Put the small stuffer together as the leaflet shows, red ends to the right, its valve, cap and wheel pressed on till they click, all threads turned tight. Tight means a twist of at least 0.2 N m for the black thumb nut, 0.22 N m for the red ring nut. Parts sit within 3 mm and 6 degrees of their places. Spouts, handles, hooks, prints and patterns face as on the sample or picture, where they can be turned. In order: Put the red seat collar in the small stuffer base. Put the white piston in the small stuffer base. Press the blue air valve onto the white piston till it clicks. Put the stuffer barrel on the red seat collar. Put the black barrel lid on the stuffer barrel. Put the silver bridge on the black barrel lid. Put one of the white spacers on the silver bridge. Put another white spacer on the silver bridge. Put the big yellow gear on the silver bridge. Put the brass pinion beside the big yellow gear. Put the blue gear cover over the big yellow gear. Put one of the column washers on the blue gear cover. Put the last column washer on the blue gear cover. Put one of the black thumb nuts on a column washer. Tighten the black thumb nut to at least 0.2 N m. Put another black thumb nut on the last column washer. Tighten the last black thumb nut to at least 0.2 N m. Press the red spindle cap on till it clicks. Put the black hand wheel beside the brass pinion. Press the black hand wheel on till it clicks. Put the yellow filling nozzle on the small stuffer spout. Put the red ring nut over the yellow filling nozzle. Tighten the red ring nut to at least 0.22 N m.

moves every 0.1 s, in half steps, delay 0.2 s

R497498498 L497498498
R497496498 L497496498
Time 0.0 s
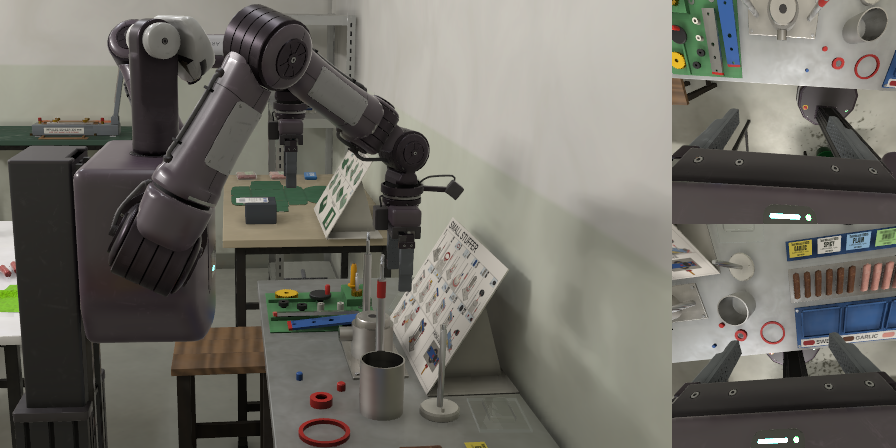C514 R528609587500600500510500400110e477512527 L477586677500600500510500400110e402520667

R500488497e503492502 L498488496e504488501
R500478497e503480502 L498478496e503478502
R497470498e503470502 L497468498e505468504
R497462498e502464504 L497460498e503462502
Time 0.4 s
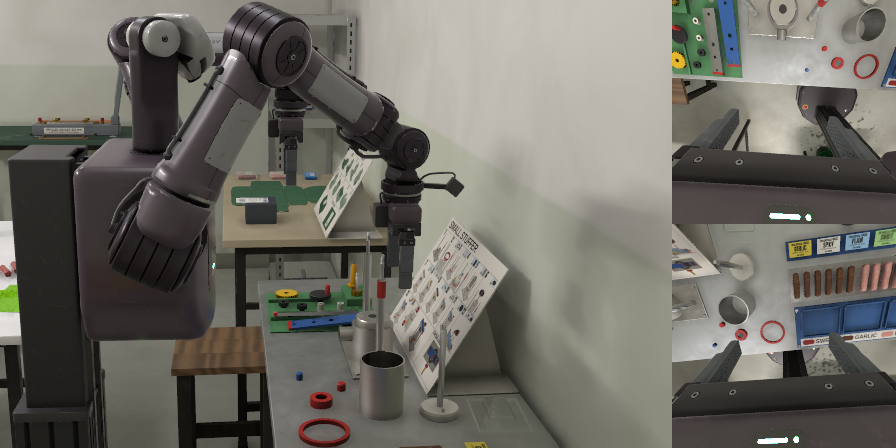C514 R528607587500600500510500400110e477511527 L477584677500600500510500400110e402519667

R497452498e500460503 L498452499e506456499
R498448496e499458502 L500448497e505454496
R500450497e499460502 L498450496e505454496
R500456497e500462503 L497456498e503458500
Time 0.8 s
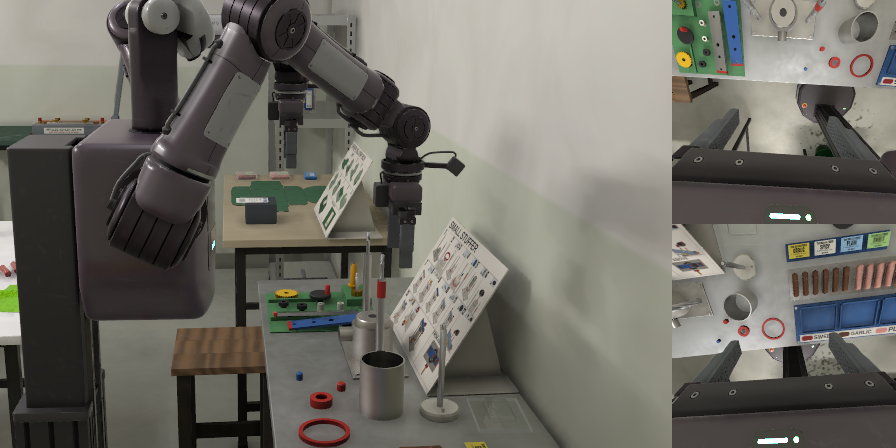C514 R527599587500600500510500400110e476503527 L477576677500600500510500400110e402511667

R498462499e502462504 L497462498e502462504
R497462498e502462504 L498462499e504460505
R497460498e503462502 L498460499e504458501
R497460498e503462502 L498460496e503460502
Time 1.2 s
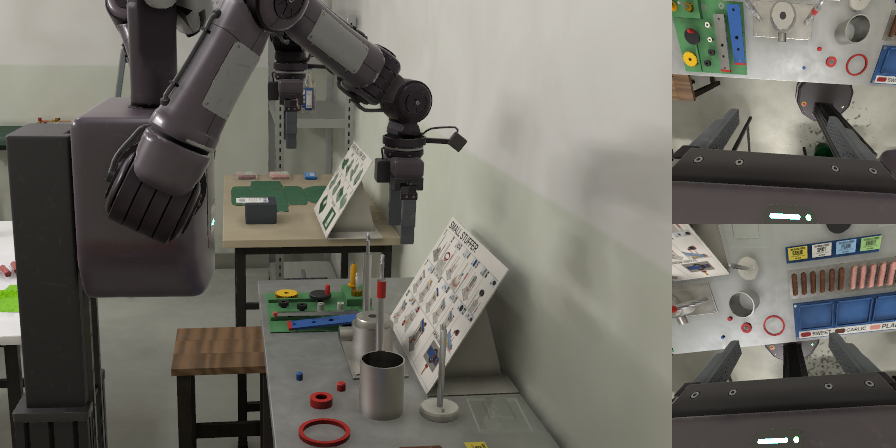C514 R528589587500600500510500400110e476493527 L477566677500600500510500400110e402501666

R498460496e502462504 L498458496e503460502
R498458496e500462503 L498456496e504458501
R498458499e502462504 L497460498e503460502
R498458499e503462502 L497460498e503460502
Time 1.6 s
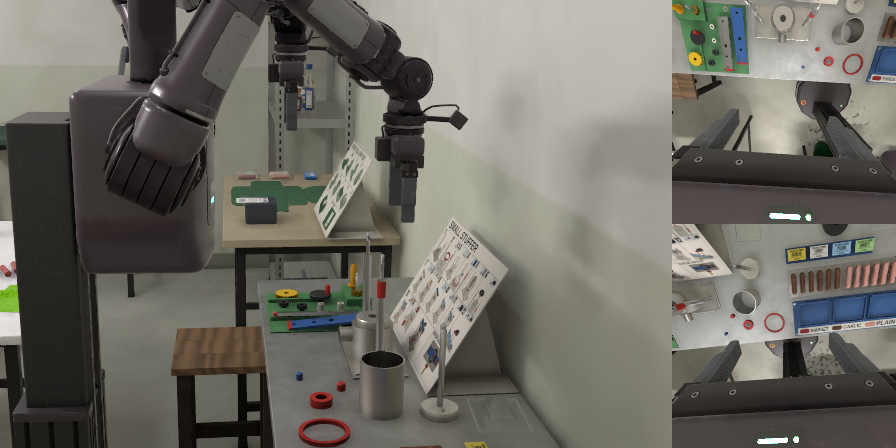C514 R528579587500600500510500400110e476484527 L477556677500600500510500400110e402492666

R497460498e503462502 L497458498e504460501
R498460496e502462504 L498458496e504460501
R498460496e502462504 L498460496e503460502
R497460498e503462502 L498460496e503460502
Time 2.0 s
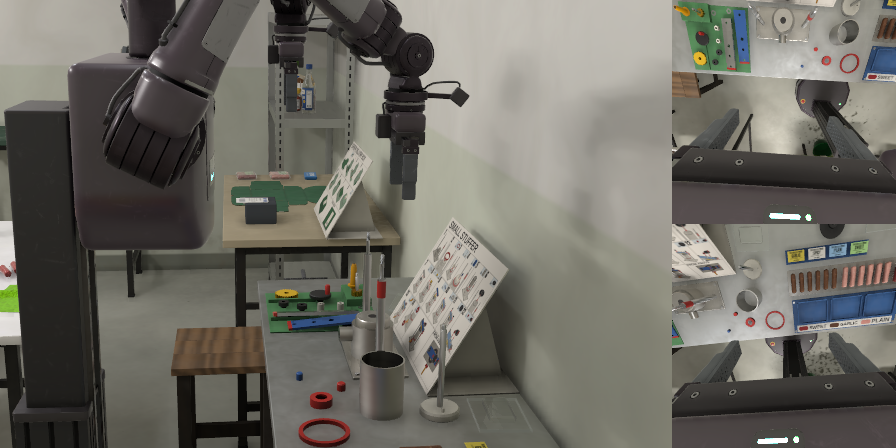C514 R528571587500600500510500400110e476475527 L477549677500600500510500400110e402483666

R497460498e503462502 L497458498e503460502
R498460496e502462504 L497458498e503460502
R498460496e502462504 L497460498e503460502
R497462498e505462504 L498464496e505460504
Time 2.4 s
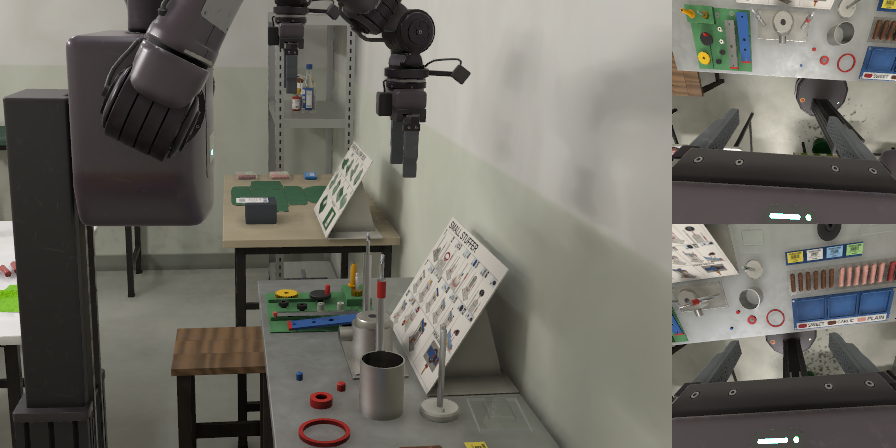C514 R528561587500600500510500400110e476466527 L477538677500600500510500400110e402475666

R497468498e506464505 L498468496e504464508
R498478496e506474505 L497478498e504474508
R498490496e505488504 L497488498e504486505
Le504496501
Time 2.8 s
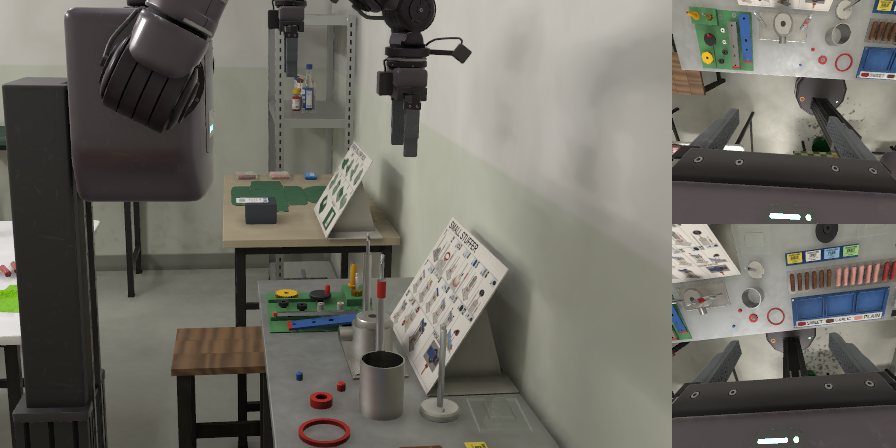C514 R528554587500600500510500400110e476458527 L477531677500600500510500400110e402466667

hold
hold
R497496498
hold
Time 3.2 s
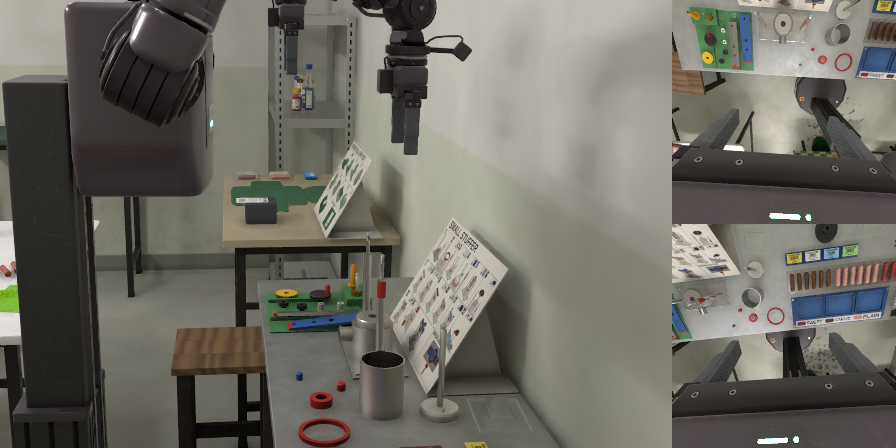C514 R528553587500600500510500400110e477456527 L477531677500600500510500400110e402465667

B500502505
B500508518
B500515535
B500521549
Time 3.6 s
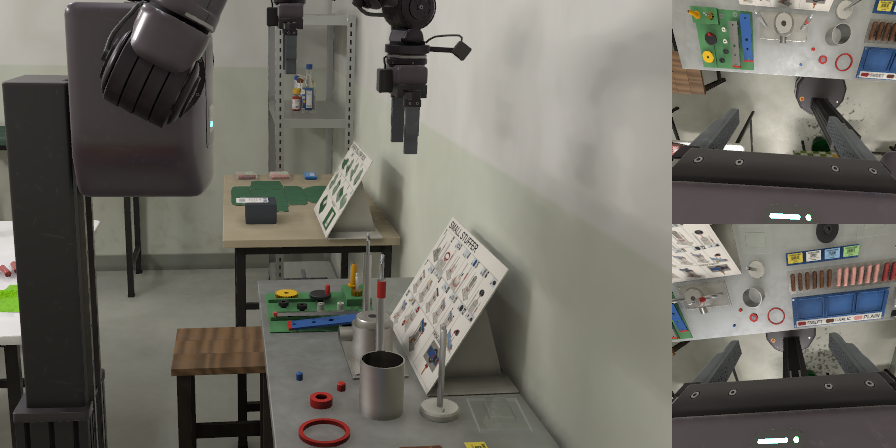C514 R527553588500600500511500401110e477456527 L476530678500600501511501401110e401465668

B500525559
B500527563
B500527563
B499524556
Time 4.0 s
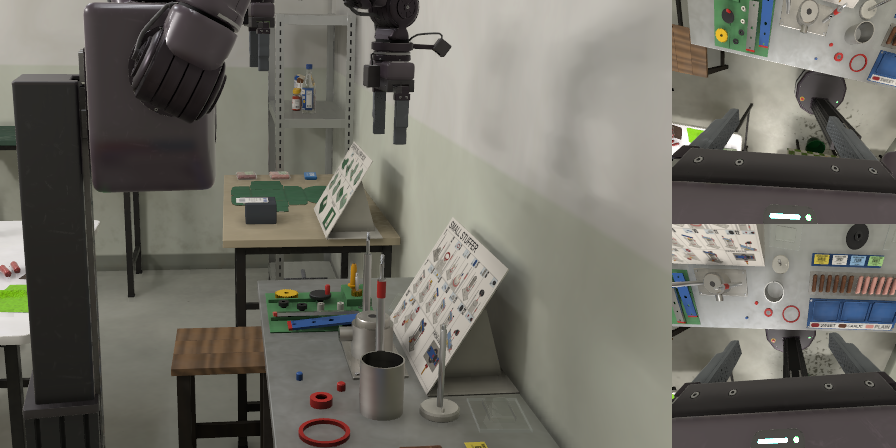C514 R522553616500600500526500404110e481456545 L457530696500600500526500404110e387465673

B499519545
B500513531
B500506515
B501503510
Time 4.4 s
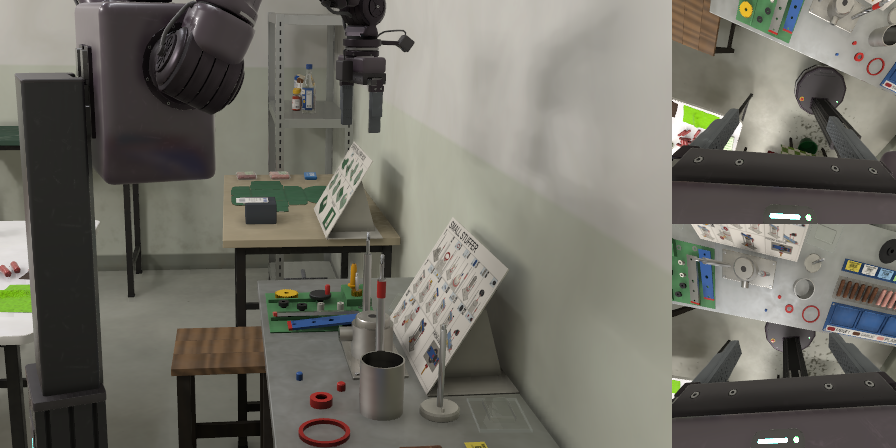C514 R510553642500600499542499409110e483456566 L433531711500600500542500409110e367465676

B503507520
B506515537
B508521551
L487506517 B508525560
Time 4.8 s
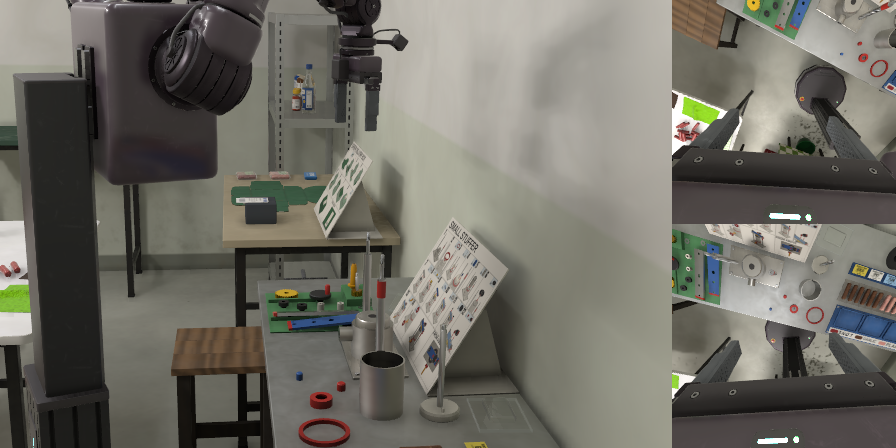C514 R509553648499600501547501412110e483456573 L428530712500600501547501411110e362464677

B508527564
B508526562
B508522555
B506516543
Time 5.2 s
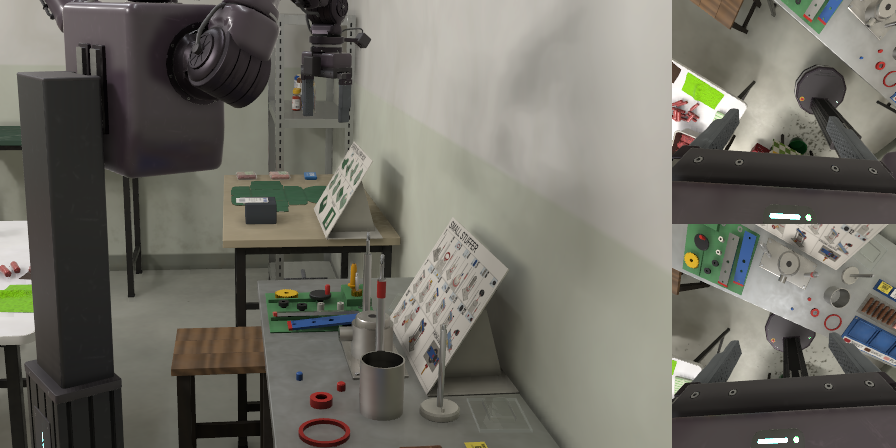C514 R495553675500600499560500420110e483456597 L405531726500600500560500420110e346465677

B503510528
hold
hold
hold
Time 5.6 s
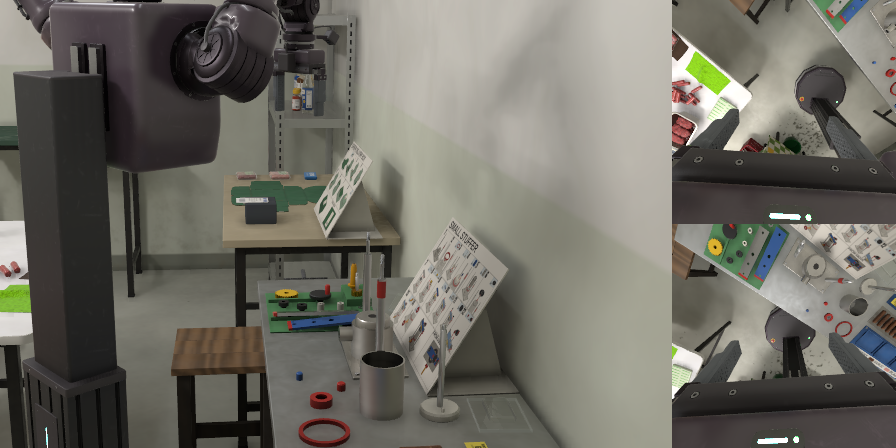C514 R481553693500600500571500429110e481456613 L385531731500600500571500429110e333465675

hold
hold
hold
hold
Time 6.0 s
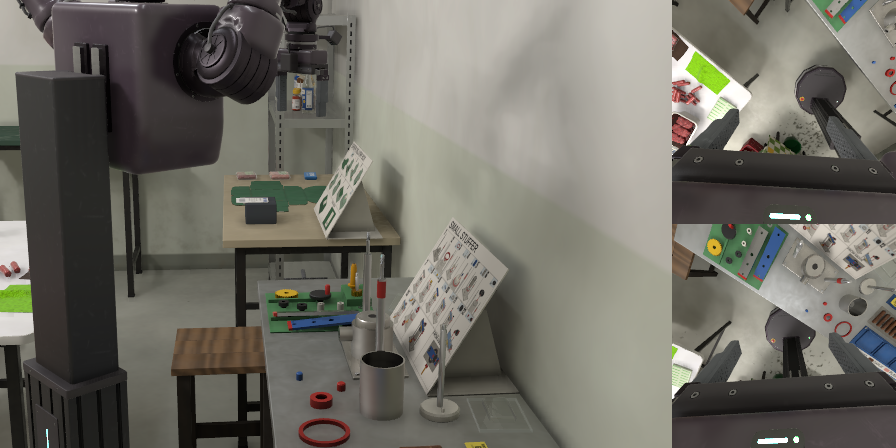C514 R482553692500600500571500429110e480456614 L386530730500600500571501429110e333465675

hold
hold
L502498493 E498500
E483501
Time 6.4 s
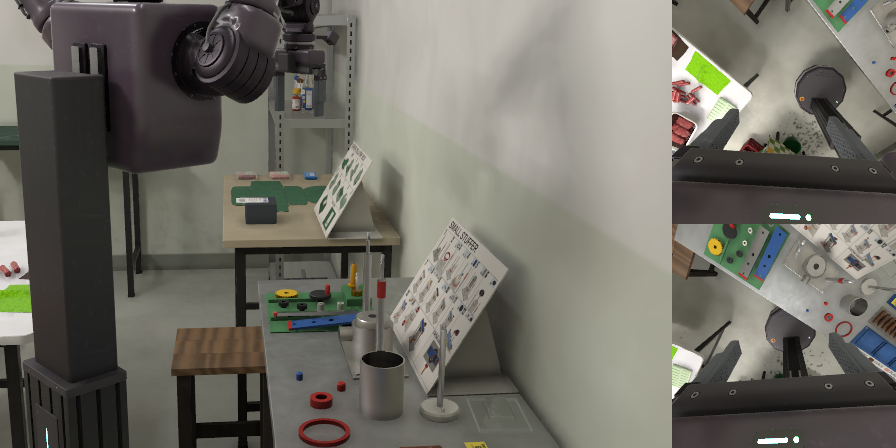C514 R481553693500600500571500429110e480456614 L385531731500600500571500429110e333465675

R498500499 E454504
E420506
E391508
R500498496 E375509
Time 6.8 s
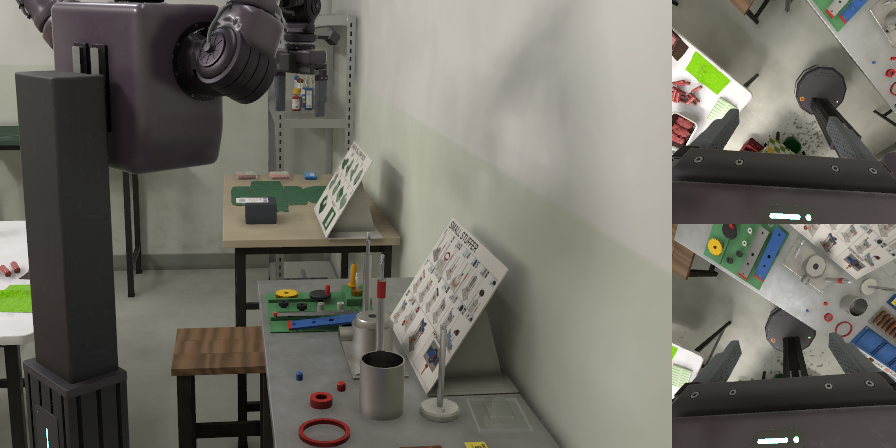C514 R481553693500600500571500429110e480456614 L385531731500600500571500429110e333465675

E373510
E386509
E413507
E449504
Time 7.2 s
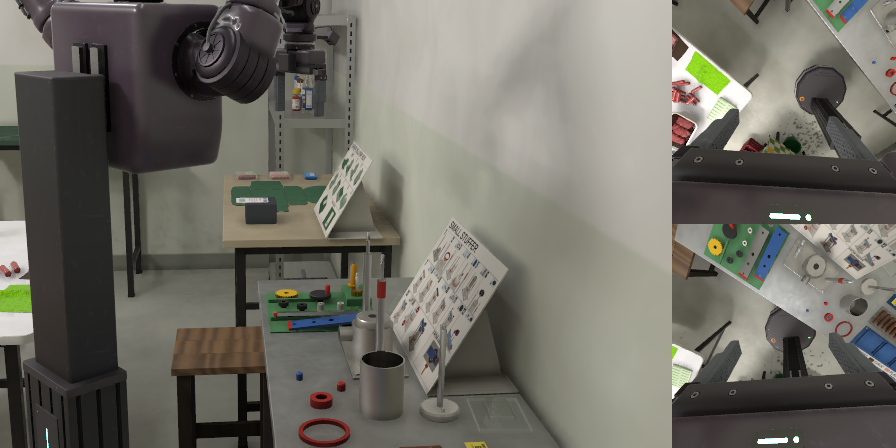C514 R481553693500600500571500429110e480456614 L385531731500600500571500429110e333465675

hold
hold
hold
hold
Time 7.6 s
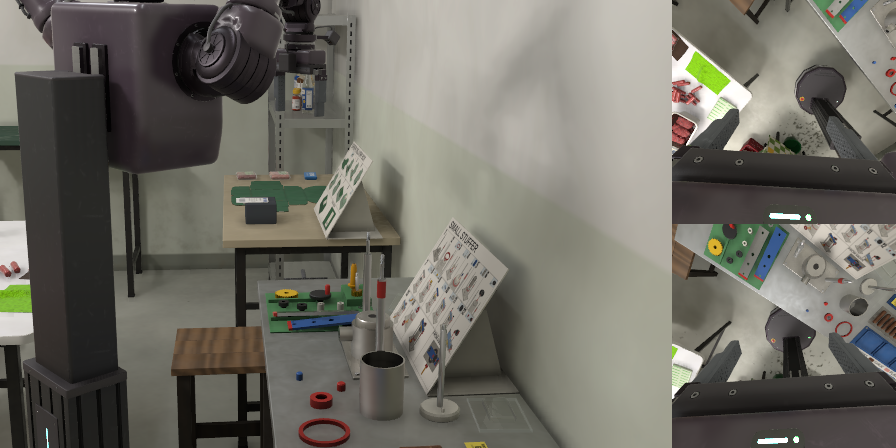C514 R481553693500600500571500429110e480456614 L385531731500600500571500429110e333465675

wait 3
R497500496
R494502499502500501500
R490504502503500504500
R484508506503502504500
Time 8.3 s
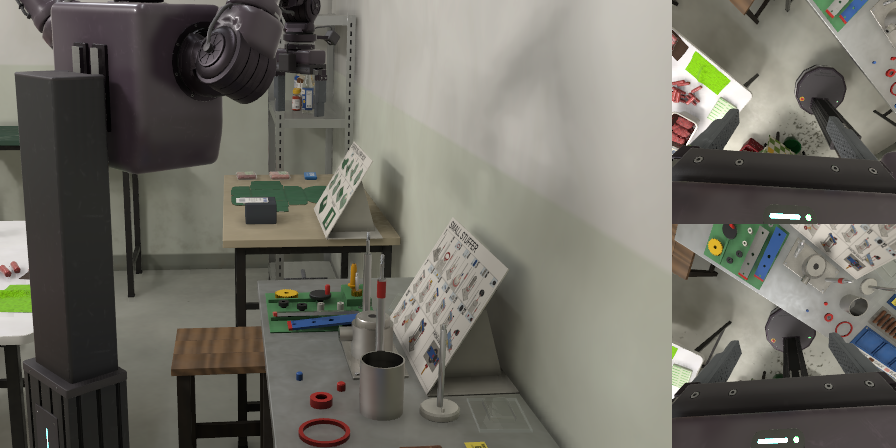C514 R481553693500600500571500429110e480456614 L385531731500600500571500429110e333465675

R479510508505502504500
R472512509506502507500e525514512
R466514511507504510500e531520514
R462514515508504511500e528520515
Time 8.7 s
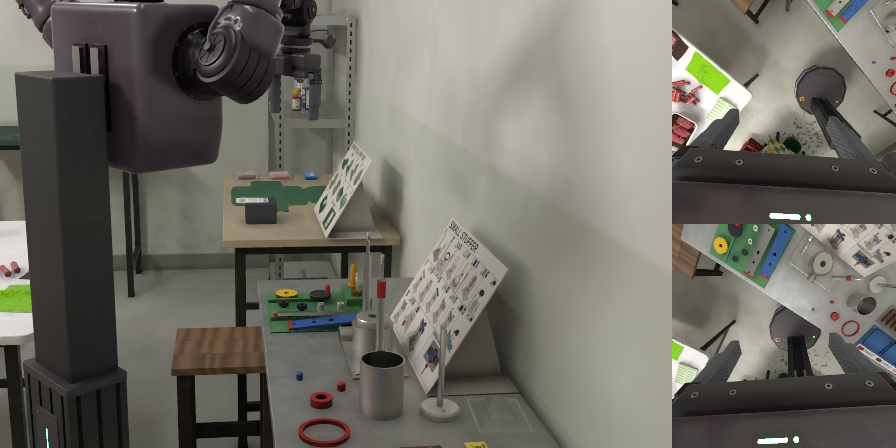C514 R477555695497600502570503429110e482457615 L385531731500600500571500429110e333465675

R457512517509506513500e530522516
R452512517509508513500e534526518
R449510520510508516500e536532517
R446506521511510518500e539534516
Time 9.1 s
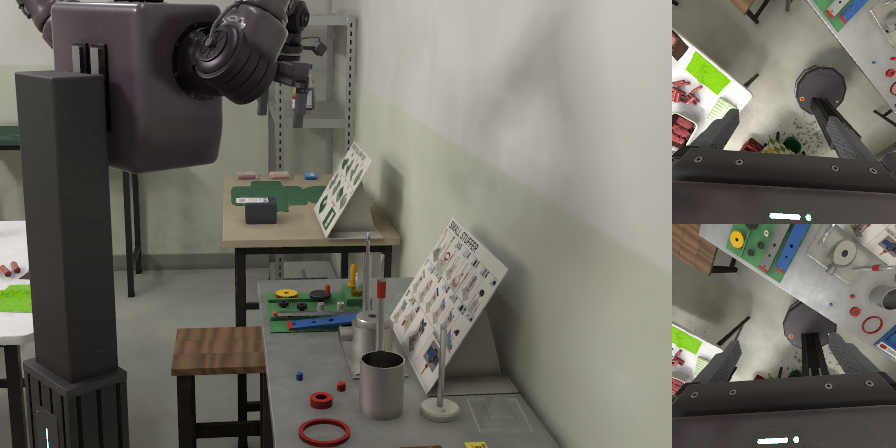C514 R469558699489599508567513427110e489461618 L385531731500600500571500429110e333465675

R444502520510514520500e541538517
R442498519510518522500e543544518
R441496519509520524500e543548518
R443490518507524528500e543552516
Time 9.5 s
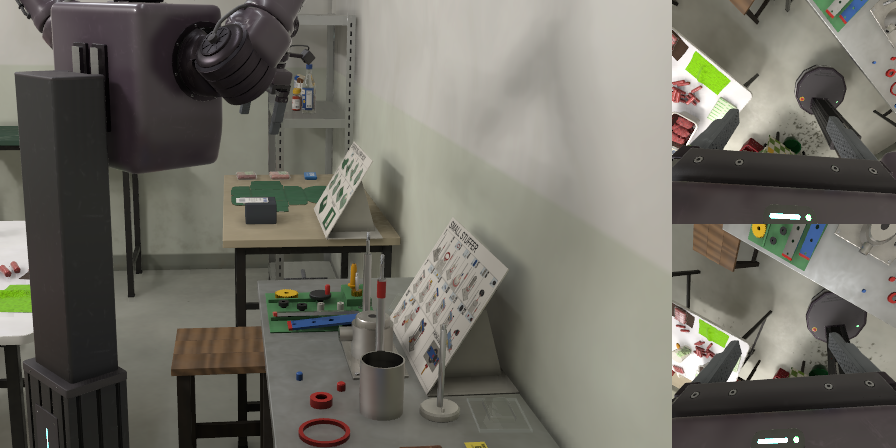C514 R457560705477596517558527423110e498468621 L385531731500600500571500429110e333465675

R444486516503528532500e544558514
R445484514499532535500e542564513
R448480511496536538500e541568511
R455476507492540540500e540572508
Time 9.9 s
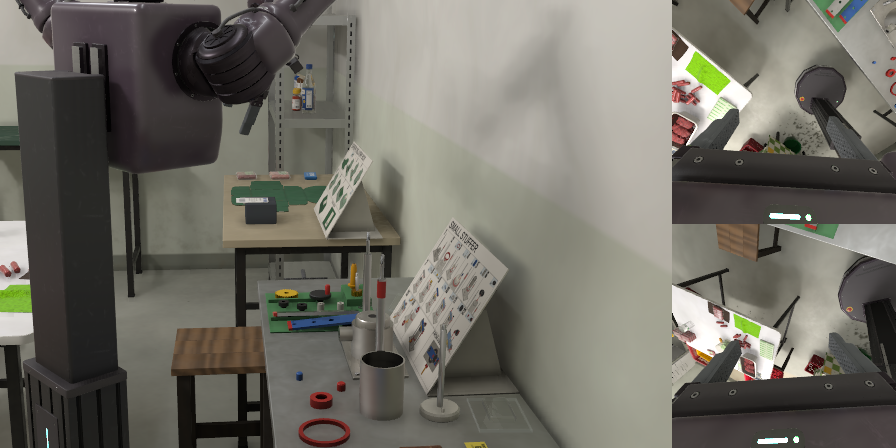C514 R444558709461588527535541416110e507480624 L385531731500600500571500429110e333465675

R460474506486544544500e540578505
R464472505482546549500e534582503 L500498496
R473468505478546552500e532584497
R484466506475548554500e528588493
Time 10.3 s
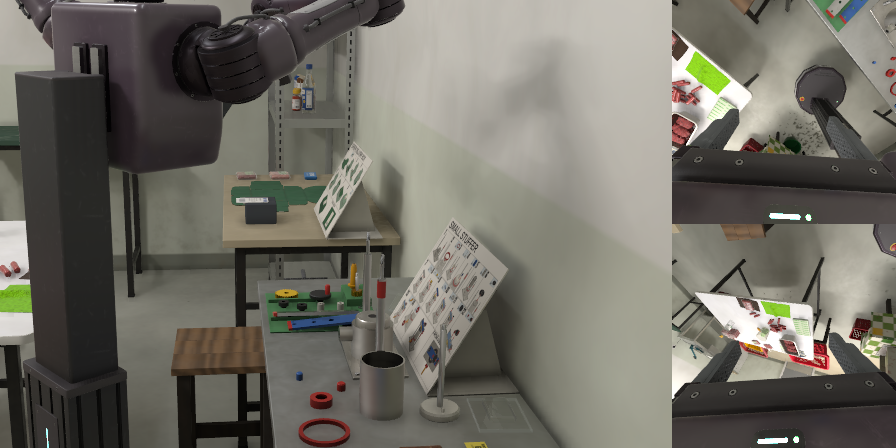C514 R433554712445576535494539408110e516495626 L385531731500600500571500429110e333465675

R494466508469550556500e525592489
R507466510467552557500e516594485
R522468510463552560500e514594480
R535474510462552562500e512592470
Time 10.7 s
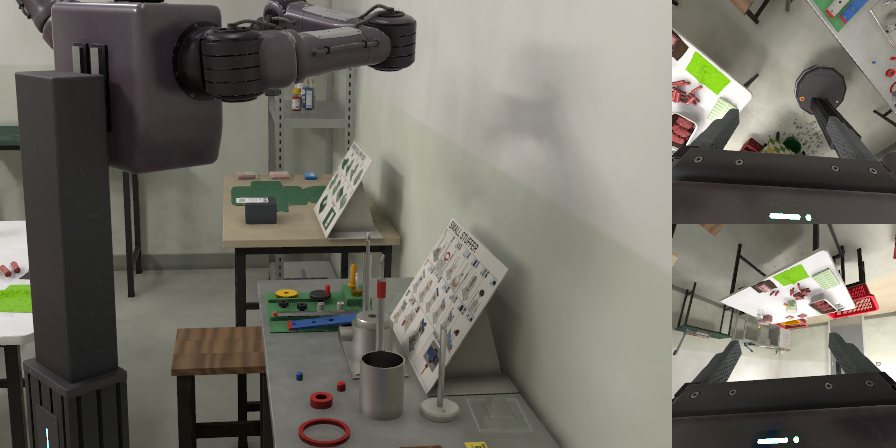C514 R430547715433558545449508414110e523515624 L385531731500600500571500429110e333465675

R548480511460554563500e504592467
R559488510456554566500e497596463
R573498510455554567500e494590455
R582510505457554568500e491584449
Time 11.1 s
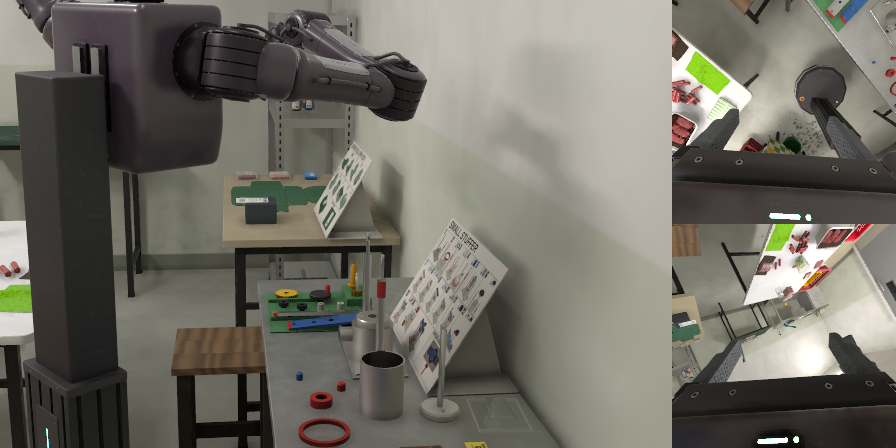C514 R437541718431541559428456447110e525536617 L385531731500600500571500429110e333465675

R590520500457554568500e484584444
R600532494455554567500e479578442
R605542487455554567500e476570438
R607554479457556568500e473564435
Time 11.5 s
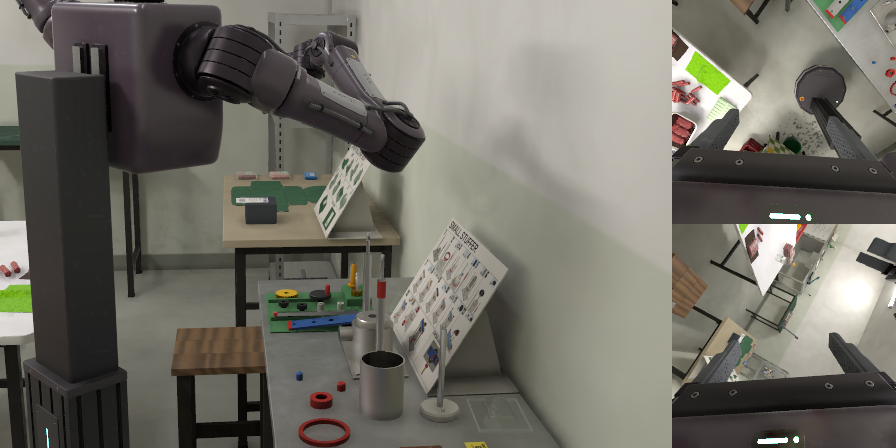C514 R456543720441530575452412497110e523555606 L385531731500600500571500429110e333465675

R609564469459558569500e469558428
R608574458460558567500e468550427
R604580447461558564500e465544428
R604586438464560563500e463536428
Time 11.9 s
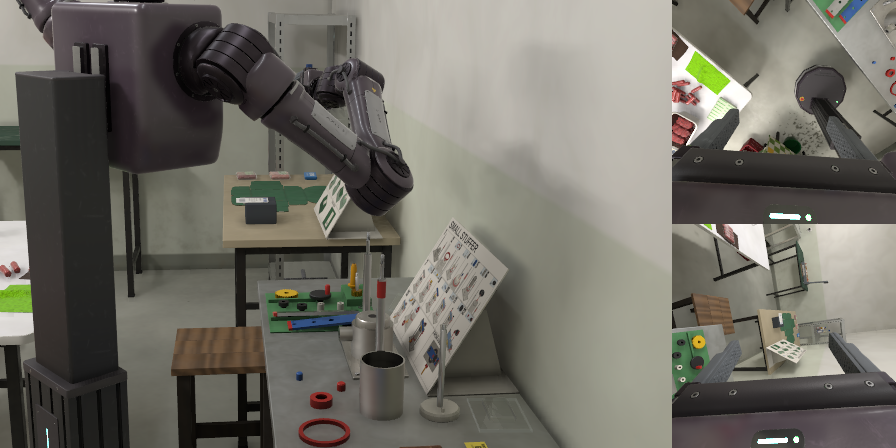C514 R480555716461530587511408537110e517570591 L385531731500600500571500429110e333465675

R599588429465560561500e461528427
R591590419467560557500e463520428
R584590409471562553500e463514428
R579588402473562549500e462508429
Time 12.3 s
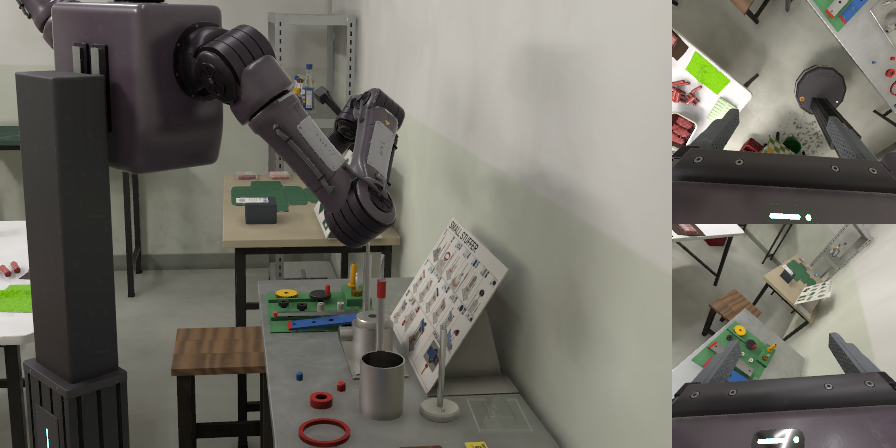C514 R503574703484542589569441541110e509578574 L385530731500600500571500429110e333465675

R572582397474562545500e464500435
R563576393476562542500e468494436
R556570389479560536500e469490439
R552564388478560532500
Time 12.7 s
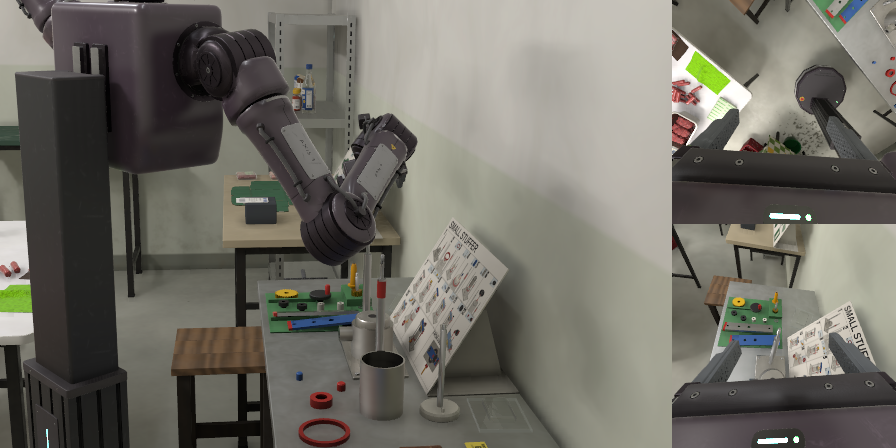C514 R522594681505559581598480508110e500580557 L385530731500600500571500429110e333465675

R545556389480558528500
R538548390483556523500e475478449
R535540393485554517500e477474450
R531532395486552516500e484474455
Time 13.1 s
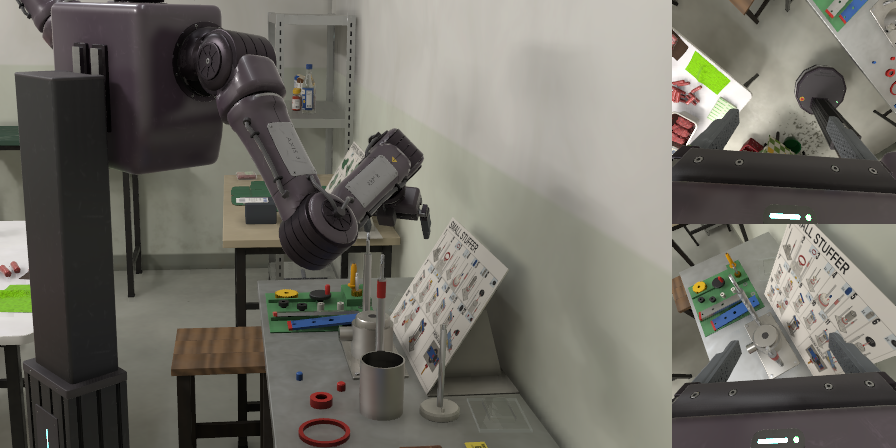C514 R534609656522574563593503464110e493577543 L385530730500600500571500429110e333465675

R525526399490548513500e484474464
R522518406489546508500e483474466
R519514412490542507500e488474470
R517510417491538505500e491474472
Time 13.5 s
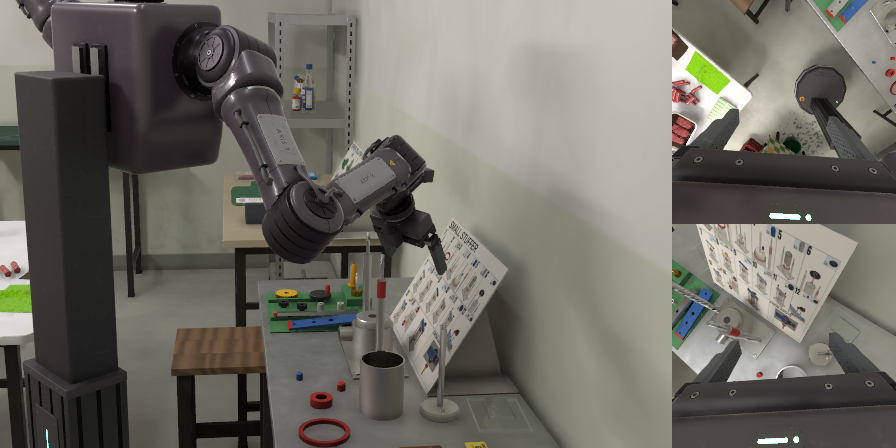C514 R541617633534583544571509430110e488571533 L385531730500600500571500429110e334465675

R515506425492536503500e493476477
R513500433493534501500e495476478
R508500440494530499500e496476480
R508498446495526497500e495478482
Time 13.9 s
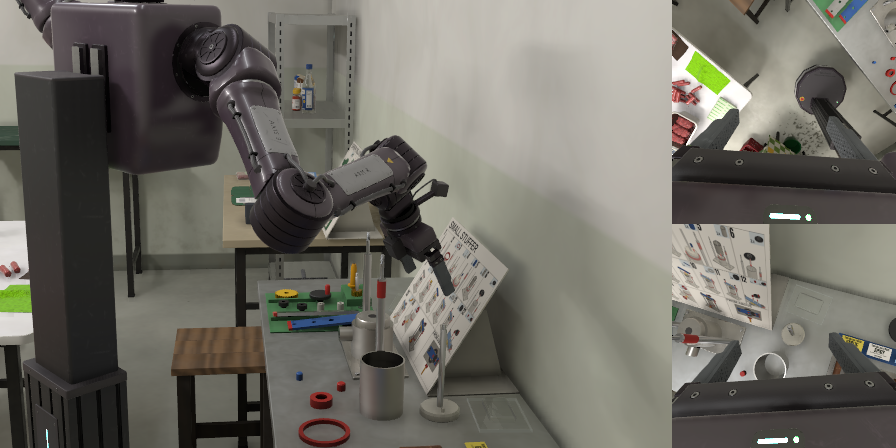C514 R545619614541587527546506411110e485565526 L385530730500600500571500429110e334465675

R507496452496522498500e498480486
R506496459496518498500e499482488
R504496467497516496500e500486491
R504494473497514496500e501488494
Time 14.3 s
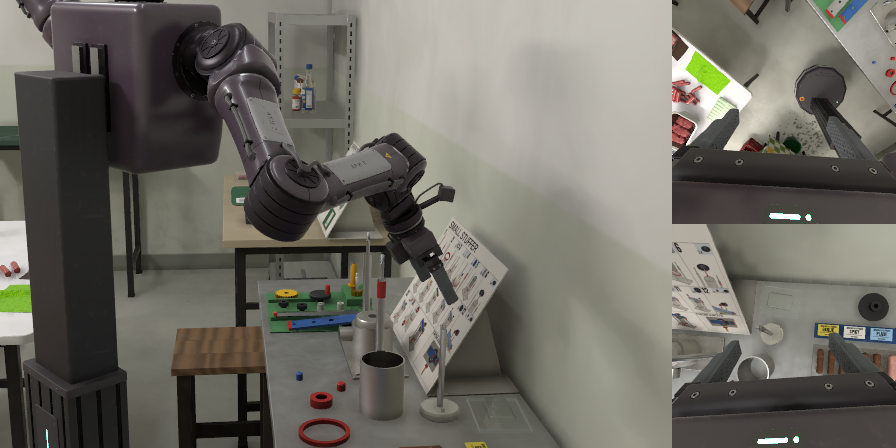C514 R547619602546587515526502404110e484560522 L385530730500600500571500429110e333464676

R501496478498510499500e500492496
R500496485498506499500e500494496
R500498491498504499500e502498496
Re505498498
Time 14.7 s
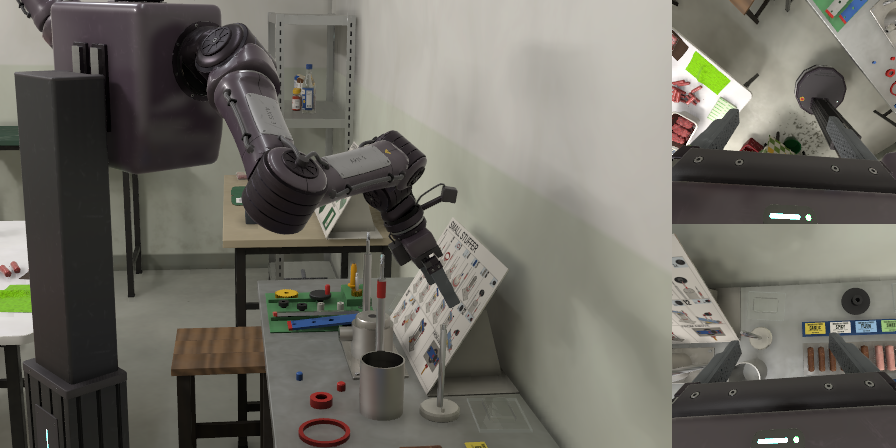C514 R549618596549587508516500401110e483557520 L385530730500600500571500429110e334464676

hold
hold
hold
hold
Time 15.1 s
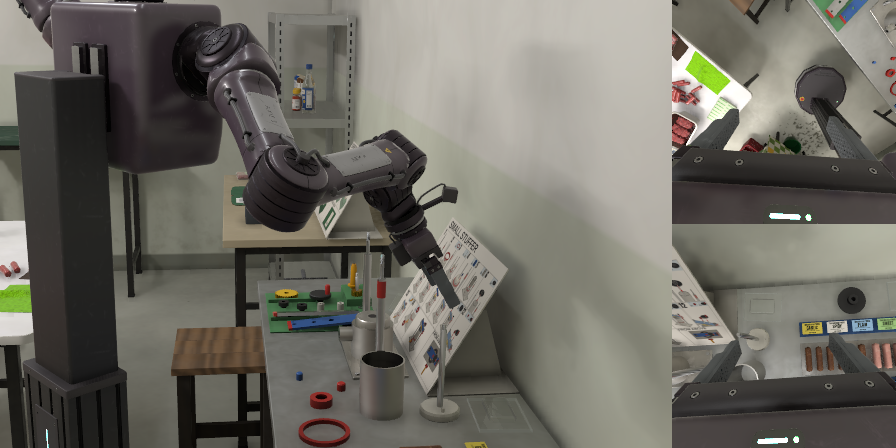C514 R549618595549587506514499401110e484556520 L385531730500600500571500429110e333464676

hold
R496498498
hold
R497498496
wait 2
R488512497503510499500
R478526496505522498500
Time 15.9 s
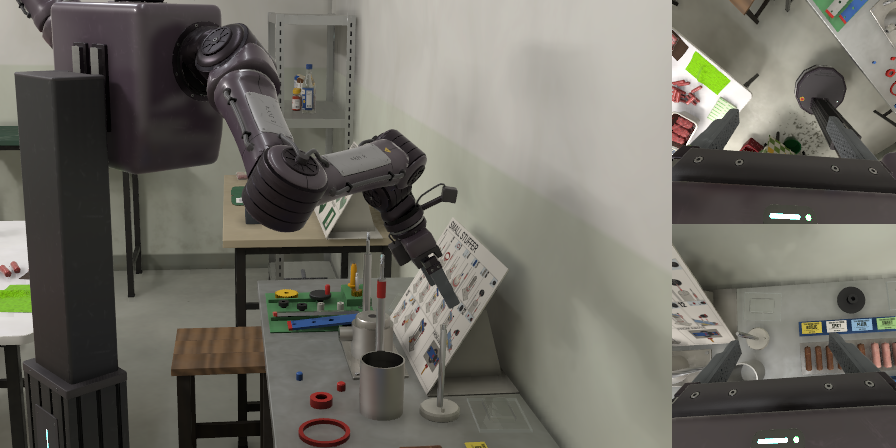C514 R549618595549587506514499401110e483556520 L385530730500600500571500429110e334464676

R463544494505538498500
R453558491507550499500
R449562492507556499500
R447560491506556501500
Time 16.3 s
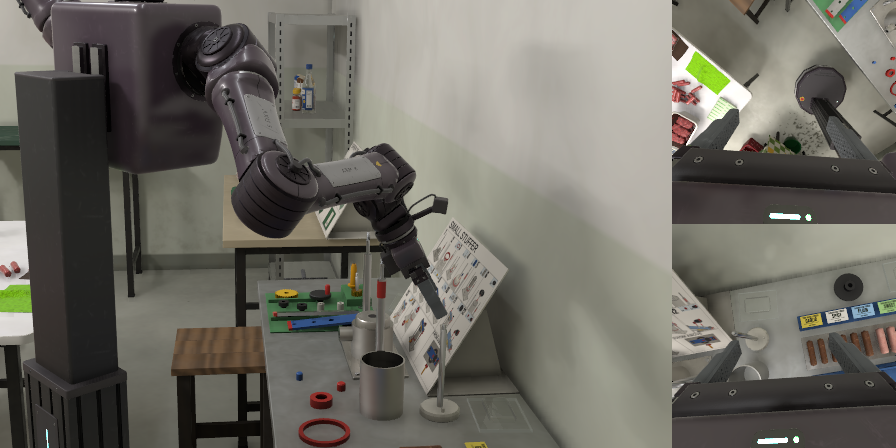C514 R545622594550586502502502400110e479559520 L385530730500600500571500429110e334464676

R448558493505556503500
R449556496505556503500
R447554500505556503500
R447552500505556504500
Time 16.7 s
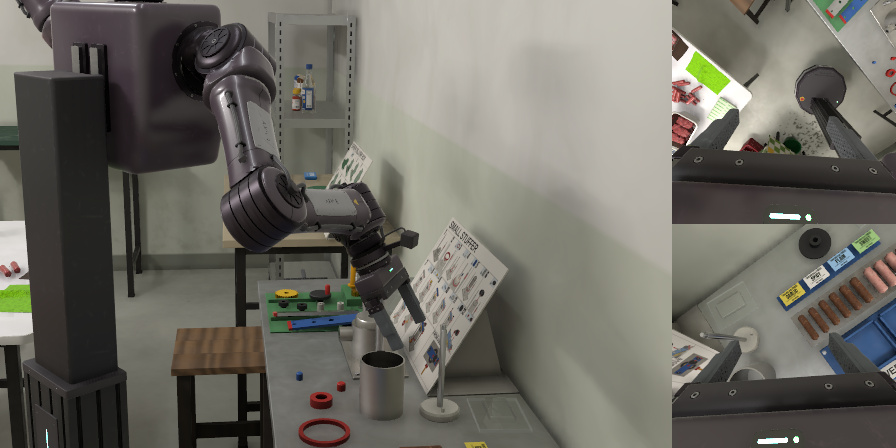C514 R533637593546587483455506411110e476566524 L385530730500600500571500429110e334464676

R446552501504556506500
R446550503502556505500e464548545
R446550503503556504500e465542546
R446550506503556504500e465536541
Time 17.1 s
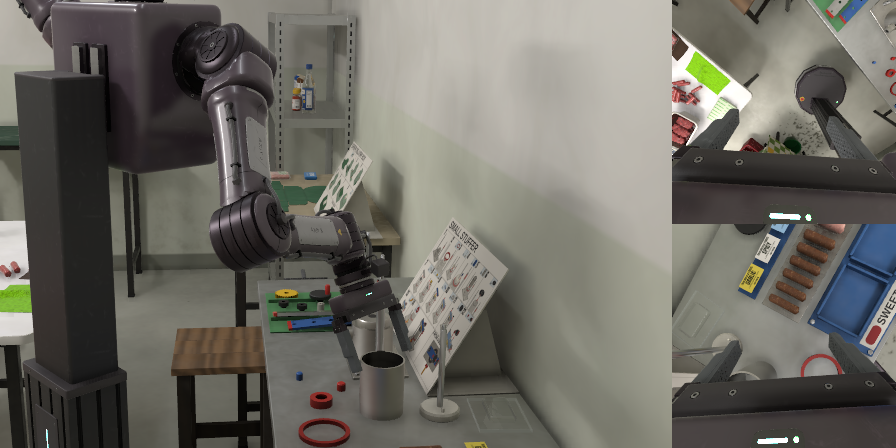C514 R523648593534589469424507435110e470576531 L385530731500600500571500429110e334464676

R448550507502556505500e466530539
R446550508502554505500e466526539
R445548510502554505500e466524539
R448544511502552505500e468522540
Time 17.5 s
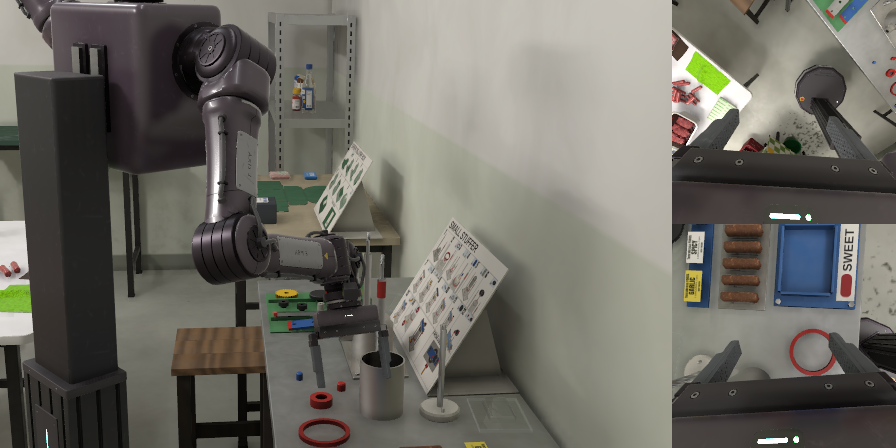C514 R511660594515590460404505474110e462584541 L385531731500600500571500429110e334465675

R461534508501540503500
R476522504500526500500
R488512501502512501500
R496504498502504501500
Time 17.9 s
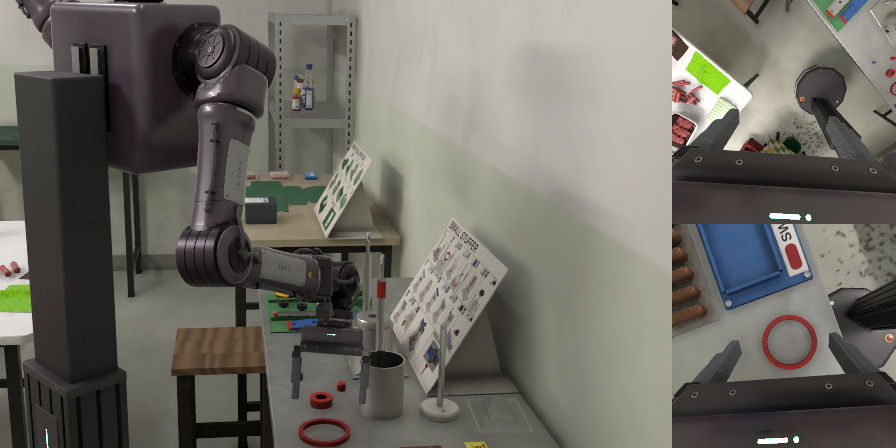C514 R498671597493591459401501517110e455588549 L385531731500600500571500429110e334464675

hold
hold
hold
R501498498
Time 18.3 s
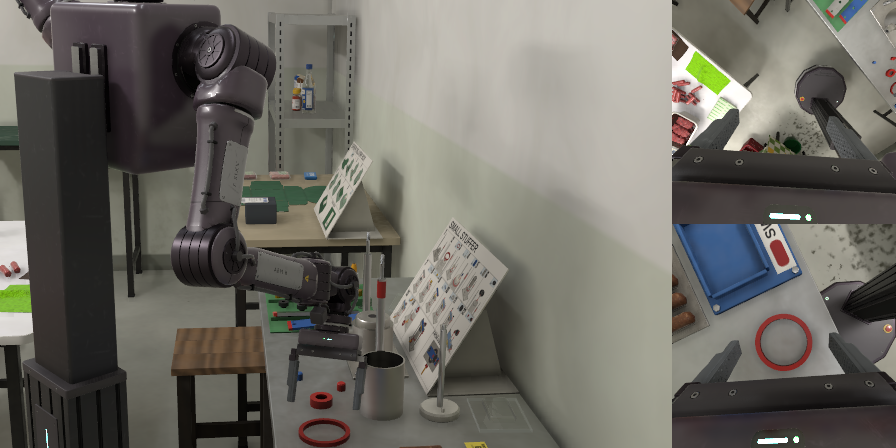C514 R497672597491591460403500523110e454589551 L385531731500600500571500429110e334465675

R504498497
hold
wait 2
R500528496
R499552493498498499500
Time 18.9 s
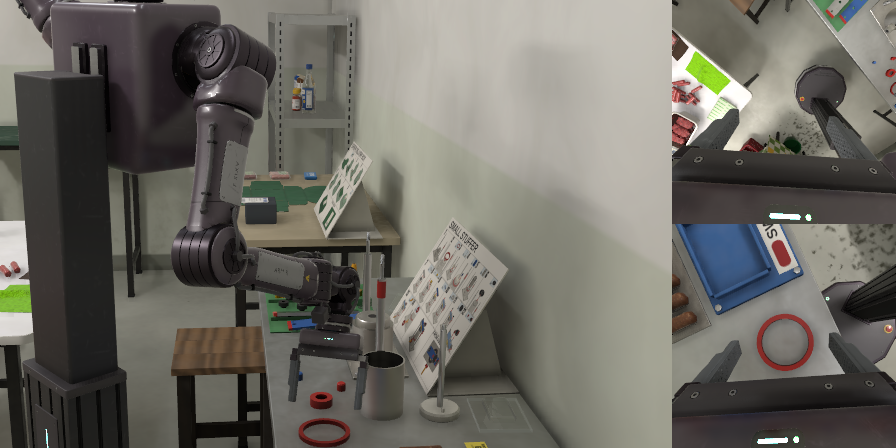C514 R497672597491591460403500523110e454589551 L385531731500600500571500429110e334465675

R500552496
R502542496500500500500
R499528497
R501514498
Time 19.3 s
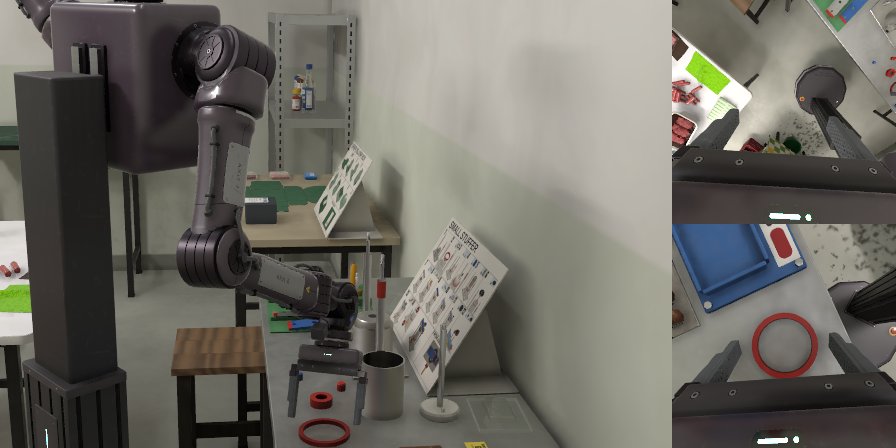C514 R497680596491591458402501522110e456590553 L385531731500600500571500429110e334465675

R498506499
hold
hold
hold
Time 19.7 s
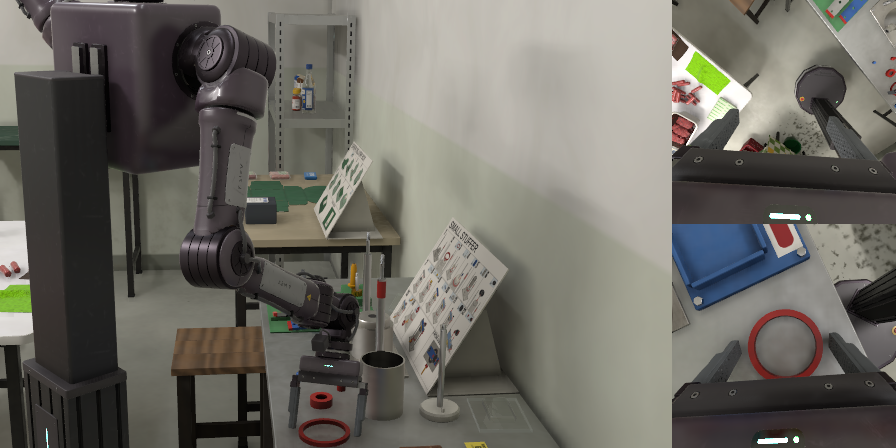C514 R497685596491591459402500522110e456591555 L385531731500600500571500429110e334465675

R501500498500500500460
R501500498500500500460
R499498497500500500460
R499498497
hold
R499500497500500500460
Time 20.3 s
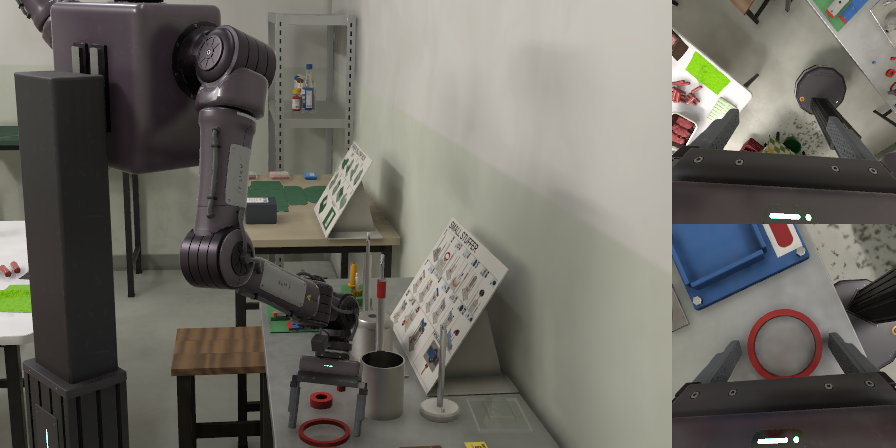C514 R497685596491591458402500522102e456591555 L385531731500600500571500429110e334465675

R501500498500500500490
R501500498500500500490
R499500497500500500490
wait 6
R495476502502496501500
R489450508502490501500
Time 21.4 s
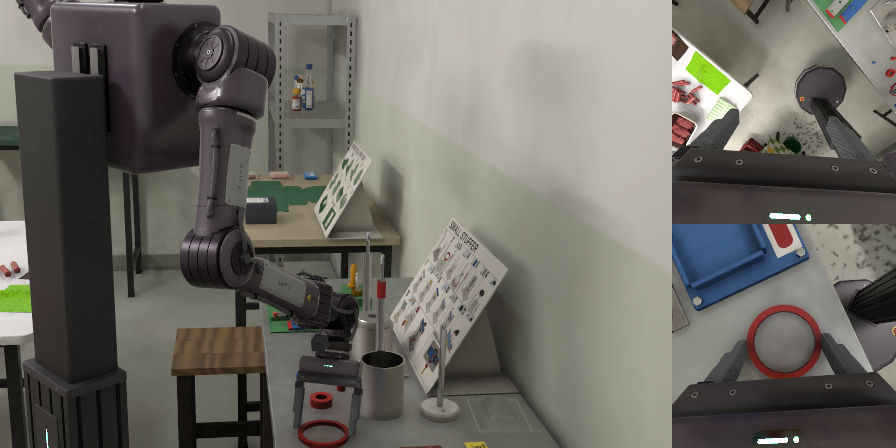C514 R497685596491590458403500522091e456591555 L385531731500600500571500429110e334465675

R481444522503478499500
R474450536504468500500
R480454552504464502500
R492456565502462501500
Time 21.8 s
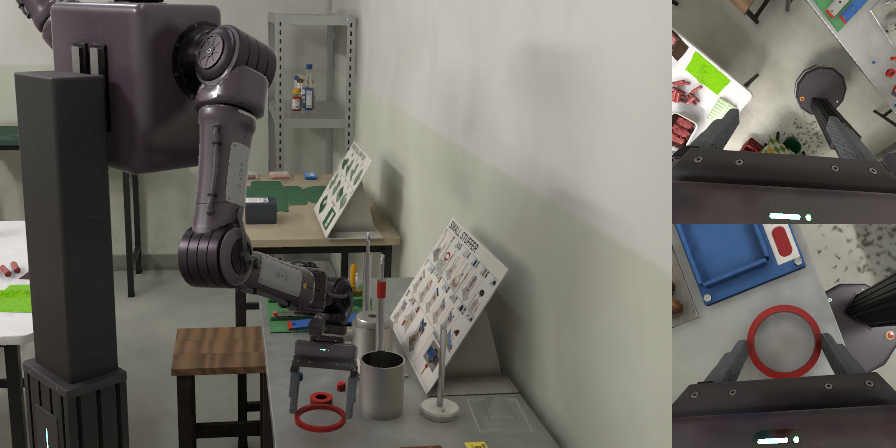C514 R495677599495591459401500513091e457589550 L385531731500600500571500429110e334465675

R503460574500462500500
R509464579500464500500
R512466583502464501500
R515468586502462501500
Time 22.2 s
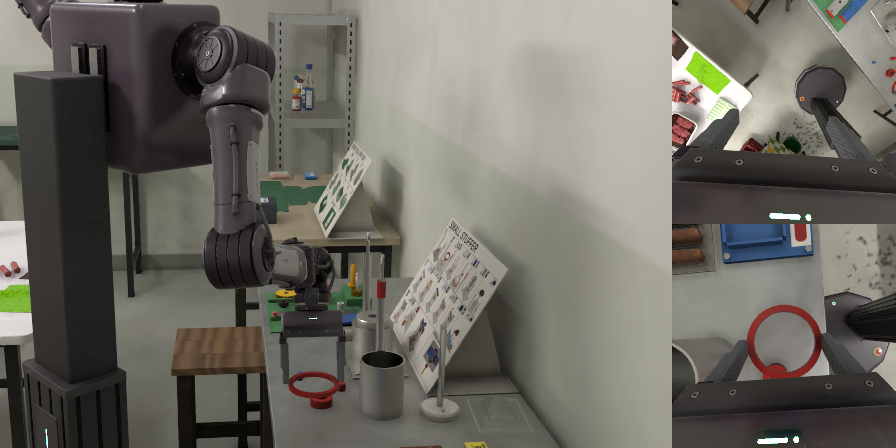C514 R492668611505592461401500487091e466590552 L385531731500600500571500429110e334464676

R518472590500462500500
R521474592501464498500
R523476592501462498500
R525478593501462498500
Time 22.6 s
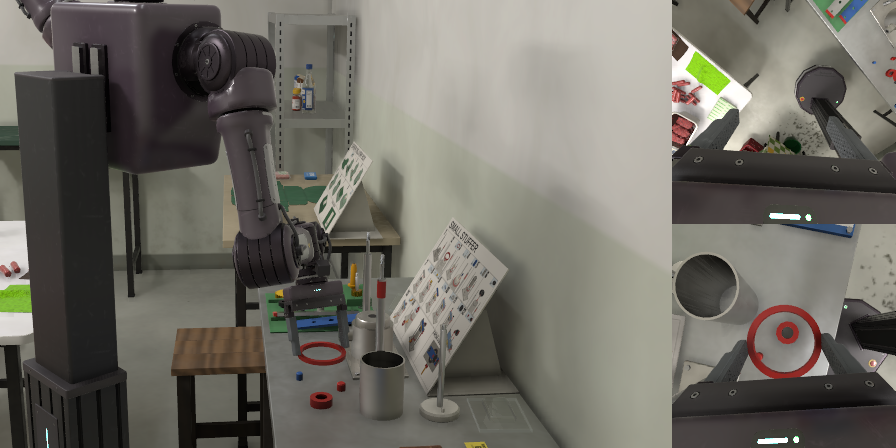C514 R496660633517592464410500456091e475593565 L385531731500600500571500429110e334465675

R526480591501462498500
R529482589500462500500
R533486586500464500500
R535488580501464498500
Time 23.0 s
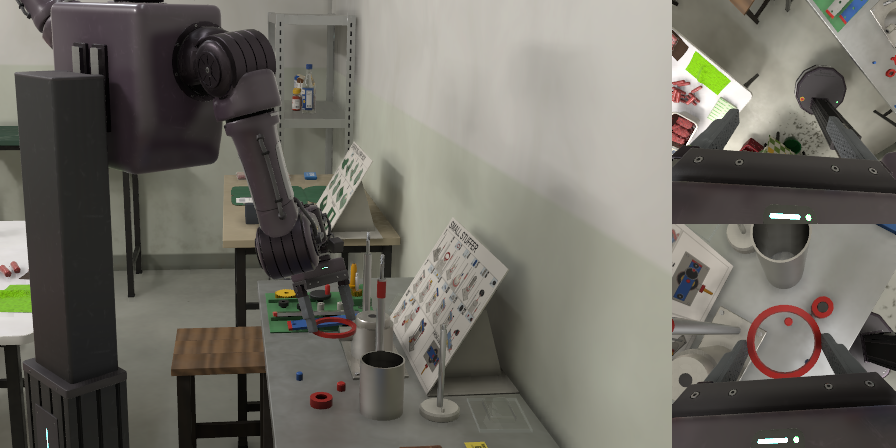C514 R502655655529591471427501432091e482593581 L385531731500600500571500429110e333465675

R541494572501462498500
R550502568501462498500
R556514559500462500500
R559522548500464500500
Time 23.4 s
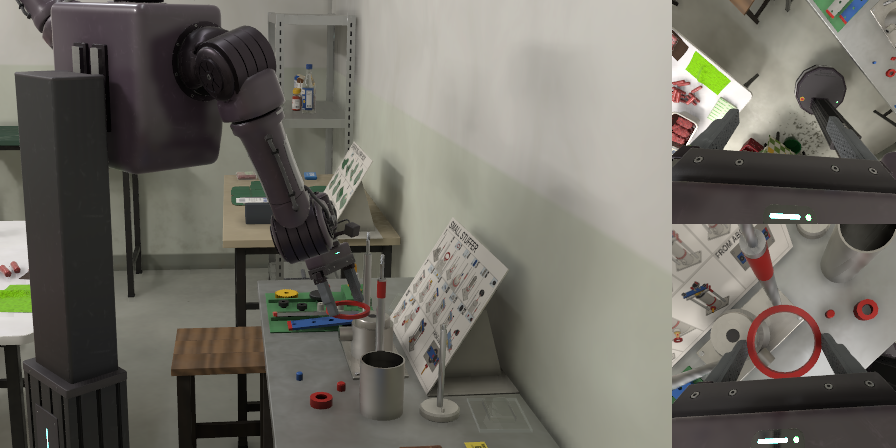C514 R510653673537591479449501414091e487590595 L385531731500600500571500429110e333465675

R548522534500472500500
R533516520500482500500
R514508509
R504500500502498501500
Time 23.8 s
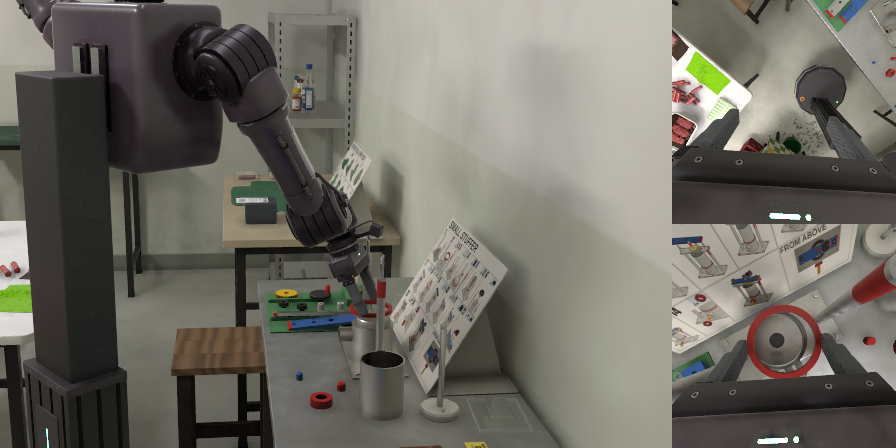C514 R521657684541590488472500404091e493585604 L385531731500600500571500429110e333465675

hold
hold
hold
R499500497
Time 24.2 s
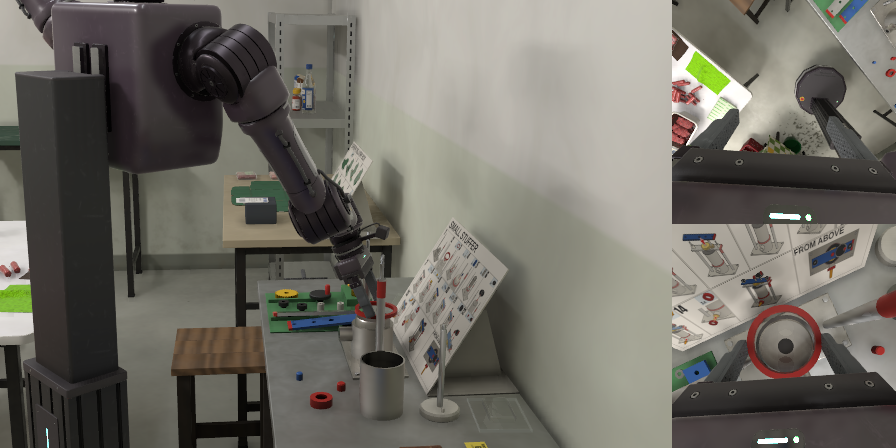C514 R524658686541591491478500403091e494585605 L385531731500600500571500429110e333465675

hold
R497500496
hold
hold
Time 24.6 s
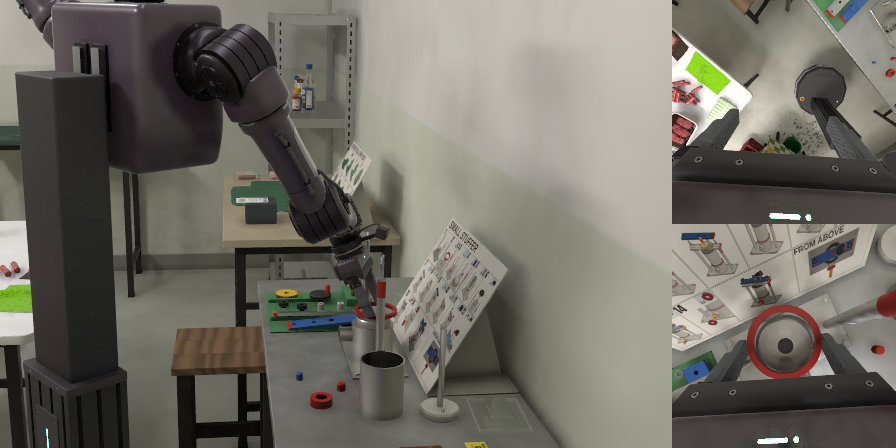C514 R524659686541591490477500403091e494585605 L385531731500600500571500429110e333465675

hold
R495506497499498497500
R492510498
R494506499
hold
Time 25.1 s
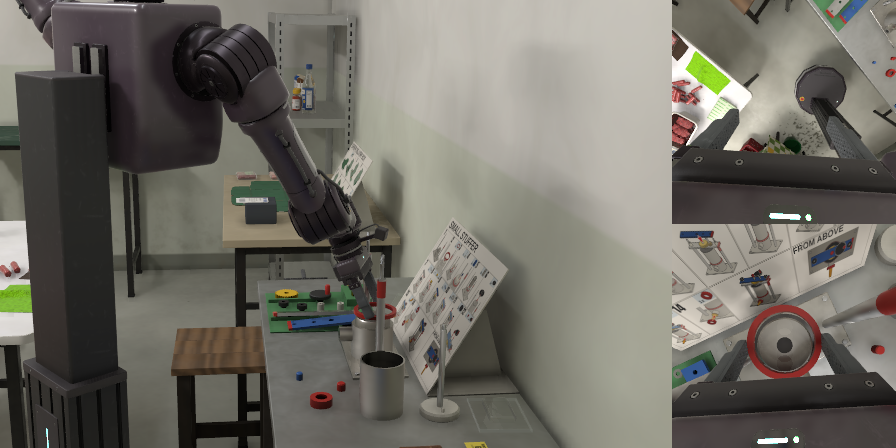C514 R523659686542590490478500402091e493585605 L385531731500600500571500429110e333465675

hold
hold
hold
hold
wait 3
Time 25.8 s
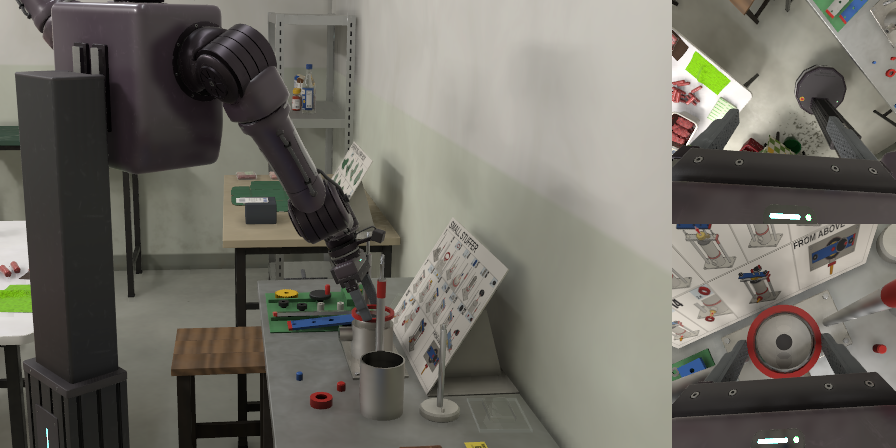C514 R522660686542590490478500402091e493585605 L385531731500600500571500429110e333465675

hold
R500502496502502501500
R500506496
R501508498500500500500
R500508500
R499506497
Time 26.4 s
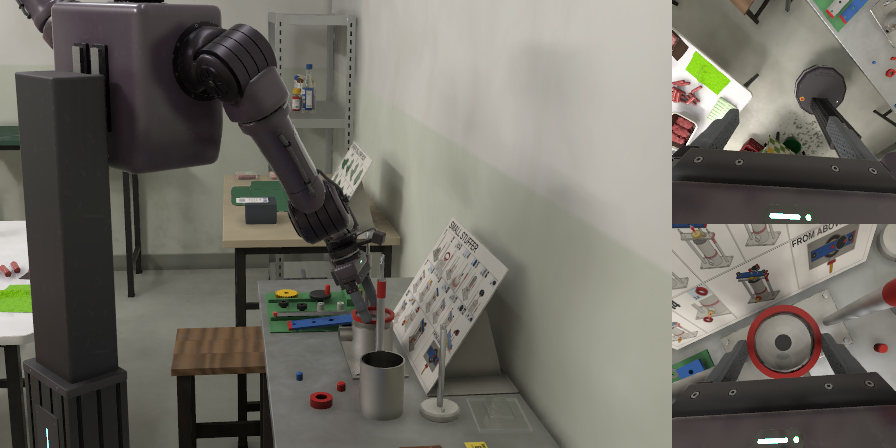C514 R523662686542590490477500403091e493585605 L385531731500600500571500429110e333465675

hold
hold
hold
R499504497
R499510497e503494512
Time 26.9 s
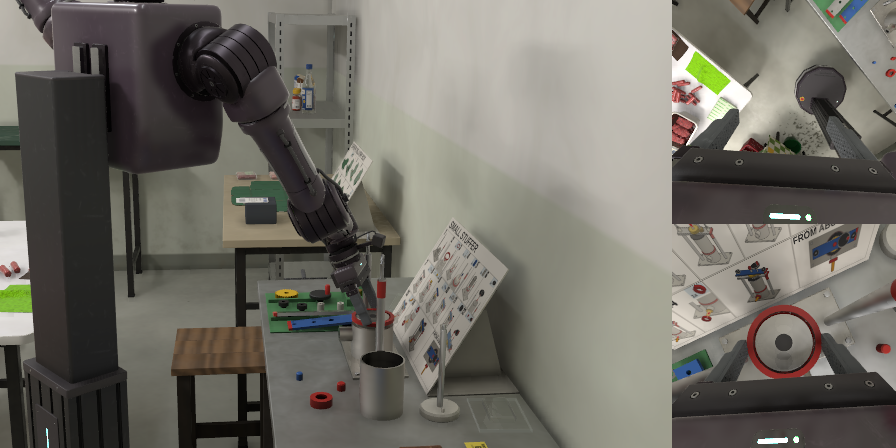C514 R522663686542590490478500403091e493585606 L385531731500600500571500429110e333465675

R501508498
R501504498
R499502497
hold
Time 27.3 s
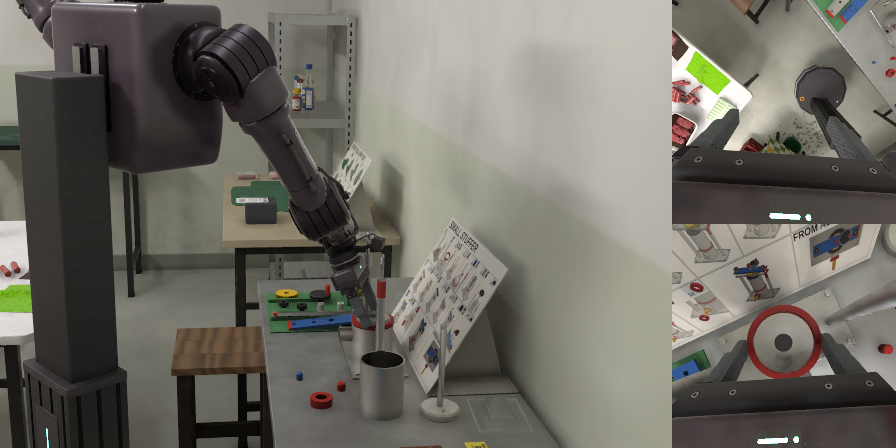C514 R523664686542590490478500403091e494584607 L385531731500600500571500429110e333465675

hold
R499498497500500500517
hold
hold
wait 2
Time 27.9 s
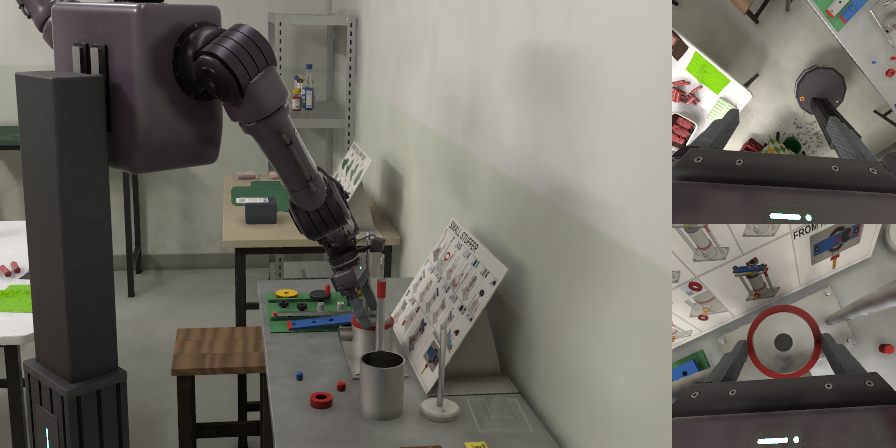C514 R522665686542590490478500403091e493584607 L385531731500600500571500429110e333465675

hold
hold
hold
R495488497
R489474499
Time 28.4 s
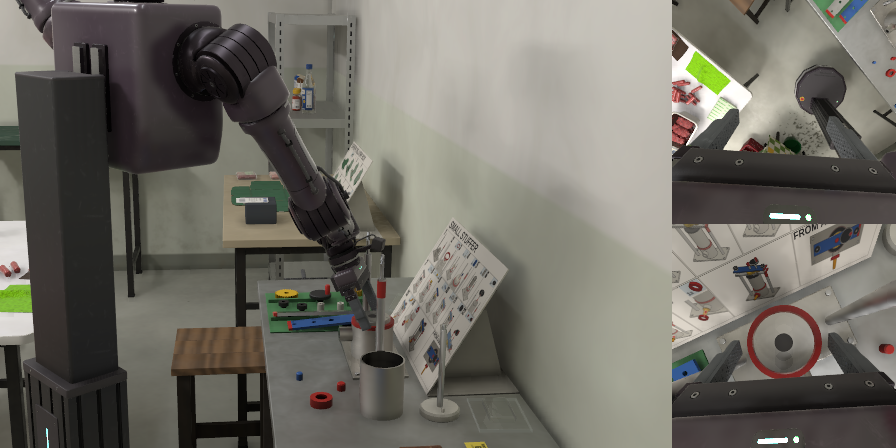C514 R522665686542590490478500403108e493584607 L385531731500600500571500429110e333465675

R479452501
R470434503
R465426504
R467424500500504500500
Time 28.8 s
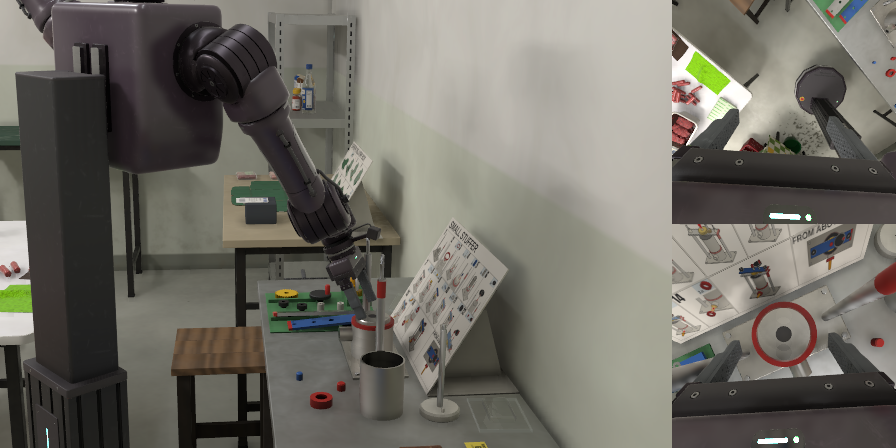C514 R519657687542590491478500403108e493585606 L385531731500600500571500429110e333465675

R486436482504518502500
R507454461509534504500
R525468441513546506500
R533474429514554507500
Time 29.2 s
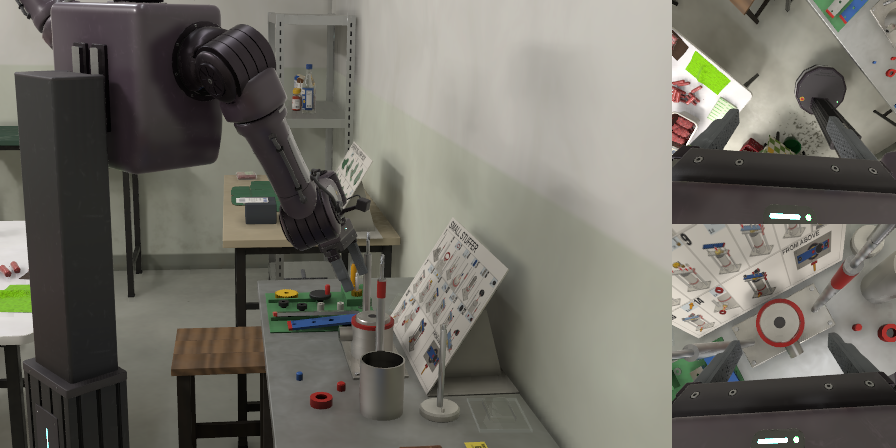C514 R514642685540591489469502405108e490587602 L385531731500600500571500429110e333465675

R537478427514558507500
R536480428513558506500
R536480428514558504500
R535482430515558505500e475510468
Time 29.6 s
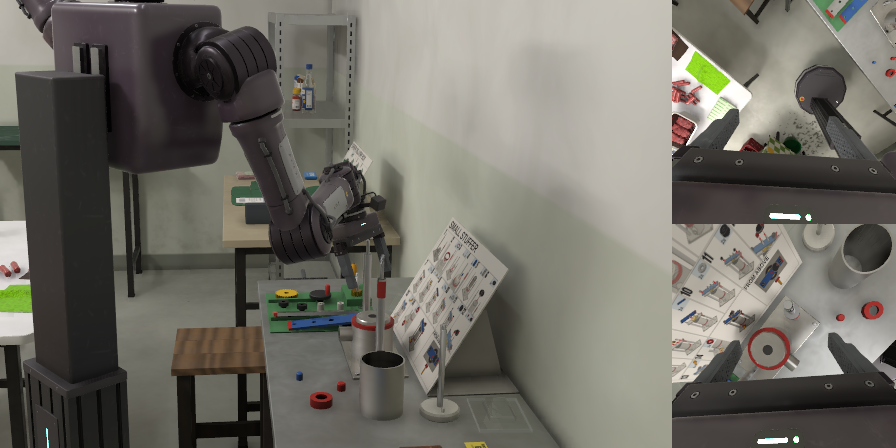C514 R521636671529594485432509427108e486591592 L385530730500600500571500429110e333465675

R537486429514556504500e472510474
R539492430514556504500e478508476
R539496430514558504500e479506479
R539500430513558506500
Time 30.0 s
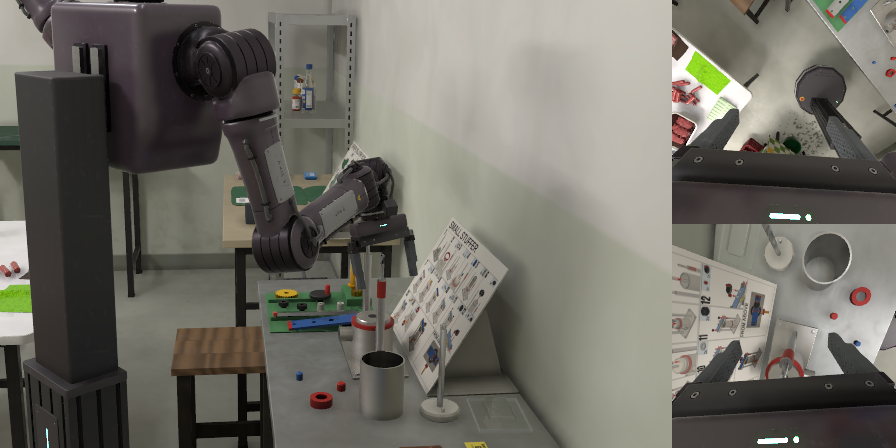C514 R530633655518597485407512465108e480594584 L385531731500600500571500429110e333465675

R541504431512558503500
R541504431512558503500
R543506432512556503500
R542508434512556503500
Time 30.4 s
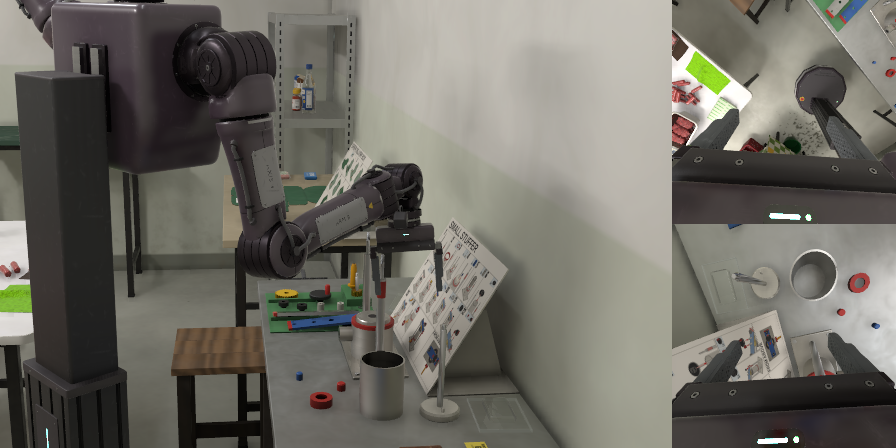C514 R539634640508599489401510511108e475595580 L385531731500600500571500429110e333465675

R543508432512558503500
R541508435512556503500
R533506449508544502500
R521504465506528501500
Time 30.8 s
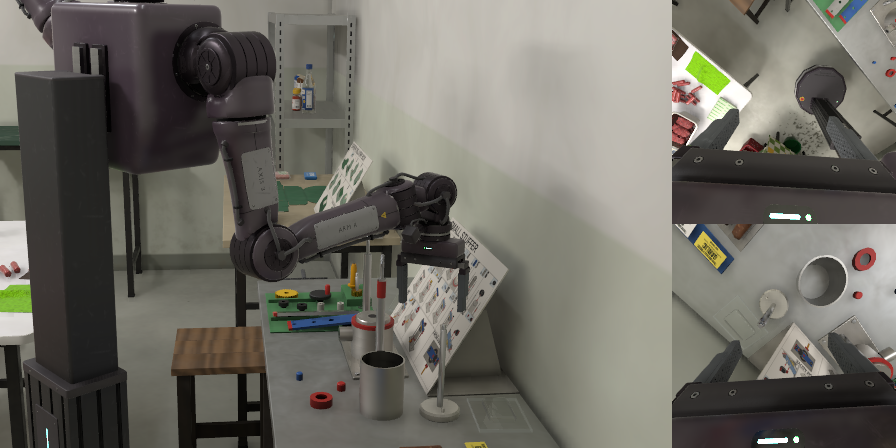C514 R548635625501600496415503553108e472595581 L385531731500600500571500429110e333465675

R510500483502514501500
R501500494500504500500
hold
hold
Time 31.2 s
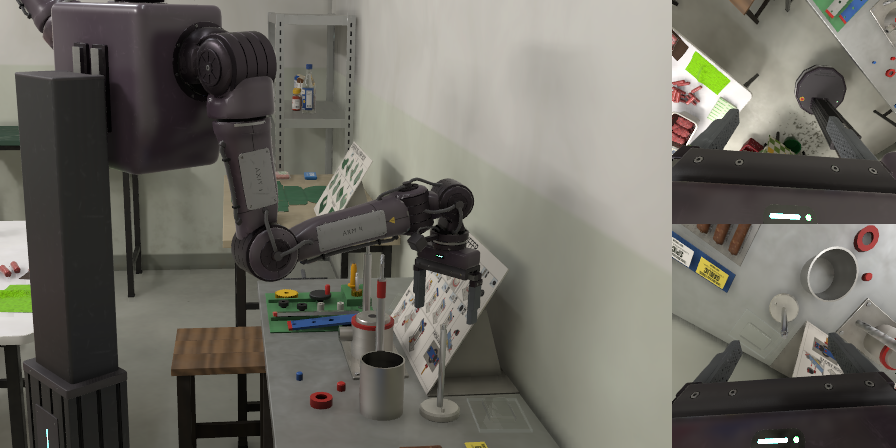C514 R553636619500600500427500569108e472595582 L385530731500600500571500429110e333465675

hold
hold
R501502498500494500460
R501506498500488500460
R498512499500480500460
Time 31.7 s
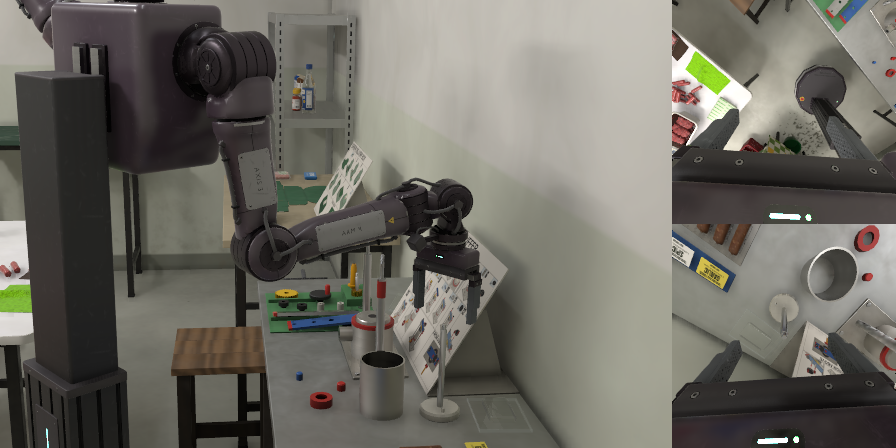C514 R552636619500600500427500568108e471595582 L385531731500600500571500429110e333465675

R498520499500476500500
R498534499500482500500
R499548497500492500460
R499556497500498500460
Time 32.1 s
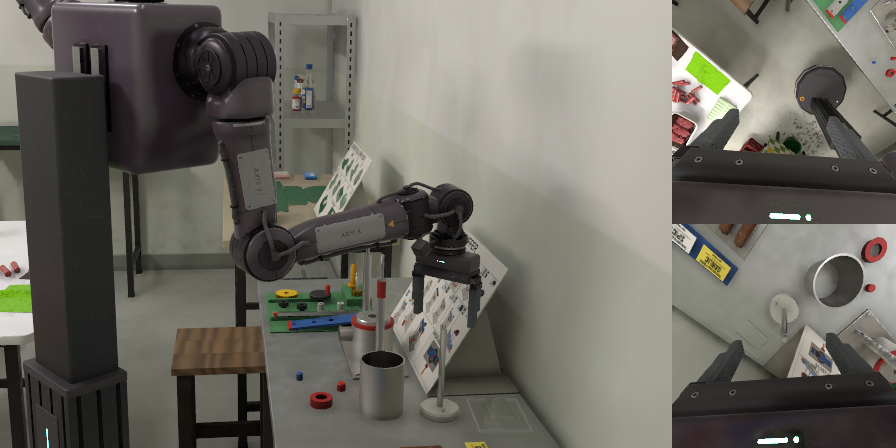C514 R552639619500600500418500557095e471596583 L385531731500600500571500429110e333465675

R501554498501500498466
R501544498
R498530499
R498518499500500500500
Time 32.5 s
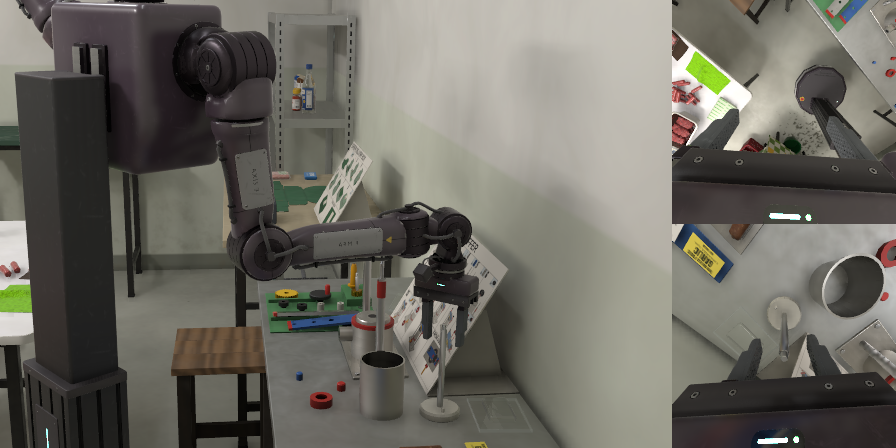C514 R553651619500600500416500554048e469596585 L385531731500600500571500429110e333465675

R499510497
hold
hold
hold
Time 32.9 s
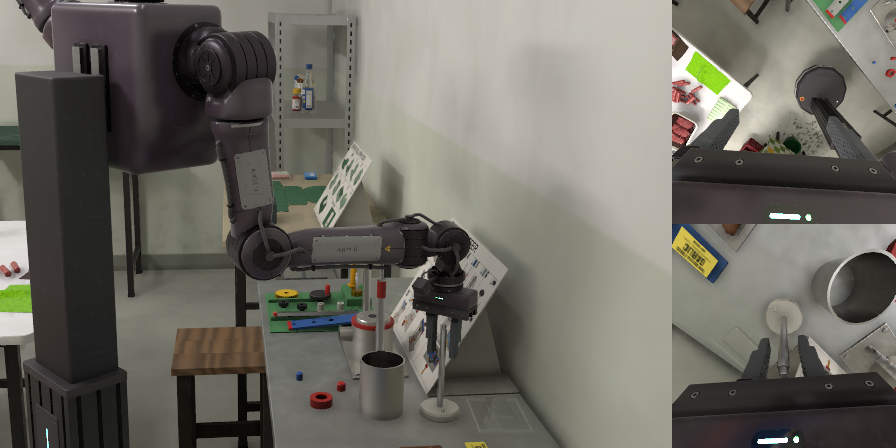C514 R552656619500600500416500554034e469596586 L385531731500600500571500429110e333465675

R499500497500500500466
hold
hold
R501498498
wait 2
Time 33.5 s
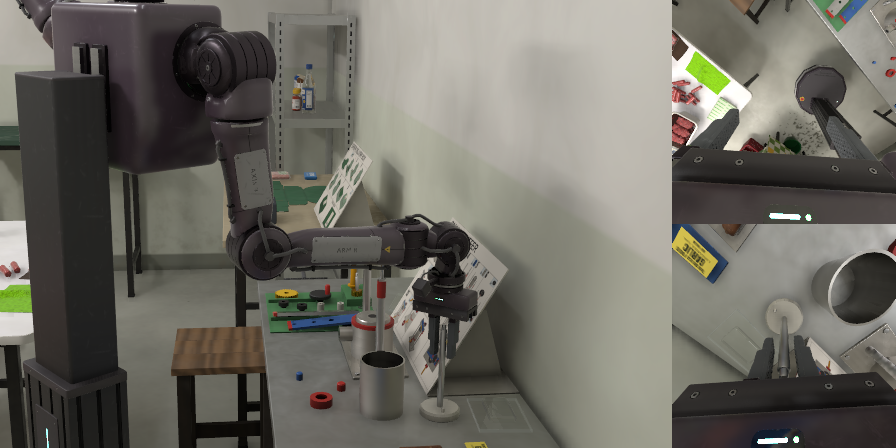C514 R552656619500600500416500554017e469596586 L385531731500600500571500429110e333465675

hold
hold
R497466501
R497434507497502501500
R493414521495504502500
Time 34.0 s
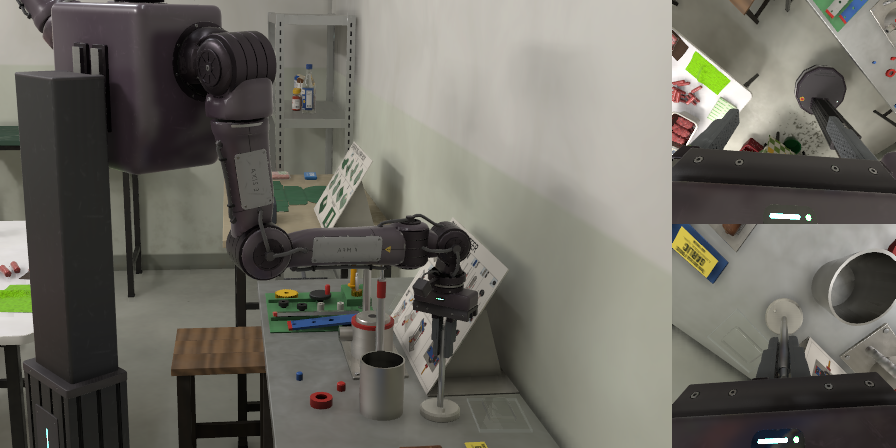C514 R553656619500600500416500554012e469596586 L385531731500600500571500429110e333465675

R487406538495504502500e529494494
R482412558496502503500
R480426577499502502500
R482444591502502501500
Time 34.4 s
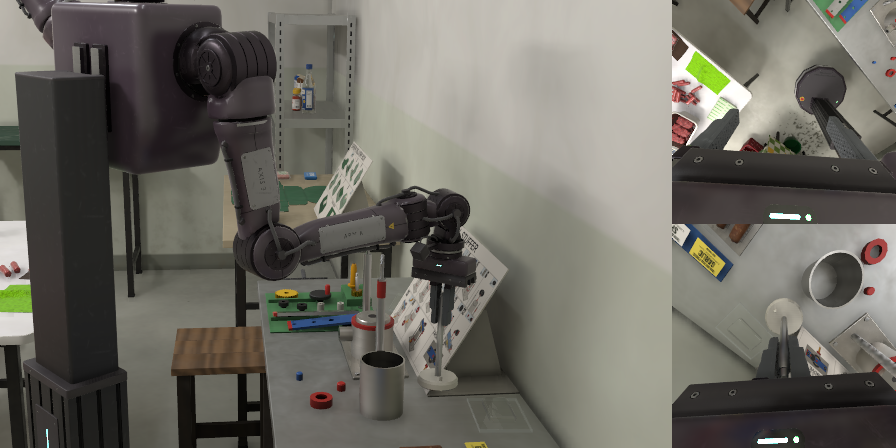C514 R551639624499600496417501556012e473595583 L385530730500600500571500429110e333465675

R486456597
R488464602504500502500
R490468606504500500500
R485470603
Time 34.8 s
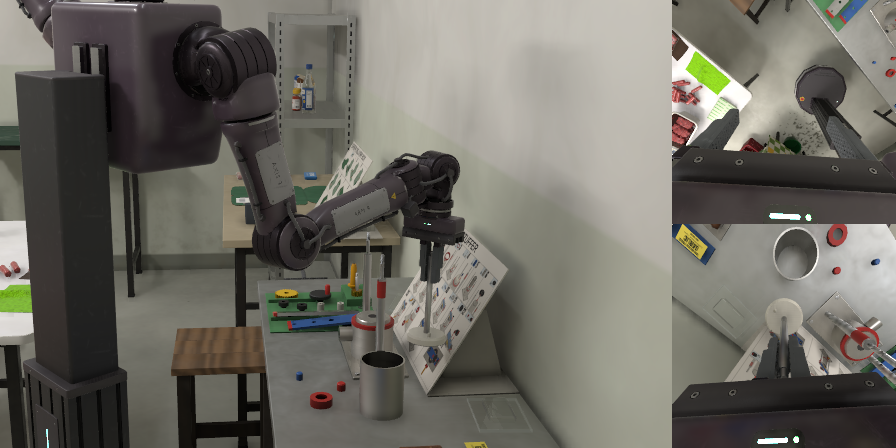C514 R547626644497600496418500557012e481593590 L385531731500600500571500429110e333465675

R478474600504502497500
R460484591
R441498583501500498500e503484541
R427520565e494492526
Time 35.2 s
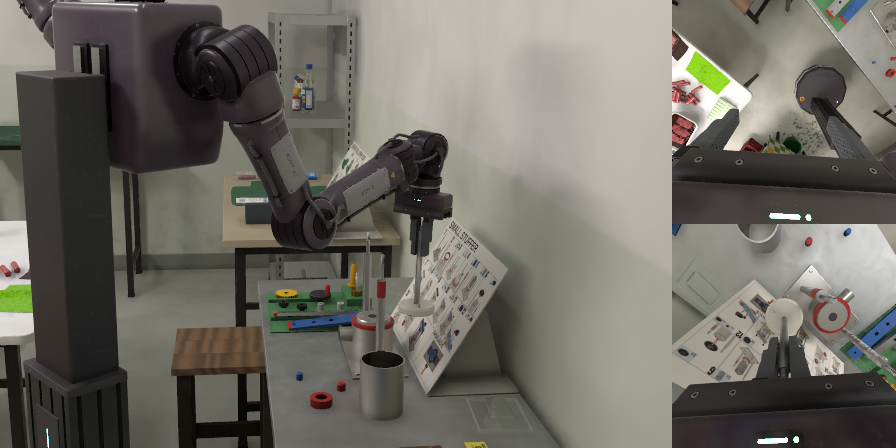C514 R544620668498600498418499558012e487588603 L385531731500600500571500429110e333465675

R424536549501500498500e481502518
R437536530e478504510
R457528517503500499500e483502508
R480514506
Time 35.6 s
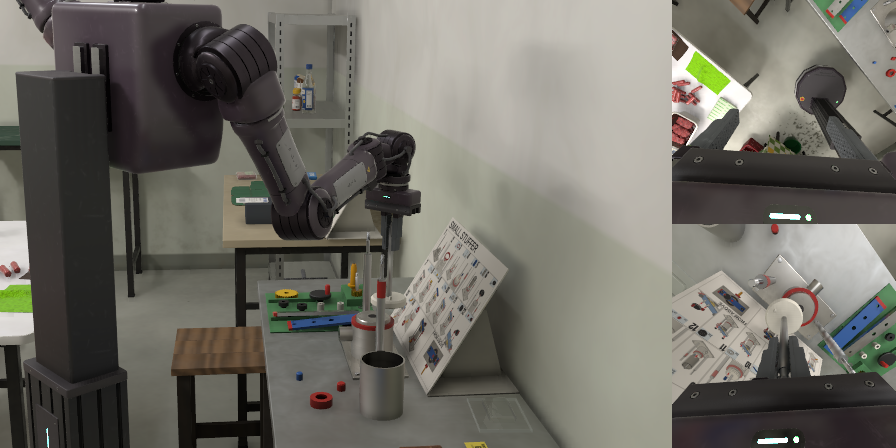C514 R531623682499600498418500558012e485587609 L385531731500600500571500429110e333465675

R494502499
hold
hold
R499510497
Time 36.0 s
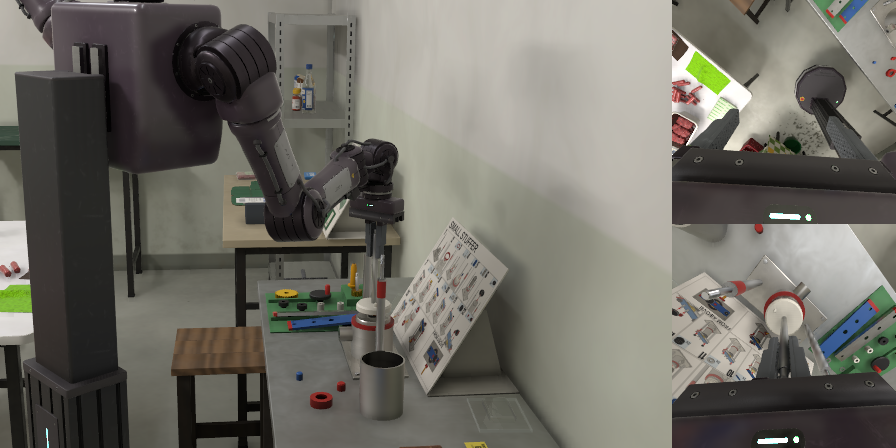C514 R523629686500600499418500558012e483587610 L385531731500600500571500429110e333465675

R497520496
R498514495
hold
hold
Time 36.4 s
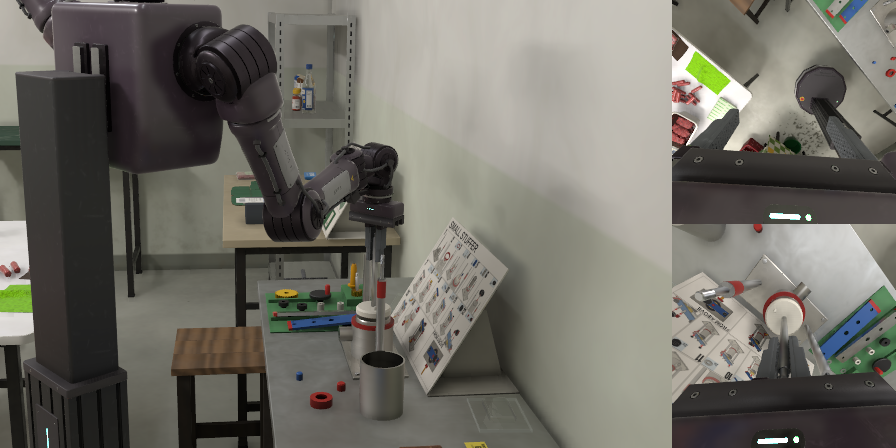C514 R523631687500600499418500558012e482588610 L385531731500600500571500429110e333465675

hold
hold
R497498496
R497500496
R499502497
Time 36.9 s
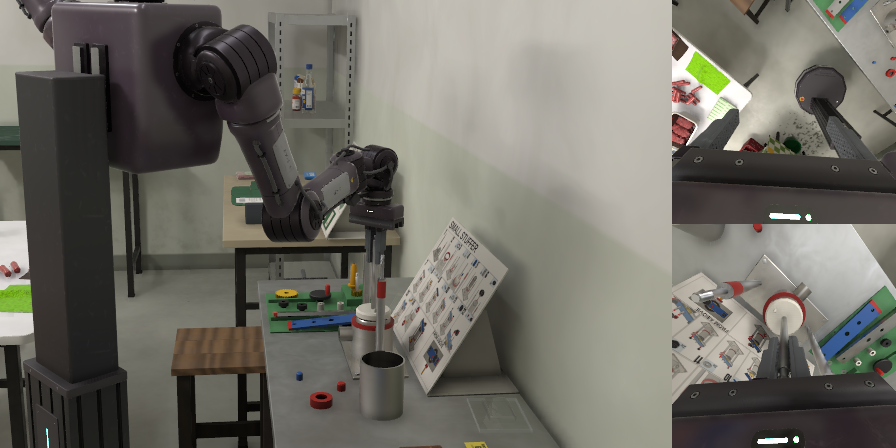C514 R523632686500600499418500558012e481588610 L385531731500600500571500429110e333465675

R501502498
hold
hold
hold
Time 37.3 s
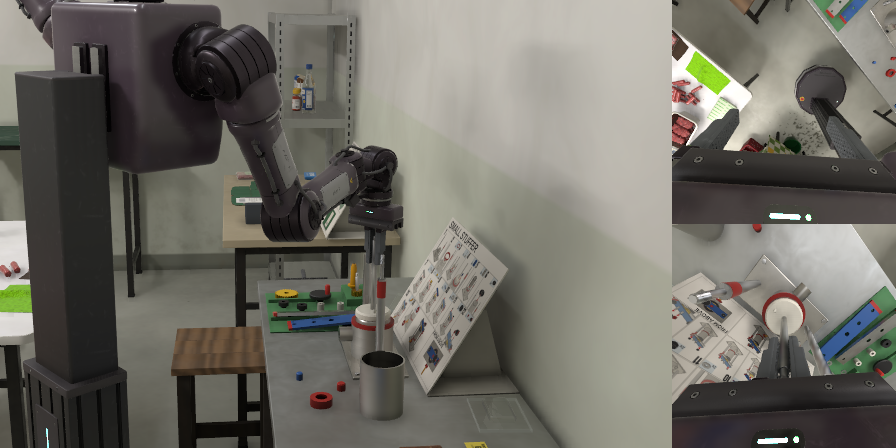C514 R523632686500600499418500558012e481588610 L385531731500600500571500429110e333465675

R501498498
hold
hold
hold
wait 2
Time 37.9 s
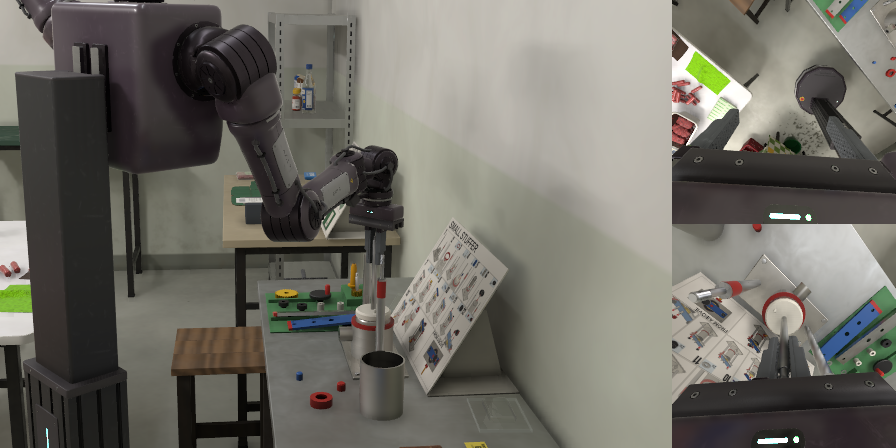C514 R523632687500600499418500558012e481588610 L385531731500600500571500429110e333465675

hold
hold
hold
R499498497500500500521
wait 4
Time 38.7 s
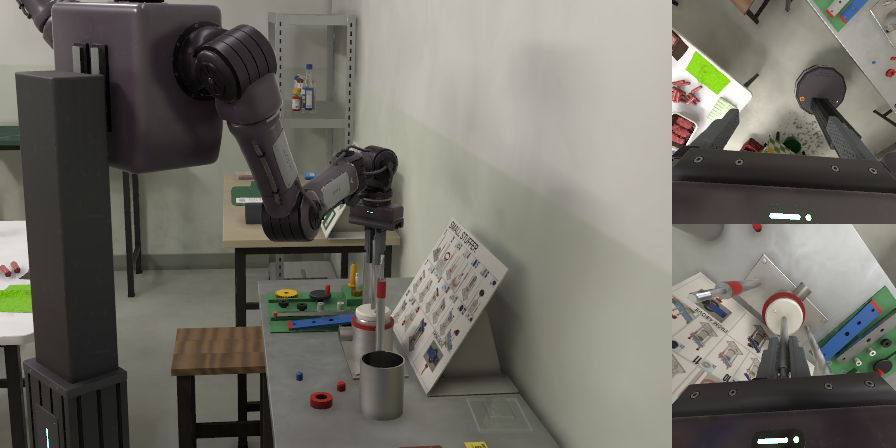C514 R523632687500600499418500558012e481588610 L385531731500600500571500429110e333465675

hold
hold
hold
R500488496500500500495
R500474496
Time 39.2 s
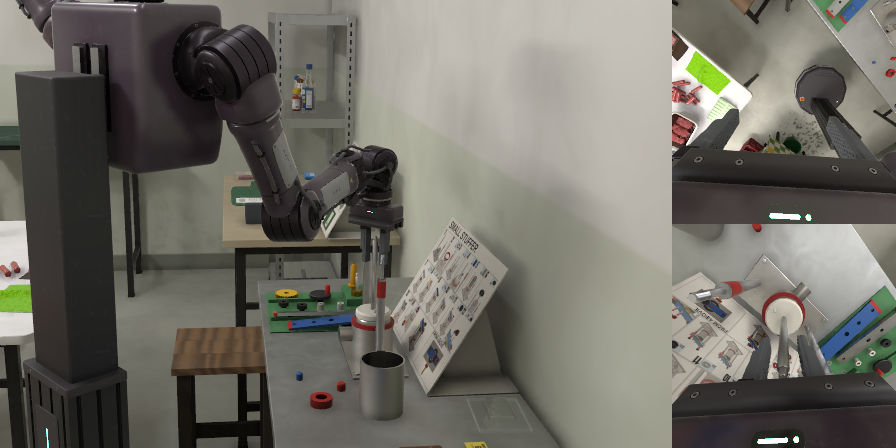C514 R523632687500600499418500558033e481588610 L385531731500600500571500429110e333465675

R500450496
R496434494500498500500
R490448480496492498500
R480480462495486497500
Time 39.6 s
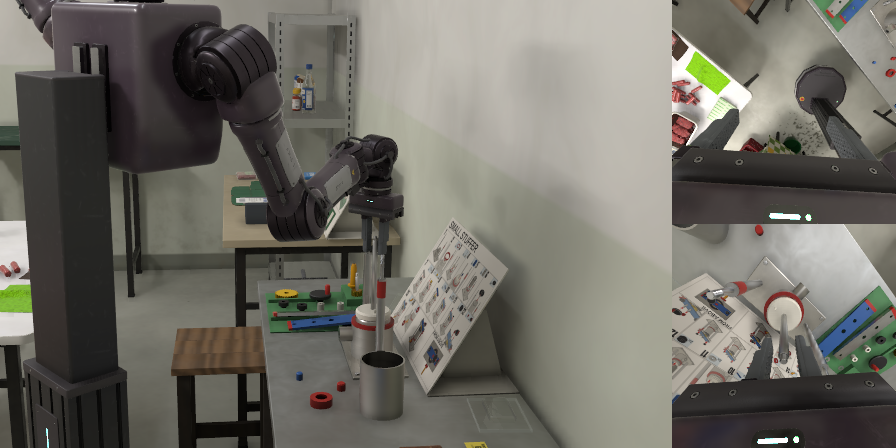C514 R523624686500600499418500557028e484587609 L385531731500600500571500429110e333465675

R468520441491478496500
R457548427487468494500
R452558429483462494500
R452558438479458493500
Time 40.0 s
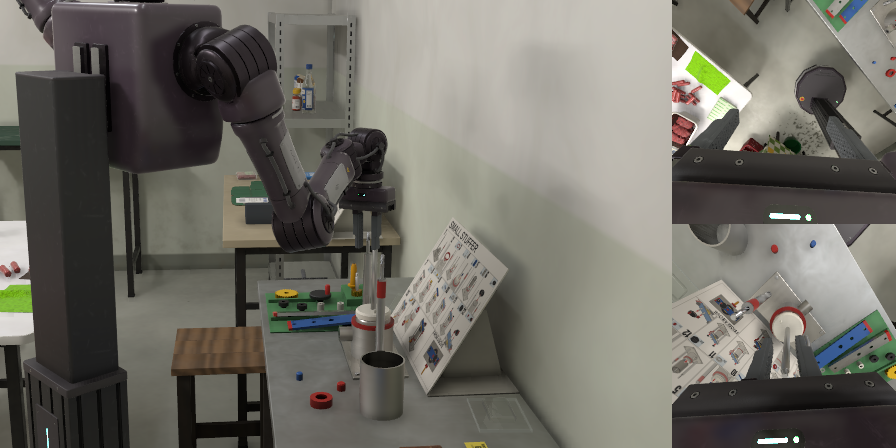C514 R517624677504600494411506545028e486589602 L385531731500600500571500429110e333465675

R452554451476454491500
R454552461473450492500
R459548470473448492500
R463542476471448491500
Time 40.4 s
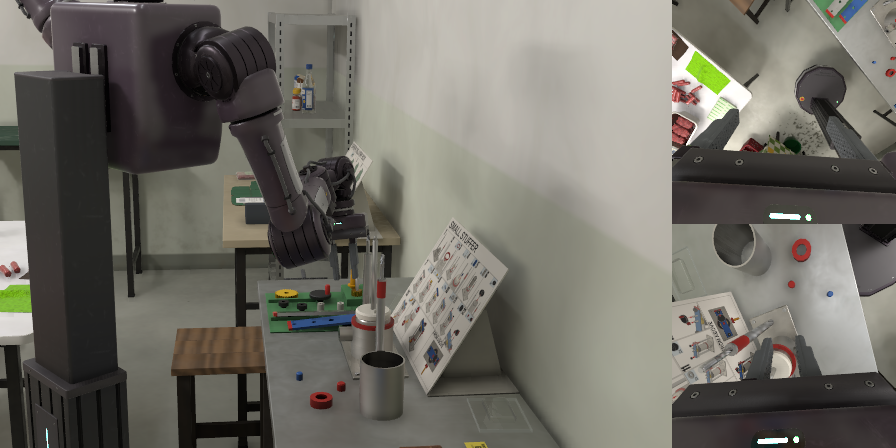C514 R506636665515597480402517511028e486592589 L385530731500600500571500429110e333465675

R465538481470448493500
R468538483472448494500
R469538486472450494500
R471536486472450494500
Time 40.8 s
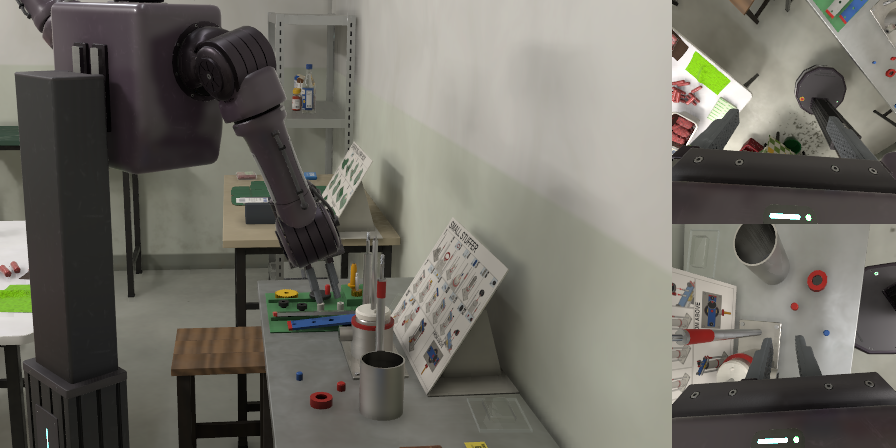C514 R498646660532589468408521466028e489590588 L385531731500600500571500429110e333465675

R468534487474448494500
R468534487474448494500
R470534488472450494500
R473532487474452494500
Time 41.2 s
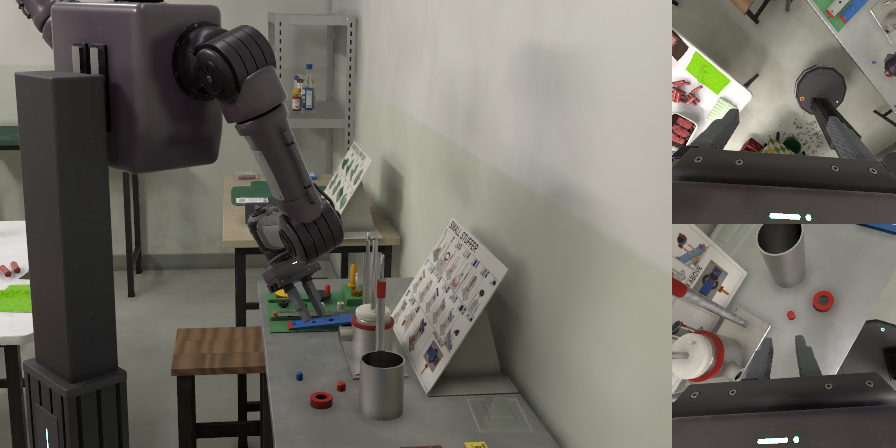C514 R492653658548581466427515433028e490589592 L385531731500600500571500429110e333465675

R478526490480462495500
R484518492486474496500
R493508497494486499500
hold
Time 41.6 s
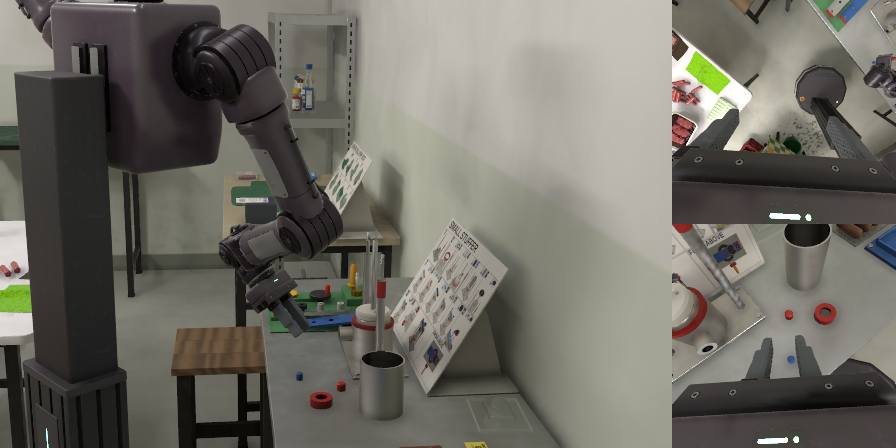C514 R485661656564571471458501409028e490589597 L385531731500600500571500429110e333465675

hold
hold
R498516495
R496536494
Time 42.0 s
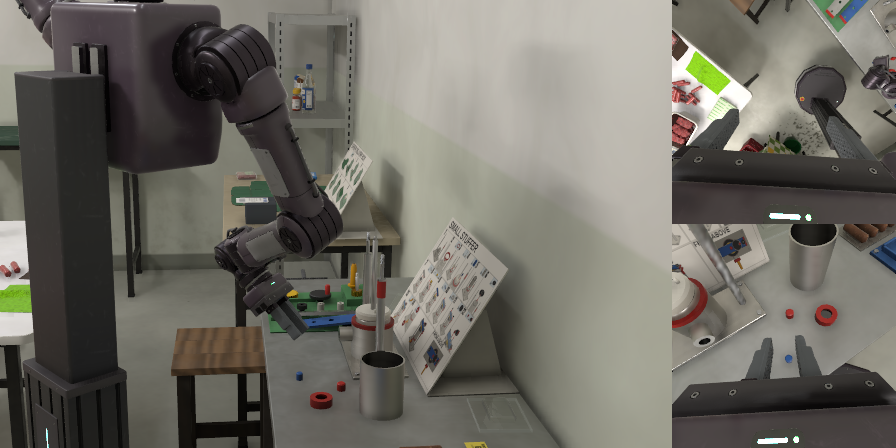C514 R485662656565571472461500408028e490589597 L385531731500600500571500429110e333465675

R495552496
R497560496
R497562496
R499556497
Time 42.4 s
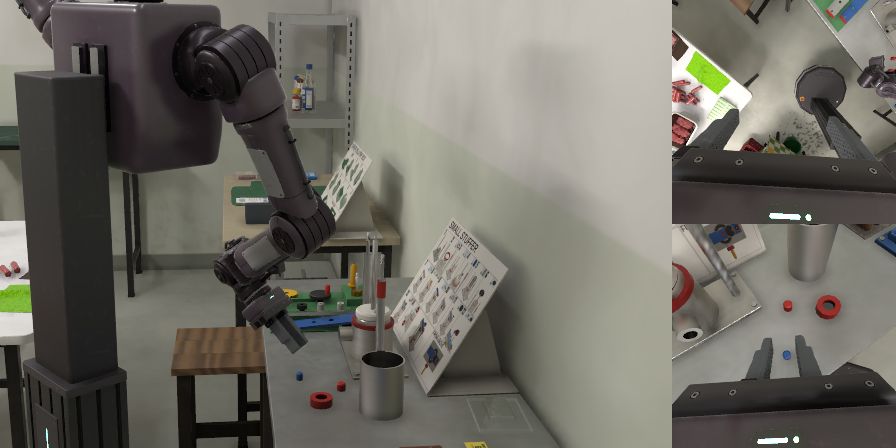C514 R484669655565570472461500408028e487589599 L385531731500600500571500429110e333465675

R499542497
R500528496
R499518497
R501510498
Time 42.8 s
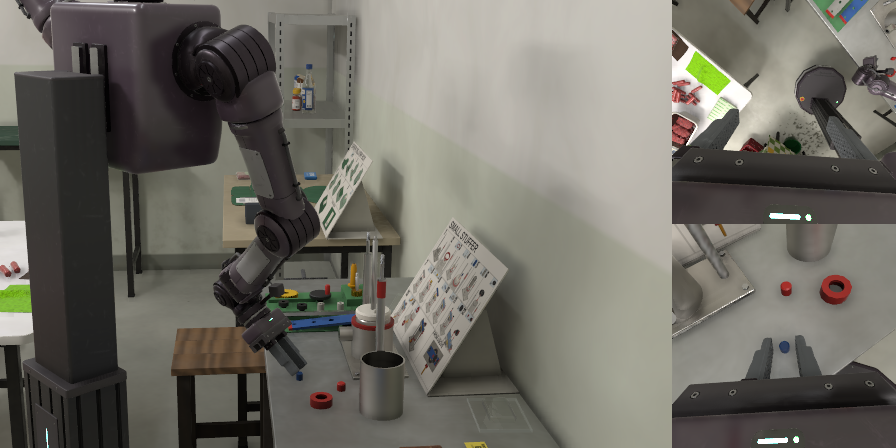C514 R484681655565570472461500408028e480590603 L385531731500600500571500429110e333465675

hold
hold
R499500497
hold
R499498497500500500473
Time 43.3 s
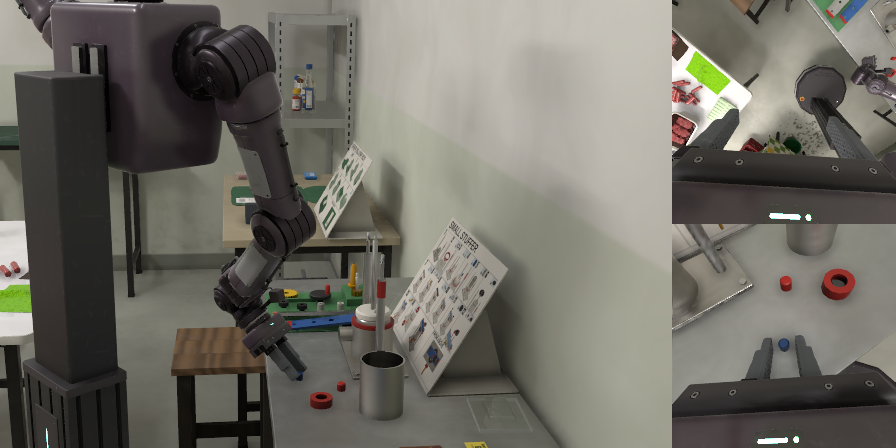C514 R484684655565571472461500408028e478591604 L385531731500600500571500429110e333465675

R501498498
hold
hold
hold
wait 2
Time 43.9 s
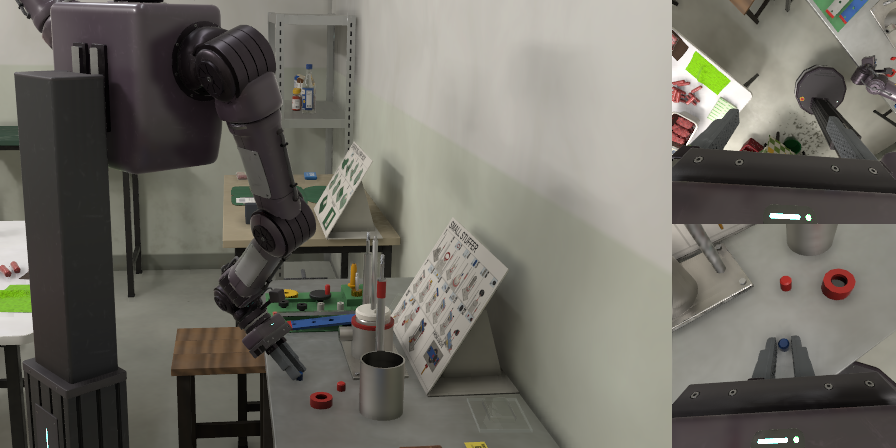C514 R484684655565571472461500408013e478591604 L385531731500600500571500429110e333465675

hold
R508472502502498501500
R520444509502492501500
R544432525500482500500
R565430539498472499500
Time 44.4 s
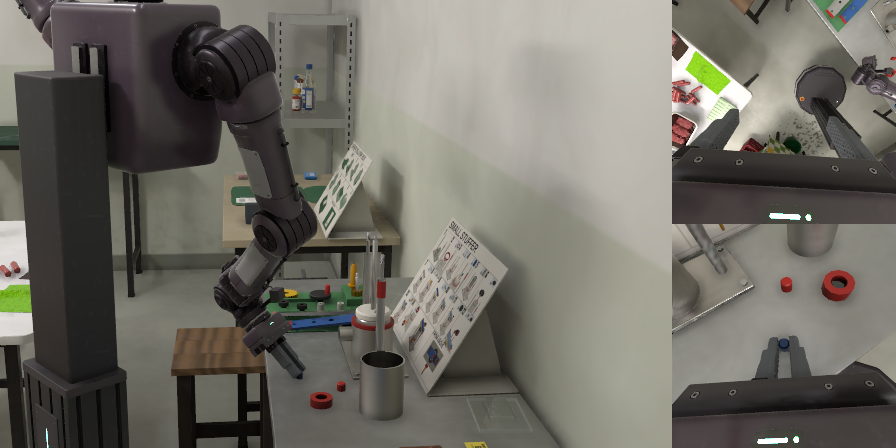C514 R485682655565571473462500408013e480590603 L385531731500600500571500429110e333465675

R574428545498468499500
R573428547501468498500
R573426547501466498500
R572428545500466500500
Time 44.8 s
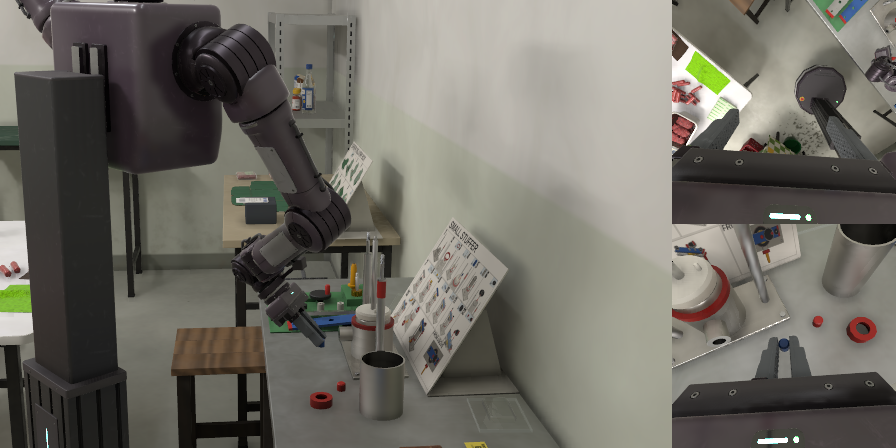C514 R495668662568571484477500403013e495586599 L385531731500600500571500429110e333465675

R568430543500470500500
R563436540500472500500
R548452529500478500500
R530468516501486498500
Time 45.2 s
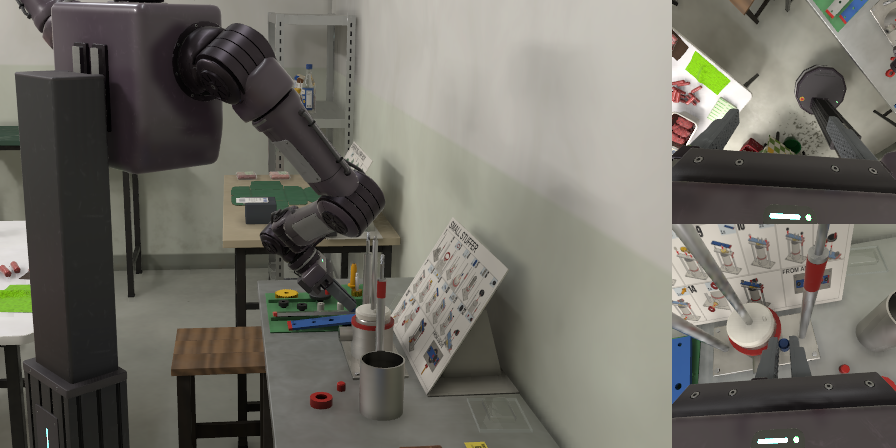C514 R513650674571571504505500400013e508578595 L385531731500600500571500429110e333465675

R512484508
hold
R499500497
hold
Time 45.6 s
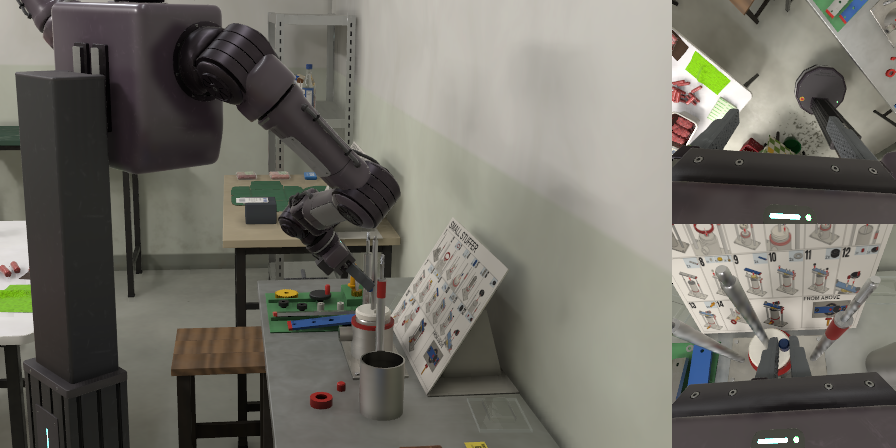C514 R521643679570570512517500401013e513574593 L385531731500600500571500429110e333465675

R502500496
R504508497
R507520499
R510534502502498501500
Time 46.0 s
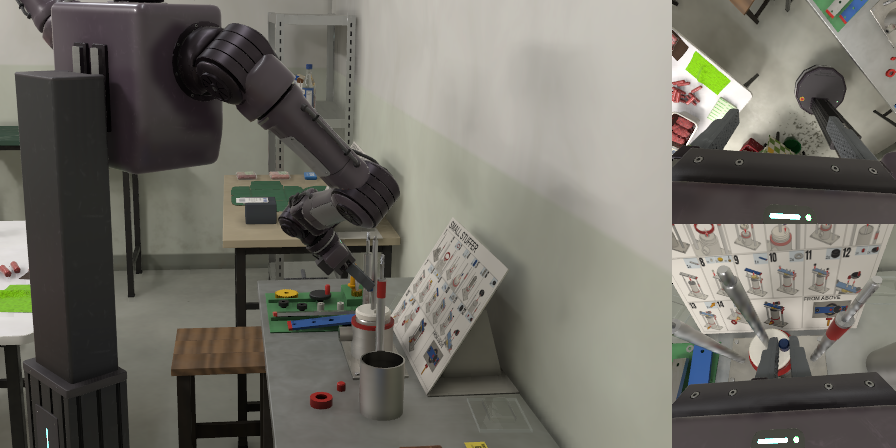C514 R521643679570570512517500401013e513574593 L385531731500600500571500429110e333465675

R514544504
R511536501
R504520500
R501508498
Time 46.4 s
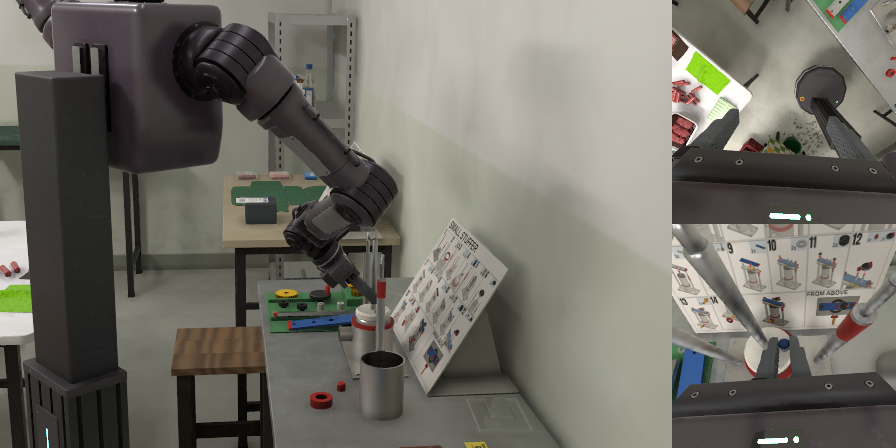C514 R523651680570570512517500402013e512574595 L385531731500600500571500429110e333465675

hold
hold
hold
hold
R502500496
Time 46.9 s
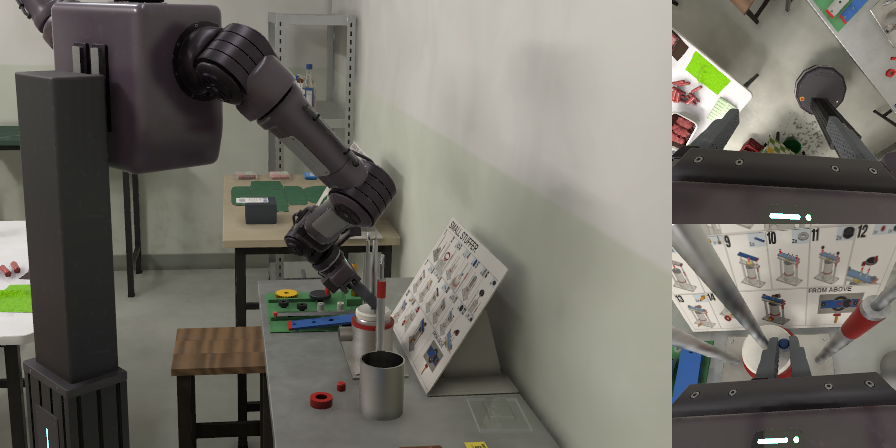C514 R524653680570570513517500402013e512574596 L385531731500600500571500429110e333465675

R502502496
R502506496
R499508497
R499508497
R499510497499500502500
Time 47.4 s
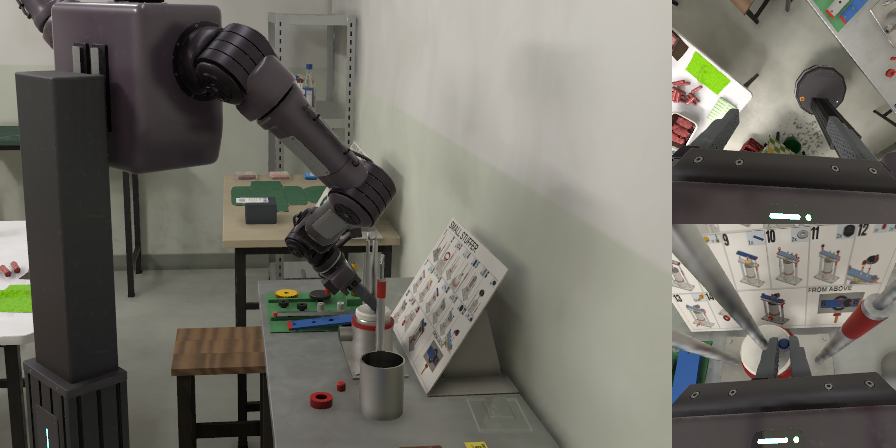C514 R524654680570570513517501402013e511575597 L385531731500600500571500429110e333465675

R501512498
R502516496
R504518497
R504520497
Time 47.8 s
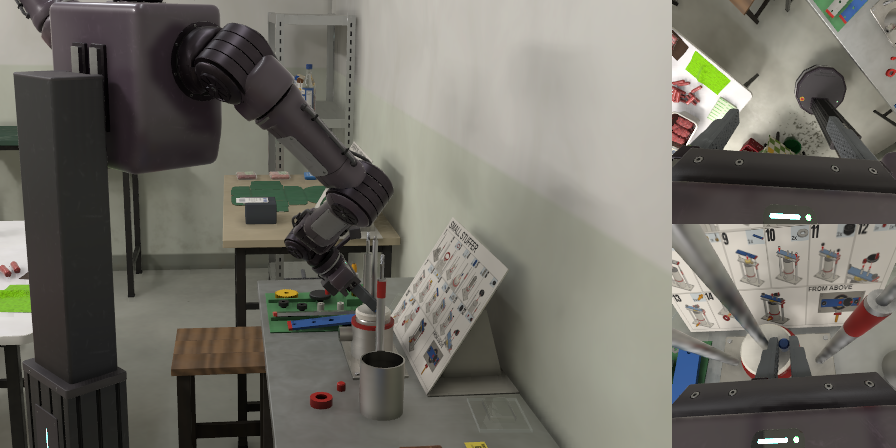C514 R524655681570570512517500401013e511575597 L385531730500600500571500429110e333465675

R506522496
R503500499500500500500
R501498498499500502500
hold
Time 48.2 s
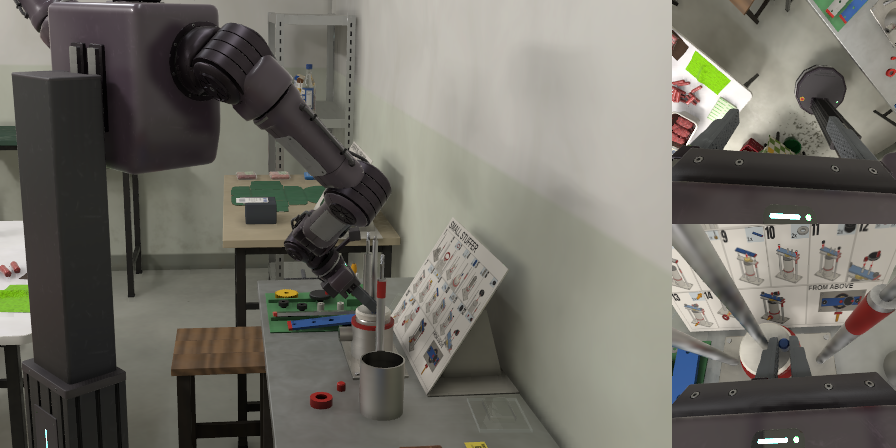C514 R524656681571570512517500401013e510575598 L385531730500600500571500429110e334464676

hold
hold
R498496495
hold
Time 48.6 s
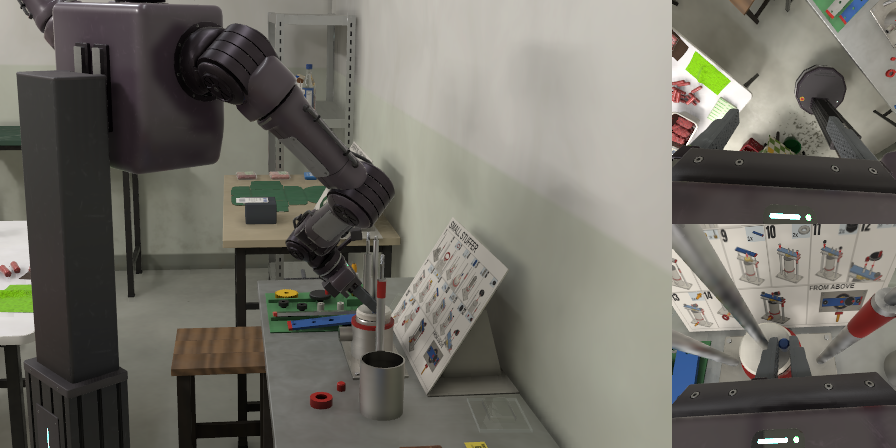C514 R524656681570571512517500401013e511575598 L385531731500600500571500429110e333465675

hold
R499498497500498500500
R497496496
hold
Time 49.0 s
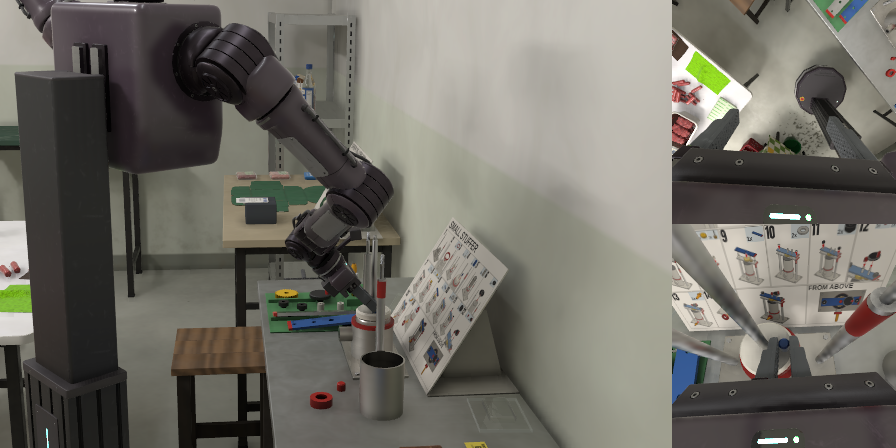C514 R524656681570571512517500401013e511575597 L385531731500600500571500429110e333465675

hold
hold
R499498497500500500510
R499498497500500500504
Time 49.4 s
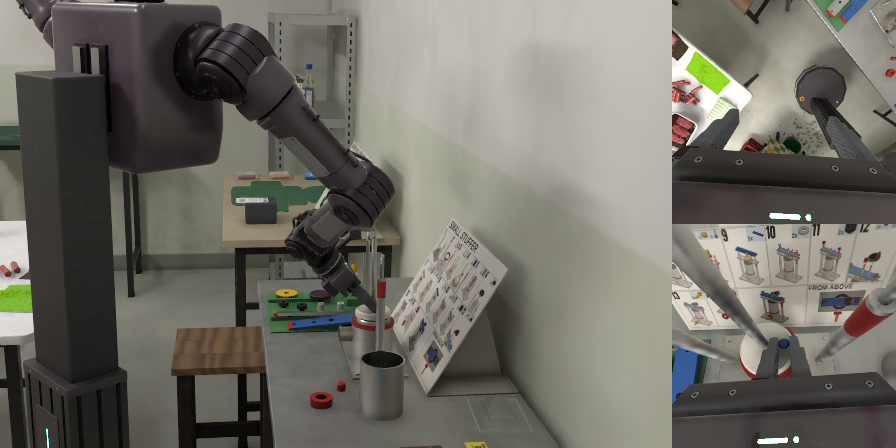C514 R524655680570571512518500402013e511575597 L385531731500600500571500429110e333465675

hold
hold
hold
hold
hold
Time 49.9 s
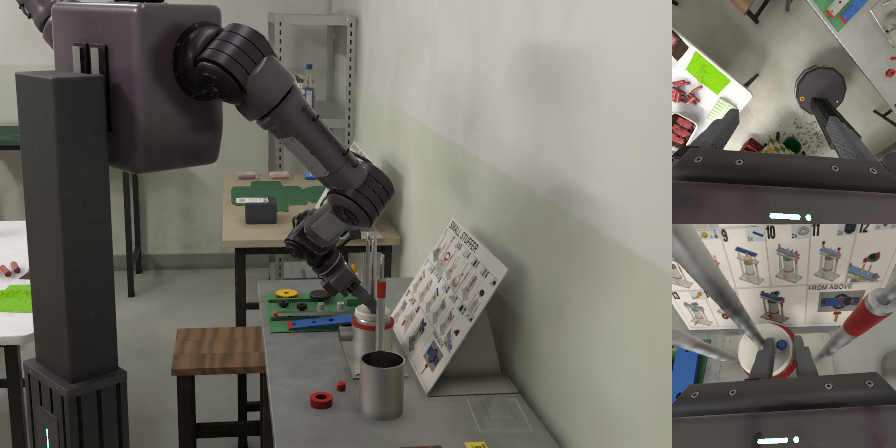C514 R524655680570571512518500402023e511575597 L385531731500600500571500429110e333465675

hold
R487484494
R473470492
R468468492
R471470491
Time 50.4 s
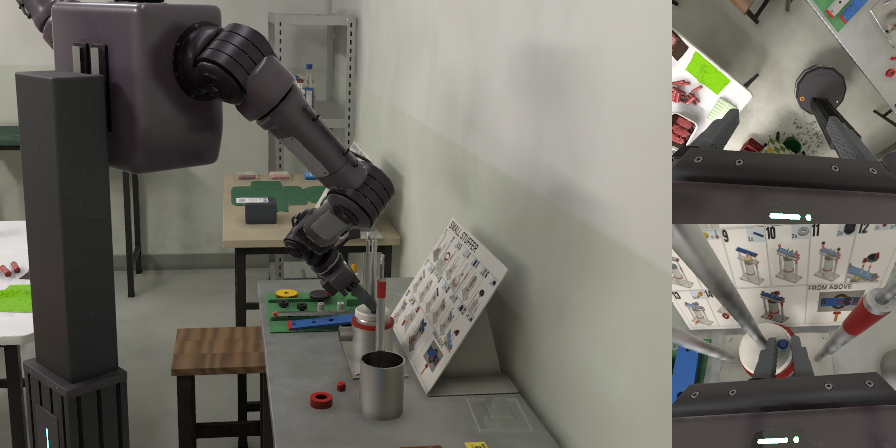C514 R522654680570571512518500402017e511575597 L385531731500600500571500429110e333465675

R483482494
hold
R501500498
hold
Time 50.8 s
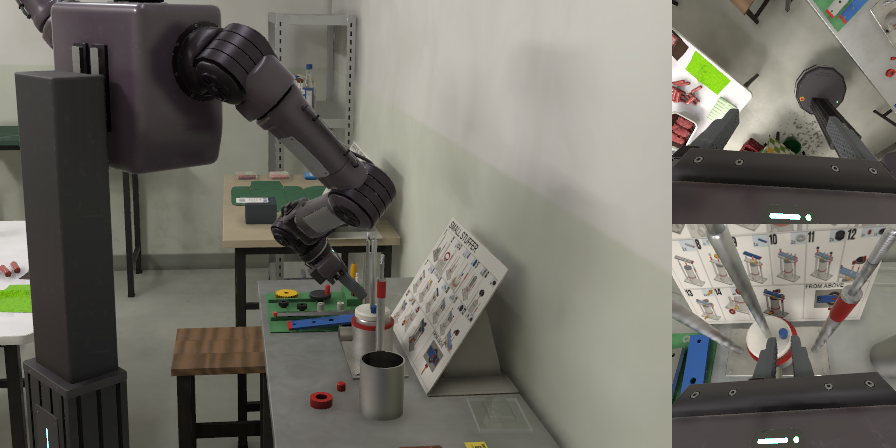C514 R517648679570571512518500402017e511575595 L385531731500600500571500429110e333465675

R501498494500502500540
R500500482500506500540
R498504466502510501540
R497508437502518501540
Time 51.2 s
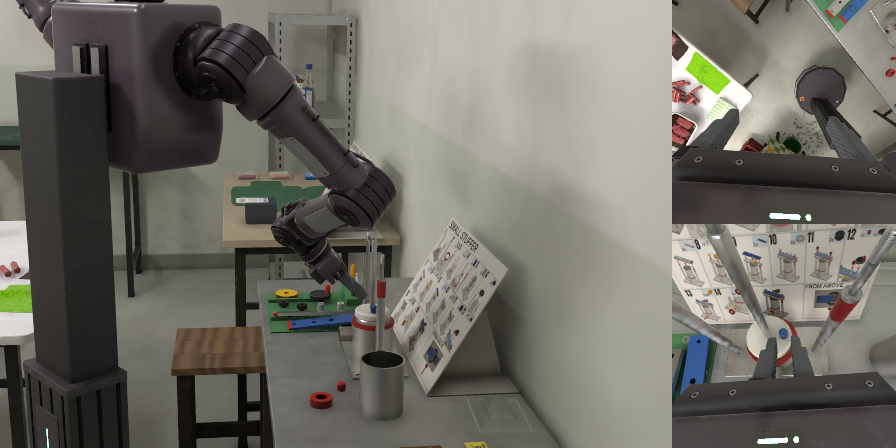C514 R517648679570571512517500401017e511575595 L385531731500600500571500429110e333465675

R495510412500526500540
R495514396500532500540
R495514392500534500540
R494514389498534499530
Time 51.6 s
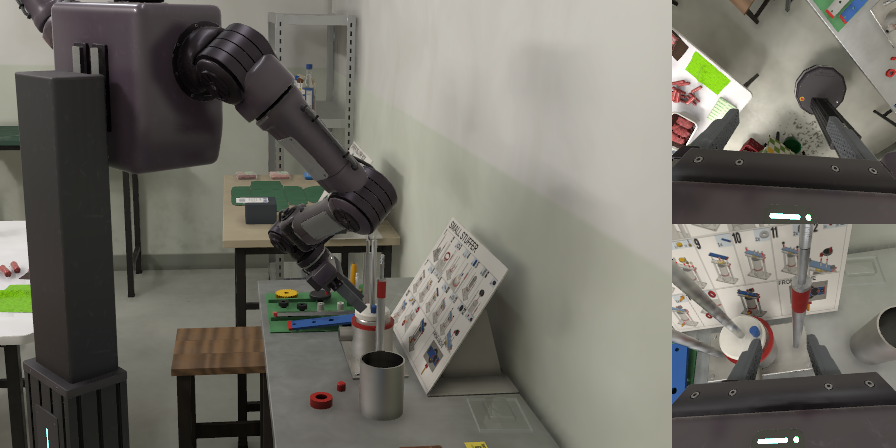C514 R516650666570571503504500400063e512576588 L385531731500600500571500429110e333465675

R493514391498532499500
R494514395500532500500
R494512404500530500500
R495510429500522500500
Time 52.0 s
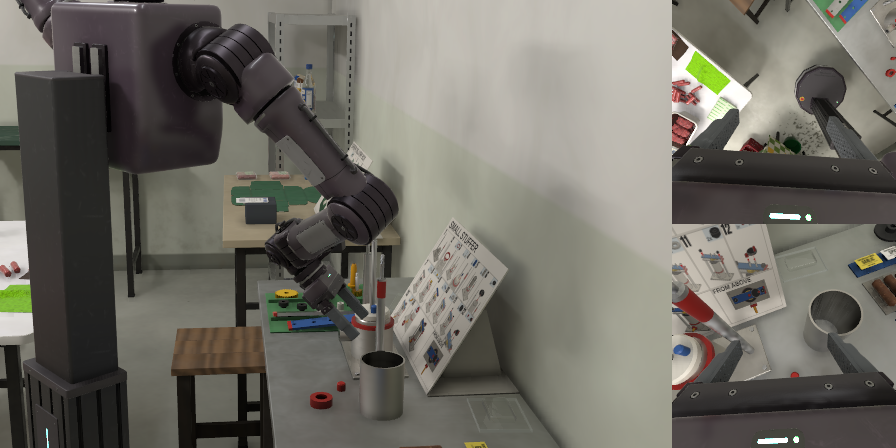C514 R515653642569571484478500402107e511577576 L385531731500600500571500429110e333465675

R498506457500514500500
R499502479
R499500493
hold
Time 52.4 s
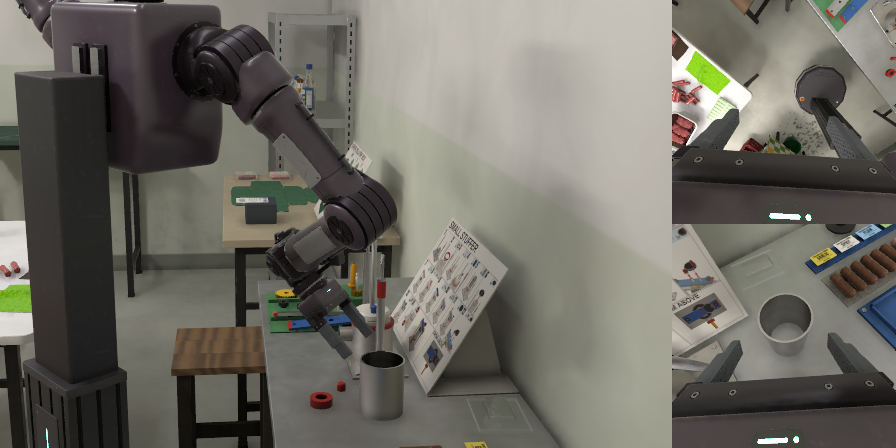C514 R514655627565571473462500408107e510576567 L385530730500600500571500429110e333465675

hold
hold
hold
R516516494501500498500
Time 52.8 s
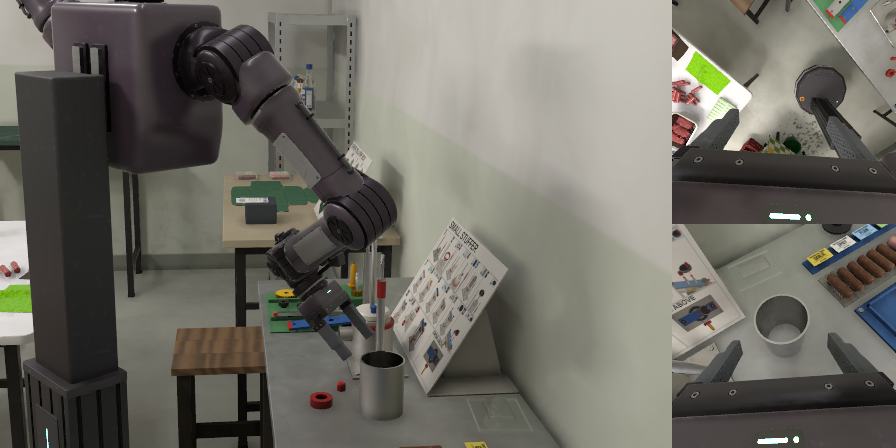C514 R514656626565571472461500408107e510576567 L385531731500600500571500429110e333465675

R532534488
R542544482
R542544480
R534536483500500500500
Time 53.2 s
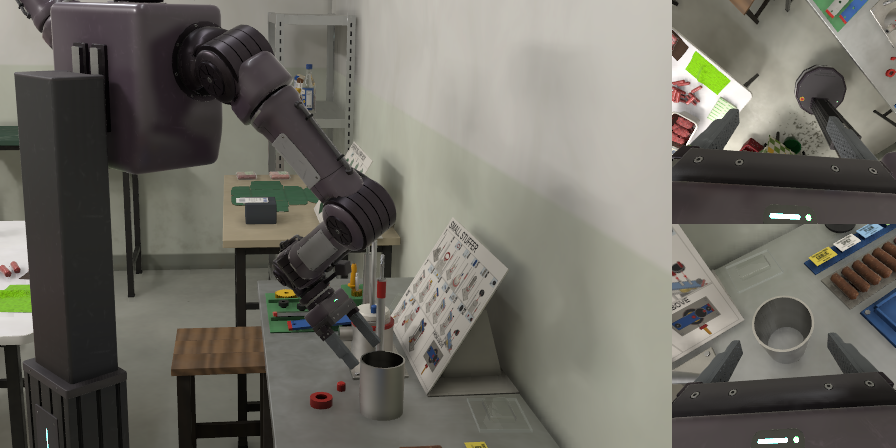C514 R517659625565571473461500408107e510576567 L385531731500600500571500429110e333465675

R526528488
R515518492
R507508494
R504502497
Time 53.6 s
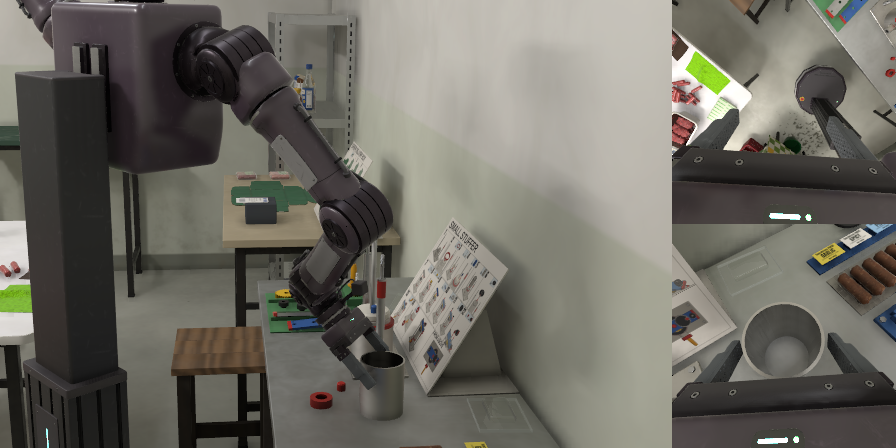C514 R526668621565570472461500408107e508577566 L385530731500600500571500429110e333465675

hold
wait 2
R499500497500500500460
R499500497500500500460
R499498497500500500460
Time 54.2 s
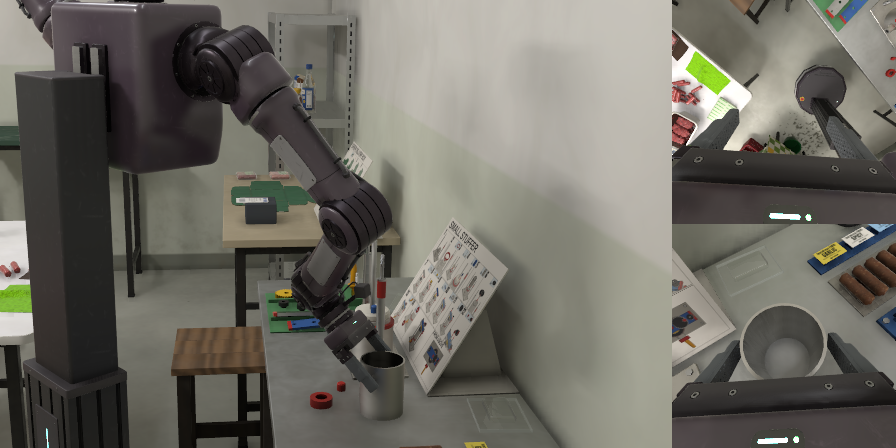C514 R526669621565571472461500408107e508577566 L385531731500600500571500429110e333465675

hold
R499500497500500500460
R498500499500500500460
R498500499501500498490
R499500497500500500490
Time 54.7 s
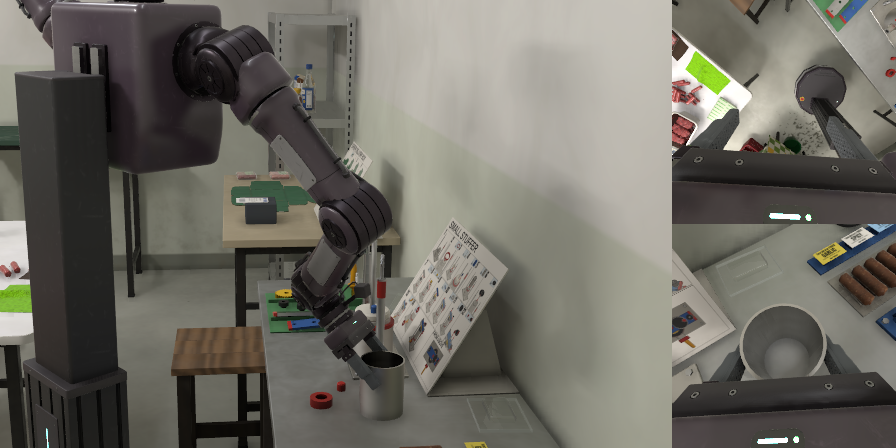C514 R526669621565571472461500408083e508577566 L385531731500600500571500429110e333465675

R501500498500500500490
hold
hold
hold
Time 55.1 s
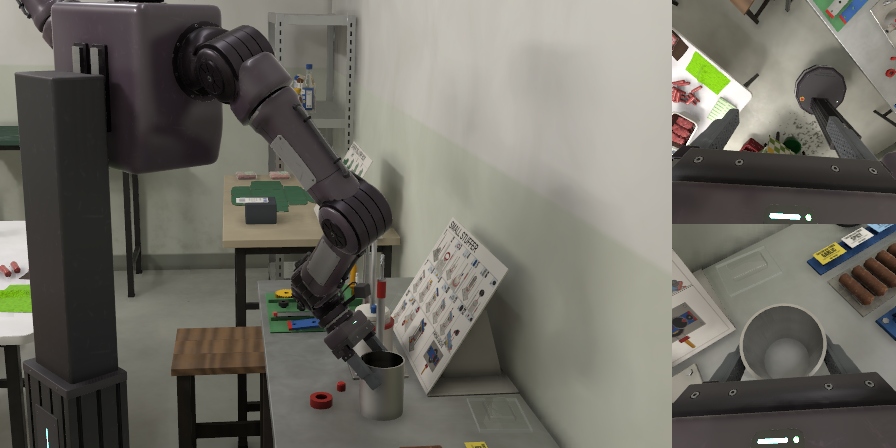C514 R526669621565570472461500408083e508577566 L385531731500600500571500429110e333465675

hold
hold
hold
R499468502
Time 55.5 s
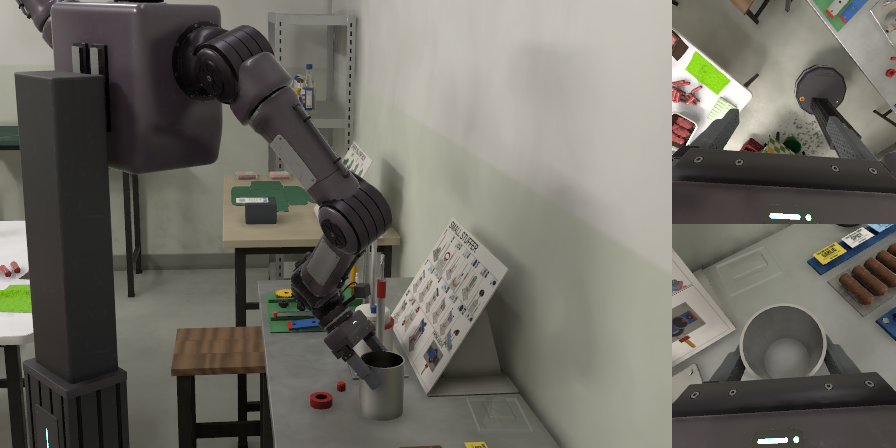C514 R526669621565571472461500408083e508577566 L385531731500600500571500429110e333465675

R499436506500496500500
R502408519502492501500
R499392526502488501500
R498388532503486499500
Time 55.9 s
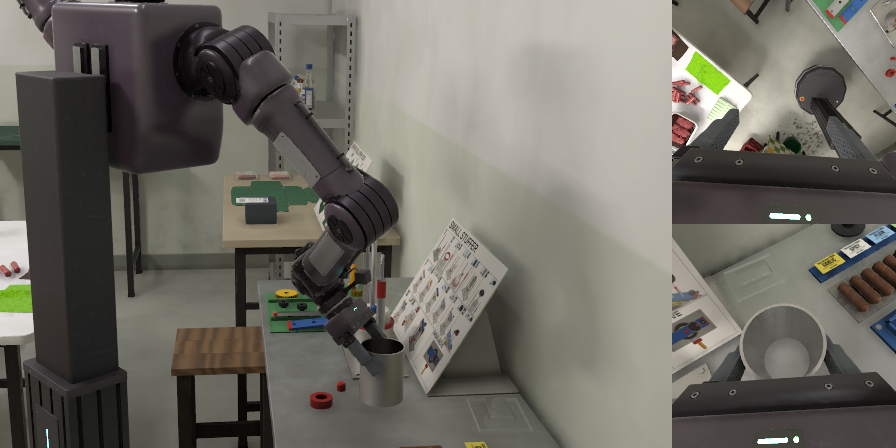C514 R526660622565571474463500407083e510575563 L385531731500600500571500429110e333465675

R498390532503486499500e513476482
R499390535501486498500e505486485
R499392535501486498500e506490492
R500394538503486499500
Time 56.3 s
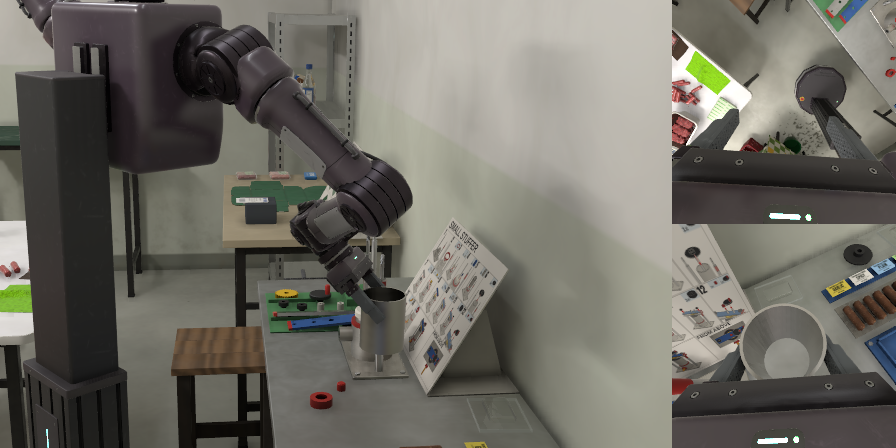C514 R526636630567572482474501404083e514568558 L385530731500600500571500429110e333465675

R498396541503484499500
R498398547502484496500
R498402556503484495500
R498414570504482497500
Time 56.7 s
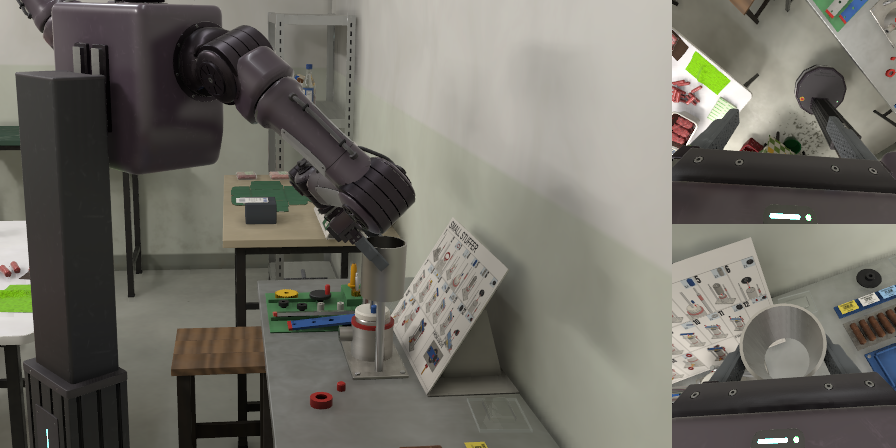C514 R526613639569572491485502401083e515566557 L385530731500600500571500429110e333465675

R499432583504482497500
R497452596502482496500
R495468606499484497500
R491486608496486498500
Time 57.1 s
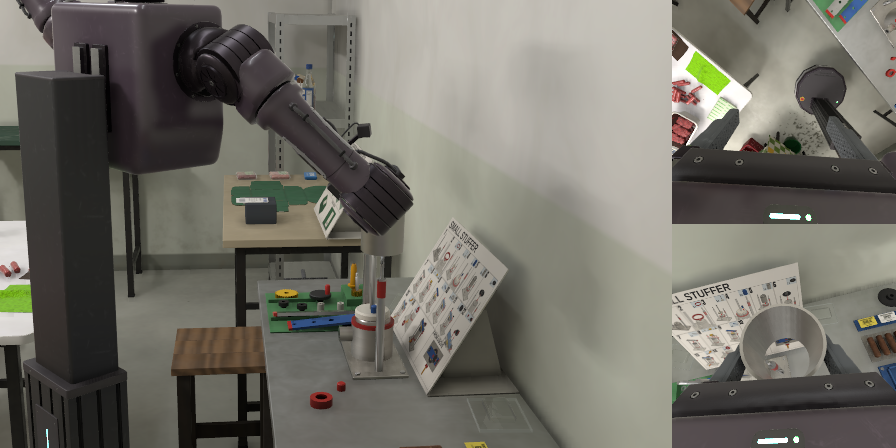C514 R527596656571570502499504400083e516570568 L385530731500600500571500429110e333465675

R489498605496486498500
R488506587497488501500
R488508563497492501500
R493504530
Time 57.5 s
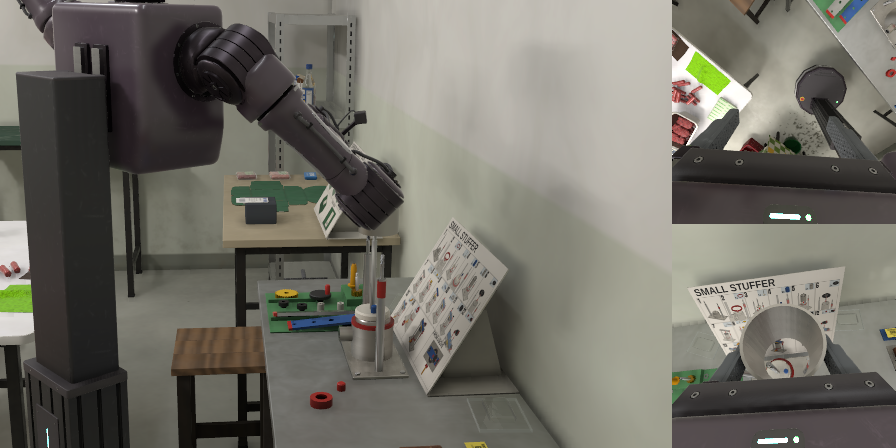C514 R525595680571570507509501400083e514574589 L385531731500600500571500429110e333465675

R498500504
hold
hold
hold
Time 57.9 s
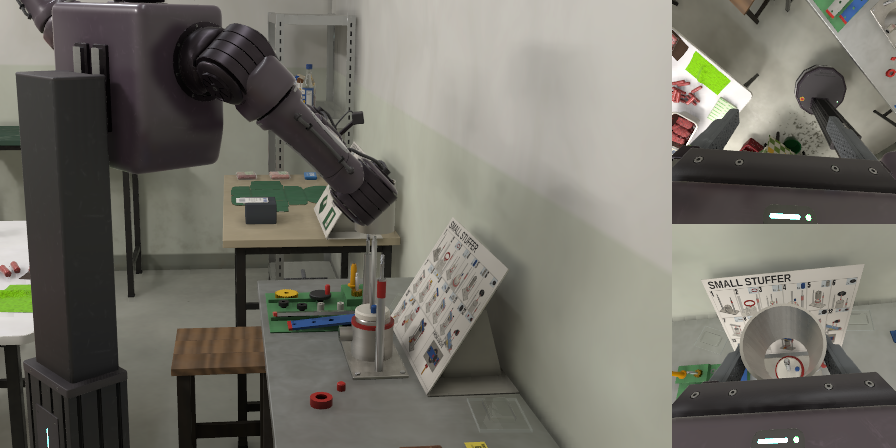C514 R524596687571570508512500401083e512574597 L385531731500600500571500429110e333465675

hold
R498516499
R500538500
R502552496
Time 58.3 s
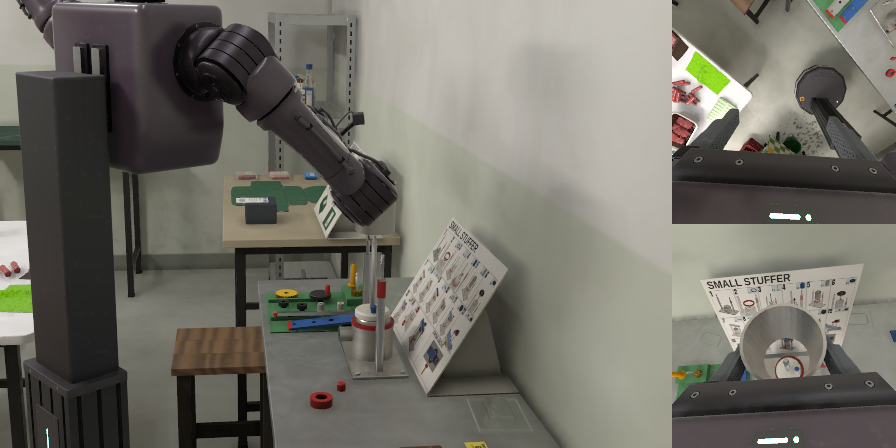C514 R524596686570570508512500401083e512574597 L385531731500600500571500429110e333465675

R500556496
R498560495
R500560496
R500560496
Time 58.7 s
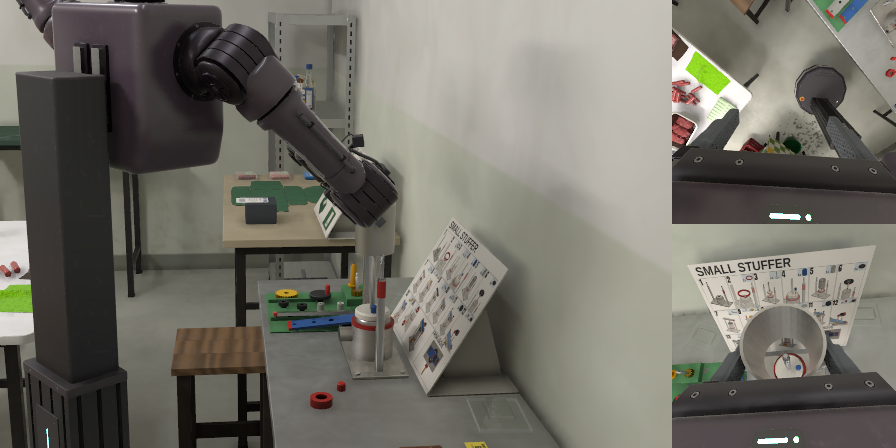C514 R525610687571570508512500401083e512574595 L385531731500600500571500429110e333465675

R497560496
R497558496
R499558497
R499560497
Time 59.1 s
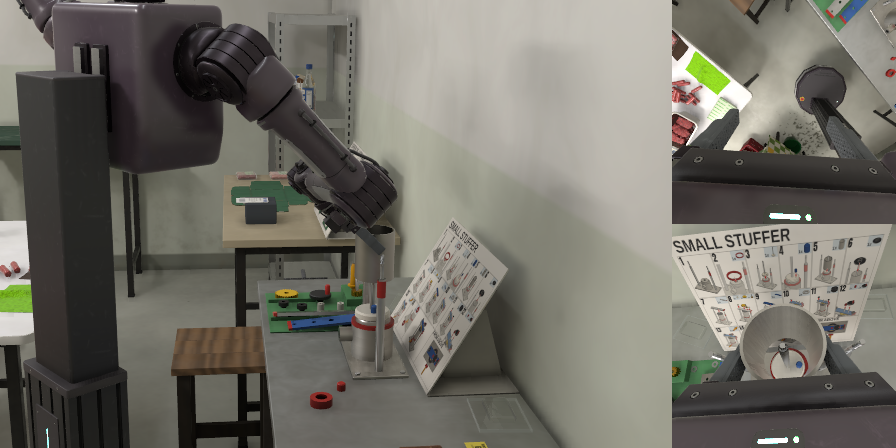C514 R525624687571570508512500401083e512575596 L385531731500600500571500429110e333465675

R497556496500498500500
R498538495
R498520495
R497506496
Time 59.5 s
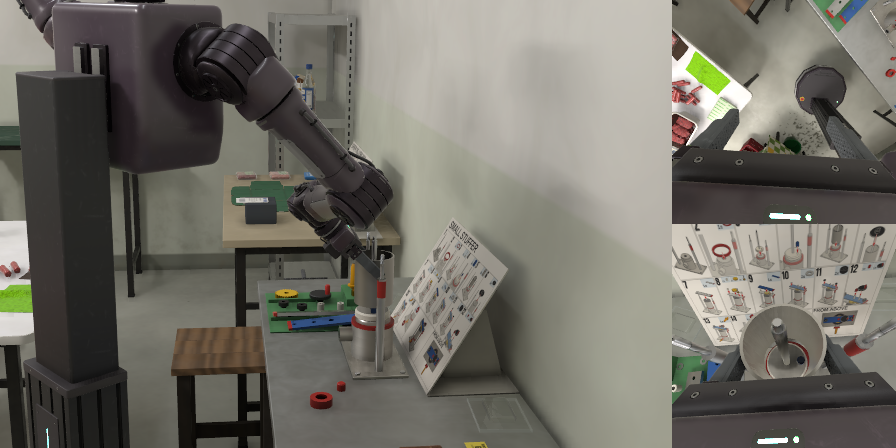C514 R525638687570570509513500401083e510575598 L385531731500600500571500429110e333465675

hold
hold
R499496497
R501498498
R500498500
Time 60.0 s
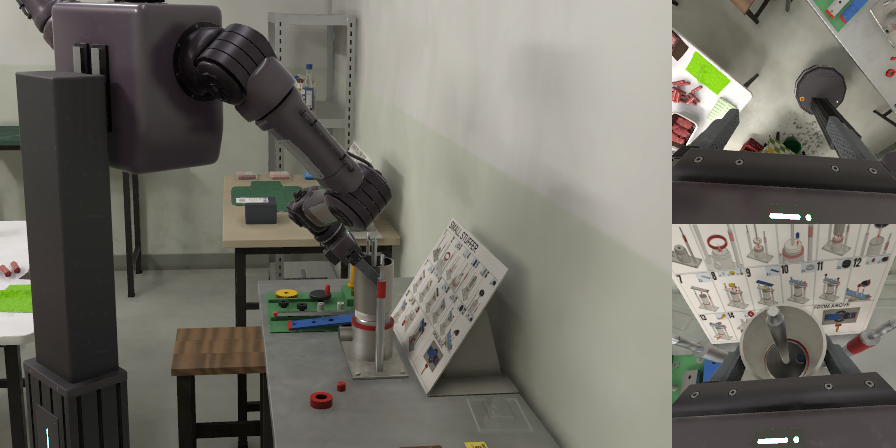C514 R525640687570571509513500401083e510576598 L385531731500600500571500429110e333465675

R498500499
R499504497
R499506497
R497506496
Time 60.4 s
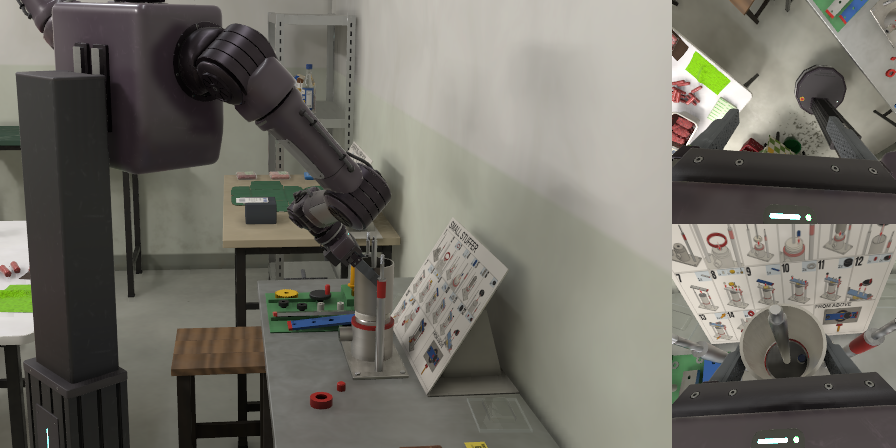C514 R525641687570571509513500401083e509576598 L385531731500600500571500429110e333465675

R498506495501502498500
R498510495
R500514496
R501514494
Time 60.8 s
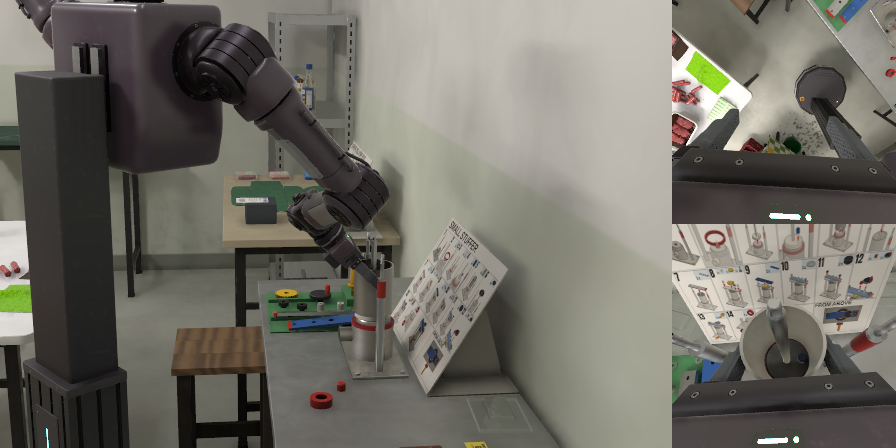C514 R525642687571570509512500401083e509576599 L385530731500600500571500429110e333465675

R501514494
R503516495
R503516495
R501516494
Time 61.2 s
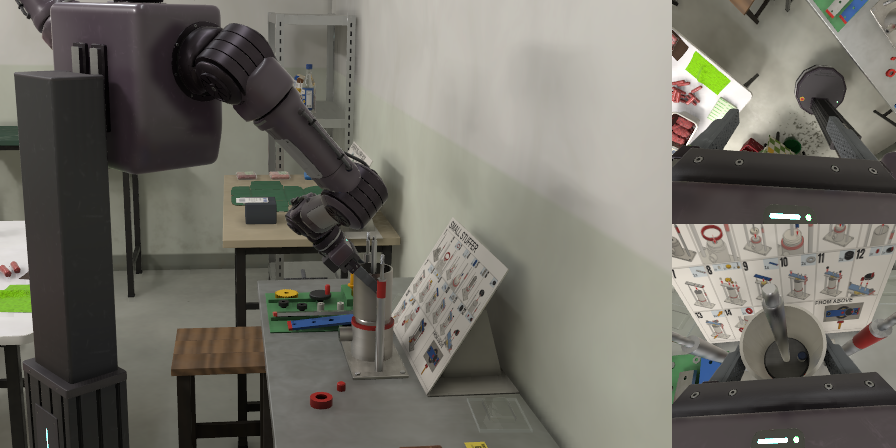C514 R524644687571570509512500401083e509576600 L385531731500600500571500429110e333465675

R500516496
R502518496
R503522495
R503524495
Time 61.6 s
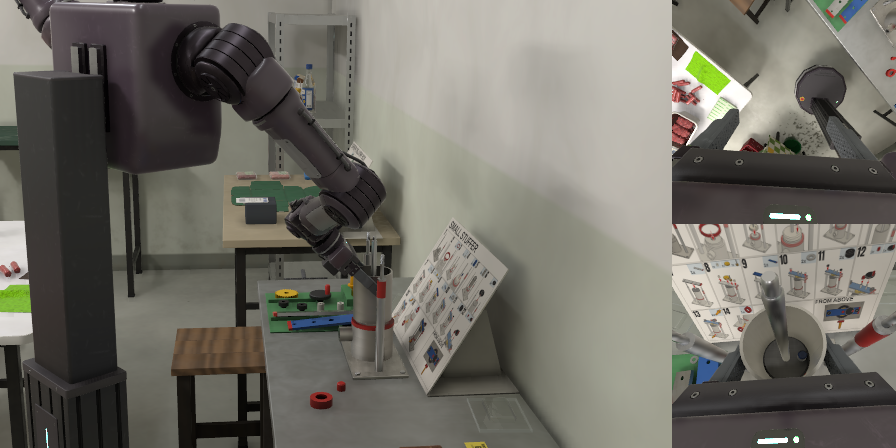C514 R524646687572569508512500401083e508576601 L385531730500600500571500429110e333465675

hold
R501496498500500500500
R499498497
hold
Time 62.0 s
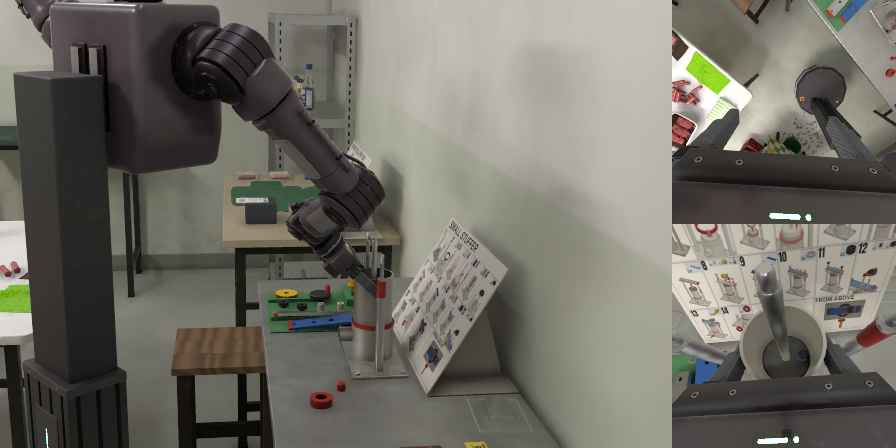C514 R525647687571570508511500401083e508577601 L385531730500600500571500429110e334465675

hold
hold
hold
R499496497
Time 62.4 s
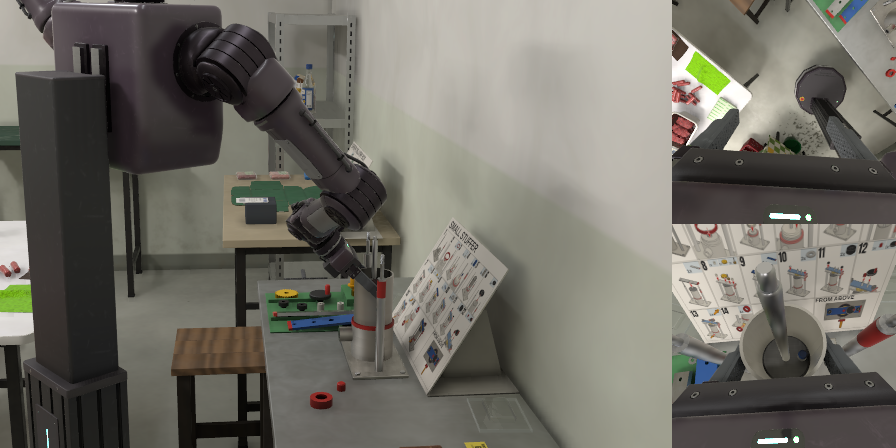C514 R525647687571569508511500401083e508577601 L385531731500600500571500429110e333465675

R499496497500500500500
hold
hold
hold
R499498497500500500520
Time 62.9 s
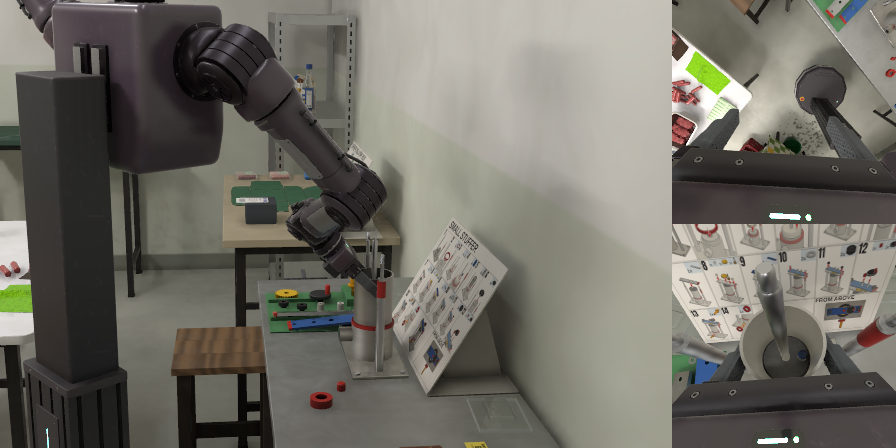C514 R525647687571570508511500401083e508577601 L385531731500600500571500429110e333465675

hold
hold
hold
hold
hold
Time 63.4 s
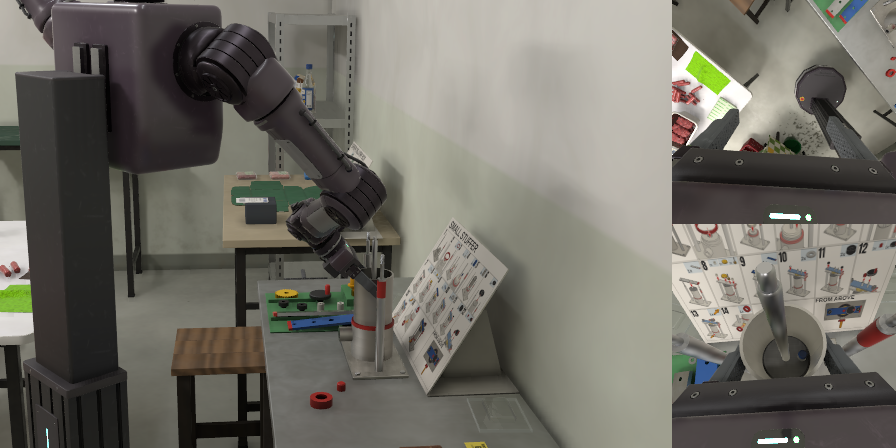C514 R525647687571570508511500401086e508577601 L385531731500600500571500429110e333465675

R502500496
hold
hold
hold
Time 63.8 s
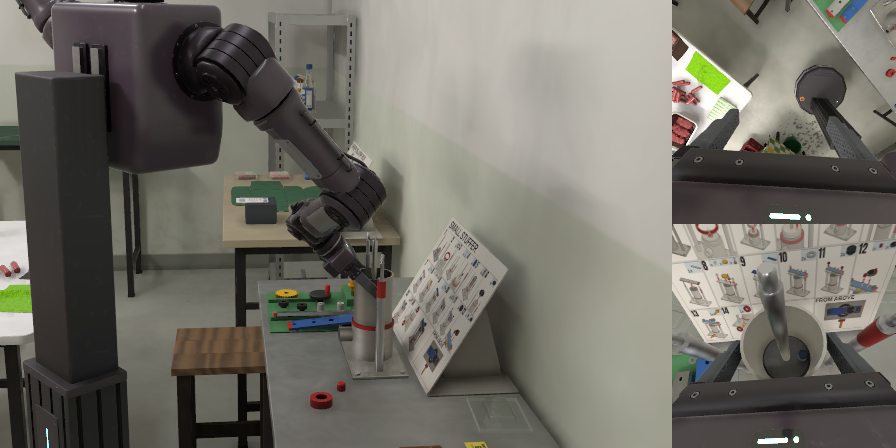C514 R525647687571569508511500401103e508577601 L385531731500600500571500429110e333465675

R500488496
R500472496499498502500
R499450497
R502432496
R521424497501502503500
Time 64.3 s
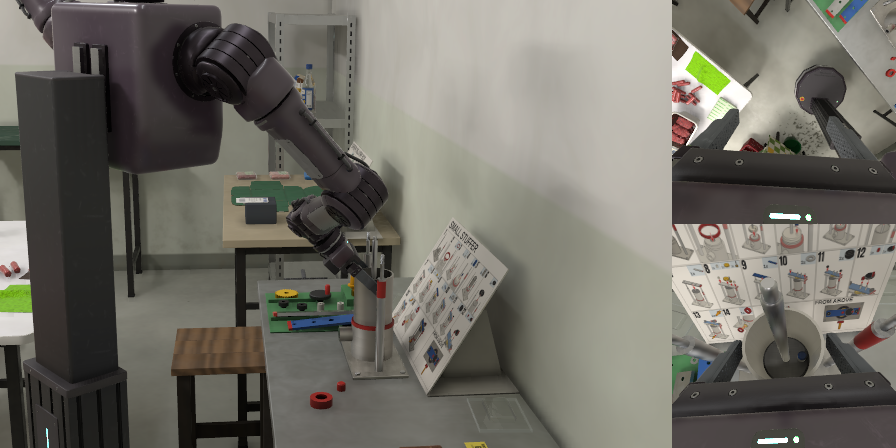C514 R525644687571570508512500401103e509576599 L385531731500600500571500429110e333465675

R545428494502502505500
R563438483503504508500
R571450467504504511500
R566470445506506511500
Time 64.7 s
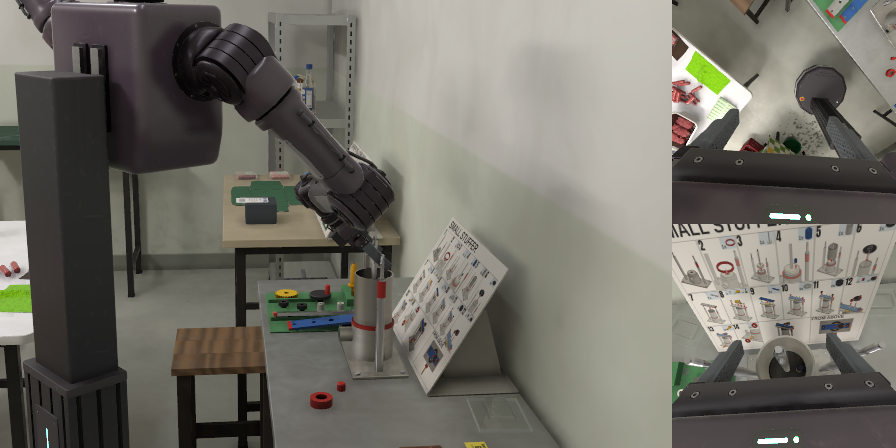C514 R529629687569572509512501401103e511575594 L385531731500600500571500429110e333465675

R558488423507508510500
R549504410507508508500
R540514404507508508500
R537524402506508507500
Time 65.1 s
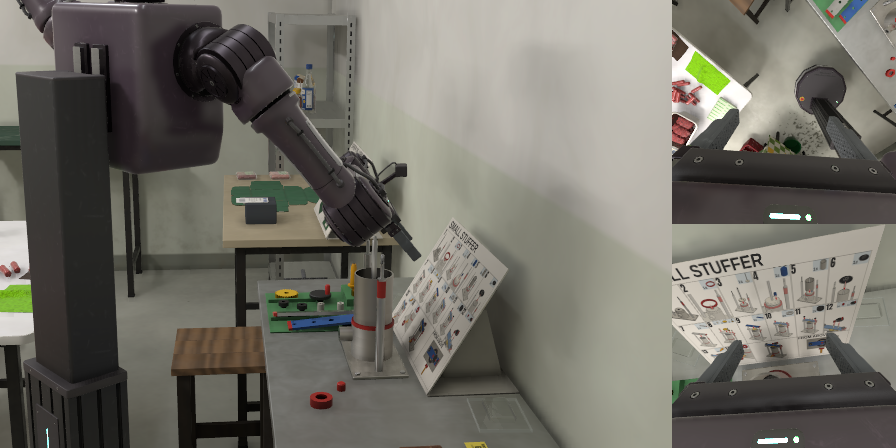C514 R544622675563577508507505400103e508579580 L385531731500600500571500429110e333465675

R534528403504508506500
R533532405502510505500
R533534405502512505500
R532536407502512505500e461500451
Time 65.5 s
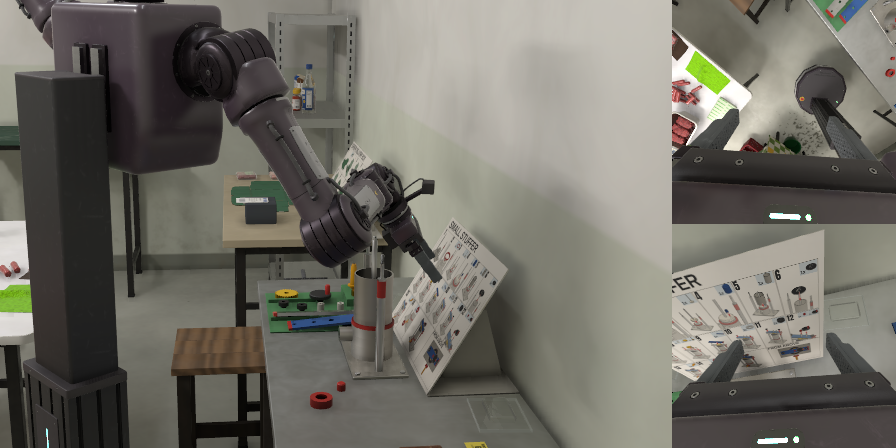C514 R553626654559580508501510400103e499582561 L385530730500600500571500429110e333465675

R532538407500512504500e465498457
R533538405500512504500
R531540406500514504500
R533538405499514506500
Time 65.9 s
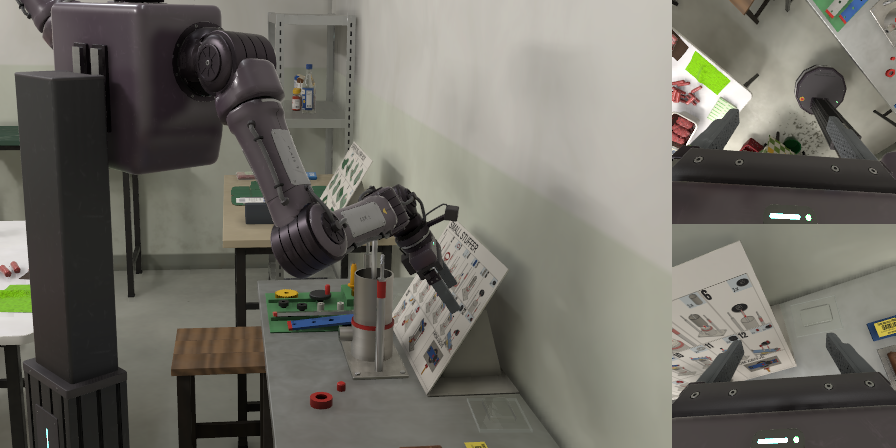C514 R560635633556583504491511401103e489583550 L385531731500600500571500429110e333465675

R534538408499514506500
R532540409499514506500
R532538407499514506500e489500495
R532538407498514508500
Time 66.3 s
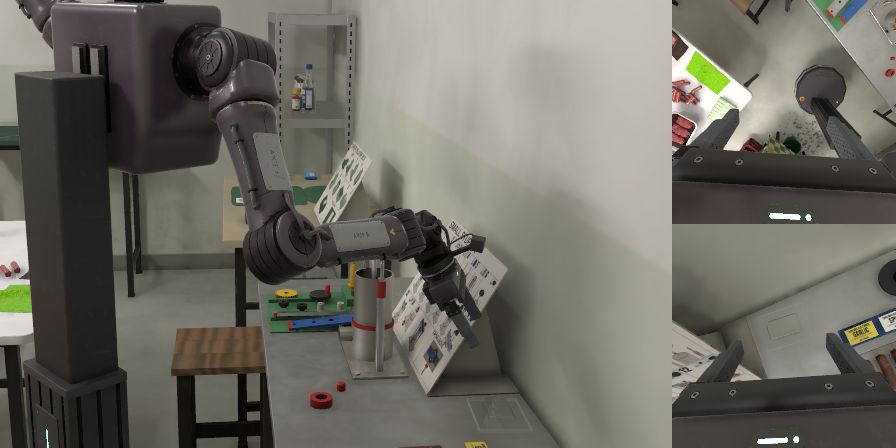C514 R568644613552585499481510402103e480584546 L385530730500600500571500429110e334465675

R535538406497514507500
R532536407498514508500
R531534406498514508500
R529536405499514506500
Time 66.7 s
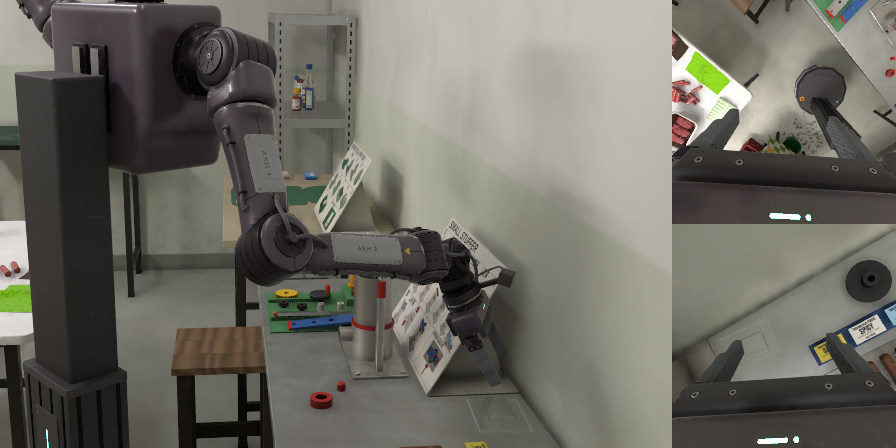C514 R576653592546588492470507405103e478585546 L385530730500600500571500429110e334465675

R529534405499516506500
R529532405500516509500
R529532405500514509500e542488504
R527532404498514508500
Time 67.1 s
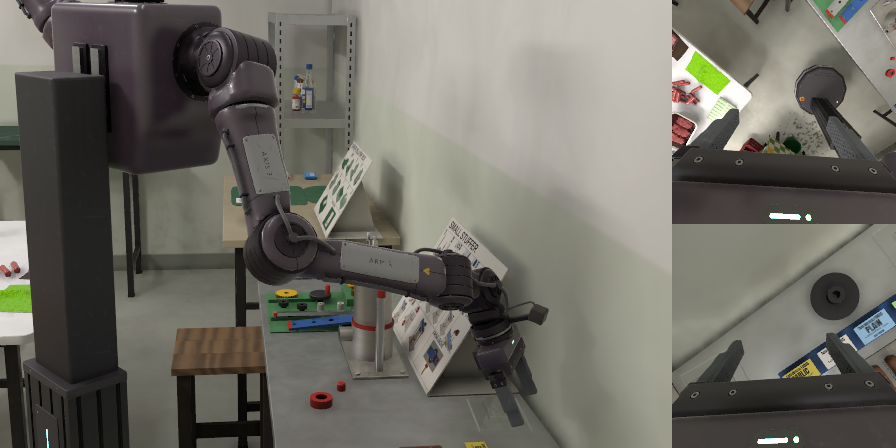C514 R583661571540591487459505409103e481585548 L385530730500600500571500429110e334465675

R523528407498514508500
R517522426499512506500
R510514450498508504500
R504504473499504502500
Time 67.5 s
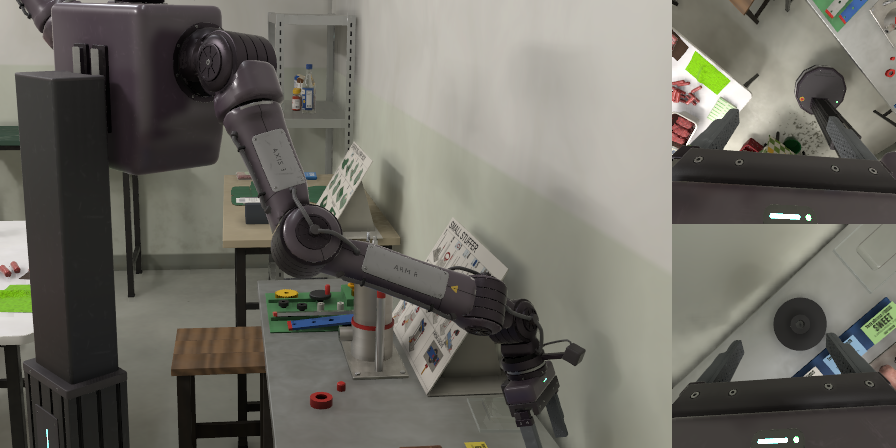C514 R589669550532593483449502414103e491582549 L385530730500600500571500429110e334465675

hold
hold
R497498501
R497498501500500500460
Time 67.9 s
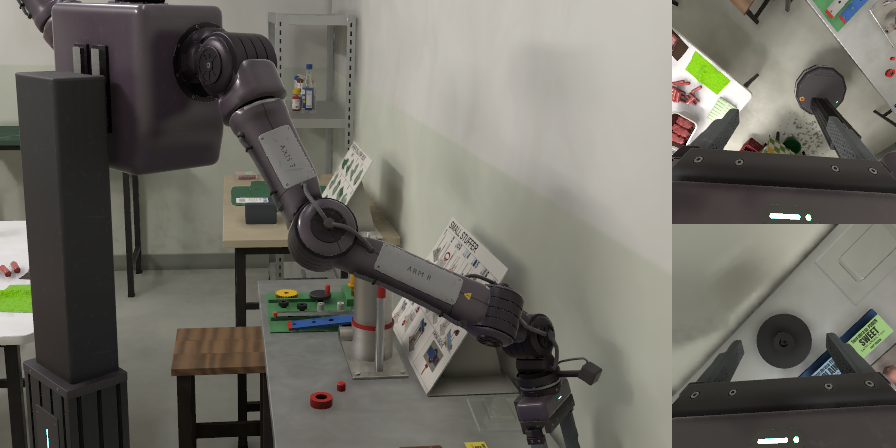C514 R591671543529594481445500416103e495580550 L386530730500600500571500429110e334465675

R498498499500500500460
R498498499500500500460
hold
R497498501500500500460
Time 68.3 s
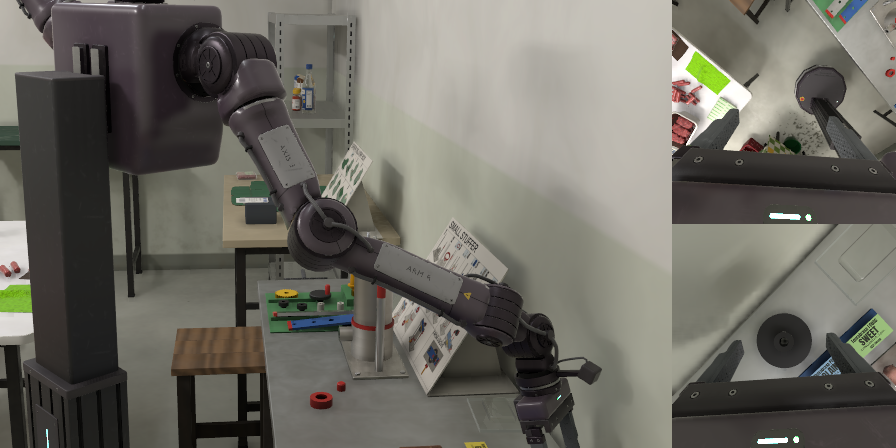C514 R591671543529594481445500416102e495580550 L385530730500600500571500429110e334465675

R497498501501500498470
hold
R498498499
hold
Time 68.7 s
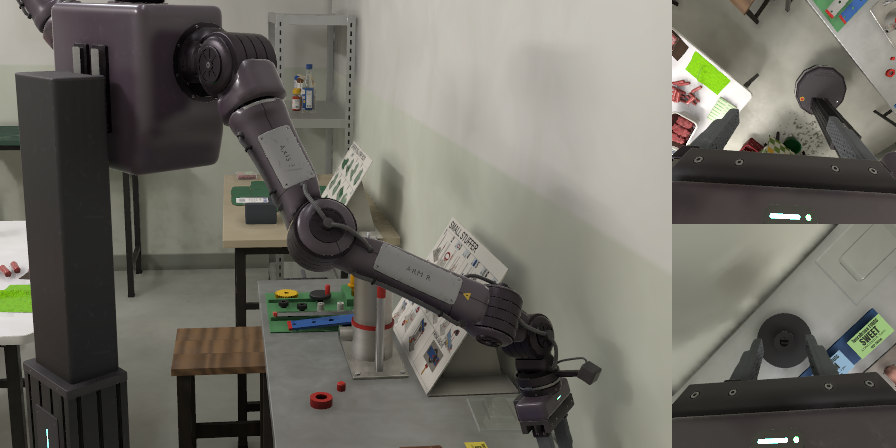C514 R591671543529594482446501416051e495580550 L385530730500600500571500429110e334465675

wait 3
R498500499
R500522500
R501542503
R499544502497500501500
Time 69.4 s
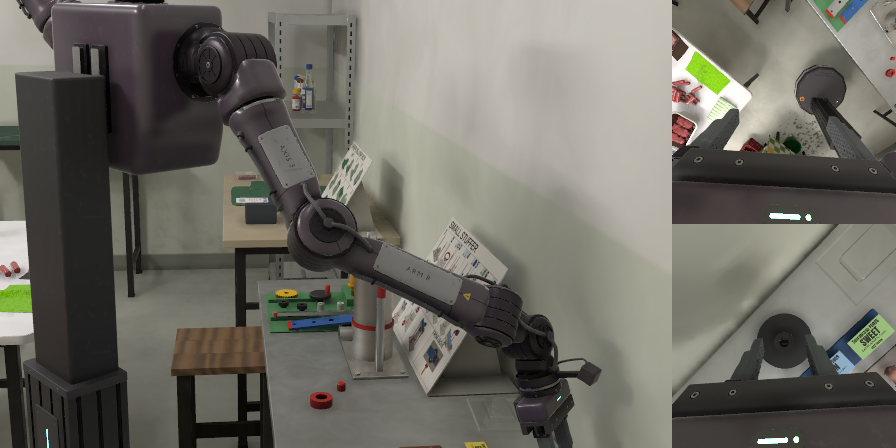C514 R591672543529594482446501416051e495580550 L385530730500600500571500429110e334465675

R497536501
R497522501500500500500
R496510500
R496504498
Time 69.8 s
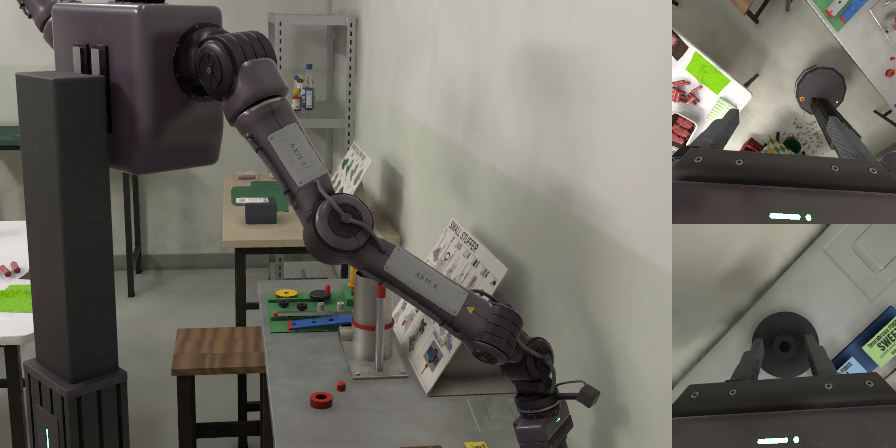C514 R591682543529594481445499416051e501579556 L386530730500600500571500429110e334465675

hold
hold
hold
hold
hold
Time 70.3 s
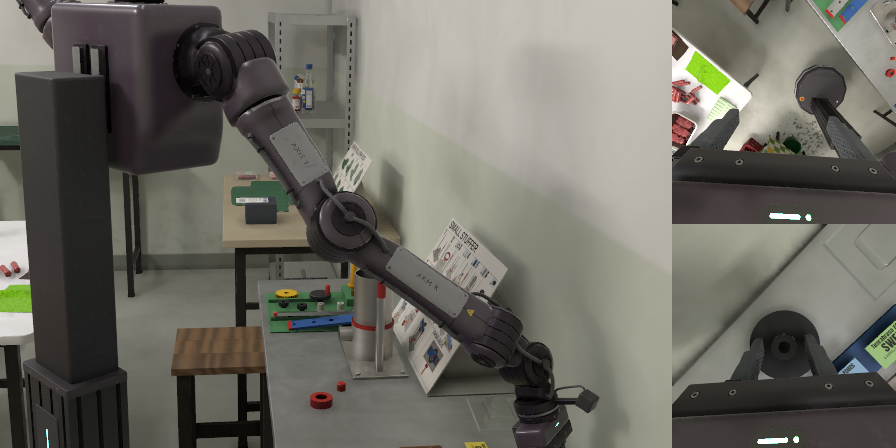C514 R591683543529594481445500416051e502579558 L385530730500600500571500429110e334465675

R497496501
R495496502
hold
R497498501
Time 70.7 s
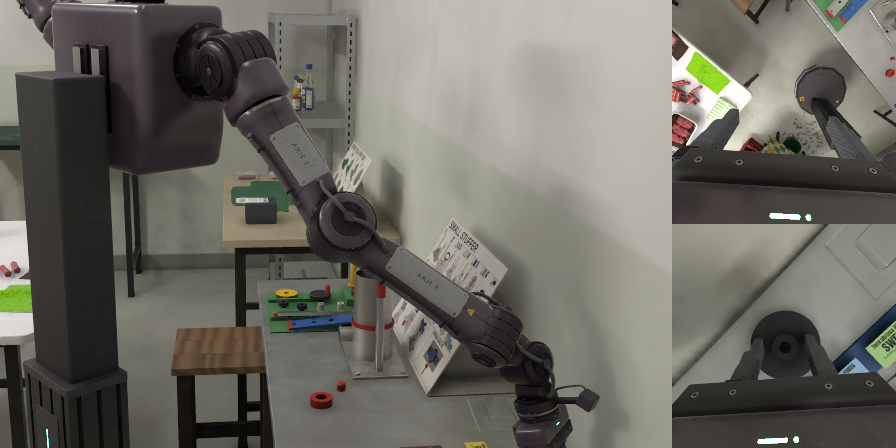C514 R591682543529594481445500416051e502579558 L385530730500600500571500429110e334465675

hold
hold
R498498499500500500460
R498498499500500500460
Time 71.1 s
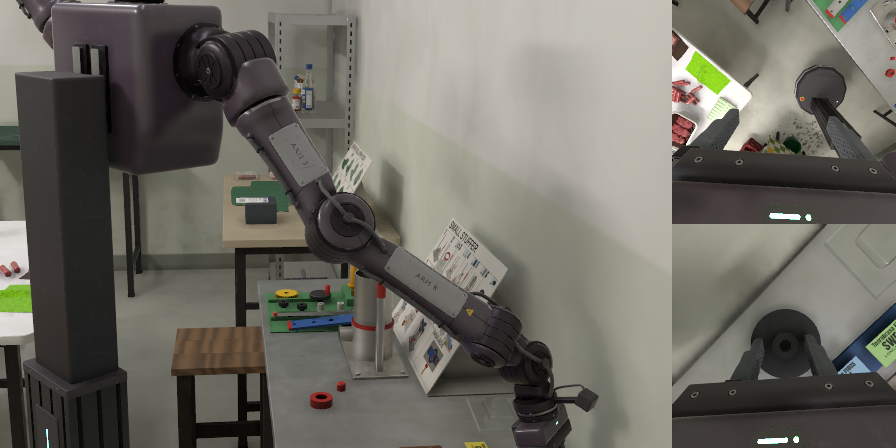C514 R591683544529594481445500416051e502579557 L385530730500600500571500429110e334465675

R498498499500500500460
hold
R496496500501500498460
R496496500501500498468
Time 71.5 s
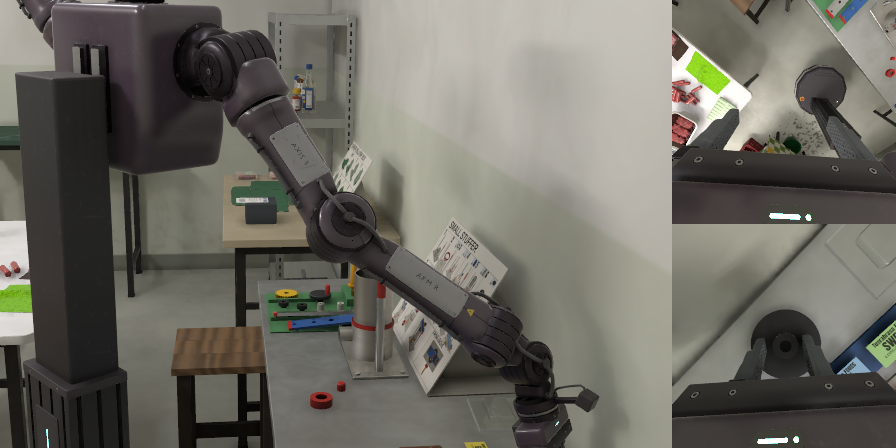C514 R591683543529594481445500416038e502579558 L385530730500600500571500429110e334465675

R498498499500500500500
hold
hold
hold
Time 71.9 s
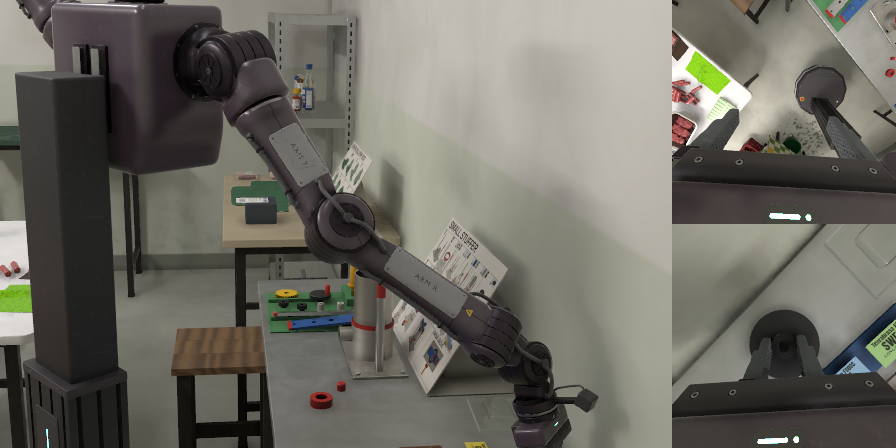C514 R591683543529594481445500416031e502579557 L385530730500600500571500429110e334465675

R498472510
R498446523500498500500
R500436548498492499500
R499438577499490497500
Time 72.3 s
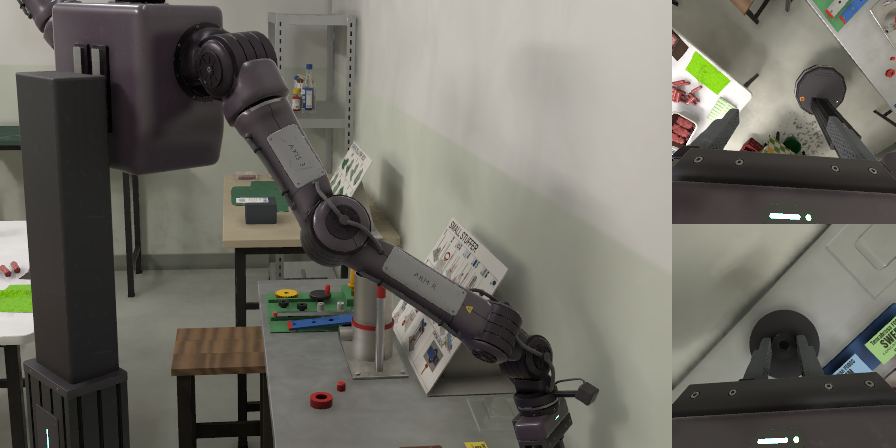C514 R591679545529594481446500416031e500580556 L386530730500600500571501429110e334465675

R493440590499490497500
R486442591500488500500
R480446590500488500500e480510504
R474446589500490500500e481510507
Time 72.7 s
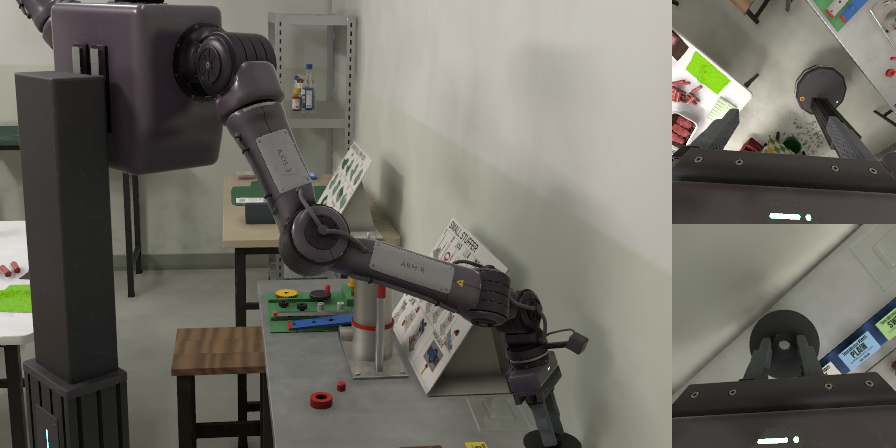C514 R591665562532593482452500412031e492583553 L385530730500600500571501429110e334465675

R467448589500488500500
R464450587500488500500
R459452587500488500500
R458452586500488500500
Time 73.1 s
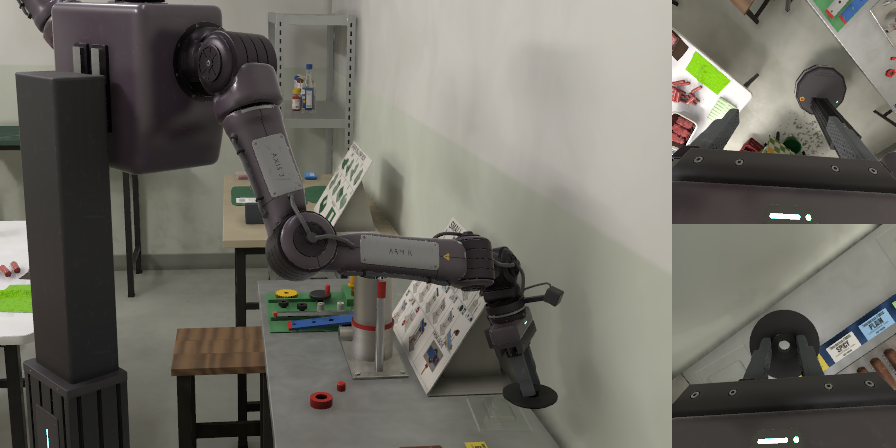C514 R585654582533593485460500408031e487586554 L385530730500600500571500429110e334465675

R458452586500490500500
R456452585500490500500
R454452584500488500500
R450454583502488501500
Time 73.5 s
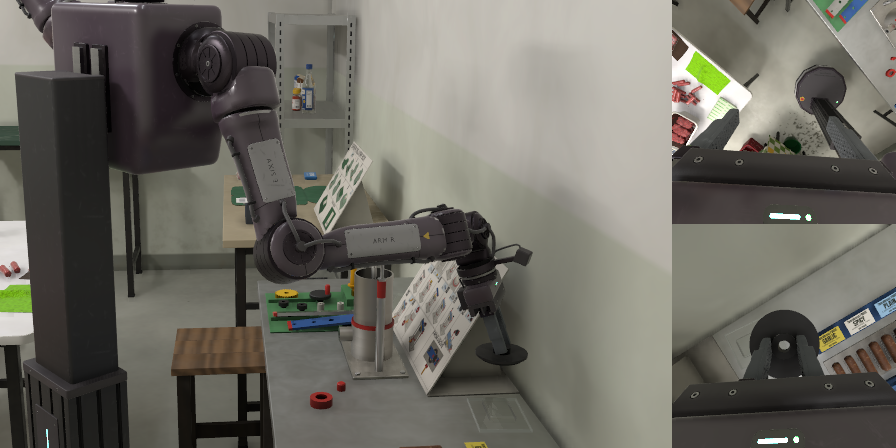C514 R575643601534593488468499405031e483589560 L385530731500600500571500429110e334465675

R450454583502488501500
R451452581500488500500
R449452580500488500500
R449454582502488501500
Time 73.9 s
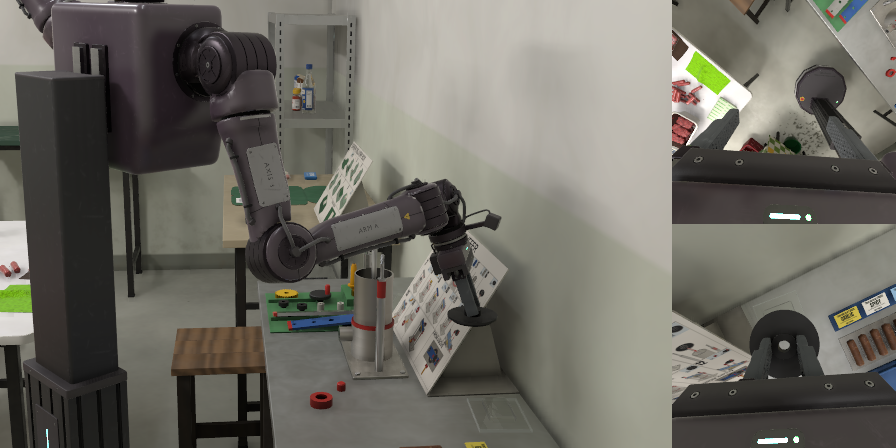C514 R565632621535593492477500403031e479592567 L385530731500600500571500429110e333465675

R449454582502488501500e499506555
R447454581501488503500e500504557
R448456579501488503500e500502553
R447458581502488501500e502500552
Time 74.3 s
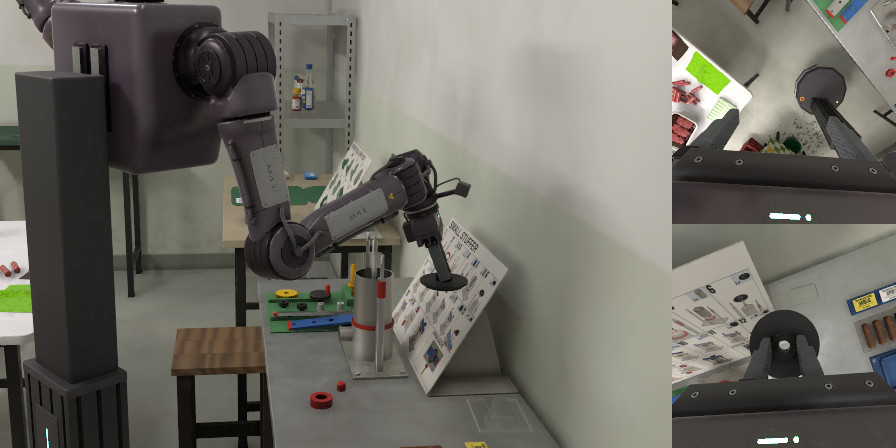C514 R555623637536593495485500401031e478594577 L385531731500600500571500429110e333465675

R445460580502488501500
R445462580502488501500
R444466582500486500500
R445472585499486502500
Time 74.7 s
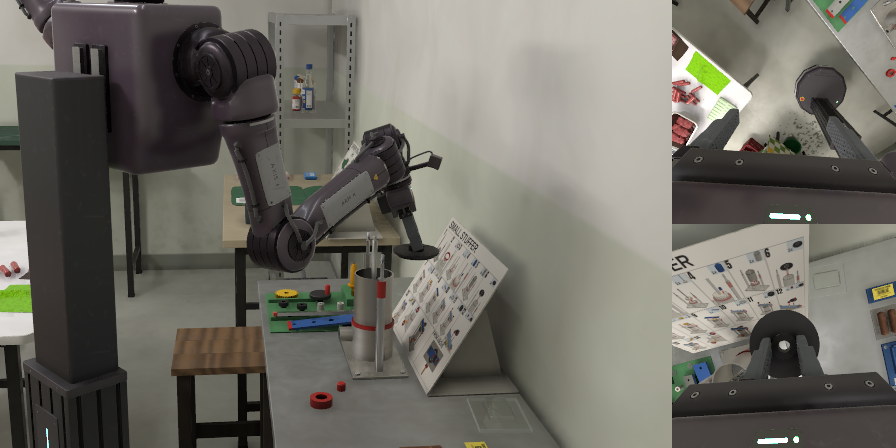C514 R541613658535594499496501400031e478594588 L385531731500600500571500429110e333465675

R444484586501486503500
R445496585500486500500
R457506568500488500500
R470512550500492500500
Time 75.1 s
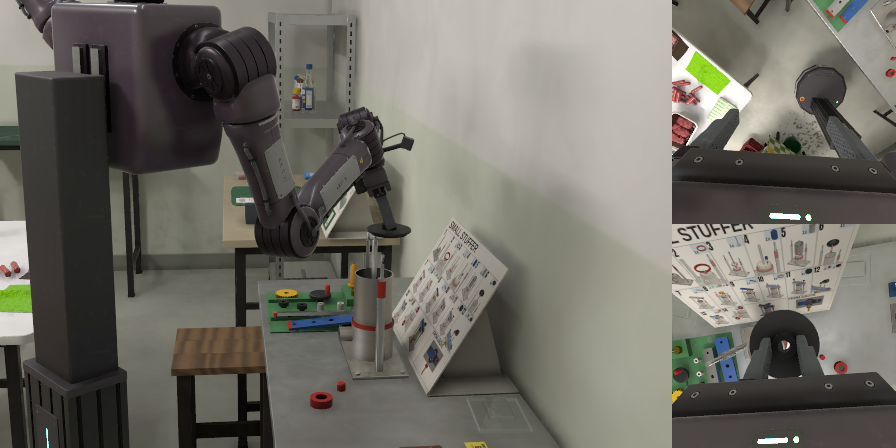C514 R528608678534594502507500400031e480592600 L385531731500600500571500429110e333465675

R484508525500494500500
hold
R500500496502500501500
hold
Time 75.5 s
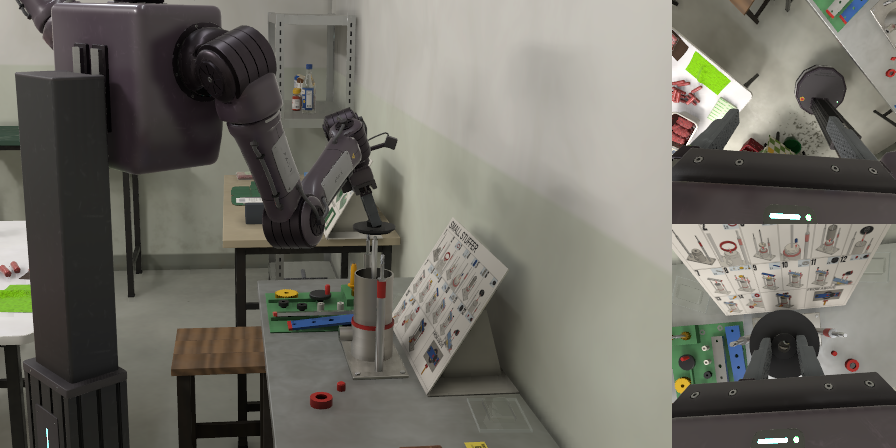C514 R523610688535594503512499401031e482589605 L385531731500600500571500429110e333465675

R500500496
R502506492
R502512490502500501500
R503508493
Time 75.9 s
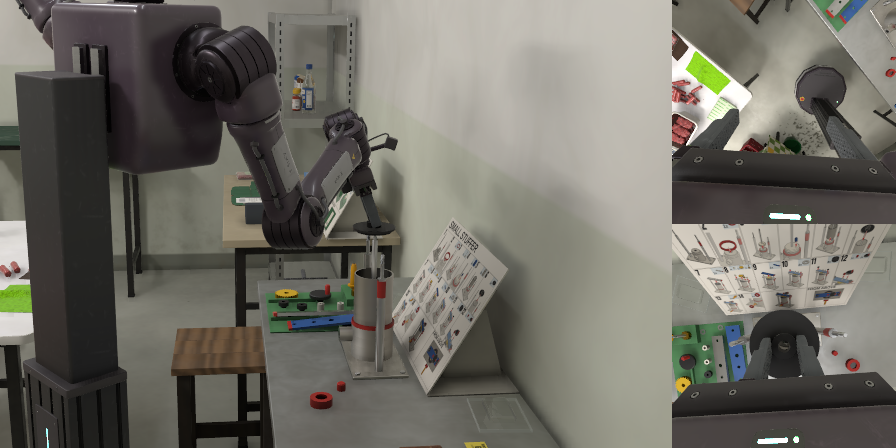C514 R523611687534594504512500401031e482589605 L385531731500600500571500429110e333465675

hold
hold
hold
hold
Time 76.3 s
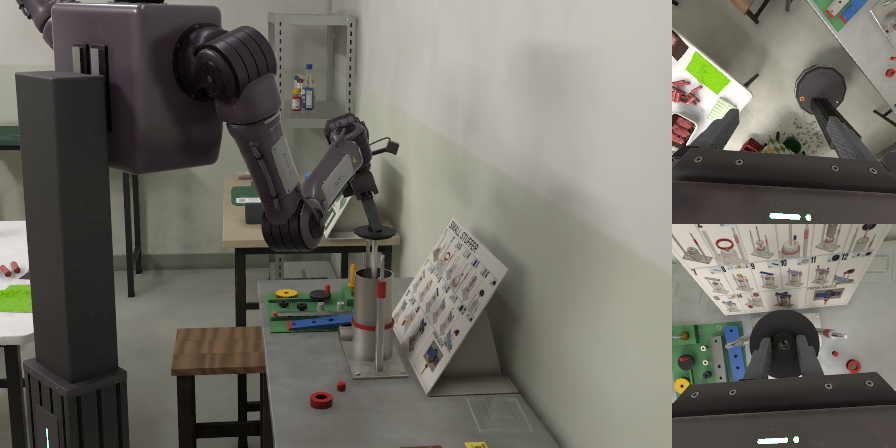C514 R523612686534594504512500401031e482590604 L385531731500600500571500429110e333465675

hold
R500500496
R501500494
hold
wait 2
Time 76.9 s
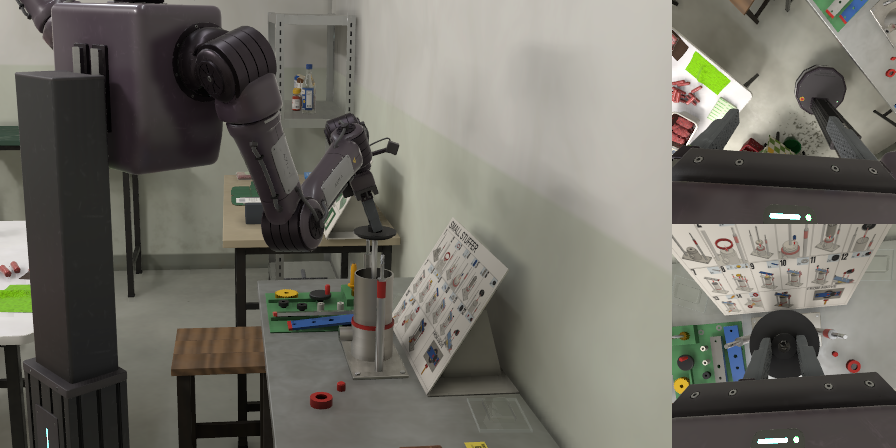C514 R523613686534594504512500401031e482590603 L385531731500600500571500429110e333465675

hold
R499500497
R499502497501500498500
R501506498
R501508498500500500500
R499508497
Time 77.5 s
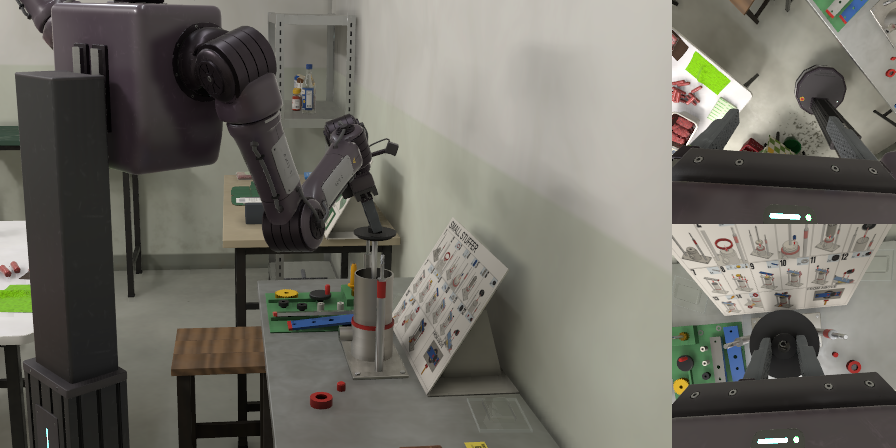C514 R523613686535594504512500401031e483590603 L385531731500600500571500429110e333465675

R499506497
R500506496
R500508496
R500508496
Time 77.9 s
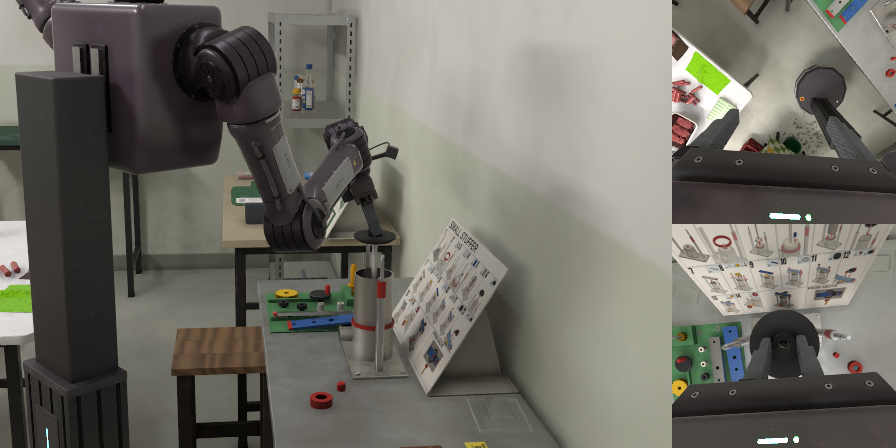C514 R523615686534594504512500401031e483590602 L385531731500600500571500429110e333465675

R500506496
hold
hold
hold
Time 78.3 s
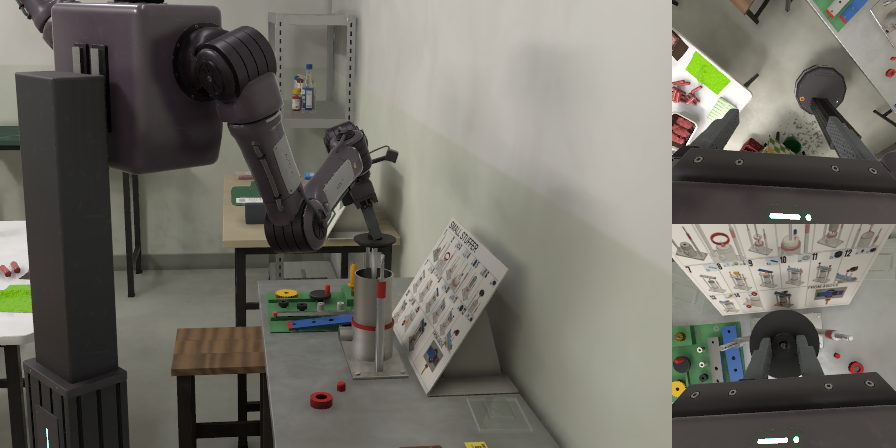C514 R523617686535594504512500401031e484590601 L385531731500600500571500429110e333465675

R499512497
R499526497
R502538496
R502544496
R500546496
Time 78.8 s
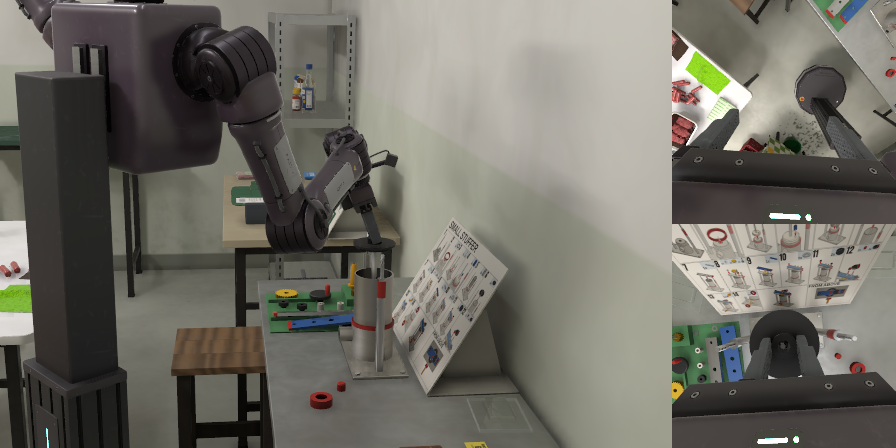C514 R523620686535594504512500401031e484590600 L385531731500600500571500429110e333465675

R499546497
R499540497
R500530496
R500518496
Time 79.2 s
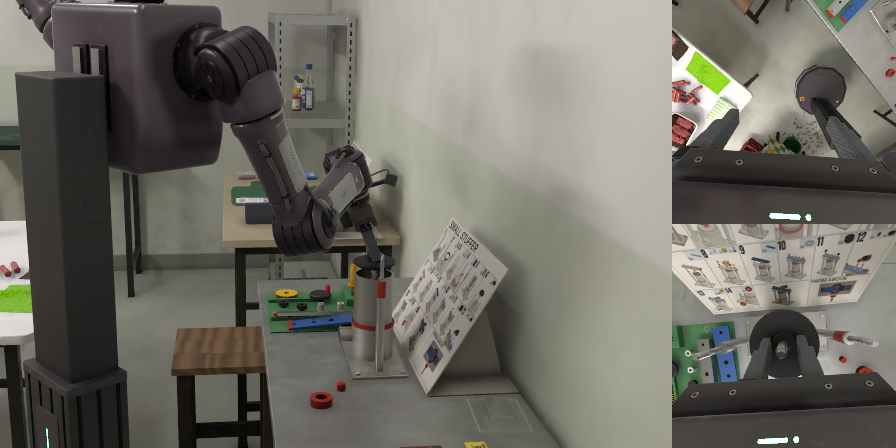C514 R523631686535594504512500401031e487590597 L385531731500600500571500429110e333465675

R499510497
hold
R499510497
hold
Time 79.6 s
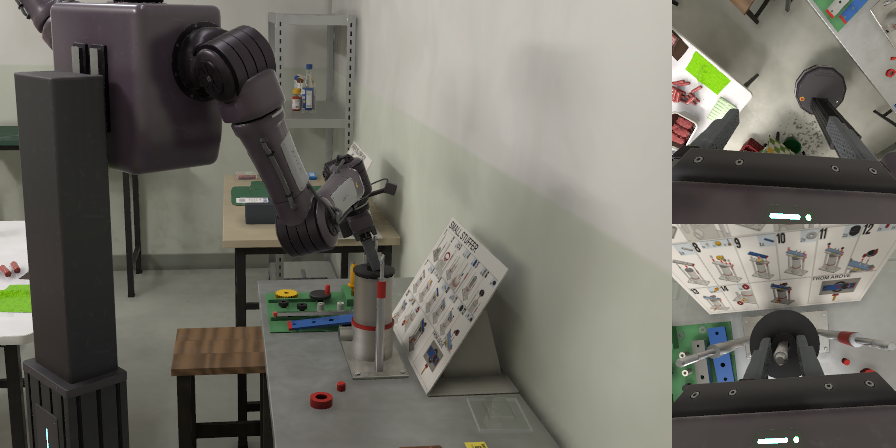C514 R524634686535594504512500401031e489589597 L385531731500600500571500429110e333465675

hold
R500506496
R500502496
R500500496
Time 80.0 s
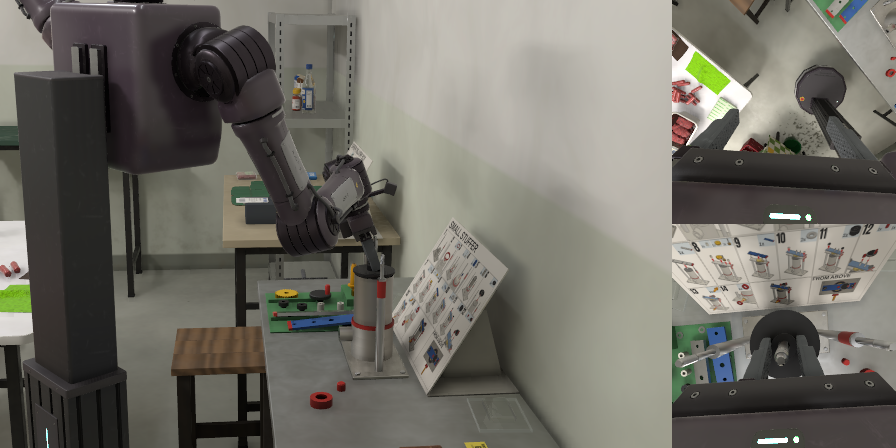C514 R524634686535594504512499401031e489589597 L385531731500600500571500429110e334465675

R500498496
R500496496501500498500
hold
R500496496500500500500
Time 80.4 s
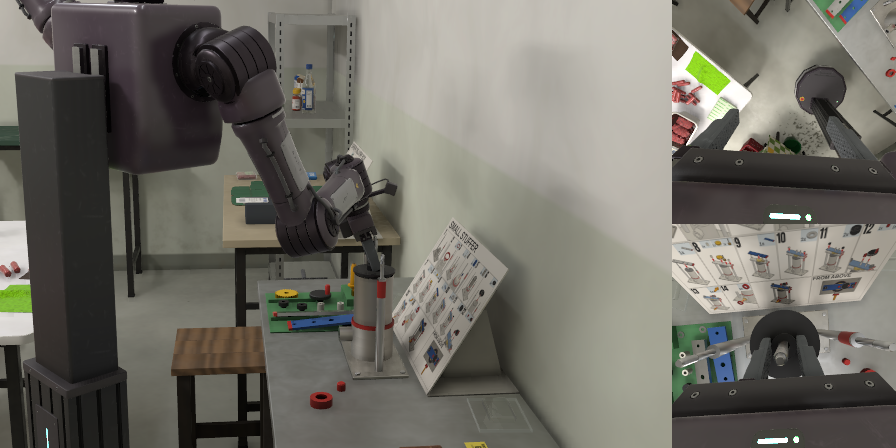C514 R524634686535594504512500401031e489590597 L385531731500600500571500429110e333465675

hold
R500496496
hold
hold
R500500496
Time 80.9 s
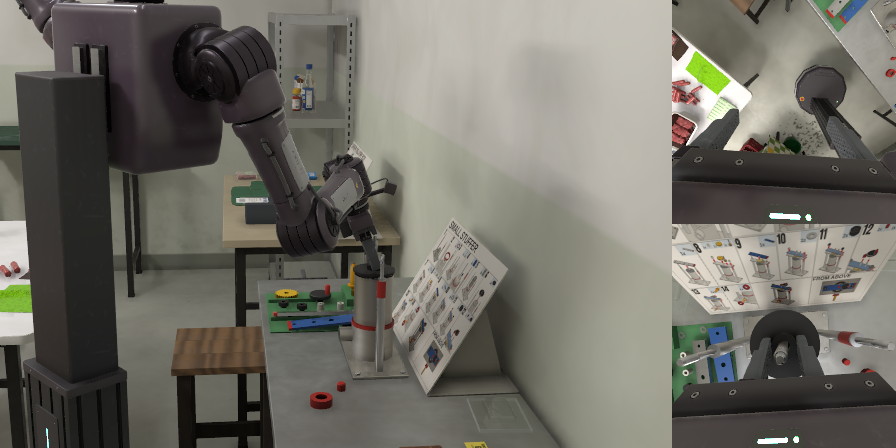C514 R523634686535594504512500401031e489589596 L385531731500600500571500429110e333465675

R500502496
R500504496
R500504496
R500506496
R500508496
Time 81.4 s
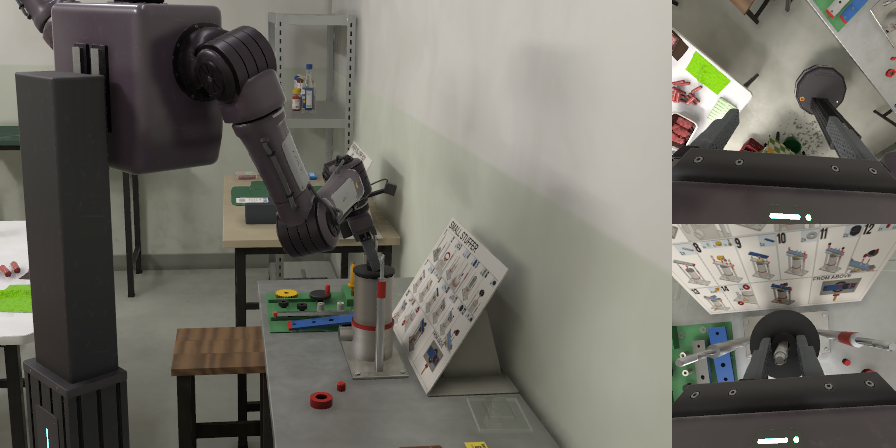C514 R523634686535593505512500401031e489589596 L385531731500600500571500429110e333465675

hold
R502498496
hold
hold
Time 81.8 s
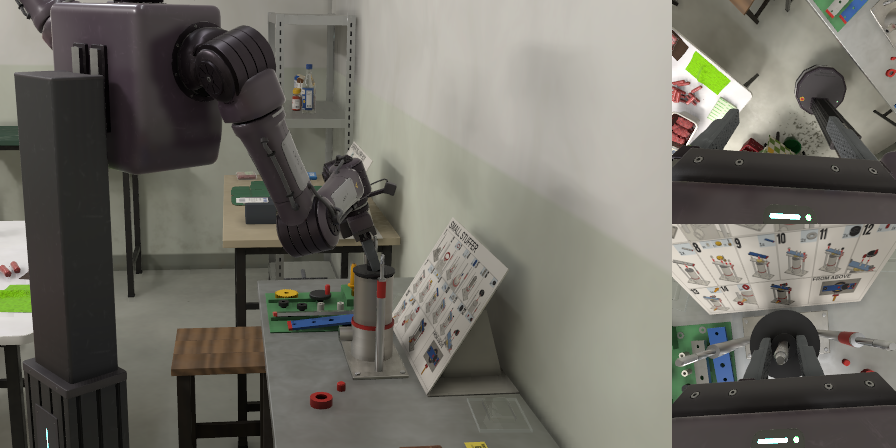C514 R523634686535593504512500401031e489589597 L385531731500600500571500429110e333465675

hold
hold
hold
R500500496
R498502495
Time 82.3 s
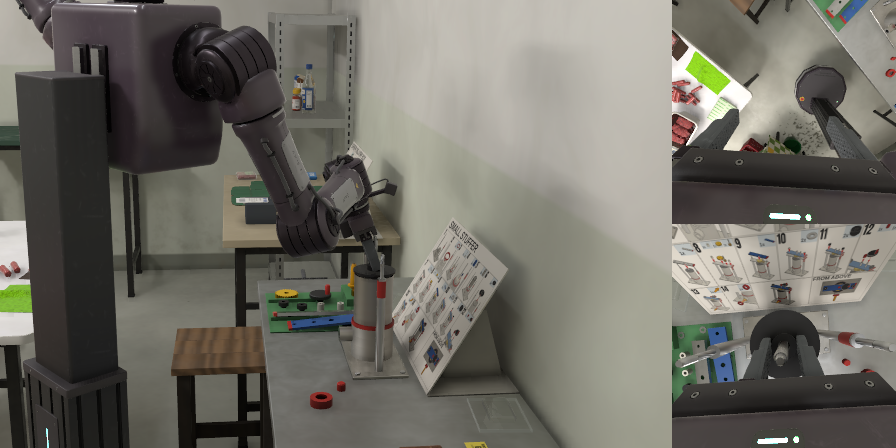C514 R524634686535594504512500401031e489589596 L385531731500600500571500429110e333465675

R498506495
R500508496
hold
R500506496
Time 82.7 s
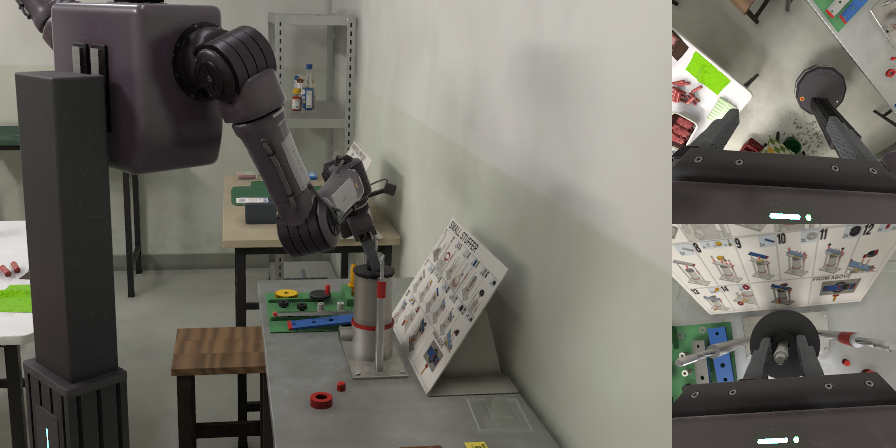C514 R524634686536593504512500401031e489589596 L385531731500600500571500429110e333465675

hold
hold
R502506496
R503506495
R501506494
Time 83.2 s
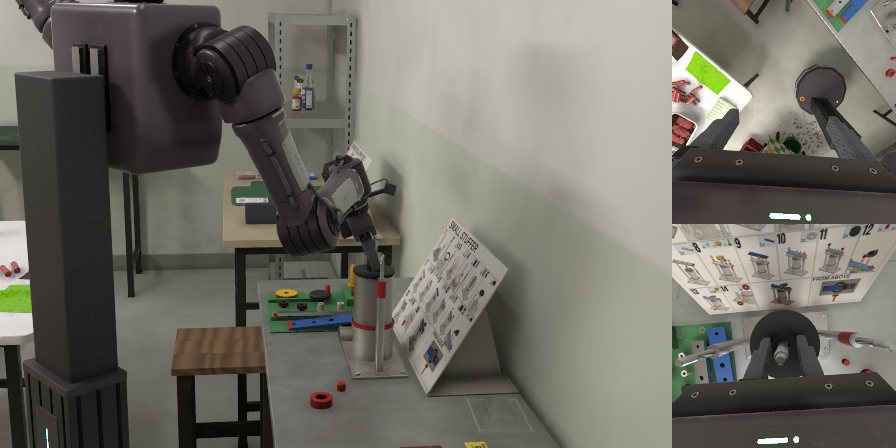C514 R524634686536593504512500401031e489589597 L385531731500600500571500429110e333465675

R499506493
hold
hold
R498508495
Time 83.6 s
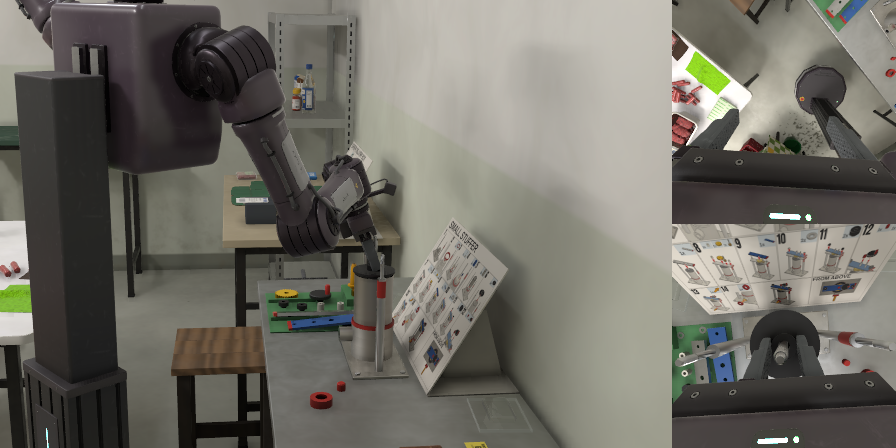C514 R524634686536593504512500401031e489589596 L385531731500600500571500429110e333465675

R495506496
R497506496
R499506497
R501506498
R500506500
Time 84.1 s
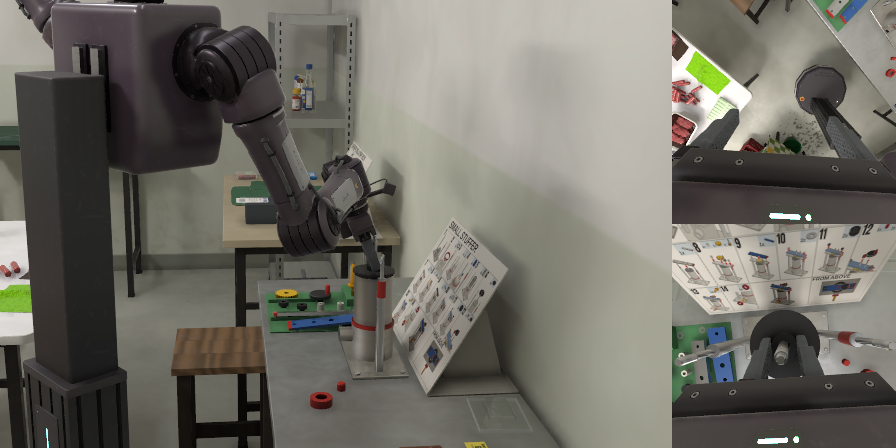C514 R523634686536593504512500401031e489589596 L385531731500600500571500429110e333465675

R501506498
R500506496
hold
hold
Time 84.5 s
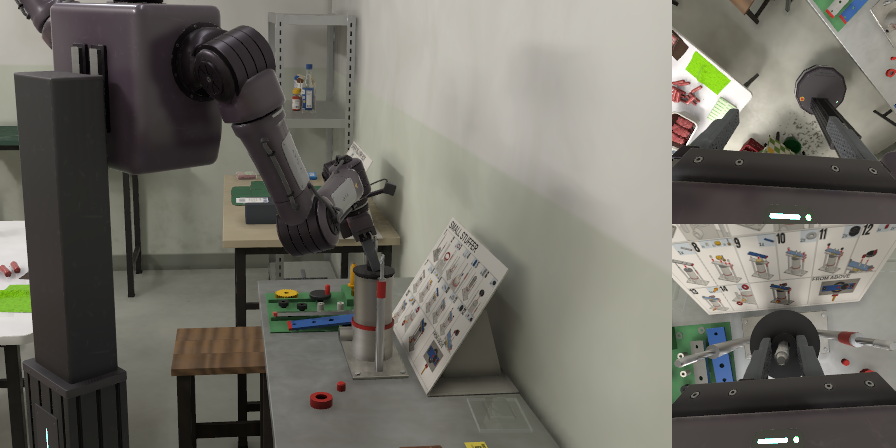C514 R523635686536593503512499401031e489589597 L385531731500600500571500429110e334465675

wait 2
R504506497
R504506495
R505506494
hold
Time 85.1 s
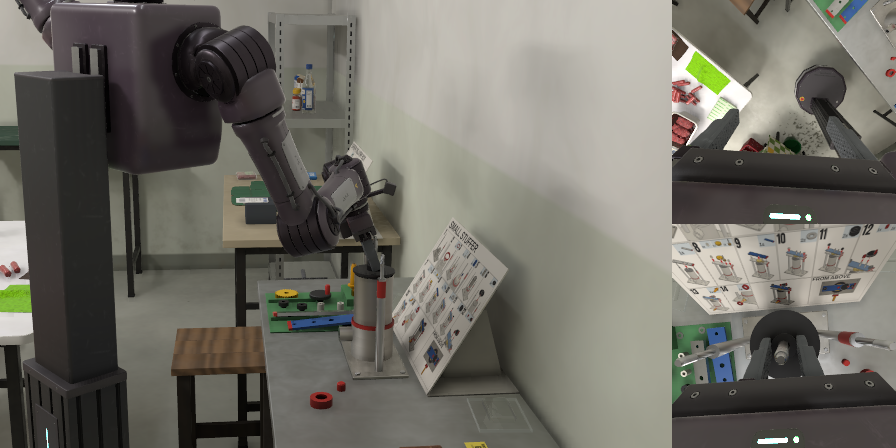C514 R524635686536593504512499401031e489589597 L385531731500600500571500429110e333465675

R506506492
R504506491
R504508491
R502508492
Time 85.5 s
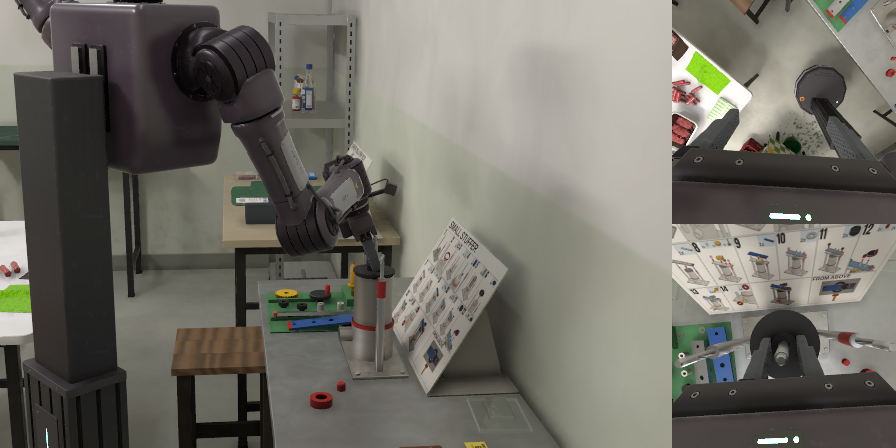C514 R524634686535594504512500401031e489589597 L385531731500600500571500429110e334465675

R499506493
hold
R496506494
R496508494
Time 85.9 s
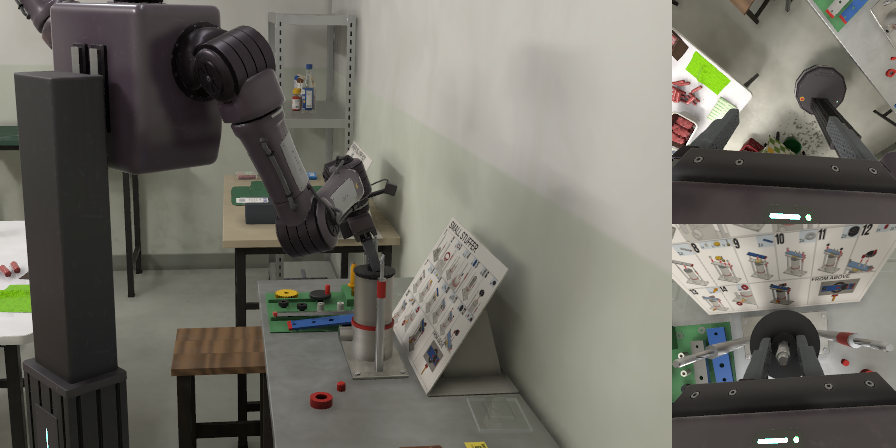C514 R524634686535593504512500401031e489589596 L385531731500600500571500429110e334465675

R495508496
hold
R495506497
hold
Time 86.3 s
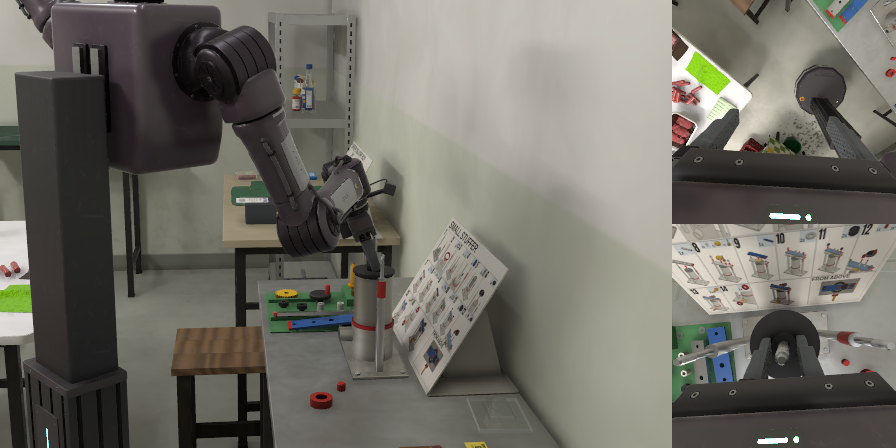C514 R523634686536593504512500401031e489589596 L385531731500600500571500429110e334465675

R496506500
R495506502
R493506501
R495506502
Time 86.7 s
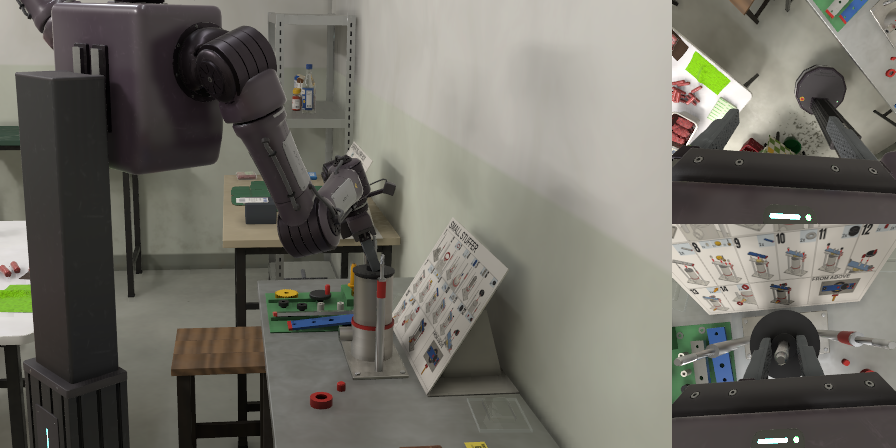C514 R523635686536593504512499401031e489589596 L385531731500600500571500429110e334465675

R498504499
hold
R499504497500498500500
R499506497
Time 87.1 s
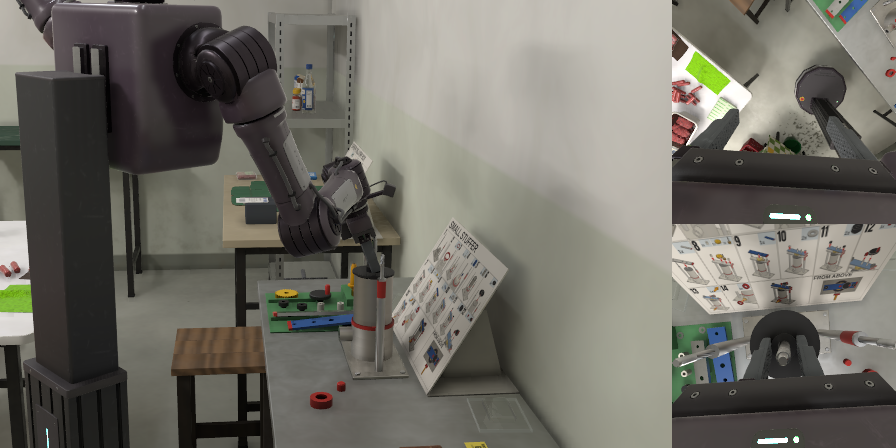C514 R523635687536593504512500401031e489589597 L385531731500600500571500429110e333465675

R499506497498500499500
R499508497
hold
R501510498500500500500
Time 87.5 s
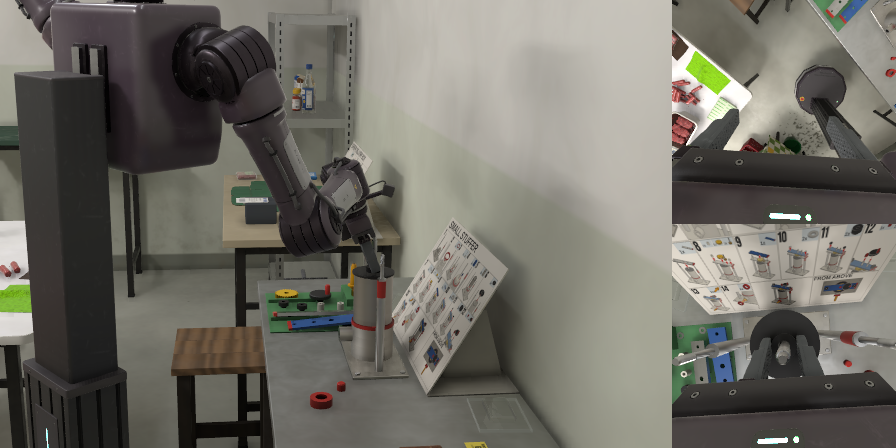C514 R523636687537593504512500401031e490589596 L385530730500600500571500429110e333465675

hold
R500508496500500500500
hold
R501500498
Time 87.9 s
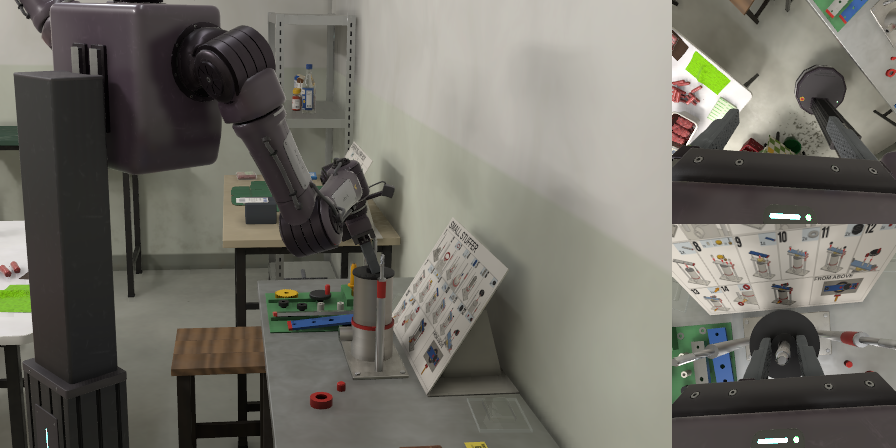C514 R523636687537593505512500401031e490589596 L385531731500600500571500429110e334465675

hold
hold
hold
hold
R499500497500500500513
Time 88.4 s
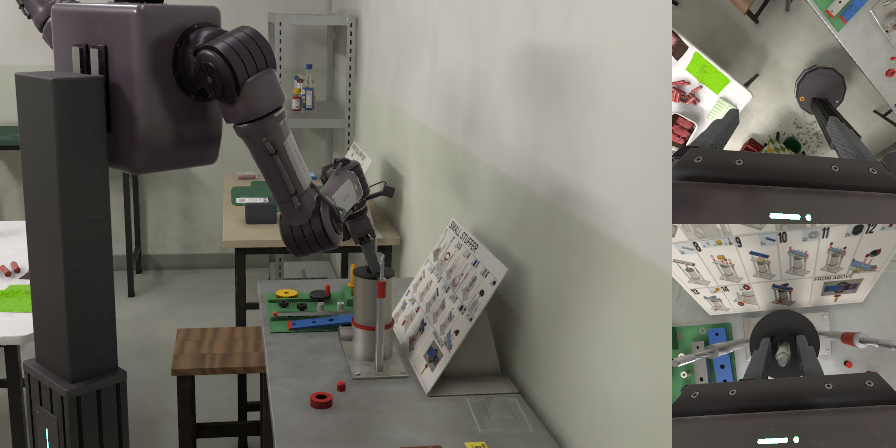C514 R523636687537593505512500401031e490589596 L385531731500600500571500429110e334465675

hold
hold
hold
hold
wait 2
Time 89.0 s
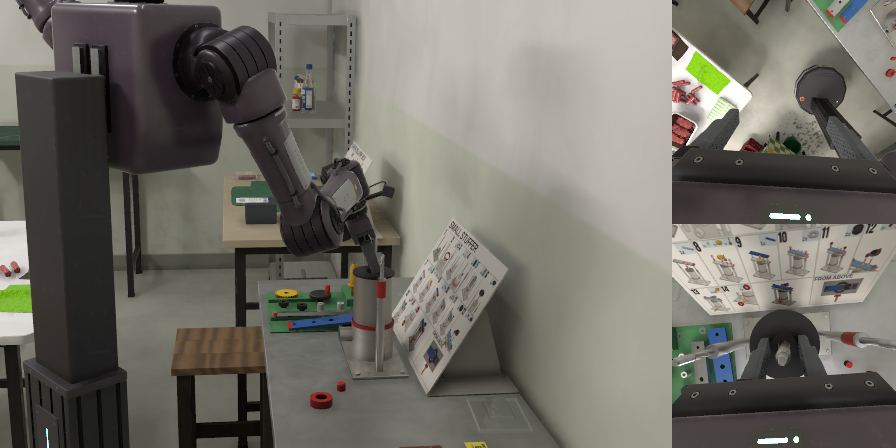C514 R523636687537593505512500401035e490589596 L385531731500600500571500429110e333465675

hold
R491476496
R477454492502498501500
R454450476503486504500
R436456457502476505500
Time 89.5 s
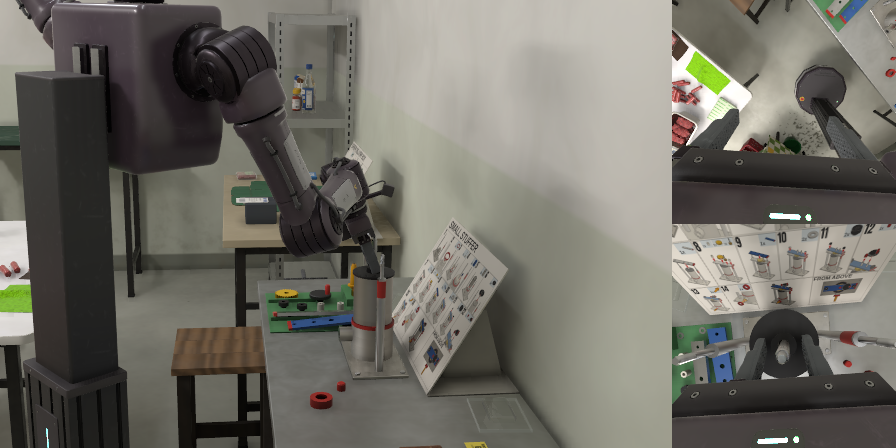C514 R523635687537593505512500401044e490589596 L385531731500600500571500429110e333465675

R454464432504472502500
R487472414504472497500
R516480404503474495500
R538486401503476493500
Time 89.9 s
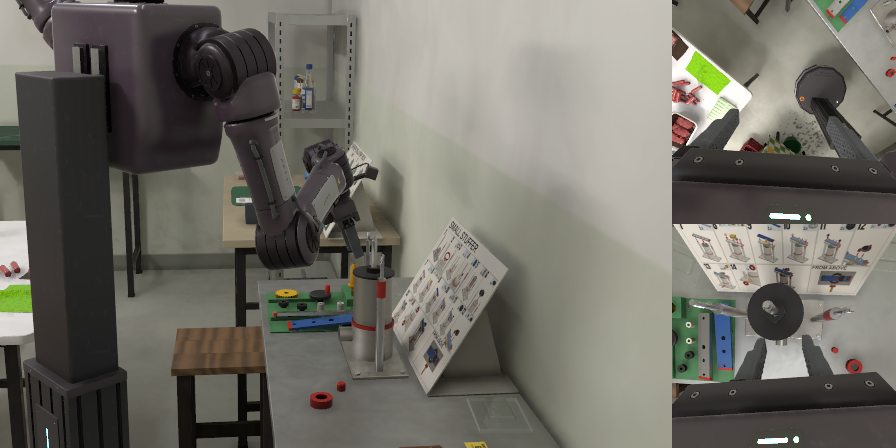C514 R512624678533593513527503404044e479594586 L385531731500600500571500429110e333465675

R546488402502476492500
R548488406502478490500
R548488407503480488500
R548490412501480487500e442492473
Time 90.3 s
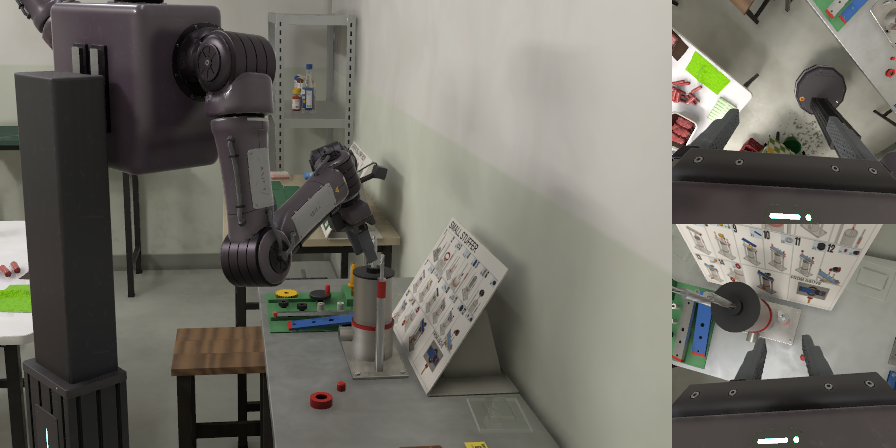C514 R519620657535591522546504411044e467595568 L385530730500600500571500429110e334465675

R538492427501484489500e456494490
R528496449502490492500e470498499
R516498475e487500500
Re499500502
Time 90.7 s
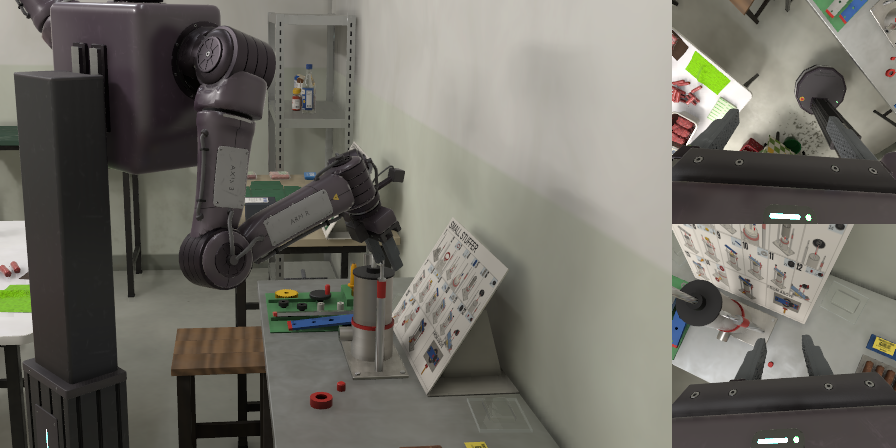C514 R528618638539588529559501419044e454593561 L385530731500600500571500429110e334465675

R501498498
hold
B500500499
B500503492
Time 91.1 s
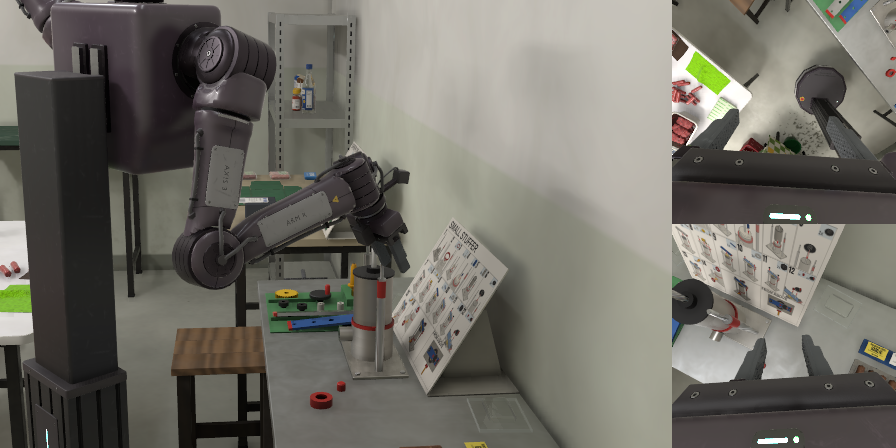C514 R530618636540587530560500420044e452593561 L385531731500600500571500429110e334465675

B500508480
B501514465
B501519452
B502524442
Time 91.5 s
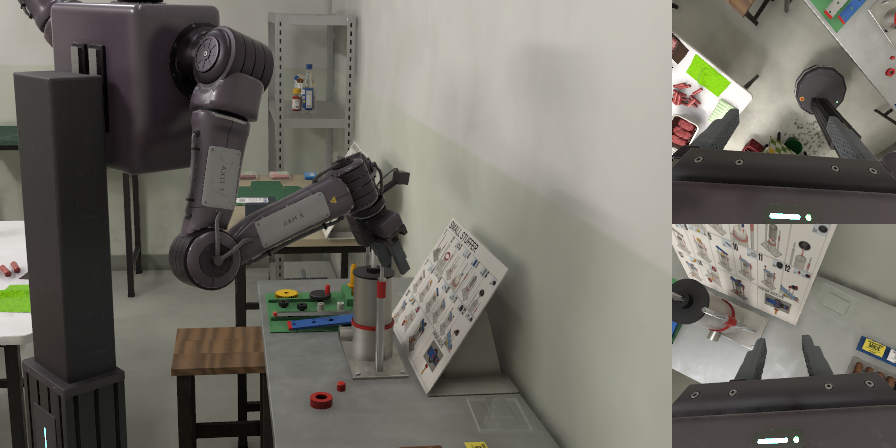C514 R530618634540587529559500419044e449593561 L387530731500600500570500428110e334465678

B502527435
B503528431
B503528430
B502527431
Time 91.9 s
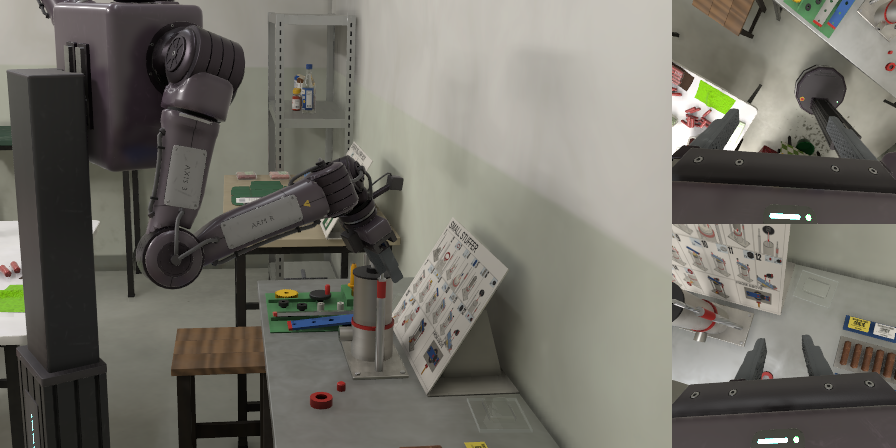C514 R527618621544587523545500411044e434593563 L401530740500600500557500418110e341465698

B502525436
B502522444
B502517455
B501512467
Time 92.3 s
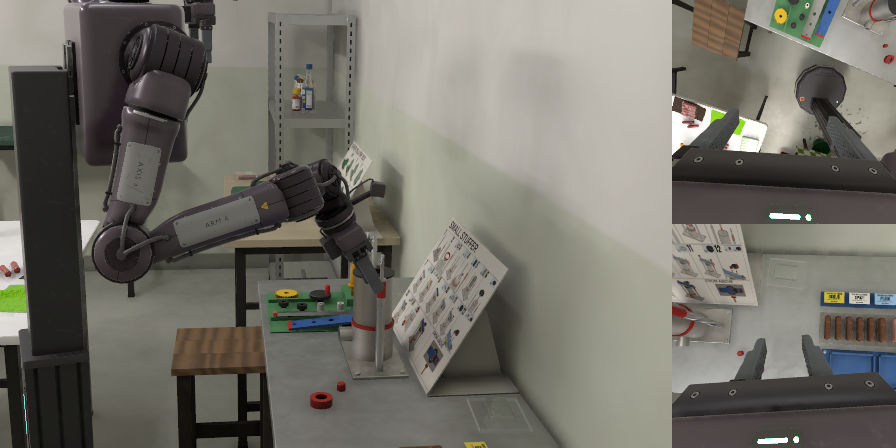C514 R518618604548587511523500403044e416593568 L424531750500600500536500407110e354465720

B500507481
B499503492
B498504490
B496509477
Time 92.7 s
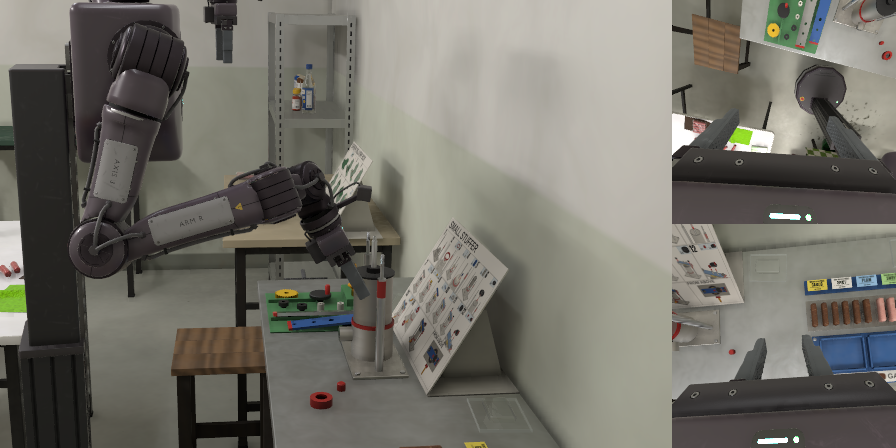C514 R513618597549587506512500401044e408593572 L435531752500600500526500403110e363465730

B493514461
B490519449
B489523440
B489525434
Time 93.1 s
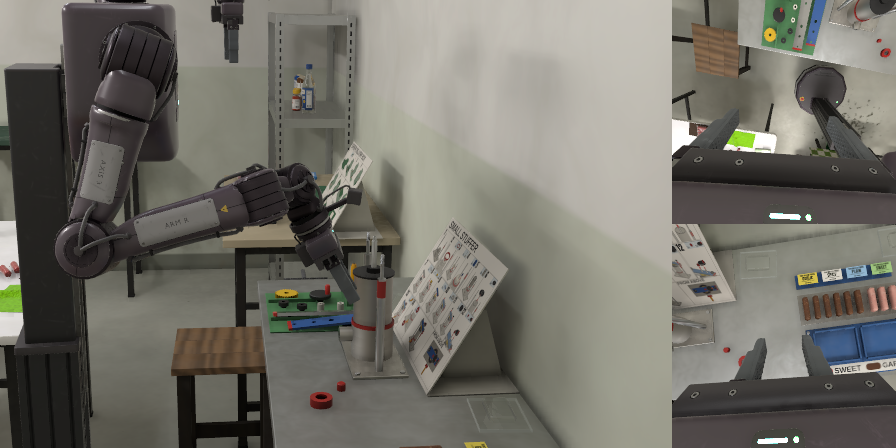C514 R509618592549587504507500400044e401593574 L439530751500600501521501402110e366465735

B488526430
B488526429
B489525432
B490522438
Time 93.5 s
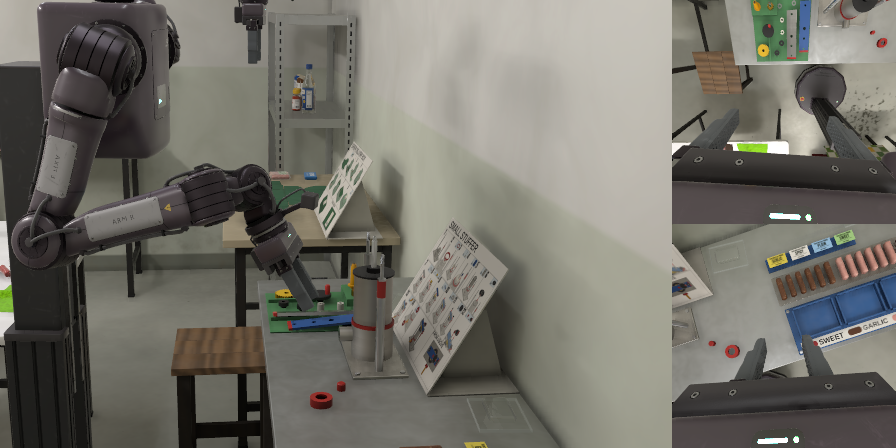C514 R491618581549587494488500401044e381593583 L453530750500600500502500400110e380465748

B491519446
B492515457
B494511470
B497505485
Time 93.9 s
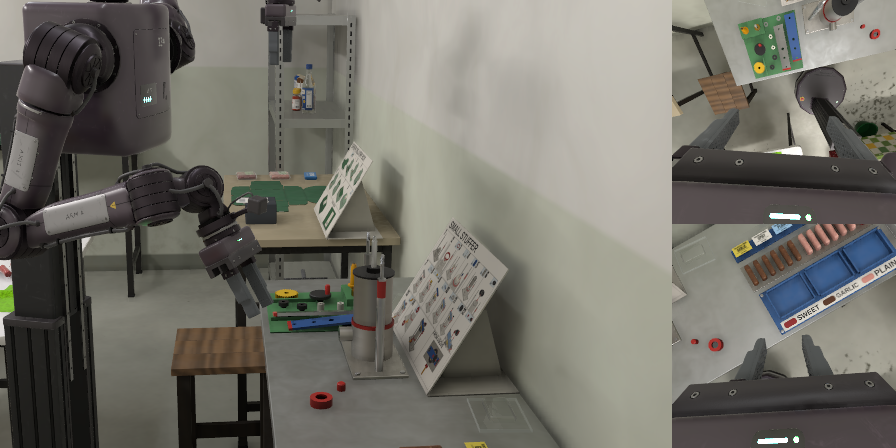C514 R470618571547587483466500406044e364593596 L470531745500600500480500402110e395465757

hold
hold
R498500497
hold
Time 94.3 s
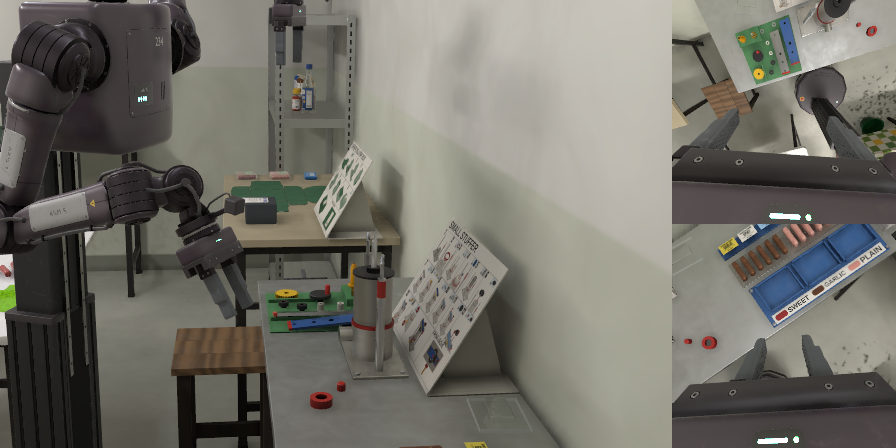C514 R463618570546587481461500408044e360593600 L473531743500600500474500403110e400464760

hold
hold
hold
hold
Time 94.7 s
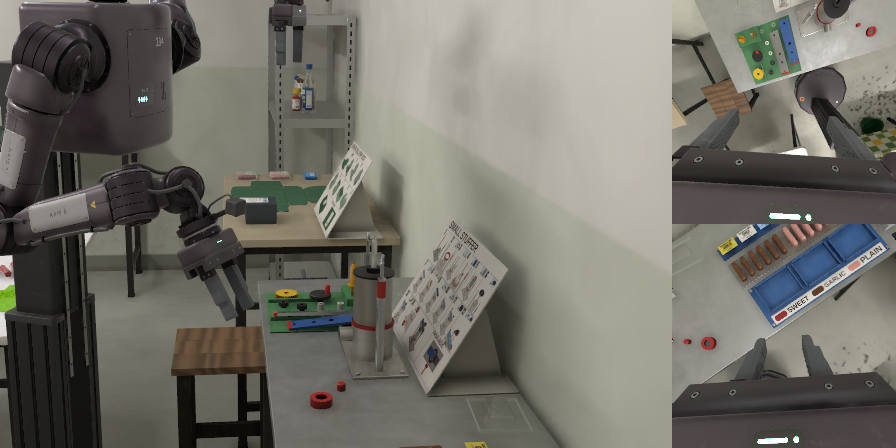C514 R463618569546587481461500408044e360593600 L473531742500600500474500403110e400465759

hold
E502500
E518499
E547498
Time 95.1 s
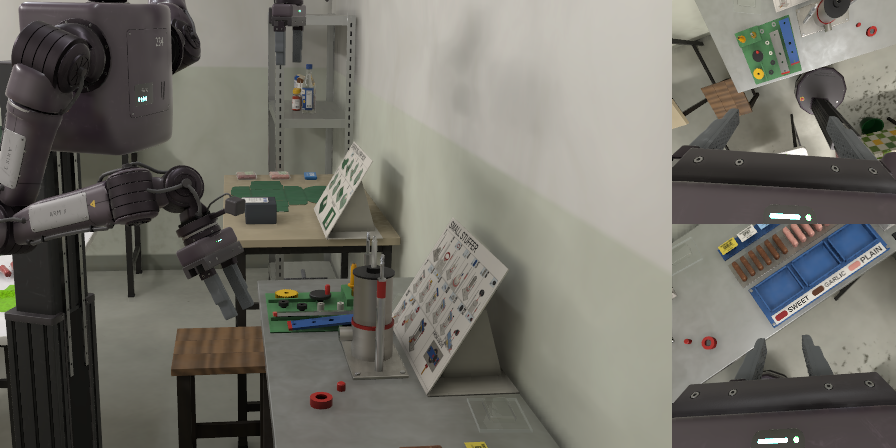C514 R463618569546587481461500408044e360593600 L473531743500600500474500403110e400465759

E580496
E605495
E614494
E605494
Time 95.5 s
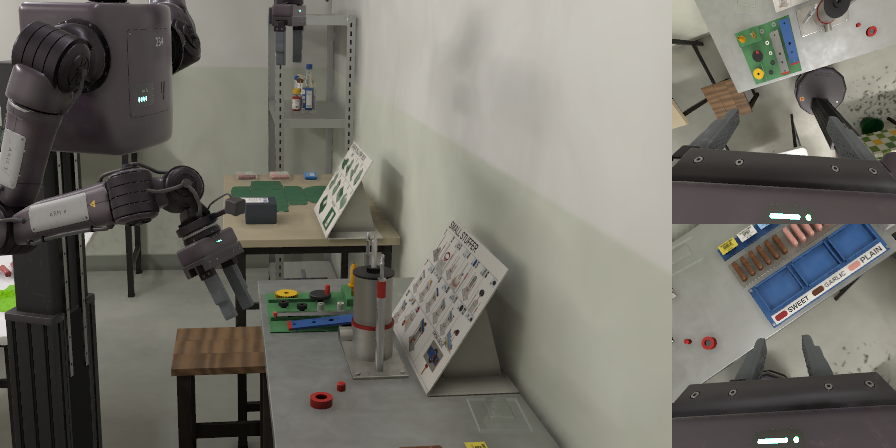C514 R463618569546587481461500408044e360593600 L473531743500600500474500403110e400465760

E579496
hold
hold
hold
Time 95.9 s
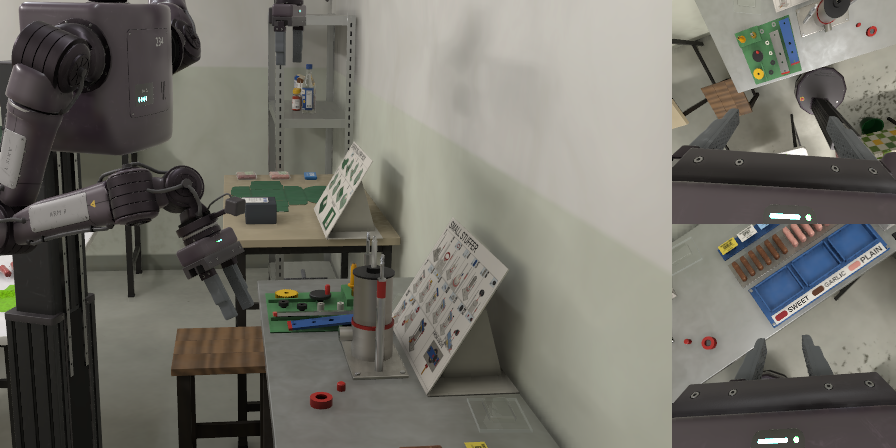C514 R463618569546587481461500408044e360593600 L473531743500600500474500403110e400465760

hold
hold
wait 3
L500500500
L508504499498502498500
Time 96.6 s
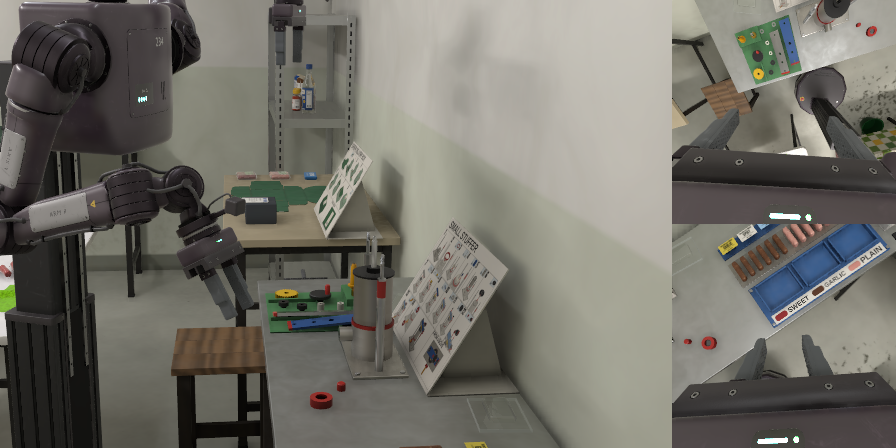C514 R463618569546587481461500408044e360593600 L473531743500600500474500403110e400465760

L518510500496506498500
L528518500496508498500e530514521
L538524499494508497500e540522530
L546530500492508495500e543526532
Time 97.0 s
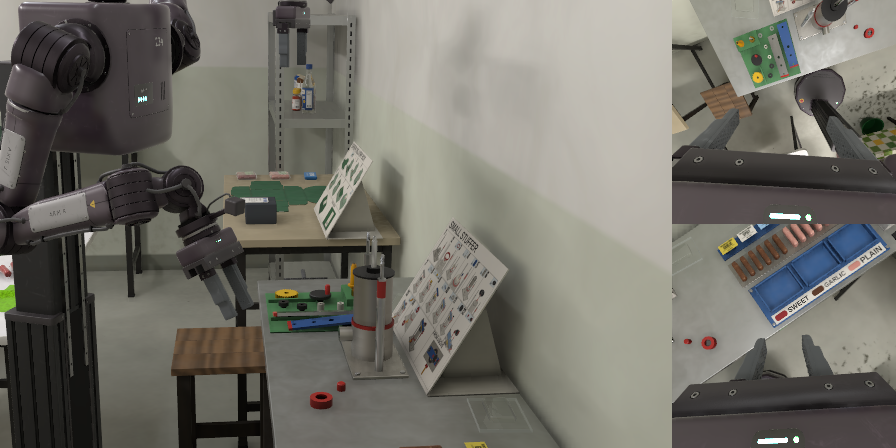C514 R463618569546587481461500408044e360593600 L477532743501600498471499404110e401465761

L552538498491508493500e547534534
L556546497489508493500e553542537
L560556497489508493500e557550537
L562566497489506493500e557558535
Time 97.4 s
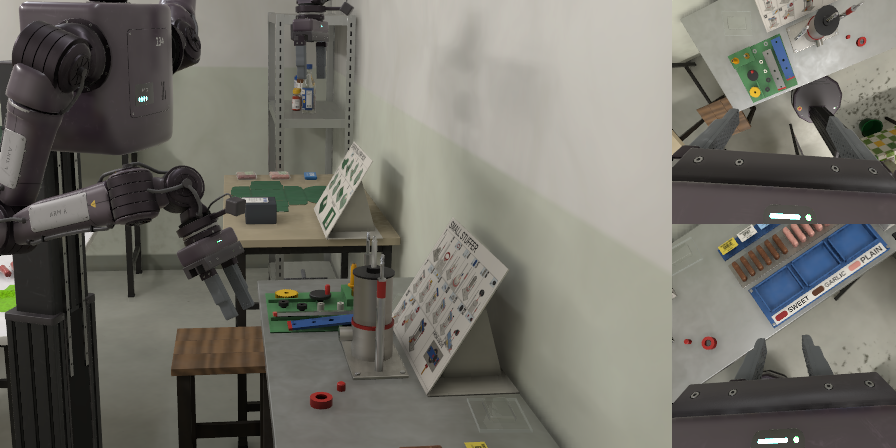C514 R463618569546587481461500408044e360593600 L488540742504600492465494406110e411471768

L562576497487502493500e557568535
L560586499485500493500e553578533
L556598499484496495500e550588530
L550610500486492495500e544594526
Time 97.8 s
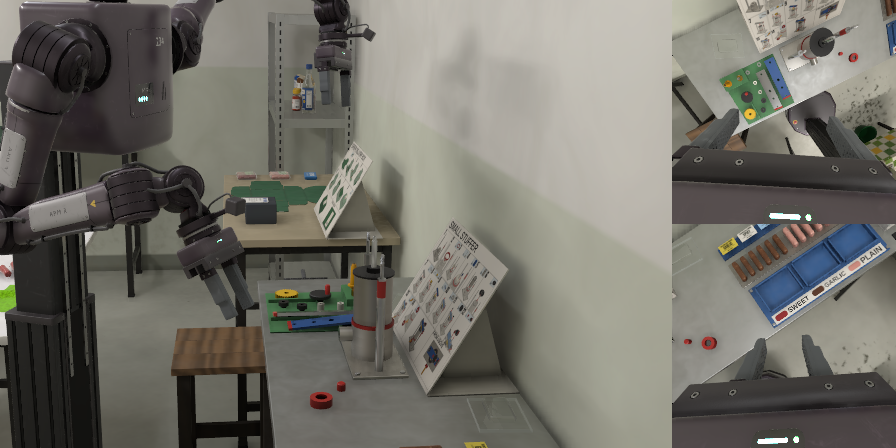C514 R463618569546587481461500408044e359593600 L503556742508598481462486409110e424484776

L542620504488490495500e534598521
L530628505490486499500e529604515
L516634505492484501500e519606512
Re504502500 L501640508492482501500e506604505
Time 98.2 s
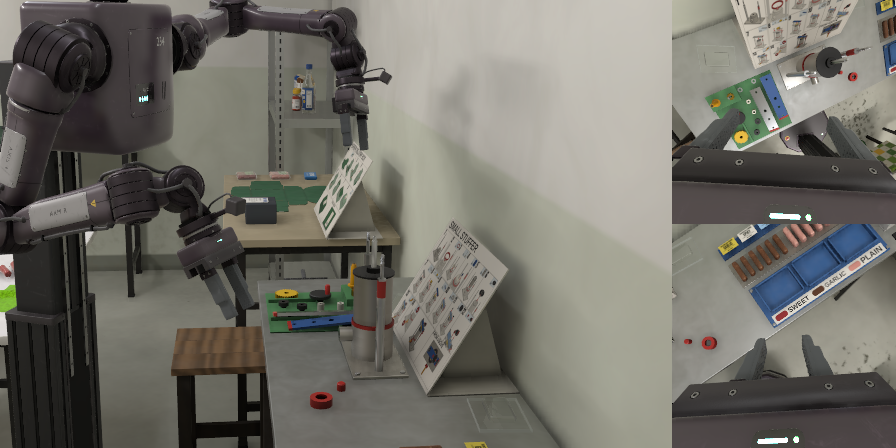C514 R463618569546587481461500408044e359593600 L514582743512595471467477409110e433504781

L487640509494480503500e498602500
Re501498494 L471640510497478508500e488596495
L459636509499478510500e483590490
L449630506501480510500e475582488
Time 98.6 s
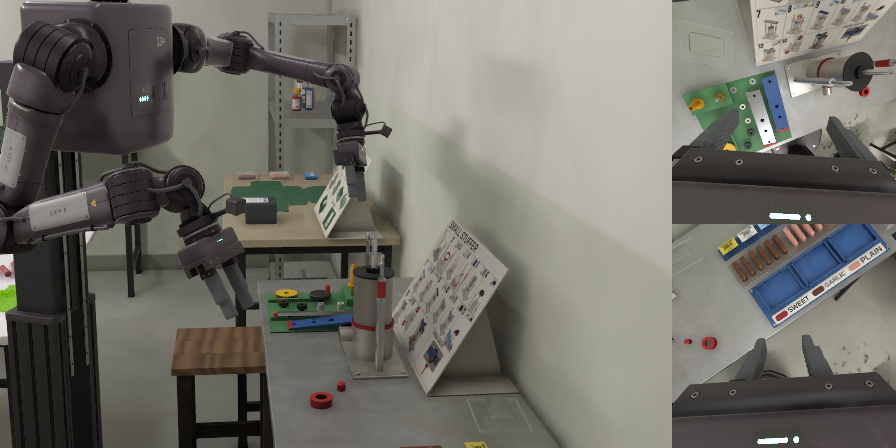C514 R463618569546587481461500408044e359592600 L514614745513594468481470406110e435527782

L443620505503482510500e471574485
L440606503503484510500e473566484
L438592503503484510500e473556484
L442578501503486510500e475546484
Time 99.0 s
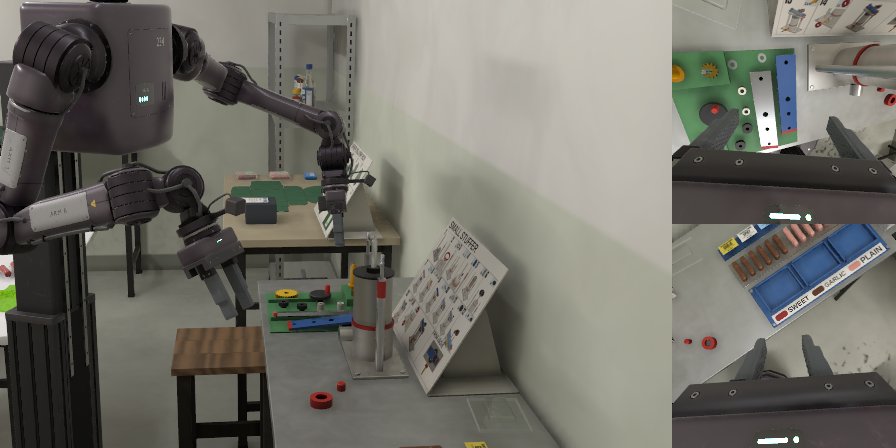C514 R463618569546587481461500408044e360593600 L503643747509595470498470405110e430546780

L450562500503490510500e481538484
L458546498503494508500e485528489
L470530497504496504500e489518493
L484514499502496502500
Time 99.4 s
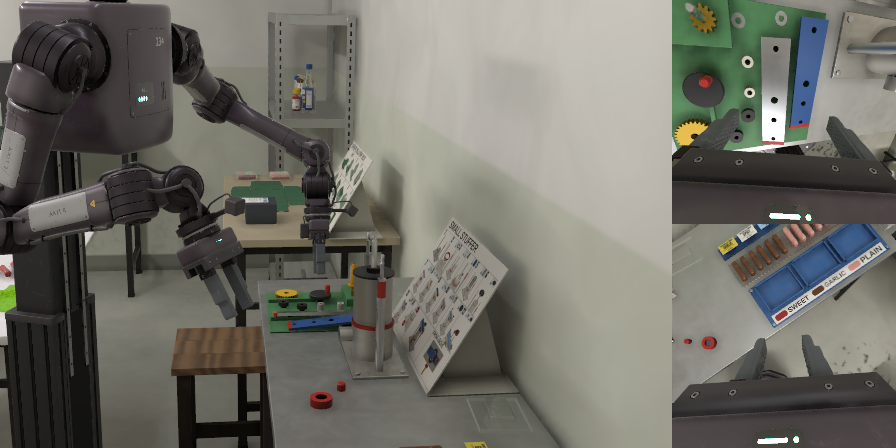C514 R463618569546587481461500408044e359593600 L492659747504596472509472404110e425556776

hold
hold
hold
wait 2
L496496498
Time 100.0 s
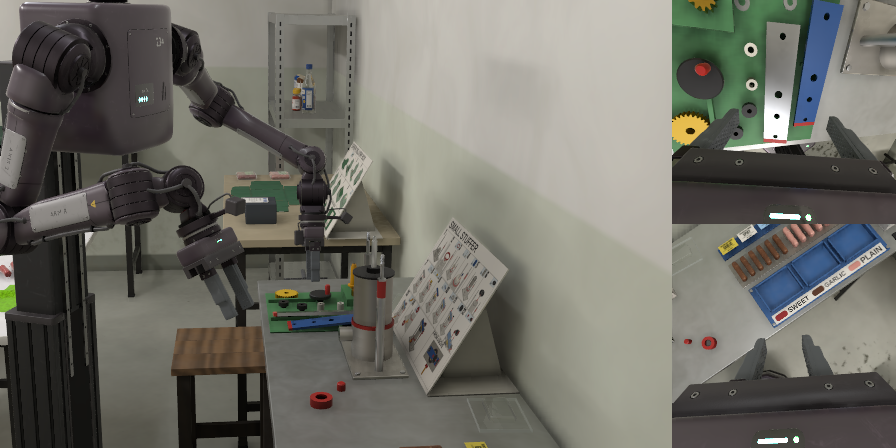C514 R463618569546587481461500408044e360593600 L489663747503596473512473404110e423559776

hold
L496496500
hold
L498498498
L498504498500500500460
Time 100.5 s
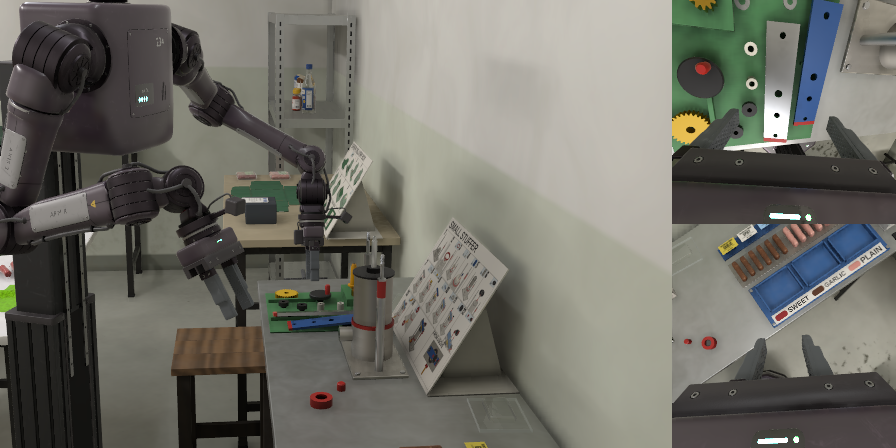C514 R463618569546587481461500408044e360593600 L488662747503596474512473404110e423558776

L498522498500502500460
L498536498500502498460
L498542498500500498460
L496538498500500500468
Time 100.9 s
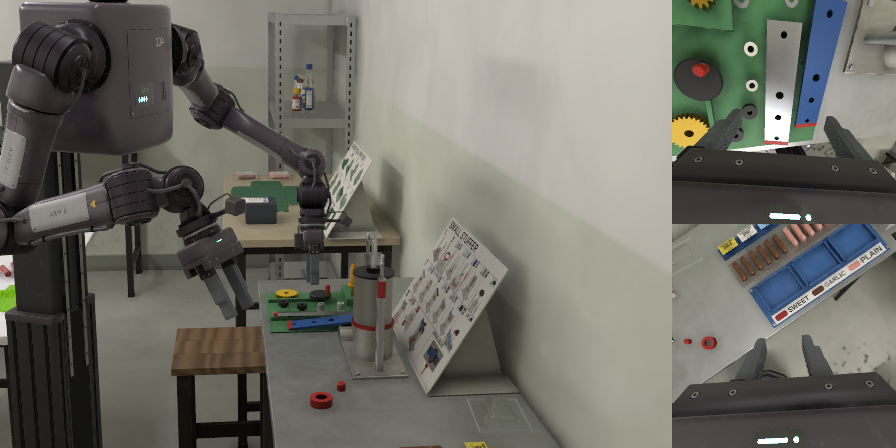C514 R463618569546587481461500408044e360593600 L489666747503596473511473404096e423560775

L496520498
hold
hold
hold
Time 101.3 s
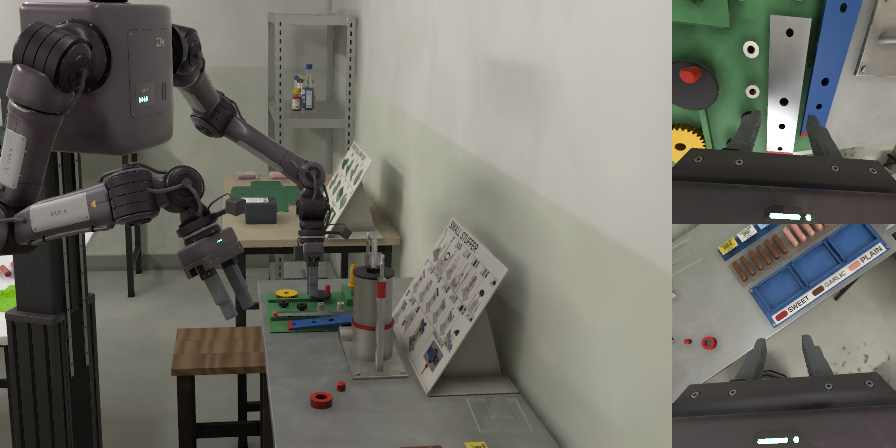C514 R463618569546587481461500408044e360593600 L488672747503596473511473404057e424564772

L503514494500498498500
L505530490
L501534490502498500497
L501528492
L501520494
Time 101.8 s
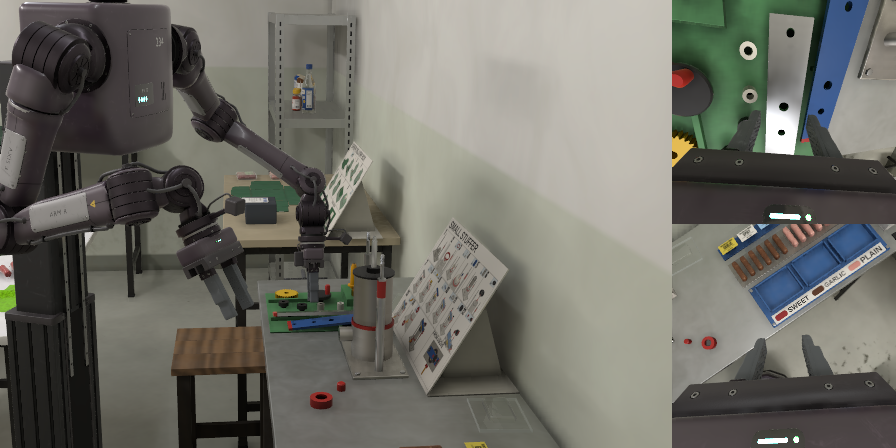C514 R463618569546587481461500408044e360593600 L489677746504596473512473404057e425567770

L499510494
L496504496
L496500498
hold
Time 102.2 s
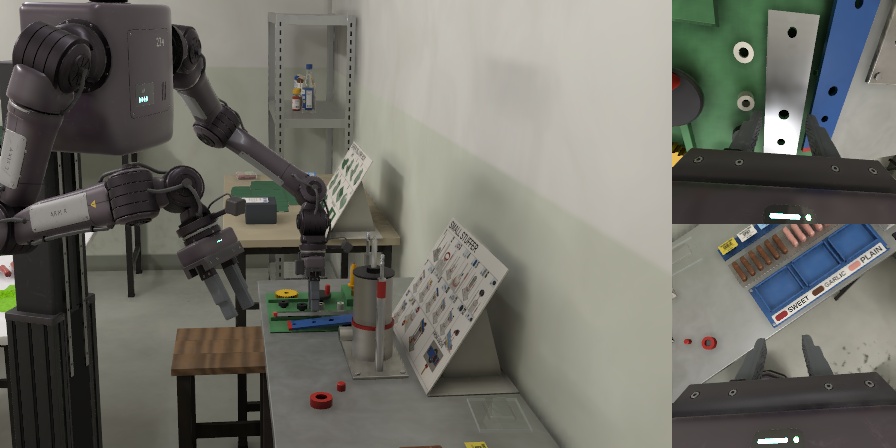C514 R463618569546587481461500408044e360593600 L490681745504596474512474404054e427570767

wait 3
L498500500
L498502500
L498504498498500500500
L498506496
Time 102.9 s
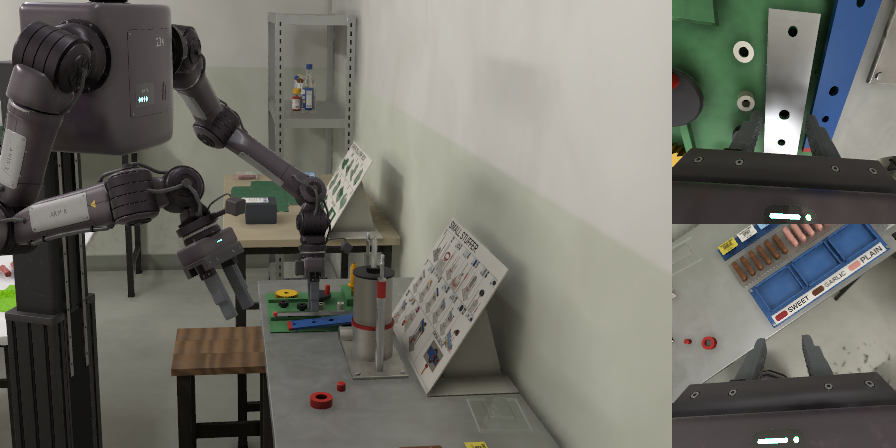C514 R463618569546587481461500408044e360593600 L490681745504597474512474404054e427570766

L498506496
hold
hold
L500498500500500500460
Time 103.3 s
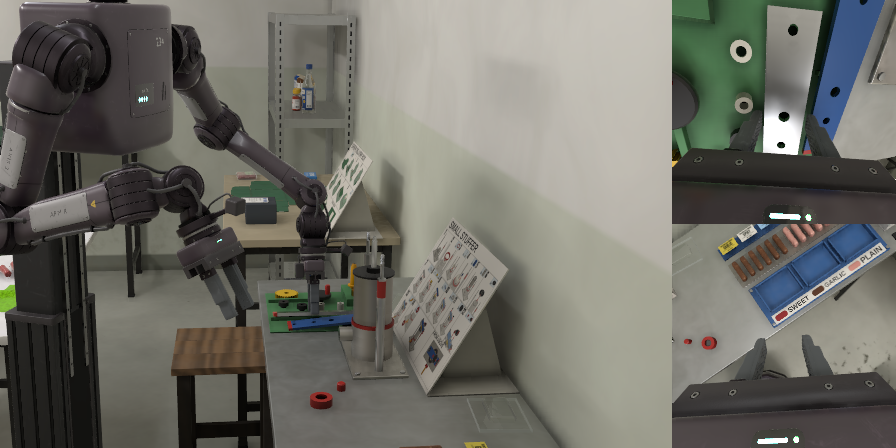C514 R463618569546587481461500408044e360593600 L489683744504596473512473405054e427571765

L500498500500500500460
L498498500500502498460
hold
L496498500500500500500
L498498498500498500490
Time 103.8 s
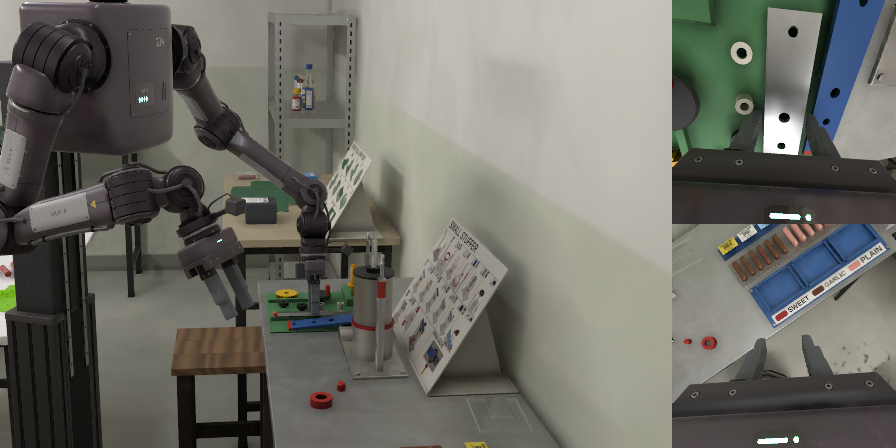C514 R463618569546587481461500408044e360593600 L490683744504596473512473404054e427571765

L498498498500500500490
L498498500500500500490
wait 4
L501470492500496500500
L506440482500490496500
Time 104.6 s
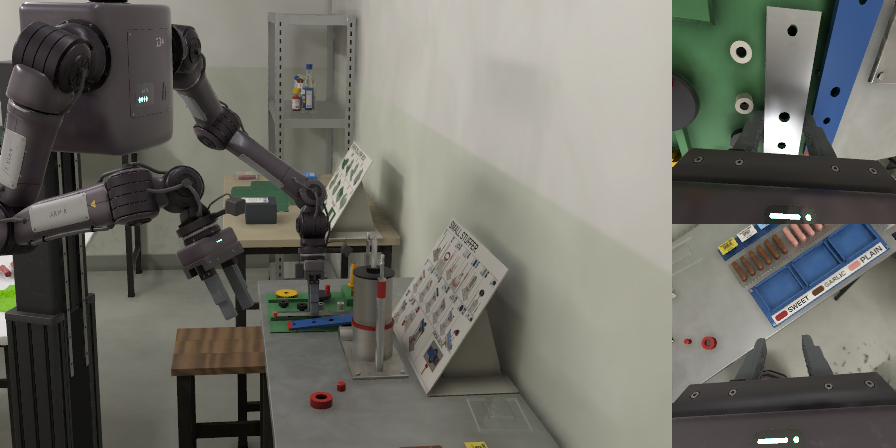C514 R463618569546587481461500408044e360593600 L490683744504596473511473404048e427571766

L511422463499480492500
L515414443497470488500
L517410437495468486500
L517412439495468486500
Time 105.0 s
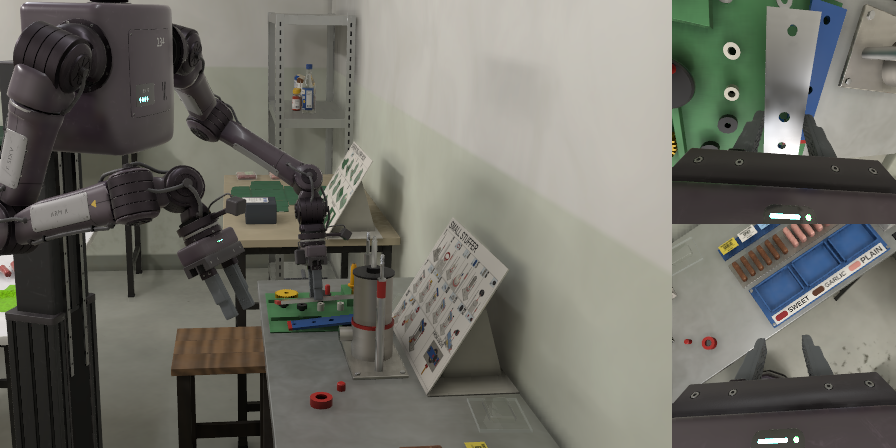C514 R463618569546587481461500408044e360593600 L492670739511596474522472407048e422567770

L519414441495466484500
L517416443495466484500
L515416445493466483500
L517416447493468483500
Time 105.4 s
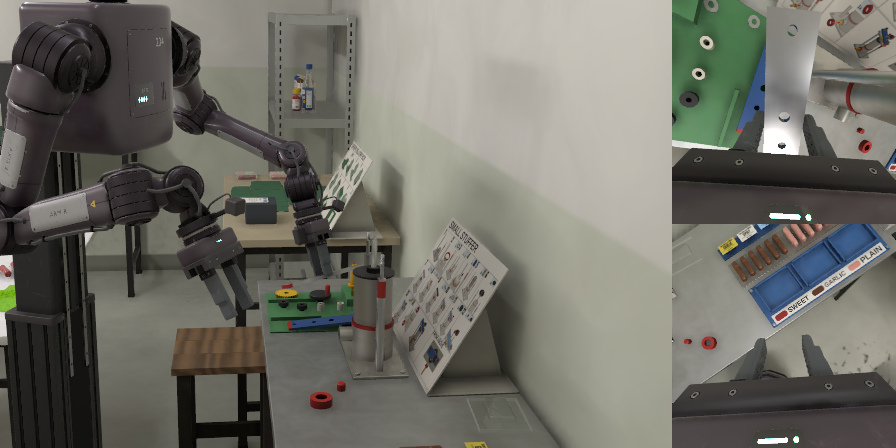C514 R463618569546587481461500408044e360593600 L496653727527593476539466414048e412563774

L520420450493468485500
L524420450493466485500e499522484
L530422450493466485500e512528479
L535428449493468487500
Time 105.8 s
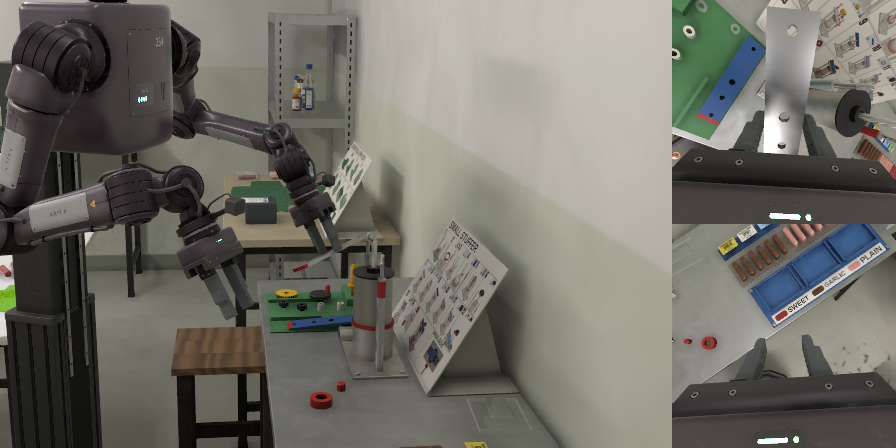C514 R463618569546587481461500408044e360593600 L501633714545587482557456431048e406566772

L543432447493466489500
L550434450493466493500e546586404
L558442453492466499500e560600359
L562450457492468503500e579586328
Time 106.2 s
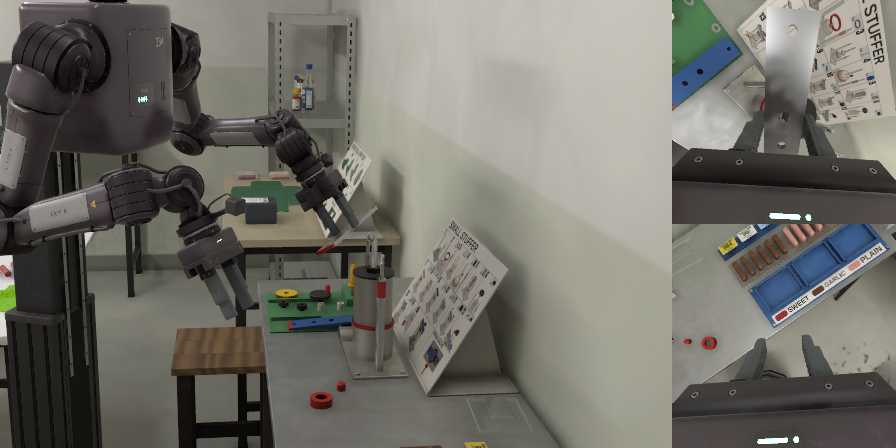C514 R463618569546587481461500408044e360593600 L510617704557582491569447451048e412574764

L557462465493474507500e575560308
L546476474495480510500e554530314
L538484479495482512500e543504355
L540490483494482518500e547486398
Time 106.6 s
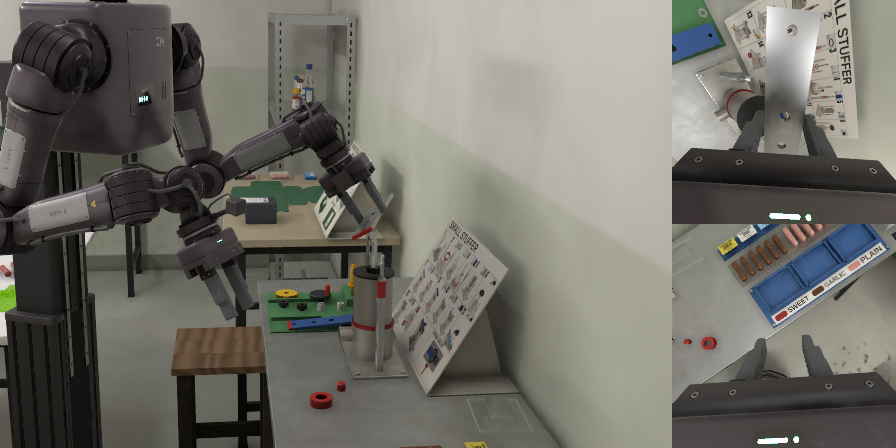C514 R464618569546587481461500408044e359593600 L523608695555584498580447471048e426593728

L549494486494480524500e560474433
L551502490494478528500e567470466
L551510494495478530500e569468486
L547514496495480530500
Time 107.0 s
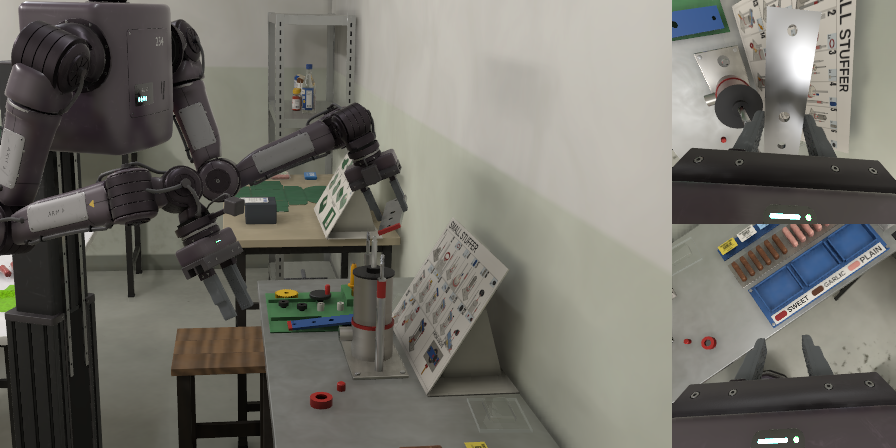C514 R463618569546587481461500408044e359592600 L534606691541591501591460486048e438591701

L544516498493480530500
L540516497493482530500
L536516499495482530500
L528514500496486524500
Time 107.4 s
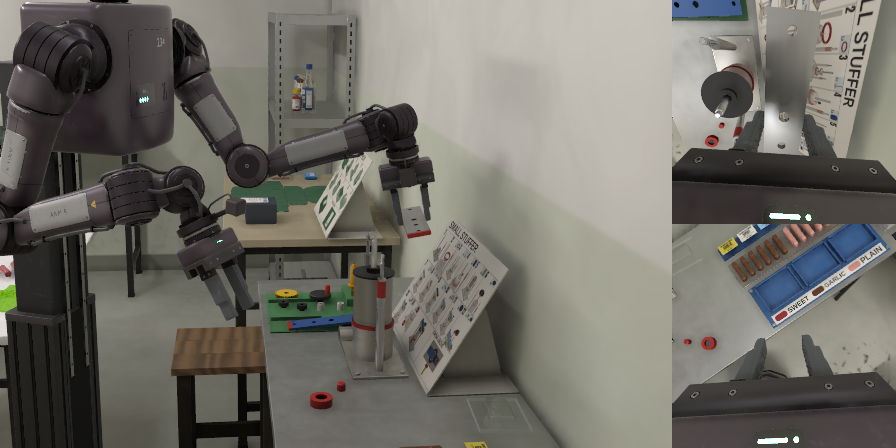C514 R463618569546587481461500408044e360593600 L545610688517598501598483502048e453582698

L518508502499490516500
L506504503499494508500
hold
L496496502
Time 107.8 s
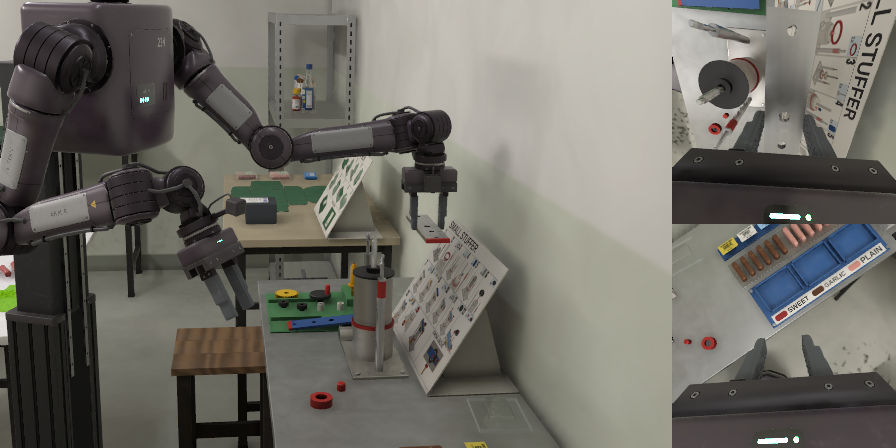C514 R463618569546587481461500408044e359593600 L551612688501600500599499511048e466572700

hold
hold
L492498499
L482498498
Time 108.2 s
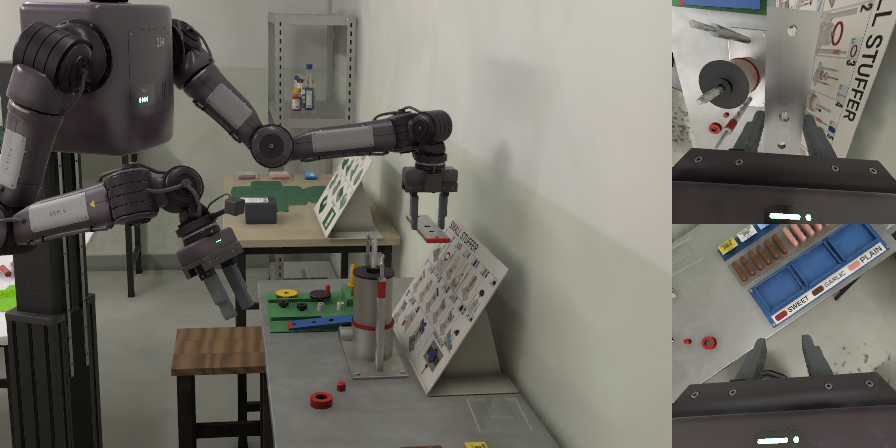C514 R463618569546587481461500408044e359593600 L551613688500600500599500512048e466572700

L462500497
L442500495
L430500492
L426500494e440538479
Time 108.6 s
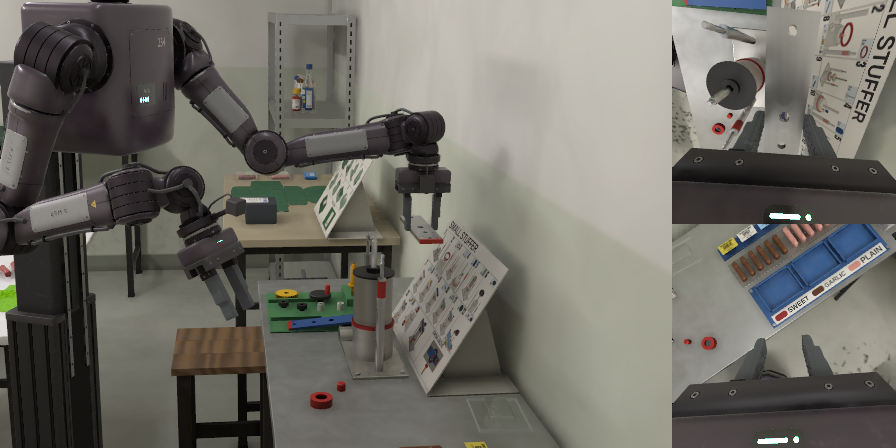C514 R464618569546587481461500408044e359593600 L546613688501600500599499512048e462575698

L426500494e437538487
L426502492e436536496
L442504493e449528506
L464506497e471516510
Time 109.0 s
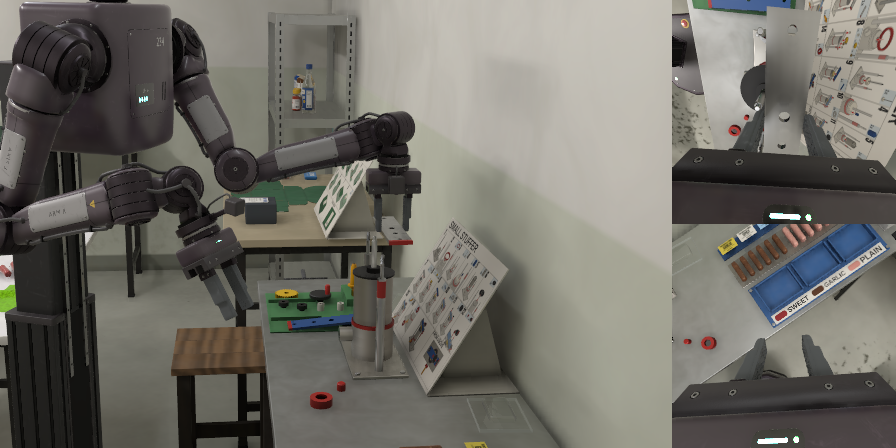C514 R463618569546587481461500408044e359593600 L530614686501600500599499512048e448584693

L482504500e489508507
hold
hold
hold
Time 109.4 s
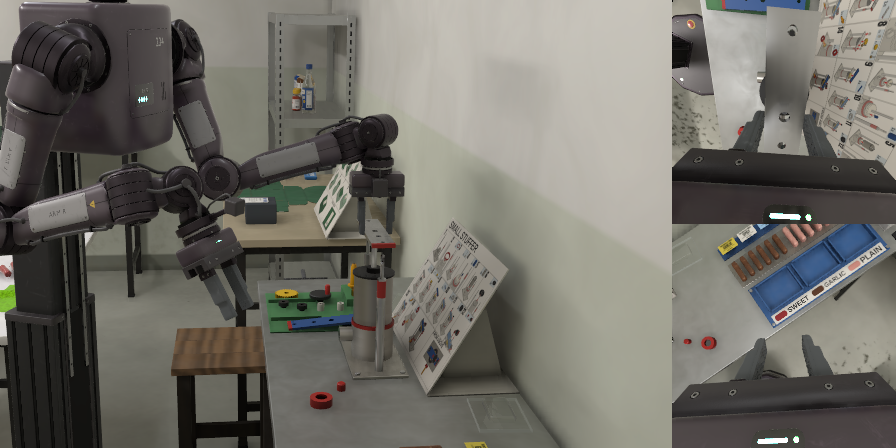C514 R463618569546587481461500408044e359593600 L523615685500600500599500512048e439589694

hold
L496498500500500500500
hold
L496500502
hold
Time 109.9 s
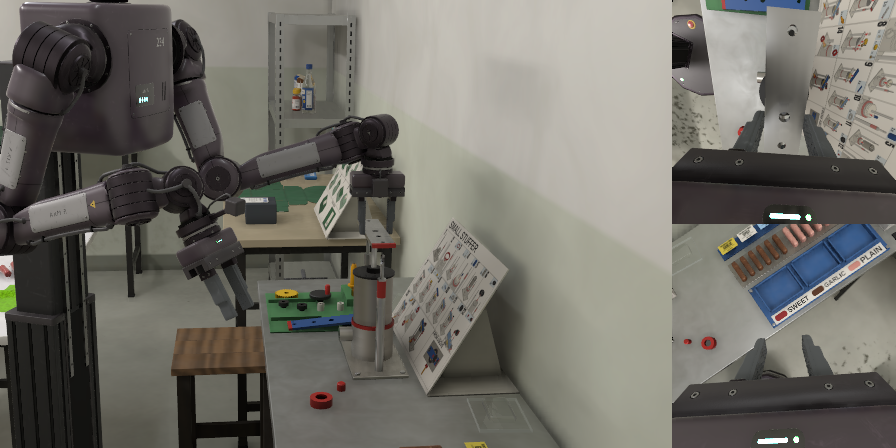C514 R463618569546587481461500408044e359593600 L523615685500600500599500512048e439589694

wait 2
L498498502
L500500502
L500502502
L498504502
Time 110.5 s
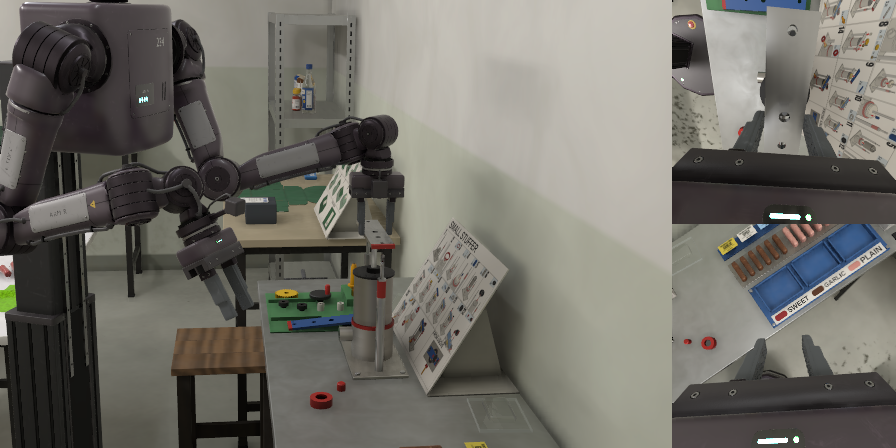C514 R463618569546587481461500408044e359593600 L523615685500600500599500512048e439589694

L498508500
L498508500
L498506502
L498506502
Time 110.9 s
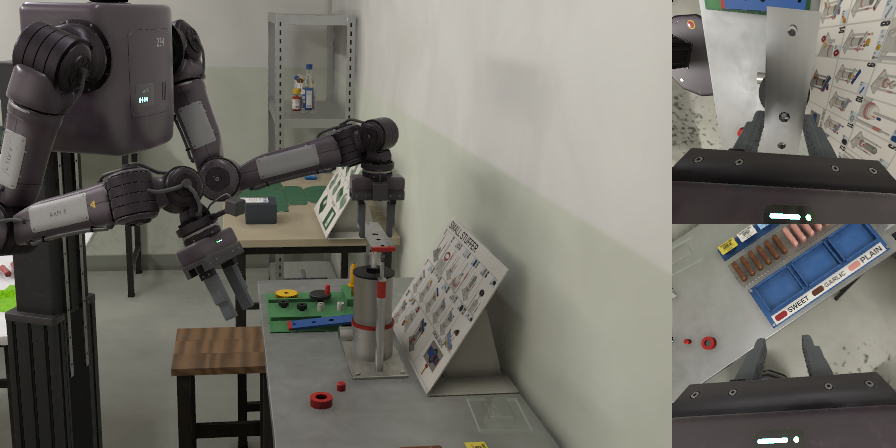C514 R463618569546587481461500408044e359593600 L523617685500600500599500512048e439589695

L498508502
L496508502
L496508500
L498506500
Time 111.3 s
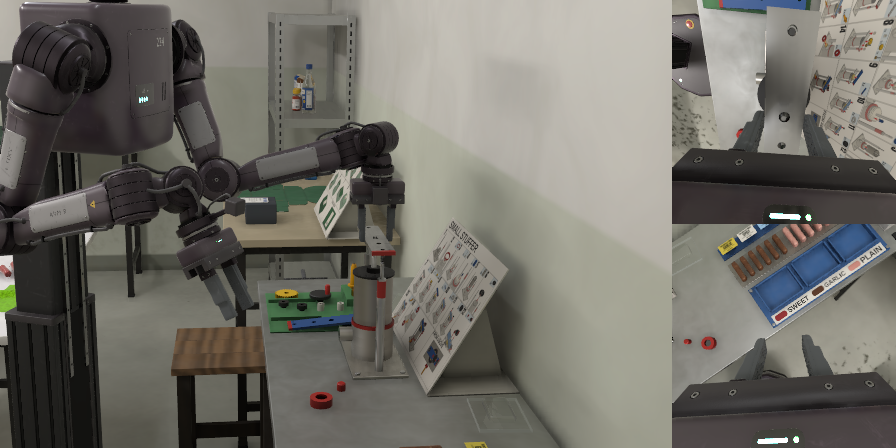C514 R463618569546587481461500408044e359593600 L523619685500600500599500512048e438590696

L498504500
hold
hold
L498496502
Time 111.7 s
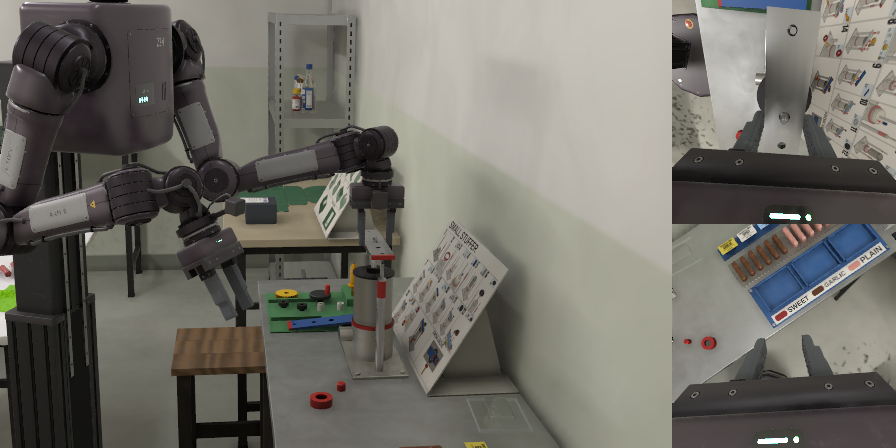C514 R463618569546587481461500408044e359593600 L523621685500600500599500512048e438590696

hold
hold
L500496502
L500494502
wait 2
L498498502
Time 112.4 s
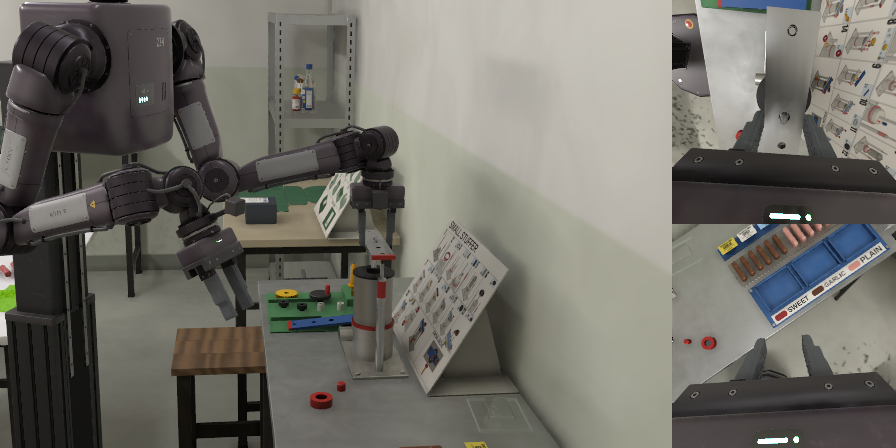C514 R463618569546587481461500408044e359593600 L523621685500600500599500512048e438590696

hold
L498500502
L498504502
L498506502
L498508502
L498508502
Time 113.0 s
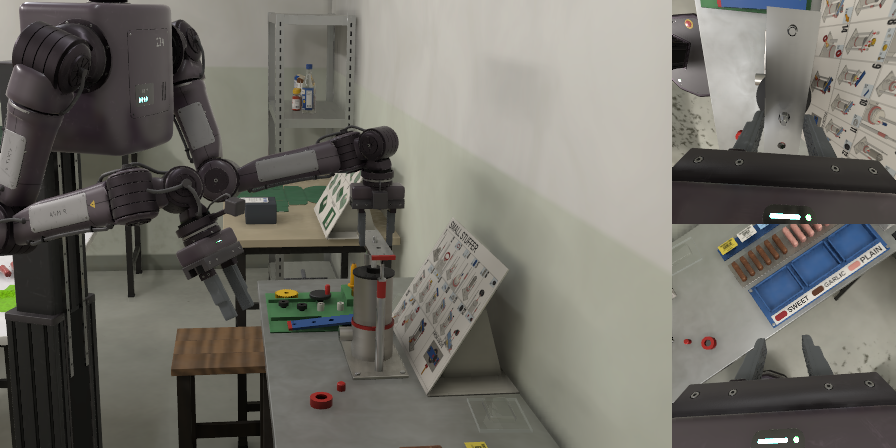C514 R463618569546587481461500408044e359593600 L523621685500600500599500512048e438590697

L498508502
L498508502
L498508502
L498510502
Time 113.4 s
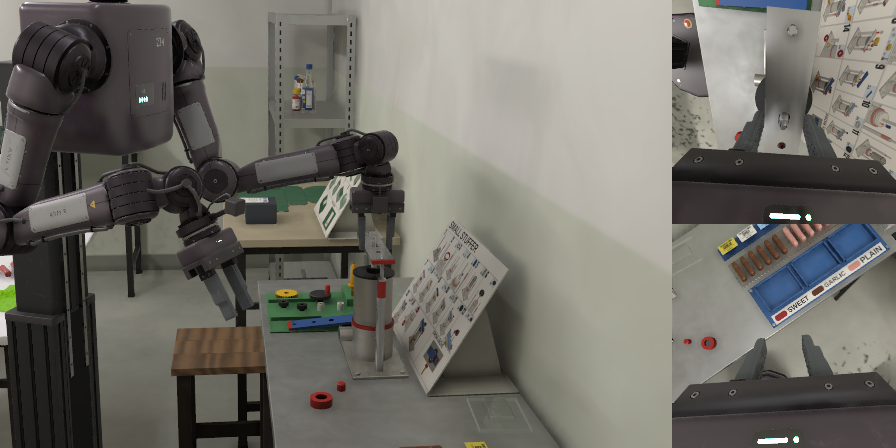C514 R463618569546587481461500408044e359593600 L523624685500600500599500512048e438590697

L498516502
L498498502
hold
hold
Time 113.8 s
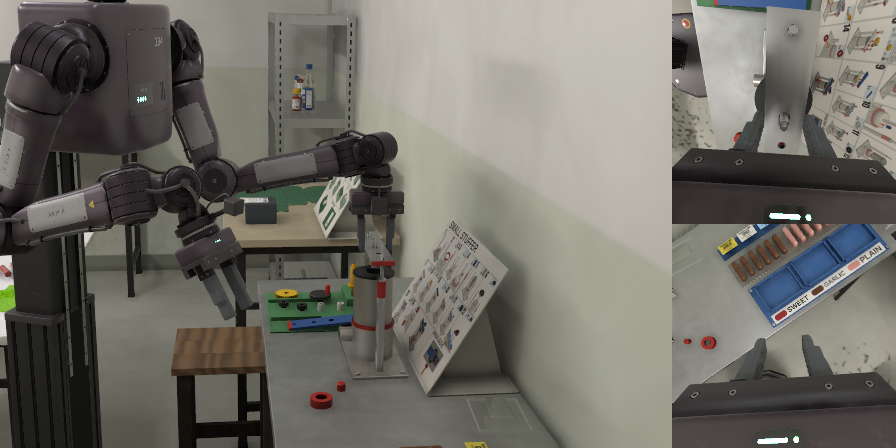C514 R463618569546587481461500408044e359593600 L523624685501600500599499512048e438590698

L498496502
hold
hold
L498496500
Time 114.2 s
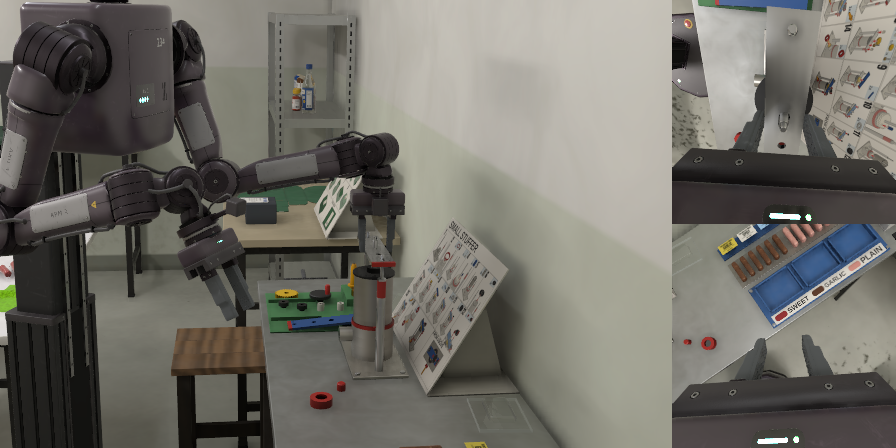C514 R464618569546587481461500408044e360593600 L523625685500600500599500512048e437590698

L498494500
hold
L498496500
hold
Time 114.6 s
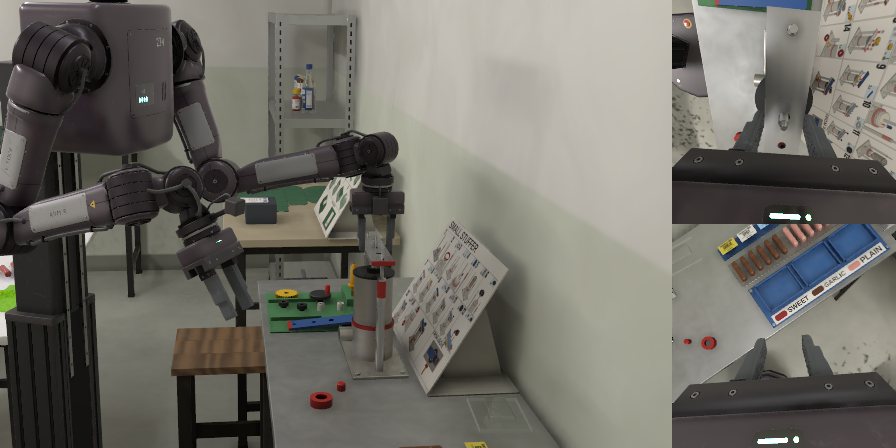C514 R463618569546587481461500408044e359593600 L523624685500600500599500512048e438590698

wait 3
L498500502
L498504502
L498508502
L498508500
L498508500
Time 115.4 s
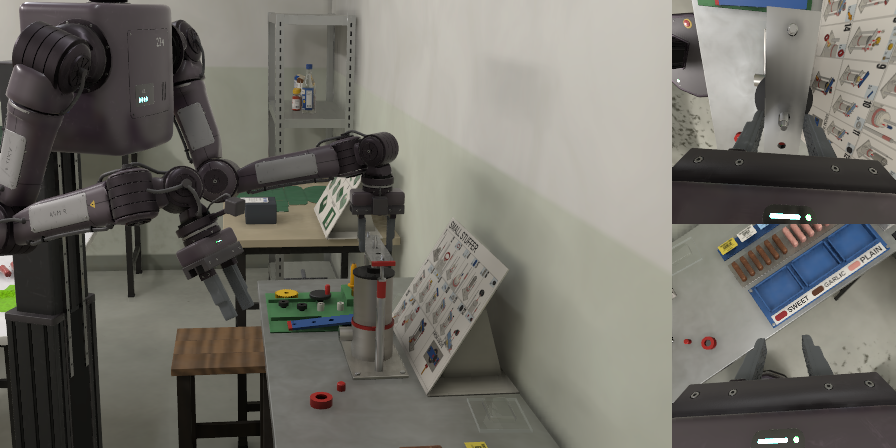C514 R463618569546587481461500408044e359593600 L523625685500600500599500512048e437590698

L498508500
L498508502
L498508502
L498508500
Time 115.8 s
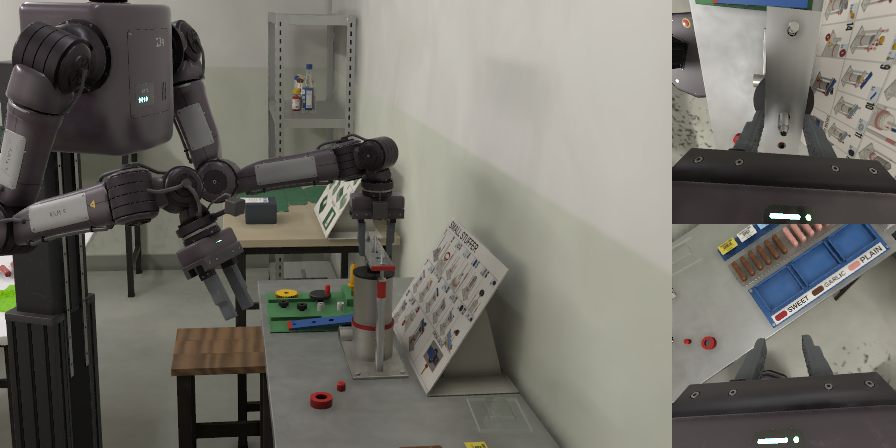C514 R463618569546587481461500408044e359593600 L523627685500600500599500512048e437591699

L498506500
L498506502
L498508502
L498508502
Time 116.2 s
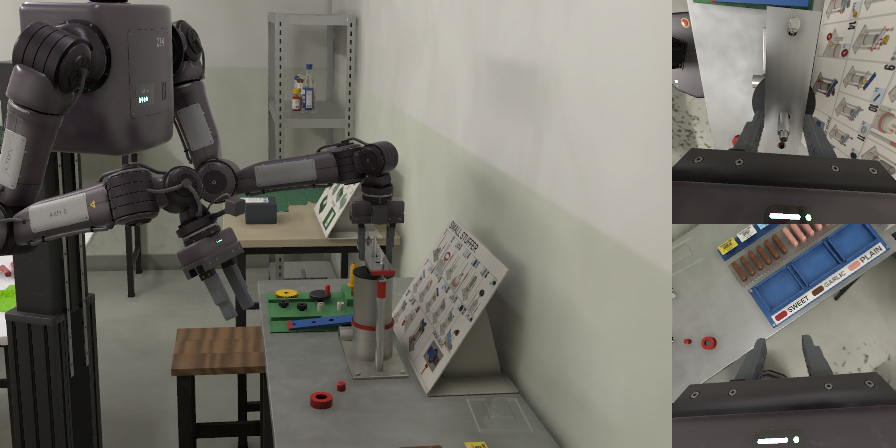C514 R463618569546587481461500408044e359593600 L523629685500600500599500512048e437591700

L498506500
L498506500
hold
hold
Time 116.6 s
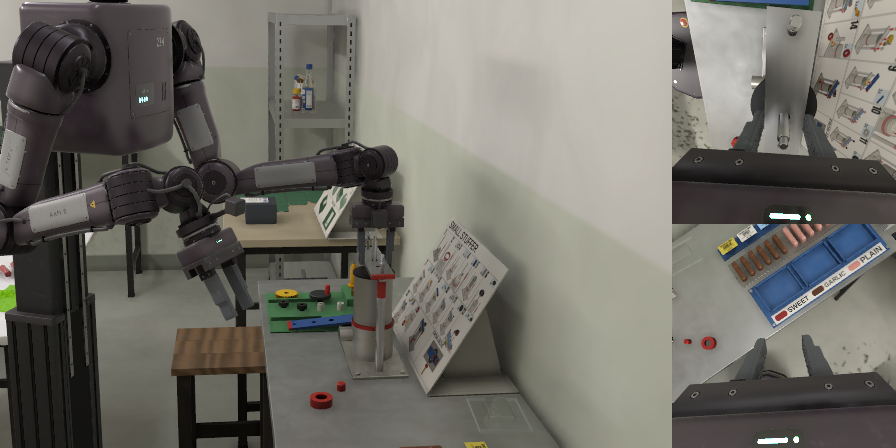C514 R463618569546587481461500408044e359593600 L523632685500600500599500512048e437591700

hold
L498500502500500500513
hold
hold
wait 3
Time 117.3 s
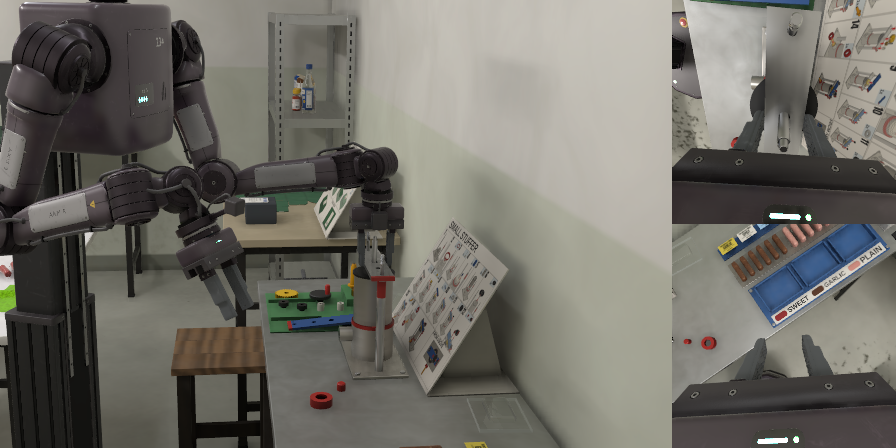C514 R463618569546587481461500408044e359593600 L523632685500600500599500512049e437591701

hold
hold
L498476504500498500500
L497456514500494500500
L495462540500484502500
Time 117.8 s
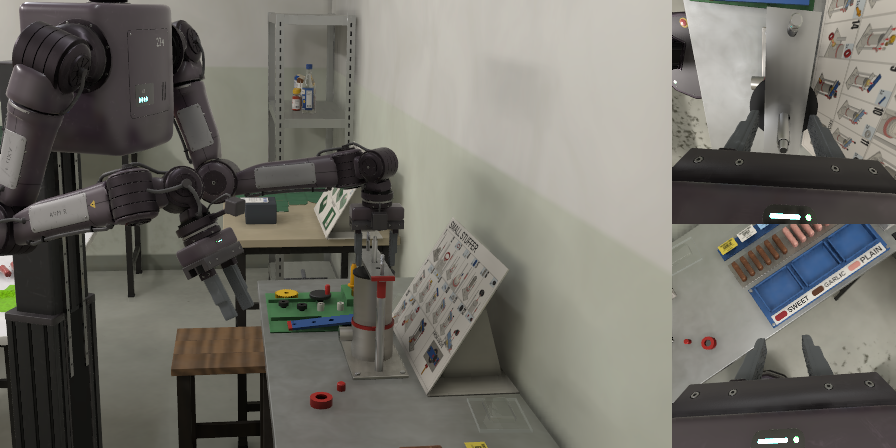C514 R463618569546587481461500408044e359593600 L523633685500600500599500512061e437591701

L492480568500472502500
L489488581500466502500
L487490583500464502500
L483496579500464502500e495502512
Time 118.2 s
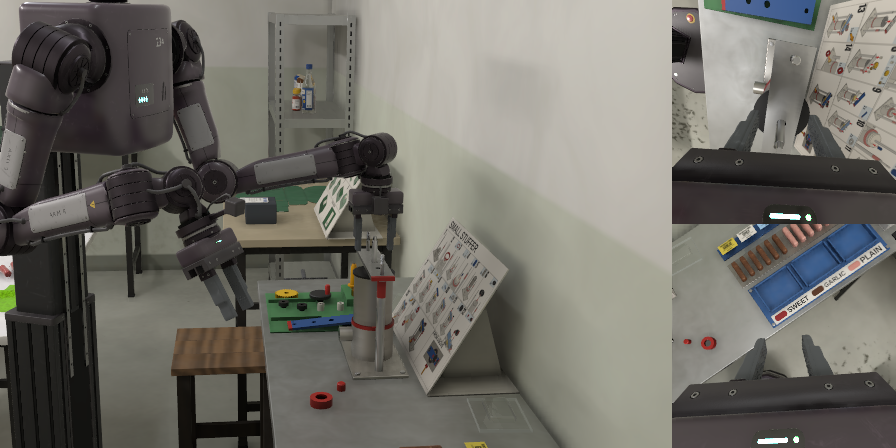C514 R463618569546587481461500408044e359593600 L522625693499600500597501524061e436591700

L480500575500466502500
L476506568500466502500
L474514566500464502500
L474526564500464502500
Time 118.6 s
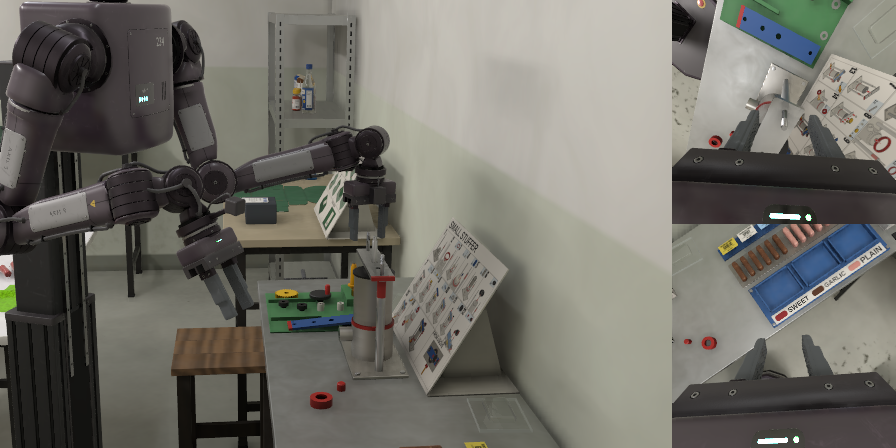C514 R463618569546587481461500408044e359593600 L519625711498600499587503550061e434592703

L479534560502464502500
L483542555502466502500
L486548551502466500500
L486552547502464500500
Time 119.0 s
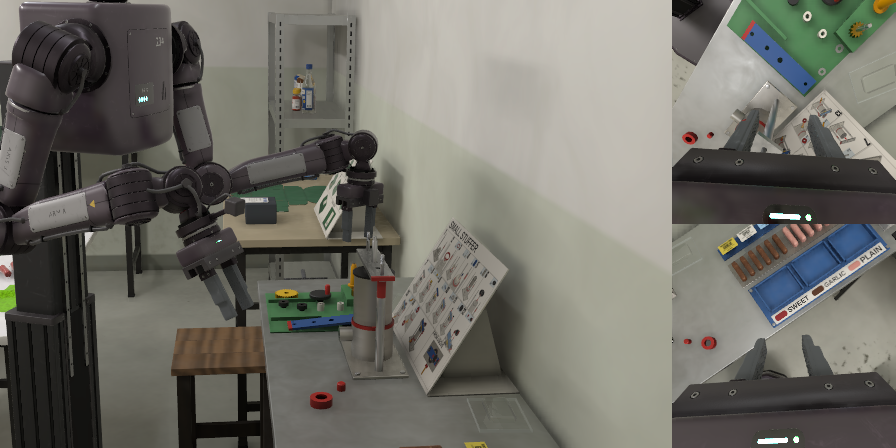C514 R463618569546587481461500408044e359593600 L514630725496600498569504572061e430594708

L488554545500464498500
L488558545502464498500
L490560545502466498500
L488560545502466498500
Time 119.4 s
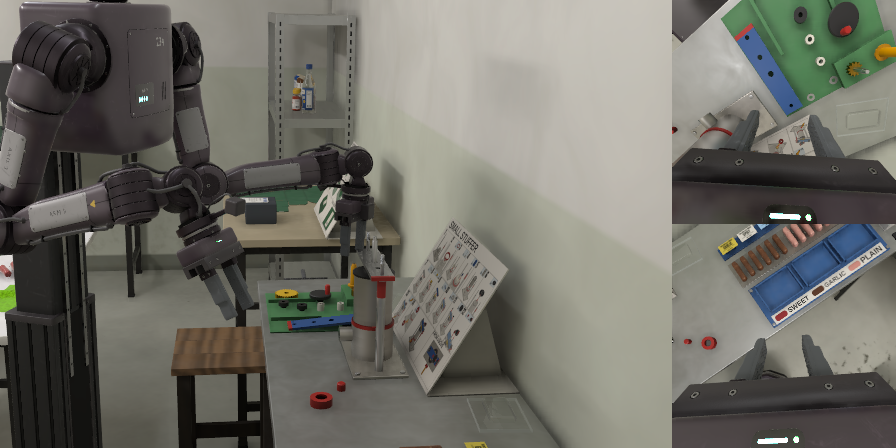C514 R463618569546587481461500408044e359593600 L512642736497600497547504588061e427595712

L488560545502464498500
L488560543502464498500
L488560543502466498500
L488558543504466498500e516498503
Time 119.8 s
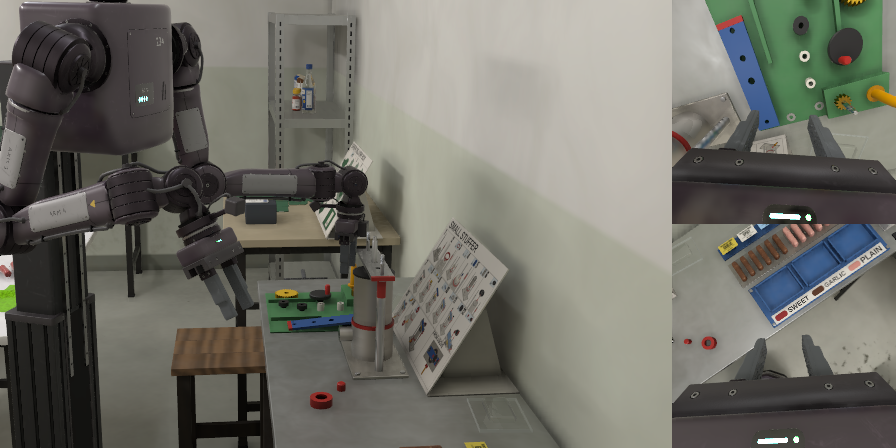C514 R463618569546587481461500408044e359593600 L509656746498600498521503598061e426595716

L490554541504468498500
L491540529502476498500
L494524518502486498500
L493510507502494498500
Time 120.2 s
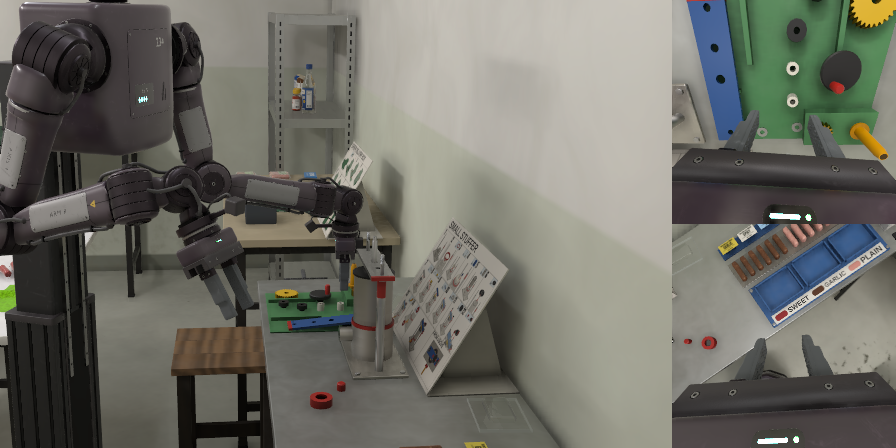C514 R463618569546587481461500408044e360593600 L507670756499600499495501600061e429594717

hold
L498498498
hold
L498502498500500500472
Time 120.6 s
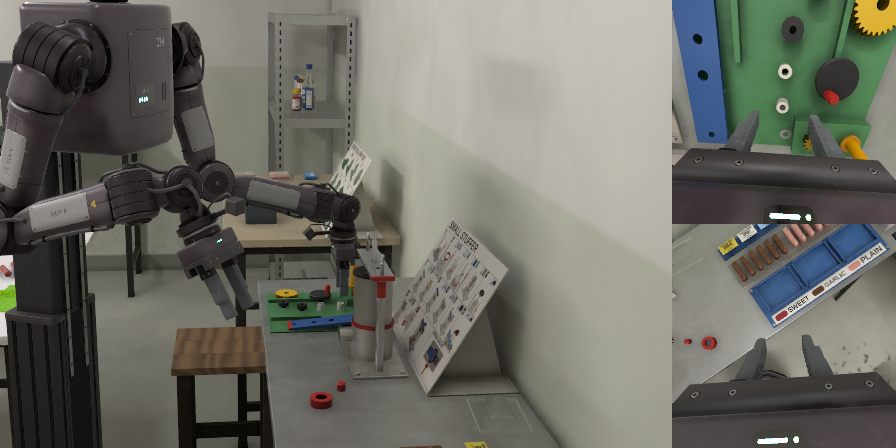C514 R463618569546587481461500408044e360593600 L507673759500600500488500599061e429594717

L494522497
L492542495
L494544495
L498536500
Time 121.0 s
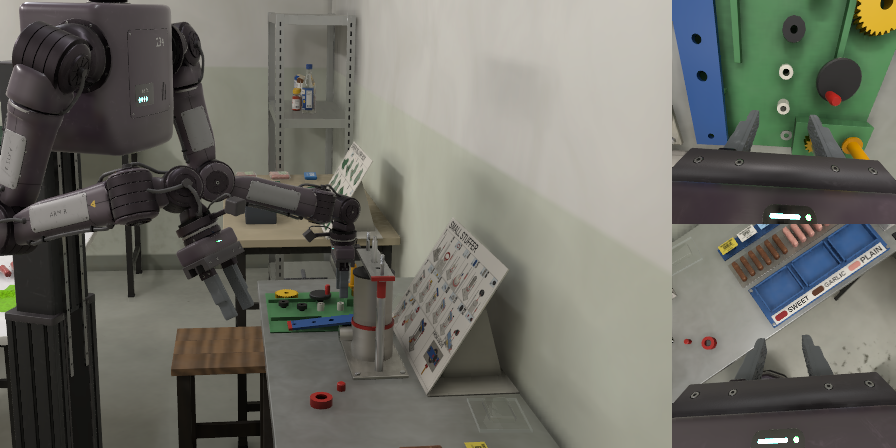C514 R463618569546587481461500408044e360593600 L507674759500600500488500599061e430594717

L498522500
L498510500
L498504500500500500500
hold
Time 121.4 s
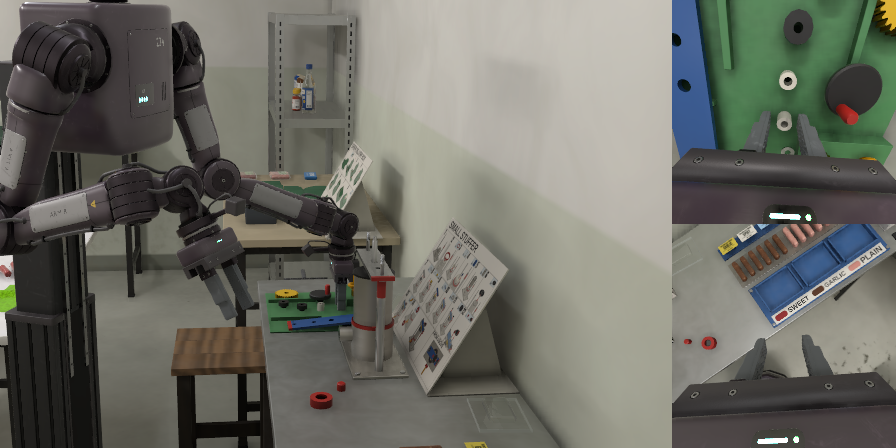C514 R463618569546587481461500408044e360593600 L506684758500600500488500599033e433593718

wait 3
L498498498
L498498496
hold
hold
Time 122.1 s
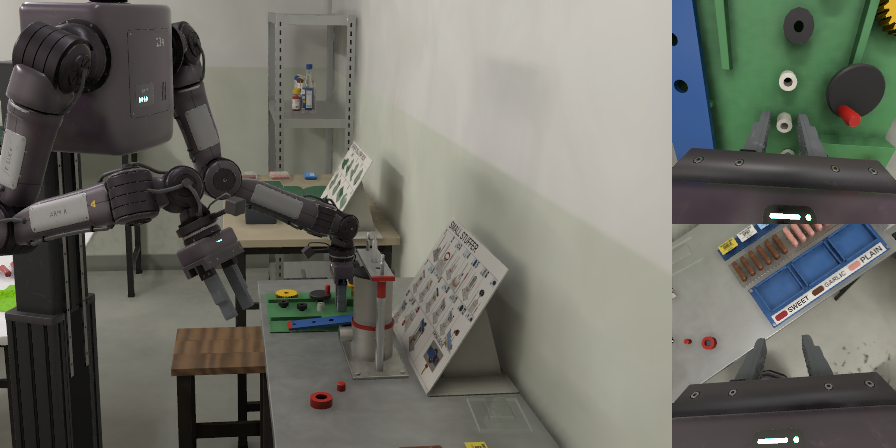C514 R463618569546587481461500408044e360593600 L506685758500600500488500599033e433593718

hold
L498498500500500500467
hold
L498498500
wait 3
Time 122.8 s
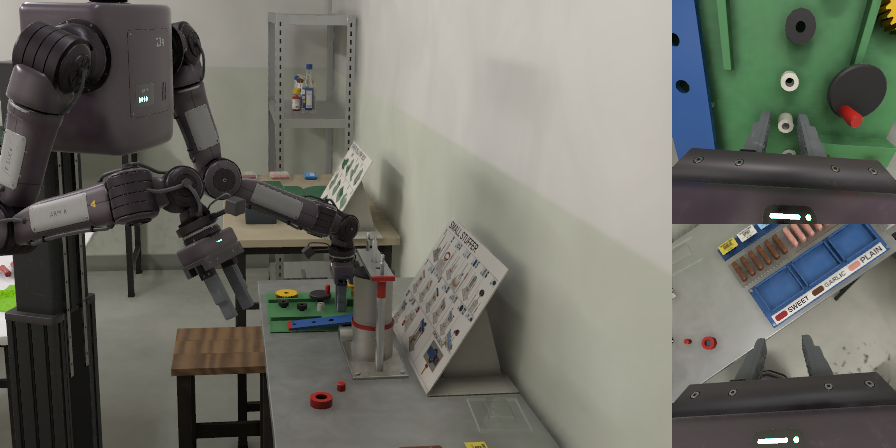C514 R463618569546587481461500408044e360593600 L506685758500600500488500599030e433593718

hold
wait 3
L501472494500504500500
L501446488500510500500
L504440476502522500500
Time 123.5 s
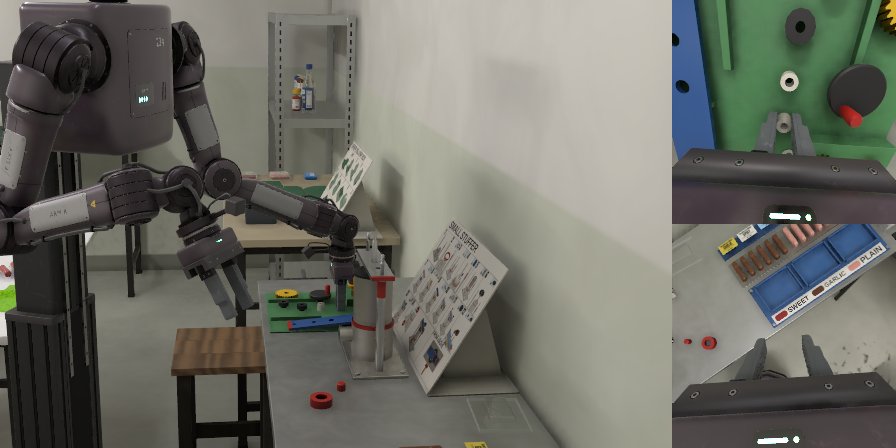C514 R463618569546587481461500408044e360593600 L506685758500600500488500599017e433593718

L509442463502532502500
L512440459500536502500
L514440459500538502500
L512442459500538502500
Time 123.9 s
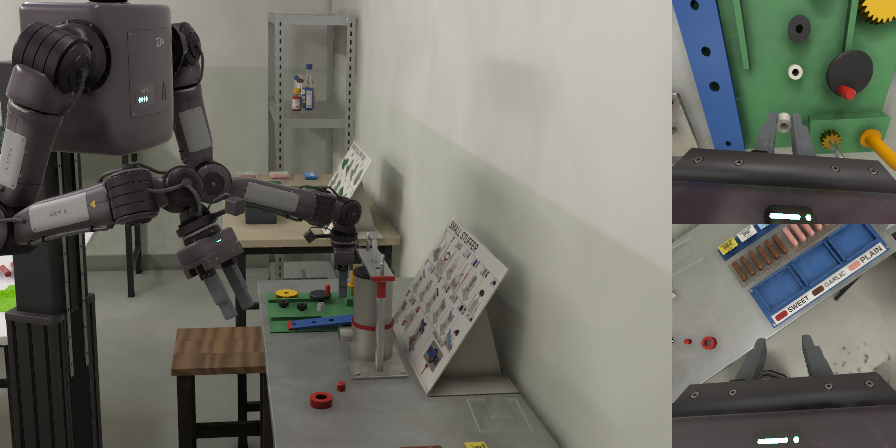C514 R463618569546587481461500408044e360593600 L508673753499600501504499600017e428594716

L512442459500538500500
L510442459500536500500
L509440461500536502500
L509440461500538502500
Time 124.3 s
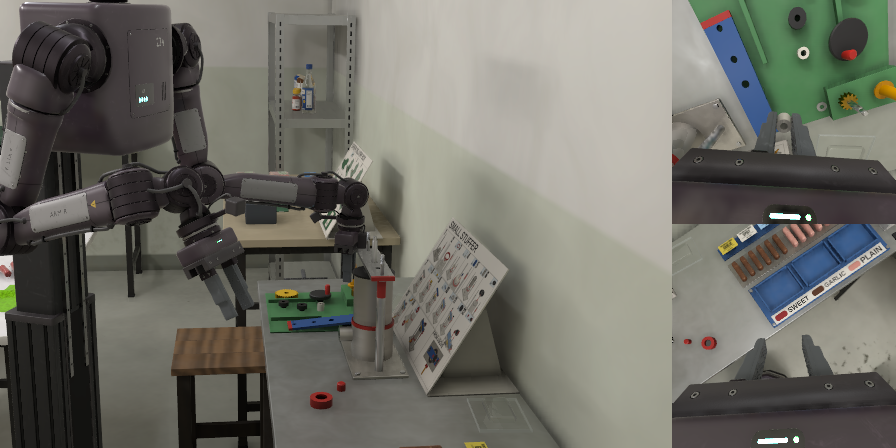C514 R463618569546587481461500408044e360593600 L511659743499600502533499594017e425595716

L511442461498538500500
L509442461498536500500
L509440461498536500500
L509440461500538500500
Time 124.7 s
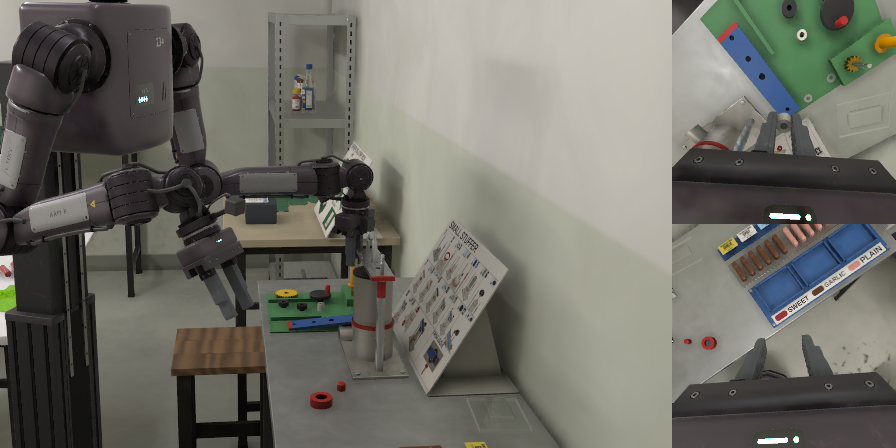C514 R463618569546587481461500408044e360593600 L513646735499600502559499581017e425595716

L509440461500538500500e522496482
L507442460498536502500
L507442460498536502500
L509442463498536500500
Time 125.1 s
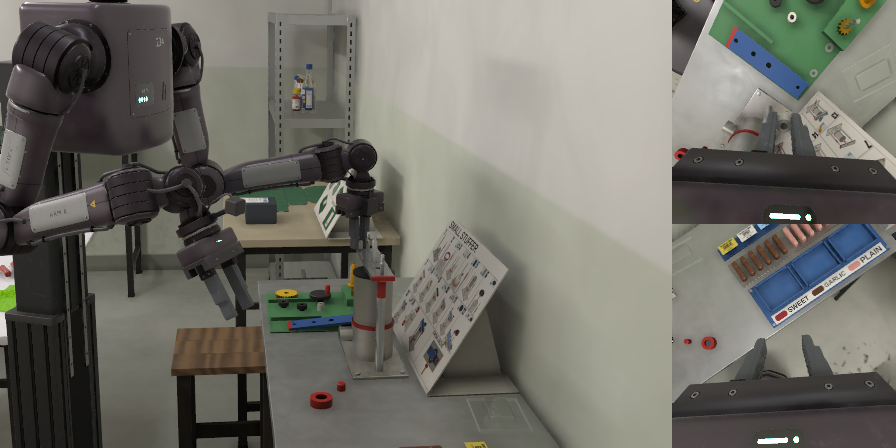C514 R463618569546587481461500408044e360593600 L516633726500600502580499561017e427595713

L507446464498534500500
L504458474498526500500
L501474484498516500500
L499488494500508500500
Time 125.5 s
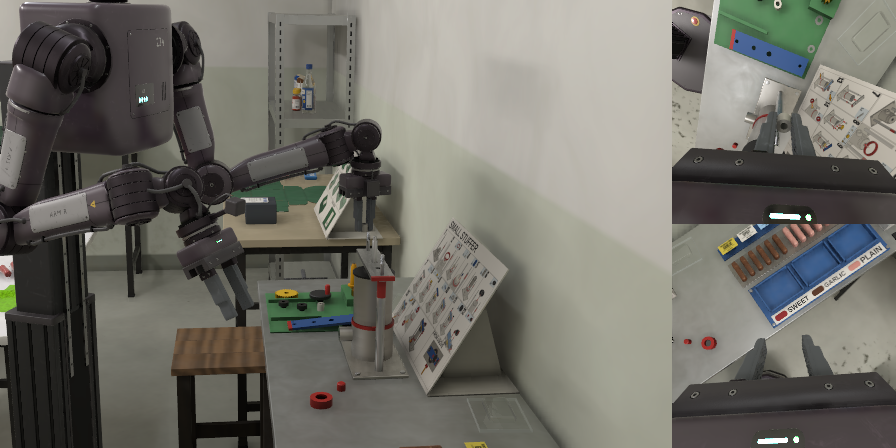C514 R463618569546587481461500408044e360593600 L518621717500600501593500537017e432593708

hold
hold
L498498500
L498498496
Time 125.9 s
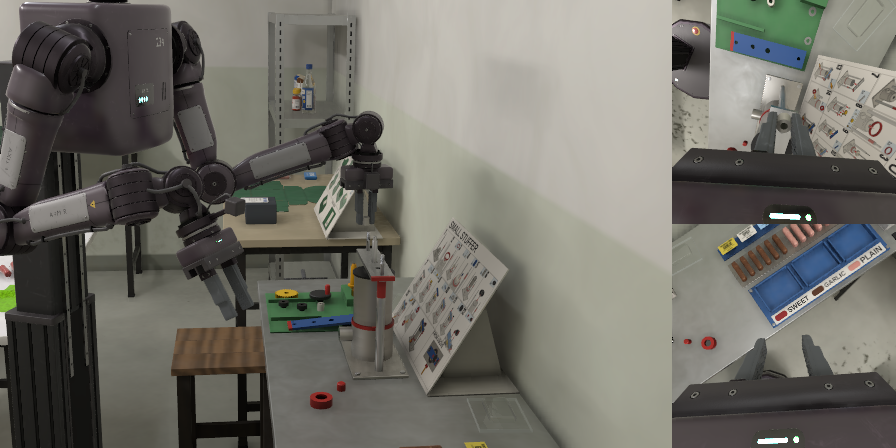C514 R463618569546587481461500408044e360593600 L518617715500600501596500529017e434593707

L504500482
L507504468
L507506470498500500500
L504508480
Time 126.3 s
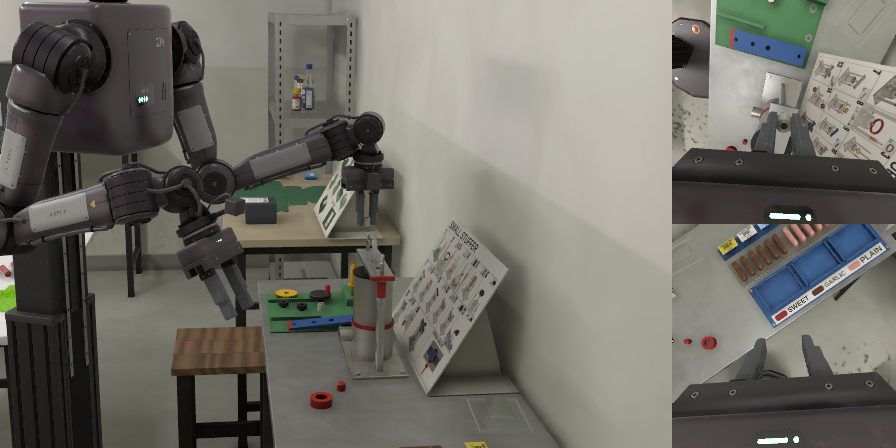C514 R463618569546587481461500408044e360593600 L519617713500600501596500529017e434593707

L499506490
hold
hold
hold
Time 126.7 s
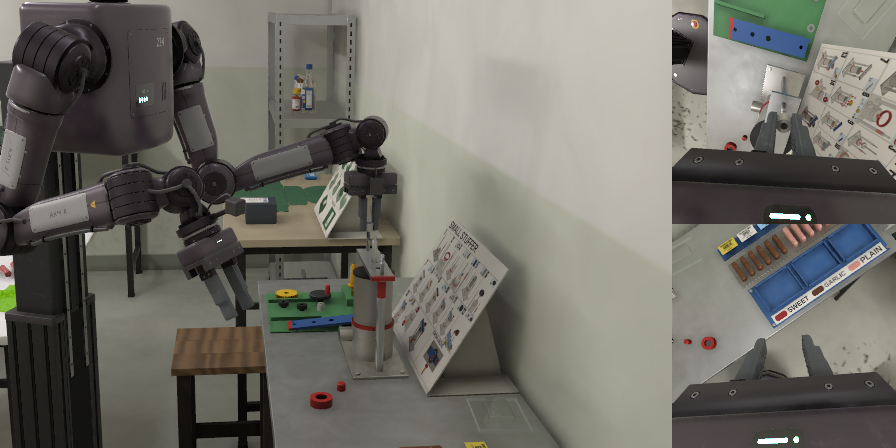C514 R463618569546587481461500408044e360593600 L520619709500600500596500529017e434593706

L498498500
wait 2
L498500502
L498504502
L498506502
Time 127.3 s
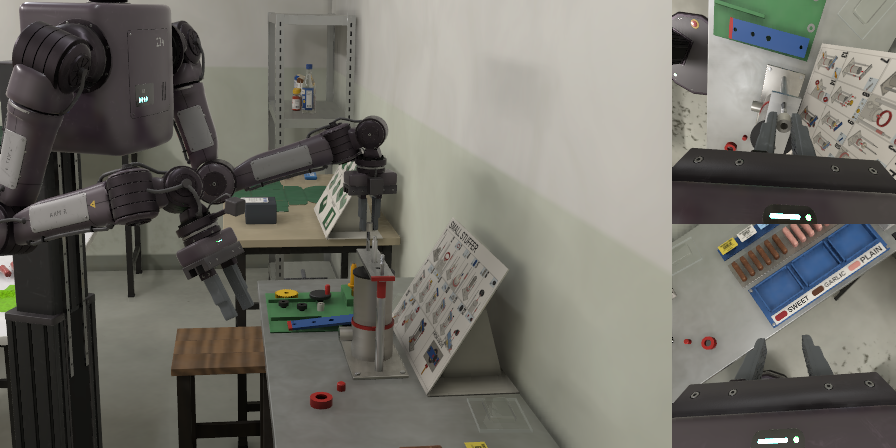C514 R463618569546587481461500408044e360593600 L520619709500600500596500529017e434593706

L498508500502498498500
L498508500
L498506500500500500500
hold
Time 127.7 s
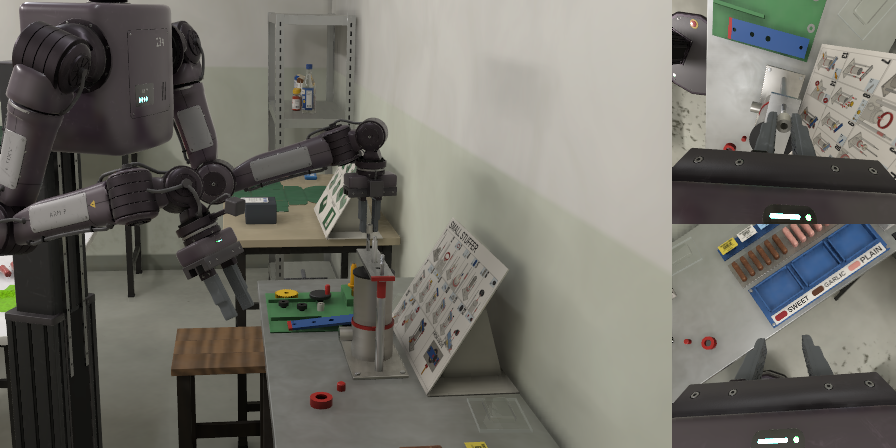C514 R463618569546587481461500408044e360593600 L520620709500600500596500529017e434593707

hold
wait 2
L498500500
L498504500
L498506502
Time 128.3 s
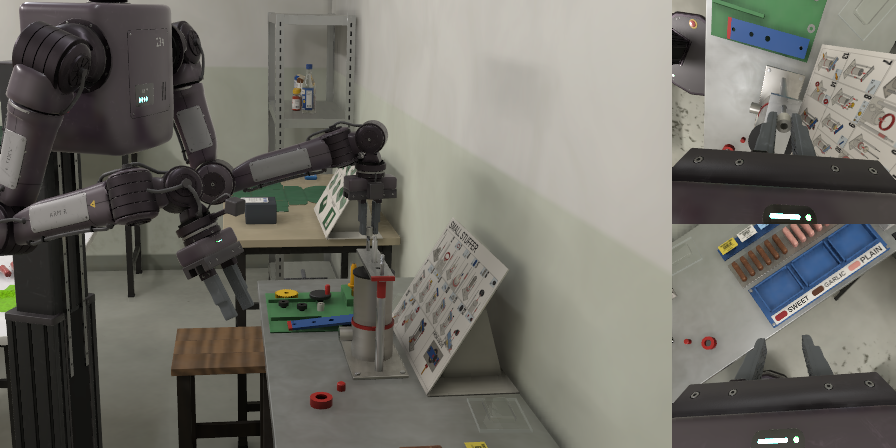C514 R463618569546587481461500408044e360593600 L520622709500600501595500530017e434593707

L498508502
L498510500
L496510500
L496508500
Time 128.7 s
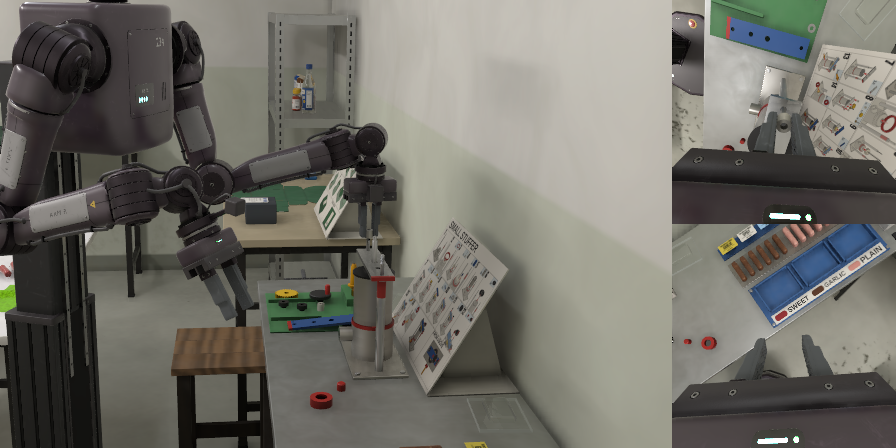C514 R463618569546587481461500408044e360593600 L520623709500600500595500530017e433593707

L498508500
L498508500
L498508502
L498508502
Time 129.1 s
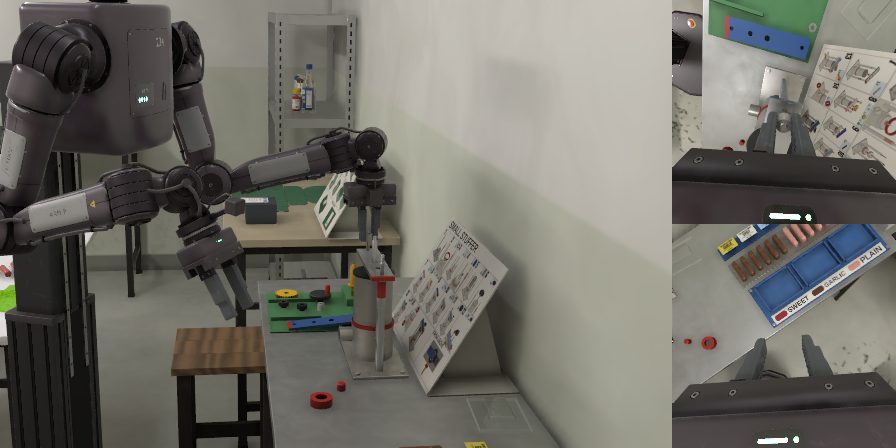C514 R463618569546587481461500408044e360593600 L520626709500600501595500530017e433593708

L498508500
L498510500
L498510500
L498508500
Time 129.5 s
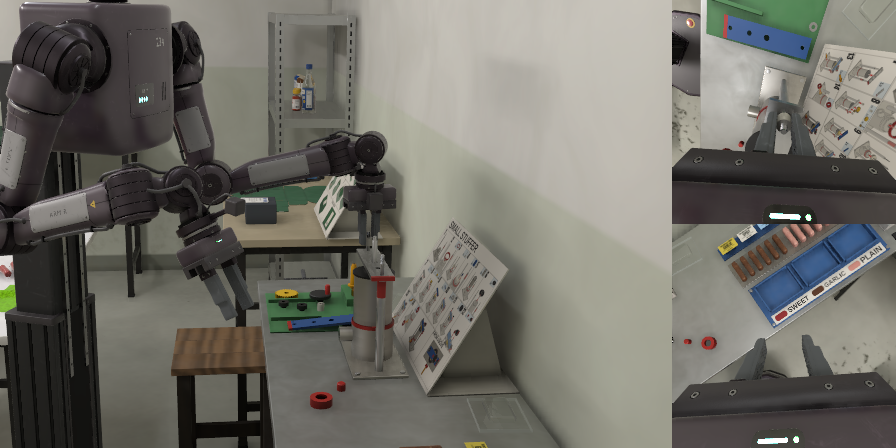C514 R463618569546587481461500408044e360593600 L520628709500600501595500530017e432593708

L498508502
L498508502
L498506500
hold
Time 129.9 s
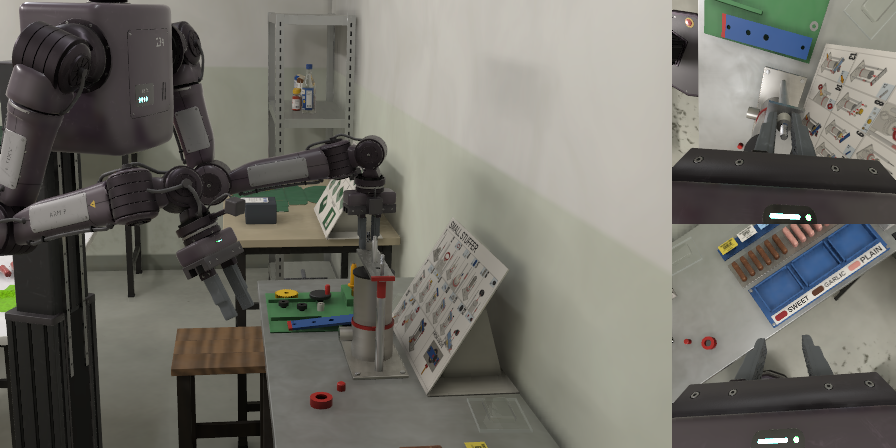C514 R463618569546587481461500408044e360593600 L520630709500600501596500530017e431594708

hold
hold
hold
L498500500500500500514
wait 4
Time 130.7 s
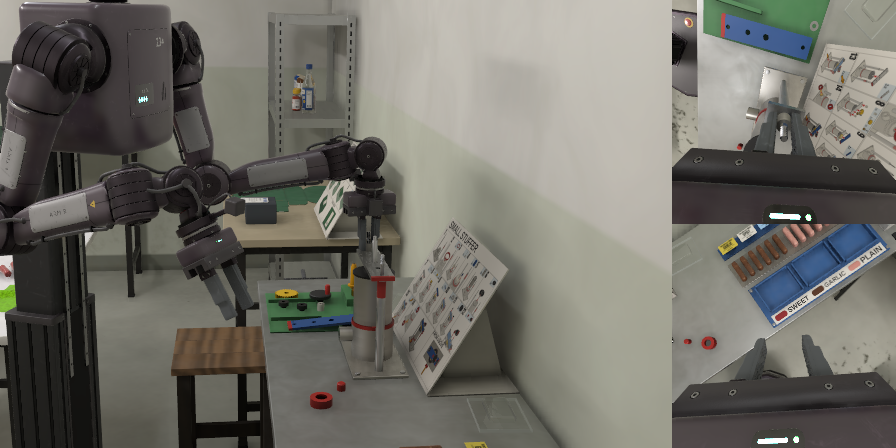C514 R463618569546587481461500408044e360593600 L520631709500600501595500530017e431594708

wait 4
L498498502
hold
L498498502
hold
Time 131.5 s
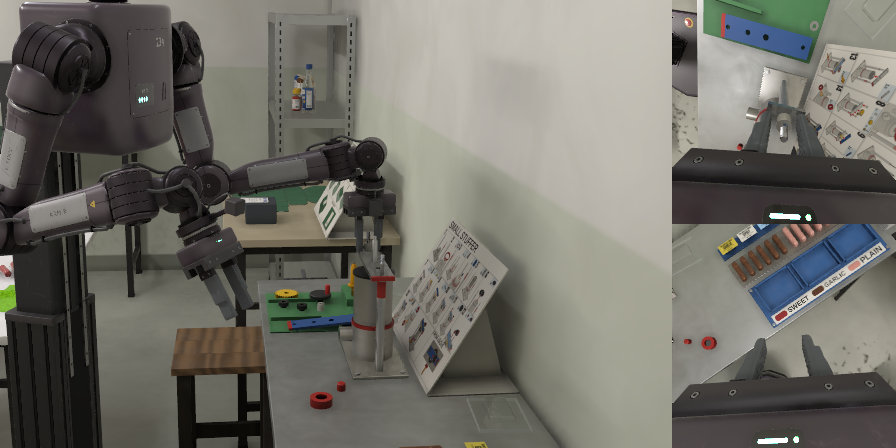C514 R463618569546587481461500408044e360593600 L520631709500600501595500530031e431594709

hold
L496484502
L496468502
L498448502
L495440510500498500500
L482474541502492500500
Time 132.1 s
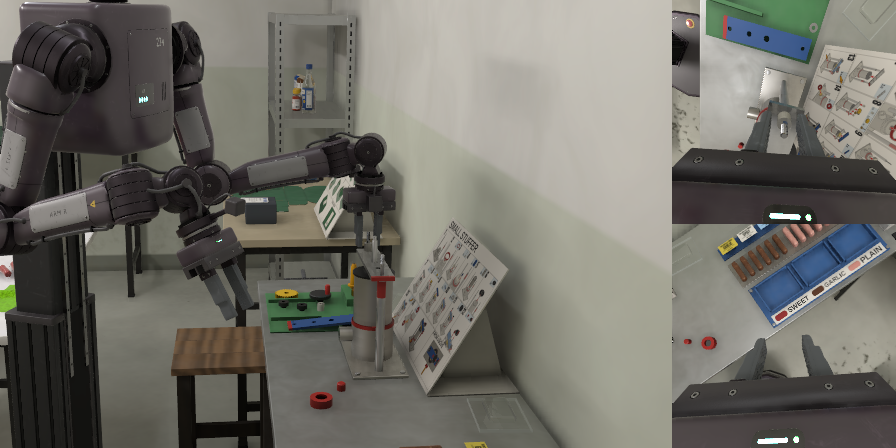C514 R463618569546587481461500408044e360593600 L520627709500600501595500530031e432594708

L470520572504486502500e479506516
L463548585506480503500e468508523
L463558585506478501500
L463568577504474500500
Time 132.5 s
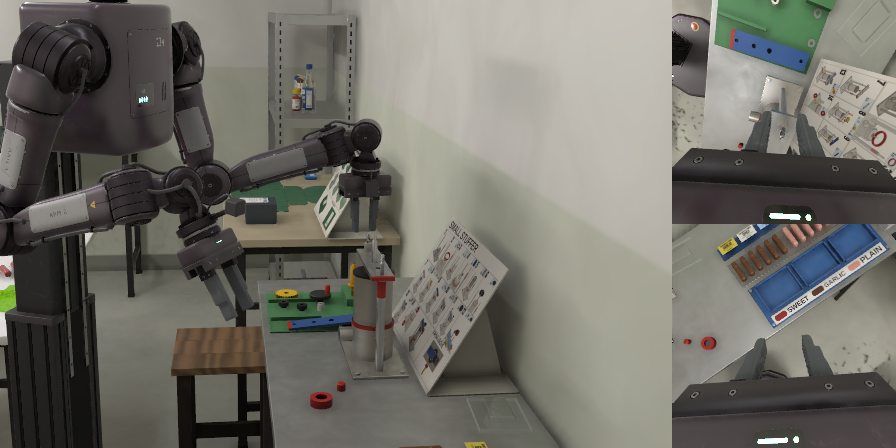C514 R463618569546587481461500408044e359593600 L517623717499600502594500535031e431594709

L464574565502472500500
L463580557502470498500
L461582555500468496500
L461582553498470496500
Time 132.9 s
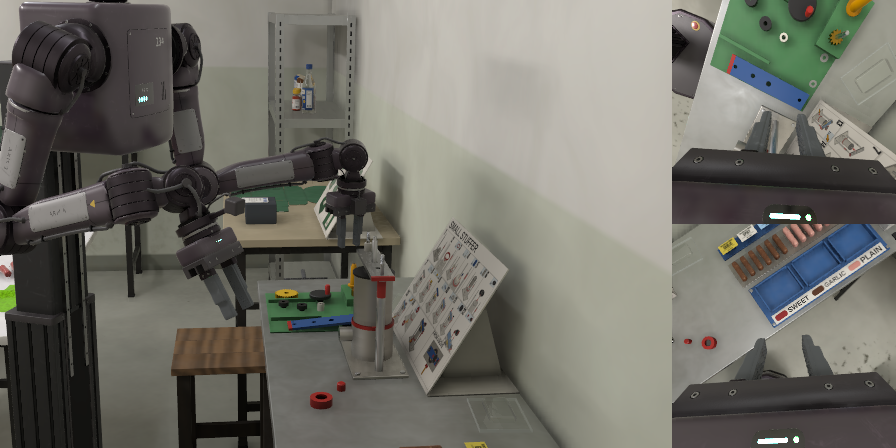C514 R463618569546587481461500408044e359593600 L510636733498600504586500551031e422596715

L461584551498470498500
L460584549498470498500
L462580547496472498500
L466568541496476498500
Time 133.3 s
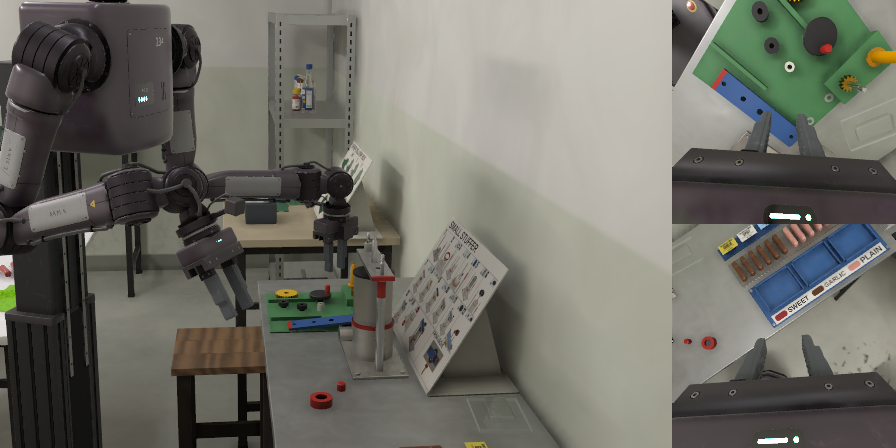C514 R463618569546587481461500408044e360593600 L501657747499600503570499572031e416596716

L473550530498482498500
L485526515
L496506504500498498500
hold
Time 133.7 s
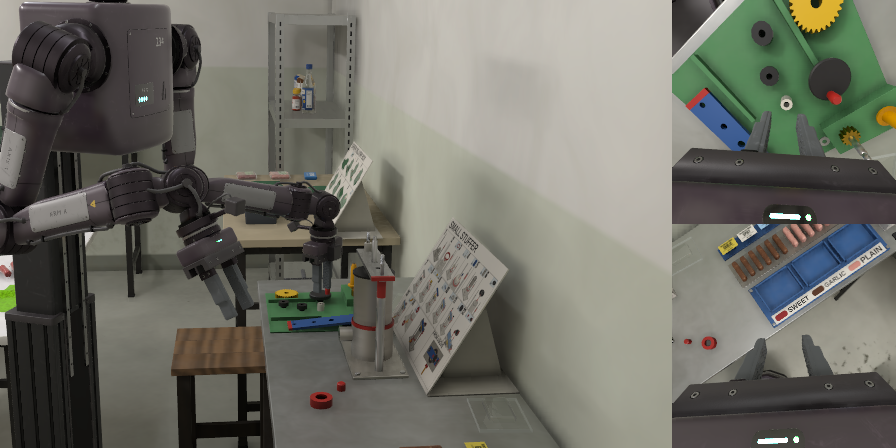C514 R463618569546587481461500408044e360593600 L494673756500600500555500583031e416596715

hold
hold
hold
L498522502
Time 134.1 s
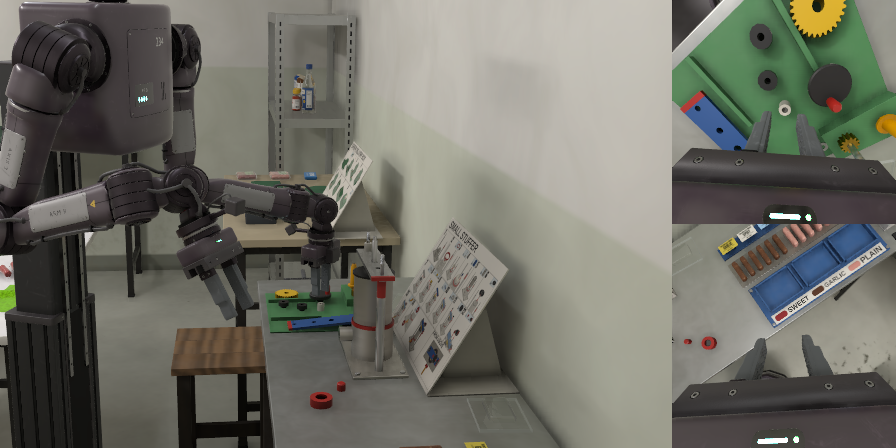C514 R463618569546587481461500408044e360593600 L493674756500600500554500584031e416596714

L498544502e512498519
L498544502500500500500e512498519
L498534502
L498522500500500500500
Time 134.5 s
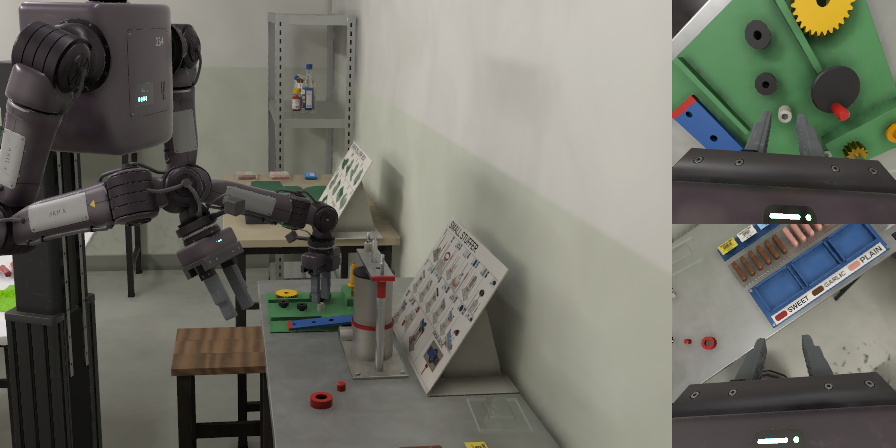C514 R463618569546587481461500408044e359593600 L493679756500600500554500584031e417596716

L498510500
hold
L498500498
hold
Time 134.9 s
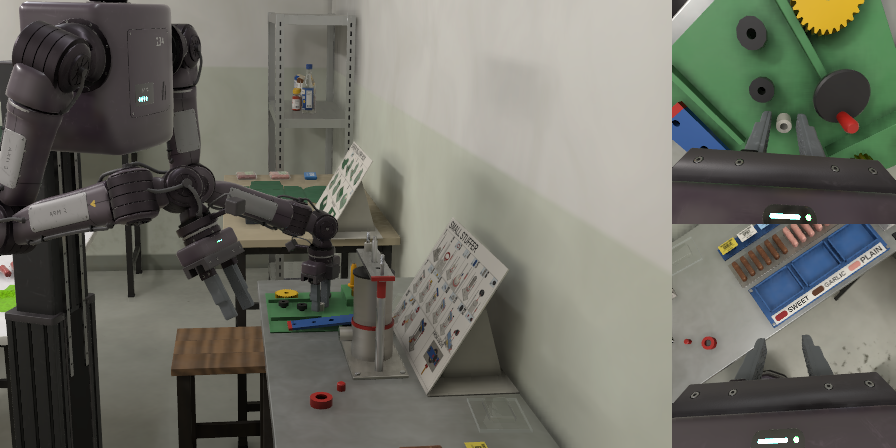C514 R463618569546587481461500408044e359593600 L493685757500600500554500584031e419596718

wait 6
L498498498500500500469
hold
hold
hold
hold
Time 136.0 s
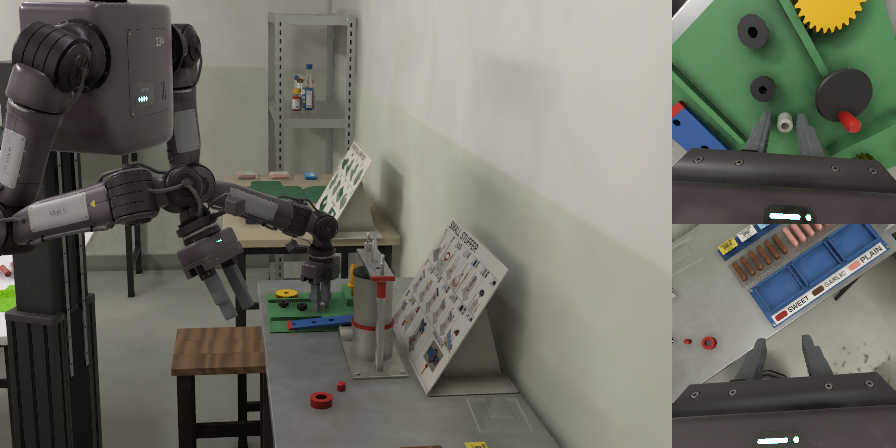C514 R463618569546587481461500408044e359593600 L493685756500600500554500584031e419596718

hold
hold
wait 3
L499474494500504500500
L500446482500508500500
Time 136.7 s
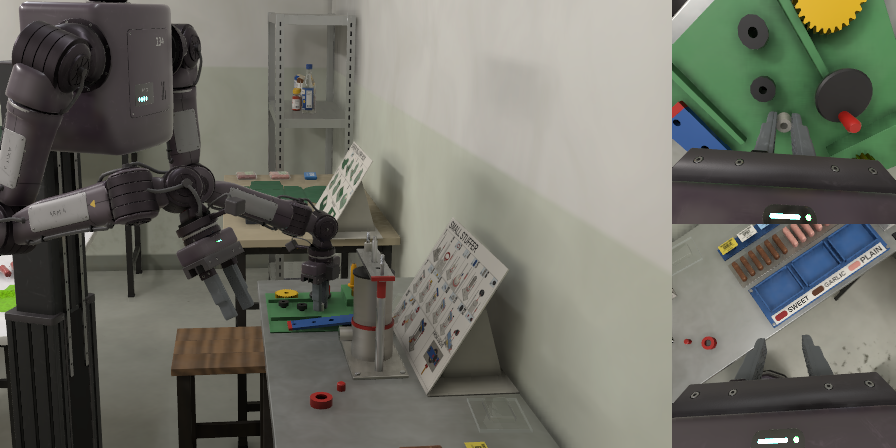C514 R463618569546587481461500408044e359593600 L493685756500600500554500584017e419596718

L500434458500520498500
L500434434500530498500
L501432424502534500500
L503432422502536500500
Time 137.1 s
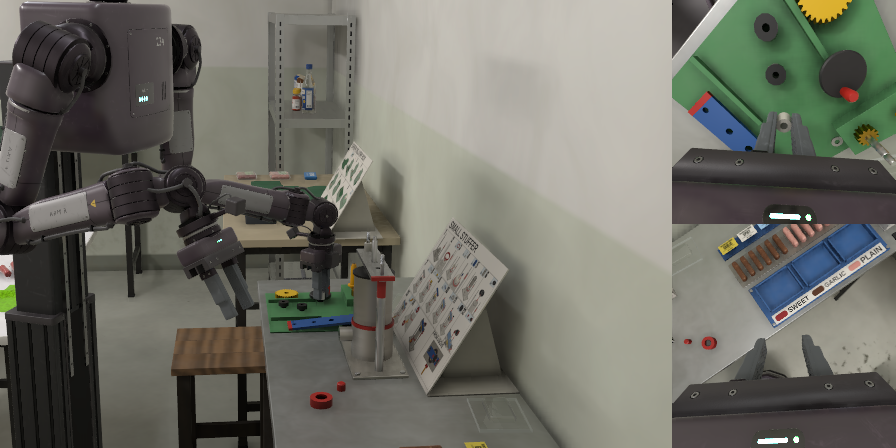C514 R463618569546587481461500408044e359593600 L493673750501600500563499577017e414596714

L505436422500536500500
L505438422498536500500
L505438420500536500500
L507438418500536500500
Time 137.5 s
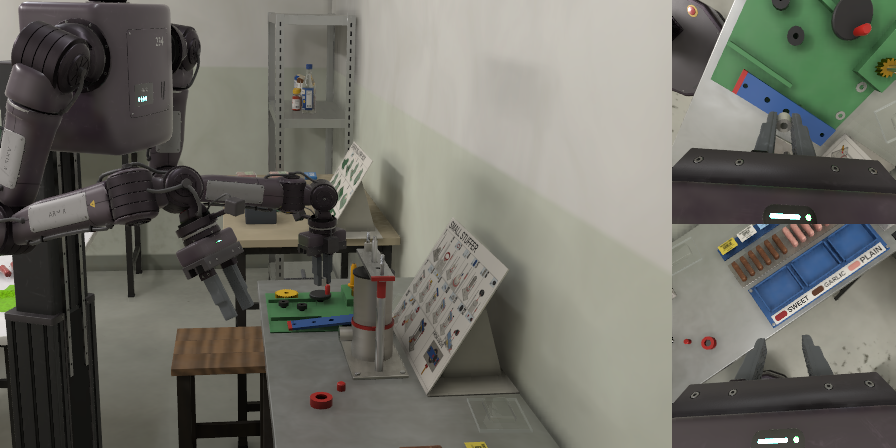C514 R463618569546587481461500408044e359593600 L495659732501600501582498557017e406596711

L509440418500536502500
L511442419500534502500
L513442421500534502500e526502482
L515444421500536500500e532502475
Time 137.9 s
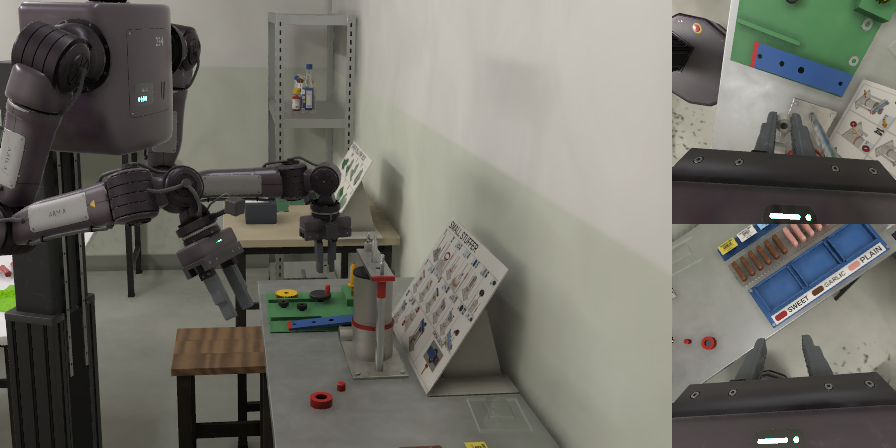C514 R463618569546587481461500408044e359593600 L496647716501600501594498535017e405596710

L519444421500536500500e538500475
L525444422500534502500e546498476
L533448425498534502500
L542450429498534500500
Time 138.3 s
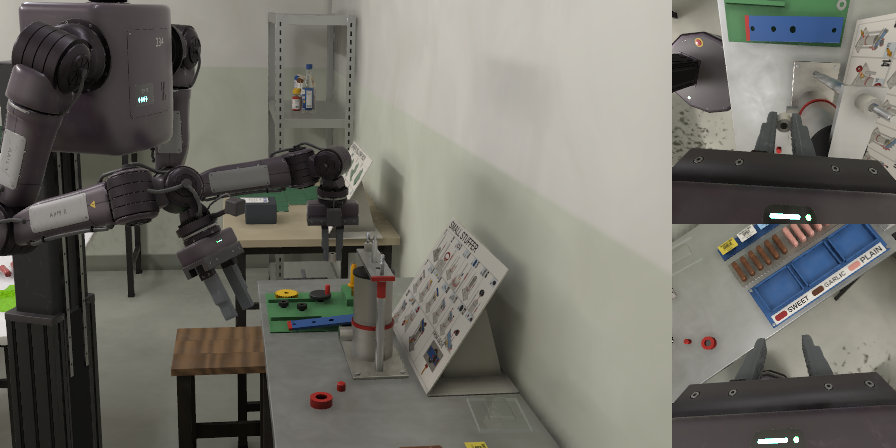C514 R463618569546587481461500408044e360593600 L501632696501600502600499505017e411596706

L558454435500534500500
L569460442500532500500
L577468448498528500500
L576476454498526500500
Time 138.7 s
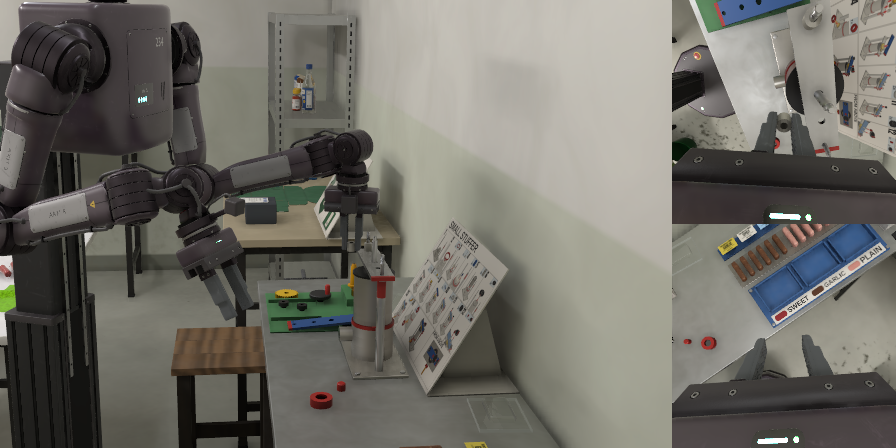C514 R463618569546587481461500408044e360593600 L512622680501600502598500479017e426594700

L559482467498520500500
L538488479498512500500
L515494491
hold
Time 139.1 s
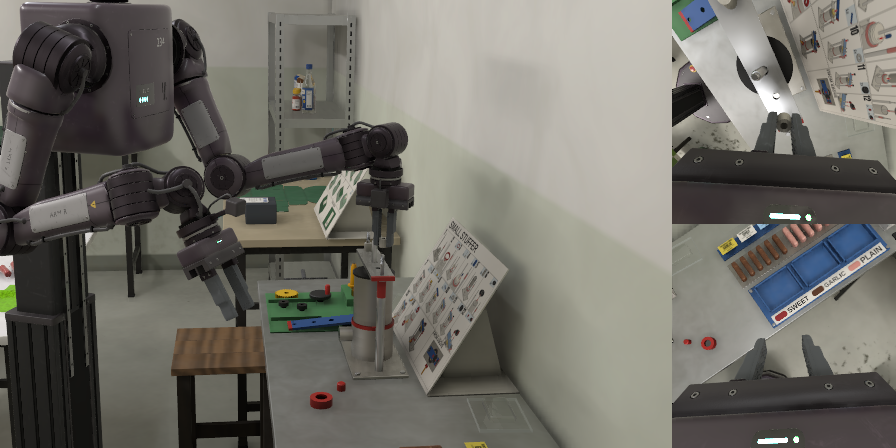C514 R463618569546587481461500408044e359593600 L527617671500600501593500462017e443587695

hold
hold
L500500502
hold
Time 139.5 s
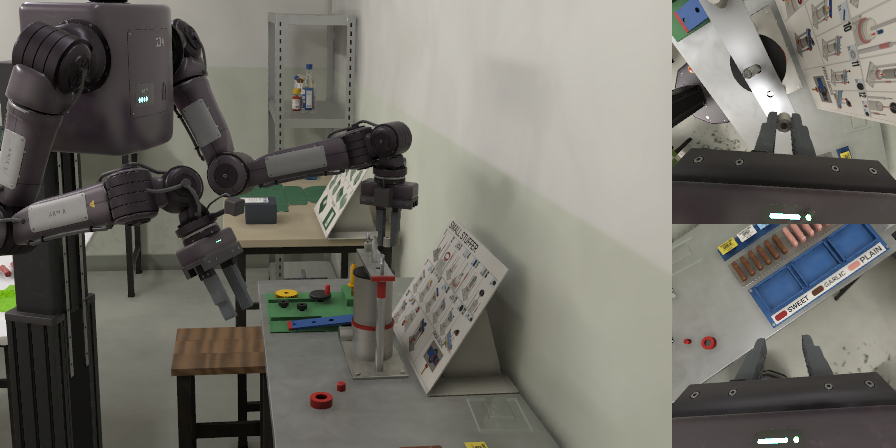C514 R463618569546587481461500408044e359593600 L528617670500600500592500461017e445586695

L495500494
L486502477
L482504470
L486508477
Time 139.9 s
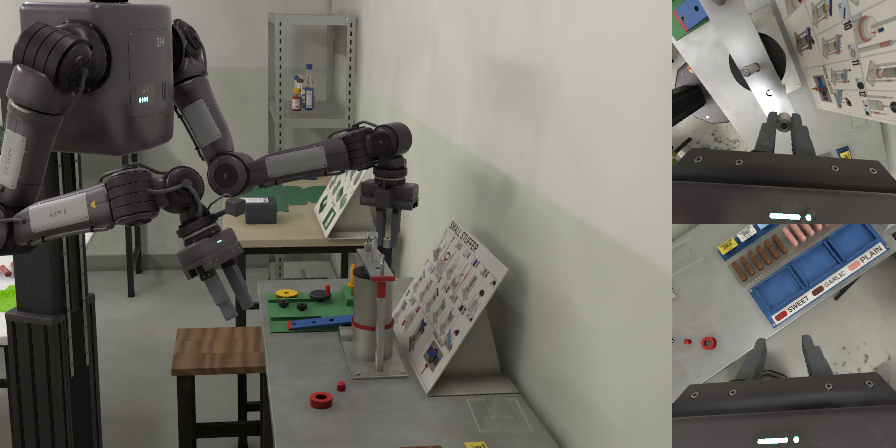C514 R463618569546587481461500408044e359593600 L528617669500600500592500461017e445586695

L491506485
hold
hold
hold
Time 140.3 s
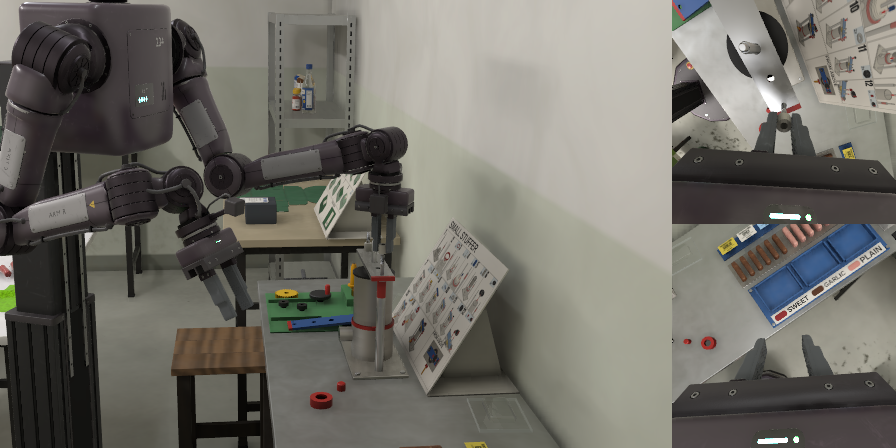C514 R463618569546587481461500408044e359593600 L526619664500600500592500461017e444587694

L498500502
L498500502500502500500
hold
L498502502
L498506502
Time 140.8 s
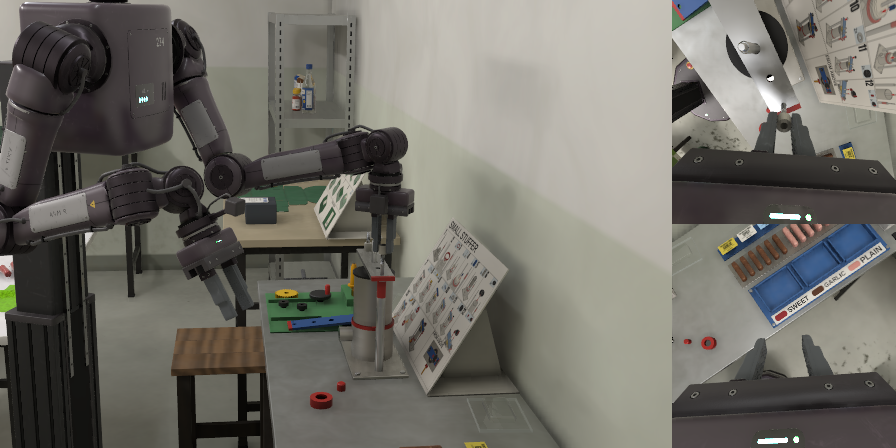C514 R463618569546587481461500408044e359593600 L526619664500600500592500461017e444587694

L498508502
L498508502
L498506502
hold
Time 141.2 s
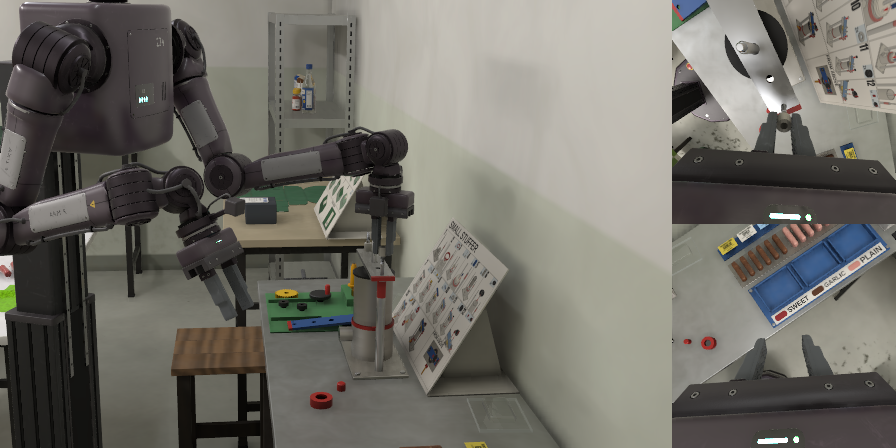C514 R463618569546587481461500408044e359593600 L526620664500600500592500461017e444587694

L498500502
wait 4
L498498504
hold
hold
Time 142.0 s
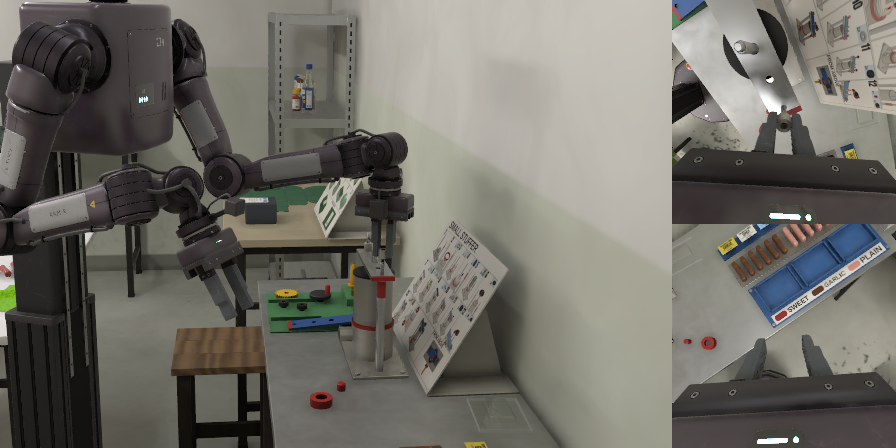C514 R463618569546587481461500408044e359593600 L526621664500600500592500461017e443587694

hold
L498500502
hold
L498504502
L498508502
L498508502
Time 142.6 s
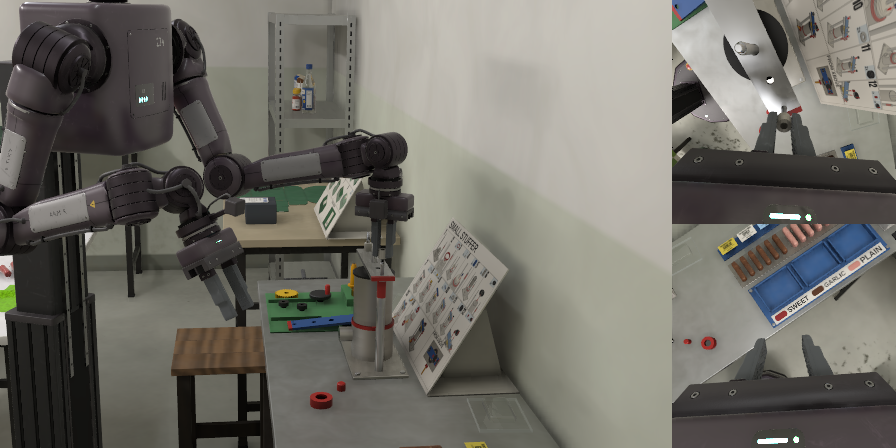C514 R463618569546587481461500408044e359593600 L526622664500600500592500461017e443587694

L498508502
L498508502
L498508502
L498510502
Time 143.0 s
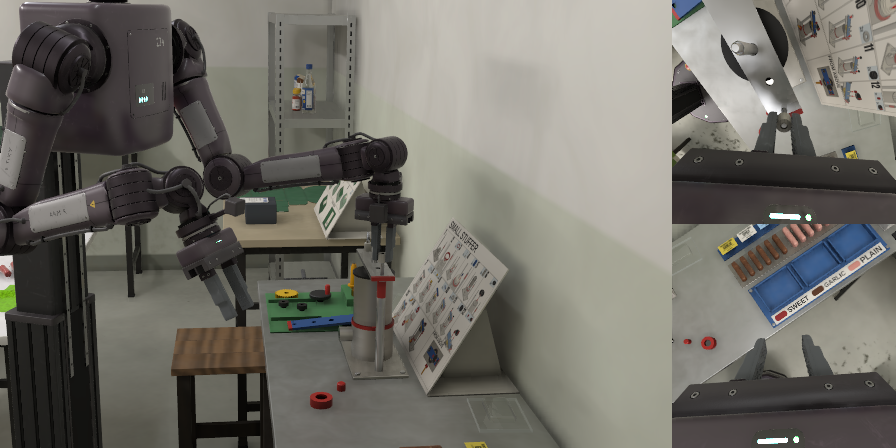C514 R463618569546587481461500408044e359593600 L526624664500600500592500461017e443587695

L498510502
L498514504
L500500502500500500500
L498500502
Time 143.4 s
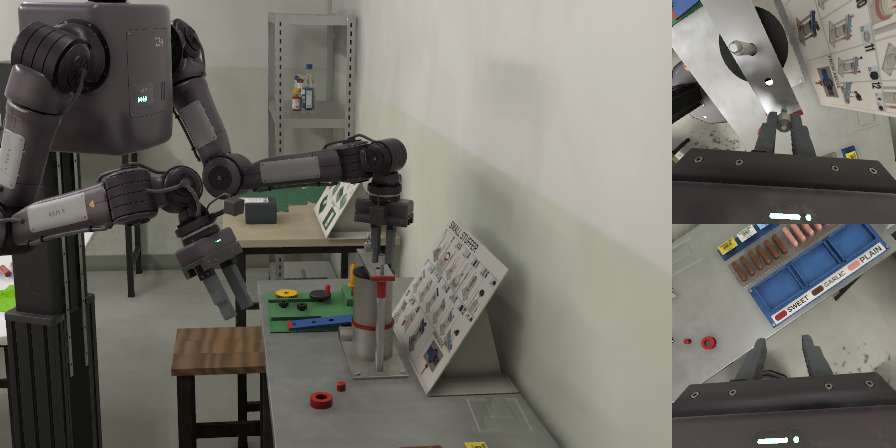C514 R463618569546587481461500408044e359593600 L526624664500600500592500461017e443587695

hold
hold
hold
hold
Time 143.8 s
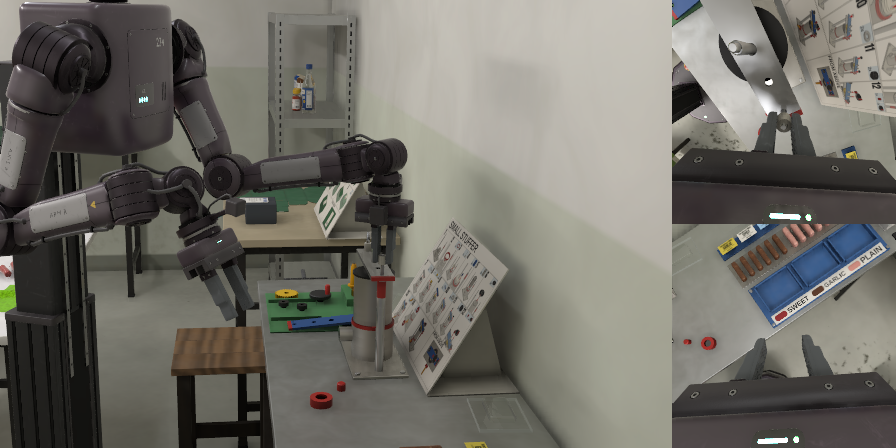C514 R463618569546587481461500408044e360593600 L526624664500600500592500461017e443588695

hold
L498498502
L498496502
hold
L498496502
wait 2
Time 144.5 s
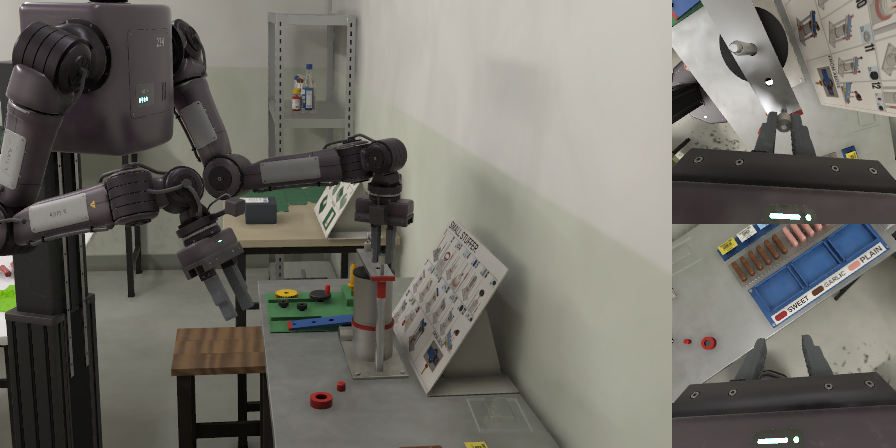C514 R463618569546587481461500408044e359593600 L526624664500600500592500461017e443588695

hold
L498500502
L498502502
L498506504
L498508502
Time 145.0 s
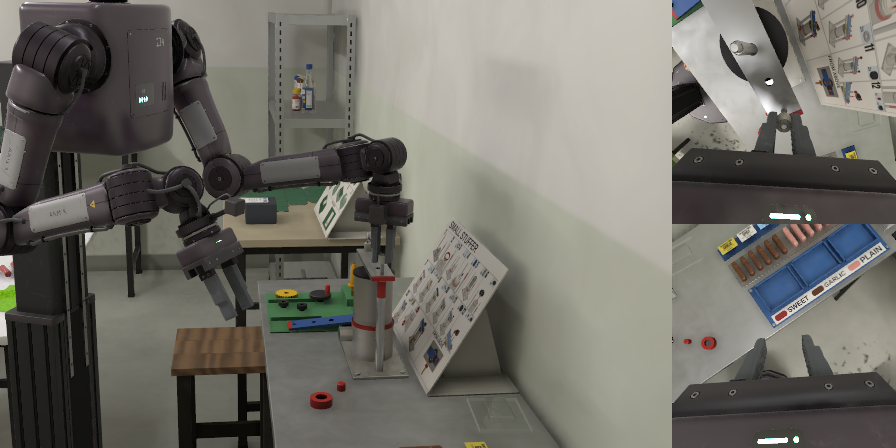C514 R463618569546587481461500408044e359593600 L526624664500600500592500461017e443588695

L498510504
L498516504
L498520504
L500500502
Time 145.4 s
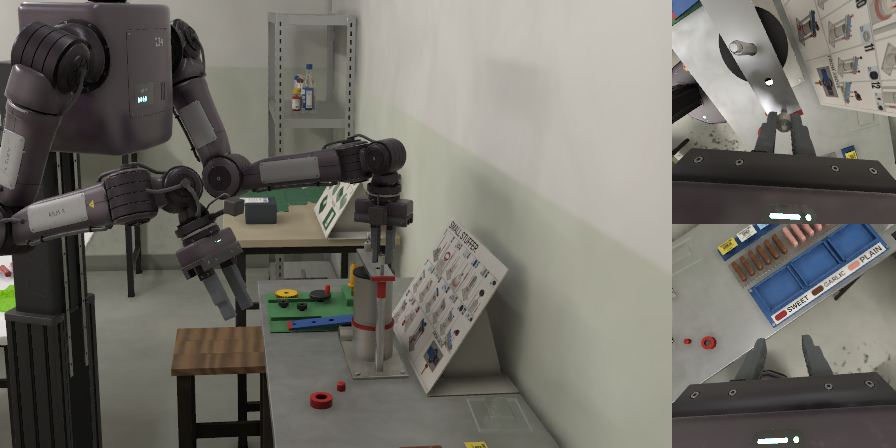C514 R463618569546587481461500408044e359593600 L526624664501600500592499461017e443588695

hold
L500500502
hold
hold
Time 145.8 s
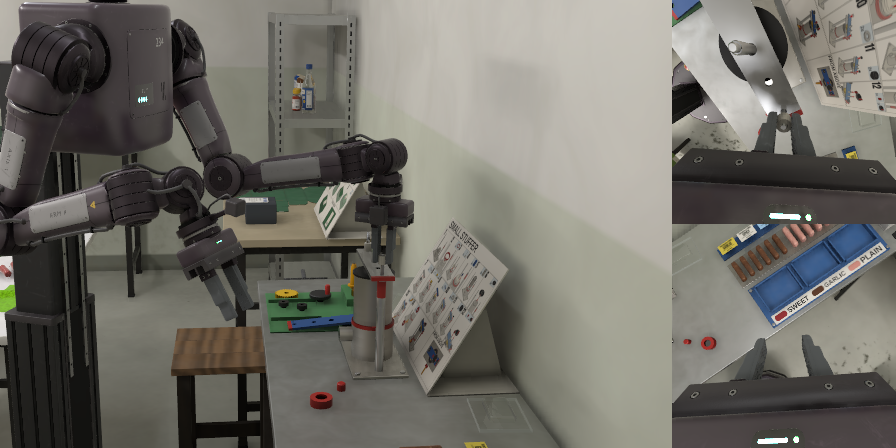C514 R463618569546587481461500408044e360593600 L526624664500600500592500460017e443587695

hold
L498502504
L496504504
hold
L498506504
hold
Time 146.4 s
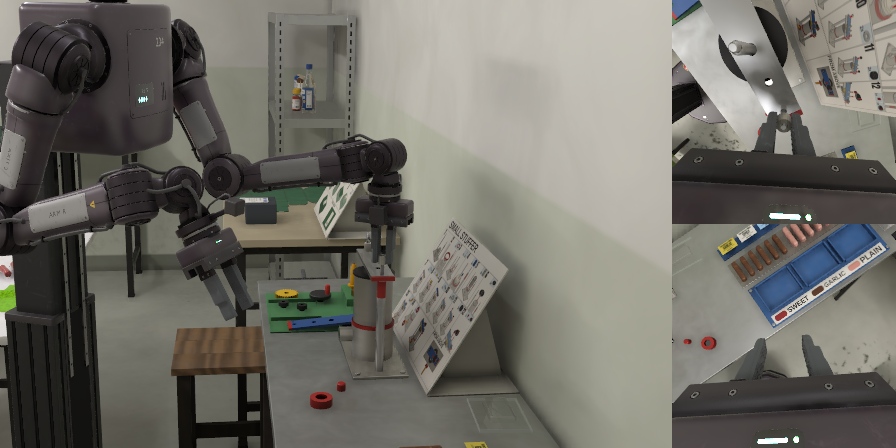C514 R463618569546587481461500408044e359593600 L526624664501600500592499461017e443588695

L496506504
L498506504
hold
L500508502
L498506502
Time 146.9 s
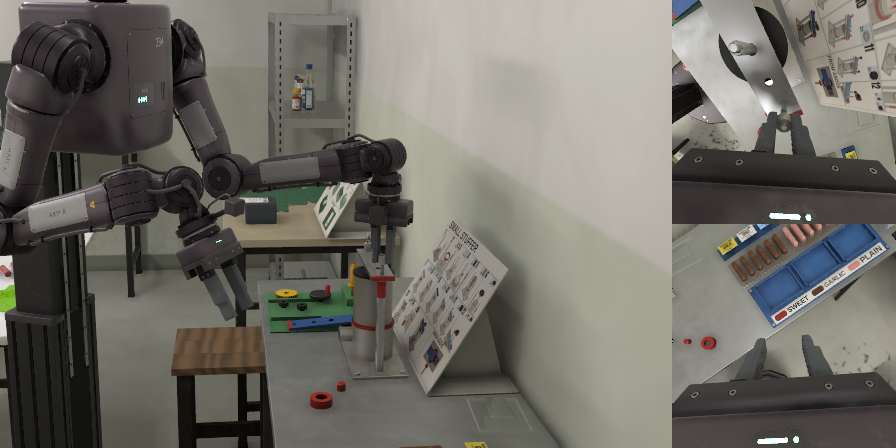C514 R463618569546587481461500408044e360593600 L526624664501600500592499461017e443588695

hold
L496506502
hold
L494508501
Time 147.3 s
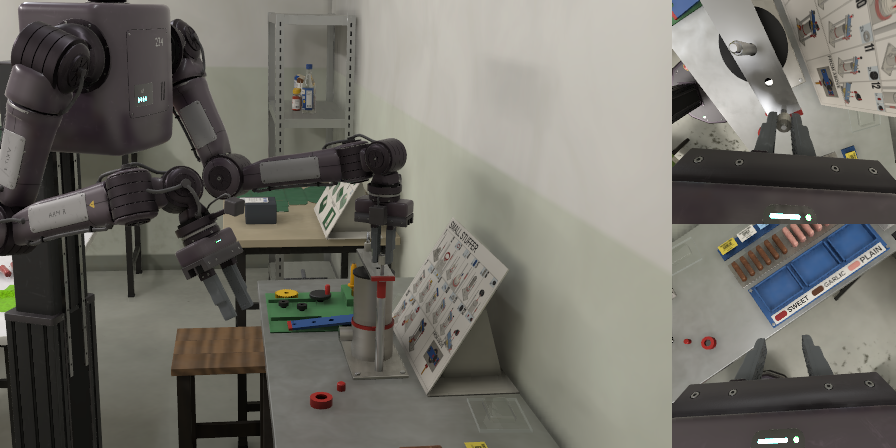C514 R463618569546587481461500408044e360593600 L526624664501600500592500461017e443588695

L494506503
hold
L495506506
hold
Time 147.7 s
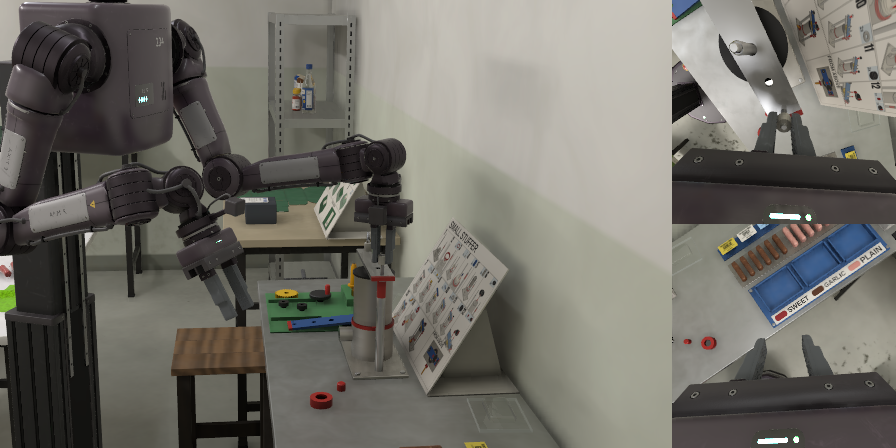C514 R463618569546587481461500408044e360593600 L526624664501600500592499461017e443588696

L497506508
hold
L499508506
L501506506
hold
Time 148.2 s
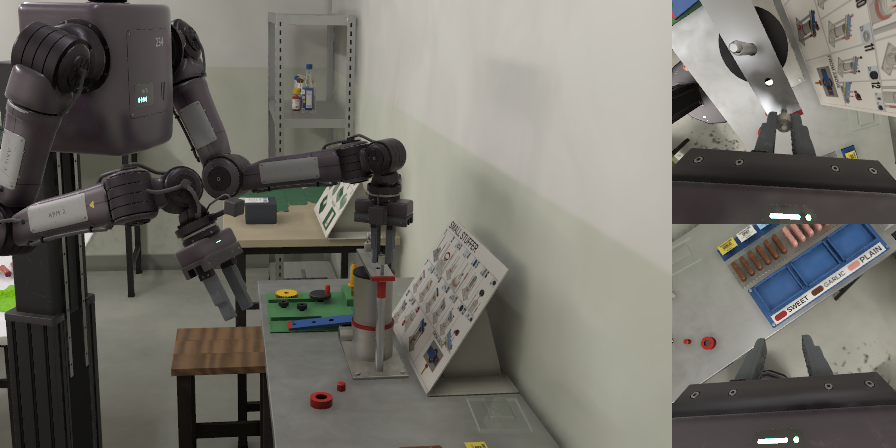C514 R463618569546587481461500408044e359593600 L526624664501600500592499460017e443588696

L503508506
L504508504
L504506502
hold
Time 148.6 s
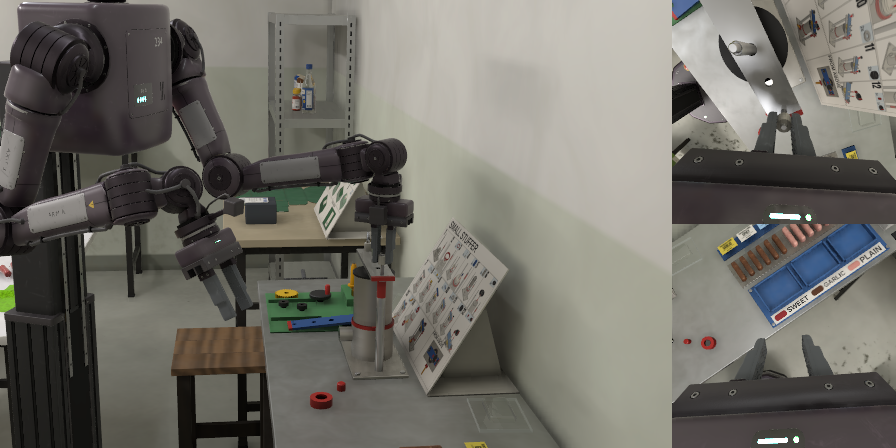C514 R463618569546587481461500408044e360593600 L526624664500600500592500460017e443587695

L502506500
hold
L500506500
L498506498
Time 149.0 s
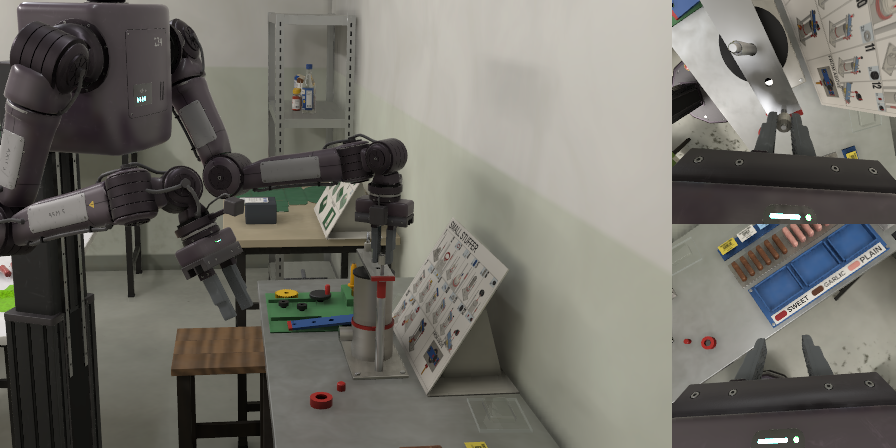C514 R463618569546587481461500408044e360593600 L526624664500600500592500460017e444587695

L496504500
L494504499
hold
L492506501
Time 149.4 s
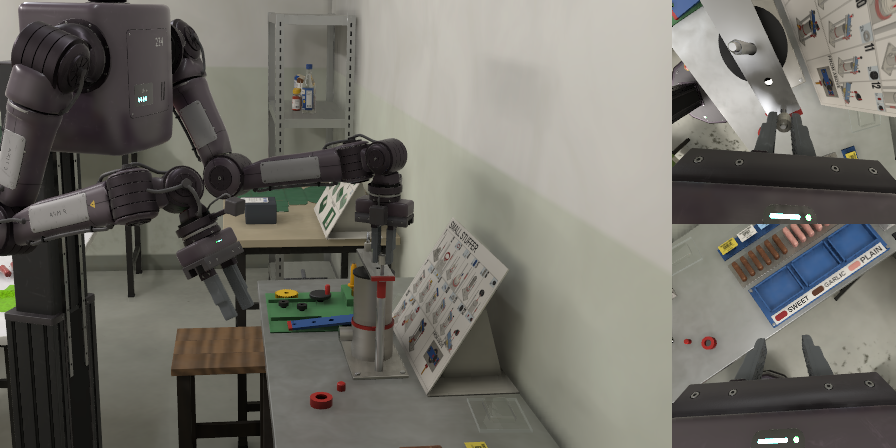C514 R463618569546587481461500408044e360593600 L526624664500600500592500461017e443587695

L490506505
hold
L496502502
L498502502
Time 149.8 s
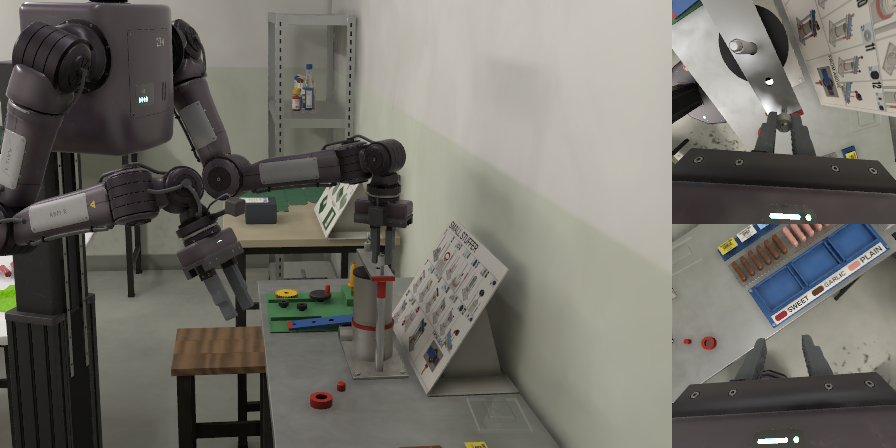C514 R463618569546587481461500408044e360593600 L526625664501600500592499461017e442588696

L498502502
L498504502500500498500
L498506502
L498506502
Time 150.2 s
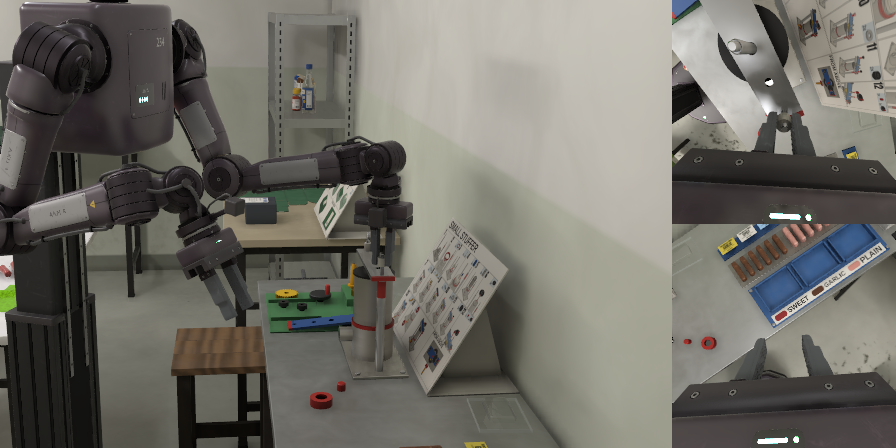C514 R463618569546587481461500408044e359593600 L526626664501600500592500461017e442588696

L500506502
L500508502
L498508500
L498506500
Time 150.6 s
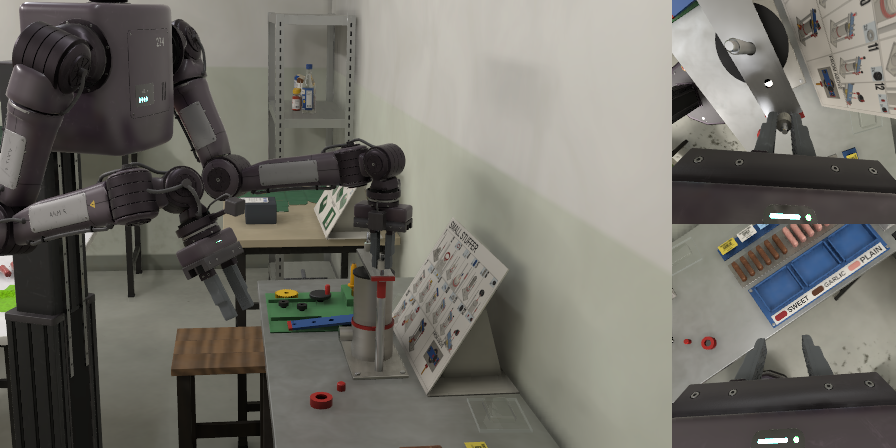C514 R463618569546587481461500408044e359593600 L526627664501600500592499461017e442588697

L500506502
L498508502
L498508502
L498508502
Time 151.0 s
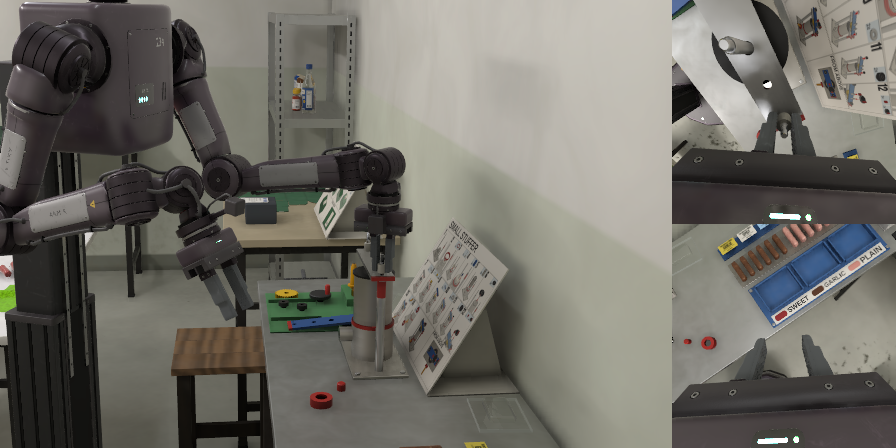C514 R463618569546587481461500408044e359593600 L526629664501600500592499461017e442588697

L498508502
L498510502
L498512502
hold
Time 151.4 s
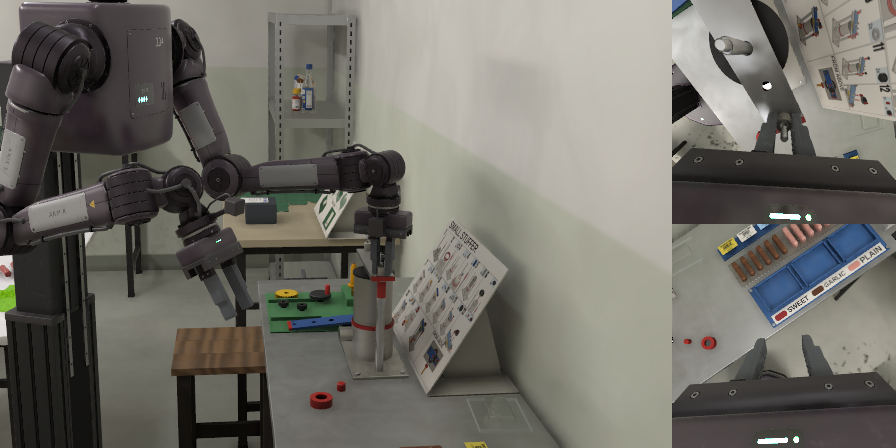C514 R463618569546587481461500408044e359593600 L526630664501600500592499461017e442588697

hold
L498510502
hold
L498508502500500502500
L500500502500500500500
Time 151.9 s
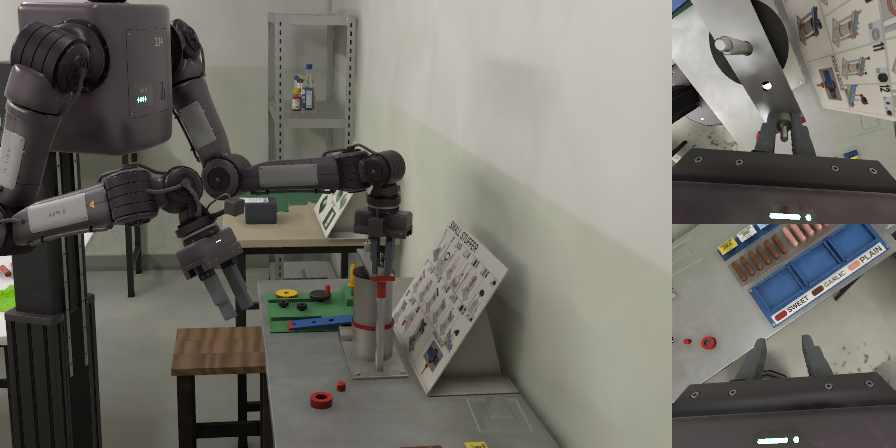C514 R463618569546587481461500408044e360593600 L526630664501600500592499461017e443588697

hold
hold
hold
hold
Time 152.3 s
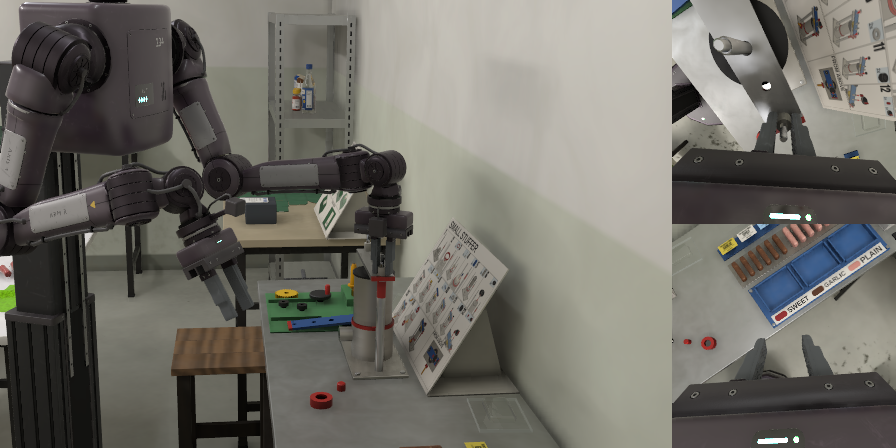C514 R463618569546587481461500408044e360593600 L526630664501600500592500461017e443588697

L498500502500500500514
hold
hold
hold
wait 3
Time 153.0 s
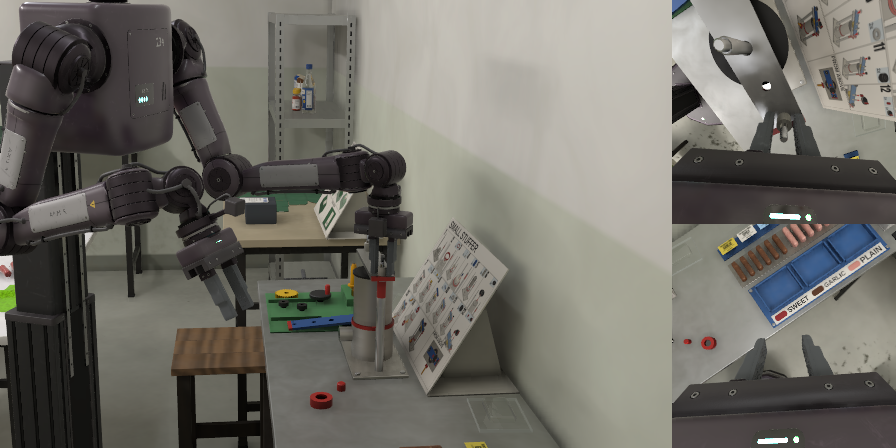C514 R463618569546587481461500408044e359593600 L526631664501600500592500461030e442588697

hold
L498484502500500498540
L498468502500500500540
L498448502500500500527
L495432506
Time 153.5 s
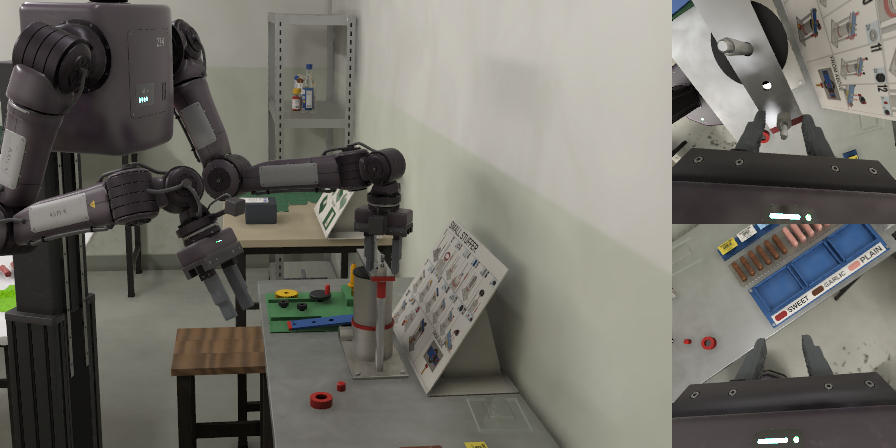C514 R463618569546587481461500408044e359593600 L526628664501600501592499461052e442588697

L472440524503496492500
L448462546507492487500
L431496560507492489500
L422522566503492494500
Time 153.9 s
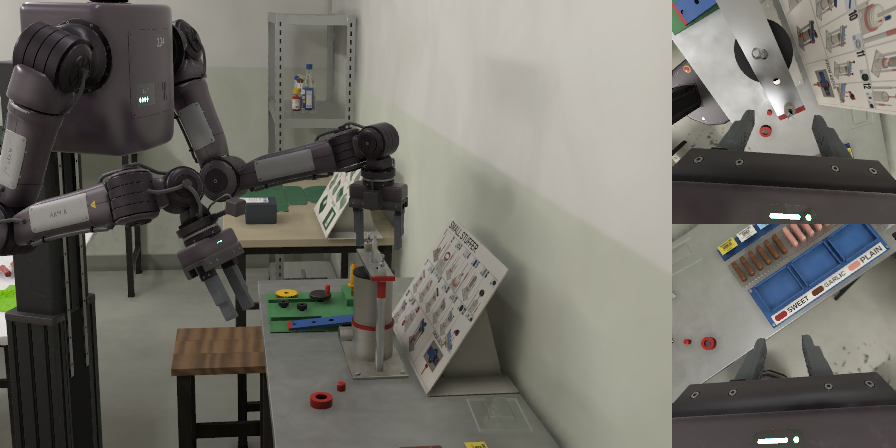C514 R463618569546587481461500408044e359593600 L522616668505600502593496462072e441589696

L426538570502492500500e419522531
L437544573502492502500
L447548578502492504500
L453548582502494504500
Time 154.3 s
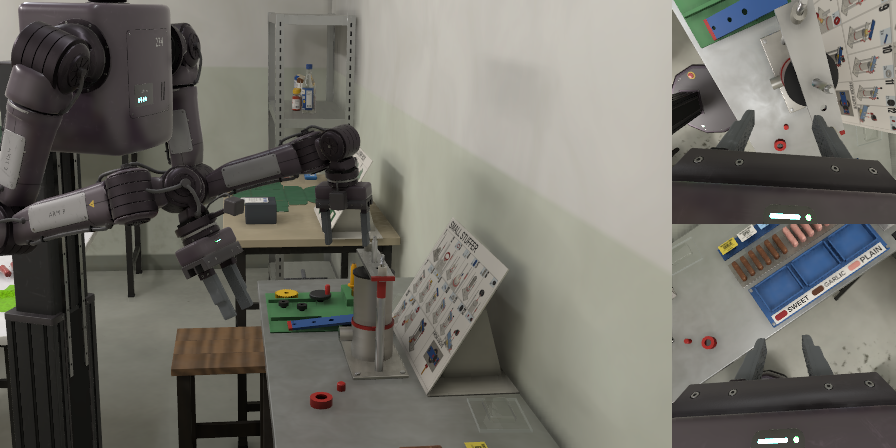C514 R463618569546587481461500408044e360593600 L506621682509599505595493468072e423595705

L459550585502494504500
L462550587502492504500
L468550590502492504500
L472550588502492504500
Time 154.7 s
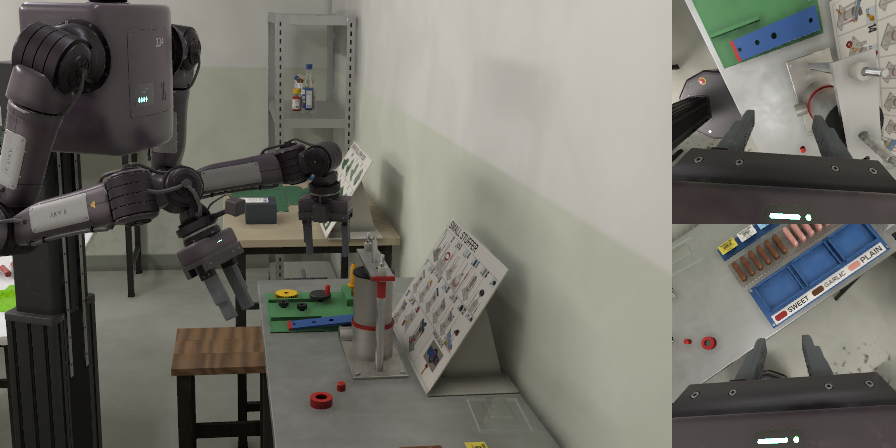C514 R463618569546587481461500408044e360593600 L497631698506600506596496472072e408596711

L474550588502492504500
L474550590502494502500
L474550590500494502500
L474548590500492502500
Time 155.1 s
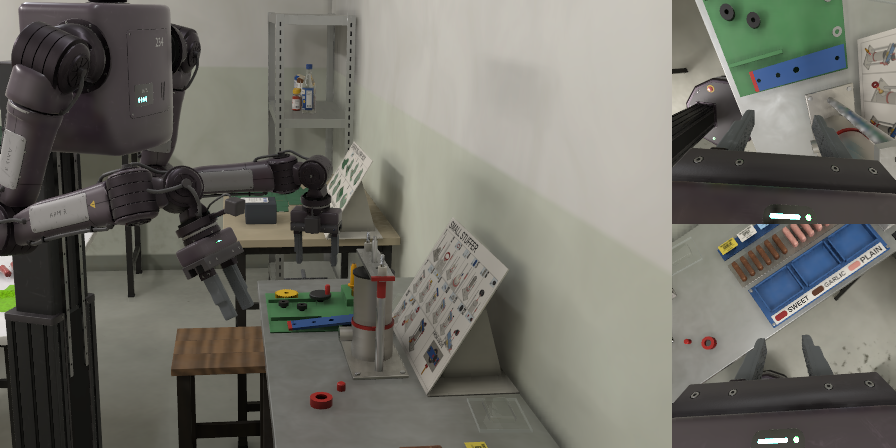C514 R463618569546587481461500408044e360593600 L491644721502600507598499479072e400596712

L474546588500492500500
L472546588500494500500
L470544590498494500500
L470542590498492500500
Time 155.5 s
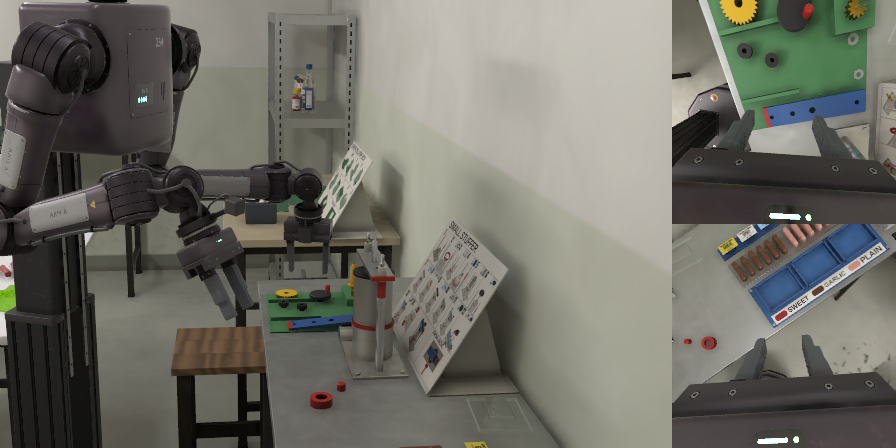C514 R463618569546587481461500408044e360593600 L485655741501600507599501484072e398595712

L468544590496492500500
L466542589496494500500e526502522
L464540587496492500500e525500532
L467538585496492500500
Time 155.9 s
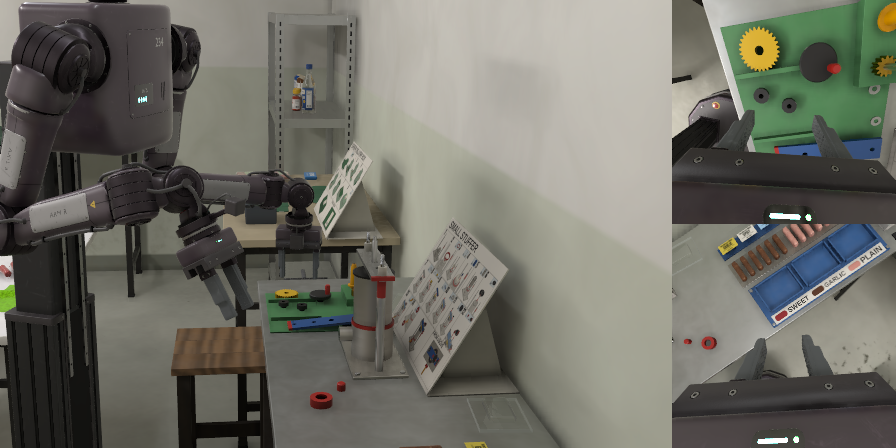C514 R463618569546587481461500408044e360593600 L478666761500600504599500490072e402596713

L472530566496494500500
L480520544
L488508523500498498500
hold
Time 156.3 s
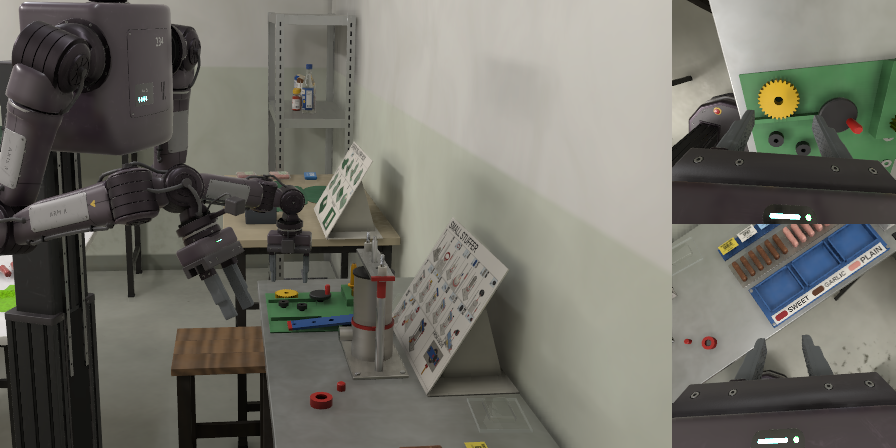C514 R463618569546587481461500408044e360593600 L472674777500600500600500494072e408596720

L498498498500500500500
hold
hold
hold
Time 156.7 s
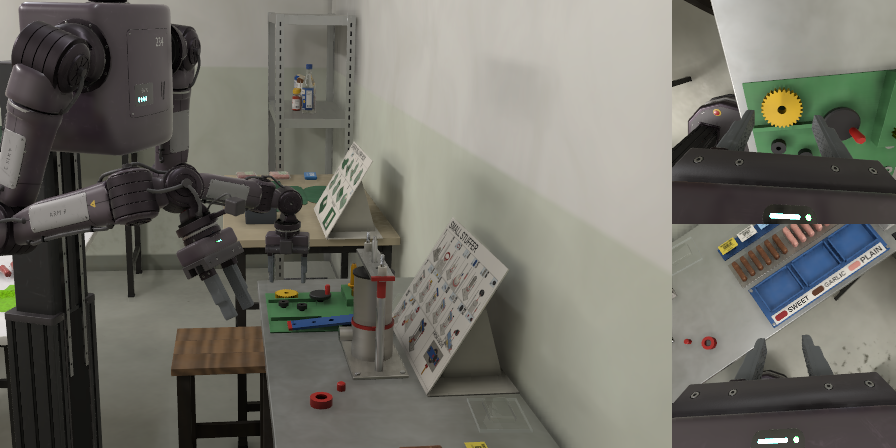C514 R463618569546587481461500408044e360593600 L471674779501600500600499495072e408596721

hold
L498498498
hold
hold
L498498498
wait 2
L494522499
L492544501
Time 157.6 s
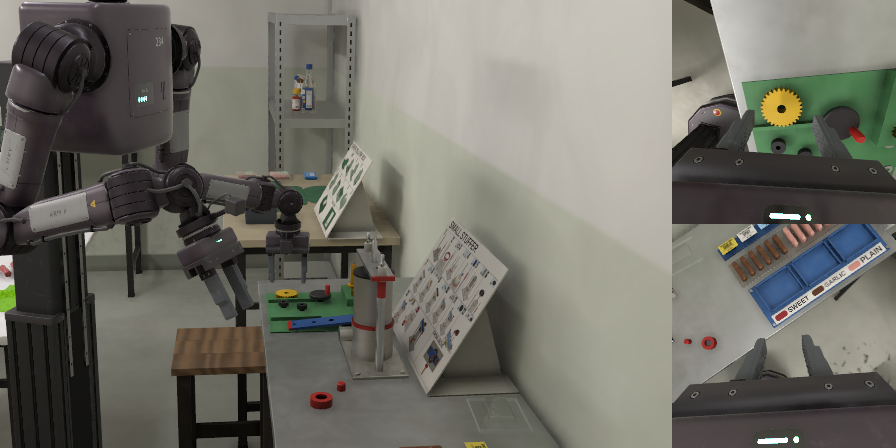C514 R463618569546587481461500408044e360593600 L471674779500600500600500495072e408596721

L494544501
L496532500
L496520500
L498512498
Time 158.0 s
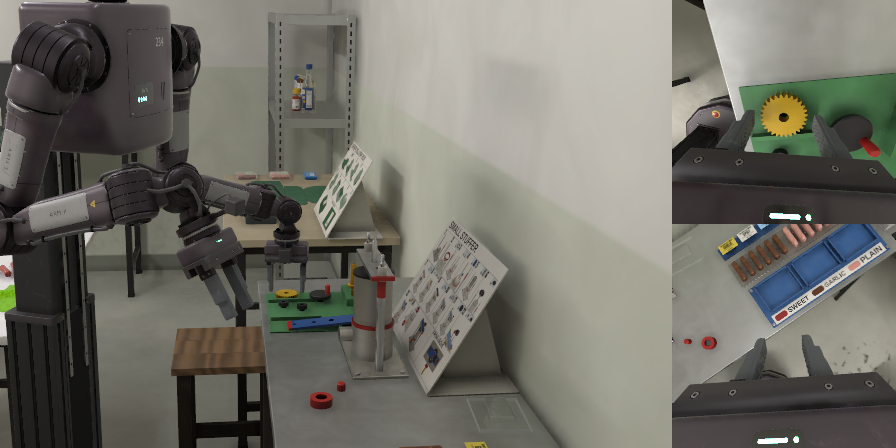C514 R463618569546587481461500408044e360593600 L471682779500600500600500495072e408595724

hold
hold
hold
hold
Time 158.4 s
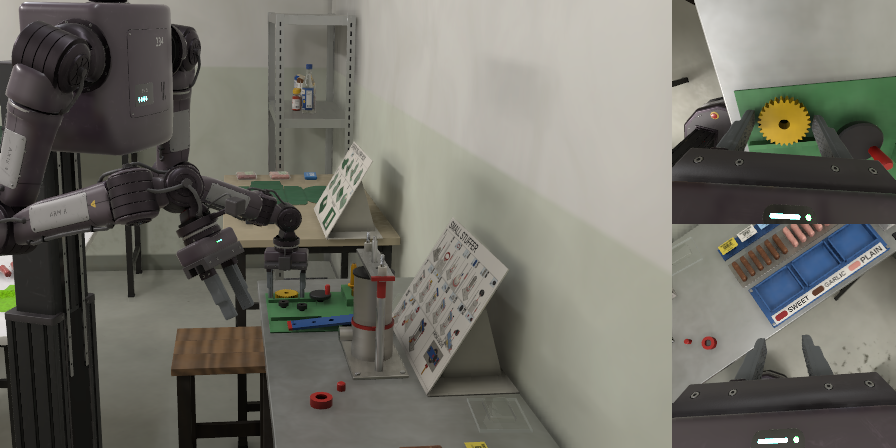C514 R463618569546587481461500408044e360593600 L470685779500600500600500495072e409595725

L498498500500500500460
L498498500500500500460
L498498500500500500460
hold
L498498500500500500460
L498498500500500500490
L498498500500500500490
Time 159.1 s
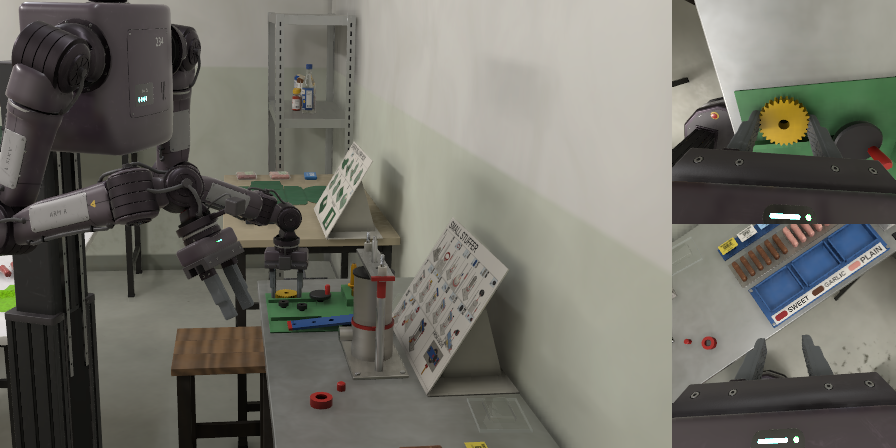C514 R463618569546587481461500408044e360593600 L470685779500600500600500495056e409595725

L498498500500500500490
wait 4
L502472496502502498500
L509446489502504498500
L525434468502508500500
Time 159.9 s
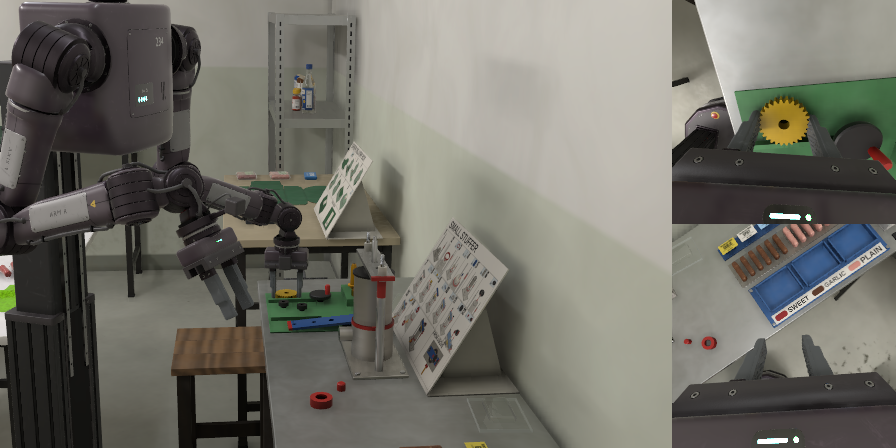C514 R463618569546587481461500408044e360593600 L470685779500600500600500495056e409595725

L547432448504514500500
L557430439506518499500
L557430439504518498500
L557432439502518498500
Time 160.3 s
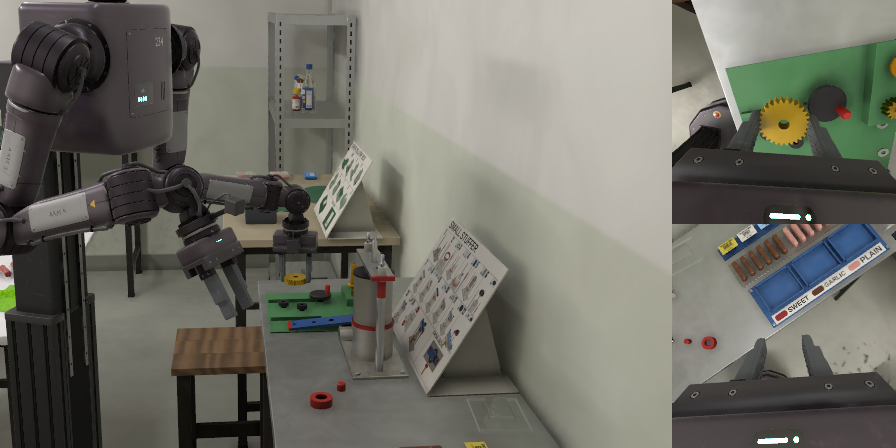C514 R463618569546587481461500408044e360593600 L478670771501600503599499486056e407596719

L557432441502518498500
L557430441502518498500
L555428439502518496500
L553426438502520496500
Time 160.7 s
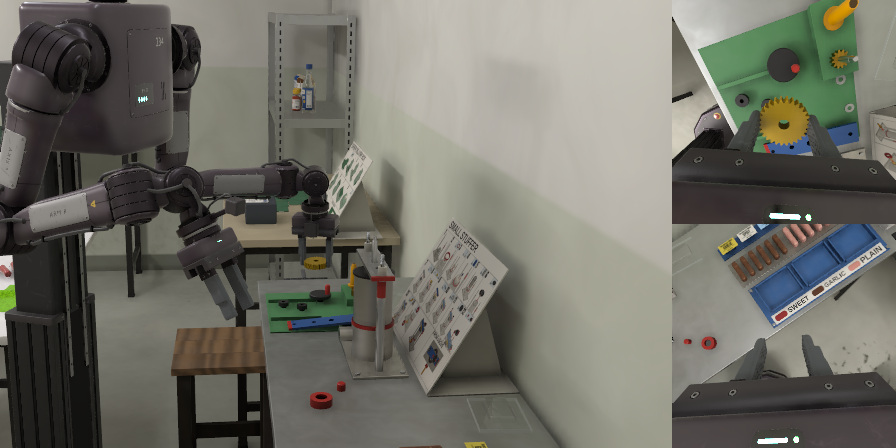C514 R463618569546587481461500408044e360593600 L492654758503600506596499473056e410596715

L552426438500520498500
L552426438498520498500e552496476
L552428438498520498500e554494475
L550428436498520498500e554492477
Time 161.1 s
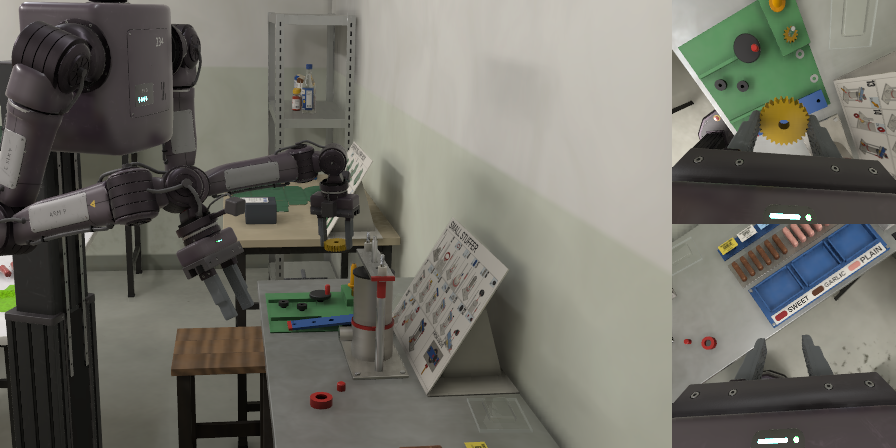C514 R463618569546587481461500408044e360593600 L504638744506600506591497458056e417596712

L548428432498520498500e554488475
L546432428498522498500
L547440424498522500500
L543456415498522502500
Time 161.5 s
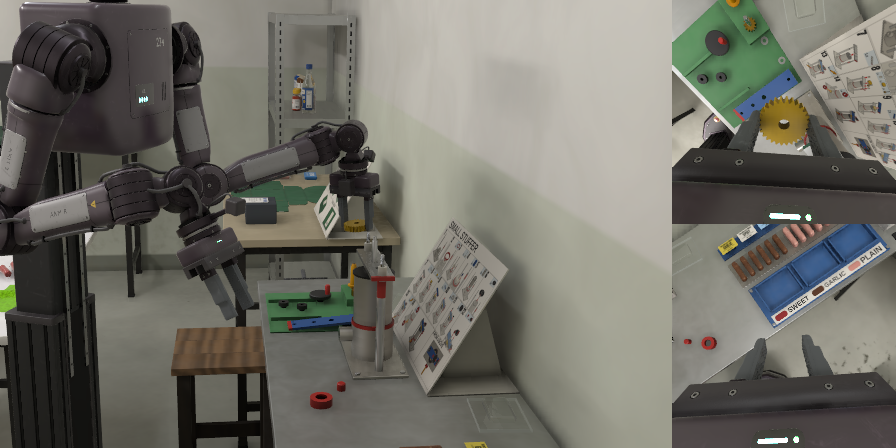C514 R463618569546587481461500408044e360593600 L516622729508600504583495445056e428594706

L540472407498524502500
L533488400497526506500
L527498400497526508500
L518500413499522508500
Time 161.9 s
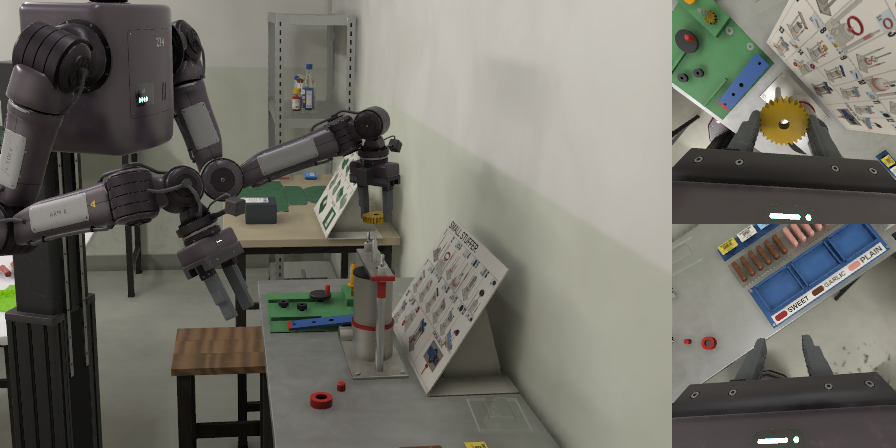C514 R463618569546587481461500408044e360593600 L526614709507600501572496430056e438591701

L508500432499516508500
L501498464497508506500
L499498490
L498500502500500500500
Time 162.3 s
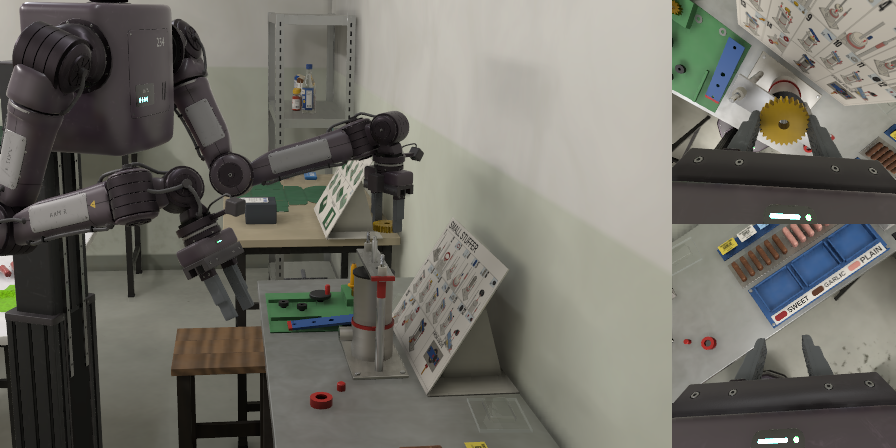C514 R463618569546587481461500408044e359593600 L529614692500600500561500420056e445587697

hold
hold
hold
hold
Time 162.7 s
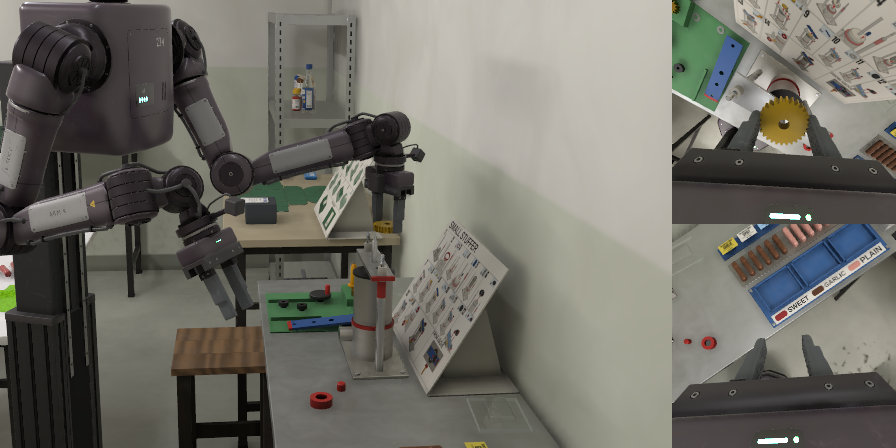C514 R463618569546587481461500408044e359593600 L529614691500600500560500420056e445587697

L490498495
L481498490
L469500481
L464502475
L473506484
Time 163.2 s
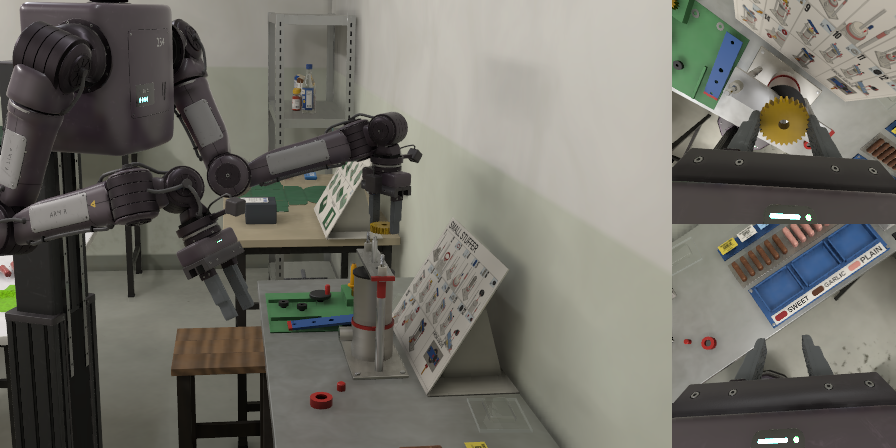C514 R463618569546587481461500408044e359593600 L527614690500600500560500420056e444587696

L490506495
L498504500
hold
hold
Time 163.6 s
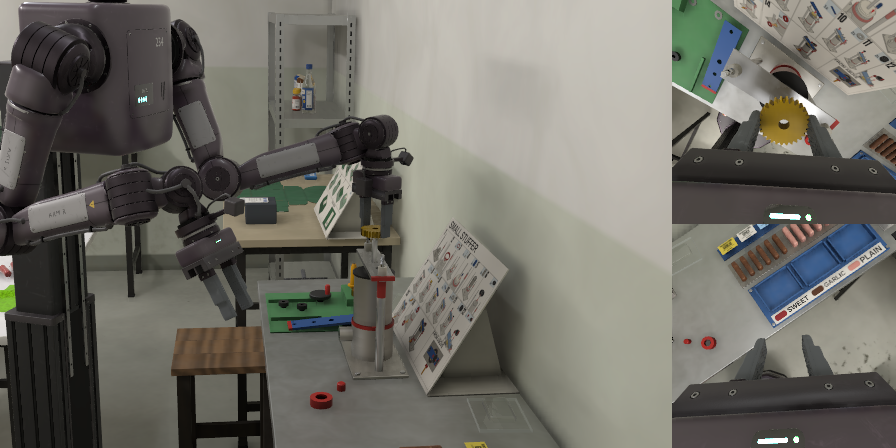C514 R463618569546587481461500408044e359593600 L523616686500600500560500420056e439589695

hold
hold
L498498502
hold
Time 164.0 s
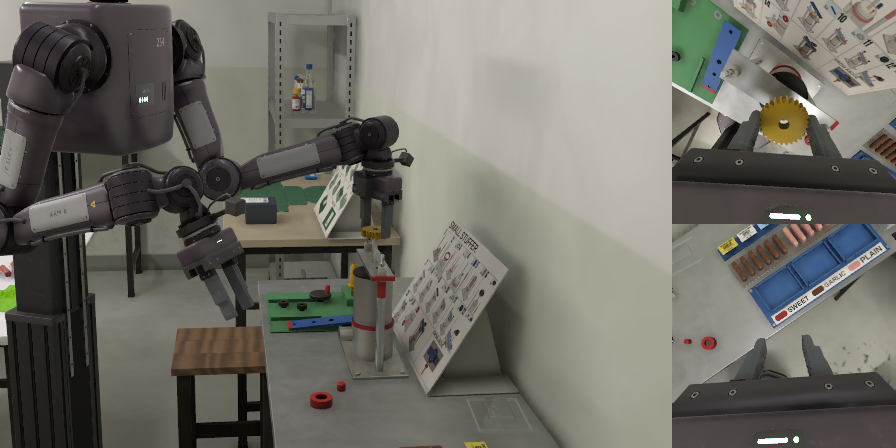C514 R463618569546587481461500408044e359593600 L523616686500600500560500420056e439589695

L500498504
hold
hold
hold
hold
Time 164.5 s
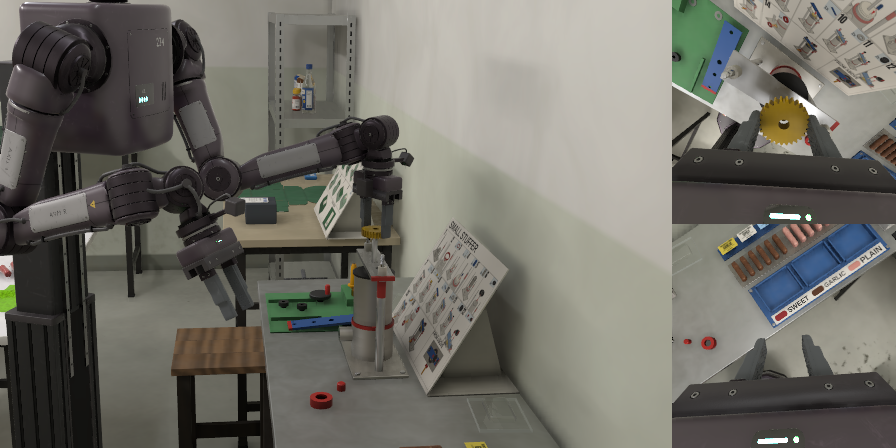C514 R463618569546587481461500408044e359593600 L523616687500600500560500420056e439589695

L498500500
L498504500
L498506502
L498508502498500500500
L496508502
L496508500
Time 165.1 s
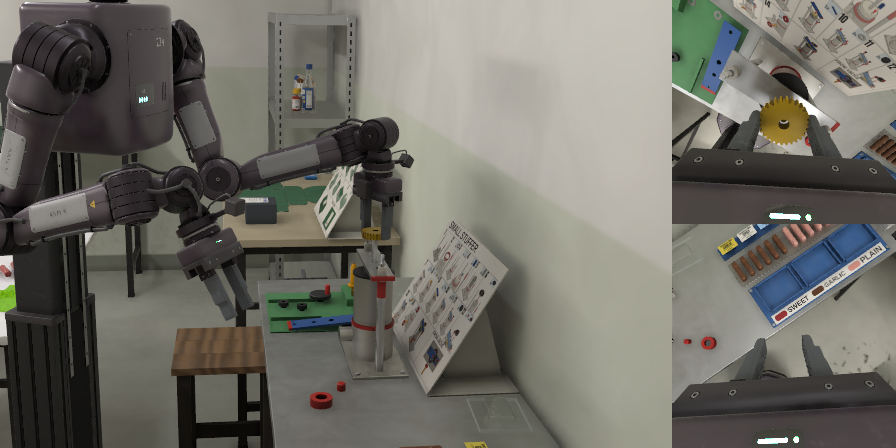C514 R463618569546587481461500408044e359593600 L523617687500600500560500420056e439589695

L498508500
L498508502
L498508502
hold
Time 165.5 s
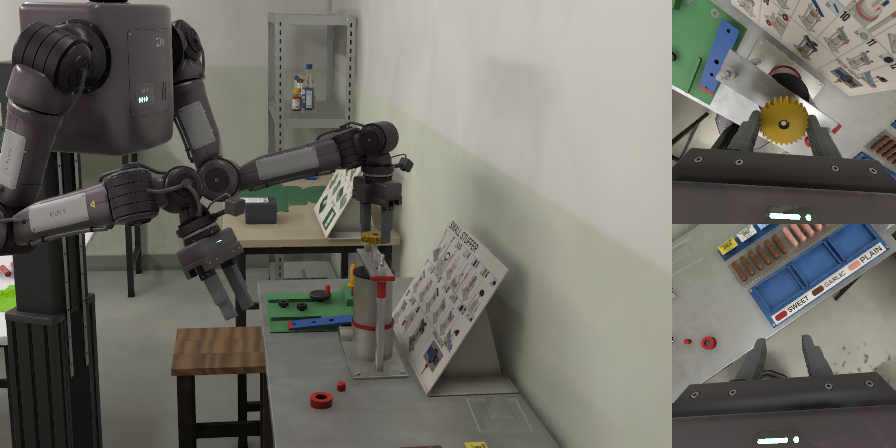C514 R463618569546587481461500408044e359593600 L523619687500600499560500420056e438590696

hold
L498500500
hold
L498498502
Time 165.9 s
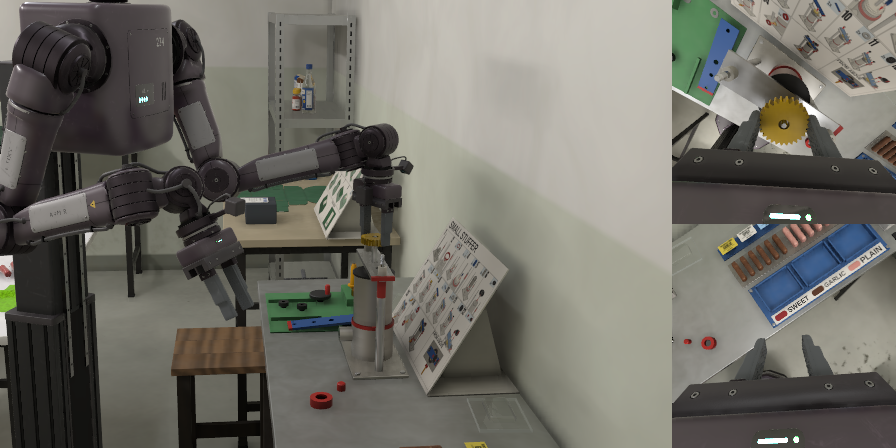C514 R463618569546587481461500408044e359593600 L523620687500600499560500420056e438590696

L498498502
L498500502
L498504502
L498506502
L498508500
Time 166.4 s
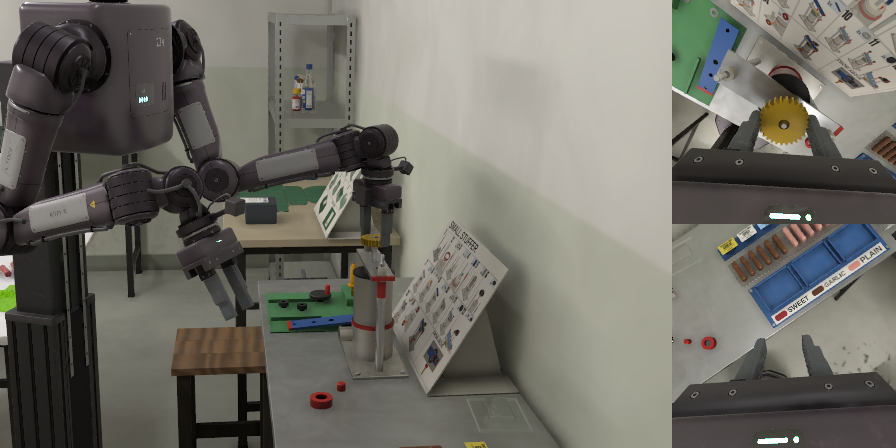C514 R463618569546587481461500408044e359593600 L523621687500600499560500420056e438590696

L498508500
L498508502
L498510502
L498510502
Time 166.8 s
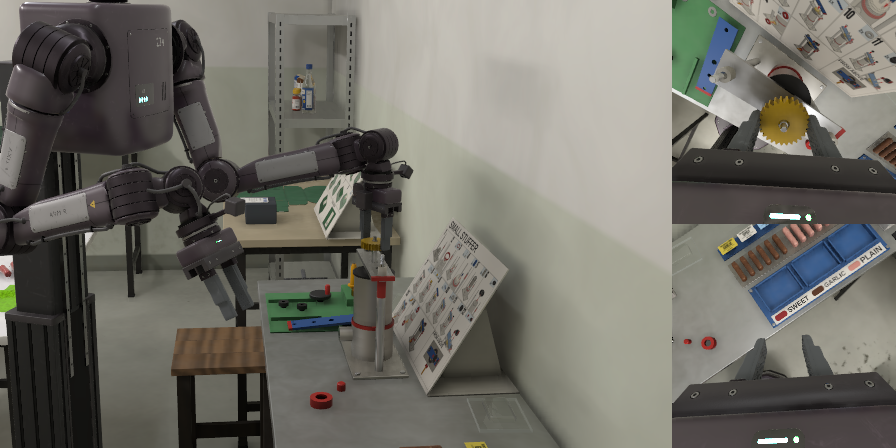C514 R463618569546587481461500408044e359593600 L523623687500600499560500420056e438590697

L498508502
L498508500
L498510500
L498510502
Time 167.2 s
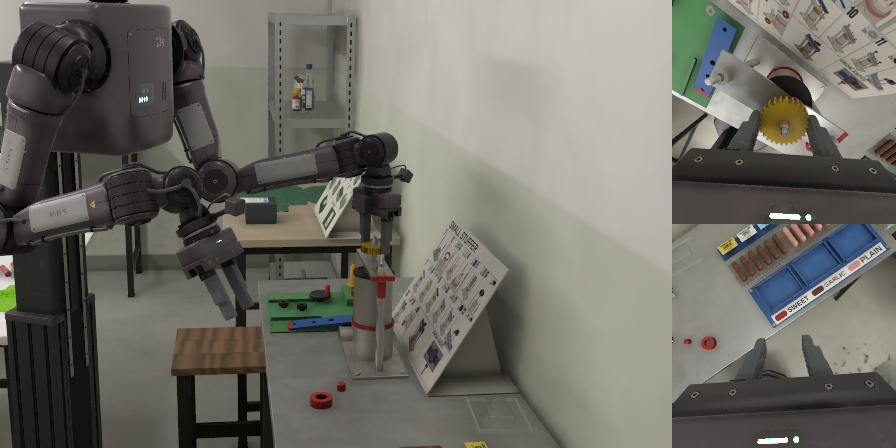C514 R463618569546587481461500408044e359593600 L523625687500600499560500420056e437591698

L498508502
L498508500
L498508500
L498510502
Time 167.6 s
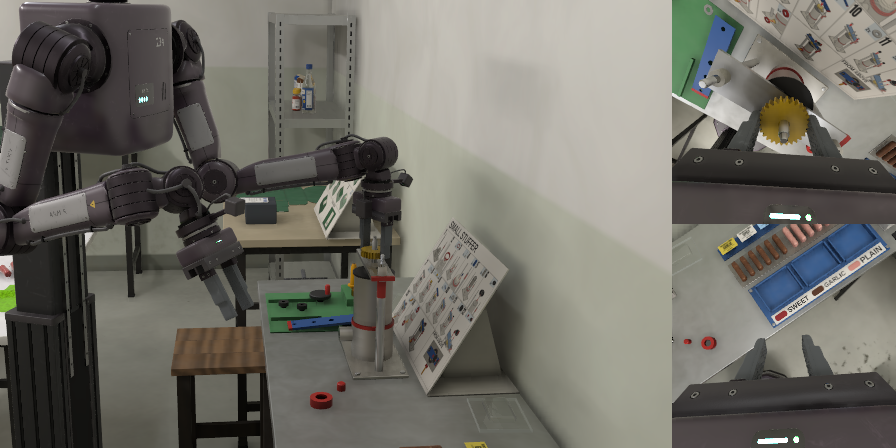C514 R463618569546587481461500408044e359593600 L523628687500600499560500420056e437591699

L498510502
L498508502
L498506502
L498506500
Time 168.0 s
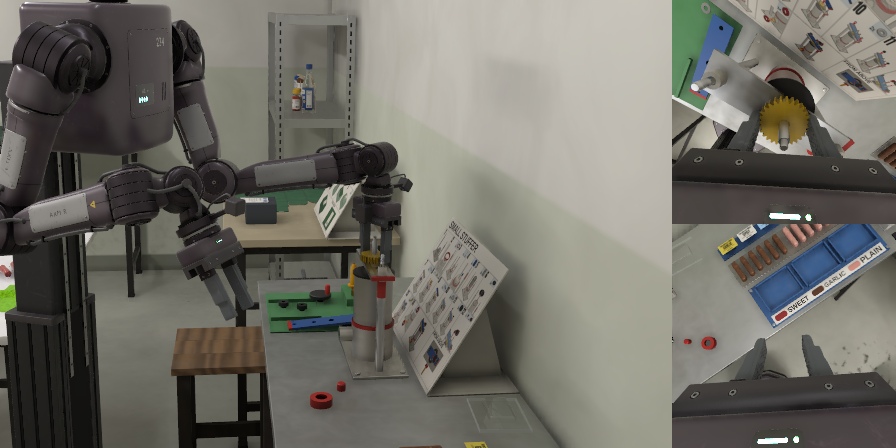C514 R463618569546587481461500408044e359593600 L523630687500600499560500420056e437591700

hold
hold
hold
L498502502500500500514
hold
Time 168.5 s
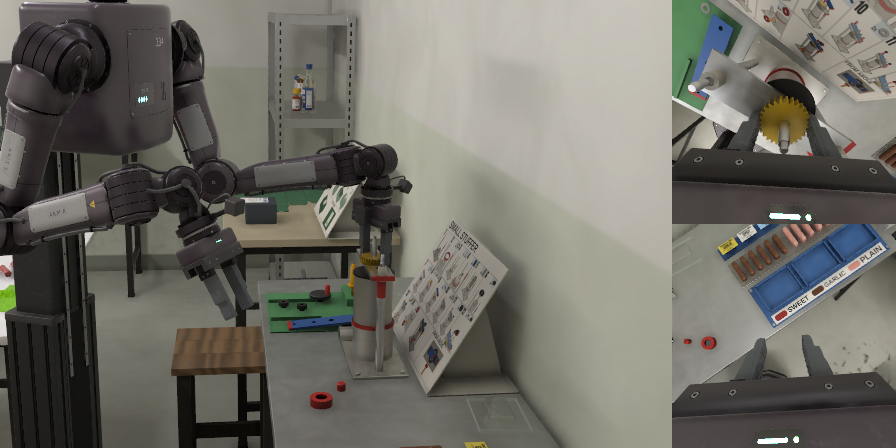C514 R463618569546587481461500408044e359593600 L523631687500600500560500420056e437591700

hold
L498500500
hold
hold
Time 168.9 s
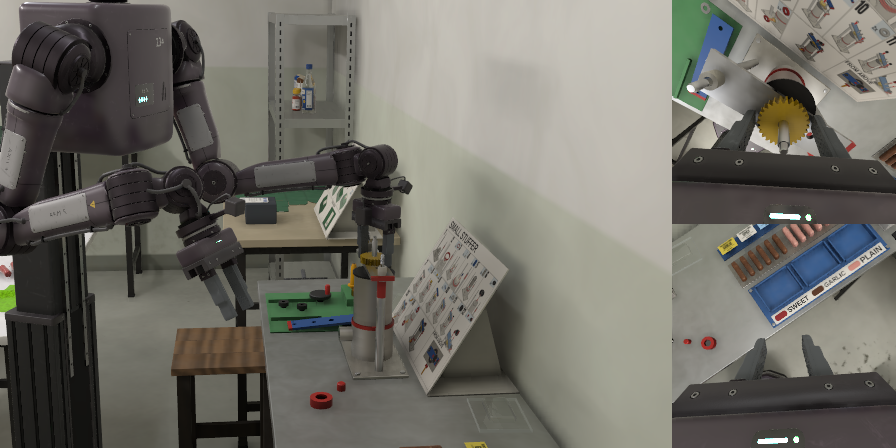C514 R463618569546587481461500408044e360593600 L523631687500600500560500420070e436591700

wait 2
L498476502
L503454506e514492479
L528452526499496494500e531486491
L552466553499494490500
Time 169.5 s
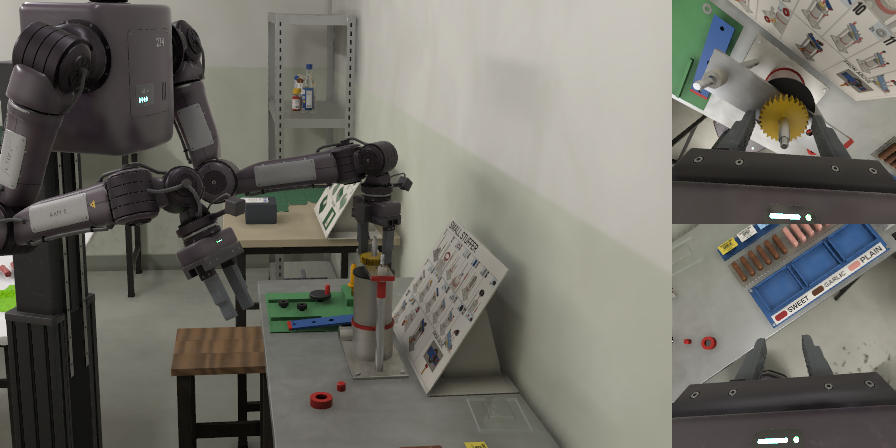C514 R463618569546587481461500408044e359593600 L523628687500600500560500420070e437591700

L562486576497490488500
L557502589497486488500
L534518597497484488500
L510532599497484490500
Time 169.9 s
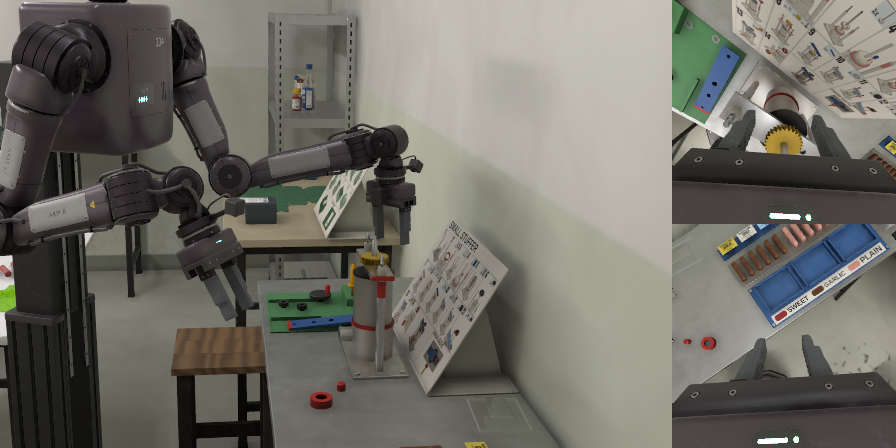C514 R463618569546587481461500408044e359593600 L534623699507600498565494424070e444588701

L488544597499482492500
L476548592499480494500
L468552592498480496500
L464554589500480500500
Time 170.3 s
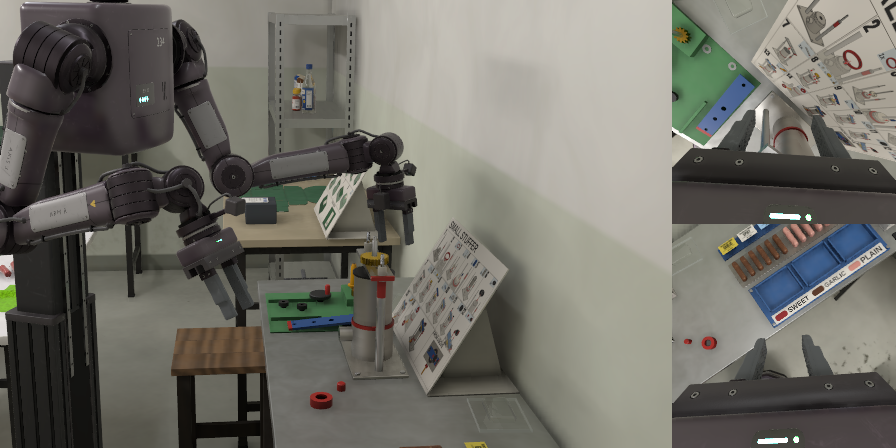C514 R463618569546587481461500408044e359593600 L536631721514599498574488434070e442590710

L464556589500478502500
L464556589500476504500
L462556589499474508500
L462554587499472510500
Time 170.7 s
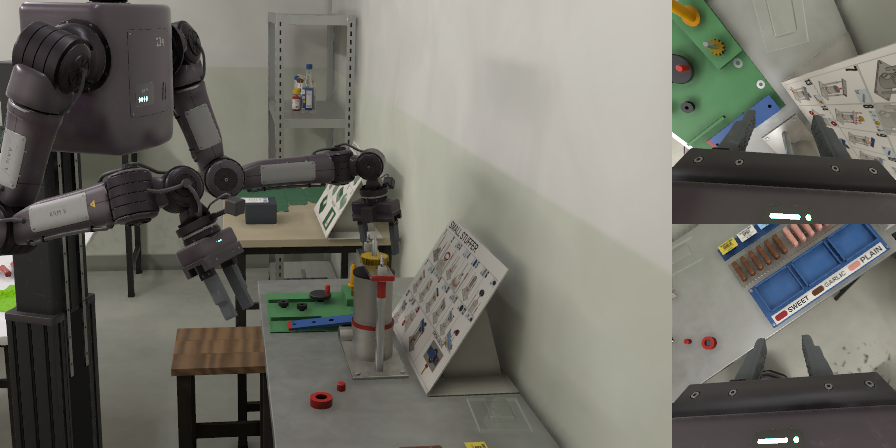C514 R463618569546587481461500408044e359593600 L529643742514599499584488447070e436592717

L462554589499472512500
L464552587499472512500
L472542574499476510500
L477530556499482508500
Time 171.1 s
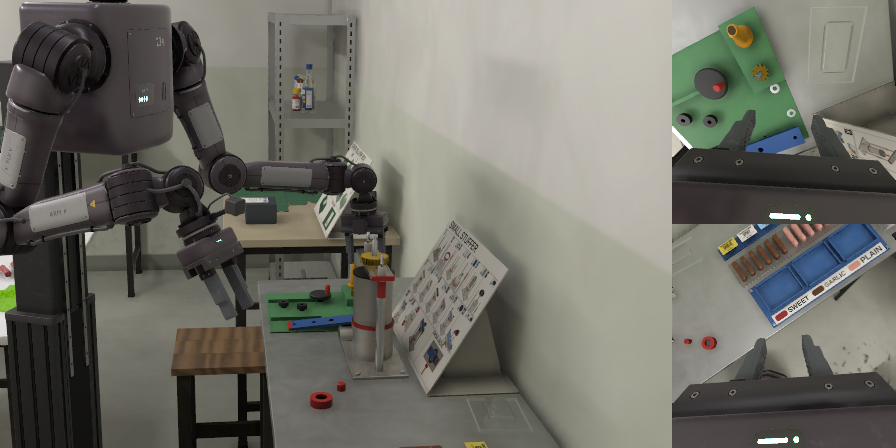C514 R463618569546587481461500408044e360593600 L521656762506600500594495466070e436591725

L485514529500490504500
hold
L498498496502500500500
hold
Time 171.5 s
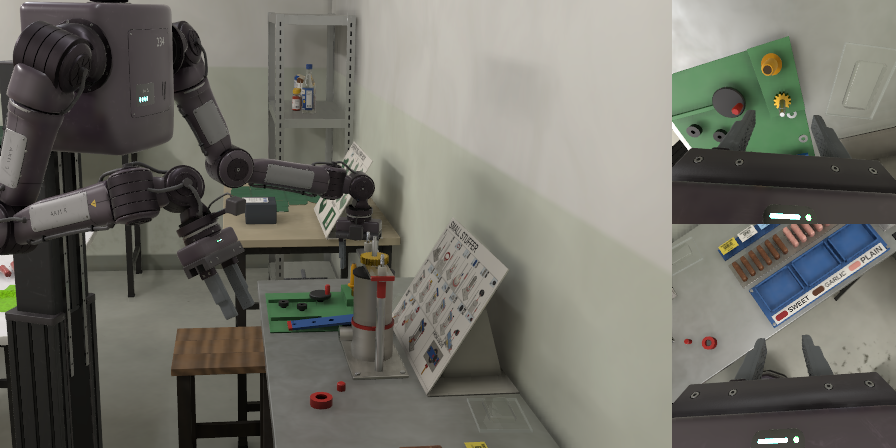C514 R463618570546587481461500408044e360593600 L517662772501600499597499477070e439588732

hold
hold
hold
L498496498
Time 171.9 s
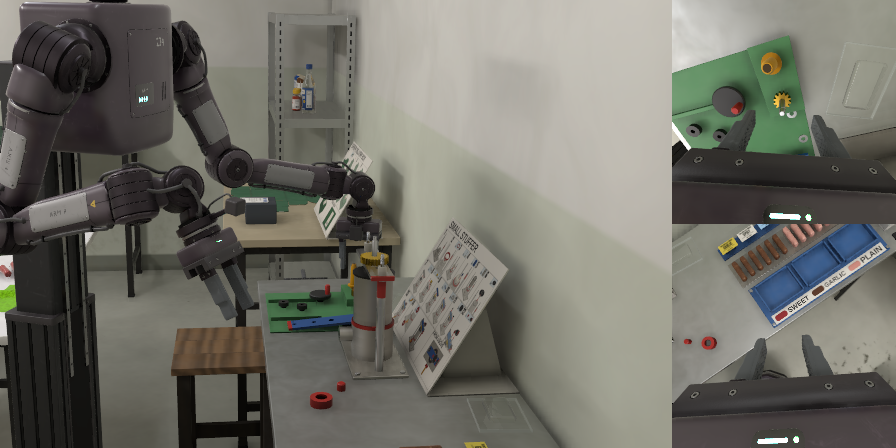C514 R463618569546587481461500408044e360593600 L517662772500600500597500477070e438588732

hold
hold
hold
L494526501500500500460e507492515
L492552503e510488523
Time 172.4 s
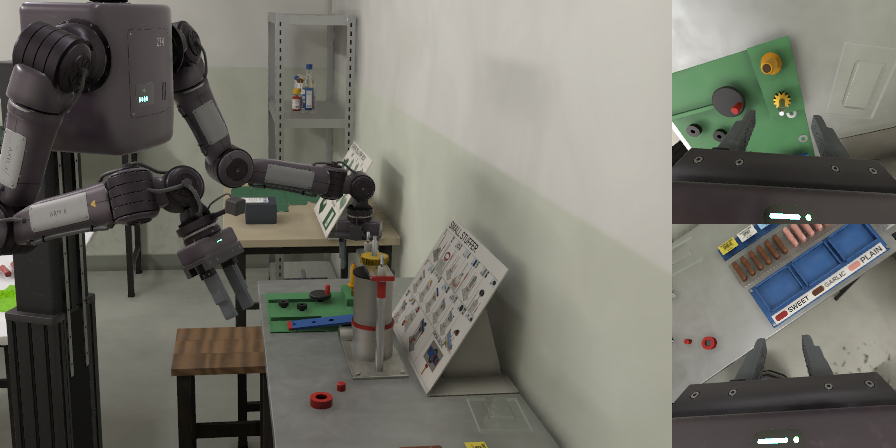C514 R463618569546587481461500408044e360593600 L517662772500600500597499477070e438588732

L494552503500498500500
L498542500
L498528500
L496514498
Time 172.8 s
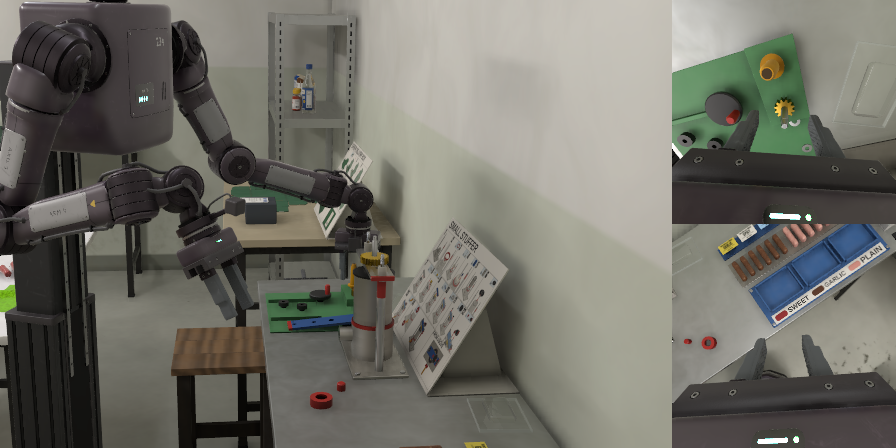C514 R463618569546587481461500408044e359593600 L516671772500600500598500478054e440586735

hold
hold
L498498500
hold
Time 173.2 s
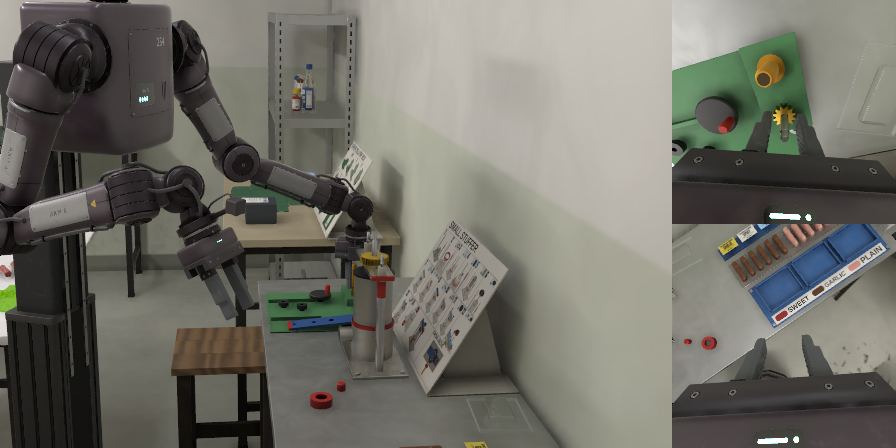C514 R463618569546587481461500408044e359593600 L516676772500600500598500478030e442585736

hold
L498498498500500500470
hold
hold
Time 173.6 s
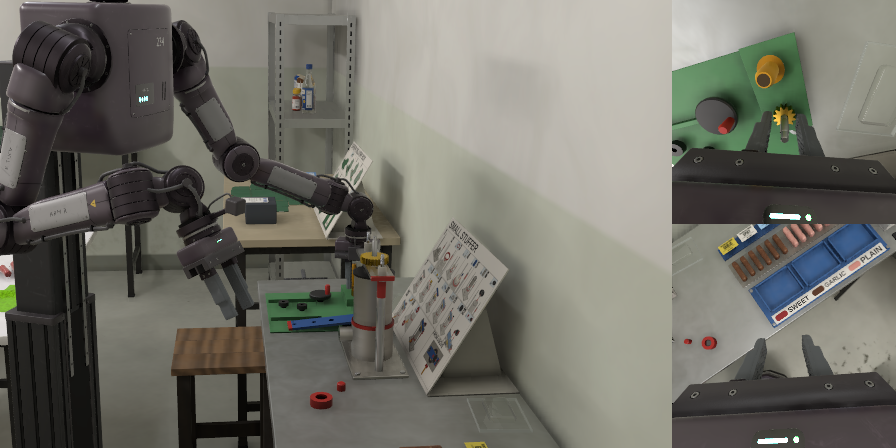C514 R463618569546587481461500408044e359593600 L517676772500600500598500478030e442585736

L496496500
hold
hold
hold
hold
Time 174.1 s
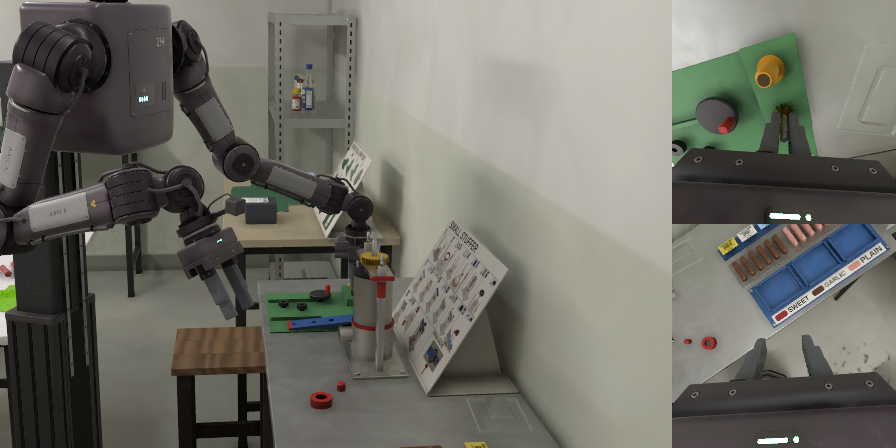C514 R463618569546587481461500408044e359593600 L516676772500600500598500478009e442585736

hold
hold
L496498498
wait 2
L498478496
L499454492500502500500
L506436474500506500500
L516430453502510500500
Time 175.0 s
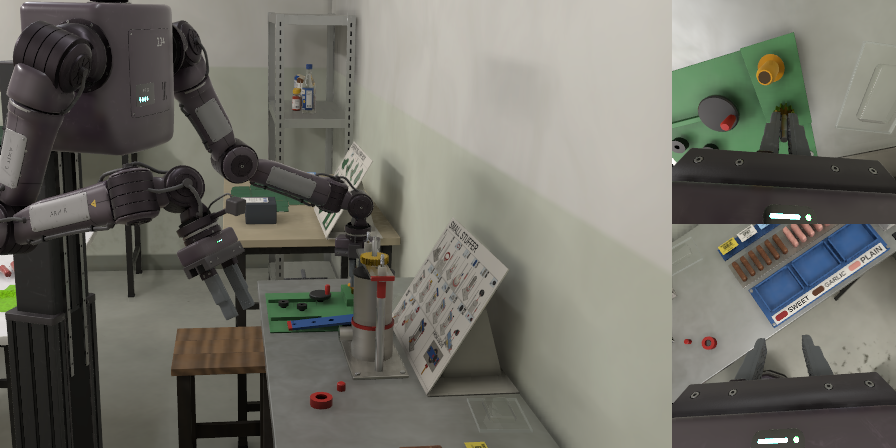C514 R463618569546587481461500408044e359593600 L517673772500600500598500478009e441586736

L526430434502516500500
L531432422502520502500
L531434418502520502500
L529434418502520500500
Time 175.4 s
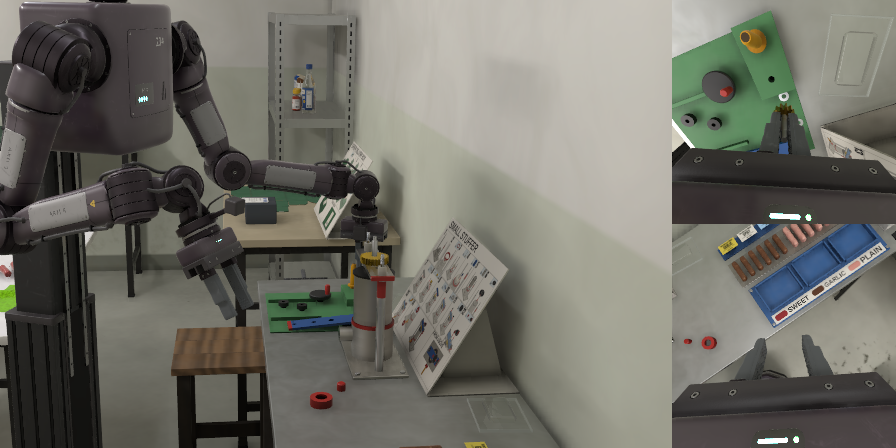C514 R463618569546587481461500408044e359593600 L521658761500600501595500468009e438589729

L525434416500520500500
L523432416500520500500
L521432416500520500500
L519432415500518500500
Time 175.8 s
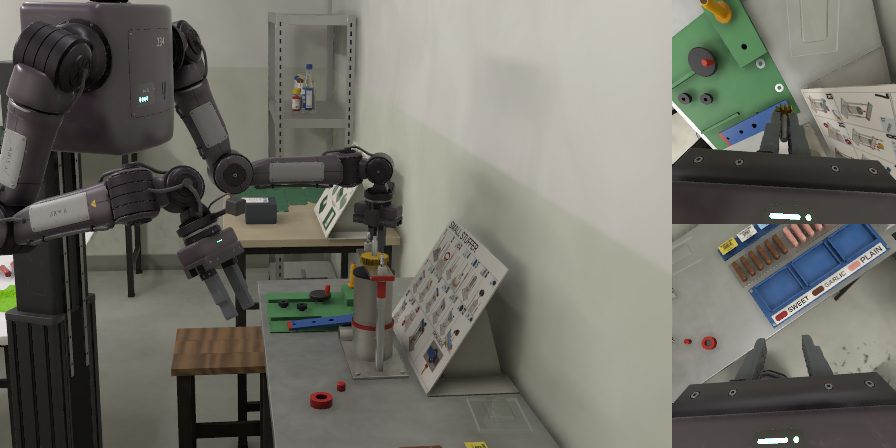C514 R463618569546587481461500408044e359593600 L528643742500600502589501454009e440590722

L518436413500518500500
L516438411500520500500
L512440409498520500500
L506444406498518500500
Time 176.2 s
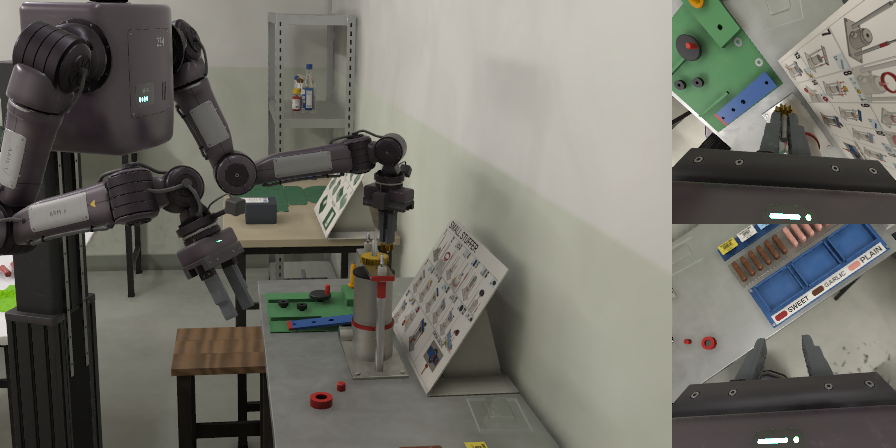C514 R463618569546587481461500408044e359593600 L532629723500600503581502441009e444589713

L502452404498520500500e518488455
L498462402498520500500e514488455
L491480399498520500500e503492460
L482500402498518502500e495496467
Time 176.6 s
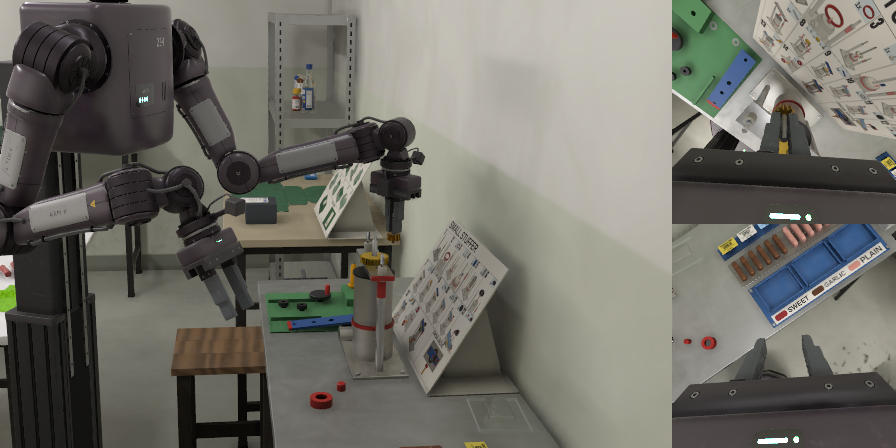C514 R463618569546587481461500408044e359593600 L534618702501600502571501430009e447587704

L479512422498514502500e492498475
L483512446498510500500
L488508473
L495502494498502500500
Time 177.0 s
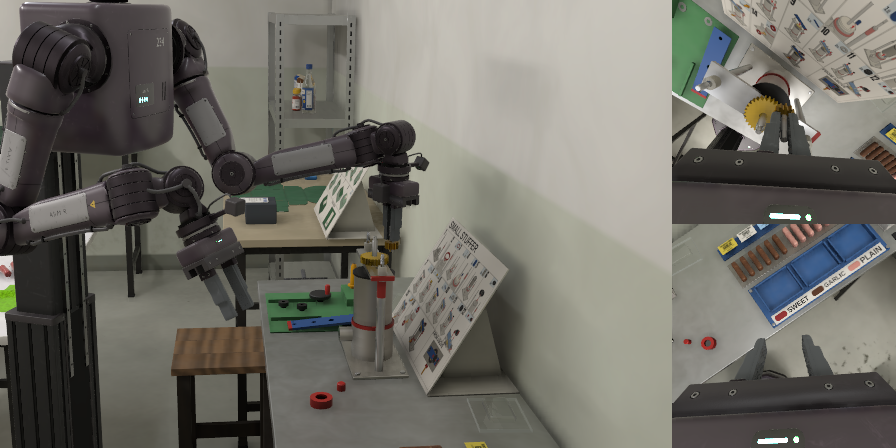C514 R463618569546587481461500408044e359593600 L531618682500600501561501421009e447586697

hold
hold
hold
hold
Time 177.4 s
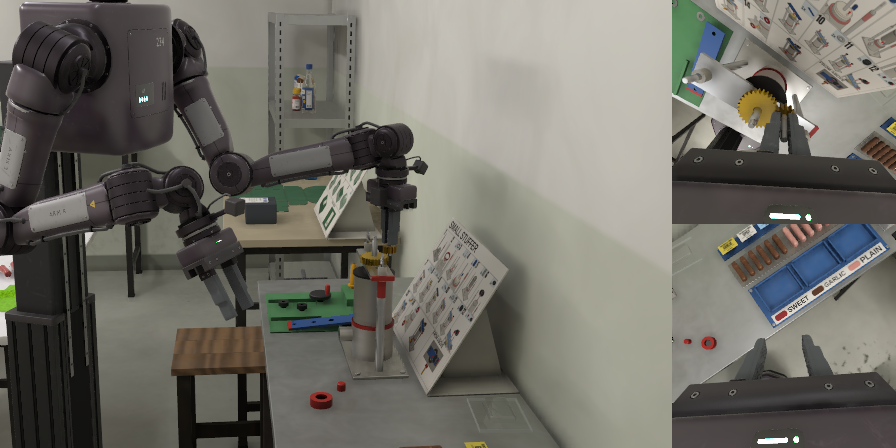C514 R463618569546587481461500408044e359593600 L530619680500600500560500420009e446586695

L498498502
L500498504
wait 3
L490502497
L481506490
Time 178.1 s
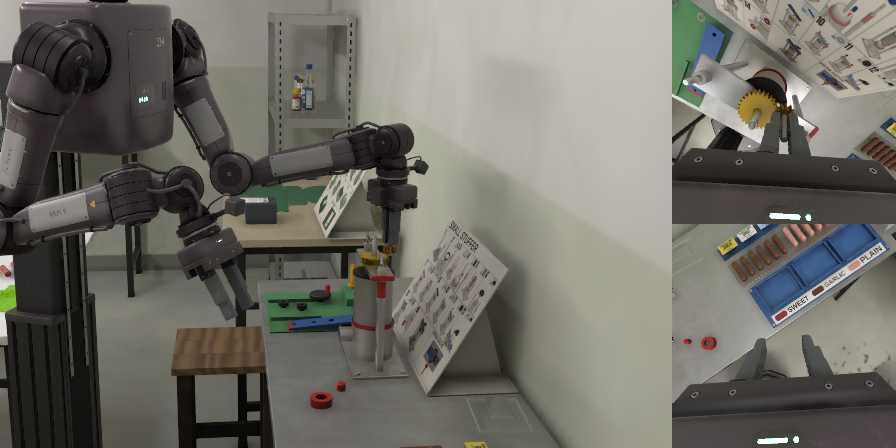C514 R463618569546587481461500408044e359593600 L530619680500600500560500420009e446586696

L471514483500500502500
L466516479
L475516486
L488510495498500500500
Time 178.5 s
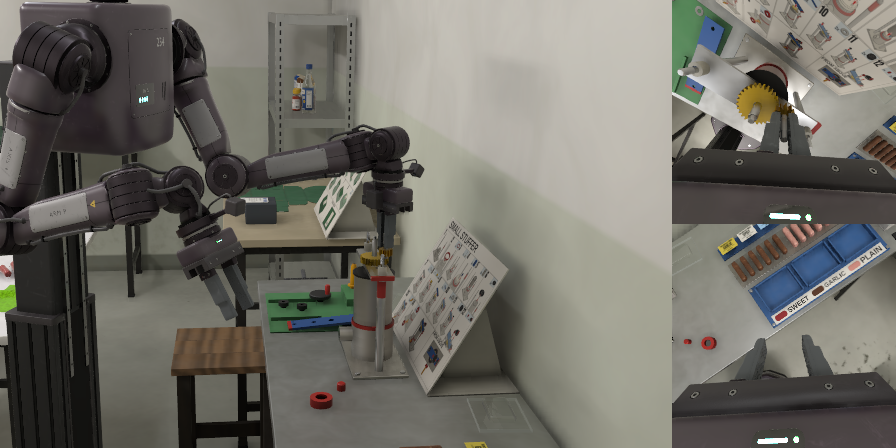C514 R463618569546587481461500408044e359593600 L527621678500600500560500420009e443588695

L496504500
hold
hold
L498498502
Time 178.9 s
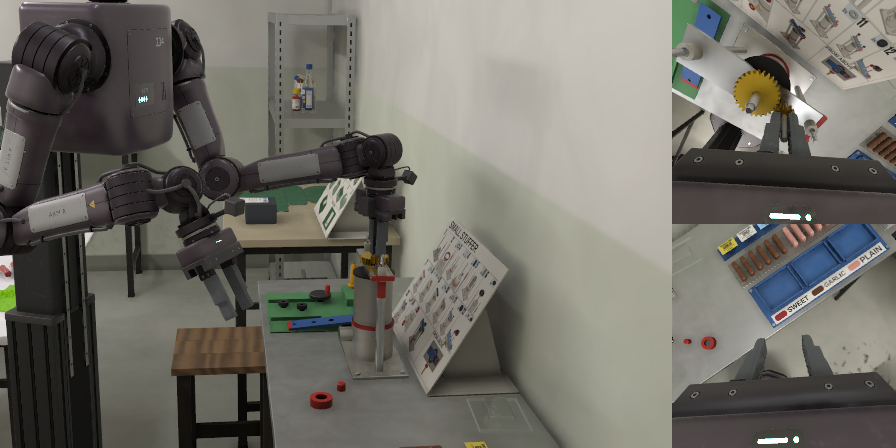C514 R463618569546587481461500408044e359593600 L524624676499600499560500420009e440589695

hold
L498500502
L498502502
L498504502
L498508502
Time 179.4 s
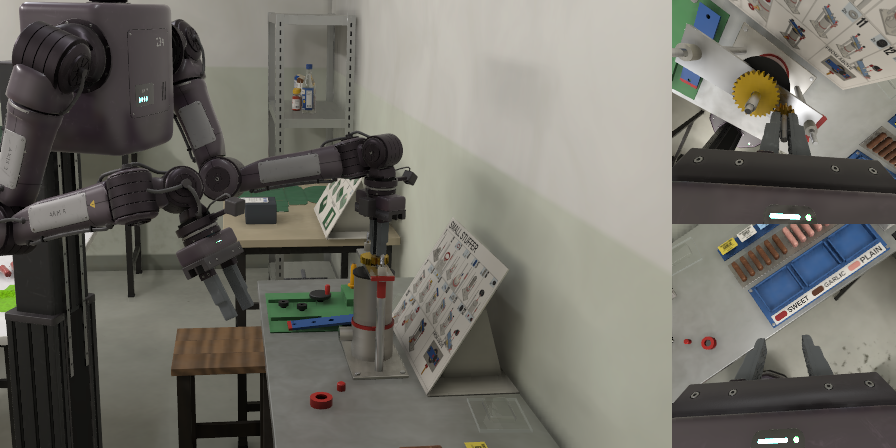C514 R463618569546587481461500408044e359593600 L524624676499600499560500420009e440589695

L498510502
L498508502
hold
hold
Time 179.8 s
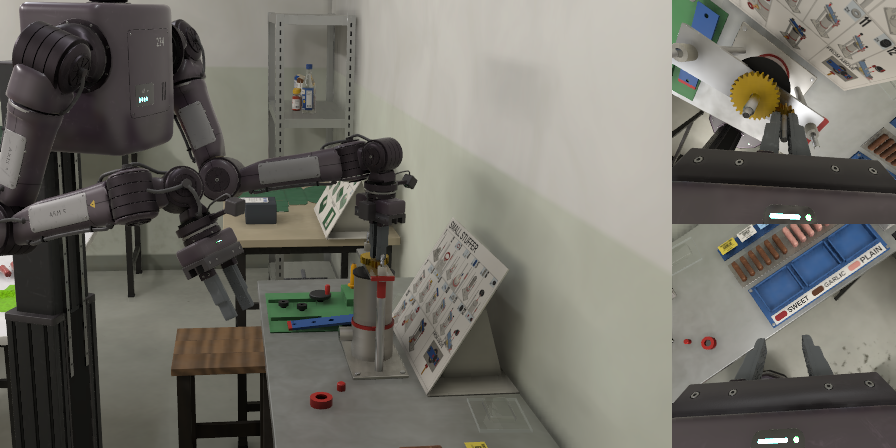C514 R463618569546587481461500408044e359593600 L524626676499600499560500420009e440589696

hold
L498500502500500500514
hold
hold
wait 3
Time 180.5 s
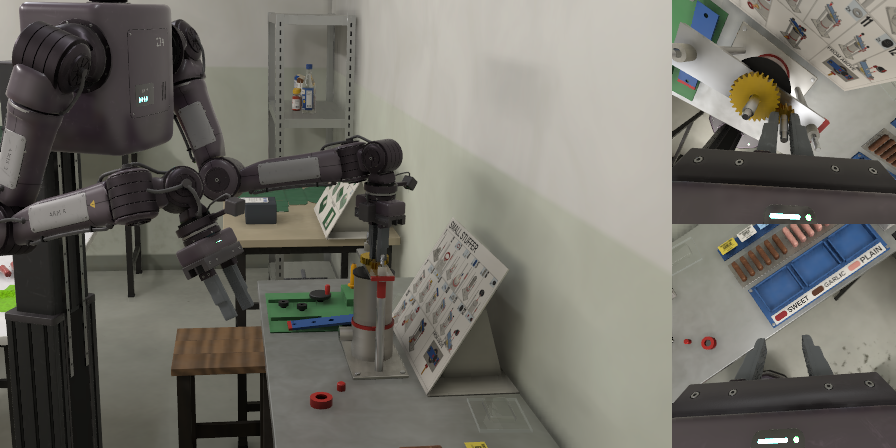C514 R463618569546587481461500408044e359593600 L524627676499600499560500420020e440589696

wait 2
L498484500500500500539
L498468500
L498444502
L499428508500500498500
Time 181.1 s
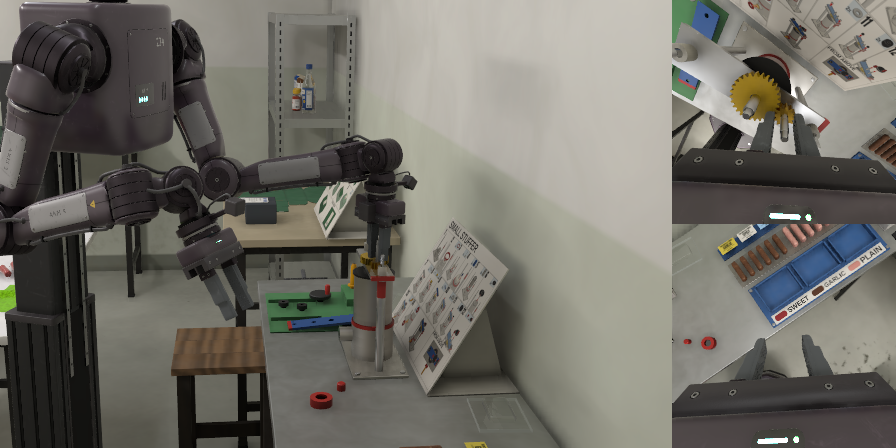C514 R463618569546587481461500408044e359593600 L524625676499600499560500420023e440589696

L509438537505504488500
L516460570510508481500
L500482594512512481500
L477500600511514485500e463522531
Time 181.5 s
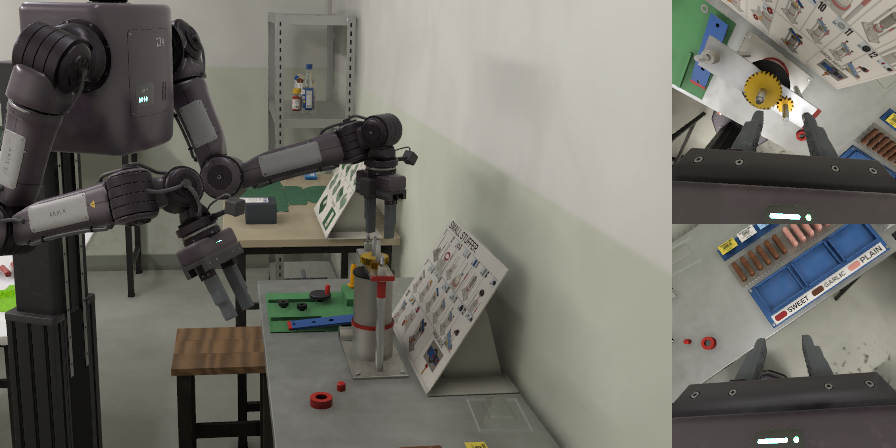C514 R463618569546587481461500408044e359593600 L525612679503600501559499420057e441588694

L452518588511516493500
L432532572510516499500
L425548558508516503500
L425562550505516506500
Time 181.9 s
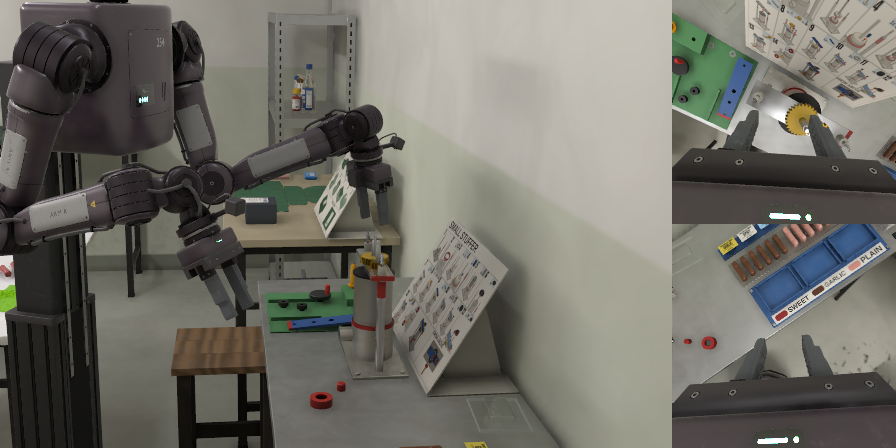C514 R463618569546587481461500408044e360593600 L521612700515599508550500414062e433593700

L434576546503516508500
L446584544501516508500
L456592544497516510500
L466594543495516510500
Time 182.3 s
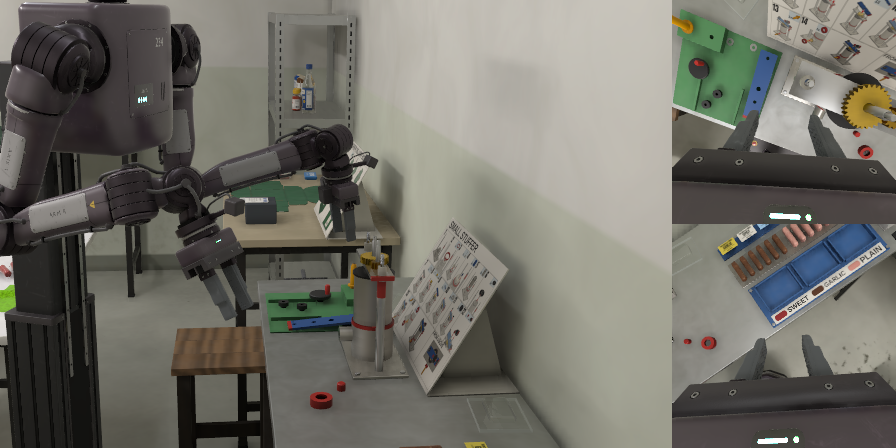C514 R463618569546587481461500408044e360593600 L505626711512599511539505408062e416596704

L478596542493514507500
L488598541493514507500
L497600540493514507500e521496560
L503596536493514507500e533494565
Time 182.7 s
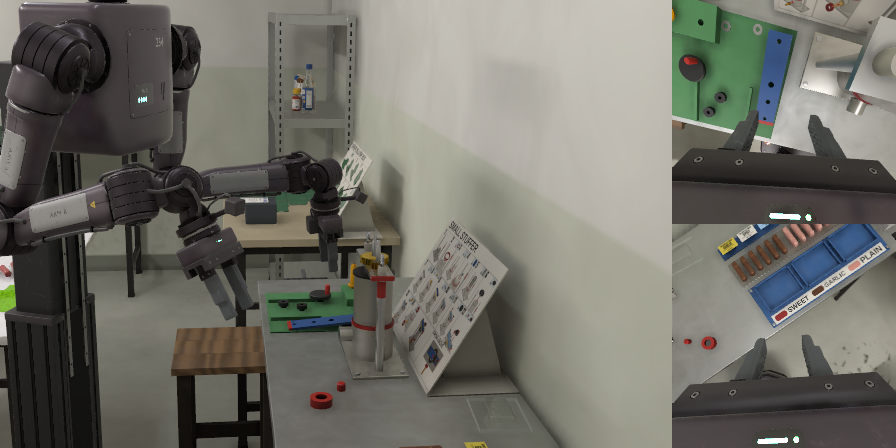C514 R463618569546587481461500408044e360593600 L498647721506600506527504404062e409596712

L508578529494512505500
L506556519496508504500
L503526508
L498504502
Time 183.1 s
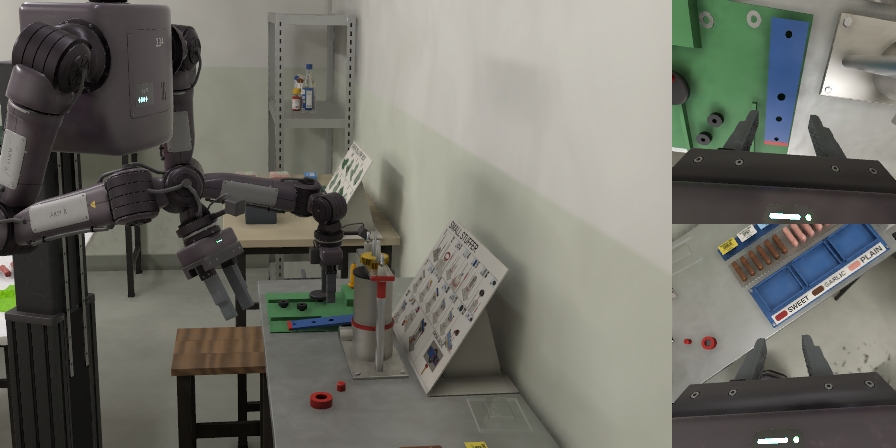C514 R463618569546587481461500408044e360593600 L499668729501600501517501401062e414595724

hold
hold
hold
L500500500
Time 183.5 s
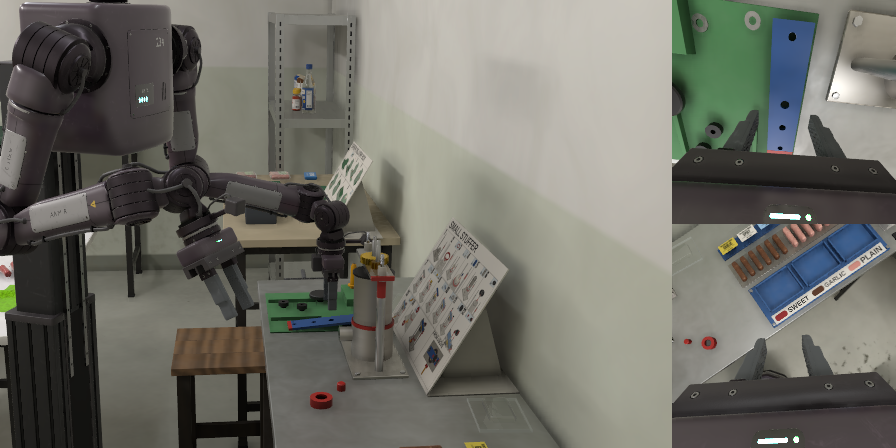C514 R463618569546587481461500408044e360593600 L499672730500600500515500401062e416595727

L502512498
L506534499498502500500
L506546501
L502542502
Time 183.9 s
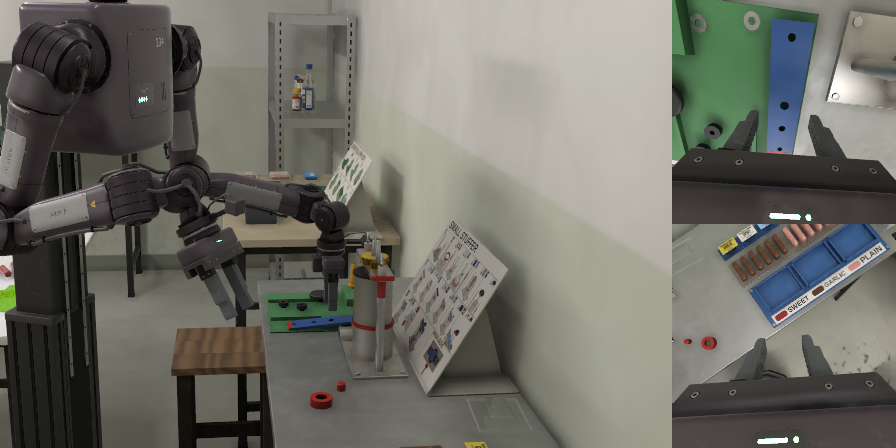C514 R463618569546587481461500408044e360593600 L500673730500600500515500401062e417595727

L498530500
L498516500
L498506498
L498502500
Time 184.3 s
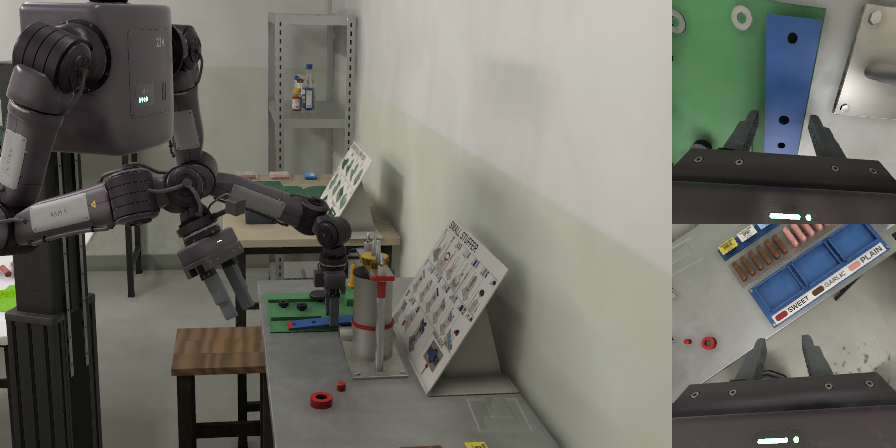C514 R463618569546587481461500408044e360593600 L501682730500600499514499401062e420594730

hold
hold
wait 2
L498498498
hold
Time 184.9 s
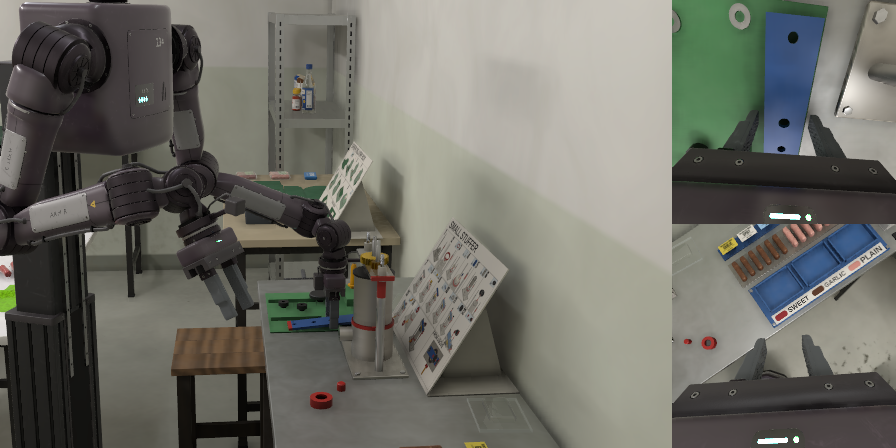C514 R463618569546587481461500408044e360593600 L501684730500600499514499401062e420593731

L498498498
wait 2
L498498500500500500460
L498498500500500500460
L498498498500500500460
hold
L498498500500500500460
L498498500500500500490
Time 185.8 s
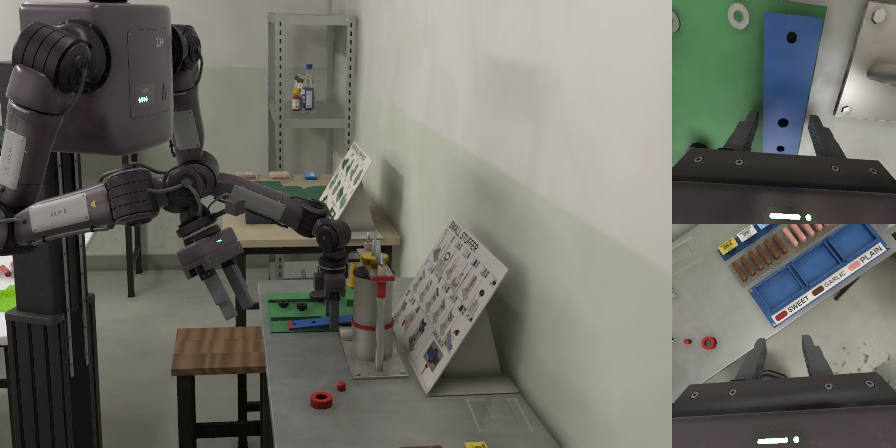C514 R463618569546587481461500408044e360593600 L501683730500600499514499401057e420594730

L498498500500500500490
L498498500500500500490
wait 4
L502468502500496498500
L508434505500490498500
L515410511500478498500
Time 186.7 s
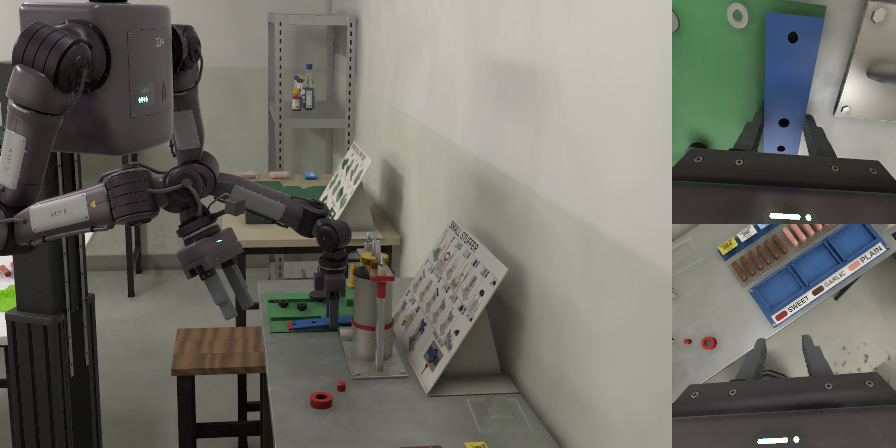C514 R463618569546587481461500408044e360593600 L501683730500600499514499401048e421594730

L523400516502466496500
L525396518502462496500
L527396516500462496500
L527396516498462496500
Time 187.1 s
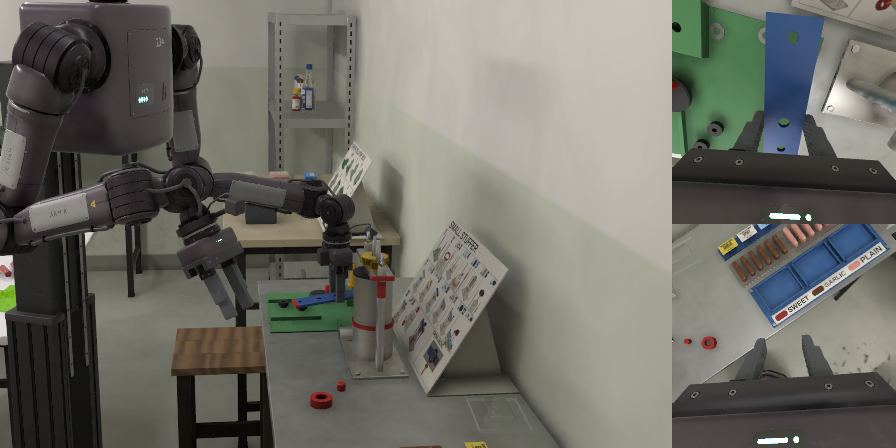C514 R463618569546587481461500408044e360593600 L504666732502600500530499405048e419595723

L527396514498462496500
L529398509496462498500
L532400501496462498500
L535406487494462495500
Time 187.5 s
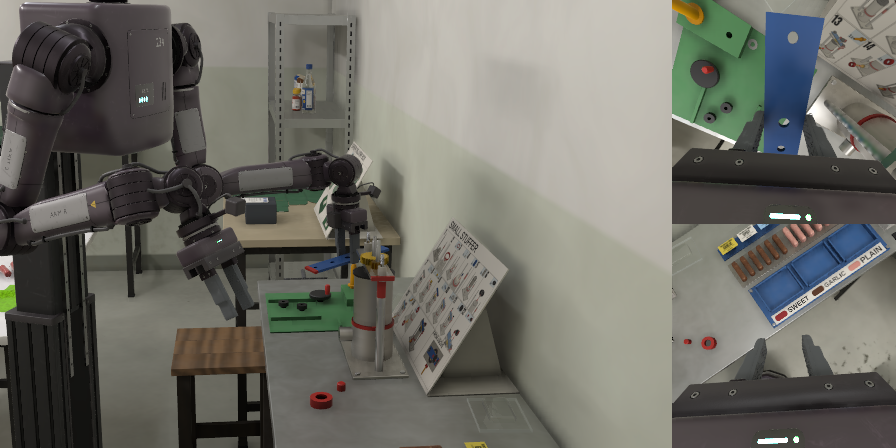C514 R463618569546587481461500408044e360593600 L510643736505600500557497418048e425595710

L540416475492464495500
L548428460492464497500
L553440448492464497500
L555458441494464499500e544480498
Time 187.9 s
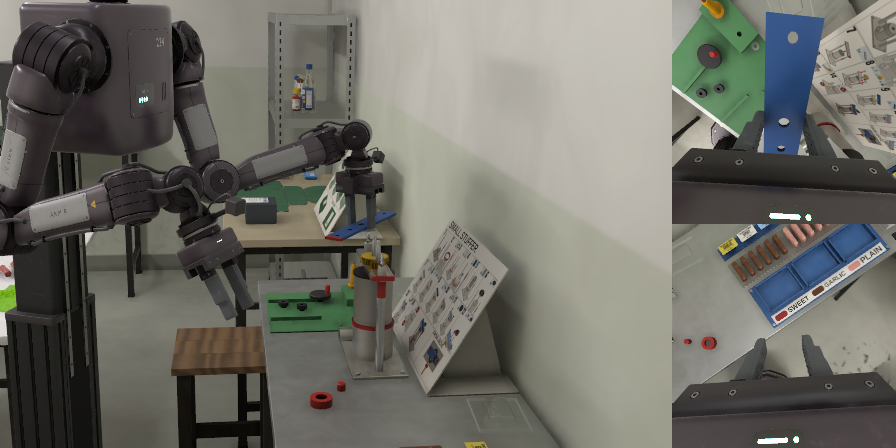C514 R463618569546587481461500408044e360593600 L518622734508600497578492438048e436592704

L558472435494464503500
L554484428494464505500
L549492424494462505500
L543498421495462506500
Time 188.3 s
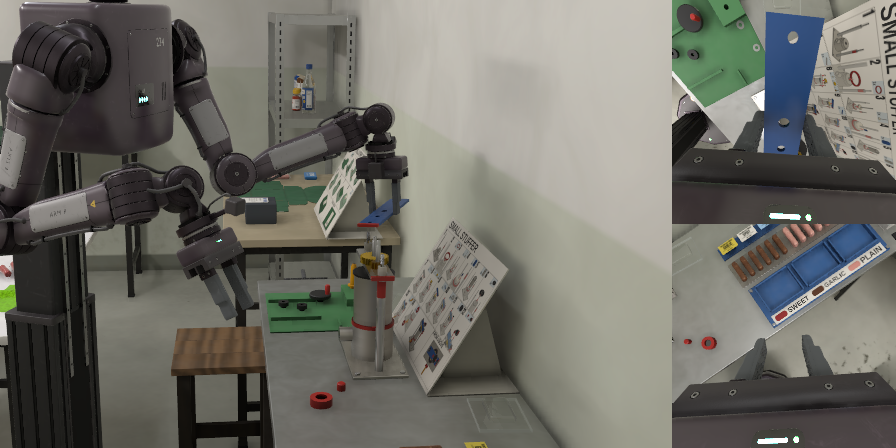C514 R463618569546587481461500408044e360593600 L531613721508600495592490463048e445588703

L537500419495464508500
L529502418495466508500
L523504424495468506500
L515504443497476506500
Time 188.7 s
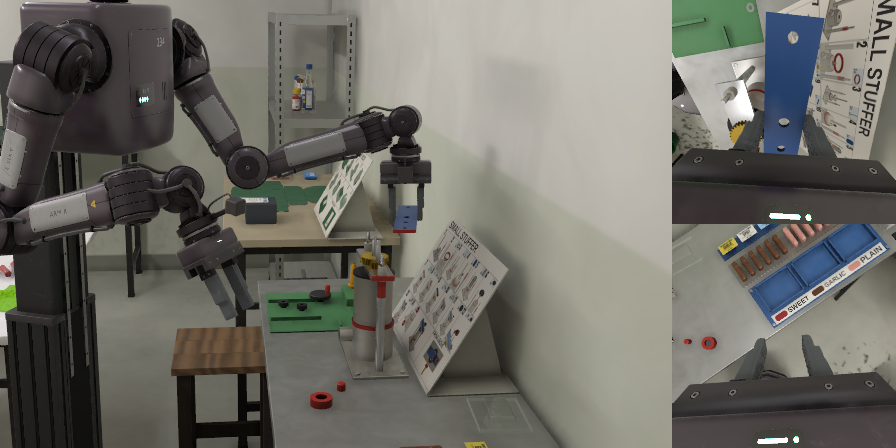C514 R463618569546587481461500408044e359593600 L541612705505600493599494488048e453583703

L509500463498484504500
L504498482
hold
hold
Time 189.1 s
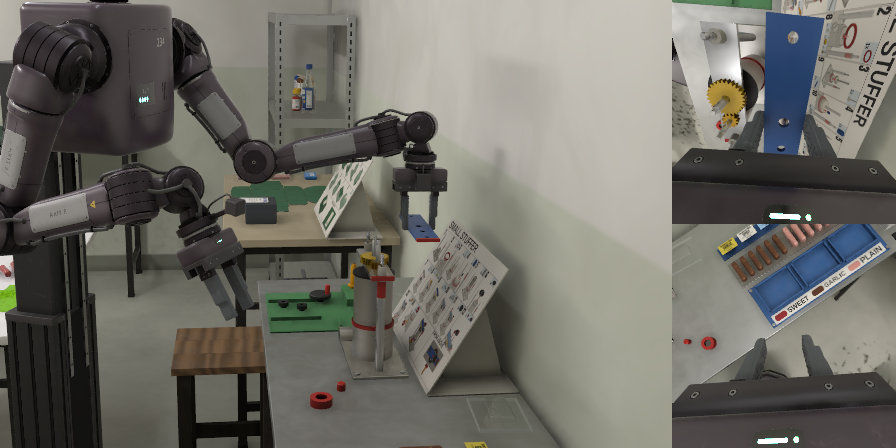C514 R463618569546587481461500408044e359593600 L546614690501600491599500511048e457580701

hold
hold
hold
L488496499
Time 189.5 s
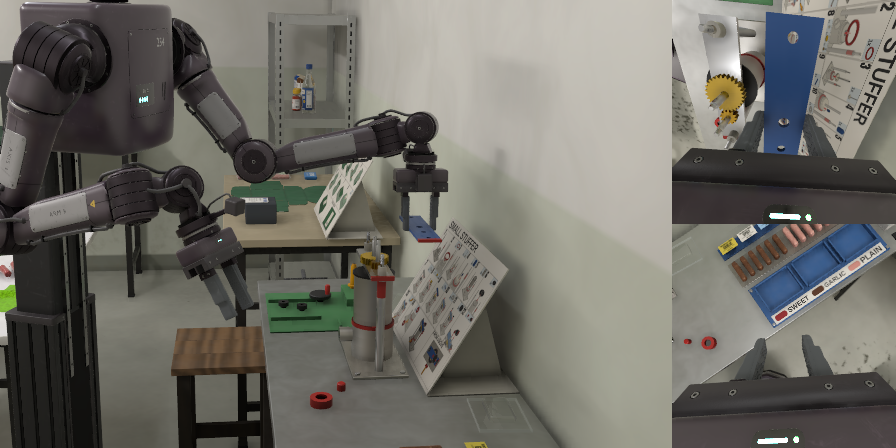C514 R463618569546587481461500408044e359593600 L546614689501600491599500512048e457580700

L478496498500498500500
L462498497
L448500496
L438500495
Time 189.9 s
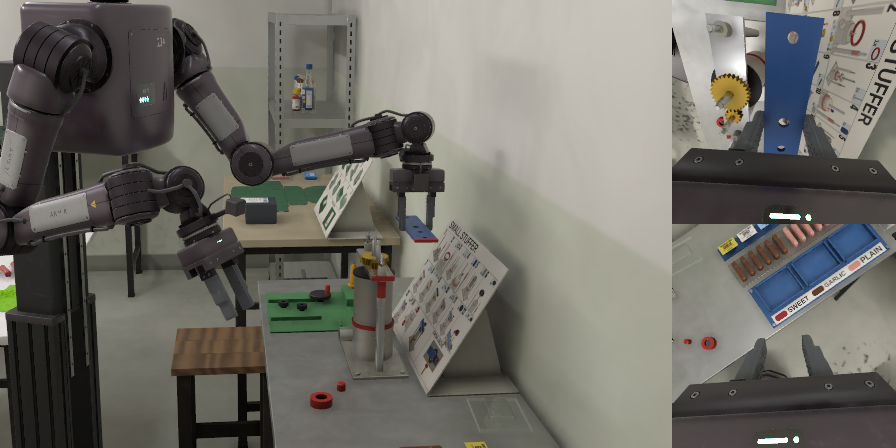C514 R463618569546587481461500408044e359593600 L544614689501600491599500513048e456581700

L434500492
L434500492
L438500493
L458504496
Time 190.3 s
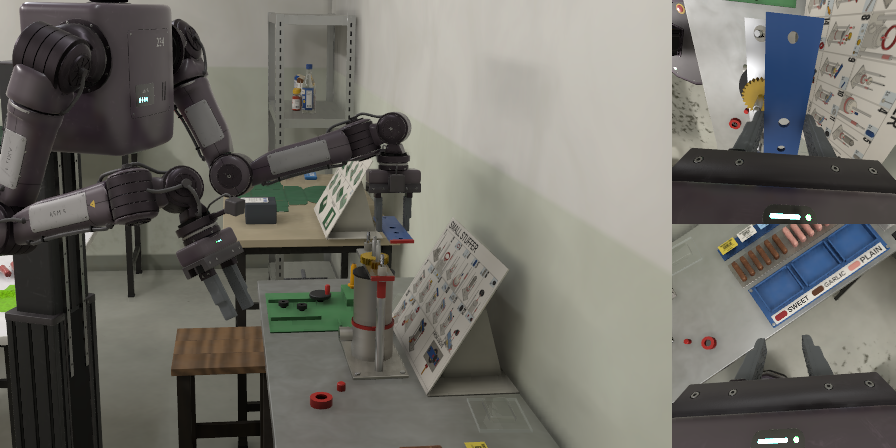C514 R463618569546587481461500408044e359593600 L530614687502600491599500513048e445587699

L480506498e487504493
L492504499
hold
hold
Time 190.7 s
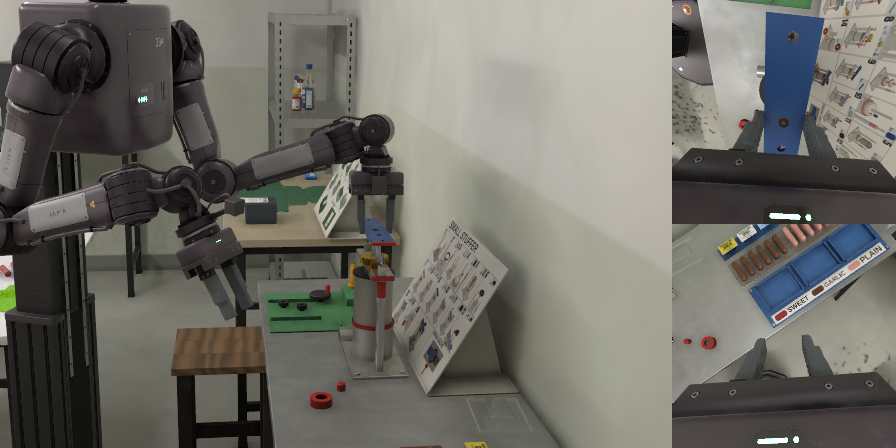C514 R463618569546587481461500408044e360593600 L523615686501600491599500513048e437591698

hold
L498496502
hold
hold
L498498504
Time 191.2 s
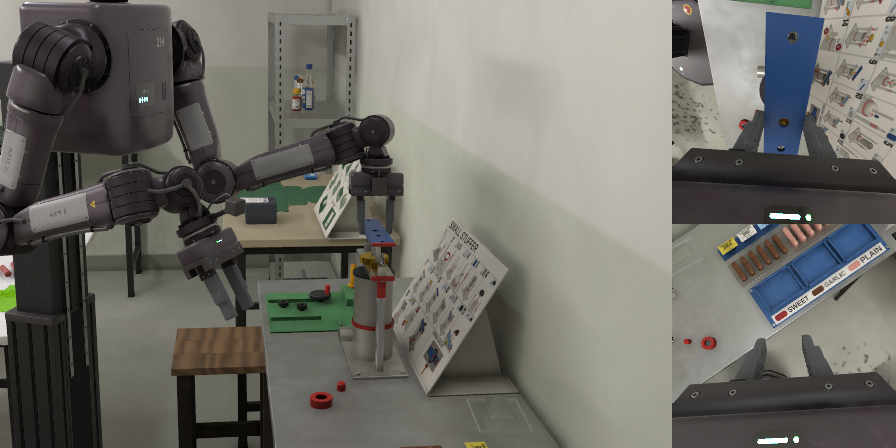C514 R463618569546587481461500408044e360593600 L523615686501600491599500513048e437591698

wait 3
L498498500
L498500500
L498502500
L498506500
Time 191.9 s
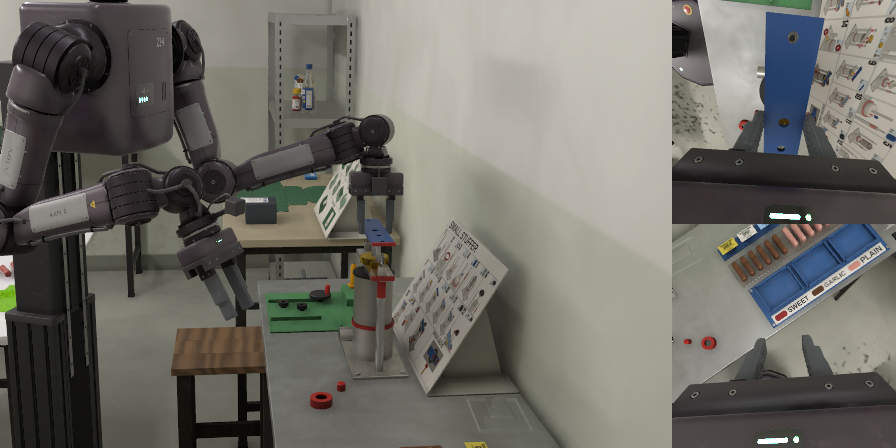C514 R463618569546587481461500408044e360593600 L523615687501600491599500513048e437591698

L498508502
L498508502
L498506502
L498506500
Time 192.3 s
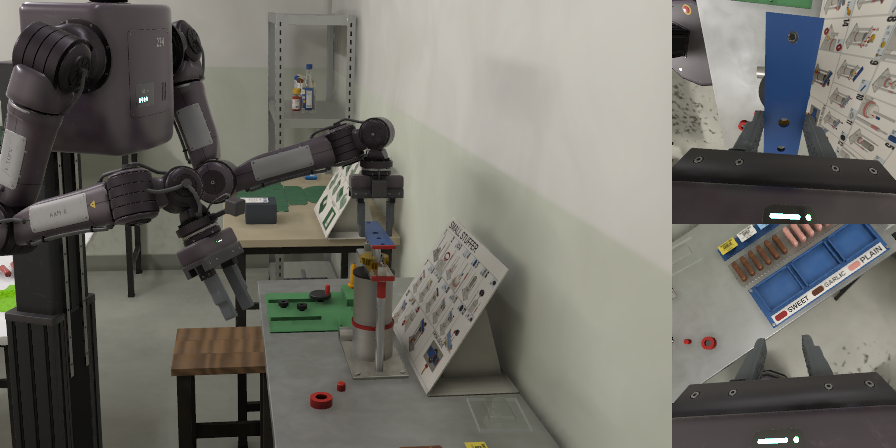C514 R463618569546587481461500408044e360593600 L523617686501600491599500513048e436591698

L498508500
L498508502
L498506502
L498506500
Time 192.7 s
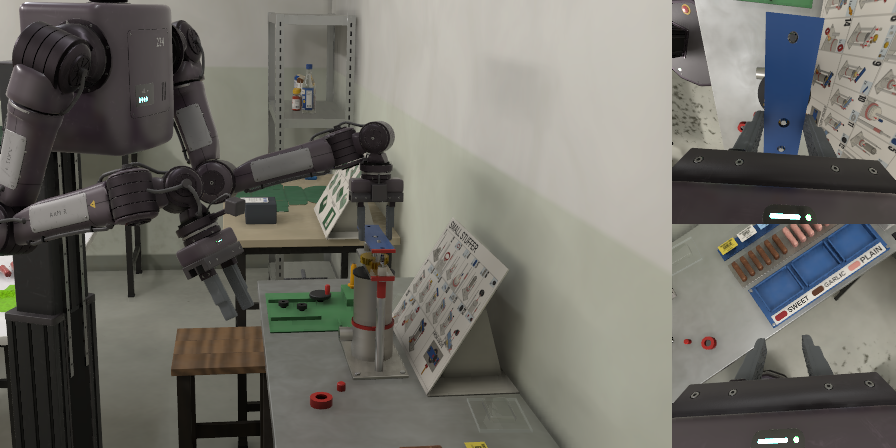C514 R463618569546587481461500408044e360593600 L523619686501600491599500513048e436591698

L498508500
L496508502
L496504502
L498500500
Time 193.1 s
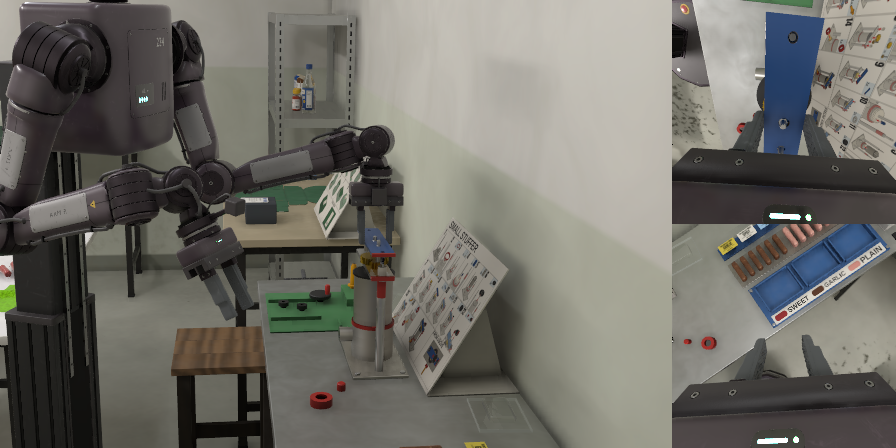C514 R463618569546587481461500408044e360593600 L523621686501600491599500513048e435591699

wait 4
L498498502
L498500502
L498504502
L498506500
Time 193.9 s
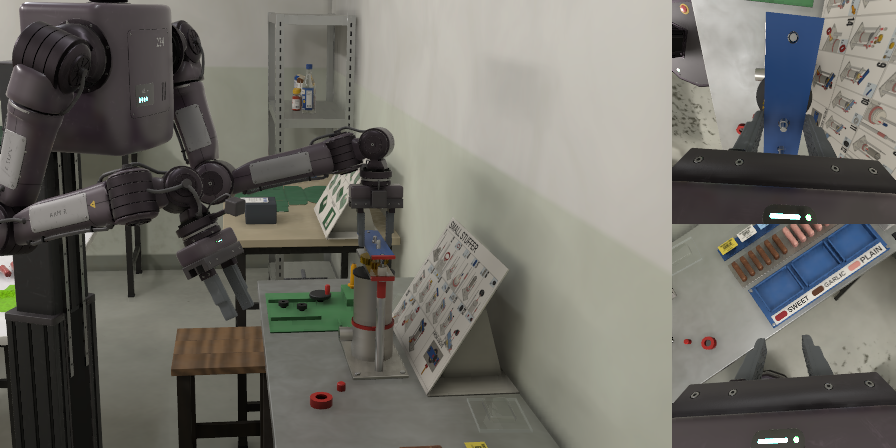C514 R463618569546587481461500408044e360593600 L523622686501600491599500513048e435592699

L496506500
L496508502
L498508502
L498508500
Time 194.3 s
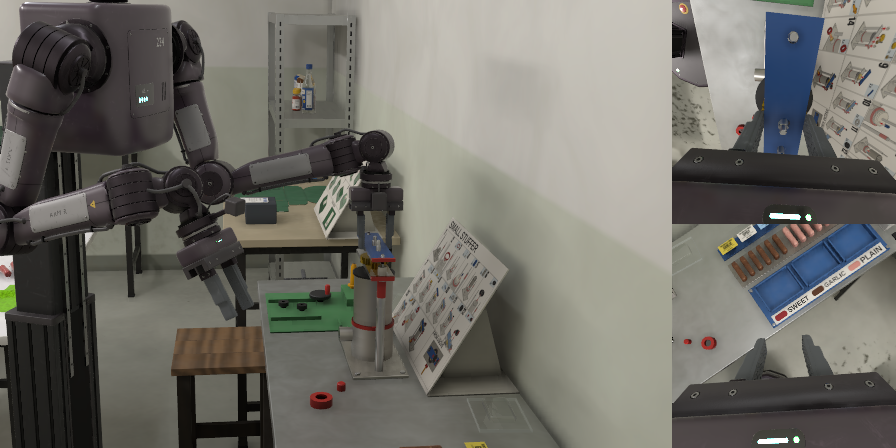C514 R463618569546587481461500408044e360593600 L523624686501600491599500513048e435592699

L498506500
L498506502
L498506502
L498506502
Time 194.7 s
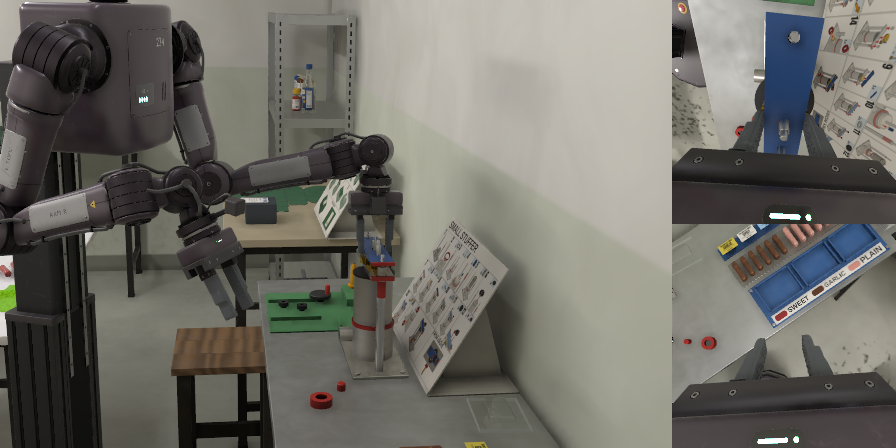C514 R463618569546587481461500408044e360593600 L523626686501600491599500513048e434592699

hold
hold
L498502502
L498498502
L498496504
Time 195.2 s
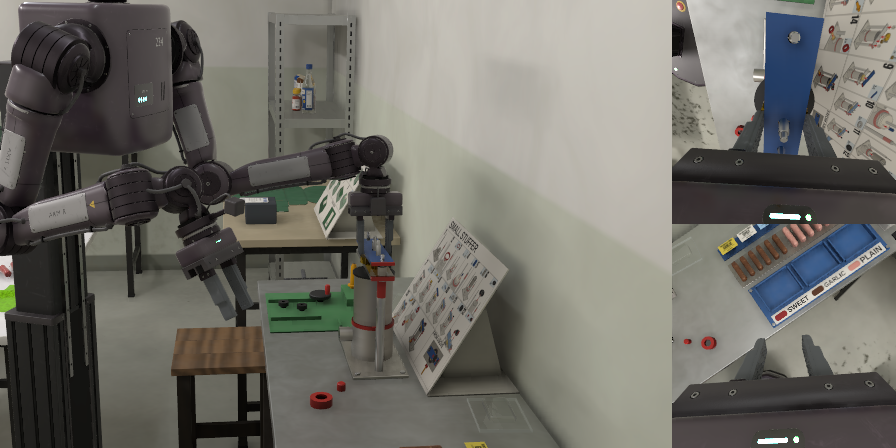C514 R463618569546587481461500408044e360593600 L523626686501599490599500513048e434592699

hold
hold
hold
hold
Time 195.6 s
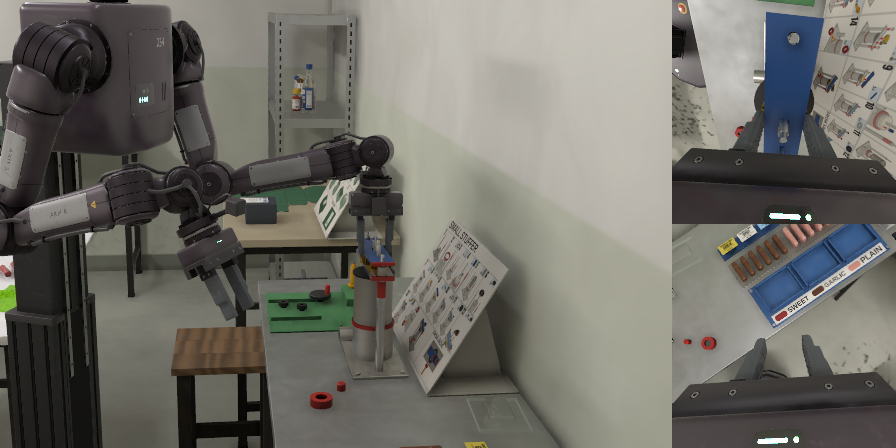C514 R463618569546587481461500408044e360593600 L523626687501600491599500513048e434592700

L498498502502500500500
L498500502
L498504502
L498506502
hold
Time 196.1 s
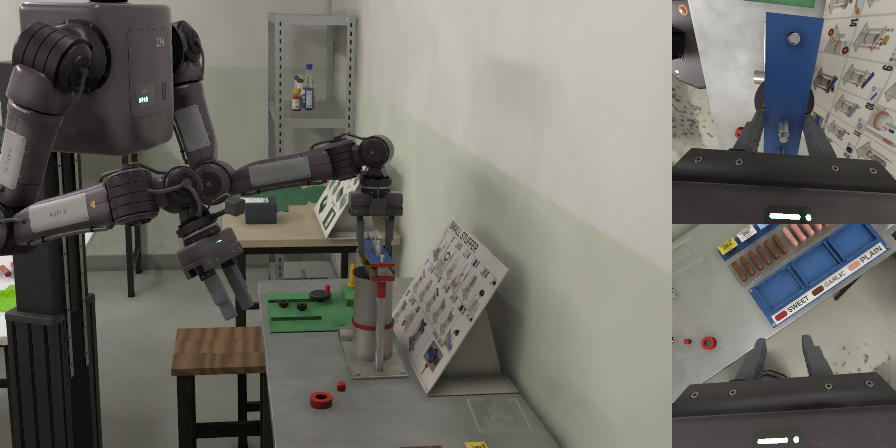C514 R463618569546587481461500408044e360593600 L523627687501600492599500513048e434592700

hold
hold
L498502502498500500512
hold
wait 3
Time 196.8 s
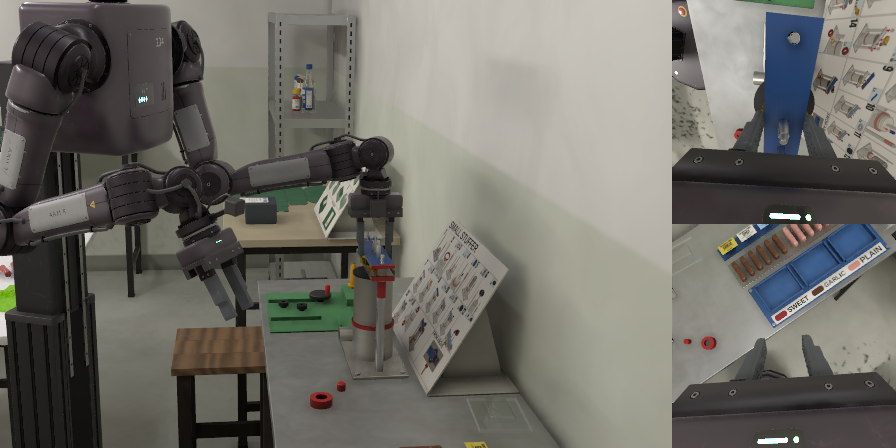C514 R463618569546587481461500408044e360593600 L523627687501600493599500513048e434592701

L498498500
hold
hold
hold
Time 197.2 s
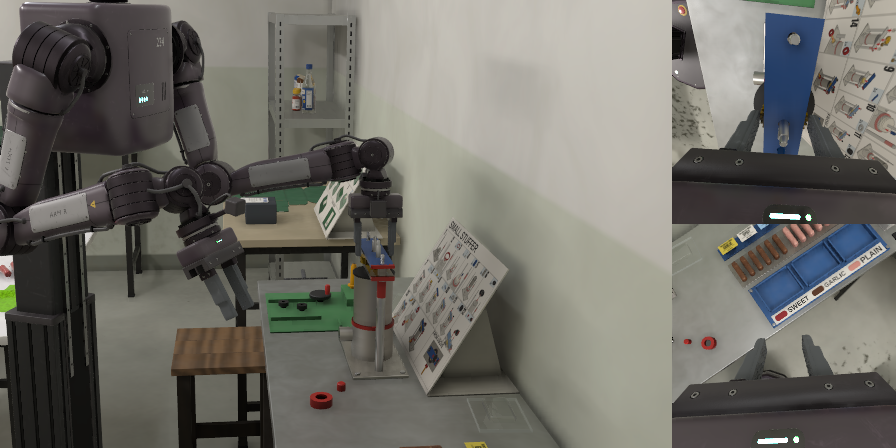C514 R463618569546587481461500408044e360593600 L523627687501600492599500513060e434592700

L498476502
L499454510
L497454540500502498500
L492466574502504496500
L490480595502504496500
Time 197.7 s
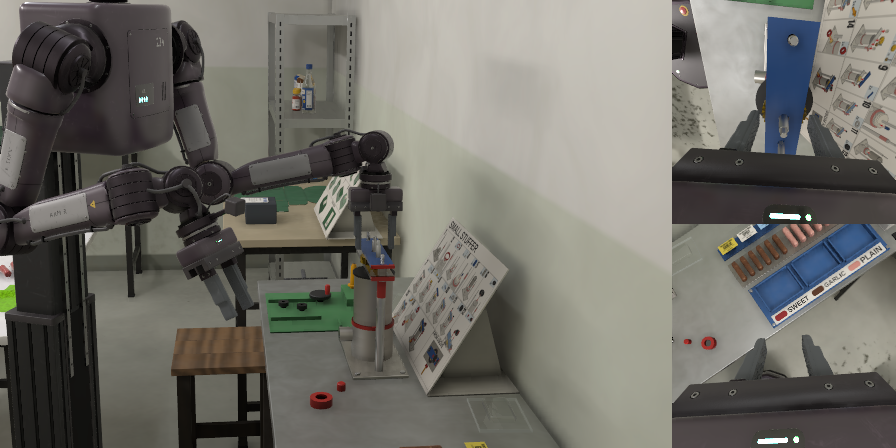C514 R463618569546587481461500408044e360593600 L523622688501600492599500513060e435592700

L491492604502506496500e501500512
L493510602502506498500
L494526596502506502500
L498546588502506502500
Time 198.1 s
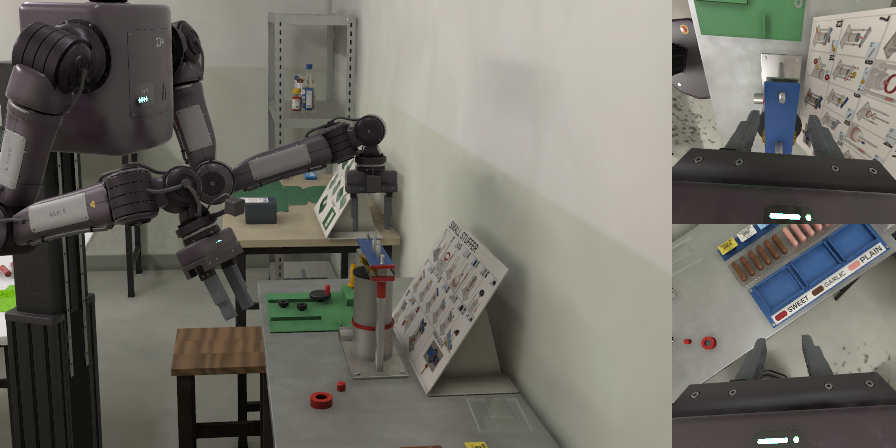C514 R463618569546587481461500408044e359593600 L521618704504600493599497510060e434592702

L501560580502506502500
L502570572502506502500
L504576567502504502500
L505582561502504500500
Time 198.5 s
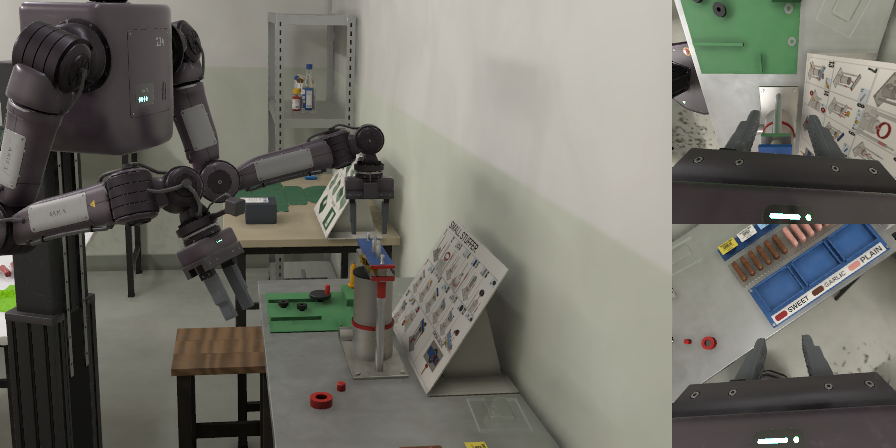C514 R463618569546587481461500408044e359593600 L521628727502600493600499504060e435592707

L503584556502504500500
L502586550502506500500
L504590543504506500500
L506594527506504499500
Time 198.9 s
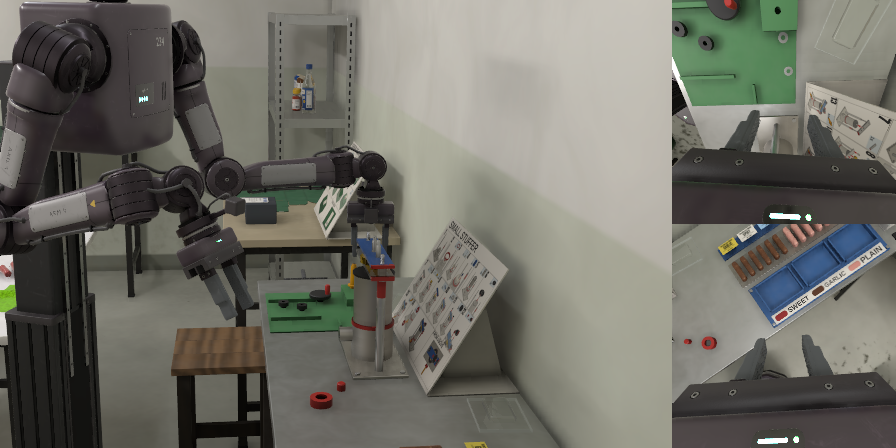C514 R463618569546587481461500408044e359593600 L523646741500600494600500501060e437592716

L505592512506504499500
L502574500506504499500
L501552492
L499526492502502498500
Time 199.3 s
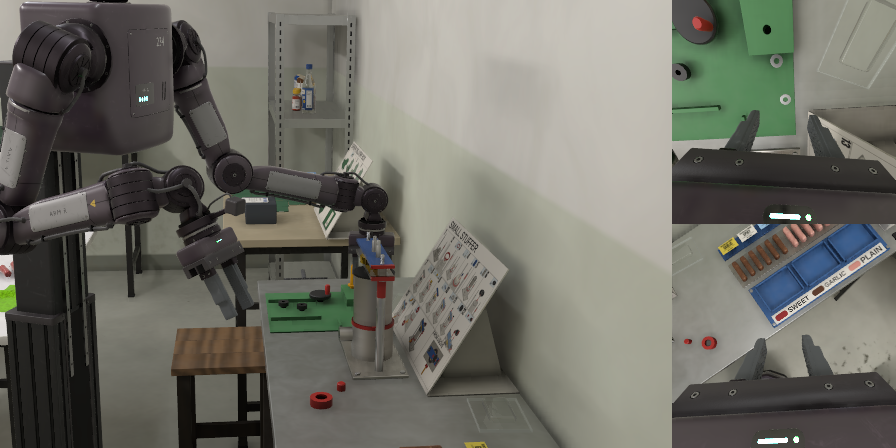C514 R463618569546587481461500408044e359593600 L524667747499600497600501497060e441589724

L498504496502500498500
hold
hold
L498498500
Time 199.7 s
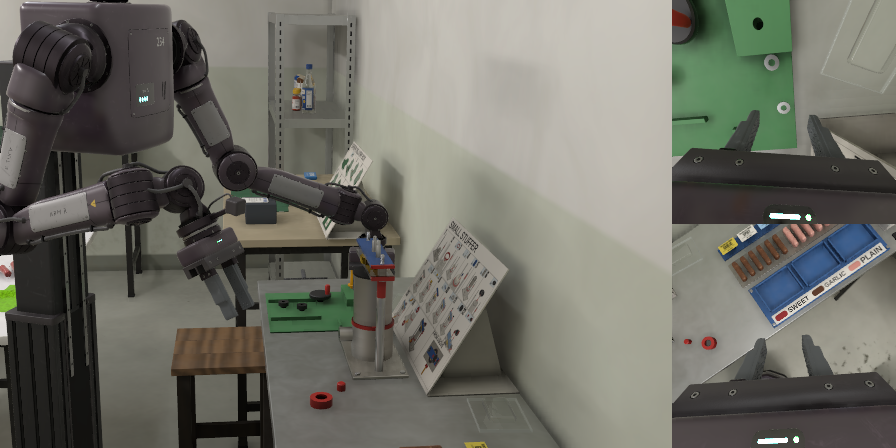C514 R463618569546587481461500408044e359593600 L524675747500600500600500495060e442588725

hold
L498510500500500500469
L498534498500502500500
L498544498
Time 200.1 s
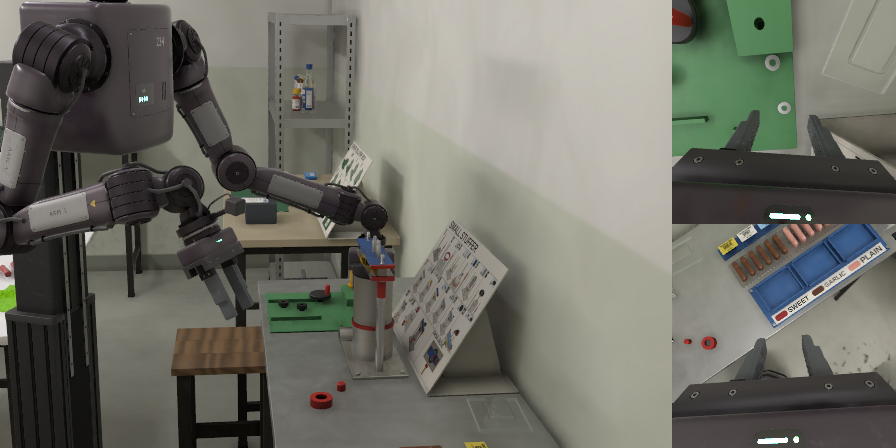C514 R463618569546587481461500408044e359593600 L524675747500600500600500496060e442588725

L498538500
L498526502
L498514500
L498506498
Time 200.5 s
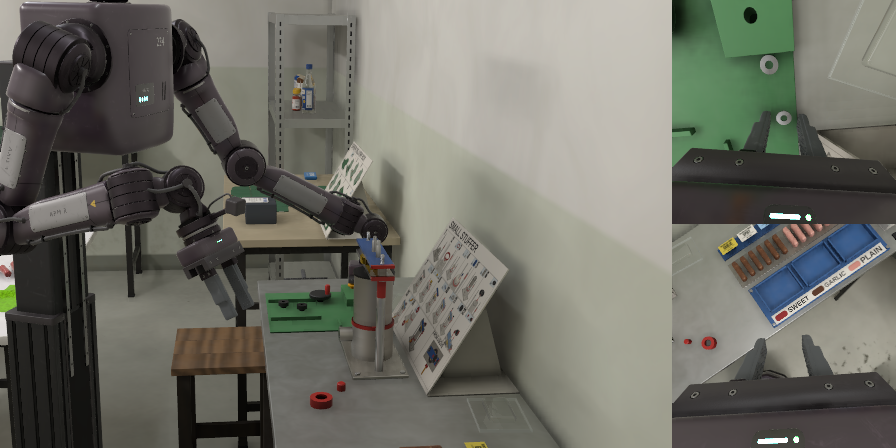C514 R463618569546587481461500408044e359593600 L525684746500600500600500495029e447586726

hold
hold
hold
L496504498500500500472
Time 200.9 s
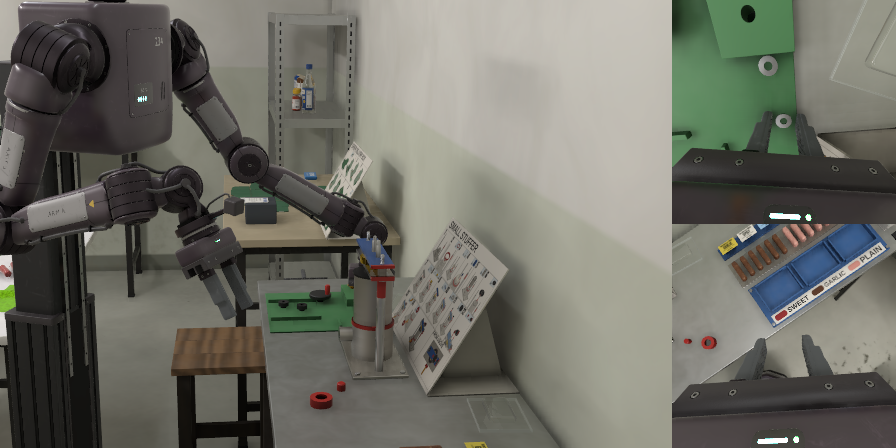C514 R463618569546587481461500408044e359593600 L525685747500600500600500495029e449584726

hold
hold
hold
hold
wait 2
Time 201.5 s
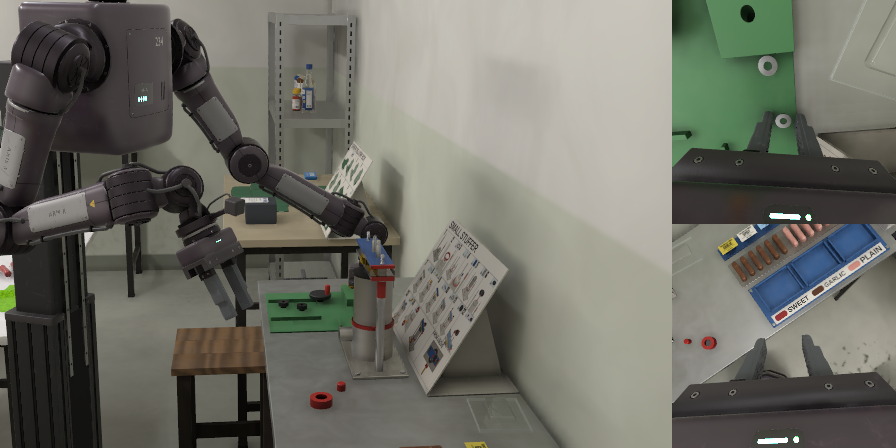C514 R463618569546587481461500408044e359593600 L525685747500600500600500495021e449584726

hold
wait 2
L496476500500502500500e480512504
L496446502500506500500e463520505
L499418506500516500500
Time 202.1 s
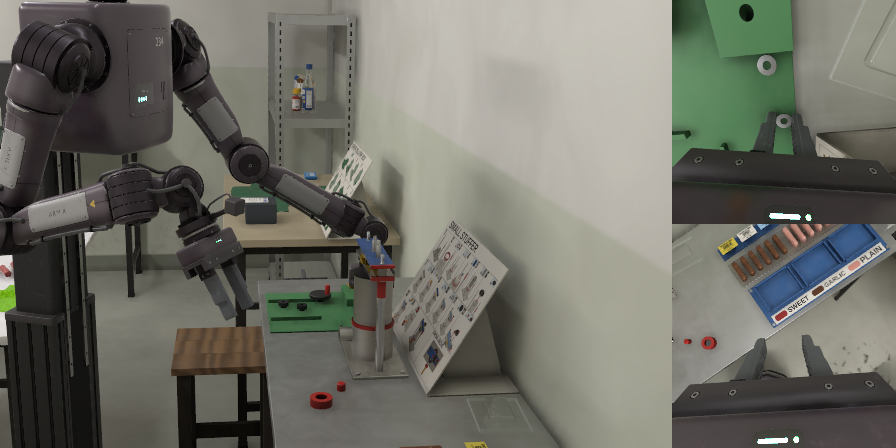C514 R463618569546587481461500408044e359593600 L525685746500600500600500495019e449584726

L502404504498524500500
L503402490500528500500
L504402476502526500500
L503406464502524502500
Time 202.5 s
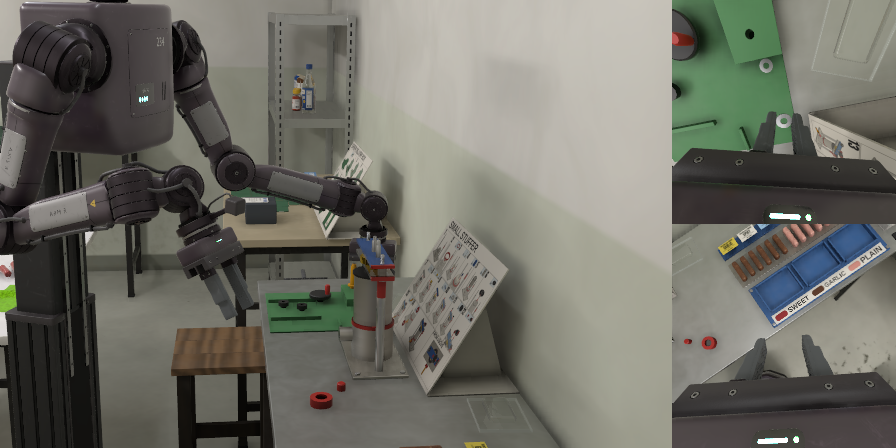C514 R463618569546587481461500408044e359593600 L525667747501600500598499481019e441589726

L504408456502524502500
L504410450500524500500
L502410448500524500500
L499414446500524500500
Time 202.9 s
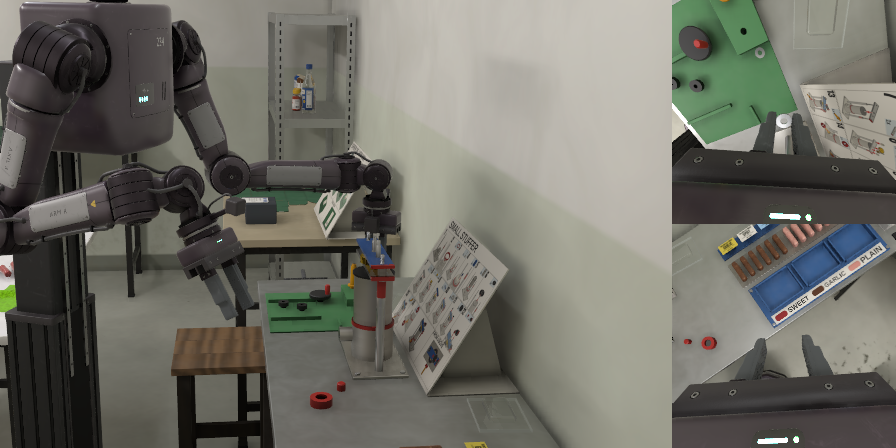C514 R463618569546587481461500408044e359593600 L526646739500600502593500463019e439591721

L497416442500526500500
L495422437498526502500
L492430435498526502500
L489450437498524502500e510492455
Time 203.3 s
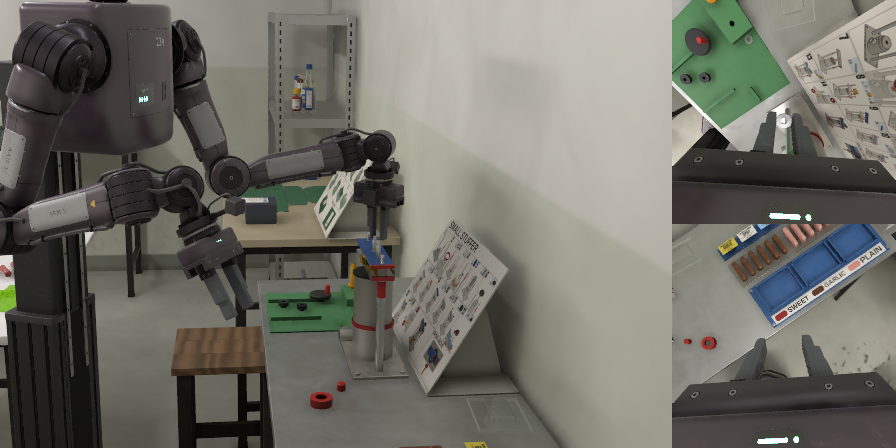C514 R463618569546587481461500408044e359593600 L527627727501600501584500445019e440591711

L487470447498520502500e505494462
L491484469
L497494492500504500500
hold
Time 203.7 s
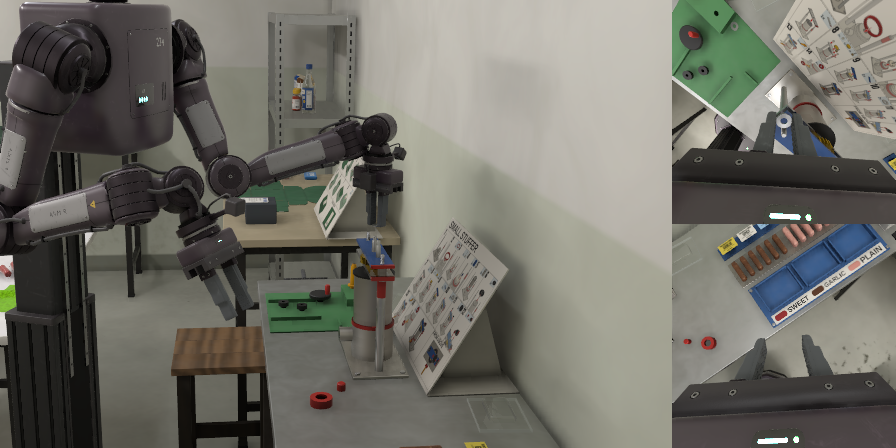C514 R463618569546587481461500408044e359593600 L525618714500600500574500432019e442589701

hold
hold
hold
L496500500
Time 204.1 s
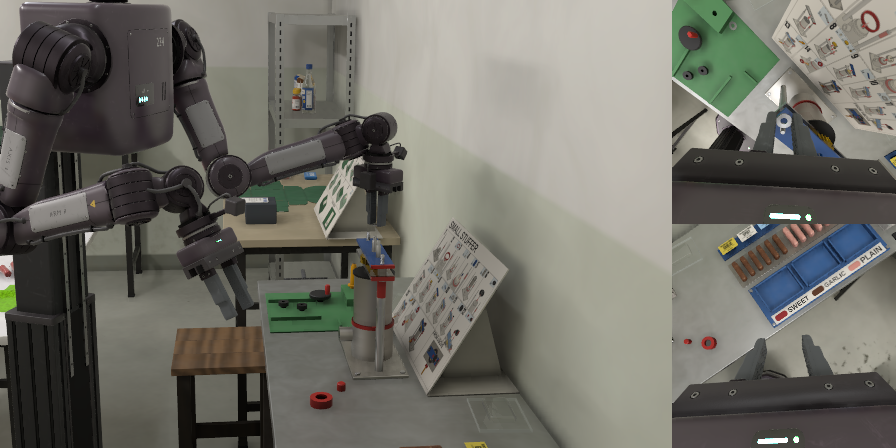C514 R463618569546587481461500408044e359593600 L525618714500600500573500432019e442589701

L496500498
hold
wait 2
L485500489
L474504476500498500500
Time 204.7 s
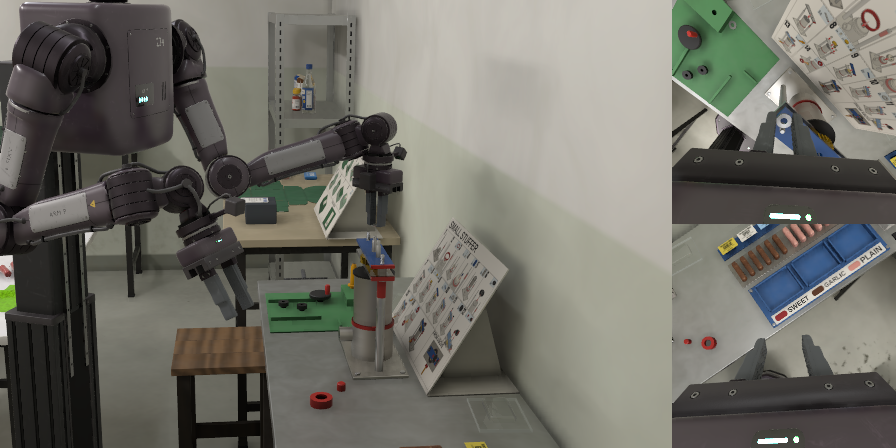C514 R463618569546587481461500408044e359593600 L524618713500600500573500432019e442589701

L476506478
L483506486
L493504493
hold
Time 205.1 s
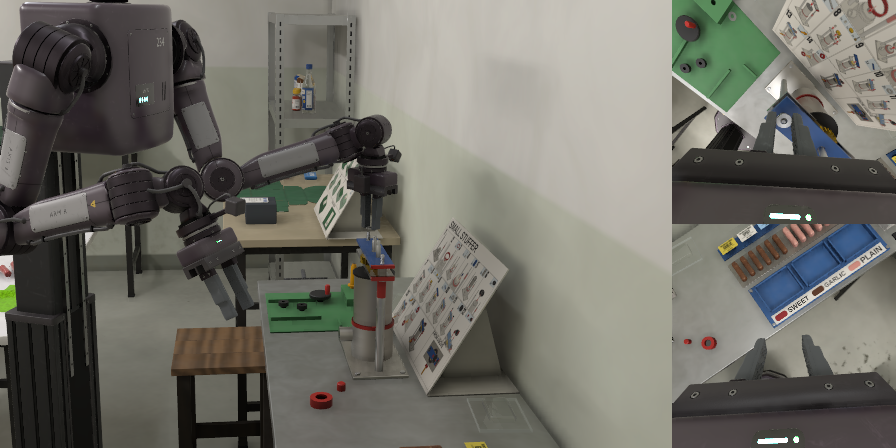C514 R463618569546587481461500408044e359593600 L521619710500600500574500432019e438591699

hold
hold
hold
hold
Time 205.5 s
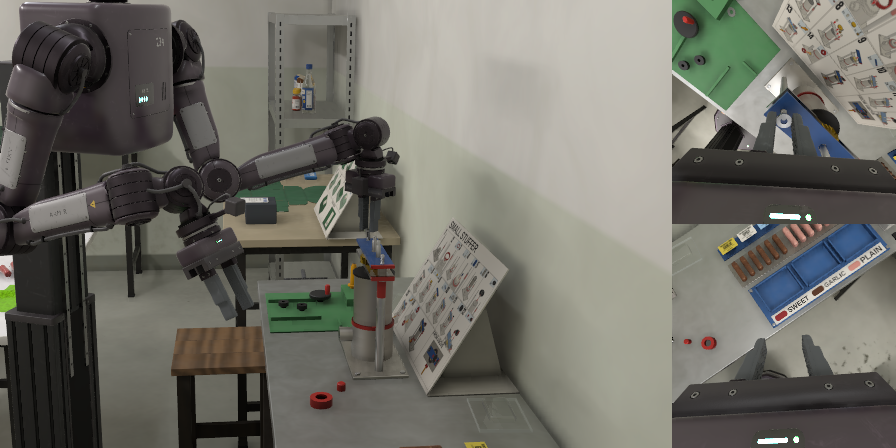C514 R463618569546587481461500408044e360593600 L520620709500600500574500432019e437591699

hold
L498502500
L498504500
L498506502
L498508502
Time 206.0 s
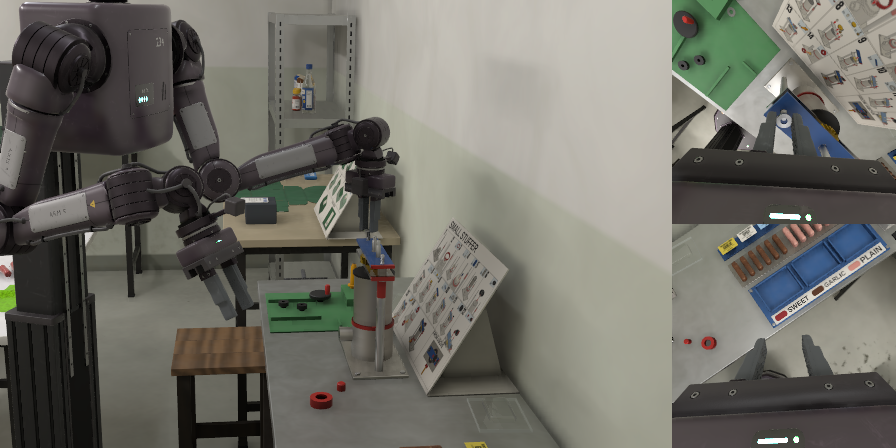C514 R463618569546587481461500408044e359593600 L520620709500600500574500432019e437591699

L498508500
L498508500
L498508500
L498508500
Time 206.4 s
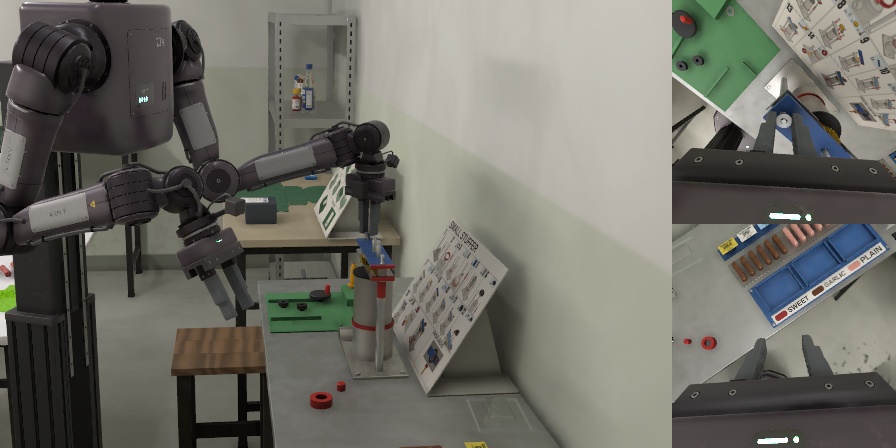C514 R463618569546587481461500408044e360593600 L520622709500600500574500432019e436591700

L498508500
L498508500
L496508500
hold
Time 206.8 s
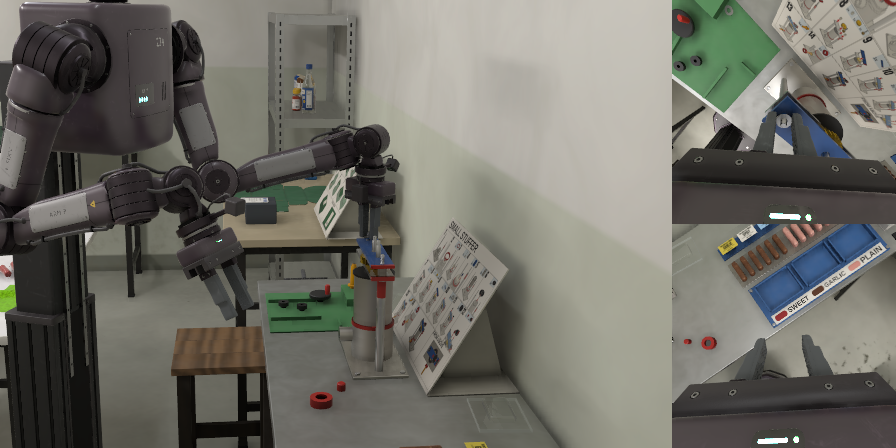C514 R463618569546587481461500408044e360593600 L520624709500600500574500432019e436592700

L498502500
L498500500
hold
hold
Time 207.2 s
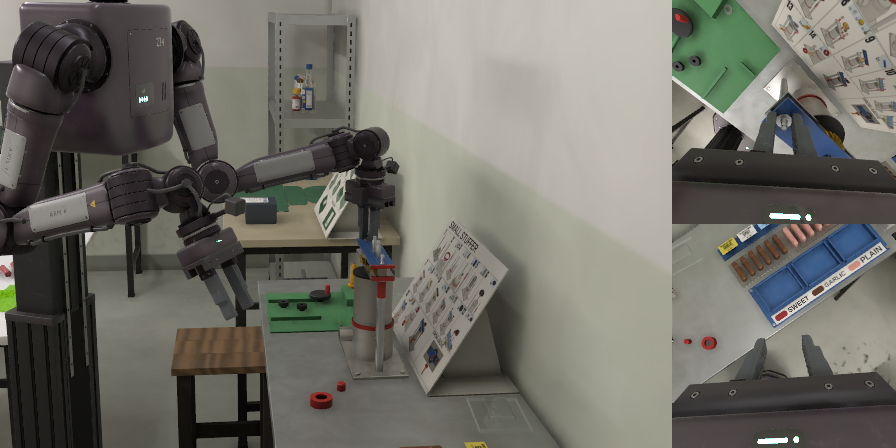C514 R463618569546587481461500408044e360593600 L520625709500600500574500432019e435592701

L498498500500500498511
hold
hold
hold
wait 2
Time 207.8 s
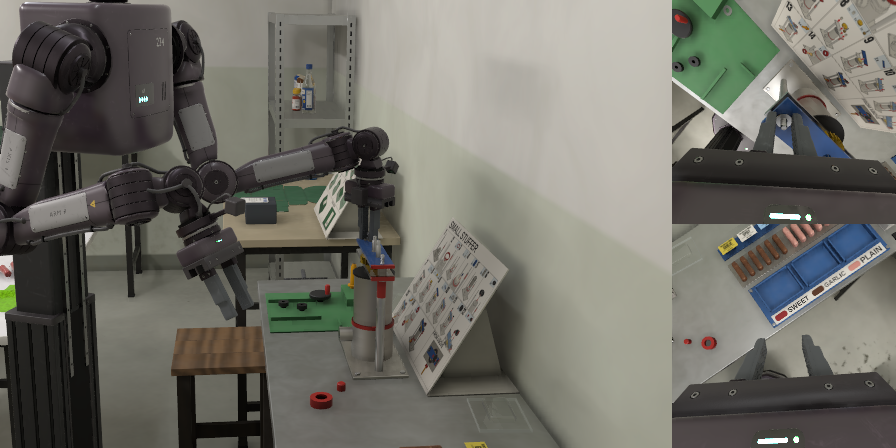C514 R463618569546587481461500408044e360593600 L520625709501600500574500432019e435592701

hold
hold
L498476502
L499458506
L518468526498494500500
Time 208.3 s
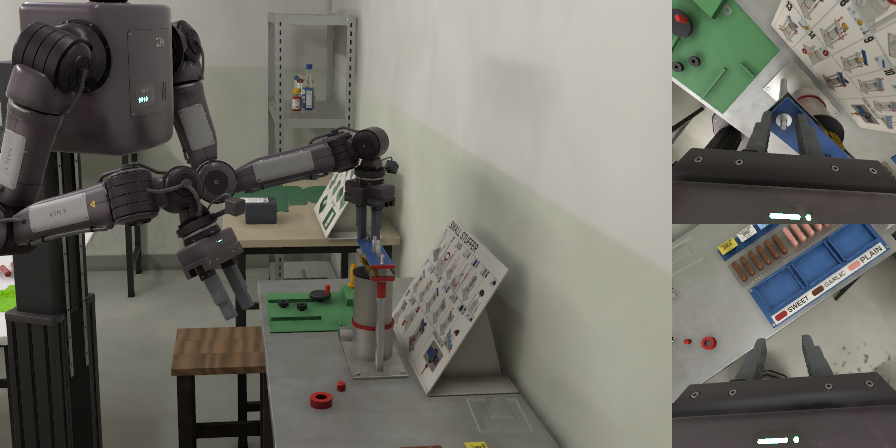C514 R463618569546587481461500408044e360593600 L520625709501600500574500432030e435592701

L536490551496486500500
L544512572496480498500
L541532582496476496500
L525552580494472497500
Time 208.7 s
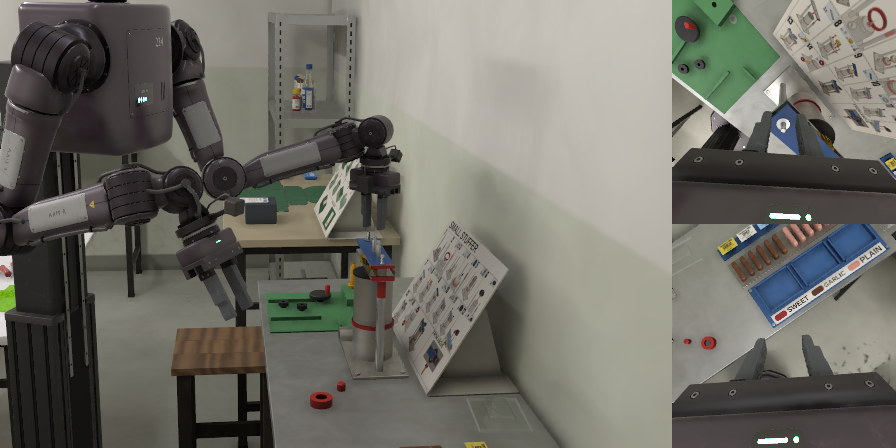C514 R463618569546587481461500408044e359593600 L524619714501600499577499436030e441590702

L510566575496470498500
L496574570498470498500
L486580565498470498500
L483584559500468500500
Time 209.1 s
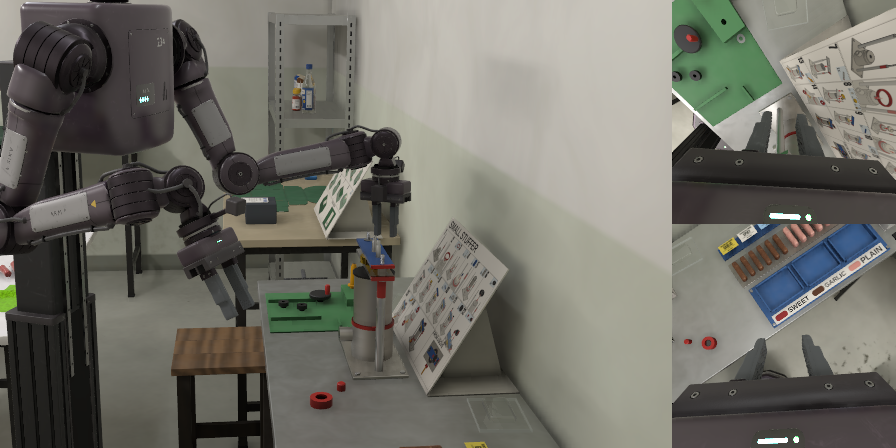C514 R463618569546587481461500408044e359593600 L531630732503600496588495453030e444589712

L479584558502468502500
L475584556502466502500
L471586554502466502500e493496538
L469584552504466502500
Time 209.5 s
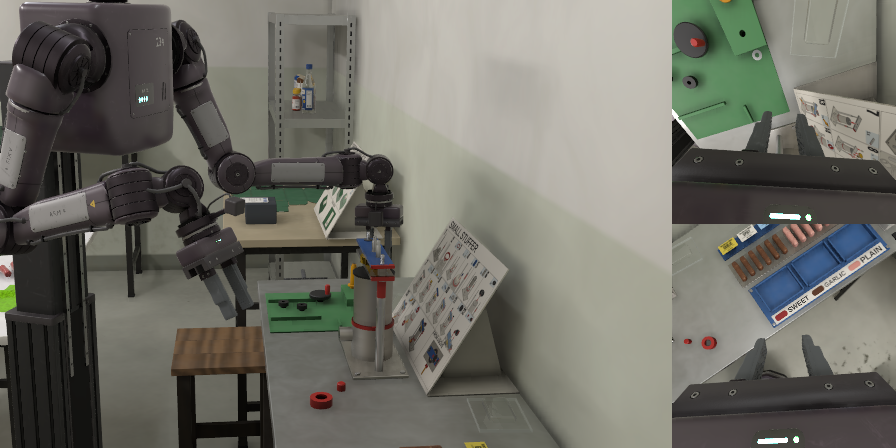C514 R463618569546587481461500408044e359593600 L528649746503600496597496476030e441590720

L469578552504466502500
L472564540504472502500
L481544529504480502500
L489522513502488500500
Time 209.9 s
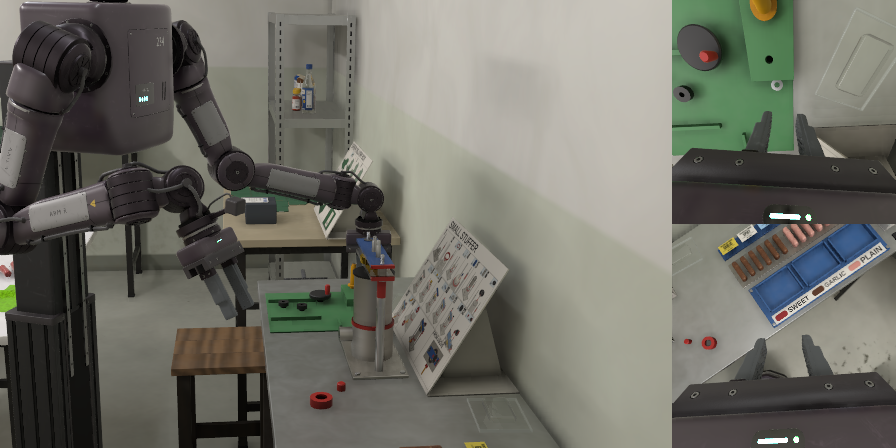C514 R463618569546587481461500408044e359593600 L522668758501600498600499503030e440589728

L496504504502496500500
L496498498
hold
hold
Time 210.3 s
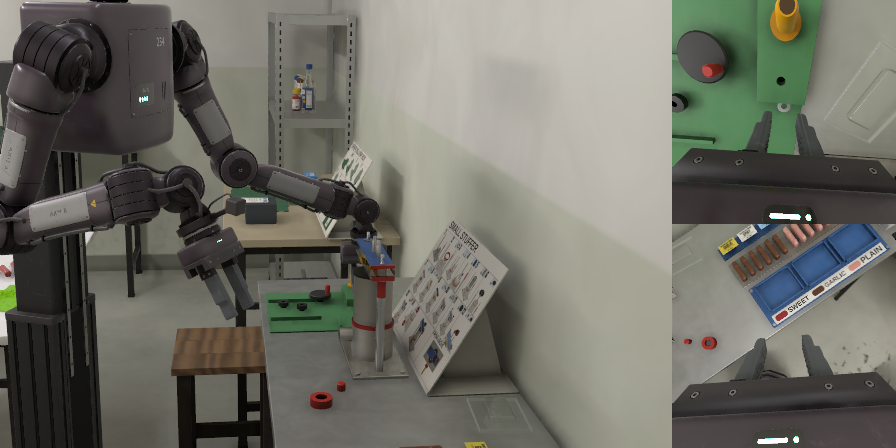C514 R463618569546587481461500408044e359593600 L520675762500600500599500513030e442588730

hold
L498496498
hold
hold
L498498498
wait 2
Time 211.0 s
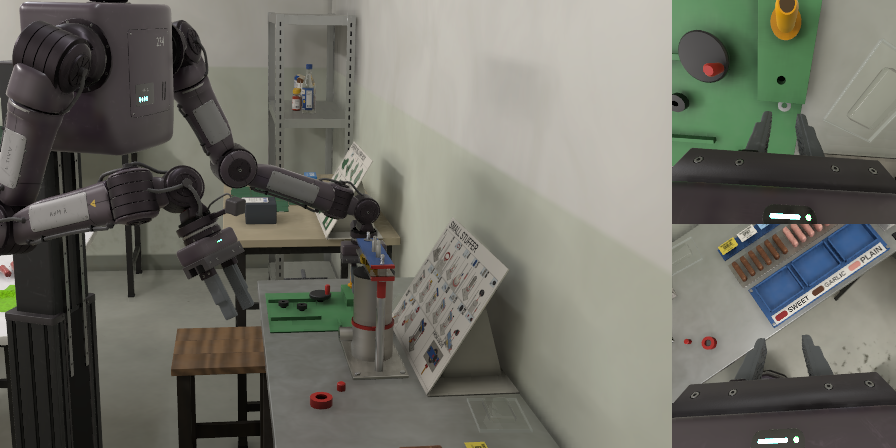C514 R463618569546587481461500408044e359593600 L520675762500600500599500513030e441588730

L500520498
L500544496
L498544498
L498532500
L498520500
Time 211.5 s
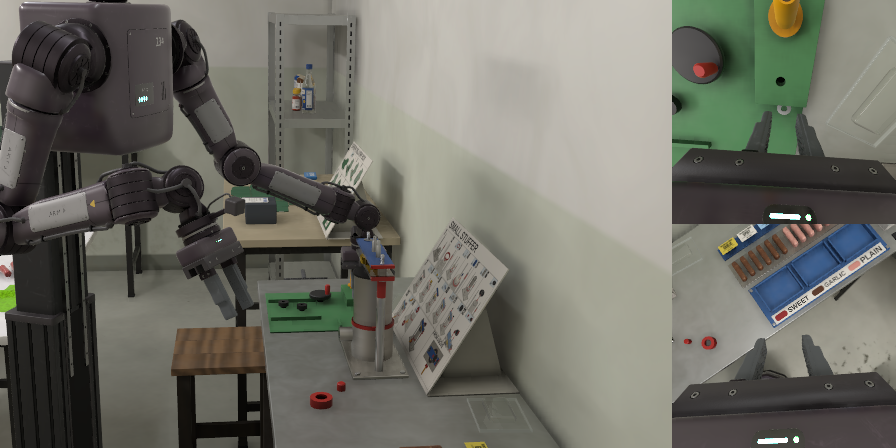C514 R463618569546587481461500408044e359593600 L520680761500600500599500513030e444586730

L496510498
hold
hold
hold
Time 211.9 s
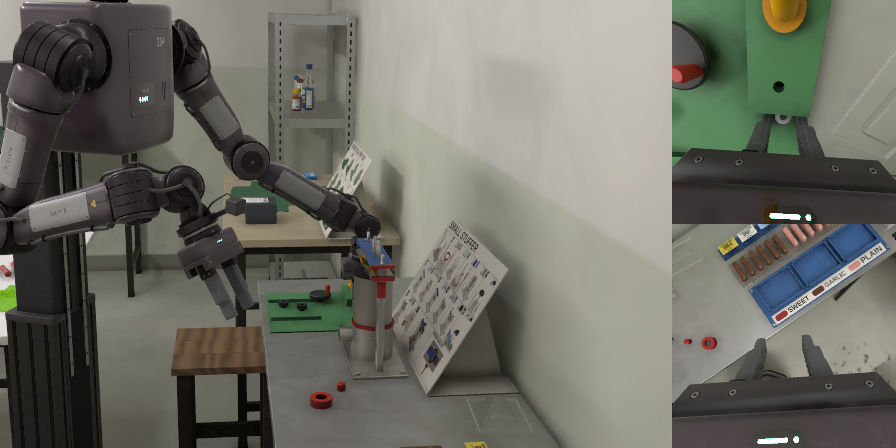C514 R463618569546587481461500408044e359593600 L520685761500600500599500513030e448583732

L496502498500500500471
hold
hold
hold
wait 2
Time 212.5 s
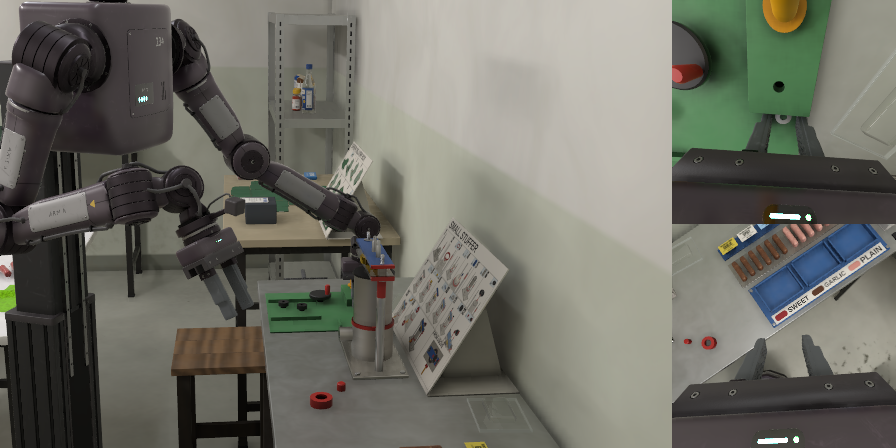C514 R463618569546587481461500408044e359593600 L520685761500600500599500513030e449583732

hold
hold
L498484498
L498462496
L505438486500506500500
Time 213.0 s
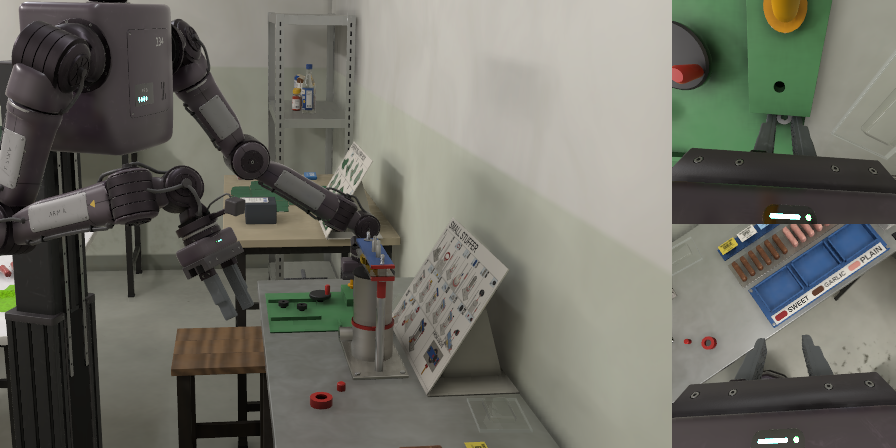C514 R463618569546587481461500408044e359593600 L520685761500600500599500513018e449583732

L512422473498510500500
L524418454498516500500
L533422439498522502500
L536426431498524502500
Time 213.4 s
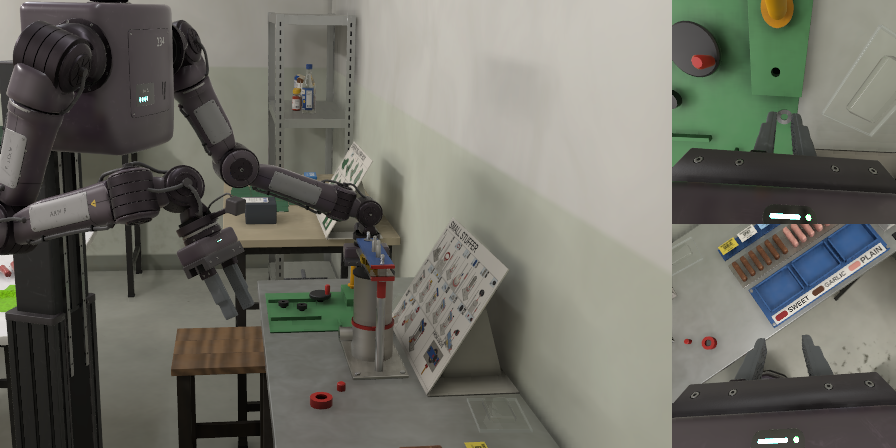C514 R463618569546587481461500408044e359593600 L522676759500600500600500510018e442588728

L534428427498524502500
L531432424500524500500
L529434422500524500500
L525438418498524500500
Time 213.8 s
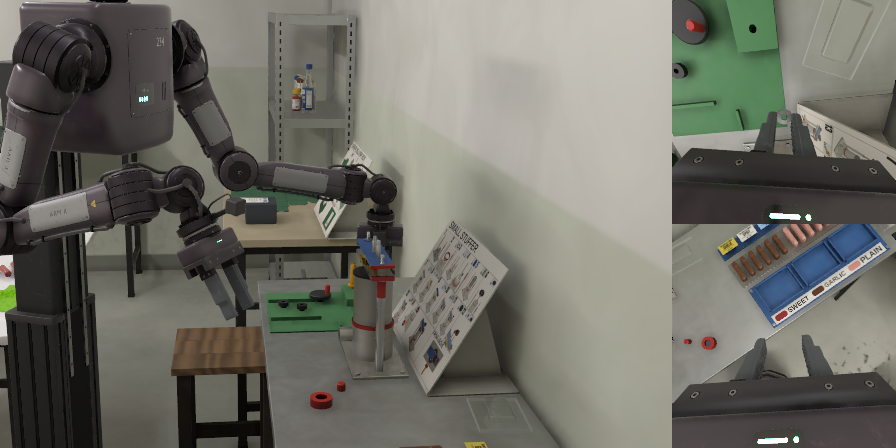C514 R463618569546587481461500408044e359593600 L530657744499600498600501491018e443588722

L524442414498524500500
L522444412500524498500
L518446409500526498500
L514450407500526500500
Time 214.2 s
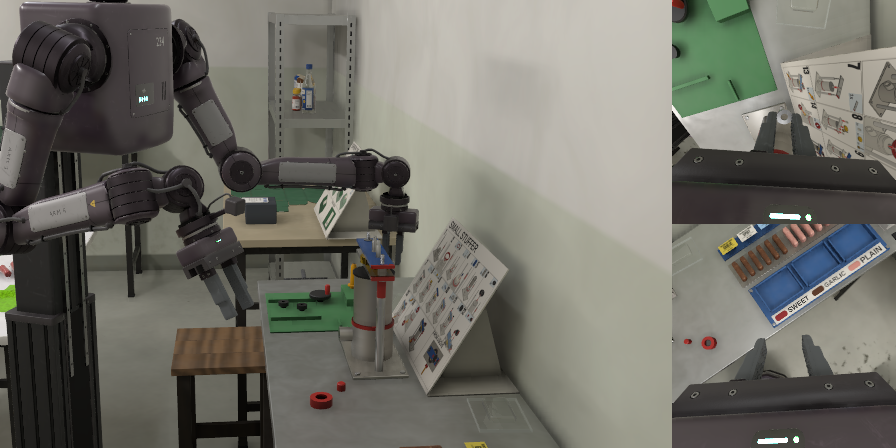C514 R463618569546587481461500408044e359593600 L536643726499600498596500473018e447587716

L512452405500524498500
L508454406500524498500
L504454406500526498500
L498456403500528498500
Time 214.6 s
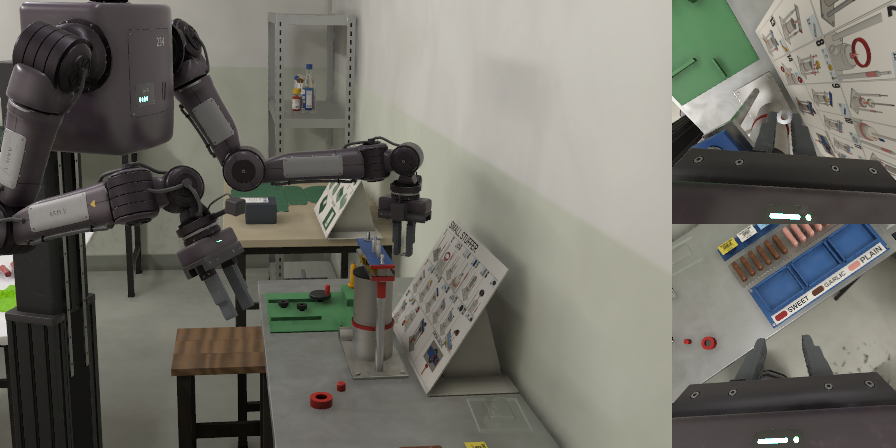C514 R463618569546587481461500408044e359593600 L540632705500600499589499454018e450586709

L492460403500530500500
L478464406500530500500e508488457
L463468413500532500500
L451478436500528502500
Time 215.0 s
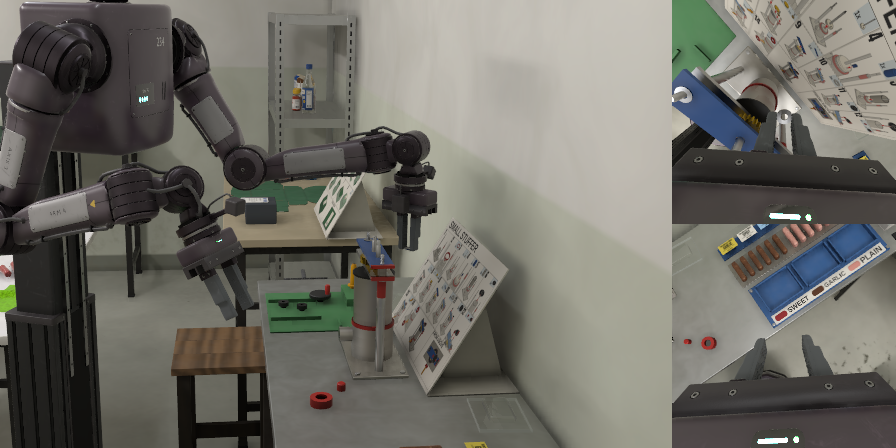C514 R463618569546587481461500408044e359593600 L540623683501600500577499436018e453583701

L449488459500522502500
L466494481500512500500
L488498497500504500500
hold
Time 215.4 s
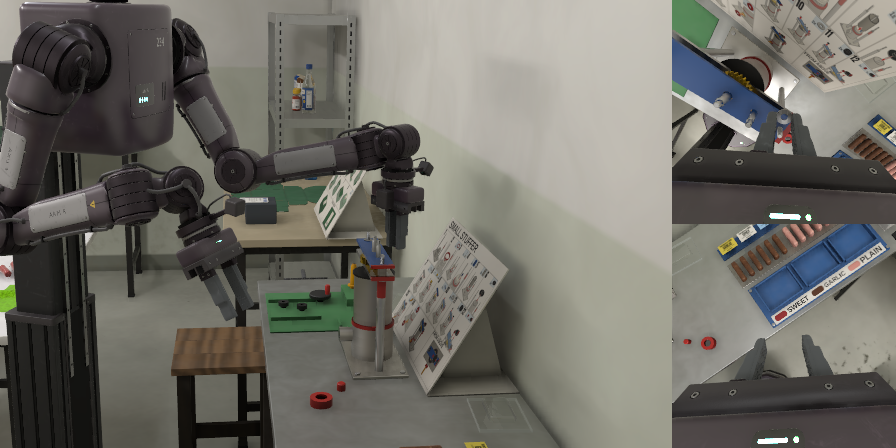C514 R463618569546587481461500408044e359593600 L531617668501600500562500421018e448584693

L500500502
L496500500
L483500490
L471502481
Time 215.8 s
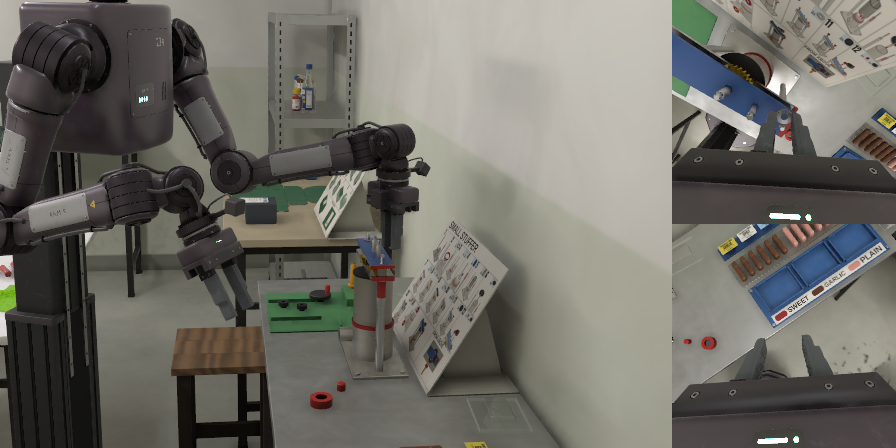C514 R463618569546587481461500408044e359593600 L530617667501600500560500420018e447585692

L473508484500500502500
L483510490
L490506495
hold
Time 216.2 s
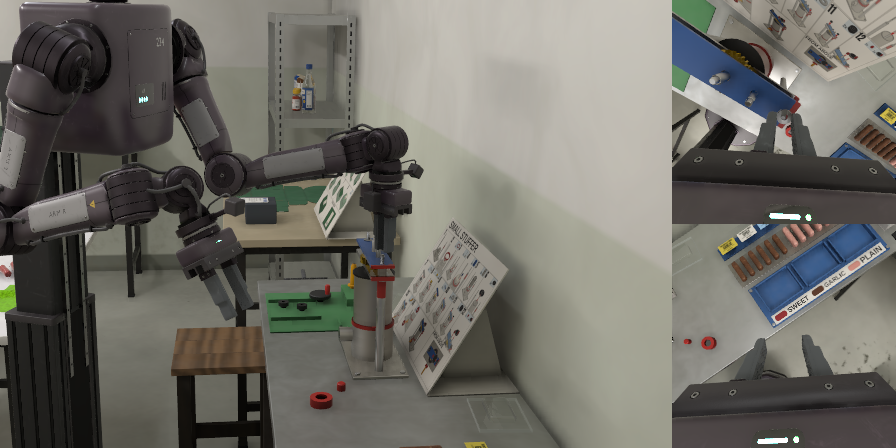C514 R463618569546587481461500408044e359593600 L526618664501600500560500420018e444586692

hold
hold
hold
hold
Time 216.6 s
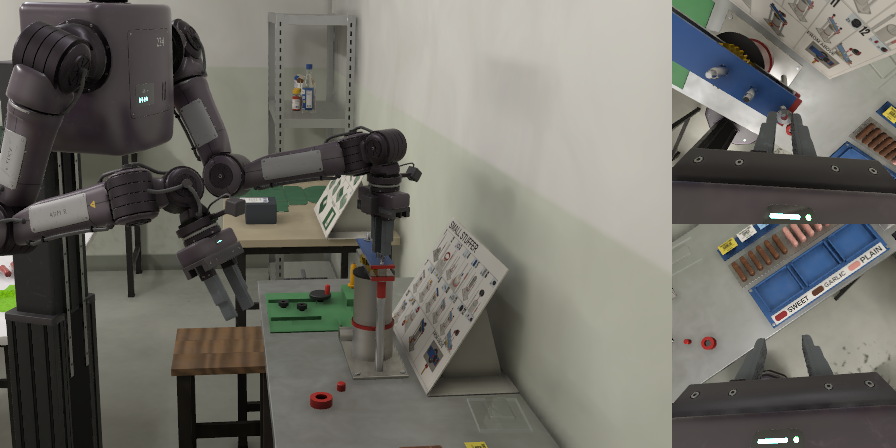C514 R463618569546587481461500408044e359593600 L525619663500600500560500420018e443586691

L498500504
L497500506
hold
hold
hold
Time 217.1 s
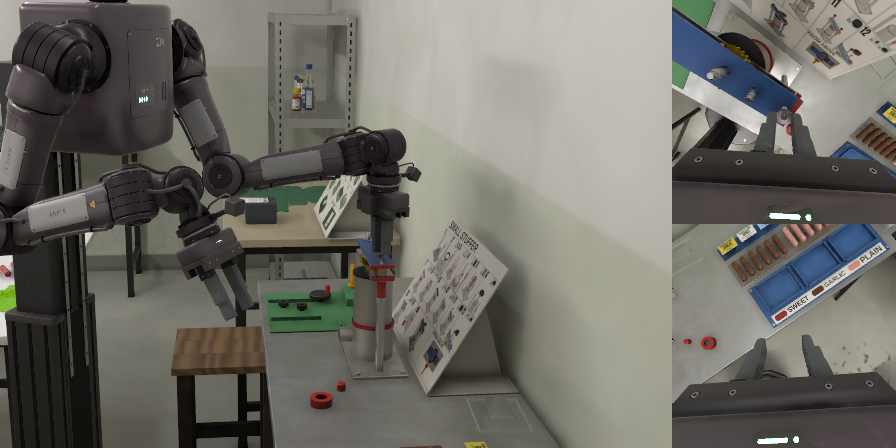C514 R463618569546587481461500408044e359593600 L525619664500600500560500420018e443586692

L498500502
L498502500
L498504500
L498506502
L498508502
L498508502500500498500
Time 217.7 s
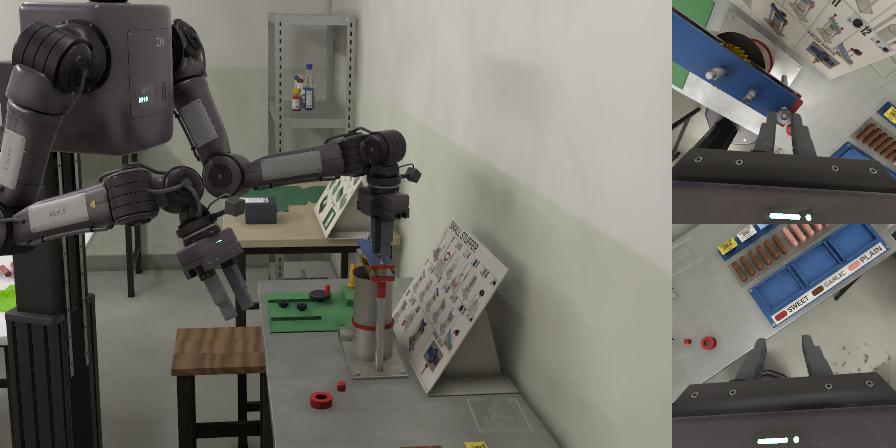C514 R463618569546587481461500408044e359593600 L525620663500600500560500420018e443587692

L498508502
L498508502
L498508502
L498508502
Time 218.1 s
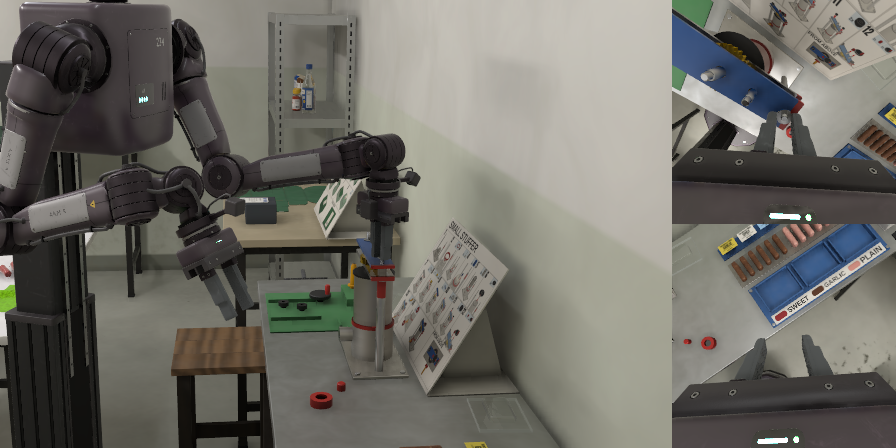C514 R463618569546587481461500408044e359593600 L525622663500600500560500420018e443587693

L498508502
L498508502
L498506502
hold
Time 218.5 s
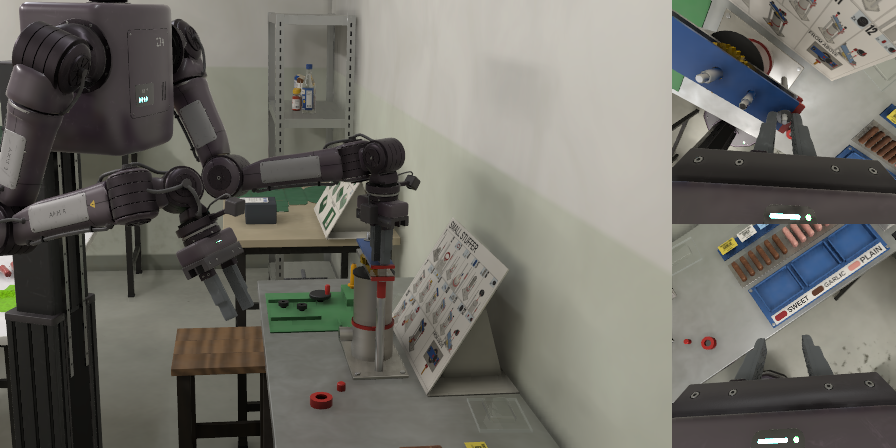C514 R463618569546587481461500408044e359593600 L525624664500600500560500420018e442587694

hold
L498500502500500500512
hold
hold
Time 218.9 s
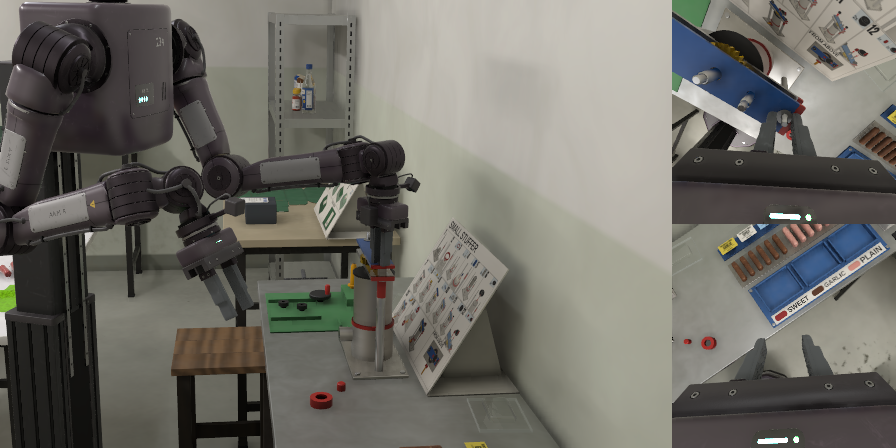C514 R463618569546587481461500408044e359593600 L525625664500600500560500420018e442587694

hold
hold
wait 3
L494474505500498498509
L487450513503494494500
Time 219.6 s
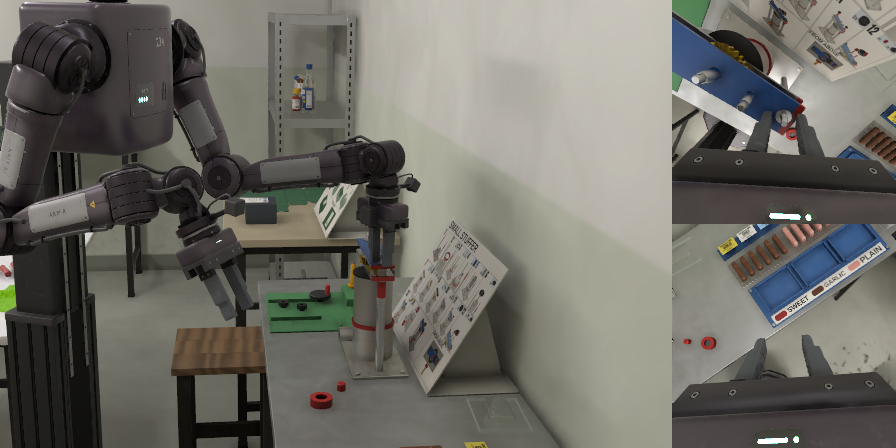C514 R463618569546587481461500408044e359593600 L525625663500600500560500420030e442587694

L472444528505484486500
L454452542506476480500
L441474559504472480500e434530538
L435498573501470486500
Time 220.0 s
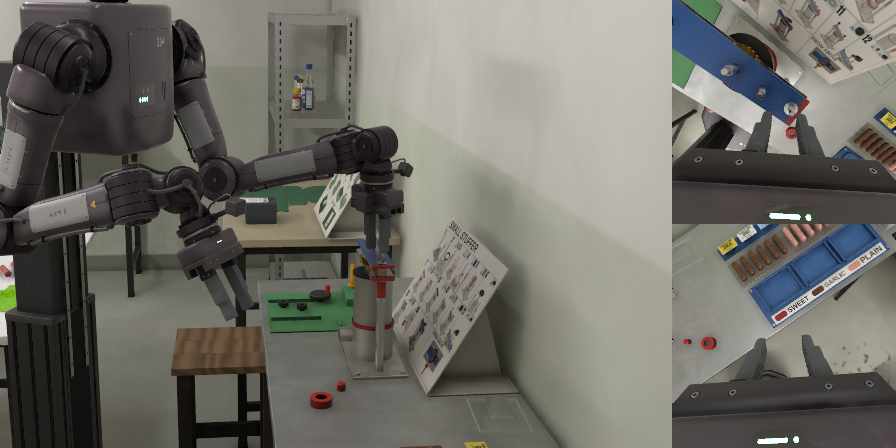C514 R463618569546587481461500408044e359593600 L522617667506600502565498424035e439589695

L441524579499470492500
L451544582496470498500
L459556583494470499500
L463560581494472501500
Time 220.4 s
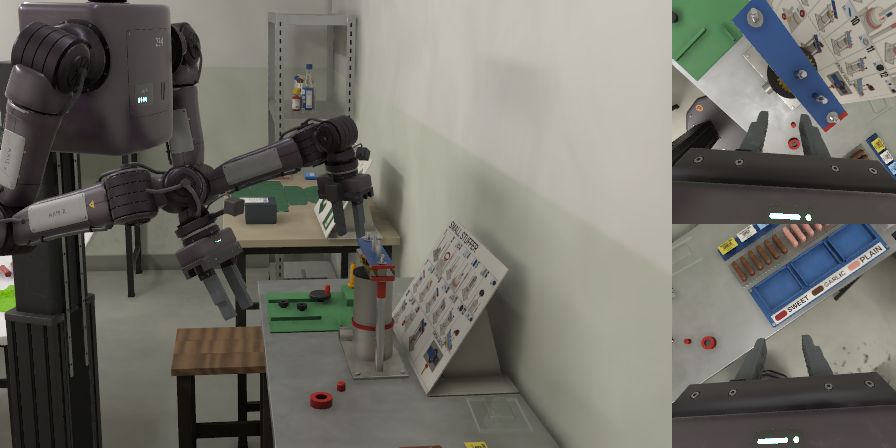C514 R463618569546587481461500408044e360593600 L509616681516598506580490441039e422595704

L467562581496474502500
L471564582498472504500
L473566582498472504500
L475566582496472504500
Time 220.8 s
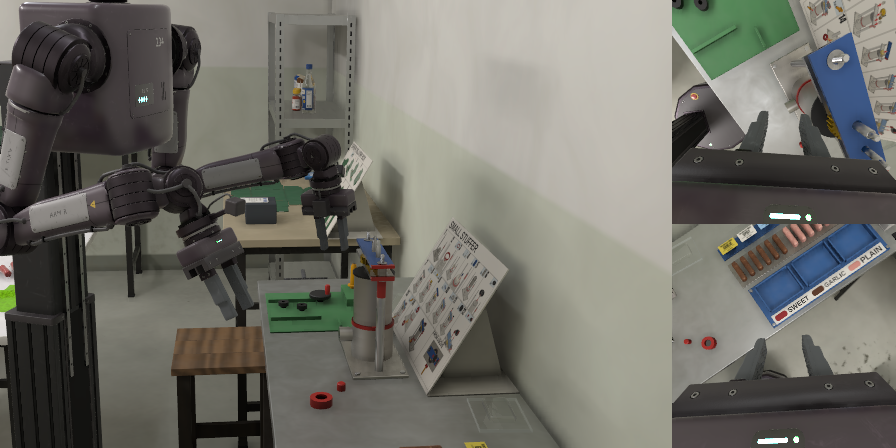C514 R463618569546587481461500408044e360593600 L501629699514599505591489460039e407596711

L475566582498472504500
L475564580498472504500
L473564582497470506500
L471562584497470506500
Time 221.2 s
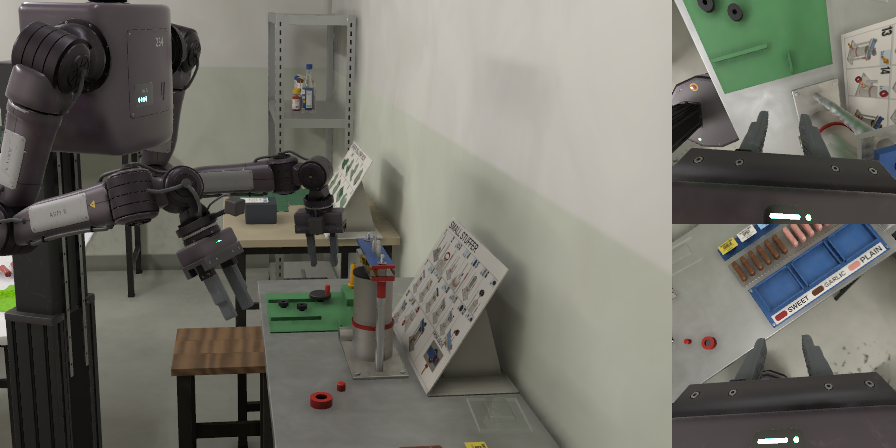C514 R463618569546587481461500408044e360593600 L495645718510599505598491481039e400596713

L471560584498470504500
L471560584496470504500
L469558584496470504500
L469554580496472504500e523502514
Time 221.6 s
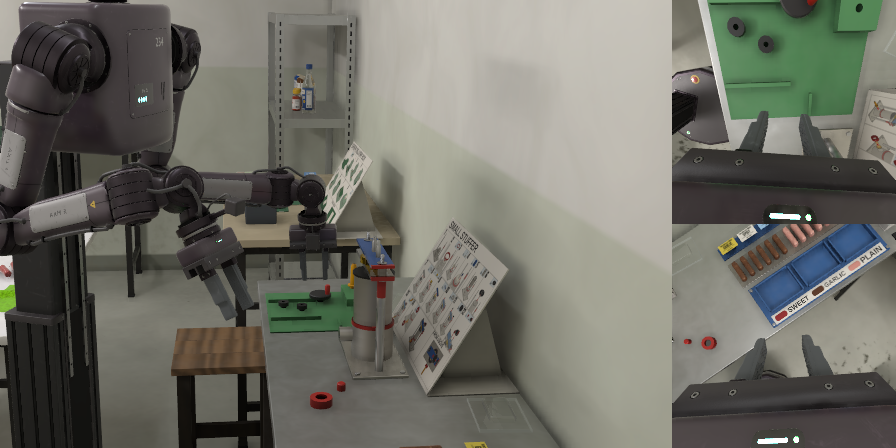C514 R463618569546587481461500408044e360593600 L489659736505600504600495505039e400596712

L472542566496478504500
L480530548496482502500
L488514525
hold
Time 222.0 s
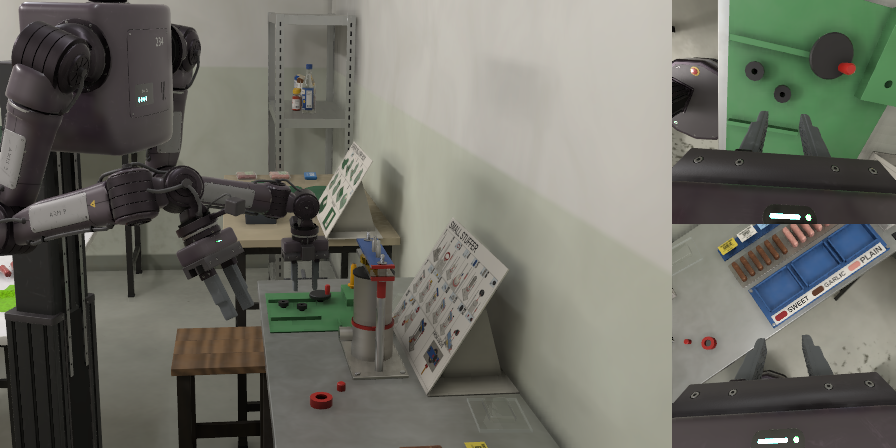C514 R463618569546587481461500408044e360593600 L483671753501600500597499525039e405596713

L498498498502500500500
hold
hold
hold
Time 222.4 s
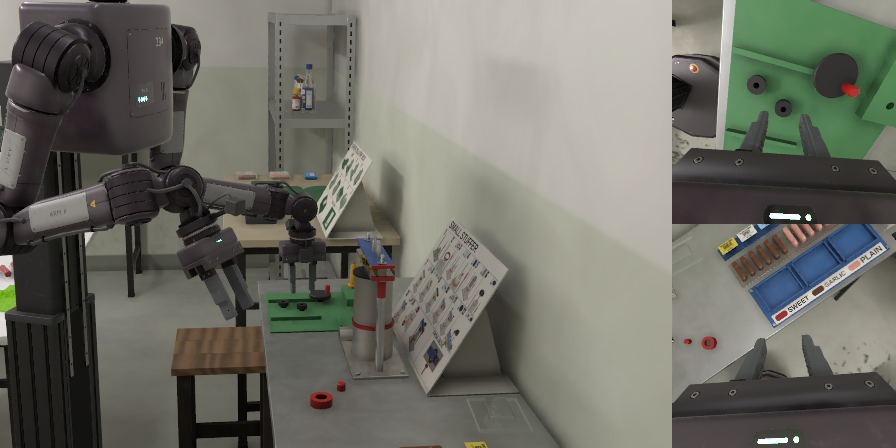C514 R463618569546587481461500408044e360593600 L482673757501600500596500530039e406596714

hold
hold
L500498500
hold
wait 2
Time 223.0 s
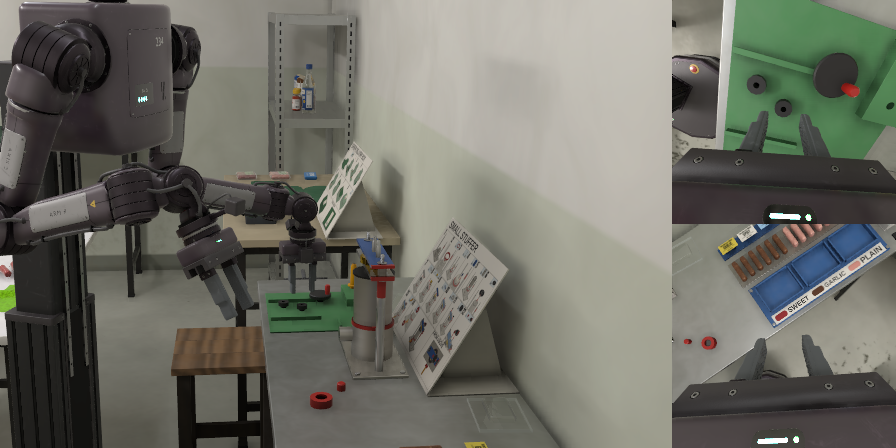C514 R463618569546587481461500408044e360593600 L482673757500600500596500530039e406596714

L496522498
L496546496
L496546498500500502500
L498534500
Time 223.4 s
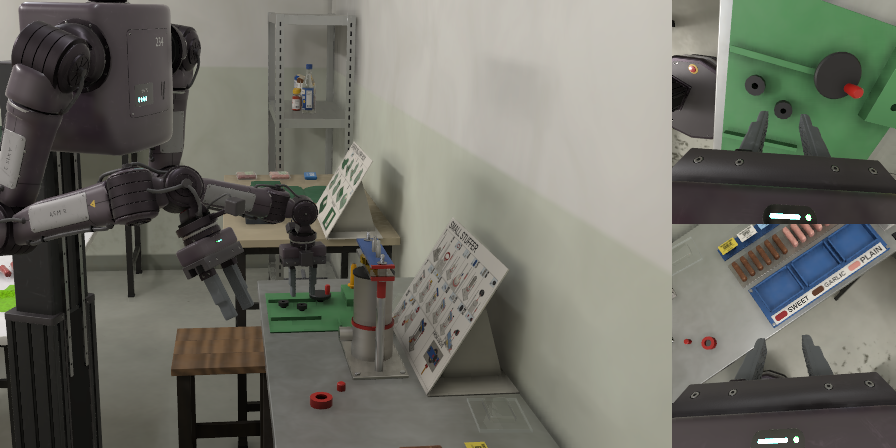C514 R463618569546587481461500408044e360593600 L482677756500600500596500529039e406596715

L498520502
L498510500
hold
L498500498
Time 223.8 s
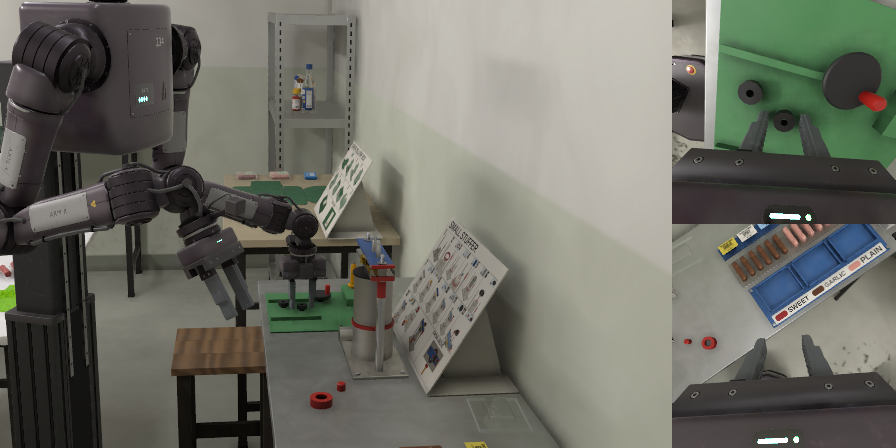C514 R463618569546587481461500408044e360593600 L481684756499600500596501529039e407596717

hold
hold
L498498502500500500462
hold
hold
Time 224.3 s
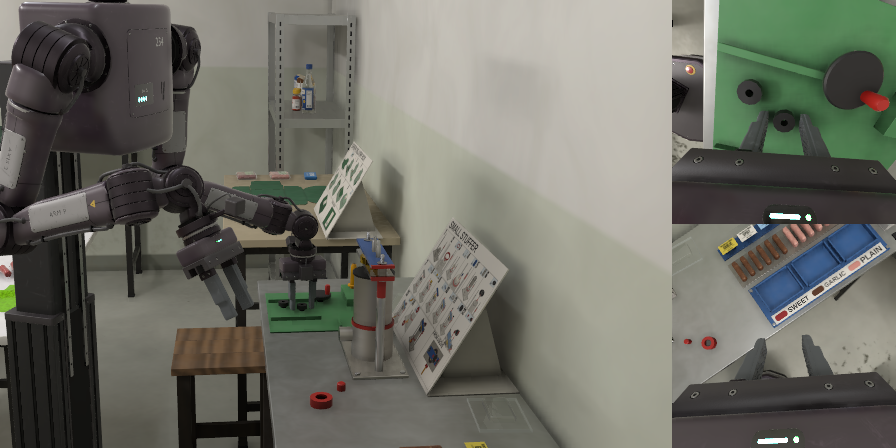C514 R463618569546587481461500408044e360593600 L482684756499600500596500529039e408596718

hold
hold
hold
hold
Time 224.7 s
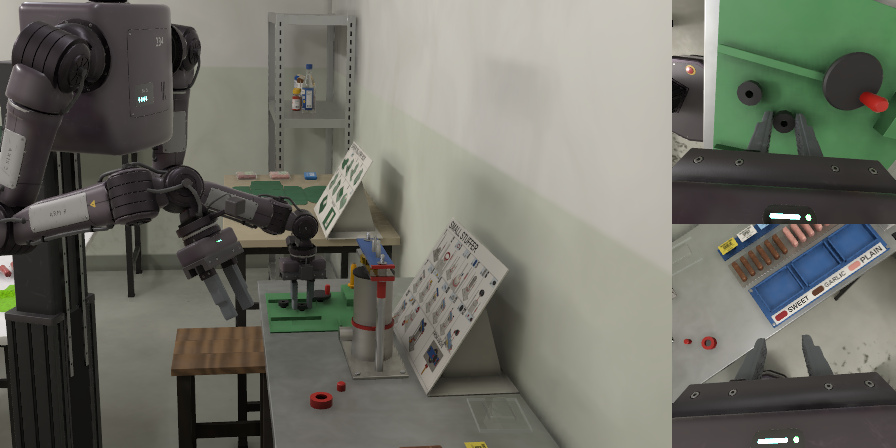C514 R463618569546587481461500408044e360593600 L481684756499600500596501529025e408596718

hold
L503472494500496498500
L509444489500492498500
L520428476500482500500
L533420463500470502500
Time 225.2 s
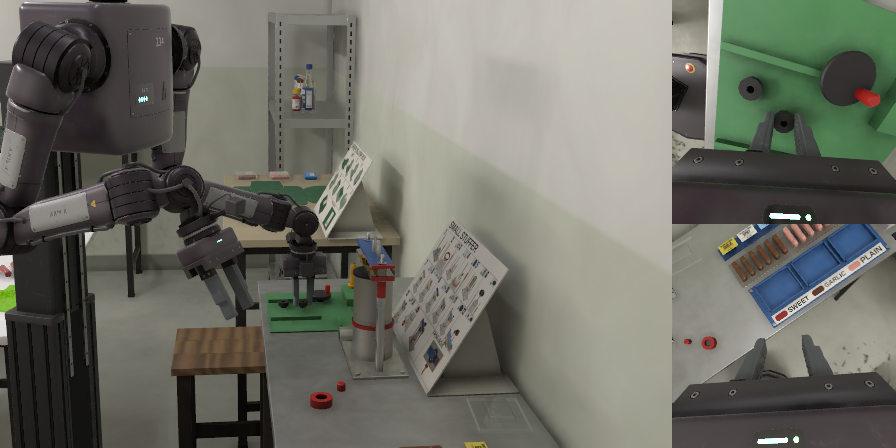C514 R463618569546587481461500408044e360593600 L482680756500600500595500531024e407596716

L540418455498466500500
L540418453498466500500
L536418453500466500500
L534418453500466500500
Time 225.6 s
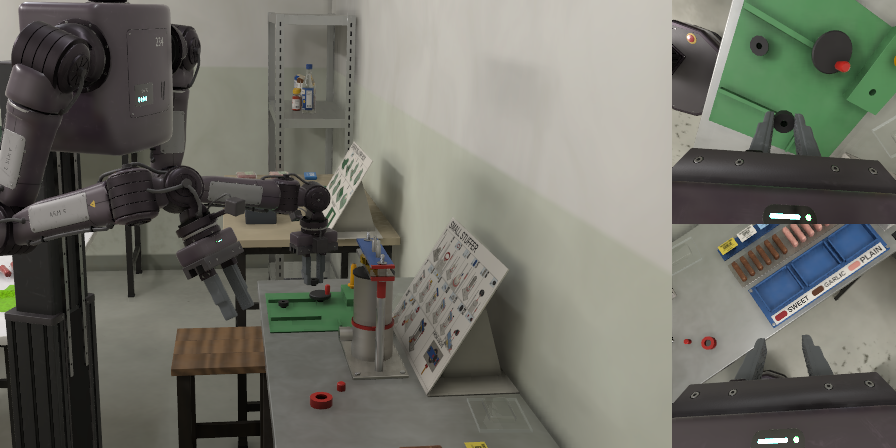C514 R463618569546587481461500408044e360593600 L490662747500600499586500552024e408596710

L532418451500464498500
L533418449498464498500
L531422448498466498500e526500506
L531424448500466498500
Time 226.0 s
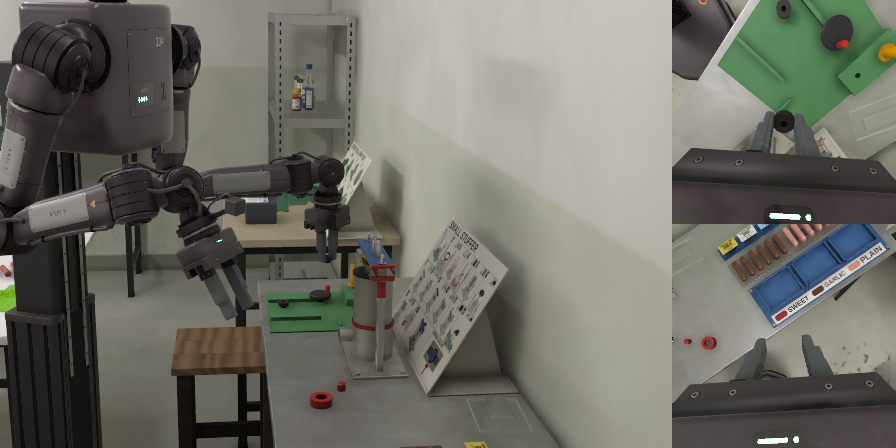C514 R463618569546587481461500408044e360593600 L498644736501600500568499573024e410596711

L531426446500466500500
L533430445498464500500
L537442441500464502500
L540452437500468502500
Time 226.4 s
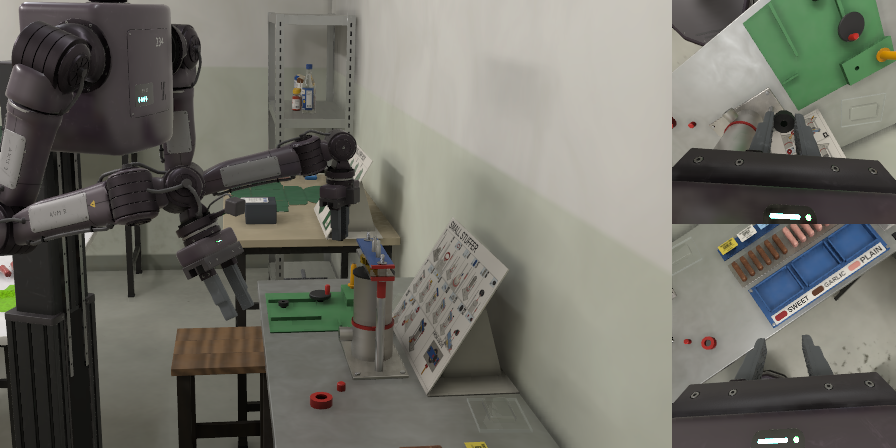C514 R463618569546587481461500408044e360593600 L505627724502600500546499589024e416596714

L535466447500474502500
L526478460500480502500
L512488479500490502500
L503496494
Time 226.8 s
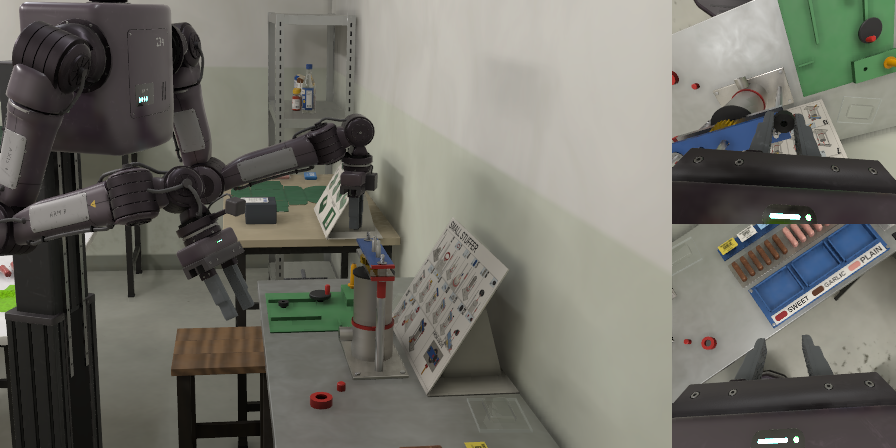C514 R463618569546587481461500408044e360593600 L514618712500600500525500597024e428594717

hold
hold
hold
hold
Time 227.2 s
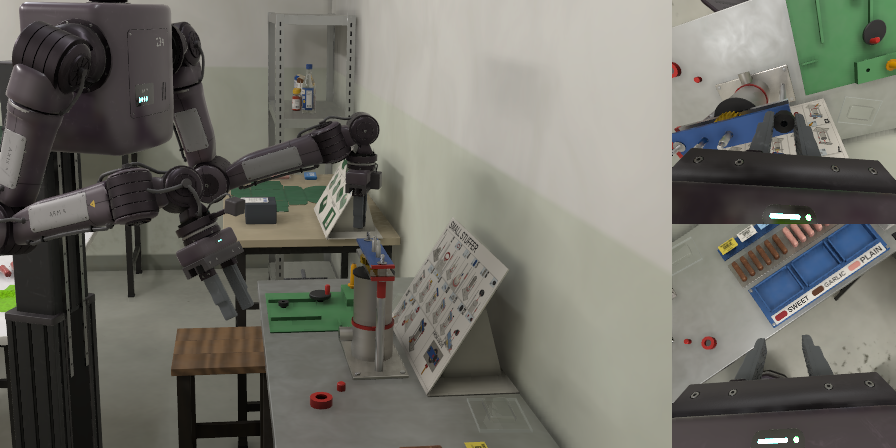C514 R463618569546587481461500408044e359593600 L515617710500600500522500597024e431594717

L514498495
L527500492498498498500
L523502494
L512506497500500500500
hold
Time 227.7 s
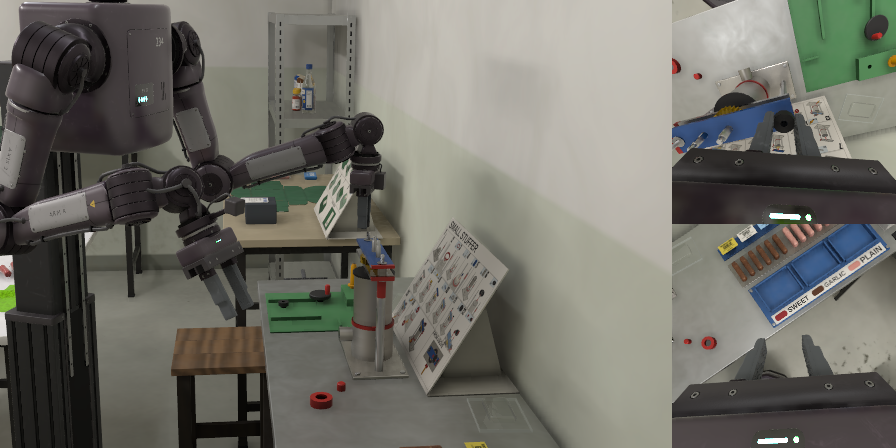C514 R463618569546587481461500408044e360593600 L518617709500600500522500598024e433593716

L498500500
hold
hold
hold
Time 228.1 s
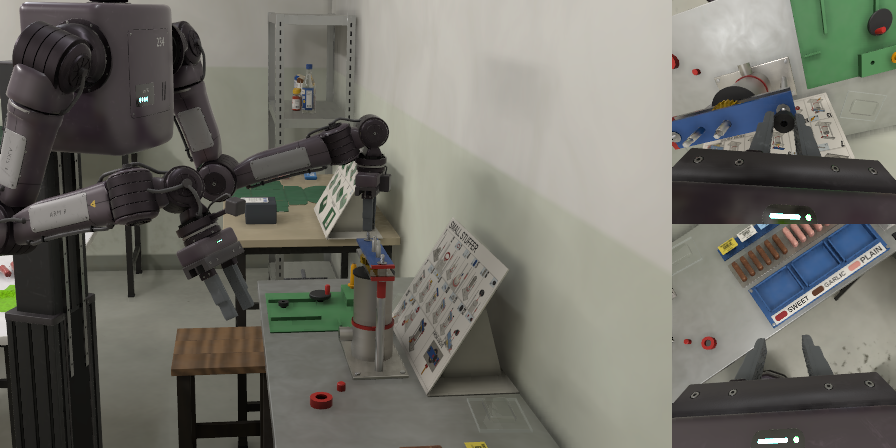C514 R463618569546587481461500408044e359593600 L520618709500600500522500598024e435593716

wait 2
L498500500
L498502500
L496506500
L496508502
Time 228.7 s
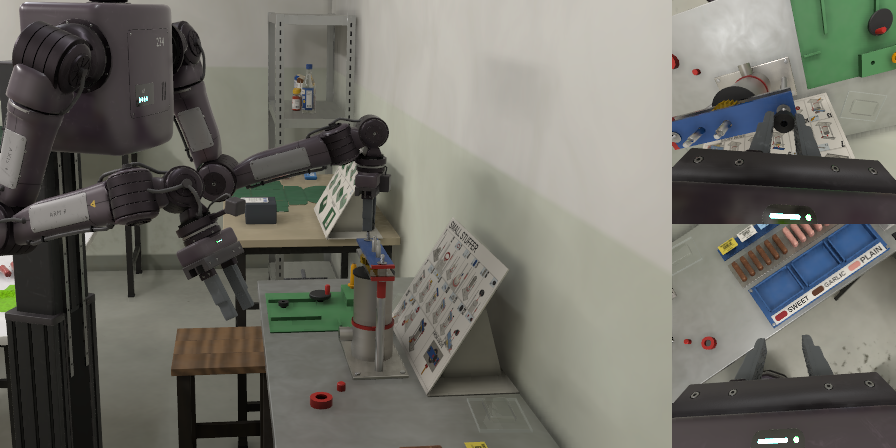C514 R463618569546587481461500408044e359593600 L520619709500600500522500598024e435593716

L498506502
L500506500
L498508500
L498508500
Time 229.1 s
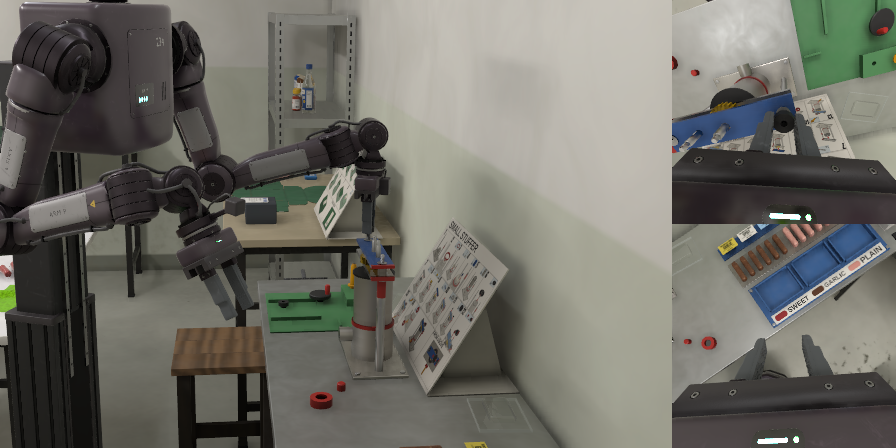C514 R463618569546587481461500408044e359593600 L520620709500600500522500598024e434593715

L498506500
L498504500
hold
hold
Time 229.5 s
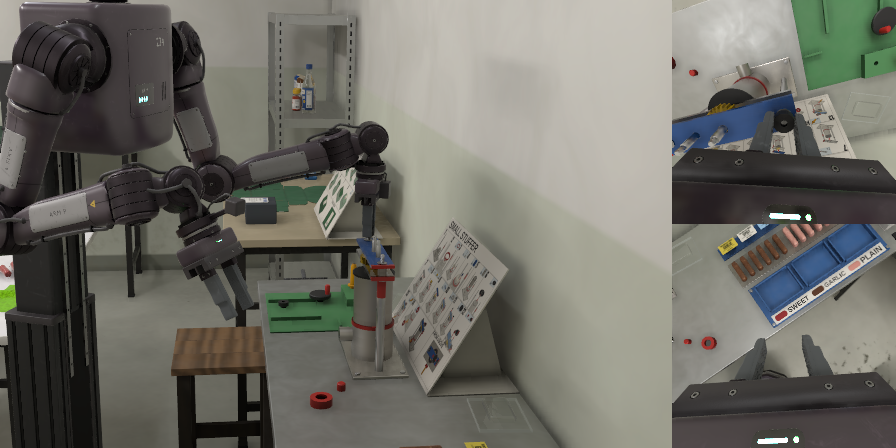C514 R463618569546587481461500408044e359593600 L520622709500600500522500598024e434593715

L498500500500546498504
L498500500500592498500
L498500500500604500500
L498500500500606500500
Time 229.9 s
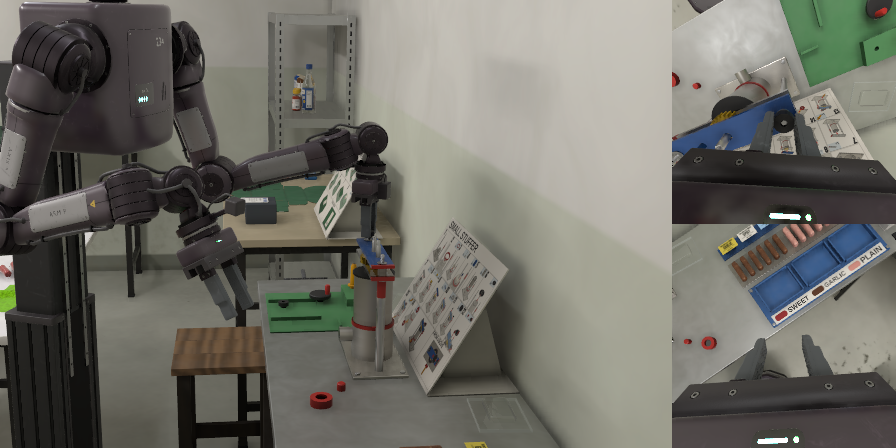C514 R463618569546587481461500408044e359593600 L520622709500600500536500593024e433593714

L498500500500606498500
L498500500500604500500
L498500500500604500500
L498500500500606498500
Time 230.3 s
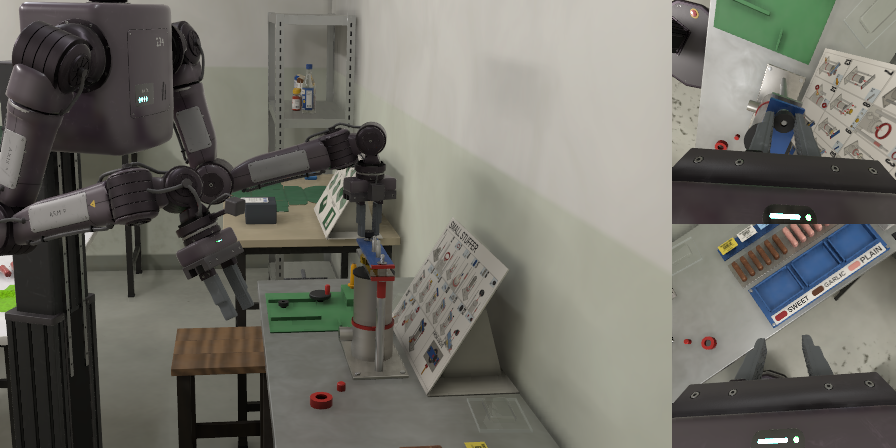C514 R463618569546587481461500408044e359593600 L520622709500600500596500529024e433593710

L498500498500606500500
L498500498500604500500
L498500498498604500500
L496500500498598500500e515492471
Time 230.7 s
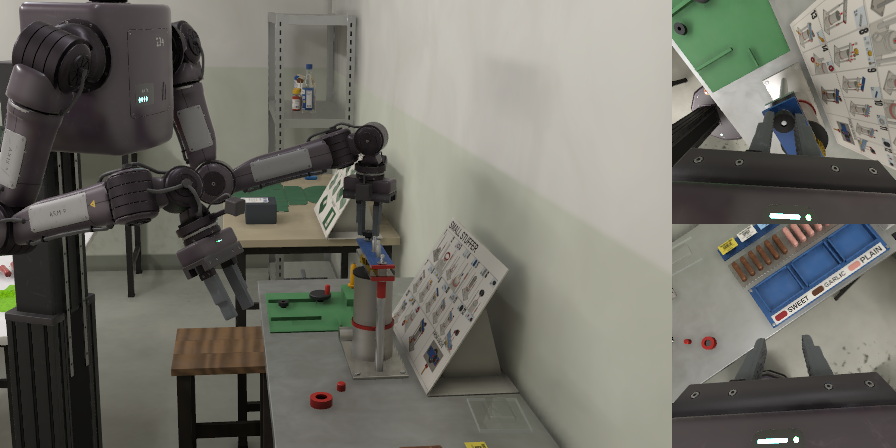C514 R463618569546587481461500408044e359593600 L520622709500600500587500450024e434593705

L496500500500560500500
L496500500500520500500
hold
hold
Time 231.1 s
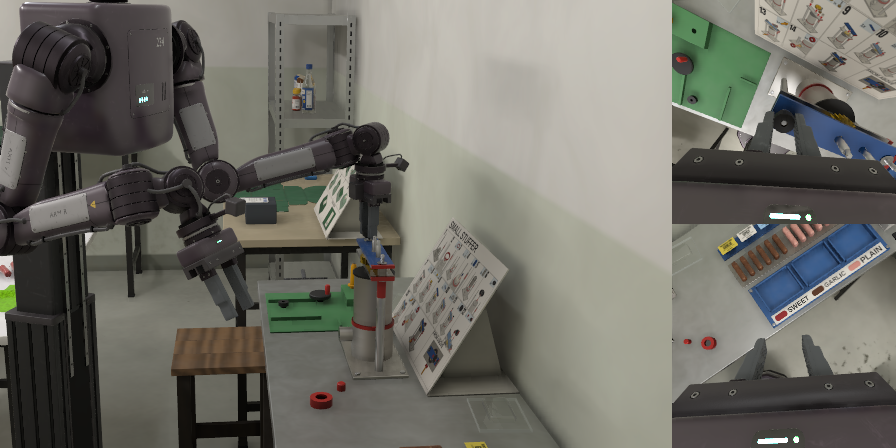C514 R463618569546587481461500408044e360593600 L520623709500600500546500411024e436591700

L496498498500494500510
L496498498500484500500
L496498500498448500500
L496498500498410500500
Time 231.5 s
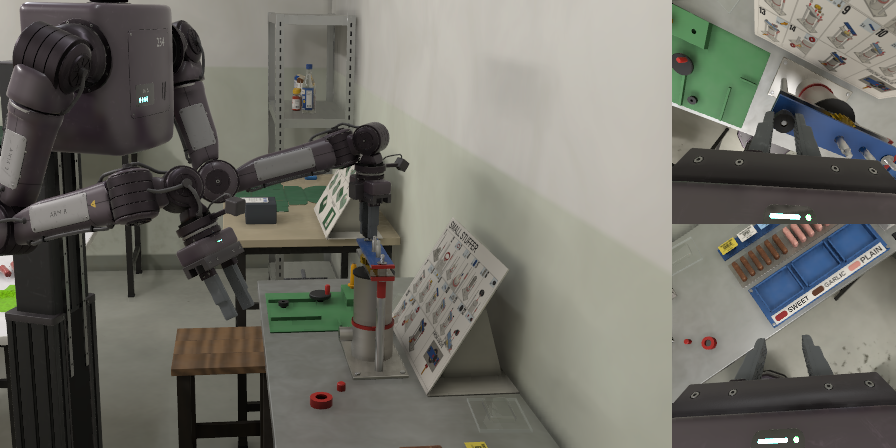C514 R463618569546587481461500408044e360593600 L520623709500600500548500412024e436591700

L496498500500396500500
L498496500500394500500
L498498502500394500500e498502522
L500500502500394500500
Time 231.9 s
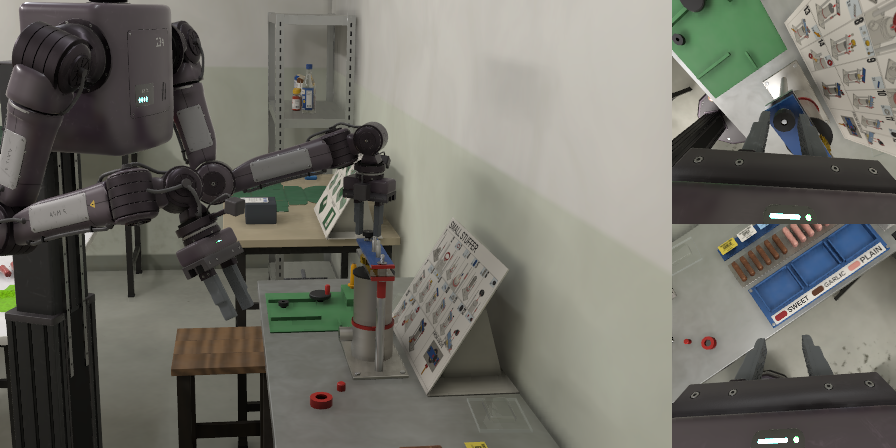C514 R463618569546587481461500408044e360593600 L520622708500600500591500460034e434593704

L500500500500394500500
L498500500500394500500
L498498502500394498500
L498498502500396498500
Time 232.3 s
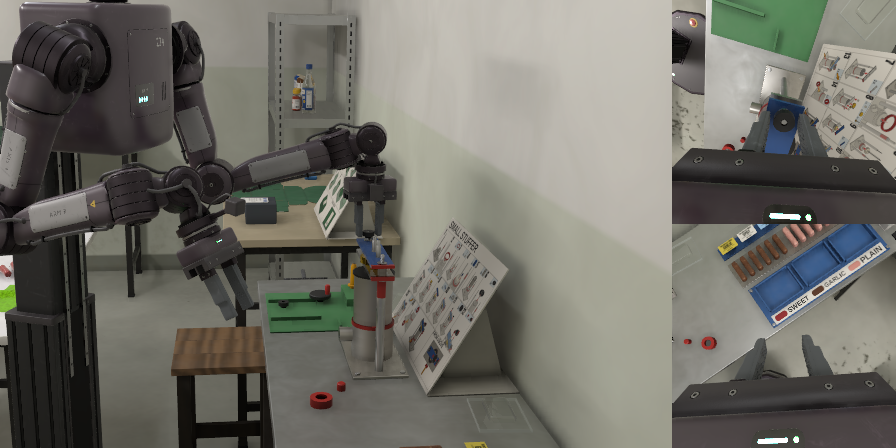C514 R463618569546587481461500408044e360593600 L520622708500600500595500530034e433593709

L496498500500396500500e506498519
L498498500500394500500
L500498500500394500500e517492536
L498498502500402500500e526486548
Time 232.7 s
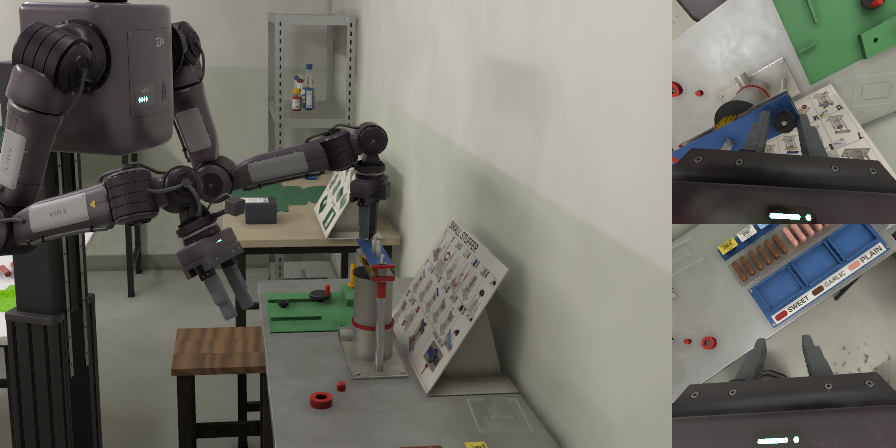C514 R463618569546587481461500408044e360593600 L520622708500600500534500594034e433593715

L496498502500440500500
L498500502500480500500
hold
hold
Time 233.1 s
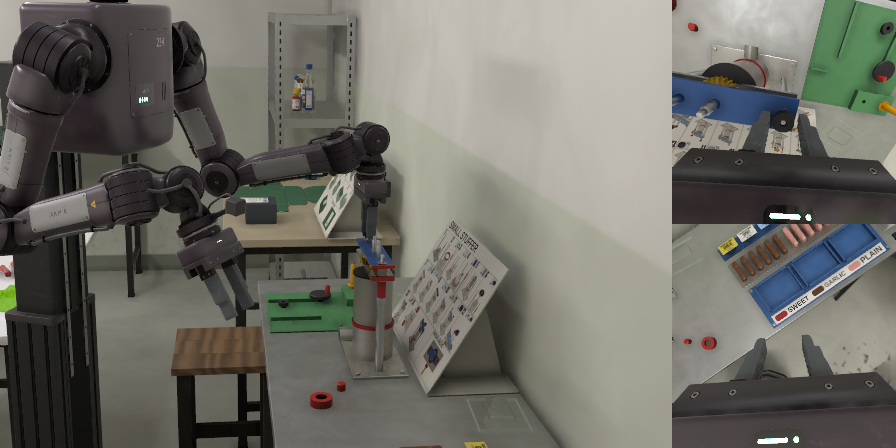C514 R463618569546587481461500408044e360593600 L520622709500600500477500597034e437591723

hold
hold
L498498500500500500485
hold
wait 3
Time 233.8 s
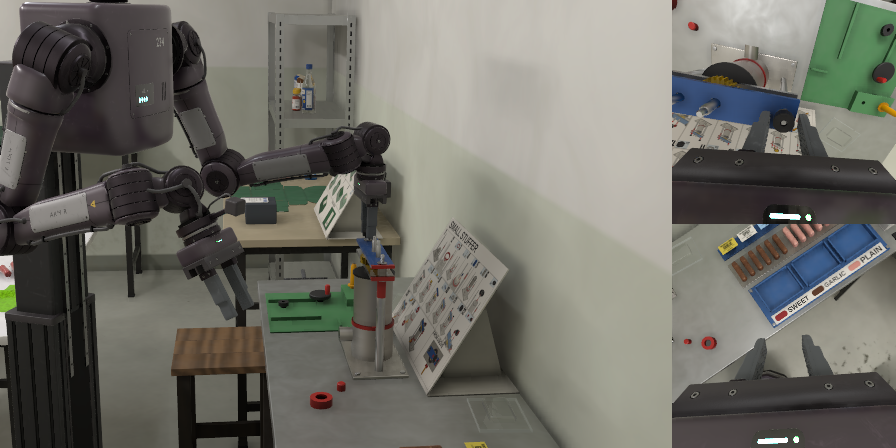C514 R463618569546587481461500408044e360593600 L520622709500600500477500597034e437591723

hold
L496498502500524500500
L496498500500568500491
L498498500500598500500
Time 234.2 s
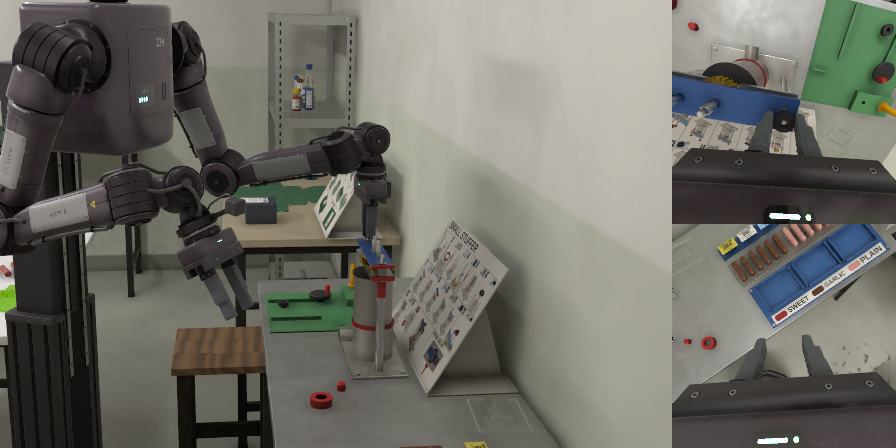C514 R463618569546587481461500408044e360593600 L520622709500600500480500598026e437591723

L498498500498608500500
L498498500498608500500
L498498500500606500500
L498498500500606500500
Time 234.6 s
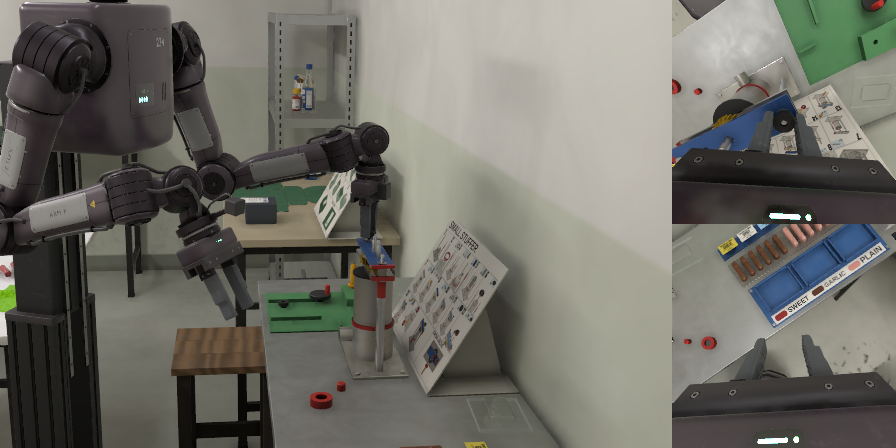C514 R463618569546587481461500408044e360593600 L520622709500600500542500591026e435592719

L498498500498606500500
L498498500498608500500
L498498500500608500500
L498498500500606500500
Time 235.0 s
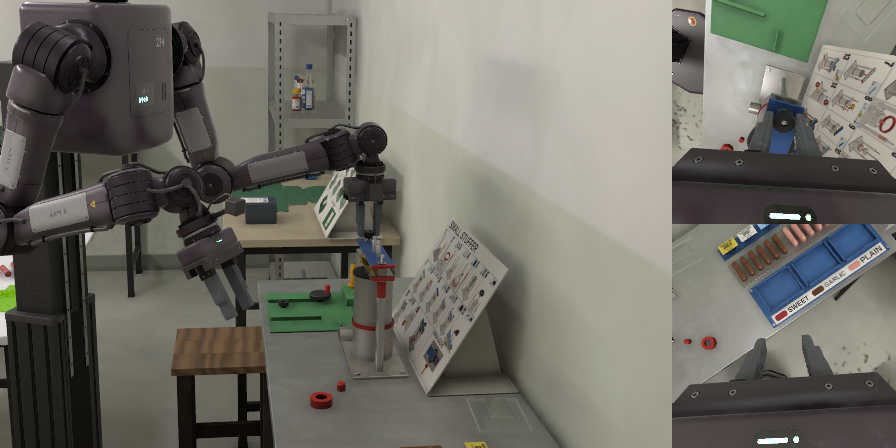C514 R463618569546587481461500408044e360593600 L520622709500600500598500521026e433593713

L498498500500606500500
L498498500500606500500
L498498500500606500500
L498498500500582500500
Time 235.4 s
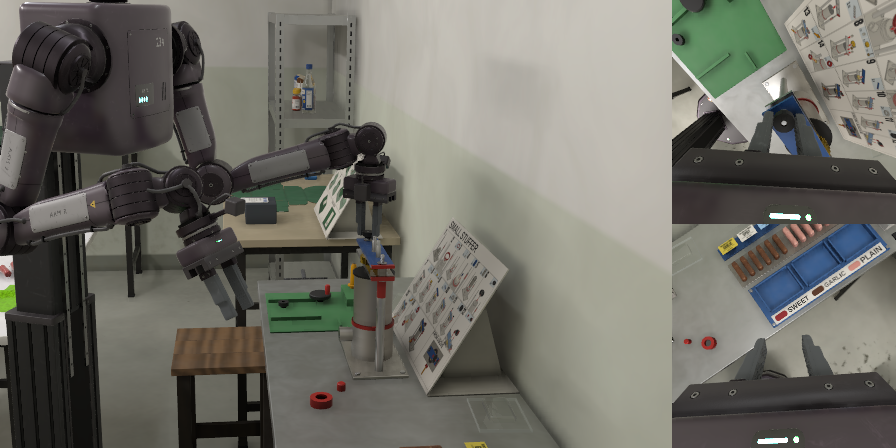C514 R463618569546587481461500408044e360593600 L520623709500600500582500442026e433593708

L498498500500538500500
hold
hold
L498498500500496500510
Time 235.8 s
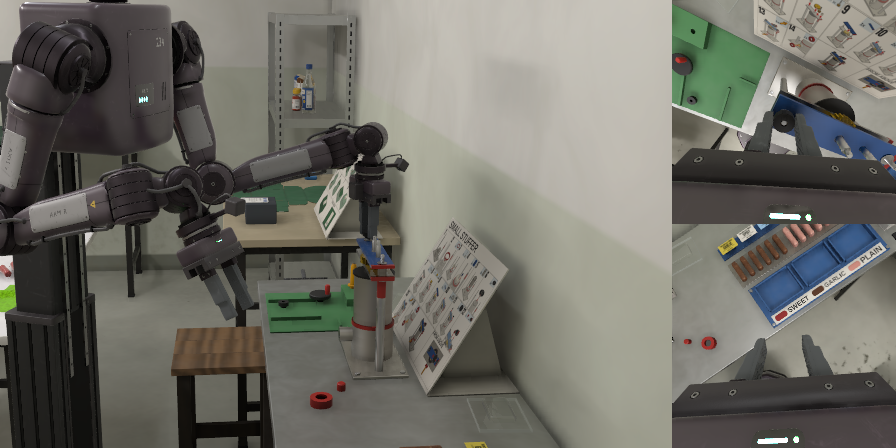C514 R463618569546587481461500408044e360593600 L520623709500600500546500411026e434593704

L498498500500486500508
L498498500500450500500e501500506
L498498500500412500500
L496500500500396500500
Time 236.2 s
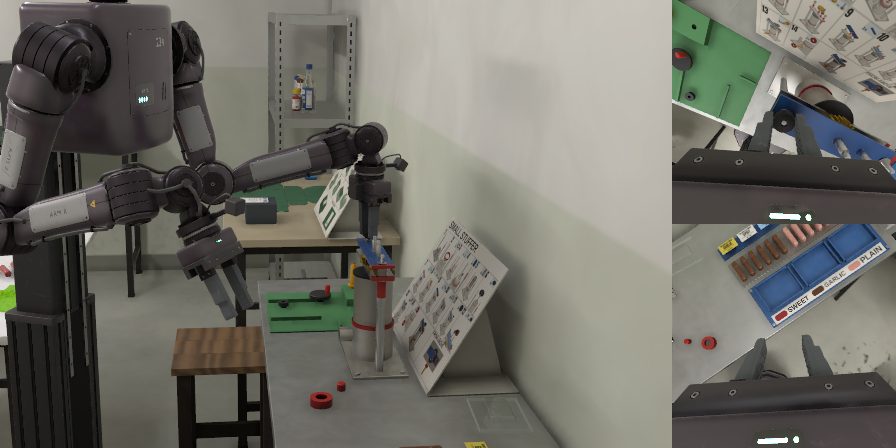C514 R463618569546587481461500408044e360593600 L520623709500600500554500416030e433593705

L496500502500394500500
L498498502500394500500
L498498502500394500500
L498500500500394500500
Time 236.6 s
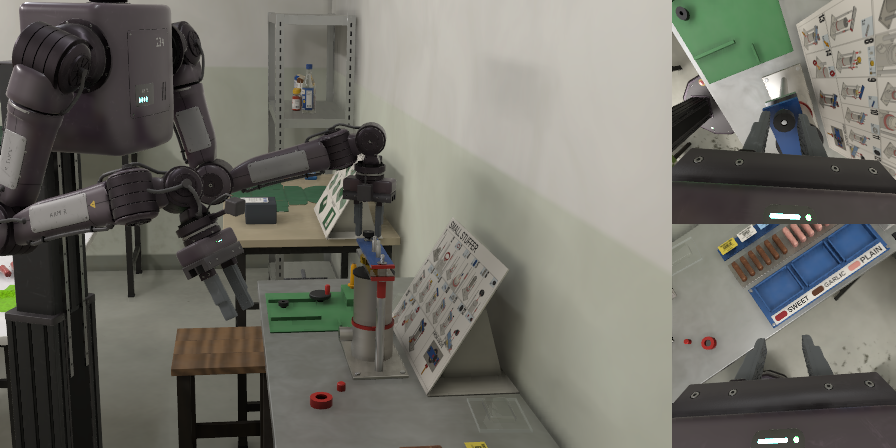C514 R463618569546587481461500408044e360593600 L520623709500600500598500480034e433593709

L498498500500396500500
L498498502500396500500e507496517
L498498502500394498500
L498498500500394498500
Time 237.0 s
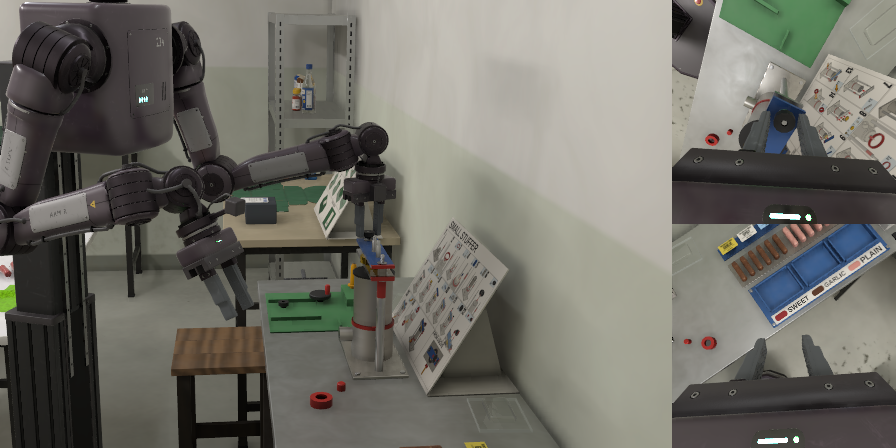C514 R463618569546587481461500408044e360593600 L520623709500600500582500558034e434593716

L498498500500396500500
L498498500500396500500
L498498500500402500500
L498500502500440500500
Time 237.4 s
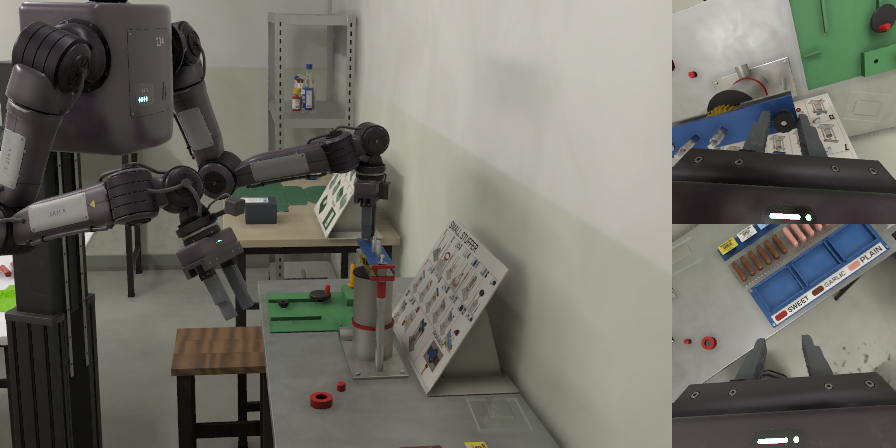C514 R463618569546587481461500408044e359593600 L520622708500600500514500599034e435592720

L496500502500480500500
L496498500
hold
hold
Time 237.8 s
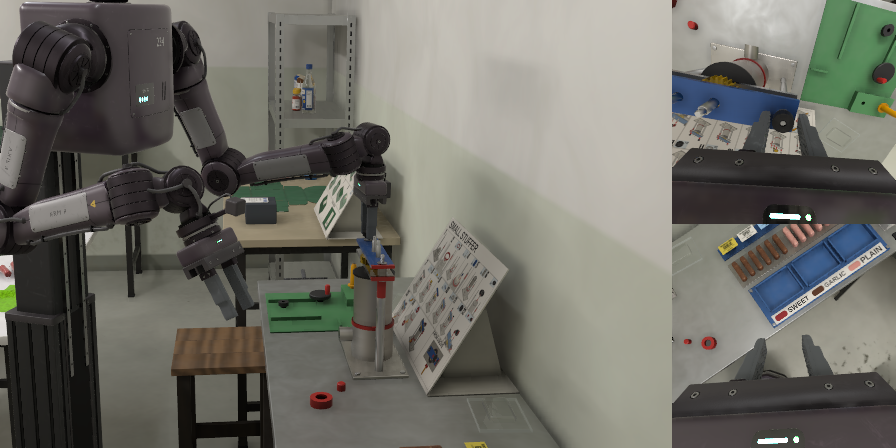C514 R463618569546587481461500408044e359593600 L520623709500600500476500597034e437591724

hold
L498498500500502500486
hold
hold
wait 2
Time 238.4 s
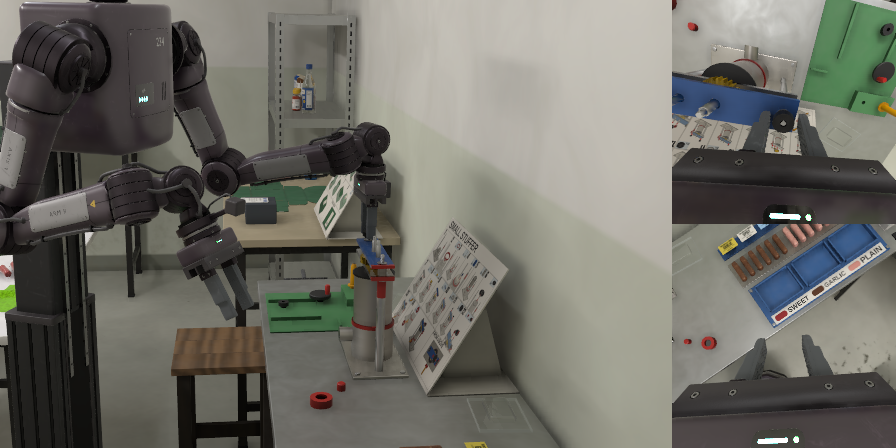C514 R463618569546587481461500408044e359593600 L520623709500600500477500597030e437591724

hold
L498498502500524500494
L498498500500568500500
L498498500500598500500
L498498500500606500500
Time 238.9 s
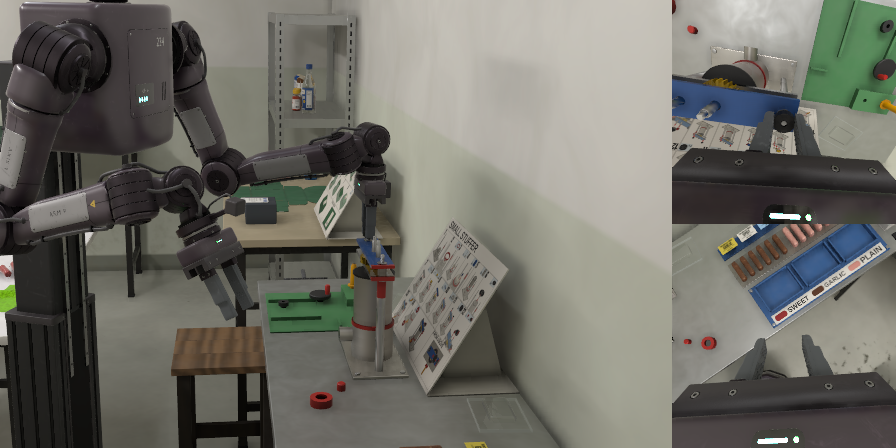C514 R463618569546587481461500408044e359593600 L520623708500600500485500599024e437591723

L498498500500606500500
L498498500500606500500
L498498500500606500500
L498498500500606500500e495504467
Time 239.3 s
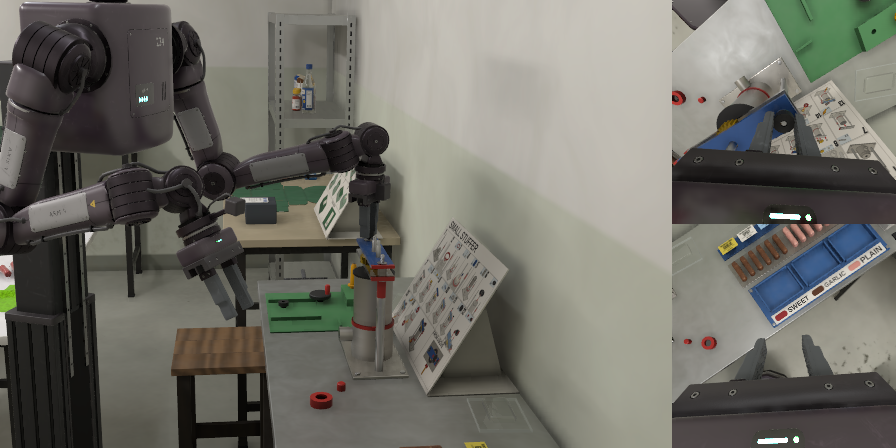C514 R463618569546587481461500408044e359593600 L520623709500600500559500581024e434592718

L498498500500606500500
L498498500498608500500
L498498500498608500500
L498498500500606500500
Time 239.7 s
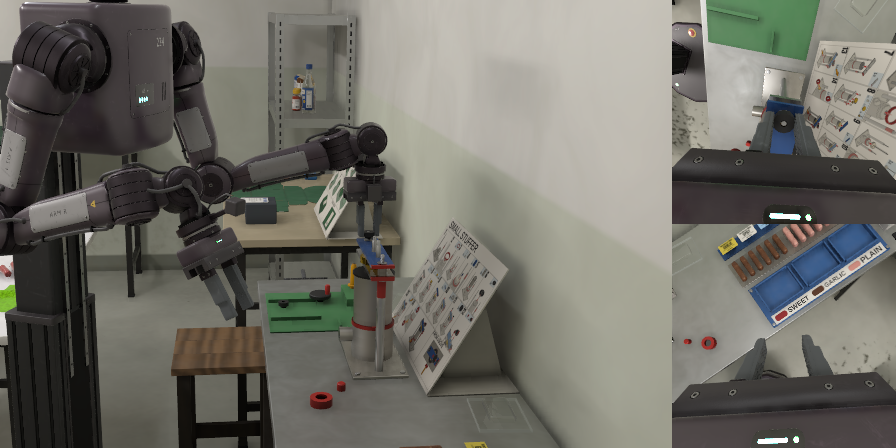C514 R463618569546587481461500408044e360593600 L520623709500600500599500511024e433593712

L496498498500606500500
L496498498500606500500
L496498498500582500500
L496498500498538500500
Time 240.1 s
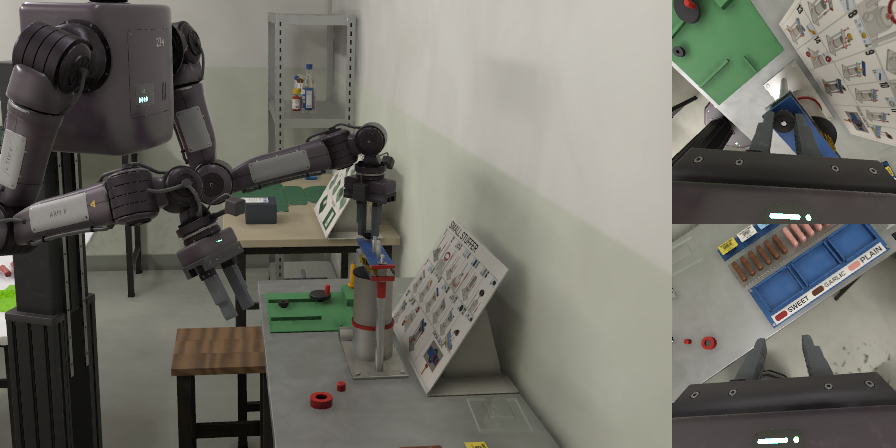C514 R463618569546587481461500408044e360593600 L520623709500600500575500434024e433593707

hold
L496498500500500500500
hold
hold
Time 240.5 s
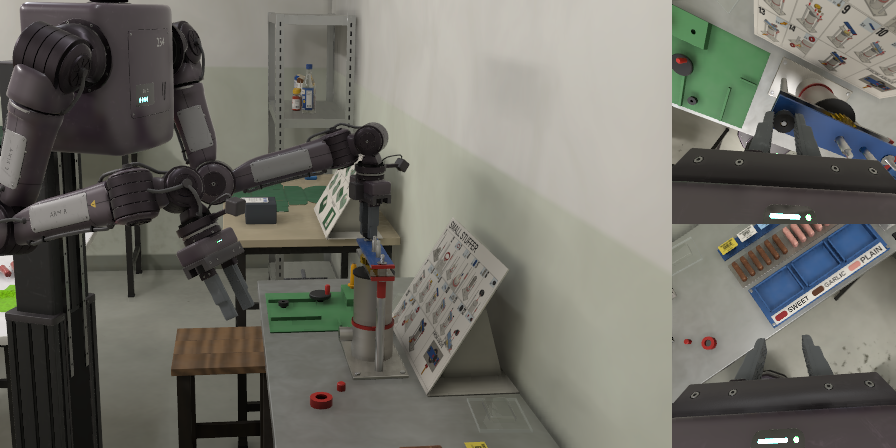C514 R463618569546587481461500408044e359593600 L520623709500600500546500411024e434593704

L496498500500496500510
L496498500500484500500
L496498500500448500500
L496498500498412500500
L496498500498396500500
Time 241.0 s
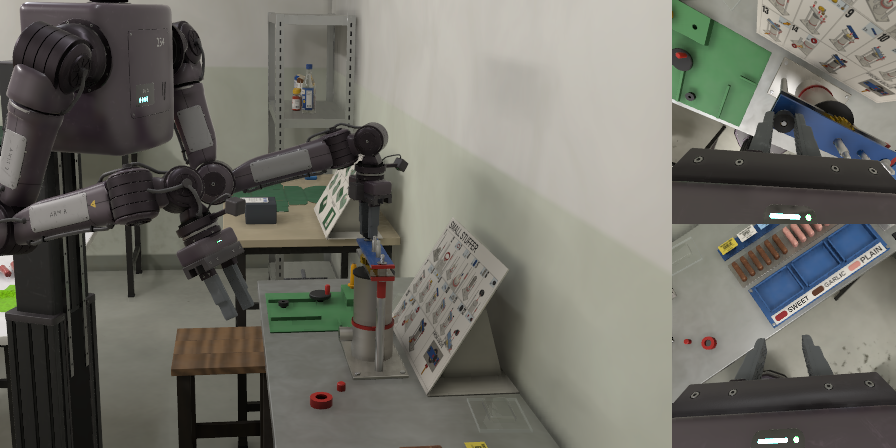C514 R463618569546587481461500408044e359593600 L520623709500600500550500413024e433593705

L496498500500392500500e500500520
L496498500500392500500
L498498500500394500500
L500500500500394500500
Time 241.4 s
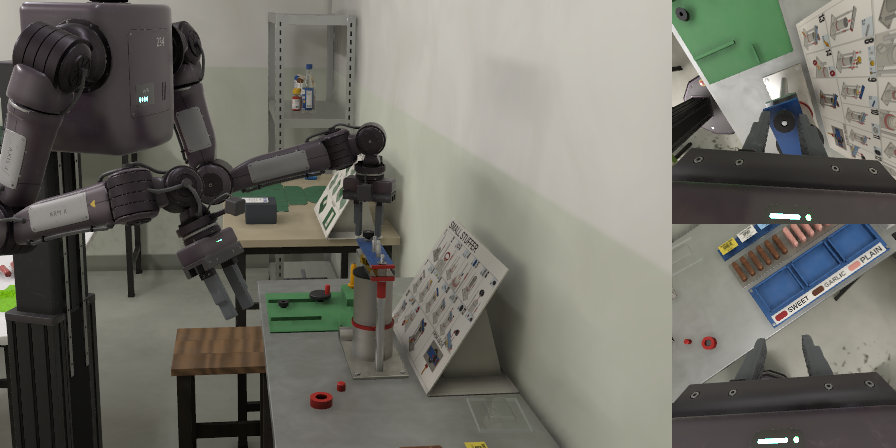C514 R463618569546587481461500408044e359593600 L520623709500600500598500479034e433593709

L500500502500394500500
L498500502500394500500
L498498500500394500500
L498498500500396500500
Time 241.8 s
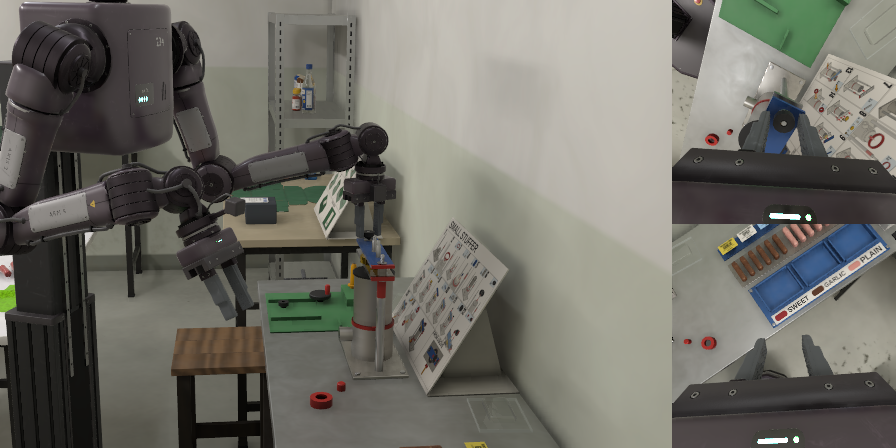C514 R463618569546587481461500408044e359593600 L520623709500600500582500558034e433593715

L498498500500396498500
L496498500500394500500e511494517
L496498500500402500500
L498498502500440500500
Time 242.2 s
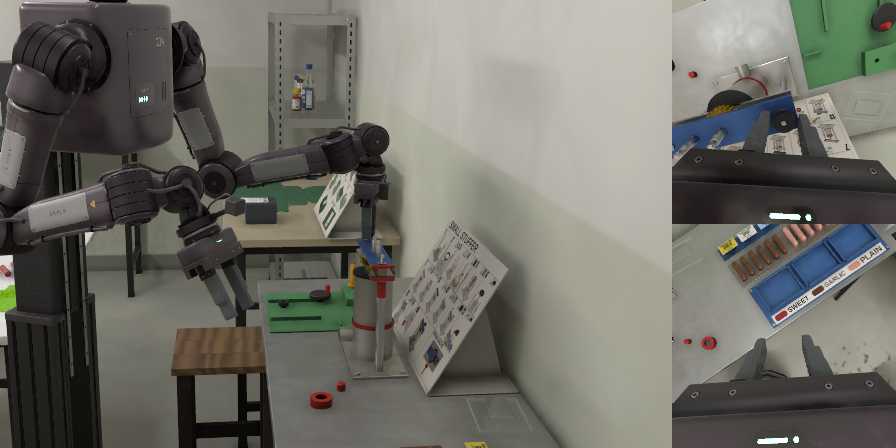C514 R463618569546587481461500408044e359593600 L520623708500600500514500599034e435592721

L498498502500480500500
hold
hold
hold
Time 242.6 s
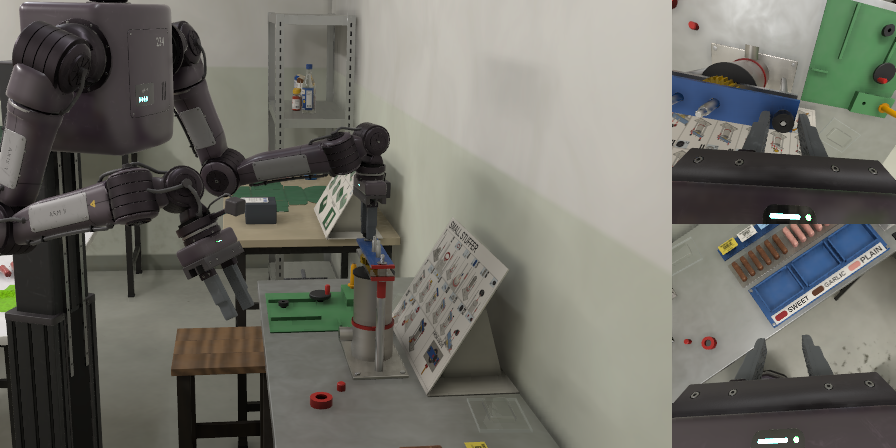C514 R463618569546587481461500408044e359593600 L520623709500600500477500597034e437591723

L498500500500500500485
hold
L498498500
hold
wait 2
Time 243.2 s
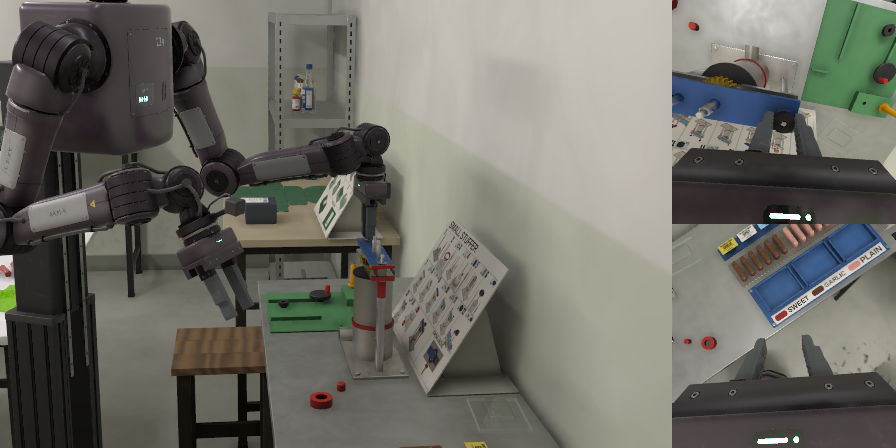C514 R463618569546587481461500408044e359593600 L520623708500600500477500597025e437591723

L498498502500508500493
L498498502500546500504
L498498500500586500500
L498498500500604500500
L498498500500608500500
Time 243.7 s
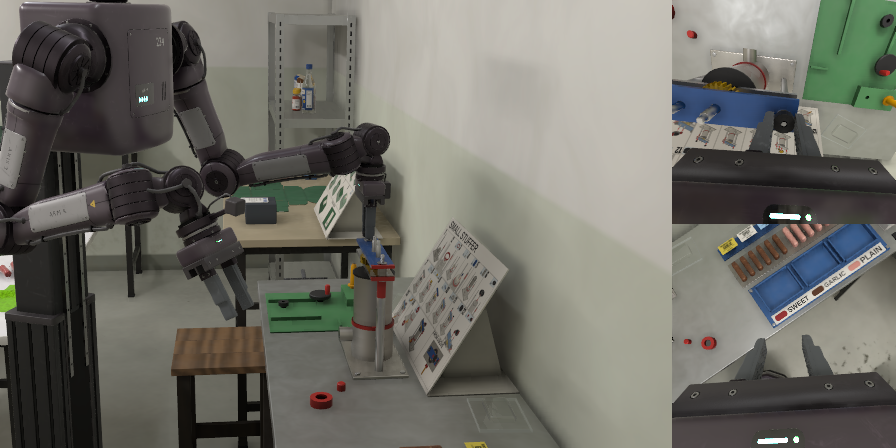C514 R463618569546587481461500408044e359593600 L520623708500600500484500599024e436591722

L498498500500608500500
L498498500500606500500
L498498500500606500500
L498498500498608500500
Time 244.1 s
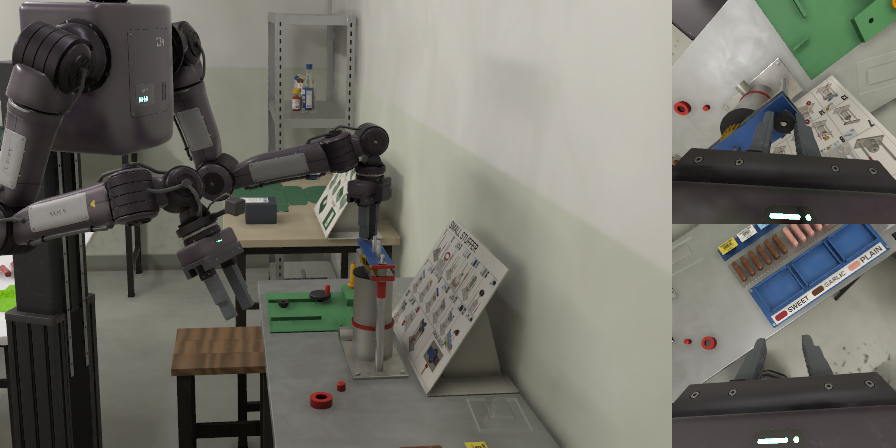C514 R463618569546587481461500408044e359593600 L520623709500600500567500574024e434593717

L498498500498606500500
L498498500500606500500e501500468
L498498498500606500500
L496498498500606500500
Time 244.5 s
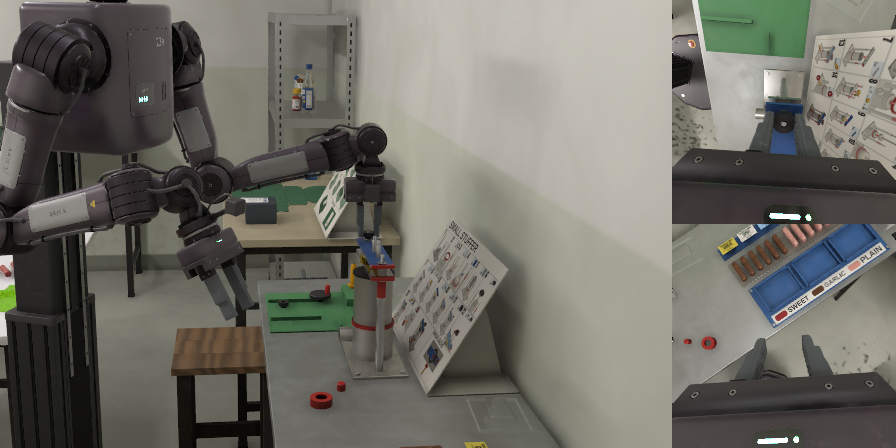C514 R463618569546587481461500408044e359593600 L520623709500600500600500501024e433593712

L496498498500608500500
L496498498500600500500
L496498500500560500500
L496498500500520500500
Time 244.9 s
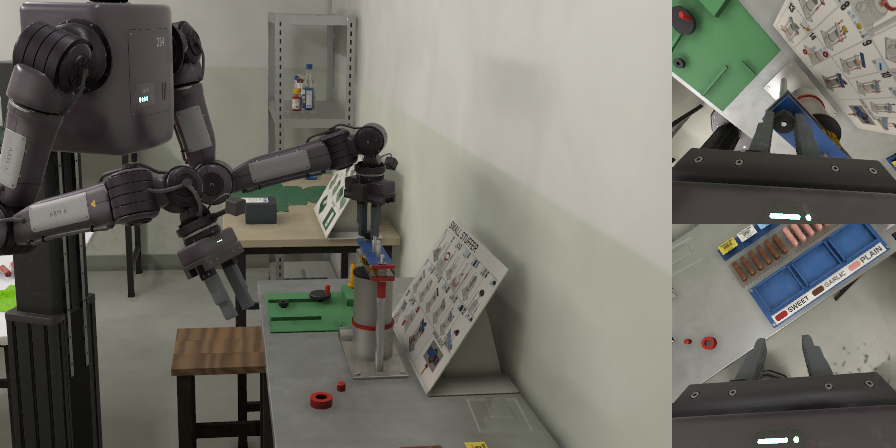C514 R463618569546587481461500408044e359593600 L520623709501600500568500427024e433593706

hold
hold
L496498500500494500510
L496498500500484500509
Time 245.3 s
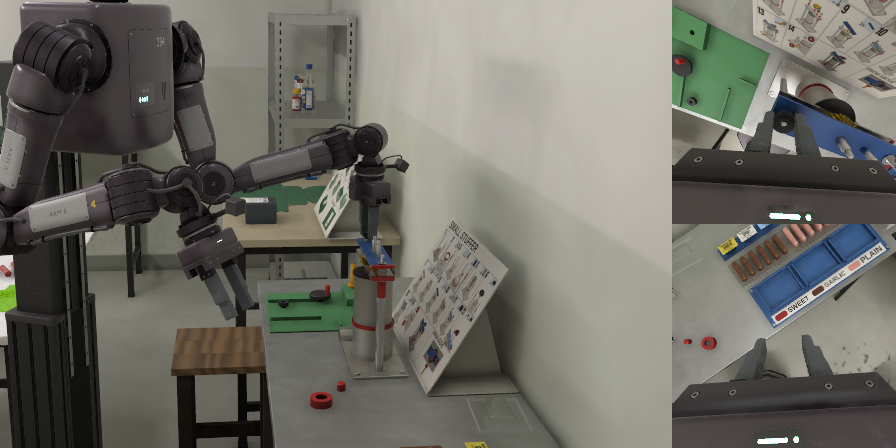C514 R463618569546587481461500408044e359593600 L520623709501600500545499411024e433593704

L496498500500448502500
L496498500500410502500
L498498500500396500500
L500498502500394500500
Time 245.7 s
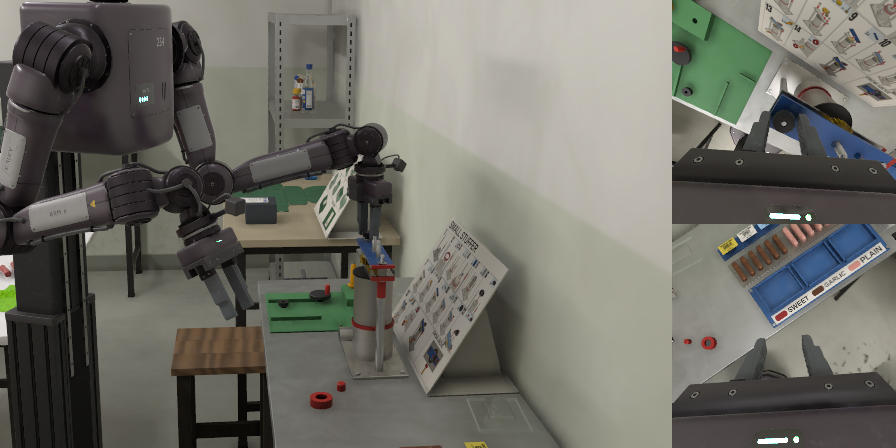C514 R463618569546587481461500408044e359593600 L520623709500600500561500421034e433593705

L498500502500394500500
L498500500500394500500e502500520
L498498500500396500500
L498498500500396500500
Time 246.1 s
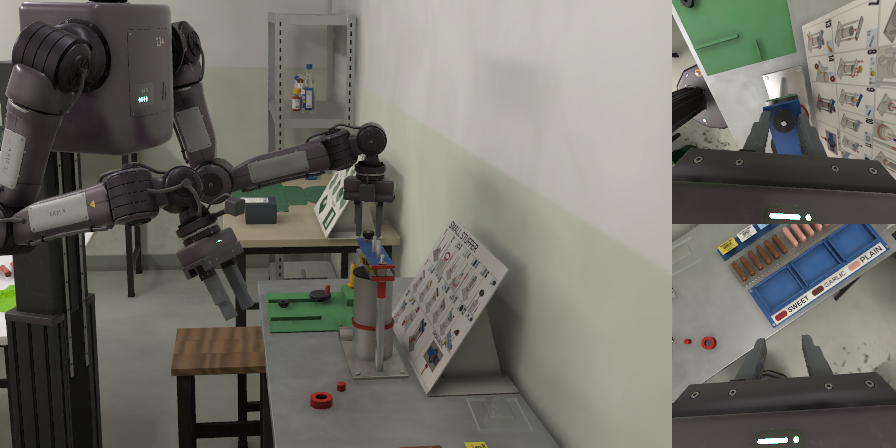C514 R463618569546587481461500408044e359593600 L520623709500600500600500490033e433593711

L498498502500394500500
L498498502500394500500
L498498500500396500500
L498498500500396500500
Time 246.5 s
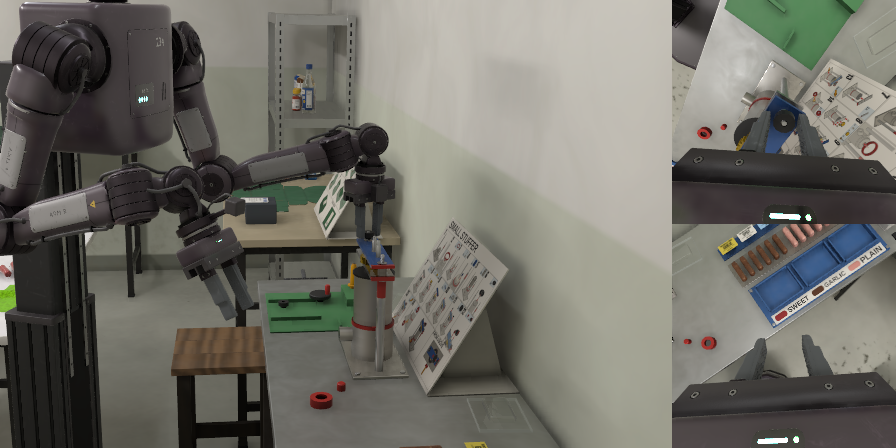C514 R463618569546587481461500408044e360593600 L520623709500600500575500566033e434593716

L498498500500394500500e511494517
L496500500500402500500
L496500500500440500500
hold
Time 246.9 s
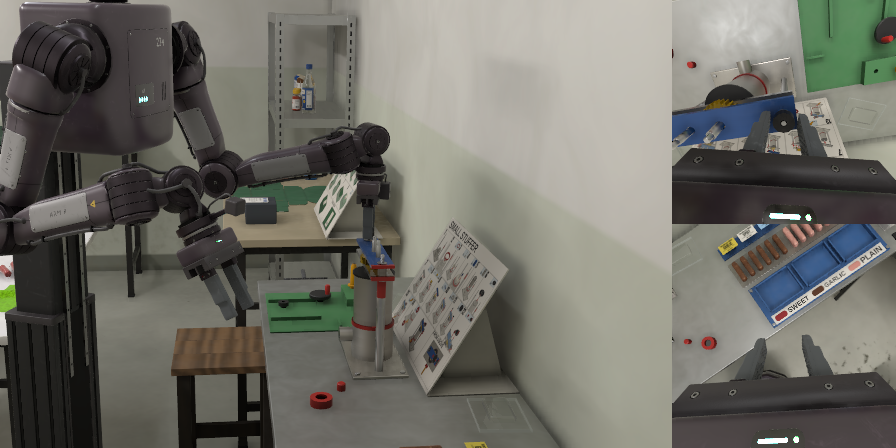C514 R463618569546587481461500408044e360593600 L520623709500600499503501600033e436592721

hold
hold
L498498502500500500485
hold
L498498500
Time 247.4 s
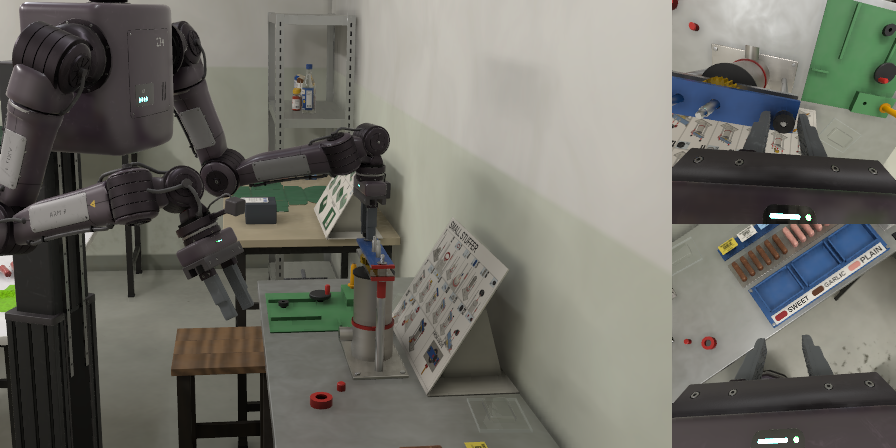C514 R463618569546587481461500408044e360593600 L520623709500600499477501597033e437591723

hold
hold
hold
L498498502500524500500
L498498502500568500490
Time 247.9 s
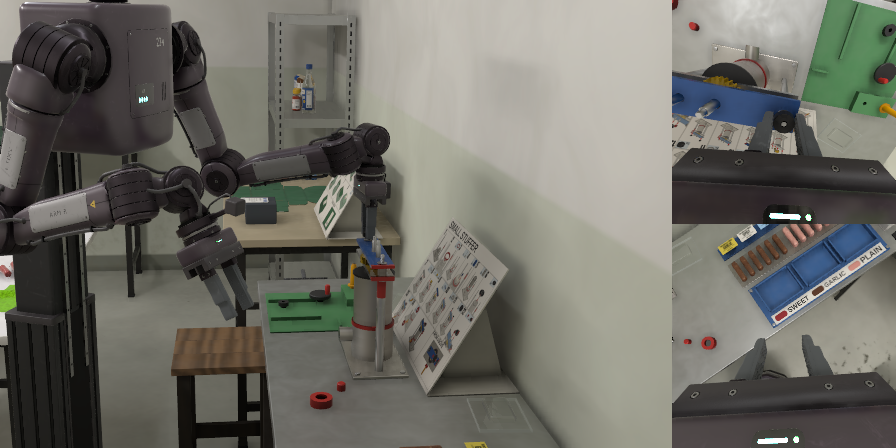C514 R463618569546587481461500408044e360593600 L520623708500600499477501597026e437591723

L498498500500598498500
L498498500500606498500
L498498500500608500500
L498498500500608500500
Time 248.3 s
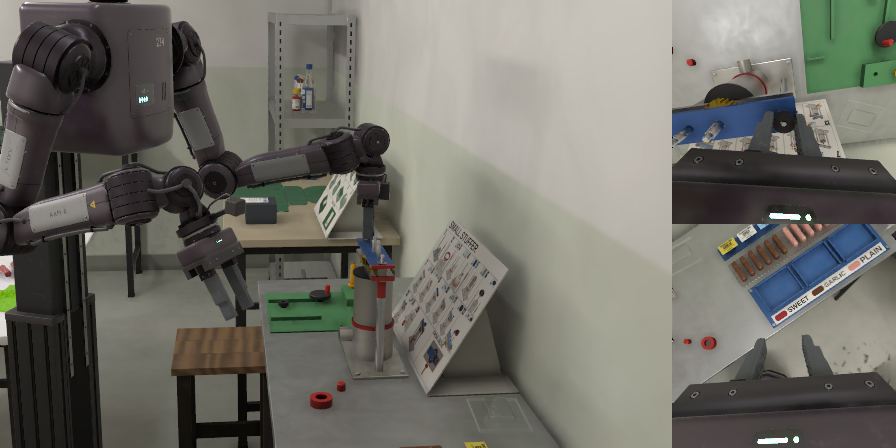C514 R463618569546587481461500408044e360593600 L520623709500600500521500598026e435592720

L498498500500606498500
L498498500500606500500
L498498500500606500500
L498498500500608498500
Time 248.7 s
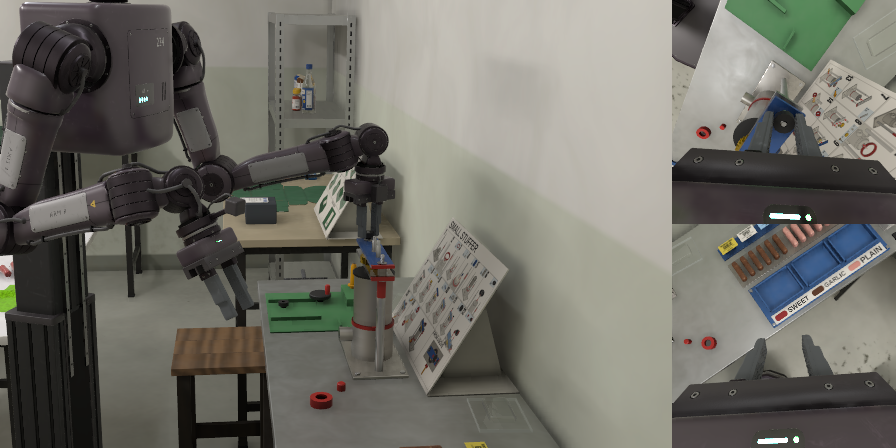C514 R463618569546587481461500408044e360593600 L520623709500600500587500550026e433593715

L498498500500608500500e501500468
L498498498500606500500
L496498498498606500500
L496498498498606500500
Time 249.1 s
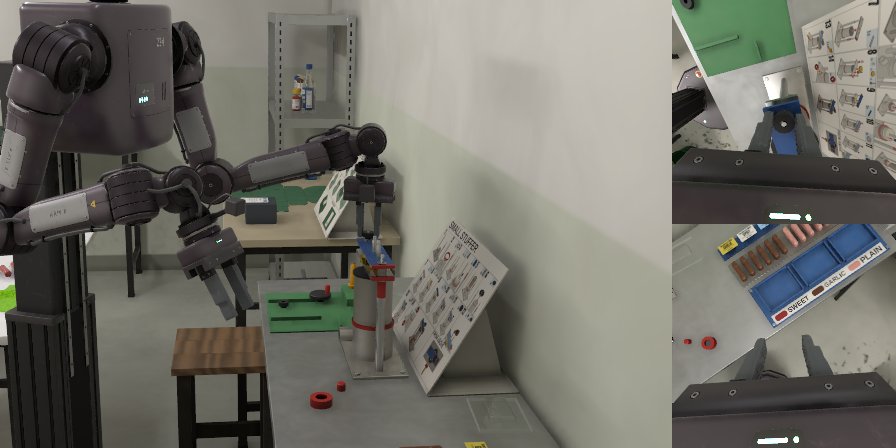C514 R463618569546587481461500408044e360593600 L520623709500600500595500470026e433593709

L496498498500582500500
L496498500500538500500
hold
hold
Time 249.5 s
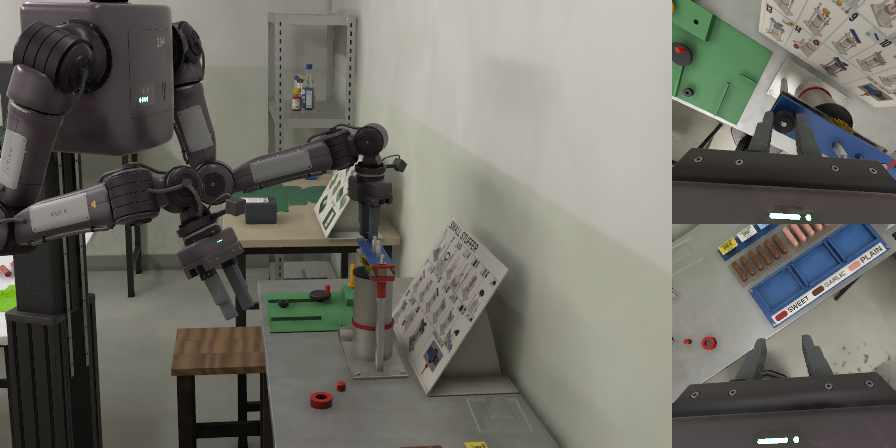C514 R463618569546587481461500408044e360593600 L520623709500600500549500413026e434593704

L496498500498496500510
L496498500498484500508
L496498500500448500500
L496498500500412500500
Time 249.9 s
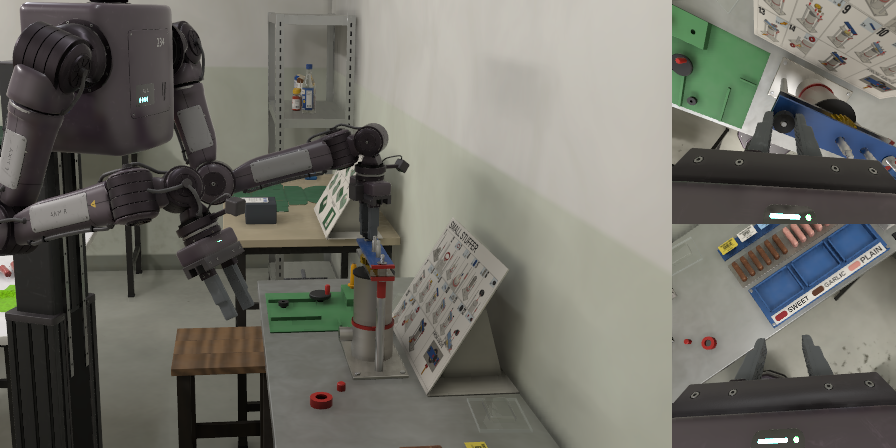C514 R463618569546587481461500408044e360593600 L520623709500600500546500411026e434593704

L498498500500396500500
L498500500500392500500
L498500500500394500500
L498498502500396500500e503498516
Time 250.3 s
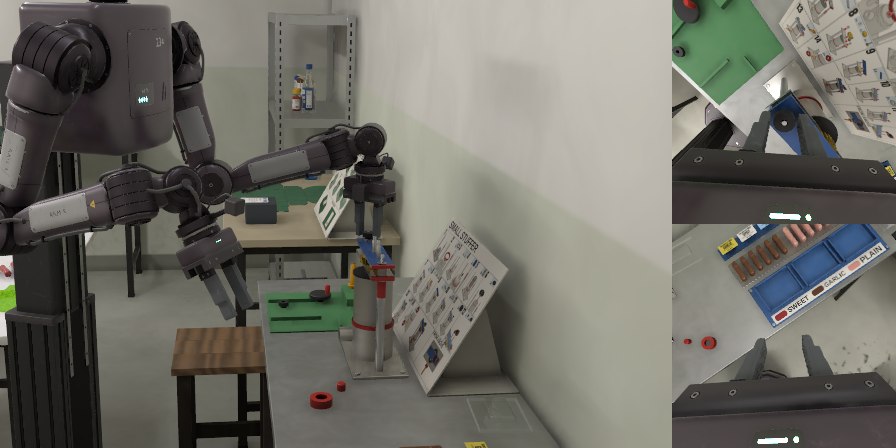C514 R463618569546587481461500408044e360593600 L520623709500600500581500442034e433593708

L498498502500394498500
L498498500500394498500
L498498500500394500500
L498500500498396500500
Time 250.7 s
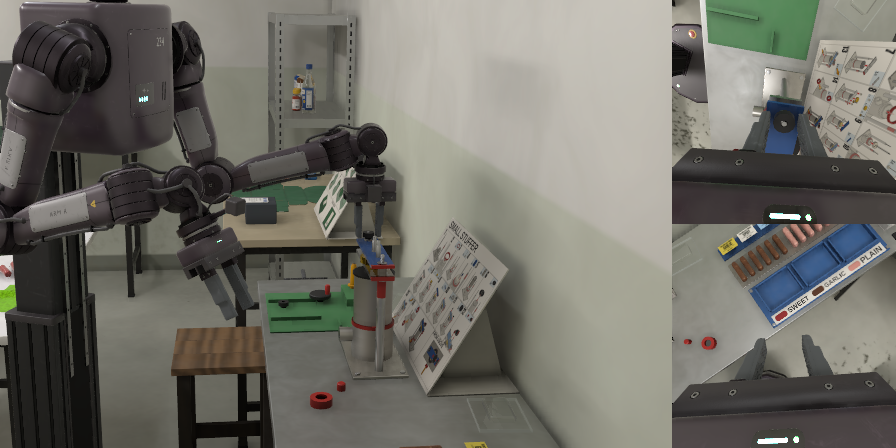C514 R463618569546587481461500408044e359593600 L520623709500600500595500530034e433593713

L498500502500396500500
L498498502500396500500
L498498500500394500500
L498498500500402500500
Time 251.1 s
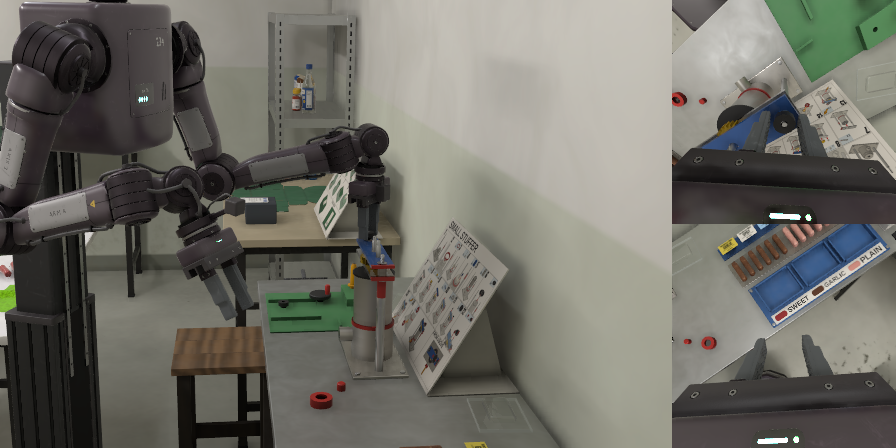C514 R463618569546587481461500408044e359593600 L520623709500600500543500590034e435592719

L498498502500440500500
hold
L496498500500498500500
hold
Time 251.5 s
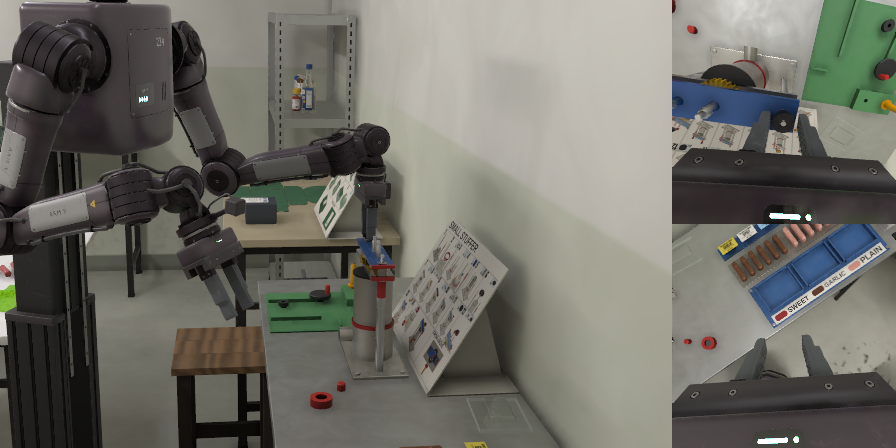C514 R463618569546587481461500408044e359593600 L520623709500600500478500597034e437591723

L498498500500502500486
hold
hold
hold
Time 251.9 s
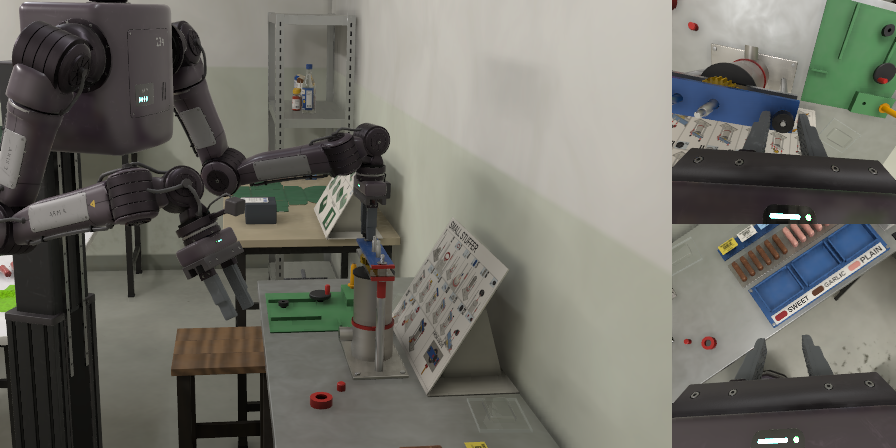C514 R463618569546587481461500408044e359593600 L520623709500600500477500597034e437591724

hold
hold
L498498502500506498500
L498498500500546498493
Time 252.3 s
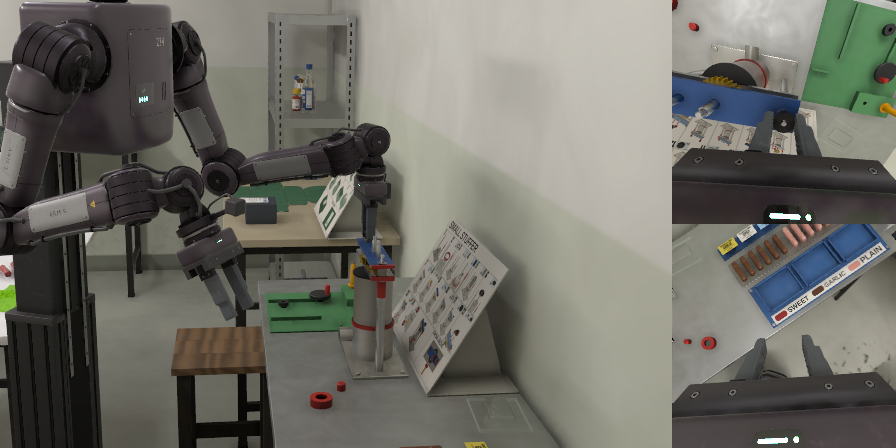C514 R463618569546587481461500408044e359593600 L520623708500600499477501597025e437591723

L498498500500586500500
L498498500500604500500
L498498500500606500500e488508471
L498498500500606500500
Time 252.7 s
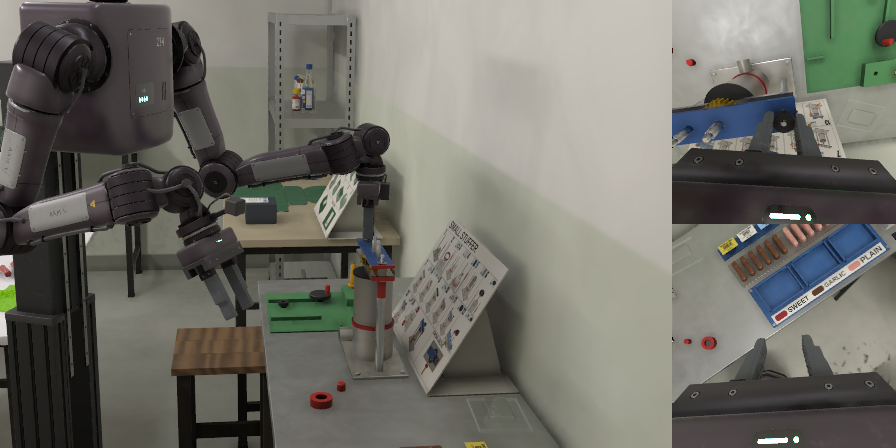C514 R463618569546587481461500408044e359593600 L520623709500600500522500598025e436592721

L498498500500606500500
L498498500500608498500
L498498500500608498504
L498498500500606500500
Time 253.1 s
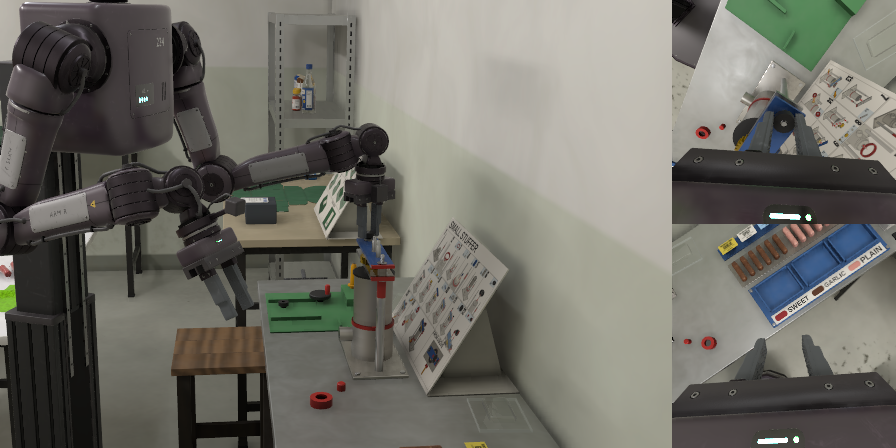C514 R463618569546587481461500408044e360593600 L520623709500600500586500550025e434593716

L498498500500606500500
L498498500500606500500
L498498500500606500500
L498498500500608500500e509496467
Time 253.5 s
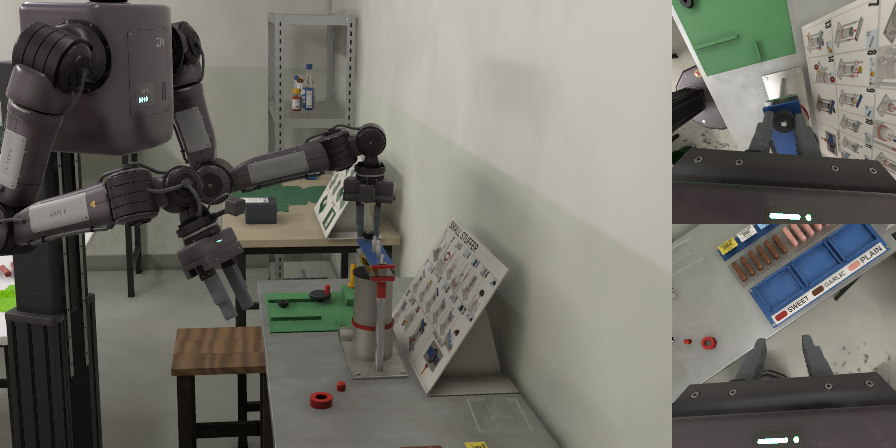C514 R463618569546587481461500408044e360593600 L520623709500600500595500470025e432593711

L496498500500600500500
L496498500498560500500
L496498500500520502500
L498498500
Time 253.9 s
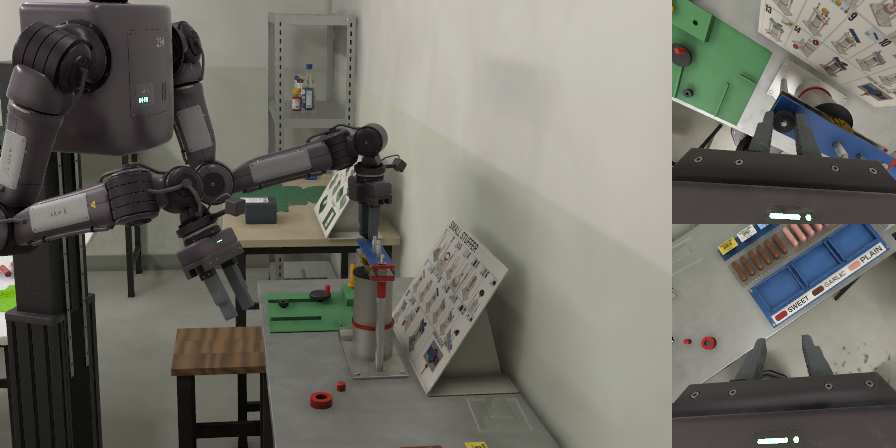C514 R463618569546587481461500408044e360593600 L520623709501600500549500413025e433593704

hold
L498498500500498500510
L498498500500496500509
L498498500500486500500
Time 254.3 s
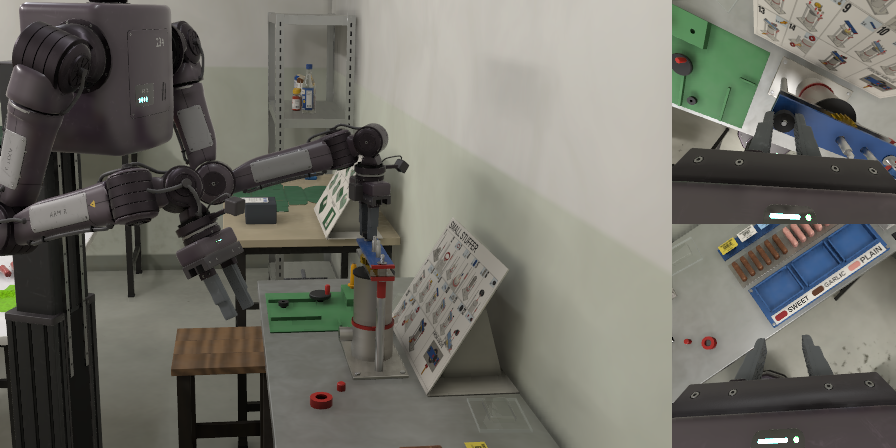C514 R463618569546587481461500408044e360593600 L520623709500600500546500411025e434593704

L498498500500448500500
L498500502500412500500
L498500502500398500500
L498498502500394500500
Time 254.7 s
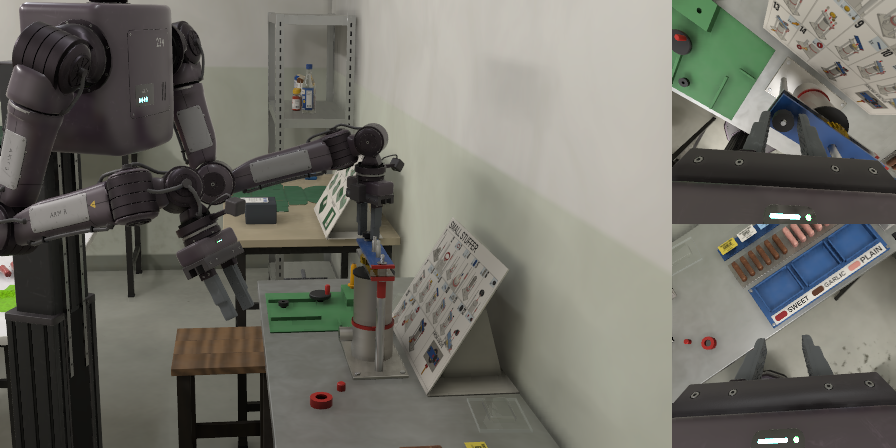C514 R463618569546587481461500408044e360593600 L520623708500600500562500421034e433593705

L498498500500394500500
L498500500500394498500
L496500500500396498500
L496498502500396500500
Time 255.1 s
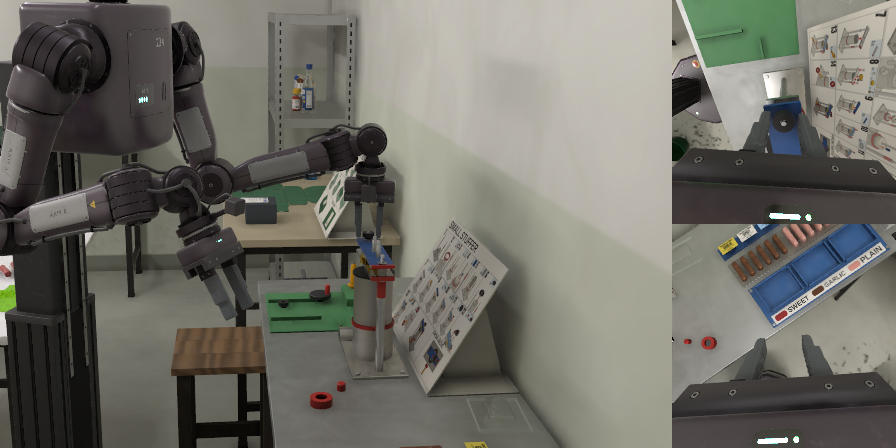C514 R463618569546587481461500408044e360593600 L520623709500600500600500501034e433593711

L498498502500394500500
L500498500500394500500e509494515
L498498500500396500500
L498498500500394500500
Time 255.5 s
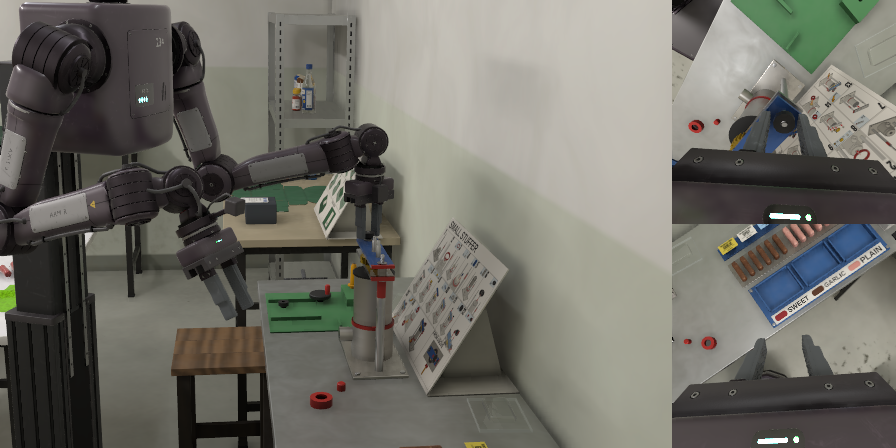C514 R463618569546587481461500408044e360593600 L520623709500600500568500573034e434593717

L498498500500394498500
L498498502500402498500
L496500502500440500500
hold
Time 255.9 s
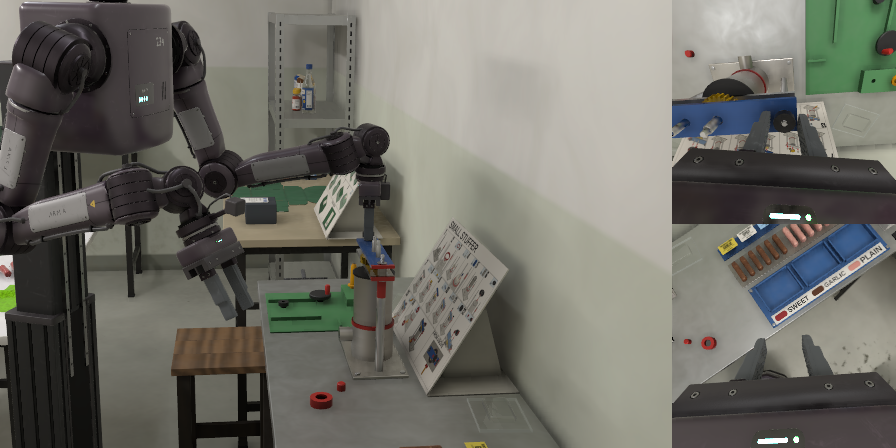C514 R463618569546587481461500408044e359593600 L520623708500600500494500600034e436591721

L498498500
hold
L498498500500500500485
hold
hold
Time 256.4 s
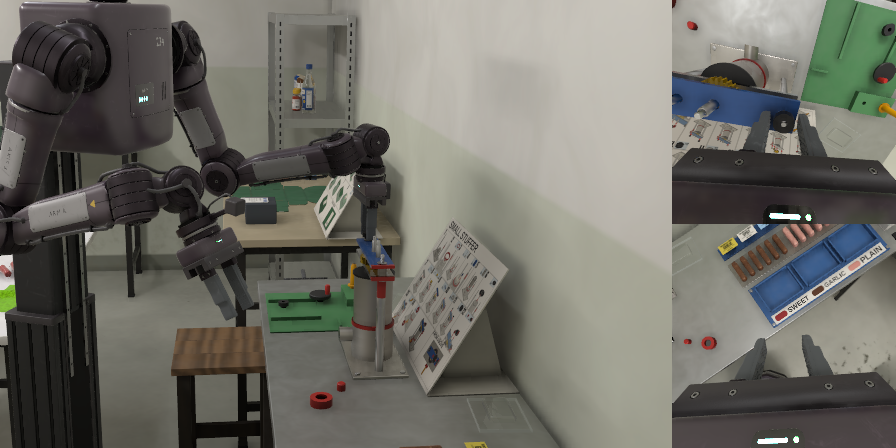C514 R463618569546587481461500408044e359593600 L520623709500600500477500597034e437591723

hold
hold
hold
L498498502500508500500
L498498502500546500492
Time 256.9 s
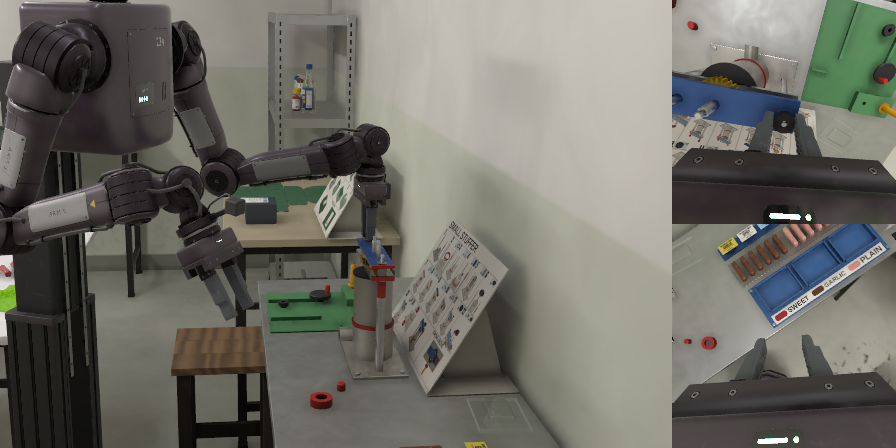C514 R463618569546587481461500408044e359593600 L520623708500600500477500597026e437591723

L498498500500586500500
L498498500500604500500
L498498500500608500500
L498498500500608500500
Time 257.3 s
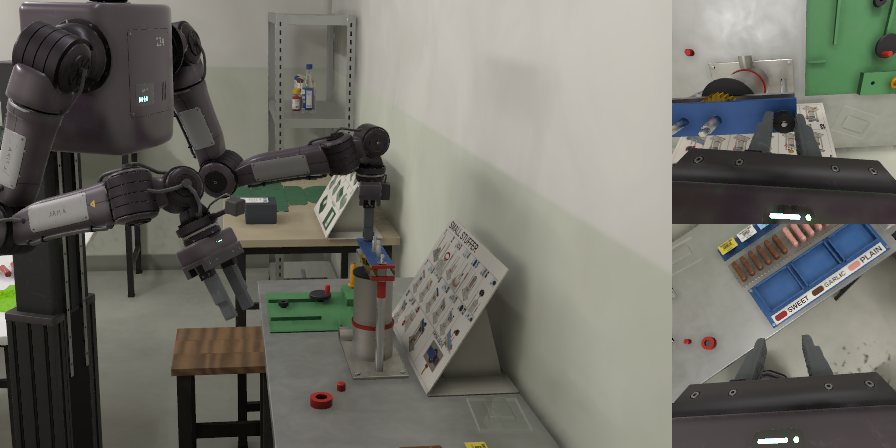C514 R463618569546587481461500408044e359593600 L520623709500600500501500600025e436592721

L498498500498606500500
L498498500498606500500
L498498500500606500500
L498498500500606500500
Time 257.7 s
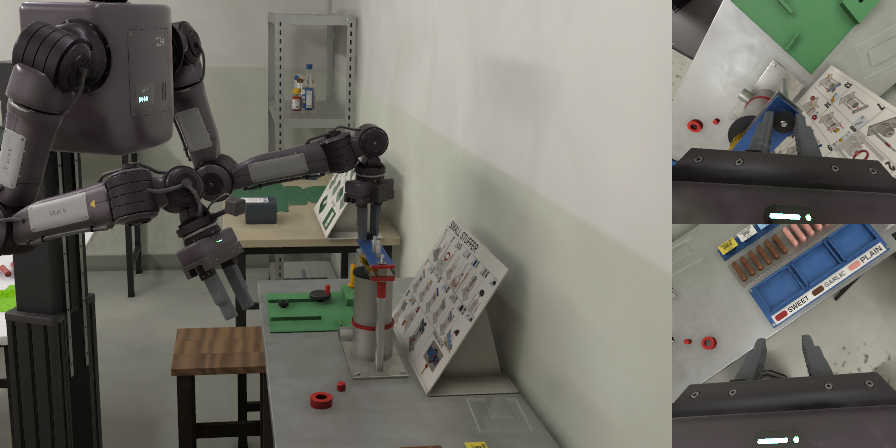C514 R463618569546587481461500408044e359593600 L520623709500600500581500559025e433593716

L498498498500606500500e501500466
L498498498500608500500
L496498498498608500500
L496498498500606502500
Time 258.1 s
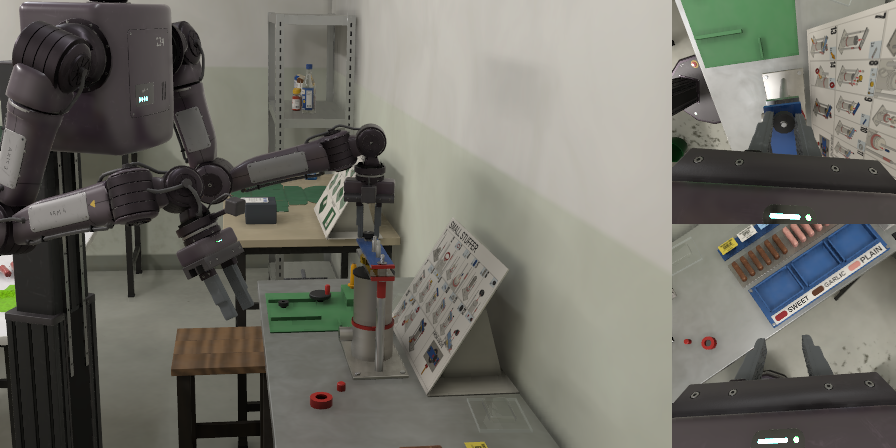C514 R463618569546587481461500408044e359593600 L520623709501600501598500481025e432593710

L496498498500598500500
L496498500500560500500
L496498500500520502500
hold
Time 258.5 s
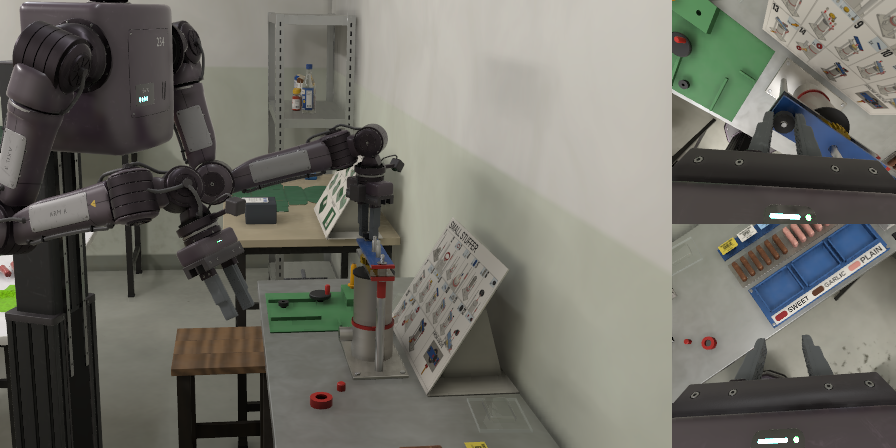C514 R463618569546587481461500408044e359593600 L520623709501600500554500416025e433593705

L496498500500500500500
hold
L496498500500498500510
L496498498500494500508
L496498500500484500500
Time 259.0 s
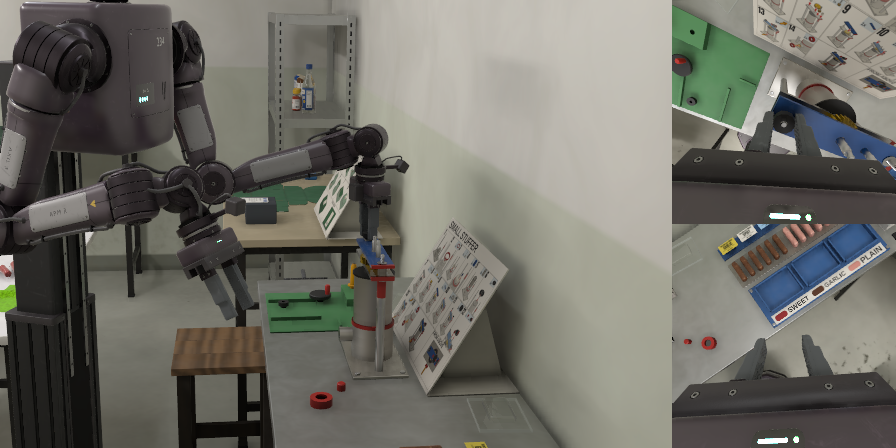C514 R463618569546587481461500408044e359593600 L520623709500600500546500411025e433593704

L496498500500450500500
L498498500500412500500
L500498500500396500500
L500500502500394500500
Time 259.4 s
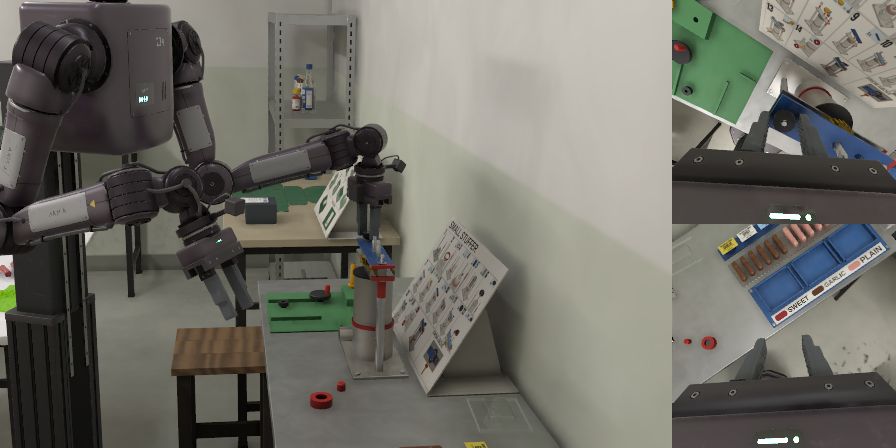C514 R463618569546587481461500408044e359593600 L520623709500600500561500421035e433593705

L498500502498394500500
L496500502498396500500
L496498502500396500500
L498498500500394500500e506498519
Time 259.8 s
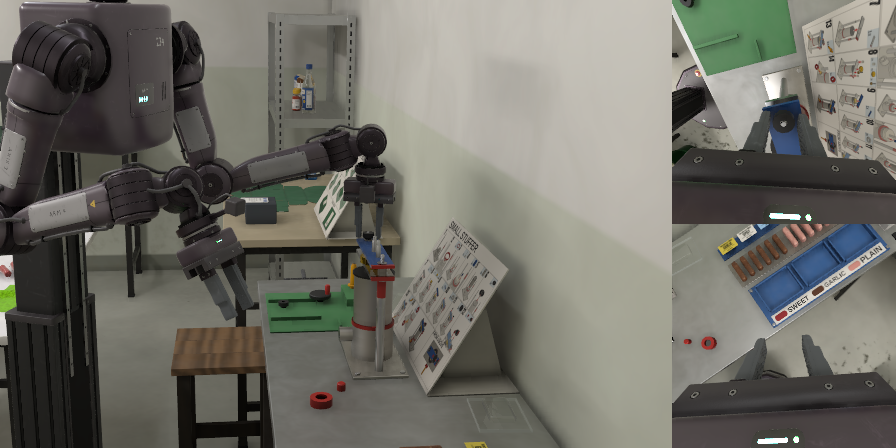C514 R463618569546587481461500408044e359593600 L520624709500600500600500491033e433593711

L498498500500394500500
L498498500500396500500
L498498502500396500500
L498498502500394500500
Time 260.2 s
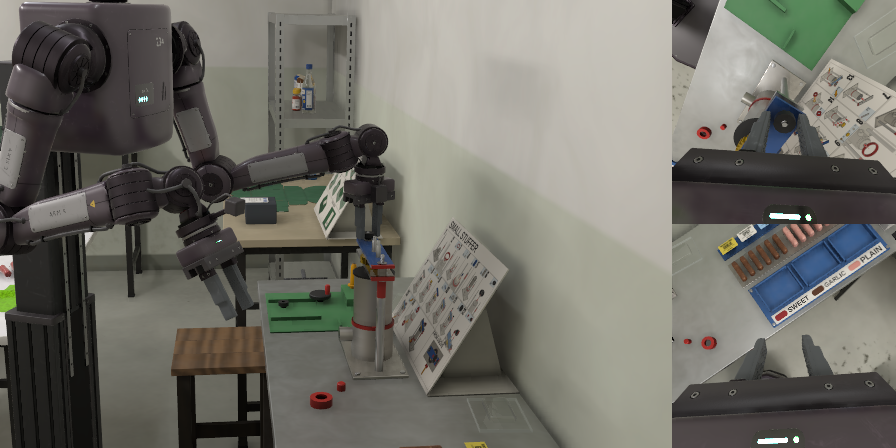C514 R463618569546587481461500408044e359593600 L520623708500600499575500566033e433593716

L498498500500394500500
L498498500500402500500
L498500500500440500500
hold
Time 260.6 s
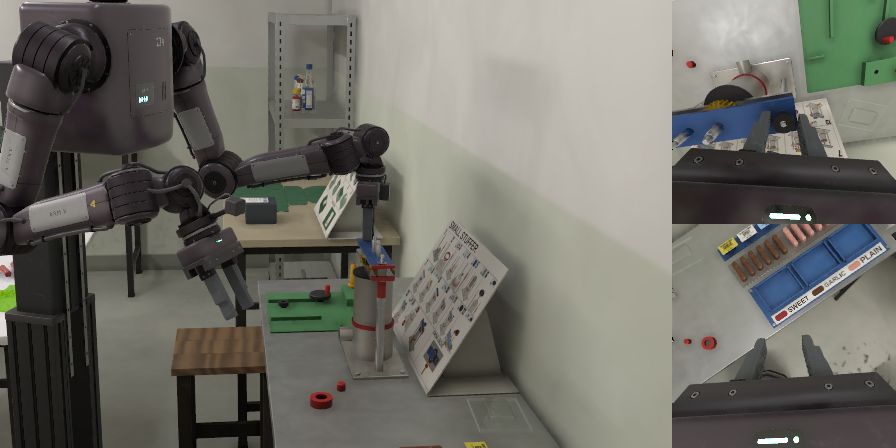C514 R463618569546587481461500408044e359593600 L520623709500600499503501600033e436591722

L498498500
hold
L498498500500500500486
hold
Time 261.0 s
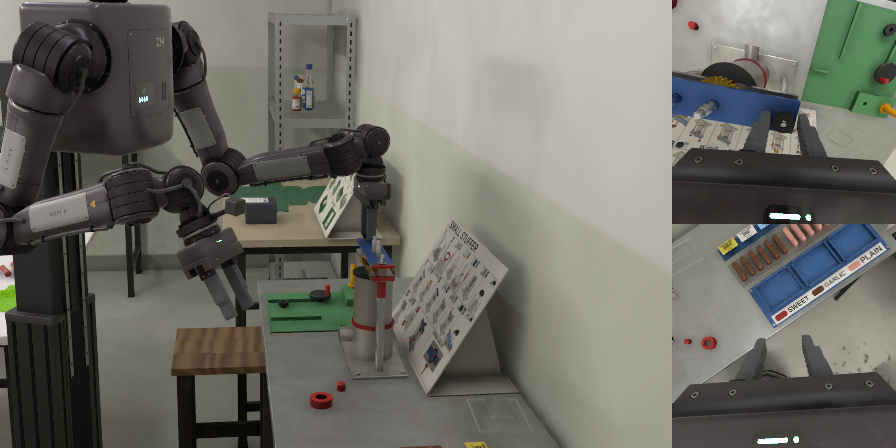C514 R463618569546587481461500408044e359593600 L520623709500600499477501597033e437591723

hold
hold
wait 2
L496498502500508500500
L496498502500546500490
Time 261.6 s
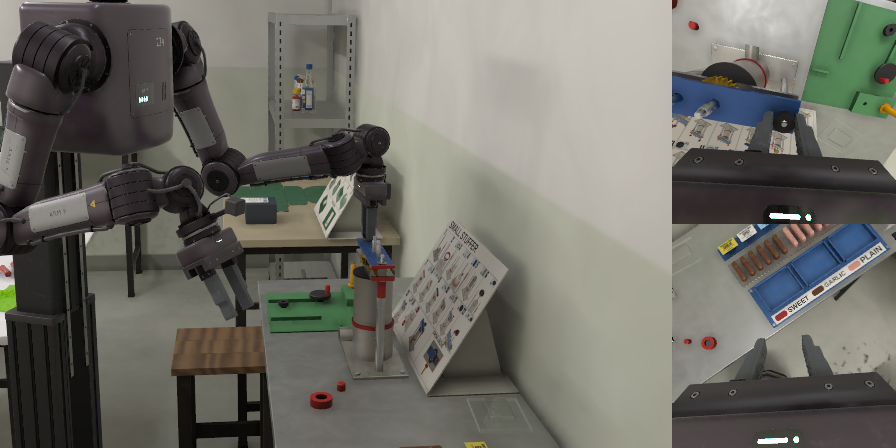C514 R463618569546587481461500408044e359593600 L520623708500600499477501597026e437591723

L498498500500586500500e488508475
L498498500500604500500
L498498500500608500500
L498498500500608498500
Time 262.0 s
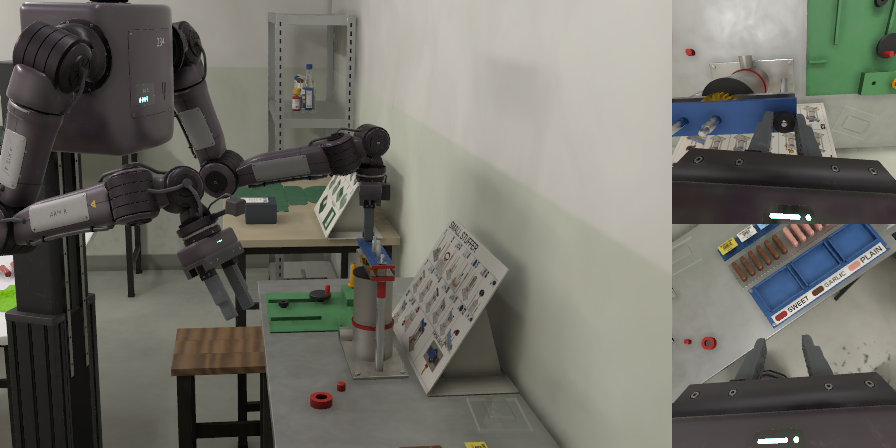C514 R463618569546587481461500408044e359593600 L520623709500600499511501599026e436592721

L498498500500606498500
L498498500500606500500
L498498500500606498500
L498498500500606498500
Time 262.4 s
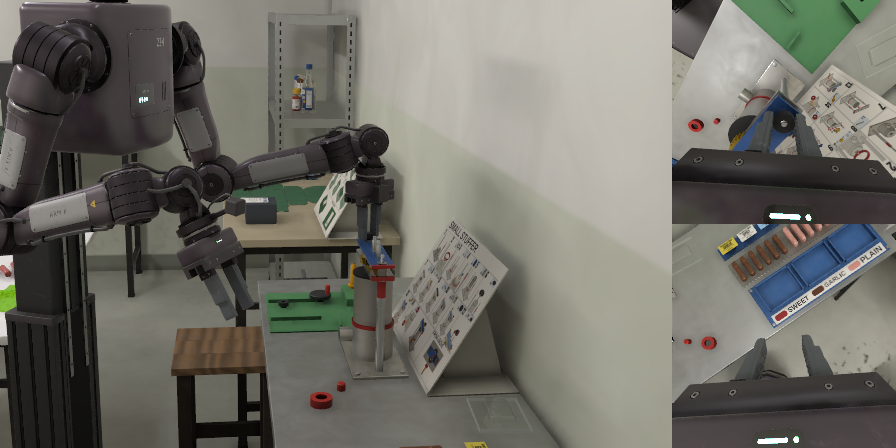C514 R463618569546587481461500408044e359593600 L520624709500600500575500567026e433593716

L498498500500606500500
L498498500500608500500
L498498500500608500500e505498468
L498498500500606500500
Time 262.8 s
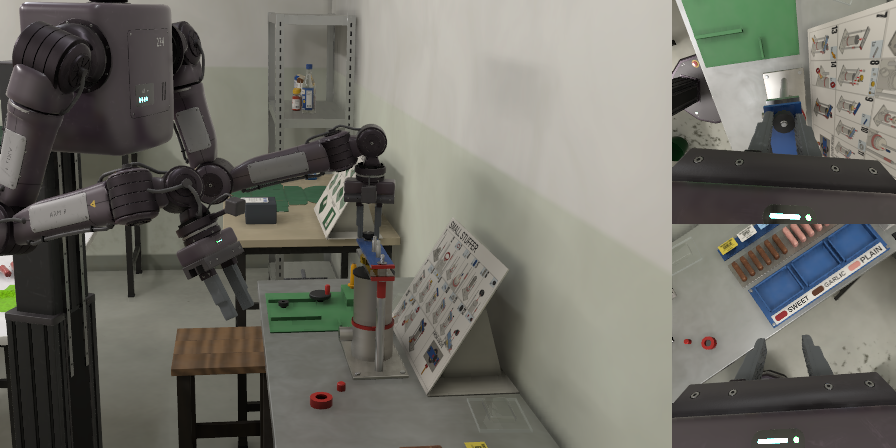C514 R463618569546587481461500408044e359593600 L520624709500600500598500481026e433593711

L498498500498598500500
L498498500498560500500
L498498500500520500500
hold
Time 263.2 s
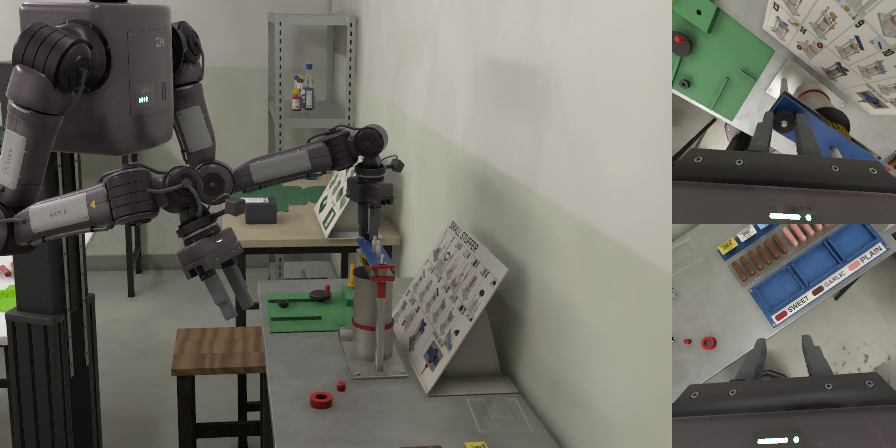C514 R463618569546587481461500408044e360593600 L520624709500600500554500416026e433593705

hold
L498498500500496500510
L498498500500484500508
L498498500500448500500
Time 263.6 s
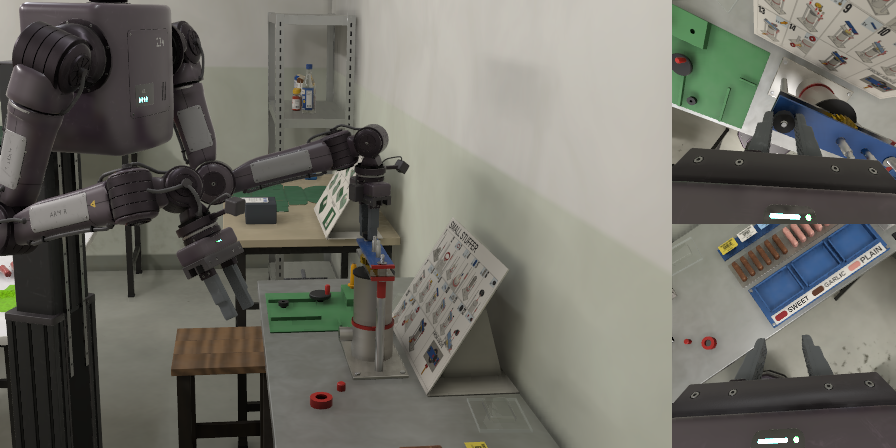C514 R463618569546587481461500408044e360593600 L520624709500600500546500411026e434593704

L498498500500412500500
L496498500500398500500
L496498502500396500500
L498500502500394500500
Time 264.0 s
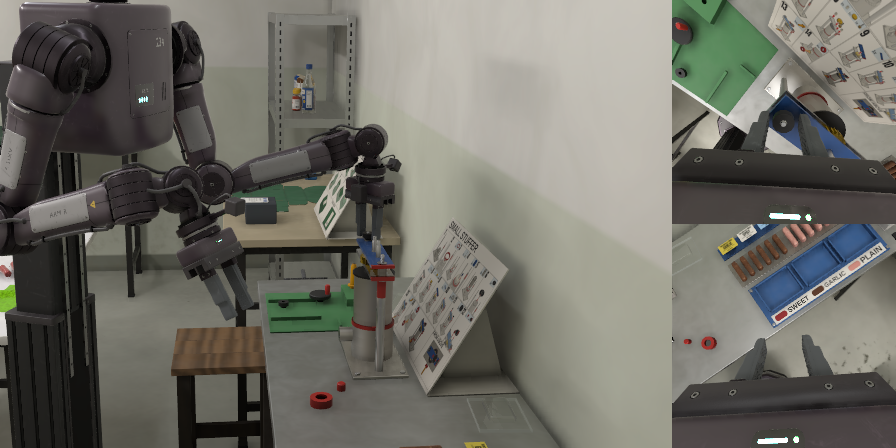C514 R463618569546587481461500408044e360593600 L520624708500600500576500435036e433593707

L498500502500394498500
L498500502500394498500
L498498500500394500500e507496515
L496498500498396500500
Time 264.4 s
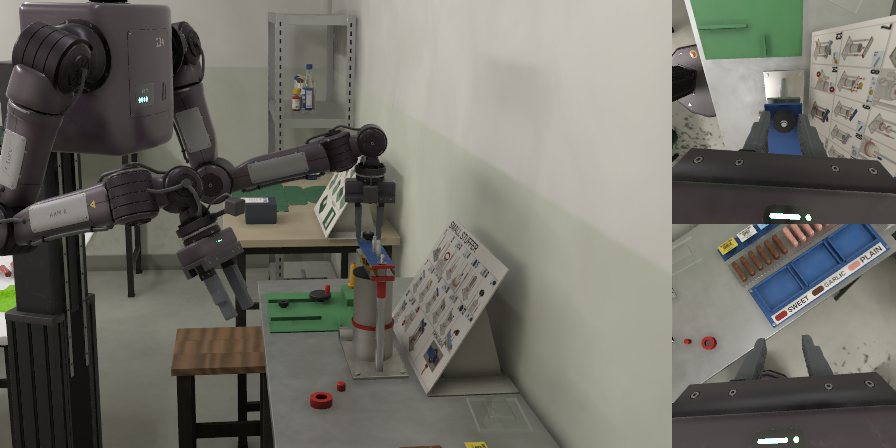C514 R463618569546587481461500408044e360593600 L520624709500600500600500501034e433593713

L498498500500396500500
L498498502500394500500
L498498502500394500500
L498498500500396500500
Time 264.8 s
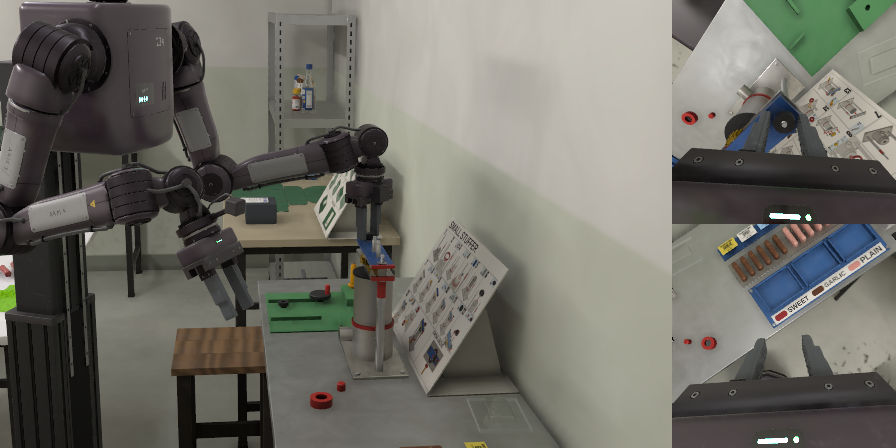C514 R463618569546587481461500408044e359593600 L520624709500600500560500580034e434593717

L498498500500402500500
L498500500500440500500
L498500500500480500500
hold
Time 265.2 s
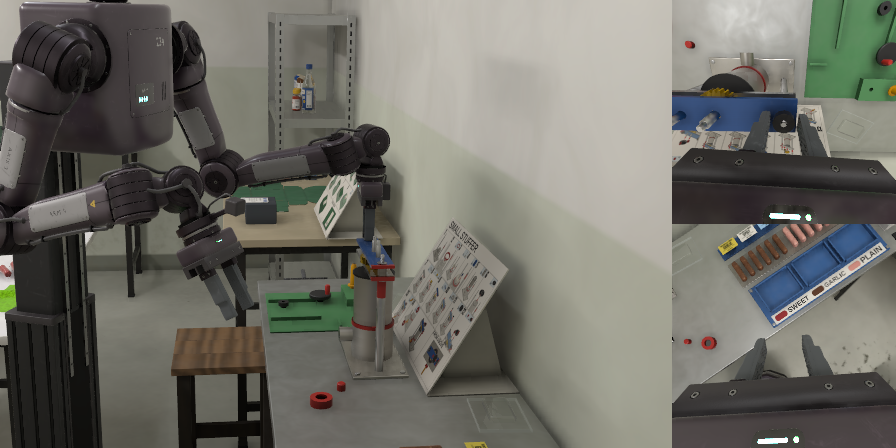C514 R463618569546587481461500408044e359593600 L520624709500600500494500600034e437591723

hold
L498498500500502500486
hold
hold
hold
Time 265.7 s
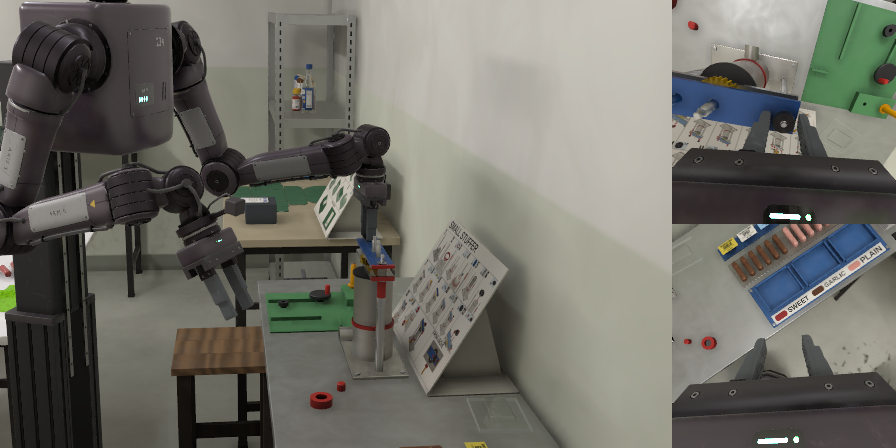C514 R463618569546587481461500408044e359593600 L520624709500600500477500597034e437591723

hold
hold
L498498502500508498494
L498498502500546498500
L498498500500588500500
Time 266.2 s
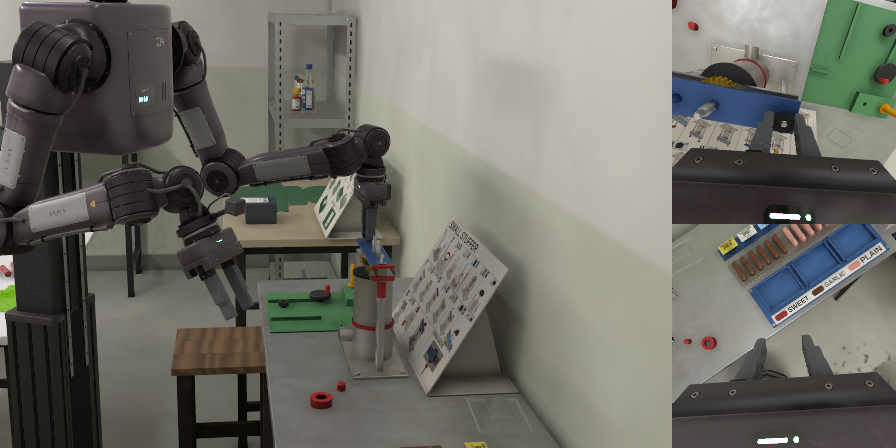C514 R463618569546587481461500408044e359593600 L520624708500600500477500597025e437591723

L498498500500606500500
L498498500500608500500
L498498500500608500500
L498498500500608500500
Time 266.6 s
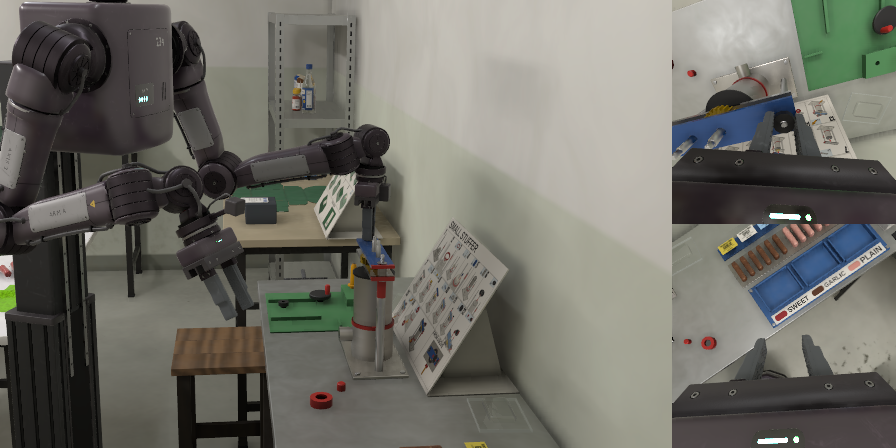C514 R463618569546587481461500408044e359593600 L520624709500600500532500595024e435592720

L498498500500608500500
L498498500500608498500e495504467
L498498500500608500500
L498498500500606500500
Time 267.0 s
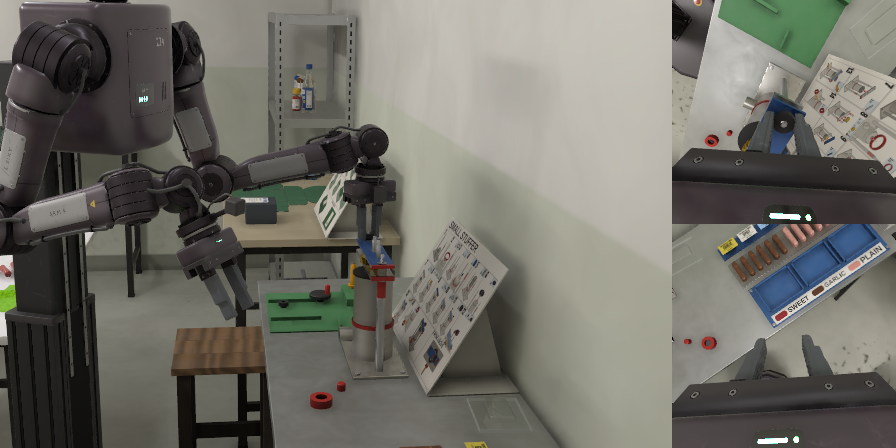C514 R463618569546587481461500408044e359593600 L520624709500600500592500539024e433593715

L498498500498608500500
L498498500498606500500
L496498500500592500500
L496498500500574500500
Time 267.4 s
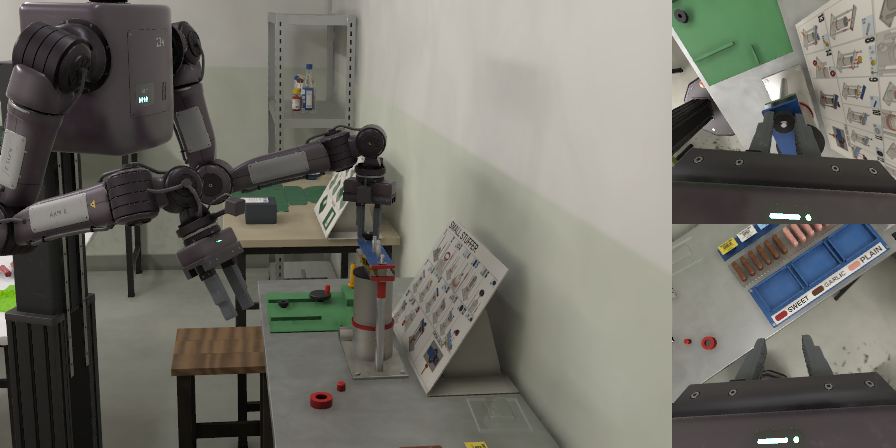C514 R463618569546587481461500408044e360593600 L520624709500600500591500458024e433593708

L496498500500542500500
hold
hold
L496498500498496500510
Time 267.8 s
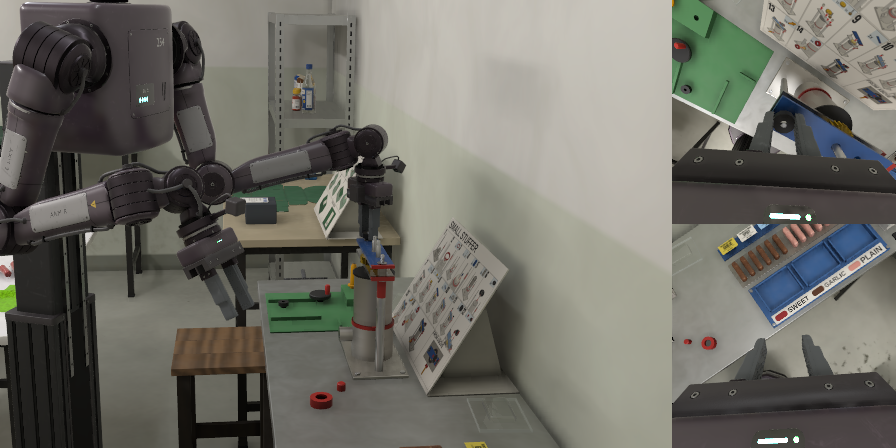C514 R463618569546587481461500408044e360593600 L520624709500600500556500417024e433593705

L496498500498486500509
L498498500500450500500
L498498500500412500500
L498498500500398500500
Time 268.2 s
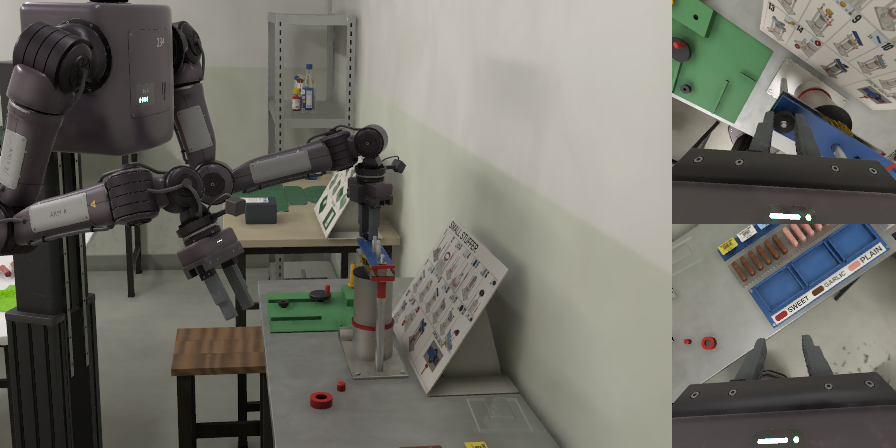C514 R463618569546587481461500408044e360593600 L520624709500600500559500419024e433593705

L498500500500396500500
L498500500500396500500
L498498502500396500500e502498518
L498498502500396500500
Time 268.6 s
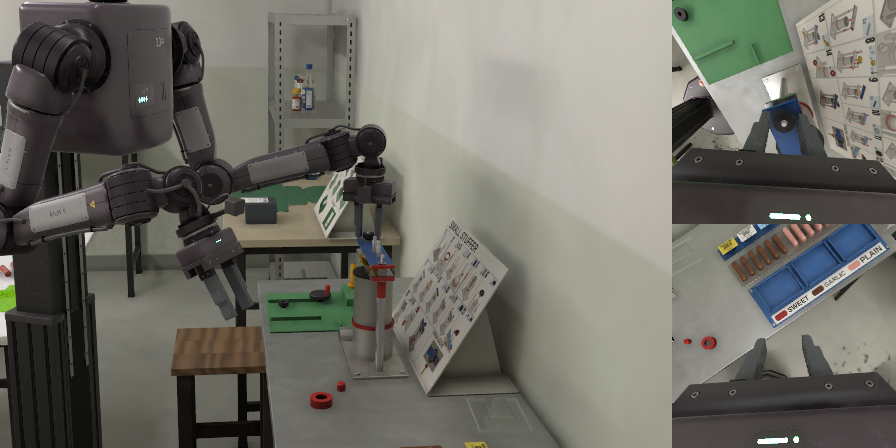C514 R463618569546587481461500408044e360593600 L520624709500600500598500479033e433593710

L496498500500396500500
L496498500500396500500
L498498502500398500500
L500498502500398500500
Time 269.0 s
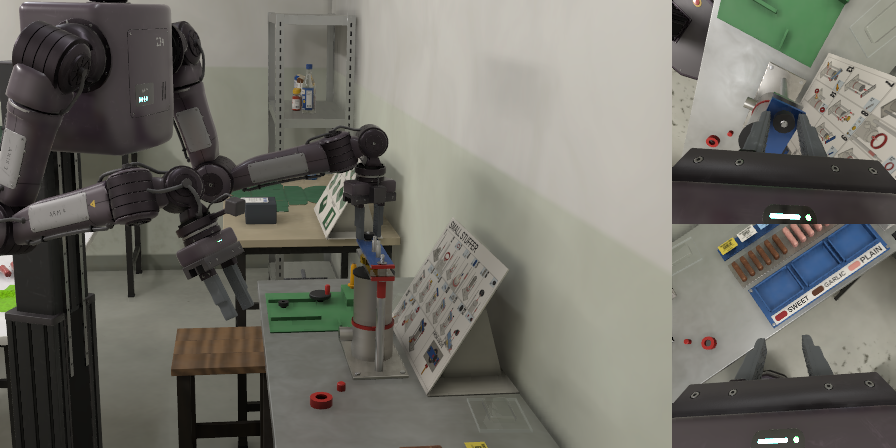C514 R463618569546587481461500408044e359593600 L520624708500600500583500556033e433593715

L498500500500404498500
L498500500500440500500
hold
hold
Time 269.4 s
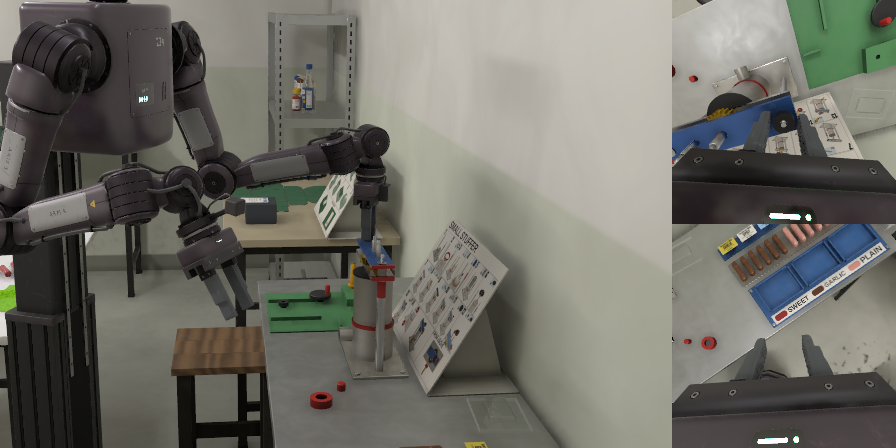C514 R463618569546587481461500408044e359593600 L520624709500600500520500598033e435592721

hold
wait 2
L496498500
hold
hold
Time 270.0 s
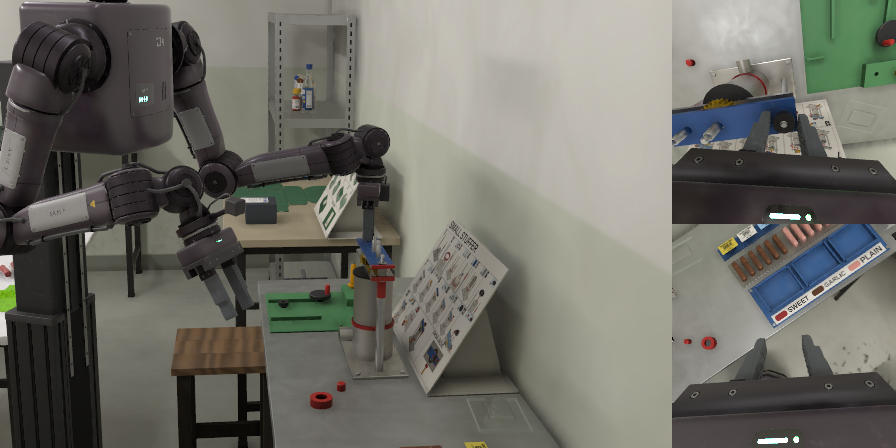C514 R463618569546587481461500408044e359593600 L520624709500600499511501599033e436592721

hold
L498498502500500498486
hold
hold
hold
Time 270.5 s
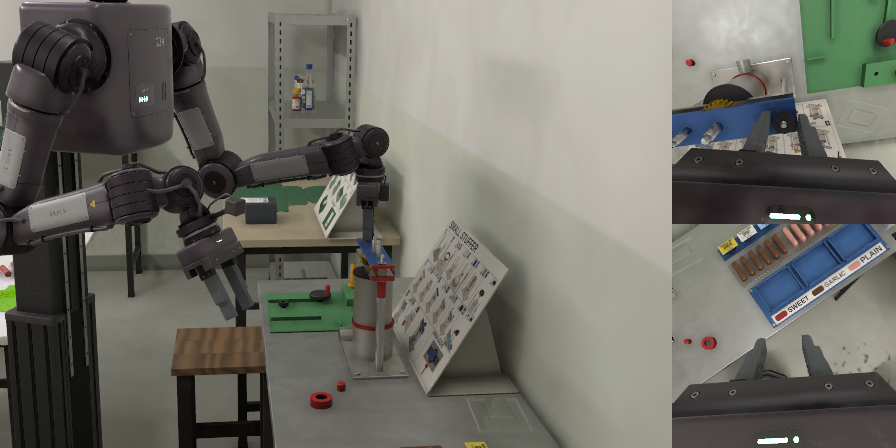C514 R463618569546587481461500408044e359593600 L520624709500600500512500599033e435592721

hold
hold
L498498500500516500493
L498498500500544500500
L498498500500564500500
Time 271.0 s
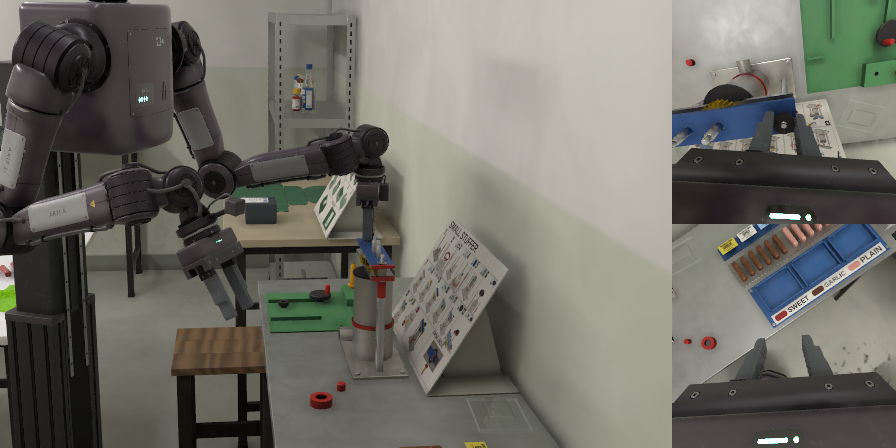C514 R463618569546587481461500408044e359593600 L520624709500600499512501599025e435592721

L498498500500570500500
L498498500500570500500
L498498498500570500500e494504477
L498498498500570500500
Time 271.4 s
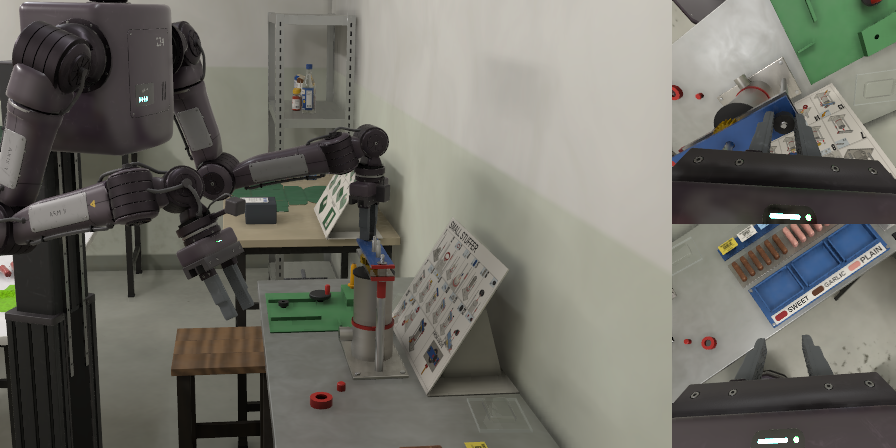C514 R463618569546587481461500408044e359593600 L520624709500600500552500585025e434592719

L498498498500572500500
L496498498500562500500
L496498500500472500500
hold
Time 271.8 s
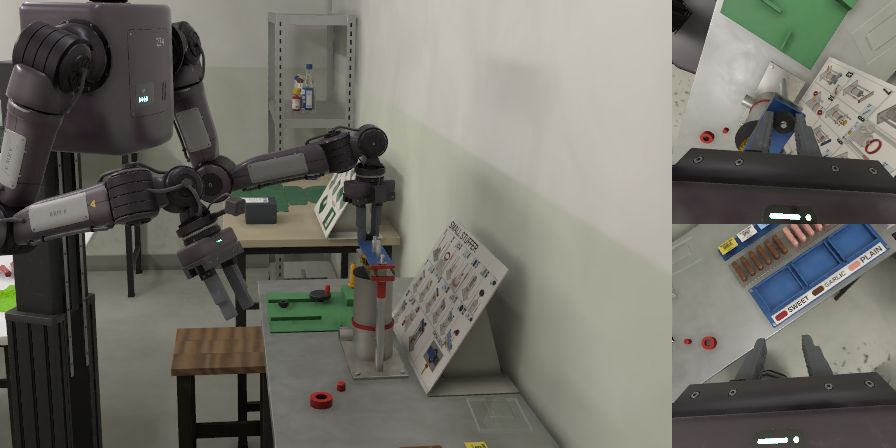C514 R463618569546587481461500408044e359593600 L520624709500600500588500548026e433593715

hold
hold
hold
L496498502500504500490
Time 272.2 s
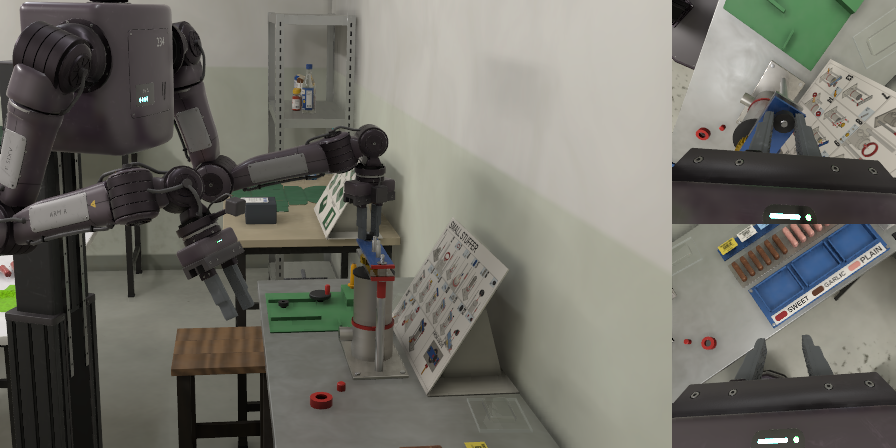C514 R463618569546587481461500408044e359593600 L520624709500600500582500558025e433593716

L494498501500512500500
L494498501500522500500
L494498501500526500500
L494498501500520500500
hold
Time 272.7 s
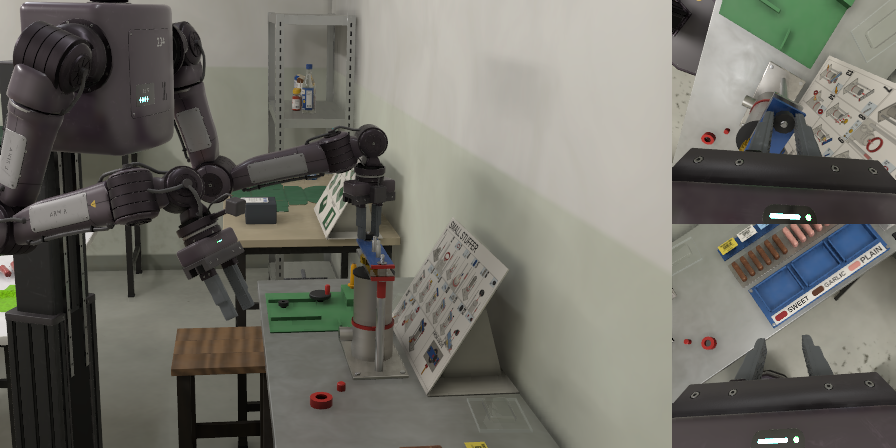C514 R463618569546587481461500408044e359593600 L520624709500600500587500550025e433593715

hold
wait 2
L496498500500500500500
hold
hold
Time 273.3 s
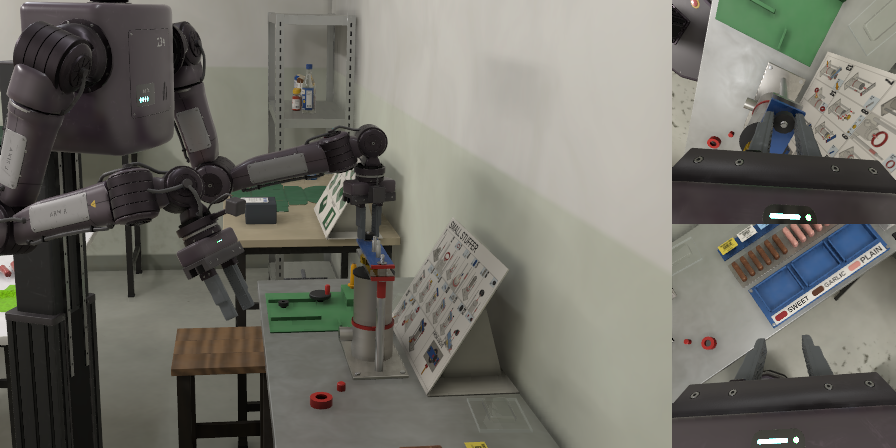C514 R463618569546587481461500408044e359593600 L520624709500600500589500546025e432593715

hold
L498498500
hold
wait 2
L498498500500500500510
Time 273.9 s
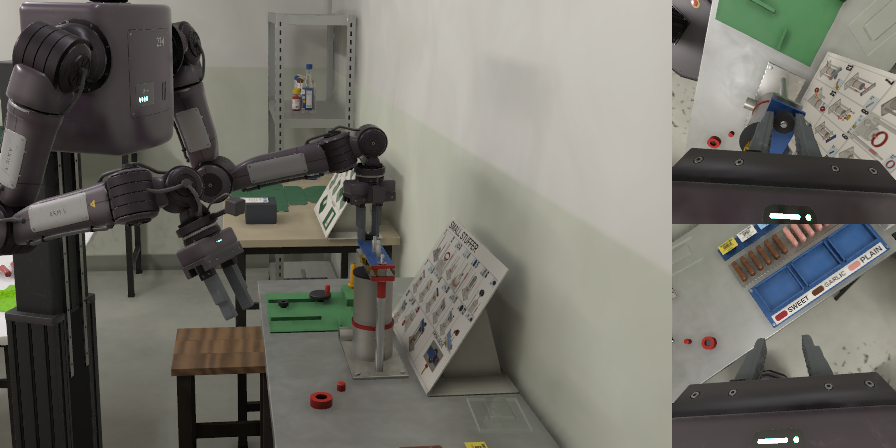C514 R463618569546587481461500408044e359593600 L520624709500600500589500546025e433593715

hold
hold
hold
hold
hold
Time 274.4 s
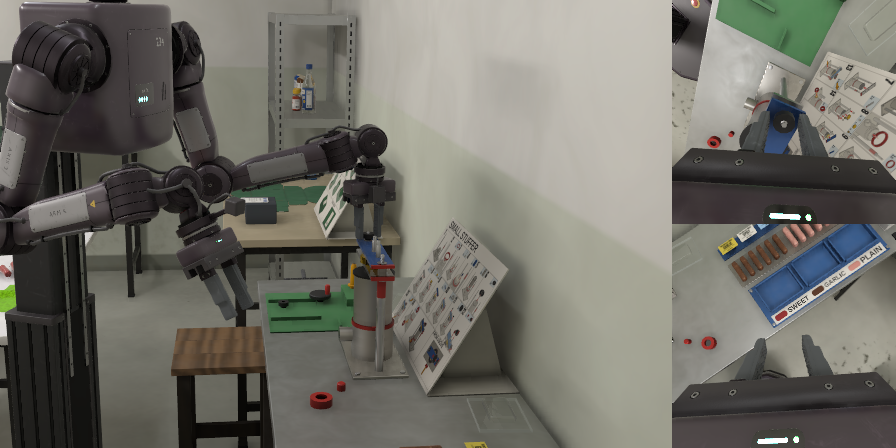C514 R463618569546587481461500408044e359593600 L520624709500600500589500546035e433593715

L496478502500502500503
L489458507502502500500
L476462526505500492500
L460480547509498487500
L449514560511496489500
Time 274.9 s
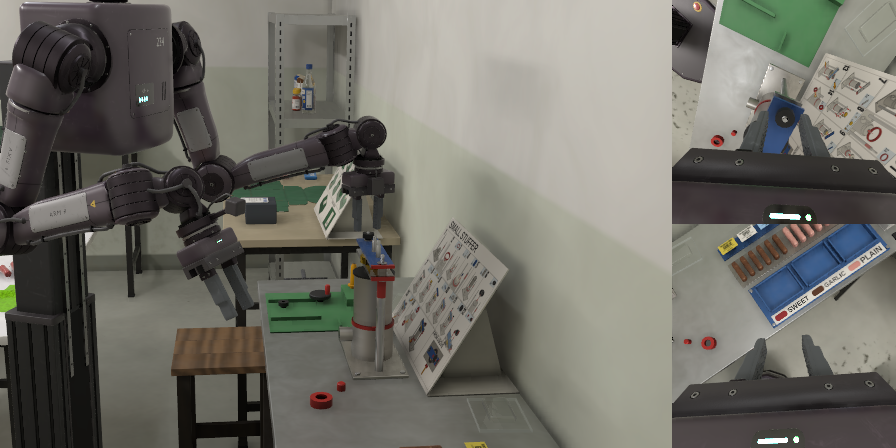C514 R463618569546587481461500408044e359593600 L519618710501600501589498545038e433593716

L446548564513496493500
L449568560512496497500
L451576554510498501500
L452578550508498505500
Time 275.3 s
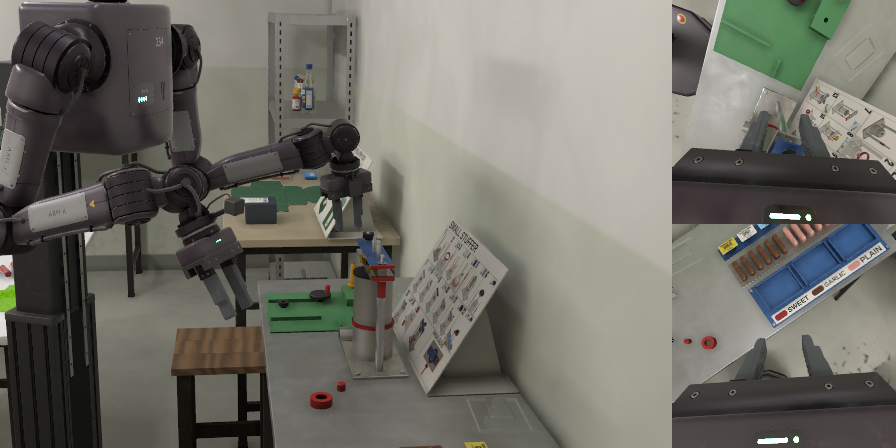C514 R463618569546587481461500408044e359593600 L508624723508599510588488547038e419595723

L450576548
L448574550502500502500
L445572551500500504500
L445570553498500504500
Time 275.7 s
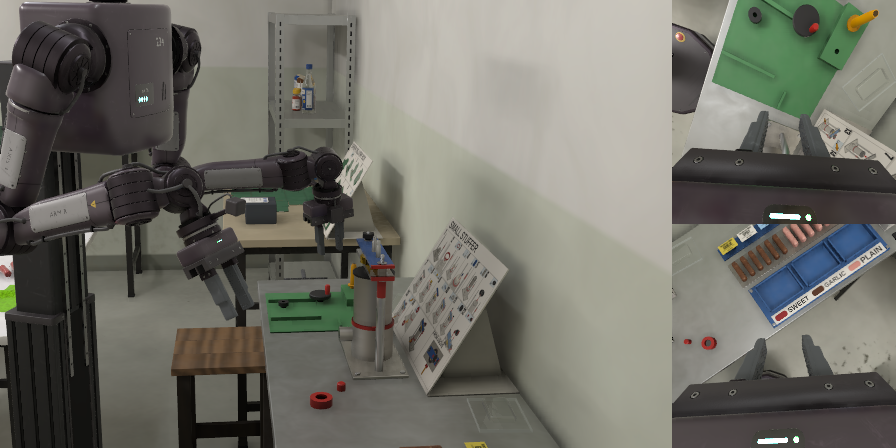C514 R463618569546587481461500408044e360593600 L499639733506599514587488547038e406595724

L445568553496500504500
L443564555494502503500
L441560557492502503500
L439558557490502503500
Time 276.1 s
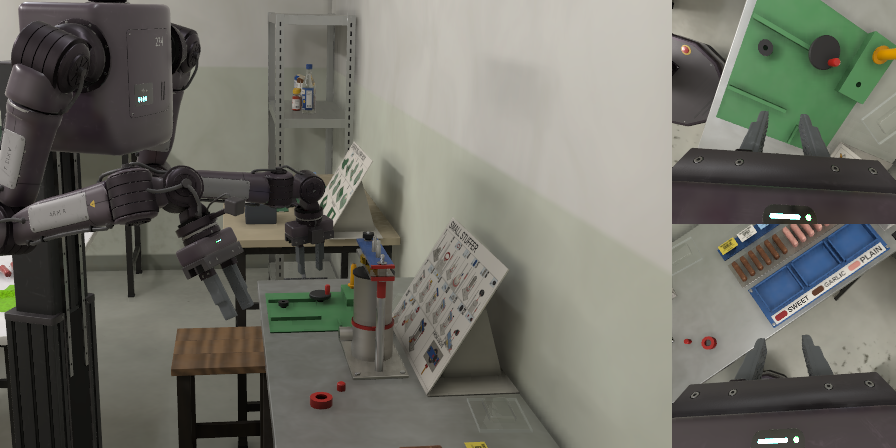C514 R463618569546587481461500408044e360593600 L485657746503599511588492547038e398595716

L439554555488502503500
L450542544490502503500
L465528529492500501500
L481512516
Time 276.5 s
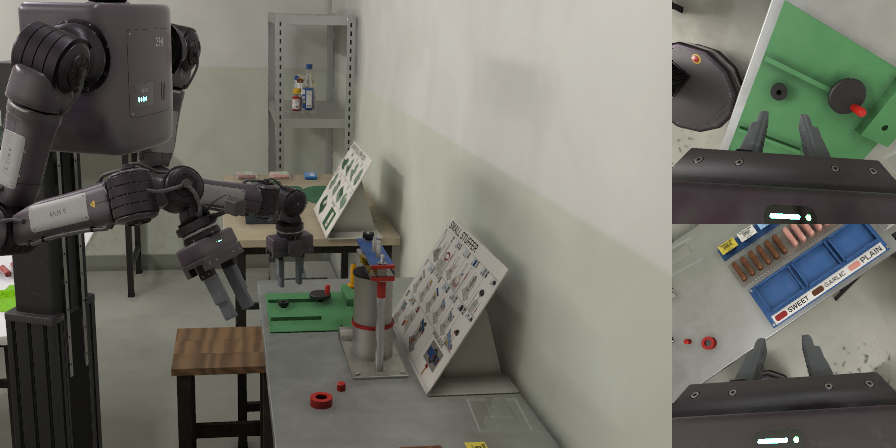C514 R463618569546587481461500408044e360593600 L472670759500600502589499546038e400595705

L492502505500500500500
hold
L498498500
hold
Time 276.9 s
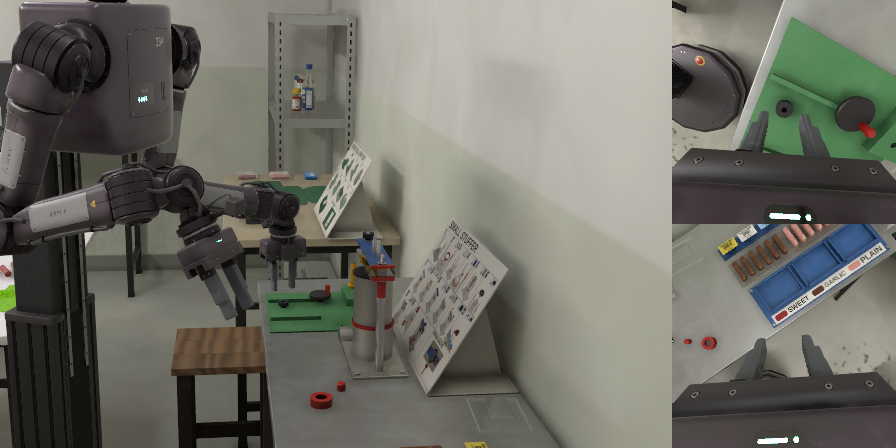C514 R463618569546587481461500408044e360593600 L469673762500600500589500546038e403595704

hold
L500498500
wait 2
L500524498e501502512
L502546496
L500546500500502500500
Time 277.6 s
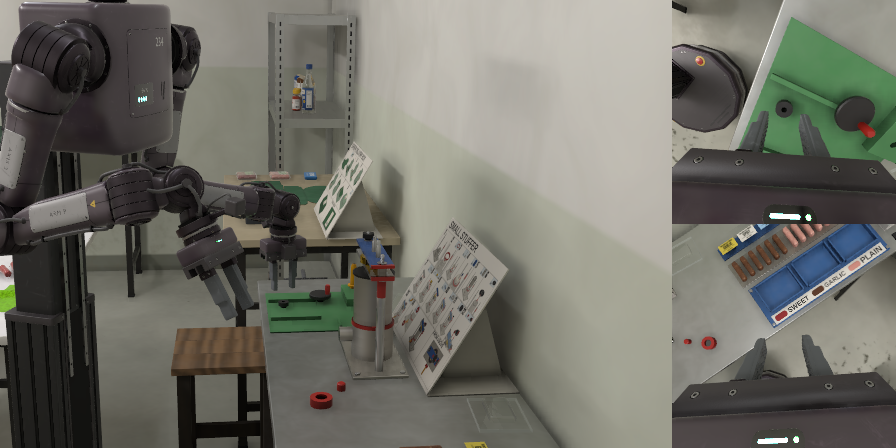C514 R463618569546587481461500408044e360593600 L469673762500600500589500546038e403596704

L500534500
L498522500
L498512500
hold
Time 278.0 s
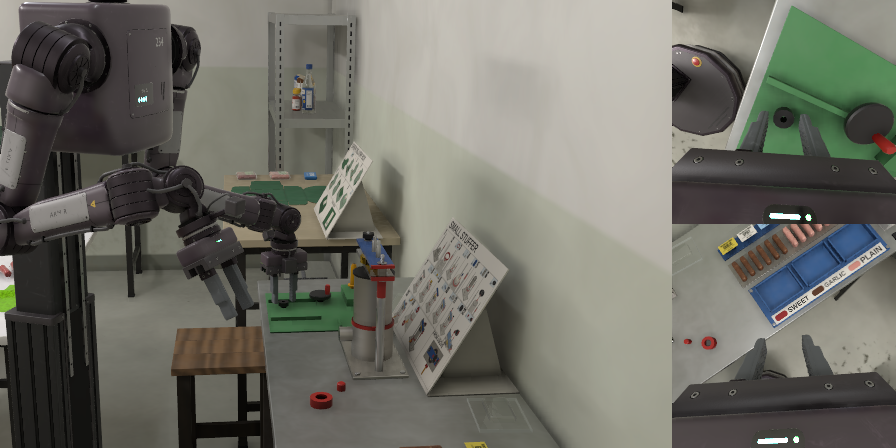C514 R463618569546587481461500408044e360593600 L470683761500600500589500545038e404596707

hold
hold
L498498500500500500462
hold
hold
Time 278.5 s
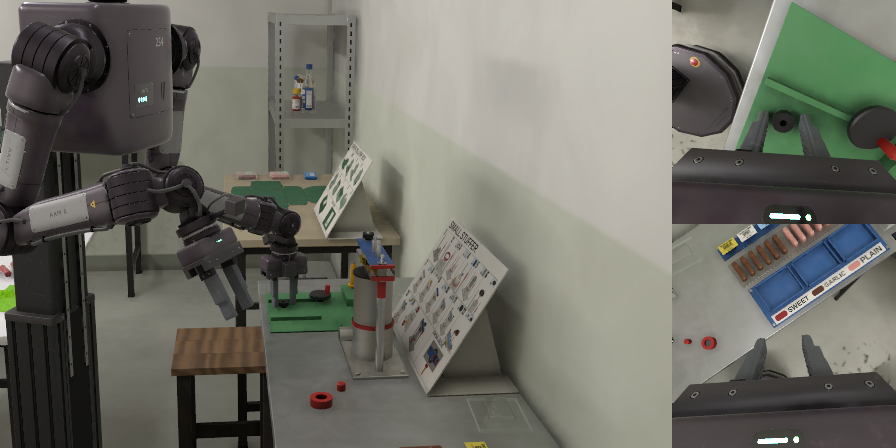C514 R463618569546587481461500408044e360593600 L470684761500600500589500545038e405596708

L498500500
hold
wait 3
L505476494500498502500
L517452487502496504500
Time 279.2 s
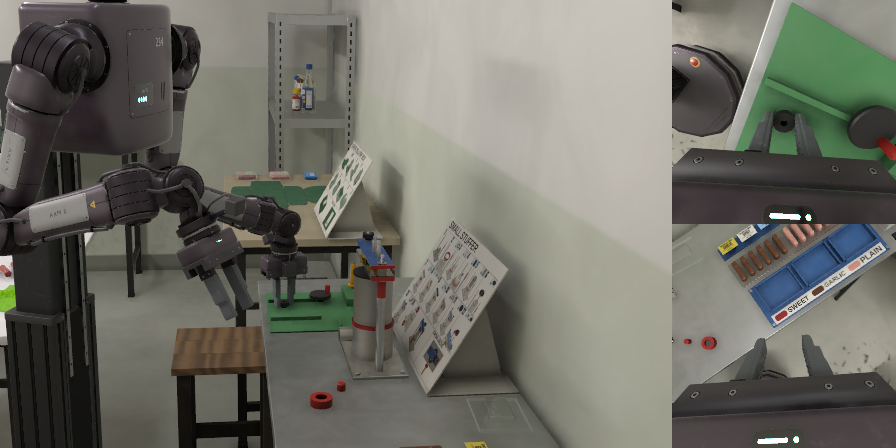C514 R463618569546587481461500408044e360593600 L470684761500600500589500545026e405596708

L537444469501494508500
L552444450501490512500
L554442434499486510500
L543442425500486504500
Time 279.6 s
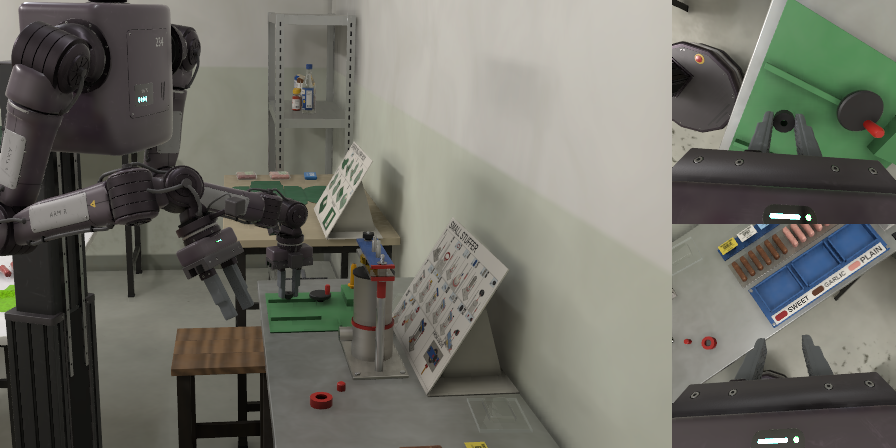C514 R463618569546587481461500408044e360593600 L474676758496600501588503548026e404596708

L533440419498486500500
L525440416496486500500
L521440416496488500500
L521442416498488498500
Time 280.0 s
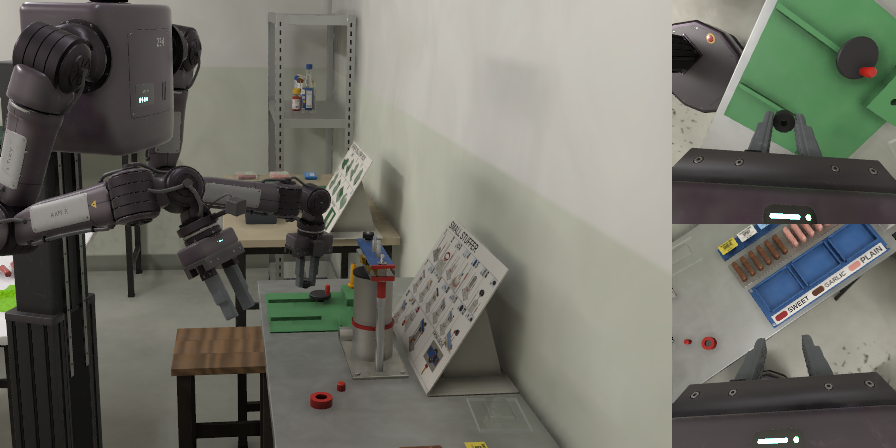C514 R464618569546587481461500408044e360593600 L485663742492600500582507557026e405596711

L520444413498486496500
L520444413498486496500
L520442411498488496500e514500505
L520442413498488496500e522500506
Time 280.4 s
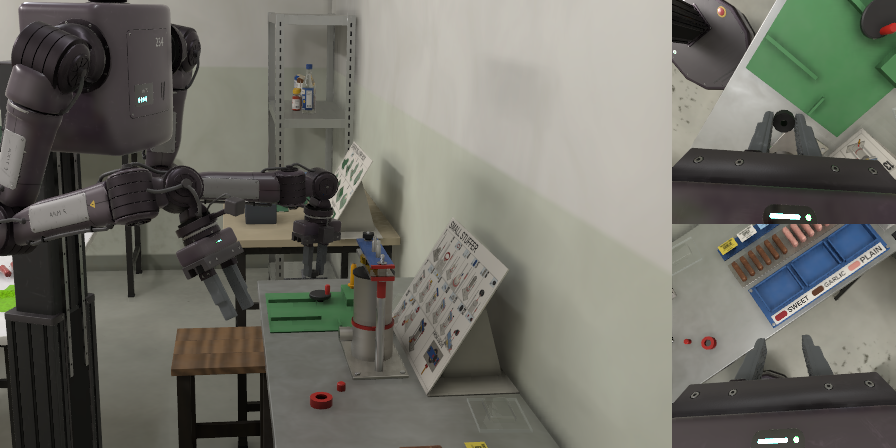C514 R463618569546587481461500408044e360593600 L490650722494600498576506565026e404596713

L522444414498486496500
L524446414498486496500
L527444414498486496500
L533446417500486498500
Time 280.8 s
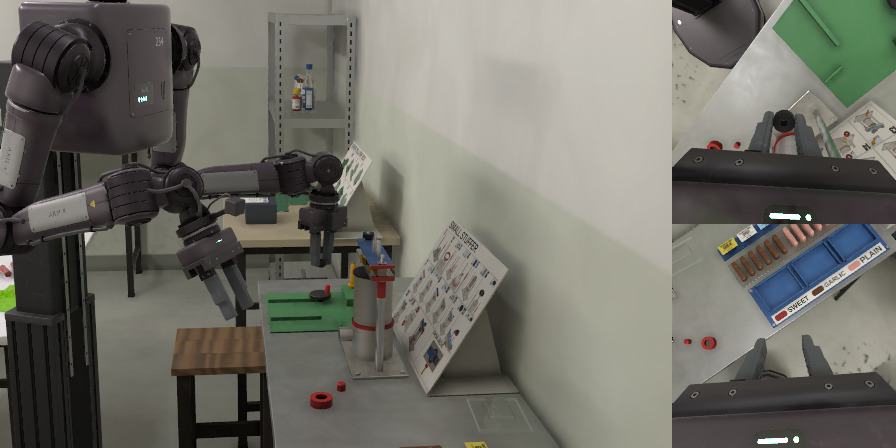C514 R463618569546587481461500408044e359593600 L494639705497600497570505571026e408596716

L543450421502488498500
L553454424502488498500
L562460431502490498500
L565466439502490498500
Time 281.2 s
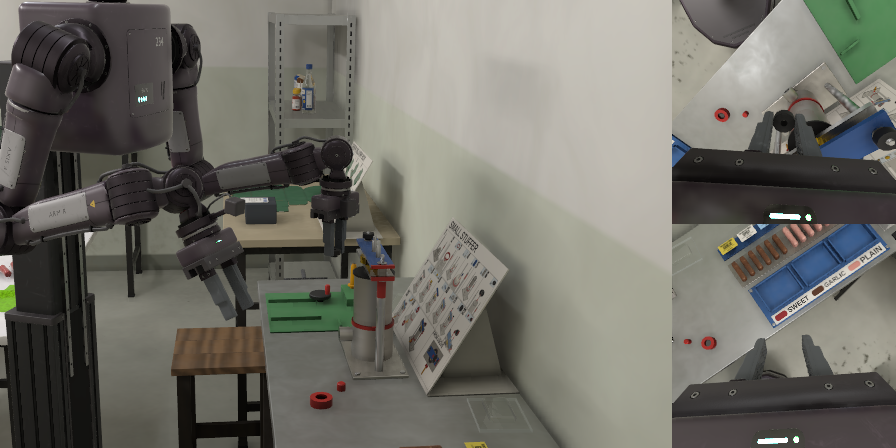C514 R463618569546587481461500408044e359593600 L502626684500600497561502579026e423595716

L554474456502492500500
L536482473502496500500
L515490489
L502496500
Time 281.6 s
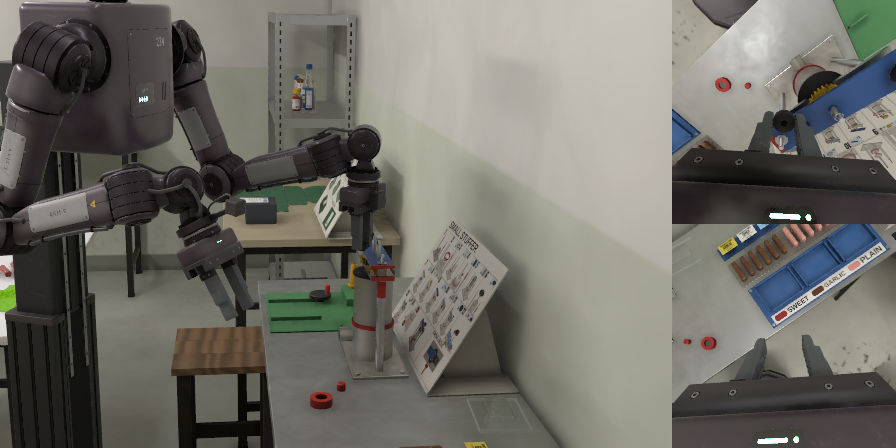C514 R463618569546587481461500408044e359593600 L515619671500600500555500583026e440591709

hold
hold
hold
hold
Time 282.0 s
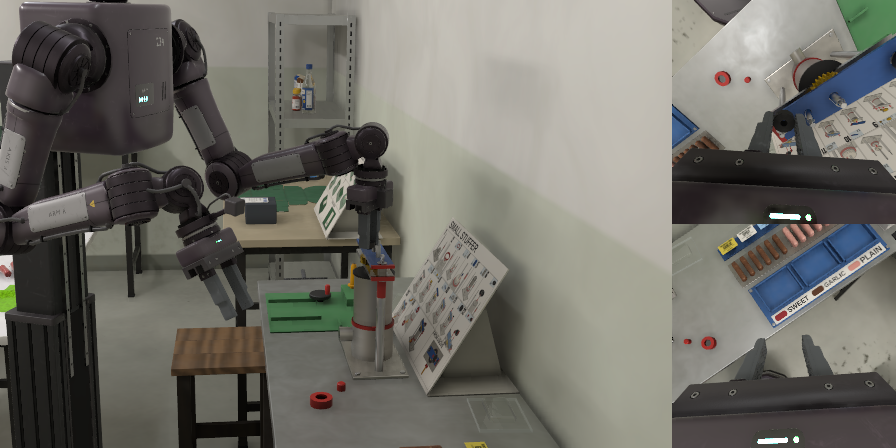C514 R463618569546587481461500408044e359593600 L519617669500600500555500584026e443589707

L504498496
L513498489
L526498482
L534500479498498500500
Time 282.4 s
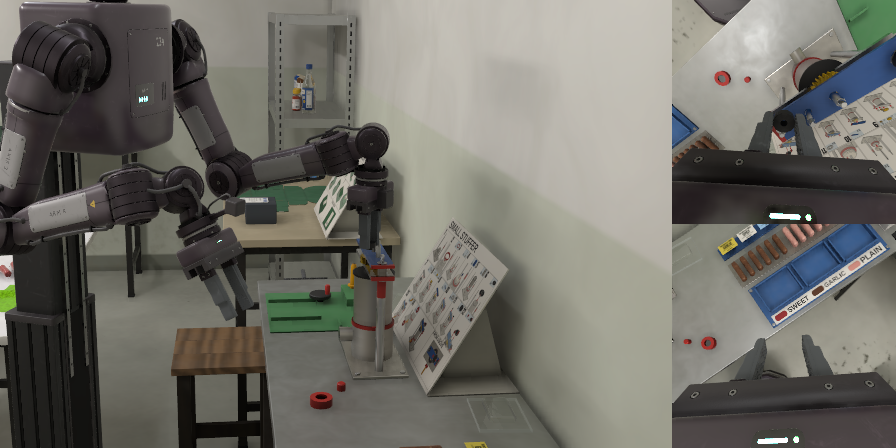C514 R463618569546587481461500408044e359593600 L519617668500600500555500584026e443589707

L523504484
L508506495
L500502502
hold
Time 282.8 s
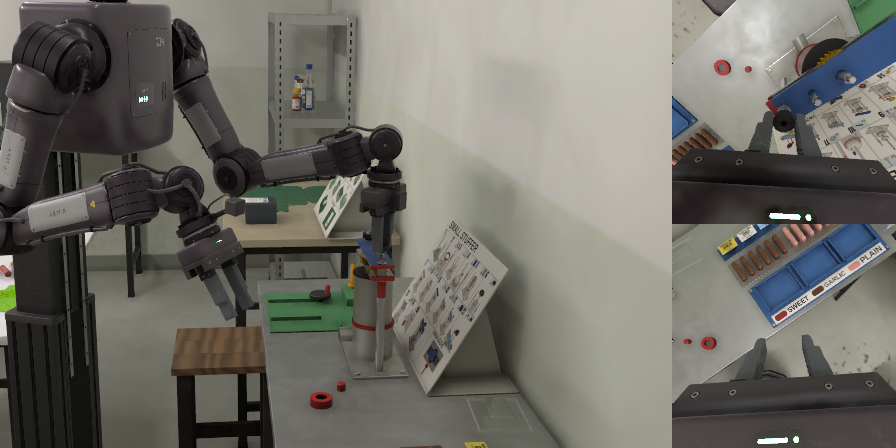C514 R463618569546587481461500408044e359593600 L525618664499600500554501584026e448586702

hold
hold
hold
L498500502
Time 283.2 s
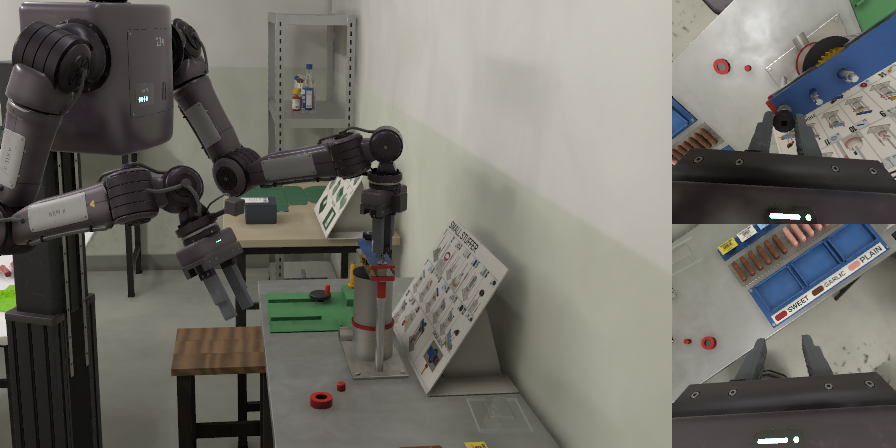C514 R463618569546587481461500408044e359593600 L525618664500600500554500584026e448586702

L498502502500502500500
L498504502
L498506502
L498508502
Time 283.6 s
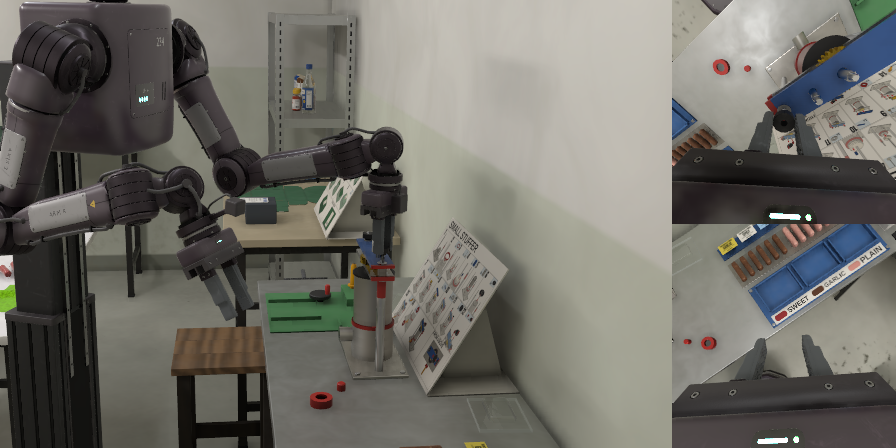C514 R463618569546587481461500408044e359593600 L526619664500600500555500584026e447586702

L498508502
L498508502
L498508502
L498508502
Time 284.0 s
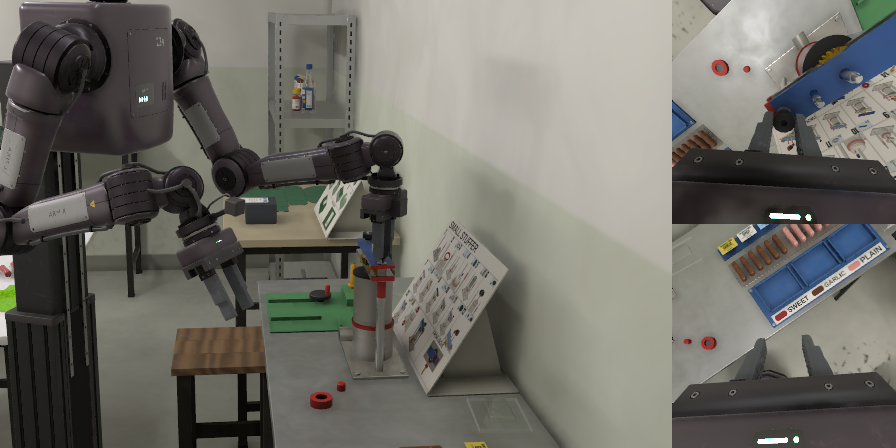C514 R463618569546587481461500408044e359593600 L526621664500600500555500584026e447587701

L496506502
L496504502
hold
hold
L498498502
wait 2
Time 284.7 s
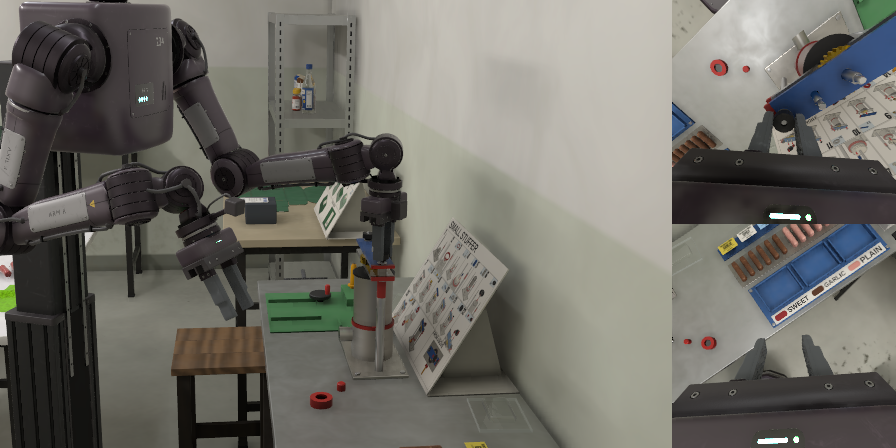C514 R463618569546587481461500408044e359593600 L526622664500600500555500584026e447587701

hold
L498500502500542500500
L496502502500586500500
L496504502500600500500
L496504502500602500500
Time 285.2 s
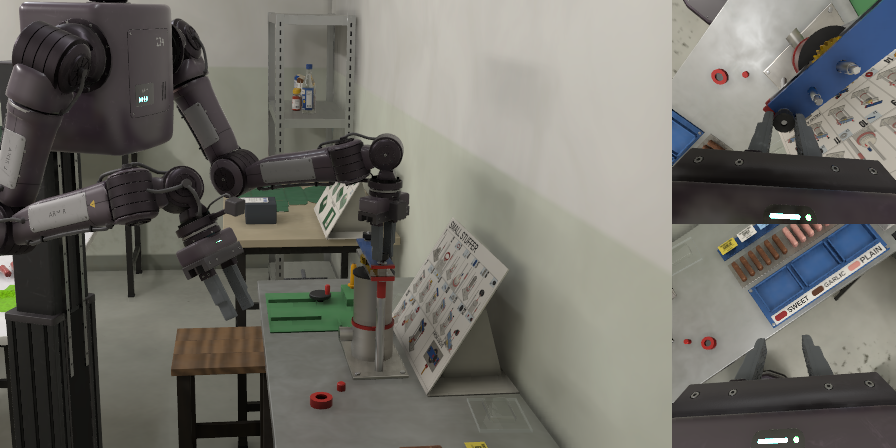C514 R463618569546587481461500408044e359593600 L526622664500600500572500569026e446587701

L496504502500602500500
L496504502500602500500
L496504502500602500500
L496504502500600500500
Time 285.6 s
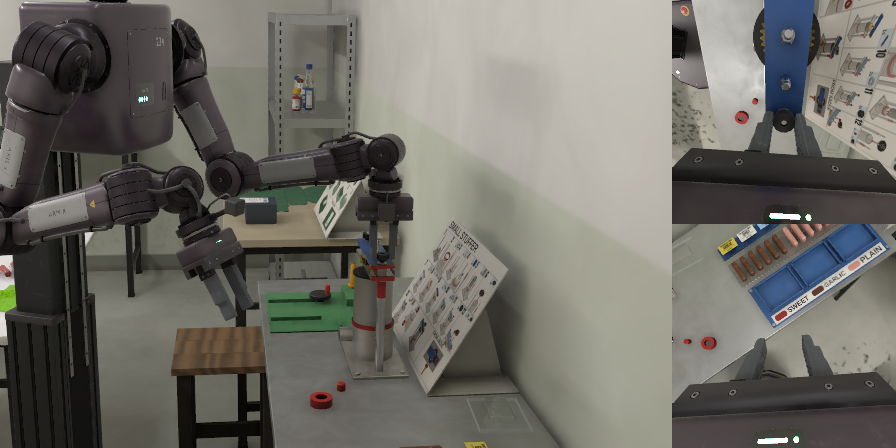C514 R463618569546587481461500408044e359593600 L526622664500600500600500499026e444588699

L496504502500600500500
L496504500500602500500
L496504500500602500500
L496504500500594500500
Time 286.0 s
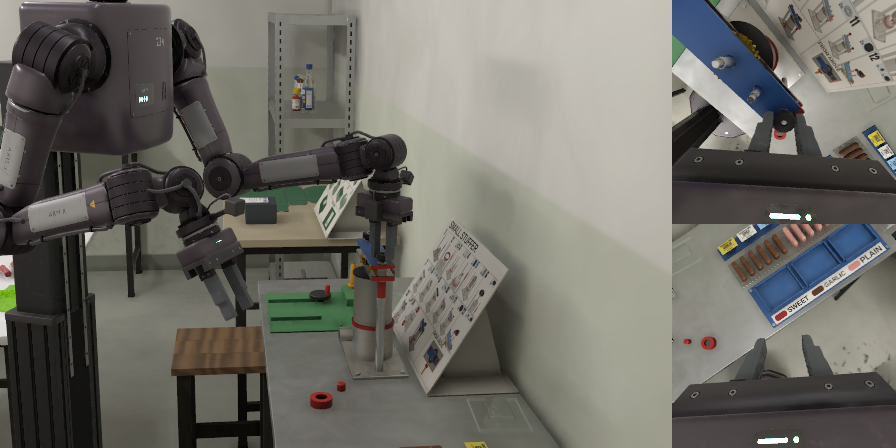C514 R463618569546587481461500408044e359593600 L526622664500600500571500429026e443587696

L496504500500558500500
L496504500498520500500
hold
hold
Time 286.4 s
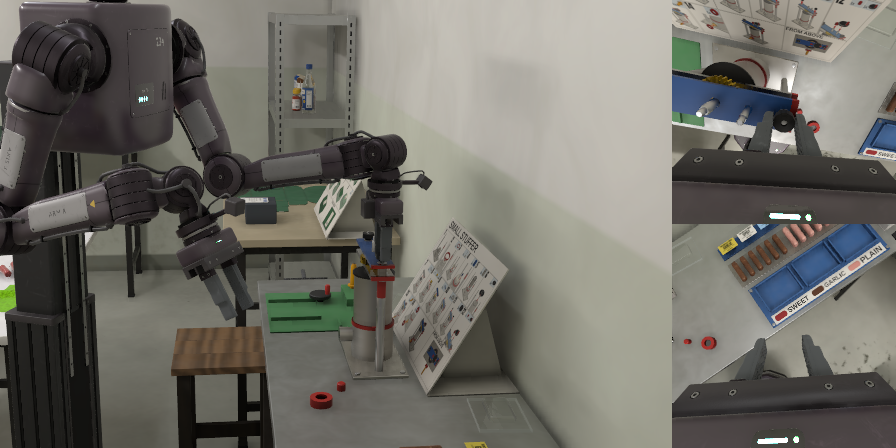C514 R463618569546587481461500408044e359593600 L526622664500600500523500403026e443587694

L496502500500496500510
L496502500500486500508
L496502502498448500500
L496502502498412500500e499502506
L498498502500396500500
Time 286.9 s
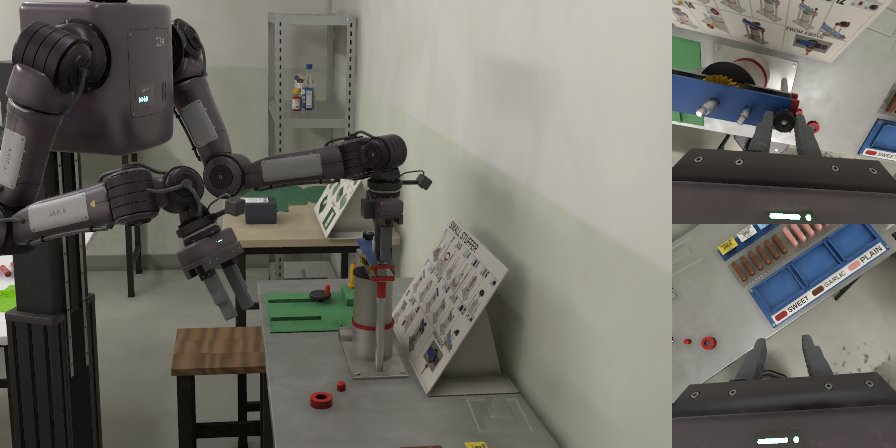C514 R463618569546587481461500408044e359593600 L526622664500600501527500404026e443587694

L498498500500394500500
L498498502500394500500
L498498502500394500500
L500498502500396498500
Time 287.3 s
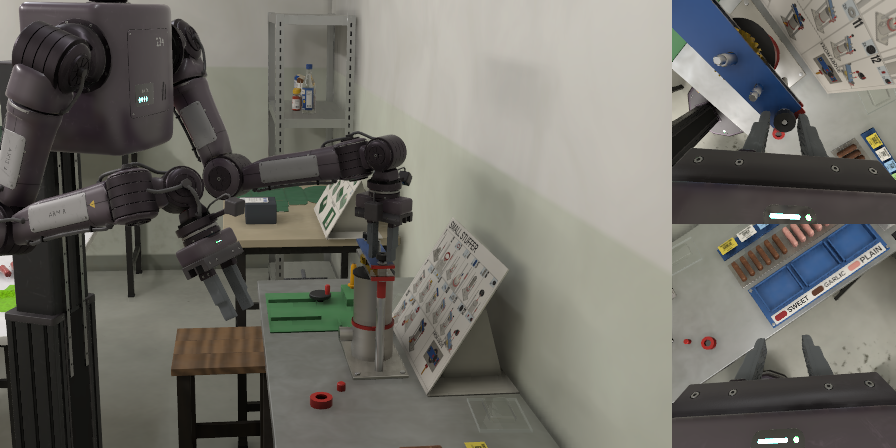C514 R463618569546587481461500408044e359593600 L525623664500600500579500439034e443588696

L500500502500396498500
L498500504500394500500
L498498502500394500500
L498498502500396500500
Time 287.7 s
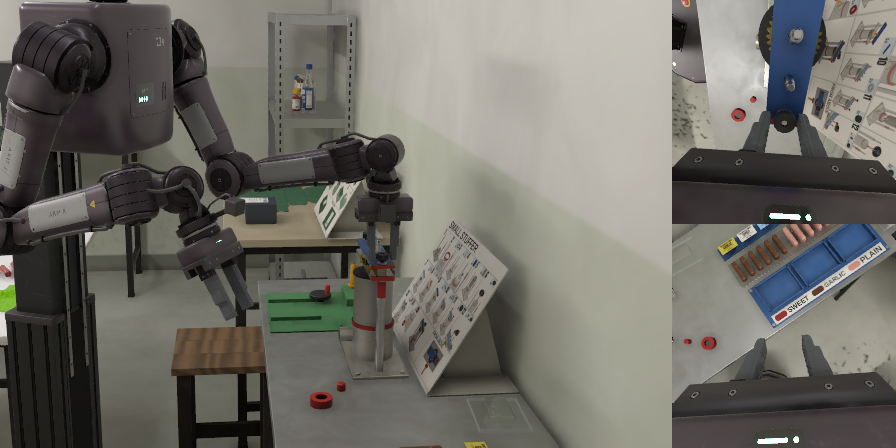C514 R463618569546587481461500408044e359593600 L525623664500600500597500526034e444588700

L498498502500396500500
L498498502500394500500
L498498502500402498500e528484506
L498498502500440498500
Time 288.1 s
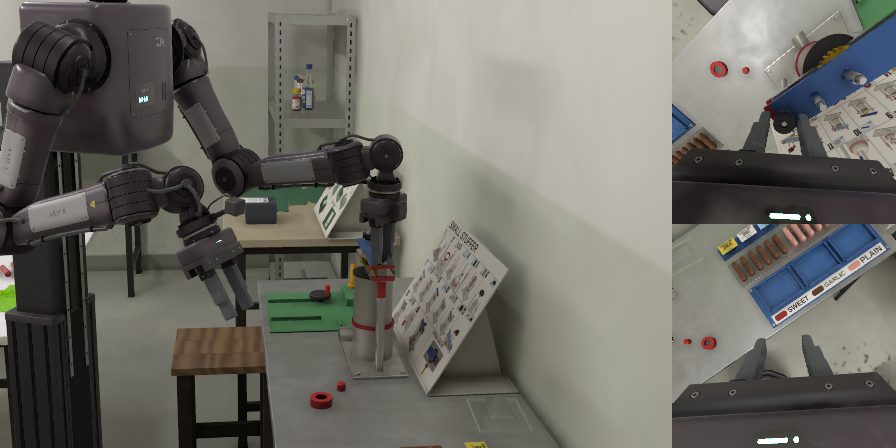C514 R463618569546587481461500408044e359593600 L525623664500600500556500583034e447586702

hold
hold
hold
hold
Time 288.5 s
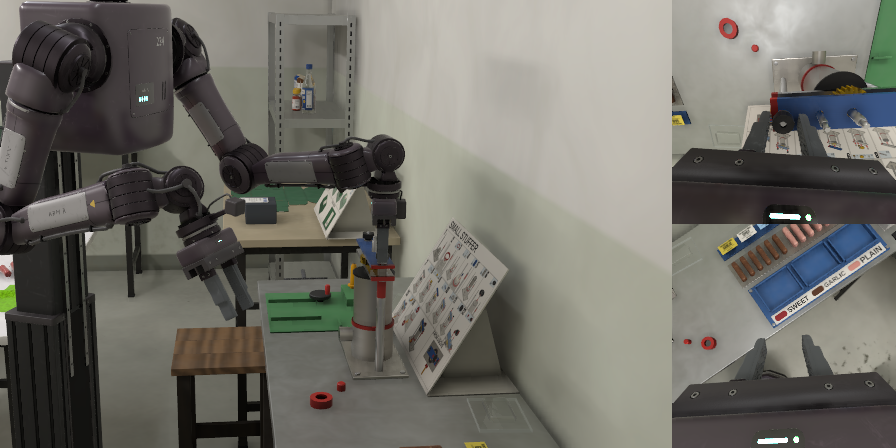C514 R463618569546587481461500408044e359592599 L525623664500600500501500600034e451585704

L498498502500500500485
hold
hold
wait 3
L498498502500508500500
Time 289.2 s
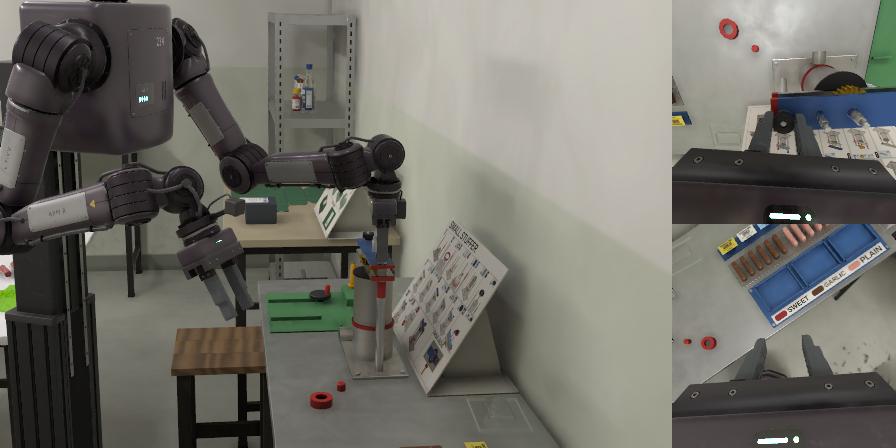C514 R463618569546587481461500408044e359592599 L525623664500600500502500600025e451584704

L498498502500546500493
L498500502500586500504
L498500502500604500500
L498500502500606500500
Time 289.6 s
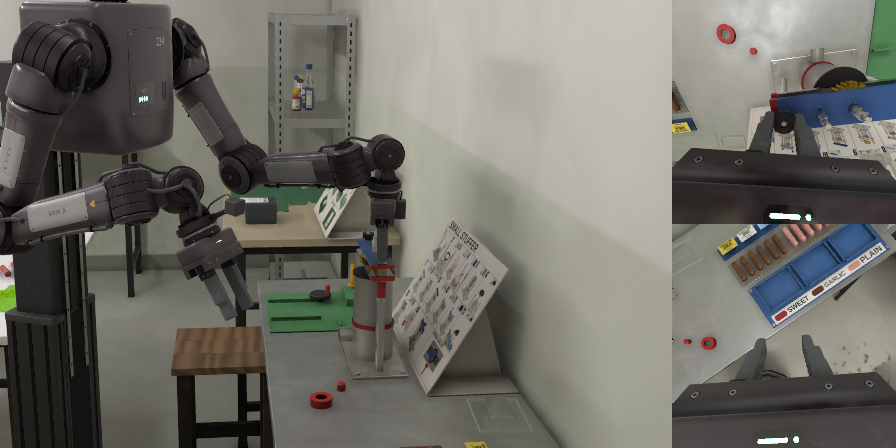C514 R463618569546587481461500408044e359592599 L525623664500600500509500600024e450585703

L498500502500606500500
L498500500500606500500
L498500500500608500500
L496500500500608500500
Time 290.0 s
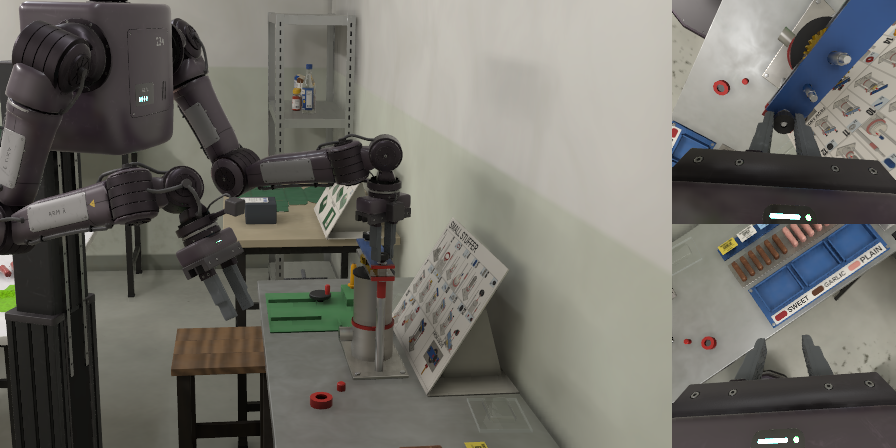C514 R463618569546587481461500408044e359592599 L525623664500600500583500555024e446587702

L496500500500606500500
L496500500500606500500
L496500500500606500500
L496500500500606500500
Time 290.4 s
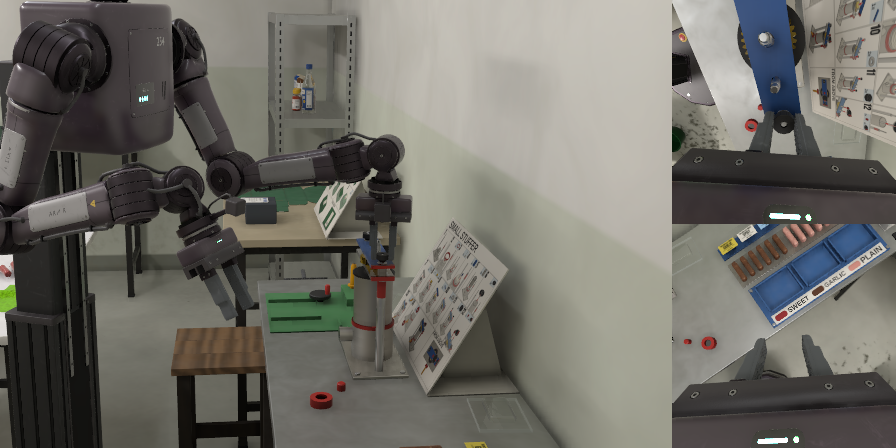C514 R463618569546587481461500408044e359592599 L526623664500600500597500476024e444588699

L494500499500608500500
L494500499500600500500
L494500499500560500500
L494500499500520500500
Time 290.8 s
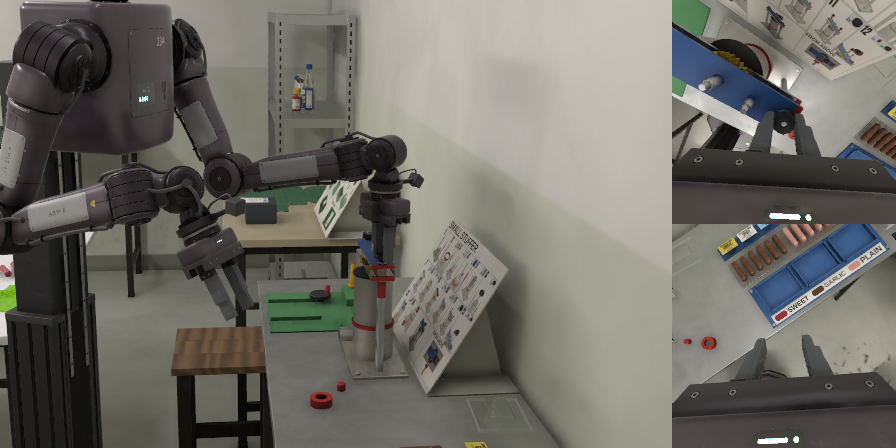C514 R463618569546587481461500408044e359592599 L526623664500600500548500412024e443587696

hold
hold
L496498502500500500500
hold
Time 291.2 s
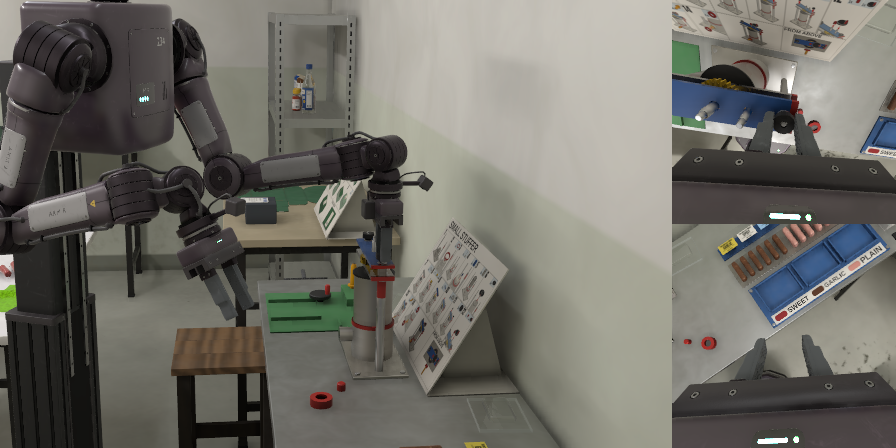C514 R463618569546587481461500408044e359592599 L526623664500600500522500402024e443587695

hold
hold
L498498502500500500500
hold
hold
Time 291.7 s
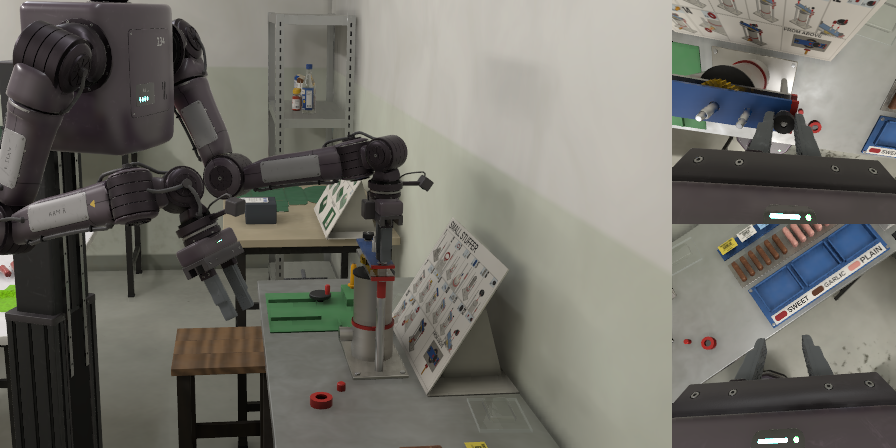C514 R463618569546587481461500408044e359592599 L526623664500600501521500402024e443587695

hold
L498498502500500500500
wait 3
L496498502500494500510
L494500499498480500509
L494500499498446500500
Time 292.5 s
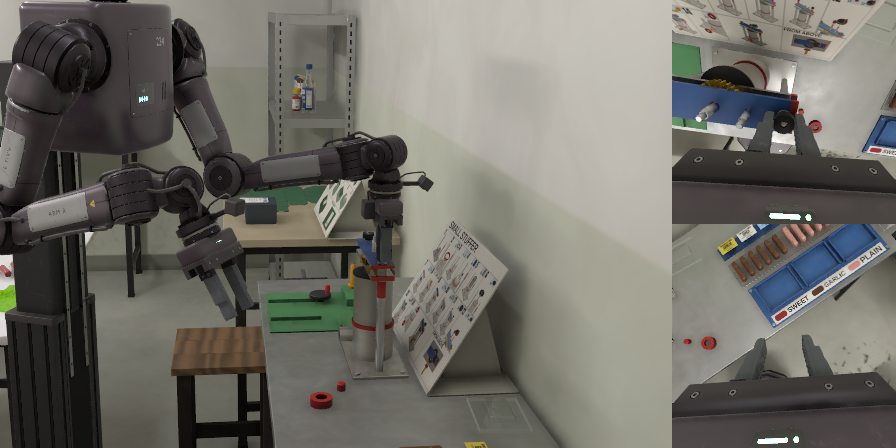C514 R463618569546587481461500408044e359592599 L526623664500600501521501402024e443587695

L494500501500412500500
L494500501500396500500
L498498502498392500500
L500498500498394500500
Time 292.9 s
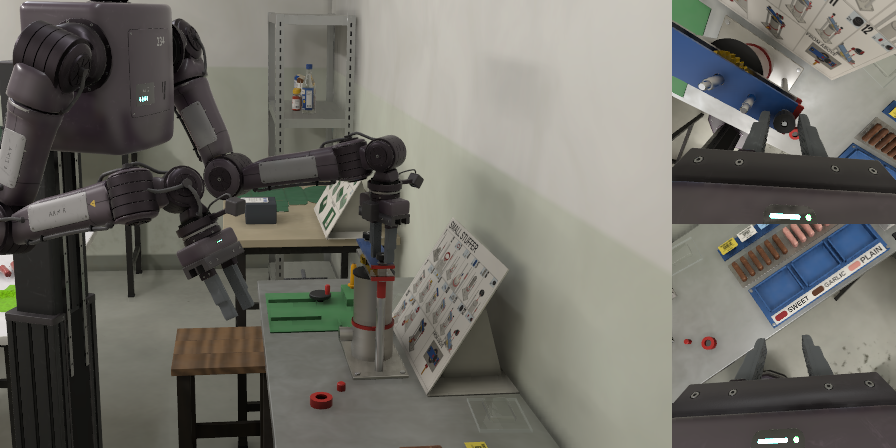C514 R463618569546587481461500408044e359592599 L525623664500600501565500424033e443588697

L500498502500394500500
L498500502500396500500
L498498502500396498500
L498498502500394498500
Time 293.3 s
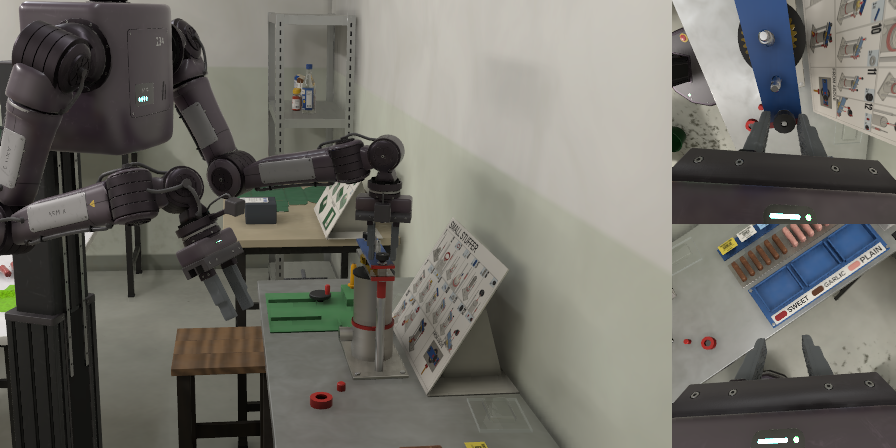C514 R463618569546587481461500408044e359592599 L525623664500600500600500496033e445587700

L498498502500394500500
L498498502500396500500
L498498502500396500500
L498498502500394500500e516490499
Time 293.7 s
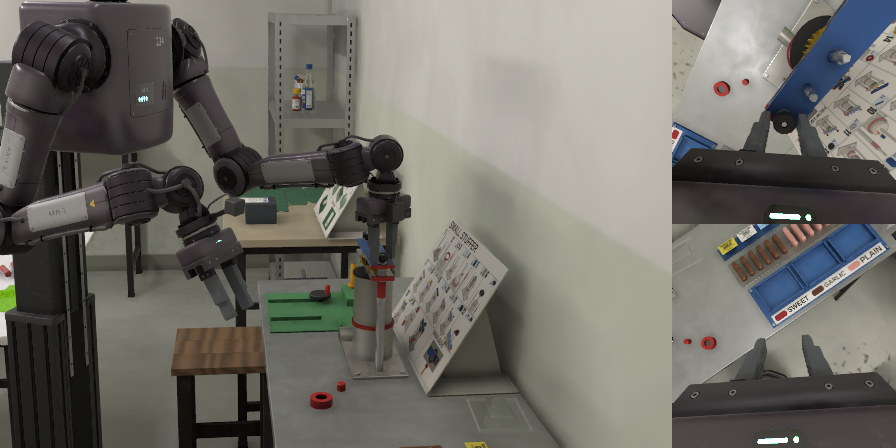C514 R463618569546587481461500408044e359592599 L525623664500600500571500570033e448586702

L498500502500402500500
L498498502500440500500
L498498502500480500500
hold
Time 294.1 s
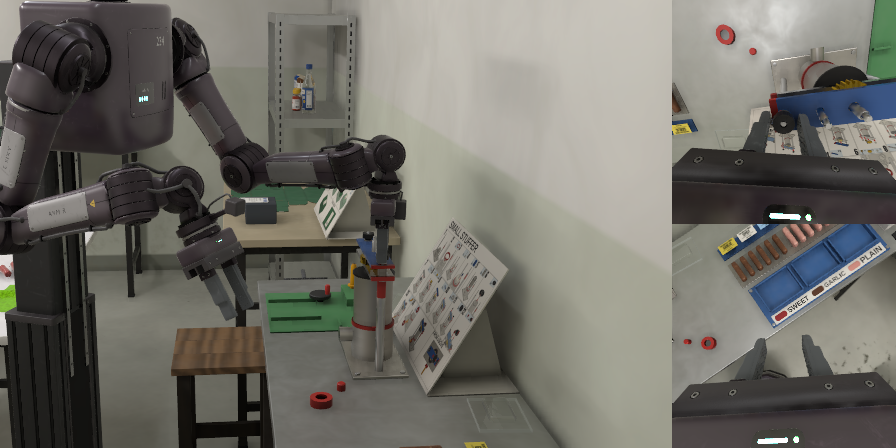C514 R463618569546587481461500408044e359592599 L526623664500600500505500600033e451584703

hold
L498498502500502500485
hold
hold
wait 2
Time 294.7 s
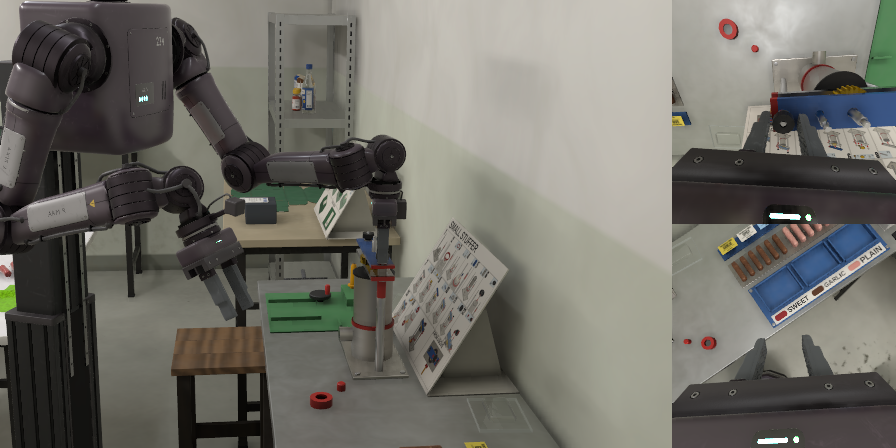C514 R463618569546587481461500408044e359592599 L525623664500600500502500600032e452584704

hold
L498498502500524500500
L498498502500568500490
L498498502500598500500
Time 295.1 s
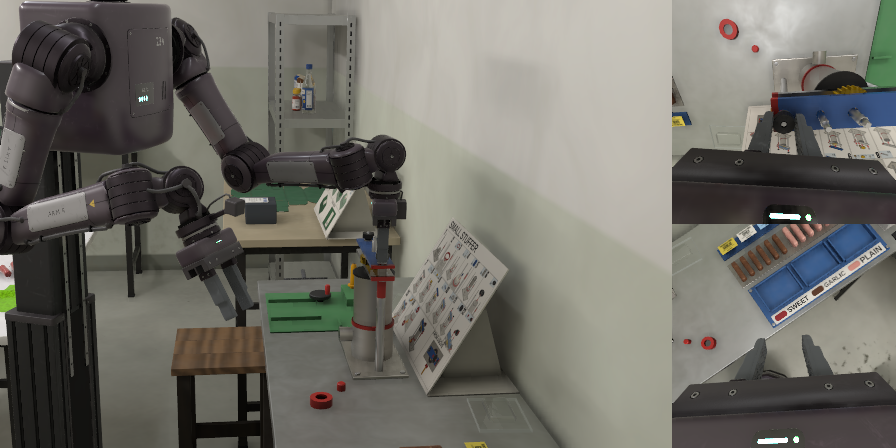C514 R463618569546587481461500408044e359592599 L525623664500600500502500600026e452584703

L498498502500606500500
L498498502500606500500
L498498502500606500500
L498498502500606500500
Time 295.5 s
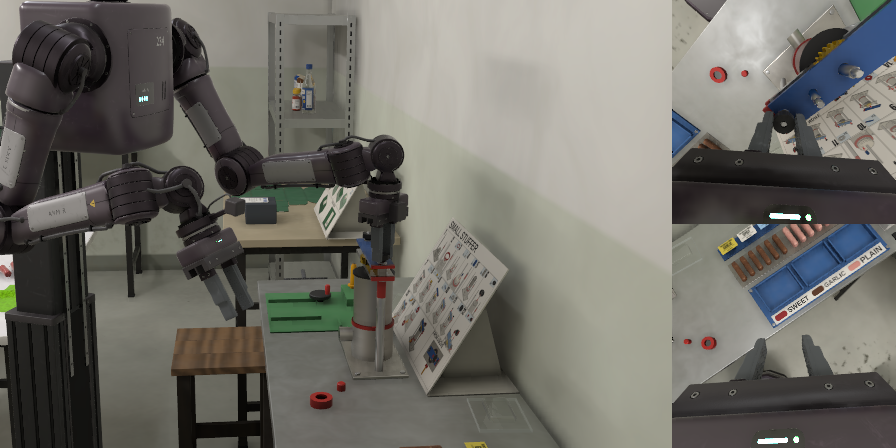C514 R463618569546587481461500408044e359592599 L526623664500600500570500571026e448586703

L496498502500606500500
L496498500500608500500
L496498500500608500500
L496498500500606500500
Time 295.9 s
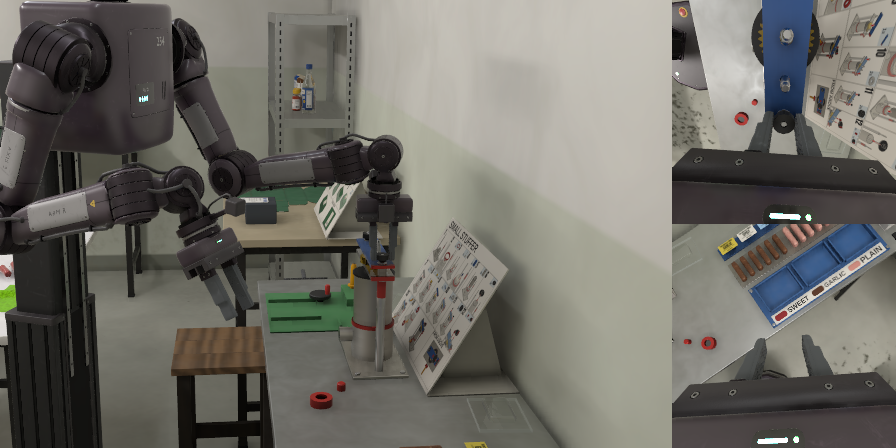C514 R463618569546587481461500408044e359592599 L526623664500600500600500497026e445587701

L496498500500606500500
L496498500500608500500
L496498500500606500500
L496498500500582500500
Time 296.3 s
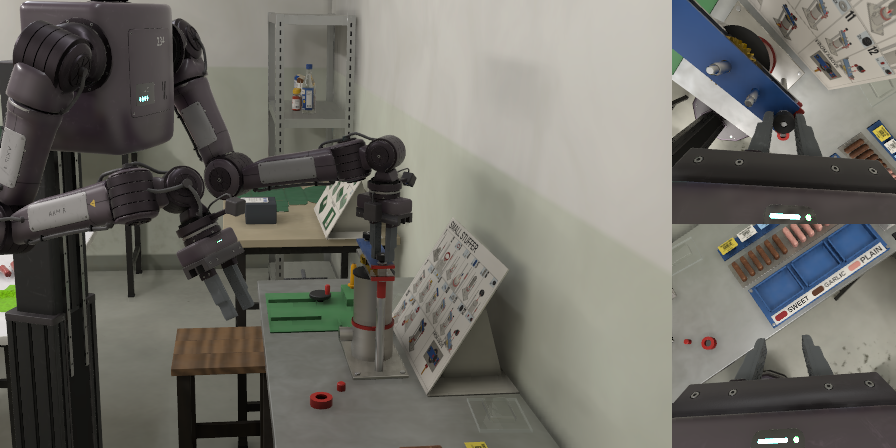C514 R463618569546587481461500408044e359592599 L526623664501600500565500424026e443588698

L494498499500538500500
L494498501500508500500
hold
hold
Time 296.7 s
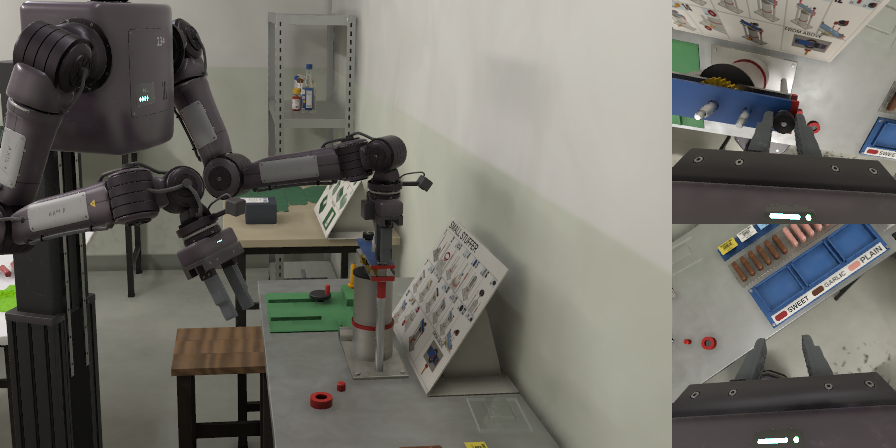C514 R463618569546587481461500408044e359592599 L526623664501600500522500403026e443587696

L496498502500500500500
hold
hold
hold
L496498502500494500510
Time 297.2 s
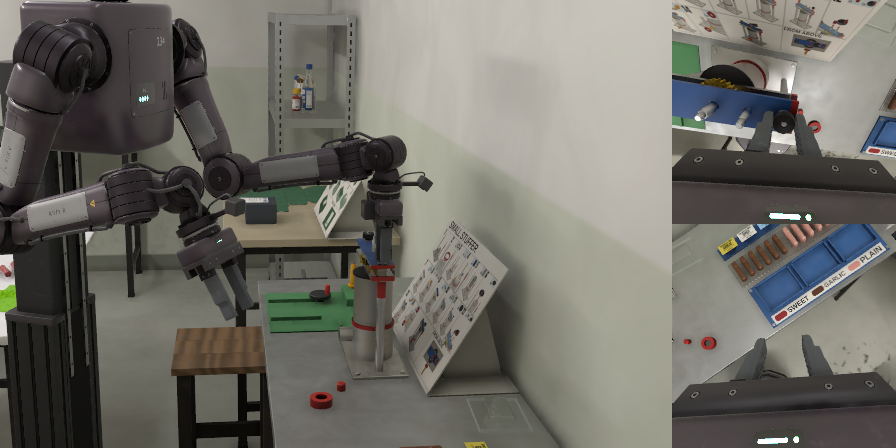C514 R463618569546587481461500408044e359592599 L526623664501600500521500402026e443587696

L494498499500482500508
L494498499500446500500
L494498501500410500500
L496498502500394500500
L498500502498392500500
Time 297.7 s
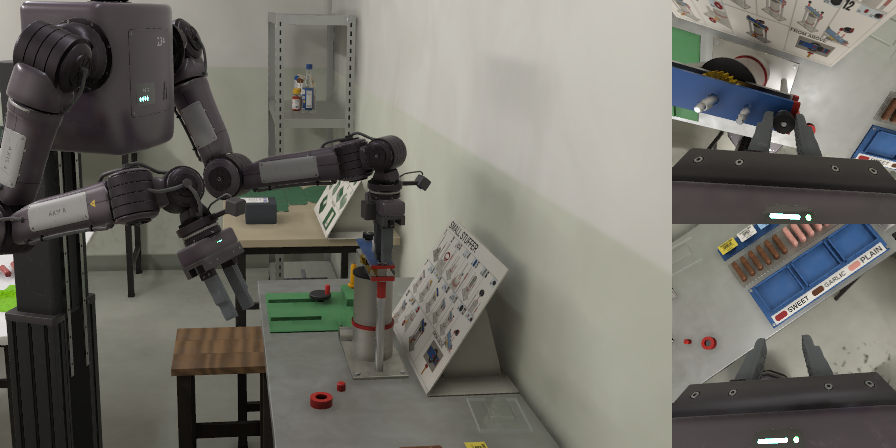C514 R463618569546587481461500408044e359592599 L526623664500600500539500408028e443588697

L500500502498394500500
L500500502500394500500
L500498502500394500500
L498498502500394500500
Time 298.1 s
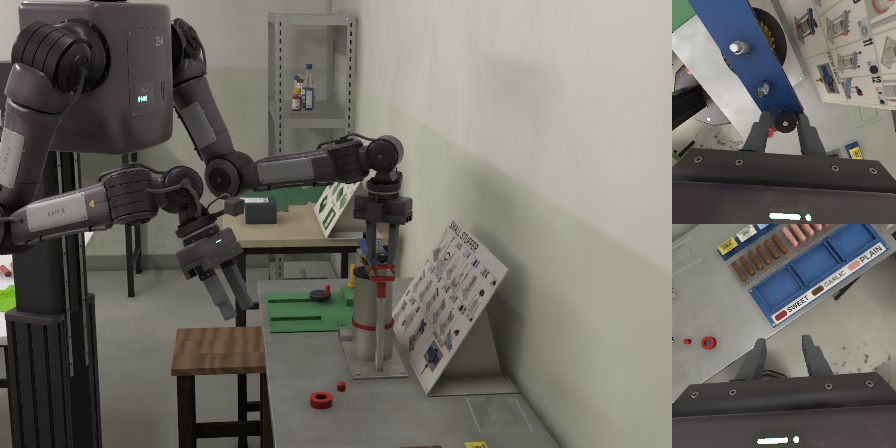C514 R463618569546587481461500408044e359592599 L525623664500600500594500466034e444588700

L498498502500396498500
L498498502500396498500
L498498502500394500500
L498498502500394500500
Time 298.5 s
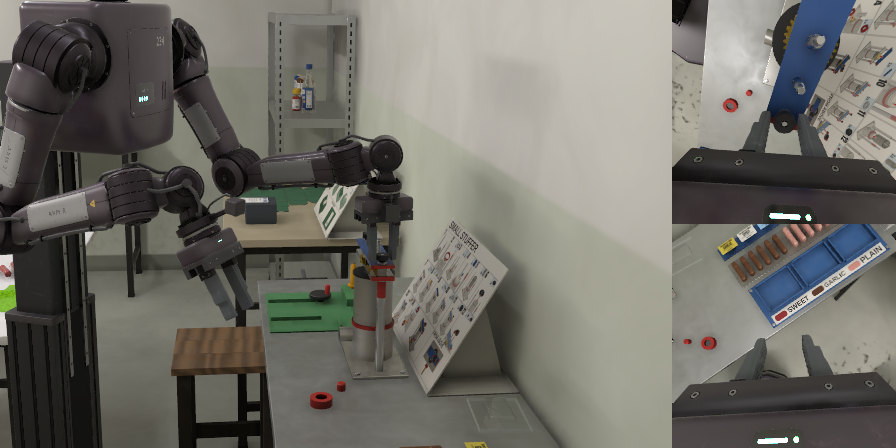C514 R463618569546587481461500408044e359592599 L525623664500600500589500545034e447586702

L498500502500396500500
L498498502500404500500e516490499
L498498502500440500500
L498498502500480500500
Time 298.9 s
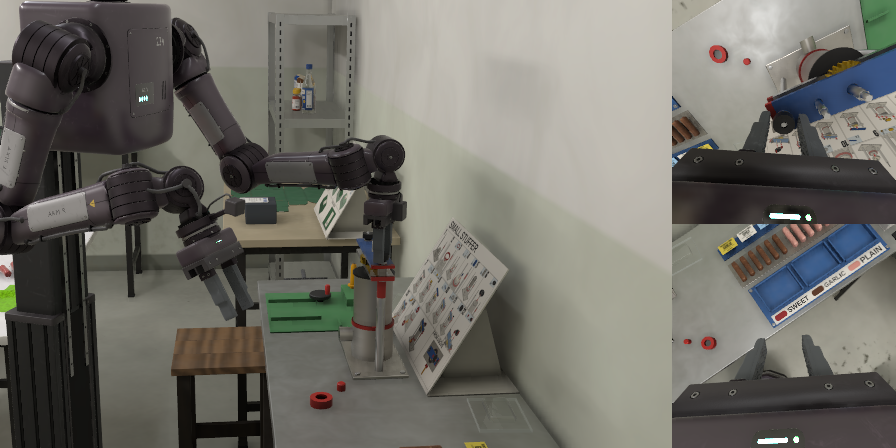C514 R463618569546587481461500408044e359592599 L526623664500600500528500596034e452584704

hold
hold
L498498502500502500485
hold
hold
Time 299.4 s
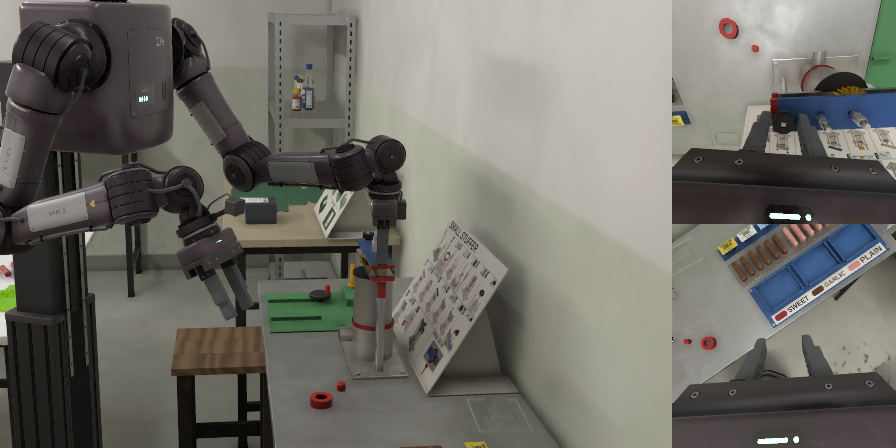C514 R463618569546587481461500408044e359592599 L525623664500600500501500600034e453583704

hold
hold
hold
L498498502500506500494
L498498502500546500500
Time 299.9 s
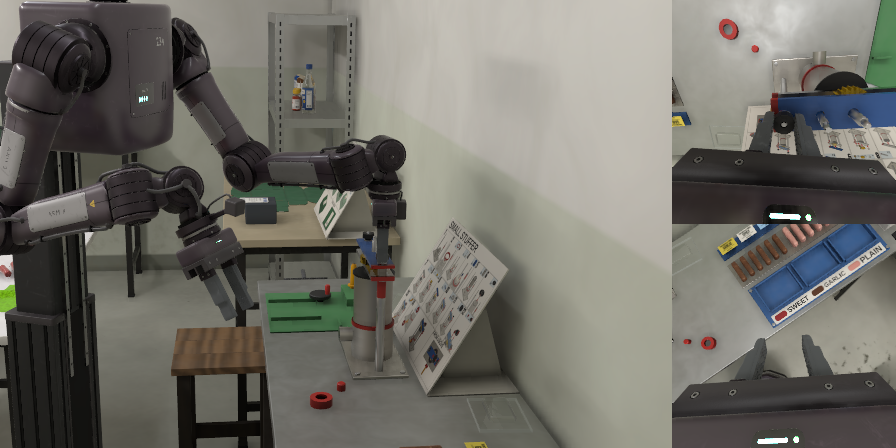C514 R463618569546587481461500408044e359592599 L525623664500600500502500600024e453583704

L498498502500588500500
L498498502500604500500
L498498502500606500500
L498498502500606500500
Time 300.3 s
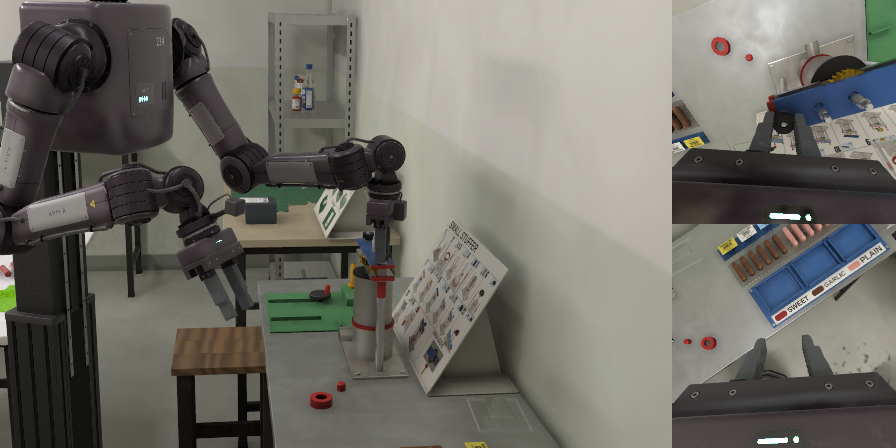C514 R463618569546587481461500408044e359592599 L525623664500600500536500593024e451585703

L498498500500606500500
L498498500500606500500
L496498500500606500500
L496498500500608500500
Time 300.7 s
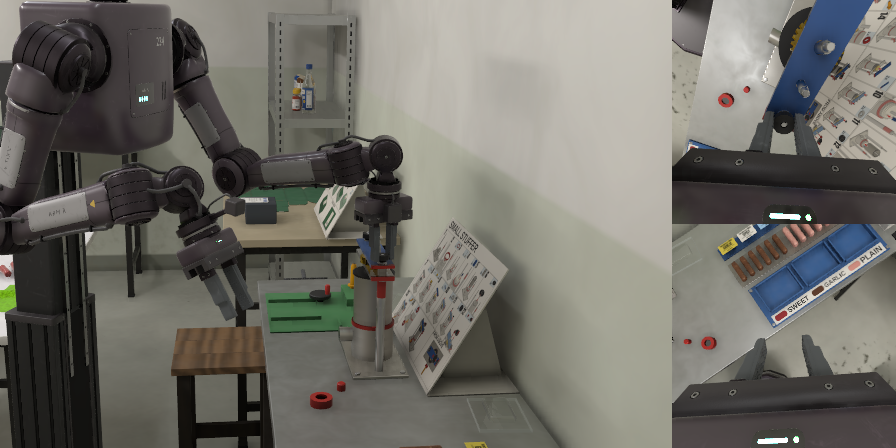C514 R463618569546587481461500408044e359592599 L526623664500600500593499537024e447587702

L496498500500608502500
L496498500500606500500
L496498500502606500500
L494498499502606500500
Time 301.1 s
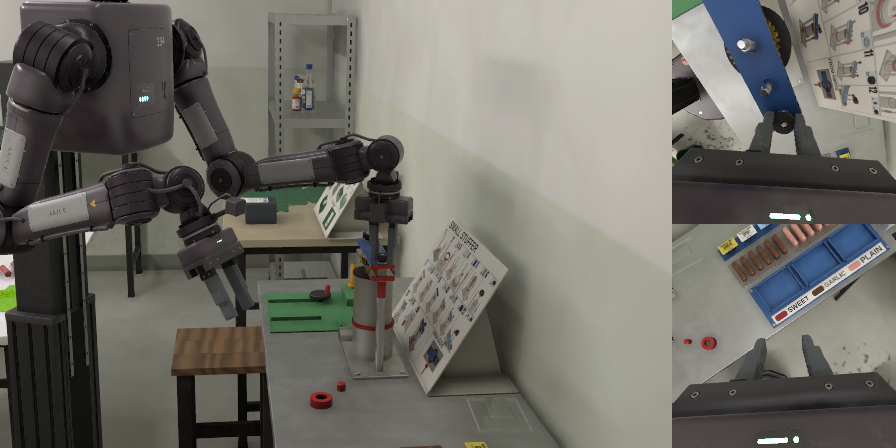C514 R463618569546587481461500408044e359592599 L526623664501600500590499457024e444588700

L494498499500600500500
L494498499502562502500
hold
hold
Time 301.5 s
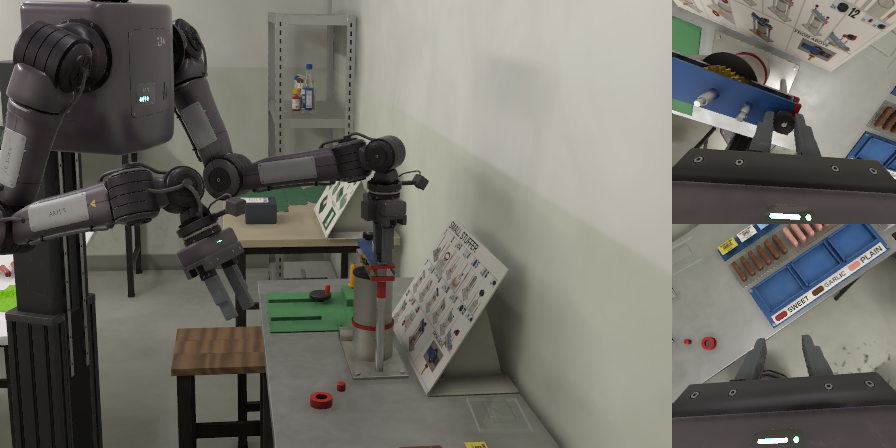C514 R463618569546587481461500408044e359592599 L526623664501600500531499405024e442588697

L496498500500500500500
hold
hold
hold
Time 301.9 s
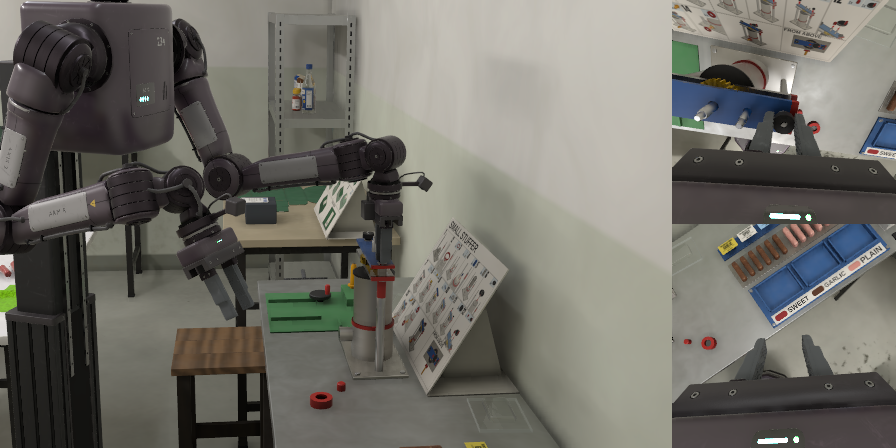C514 R463618569546587481461500408044e359592599 L526623664501600500522499402024e442588697

L496498502500494500510
L494498501500482502500
L494498501500446502500
L494498501500410500500
L496498502500396500500
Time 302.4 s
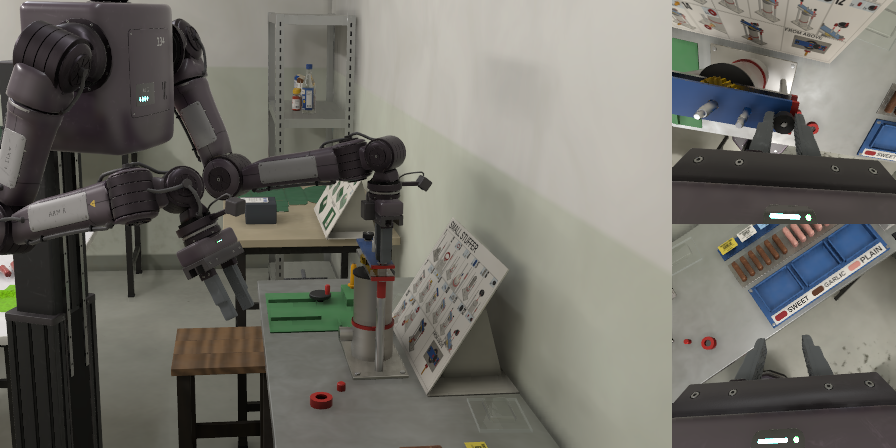C514 R463618569546587481461500408044e359592599 L526623664501600499527499404024e443588697

L498500502500394500500
L500500502500392500500
L500500502500394500500
L500498502500396500500
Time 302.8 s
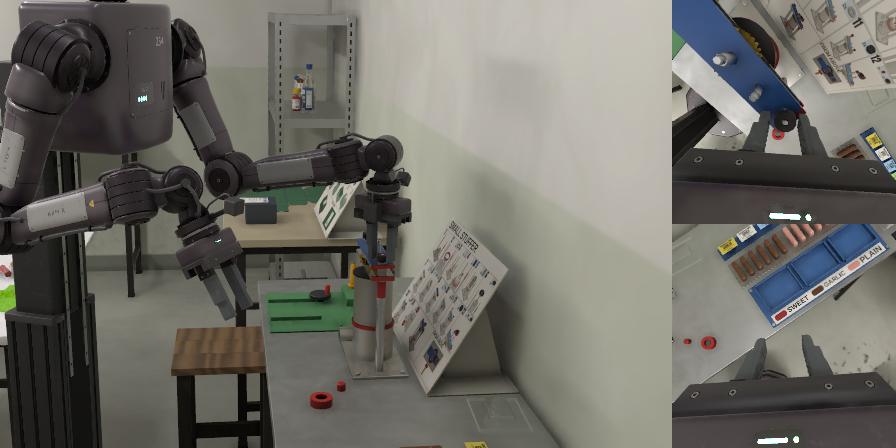C514 R463618569546587481461500408044e359592599 L525623664501600500585499447034e444588700

L498498502498394500500
L498498502498394500500
L498498504500396500500
L498498502500396500500
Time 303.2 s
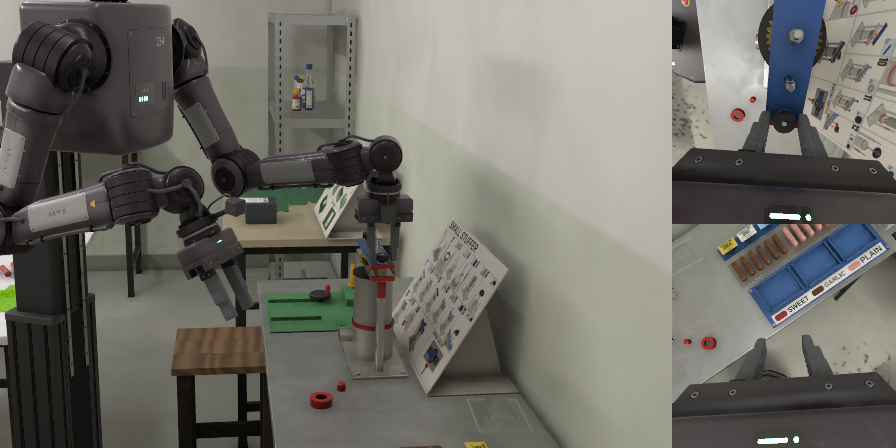C514 R463618569546587481461500408044e359592599 L525623664500600500596500527034e447587702

L498498502500396500500
L498498502500394500500
L498498502500402500500
L498498502500440500500
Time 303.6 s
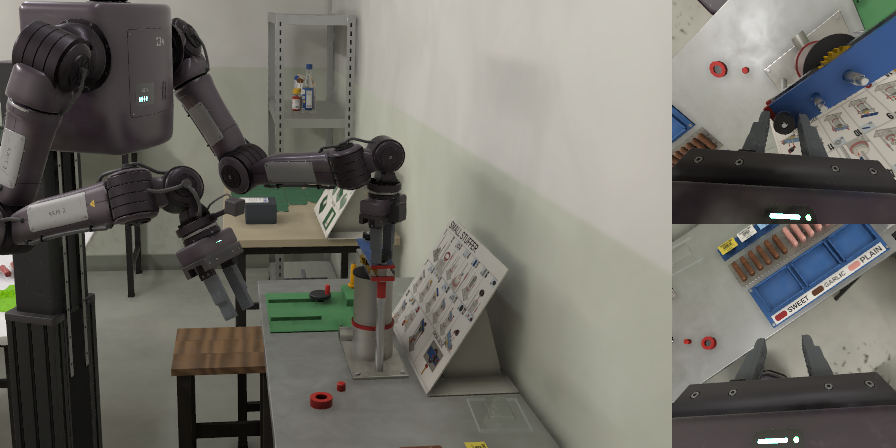C514 R463618569546587481461500408044e359592599 L525623664500600500547500588034e451584703

L498498502500480500500
hold
hold
hold
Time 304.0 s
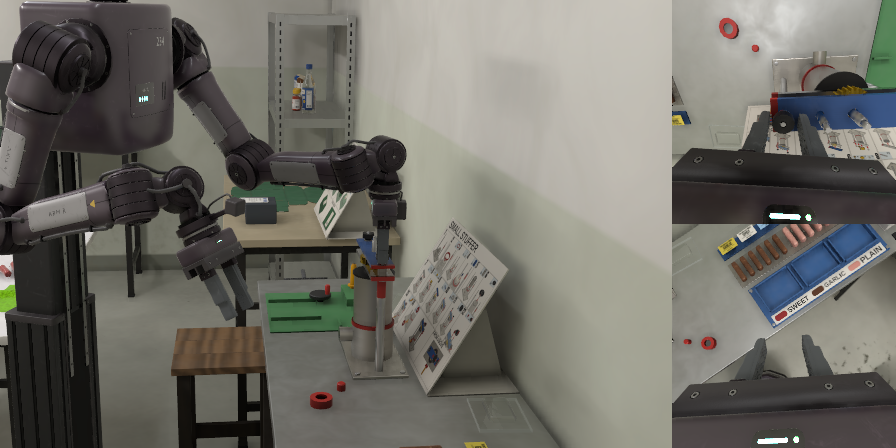C514 R463618569546587481461500408044e359592599 L525623664500600500501500600034e454582704

L498500502500500500485
hold
L498498502
hold
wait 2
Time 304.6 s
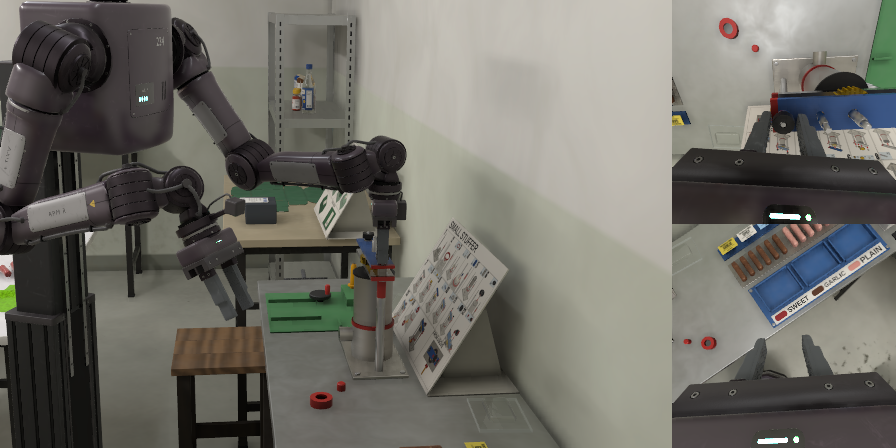C514 R463618569546587481461500408044e359592599 L525623664500600500501500600027e454582704

L498498502500508498500
L498498502500546500490
L498498502500586500500
L498498502500604500500
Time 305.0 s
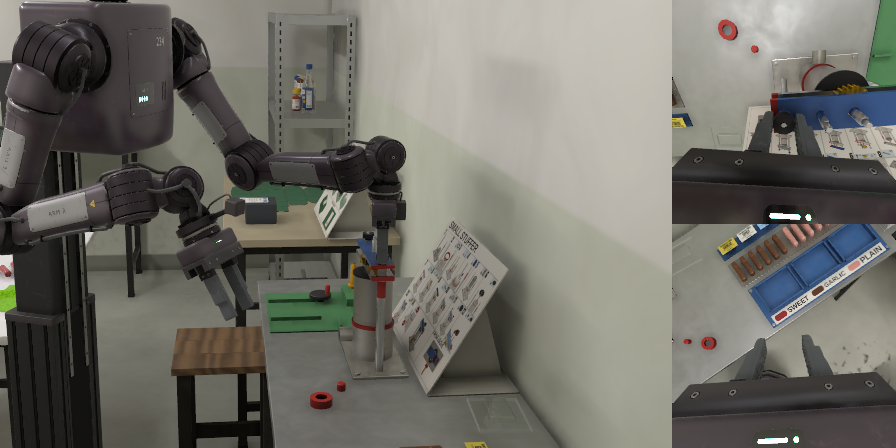C514 R463618569546587481461500408044e359592599 L525623664500600500509500600026e454583704

L498498502500608500500
L498498502500608500500
L498498502500606500500
L498498500500606500500
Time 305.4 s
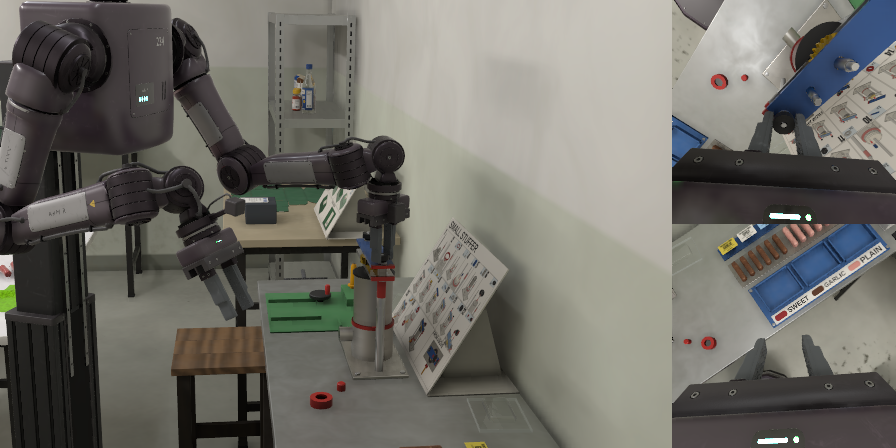C514 R463618569546587481461500408044e359592599 L525623664500600500570500571026e450585703

L496498500500606500500
L496498500500606500500
L496498500500606500500
L496498500500606500500
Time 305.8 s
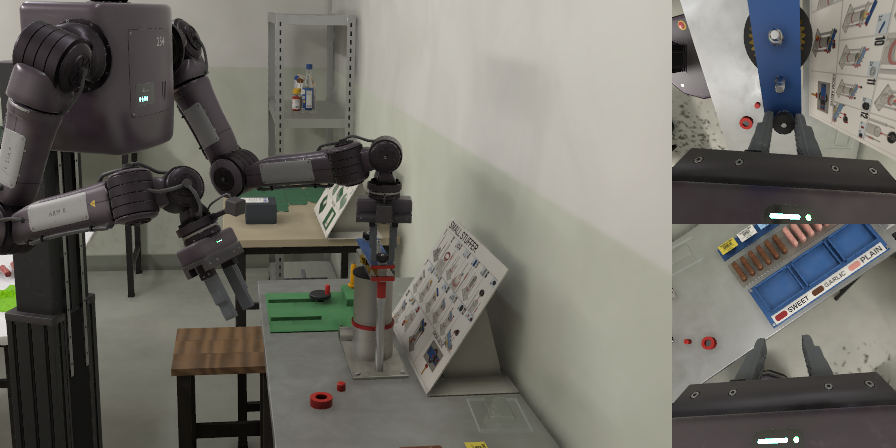C514 R463618569546587481461500408044e359592599 L526623664500600500599500486026e446587701

L496498500500606500500
L494498499500608500500
L494498499500600500500
L494498499500560500500
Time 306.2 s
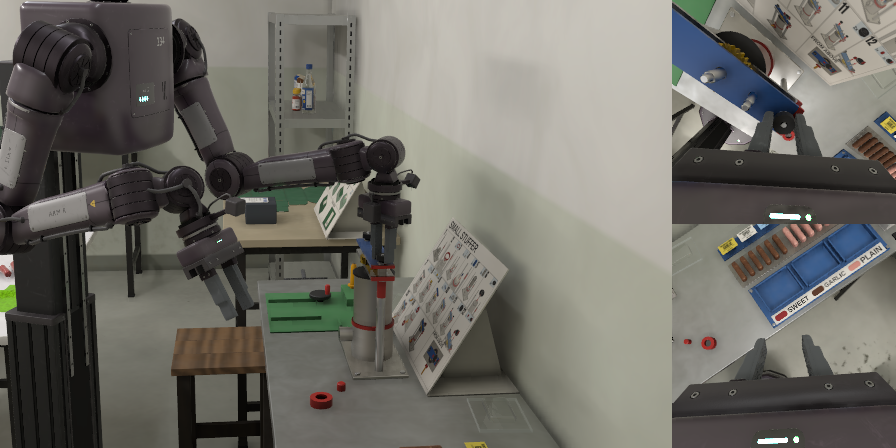C514 R463618569546587481461500408044e359592599 L526623664500600500566500424026e444588699

L494498499500520500500
hold
hold
L496498502500500500500
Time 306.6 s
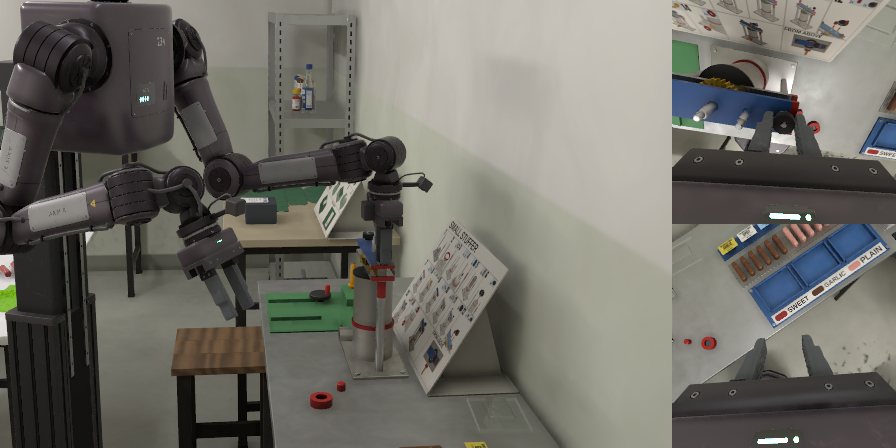C514 R463618569546587481461500408044e359592599 L526624664501600500522500403026e443588697

hold
hold
hold
L496498502500494500510
L494498499500482500508
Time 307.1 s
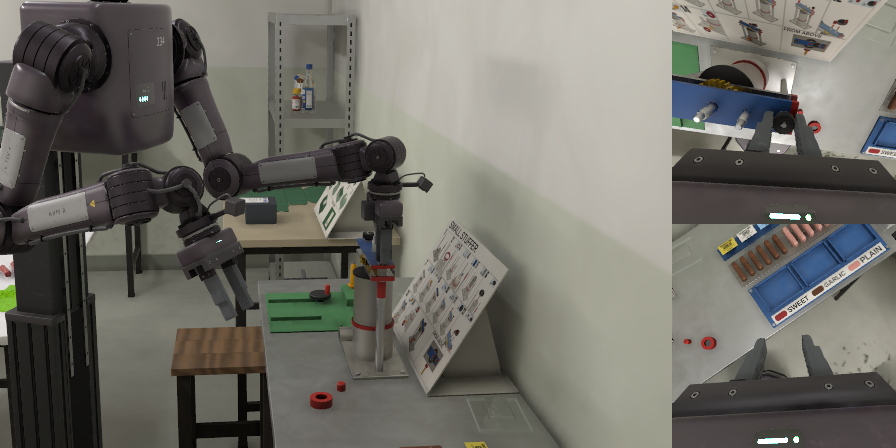C514 R463618569546587481461500408044e359592599 L526624664501600500521500402026e443588697

L494498501500446500500
L494498501500410500500
L496498502500394500500
L500498502500392500500
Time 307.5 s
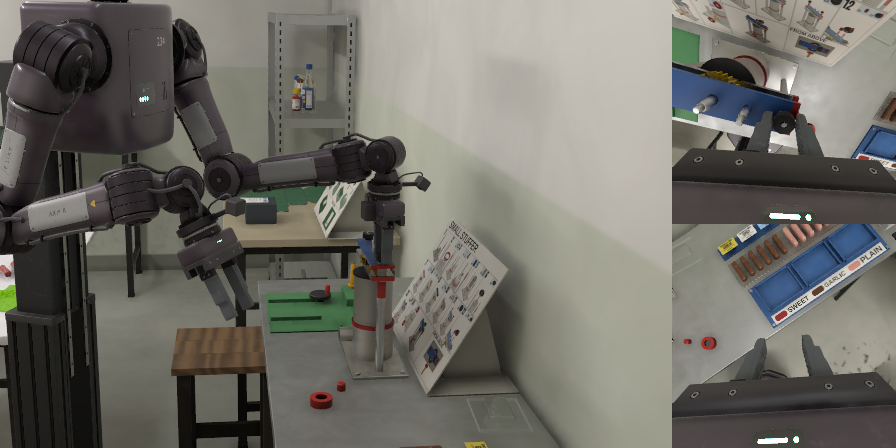C514 R463618569546587481461500408044e359592599 L526624664501600500539500408035e443588698

L500500502500394500500
L500500502500394500500
L498498502498394500500
L498498502498396498500
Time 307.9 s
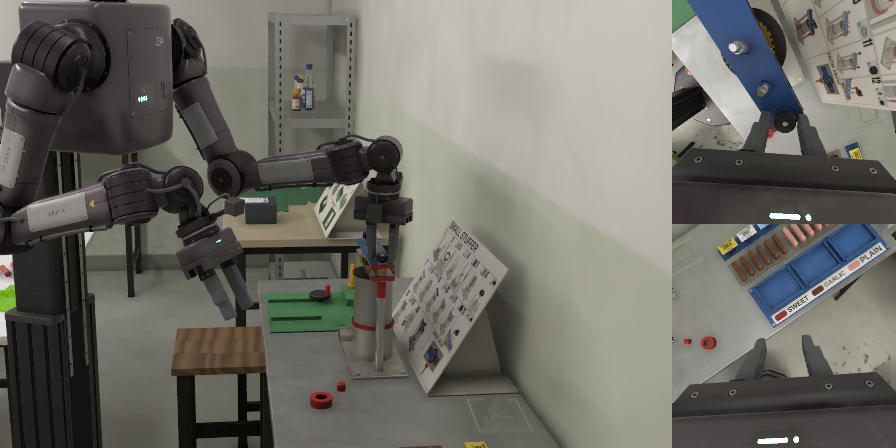C514 R463618569546587481461500408044e359592599 L525623664500600500594500466034e445587701

L498498502500396498500
L498498502500394500500
L498498502500394500500
L498500502500396500500
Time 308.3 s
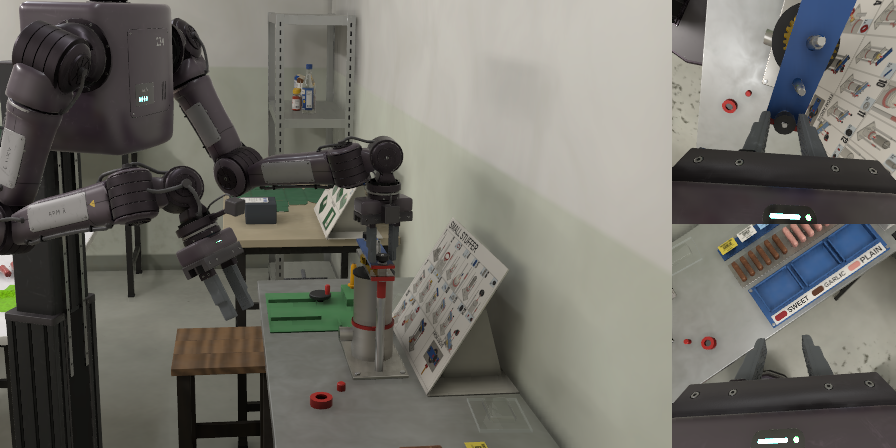C514 R463618569546587481461500408044e359592599 L525623664501600500589499545034e448586703

L498498502500396500500
L498498502500402500500
L498498502500440500500
L498498502500480500500
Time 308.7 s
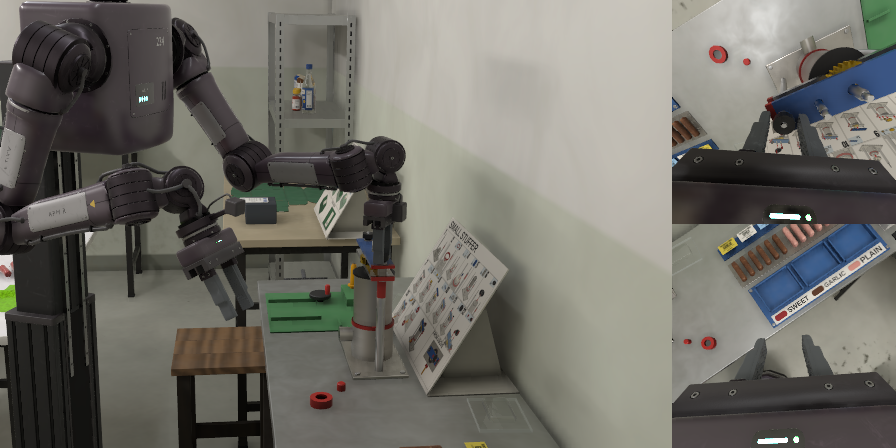C514 R463618569546587481461500408044e359592599 L525624664500600500528500596034e453583704

hold
hold
hold
hold
L496498504
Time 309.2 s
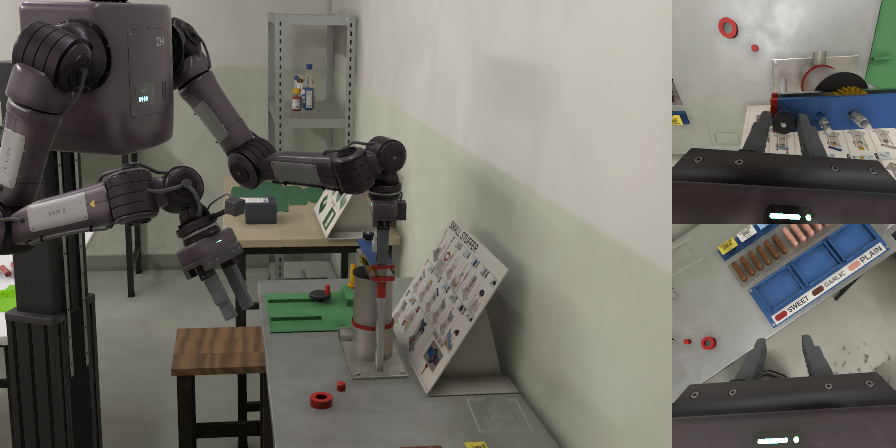C514 R463618569546587481461500408044e359592599 L525623664500600500501500600034e455582704

hold
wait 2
L498498502500500500486
hold
hold
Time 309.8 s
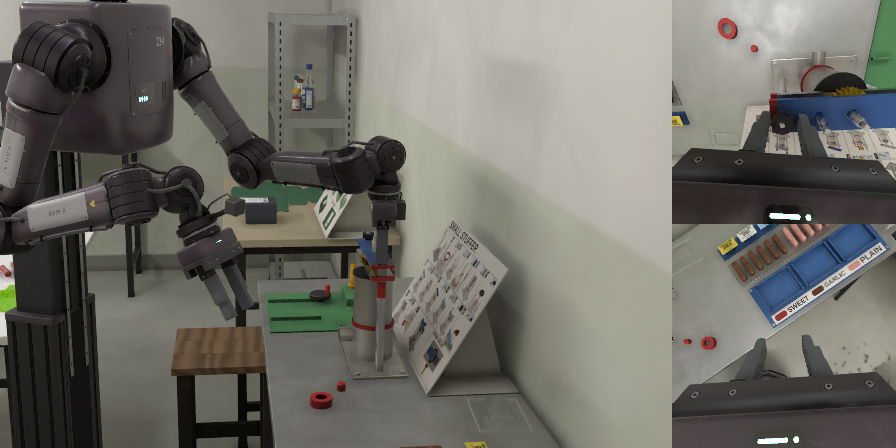C514 R463618569546587481461500408044e359592599 L525623664500600500501500600034e455582704

hold
hold
hold
L498498504500524500493
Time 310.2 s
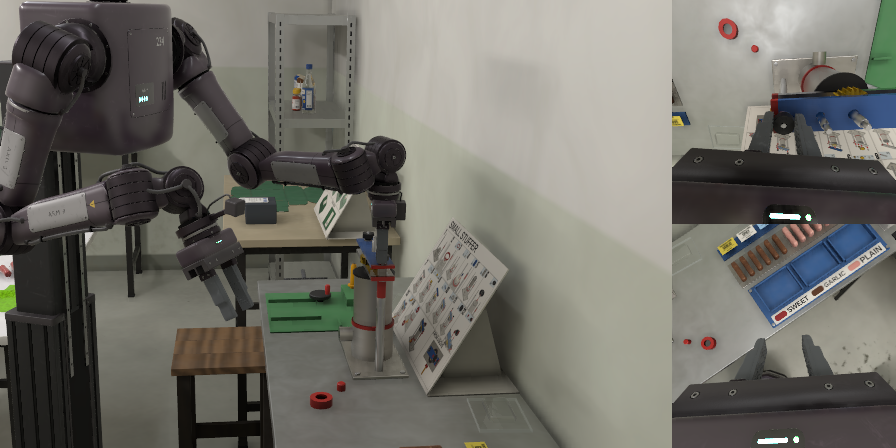C514 R463618569546587481461500408044e359592599 L525623664500600500501500600025e455582704

L498498504500568500500
L498498504500598500500
L498498504500608500500
L498498502500608500500
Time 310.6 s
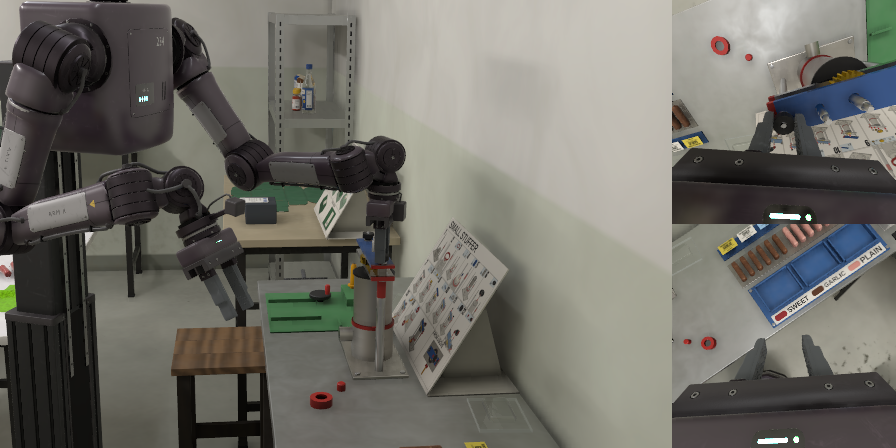C514 R463618569546587481461500408044e359592599 L525623664500600500535500594025e454583704

L498498502500608500500
L498498502500608500504
L496498500500606500500
L496498500500606500500
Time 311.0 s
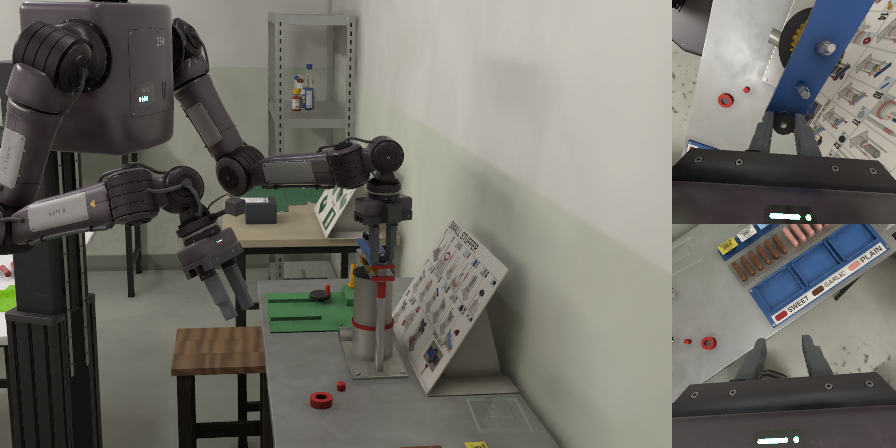C514 R463618569546587481461500408044e359592599 L525623664501600500588499547025e449586703

L496498500500608500500
L494498499500608500500
L494498499500606500500
L494498499502606500500
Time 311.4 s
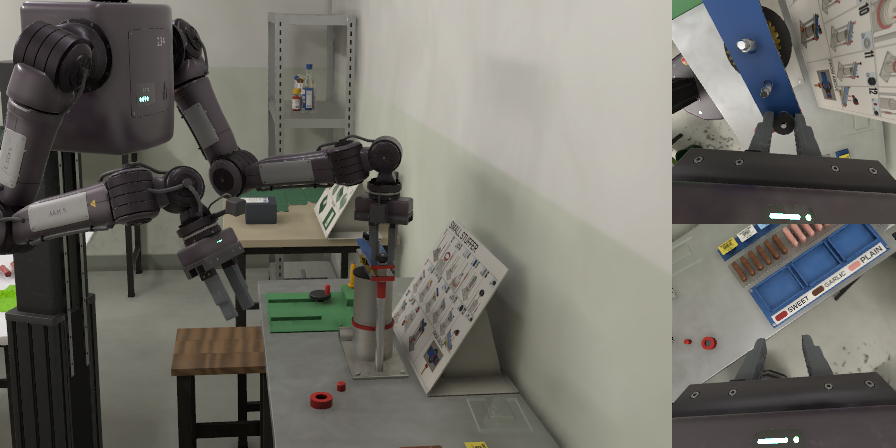C514 R463618569546587481461500408044e359592599 L526624664501600500590499457025e445587701

L494498501502608502500
L492498501500582502500
L494498501500538502500
hold
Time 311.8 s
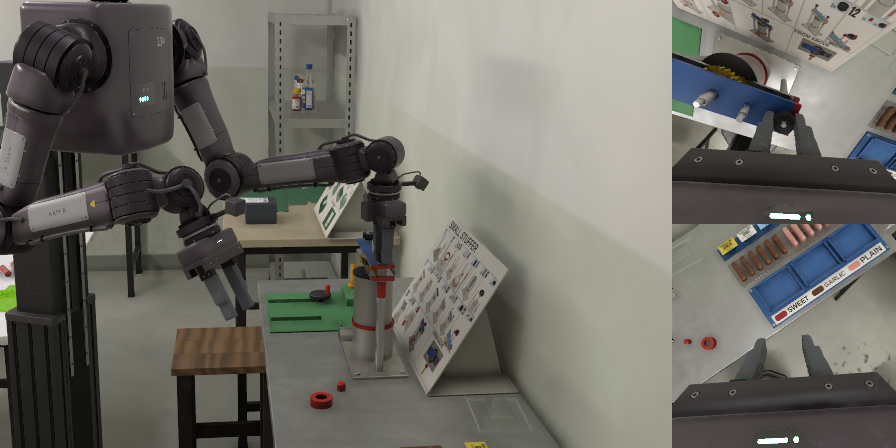C514 R463618569546587481461500408044e359592599 L526624664501600500532500405025e443588699

hold
hold
L498498502500500500500
hold
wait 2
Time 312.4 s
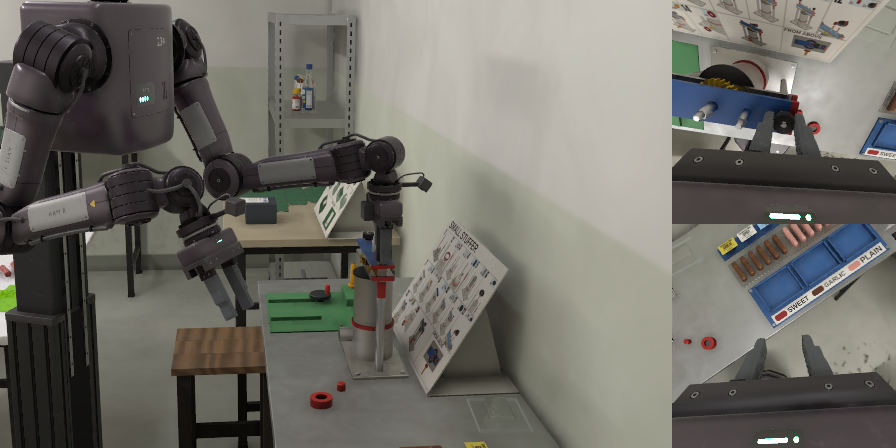C514 R463618569546587481461500408044e359592599 L526624664501600500522500402024e443588698

L498498502500500500500
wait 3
L496498502500494500510
L494498501500484500509
L494498503500448502500
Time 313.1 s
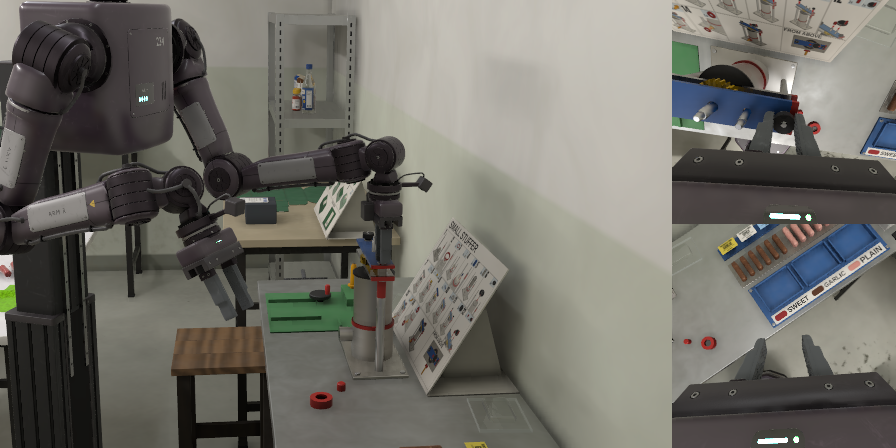C514 R463618569546587481461500408044e359592599 L526624664501600500522500402024e443588698

L494498503500412502500
L494498501500396500500
L498498502500394498500
L500500502500394500500
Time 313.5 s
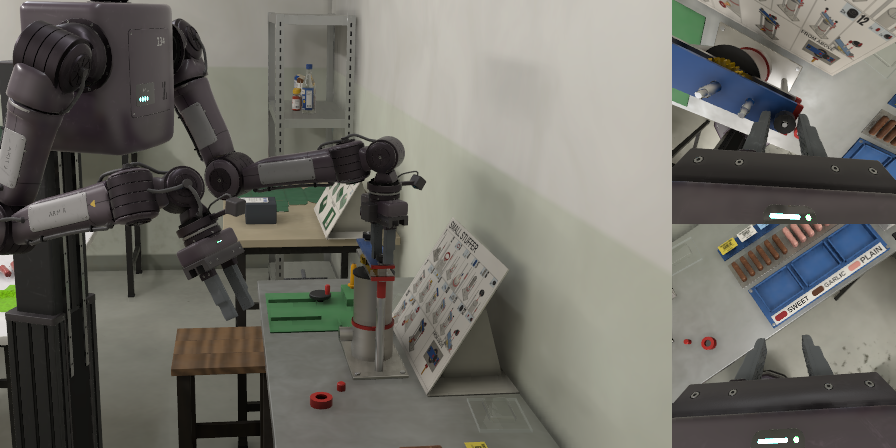C514 R463618569546587481461500408044e359592599 L526624664500600500549500413034e444588700

L500500502498394500500
L498498502498396498500
L498498502500396500500
L498498502500394500500
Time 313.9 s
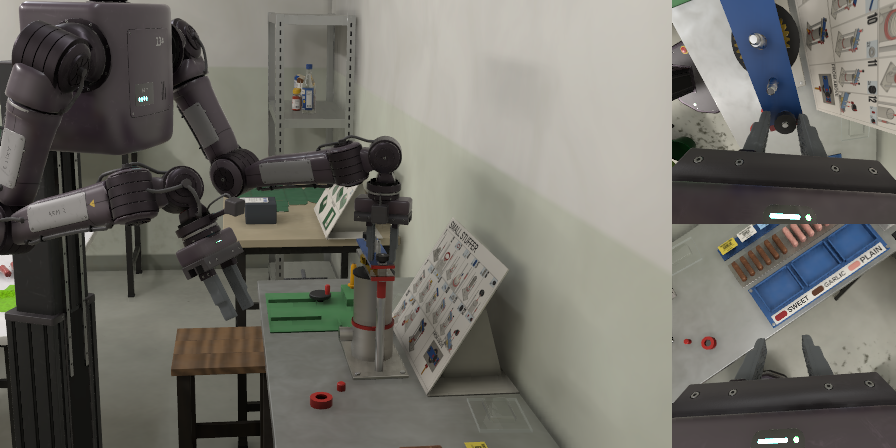C514 R463618569546587481461500408044e359592599 L525624664500600500597500476033e446587702

L498498502500394500500
L498500502500396500500
L498498502500396498500
L496498502500394500500
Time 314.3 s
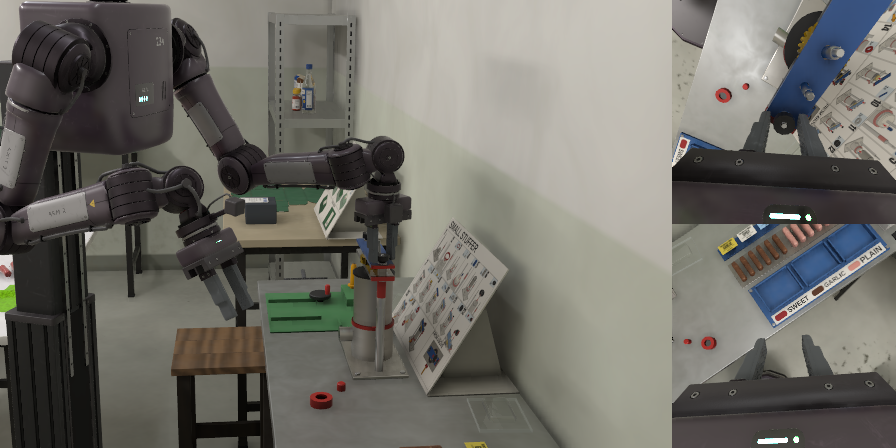C514 R463618569546587481461500408044e359592599 L525624664500600500578500563033e451585703

L498498502498402500500
L498498502500440500500
L498498502500480500500
hold
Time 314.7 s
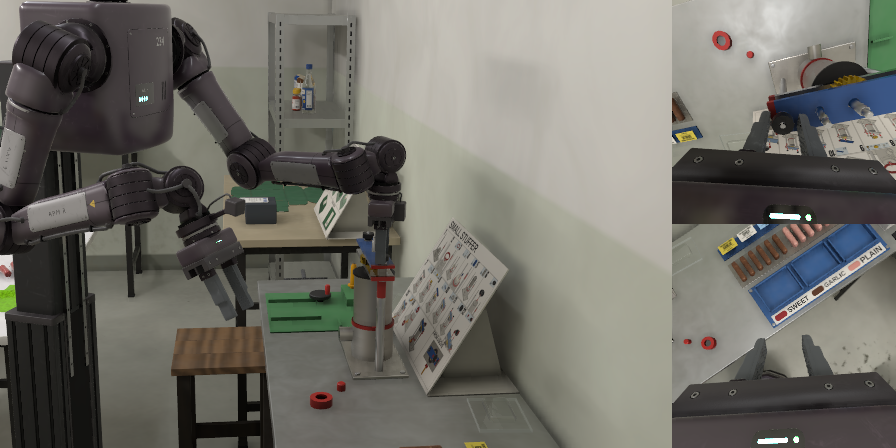C514 R463618569546587481461500408044e359592599 L525624664500600500510500600033e455582704

hold
L498498502500502500485
hold
hold
hold
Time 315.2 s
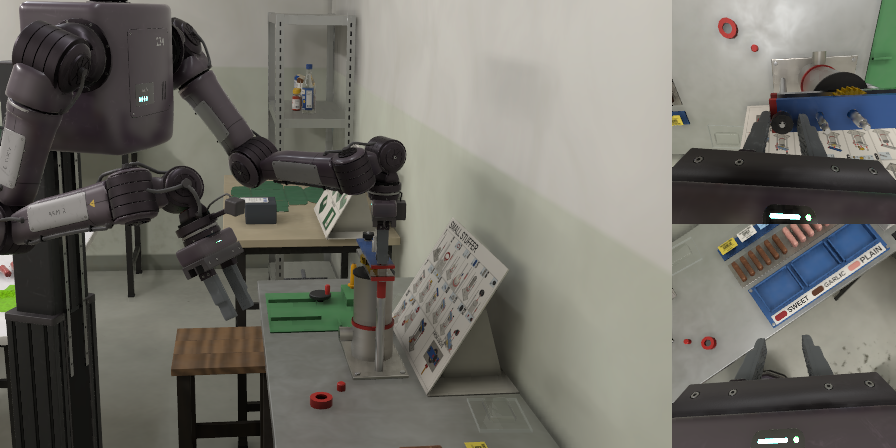C514 R463618569546587481461500408044e359592599 L525624664500600500501500600033e456581704

hold
L498498504
L498498504500508500500
L498498504500546500500
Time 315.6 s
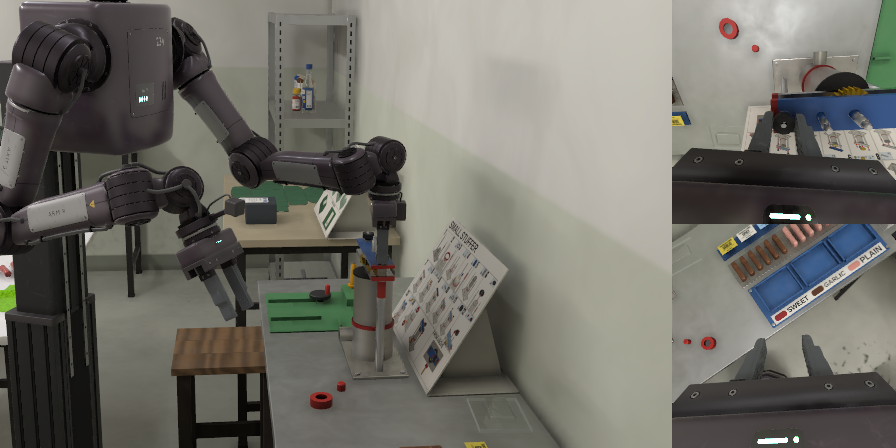C514 R463618569546587481461500408044e359592599 L525624664500600500501500600026e456581704

L498498504500586500490
L498498504500604500500
L498498504500608500500
L498498502500608500500
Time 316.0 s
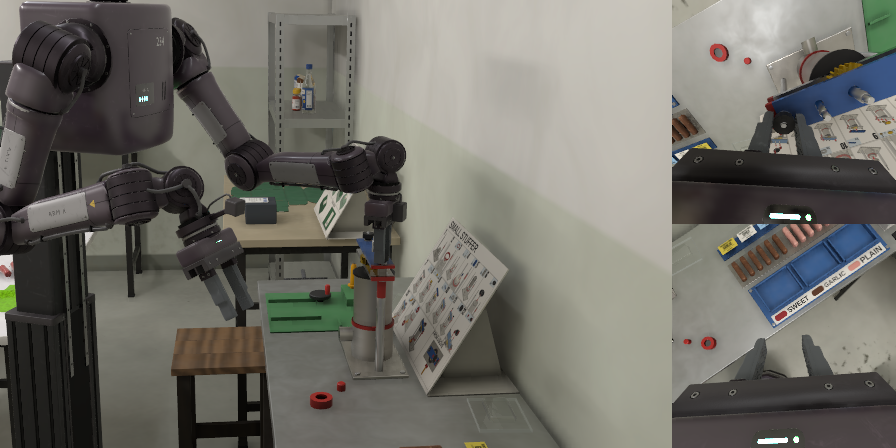C514 R463618569546587481461500408044e359592599 L525624664500600500535500594026e454583704

L498498502502608500500
L496498502502606500500
L496498502500606500500
L496498502500606500500
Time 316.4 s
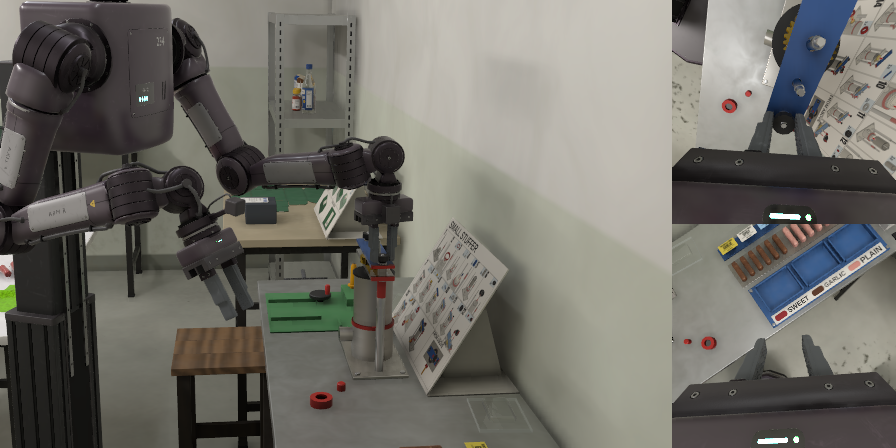C514 R463618569546587481461500408044e359592599 L526624664500600500596500527026e449585703

L496498502500606500500
L496498502500608500500
L494498501500608500500
L494498501500606500500
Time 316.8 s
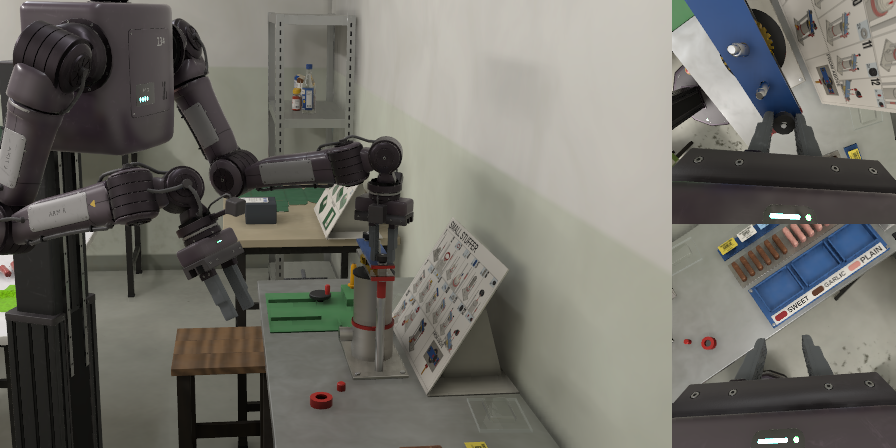C514 R463618569546587481461500408044e359592599 L526624664501600500585500448026e445587701

L494498501500598500500
L494498501500562500500
hold
hold
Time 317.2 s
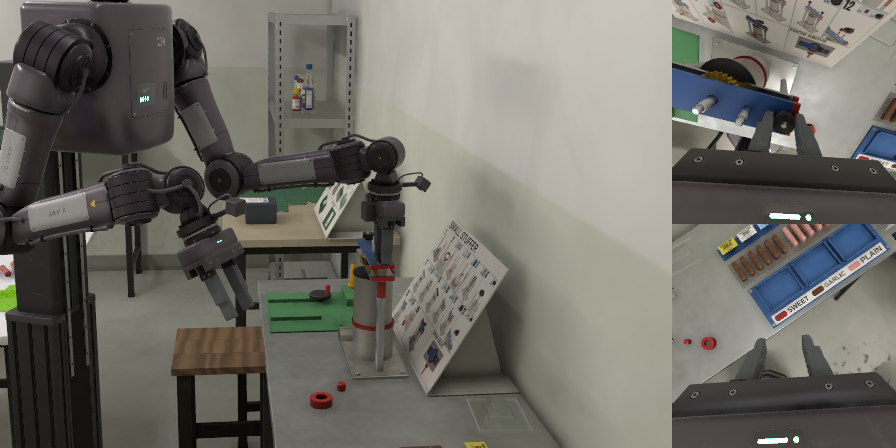C514 R463618569546587481461500408044e359592599 L526624664501600500527500404026e443588699

hold
L496498502500500500500
hold
hold
hold
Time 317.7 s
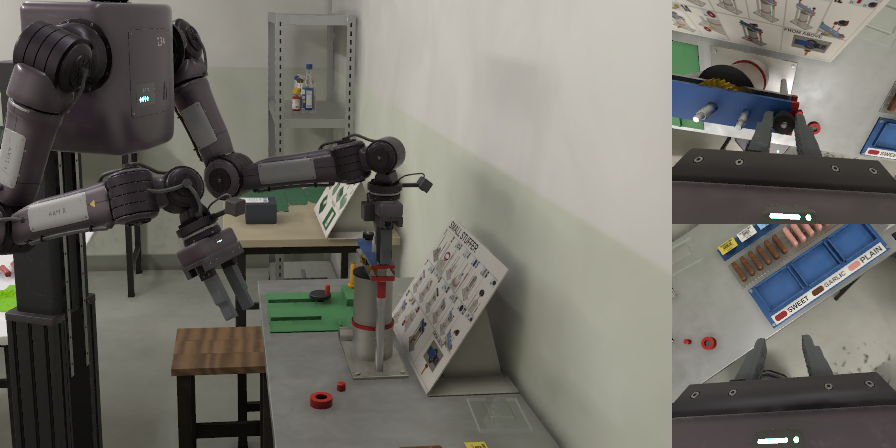C514 R463618569546587481461500408044e359592599 L526624664501600500522500402026e443588699

L498498502500500500500
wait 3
L496498502500494500510
L494498501500482500508
L494498501500448500500
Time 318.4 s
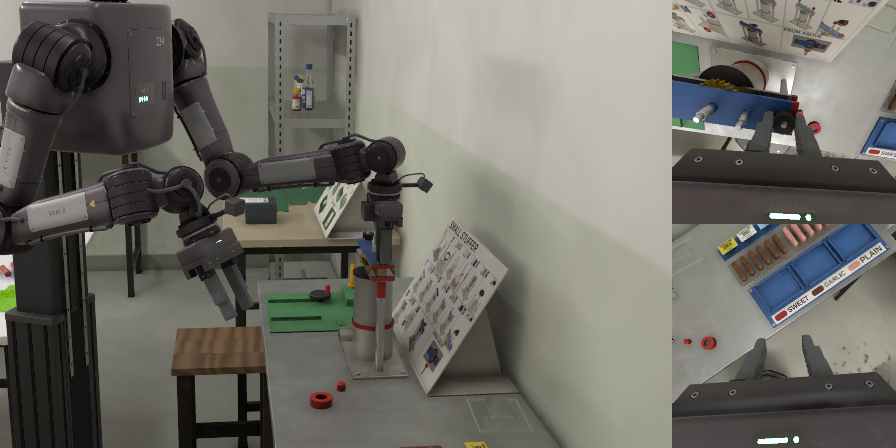C514 R463618569546587481461500408044e359592599 L526624664501600500522500402026e443588699

L494498503500412500500
L494498501500396500500
L496498502498392500500
L498500502498394500500
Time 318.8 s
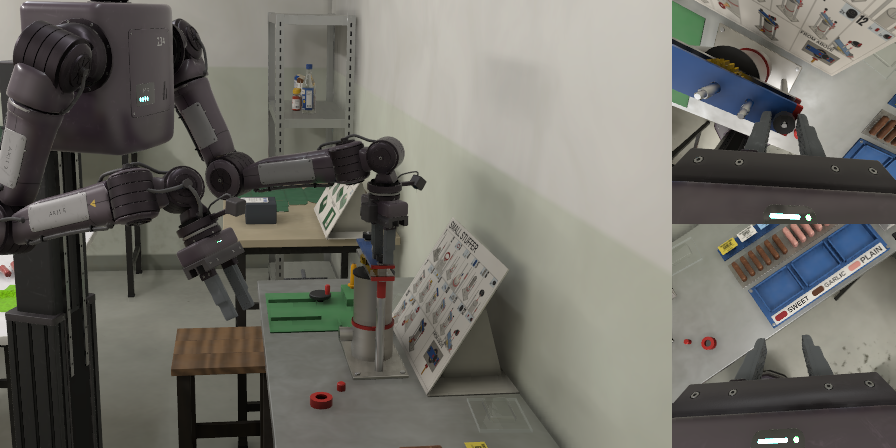C514 R463618569546587481461500408044e359592599 L526624664501600500548500412031e444588700

L500500502500394500500
L500498502500394500500
L498498502500396500500
L498498502500396498500
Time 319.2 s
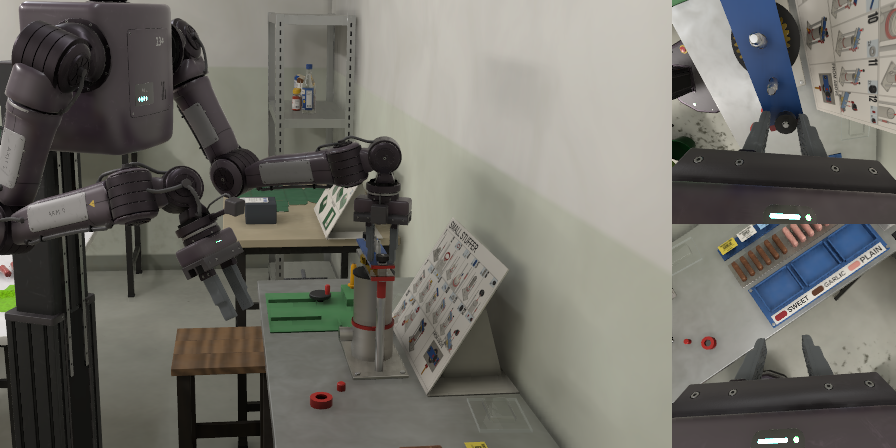C514 R463618569546587481461500408044e359592599 L525624664500600500599500486034e447587702

L498498502500394498500
L498498504498394500500
L498498502498396500500
L498498502500396500500
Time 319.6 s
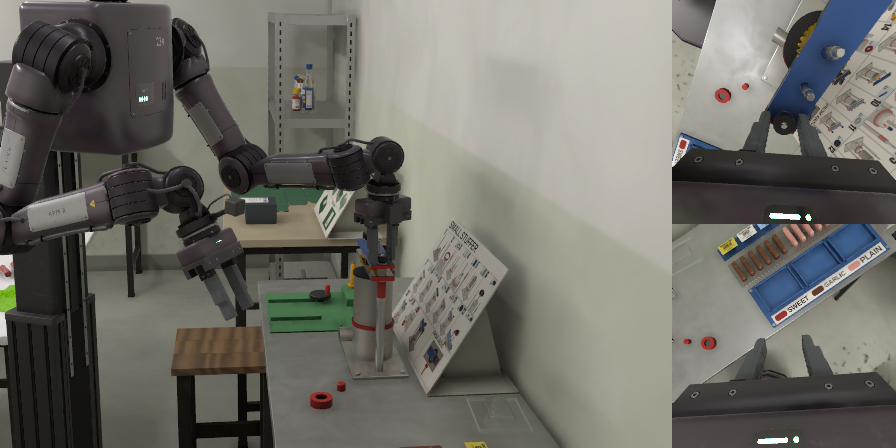C514 R463618569546587481461500408044e359592599 L525624664501600500578499563034e451584704

L498498502500402500500
L498498502500440500500e506494495
hold
L496498502500498500500
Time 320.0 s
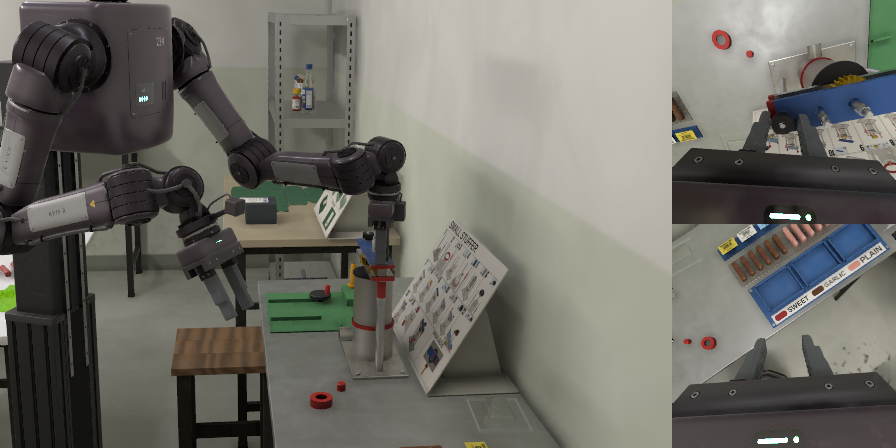C514 R463618569546587481461500408044e359592599 L525624664501600500510500600034e456581704

hold
L498500502500502500486
hold
L498498502500500500500
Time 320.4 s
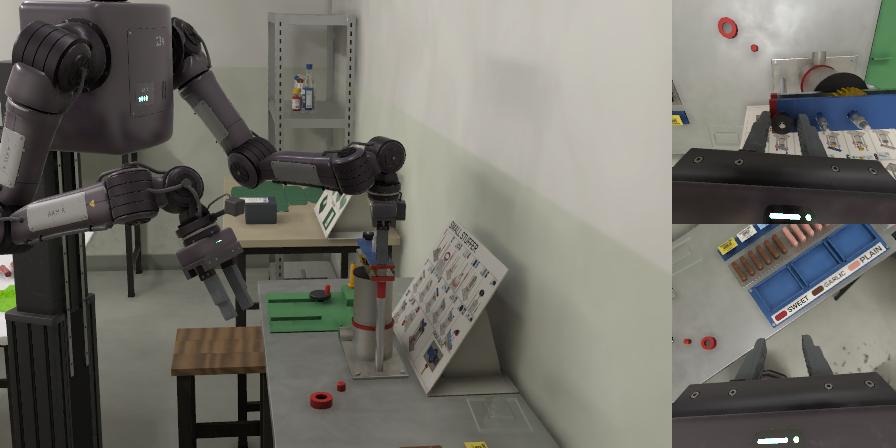C514 R463618569546587481461500408044e359592599 L525624664500600500501500600034e455581704

hold
hold
hold
L498498504500508500500
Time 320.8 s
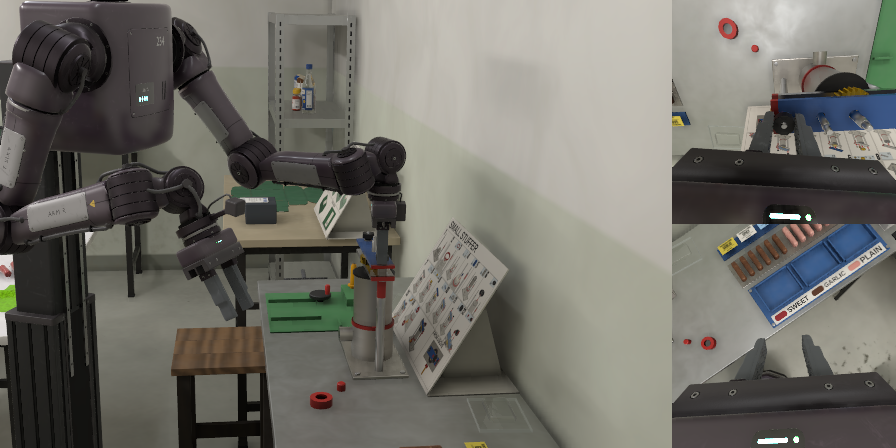C514 R463618569546587481461500408044e359592599 L525624664500600500501500600025e455581704

L498498504500546500494
L498498504500586500500
L498498504500604500500
L498498504500608500500
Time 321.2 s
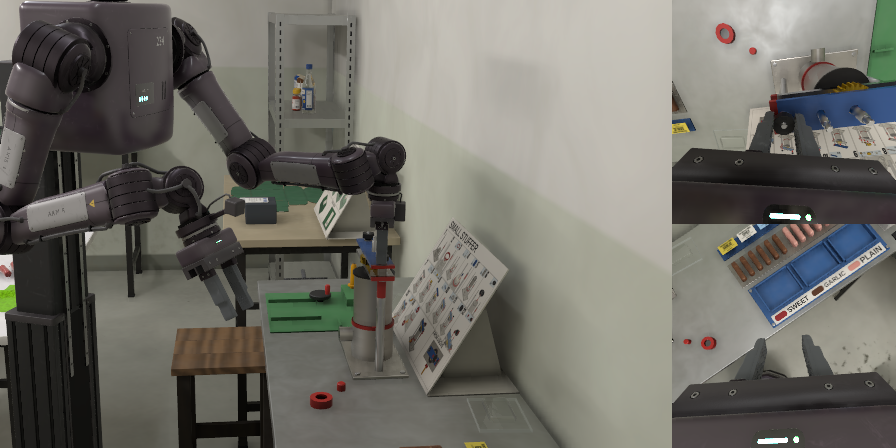C514 R463618569546587481461500408044e359592599 L525624664500600500516500599024e454582704

L498498502500608500500
L498498502502608500500
L498498502502608500500
L496498502500608500500
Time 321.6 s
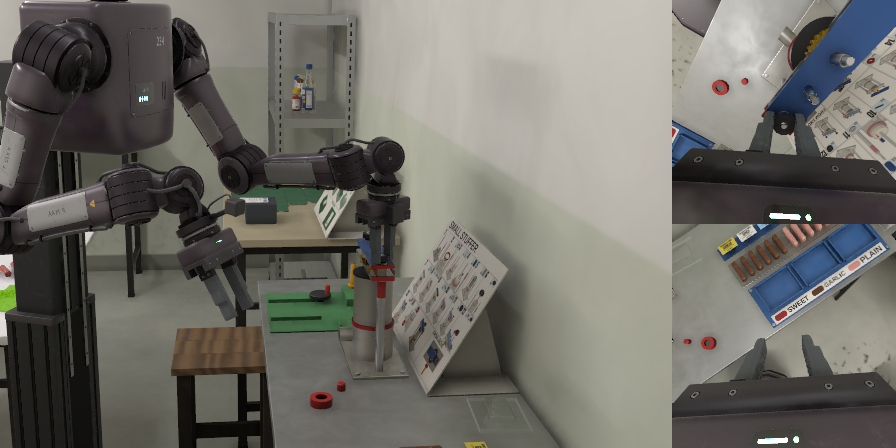C514 R463618569546587481461500408044e359592599 L525624664500600500576500565024e449585703

L496498500500608500500
L496498500502606500500
L494498499502606500500
L494498499500608500500
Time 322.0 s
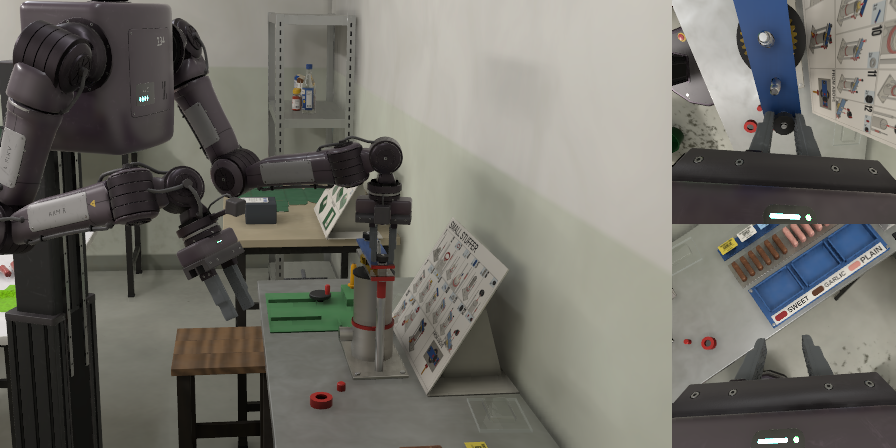C514 R463618569546587481461500408044e359592599 L526624664501600500597499477024e446587702

L494498501500608500500
L494498501500600500500
L492498501500562500500
hold
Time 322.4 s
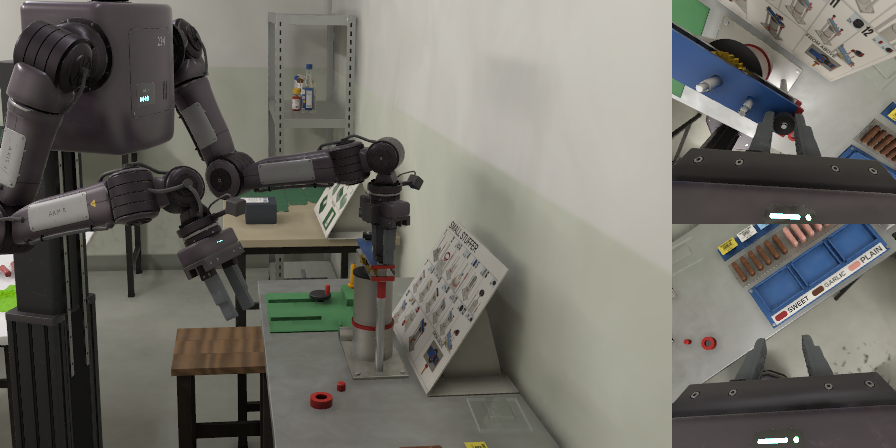C514 R463618569546587481461500408044e359592599 L526624664501600500549500413024e443588699

hold
L496498502500500500500
hold
hold
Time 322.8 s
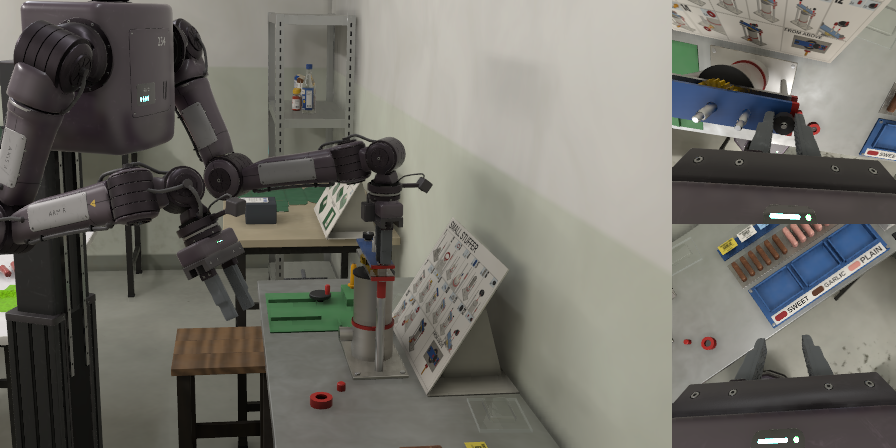C514 R464618569546587481461500408044e359592599 L526624664501600500523500403024e443588699

hold
L498498502500500500500
hold
hold
hold
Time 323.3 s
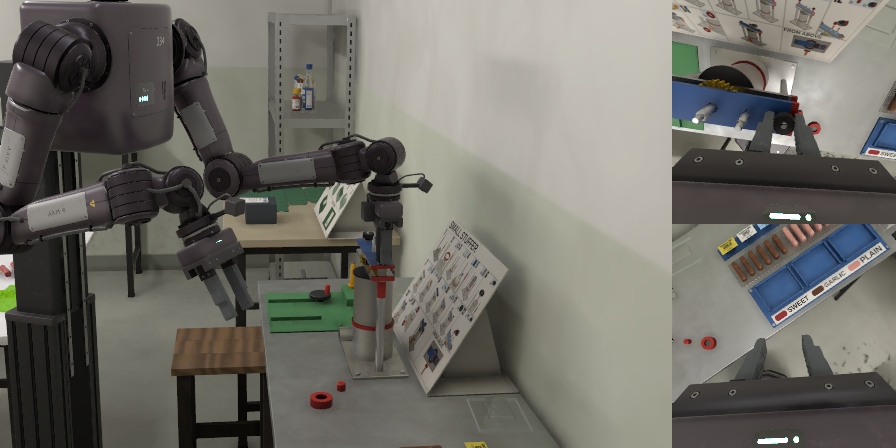C514 R463618569546587481461500408044e359592599 L526624664501600500522500402024e443588698

L498498502500498500510
L496498502500494500500
L492498501500484500500
L492498501500448500500
L496498504500412500500
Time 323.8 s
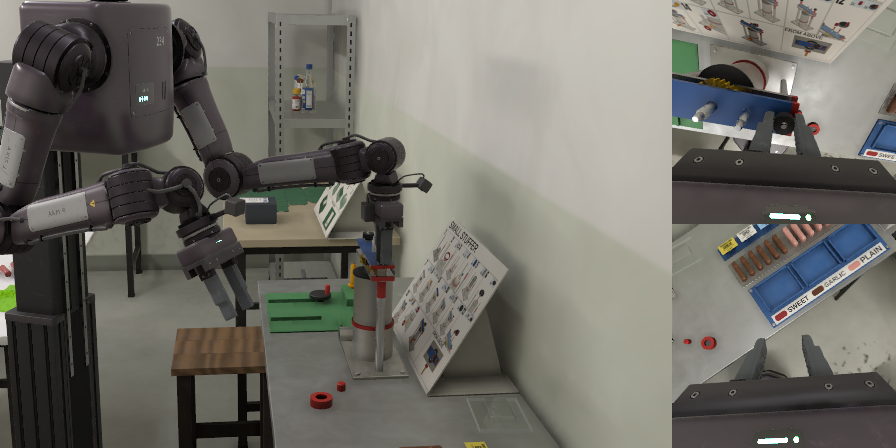C514 R463618569546587481461500408044e359592599 L526624664501600500524500403024e443588698

L500498504500396500500
L500498502498394500500
L498498502498396500500
L498500502500396500500
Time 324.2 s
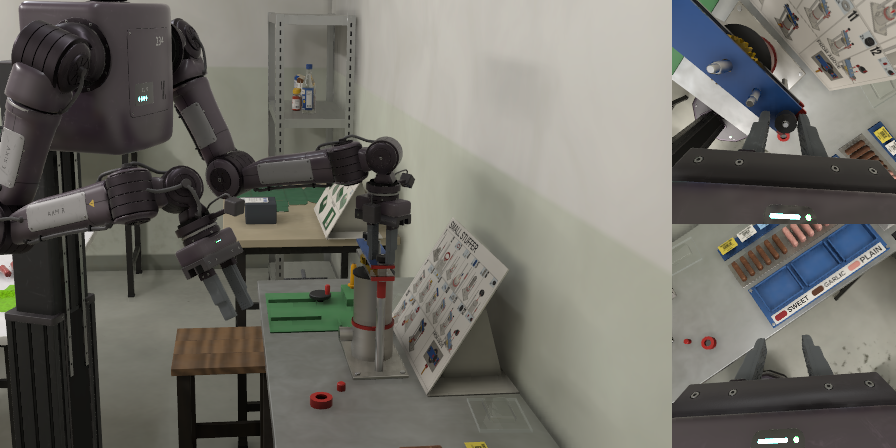C514 R463618569546587481461500408044e359592599 L525624664501600500580500440034e444588701

L498498502500394500500
L498498502500394500500
L498498502500396500500
L498498502500396498500
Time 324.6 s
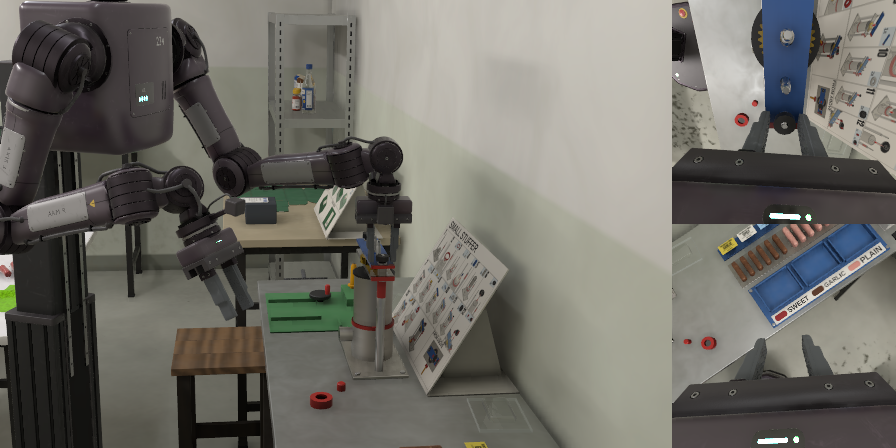C514 R463618569546587481461500408044e359592599 L525624664500600500599500517034e447586702

L498498502500394498500
L498498502498394500500
L498498502498396500500
L498498502500404500500
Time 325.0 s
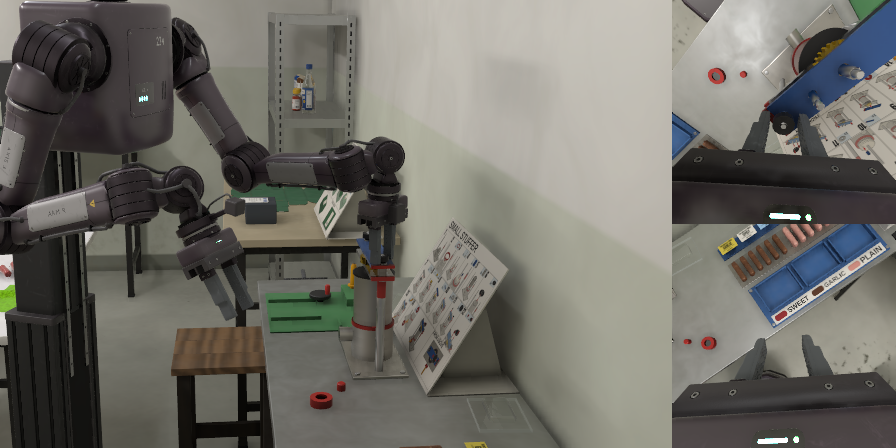C514 R463618569546587481461500408044e359592599 L525624664501600500555499584034e452584704

L498500502500440500500
L498498502500480500500
L496498502500498500500
hold
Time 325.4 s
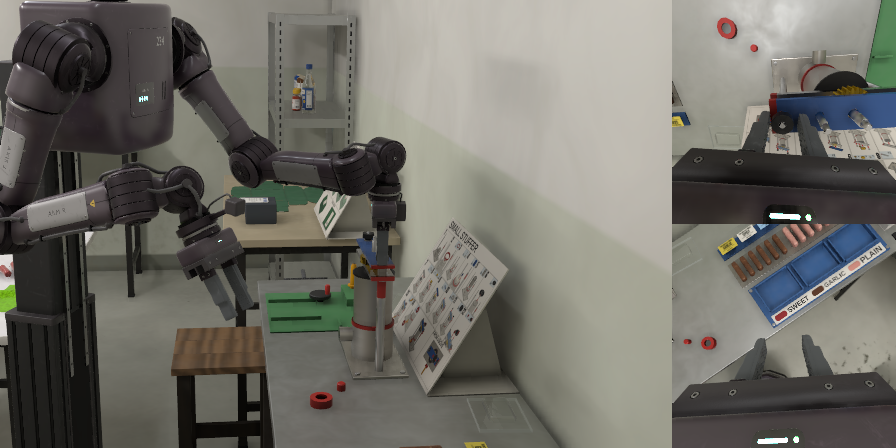C514 R463618569546587481461500408044e359592599 L525624664500600500501500600034e456581704

L498498502
hold
L498498500500500500485
hold
hold
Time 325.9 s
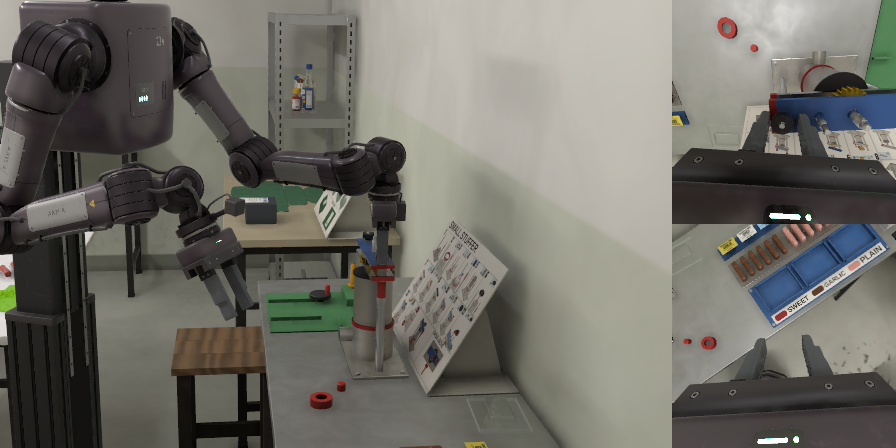C514 R463618569546587481461500408044e359592599 L525624664500600500501500600034e456581704

hold
hold
hold
hold
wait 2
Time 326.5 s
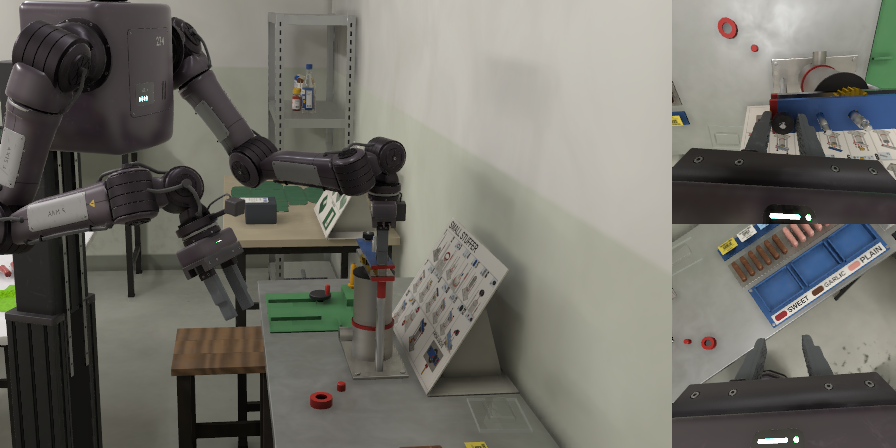C514 R463618569546587481461500408044e359592599 L525624664500600500501500600026e456581704

L500498504500500500492
L500498504500524500500
L500498504500566500500
L500498504500594500500
L498498504500602500500
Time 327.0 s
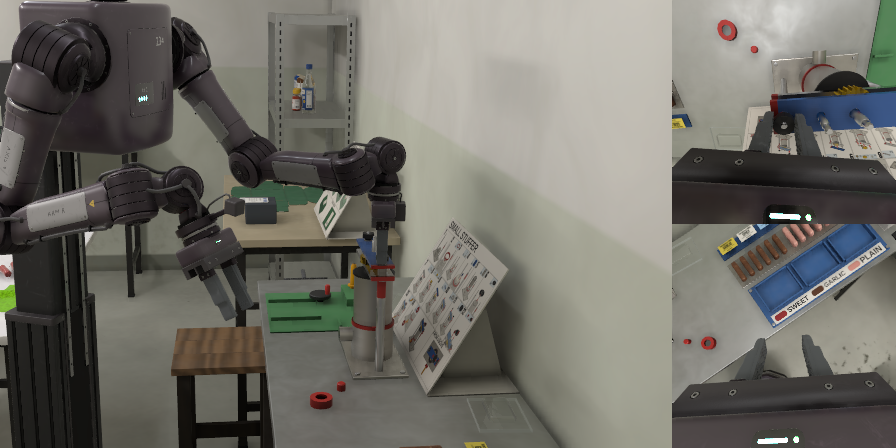C514 R463618569546587481461500408044e359592599 L525624664500600500508500600025e456581704

L498498502500604500500
L498498502500604500500
L498498502500602500500
L498498502500602500500
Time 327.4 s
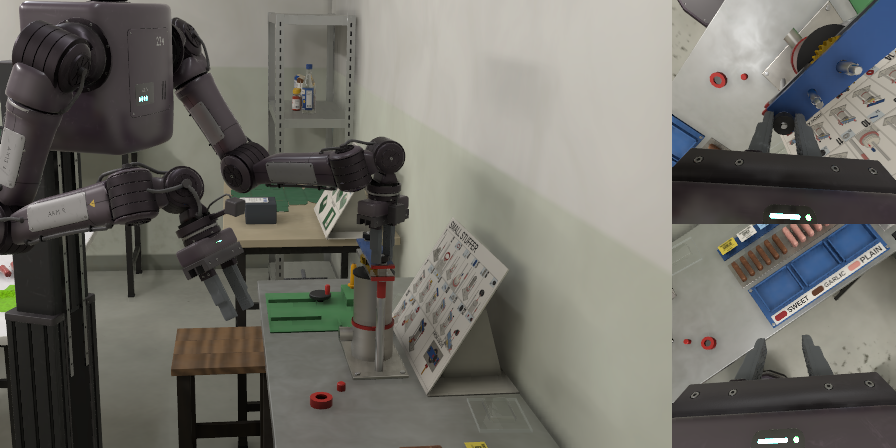C514 R463618569546587481461500408044e359592599 L525624664500600500575500566025e451584703

L496498500500604500500
L496498500500604500500
L496498500500602500500
L494498499500602500500
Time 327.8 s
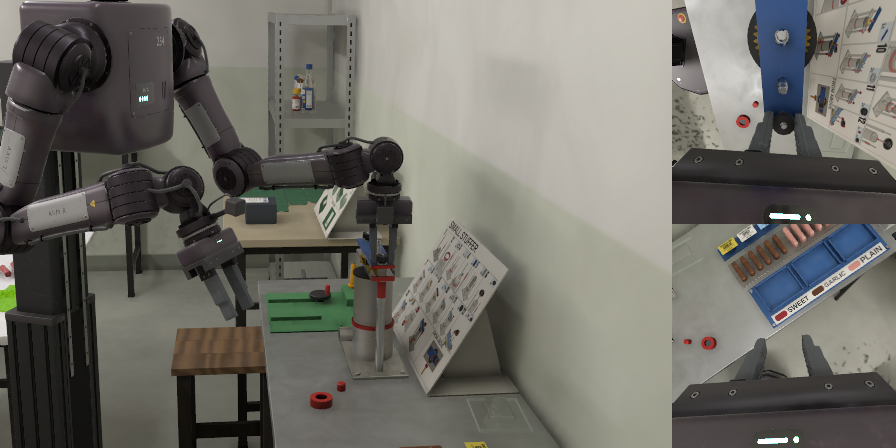C514 R463618569546587481461500408044e359592599 L526624664501600500600499492025e447586702

L494498499500602500500
L494498499502602500500
L492498501502580500500
L492498501500538502500
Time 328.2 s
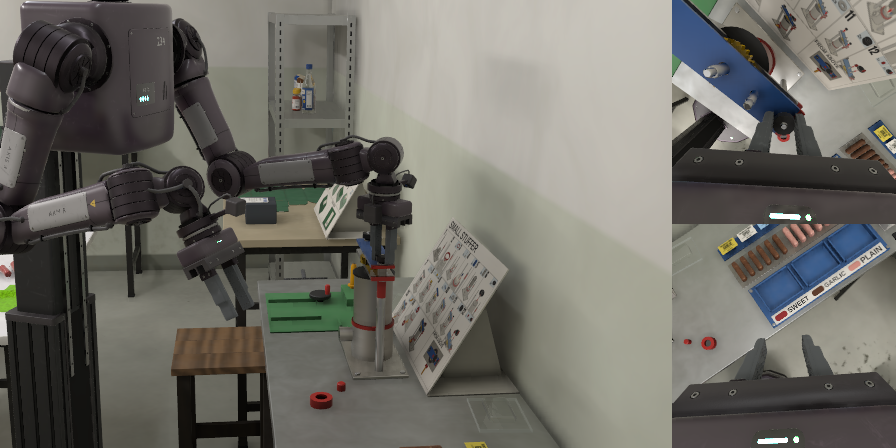C514 R463618569546587481461500408044e359592599 L526624664501600500572499430025e444588700

L492498501500508502500
hold
hold
L496498502500500500500
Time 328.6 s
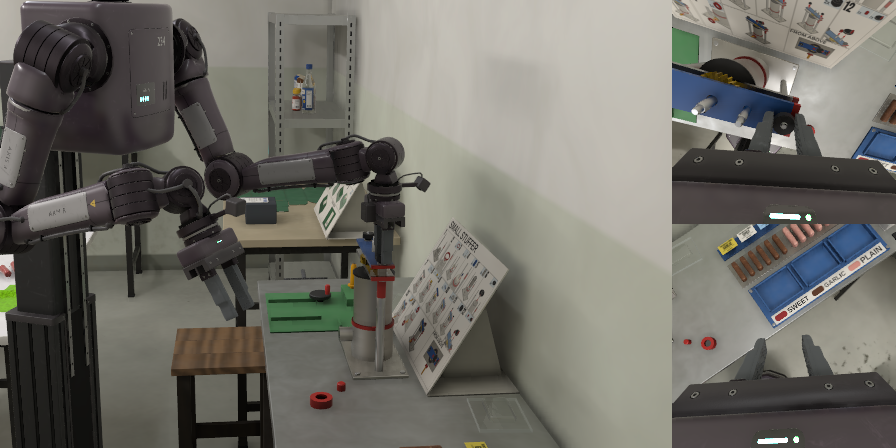C514 R463618569546587481461500408044e359592599 L526624664502600500532499405025e443588699

hold
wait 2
L498498502500500500500
hold
hold
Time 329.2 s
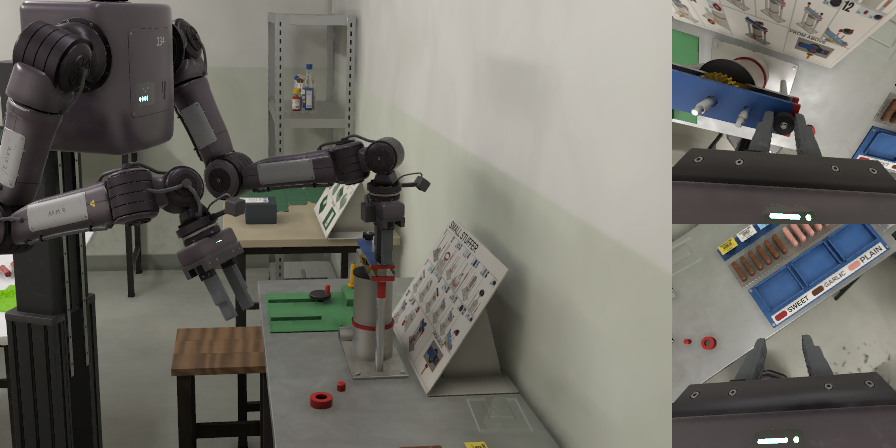C514 R463618569546587481461500408044e359592599 L526624664502600500532499405025e443588699

hold
L494498501500494500510
L492498501500480502508
L492498501500444502500
L492498501500410502500
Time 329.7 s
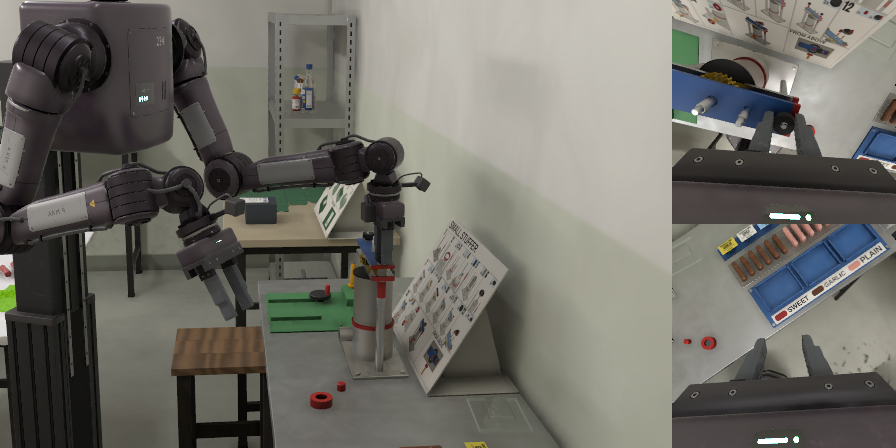C514 R463618569546587481461500408044e359592599 L526624664502600500533499406025e443588699

L496498502498394500500
L498500504498392500500
L500500504500392500500
L500498502500392500500
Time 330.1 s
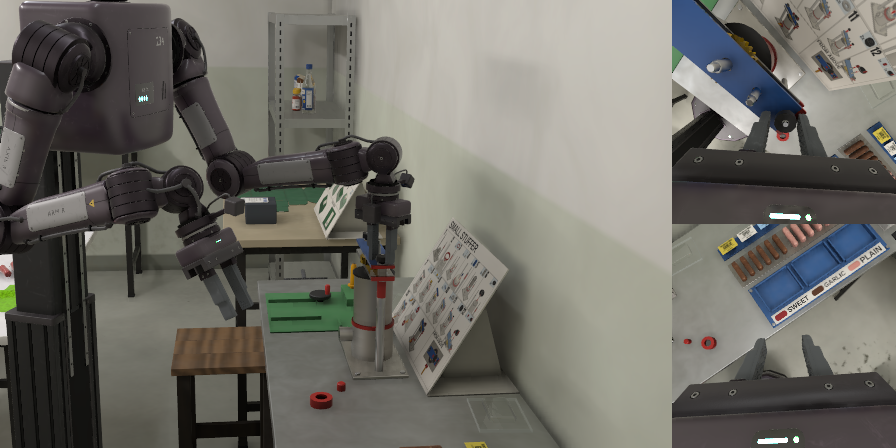C514 R463618569546587481461500408044e359592599 L525624664501600500580499441033e445587701

L500498502500392500500
L498498502500392500500
L496498502498392500500
L496498502498394498500
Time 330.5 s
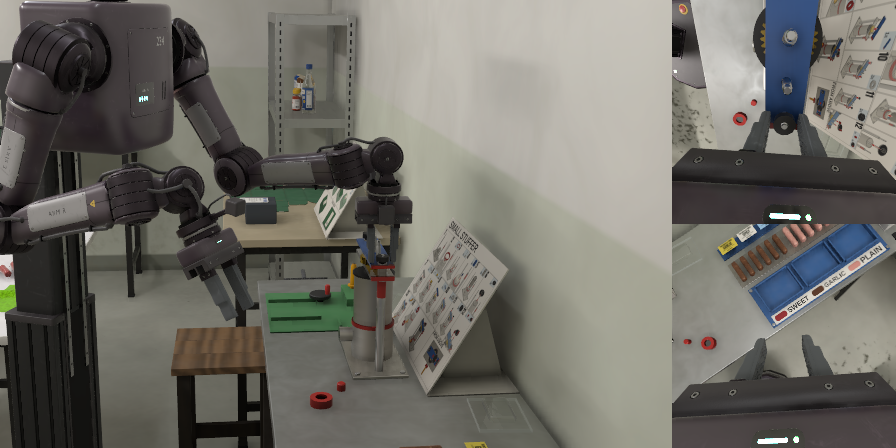C514 R463618569546587481461500408044e359592599 L525624664500600500598500520033e448586703

L498498502500392498500
L498500502500400500500
L500498502500438500500
hold
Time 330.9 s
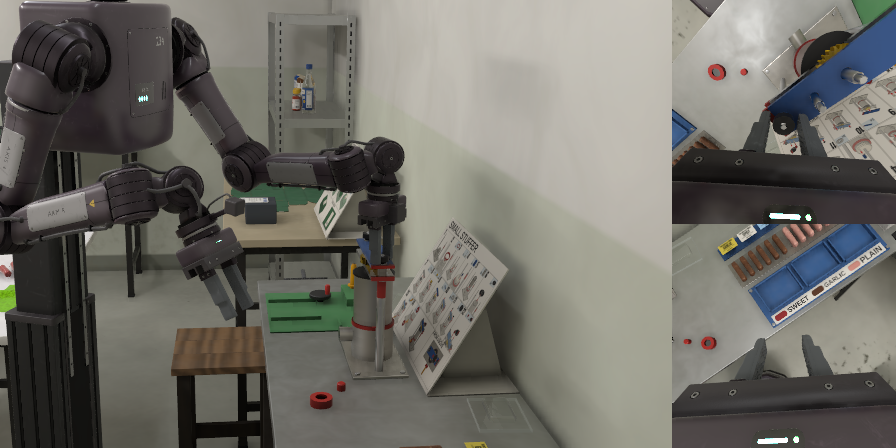C514 R463618569546587481461500408044e359592599 L525624664501600500550499586033e453583704

hold
hold
L496500502500500500486
hold
hold
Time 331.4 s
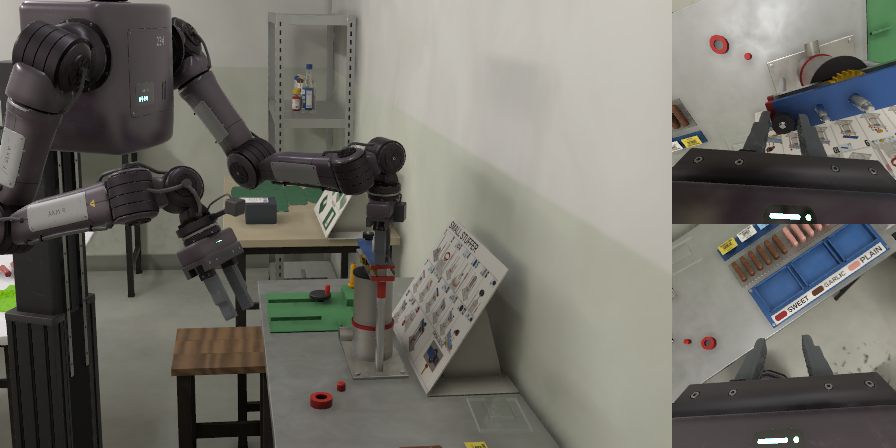C514 R463618569546587481461500408044e359592599 L525624664501600500525499597033e455582704

hold
hold
hold
L500498504500518500493
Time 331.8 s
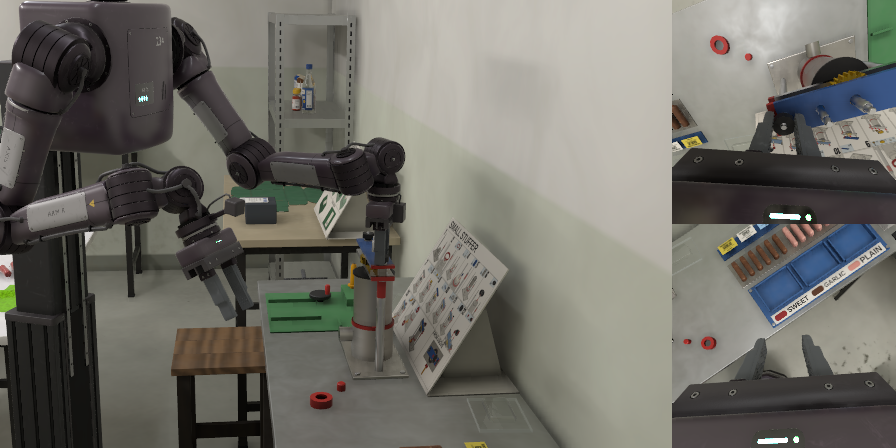C514 R463618569546587481461500408044e359592599 L525624664501600500525500597025e455582704

L500498504500548500504
L500498502500568500500
L500498502500572500500
L500498502500572500500
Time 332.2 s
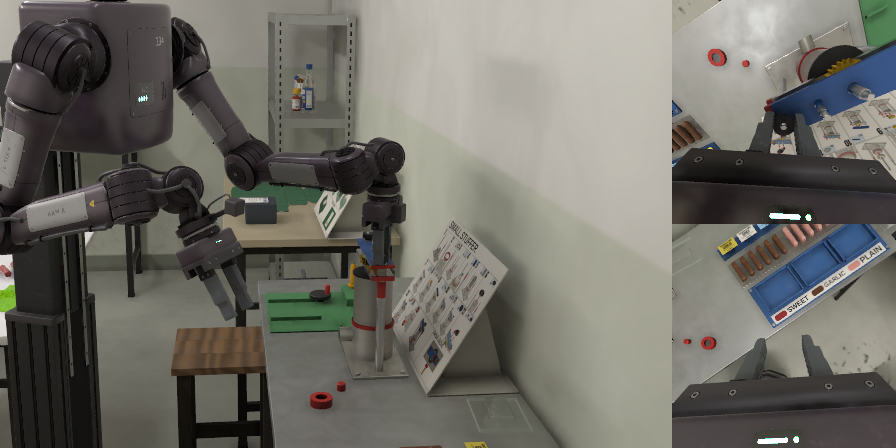C514 R463618569546587481461500408044e359592599 L525624664501600500547499588024e454583704

L498498502500574500500
L498498502500574500500
L498498500500574500500
L498498500502562500500
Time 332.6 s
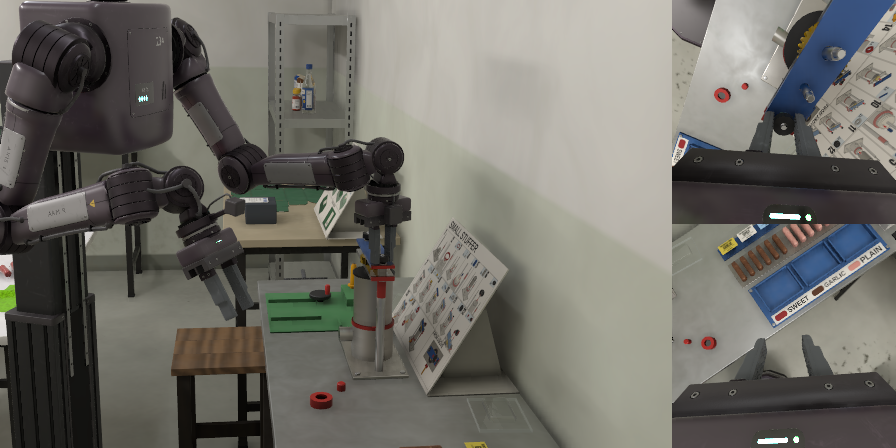C514 R463618569546587481461500408044e359592599 L525624664501600500587499549024e450585703

L498498502500500500500
hold
hold
hold
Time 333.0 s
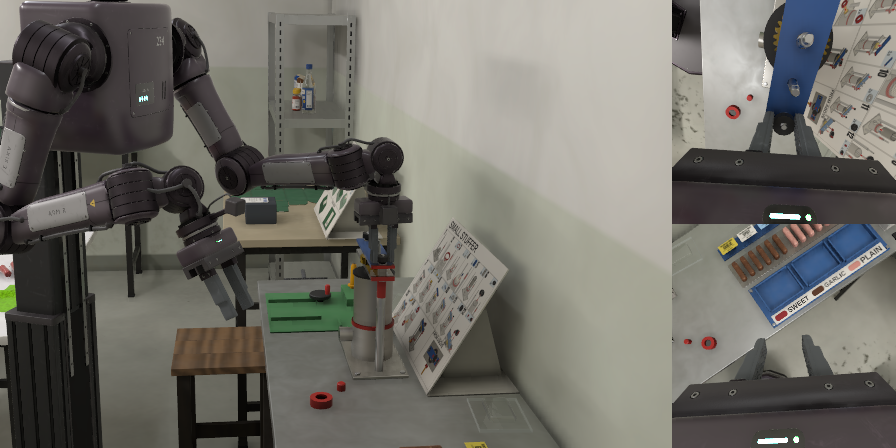C514 R463618569546587481461500408044e359592599 L525624664501600500596499528025e449586703

hold
L498498502500498500490
L496496500500502500500
L494496499500508502500
L494494499500520502500
L494494499500528500500
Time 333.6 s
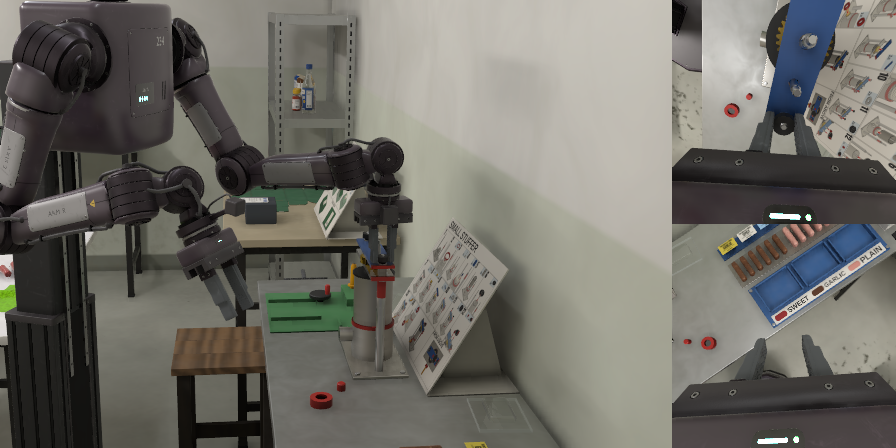C514 R463618569546587481461500408044e359592599 L525624664501600500596499529024e449586703

L494496499500520500500
hold
hold
hold
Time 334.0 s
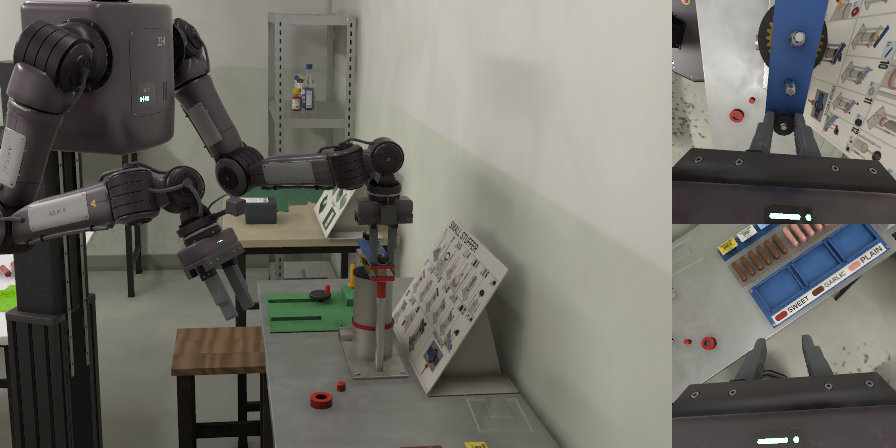C514 R463618569546587481461500408044e359592599 L526624664500600500598500517024e448586703

L494496501500506500510
L496498502
hold
hold
hold
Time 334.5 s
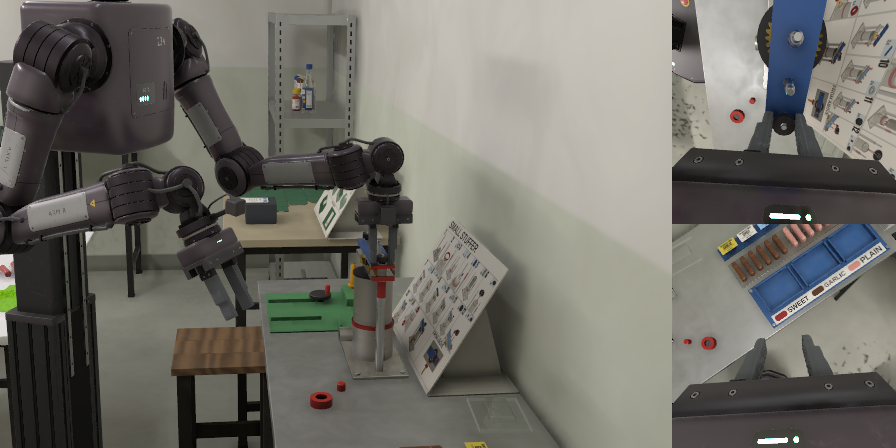C514 R463618569546587481461500408044e359592599 L525624664500600500599500516033e448586703

L500500502
hold
hold
hold
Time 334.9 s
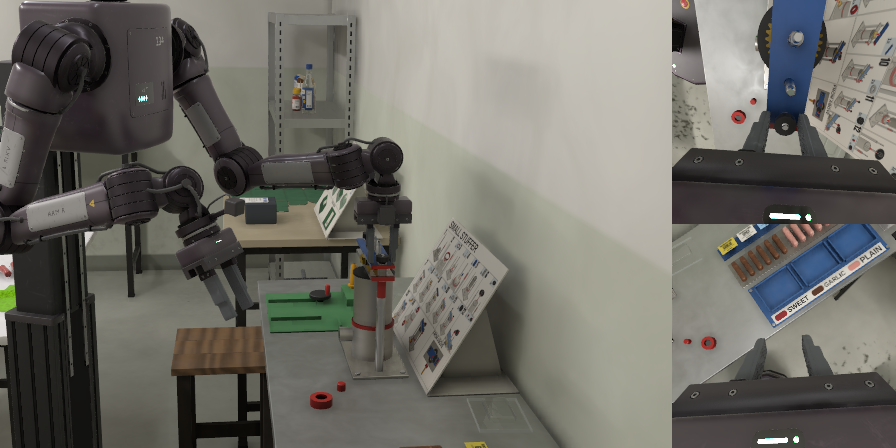C514 R463618569546587481461500408044e359592599 L525624664500600500599500515034e448586703

hold
L498478502500500500497
L498458500500502500500
L498458482504516496500
L493470461510532495500
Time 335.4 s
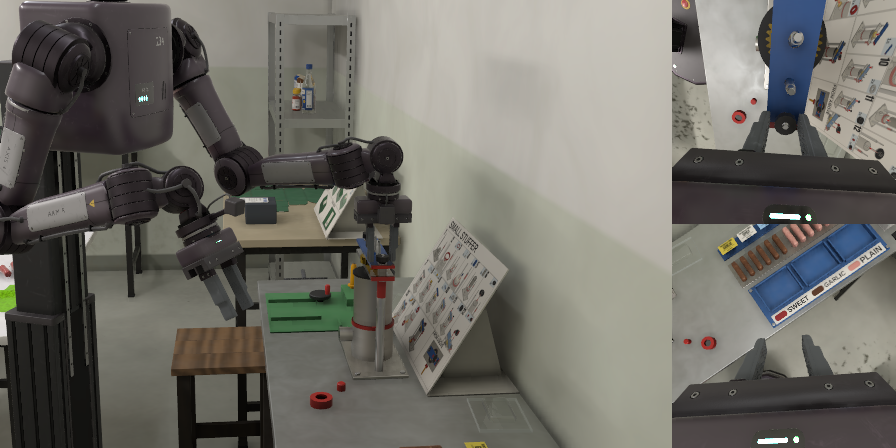C514 R463618569546587481461500408044e359592599 L525622664500600500599500515034e449586703

L491488447515544493500
L487512443517552493500
L484538448515554493500
L480558458513554493500
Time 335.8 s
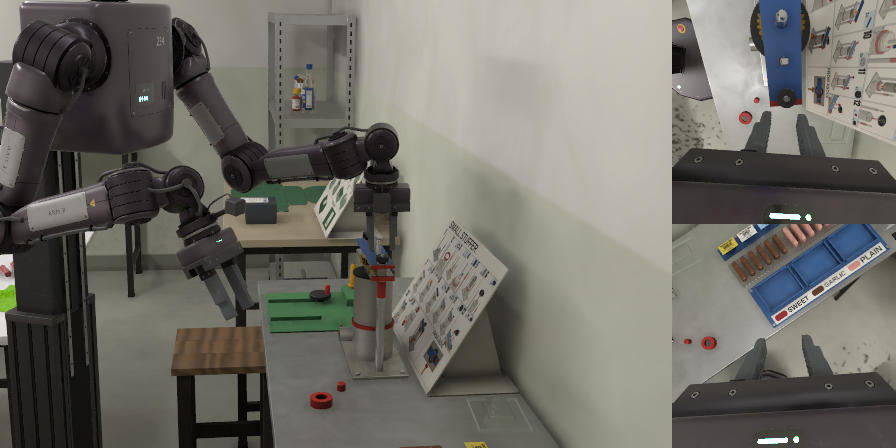C514 R463618569546587481461500408044e359592599 L524616657505600507600496493031e452583702

L475572468510556495500
L474576474508556499500
L474580480506556501500
L473580484504556502500
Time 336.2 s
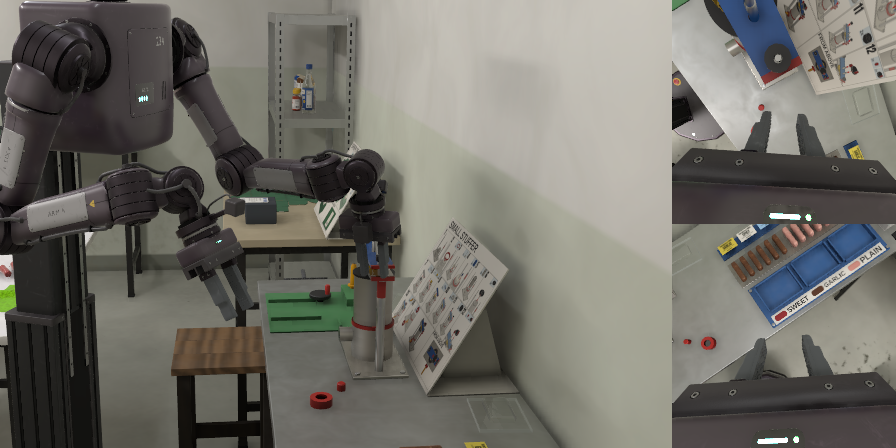C514 R463618569546587481461500408044e359592599 L520628647514598514587495451031e448585700

L475578488502556504500
L475576492499556506500
L476574498499556508500
L476570500499556512500
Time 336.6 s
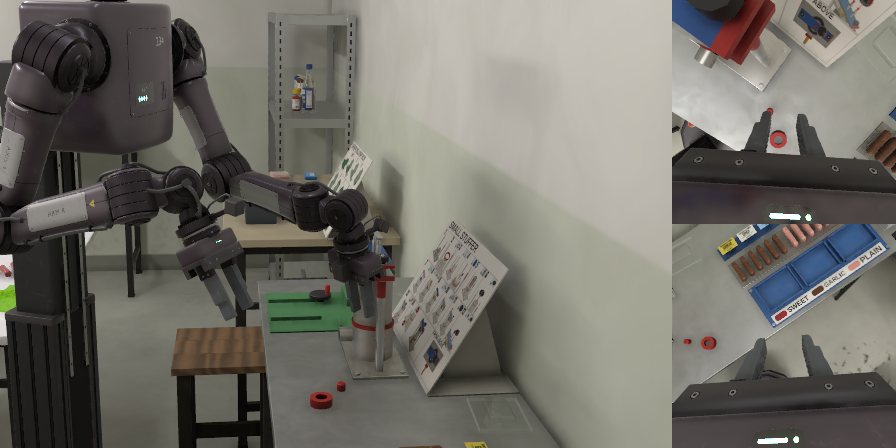C514 R463618569546587481461500408044e359592599 L515647642517598511558499419031e441589699

L478564502499554514500
L477560506497554514500
L477554508497552516500
L479546508497546516500
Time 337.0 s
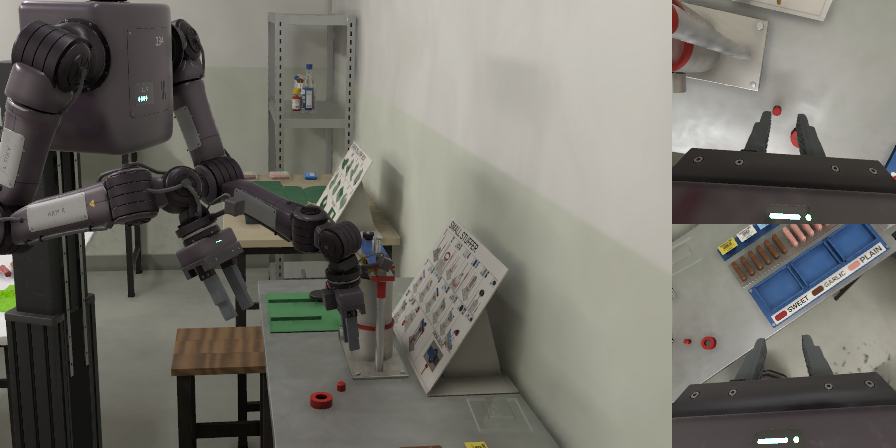C514 R463618569546587481461500408044e359592599 L510663642512599504518502402031e436590698

L485530507497534512500
L490518505499520508500
L496508504500510504500
hold
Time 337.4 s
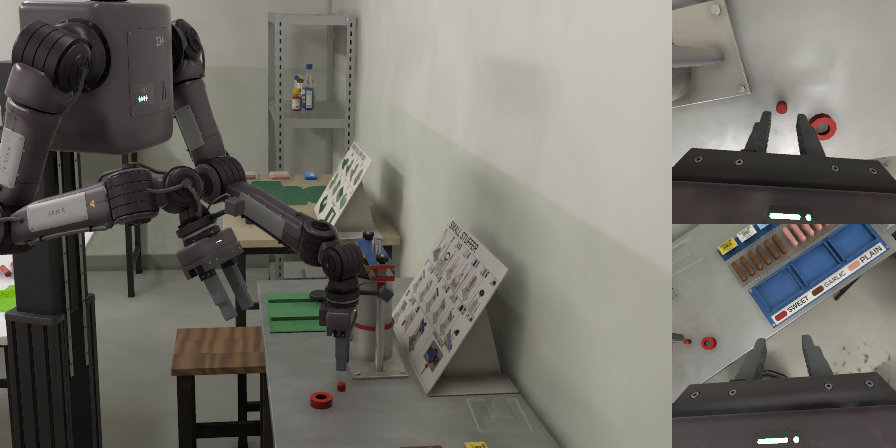C514 R463618569546587481461500408044e359592599 L506673643502600500483500401031e438590697

hold
hold
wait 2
L500498504
hold
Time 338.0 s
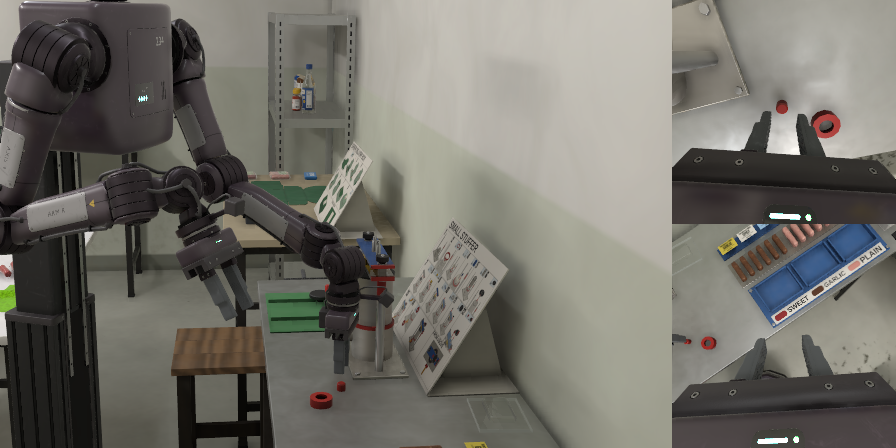C514 R463618569546587481461500408044e359592599 L506675643500600499479499402031e439589696

hold
hold
L500524504500500498500
L501546506500502498500
L502544504
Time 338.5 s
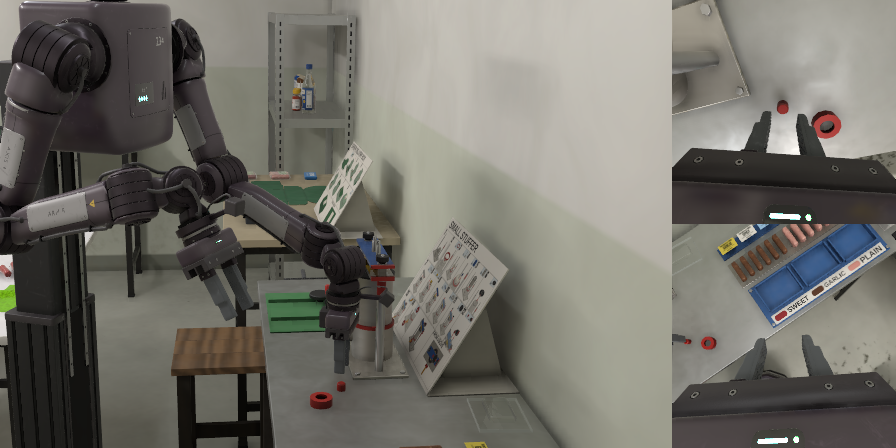C514 R463618569546587481461500408044e359592599 L506674643500600500479499402031e439589696

L500532502
L498520500
L498512502
hold
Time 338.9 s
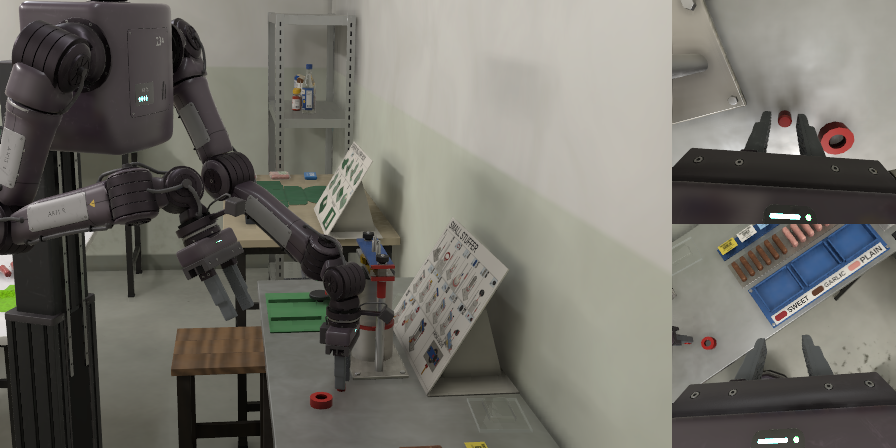C514 R463618569546587481461500408044e359592599 L506684644500600500478500402031e443587693

hold
L498498502
hold
hold
hold
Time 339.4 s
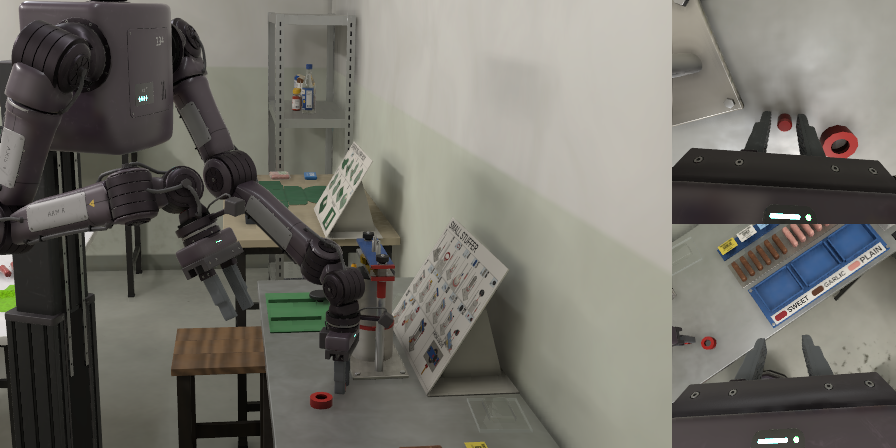C514 R463618569546587481461500408044e359592599 L506686644501600500478500402031e444586693

hold
hold
L496498502
hold
L498498502
hold
L500498502500500500469
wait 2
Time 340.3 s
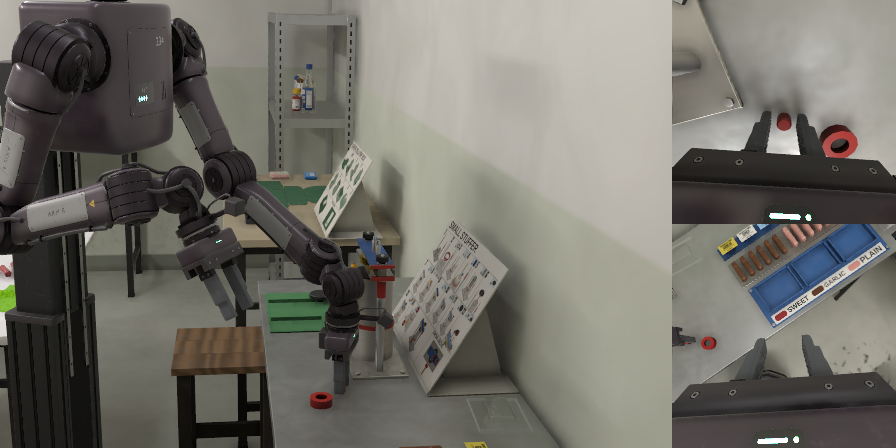C514 R463618569546587481461500408044e359592599 L506686644501600500478500402031e444586693

hold
hold
L498498502
hold
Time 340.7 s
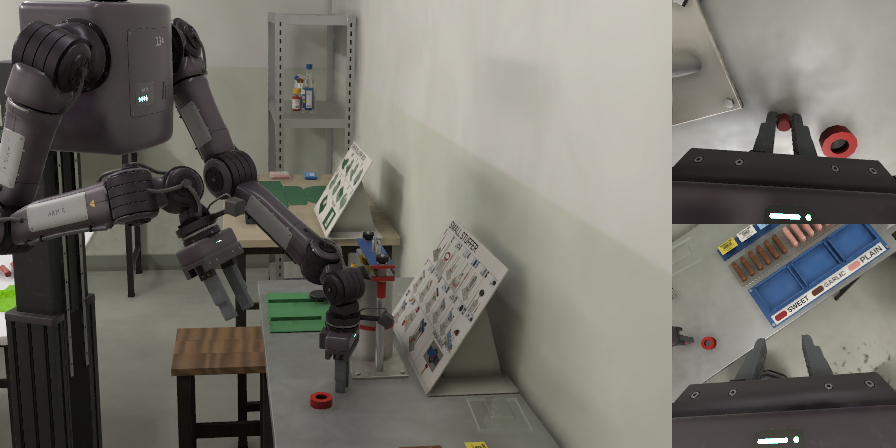C514 R463618569546587481461500408044e359592599 L506686644500600500478500402017e444586692

hold
L498468502500498500500
L498434504500494498500
L495410512500488496500
L495396516500482496500
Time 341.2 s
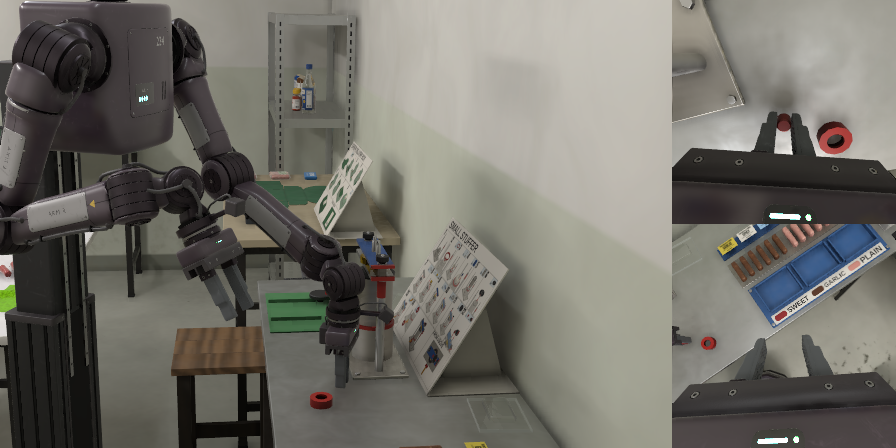C514 R463618569546587481461500408044e359592599 L506681643501600500479500402017e442587694

L498390520498480496500
L502392520498480498500
L508394527500478498500
L512394529500478496500
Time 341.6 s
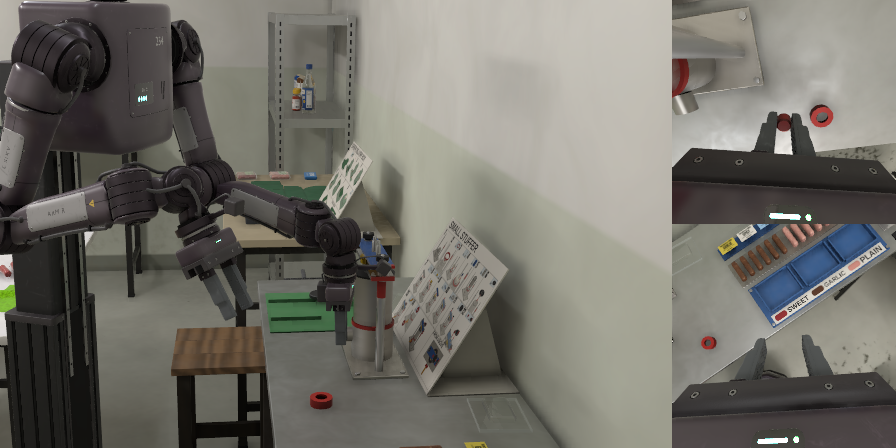C514 R463618569546587481461500408044e359592599 L506658647504600499492500400017e432592701

L515396535498478496500
L518398542498478498500
L522402546498478498500
L528406549498476496500e519494492
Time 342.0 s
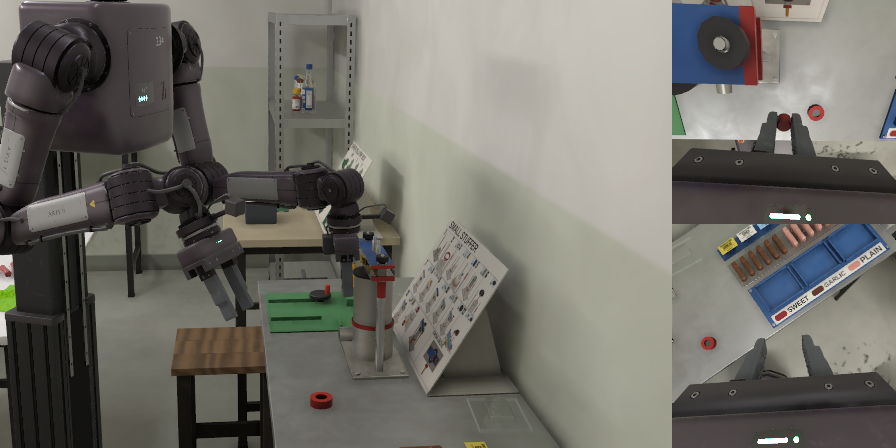C514 R463618569546587481461500408044e359592599 L509635654507600499509498400017e429593702

L535414555498474496500
L543422562498472496500
L550442571498470498500
L553462579498468500500
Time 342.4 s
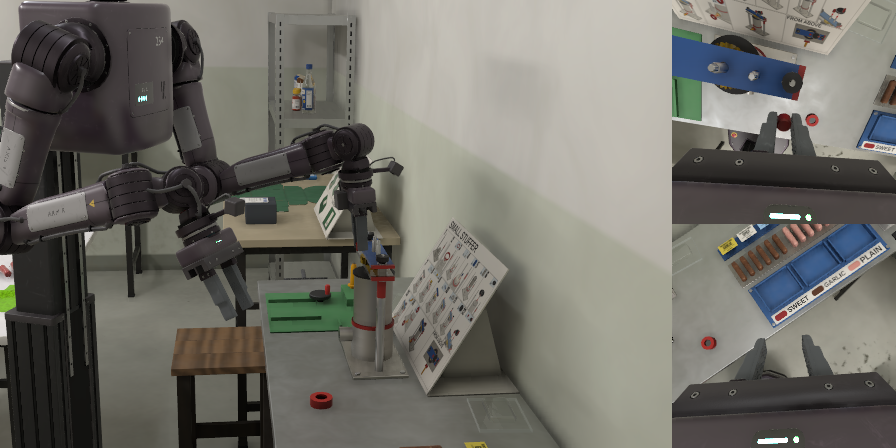C514 R463618569546587481461500408044e359592599 L515617663510600499525496403017e432592701

L543488584497466506500
L529510583499468512500
L514520567501474512500
L502520548501482510500
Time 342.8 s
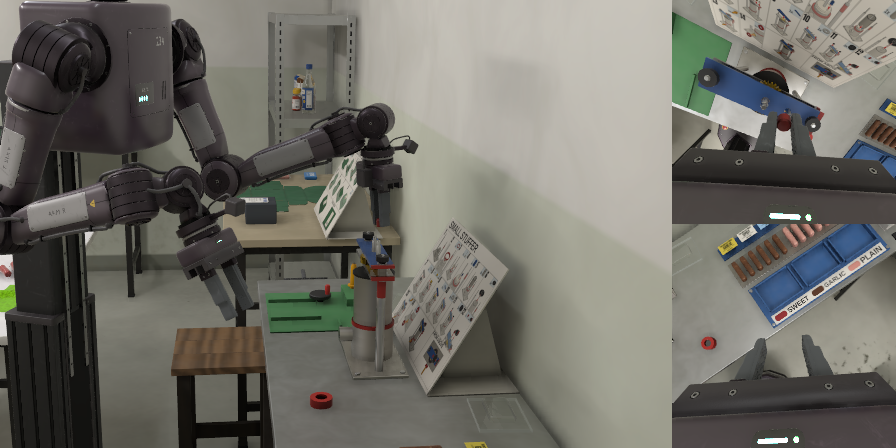C514 R463618569546587481461500408044e359592599 L526609682507600499551496414017e440590703

L498510524502490504500
hold
L496498500500500500500
hold
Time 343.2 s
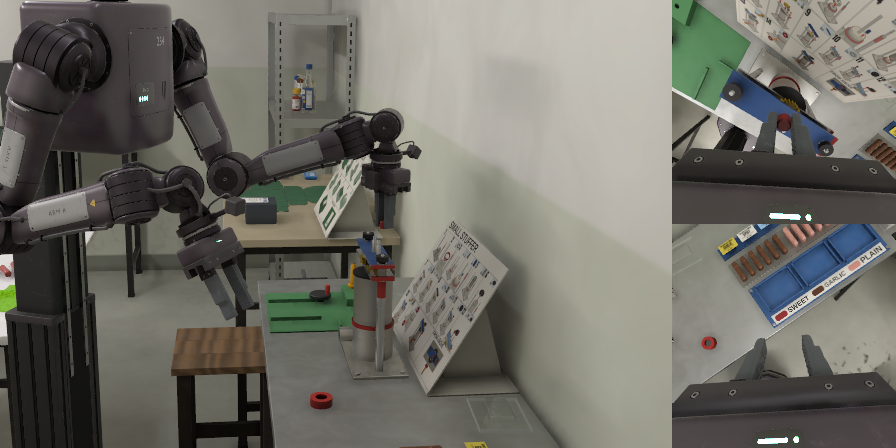C514 R463618569546587481461500408044e359592599 L528613691501600500561500421017e443589705

L496500498
L485504489
L474508480500502500500
L475510482
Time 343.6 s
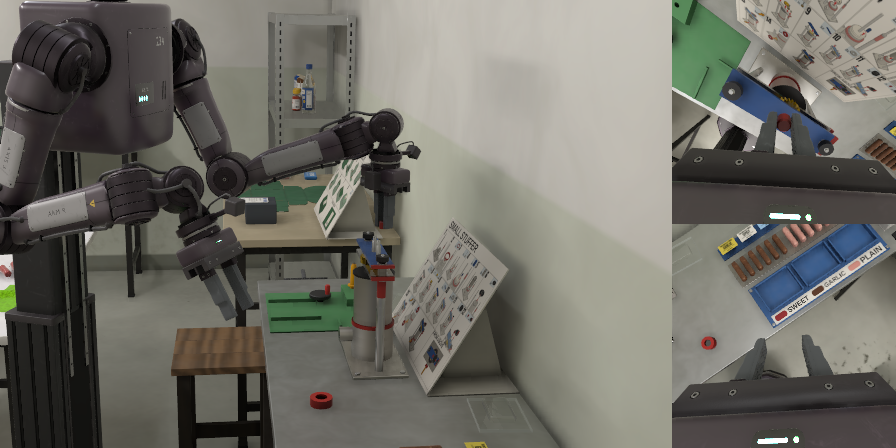C514 R463618569546587481461500408044e359592599 L527613690501600500561500421017e443589705

L481510486500500502500
L491506493
hold
hold
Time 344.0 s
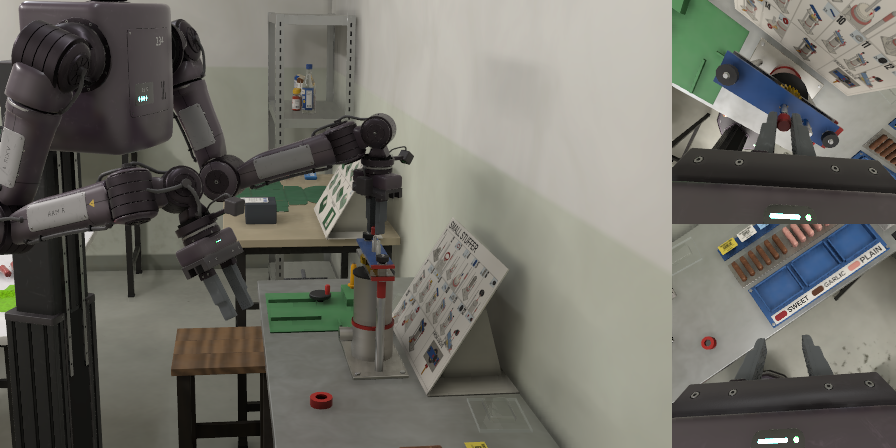C514 R463618569546587481461500408044e359592599 L523615686500600500560500420017e439590705

hold
hold
L496500502
L496502502
L498506502
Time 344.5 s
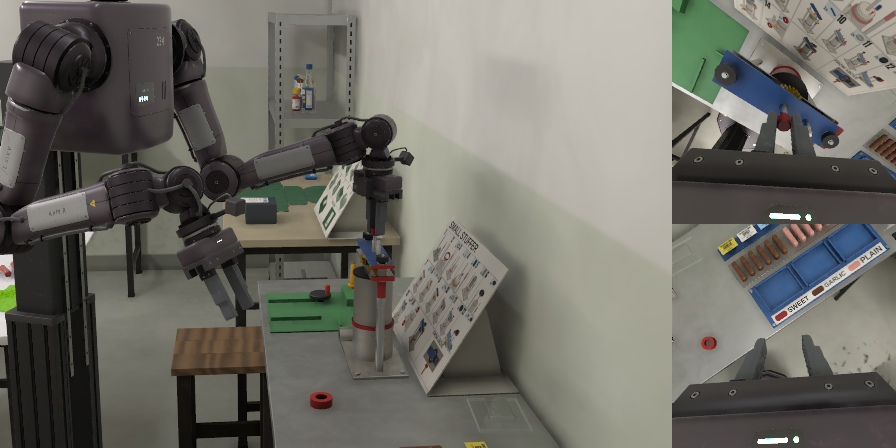C514 R463618569546587481461500408044e359592599 L523615687500600500560500420017e439590705

L500508500
L498508500
L498508502
L498508502
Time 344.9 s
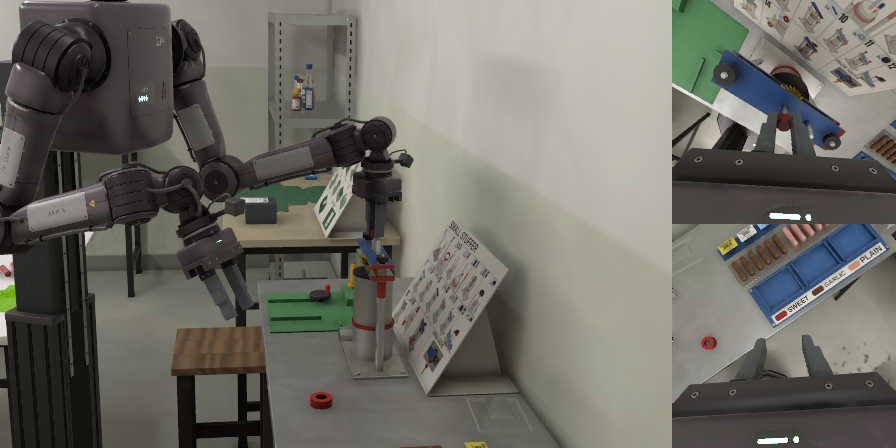C514 R463618569546587481461500408044e359592599 L523617687500600500560500420017e439591705

L498508502
L498510500
L498514500500500500500
L498518502
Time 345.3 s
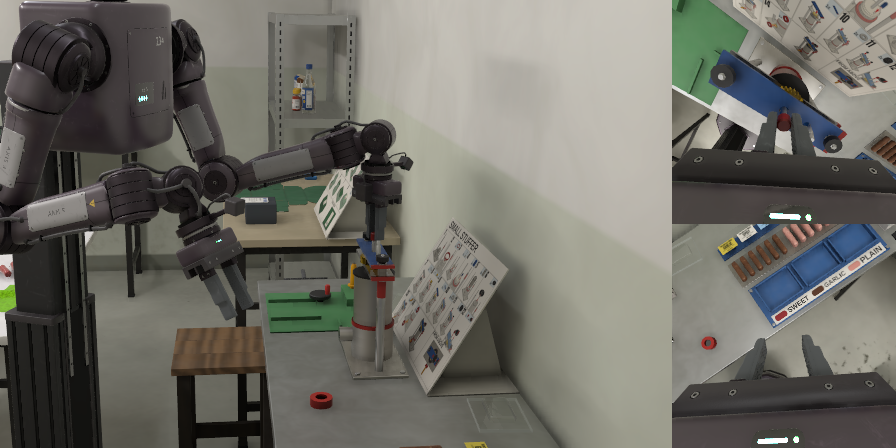C514 R463618569546587481461500408044e359592599 L523618687500600500560500420017e438591705

L498522502
L498522500
L502500502500500500500
L500500502
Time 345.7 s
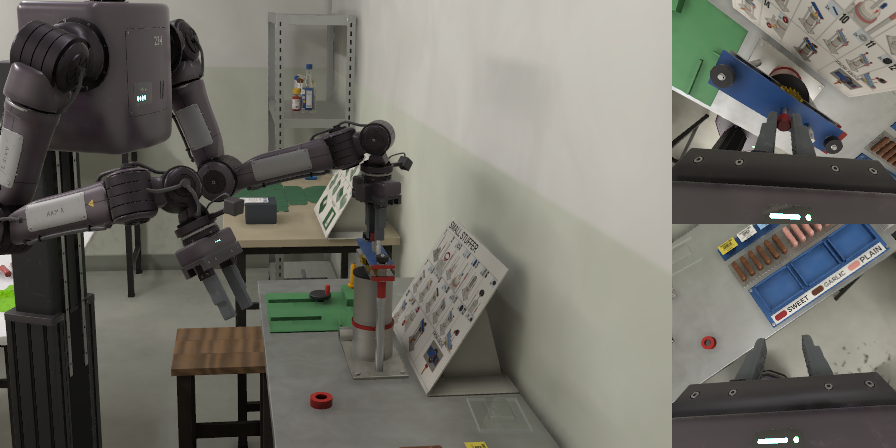C514 R463618569546587481461500408044e359592599 L523618687501600500560500420017e438591705

hold
hold
hold
hold
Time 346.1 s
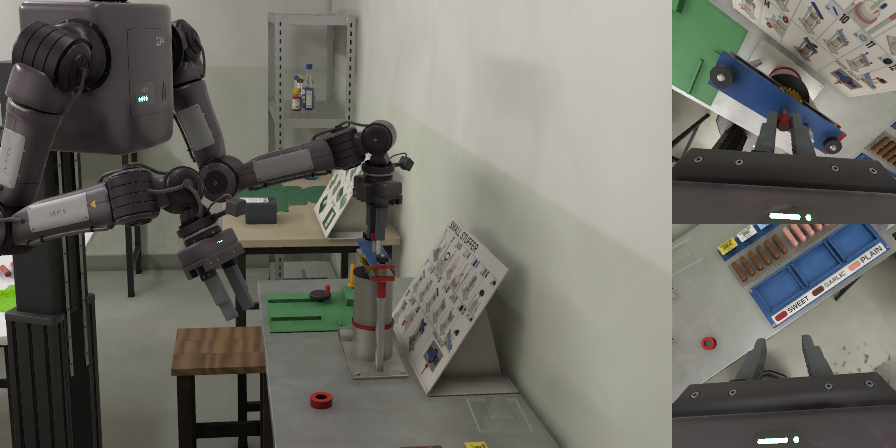C514 R464618569546587481461500408044e359592599 L523618687500600500560500420017e438591705

L498500500500500500513
hold
hold
hold
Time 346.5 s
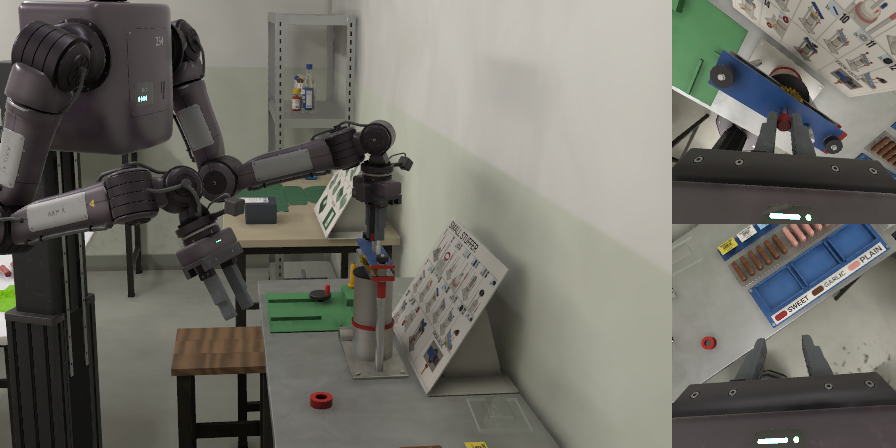C514 R463618569546587481461500408044e359592599 L523618687501600500560500420017e438591705

hold
hold
hold
hold
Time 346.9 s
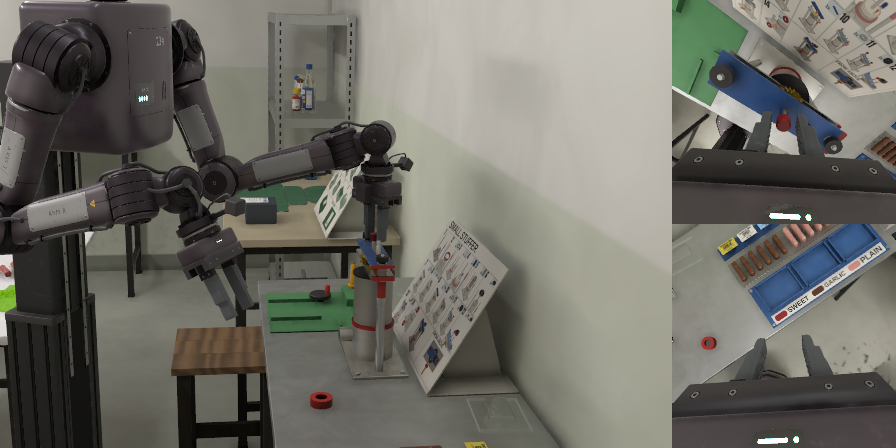C514 R463618569546587481461500408044e359592599 L523619687500600500560500420030e438591705

L498476502500500500540
L497456506498498500540
L504456524497490494540
L510468545495480488540
L511482561493472485528
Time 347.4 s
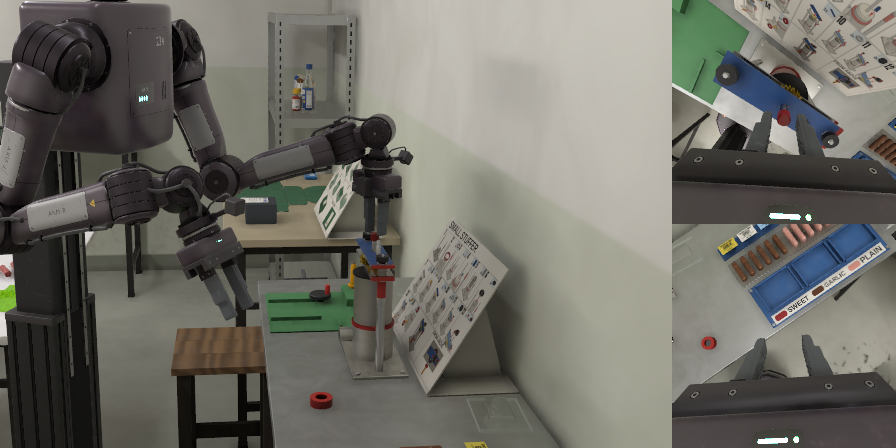C514 R463618569546587481461500408044e359592599 L523614687501600500561499421030e439590705

L506496573493468487500
L497512578495466492500
L489522579494466495500
L481532581496464498500
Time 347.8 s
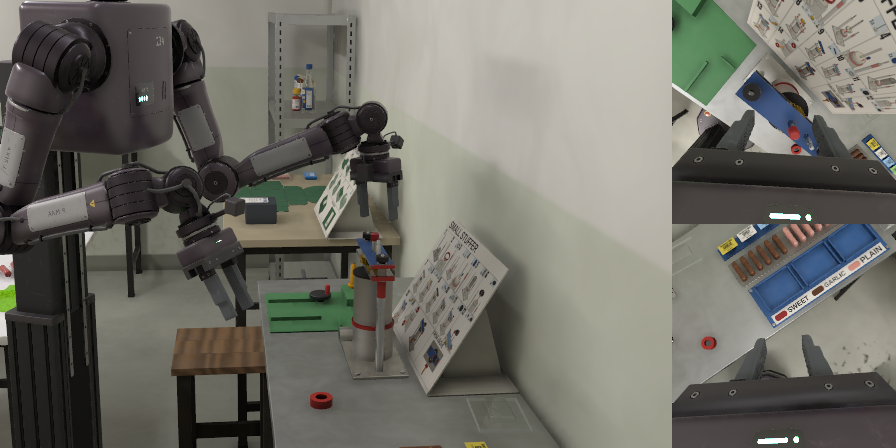C514 R463618569546587481461500408044e359592599 L525610700511599496575489434072e436592708

L477540578498462500500
L473548576498464502500
L472554574498464502500
L470558570498464504500
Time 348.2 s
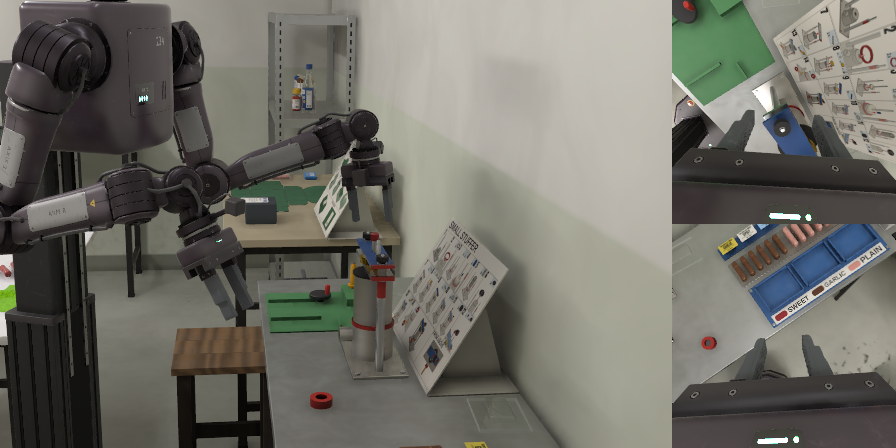C514 R463618569546587481461500408044e359592599 L522617717514599496590486458072e430594712

L466560567498464504500
L466560567500464504500
L464562567499464506500
L464562565499464506500
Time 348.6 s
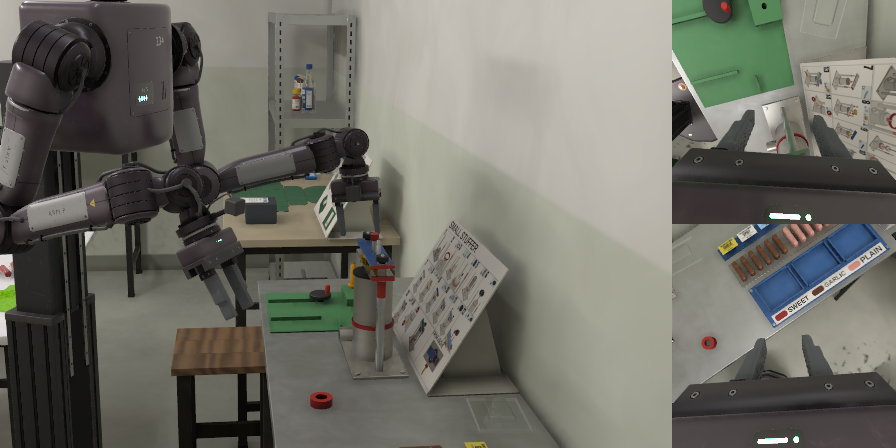C514 R463618569546587481461500408044e359592599 L516630733512599497598488485072e423595713

L464564563499464506500
L462562563500464504500
L462562563500464504500
L462562563499464506500
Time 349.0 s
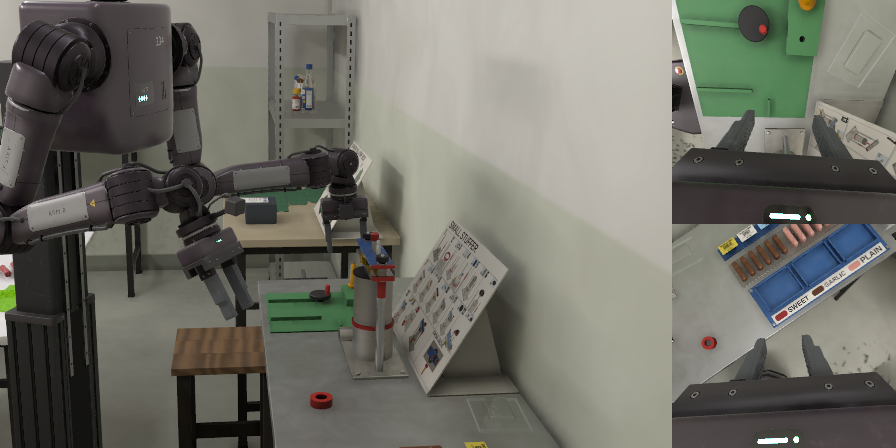C514 R463618569546587481461500408044e359592599 L508644748508600499599492513072e421595714

L460562563499464506500
L461562561499464506500
L463558559500464504500
L470546546500472504500
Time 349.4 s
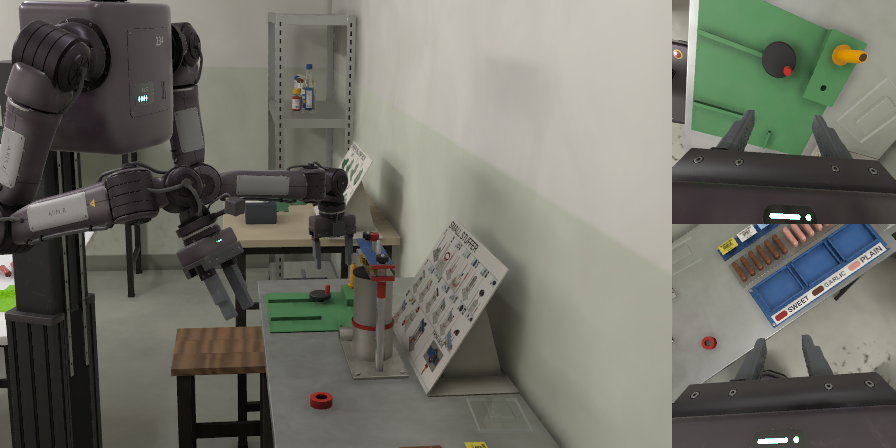C514 R463618569546587481461500408044e359592599 L500659762504600500591497541072e423595714

L479530530500482504500
L489514515502492502500
hold
L496498498
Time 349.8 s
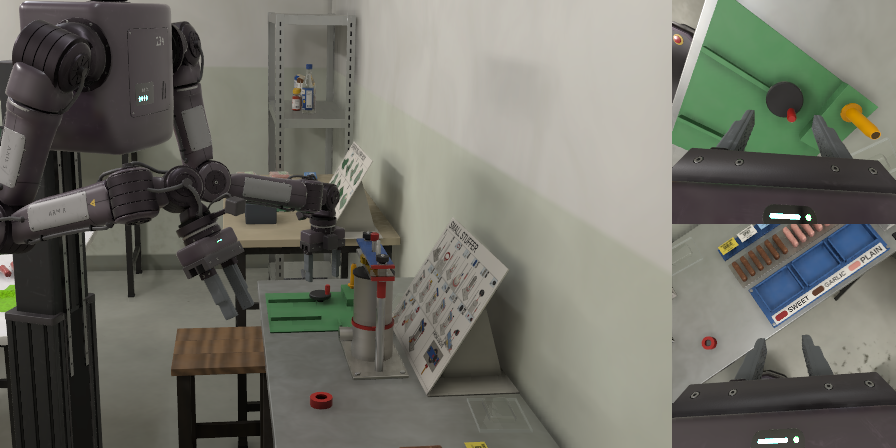C514 R463618569546587481461500408044e359592599 L494669772500600499581500558072e428594716

L496496498500500498500
hold
hold
hold
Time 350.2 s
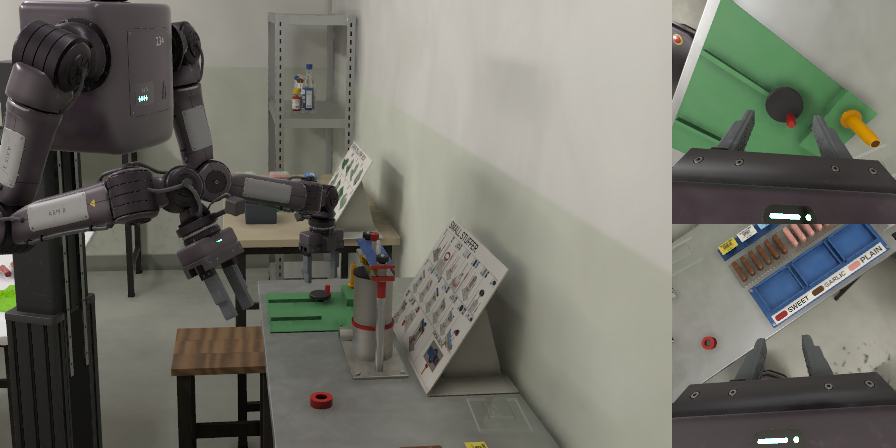C514 R463618569546587481461500408044e359592599 L493671773500600500580500560072e427594716

hold
hold
L498498498
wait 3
L498500500500494500500
L498502502500488500500
L498504502500480500500
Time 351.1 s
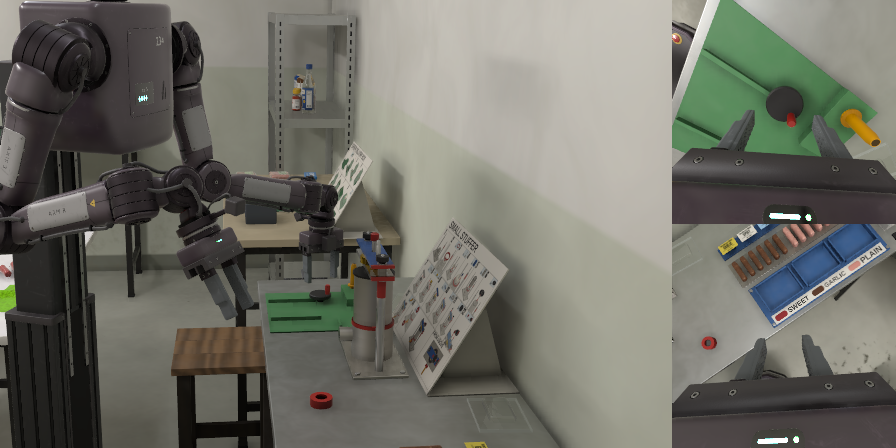C514 R463618569546587481461500408044e359592599 L493670773500600500580500560072e427594716

L496510502500474500500
L496528504502482500500
L498544502502492500500
L498540500500498500500
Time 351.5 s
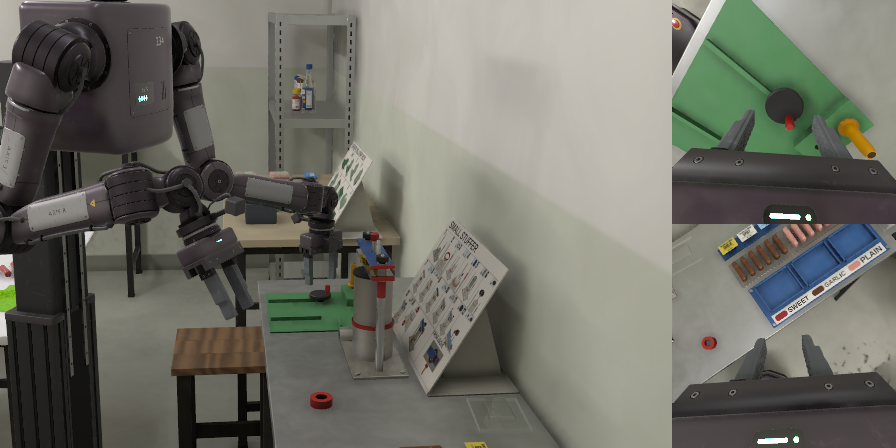C514 R463618569546587481461500408044e359592599 L493671773500600500572500569072e429594716

L498530498
L500518500
L498508500
hold
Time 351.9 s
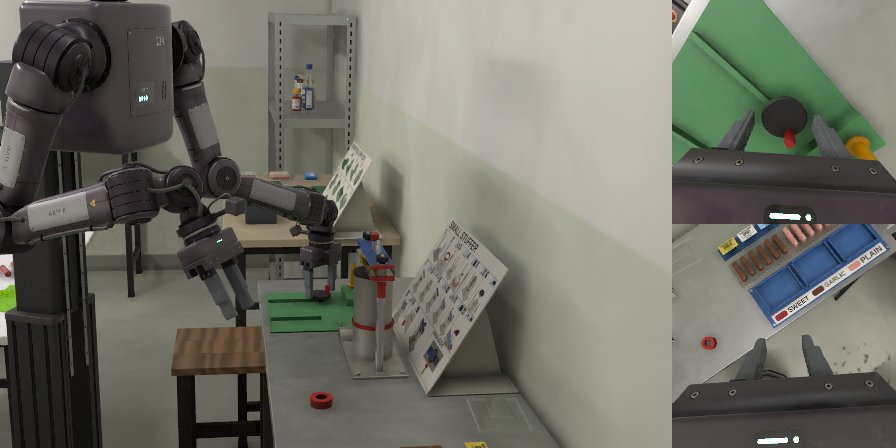C514 R463618569546587481461500408044e359592599 L493680774500600500568500573072e433593717

hold
hold
L498500500500500500460
L498500500500500500460
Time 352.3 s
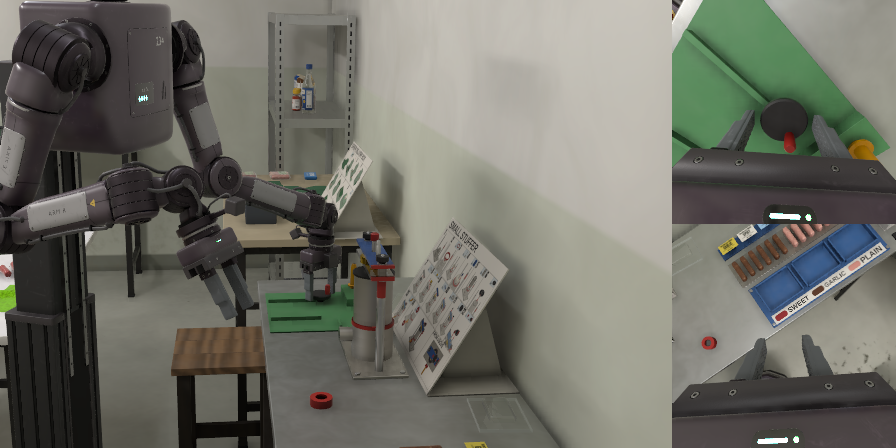C514 R463618569546587481461500408044e359592599 L493682774500600500568500573072e433593717

L498498500500500500460
hold
hold
L498498500500500500460
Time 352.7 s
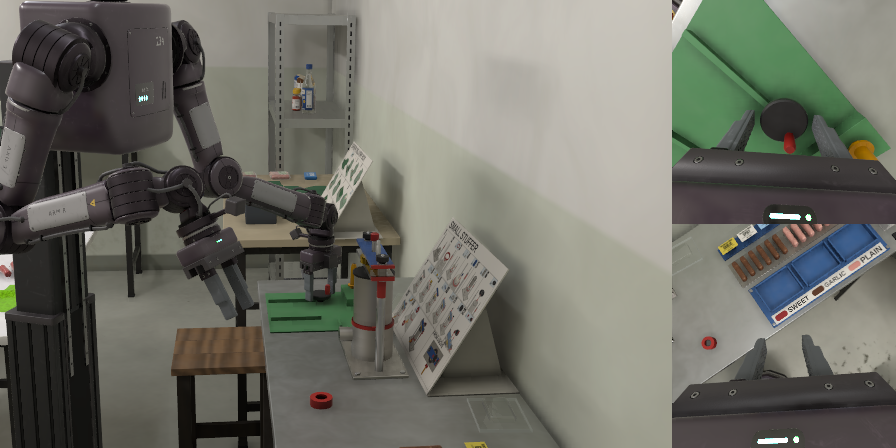C514 R463618569546587481461500408044e359592599 L493682774500600500568500573065e434592717

L498498500500500500490
L498498498500500500490
L498498498500500500490
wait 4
L500474498e486504499
L507450493500504498500
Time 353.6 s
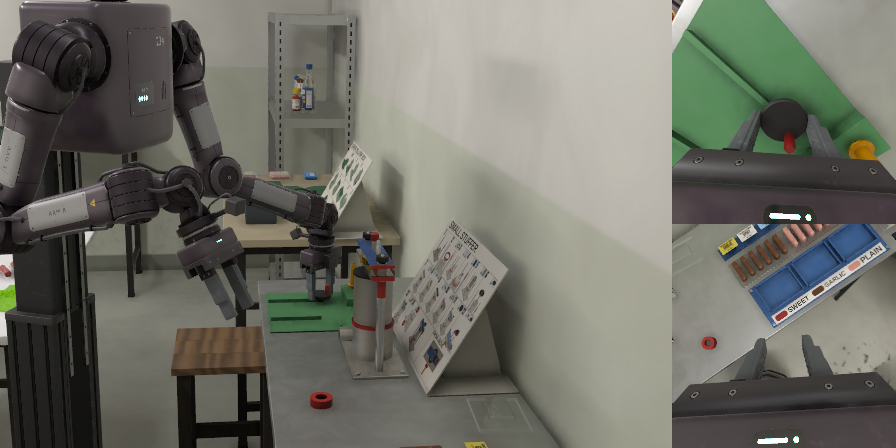C514 R463618569546587481461500408044e359592599 L493682774499600500568500573056e434592717

L522442474500518498500
L542442455500530500500
L551444448500534500500
L553444448498534498500
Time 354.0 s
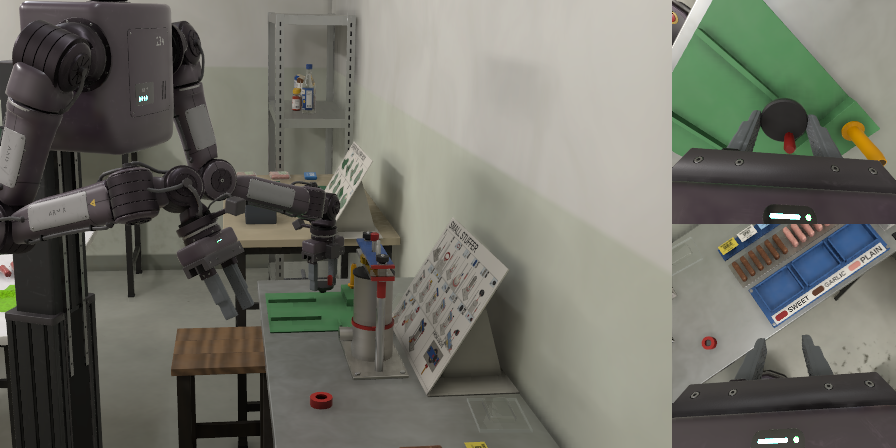C514 R463618569546587481461500408044e359592599 L496674771501600500572500569056e430594716

L553444446498536498500
L551444446498536498500
L549444446498534498500
L549444444500536498500
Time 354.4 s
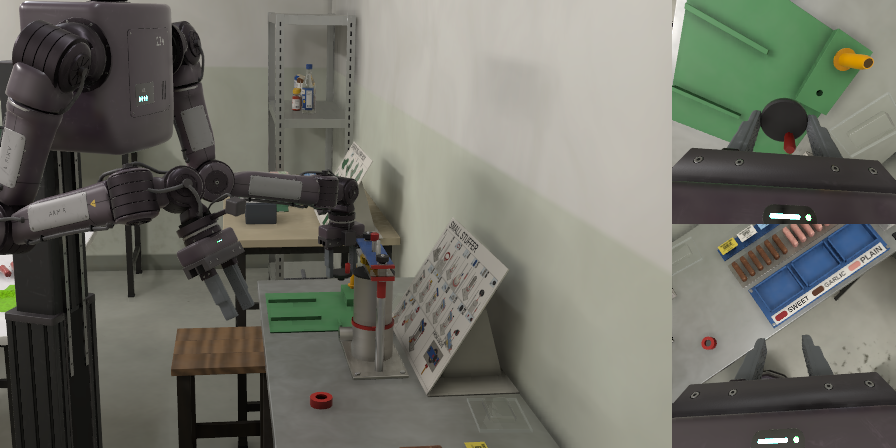C514 R463618569546587481461500408044e359592599 L506663761501600500586499550056e430594716

L549442444500536498500
L547442444498536500500
L547442444498534500500
L543444441500534498500
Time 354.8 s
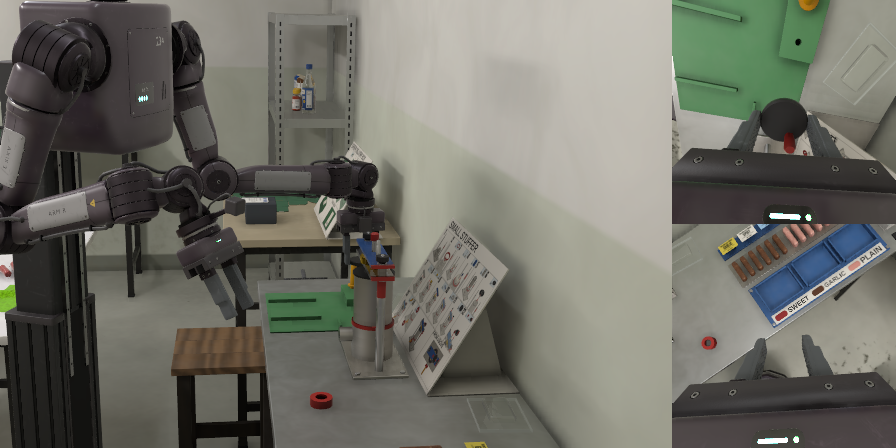C514 R463618569546587481461500408044e359592599 L519649747502600499598498521056e433593717

L541442439500536498500
L537442439500536500500
L533442439500534500500
L532444436500536500500
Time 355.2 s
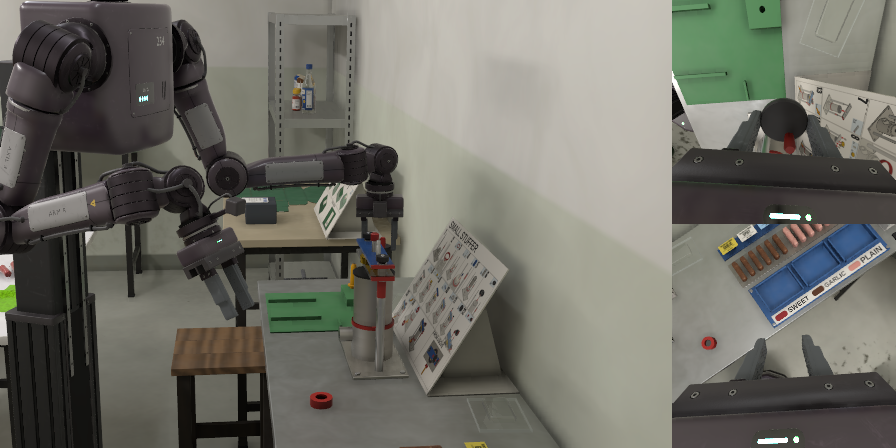C514 R463618569546587481461500408044e359592599 L529637734502600499600498493056e440590717

L526444432500536498500
L518446427500534500500
L511450425500534500500
L505454422500536500500
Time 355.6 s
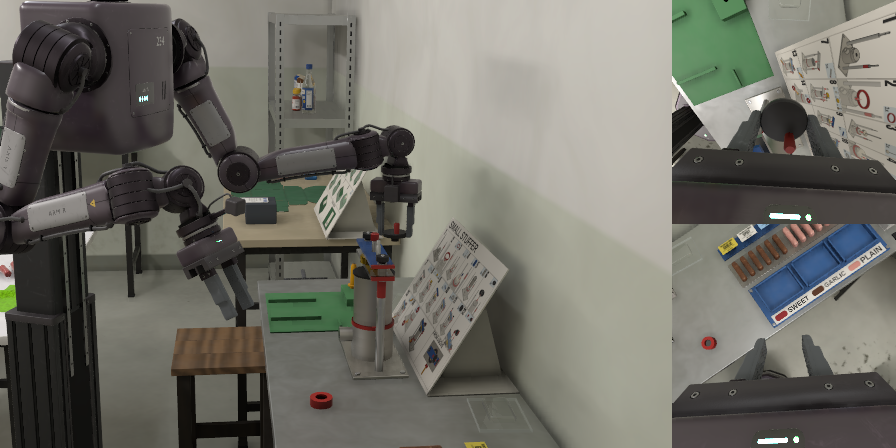C514 R463618569546587481461500408044e359592599 L537624720502600499594498466056e447587715

L497460419500536500500
L489466417500536500500
L479476416502536500500
L471486417502534502500
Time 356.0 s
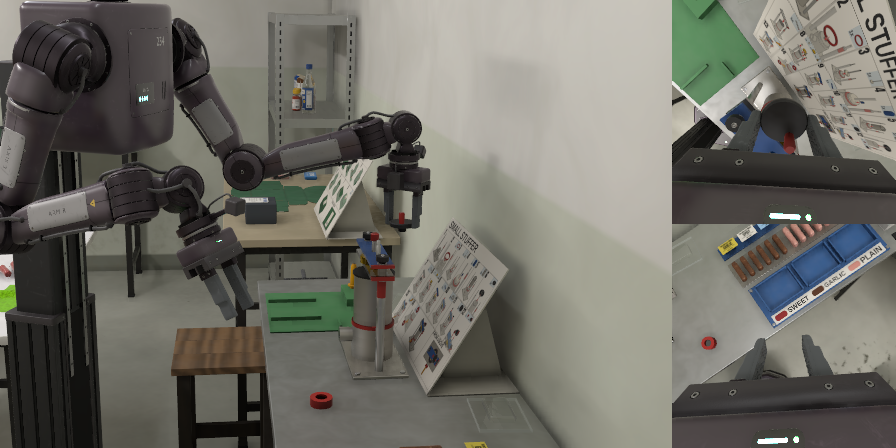C514 R463618569546587481461500408044e359592599 L539615704501600499583498445056e451585710

L474492433500526502500
L480496456500516502500
L488498479500508500500
hold
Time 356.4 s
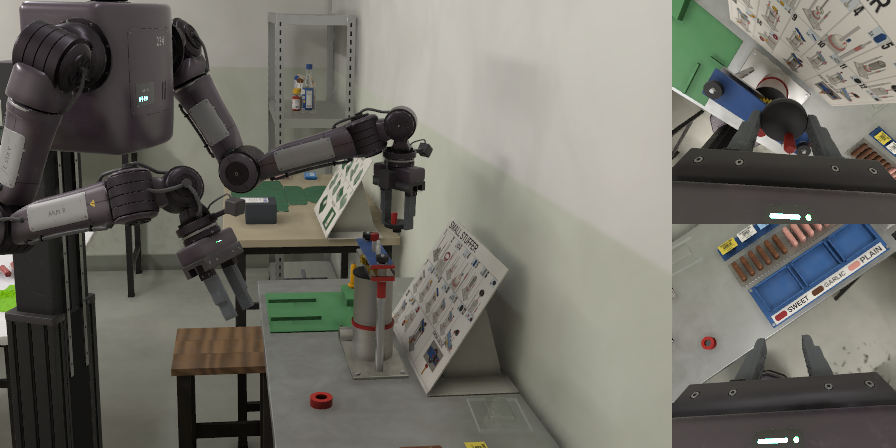C514 R463618569546587481461500408044e359592599 L534611684500600500564500423056e450585704

hold
hold
hold
hold
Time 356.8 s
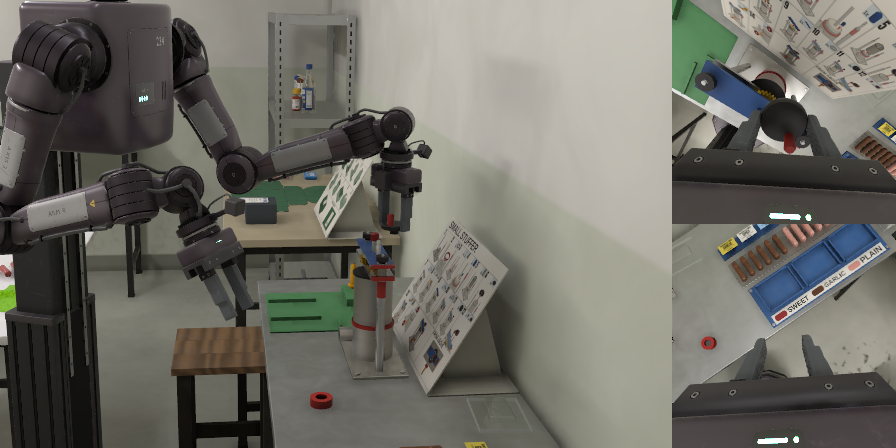C514 R463618569546587481461500408044e359592599 L532611682500600500562500421056e449585703

L490498495
L481498488500502500500
L466500479
L458500474e475512490
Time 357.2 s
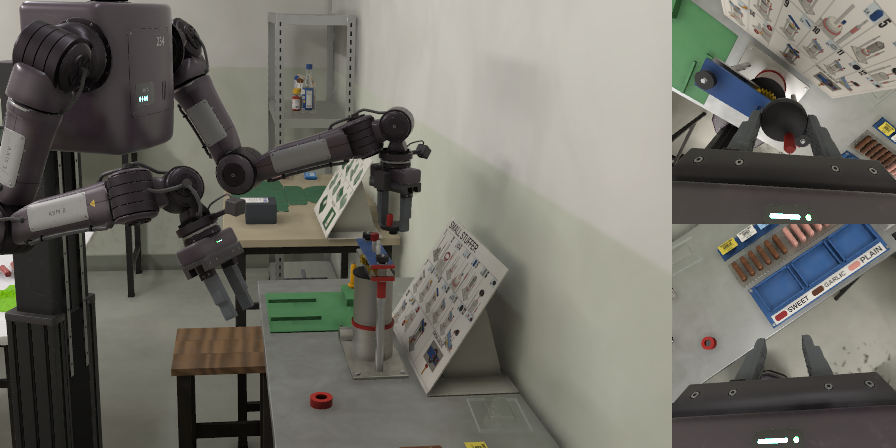C514 R463618569546587481461500408044e359592599 L532611681500600500562500421056e449586703

L468504479
L483506490
L494504497
hold
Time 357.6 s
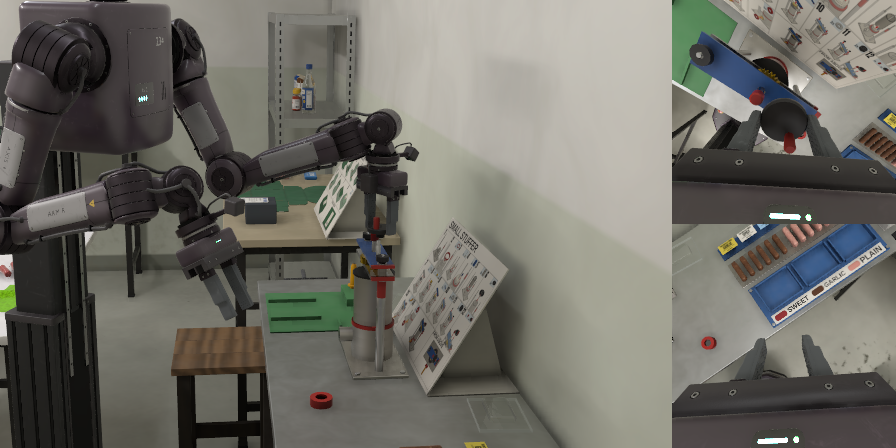C514 R463618569546587481461500408044e359592599 L524611676500600500561500421056e443588702

hold
hold
hold
hold
hold
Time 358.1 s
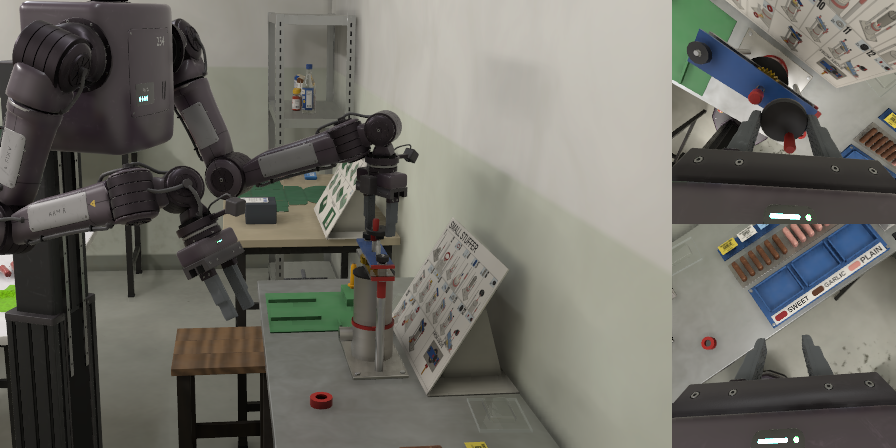C514 R463618569546587481461500408044e359592599 L524612676500600500561500421056e443588702

L498500504
hold
hold
hold
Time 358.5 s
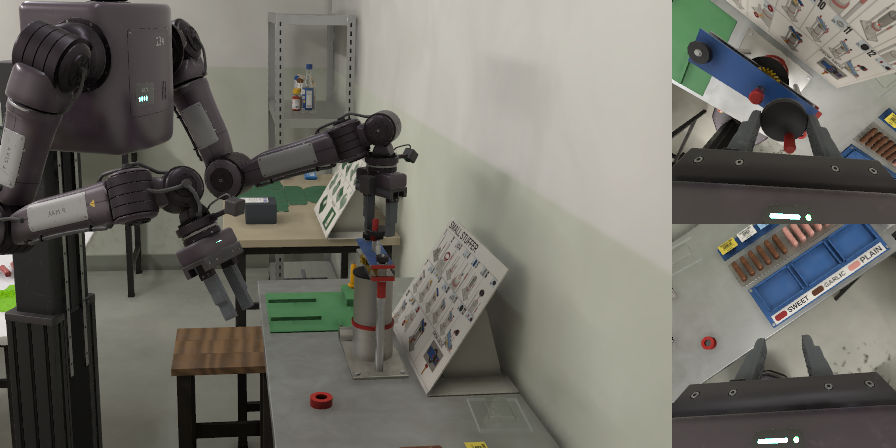C514 R463618569546587481461500408044e359592599 L524612676500600500561500421056e443588702

hold
L496500500
L496502500
L498504500
L498506502
L498508502
L498508502
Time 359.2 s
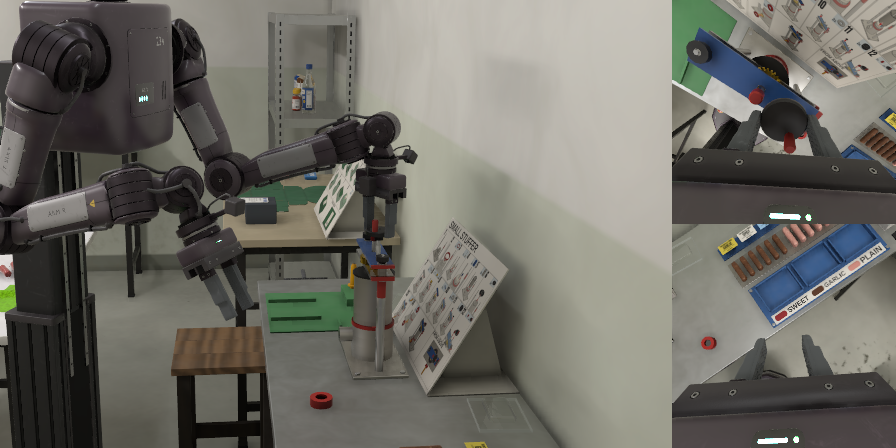C514 R463618569546587481461500408044e359592599 L524613676500600500561500421056e443589702

L498506502
L498504502
hold
hold
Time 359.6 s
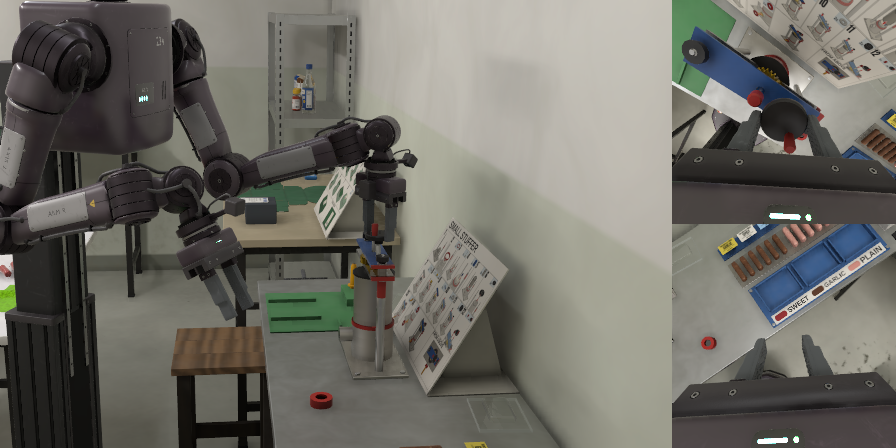C514 R463618569546587481461500408044e359592599 L524615676500600500561500421056e442589702

hold
L498498502500500500514
hold
hold
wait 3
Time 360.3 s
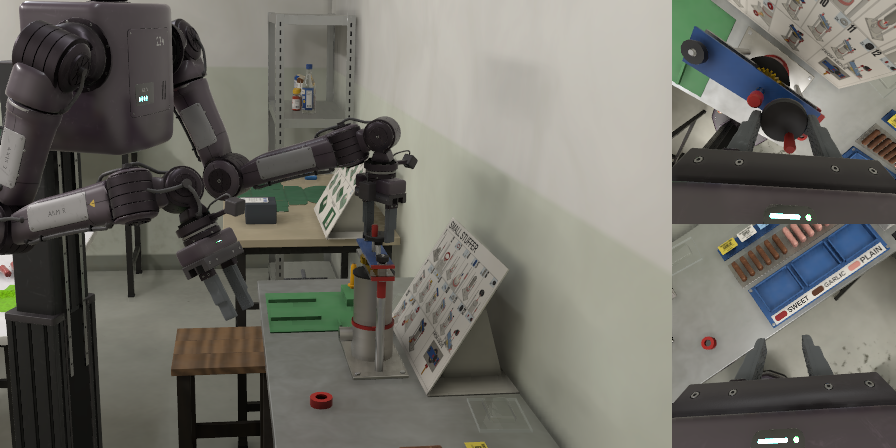C514 R463618569546587481461500408044e359592599 L524615676500600500561500421056e442589702

hold
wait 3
L498488500500496500500
L498480500500492500500
L498484502500482500500
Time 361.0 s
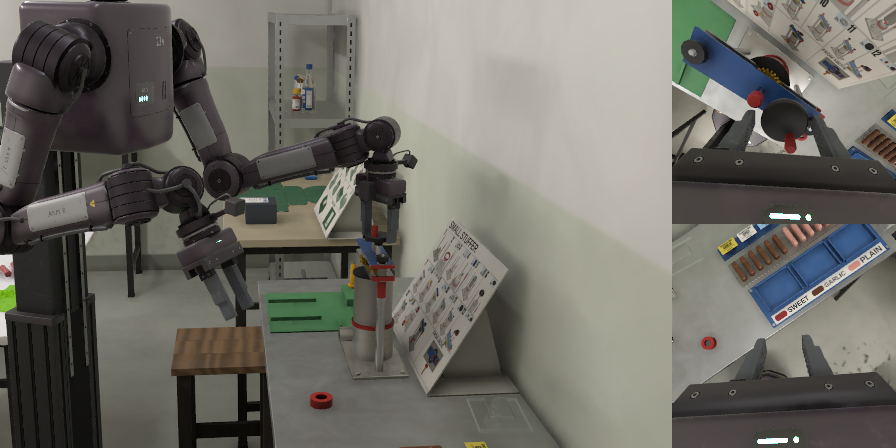C514 R463618569546587481461500408044e359592599 L524615676500600500561500421070e442589702

L498494504500472500500
L498498502500466500500
L498498502500466500500
L498498504500468500500
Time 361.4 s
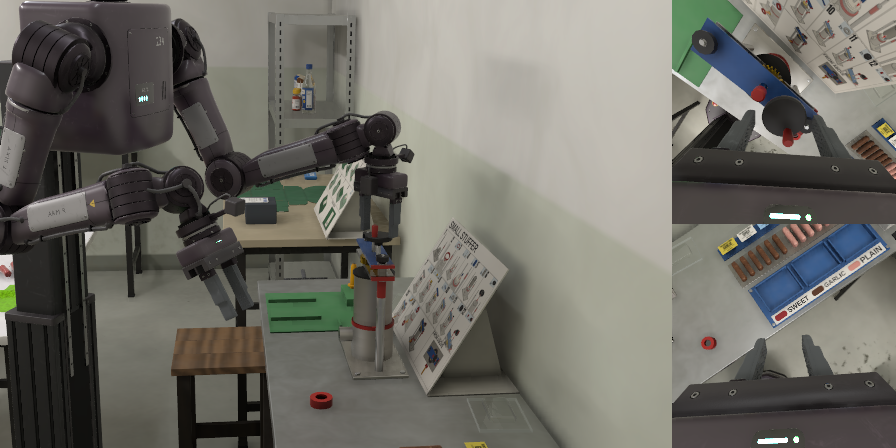C514 R463618569546587481461500408044e359592599 L524612676500600500571500430070e443589703

L498498504500468500500
L498498502500466500500
L498498502500466500500
L498498502500470498500
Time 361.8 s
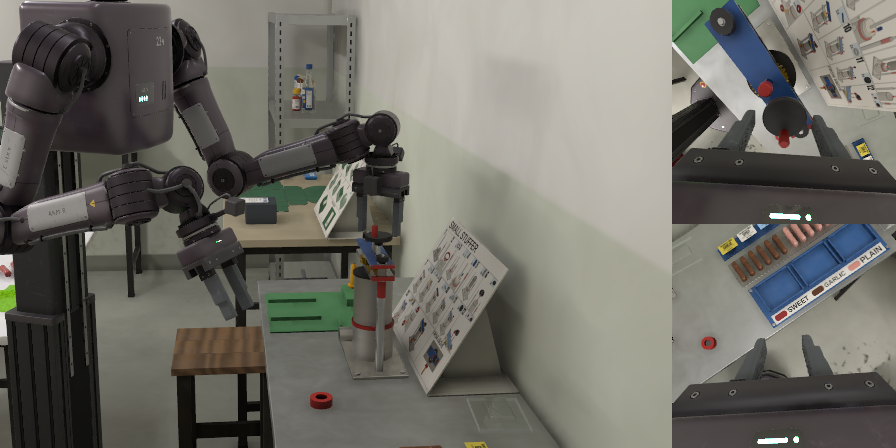C514 R463618569546587481461500408044e359592599 L524612676500600500587500451070e444588705

L498498502500472498500
L498498502500480500500
L498498502500488500500
L498498502500494500500
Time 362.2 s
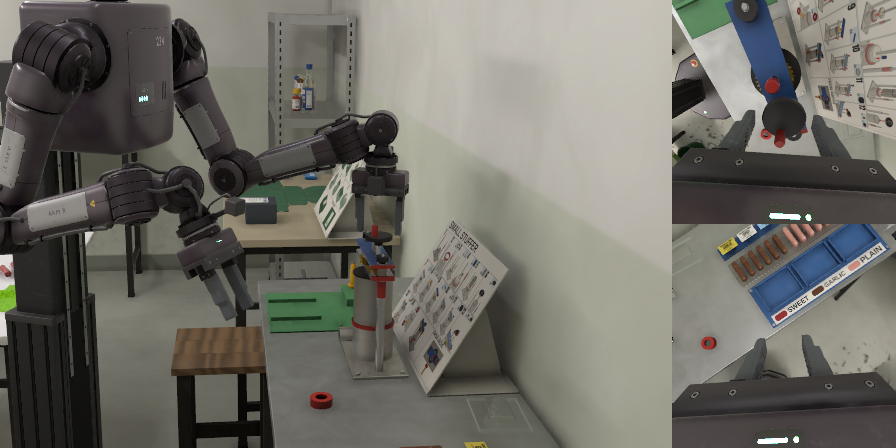C514 R463618569546587481461500408044e359592599 L524612676500600500596500473070e445588707

hold
hold
L498498500500500500460
L498498500500500500460
L498500502500500500460
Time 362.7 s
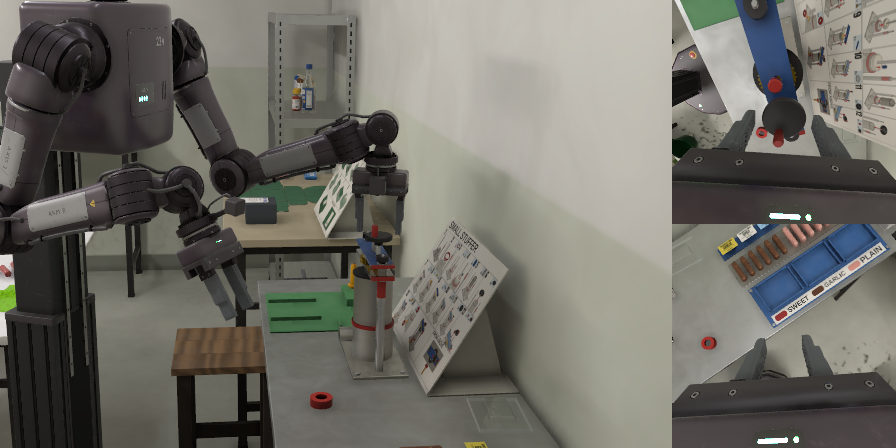C514 R463618569546587481461500408044e359592599 L524612676500600500598500479070e445588707

hold
L498498502500500500460
L498498502500500500460
L498498500500500500461
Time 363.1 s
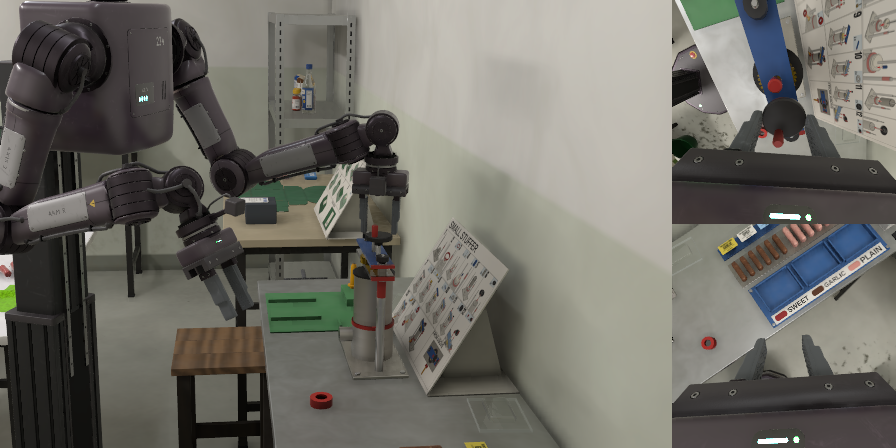C514 R463618569546587481461500408044e359592599 L524612676500600501598500479053e445588707

hold
hold
hold
hold
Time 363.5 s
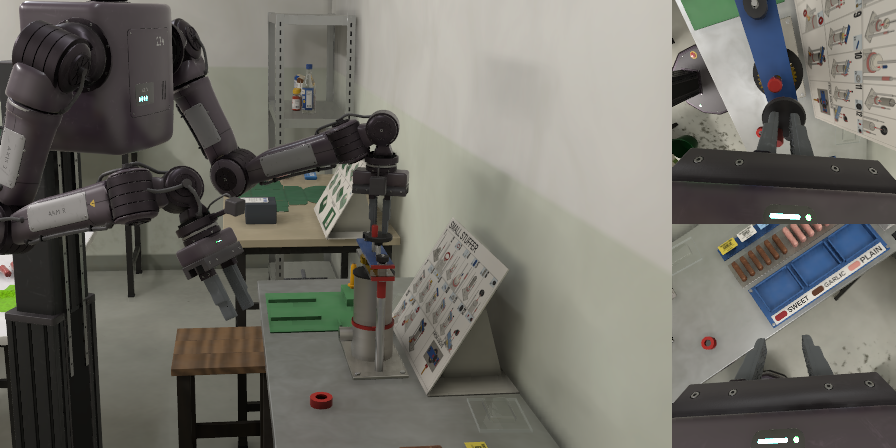C514 R463618569546587481461500408044e359592599 L524612676500600501598500479006e445588707

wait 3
L498500502
L498504502
L498506502
L498506502
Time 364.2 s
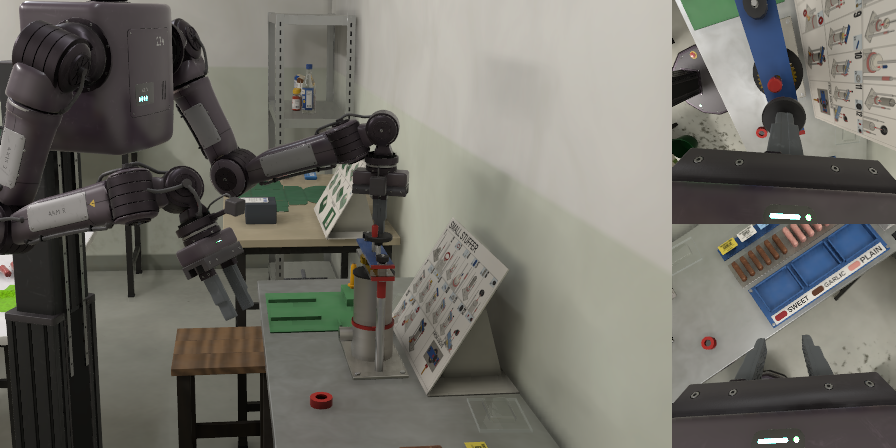C514 R463618569546587481461500408044e359592599 L524612676500600501598500479000e445588707

L498508502
L498512502
L498516502
L498520502
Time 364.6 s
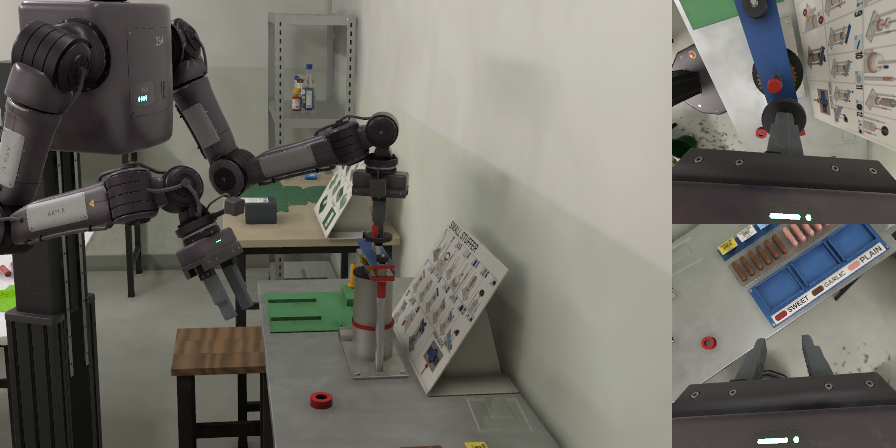C514 R463618569546587481461500408044e359592599 L524613676500600500598500479000e445588707

L498524502
L498528502
L498530502
hold
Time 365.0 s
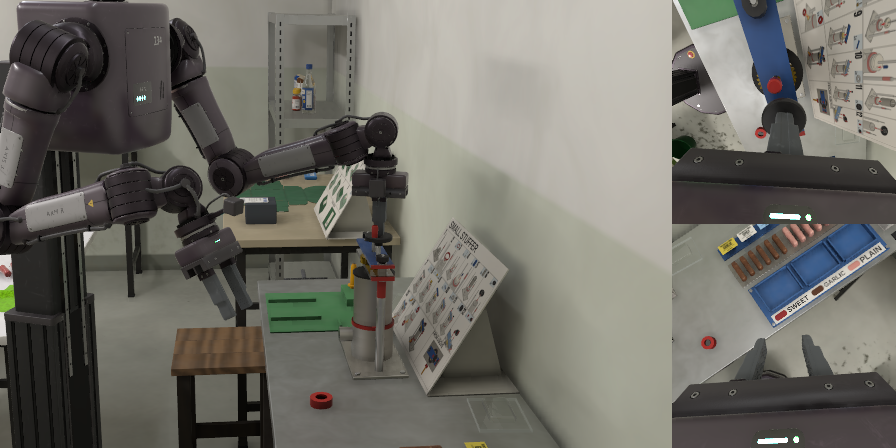C514 R463618569546587481461500408044e359592599 L524613676501600500598499479000e445588707

L502502502500500500500
L500502502
hold
hold
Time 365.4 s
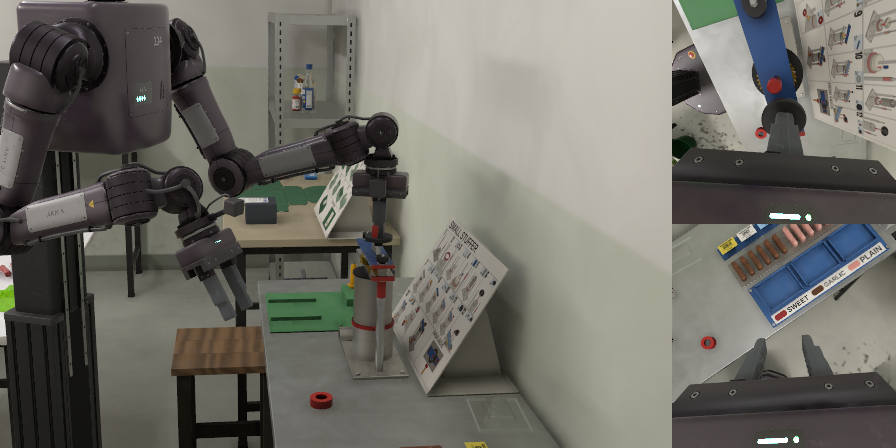C514 R463618569546587481461500408044e359592599 L525613676501600500598500479000e445588707

L494502501500500500500
hold
L498502502
L496502502500500500540
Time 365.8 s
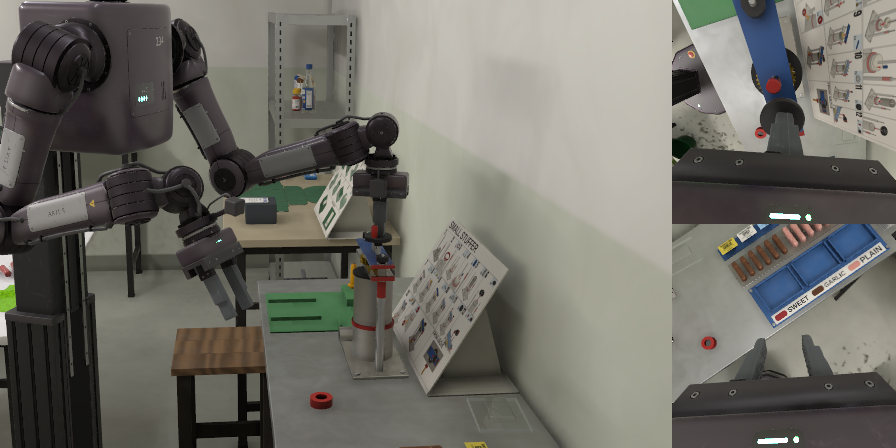C514 R463618569546587481461500408044e359592599 L524613676500600500598500479000e445588707

L494496501500502500540
L494492501500502502540
L496490500500500502540
L496492500500500500540
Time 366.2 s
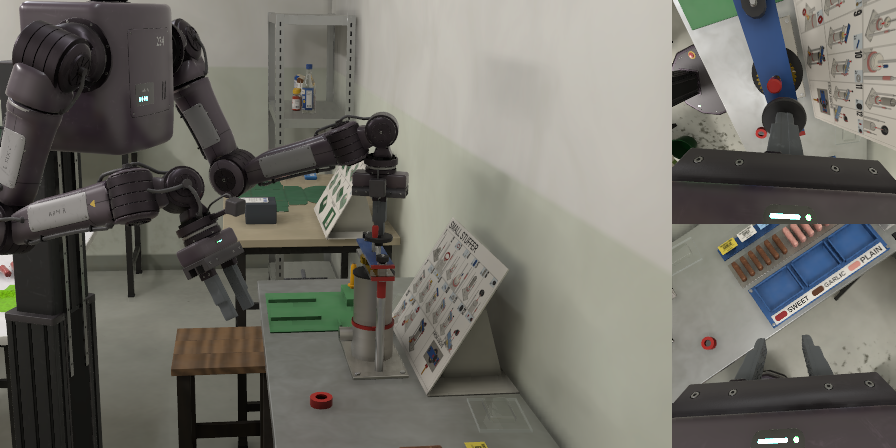C514 R463618569546587481461500408044e359592599 L524613676500600500598500479000e445588707

L496494500500500500540
L496498500500500500540
L498498500500500500537
hold
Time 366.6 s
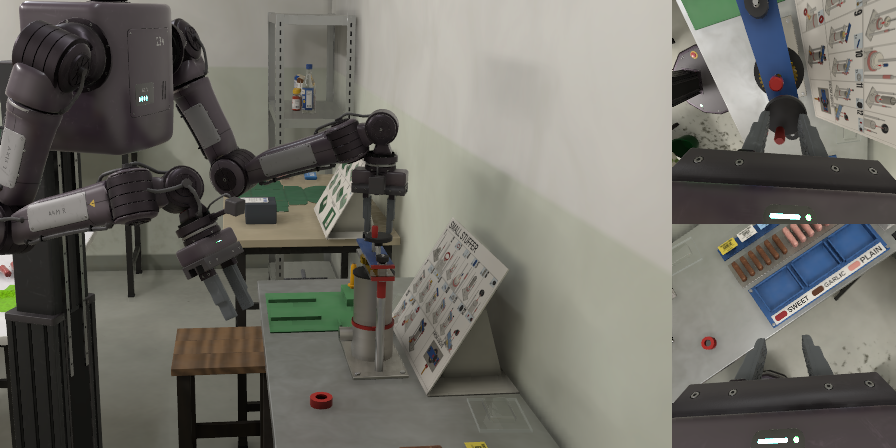C514 R463618569546587481461500408044e359592599 L524611676500600500598500478042e445588707

hold
L498500502
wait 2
L498502502
L498506502
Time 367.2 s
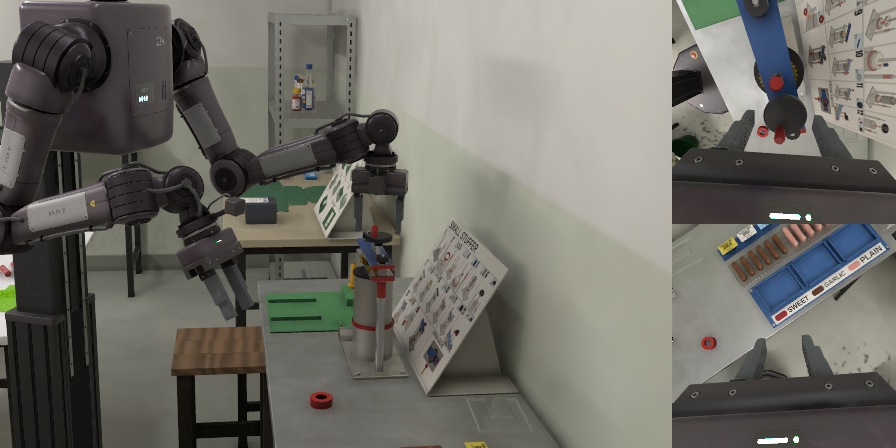C514 R463618569546587481461500408044e359592599 L524612676500600500598501478072e445588707

L498512502
L500516500498500498500
L500514500
L498508502
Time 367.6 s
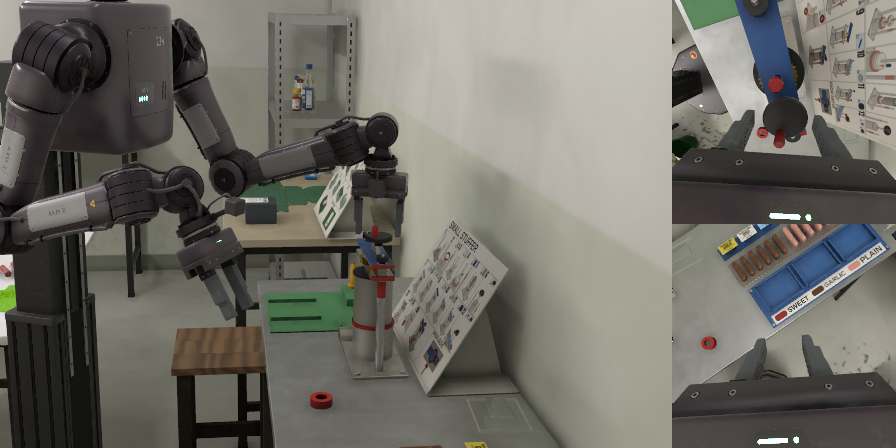C514 R463618569546587481461500408044e359592599 L524614676500600500598500478072e445588707

L498504502
hold
hold
hold
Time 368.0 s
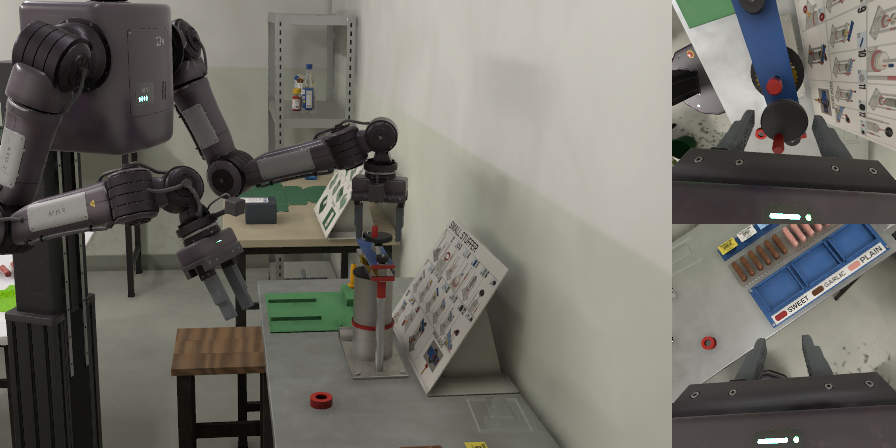C514 R463618569546587481461500408044e359592599 L524616676500600500598500478072e444589707

L498498500500500500460
L498498502500500500460
L498498502500500500460
L498498502500500500460
L498498502500500500460
L498498502500500500490
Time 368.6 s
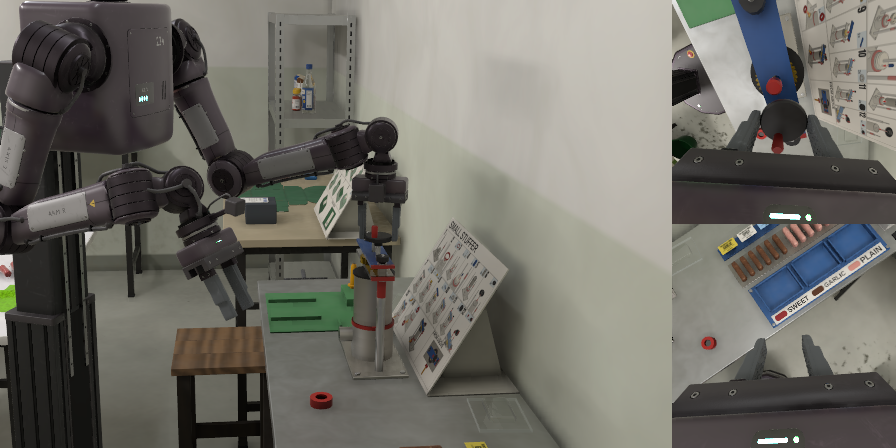C514 R463618569546587481461500408044e359592599 L524616676500600500598500478057e444589707

L498498502500500500490
L498498500500500500490
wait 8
L498498502500494500500
L498498502500488500500
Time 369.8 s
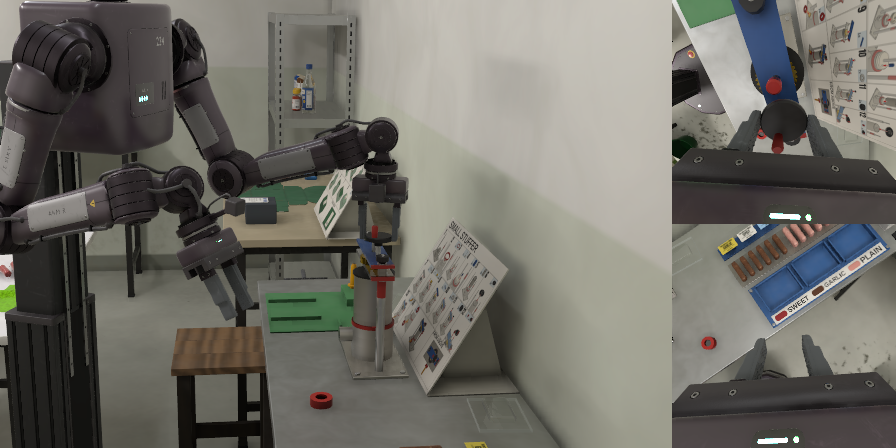C514 R463618569546587481461500408044e359592599 L524616676500600500598500478056e444589707

L498498502500480500500
L498498502500472500500
L498498502500466500500
L498498502500464498500
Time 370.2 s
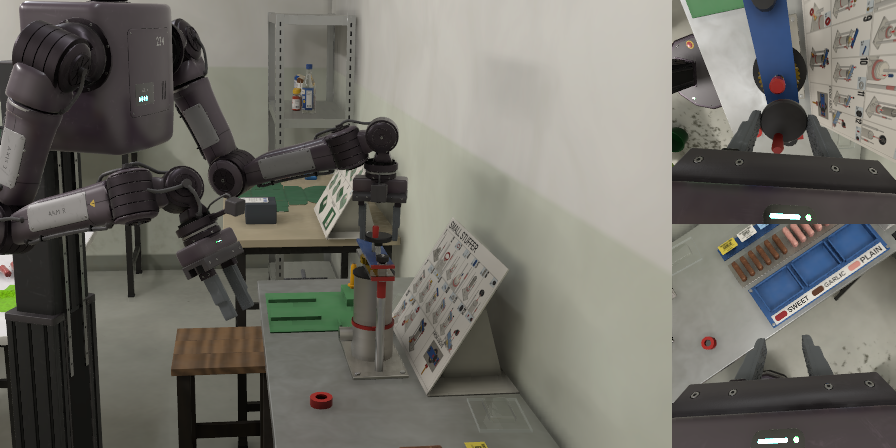C514 R463618569546587481461500408044e359592599 L524616676500600500600500490056e444588707

L498498502500464498500
L498498502500466500500
L498498500500466500500
L498498500500468500500
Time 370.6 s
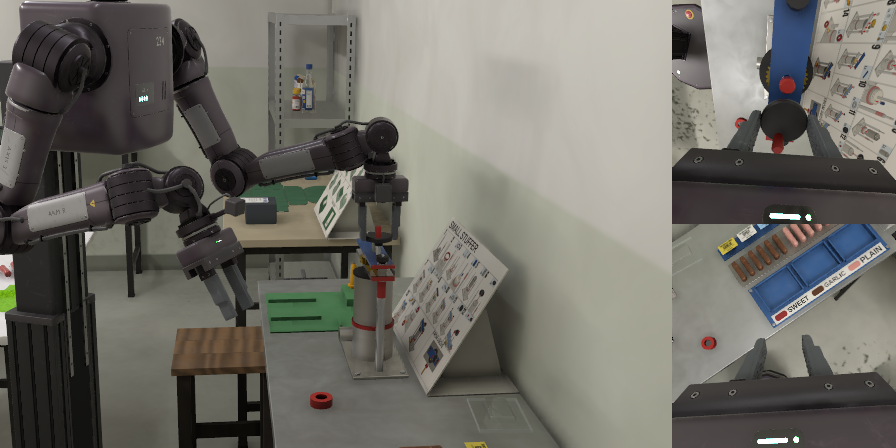C514 R463618569546587481461500408044e359592599 L524616676501600500598499518056e445588709

L498498502500478500500
L498498502500486500500
hold
hold
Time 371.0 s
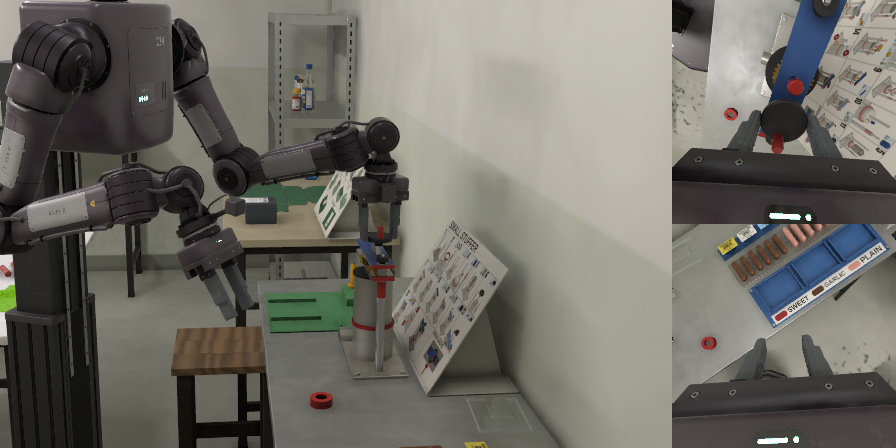C514 R463618569546587481461500408044e359592599 L524616676500600500593500538056e446587710

L498498502500500500514
hold
hold
hold
hold
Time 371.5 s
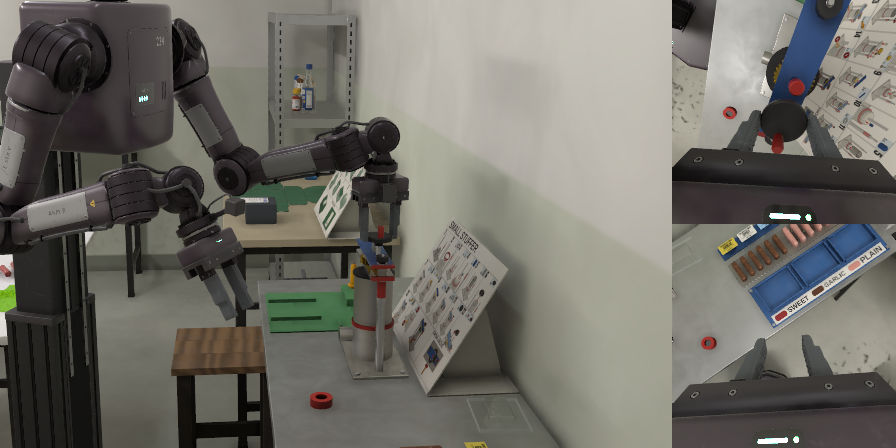C514 R463618569546587481461500408044e359592599 L524616676500600500592500539056e447587710

hold
L498478502
L499456506498498498500e495502484
L504458526493494487500e475512486
L506472549488490479500
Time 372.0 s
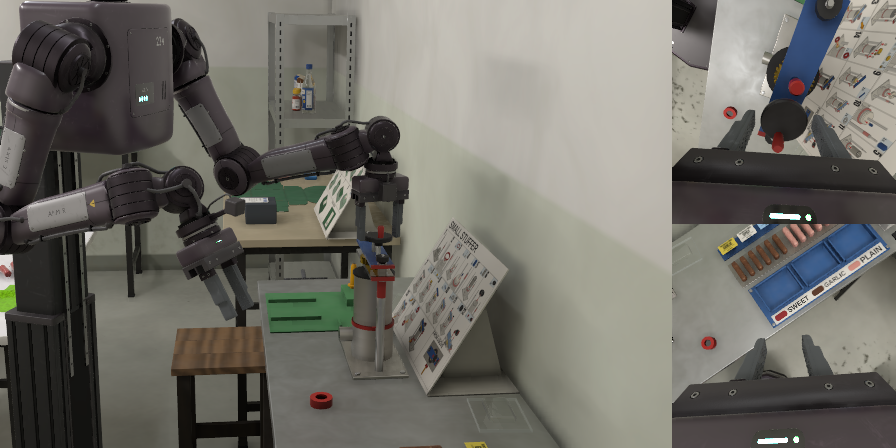C514 R463618569546587481461500408044e359592599 L524614676500600500592500539070e447587710

L506484571484486477500
L503494587484482479500
L494506594485480483500
L490516595487480487500
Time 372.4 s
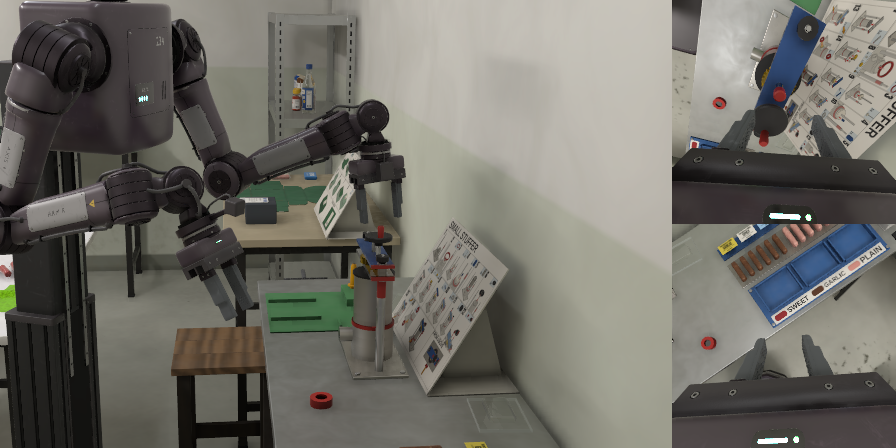C514 R463618569546587481461500408044e359592599 L526607686514599492588491546070e439591710

L486524597489480493500
L484528597490480495500
L486532595492480497500
L488536595494480499500
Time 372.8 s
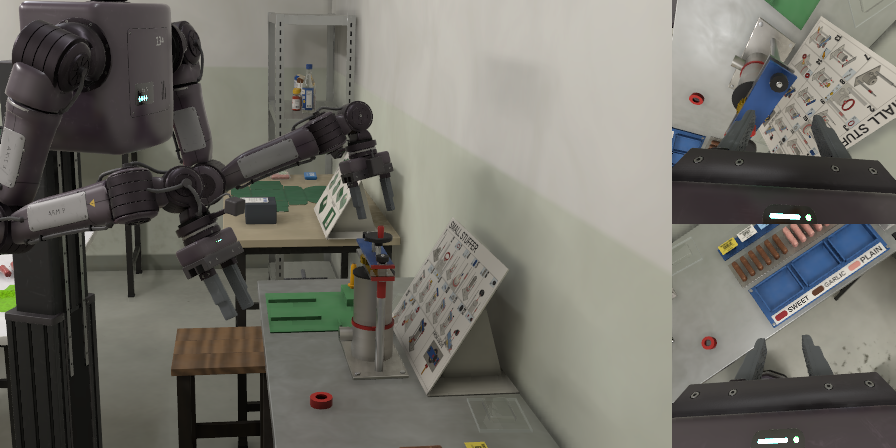C514 R463618569546587481461500408044e359592599 L524610707525595484579489560070e429594708

L490540595494480499500
L490544593494480499500
L490546589494480499500
L492550588494478499500
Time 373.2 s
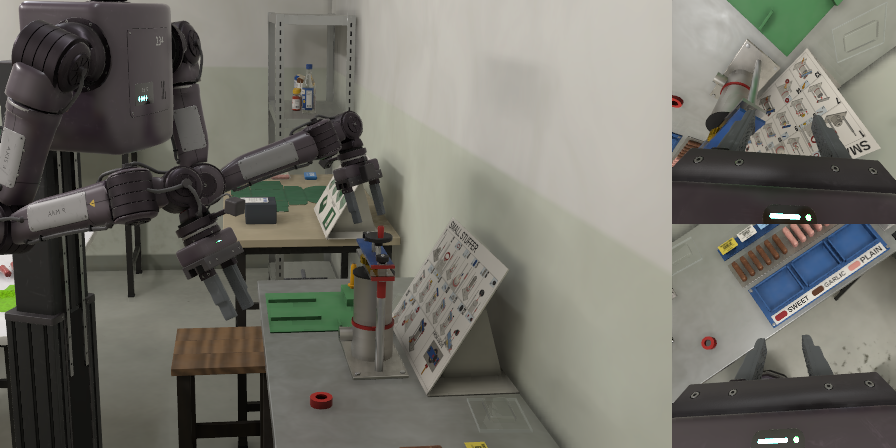C514 R463618569546587481461500408044e359592599 L521618729529594483568492573070e428594703

L492552588496478500500
L492554588496480500500
L492556588496478498500
L491558584496478496500
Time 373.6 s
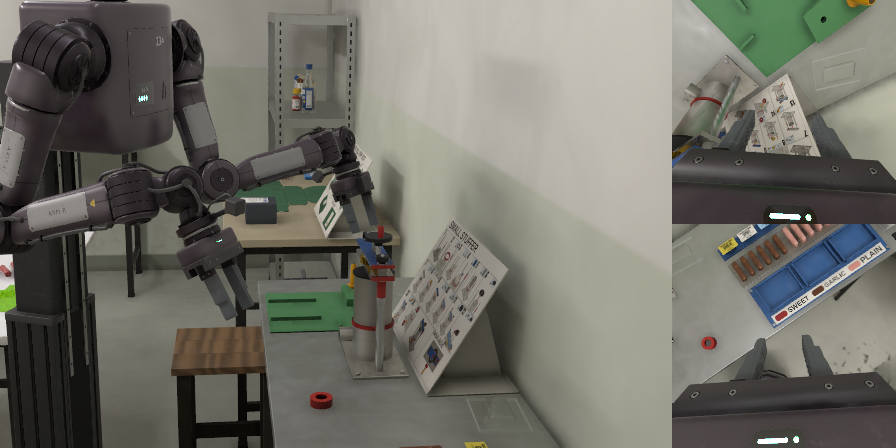C514 R463618569546587481461500408044e359592599 L520630749532593483556496583070e435591701

L489560581497478494500
L489562581497476494500
L487562579497476494500
L487560577497478492500
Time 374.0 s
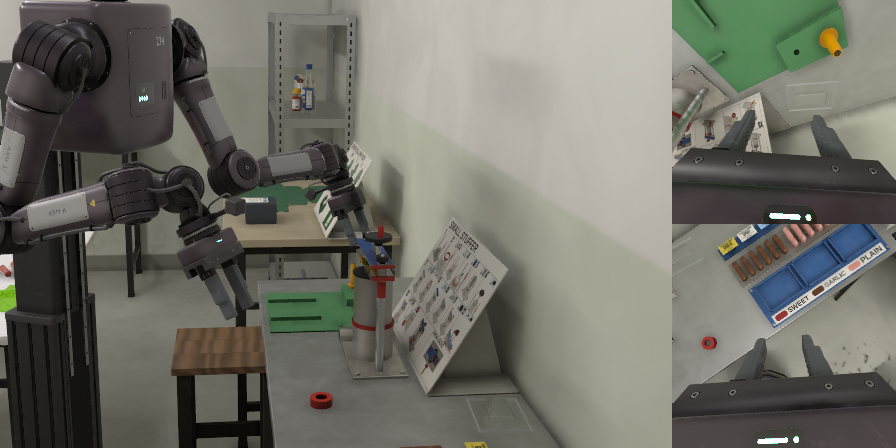C514 R463618569546587481461500408044e359592599 L518644768538591485541498591070e446587704

L489550561497482494500e520486546
L492536545498486496500e509492537
L494516524500492496500
hold
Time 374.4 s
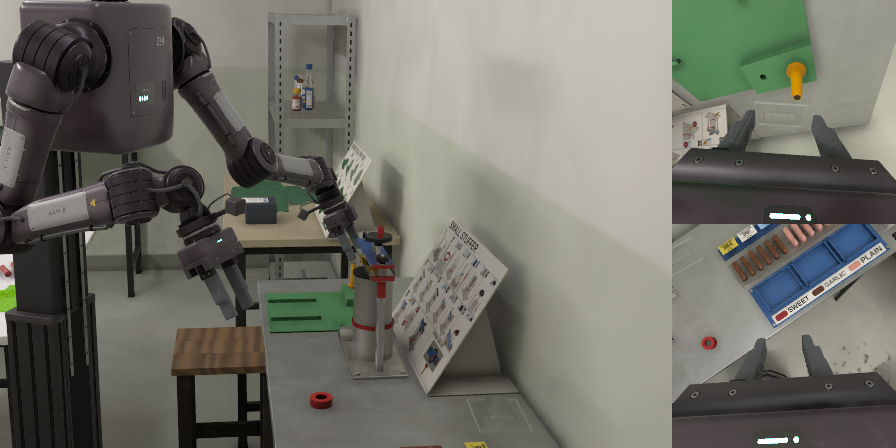C514 R463618569546587481461500408044e359592599 L516657784544589488526500597070e454583713

hold
L498498498
hold
L496502500500500500462
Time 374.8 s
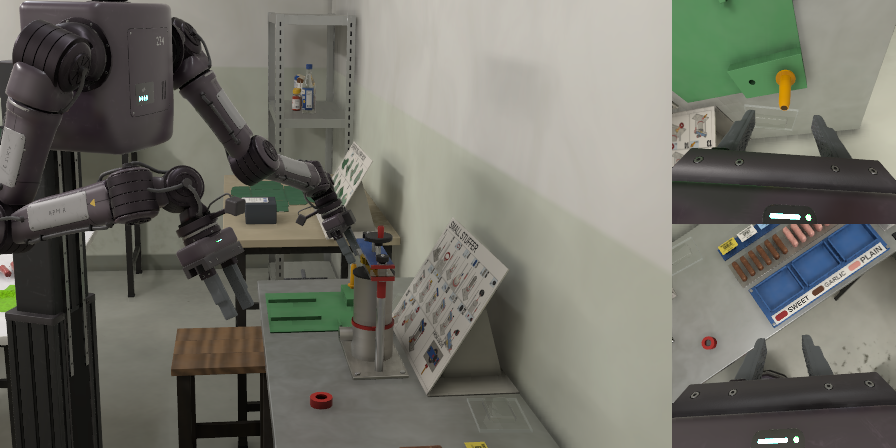C514 R463618569546587481461500408044e359592599 L516660787546588489522500597070e454582715

L496518500
L496538498500500502500
L498548498
L498550500
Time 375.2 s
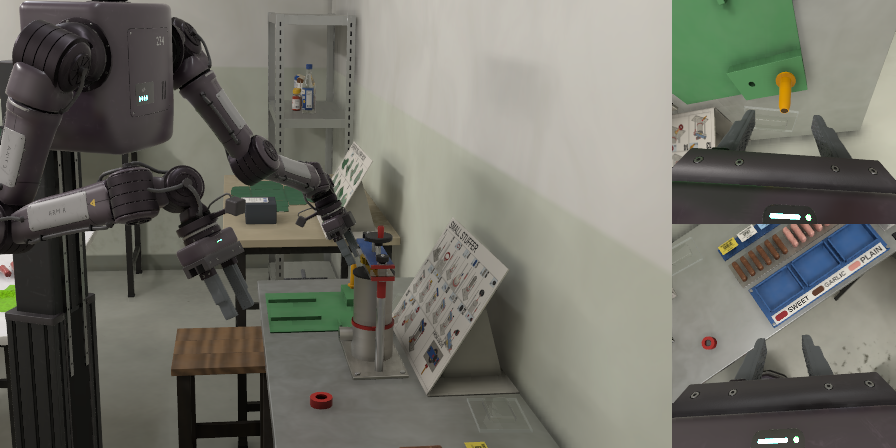C514 R463618569546587481461500408044e359592599 L516662787546588489522500597066e454582716

L496538500
L496524498
L498512498
L498506498
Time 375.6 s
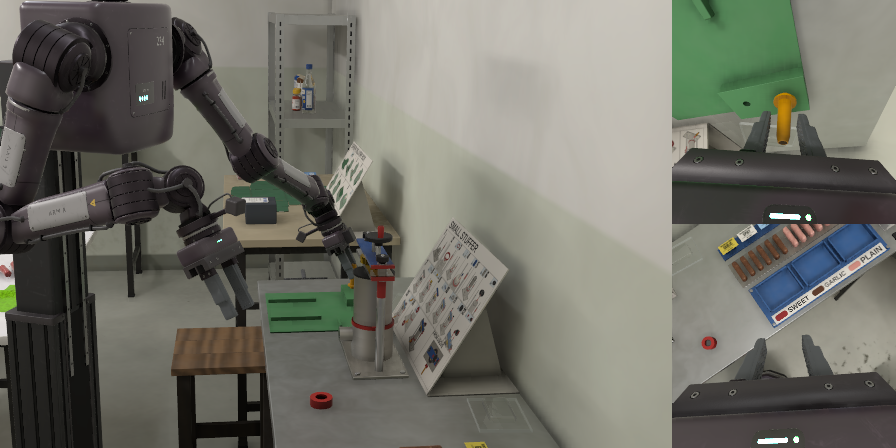C514 R463618569546587481461500408044e359592599 L516673787545588489522501597032e454582722

hold
hold
L498498500
hold
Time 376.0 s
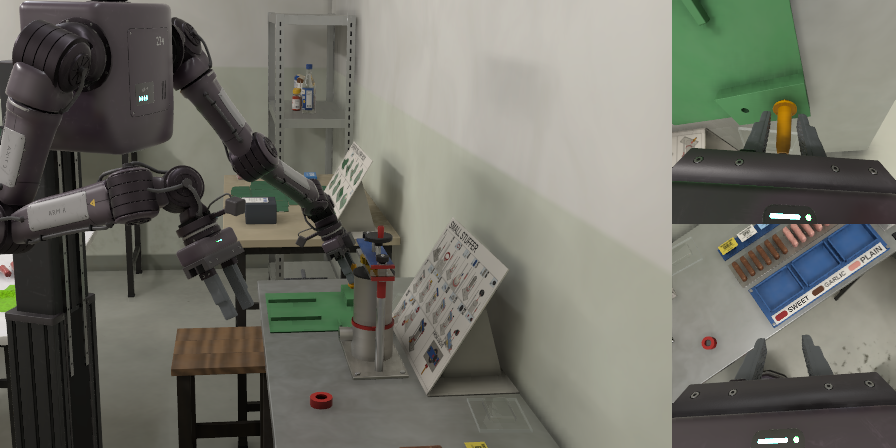C514 R463618569546587481461500408044e359592599 L516675787545588489522500597032e454582723

L496498498500500500468
hold
hold
hold
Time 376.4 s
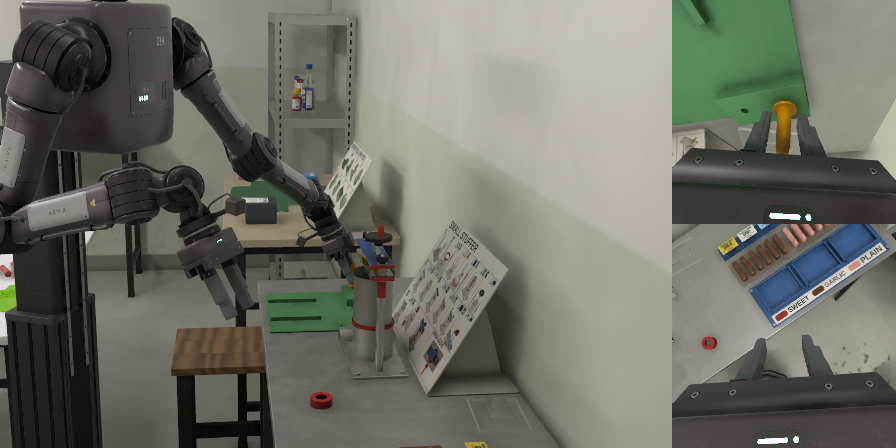C514 R463618569546587481461500408044e359592599 L516675787545588489522500597032e454582723

hold
hold
hold
hold
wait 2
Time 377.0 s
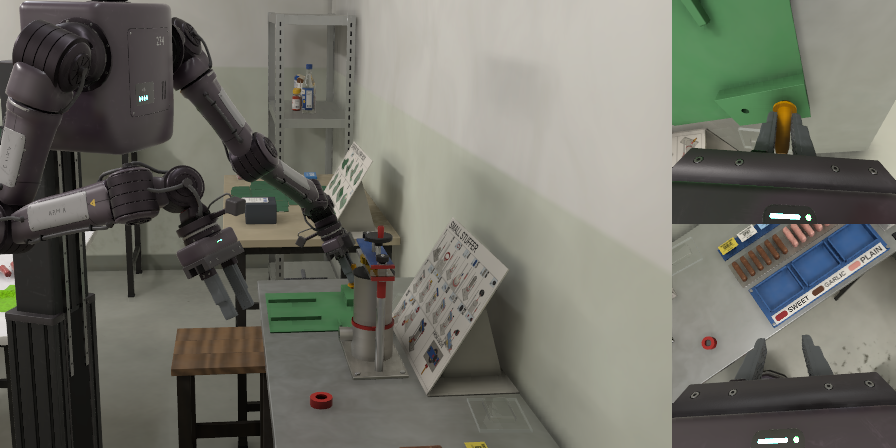C514 R463618569546587481461500408044e359592599 L516675787545589489522500597016e454582723

hold
hold
L498496498
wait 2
L498498498
hold
L498494498
L498482498
L498466496
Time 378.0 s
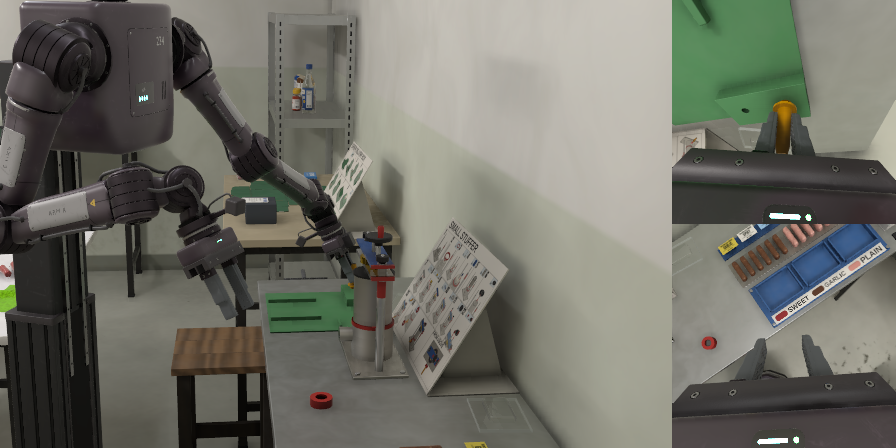C514 R463618569546587481461500408044e359592599 L516675787545589489522500597016e454582723

L499448494504504500500
L499440490510510503500
L500462476521522508500
L501488462533534513500
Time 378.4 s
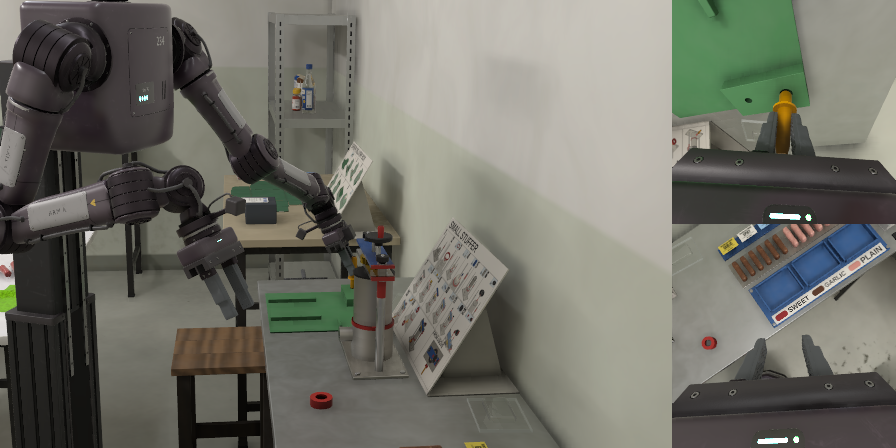C514 R463618569546587481461500408044e359592599 L516668786545589490523499597016e454582718

L502502454539540515500
L502504452541542516500
L500504454539544513500e436528476
L498502452539544511500
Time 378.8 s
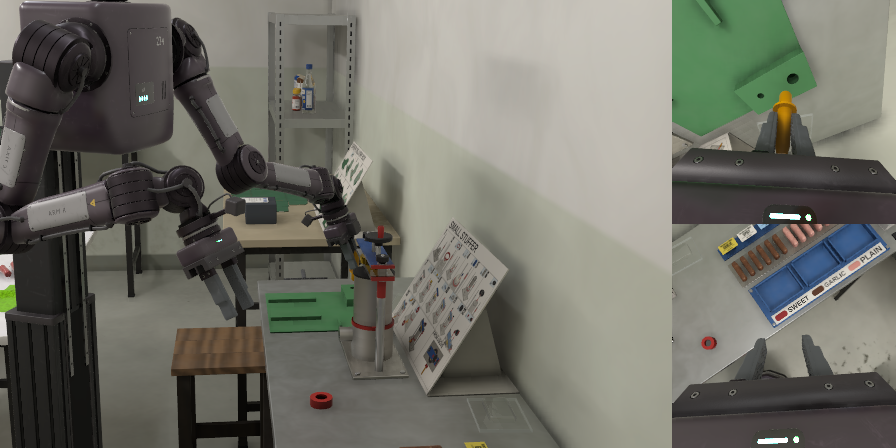C514 R463618569546587481461500408044e359592599 L516664779536593501546481587016e447587708

L496504449539544511500
L497504448539544509500
L495504447540544507500
L491504445538546505500
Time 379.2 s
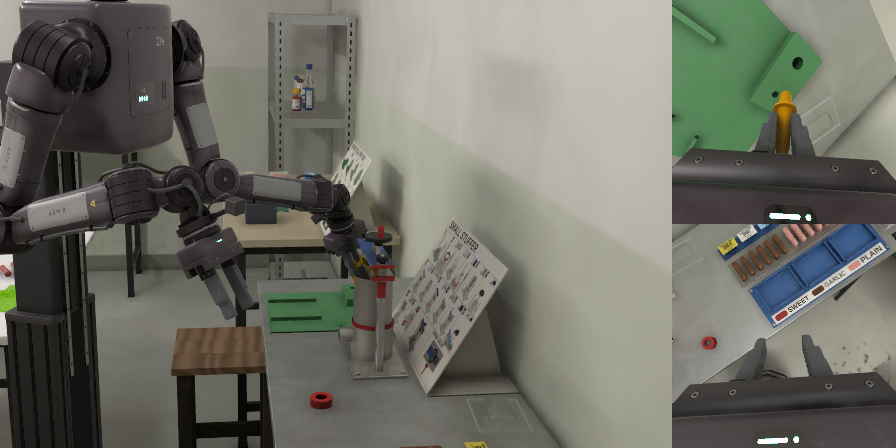C514 R463618569546587481461500408044e359592599 L517665768529594520574465557016e432593703

L485504442538546503500
L479504438536546503500
L475504436536546501500e425500506
L474504431534548499500
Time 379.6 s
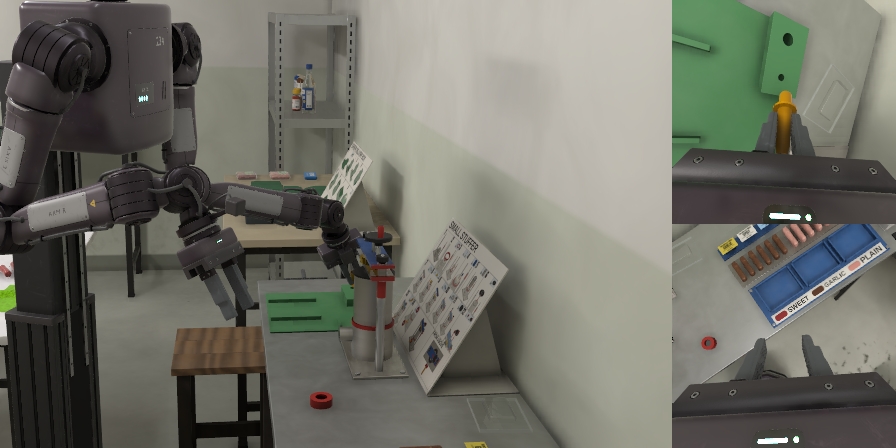C514 R463618569546587481461500408044e359592599 L515666756535587536589457516016e417595702

L470504429534550497500
L468504425535550495500
L467504423533550495500e434490539
L465504423533550495500e444488549
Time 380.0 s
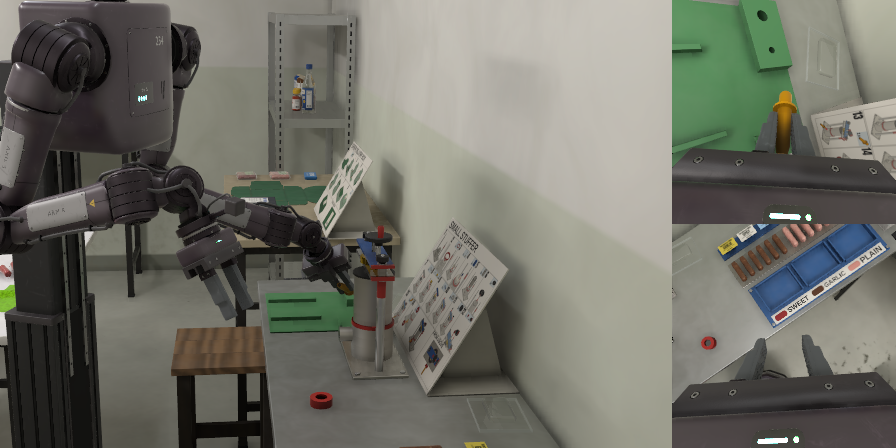C514 R463618569546587481461500408044e359592599 L510667742548577542588458477016e400594703

L461506422533550495500e453486536
L459504420533548495500e460486527
L459502418533550493500
L457502416531550493500
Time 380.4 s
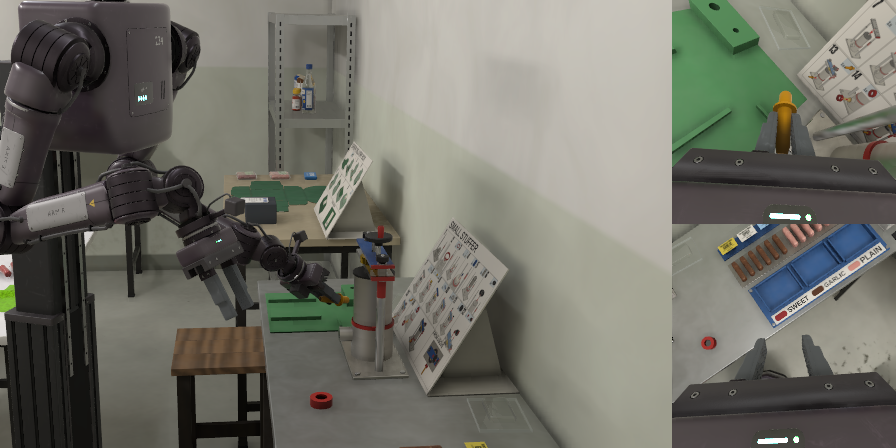C514 R463618569546587481461500408044e359592599 L501668723569562537565469431016e386592711

L457504418531550495500e474488518
L459504422531546495500
L465502439525536494500
L477500460514524495500
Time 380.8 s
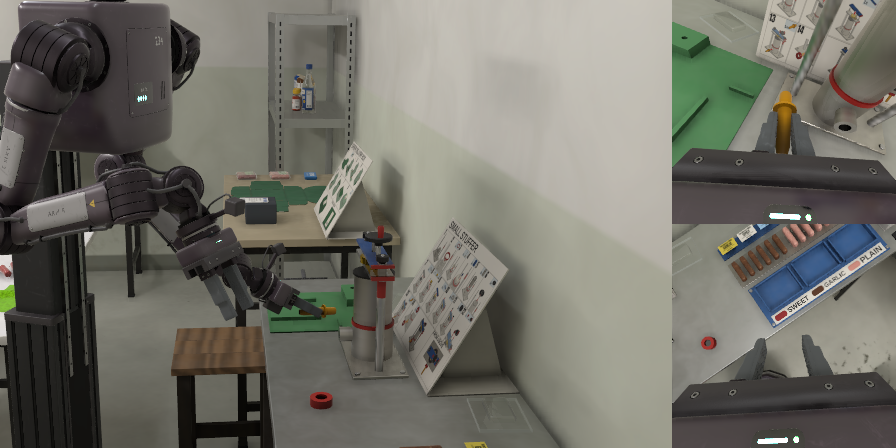C514 R463618569546587481461500408044e359592599 L493668706582552524537485408016e379589716

L488502481506512499500
L496500496502504500500
hold
hold
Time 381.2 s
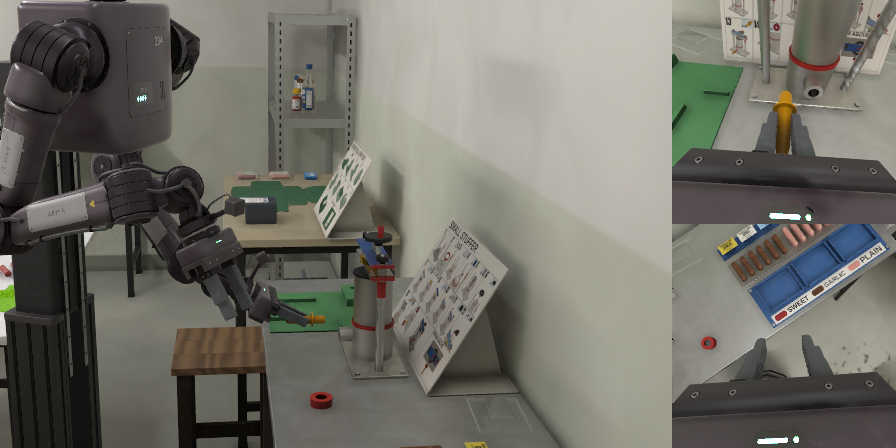C514 R463618569546587481461500408044e359592599 L486669694588546511513500401016e378588718

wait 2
L500500504
L502500504
hold
L500500502
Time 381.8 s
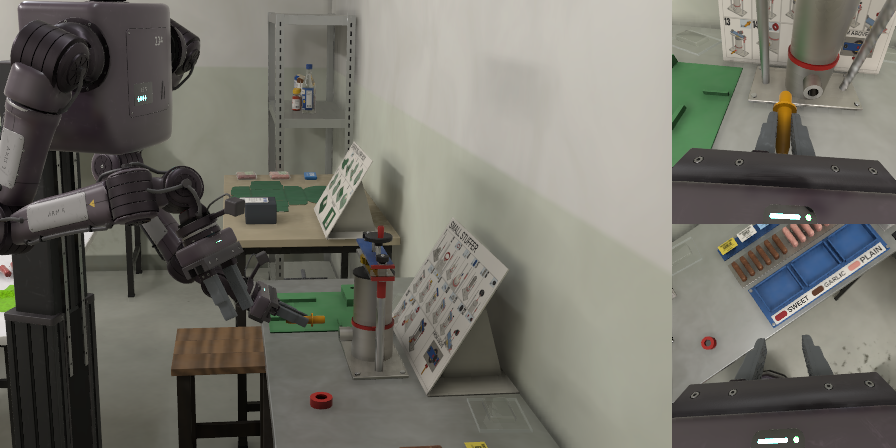C514 R463618569546587481461500408044e359592599 L486669694588547511513500401016e378588719

hold
hold
L501502494
L505504486
L512506477
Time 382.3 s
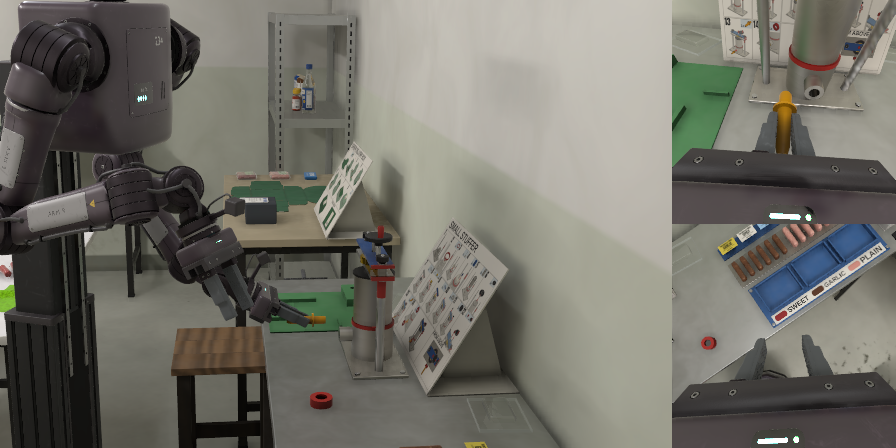C514 R463618569546587481461500408044e359592599 L487669694588547511513500401016e378588719

L515510469
L517512463
L519512464
L516510473
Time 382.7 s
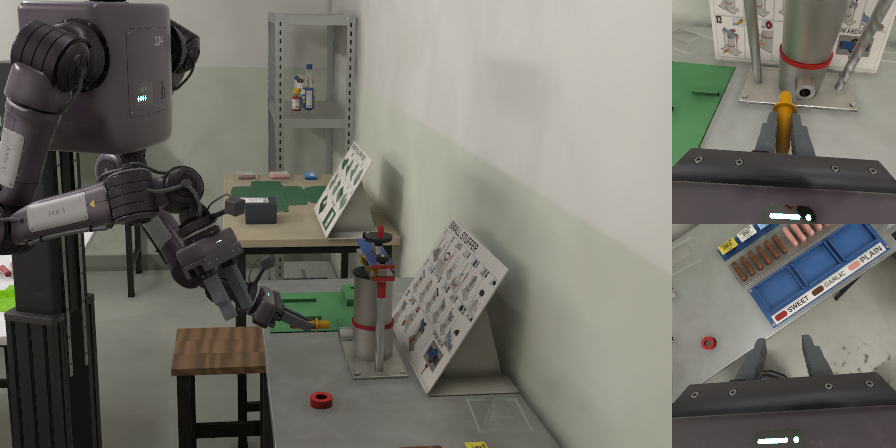C514 R463618569546587481461500408044e359592599 L489671689588547511513500401016e381590714

L511506487
L506502497
hold
hold
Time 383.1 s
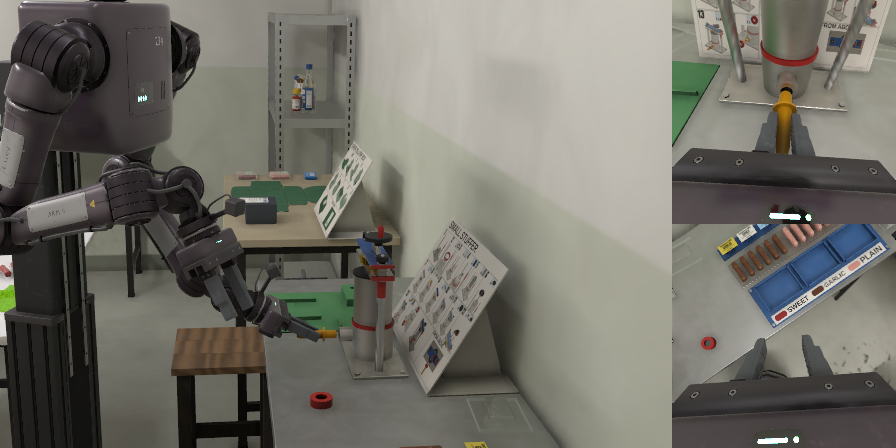C514 R463618569546587481461500408044e359592599 L493673683588547511513500401016e386592709

L498498502
hold
L500500502500500498500
L502500502
L506498503
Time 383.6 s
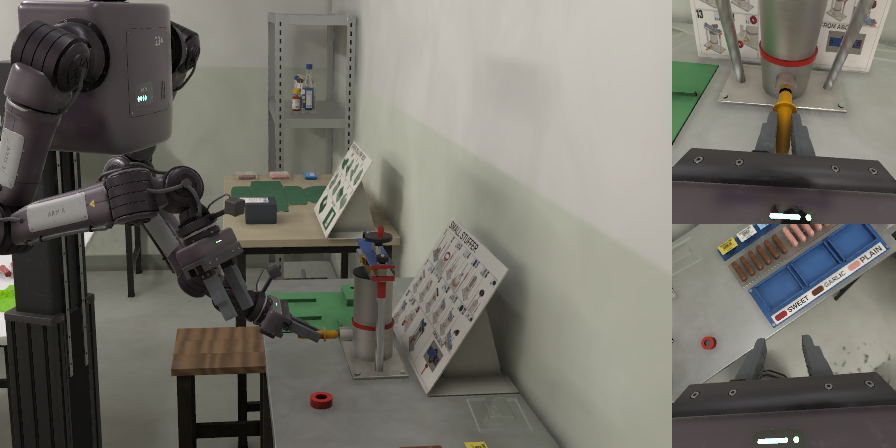C514 R463618569546587481461500408044e359592599 L494673683588547511513500401016e386592709

L508498505
L510498505
L510500503
L510500503
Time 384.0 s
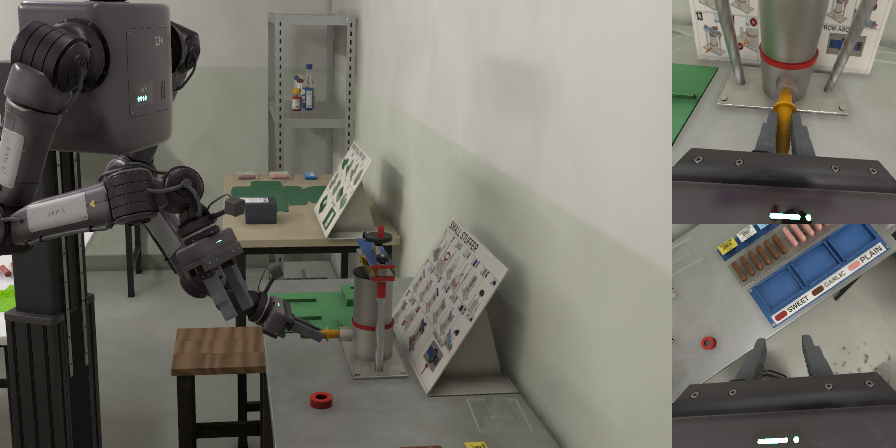C514 R463618569546587481461500408044e359592599 L495673683588546511513500401016e387592709

L510498503
L510498503
L510500503
L510500503
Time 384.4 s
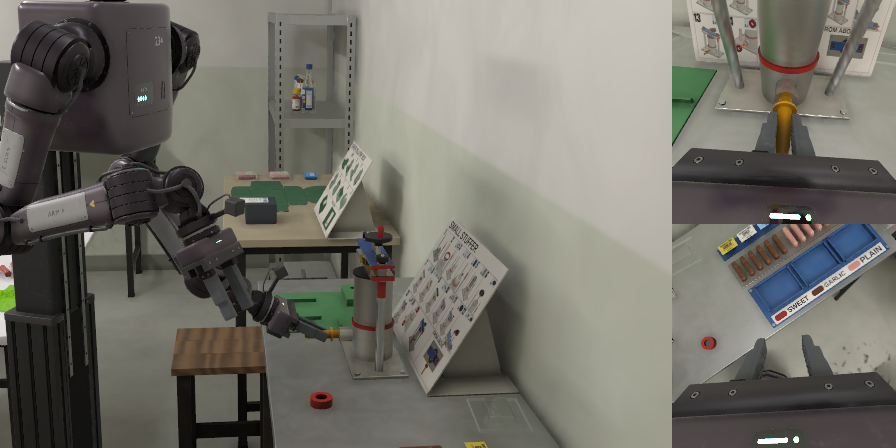C514 R463618569546587481461500408044e359592599 L498673683588546511513500401016e389593709

L508498503
L508498503
L510498503
L506500503
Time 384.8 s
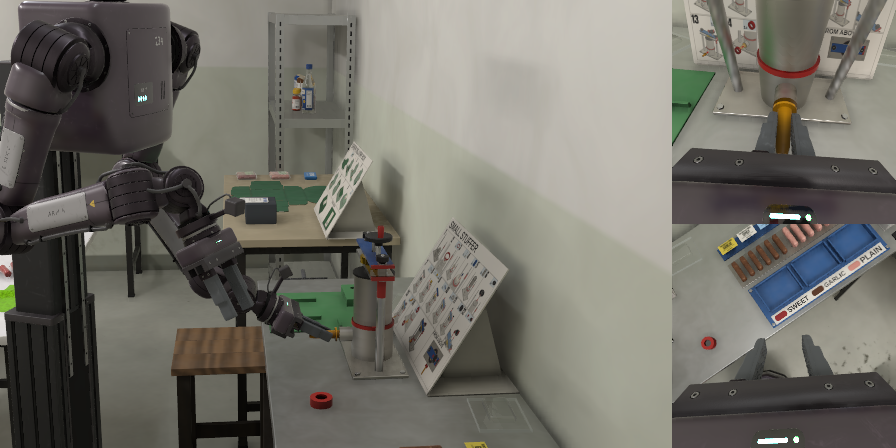C514 R463618569546587481461500408044e359592599 L500673684588546511513500401016e391593709

hold
hold
L500498502500500500518
hold
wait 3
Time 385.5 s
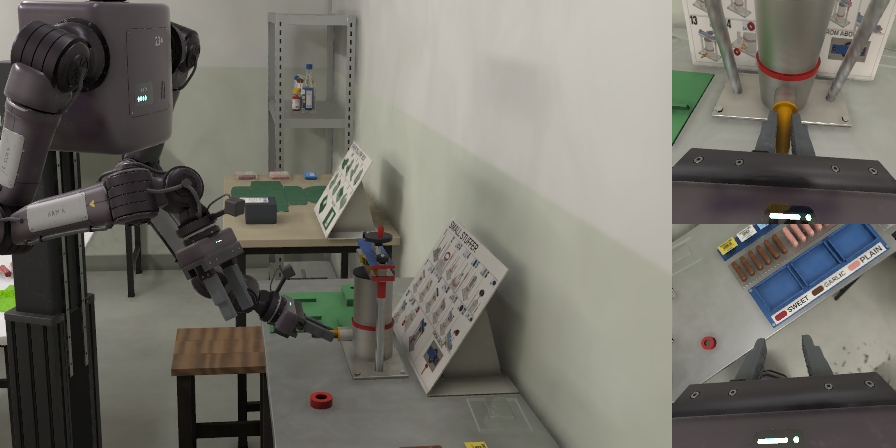C514 R463618569546587481461500408044e359592599 L501673684588546511513500401016e392593709

L498500502
hold
hold
hold
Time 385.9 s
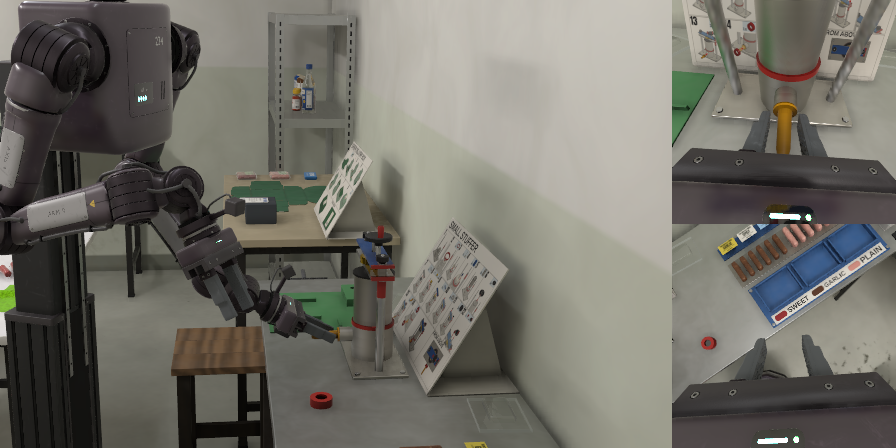C514 R463618569546587481461500408044e359592599 L501673684588546511513500401034e392593709

Le509502511
Le522506528
Le533508539
L500500502e537506541
Le541504538
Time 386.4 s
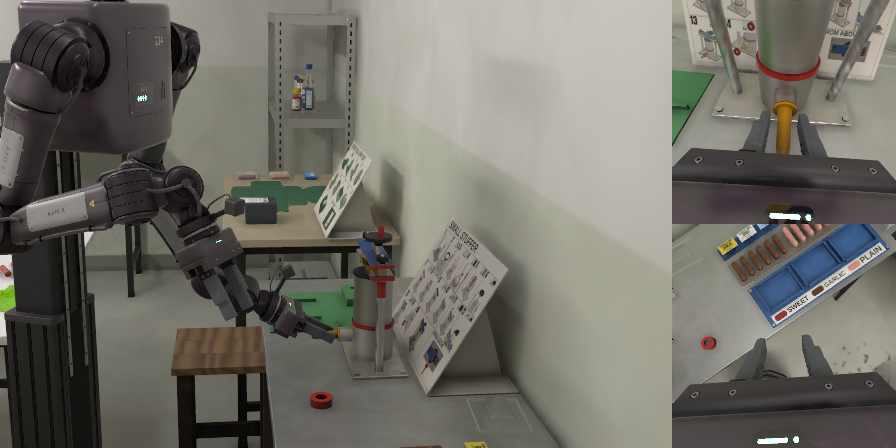C514 R463618569546587481461500408044e359592599 L501673684588546511513500401034e394594712

Le541502536
Le543502532
Le546500530
Le546498526
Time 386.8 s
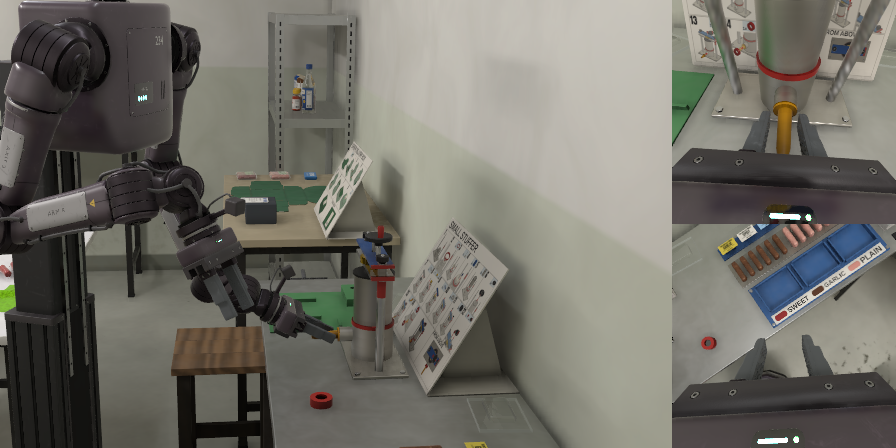C514 R463618569546587481461500408044e359592598 L501673684588546511513500401034e402595720

Le546496522
Le548496520
Le549494518
Le549492514
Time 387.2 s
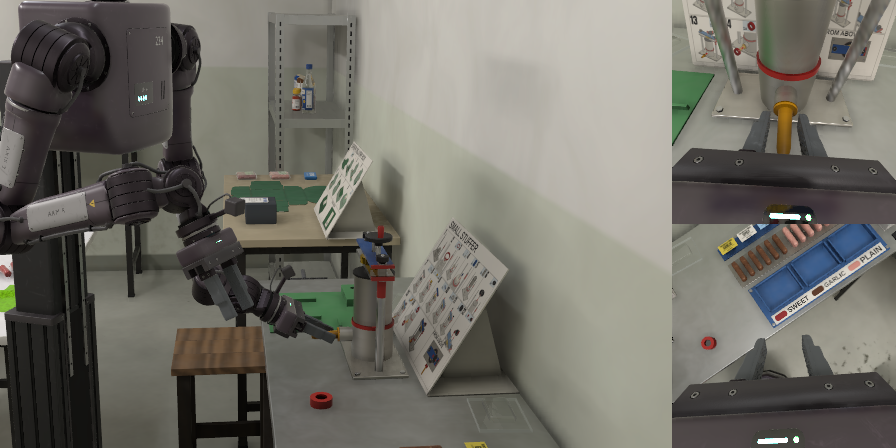C514 R463618569546587481461500408044e359592599 L501673684588546511513500401034e412594726

Le547490510
Le547490508
Le548488506
Le548488502
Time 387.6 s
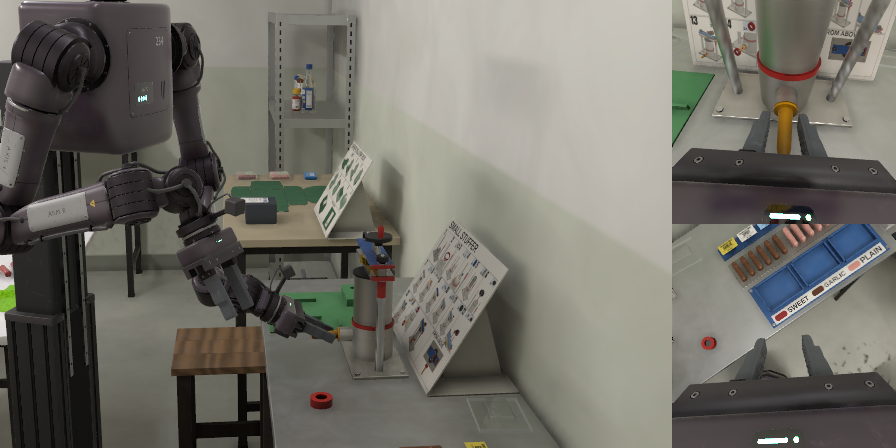C514 R463618569546587481461500408044e359592599 L501673684588546511513500401034e423593730

Le546486500
Le546486498
Le547484496
Le545482494
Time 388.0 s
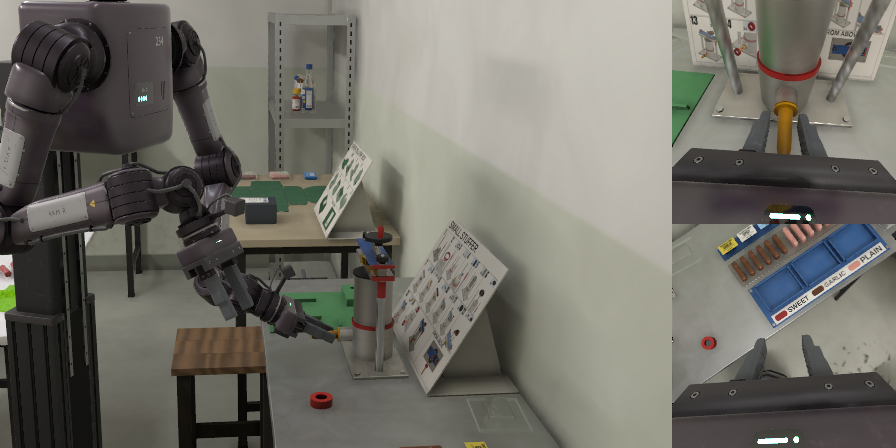C514 R463618569546587481461500408044e359592599 L501673684588546511513500401034e433590730

Le543482492
Le543482490
Le543480488
L498498500500500500524e539478487
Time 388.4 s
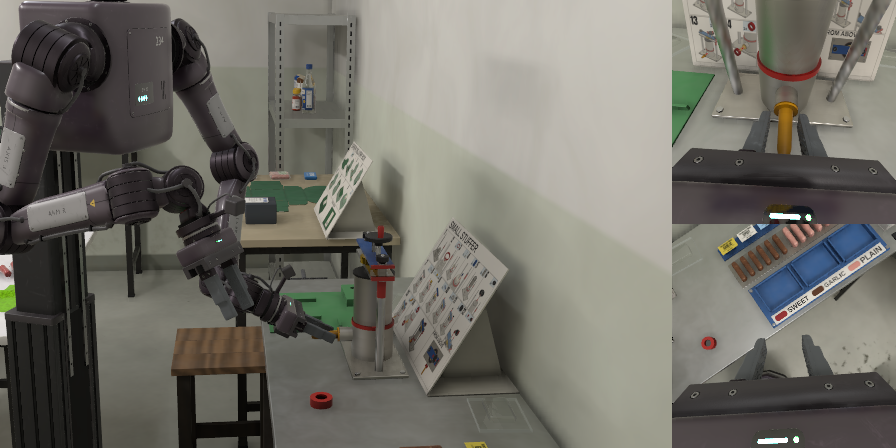C514 R463618569546587481461500408044e359592599 L501673684588546511513500401034e443587729

L488486499e529482492
L474472496e520488500
L463456489497498506500e522484506
L459442482493494513500e529476511
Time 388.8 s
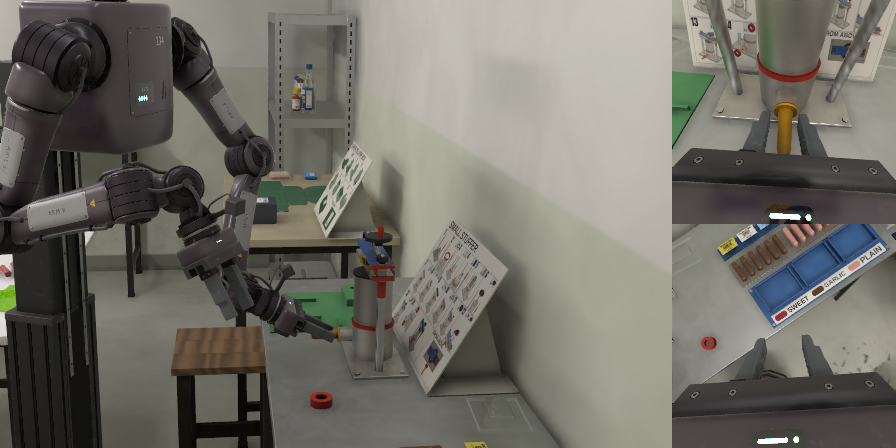C514 R463618569546587481461500408044e359592598 L501672684588546511513500401034e452582726

L464440475490492521500e534466519
L469442467487490529500e533464533
L473440464485488533500e516470546
L471440461485490533500
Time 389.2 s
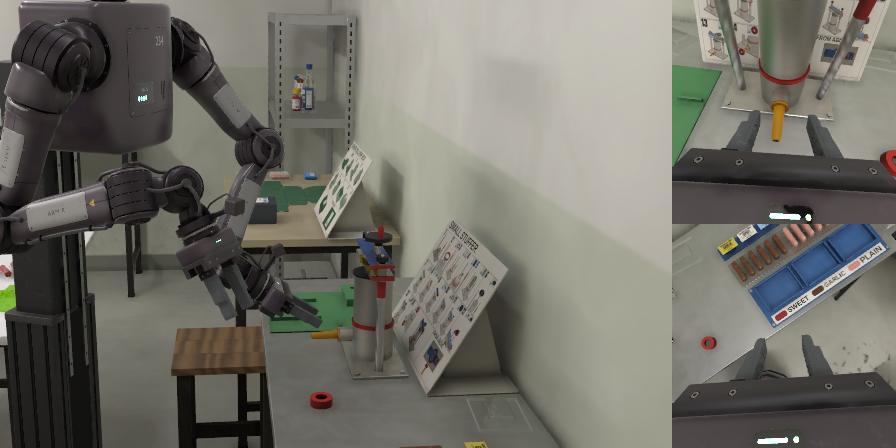C514 R463618569546587481461500408044e359592598 L492661680582555512516497401058e458577729

L471440461485490531500
L469438461485490531500
L471436461485490531500
L471438461485490531500
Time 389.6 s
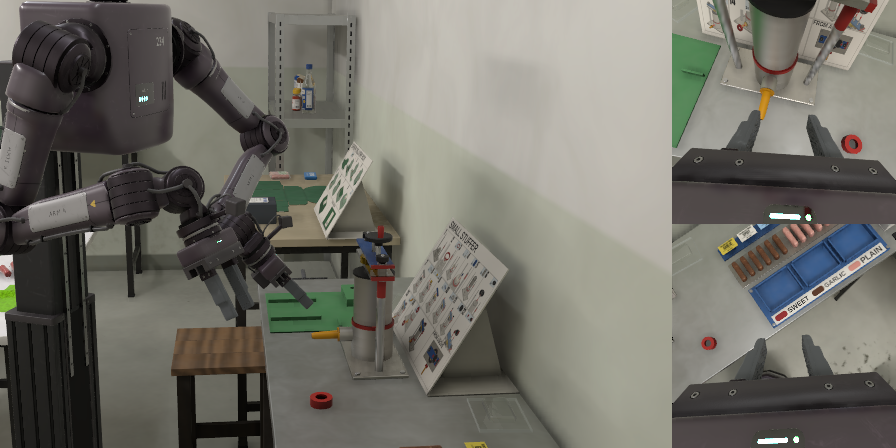C514 R463618569546587481461500408044e359592599 L486648671565576511526491404058e457573740

L473440464485490531500
L475442466485490529500
L482456474490492521500
L489472485493494513500
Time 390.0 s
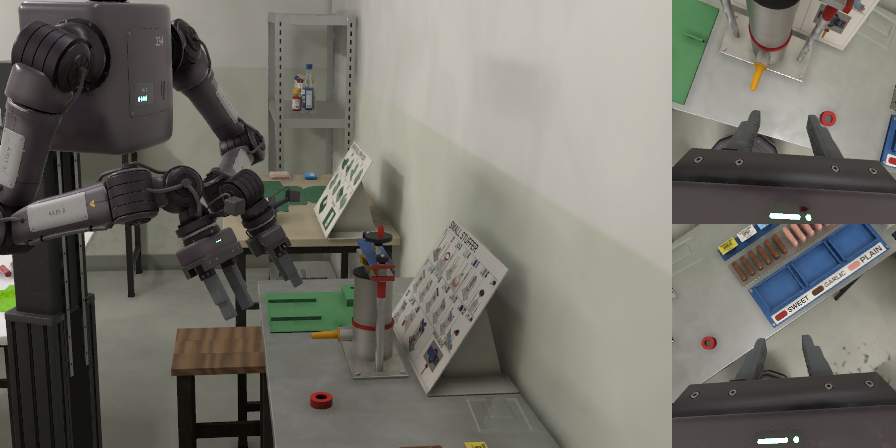C514 R463618569546587481461500408044e359592599 L480634663543590505536488407058e444581743

L493486493
hold
hold
L498500500500500500500
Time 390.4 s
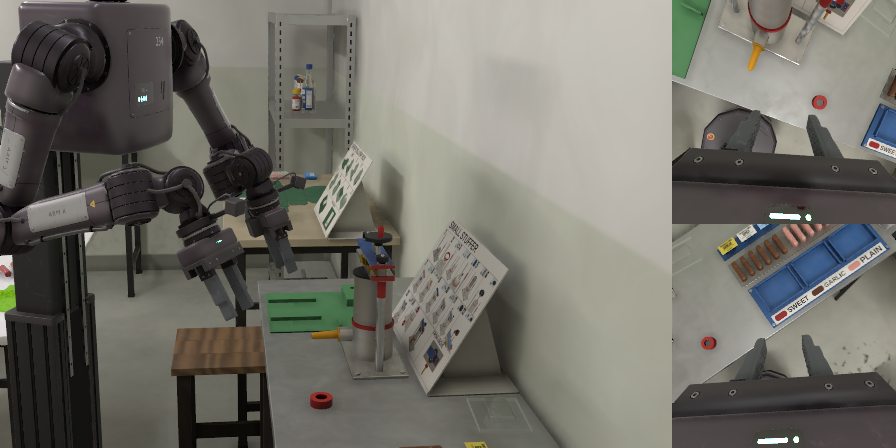C514 R463618569546587481461500408044e359592599 L477627659532595501541487410058e440585739

hold
B500500501
B503495507
B509484521
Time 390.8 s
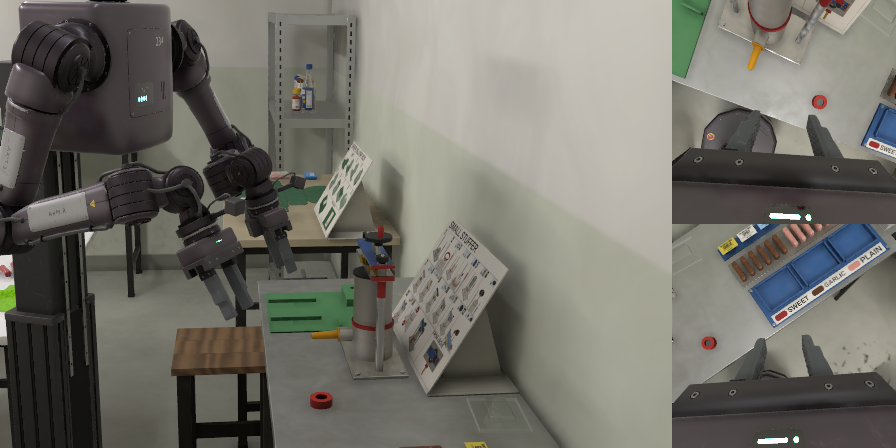C514 R463618569546587481461500408044e359592599 L477627659532595501541487410058e440585739

L500498498 B516473537
B523463550
B528456559
B531452565
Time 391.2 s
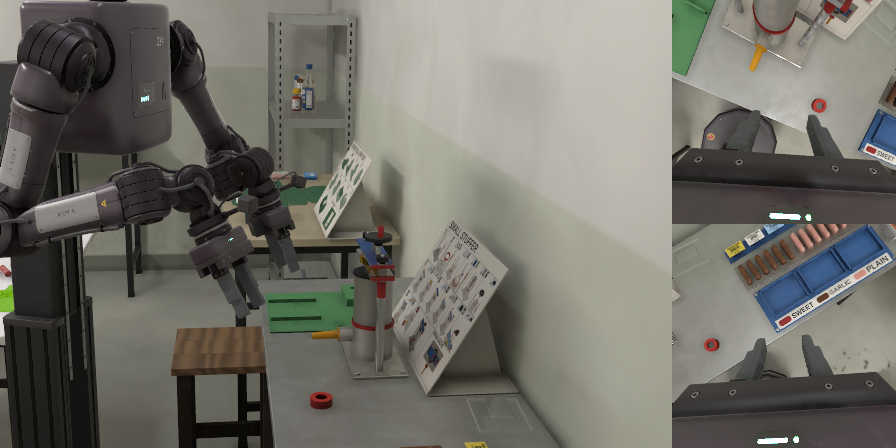C514 R470617569547587483467500406044e365592591 L478627659532595503547487413058e437585736

B532451568
B530453567
B527458561
B523464550
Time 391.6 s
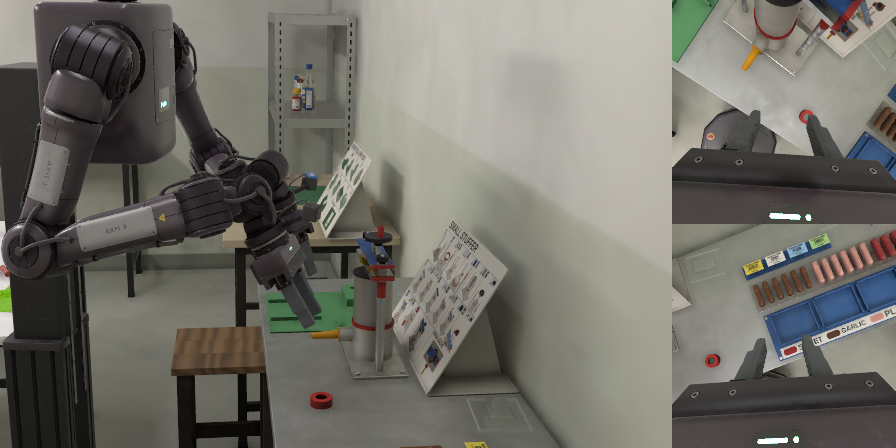C514 R496618563549587493486500401044e388592566 L486627653531595510563488423058e430585722

B518472538
B510483524
hold
hold
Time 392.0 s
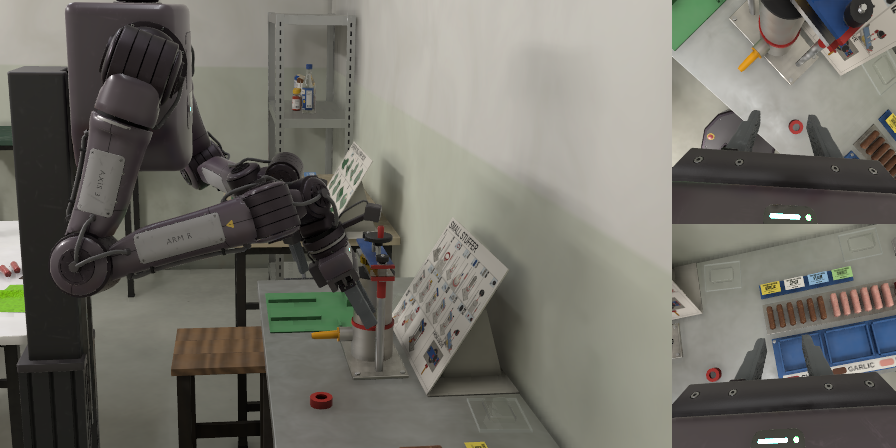C514 R517618565549587501502500400044e409592550 L493627652529595514574488434058e426585711

hold
hold
hold
hold
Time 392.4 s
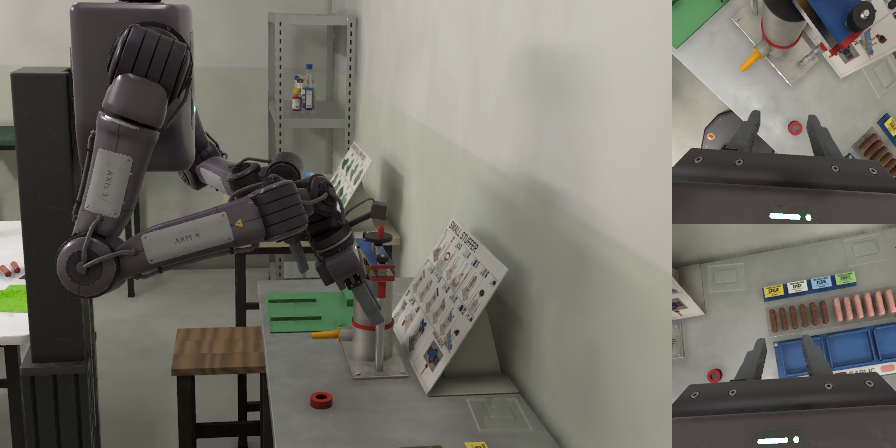C514 R518618566550587502504500400044e411592549 L492627653529595515575487436058e425584711

hold
hold
hold
hold
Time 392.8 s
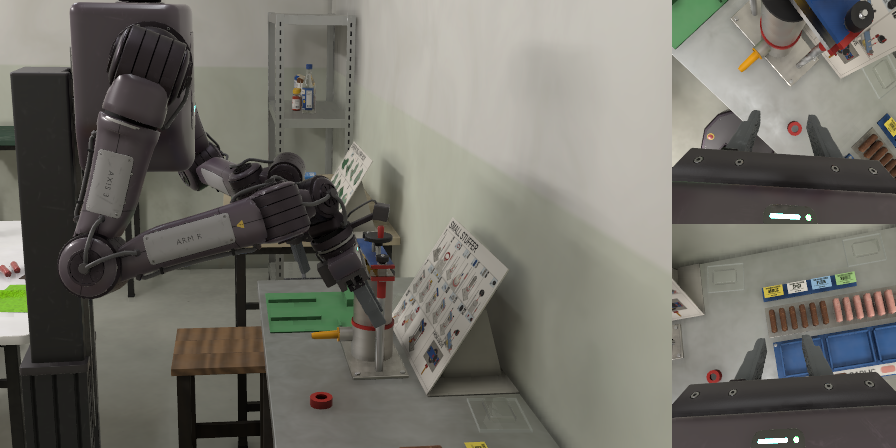C514 R519618565549587502504500400044e412592549 L493627652528595515575488436058e426585710

hold
Le479508492
Le463514488
Le461514487
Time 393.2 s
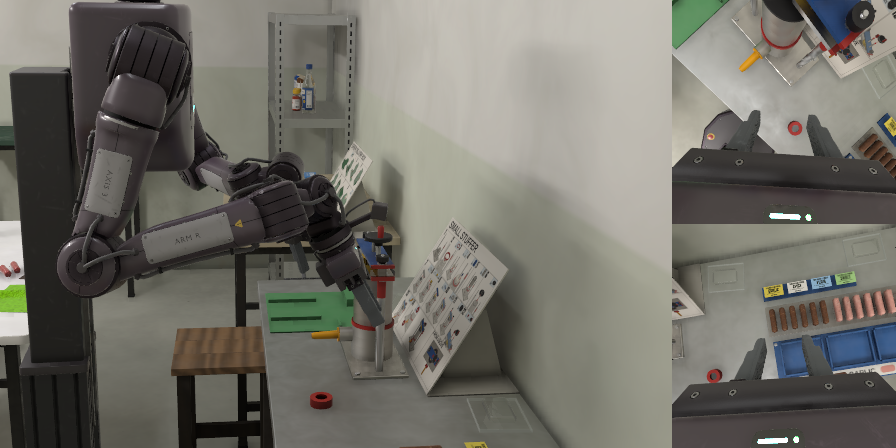C514 R518618566550587502504500400044e411592549 L493627653529595515575487436058e426585710

Le462512485
Le463512483
Le467512481
L498500499e470510480
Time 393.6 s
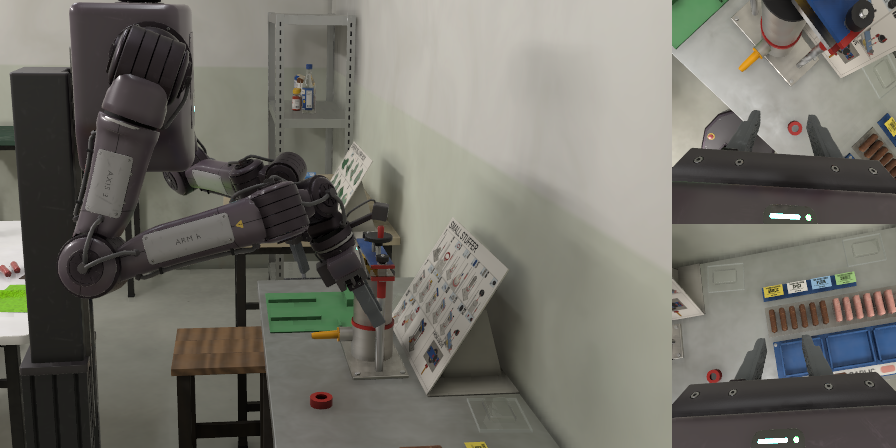C514 R518618566550587502504500400044e411592549 L493627653528595515575488436058e417587708

Le474510478
Le476510477
Le480510475
Le481510473
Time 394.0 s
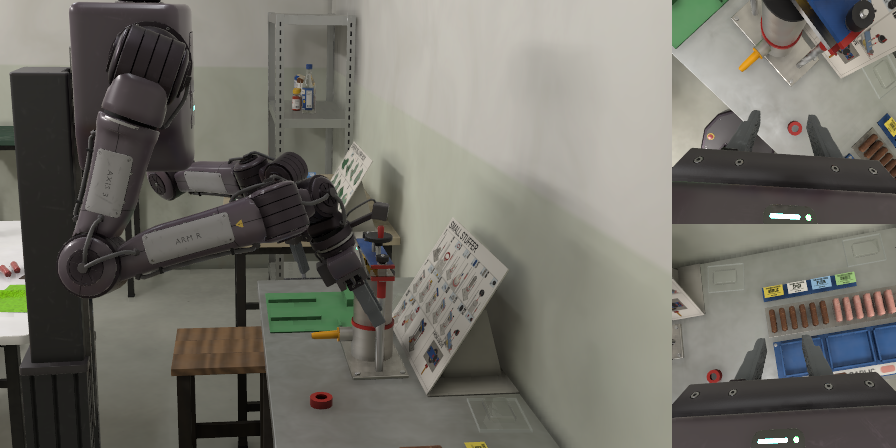C514 R518618566550587502504500400044e412592549 L493627653528595515576487436058e411589704

Le483510469
Le487510467
Le489512466
L498498499e493512464
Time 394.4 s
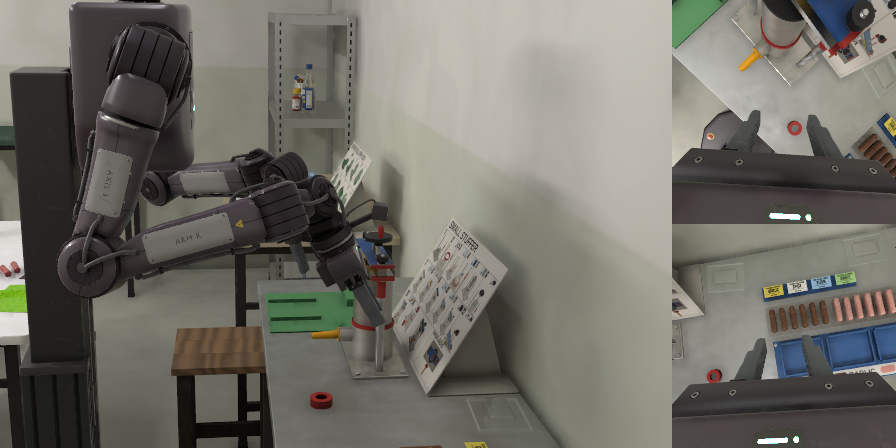C514 R518618566550587502504500400044e411592549 L493627653529595515576487436058e406591698

Le495510460
Le496508459
Le500508456
Le502508453
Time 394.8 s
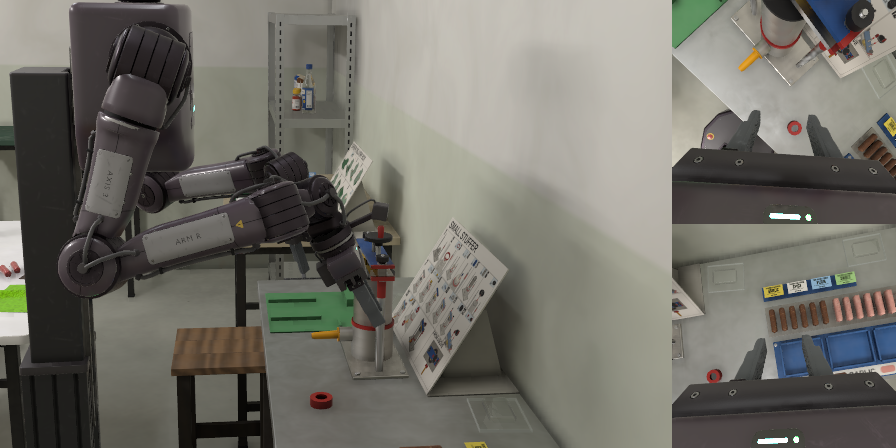C514 R518618566550587502504500400044e412592549 L493627653529595515575487436058e405594690

L497500498e502508448
Le504506445
Le506502441
L498504499498500503500e507500448
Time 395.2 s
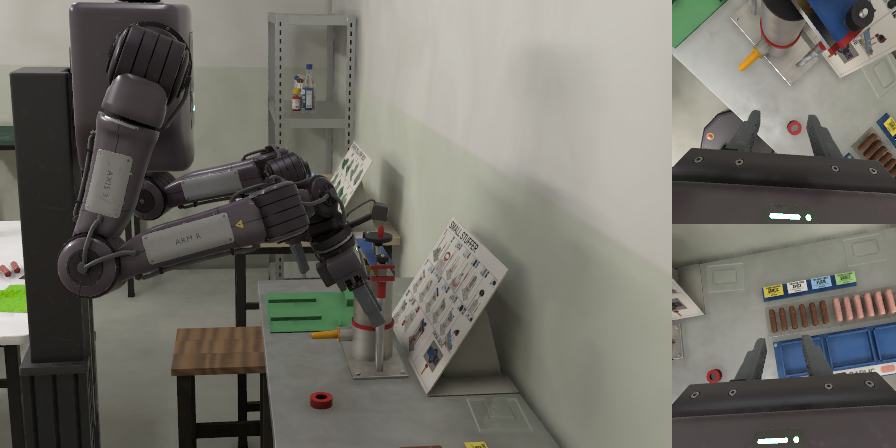C514 R518618566550587502504500400044e412593549 L493627653529595515576487436058e405596680

L499512495494498506500e507500465
L499526486491496508500e511500474
L500542477483494513500
L501554470478492518500
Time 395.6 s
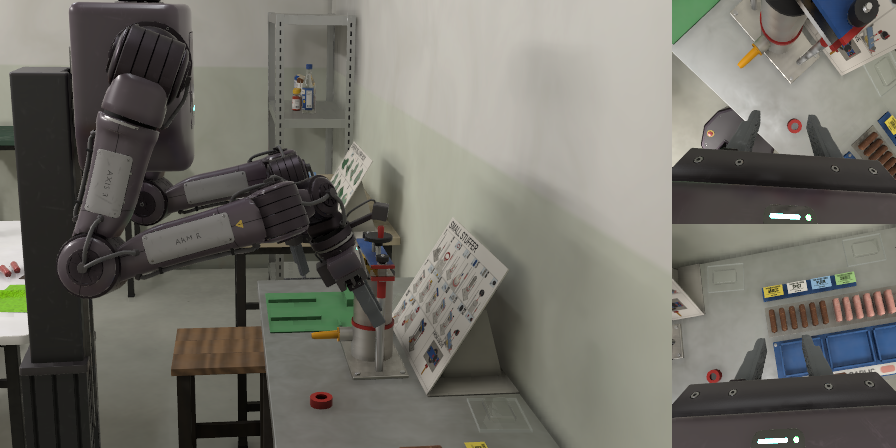C514 R518618565550587502504500400044e411592549 L493629652527595513576488437058e406596670

L501560466477490519500
L502562464475490520500
L502562464475490520500
L500560463475490520500
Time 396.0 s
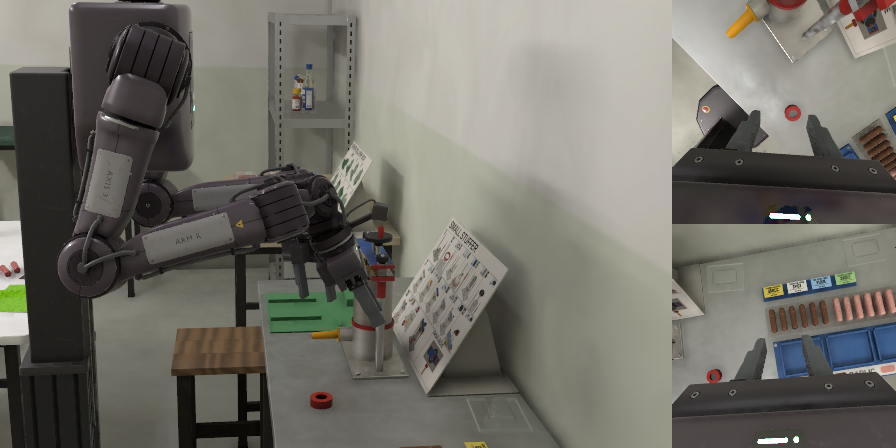C514 R518618566550587502504500400044e412592549 L493639646516599502581488442058e409596665

L500560463475490520500
L502560464476490518500e547496499
L502560464476490518500e555496513
L503556467477492519500e554494515
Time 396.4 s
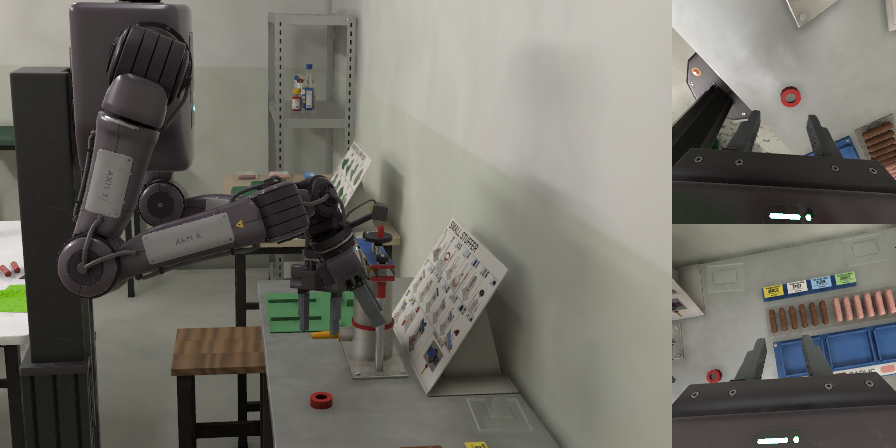C514 R518618566550587502504500400044e411592549 L494655637498598481587492452058e416595661

L502552469477492519500
L501542475480492514500
L498528483488494509500
L498514492493496505500
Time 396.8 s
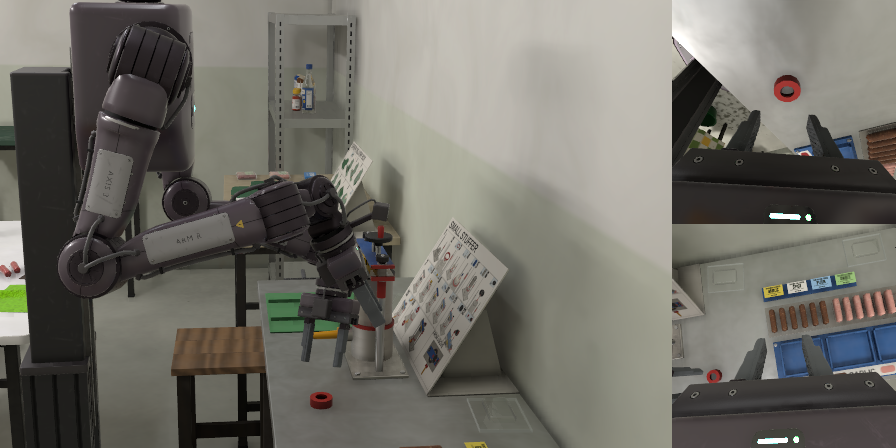C514 R519618566550587502504500400044e411592549 L496668629485592463591498459058e427594663

hold
hold
hold
hold
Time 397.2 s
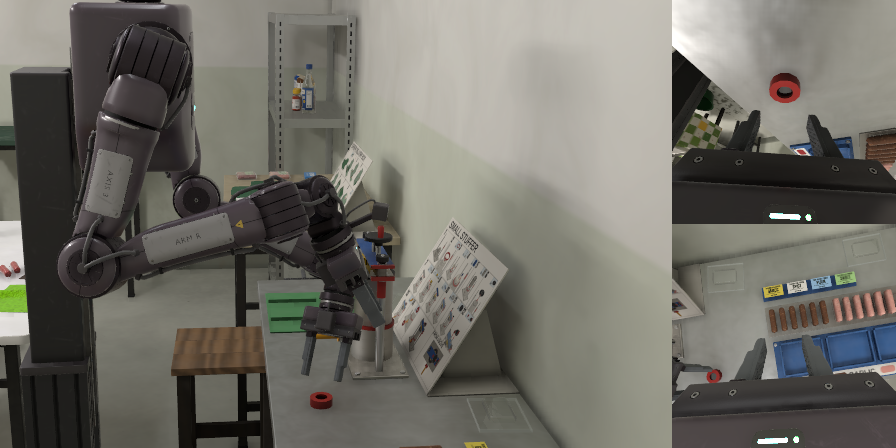C514 R518618565550587502504500400044e411592549 L496672626482588456592500462058e431593664

L496526502500502500500
L496552502
L498552503
L500538504
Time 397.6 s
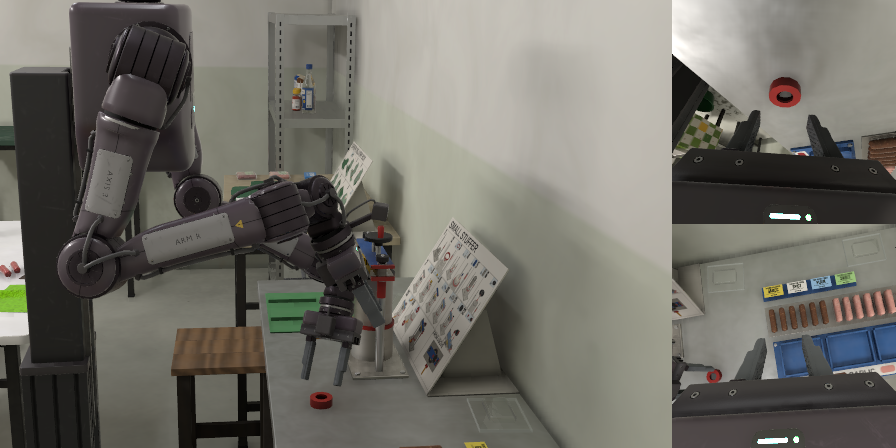C514 R518618565550587502504500400044e411592549 L495676626481588456592500461058e431593665

L498524503501500498500
L496514502
hold
L497500501
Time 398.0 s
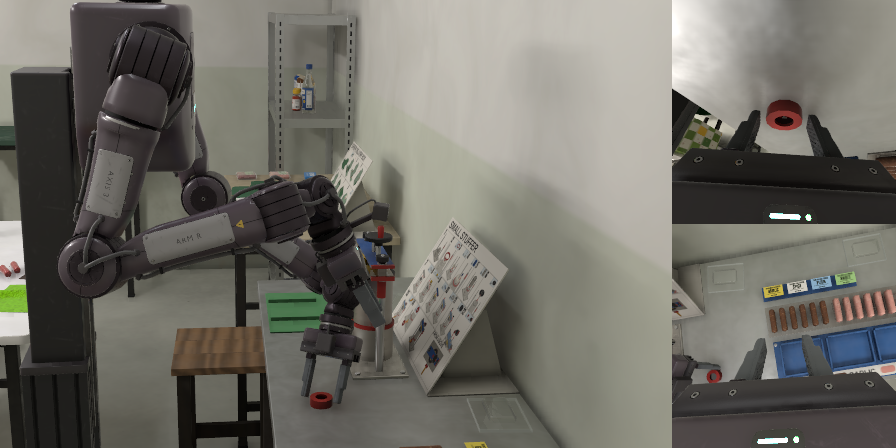C514 R519618566550587502504500400044e411592549 L496684627482588457592500461058e435592668

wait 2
L499498502500500500460
L499498502500500500460
L497498501500500500460
hold
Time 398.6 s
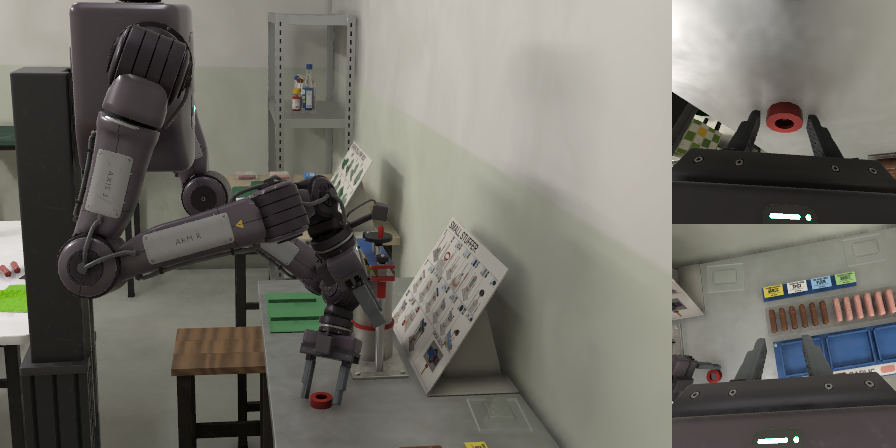C514 R518618566550587502504500400044e411592549 L496685627482588457592500461058e435592668

L497498501500500500460
L500498500500500500490
L500498500500500500490
L499498502500500500490
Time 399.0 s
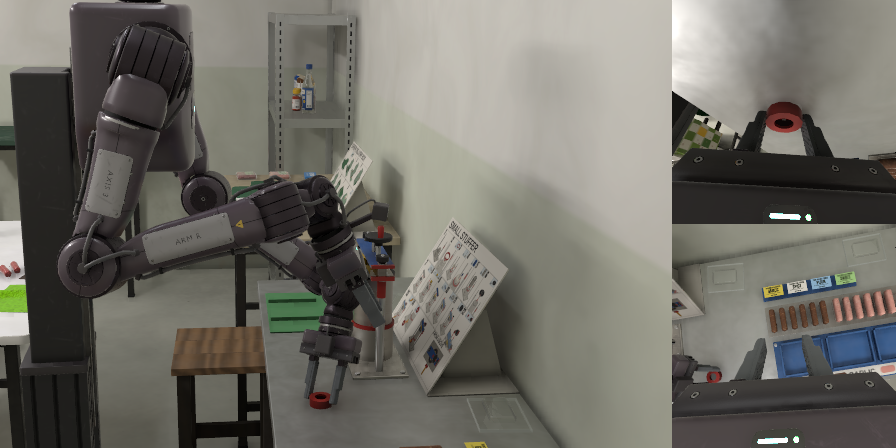C514 R518618566550587502504500400044e411592549 L495685627482588457592500461043e435592668

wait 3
L497500501
hold
hold
L499474506500500493500
L497452517497498482500
L495454536493498464500
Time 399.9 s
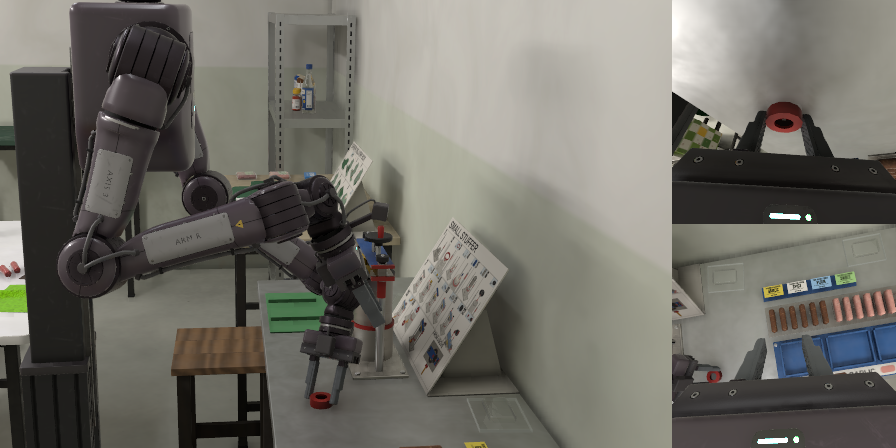C514 R518618566550587502504500400044e411592549 L496685627482588457592500461043e435592668

L491462552491500448500
L483470562491500439500
L478478566493500436500
L474484568498500436500
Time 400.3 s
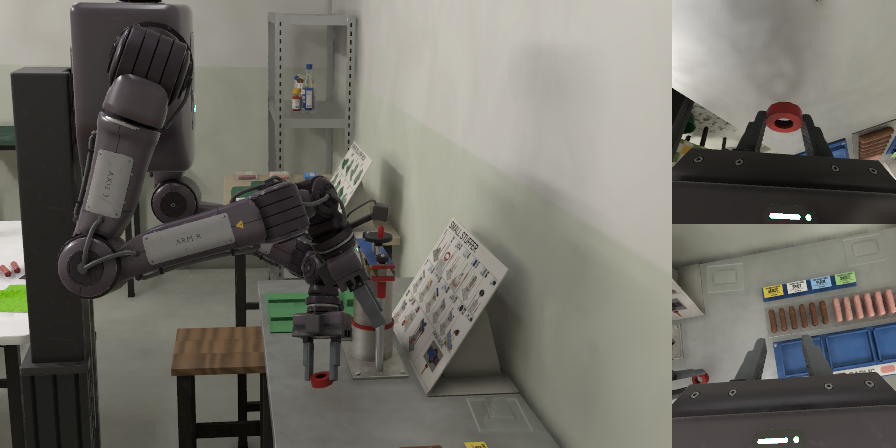C514 R518618565550587502504500400044e411592549 L495675634505588454589475462043e415596673

L473490570502500437500
L473498570508500438500
L471504571513498438500
L468504572515496437500
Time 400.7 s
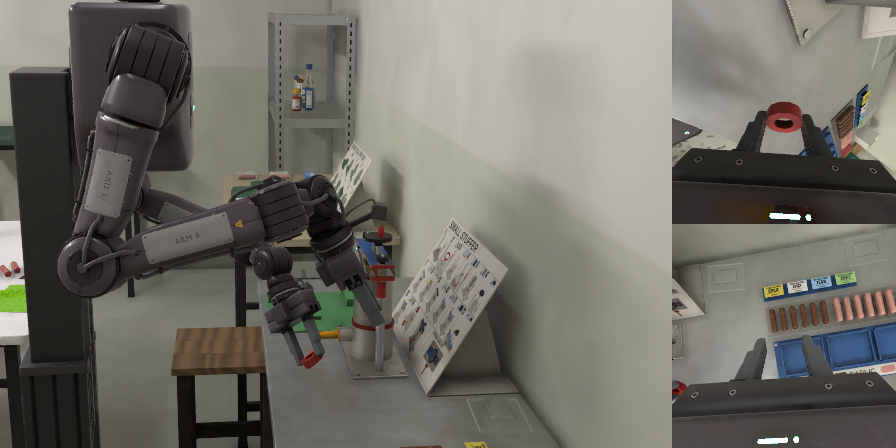C514 R518618566550587502504500400044e412592549 L490672649544575451567436462043e388592683

L467502573519494439500
L480502579522492441500
L493500579524490447500
L507498568521490456500
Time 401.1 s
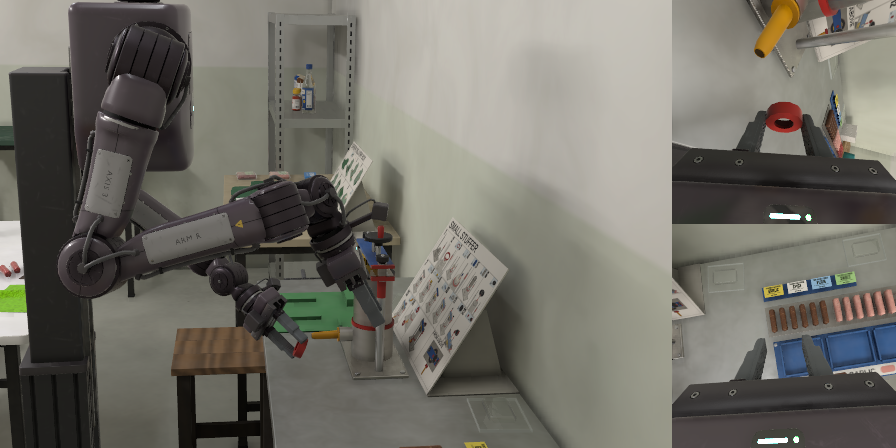C514 R518618566550587502504500400044e412593549 L483672665576552460532417454043e375586685

L512498551515492470500
L508498526509496484500
L501498505
L498498499
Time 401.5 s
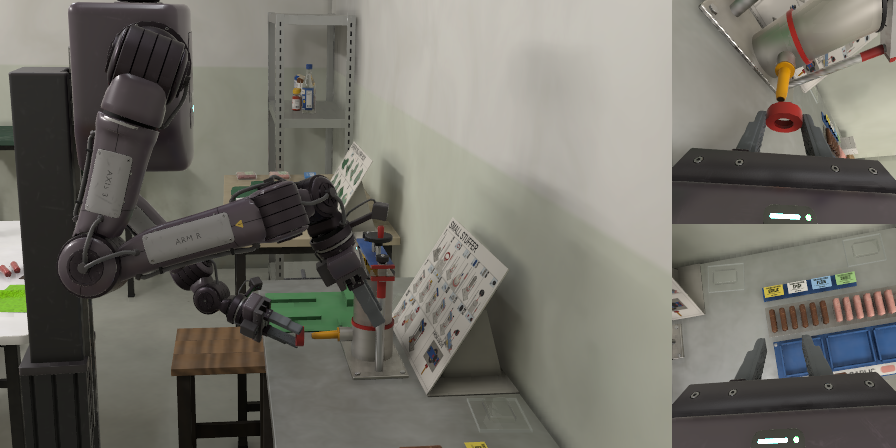C514 R518618566550587502504500400044e412593549 L484673680592529472508419442043e379587687

hold
hold
hold
L501500498
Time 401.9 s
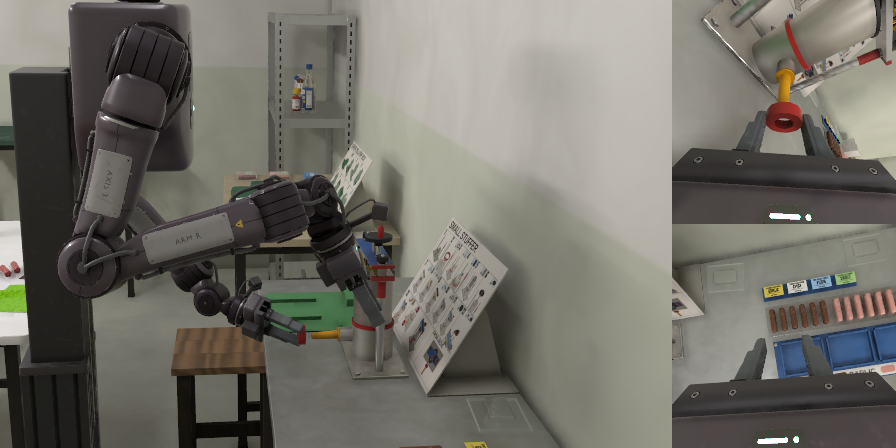C514 R518618566550587502504500400044e412592549 L484673681592527473507419441043e379587688

L502500497
hold
hold
hold
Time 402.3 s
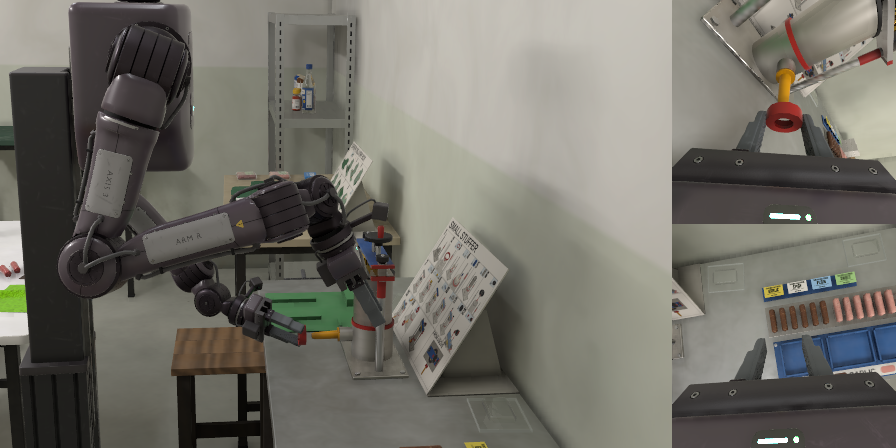C514 R519618566550587502504500400044e412593549 L485673681592527473507419442043e379588687

L515500502
L534502506
L543500506
L544498504
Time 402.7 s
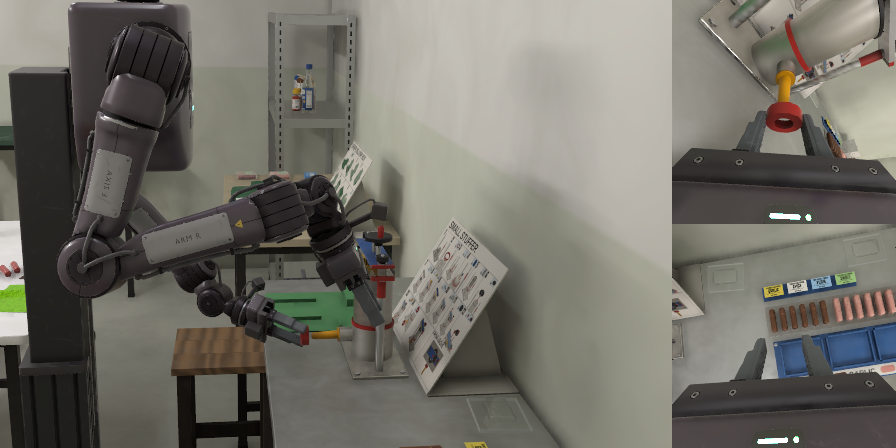C514 R518618566550587502504500400044e412593549 L487673681592527473507419441043e380588687

L544498504
L541498505
L530498504
L520498502
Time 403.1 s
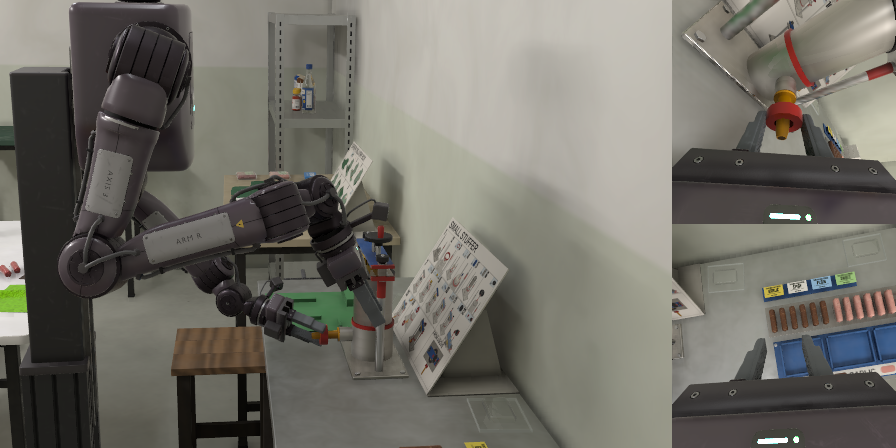C514 R519618566550587502504500400044e412593549 L497673682592527473507419442043e388591688

L511498502500498500500
L503498499
hold
hold
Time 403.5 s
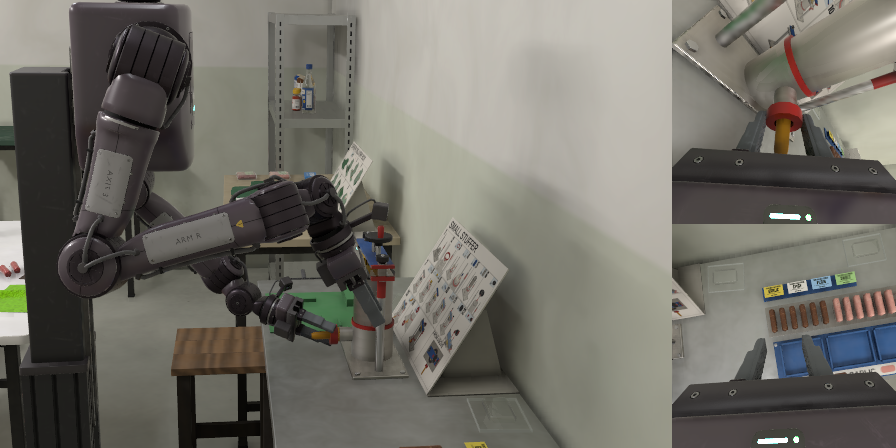C514 R518618566550587502504500400044e412592549 L502673683592528474507419442043e391592688

hold
hold
hold
L497498501
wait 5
L503500499
L507500500
L510498499
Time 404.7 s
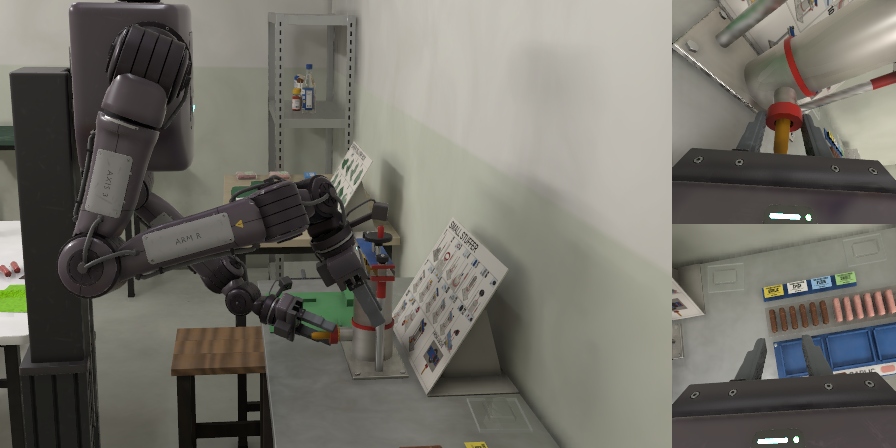C514 R518618566550587502504500400044e412592549 L502673683592528474508419442043e391592688

L509498501
L506498501
hold
hold
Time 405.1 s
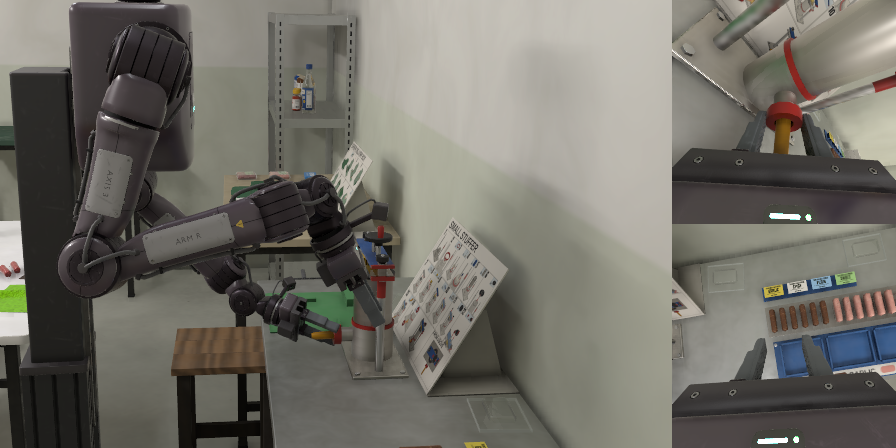C514 R518618566550587502504500400044e412592549 L504673683592527474507419442043e393592689

hold
L502500501535500504504
L502500501571500509500
L502500501585500510500
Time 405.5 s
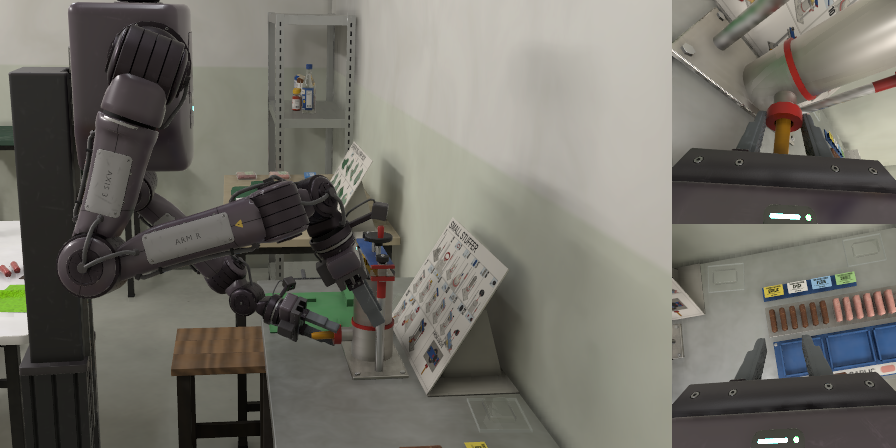C514 R518618566550587502504500400044e412593549 L504673683592529474507421439043e393592689

L502500501585500510500
L502500501582500510500e489498480
L502500501582500510500
L501498503585502510500
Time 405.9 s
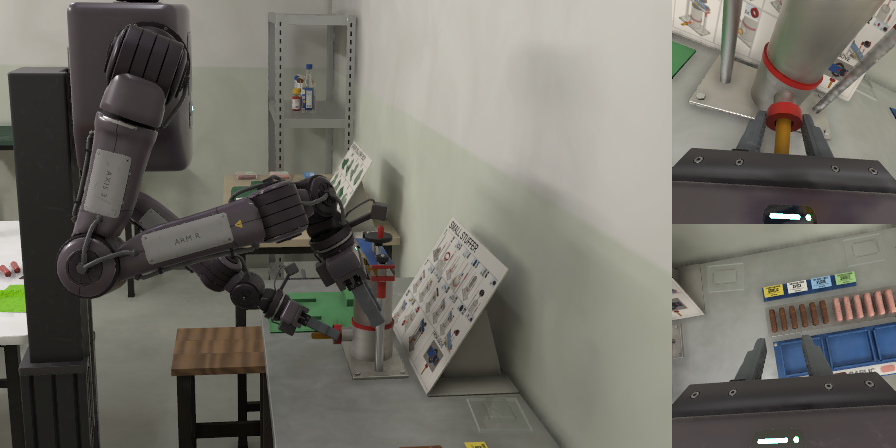C514 R518618566550587502504500400044e412593549 L504673684589545499512474404043e385591683

L501498503585502510500
L502498501585500510500
L502498501584502511500
L502498501584502511500
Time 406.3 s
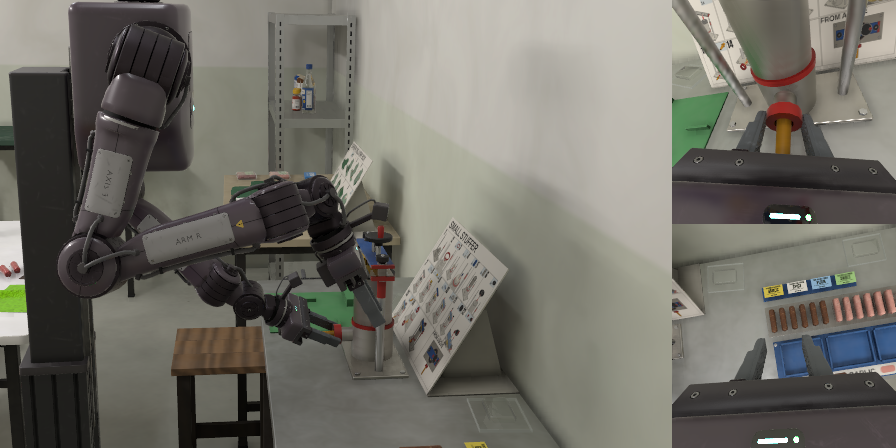C514 R519618566550587502504500400044e412592549 L504673684585543529512537408043e388592677

L502496501577502510500
L502496501547502506500
hold
hold
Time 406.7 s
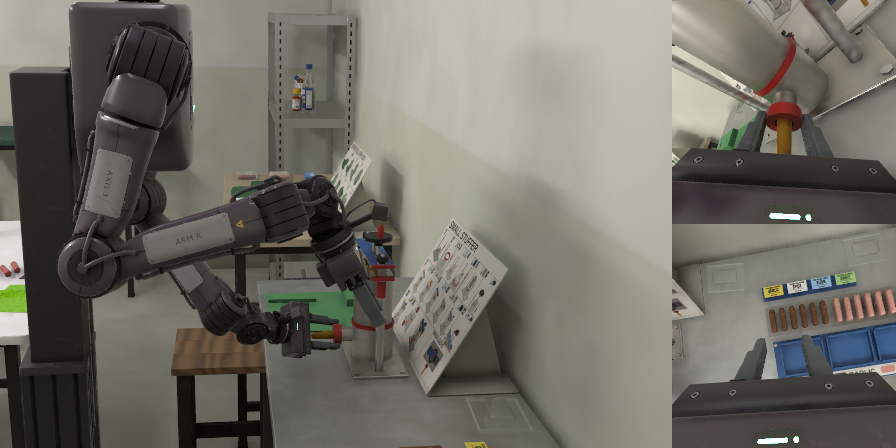C514 R519618566550587502504500400044e412592549 L504673685583528549508580441043e401595666

L500498500498502499511
L500498500489500498500
L498500499464500495500
L499500497438502492500
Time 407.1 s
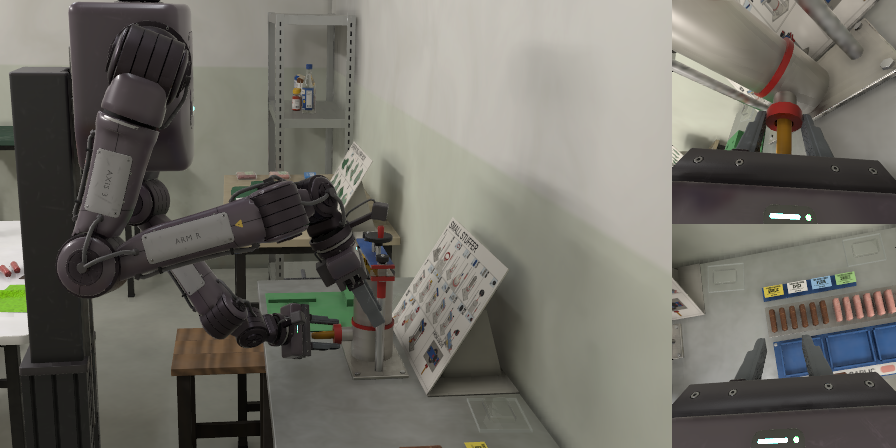C514 R518618566550587502504500400044e411592549 L504673685583526550507583445043e403595665

L499500497427502490500
L496502500424500491500
L497500501424500491500
L498500499427500490500
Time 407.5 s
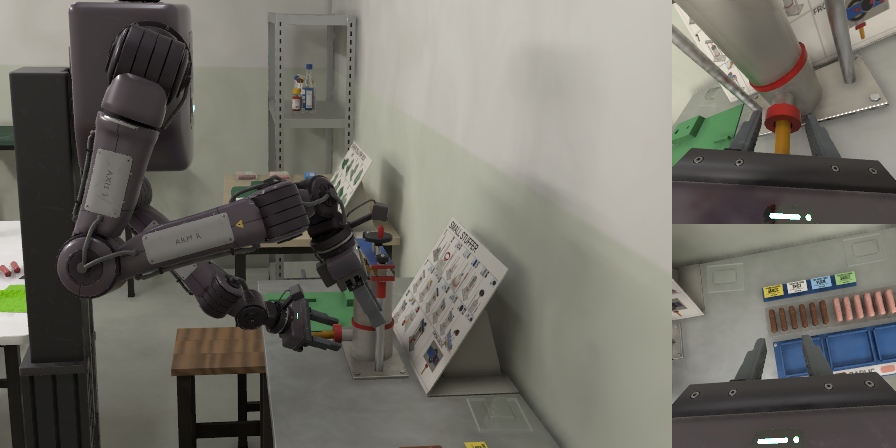C514 R518618566550587502504500400044e412592549 L504673684585541534511549414054e392594672

L498500499427500490500
L498500496426502492500
L498498496424502491500
L497500498425500489500
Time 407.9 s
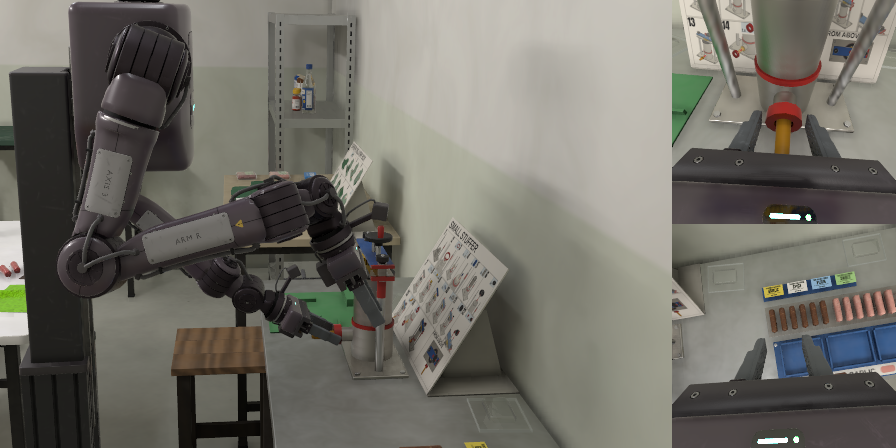C514 R518618566550587502504500400044e412592549 L504673684588547508513494401054e385591680

L498498499427500490500
L499496497426502492500
L499496497426502492500
L498498499432500491500
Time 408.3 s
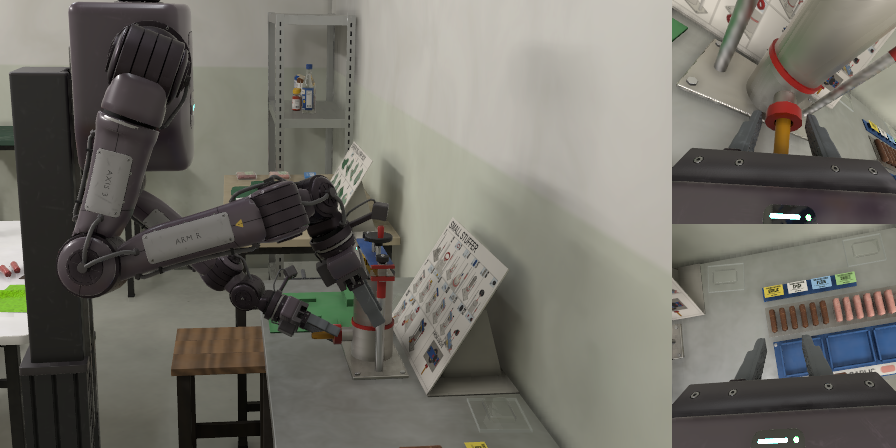C514 R518618566550587502504500400044e412592549 L504673684591539486511446416054e387591686

L498498499457500494500
hold
hold
hold
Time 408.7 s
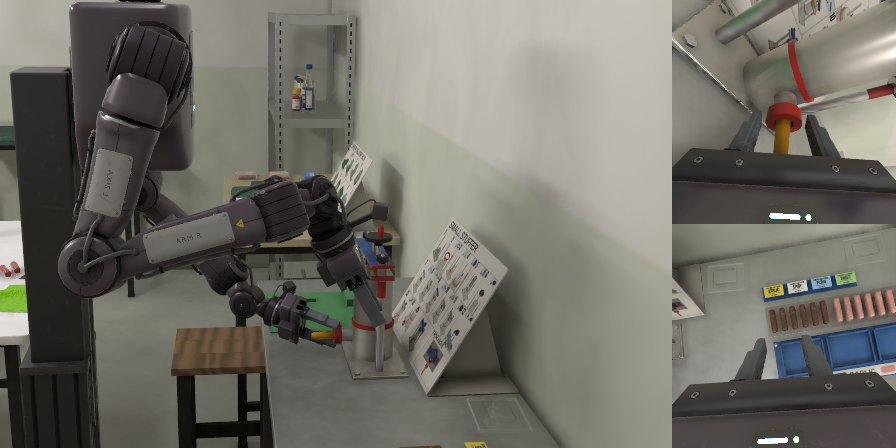C514 R519618566550587502504500400044e412592549 L504673684593523470506413451054e396592690

hold
L500500500500500500484
hold
L498498499
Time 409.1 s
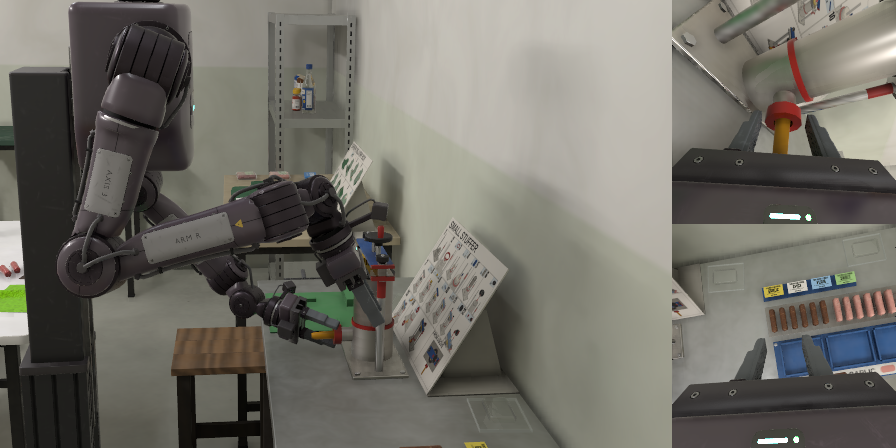C514 R518618566550587502504500400044e411592549 L504673683593523470506413451054e396592690

hold
hold
hold
L498498499506500501492
L498500499535500504500
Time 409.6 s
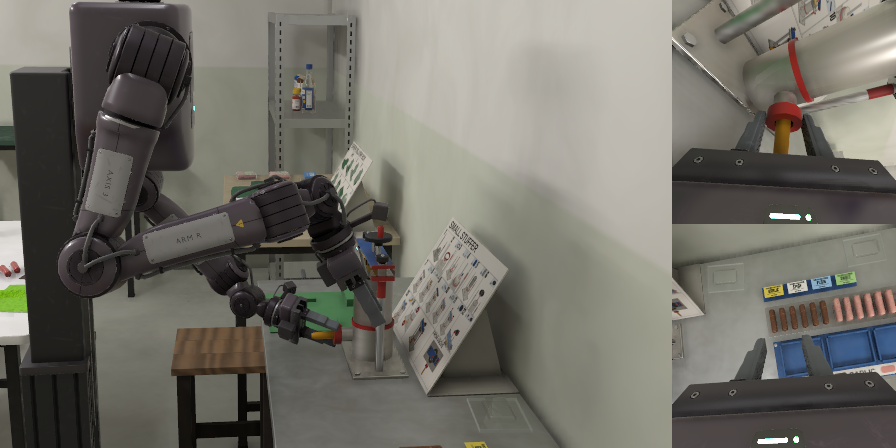C514 R519618566550587502504500400044e412592549 L504673683593523470506413451044e396592690

L498500499563500506500
L497500501574500508500
L497500501576500509500
L497500501576500509500
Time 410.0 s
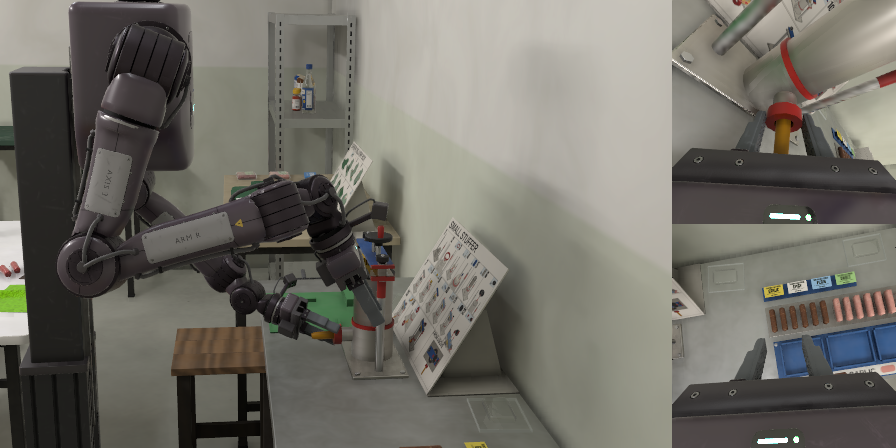C514 R518618566550587502504500400044e412592549 L504673684592533478509429430044e390592688

L497500501577500507500
L497500501578500508500
L497498501577500510500
L497498501577500510500
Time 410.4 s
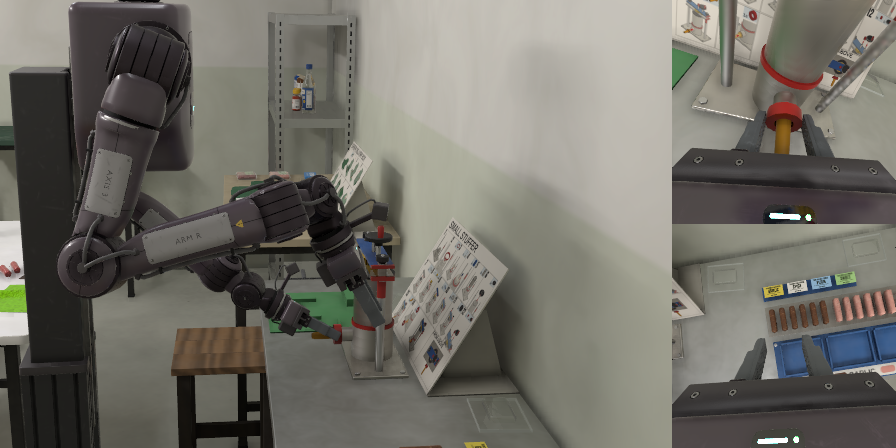C514 R518618566550587502504500400044e412592549 L504673684589545498512473405044e385591682

L499498502577500510500
L499498502577500510500
L499498502577500510500
L499498502576500509500
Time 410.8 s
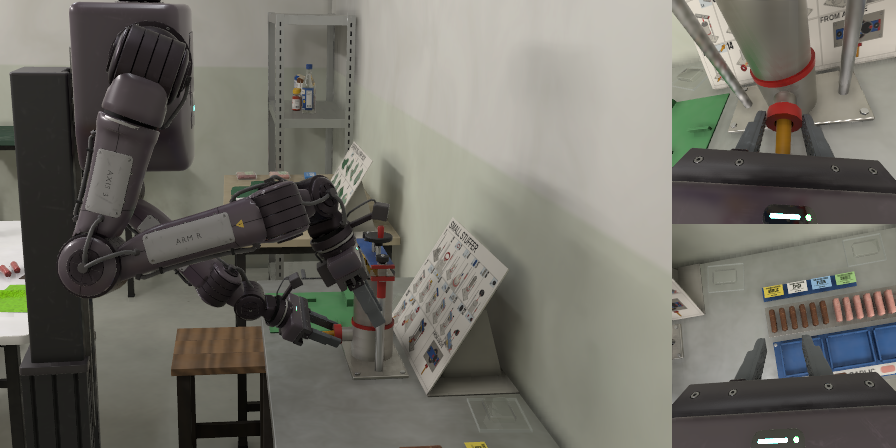C514 R519618566550587502504500400044e412592549 L504673685585543529512539409044e389593675

L499498502571500509500
L498498499545500505500
L498498499
hold
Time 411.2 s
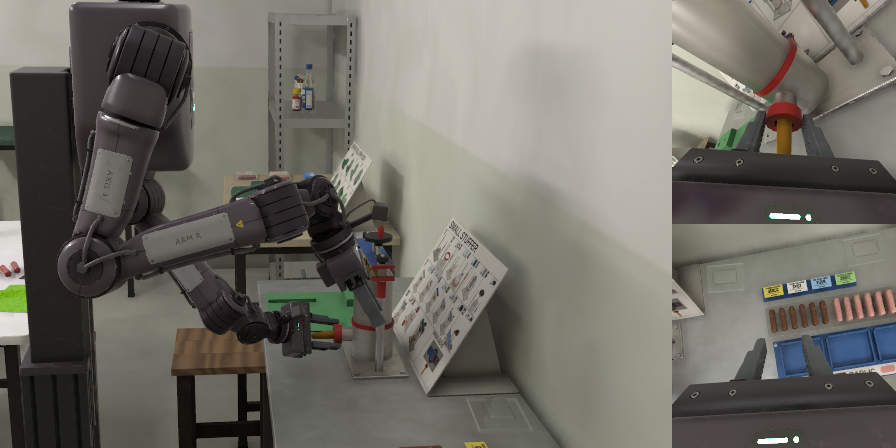C514 R519618566550587502504500400044e412592549 L504673685583526550507583445044e402595665

hold
L498498499496500500510
L498498499488500497500
L498500499462500494500
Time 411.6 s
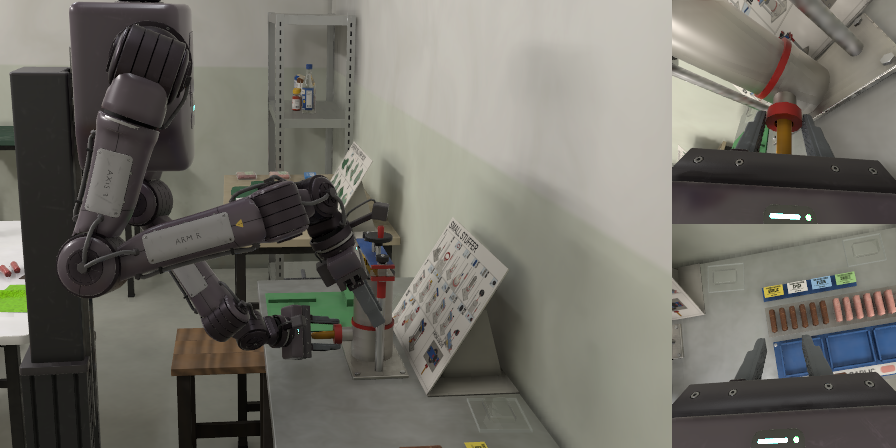C514 R518618566550587502504500400044e411592549 L504673685582523552506587451044e404595664

L498500499435500493500
L496500500426502492500e437490554
L497500501425502489500
L498502499425500489500
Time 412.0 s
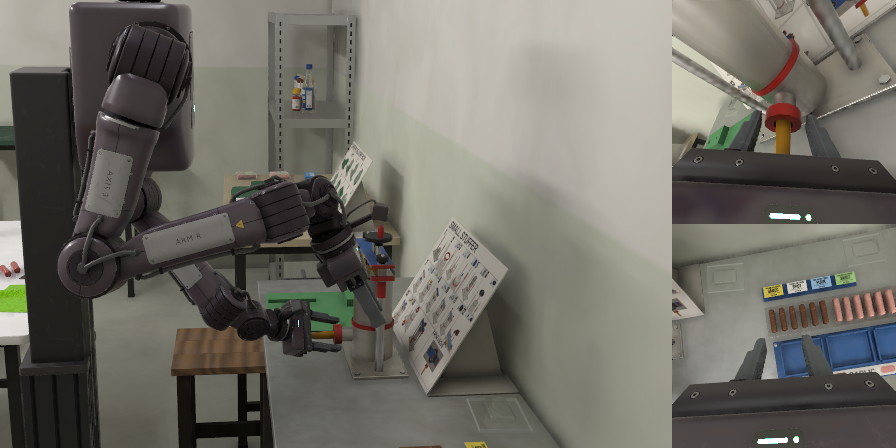C514 R519618565550587502504500400044e411592549 L504673685583534544509569428054e396594669

L499500497424500491500
L499498497424500491500
L498500499424500491500
L498500499424502491500
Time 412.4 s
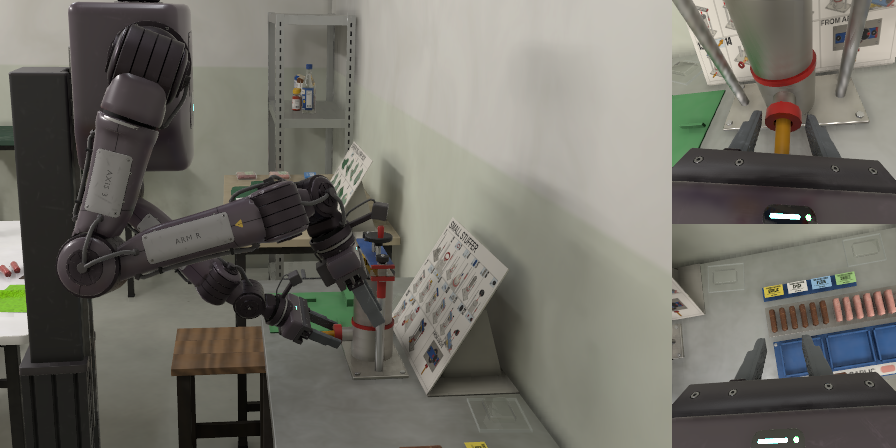C514 R518618566550587502504500400044e412592549 L504673684587546519513518402054e386592678

L497498498425502489500
L499496497424500488500
L499498497424500491500
L499498497424500491500
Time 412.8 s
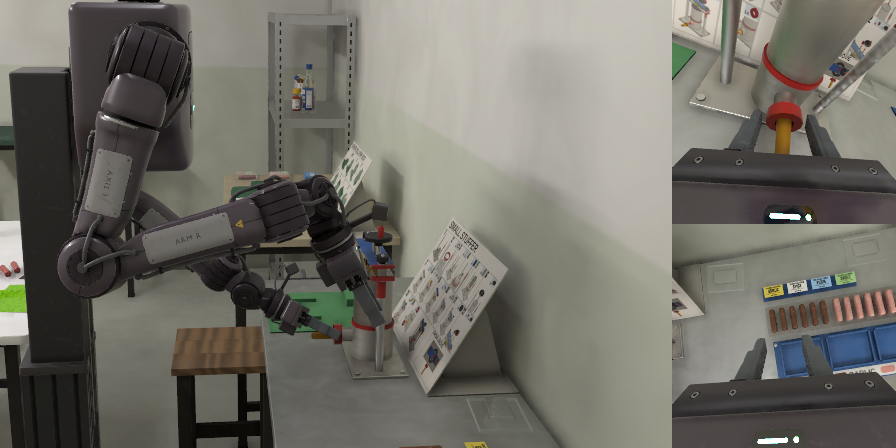C514 R518618566550587502504500400044e412592549 L504673684590543493511460409054e386591685

L498496499429500491500
L498496499457502494500
hold
hold
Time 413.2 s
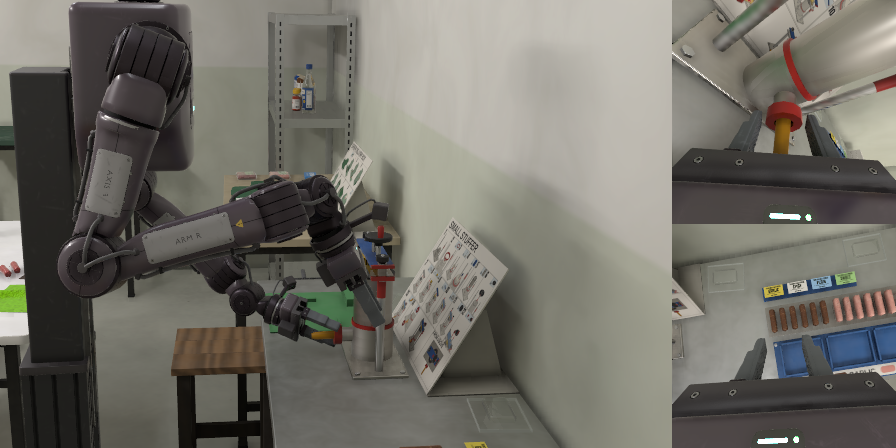C514 R518618566550587502504500400044e412592549 L504673683592528474508420440054e394592689

L497500498500500500500
hold
hold
L500498500
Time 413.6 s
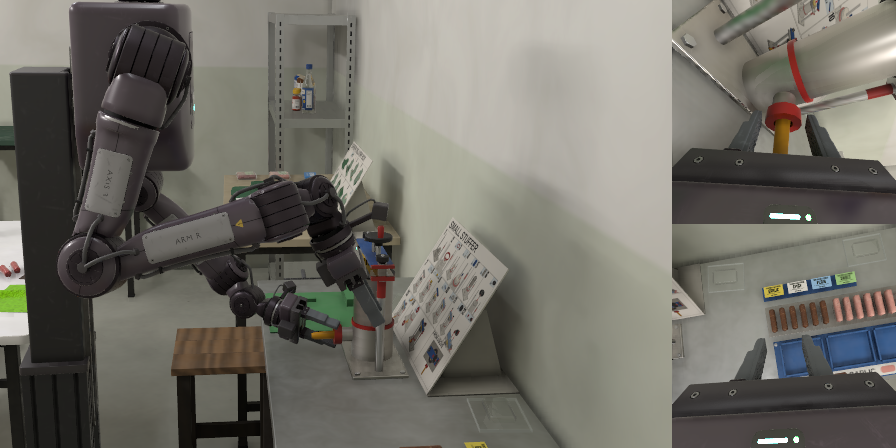C514 R518618566550587502504500400044e411592549 L504673683593523470506413451054e396592690

hold
L498498499500500500484
hold
hold
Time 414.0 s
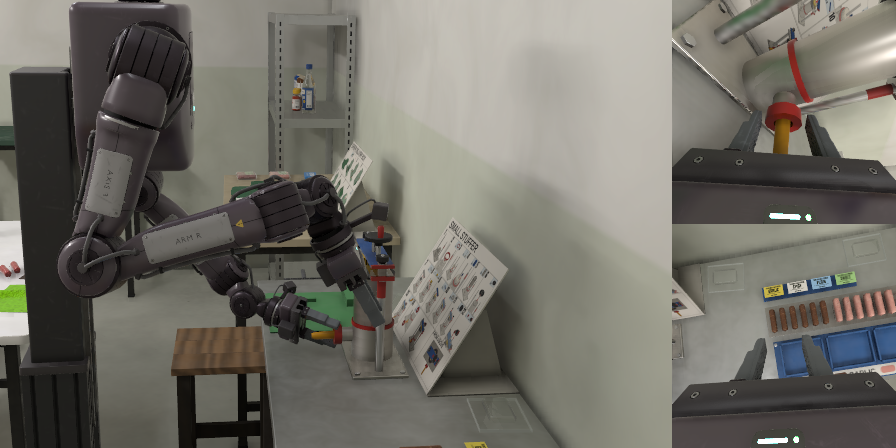C514 R518618566550587502504500400044e412592549 L504673683593523470506413451054e396592690

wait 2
L498498499
hold
L498498499500500500492
L498498499520500502500
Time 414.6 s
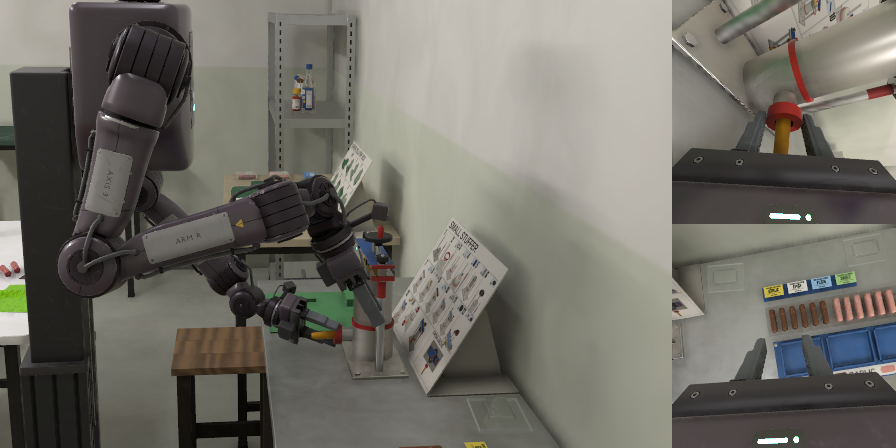C514 R518618566550587502504500400044e412592549 L504673683593523470506413451044e396592690

L498500499550500506500
L500500500569500508500
L500500500576500509500
L500500500577500510500
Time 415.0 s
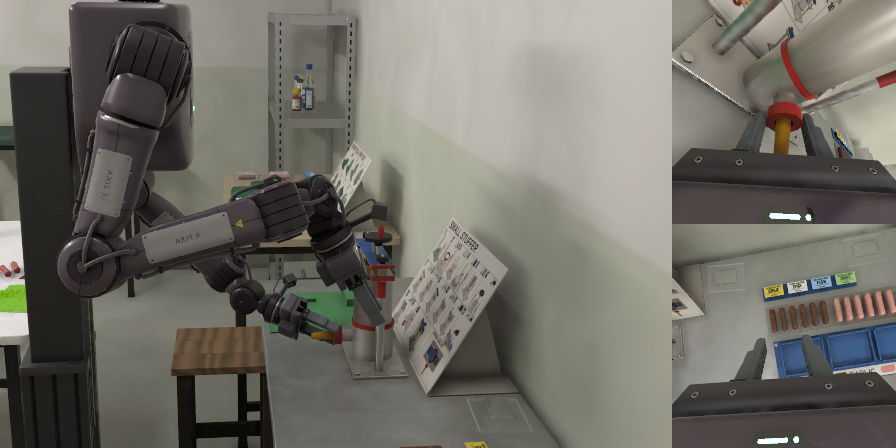C514 R518618566550587502504500400044e412592549 L504673684592533478509429431044e392592688

L499500502576500509500
L499500502576500509500
L499500502577500510500
L499500502576500509500
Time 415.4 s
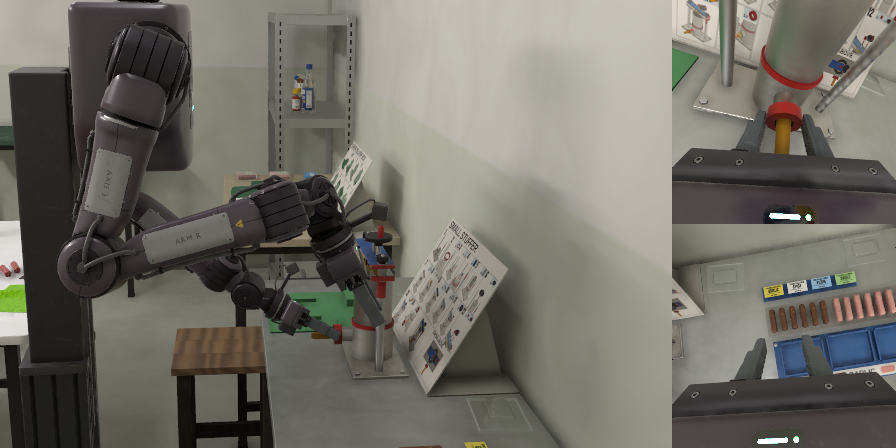C514 R518618566550587502504500400044e412592549 L504673684589546502512480403044e385591683

L499500502576500509500
L499500502577500510500
L499498502578500508500
L499498502577500510500
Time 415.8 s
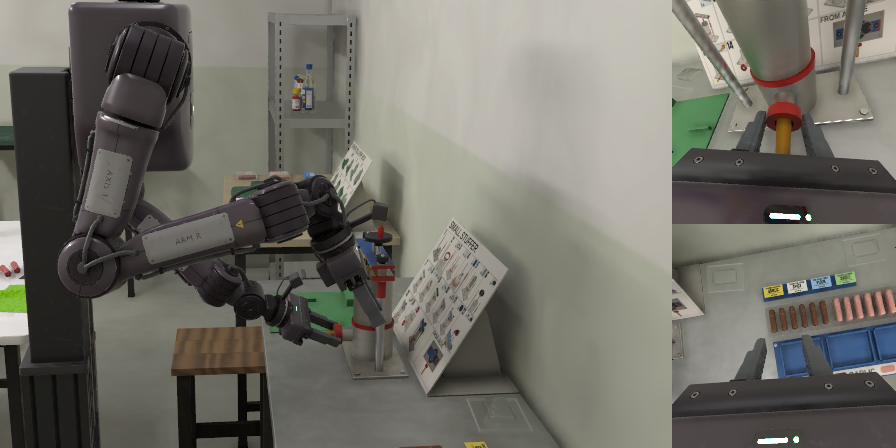C514 R518618566550587502504500400044e412592549 L504673684586545526512532406044e388592676

L501498503576500509500
L499498502559500506500
L500498500528500504500
hold
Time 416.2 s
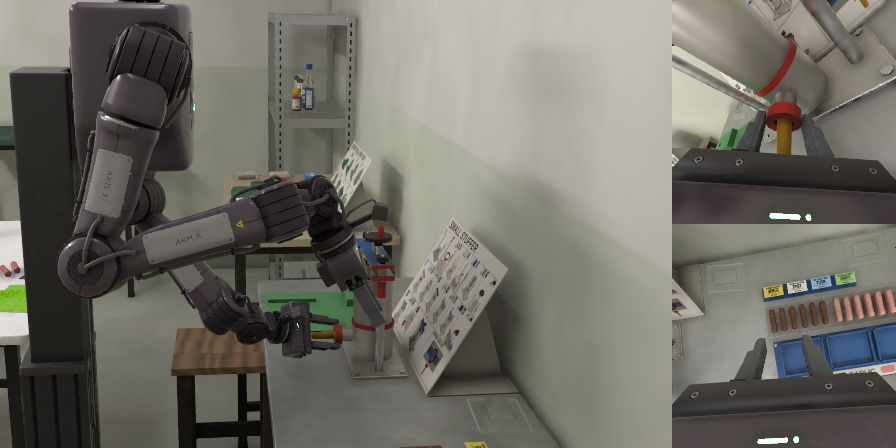C514 R519618566550587502504500400044e412592549 L504673685583526550507583445044e400595666

hold
hold
L500498500496502500510
L500500500488502497500
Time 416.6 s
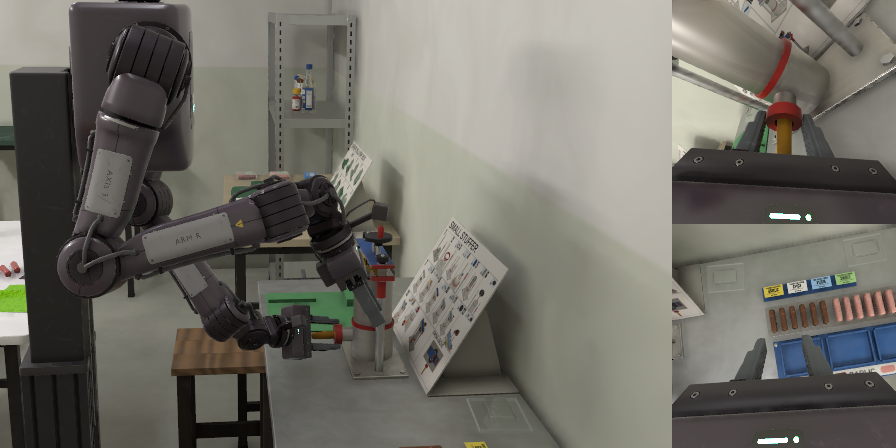C514 R518618566550587502504500400044e411592549 L504673685582523552506587451044e405595663

L500500500462500494500
L500500500435500493500
L500500500425500489500e439490553
L497502501425500489500
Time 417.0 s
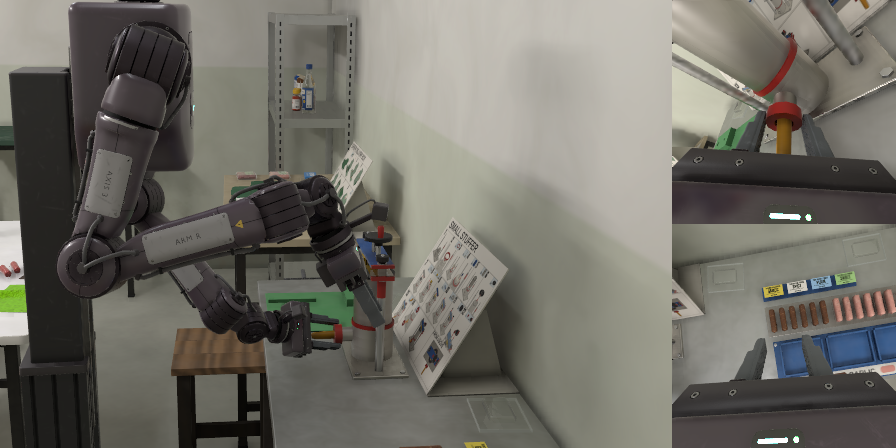C514 R518618565550587502504500400044e412592549 L504673685583531546508574434046e400595666

L497502498424502491500
L497500498424502491500
L497498498424500491500
L499500497424500491500
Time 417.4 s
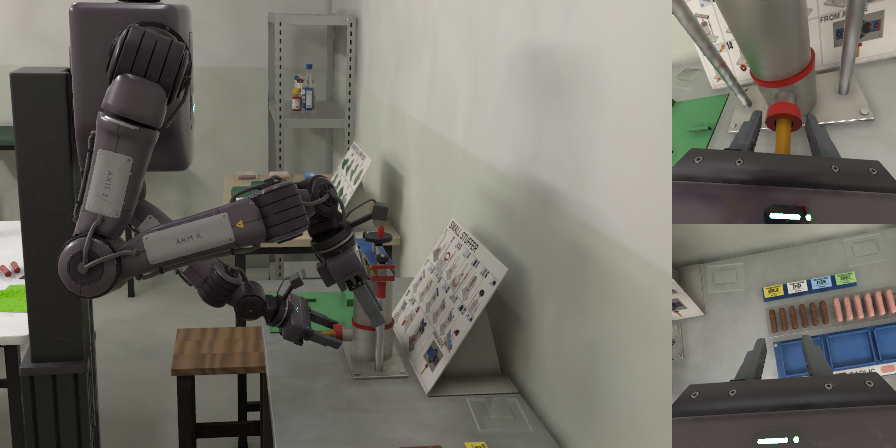C514 R519618566550587502504500400044e412593549 L504673684586544526512532406054e388592677

L499498497425500489500
L498498499425500489500
L499498497423502490500
L499498497423502490500
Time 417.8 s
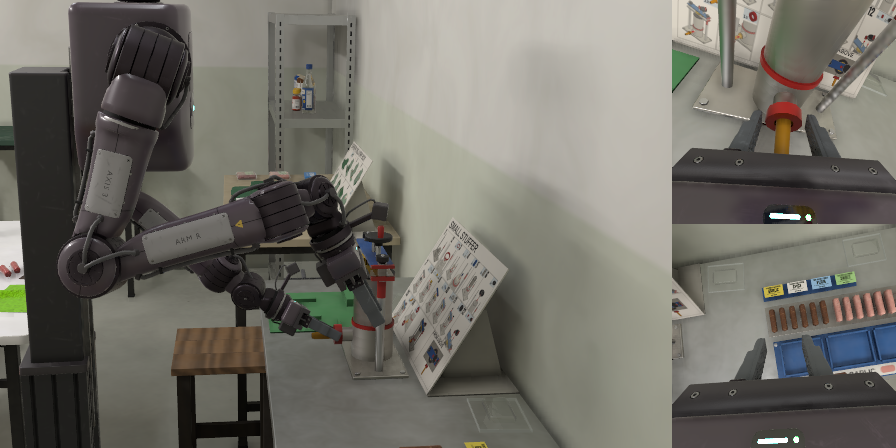C514 R518618566550587502504500400044e412593549 L504673684590544496512467406054e385591684

L497498498424500491500
L498496496431500492500
L498496499457500494500
hold
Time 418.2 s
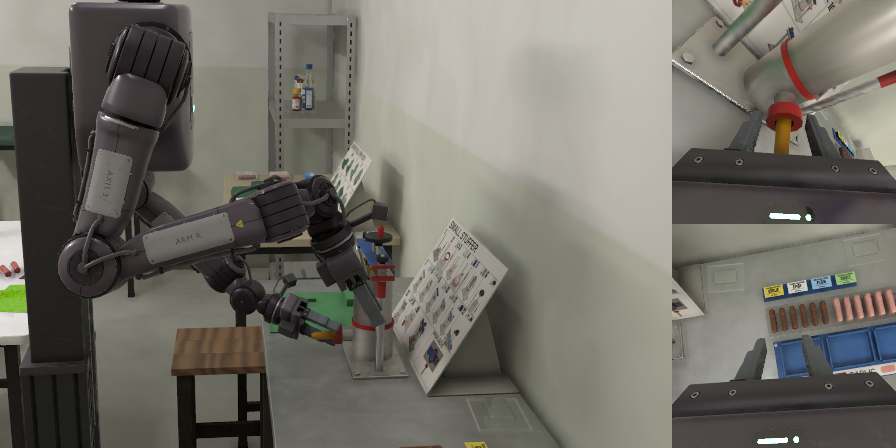C514 R518618566550587502504500400044e412593549 L504673684592528474508420440054e391592689

hold
hold
hold
L498500499500500500484
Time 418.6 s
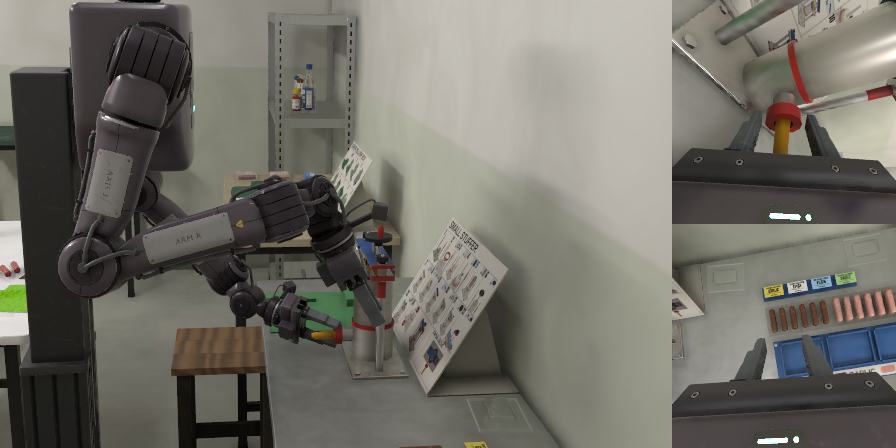C514 R518618566550587502504500400044e412592549 L504673684593523471506413451054e396592690

hold
hold
hold
hold
hold
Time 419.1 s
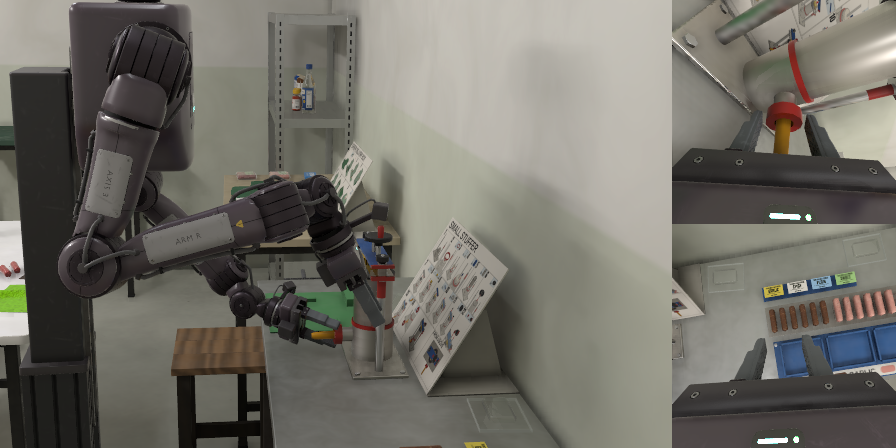C514 R518618566550587502504500400044e412593549 L504673684593523471506413451046e396592690

L498498499506500501500
L498500499535500504492
L500500500562500508500
L500502500573500510500
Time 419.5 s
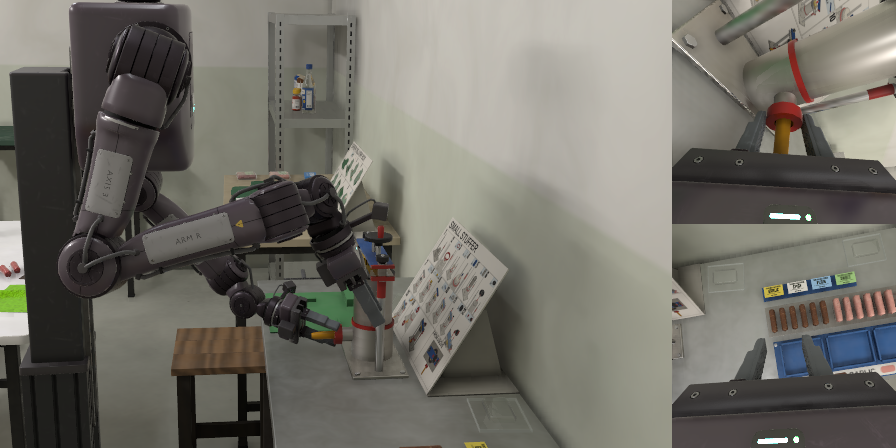C514 R518618566550587502504500400044e412592549 L504673684593524471507414449044e395592690

L499502502576500509500
L499502502577500510500
L499500502577500510500
L499500502577500510500
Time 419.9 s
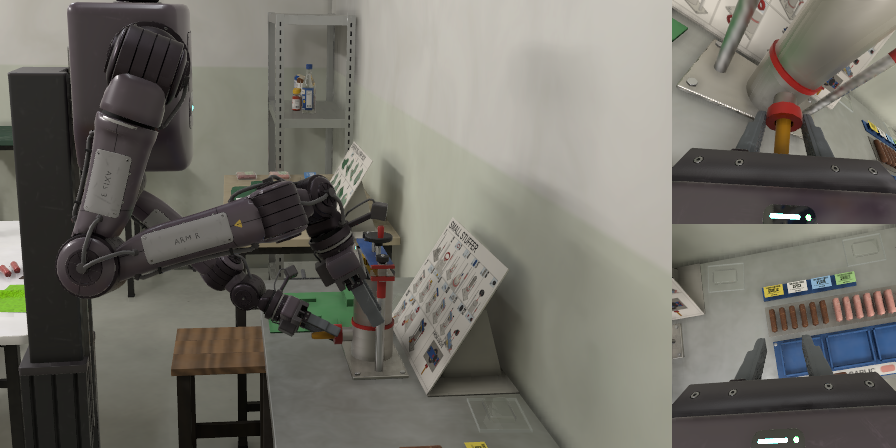C514 R518618566550587502504500400044e412593549 L504673684591541489511452413044e387591686

L499500502576500509500
L499500502576500509500
L499500502577500510500
L499500502577500510500
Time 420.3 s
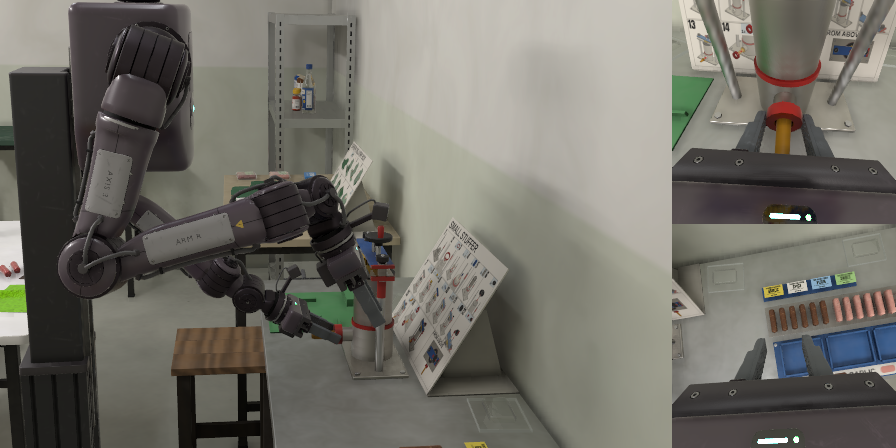C514 R519618566550587502504500400044e412593549 L504673684587546516513510401044e386591679

L499500502577500510500
L500498504577500510500
L500498504571500509500
L499498502543500506500
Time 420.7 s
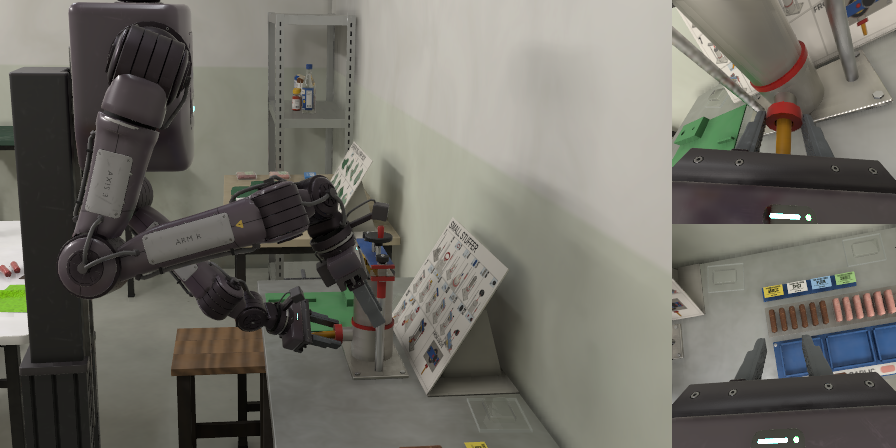C514 R518618566550587502504500400044e412593549 L504673685584538539511558420044e395594670

L499498502515500502500
hold
hold
hold
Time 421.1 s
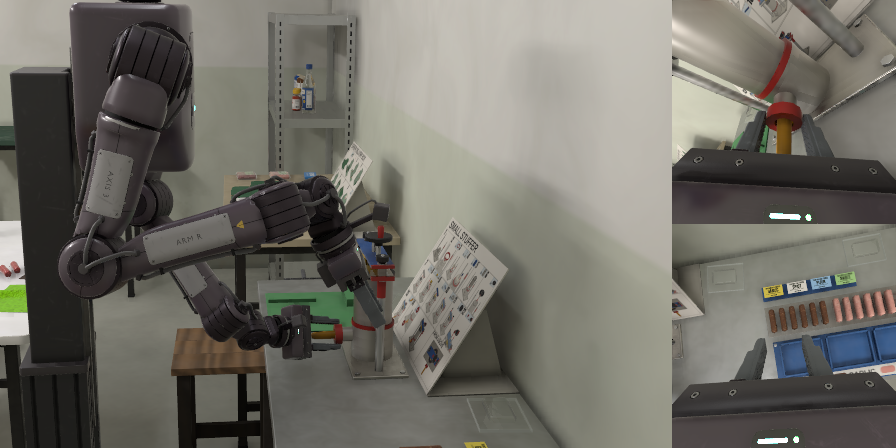C514 R519618565550587502504500400044e412592549 L504673685582523552507587451044e404595664

hold
L499500502496500500510
L499500502487500499500
L499500502462500494500
L499502502436500491500
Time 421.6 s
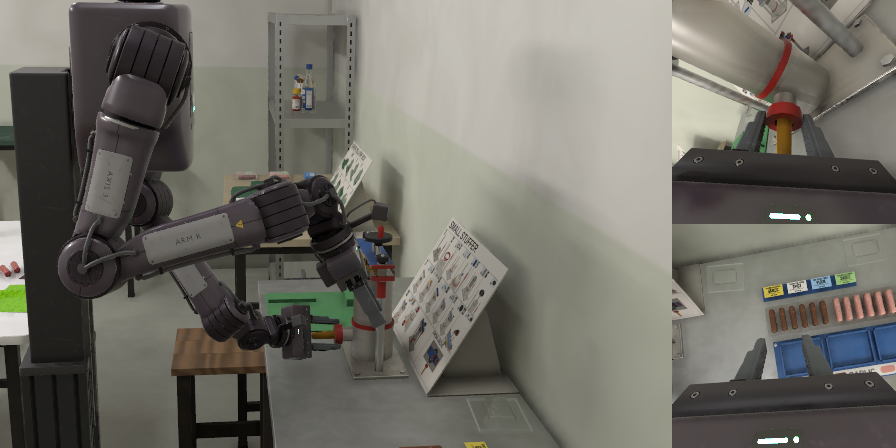C514 R518618565550587502504500400044e412592549 L504673685582524551507586450044e404595664

L500502500426500492500
L498500499424502491500
L498500496425502489500
L498500496424500491500e470488545
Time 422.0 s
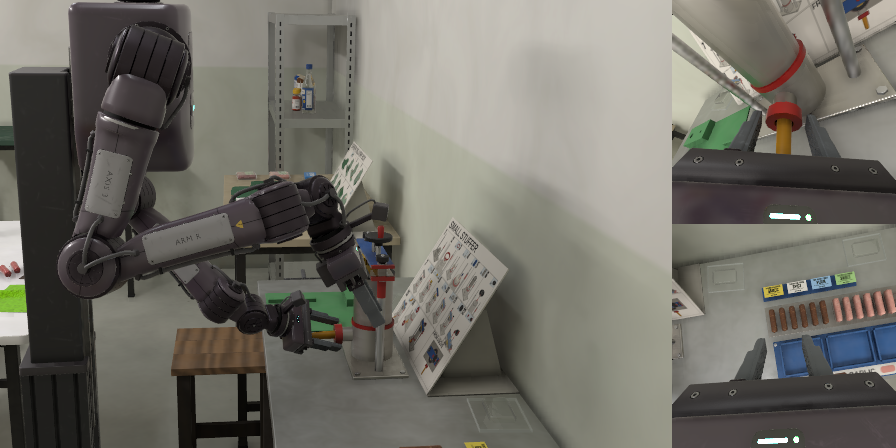C514 R518618566550587502504500400044e412593549 L504673685584538538511558419054e393594671

L498498499424500491500
L498500499425500489500
L499500497425500489500
L498498496424502491500
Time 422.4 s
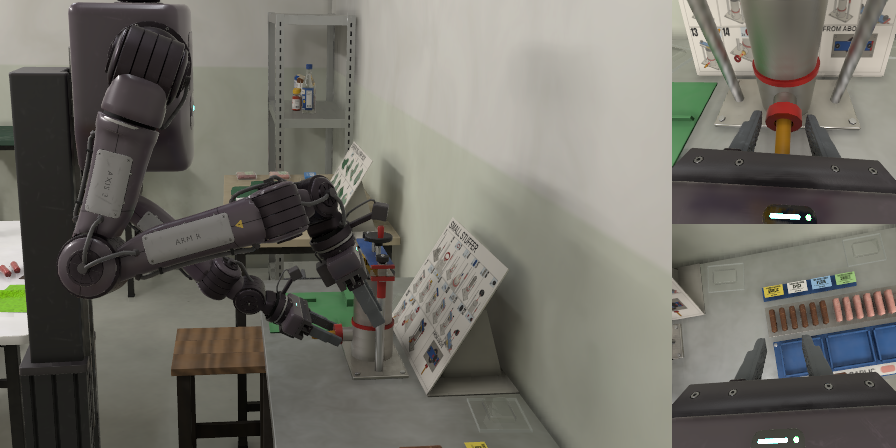C514 R518618566550587502504500400044e412593549 L504673684587547516513510401054e386591681

L498496499423502490500
L498498499423500490500
L499498497424500491500
L499496497432500491500
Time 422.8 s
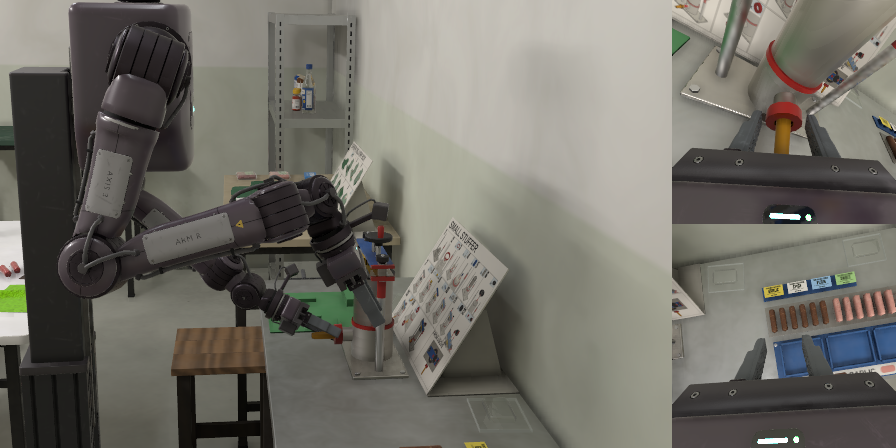C514 R518618566550587502504500400044e412593549 L504673684591539486511447416054e387591687

L498496499457500494500
hold
hold
hold
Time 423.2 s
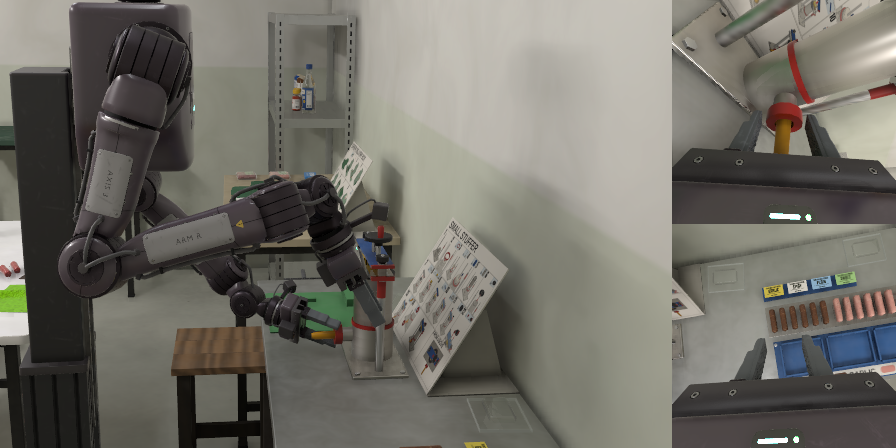C514 R519618566550587502504500400044e412593549 L504673684593523471506414450054e395593690

hold
L498500499500500500484
hold
hold
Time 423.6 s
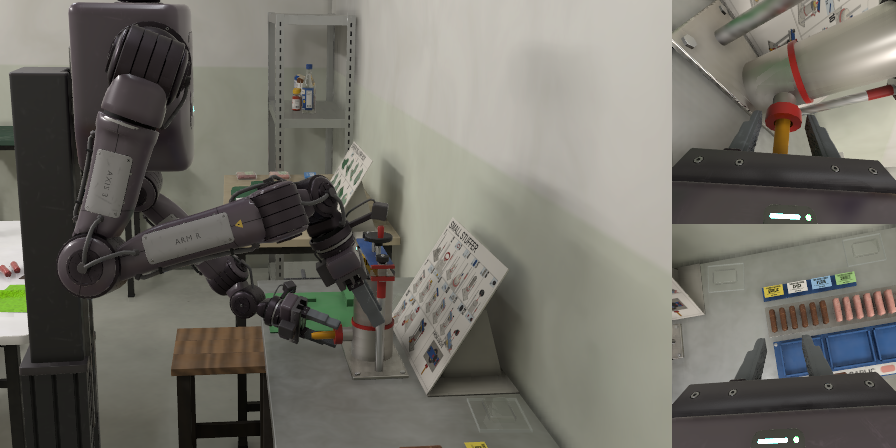C514 R518618566550587502504500400044e412593549 L504673684593523471506413450054e396593690

hold
hold
hold
L498498499506500501500
L498500499533502503493
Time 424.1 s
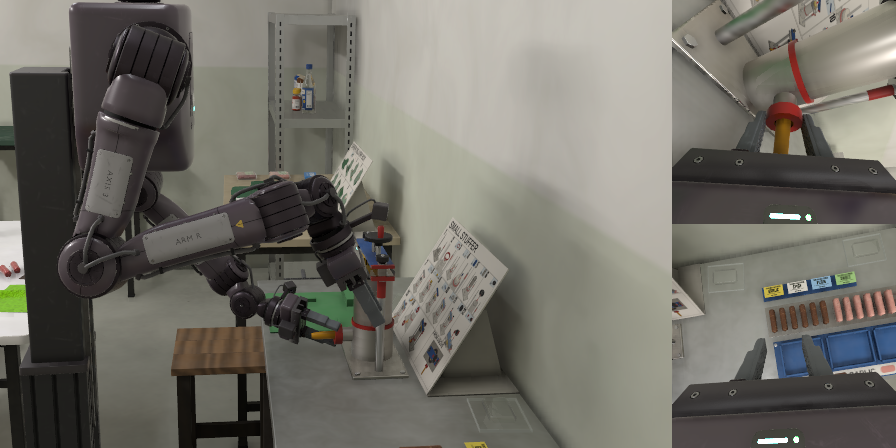C514 R518618566550587502504500400044e412593549 L504673684593523471506413451043e396593690

L498502499562502508504
L497502501576500509500
L497502501576500509500
L499502502576500509500
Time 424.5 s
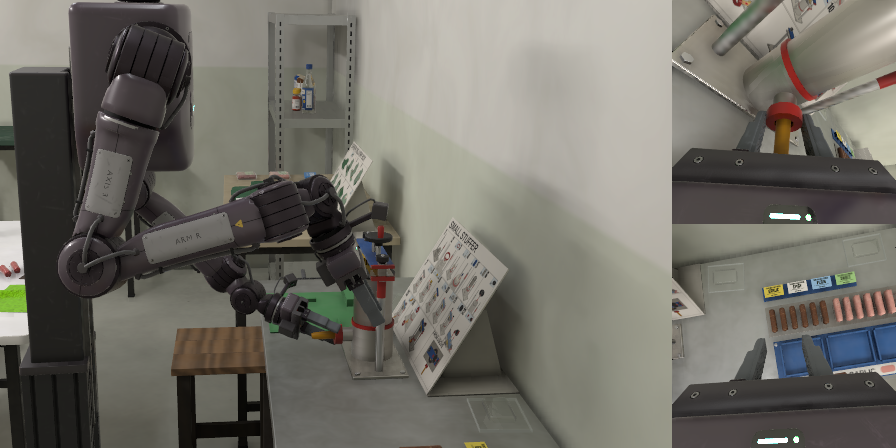C514 R518618566550587502504500400044e412593549 L504673684592533478509429430043e390592688

L499500502577500510500
L499500502577500510500
L499500502576500509500
L498500503577500510500
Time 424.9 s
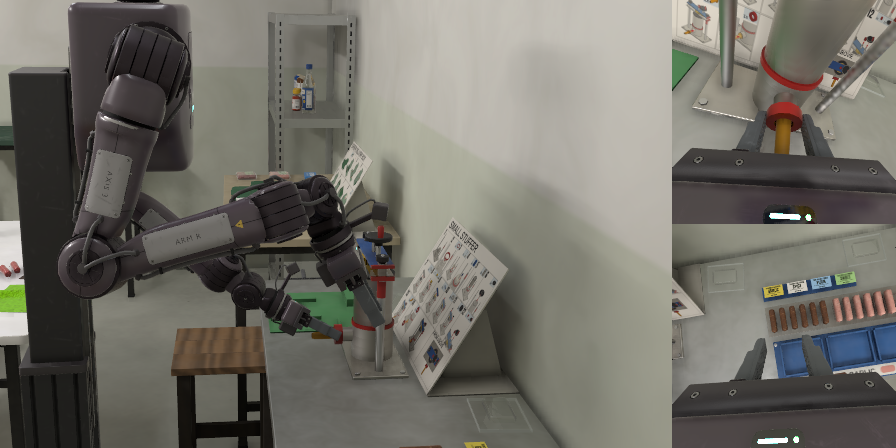C514 R518618566550587502504500400044e412593549 L504673684589546502513480403043e385591683

L498500503577500510500
L498500503577500510500
L498500503576500509500
L498498503576500509500
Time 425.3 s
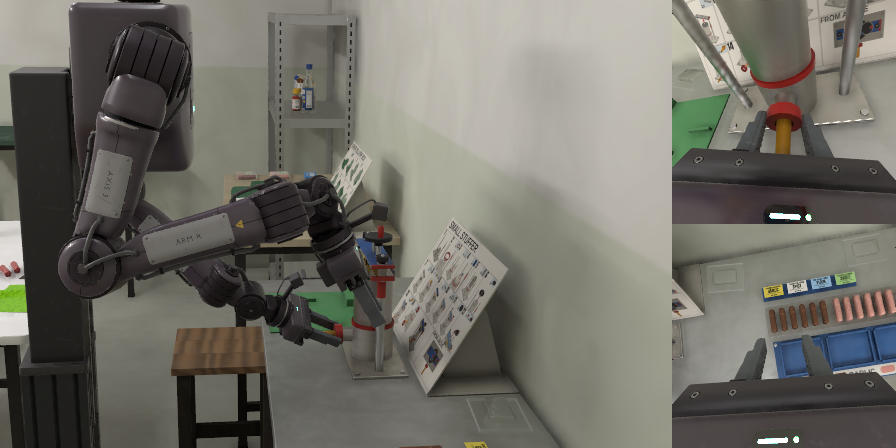C514 R518618566550587502504500400044e412593549 L504673685585543530512539409043e389593675

L498498503571500509500
L499498502544500507500
hold
hold
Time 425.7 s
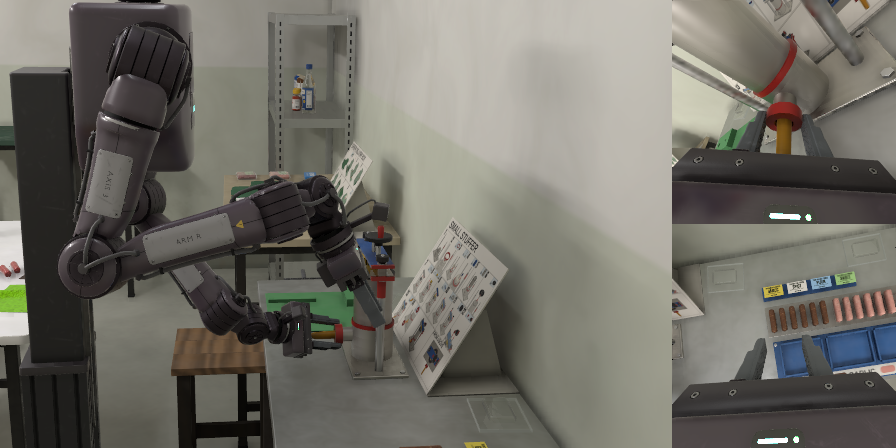C514 R519618566550587502504500400044e412593549 L504673685583525550508583445043e402595665

hold
hold
L499500502496502500511
L499500502488500497500
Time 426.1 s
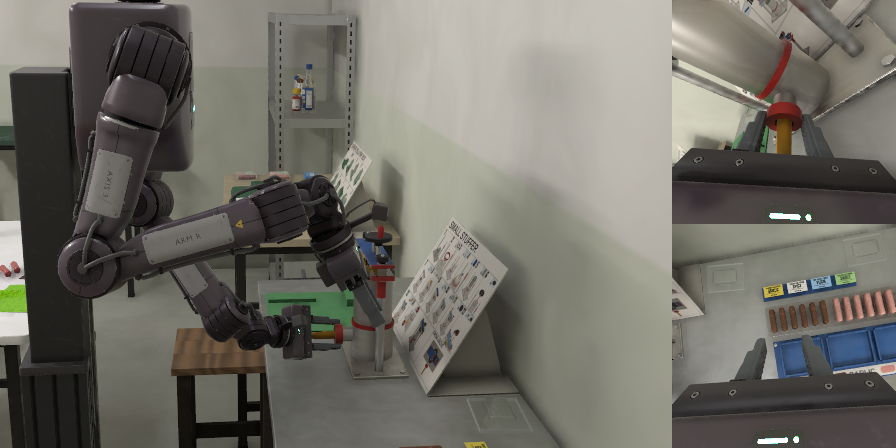C514 R518618566550587502504500400044e411593549 L504673685582523552507587450043e405595664

L499500502463500497500
L499502502437500494500
L496502500425500489500
L497500498424500488500
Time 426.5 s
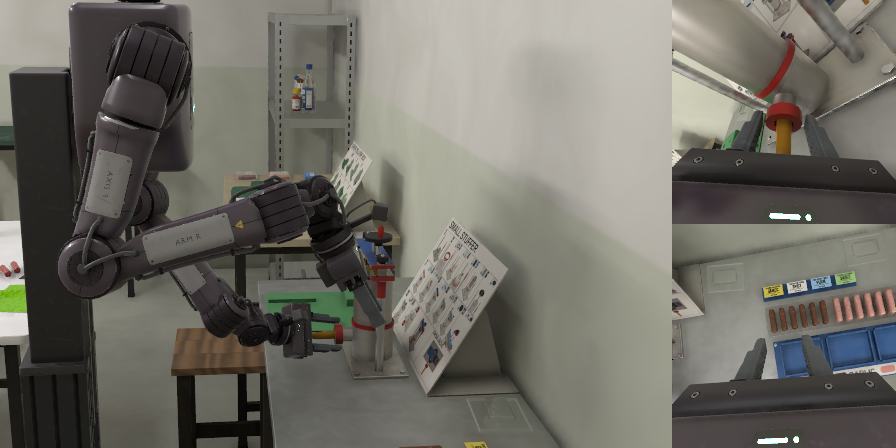C514 R519618565550587502504500400044e412593549 L505673685583529548508579439054e400595667

L499500497424502491500e460486549
L499500497426502492500
L498500499424500491500
L498500499424500491500
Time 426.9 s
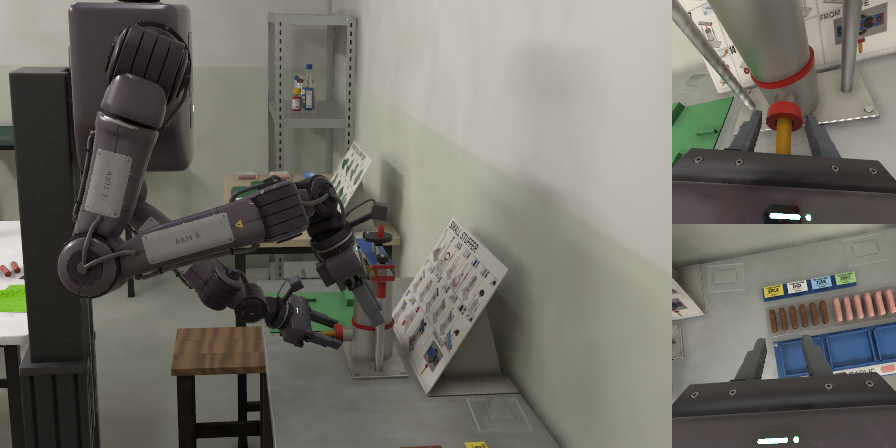C514 R518618566550587502504500400044e412592549 L504673685586544526512531406054e388592676

L499498497425502489500
L498498496425502489500
L499498497424500491500
L499498497424500491500
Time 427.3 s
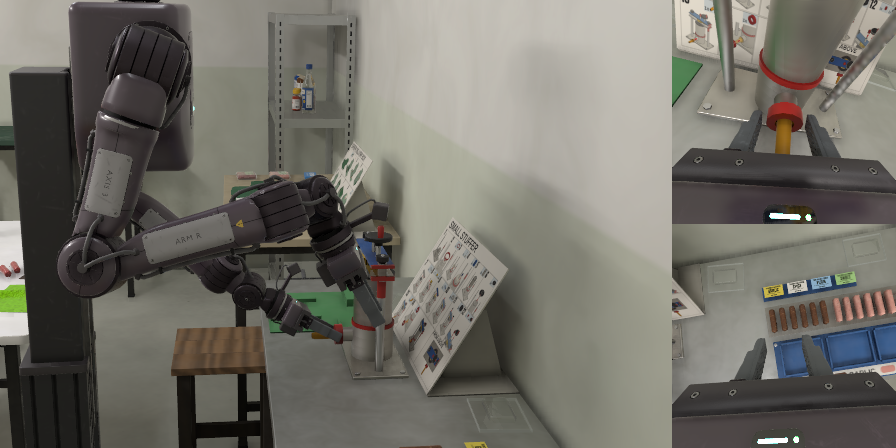C514 R518618566550587502504500400044e412592549 L504673684589545499512474404054e386591684

L497498498423500490500
L498496499429500491500
L498496499457500494500
hold
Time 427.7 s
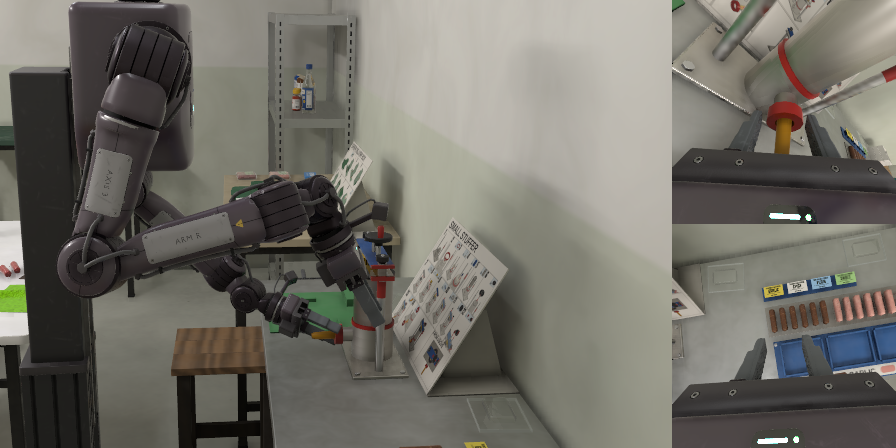C514 R518618566550587502504500400044e412592549 L504673684592531476509424435054e392592688

hold
hold
L498498499500500500484
hold
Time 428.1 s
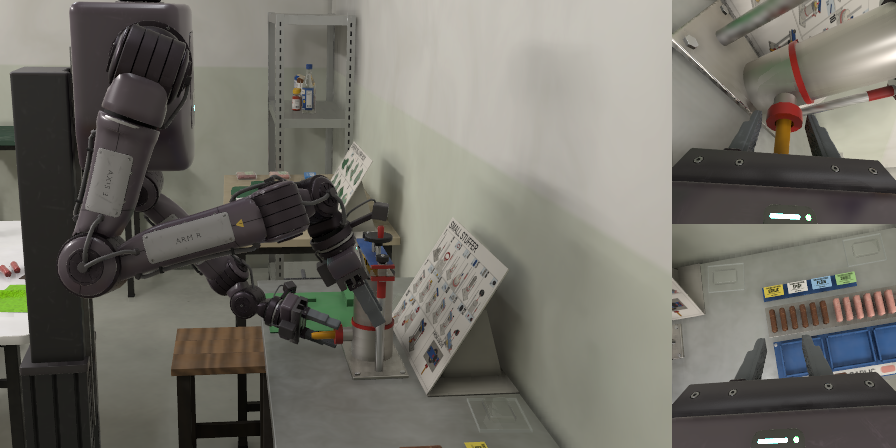C514 R519618566550587502504500400044e411592549 L504673684593523471506413451054e396592690

hold
hold
hold
hold
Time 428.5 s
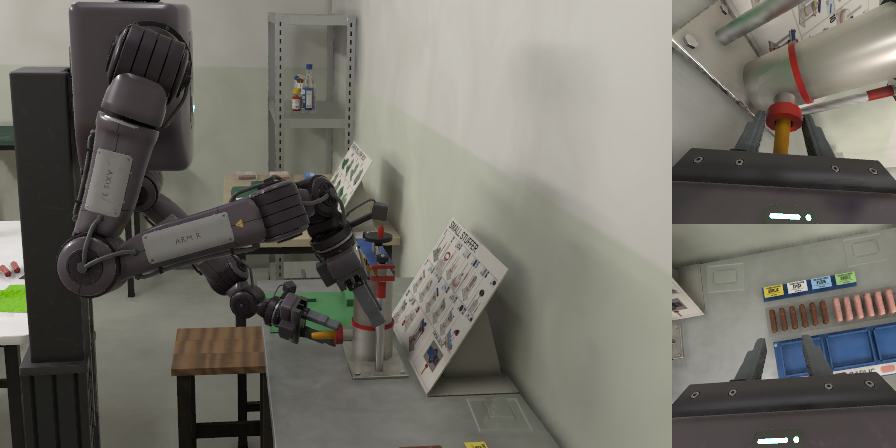C514 R518618566550587502504500400044e412592549 L504673684593523471506413451044e396592690

L498500499506500501492
L498500499535502504500
L500502500562500508500
L500502500574500508500
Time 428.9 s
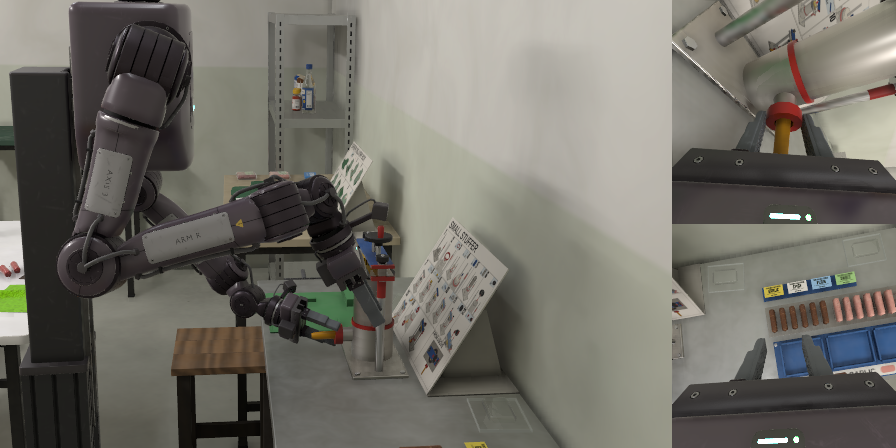C514 R518618566550587502504500400044e412592549 L504673684593525472507416446044e395592690

L499502502577500510500
L499502502577500510500
L499502502576500509500
L499502502576500509500
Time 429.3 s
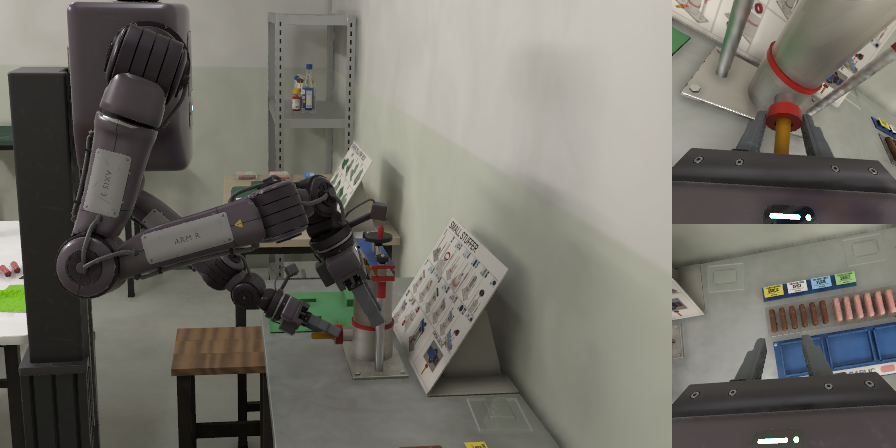C514 R518618566550587502504500400044e412592549 L504673684590543493512459409044e387591685

L499502502577500510500e511508476
L500502504577500510500
L500502504576500509500
L500502504577500510500
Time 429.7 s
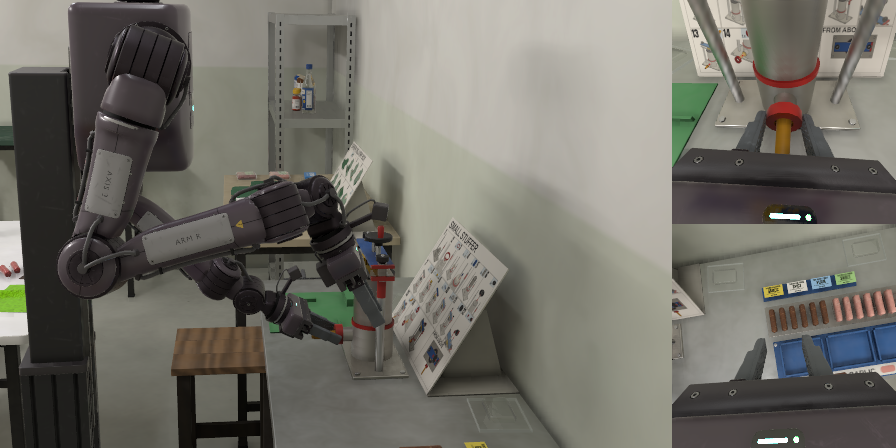C514 R518618566550587502504500400044e412593549 L504673684587546516513510401044e386591680

L500500504577500510500
L500500504576500512500
L500500504570500510500
L500500504543500506500
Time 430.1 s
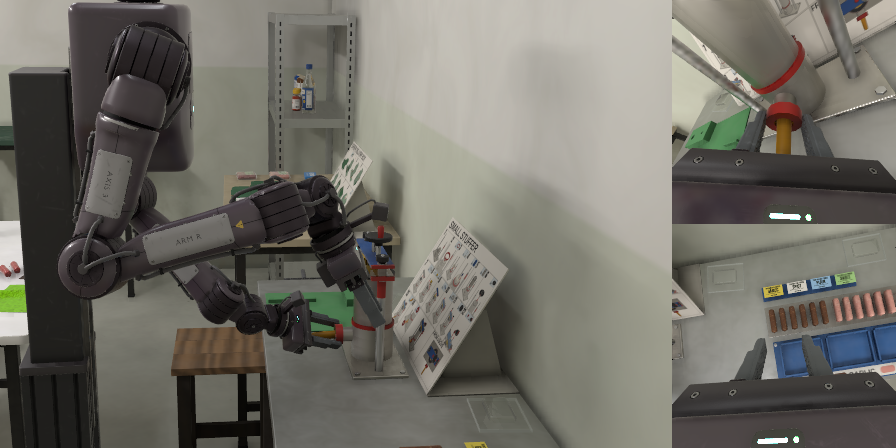C514 R519618565550587502504500400044e412593549 L504673685584533544509570429043e395594671

L500500504515500502500
hold
hold
L500500504496500500511
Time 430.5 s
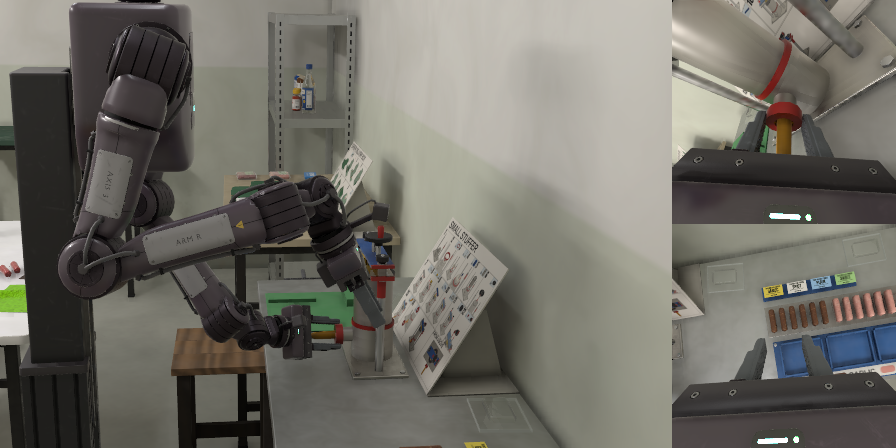C514 R519618565550587502504500400044e412593549 L504673685583523552507587451043e405595664

L500500504487500499500
L500502504461500496500
L498502503436500491500
L499502502424500491500
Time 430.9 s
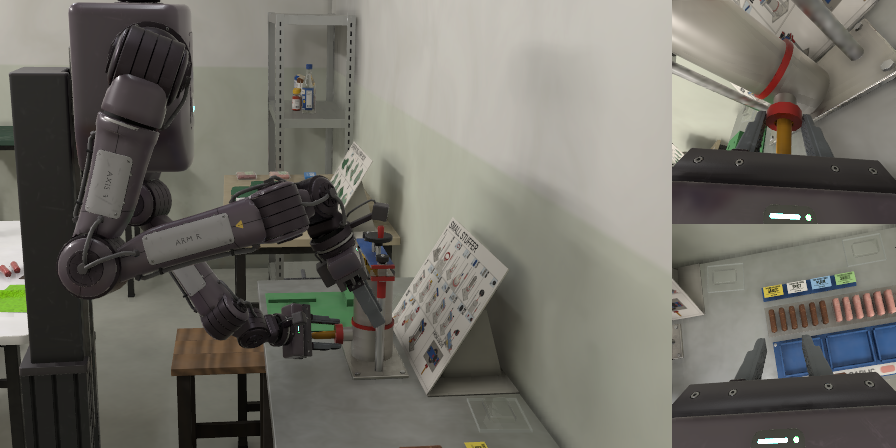C514 R518618565550587502504500400044e412593549 L504673685583526550508582444043e403595665

L501500498423502490500
L499500497424502488500
L499500497424500491500
L499498497424500491500
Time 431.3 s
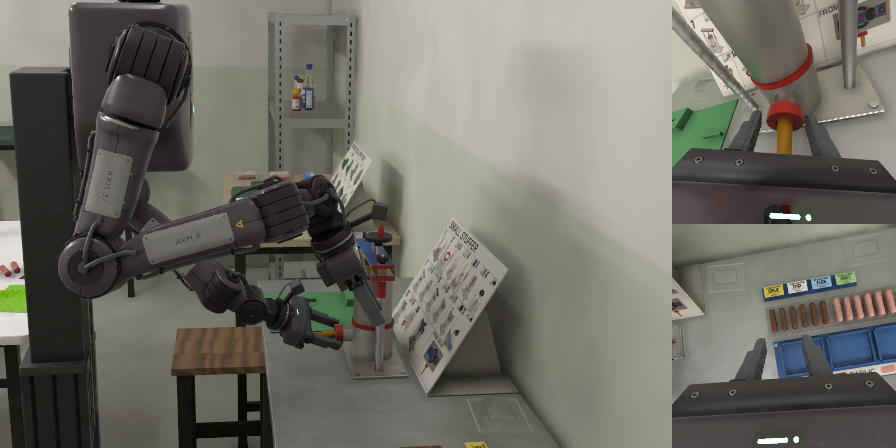C514 R518618566550587502504500400044e412593549 L504673685585543529512539409054e391593675

L498498496425502489500
L499498497425502489500
L498500499424500491500
L498498499424500491500
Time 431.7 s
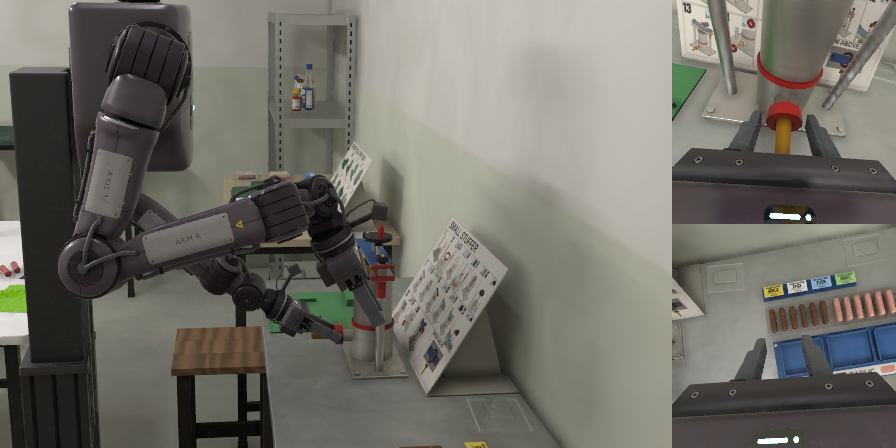C514 R518618566550587502504500400044e412593549 L504673684589546503513481403054e385591682

L499498497424502491500
L499498497425502489500
L499496497430500490500
L498496499456500496500
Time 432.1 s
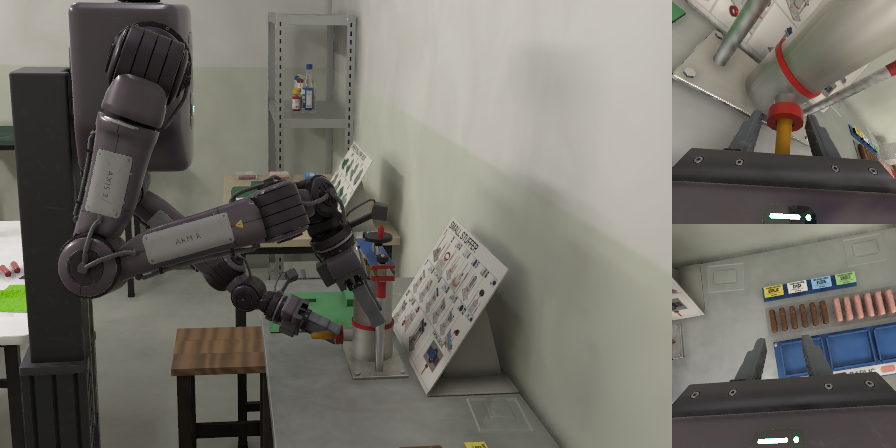C514 R518618566550587502504500400044e412593549 L505673684592533478509430429054e389591688

L498498499485500498500
hold
L497498498
L498498499502500501484
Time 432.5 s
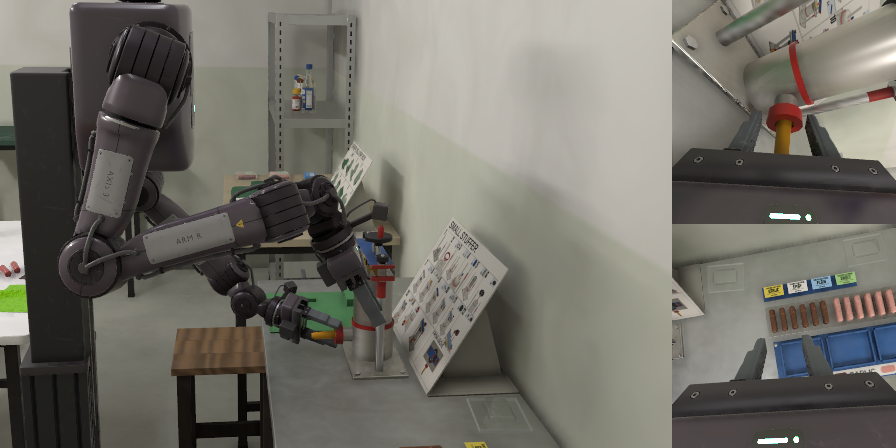C514 R519618566550587502504500400044e412593549 L505673684593523471506413451054e396593690

hold
hold
hold
hold
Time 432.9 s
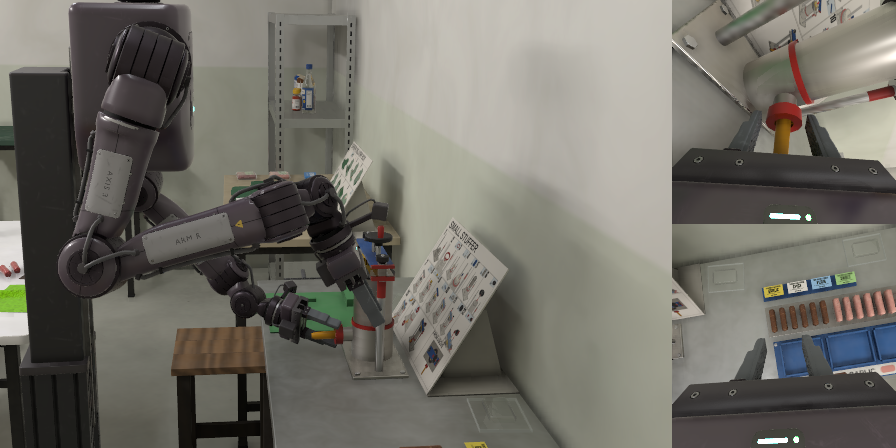C514 R518618566550587502504500400044e412593549 L505673684593524471507413451054e396593690

hold
L498500499506500501492
L498502499533500503500
L497502501563500506500
L497502501576502509500
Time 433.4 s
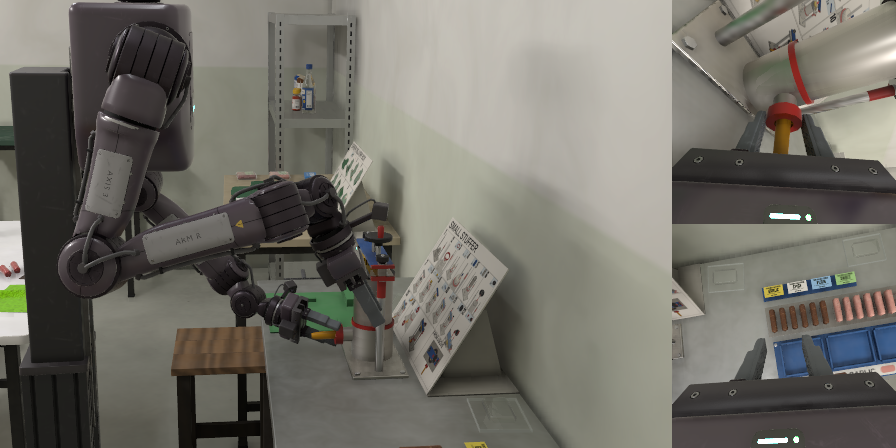C514 R518618566550587502504500400044e412593549 L505673684593524472507414449044e395593690

L497502501577502510500
L499502502577500510500
L499502502577500510500
L498502503577500510500
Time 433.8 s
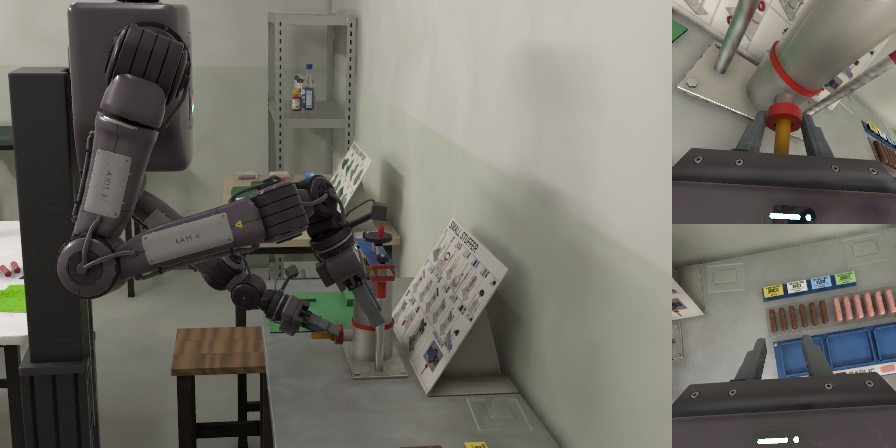C514 R518618566550587502504500400044e412593549 L505673684591539486511446417044e387591686

L498502503577500510500
L498502503577500510500
L498502503577500510500
L497502505579500511500
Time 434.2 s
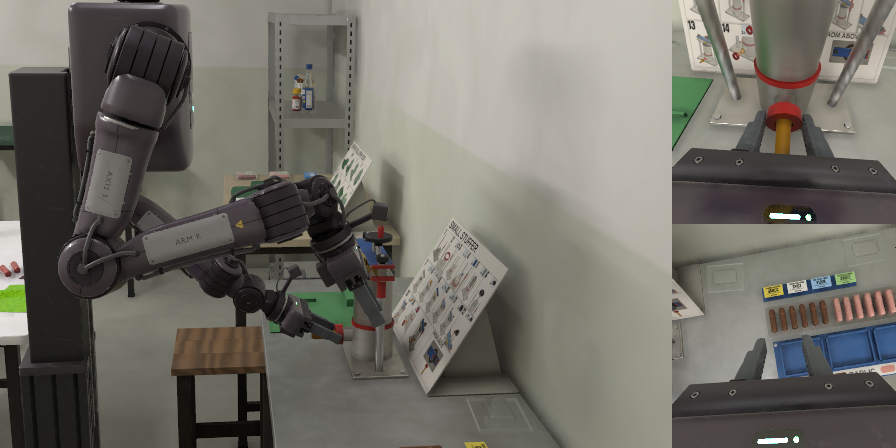C514 R518618566550587502504500400044e412593549 L505673684587546516513510401044e386592679

L497500505578500513500
L497500505576498512500
L499500506571498509500
L498500503544500507500
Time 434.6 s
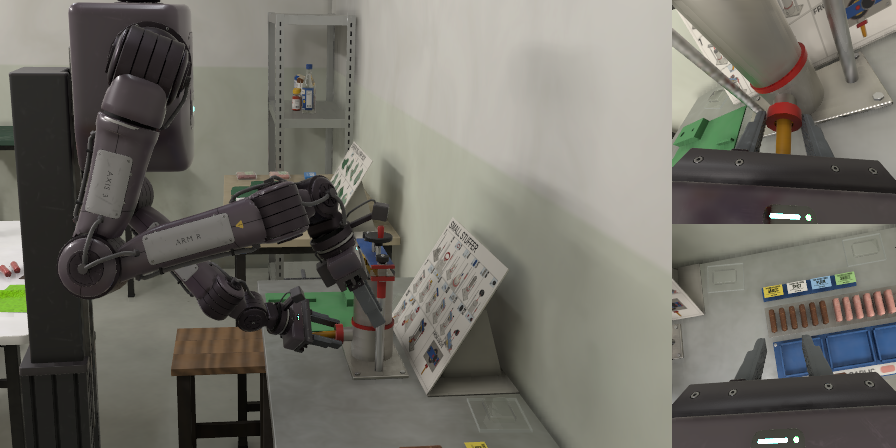C514 R519618565550587502504500400044e412593549 L505673685585537538511558420044e395594670

hold
hold
hold
L498500503497500501510
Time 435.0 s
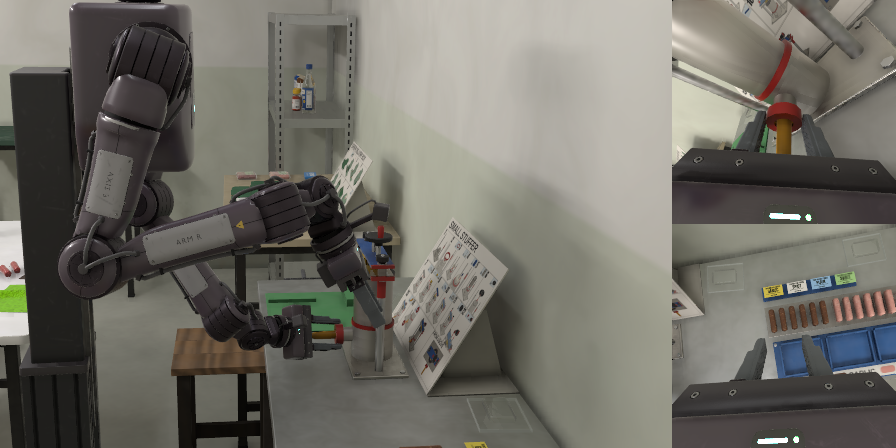C514 R519618565550587502504500400044e412593549 L505673685583523551507586450044e405595664

L498500503488500500500
L498502503461500496500
L498502503435500493500e441494549
L498502503424500491500
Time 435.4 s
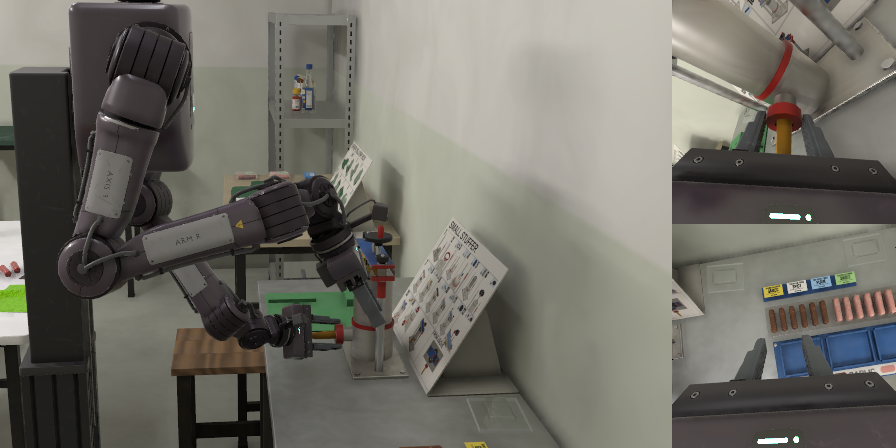C514 R518618565550587502504500400044e412593549 L505673685583525550507585447044e403595665

L498500499423500490500
L499500497424500491500
L499500497425502489500
L499498497425502489500
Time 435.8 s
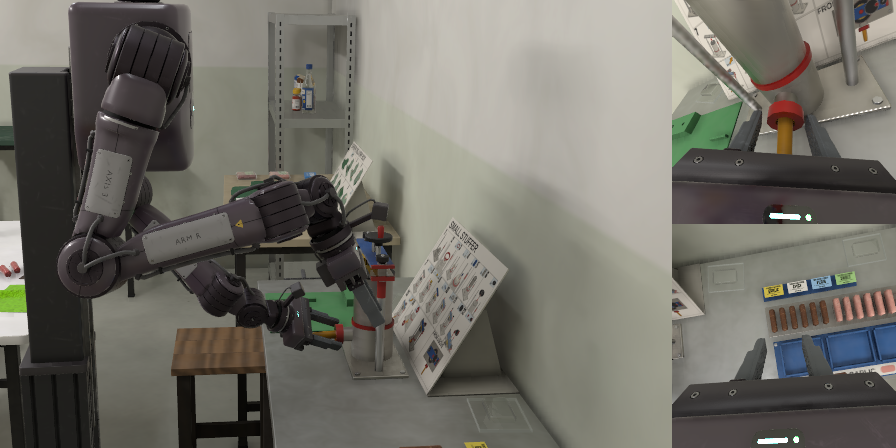C514 R518618566550587502504500400044e412592549 L504673685585542533512545411054e391593675

L498498496424500491500
L499498497424500491500
L499498497425502489500
L498498499425502489500
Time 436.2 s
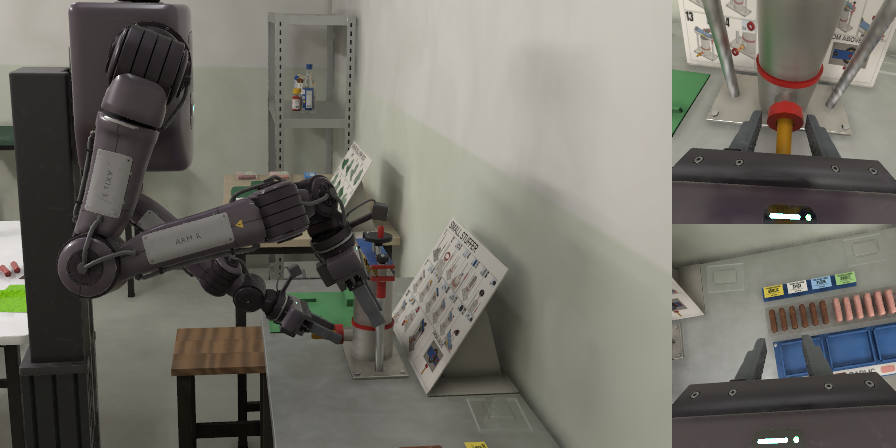C514 R518618566550587502504500400044e412592549 L505673684588547506513488402054e385591683

L498498499424500491500
L499498497424500491500
L498496496429500491500
L498496499457500494500
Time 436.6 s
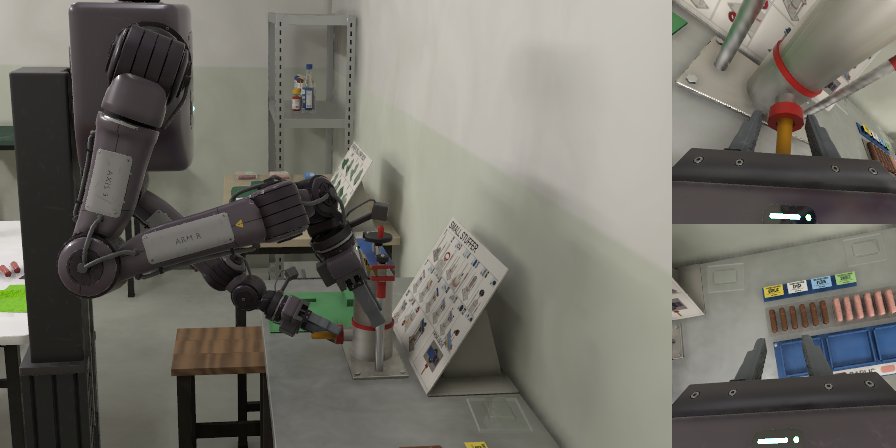C514 R518618566550587502504500400044e412592549 L505673684592536481510435424054e389591688

hold
L498498499498502499500
hold
hold
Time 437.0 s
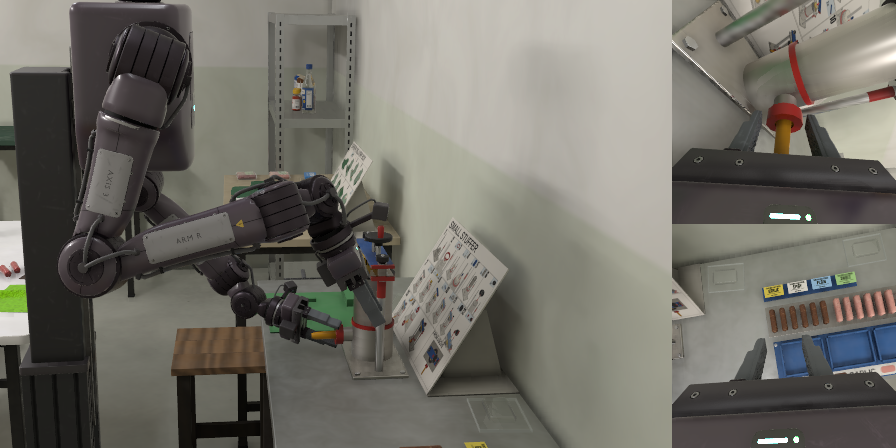C514 R519618566550587502504500400044e412592549 L505673684593523471506413451054e396592690

L498500499
hold
L498498499502500501484
hold
hold
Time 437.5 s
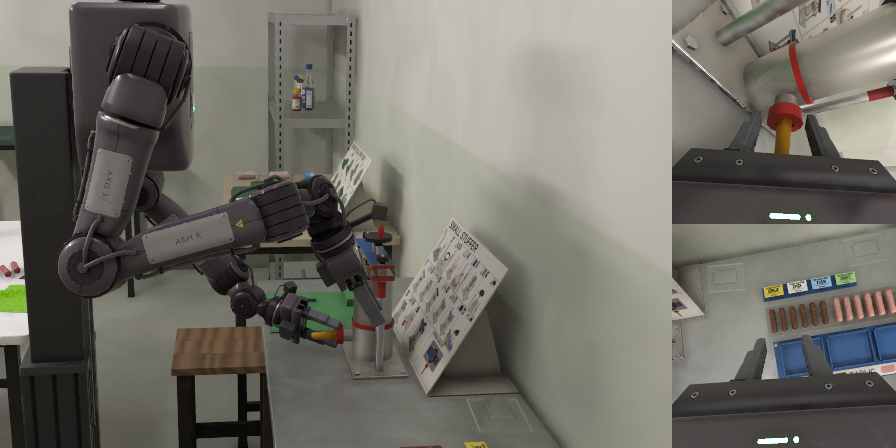C514 R518618566550587502504500400044e412592549 L505673684593523471506413451054e396592690

L498500499
hold
hold
L498502499518500501492
L498502499550500506500
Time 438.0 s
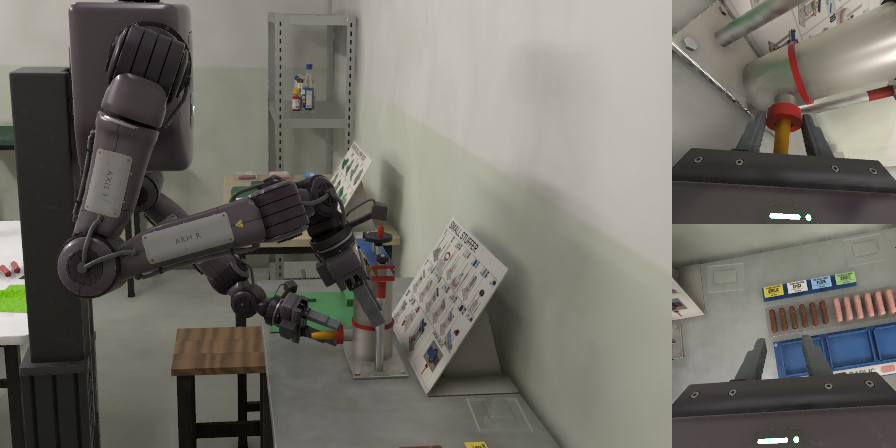C514 R518618566550587502504500400044e412592549 L505673684593524471506413450044e396592690

L498504499571500509500
L497504501576500509500
L499504502577500510500
L499504502577500510500
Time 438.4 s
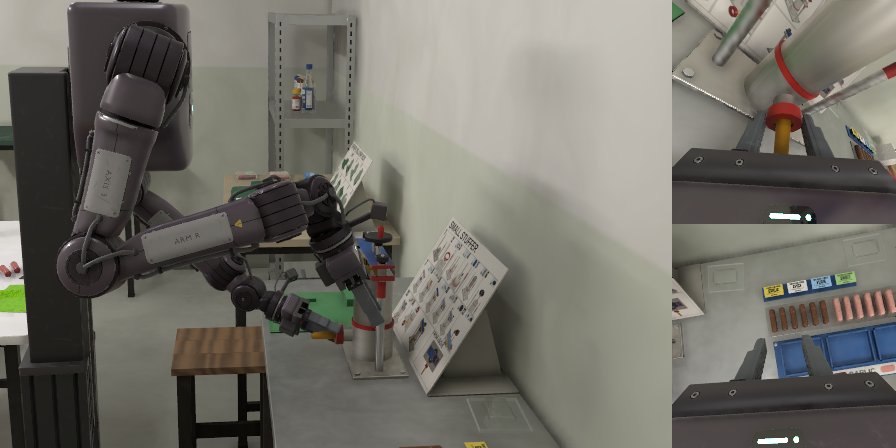C514 R518618566550587502504500400044e412592549 L505673684591537483510439421044e390591688

L498504503577500510500
L498504503577500510500
L498504503579500511500
L498504503579500511500
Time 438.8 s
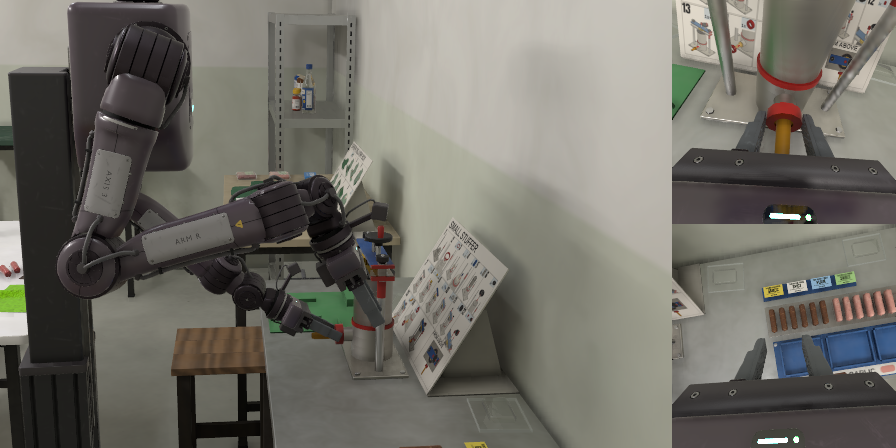C514 R518618566550587502504500400044e412592549 L505673684588546509512495401044e385591682

L499504506576498512500
L499502506576498512500
L499502506577498510500
L498502508577498510500
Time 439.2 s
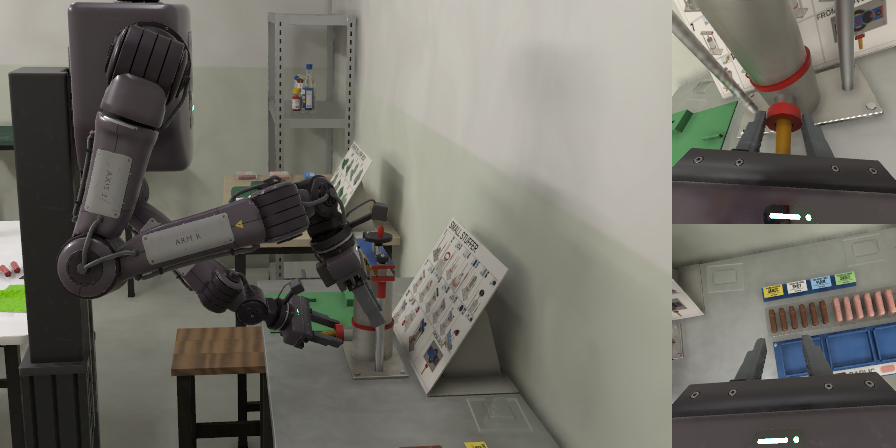C514 R518618565550587502504500400044e412592549 L505673684585539535511552415044e390593674

L499500506560498509500
L499500506529498505500
hold
hold
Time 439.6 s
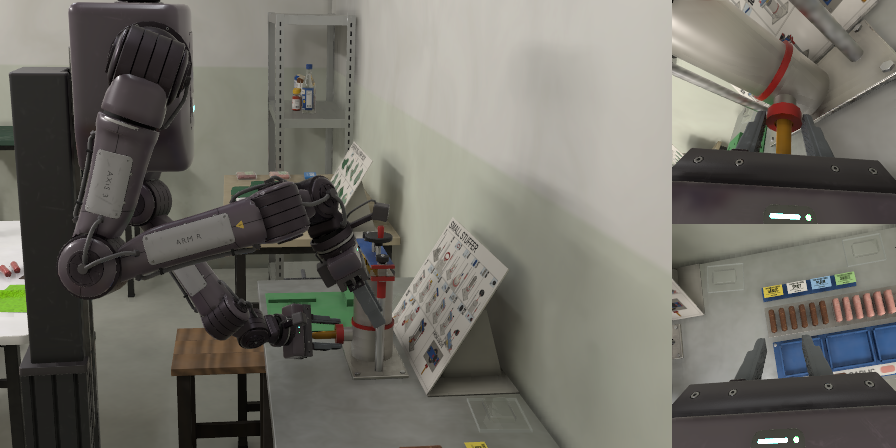C514 R519618565550587502504500400044e412592549 L505673685583524550507585447044e404595665

hold
L499500506496498500510
L499502506487498499500
L499502506463500497500
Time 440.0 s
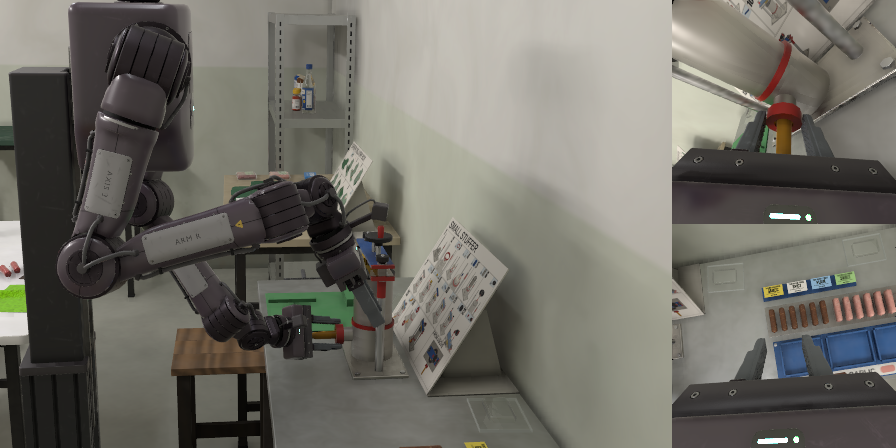C514 R518618565550587502504500400044e412592549 L505673685583523551507586450044e405595664

L497504505438500492500
L497504505426500492500
L500500500423500490500e448488551
L499498497423500490500
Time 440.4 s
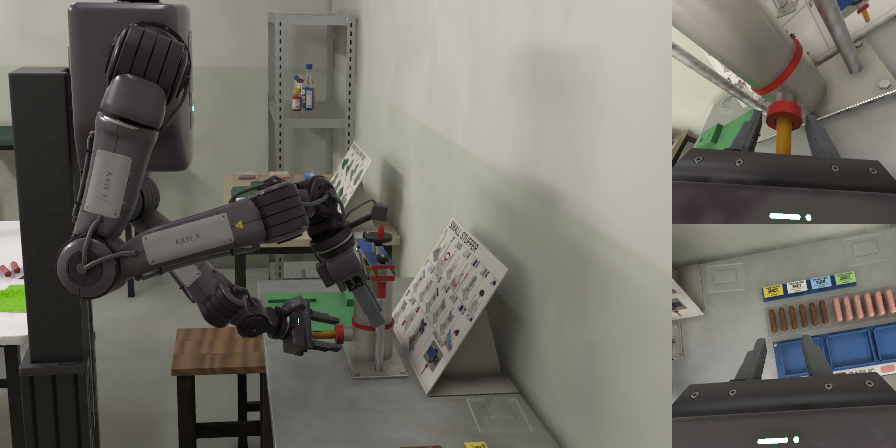C514 R518618565550587502504500400044e412592549 L504673685584536541510564424054e397595669

L497498498424500491500
L497498498425500489500
L499500497425502489500
L501500498424502491500
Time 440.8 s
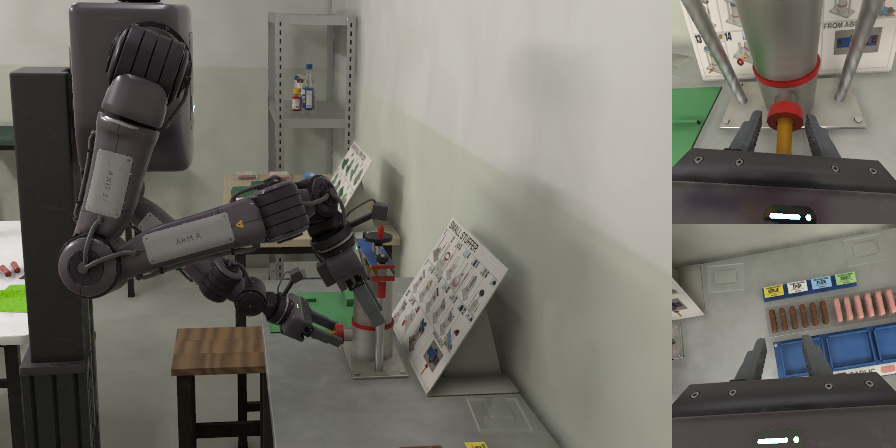C514 R518618566550587502504500400044e412593549 L505673685587547517513510401054e387592679

L498498499424500491500
L499498497424500491500
L499498497425502489500
L498496496425500489500
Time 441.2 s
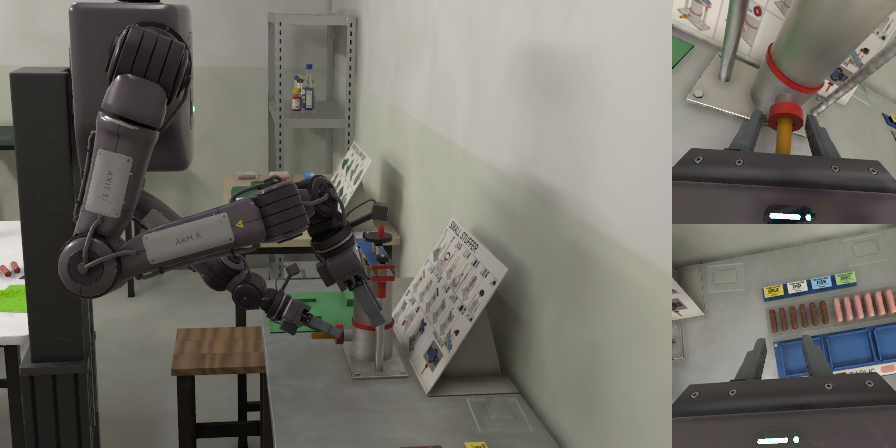C514 R518618566550587502504500400044e412593549 L505673684590542490512453412054e386591686

L497496498429500491500
L498498499457500494500
L500498500
L497498498498502499500
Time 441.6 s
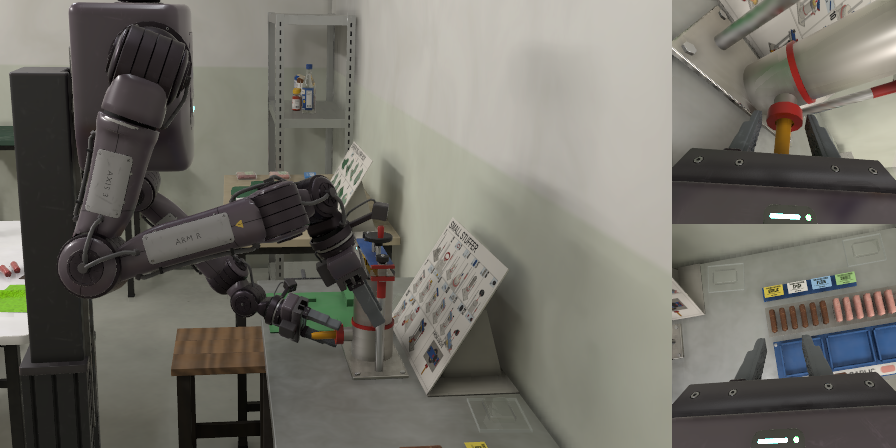C514 R518618566550587502504500400044e412593549 L505673684593524472507415449054e394592690

hold
hold
hold
hold
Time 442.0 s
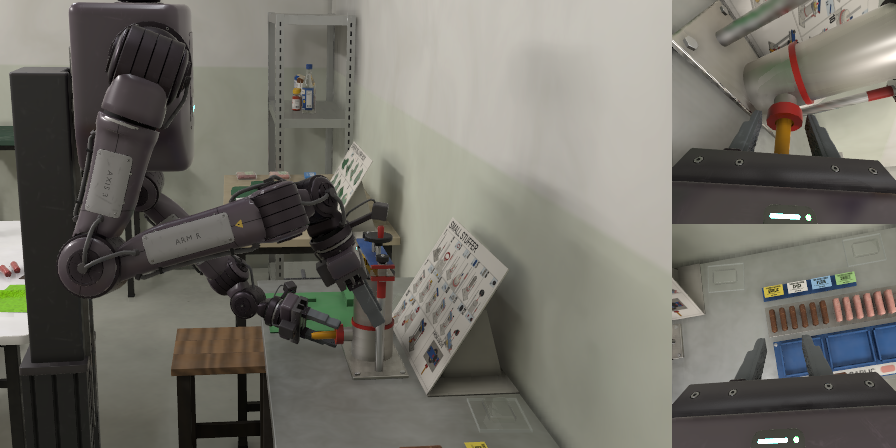C514 R518618566550587502504500400044e412593549 L504673684593523471506413451054e396593690

L500500500502500501484
hold
L498498499
hold
hold
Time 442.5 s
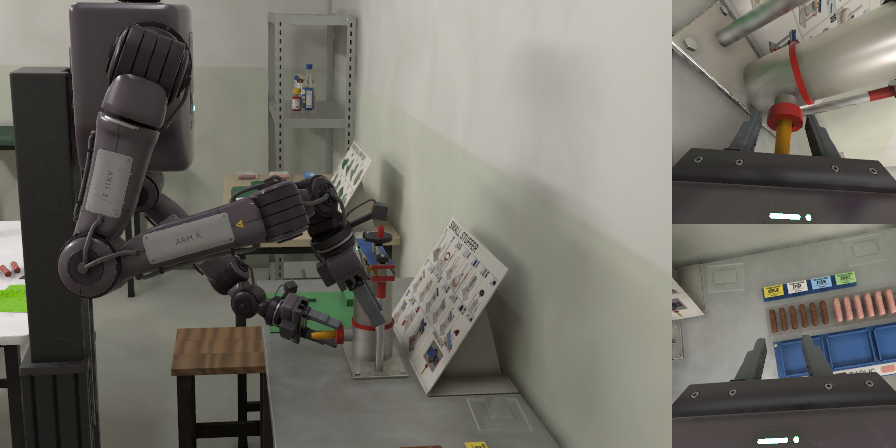C514 R518618566550587502504500400044e412593549 L505673684593524471506414450054e396593690

hold
L498502499517500503500
L497502501549500507493
L497502501571500509504
L499504502576498509500
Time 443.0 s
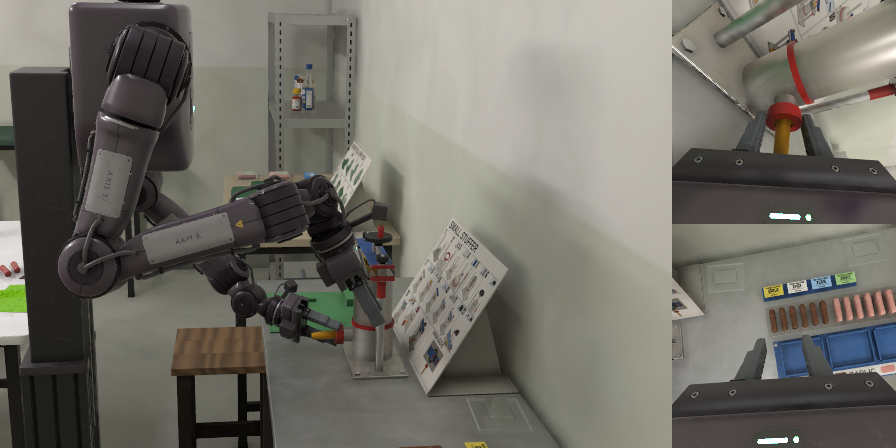C514 R518618566550587502504500400044e412593549 L505673684593525472507416446043e395592690

L499504502577498510500
L498504503577500510500
L498502503576500512500
L498502503576500512500
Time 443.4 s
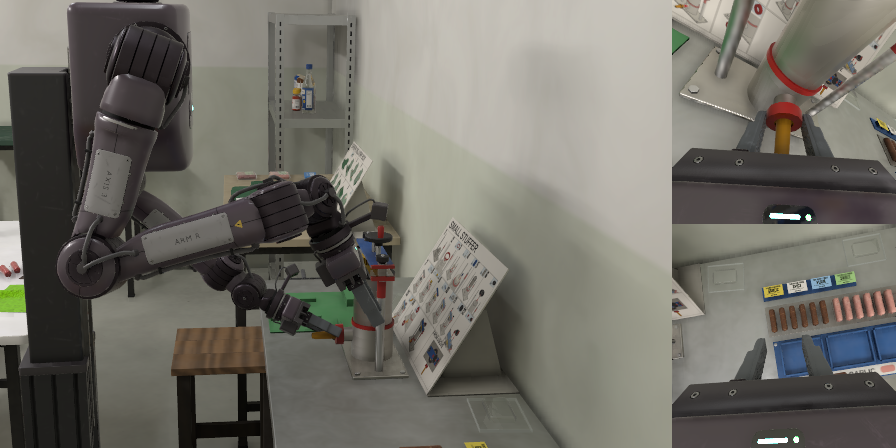C514 R518618566550587502504500400044e412593549 L505673684590542492511459410043e387591685

L498502503577500510500
L499502506577500510500
L499502506577500510500
L499502506579498511500
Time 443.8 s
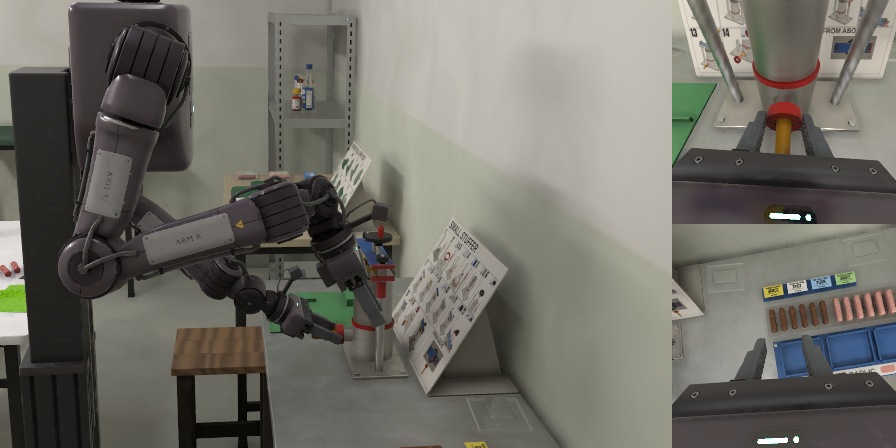C514 R518618566550587502504500400044e412593549 L505673684587546519512517402043e387592679

L499500506579498511500
L499500506577500510500
L499500506560500509500
L499500506528498504500
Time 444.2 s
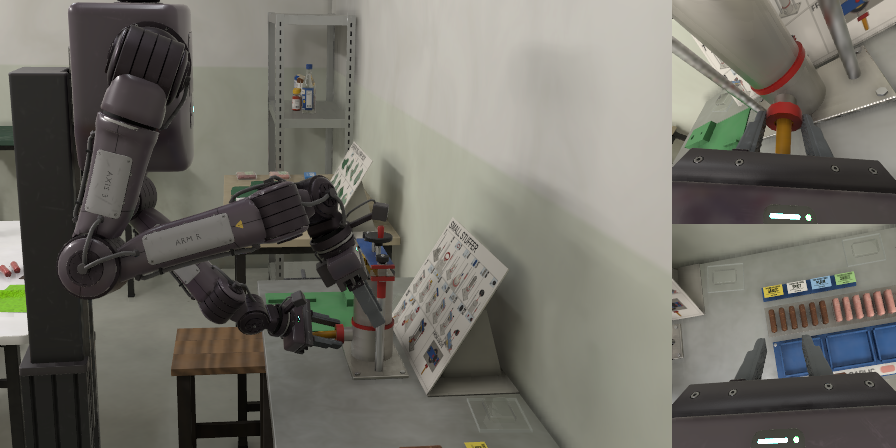C514 R518618565550587502504500400044e412593549 L505673685584533544509570429043e397595669

hold
hold
hold
L499500502500500500500
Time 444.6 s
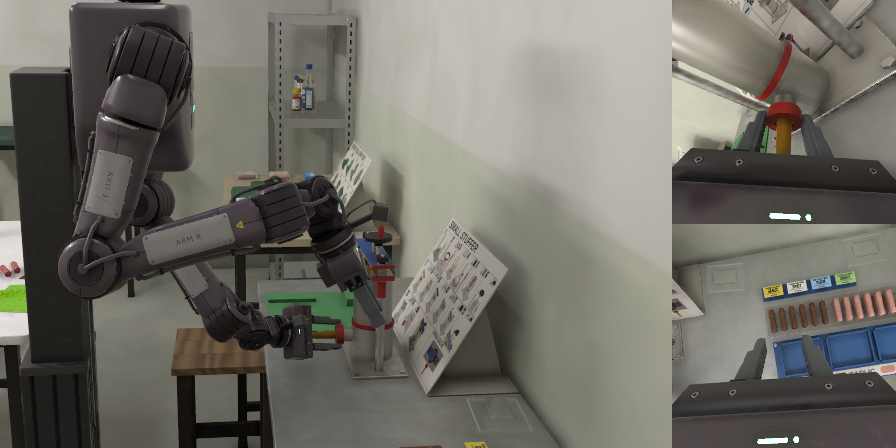C514 R518618565550587502504500400044e412593549 L505673685583523552507587450043e405595664

hold
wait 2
L498500503496500500511
L498500503487500499500
L497502505463500497500
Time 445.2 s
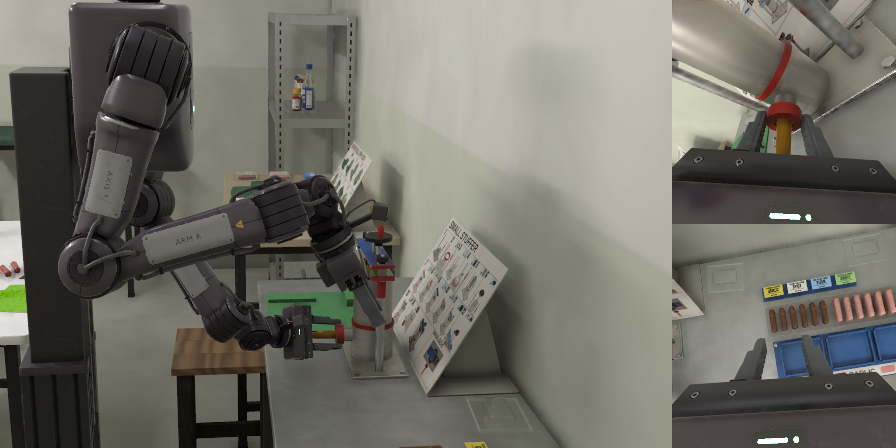C514 R518618566550587502504500400044e412593549 L505673685583523552507587451043e405595664

L498502503437500494500
L498502503424500491500
L500500500423500490500
L499500497424500491500
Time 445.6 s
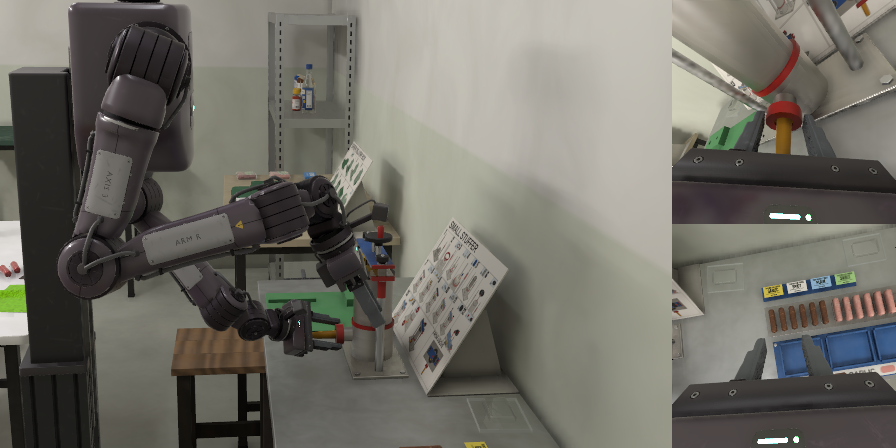C514 R518618565550587502504500400044e412593549 L505673685583531546509575434047e397595669

L499498497425502489500
L498498496425502489500
L498500496424500491500
L499498497424500491500
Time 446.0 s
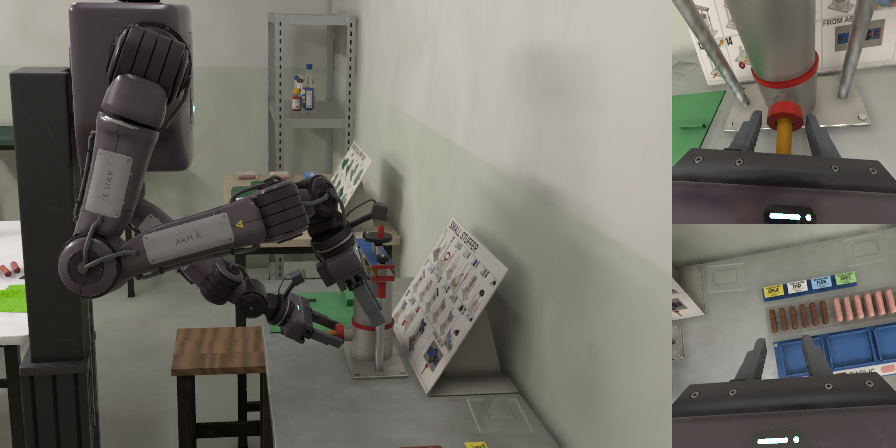C514 R518618566550587502504500400044e412593549 L505673685587546520513517402054e387592678

L498498499425500489500
L498498499425500489500
L499498497423502490500
L499498497423502490500
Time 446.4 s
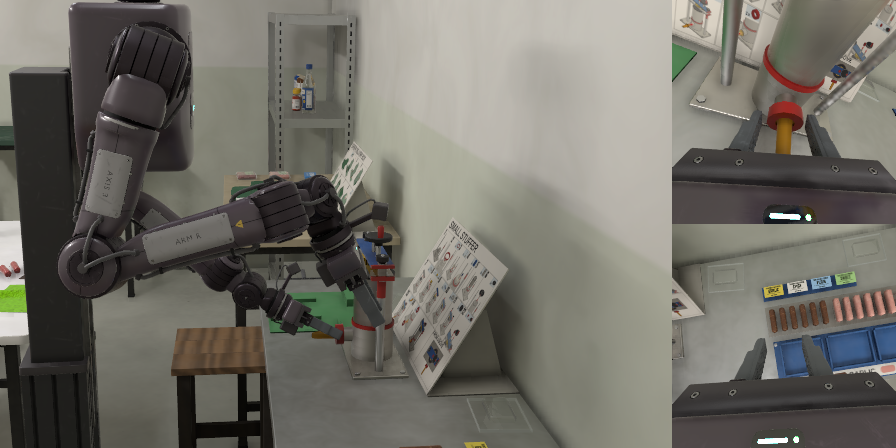C514 R518618566550587502504500400044e412593549 L505673684590543493512460409054e386591684

L498496499432500491500
L498496499457500494500
L498498499
hold
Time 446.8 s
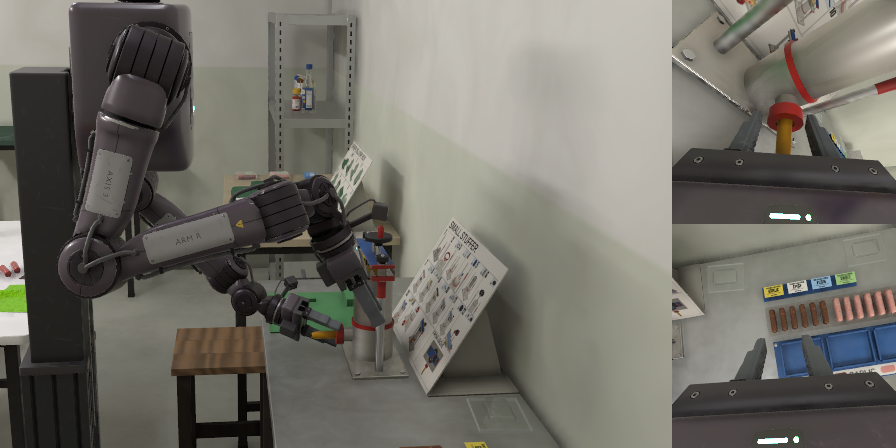C514 R518618566550587502504500400044e412593549 L505673684592528474508420440054e395593689

hold
L498498499500500500484
hold
hold
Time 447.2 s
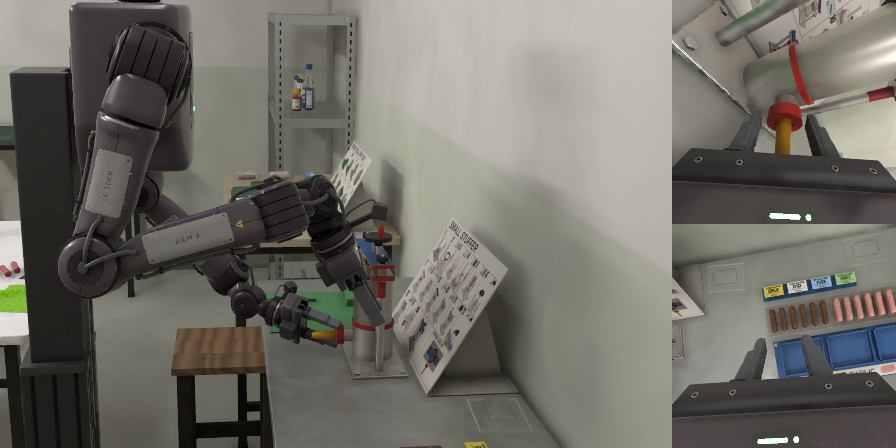C514 R518618566550587502504500400044e412593549 L505673684593523471506413451054e396593690

hold
hold
hold
L497500501506500501500
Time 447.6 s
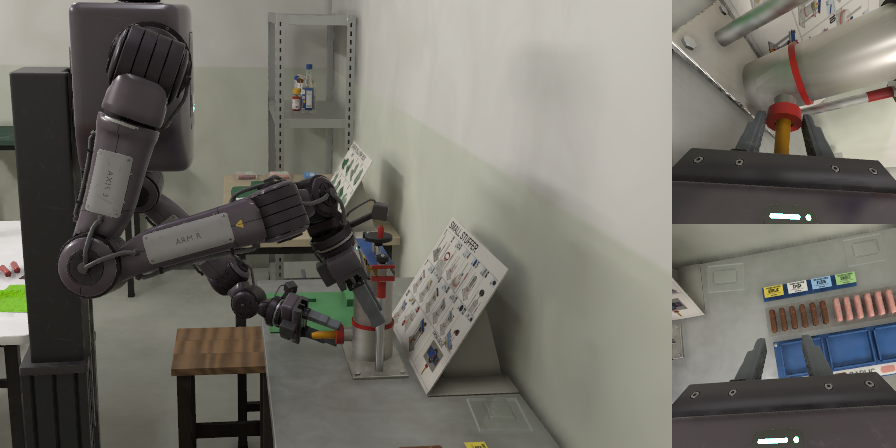C514 R518618566550587502504500400044e412593549 L505673684593523471506413451044e396593690

L497502501536500505492
L499502502567500508500
L499504502580500509500
L499504502582500510500
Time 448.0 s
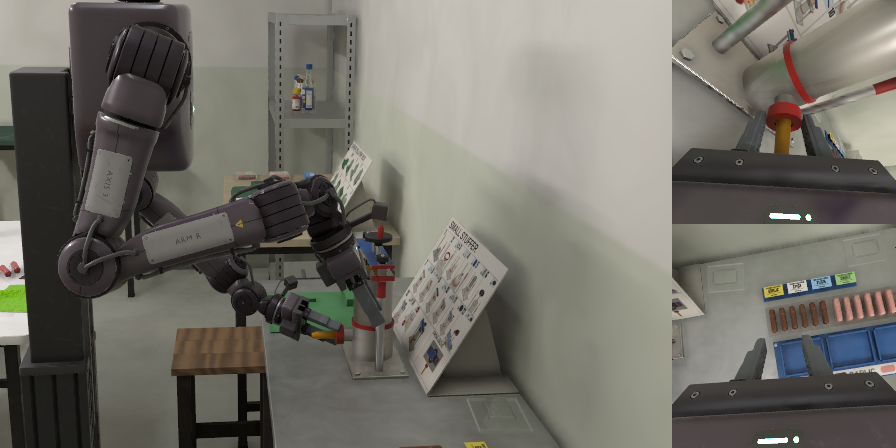C514 R518618566550587502504500400044e412593549 L505673684592530476508424435044e394592689

L498504503573500510500
L498504503562500508500
L498504503558500508500
L498502503558500508500
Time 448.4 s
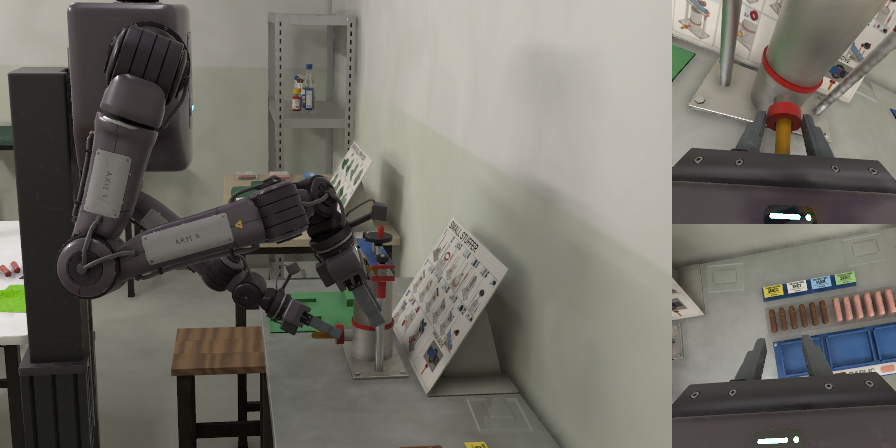C514 R518618565550587502504500400044e412593549 L505673684590544496512467406044e386591684

L498502503558500508500
L498502503558500508500
L500502504560500509500
L499502506560498509500
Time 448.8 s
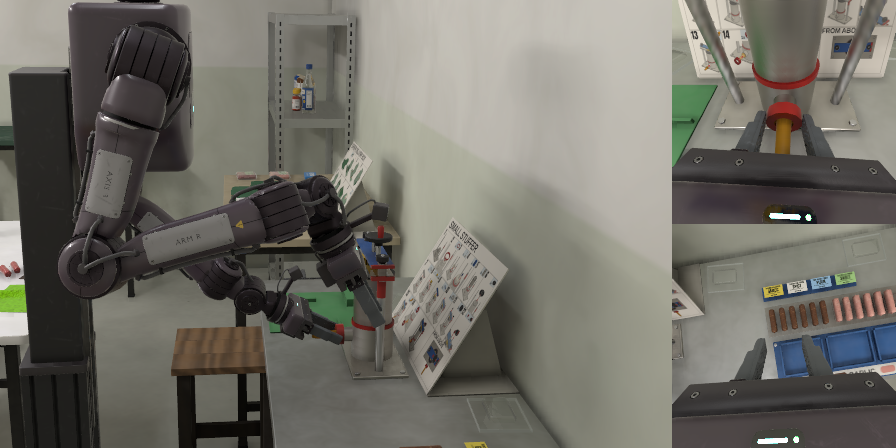C514 R518618566550587502504500400044e412593549 L505673684587546519512516402044e386592679

L497498501494500499500
L498498499
hold
hold
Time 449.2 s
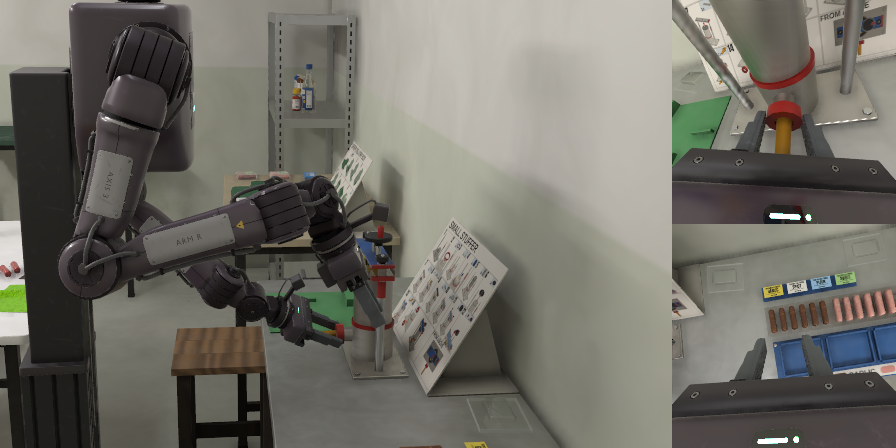C514 R519618565550587502504500400044e412593549 L505673685586545526512531406044e389593675

hold
L500496500503502499490
L502496501507502500500
L503496502513502501500
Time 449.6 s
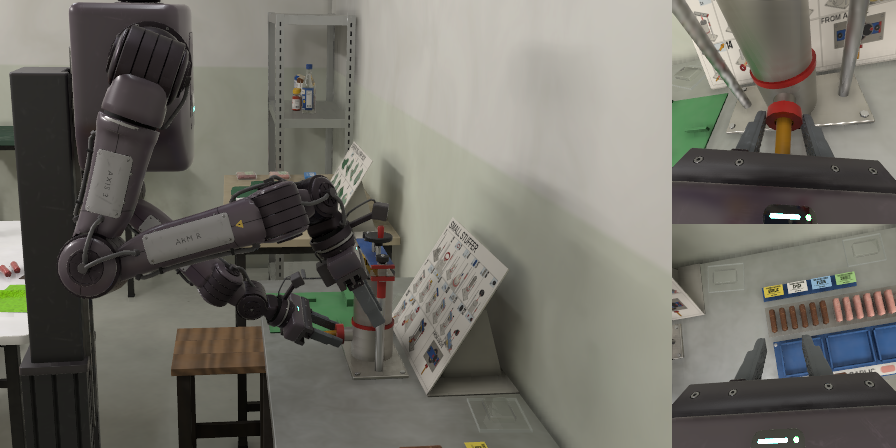C514 R518618566550587502504500400044e412593549 L505673685586545525512530405044e388593676

L503496502518502501500
hold
hold
hold
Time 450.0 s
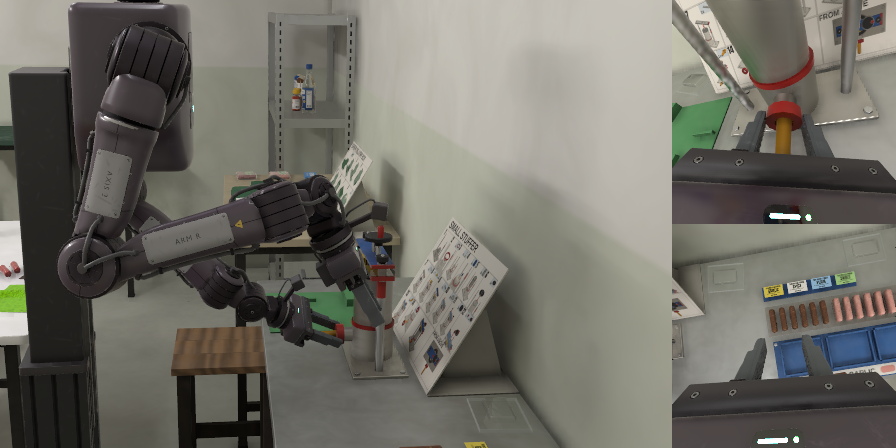C514 R518618566550587502504500400044e412593549 L505673685585544528511537408044e389593675

L502498501503500499500
hold
hold
L502498501503500499512
L499496502
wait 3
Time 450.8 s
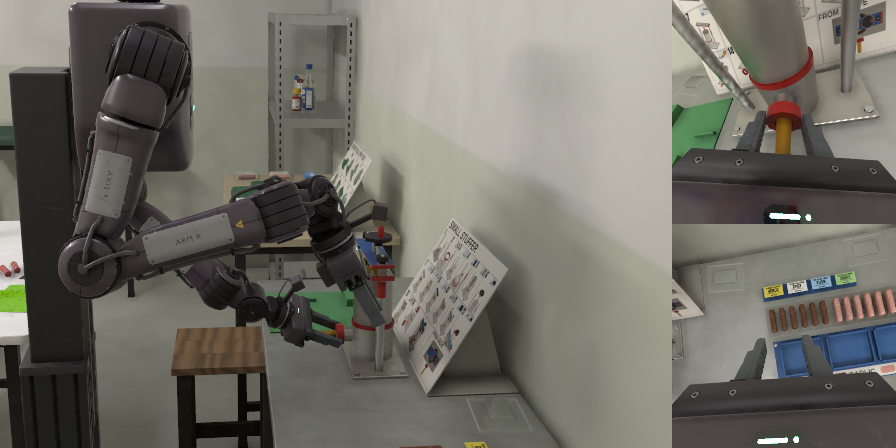C514 R519618566550587502504500400044e412593549 L505673685585543529511539408044e389593675

hold
hold
L498500499
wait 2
L485484494
L468466491498498499500
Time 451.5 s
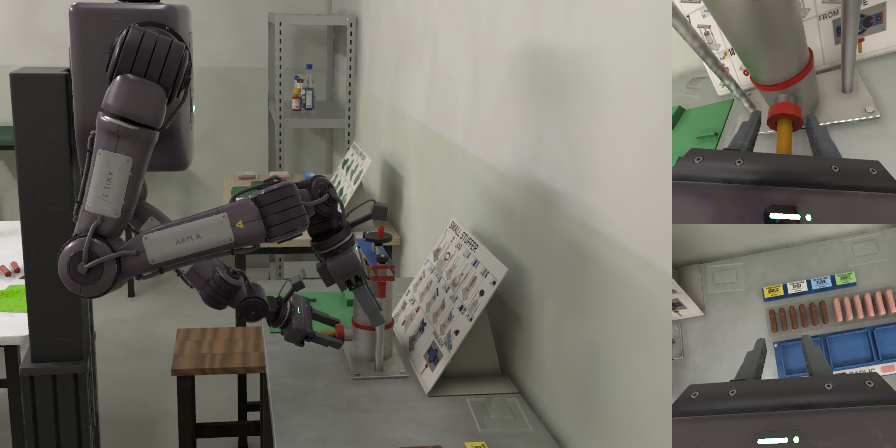C514 R518618566550587502504500400044e412593549 L505673685586543529511540409056e389593675

L449450501492494498500
L436436511486492496500
L428428521480488495500
L427428527475484495500
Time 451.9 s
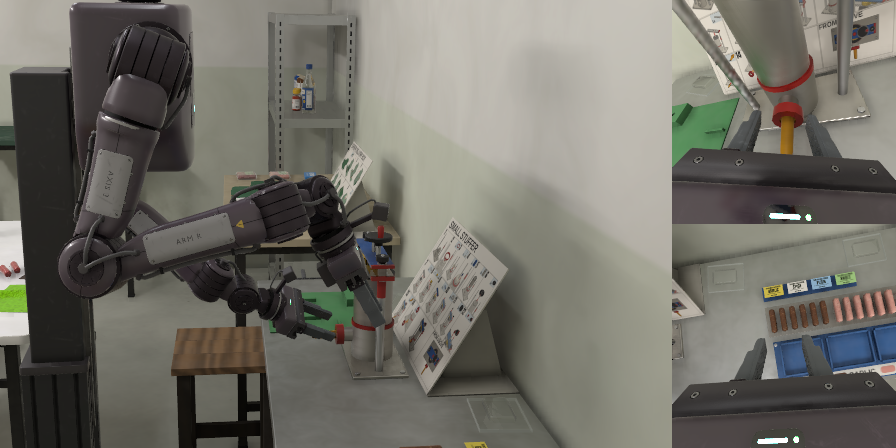C514 R519618566550587502504500400044e412593549 L499666684585543530513537408056e381590675

L426428531472482496500
L426428531472482496500
L428428528475482495500
L434434527477484496500
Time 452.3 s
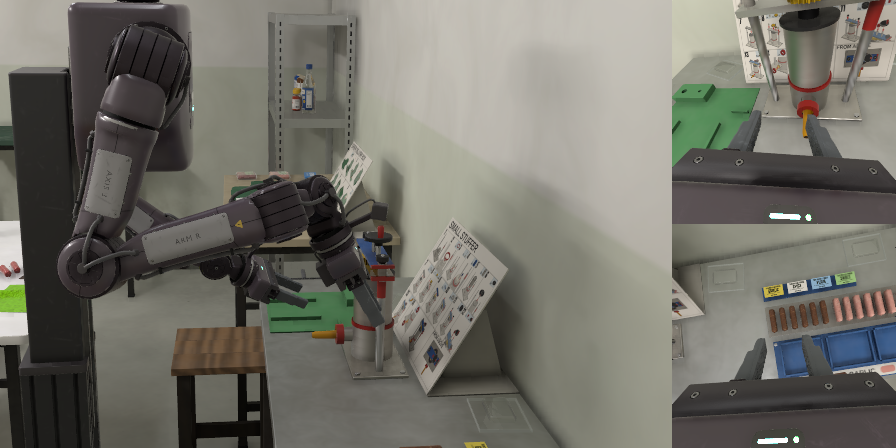C514 R518618566550587502504500400044e412593549 L483650689583546531524519405056e362578678

L451452520481488496500
L470470513489492496500
L487486506
L496496502
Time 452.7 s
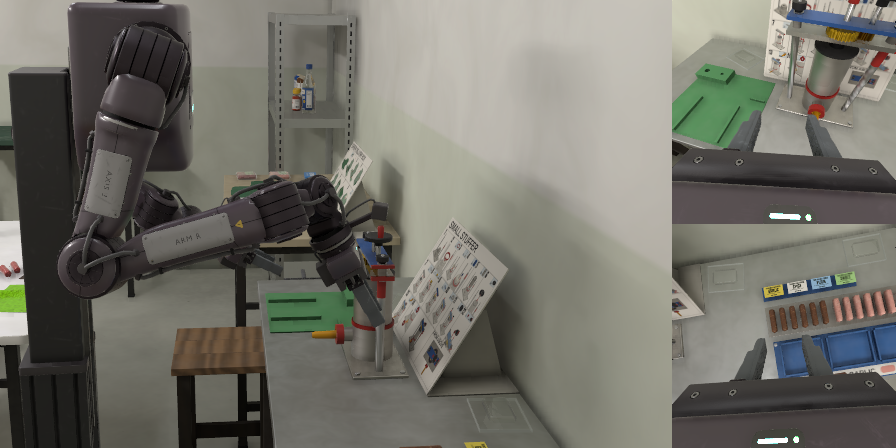C514 R518618566550587502504500400044e412593549 L469637695581550532536502407056e349562680

hold
hold
L498500499
hold
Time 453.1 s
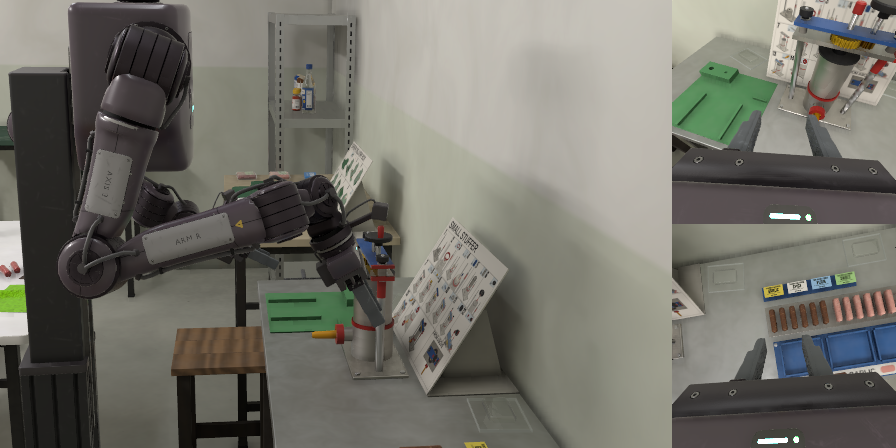C514 R518618566550587502504500400044e412593549 L467635696581550532537499407056e347560680

hold
hold
hold
hold
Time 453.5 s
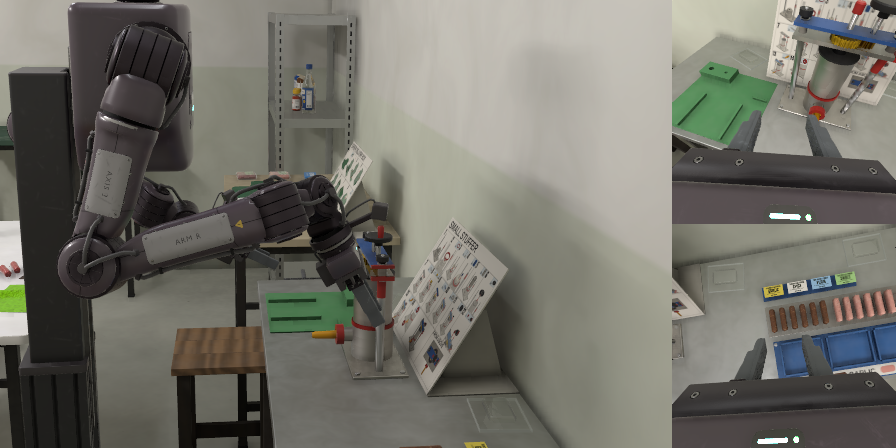C514 R518618566550587502504500400044e412593549 L467635696581550532537500407056e347560680

hold
hold
hold
hold
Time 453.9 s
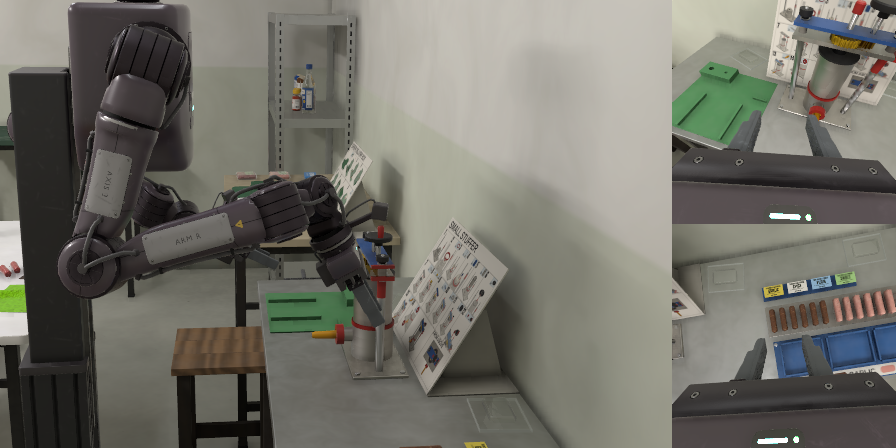C514 R518618566550587502504500400044e412593549 L467635696581550532537500407056e347560680

done
